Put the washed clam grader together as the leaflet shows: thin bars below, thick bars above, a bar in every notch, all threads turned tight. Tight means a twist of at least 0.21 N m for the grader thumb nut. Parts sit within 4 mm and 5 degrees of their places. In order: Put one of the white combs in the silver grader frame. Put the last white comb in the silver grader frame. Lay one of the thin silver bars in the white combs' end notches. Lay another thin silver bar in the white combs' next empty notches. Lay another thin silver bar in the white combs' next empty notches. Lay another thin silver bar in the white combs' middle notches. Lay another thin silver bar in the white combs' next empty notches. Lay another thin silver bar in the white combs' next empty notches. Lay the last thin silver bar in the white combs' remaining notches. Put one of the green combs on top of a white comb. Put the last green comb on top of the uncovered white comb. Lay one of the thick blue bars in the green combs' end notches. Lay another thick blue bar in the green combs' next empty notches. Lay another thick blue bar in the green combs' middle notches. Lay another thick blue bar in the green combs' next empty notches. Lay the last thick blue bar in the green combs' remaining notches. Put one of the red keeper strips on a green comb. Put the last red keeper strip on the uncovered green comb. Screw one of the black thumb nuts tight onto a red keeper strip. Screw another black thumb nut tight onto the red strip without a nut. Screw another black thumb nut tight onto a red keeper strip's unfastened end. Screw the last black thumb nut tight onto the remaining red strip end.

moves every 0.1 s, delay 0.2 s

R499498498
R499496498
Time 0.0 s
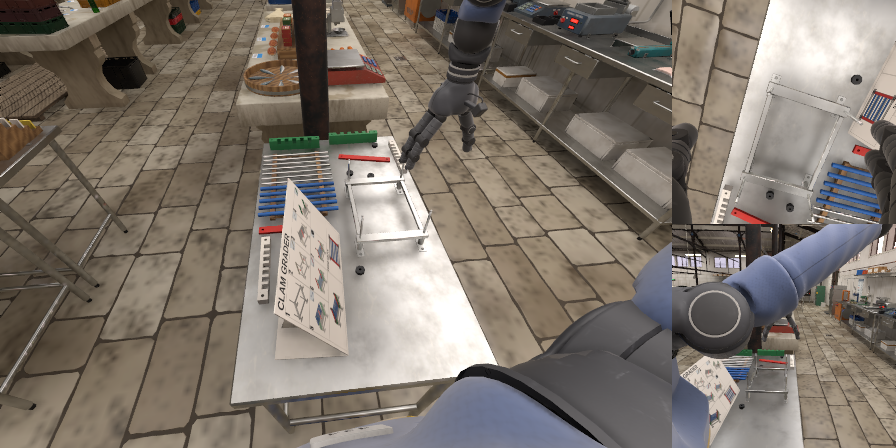C547 R560599406499600500406499465152t500408677i515590678m485590678e637479334 E480547

R499490499e501495501
R499483499e501487502
R499476498e501481501
R499473498e501479499
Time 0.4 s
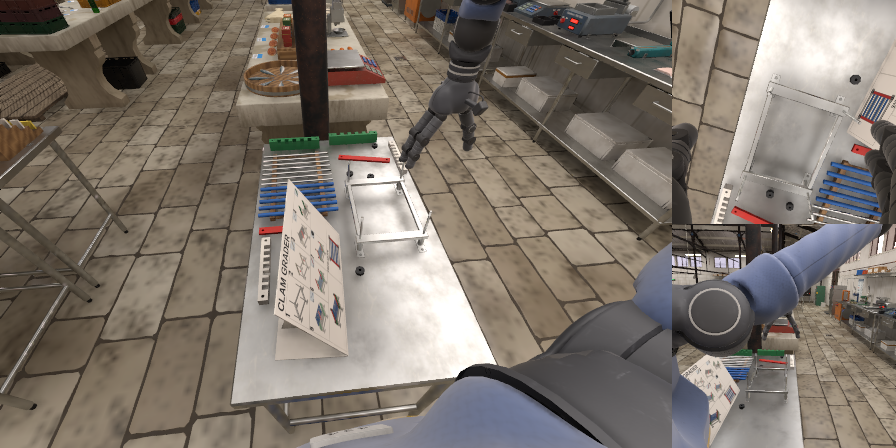C547 R560599406499600499406499465152t500408677i515590678m485590678e637479334 E480547

R500475498e501481500
R500477498e501482501
R499479499e501482502
R499478499e500481502
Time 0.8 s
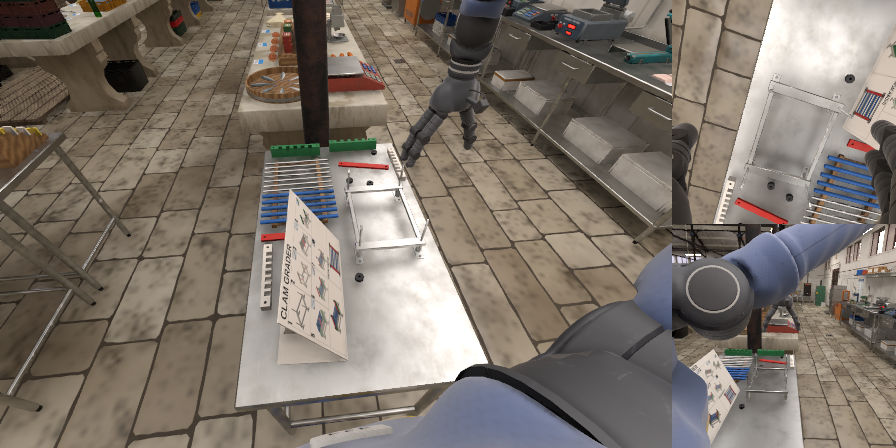C547 R560597406499600499406499465152t500408677i515590678m485590678e637478333 E480547

R499478498e501482501
R499479498e501483501
R499481498e501484502
R499487498e501488504
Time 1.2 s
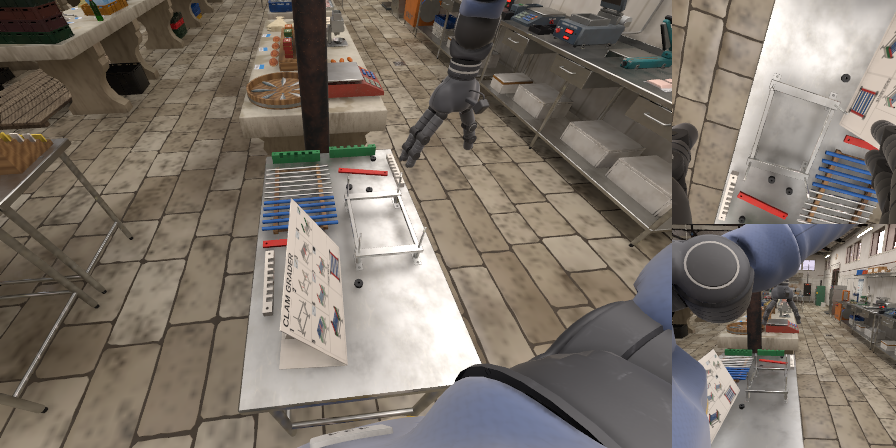C547 R560598406499600499406499465152t500408677i515590678m485590678e637478333 E480547

hold
hold
hold
hold
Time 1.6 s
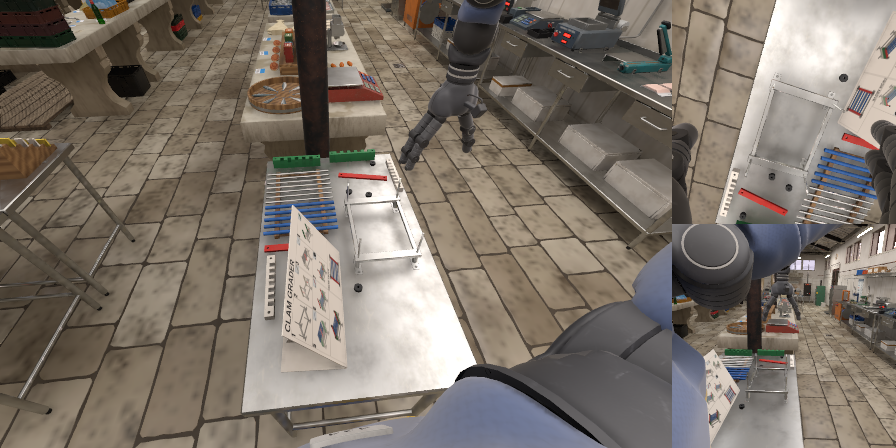C547 R560600406499600499406499465152t500408677i515590678m485590678e637479334 E480547

R499497498
E496501
E477506
E445515
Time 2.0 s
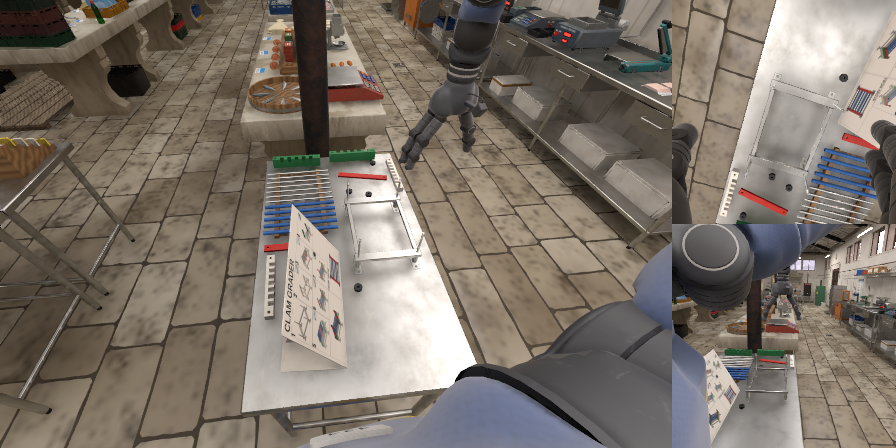C547 R560599406499600499406499465152t500408677i515590678m485590678e636479334 E479547

E412524
E389530
E383531
E395528
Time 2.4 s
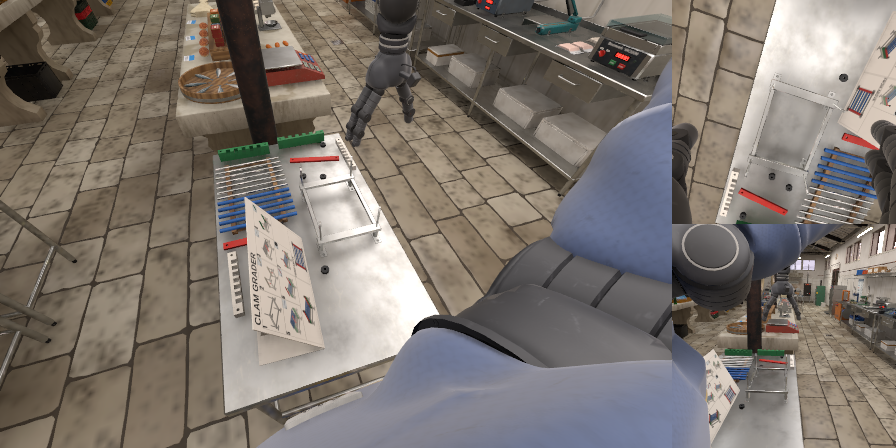C553 R488597419499600499427499432152t500408677i515590678m485590678e586477382 E457553

E423521
hold
hold
hold
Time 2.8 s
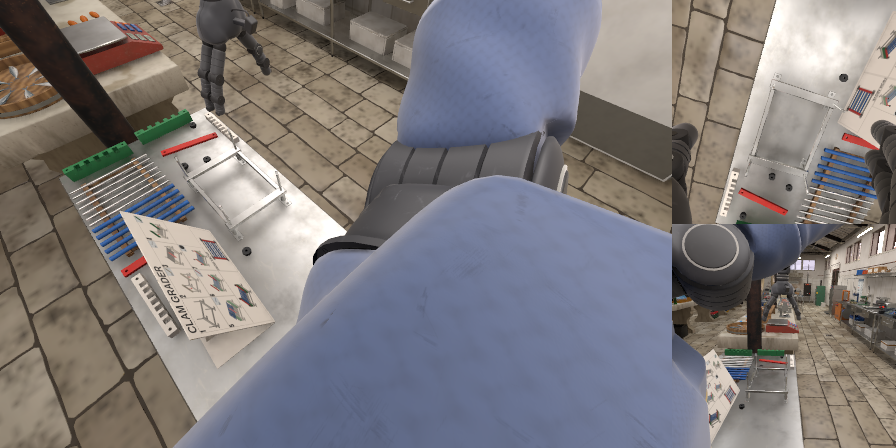C558 R431596409500600499451499413152t500408677i515590678m485590678e535475404 E439558

hold
hold
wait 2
B500499500
B498497500
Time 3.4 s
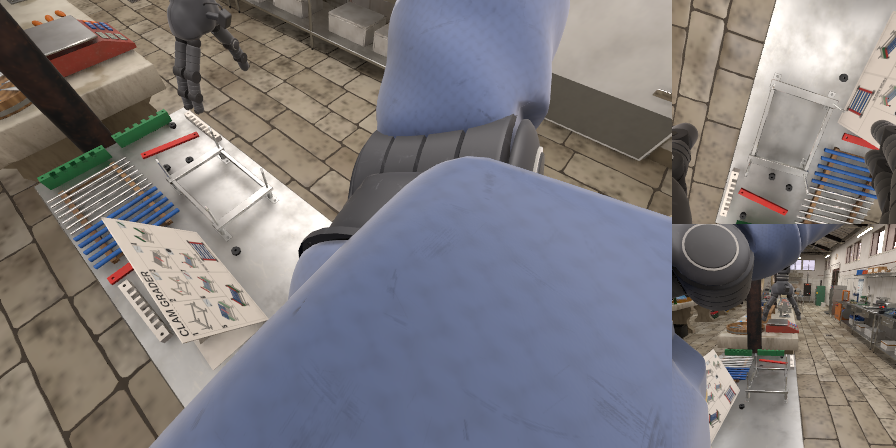C559 R427595408500600499453499412152t500408677i515590678m485590678e532475405 E438558

B496493500
B493489499
B491485499
B489481499
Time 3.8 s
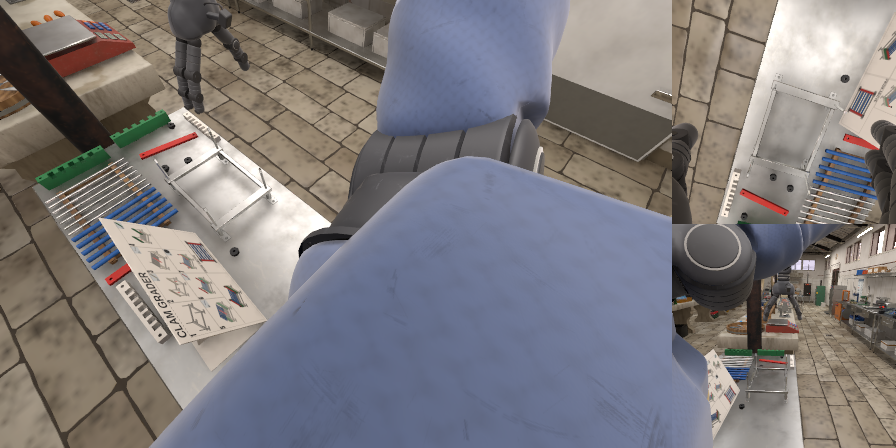C559 R428595408500600499453499412152t500408677i515590678m485590678e533476405 E438558

B487477498
B485474498
B483471498
B481468498
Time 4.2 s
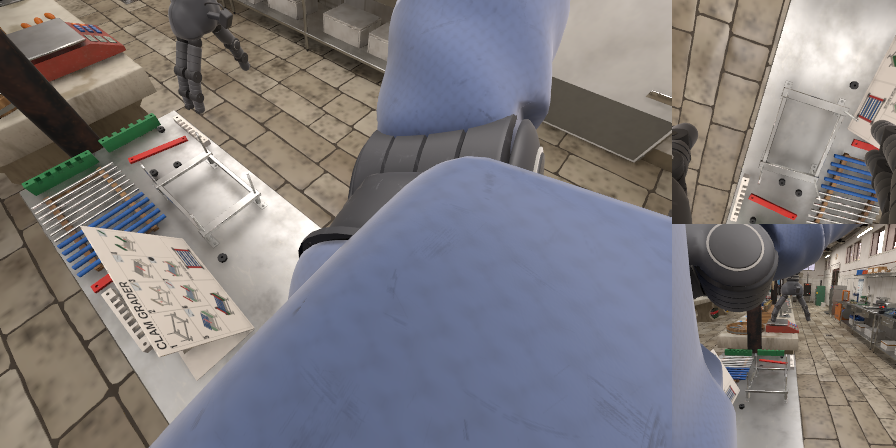C559 R427595408500600499453499412152t500408677i515590678m485590678e533476405 E438558

B479465498
B478462497
B477460497
B476460497
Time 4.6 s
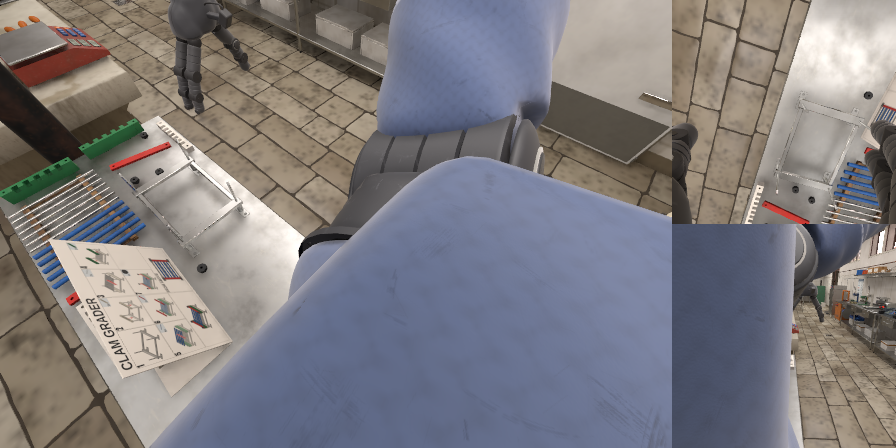C559 R427595408500600499453499412152t500408677i515590678m485590678e530476404 E438558

B476458497
B475457498
B475457497
B474456497
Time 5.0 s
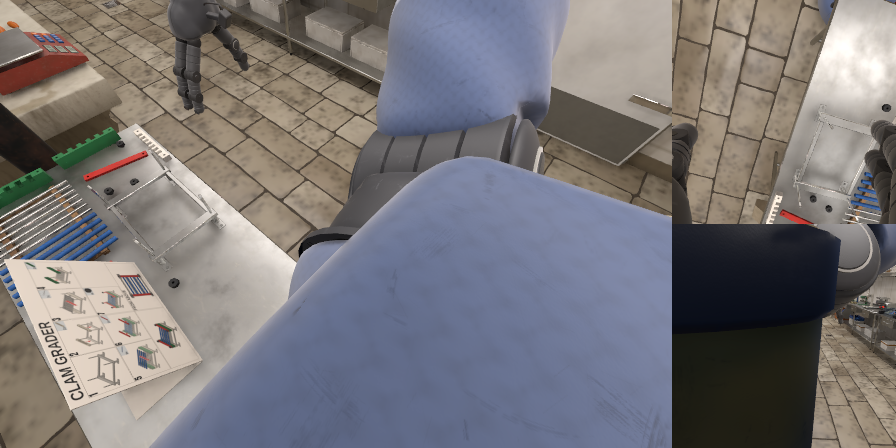C559 R427595408500600499453499412152t500408677i515590678m485590678e532475405 E438558

B474456497
B475457497
B476458497
B476459497
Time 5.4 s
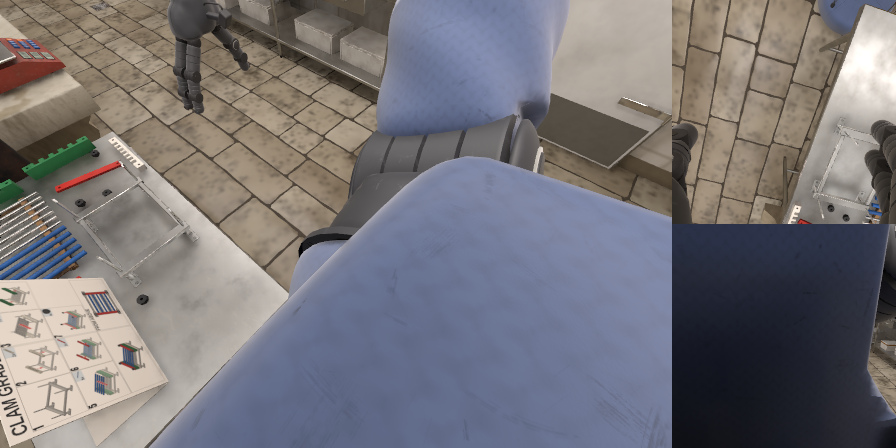C559 R427595408500600499453499412152t500408677i515590678m485590678e532475405 E438558

B477462498
B479464498
B480465497
B482469498
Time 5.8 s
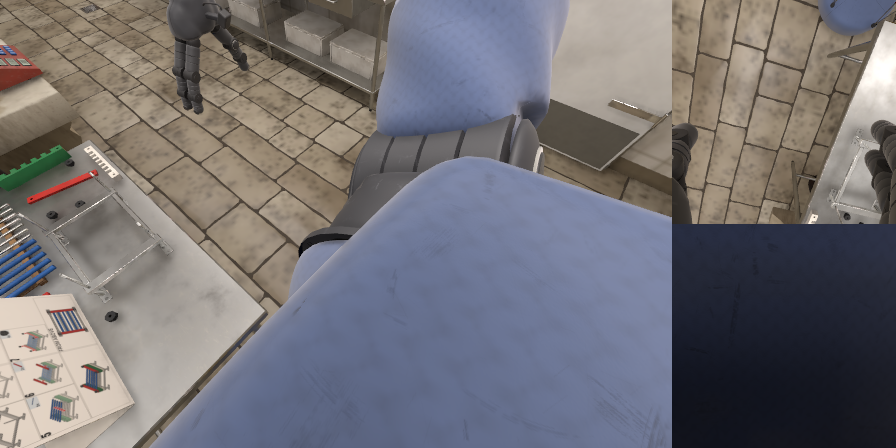C559 R427595408500600499453499412152t500408677i515590678m485590678e529475404 E438558

B484472498
B485474498
B487478499
B489482499
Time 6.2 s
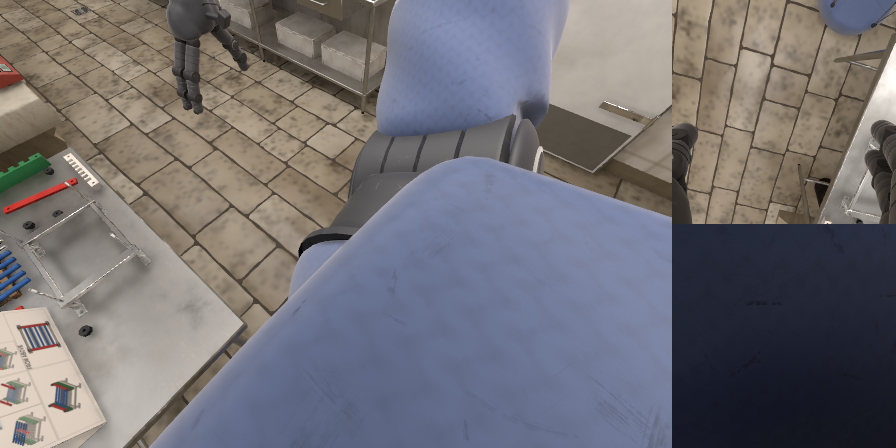C559 R426595408500600499453499412152t500408677i515590678m485590678e530475404 E438558

B492485499
B494489499
B496494500
hold
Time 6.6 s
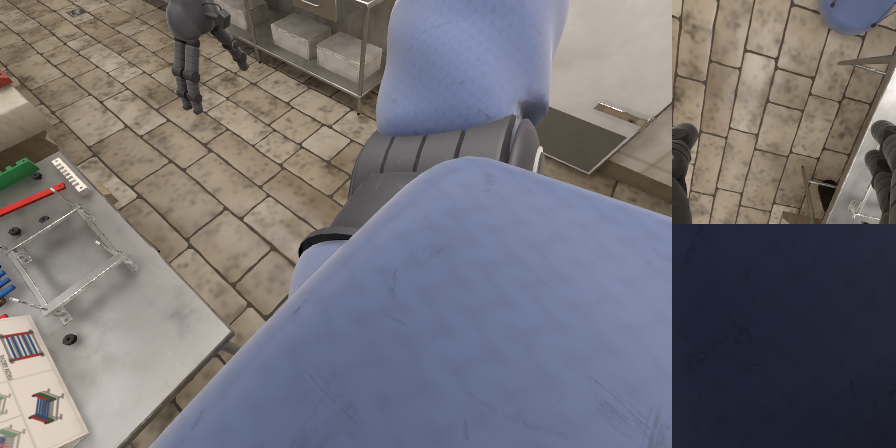C559 R426595408500600499453499412152t500408677i515590678m485590678e531475405 E438558

B500498501
B500496504
B500494508
B500491511
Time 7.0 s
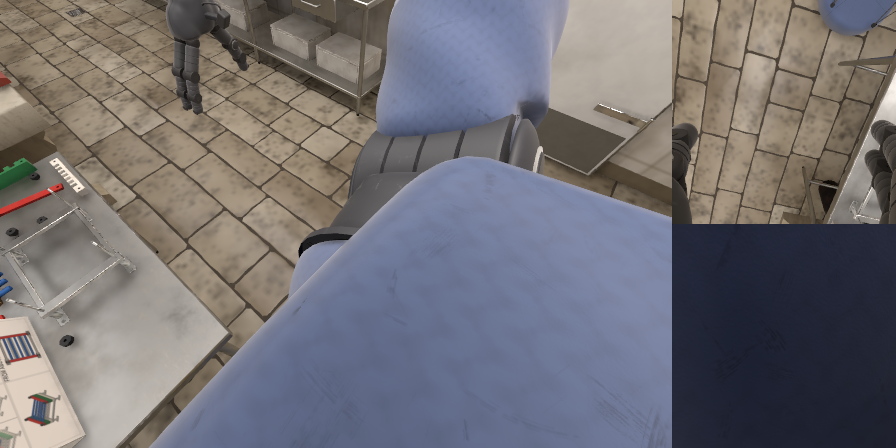C559 R427595408500600499453499412152t500408677i515590678m485590678e532475405 E438558

B499488514
B499485517
B500483520
B500481523
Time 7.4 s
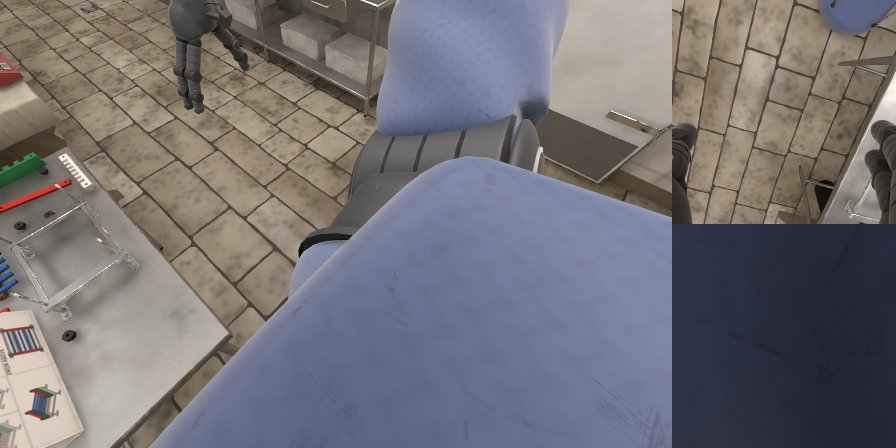C559 R427595408500600499453499412152t500408677i515590678m485590678e532476405 E438558

B499478526
B499475529
B499473531
B499471533
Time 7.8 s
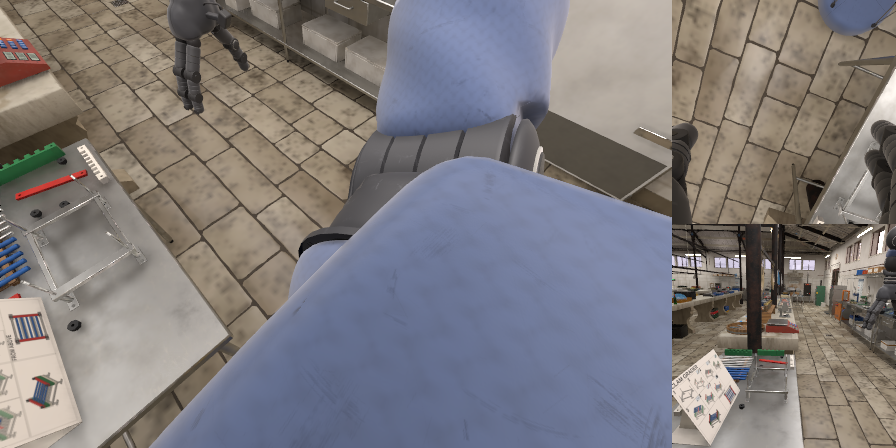C559 R427595408500600499453499412152t500408677i515590678m485590678e532475405 E438558

B500469536
B500467538
B499465540
B499464543
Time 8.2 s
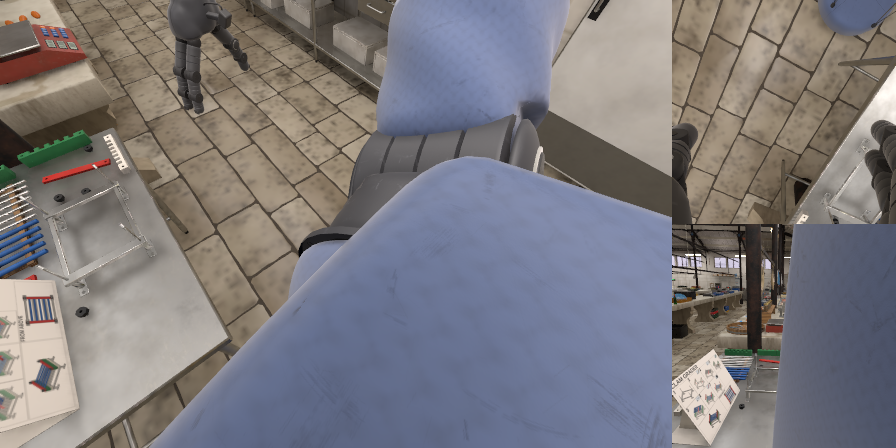C559 R427595408500600499453499412152t500408677i515590678m485590678e531475405 E438558

B500462545
B500460546
B499459547
B499458548
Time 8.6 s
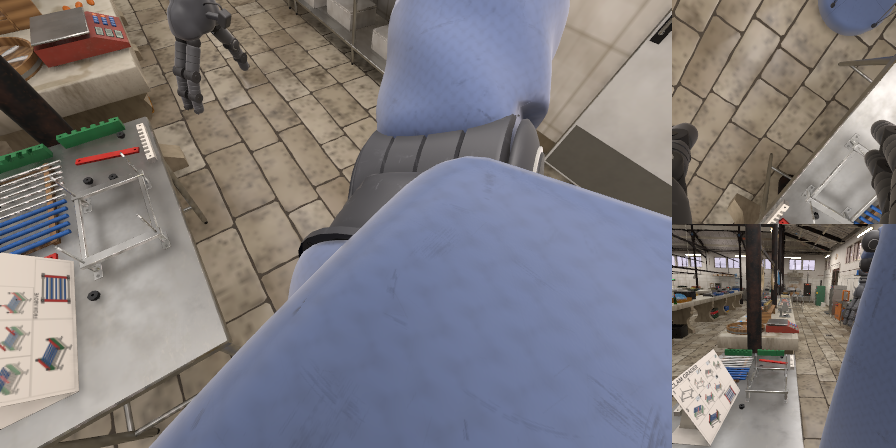C559 R427595408500600499453499412152t500408677i515590678m485590678e534475403 E438558

B500457550
B500457550
B500456551
B500455552
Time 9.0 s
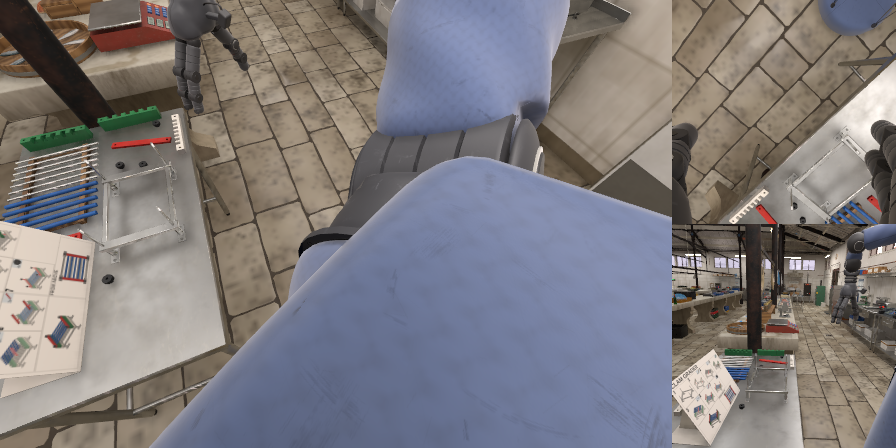C559 R427595408500600499453499412152t500408677i515590678m485590678e534475402 E438558

B500455552
B500455552
B500455552
B500455552
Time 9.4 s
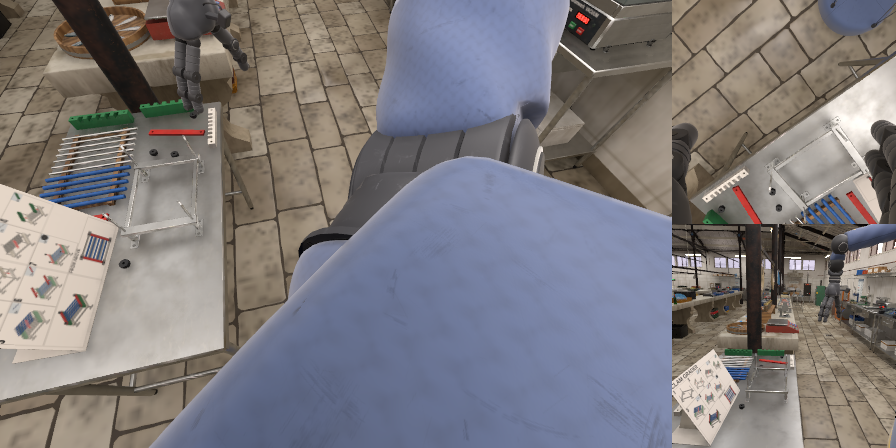C559 R427595408500600499453499412152t500408677i515590678m485590678e531475405 E438558

B499456551
B499457551
B500457550
B500458548
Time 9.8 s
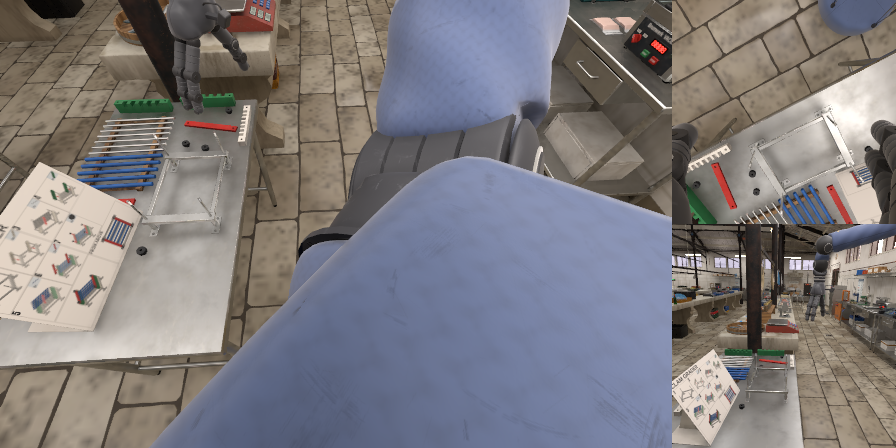C559 R427595408500600499453499412152t500408677i515590678m485590678e531475405 E438558

B500459547
B500460546
B499462544
B499464543
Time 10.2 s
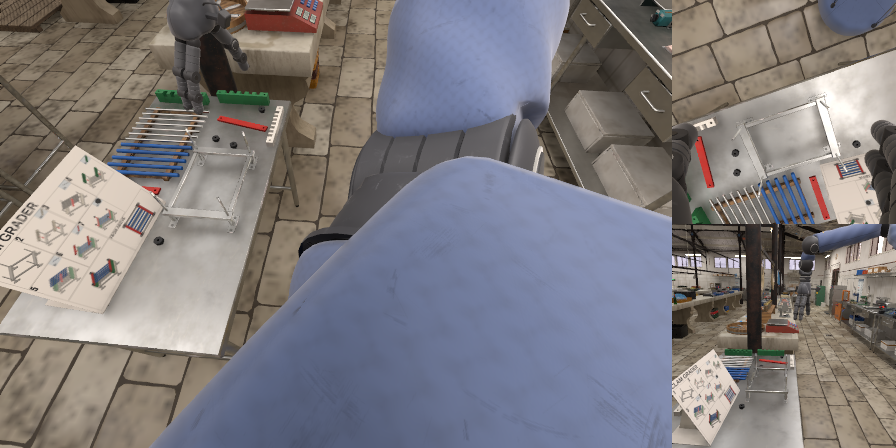C559 R427595408500600499453499412152t500408677i515590678m485590678e531475405 E438558

B500465540
B500467538
B499469536
B499471534
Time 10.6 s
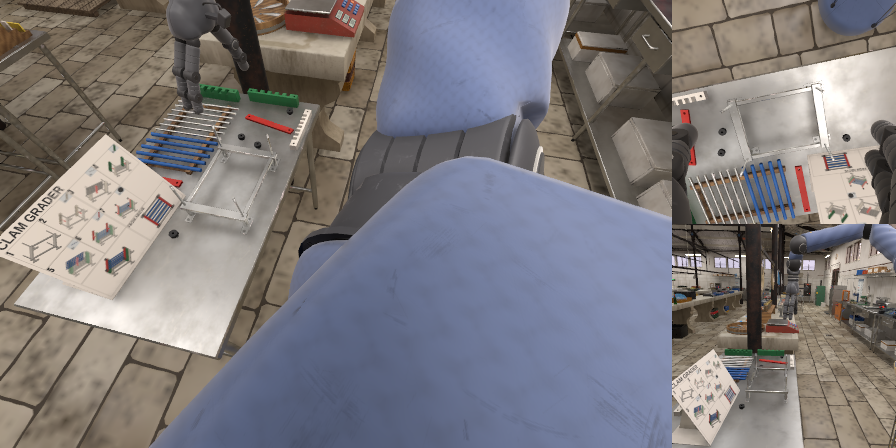C559 R427595408500600499453499412152t500408677i515590678m485590678e533475403 E438558

B500473532
B500475529
B499478526
B499480523
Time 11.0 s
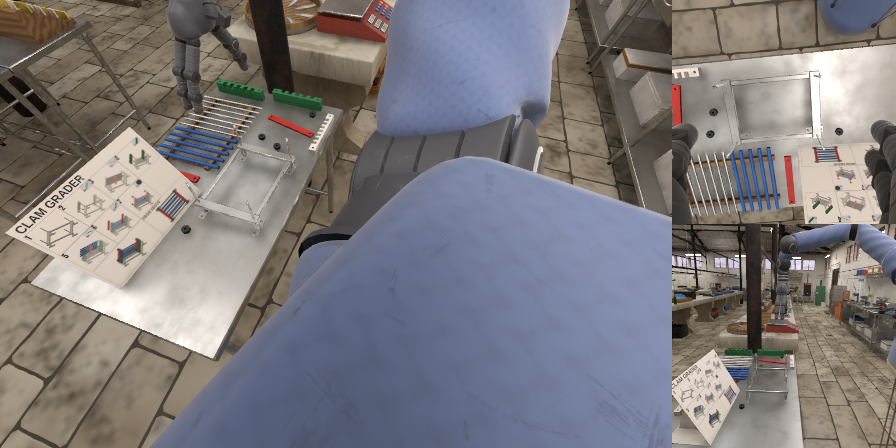C559 R427595408500600499453499412152t500408677i515590678m485590678e531475405 E438558

B499482520
B500485517
B500488514
B499490511
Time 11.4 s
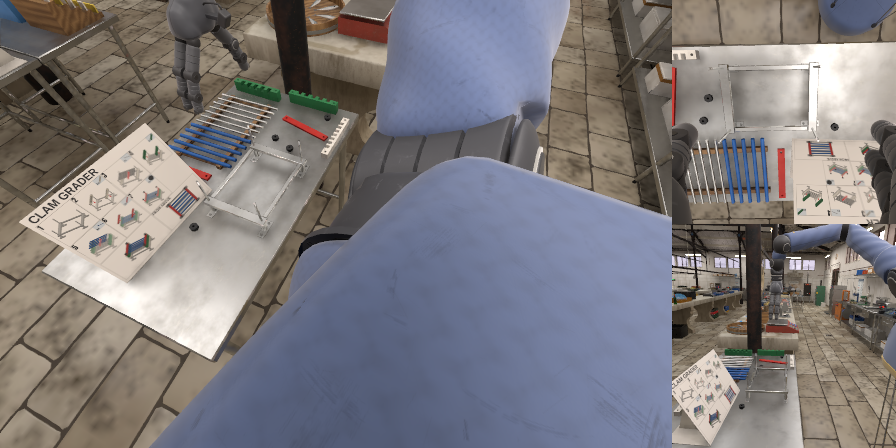C559 R427595408500600499453499412152t500408677i515590678m485590678e532475404 E438558

B500493508
B500496505
hold
B500497501
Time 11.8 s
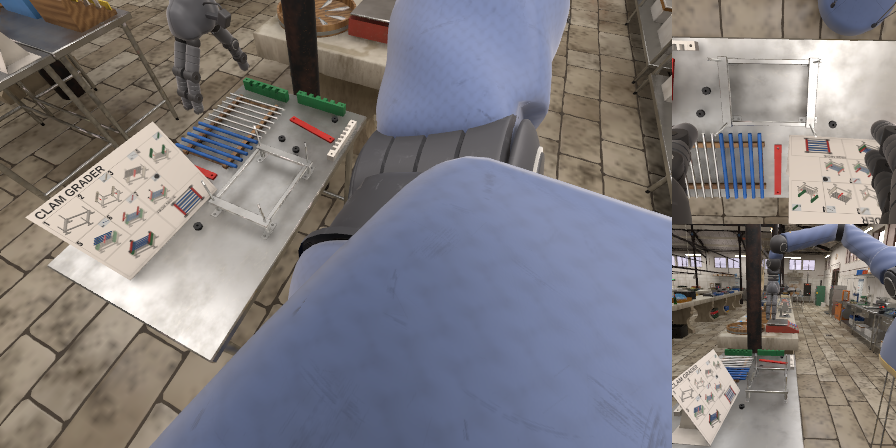C559 R427595408500600499453499412152t500408677i515590678m485590678e532475404 E438558

B501494500
B502490500
B502485501
B503481501
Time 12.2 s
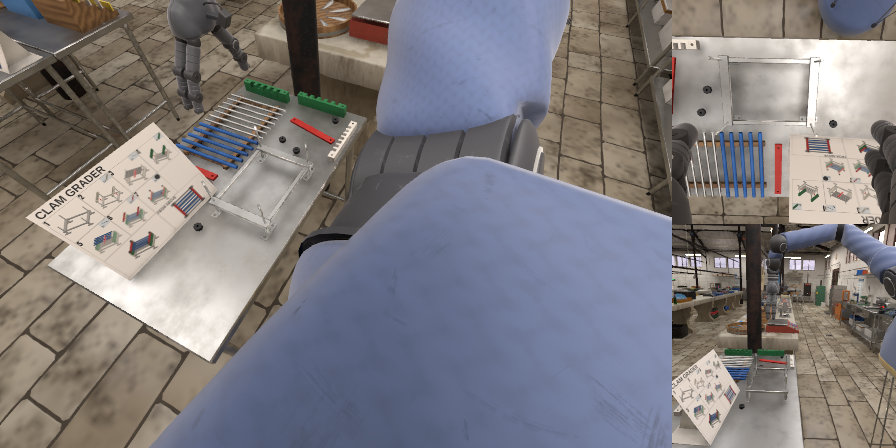C559 R427595409500600499453499412152t500408677i515590678m485590678e532476406 E438558

B504477501
B504473501
B504470501
B505468501
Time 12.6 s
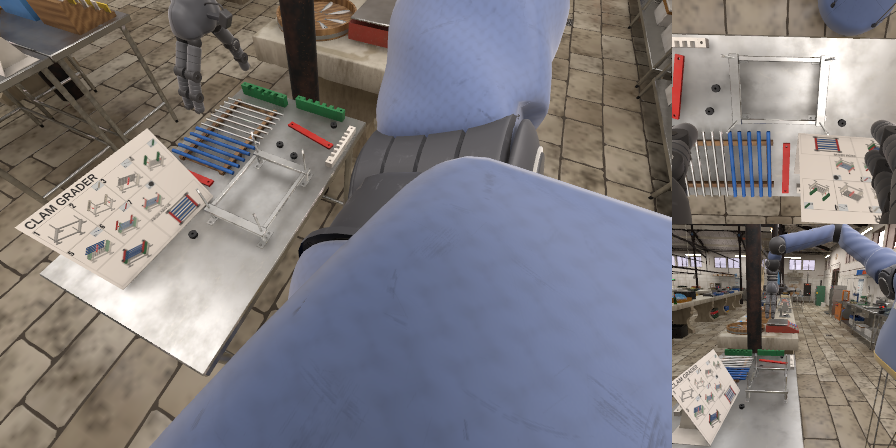C559 R427596408500600499453499412152t500408677i515590678m485590678e532476404 E438558

B505465502
B506462502
B506460502
B506458502
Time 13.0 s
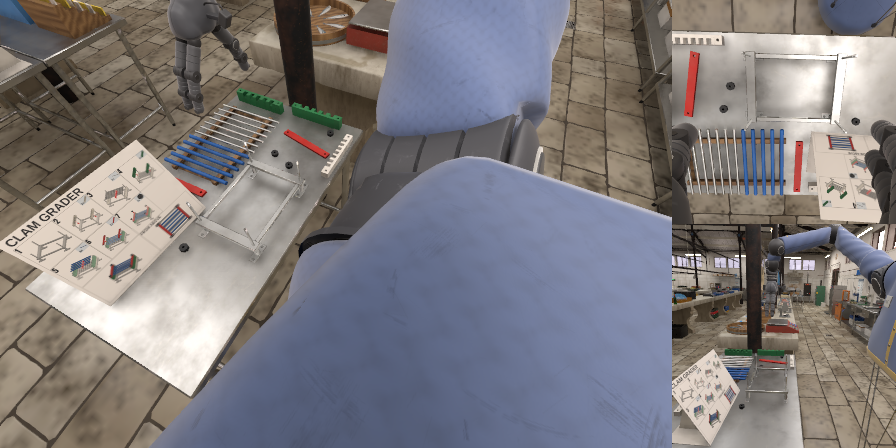C559 R427595408500600499453499412152t500408677i515590678m485590678e532475405 E438558

B506458502
B507457502
B507456502
B506457502
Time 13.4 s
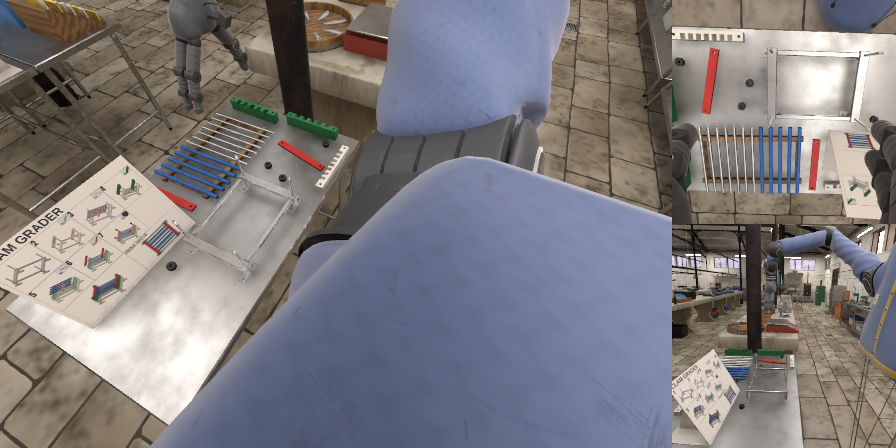C559 R427595408500600499453499412152t500408677i515590678m485590678e532475405 E438558

B506457502
B506458502
B506461502
B506463501
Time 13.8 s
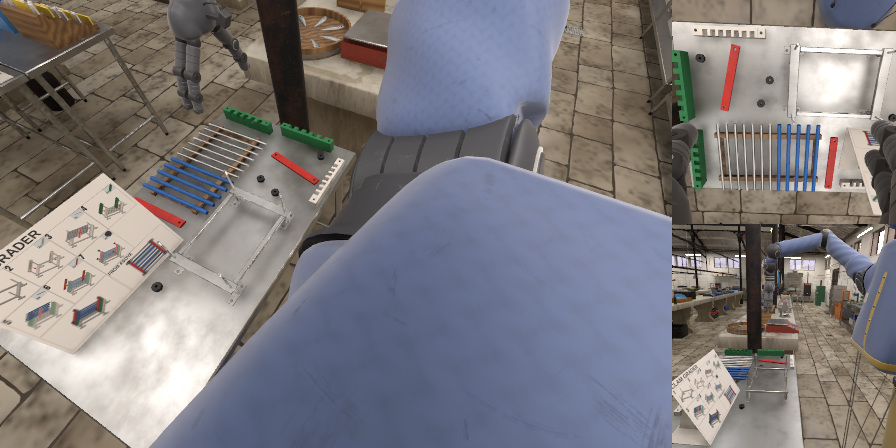C559 R427595408500600499453499412152t500408677i515590678m485590678e532475405 E438558

B506464501
B505467502
B504471502
B504474501
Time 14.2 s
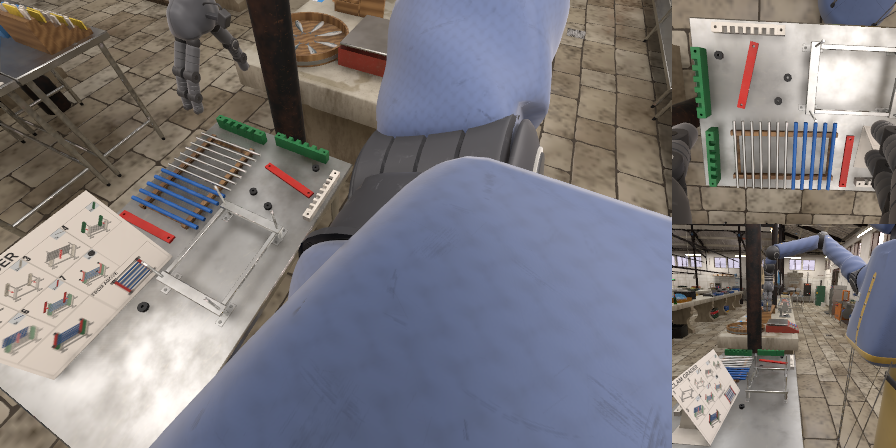C559 R427595408500600499453499412152t500408677i515590678m485590678e532475404 E438558

B503477501
B503482501
B502486501
B501489500
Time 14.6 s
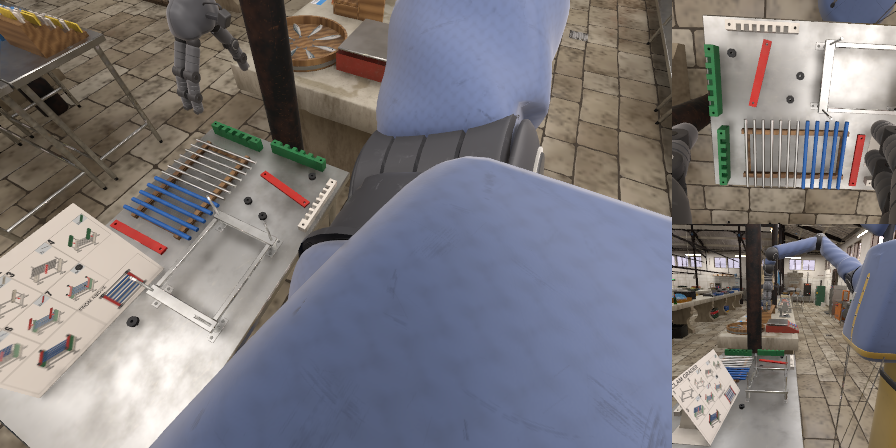C559 R427595407500600499453499412152t500408677i515590678m485590678e531475403 E438558

B501493500
hold
hold
hold
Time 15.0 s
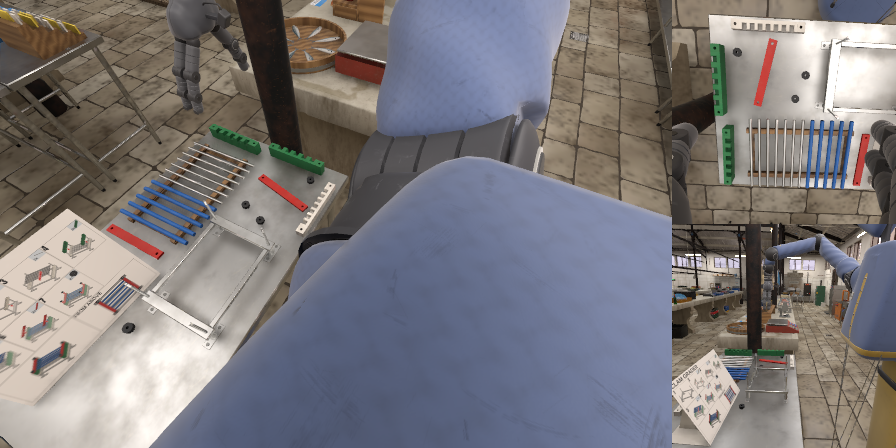C559 R427595408500600499453499412152t500408677i515590678m485590678e531475404 E438558

E504500
E523499
E553499
E586498
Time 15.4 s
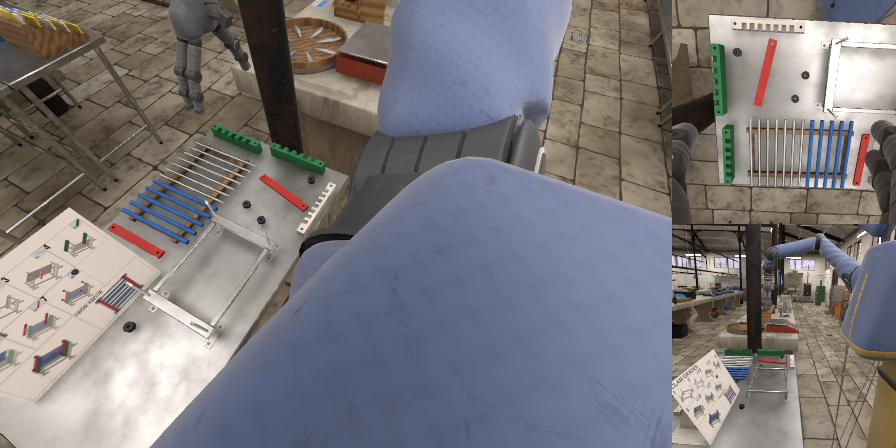C559 R436595411500600499449499414152t500408677i515590678m485590678e541475403 E441558

E611498
E622498
E616498
E593498
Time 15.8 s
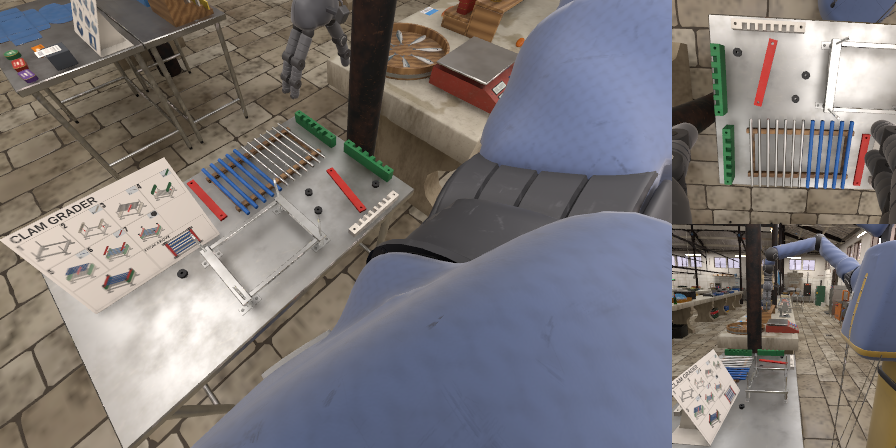C558 R511596420499600499419499441152t500408677i515590678m485590678e604475371 E464558

E558499
hold
hold
hold
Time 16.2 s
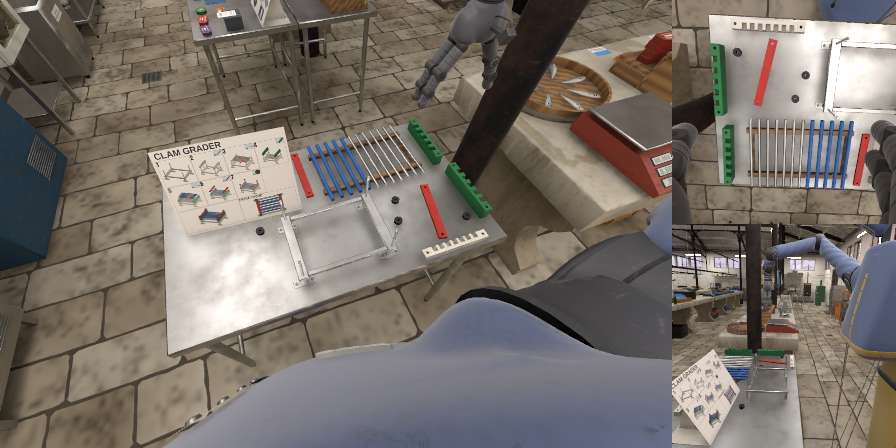C558 R570596405499600499405499470152t500408677i515590678m485590678e642476329 E483557

hold
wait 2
R501501496500499500500t500503500i500497500m500497500
R502505494500498500500t500512500i500489500m500489500
R503508492500497500500i500488500m500488500
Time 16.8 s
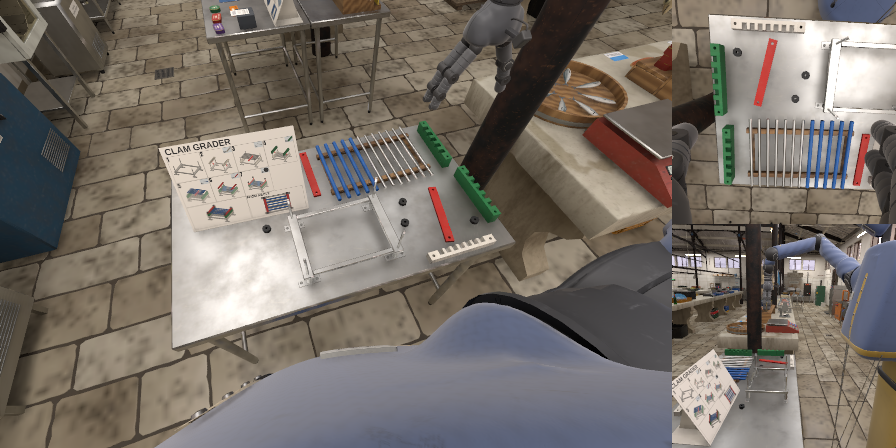C558 R572596404499600499404499471152t500409677i515589678m485590678e644476327 E483557

R505511489500496500500t500510499i500489499m500489499
R507515486500494500500t500508499i500490499m500490499
R508519484500492500500t500507500i500489500m500489500
R509522482500491500500t500506500i500488500m500488500
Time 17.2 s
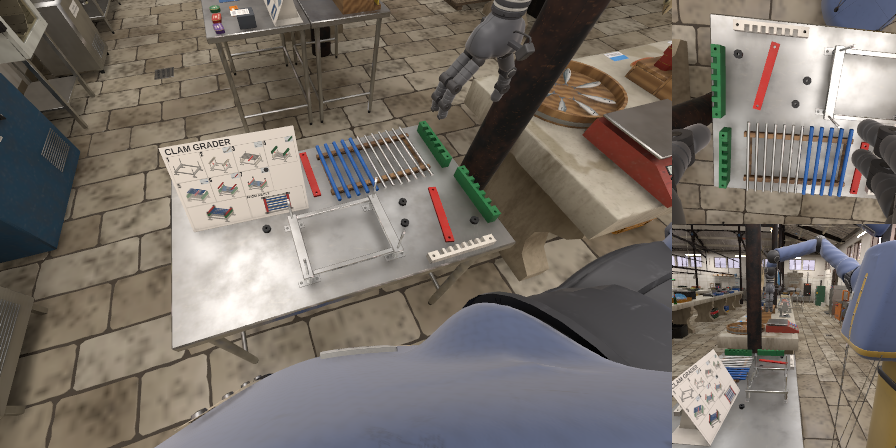C558 R575602400499600499407499464129t500423677i515574678m485574678e647479326 E483557

R511524481500489500500t500506500i500488500m500488500
R511524480500488500500t500507500i500488500m500488500
R511525480500488499500t500508500i500488500m500488500
R510525480500487499500t500508500i500488500m500488500
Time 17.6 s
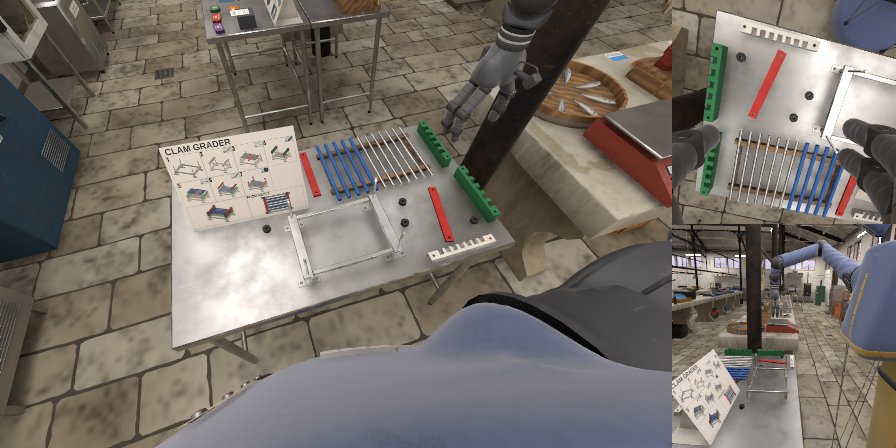C558 R580614391499600499415499447103t500432677i515558678m485558678e654487323 E483557

R511525480500486500500t500509500i500488500m500488500e519526491
R511525479500486500500t500509500i500488500m500488500e521529489
R511525480500486500500t500510500i500488500m500488500
R511525480500485500500t500510500i500488500m500488500
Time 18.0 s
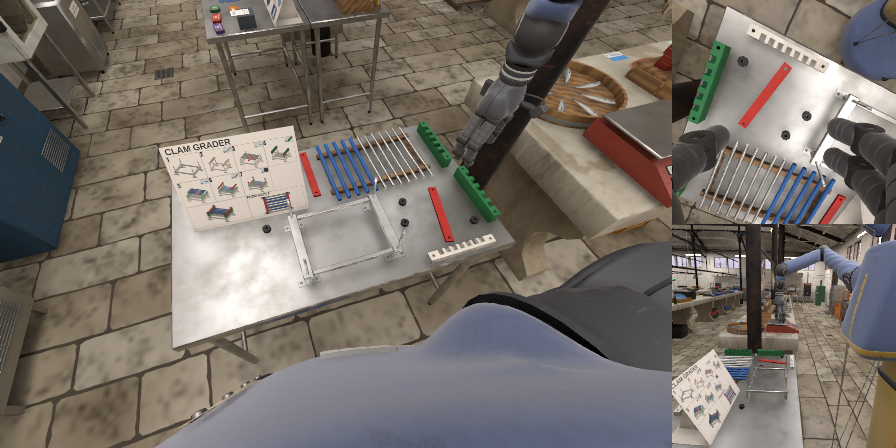C558 R585627383499600499428499430079t500443677i515544678m485544678e661496319 E483557

R511525480501485499500t500511500i500489500m500489500
R511525480501485499500t500512500i500495500m500495500
R510524480500485500500t500512500i500496500m500496500
R510524481500485500500t500512500
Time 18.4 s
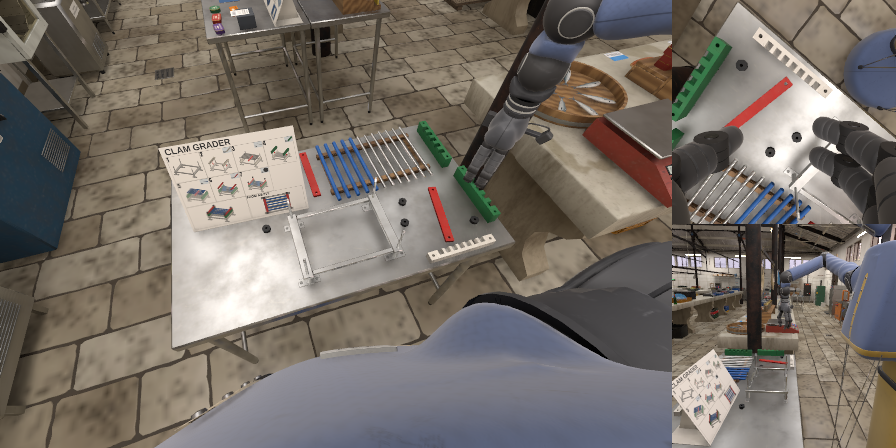C558 R590638374499600500447499415054t500456677i515533678m485533678e667507314 E483557

R510523483500486499500t500503499i500496499m500496499
R508521486500488499500t500510497i500490498m500490498
R507519490500489500500t500503500i500498500m500498500
R507522492500488500500t500510498i500495499m500495499
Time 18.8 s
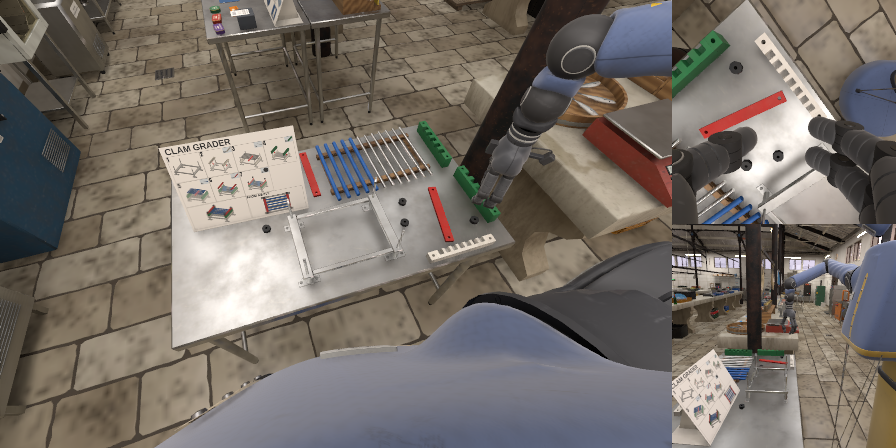C558 R594648369500600500463499407042t500464676i515529677m485529677e672517310 E483557

R507525493500488499500t500499501i500505501m500505501
R508528494500487499500t500498501i500505501m500505501
R508530494500486500500
R507532495501486500500
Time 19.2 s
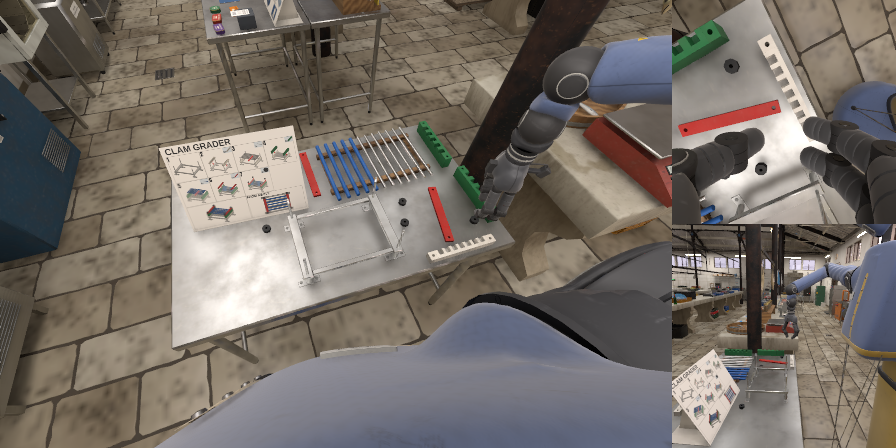C558 R598659366500600499482499402038t500469676i515529678m485529678e675525308 E483557

R506532495501486500500
R505529495500487500500
R503526497501489500500e500513502
R502526497501491500500e494496512
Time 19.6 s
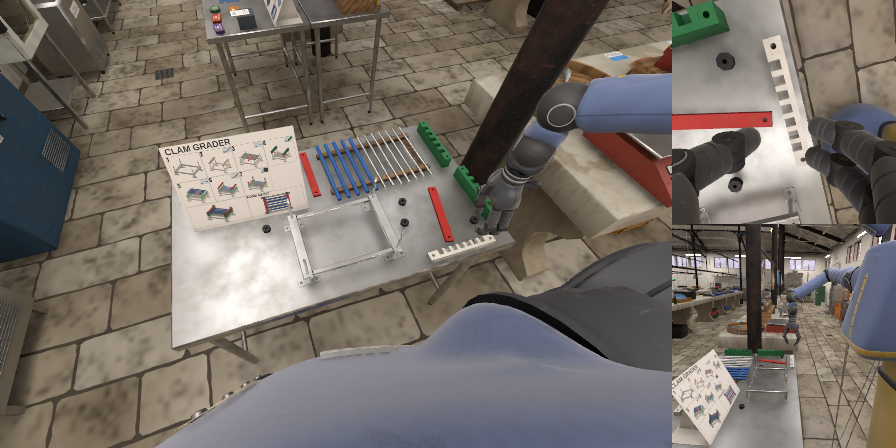C558 R601674364499600499503499400042t500467676i515531678m485531678e676535307 E483557

R502525497500491500500e488484522
R502524498501491500500e486482524
R501525498501492500500
R501525498501492500500
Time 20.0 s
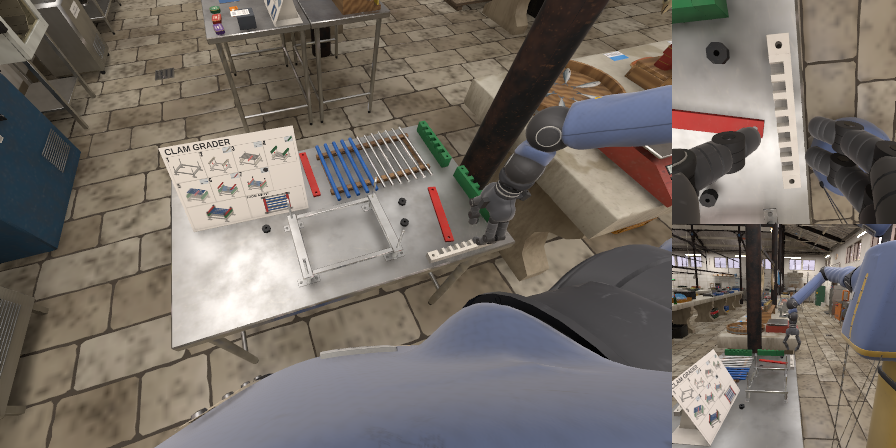C558 R603686363500600499518499402042t500467676i515531678m485531678e670528318 E483557

R501521498501493501500
R500517499501495501500
R500512499500497500500
R499508499500498500500
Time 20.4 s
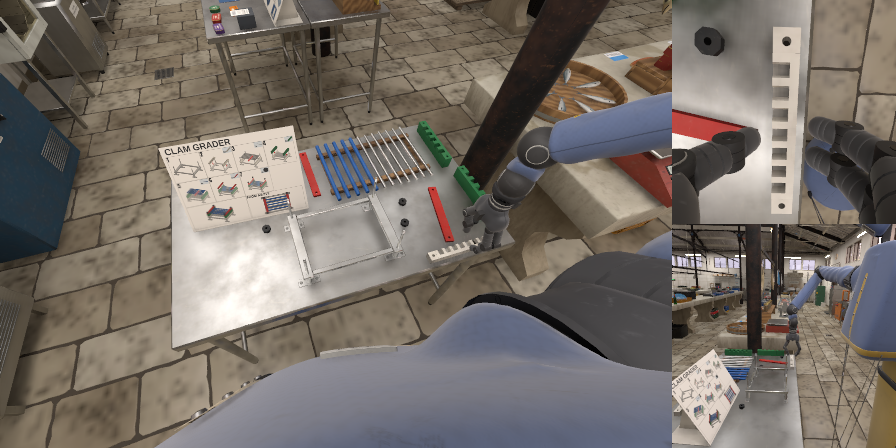C558 R604697363500600500528500404042t500467676i515531678m485531678e667530325 E483557

R498504499
hold
hold
hold
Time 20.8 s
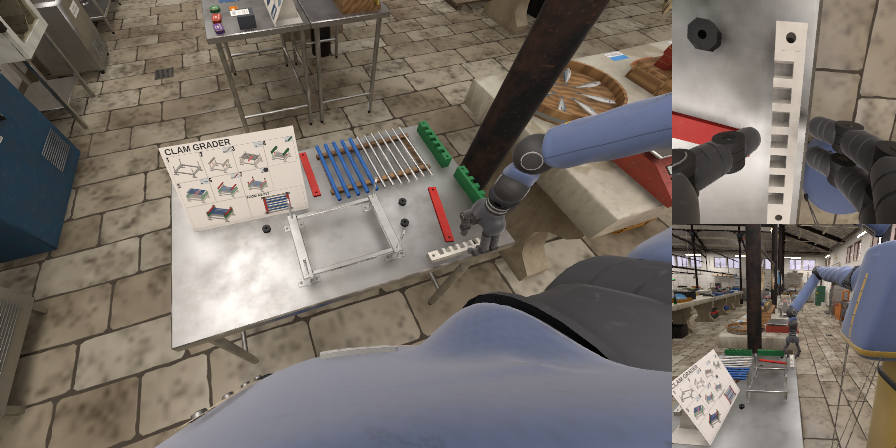C558 R604700362500600499530499404042t500467676i515531678m485531678e665530327 E483557

hold
R500497499
R500497498
hold
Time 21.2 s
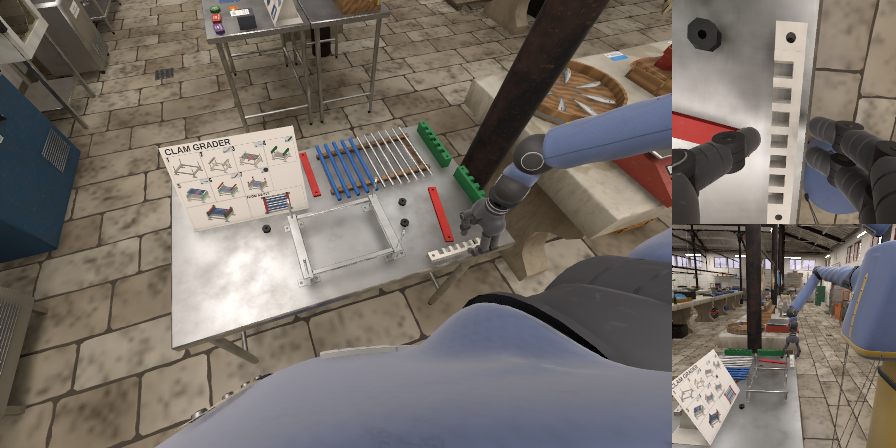C558 R604699363500600500530500404042t500467676i515531678m485531678e666530327 E483557

R499498498
hold
hold
R499503498
R500507498
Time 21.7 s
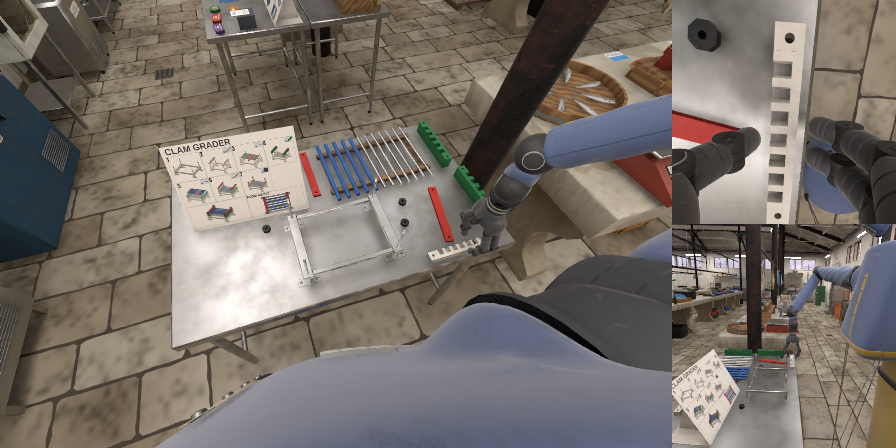C558 R604699362500600500530500404042t500467676i515531678m485531678e666530326 E483557

R500511498
R499512499501500501500
R499511499
R499509498
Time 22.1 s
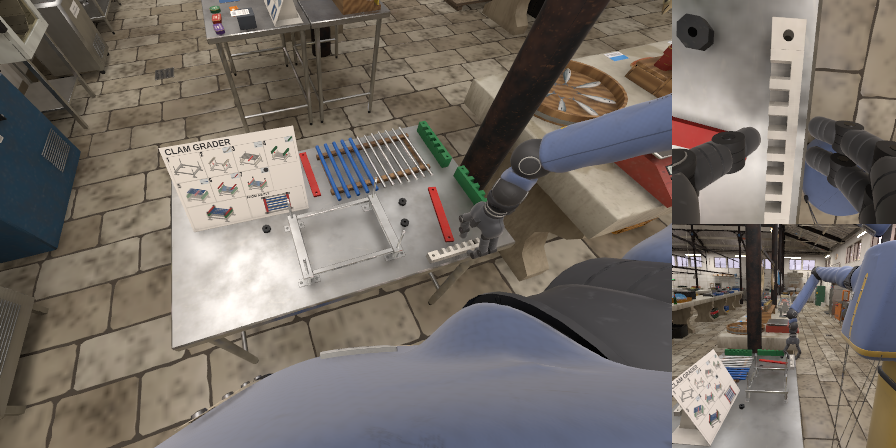C558 R604705362500600500530500404042t500467676i515531678m485531678e664532329 E483557

R499507499500500500500
R499504500
R499501499
hold
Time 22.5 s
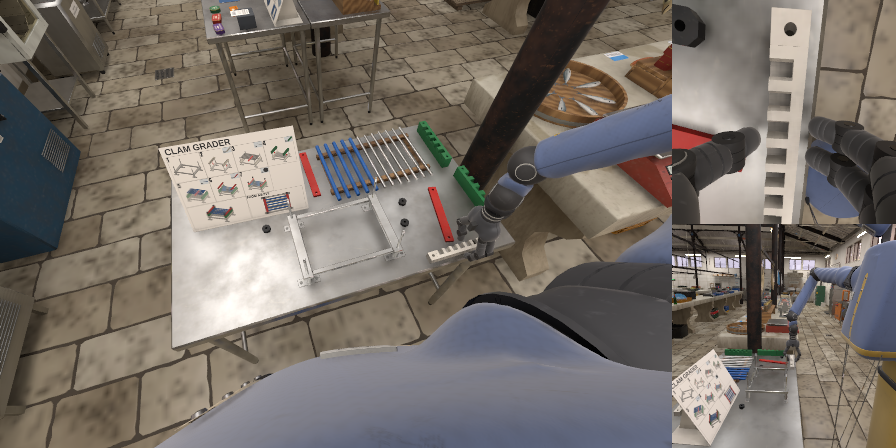C558 R604708362500600500530500404042t500467676i515531678m485531678e662533333 E483557

hold
hold
Rt500508500i500492500m500492500
Rt500512500i500488500m500488500
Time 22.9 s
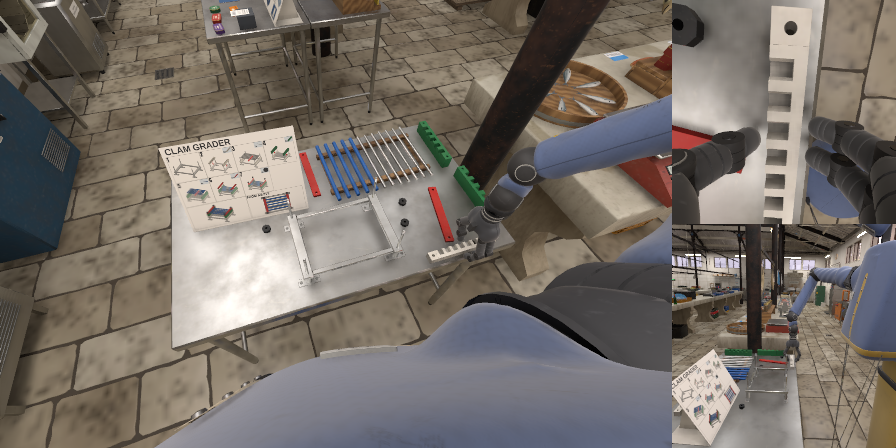C558 R604708362499600500530500404042t500467676i515531678m485531678e662533332 E483557

Rt500512500i500488500m500488500
Rt500506498i500495498m500495498
Rt500515493i500488495m500489495
Rt500525488i500481492m500481492
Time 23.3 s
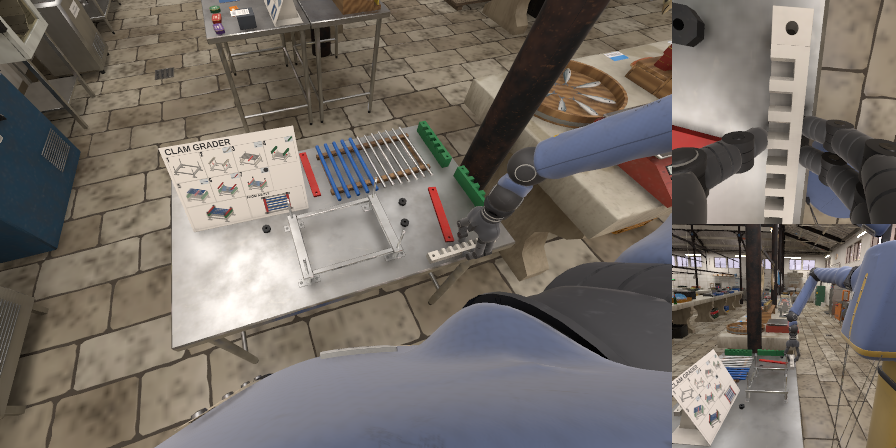C558 R604708362499600500530500404026t500475677i515524679m485523679e662533332 E483557

R499494499500499500500t500526488i500480492m500480492
R499485499i500479492m500479492
R493477502500495500500t500527488i500477491m500478491
R483470506500487500500
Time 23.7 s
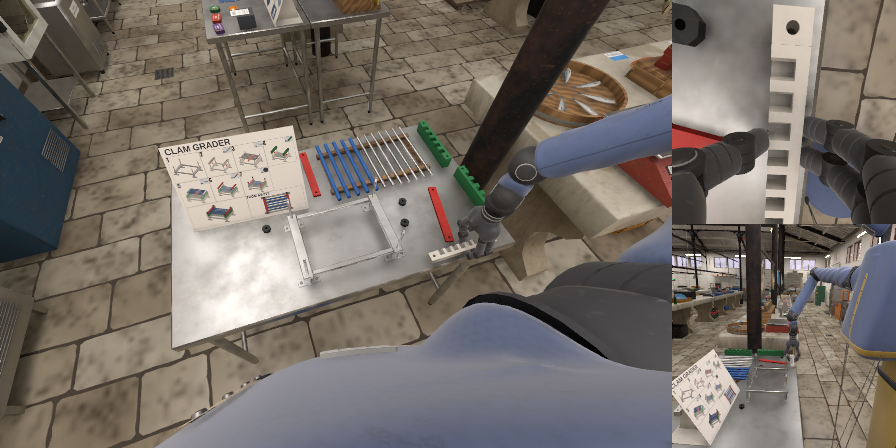C558 R604706362499600500530500405024t500477675i515523678m485523678e664532330 E483557

R471465511500479499500
R463463516500472499500
R457462518499466500500e469470530
R456462518499463500500
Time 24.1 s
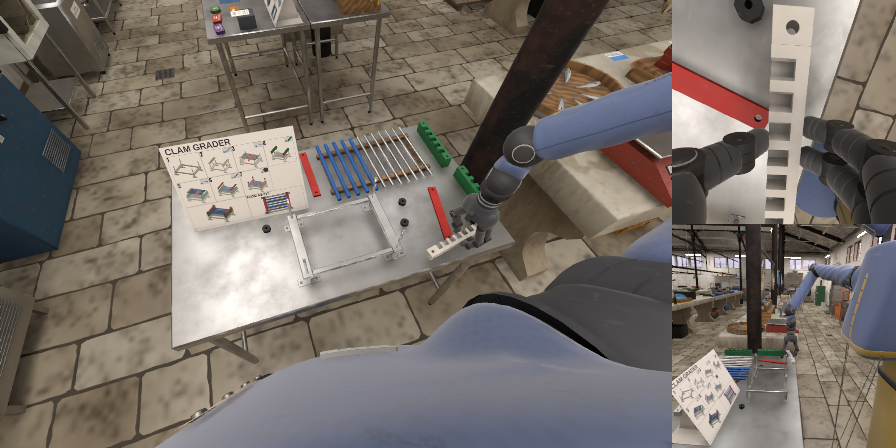C558 R590690368500600500563500422023t500477675i515523678m485523677e656521338 E483557

R455463518500461500500
R454465519500460500500
R453467519499461500500
R452468520499463500500
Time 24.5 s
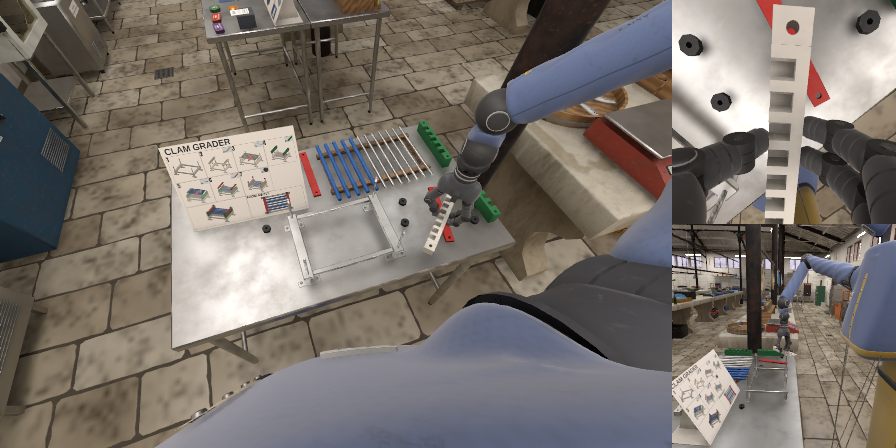C558 R573676376500600500594500466023t500477675i515523678m485523677e639506351 E483557

R453471519499466501500
R456475518499471501500
R463482515500479500500
R473493510500486500500
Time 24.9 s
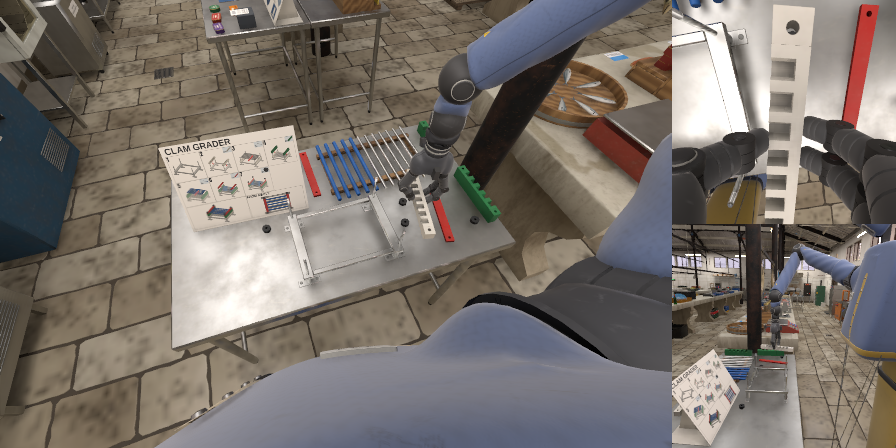C558 R551663386500600499598500522023t500477675i515523678m485523677e618493361 E483557

R485500505500492501500
R495500501
R499498499
hold
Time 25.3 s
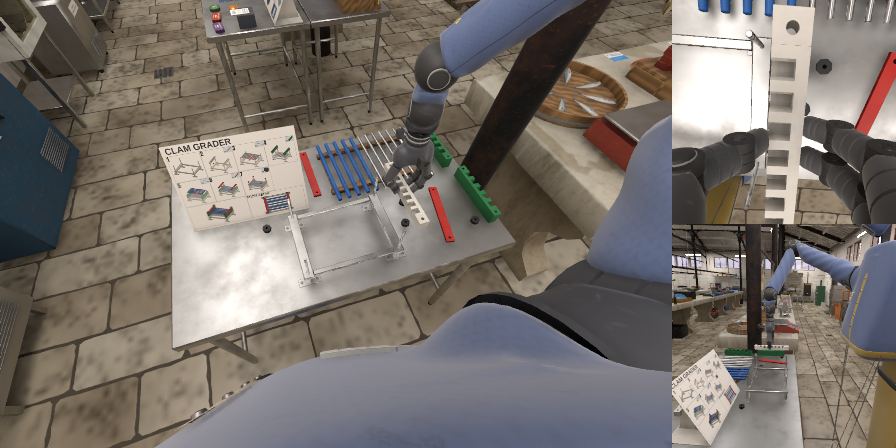C558 R546663388500600499595501532023t500477675i515523678m485523677e611491365 E483557

hold
hold
R493499497
R487500495500500499500
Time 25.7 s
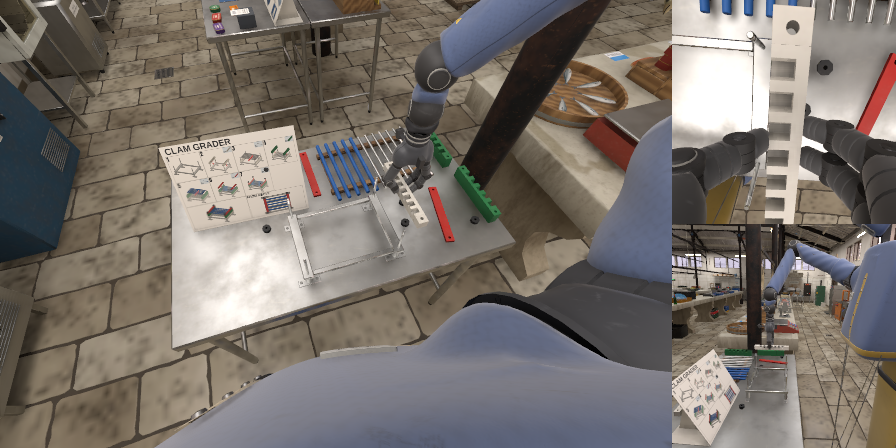C558 R545663388499600499595501531023t500477675i515523678m485523677e610491365 E483557

R482501493e487507510
R480502492501501499500e494514510
R483502493e499517508
R489500495e503514504
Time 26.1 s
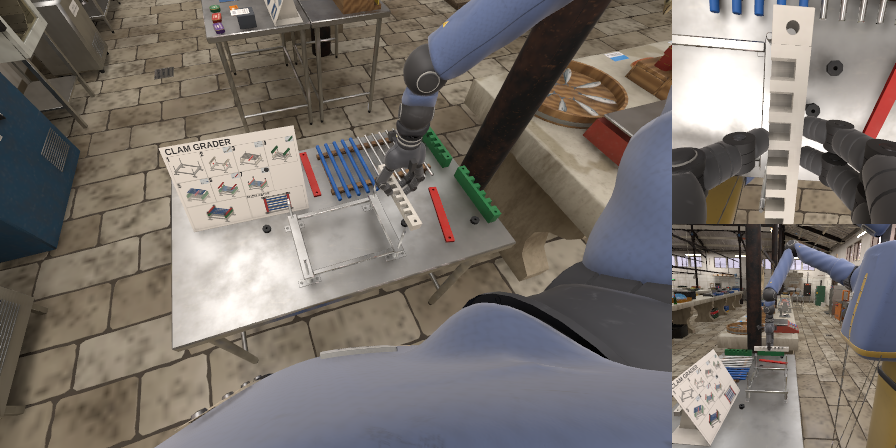C558 R538664386501600499595499531023t500477675i515523678m485523677e606494369 E483557

R494499496e502509502
Re501504501
hold
hold
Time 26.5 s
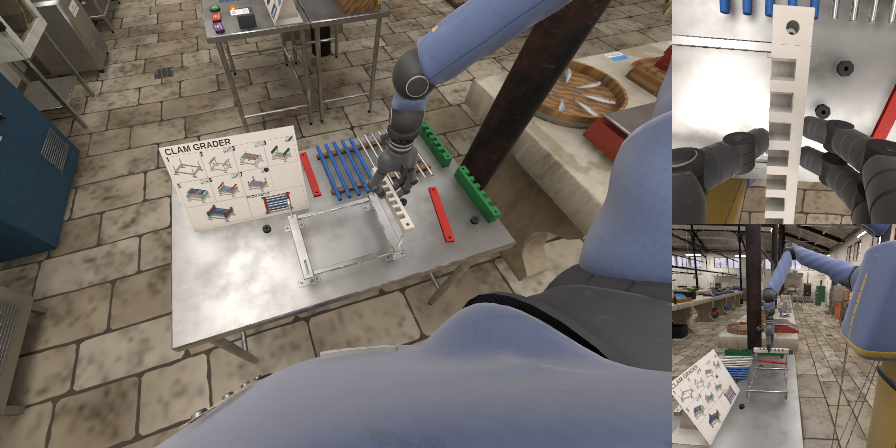C558 R535665385501600500595499530023t500477675i515523678m485523677e605497370 E483557

hold
R499500499
R500502499
R500504499
R499504499
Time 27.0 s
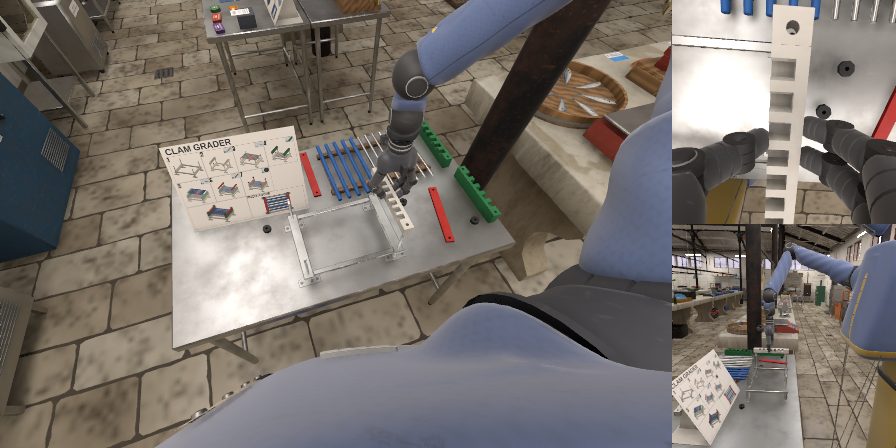C558 R535665385501600500595499530023t500477675i515523678m485523677e605497371 E483557

R499503499
R499503499
R499503498
R499503498
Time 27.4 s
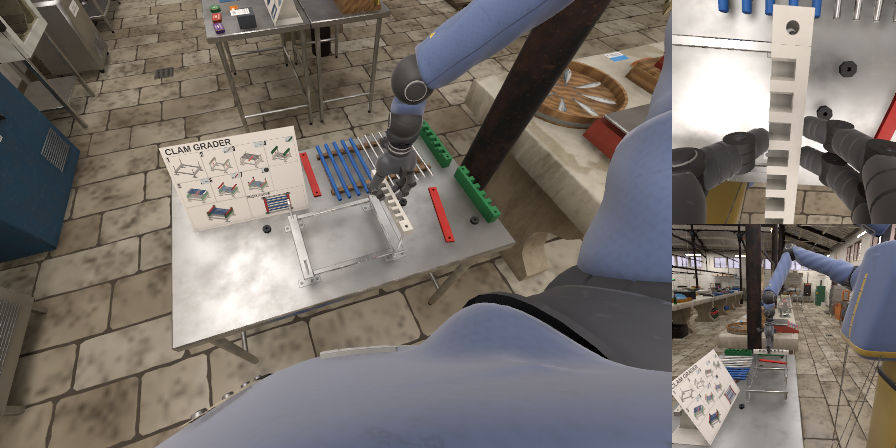C558 R535668385501600500595499530023t500477675i515523678m485523677e604499372 E483557

R499504498
R499504499
hold
hold
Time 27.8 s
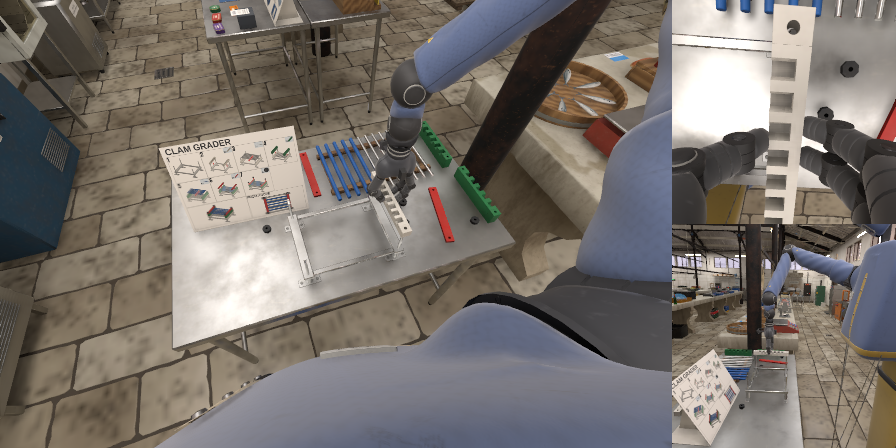C558 R535670385501600500595499530023t500477675i515523677m485523677e604501373 E483557

hold
hold
R500499498
R500500497
R499502498
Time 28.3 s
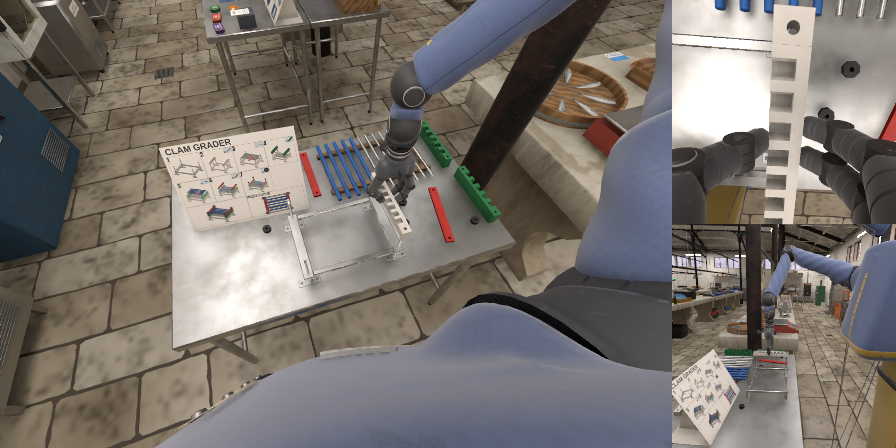C558 R535671385501600500595499530023t500477675i515523677m485523677e604501373 E483557

R499503499
R499503499
R499503498
R499502498
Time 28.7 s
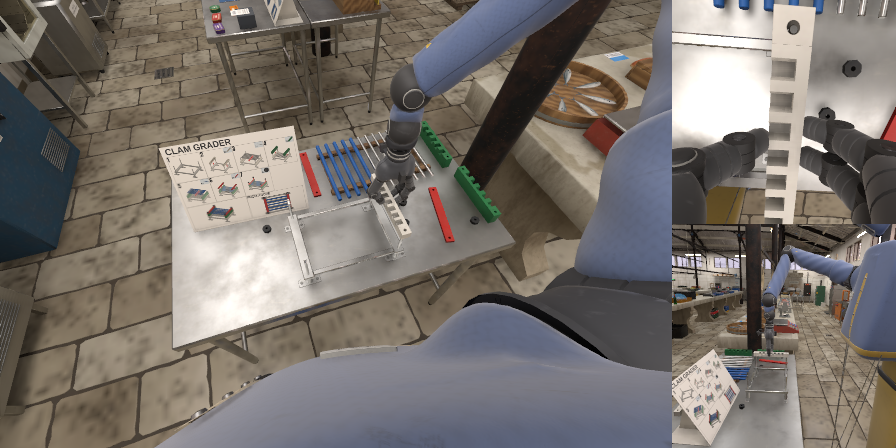C558 R535673385501600500595499530023t500477675i515523677m485523677e603502374 E483557

R500501498
hold
hold
R499499499
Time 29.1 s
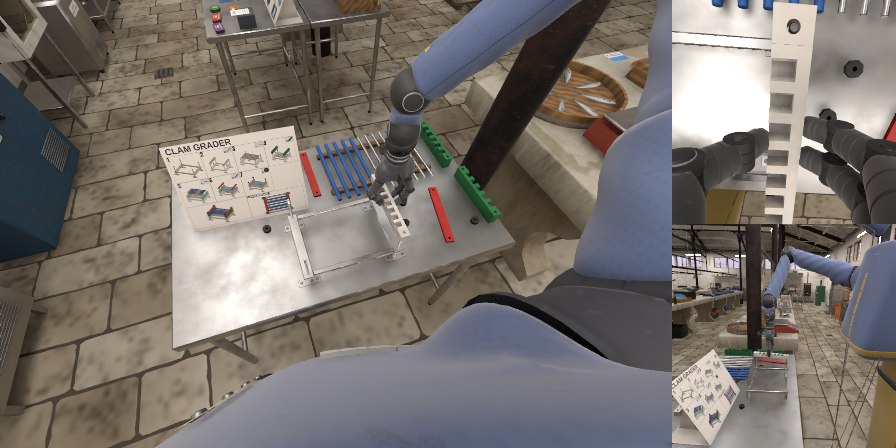C558 R536674385501600500595499530023t500477675i515523677m485523677e603503374 E483557

R499499500
hold
R500499500
R500499499
R500499498
hold
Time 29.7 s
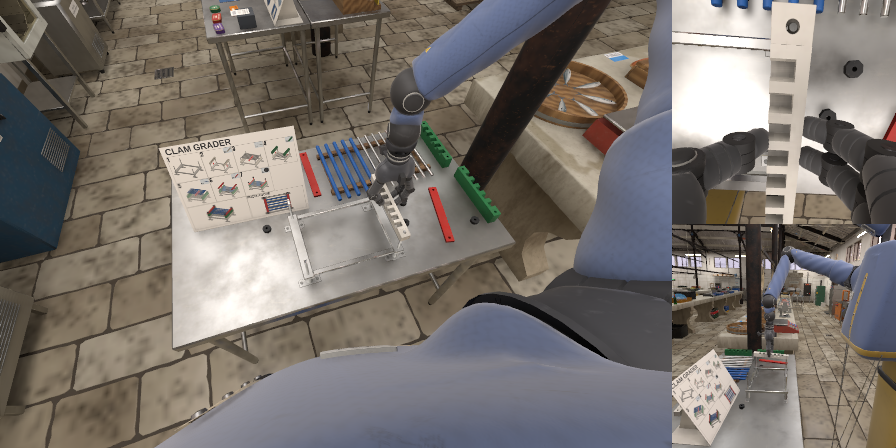C558 R536674385501600500595499530023t500477675i515523677m485523677e603503374 E483557

R499498497
R498498497
hold
R498498498
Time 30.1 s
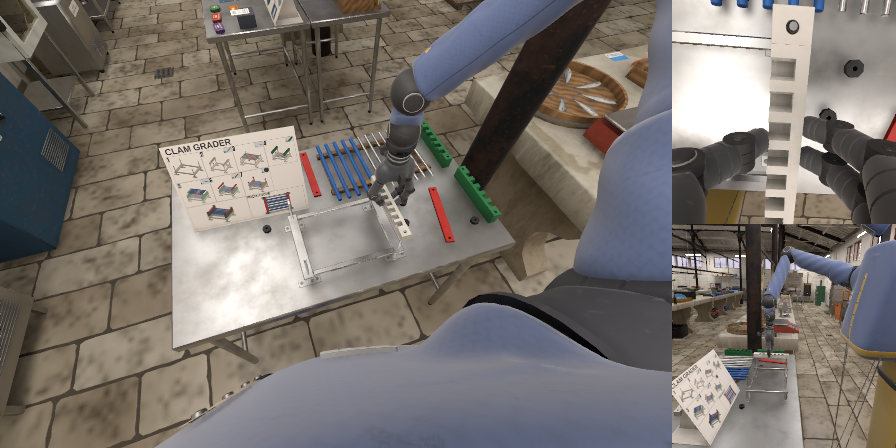C558 R536674384501600500595499530023t500477675i515523677m485523677e603503374 E483557

R498498499
R499499499
hold
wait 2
R500502499
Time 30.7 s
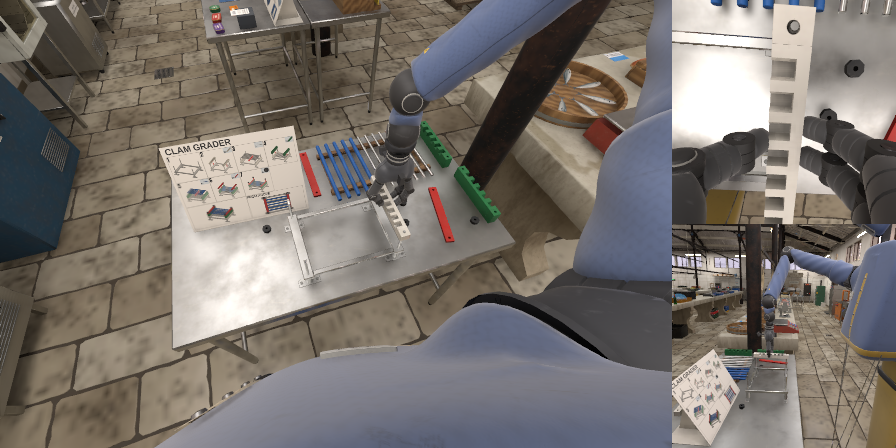C558 R535675385501600500595499530023t500477675i515523677m485523677e602503374 E483557

R500506499
R499512499e498515505
R499518499e495517507
R499522498e480508510
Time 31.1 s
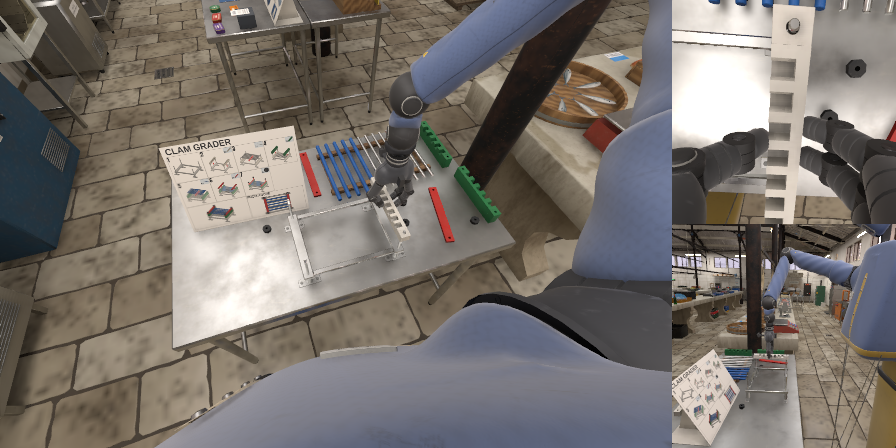C558 R536678385501600500595499530023t500477675i515523677m485523677e602506376 E483557

R499522498e462497513
R500517499e462494511
R500508499e481498505
Re497501501
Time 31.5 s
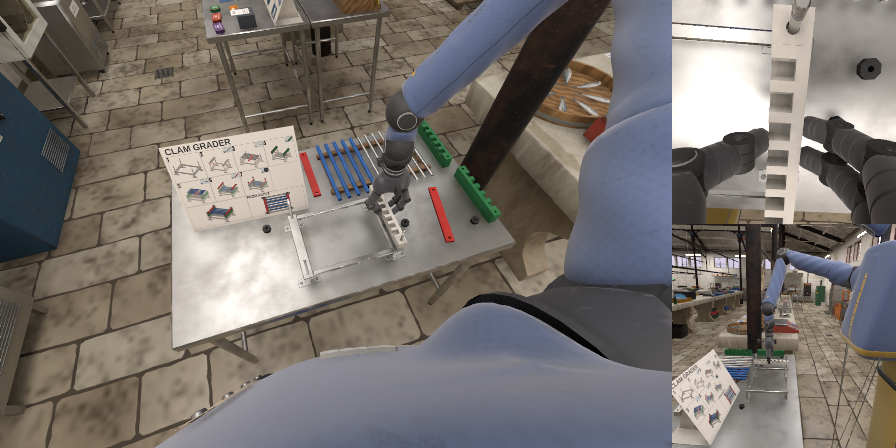C558 R536688385501600500595499530023t500477675i515523677m485523677e588506380 E483557

hold
hold
hold
hold
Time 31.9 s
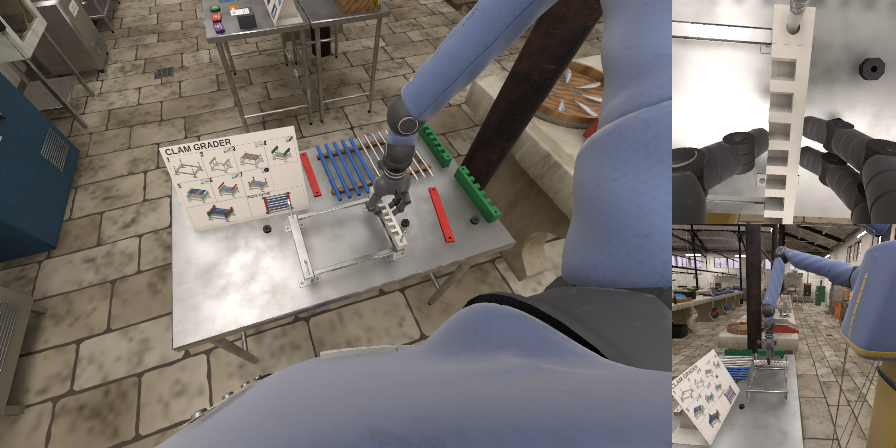C558 R536689385501600500595499530023t500477675i515523677m485523677e587505381 E483557

hold
R499499498
R499500498t500526489m500477491e502505500
R500501499
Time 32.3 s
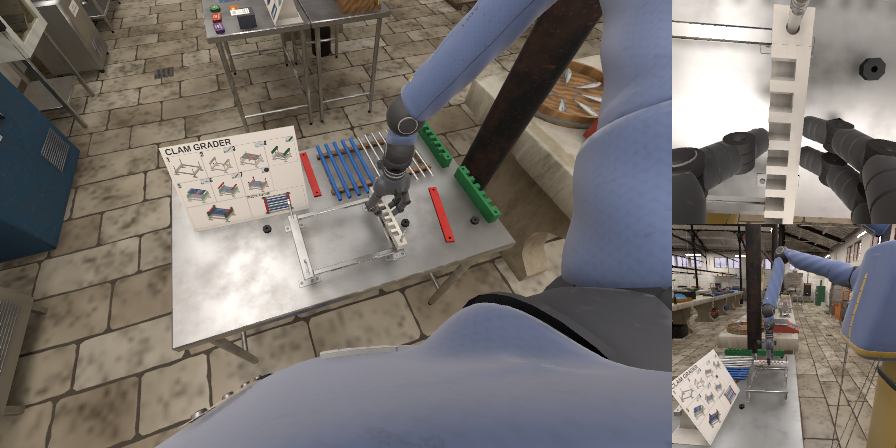C558 R536689385501600500595499530023t500477675i515523677m485523677e587506381 E483557

R500502499e501506500
R499502499e500506500
R499502498e501507500
R499502499
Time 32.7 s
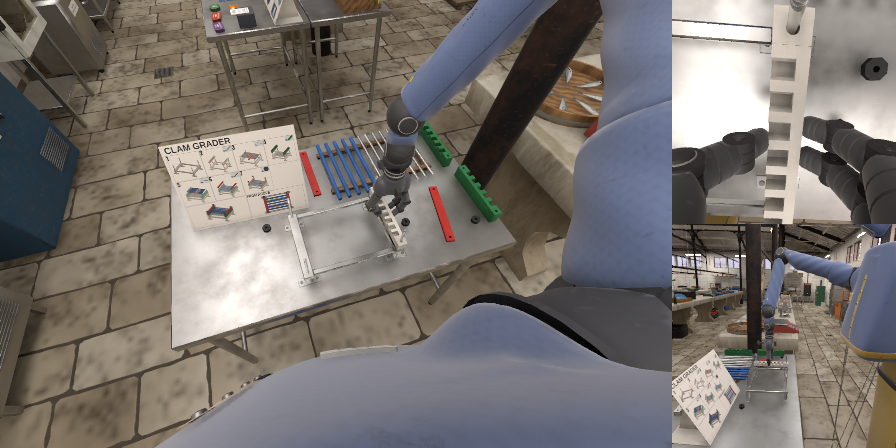C558 R536689385501600500595499530023t500477676i515523677m485523677e587505381 E483557

R499503499e501507500
R499503498
R500502498
R500500499
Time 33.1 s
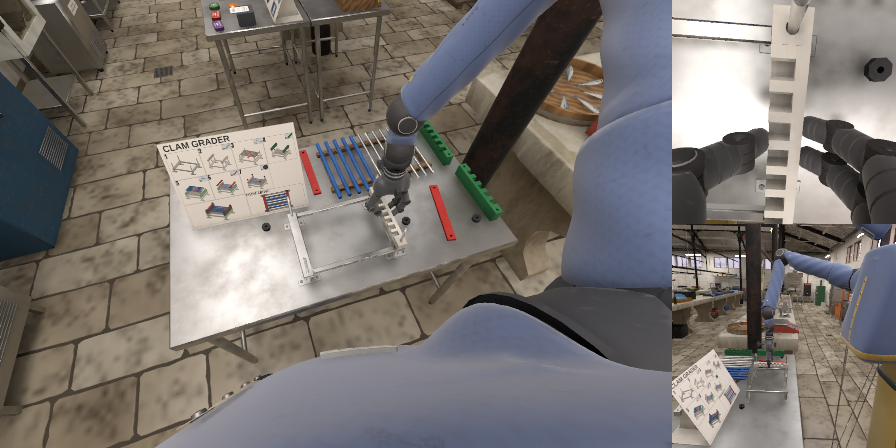C558 R536689385501600500595499530023t500477676i515523677m485523677e587505381 E483557

R499501499e502505500
hold
R500499498
hold
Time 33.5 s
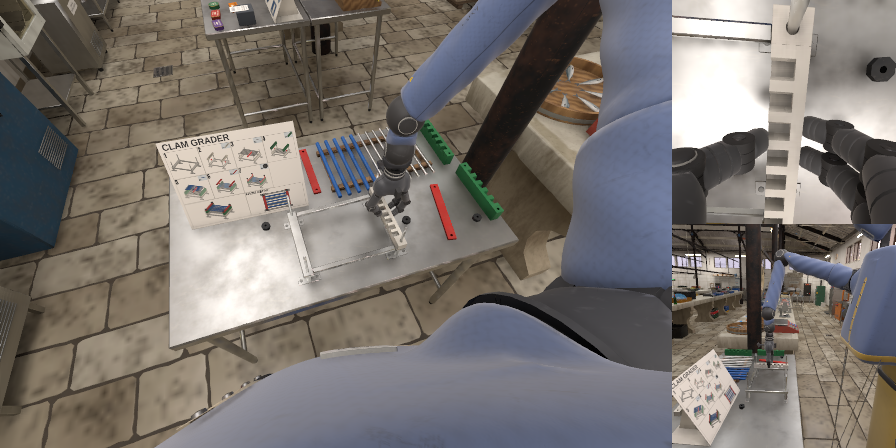C558 R536688385501600500595499530023t500477676i515523677m485523677e587505381 E483557

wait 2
R499499499t500515495i500487496m500487496
Rt500501500i500499500m500499500
Rt500499500i500501500m500501500
Rt500498500i500502500m500502500
Rt500497500i500503500m500503500
Rt500494500i500506500m500506500
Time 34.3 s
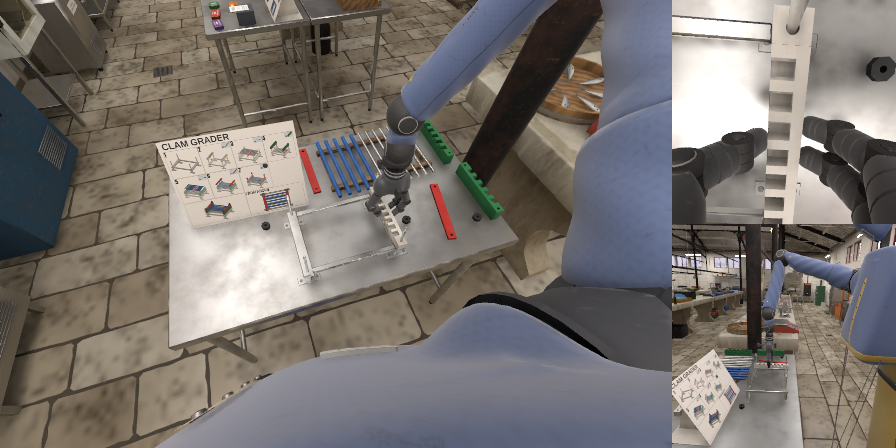C558 R536689385501600500595499530028t500474676i515525678m485525678e587505381 E483557

Rt500493500i500506500m500506500
Rt500495500
hold
hold
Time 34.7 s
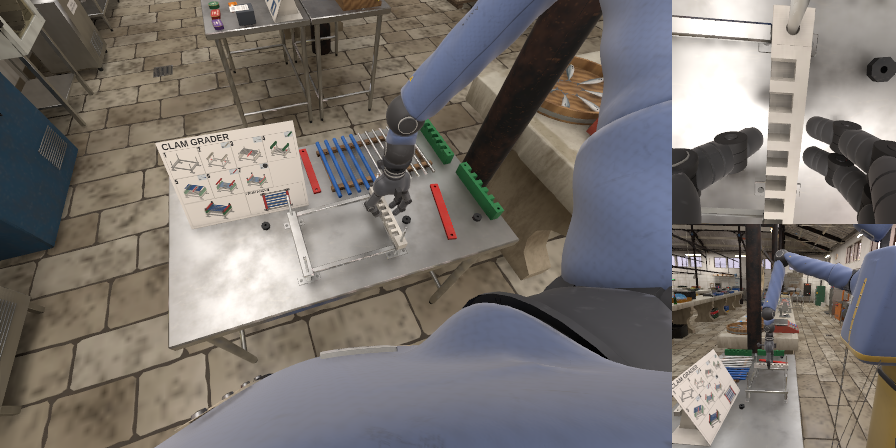C558 R536689385501600500595499530041t500467676i515531678m485531678e587505381 E483557

R499494498e508502498
R499485498e520501494
R499476499e530500490
R497468501e533498487
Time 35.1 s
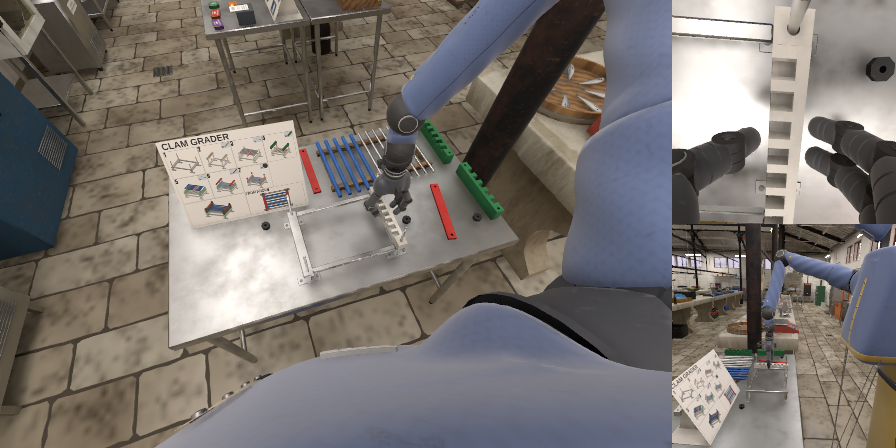C558 R536685384501600500595499530042t500467676i515531678m485531678e591505379 E483557

R494459502e522486486
R490448504e509469485
R487440506500500499500e506464483
R485437506e515476482
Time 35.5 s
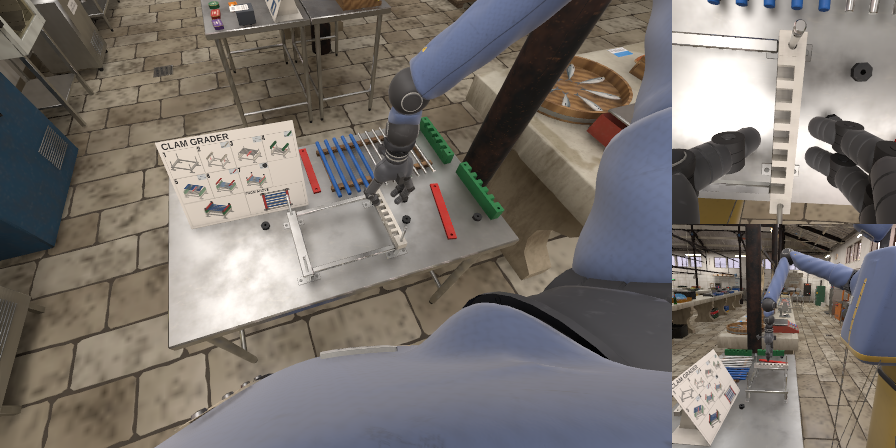C558 R533668386500600500595500530042t500467676i515531678m485531678e600497373 E483557

R486437506e515476481
R487437507e505469481
R486438506e501470482
R485441506500499499500e508484486
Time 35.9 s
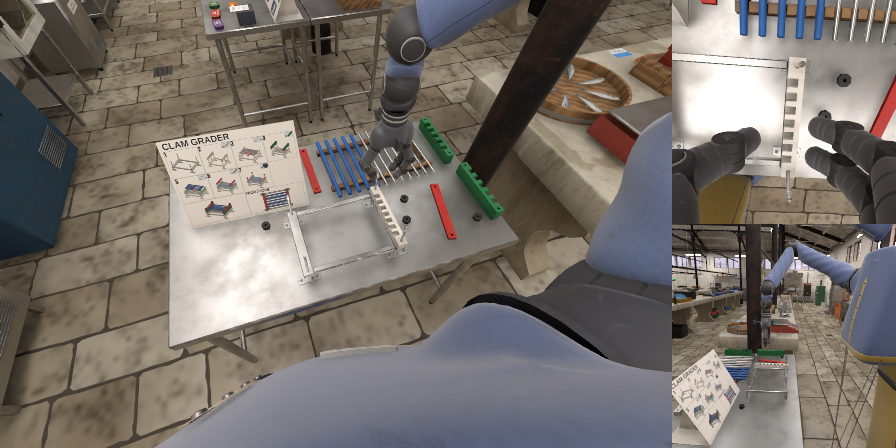C558 R527637390500600501595499531042t500467676i515531678m485531678e606483364 E483557

R487450505e507490490
R490463504499500499500e500489493
R493477503
R496490501
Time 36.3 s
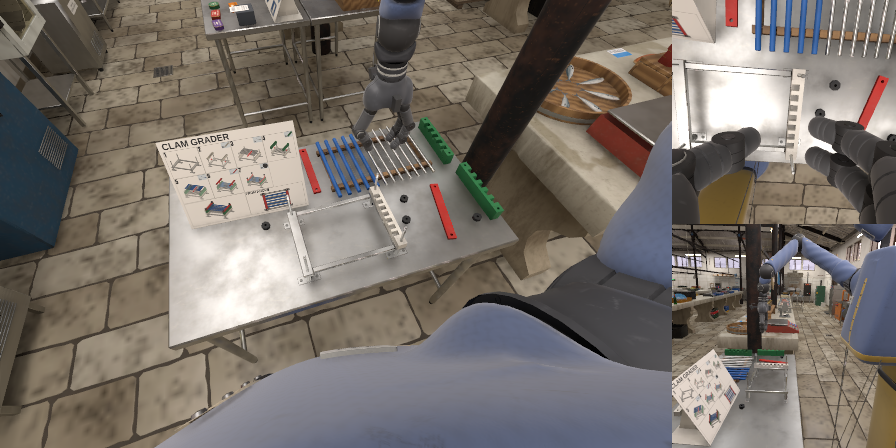C558 R523618393501600500595499531042t500467676i515531678m485531678e608475358 E483557

hold
R499499498
hold
hold
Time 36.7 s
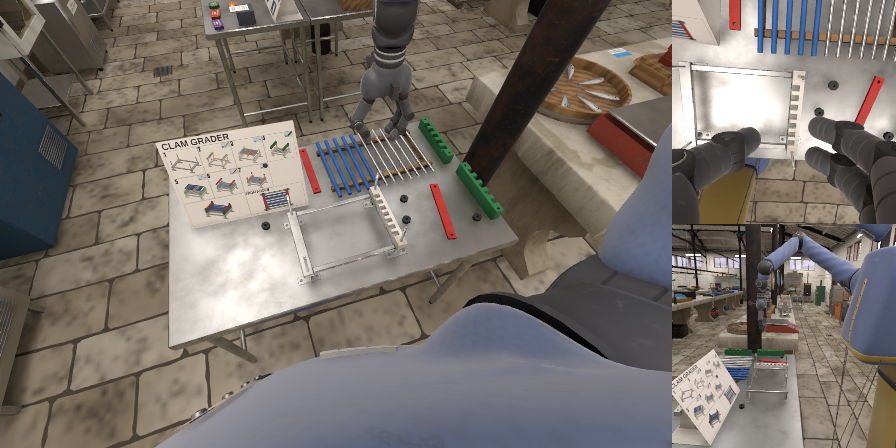C558 R522617393501600500595499531042t500467676i515531678m485531678e608474357 E483557

hold
R498498498
hold
hold
hold
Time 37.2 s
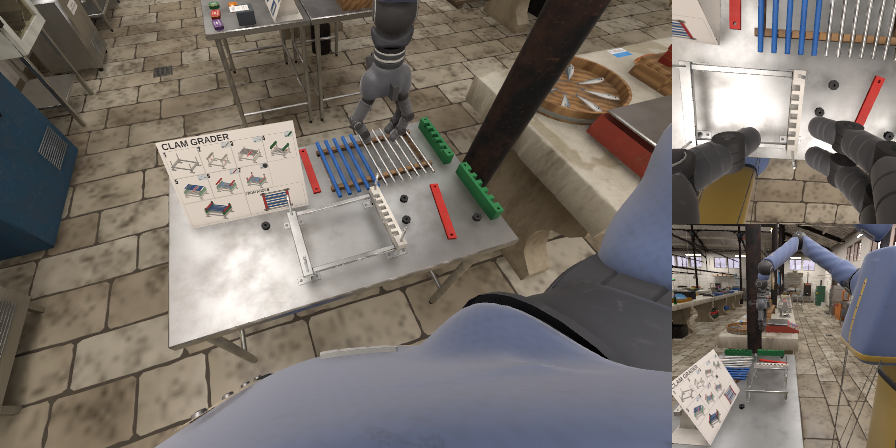C558 R522617393502600500595499531042t500467676i515531678m485531678e607474357 E483557

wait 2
R500498499
R501498500
R503497500501501500500
R504496500501502501500
R504496501500502501500
R505496502500502501500
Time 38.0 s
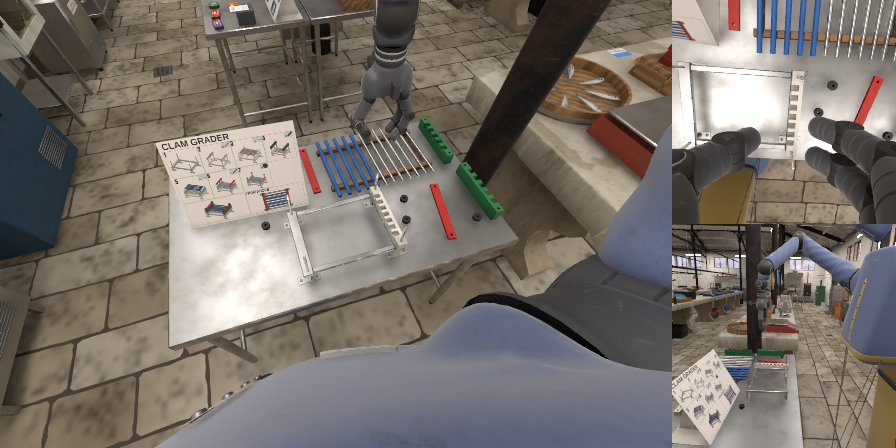C558 R523616394501600501595499530042t500467676i515531678m485531678e609474356 E483557

R506496502501502501500
R507496502501503501500e510500494
R508495502501503501500
R509493503501503501500
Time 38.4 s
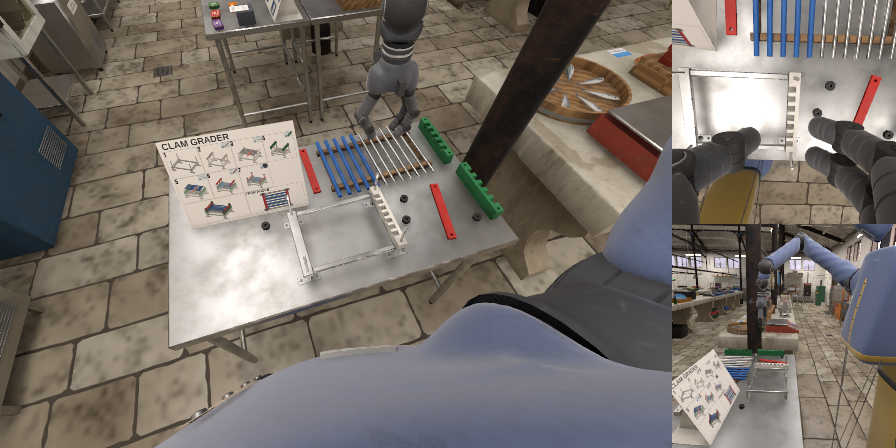C558 R526615395499600501596501526042t500467676i515531678m485531678e613474354 E483557

R510494503500504501500
R511494503500504501500
R511494504501504502500e514501491
R512493504501504502500e514501490
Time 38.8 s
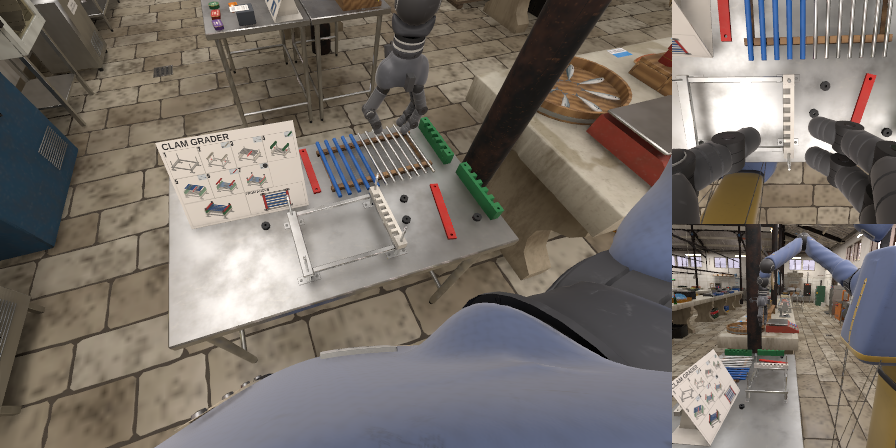C558 R530613397497600502598502522042t500467676i515531678m485531678e618474350 E483557

R513493503501505502500e516503490
R513493503501505502500e518504489
R514493504501505502500e518505489
R515493504501505503500e519506488
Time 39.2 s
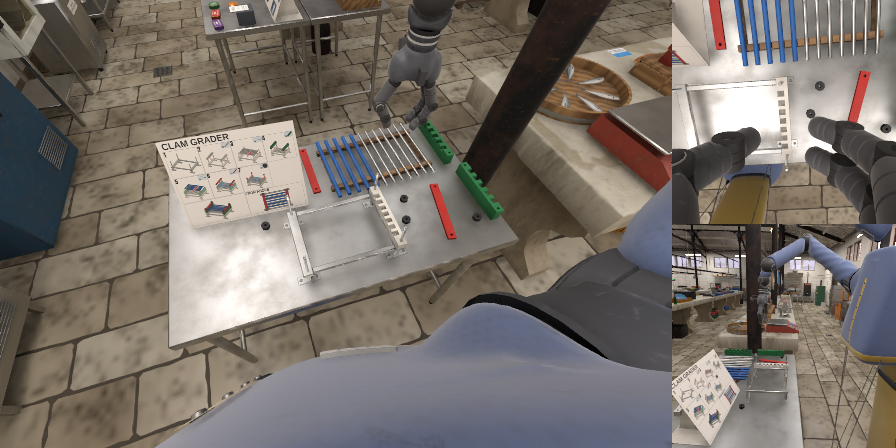C558 R537611400494600503599506514042t500467676i515531678m485531678e625474345 E483557

R515493504501505503500e520506487
R516494503501506503500e520507486
R516494503501506503500e521509486
R516494503501506504500e521509485
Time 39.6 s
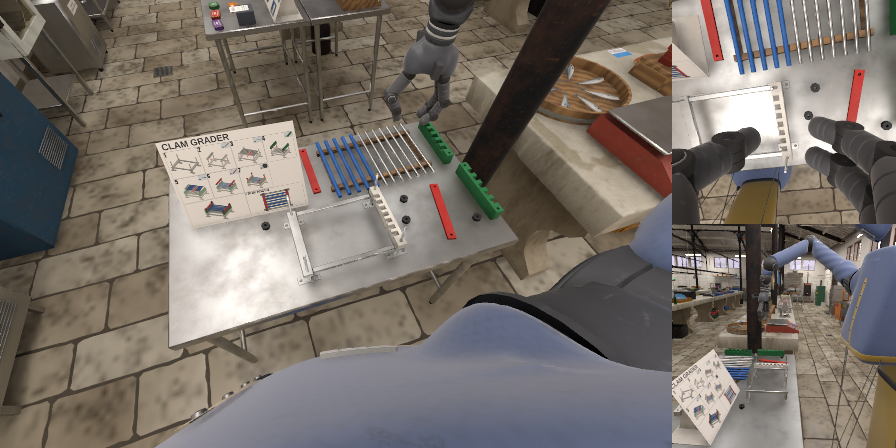C558 R544608402489599505599510506042t500467676i515531678m485531678e634476339 E483557

R516495502501506504500
R516494502501506504500
R516495502500507504500e521512485
R516496501500507505500e520512484
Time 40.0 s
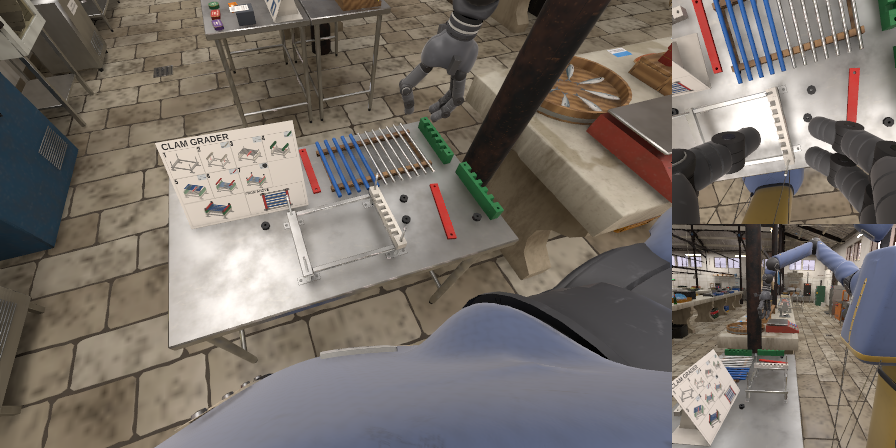C558 R551606404484598507599516498042t500467676i515531678m485531678e643480331 E483557

R515497501500506505500e522515484
R515498500500506505500e522518484
R514498500500506505500e522518483
R514499500500507506500e522520483
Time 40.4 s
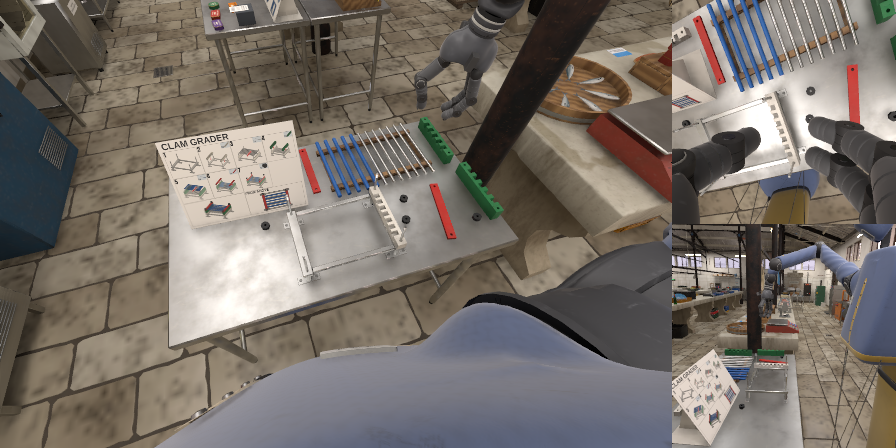C558 R558605406476597509596525487042t500467676i515531678m485531678e653486324 E483557

R513500500500507506500e522521483
R512501500500506506500e521523484
R510502500500506507500e520525484
R509503500500506507500e520527484
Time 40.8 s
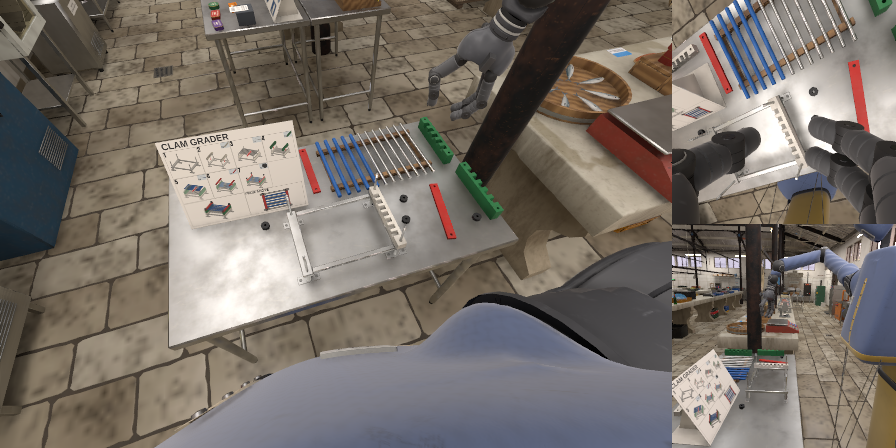C558 R564606406469594512592533478042t500467676i515531678m485531678e662494316 E483557

R508504499500506507500e519530485
R506505498499506508500e518531485
R504505498499505508500e517533486
R501506499499505508500e515533488
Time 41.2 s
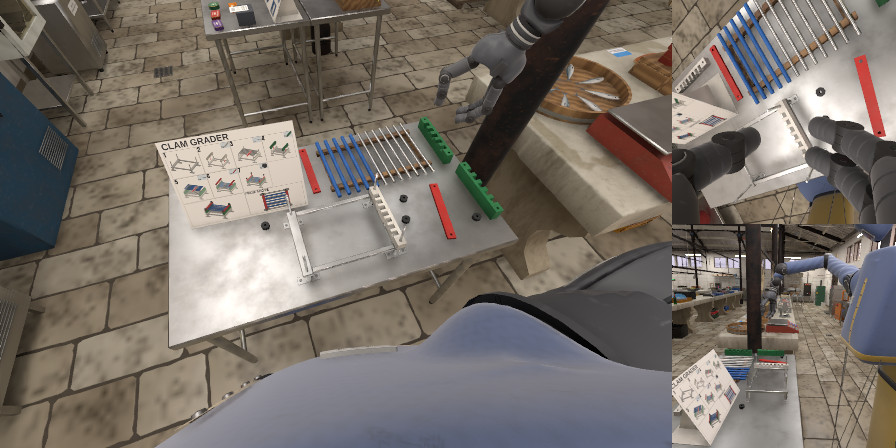C558 R568608407460590514585543470042t500467676i515531678m485531678e670506309 E483557

R499507500499505509500e514533488
R497507499499504509500
R495507499499504509500
R493508500498504509500e509539493
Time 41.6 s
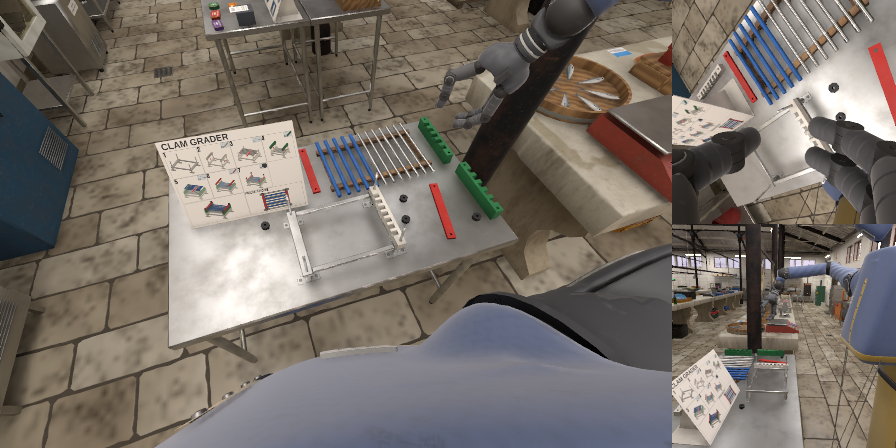C558 R568611407449585516576553462042t500467676i515531678m485531678e676520304 E483557

R490509501498504509500e507537495
R487508502499504509500e507542495
R485508502498503510500e503544498
R483508504498503510500
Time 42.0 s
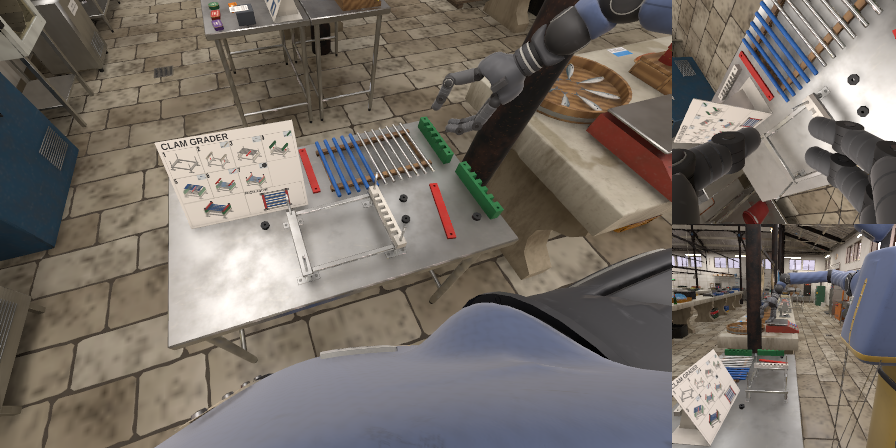C558 R564616408438576518564563456042t500467676i515531678m485531678e679537301 E483557

R482510506498504510500
R481507508498503510500
R480507509498503510500
R479507512497504510500
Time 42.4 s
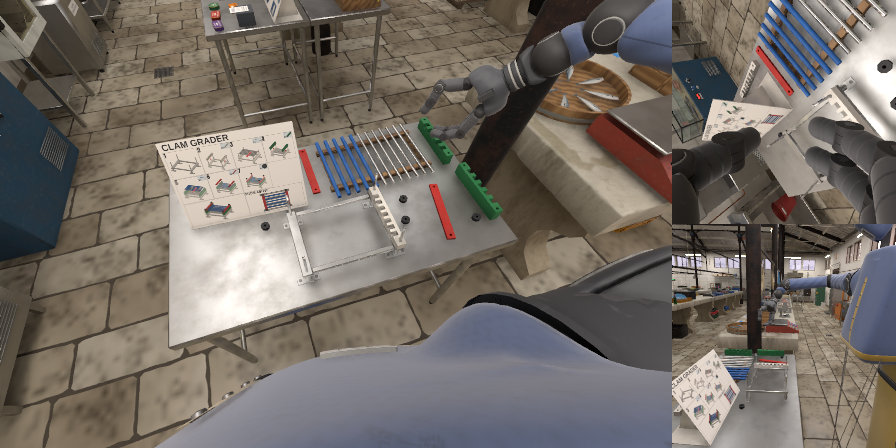C558 R557620410429568518553569451042t500467676i515531678m485531678e677535304 E483557

R478508514497505510500
R476508516497505510500
R474509517496504510500
R472508518496504510500
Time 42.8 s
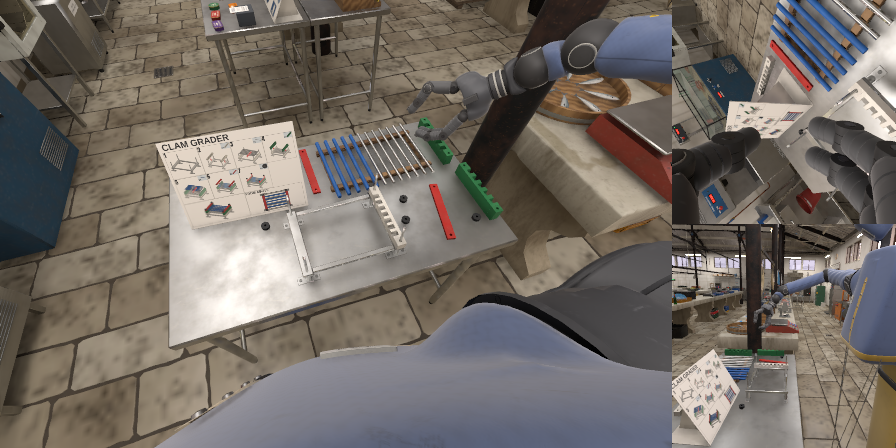C558 R550623415422559519542572445042t500467676i515531678m485531678e673527313 E483557

R469508519496504509500
R467508518496504509500
R465506518496503508500
R465505516496502507500
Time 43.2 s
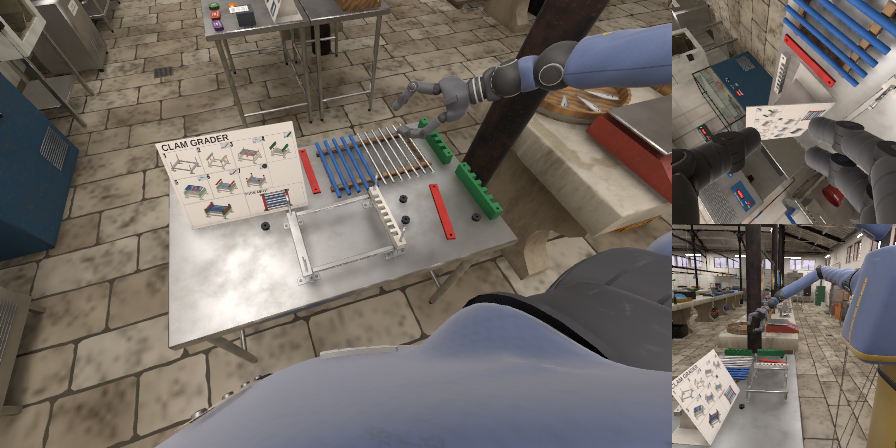C558 R538627423416551519530573438042t500467676i515531678m485531678e663523329 E483557

R464503515496502507500
R461502514496502507500
R458501514496501506500
R455500513496500506500
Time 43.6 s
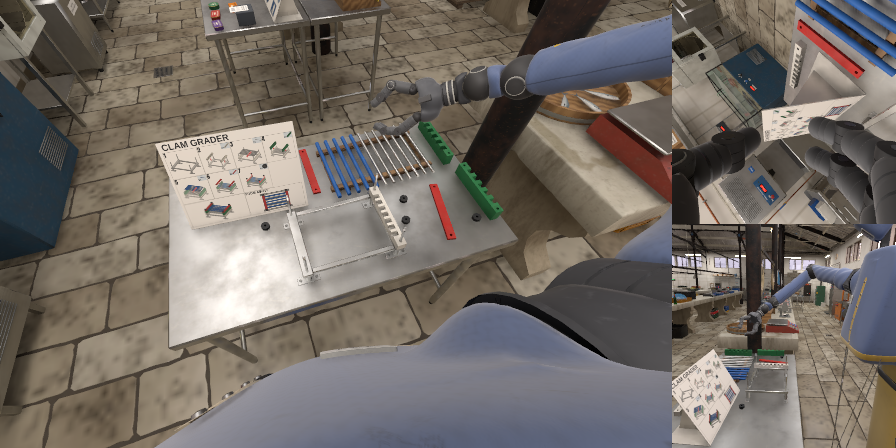C558 R521630432411542518519570432042t500467676i515531678m485531678e652524344 E483557

R453499512496500505500
R452497512497500505500e443484544
R449494510497499505500e438483543
R449494509496498504500e435484539
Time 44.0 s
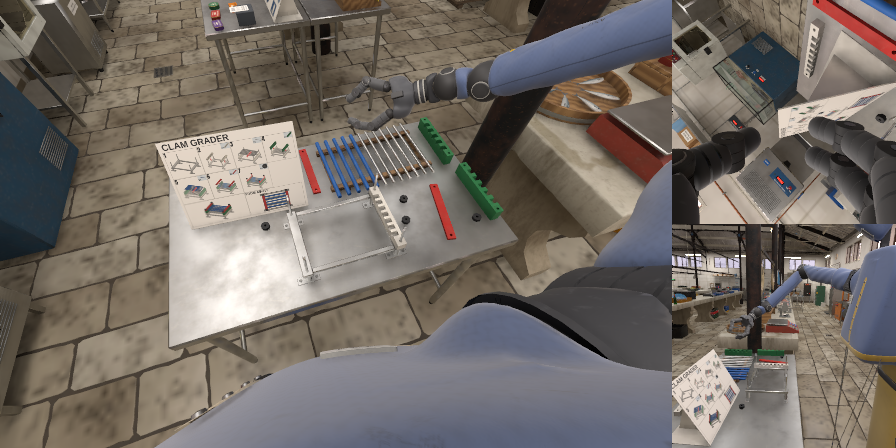C558 R504630437408537515515567428042t500467676i515531678m485531678e632520361 E483557

R449493508497498503500
R449492506497498503500
R448490504497498503500
R447489504498498502500
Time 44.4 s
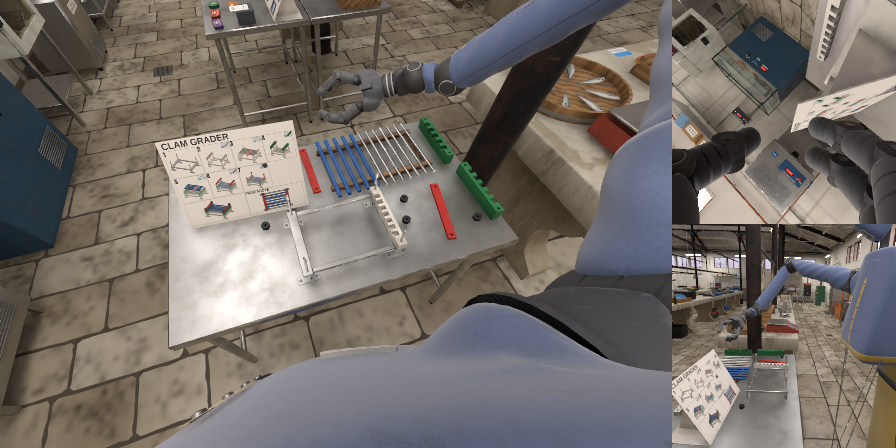C558 R482627442406533510514564424042t500467676i515531678m485531678e601510377 E483557

R447488503498498501500
R449487501498498501500
R449485501498498501500
R449485499498497500500
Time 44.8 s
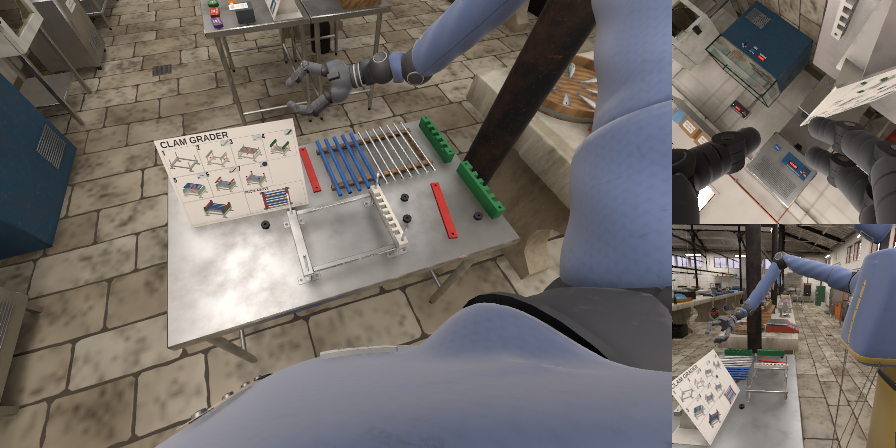C558 R459620444405531505516561422042t500467676i515531678m485531678e585508382 E483557

R449485498499497500500
R450487497498496499500
R451489496497496499500
R453492496497495499500
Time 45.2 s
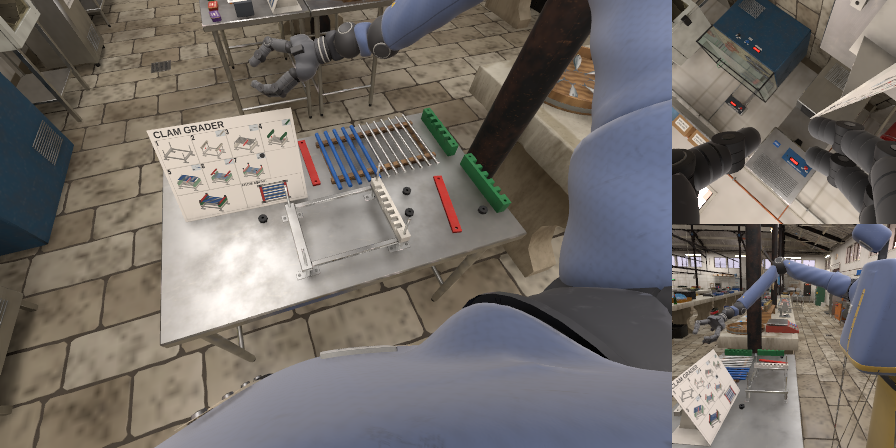C558 R434602444406534500520558421042t500467676i515531678m485531678e583506382 E483557

R456496496496493499500
R446497495494492497500
R431502492491490494500
R417504490489489490500
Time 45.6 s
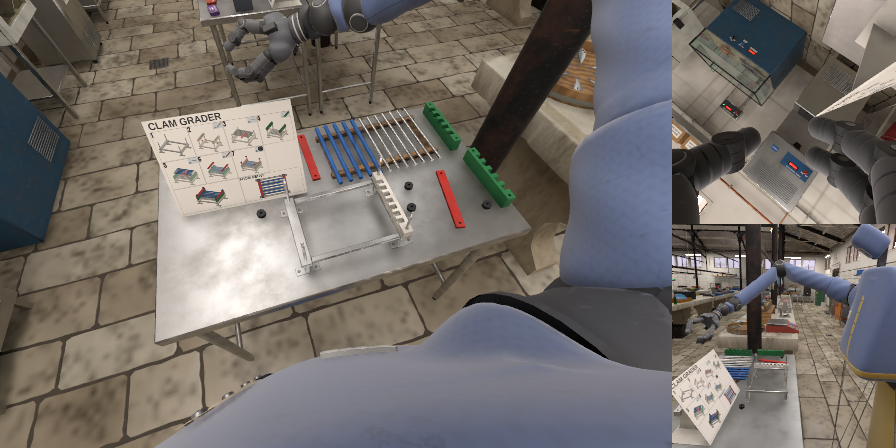C558 R429596443407536501521557420042t500467676i515531678m485531678e583505382 E483557

R406508488486488486500
R414516492485485487500
R419525496483484486500
R413530496480483481500
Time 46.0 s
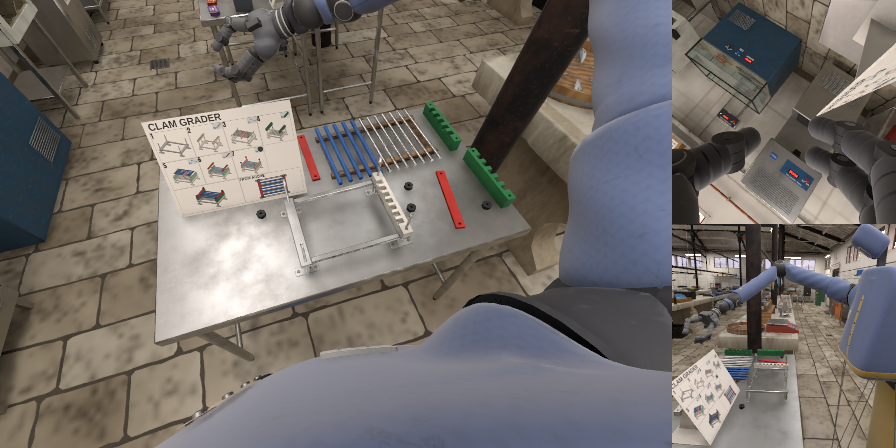C558 R422595440410542504522553418042t500467676i515531678m485531678e582505382 E483557

R422538511482480476500
R429537523482479473500
R428537523482479469500
R428534524482479465500
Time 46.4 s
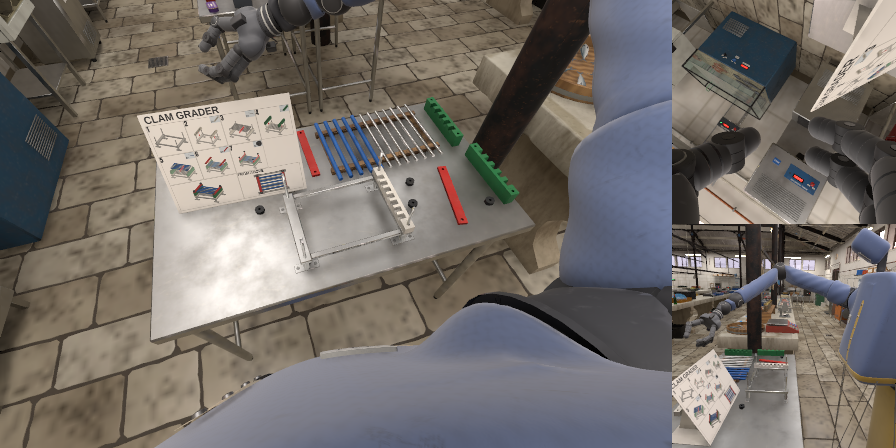C558 R416590433411545503520546414042t500467676i515531678m485531678e582505382 E483557

R429531525482480462500
R431529526483480458500
R432525527483482455500
R434522529483483452500
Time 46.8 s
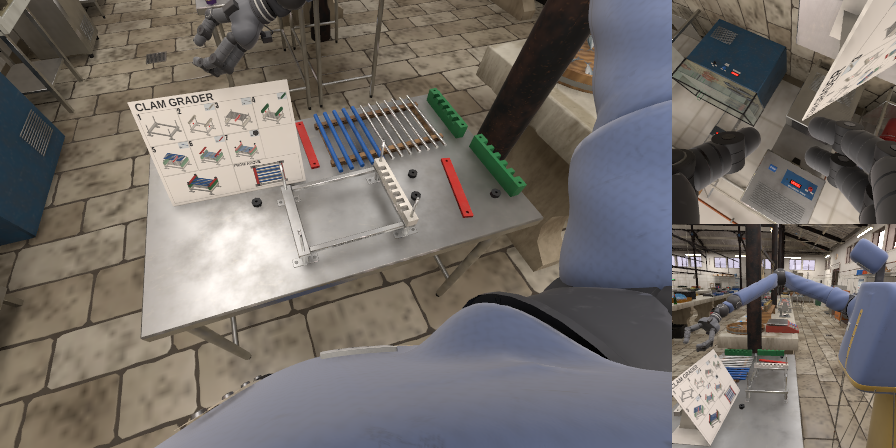C558 R415585433413549501523541412042t500467676i515531678m485531678e581504382 E483557

R436518530483485449500
R438514530484487446500
R440509530484489443500
R442506530484491441500e497503500
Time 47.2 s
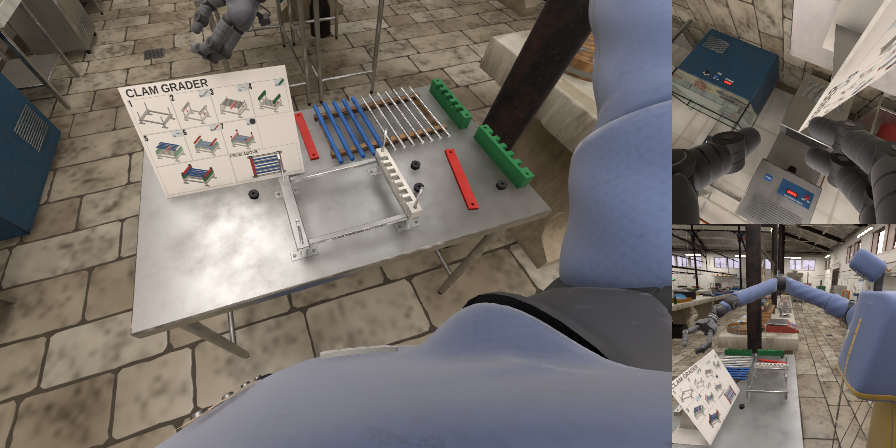C558 R416577437416555499526538411042t500467676i515531678m485531678e581503382 E483557

R445502531484490440500e497501500
R448494535485488439500e498493501
R453488541486489437500e498490501
R452493537483491436500e497491501
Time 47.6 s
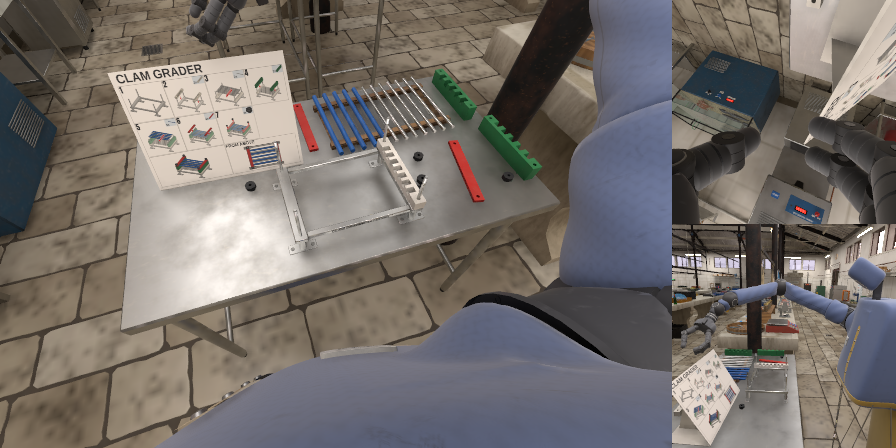C558 R416572439420560504521534409042t500467676i515531678m485531678e581501381 E483557

R454492538483493433500e497492501
R454490536482493433500e498491501
R456488537482494431500e498492501
R461481542482496428500e498482501
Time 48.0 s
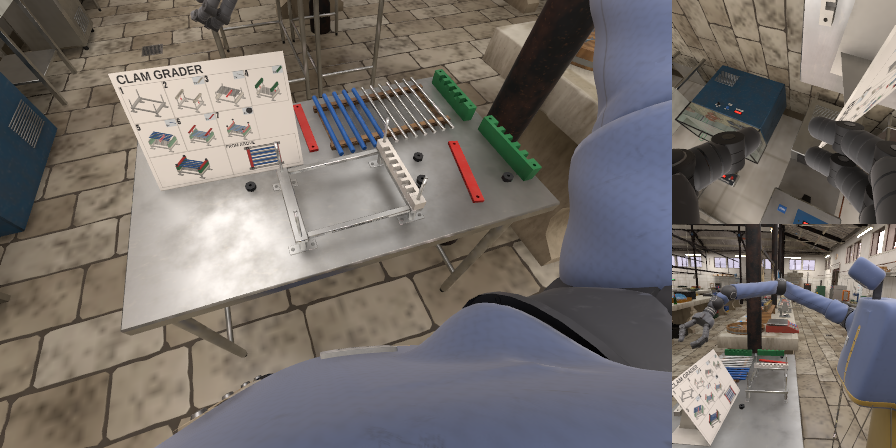C558 R419568445424564510519536408042t500467676i515531678m485531678e581501381 E483557

R457486535480495429500e498488501
R458492535479496427500e497494501
R462485539479498425500e498492501
R458490532477497426500e498492501
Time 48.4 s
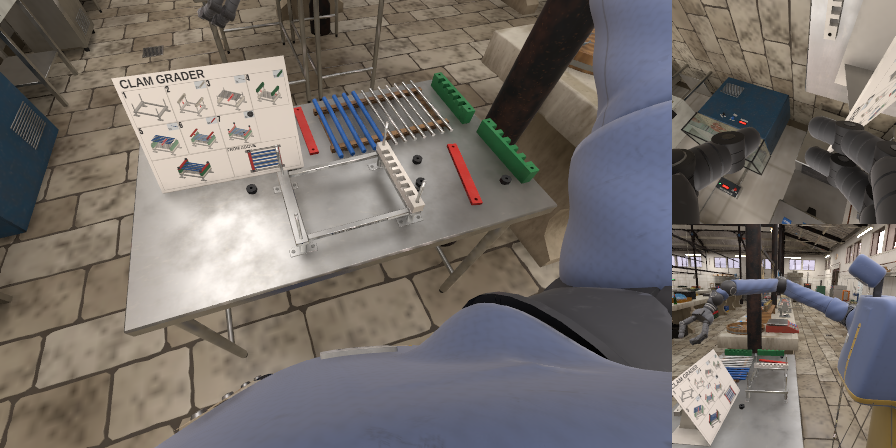C558 R424565450430569517516538409042t500467676i515531678m485531678e581501381 E483557

R458494529476497425500e498493501
R461493531476498423500e498492501
R464493531476499422500e499493501
R467493532476499420500e499493501
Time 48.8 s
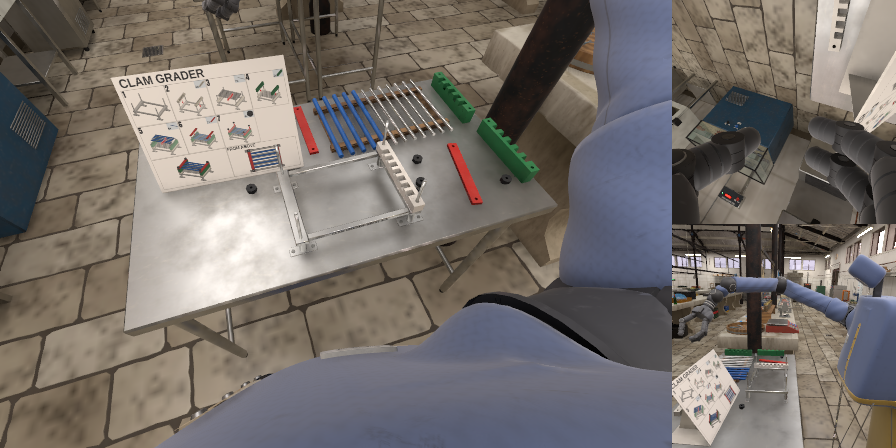C558 R425565451431570519515539409042t500467676i515531678m485531678e581501381 E483557

R470493532476499419500e499493501
R472494533477500417500e499493501
R474494533477500416500e499493501
R475495533477500415500e499493501
R477495533477500414500e499493501
R478495533e499493501
R479495533477500413500e499493501
Re499493501
Re499493501
Re499493501
Re499493501
Re499493501
Re499493501
Re499493501
Re499493501
Re499493501
Re499493501
Re499493501
R499498498500500500500
R499496498
R499491499e499495501
R500485499e499488501
R499480498e499484501
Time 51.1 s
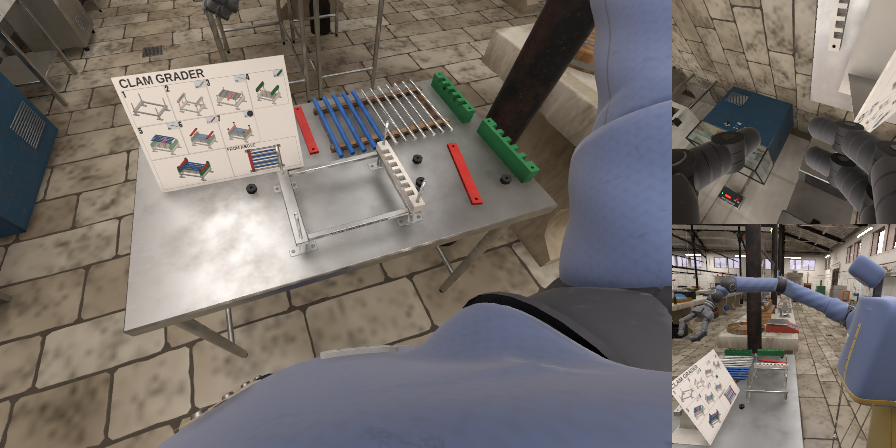C558 R425564451431570518515539409042t500467676i515531678m485531678e581499381 E483557

R499477497e499484502
R499472498e499482501
R499476499e499483501
R499479499e499483502
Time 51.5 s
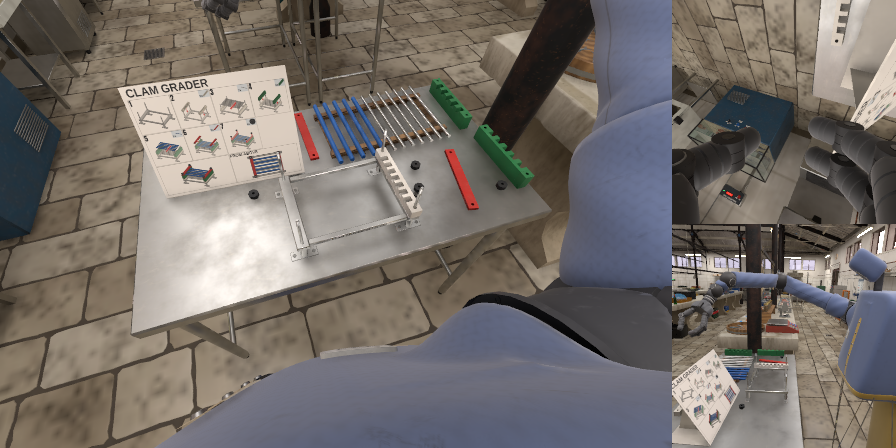C558 R425563451431570518515539409042t500467676i515531678m485531678e581499381 E483557

R499480499e499483501
R499478498e499483501
R499479498e499483501
R499479498e499482501
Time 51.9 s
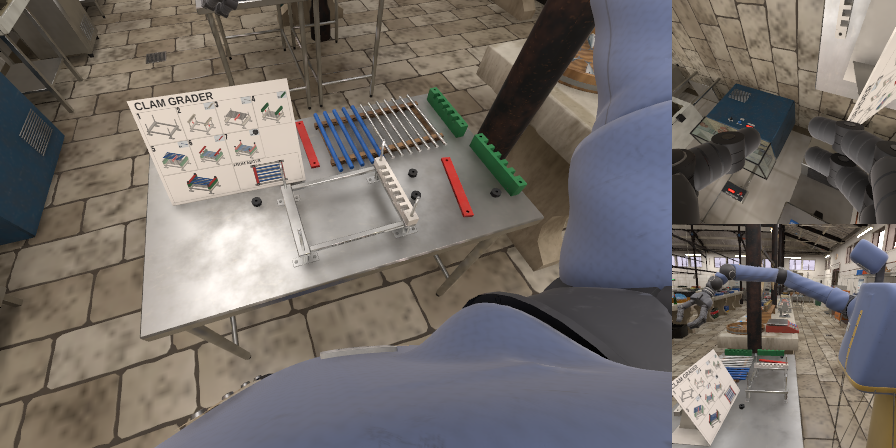C558 R425563451431570518515539409042t500467676i515531678m485531678e580499381 E483557

R499478498e499482501
R499478498e499482501
R499478498e499482501
R499478498e499482501
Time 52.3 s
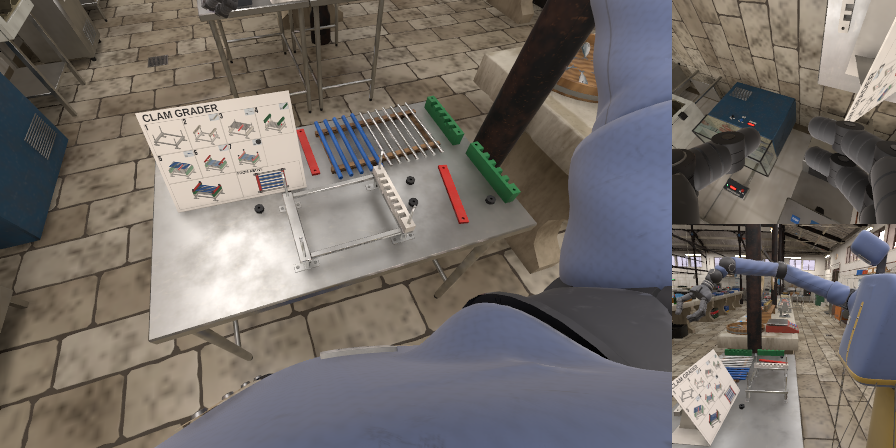C558 R425563451431570518515539409042t500467676i515531678m485531678e580499381 E483557

R499478498e499482501
R499478498e499483501
R499478499e499484501
R499479499e499483501
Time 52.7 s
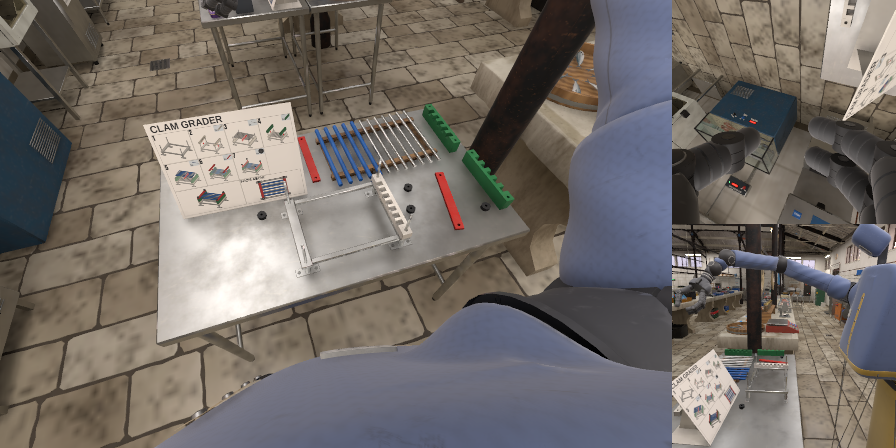C558 R425563450431570518515539409042t500467676i515531678m485531678e580499381 E483557

R499478498e499482501
R499480498e499482501
R499485498e499483501
R499490498e499490501
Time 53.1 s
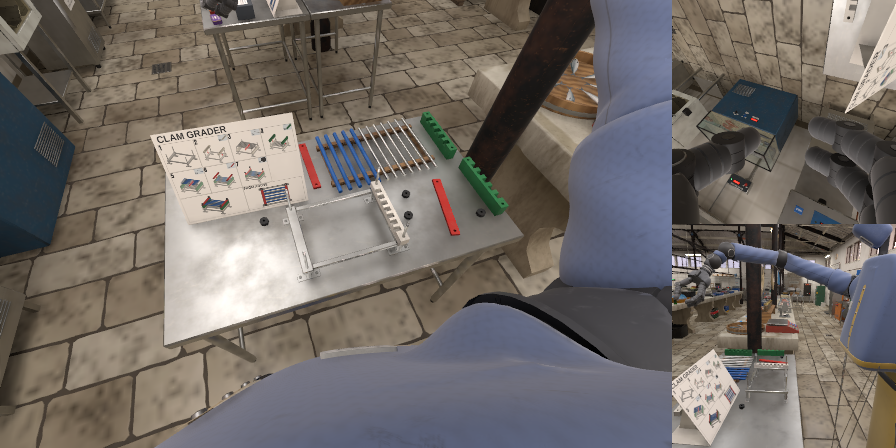C558 R425563451431570518515539409042t500467676i515531678m485531678e580499381 E483557

hold
hold
hold
hold
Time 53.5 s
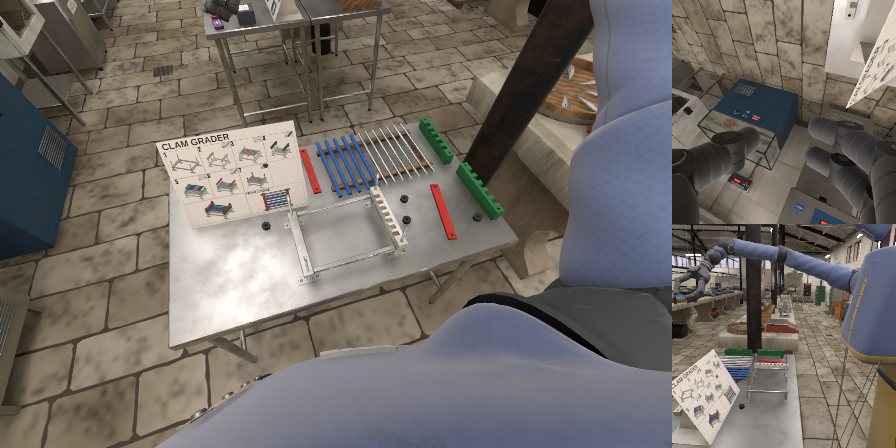C558 R425565451431570518515539409042t500467676i515531678m485531678e581501381 E483557

hold
R510498492500500498500e507494496
R520499487500500497500e513483490
R527499484499500496500e515474486
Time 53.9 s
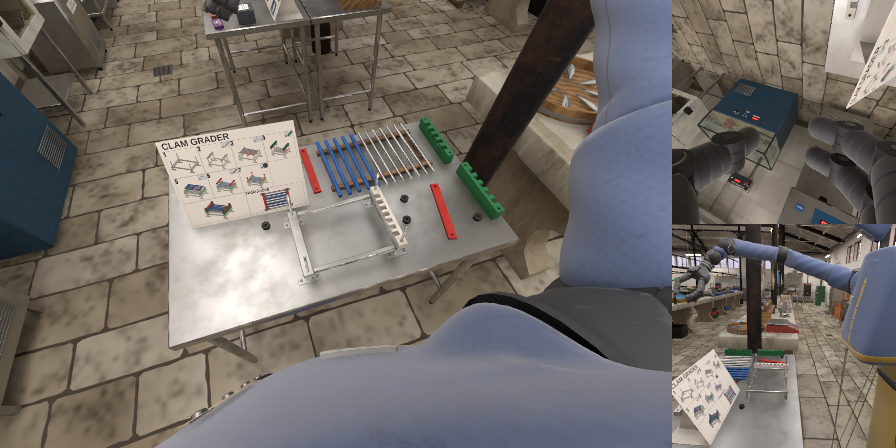C558 R427565449432571518516538409042t500467676i515531678m485531678e582499380 E483557

R530500483498500495500e515477486
R533502482498500494500e519486488
R535505480498500493500e522493489
R539506478498500493500e524494488
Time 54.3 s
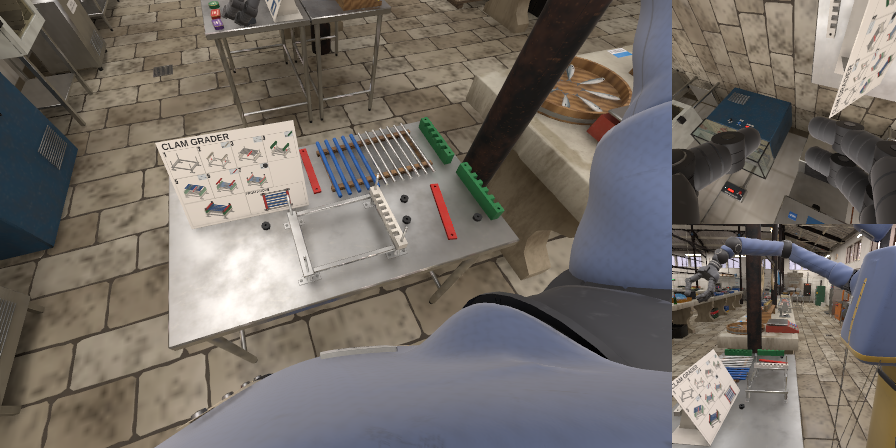C558 R440566443437575517518536408042t500467676i515531678m485531678e591489373 E483557

R542508477498500493500e526495487
R545508475498499492500e527495486
R548510473498499491500e527496485
R550512472497500491500e528498484
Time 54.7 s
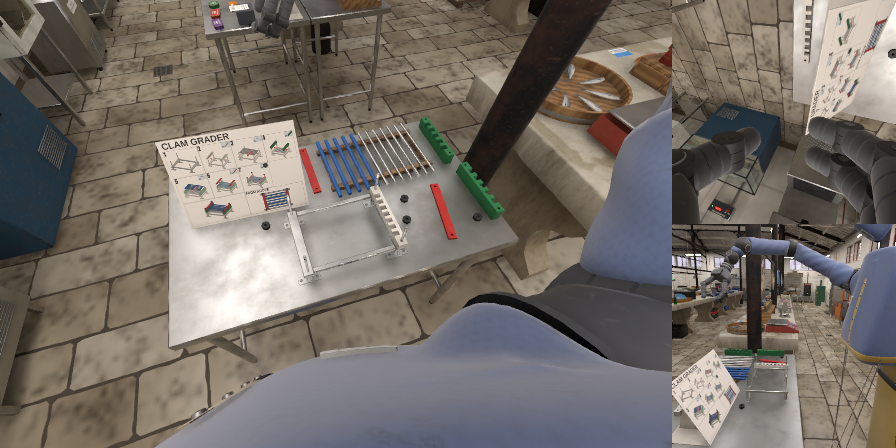C558 R459570433444582515521532408042t500467676i515531678m485531678e603486366 E483557

R552514471497500491500e528500484
R553516470497500490500e529500483
R555518470497500490500e529501482
R557519469497499489500e530503481
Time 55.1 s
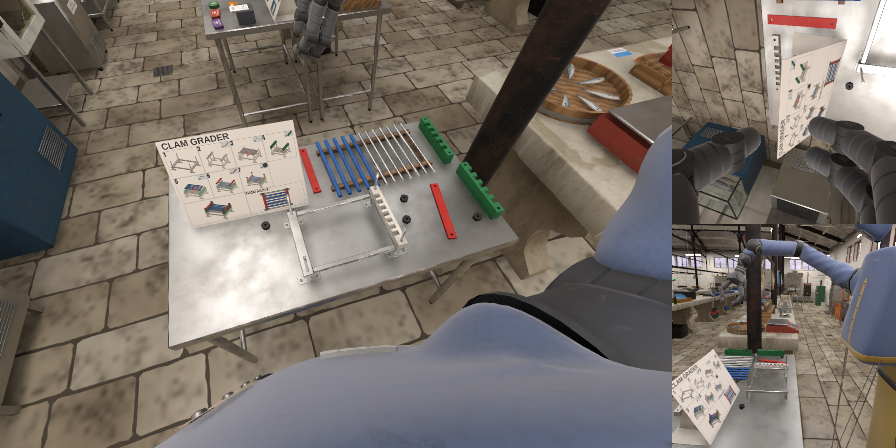C558 R483577420455588513524526406042t500467676i515531678m485531678e618486358 E483557

R558521468497499489500e529505481
R559523468496500489500e530508481
R560525467496500489500e529511481
R561527467497500489500e528513481
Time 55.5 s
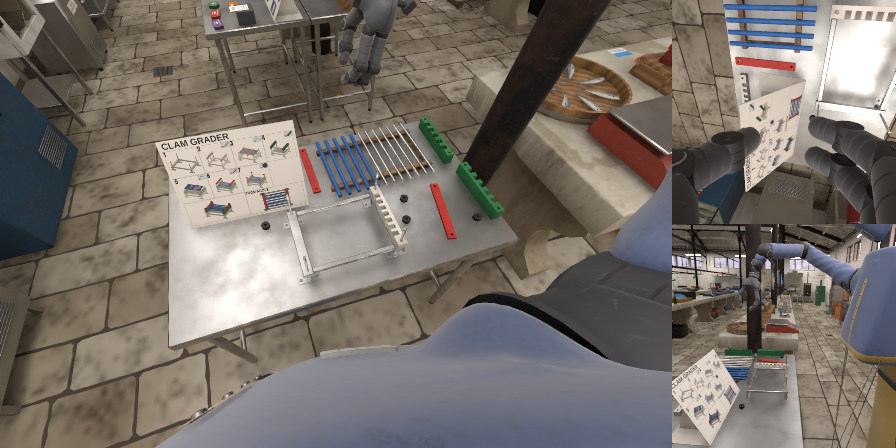C558 R509587407468594509528519406042t500467676i515531678m485531678e632488349 E483557

R561527467497500489500e529515480
R561529467497500488500e528518481
R562530467497500488500e527521481
R561531467496500488500e529523480
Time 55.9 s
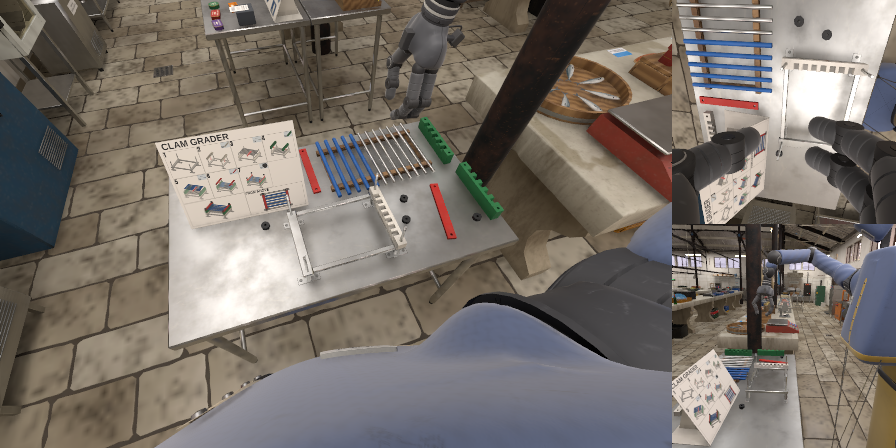C558 R537600393482598505530511405042t500467676i515531678m485531678e646495339 E483557

R560532467497500489500e528528479
R560533468497500490500
R557531469498500492500
R540522478499500495500
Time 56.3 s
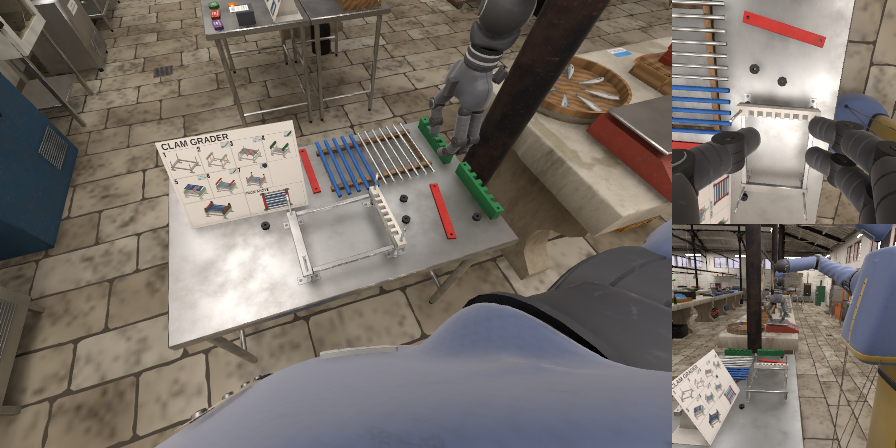C558 R564615378496600501531502405042t500467676i515531678m485531678e660508327 E483557

R522513487
R514509491
R513508492
R514507491
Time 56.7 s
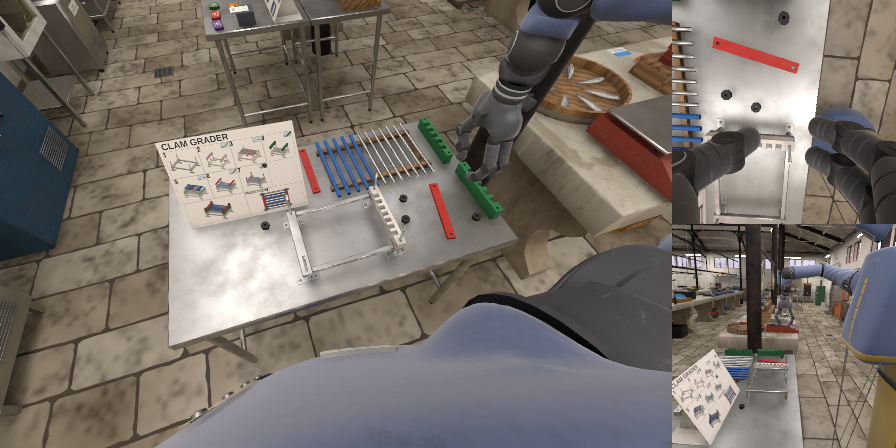C558 R577623372499600500531501405042t500467676i515531678m485531678e668520319 E483557

R515507490e510513483
R516507491500500499500e511508482
R514506492e509509484
R509505493e507508488
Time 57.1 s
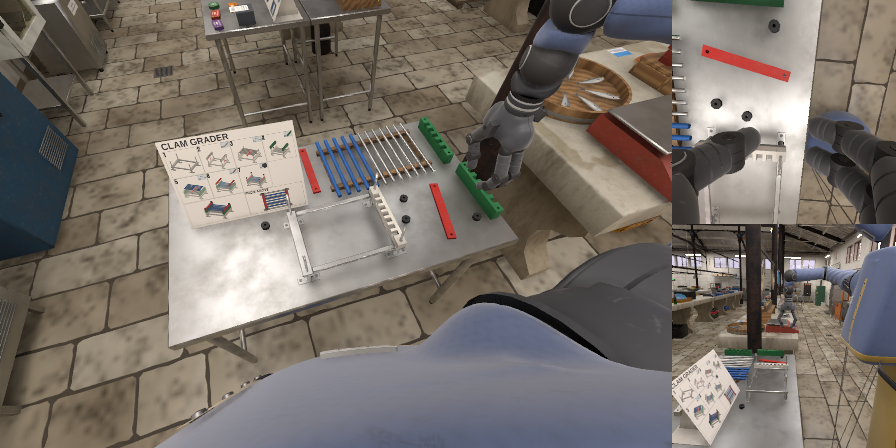C558 R585628368500600500531500405042t500467676i515531678m485531678e673525312 E483557

R506504495e506508490
R506503495e505507490
R506503495e506511490
R506503495e506512490
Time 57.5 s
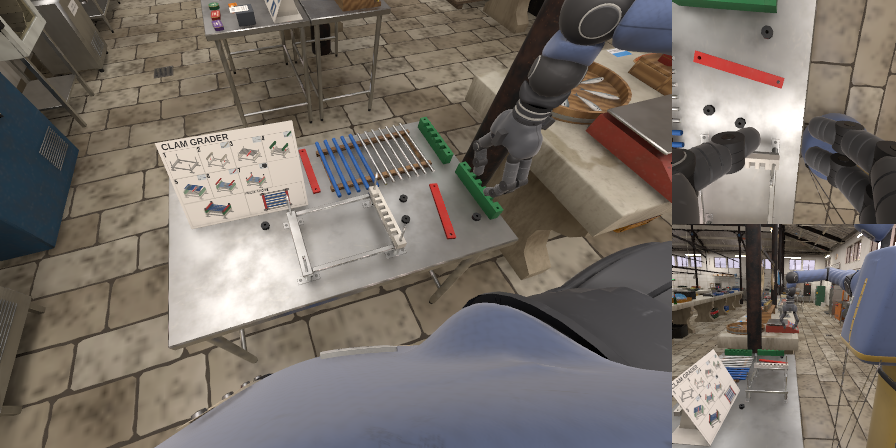C558 R588630366500600500531500405042t500467676i515531678m485531678e675526308 E483557

R507503495e505510490
R506502495e505510490
R505502495e505509490
R505503495e505509490
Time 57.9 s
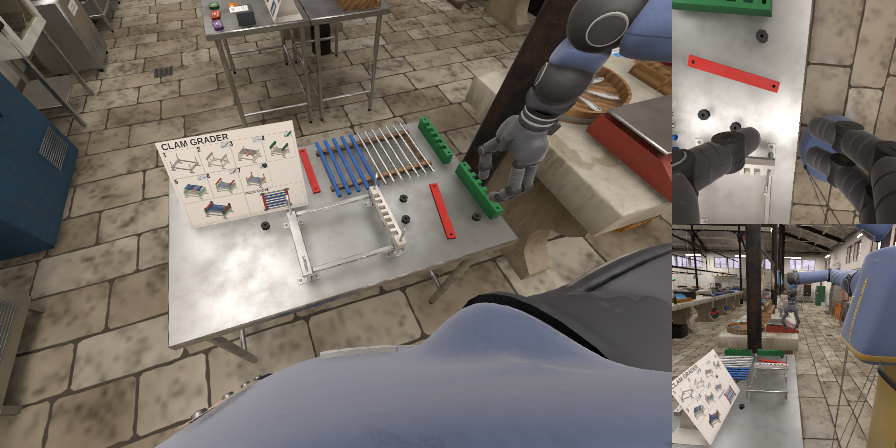C558 R592632364500600500531500405042t500467676i515531678m485531678e677528304 E483557

R505503496e504506491
R505503496e502497492
R505503496e502487491
R505503495e500483492
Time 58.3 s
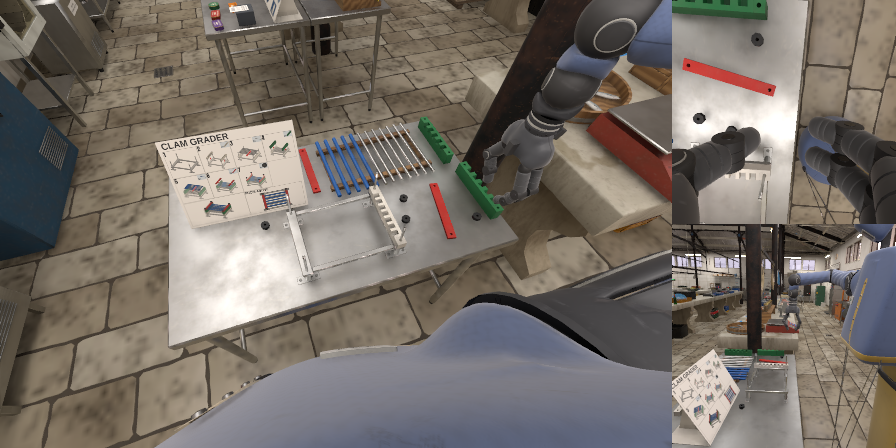C558 R595634363500600500531500405042t500467676i515531678m485531678e678529300 E483557

R505503495
R506503495
R515509491
R527516485
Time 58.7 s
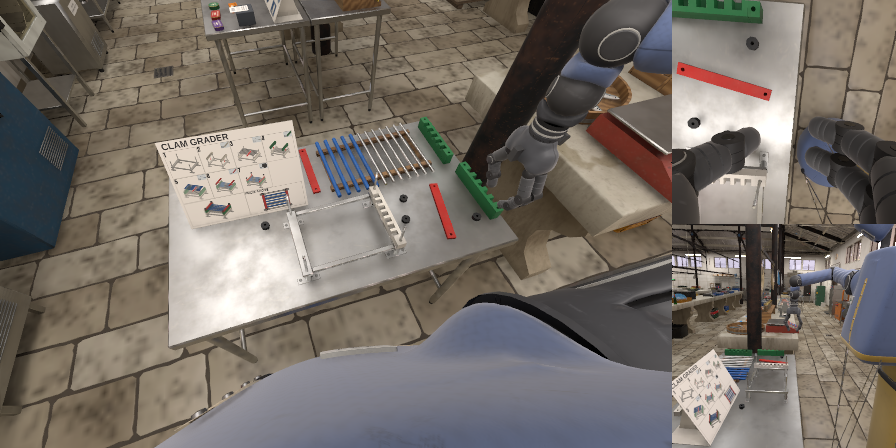C558 R597636361500600500531500405042t500467676i515531678m485531678e679523297 E483557

R533520481
R538523478
R542527476
R542527477
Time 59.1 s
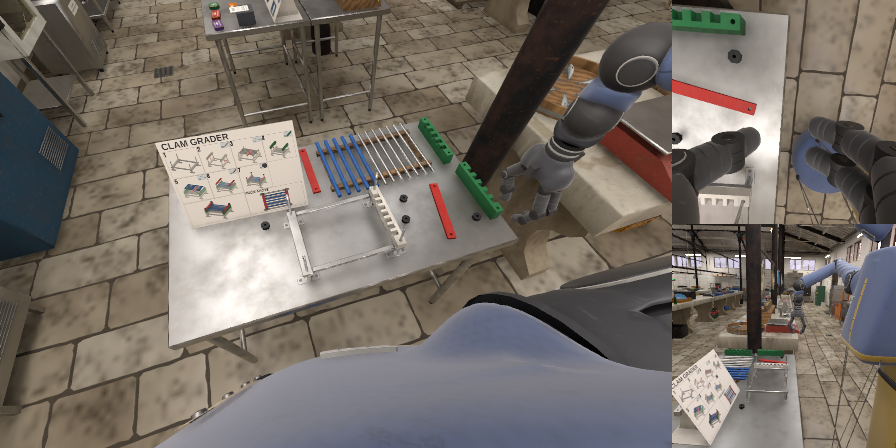C558 R612646354501600500531500405042t500467676i515531678m485531678e677504288 E483557

R539525479
R539526478500500500500
R537526478
R529519483
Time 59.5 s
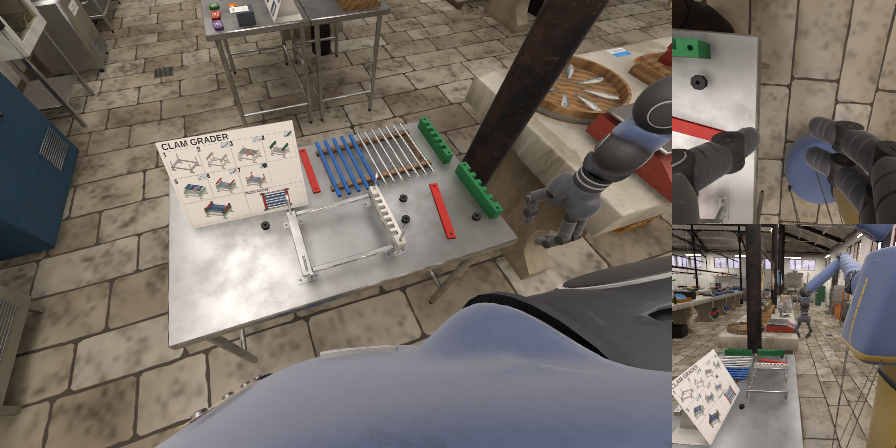C558 R630659345500600500531500405042t500467676i515531678m485531678e675496281 E483557

R518511489
R508505494
hold
hold
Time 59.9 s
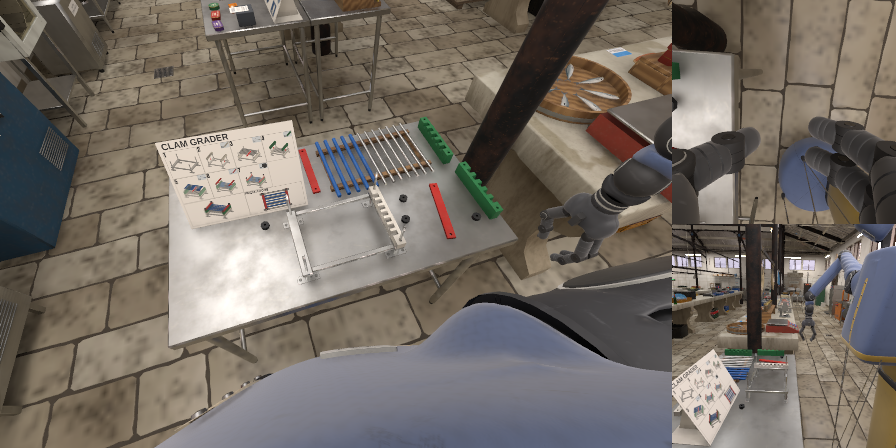C558 R639665340500600500531500405042t500467676i515531678m485531678e675494280 E483557

hold
hold
Re503505497
Re506510492
R499498498e507513490
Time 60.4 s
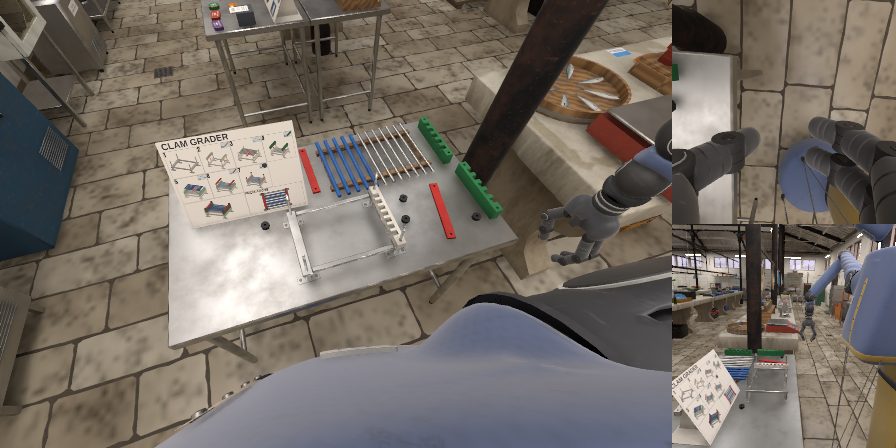C558 R639665340500600500531500405042t500467676i515531678m485531678e675495279 E483557

Re507514490
Re507514490
Re506513492
R499499499e506513492
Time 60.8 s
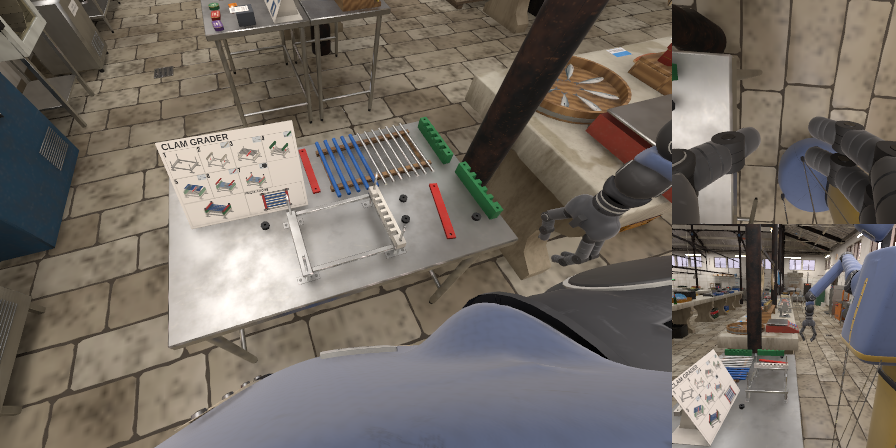C558 R639665340500600500531500405042t500467676i515531678m485531678e678500274 E483557

Re506513492
Re505513493
Re505513492
Re505513492
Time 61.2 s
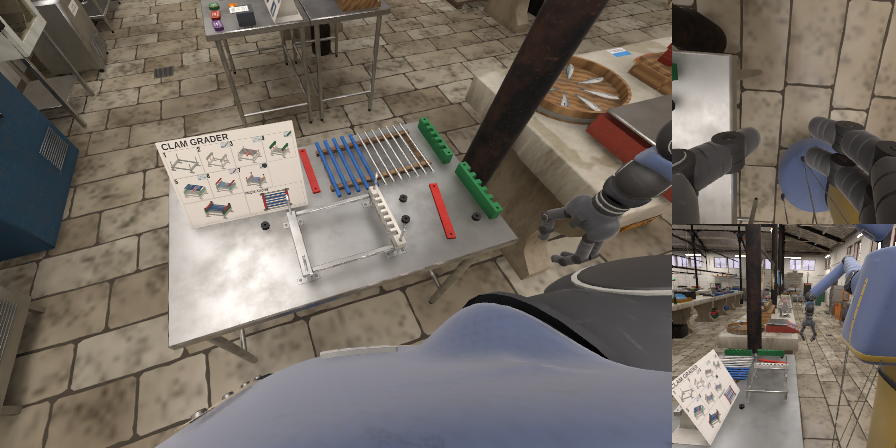C558 R639665340500600500531500405042t500467676i515531678m485531678e680505270 E483557

Re504512494
Re504512494
Re504513493
Re504512493
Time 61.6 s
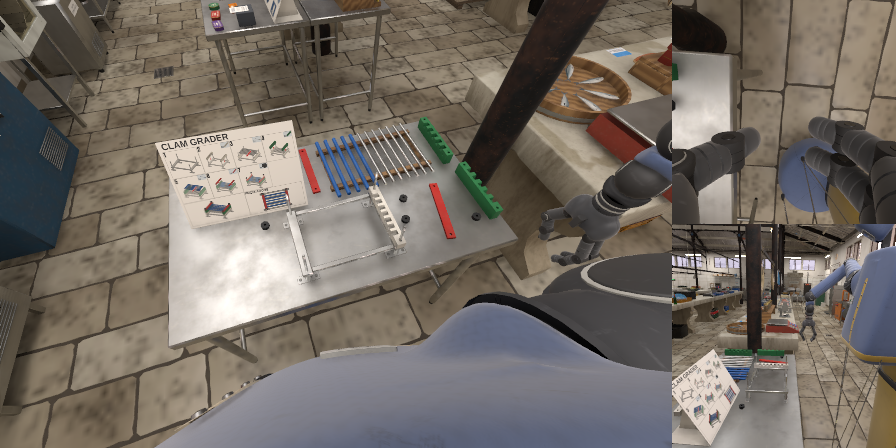C558 R639665340500600500531500405042t500467676i515531678m485531678e682510267 E483557

Re504512493
Re504512493
R499499499e503512495
Re503511495
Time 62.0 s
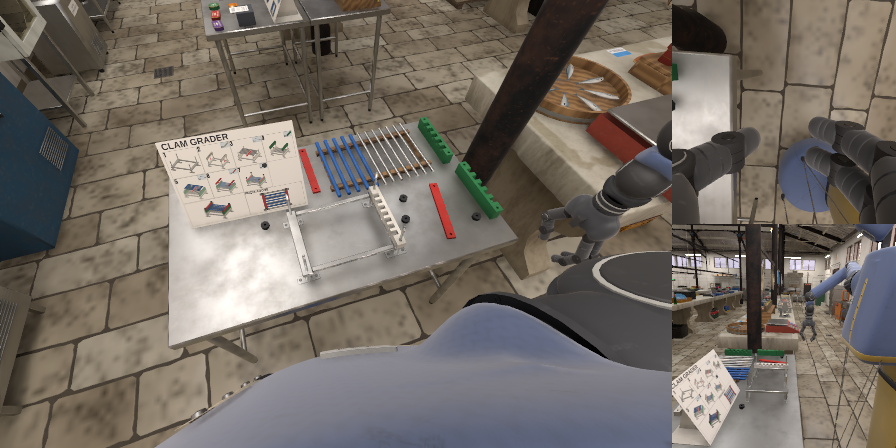C558 R639665340500600500531500405042t500467676i515531678m485531678e684515263 E483557

Re503512494
Re503512494
Re503512493
Re503512493
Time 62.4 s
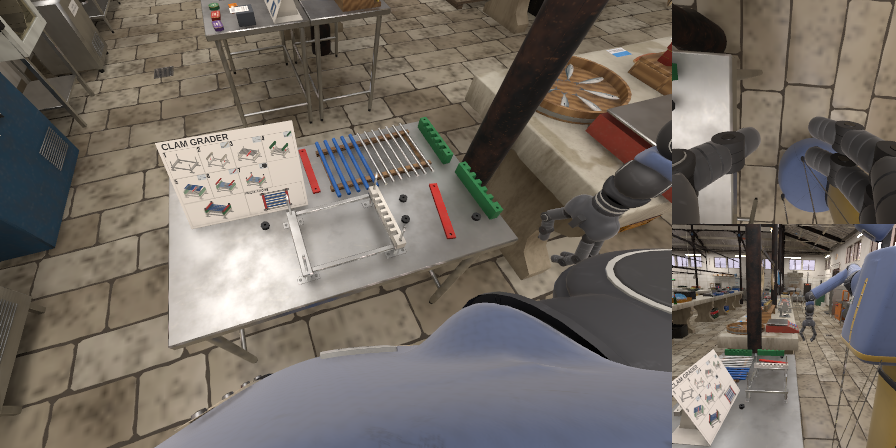C558 R639665340500600500531500405042t500467676i515531678m485531678e685520260 E483557

Re502510496
R499499498e502511495
Re502513494
Re502512494
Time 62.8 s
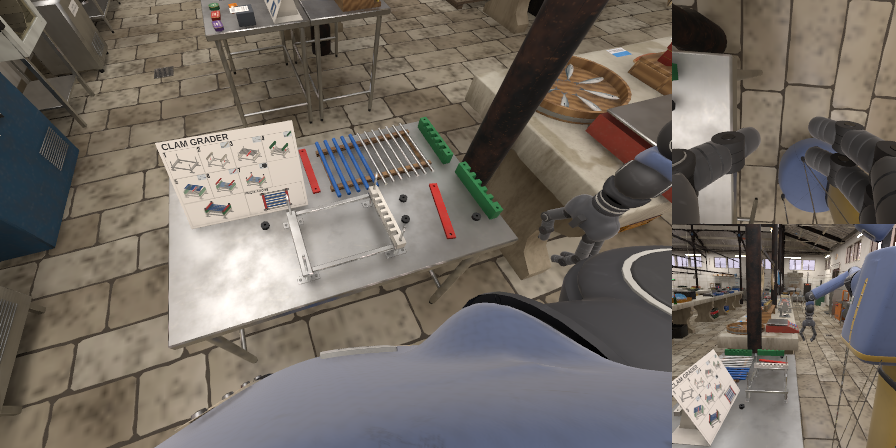C558 R639665340501600500531500405042t500467676i515531678m485531678e686525258 E483557

Re502512495
Re502513494
hold
Re501512496
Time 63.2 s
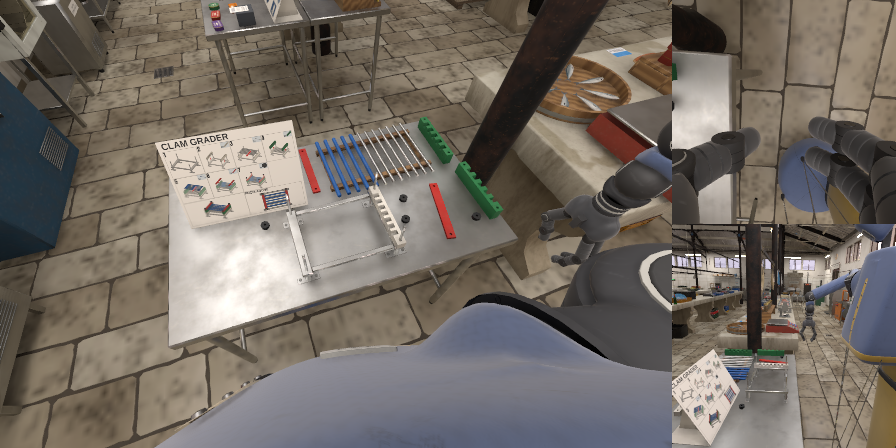C558 R639665340501600500531500405042t500467676i515531678m485531678e687531255 E483557

Re502514493
R499499499e501514495
Re501512496
R498499499
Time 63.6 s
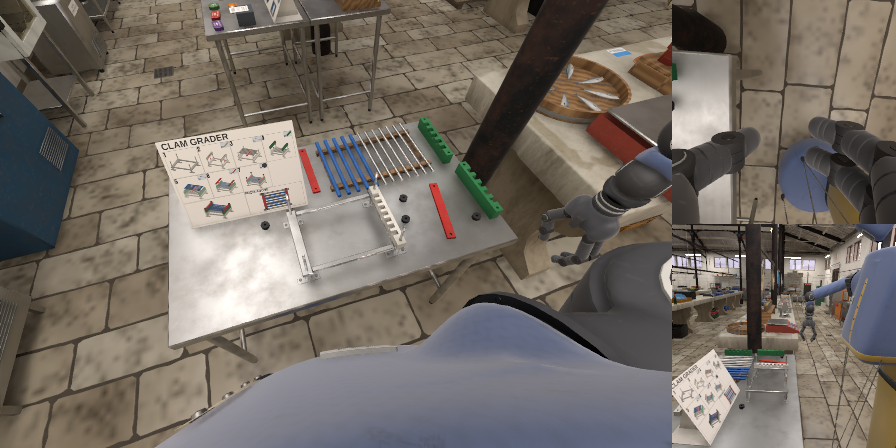C558 R639665340501600500531500405042t500467676i515531678m485531678e687536253 E483557

hold
hold
hold
R493499506500500501500
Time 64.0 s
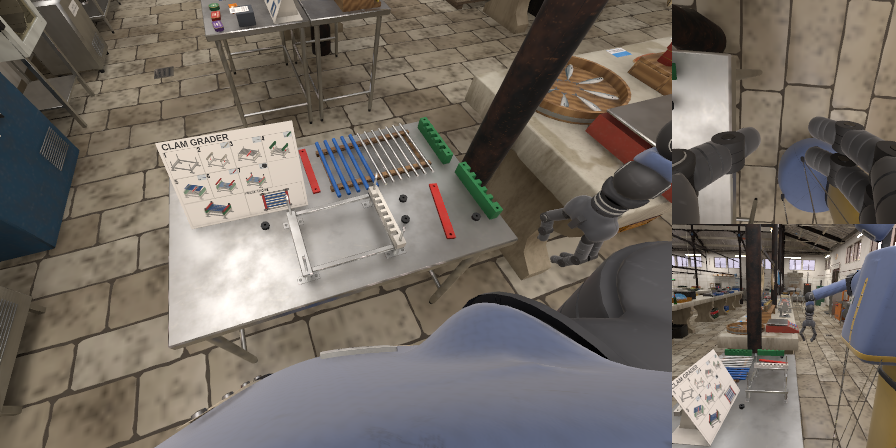C558 R639665340501600500531500405042t500467676i515531678m485531678e687538253 E483557

R486500514
R476501523e499512533
R467502532
R461502539
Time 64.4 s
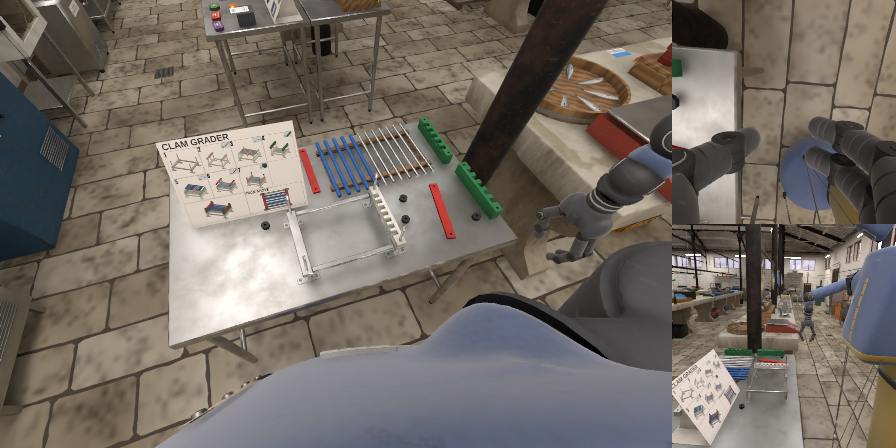C558 R633666346500600500531500405042t500467676i515531678m485531678e687540261 E483557

R458503542
R457503542
R457503542
R457502542
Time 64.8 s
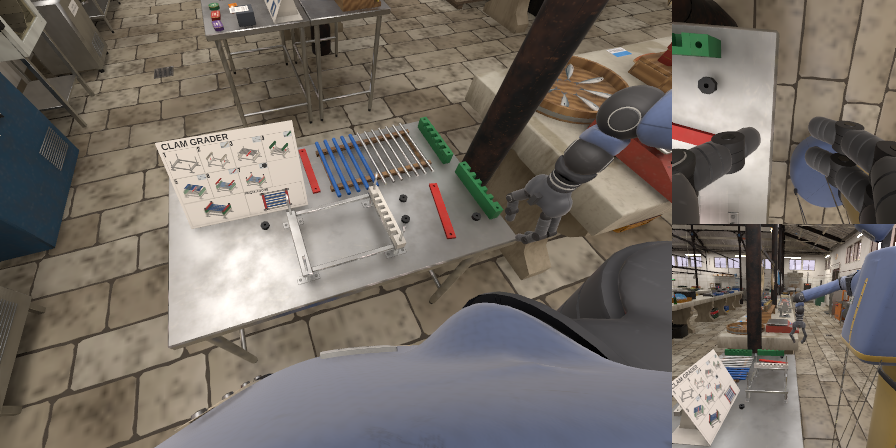C558 R618667362500600500531500405042t500467676i515531678m485531678e683546288 E483557

R458502541
R458503541
R457502542e472509555
R458502542
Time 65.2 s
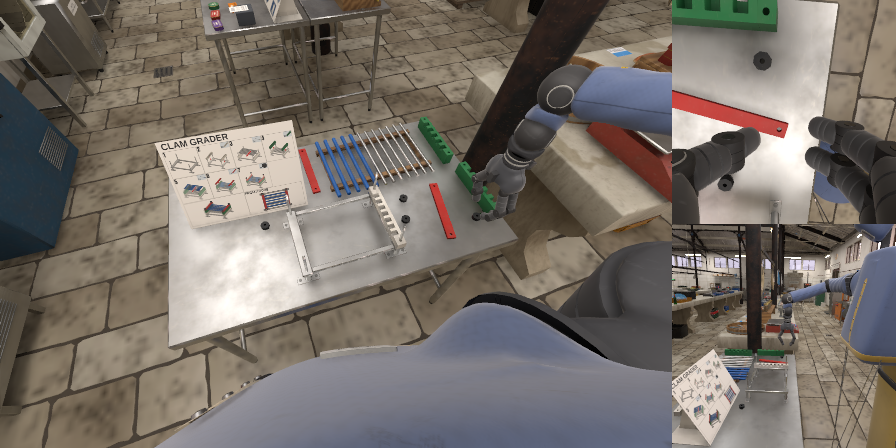C558 R599670381500600499531499405042t500467676i515531678m485531678e673552314 E483557

R458502542
R458503541
R458502542e464508545
R461501544e463505543
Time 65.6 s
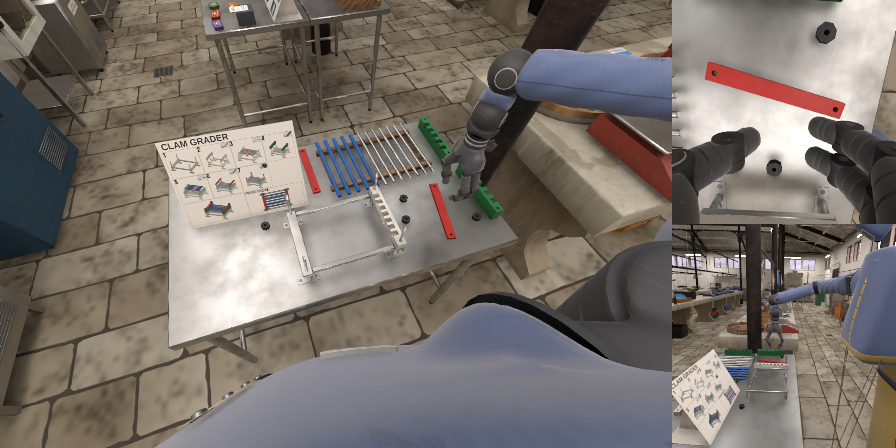C558 R579672402500600499531499405042t500467676i515531678m485531678e659556337 E483557

R464501546
R466500549
R467499549
R466499548e455500536
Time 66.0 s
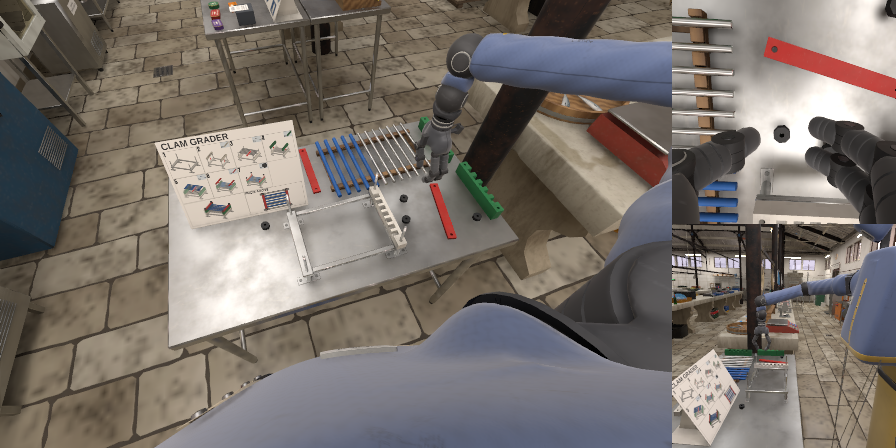C558 R564673421499600499531499405042t500467676i515531678m485531678e641558356 E483557

R464500548e450484538
R463500547e444471539
R462498545e444479533
R459497543e443494529
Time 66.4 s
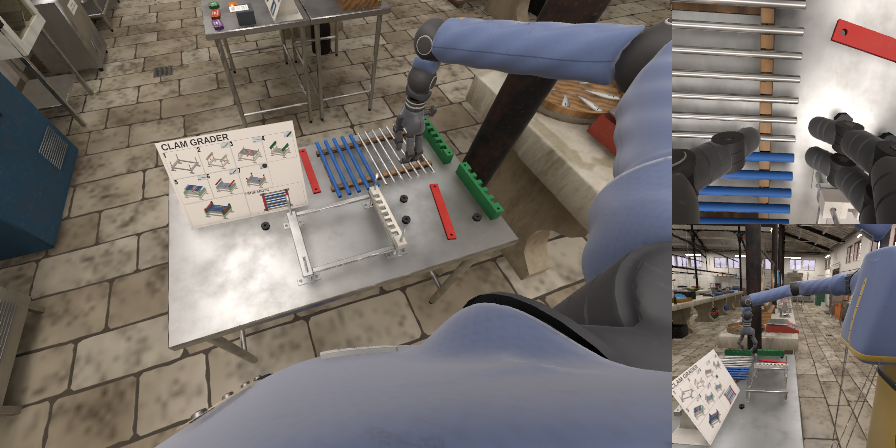C558 R549674443499600498531499405042t500467676i515531678m485531678e619552373 E483557

R457501539
R453501536
R450501533
R447502527
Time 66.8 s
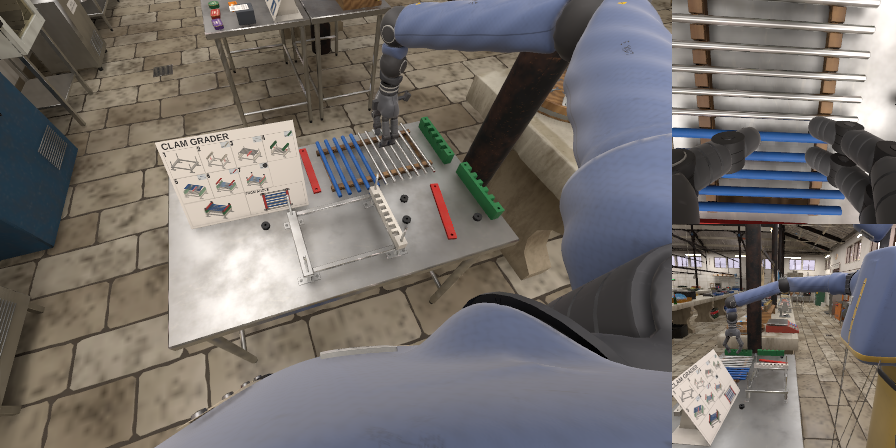C558 R531675462500600499531499405042t500467676i515531678m485531678e593551385 E483557

R445502522501499500500
R443503517
R441503512
R440504507
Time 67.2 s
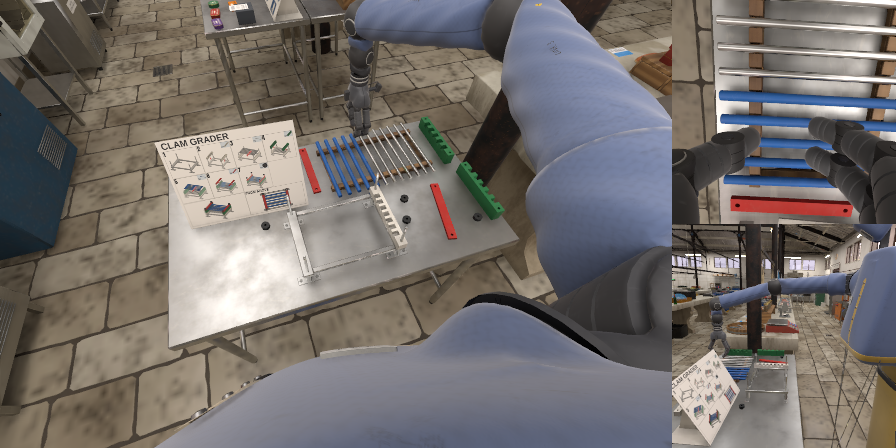C558 R504677475499600498532499405042t500467676i515531678m485531678e565555390 E483557

R440504502
R440505496
R440505492
R441506488
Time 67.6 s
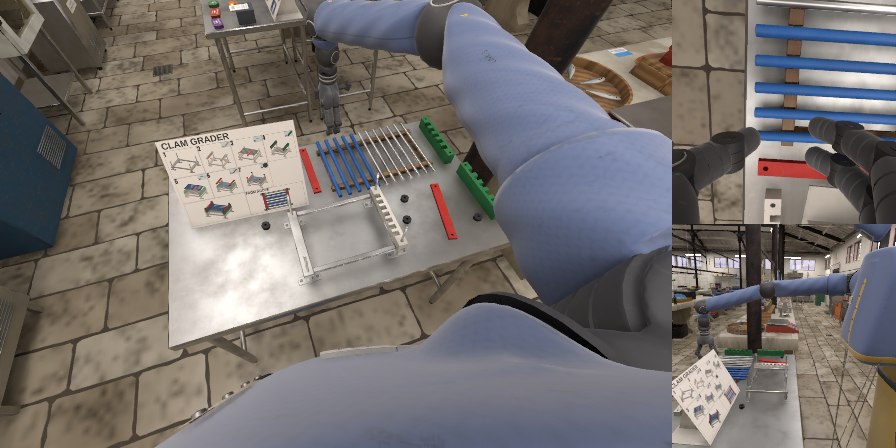C558 R481679477499600498532499405042t500467676i515531678m485531678e537560390 E483557

R442506484
R443507481
R444507478
R445509475
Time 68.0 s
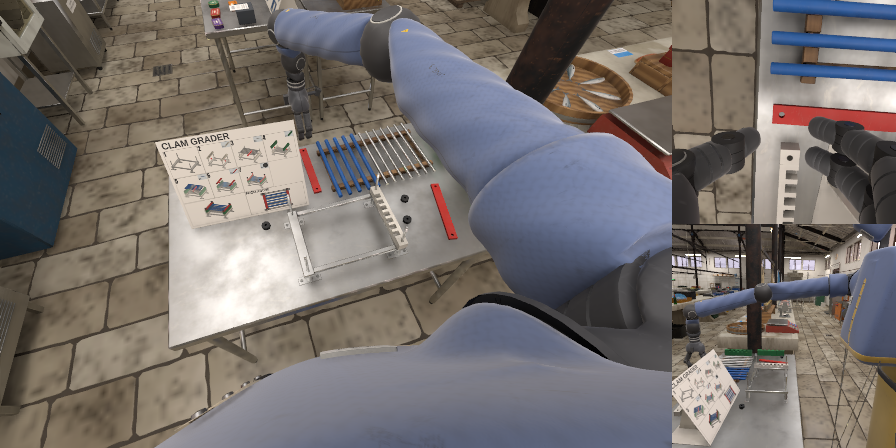C558 R455682472499600499532499405042t500467676i515531678m485531678e513565386 E483557

R447511473
R452513473
R459513475e457513476
R472514480e470511481
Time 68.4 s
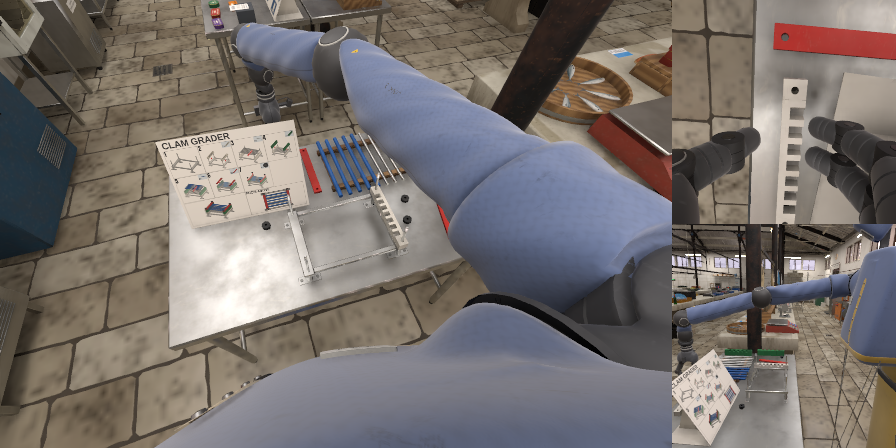C558 R431687463499600499532499405042t500467676i515531678m485531678e491570377 E483557

R486513487e477512483
R495507492501500501500e484513489
Re491510493
Re493507496
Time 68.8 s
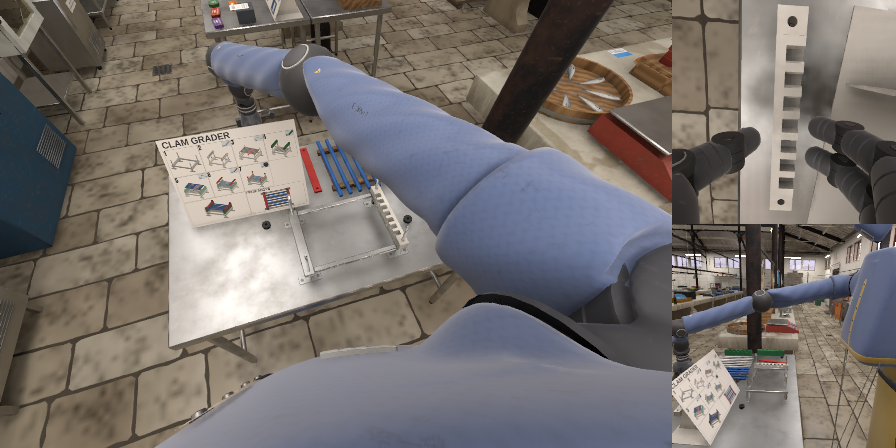C558 R420694457500600499533499405042t500467676i515531678m485531678e484573373 E483557

Re492505496
R501498496e492505494
Re491505494
hold
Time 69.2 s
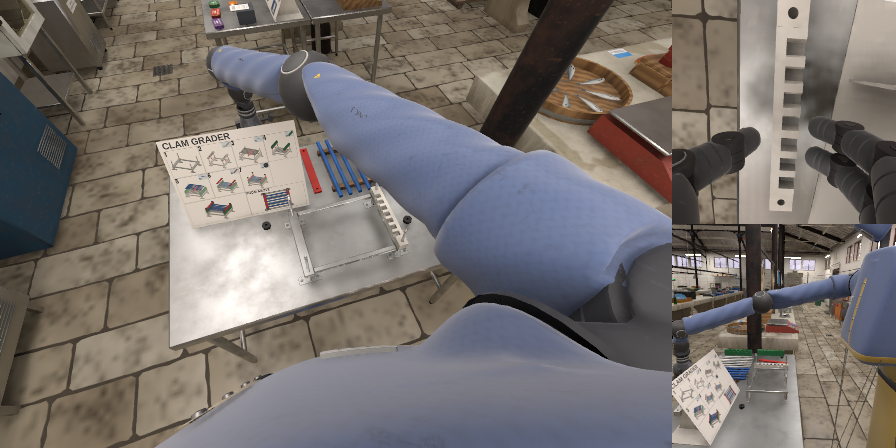C558 R419694457499600500532500405042t500467676i515531678m485531678e484573373 E483557

hold
hold
hold
R504499495
R505500495
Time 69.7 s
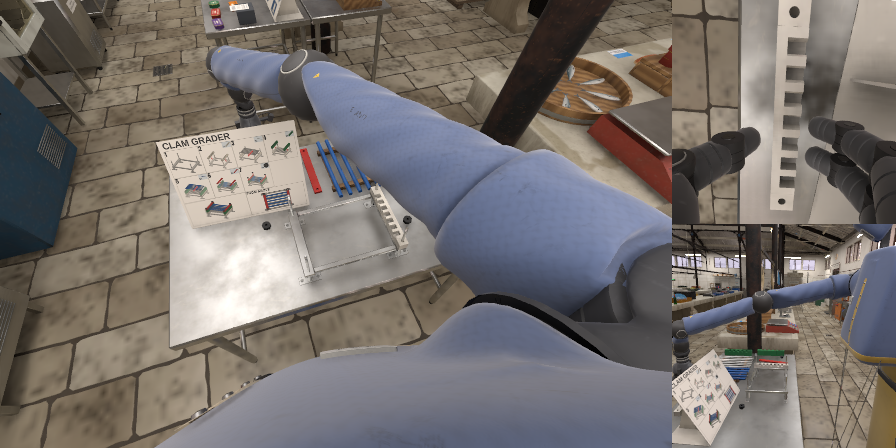C558 R419694457499600500532500405042t500467676i515531678m485531678e484573373 E483557

R506500496500500499500
R505500495
R504500495
R505500496
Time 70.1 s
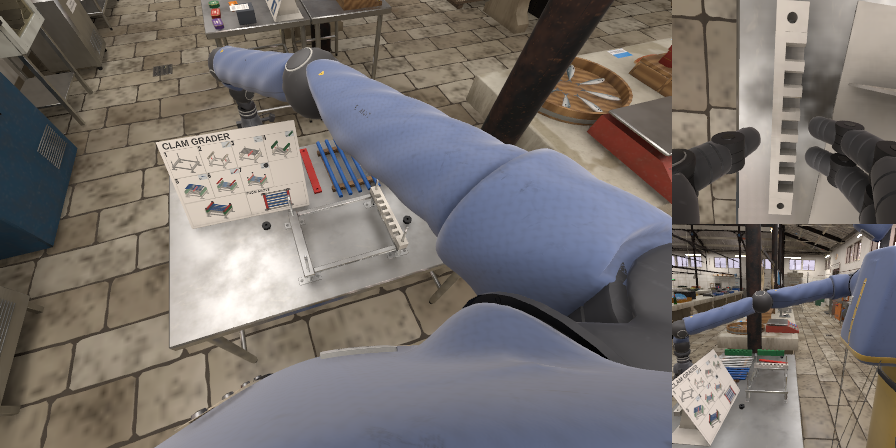C558 R420695457499600500533500405042t500467676i515531678m485531678e485573373 E483557

R503502495
R503503496
R502506496
R501509496
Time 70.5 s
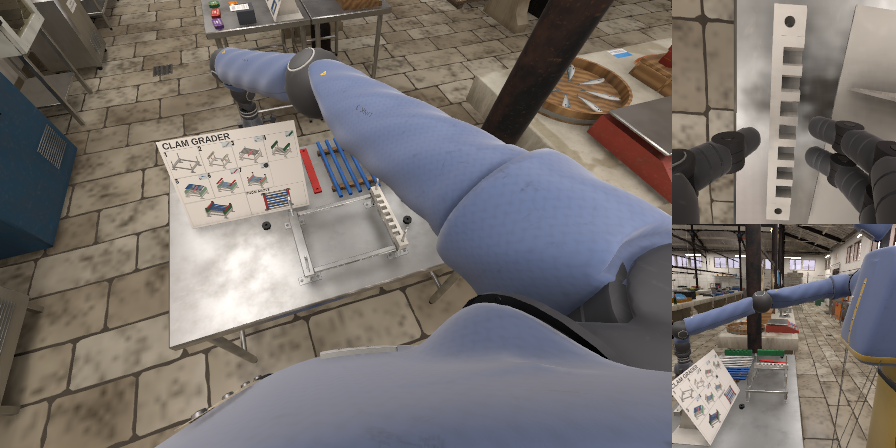C558 R422697457500600500532500405042t500467676i515531678m485531678e486574374 E483557

R500512495e482516486
R501512495e488513490
R502509496e490511491
R502506496
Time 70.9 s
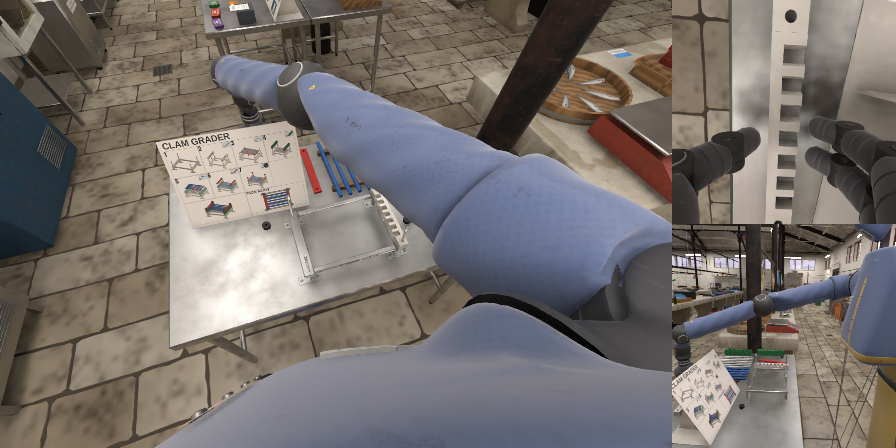C558 R422702456500600499533499405042t500467676i515531678m485531678e482578370 E483557

R503502496
hold
hold
hold
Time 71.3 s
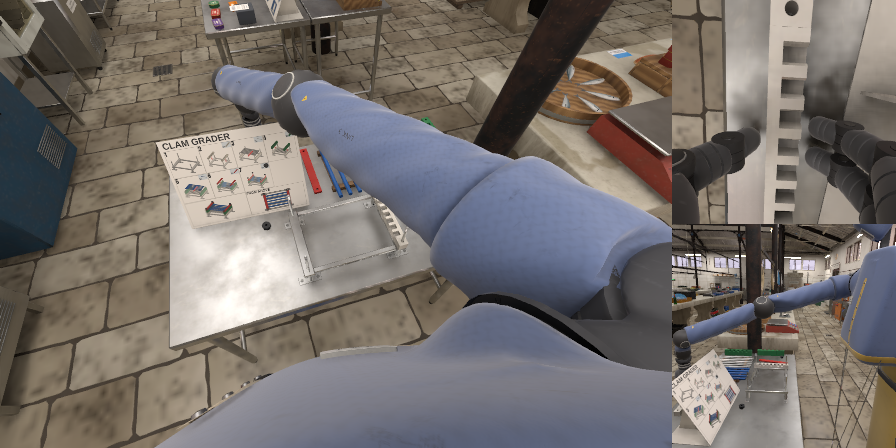C558 R422705457500600499533500405042t500467676i515531678m485531678e480580369 E483557

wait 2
Rt500507500i500492500m500492500
Rt500511500i500488500m500489500
Rt500511500i500488500m500489500
Rt500503499i500498499m500498499
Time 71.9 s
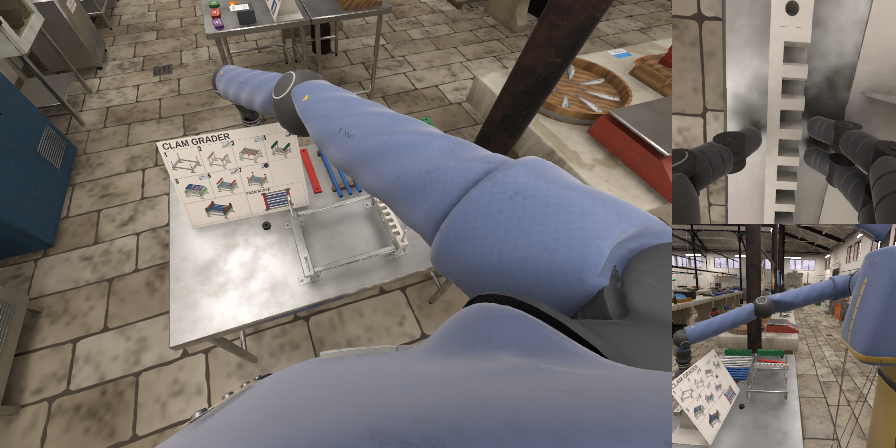C558 R422705457500600500533500405031t500472676i515526678m485526678e481580369 E483557

Rt500512495i500491496m500491496
Rt500523490i500483493m500483493
Rt500527488i500479492m500479492
hold
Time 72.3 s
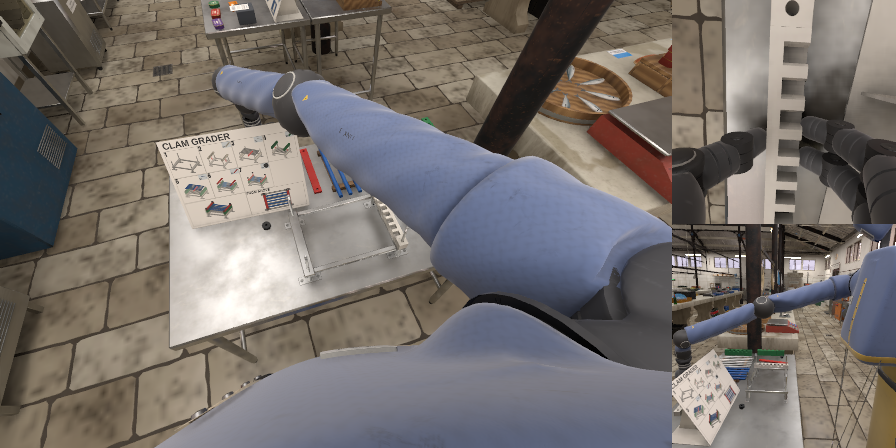C558 R422705457500600500533500405025t500476676i515523677m485523677e481580369 E483557

R502492495t500526488i500478492m500478492
R502482495
R503469496
R503454495
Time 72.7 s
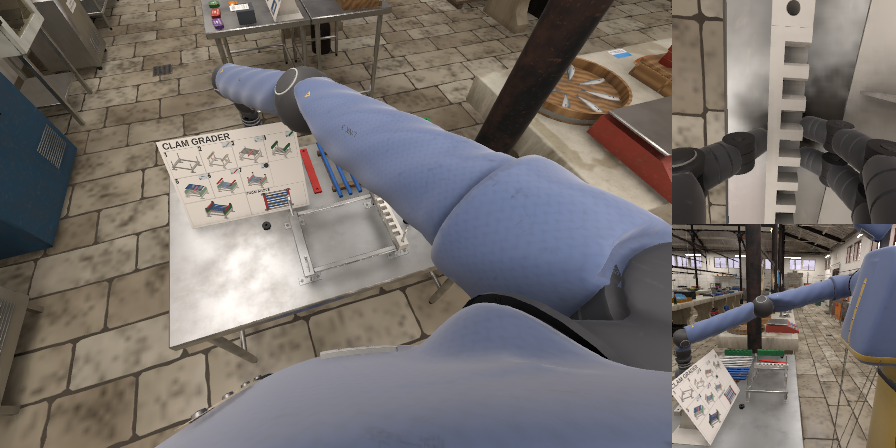C558 R422700457500600500533500405023t500477675i515523677m485523677e484576372 E483557

R503444495
R502440495
R500440496
R500438497
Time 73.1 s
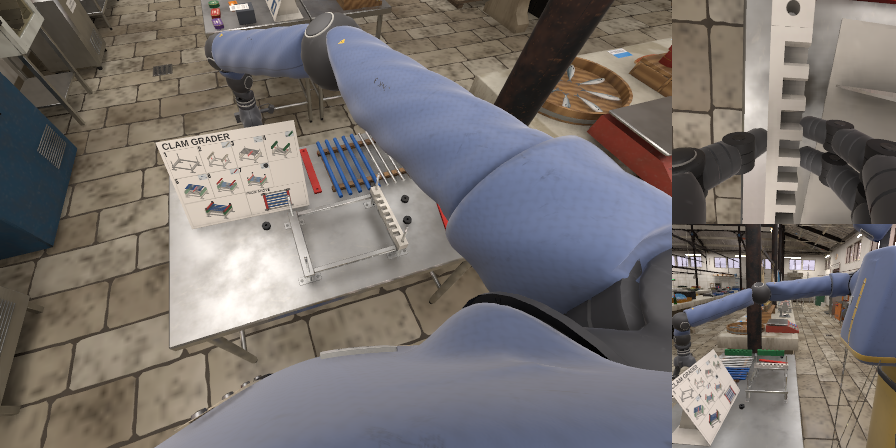C558 R422679456499600501533501405023t500477675i515523677m485523677e497557381 E483557

R501439495499498499500
R503439492499495499500e503455500
R507441486499492500500e511452501
R512443479499489500500
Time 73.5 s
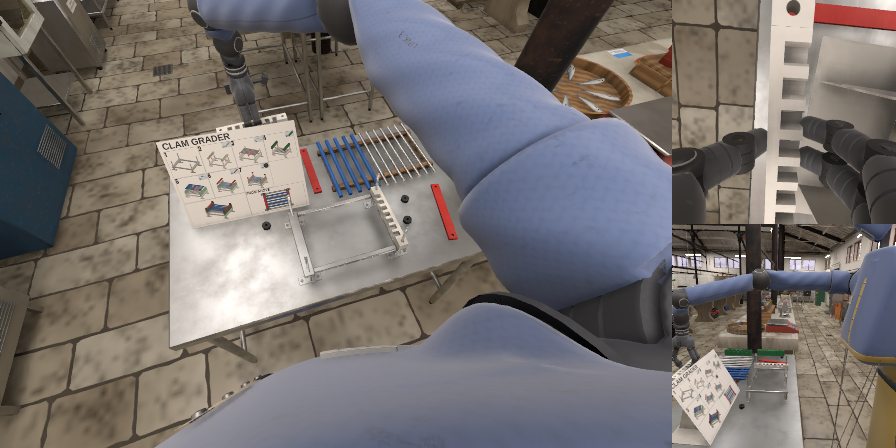C558 R423649454500600501538501407023t500477675i515523677m485523677e505537384 E483557

R517450470498485500500
R521457463498483499500
R524465457499481499500e537460499
R526472452499480500500e539459497
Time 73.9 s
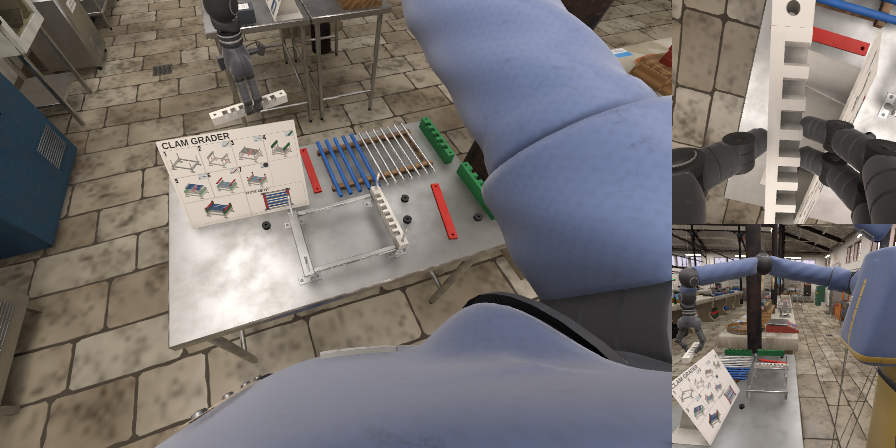C558 R430630443500600501555501417023t500477675i515523677m485523677e522517386 E483557

R528480449498480499500e539468496
R529488448498479499500e538479497
R530494448498478499500e538487498
R530499448498477499500e535491498
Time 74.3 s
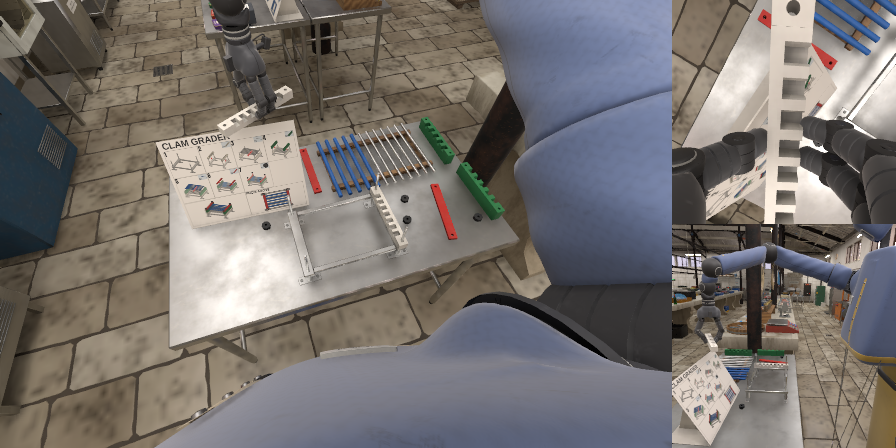C558 R442621422499600502578502438023t500477675i515523677m485523677e541501385 E483557

R530504447498477499500e533492497
R529509447498478499500e530496498
R528513448498478499500e527501499
R528518449498478499500e526512502
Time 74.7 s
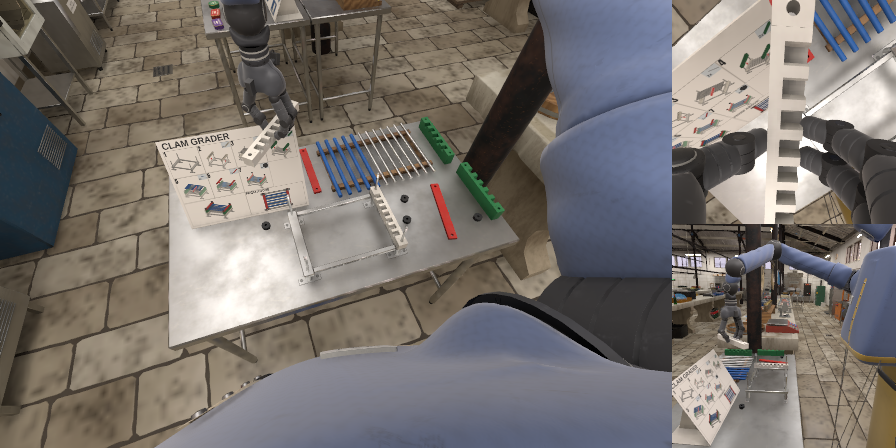C558 R455623399499600501595501468023t500477675i515523677m485523677e557496383 E483557

R527523451498479499500e524519504
R526528453498479499500e519520505
R524533457499481499500e513519505
R522538460499482500500e509521505
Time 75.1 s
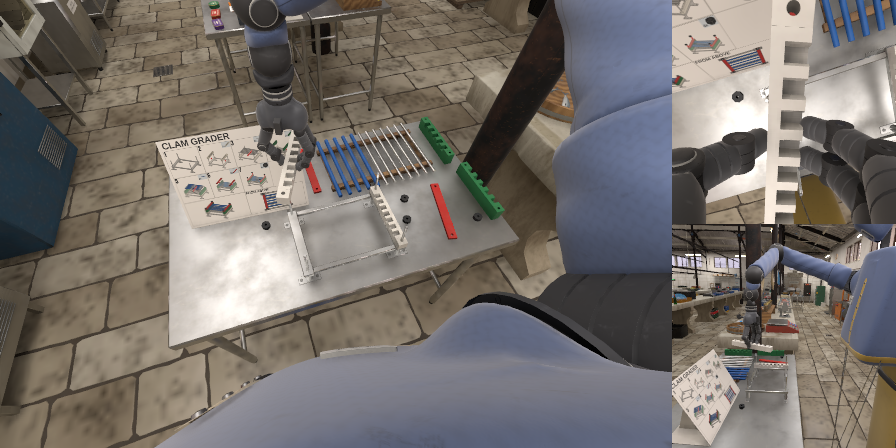C558 R468633377500600500600500501023t500477675i515523677m485523677e567501384 E483557

R518541467499484500500
R512541477499488500500
R507536486499491499500
R502524493500494499500
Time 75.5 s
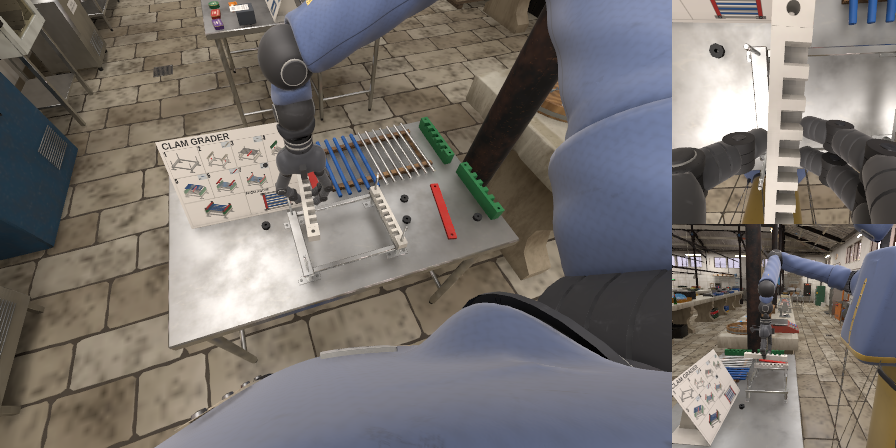C558 R476651364500600500597501524023t500477675i515523677m485523677e568512387 E483557

R500513497500497500500
hold
hold
hold
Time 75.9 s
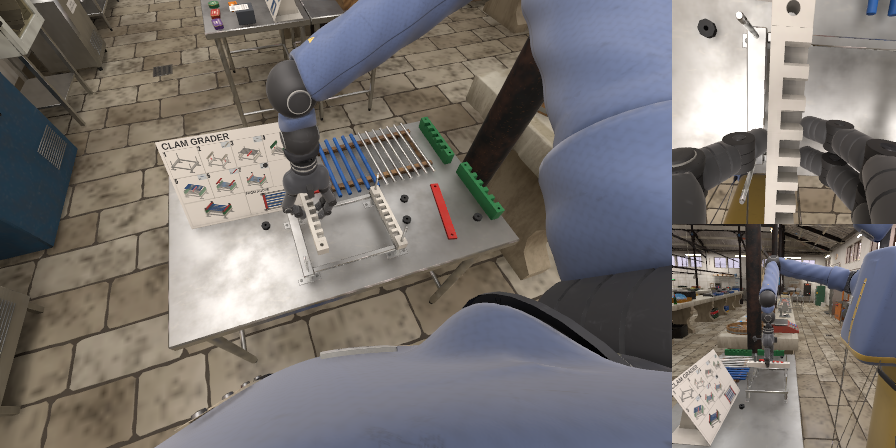C558 R477659362500600499595500530023t500477675i515523677m485523677e567518388 E483557

hold
R492500497
R484501495501500499500e483501503
R478502494e474502503
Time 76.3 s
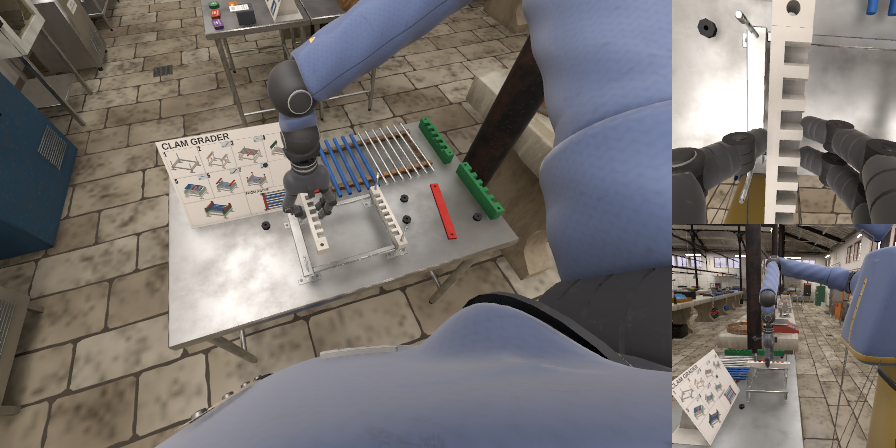C558 R476659362500600499595500530023t500477675i515523677m485523677e565518389 E483557

R475502494501500499500e472502502
R479501494501500499500
R487500496
R494499497
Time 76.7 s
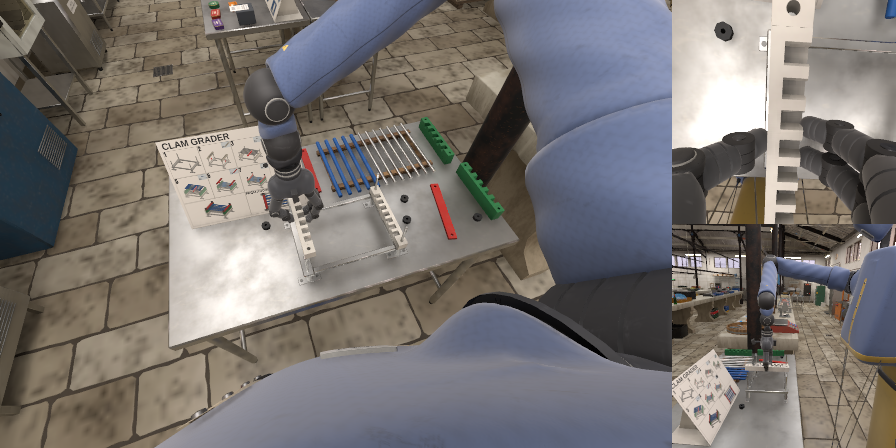C558 R466660359502600500595498530023t500477675i515523677m485523677e553518390 E483557

hold
hold
hold
hold
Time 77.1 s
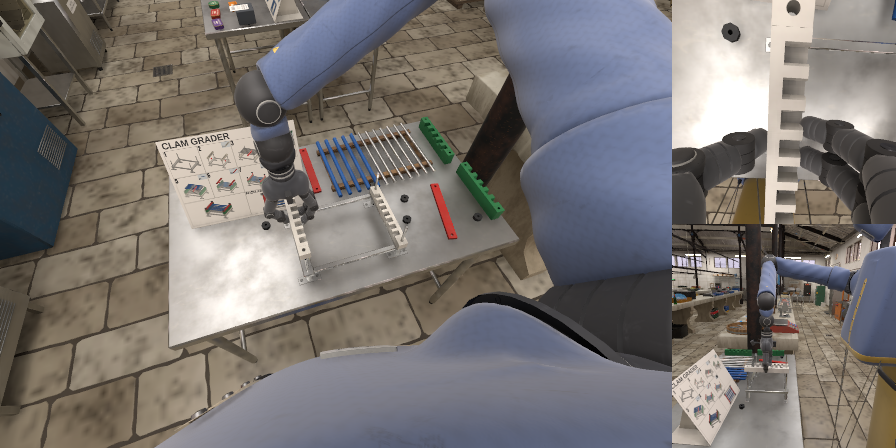C558 R465661359502600500595498530023t500477675i515523677m485523677e551518390 E483557

R498501499
R499503499500499499500
R500503498
R499503498500500500500
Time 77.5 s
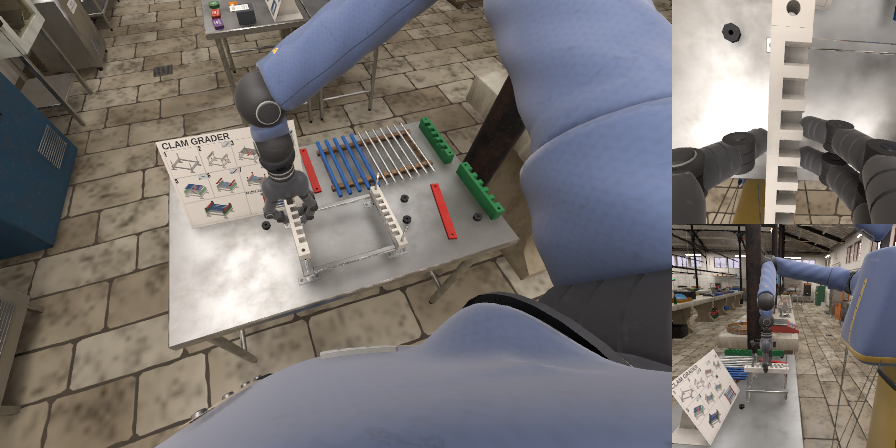C558 R465662359502600500595498531023t500477675i515523677m485523677e550519390 E483557

R499503499
R500503499
R499503498
R499504498
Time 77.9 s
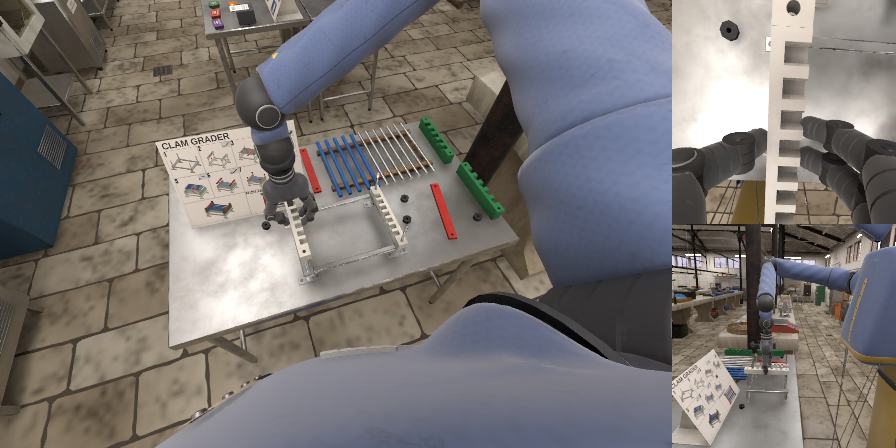C558 R465664359502600500595498531023t500477675i515523677m485523677e550521390 E483557

R499504499
R499503499
hold
hold
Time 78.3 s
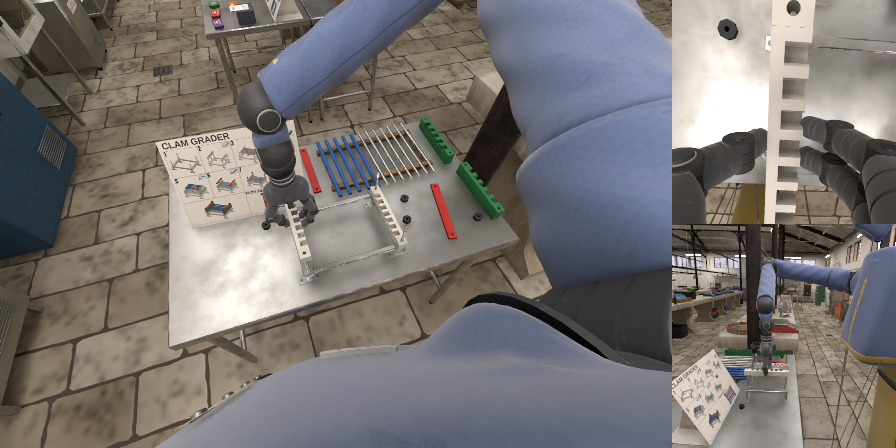C558 R465666359502600500595498531023t500477675i515523677m485523677e550523390 E483557

hold
R500499498
R500500497
R500502498
R500503499
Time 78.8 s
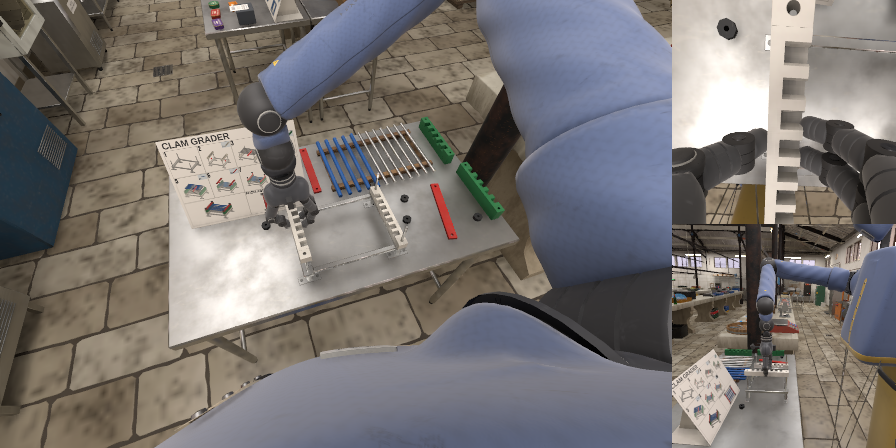C558 R465667359502600500595498531023t500477675i515523677m485523677e550523391 E483557

R499503498
R499503498
R499504498
hold
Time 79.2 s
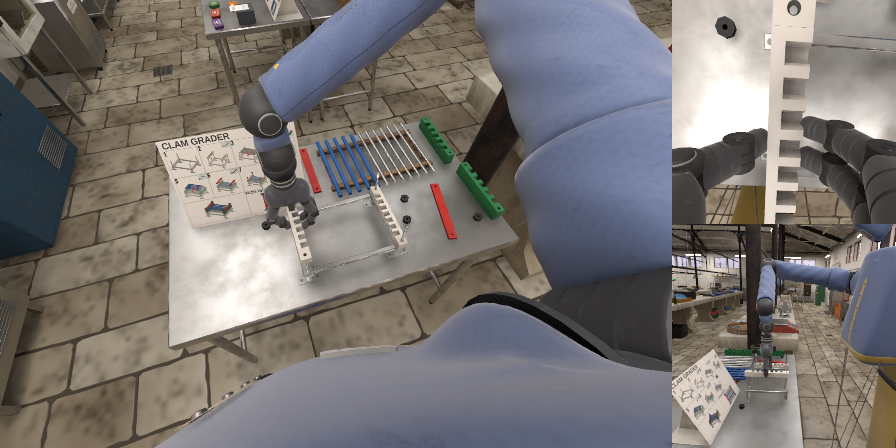C558 R465668359502600500595498531023t500477675i515523677m485523677e549524391 E483557

R500504499
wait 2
R499504499
R499504500
R500504500
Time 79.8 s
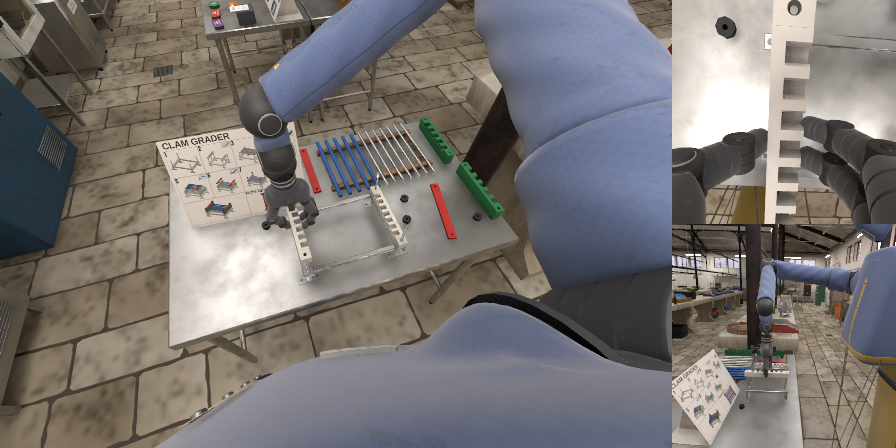C558 R465668360502600500595498531023t500477675i515523677m485523677e549524391 E483557

Rt500525490i500477491
R501498497
hold
R500498497
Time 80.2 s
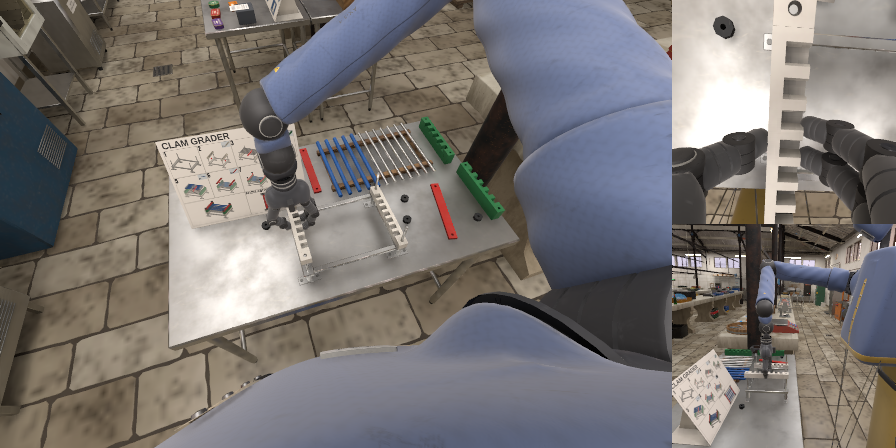C558 R466669359502600500595498531023t500477675i515523678m485523677e550525391 E483557

R499498497
R498498497
hold
R498498498
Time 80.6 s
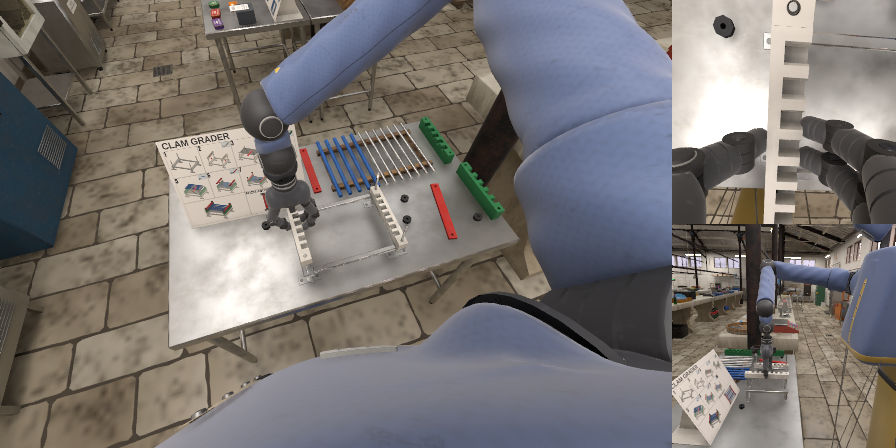C558 R465669359502600500595498531023t500476676i515522677m485522677e549525391 E483557

R498498499
R499498499
R500499499
hold
hold
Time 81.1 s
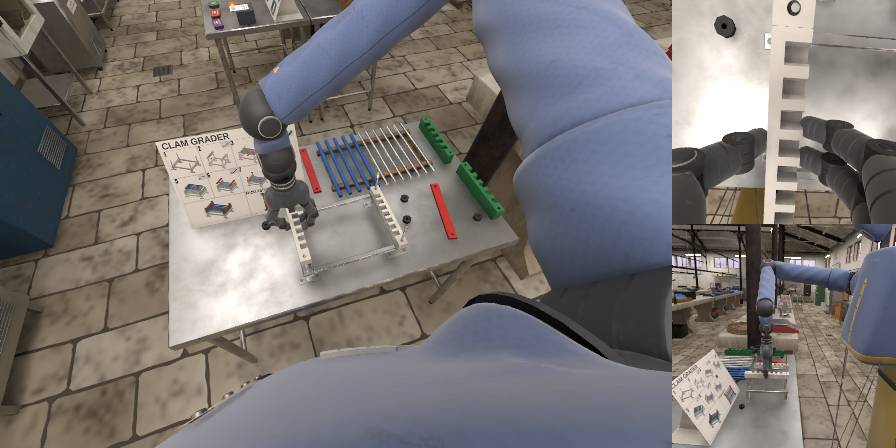C558 R465669359502600500595498531023t500476676i515522677m485522677e549525391 E483557

hold
R500502498
R500507498
R499513499e497510501
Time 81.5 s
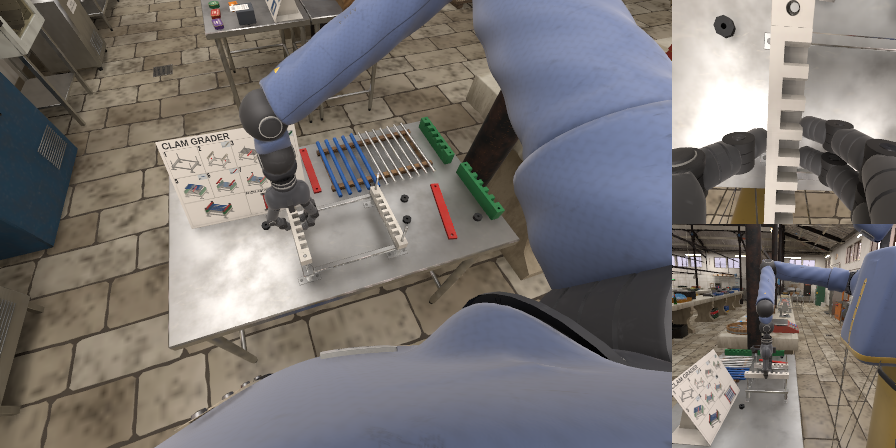C558 R465670359502600500595498531023t500476676i515522677m485522677e549526391 E483557

R499518499e497514502
R500522498e498519502
R500524498e499521502
R500523499e497519501
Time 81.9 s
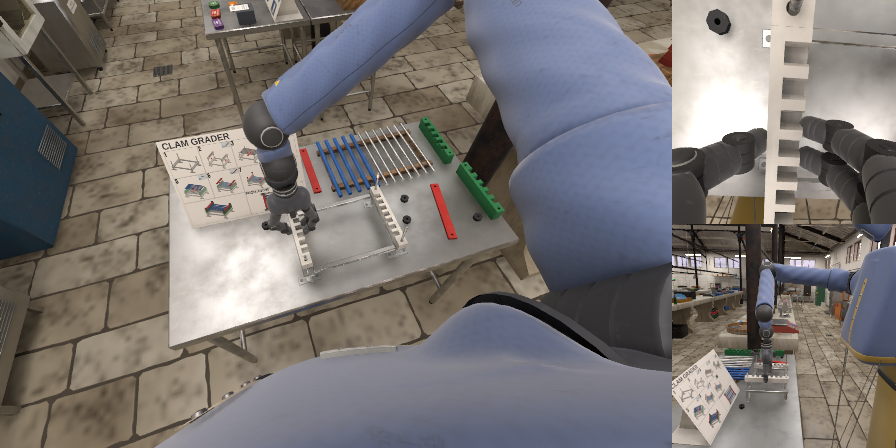C558 R465680359502600500595498531023t500476676i515522677m485522677e547532392 E483557

R500519499
R499513498
R499507498
R500504499
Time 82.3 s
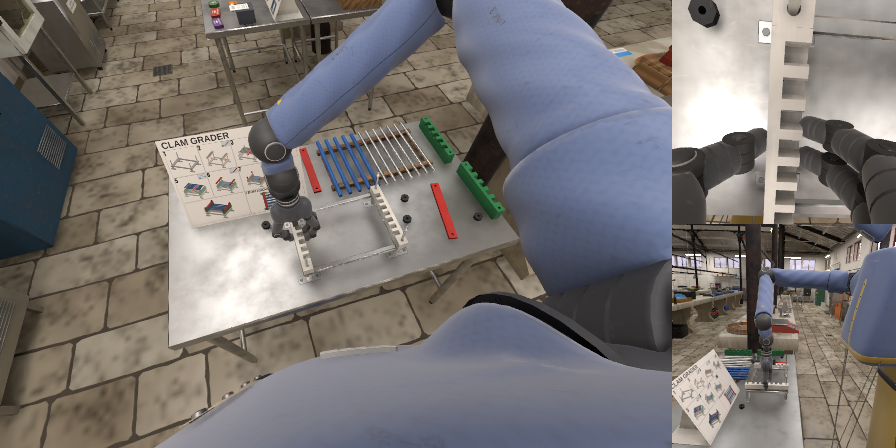C558 R465687359502600500595498531023t500476676i515522677m485522677e546538392 E483557

R500502499
hold
hold
R499500498t500514495i500488496m500489496
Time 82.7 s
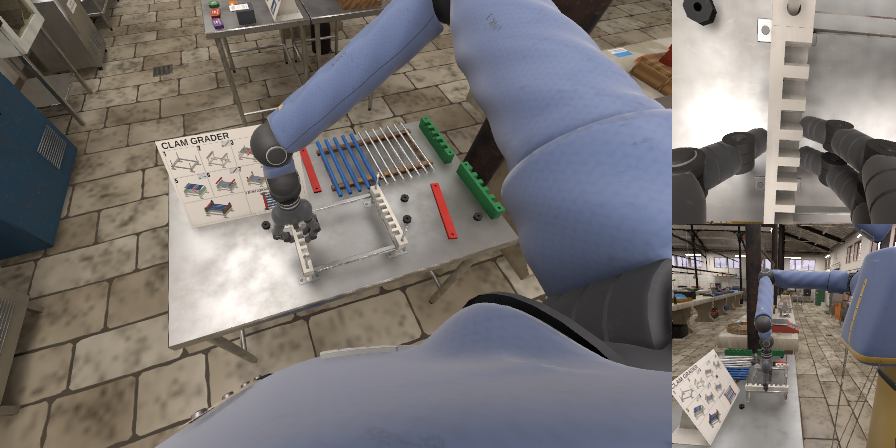C558 R465688359502600500595498531023t500476676i515522677m485522677e546539392 E483557

Rt500501500i500499500m500499500
Rt500498500i500501500m500501500
Rt500497500i500502500m500502500
Rt500496500i500503500m500503500
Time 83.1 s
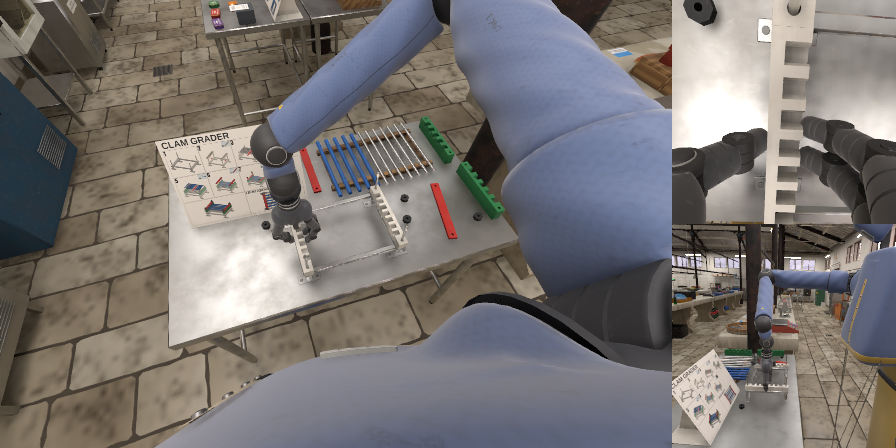C558 R465688359502600500595498531027t500475676i515524678m485524678e546539392 E483557

Rt500494500i500507500m500506500
Rm500506500
hold
hold
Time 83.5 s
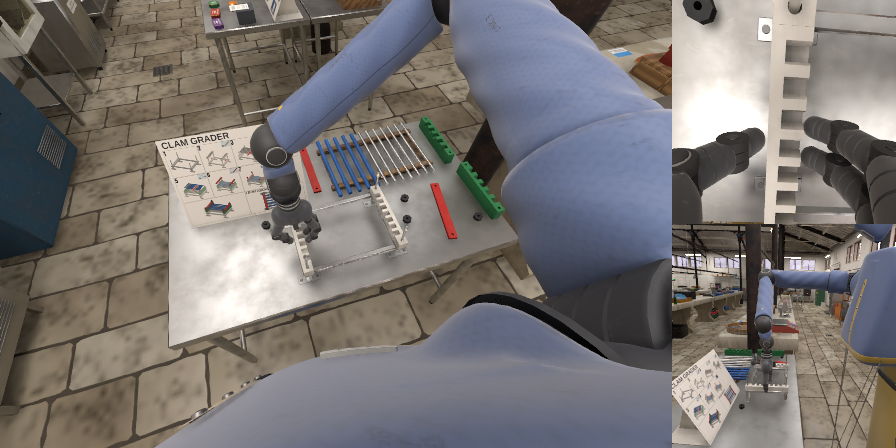C558 R465689359502600500595498531038t500469676i515530678m485529678e545539392 E483557

Rt500499500
R499494499
R499485499t500499501
R501479502500502500500
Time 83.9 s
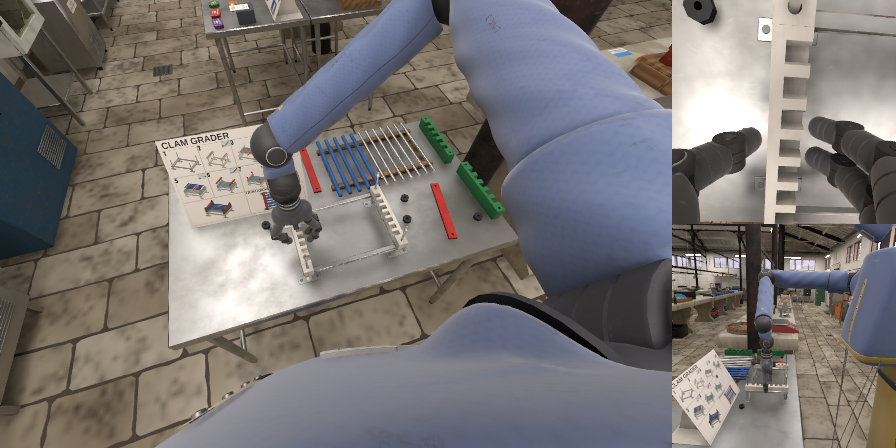C558 R465688359502600500595498531041t500468676i515532678m485531678e546539392 E483557

R504476506500506500500
R510477517500510499500
R518480532500515499500
R524483542500520499500e535488497
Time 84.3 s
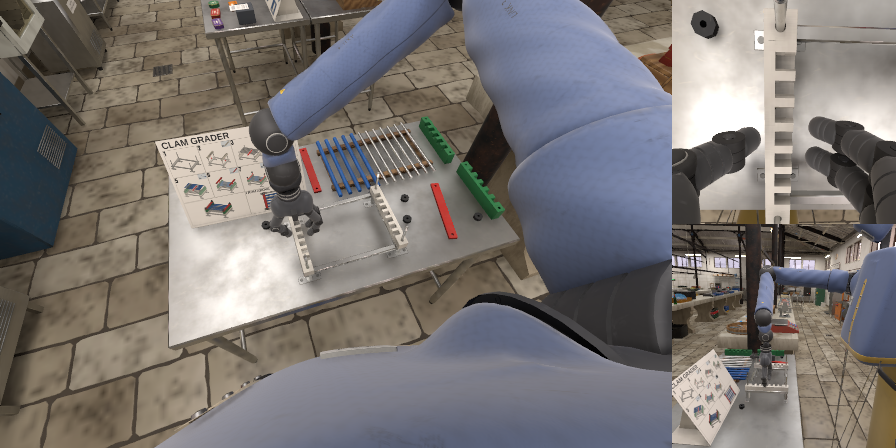C558 R469677365503600500598497519042t500467677i515532678m485531678e552532392 E483557

R527486547500524498500e536490497
R529490549500527498500e534497496
R532493549500528498500e535500495
R533494547500530498500e533503495
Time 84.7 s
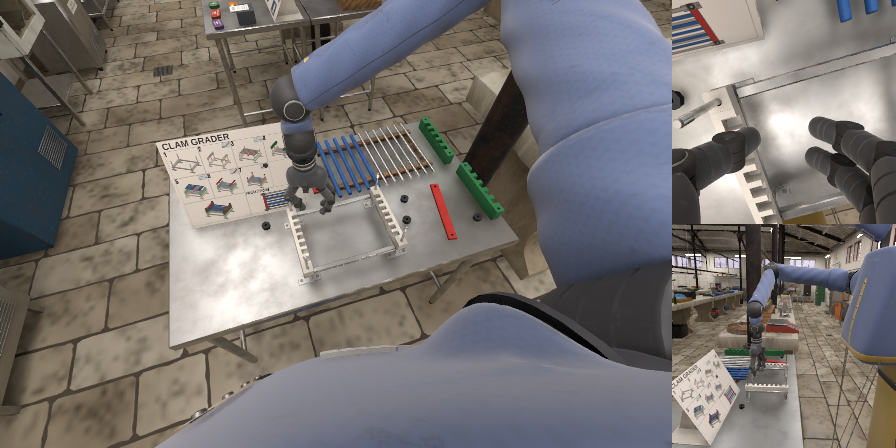C558 R480674384504600498599496486042t500467677i515532678m485531678e567529390 E483557

R533495546500531498500e532504495
R535497546500532498500e528507495
R536498546500533498500e526509495
R537498545500534498500e524510495
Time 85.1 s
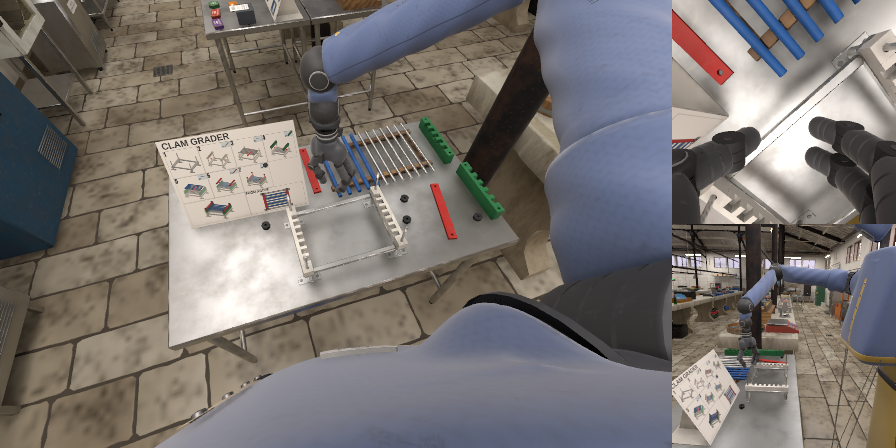C558 R497672408505600494577492437042t500467677i515532678m485531678e581530387 E483557

R539499543499535498500e522511495
R540501542499535499500
R540501542499535499500
R542502541499535499500
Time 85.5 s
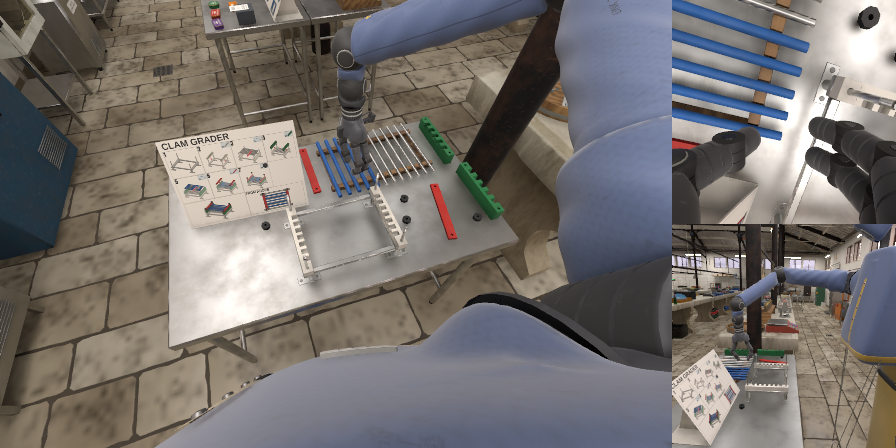C558 R515673428503599489533489406042t500467677i515532678m485531678e592534385 E483557

R543503539499535499500
R543504538499535499500e514515497
R544504538499534500500e511515497
R545506536500533500500e510517497
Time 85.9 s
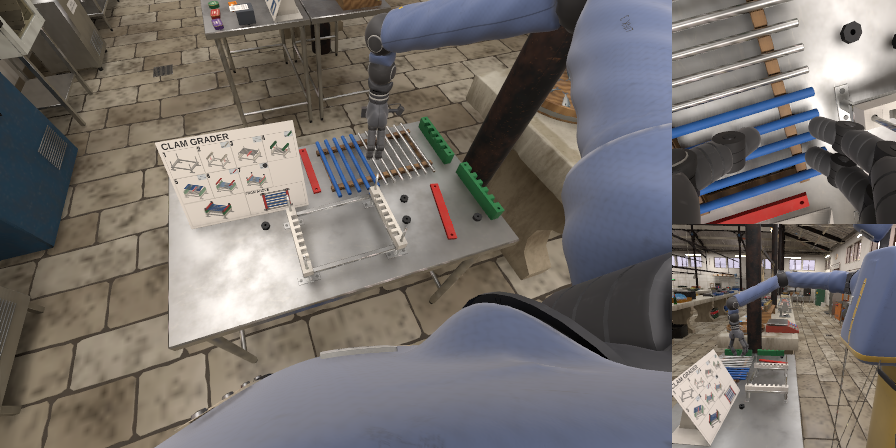C558 R531674444497599486486486402042t500467677i515532678m485531678e600541382 E483557

R546507535500532500500
R546508533500531500500
R547511532500530500500
R547511531500528501500
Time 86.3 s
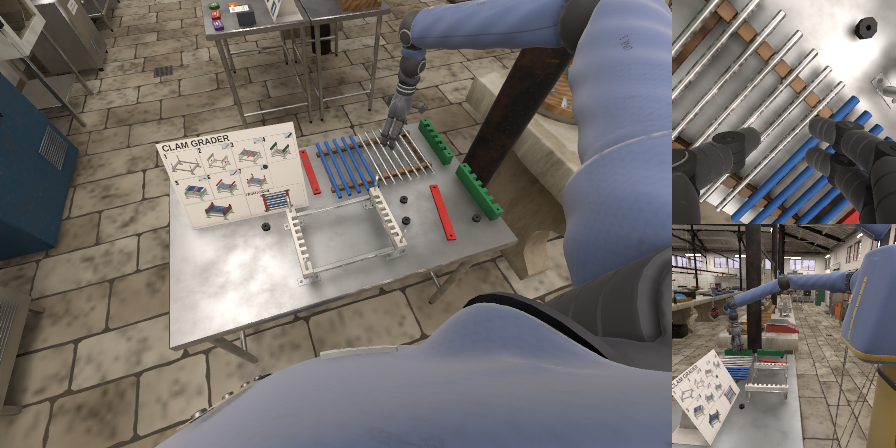C558 R555680463489599487436483425042t500467677i515532678m485531678e604549380 E483557

R547515529500526501500
R544519526500524500500
R538522522501520500500
R527522515501515500500e479528504
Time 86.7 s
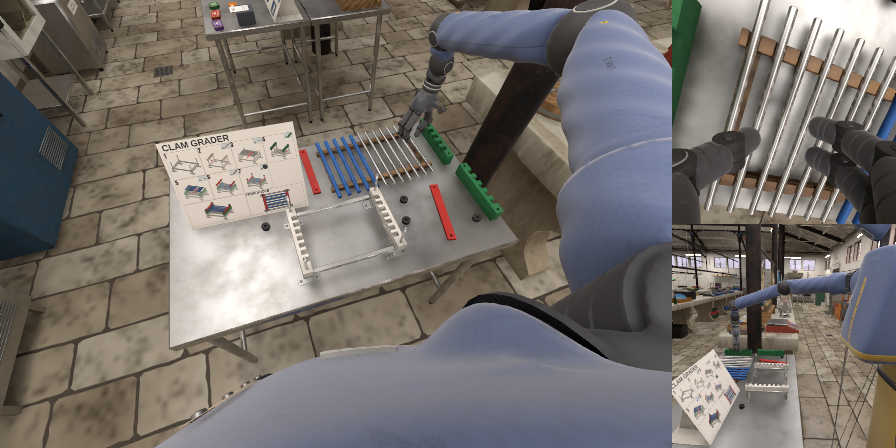C558 R573687475483598490414481452042t500467677i515532678m485531678e601560381 E483557

R515519507501510500500e481523504
R505512502502505499500e486518504
R501503499502502499500
hold
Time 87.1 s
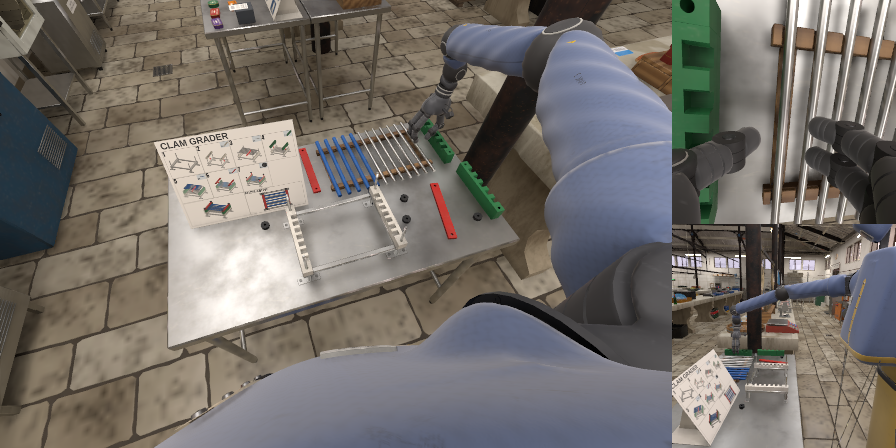C558 R581695480481598493407480468042t500467677i515532678m485531678e597566381 E483557

hold
hold
R499499498
Rt500505500i500496500m500497500
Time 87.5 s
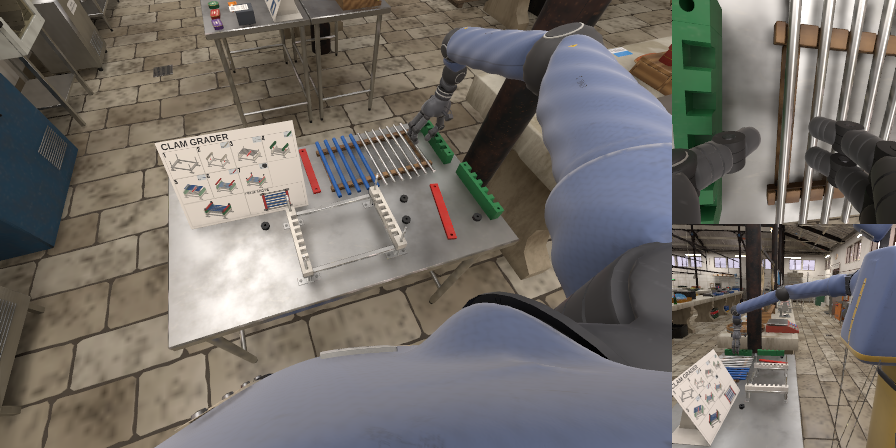C558 R582695480482598494407481468042t500467677i515532678m485531678e598567381 E483557

Rt500513500i500488500m500489500
hold
Rt500506500i500495500m500490500
Rt500503500i500496500m500496500
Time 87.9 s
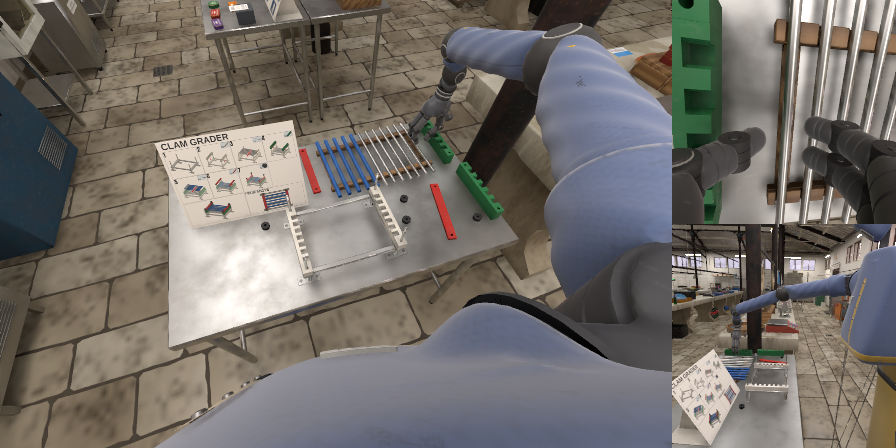C558 R582695480482598494407481468024t500477677i515523678m485524678e598567381 E483557

Rt500503499m500499500
R499499497t500507498i500495499m500498499
R497502497t500502500i500499500m500499500
R496506496t500499500i500499500
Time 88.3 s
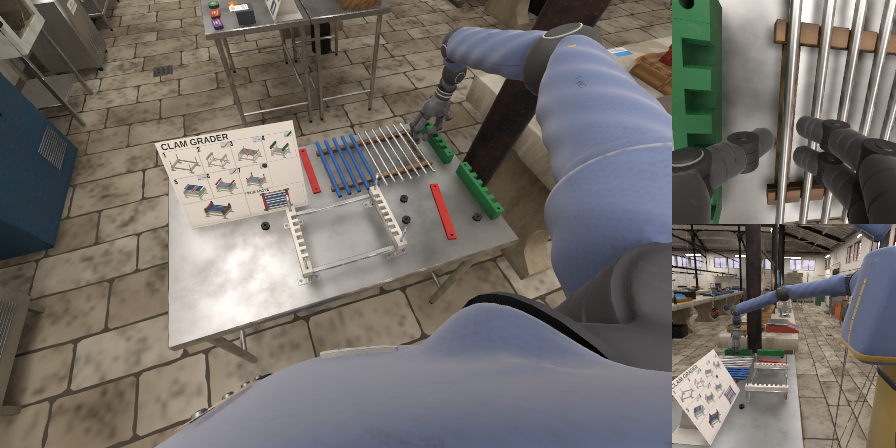C558 R582695480482598494407481468015t500481676i515519678m485519678e598567381 E483557

R496509496t500497501
R497510496
R497509497
R497509497
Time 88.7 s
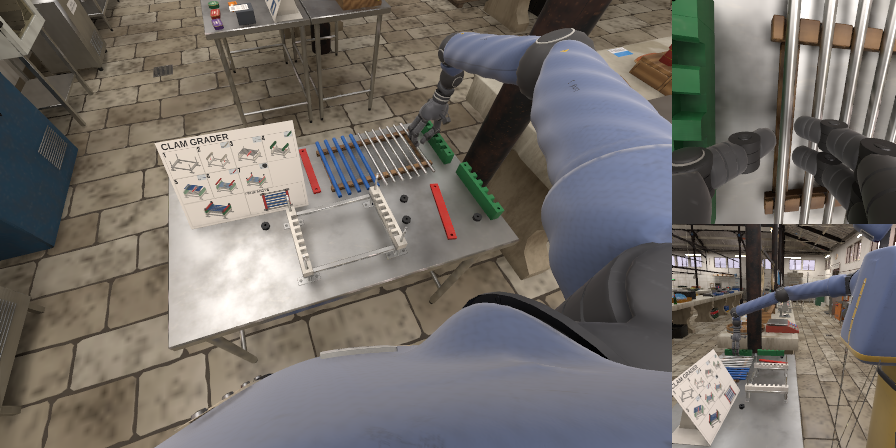C558 R580700480482598494407481468015t500481677i515518678m485519678e596570381 E483557

R497506496
R498503496
R500500497
hold
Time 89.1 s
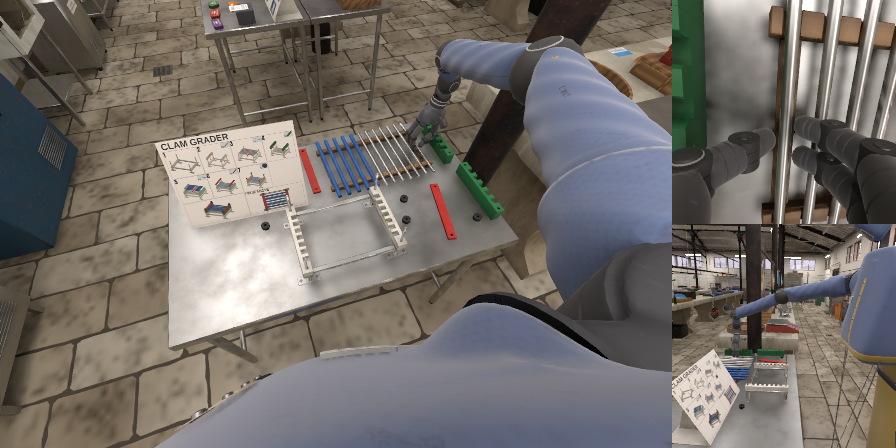C558 R580703480482598494407481468015t500481677i515518678m485519678e594572381 E483557

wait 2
Rt500505500i500495500m500496500
hold
Rt500505500i500495500m500496500
Rt500505500i500501500m500495500
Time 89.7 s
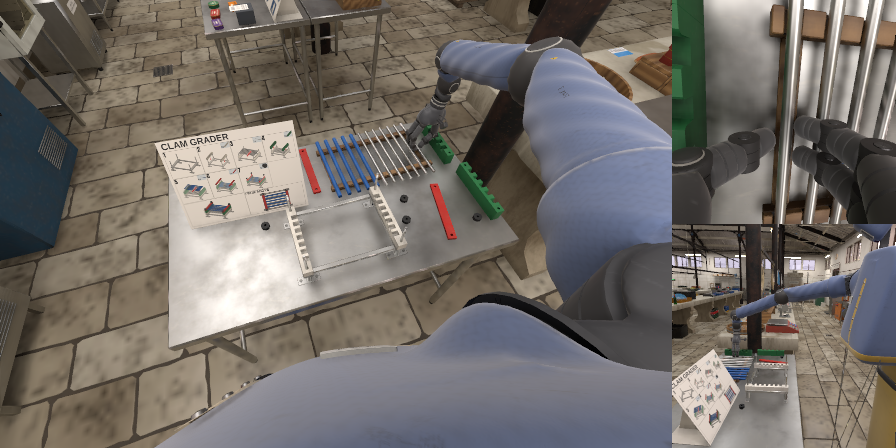C558 R580704480482598494407481468010t500484677i515516678m485517678e594572381 E483557

Rt500510496i500492497m500493498
Rt500520490i500483493m500485494
Rt500527484i500475489m500478489
Rm500478489
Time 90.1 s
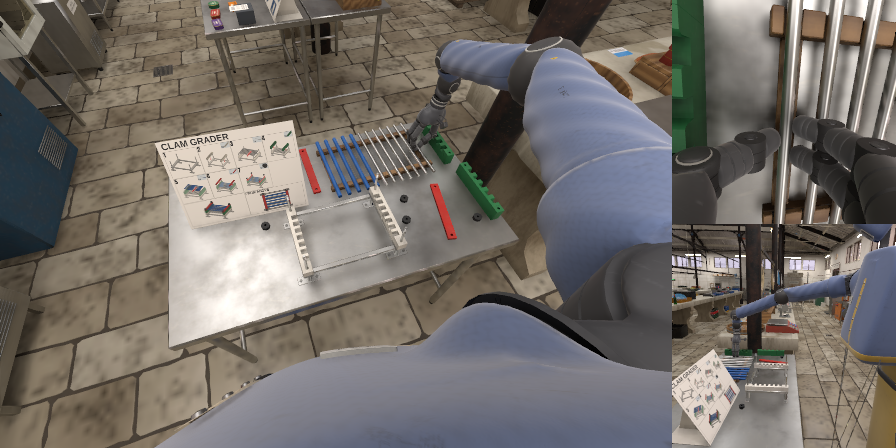C558 R580704480482598494407481468007t500486677i515516678m485516679e594572381 E483557

R499493496t500526485i500475489m500477489
R499485496t500526486
R497474492500498501500
R492465483499495502500
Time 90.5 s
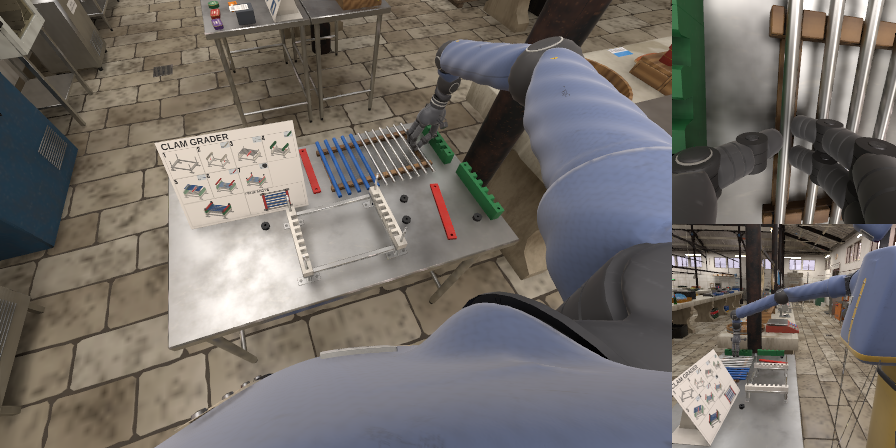C558 R580702479482598494407481468004t500488676i515514678m485515678e597570381 E483557

R486461472499492502500
R479462462498489502500
R475465456498486503500e527478488
R472469454497485504500e521482489
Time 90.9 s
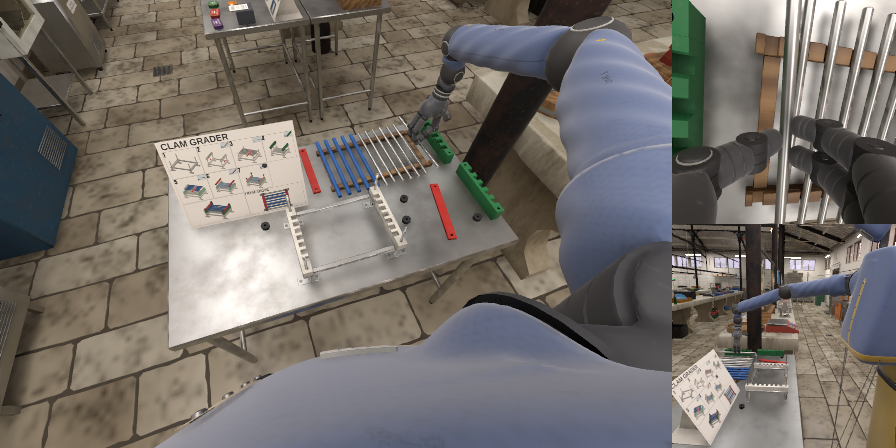C558 R575688471481598492411479459004t500487676i515514678m485515678e613559375 E483557

R471473452496485504500e515484492
R471475452496484504500e511487495
R471476451496483504500
R471478451496482503500
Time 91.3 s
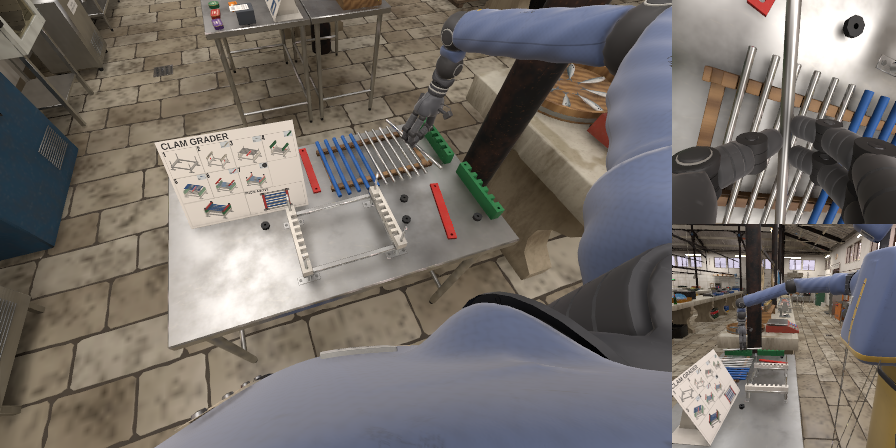C558 R563675451479597485423474441004t500487676i515514678m485515678e625550369 E483557

R470481450496481503500
R469482450495481504500
R469483450494481503500
R469484449495481503500
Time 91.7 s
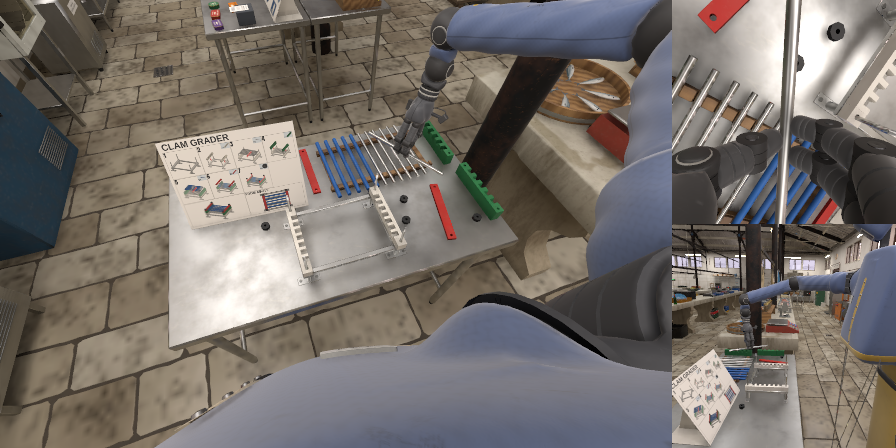C558 R550667429480595476443469424004t500487676i515514678m485515678e628546367 E483557

R468487449495481502500e482470511
R469489448494481502500e476464514
R467488446494481502500e476478513
R468492447494482501500
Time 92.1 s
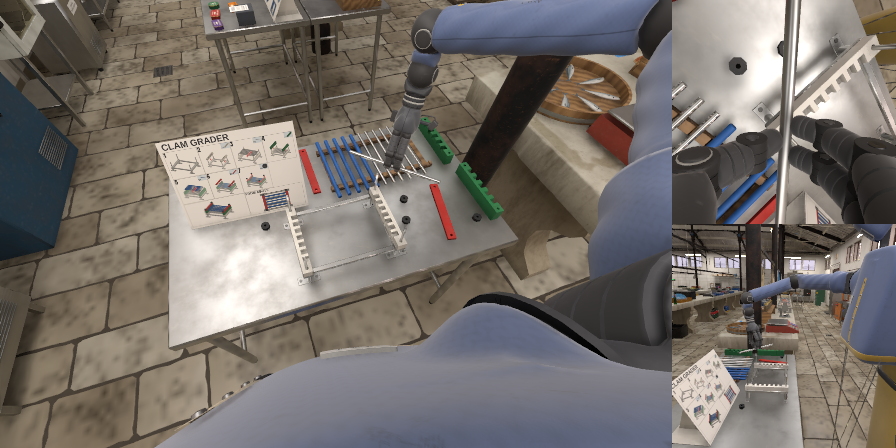C558 R535661404487592463471461413004t500487676i515514678m485515678e623536370 E483557

R468496448495482501500
R468500448495482501500
R468503448495483500500e468505517
R468508449495484500500e463505518
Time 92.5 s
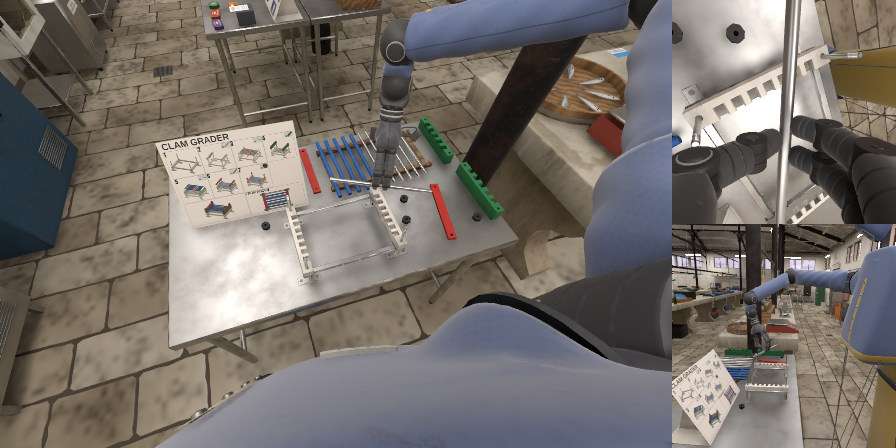C558 R524659384496590456493456411004t500487676i515514678m485515678e614535375 E483557

R469516451495485500500
R472525455496486500500
R478533463496488500500
R485537475497490499500
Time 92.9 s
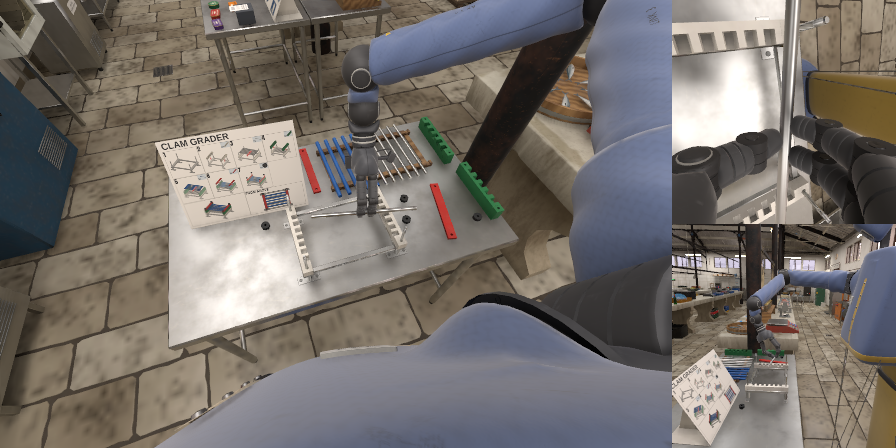C558 R510667360509586450517450415004t500487676i515514678m485515678e597540384 E483557

R491533486498493500500e473522509
R496523493499496500500e484515505
R498512497500498500500e491508503
R500504498
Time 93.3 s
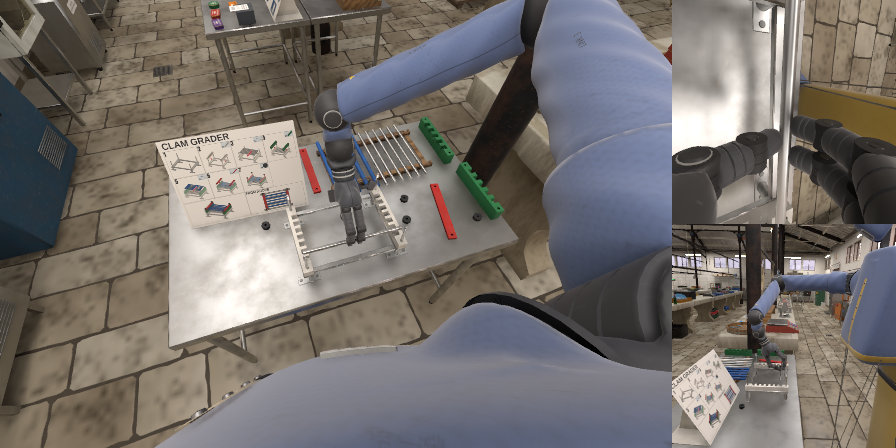C558 R506682352515584449526446420004t500487676i515514678m485515678e585550387 E483557

hold
hold
hold
R499499499
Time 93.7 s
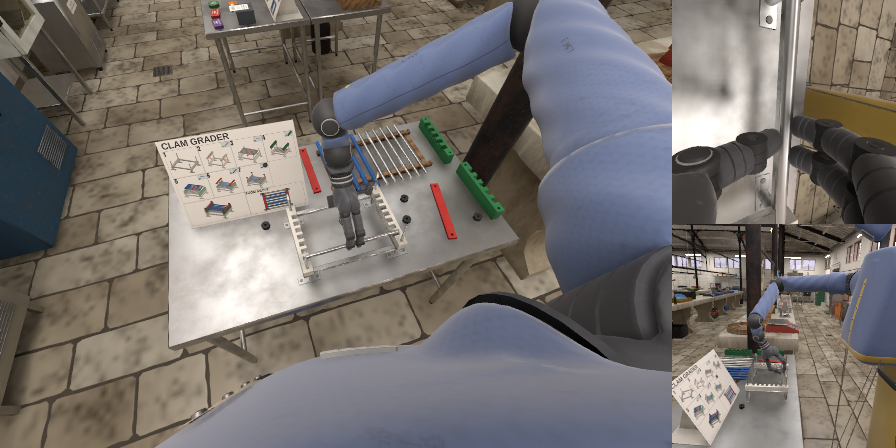C558 R506683352516584449526446420004t500487676i515514678m485515678e584550388 E483557

R499501500
R499503500
R499503499
R499503499
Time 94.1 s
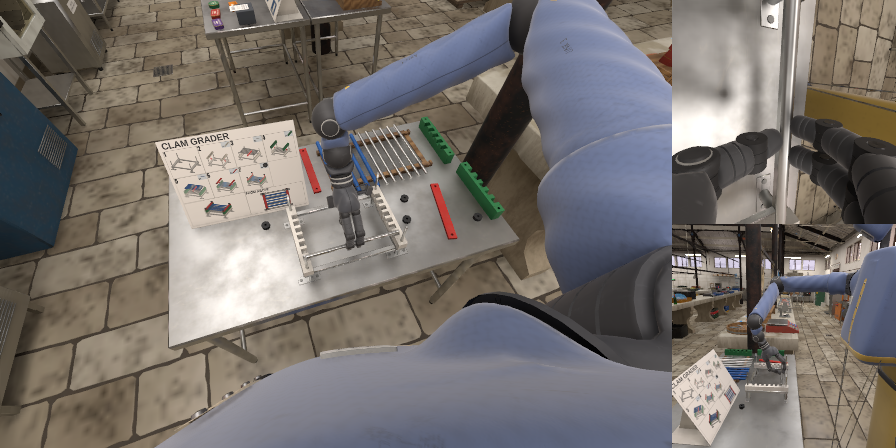C558 R506684353516584449526446420004t500487676i515514678m485515678e584551388 E483557

R499503499
R499502499
R499502499
R500503499
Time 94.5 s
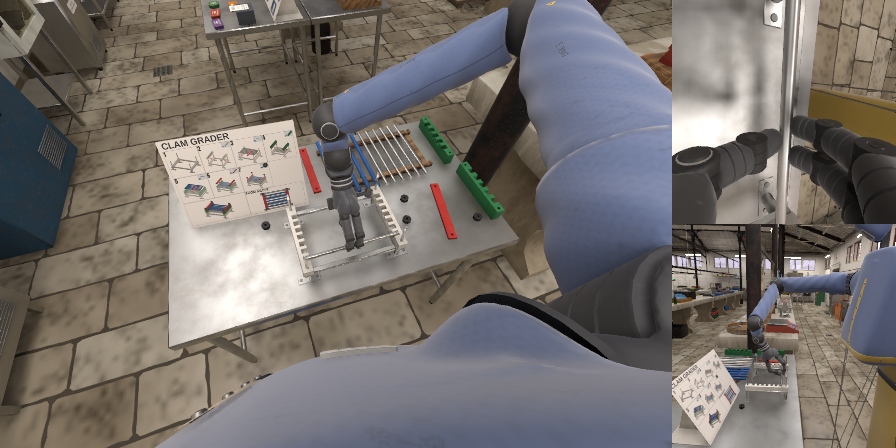C558 R506686353516584449526446420004t500487676i515514678m485515678e583552388 E483557

R500503499
R499501499
R499500498
hold
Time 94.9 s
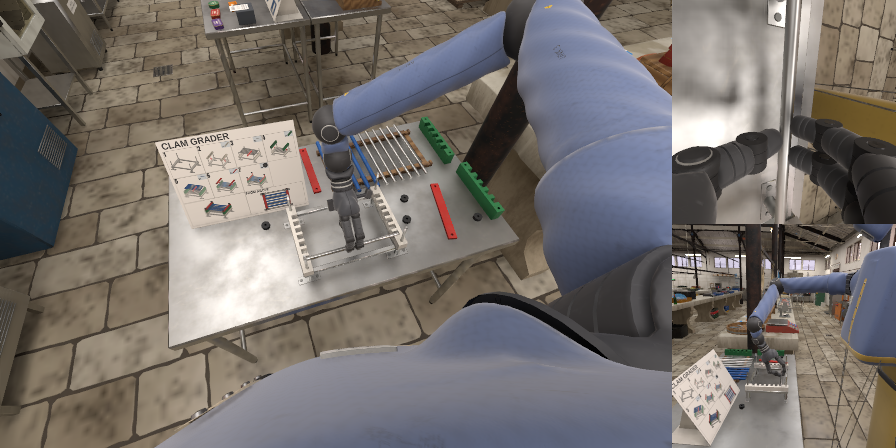C558 R506688353516584449526446420004t500487676i515514678m485514678e583553388 E483557

hold
Rt500513494i500487495m500488495
Rt500501500i500499500m500499500
Rt500499500i500501500m500502500
Rt500498500i500503500m500503500
Rt500497499i500504499m500504499
Ri500503500m500503500
Ri500502500m500501500
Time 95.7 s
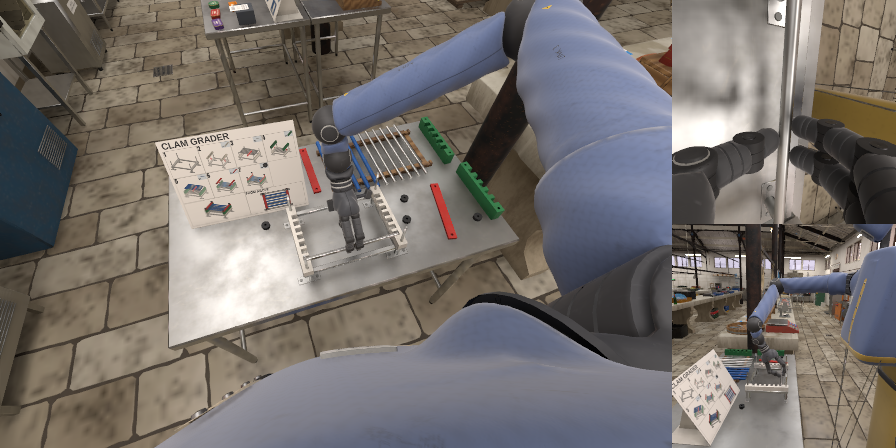C558 R506688353516584449526446420011t500484676i515517678m485517678e583553388 E483557

Rt500498500
R499495501
R497487506
R497478516501504500500t500499501
R498472529503511500500
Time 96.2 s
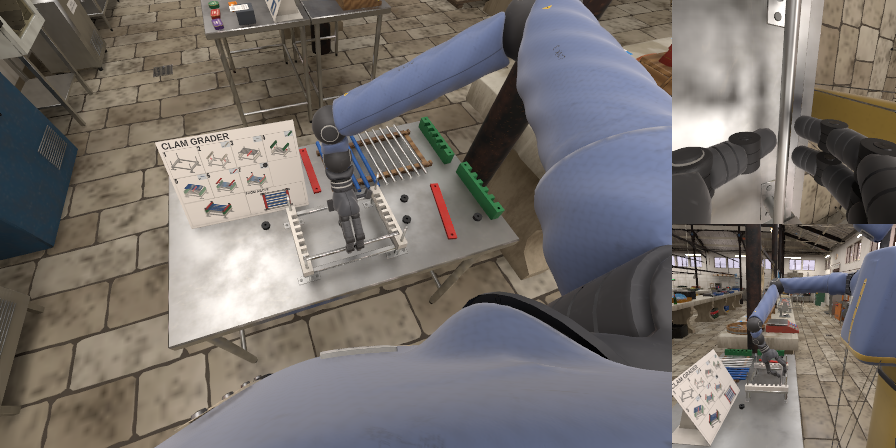C558 R506686354516584449526446420015t500481676i515519678m485518678e583552388 E483557

R502472541504517501500
R506477552504521501500e532486490
R510484556505524500500e532490490
R513489558506527500500e535496487
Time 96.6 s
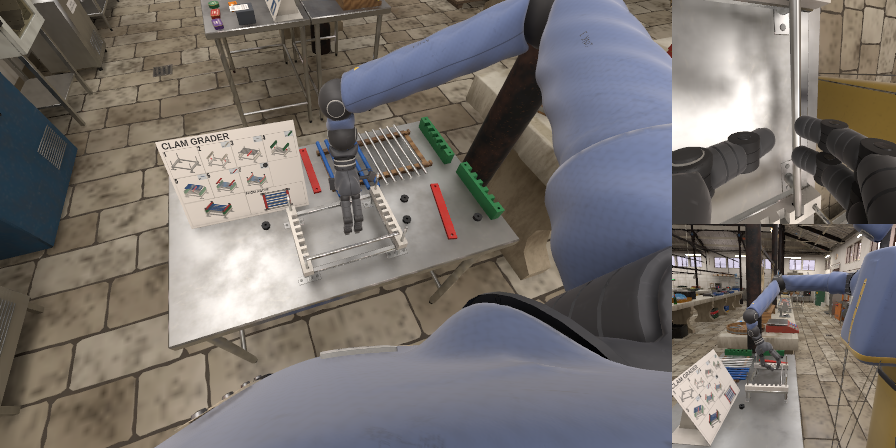C558 R506676369505587451510450414016t500480677i515519678m485518678e595545385 E483557

R516493557507529499500
R519497555507530498500
R521499555507530498500
R524500554507530497500
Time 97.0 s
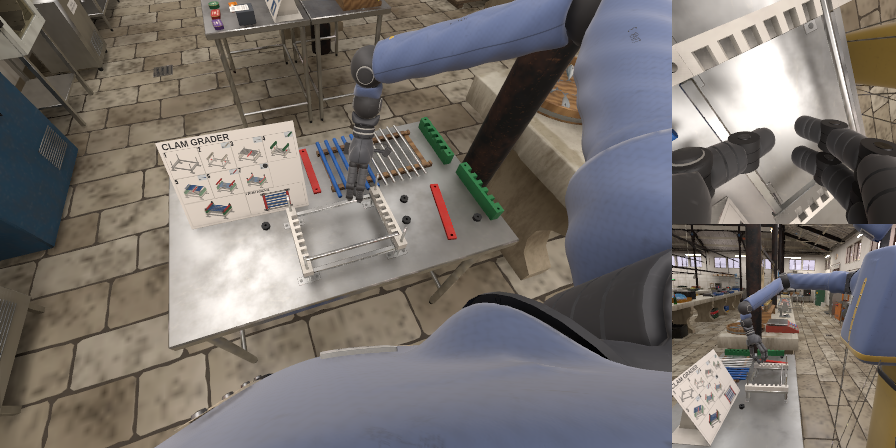C558 R513672399485591462467459415016t500480677i515519678m485518678e609545378 E483557

R526502553507531496500
R528504551506530495500e515506492
R531505551505528495500e509504495
R533506550505526495500
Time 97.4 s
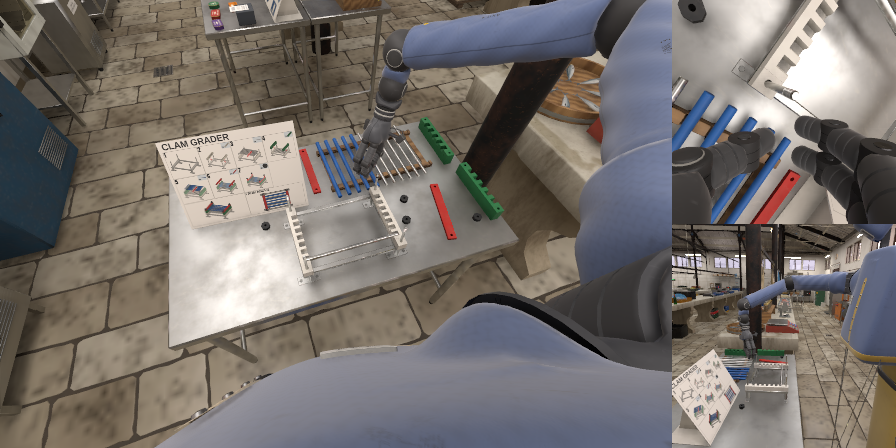C558 R522673421477594476434467433016t500480677i515519678m485518678e618547374 E483557

R534508547504523496500
R536510546503520496500
R538511544502514497500
R539512543502506498500e484508509
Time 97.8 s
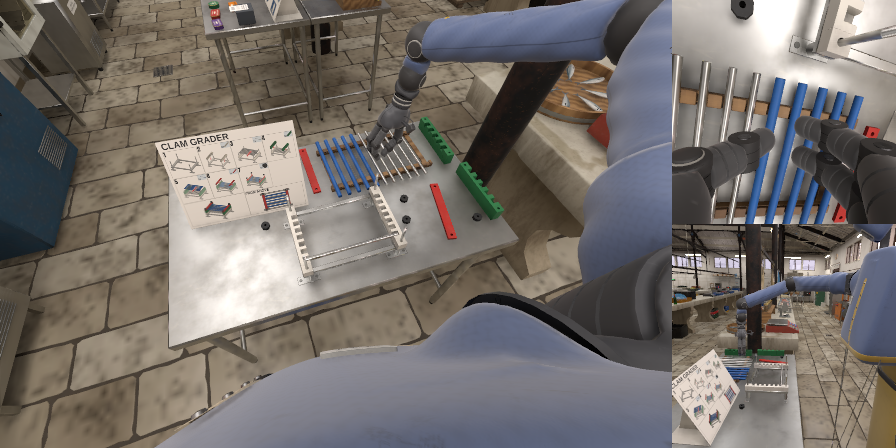C558 R538677444477597489412474461016t500480677i515519678m485518678e620550373 E483557

R540514541e478508513
R542516539e474512514
R542518535
R539520531
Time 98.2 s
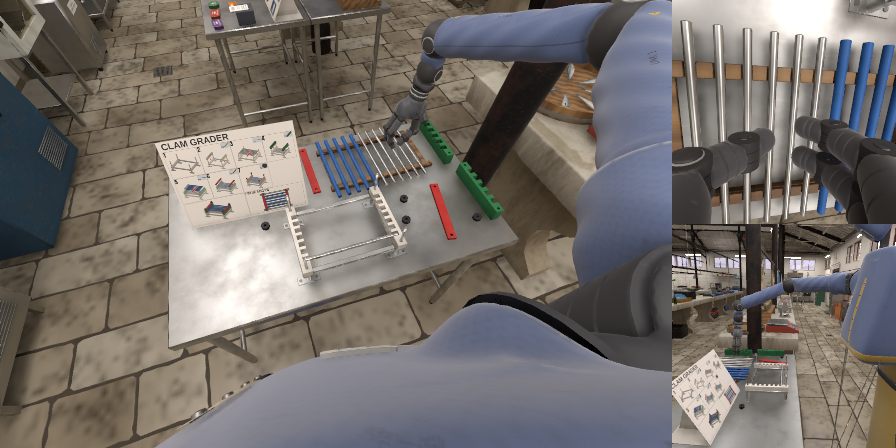C558 R558684466478597492408476469016t500480677i515519678m485518678e612553376 E483557

R530521523
R518519513
R508513505
R502506500
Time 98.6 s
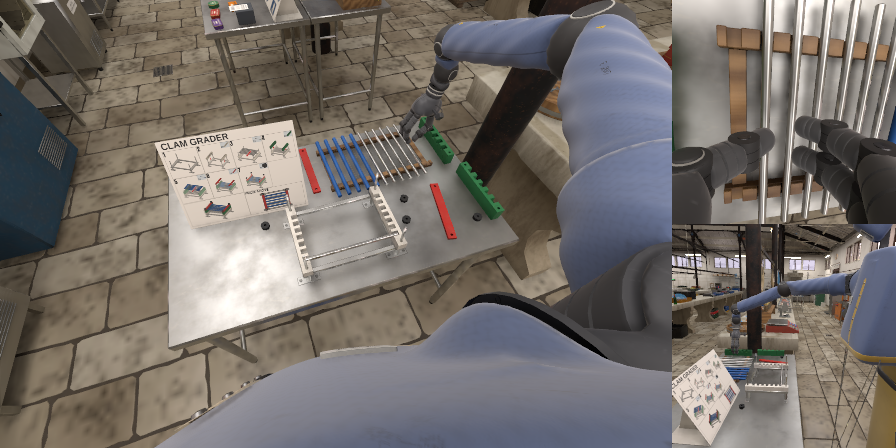C558 R571692476477597492408476469016t500480677i515519678m485518678e601561380 E483557

hold
hold
hold
hold
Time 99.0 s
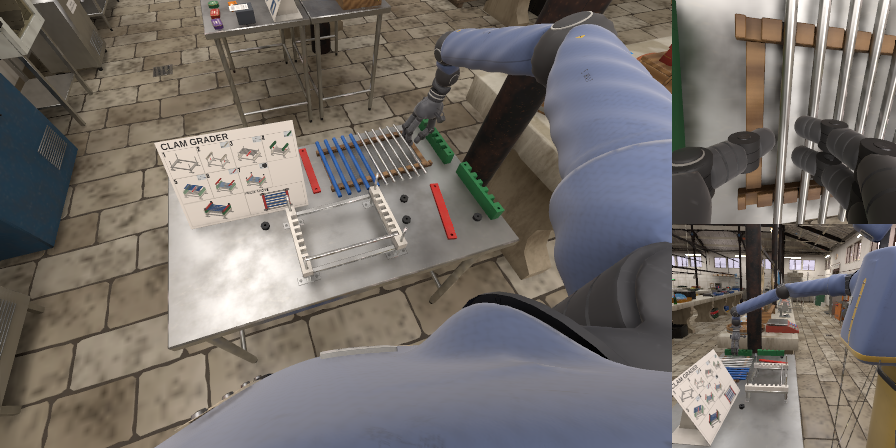C558 R573695477478597493408477468016t500480677i515519678m485518678e600562381 E483557

R499503498
R498506497
R497509497
R496511497
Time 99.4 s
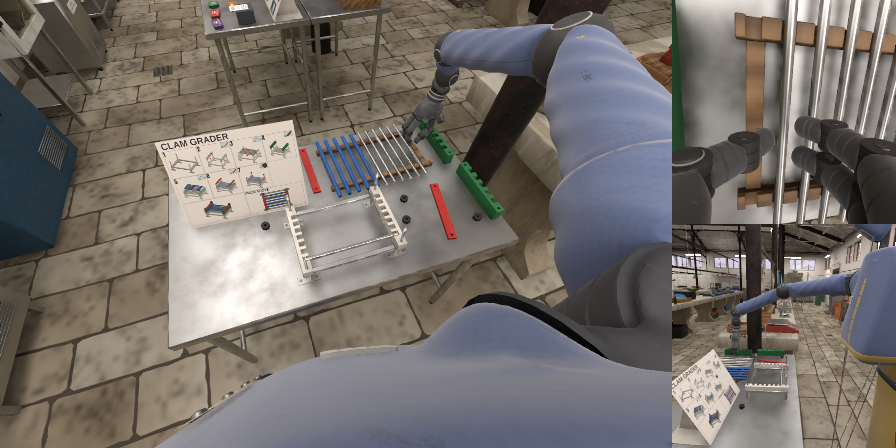C558 R573696477478597493408477468016t500480677i515519678m485518678e600563381 E483557

R496511496
R498508497
R499505497
R498503497
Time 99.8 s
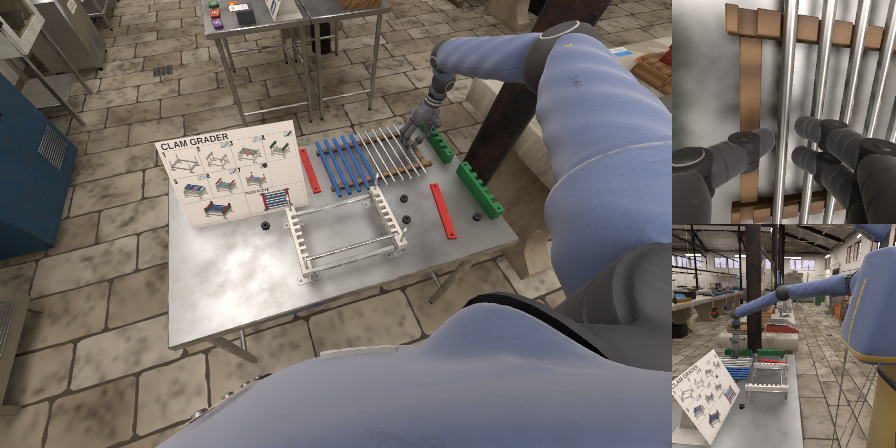C558 R571702477478597493408477468016t500480677i515519678m485518678e597567381 E483557

R499501498
hold
Rt500499500
Rt500498500
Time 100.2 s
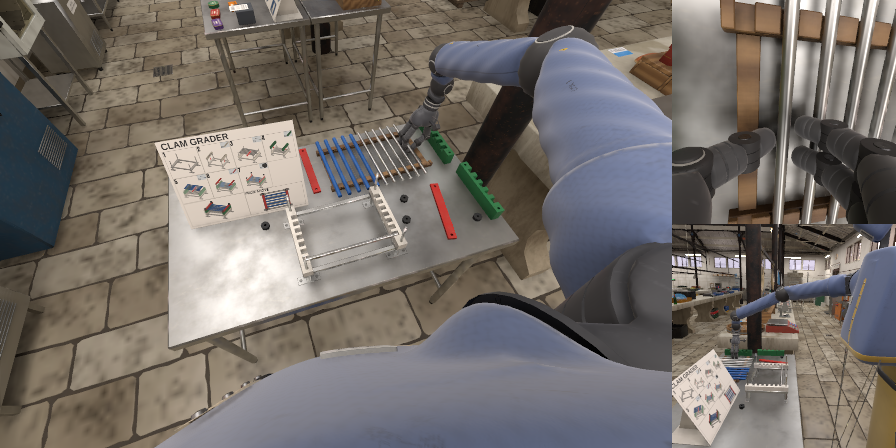C558 R571703477478597493408477468015t500481676i515519678m485518678e597568381 E483557

Rt500504500i500496500m500497500
Ri500495500m500496500
Ri500495500
R499498497t500499500i500495500m500496500
Rt500505498i500495498m500497499
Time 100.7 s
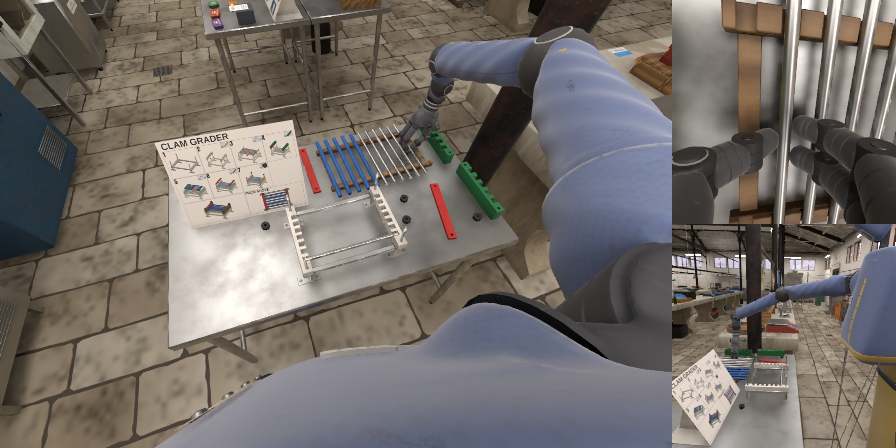C558 R571704477478597493408477468009t500484677i515516678m485516678e597568381 E483557

Rt500517492i500488494m500489495
Rt500527486i500481490m500482491
Rt500528485i500479490m500480491
R499496498
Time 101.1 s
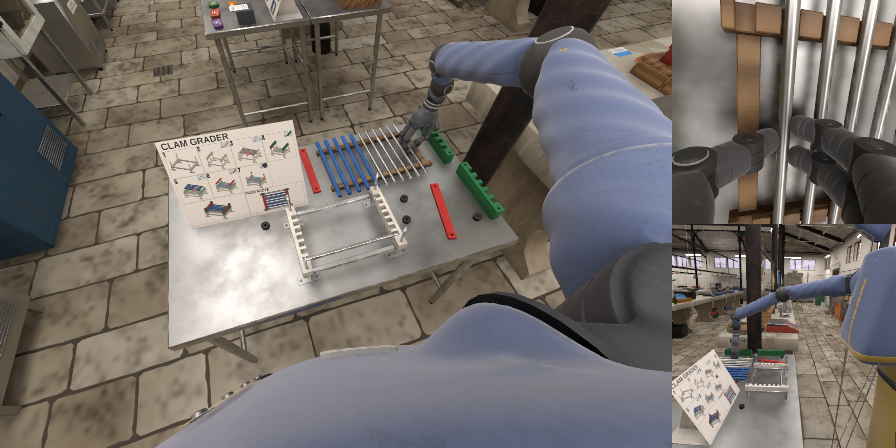C558 R571704477478597493408477468005t500486676i515514677m485514677e597568381 E483557

R499488498
R498478496
R495465488
R490456479e527473492
R483455468e532471488
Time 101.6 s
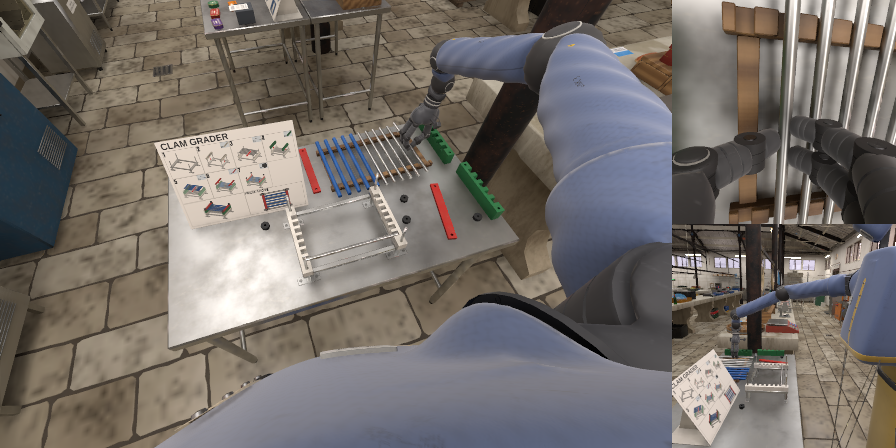C558 R571698475479597493408478468005t500486675i515514677m485514677e604562379 E483557

R477459460
R474464455
R473468452
R472472451
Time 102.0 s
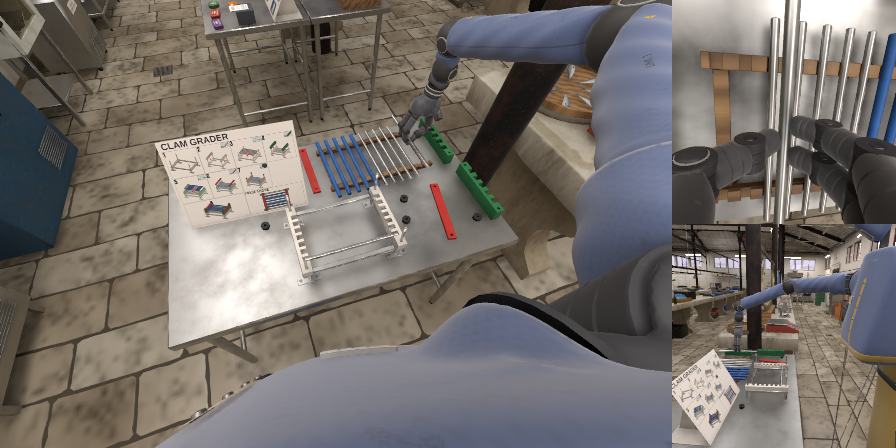C558 R561678459479598494408478468005t500486675i515514677m485514677e622550371 E483557

R471474450e520491486
R470476449e517492488
R469479449e513494490
R469481448498495502500
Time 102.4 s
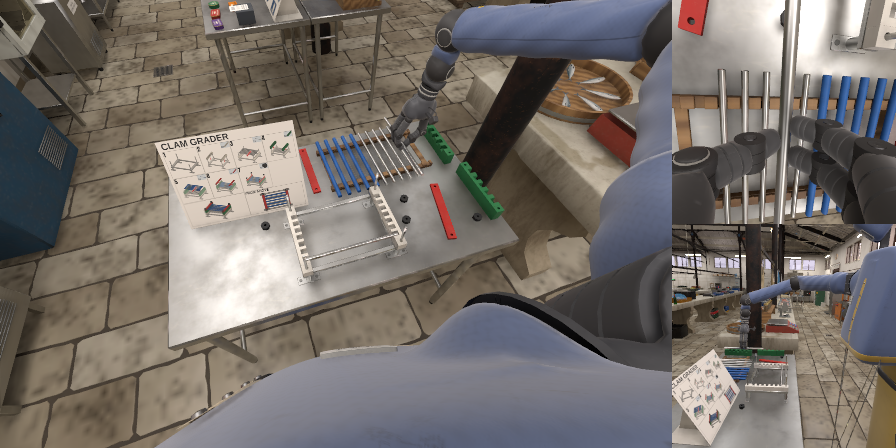C558 R550668440479598494408478468005t500486675i515514677m485514677e633544363 E483557

R470484447498489503500
R470487447497482504500
R469488448496475505500
R468490448495469505500e488496510
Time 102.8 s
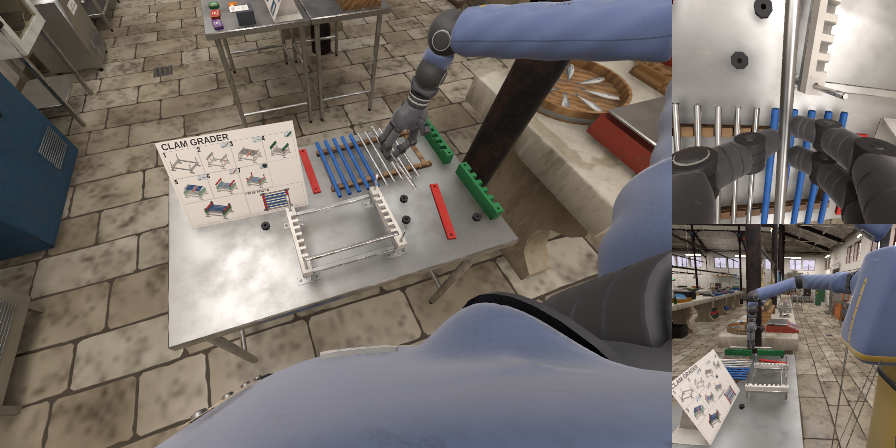C558 R538661418477597491412476458005t500486675i515514677m485514677e638543360 E483557

R467493448494466505500e479494516
R467497448492465505500e471497521
R467502447492464504500e463500525
R467507448492463504500e454502528
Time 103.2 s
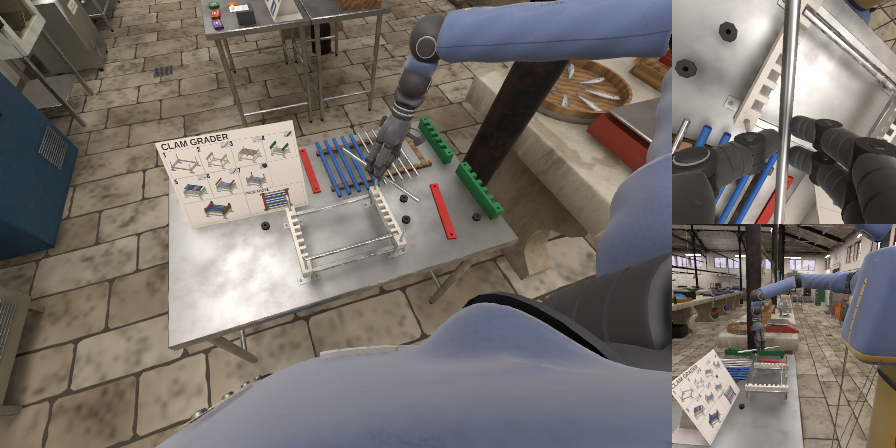C558 R524658395479594474442467425005t500486675i515514677m485514677e630541366 E483557

R468512448491463502500e446503533
R470522452491466501500e438510532
R472530457492468500500e433514531
R479538468494473500500e439520525
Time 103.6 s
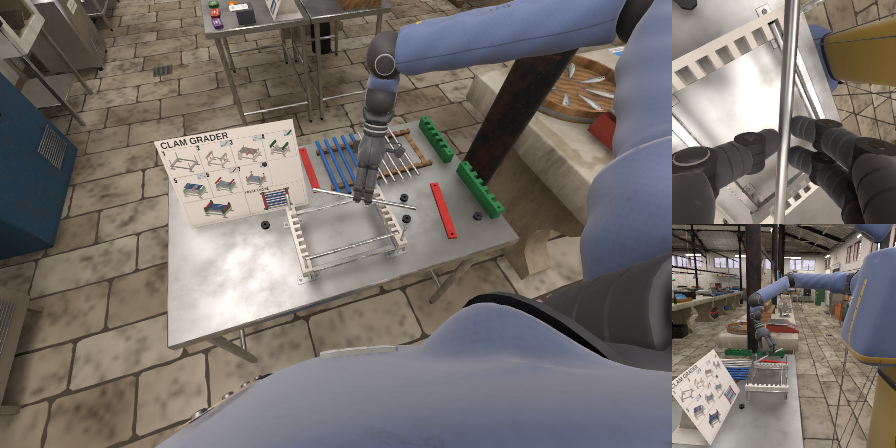C558 R510664369497589454496454411005t500486675i515514677m485514677e607542379 E483557

R486537480495480499500e448521517
R494529489497487499500e464518511
R498519495499492500500e480511505
R499508498e491506503
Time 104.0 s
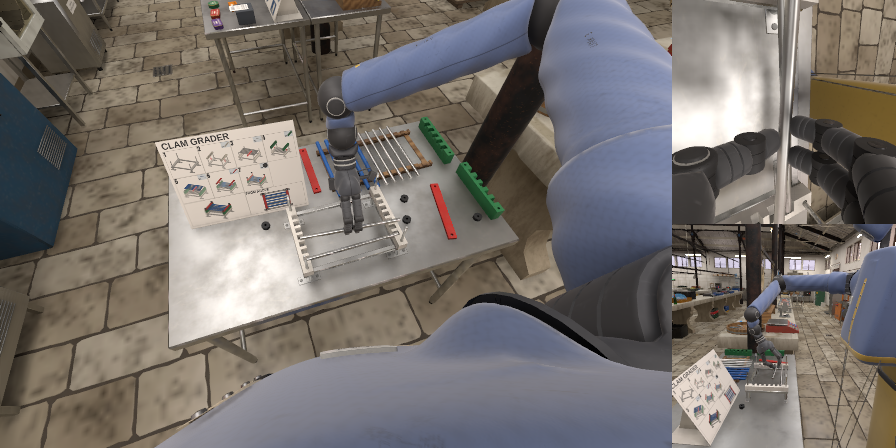C558 R505680359514585449524447419005t500486675i515514677m485514677e585550387 E483557

Re497501501
R499497499
hold
hold
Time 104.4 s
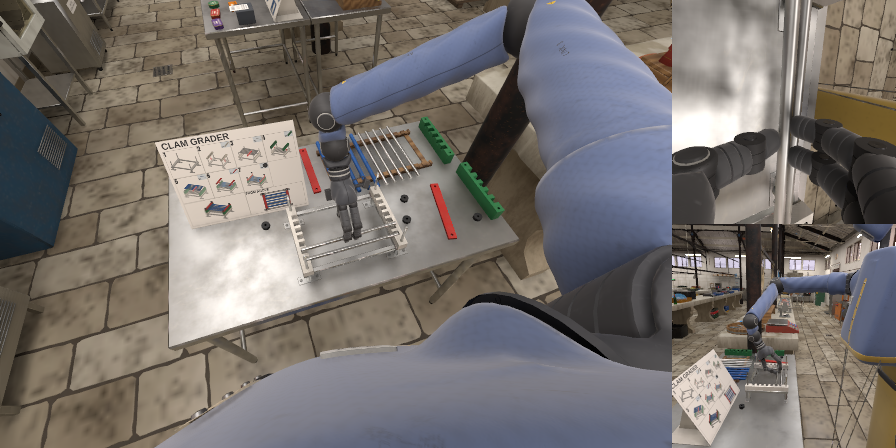C558 R504683359515585449526447420005t500486675i515514677m485514677e582552388 E483557

R499500499
R499502499
R499503499
R499503499t500526486m500479490
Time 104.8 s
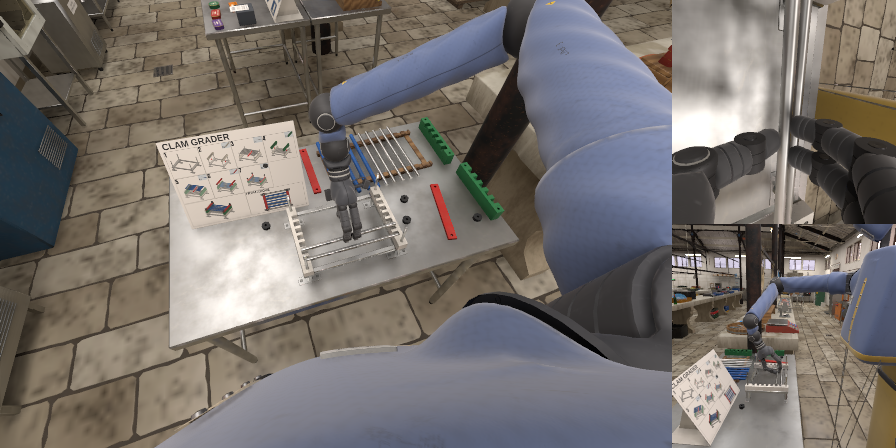C558 R504684359515585449526447419005t500486675i515514677m485514677e582552388 E483557

R500503499
R500502499
R499502499
R499503499
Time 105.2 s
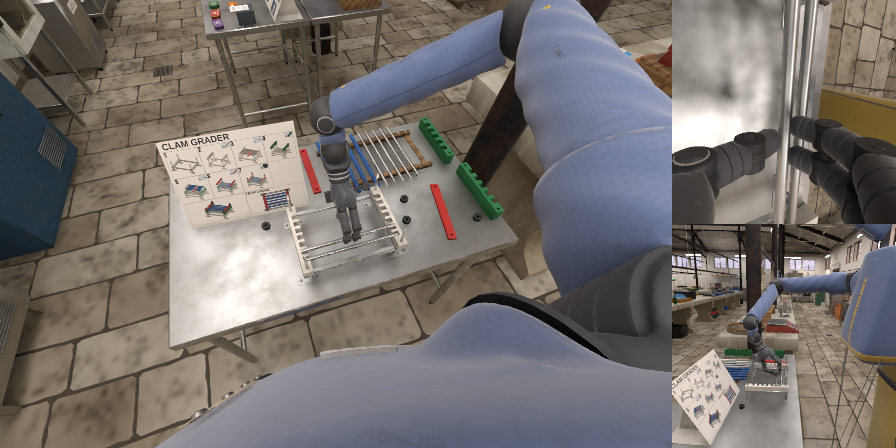C558 R504686359515585449526447419005t500486675i515514677m485514677e582554388 E483557

R499503498
R499503498
hold
hold
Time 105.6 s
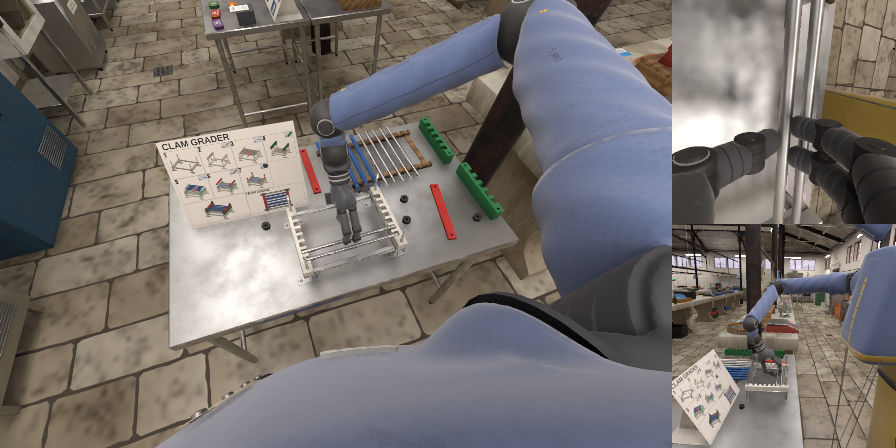C558 R504688359515585449526447419005t500486675i515514677m485514677e581555388 E483557

hold
R500499499t500520490i500484493m500484493
Rt500507497i500494498m500495498
Rt500499500i500501500m500501500
Rt500498500i500502500m500502500
Rt500498500i500502500m500502500
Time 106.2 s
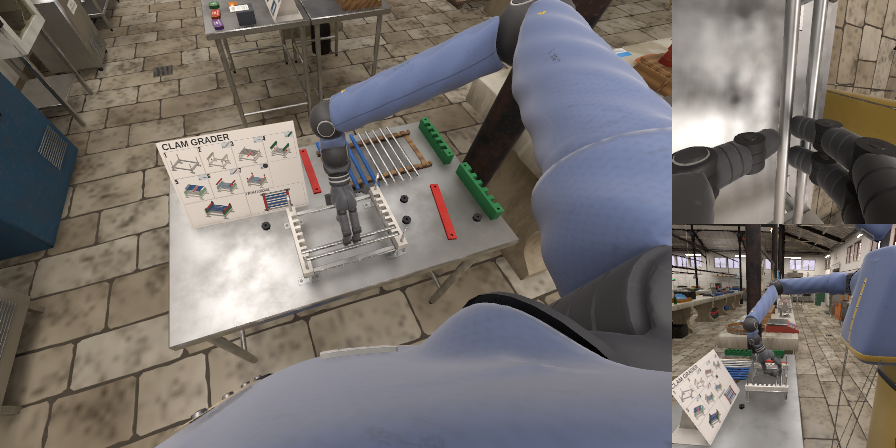C558 R504689359515585449526447419006t500485676i515514678m485514677e581555388 E483557

hold
R499497499
R498490503
R497483510500501500500
R498481520501504500500t500499500i500501500
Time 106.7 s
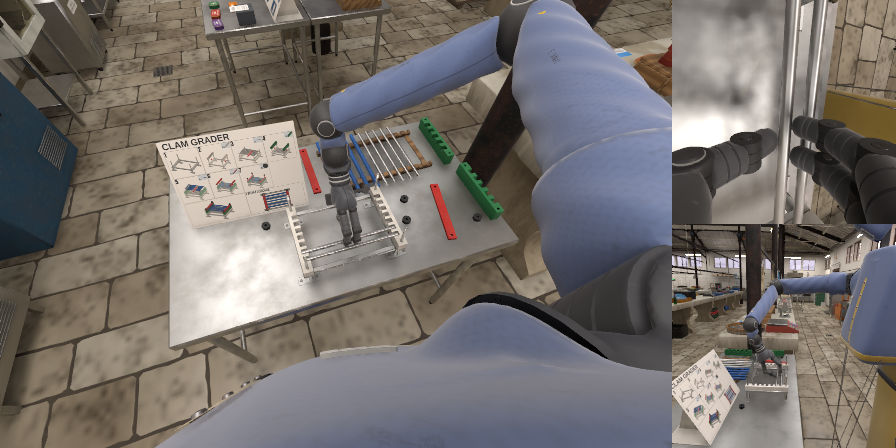C558 R504688359515585449526447419011t500483676i515517678m485517677e582554388 E483557

R500482531501508500500t500498500m500501500e504479499
R505485545502512500500t500498501i500502500e506474500
R509489555503516500500t500498501m500502501e513484497
R513493558504518500500e518495495
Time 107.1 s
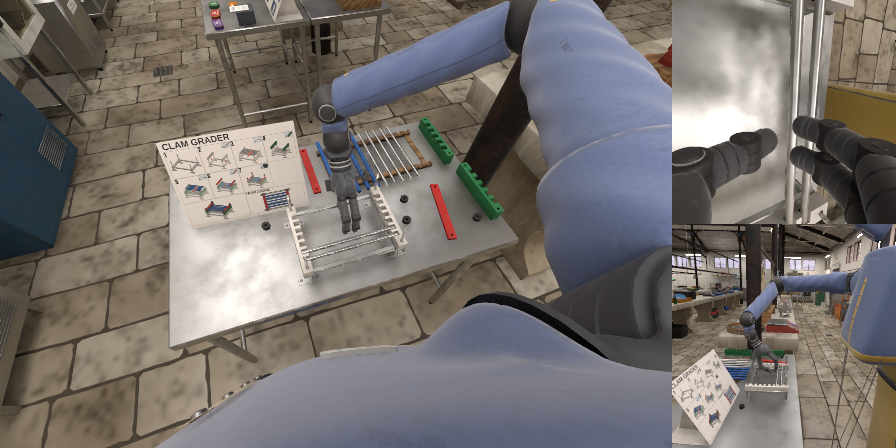C558 R504680371511585449519448417013t500482676i515517678m485517677e584545388 E483557

R516495559505520500500e521500494
R519497557505521500500e522503494
R522499556505522500500
R524500555506523499500
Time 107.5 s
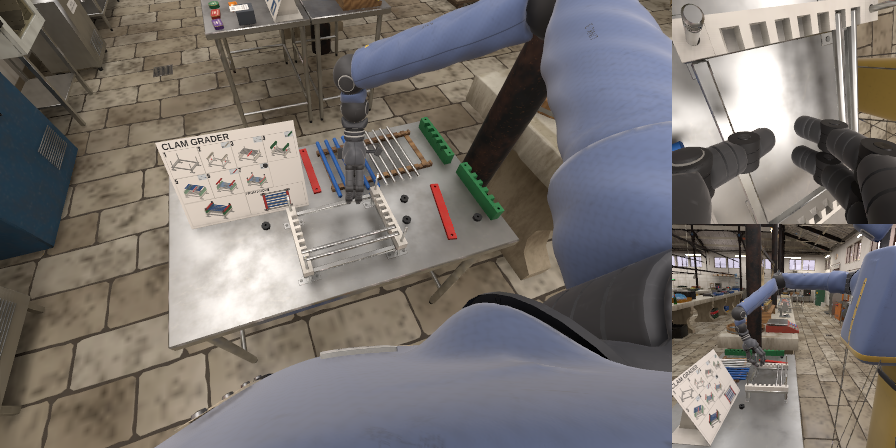C558 R510678398496588453494453412015t500480677i515519678m485518678e593544385 E483557

R527502554506524498500e521514492
R529502553506524498500e520516492
R531504550505524498500e516515494
R534505549505524497500e512513494
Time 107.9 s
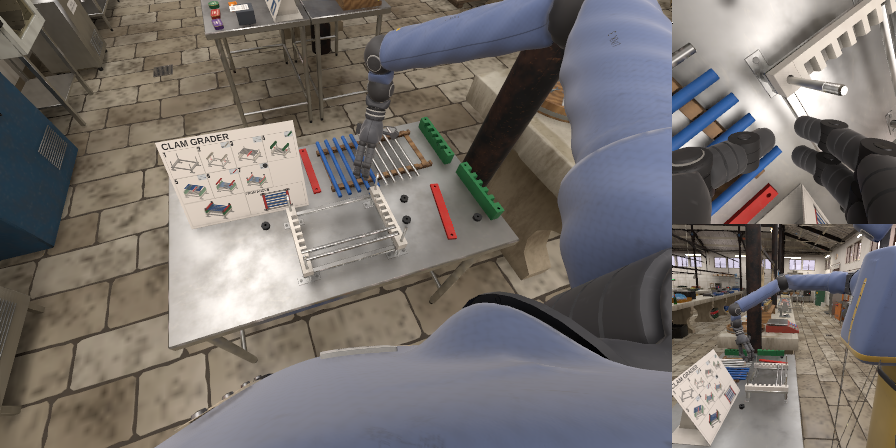C558 R521679424483591463462459417016t500480677i515519678m485518678e602548381 E483557

R536506548505524496500e508512496
R539508546505523496500e506512496
R540508544505522496500e503513499
R541510542504521496500e497515501
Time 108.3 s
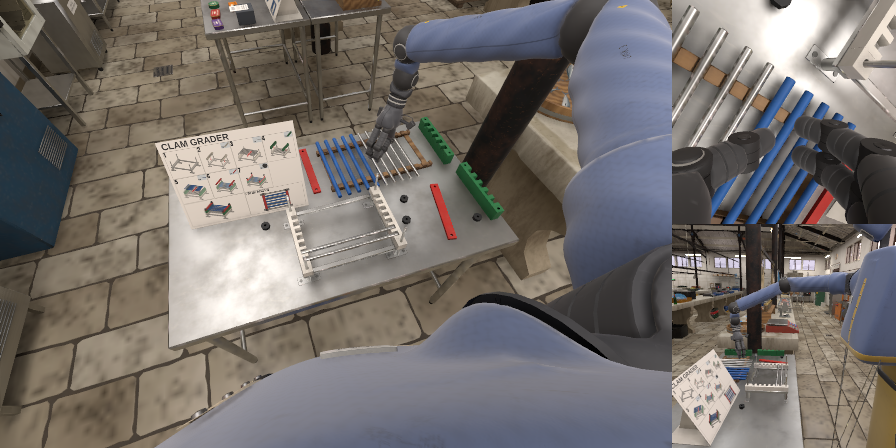C558 R536682447476594476433466434016t500480677i515519678m485519678e607552379 E483557

R541513539503519496500e491517501
R540515536503517496500e486519504
R537517530503514497500
R526518520502510497500
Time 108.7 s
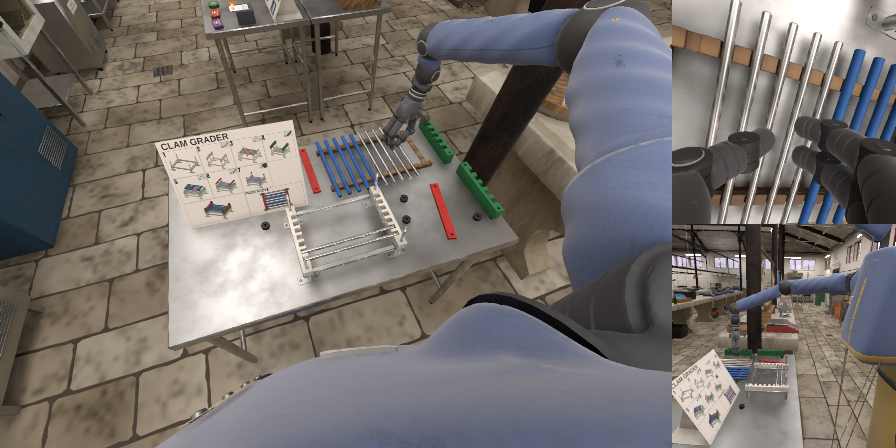C558 R555687466475596487414472457016t500480677i515519678m485519678e604557380 E483557

R514517510502507498500
R505509503
hold
hold
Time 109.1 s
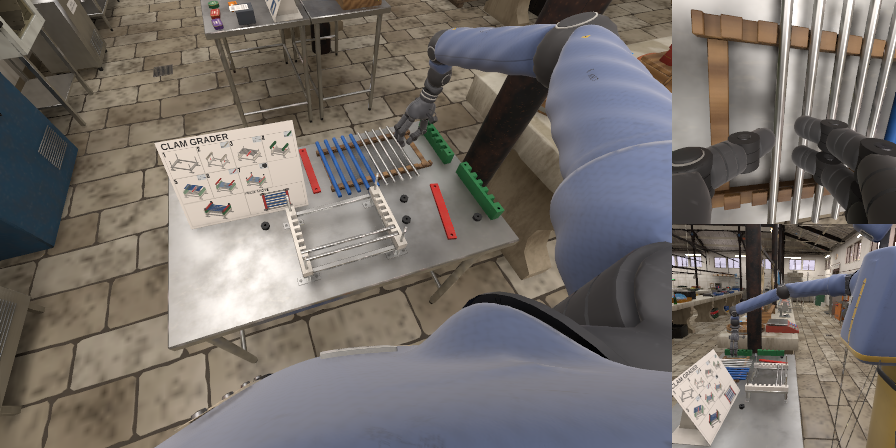C558 R566695475476597492409475469016t500480677i515519678m485519678e601564380 E483557

hold
hold
R498503498
R497507497
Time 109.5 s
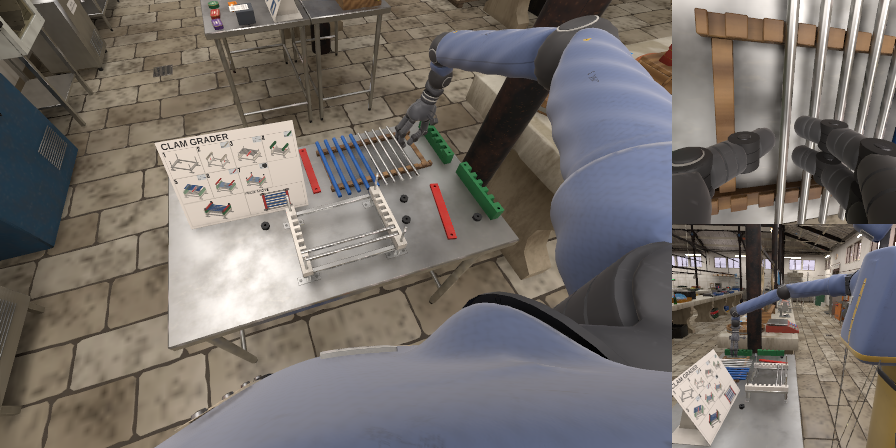C558 R566695475476597492408475469016t500480677i515519678m485519678e602564380 E483557

R497509497
R497510498
R496510497
R496509496
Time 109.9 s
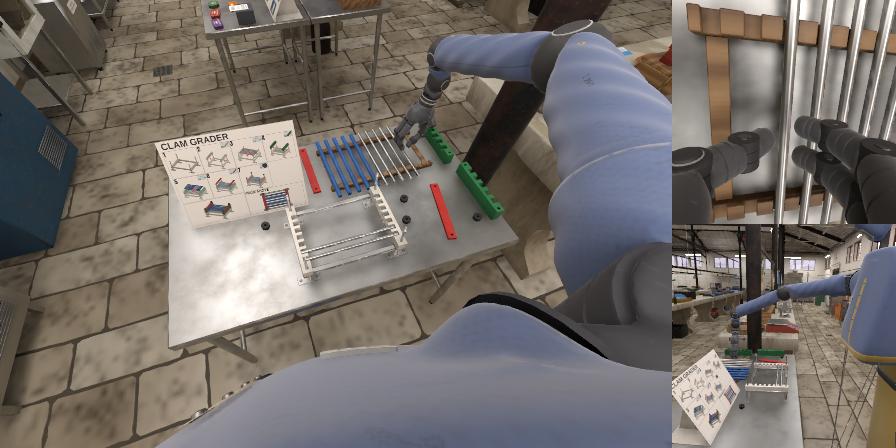C558 R565700474476597492408475469016t500480677i515519678m485519678e600567380 E483557

R497506497
R498503498
hold
hold
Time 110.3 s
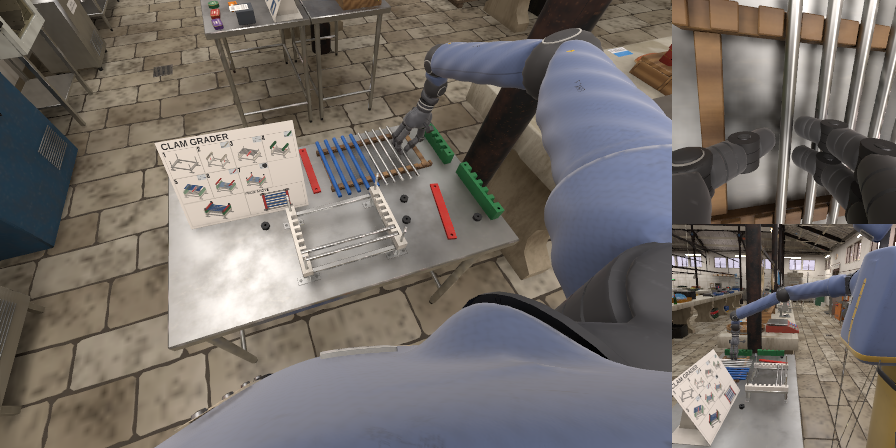C558 R564704474476597492408475468016t500480677i515519678m485519678e599569380 E483557

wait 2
Rt500504500i500496500m500495500
Rt500505500i500495500m500494500
Rt500505500
Rt500505500i500501500m500500499
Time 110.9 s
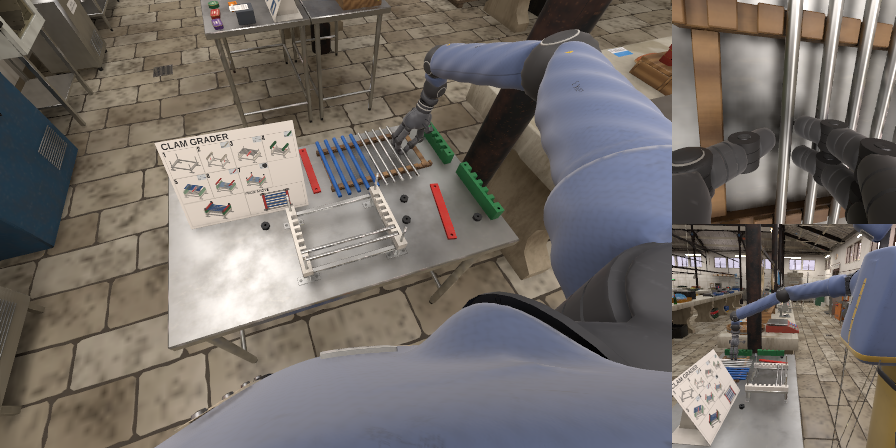C558 R564704474476597492408475468012t500482677i515517678m485517679e599569380 E483557

Rt500506497i500496498m500494497
Rt500516492i500487495m500485494
Rt500525486i500478490m500477490
Rt500527485i500477490m500476489
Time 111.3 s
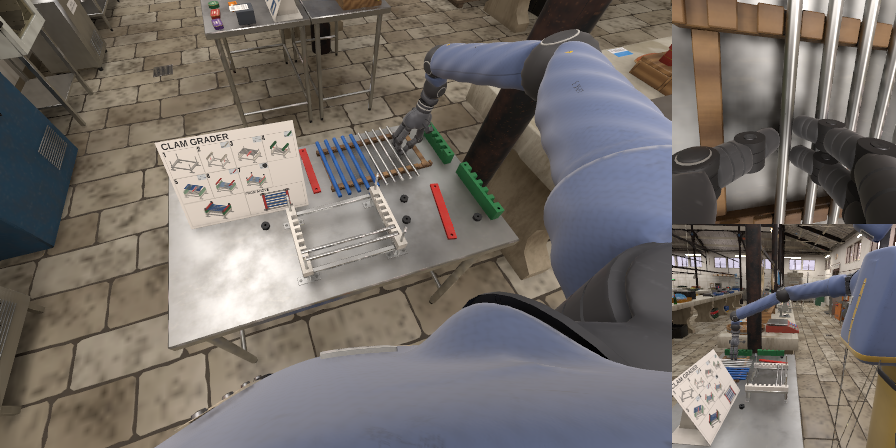C558 R564704474476597492408475468008t500485677i515516678m485516678e599569380 E483557

R499496498m500476489
R499489498
R499480496
R495472489500497500500
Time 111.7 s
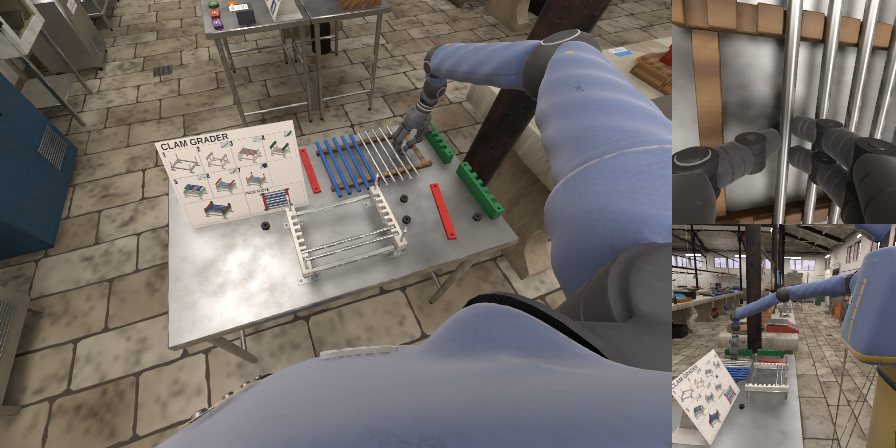C558 R564703474476597492408475468005t500486676i515514678m485514678e600568380 E483557

R490467480499493501500
R483464470499490502500e517477496
R479463461498487502500
R476464457498485503500
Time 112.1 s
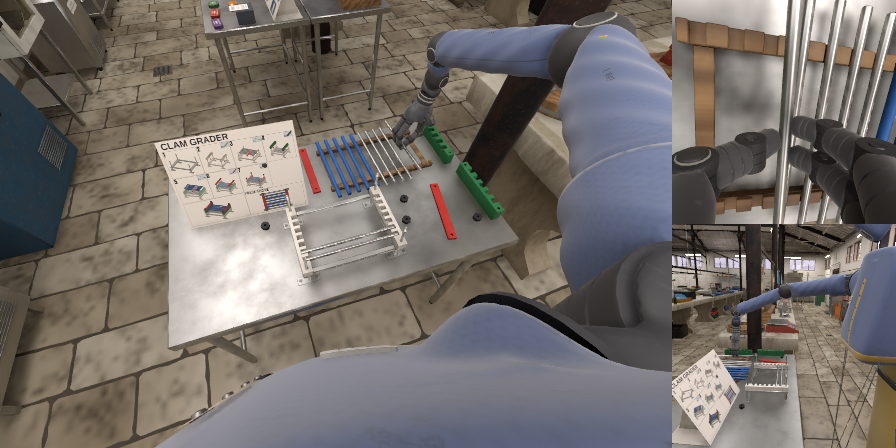C558 R558688464476597489413474458005t500486676i515514678m485514678e610558377 E483557

R474466456497483503500
R473469454496482503500
R472471453496481504500
R472472452496480504500e501484500
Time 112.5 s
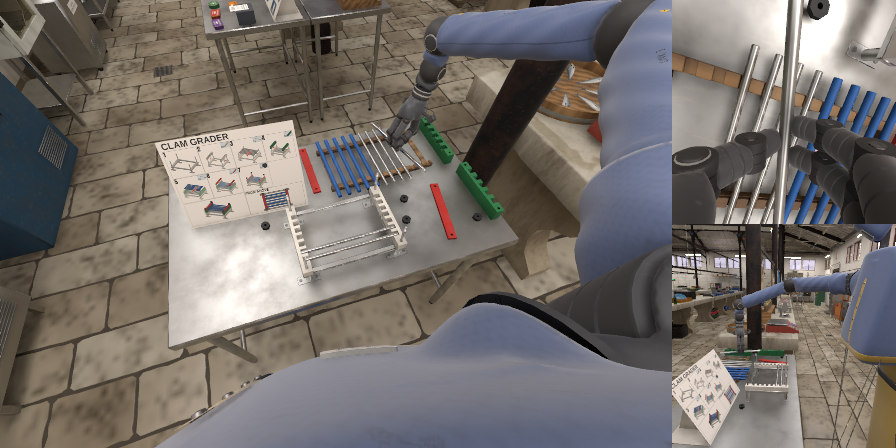C558 R548675447476595482425470441005t500486676i515514678m485514678e619548373 E483557

R472473452496480503500e496483502
R472475452495480502500
R471478451495479502500
R470479450495479503500
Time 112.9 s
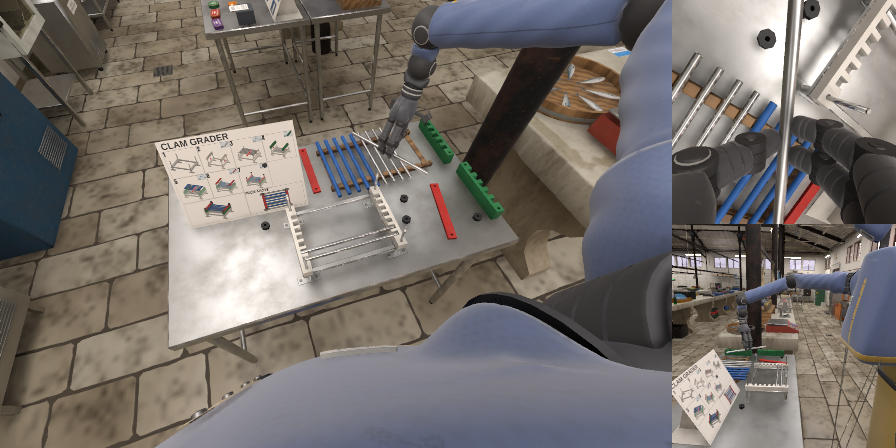C558 R537664426479594471448465423005t500486676i515514678m485514678e620541372 E483557

R469482449494479502500e481483510
R469485449494479501500e474477513
R469488448495480501500e471484513
R469493448495480501500e473493513
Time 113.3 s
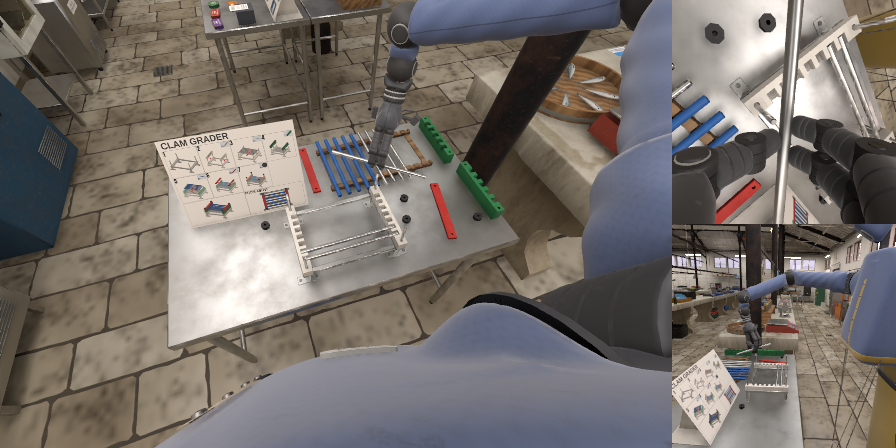C558 R524656404488591460475458413005t500486676i515514678m485514678e614533375 E483557

R469499447495480501500e469500514
R470509448495482500500e463505516
R471518452495483499500
R474530459496484500500
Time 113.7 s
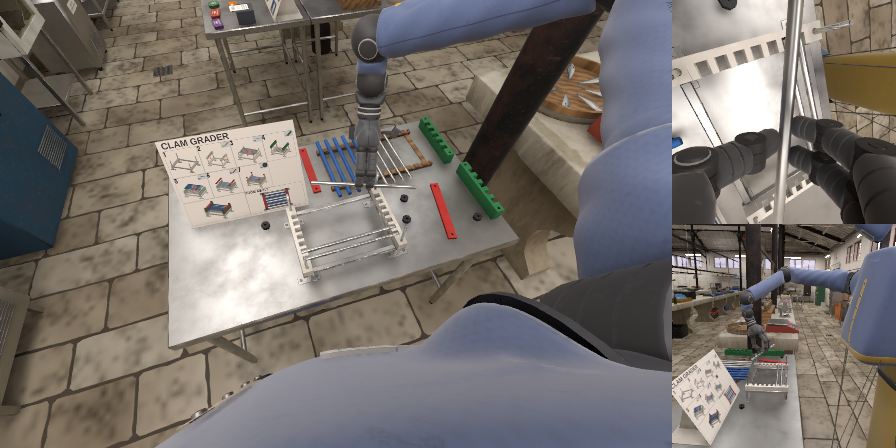C558 R511657381500588453502453412005t500486676i515514678m485514678e601532381 E483557

R480541466496485500500
R487542477497488500500
R492538488498491500500
R497528494499494500500e479515506
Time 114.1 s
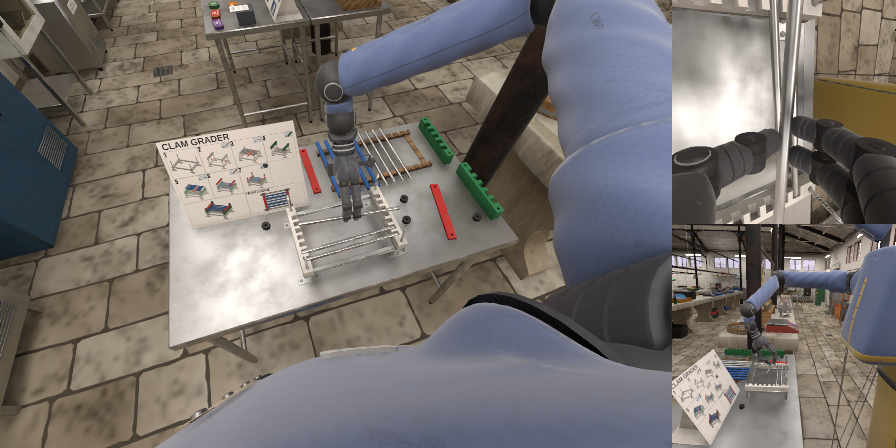C558 R503674366512585449521448417005t500486676i515514678m485514678e584542388 E483557

R499516497500496500500
R499506499
hold
hold
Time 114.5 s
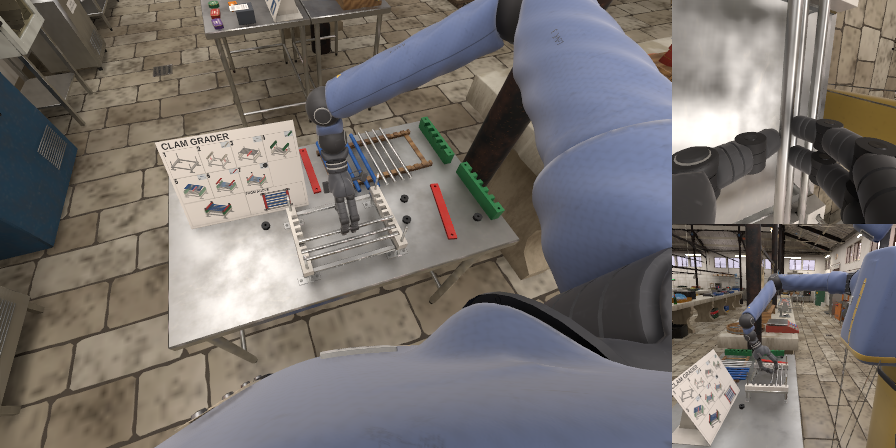C558 R502683365516585449526447420005t500486676i515514678m485514678e577546389 E483557

hold
R499499499
R499501499500499501500
R499503499
R500504499
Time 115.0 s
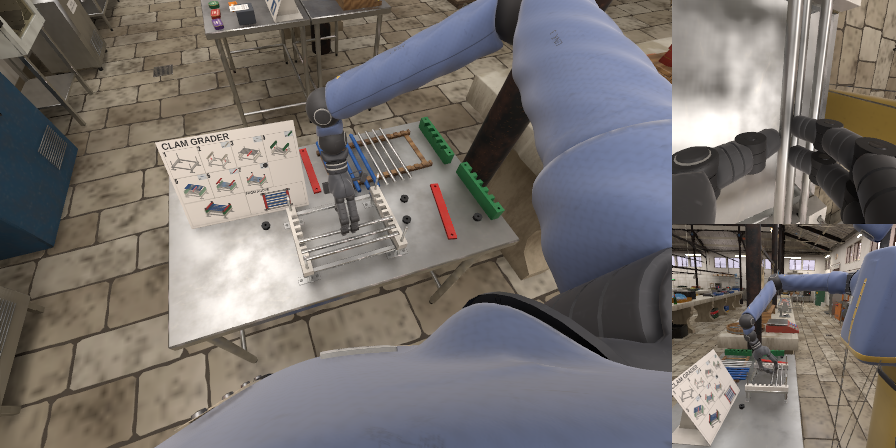C558 R502684365515585449527447419005t500486676i515514678m485514678e577547389 E483557

R499504498
R499503498
R499503499
R499503500
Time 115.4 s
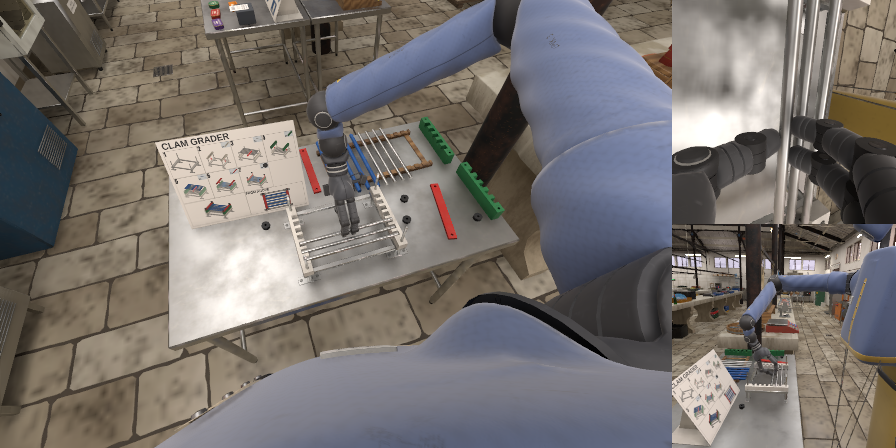C558 R502686365515585449528447420005t500486676i515514678m485514678e577549389 E483557

R499502499
hold
hold
hold
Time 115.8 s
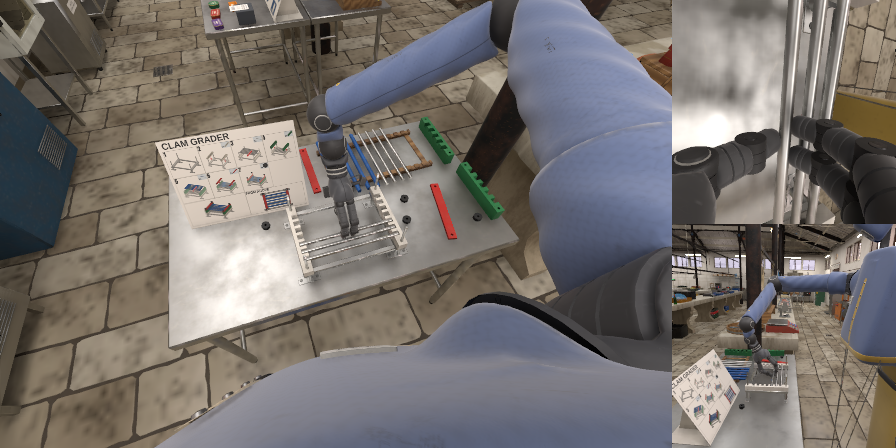C558 R502688365515585449528447420005t500486676i515514678m485514678e577550389 E483557

R500498499t500514494i500488496m500488496
Rt500499500i500499500m500499500
Rt500498500i500501500m500501500
Rt500498500i500503500m500503500
Rt500499499
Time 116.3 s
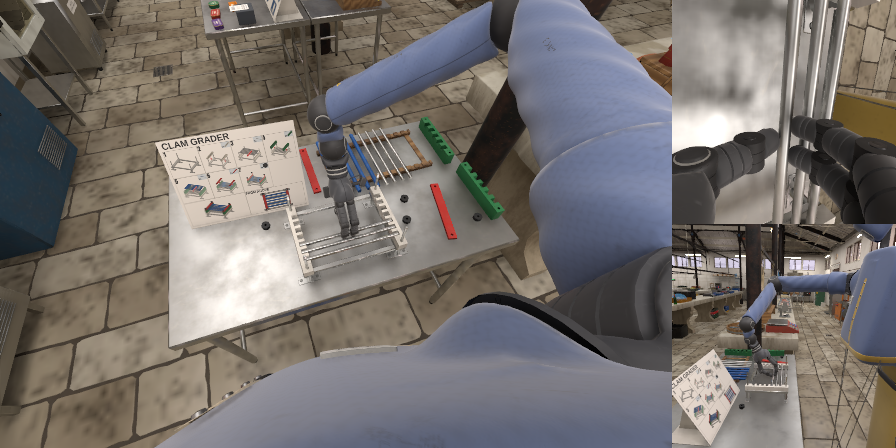C558 R502688365515585449528447420009t500483677i515516678m485515678e577550389 E483557

hold
Rm500502500
hold
R498495501
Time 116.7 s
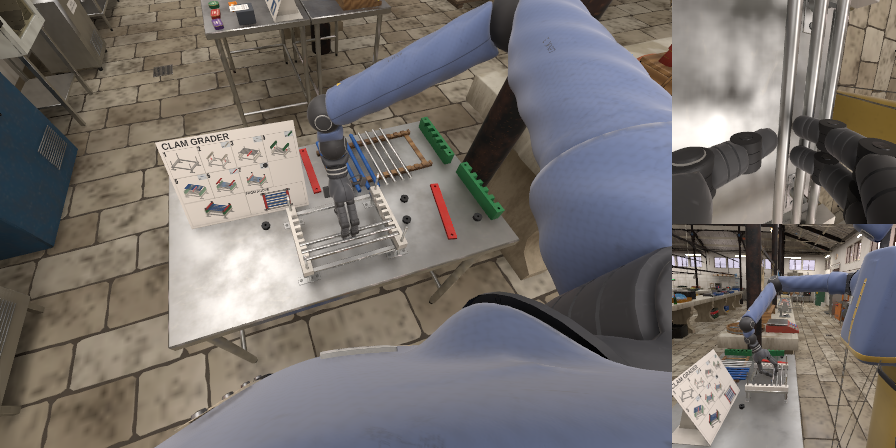C558 R502688365515585449528447420012t500483676i515517678m485517678e577550389 E483557

R497488505
R497483512500502500500t500499501
R498482521501505500500t500498501
R501485533502509500500i500501500
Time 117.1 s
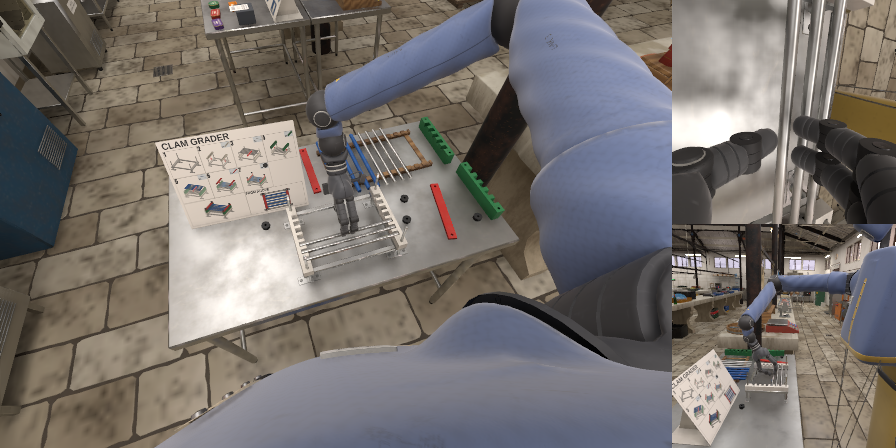C558 R502684368514585449527447419013t500482676i515518678m485518678e577547389 E483557

R505488545502513500500e511493498
R508491553503517500500t500499500e514495497
R511494555504519500500
R515496554505521500500
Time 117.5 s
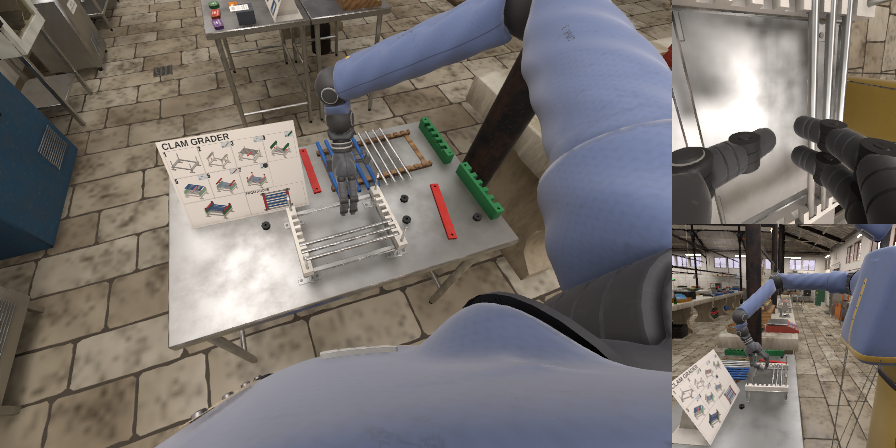C558 R503679388504587450510450414015t500481676i515518678m485518678e583544388 E483557

R517498554506522500500
R520500553506523499500
R522501551506524499500
R525502551506525498500e519508494
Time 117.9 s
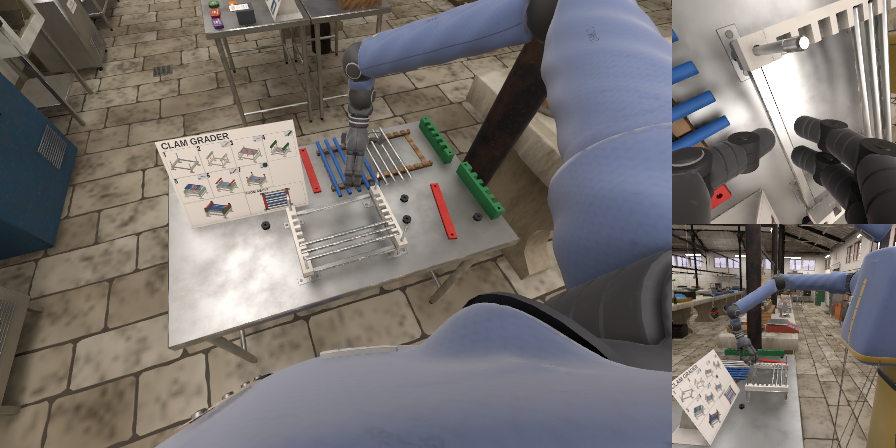C558 R511678413489590457481456412015t500480676i515518678m485518678e592546385 E483557

R528504549505525498500e516508493
R530504547505525497500
R533505545505524497500
R535506544505524497500
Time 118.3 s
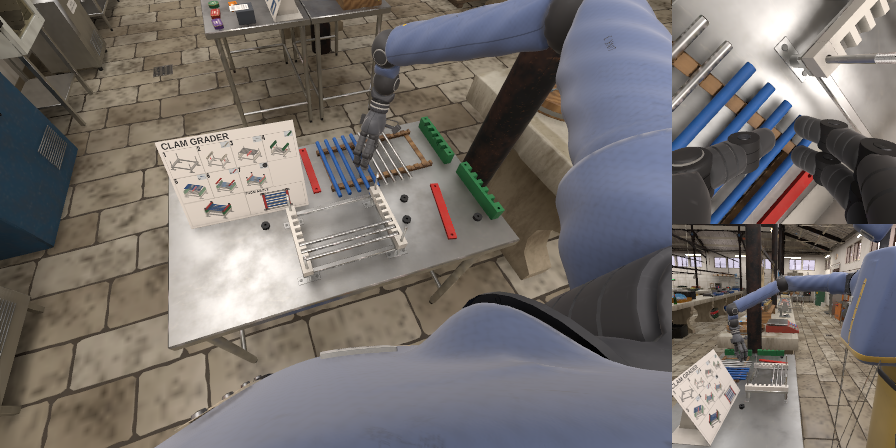C558 R523681436479593469447462424015t500480676i515518678m485518678e600549382 E483557

R536508542505523496500
R538509540504522496500
R539511537504521496500
R539514534503519496500e495515500
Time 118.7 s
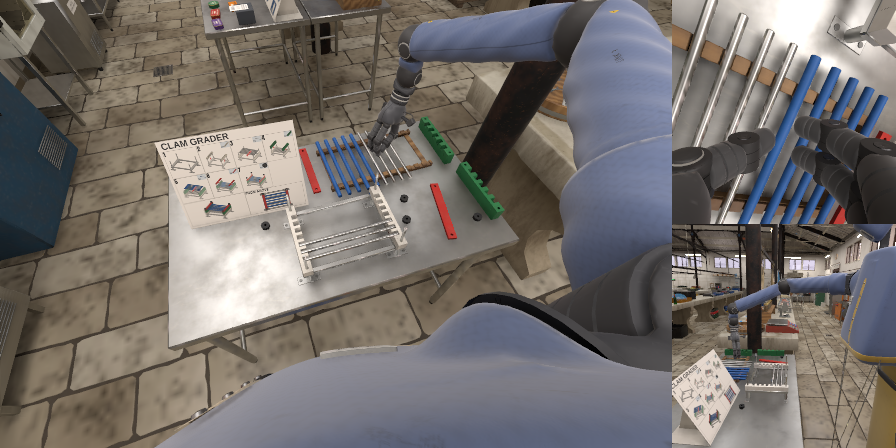C558 R541685458475595483420470448015t500480676i515518678m485518678e605554380 E483557

R537516530502516496500e488515502
R529516522502512497500e488517502
R517516512502508498500
R508512505502504498500
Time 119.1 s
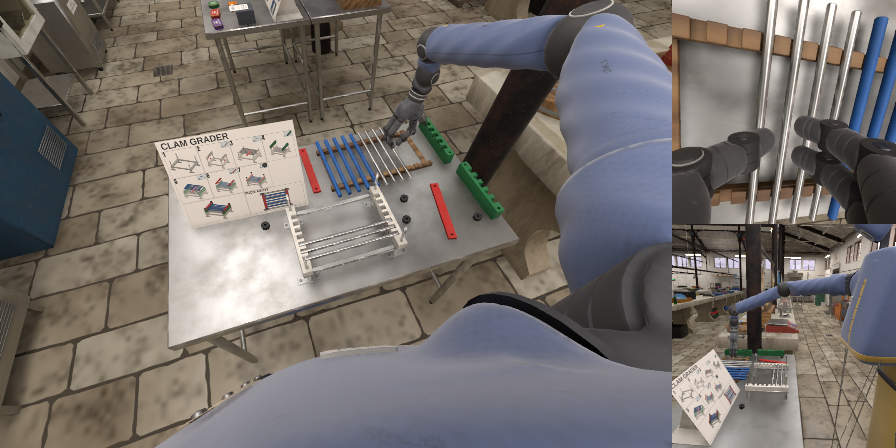C558 R555692470476596490410474465015t500480676i515518678m485518678e603560380 E483557

R502505500
hold
hold
hold
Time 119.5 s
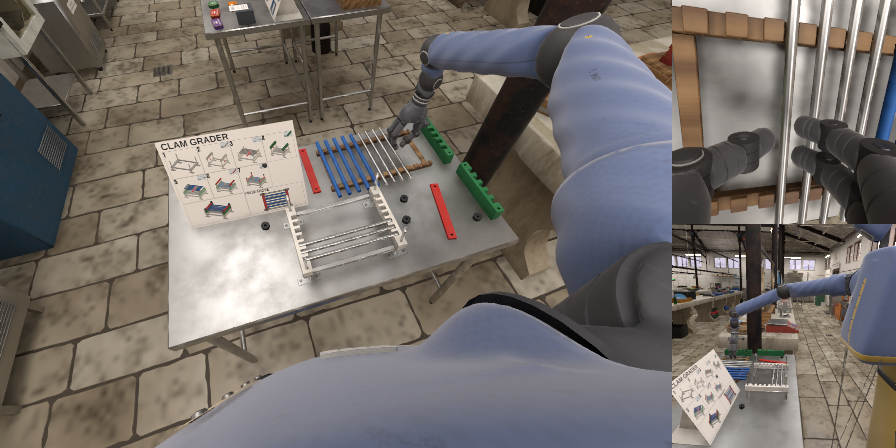C558 R558696472477597492408475468015t500480676i515518678m485518678e602562380 E483557

R498502498500501500500
R497507498
R497510497
R496510497
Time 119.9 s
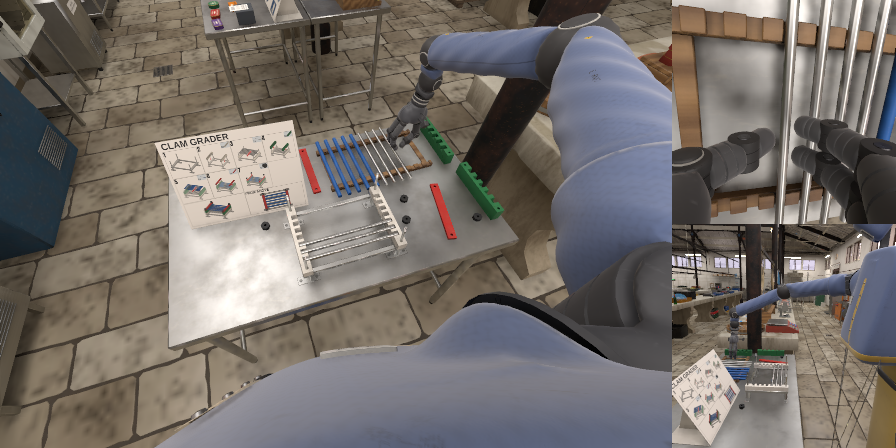C558 R557697472477597492408475469015t500480676i515518678m485518678e601564380 E483557

R496509497
R497508498
R498506498
R498503498
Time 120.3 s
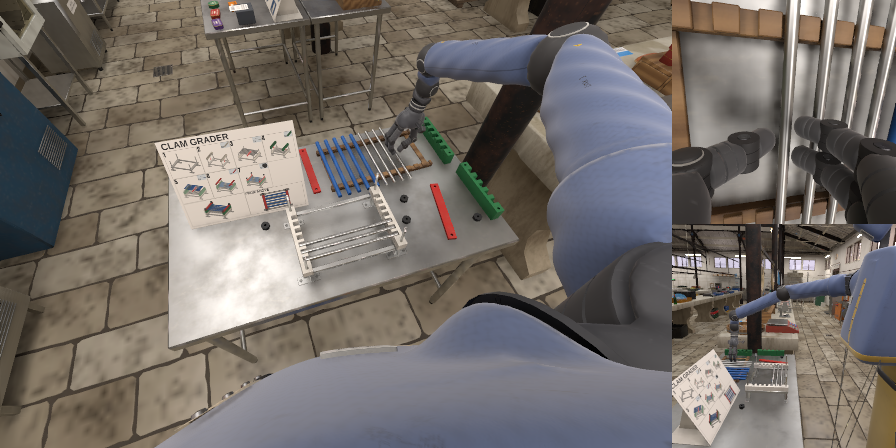C558 R556703471477597492408475469015t500480676i515518678m485518678e600567380 E483557

R498500498
R499499498
hold
hold
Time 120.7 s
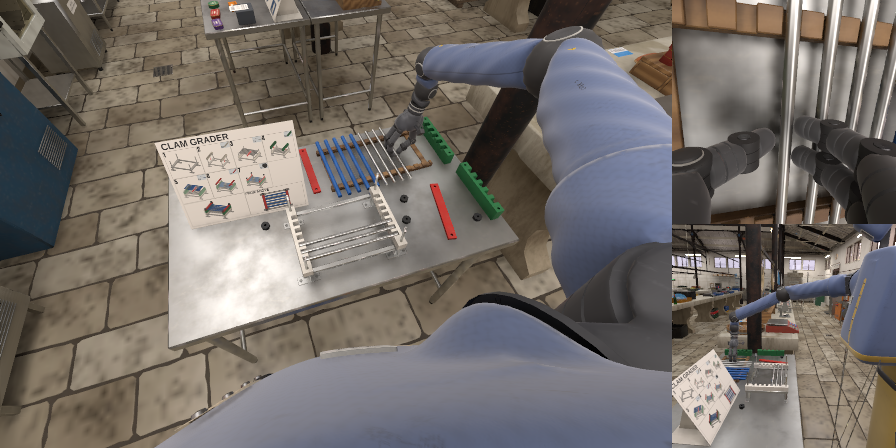C558 R556704471477597492408475469015t500480676i515518678m485518678e599568380 E483557

Rt500504500i500496500m500495500
Rt500505500i500495500
Ri500495500m500498500
Rt500505500i500501500m500501500
Rt500510496i500492497m500491497
Rt500519490i500483492m500482492
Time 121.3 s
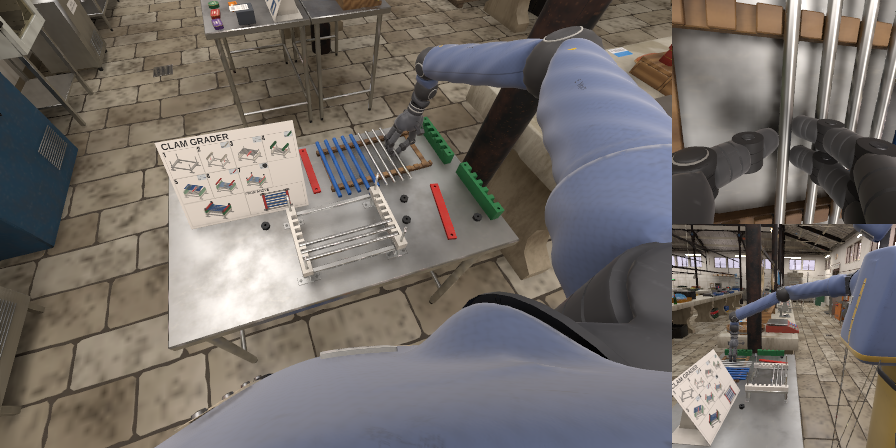C558 R556704471477597492408475469009t500484677i515516679m485516679e599568380 E483557

R499497498t500526485i500475489m500474488
R499489498i500477489
R498479497500499500500t500526486i500477490m500476489
R495467491500495501500
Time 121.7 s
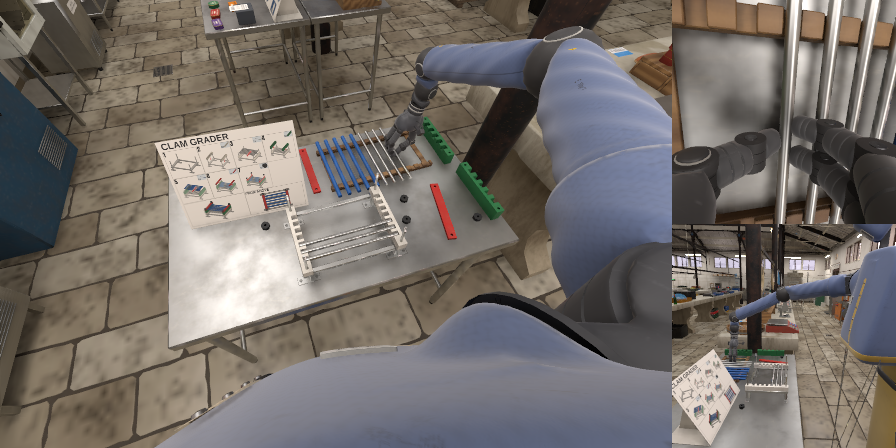C558 R556704471477597492408475469005t500486676i515514678m485514678e600567380 E483557

R491458483499491502500
R486455473499488502500e513472498
R480458464498485503500
R477463458497482503500
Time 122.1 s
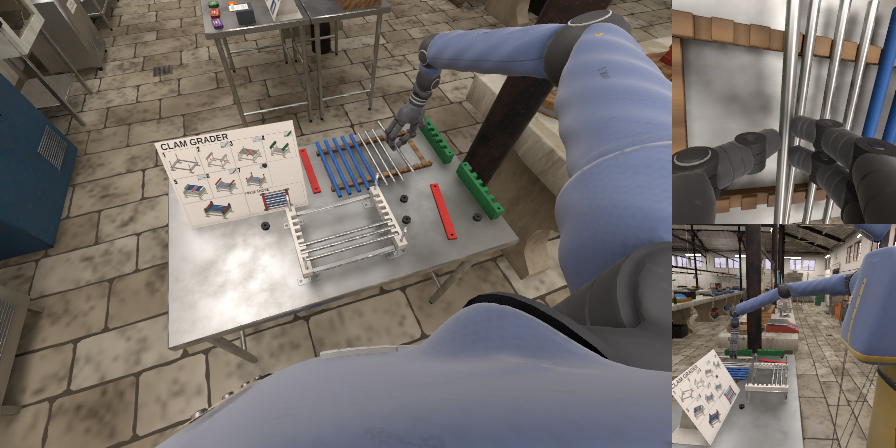C558 R552687464476596489413474458005t500486676i515514678m485514678e608556378 E483557

R476467456497481503500
R474471454497480503500
R474474453496480503500
R472477452495479503500e493486504
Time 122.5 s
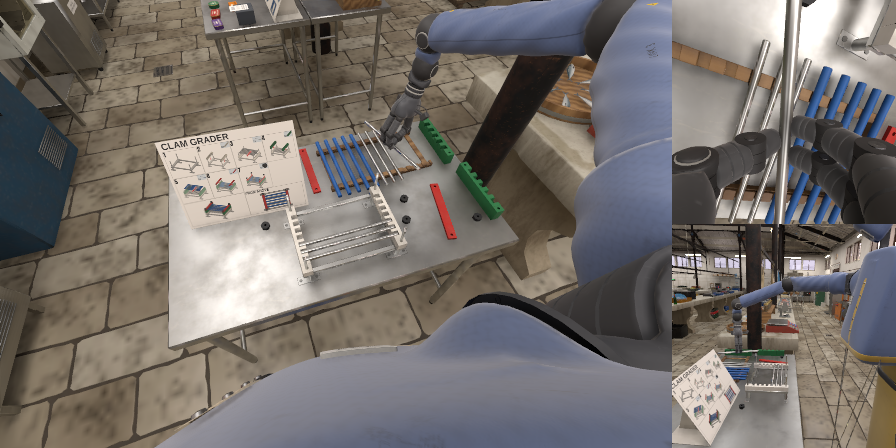C558 R543674448476595482427470439005t500486676i515514678m485514678e615546375 E483557

R472478451495478503500e489485505
R471481450495477503500e487488506
R471484450494477502500e483492509
R470487449494478502500e479493510
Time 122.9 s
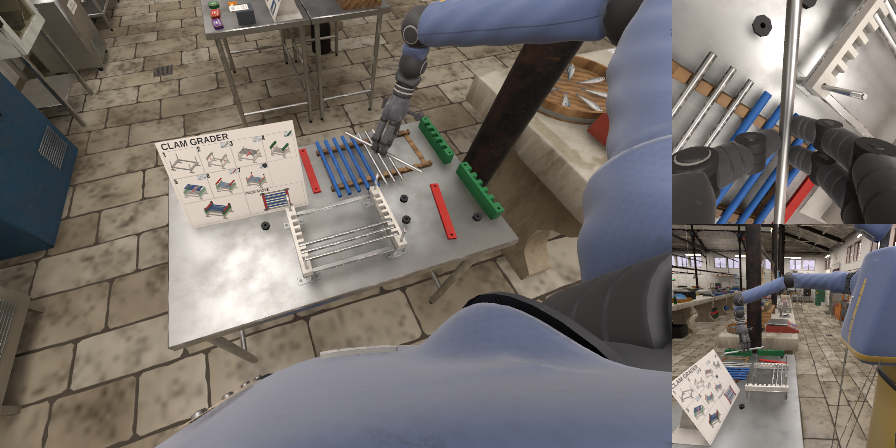C558 R530663424481593468455463419005t500486676i515514678m485514678e614538375 E483557

R469489449494478501500e476492512
R469495448495478501500e470490513
R470498448495478501500e464484514
R470504449495480500500e460490515
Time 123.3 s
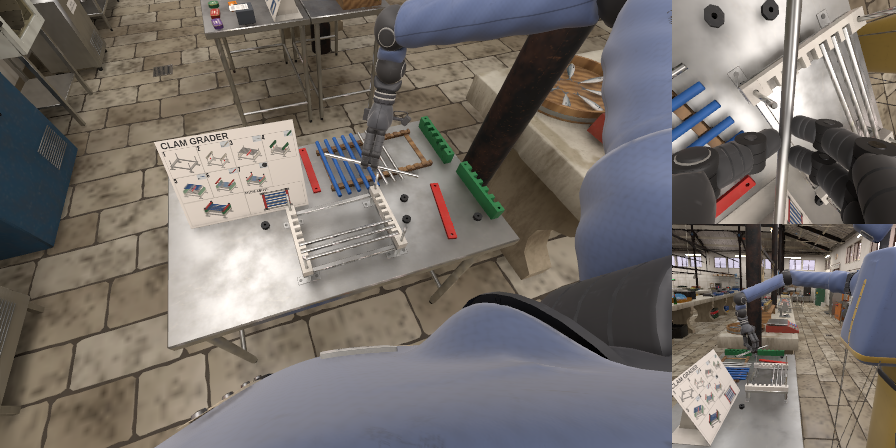C558 R517660402492590457484457411005t500486676i515514678m485514678e605534379 E483557

R470511449495481500500e458501515
R474521453495482500500e459514514
R477530460496484500500e458521513
R484536472497487499500
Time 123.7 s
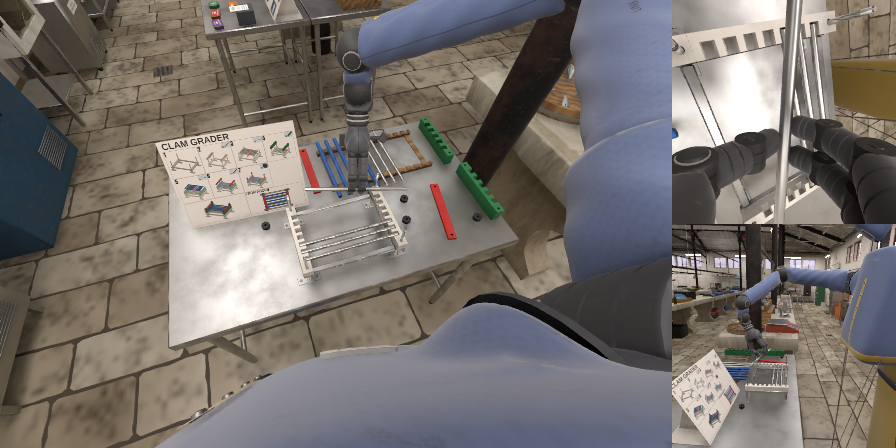C558 R505666380505587451511451414005t500486676i515514678m485514678e589533386 E483557

R490535483498489499500
R494528491498493500500
R497517495499496501500
R500507498
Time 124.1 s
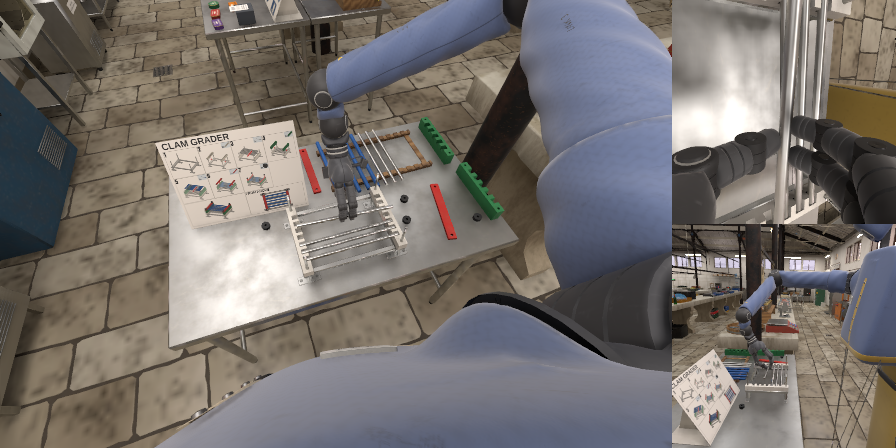C558 R501680372515585449524447419005t500486676i515514678m485514678e574543390 E483557

hold
hold
hold
R498499499
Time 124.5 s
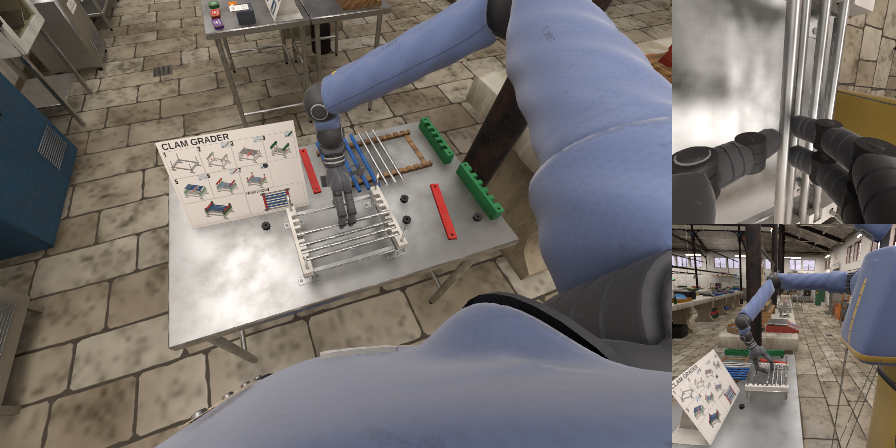C558 R501684371515585449526447419005t500486676i515514678m485514678e574545390 E483557

R498501499
R499502499500499500500
R500503499
R500503499
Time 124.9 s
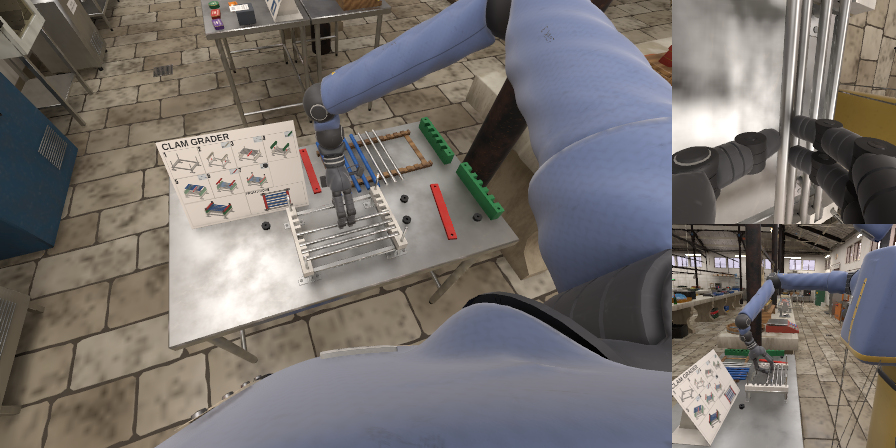C558 R500685371515585449526447419005t500486676i515514678m485514678e573545390 E483557

R500503499
R499503499
R499504498
R499503499
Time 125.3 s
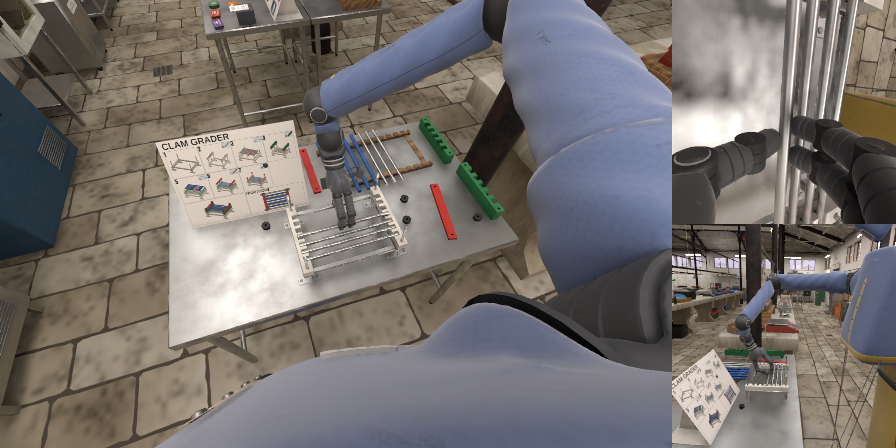C558 R500687371515585449527447420005t500486676i515514678m485514678e572547390 E483557

R499501499
hold
hold
hold
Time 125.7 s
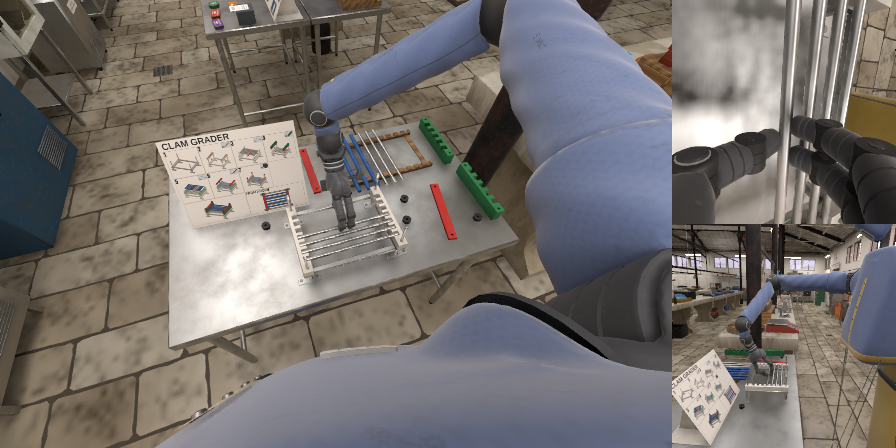C558 R500689371515585449527447420005t500486676i515514678m485514678e572548390 E483557

R500498499t500514494i500488496m500488496
Rt500499500i500499500m500499500
Rt500498500i500501500m500501500
Rt500498500i500503500m500503500
Rt500499499
hold
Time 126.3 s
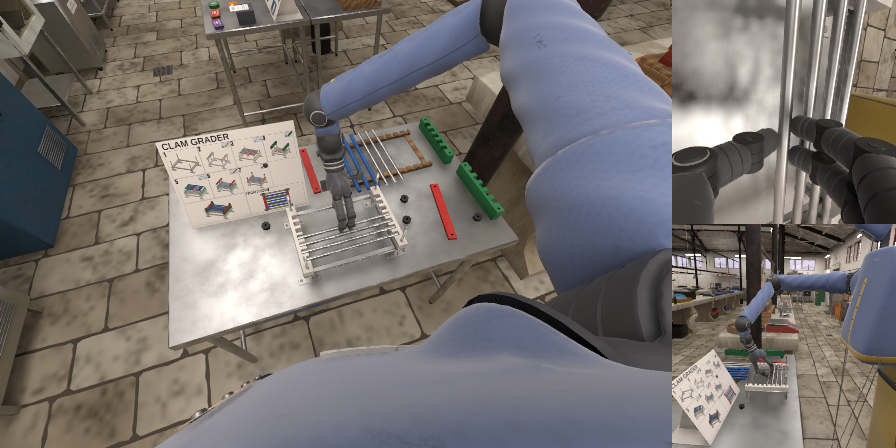C558 R500688371515585449527447420009t500483677i515515678m485515678e572548390 E483557

hold
hold
R499495501
R497488505
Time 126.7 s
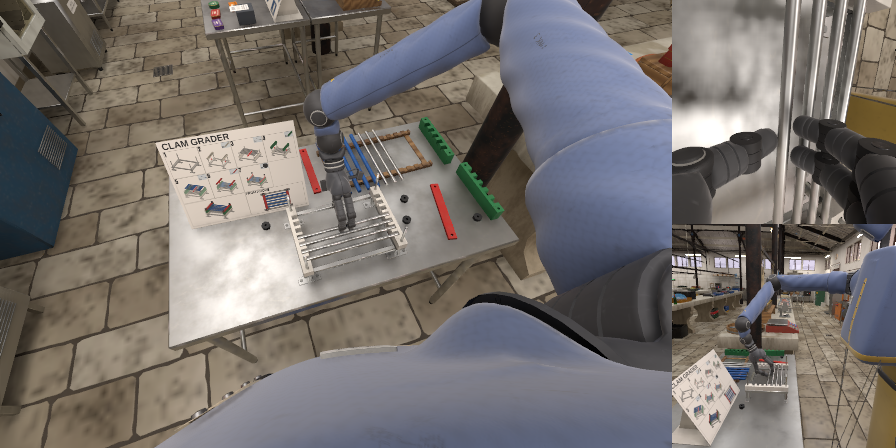C558 R500688371515585449527447420012t500483676i515517678m485517678e572548390 E483557

R498483512501503500500t500499500e502489500
R503483519502508500500t500498501i500501500m500501500e512488498
R511485529503515500500
R519488540504524501500
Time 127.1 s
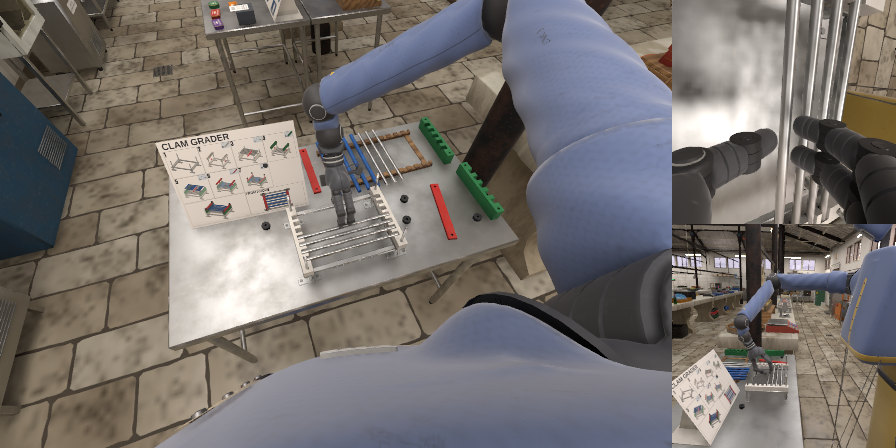C558 R500684376513585450524448418013t500482676i515518678m485517678e575543390 E483557

R525492548506531501500t500499500
R528496550507535500500
R528498550508538498500
R527500549508539497500e547510480
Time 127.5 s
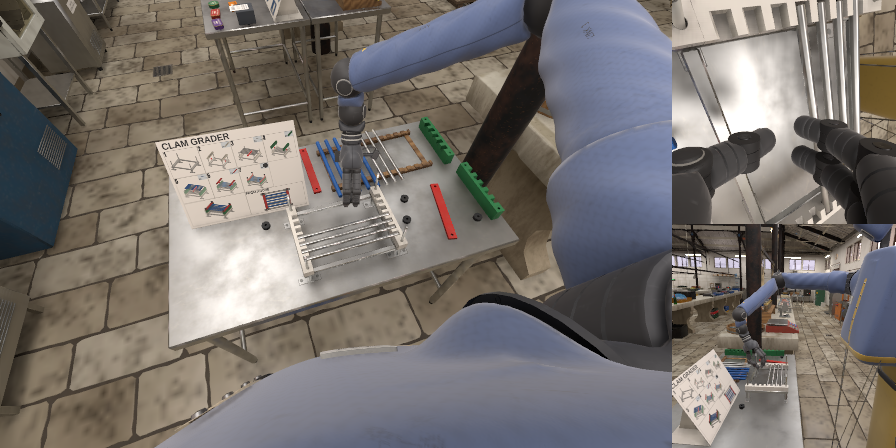C558 R509679395494589454490454412015t500480676i515518678m485518678e598544383 E483557

R527501548508539496500e540509481
R528502549508540495500e534510484
R529504549506538495500
R527504549505534495500
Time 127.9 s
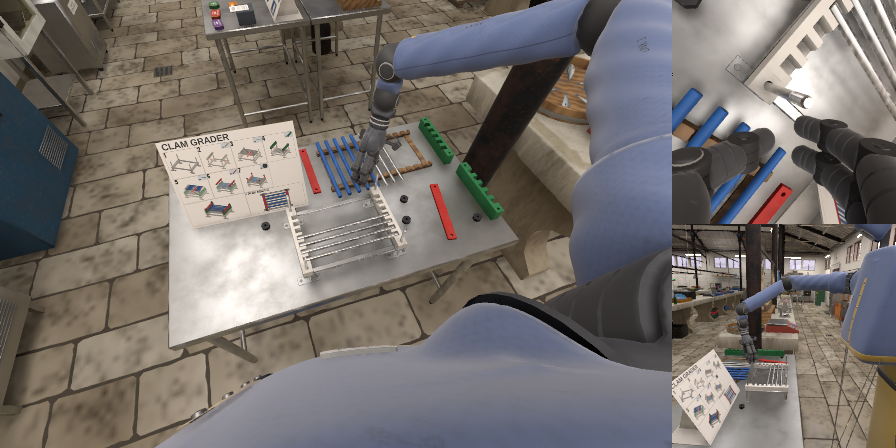C558 R521680418477594473438465429016t500480676i515518678m485518678e615548375 E483557

R527507546504527495500
R524507543503518496500
R523508544502511498500
R524510546502504499500e477509513
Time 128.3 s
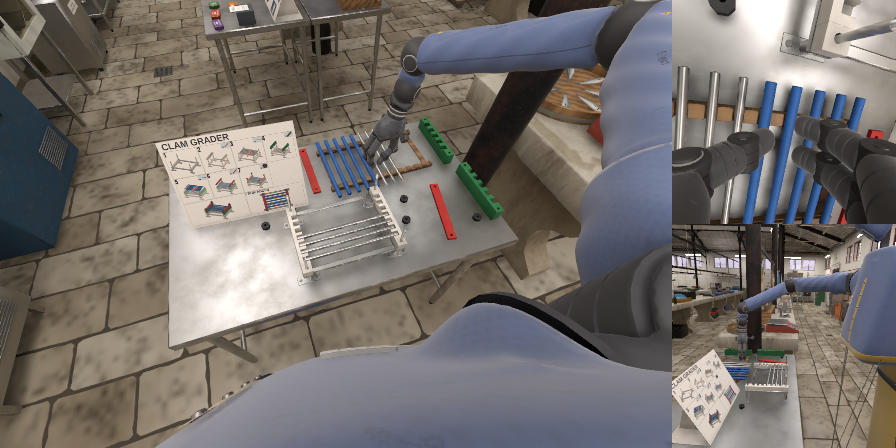C558 R533684440476596489411473464016t500480676i515518678m485518678e617552374 E483557

R525513545e471509514
R523514542
R518516532
R511516520
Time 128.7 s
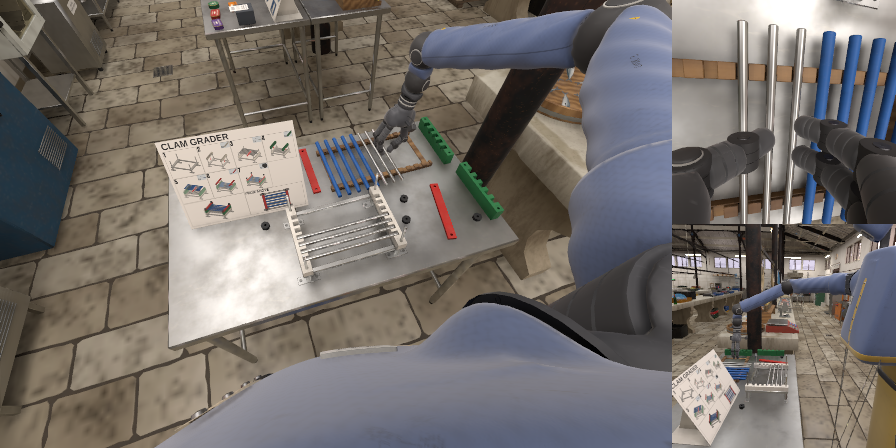C558 R545689461476597491408474469016t500480676i515518678m485518678e607556379 E483557

R505512509
hold
hold
R499498498
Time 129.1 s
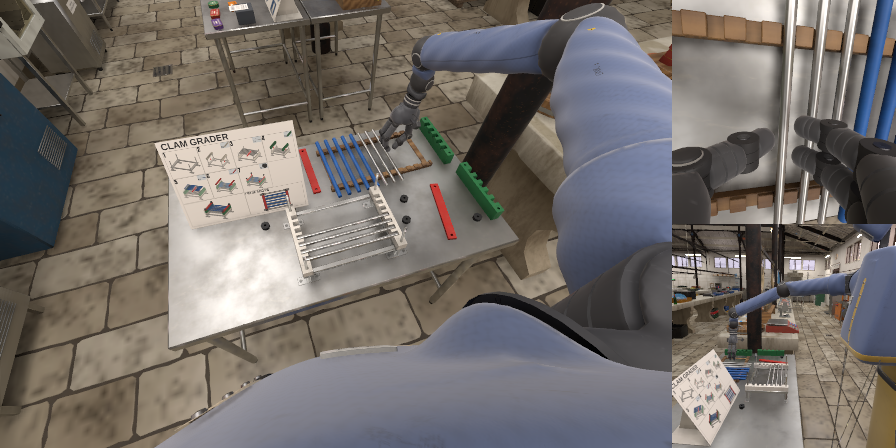C558 R550696469476597492408475469016t500480676i515518678m485518678e601560380 E483557

hold
R498501498
R497505498
R497508498
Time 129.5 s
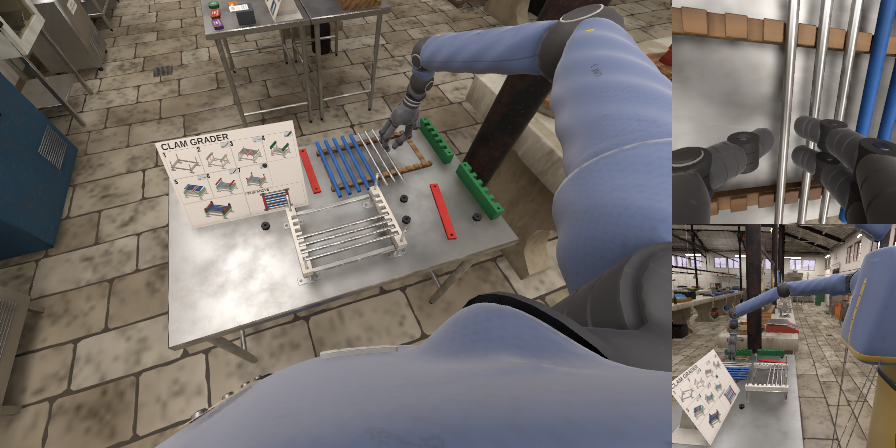C558 R549696469477597492408475468016t500480676i515518678m485518678e601560381 E483557

R497510498
R496510498
R496509497
R497507497
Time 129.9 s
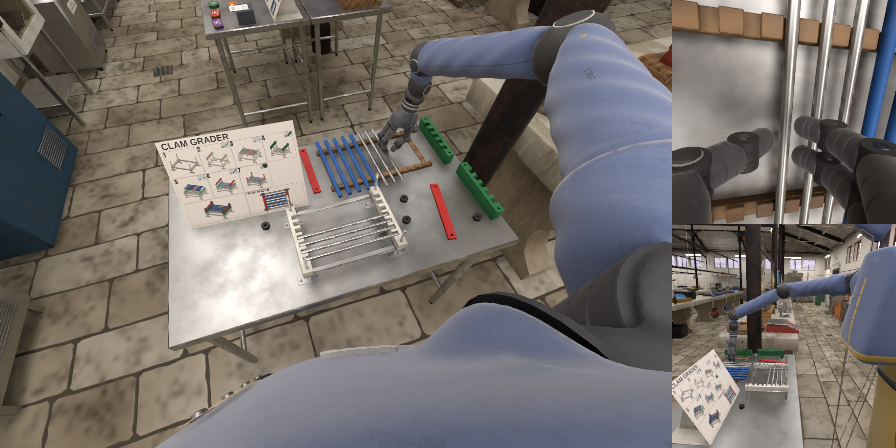C558 R548701469476597492408475468016t500480676i515518678m485518678e599563381 E483557

R498505497
hold
R499499499
hold
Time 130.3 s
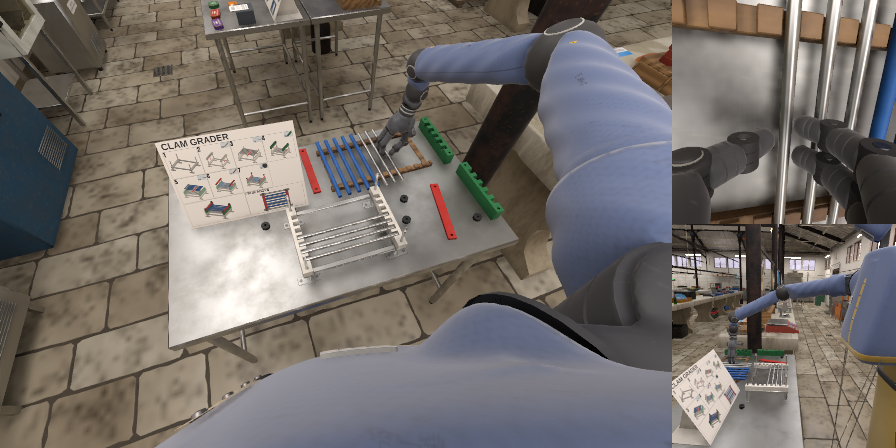C558 R547704468477597492408475468016t500480676i515518678m485518678e599565381 E483557

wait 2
Rt500504501i500494500m500494500
hold
Rt500505500i500494500m500494500
R500498498t500502499i500498499m500498499
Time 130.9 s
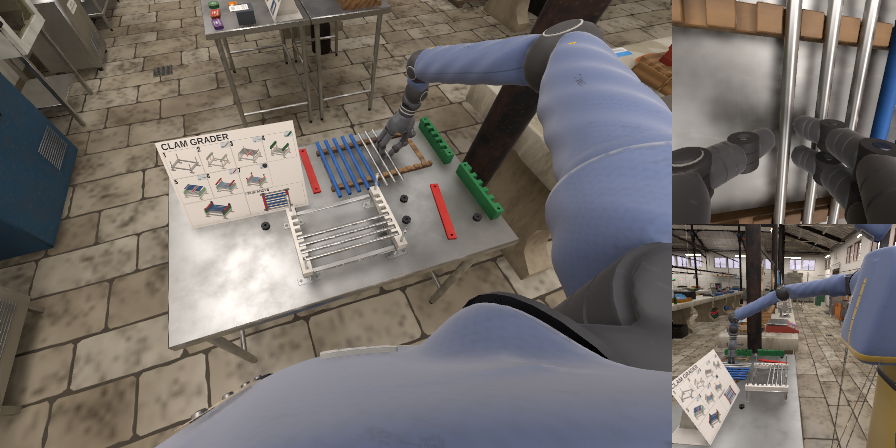C558 R547704469476597492408475468010t500483677i515515679m485515679e598565381 E483557

Rt500512495i500491496m500491496
Rt500522489i500483492m500483492
Rt500530484i500477489m500477489
Rt500528485
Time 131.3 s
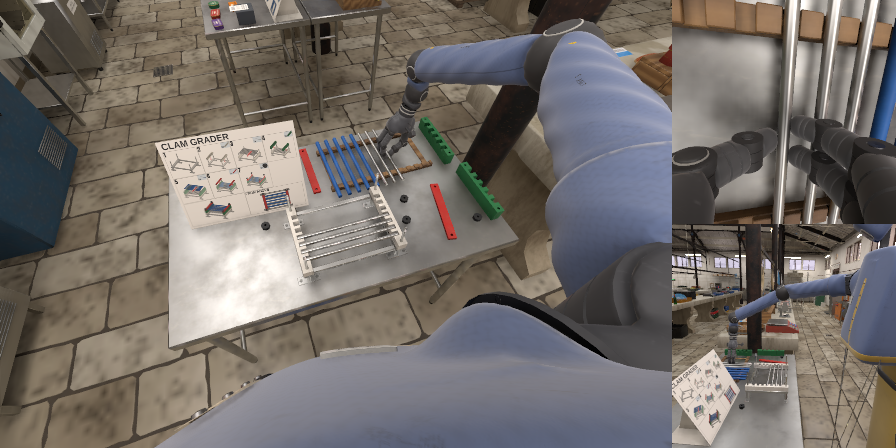C558 R547704468476597492408475468007t500484677i515514678m485514678e599565381 E483557

R499492498i500477489m500477489
R499484498
R497472495500496501500
R494461487499488502500e501478503
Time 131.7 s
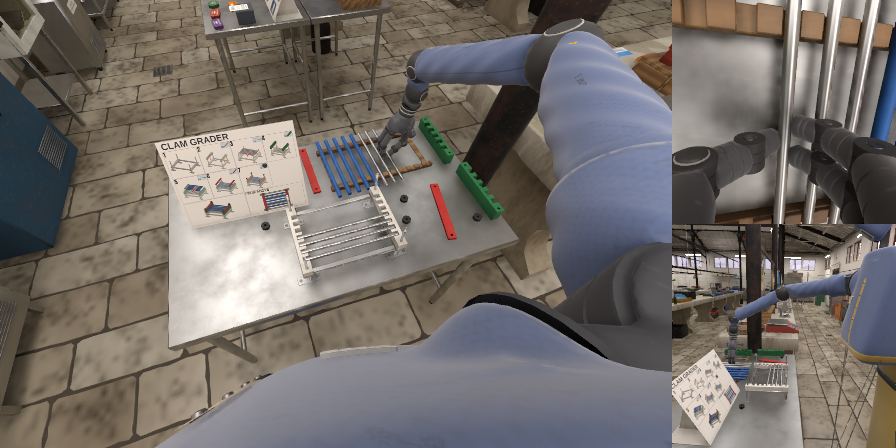C558 R547703468477597492408475468005t500486676i515514678m485514678e600564381 E483557

R488455477498481503500e500469503
R482456468497475504500
R478459461496471505500
R475464457495468505500
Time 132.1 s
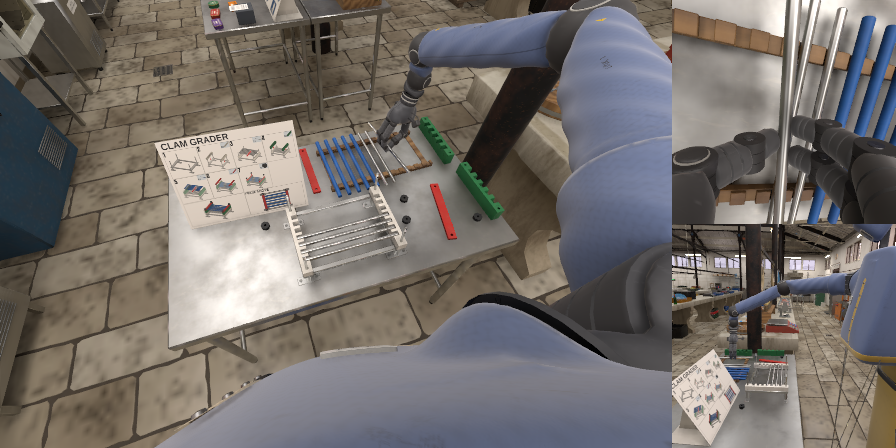C558 R543686461475596486418472450005t500486676i515514678m485513678e604550380 E483557

R474468454493466504500
R472471453492465503500
R471474452492465503500e459474513
R470478450492465502500e455475513
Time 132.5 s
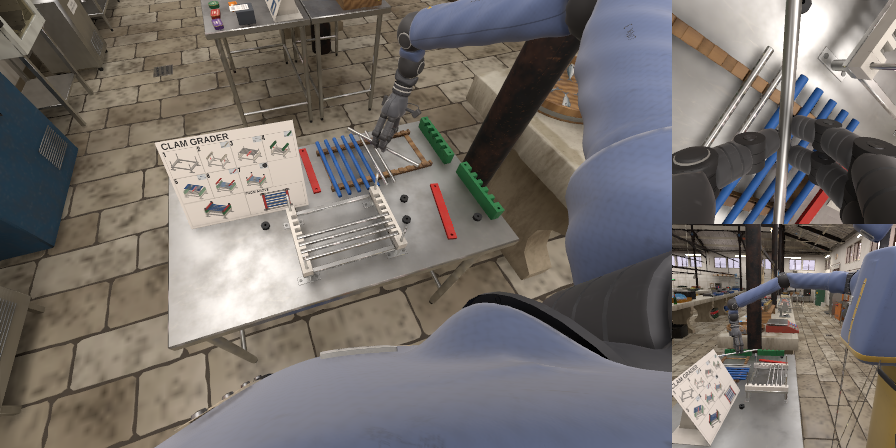C558 R533672442480593469453463420005t500486676i515514678m485514678e598537382 E483557

R470480449492467501500e452478512
R469483448493469500500e450481511
R470488447493471499500e452484509
R470492448494475499500e454490508
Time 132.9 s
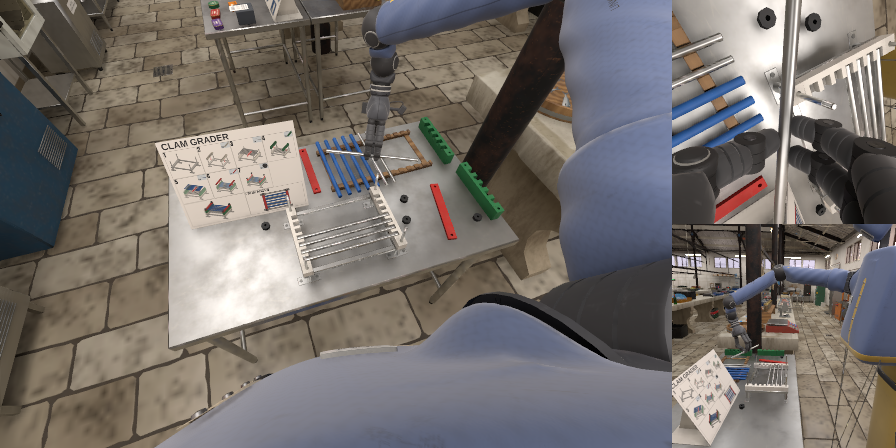C558 R521663420498589454498454411005t500486676i515514678m485513678e583526386 E483557

R470498448495482499500e466498506
R471503448497491499500e482506504
R474513449e491516504
R477524454e493522504
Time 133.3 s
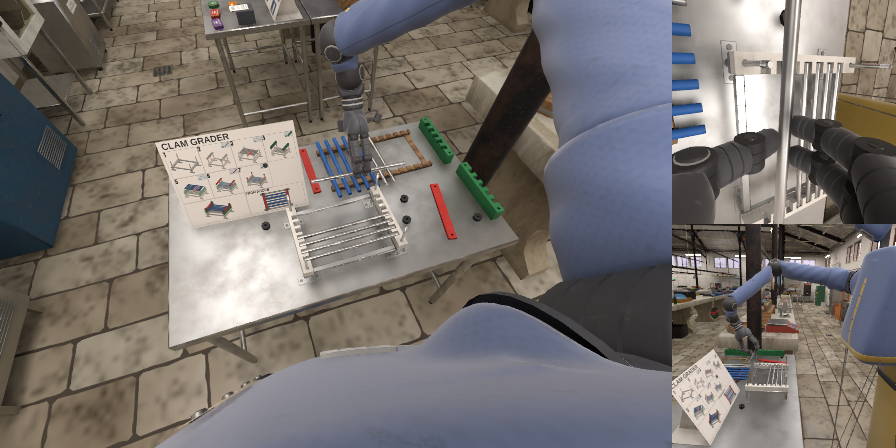C558 R509662398515585450526448419005t500486676i515514678m485514678e572523388 E483557

R480533463
R486538475
R491533486
R496524493
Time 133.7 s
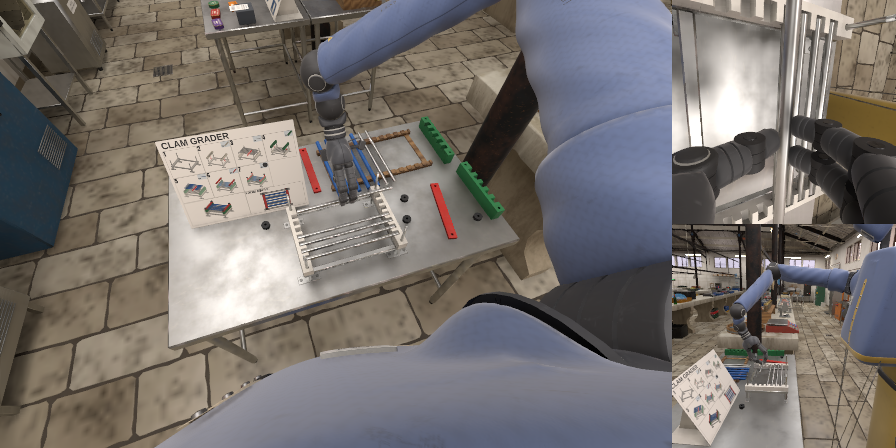C558 R500673380516585449526447419005t500486676i515514678m485514678e568533390 E483557

R499513497
hold
hold
R499498499
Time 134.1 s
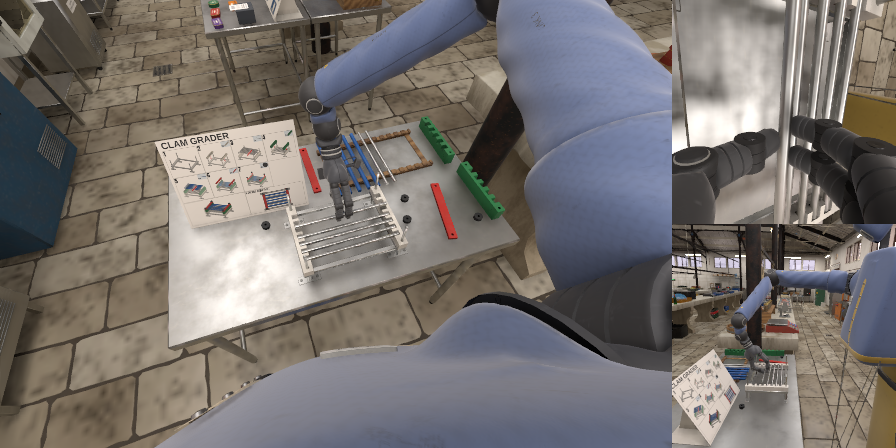C558 R499683377516584449526446420005t500486676i515514678m485514678e567539391 E483557

hold
hold
hold
R499500498
R499502498
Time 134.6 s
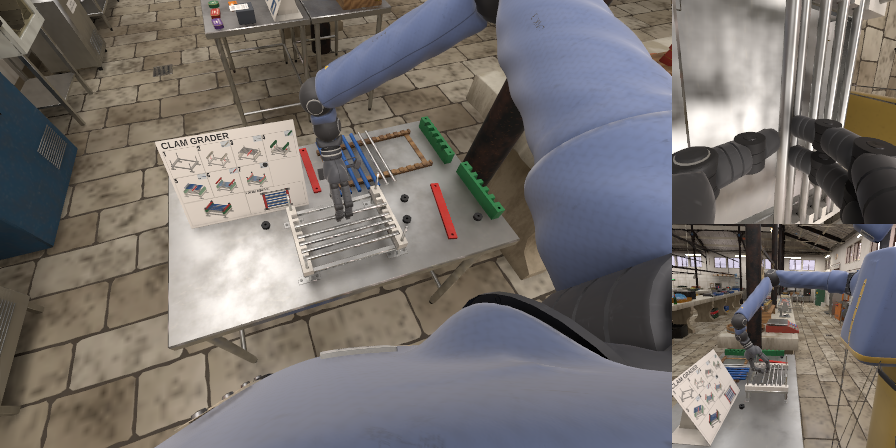C558 R499683378515585449526447419005t500486676i515514678m485514678e567539391 E483557

R499503499
R500503499
R500503499
R499503499
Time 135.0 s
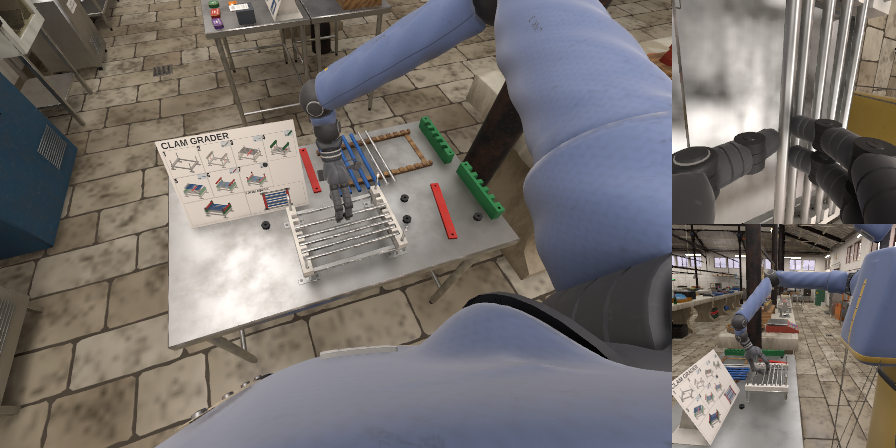C558 R499685377515585449526447420005t500486676i515514678m485514678e566540391 E483557

R499503499
R499503499
hold
hold
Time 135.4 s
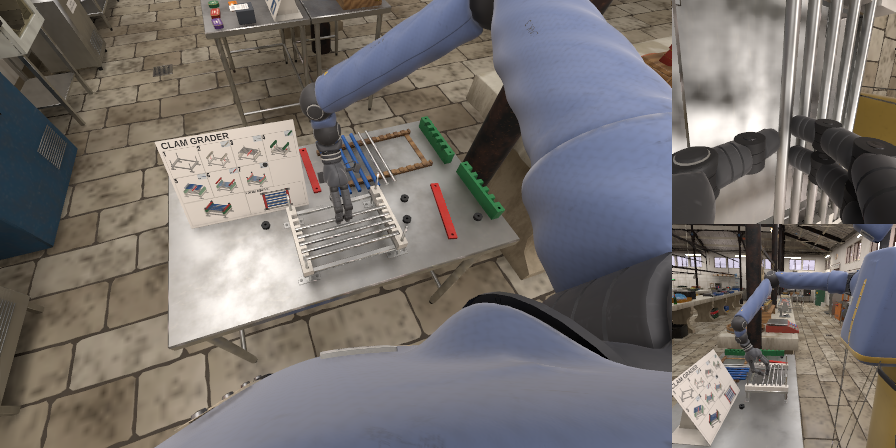C558 R498687377515585449526447420005t500486676i515514678m485514678e565542391 E483557

hold
R500499499t500514494i500488495m500488495
Rt500501500i500499500m500499500
Rt500499500i500501500m500501500
Rt500498500i500503500m500503500
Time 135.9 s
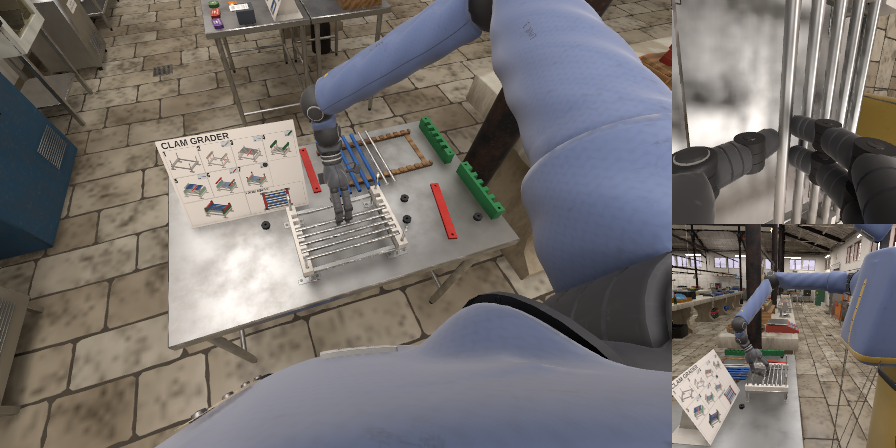C558 R499688377515585449526447420008t500484677i515514678m485514678e565542391 E483557

Rt500498499i500503500m500503500
Ri500503500m500503500
hold
hold
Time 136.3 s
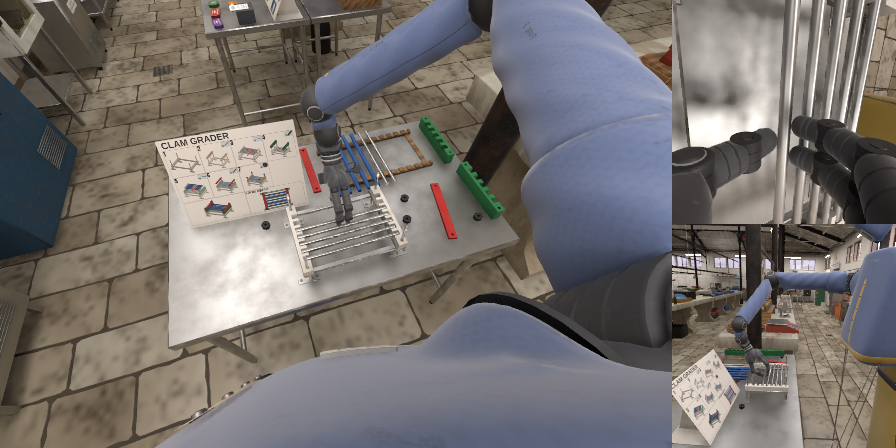C558 R499688377515585449526447419012t500482676i515517678m485517678e565542391 E483557

R499495501
R497488505t500501500i500501500m500501500
R498483512501502500500t500500501
R502482519501506500500
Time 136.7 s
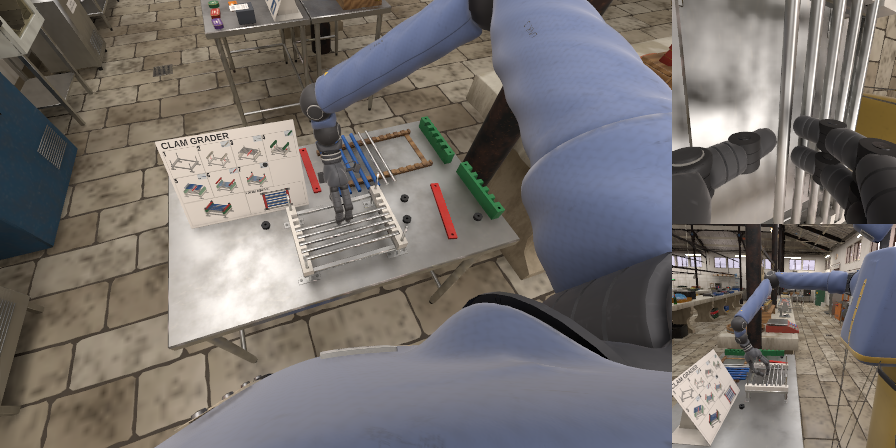C558 R498685379515585449526447419014t500481676i515518678m485518678e565541391 E483557

R510485529502511500500t500499501e518492498
R518490541504517501500t500499500e528496495
R524494548505522501500
R527497550505525500500
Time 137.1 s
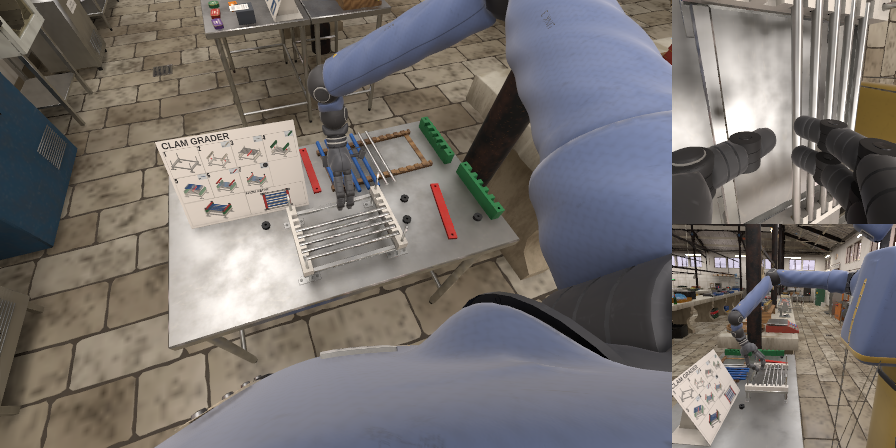C558 R503680393506587450512450414015t500481677i515518678m485518678e574538390 E483557

R528499551506528499500
R527501550507529499500
R528503548507530498500
R528504548506531498500
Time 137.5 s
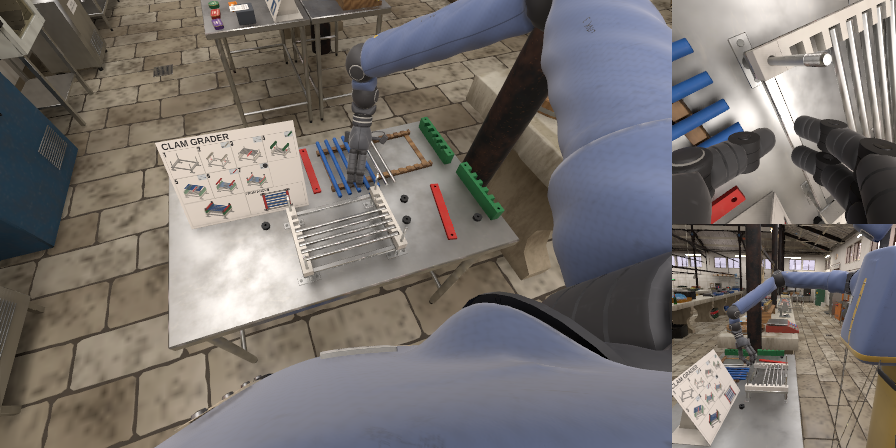C558 R514681416488590459475457413015t500480677i515518678m485518678e592542385 E483557

R527505549506531497500
R528507549506530496500e516514494
R527509548506529496500e511514495
R527511548505528495500e503519498
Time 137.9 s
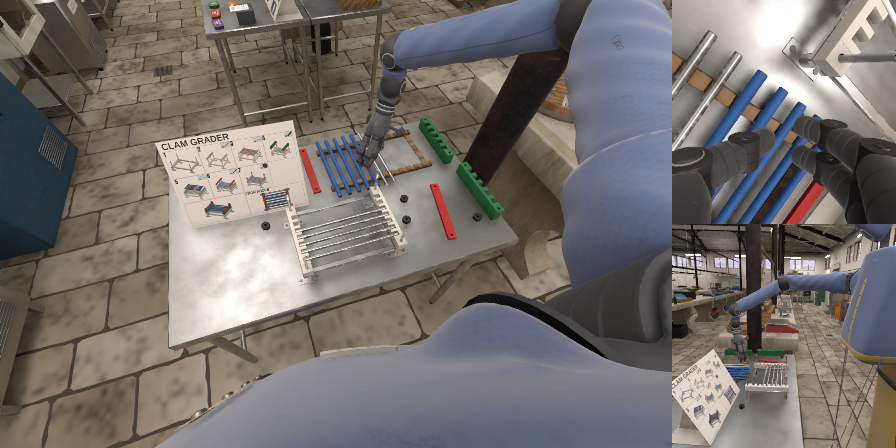C558 R526684439477594474436465432015t500480677i515518678m485518678e603548381 E483557

R525513546504525495500e494520500
R522516541504521496500e489519503
R517517532503516497500
R510516519502511497500
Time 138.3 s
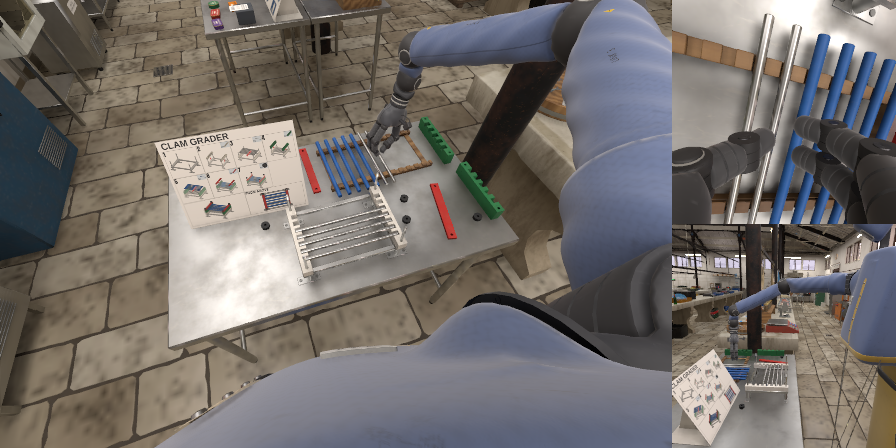C558 R538690460475596488413473459015t500480677i515518678m485518678e602554381 E483557

R504511509502506498500
R500505501
hold
hold
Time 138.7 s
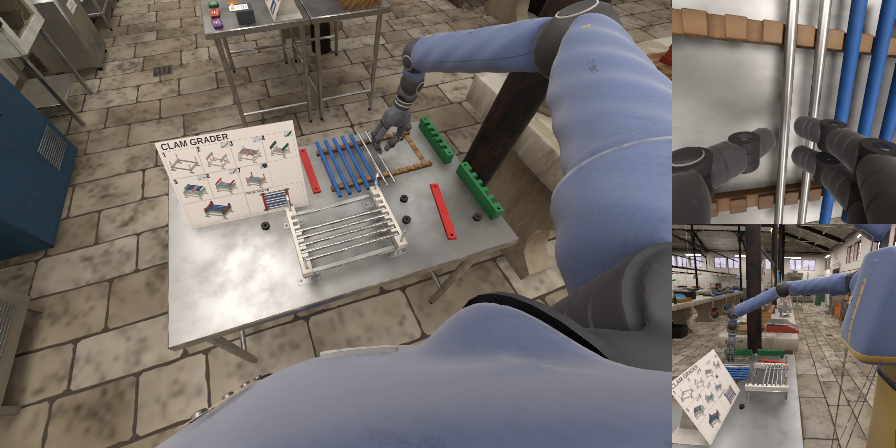C558 R541696466477597491408475469015t500480677i515518678m485518678e600559381 E483557

hold
hold
R498502499
R497506498
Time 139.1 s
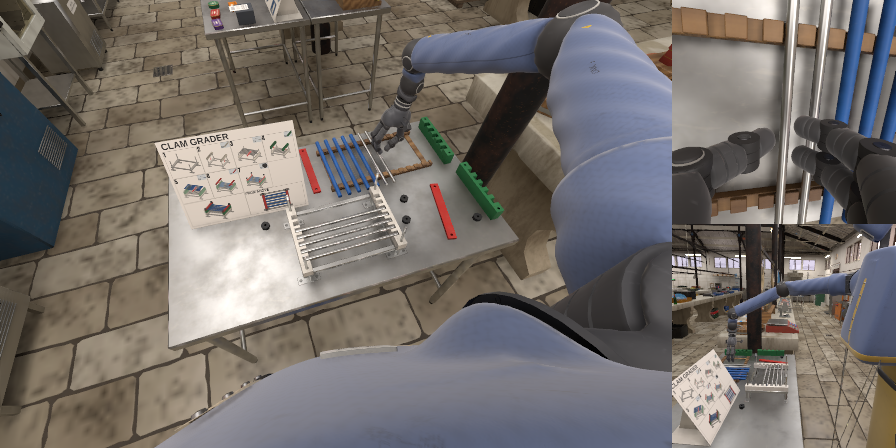C558 R541696466477597492408475469015t500480677i515518678m485518678e600559382 E483557

R497509498
R497511497501501500500
R496511497
R497508498
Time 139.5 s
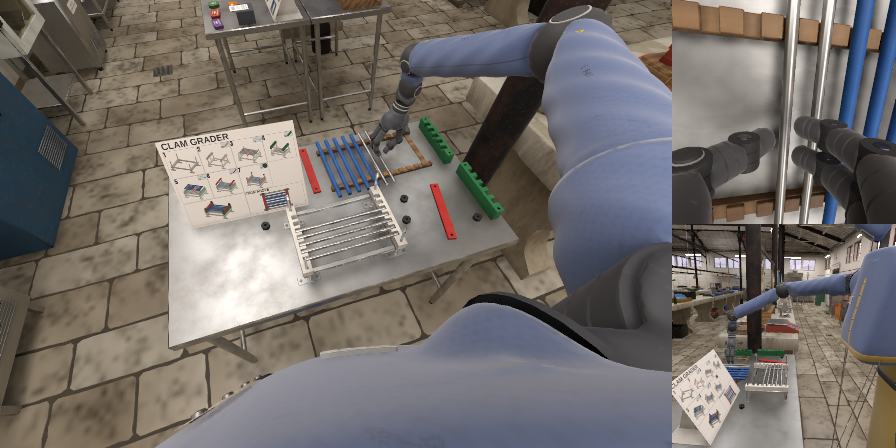C558 R540701466477597492408476469015t500480677i515518678m485518678e599562382 E483557

R497505498
R498503497
R499501498
hold
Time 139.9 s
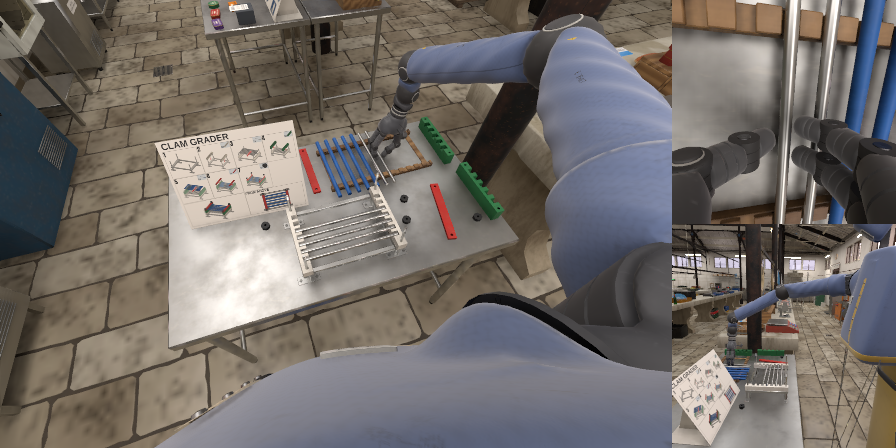C558 R539704466477597493408476469015t500480677i515518678m485518678e597564382 E483557

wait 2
Rt500505500i500495500m500495500
hold
Rt500505500i500495500m500494500
Rt500501499i500499499m500498499
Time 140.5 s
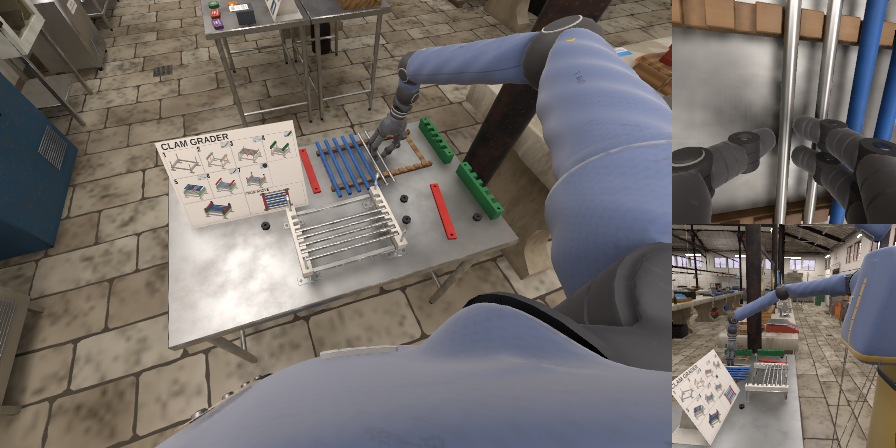C558 R539704466477597493408476469011t500483677i515516678m485517678e597564382 E483557

Rt500511495i500491496m500491496
Rt500521489i500483492m500483492
Rt500529484i500477489m500477489
Rt500527485i500478490
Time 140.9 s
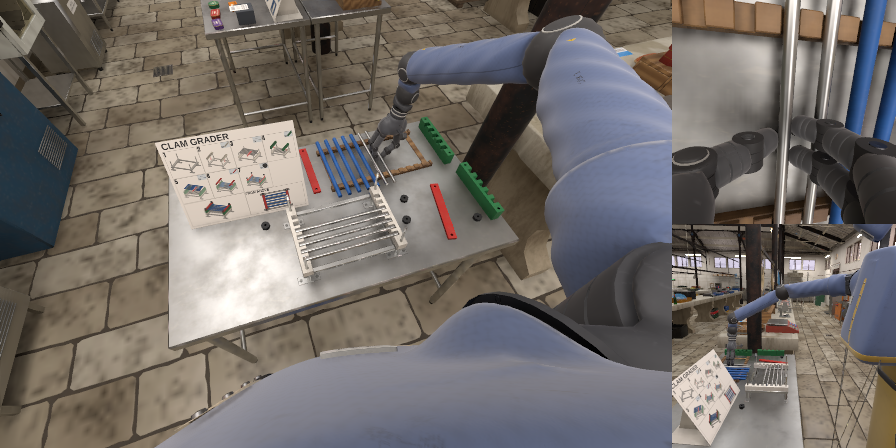C558 R539704466477597493408476469007t500485676i515515678m485514678e597564382 E483557

R500492498
R500483498500499500500t500526486
R497470495499496501500
R494456489499491502500e503475503
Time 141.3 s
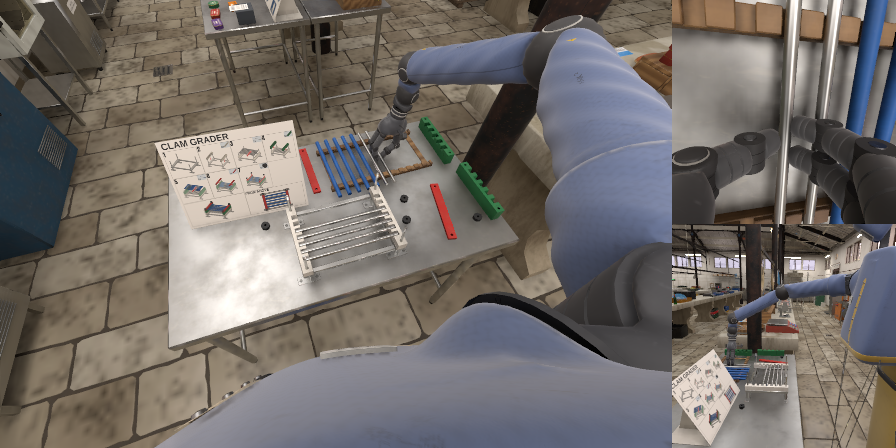C558 R539701465477597493408476469005t500486675i515514678m485514678e599562381 E483557

R489449481499486502500
R484449471498482503500
R480454462497479504500
R476459457496477504500
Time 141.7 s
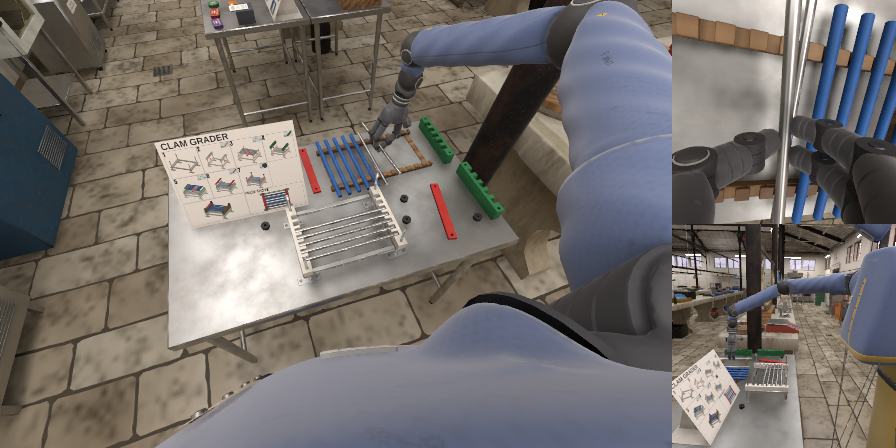C558 R535682458475596487417472452005t500486675i515514678m485514678e605549380 E483557

R475465454496476503500e492476502
R473469451495474503500e487476505
R471474449494473503500e481481507
R470479448494473503500e477484508
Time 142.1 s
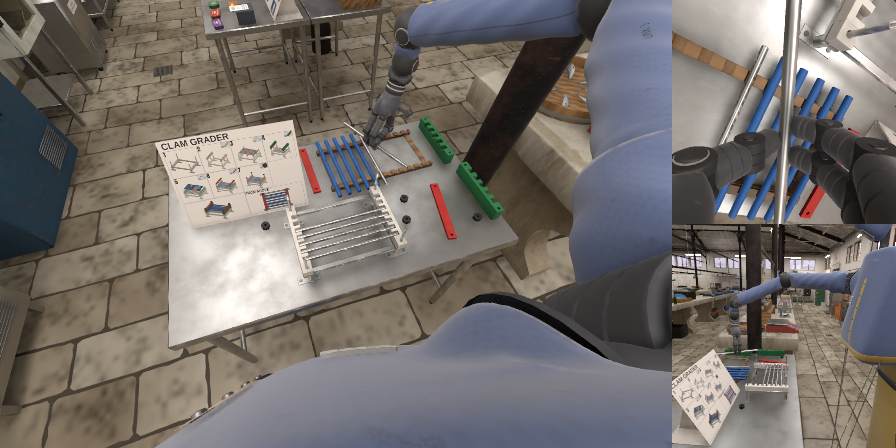C558 R525667438478594474441466427005t500486675i515514678m485514678e606538379 E483557

R470484446494473502500e473486509
R470488445494473502500e469488510
R469495445493474501500e465493512
R469503444493475501500e459498513
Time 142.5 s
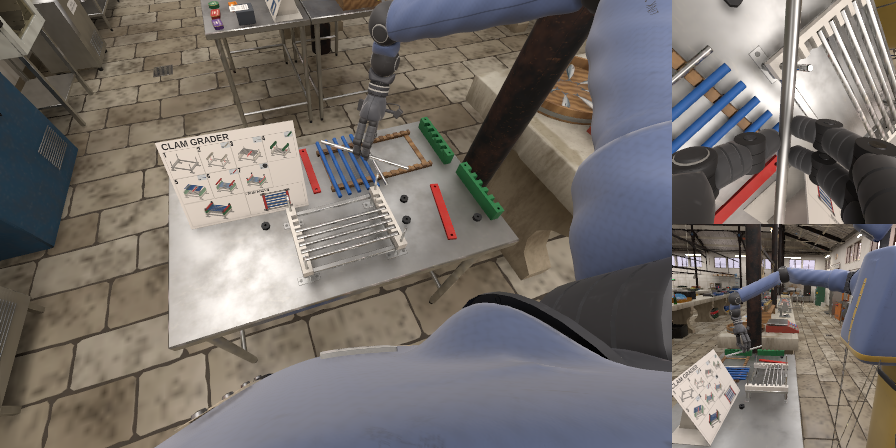C558 R514660417486591462472459413005t500486675i515514678m485514678e597529382 E483557

R470514448494476500500
R472525452495477499500
R478534461495480500500
R485540474496484500500
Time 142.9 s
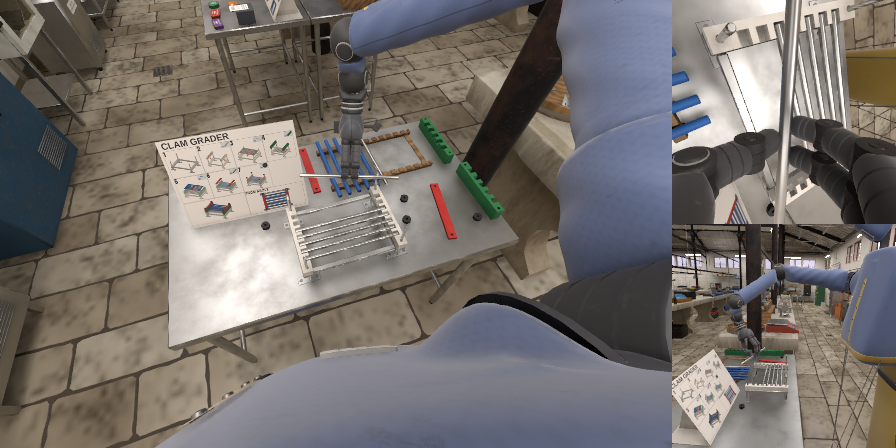C558 R502664394502588452505452412005t500486675i515514678m485514678e579530388 E483557

R492537485497489499500e463521508
R496526493499493500500
R498513497500496500500
R500504497
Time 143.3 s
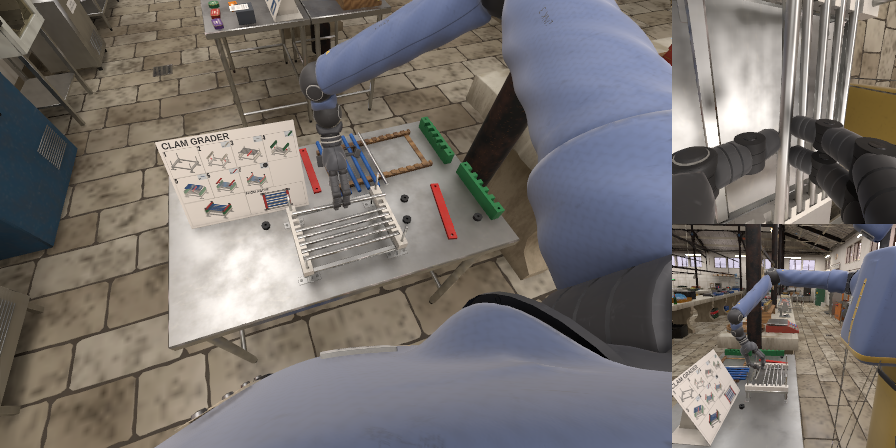C558 R497681384514585449524447419005t500486675i515514678m485514678e564539391 E483557

hold
hold
hold
R499499500
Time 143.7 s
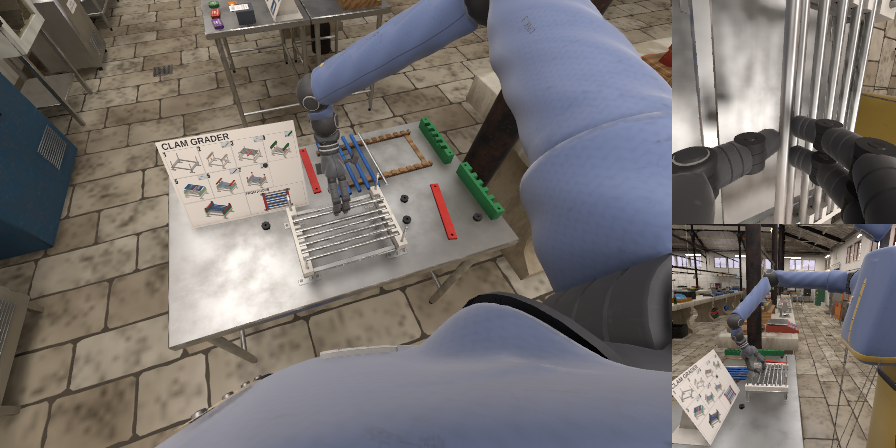C558 R497684383515585449525447419005t500486675i515514678m485514678e563540391 E483557

R499502500500499501500
R499503499
R499503498
R499503499
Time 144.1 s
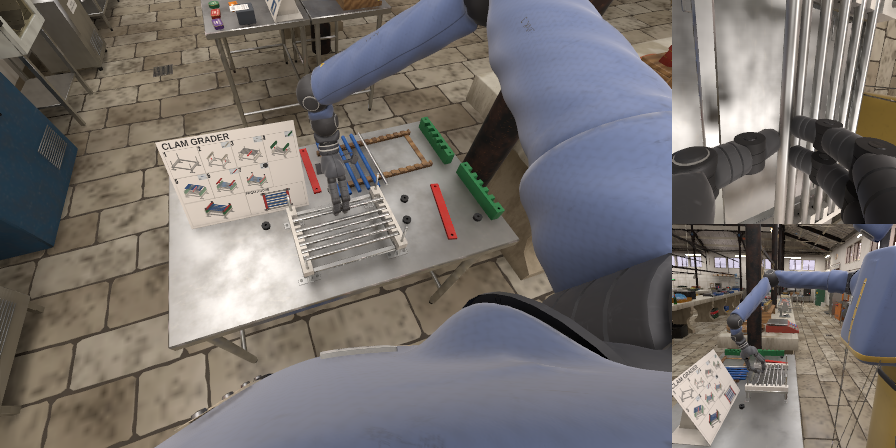C558 R497685384515585449527447420005t500486675i515514678m485514678e563541391 E483557

R499503499
R500503499
R500503499
R499502499
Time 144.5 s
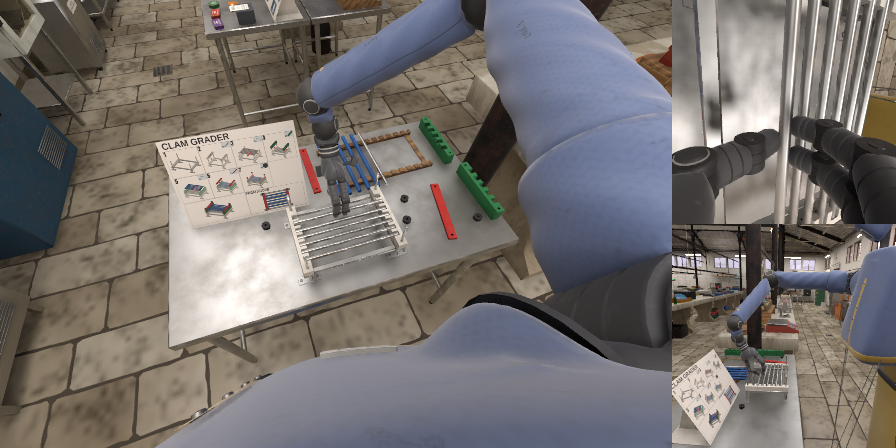C558 R496687384515585449527447419005t500486675i515514678m485514678e562542391 E483557

hold
hold
hold
Rt500513494i500488495m500488495
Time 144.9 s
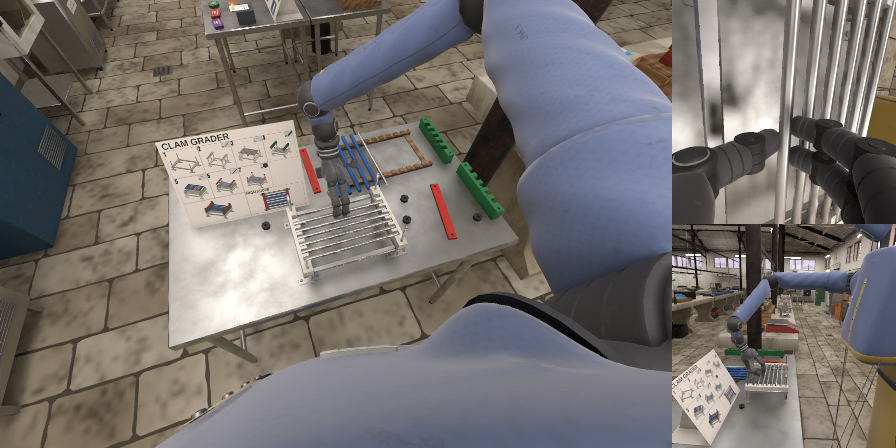C558 R496688384515585449527447419005t500486675i515514678m485514678e562543391 E483557

Rt500501500i500499500m500499500
Rt500499500i500501500m500501500
Rt500498500i500503500m500503500
Rt500499499
R500499498
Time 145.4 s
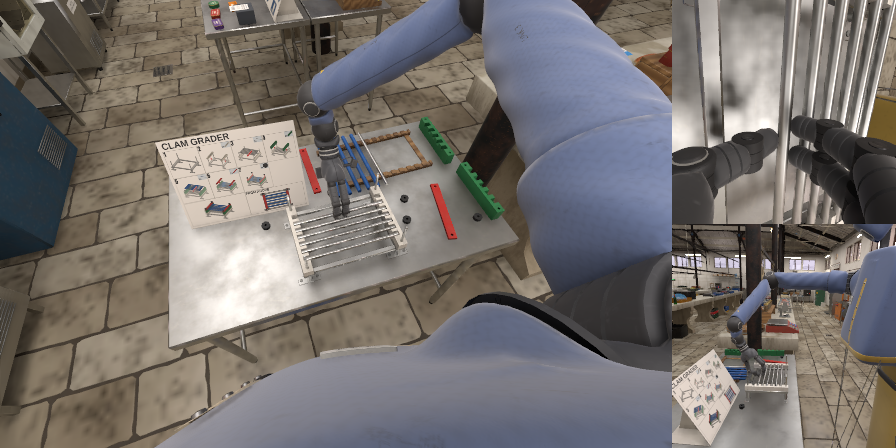C558 R496688384515585449527447419010t500483676i515516678m485516678e562543391 E483557

hold
hold
R499495501
R497488505
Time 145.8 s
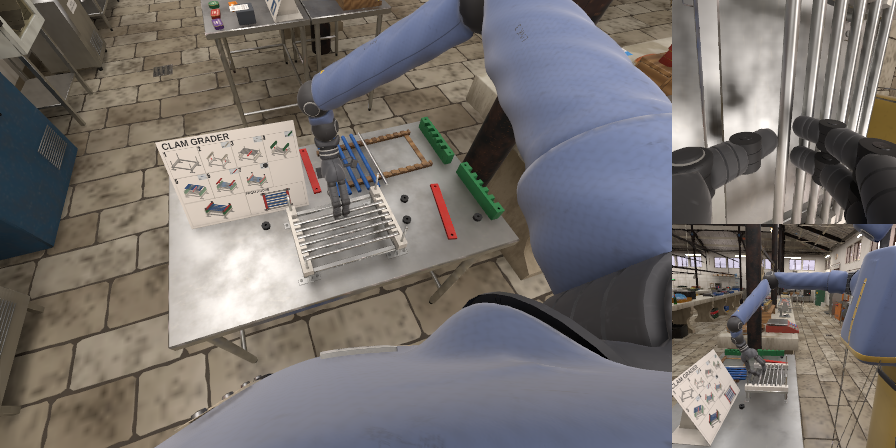C558 R497688384515585449527447419012t500483675i515517678m485517678e562543391 E483557

R498483512501498500500m500501500
R502482520503493501500t500499501i500501500
R509485530507486502500t500498501m500501500
R517490541510479504500
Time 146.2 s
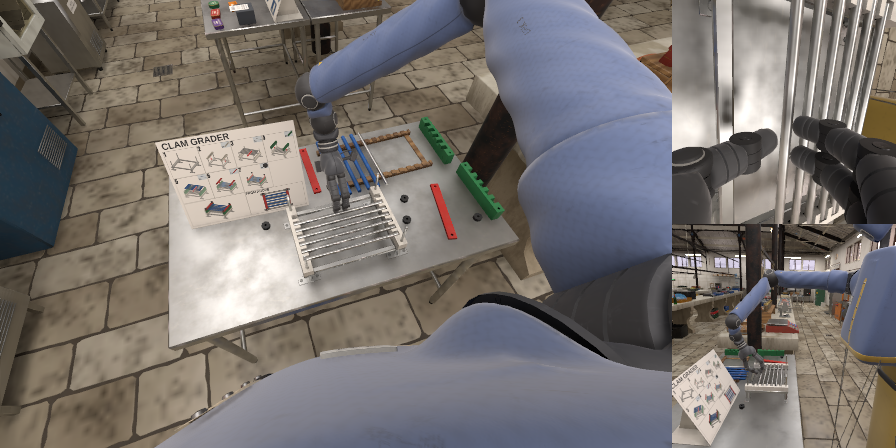C558 R497683390516586452531449420012t500482676i515517678m485518678e560538391 E483557

R521494548512473507500e506485498
R525498551513469509500t500499500e525501498
R528501551513467511500e543512496
R529503551512465514500e553507492
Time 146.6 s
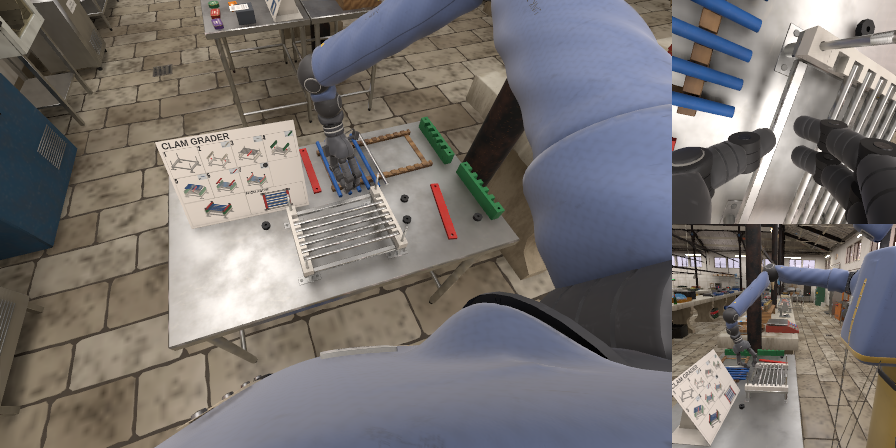C558 R508681414521595478570470435015t500481676i515518678m485518678e565532391 E483557

R529505550511464516500
R527505549509465517500
R528508549506466517500
R529510551504467517500
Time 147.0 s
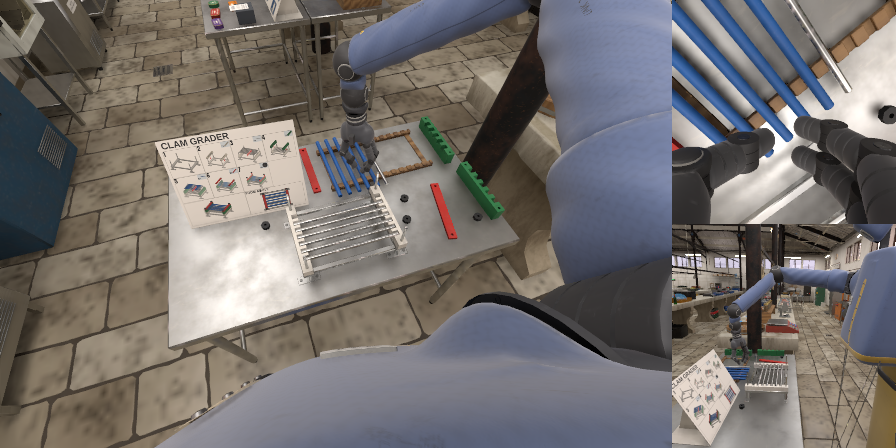C558 R519683437503600497598497479015t500480676i515518678m485518678e586532386 E483557

R528513550502470517500
R526516547500474515500e514538498
R522517538500480511500e504545501
R516517523500487508500
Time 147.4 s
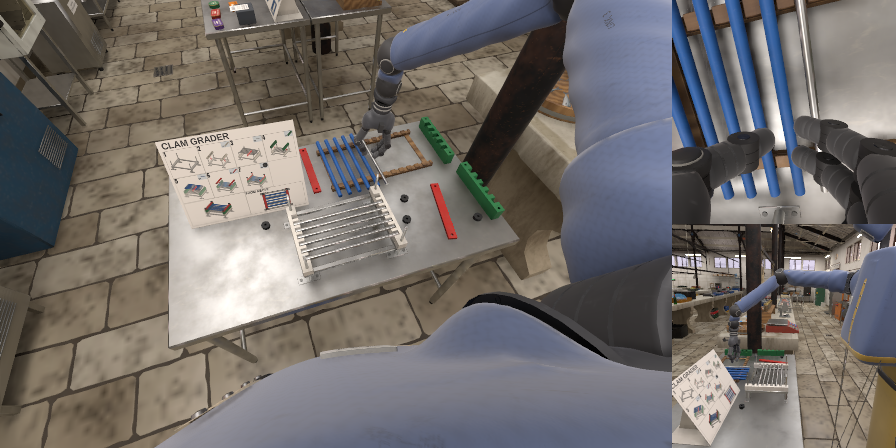C558 R529688457483598495597518518015t500480676i515518678m485518678e595540384 E483557

R507512512501493505500
R502506502501497502500
R500499499
hold
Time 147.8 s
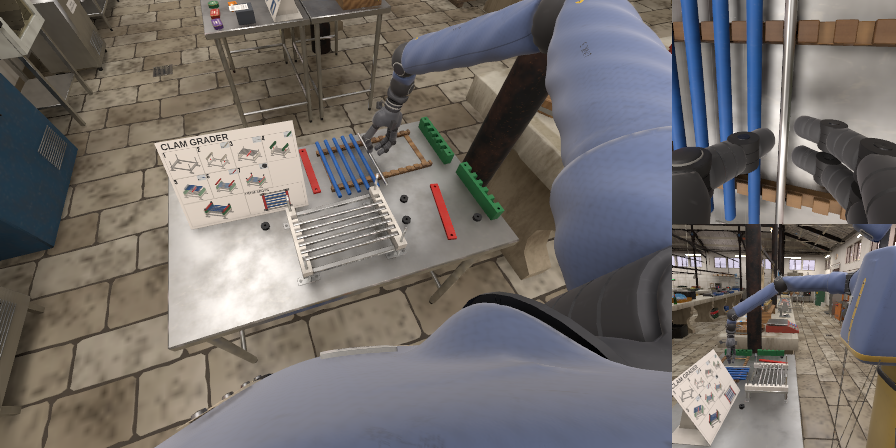C558 R533696464476597492592525531015t500480676i515518678m485518678e594549384 E483557

hold
hold
hold
R500499499
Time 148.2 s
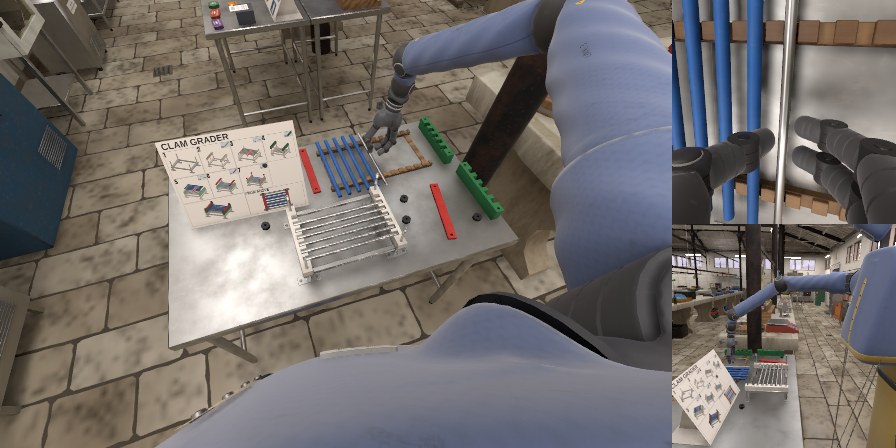C558 R533695464476597492592525531015t500480676i515518678m485518678e594549384 E483557

hold
hold
R499498499
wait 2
R500499498500500501500
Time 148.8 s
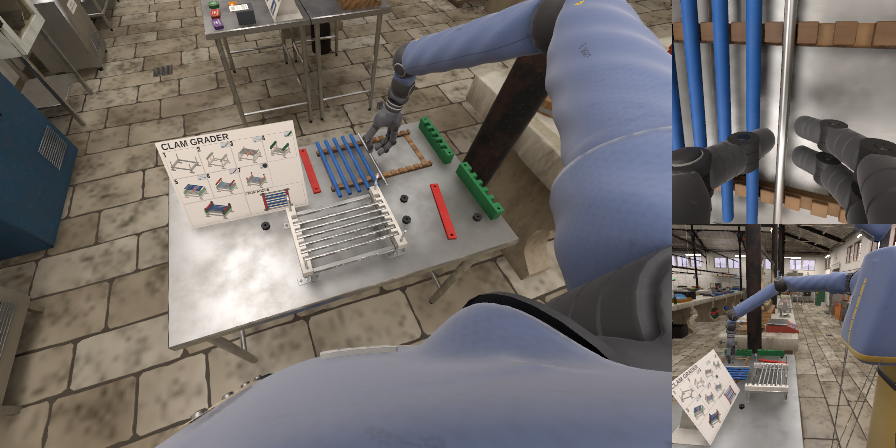C558 R533696464476597492592525531015t500480676i515518678m485518678e594550384 E483557

R500500498499500503500
R501503499497500507500
R501506499496500511500
R500509499498500508500
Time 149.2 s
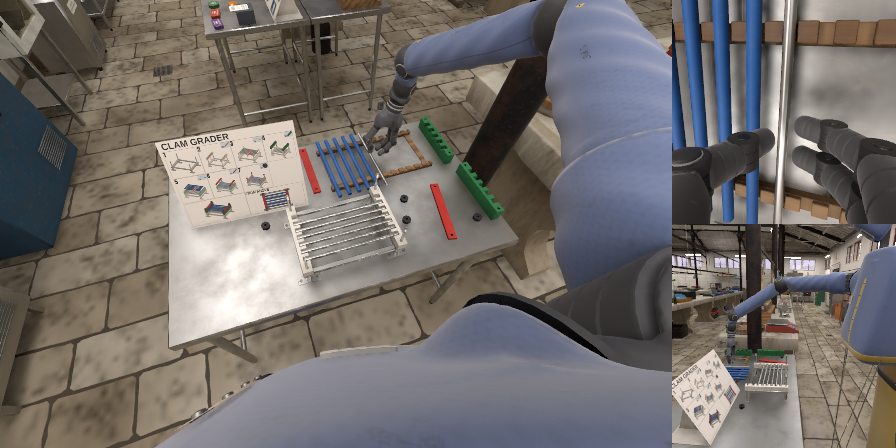C558 R533697464469594489589533530015t500480676i515518678m485518678e596552384 E483557

R497509498500500503500
R494509497
R494508497
R496506497
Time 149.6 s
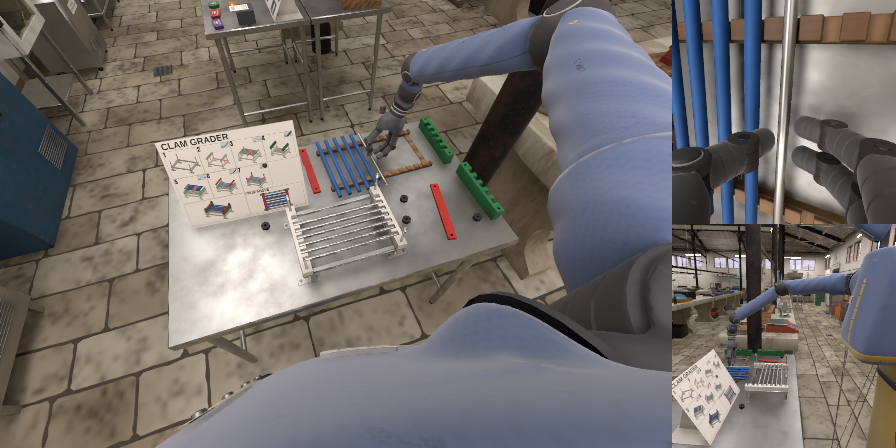C558 R532701464464592488588538530015t500480676i515518678m485518678e596557383 E483557

R498504497
R499501498
hold
hold
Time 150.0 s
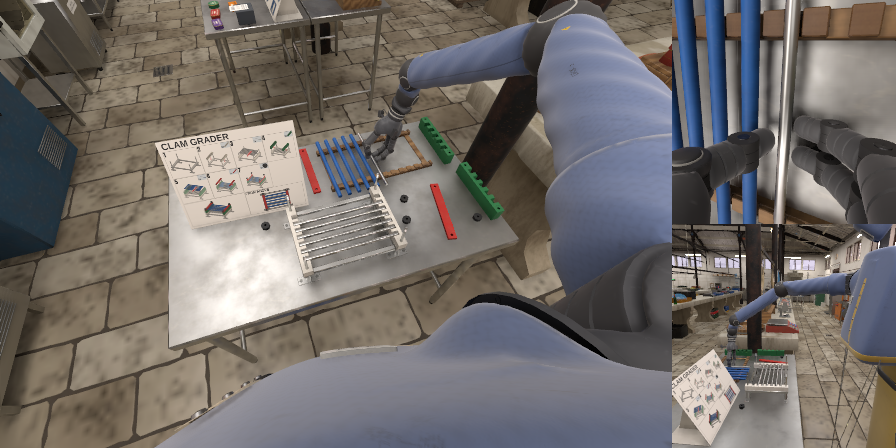C558 R531704463464593488588538530015t500480676i515518678m485518678e595559383 E483557

hold
hold
hold
R500497498
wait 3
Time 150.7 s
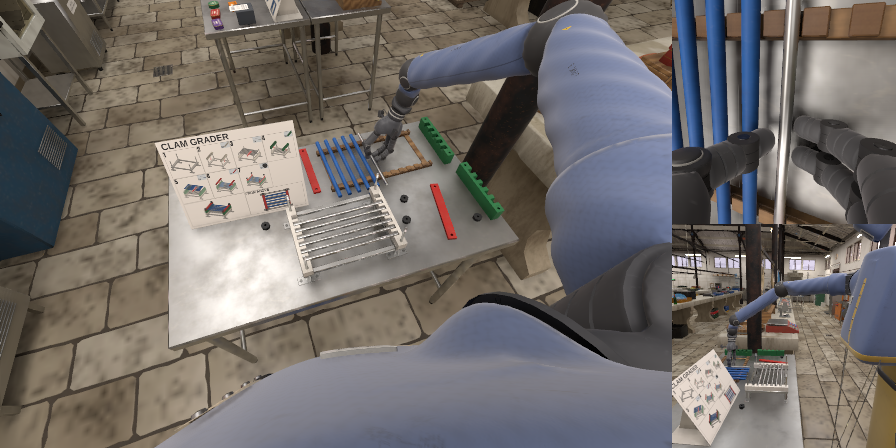C558 R531704463464593488588538530015t500480676i515518678m485518678e595559383 E483557

Rt500504500i500495500m500495500
hold
Rt500504500m500495500
Rt500504500i500501500m500500499
Rt500504499i500496499m500496499
Rt500514493i500488495m500488495
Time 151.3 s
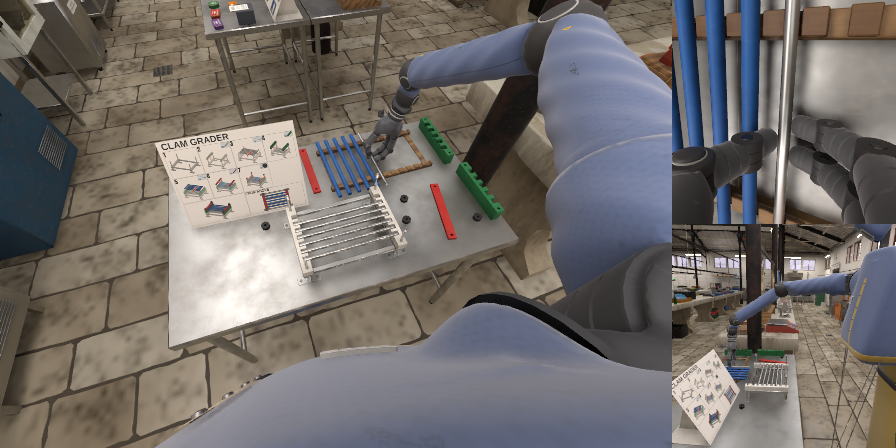C558 R531704463464593488588538530009t500484677i515516678m485516678e595559383 E483557

Rt500523488i500479491m500479491
Rt500526485i500477489m500477489
R499494499t500526486
R499485498
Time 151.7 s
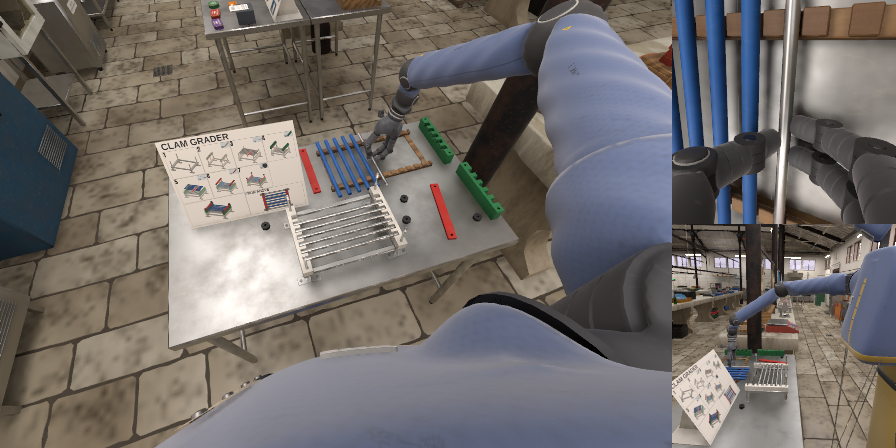C558 R531704463464593488588538530005t500486675i515514678m485514678e595559383 E483557

R497473494500504498500m500477490
R494460487501512493500
R489453477502520488500
R482453465502526484500
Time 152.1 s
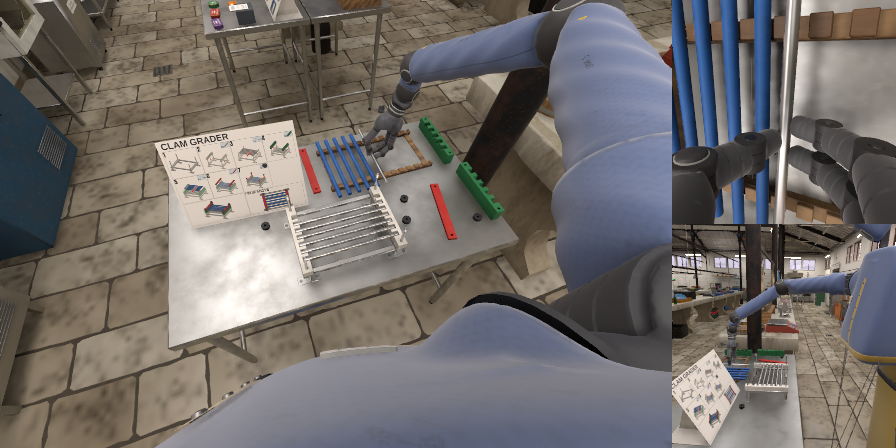C558 R530694461468594492592533522005t500486675i515514678m485514678e602551381 E483557

R477457459500530481500
R476462460497532480500e478484509
R475467461494533480500e462488515
R475471459491534480500e447489519
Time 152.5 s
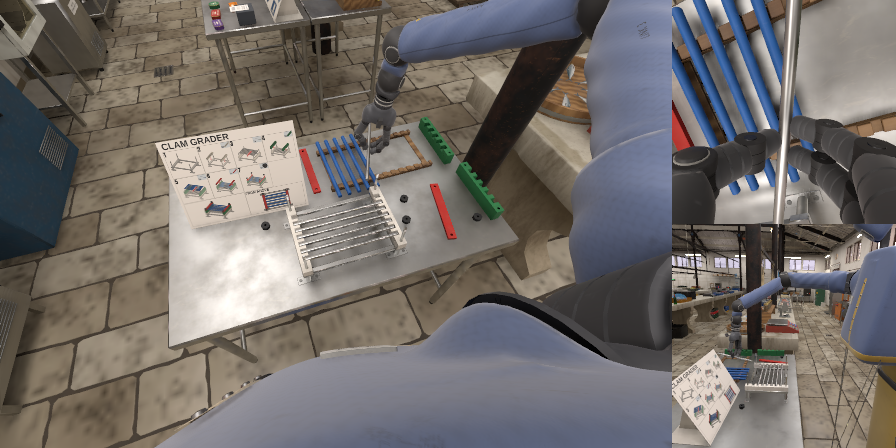C558 R522675446492600502597508479005t500486675i515514678m485513678e603539381 E483557

R474470457489535480500e439487519
R473473452486536481500e431480517
R472474451483536483500e428472513
R472476451483534486500e437468507
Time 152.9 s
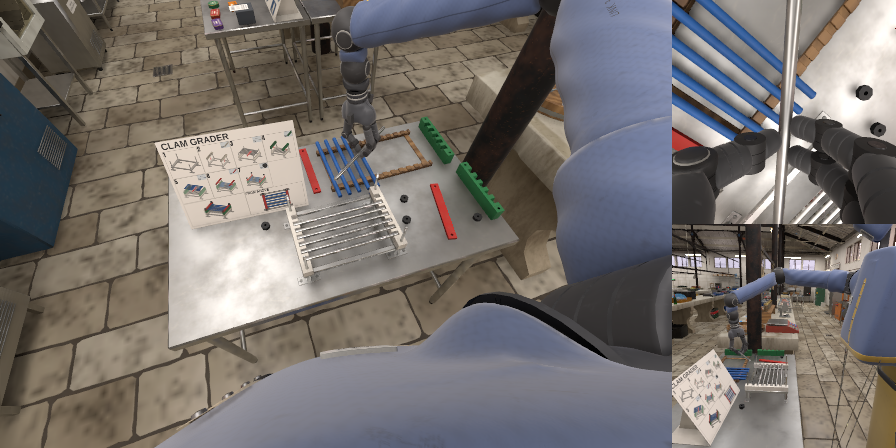C558 R513663426517597483571477434005t500486675i515514678m485513678e581531387 E483557

R473480450484530490500e453472502
R476486452487523493500e471486501
R478494456490515496500e488503502
R481505461494508499500e496514503
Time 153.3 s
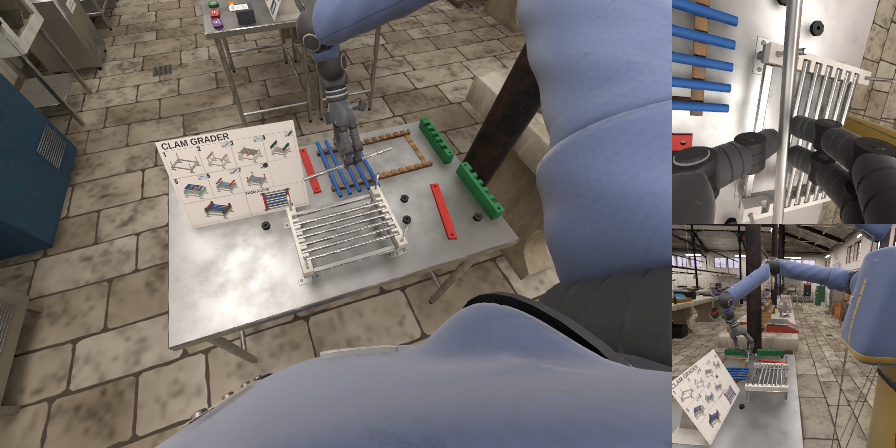C558 R502655404518588455532452419005t500486675i515514678m485513678e565519389 E483557

R484516468
R489529480
R494540491
R498544497499500500500
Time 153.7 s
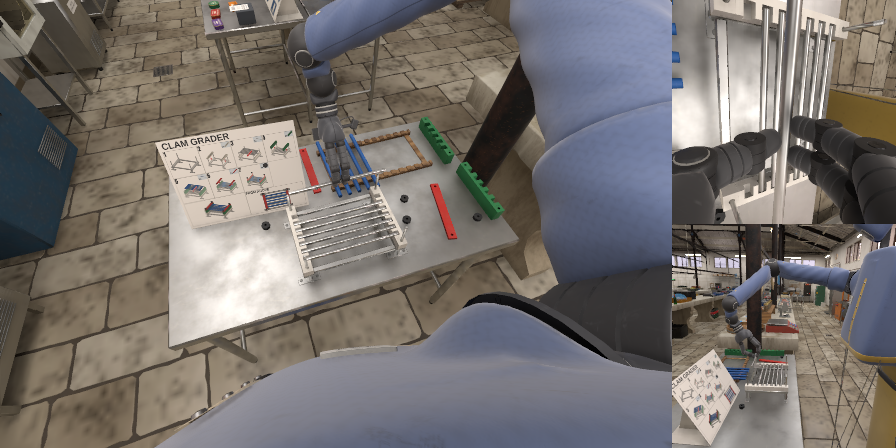C558 R495665391516585450526447419005t500486675i515514678m485513678e563526390 E483557

R499542498
R500531498
R500518498e499520502
R500507499
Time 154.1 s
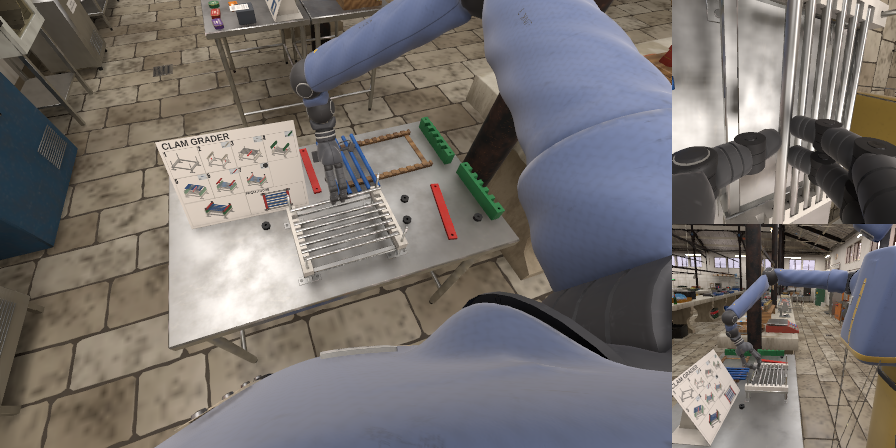C558 R495682390516584449526446420005t500486675i515514678m485513678e559539391 E483557

hold
hold
hold
hold
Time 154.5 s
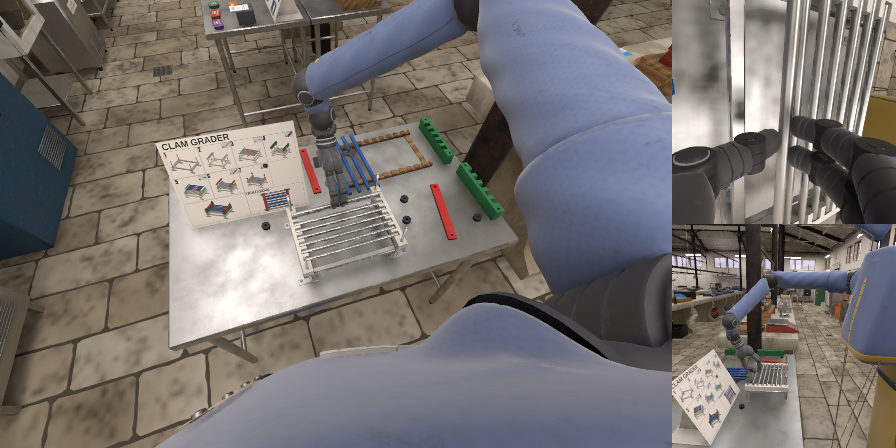C558 R495684390516585449526447420005t500486675i515514678m485513678e560542392 E483557

R499500499
R499502499500499501500
R499502498
R499502498
R499503499
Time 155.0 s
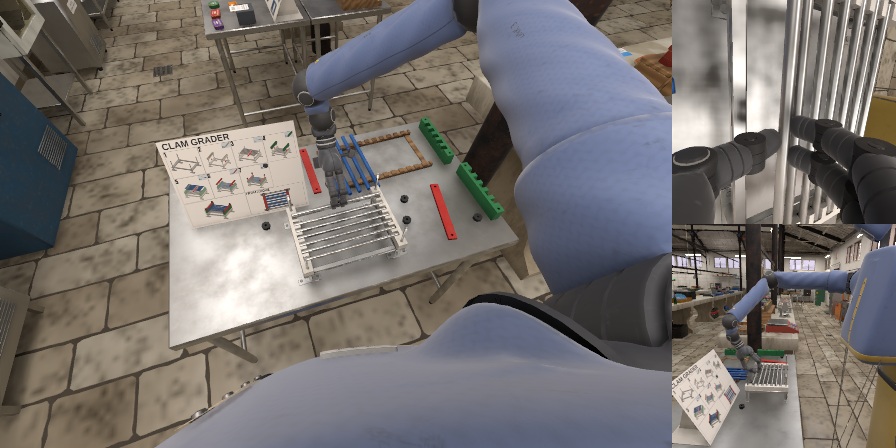C558 R495685390515585449527447420005t500486675i515514678m485513678e559543392 E483557

R499503499
R499502499
R500502499
R500502499
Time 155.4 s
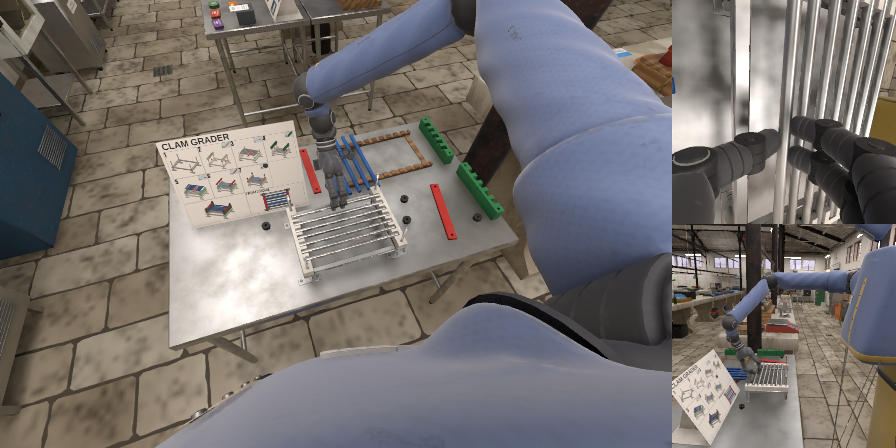C558 R494687390515585449527447420005t500486675i515514678m485513678e559545392 E483557

R499502499
hold
hold
hold
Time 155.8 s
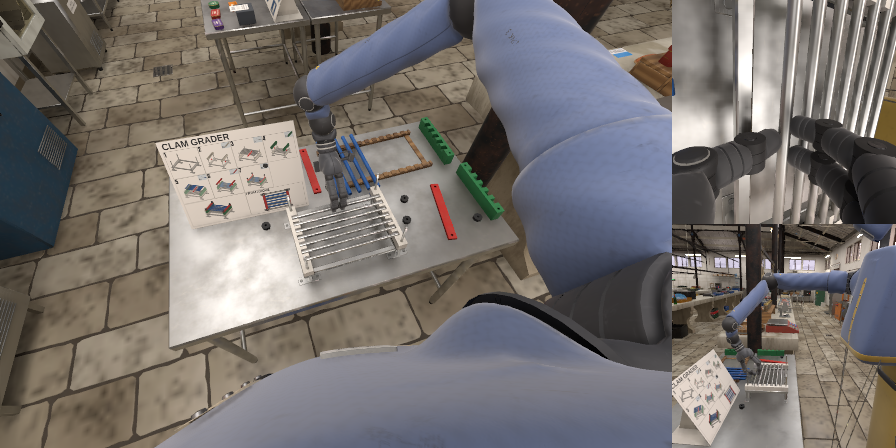C558 R495689390515585449527447420005t500486675i515514678m485513678e558546392 E483557

R500499499t500513494i500488495m500488495
Rt500501500i500499500m500499500
Rt500499500i500501500m500501500
R499498498t500498500i500503500m500503500
Rt500498499
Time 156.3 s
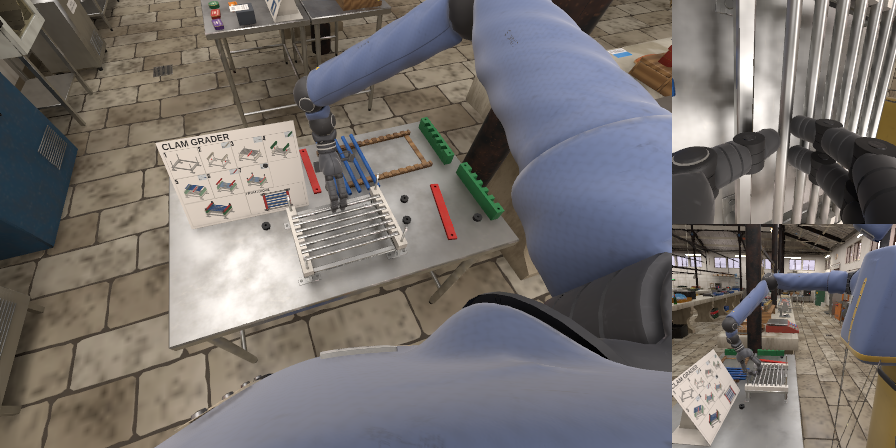C558 R495689390515585449527447420009t500484676i515515678m485515678e559546392 E483557

hold
Ri500501500
hold
R499494501
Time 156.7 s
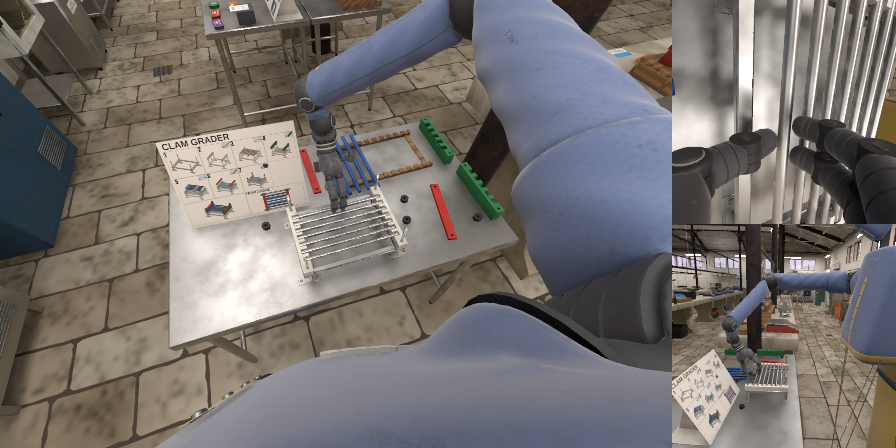C558 R495689390515585449527447420012t500482675i515517678m485517678e559546392 E483557

R497487506
R500480514501502500500i500501500m500502500
R507475522502506500500t500499501
R519476529503510500500t500498501
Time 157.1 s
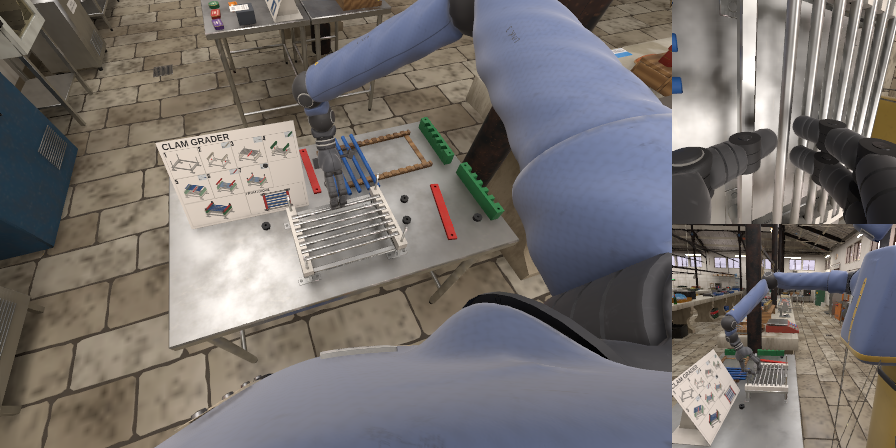C558 R495683395514585450525448419012t500482675i515518678m485517678e559543392 E483557

R531479536505513501500
R539484540506515501500e542491494
R544488540506517501500e542494492
R545491539506519500500
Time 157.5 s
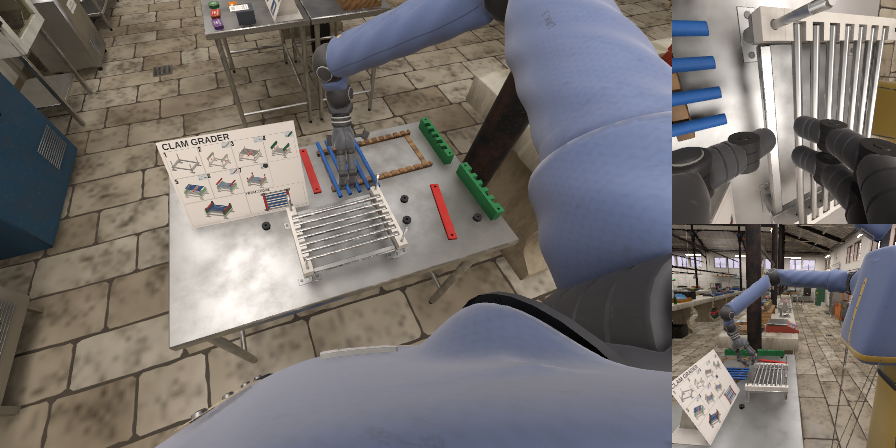C558 R507676410504588454511453412015t500481676i515518678m485518678e575537389 E483557

R545494539507520499500
R545496538508521499500
R546496537508521498500
R547497536508522497500
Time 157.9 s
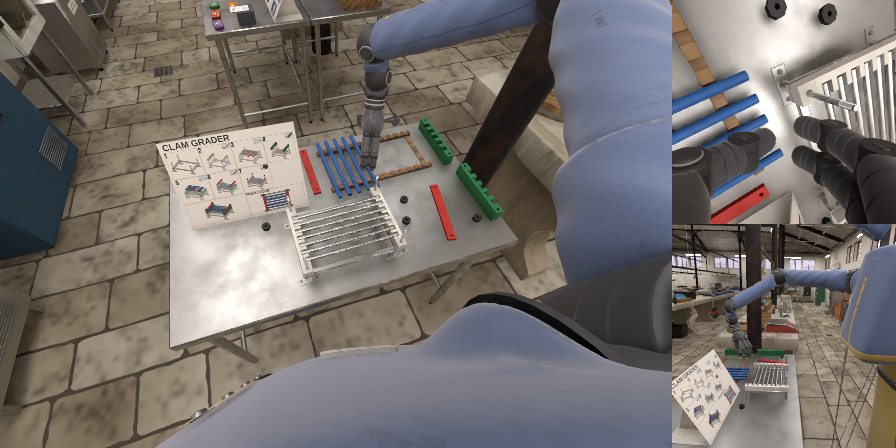C558 R527674428492593463483462409015t500481676i515518678m485518678e595538384 E483557

R546499536508523497500e529505488
R546500536508522496500
R546500535508522495500
R547502536507522495500
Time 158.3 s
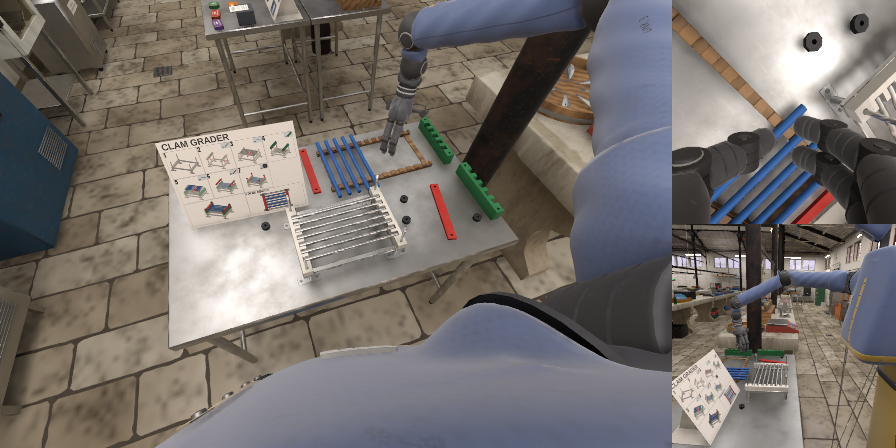C558 R550673448486597479447475419015t500481676i515518678m485519678e608538378 E483557

R547504535507522495500
R545505536506521494500e500512501
R546506535505520493500e492513506
R545507535505519493500e486515507
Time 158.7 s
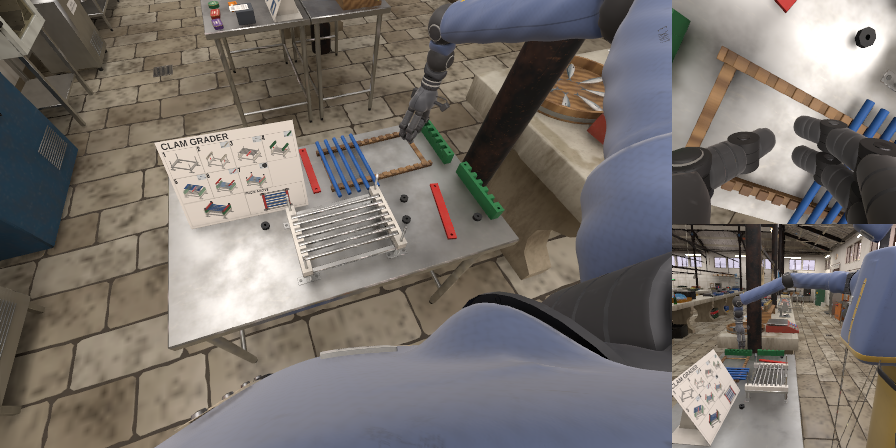C558 R569674463488599490424484437015t500481676i515518678m485519678e613541376 E483557

R545510535505518494500
R542514533504516494500
R539516530503514494500
R529517523503511495500
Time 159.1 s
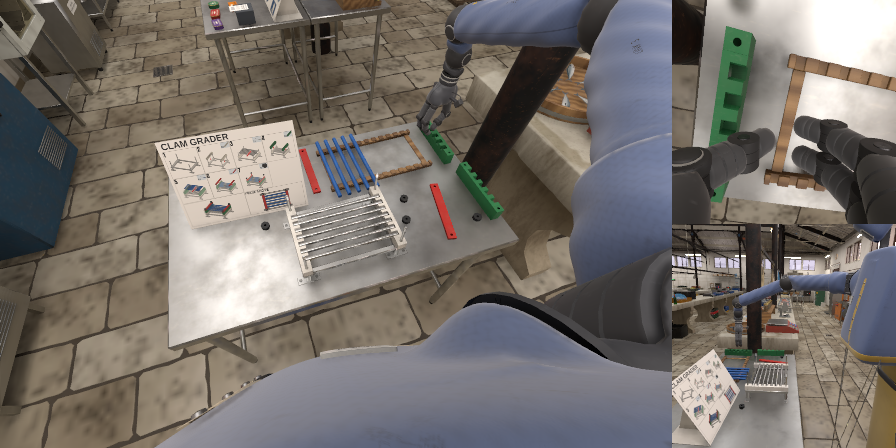C558 R590680479495600497409494460015t500481676i515518678m485519678e607549379 E483557

R517517513502507496500
R508512505502504497500
hold
hold
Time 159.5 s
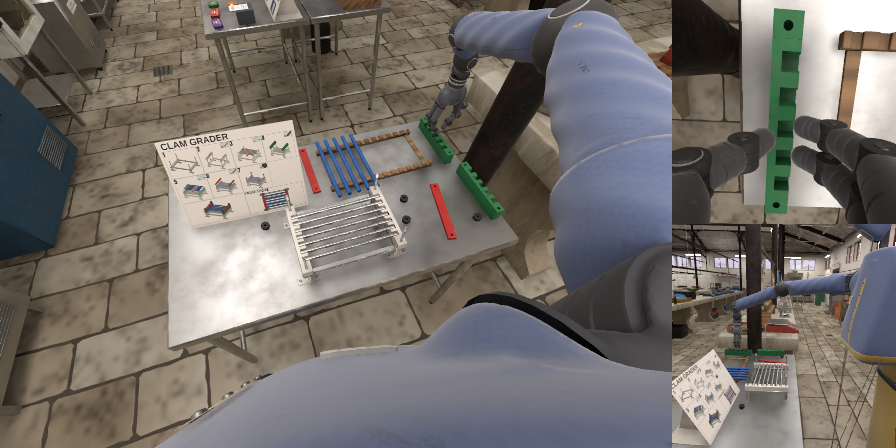C558 R600688487499600500404499471015t500481676i515518678m485519678e597559382 E483557

hold
hold
Rt500491501i500509500m500509500
Rt500486501i500513500m500513500
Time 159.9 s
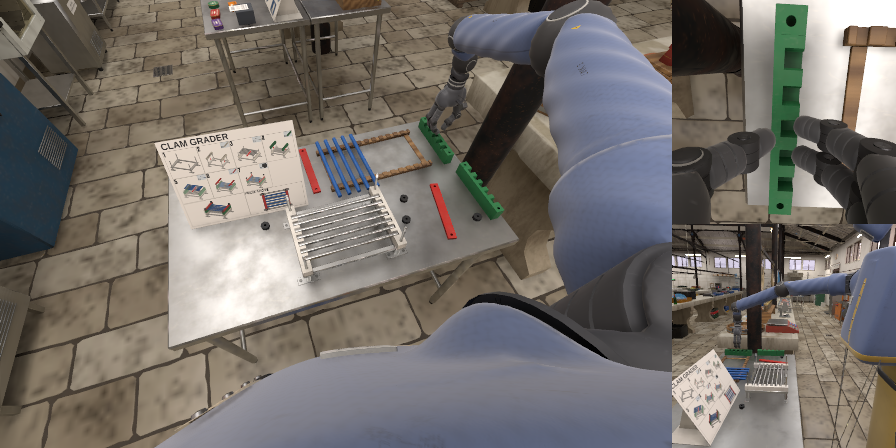C558 R599688487500600501404500471015t500481676i515518678m485519678e597559382 E483557

Rt500488500i500512500
hold
hold
hold
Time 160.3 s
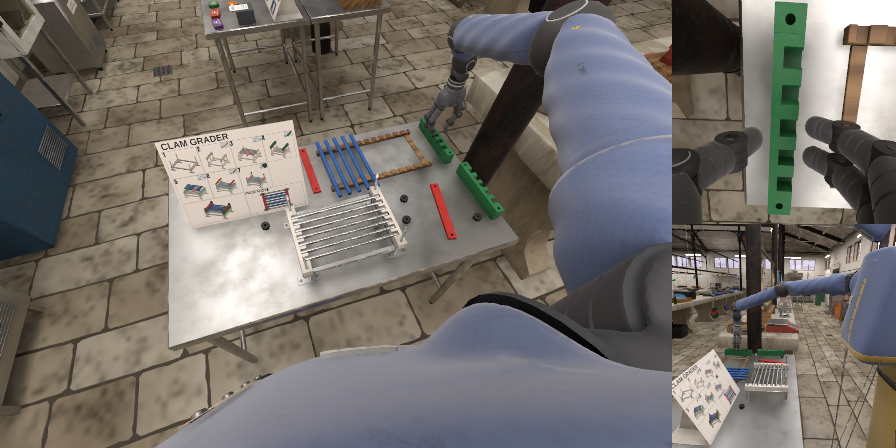C558 R599688487500600501404500471040t500468677i515530678m485531678e598559382 E483557

R499502497
R499508497
R499513497
R500516497500500500500
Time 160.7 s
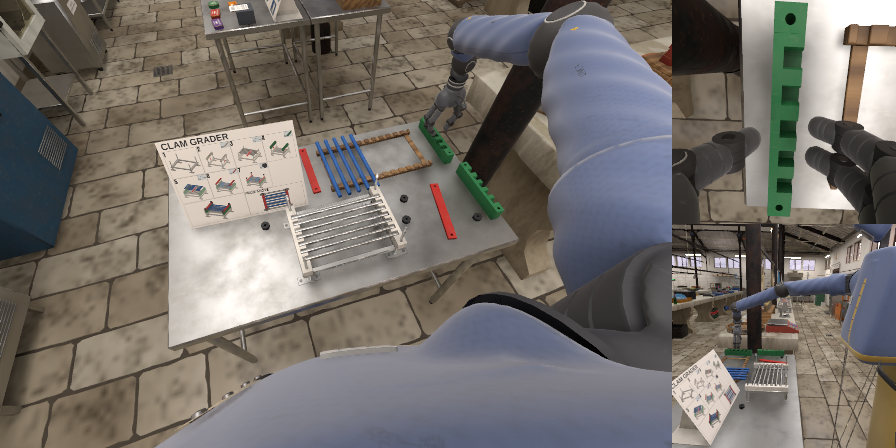C558 R599691487500600500404500471042t500467676i515531678m485531678e596560382 E483557

R499517497
R499515497
R500512496
R499508496
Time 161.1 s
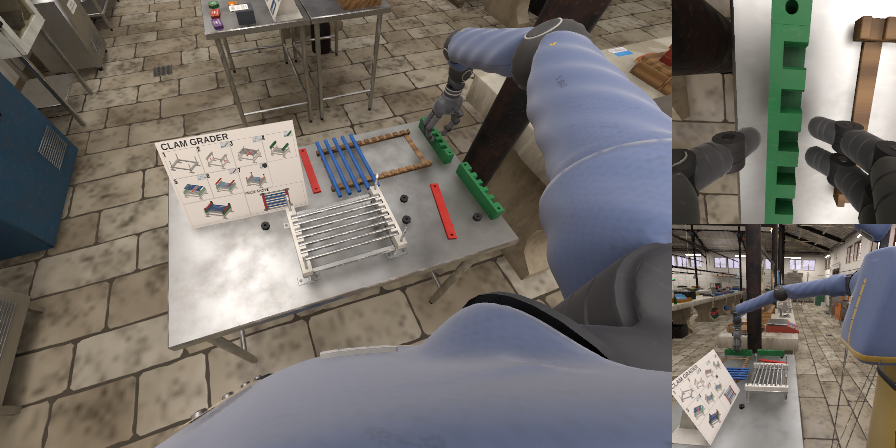C558 R599698487500600500404500471042t500467676i515531678m485531678e592567383 E483557

R499504497
hold
hold
hold
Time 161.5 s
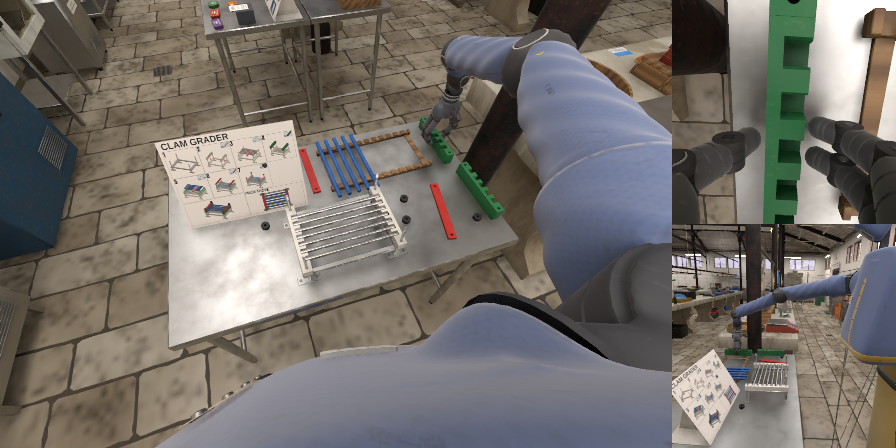C558 R599702487500600500404500471042t500467676i515531678m485531678e590570383 E483557

hold
R500498495
R500498494
hold
hold
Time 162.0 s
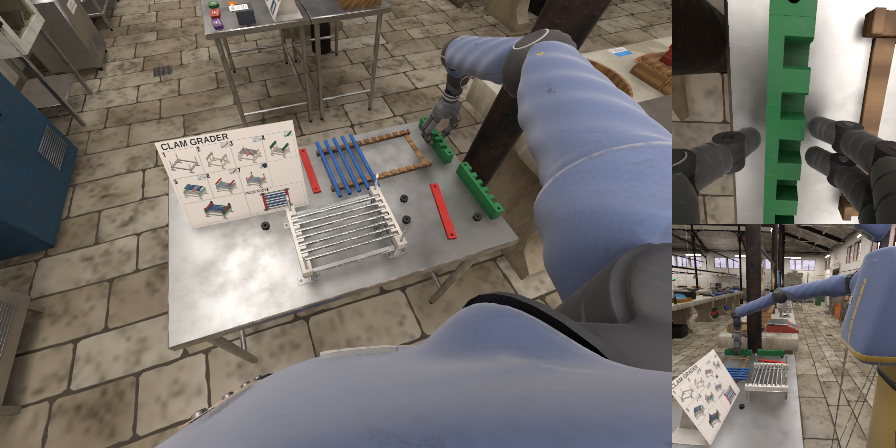C558 R600701487500600500404500471042t500467676i515531678m485531678e591569383 E483557

R499498496
hold
Rt500502500i500498500m500497500
Rt500510500i500489500m500489500
Rt500511500i500488500m500488500
Rt500505500i500497500m500497500
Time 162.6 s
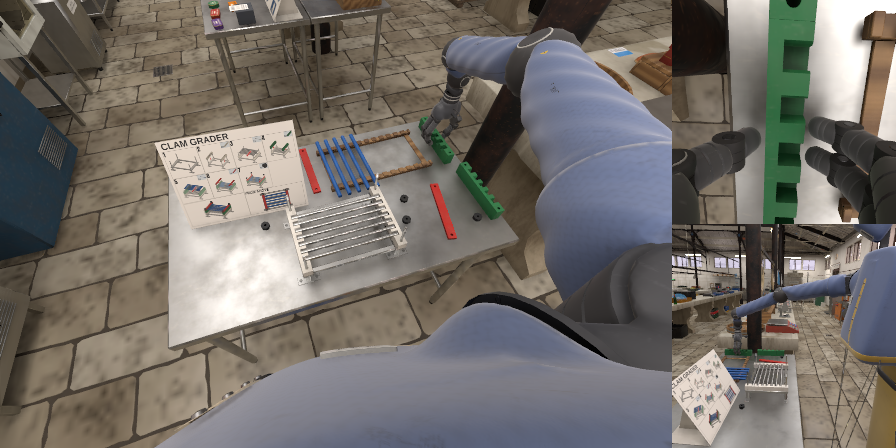C558 R600701487500600500404500471040t500468676i515530678m485530678e592569383 E483557

Rt500508497i500494497m500493497
R499498496t500519492i500486494m500484494
R499497496t500528487i500478491m500477491
R499490496
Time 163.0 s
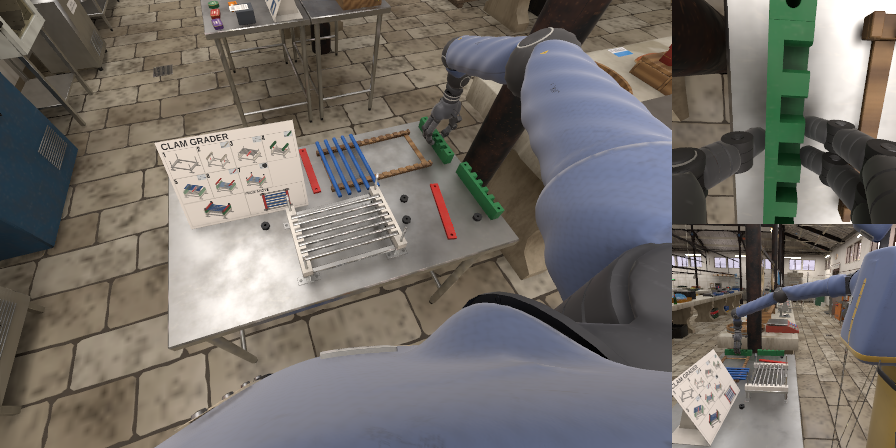C558 R600702487500600500404500471026t500475676i515524678m485524678e592569383 E483557

R498482495t500527488i500478492m500477491
R494475487
R488469477
R480468467
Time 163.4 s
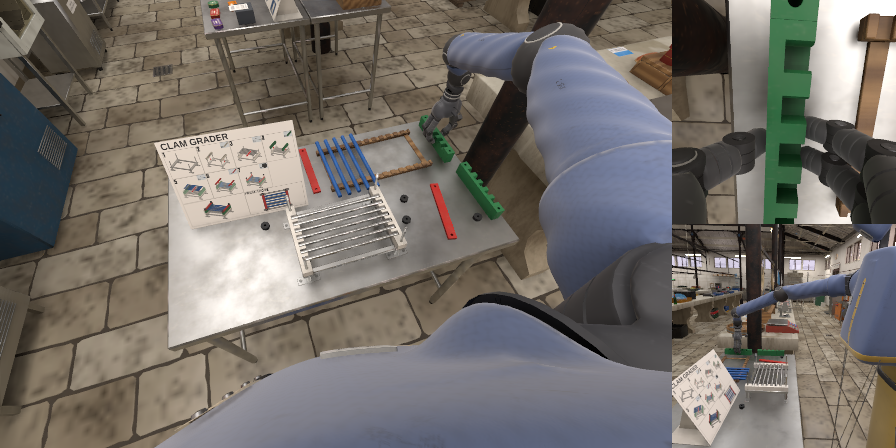C558 R598696484500600501404500471023t500477675i515523677m485523678e599563381 E483557

R475469460499499500500
R471471457
R469472456
R469474456
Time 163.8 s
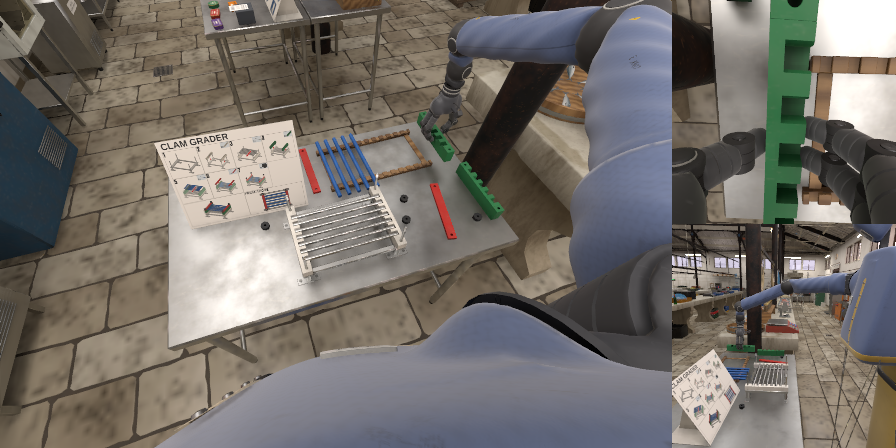C558 R589684472501600501404501471023t500477675i515523677m485523678e619550372 E483557

R469476456e518488488
R469478455e515488490
R468478453e514490490
R468479453
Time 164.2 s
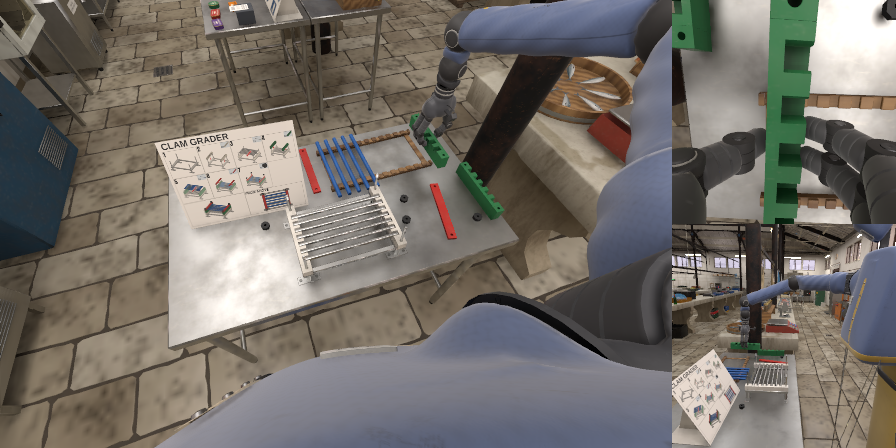C558 R576674453501600501404501471023t500477675i515523677m485523678e631543365 E483557

R468479453
R467480453
R467481453e505495496
R466482452498499501500e504494497
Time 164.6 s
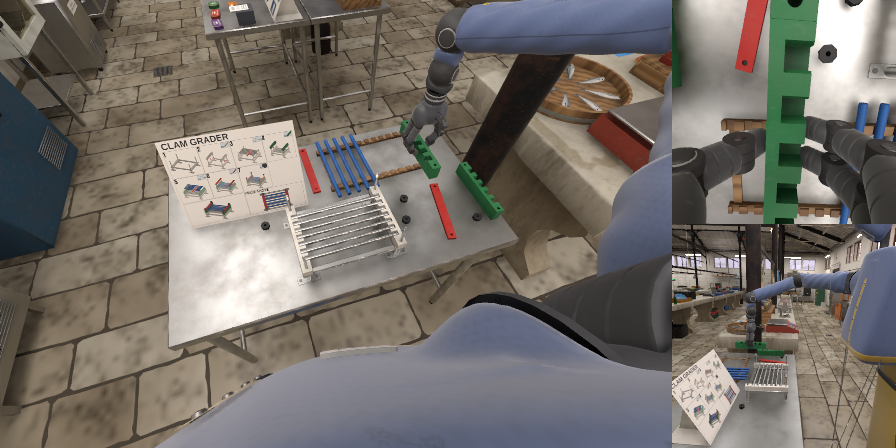C558 R562665432500600501404501471023t500477675i515523677m485523678e636540361 E483557

R466482451e501496499
R466483451e497497502
R466485452e495496504
R466487452e493497506
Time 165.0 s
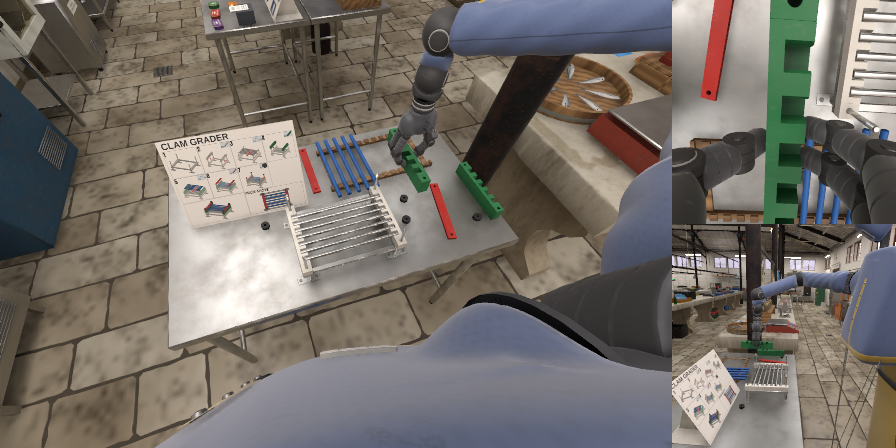C558 R546657409500600501405500470023t500477675i515523677m485523678e637537360 E483557

R466489451e490498508
R467492453e484489511
R469496457499500500500e480479513
R476501467e482486511
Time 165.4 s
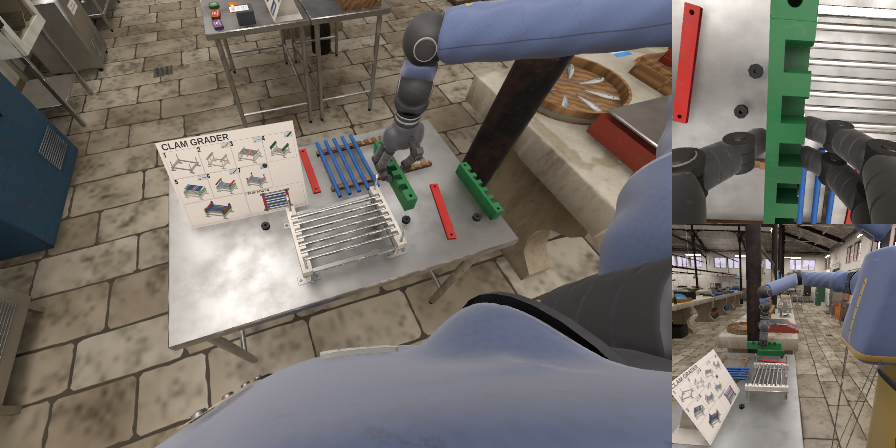C558 R534653390500600500405500470023t500477675i515523677m485523678e632534364 E483557

R484508478e488500508
R492508488e498505503
hold
hold
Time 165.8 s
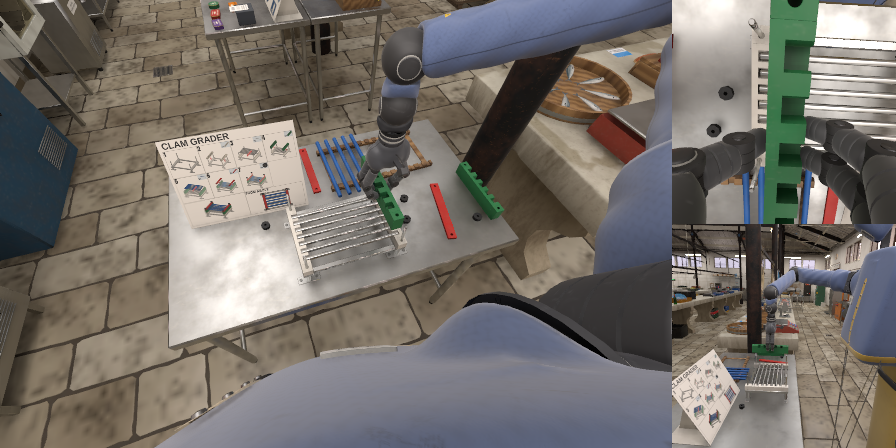C558 R525655378500600500405500470023t500477675i515523677m485523678e626530369 E483557

hold
hold
hold
hold
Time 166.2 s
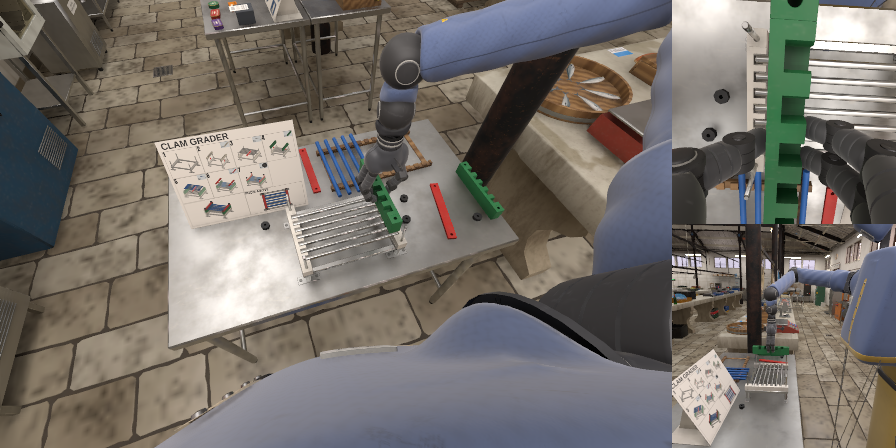C558 R525655378499600500405499470023t500477675i515523677m485523678e625530368 E483557

R498499500
R498499501
hold
hold
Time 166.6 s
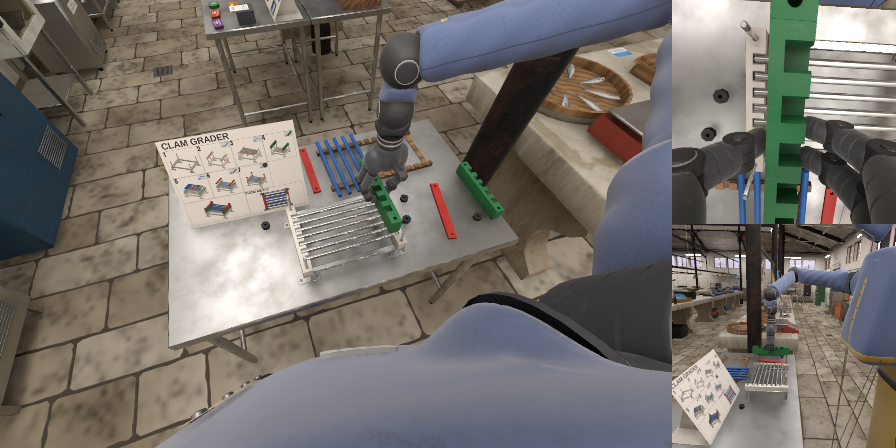C558 R525656378499600499405499470023t500477675i515523677m485523678e625531369 E483557

R501498498
R506498500
R512499502500500501500
R518501504
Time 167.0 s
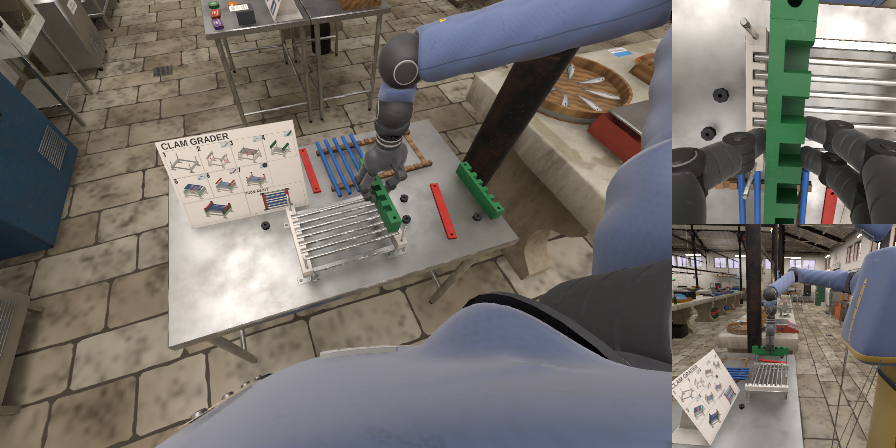C558 R526656378500600499405499470023t500477675i515523677m485523678e626531368 E483557

R521502505500499501500
R517500504
R512499503e514501490
R505498501e506498495
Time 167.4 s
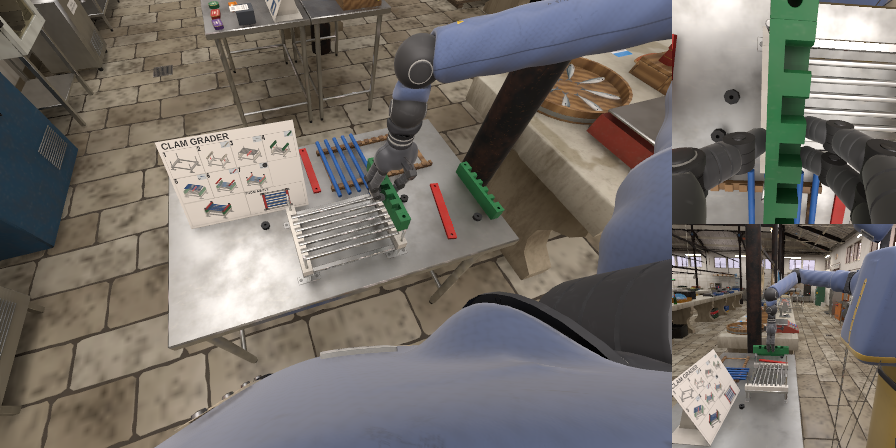C558 R533657381498600499405498469023t500477675i515523677m485523678e635533362 E483557

R500498499
hold
hold
hold
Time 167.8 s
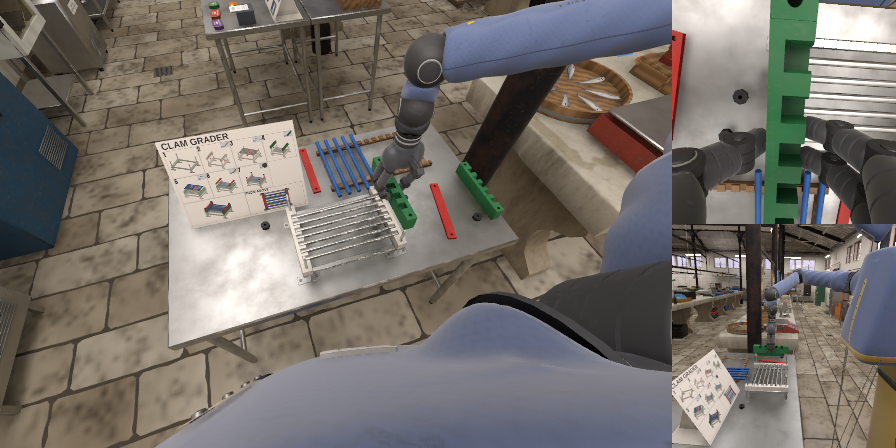C558 R536657382498600499405498469023t500477675i515523677m485523678e636532361 E483557

hold
hold
R500497499
hold
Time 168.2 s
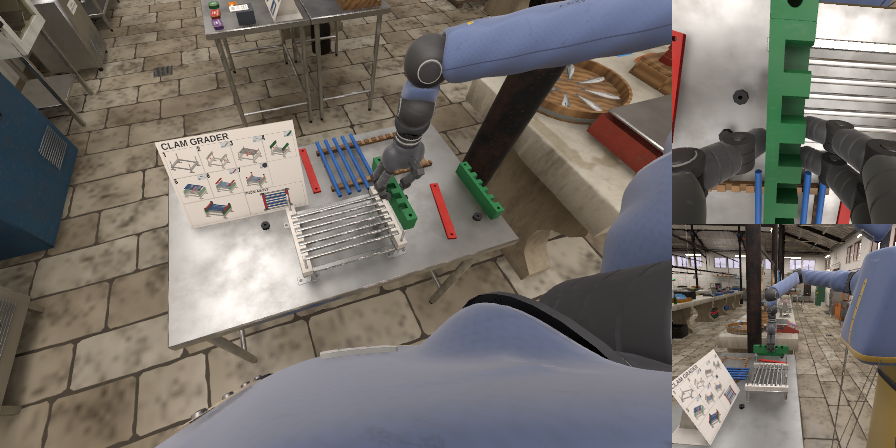C558 R536657382498600499405498469023t500477675i515523677m485523678e636532361 E483557

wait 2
R499499498
R499501498
R499502498
R500503499
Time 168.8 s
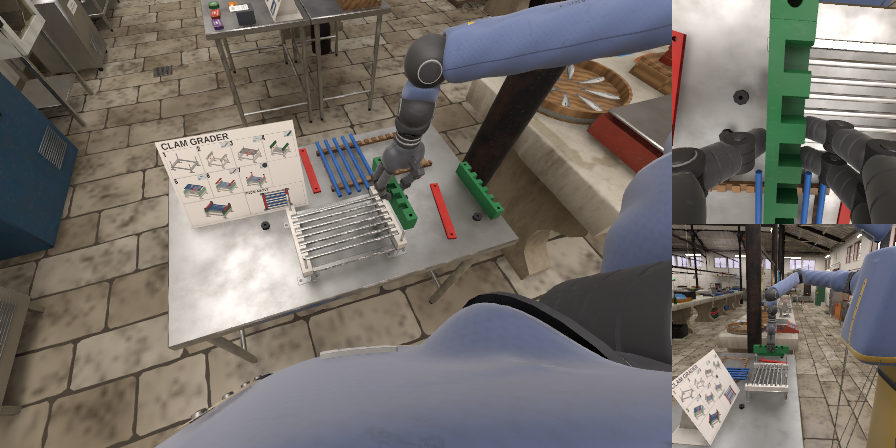C558 R536658382498600499405498469023t500477675i515523677m485523678e636533361 E483557

R500503499
R499502498500501501500
R499502498
R499502499
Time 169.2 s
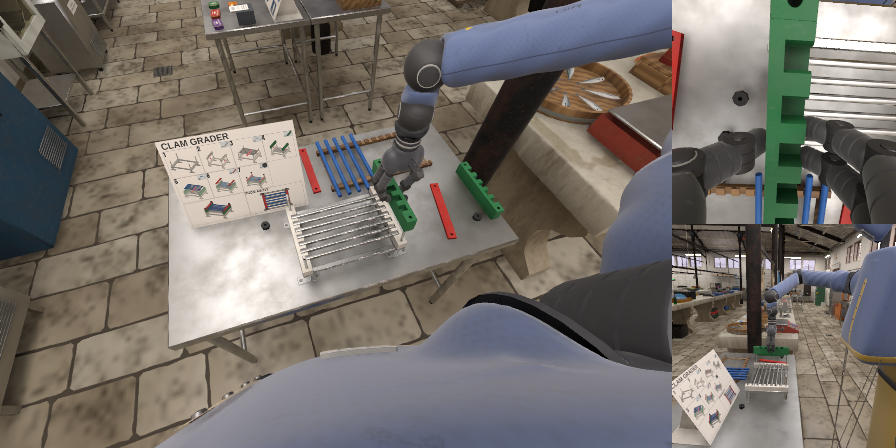C558 R536661381497600499405497470023t500477675i515523677m485523678e636534361 E483557

R499502499
R499503498
R499502498
hold
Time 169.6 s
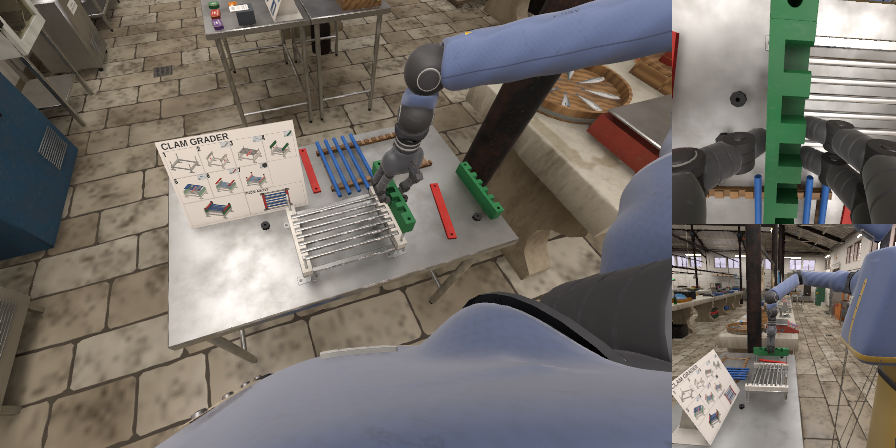C558 R536663382497600499405497470023t500477675i515523677m485523678e636535361 E483557

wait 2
R499499499500499500500
R499501499
R500502499
R500503499
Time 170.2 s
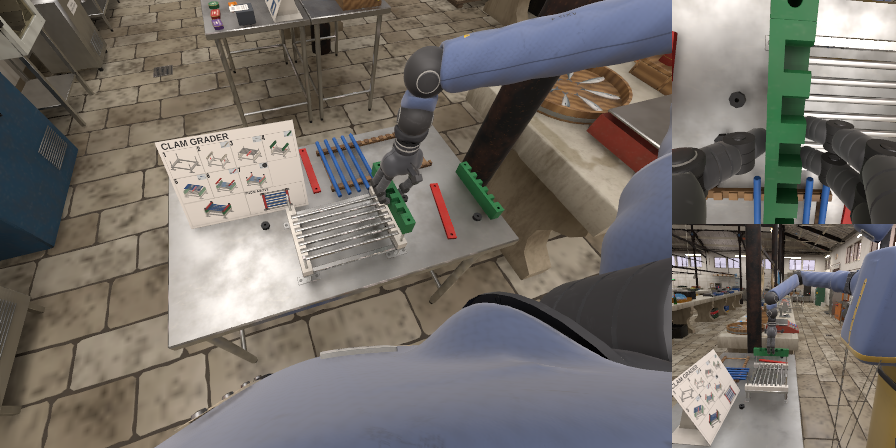C558 R536663382497600499405497469023t500477675i515523677m485523678e636536361 E483557

R499503498
R499501498
R499500499
hold
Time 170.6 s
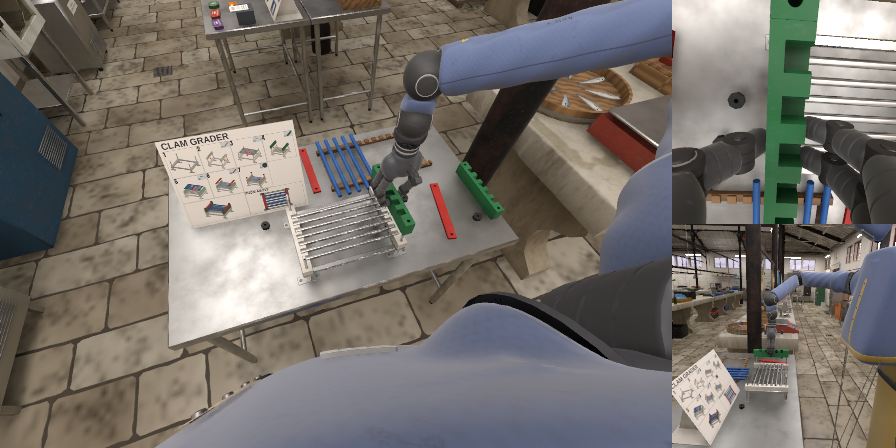C558 R536666381497600499405497469023t500477675i515523677m485523678e635537362 E483557

hold
hold
R499500498
R499503498
R499508499
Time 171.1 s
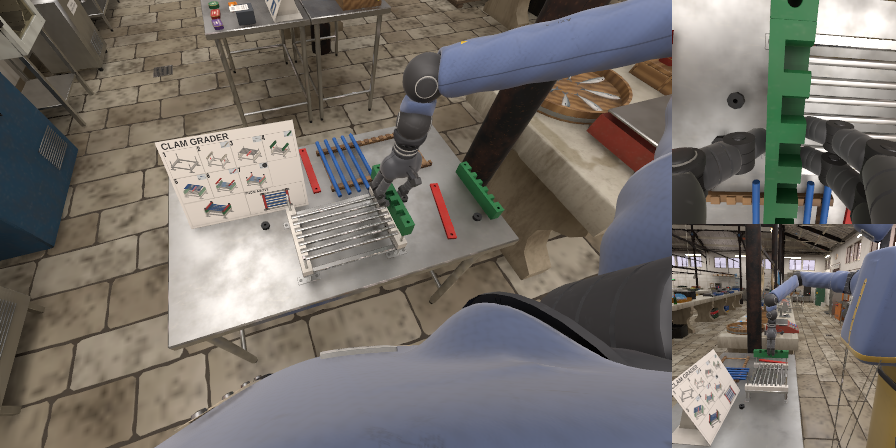C558 R536666382497600499405497469023t500477675i515523677m485523678e635538362 E483557

R499512499e497506502
R500514499e497506502
R499514499501500500500
R499513498
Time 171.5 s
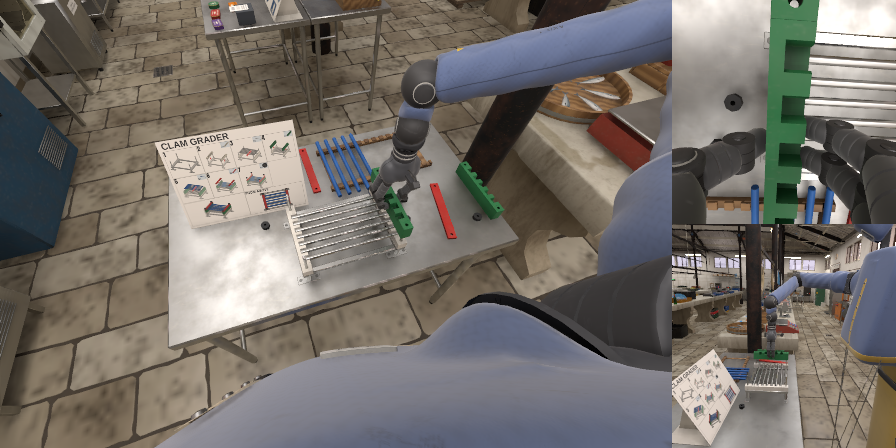C558 R536671382497600499405497469023t500477675i515523677m485523678e634540363 E483557

R500512498
R500508499
R499504499
R499501498
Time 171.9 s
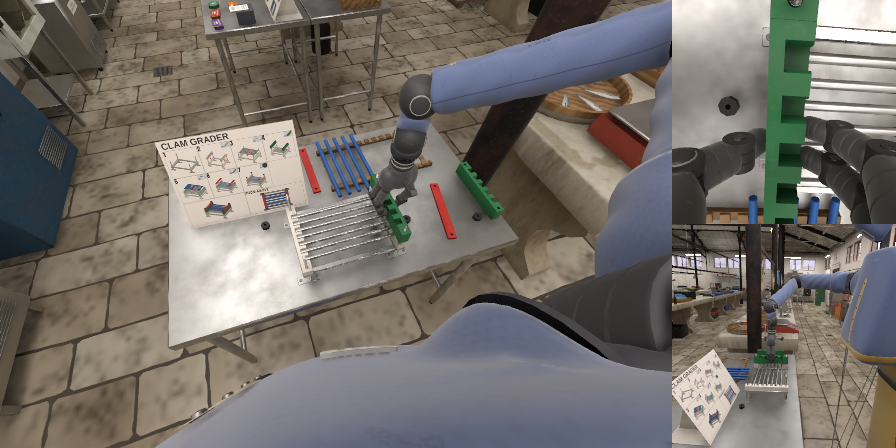C558 R536678382497600499405497470023t500477675i515523677m485523678e633543364 E483557

R499500498
hold
hold
R499498499
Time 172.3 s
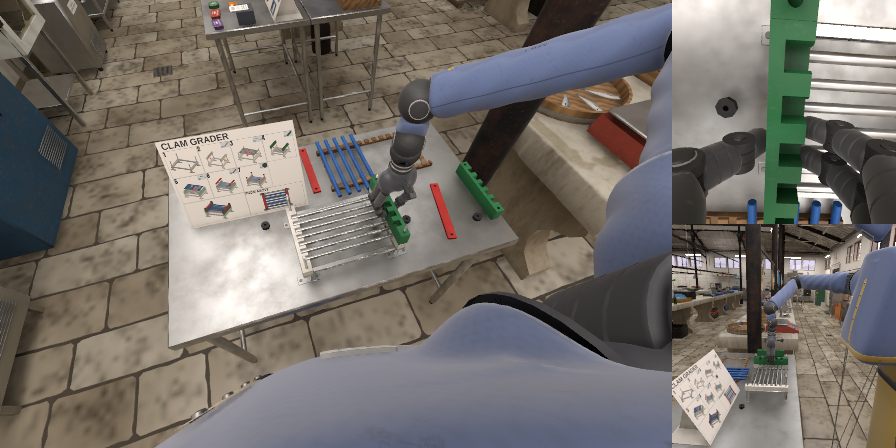C558 R536679382497600499405497470023t500477675i515523677m485523678e633544364 E483557

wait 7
Rt500519493i500485495m500483494
Rt500506498i500495499m500495499
Rt500499500i500501500m500501500
Rt500498500i500502500m500502500
Rt500497500i500503500m500503500
Rt500496500i500504500m500505500
Rt500493500i500506500m500506500
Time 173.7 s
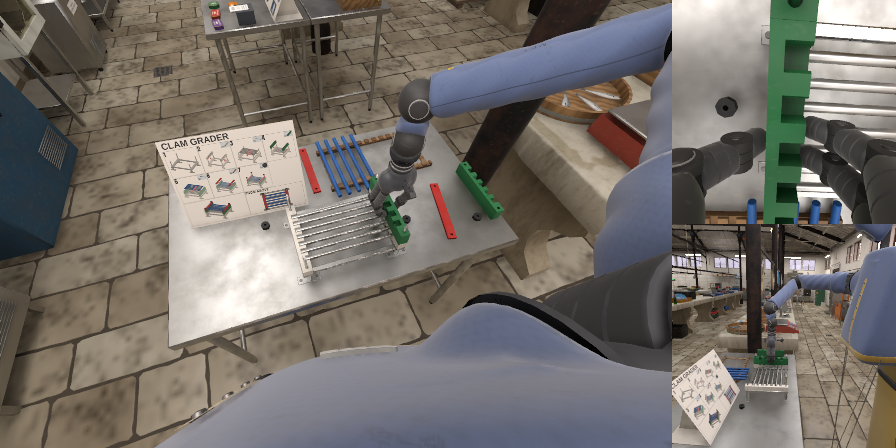C558 R536679382497600499405497470028t500474676i515525678m485525678e633544364 E483557

Rt500495501
hold
hold
R500497498
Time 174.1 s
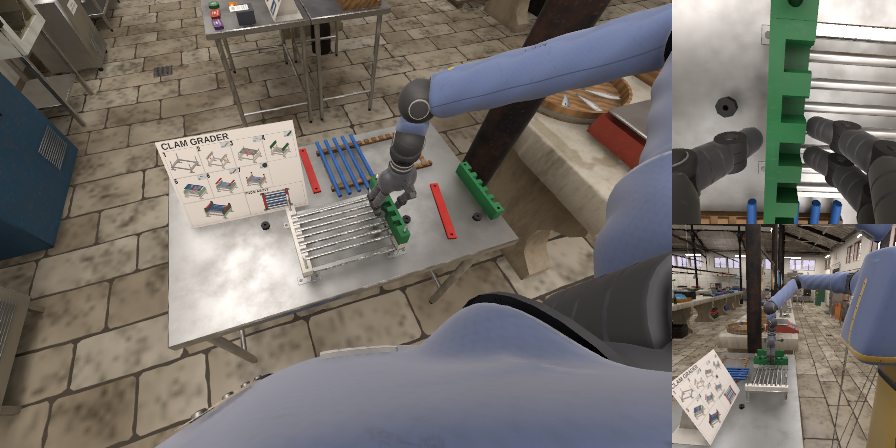C558 R536679382497600499405497470041t500467677i515531678m485531678e633544364 E483557

R500490498
R500482499
R500474500
R504471501
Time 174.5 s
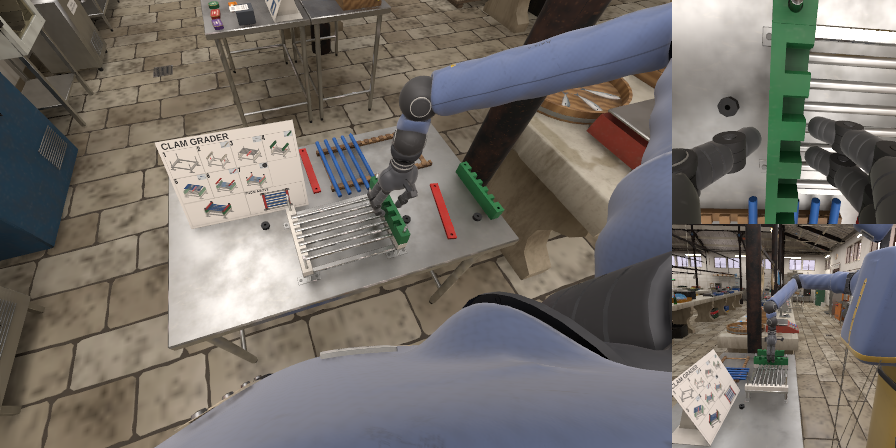C558 R536676382497600500405497469041t500467677i515531678m485531678e634542363 E483557

R516474505e517488485
R531481511e524492478
R542489517e531497472
R550495520500500499500
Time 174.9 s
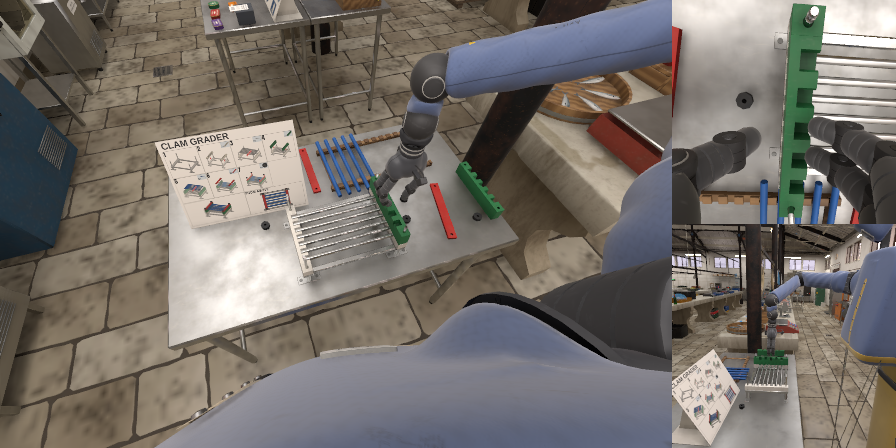C558 R544665385497600500405497469041t500467677i515531678m485531678e642537356 E483557

R553501520
R553504520
R552506521e521505475
R552507521e519504477
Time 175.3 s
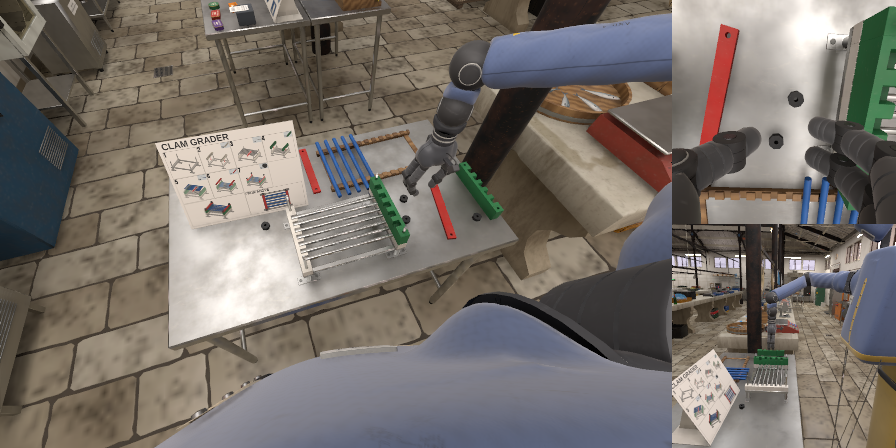C558 R567666395497600499405497469041t500467677i515531678m485531678e655540343 E483557

R552509520e515507480
R553511519501500498500e513506483
R552513520e511507486
R551514520e508507489
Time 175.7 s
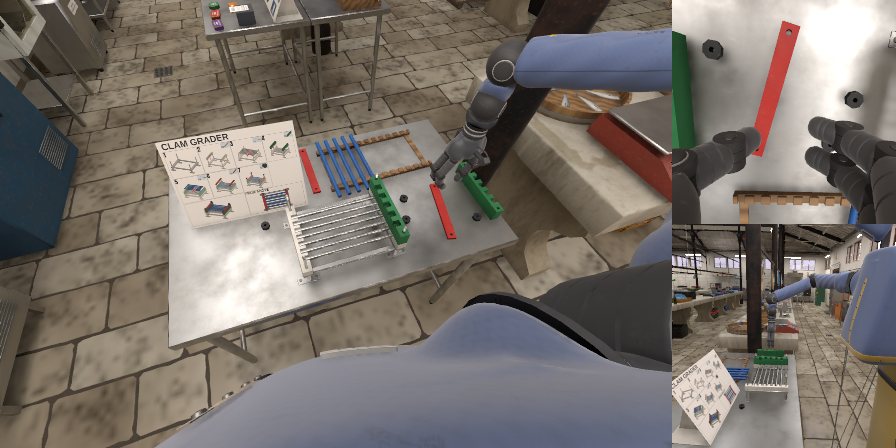C558 R591670405498600499405498469041t500467677i515531678m485531678e662541333 E483557

R551517519e505506493
R548518519
R544519518
R537520514
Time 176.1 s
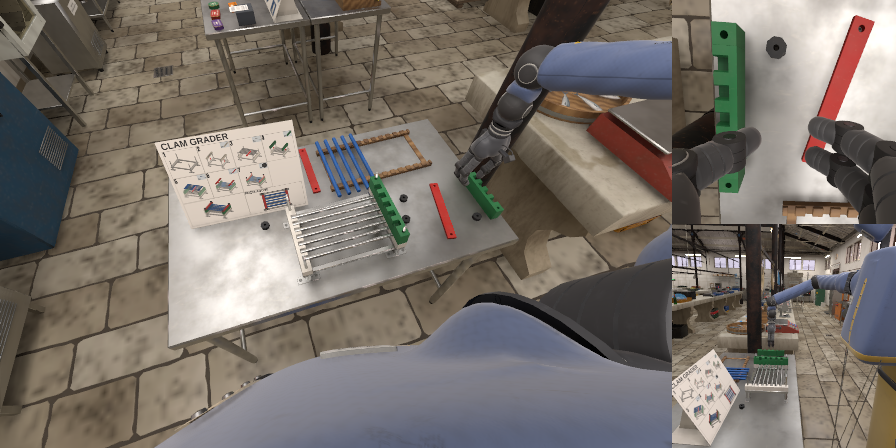C558 R616680415498600499405498469041t500467677i515531678m485531678e664544330 E483557

R525518510
R513514505e497511505
R504507501
R500501499501500499500
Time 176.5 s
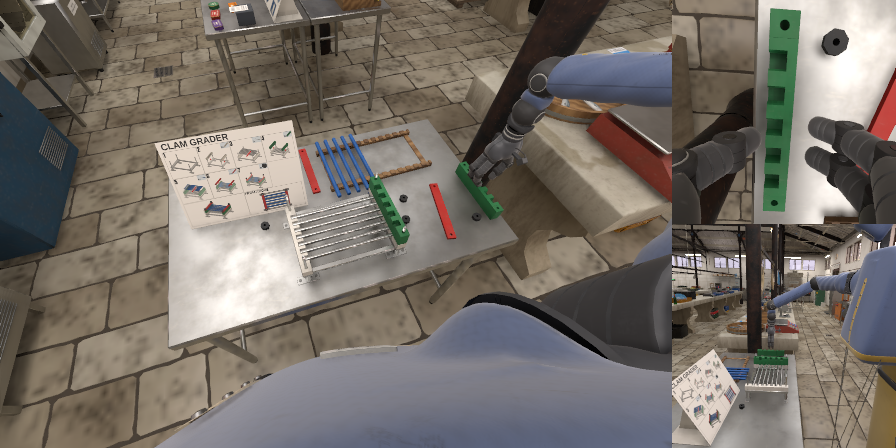C558 R626688419499600500405499469041t500467677i515531678m485531678e664547331 E483557

R499497499
hold
hold
hold
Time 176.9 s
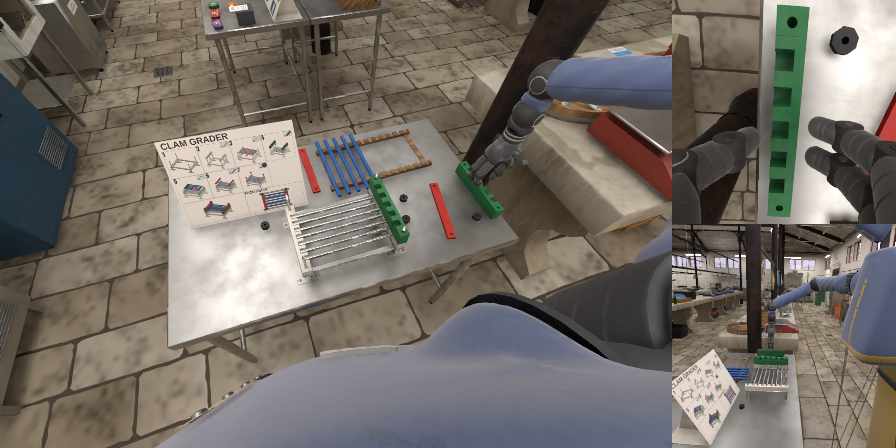C558 R626688419499600500405500469041t500467677i515531678m485531678e664547330 E483557

hold
R498498499
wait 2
R499499499
R499504499
R499510498
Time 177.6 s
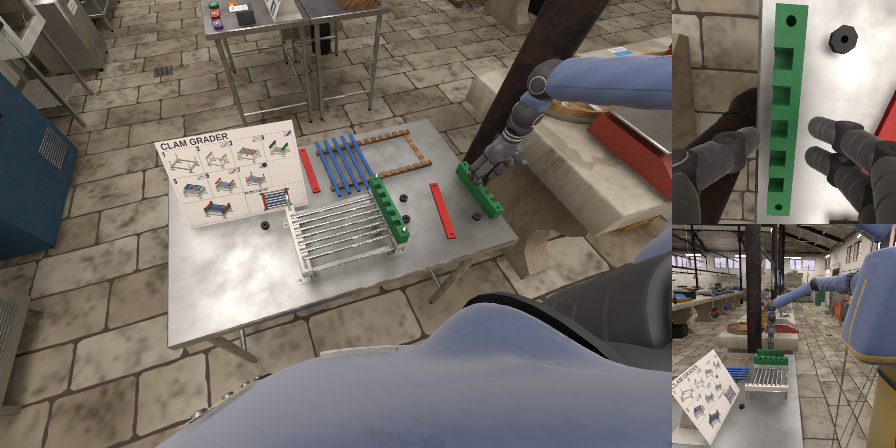C558 R626688419500600500405500469041t500467677i515531678m485531678e664547331 E483557

R499515498
R500518499
R500517499
R499514498
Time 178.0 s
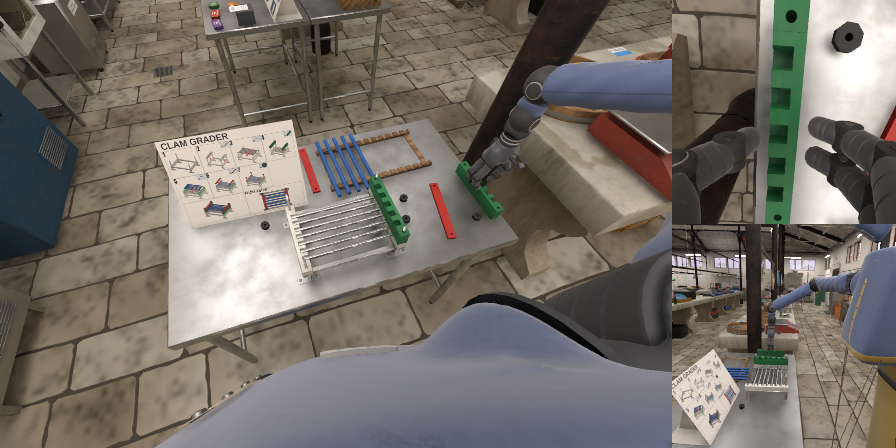C558 R626694419500600500405500469041t500467677i515531678m485531678e662550333 E483557

R499509498
R499506498
hold
R499499499
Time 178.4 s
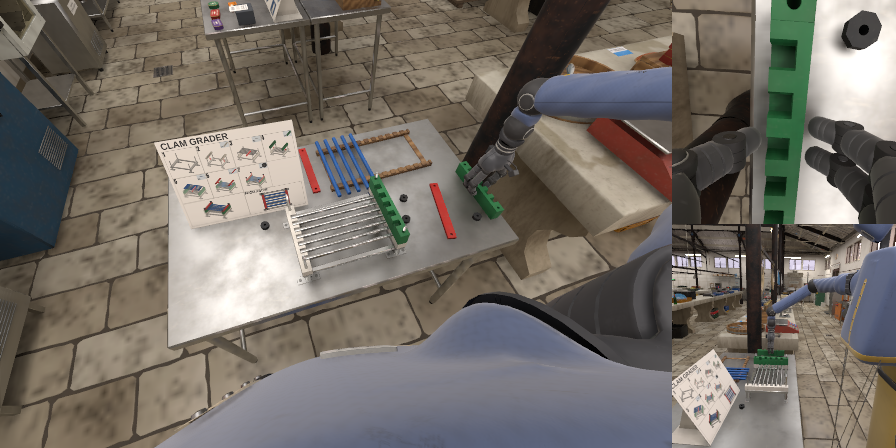C558 R626700419500600500405500469041t500467677i515531678m485531678e661551335 E483557

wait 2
Rt500509500i500492500m500491500
Rt500513500i500489500m500488500
Ri500489500m500489500
Rt500506498i500496499m500496499
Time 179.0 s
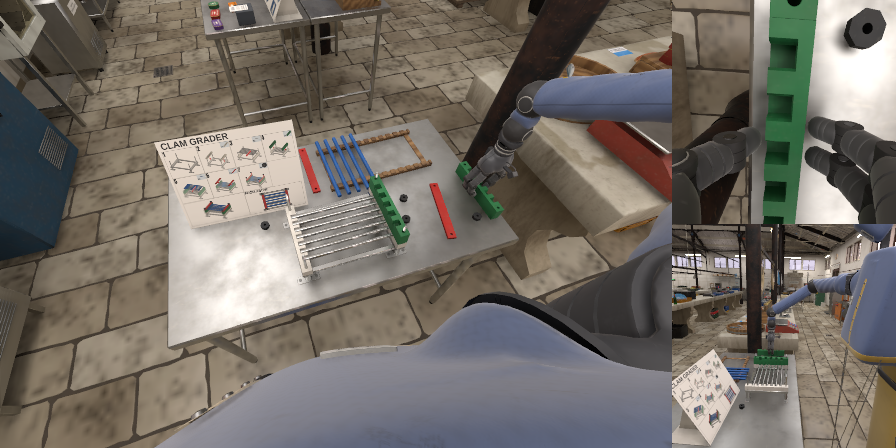C558 R626701419499600500405500469029t500474677i515526678m485525678e661552335 E483557

Rt500516493i500490496m500488495
Rt500525488i500483493m500482492
R499493499t500523490i500484494
R499483498t500524489i500482493m500481492
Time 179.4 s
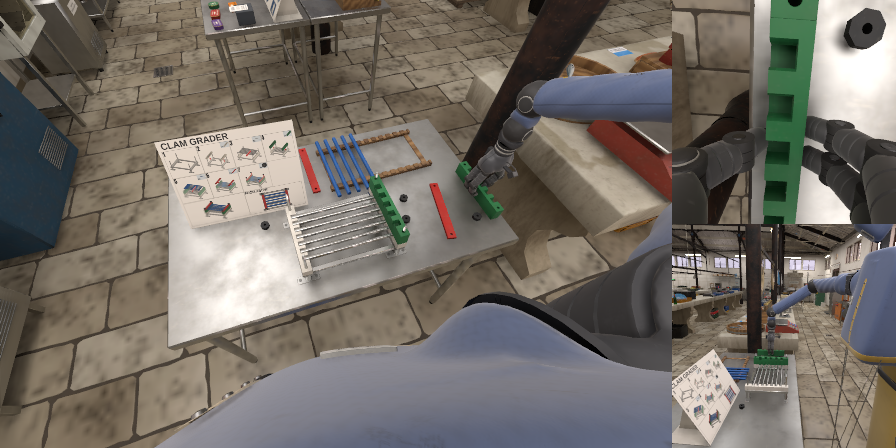C558 R626701419499600500405500469025t500476677i515524678m485523678e661552335 E483557

R492470496t500525488i500480492m500479492
R481459491t500526488e505488495
R468456487
R456459484
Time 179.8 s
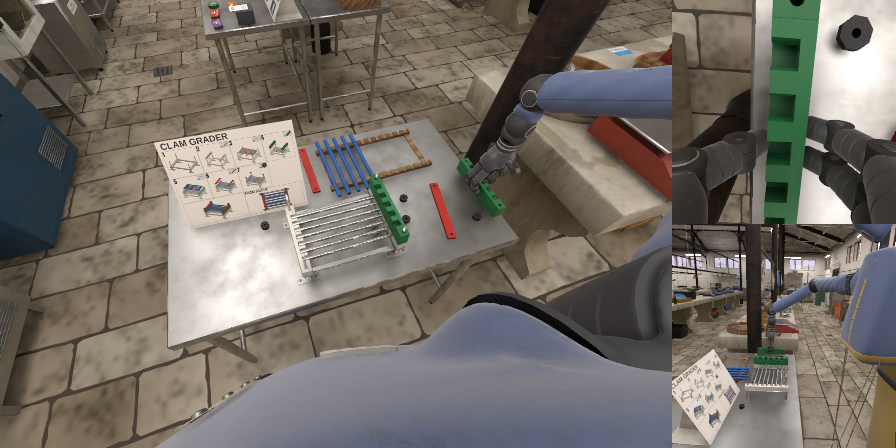C558 R623692418499600501405500469023t500477676i515523678m485523678e663548331 E483557

R451466481
R447469480t500525488i500479492m500478491
R445473479t500522490i500481493m500480492
R445475478t500521491i500482494m500481493
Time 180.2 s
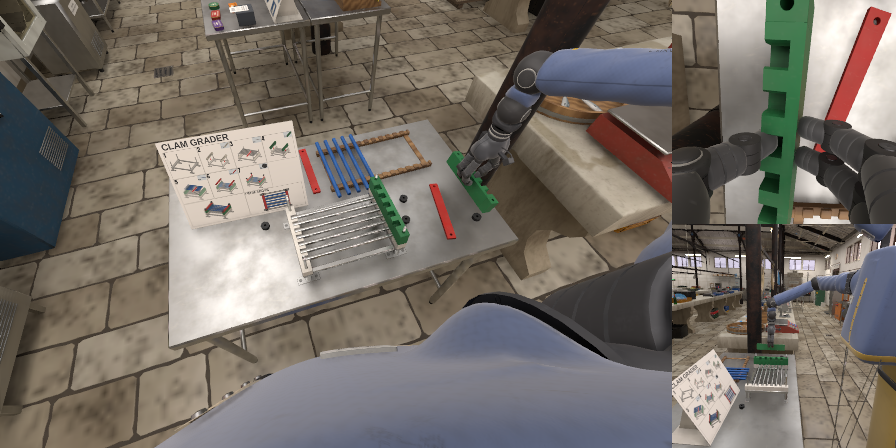C558 R605676411500600501405500469015t500483674i515520677m485520677e664546331 E483557

R444476478t500520491i500483494m500482493
R442478478t500518492i500484494m500483494e482487523
R442480478t500517492i500485494m500484494e479486526
R442480478t500516493i500486495m500485495e476492527
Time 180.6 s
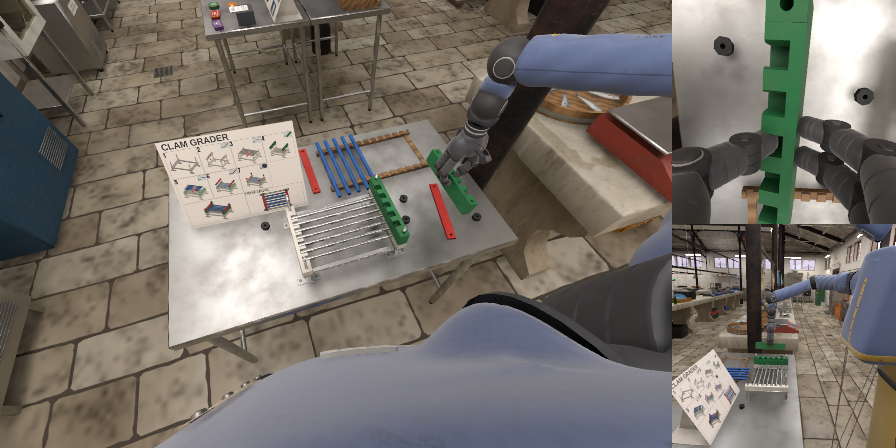C558 R581666402500600501405500469014t500483674i515520677m485520677e658542338 E483557

R442483477t500515494i500487495m500486495e473492529
R441483478t500514494m500487495
R442485477t500513494i500488496
R442487477t500513495i500489496m500488496e465493531
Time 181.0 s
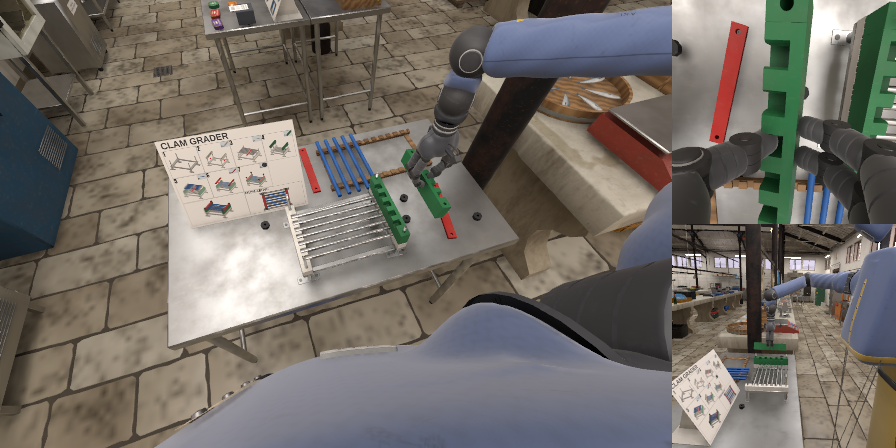C558 R555659392500600501405500469015t500483675i515520677m485520677e646537352 E483557

R441486478e460492532
R441487477t500512495e458494531
R441489476t500513495i500488496e453495531
R441490477i500489496e452495529
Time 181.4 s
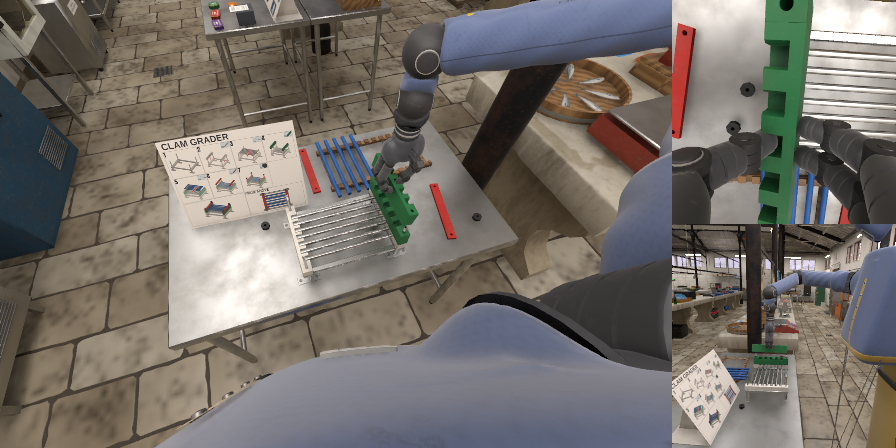C558 R530653383500600500405500469015t500483675i515520677m485520678e628534367 E483557

R441493477e447497528
R441495477e445499526
R442498478t500512496i500490497e442491523
R448504479t500511496m500489496e442487518
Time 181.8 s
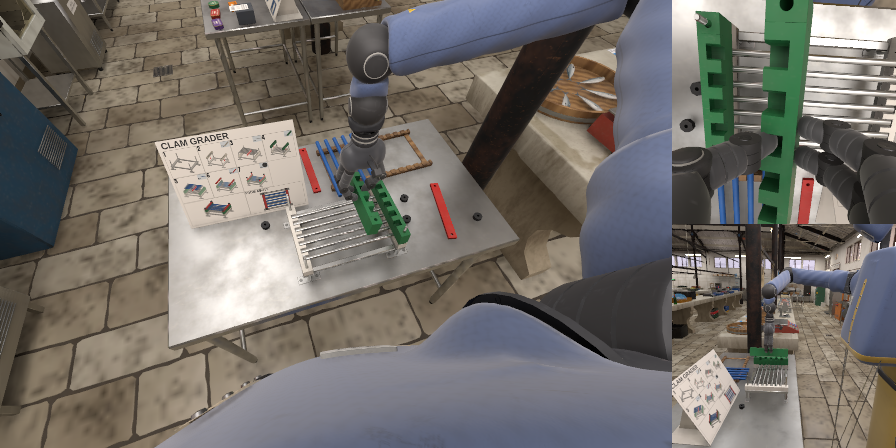C558 R504651373500600500405500469015t500483675i515520677m485520678e602531381 E483557

R459506484e455495512
R474511489t500510496i500491497m500490497e473507507
R487510494t500509496
Rt500508497i500492497m500491497
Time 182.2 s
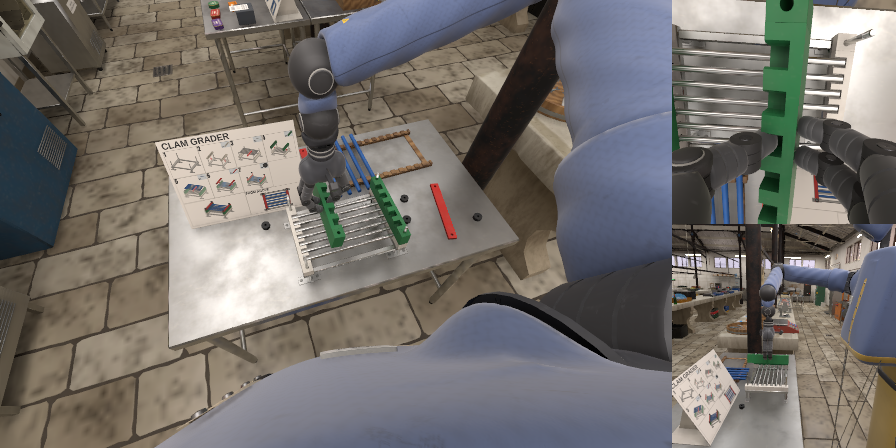C558 R483654364500600499405500469015t500483675i515520678m485520678e581528388 E483557

R500499498
Rt500507497i500493498m500492497
hold
Rt500508497
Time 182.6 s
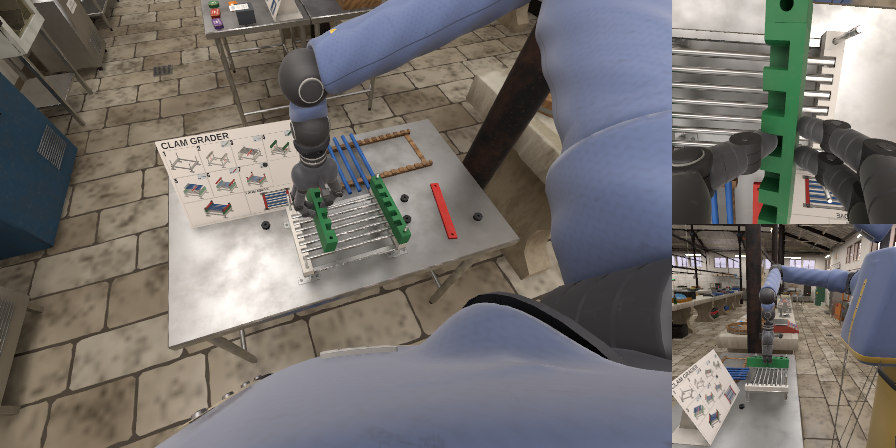C558 R482655364499600499405499469015t500482675i515520678m485520678e579529388 E483557

R497498499
R489497496500500498500
R478496492501500495500e458487506
R467496489502500493500t500507498e440483507
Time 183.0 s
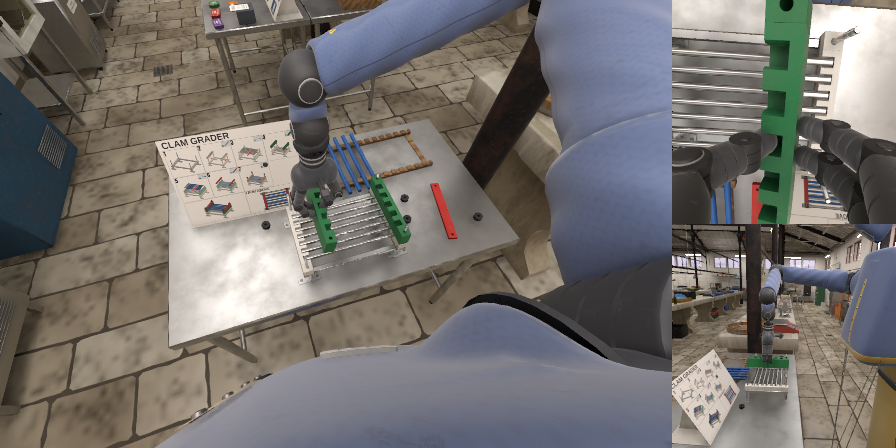C558 R481655364500600499405499469015t500482675i515520678m485520678e576529389 E483557

R462495487503500493500e435488504
R469496488502500494500e443484499
R480497492502499496500e456478495
R491496496501500498500t500506498i500494498m500493498e480486497
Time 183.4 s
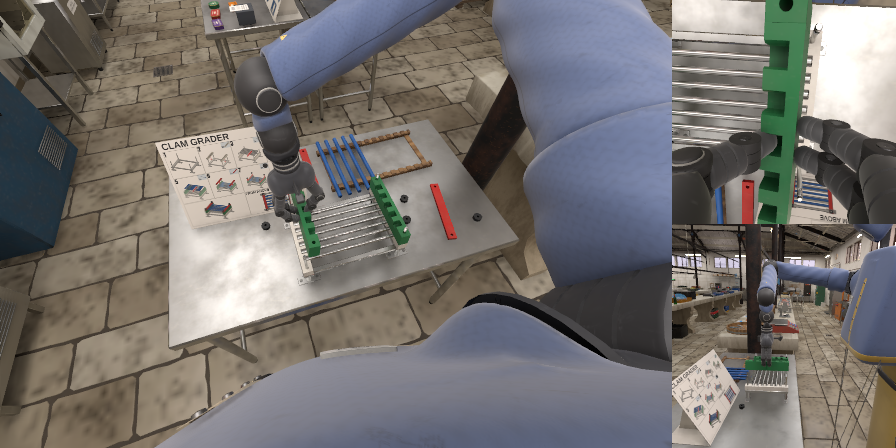C558 R467655359509600502405509469015t500482676i515520678m485520678e548522390 E483557

Re496497499
Rt500505498m500494498
Ri500495498
Ri500496499
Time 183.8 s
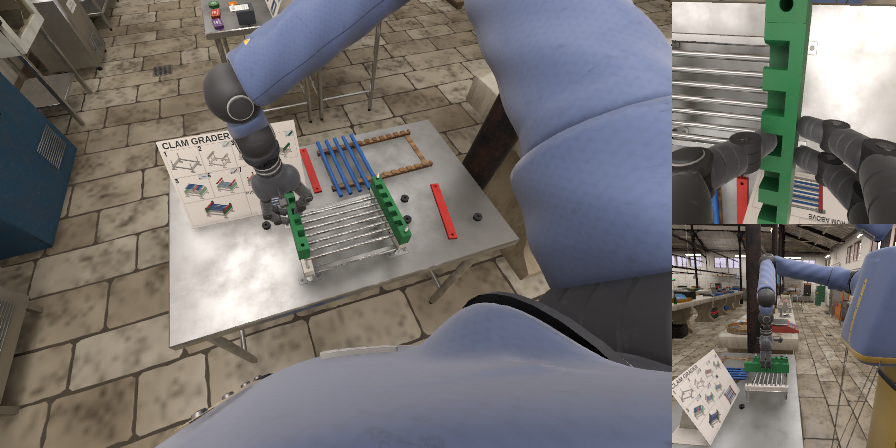C558 R464655358512599503406513469015t500482676i515520678m485520678e543518390 E483557

R497500498501499497500t500504499m500495499e489497499
R498502498502499495500e477489496
R498503498e482489496
R499503499e492492497
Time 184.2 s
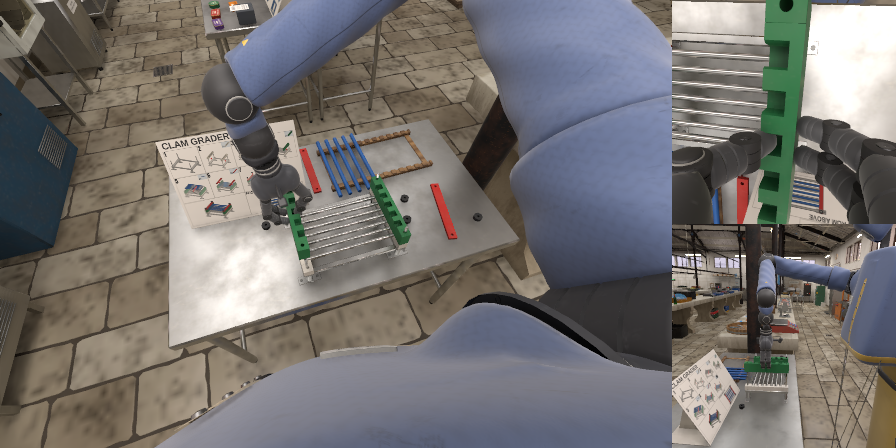C558 R464655358515599504406515469016t500482676i515520678m485520678e536516388 E483557

R501503499t500503499i500497499m500496499e498498499
R501502499t500502499m500497499e500502500
R500503499i500498499
R499503499t500501500i500499500m500498499
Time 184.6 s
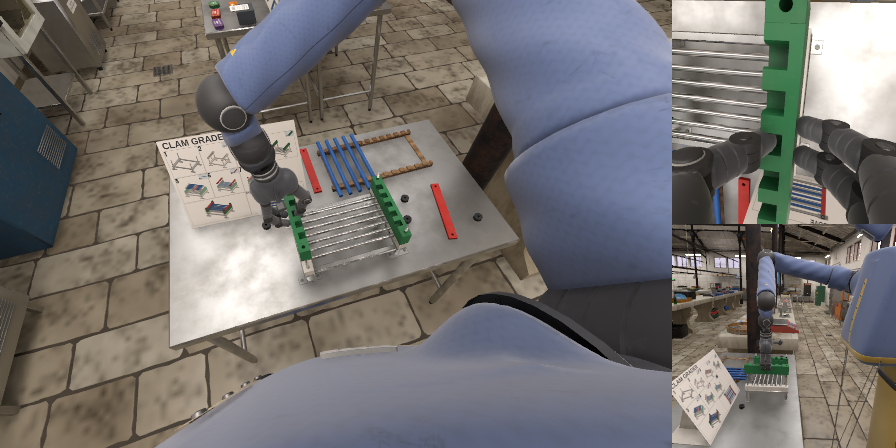C558 R464658358517599504407517469016t500481676i515520678m485519678e534514388 E483557

R499503499
R499503498
hold
hold
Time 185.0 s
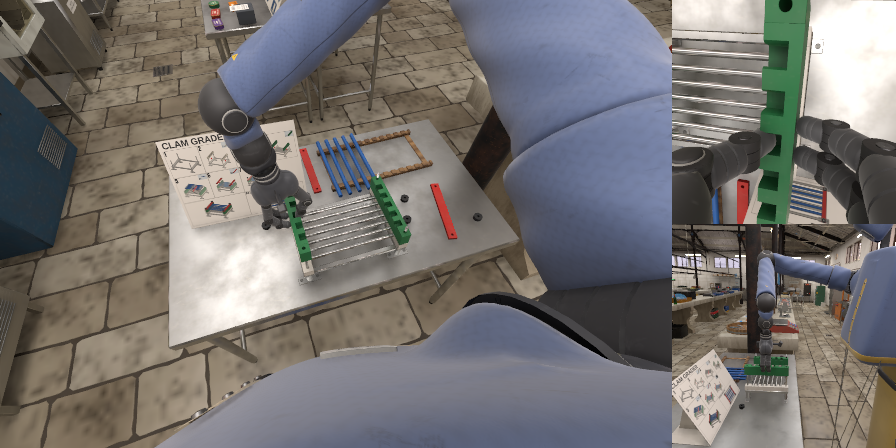C558 R464660358516599504407517469016t500481677i515520678m485519678e534515388 E483557

Rt500500499i500499500m500499500
hold
hold
hold
R499499499t500501500
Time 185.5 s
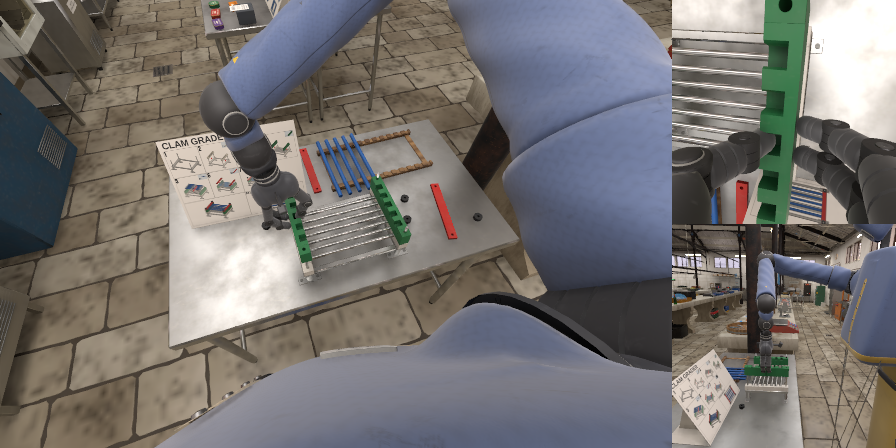C558 R464660358516599504407517469016t500480676i515520678m485519678e534516388 E483557

R499500498t500502499m500498499
R499501498i500499499
R499502498
R499503499t500502500
R499503499t500503499i500498499m500497499
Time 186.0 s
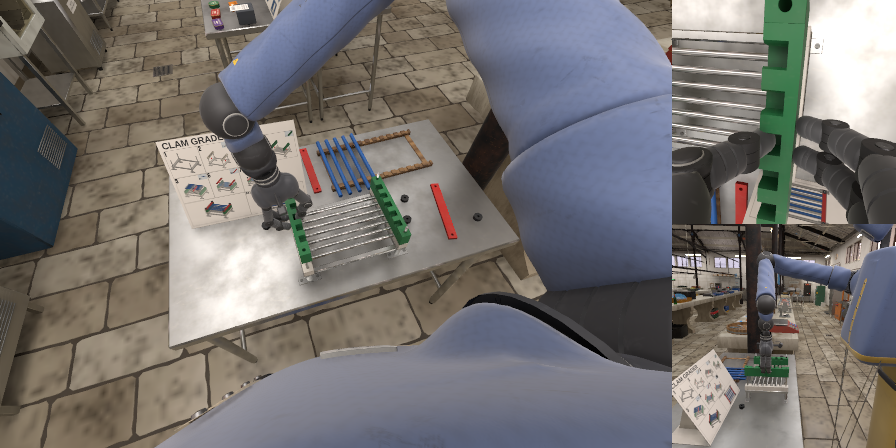C558 R464662358516599504407517469016t500480676i515520678m485519678e533517388 E483557

R499503499t500506498i500496499m500496499
R499501499
hold
Rt500504499i500497500m500496499
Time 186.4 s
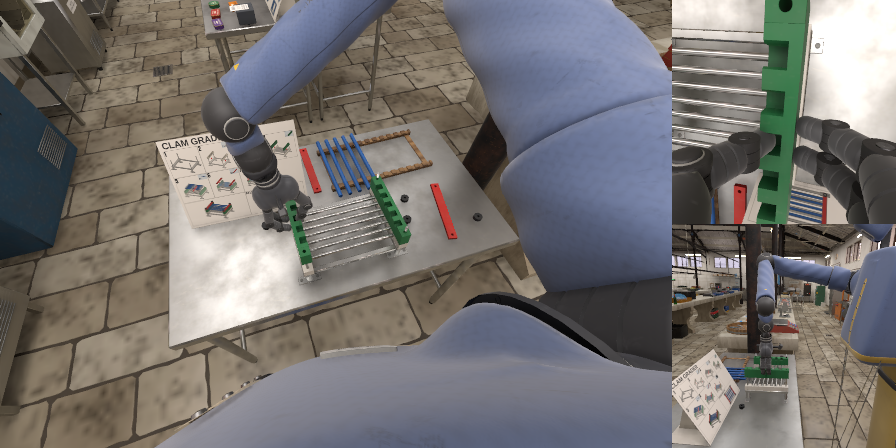C558 R464663358517599504407517469015t500481676i515519678m485519678e533518389 E483557

hold
Ri500498499m500497499
Rt500502499i500499499m500498499
R499500499
R499504499i500499500
R500508498t500501500m500499500
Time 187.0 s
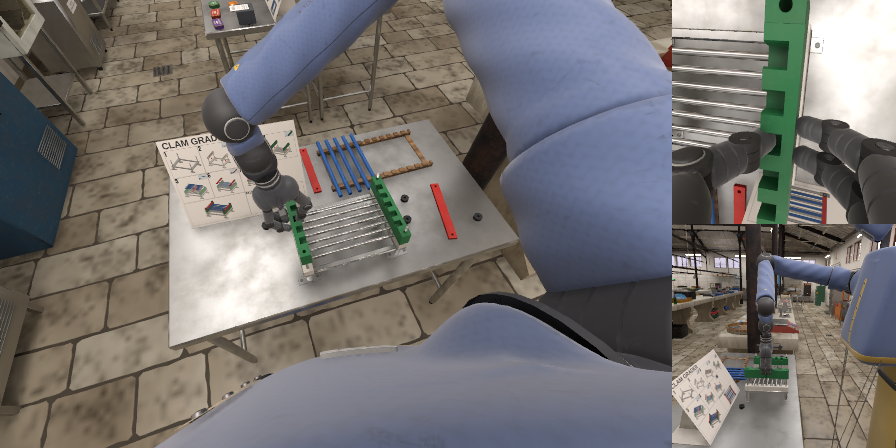C558 R464664358516599504407517469016t500481677i515520678m485519678e533519389 E483557

R500512498m500498500
R499515498
R499515499e495512501
R500514499m500499499e496510501
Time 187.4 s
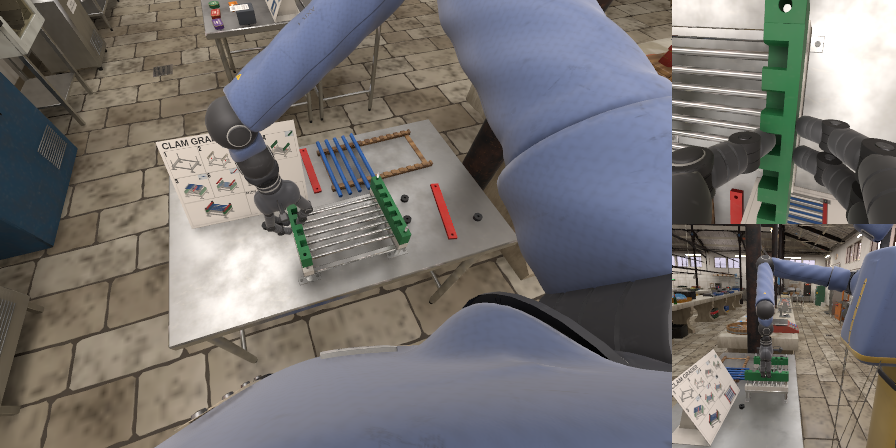C558 R464670358516599504407517469016t500481677i515520678m485519678e532523390 E483557

R500511498t500501499
R500508498
R500505499m500499500
R499502499
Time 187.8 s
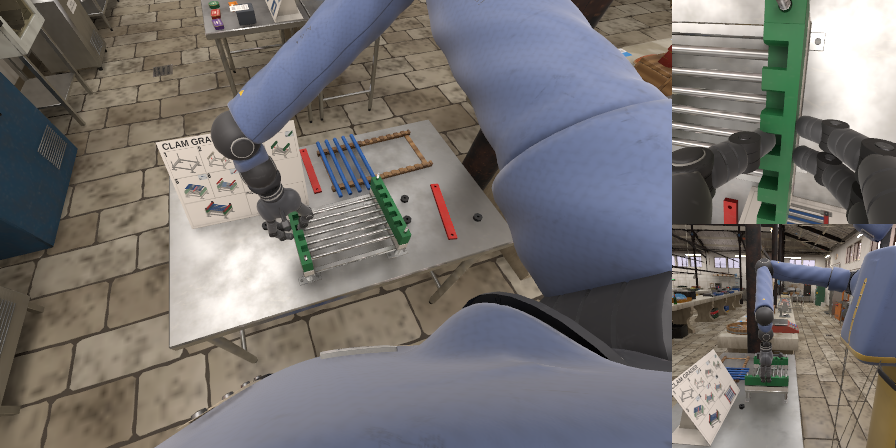C558 R464676358516599504407517469016t500481677i515520678m485519678e530528390 E483557

R499500499
hold
hold
R500500499t500500499i500501500m500501500
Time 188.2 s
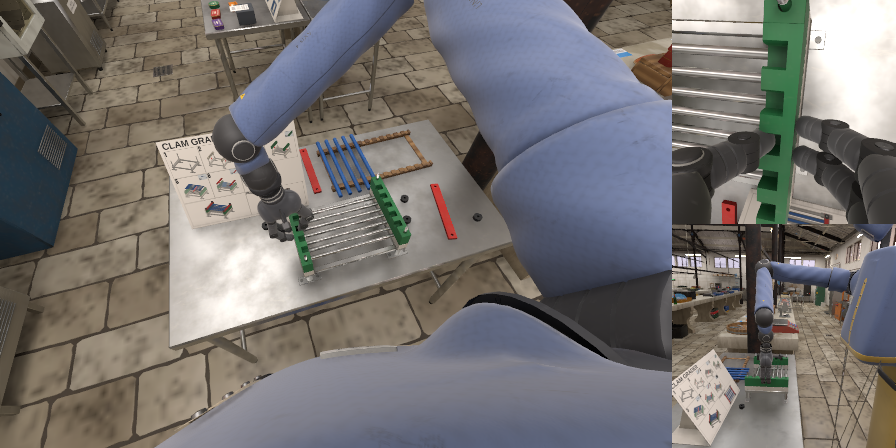C558 R464677358516599504406517469016t500480677i515519678m485519678e530529390 E483557

Rt500494500i500506500m500506500
Rt500487500i500512500m500512500
Rt500485501i500513500m500513500
Rt500484501
Rt500483502
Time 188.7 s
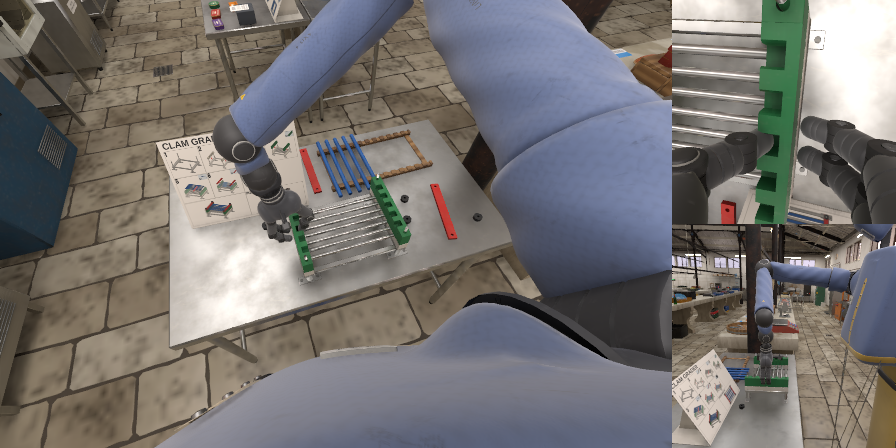C558 R464677358516599504406517469032t500476675i515531678m485530678e530529390 E483557

Rt500482502
R503497500t500481502
Rt500479503
Rt500478503
Rt500477503
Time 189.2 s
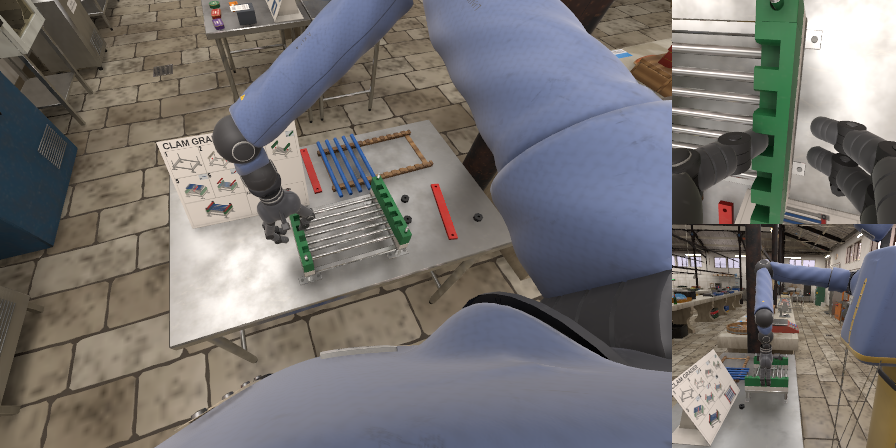C558 R463678358516599504406516469038t500472675i515534678m485533678e531529390 E483557

Rt500475503
Rt500474503
Rt500473503
Rt500472503
Rt500471503
Rt500470502
R507497501501498499500t500470502
R508498500501494498500t500469502
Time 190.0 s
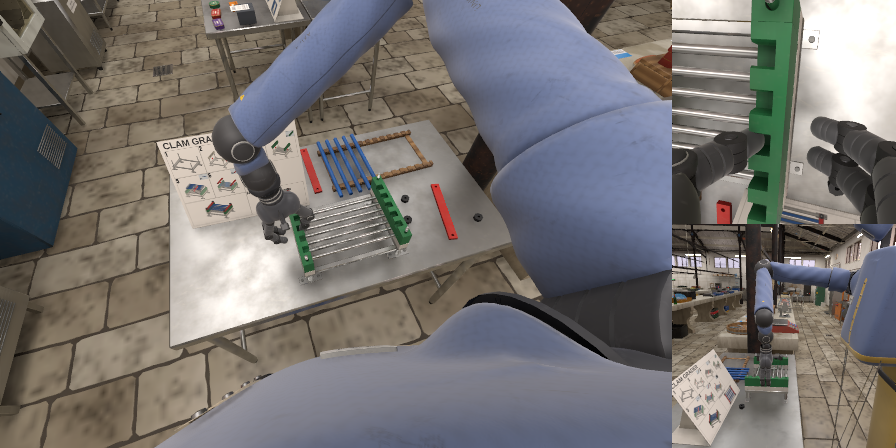C558 R463677358515599504406516469041t500470675i515534678m485533678e531529390 E483557

R509497499500491498500t500469502
R509497498500490499500t500468502
R509497499501490499500t500467502
R510497499501491498500t500467502
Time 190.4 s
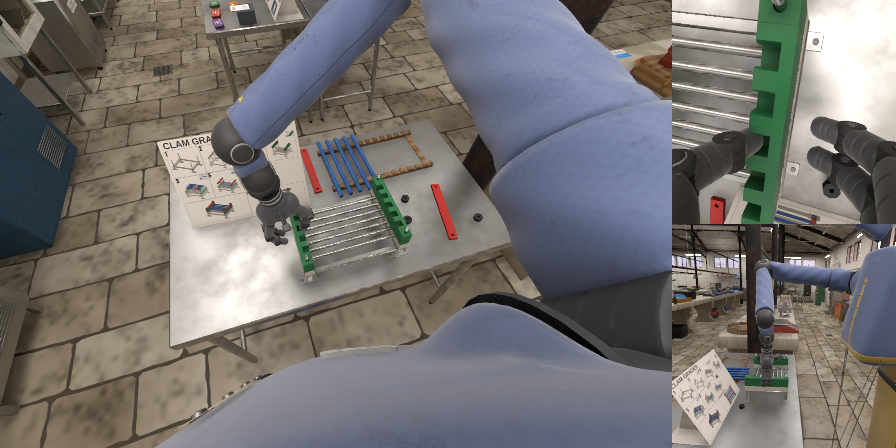C558 R463677357515599505410516459042t500469675i515534678m485533678e530528390 E483557

R507498500500497499500t500476501
R499499500500504500500t500515500e498500499
R496499502500509499500t500525499
R495498502500513499500t500523499
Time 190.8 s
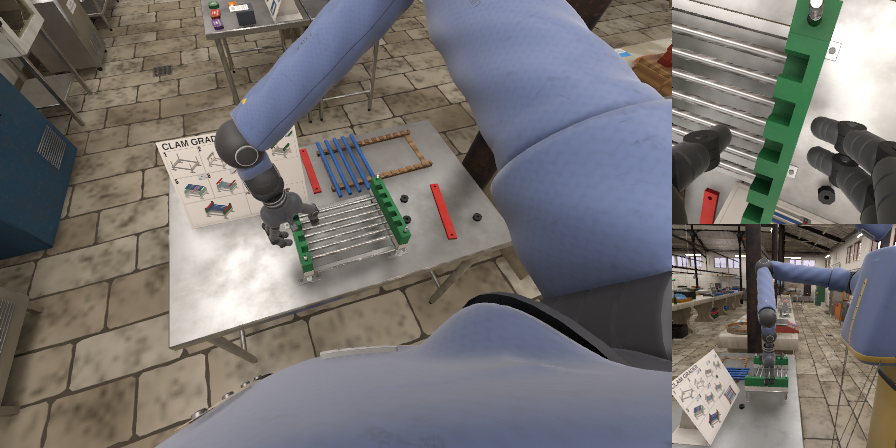C558 R465677357515599507413516453072t500439678i515534678m485533678e529527390 E483557

R497498503501515500500
R499499503501515500500
R500499503500515500500
R499499503500513500500
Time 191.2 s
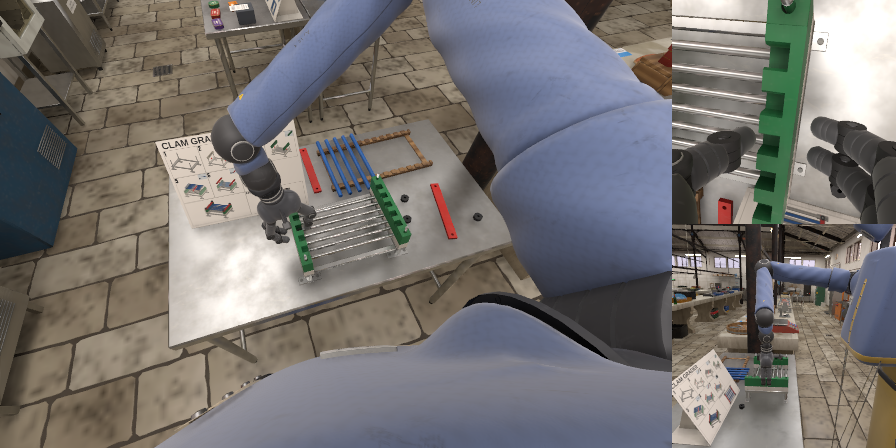C558 R464677358517598504406517471047t500464677i515534678m485533678e530529390 E483557

R499499501500509500500
R498499500500505500500
R498499499500500500500
R499499497500495500500e499497500
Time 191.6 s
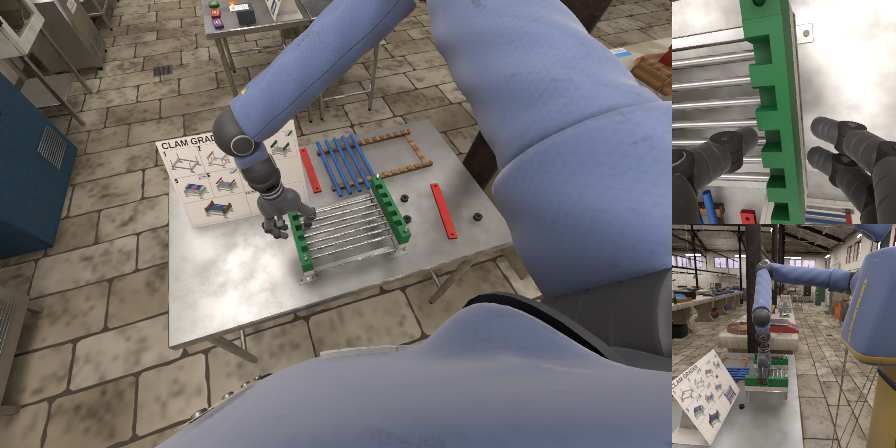C558 R464677360517598501402517488046t500465677i515534678m485533678e532531390 E483557

R500498496500492500500e497495499
R500498495501489500500
R500499495500490500500
R500499496500492500500
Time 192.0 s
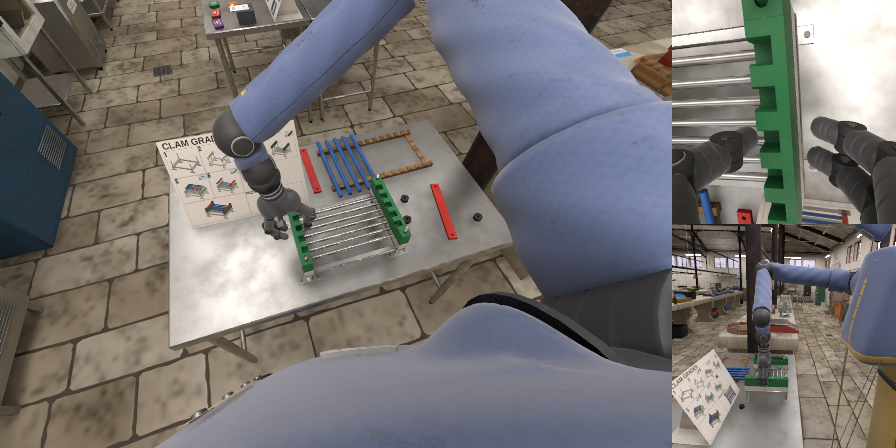C558 R464677359517598502404517480046t500465677i515534678m485533678e530529390 E483557

R501499498500494500500
R500499498
hold
hold
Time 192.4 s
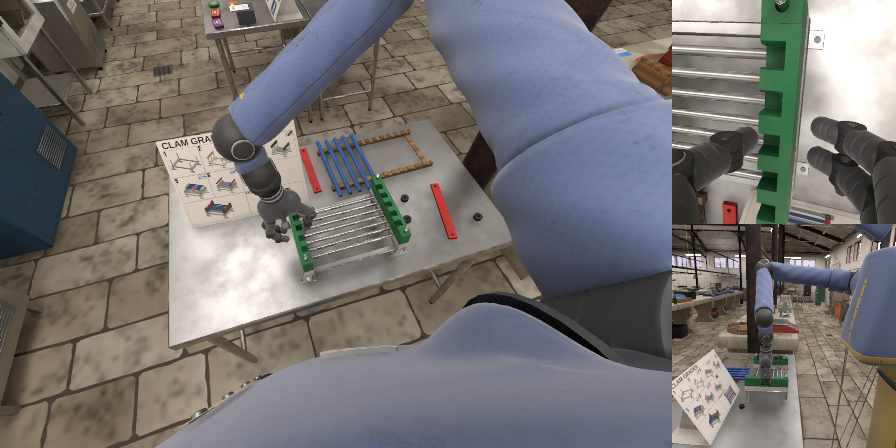C558 R464677358516599504407517468046t500465677i515534678m485533678e530528390 E483557

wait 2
R500497499
R500490499
R500481500
R503473505500500501500e516479499
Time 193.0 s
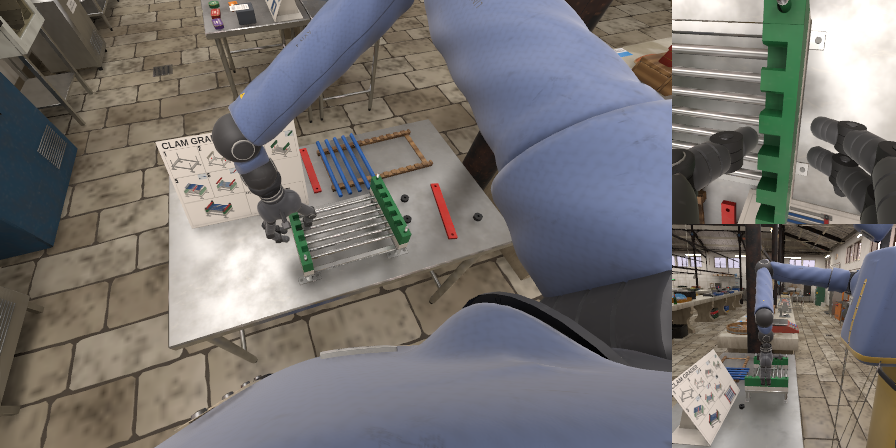C558 R464676358517599504407517469046t500465677i515534678m485533678e531527390 E483557

R508469512499500502500
R517474526499500503500
R525482540499500504500
R530490548498500505500e563495499
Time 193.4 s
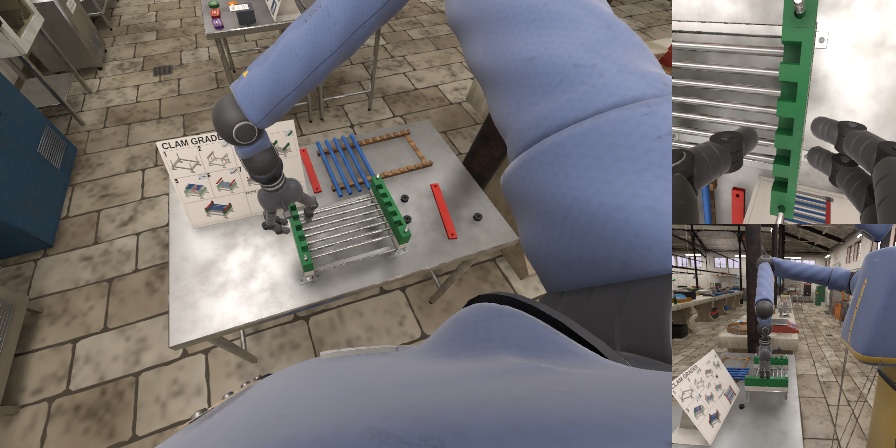C558 R469664365513599504406514468046t500465677i515534678m485533678e543518390 E483557

R531497550498500506500e562501497
R530503550498500506500e557504495
R531506550498500506500e554510494
R531507550498500507500e551513493
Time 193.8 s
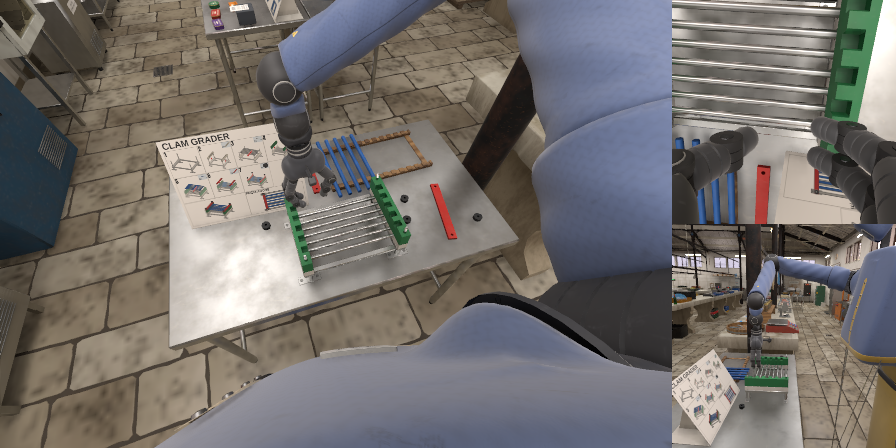C558 R480662385506600501405506468046t500465677i515534678m485533678e569517388 E483557

R531509550499500508500e548518492
R531512549499500508500e550530491
R531513549498501507500e542532492
R531515548498501507500e530524493
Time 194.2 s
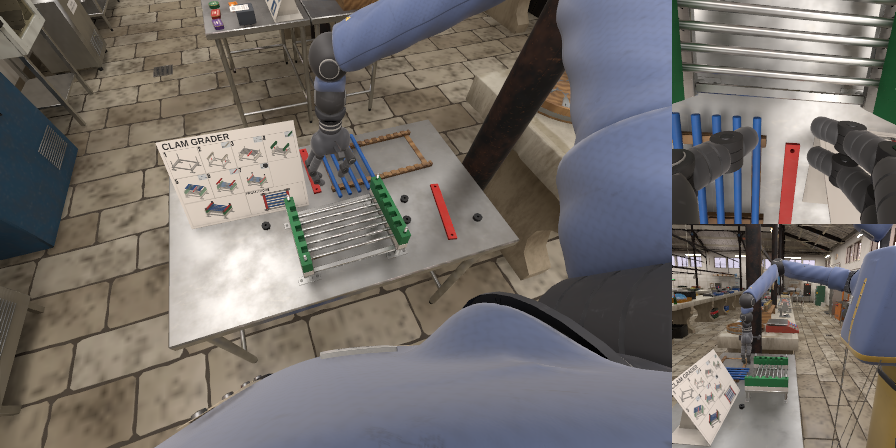C558 R493666408495600497406494468046t500465677i515534678m485533678e591525384 E483557

R530516549499500508500e522518494
R529518547499500507500
R529518547499500507500
R529521547499500506500
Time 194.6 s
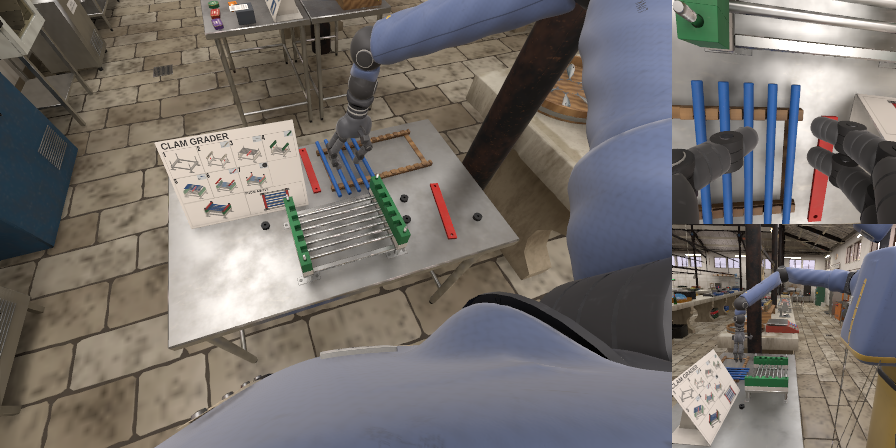C558 R507674430484598493407482469046t500465677i515534678m485533678e600534382 E483557

R528523546499500506500
R525525542500501505500e493534505
R522525536500501504500e489536504
R515522523500500503500e487529504
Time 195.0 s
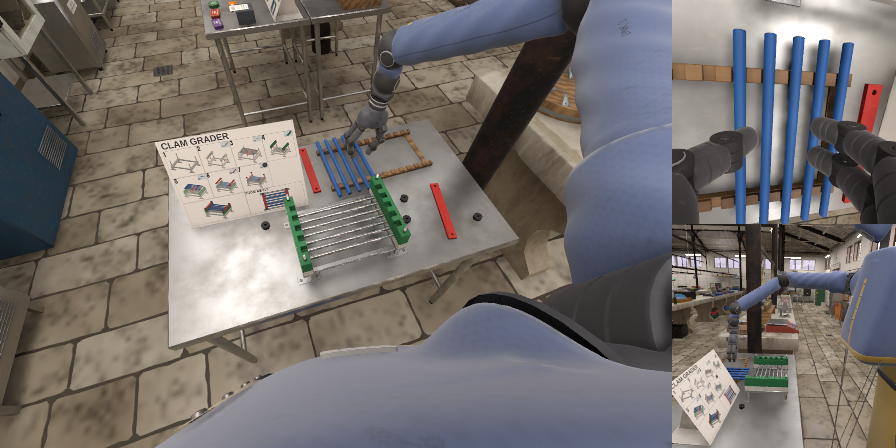C558 R520684452474596490409472469046t500465677i515534678m485533678e599545382 E483557

R507517512501500502500e489521504
R501509503e493513502
R499502499e494506503
hold
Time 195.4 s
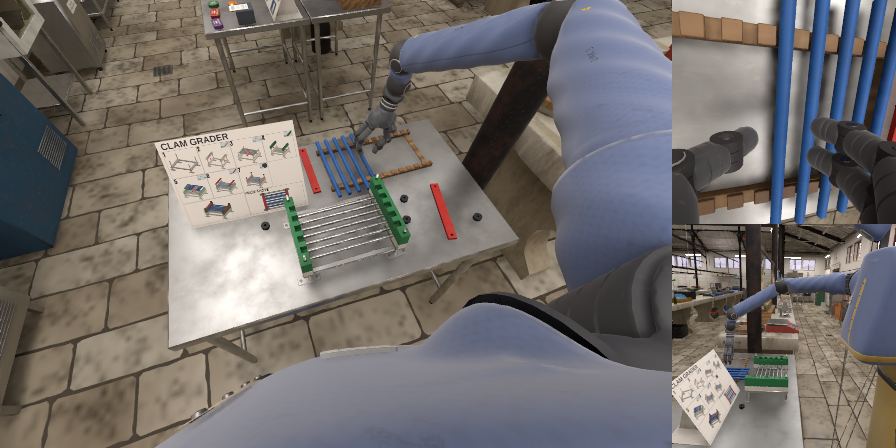C558 R526694461470595489410468469046t500465677i515534678m485533678e596553383 E483557

hold
Rt500505500i500496500m500495500
Rt500513500i500488500m500488500
Ri500488500m500488500
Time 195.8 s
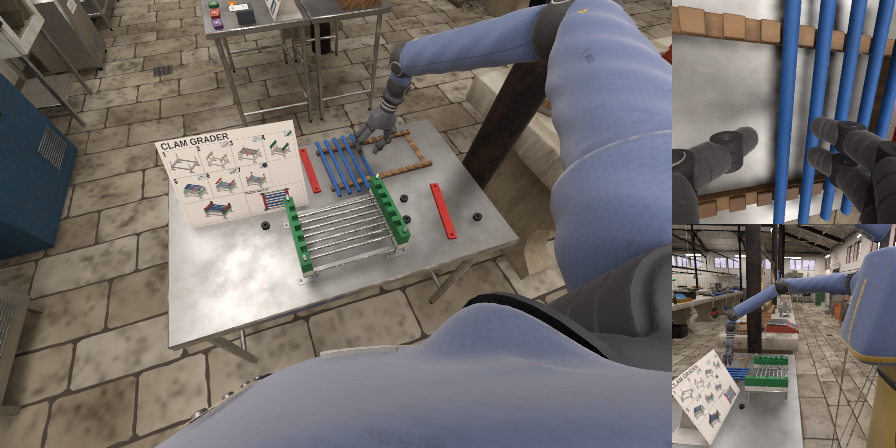C558 R526694461470595490410469469046t500465677i515534678m485533678e596553383 E483557

Rt500504499i500497499m500497499
Rt500513495i500490497m500490497
Rt500504498i500497499m500497499
Rt500511497i500492498m500491498
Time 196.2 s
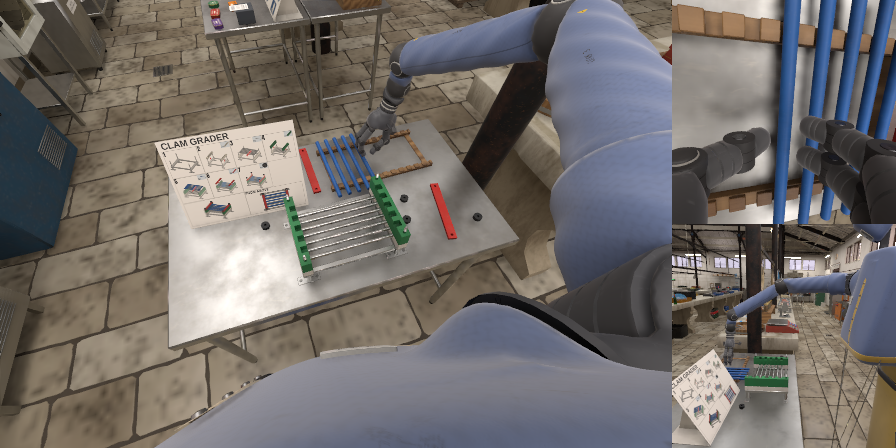C558 R526694461470595490410469469023t500477676i515523677m485522677e596553383 E483557

Rt500513496i500490497m500489497
Rt500495503i500502502m500502502
R498502498t500491504
R496506497m500508503
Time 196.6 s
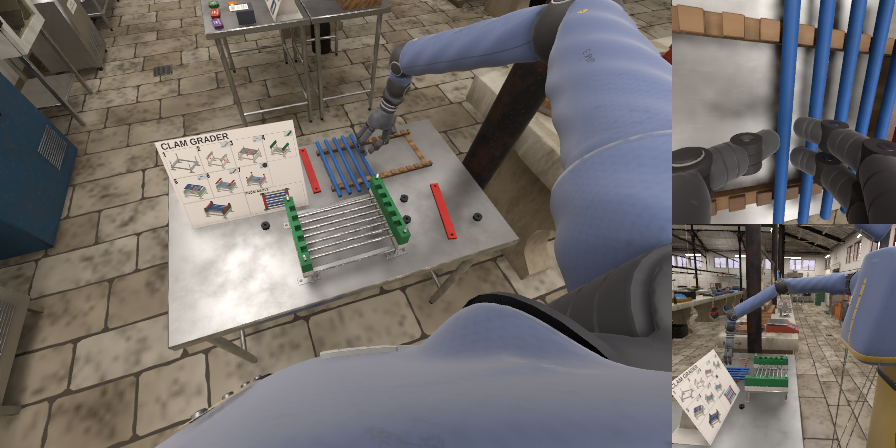C558 R526694461470595490410469469001t500490672i515514675m485513675e596553383 E483557

R495510497
R495512497
R496512497t500499500
R496509498
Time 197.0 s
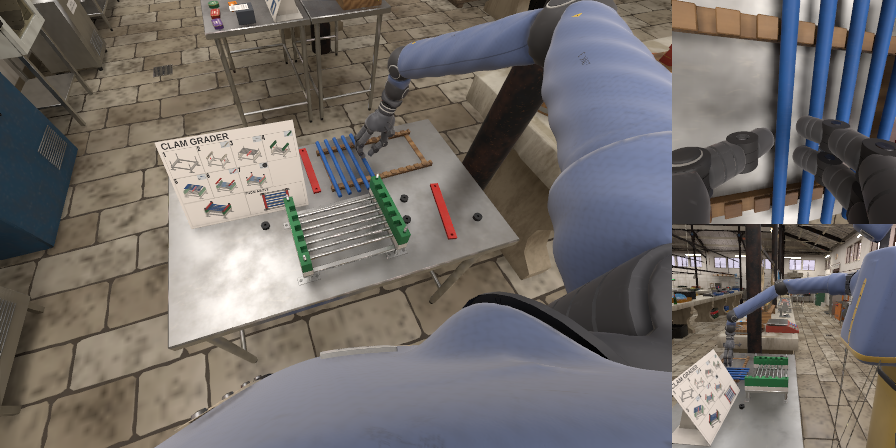C558 R524698461470595490410469469019t500479677i515520678m485520678e594556384 E483557

R497506497
R498504497
hold
hold
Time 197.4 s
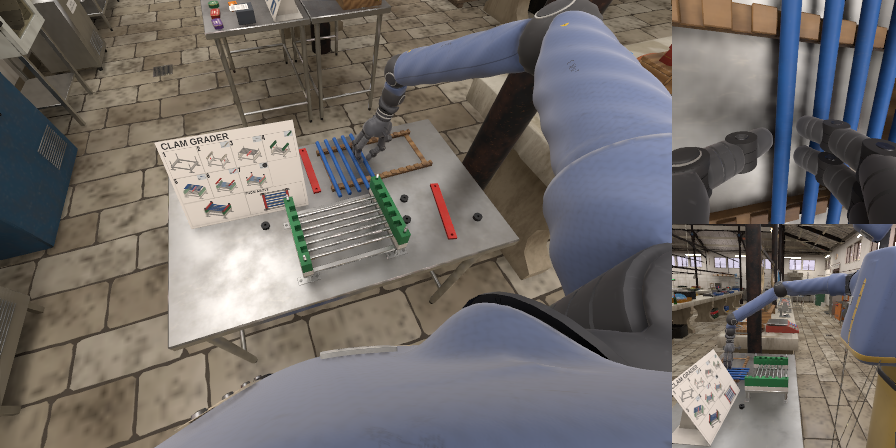C558 R523703460470595490410469469020t500478677i515521678m485520678e593559384 E483557

hold
hold
Rt500505500i500495500m500495500
hold
Rt500505500i500494500m500494500
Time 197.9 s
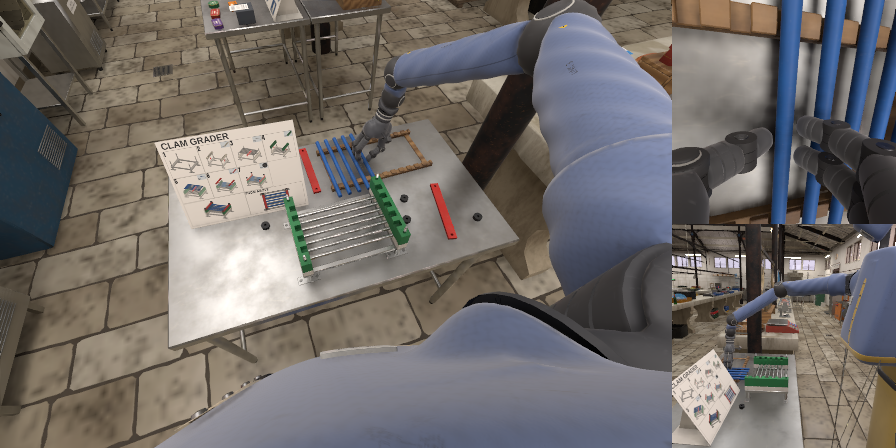C558 R523703460470595490410469469016t500480677i515519678m485518678e593559384 E483557

Rt500500499i500494500m500499500
Rt500511496i500492497m500492497
Rt500522490i500484493m500483493
R499497499t500531484i500479489m500477489
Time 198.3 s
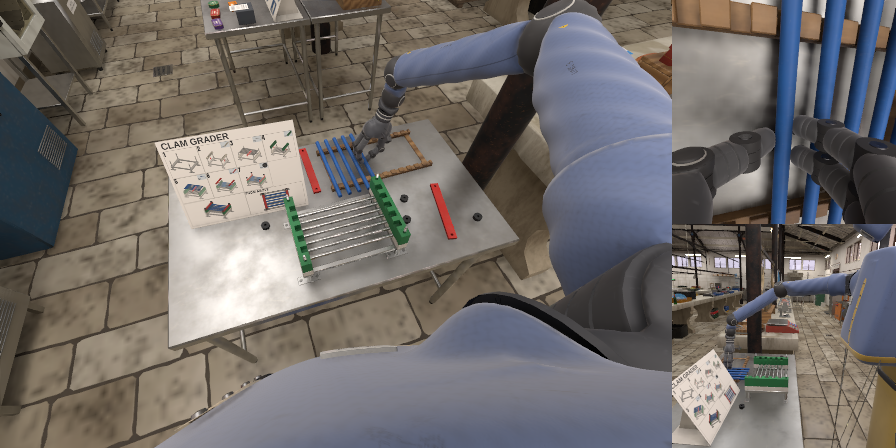C558 R523703460470595490410469469012t500481677i515515679m485516679e593559384 E483557

R499489499t500529485
R499479498500498500500t500529485i500478489m500477489
R499466494500492500500i500478490m500477490
R498455489500485499500
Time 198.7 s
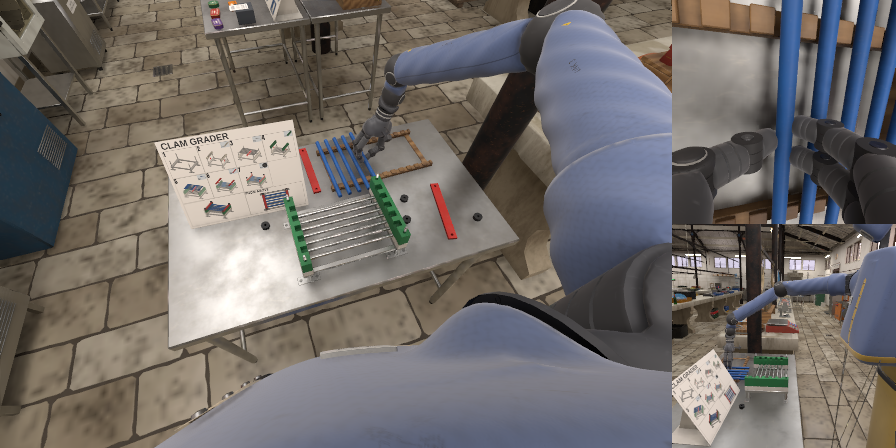C558 R522697459471595489411469467009t500483676i515515678m485515678e594556384 E483557

R496449480500478499500
R493450470500473499500e499468502
R492456460500470499500e501476499
R491462454500468499500e498477499
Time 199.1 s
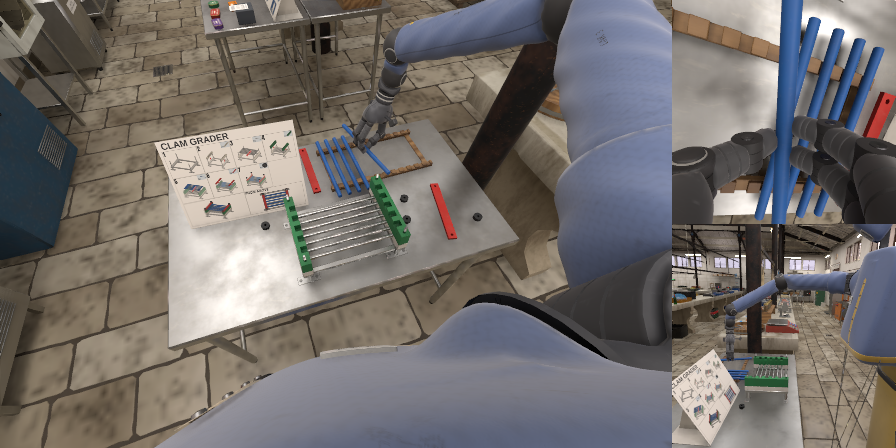C558 R521679452475595483424470442009t500483676i515515678m485515678e597541383 E483557

R491468449500466498500e494475500
R490473446499466498500e496484500
R489478443499466499500e496488500
R489483443499466499500
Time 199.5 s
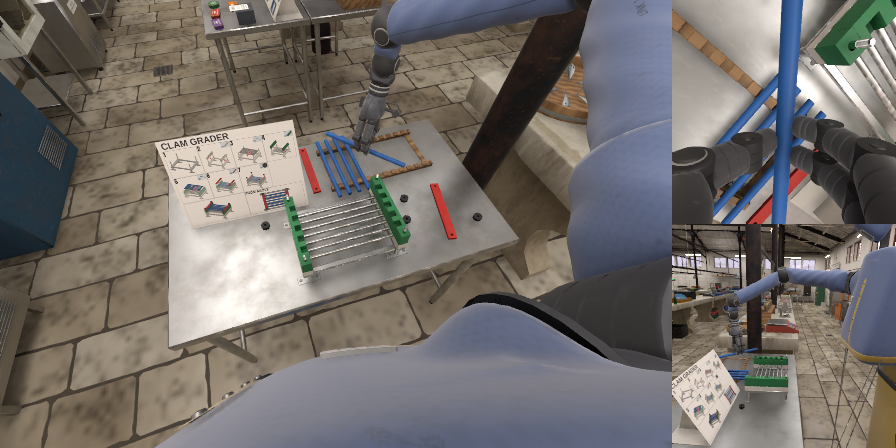C558 R518665430488596476461473412009t500483676i515515678m485515678e600531381 E483557

R489485441500467499500
R488488440500469499500
R489492440499473499500e489487502
R490495441499478500500e491490501
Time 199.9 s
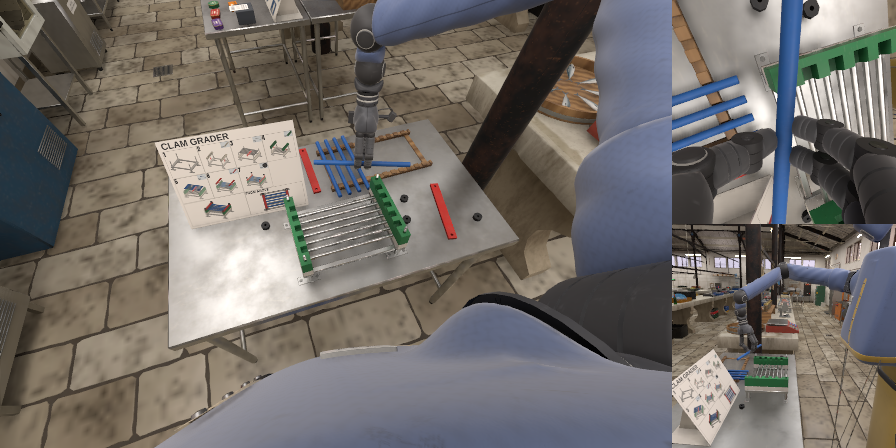C558 R514659405501597475507475404009t500483676i515515678m485515678e598523381 E483557

R490498442499486500500e495498501
R490501442499493500500e499504501
R490505442e498509502
R491509442e497512503
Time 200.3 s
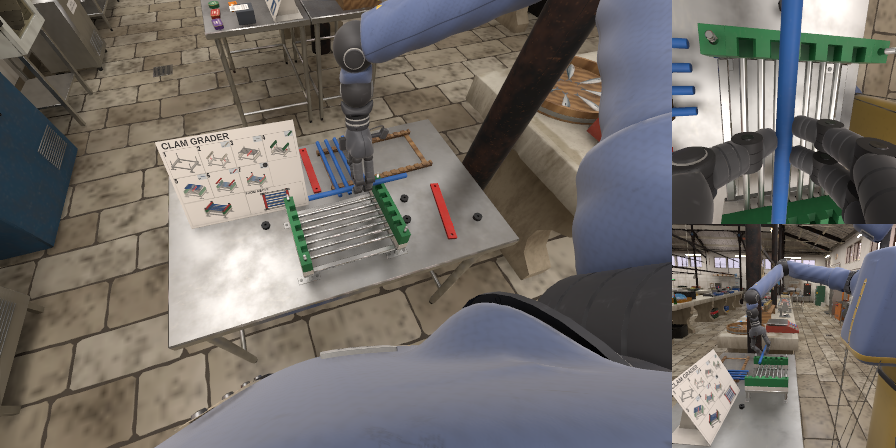C558 R510658380507597476529475408009t500483676i515515678m485515678e597520381 E483557

R491514448
R492519456
R495520471
R497517485
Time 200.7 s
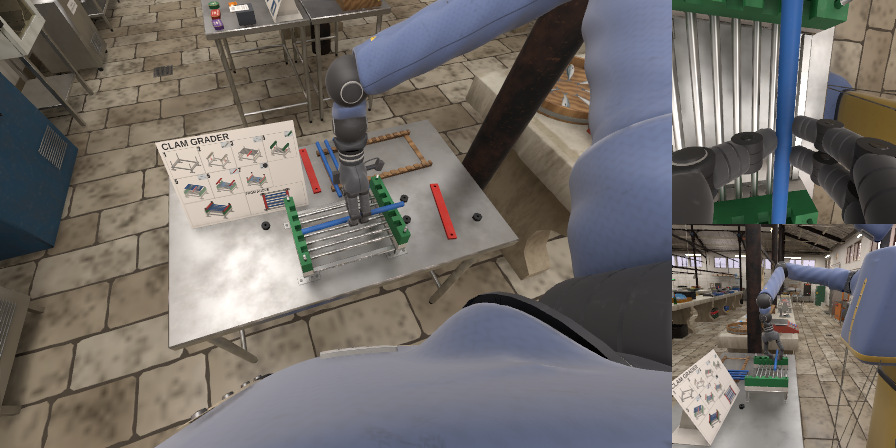C558 R506666356507597475529474408009t500483676i515515678m485515678e594526384 E483557

R498509493
R499502497500500500500
hold
hold
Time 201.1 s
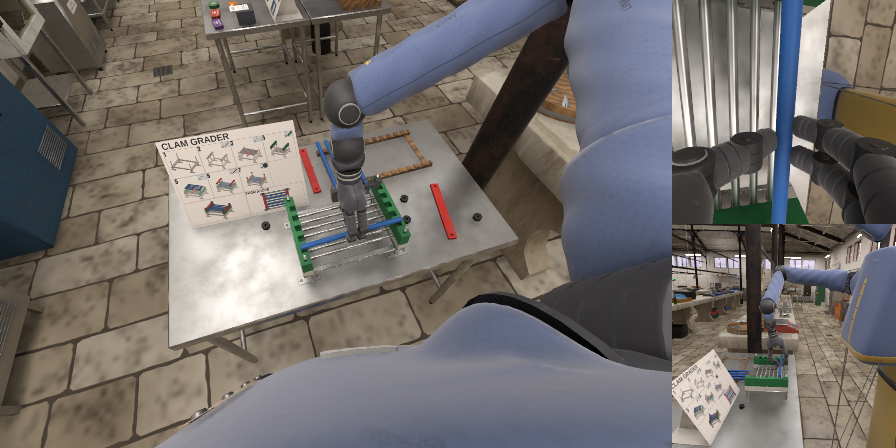C558 R506670353507596475529474408009t500483676i515515678m485515678e592531384 E483557

hold
R500501499
R500503499
R499504499
R499504499
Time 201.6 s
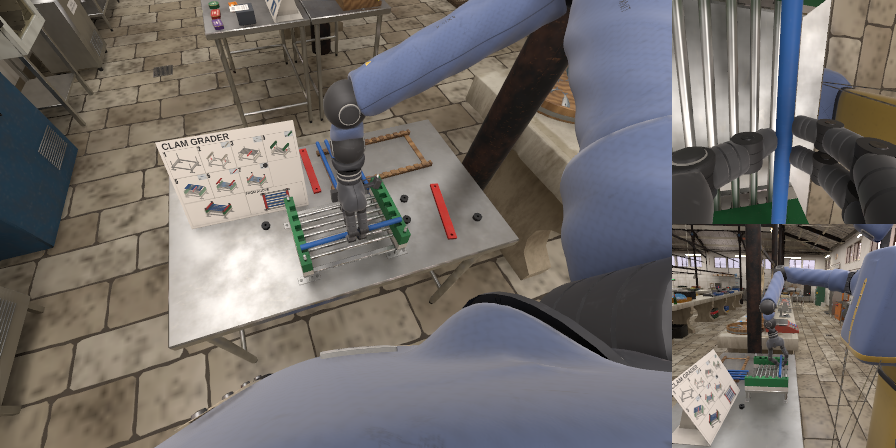C558 R506671354507596475529474408009t500483676i515515678m485515678e592531385 E483557

R500504498e500501500
R500503498
R499503499
R499504499
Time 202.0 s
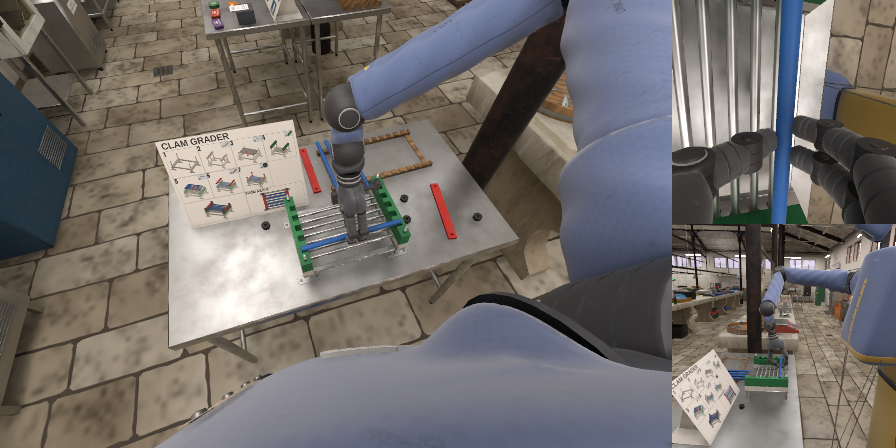C558 R506673353507596475529474408009t500483676i515515678m485515678e591532385 E483557

R499504499
R499503499
R499502499
hold
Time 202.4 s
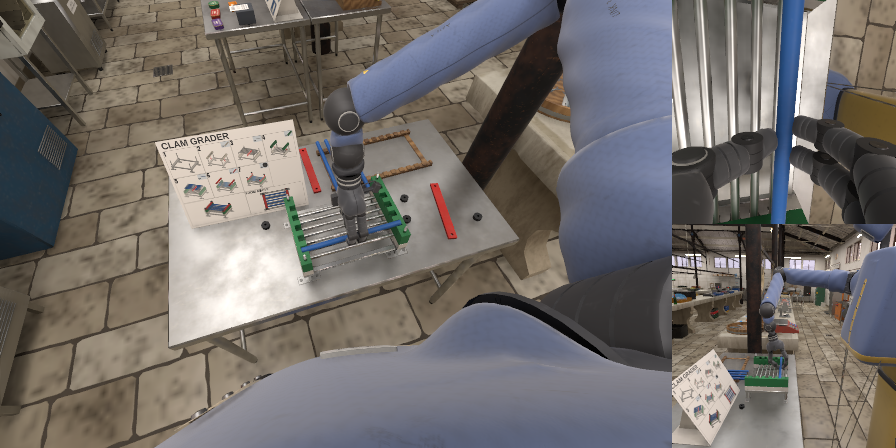C558 R506675354507596475529474408009t500484676i515515678m485515678e591533385 E483557

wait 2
Rt500515494i500488495m500488495
Rt500501500i500499500m500499500
Rt500499500i500501500m500501500
Rt500497500i500502500m500502500
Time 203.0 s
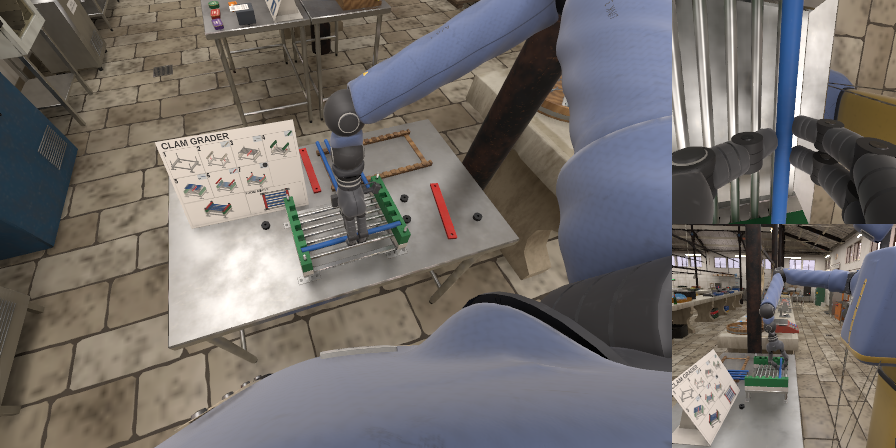C558 R506675354507596475529474408010t500483676i515516678m485516678e591534385 E483557

Rt500497499i500503499m500503499
hold
Rt500499500m500502500
Ri500502500
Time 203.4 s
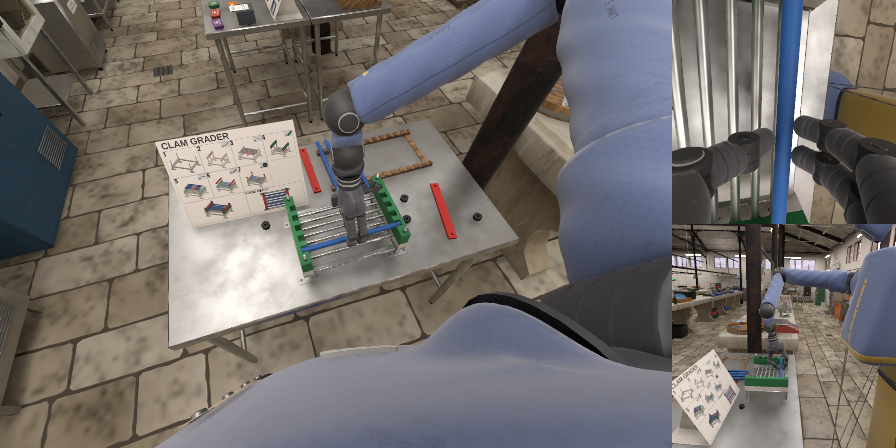C558 R506675354507596475529474408016t500480676i515518678m485518678e591534385 E483557

R499494499
R498487501t500499500m500501500
R498482507500502500500
R499482515500505500500
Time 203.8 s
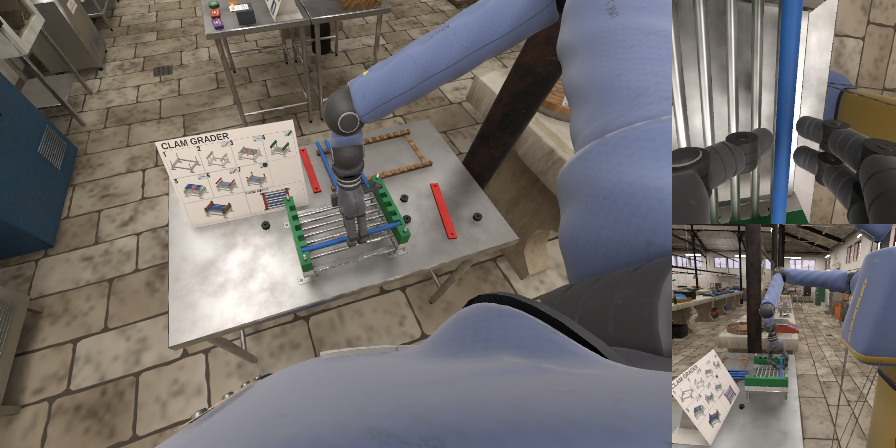C558 R506674354507597475529474408019t500479676i515520678m485520678e591532385 E483557

R502486527500509500500
R504492540499513499500e515495495
R505498550499518499500e515500495
R505502555500521500500e515505495
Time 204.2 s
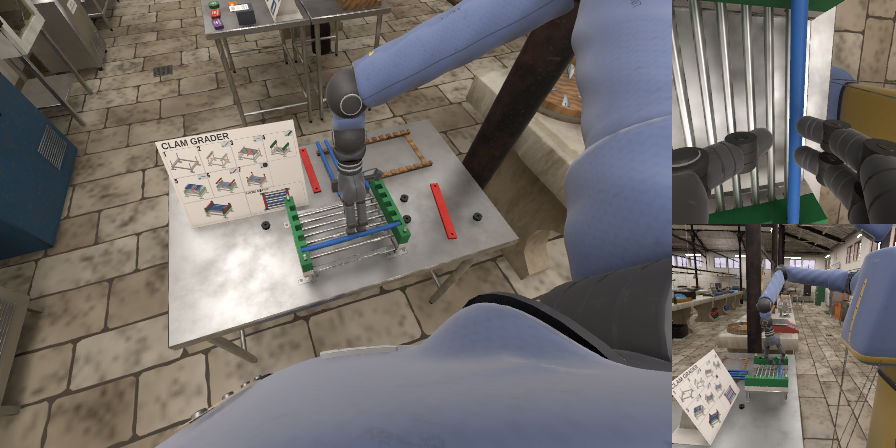C558 R506668364504596474519474406020t500478676i515521678m485521678e597529383 E483557

R506505555500524500500
R506506555500526500500
R506508555500526500500
R507509555500527500500e508515498
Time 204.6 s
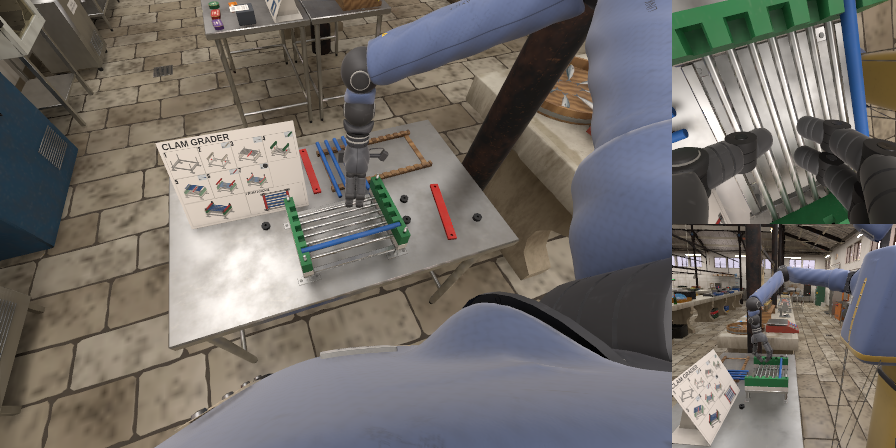C558 R509670388496596472486471405020t500478676i515521678m485521678e603533381 E483557

R506511554501528501500e506515498
R506511554501528501500
R506512554501527500500
R506514553501526500500
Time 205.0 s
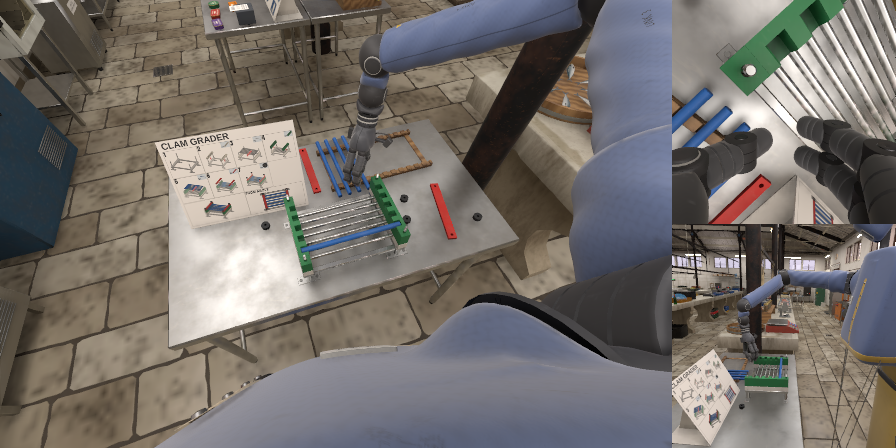C558 R512675417483595475445470422020t500478676i515521678m485521678e605539380 E483557

R506516553501526501500
R506518552501524501500e490524504
R505519549501522501500e485524507
R504521544502518500500e482524506
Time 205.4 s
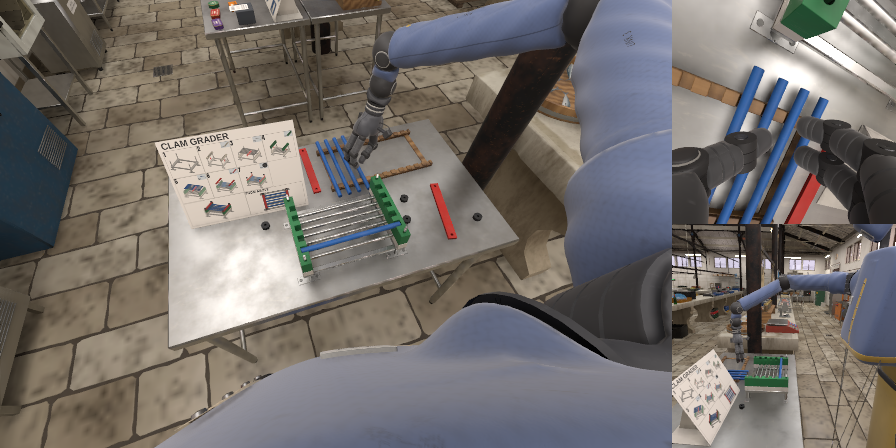C558 R514681439475595481422469446020t500478676i515521678m485521678e602549381 E483557

R503521533502514500500e483523506
R500518520502510500500
R500512508502505500500
R499504501
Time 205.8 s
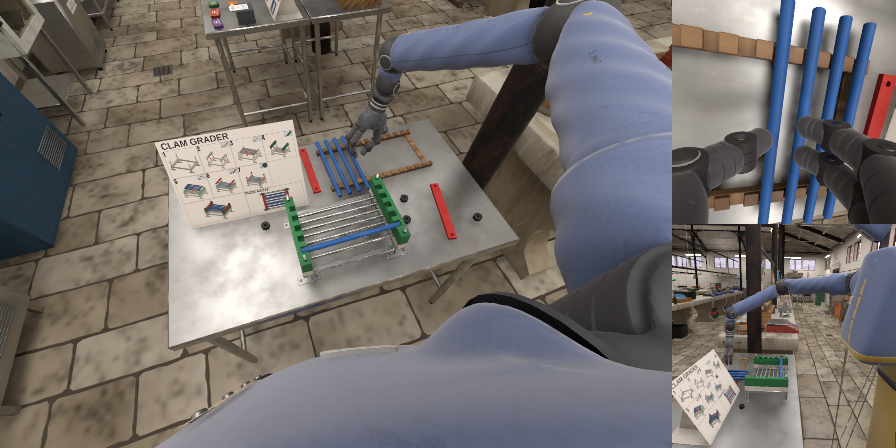C558 R517691456471595488411468467020t500478676i515521678m485521678e596557383 E483557

R499499499
hold
hold
R497503498
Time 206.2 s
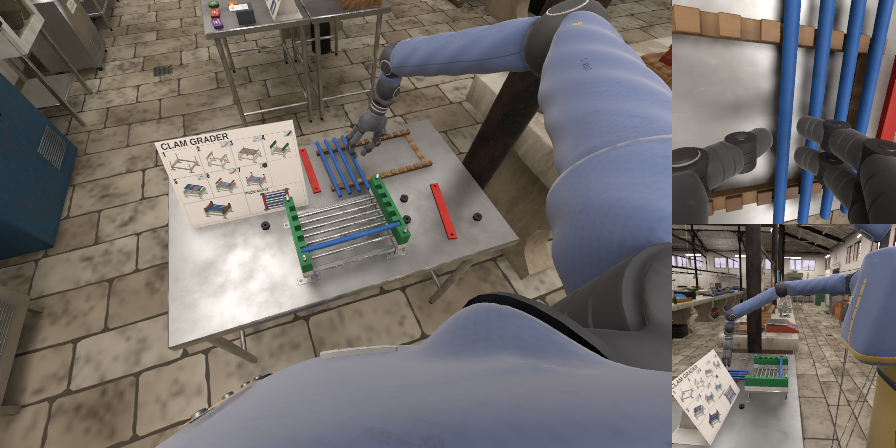C558 R517694458470595490410469469020t500478676i515521678m485521678e596558383 E483557

R496507498
R495510497
R495512497
R496512496
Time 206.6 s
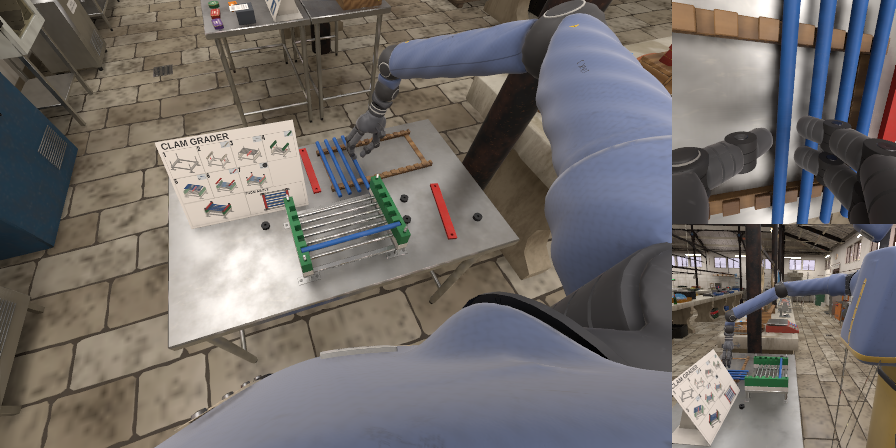C558 R516696458470595490410469469020t500478676i515521678m485521678e594560383 E483557

R496510497
R497506498
R498504498
hold
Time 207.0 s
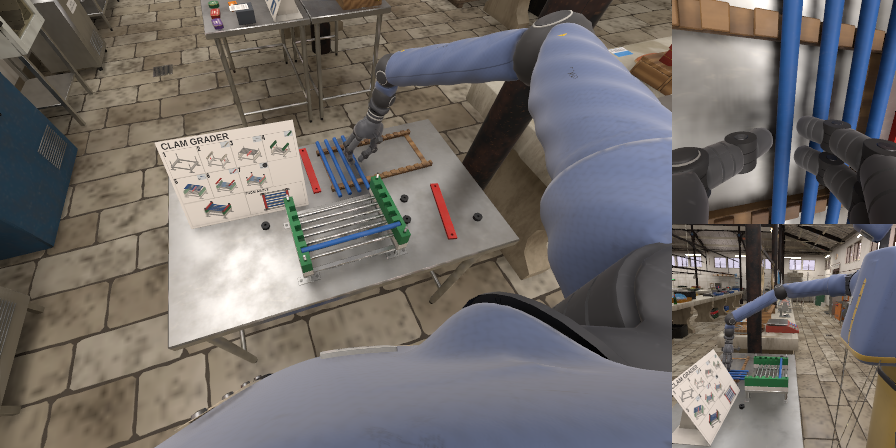C558 R514702457470595490410469469020t500478676i515521678m485521678e592564384 E483557

hold
R499498499
hold
Rt500503500i500497500m500496500
Rt500504500i500496500m500495500
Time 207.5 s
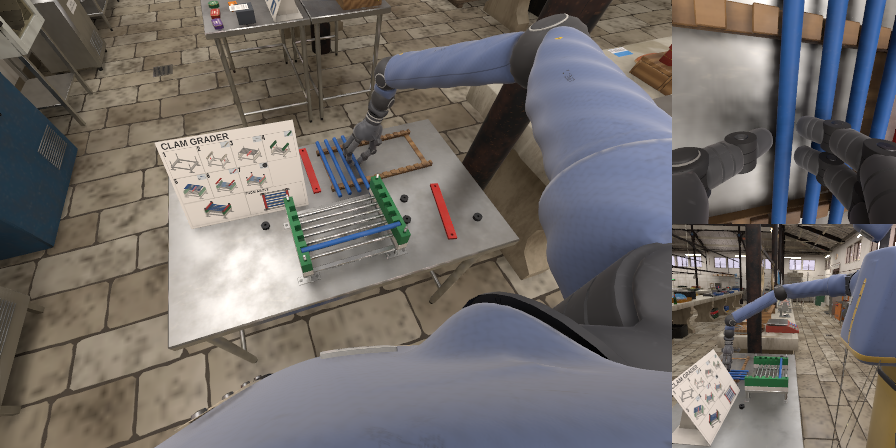C558 R514703457470595490410469469020t500478676i515521678m485521678e592564384 E483557

Rt500504500i500496500m500495500
Rt500504500i500496500m500495500
Rt500499500i500496500m500500499
Rt500505498i500497499m500495498
Rt500516493i500489495m500487495
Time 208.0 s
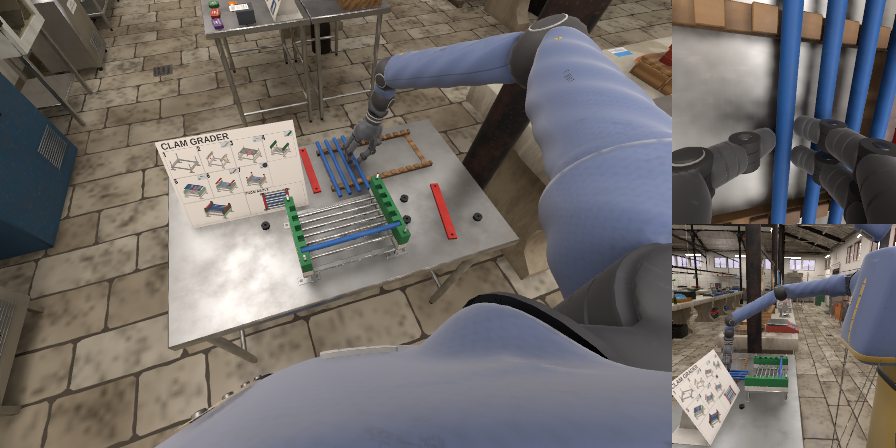C558 R514703457470595490410469469013t500481677i515517678m485517679e592564384 E483557

Rt500527487i500482491m500480491
R499497498t500528486i500480491m500478491
R499489498i500480491m500478490
R499478498500498500500
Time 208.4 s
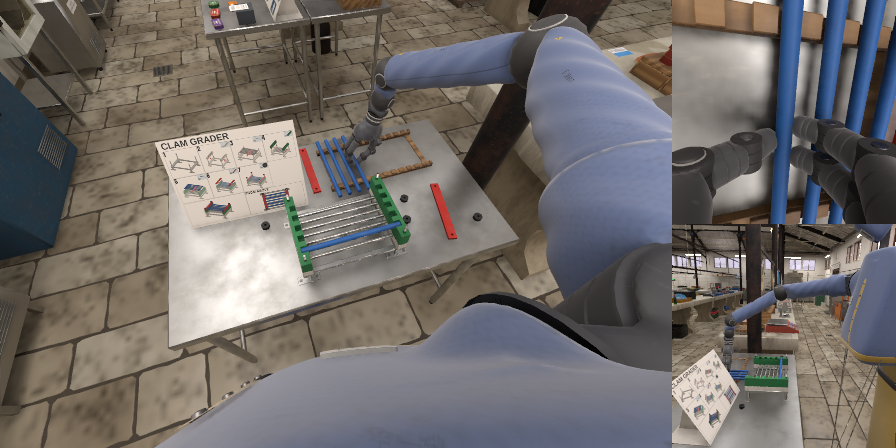C558 R514703457470595490410469469009t500483676i515515677m485515677e592564384 E483557

R499465495500491500500
R498454490500483499500e492467505
R497449480500475499500e490458505
R495449470500470499500
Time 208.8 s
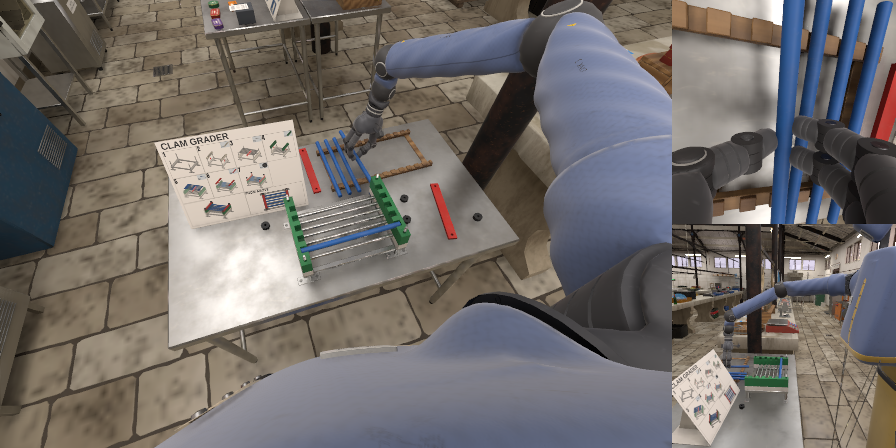C558 R513687454473595486417469453009t500483676i515515677m485515677e594555384 E483557

R494455461500466498500
R493461454500463498500
R493467449500462499500
R493473445500462499500e492476500
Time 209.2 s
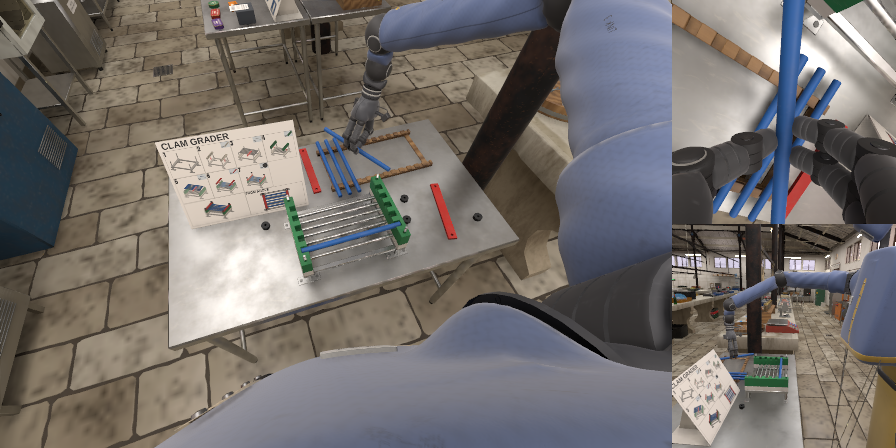C558 R511670439483596477446472420009t500483676i515515677m485515677e593535384 E483557

R492479442500462499500e493482500
R492484441500464499500
R492487441500467499500
R492491439499471499500
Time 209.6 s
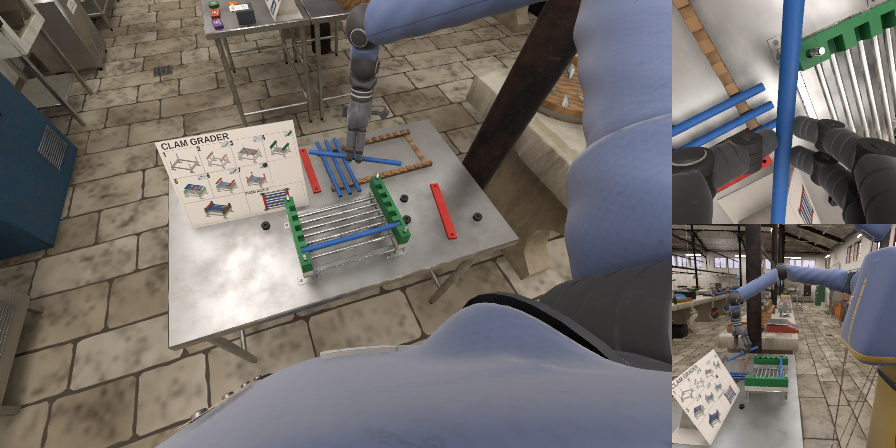C558 R509661415497597474497474403009t500483676i515515677m485515677e593524383 E483557

R492495441499479499500
R492498443499487499500e495496501
R493502443e500500500
R493507442499498500500e502509501
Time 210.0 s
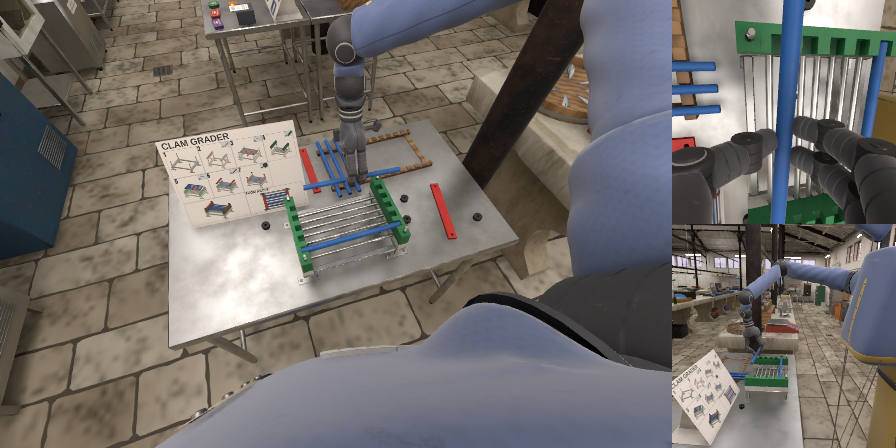C558 R506659389507597476528475408009t500483676i515515677m485515677e591520383 E483557

R494514446e501515503
R494518454e497517504
R496520469
R497516485
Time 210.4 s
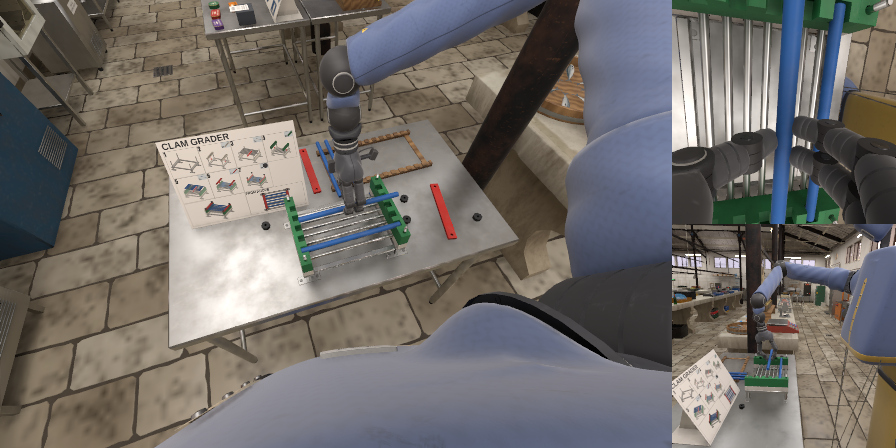C558 R504665366507597475530474408009t500483676i515515677m485515677e590524385 E483557

R499509493
hold
hold
R499498499
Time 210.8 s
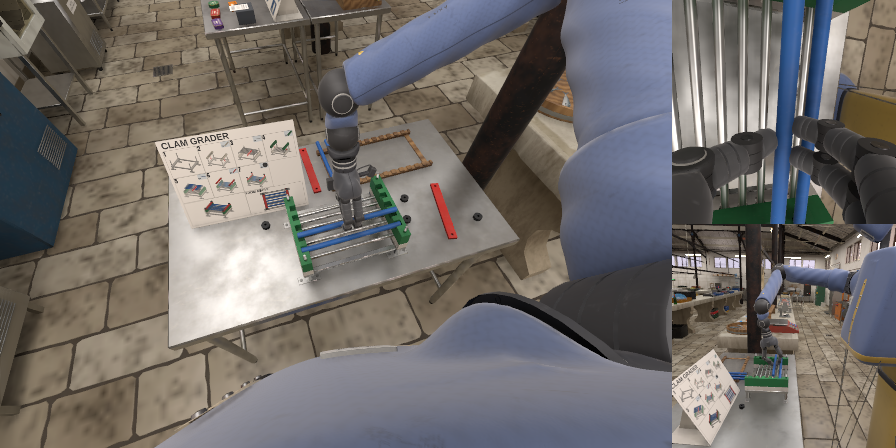C558 R503669362507596475530474408009t500483676i515515677m485515677e589528385 E483557

hold
R499501499
R500503499
R500503499
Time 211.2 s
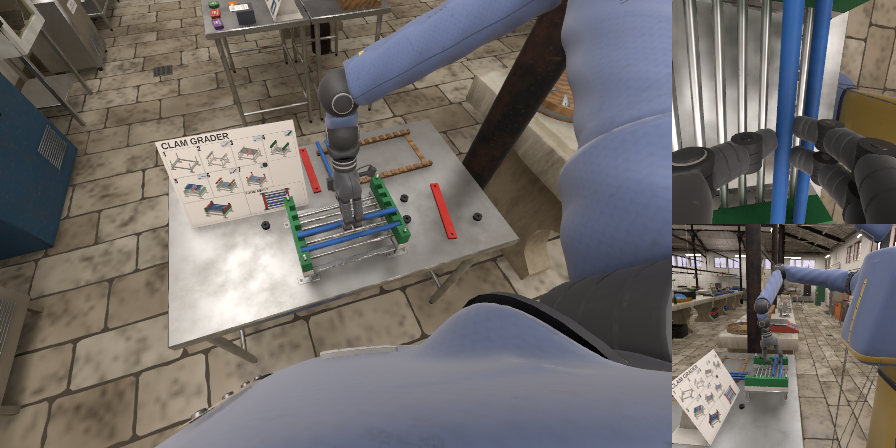C558 R503670362507596475530474408009t500483676i515515677m485515677e589528385 E483557

R499503498
R499503498
R499503499
R499503499
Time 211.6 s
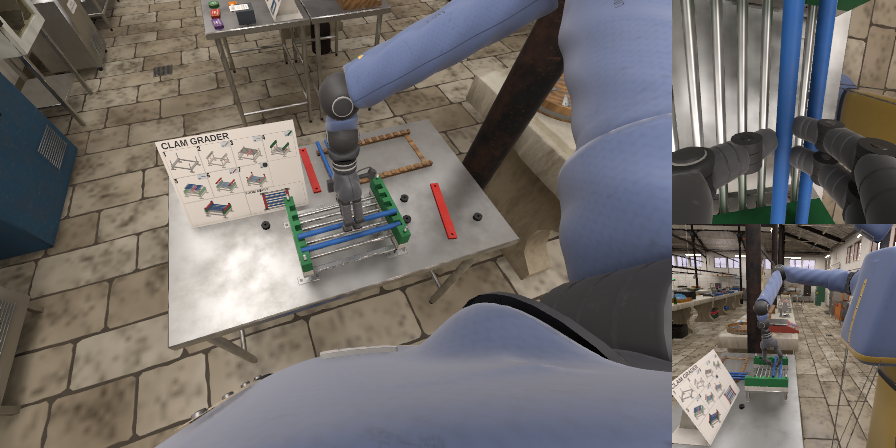C558 R503672362507596474530474408009t500483676i515515677m485515677e589530385 E483557

R499503498
R499503498
R499503499
R500503499
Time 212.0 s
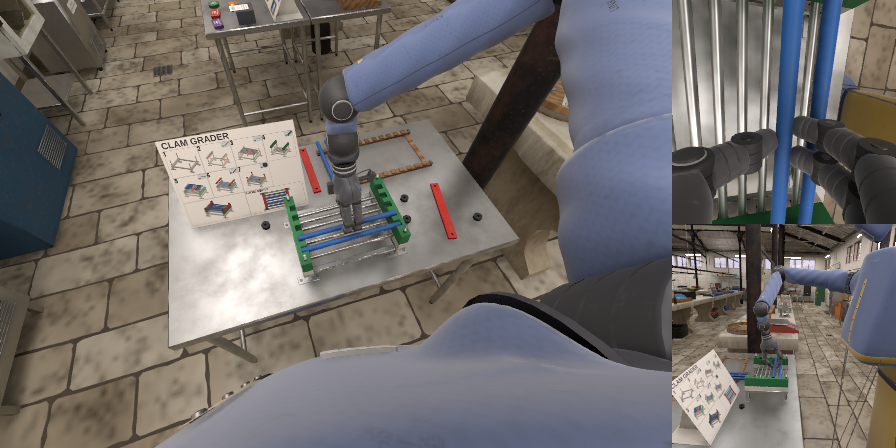C558 R503674362507596475530474408009t500483676i515515677m485515677e588531386 E483557

R500502499
R499501499
hold
hold
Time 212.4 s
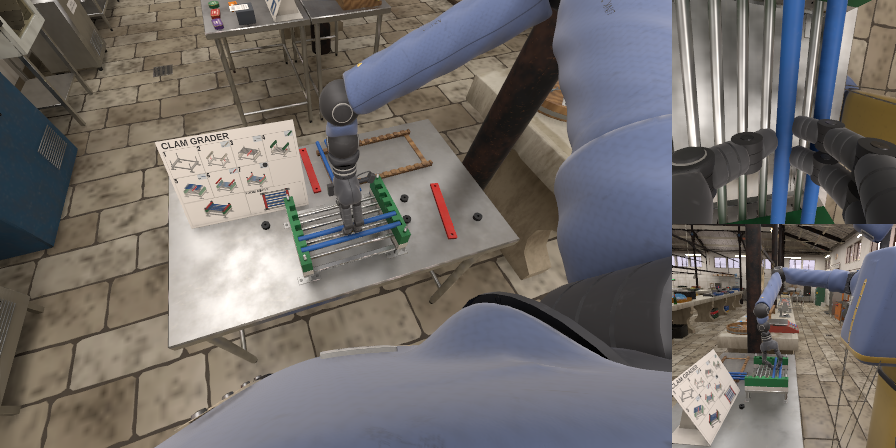C558 R503676362507596475530474408009t500483676i515515677m485515677e588533386 E483557

hold
Rt500514494i500489496m500489496
Rt500501500i500499500m500499500
Rt500499500i500501500m500501500
Rt500497500i500503500m500503500
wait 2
Rm500501500
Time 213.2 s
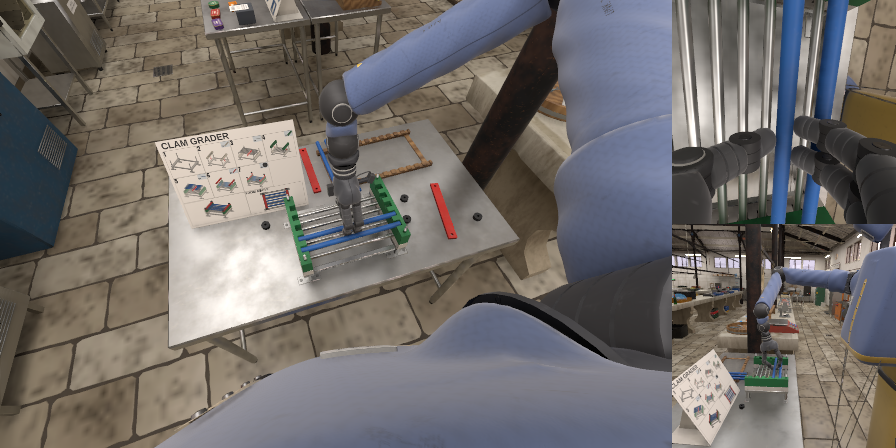C558 R503675362507596475530474408015t500480676i515518678m485518678e588533386 E483557

Rt500499500i500501500m500501500
R499494499m500502500
R499487501i500501500
R498483507500502500500t500499500e504487498
R498482515500505500500i500501500e506487497
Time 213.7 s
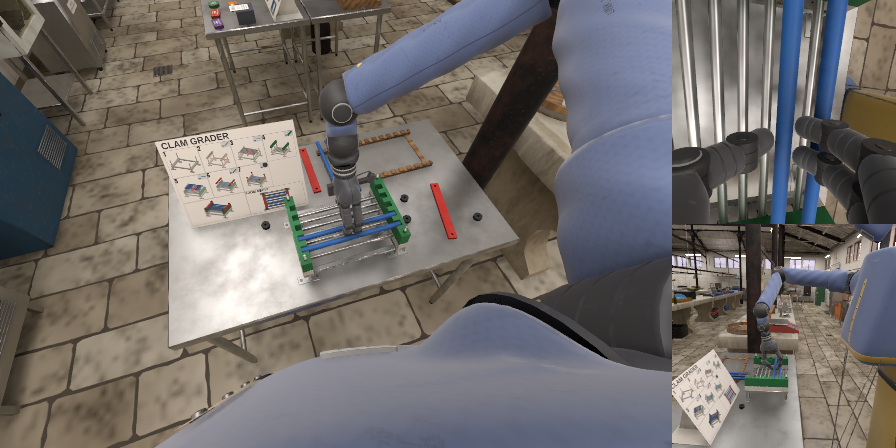C558 R503674363507596475530474408018t500479676i515519678m485520678e589531386 E483557

R500487527500510500500
R502495541499516499500
R503500551498521500500
R503504556499525500500e512511497
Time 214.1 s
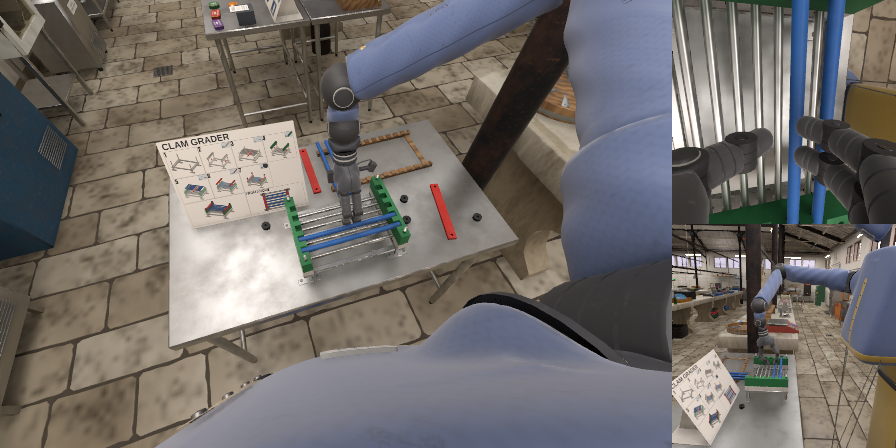C558 R503669373504596474519473405019t500478676i515520678m485521678e593529384 E483557

R504507556499528500500e511514497
R503508555499530500500e510518498
R503510555500531500500e508520499
R504512555500531501500
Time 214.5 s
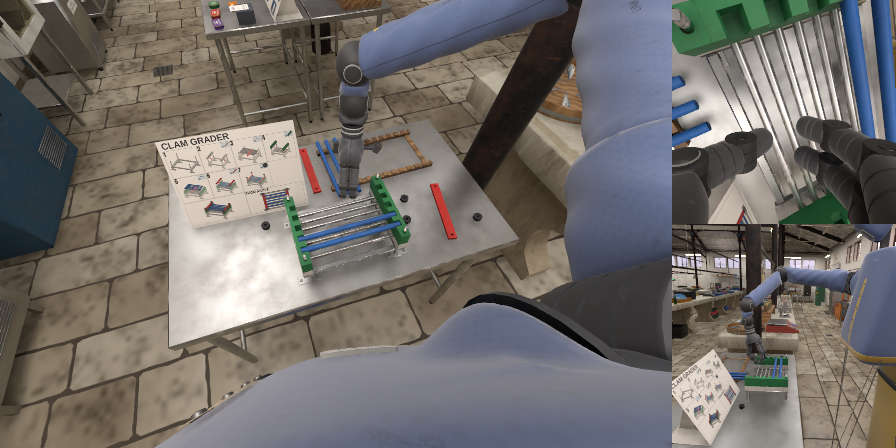C558 R504671398493595471481470407020t500478676i515520678m485521678e597533383 E483557

R504515553500531501500
R504515554500531501500
R504516553500530501500
R503519552501529501500e496527502
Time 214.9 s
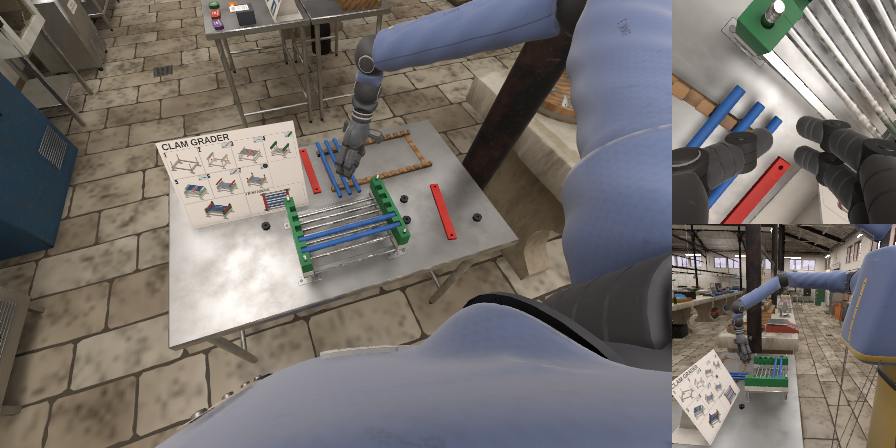C558 R506679426478594475436467431020t500478676i515520678m485521678e599545383 E483557

R503521549501526501500e492525501
R502521544501521501500
R501520534502516501500
R500519520502511501500
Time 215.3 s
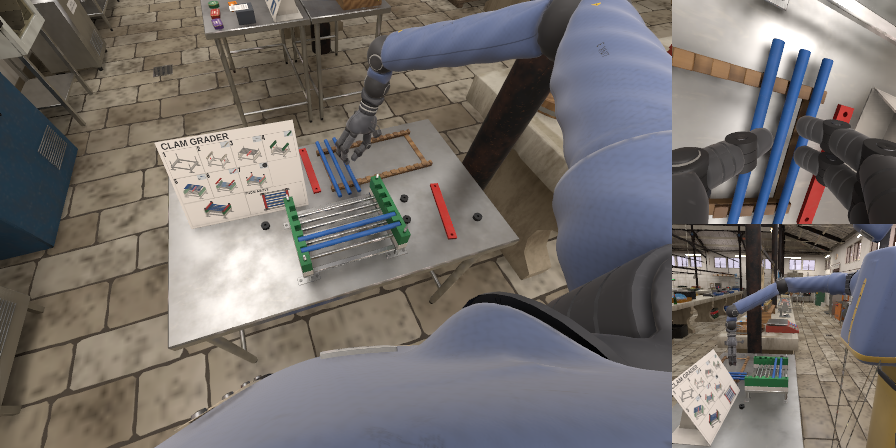C558 R508686446470594483416466458020t500478676i515520678m485521678e595555384 E483557

R500513509502507500500
hold
hold
R499498498
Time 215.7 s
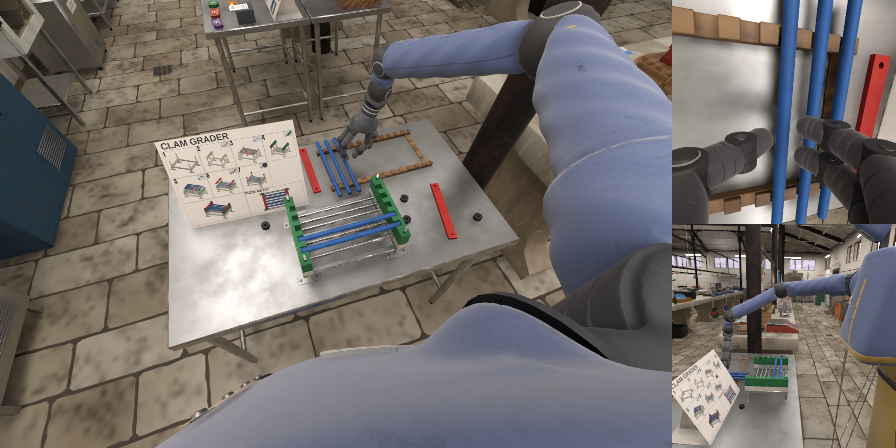C558 R508694455467594488411465470020t500478676i515520678m485521678e594560383 E483557

hold
R498501499
R496505498501500498500
R494508497501500497500
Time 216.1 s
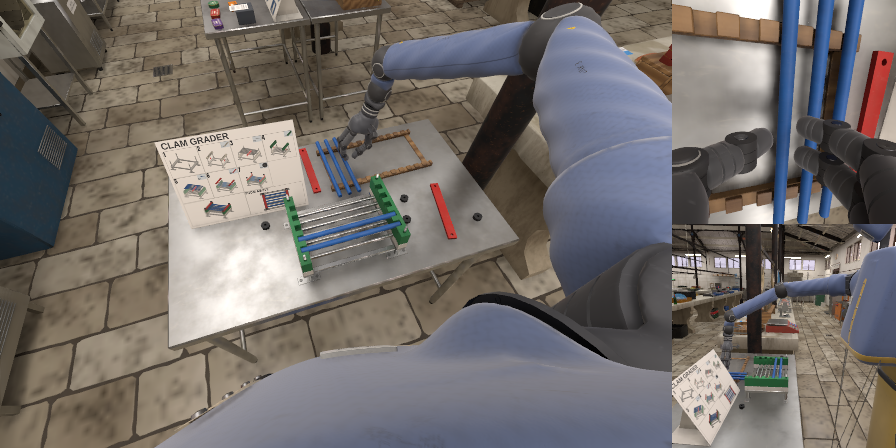C558 R508694455467594489411466470020t500478676i515520678m485521678e594561384 E483557

R494510497
R495511497
R495511497
R496508497
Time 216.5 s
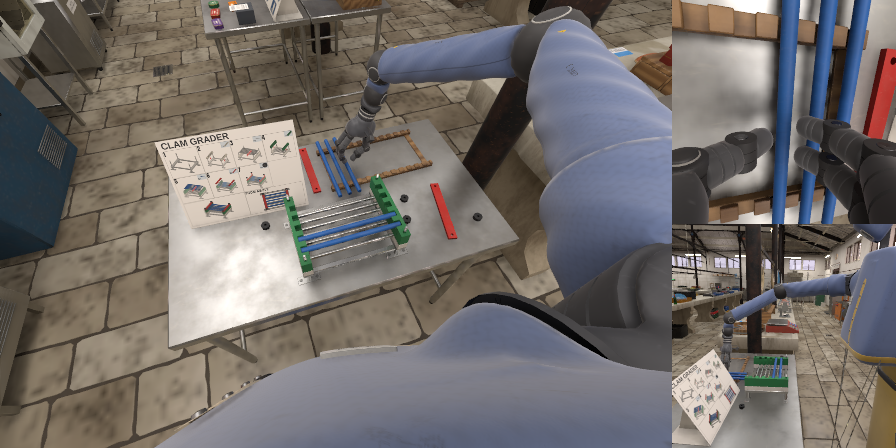C558 R506699454470595490410468470020t500478676i515520678m485521678e591563384 E483557

R498505498
R499502499
hold
hold
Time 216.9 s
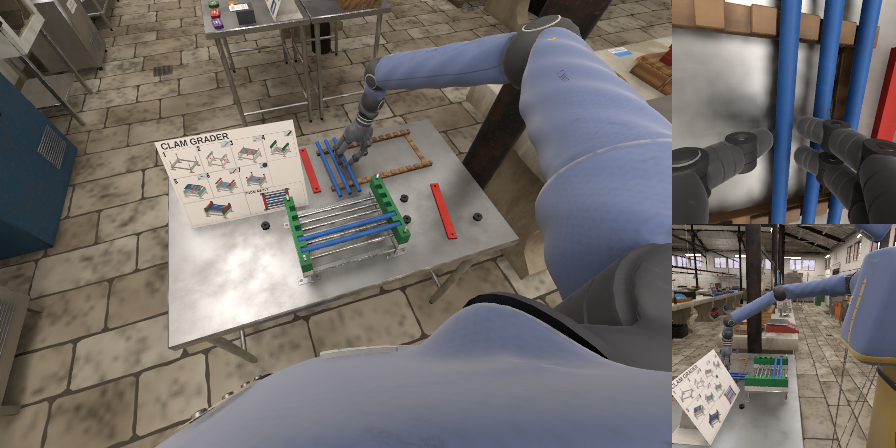C558 R505703454470595490410468470020t500478676i515520678m485521678e589565384 E483557

R499498498
hold
hold
hold
R500498499
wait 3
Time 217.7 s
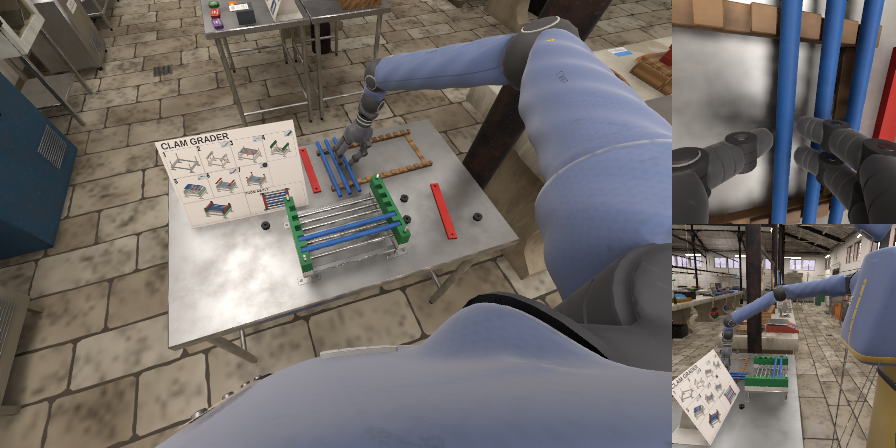C558 R505703454470595490410468470020t500478676i515520678m485521678e589566384 E483557

Rt500504500i500496500m500495500
hold
Ri500496500m500495500
Rt500499500i500496500m500499500
Rt500504499i500497499m500496499
Rt500515494i500489496m500488495
Rt500526488i500482492m500480491
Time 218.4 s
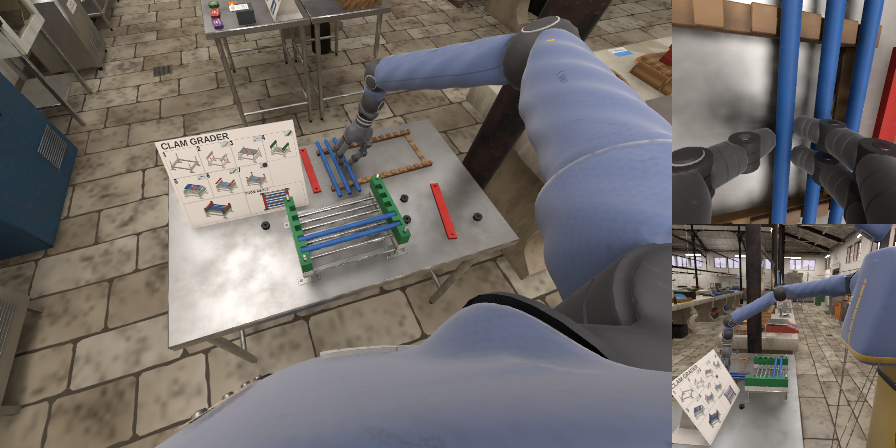C558 R505703454470595490410468470014t500480676i515517678m485517678e589566384 E483557

Rt500528486i500479491m500478490
R500493498m500478490
R500484498i500479490
R499471494e505484501
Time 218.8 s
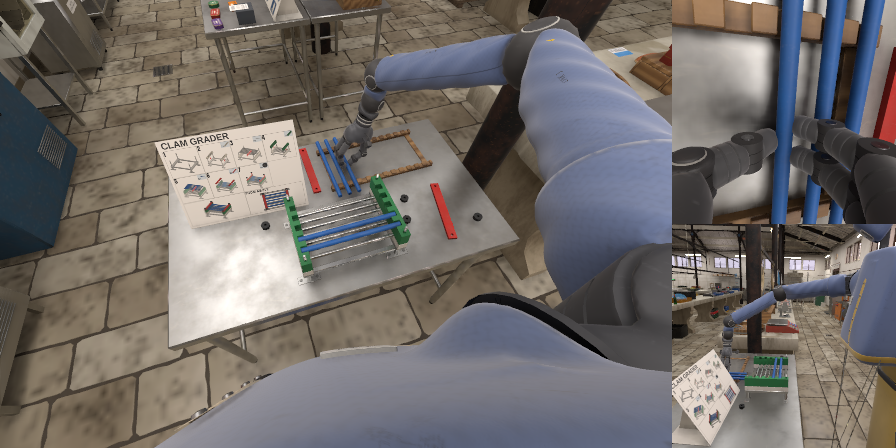C558 R505702454470595490410468470009t500484676i515515677m485515678e590565384 E483557

R498460485
R498454474
R498455462
R497458456500494499500e523477492
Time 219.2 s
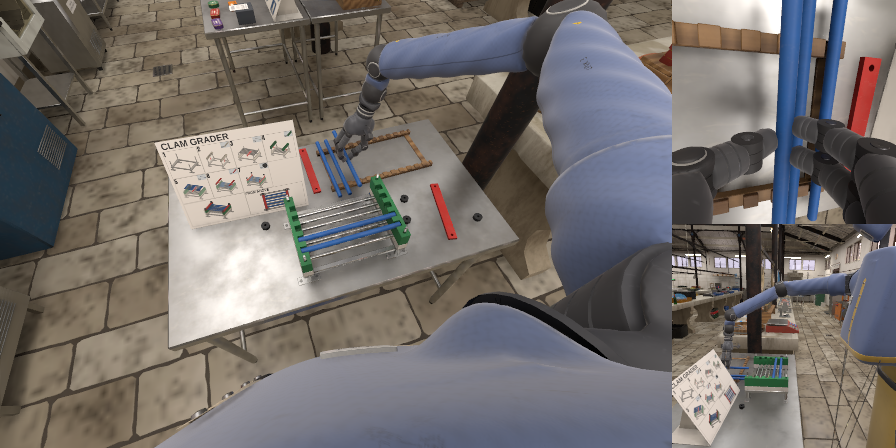C558 R505687448470595491410468470009t500484676i515515677m485515677e599556382 E483557

R497463453499485499500
R495466451499476499500
R495469448499469499500e499473501
R495472445499464499500e490471503
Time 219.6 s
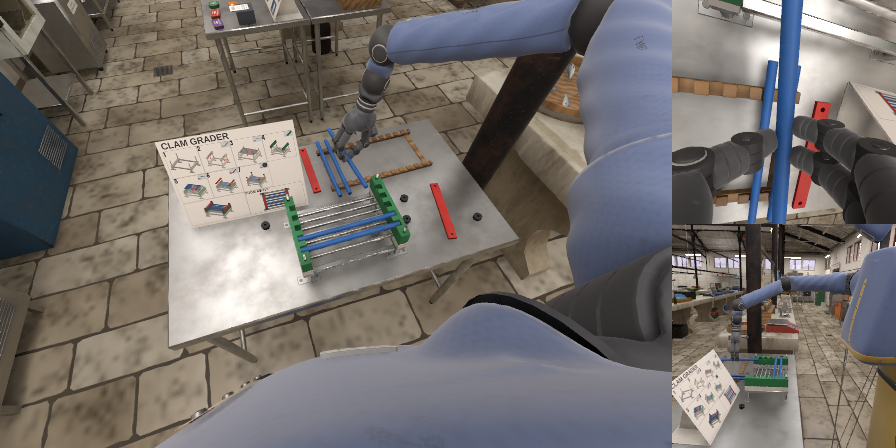C558 R503670428473595486418470452009t500484676i515515677m485515677e608545379 E483557

R495475443500461498500
R495480441500460498500
R495483440500459499500
R495490440500460499500e476483507
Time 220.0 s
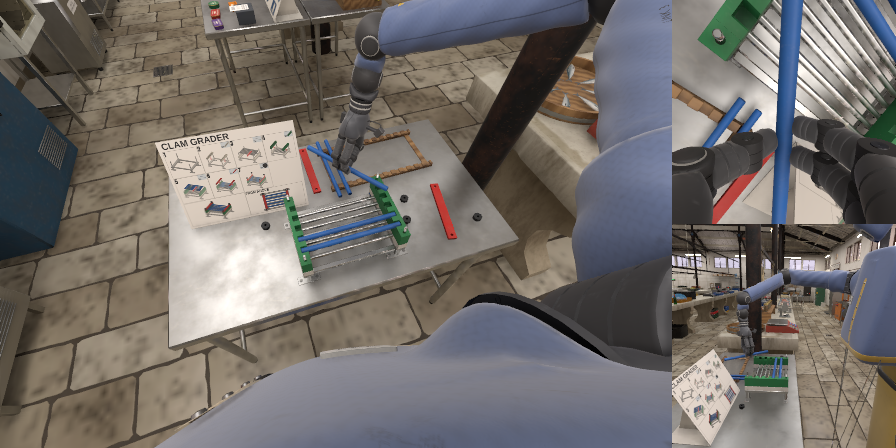C558 R502660403486596476457472414009t500484676i515515677m485515677e605533380 E483557

R495499440500463498500e472486509
R495510447499468499500e474496509
R496521459499474499500
R497526474499481500500
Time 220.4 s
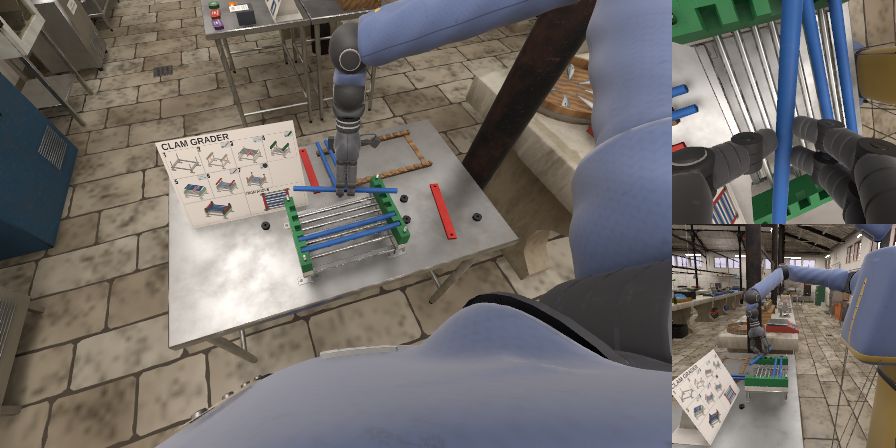C558 R501659378501597474508474404009t500484676i515515677m485515677e596527383 E483557

R499523488500487500500
R499515494500493500500
R499505497
hold
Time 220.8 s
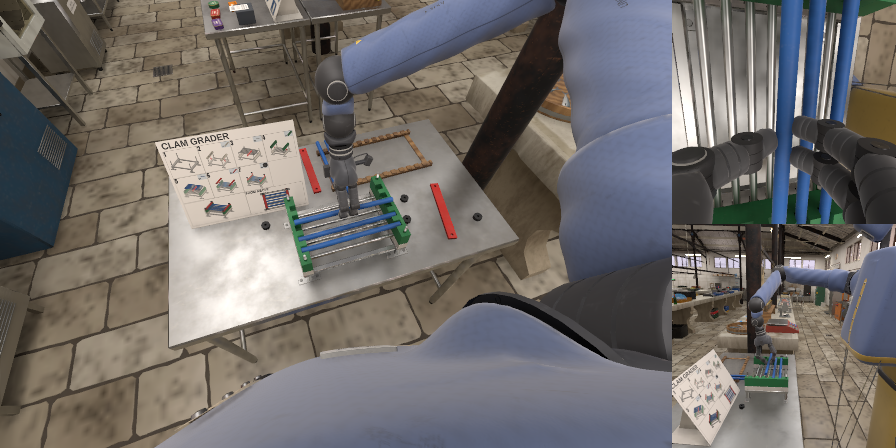C558 R501669371507597475529474408009t500484676i515515677m485515677e589531385 E483557

hold
hold
R499500499
R499502499
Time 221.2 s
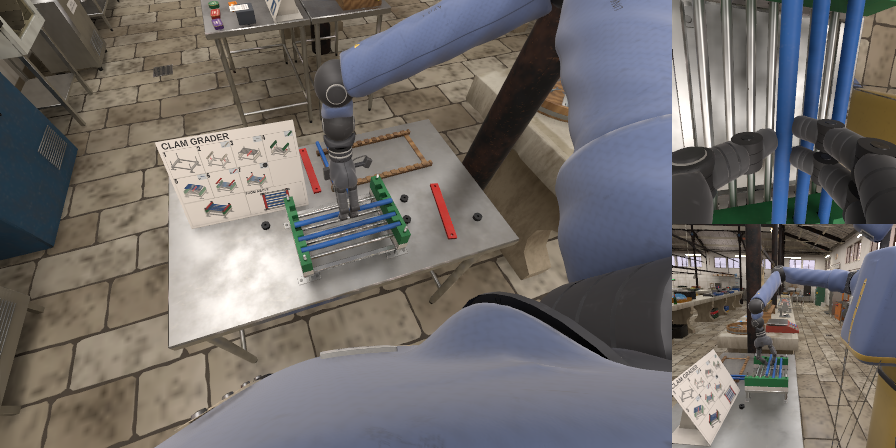C558 R500669371507597475529474408009t500484676i515515677m485515677e589531386 E483557

R499503499500499500500
R499503499
R500503498
R500503498
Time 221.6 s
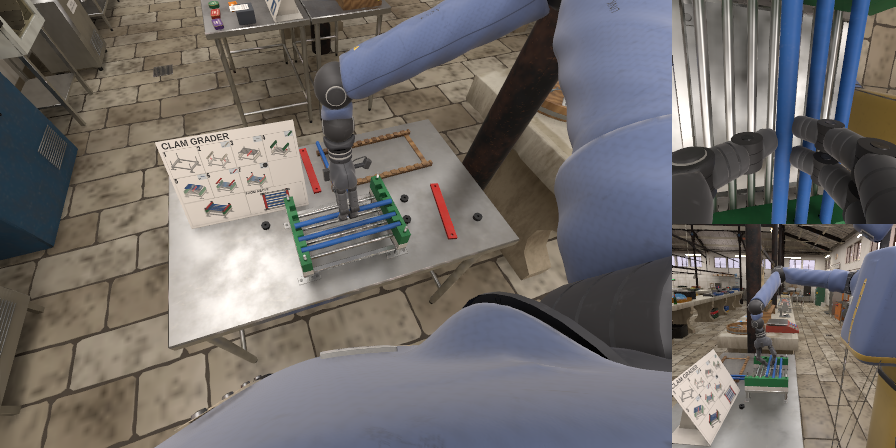C558 R500671371507596475530474408009t500484676i515515677m485515677e588533386 E483557

R499503499
R499503499
R499503499
R500503499
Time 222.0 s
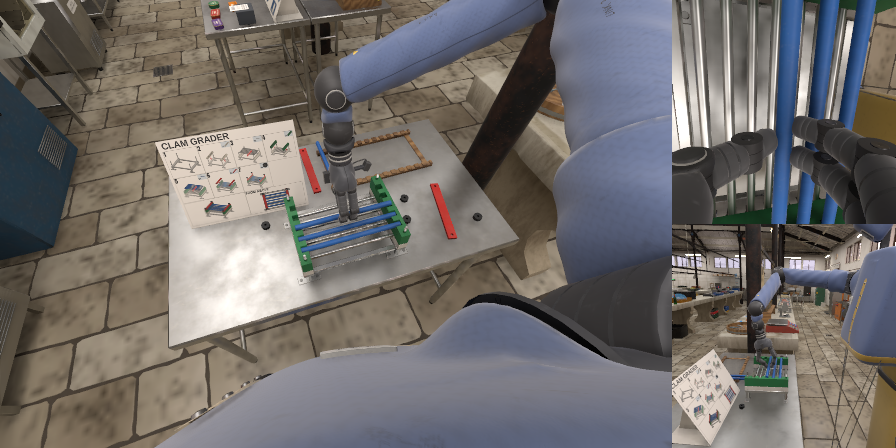C558 R500674371507596475529474408009t500484676i515515677m485515677e588534386 E483557

R500503499
R499503498
R499502498
hold
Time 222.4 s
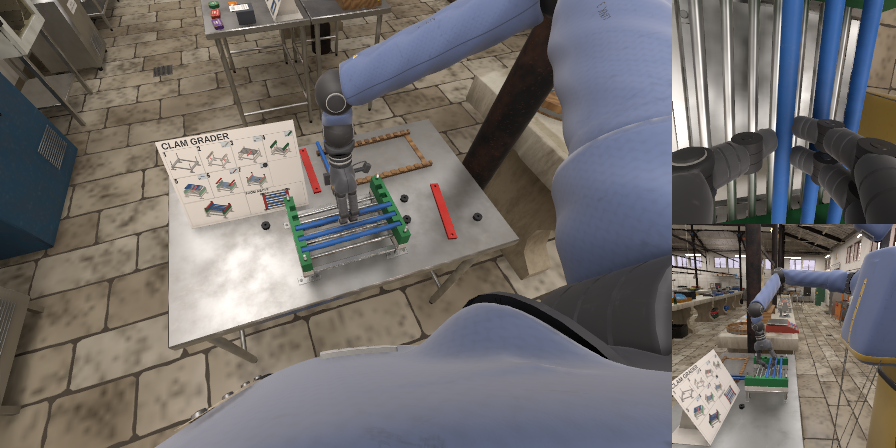C558 R500675371507596475529474408009t500484676i515515677m485515677e587535386 E483557

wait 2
Rt500514494i500489496m500489496
Rt500501500i500499500m500499500
Rt500499500i500501500m500501500
Rt500498500i500503500m500503500
Rt500498499
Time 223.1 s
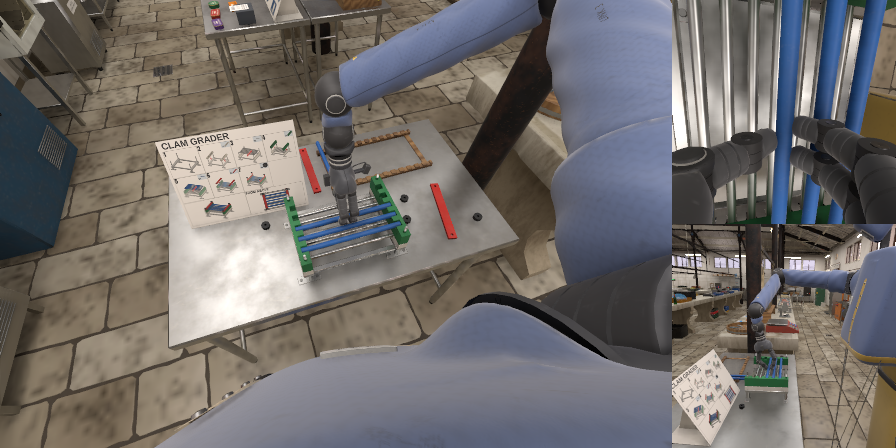C558 R500676371507596475529474408011t500482676i515516678m485516678e587536386 E483557

hold
hold
Rt500499500i500501500m500501500
R499494500t500499501e500494500
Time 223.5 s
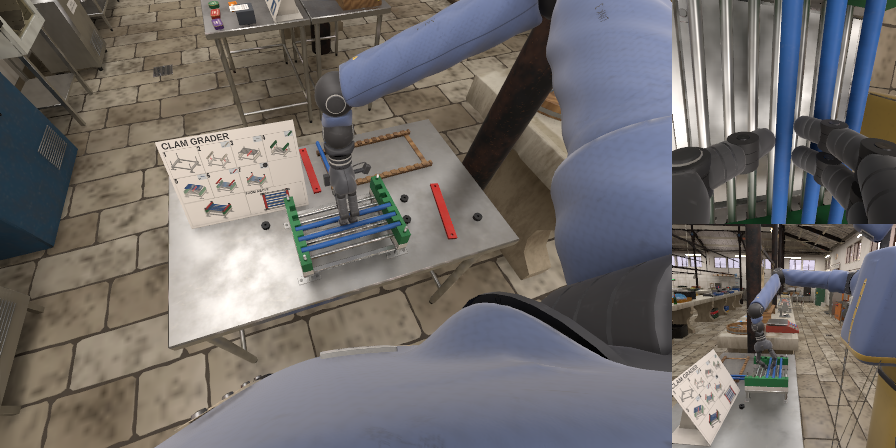C558 R500676371507596475529474408016t500480676i515519678m485519678e587536386 E483557

R498487502t500499501i500502500m500502500
R498482508500502499500t500499501
R498483516500506499500m500501500
R498489528500513500500
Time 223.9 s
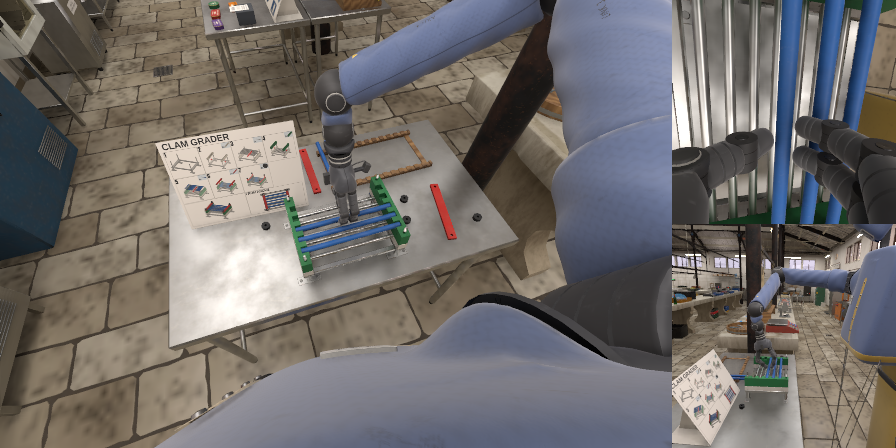C558 R500673372507596475529474408018t500479676i515520678m485520678e587533386 E483557

R499497542499519500500
R499503551498525500500e508512498
R499507555499530500500e509515498
R500510555499533500500e510519499
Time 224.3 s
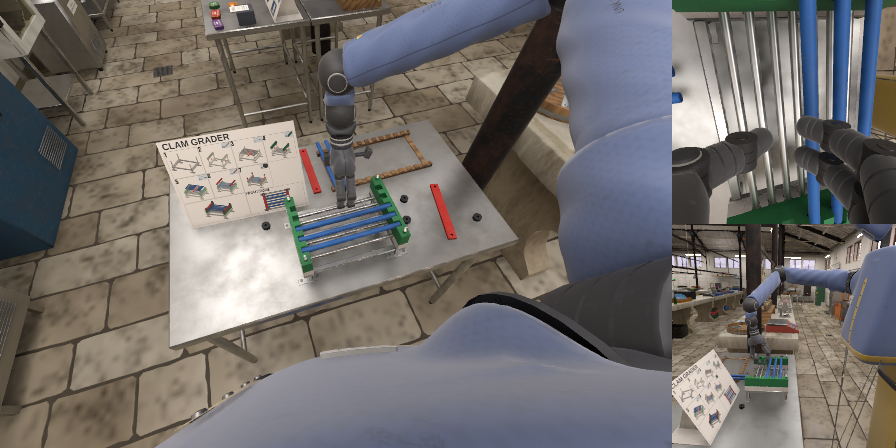C558 R500670388501596472507472404020t500478677i515521678m485520678e591534385 E483557

R500511555499535501500
R500515555499536501500
R501518554500536501500
R500517554500535501500
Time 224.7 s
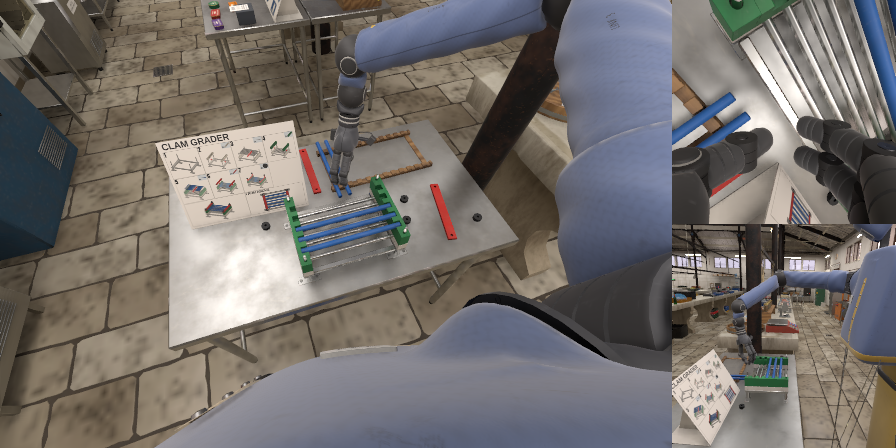C558 R499677416485595472453468418020t500478677i515521678m485520678e594544385 E483557

R500519553500533501500e499528498
R499522550501530502500e496527500
R499522544501526502500
R500520534502520501500
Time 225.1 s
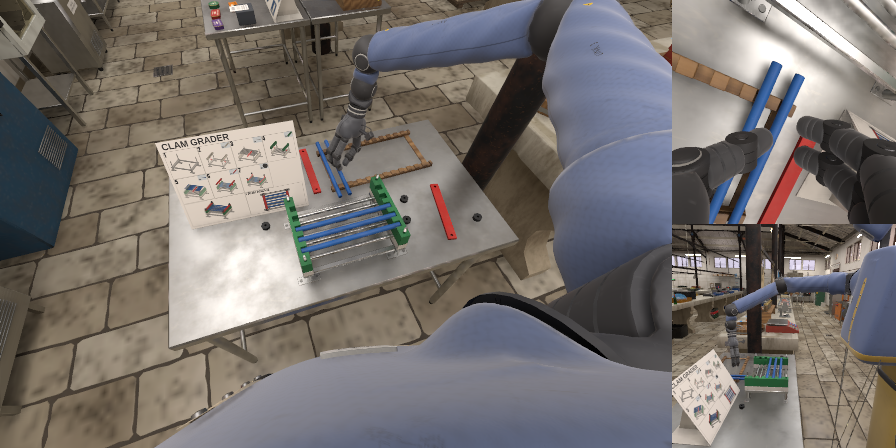C558 R499683438473594480422466447020t500478677i515521678m485520678e593555384 E483557

R500520521502513500500
R499513510502507500500
R498504502
R498499498501501500500
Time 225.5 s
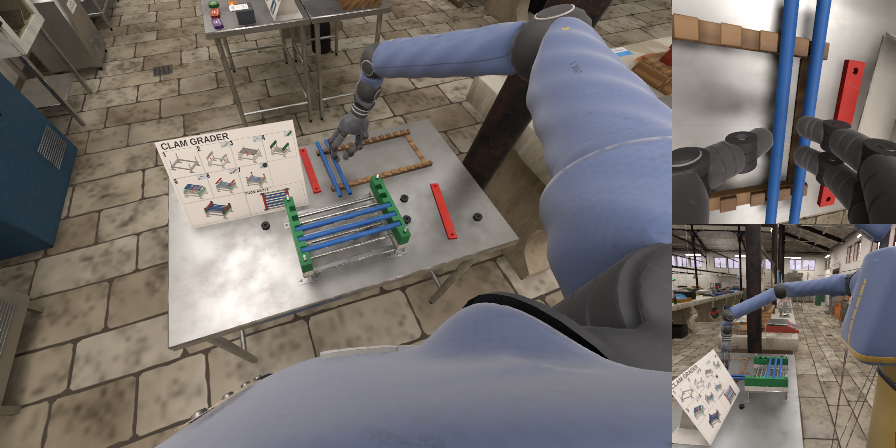C558 R499694452468594488411465469020t500478677i515521678m485520678e591563384 E483557

hold
R499499498
hold
hold
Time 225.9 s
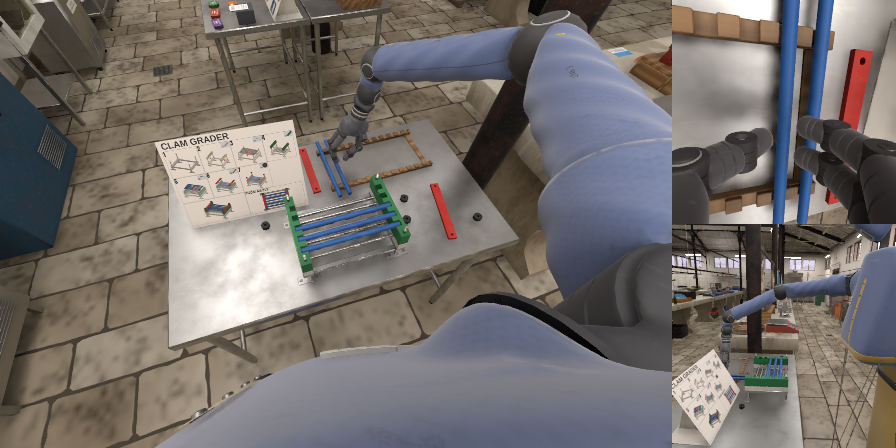C558 R499694452467594489411465470020t500478677i515521678m485520678e591563384 E483557

hold
R499499499
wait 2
R499498498
R499499498
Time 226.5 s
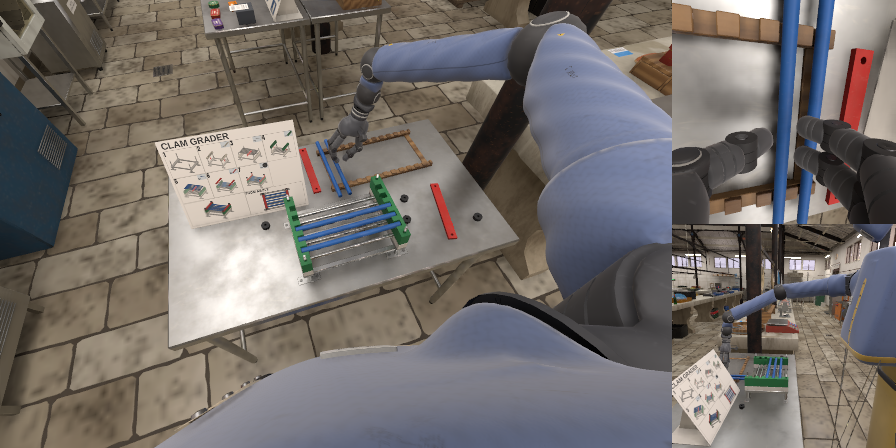C558 R499694452467594489411465470020t500478677i515521678m485520678e591564384 E483557

R498502498
R496506498
R495510497
R495512497
R496511498
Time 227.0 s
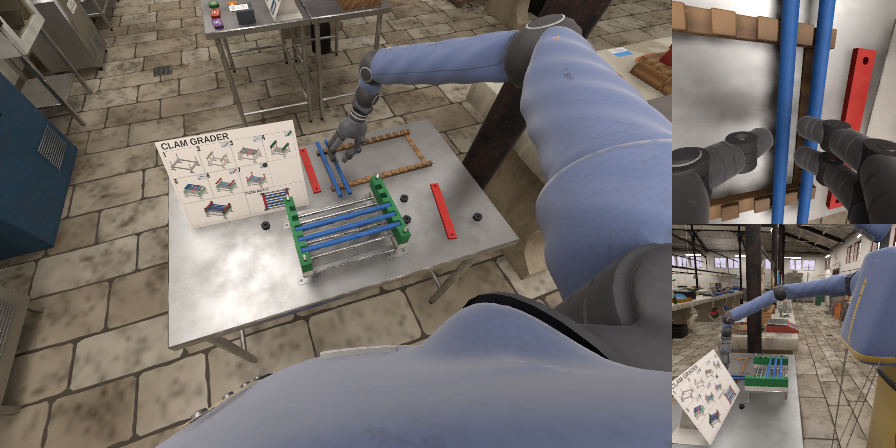C558 R498697451467594488411465470020t500478677i515521678m485520678e589566384 E483557

R496509497
R496506497
R497504498
hold
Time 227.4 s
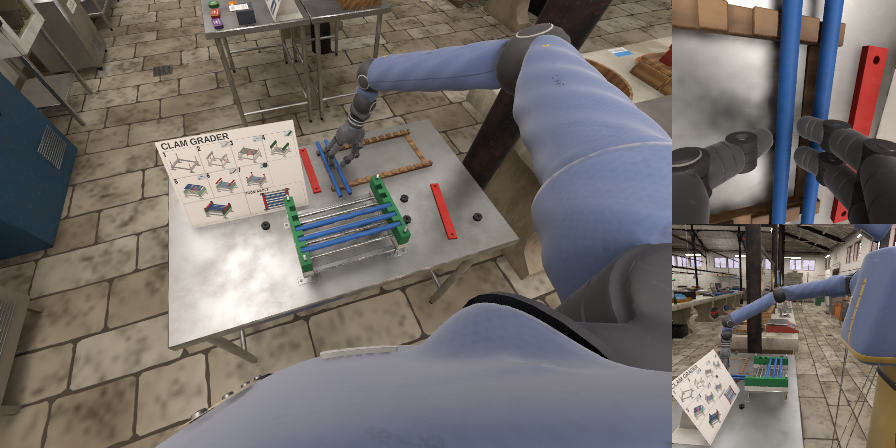C558 R496703451467594489411465470020t500478677i515521678m485520678e587569384 E483557

hold
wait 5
R500497499
hold
hold
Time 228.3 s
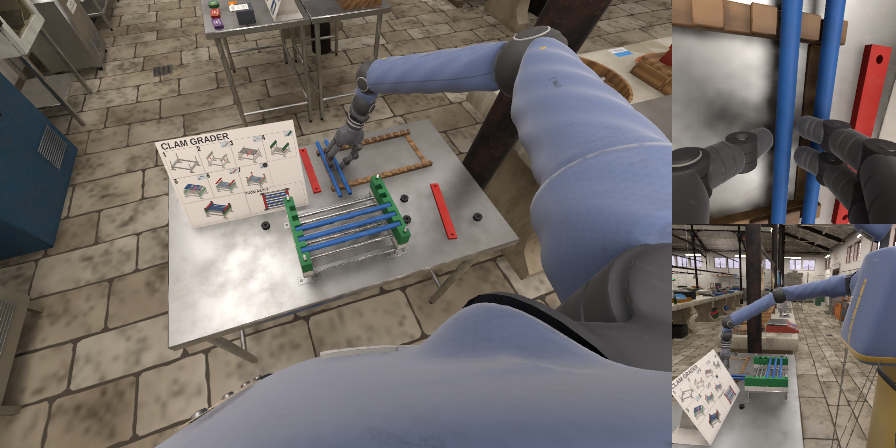C558 R496703451467594489411465470020t500478677i515521678m485520678e587569384 E483557

R499499498
Rt500505500i500496500m500495500
hold
Rt500505500i500496500m500495500
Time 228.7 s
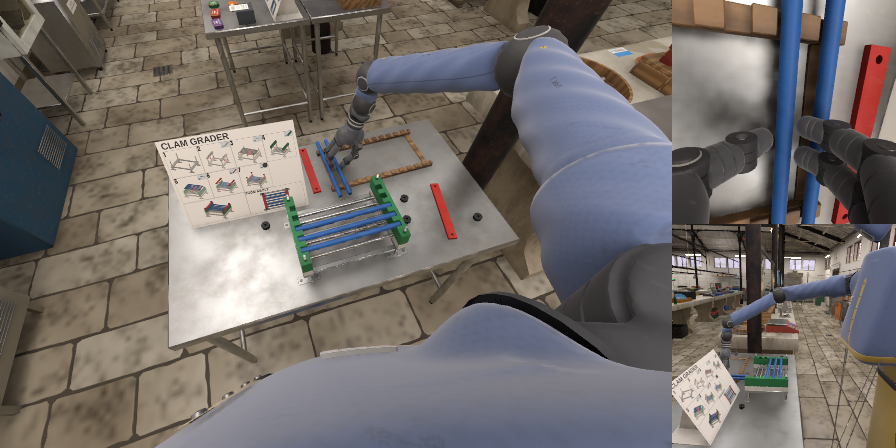C558 R496703451467594489411465470016t500480677i515519678m485519678e587569384 E483557

Rt500500499i500496500m500499500
Rt500502499i500501500
Rt500512495i500493497m500491496
Rt500523490i500485494m500483493
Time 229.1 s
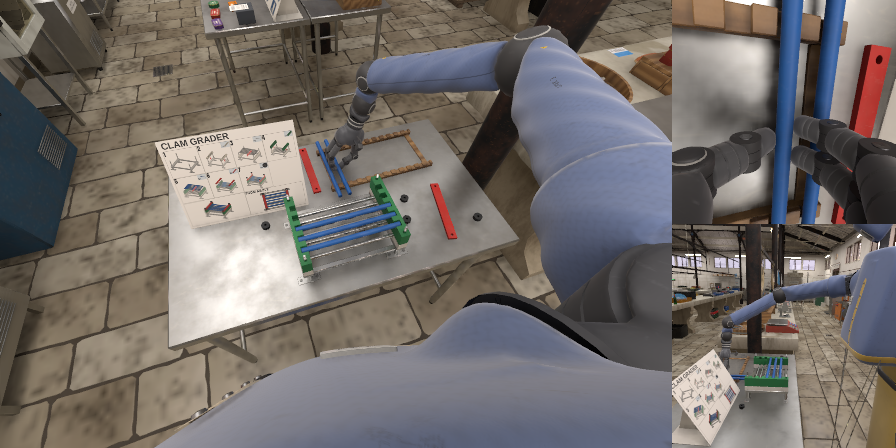C558 R496703451467594489411465470014t500481677i515517678m485517678e587569385 E483557

Rt500530485i500478491m500477490
R499493499i500479491m500477490
R499483499t500527486
R500469499500496500500e499482503
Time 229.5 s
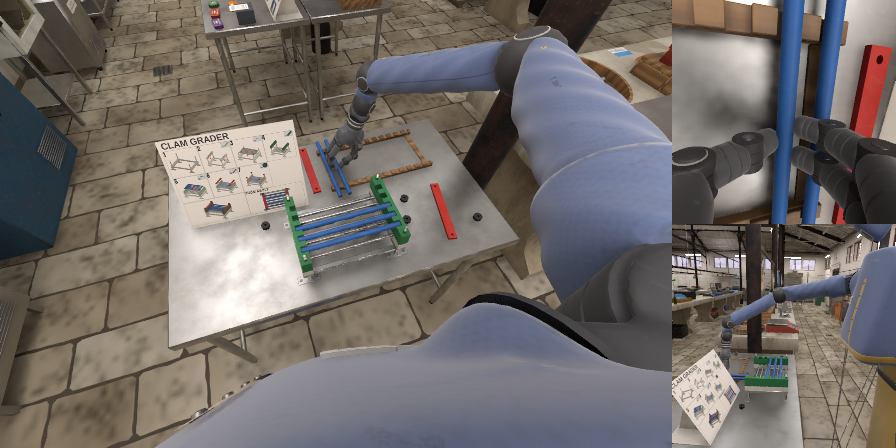C558 R496702451467594489411465470009t500484676i515516677m485516678e587569384 E483557

R500456498500489500500e494471506
R499446499501484499500e490464506
R499441498501480499500e485460508
R504443492500477498500
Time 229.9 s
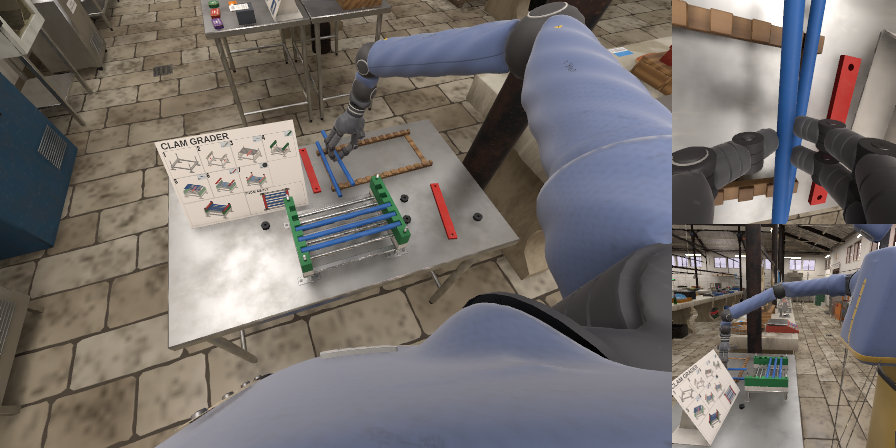C558 R496685451469594486416466457009t500484676i515516677m485516678e588556386 E483557

R511451481500476498500
R517461468500475498500
R522470456500472498500
R522479447500470498500e511471494
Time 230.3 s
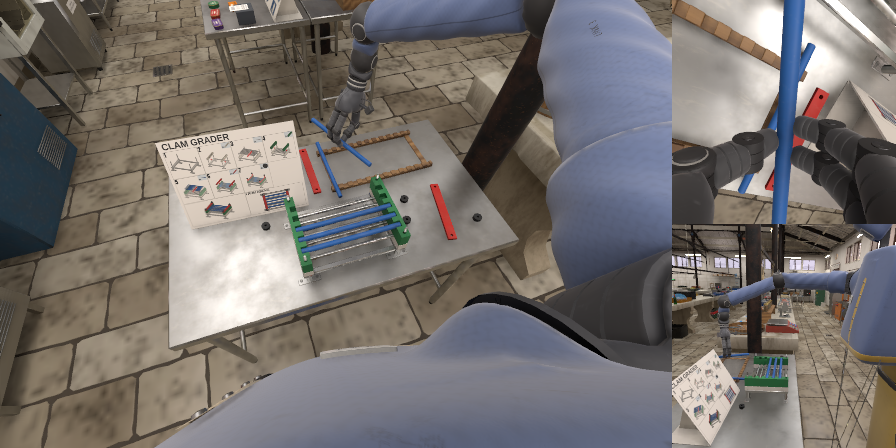C558 R501664443478595478436469430009t500484676i515516677m485516678e590539385 E483557

R517488442500470498500e510476494
R510495439500470499500e505485496
R502501437500470499500e501487498
R494506438500471499500
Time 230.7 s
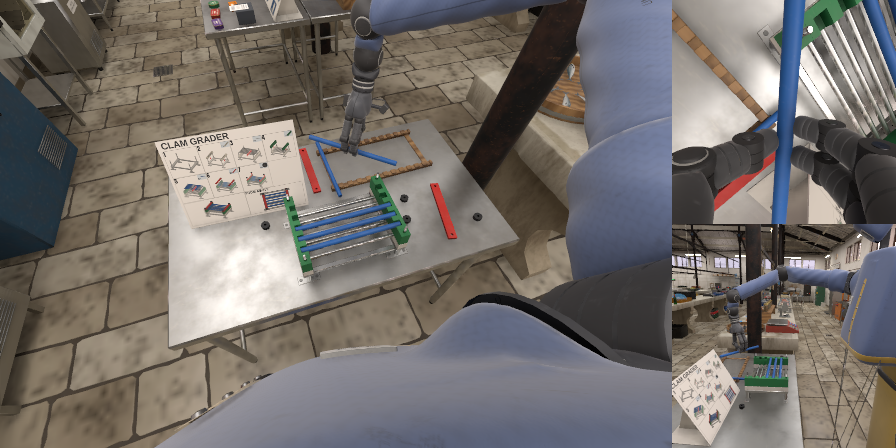C558 R508658419491596473474471408009t500484676i515516677m485516678e597528382 E483557

R487509439500473499500
R482512443500476499500
R478515448500479499500
R479516459500484500500i500478490e474506509
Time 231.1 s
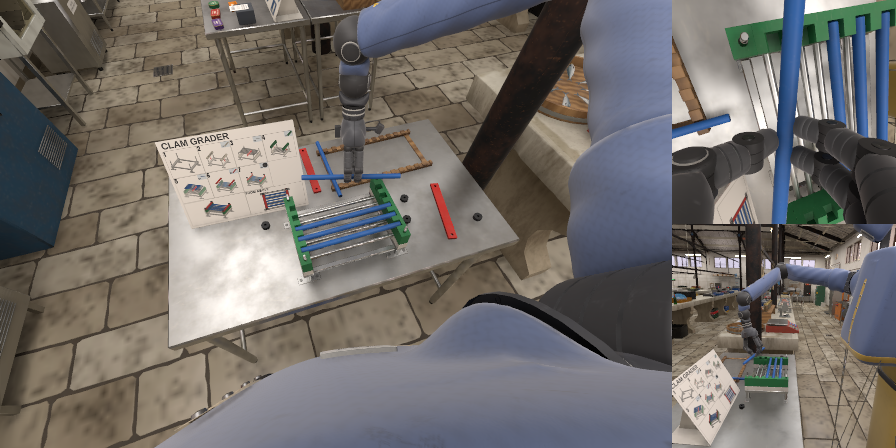C558 R504662393503596474512474404009t500484676i515516677m485516678e592525384 E483557

R485515474500490500500
R492510486500494500500
R497504493
hold
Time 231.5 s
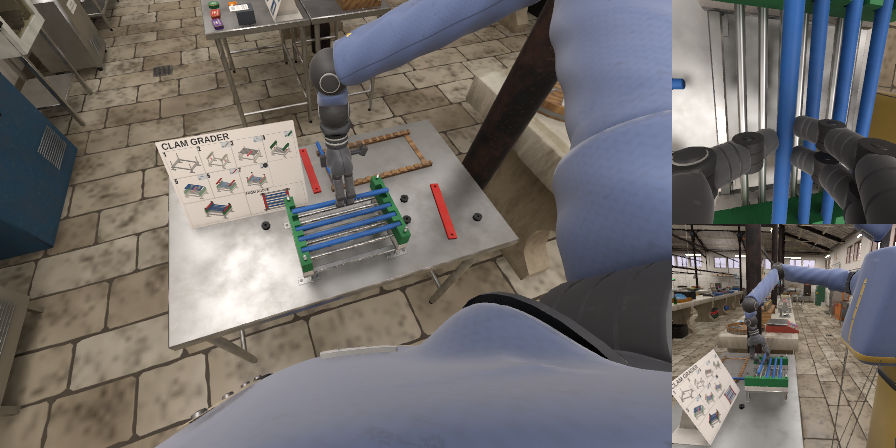C558 R498670380508597475529474408009t500484676i515516677m485516678e583528387 E483557

hold
hold
R499499499
R500501498
R500503498
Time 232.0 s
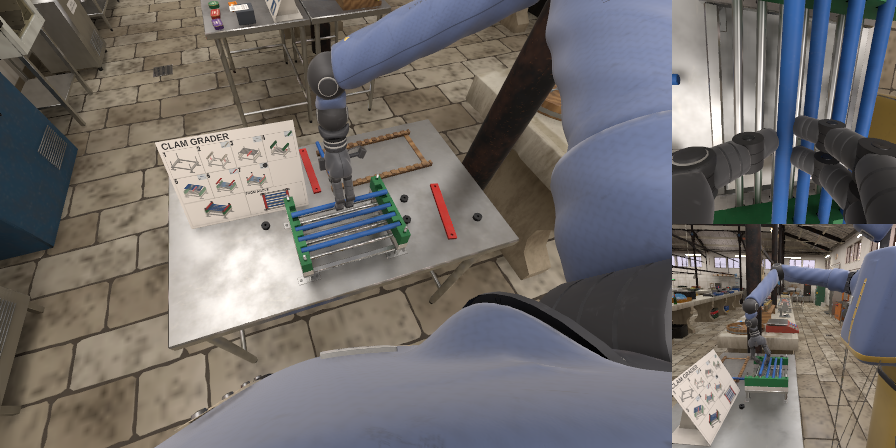C558 R498670380508597475529474408009t500484676i515516677m485516678e583528387 E483557

R500504499
R499504499
R499503499
R499503499
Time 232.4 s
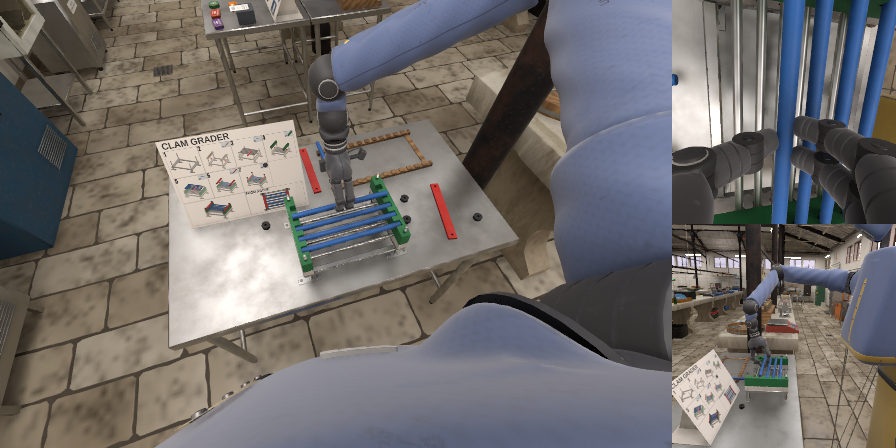C558 R498672380508596475529474408009t500484676i515516677m485516678e582530387 E483557

R499503498
R499503498
R500503499
R500503499
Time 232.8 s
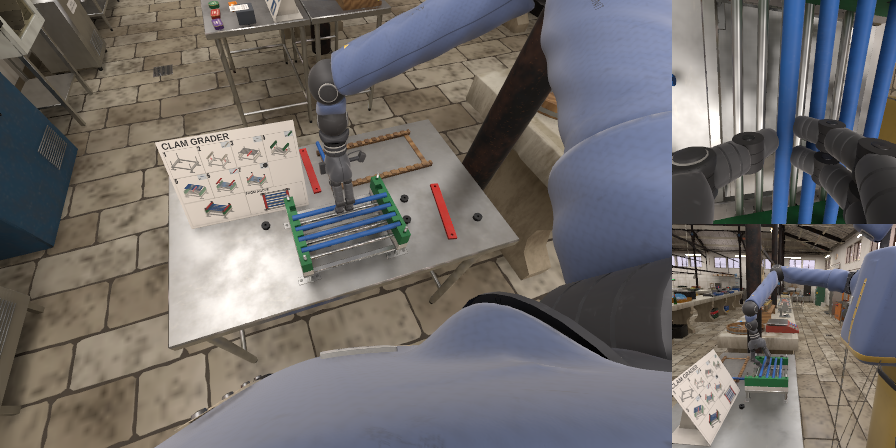C558 R498674380508596475529474408009t500484676i515516677m485516678e582531387 E483557

R499504498
R499503498
hold
hold
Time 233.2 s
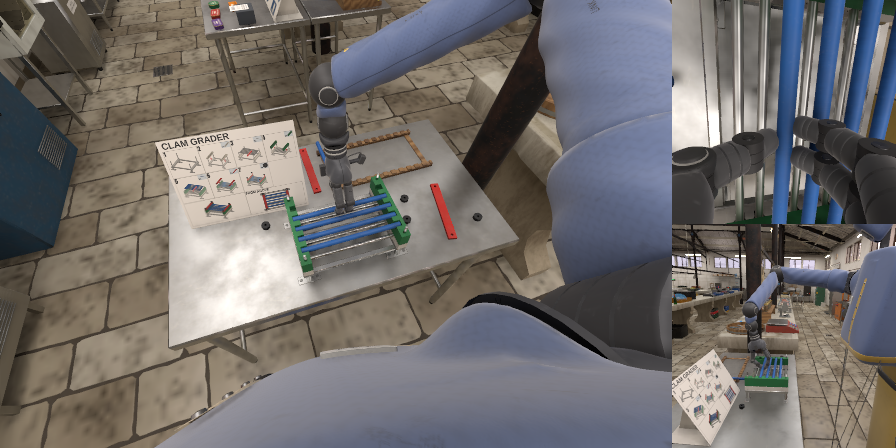C558 R498676380508596475529474408009t500484676i515516677m485516678e582533388 E483557

Rt500520491i500483493m500482493
Rt500507497i500494498m500494498
Rt500499500i500501500m500501500
Rt500498500i500502500m500502500
Rt500498500i500503500m500503500
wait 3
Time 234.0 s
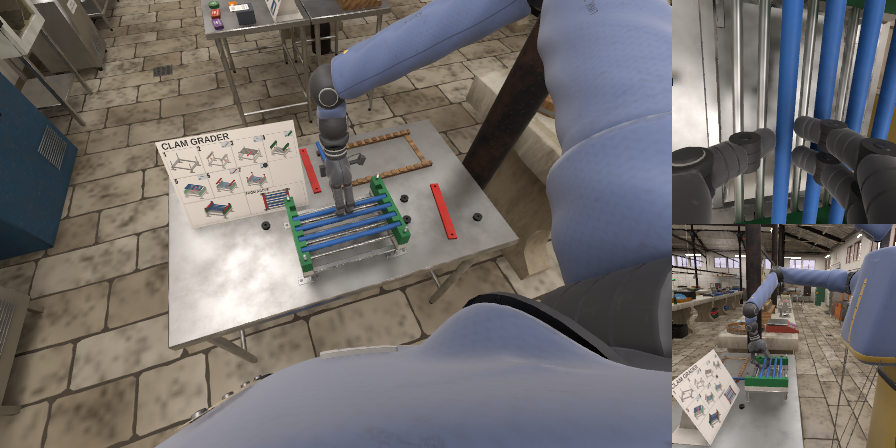C558 R498676380508596475529474408016t500481676i515519678m485519678e582533388 E483557

R499497499
R499490501
R498482504500501500500
R496479512501506500500t500499500
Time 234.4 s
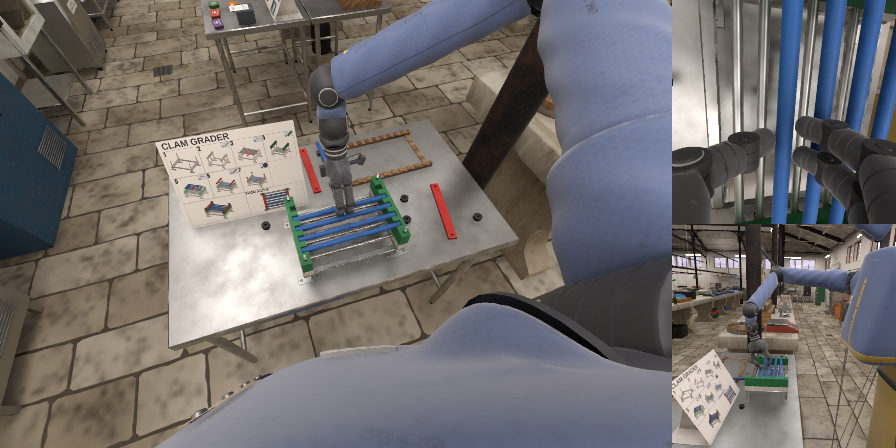C558 R498674380508597475529474408016t500481676i515520678m485519678e582532387 E483557

R495481522502512501500t500498500m500501500e507492497
R493490536503520501500i500501500e507499498
R491499547505528500500
R491508553506534500500t500499500
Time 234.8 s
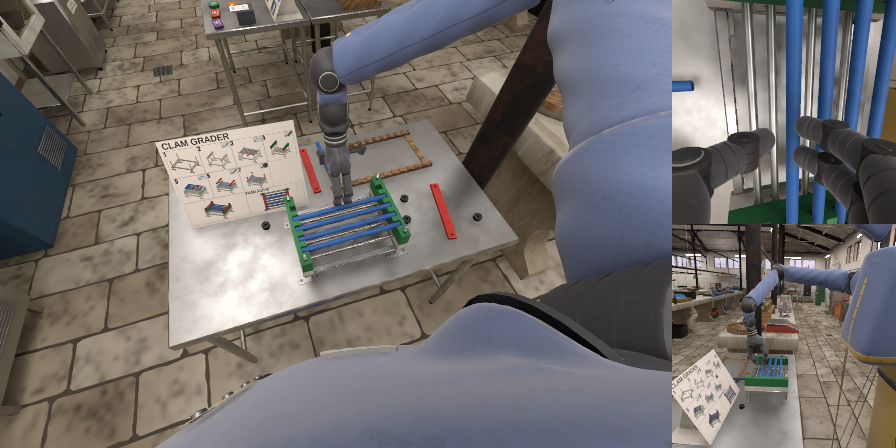C558 R496668391502597477512477403018t500479676i515520678m485520678e585529387 E483557

R491513555507538499500
R491517554508541498500e494522503
R490519552508541497500
R490522552507541496500
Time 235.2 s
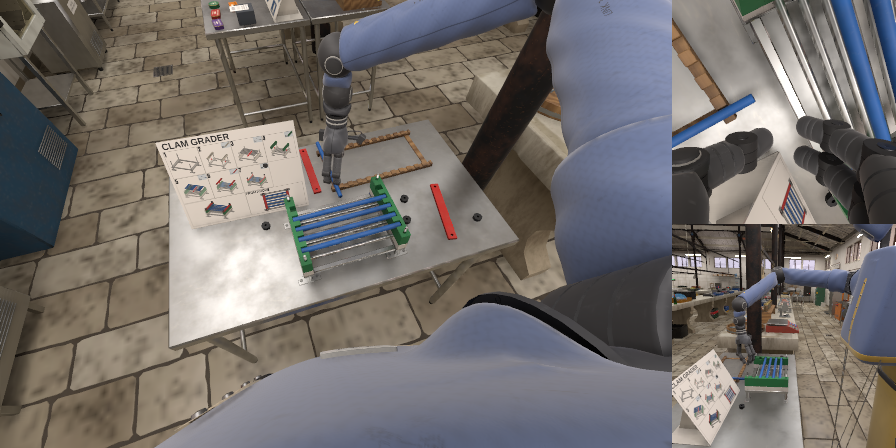C558 R491674416494599486457485411020t500478676i515520678m485520678e585537387 E483557

R491525550506539495500
R491527547506534496500
R492527540505528496500
R495524527503519497500e471523504
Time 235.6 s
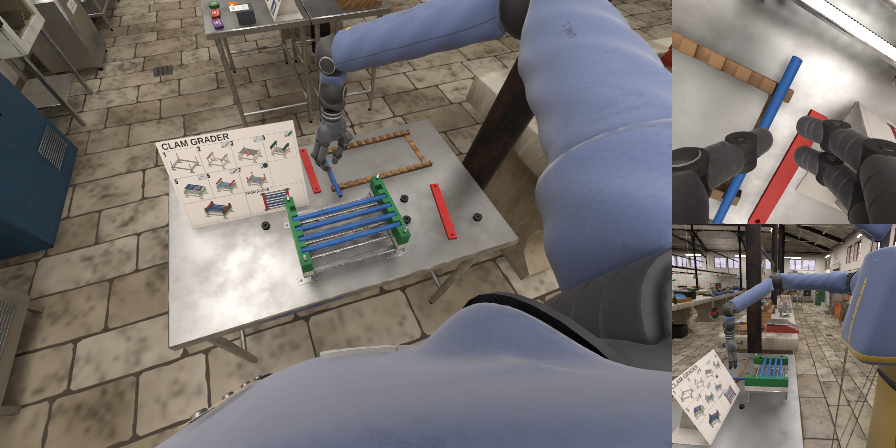C558 R488683436496600495417494444020t500478676i515520678m485520678e574549390 E483557

R497519515503512498500e480516502
R498509505
R499501500
R499498499501500500500
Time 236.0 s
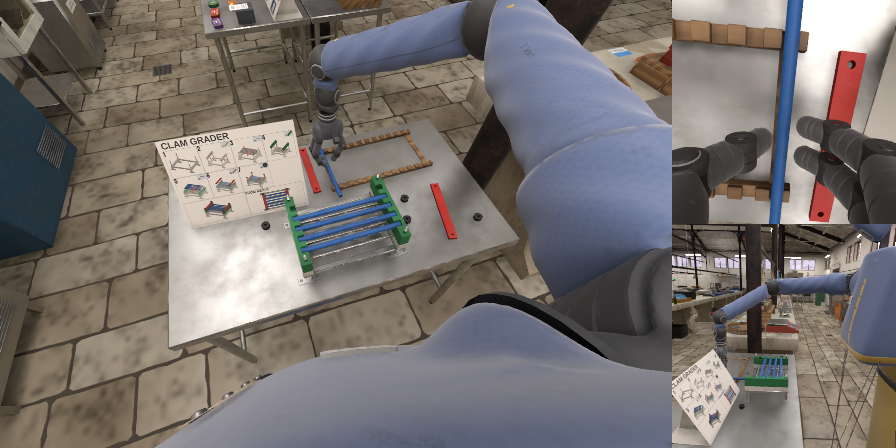C558 R487693447499600499405499468020t500478676i515520678m485520678e566555390 E483557

R499499498
hold
R499503499
R499507499
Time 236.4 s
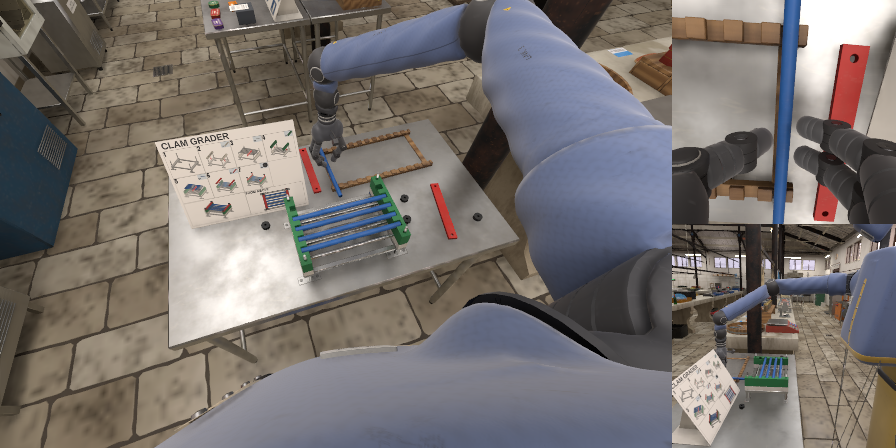C558 R486693447499600500405499468020t500478676i515520678m485520678e566555391 E483557

R499511499
R499513498
R499512498
R500510499
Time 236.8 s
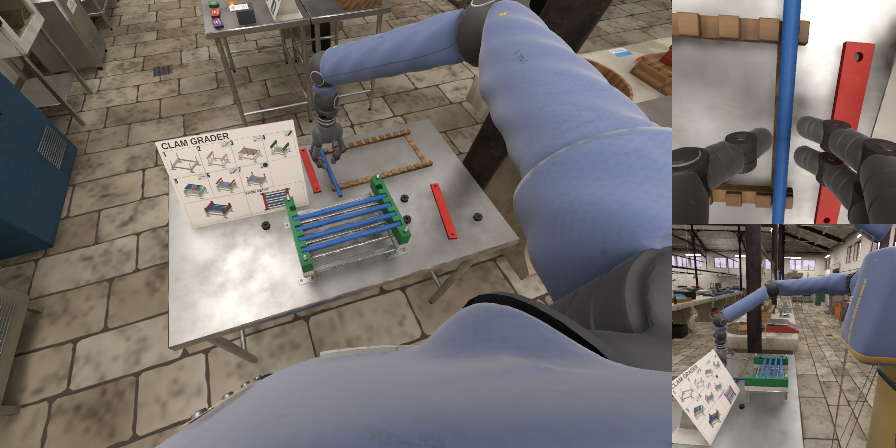C558 R486698448499600500405499468020t500478676i515520678m485520678e565559390 E483557

R500507499
R500504498
R499501498
hold
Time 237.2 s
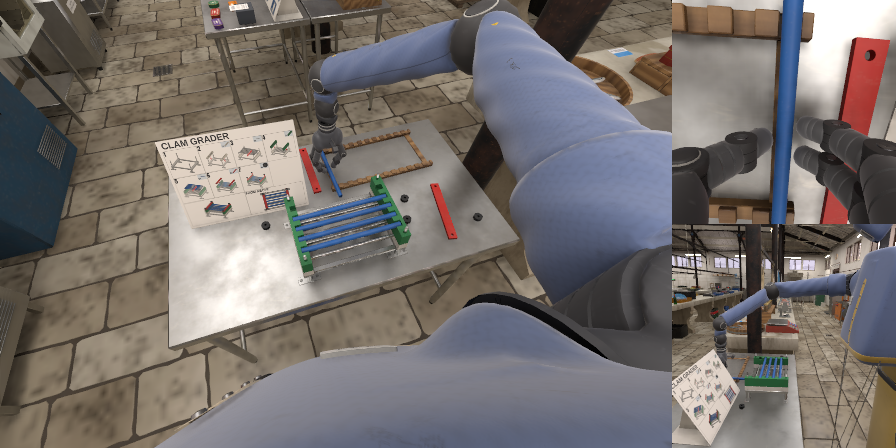C558 R486703447499600500405499468020t500478676i515520678m485520678e564561390 E483557

hold
hold
Rt500504500i500496500m500495500
hold
Rt500504500i500496500m500495500
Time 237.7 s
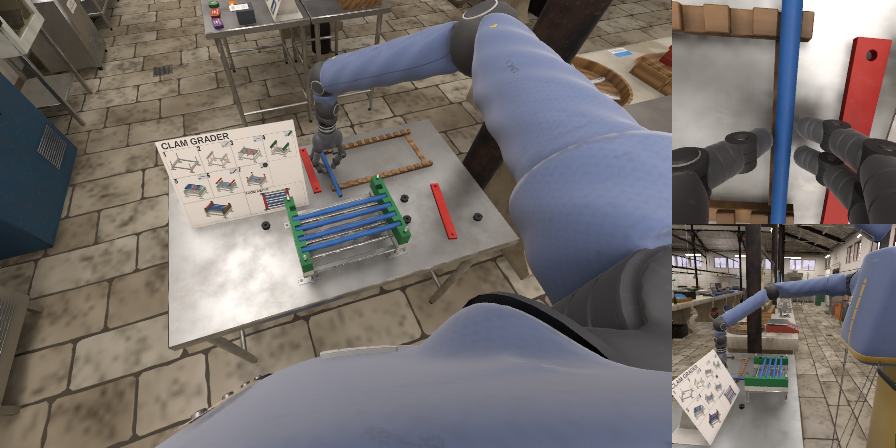C558 R486703447499600500405499468016t500480676i515519678m485519678e564561390 E483557

Rt500499500i500496500m500495500
Rt500499500i500499500m500500499
R500499499t500511496i500493498m500492497
Rt500523490i500486494m500485493
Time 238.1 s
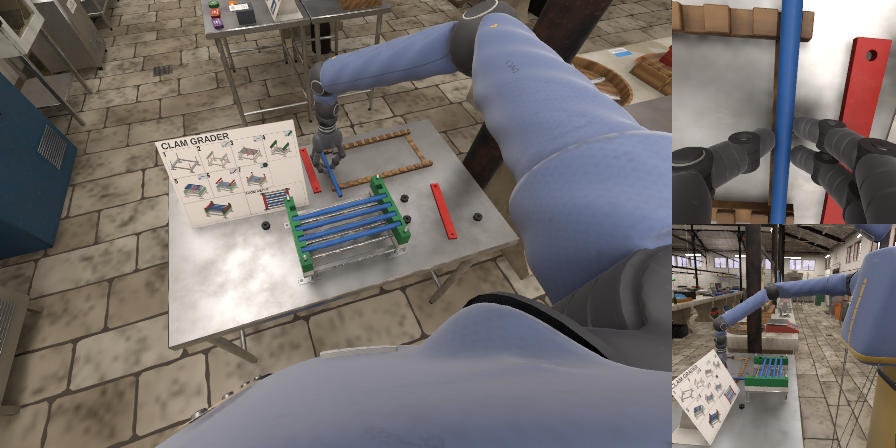C558 R486703447499600500405499468014t500479677i515516678m485516678e564561390 E483557

Rt500530485i500480491m500478491
R499493499i500479490m500478490
R499485498
R502472496
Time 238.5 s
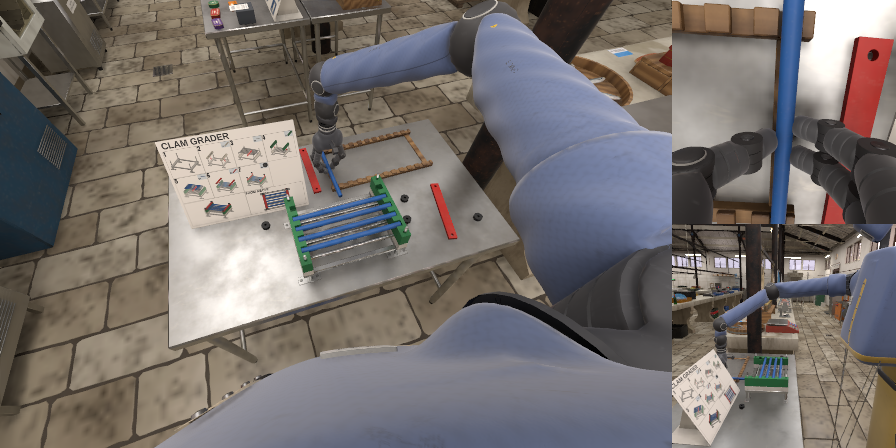C558 R486701447499600500405499468009t500484676i515516677m485515678e564561390 E483557

R506459493e512475501
R511452487
R517449480
R521451474499495500500
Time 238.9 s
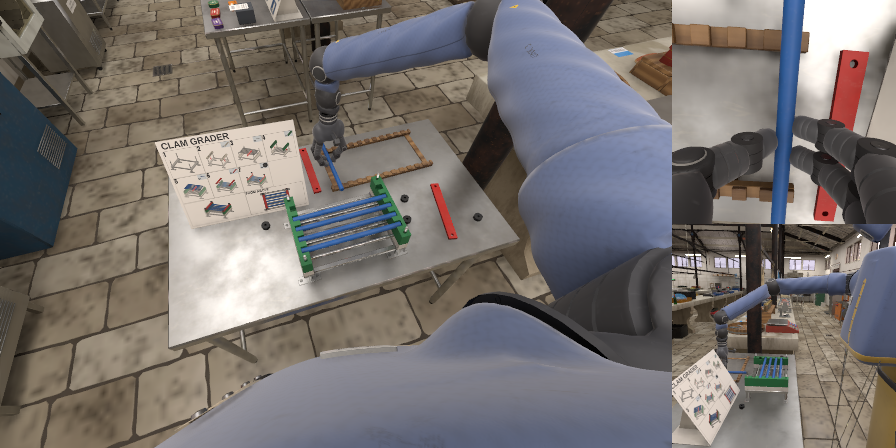C558 R489687444499600500405499468009t500484676i515515677m485515678e572550390 E483557

R522455471498485502500
R521459467497475503500e536472489
R519460462496468504500e536471487
R514462455495464504500e532476487
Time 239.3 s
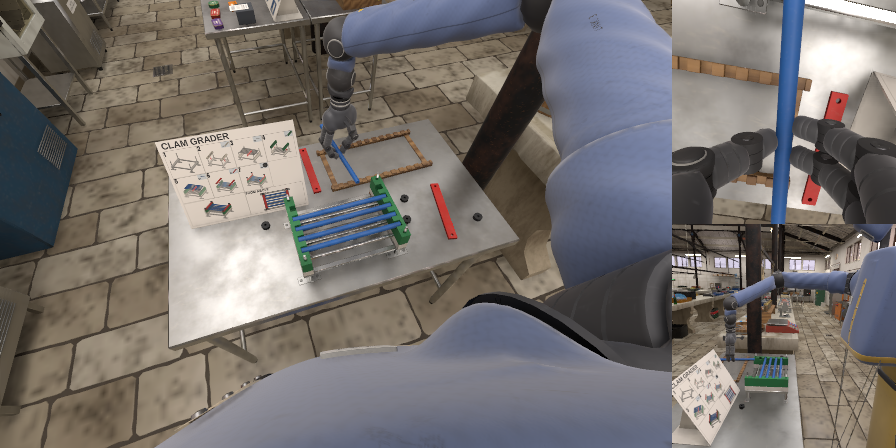C558 R498667432496600499414496448009t500484676i515515677m485515678e590537385 E483557

R509467450494460504500e523479489
R501475447492459503500e509480494
R493485446492459502500
R486498449492461501500
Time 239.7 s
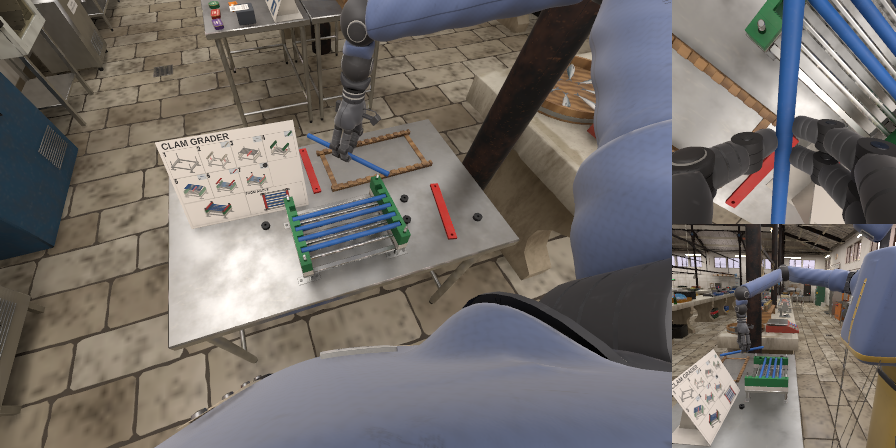C558 R502652409494599487465486407009t500484676i515515677m485515678e601526381 E483557

R483512455493466500500
R484525466494471499500e466508513
R487534477495475499500e464512513
R492533487496481500500
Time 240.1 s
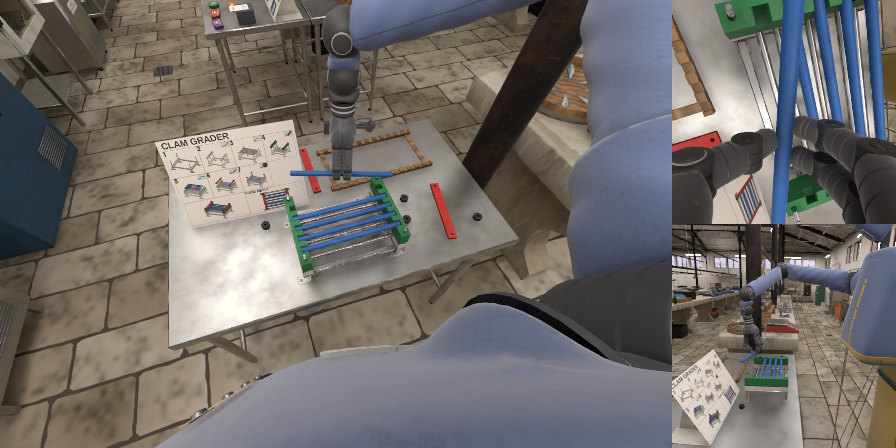C558 R496660391503597477514477404009t500484676i515515677m485515678e591526384 E483557

R496525493497487500500
R499513496499493500500
R500503498
R500499498
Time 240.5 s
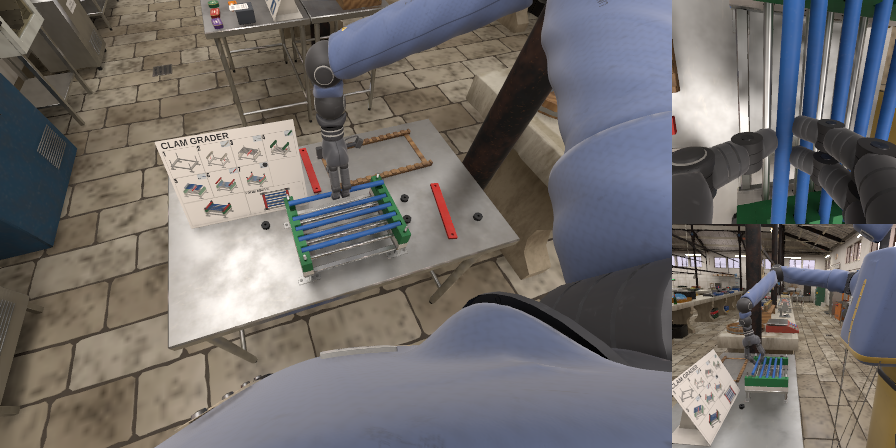C558 R495669388507596475530474408009t500484676i515515677m485515678e582531387 E483557

hold
hold
hold
R499499499
R499501499
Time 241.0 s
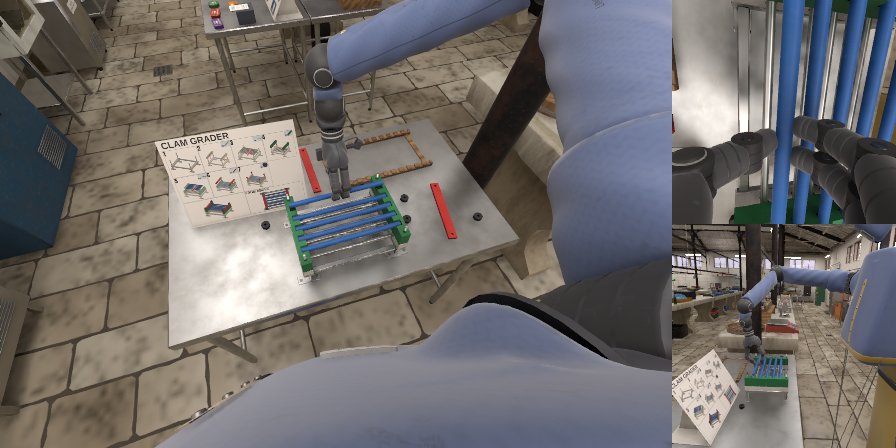C558 R495669389507597475530474408009t500484676i515515677m485515678e581531387 E483557

R499503499
R500504499500499500500
R500504498
R499503498
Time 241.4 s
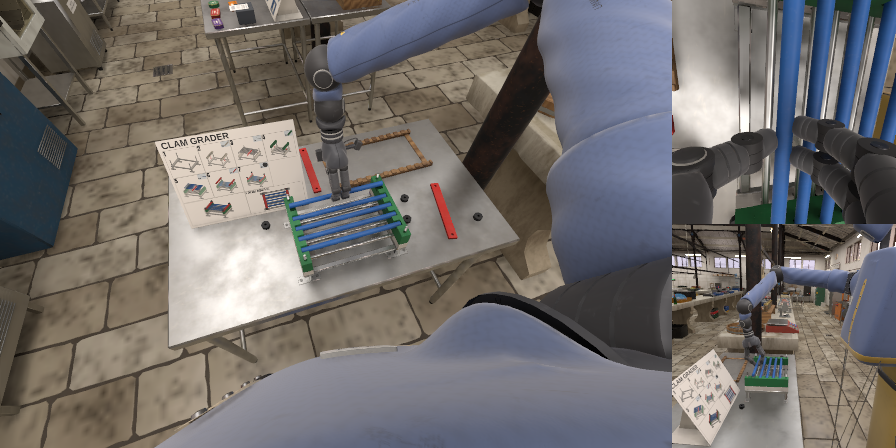C558 R495671389507597475530474408009t500484676i515515677m485515678e581532388 E483557

R499503499
R499504499
R499504499
R499503499
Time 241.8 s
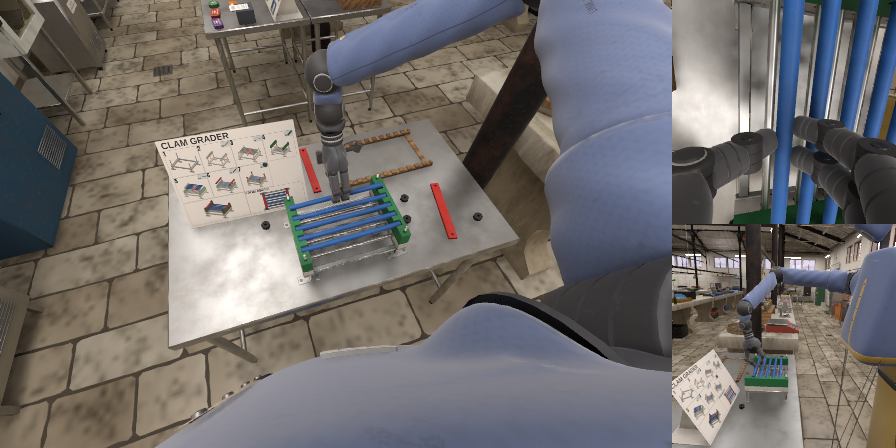C558 R495674389507597475530474408009t500484676i515515677m485515678e580534388 E483557

R499503499
hold
hold
hold
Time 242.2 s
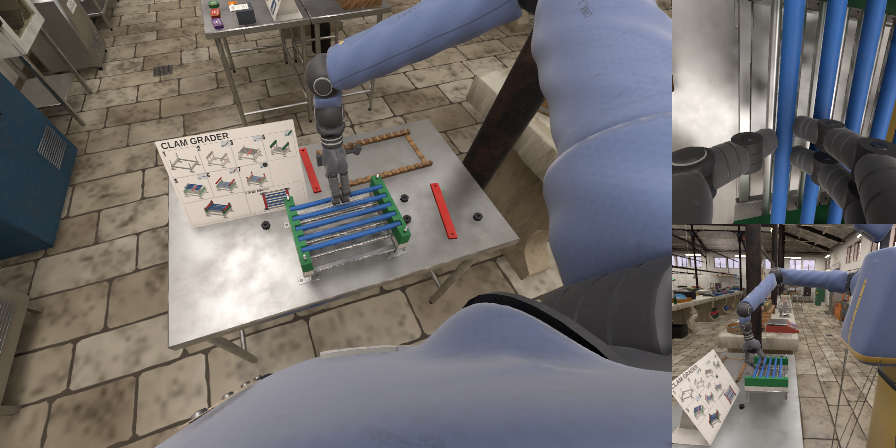C558 R495675389507597475530474408009t500484676i515516677m485515678e580535388 E483557

R500499499t500514495i500489496m500488496
Rt500501500i500499500m500499500
Rt500499500i500501500m500501500
Rt500498500i500503500m500503500
R499499498t500498499
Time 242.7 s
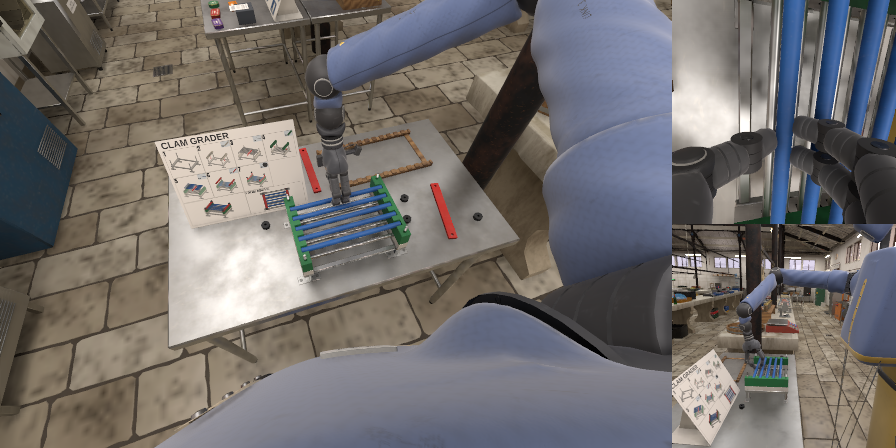C558 R495675389507597475530474408012t500482676i515517678m485517678e580535388 E483557

hold
hold
Ri500501500m500501500
R499494500t500499501
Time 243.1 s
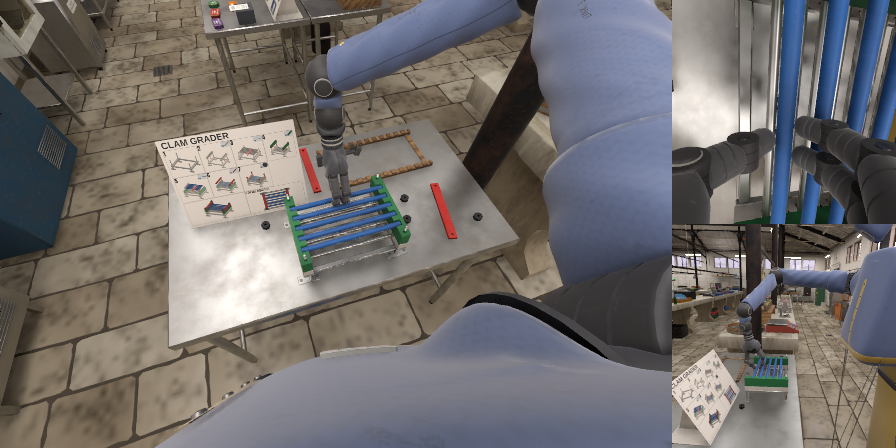C558 R495676389507597475530474408016t500480676i515519678m485519678e580535388 E483557

R498485502m500501500
R498475502m500501500e501485498
R499466499i500501500e503479497
R500464496t500499500m500501500
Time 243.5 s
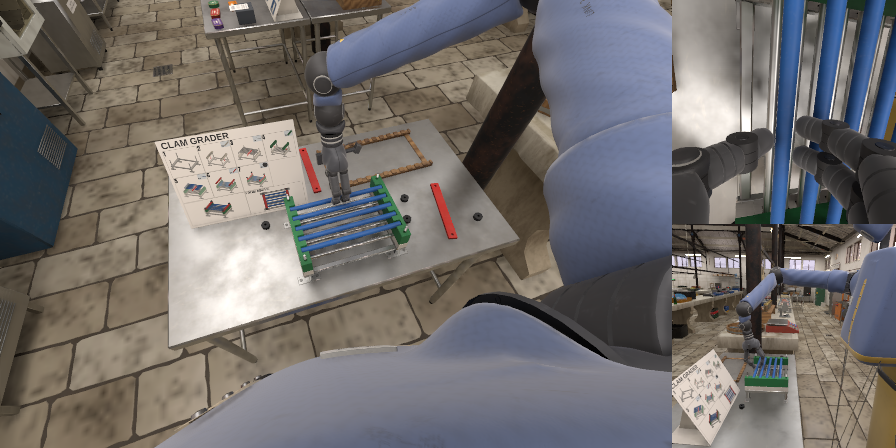C558 R495671389507597475530474408018t500479676i515520678m485519678e581531387 E483557

R500468496
R500479496
R500490498
hold
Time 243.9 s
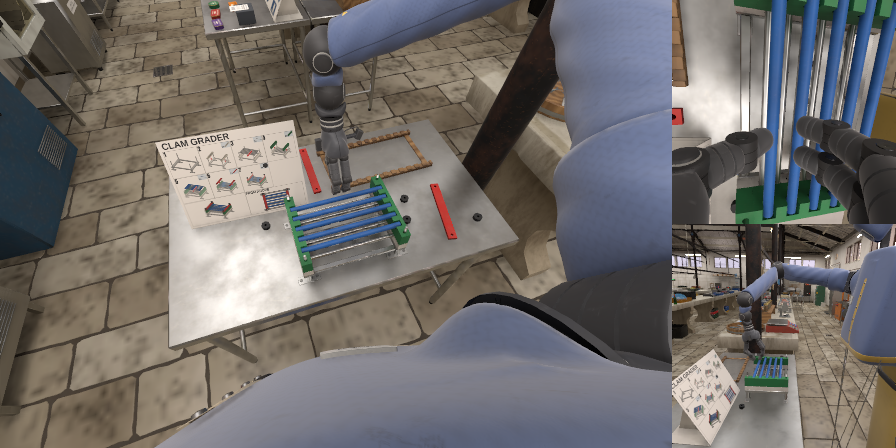C558 R495657389506597475530475408020t500478676i515520678m485520678e584524386 E483557

R499499499
hold
Rt500497501i500504501m500504501
Rt500480506i500520505m500520505
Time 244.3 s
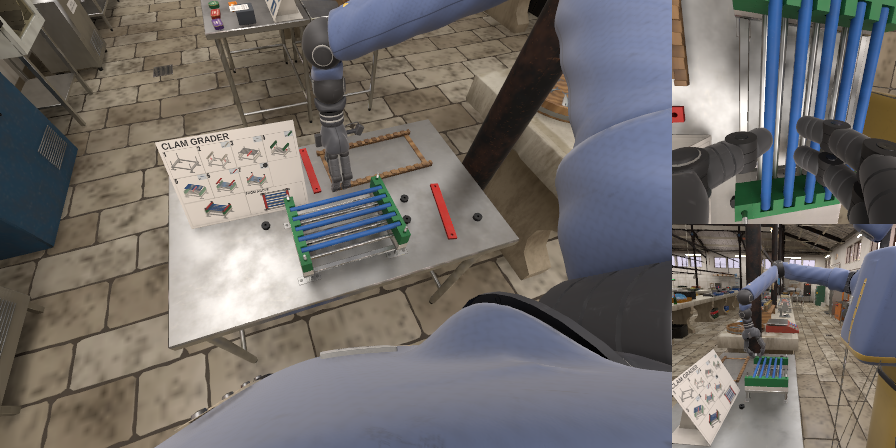C558 R495657389507597475530474408020t500478676i515520678m485520678e584524386 E483557

Rt500455507i500542506m500542506
Rt500443501i500559500m500560500
Rt500453495i500547496m500547496
Rt500473494i500532494m500531494
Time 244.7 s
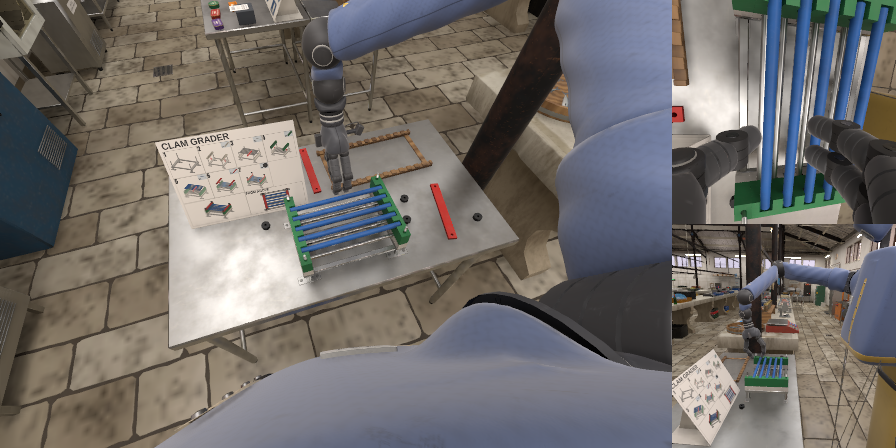C558 R495657389507597475530474408098t500438684i515559685m485559685e584524386 E483557

Rt500484495i500514496m500514496
hold
hold
R499491499t500509500i500492500m500492500
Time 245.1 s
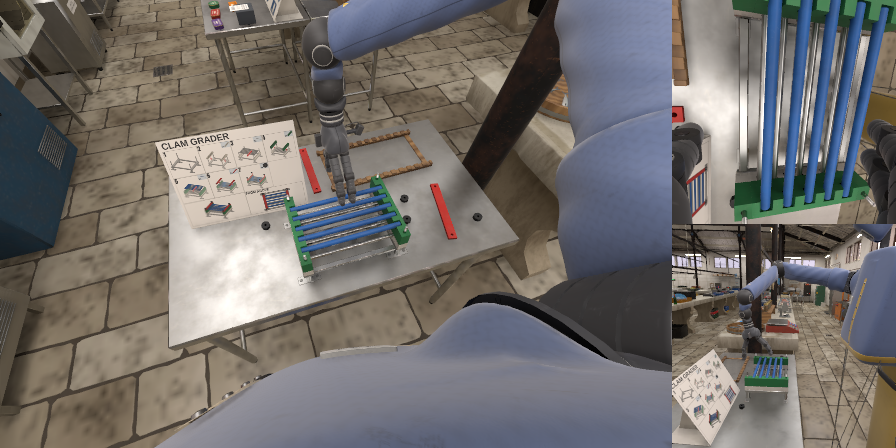C558 R495657389507597475530474408152t500409677i515589679m485589679e584524386 E483557

R500485499500501499500t500513500i500489499m500488499
R507485499500503500500i500489499m500490499
R517488500501506500500t500509499i500490499m500491499
R531495502502511500500t500507500i500488500m500489500e535502489
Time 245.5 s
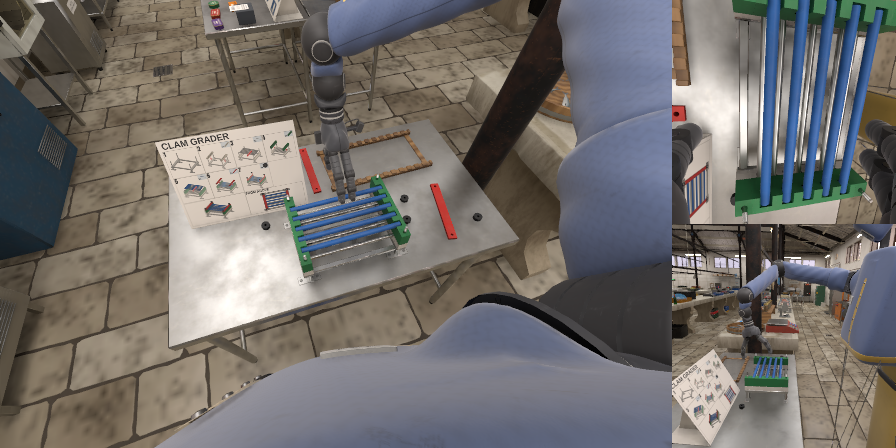C558 R497653389507597475529474408137t500419677i515579678m485579678e587521385 E483557

R541504502502516500500t500507500i500487500m500488500e548505484
R547510503502520501500t500507500i500487500m500488500
R549513504503522500500t500507500i500488500m500489500
R550516504504525499500t500507500i500487500m500488500
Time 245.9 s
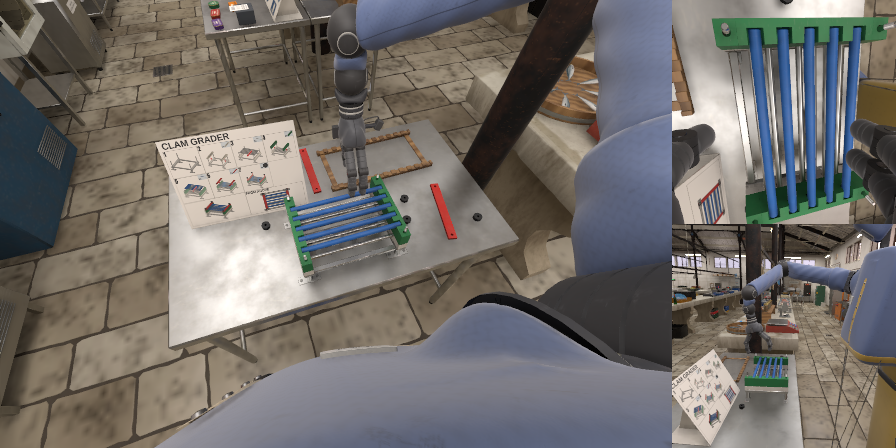C558 R511653390502597477510477403118t500426677i515566678m485568678e607523378 E483557

R549518503504527499500t500508500i500487500m500488500e552518472
R549519502504528499500t500509500i500488498m500488500e551517469
R548519503504528499500t500509500i500488492m500488496e547518468
R548521503504528498500t500510500i500487486m500488490e544518468
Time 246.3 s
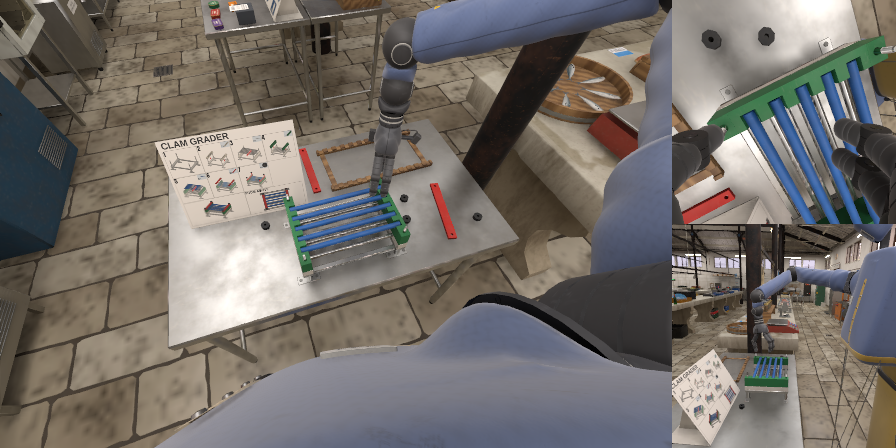C558 R532661393494598483471482406094t500435677i515551678m485554678e630531365 E483557

R548522503503529497500t500510500i500488485m500487484e539519469
R547523503503529497500t500509500i500490490m500489486e533516471
R546523503503529497500t500511492i500497495m500497492
R544524503503528497500t500512488i500498499m500497497
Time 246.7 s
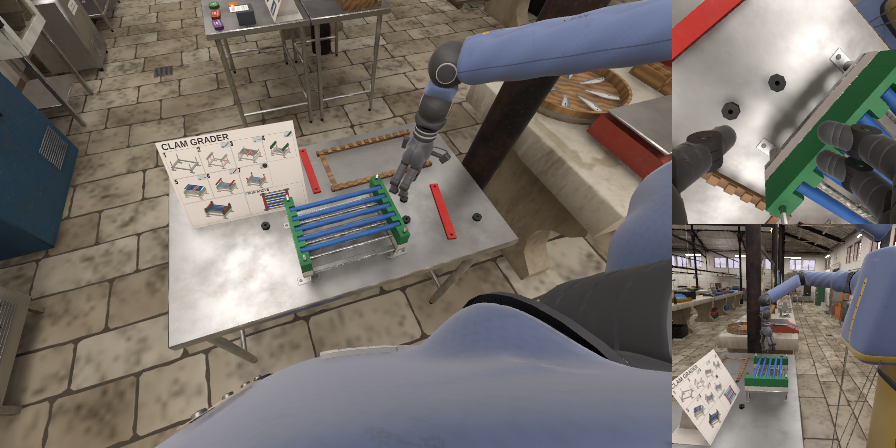C558 R554671395491599490433487427066t500447677i515534663m485537666e647538351 E483557

R545527503503526496500t500512484m500497499
R543528503502524496500t500511491i500499500m500501500
R541529503502523497500t500505500i500495498m500496498
R534529502502519497500t500496503i500499500m500498500
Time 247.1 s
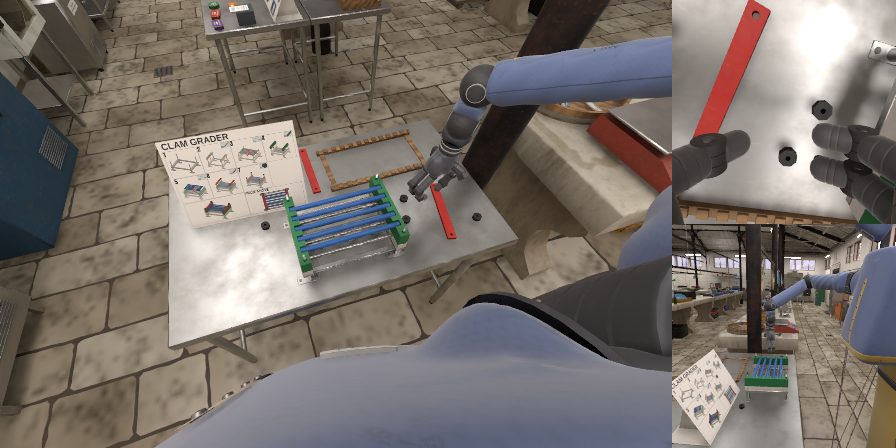C558 R577686398494600497406494466045t500464662i515531660m485532660e656545342 E483557

R527528501501515497500t500500497m500498500e505517493
R516523501501511498500t500502495e501515498
R508517500501507499500t500505495i500501500e498508502
R502507499t500504498i500496499m500495499
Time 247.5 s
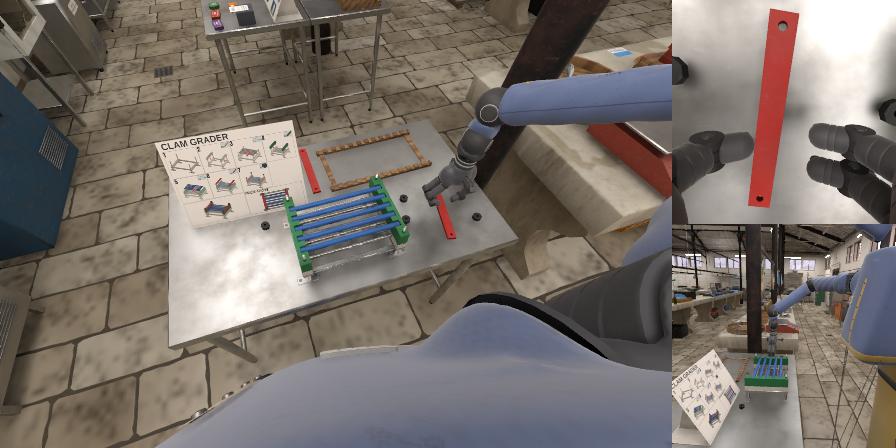C558 R589697399497600499401497488043t500464662i515530660m485530660e658551338 E483557

Rt500502499i500501500m500500501
Ri500501500m500501500
hold
R499499499
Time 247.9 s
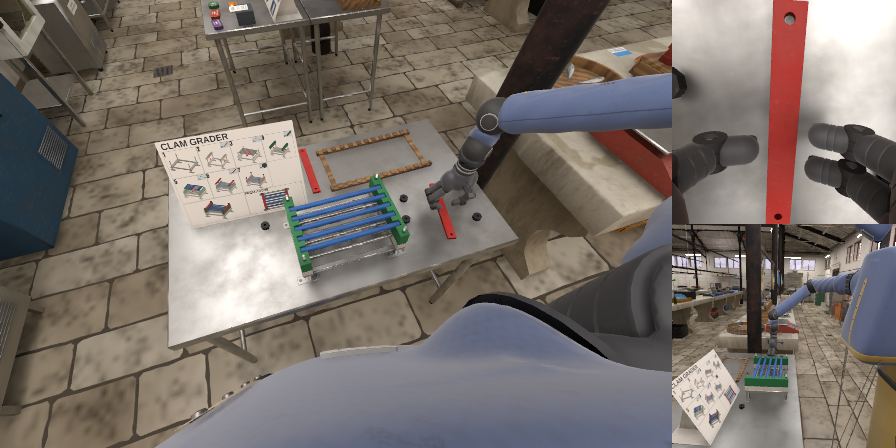C558 R590701399498600500400498492038t500468658i515529660m485529660e658552338 E483557

R499503499
R499507499
R499509499
R499511499
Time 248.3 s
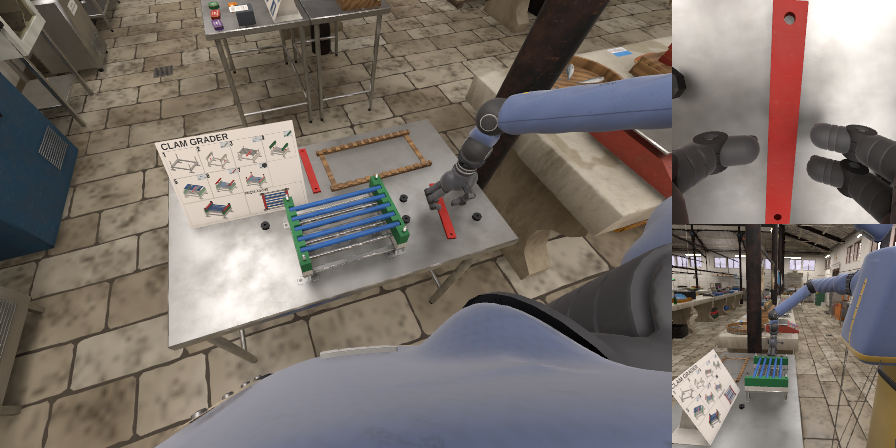C558 R590703399498600500400498492039t500468658i515530660m485531660e658553339 E483557

R500511499
R500509499
R499506498
R499503498
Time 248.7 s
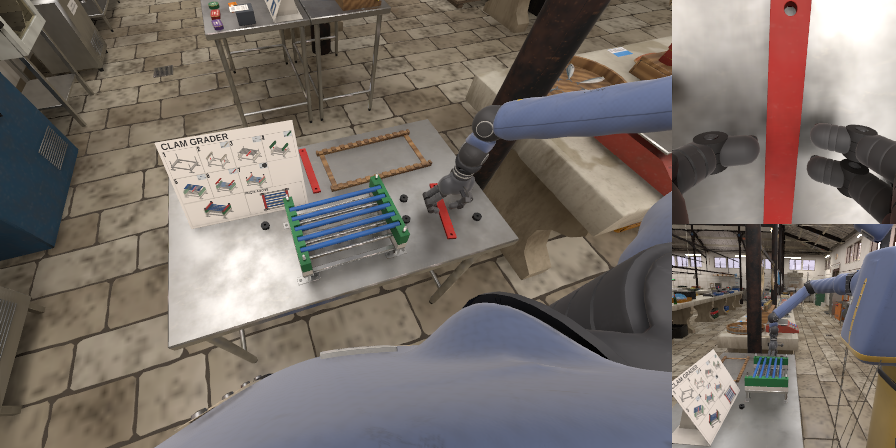C558 R590708399498600499400498492039t500468658i515530660m485531660e656555341 E483557

R499500499
hold
hold
Rt500504500i500496500m500496500
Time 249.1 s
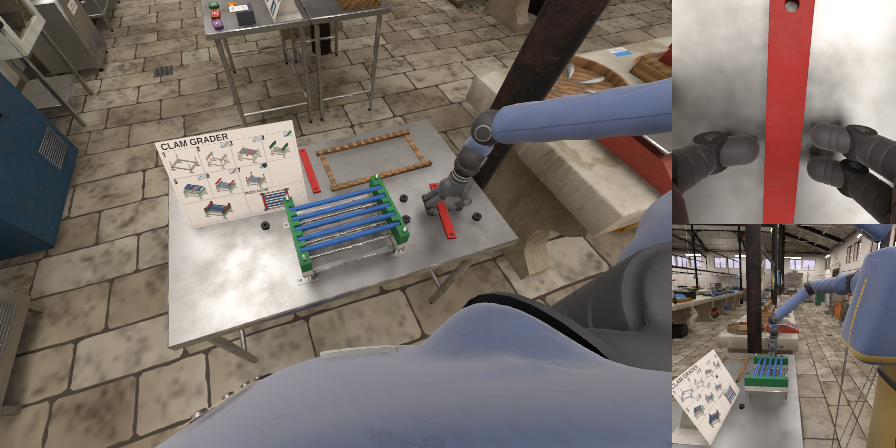C558 R590709399497600500400497492039t500468658i515530660m485531660e656555341 E483557

Rt500505500i500495500m500495500
Rm500495500
Rt500503500i500495500m500495500
Ri500495500m500495500
Rt500502500i500495500m500495500
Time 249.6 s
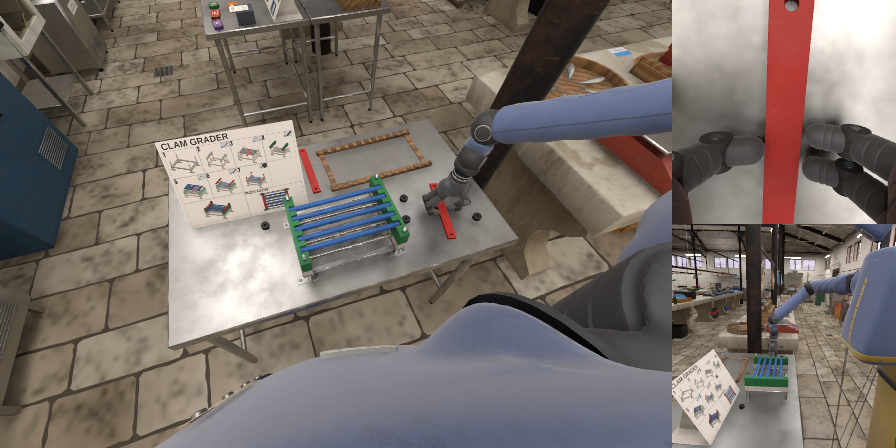C558 R590709399497600500400497492030t500473658i515525660m485525660e656555341 E483557

Rt500498500i500500501m500495500
R499499499t500501499i500499499m500499499
R500501499t500504498i500497498m500498498
Rt500507497i500495497m500496497
Rm500496498
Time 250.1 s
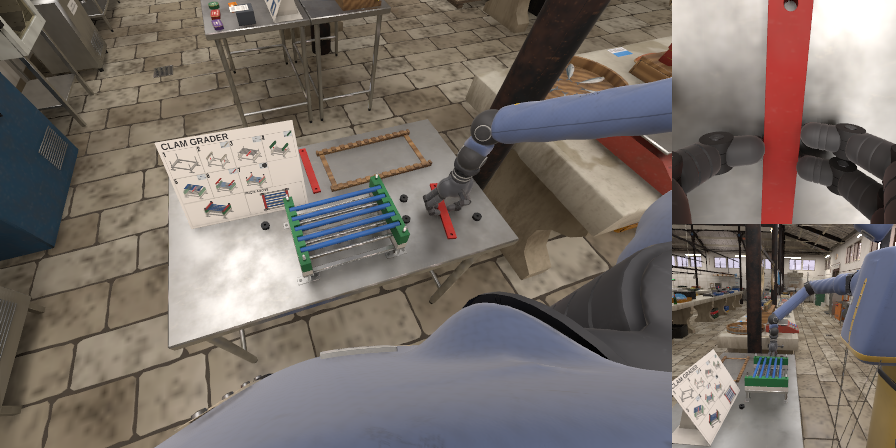C558 R590709399498600500400498492027t500473658i515522660m485522660e656555341 E483557

Rt500507498i500494498m500495498
R499500499
hold
hold
R499501499
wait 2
R499494499
R498488498
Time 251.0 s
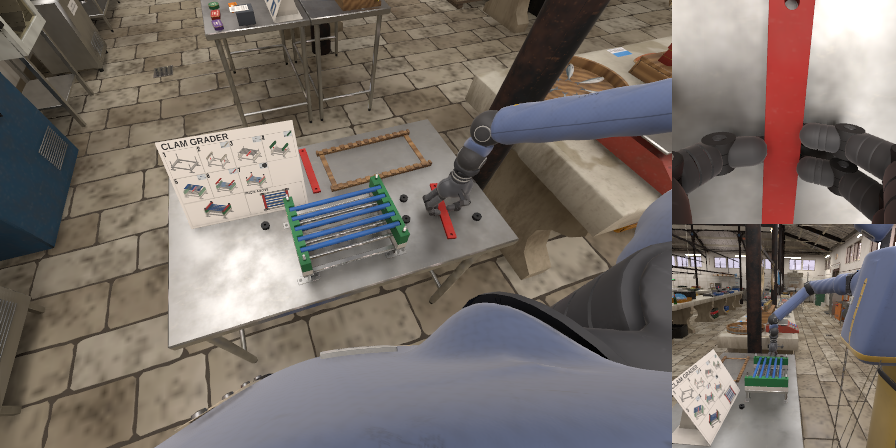C558 R590710400498600500400498492024t500475657i515522659m485522659e656556342 E483557

R494478497500499500500
R488467495500498499500
R477460491500497499500t500507497i500494498m500494499
R466458488500496499500e495487507
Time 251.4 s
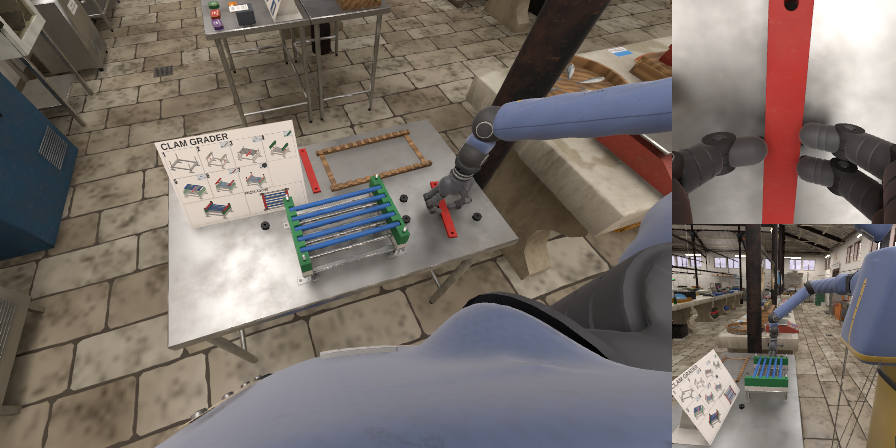C558 R588701398498600500400498490024t500475658i515522659m485522659e657553339 E483557

R459460486500495498500e489487514
R455462486499494498500e486489518
R453465485499494498500e482490522
R453466485499494498500e478489523
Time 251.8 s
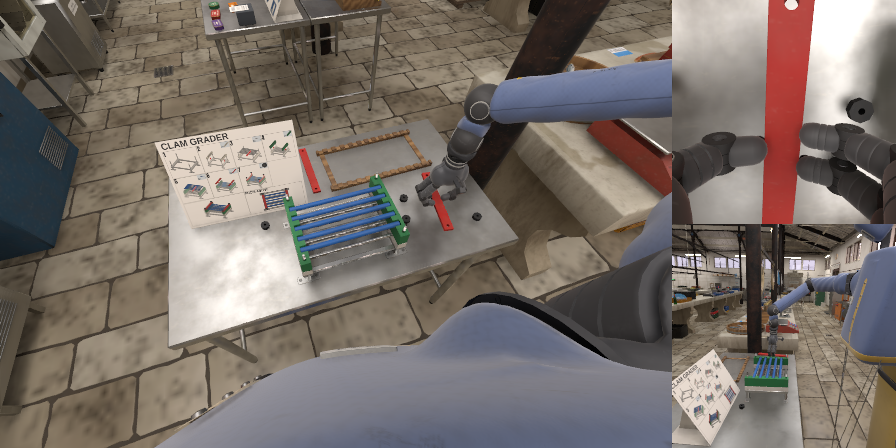C558 R574686394499600501401500484024t500475658i515521660m485521660e654548344 E483557

R452468483499494499500e475488525
R450470483500494499500e472487527
R453474484500495499500e469490527
R457479486499496499500e471490525
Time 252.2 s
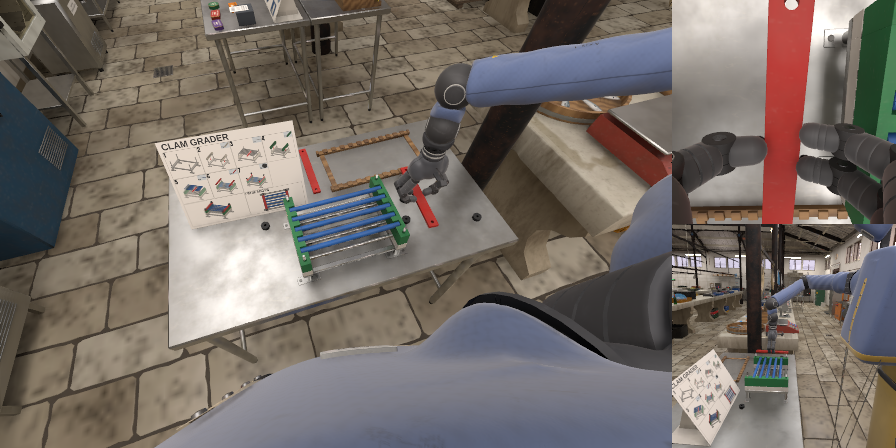C558 R553671387502600501403502475024t500475658i515521660m485521660e643541355 E483557

R467491488
R478499492500499500500
R489501495500499500500
R497499497
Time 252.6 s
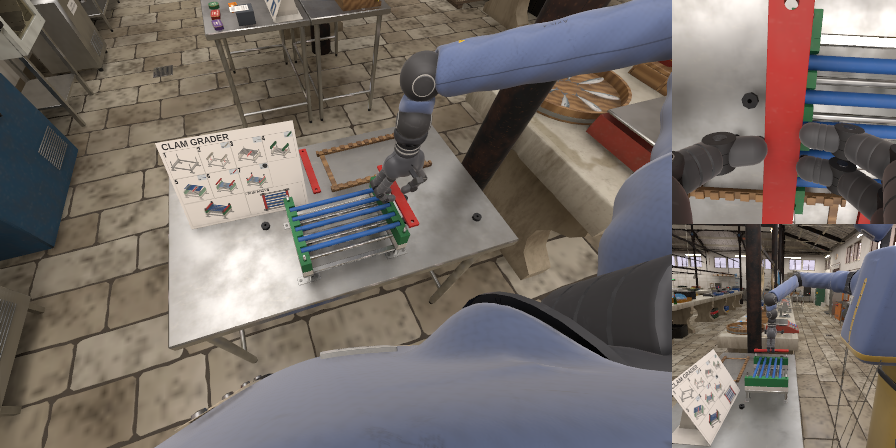C558 R537666382503600501405503470024t500475658i515521660m485521660e633540364 E483557

hold
hold
hold
R499501499501500500500
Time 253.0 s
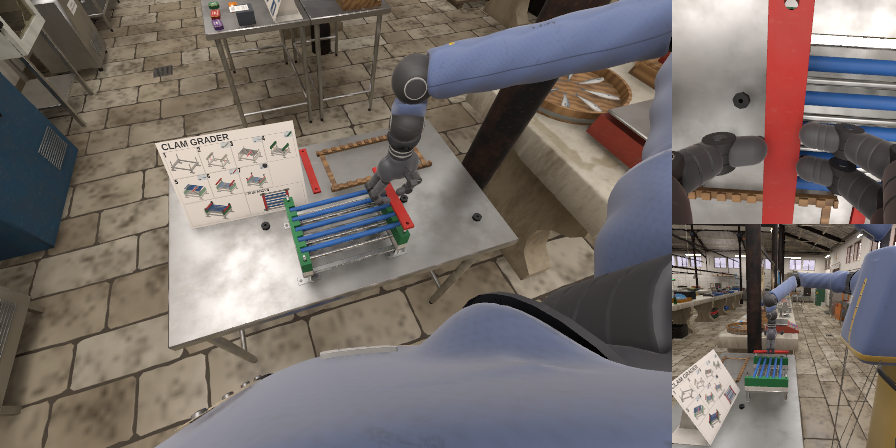C558 R535666381503600501405503470024t500475658i515521660m485521660e631540365 E483557

R499503498502500501500
R499503498
R500503499
R499503499
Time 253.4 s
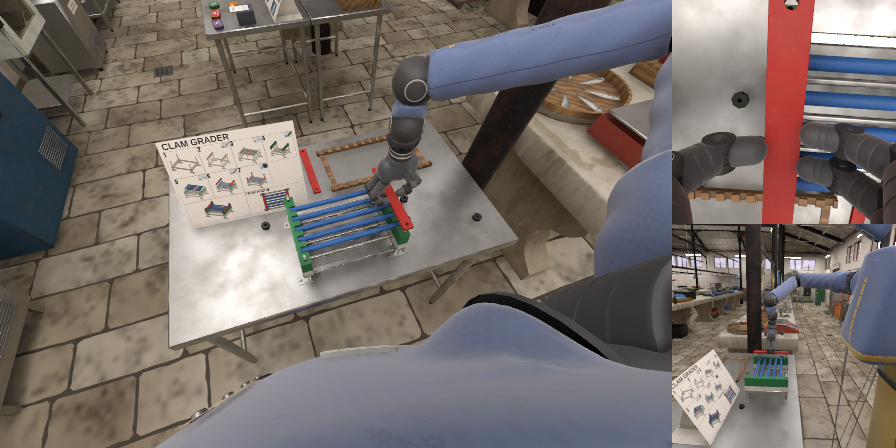C558 R535667381502600502405503470024t500475658i515521660m485521660e632541364 E483557

R499503498
R499504498
R499504499
R499503499
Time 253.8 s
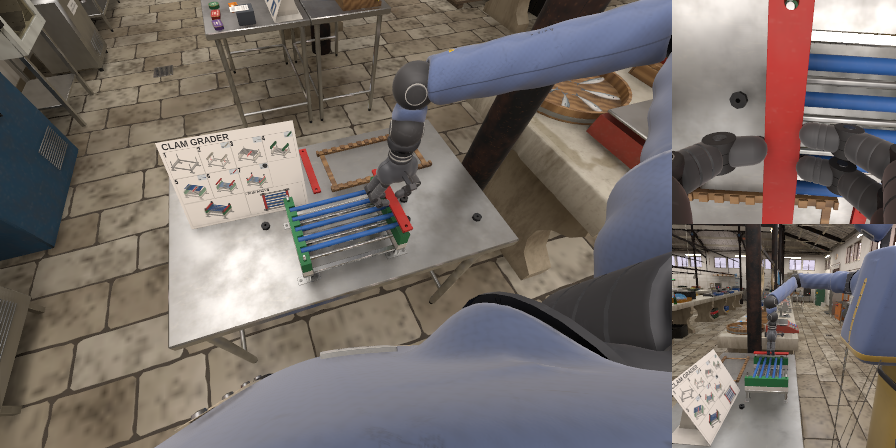C558 R535670381502600502405502470024t500475658i515521660m485521660e632542365 E483557

R499502499
R499501499
hold
hold
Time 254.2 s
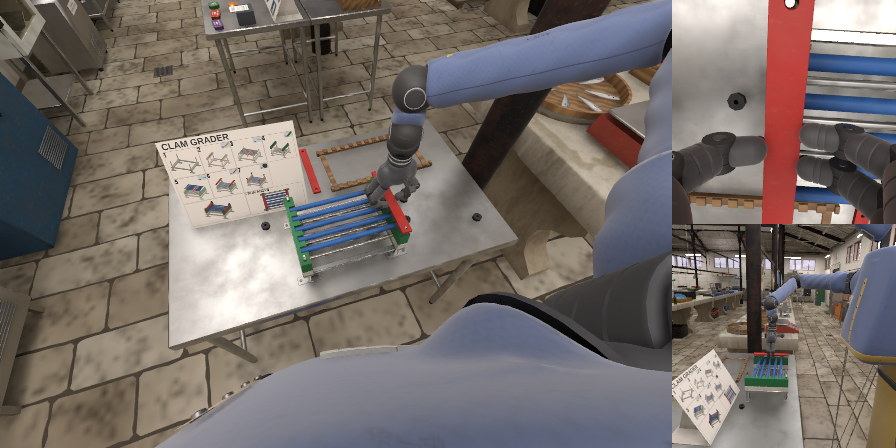C558 R535672381502600502405502470024t500475658i515521660m485521660e632543365 E483557

R500499499
R500500498
R500503498
R500505499
R499505499
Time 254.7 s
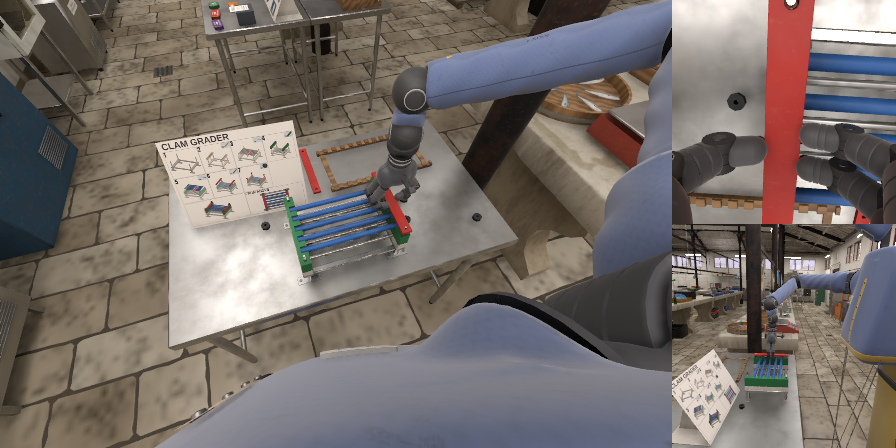C558 R535672381502600502405502470024t500475658i515521660m485521660e632544365 E483557

R499504498
R499503498
R499502498
hold
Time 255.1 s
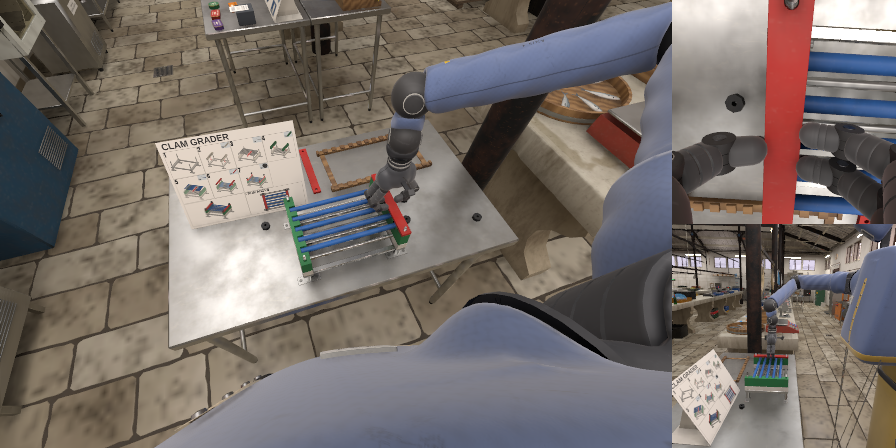C558 R536675381502600502405502470024t500475658i515521660m485521660e631545365 E483557

hold
R499499499t500506498i500496499m500495498
Rt500502499i500499500m500498499
Rt500499500i500501500m500501500
Rt500498500i500502500m500502500
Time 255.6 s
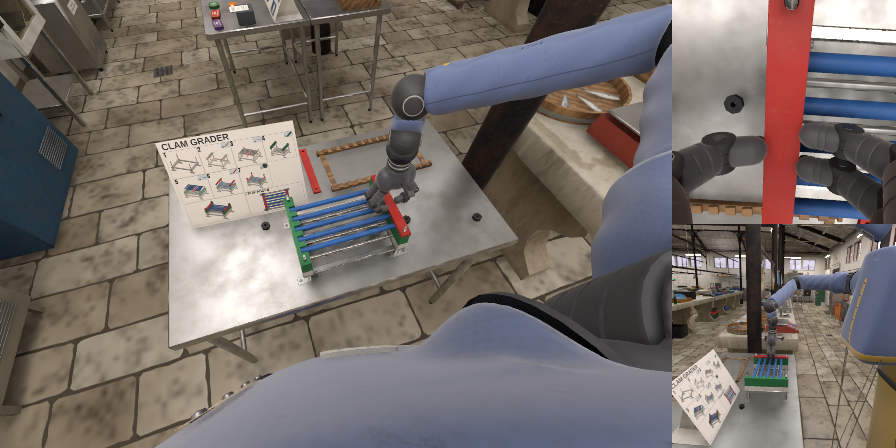C558 R536676381502600502405502470026t500473659i515522660m485522660e631546365 E483557

Rt500497500i500503500m500504500
Rt500496500i500504500m500505500
Rt500493501i500507500m500507500
Rt500496500
hold
Rt500501499
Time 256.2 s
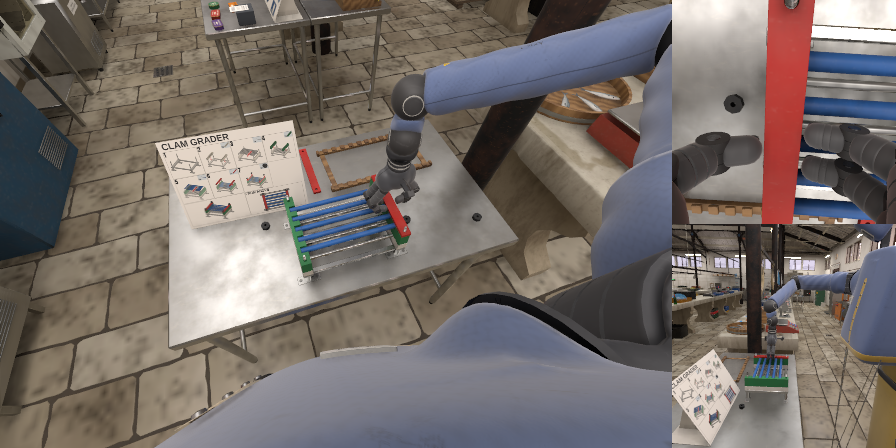C558 R536676381502600502405502470037t500468659i515528660m485528660e631546365 E483557

Rt500501500
hold
R499497499
R499490499500499500500e501494499
R498482500500497500500
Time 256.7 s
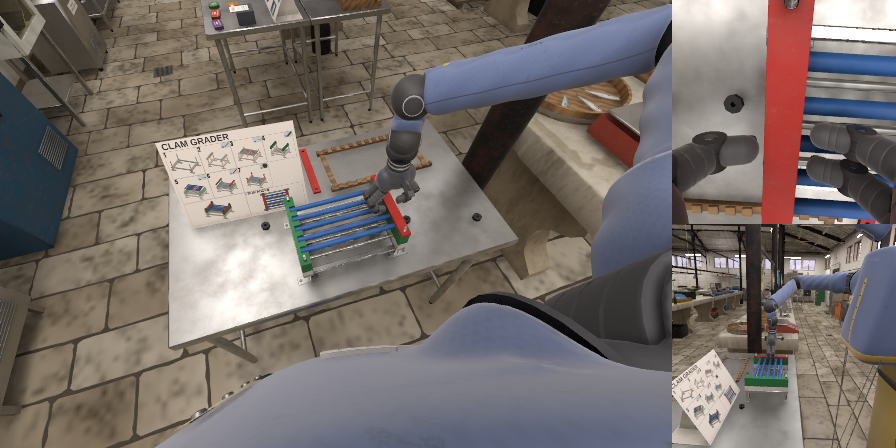C558 R535676381502600502405502470040t500468659i515530660m485530660e631546365 E483557

R491478507500492500500
R482478518500486499500
R471480529500478499500e474487517
R462482538500470500500e467487520
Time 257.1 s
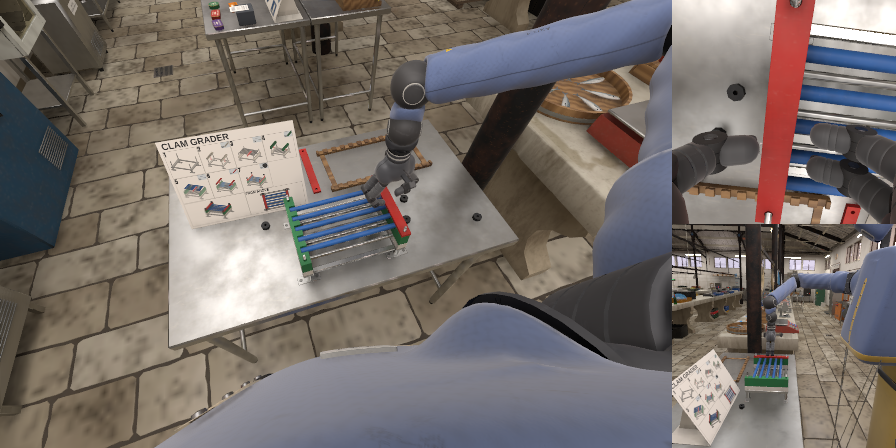C558 R531667386501600503409502458040t500468659i515530660m485530660e628540367 E483557

R459484542499465500500e463487521
R459486542499462500500e459488521
R458488542500459500500e458490520
R459491541500458500500e455490519
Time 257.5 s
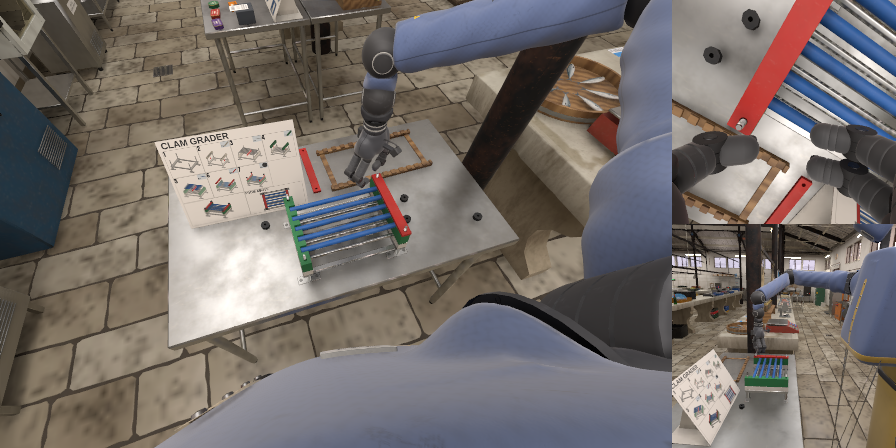C558 R515660404500600501443501418040t500468659i515530660m485530660e611533377 E483557

R460493540500457500500
R461495539501458500500
R462498538501459500500
R463499538500458500500e450492512
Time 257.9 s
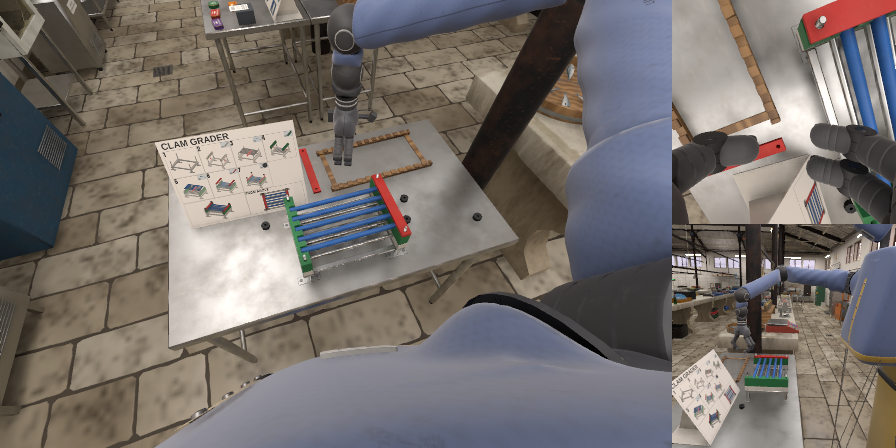C558 R497658423499600500505500400040t500468659i515530660m485530660e590529385 E483557

R462502538500458500500e444493511
R462505538501459500500e443498509
R463512537501458500500e441504507
R463518538501457500500
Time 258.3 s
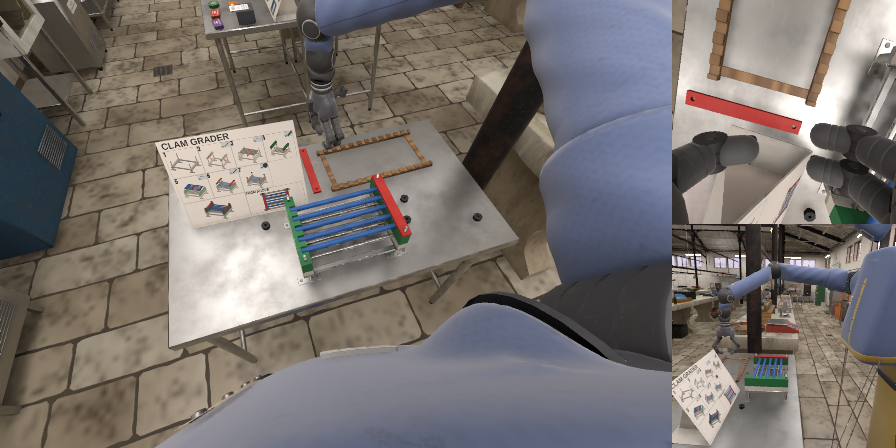C558 R480660440500600498564499423040t500468659i515530660m485530660e566526390 E483557

R467527534502459500500e444525504
R474535525502463500500e457539503
R486546514502465500500e469546501
R495553505502467500500e481548501
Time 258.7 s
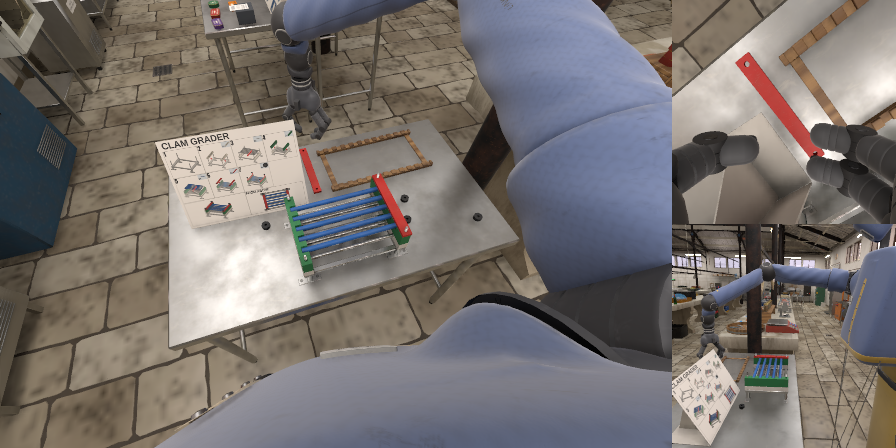C558 R466672455501600498597499476040t500468659i515530660m485530660e542535391 E483557

R500554499501471500500e486546498
R501547498501476500500e489543497
R501537497502483500500e493536498
R502524498502490500500e495524498
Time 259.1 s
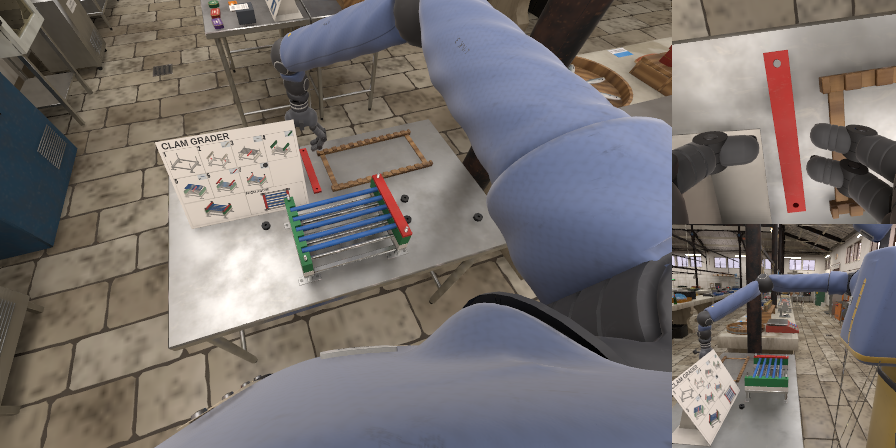C558 R464694457501600499598499521040t500468659i515530660m485530660e534553391 E483557

R501512497501495500500
hold
hold
hold
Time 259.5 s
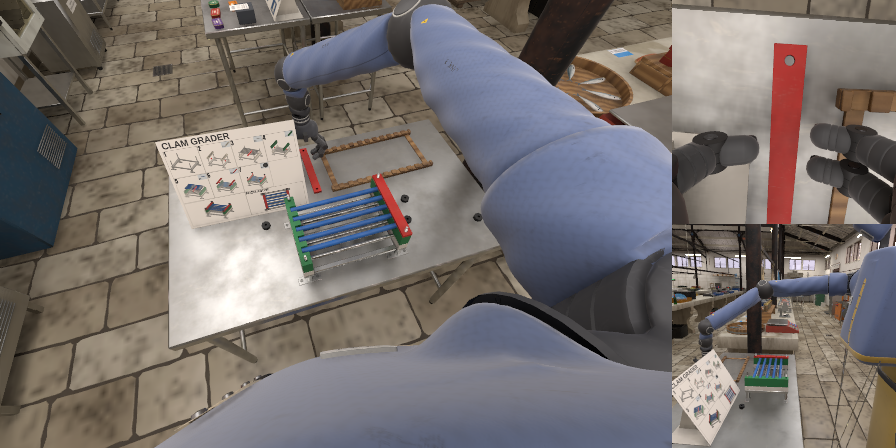C558 R465701457501600500595499531040t500468659i515530660m485530660e534558391 E483557

hold
R500503499
R500507499
R500510499
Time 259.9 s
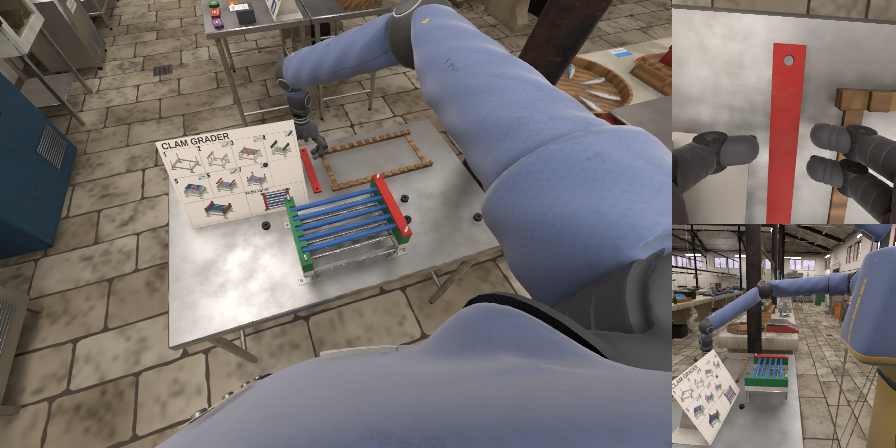C558 R465702457501600500595499530040t500468659i515530660m485530660e534558391 E483557

R500511499
R500511498
R500508498
R500506498
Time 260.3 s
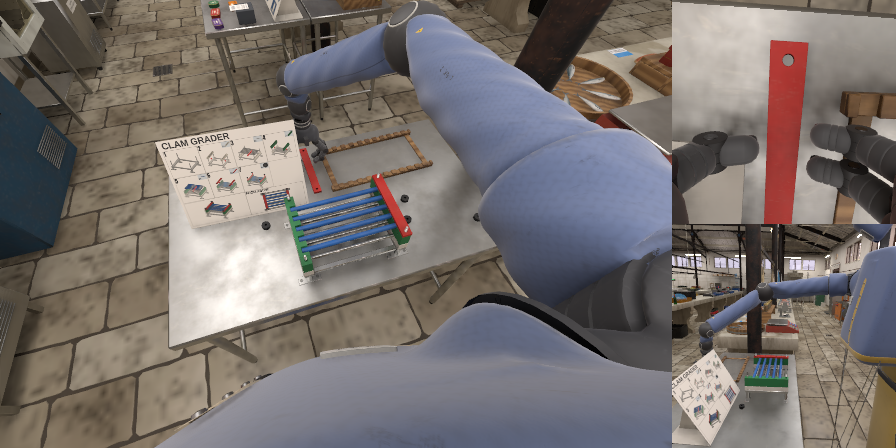C558 R465707457501600500595499530040t500468659i515530660m485530660e532562390 E483557

R499504498
hold
hold
hold
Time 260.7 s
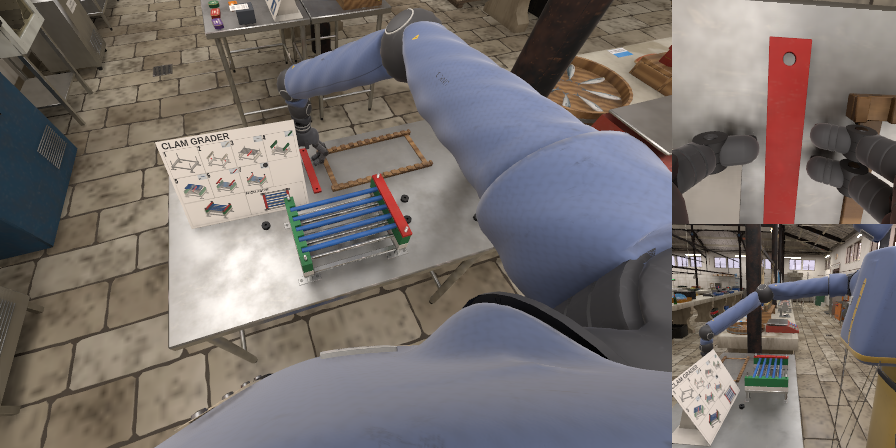C558 R465710457501600500595499530040t500468659i515530660m485530660e531564390 E483557

Rt500505500i500495500m500495500
hold
Rt500505500i500495500m500495500
Rt500503500i500495500m500495500
Rt500502500i500495500m500495500
Rt500502500i500495500m500495500
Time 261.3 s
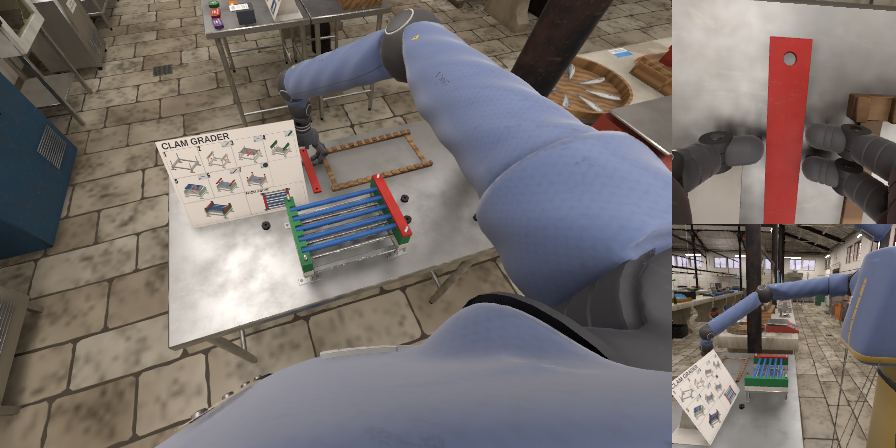C558 R465710457501600500595499530030t500473659i515525660m485525660e531564390 E483557

R500499499t500499499i500500499m500499499
R500500499t500502498i500498499m500498499
R500501498t500505497i500496498m500496498
Rt500506497m500495498
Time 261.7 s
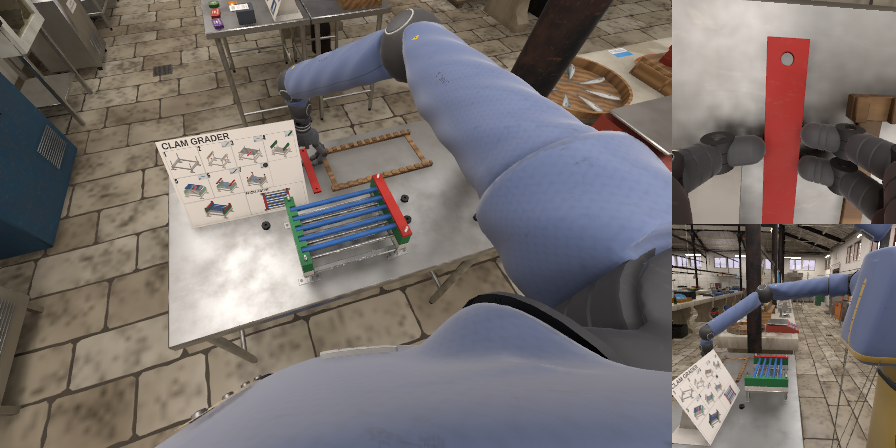C558 R465710457501600500595499530026t500474658i515523660m485523660e531564390 E483557

R500500498t500507498i500494498m500494498
R500501498
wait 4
R500494499
R500487498
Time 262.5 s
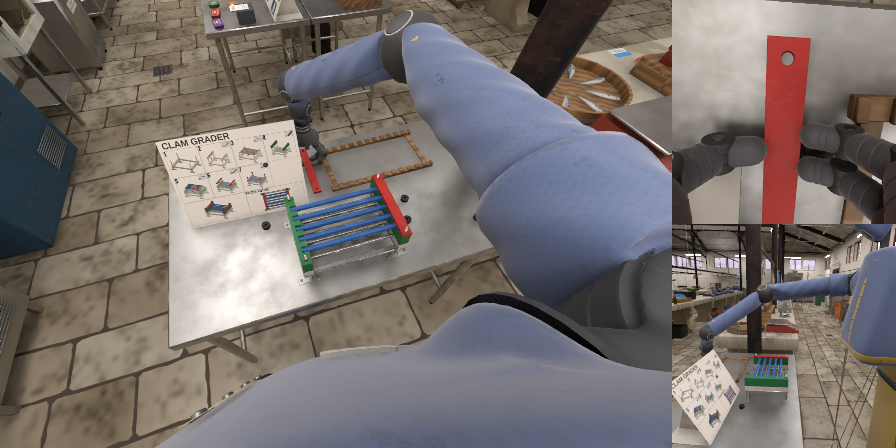C558 R465710457501600500595499530025t500475658i515522659m485522660e531564390 E483557

R500474498
R500460498
R499447499
R499441499499500500500
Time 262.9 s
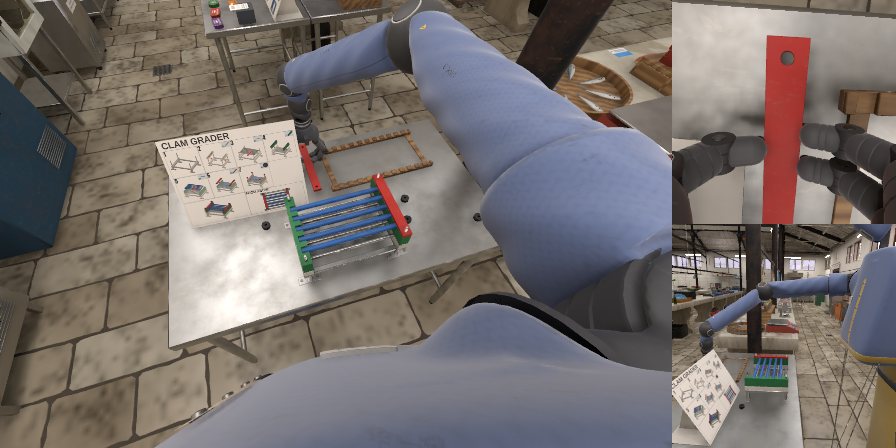C558 R466700457501600501595499530025t500474658i515522659m485522660e535556391 E483557

R499439498
R500439498
R499438498
R499439496
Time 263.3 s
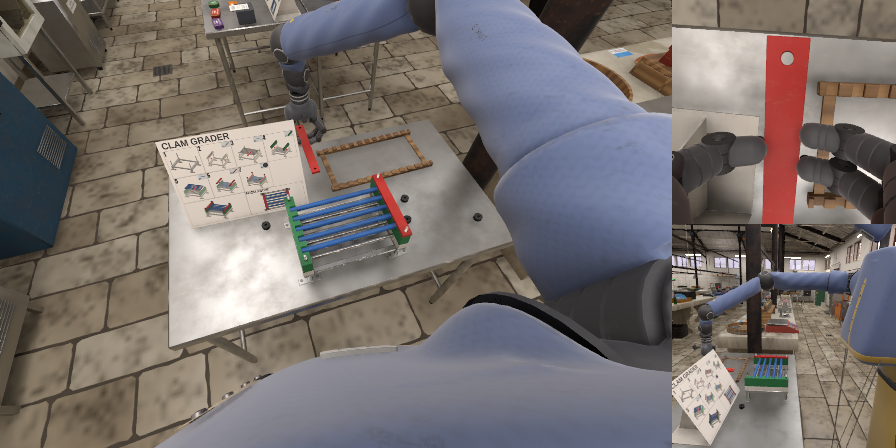C558 R465674457501600501595499530024t500474658i515522659m485522660e542539392 E483557

R499439491
R499440485
R498443477498500499500
R499448468
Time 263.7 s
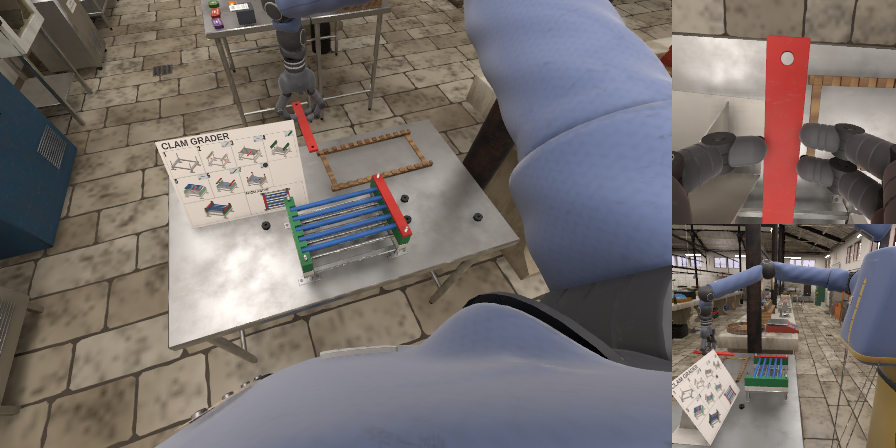C558 R465645452501600501595499530024t500474658i515522659m485522660e548522390 E483557

R498455460
R498461453e517475493
R497470447e512469491
R497478443e510472491
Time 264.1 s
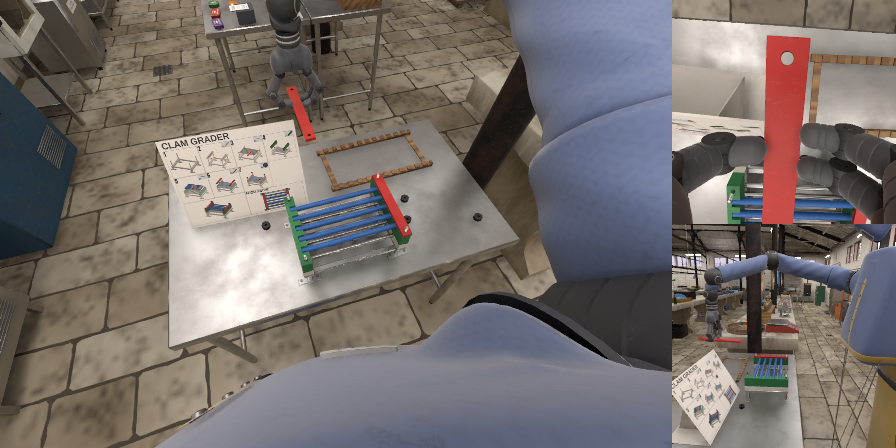C558 R465628437501600501595499530024t500475658i515522659m485522660e557509387 E483557

R496487440e511484494
R497495440e510495497
R497504441e508502500
R498511441e505507502
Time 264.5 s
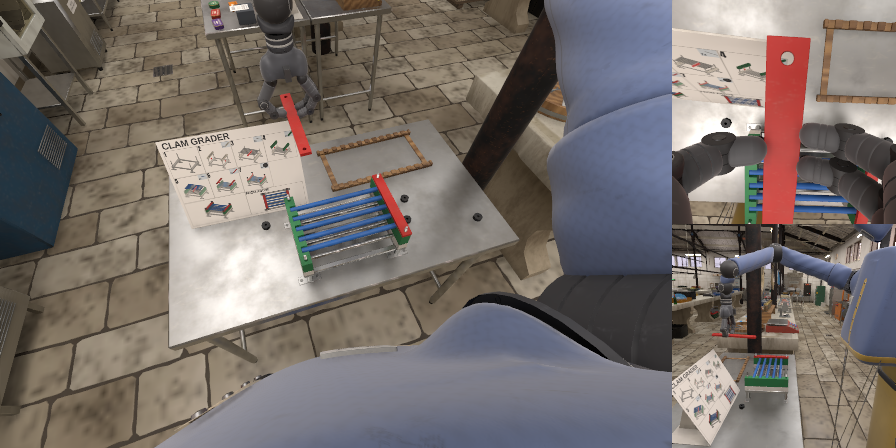C558 R464622412501600501595499530024t500474658i515522659m485522660e563499384 E483557

R497518443498500500500e501512504
R497525445e498518506
R497533449e493521507
R497539455
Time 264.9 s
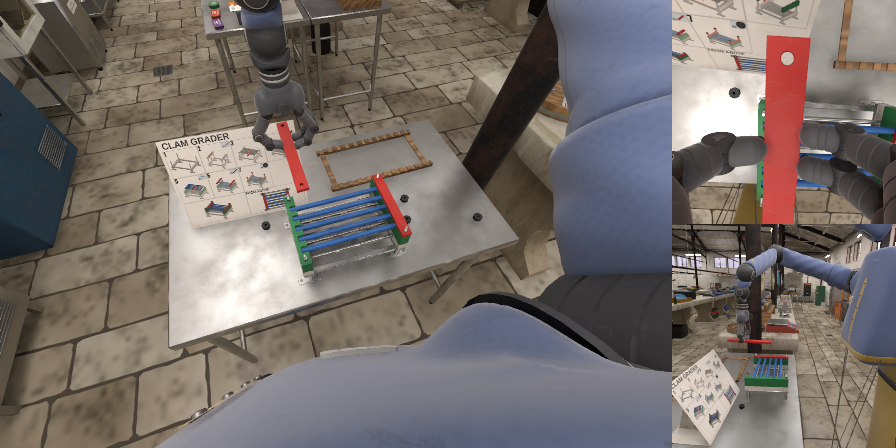C558 R463632384501600500595499530024t500474658i515522659m485522660e563503385 E483557

R498545463
R499548471
R500546480499500500500
R499540487
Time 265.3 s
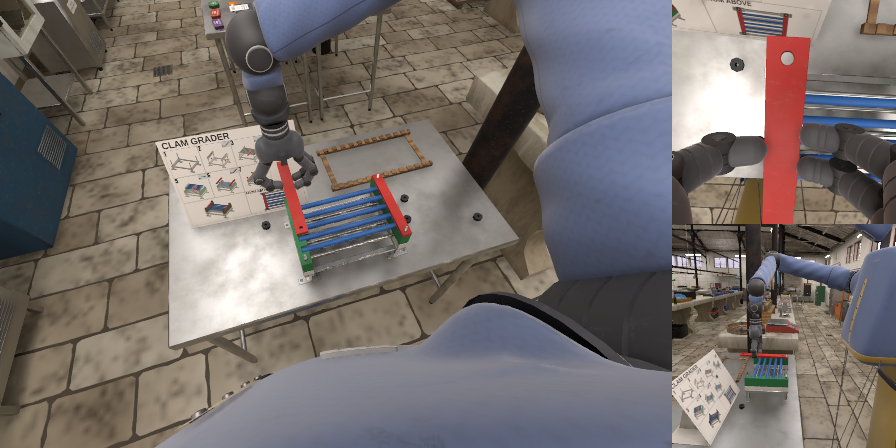C558 R463650371502600499595499530024t500474658i515522659m485522660e557516389 E483557

R499528493e499529505
R500517497e503521503
R500507498e502511501
hold
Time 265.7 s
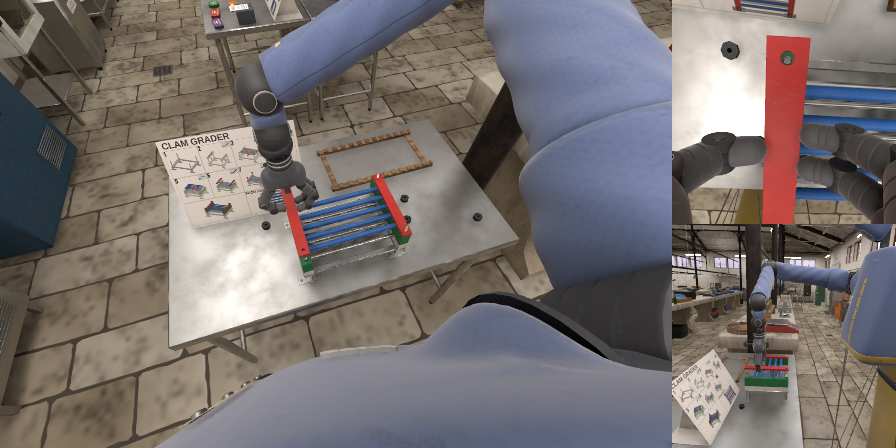C558 R463664367502600498595499530024t500474658i515522659m485522660e555528391 E483557

R499498499
hold
hold
hold
R500500499
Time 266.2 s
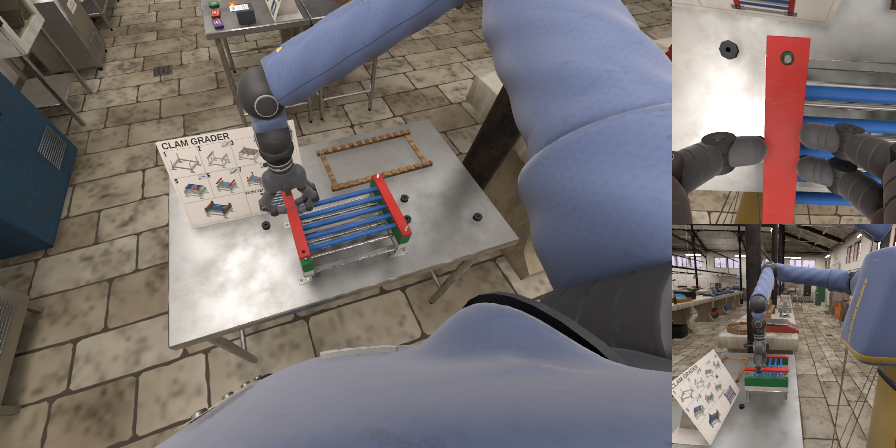C558 R463665368501600498595499530024t500474658i515522659m485522660e555528391 E483557

R500502499
R500503498
R500504498
R499504499
R499504499
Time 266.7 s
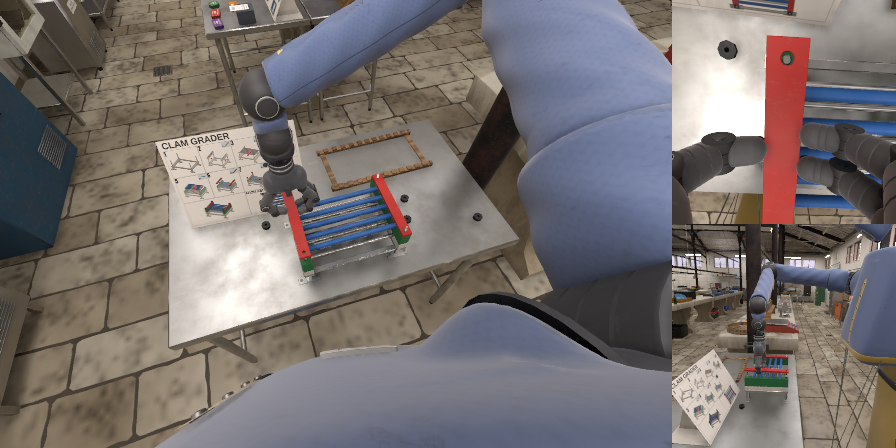C558 R463666367501600498595499530024t500474658i515522659m485522660e555530391 E483557

R499503498
R500503498
R500503499
R499504499
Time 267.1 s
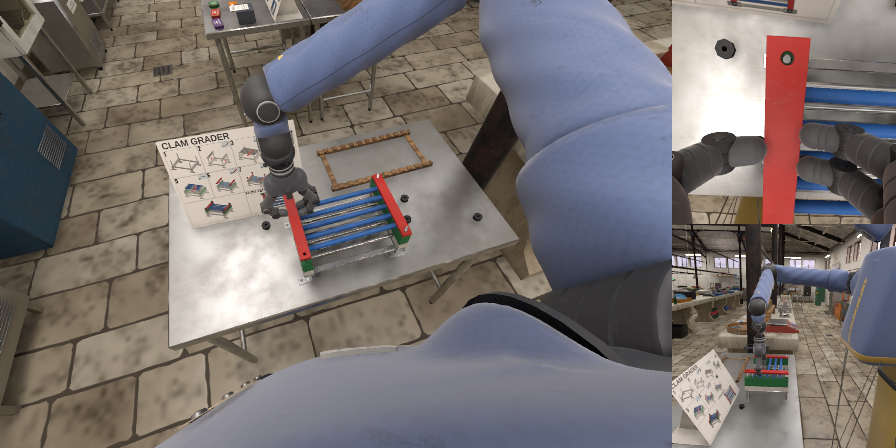C558 R463668367501600498595499530024t500474658i515522659m485522660e555531391 E483557

R499504499
R499504498
R499502498
hold
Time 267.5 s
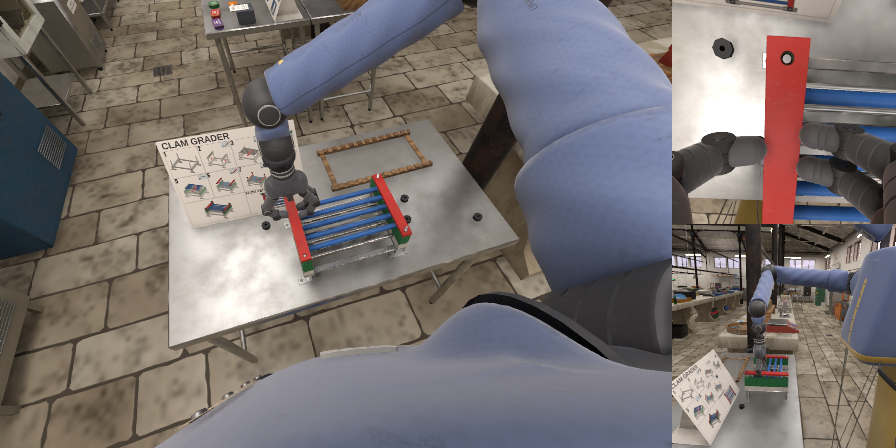C558 R463671368501600498595499530024t500474658i515522659m485522660e554533392 E483557

hold
R499500498499500500500
R499501498
R499503499
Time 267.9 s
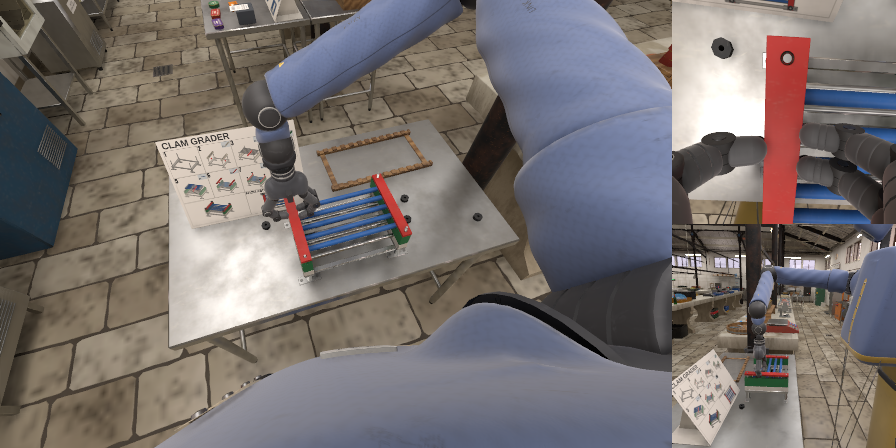C558 R463672367501600497595499530024t500474658i515522659m485522660e554534392 E483557

R499504499
R499505499i500495499m500494497
R499505499
R499503499
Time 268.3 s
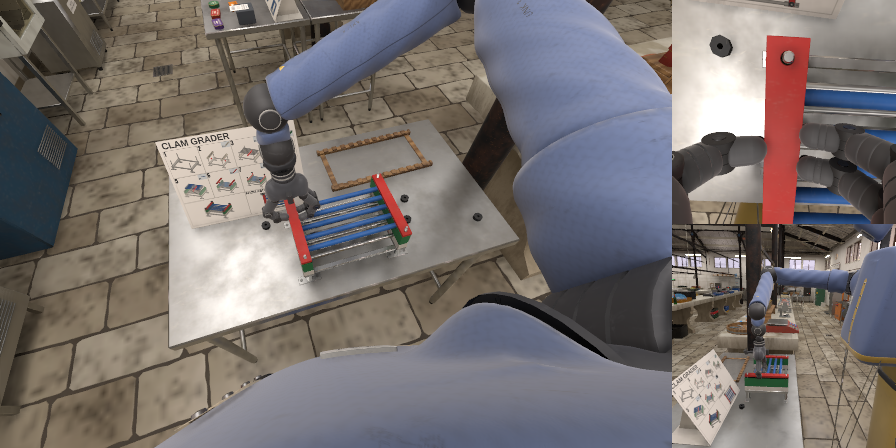C558 R463674367501600497595500530024t500474658i515521659m485522660e554536392 E483557

R499501498
hold
hold
hold
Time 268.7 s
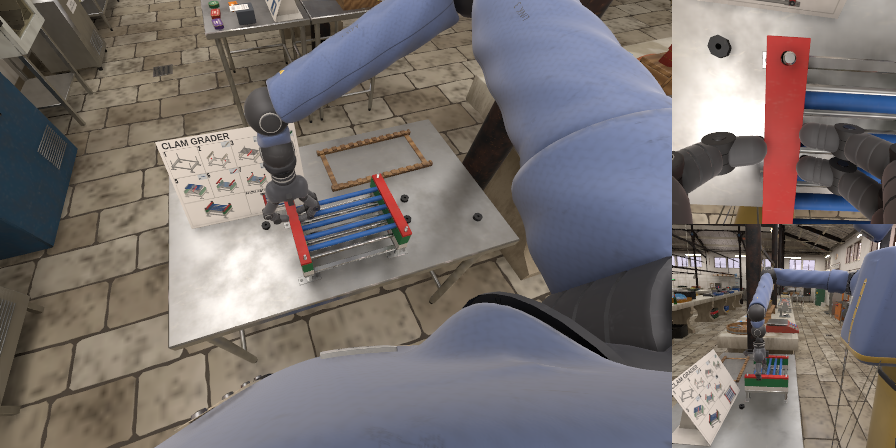C558 R463675367501600497595500530024t500474658i515522660m485522660e554537392 E483557

hold
hold
R499500499
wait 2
R499500498t500505498i500496499m500495498
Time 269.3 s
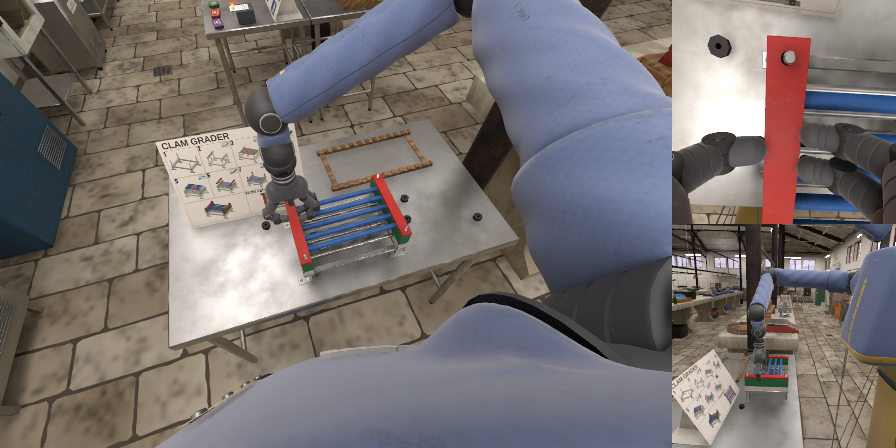C558 R463675367501600497595500530026t500474658i515523660m485523660e554537392 E483557

Rt500502499i500499499m500498499
Rt500499500i500501500m500501500
Rt500498500i500502500m500502500
Rt500496500i500503500m500503500
Rt500495500i500504500m500504500
Rt500494500i500508500m500507500
Rt500497500i500506500
hold
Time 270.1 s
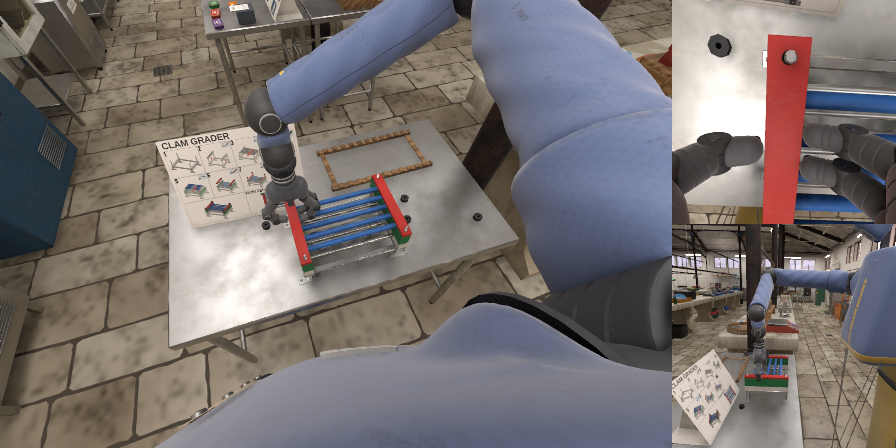C558 R463676367501600497595500530033t500470658i515526660m485526660e554537392 E483557

Ri500501500m500501500
hold
hold
R500497499
R499490498
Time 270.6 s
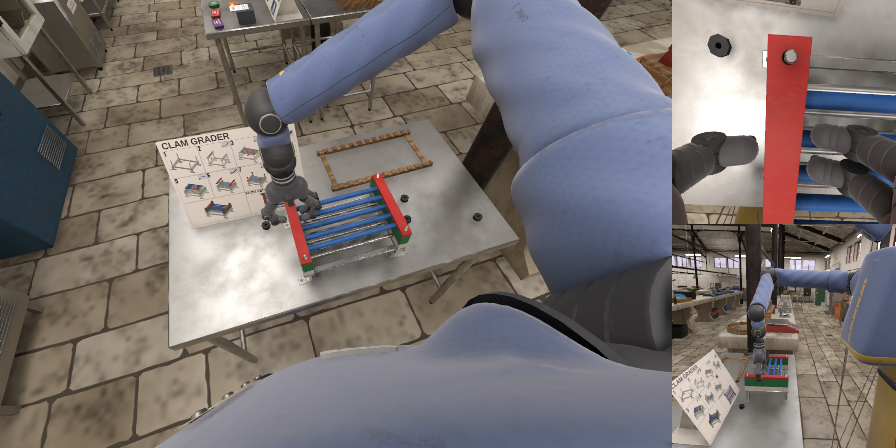C558 R463676367501600497595500530040t500468658i515531660m485531660e554537392 E483557

R497483496
R490483485501498500500
R480488473501497500500e477494500
R471495461500496499500e462499500
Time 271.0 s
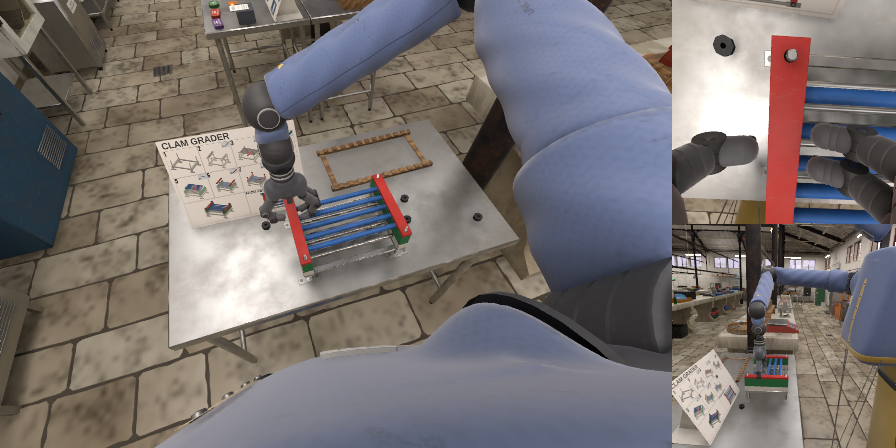C558 R460670363501600498595500532040t500468658i515531660m485531660e552534392 E483557

R464500454500494500500e453506498
R459505451500493500500e446511496
R458508454500493500500e446513494
R460512464501493501500
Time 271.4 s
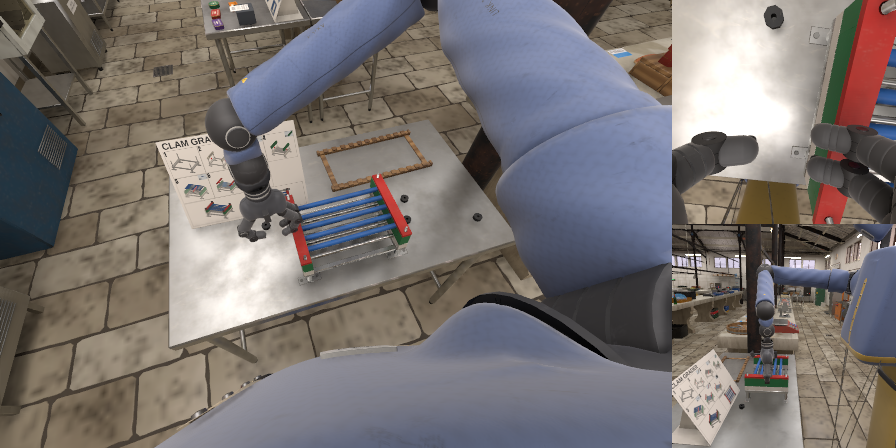C558 R446671346502600498592499539040t500468658i515531660m485531660e531535391 E483557

R464516477500494501500
R472518498500494501500
R481521517500494501500
R490522535500494501500
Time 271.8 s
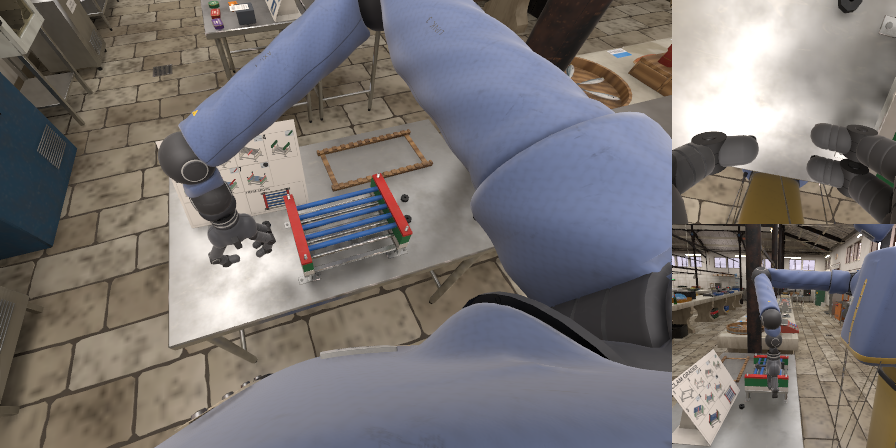C558 R431677337501600499588500548040t500468658i515531660m485531660e513541388 E483557

R497522550500493501500e514507504
R504521557500493501500
R507520558501493501500
R509520554501494501500
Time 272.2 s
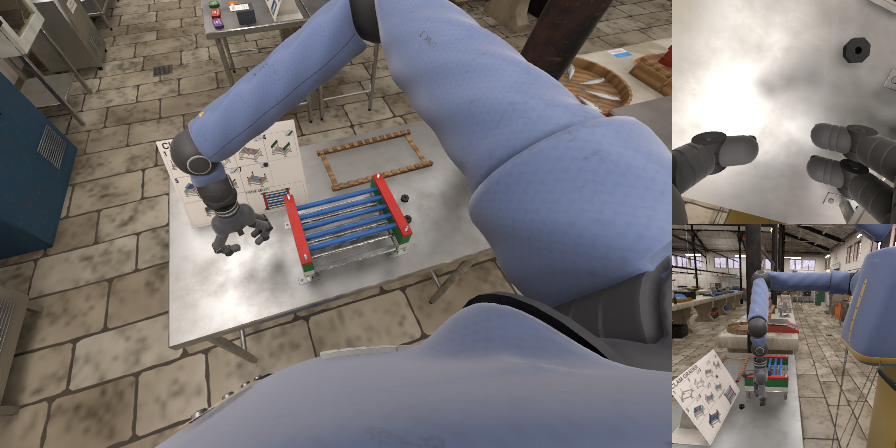C558 R429688357501600498582500557040t500468658i515531660m485531660e516545388 E483557

R509519548501495501500
R508517534501497501500
R505513521501498501500
R502507509
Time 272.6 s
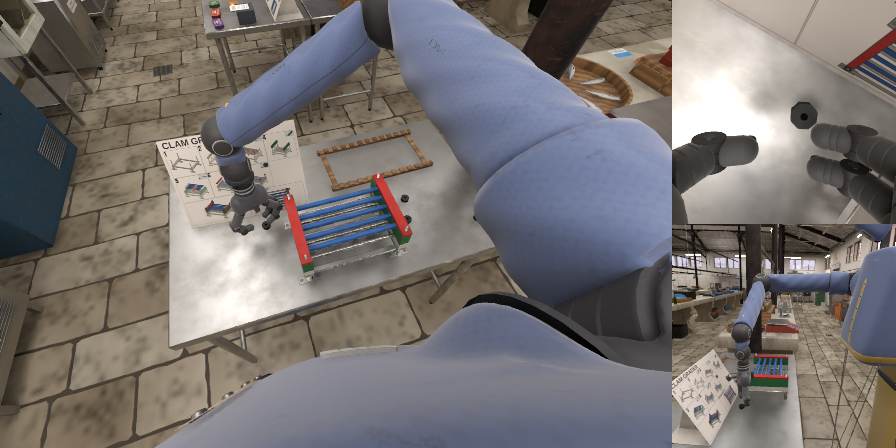C558 R432697378500600498577501563040t500468658i515531660m485531660e522549389 E483557

R500502501
hold
hold
R500503498500494500500t500504500i500496500m500496500
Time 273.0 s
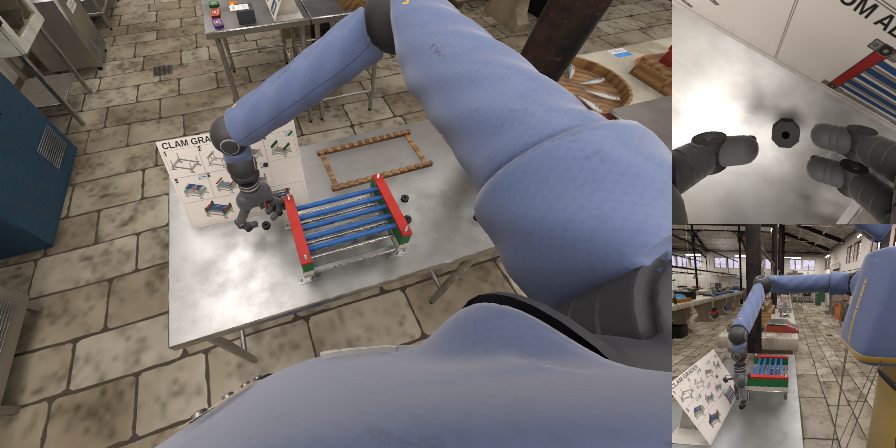C558 R433699380500600499577501564040t500468658i515531660m485531660e523550390 E483557

R500508498500490500500t500503500i500499500m500498500
R499512498501493500500t500503500i500497500m500497500
R499513499
R500513499t500504499i500496499m500497499
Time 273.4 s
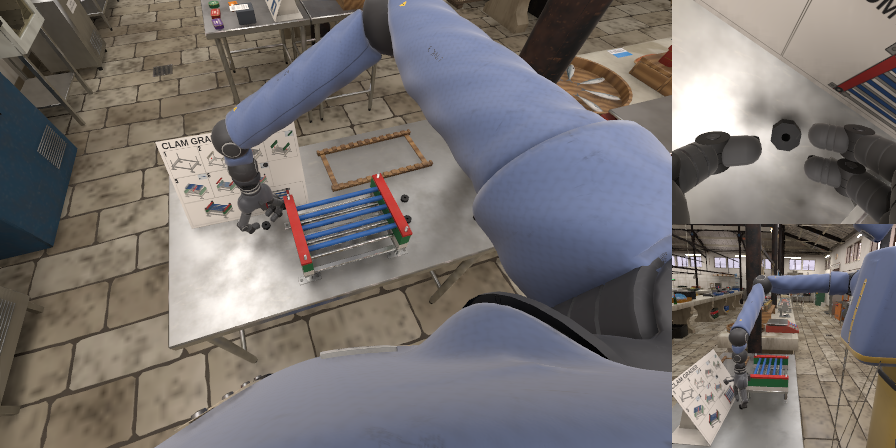C558 R433703380500600499570501571035t500471658i515529660m485528660e521552389 E483557

R500511499t500499500i500499500m500499500
R500508499t500502499i500497499m500497499
R499505499t500499500i500499500m500499500
Rt500500501i500500501m500501501
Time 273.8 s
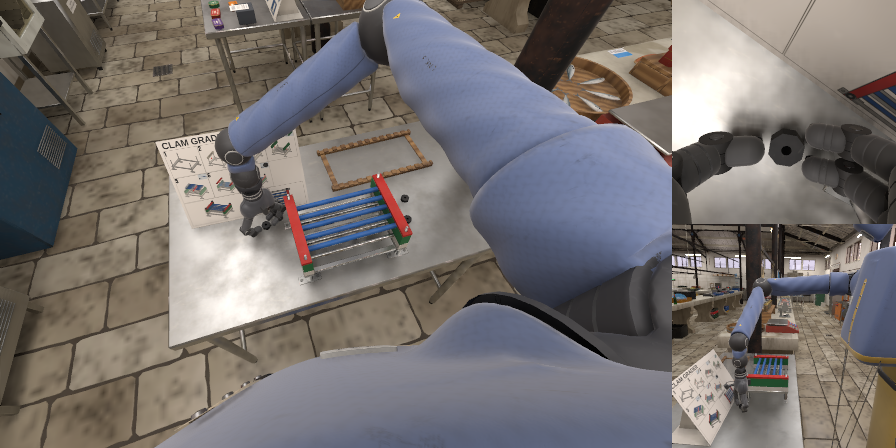C558 R433709380500600499570501571031t500472658i515526659m485525659e520556389 E483557

Ri500501501m500501501
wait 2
R500499499t500506500i500495500m500495500
hold
Ri500495500m500495500
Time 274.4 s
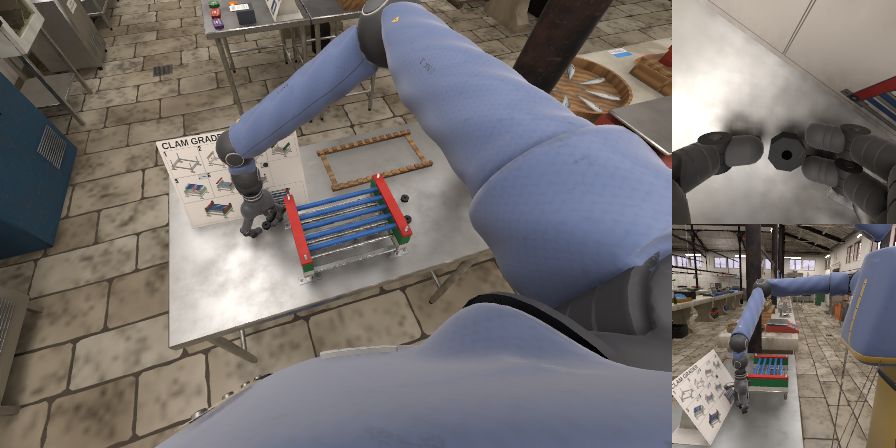C558 R433709380500600499570501571030t500473659i515525660m485525660e520556389 E483557

Rt500503500i500495500m500495500
Rt500497500i500495500m500500499
Ri500495500
Rt500501499i500500499m500498499
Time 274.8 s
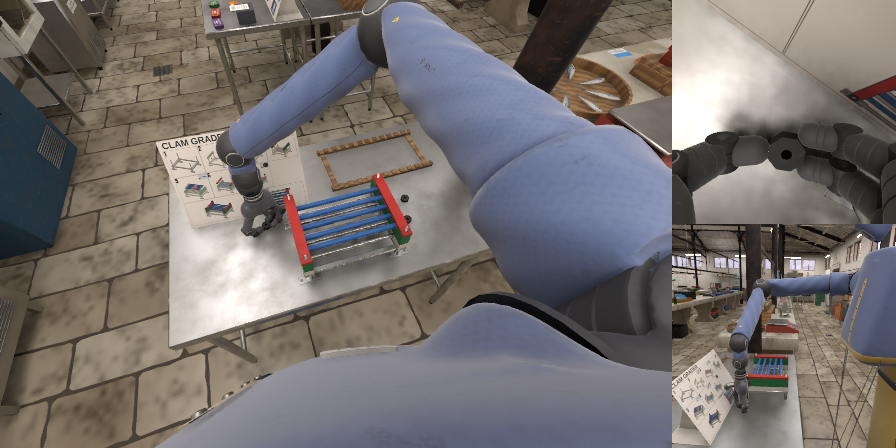C558 R433709380500600499570501571021t500477659i515520660m485521661e520556389 E483557

Rt500505498i500500499m500496499
Rt500505498
Rt500503499m500498499
R499494498i500498499m500498499
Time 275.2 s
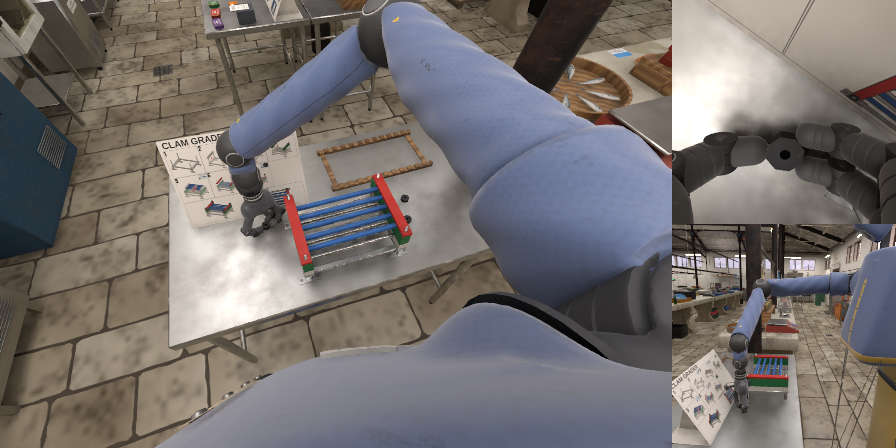C558 R433709380500600499570501571020t500477658i515519660m485520660e520556389 E483557

R499487498m500497499
R500476499500498500500
R501464499500494500500t500504499i500497499m500496499e504472502
R503453500500490500500i500496499
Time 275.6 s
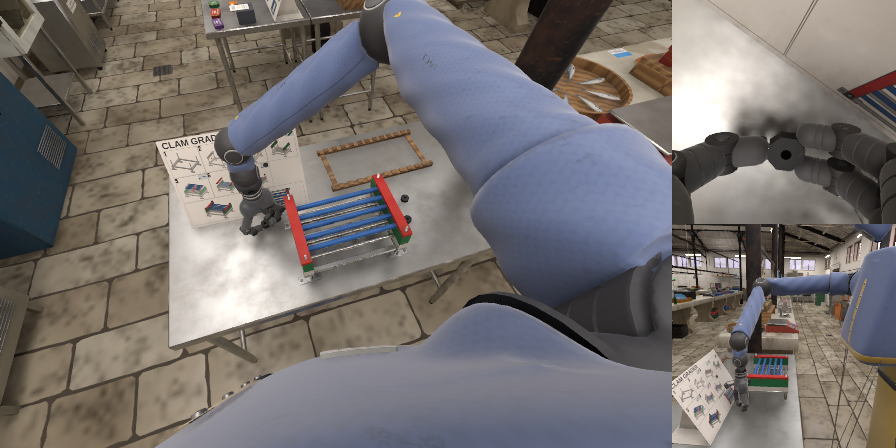C558 R433704380499600499569501572020t500477658i515519660m485519659e521552389 E483557

R507447499499486500500
R512446500499484499500t500504498i500496498
R518445502500482499500t500505498i500495498m500496499
R524450503500482500500
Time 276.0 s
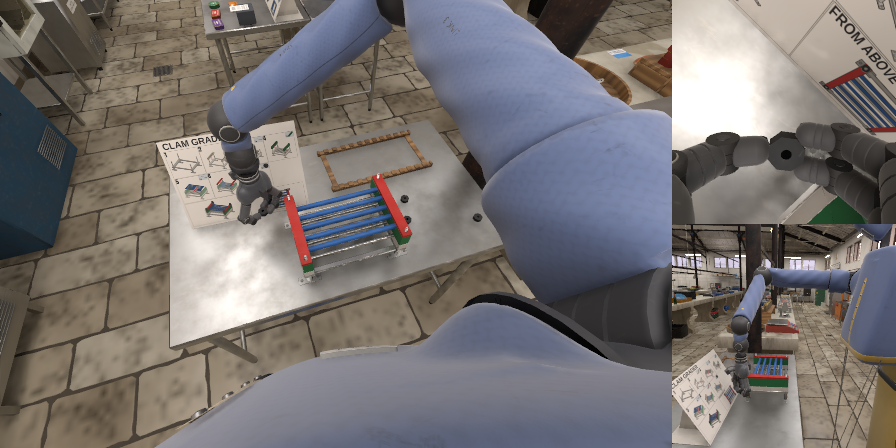C558 R437682381499600500553501585018t500478658i515519660m485518659e527534390 E483557

R531457504499483500500t500505498e533462497
R533470504499486499500e532471497
R531485503499490499500e526485498
R524499503499493499500
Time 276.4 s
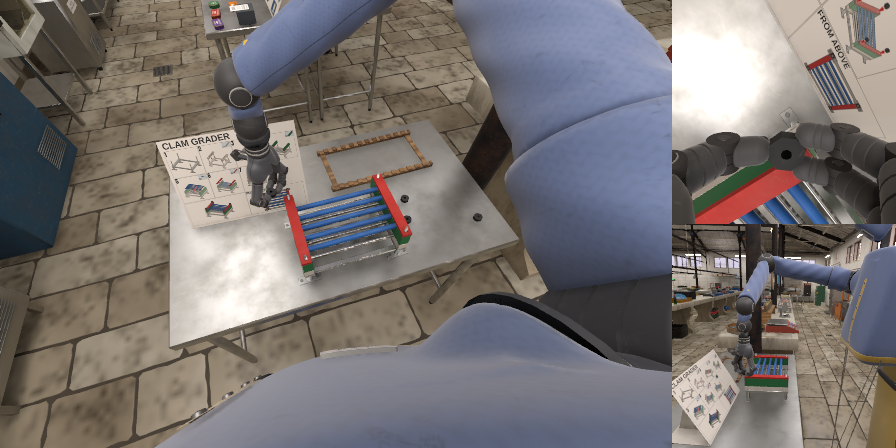C558 R449663383498600500530501595018t500478658i515518660m485518660e541516389 E483557

R513509502499495499500
R505511500500497499500
R501505499
hold
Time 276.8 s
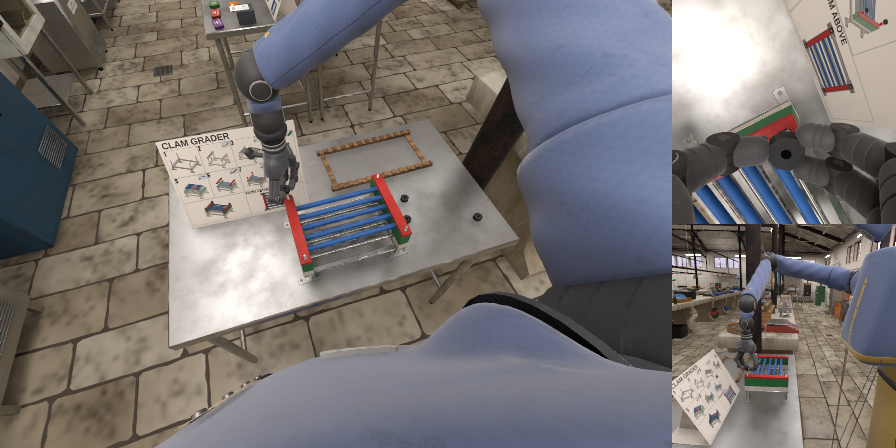C558 R456666384499600499522501597018t500478658i515518660m485519660e546516389 E483557

hold
hold
hold
R500500499500497500500m500495497
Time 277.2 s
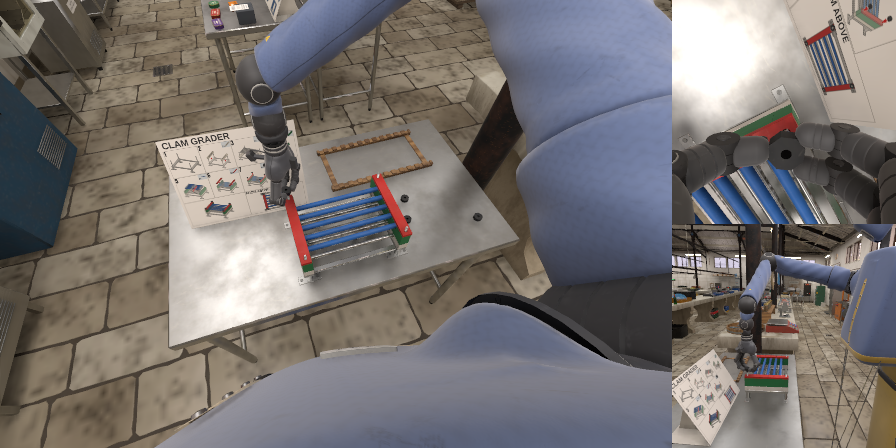C558 R457666384499600499522501597018t500478658i515518660m485519660e546516389 E483557

R500501499500494500500
R500502499500494500500
R500502499
R499502499
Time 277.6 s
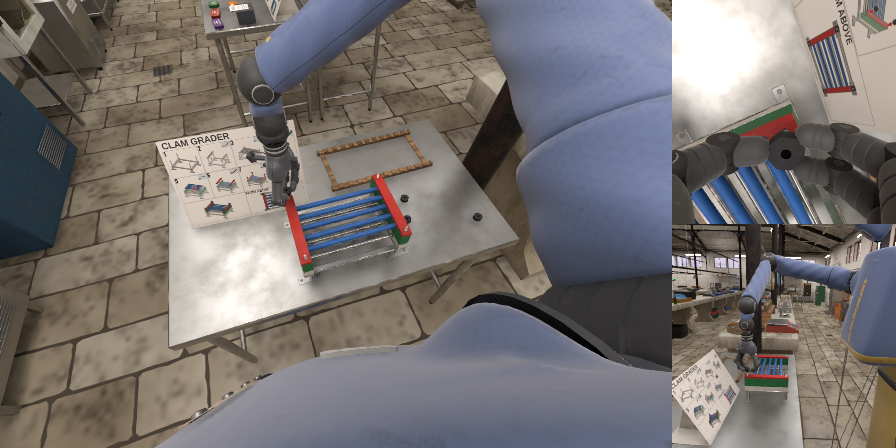C558 R457667384499600499516501599018t500478658i515518660m485518660e546516389 E483557

hold
R500500499
hold
R500500498
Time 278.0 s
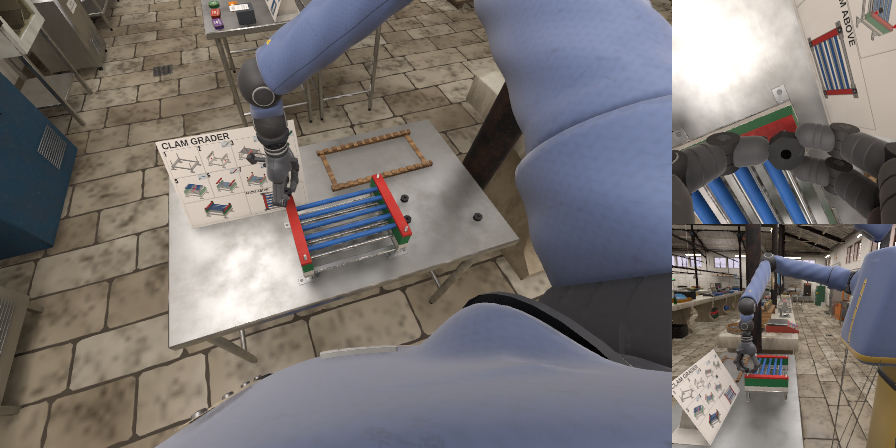C558 R457668384499600499515501599018t500478658i515518660m485518660e546517389 E483557

hold
R500499497
R499499497
hold
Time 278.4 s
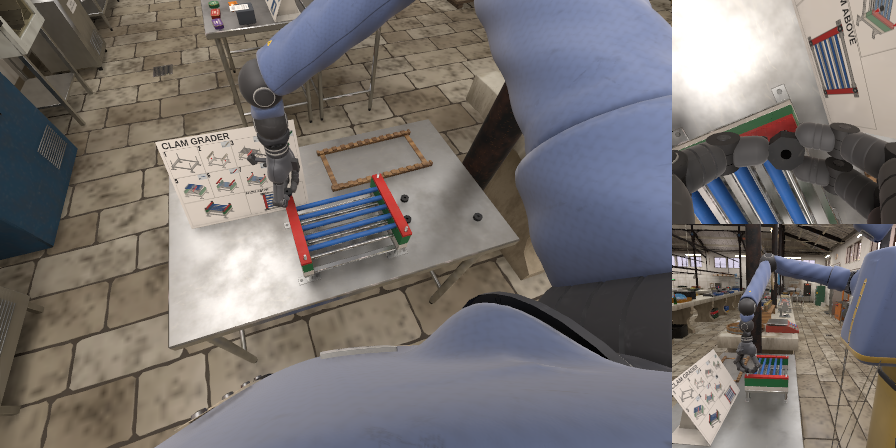C558 R457668384499600499515501599018t500478658i515518660m485518660e546517389 E483557

R498500498
hold
R498500499
R499500499
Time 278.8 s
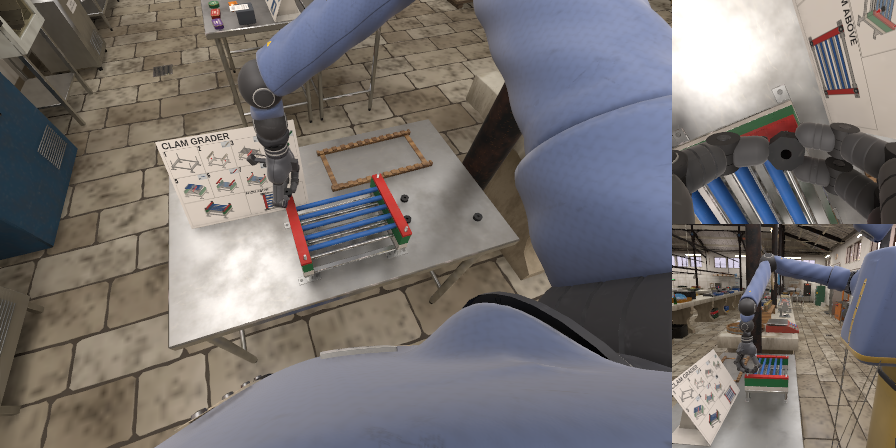C558 R457669384499600499515501599018t500478658i515518660m485518659e545517389 E483557

R500502499
R500503499
R500503499
R499502499
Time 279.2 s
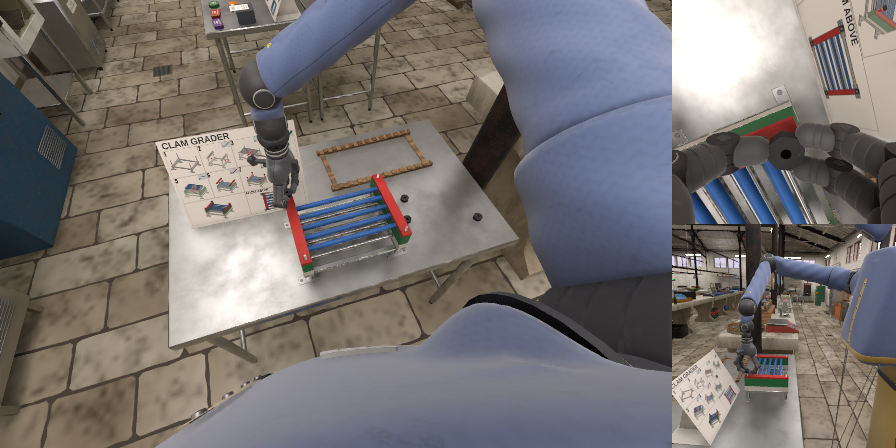C558 R457670384499600499515501599018t500478658i515518660m485518659e545518389 E483557

R499502499
R500501499
hold
R499499498
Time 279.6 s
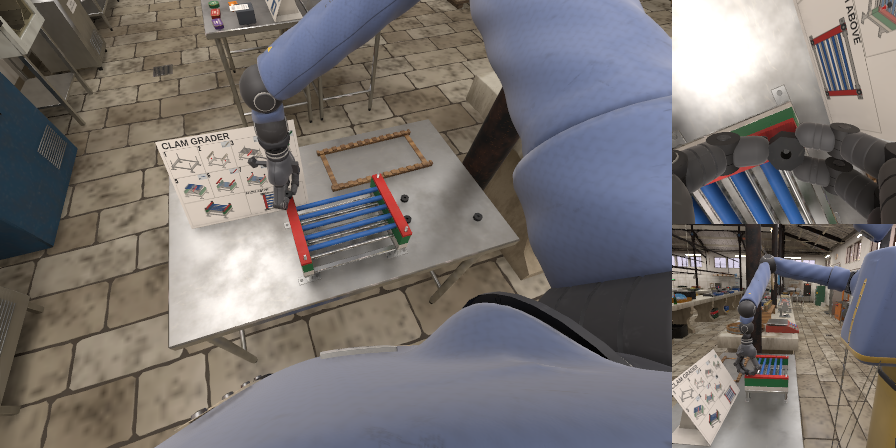C558 R457671384499600499515501599018t500478658i515518660m485519659e545519390 E483557

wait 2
R499499498500502500500t500508497i500493497m500493497
R499499498500506500500t500511495i500490496m500490496
R499499499500512500500
R499499499500518500500
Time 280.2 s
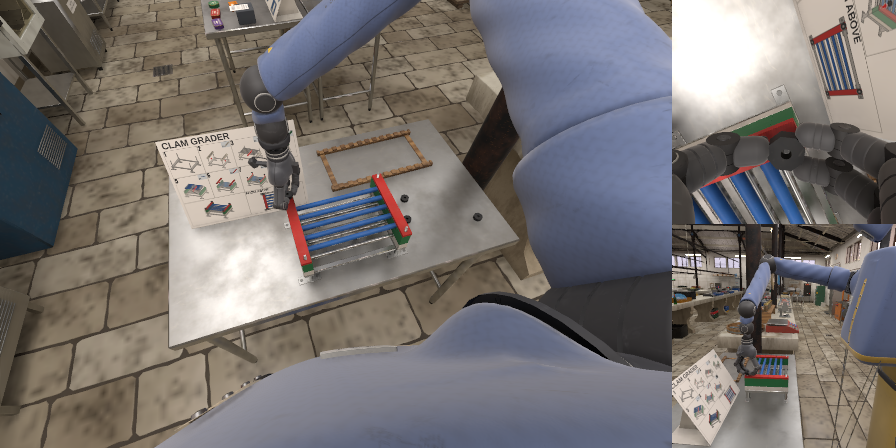C558 R457671384499600499518501598017t500478658i515518660m485519659e545520390 E483557

R499499499500530500500i500491496
R499499499500543500500m500491496e506515502
R499499499500548499500t500509496i500492496
R500499499500548499500
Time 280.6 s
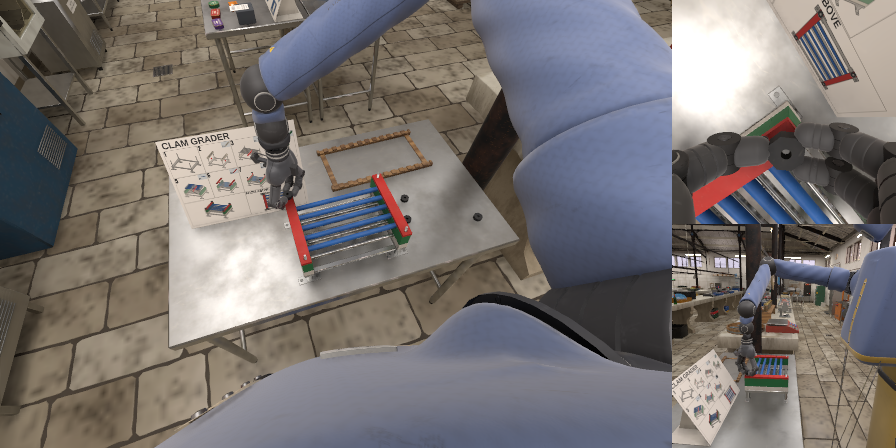C558 R457671384499600499561502579017t500478659i515518660m485518659e548524390 E483557

R500499499500548500500m500492496
R500499500501548500500t500509496
R500499500501548500500e508516502
R500499499500548500500i500493497
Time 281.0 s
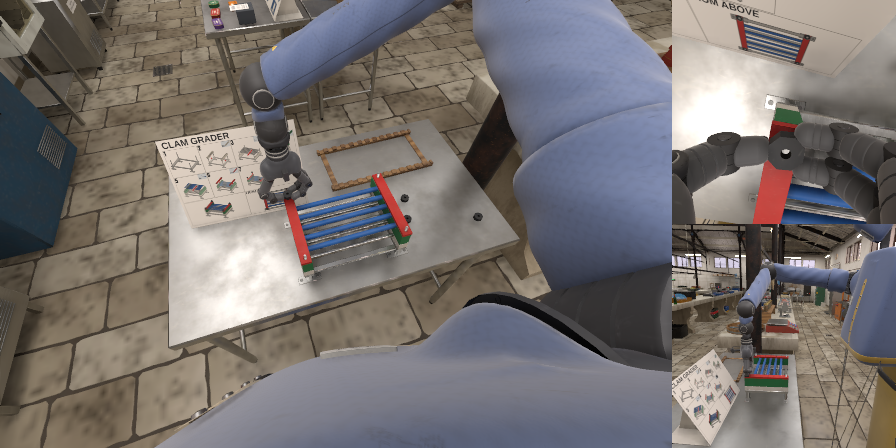C558 R457671384499600499597501526017t500478659i515518660m485518659e553532391 E483557

R501499499500548500500
R501499499500548499500
R501499499500548499500e504515500
R501499499500548500500
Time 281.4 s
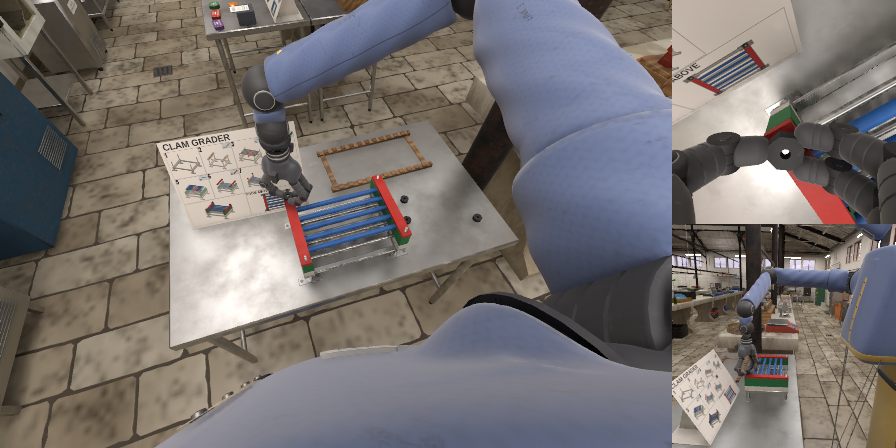C558 R457673385499600499584500445017t500478659i515517660m485518659e556540392 E483557

R502499499500548500500
R502499499500548499500e505514501
R502499498500547499500
R501500498500547500500e505513500
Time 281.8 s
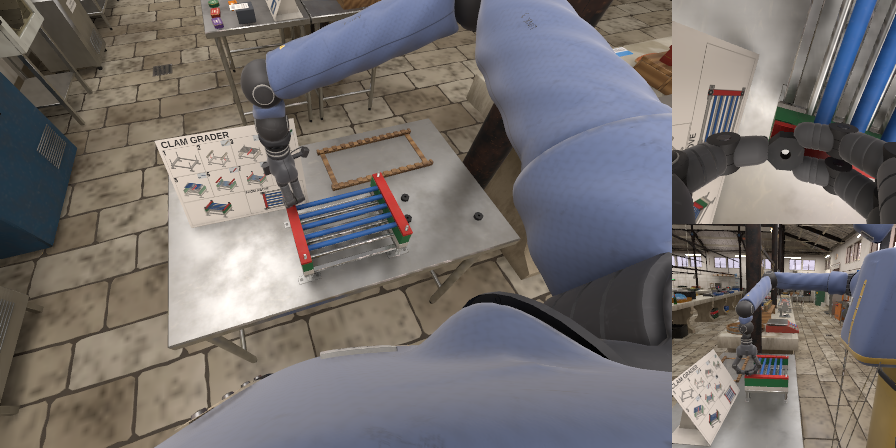C558 R457671385499600499533499406017t500478659i515517660m485518659e558544392 E483557

R502499498500547500500
R502499498500546500500
R502500497500546500500
R501499497500546500500e504512499
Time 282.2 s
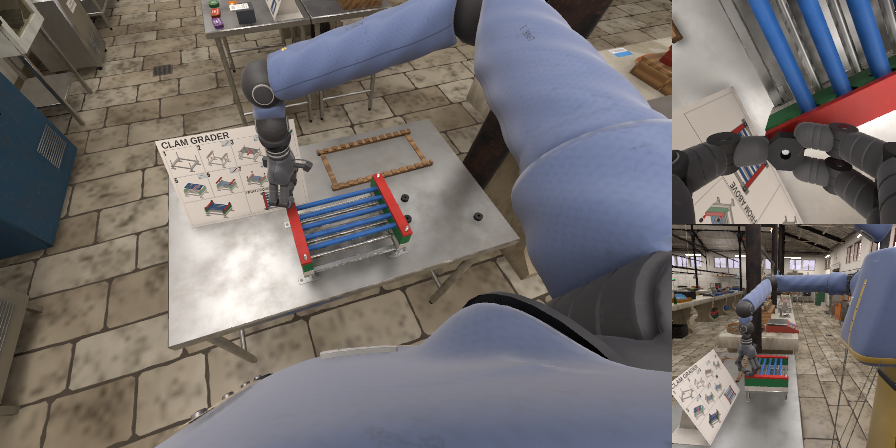C558 R458671385499600499462499408017t500478659i515517660m485518659e560550392 E483557

R501499497500546499500
R501500497500546499500
R501499497501546500500e503511499
R501499497501546500500
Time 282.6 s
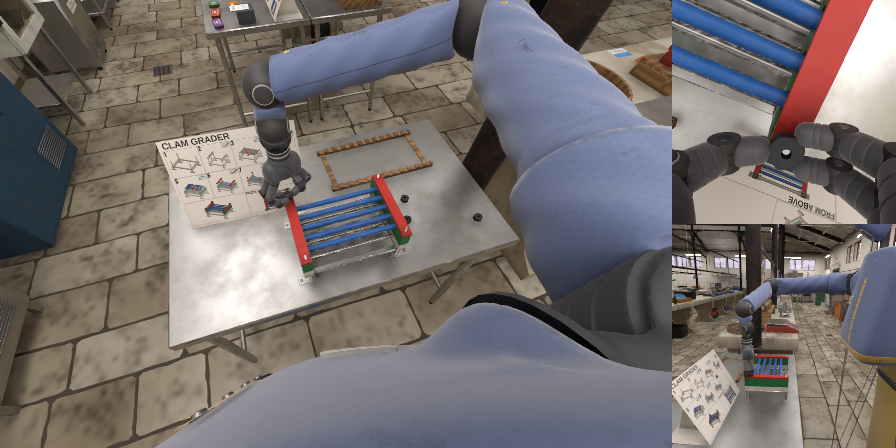C558 R458672384500600499407499464017t500479659i515518660m485519659e561556391 E483557

R500500497500546500500
R500499497500546500500
R500499497500546500500e501505499
R499500497500544500500e499491501
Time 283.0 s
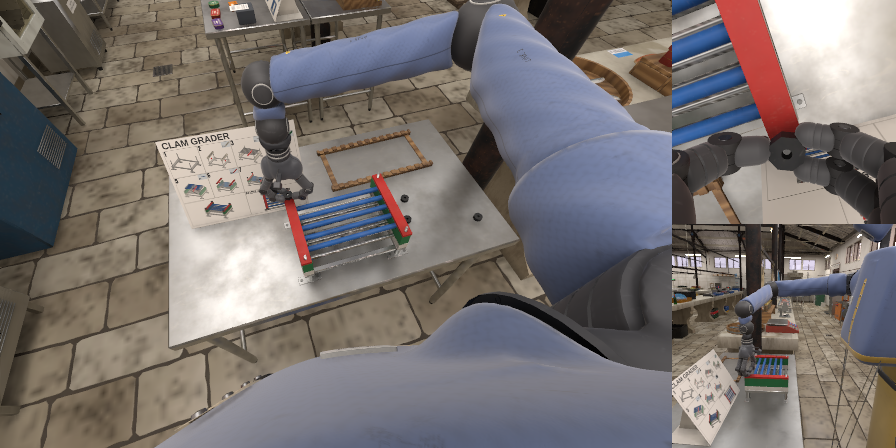C558 R458672384500600499403500526017t500479659i515518660m485519659e563561391 E483557

R499500497501543500500e498493501
R499499497501534500500
R500499498500517500500
hold
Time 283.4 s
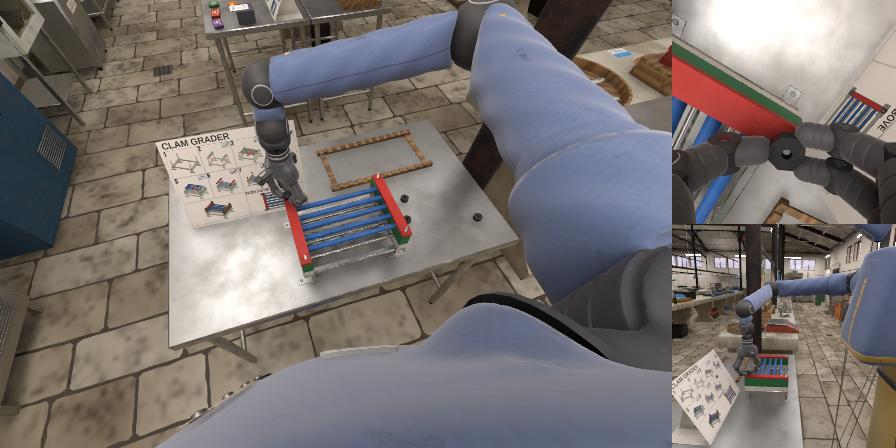C558 R457672384499600499440500580017t500479659i515518660m485519659e562559391 E483557

Ri500491496
hold
Rt500505498i500495498m500495498
R499499498500499500500t500501500i500499500m500499500e497492501
R499499498500497500500t500499500i500501500m500501500e498490501
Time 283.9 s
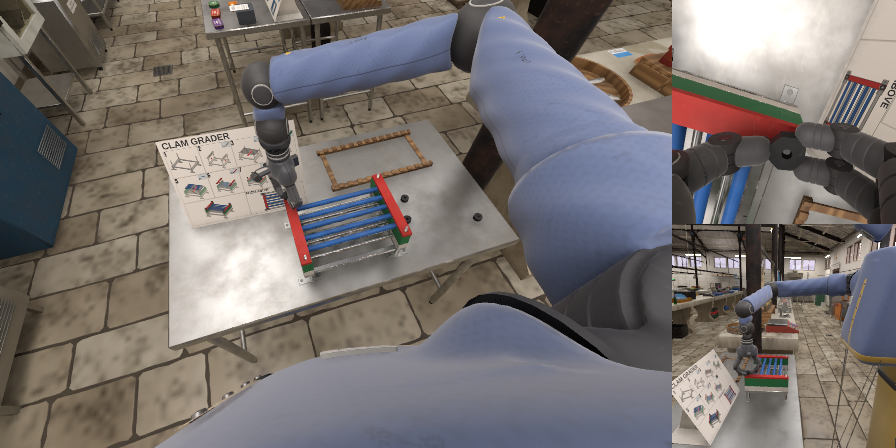C558 R457672384499600499447500585017t500479659i515518660m485519659e562559391 E483557

R499499498500495500500t500497500i500503500m500503500e500497500
R499500498500491500500t500496500i500503500m500503500e500500500
R499500498500483500500t500496500i500503500m500504500
R499499498500473500500t500498500i500503500
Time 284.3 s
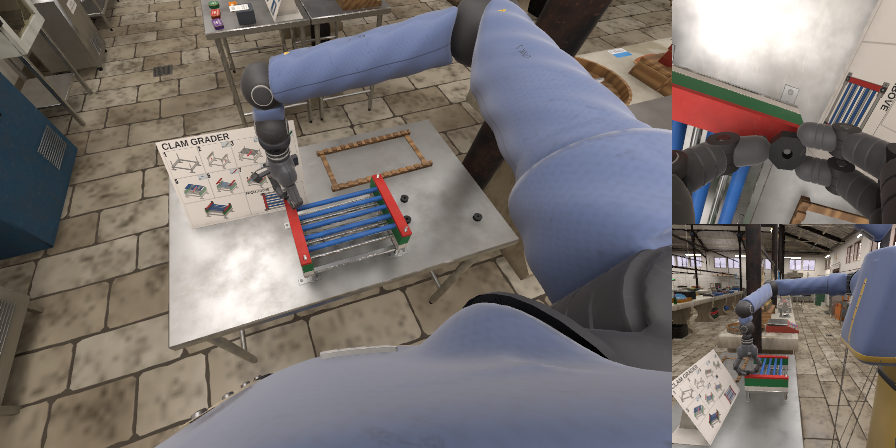C558 R457672384500600499441500581023t500476659i515521660m485521659e561557391 E483557

R499498499500462500500m500503500e498489501
R500498499500455500500
R500498499500453500500i500501500m500500499
R500498499500453500500m500499500
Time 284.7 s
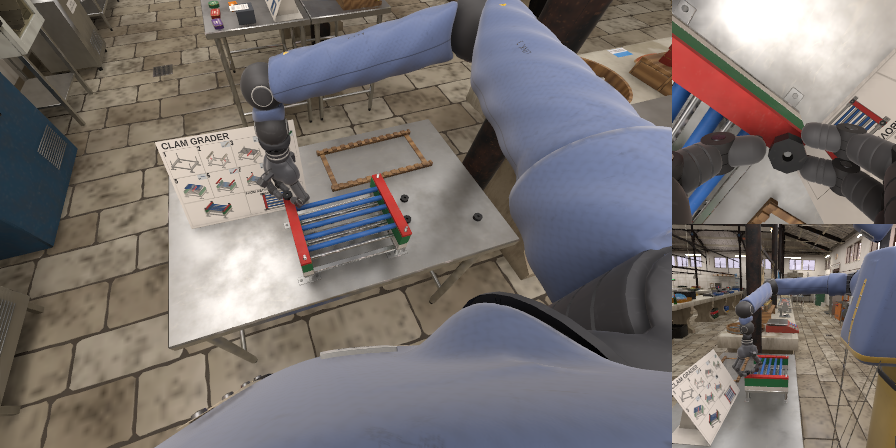C558 R457671384500600499411500546028t500474659i515524660m485525660e560551392 E483557

R500499500500452500500
R500499500500452500500m500500501e496485501
R499499500500453500500
R499498500500452500500e495486500
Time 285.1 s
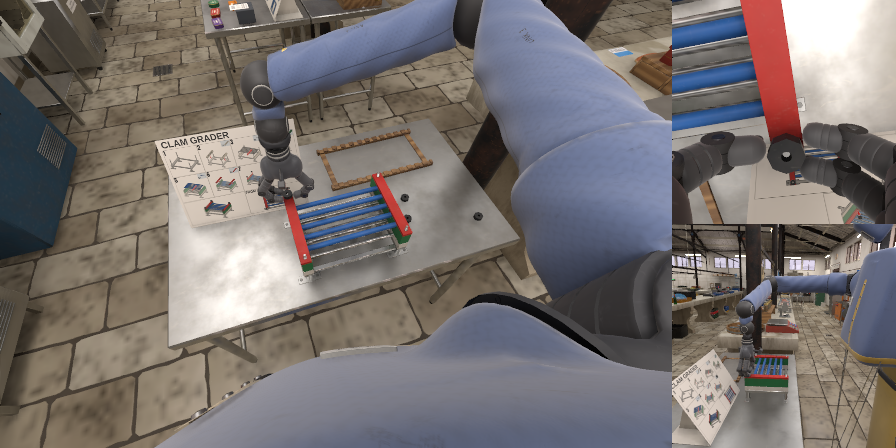C558 R458671384500600499403499474028t500474659i515524660m485524660e559546392 E483557

R500499499500452500500
R499498499500452501500e495487499
R499499499500452500500
R498497499500453500500
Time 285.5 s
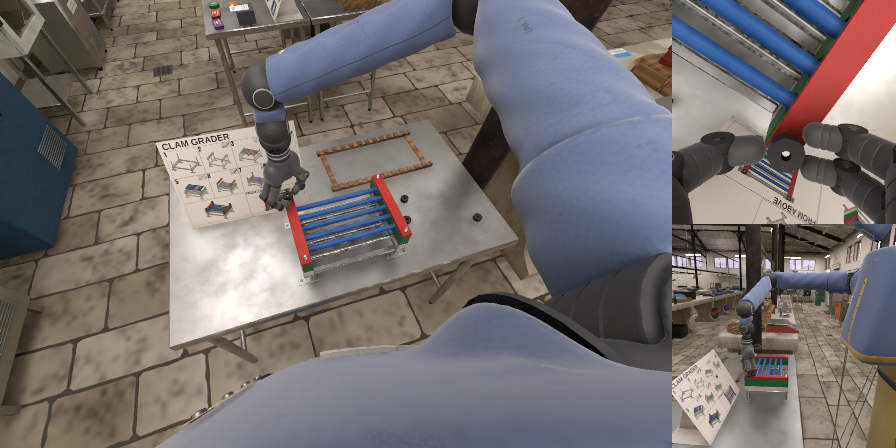C558 R458672385500600499447499415028t500474659i515524660m485525660e556541392 E483557

R498497499500453500500e495486500
R499500499500453500500
R498499500500452500500e493485499
R499499498500452500500
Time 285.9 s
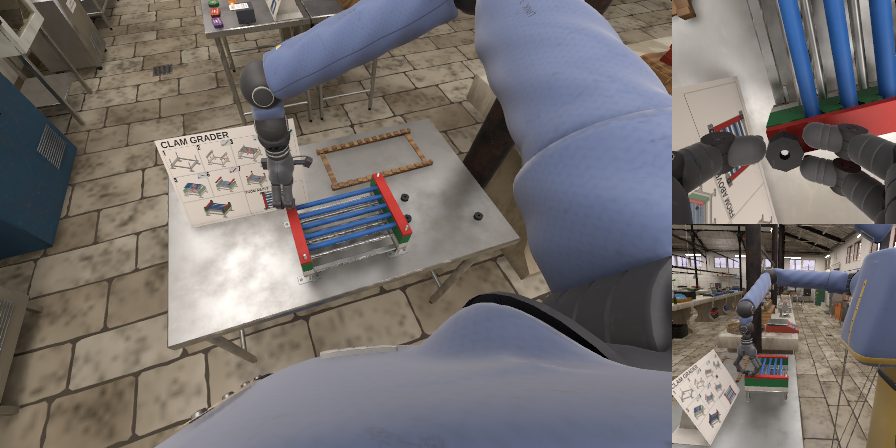C558 R457672385500600499517499402028t500474659i515524660m485525660e553534392 E483557

R499497498500452501500
R499498499500453501500e492485498
R499499499500453500500
R498498498501453500500
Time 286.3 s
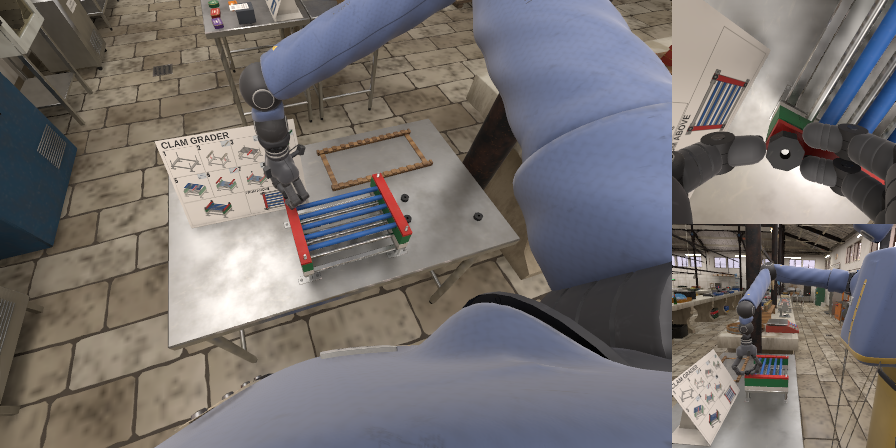C558 R457671385499600499580500440028t500474659i515524660m485525660e550526391 E483557

R498499498500452500500
R499498499500452500500e489484497
R499498498500453500500
R499498497500453500500
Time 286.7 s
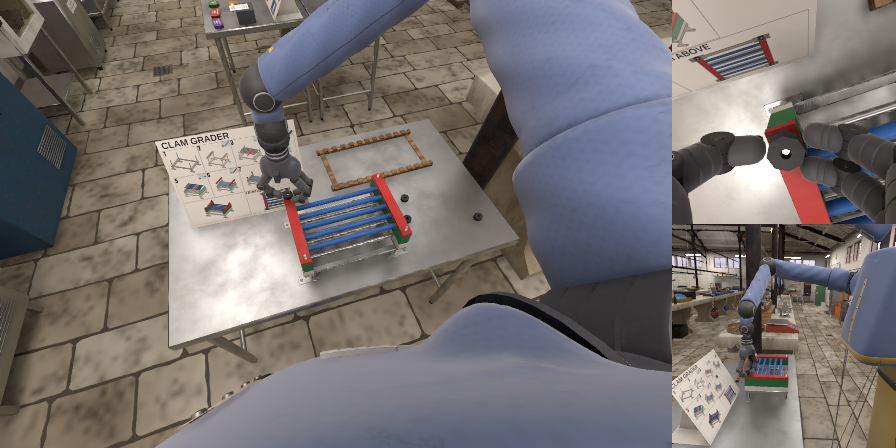C558 R457671385500600499600501509028t500474659i515524660m485525660e545519390 E483557

R500499498500452500500e489485496
R500499498500452501500
R499498498500453501500
R500498498500453500500e486485495
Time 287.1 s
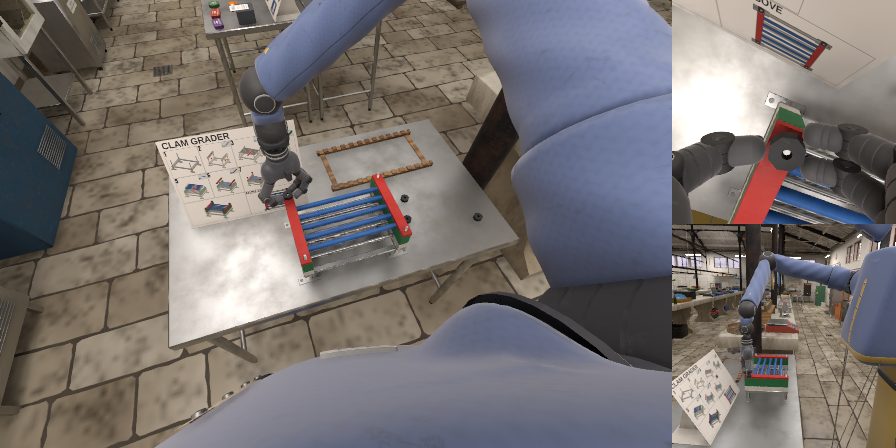C558 R457672384499600499567501574028t500474659i515524660m485525660e539512388 E483557

R500498498500465500500
R499499498500485500500
hold
hold
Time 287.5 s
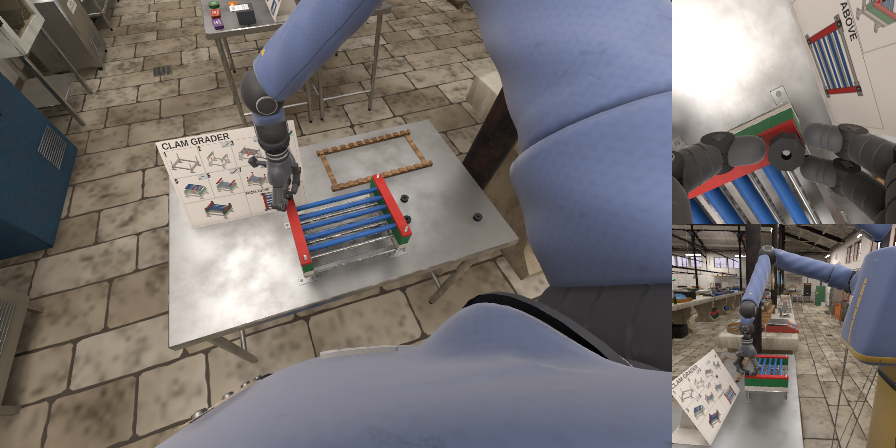C558 R457672384499600499514501599028t500474659i515524660m485525660e535507386 E483557

hold
Rt500501500i500499500m500499500
R500499499500503500500t500505500i500494500m500495500e504507502
R501499499500506499500e511513505
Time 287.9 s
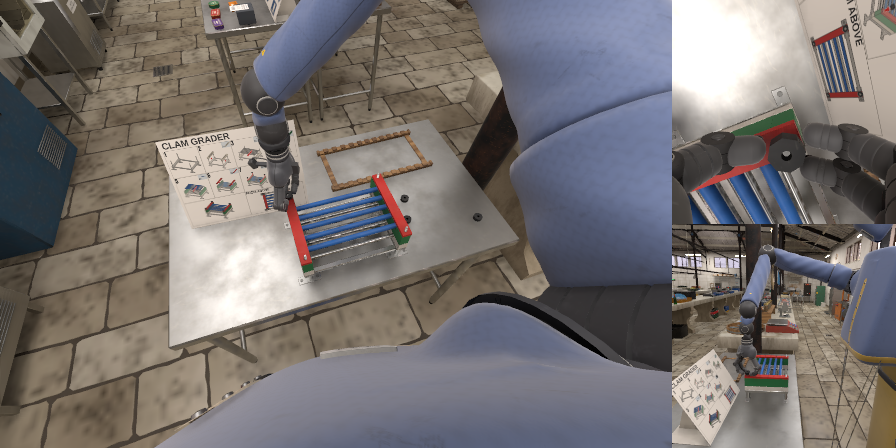C558 R457672384499600499514501599028t500474659i515524660m485525660e535507386 E483557

R500499499500511499500t500505500i500494500m500495500e515520507
R500499499500518500500t500501498i500498499m500498499
R499499499500531500500t500507495i500494496m500494497
R499499499500543500500t500513492i500490494m500490495
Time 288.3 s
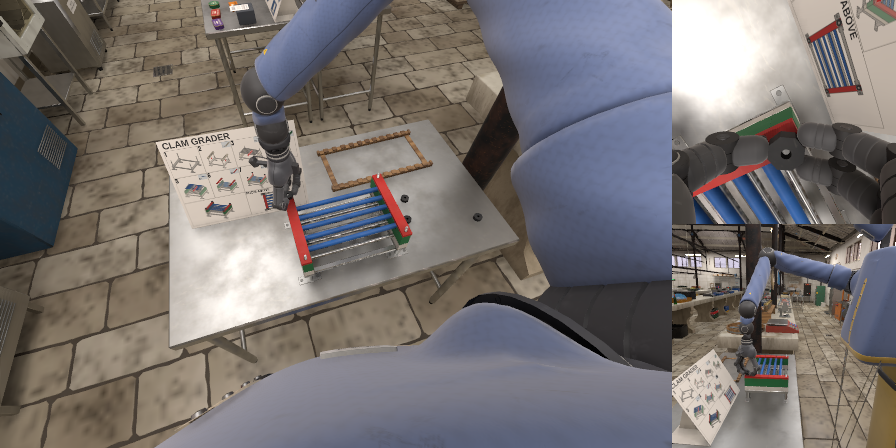C558 R457672384500600499527501596020t500477660i515519661m485521660e540513388 E483557

R499499499501548500500t500516491i500487493m500488494
R500498500501548499500i500489494e511518504
R500498500500548499500t500515492i500488494m500489495
R500498500500548500500t500514493i500489495e511516503
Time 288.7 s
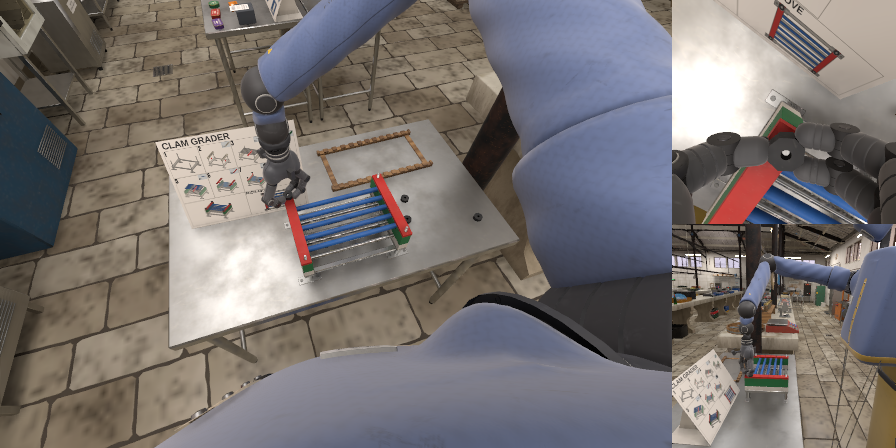C558 R457672384499600499580501560017t500479658i515518659m485518659e546521390 E483557

R501498500500548500500m500490496
R501498500500548500500t500513494i500490496m500491496
R501498499500548500500t500512494
R502498499501548499500i500491496m500492496e509516502
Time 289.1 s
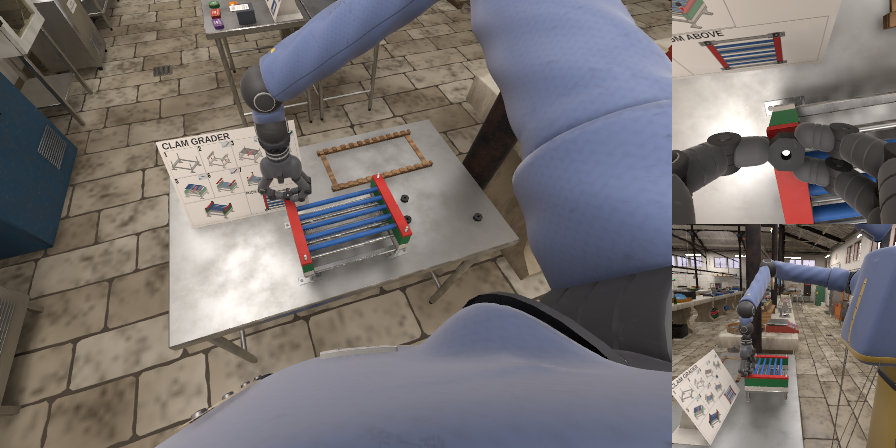C558 R457672385499600499598500480017t500479658i515518660m485518659e551528391 E483557

R502499499500548499500t500511494m500492497
R502499499500547500500i500492497m500493497e509515501
R502498499500548500500t500510495
R502499498500549500500i500493496
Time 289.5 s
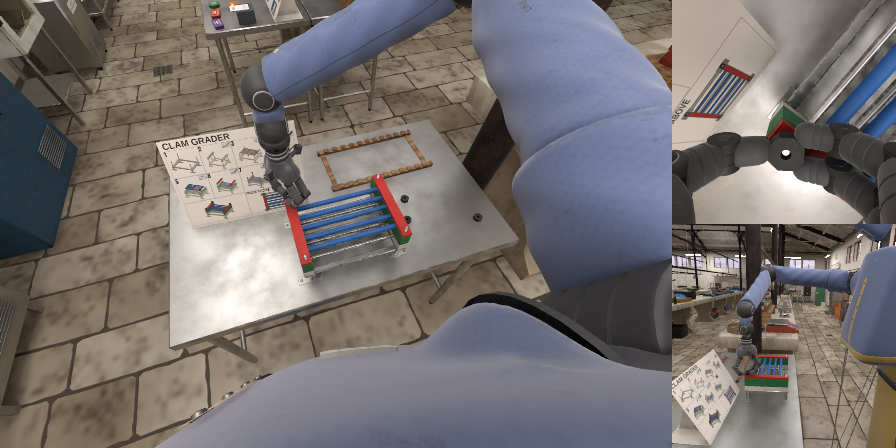C558 R457672385499600499559499419017t500478658i515518660m485518660e554535392 E483557

R502499498500546500500m500493497e505509500
R502499498500543499500t500509495i500493496e500502500
R502499497501542499500
R502499497501543500500
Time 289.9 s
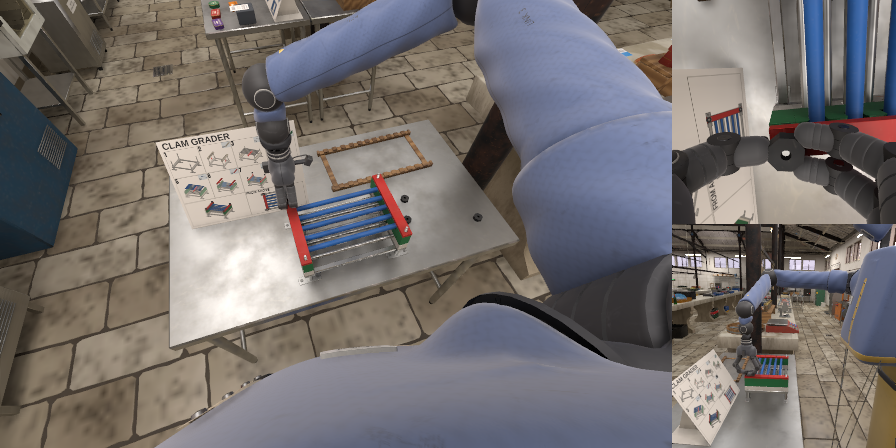C558 R457672385499600499499499400017t500479658i515518660m485519660e556539392 E483557

R502499497500546500500
R502499497500547500500e506513500
R501499497500547500500
R501499496500546500500
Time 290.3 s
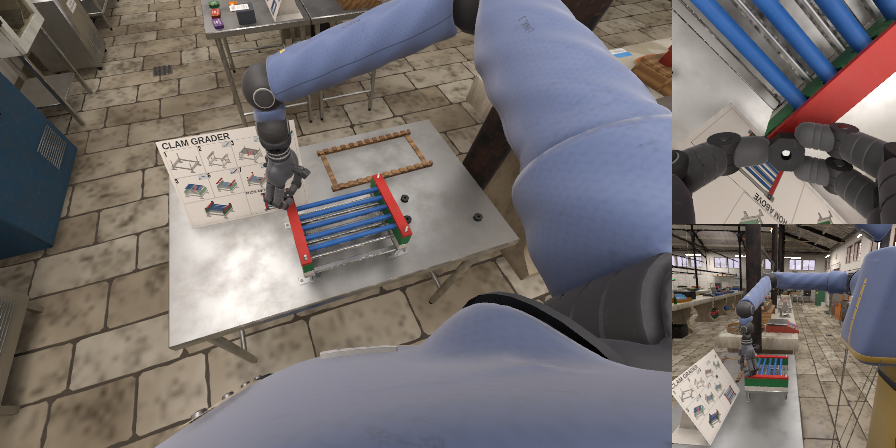C558 R458672385500600499429499430017t500479658i515518660m485519660e558545392 E483557

R501499497500546500500e504513500
R501499497500546500500
R500498497500546499500
R500499497500546499500e503513499
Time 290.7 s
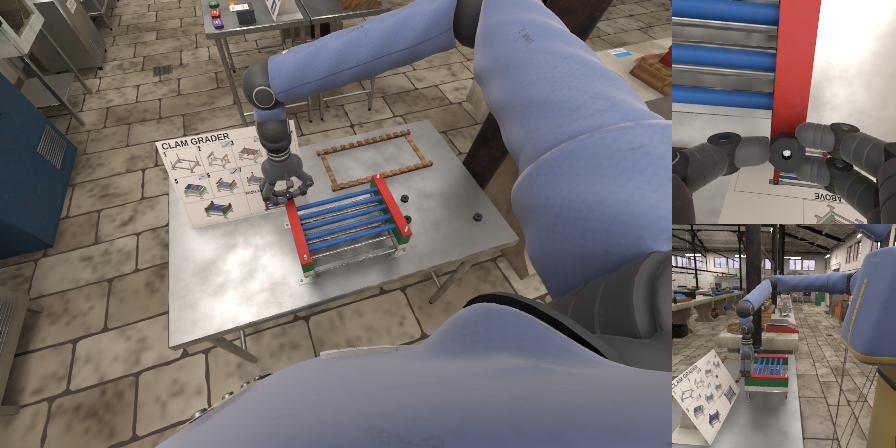C558 R458671384499600499401499485017t500479658i515518660m485519660e561549392 E483557

R499499497501546500500
R499499497501546500500e503511499
R499499497500546500500
R499499498500537500500
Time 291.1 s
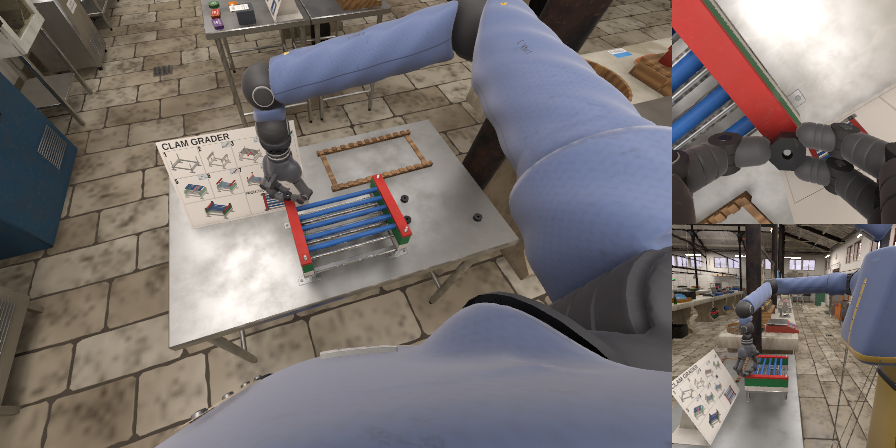C558 R458673384499600499416500554017t500479658i515519660m485519660e561556391 E483557

R500499498500518500500
Rt500509496i500491496m500492496
hold
hold
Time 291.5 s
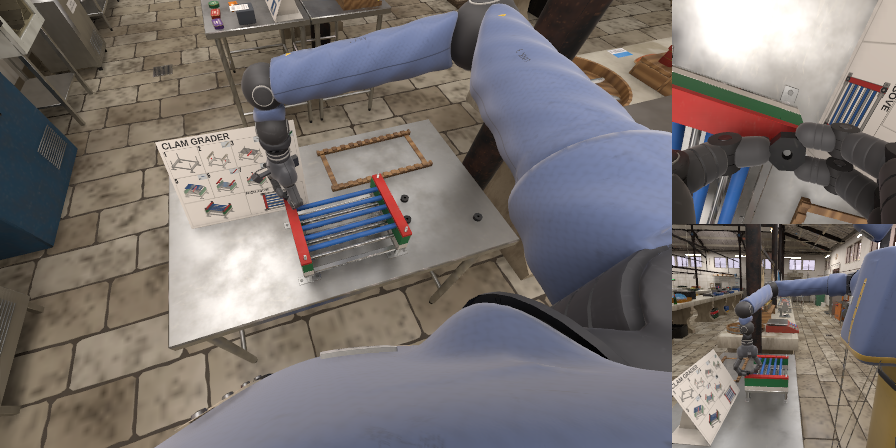C558 R457672384499600499446500584017t500479658i515519660m485519660e562559391 E483557

R499499498t500505498i500495498m500495498e497492501
R499499498500498500500t500501500i500499500m500499500e497489501
R499498498500496500500t500499500i500501500m500501500e497492501
R499499498500493500500t500497500i500503500m500503500e500498500
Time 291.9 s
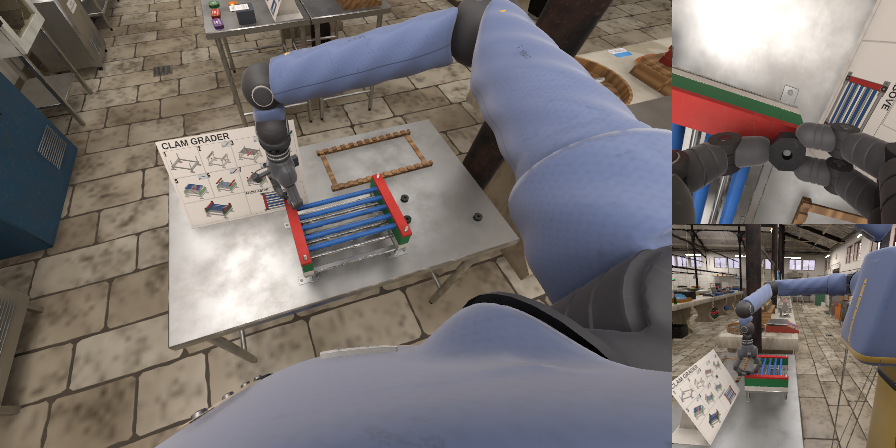C558 R457672384499600499445500583019t500478659i515519660m485520660e561556391 E483557

R499499498500486500500t500496499i500503499m500504499
R499499499500478500500i500503500m500503500
R499499498500466500500m500503500e497492501
R499498499500457500500
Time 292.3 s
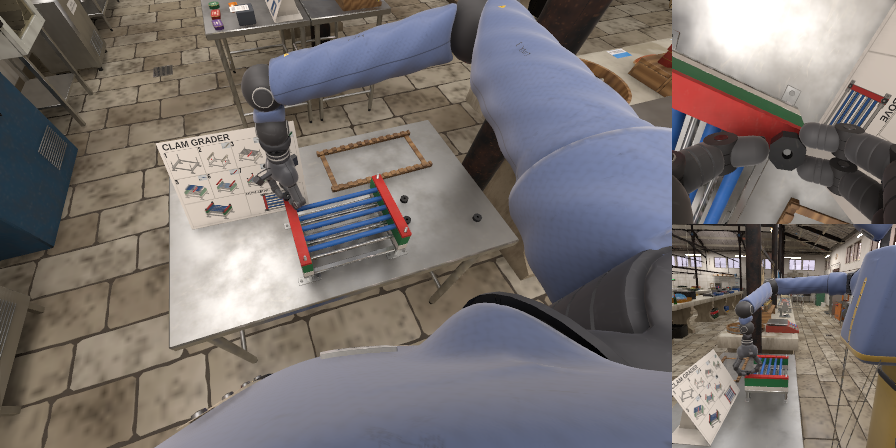C558 R457673384500600499424500565026t500474658i515523660m485523659e560555391 E483557

R500498499500453500500
R500498499500452500500i500501500
R500498499500452500500t500500501
R500498500500453500500e497484501
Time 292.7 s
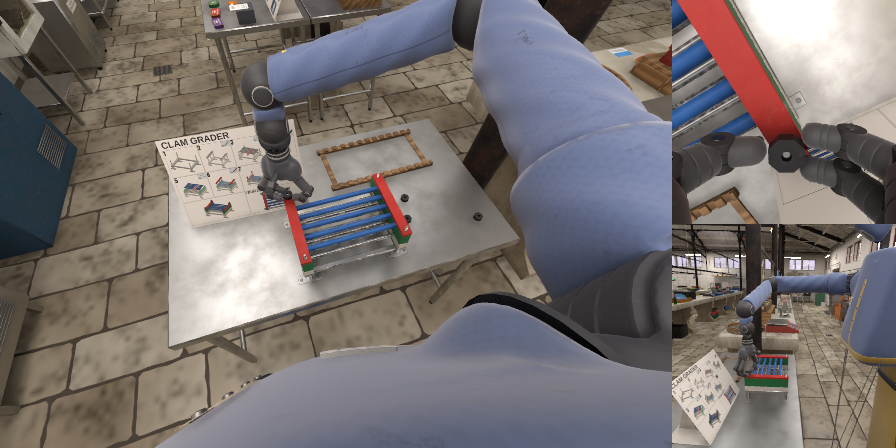C558 R458672384500600499400500507027t500474658i515523660m485525660e559549392 E483557

R500499500500453500500
R499498500500452500500e495486500
R499499499500452500500
R499498499500452500500e496485500
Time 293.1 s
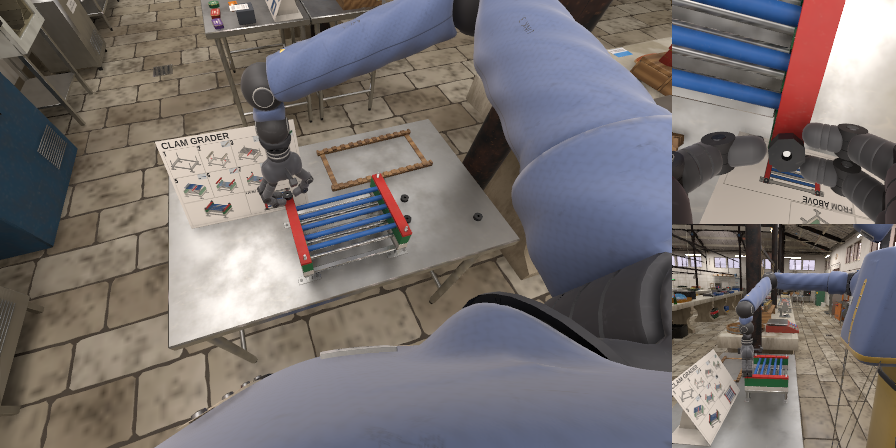C558 R458672385500600499428499431028t500474659i515524660m485525660e557543392 E483557

R499499499500452500500
R499498500500452500500
R499498499500453500500e494485499
R498498499500453500500
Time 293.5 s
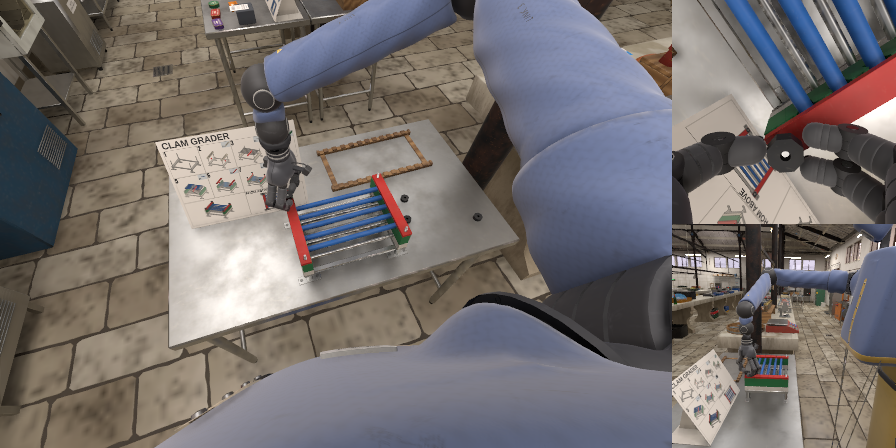C558 R458672385500600499484499401028t500474659i515524660m485525660e554536392 E483557

R498498499500452500500
R499499498500452500500e494486499
R499498499500452501500
R498498499500453500500e491484498
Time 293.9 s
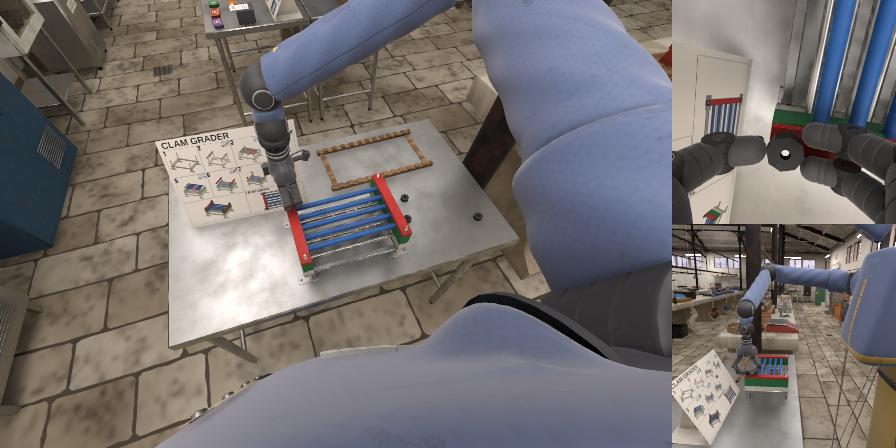C558 R457672385500600499563500422028t500474659i515524660m485525660e550529391 E483557

R498499498500453500500
R498498498500452500500
R499498498500452500500e490484497
R499498498500452500500
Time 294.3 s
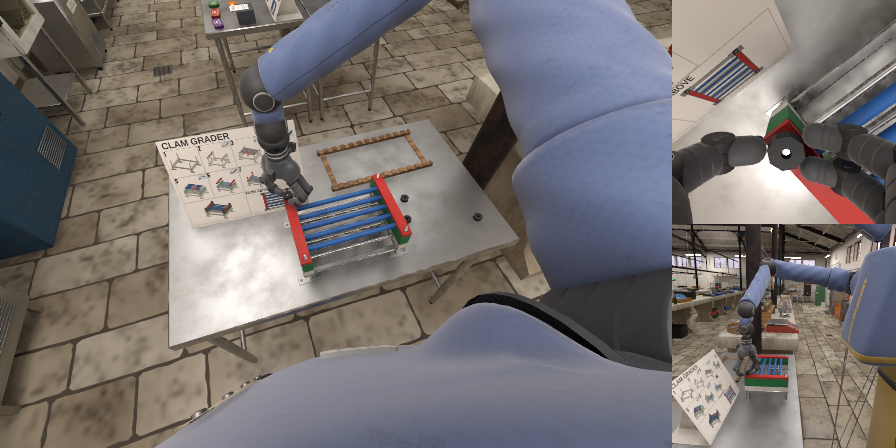C558 R457672385500600499597500476028t500474659i515524660m485525660e546522390 E483557

R499498498500452500500
R499498498500453501500e490485496
R500499498500453501500
R500498499500452500500
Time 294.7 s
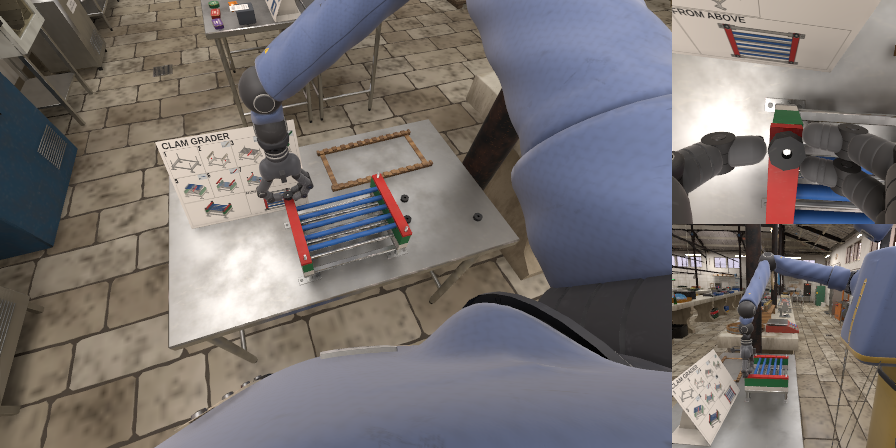C558 R457672384499600499588501548028t500474659i515524660m485525660e541514388 E483557

R499498498500451500500
R499498498500451500500e484484494
R500499498500459500500
R499498498500478500500
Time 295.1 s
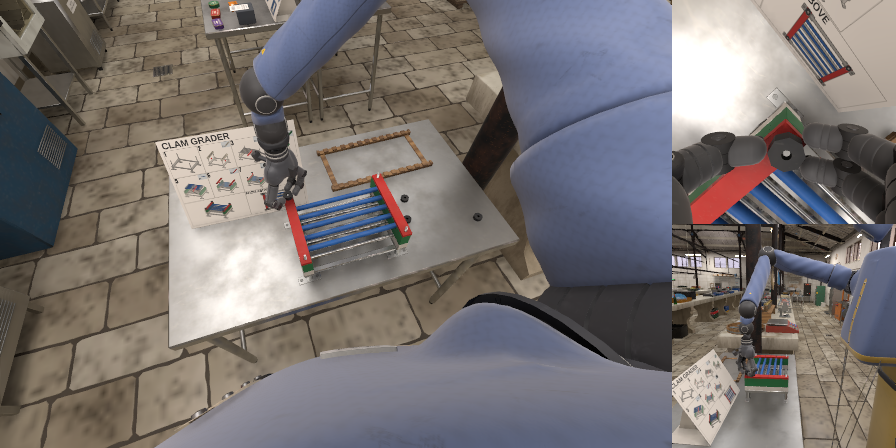C558 R457672384500600499524501597028t500474659i515524660m485525660e534506386 E483557

R500499498
hold
hold
R500499499500503500500t500505500i500495500m500495500e506507503
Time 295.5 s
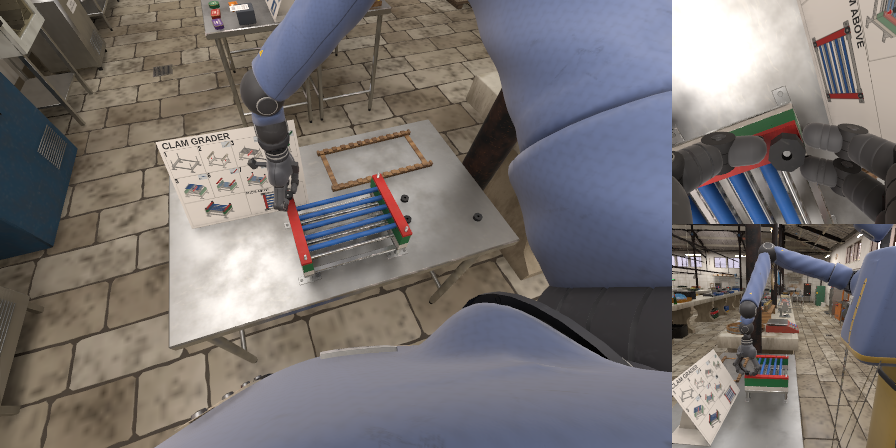C558 R457672384499600499512501599028t500474659i515524660m485525660e533504385 E483557

R500499499500507500500e509510504
R500499498500512500500i500495500
R499499499501518500500t500498500i500495500m500495500
R499499500501530499500t500501498i500497498m500498499
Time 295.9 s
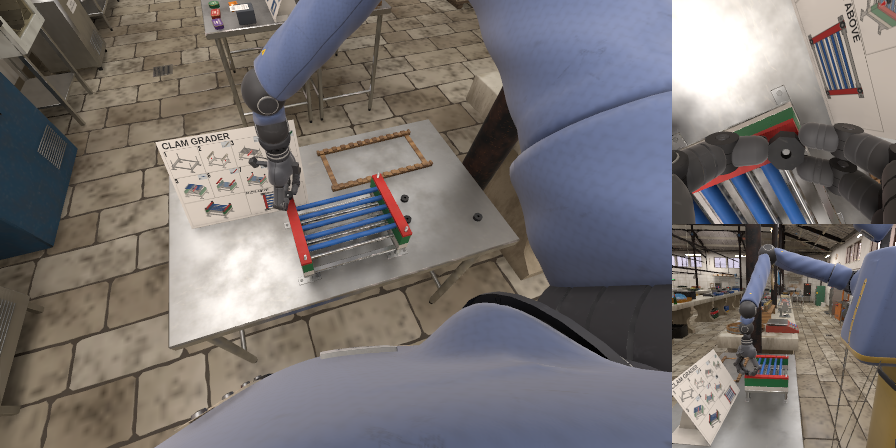C558 R457672384499600499523502597021t500477659i515520660m485521660e535507386 E483557

R499499499500542500500t500509495i500492496m500493497
R499499499500547500500t500517491i500489493m500489494
R500498499500548500500t500517491i500488494m500488494
R500498499500549500500i500487494m500488494
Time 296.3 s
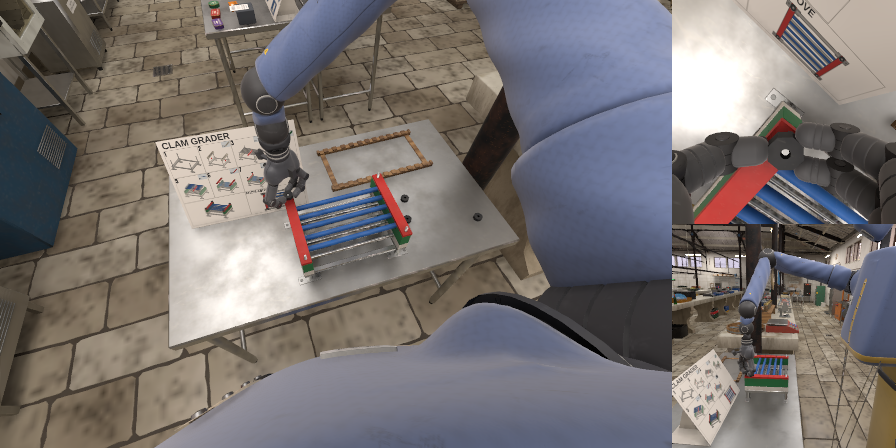C558 R457672384499600499573501569018t500478658i515518659m485519659e541513388 E483557

R500498500500548499500t500515492i500488495m500489495e510517504
R500498500500548499500t500514493i500489495
R501498499501548500500t500513494m500490496
R501498499501548500500i500490496m500491496e512518503
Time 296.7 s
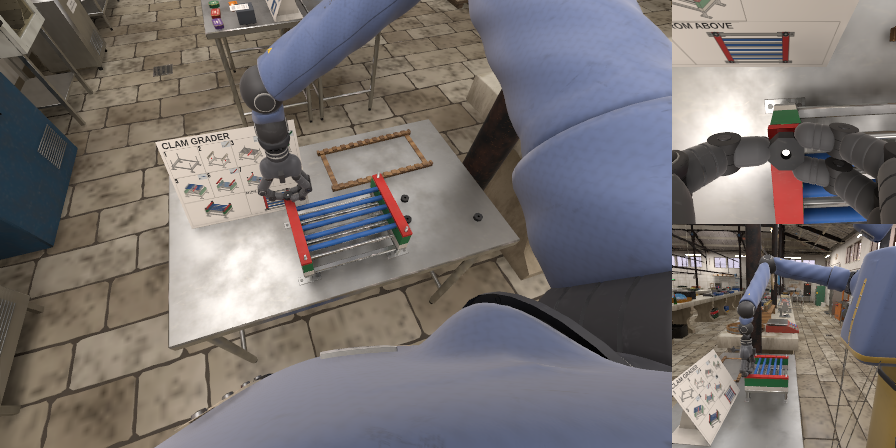C558 R457672385500600499600500500017t500479658i515518659m485518659e546521390 E483557

R501498499500548500500t500512494i500491496
R501499499500549500500t500511494m500492496e509516502
R502499499500548500500i500492496
R502499499500548499500t500510495m500493497
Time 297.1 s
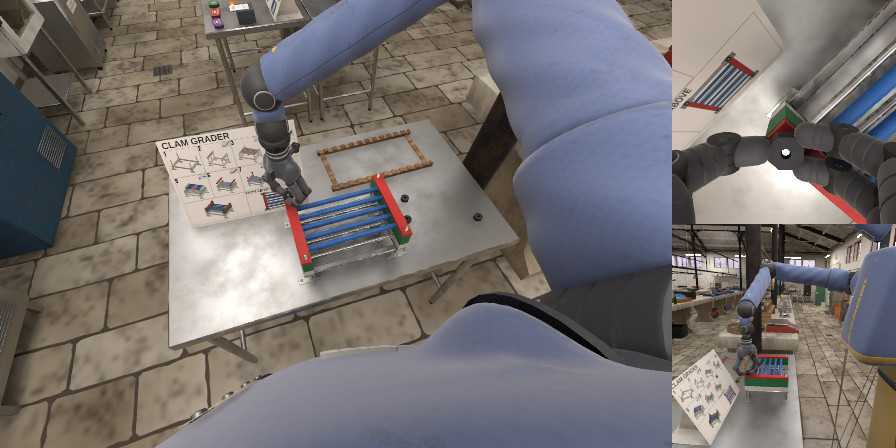C558 R457672385499600499573500432017t500478658i515518660m485518660e551528391 E483557

R502499498500548499500
R502499498500548500500i500493496e509516501
R502499498500548500500
R502499498501548500500i500493497
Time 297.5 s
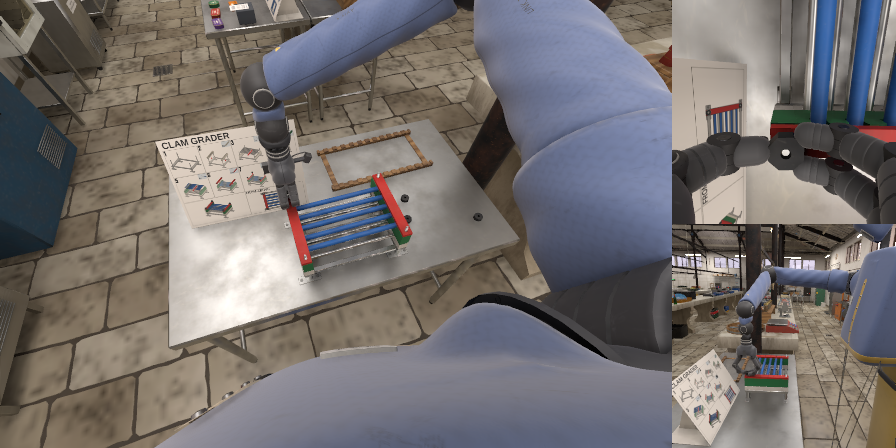C558 R458672385499600499507499400017t500478658i515518660m485518660e555535392 E483557

R502499497501548500500e506516500
R501499497500547500500
R501499497500547500500m500492496
R501499497500547500500
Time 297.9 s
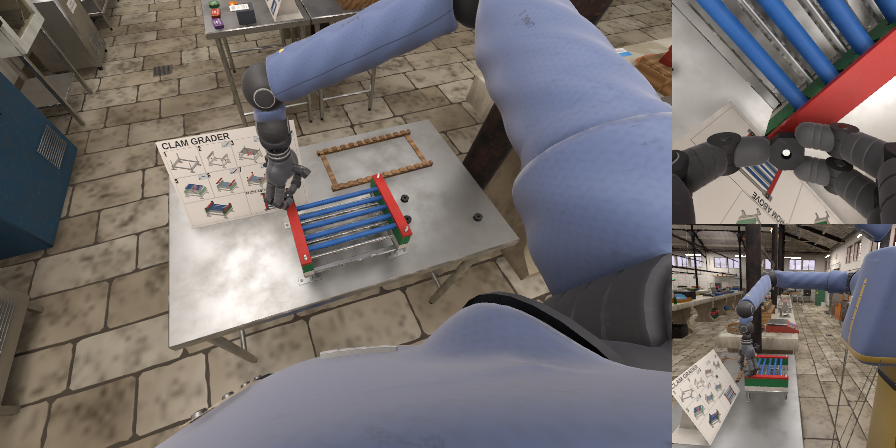C558 R458672385499600499438499422017t500479658i515518660m485519660e558543392 E483557

R501499497500546499500
R501499497500546499500e501510500
R500499497500546500500
R500499497501546500500
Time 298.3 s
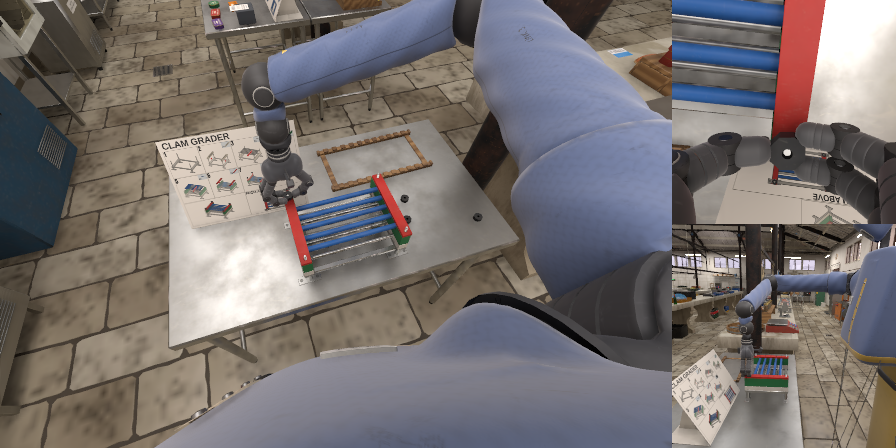C558 R458672384500600499402500482017t500479658i515519660m485519660e559548392 E483557

R500499497501546500500e504513499
R499499497500546500500
R499500497500546500500e503512499
R499499498500544500500t500508496i500491496
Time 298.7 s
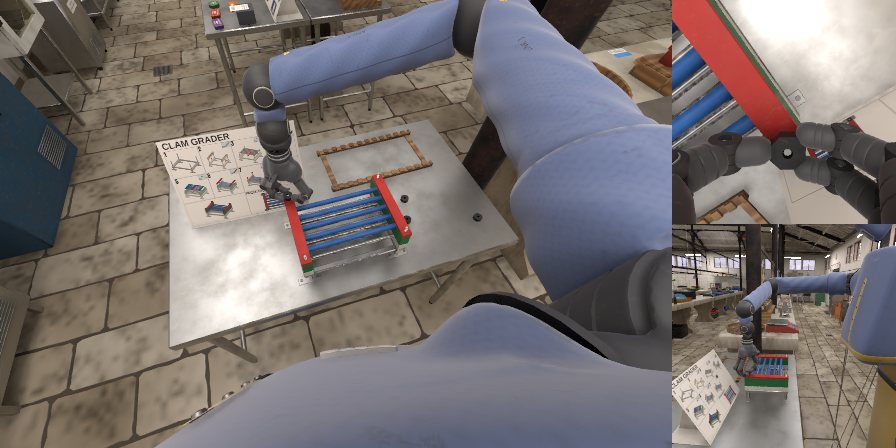C558 R458673384499600499414500552017t500479658i515519660m485519660e561555391 E483557

R499499498500529499500
R500499498500511499500
R500499498500502500500
hold
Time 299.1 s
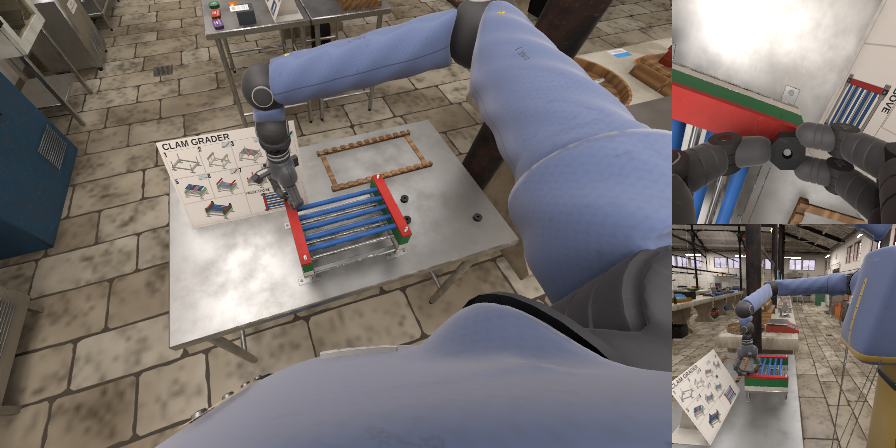C558 R458673384500600499445501584017t500479658i515519660m485519660e561558391 E483557

Rt500507496i500492496m500493496
R499499498t500503499i500497499m500497499e498494501
R499499498500498500500t500499500i500501500m500501500e498491501
R499499498500496500500t500498500i500502500m500502500e498492501
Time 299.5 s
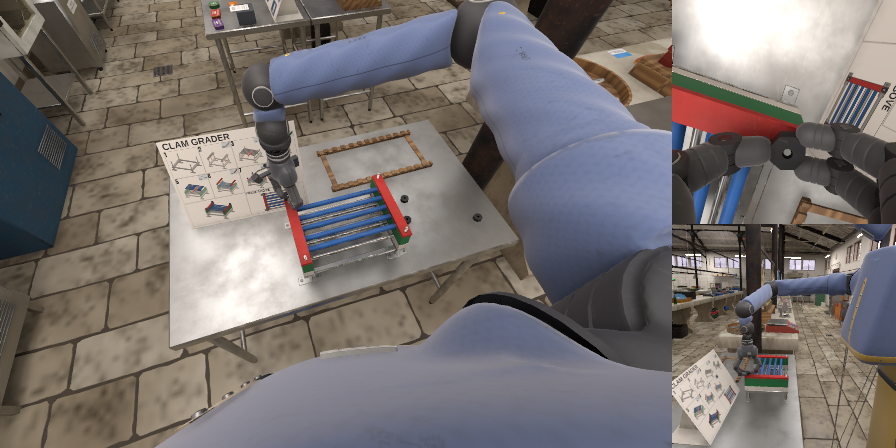C558 R457672384500600499445501584018t500479658i515519660m485520660e561555391 E483557

R499499499500494500500t500497500i500503500m500503500e500497500
R499499499500488500500t500496500i500504500m500504500
R499499499500480500500
R499500498500469500500i500503500e499493501
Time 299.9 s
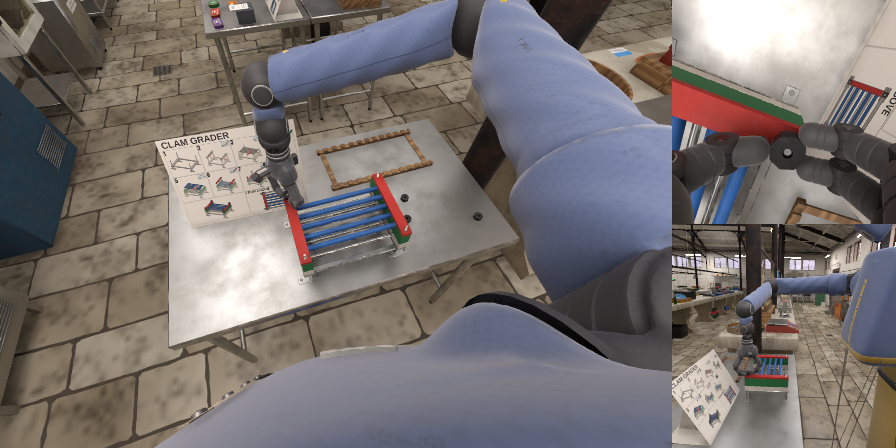C558 R457672384500600499437501577024t500476658i515522660m485523660e560554392 E483557

R499498499500458501500i500501500
R500498499500453500500
R500497500501452500500e496486501
R500499499500452500500
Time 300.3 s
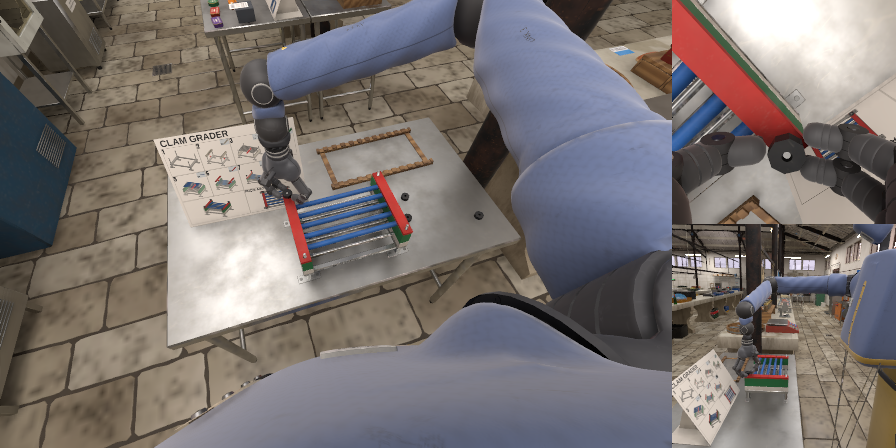C558 R457670384499600499404500528028t500474659i515525660m485525660e559547392 E483557

R499498499500452500500
R500499499500453500500e496487500
R500498499500453500500
R499498499500452500500
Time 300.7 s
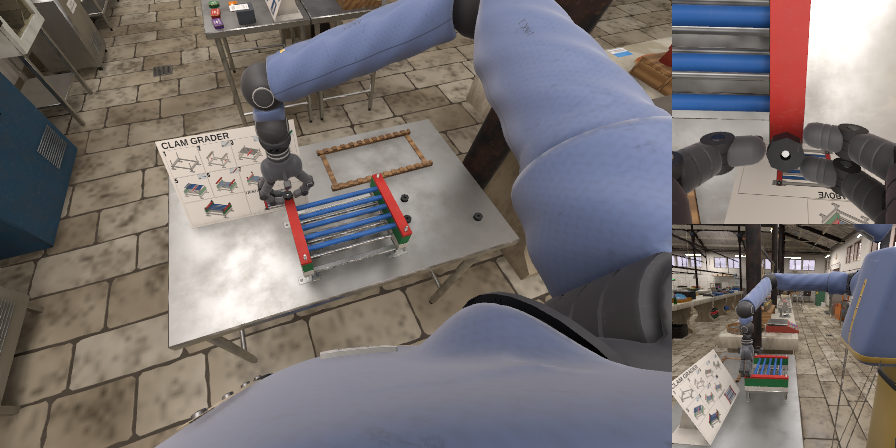C558 R458672384499600499410499456028t500474659i515525660m485525660e557543392 E483557

R499499499500452500500e496486500
R499499500500452500500
R498498500500452500500
R499499499500452500500e494486499
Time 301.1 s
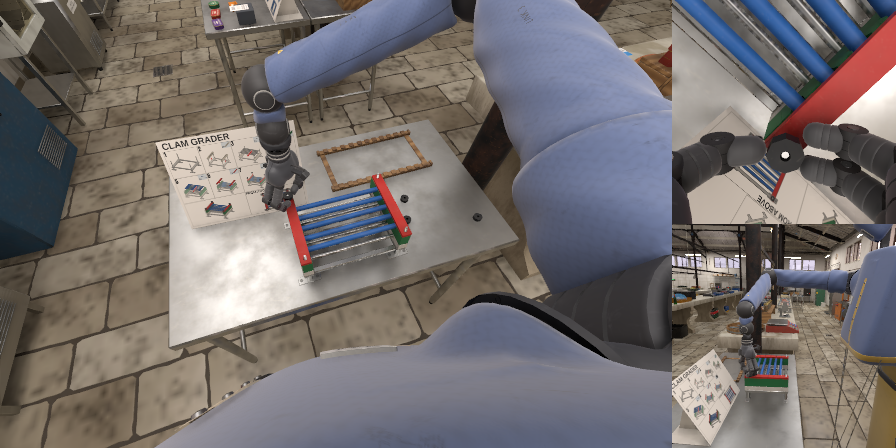C558 R457673385499600499463499407028t500474659i515525660m485525660e554537392 E483557

R499498499500453500500
R498497499500453500500
R498498499500452501500e492484498
R499499499500452501500
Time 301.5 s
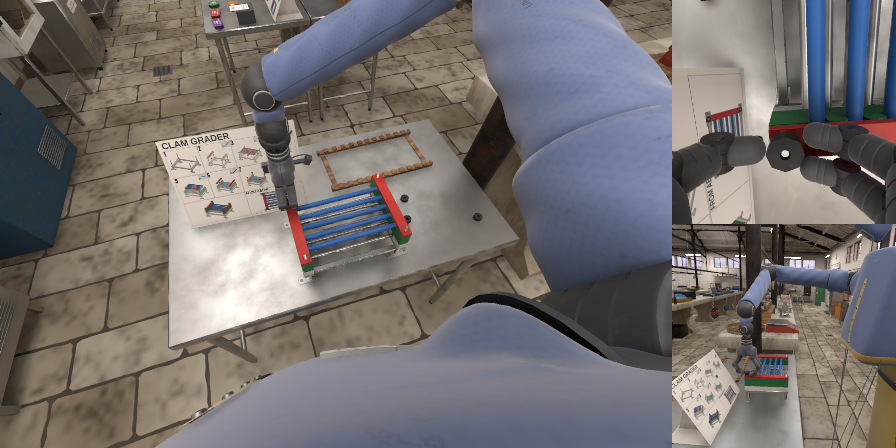C558 R457672385500600499536499407028t500474659i515525660m485525660e551530391 E483557

R499498498500453500500
R499498498500453500500
R498499498501452500500e488484497
R498498499501452500500
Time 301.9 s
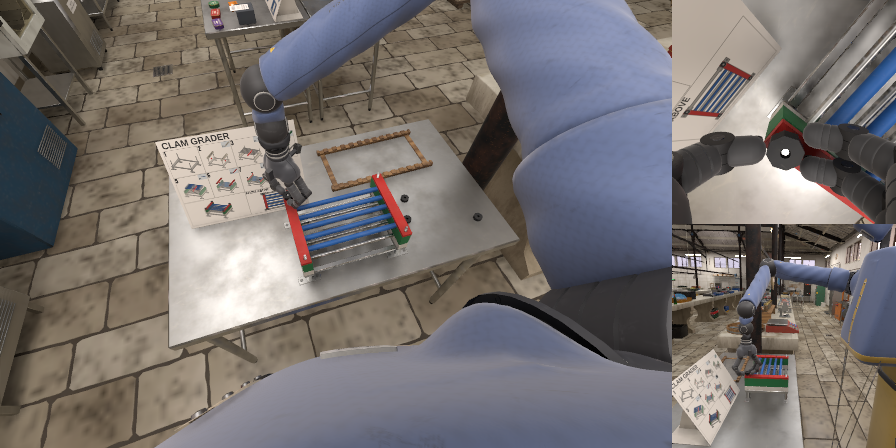C558 R457672385499600499590500455028t500474659i515525660m485525660e547523390 E483557

R499498498500452500500
R500498498500453500500e489484496
R499499498500453500500
R498498498500453500500
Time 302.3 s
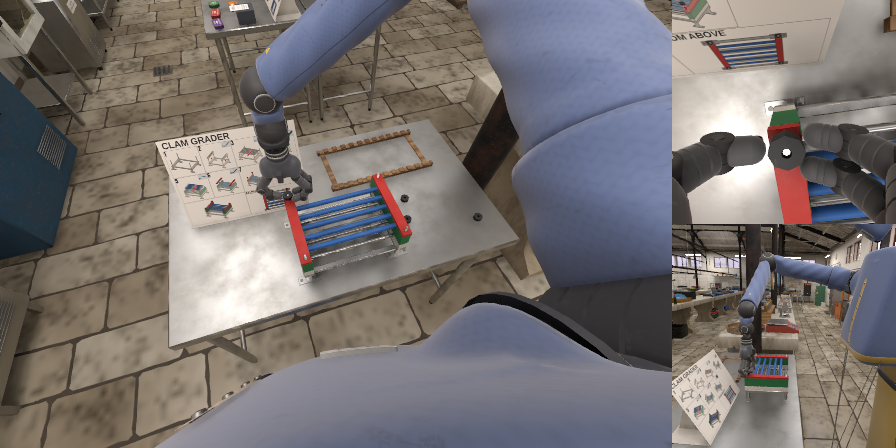C558 R457672384500600499596501528028t500474659i515525660m485525660e541514388 E483557

R500499498500452500500
R500498498500452500500e486483494
R500498498500451500500
R499498498500456500500
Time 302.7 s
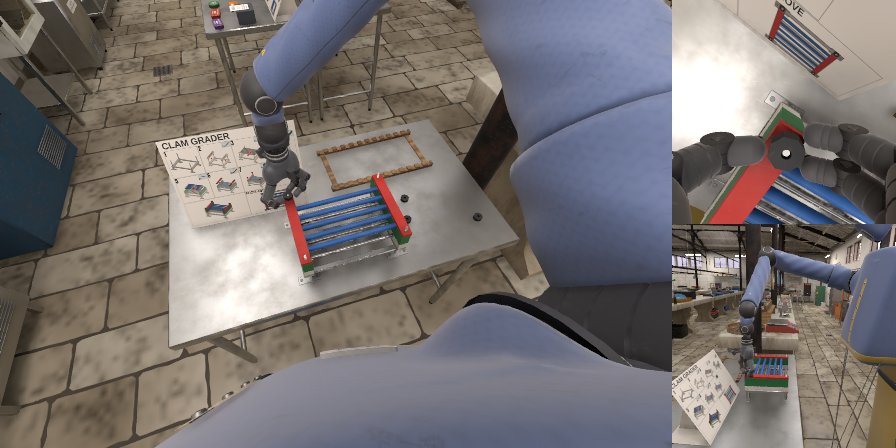C558 R457672384500600499551501586028t500474659i515525660m485525660e534507386 E483557

R499499498500474500500
R500499499500492500500
hold
hold
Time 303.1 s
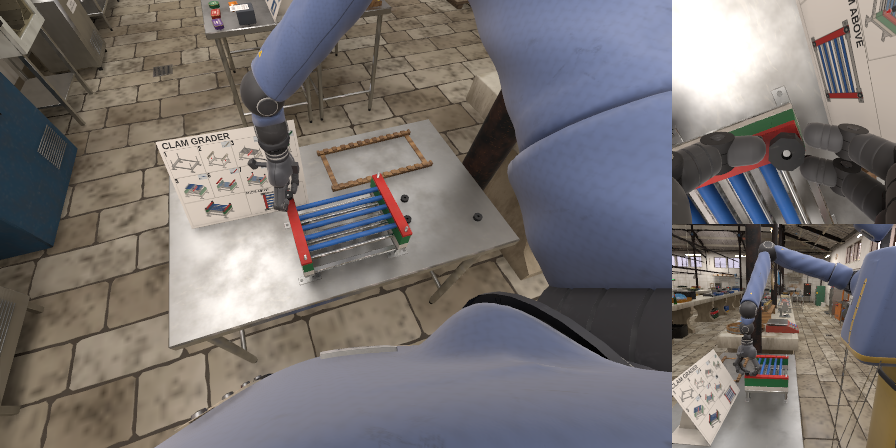C558 R457672384500600499511501599028t500474659i515525660m485525660e531503384 E483557

R500498498500503500500t500506500i500494500m500495500
R500498498500507500500e510512505
R500499499500512500500m500495500e519523509
R500500499500518500500t500499500i500499500m500499500e524530511
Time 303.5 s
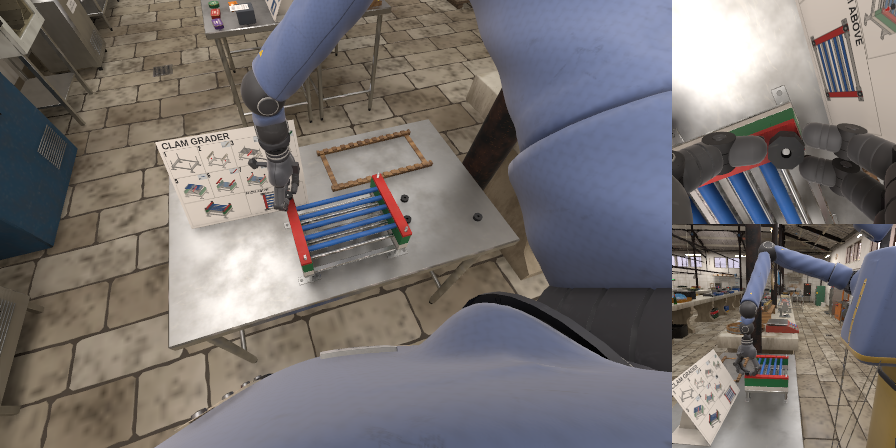C558 R457672384499600499516501599021t500477659i515521661m485522660e533504385 E483557

R500500499500530500500t500505496i500495497m500495497e524532510
R500500500500541499500t500512492i500490494m500490494
R500499499500546499500t500517490i500486492m500486493
R499498499500548500500i500488494m500489495
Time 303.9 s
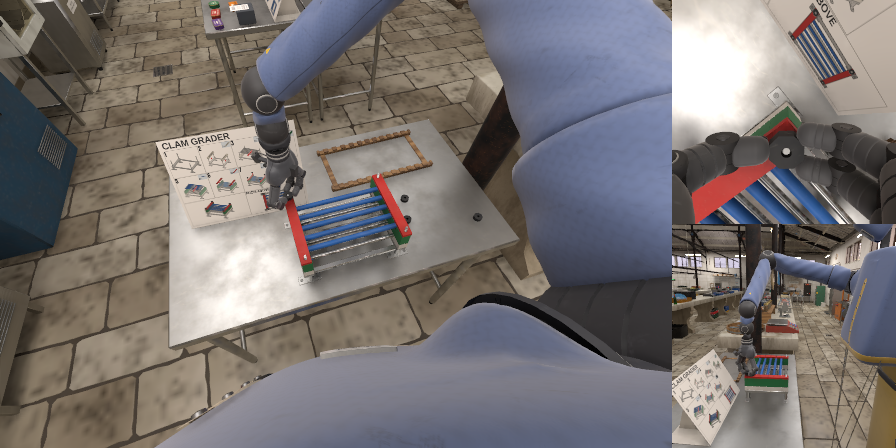C558 R457672384499600499557501582018t500478658i515518659m485519659e542516389 E483557

R500498500500548500500t500516492i500487494m500488495
R501498500501548499500
R501498500501548499500t500514493i500489495m500490496e509516503
R501499500500548500500
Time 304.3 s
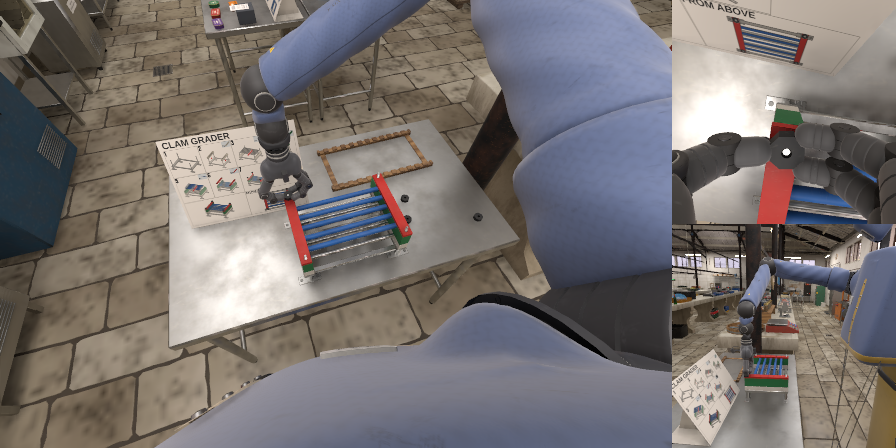C558 R457672384500600499598501522016t500479658i515518659m485518659e548524391 E483557

R501499499500548500500t500513494i500490496m500491496
R502499499500548500500t500512494i500491496m500492496e508516501
R502499499500548500500t500511494
R502499499501548499500i500492496
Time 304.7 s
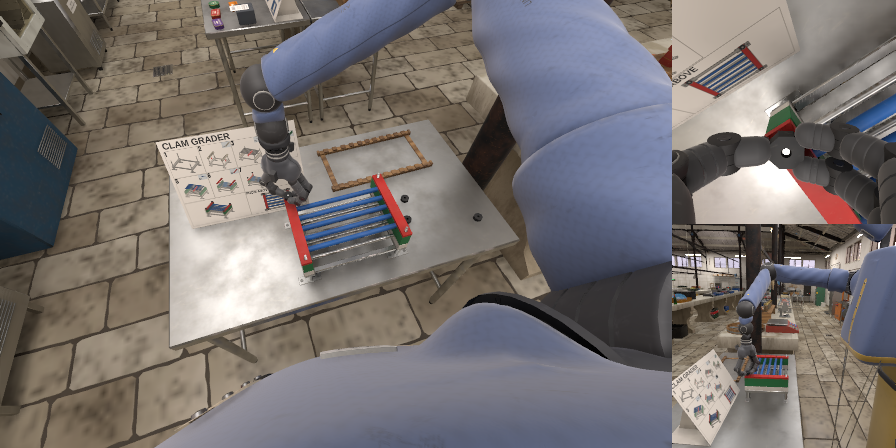C558 R457672385499600499586500450017t500479658i515518660m485518659e552531391 E483557

R502499498501549499500t500511495m500493497
R502499498500548500500e509515501
R502499498500546500500e507509501
R502499498500543500500i500493497e503505500
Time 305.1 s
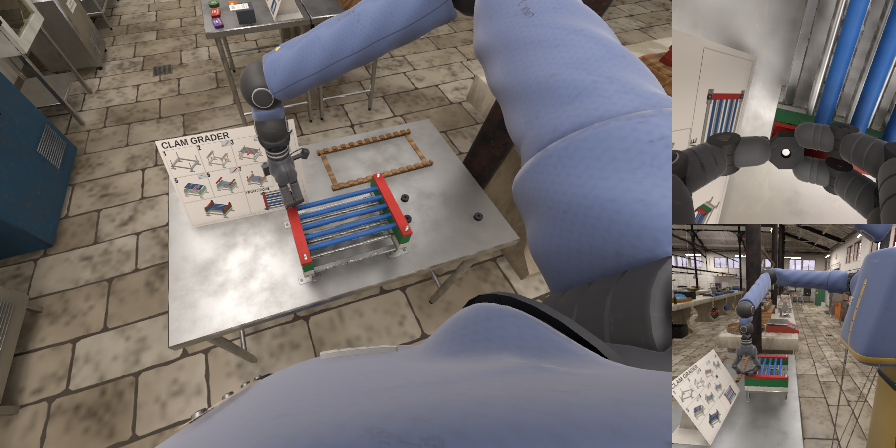C558 R458672385500600499529499404017t500479658i515518660m485519659e556538392 E483557

R502499497500542500500t500510495
R502499497500543500500
R502500497500544499500
R501499497500545499500e504512501
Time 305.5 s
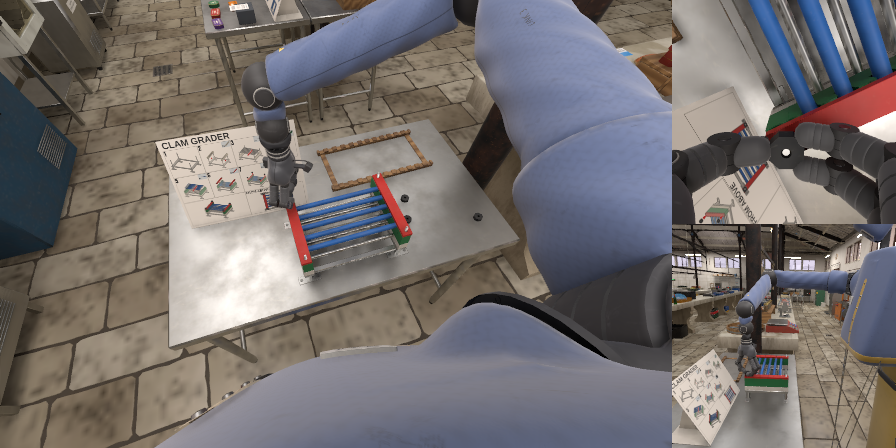C558 R458672385499600499463499407017t500479658i515518660m485519660e558542392 E483557

R501499497501546500500
R501500496501546500500e505514500
R501499496500546500500e503512500
R500499497500546500500e503513500
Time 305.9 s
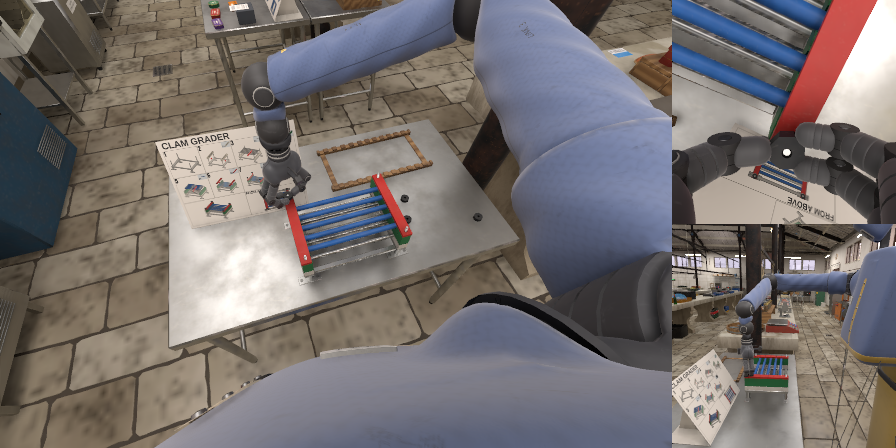C558 R458672384500600499411499454017t500479658i515518660m485519660e559547392 E483557

R500500497500546500500
R500499497500546500500
R500500497500546499500e502512499
R499500497501546499500
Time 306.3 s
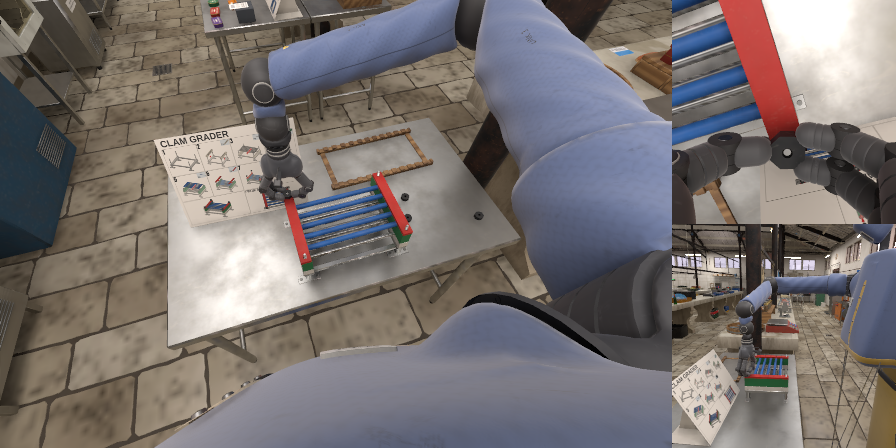C558 R458670384499600499403499524017t500479658i515519660m485519660e561551392 E483557

R499500497501546499500
R499499498500540500500e503511499
R499499498500522500500
hold
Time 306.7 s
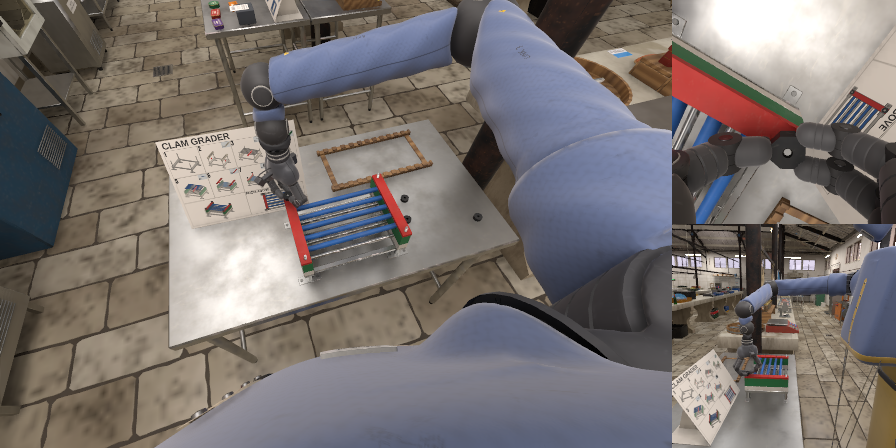C558 R458672384500600499440501580017t500479658i515519660m485519660e562557391 E483557

hold
Re501497500
R499499498500498500500t500504498i500496498m500496498e498491501
R498499498500496500500t500499500i500500501m500501500e498492501
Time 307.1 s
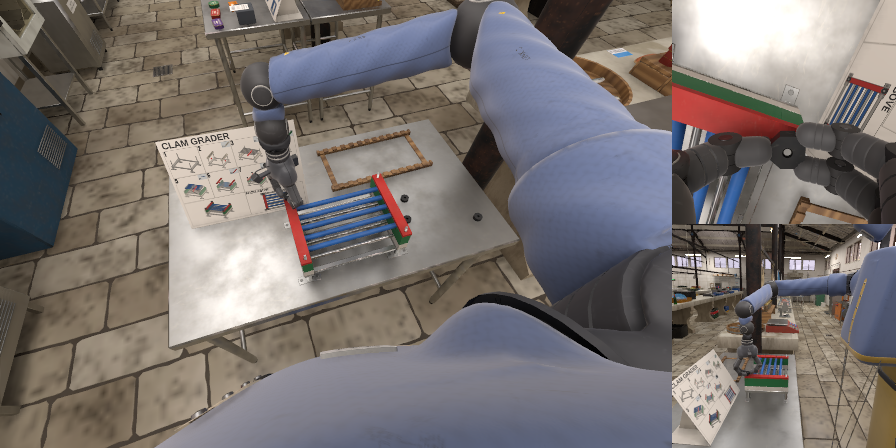C558 R457672384500600499444501583017t500479658i515519660m485519660e561558391 E483557

R499499498500493500500t500498500i500502500m500502500
R499499499500486500500t500497500i500503500m500503500
R499500499500478500500t500496500i500504500m500504500
R499499498500466500500i500503500
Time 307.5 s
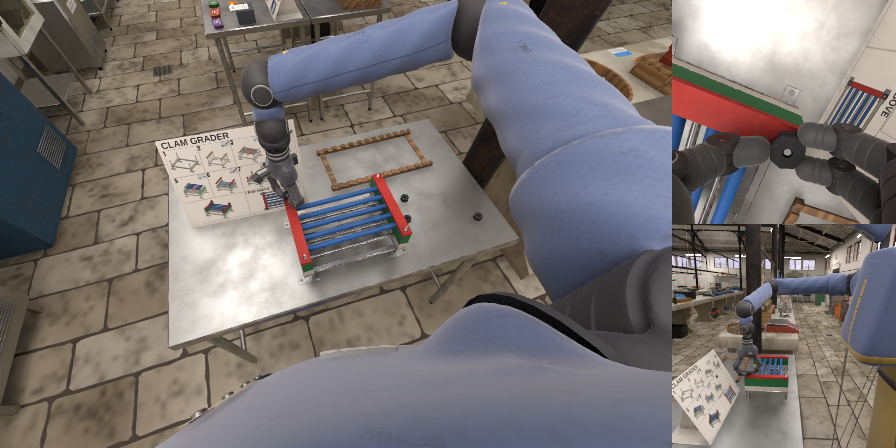C558 R457671384500600499435500576022t500477658i515521660m485521660e560554392 E483557

R499498498500457500500t500499500e498489500
R500498499500453500500m500501500
R500499500500452500500i500501500e498487501
R500501499500452500500
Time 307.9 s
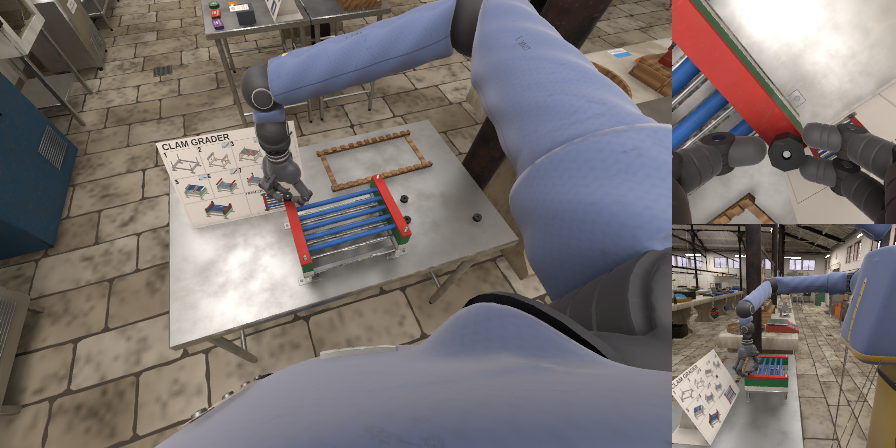C558 R457674384500600499403500524027t500474658i515524660m485524660e559552392 E483557

R500497500500453500500t500499500e498487501
R499496500500453500500
R500499499500452500500
R499499499500452500500e496487500
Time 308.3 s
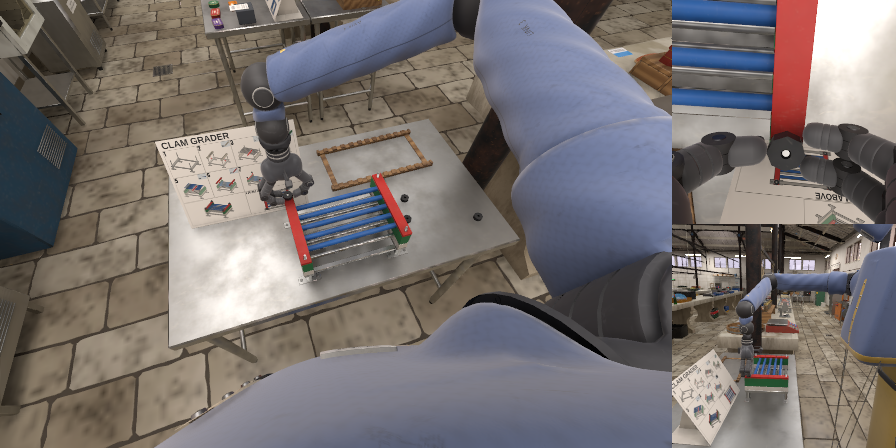C558 R458672384500600499417499444028t500474658i515525660m485525660e557544392 E483557

R499498499500452500500
R498498499500452500500
R499499499500452500500e494487499
R499498500500453500500t500500501
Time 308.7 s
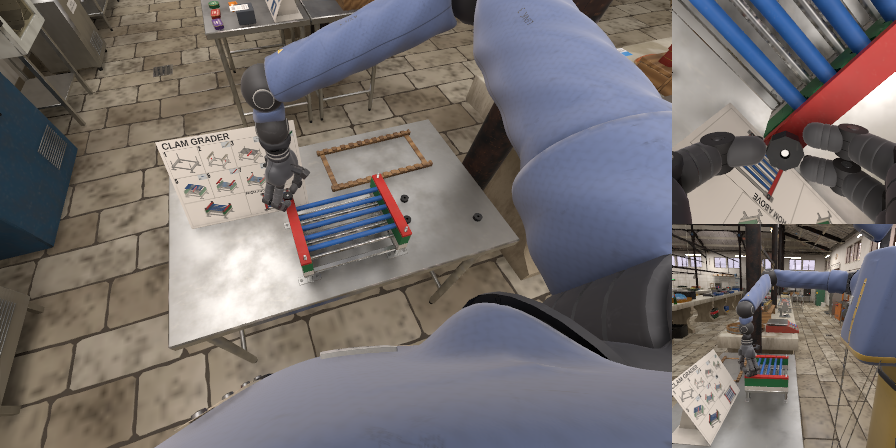C558 R457672385500600499477499403028t500474658i515525660m485525660e555538392 E483557

R499498499500453500500e493486499
R498498499500452500500
R498499498500452500500e492486499
R499499498500452500500
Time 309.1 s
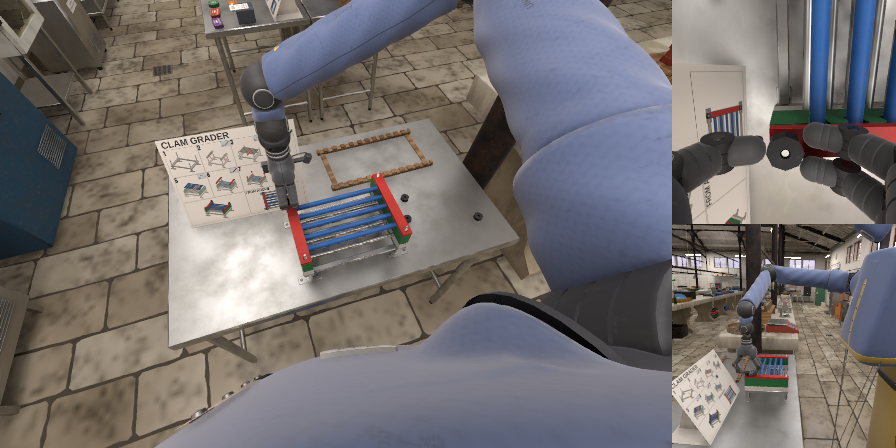C558 R457672385500600499540499409028t500474659i515525660m485525660e551531391 E483557

R499498499500452501500e494485498
R499498499500453501500
R498498498500452500500
R499499498500452500500e488485497
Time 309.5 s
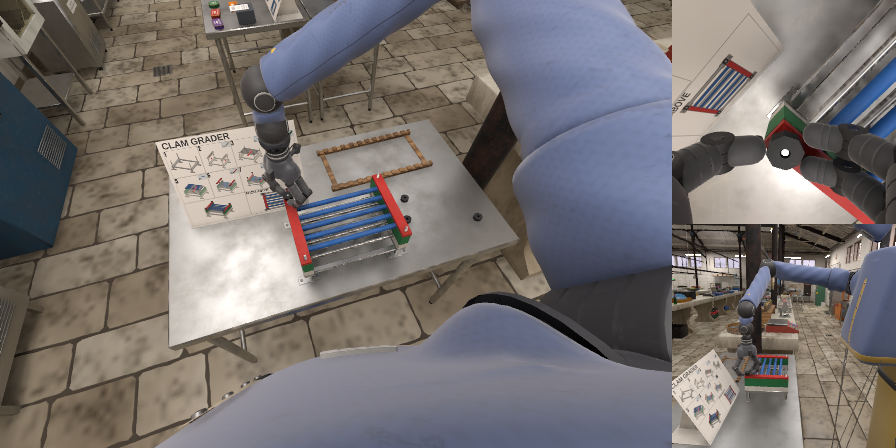C558 R457672385499600499592501460028t500474659i515525660m485525660e548524390 E483557

R499498499500453500500
R499498498500452500500
R499498498500452500500e489485496
R499498498500453500500
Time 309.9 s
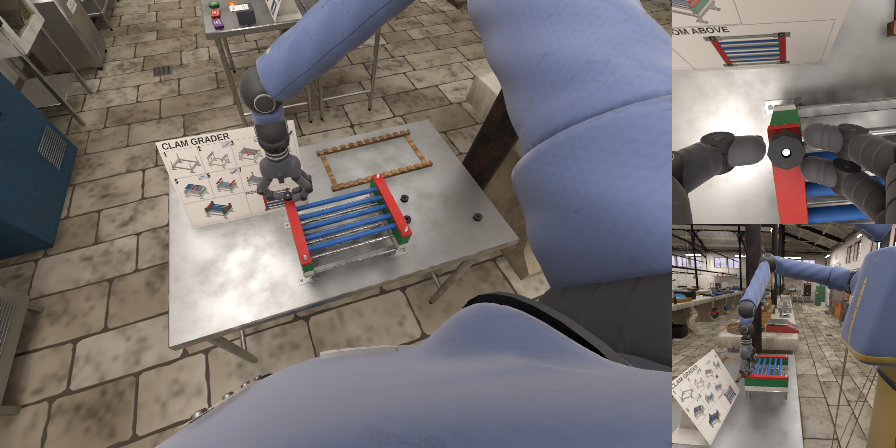C558 R457672384500600499591501542028t500474659i515525660m485525660e542516389 E483557

R499498498500453500500
R500499498500452501500e488485495
R500499498500451501500
R500498498500459500500
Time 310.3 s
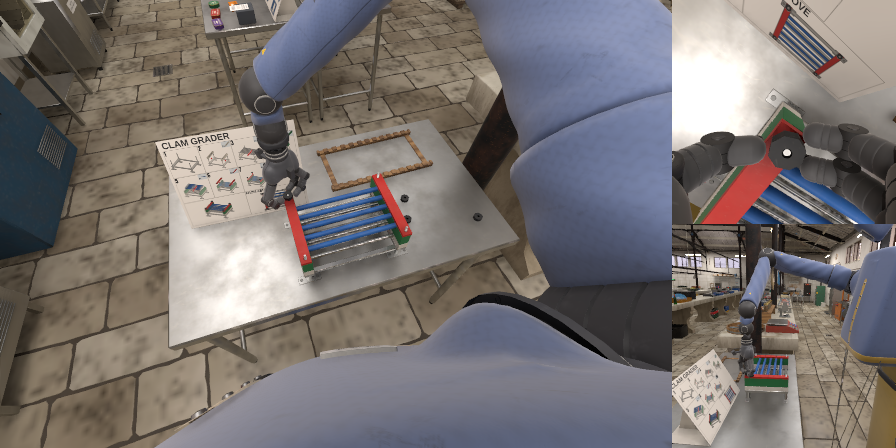C558 R457672384499600499547501588028t500474659i515525660m485525660e536508386 E483557

R500498498500478500500
R499499499500494500500
R500499499
hold
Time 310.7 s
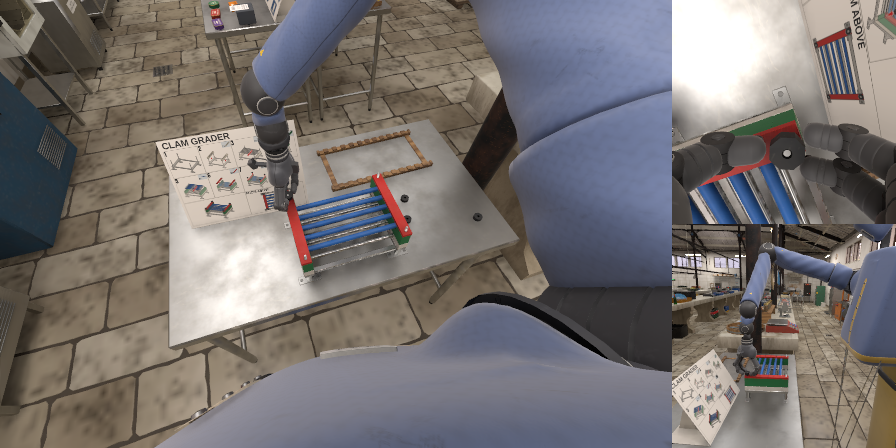C558 R457672384499600499510501599028t500474659i515525660m485525660e533504385 E483557

hold
R500499499500503500500t500503500i500497500m500498501
R500499499500506500500t500505500i500495500m500495501e510512505
R500499498500511500500i500495500m500495500e517521508
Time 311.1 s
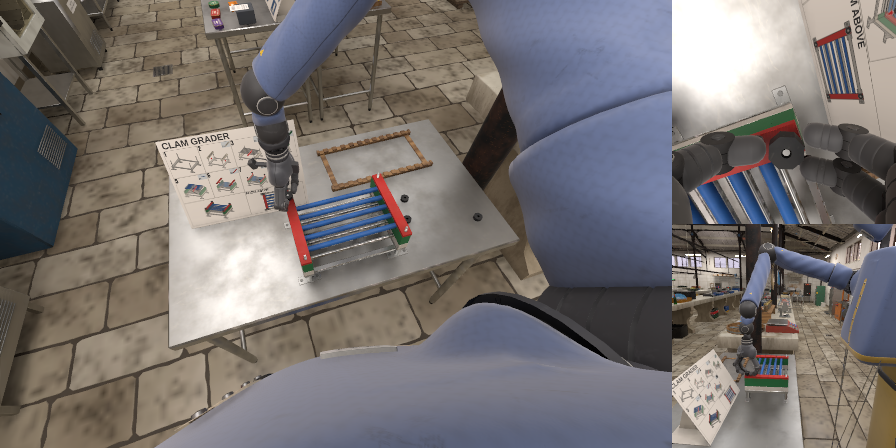C558 R457672384499600499514501599026t500475659i515523660m485524660e533505385 E483557

R500499499500518500500t500504500i500495500m500494500e523531510
R500499500500532499500t500499499i500499499m500499499e525534510
R500499499500544499500t500505496i500495497m500495497
R499499499501548499500t500513492i500490494m500490494
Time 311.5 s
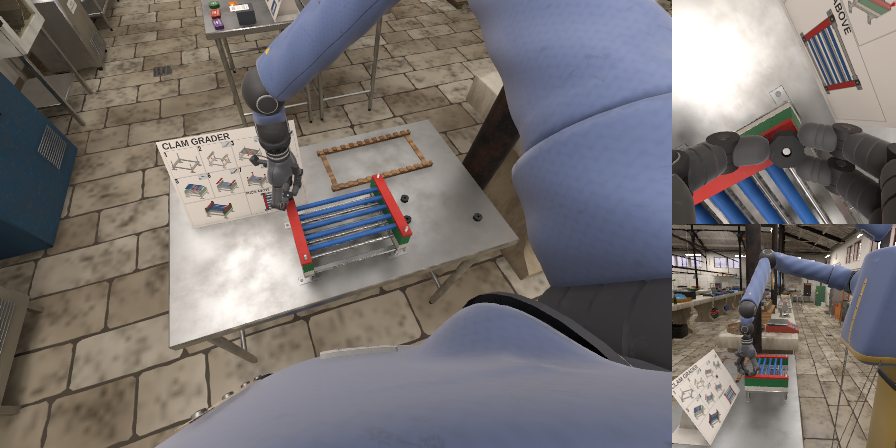C558 R457672384499600498542502591020t500477660i515520661m485520661e543516389 E483557

R499499499501549500500t500518490i500486493m500486493
R499498499501550500500m500488494e510517503
R500498500500549500500t500517491i500486494m500487495
R500498500500548500500
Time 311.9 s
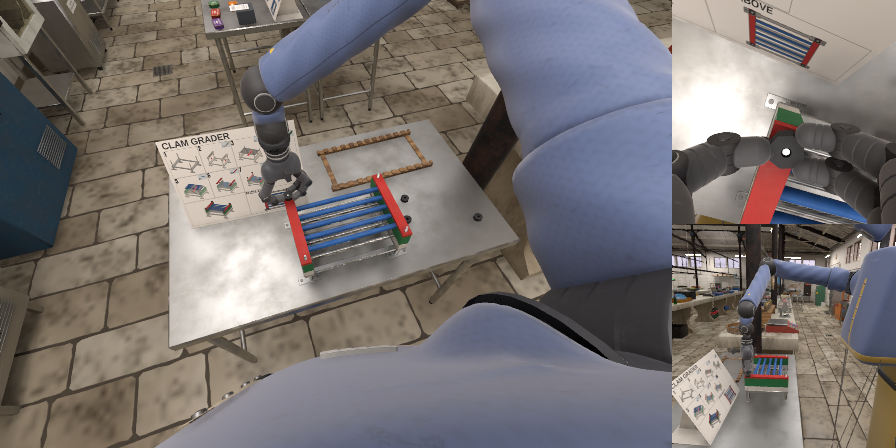C558 R457672384499600499593501537017t500479658i515518659m485518659e548524390 E483557

R501498500500548499500
R501499499500547499500t500516491i500487494m500488494e509516502
R501499499501547500500t500515492i500488494m500489495
R502499499501547500500t500514492i500489494m500490495
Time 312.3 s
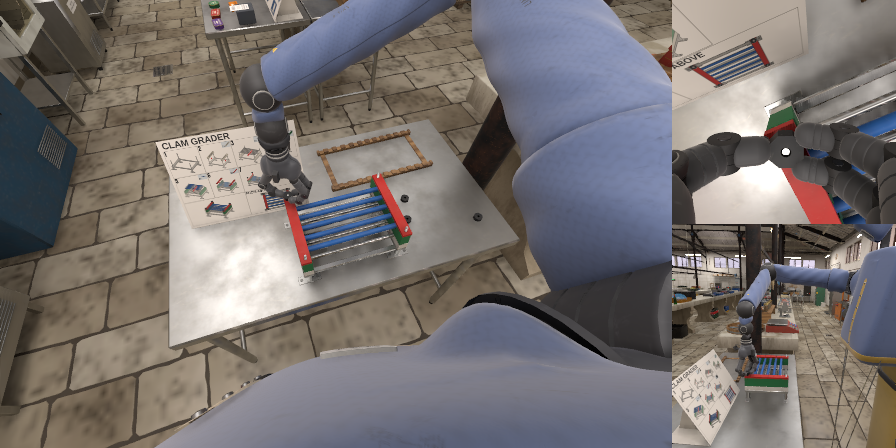C558 R457672385500600499590500456016t500479658i515518660m485518660e552532391 E483557

R502499499500547500500t500514493i500489495e509514501
R502499499500547500500t500513493i500490495m500491496
R502499498500546499500e506511501
R502499498500543499500e501505500
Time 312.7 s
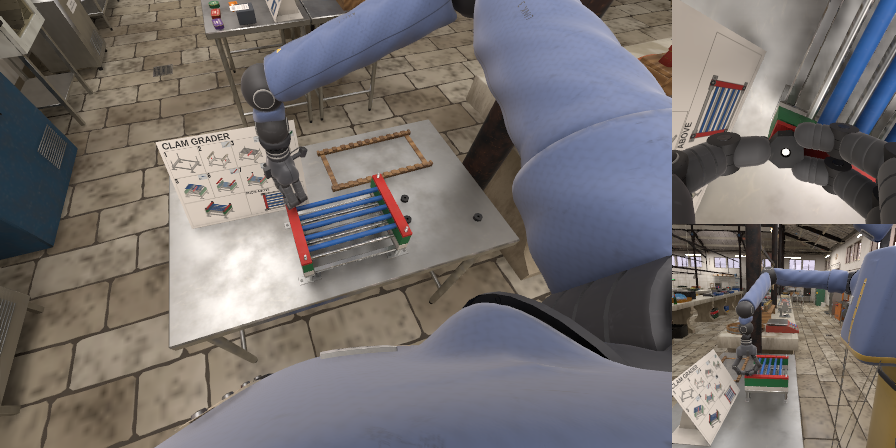C558 R457672385499600499545500411017t500478658i515518660m485518660e556539392 E483557

R502499498501541500500
R502499498501543500500
R502499497500546500500e507514500
R502499497500547500500
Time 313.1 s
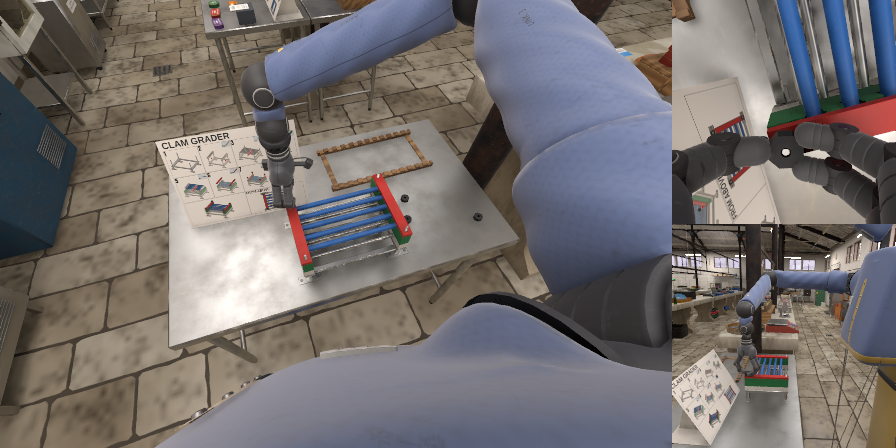C558 R458672385500600499480499402017t500478658i515518660m485518660e557542392 E483557

R502499497500547500500
R501499497500546500500e504510500
R501499497500543499500e497494501
R501499496500539499500e497493501
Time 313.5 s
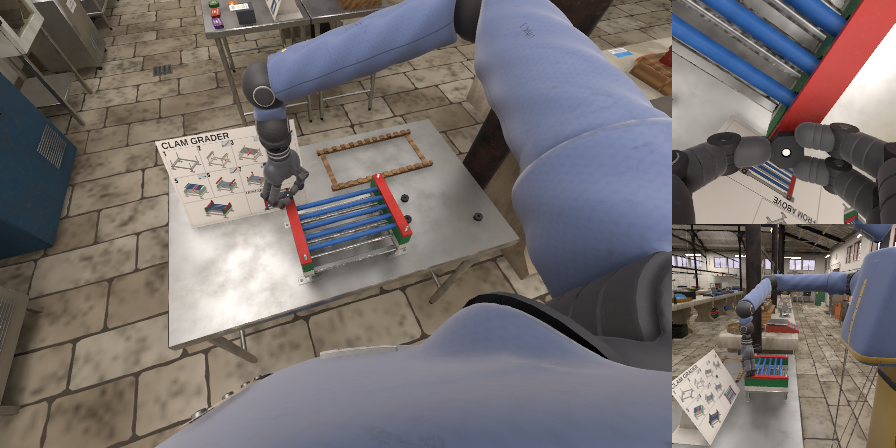C558 R458672384499600499415499447017t500479658i515518660m485518660e559547392 E483557

R501499496501534500500
R501499497500529500500
R501499497500525500500
R500499497500523500500e499499501
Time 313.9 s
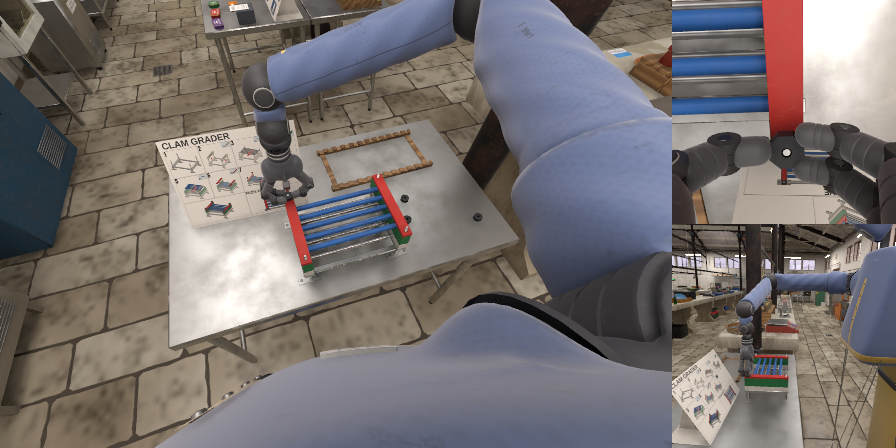C558 R458672384500600499401499490017t500479658i515518660m485519660e559547392 E483557

R500499497500521500500
R500499497500520499500
R500499497500519499500e499503500
R500499497500518500500e500497500
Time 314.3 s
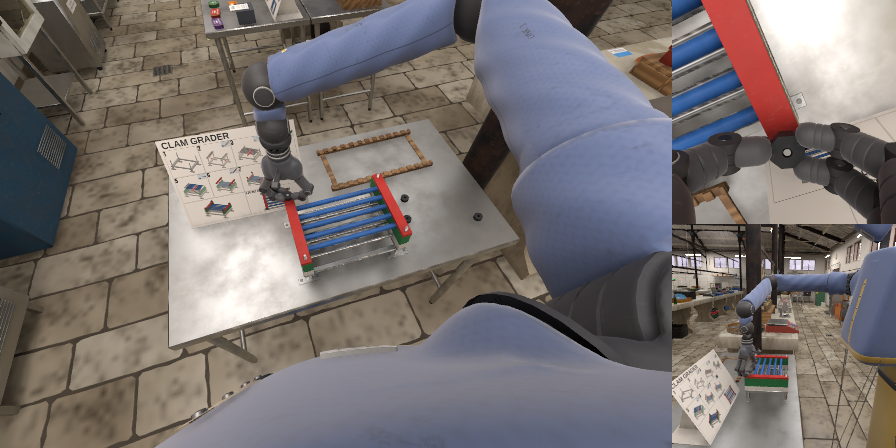C558 R458672384500600499403500523017t500479658i515518660m485519660e559547392 E483557

R499499497500518500500e498492501
R499499497500517500500
R500499497500512500500
R500499498500508500500
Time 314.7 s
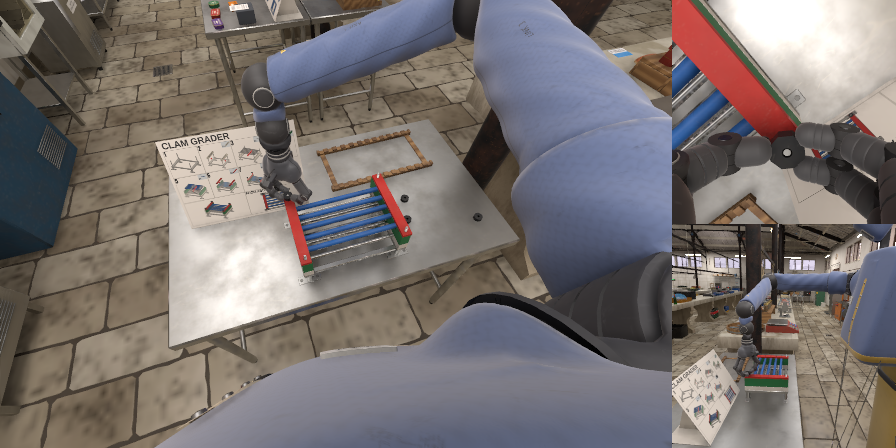C558 R458672384499600499412500548017t500479658i515518660m485519660e558545392 E483557

R500499498500506499500e497493501
R500499498500506499500
R499499498500499500500e502505500
Re505507501
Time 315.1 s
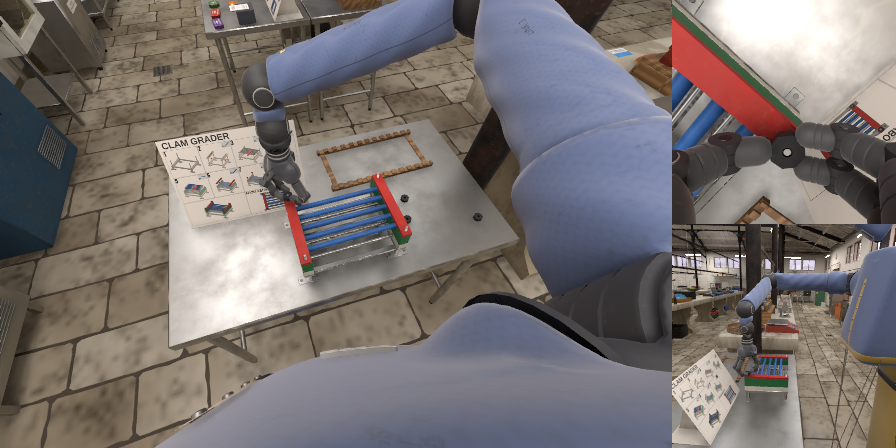C558 R458672384500600499418501557017t500479658i515518660m485519660e557544392 E483557

hold
hold
hold
Rt500509495i500491496m500491496
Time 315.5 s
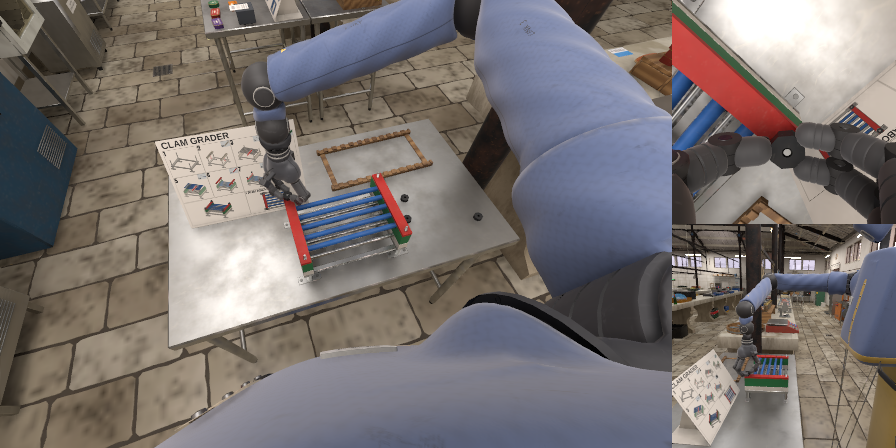C558 R458671384499600499416500554018t500478658i515519660m485520660e558545392 E483557

Rt500503499i500497499m500497499
Rt500499500i500501500m500501500
Rt500498500i500502500m500502500
Rt500497500i500503500m500503500
Rt500496500i500504500m500504500
Rt500493500i500509500m500508500
Rt500495500i500509500m500508500
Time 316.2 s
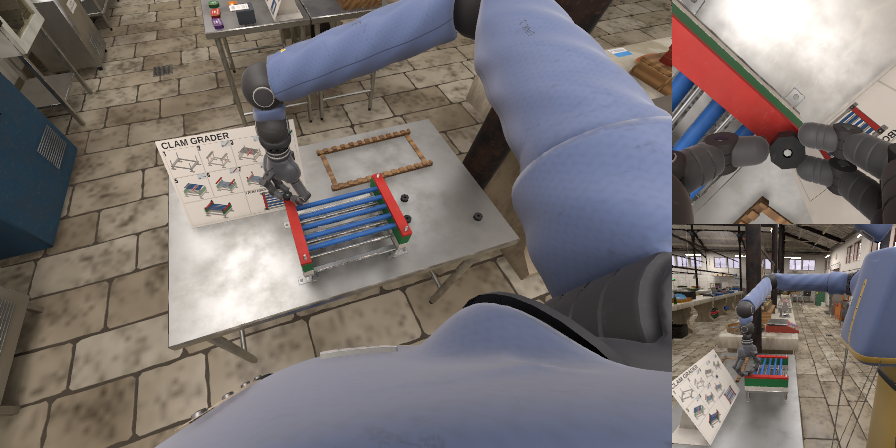C558 R458671384499600499416500554026t500475658i515523660m485524660e558545392 E483557

Ri500506500m500504500
Ri500501500
R499497499m500499500
R499490499
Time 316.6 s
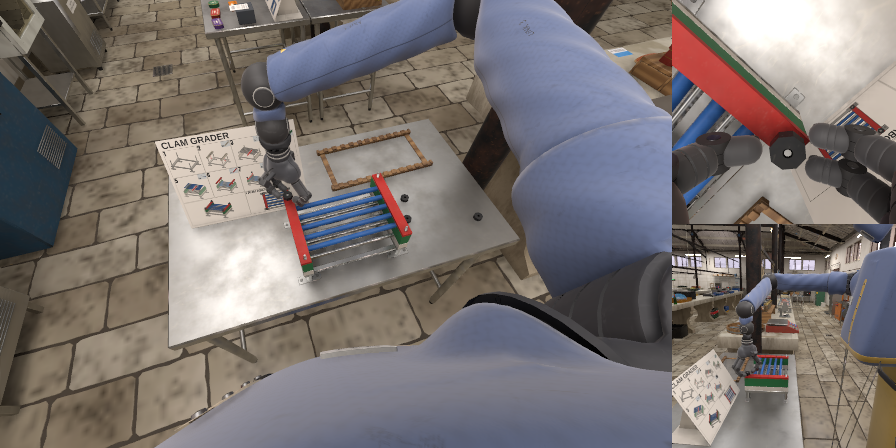C558 R458671384499600499416500554036t500470658i515529660m485529660e558545392 E483557

R501482499
R509478501500498500500
R519478504500496500500e518475497
R531480507500495500500e527466495
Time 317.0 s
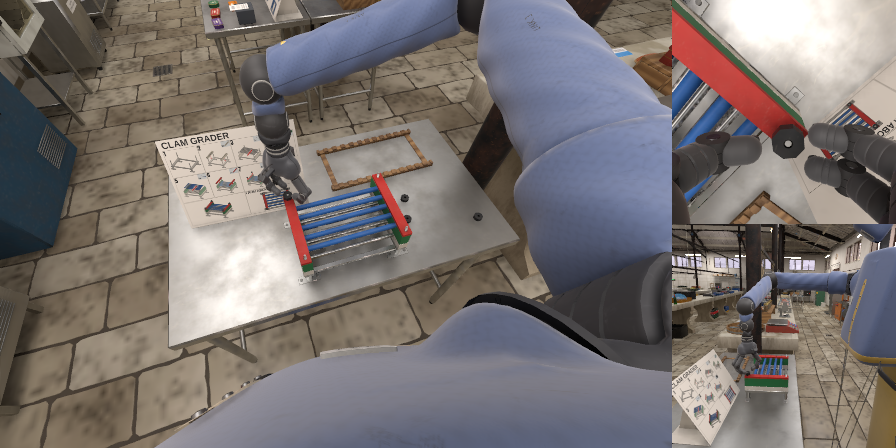C558 R461664385499600499415500552036t500470658i515529660m485528660e561541392 E483557

R541482510500493500500e539474493
R549484512500491500500e548485490
R555487513500489499500e554489487
R557490513500487499500e554492485
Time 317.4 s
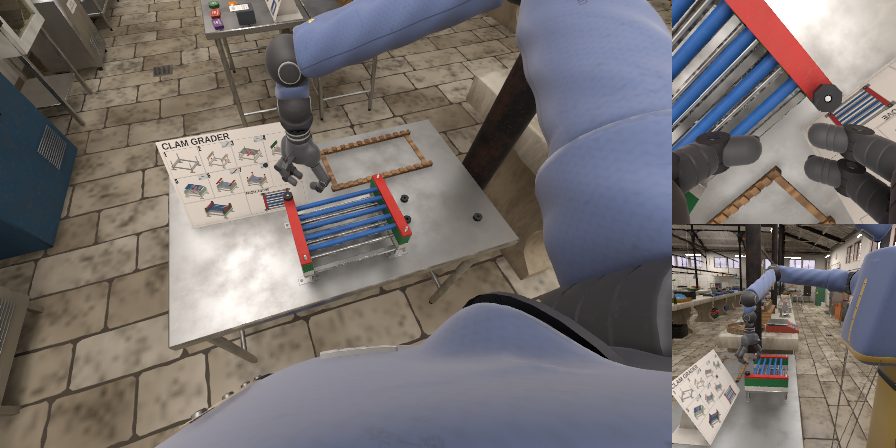C558 R480657390499600499409499541036t500470658i515529660m485528660e578529388 E483557

R557490514500487499500e553493483
R557494513500487499500e551496481
R557496514500486499500e550498479
R557498514500486499500e549499477
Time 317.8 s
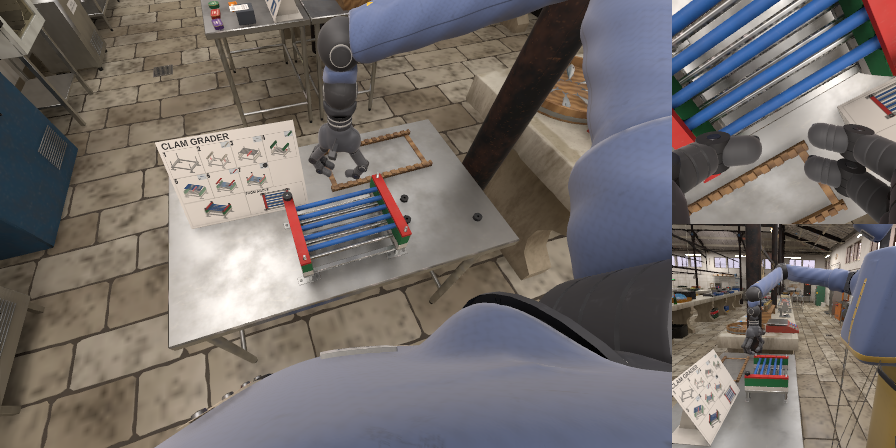C558 R503655396499600500403499524035t500470658i515529660m485528660e602526380 E483557

R558500514500486499500e546500476
R558504514500485499500e546509475
R557507514500485499500e544516475
R555514513500486499500e539515476
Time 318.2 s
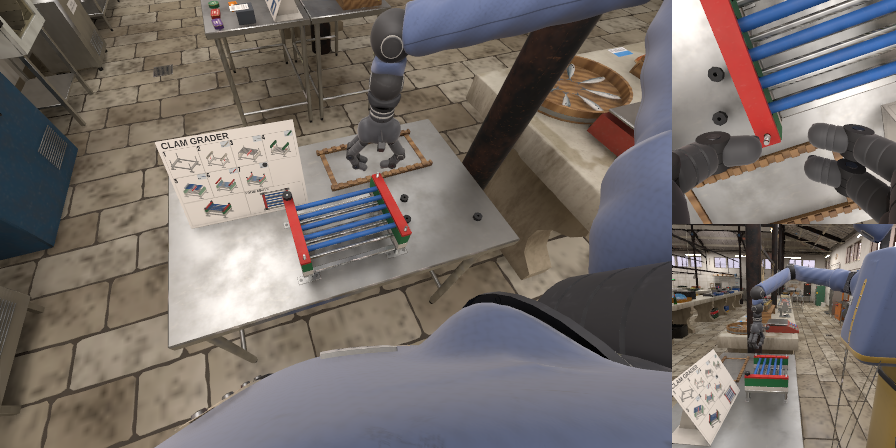C558 R532656404499600499400499499035t500470658i515529660m485528660e623527369 E483557

R552520512501486500500e531511478
R545528510501487499500
R534535508501489499500
R519545505501490500500
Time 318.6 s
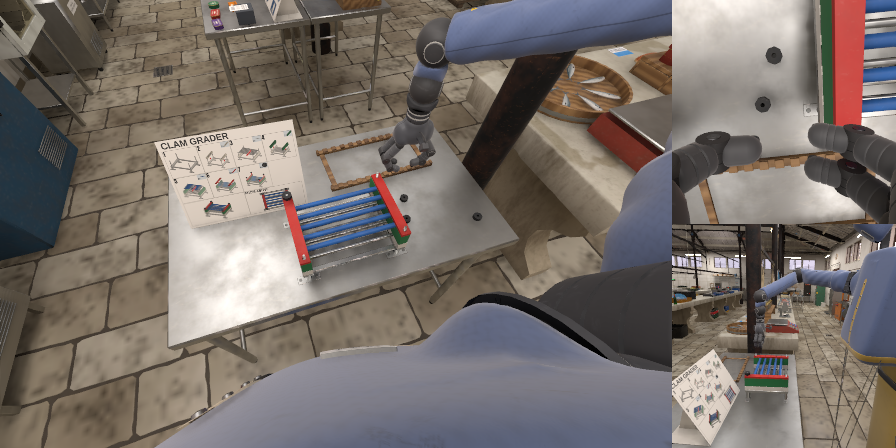C558 R552665409499600499402499480035t500470658i515529660m485528660e637532360 E483557

R507552501501490500500e492524508
R501552499501490499500e487520512
R498546499501492500500
R498534498501495500500
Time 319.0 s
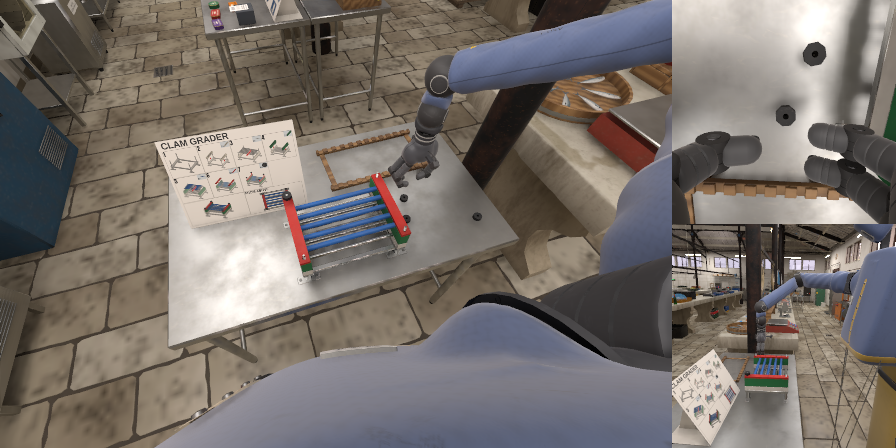C558 R558687411500600499406500465035t500470658i515529660m485528660e635541362 E483557

R499521498501497500500
R499510498
R499502498501500501500
R498498499
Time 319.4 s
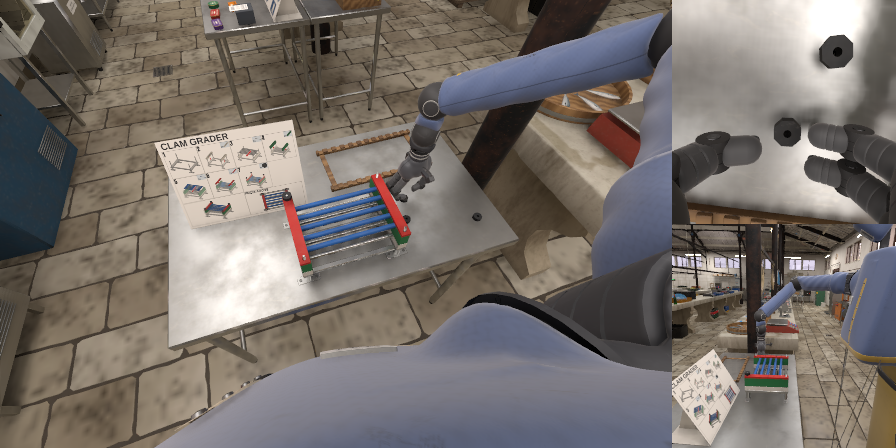C558 R558699410500600499409500460035t500470658i515529660m485528660e632547364 E483557

Re506513495
hold
hold
hold
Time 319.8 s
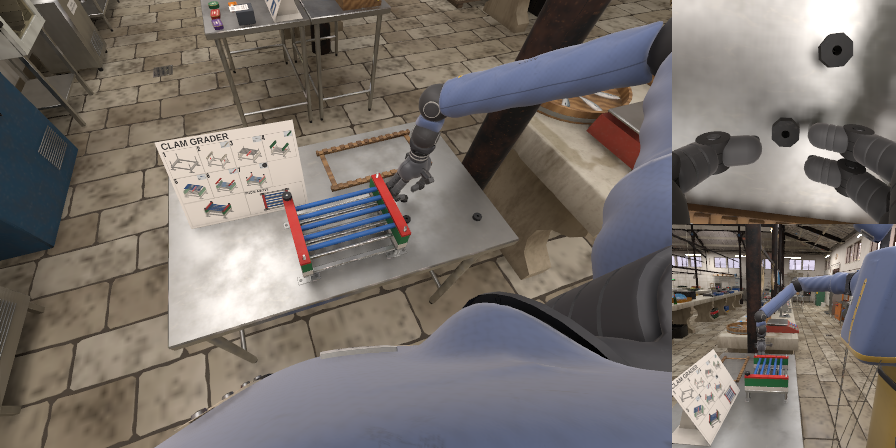C558 R558699411499600500409499460035t500470658i515529660m485528660e634550363 E483557

hold
hold
R499497499
hold
hold
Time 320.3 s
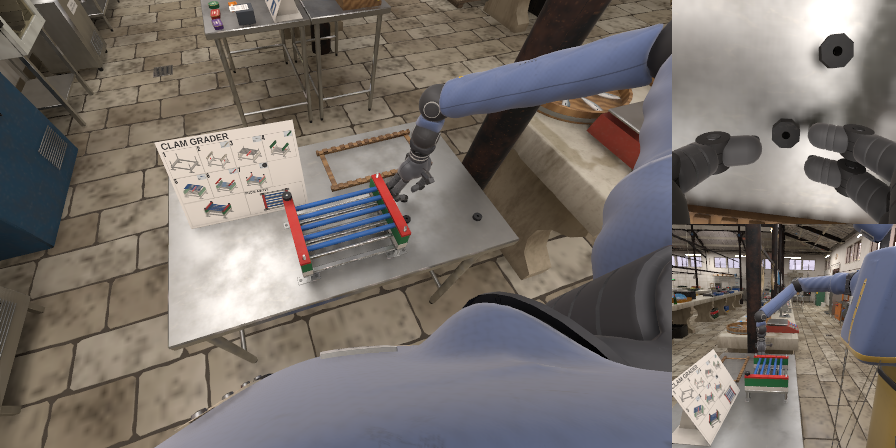C558 R557699411499600500408499460035t500470658i515529660m485528660e634550363 E483557

R499503499500499500500
R499508499500498499500
R499512499
R499514499
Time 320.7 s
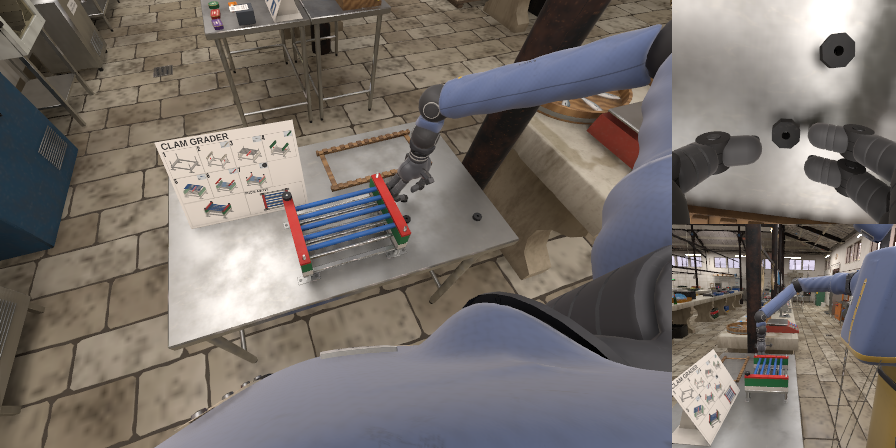C558 R557702411500600500409500458035t500470658i515529660m485528660e633551364 E483557

R500513499
R500510499
R499508498
R499504498
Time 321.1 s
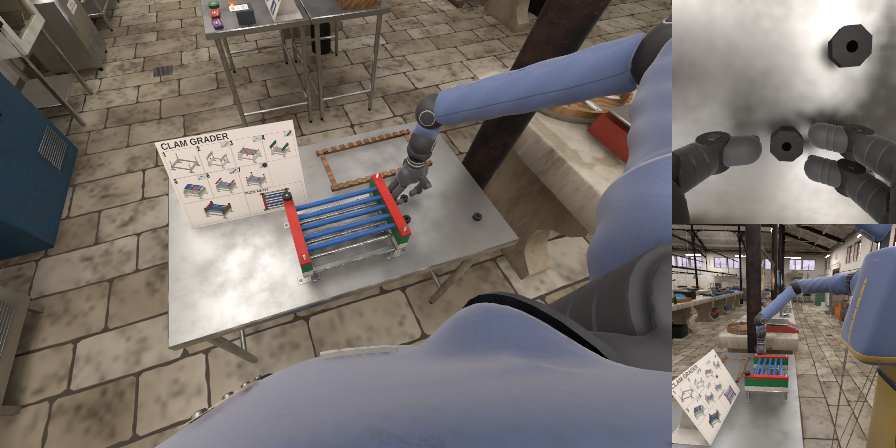C558 R557708411500600500409500458035t500470658i515529660m485528660e631554365 E483557

R499501499
hold
hold
hold
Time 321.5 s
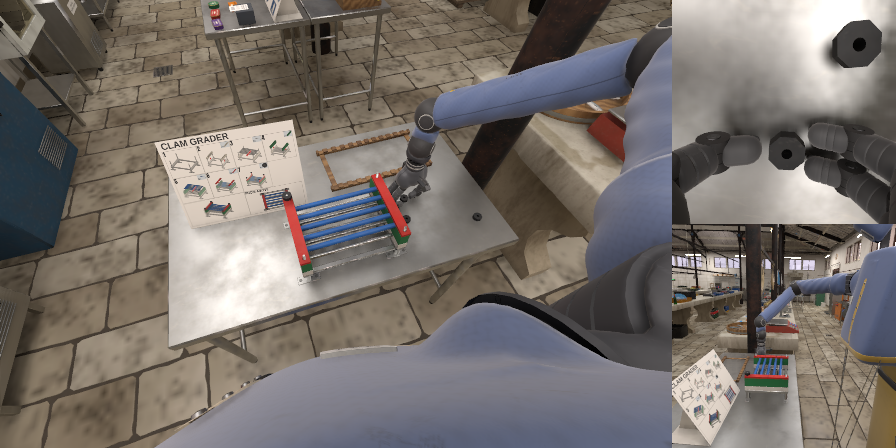C558 R557709411500600500409500458035t500470658i515529660m485528660e631556365 E483557

Rt500505500i500495500m500495500
hold
Ri500495500m500495500
Rt500503500i500495500m500495500
Ri500495500m500495500
Rt500502500i500495500m500495500
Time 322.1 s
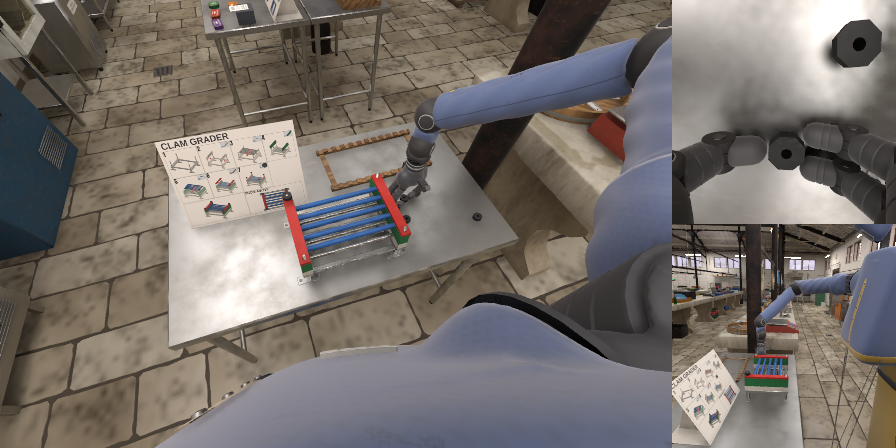C558 R557709411500600500409500458026t500475658i515524660m485523660e631556365 E483557

Rt500503500i500495500m500495500
Rt500499500i500499500m500499500
Rt500501499i500499499m500499499
Rt500504498i500497498m500497498
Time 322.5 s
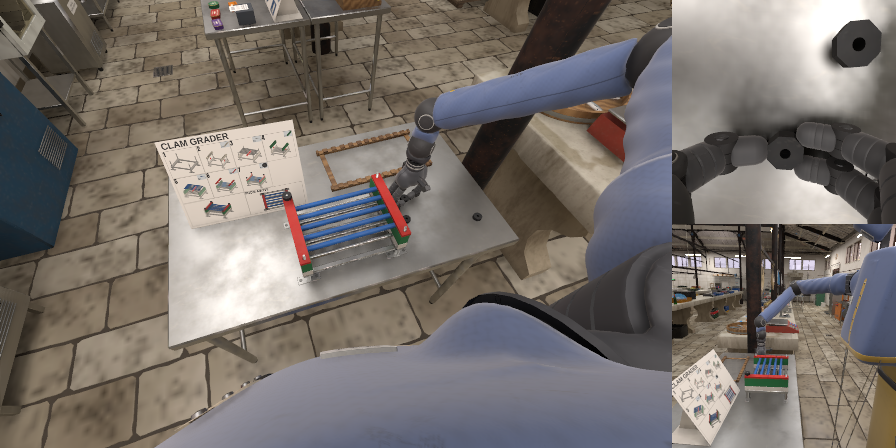C558 R557709411500600500409500458021t500476659i515519661m485519661e631555365 E483557

Rt500506497m500496497
Rm500496498
R499494498500499500500t500505498i500495498m500495498
R499486498500497500500
R499478499500488500500
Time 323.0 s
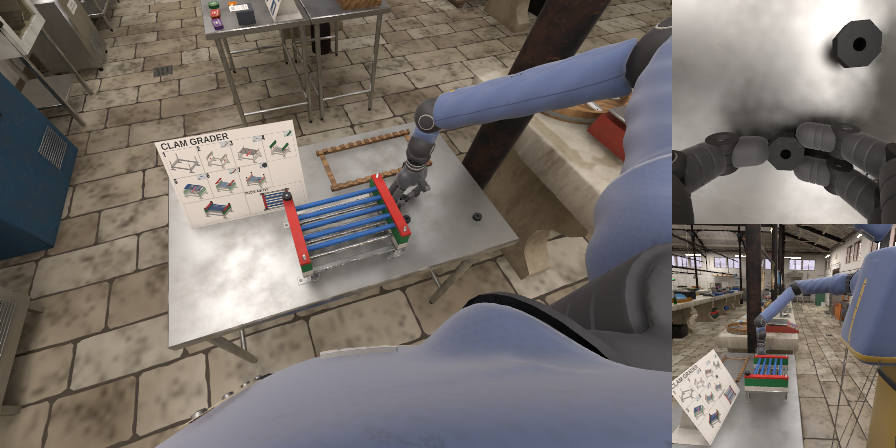C558 R557708411500600500409500458019t500477658i515519660m485519660e631555365 E483557

R498473499500475500500e510494493
R498471498500466500500e507493495
R497471498500460500500e501484500
R494471499500456500500
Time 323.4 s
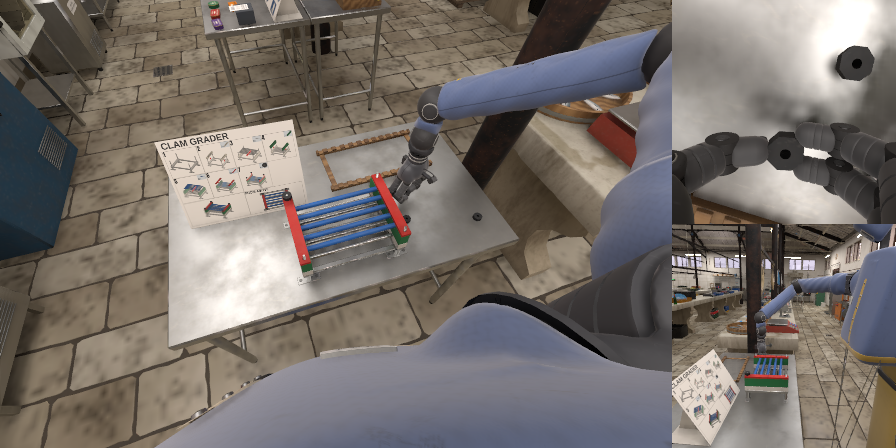C558 R557698410500600500429500430019t500477658i515518660m485519660e635551362 E483557

R493472499500455499500e500490500
R492474499500456499500e501497499
R492476497499456499500e501492500
R492477497499456500500e497487502
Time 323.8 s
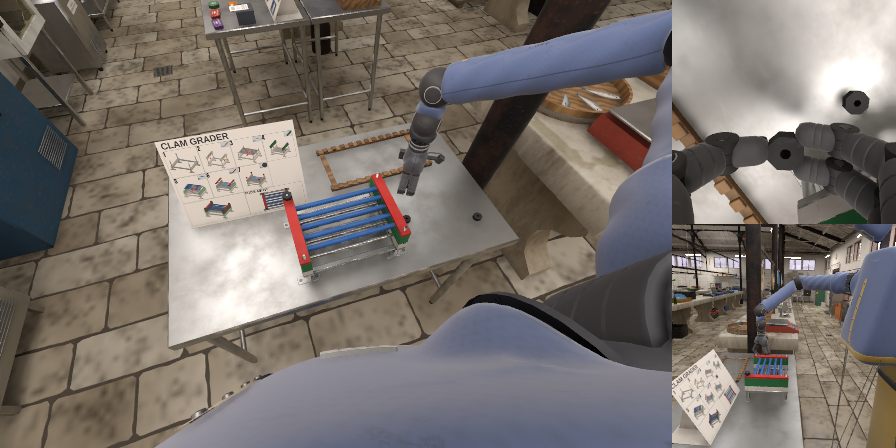C558 R554685410500600501499501400019t500477658i515518660m485519660e636545362 E483557

R490477498500456500500
R489479498500456499500
R488479497500455499500e492486505
R486480497499456500500e492484505
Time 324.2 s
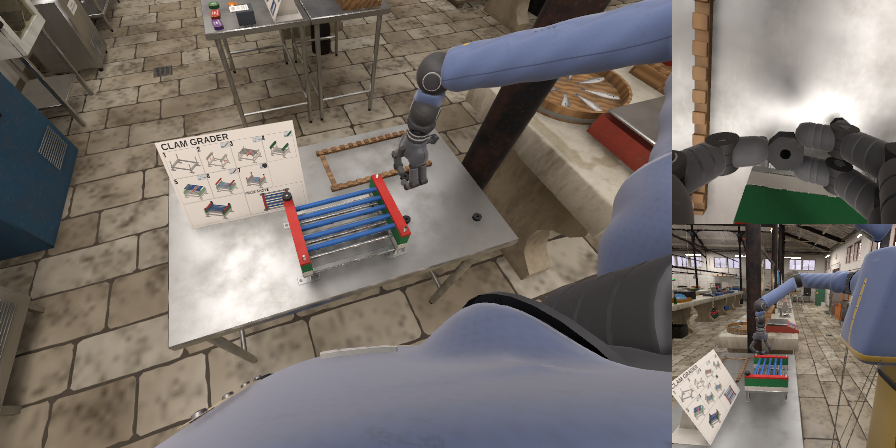C558 R550676410500600501563500422019t500477658i515518660m485519660e634539363 E483557

R485480497499456500500e494492504
R484481497500456500500e496500503
R483482497500456500500
R481484496500456500500
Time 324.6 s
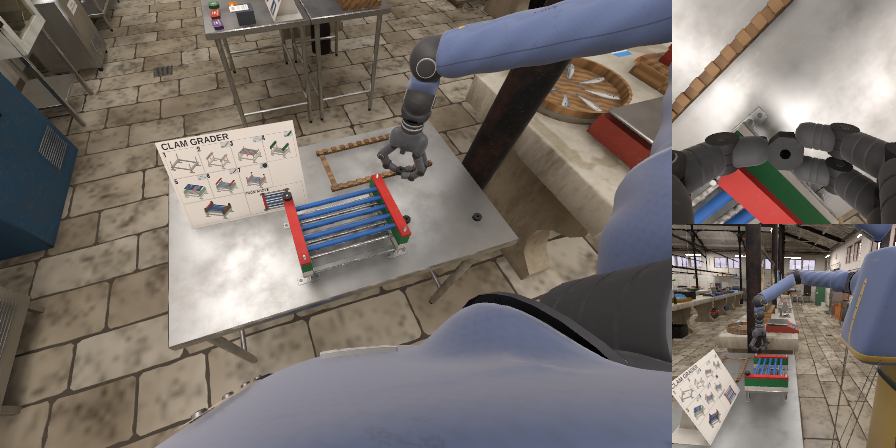C558 R544668409499600500596501471019t500477658i515518660m485519660e632534364 E483557

R477484496500455500500
R474488496500456500500e479490512
R472494496499458500500e476490514
R476501496499463500500
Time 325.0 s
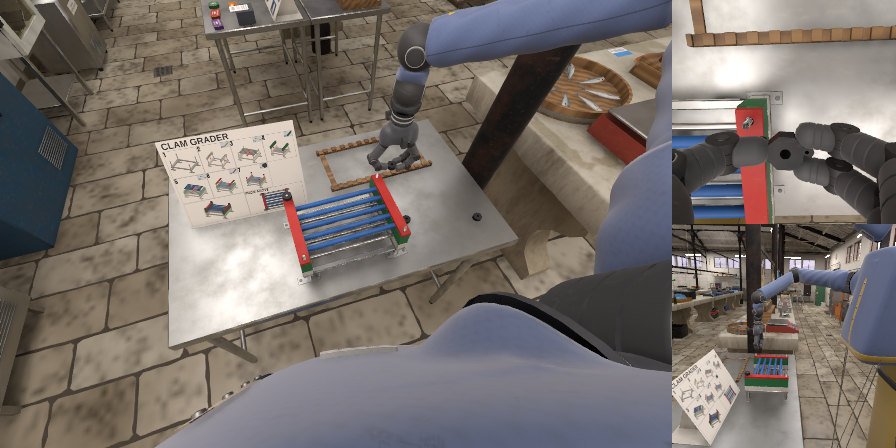C558 R533662408499600500589501546019t500477658i515518660m485519660e625529368 E483557

R484509497500471500500
R492511498500481500500
hold
R499499498
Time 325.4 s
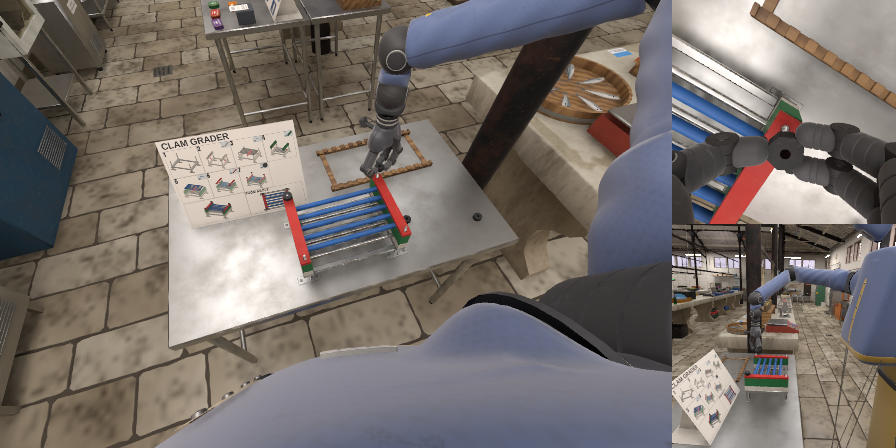C558 R528666407500600499565501576019t500477658i515518660m485519660e618529373 E483557

hold
hold
R499500499501498500500
R500502499501495500500
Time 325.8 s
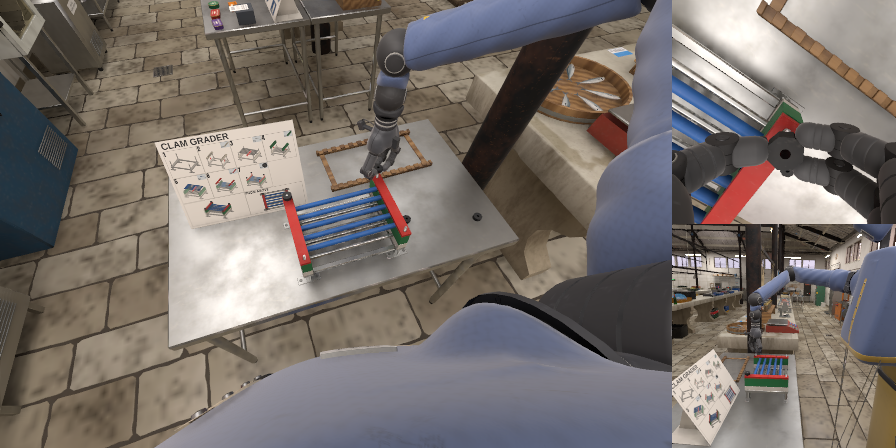C558 R527666407499600499565501576019t500477658i515518660m485519660e617529373 E483557

R500502499500495500500
R500502499
R499502499
R499501499
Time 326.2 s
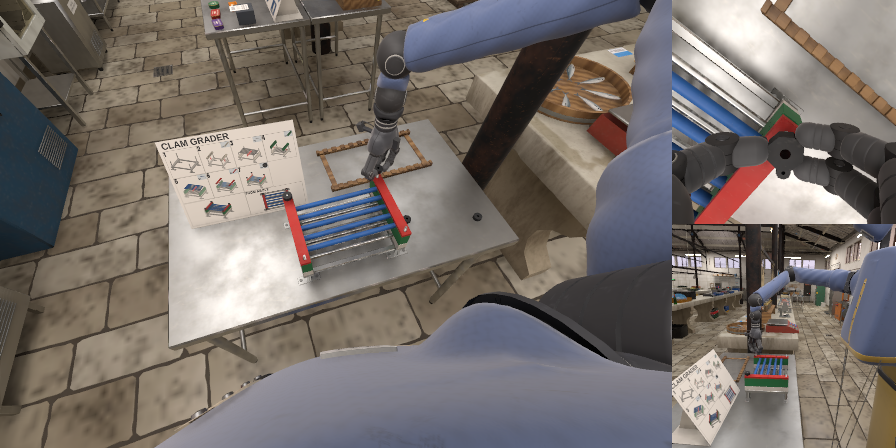C558 R527668407499600499560501580019t500477658i515518660m485519660e617529373 E483557

R500500499
hold
R500499498
R500499497
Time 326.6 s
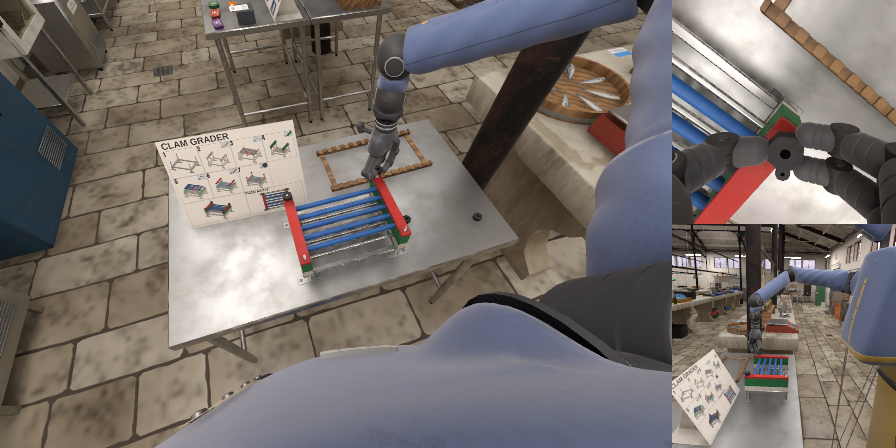C558 R527668407499600499560501580019t500477658i515518660m485519660e617530373 E483557

hold
R499499498
R498500498
hold
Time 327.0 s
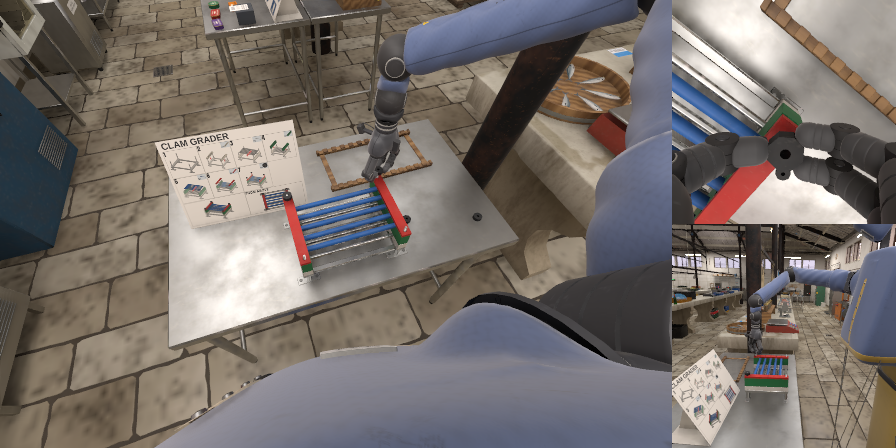C558 R528669407499600500560501580018t500477658i515518660m485519660e617530373 E483557

R498499498
R498499499
R498500499
R499501499
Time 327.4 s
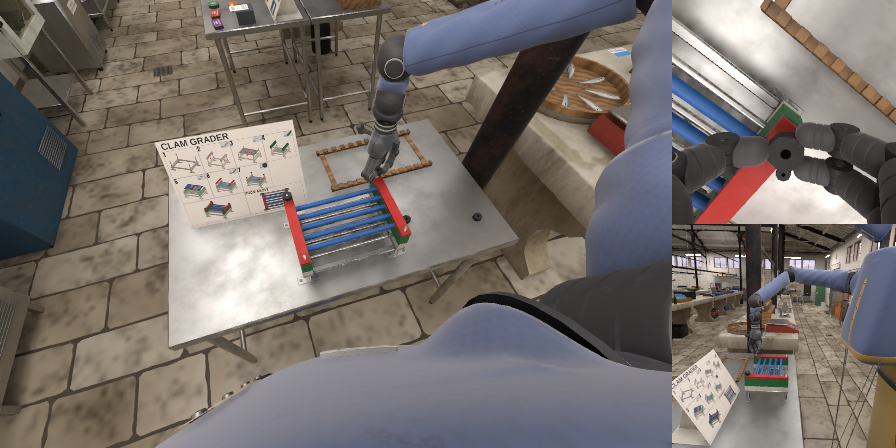C558 R527669407499600499560501580018t500477658i515518660m485519660e617530373 E483557

R500502499
R499503498
R499502499
R499502499
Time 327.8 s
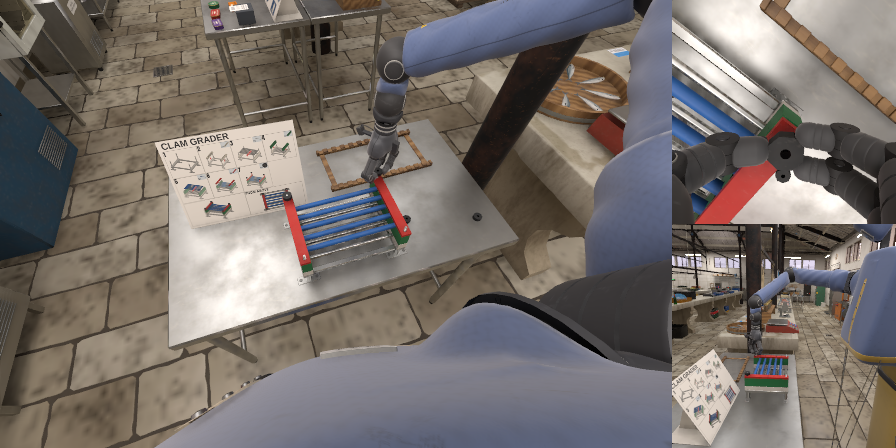C558 R527670407499600499560501580018t500477658i515518660m485519660e617531374 E483557

hold
R499500498
hold
hold
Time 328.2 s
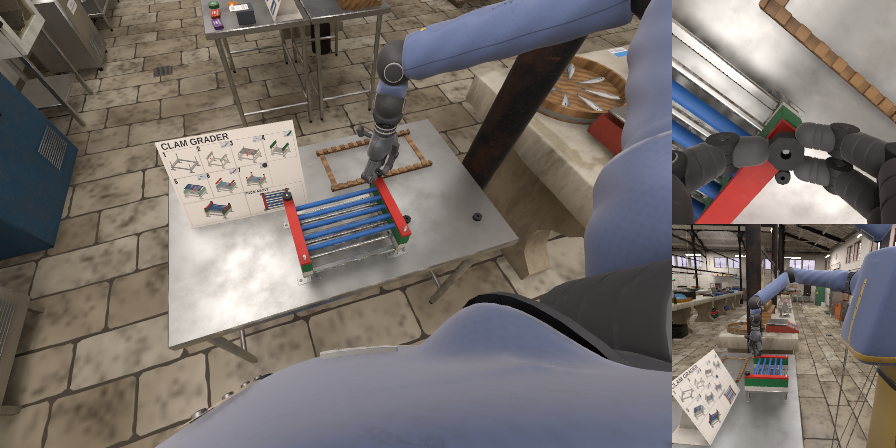C558 R527671407499600500560501580018t500478658i515518660m485519660e617532374 E483557

R498499499500503500500t500506498i500494497m500494498
R498499499500506500500t500510495i500491495m500491496
R499499498500511500500t500512495i500489495m500489496e500501500
R499499499500518500500t500512494m500489495
R498499499500530500500
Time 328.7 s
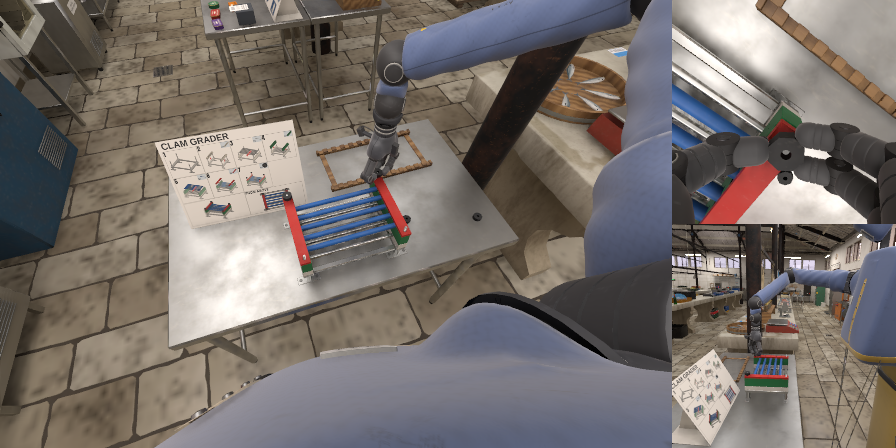C558 R527671407499600499566501576017t500478658i515518659m485519660e617532374 E483557

R499499499500541500500t500511495
R499498499500546500500m500490496e503510499
R499499499500547500500
R499499499500547500500
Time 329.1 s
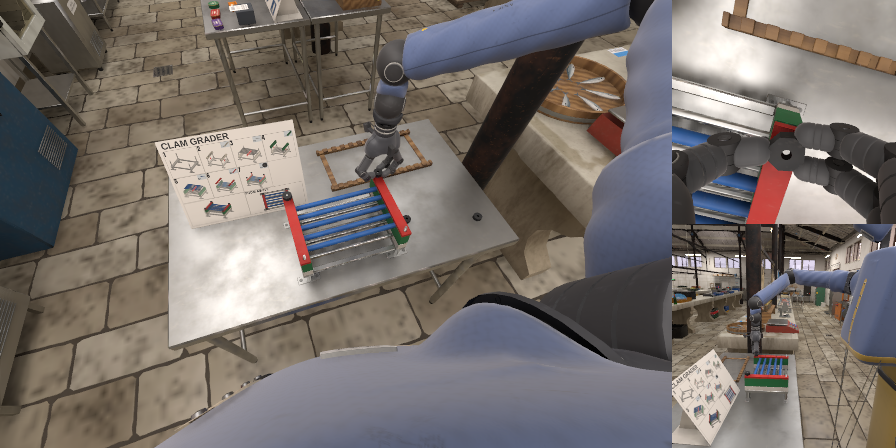C558 R527671407499600499594501534017t500479658i515518659m485518660e618535373 E483557

R499499499500546499500t500509496i500491496e504509499
R499499499500546499500
R499499499500546500500m500491496
R500499499501546500500e504508498
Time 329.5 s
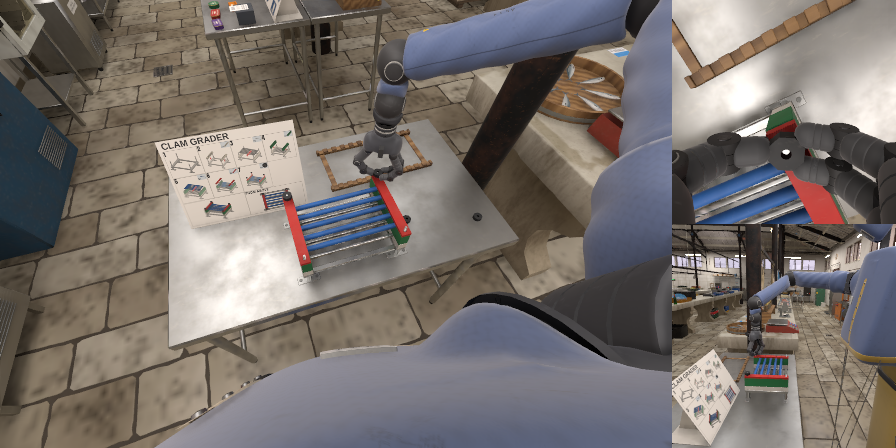C558 R527671408499600499593500463017t500479658i515518660m485518660e619539373 E483557

R500499498501546500500
R500499498500546500500
R500499498499546500500
R500499498500546500500
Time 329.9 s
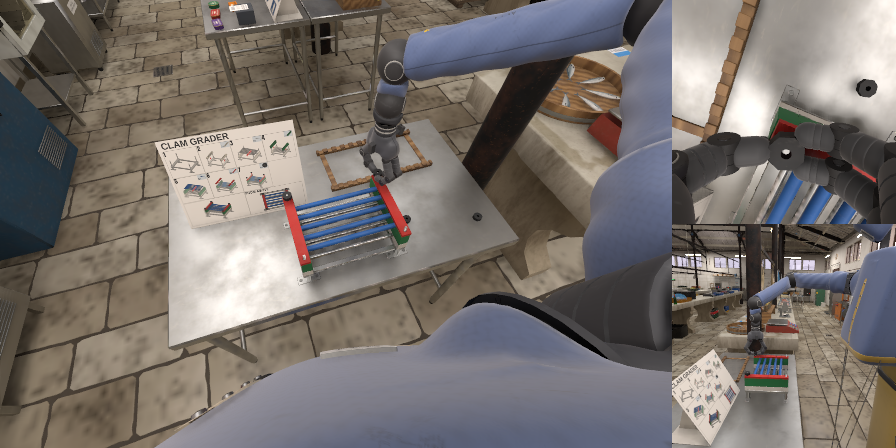C558 R528671408499600500546501411017t500478658i515518660m485518660e621542372 E483557

R500499498500546499500e502506500
R500499498500546499500
R499499498500546500500
R499499498500547500500
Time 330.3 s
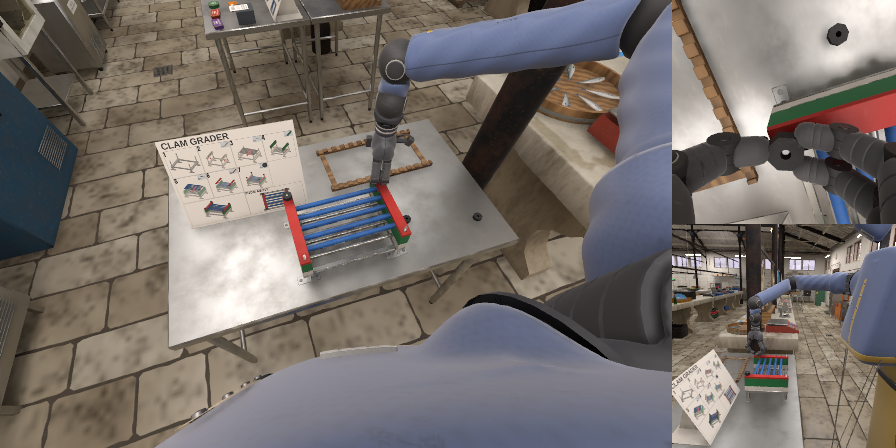C558 R528672408499600500468499405017t500478658i515518660m485518660e622546371 E483557

R500499498500546500500e501505500
R499499497500546500500
R499499497500546500500
R499499498500546500500
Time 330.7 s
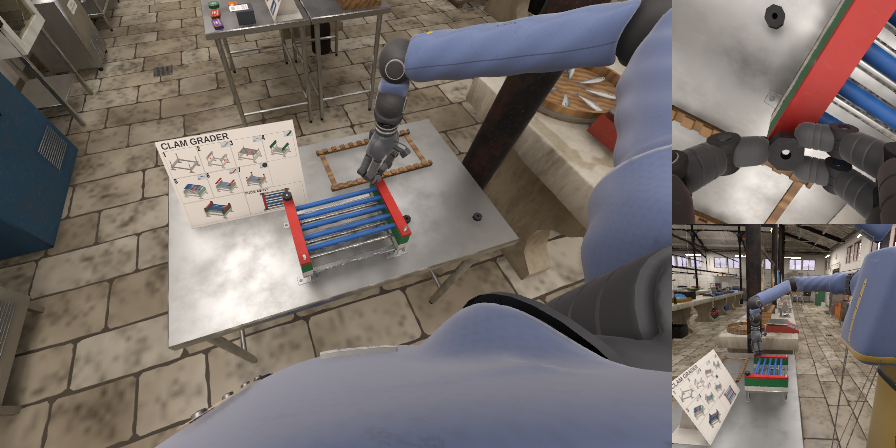C558 R528671408499600500418499443017t500478658i515518660m485518660e623548371 E483557

R499499498500546500500e501507499
R499499497500547500500
R499499498500546500500
R499499498500546500500e501507499
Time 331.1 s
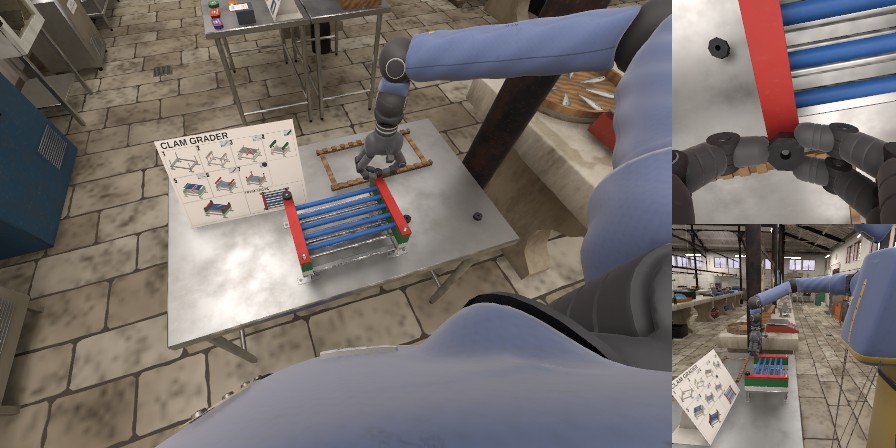C558 R528671407499600500401499511017t500478658i515517660m485518660e624552370 E483557

R499499498500546500500
R498499498500546500500
R498499498500546500500e501505499
R498499498500547500500
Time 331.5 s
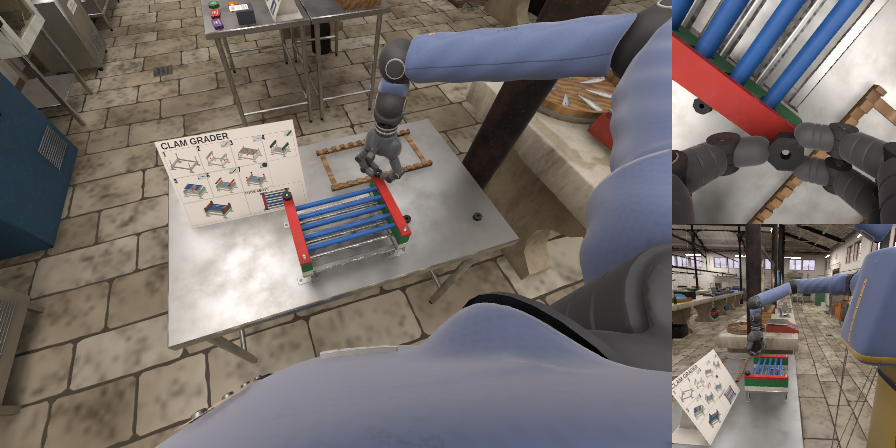C558 R528671407499600500439500579017t500478658i515517660m485518660e625554369 E483557

R498499498500543499500
R499499498500526500500
hold
hold
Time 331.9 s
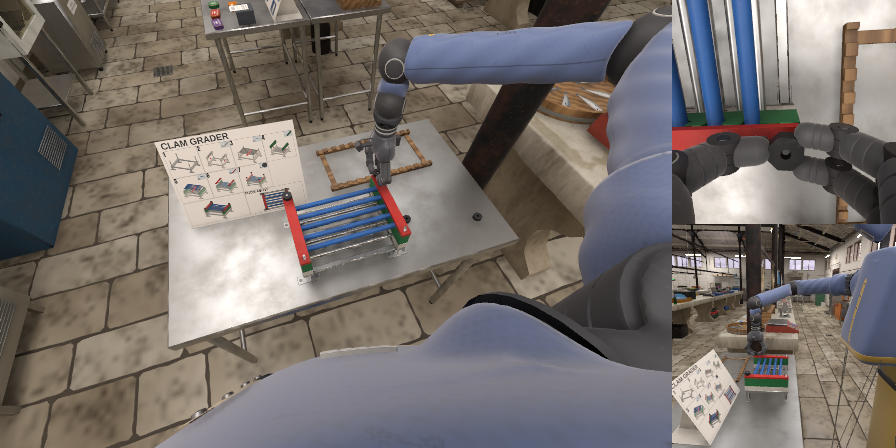C558 R528672407499600499493501600017t500478658i515517660m485518660e625556369 E483557

hold
Rt500505498i500496498m500495498e498496501
R498499498500499500500t500499500i500499500m500499500e496492503
R498499498500496500500t500498500i500501500m500501500e498490502
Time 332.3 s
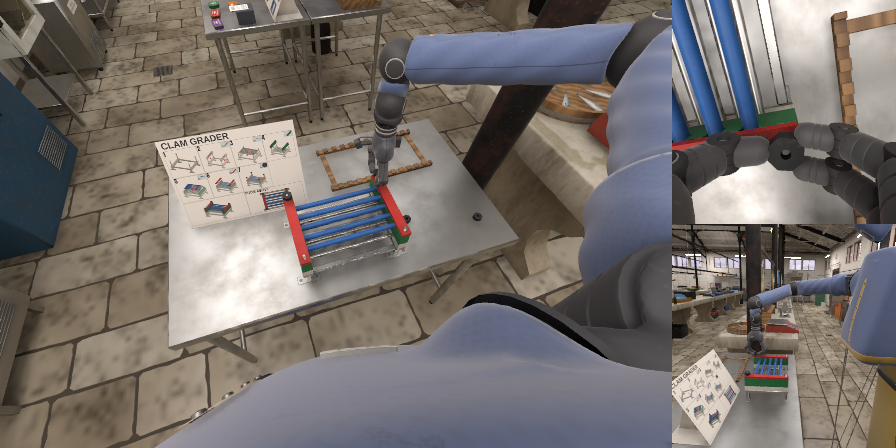C558 R528672407499600499494500600017t500478658i515518660m485518660e625556369 E483557

R498499498500493500500t500497500i500503500m500502500e498491502
R499499498500486500500t500497500i500504500m500504500
R499499499501478500500t500497500
R499499498501467500500t500499500m500503500
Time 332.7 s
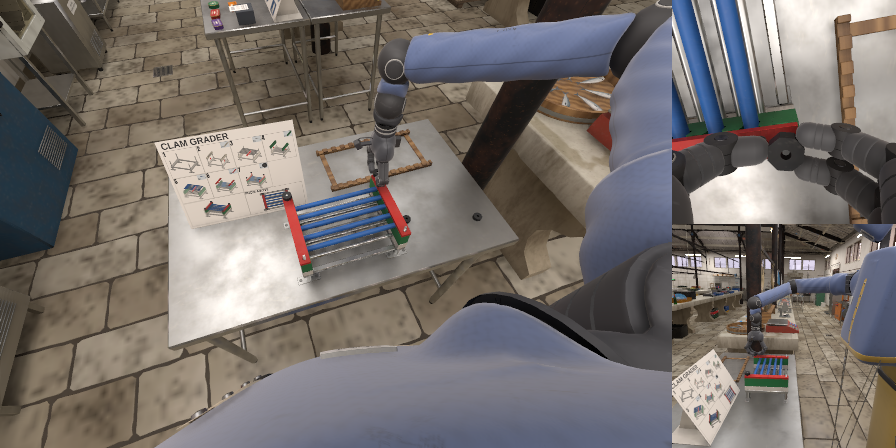C558 R527671407499600499486501599022t500475658i515520660m485520660e624552370 E483557

R500498498500458500500m500502500e499493501
R500498499500455499500
R500498500500454500500i500502500m500501500
R500498499500454500500e499495501
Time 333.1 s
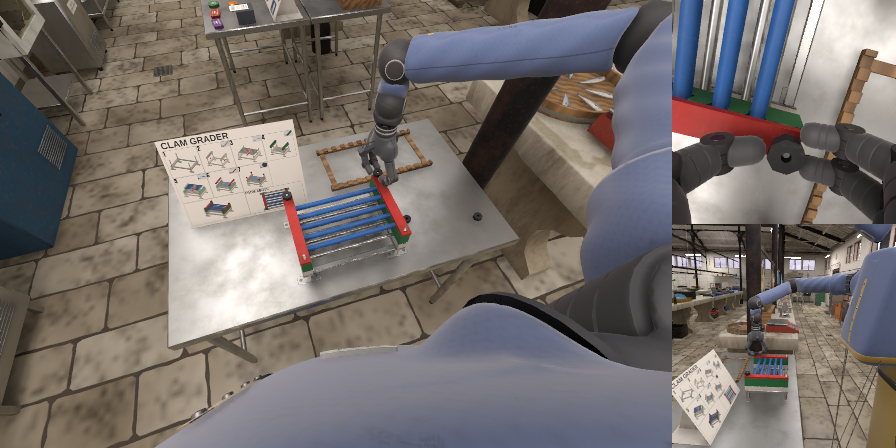C558 R528671407499600500430500571027t500474658i515522660m485524660e623549371 E483557

R500498499500454500500
R499498499500455500500
R499498500501455500500e499494501
R499498500501454500500
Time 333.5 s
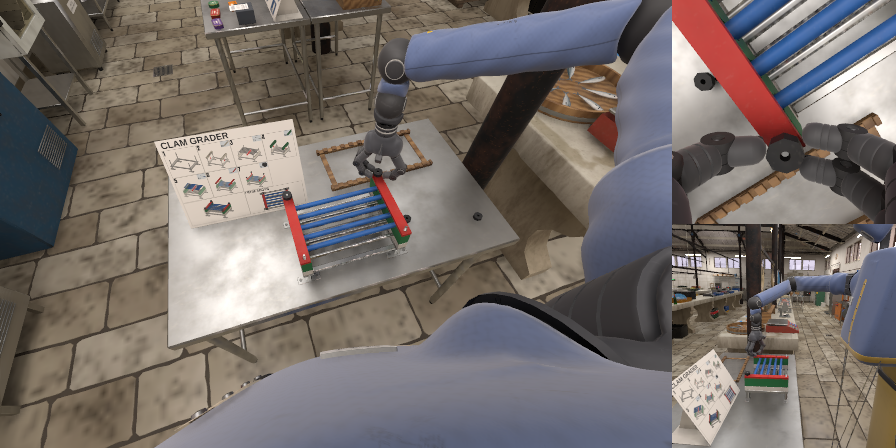C558 R528671407499600499401499517028t500474658i515524660m485524660e623547371 E483557

R499499499500454500500
R499499499500454500500e498495501
R499498500500454500500
R499498499500454500500e496491502
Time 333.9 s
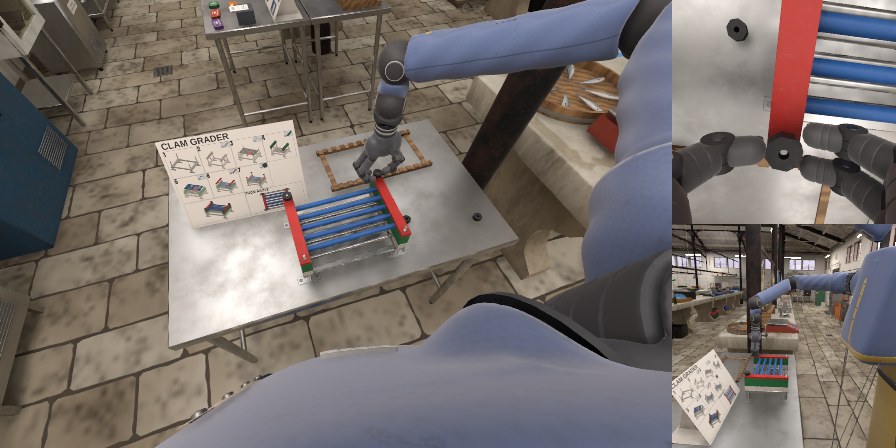C558 R528671408499600500419499441028t500474658i515524660m485524660e622543371 E483557

R499498499500455500500
R499498499501455500500
R499499498501456500500e502503499
R499498499500457500500
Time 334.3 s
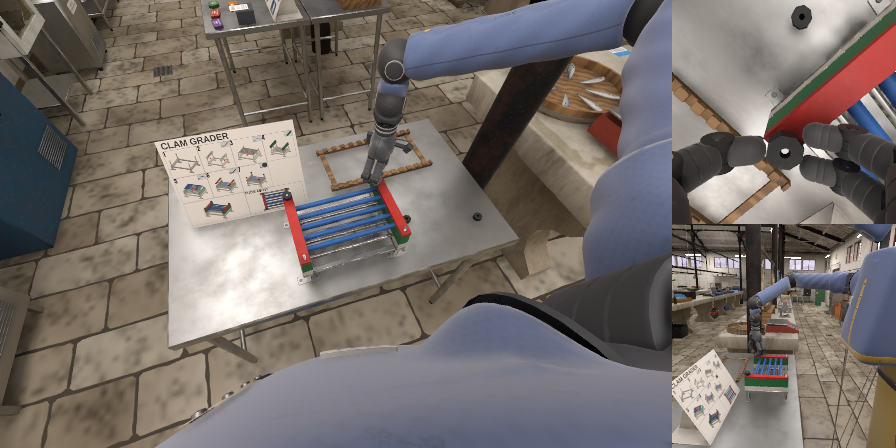C558 R528672408499600500478499403028t500474658i515524660m485524660e620540372 E483557

R499498499500457500500
R498498499500455500500e496494502
R498498499501453500500
R498498499501452500500e495492502
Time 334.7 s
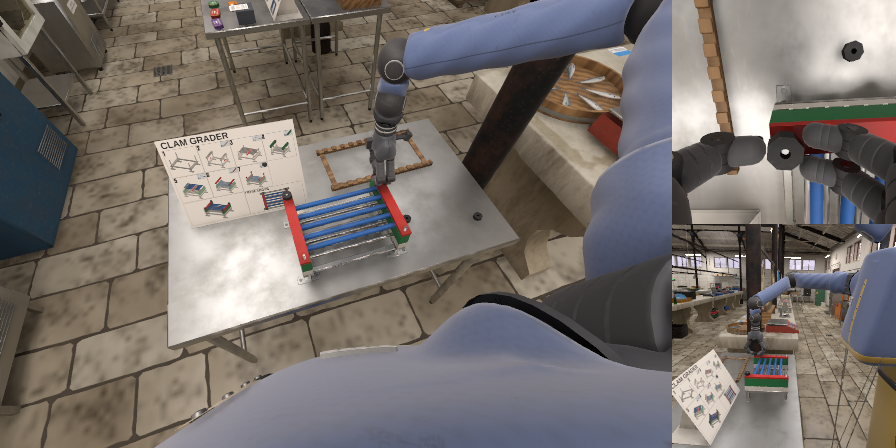C558 R527671408499600499544500410028t500474658i515524660m485524660e619539373 E483557

R499499498500452500500
R499498498500452500500
R500498498500453500500e497491501
R499498498500453500500
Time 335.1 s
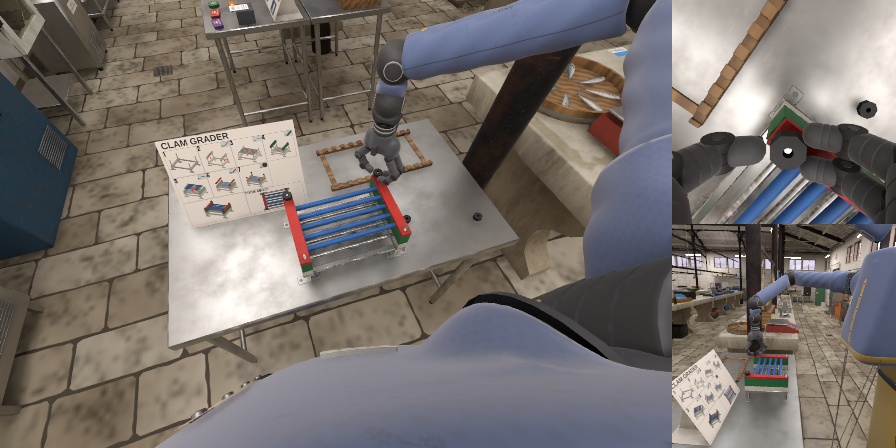C558 R527671408499600500590501456028t500474658i515524660m485524660e618535373 E483557

R499498498500453500500
R499499498500452500500e497491501
R499498498501452500500
R499497498501452500500
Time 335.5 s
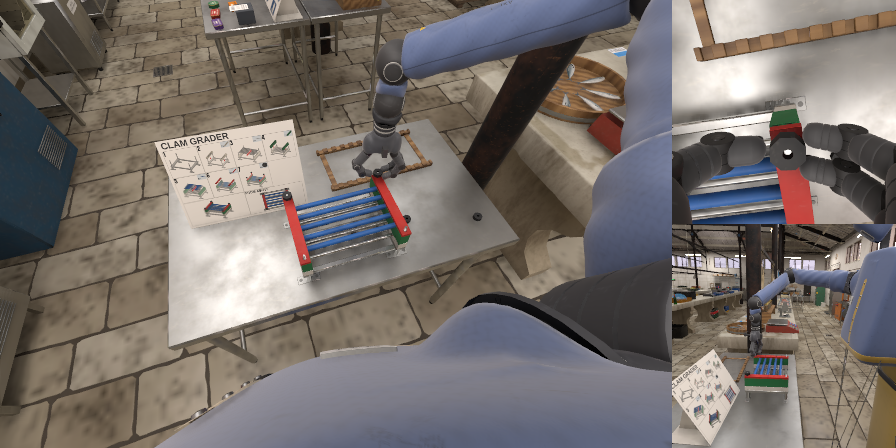C558 R527671407499600499596501527028t500474658i515524660m485524660e616530374 E483557

R500499498500460500500e496492501
R500499499500479500500
R499498498
hold
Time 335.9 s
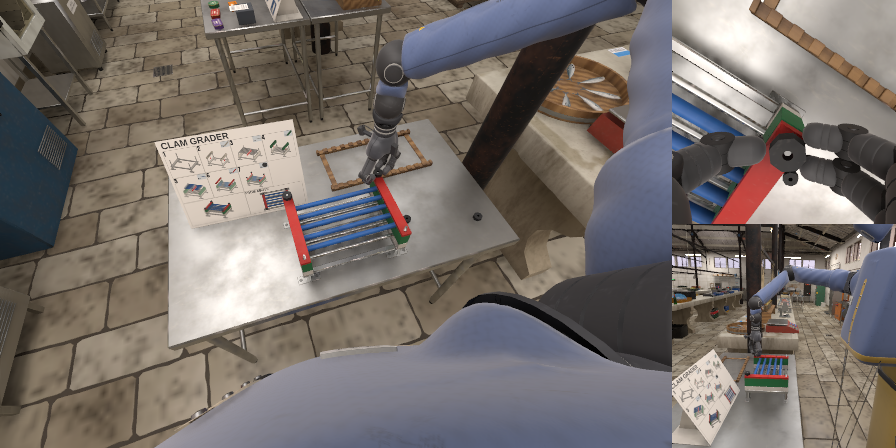C558 R527671407499600500561500580028t500474658i515524660m485524660e614526374 E483557

hold
hold
R500498499500503500500t500503500i500497500m500497500e504508499
R500498499500507500500t500506500i500495500m500495500e508513498
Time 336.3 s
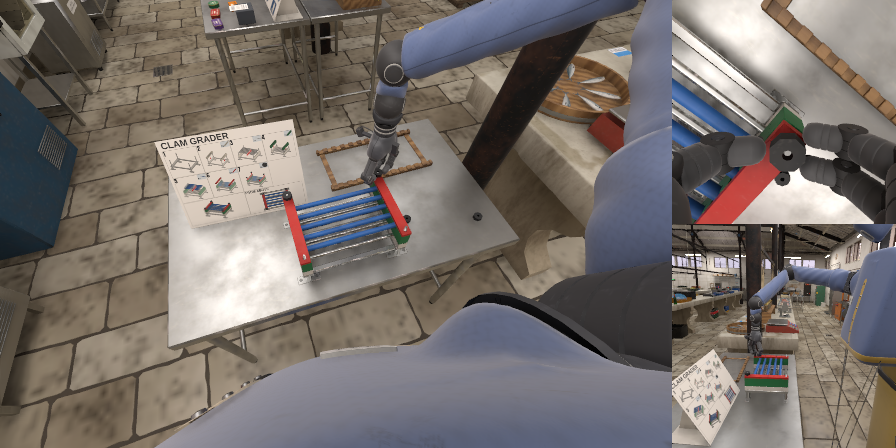C558 R527671407499600500559501580028t500474658i515524660m485524660e614526374 E483557

R500499499500512500500i500495500m500495500e508517498
R500499499500518500500i500495500m500495500
R500499499500530500500t500501498i500498498m500497498
R499499499500541499500t500508495i500493496m500492496
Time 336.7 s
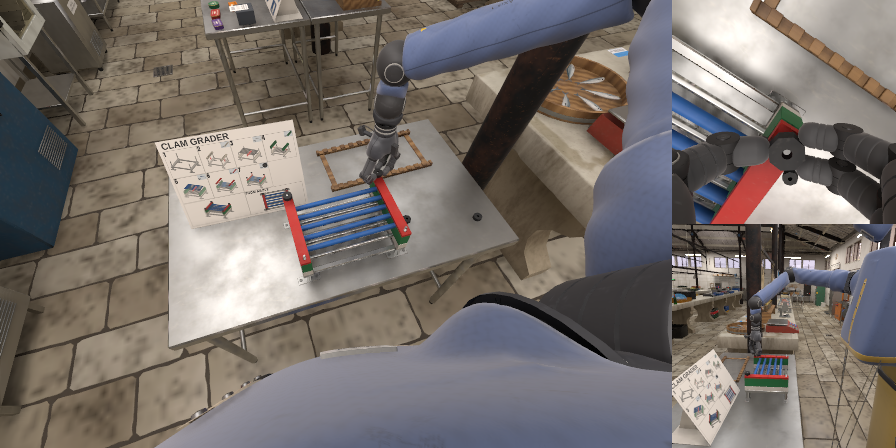C558 R527671407499600500573501568020t500478659i515520661m485521661e617532374 E483557

R499499499500545499500t500515491i500488493m500488493
R499498499500546500500t500516491i500487493m500487493
R500498499500546500500t500516492i500486494m500487494e505509498
R500498499500546500500
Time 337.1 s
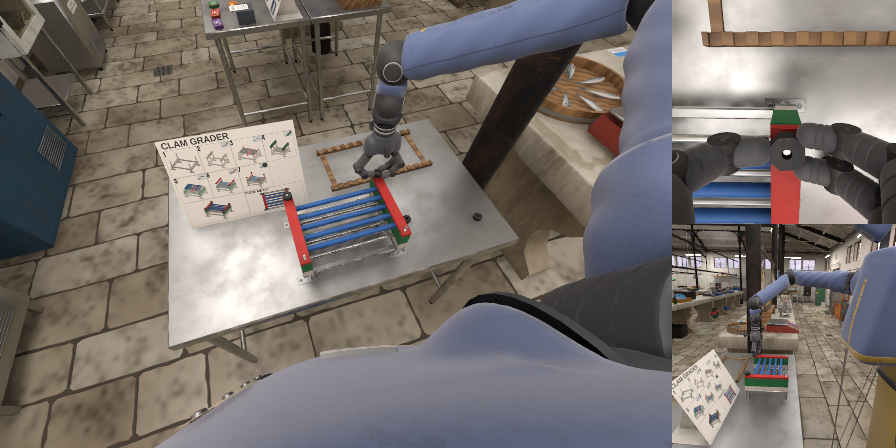C558 R527672407499600499600501499017t500479657i515519659m485519659e619537373 E483557

R500497499501547500500t500515493i500488495
R500498499501546500500t500514493m500488495e504508498
R500498498500544500500t500513493i500489495m500489495
R500498498500543500500t500512494i500490495m500490495e499502500
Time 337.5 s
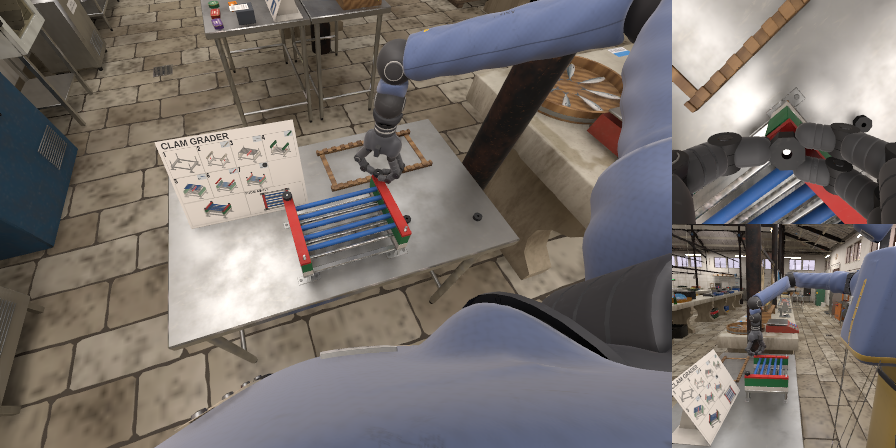C558 R527671408499600500580501441017t500479658i515518659m485518660e620540372 E483557

R500498498500544500500t500511494i500491496m500491495
R500498498500545500500t500511495e502505499
R500498498500546500500m500491496
R500498497500546500500
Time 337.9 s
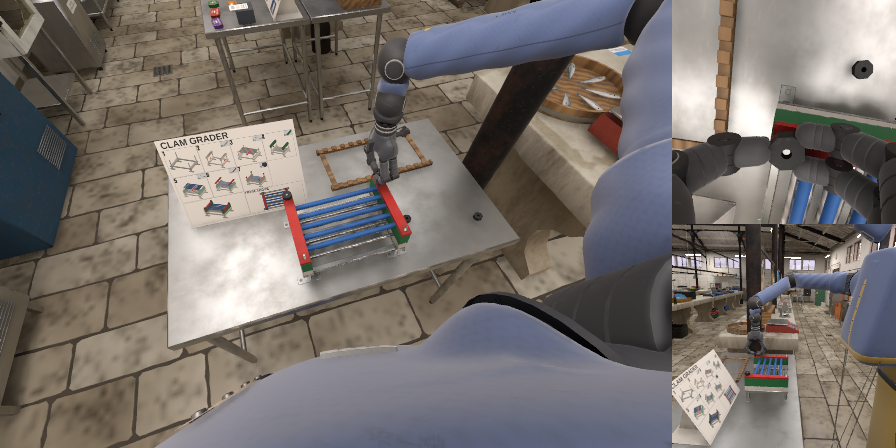C558 R528672408499600499516500401017t500479658i515519660m485519660e621542372 E483557

R500498497500546500500
R500499497500546500500t500510495i500492496m500492496
R500498497500546500500
R499498497500546499500e500503500
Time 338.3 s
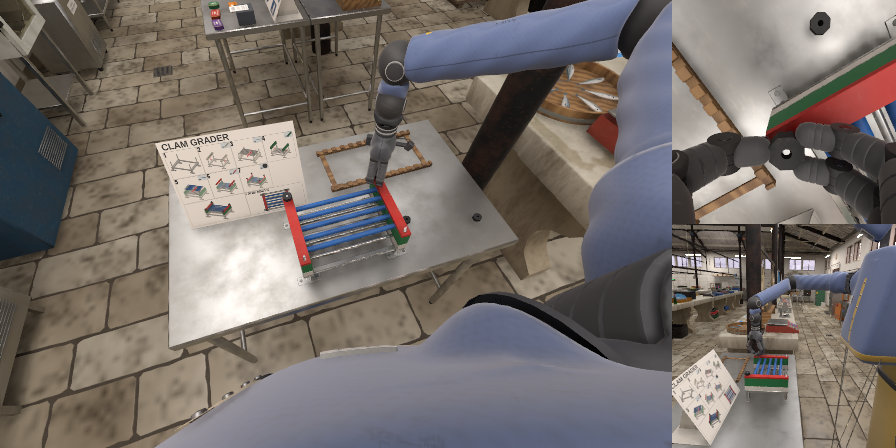C558 R528672408499600500455499411017t500479658i515518660m485519660e623547371 E483557

R499498497500546499500
R499498497500546500500
R499498497500546500500e503508498
R499499497500546500500
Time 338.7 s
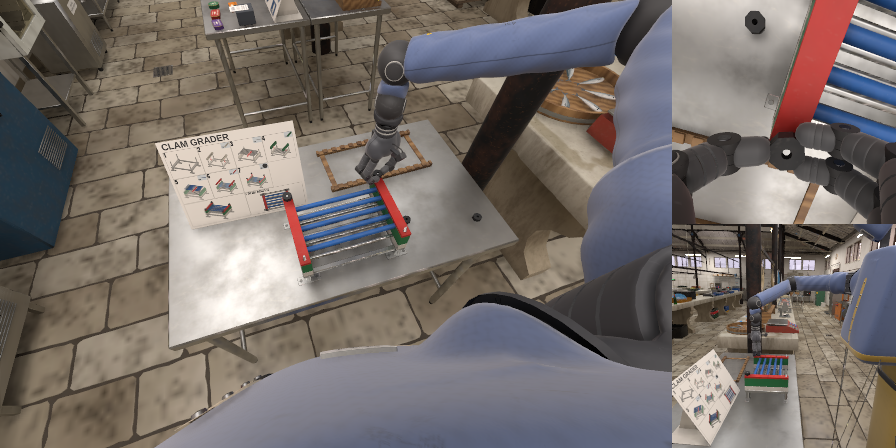C558 R528672407499600499407499463017t500479658i515518660m485519660e623549370 E483557

R498498497500546500500e503506498
R498498498500546500500
R498498498500546500500
R498498498501546500500e501506499
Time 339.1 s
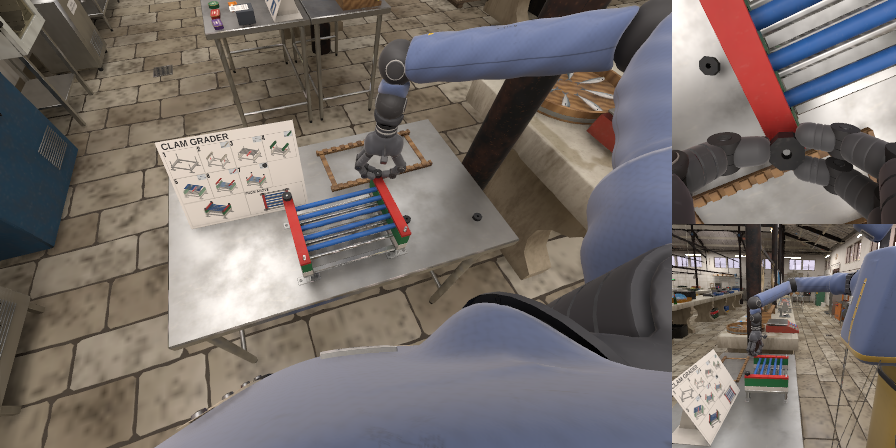C558 R528672407499600499406499533017t500479658i515519660m485519660e624551370 E483557

R498498498500546499500
R498498498500546500500
R498498499500546500500e501507499
R499498499500545500500
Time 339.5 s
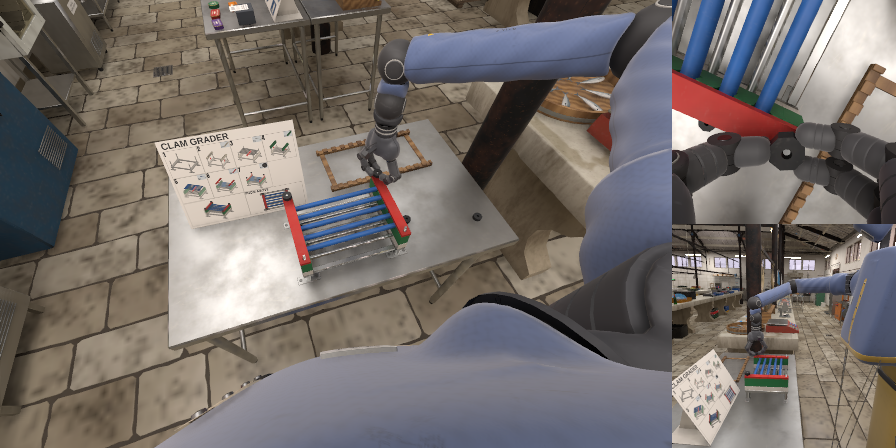C558 R528672407499600499458500591017t500479658i515519660m485519660e624554369 E483557

R498498499500530500500
R499498499500511500500
hold
hold
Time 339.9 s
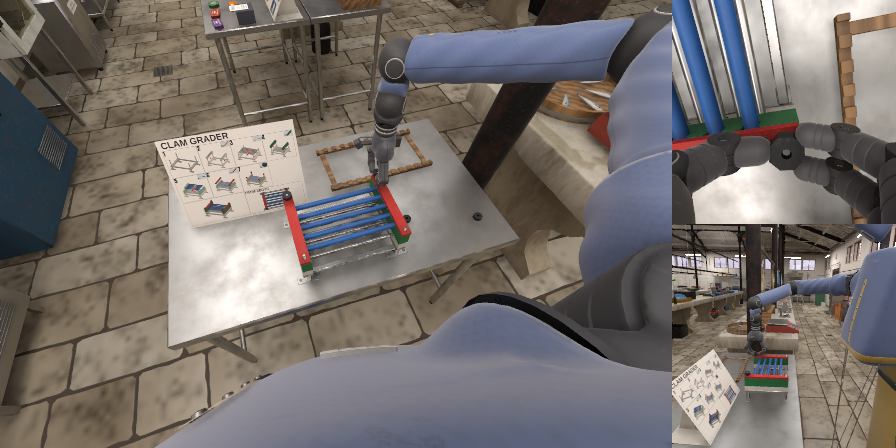C558 R528671407499600499494501600017t500479658i515519660m485519660e625555369 E483557

Rt500506497i500495498m500495498e499494501
R498498499500498500500t500501500i500499500m500499500
R498498499501496500500t500499500i500501500m500501500e497493502
R499499498501493500500t500498500i500503500m500503500e498489502
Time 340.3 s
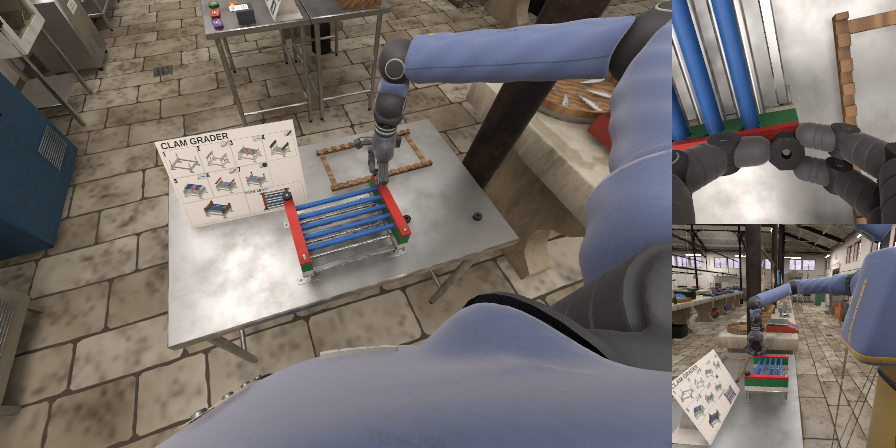C558 R527672407499600499491501600019t500478658i515519660m485519660e624554370 E483557

R499499498500486500500t500497500i500504500m500504500
R499498499500479500500t500497500
R499498499500468500500m500503500
R500499498500459499500t500499500e498495501
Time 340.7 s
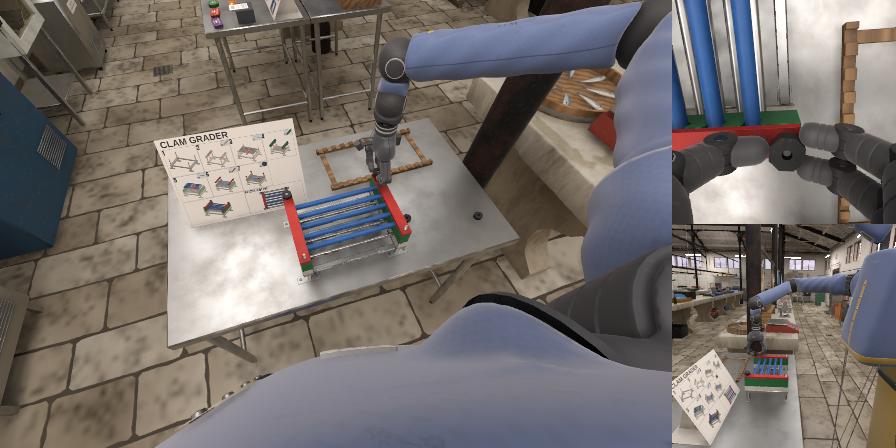C558 R527670407499600500465500594026t500475658i515523660m485523660e624549370 E483557

R500498499500455500500i500501500
R499498499500454500500
R500500498500454500500e499494502
R500498499500454500500
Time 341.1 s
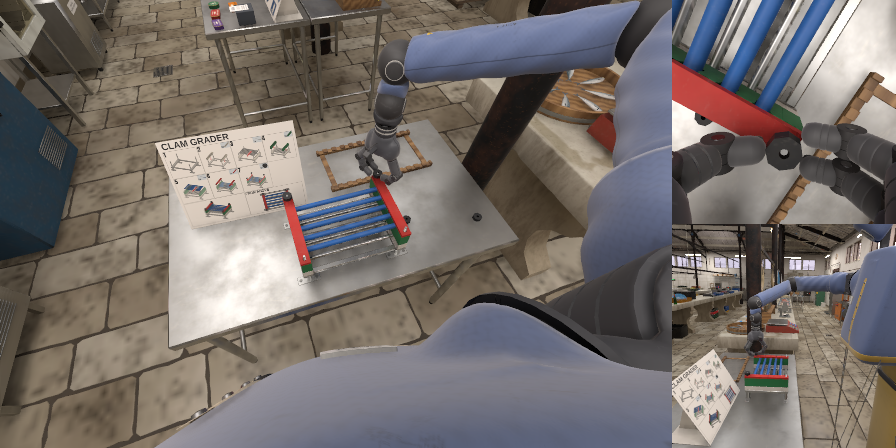C558 R528672407499600500413499549028t500474658i515524660m485524660e623548371 E483557

R499497500500454500500
R499498500500454500500e499494502
R500498500501455500500
R499498499501455500500e498492501
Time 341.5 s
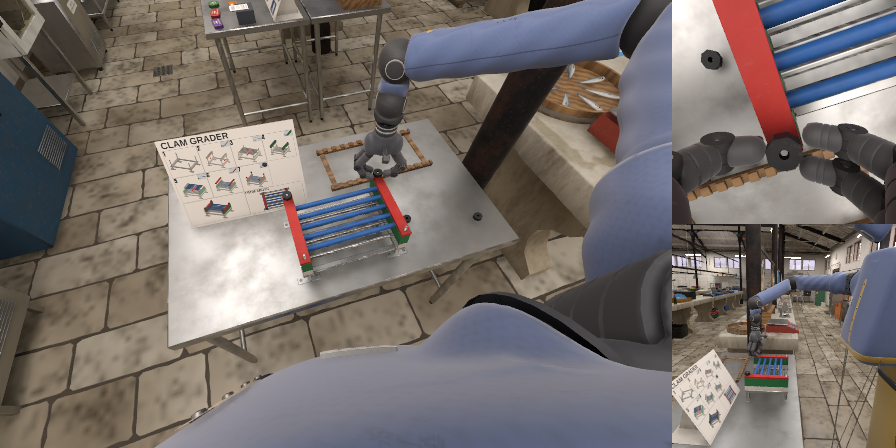C558 R528672407499600499401499489028t500474658i515524660m485524660e622545371 E483557

R499499499500454500500
R499498499500454500500
R499498499500455500500
R499499499501457500500
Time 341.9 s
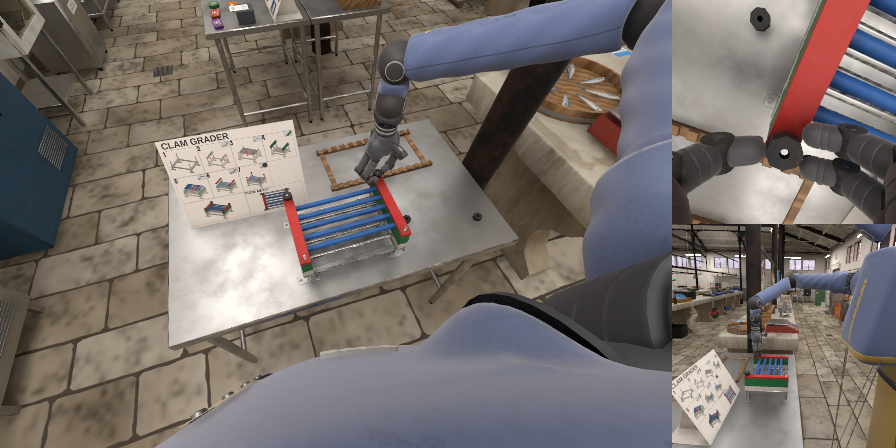C558 R528672408499600499432499427028t500474658i515524660m485524660e621541372 E483557

R499499499501457500500
R499498499500456500500
R499498499500454500500
R499498499501453500500e497493501
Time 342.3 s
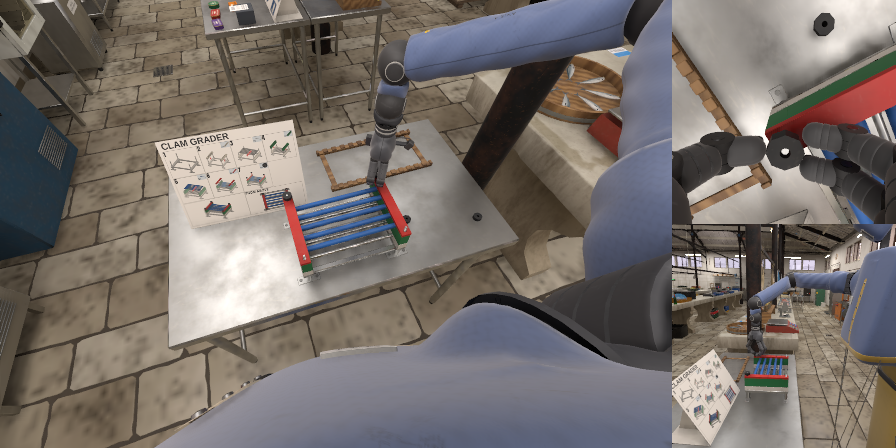C558 R528672408499600499502499400028t500474658i515524660m485524660e620540372 E483557

R498498498501452500500
R498498498500452500500
R499498499500453499500e494491503
R499498499500453500500
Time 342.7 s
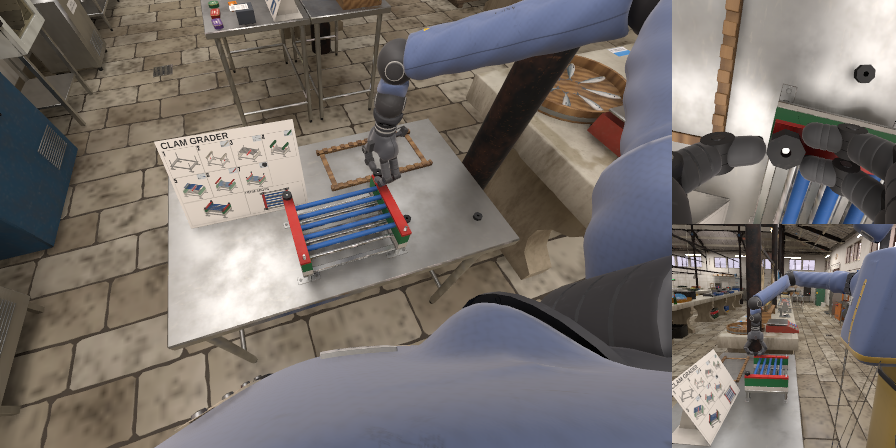C558 R527671408499600499569500428028t500474658i515524660m485524660e619536373 E483557

R498498498500452500500
R499499498501452500500e497492501
R499498498501453500500
R499498498500453500500e496490501
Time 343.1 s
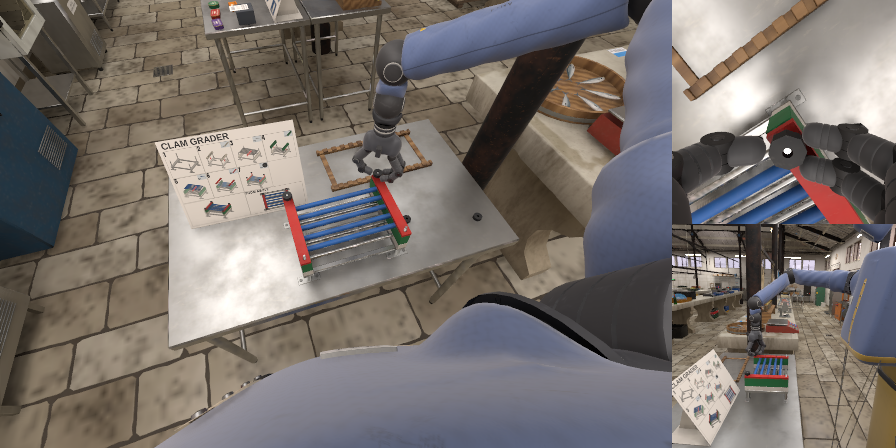C558 R527672408499600500599501485028t500474658i515524660m485524660e616532374 E483557

R499498498500452500500
R499498498500452500500
R500498498500453500500e496491501
R500498498500462500500
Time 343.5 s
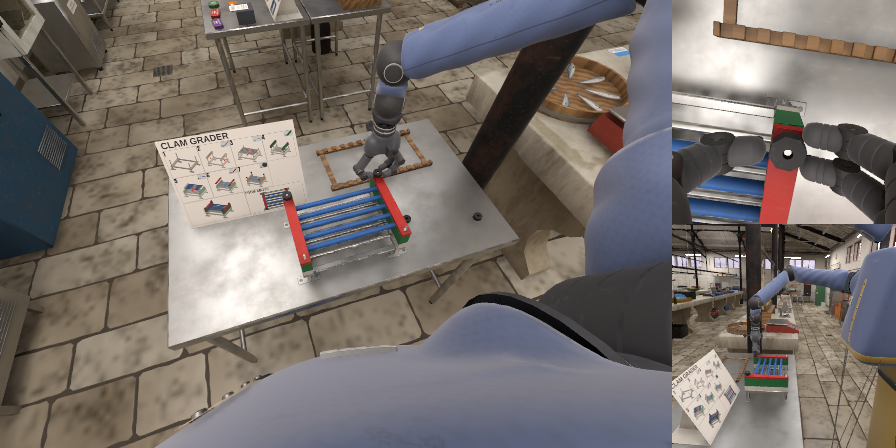C558 R527671407499600500583501555028t500474658i515524660m485524660e614527374 E483557

R499498498500481500500
R499498498500495500500
hold
hold
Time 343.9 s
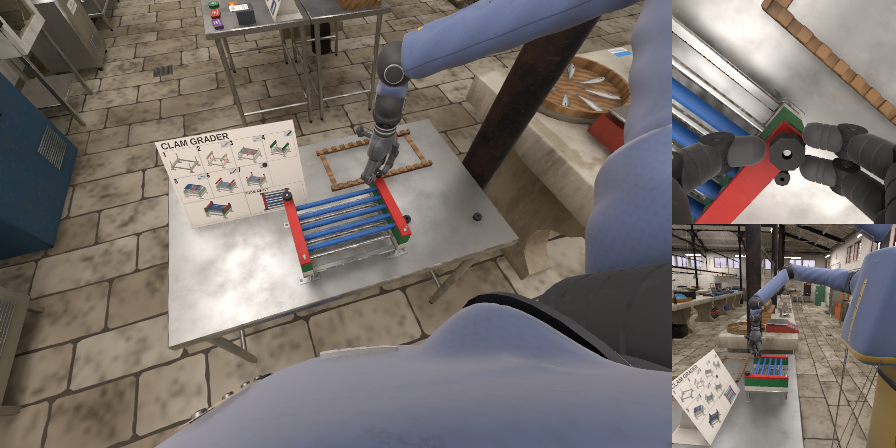C558 R527671407499600500559501581028t500474658i515524660m485524660e613525375 E483557

R500499499500503500500t500506501i500495500m500495500
R500499499500507500500e505511499
R500498499500512500500t500505500i500495500m500495500e508517498
R500499499500518500500t500499499i500499499m500499499
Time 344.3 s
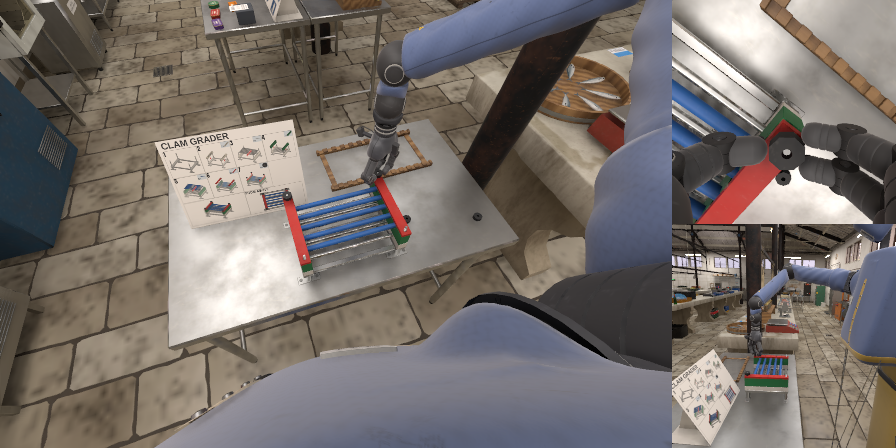C558 R527671407499600499563501578021t500477659i515521660m485522661e614526374 E483557

R500499499500529499500t500505496i500495497m500494497
R499499499500541499500t500513492i500490494m500490494
R499499499500546500500t500518490i500486493m500486493
R499498499501546500500t500516491i500488494m500488494
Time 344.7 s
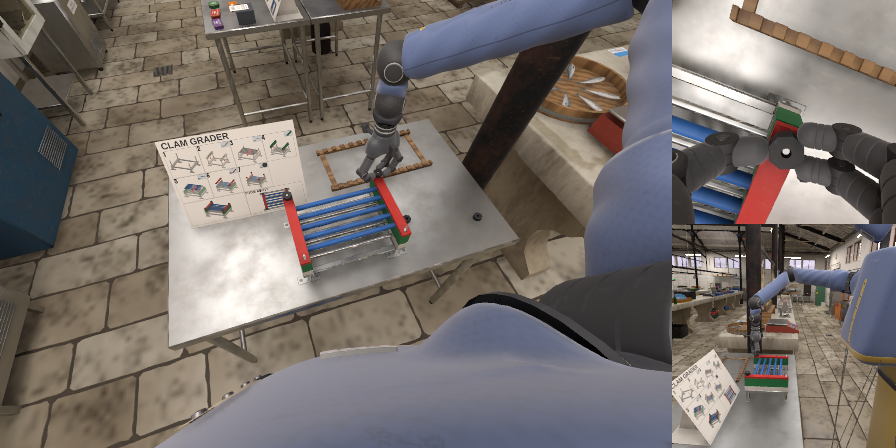C558 R527671407500600499590501543018t500478658i515519659m485519659e616531374 E483557

R500497499501546500500i500487495m500487495
R500497499500546500500t500515492m500488495e505508498
R500498499500546500500t500514493i500488495
R500498499500546500500t500513493i500489495m500490495
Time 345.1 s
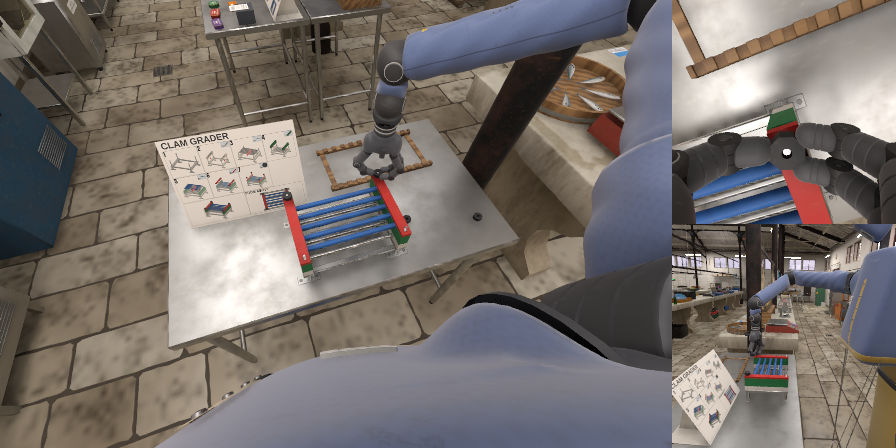C558 R527671407499600500596501473017t500479658i515518659m485518659e619536373 E483557

R500498499500546500500t500512493i500490495e505510498
R500498498500546500500t500512494i500491496m500491496
R500498498500545500500t500511494m500492496e504507498
R500498498500543500500i500492496e502502499
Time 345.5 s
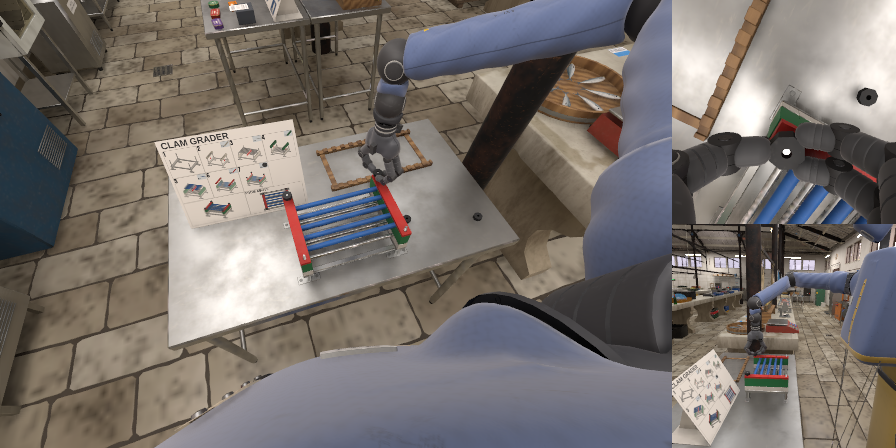C558 R528672408499600499555500416017t500479658i515518660m485518659e620540372 E483557

R500498498500543500500t500510495m500492497e499502500
R500498498500545499500
R500498497500546500500e503508498
R500498497501546500500
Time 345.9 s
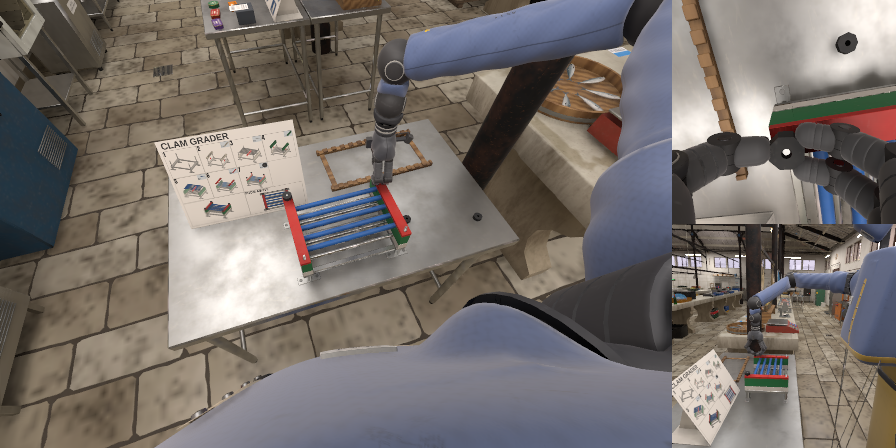C558 R528671408499600499481499402017t500479658i515518660m485518660e621541372 E483557

R500498497500546500500
R500498497500546500500
R499498497500546500500
R499498497500546500500e501505500
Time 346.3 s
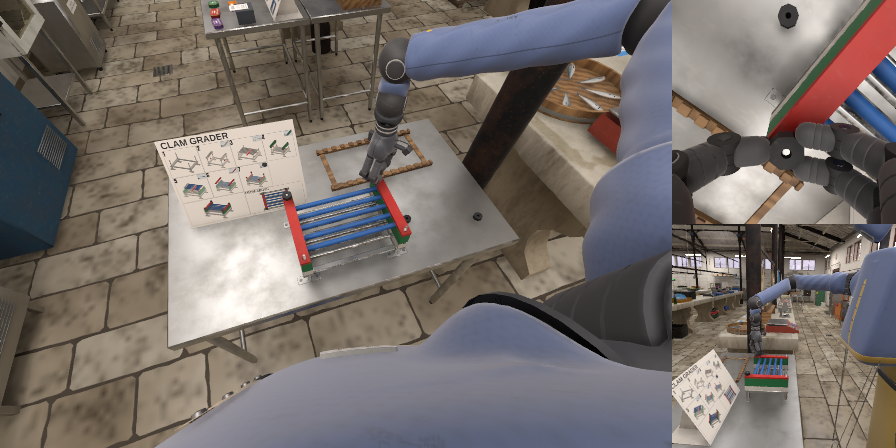C558 R528671407499600500427499432017t500478658i515518660m485519660e623545371 E483557

R499498497500546500500
R499499497500546499500
R499498497500546500500t500510495i500493496m500493496
R499498498500546500500e503505498
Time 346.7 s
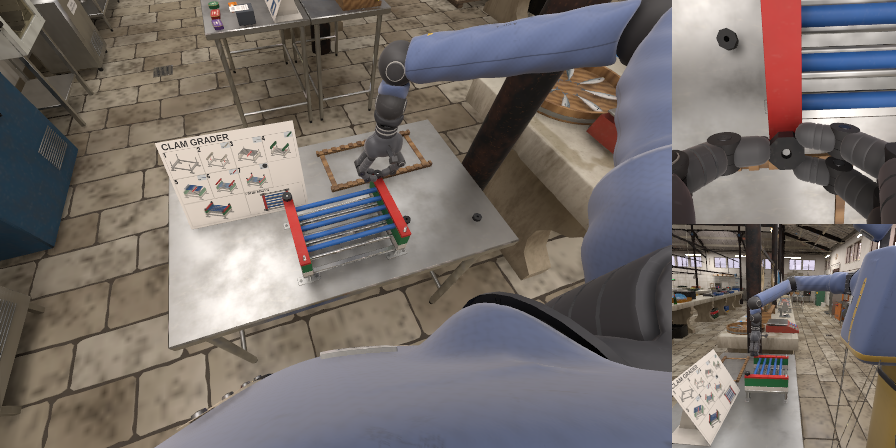C558 R528672407499600500400499497017t500479658i515518660m485519660e623549371 E483557

R499498498500546500500
R498498498500546500500i500492496m500492496
R498498498500546500500e501507499
R498498498500546500500
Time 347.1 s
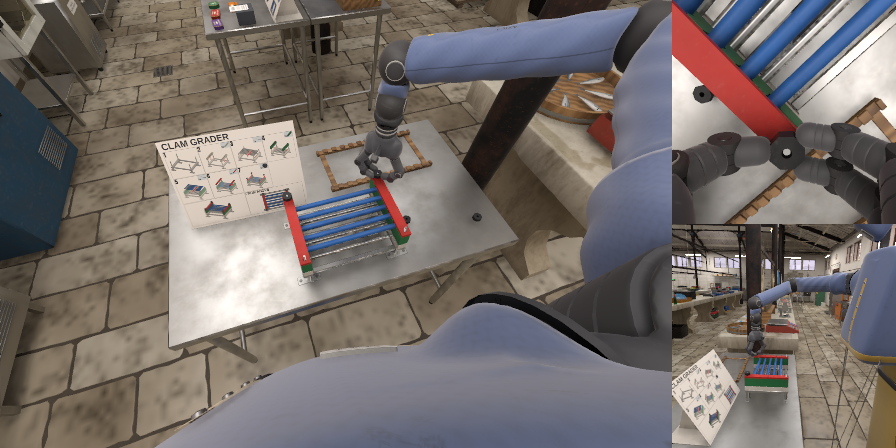C558 R528672407499600499423500563017t500479658i515519660m485519660e624552370 E483557

R498498498500546499500i500491496e500504500
R499498499500545499500
R499498499500530500500t500511494
R499498499501511500500
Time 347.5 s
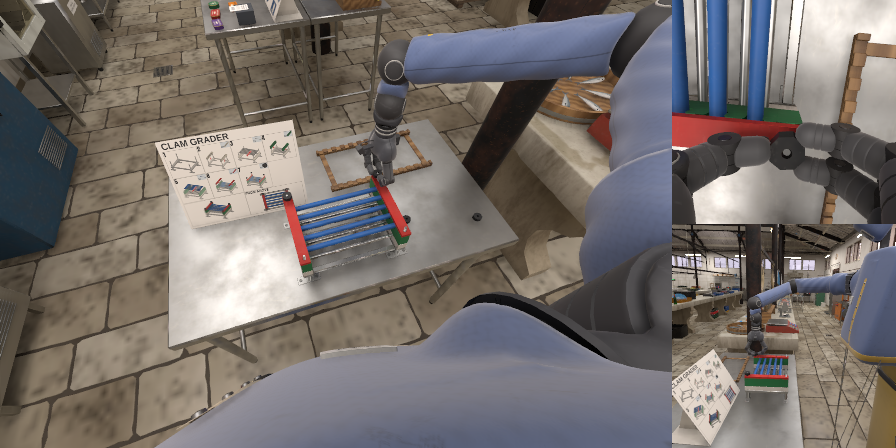C558 R528672407500600499482501598017t500479658i515519660m485519660e624553370 E483557

R499498499501502500500
R499498499500500500500
Rt500509496i500493497m500493497
Rt500504498i500497499m500497499e500498500
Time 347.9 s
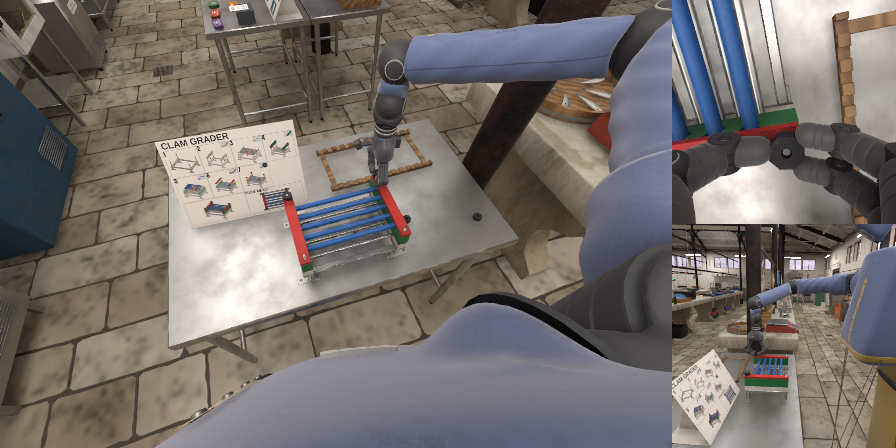C558 R528672407499600500492500600017t500479658i515518660m485519660e624554370 E483557

R499498499500499500500t500499500i500501500m500501500e499494501
R498498499500497500500t500498500i500502500m500502500e498492502
R499498499500494500500t500497500i500503500m500503500e499492501
R499498499500488500500t500497500i500504500m500504500
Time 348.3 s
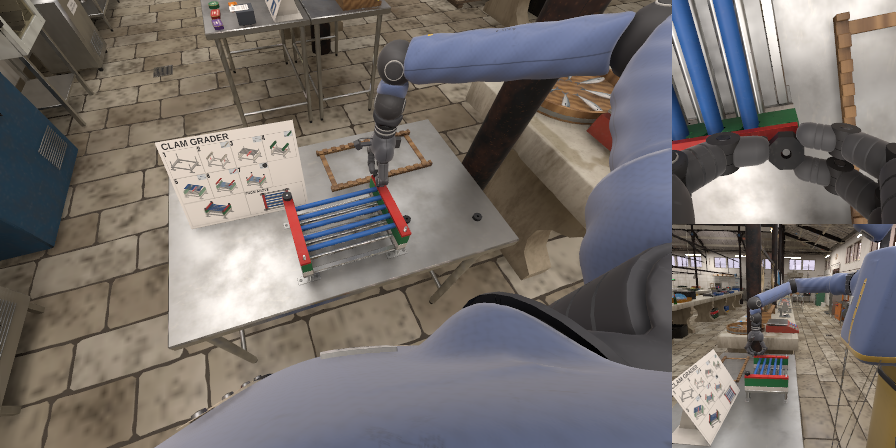C558 R528671407499600500490500600020t500477659i515520660m485520660e623550370 E483557

R499499498500480500500e500495500
R499499498500470500500t500498500
R500497499500460500500t500499500
R501499498500455500500e499495502
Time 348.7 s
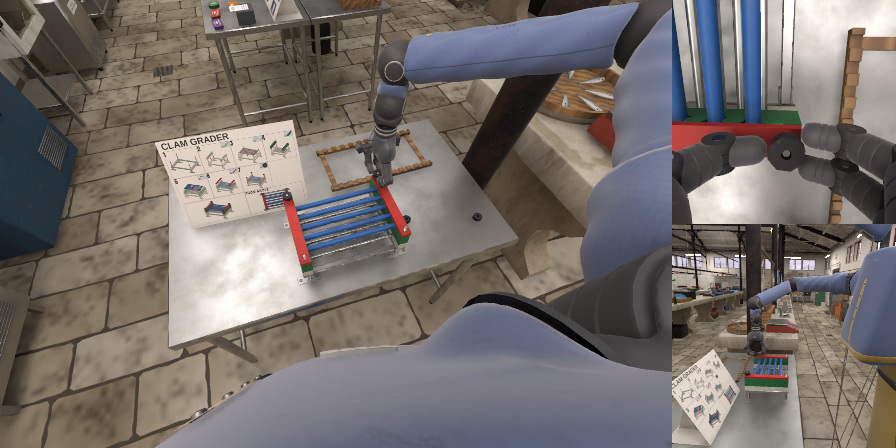C558 R527672407499600500460500592027t500474658i515524660m485524660e623549371 E483557

R500499499500455500500
R499497500500455500500t500501500e499493502
R499498499500454500500i500501500
R499498499501454500500e497494501
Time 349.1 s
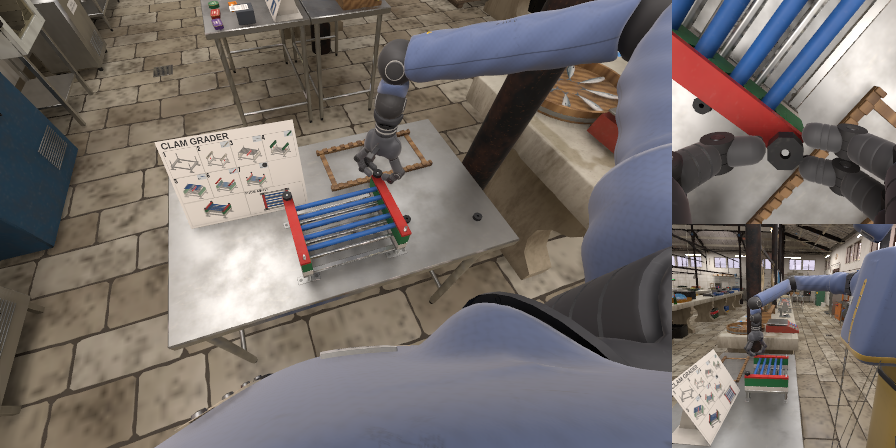C558 R528672407499600499410500544028t500473658i515524660m485524660e622545371 E483557

R500499499501454500500
R499498500500454500500
R500498499500455500500e498493501
R499498499500456500500
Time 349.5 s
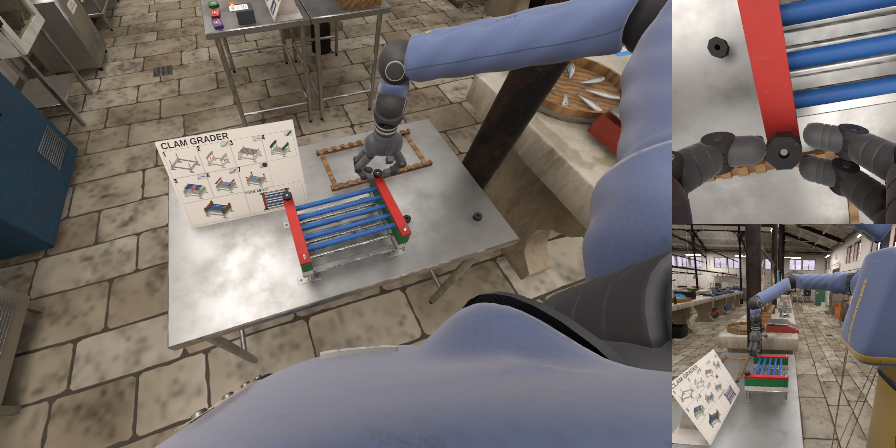C558 R528671407499600500403499474027t500474659i515525660m485524660e621542372 E483557

R499498499500456500500
R499499499500457500500
R499498499501456500500
R499498499501455500500
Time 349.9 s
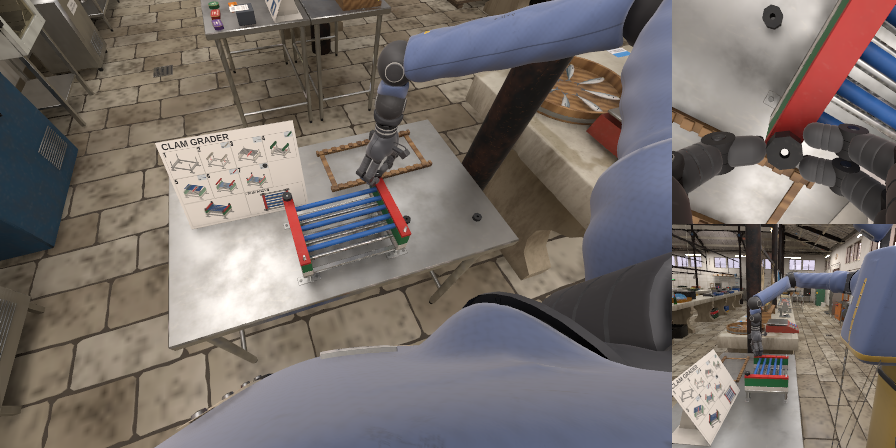C558 R528672408499600499441499419027t500474658i515525660m485524660e620540372 E483557

R499498499500454500500m500501500
R498498499500453500500e495494502
R498498499501452500500
R499498499501452500500e497492501
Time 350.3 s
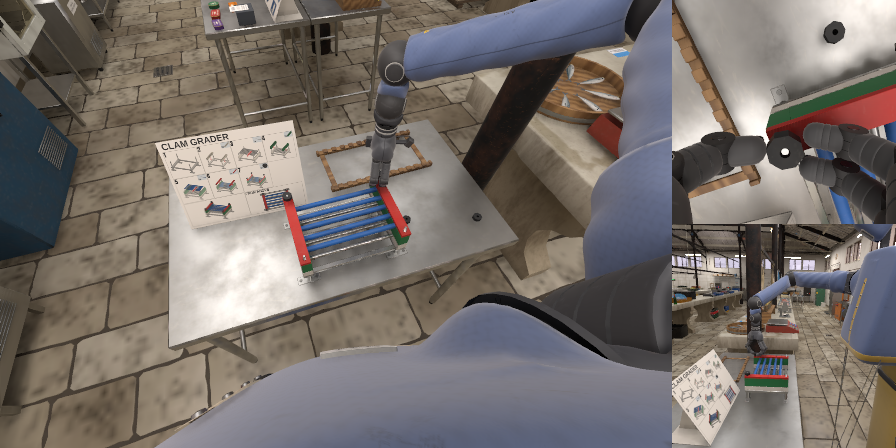C558 R527671408499600500518500402028t500474659i515525660m485525660e619537373 E483557

R499498499500452500500
R498499498500453500500
R499499498500453500500e495492502
R499498498500452500500
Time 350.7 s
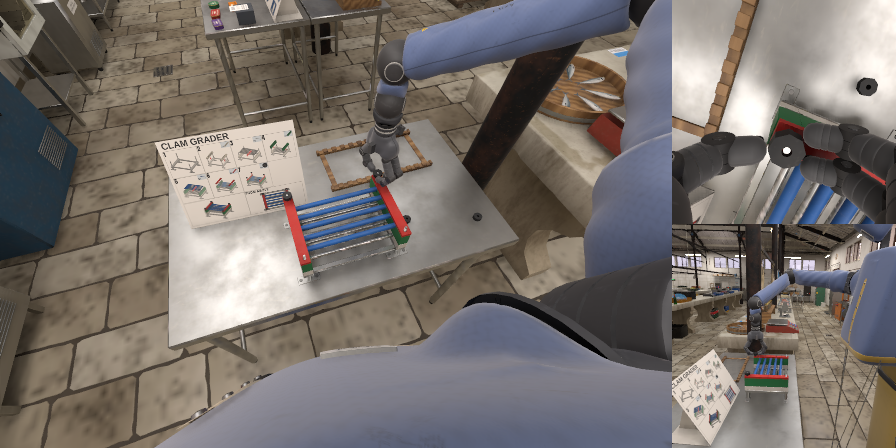C558 R527672408499600499580500439028t500474659i515525660m485525660e617534373 E483557

R499498498501452500500
R499498498501452500500e495490501
R499498498500453500500
R499498498500453500500
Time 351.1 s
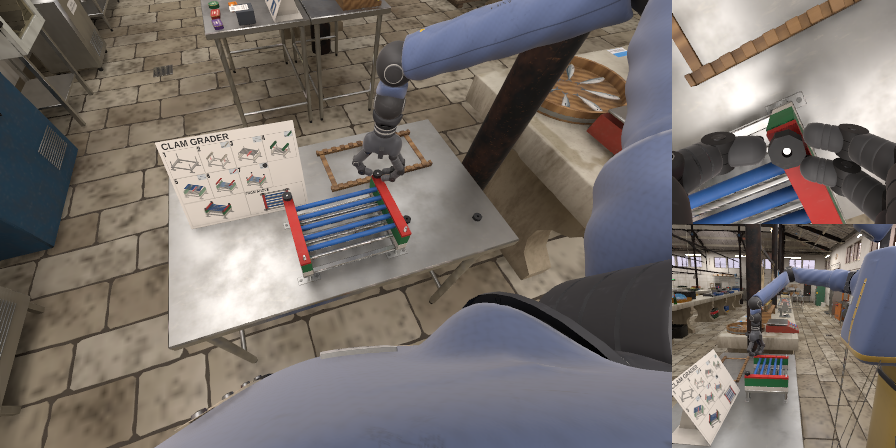C558 R527672407499600500600501500028t500474658i515525660m485525660e615528374 E483557

R499498498500453500500
R499498498500452500500e493490502
R499498498500458500500
R500498498500477500500
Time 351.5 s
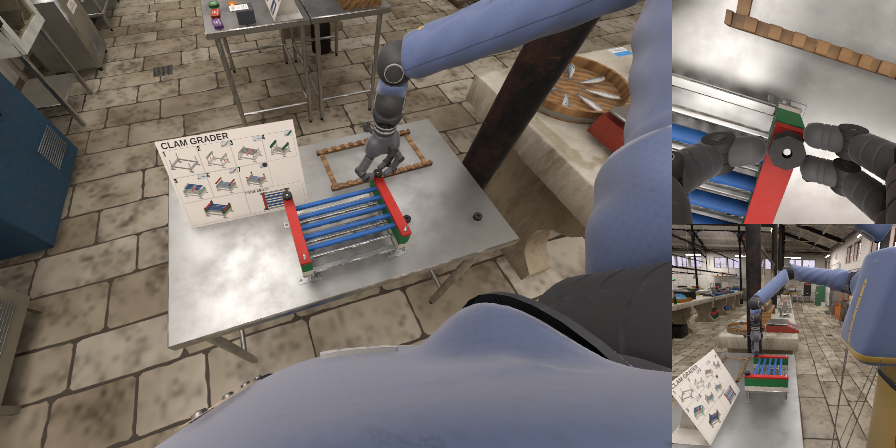C558 R527671407499600499568501573028t500474658i515525660m485525660e612524375 E483557

R500499498500493500500
hold
hold
hold
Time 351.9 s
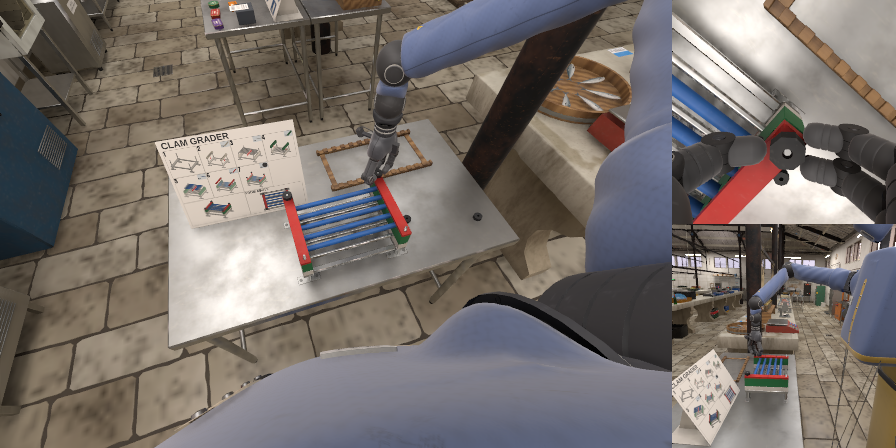C558 R527671407499600499558501582028t500474658i515525660m485525660e612522375 E483557

R500498499500504500500t500502500i500498500m500498500
R500498499500507500500t500505500i500495500m500495500e505510499
R500499499500511500500i500495500
R499499499501518500500t500501500i500495500m500495500
R499498499501531499500t500498500i500499500m500499500
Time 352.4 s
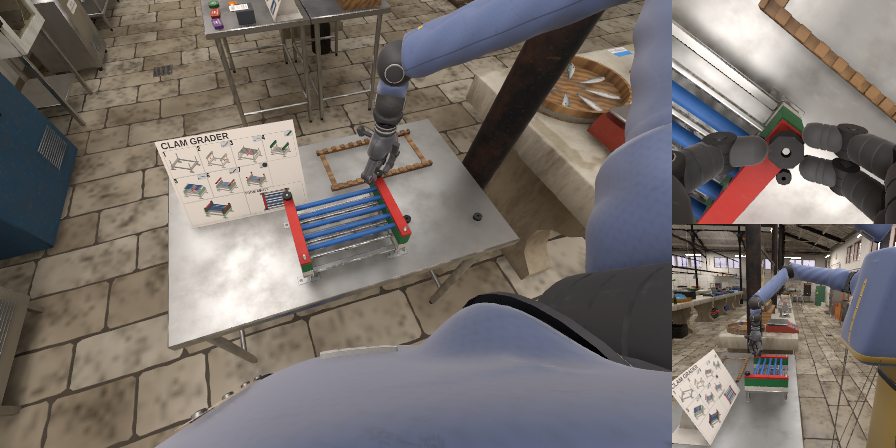C558 R528671407499600499564501577022t500477659i515522660m485522660e613525374 E483557

R499499499500543500500t500505497i500495498m500495498
R499499499500547500500t500513493i500490495m500490495e505511499
R500499499500548500500t500518490i500486492m500486492
R499498499500548500500t500516491i500488493m500488493
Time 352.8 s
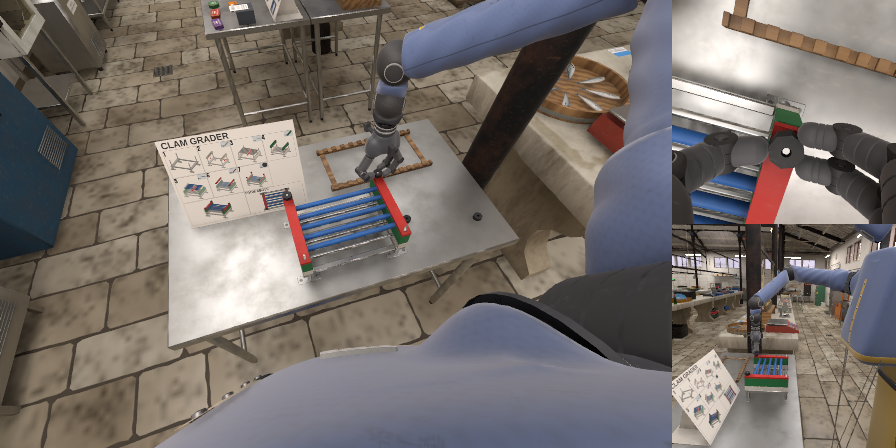C558 R528671407499600500594501534020t500477658i515519660m485520660e615529374 E483557

R500498499500547500500t500516492i500487494m500487494e504511499
R500498499500546500500t500515493i500488495m500488495
R500497499500546500500t500514493
R501498498500546500500i500489495m500489495e505510498
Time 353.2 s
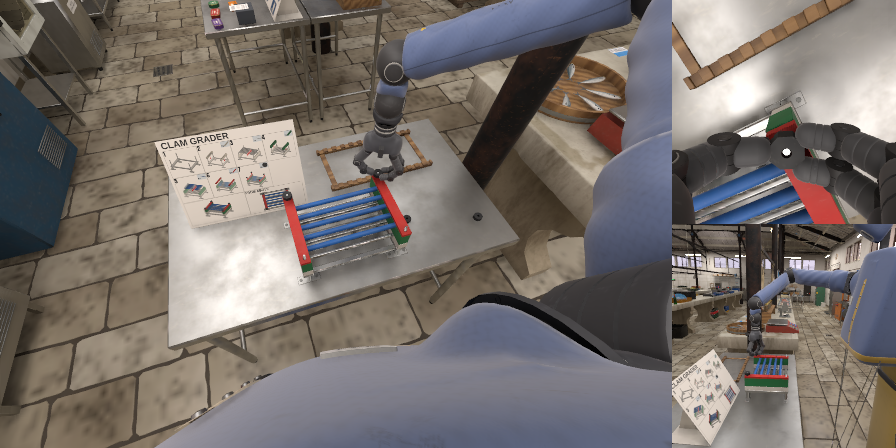C558 R527672407499600499593500462017t500479658i515518659m485518659e617533373 E483557

R500498498500546500500t500513493m500490495
R500498498500546500500t500512494i500490496m500491496
R501498498500546500500i500491496e504508498
R500498498500547499500t500511495
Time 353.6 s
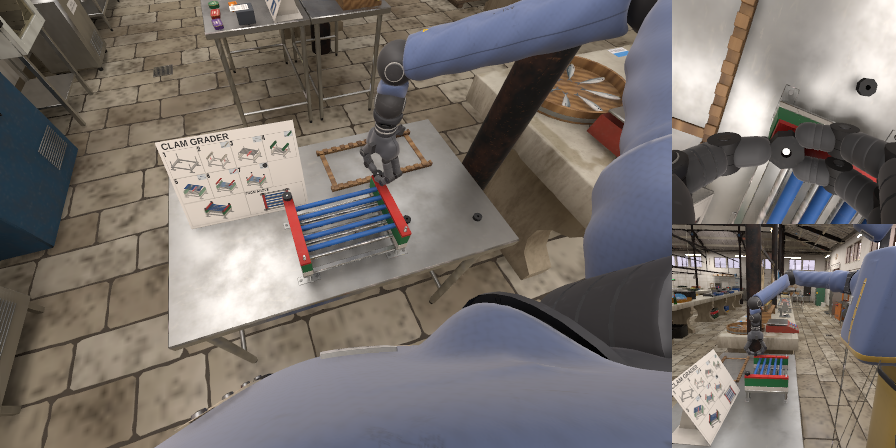C558 R528672408499600499545500411017t500479658i515518660m485518659e620538372 E483557

R500498497500546499500m500491496
R500498497501546500500m500492496
R500499497501546500500t500510495i500492496e504507498
R500499497500546500500
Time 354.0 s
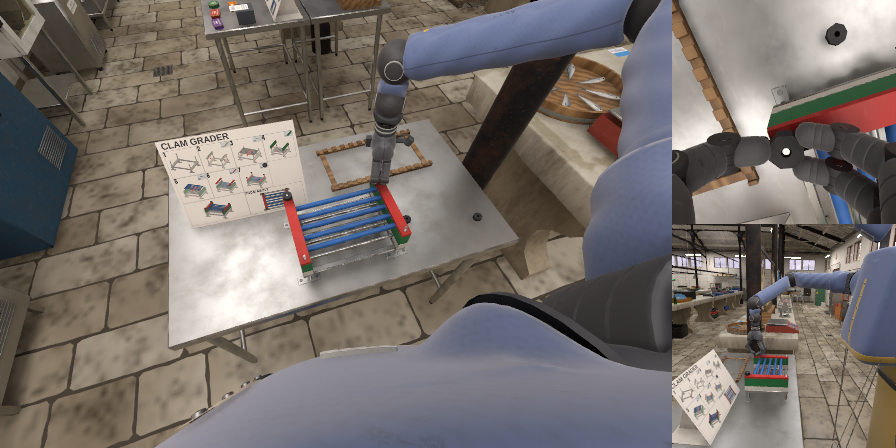C558 R528672408500600500475499403017t500478658i515518660m485519660e621541372 E483557

R500498497500546500500
R500498497500546500500
R499499497500546500500e503508499
R499498497500546500500
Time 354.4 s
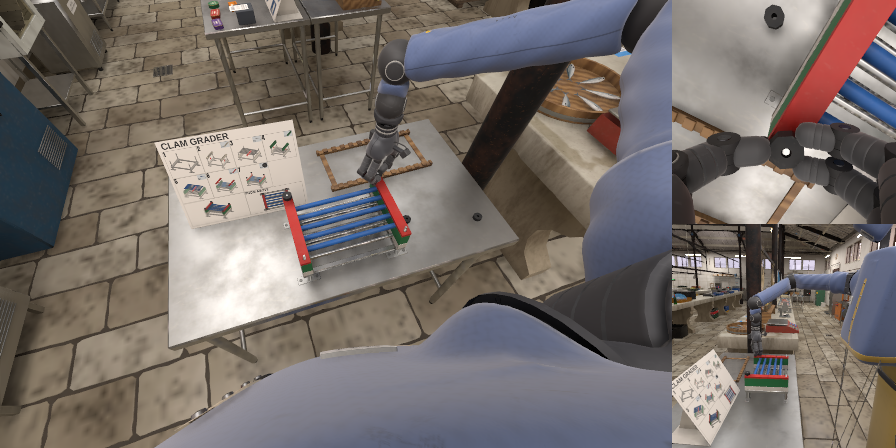C558 R528672407499600500417499444017t500478658i515518660m485519660e622545371 E483557

R499498497500546500500
R499499497500546500500e502508499
R499498498500546500500
R499498498500546500500
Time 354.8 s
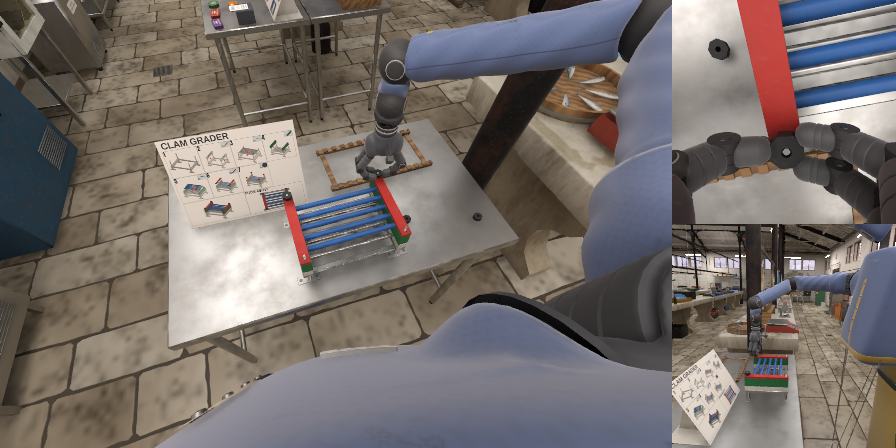C558 R528672407499600500401499512017t500479658i515518660m485519660e623547370 E483557

R499499498500546500500e500506500
R499498498500546500500
R498498498500546500500
R499498498500546500500e501507499
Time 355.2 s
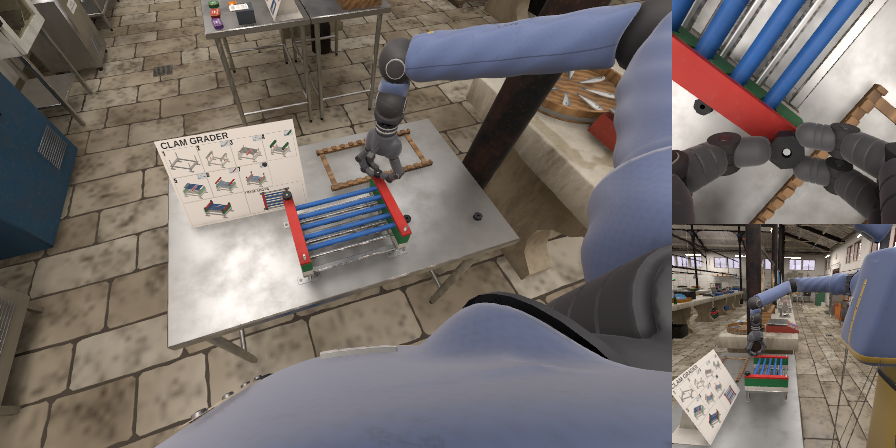C558 R528671407499600499433500574017t500479658i515519660m485519660e624550370 E483557

R499498499500540500500
R499499499500523500500
hold
hold
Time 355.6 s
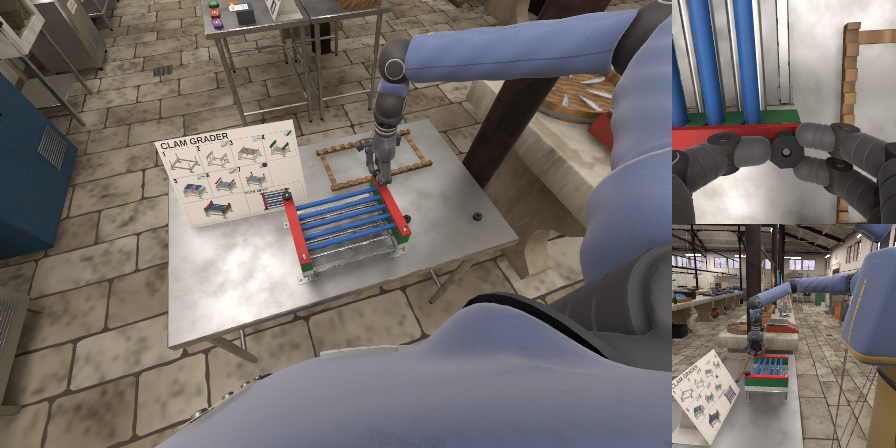C558 R528672407499600499489501599017t500479658i515519660m485519660e624552370 E483557

hold
hold
R499498499t500507497i500494498m500494498
R499498499501499500500t500502499i500498499m500499499
R499498499501496500500t500499500i500501500m500501500
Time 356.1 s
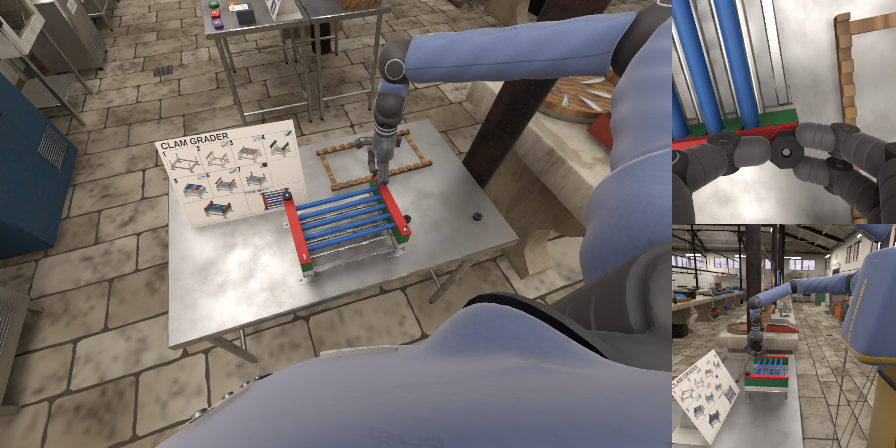C558 R528671407499600499491501600018t500478658i515519660m485519660e624552370 E483557

R499498498500493500500t500498500i500502500m500502500
R499499498500487500500t500497500i500503500m500503500
R499499499500479500500t500497500i500503500m500503500e500497500
R499498499500468500500m500503500
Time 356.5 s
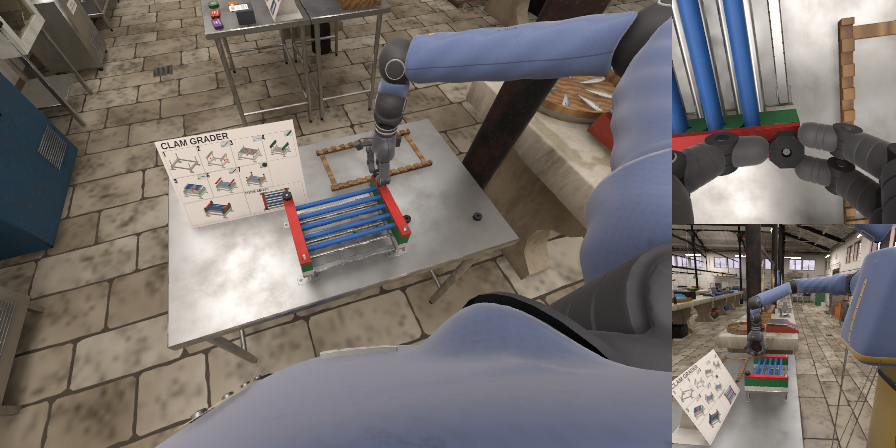C558 R528671407499600500479500598022t500476658i515521660m485521660e624552370 E483557

R499498499500458499500
R500499498500455499500i500502500e499493501
R500498499500454500500
R500498499500454500500
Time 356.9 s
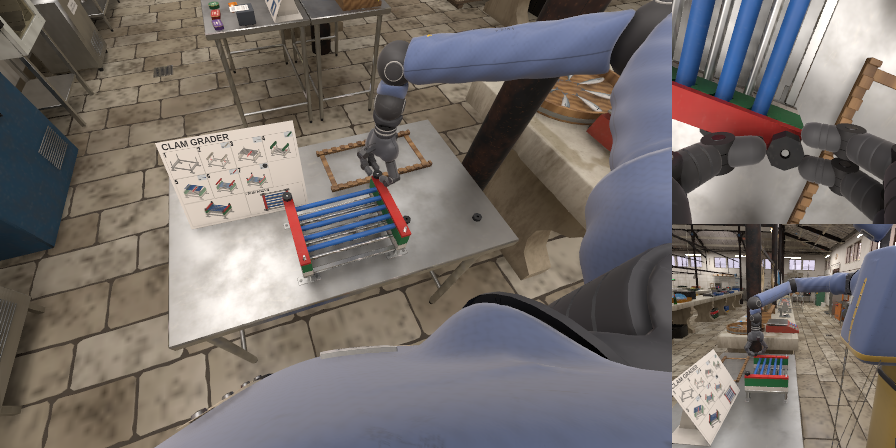C558 R528672407499600500422500563027t500474658i515524661m485524660e623549371 E483557

R500498499500454500500e499495501
R500499499500454500500m500501500
R499498499500454500500
R499498499500455500500e499493502
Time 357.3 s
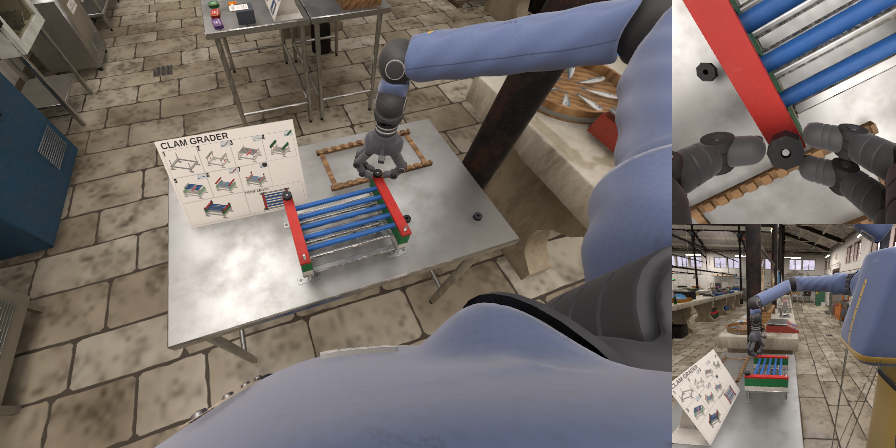C558 R528671407499600500400499505028t500474658i515525661m485524660e623546371 E483557

R499499499500455500500
R499498500501454500500e498493501
R499499499501454500500
R499497499500454500500
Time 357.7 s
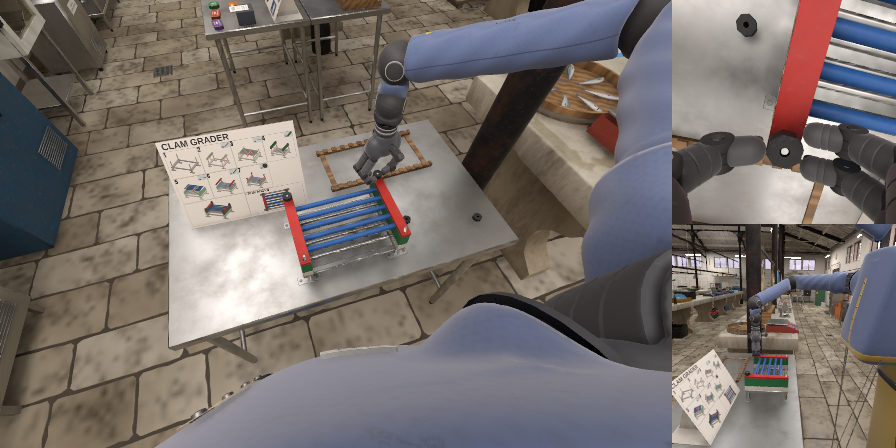C558 R528672408499600500427499432028t500474658i515525661m485525660e622544371 E483557

R499498499500455500500e498493501
R499498499500454500500
R499498499500453500500e496491502
R498498499500453500500
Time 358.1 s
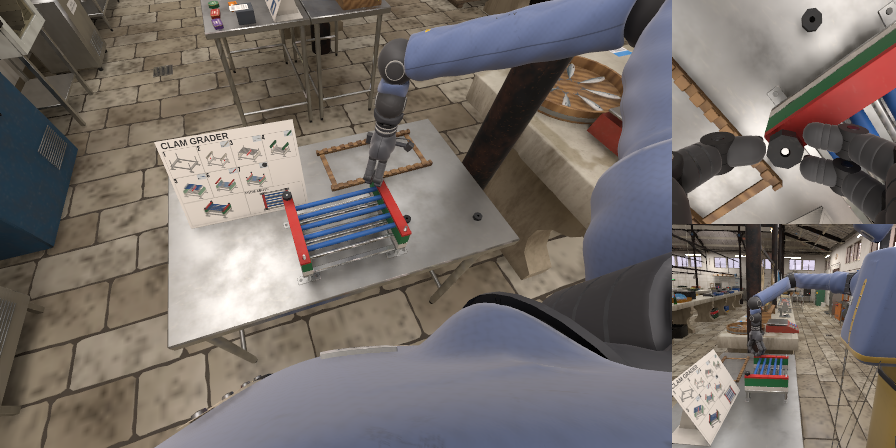C558 R528671408499600499490499401028t500474658i515525661m485525660e621540372 E483557

R498498499501453500500
R498499498501452500500
R499499498500452500500e495492502
R499498499500452500500
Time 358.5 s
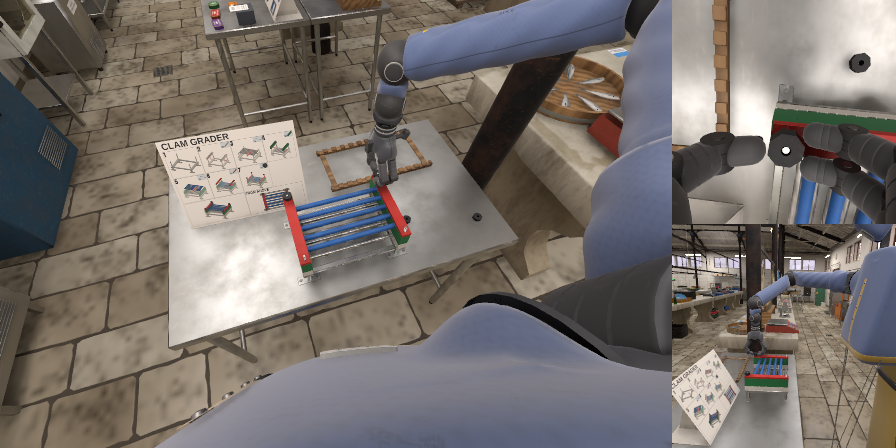C558 R527672408499600500551500414028t500474658i515525661m485525660e619537373 E483557

R499497499500453500500
R499498498500453500500e497492501
R499499498500452500500
R499498498501452500500e496490501
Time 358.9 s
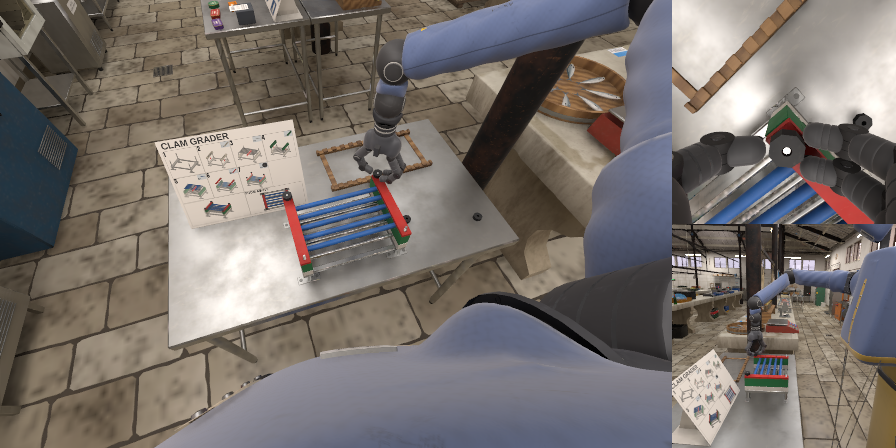C558 R527671408499600499596501472028t500474658i515525661m485525660e617532374 E483557

R499498498501452500500
R499498498500452500500
R499498498500453500500e496491501
R500498498500453500500
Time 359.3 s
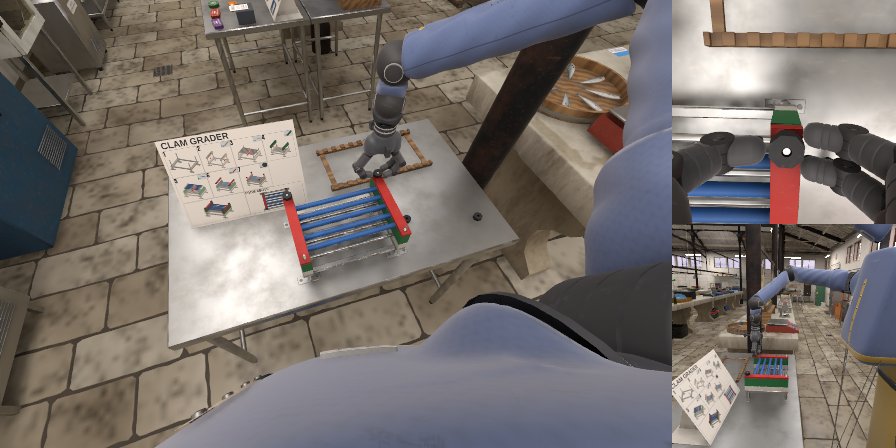C558 R527671407499600500585501553028t500474658i515525661m485525660e615528374 E483557

R499498498500465500500
R499499498500485500500
hold
hold
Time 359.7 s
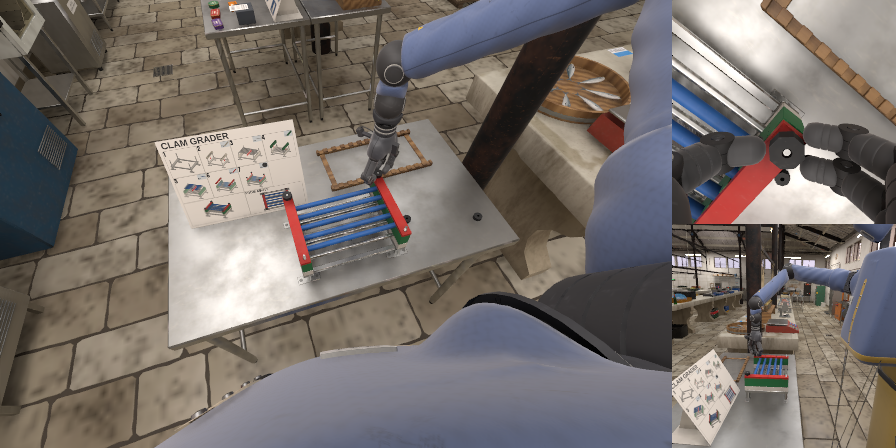C558 R527671407499600500557501582028t500474658i515525661m485525660e613525375 E483557

Rt500501500i500498499m500499500
R500498499500503500500t500505500i500494499m500495500
R500498499500507500500t500505500e505510499
R500498499500512500500t500504500i500495500m500495500e509519498
R500499499500518500500t500498500i500501500m500495500
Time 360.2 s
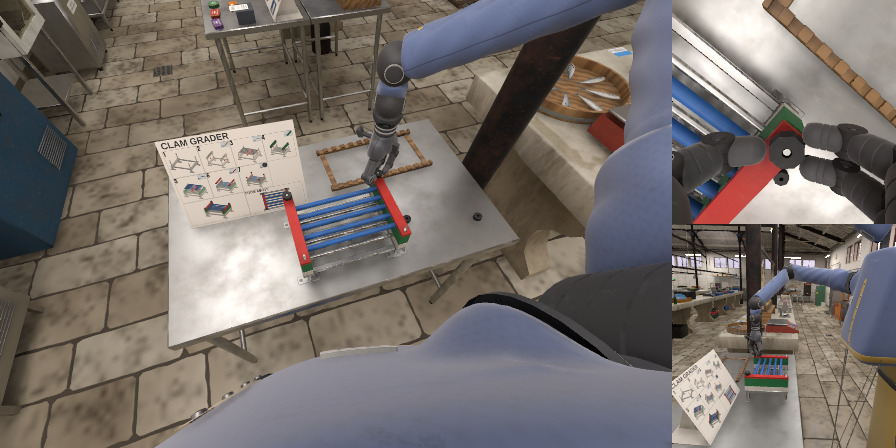C558 R528671407499600500560501580023t500476658i515522660m485522660e614526374 E483557

R500499499500530500500t500505497i500495498m500495498
R499499499500541500500t500512493i500490495m500491495
R499499499500546499500t500518490i500486493m500487492
R499499499500547499500e502509500
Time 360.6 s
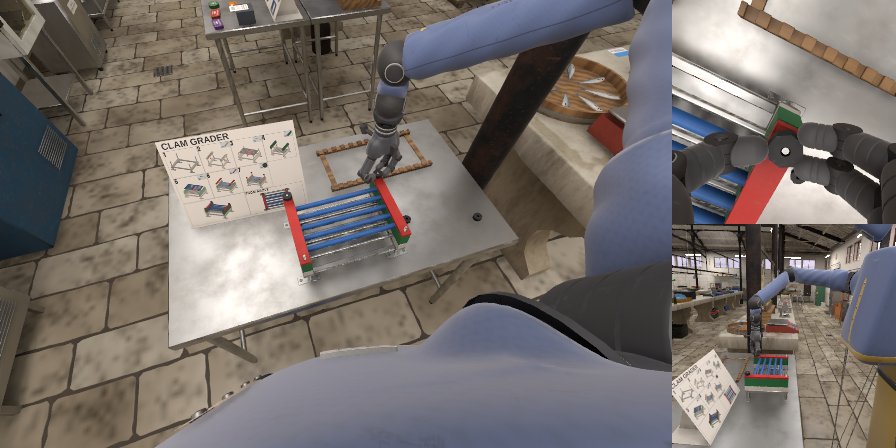C558 R528672407499600499585501552020t500477658i515520660m485519660e617532373 E483557

R500498499500547500500t500517491i500486493m500486493
R500497499501547500500
R500498499500546500500e505509498
R500498499500546500500
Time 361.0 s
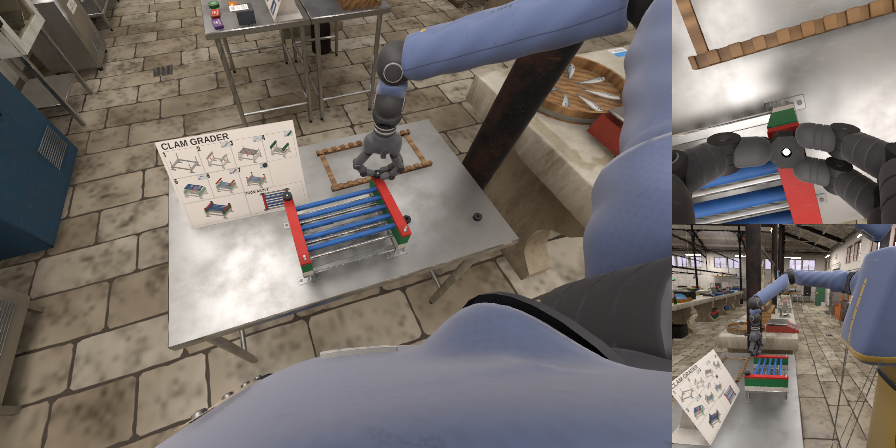C558 R528672407499600499598501482017t500479657i515518659m485518659e619537373 E483557

R500498498500547499500
R501498498500547500500t500515492i500487494m500487494e504508498
R501498498500547500500
R501498498500546499500m500488494e500504500
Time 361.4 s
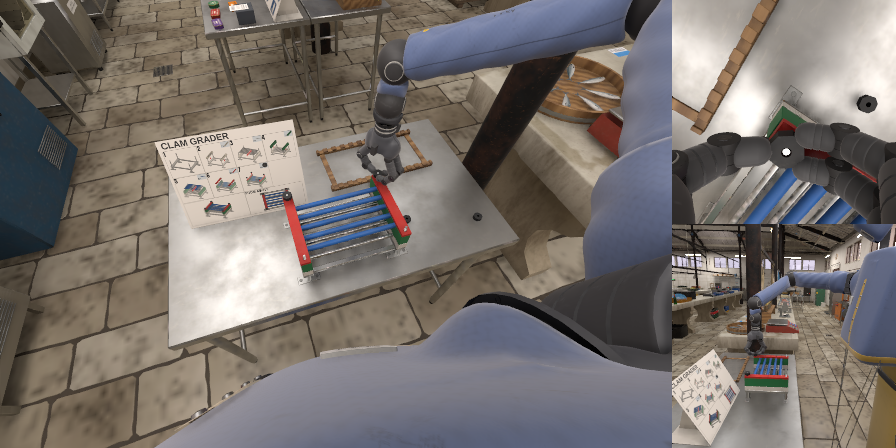C558 R528672408499600499562500421017t500479658i515518659m485518659e620540372 E483557

R500498498500544500500i500488494e499502500
R500498498500544500500t500514493
R500498497500545500500
R500498497500546500500
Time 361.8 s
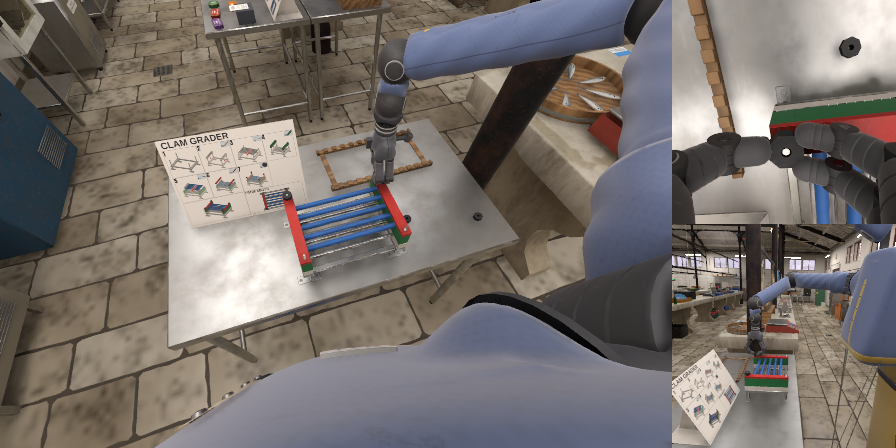C558 R528671408499600500496500400017t500479658i515518660m485518660e621541372 E483557

R500498497500547500500m500489495
R500498497500546500500i500489494
R500498497500546500500
R500498497500547500500t500513493e500502501
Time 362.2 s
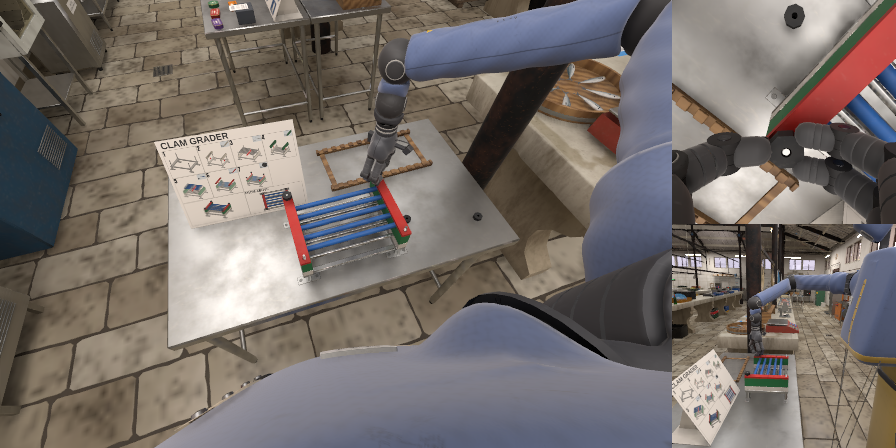C558 R528671408499600500431499428017t500479658i515518660m485518660e623546371 E483557

R499498497500546500500
R499498497500543500500
R499498497500541500500
R499498498500535500500e500504500
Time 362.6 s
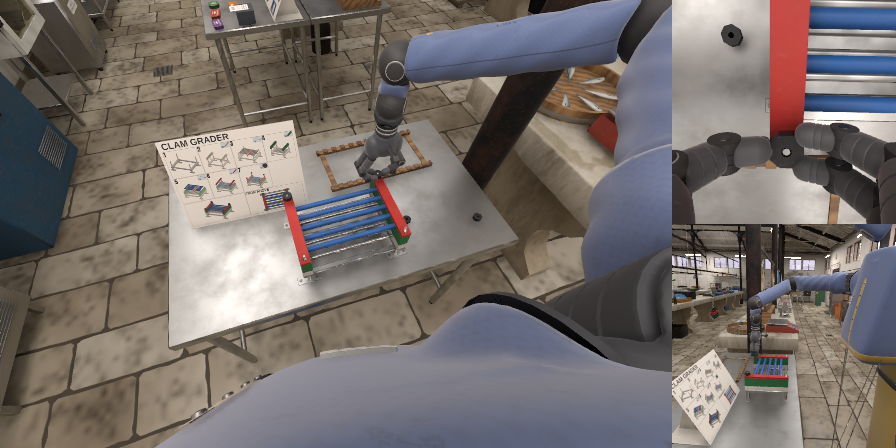C558 R528672407499600500400499498017t500479658i515518660m485518660e623549370 E483557

R499498498500530500500
R499498498500526500500
R499498498500524500500
R499498498500522500500
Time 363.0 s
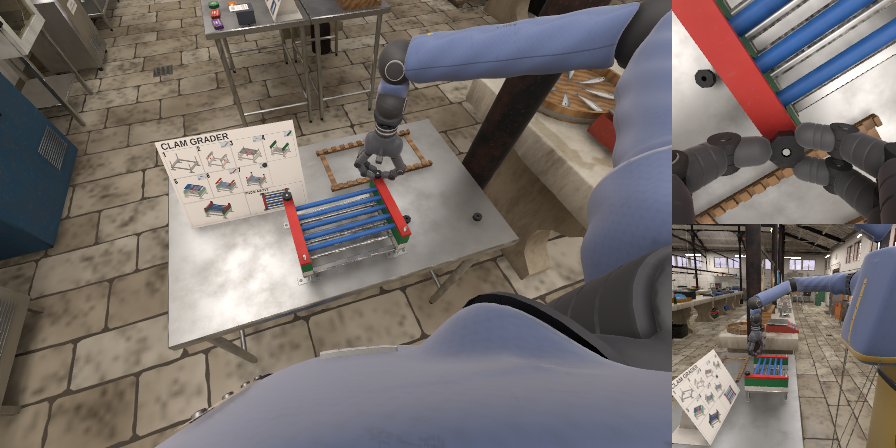C558 R528672407500600500411500545017t500479658i515518660m485518660e624550370 E483557

R499498498500520500500e500501500
R499498498500519500500
R499498498500517500500
R499498498500513500500
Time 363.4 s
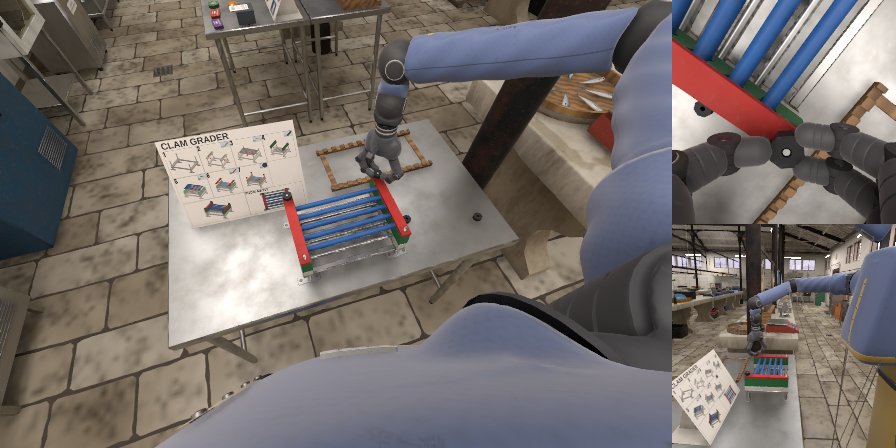C558 R528672407500600499427500568017t500479658i515518660m485519660e624550370 E483557

R499498498500509500500
R499498499500507500500
R499498499501506500500e499492501
R499498498501507500500
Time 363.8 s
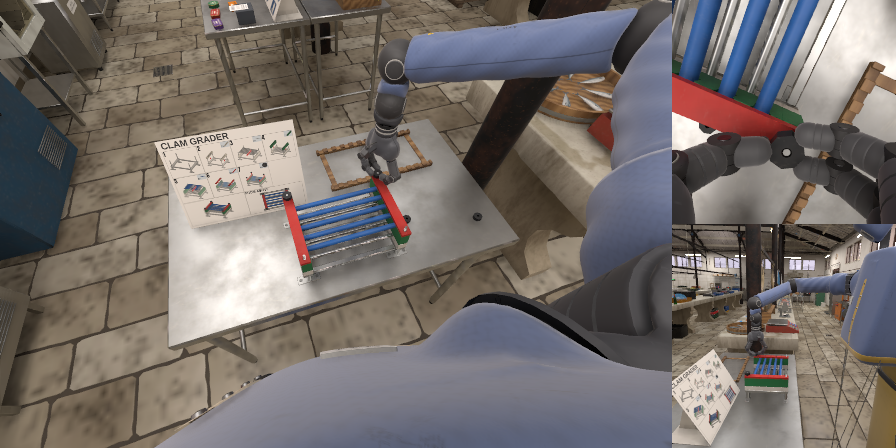C558 R528672407499600499440500580017t500479658i515518660m485519660e624551370 E483557

R499498499500507500500
R499498499500507500500
R499498499500507500500
R500498499500498500500
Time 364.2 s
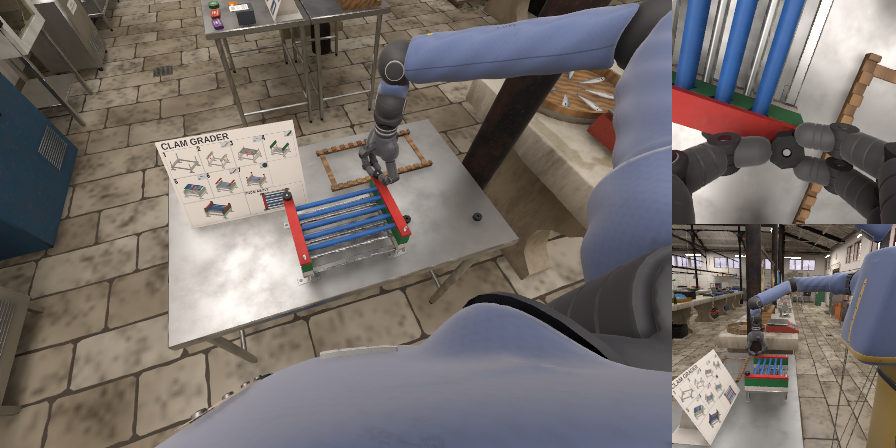C558 R528672407499600500447500585017t500479658i515518660m485519660e623550370 E483557

R500498499500495500500
hold
hold
hold
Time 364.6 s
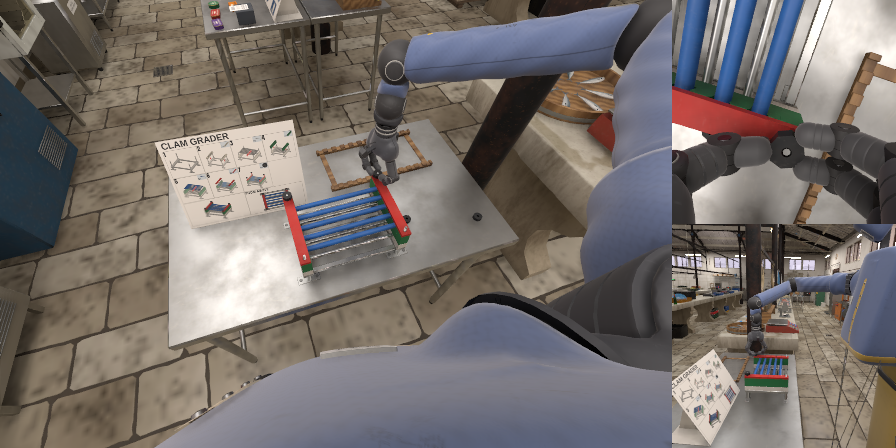C558 R528672407499600499446500584017t500479658i515518660m485519660e623550370 E483557

Rt500507497i500494497m500494497
Rt500499500i500499500m500499500
Rt500498500i500501500m500501500
Rt500497500i500503500m500502500
Rt500497500i500504500m500504500
Rt500493500i500509500m500508500
Rt500495500i500509500m500509500
R499499498i500508500m500505500
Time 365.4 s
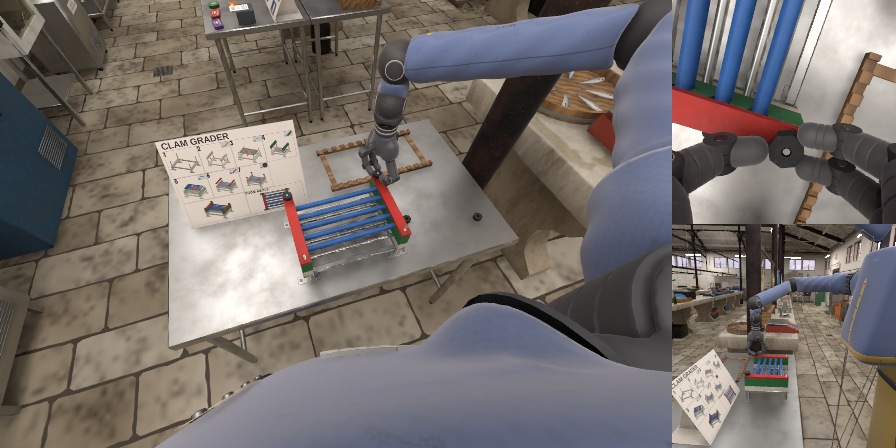C558 R528672407499600499446500584024t500475658i515522660m485522660e623550370 E483557

Ri500502500
hold
R499493499
R499485499i500499500e501490500
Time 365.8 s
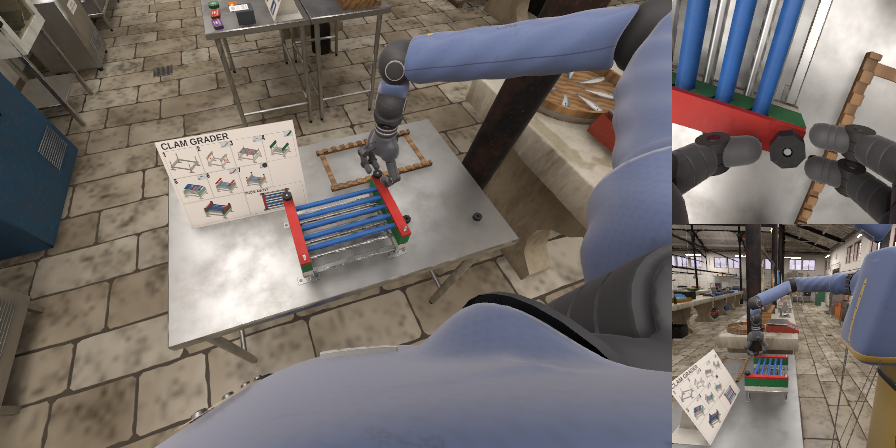C558 R528672407499600499446500584036t500470658i515529660m485529660e623550370 E483557

R501479497500496500500e503478499
R506475494500489500500e507476495
R513473489500479500500e513480490
R521474483500468499500
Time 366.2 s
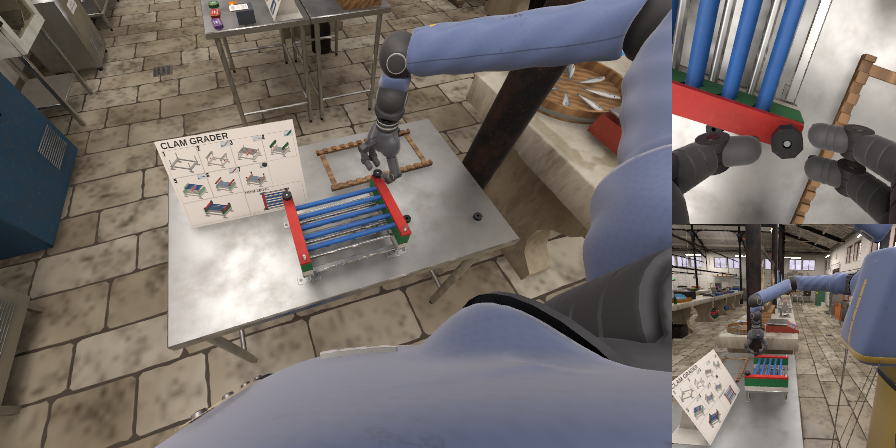C558 R529665406499600500442500581036t500470658i515528660m485529660e625542369 E483557

R525475481500461499500
R527480480499458499500
R527486480499457499500e525493479
R526493480499456499500e524496479
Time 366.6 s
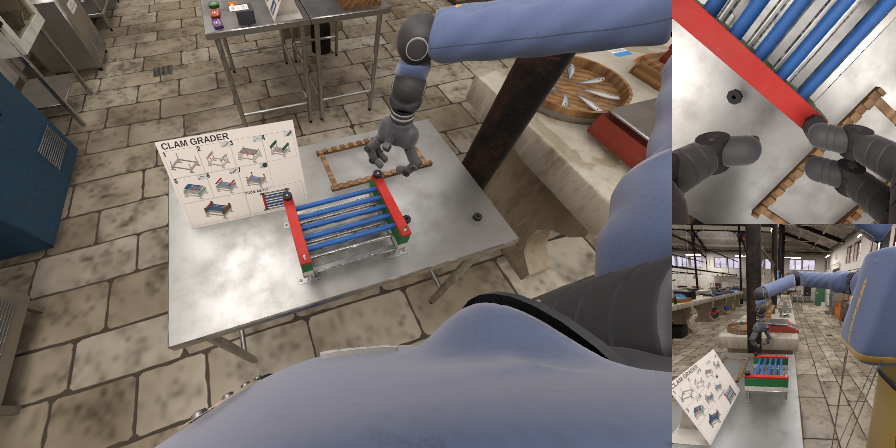C558 R540653399500600500406500534036t500470658i515528660m485529660e636536361 E483557

R524501481499456500500e523502479
R522512483499457500500e519507482
R517520487500457499500e514508488
R512525491500457499500e507511494
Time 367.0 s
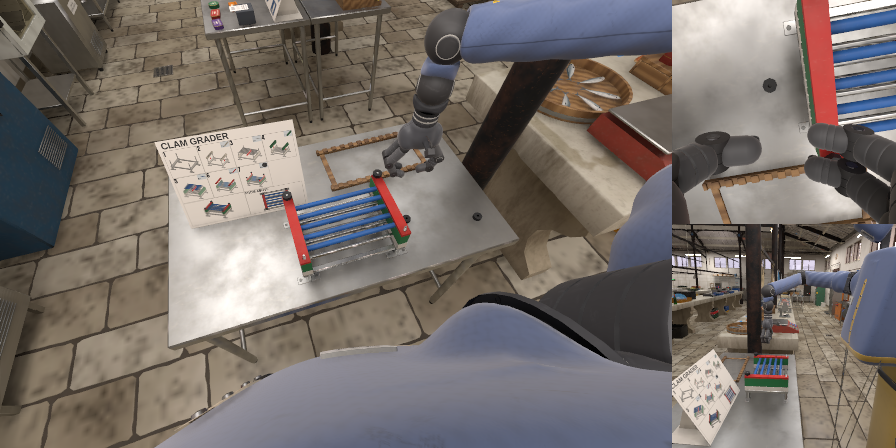C558 R550653392499600500403499476036t500470658i515528660m485529660e646536352 E483557

R506526494500460500500e505511496
R503525495500464500500e503511498
R502523497501466500500e500513500
R500526498501464500500e500515501
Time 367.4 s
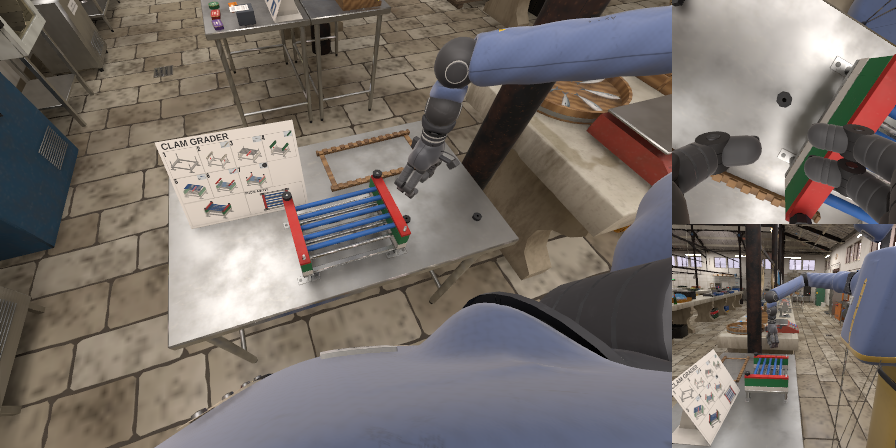C558 R555665389500600500436500423036t500470658i515528660m485529660e647539351 E483557

R500531498500460500500e498515503
R500534499500458500500e496514505
R499537499500457501500
R499536499500461501500e494512506
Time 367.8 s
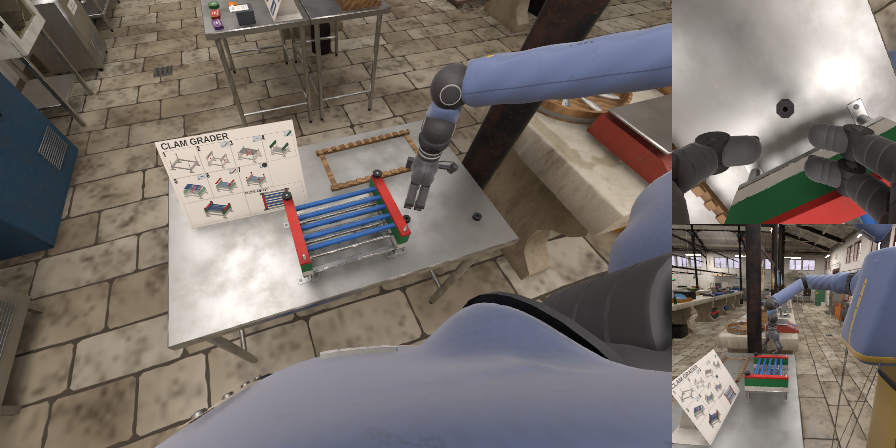C558 R555679388500600500490500400036t500470658i515528660m485529660e645546354 E483557

R499534498501466501500e492512506
R500526498501475500500
R500516498501485500500
R499507498500493501500
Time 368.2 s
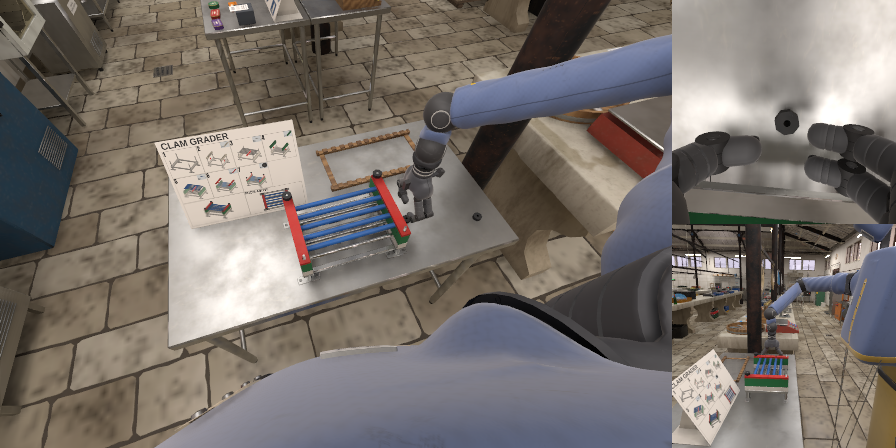C558 R555697388500600499548499412036t500470658i515528660m485529660e641551357 E483557

R499501499
R500499499501500500500
hold
R499498499
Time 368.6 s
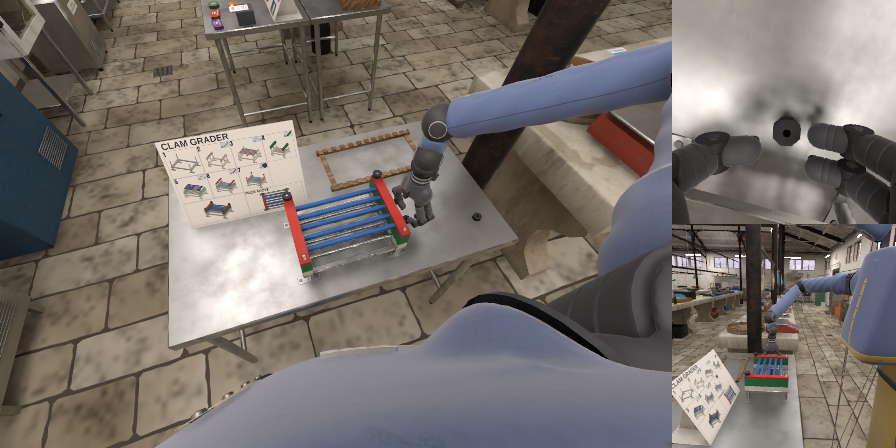C558 R555699388499600499554500416036t500470658i515528660m485529660e641552357 E483557

R499498499
R499502499
R500507499
R500510499
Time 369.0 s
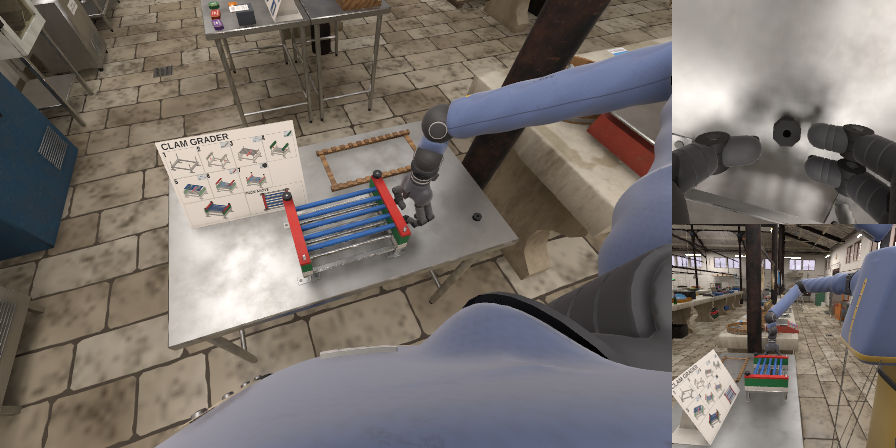C558 R555700388499600500554500416036t500470658i515528660m485529660e641552357 E483557

R499513499
R499513499
R499511498
R500508498
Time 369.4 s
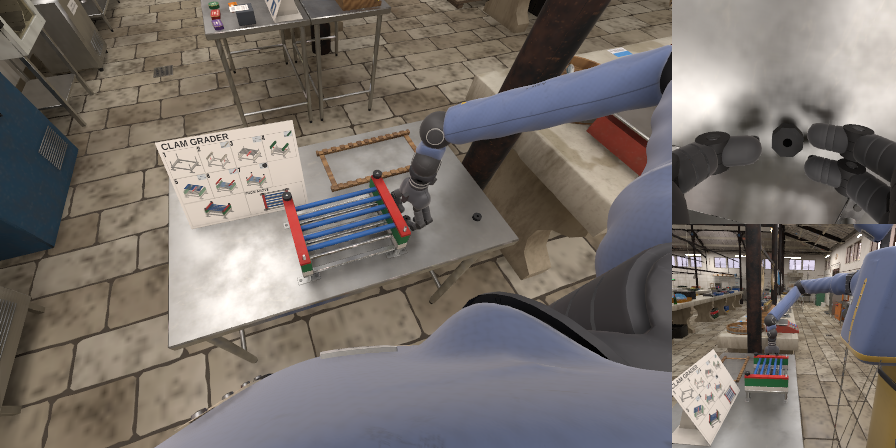C558 R555706388500600500554500416036t500470658i515528660m485529660e639556358 E483557

R500505499
R499501499
hold
hold
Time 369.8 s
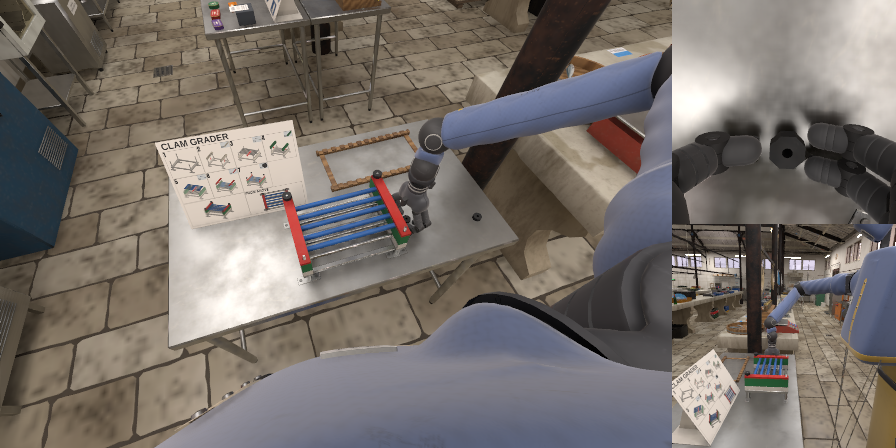C558 R555709388499600500554500416036t500470658i515528660m485529660e638557359 E483557

hold
Rt500505501i500495500m500495500
hold
Rt500504500i500495500m500495500
Rt500503500i500495500m500495500
Ri500495500m500495500
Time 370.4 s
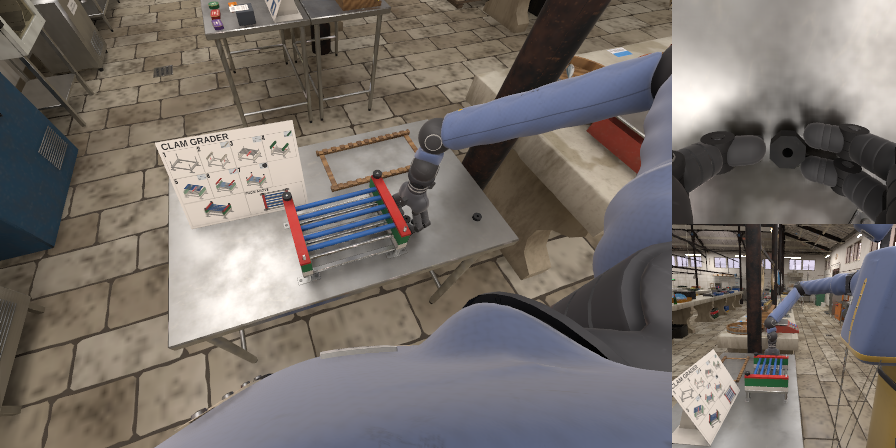C558 R555709388499600500554500416027t500475659i515524660m485524660e639557359 E483557

Rt500503500i500495500m500495500
Rt500503500i500495500m500495500
Rt500500499i500499500m500499500
Rt500501498i500499499m500498498
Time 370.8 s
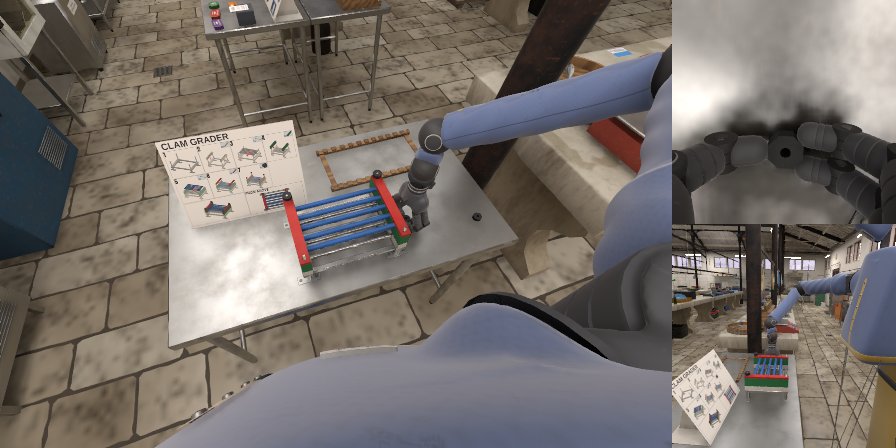C558 R555708388499600500554500416020t500476659i515519660m485519661e639557359 E483557

Rt500504497i500497498m500497498
R499495499500499500500m500496498e500495501
R499485499500498500500
R500471499500494500500t500505498i500495498m500495498
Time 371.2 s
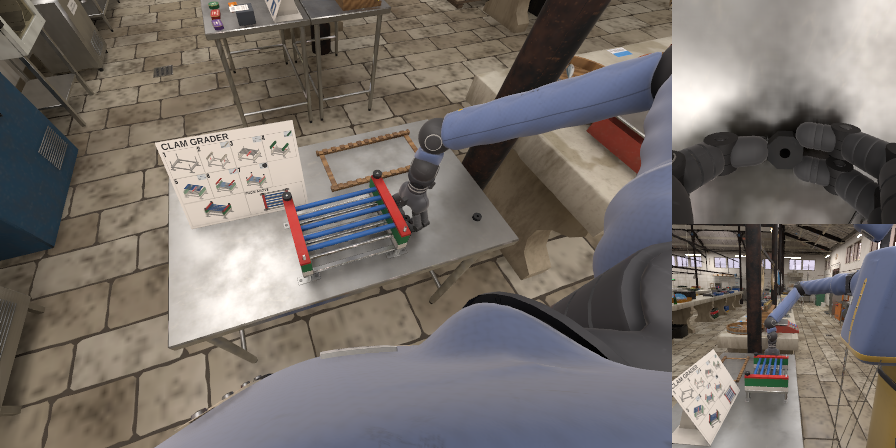C558 R555707388499600500555500416019t500477658i515519660m485519660e638556359 E483557

R500455498500487500500
R500444498500480500500
R499438498499475499500
R498437498499473499500e509469491
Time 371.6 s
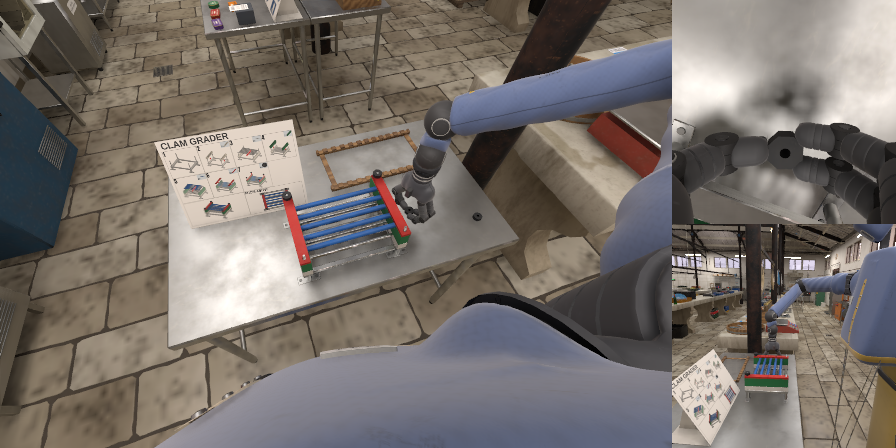C558 R556689388499600501569501428019t500477658i515518660m485518660e644547354 E483557

R497436499499470499500e508470491
R494437496499468499500e506473492
R486439490499466499500e500475497
R476444484499465499500e493475504
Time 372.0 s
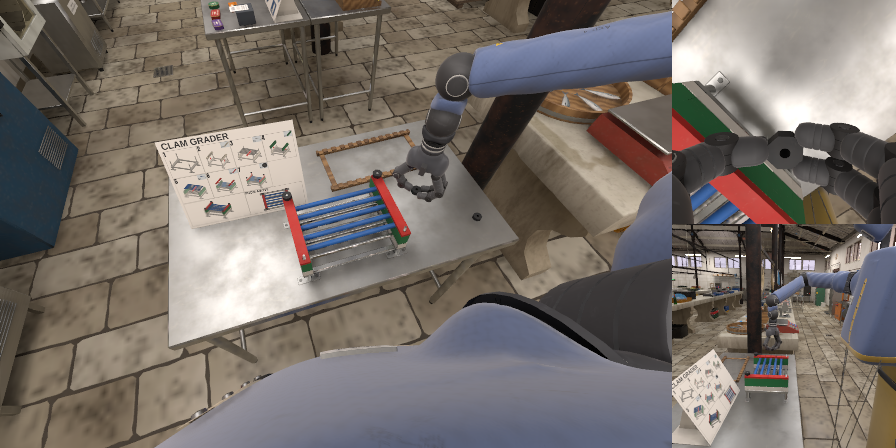C558 R555662388499600500594501466019t500477658i515518660m485518660e648535350 E483557

R464455477499464499500e481477514
R455468471499463499500e472479522
R449481467500462499500e464483528
R447491464499462500500e459487530
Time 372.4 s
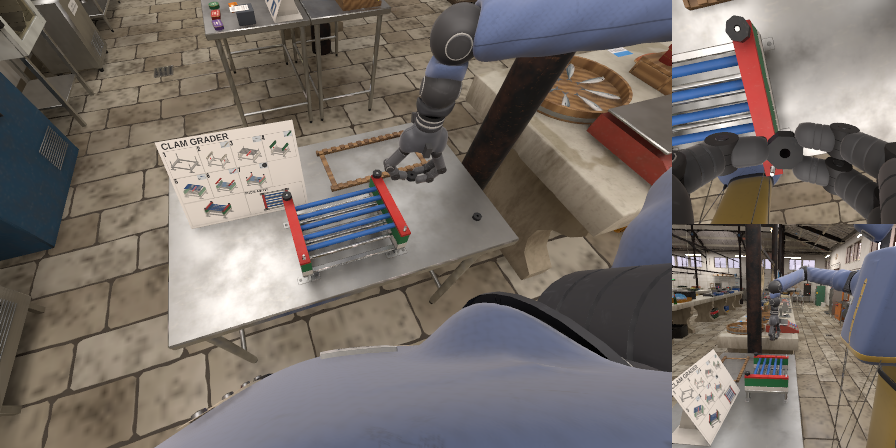C558 R540642378499600500598501520019t500477658i515518660m485518660e640524356 E483557

R446499463499463500500e454490532
R447504463499463500500
R447509464499464500500
R447513465499465501500e440506531
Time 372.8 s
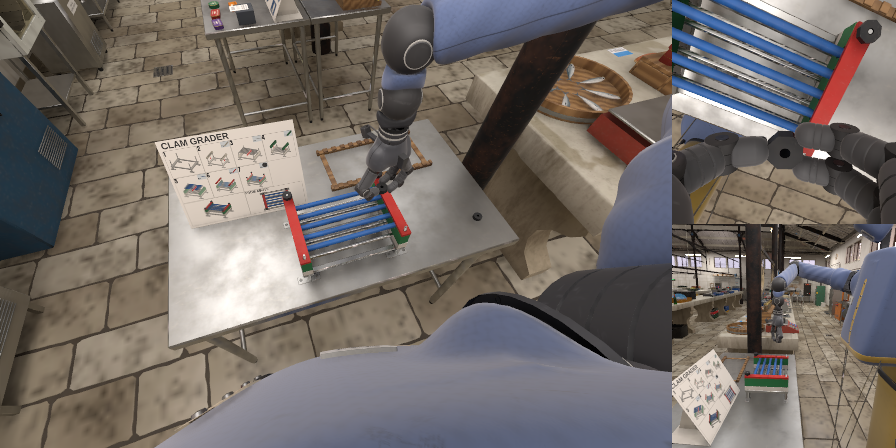C558 R515642361500600500565500576019t500477658i515518660m485518660e618518371 E483557

R449516465499466501500e437507527
R450518465499468501500e434512524
R450522466499470501500e433518521
R452524468500473501500
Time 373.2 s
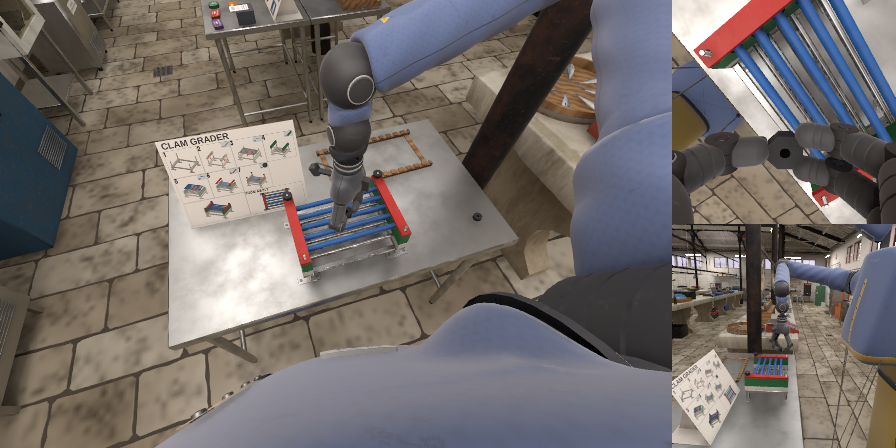C558 R496649347501600499525500597019t500477658i515518660m485518660e586520385 E483557

R457526470500476501500
R465525475500481501500
R476523482500487501500
R488516490500492501500
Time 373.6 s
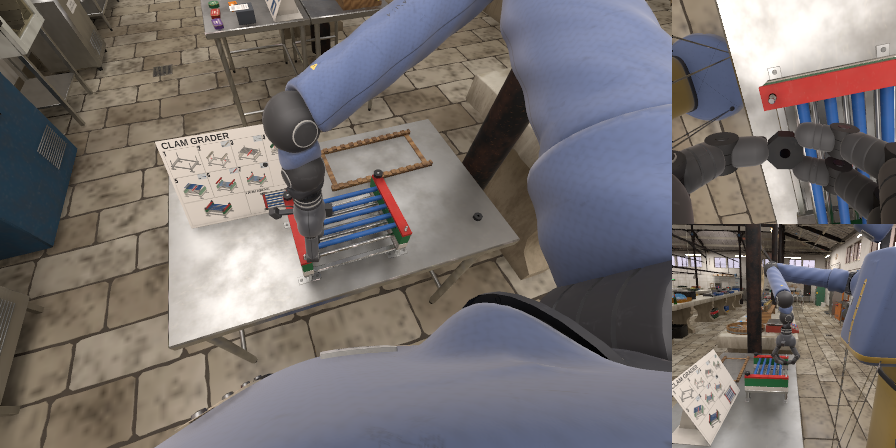C558 R477660335500600499488501599019t500477658i515518660m485518660e557530391 E483557

R495507496
hold
hold
R499499499
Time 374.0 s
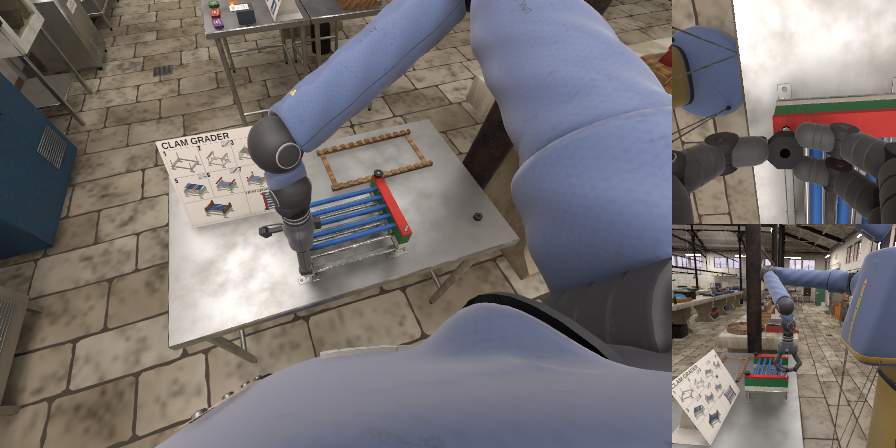C558 R474665332500600499481501598019t500477658i515518660m485518660e552534392 E483557

R499501499500498500500
R499502500500496500500
R499503500500497500500
R499503499e502501500
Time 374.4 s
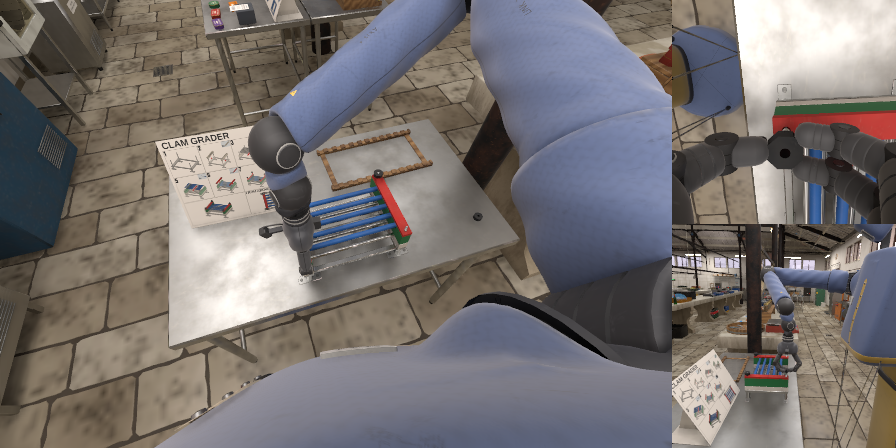C558 R474666333499600499478501598019t500477658i515518660m485518660e552535392 E483557

R499502499
R499501500
hold
R501500499
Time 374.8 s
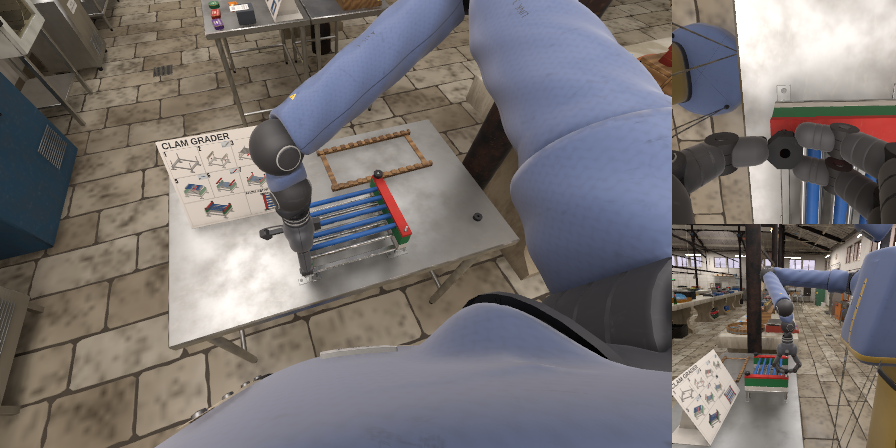C558 R473667333499600499478501597019t500477658i515518660m485518660e552536392 E483557

Rt500505499
R500500497
hold
R499500497
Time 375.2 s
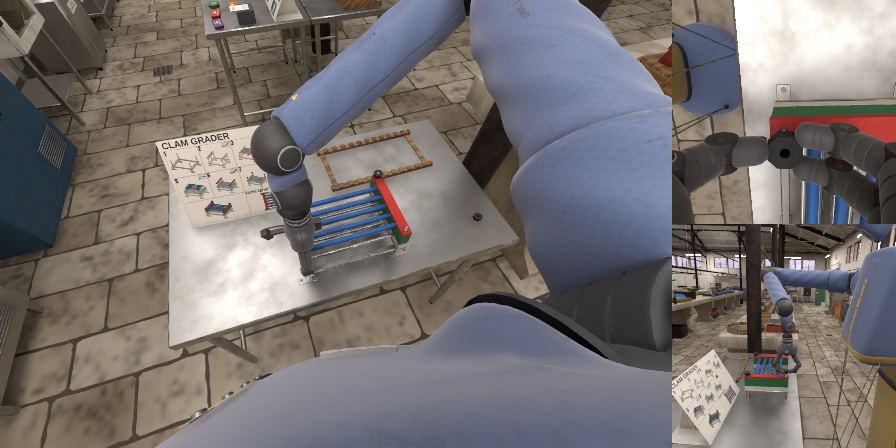C558 R474668333499600499478501597018t500477658i515518659m485518660e552536392 E483557

R498500498
hold
R498499499
R498499500
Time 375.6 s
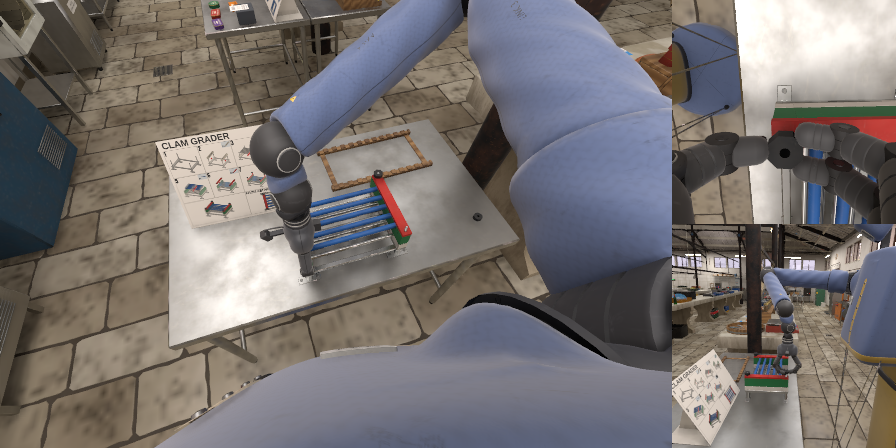C558 R473668333499600499478501597018t500477659i515518659m485518660e552536392 E483557

R499501500
R500502499
R500503499
R500503499
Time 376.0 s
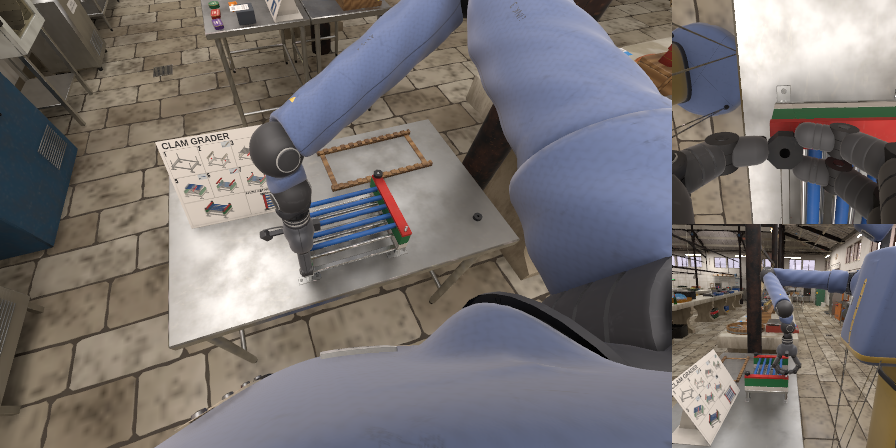C558 R473669333499600499478501597018t500477659i515518660m485518660e552537392 E483557

R500503499
R499503499
hold
hold
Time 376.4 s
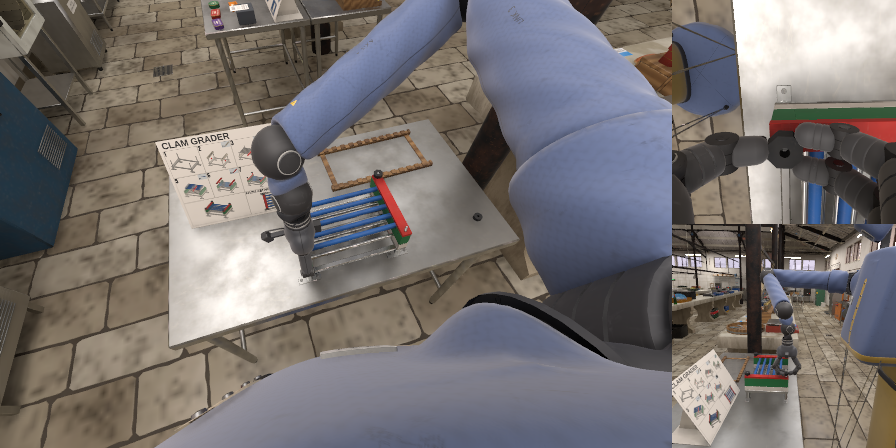C558 R474671333499600499478501597018t500477659i515518660m485518660e552539392 E483557

hold
R499499499500503500500t500506498i500495498m500495498
R499499499500506500500t500510496i500492496m500492497
R499500499500511500500t500512494i500490495m500491495
R499499499500518500500m500490495
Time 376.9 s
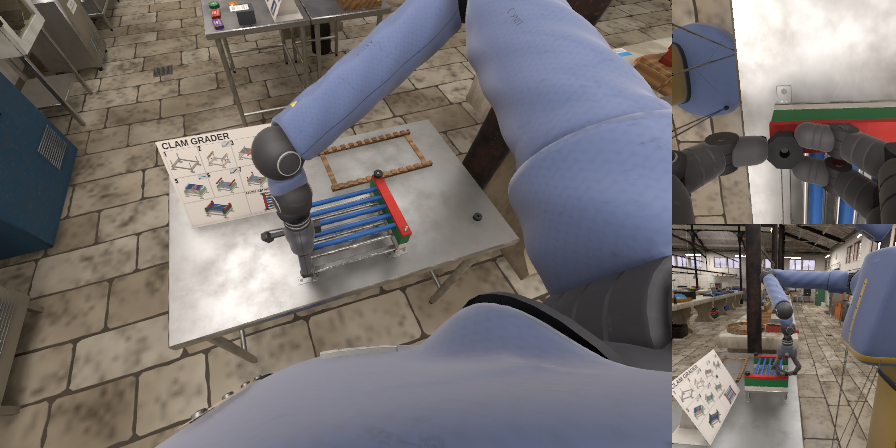C558 R473671333499600499482501598018t500477659i515517659m485518660e552539392 E483557

R499499499500530500500t500512495m500491496
R499499499500541500500i500491496e503504501
R499499499500545499500t500511495
R499499499500546500500
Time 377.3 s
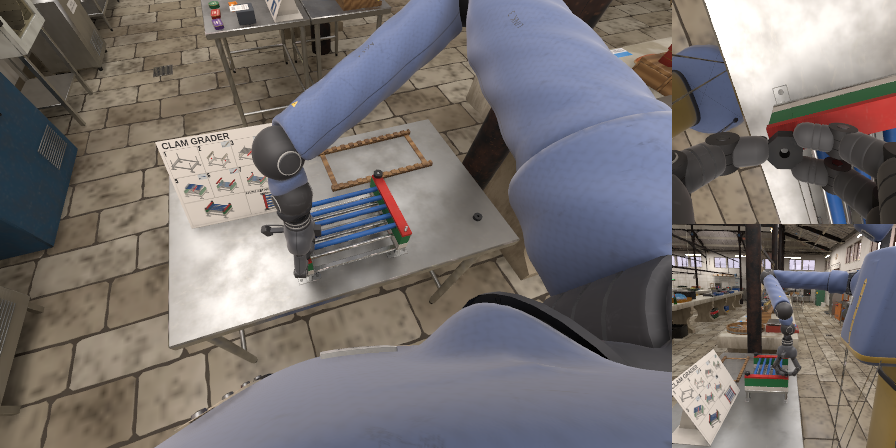C558 R473671333499600499526501597017t500477658i515517659m485517659e553540392 E483557

R499499499500546500500
R500500499500547500500i500492496e505506500
R500499500501547500500t500510496m500492497
R499499499500546500500
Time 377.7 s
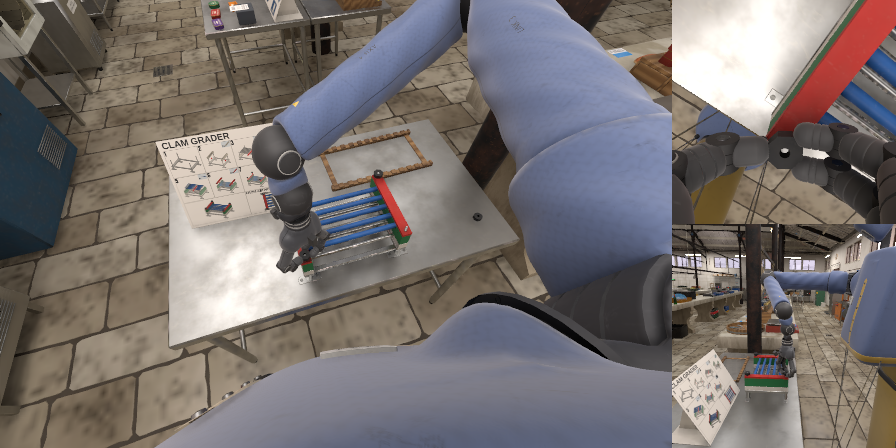C558 R473671333499600498578502563017t500477658i515517659m485517659e554543392 E483557

R500500499500546500500
R500500500500546500500e505504500
R500499499500546499500
R500499499500546499500i500493497
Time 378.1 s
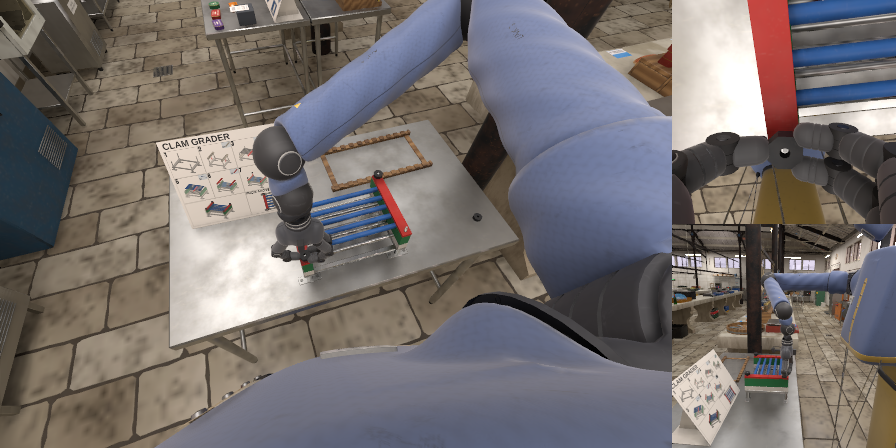C558 R473671333499600499599501487017t500477659i515517659m485517660e555545393 E483557

R500500499500546500500m500493497
R500500499500546500500t500509496
R500500499500546500500e504503499
R500500499500546499500
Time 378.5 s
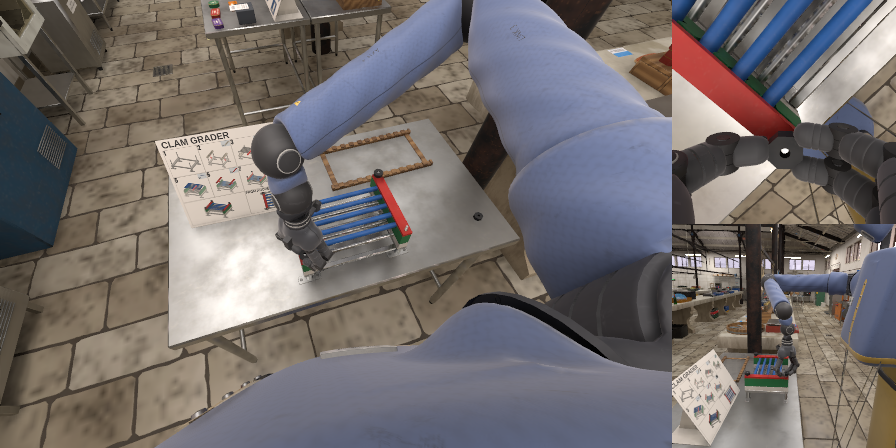C558 R474670333499600499573500431017t500477659i515517659m485517660e557548392 E483557

R500500499500546499500
R500500499500546500500
R500500499500545500500e506506499
R500500498500545500500e500492500
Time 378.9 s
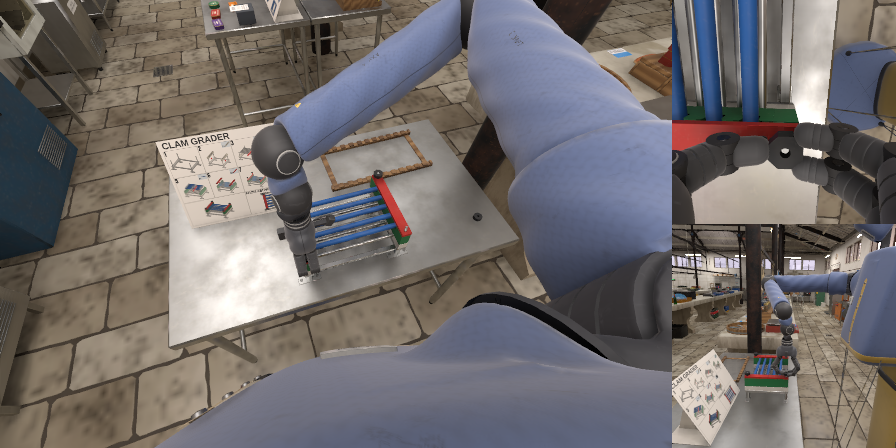C558 R474671334499600499509499400017t500478659i515517659m485518660e558551392 E483557

R500500498500544500500
R499500498500544500500e499490500
R500499499500544500500
R499499498500545499500
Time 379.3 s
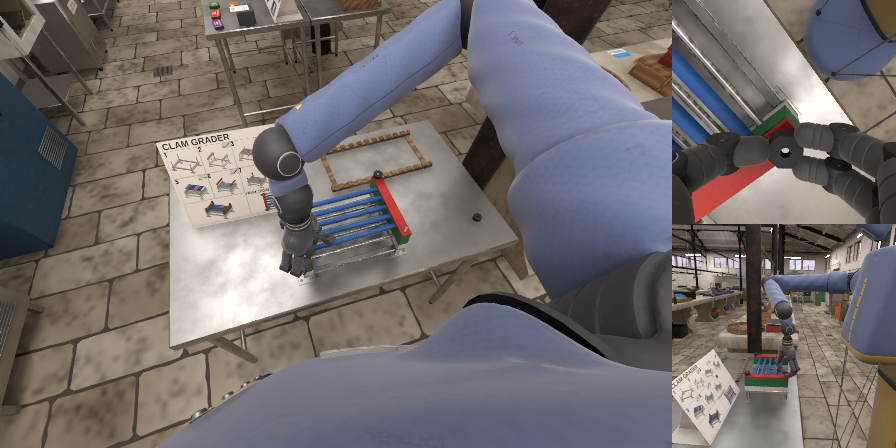C558 R474672333499600499443499418017t500478658i515517659m485518660e556548392 E483557

R499500498500546500500e505506500
R499500499500546500500
R499499499500546500500
R499500498500546500500e506505500
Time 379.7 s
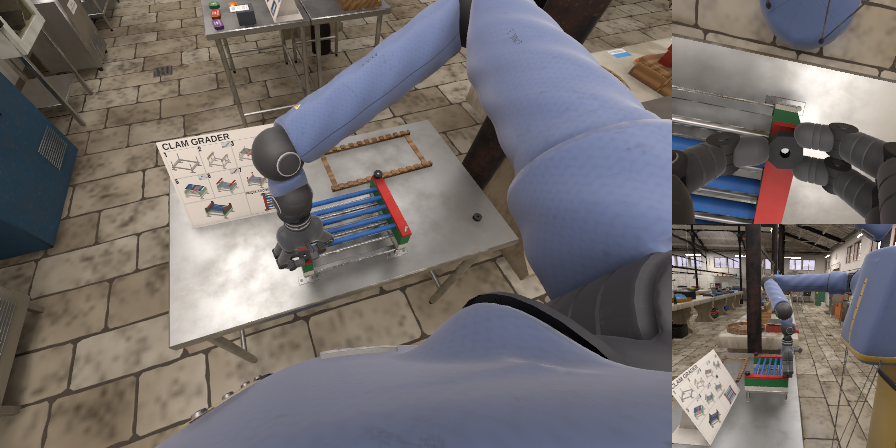C558 R474671333499600499404499474017t500478659i515517659m485518660e556549392 E483557

R499500499500547500500
R499500499500545500500
R499500499500530500500
R499500499500511500500
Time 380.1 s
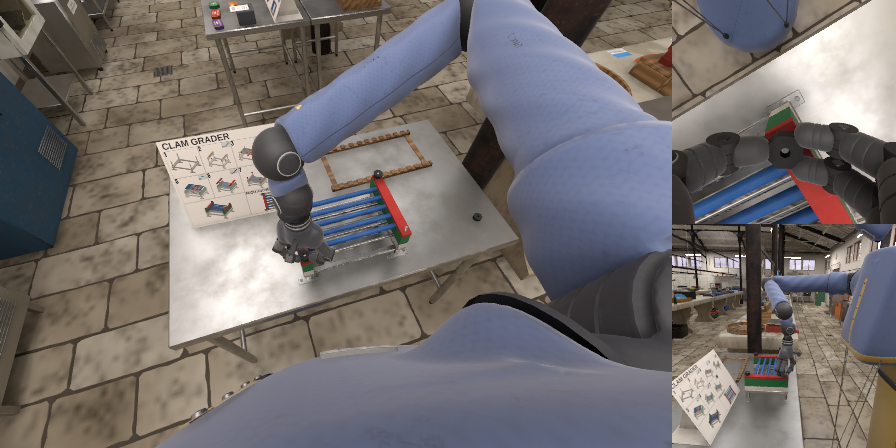C558 R474671333499600499414500551017t500478659i515517659m485518660e557552392 E483557

hold
hold
R499499499500500500500
hold
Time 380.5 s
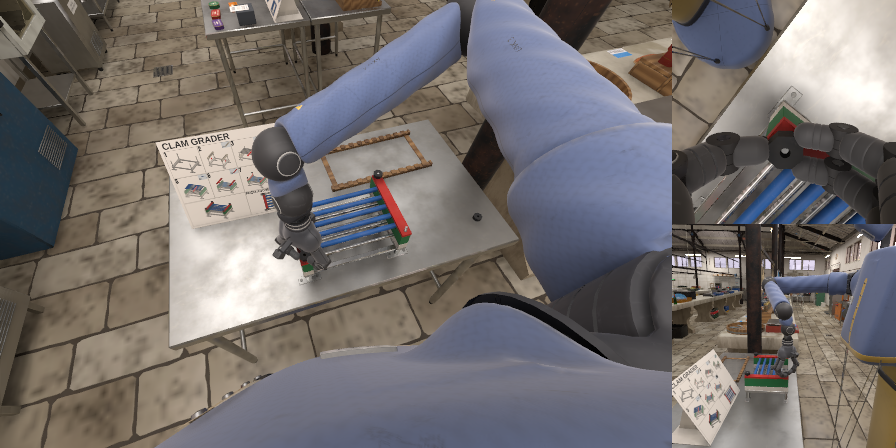C558 R474671333499600499420500560017t500478659i515517659m485518660e557552392 E483557

hold
hold
R499499499500498500500t500507497i500495498m500495498e502494500
R499500499500497500500t500502499i500498499m500498499e499489500
R499500499500496500500t500499500i500501500m500501500e499488500
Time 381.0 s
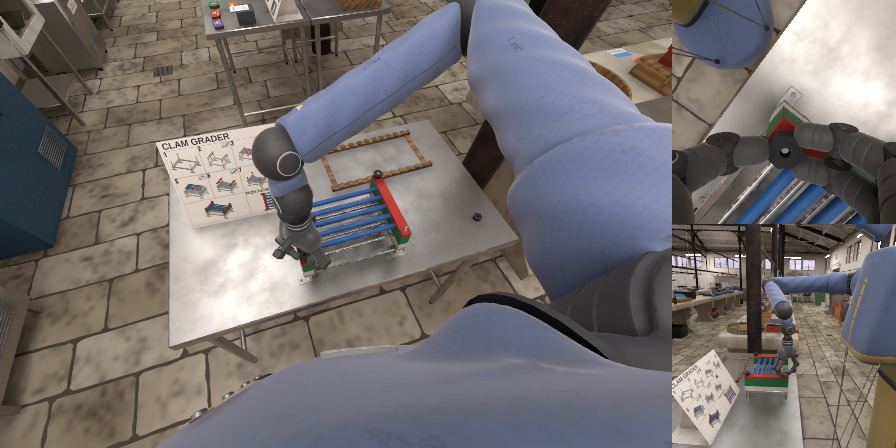C558 R474671333499600499420500560017t500478659i515517660m485518660e557551392 E483557

R499499499500493500500t500498500i500502500m500502500e500488501
R499500499500486500500t500497500i500503500m500504500
R500500499500478500500t500496500i500504500m500505500
R500499499500467499500i500504500
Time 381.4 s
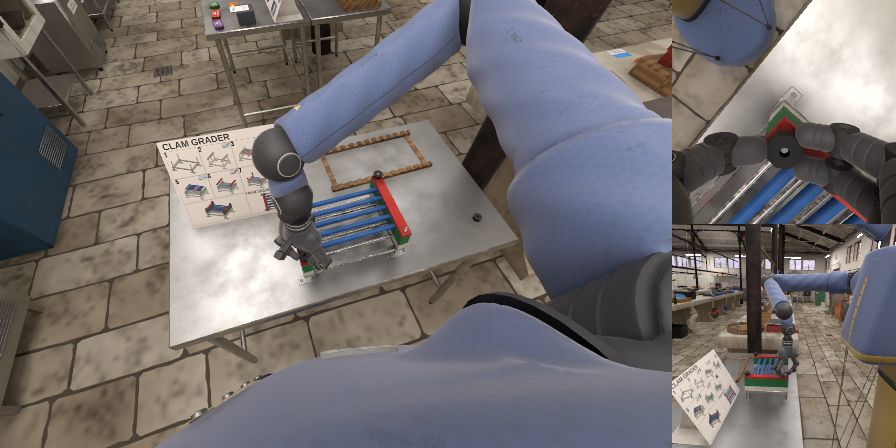C558 R473671333499600499415500553021t500475659i515519660m485519660e555546393 E483557

R499499498500458499500i500503500m500503500
R499499498500455500500t500501500i500503500m500502500e501491500
R499499499500454500500
R499498499500454500500t500502500
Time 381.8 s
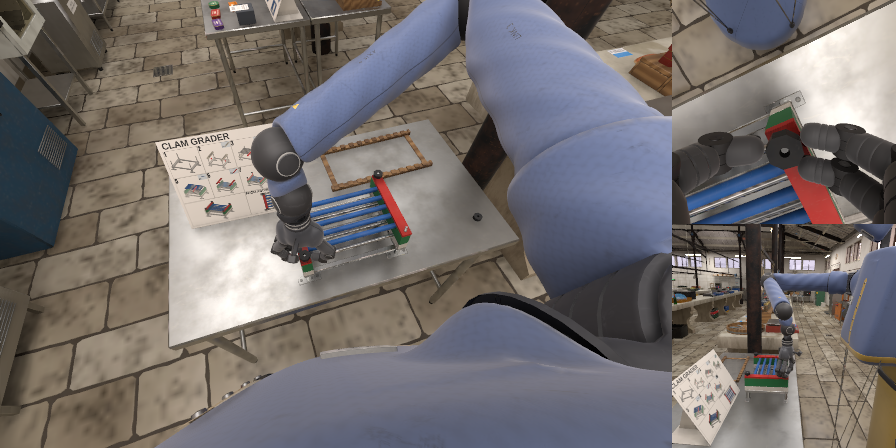C558 R474671333500600499400500492029t500472659i515523660m485524660e554544392 E483557

R500499499500454500500e504494500
R500499499500454500500
R499499499500455500500
R498499499500455500500e502494500
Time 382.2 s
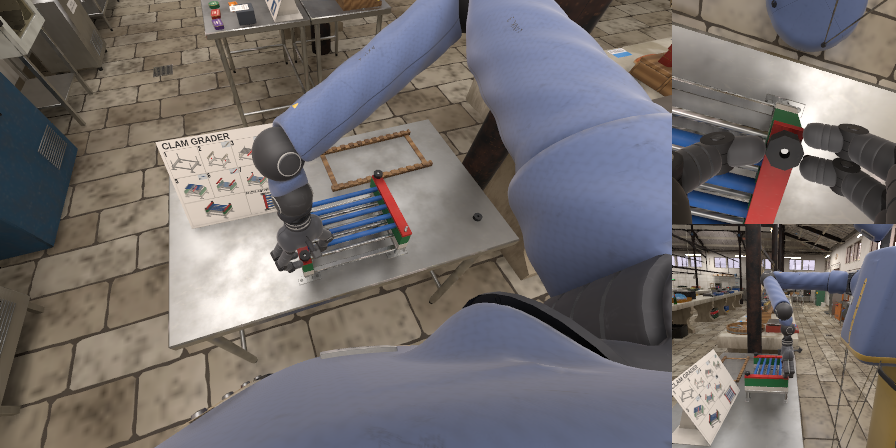C558 R474672333499600499430499428028t500474659i515525660m485524660e553541392 E483557

R499498499500454500500
R499499498500455500500
R499499499500456500500
R499499499500455500500e505504500
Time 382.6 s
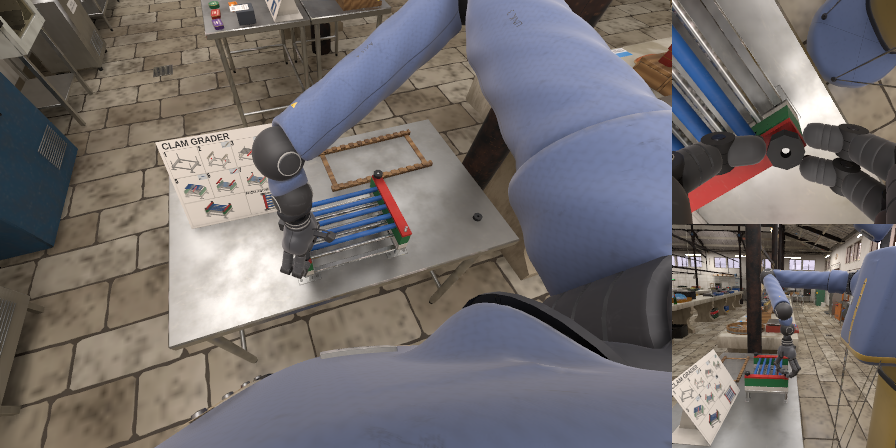C558 R474671333499600499493499400028t500474659i515525660m485524660e552539392 E483557

R499499499500455500500
R499499499501455500500
R499499498501454500500e500496500
R499499498500454500500
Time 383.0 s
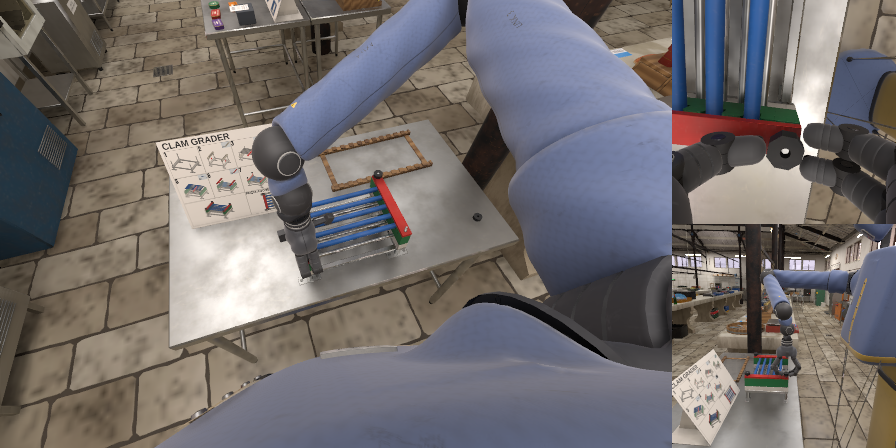C558 R473672333500600499551499414028t500474659i515525660m485524660e552540392 E483557

R499498499500454500500e503493500
R499498499500454500500
R499499498500455500500e501493500
R500500498500455500500
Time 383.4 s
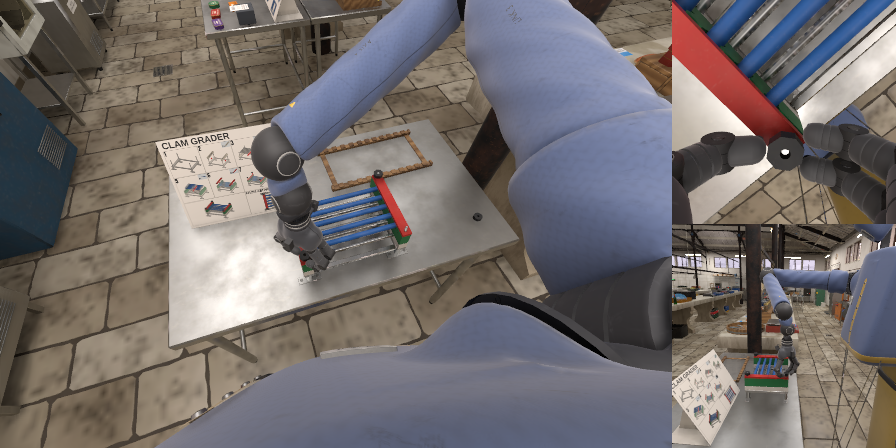C558 R473671333500600499595500469028t500474659i515525660m485524660e550537392 E483557

R499499498500454500500
R499499498500454500500e502495500
R499498499500454500500
R499498499500454500500e500494499
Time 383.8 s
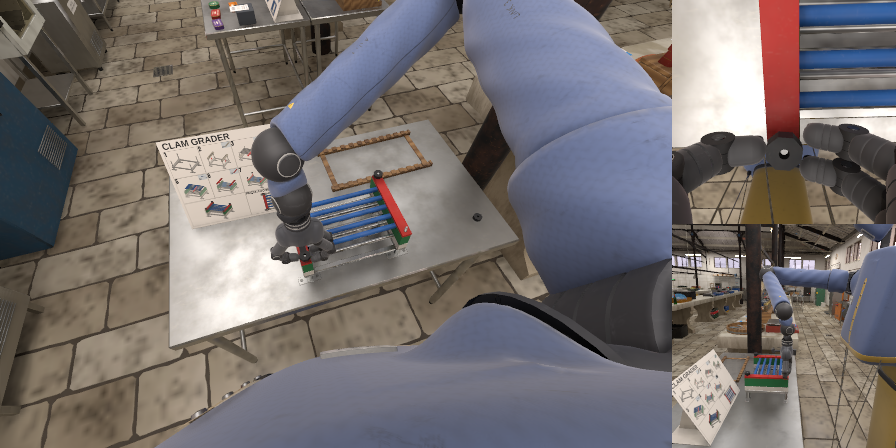C558 R473672333500600499592501539028t500474659i515525660m485524660e549534392 E483557

R500499498500455500500
R500499498500454500500e502494500
R499499499500454500500
R499499499500455500500e499493499
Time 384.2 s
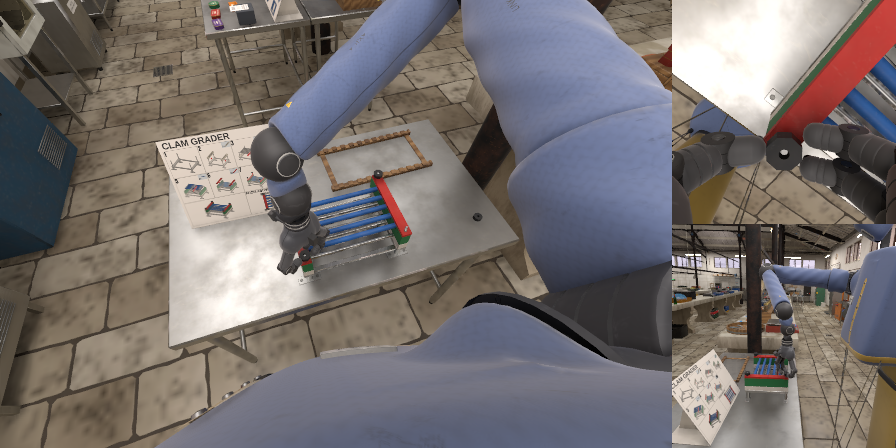C558 R474671333500600499544501590028t500474659i515525660m485524660e547531392 E483557

R500499498500456500500
R500499498500472500500
R499499499500490500500
R499499499
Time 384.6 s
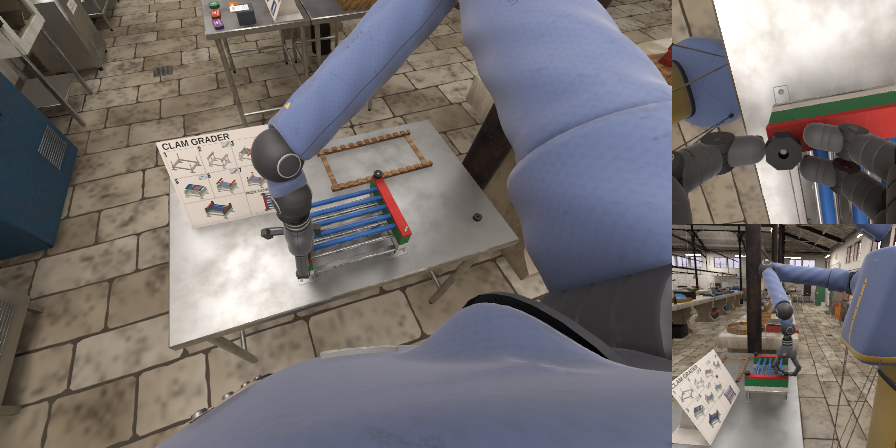C558 R474672333500600499478501597028t500474659i515525660m485524660e545529391 E483557

hold
hold
hold
hold
hold
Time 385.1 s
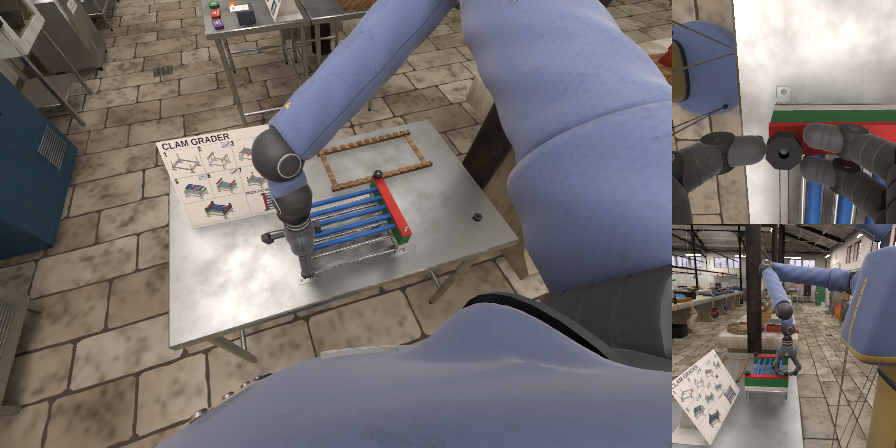C558 R473672333500600499476501597028t500474659i515525660m485524660e545529391 E483557

hold
R500500498500503500500t500505500i500495500m500495500
R500499498500507500500
R500499499500512500500t500505500m500495500
R499499499500518500500t500498499i500495500m500495500
R499499499500530500500t500502498i500498499m500498499e505504500
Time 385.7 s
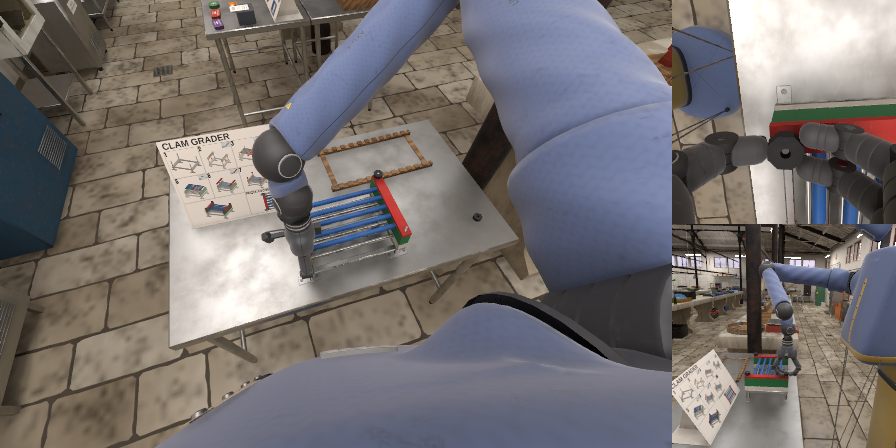C558 R474672333499600499487501599021t500477659i515520660m485520660e546529392 E483557

R499499499500541500500t500510494i500493496m500493496
R499499499500545500500t500517491i500489494m500489494
R499499499500546499500t500517491i500488494m500488494e506507501
R500498500500546499500t500517491m500488494
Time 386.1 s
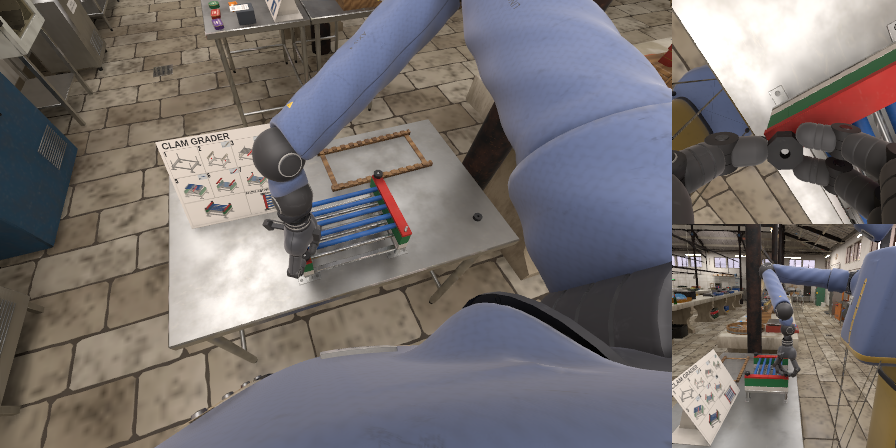C558 R474671333499600499542502591018t500478658i515518659m485518659e548532392 E483557

R500498500500546500500t500516492e508505500
R500499500501546500500t500515492i500489495m500489495
R500499500501546500500t500514493i500490496m500490496
R500498500500546500500t500513493e508507500
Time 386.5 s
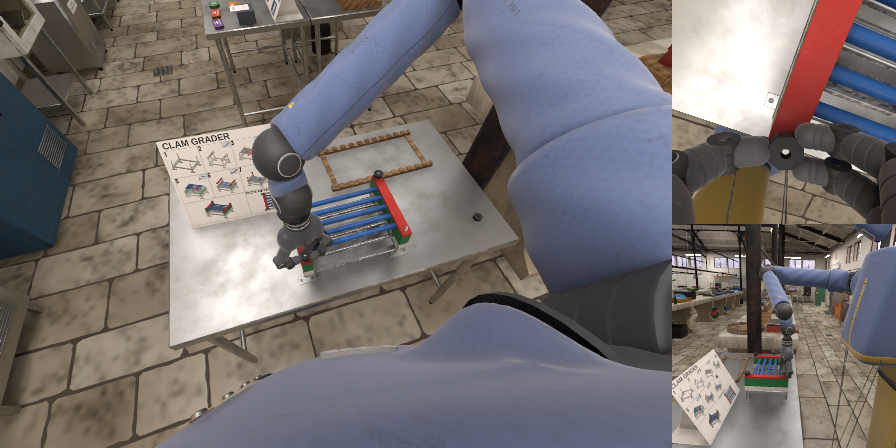C558 R473672333500600499591501540017t500478658i515518659m485517659e549535392 E483557

R501498499500546500500t500513494i500491496m500491496
R501499499500546500500t500512494i500491496e508507500
R501499499500546500500i500492496
R501499499500546500500t500511495m500492496e508507500
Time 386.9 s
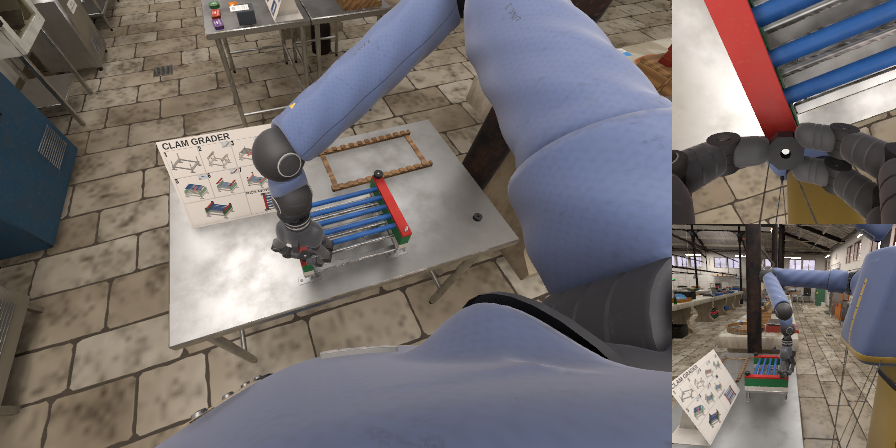C558 R473672333499600499592500462017t500478658i515518659m485518659e551537392 E483557

R501499499500546500500i500492497
R501499499500546500500i500493497e507504500
R501499498500546499500t500510495
R501499498500547499500
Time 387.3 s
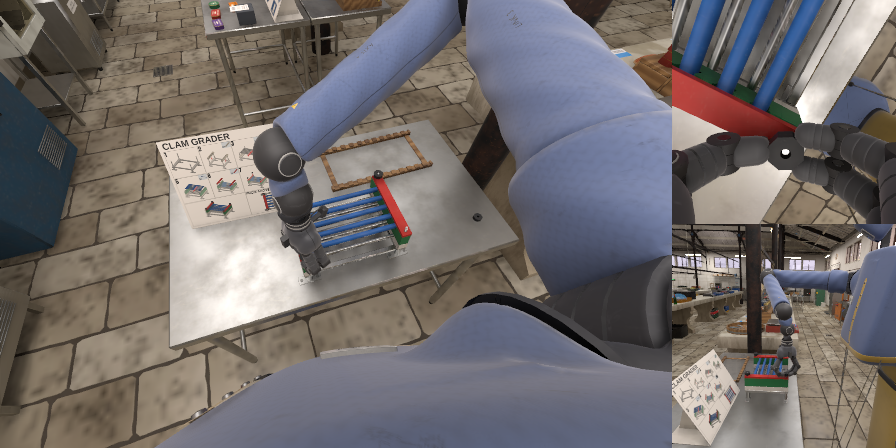C558 R474672333499600499553499415017t500478658i515518659m485518660e553540392 E483557

R501499498500546500500
R501499498501545500500
R500499498501546500500
R500499498500547500500e504503500
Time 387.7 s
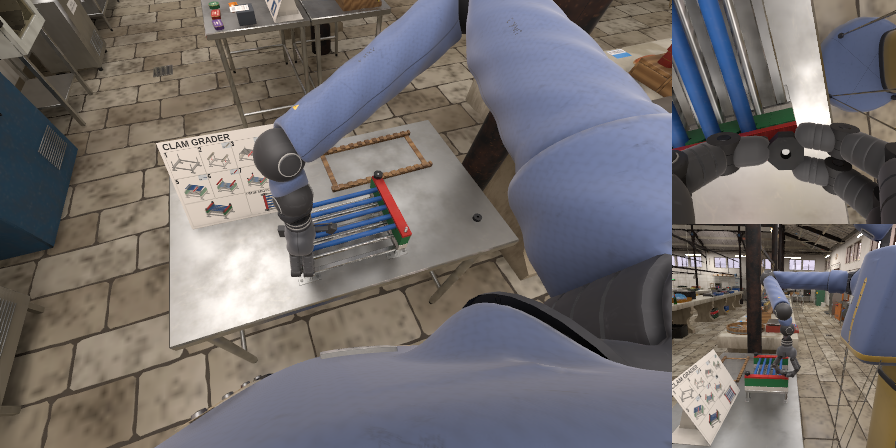C558 R474672333499600499484499401017t500478658i515518659m485518660e554544392 E483557

R500499498500546500500
R500499498500546500500
R500499498500546500500e507506500
R500499498500546500500
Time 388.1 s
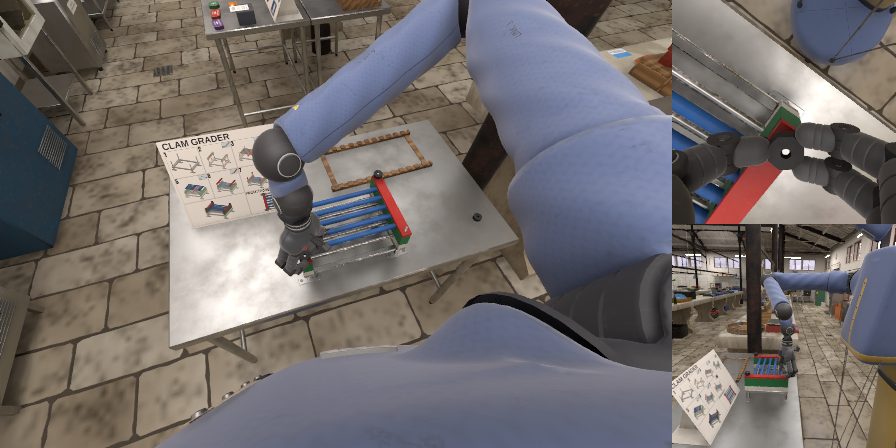C558 R474672333499600499417499444017t500478658i515518659m485518660e555546392 E483557

R499499498500546500500
R499499498500546500500e505504500
R499499498500546500500
R499499498500547499500
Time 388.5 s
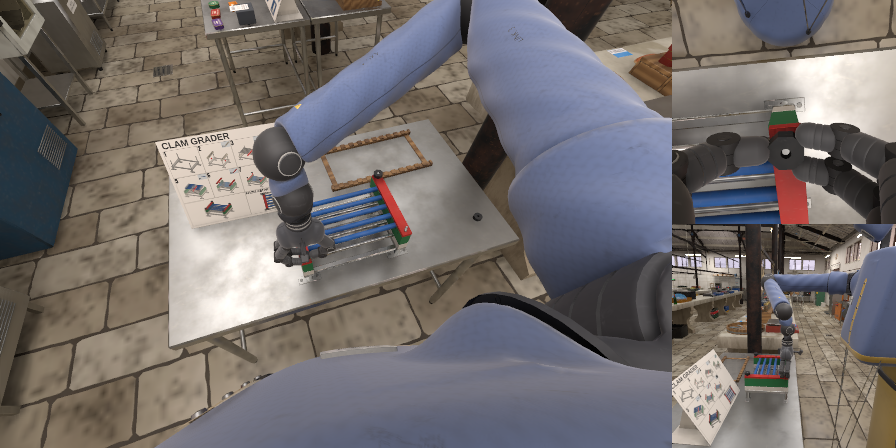C558 R474670333499600499401499512017t500478658i515518659m485518659e556546392 E483557

R499499498500543499500
R499499499501526500500e505503500
hold
R499499499500501500500
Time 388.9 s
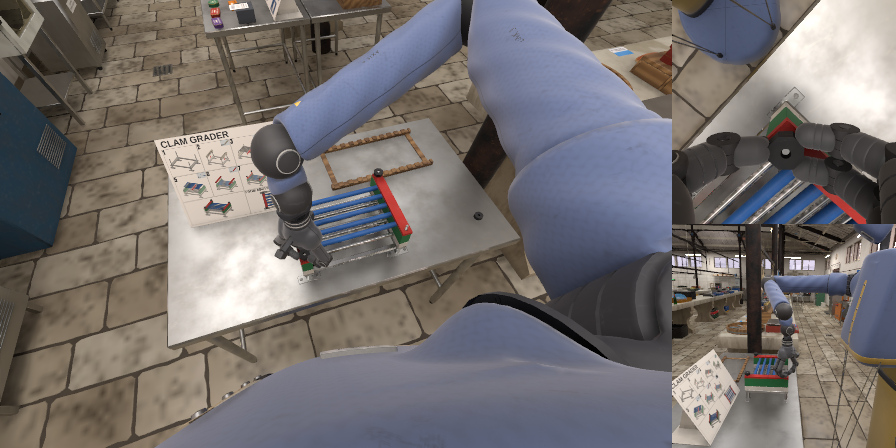C558 R474671333500600499419500558017t500478658i515518660m485518659e556549392 E483557

R499499499
Rt500508496i500494497m500494497
R499499499500499500500t500503499i500498499m500498499e501493500
R499499499500498500500t500499500i500501500m500501500e498489501
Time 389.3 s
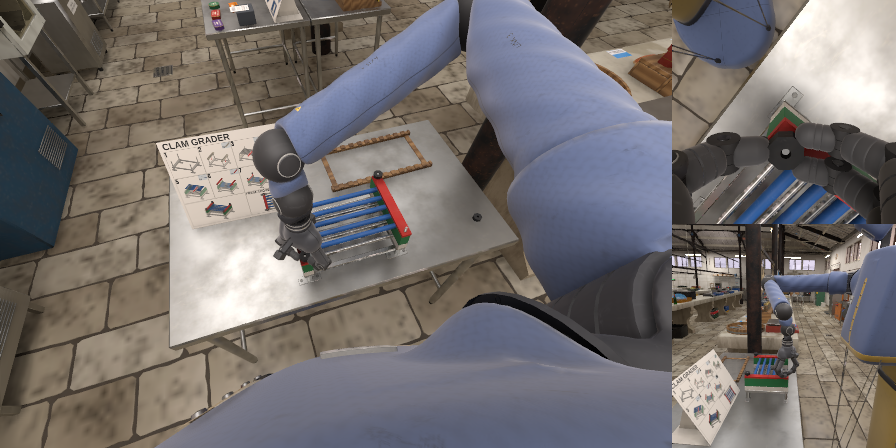C558 R474672333500600499419500559017t500478658i515518659m485518659e556550392 E483557

R499499499500496500500t500498500i500502500m500502500e496488500
R499499499500493500500t500497500i500503500m500503500e498487500
R499499498500487500500t500497500i500504500m500504500
R499499499500479500500
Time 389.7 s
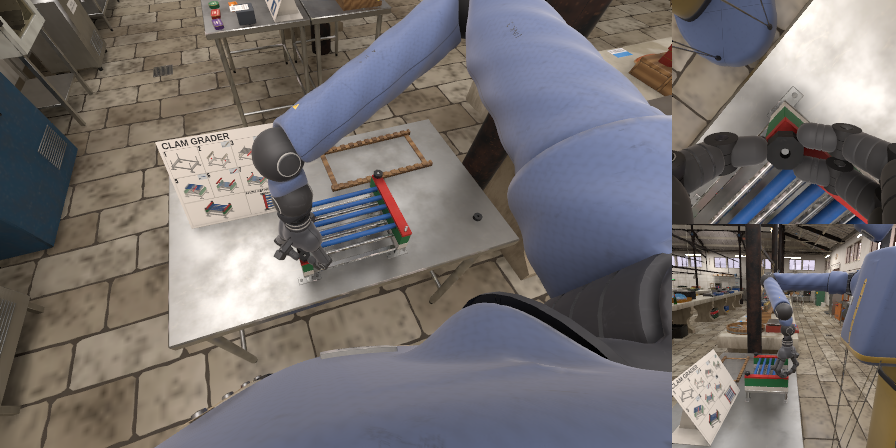C558 R474672333500600499416500554022t500475659i515520659m485520660e553543393 E483557

R500499499500468500500e503496500
R500498499500458500500m500502500
R499499499500454500500i500501500e502493500
R499500498500454500500t500501500
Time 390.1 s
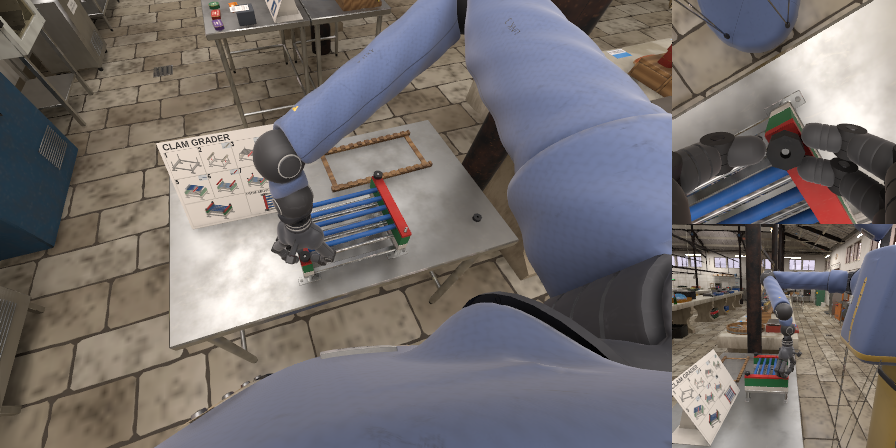C558 R474673333500600499400500500027t500473658i515524660m485523660e553543392 E483557

R499498498500454500500t500501500
R499498499500456500500e500494499
R500499499500456500500e506501500
R499498499500456500500
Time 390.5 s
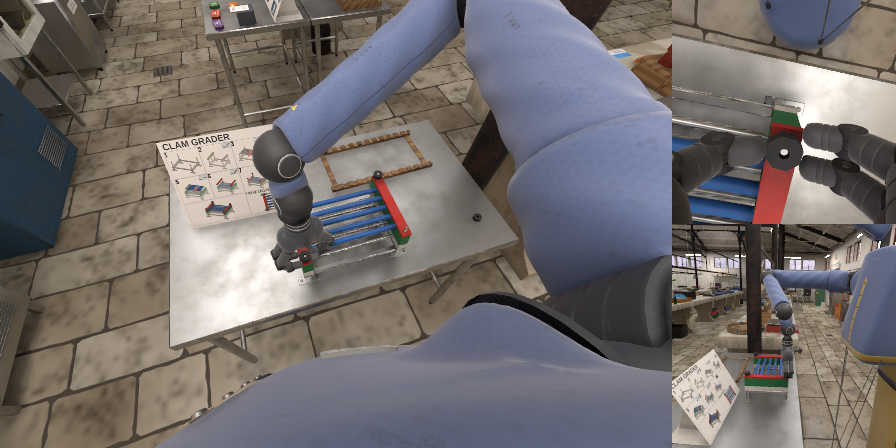C558 R474671333500600499424499435028t500474659i515524660m485524660e551538392 E483557

R499499500501455500500
R499500499501454500500
R499499499500454500500
R499498499500455500500e503493500
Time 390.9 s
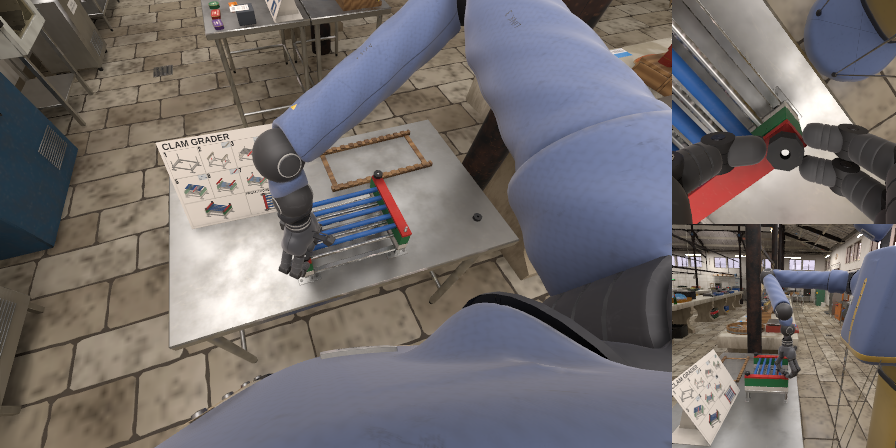C558 R474672333499600499475499403027t500474659i515524660m485524660e551540392 E483557

R499498499500454500500
R499499498500454500500
R499500498500455500500e502495500
R499499499500455500500
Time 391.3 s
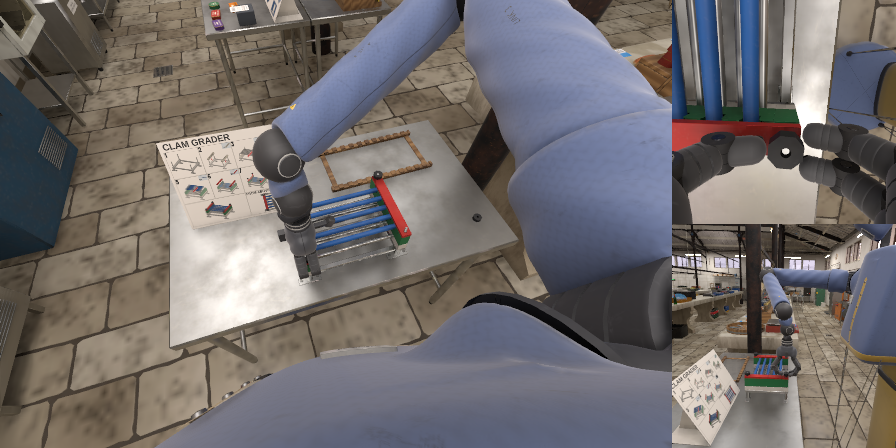C558 R474672333499600499545499411027t500474659i515524660m485524660e551538392 E483557

R499498498500454500500
R499498498500454500500e499494499
R499499498500454500500
R499499499500454500500e499494499
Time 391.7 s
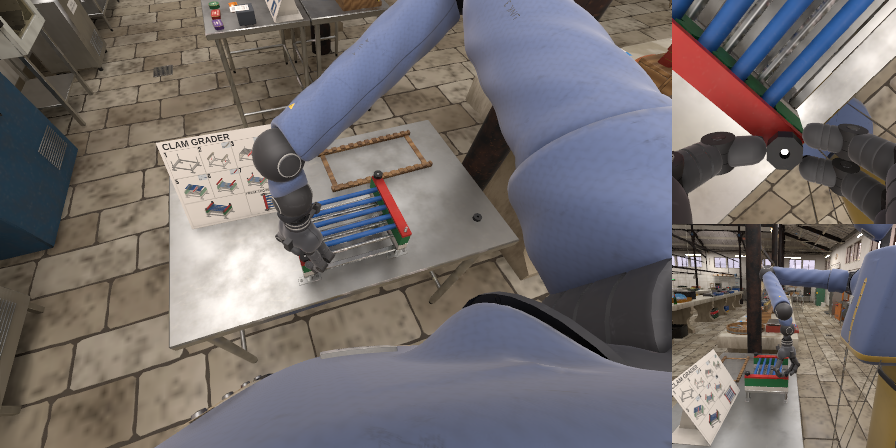C558 R473672333500600499592500461027t500474659i515524660m485524660e549534392 E483557

R499499499500455500500
R499499498500455501500e501494499
R500499498500454501500
R500498499500454500500
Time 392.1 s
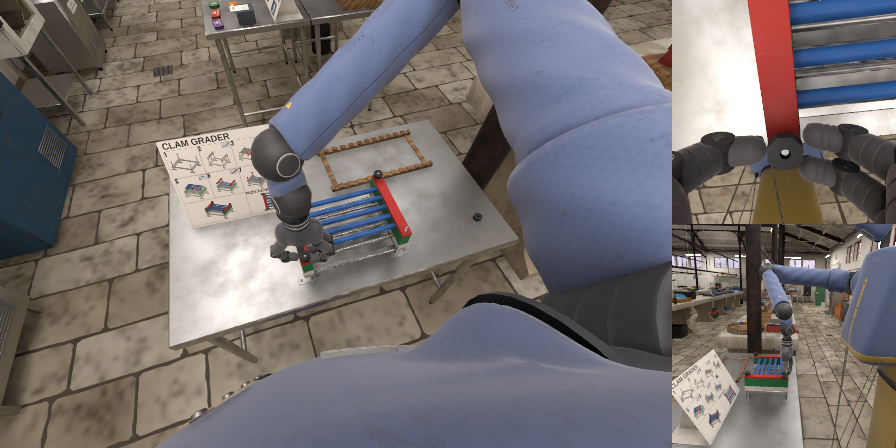C558 R473672333499600499595501531027t500474659i515524660m485524660e547531392 E483557

R499499498500455500500e498493499
R499499498500454500500
R499498499500454500500
R500498499500455500500
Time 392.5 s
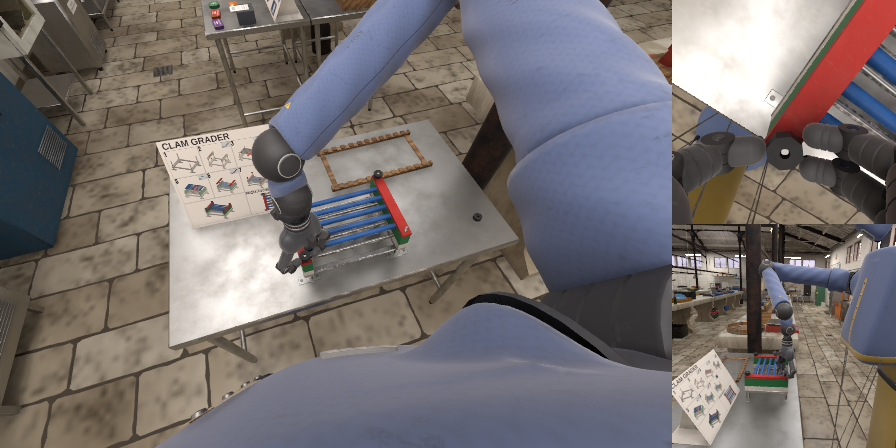C558 R473672333500600499543501590028t500474659i515524660m485524660e545528391 E483557

R500499498500454500500e499494499
R500499498500456500500
R499499499500472500500
hold
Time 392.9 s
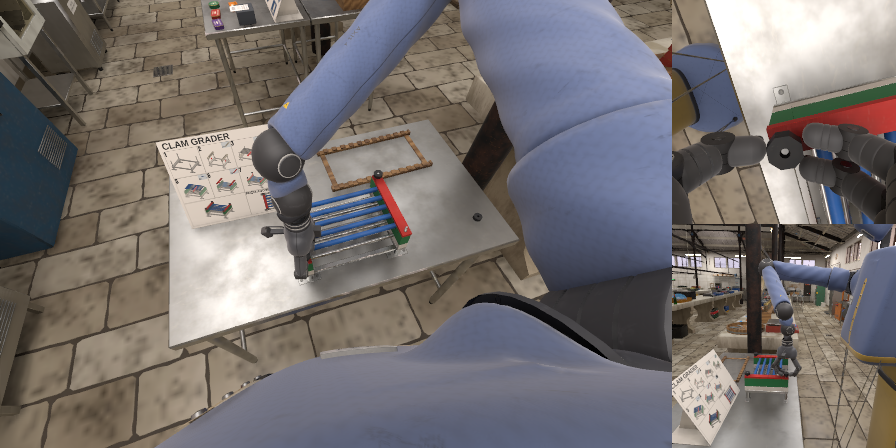C558 R474671333500600499479501598028t500474659i515524660m485524660e543525391 E483557

R500499499500499500500
hold
Rt500504500i500497500m500497500
R499499498500503500500t500505500i500495500m500495500
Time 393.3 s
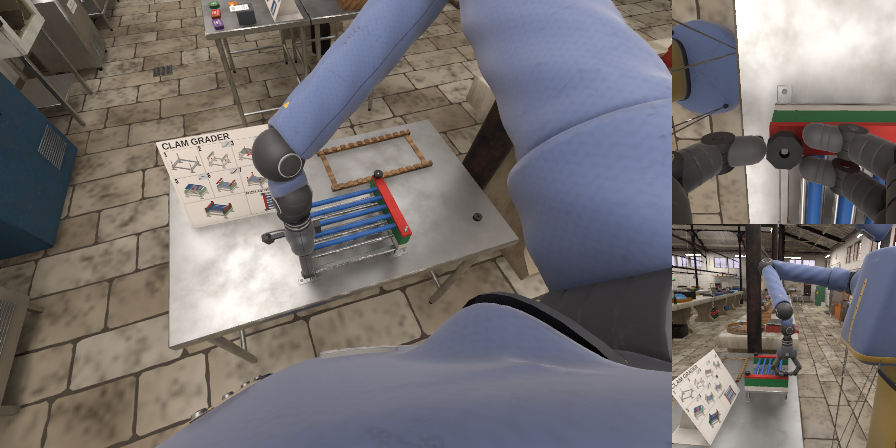C558 R474671333500600499475501597027t500474659i515524660m485524660e543525391 E483557

R499499498500506500500t500505500
R499499499501511500500t500499500i500495501m500495501
R499499500501517500500t500501499i500499500m500499500
R499499499500529500500t500508495i500494497m500494497e504503500
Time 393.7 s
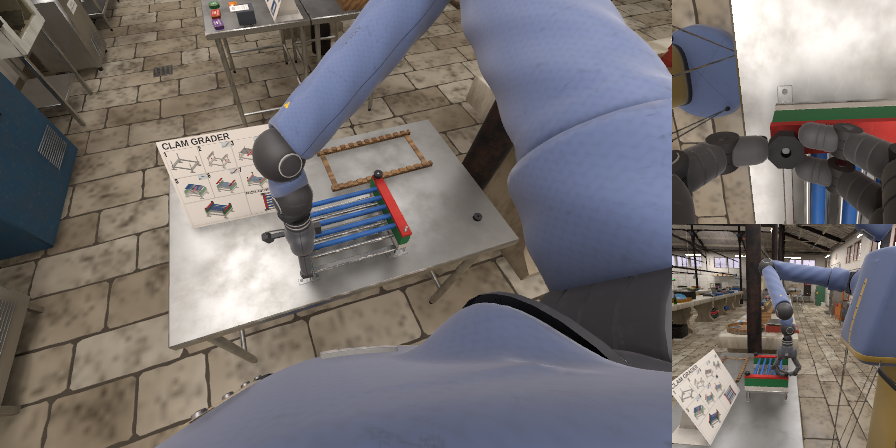C558 R474671333499600499485501599021t500477659i515520660m485520660e544525391 E483557

R499499499500540500500t500516491i500490494m500490494
R499499499500545500500t500517490i500488493m500488493
R499499499500546500500t500517491i500488494m500488494e507507501
R499498500500547500500t500515493i500488495m500489495
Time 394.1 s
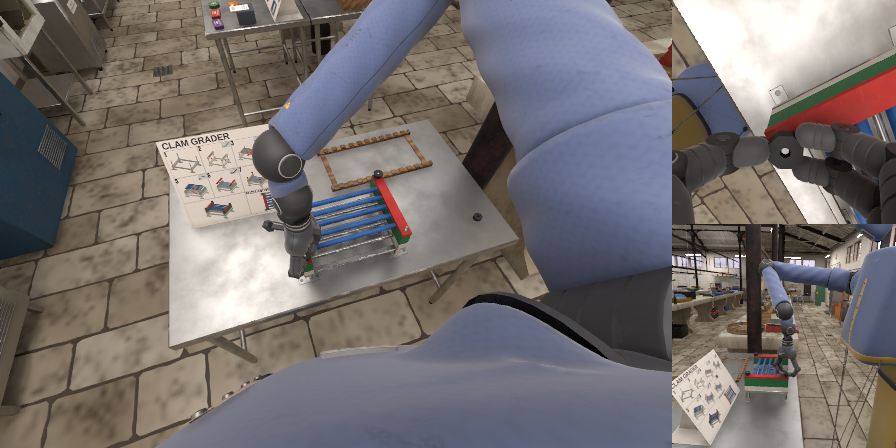C558 R474672333499600499548501588017t500479657i515518659m485518659e545528391 E483557

R500498500500547500500i500489495
R500498500500546500500t500514493i500490496m500490496e510506501
R500499500500546500500t500513494m500491496
R500499500500546500500t500512494i500491496
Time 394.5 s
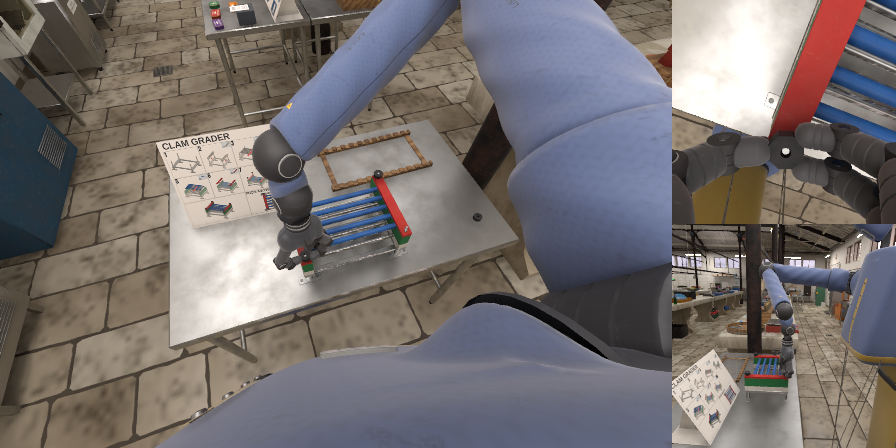C558 R473672333499600499590501543017t500478658i515518659m485517659e547531392 E483557

R501499500500546499500m500492496e508506501
R501499499500546499500t500511494i500492496
R501499499500546500500t500511495m500493497e507506500
R501499499500546500500
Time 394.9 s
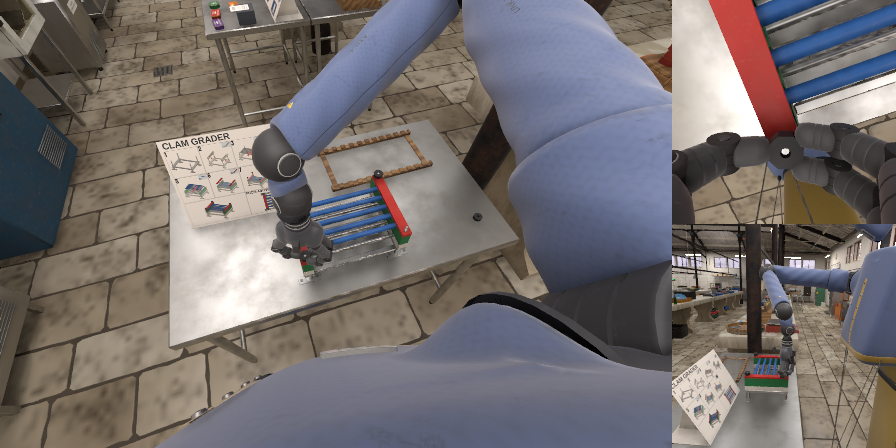C558 R473672333500600499596500473017t500478658i515518659m485518659e548533392 E483557

R501499499500546500500i500492497
R501499499500546500500e508507500
R501499498500547500500
R501499498500546500500
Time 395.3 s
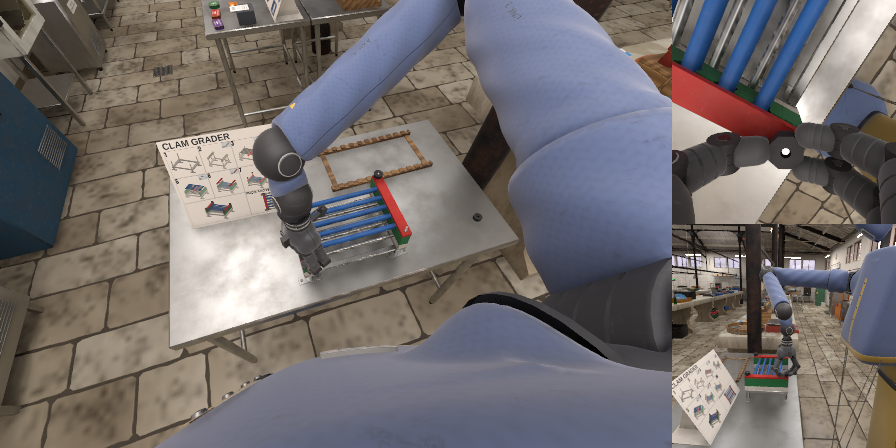C558 R474672333499600499547499412017t500478658i515518660m485518660e550536392 E483557

R501499498500546500500e507507500
R501499498500546499500
R500499498500546499500e504506500
R500499498501546500500
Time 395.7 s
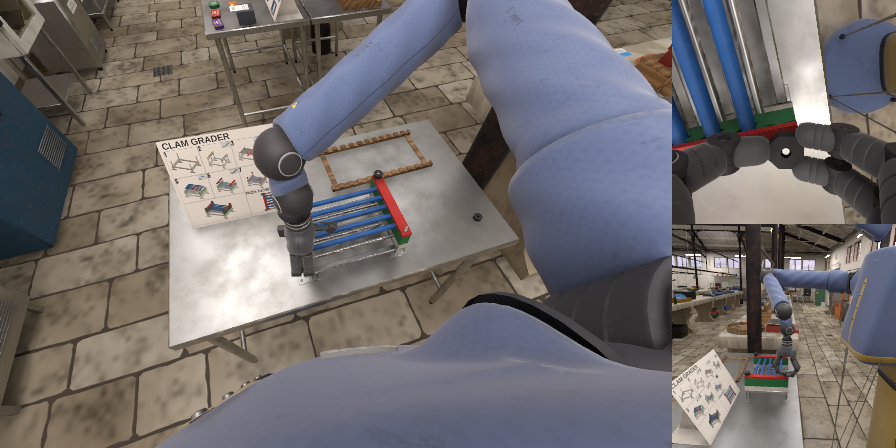C558 R474672333500600499486499401017t500478658i515518660m485518660e552539392 E483557

R500499497501546500500t500510495i500492496e506507500
R500499497500546500500
R500499498500546500500t500509496e506506500
R500499498500546500500t500510495
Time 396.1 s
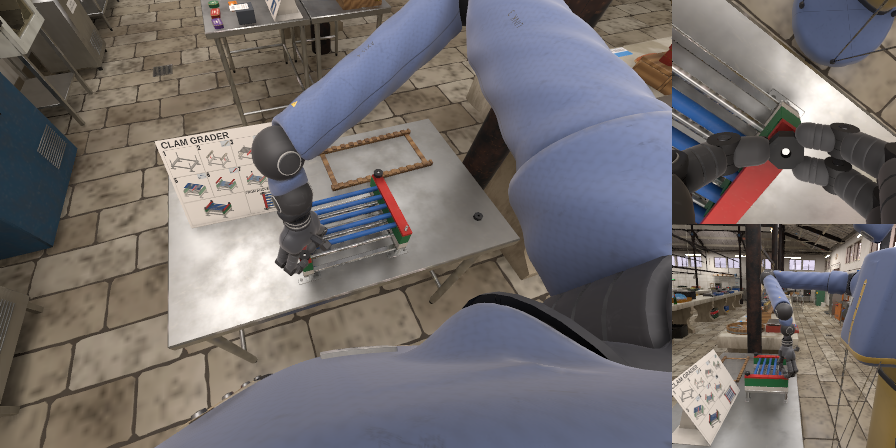C558 R474669333500600499424499435017t500478658i515518660m485518660e553540392 E483557

R499499497500546500500e505506500
R499499498500546500500
R499499498500546500500
R499499498500546500500
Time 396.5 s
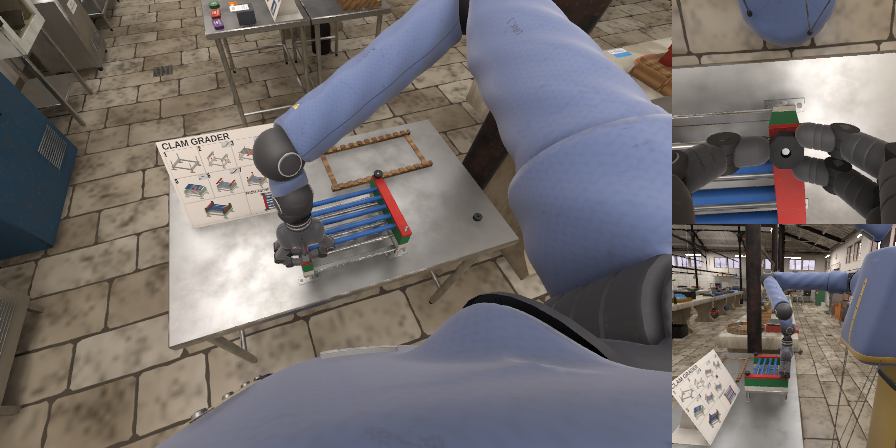C558 R474672333499600499400500510017t500478658i515518660m485518660e554544392 E483557

R499499498500544499500e503504500
R499499498500529499500
R499499499501510500500
R499499499
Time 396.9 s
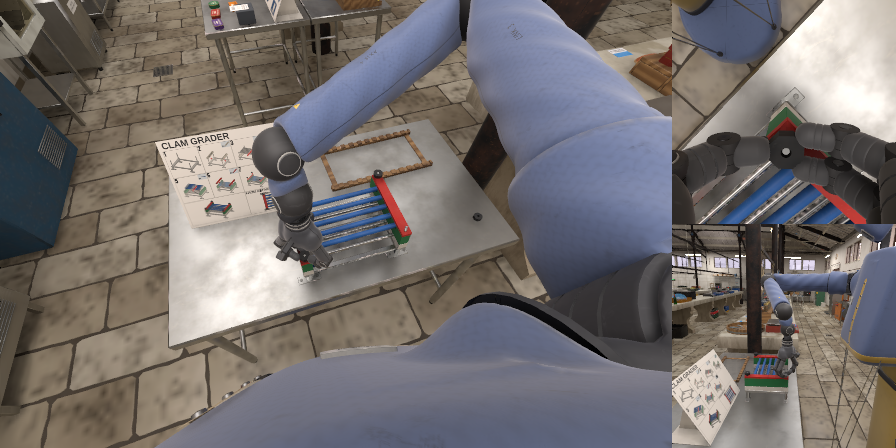C558 R474671333500600498418501557017t500478658i515518659m485518660e554546392 E483557

hold
Rt500508496i500493497m500494497
Rt500503499i500497499m500498499
R499499499500499500500t500499500i500501500m500501500
R499499499500497500500t500498500i500502500m500502500
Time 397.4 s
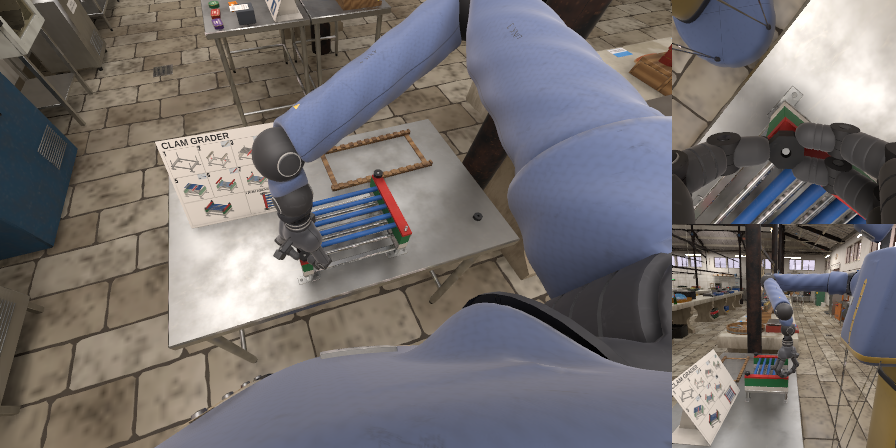C558 R474671333499600499418500558018t500477659i515519660m485518660e555546392 E483557

R499499499500494500500t500497500i500503500m500503500
R499499499500487500500t500497500i500504500m500504500
R499499498500479500500t500497500e502496500
R499499498500469500500
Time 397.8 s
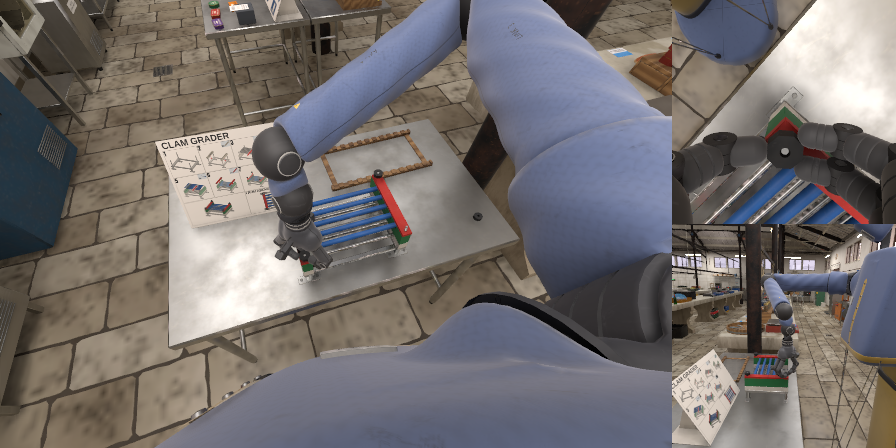C558 R474671333499600499410500544025t500474659i515522660m485522660e555546392 E483557

R499499499500459500500t500500499m500502500
R500499499500455500500t500501500i500501500e501496500
R500499499500454500500
R499499499500455500500m500501500e501493500
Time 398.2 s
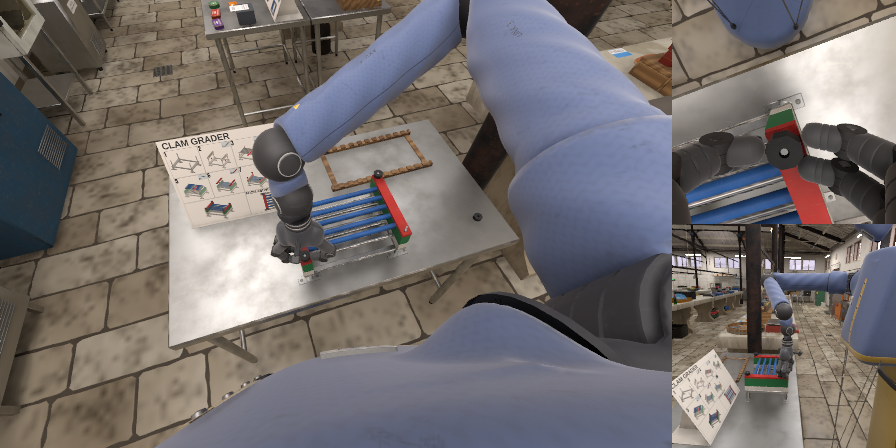C558 R474672333499600499400499492028t500473658i515524660m485524660e554544392 E483557

R499499499500455500500
R499498499501454500500
R499499498500454500500e501494500
R499499498500454500500
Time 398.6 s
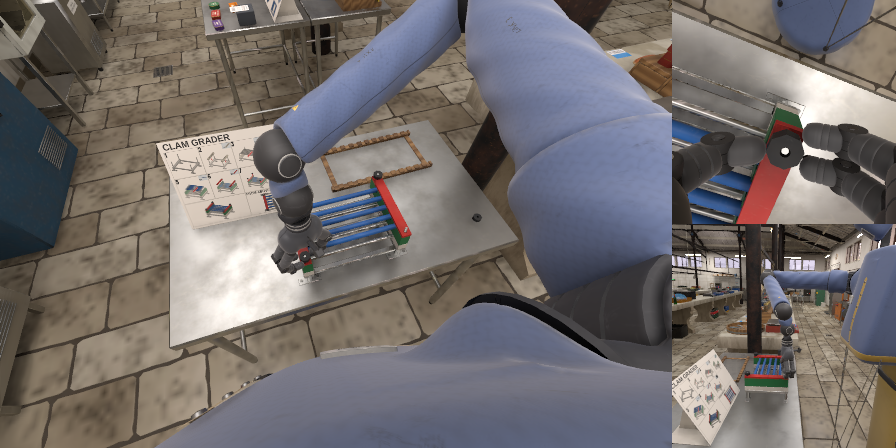C558 R474673333499600499436499423028t500474659i515524660m485524660e553542392 E483557

R500499499500454500500
R499499499500454500500
R499498499500455500500e499494499
R499498499501455500500
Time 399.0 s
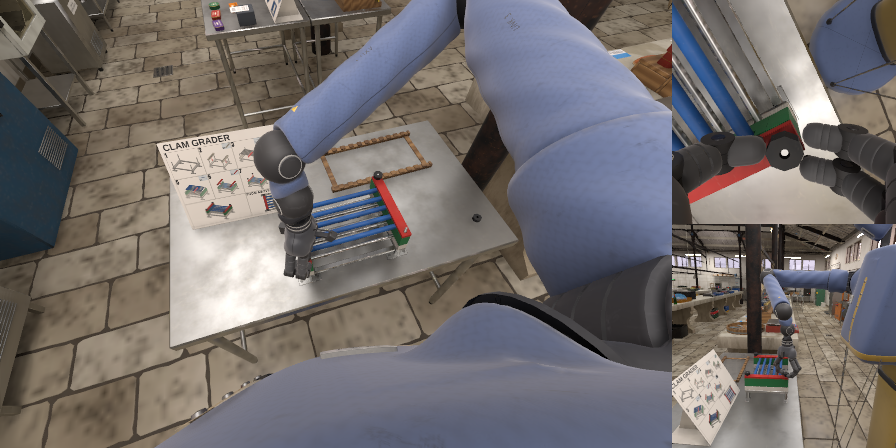C558 R474673333499600499503499400028t500474659i515524660m485524660e552540392 E483557

R499498499501454500500e501493500
R499499499500454500500
R499499499500454500500e500494499
R499499498500454500500
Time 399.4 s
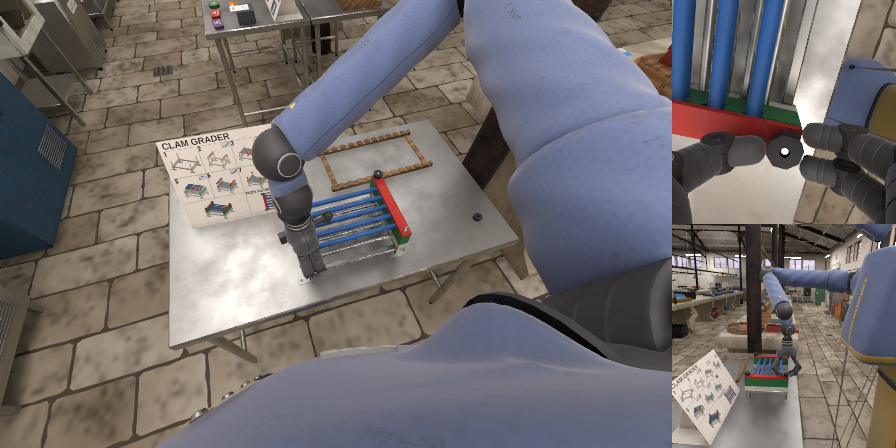C558 R474672333500600499560500420028t500474659i515524660m485524660e550536392 E483557

R499498498500455500500
R499499498500454500500e501494500
R499499498500454500500
R499499499500454500500e499493499
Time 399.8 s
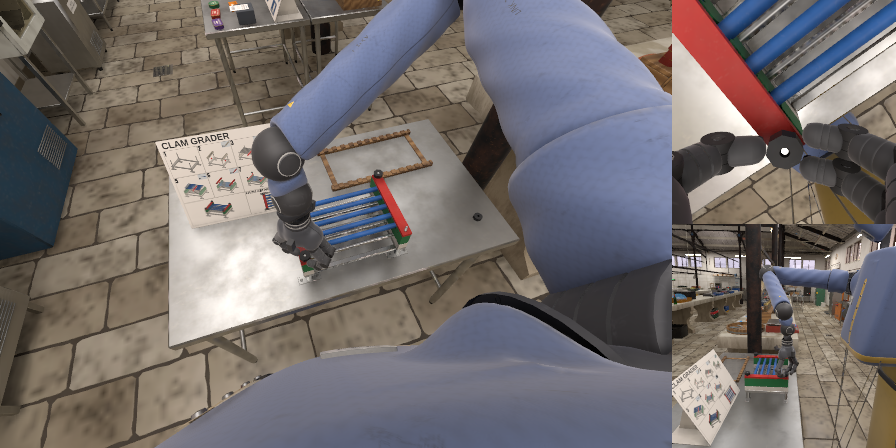C558 R473672333499600499598500479028t500474659i515524660m485524660e548533392 E483557

R499499499500455500500
R499498499500455500500
R500499498500454500500e502494500
R500499498500454500500
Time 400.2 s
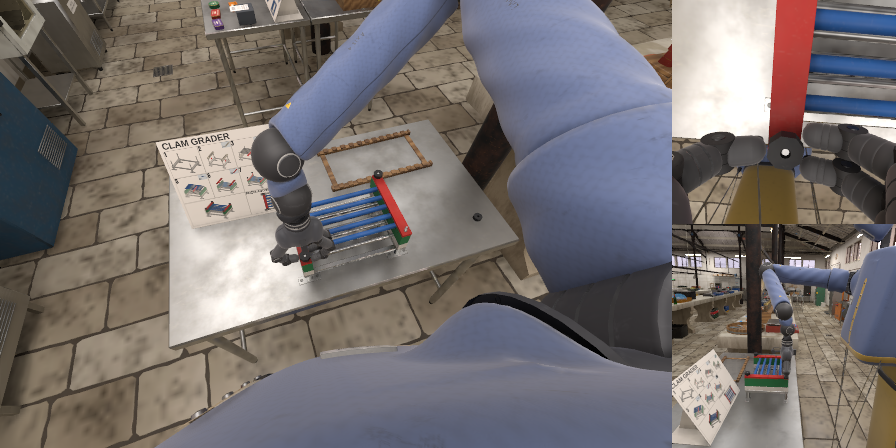C558 R473672333500600499588501548028t500474659i515524660m485524660e546530392 E483557

R499499498500454500500
R499499498500455500500e499494499
R500499499500455500500
R500498499500454500500
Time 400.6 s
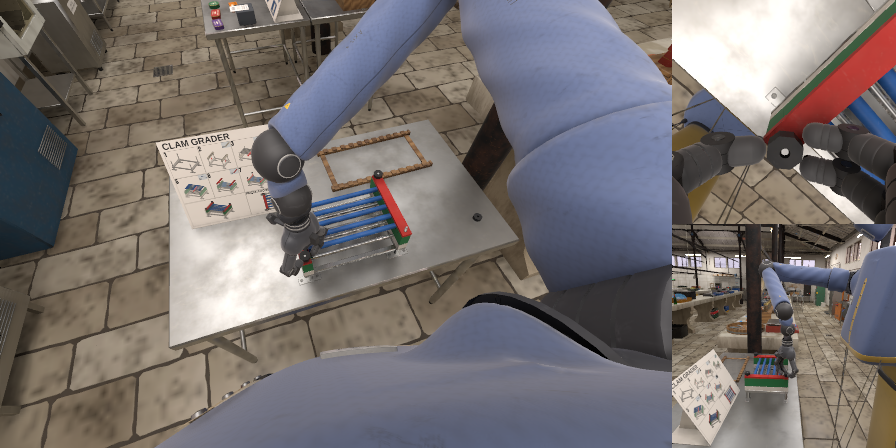C558 R473672333500600499526501596028t500474659i515524660m485524660e544527391 E483557

R499498498500456500500e499493499
R499499498500472500500
hold
R500499499
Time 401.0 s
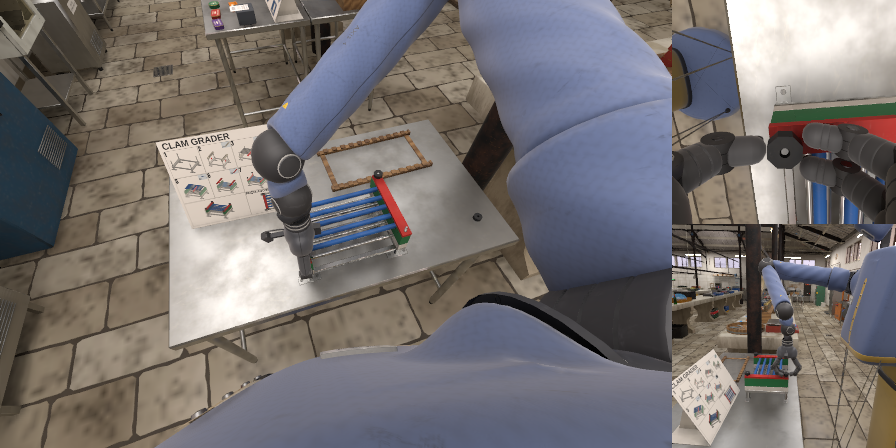C558 R473672333500600499475501597028t500474659i515524660m485524660e542524391 E483557

hold
Rt500504500i500497500m500497500
R499499499500503500500t500505500i500495500m500495500
R499499499500506500500t500505500
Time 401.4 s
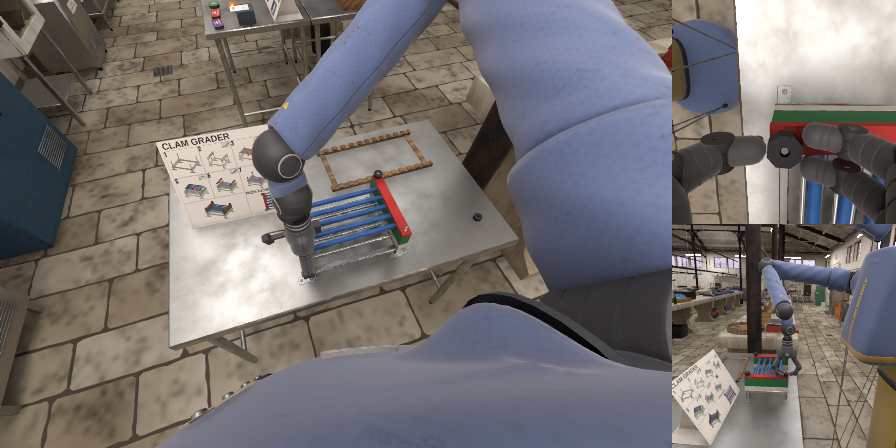C558 R474672333500600499475501597027t500475659i515524660m485524660e543524391 E483557

R499499499500511500500t500499500i500495500m500495500
R499499499500517500500t500501498i500499499m500499499
R499499499500528500500t500508495i500494497m500494497
R499499499500540500500t500516491i500489494m500489494e504505500
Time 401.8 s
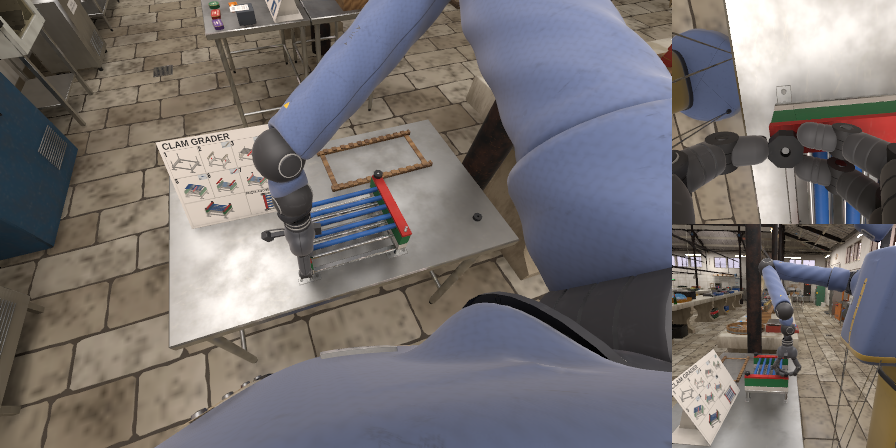C558 R474672333499600499497501600021t500476658i515519660m485519660e544526391 E483557

R499499499500546499500t500517491i500488494m500488494
R499498499500546499500t500517491i500487494m500488494
R499498500501546500500t500516492m500488495
R500498500501546500500t500515493i500488495m500489495e508506501
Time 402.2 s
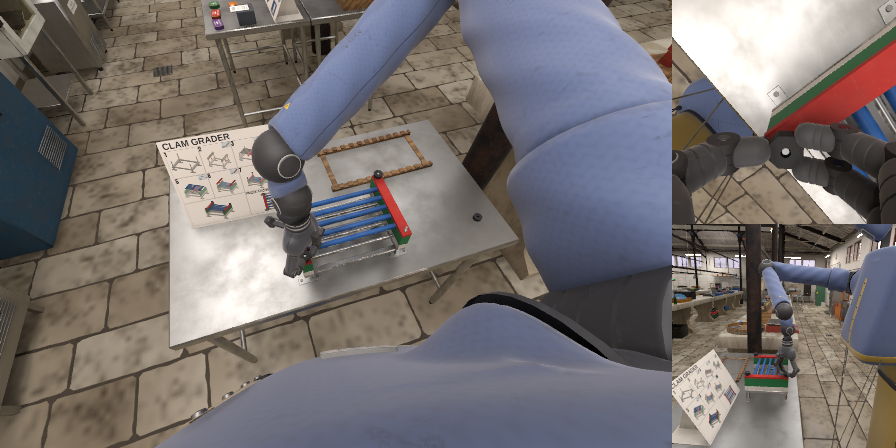C558 R474672333500600498555501583017t500479658i515518659m485518659e545529392 E483557

R500498500500546500500t500514493i500490496m500490496
R500499500500546500500m500491496e510506501
R500499500500546500500t500512494i500491496
R500499499500546500500i500492496m500492496e509505501
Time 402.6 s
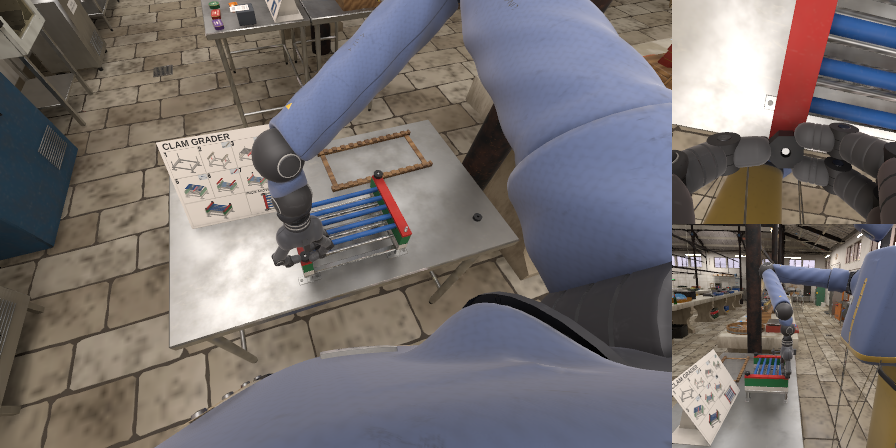C558 R473672333499600499598501518017t500478658i515518659m485518659e547531392 E483557

R501499499500547500500t500511495
R501499499500546500500m500493497
R501499499500546500500t500510495i500493497
R501499499500546499500e504506500
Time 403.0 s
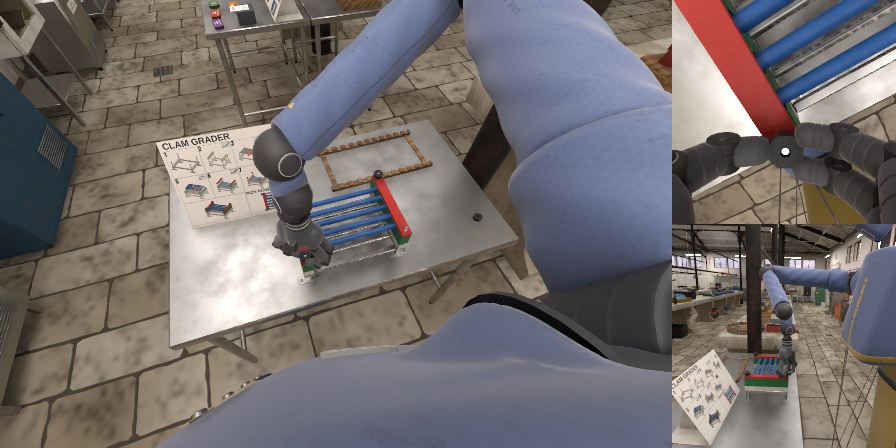C558 R474672333499600499586500449017t500478658i515518659m485518659e550534392 E483557

R501499498500546499500
R500499498500546500500e507507500
R501499498500546500500
R501499498500546500500e507506500
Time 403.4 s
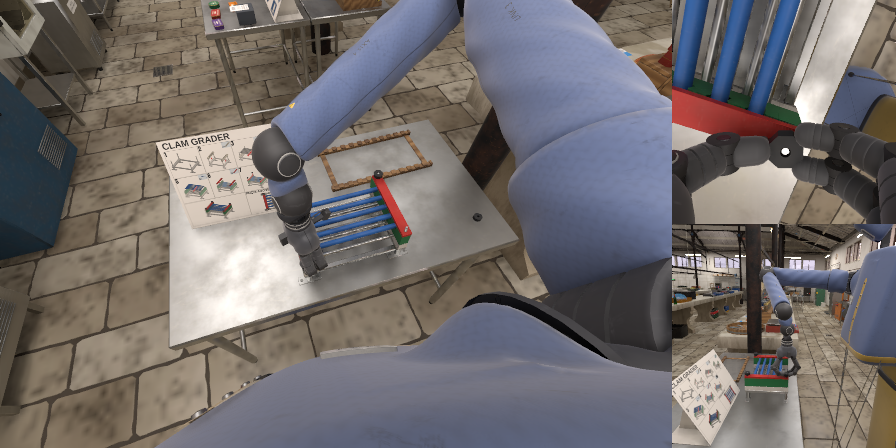C558 R474672333499600499531499405017t500478658i515518660m485518660e551537392 E483557

R500499498501546500500
R500499498501546500500
R500499498500546500500e507507500
R500499498500546500500
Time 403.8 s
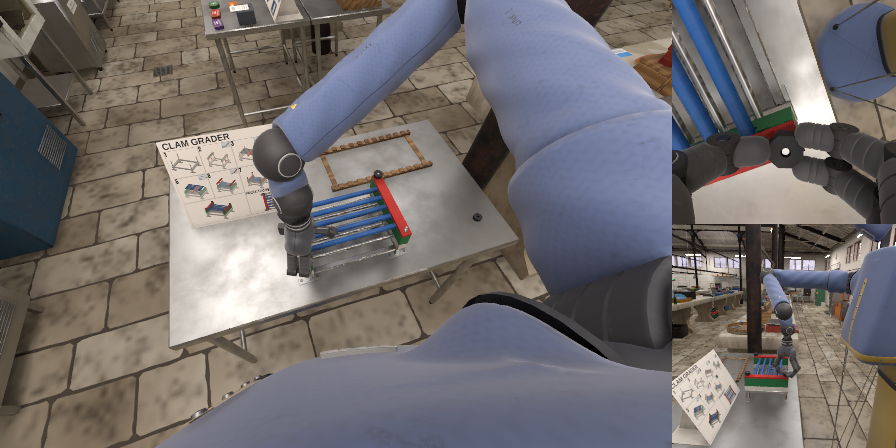C558 R474672333499600499461499408017t500478658i515518660m485518660e552540392 E483557

R500499498500546500500e506505500
R500499498500546500500
R499499498500546500500
R499499498500546500500e505507500
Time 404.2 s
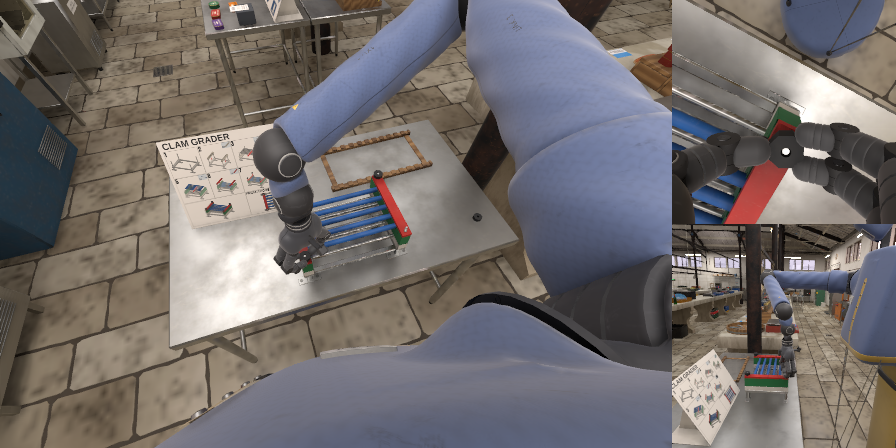C558 R474672333499600499410499456017t500478658i515518660m485518660e553543392 E483557

R499499498500547500500
R499499498500546500500e505505500
R499499498500546499500
R499499498500544499500
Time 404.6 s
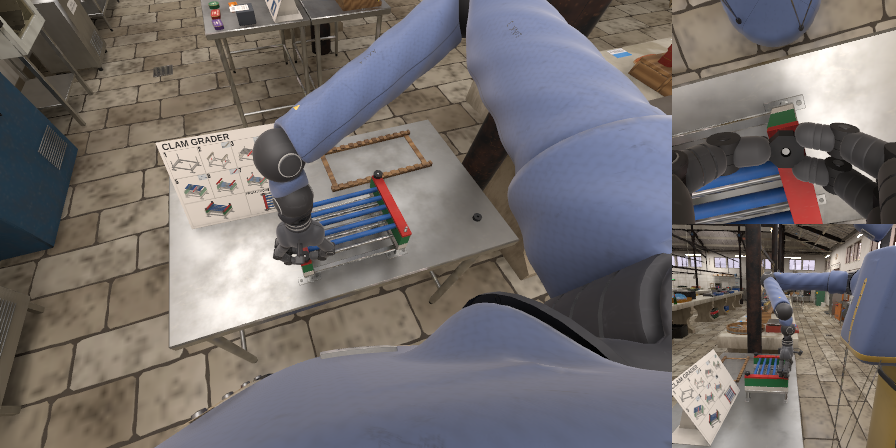C558 R474672333499600499402499518017t500478658i515518660m485518660e554545392 E483557

R499499499500529500500
R499499499
hold
hold
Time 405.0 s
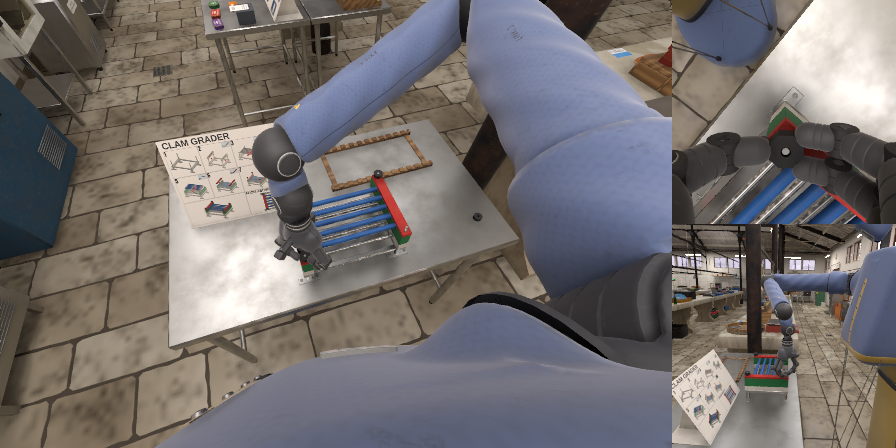C558 R474672333500600499418500558017t500478658i515518660m485518660e555547392 E483557

Rt500505498i500496498m500496498
R499499499500499500500t500501500i500499500m500499500
R499499499500496500500t500499500i500501500m500501500
R499499499500493500500t500498500i500503500m500503500e500498500
R499500499500487500500t500497500i500504500m500504500
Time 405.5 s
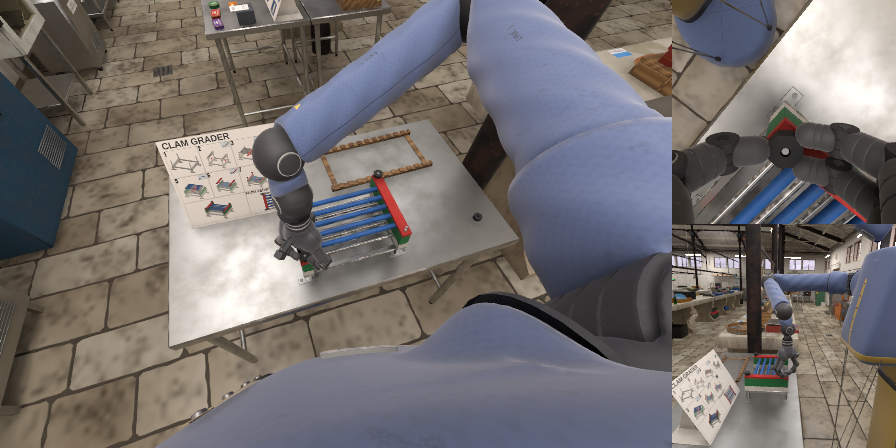C558 R474671333499600499416500555019t500477659i515519660m485518660e555546392 E483557

R499499498500479500500t500497500i500504500m500504500
R499499498500468500500t500497499m500503500e501496500
R499499499500458500500t500499500
R499499499500455500500i500501500m500502500
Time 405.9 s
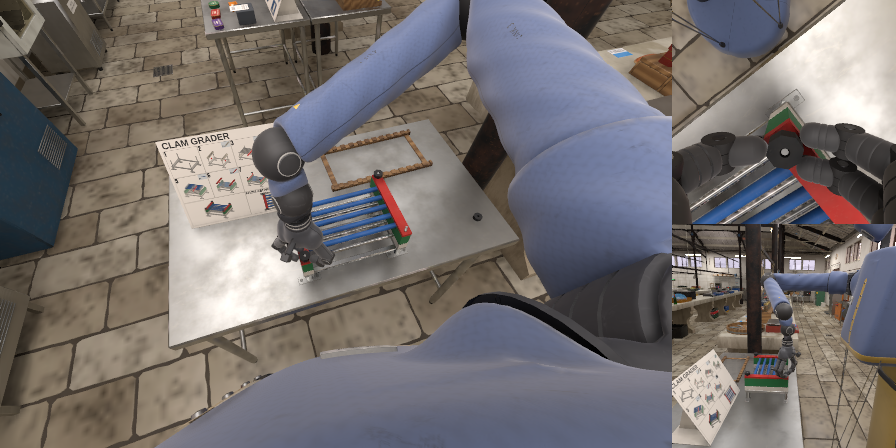C558 R474672333499600499403500525027t500473659i515523660m485523660e554545392 E483557

R500499499501454500500t500501500i500501500e500493500
R500499499501454500500t500501500
R499498499500454500500
R499499498500455500500e503494500
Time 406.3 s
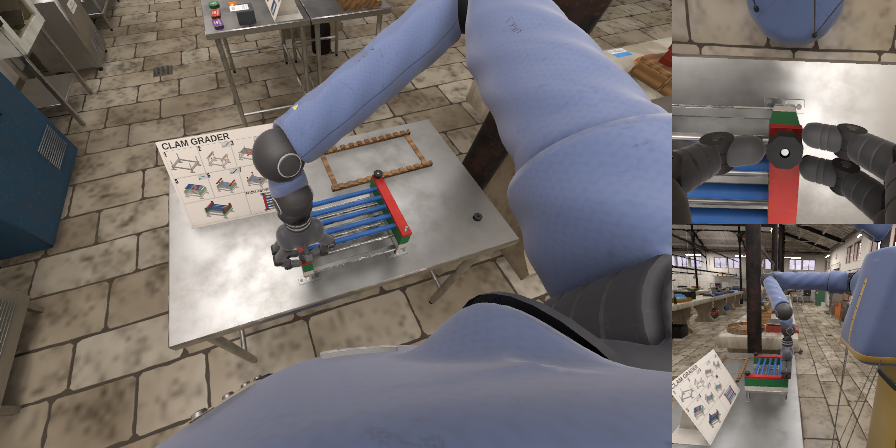C558 R474672333499600499415499447028t500474658i515524660m485524660e553542392 E483557

R499499499500455500500
R499499499500454500500
R499498499500454500500e503494500
R499498499500454500500
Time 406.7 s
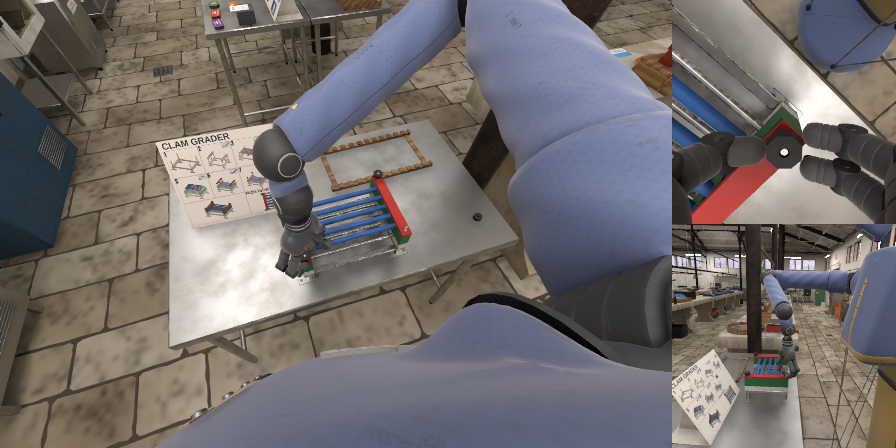C558 R474672333499600499461499408028t500474659i515524660m485525660e552540392 E483557

R499499499500454500500
R499499499500455500500e499495499
R499498499501455500500
R499499498501455500500
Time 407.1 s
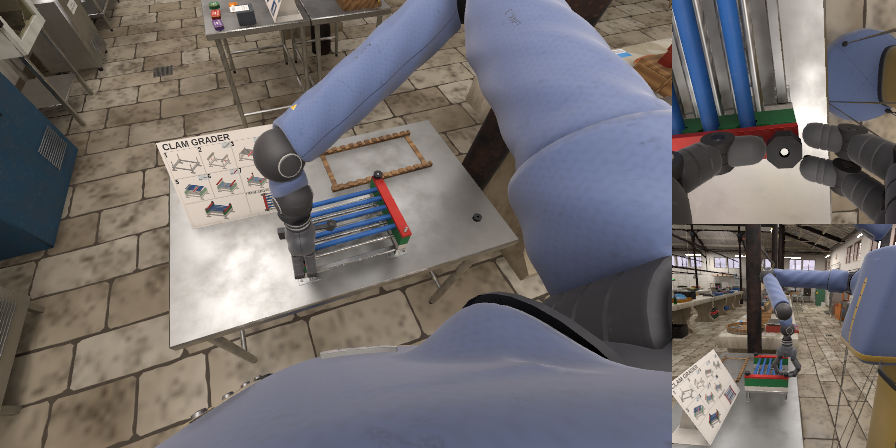C558 R473672333499600499540499408028t500474659i515524660m485525660e551537392 E483557

R499499498500454500500e502494500
R499499499500454500500
R499498499500455500500
R499499498500454500500e499495499
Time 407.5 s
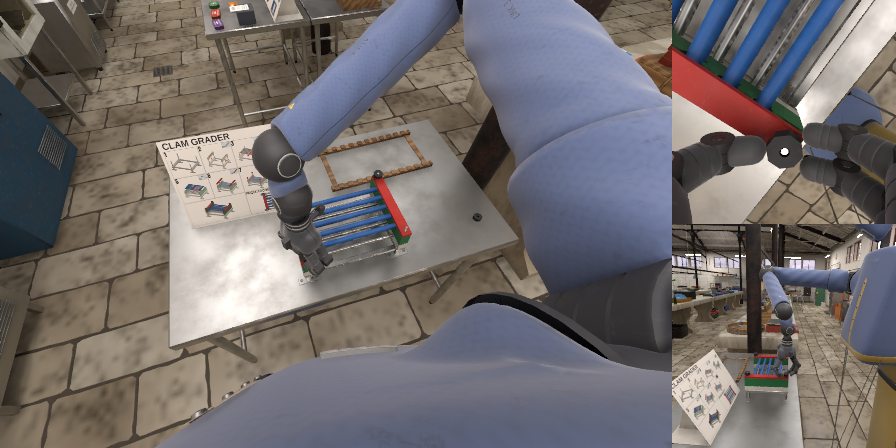C558 R473672333499600499586500449028t500474659i515524660m485525660e549534392 E483557

R499499498500454500500
R499499498500454500500e501492500
R499498499500454500500
R500499499500455500500
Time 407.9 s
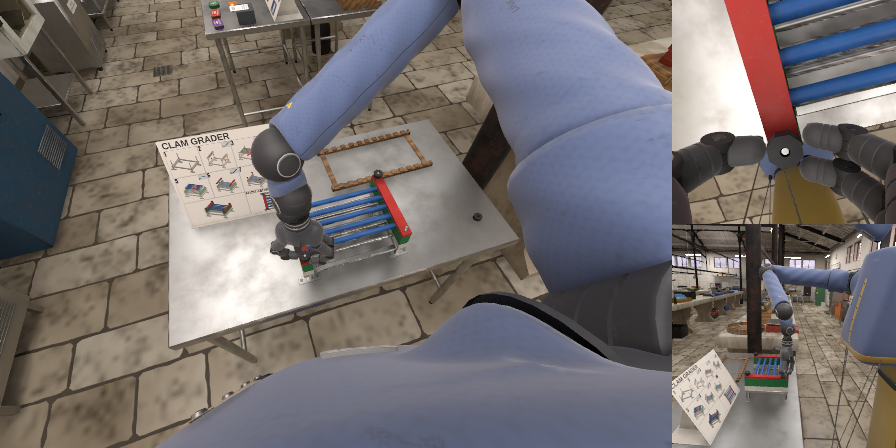C558 R473672333499600499598501518028t500474659i515524660m485525660e547531392 E483557

R500499498500455500500e500495499
R500499498500454500500
R499499498500454500500
R499499499500455500500e499492499
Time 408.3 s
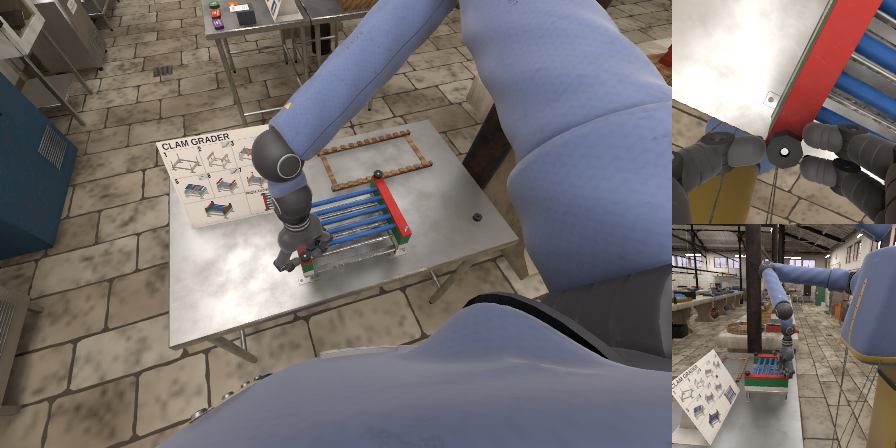C558 R473672333500600499563501578028t500474659i515524660m485525660e545529391 E483557

R499498499500454500500
R499498498500454500500
R500499498500458500500
R500499499500474500500
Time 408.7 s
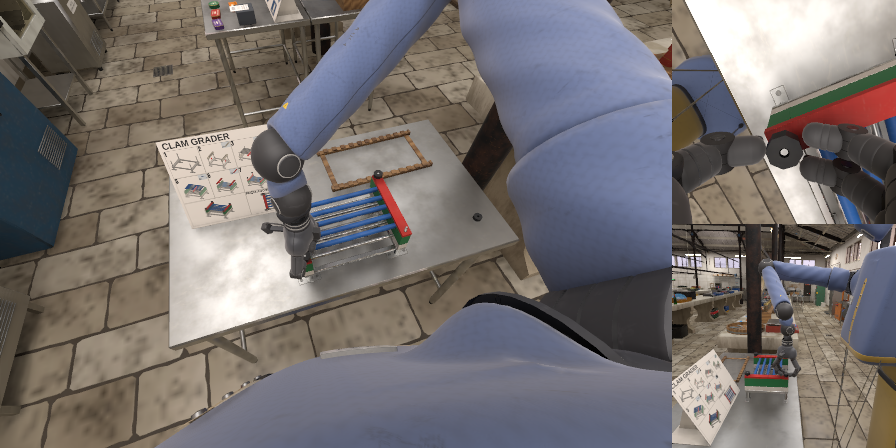C558 R473672333500600499497501600028t500474659i515524660m485525660e543525391 E483557

hold
hold
hold
R499499499500503500500t500505500i500495500m500495500
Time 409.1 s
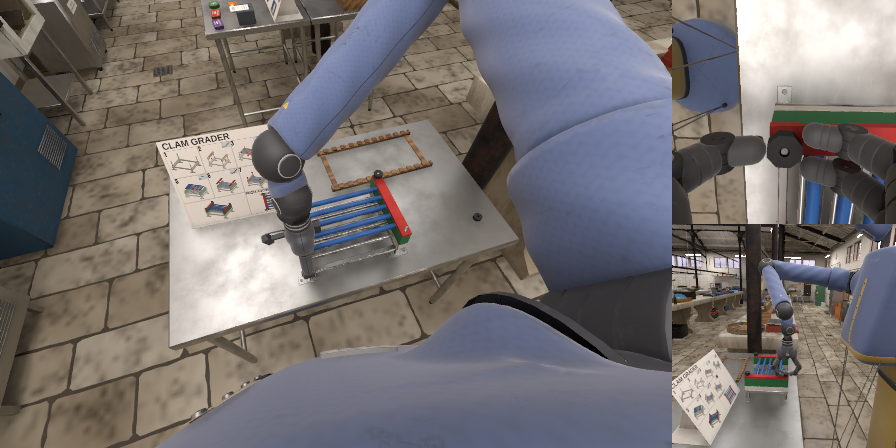C558 R473672333500600499474501597028t500474659i515524660m485525660e543525391 E483557

R500499498500507500500e503499500
R500499498500512500500t500501500i500495500m500495500
R499499499500518500500t500498500i500495500m500495500
R499499500500530500500t500499500i500499500m500499500
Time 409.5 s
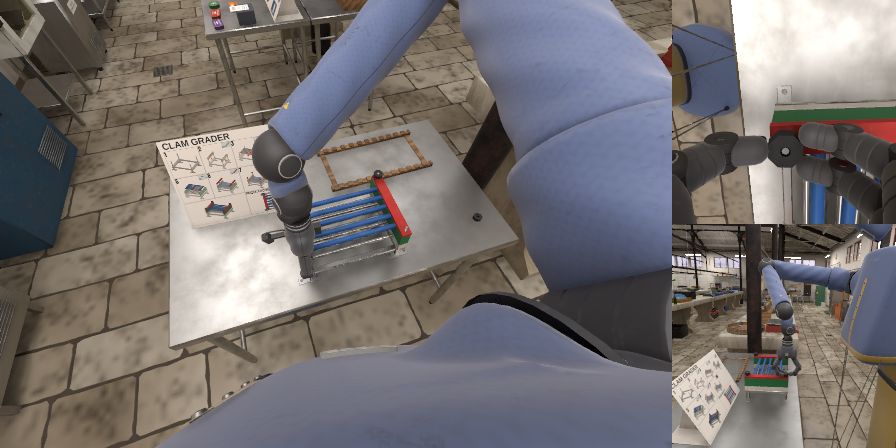C558 R474672333500600499484501599021t500477659i515520660m485520660e543525391 E483557

R499499499500541500500t500507496i500495497m500495497
R499499498500546500500t500515493i500491495m500491495e504507500
R499499498500547499500t500519490i500487493m500487493
R499499499500546499500
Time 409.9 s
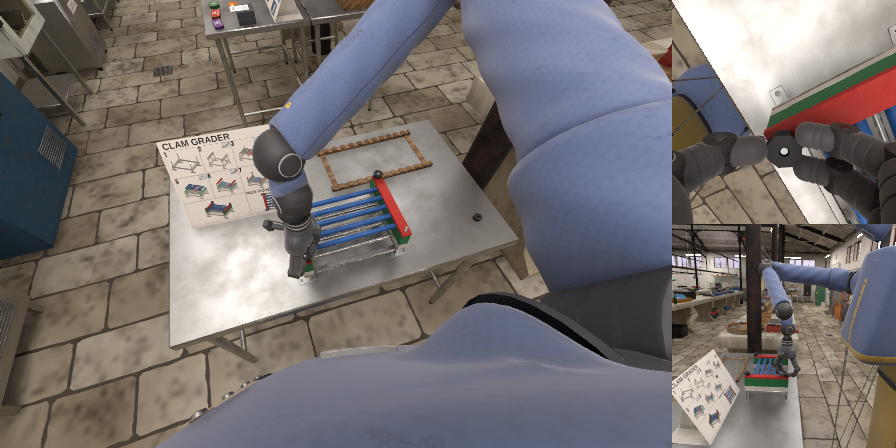C558 R473672333500600499549501587018t500478658i515518660m485518659e545528391 E483557

R500498500501547500500t500517491i500486493m500486493e509507501
R500498500501547500500
R500498499500547500500e509506501
R500498499500547500500t500515492i500487494m500487494
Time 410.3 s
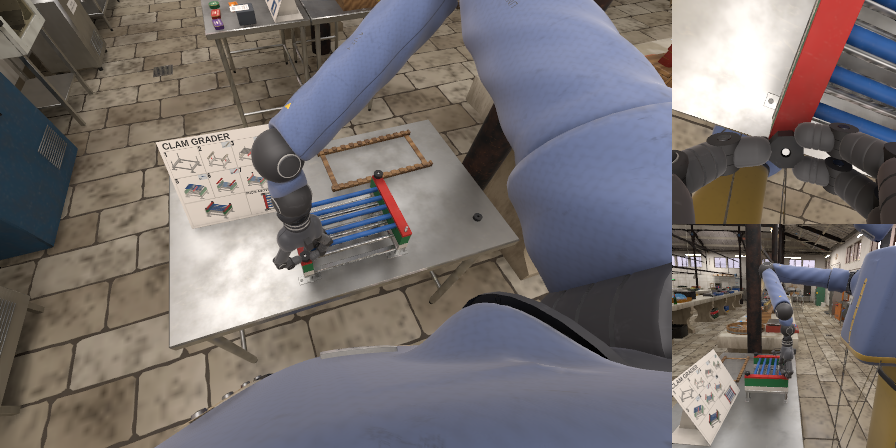C558 R473672333500600499591501541017t500478658i515518660m485518660e547531392 E483557

R500498499500547500500i500488494e507506500
R500498499500547500500m500488494
R500499499500547500500t500514492
R501499498500546500500t500514493i500489495e506506500
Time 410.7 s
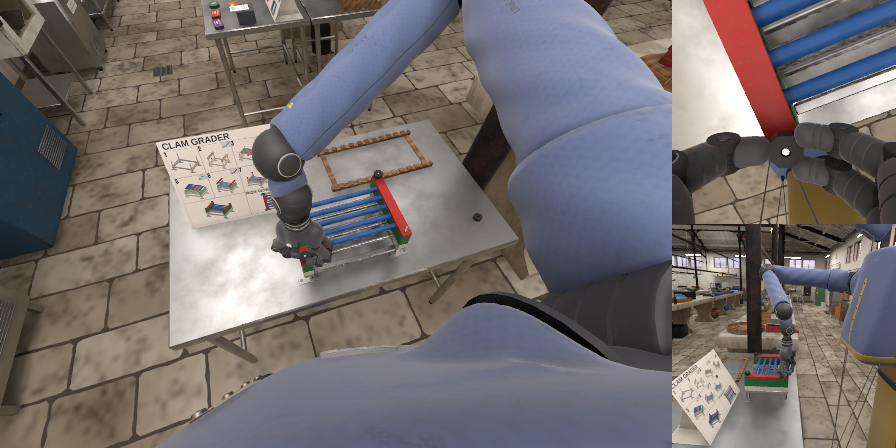C558 R473672333499600499592500461017t500478658i515517660m485518660e549533392 E483557

R501499498500547499500m500489494
R500499498500547499500t500513493m500489495
R500498498501546500500e506508500
R500499498501547500500
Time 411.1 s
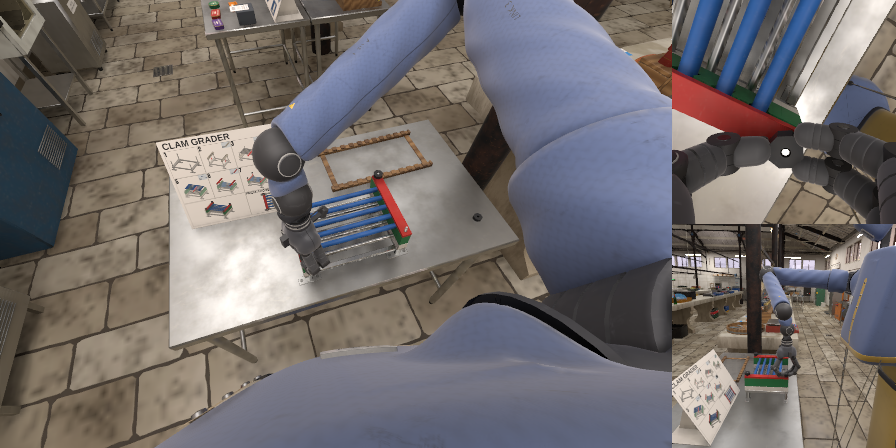C558 R474672333500600499543499410017t500478658i515517660m485518660e551537392 E483557

R500499498500547500500e506506500
R500499498500547500500
R500499498500547500500
R500499498500546500500e507506500
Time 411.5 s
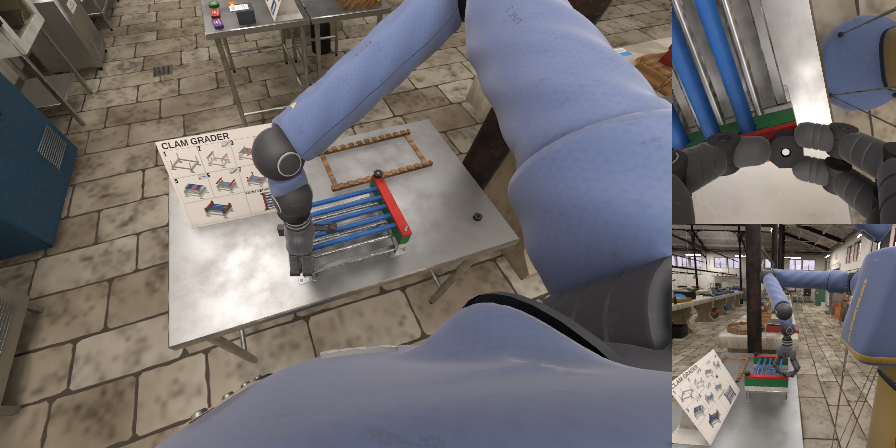C558 R474672333500600499481499402017t500478658i515517660m485518660e552539392 E483557

R499499498500543500500
R499499498500539500500
R499499498500534500500e504504501
R499499498501529499500
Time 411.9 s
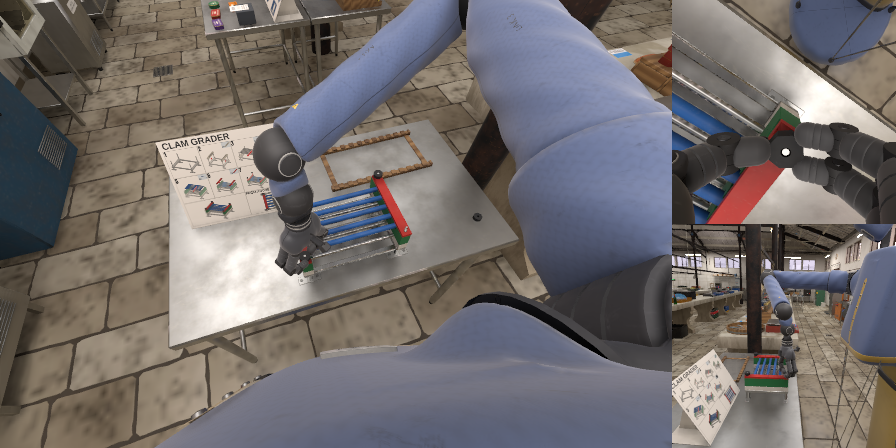C558 R474672333499600499424499435017t500478658i515517660m485518660e554542392 E483557

R499499498500525500500t500512494i500490495m500490495
R499499498500523500500t500511495i500491496
R499499498500521500500t500513494i500490495
R499499498500520500500
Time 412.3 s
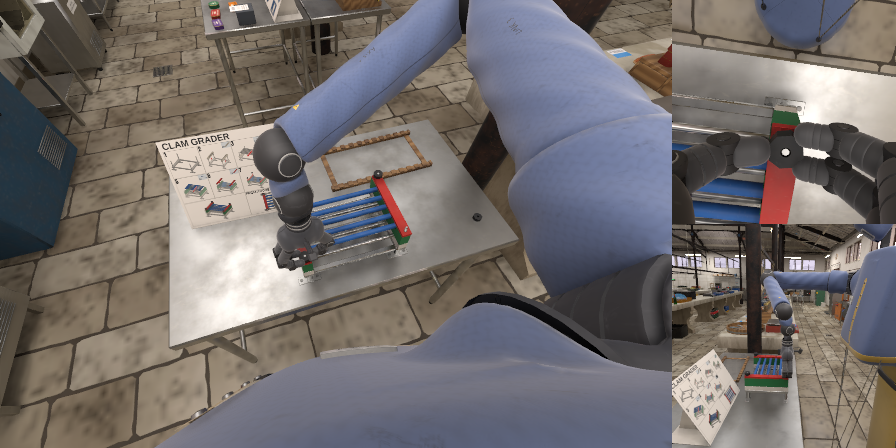C558 R474672333500600499403499474017t500478658i515517660m485518660e554543392 E483557

R499499499500519500500m500489494e502500500
R499499499500519499500
R499499499501519500500
R499499499501516500500
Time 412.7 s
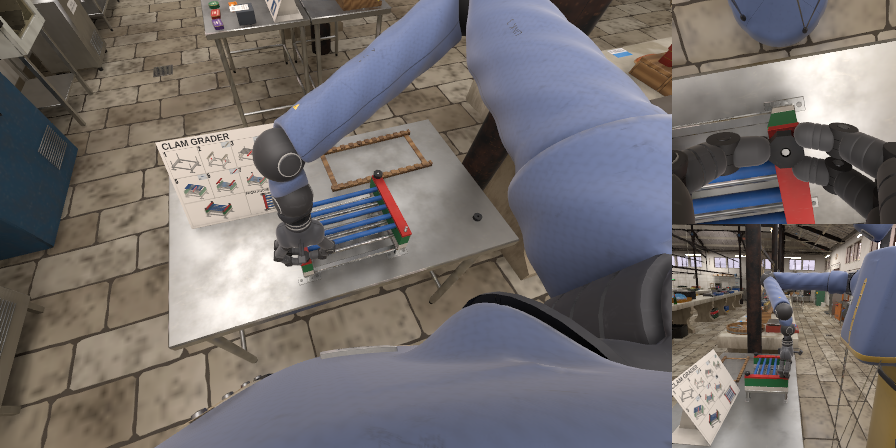C558 R474672333500600499400500503017t500478658i515517660m485518660e553544392 E483557

R499499499500512500500
R499499499500508500500
R499499499500507500500
R499499499500499500500
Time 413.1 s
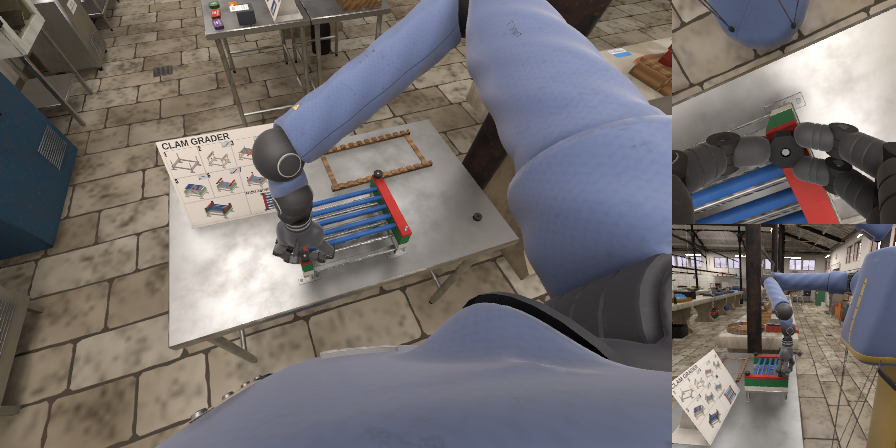C558 R474672333499600499402500518017t500478658i515517660m485518660e554545393 E483557

hold
hold
hold
hold
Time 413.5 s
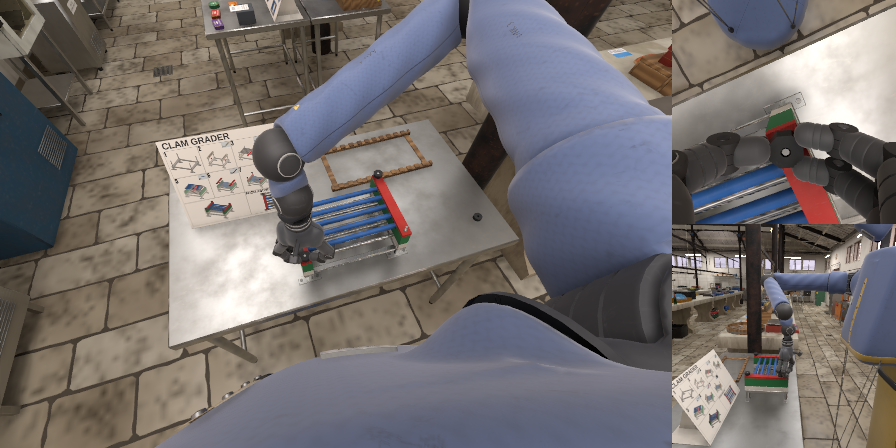C558 R474672333499600499401500516018t500478659i515518660m485518660e554545392 E483557

Rt500510496i500492497m500491496
Rt500503499i500497499m500497499
Rt500499500i500501500m500501500
Rt500498500i500502500m500502500
Rt500497500i500503500m500503500
Rt500496500i500504500m500504500
Rt500492501i500511500m500509500
Rt500495500i500511500m500507500
Rt500498500i500507500
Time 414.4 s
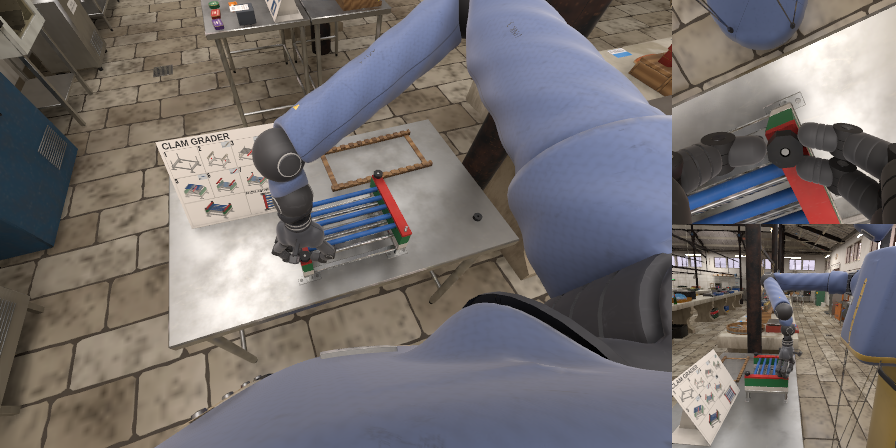C558 R474672333499600499401500517029t500472659i515523660m485524660e554545392 E483557

Ri500501500m500501500
R500497498t500501500
R500490498
R500481499
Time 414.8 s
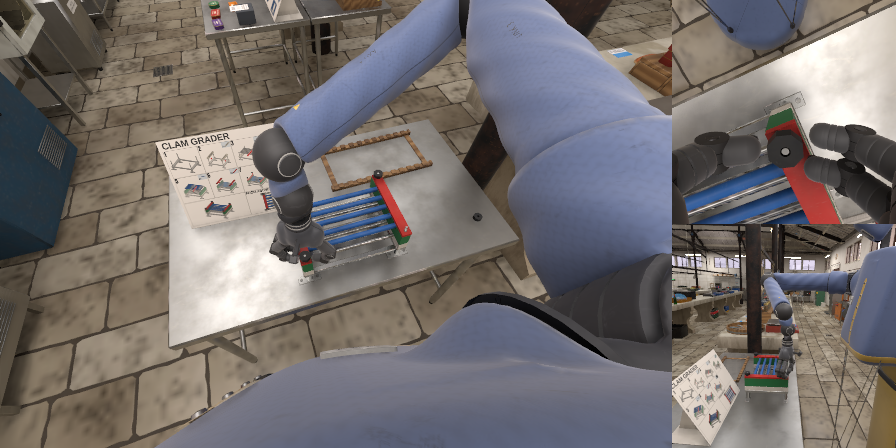C558 R474671333499600499401500517036t500470659i515529660m485528660e554545392 E483557

R507475502
R517474505500499500500
R533478511500498500500e547480493
R546483517500497499500e566483490
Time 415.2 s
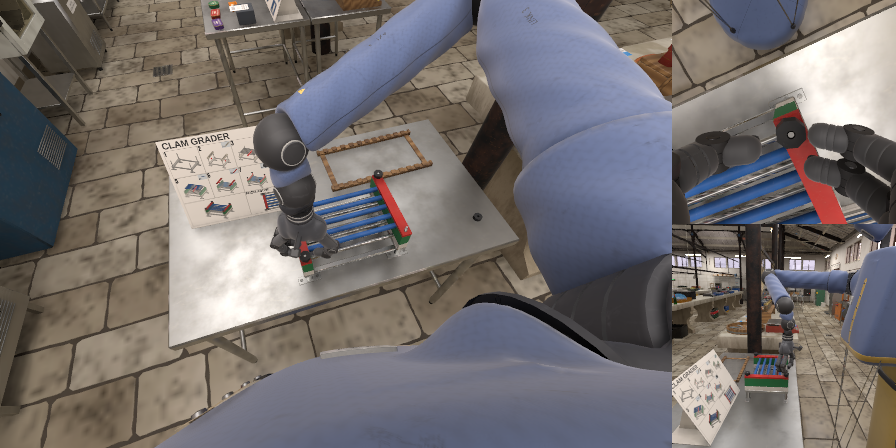C558 R478662334499600499401499516035t500470659i515529660m485528660e561537392 E483557

R552490519500497499500e573492485
R554495518500497499500e575497480
R553497519500497499500e576497476
R552499519500497499500e575502471
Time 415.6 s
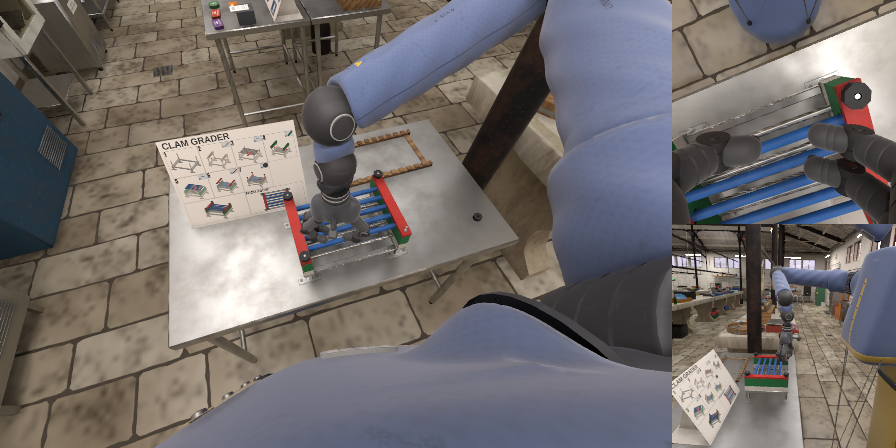C558 R500657343499600499401499511035t500470659i515528660m485528660e591532385 E483557

R552502519500496499500e572505467
R555505519500496499500e573505461
R555505520501496499500e568506458
R555507519501496499500e564509455
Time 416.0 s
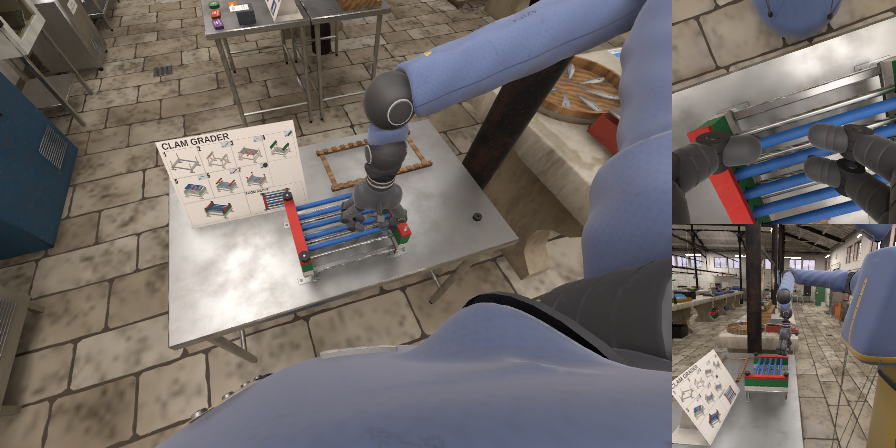C558 R527659354499600499400499505035t500470659i515528660m485528660e623533370 E483557

R555507519501496499500
R554508519501496499500
R554510519500496499500
R554512519500495499500e541511454
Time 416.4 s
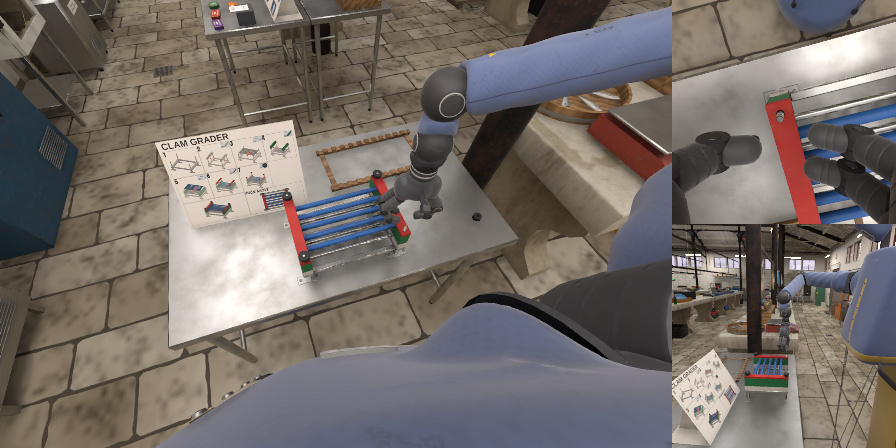C558 R549662362499600500400499499035t500470659i515528660m485528660e648538350 E483557

R554513520501495500500e535510455
R553513520501496500500e533510456
R553515519501496499500
R552516519501496499500
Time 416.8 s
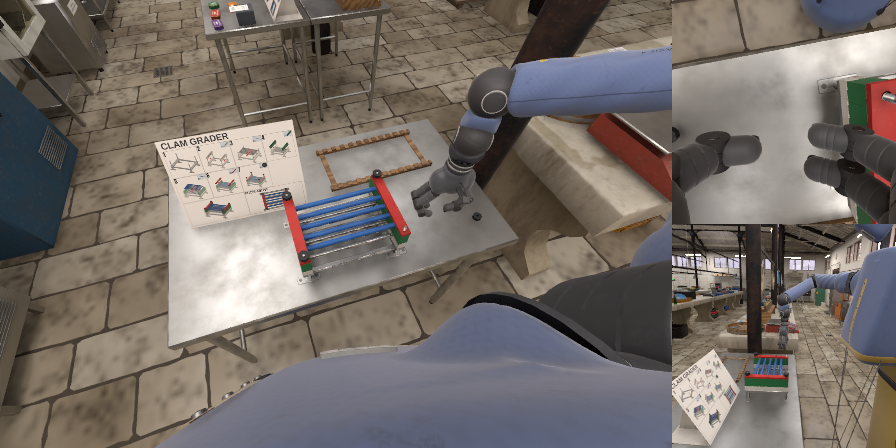C558 R573669372499600499400498492035t500470659i515528660m485528660e665542330 E483557

R552519519501497499500
R551521519501497499500
R549524518501497499500
R547528517502497500500
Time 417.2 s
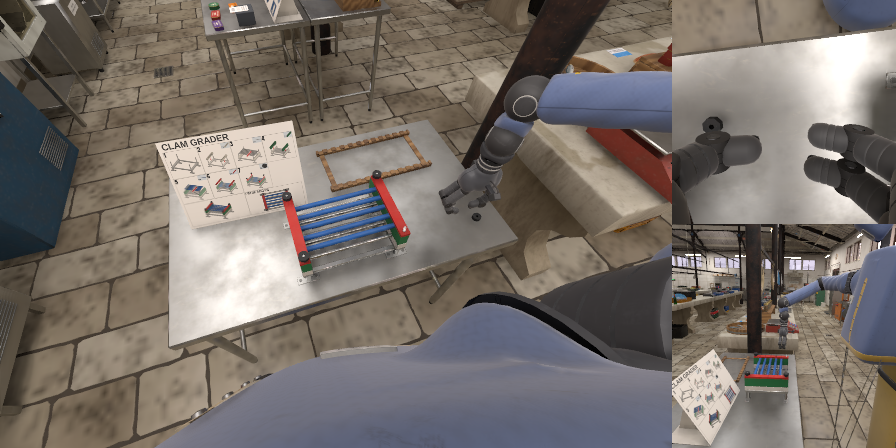C558 R597678381499600499401499486035t500470659i515528660m485528660e672547317 E483557

R540531514502497500500
R533533512501498499500
R520528508501498499500
R508521503
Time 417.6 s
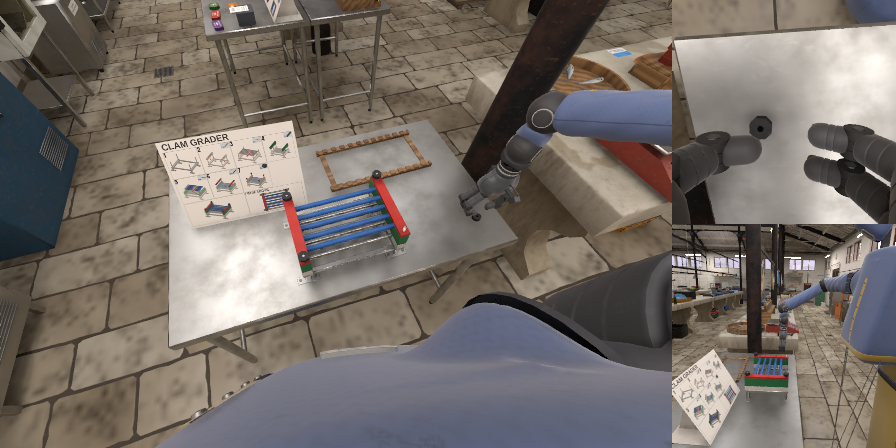C558 R616693388499600499402499482035t500470659i515528660m485528660e673550315 E483557

R501511500
hold
hold
hold
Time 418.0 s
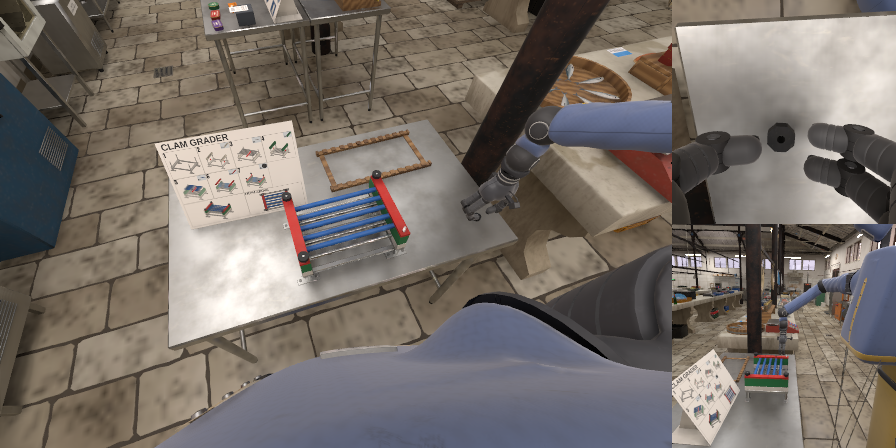C558 R618699389499600500402499481035t500470659i515528660m485528660e672551316 E483557

R499499499
R499499499
hold
R499499500
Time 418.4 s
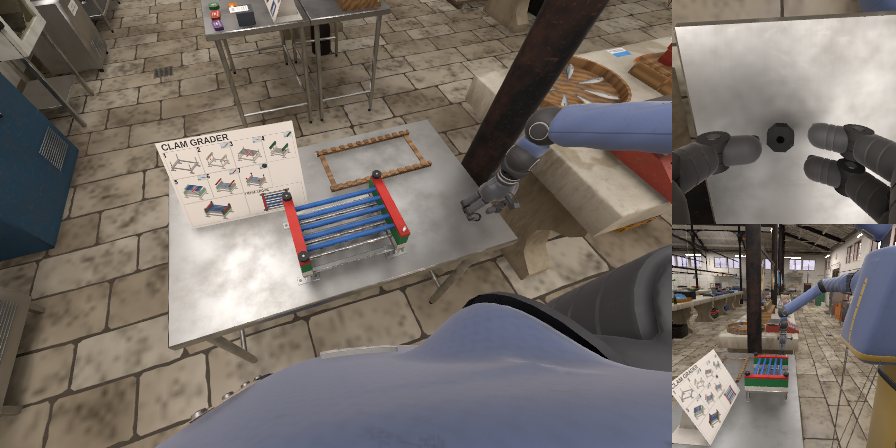C558 R618699389499600500402499481035t500470659i515528660m485528660e672551316 E483557

R501501501
R502504503e497505505
R502507504500501500500e497507505
R501511502
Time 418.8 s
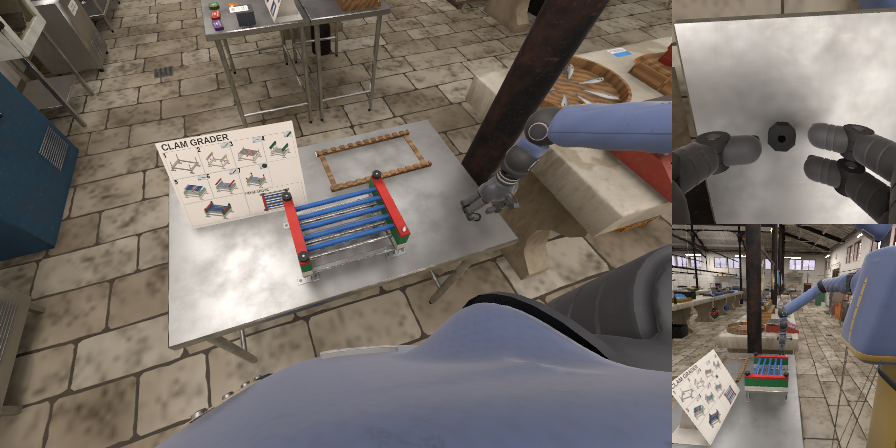C558 R619700390499600500402499480035t500470659i515528660m485528660e672551317 E483557

R500512499
R499511498
R499510498
R499507499
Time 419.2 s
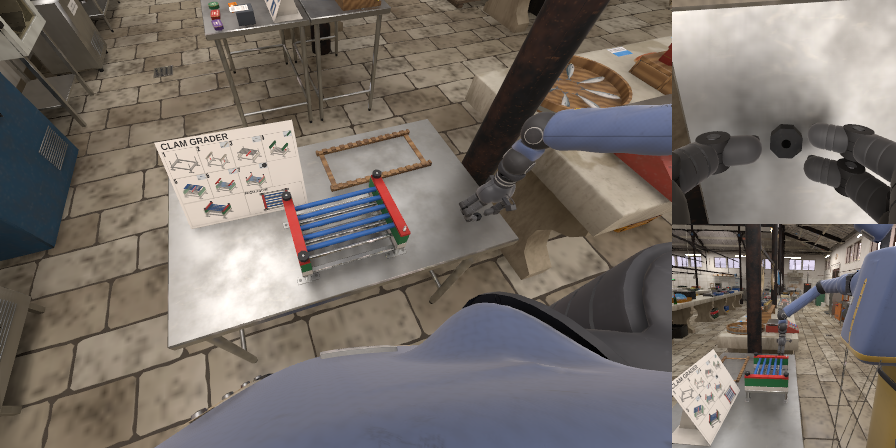C558 R619706391499600500402499481035t500470659i515528660m485528660e670553320 E483557

R499504499
hold
hold
hold
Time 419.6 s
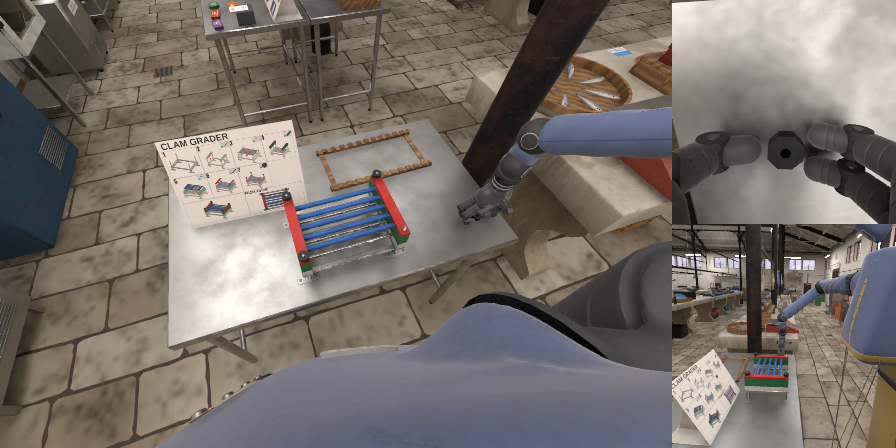C558 R619709391499600500402499481035t500470659i515528660m485528660e670554321 E483557

hold
R500498499
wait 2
R499498499t500502500i500497500m500497500
Rt500505500i500495500m500495500
Ri500495500m500495500
Rt500504500i500495500m500495500
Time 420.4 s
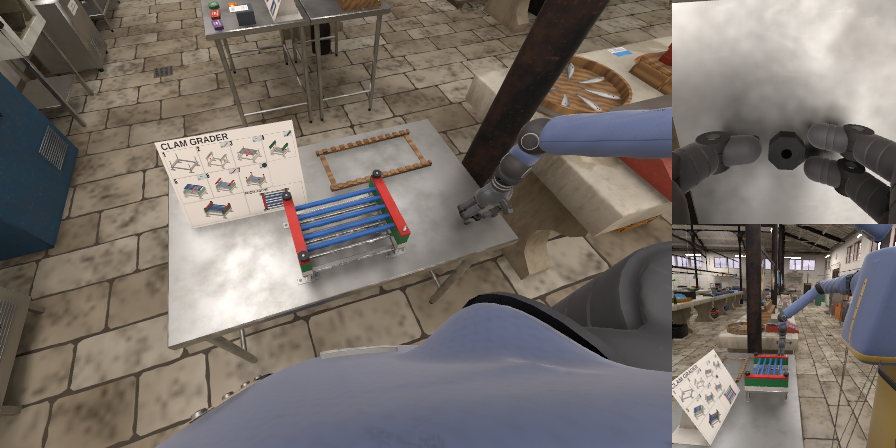C558 R619709391499600500402499481033t500471659i515527660m485527660e670554321 E483557

Rt500503500i500495500m500495500
Ri500495500m500495500
Rt500503500i500495500m500495500
Rt500499500i500495500m500500499
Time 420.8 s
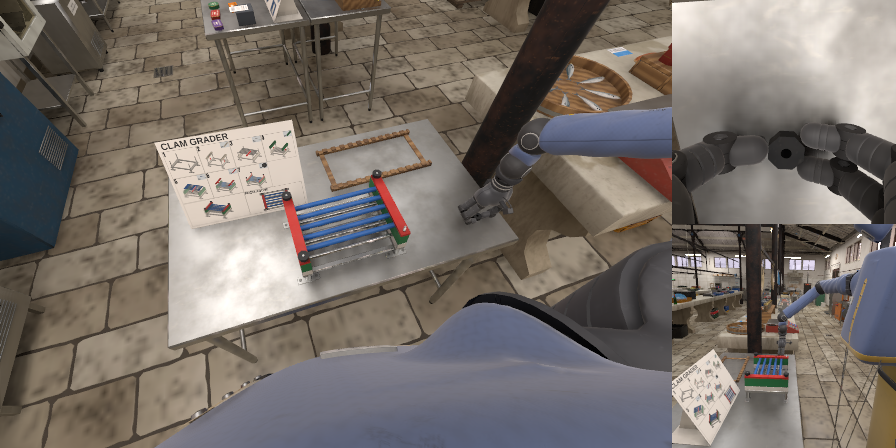C558 R619709391499600500402499481022t500476659i515520660m485520660e670554321 E483557

R500498499t500501499i500499499m500499499
Rt500503497i500498498m500497498
R499498499t500504497
R499492498500499499500
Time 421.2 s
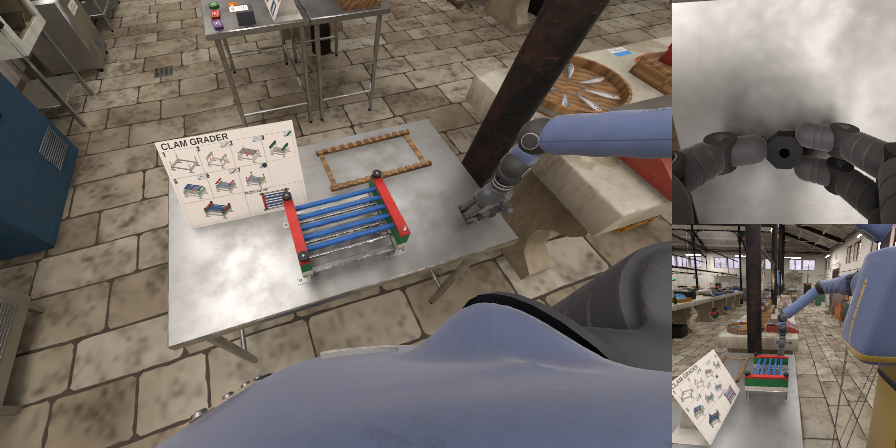C558 R619708391499600500402499481020t500476659i515519660m485519660e670554321 E483557

R498484498500496499500t500504499i500497499m500497499
R491477495500487500500
R483474491500476500500
R476474488500467500500m500496499
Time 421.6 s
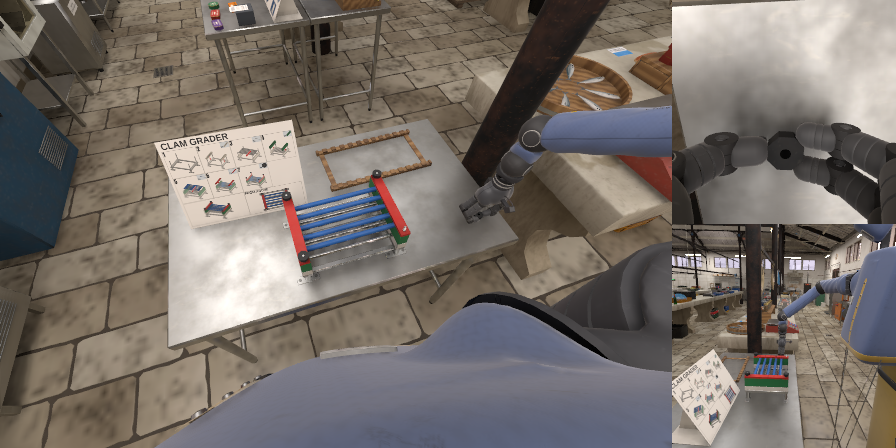C558 R619704390500600500403500476019t500477658i515519660m485519660e671553318 E483557

R471475487500461500500t500504498i500496498e499493503
R470477487500458500500t500505498m500495498e498493504
R471479487499457500500
R473482486499457499500i500495498m500495498
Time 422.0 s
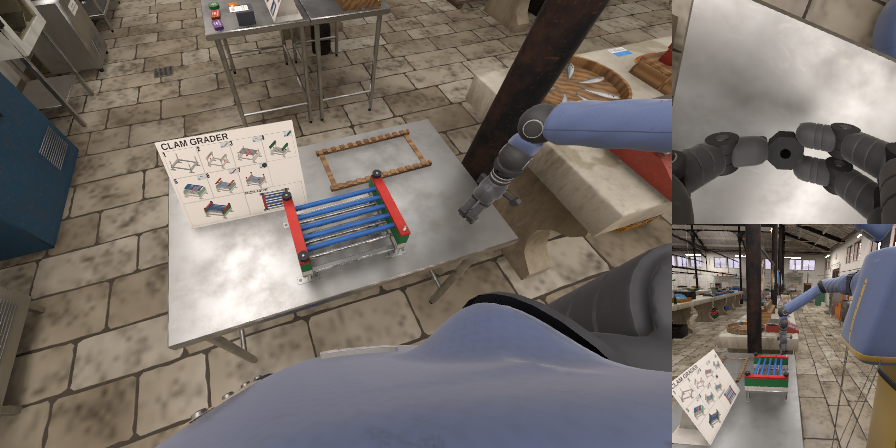C558 R608693386500600501429500430019t500477658i515519660m485519660e672550317 E483557

R474482488500457500500
R474483488499457500500
R475484487499457500500
R475485488500458500500
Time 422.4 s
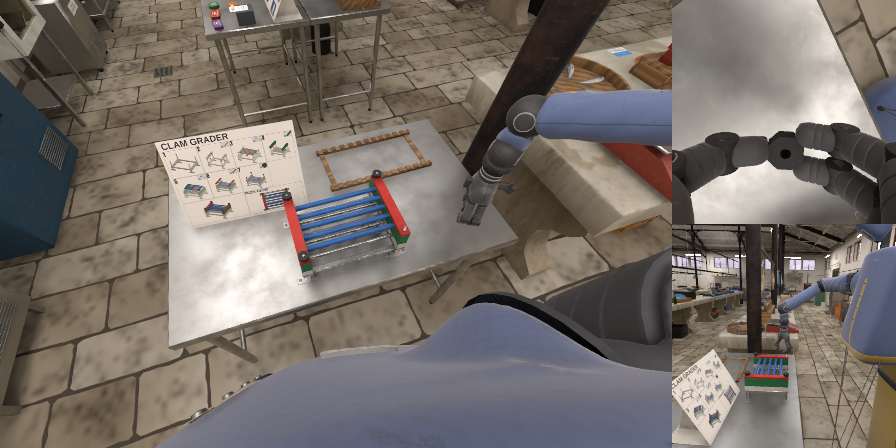C558 R596686380500600501488501401018t500477658i515518660m485518660e671549320 E483557

R474485488500458500500e495495510
R474485488499457500500e493494512
R475486488499457500500e493495512
R475487487500457500500
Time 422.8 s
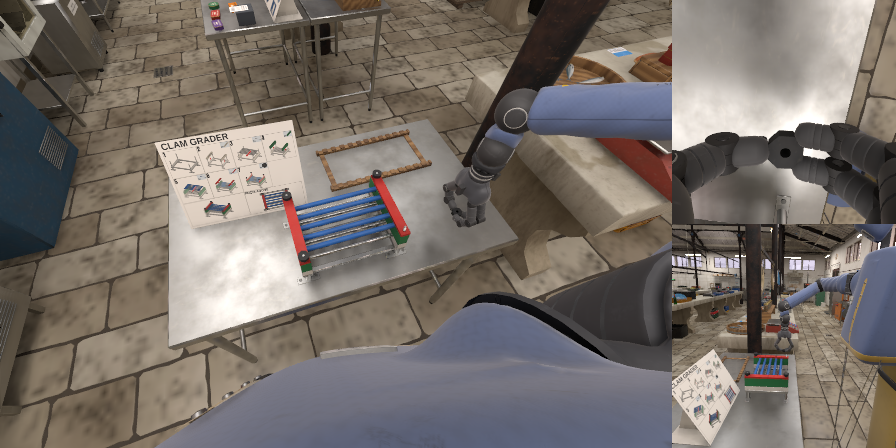C558 R585679375500600501552501415018t500477658i515518659m485518660e668547324 E483557

R475486488500458500500
R475486488499458500500
R473486488499457500500e489494515
R472486487500457500500e489494516
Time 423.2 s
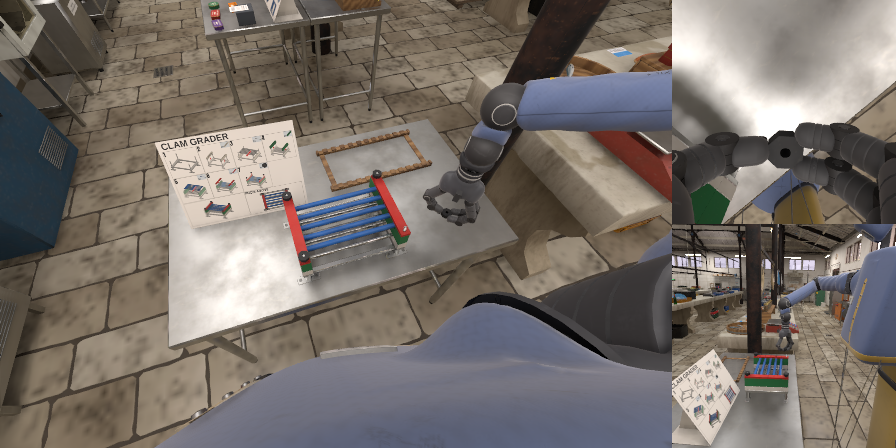C558 R574674370500600500594500465018t500477658i515518659m485518660e664546330 E483557

R471486486500457500500e487495517
R470487485499458500500e486493519
R468487485499458500500e484493521
R466488484499459500500e479492525
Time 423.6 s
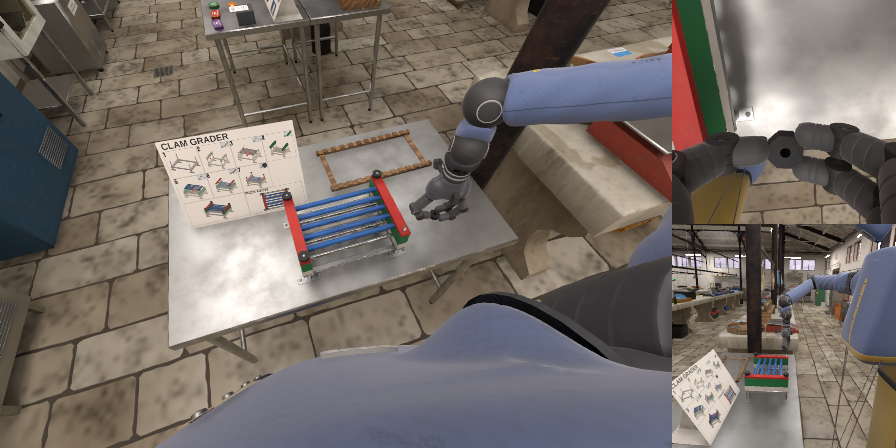C558 R560667364500600500592500539018t500477658i515518659m485518660e658542340 E483557

R465491483499461500500
R470496487500469500500
R479502490500478501500
R489503494499488501500
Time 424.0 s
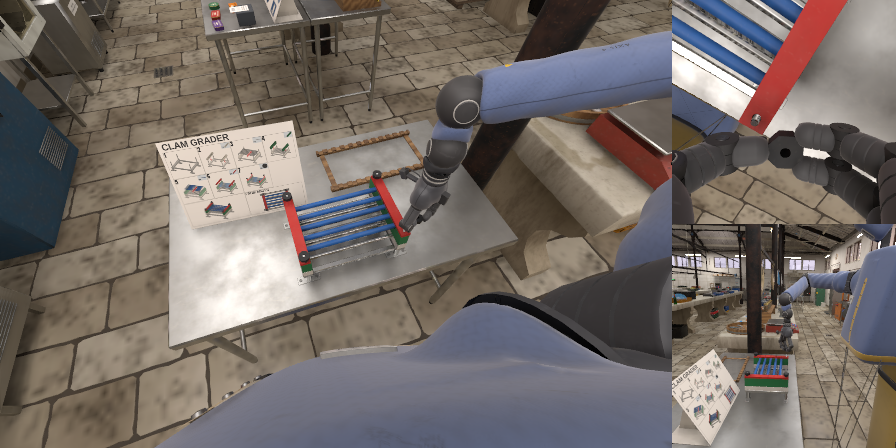C558 R547665358500600500559500580018t500477658i515518659m485518660e646541353 E483557

R496501496
hold
R499498499500500500500
R499498499
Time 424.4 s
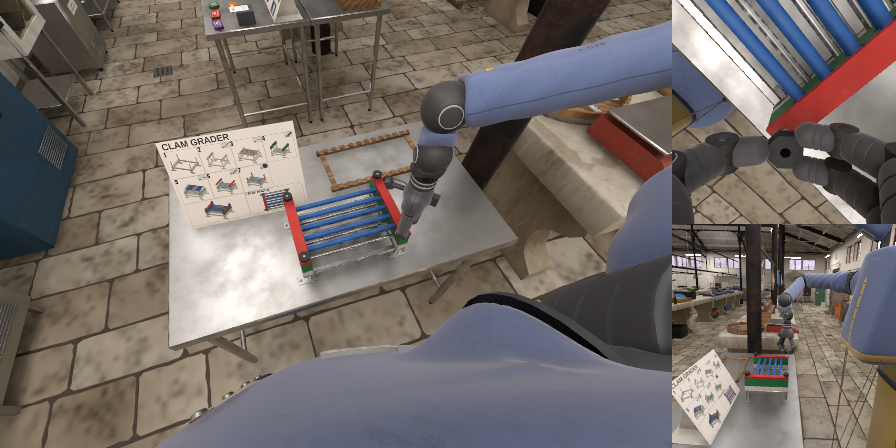C558 R543666356499600499546501589018t500477658i515518659m485518660e644541355 E483557

R499500499500498500500
R500502500500497500500
R500502500501497500500
R500502499
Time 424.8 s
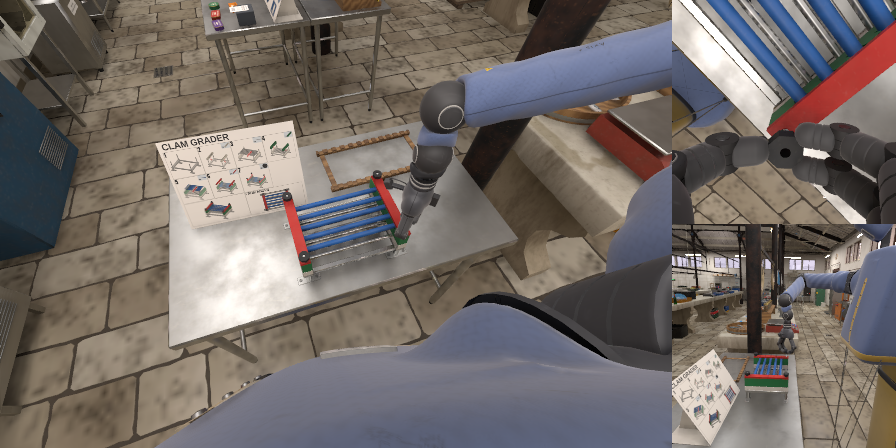C558 R543666356499600499544502590018t500477658i515518659m485518660e644542355 E483557

R499502499
hold
R499499500
R500499499
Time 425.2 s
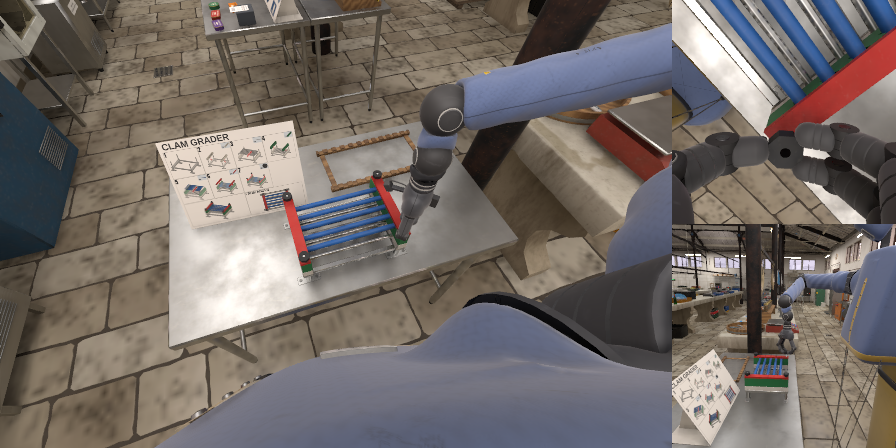C558 R543668357499600499543501590018t500477658i515518659m485518660e644542355 E483557

R501499498
R501499497
R499500497
hold
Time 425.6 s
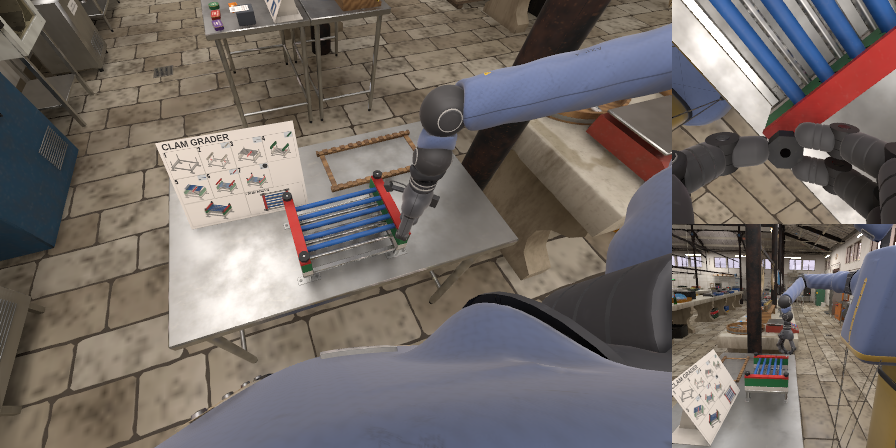C558 R544668356499600499543501590018t500477658i515518659m485518660e644543354 E483557

R498499498
R498499498
R498499499
R498499500
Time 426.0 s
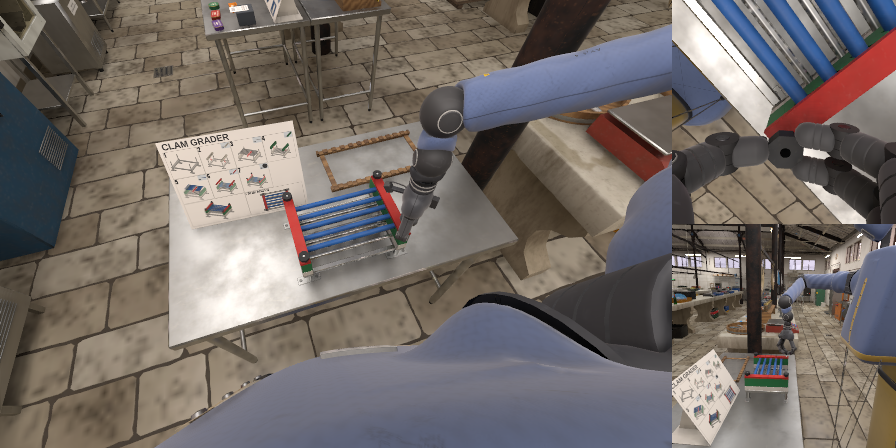C558 R544668356499600499543501590018t500477658i515518659m485518660e644543355 E483557

R499500500e502497498
R500502499e503499497
R499502499
R499503499
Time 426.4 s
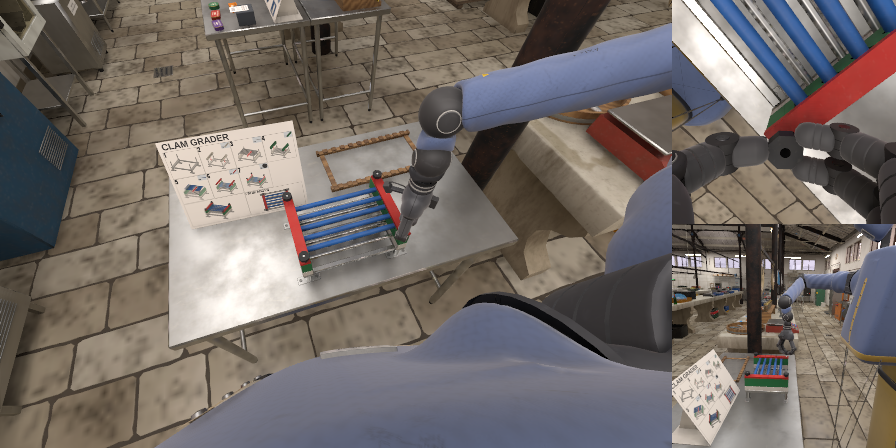C558 R543669357499600500543501590018t500477658i515518660m485518660e643542355 E483557

R499503499
R499503499
hold
hold
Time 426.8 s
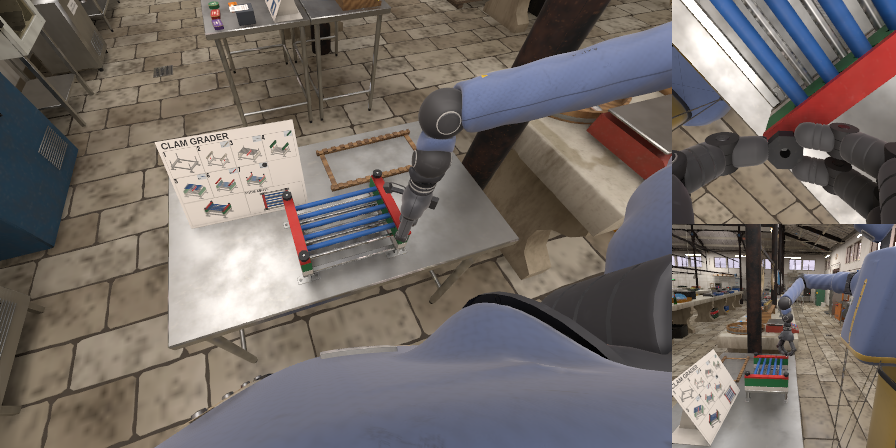C558 R544670356499600499543501590018t500477658i515518659m485518660e643542356 E483557

hold
R499498500500503500500
R499498500500507500500t500509496i500494498m500493497
R499498500500512500500t500512495i500492497m500491496
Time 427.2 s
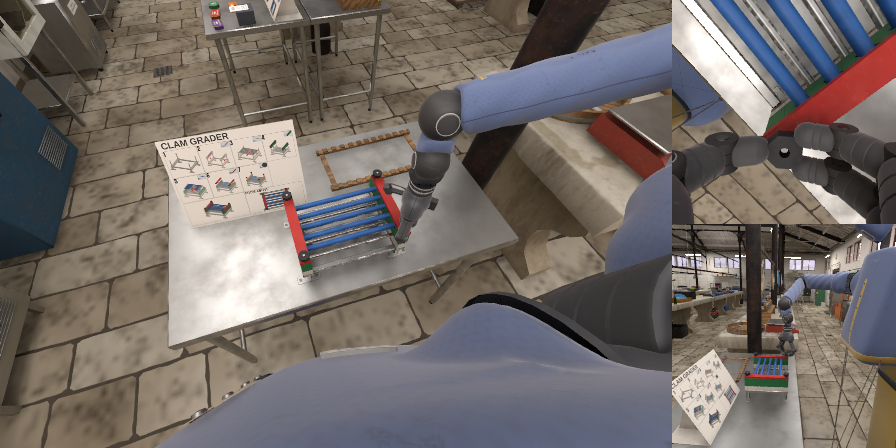C558 R544670356499600499543501590018t500477659i515517659m485518660e643542356 E483557

R499498500500518500500
R499498500500530500500m500491496
R499499500500541500500m500492496e502500498
R499499500500546500500
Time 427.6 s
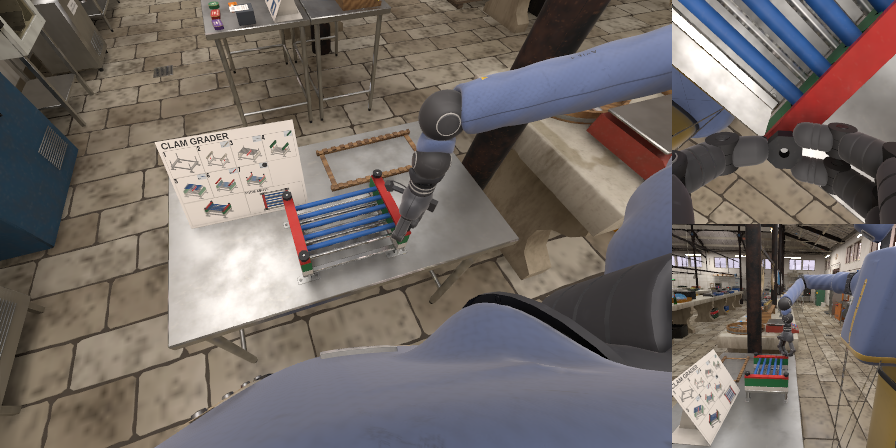C558 R544670356499600499563501577017t500477659i515516659m485517659e644543355 E483557

R499498500500547500500t500510495i500494497
R499498500500547500500m500493497e504502496
R499499500500547500500i500494498
R499498500500547500500
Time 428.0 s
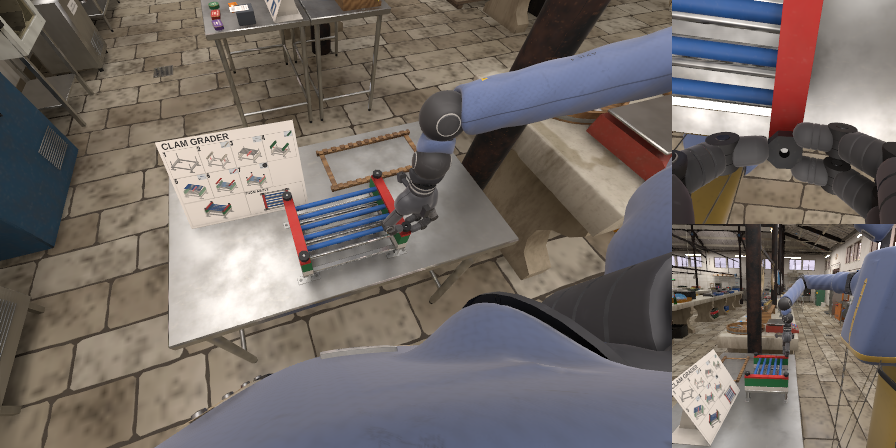C558 R544670357499600499600501510017t500477659i515517659m485517659e644544355 E483557

R499498500500547500500e503502498
R500499500500547499500t500509496
R500499500500547500500
R500499500500547500500i500494497m500493497e505502496
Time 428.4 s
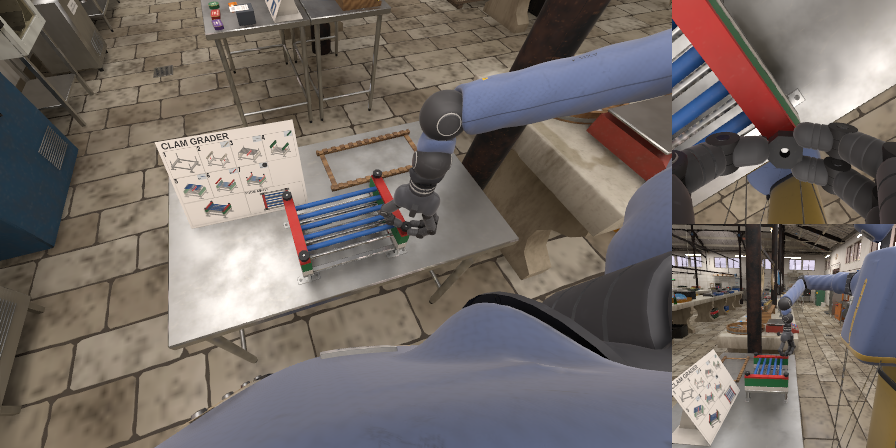C558 R544671357499600499582500442017t500477659i515517660m485517660e644545355 E483557

R500499499500546500500
R499499499500547500500e503501497
R500499499500547500500
R500498499500546500500
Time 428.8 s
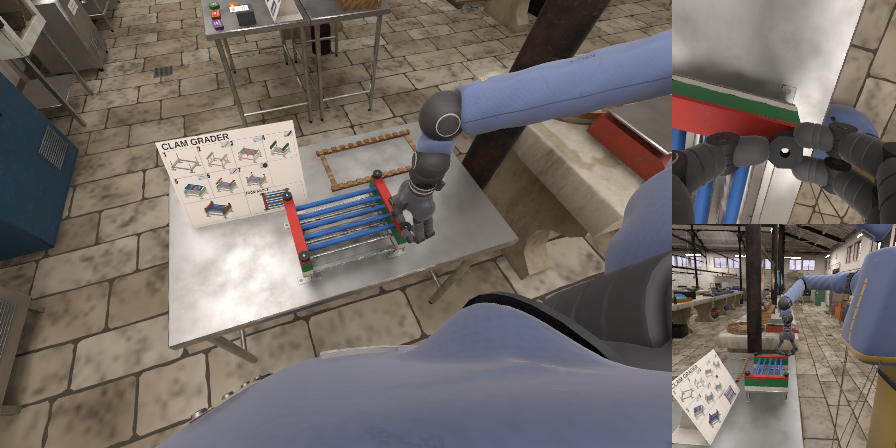C558 R544671357499600499532500405017t500477659i515517660m485517660e644545355 E483557

R500499499500547500500
R499499499500547500500e503499499
R499499499500546499500
R499499499500546499500
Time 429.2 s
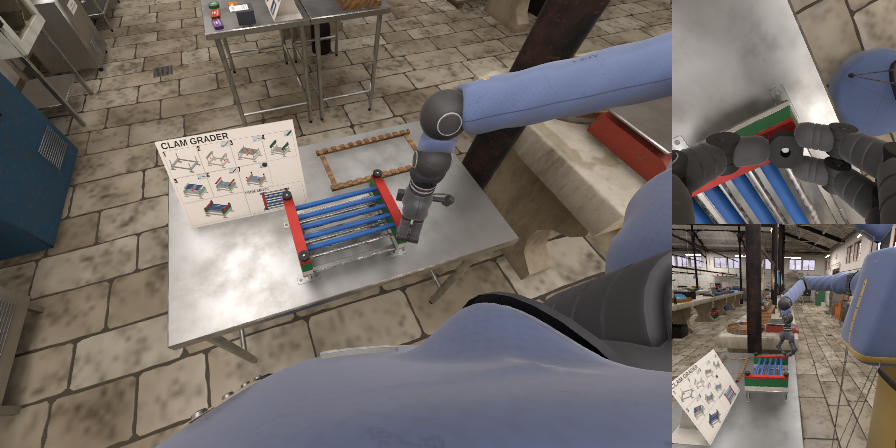C558 R544670357499600500461499408017t500478659i515517660m485518660e645545354 E483557

R499499499500546500500e505503496
R499499499500547500500
R499499499500546500500
R499499499500546500500e504500497
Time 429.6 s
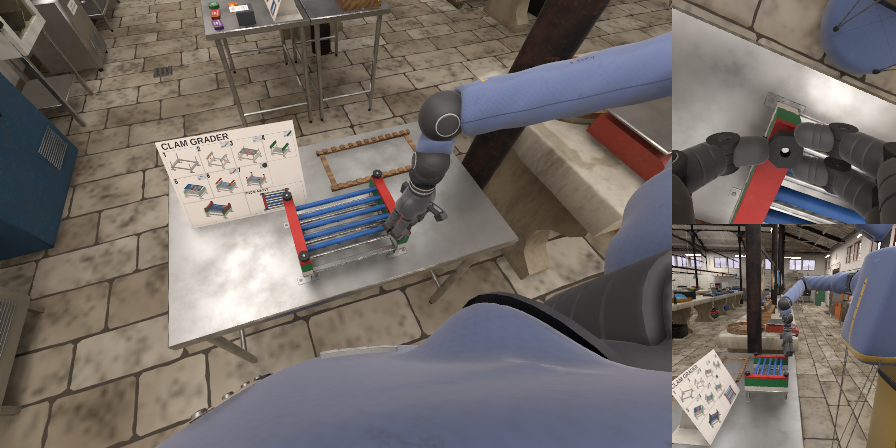C558 R544671357499600499410499456017t500478659i515517660m485517660e644546354 E483557

R499499499500547500500
R498499499500547500500
R498499499500546500500e503502497
R499499500500546500500
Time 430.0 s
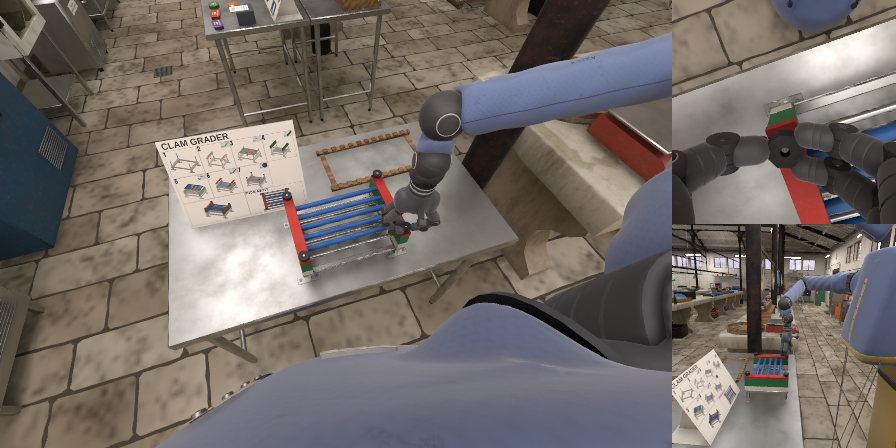C558 R544671356499600499406499535017t500477659i515517660m485517660e645547354 E483557

R499499500500546499500
R499499500500546499500
R498499500500543500500
R499499500500527500500
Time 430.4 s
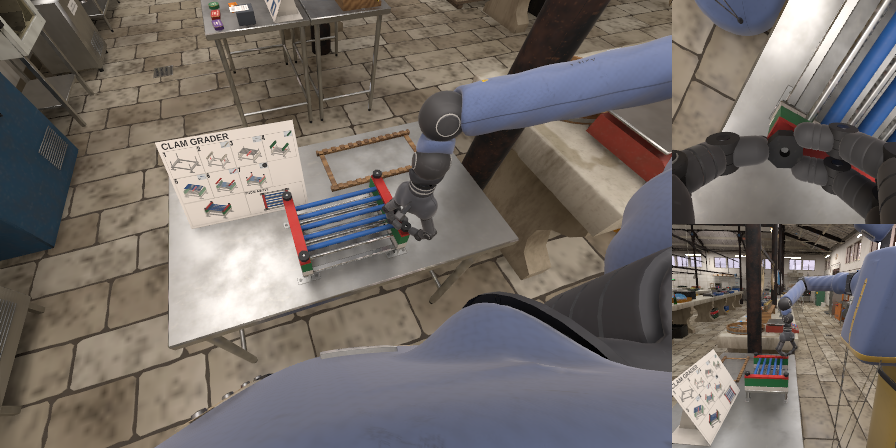C558 R544671356500600499444500583017t500477659i515517660m485517660e645548354 E483557

Re504496498
hold
hold
R499498499500500500500
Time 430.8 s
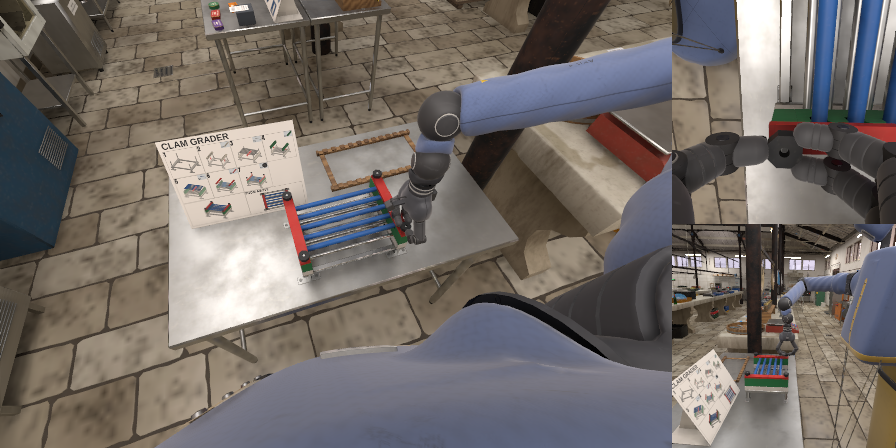C558 R544671356500600499474501597017t500477659i515517660m485517660e644548355 E483557

hold
hold
hold
R499498498500500500500
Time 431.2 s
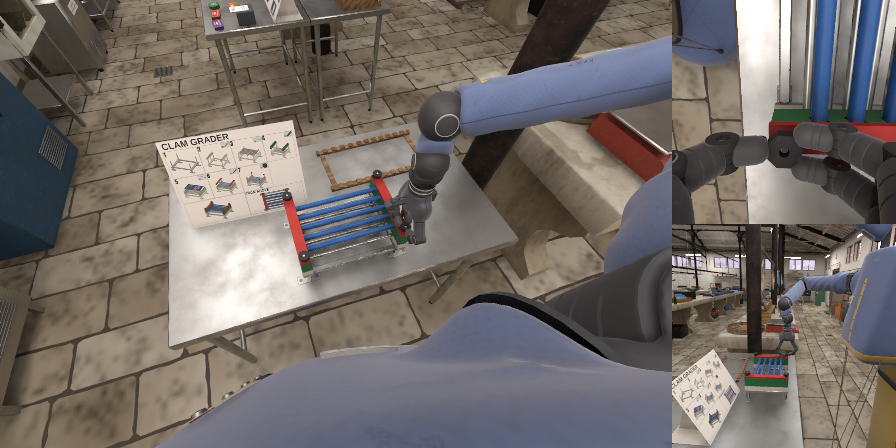C558 R544671356499600499475501597017t500477659i515517660m485517660e645548354 E483557

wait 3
R499499499i500495498m500494497
R499499499500499500500t500504498i500498499m500497499
R499499500500498500500t500499500i500500501m500500501
R499499500500496500500t500498500i500501500m500501500
R499499499500493500500t500497500i500503500m500503500
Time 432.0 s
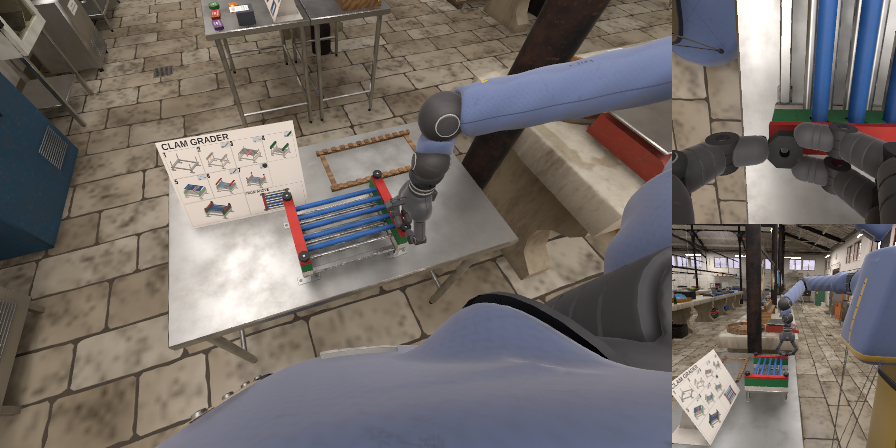C558 R544671356499600499473501596019t500476659i515517660m485517660e645548354 E483557

R499499499501486500500t500497500i500504500m500505500
R499499499501479500500t500497500i500507500m500507500
R499499498500468500500m500506500e503497498
R499499498500459500500t500500499i500503500m500503500
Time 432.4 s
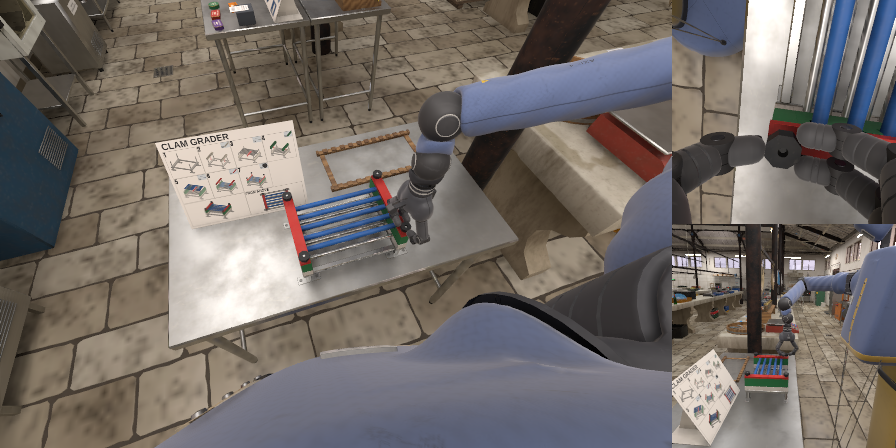C558 R544671356499600500454500589026t500472659i515521660m485522660e645548354 E483557

R499498499500455499500t500502499
R500498499500454499500
R500499499500454500500
R500499498500454500500e504497497
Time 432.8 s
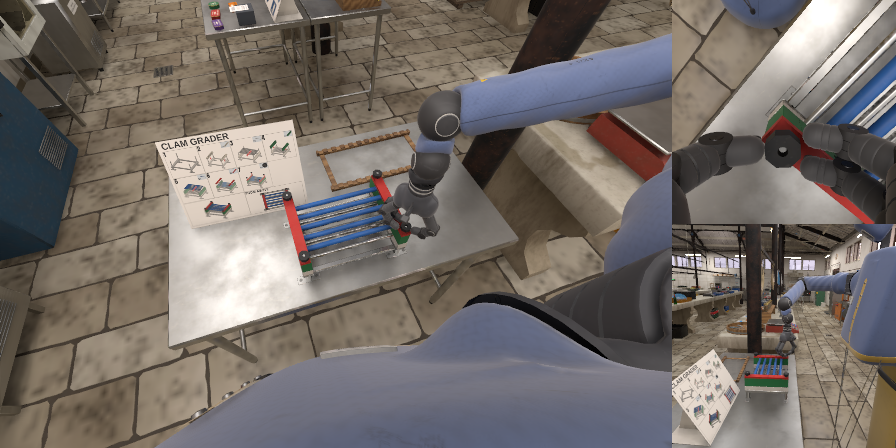C558 R544671357500600499408500540029t500473658i515524660m485525660e644547354 E483557

R499499499500454500500
R499499499500455500500
R499499499500455500500e504499497
R499498499500454500500
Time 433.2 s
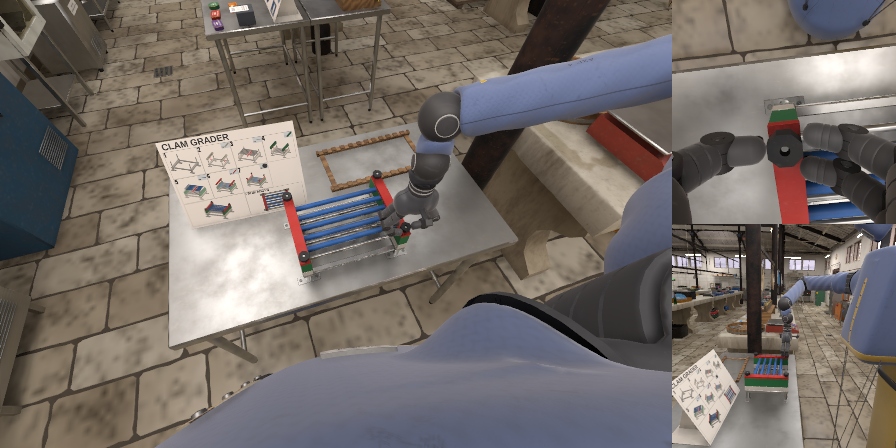C558 R544672357499600499404499471028t500474658i515524660m485525660e645548354 E483557

R499498499500454500500
R499499499501454500500e504500497
R499499499501454500500
R499498499500454500500e503497498
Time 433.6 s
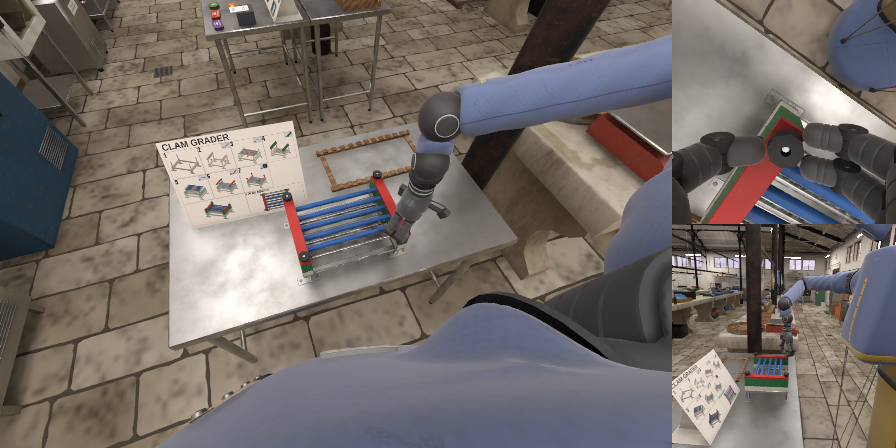C558 R544671357499600500447499415028t500474658i515524660m485525660e644547354 E483557

R499499498500454500500
R499499498500455500500
R499499499500455500500e503499498
R499499499500454500500
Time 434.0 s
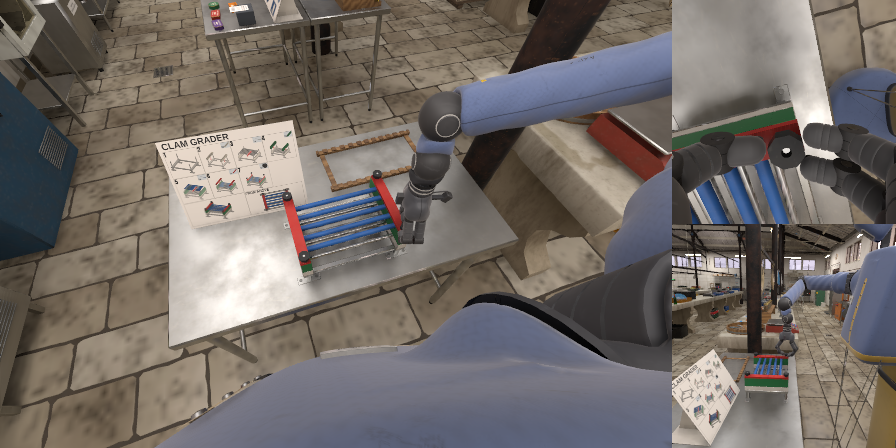C558 R544671357499600499524500403028t500474658i515524660m485525660e644546354 E483557

R499499499500454500500
R499498499501454500500e503499498
R499498498501455500500
R499499498500455500500
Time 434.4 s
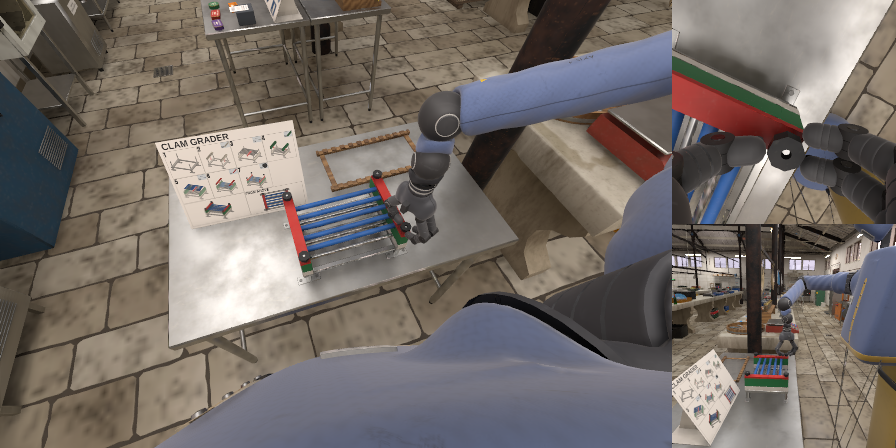C558 R544671357499600499577500436028t500474658i515524660m485525660e644545355 E483557

R499499498500454500500e503500498
R499498499500454500500
R499498499500455500500e503499498
R499499498500454500500
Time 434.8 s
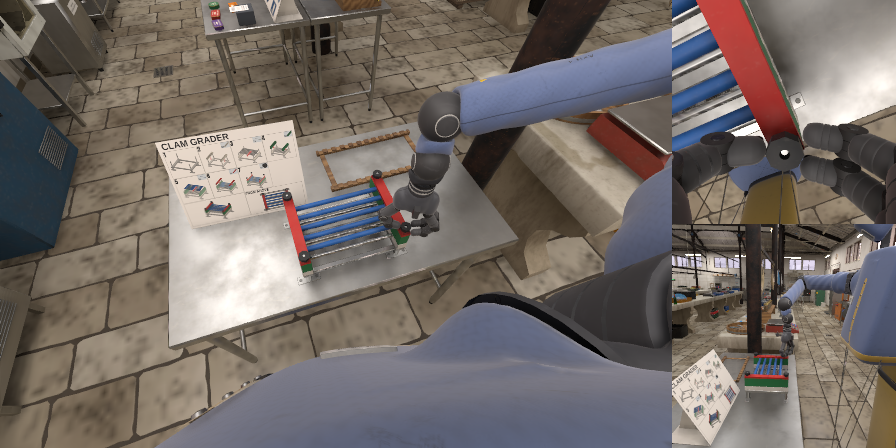C558 R544671357499600499599501510028t500474658i515524660m485525660e643545355 E483557

R499499498500454500500e502498498
R499499498500454500500
R499498499500455500500
R500499499500458500500e503498497
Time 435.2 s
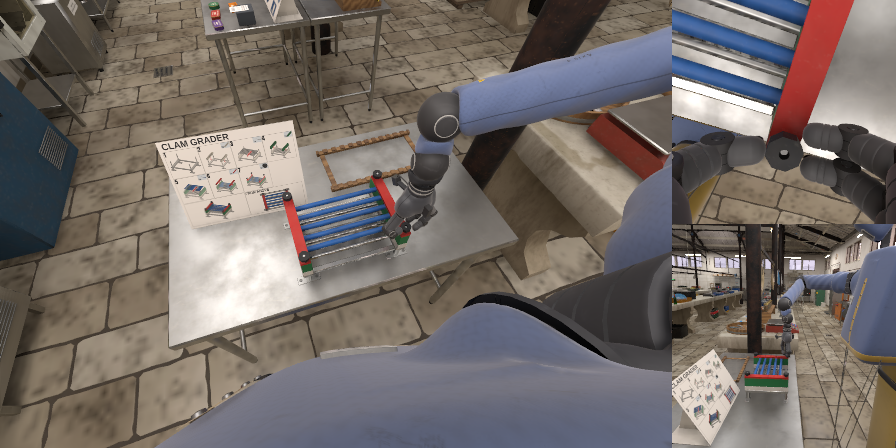C558 R544671356500600499568501573028t500474658i515524660m485525660e643544356 E483557

R500499499500474500500
hold
R499498498
R499499498t500501500
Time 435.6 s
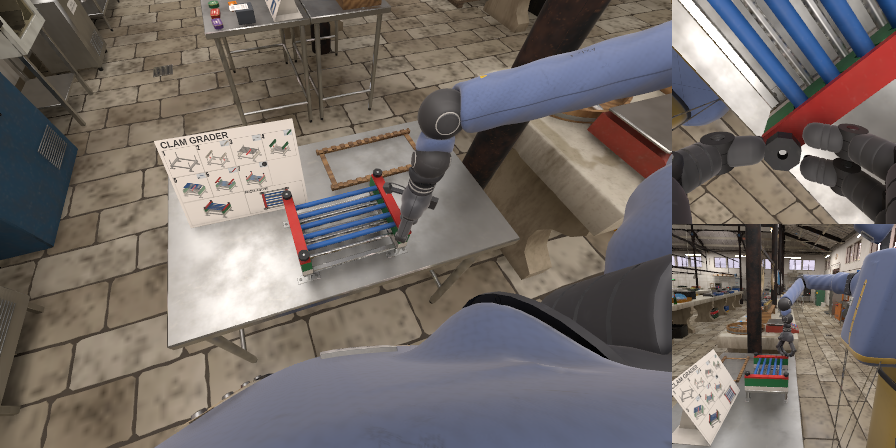C558 R544670357500600499542501591028t500474658i515524660m485525660e643542356 E483557

R499499499500500500500
hold
R499499498500502500500i500495500m500495500
R499499498500505500500
R500498499500509500500i500495500m500495500
R500498499500514500500i500495500m500495500
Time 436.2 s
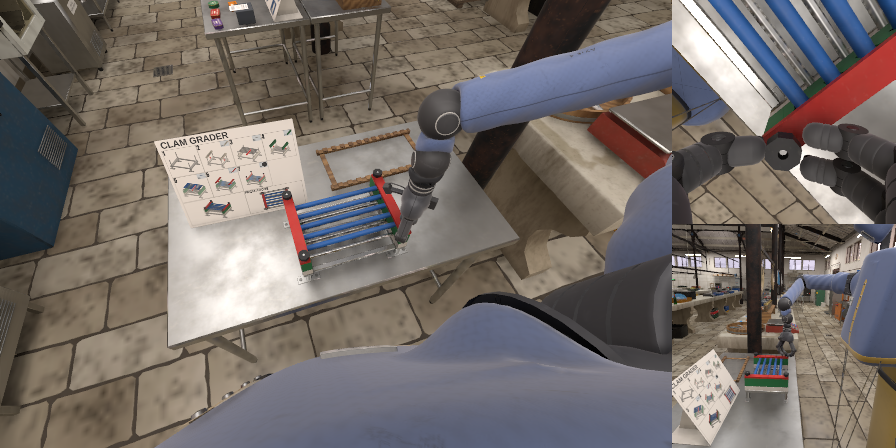C558 R544670356500600499544501590026t500474658i515522660m485523660e643542356 E483557

R499499499500523500500t500507497i500496498m500496498
R499499499501535500500t500513493i500492495m500491495e503501497
R499499499501543500500t500518491i500488493m500488493
R499498500500546500500t500516492i500489494
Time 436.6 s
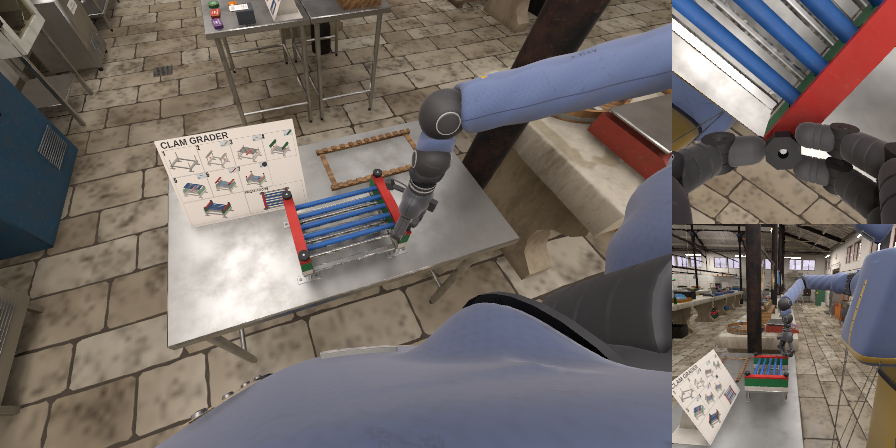C558 R544670356499600499574501567019t500476658i515517659m485518659e643542355 E483557

R499497500500547500500t500516492i500488494m500487494e504501496
R499498500500547500500i500489495
R500498500500546500500t500515493m500488495
R500498500500546500500t500513494i500490496m500489495e504500496
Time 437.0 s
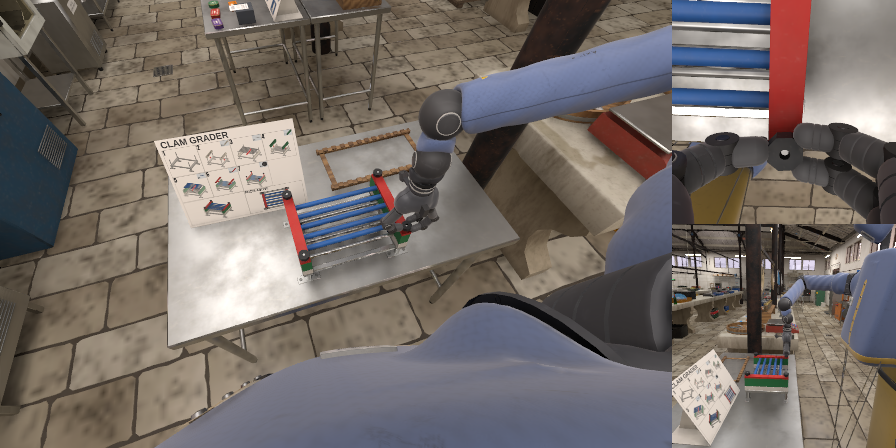C558 R544670356499600499599501510017t500478658i515517659m485517659e644543355 E483557

R500498500500546500500m500490495
R500498500500546500500t500512494i500491496
R500498499500547500500t500511495m500491496e504503497
R500498499500546499500i500492496
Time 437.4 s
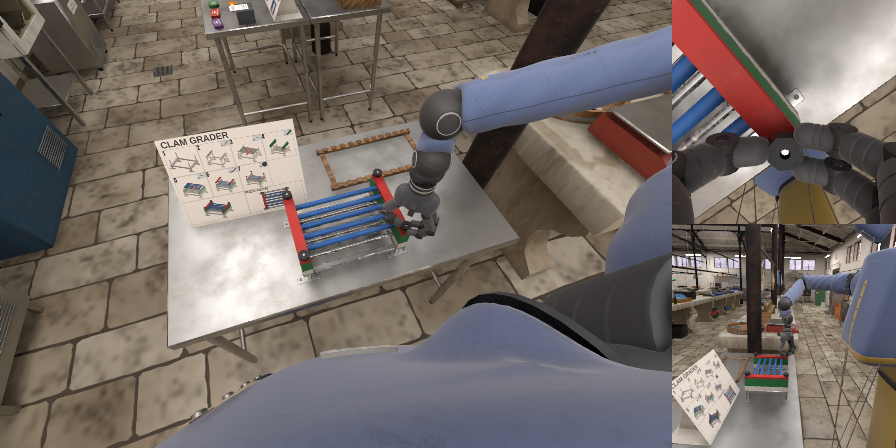C558 R544670357499600499582501442017t500478658i515517659m485518659e644544355 E483557

R500498499500546500500t500510495i500492497
R499498499500547500500m500492496e504502496
R500498499500547500500
R499498499500546500500e503501498
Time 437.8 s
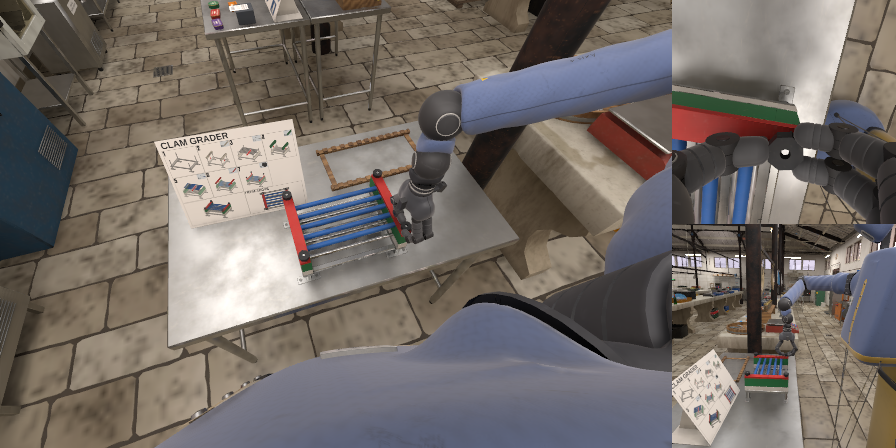C558 R544670357499600499514499401017t500478658i515517659m485518660e644545354 E483557

R499499499500546499500
R499498499500546500500
R499498499500546500500t500509496i500492497e504501496
R499499499500546500500i500492496
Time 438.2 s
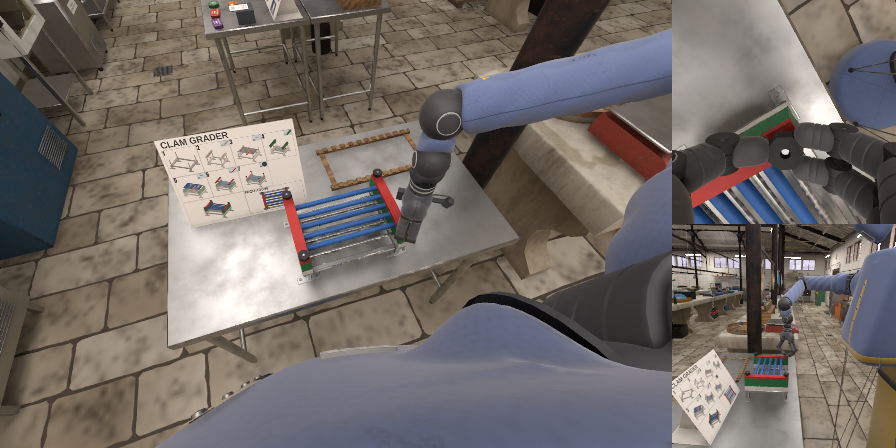C558 R544670357500600499454499411017t500478658i515517660m485518660e645546354 E483557

R499499499500546500500
R499498499500546500500e503500498
R499498499500546499500
R499499499500547499500
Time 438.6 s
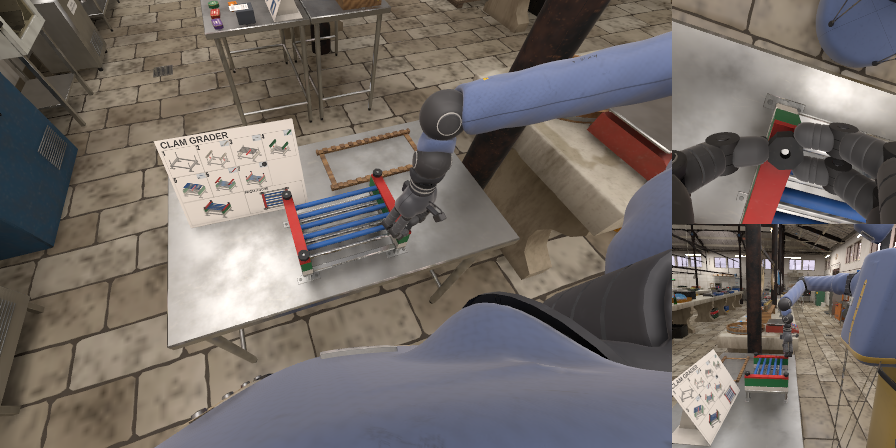C558 R544670356499600499407499463017t500478658i515517660m485518660e644545354 E483557

R499499500500546500500e505502496
R499498500500546500500
R499499500500546500500
R499499500501546500500e505501497
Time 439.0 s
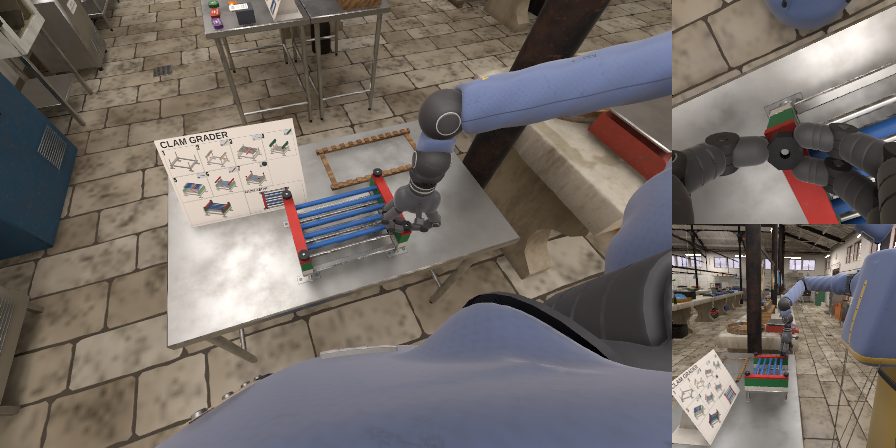C558 R544671356500600499406500534017t500477658i515517660m485518659e644547355 E483557

R499498500501547500500
R499498500500547500500
R499499500500536500500
R499499500500516500500
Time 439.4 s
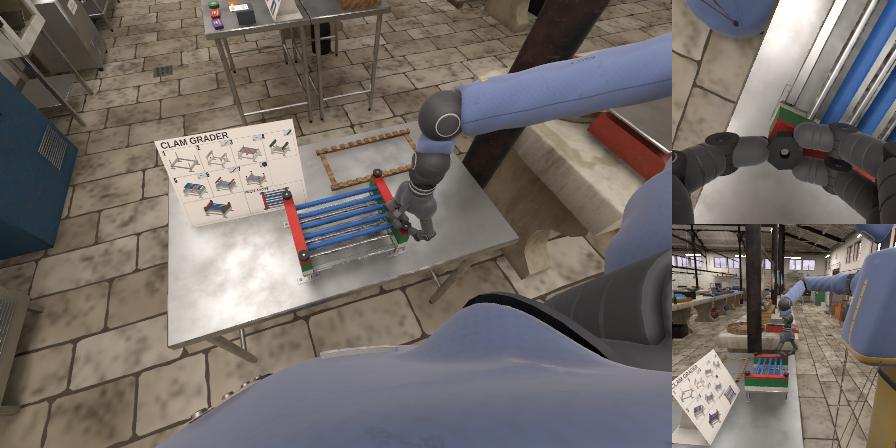C558 R544670356500600500452500587017t500477658i515517659m485517659e645547354 E483557

hold
R499498500500500500500
hold
hold
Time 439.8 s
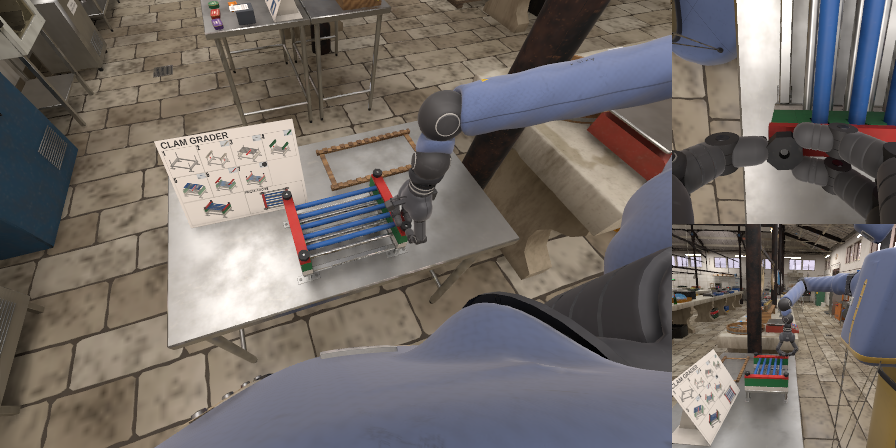C558 R544670356499600499474500597017t500477658i515517659m485517659e645548354 E483557

R499499499500500500500
hold
hold
hold
R499499499500500500500
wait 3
R499498499500498500500t500507497i500495498m500495498
R499498500500497500500t500502499i500498499m500498499
R499499500500496500500t500499500i500501500m500501500
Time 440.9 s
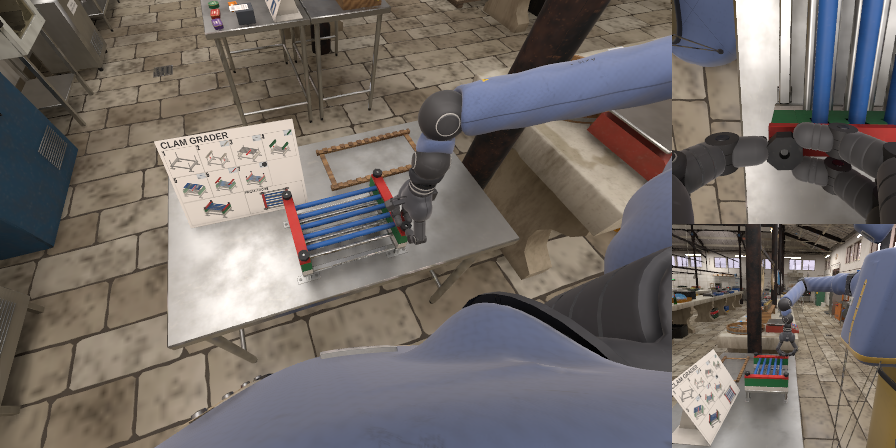C558 R544670356499600499474501596017t500477658i515517659m485517659e645548354 E483557

R499499500500493500500t500498500i500502500m500502500
R499499499500486500500t500497500i500504500m500504500
R500499499500478500500t500497500i500504500m500504500
R500499499501467500500e503497498
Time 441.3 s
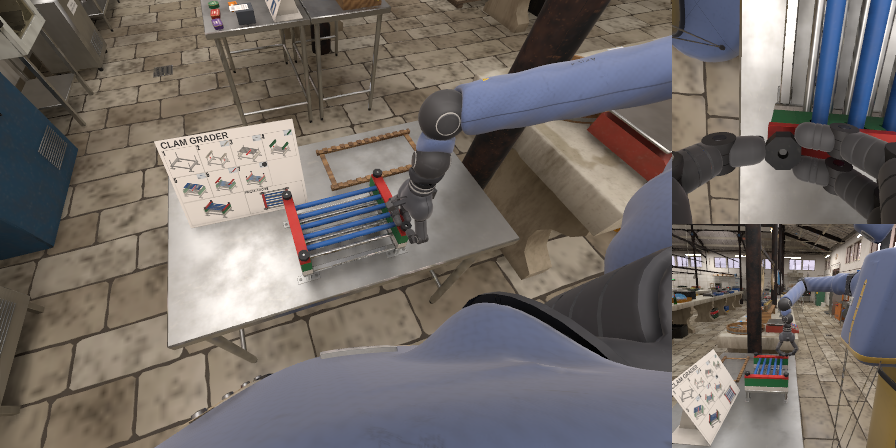C558 R544670357499600499462501593023t500474659i515519660m485519660e645548354 E483557

R500498498501458500500m500502500
R499497498500455499500
R499498499500454499500t500501500i500502500m500502500
R499500499500454500500t500502500e503499498
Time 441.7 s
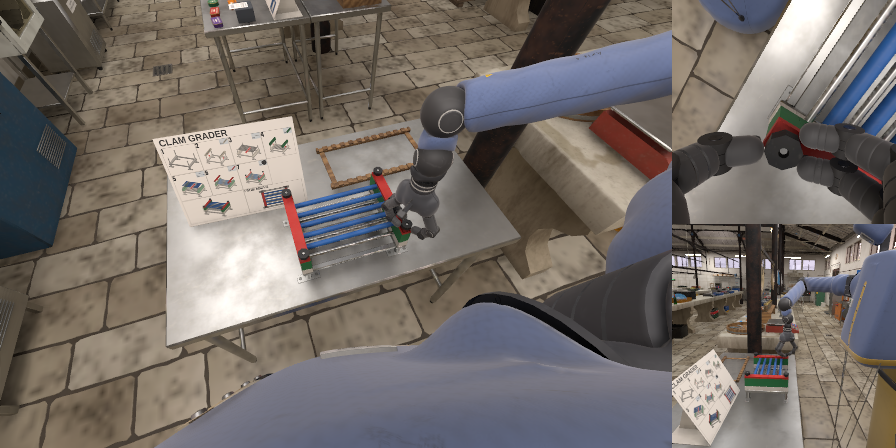C558 R544668356499600500417500555028t500472658i515522660m485522660e645545354 E483557

R500499499500454500500i500502500
R500498499500454500500
R499499498500455500500e504500497
R499499499500455500500i500501500
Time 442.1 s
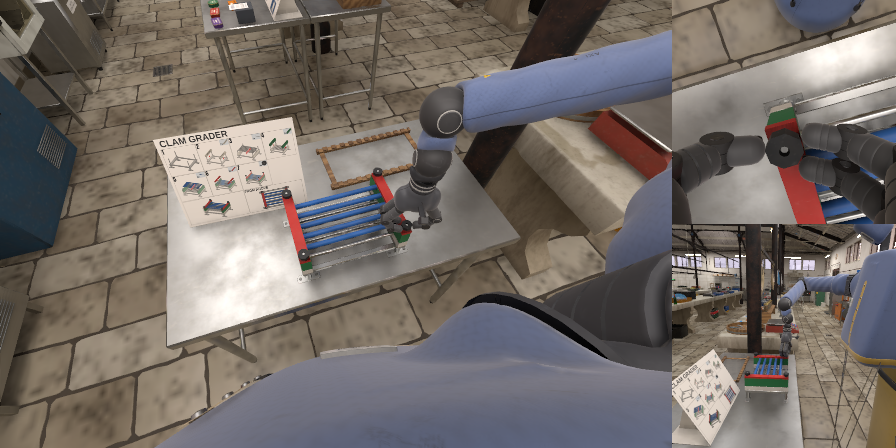C558 R544669357499600499401499487028t500473658i515524660m485524660e645546354 E483557

R499499499500454500500
R499498499501454500500e504498497
R499498499501454500500
R499498499500455500500
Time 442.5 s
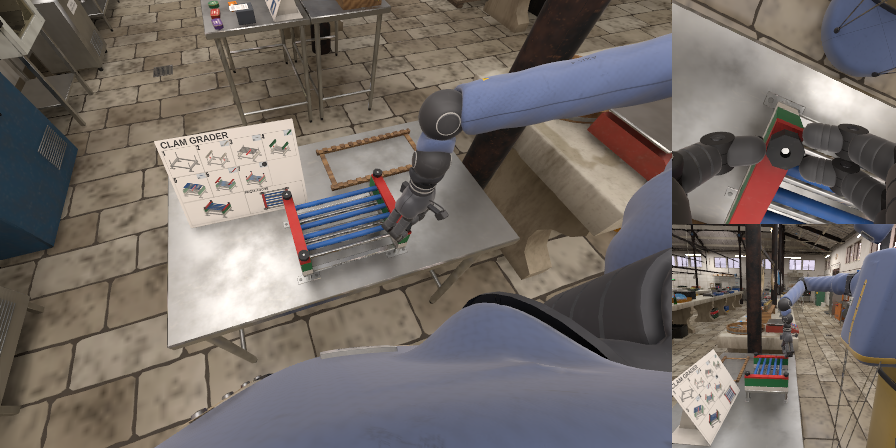C558 R544670357499600500441499419028t500474658i515525660m485524660e645546354 E483557

R499499498500455500500e504500497
R499498499500454500500
R499498499500454500500e503499498
R499499499500454500500
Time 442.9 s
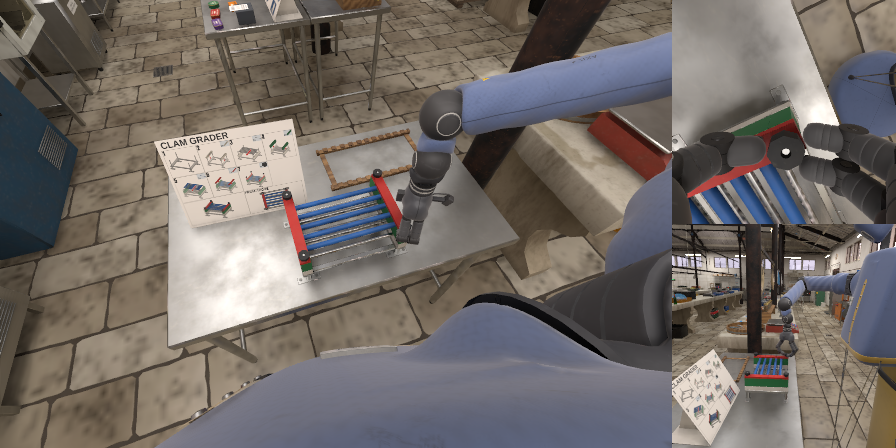C558 R544670357499600499499499400028t500474658i515525660m485524660e644546354 E483557

R499499498501455500500e503499498
R499499498501455500500
R499498499500454500500
R499498499500454500500e503500498
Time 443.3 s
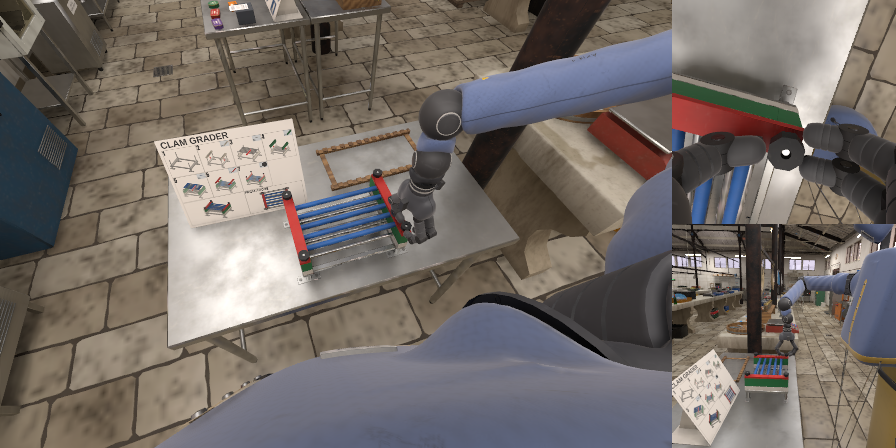C558 R544670357499600500564500423028t500474658i515525660m485524660e644545354 E483557

R499499498500454500500
R499498498500454500500e502498498
R499498499500455500500
R499498499500455500500
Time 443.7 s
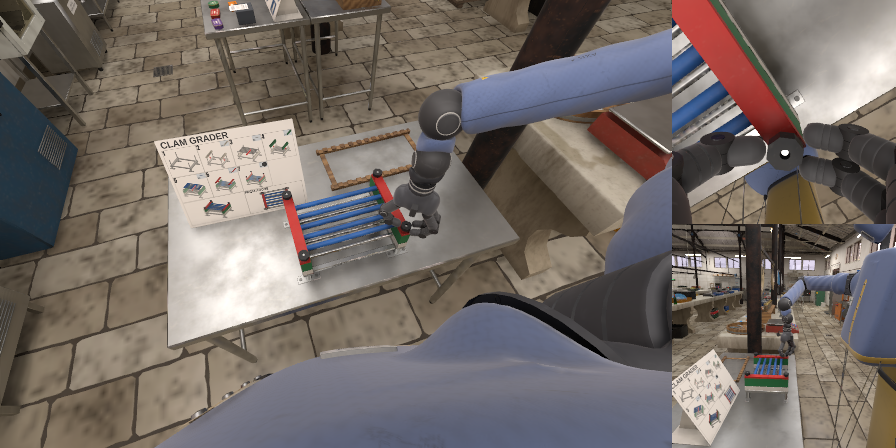C558 R544669357499600499600501493028t500474658i515525660m485524660e644544355 E483557

R499499498500454500500
R499499498500454500500e503497498
R499499498500454500500
R499499499501454500500
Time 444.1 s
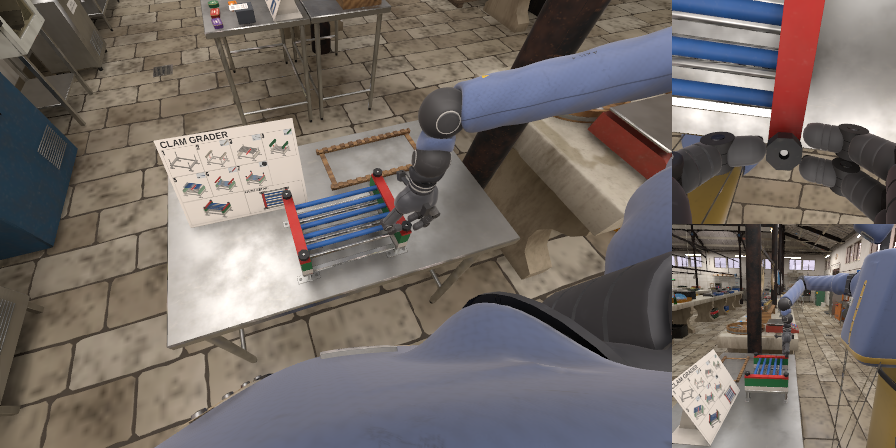C558 R544671356499600499585501553028t500474659i515525660m485524660e644545355 E483557

R500499498500458500500e503500497
R500497499500475500500
R499498499500492500500
hold
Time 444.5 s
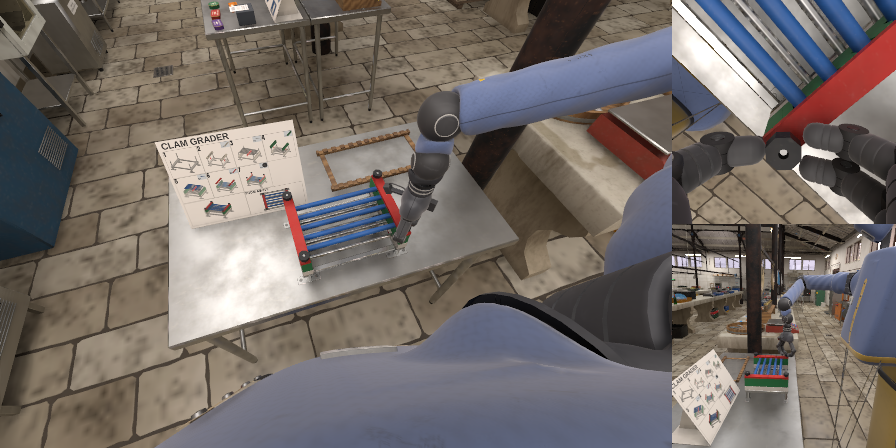C558 R544670357500600499542501591028t500473659i515525660m485524660e643543355 E483557

R499499498500500500500t500501500
hold
Rt500505500i500496500m500496500
R499499499500503500500t500505500i500495500m500495500
R499499499500507500500t500499500
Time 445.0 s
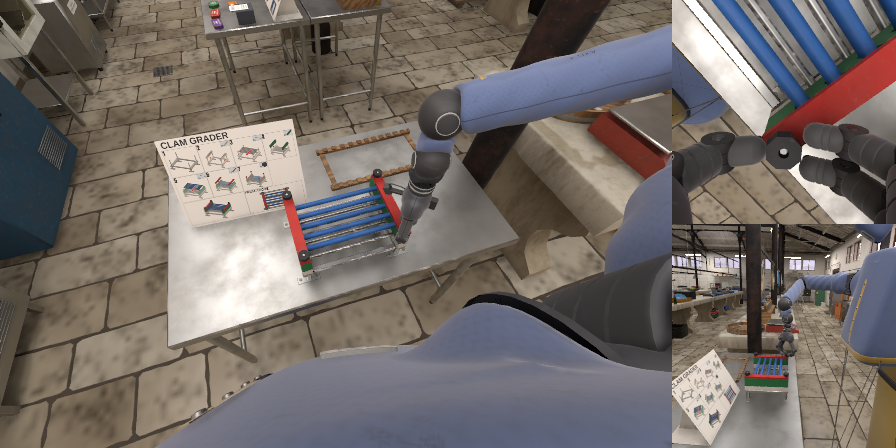C558 R544670356499600499542501591025t500475659i515523660m485522660e643543355 E483557

R500498500500512500500i500495500m500495500
R500499500500518500500t500503498i500498499m500498499
R499499499500530500500t500511495i500494497m500494497e503500497
R499499499500541500500t500518491i500490494m500489494
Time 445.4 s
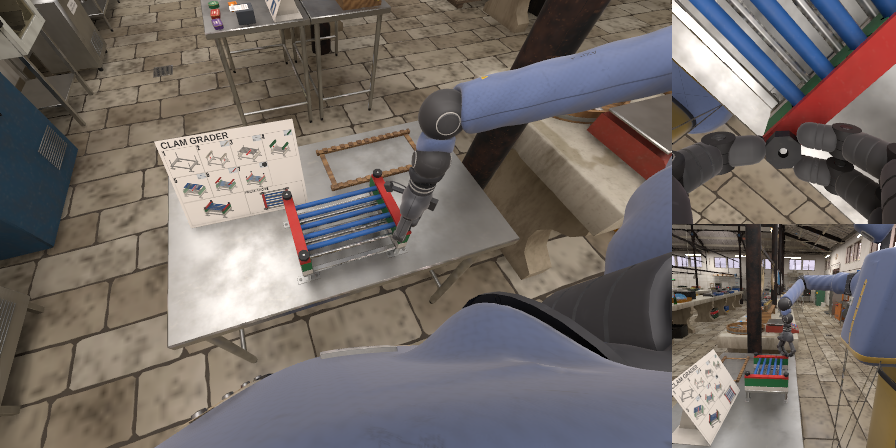C558 R544670357499600499562501578021t500475659i515518659m485518660e644544355 E483557

R499499499500545500500t500518490i500488493m500488493
R499498500500547500500t500518491i500488495m500487494e503501497
R500498500500547500500t500516492i500489496
R500498500500546500500i500490496m500488495
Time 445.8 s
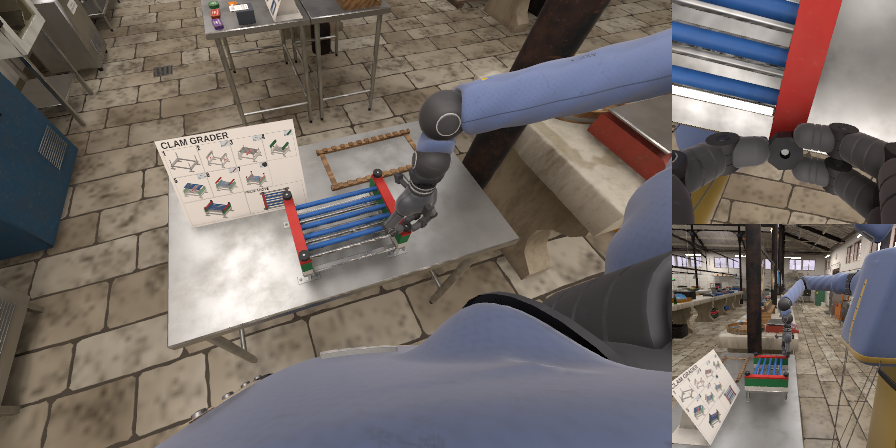C558 R544670357499600499596501529017t500478658i515517658m485518659e644544355 E483557

R500498500500546499500t500515493
R500498500500546499500t500514493i500491496m500489495
R500498500500547500500t500513494i500492497m500490496e504499497
R500499499500547500500t500512494
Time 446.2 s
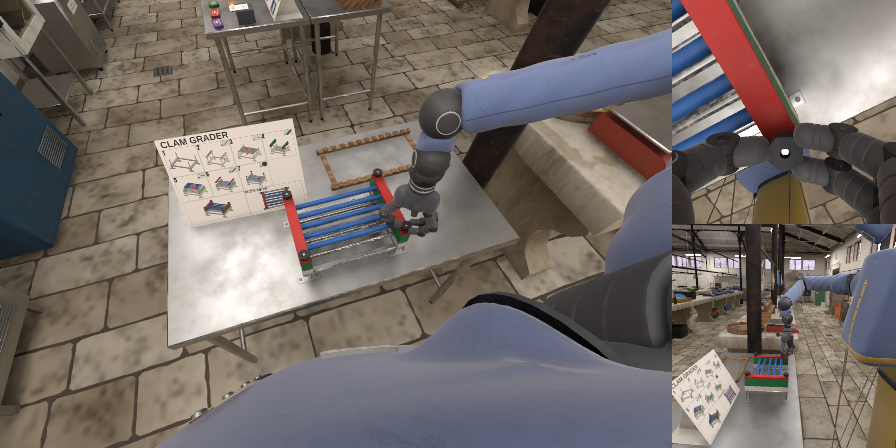C558 R544670357499600499591500459017t500478658i515517659m485518659e644545355 E483557

R500499499501546500500t500511495i500493497m500491496
R500499499501546500500e505502496
R500499499500546500500t500510495
R500499499500546500500i500494497m500492496e504501497
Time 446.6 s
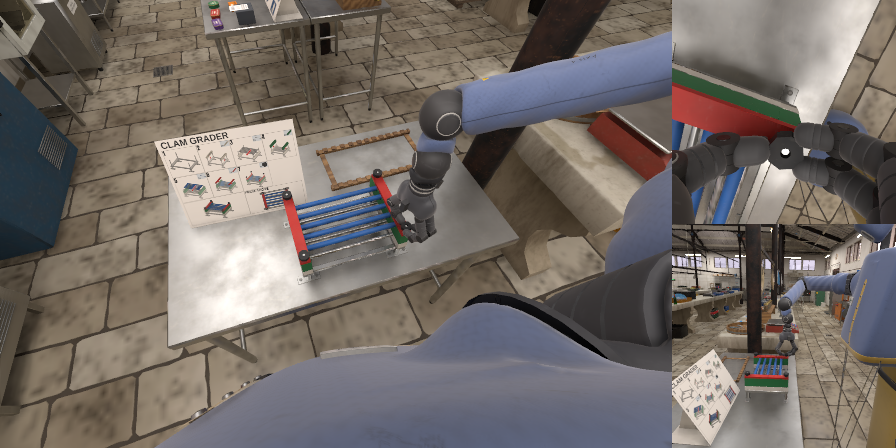C558 R544671357499600500541500409017t500478659i515517659m485518660e644546354 E483557

R499499499500546500500
R499499499500546500500t500509495
R499499499500546500500
R499499499500547500500t500510495i500493497m500491496e503499498
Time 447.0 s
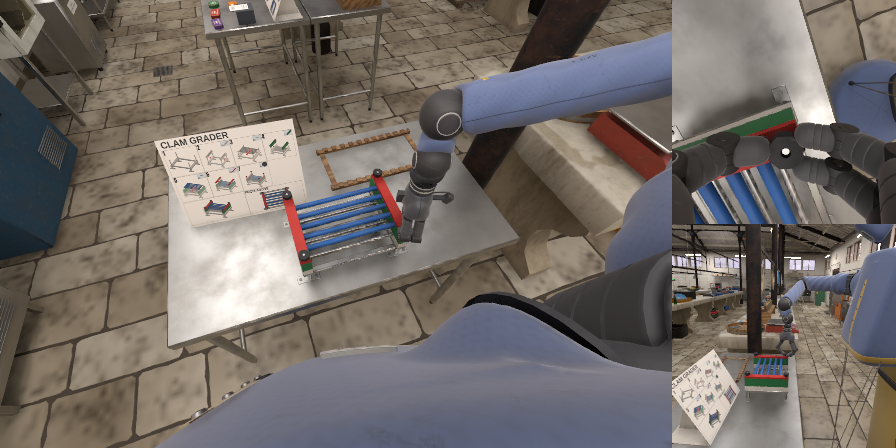C558 R544670357499600500463500407017t500478658i515518659m485518660e645546354 E483557

R499499499500547500500
R499498499500546500500
R499498499500546500500e504500497
R499499499500546500500
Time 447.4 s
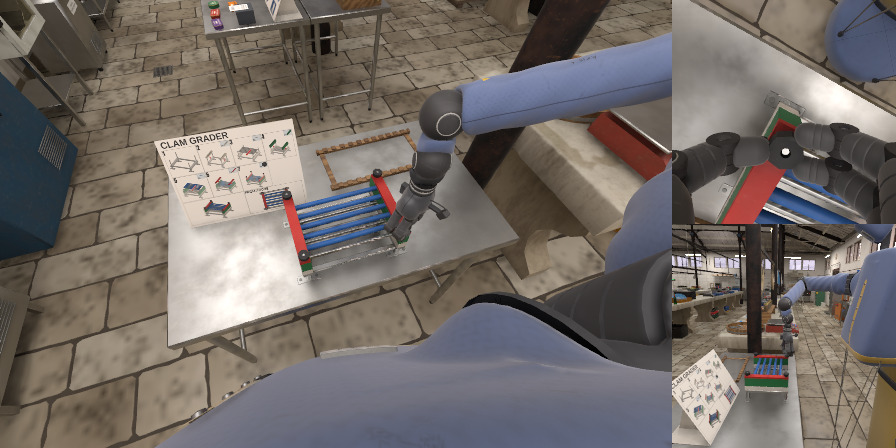C558 R544670357499600500415499447017t500478658i515518659m485518660e645547354 E483557

R498499499500546500500
R498499500500546500500
R499499500500546500500
R499499500500547500500
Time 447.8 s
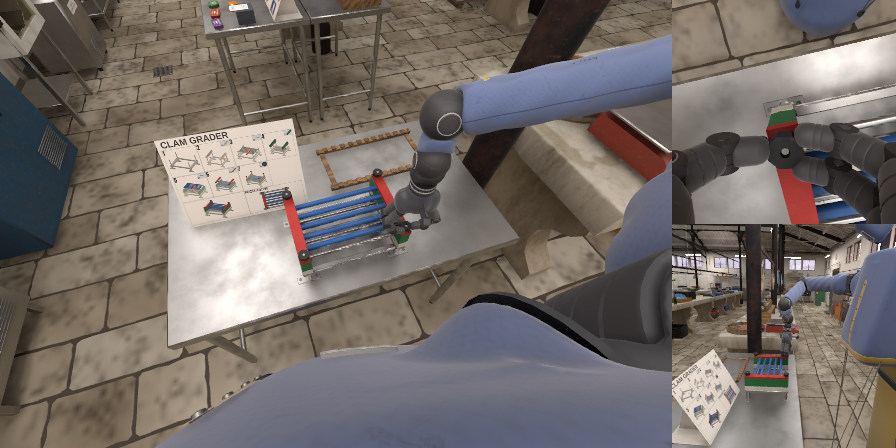C558 R544670356499600500403499524017t500478658i515518659m485518659e645548354 E483557

R499499500500547499500
R499499500500546499500
R498499500500546500500
R499499500500543500500e503492499
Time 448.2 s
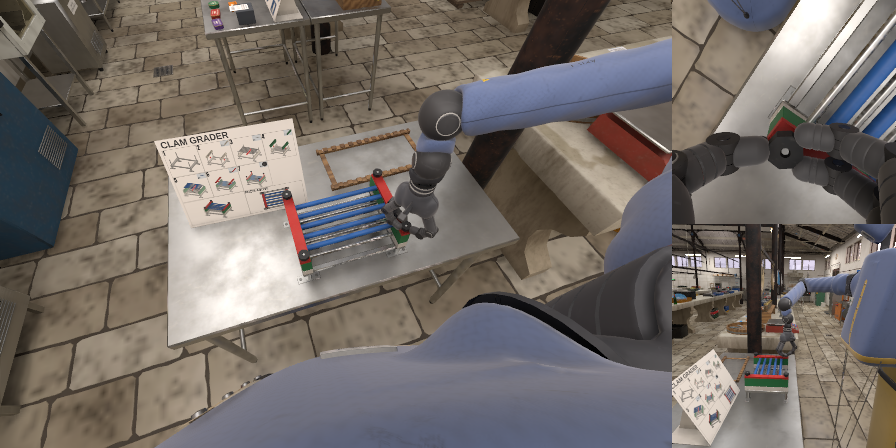C558 R544670356500600499436500577017t500477658i515517659m485518659e645550354 E483557

R499499500500526500500
hold
R499498500500501500500
hold
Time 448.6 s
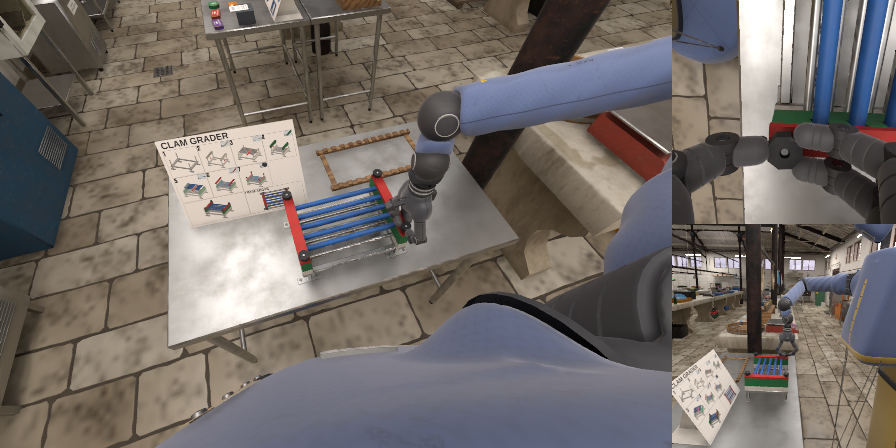C558 R544671356500600499473501596017t500477658i515517659m485517659e645548354 E483557

hold
R499499499500500500500
hold
hold
hold
R499499499500500500500
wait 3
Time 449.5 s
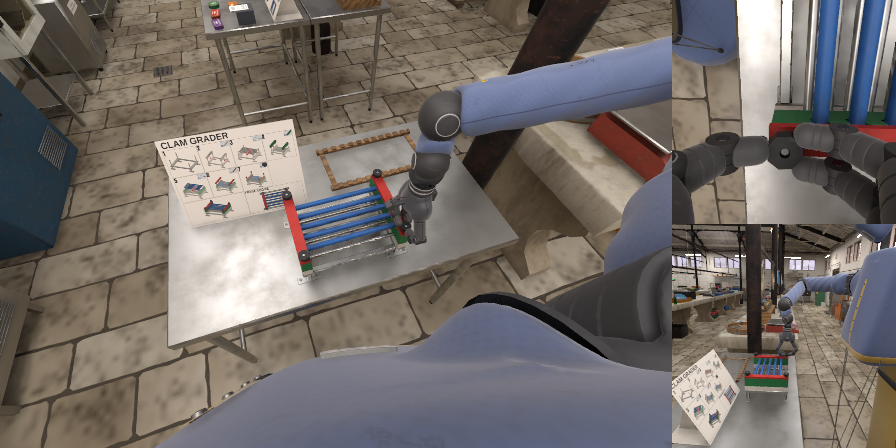C558 R544671356499600499473501596017t500477658i515517659m485517659e645548354 E483557

Ri500494498
R499498499500499500500t500505498i500497499m500496498
R499498500500498500500t500499500i500499500m500500501
R499499500500496500500t500498500i500501500m500501500
R499499500500493500500t500498500i500503500m500503500
R500499499500486500500t500497500i500505500m500505500
R500499499500478500500m500504500
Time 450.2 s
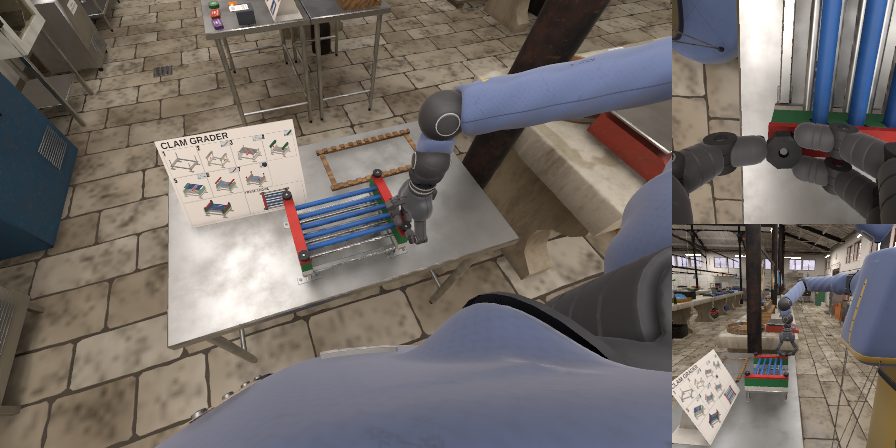C558 R544671356499600499469501595021t500475659i515518659m485518660e645548354 E483557

R500499499500468500500t500498499e503499497
R499499498501459500500
R499498498501455500500
R499498499500454499500t500501500i500501500m500501500e502497498
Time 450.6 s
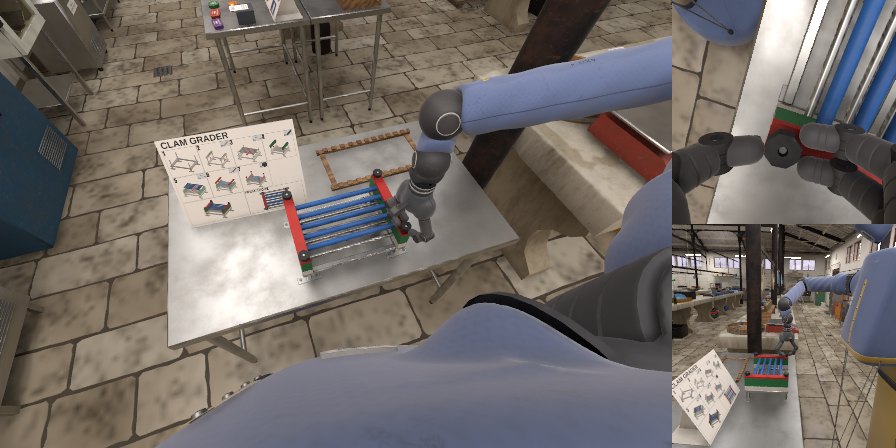C558 R544669356499600500427500568028t500472658i515522659m485522660e645547354 E483557

R499499499500454499500t500502500i500502500m500502500
R499499499500454500500
R500499498500455500500e504499496
R500498498500455500500
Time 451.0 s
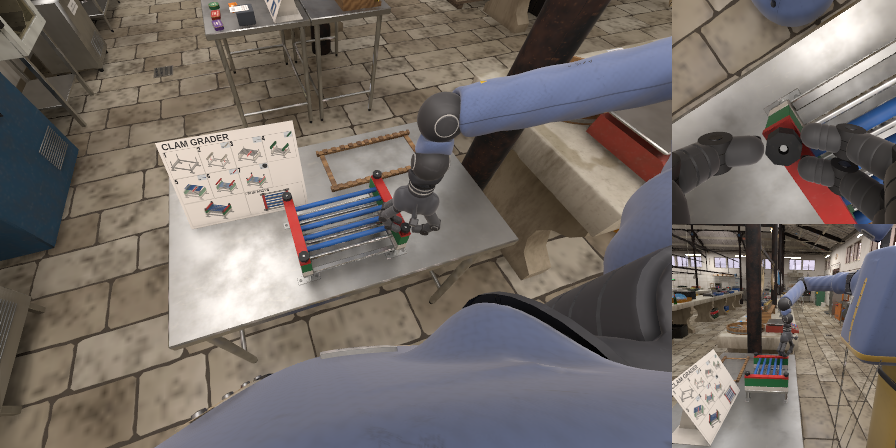C558 R544672357499600499400500503028t500473658i515524659m485524660e645549354 E483557

R499498499500454500500
R499498499500454500500e504499497
R499499499500455500500
R499499499500454500500e503498498
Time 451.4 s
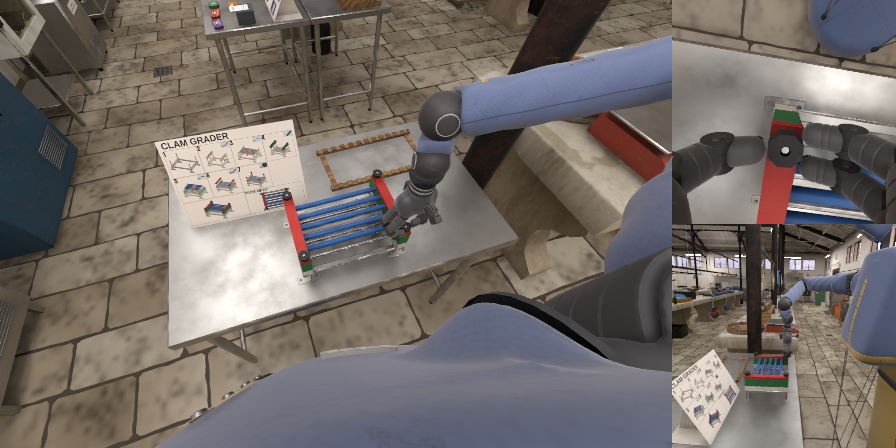C558 R544671357499600499417499445028t500474658i515524660m485524660e645547354 E483557

R499498499501454500500
R499498499501454500500
R499499498500455500500e503498498
R499499499500454500500
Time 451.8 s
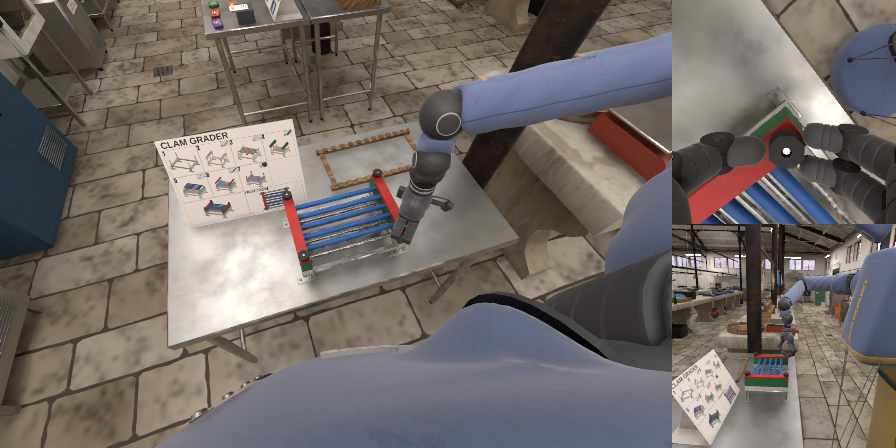C558 R544670357499600500473500404028t500474658i515524660m485524660e645546354 E483557

R499498499500454500500
R499499498500455500500e504501497
R499498499500455500500
R499498499501454500500e502497499
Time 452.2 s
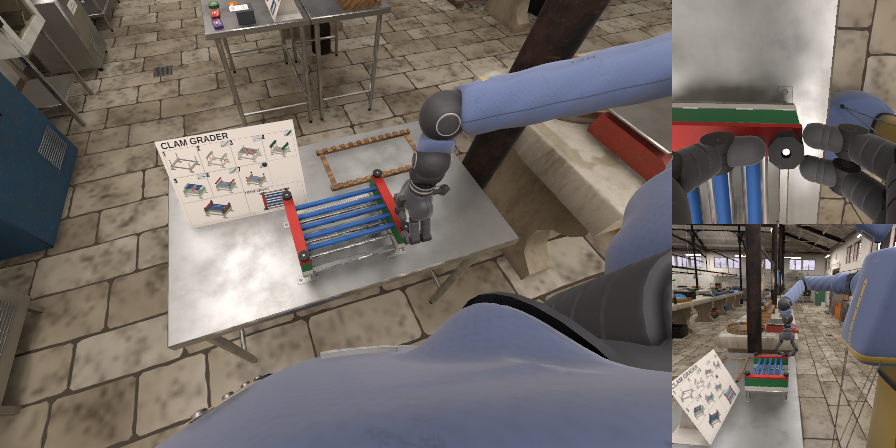C558 R544671357499600499543500410028t500474658i515524660m485524660e645546354 E483557

R499499498501454500500
R499499498500454500500
R499498499500455500500
R499498499500455500500e502499499
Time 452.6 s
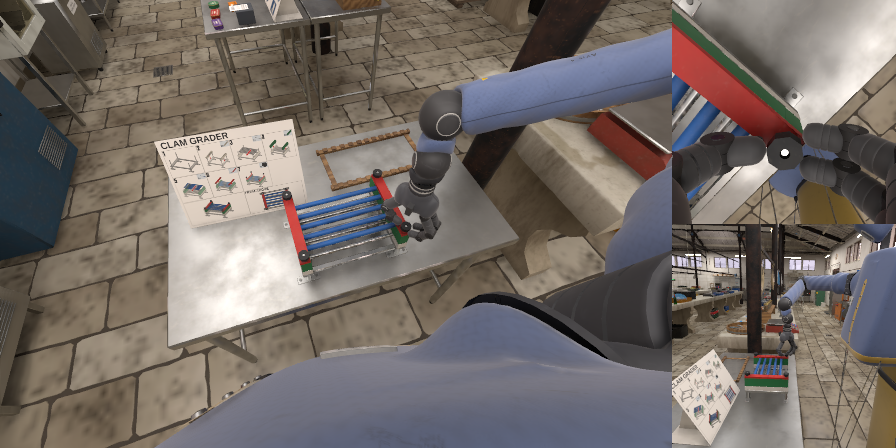C558 R544671357499600499595501468028t500474658i515524660m485524660e644545355 E483557

R499499498500454500500
R499499499500454500500e502498498
R499498498500454500500
R499498498500455500500
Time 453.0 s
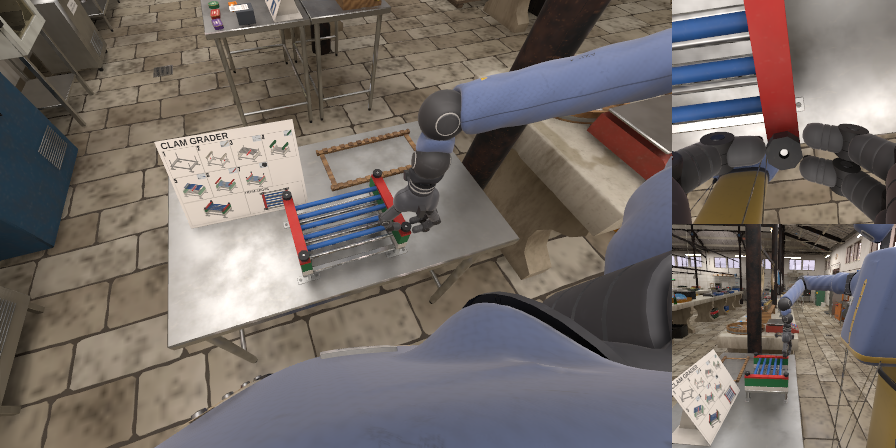C558 R544670357499600499593501538028t500474658i515524660m485524660e644544355 E483557

R499498498500455500500
R500499498500457500500e502498498
R500499499500473500500
R499499499
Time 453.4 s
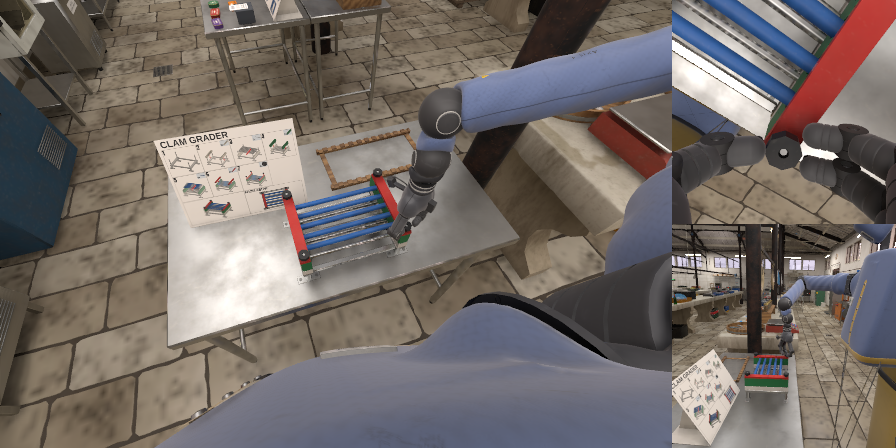C558 R544670356499600499554501584028t500473658i515524660m485524660e643543355 E483557

hold
hold
R499498499500503500500t500505500i500496500m500496500
R499498499500507500500m500495500
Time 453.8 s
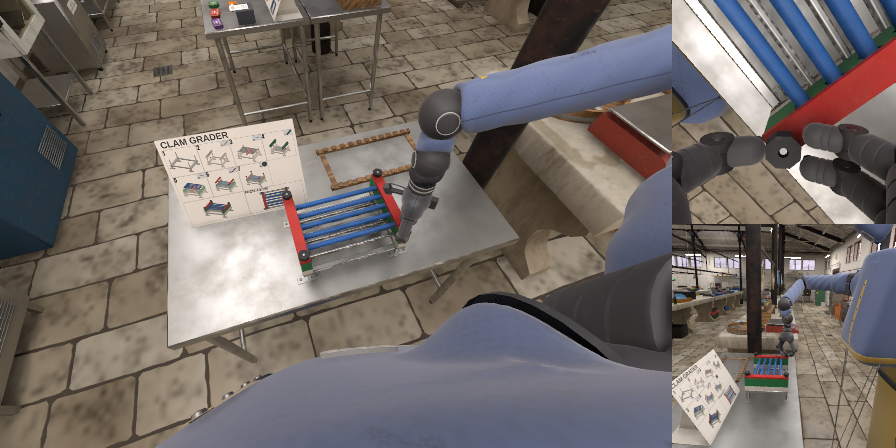C558 R544670356499600499541501591028t500473658i515524660m485524660e643543355 E483557

R499499499500512500500t500500501i500496500
R499499499501518500500t500499500i500496501m500495500
R499499500500530500500t500500499i500501500m500501500e503500497
R500499500500541500500t500507496i500496498m500496498
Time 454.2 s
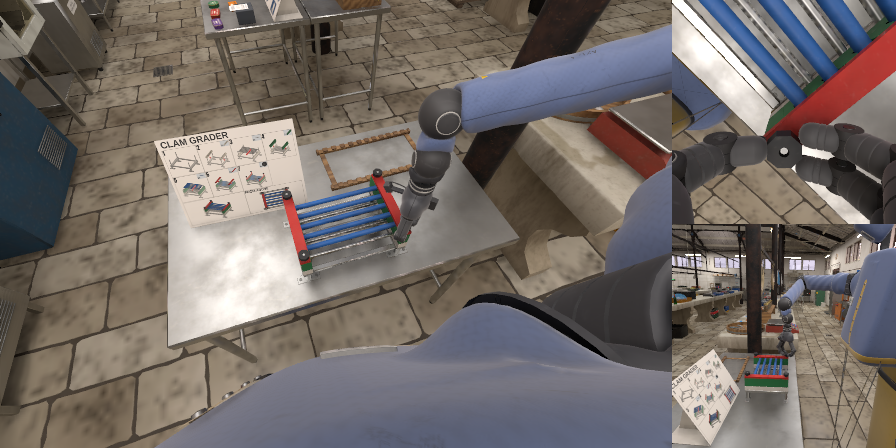C558 R544670357499600500556501583023t500474659i515520660m485520660e644544355 E483557

R499499499500546500500t500515493i500491495m500491495
R499499499500547500500t500519490i500487493m500486493e504503497
R500498499500546500500
R500498499500546500500t500517491i500487494m500486493
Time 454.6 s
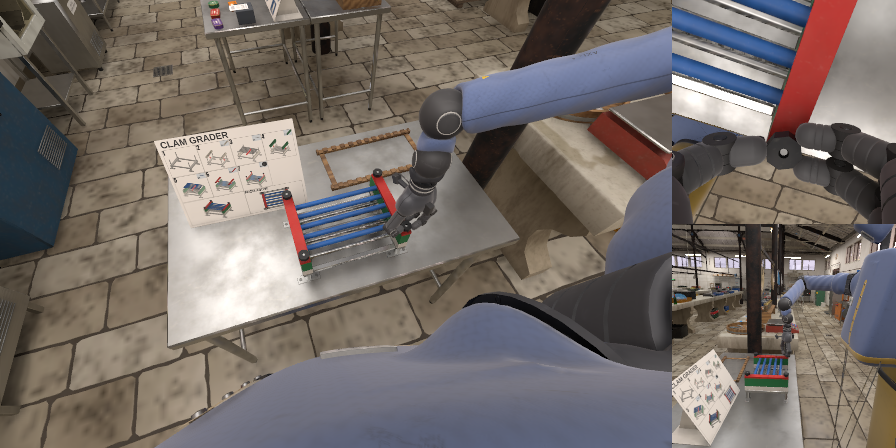C558 R544670357499600499593501538019t500477658i515518658m485518659e644544355 E483557

R500498499500547500500i500487495m500486494e504501497
R500498499500546500500t500516492i500488495m500487494
R499498499500546500500
R499498499500546500500t500515492i500489495m500488494
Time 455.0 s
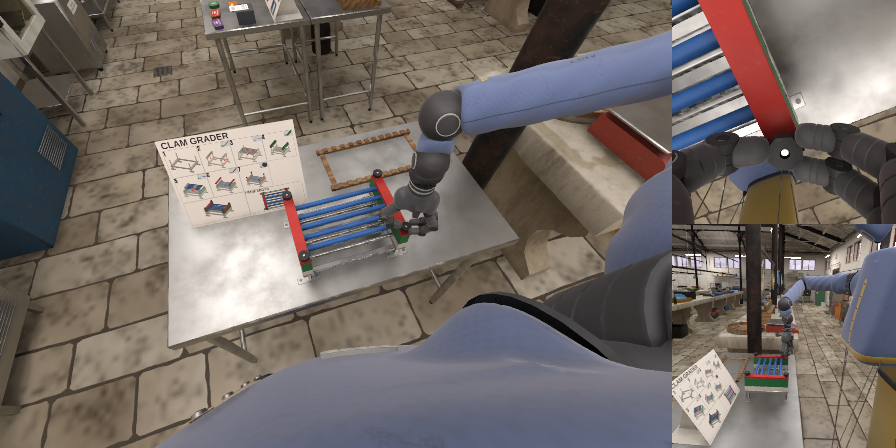C558 R544671357499600500594500467018t500477658i515518659m485518659e644545355 E483557

R500499499500546500500t500514493i500489495m500489494
R499499499500546501500t500513493i500490495e505498495
R499499499500546501500t500512494i500491496m500490495
R499499499500546500500
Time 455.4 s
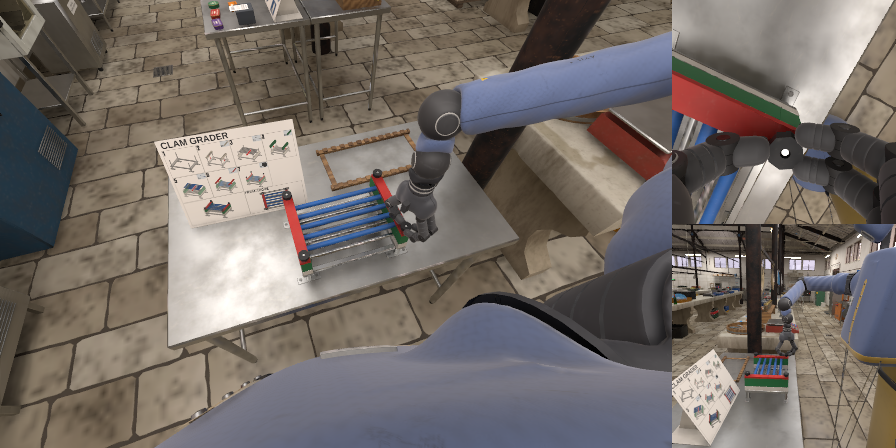C558 R544671357500600499550500413018t500478658i515518659m485518660e644546354 E483557

R499499499500546500500e503502496
R499499499501546500500
R499499499501547500500t500511494
R498499499500547500500e504502497
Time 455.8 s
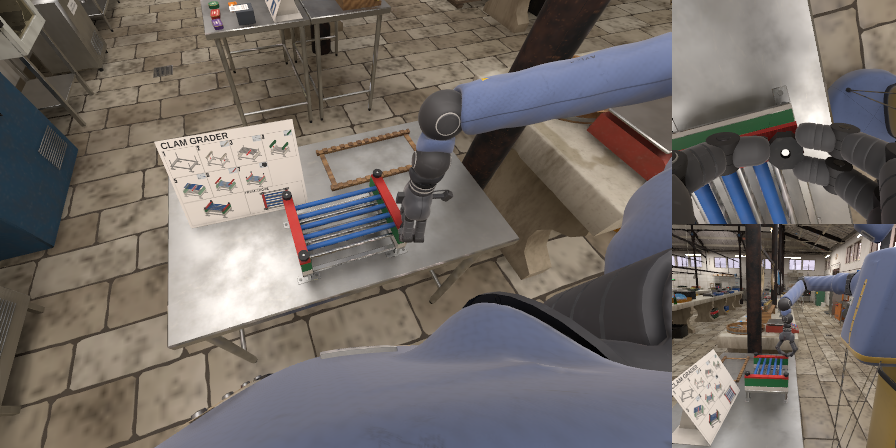C558 R544671357499600499481499402018t500478658i515518659m485519660e644546354 E483557

R498499499500546500500
R498499500501546500500
R498499500501546500500e504500497
R498499500500546500500
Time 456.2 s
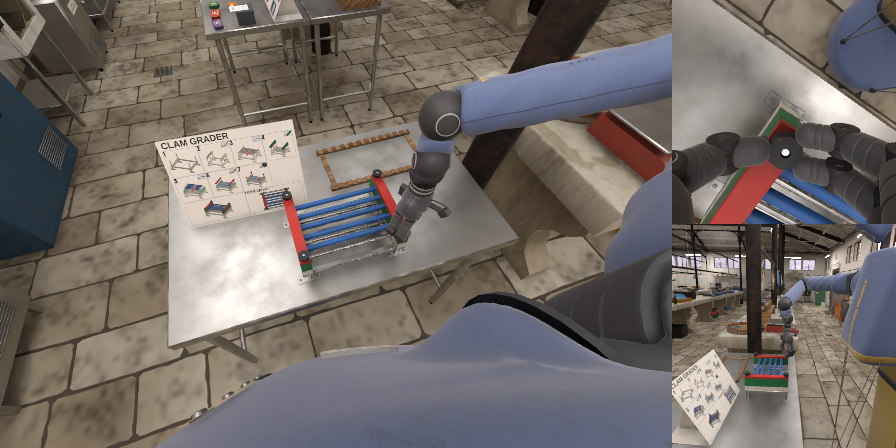C558 R544671356499600499421499439018t500478658i515518659m485518660e645548354 E483557

R498499500500546500500
R499499500501546499500
R499499501501546499500
R499499501500546500500e503498497
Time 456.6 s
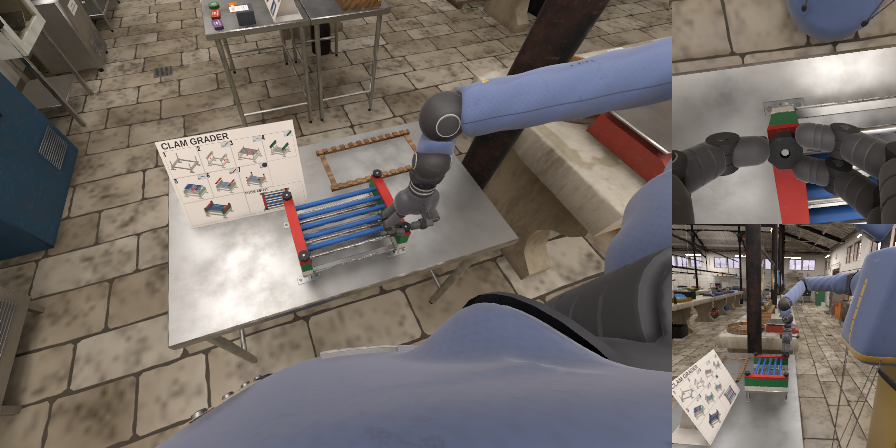C558 R544671356499600499401499515018t500478658i515518659m485518660e645549354 E483557

R499499501500546500500
R499498501500546499500
R499498501500547499500e503502498
R500499501500543500500
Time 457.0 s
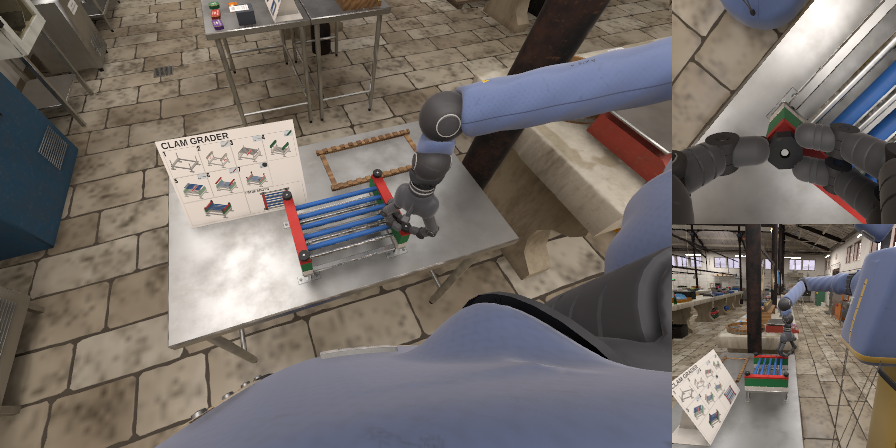C558 R544671356499600499429500570018t500477658i515518659m485518659e645549354 E483557

R500499500500526500500
hold
R500498500500501499500
hold
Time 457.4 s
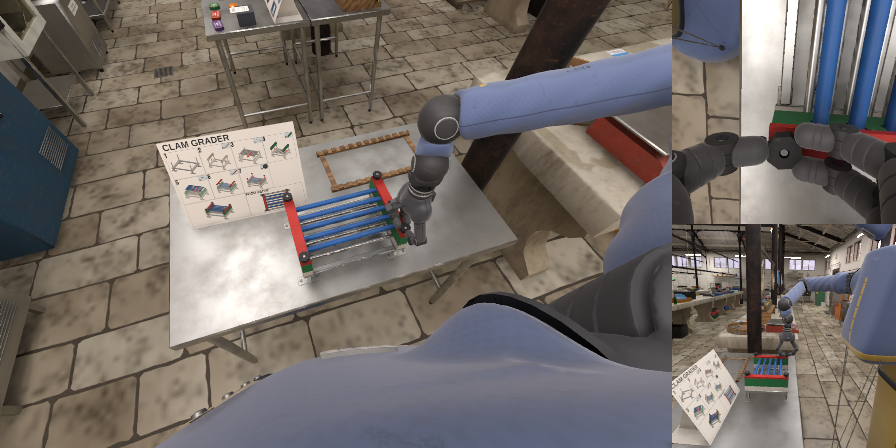C558 R544673356499600499472500596018t500477658i515518659m485518659e645551354 E483557

hold
R499499499500500500500
hold
hold
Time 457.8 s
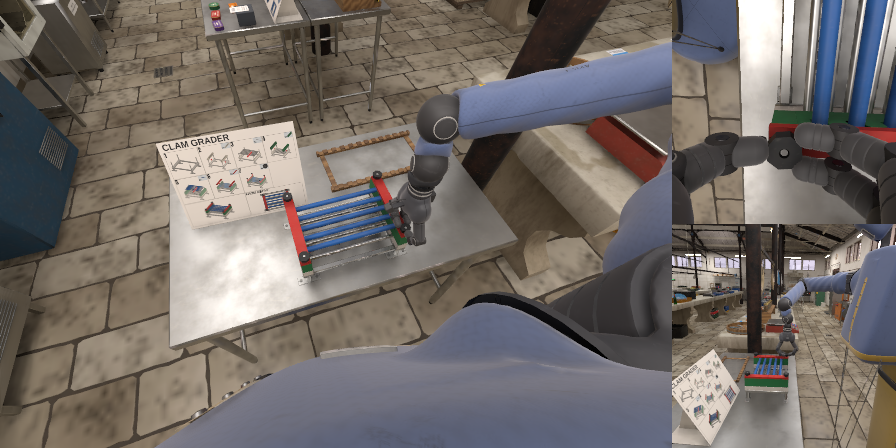C558 R544673356500600499472501596018t500477658i515518659m485518659e645551354 E483557

hold
R499499499500500500500
hold
hold
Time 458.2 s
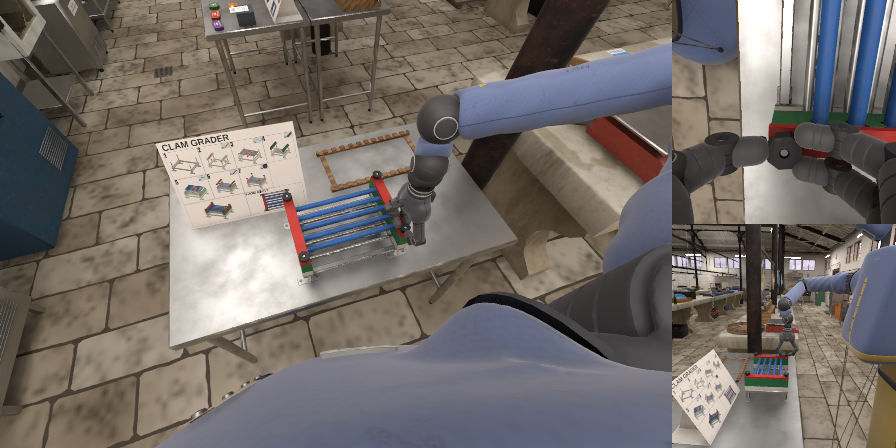C558 R543673356499600500472500596018t500477658i515517659m485518659e645551354 E483557

hold
Ri500492496m500492496
R500498499500499499500t500506497i500496498m500496498
R500498500500498499500t500499500i500500501m500499500
R500499500500496500500t500498500i500501500m500501500
R500499500500493500500t500497500i500503500m500503500
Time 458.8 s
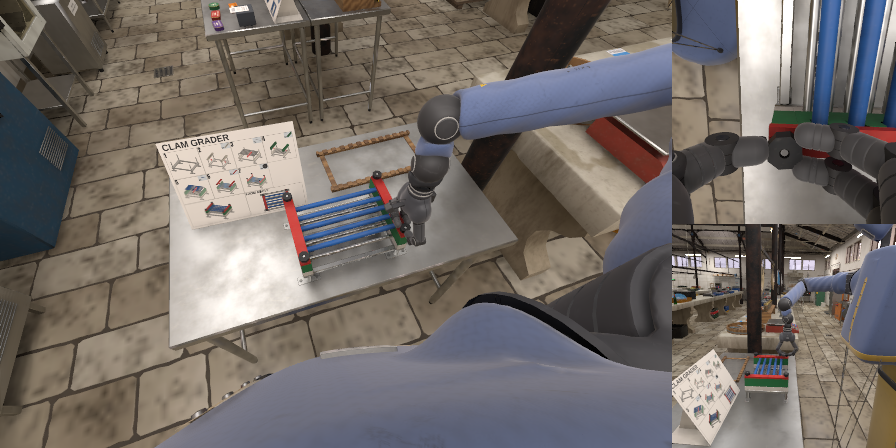C558 R543673356499600500472500596019t500477658i515518659m485518660e645551354 E483557

R500499499500486500500t500497500i500505500m500504500
R499499499500478500500
R499498498500468500500
R499498498500459499500t500501500i500502500m500503500e502496500
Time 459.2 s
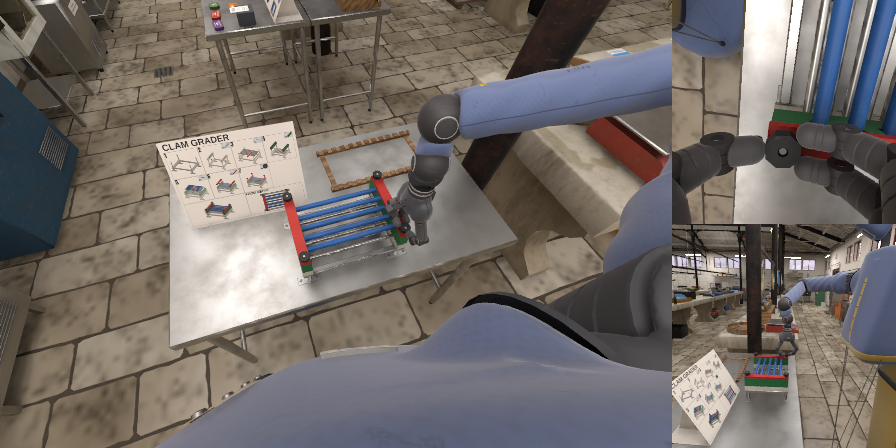C558 R544673357499600500456500590026t500473659i515521659m485521660e645551353 E483557

R500499498500454499500i500502500
R499499499500454500500
R499498499500454500500t500501500e504498497
R500498499500454500500
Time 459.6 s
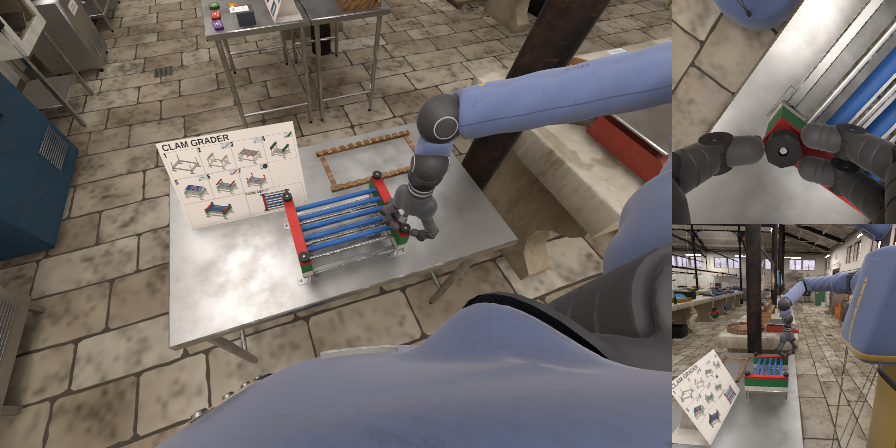C558 R544673356500600499411500546028t500473659i515524659m485524660e645551354 E483557

R500498499500454500500
R500499499500455500500e502498497
R499499499500455500500
R499498499500454500500
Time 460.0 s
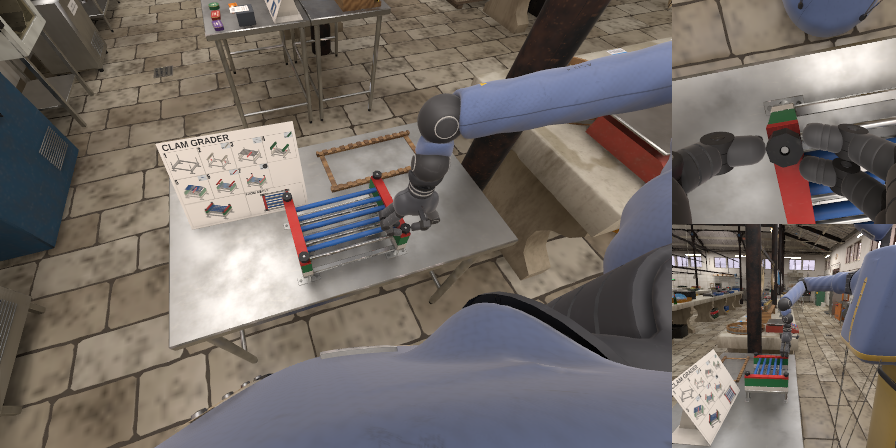C558 R544672357499600499405499468028t500474659i515524659m485524660e645549354 E483557

R499498499501454500500
R499499498501454500500e502499497
R499499498500454500500
R499499499500455500500
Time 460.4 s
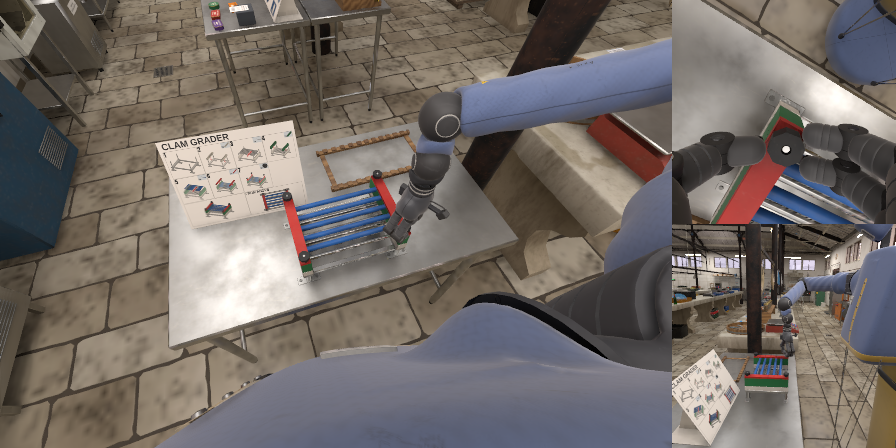C558 R544673357499600500449499414028t500474659i515524659m485524660e645550354 E483557

R499499499500455500500e503500497
R499498499500454500500
R499498499501454500500e503496498
R499499499501454500500
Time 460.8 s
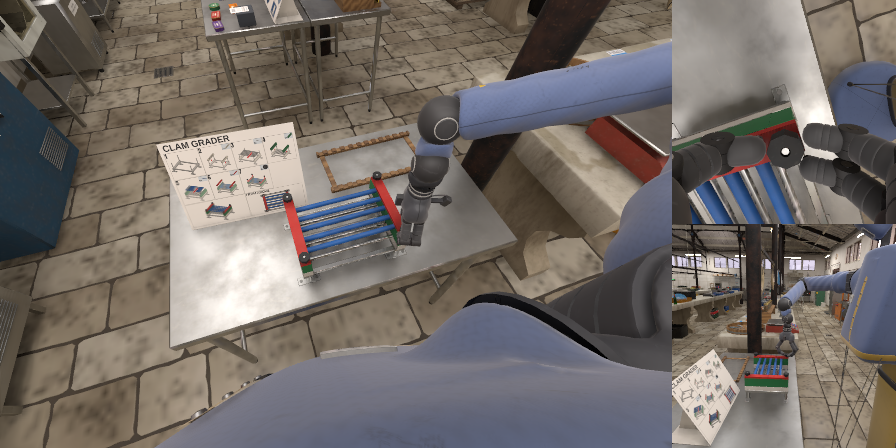C558 R544673357499600499509499400028t500474659i515524659m485524660e645550354 E483557

R499498499500454500500
R499498498500454500500
R499499498500455500500
R499499498500455500500e501496498
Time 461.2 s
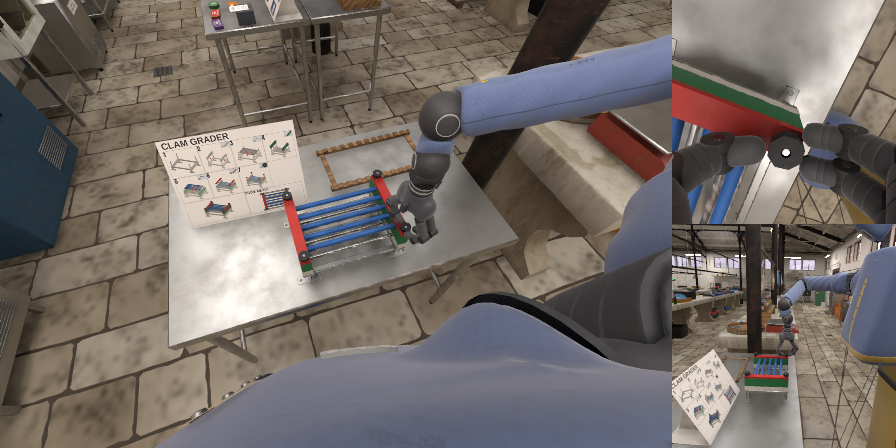C558 R544671357499600499572500431028t500474659i515524659m485524660e645548354 E483557

R499498499500454500500
R498498499500454500500
R499499498500454500500e503499498
R499499498501454500500
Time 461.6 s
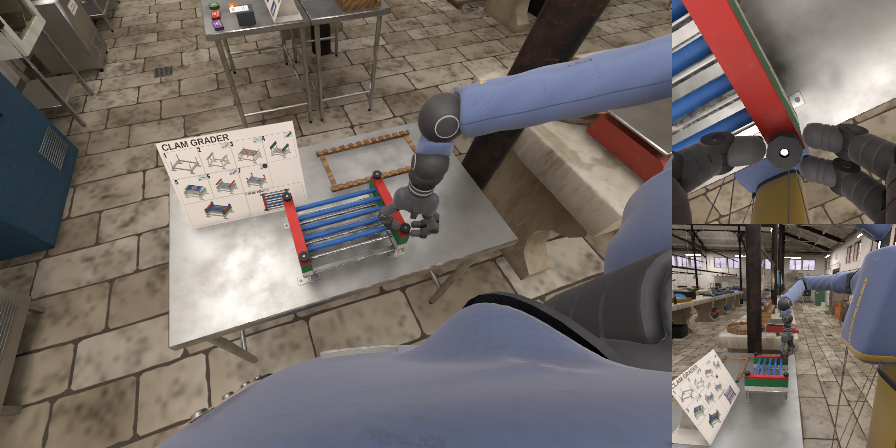C558 R544672357499600499600501504028t500474659i515524659m485524660e644547355 E483557

R499498499501455500500
R499498498500455500500e504498498
R499498498500454500500
R499499499500457500500
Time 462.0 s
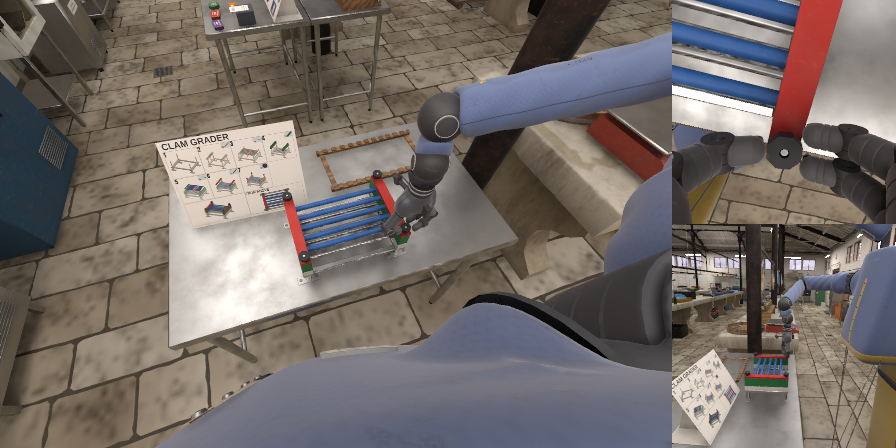C558 R544672357499600500579501561028t500474659i515524659m485524660e644546355 E483557

R500499498500474500500
hold
hold
R499499499
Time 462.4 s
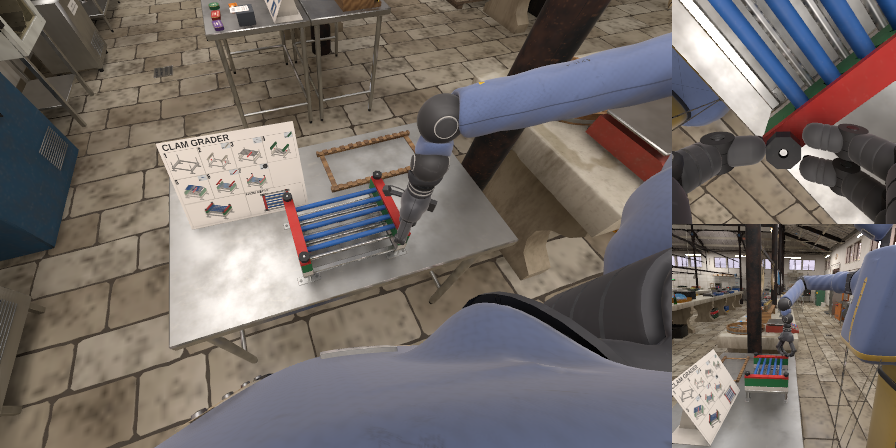C558 R544672356499600499540501592028t500474659i515524659m485524660e644547355 E483557

hold
hold
R499498499500503500500t500505500i500496500m500495500
R499498499500506500500
R500499499500511500500t500501500i500496501
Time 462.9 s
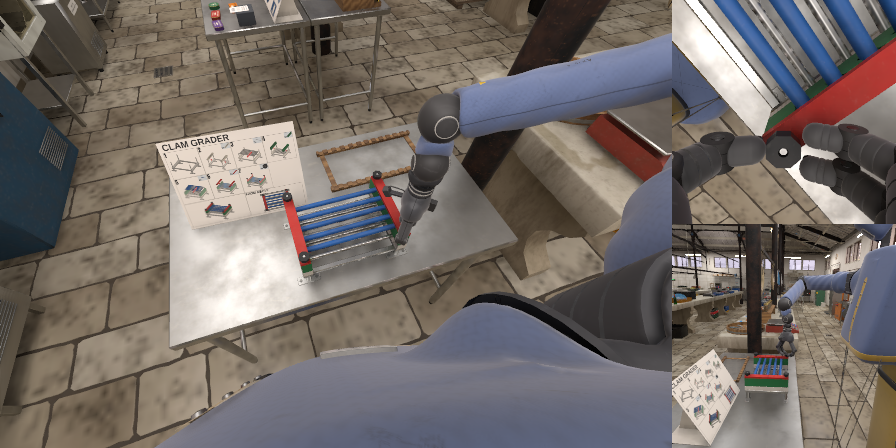C558 R544672356499600499542501591027t500474659i515524659m485524660e644547355 E483557

R500499499500518500500t500499499i500496500m500495500
R499499500500531500500i500495500m500495500
R499499500500542499500t500503498i500498499m500498499e501499500
R499499499500546499500t500511495i500494497m500494496
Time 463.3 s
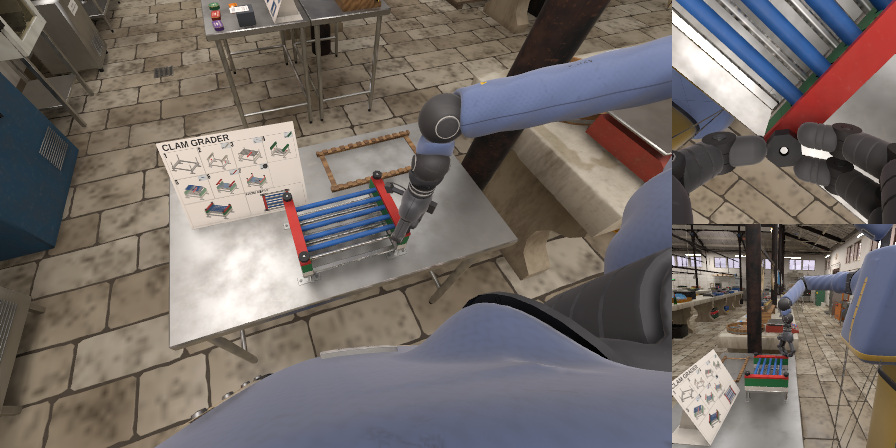C558 R544672357499600499573501568022t500474659i515518660m485518660e645548354 E483557

R498499499500547500500t500518491i500490494m500490494e504500497
R498498499500547500500t500519491i500488494m500487493
R499498500500547500500t500519490i500486493m500485492
R499498500500547500500t500518491e505500496
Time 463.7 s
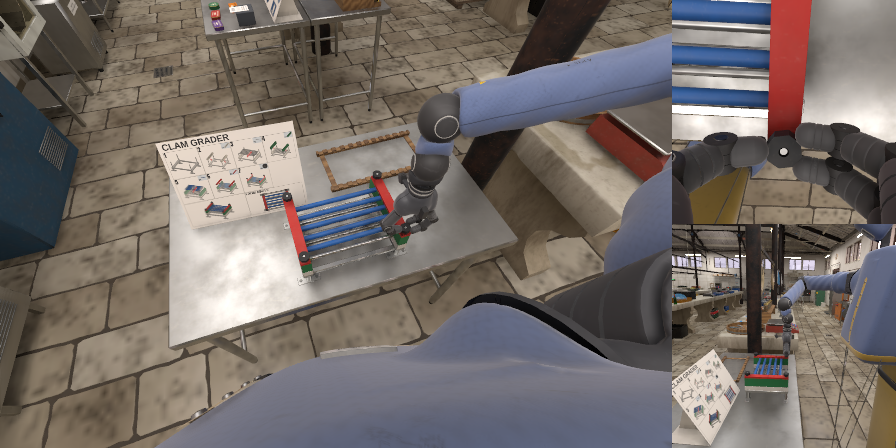C558 R544672357499600499599501511019t500477658i515519660m485519660e644547355 E483557

R499499500501547500500
R499499500501547500500t500517491
R499499500500547501500e508503493
R500499500500547501500
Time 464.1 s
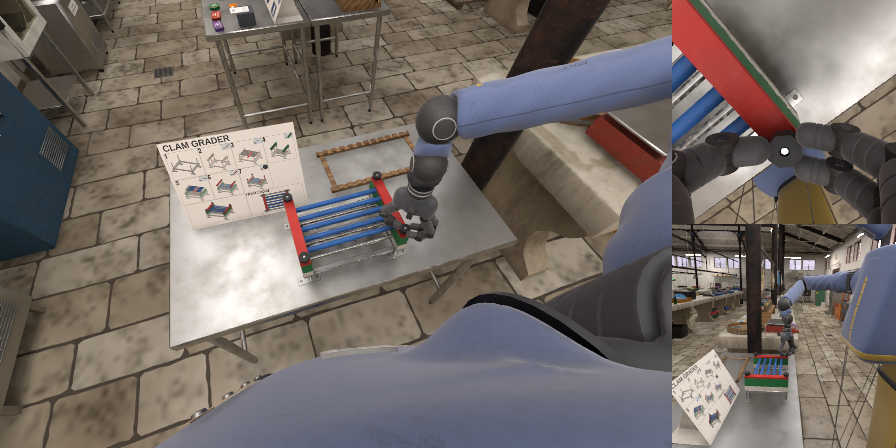C558 R544673357500600499582500442019t500477658i515519660m485519660e644549355 E483557

R500499500501547500500e507502495
R499499500501547500500
R499499500501547500500t500516492i500486493m500485492e504501496
R499499500501547500500
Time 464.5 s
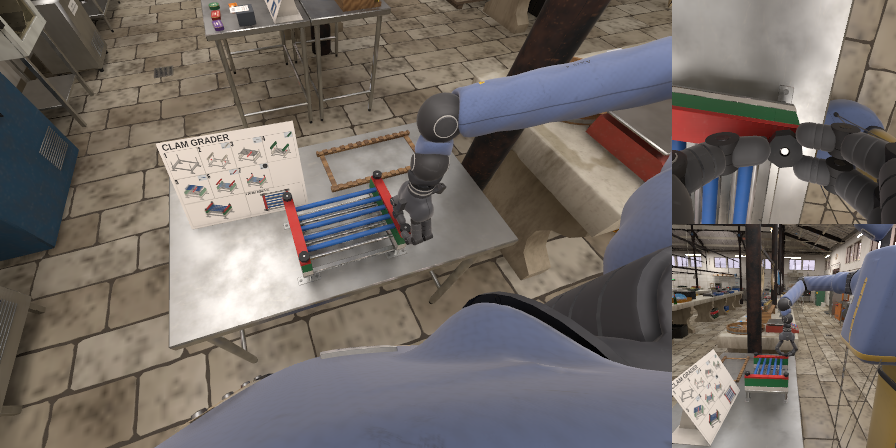C558 R544672357500600499522499403019t500477658i515519660m485519660e644549355 E483557

R499499499501546500500
R499499499501546500500t500515492e504501496
R499499499501547500500
R499499500501547500500
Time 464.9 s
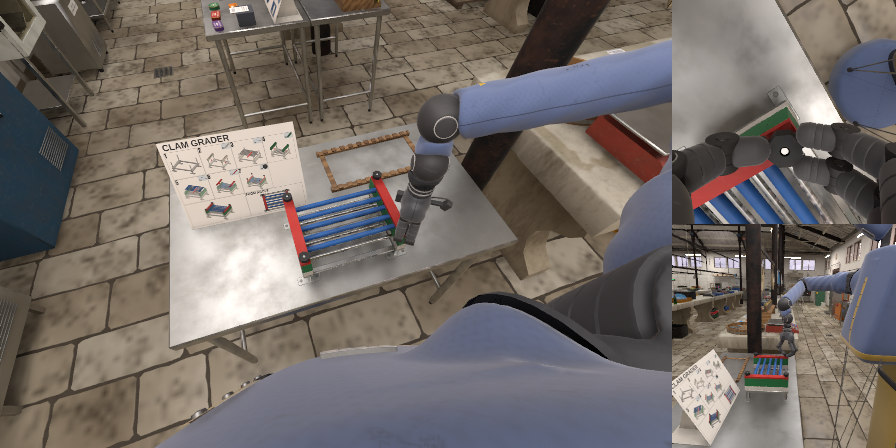C558 R544672356499600499452499412019t500477658i515519660m485519660e645549354 E483557

R499499500501547500500e503501496
R499499499501546499500
R499499500500544499500
R499499500500540499500
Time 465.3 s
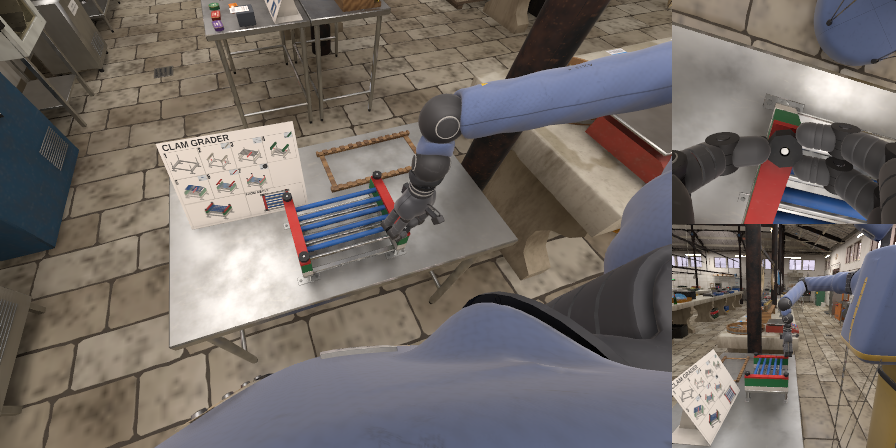C558 R544673356499600499404499474019t500477658i515519660m485519660e645550354 E483557

R499499500501534499500e502500499
R499499500501529499500
R499499500500525499500
R499499500500523499500
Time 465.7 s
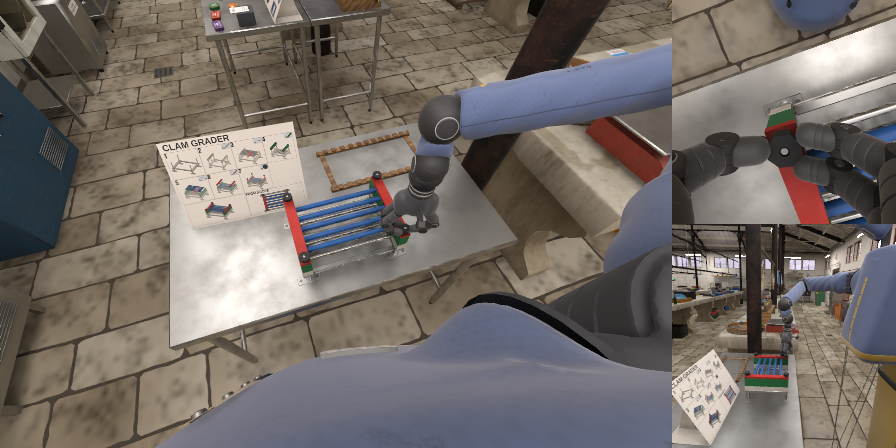C558 R544673356499600500403499524019t500477658i515519660m485519660e645551354 E483557

R499499500500522499500
R499499500500520499500e502497500
R499499500500519499500
R499499500500518499500
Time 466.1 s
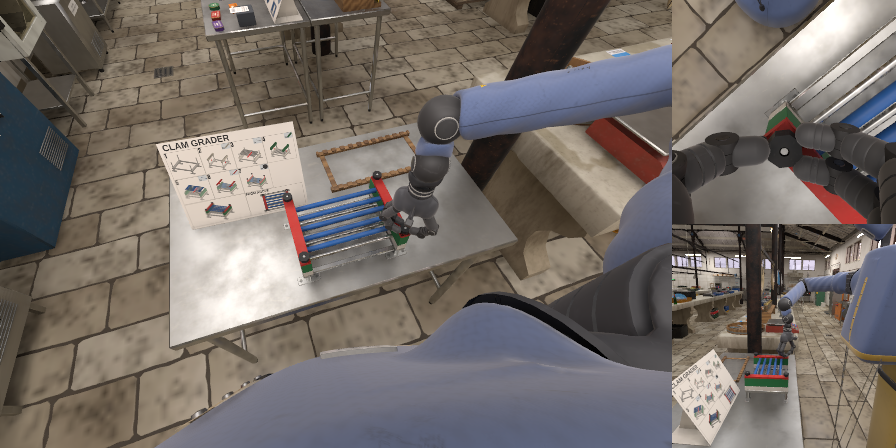C558 R544673356499600499415499553019t500477658i515518660m485519660e645551354 E483557

R499499500500518500500
R499499500500517499500
R499499500500512499500
R499499500500508499500
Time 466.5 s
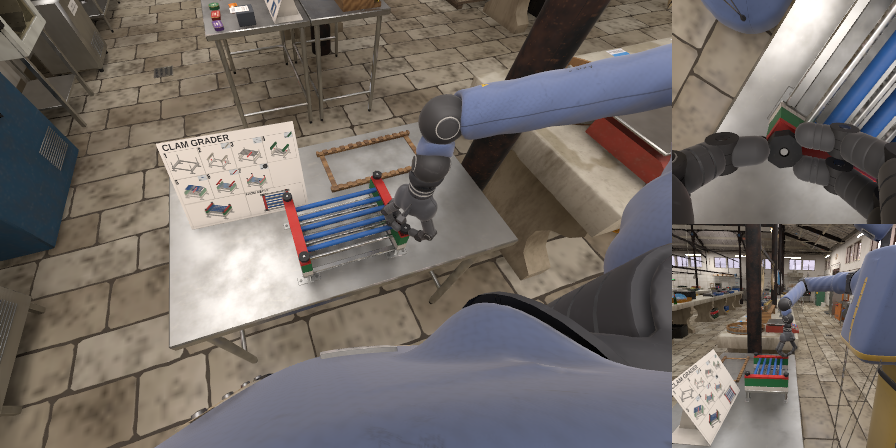C558 R544673356499600500431500573019t500477658i515518660m485519660e645551354 E483557

R500499500500507499500
R500499500500506499500
R500499500500506499500
R499499499500499500500
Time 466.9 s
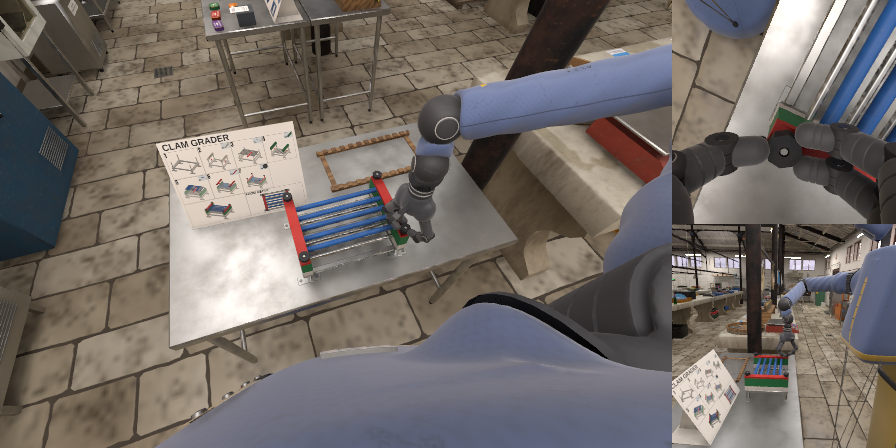C558 R544673356499600500438499578019t500477658i515518660m485519660e646551353 E483557

hold
hold
hold
hold
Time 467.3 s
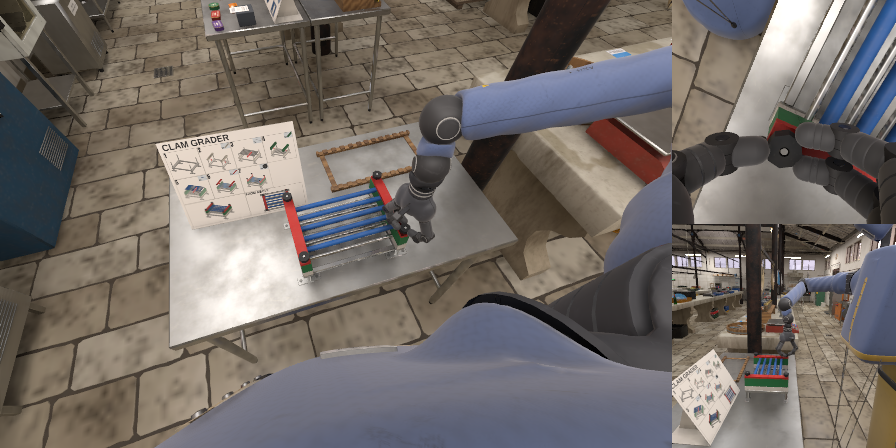C558 R543673356498600500437499577019t500477658i515518660m485519660e646551353 E483557

Rt500509496i500492496m500491496
Rt500502499i500498499m500498499
Rt500499500i500501500m500501500
Rt500498500i500503500m500503500
Rt500497500i500504500m500504500
Rt500494500i500508500m500508500
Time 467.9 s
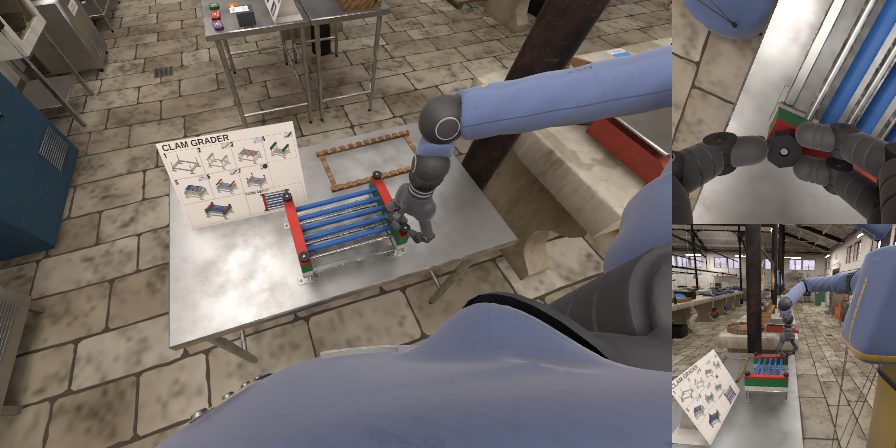C558 R544673356499600500437499577022t500475659i515519660m485520660e646551353 E483557

Rt500493500i500508500m500507500
Rt500496500
Rt500501500
Rt500502500i500501500
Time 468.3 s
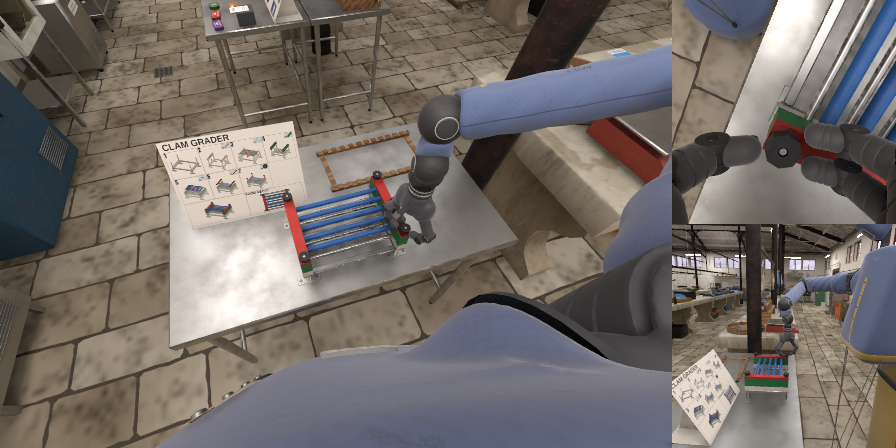C558 R544673356499600500437499578036t500468659i515527660m485527660e645551353 E483557

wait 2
R500495498
R500488498
R497481499
R493475501
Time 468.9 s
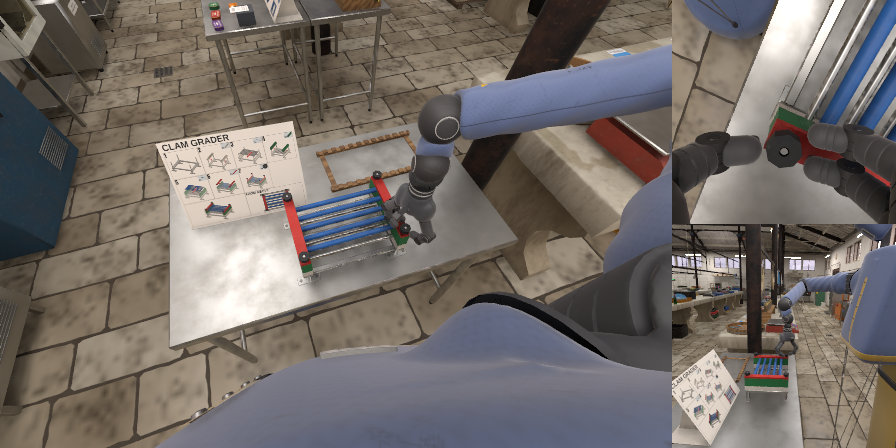C558 R544671356499600500437499578035t500470659i515528660m485528660e646551352 E483557

R489468503
R482461504
R477456506e485475513
R476456507e482473514
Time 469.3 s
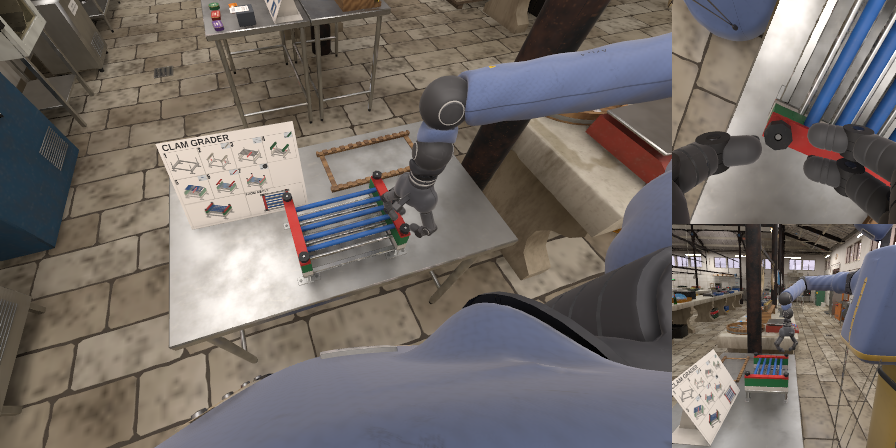C558 R539657358498600500437499578035t500470659i515528660m485528660e643545355 E483557

R477462506e483476512
R481475504e484477510
R487486502e489480506
R494493501e498490500
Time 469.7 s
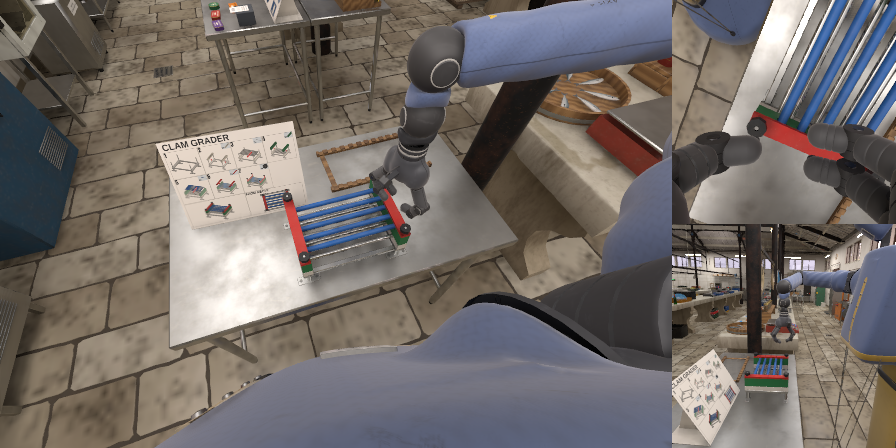C558 R531642360499600500437499577035t500470659i515528660m485528660e635533362 E483557

hold
hold
hold
hold
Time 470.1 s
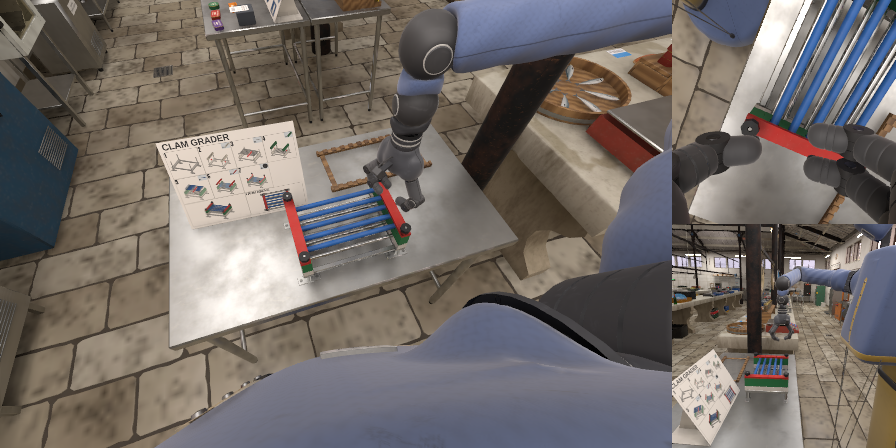C558 R529640361499600500437500577035t500470659i515528660m485528660e634529362 E483557

hold
R497499499
hold
hold
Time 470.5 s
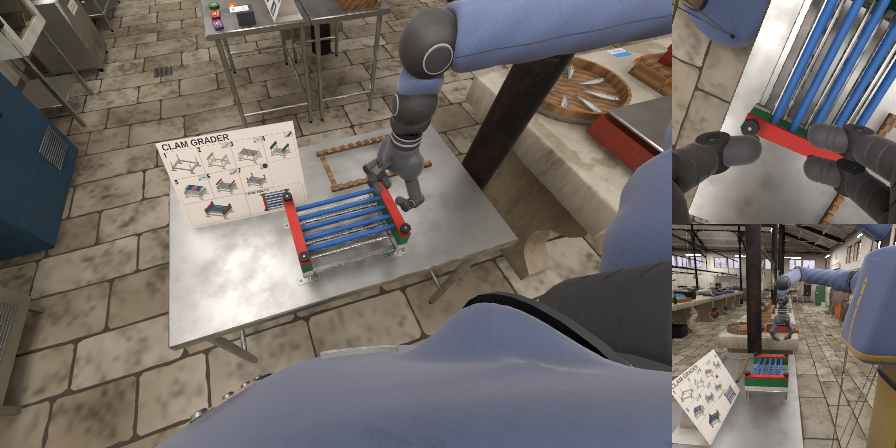C558 R529640361499600500437500577035t500470659i515528660m485528660e633529363 E483557

hold
hold
hold
hold
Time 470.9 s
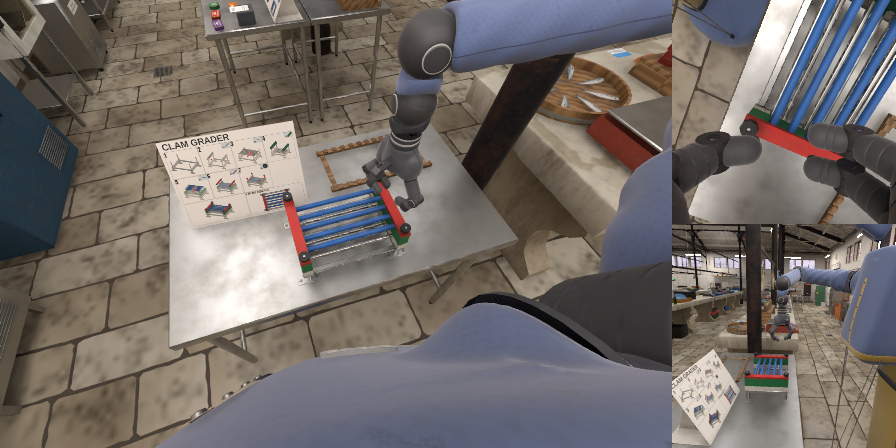C558 R528640361499600500437500577035t500470659i515528660m485528660e633529363 E483557

hold
hold
hold
hold
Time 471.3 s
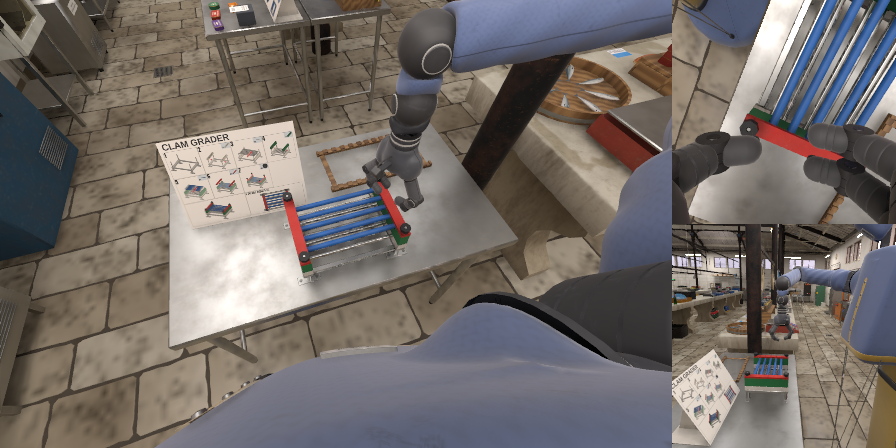C558 R528640361499600500437500577035t500470659i515528660m485528660e633529363 E483557

hold
hold
hold
hold
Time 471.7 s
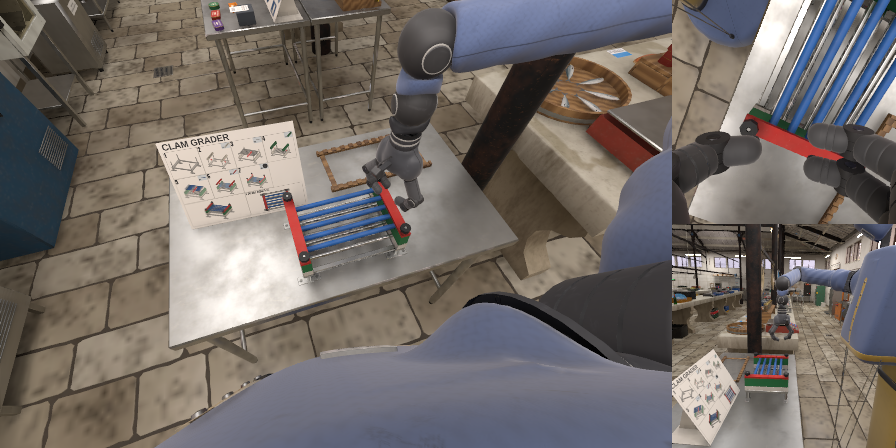C558 R528640361499600500437500577035t500470659i515528660m485528660e633529363 E483557

done
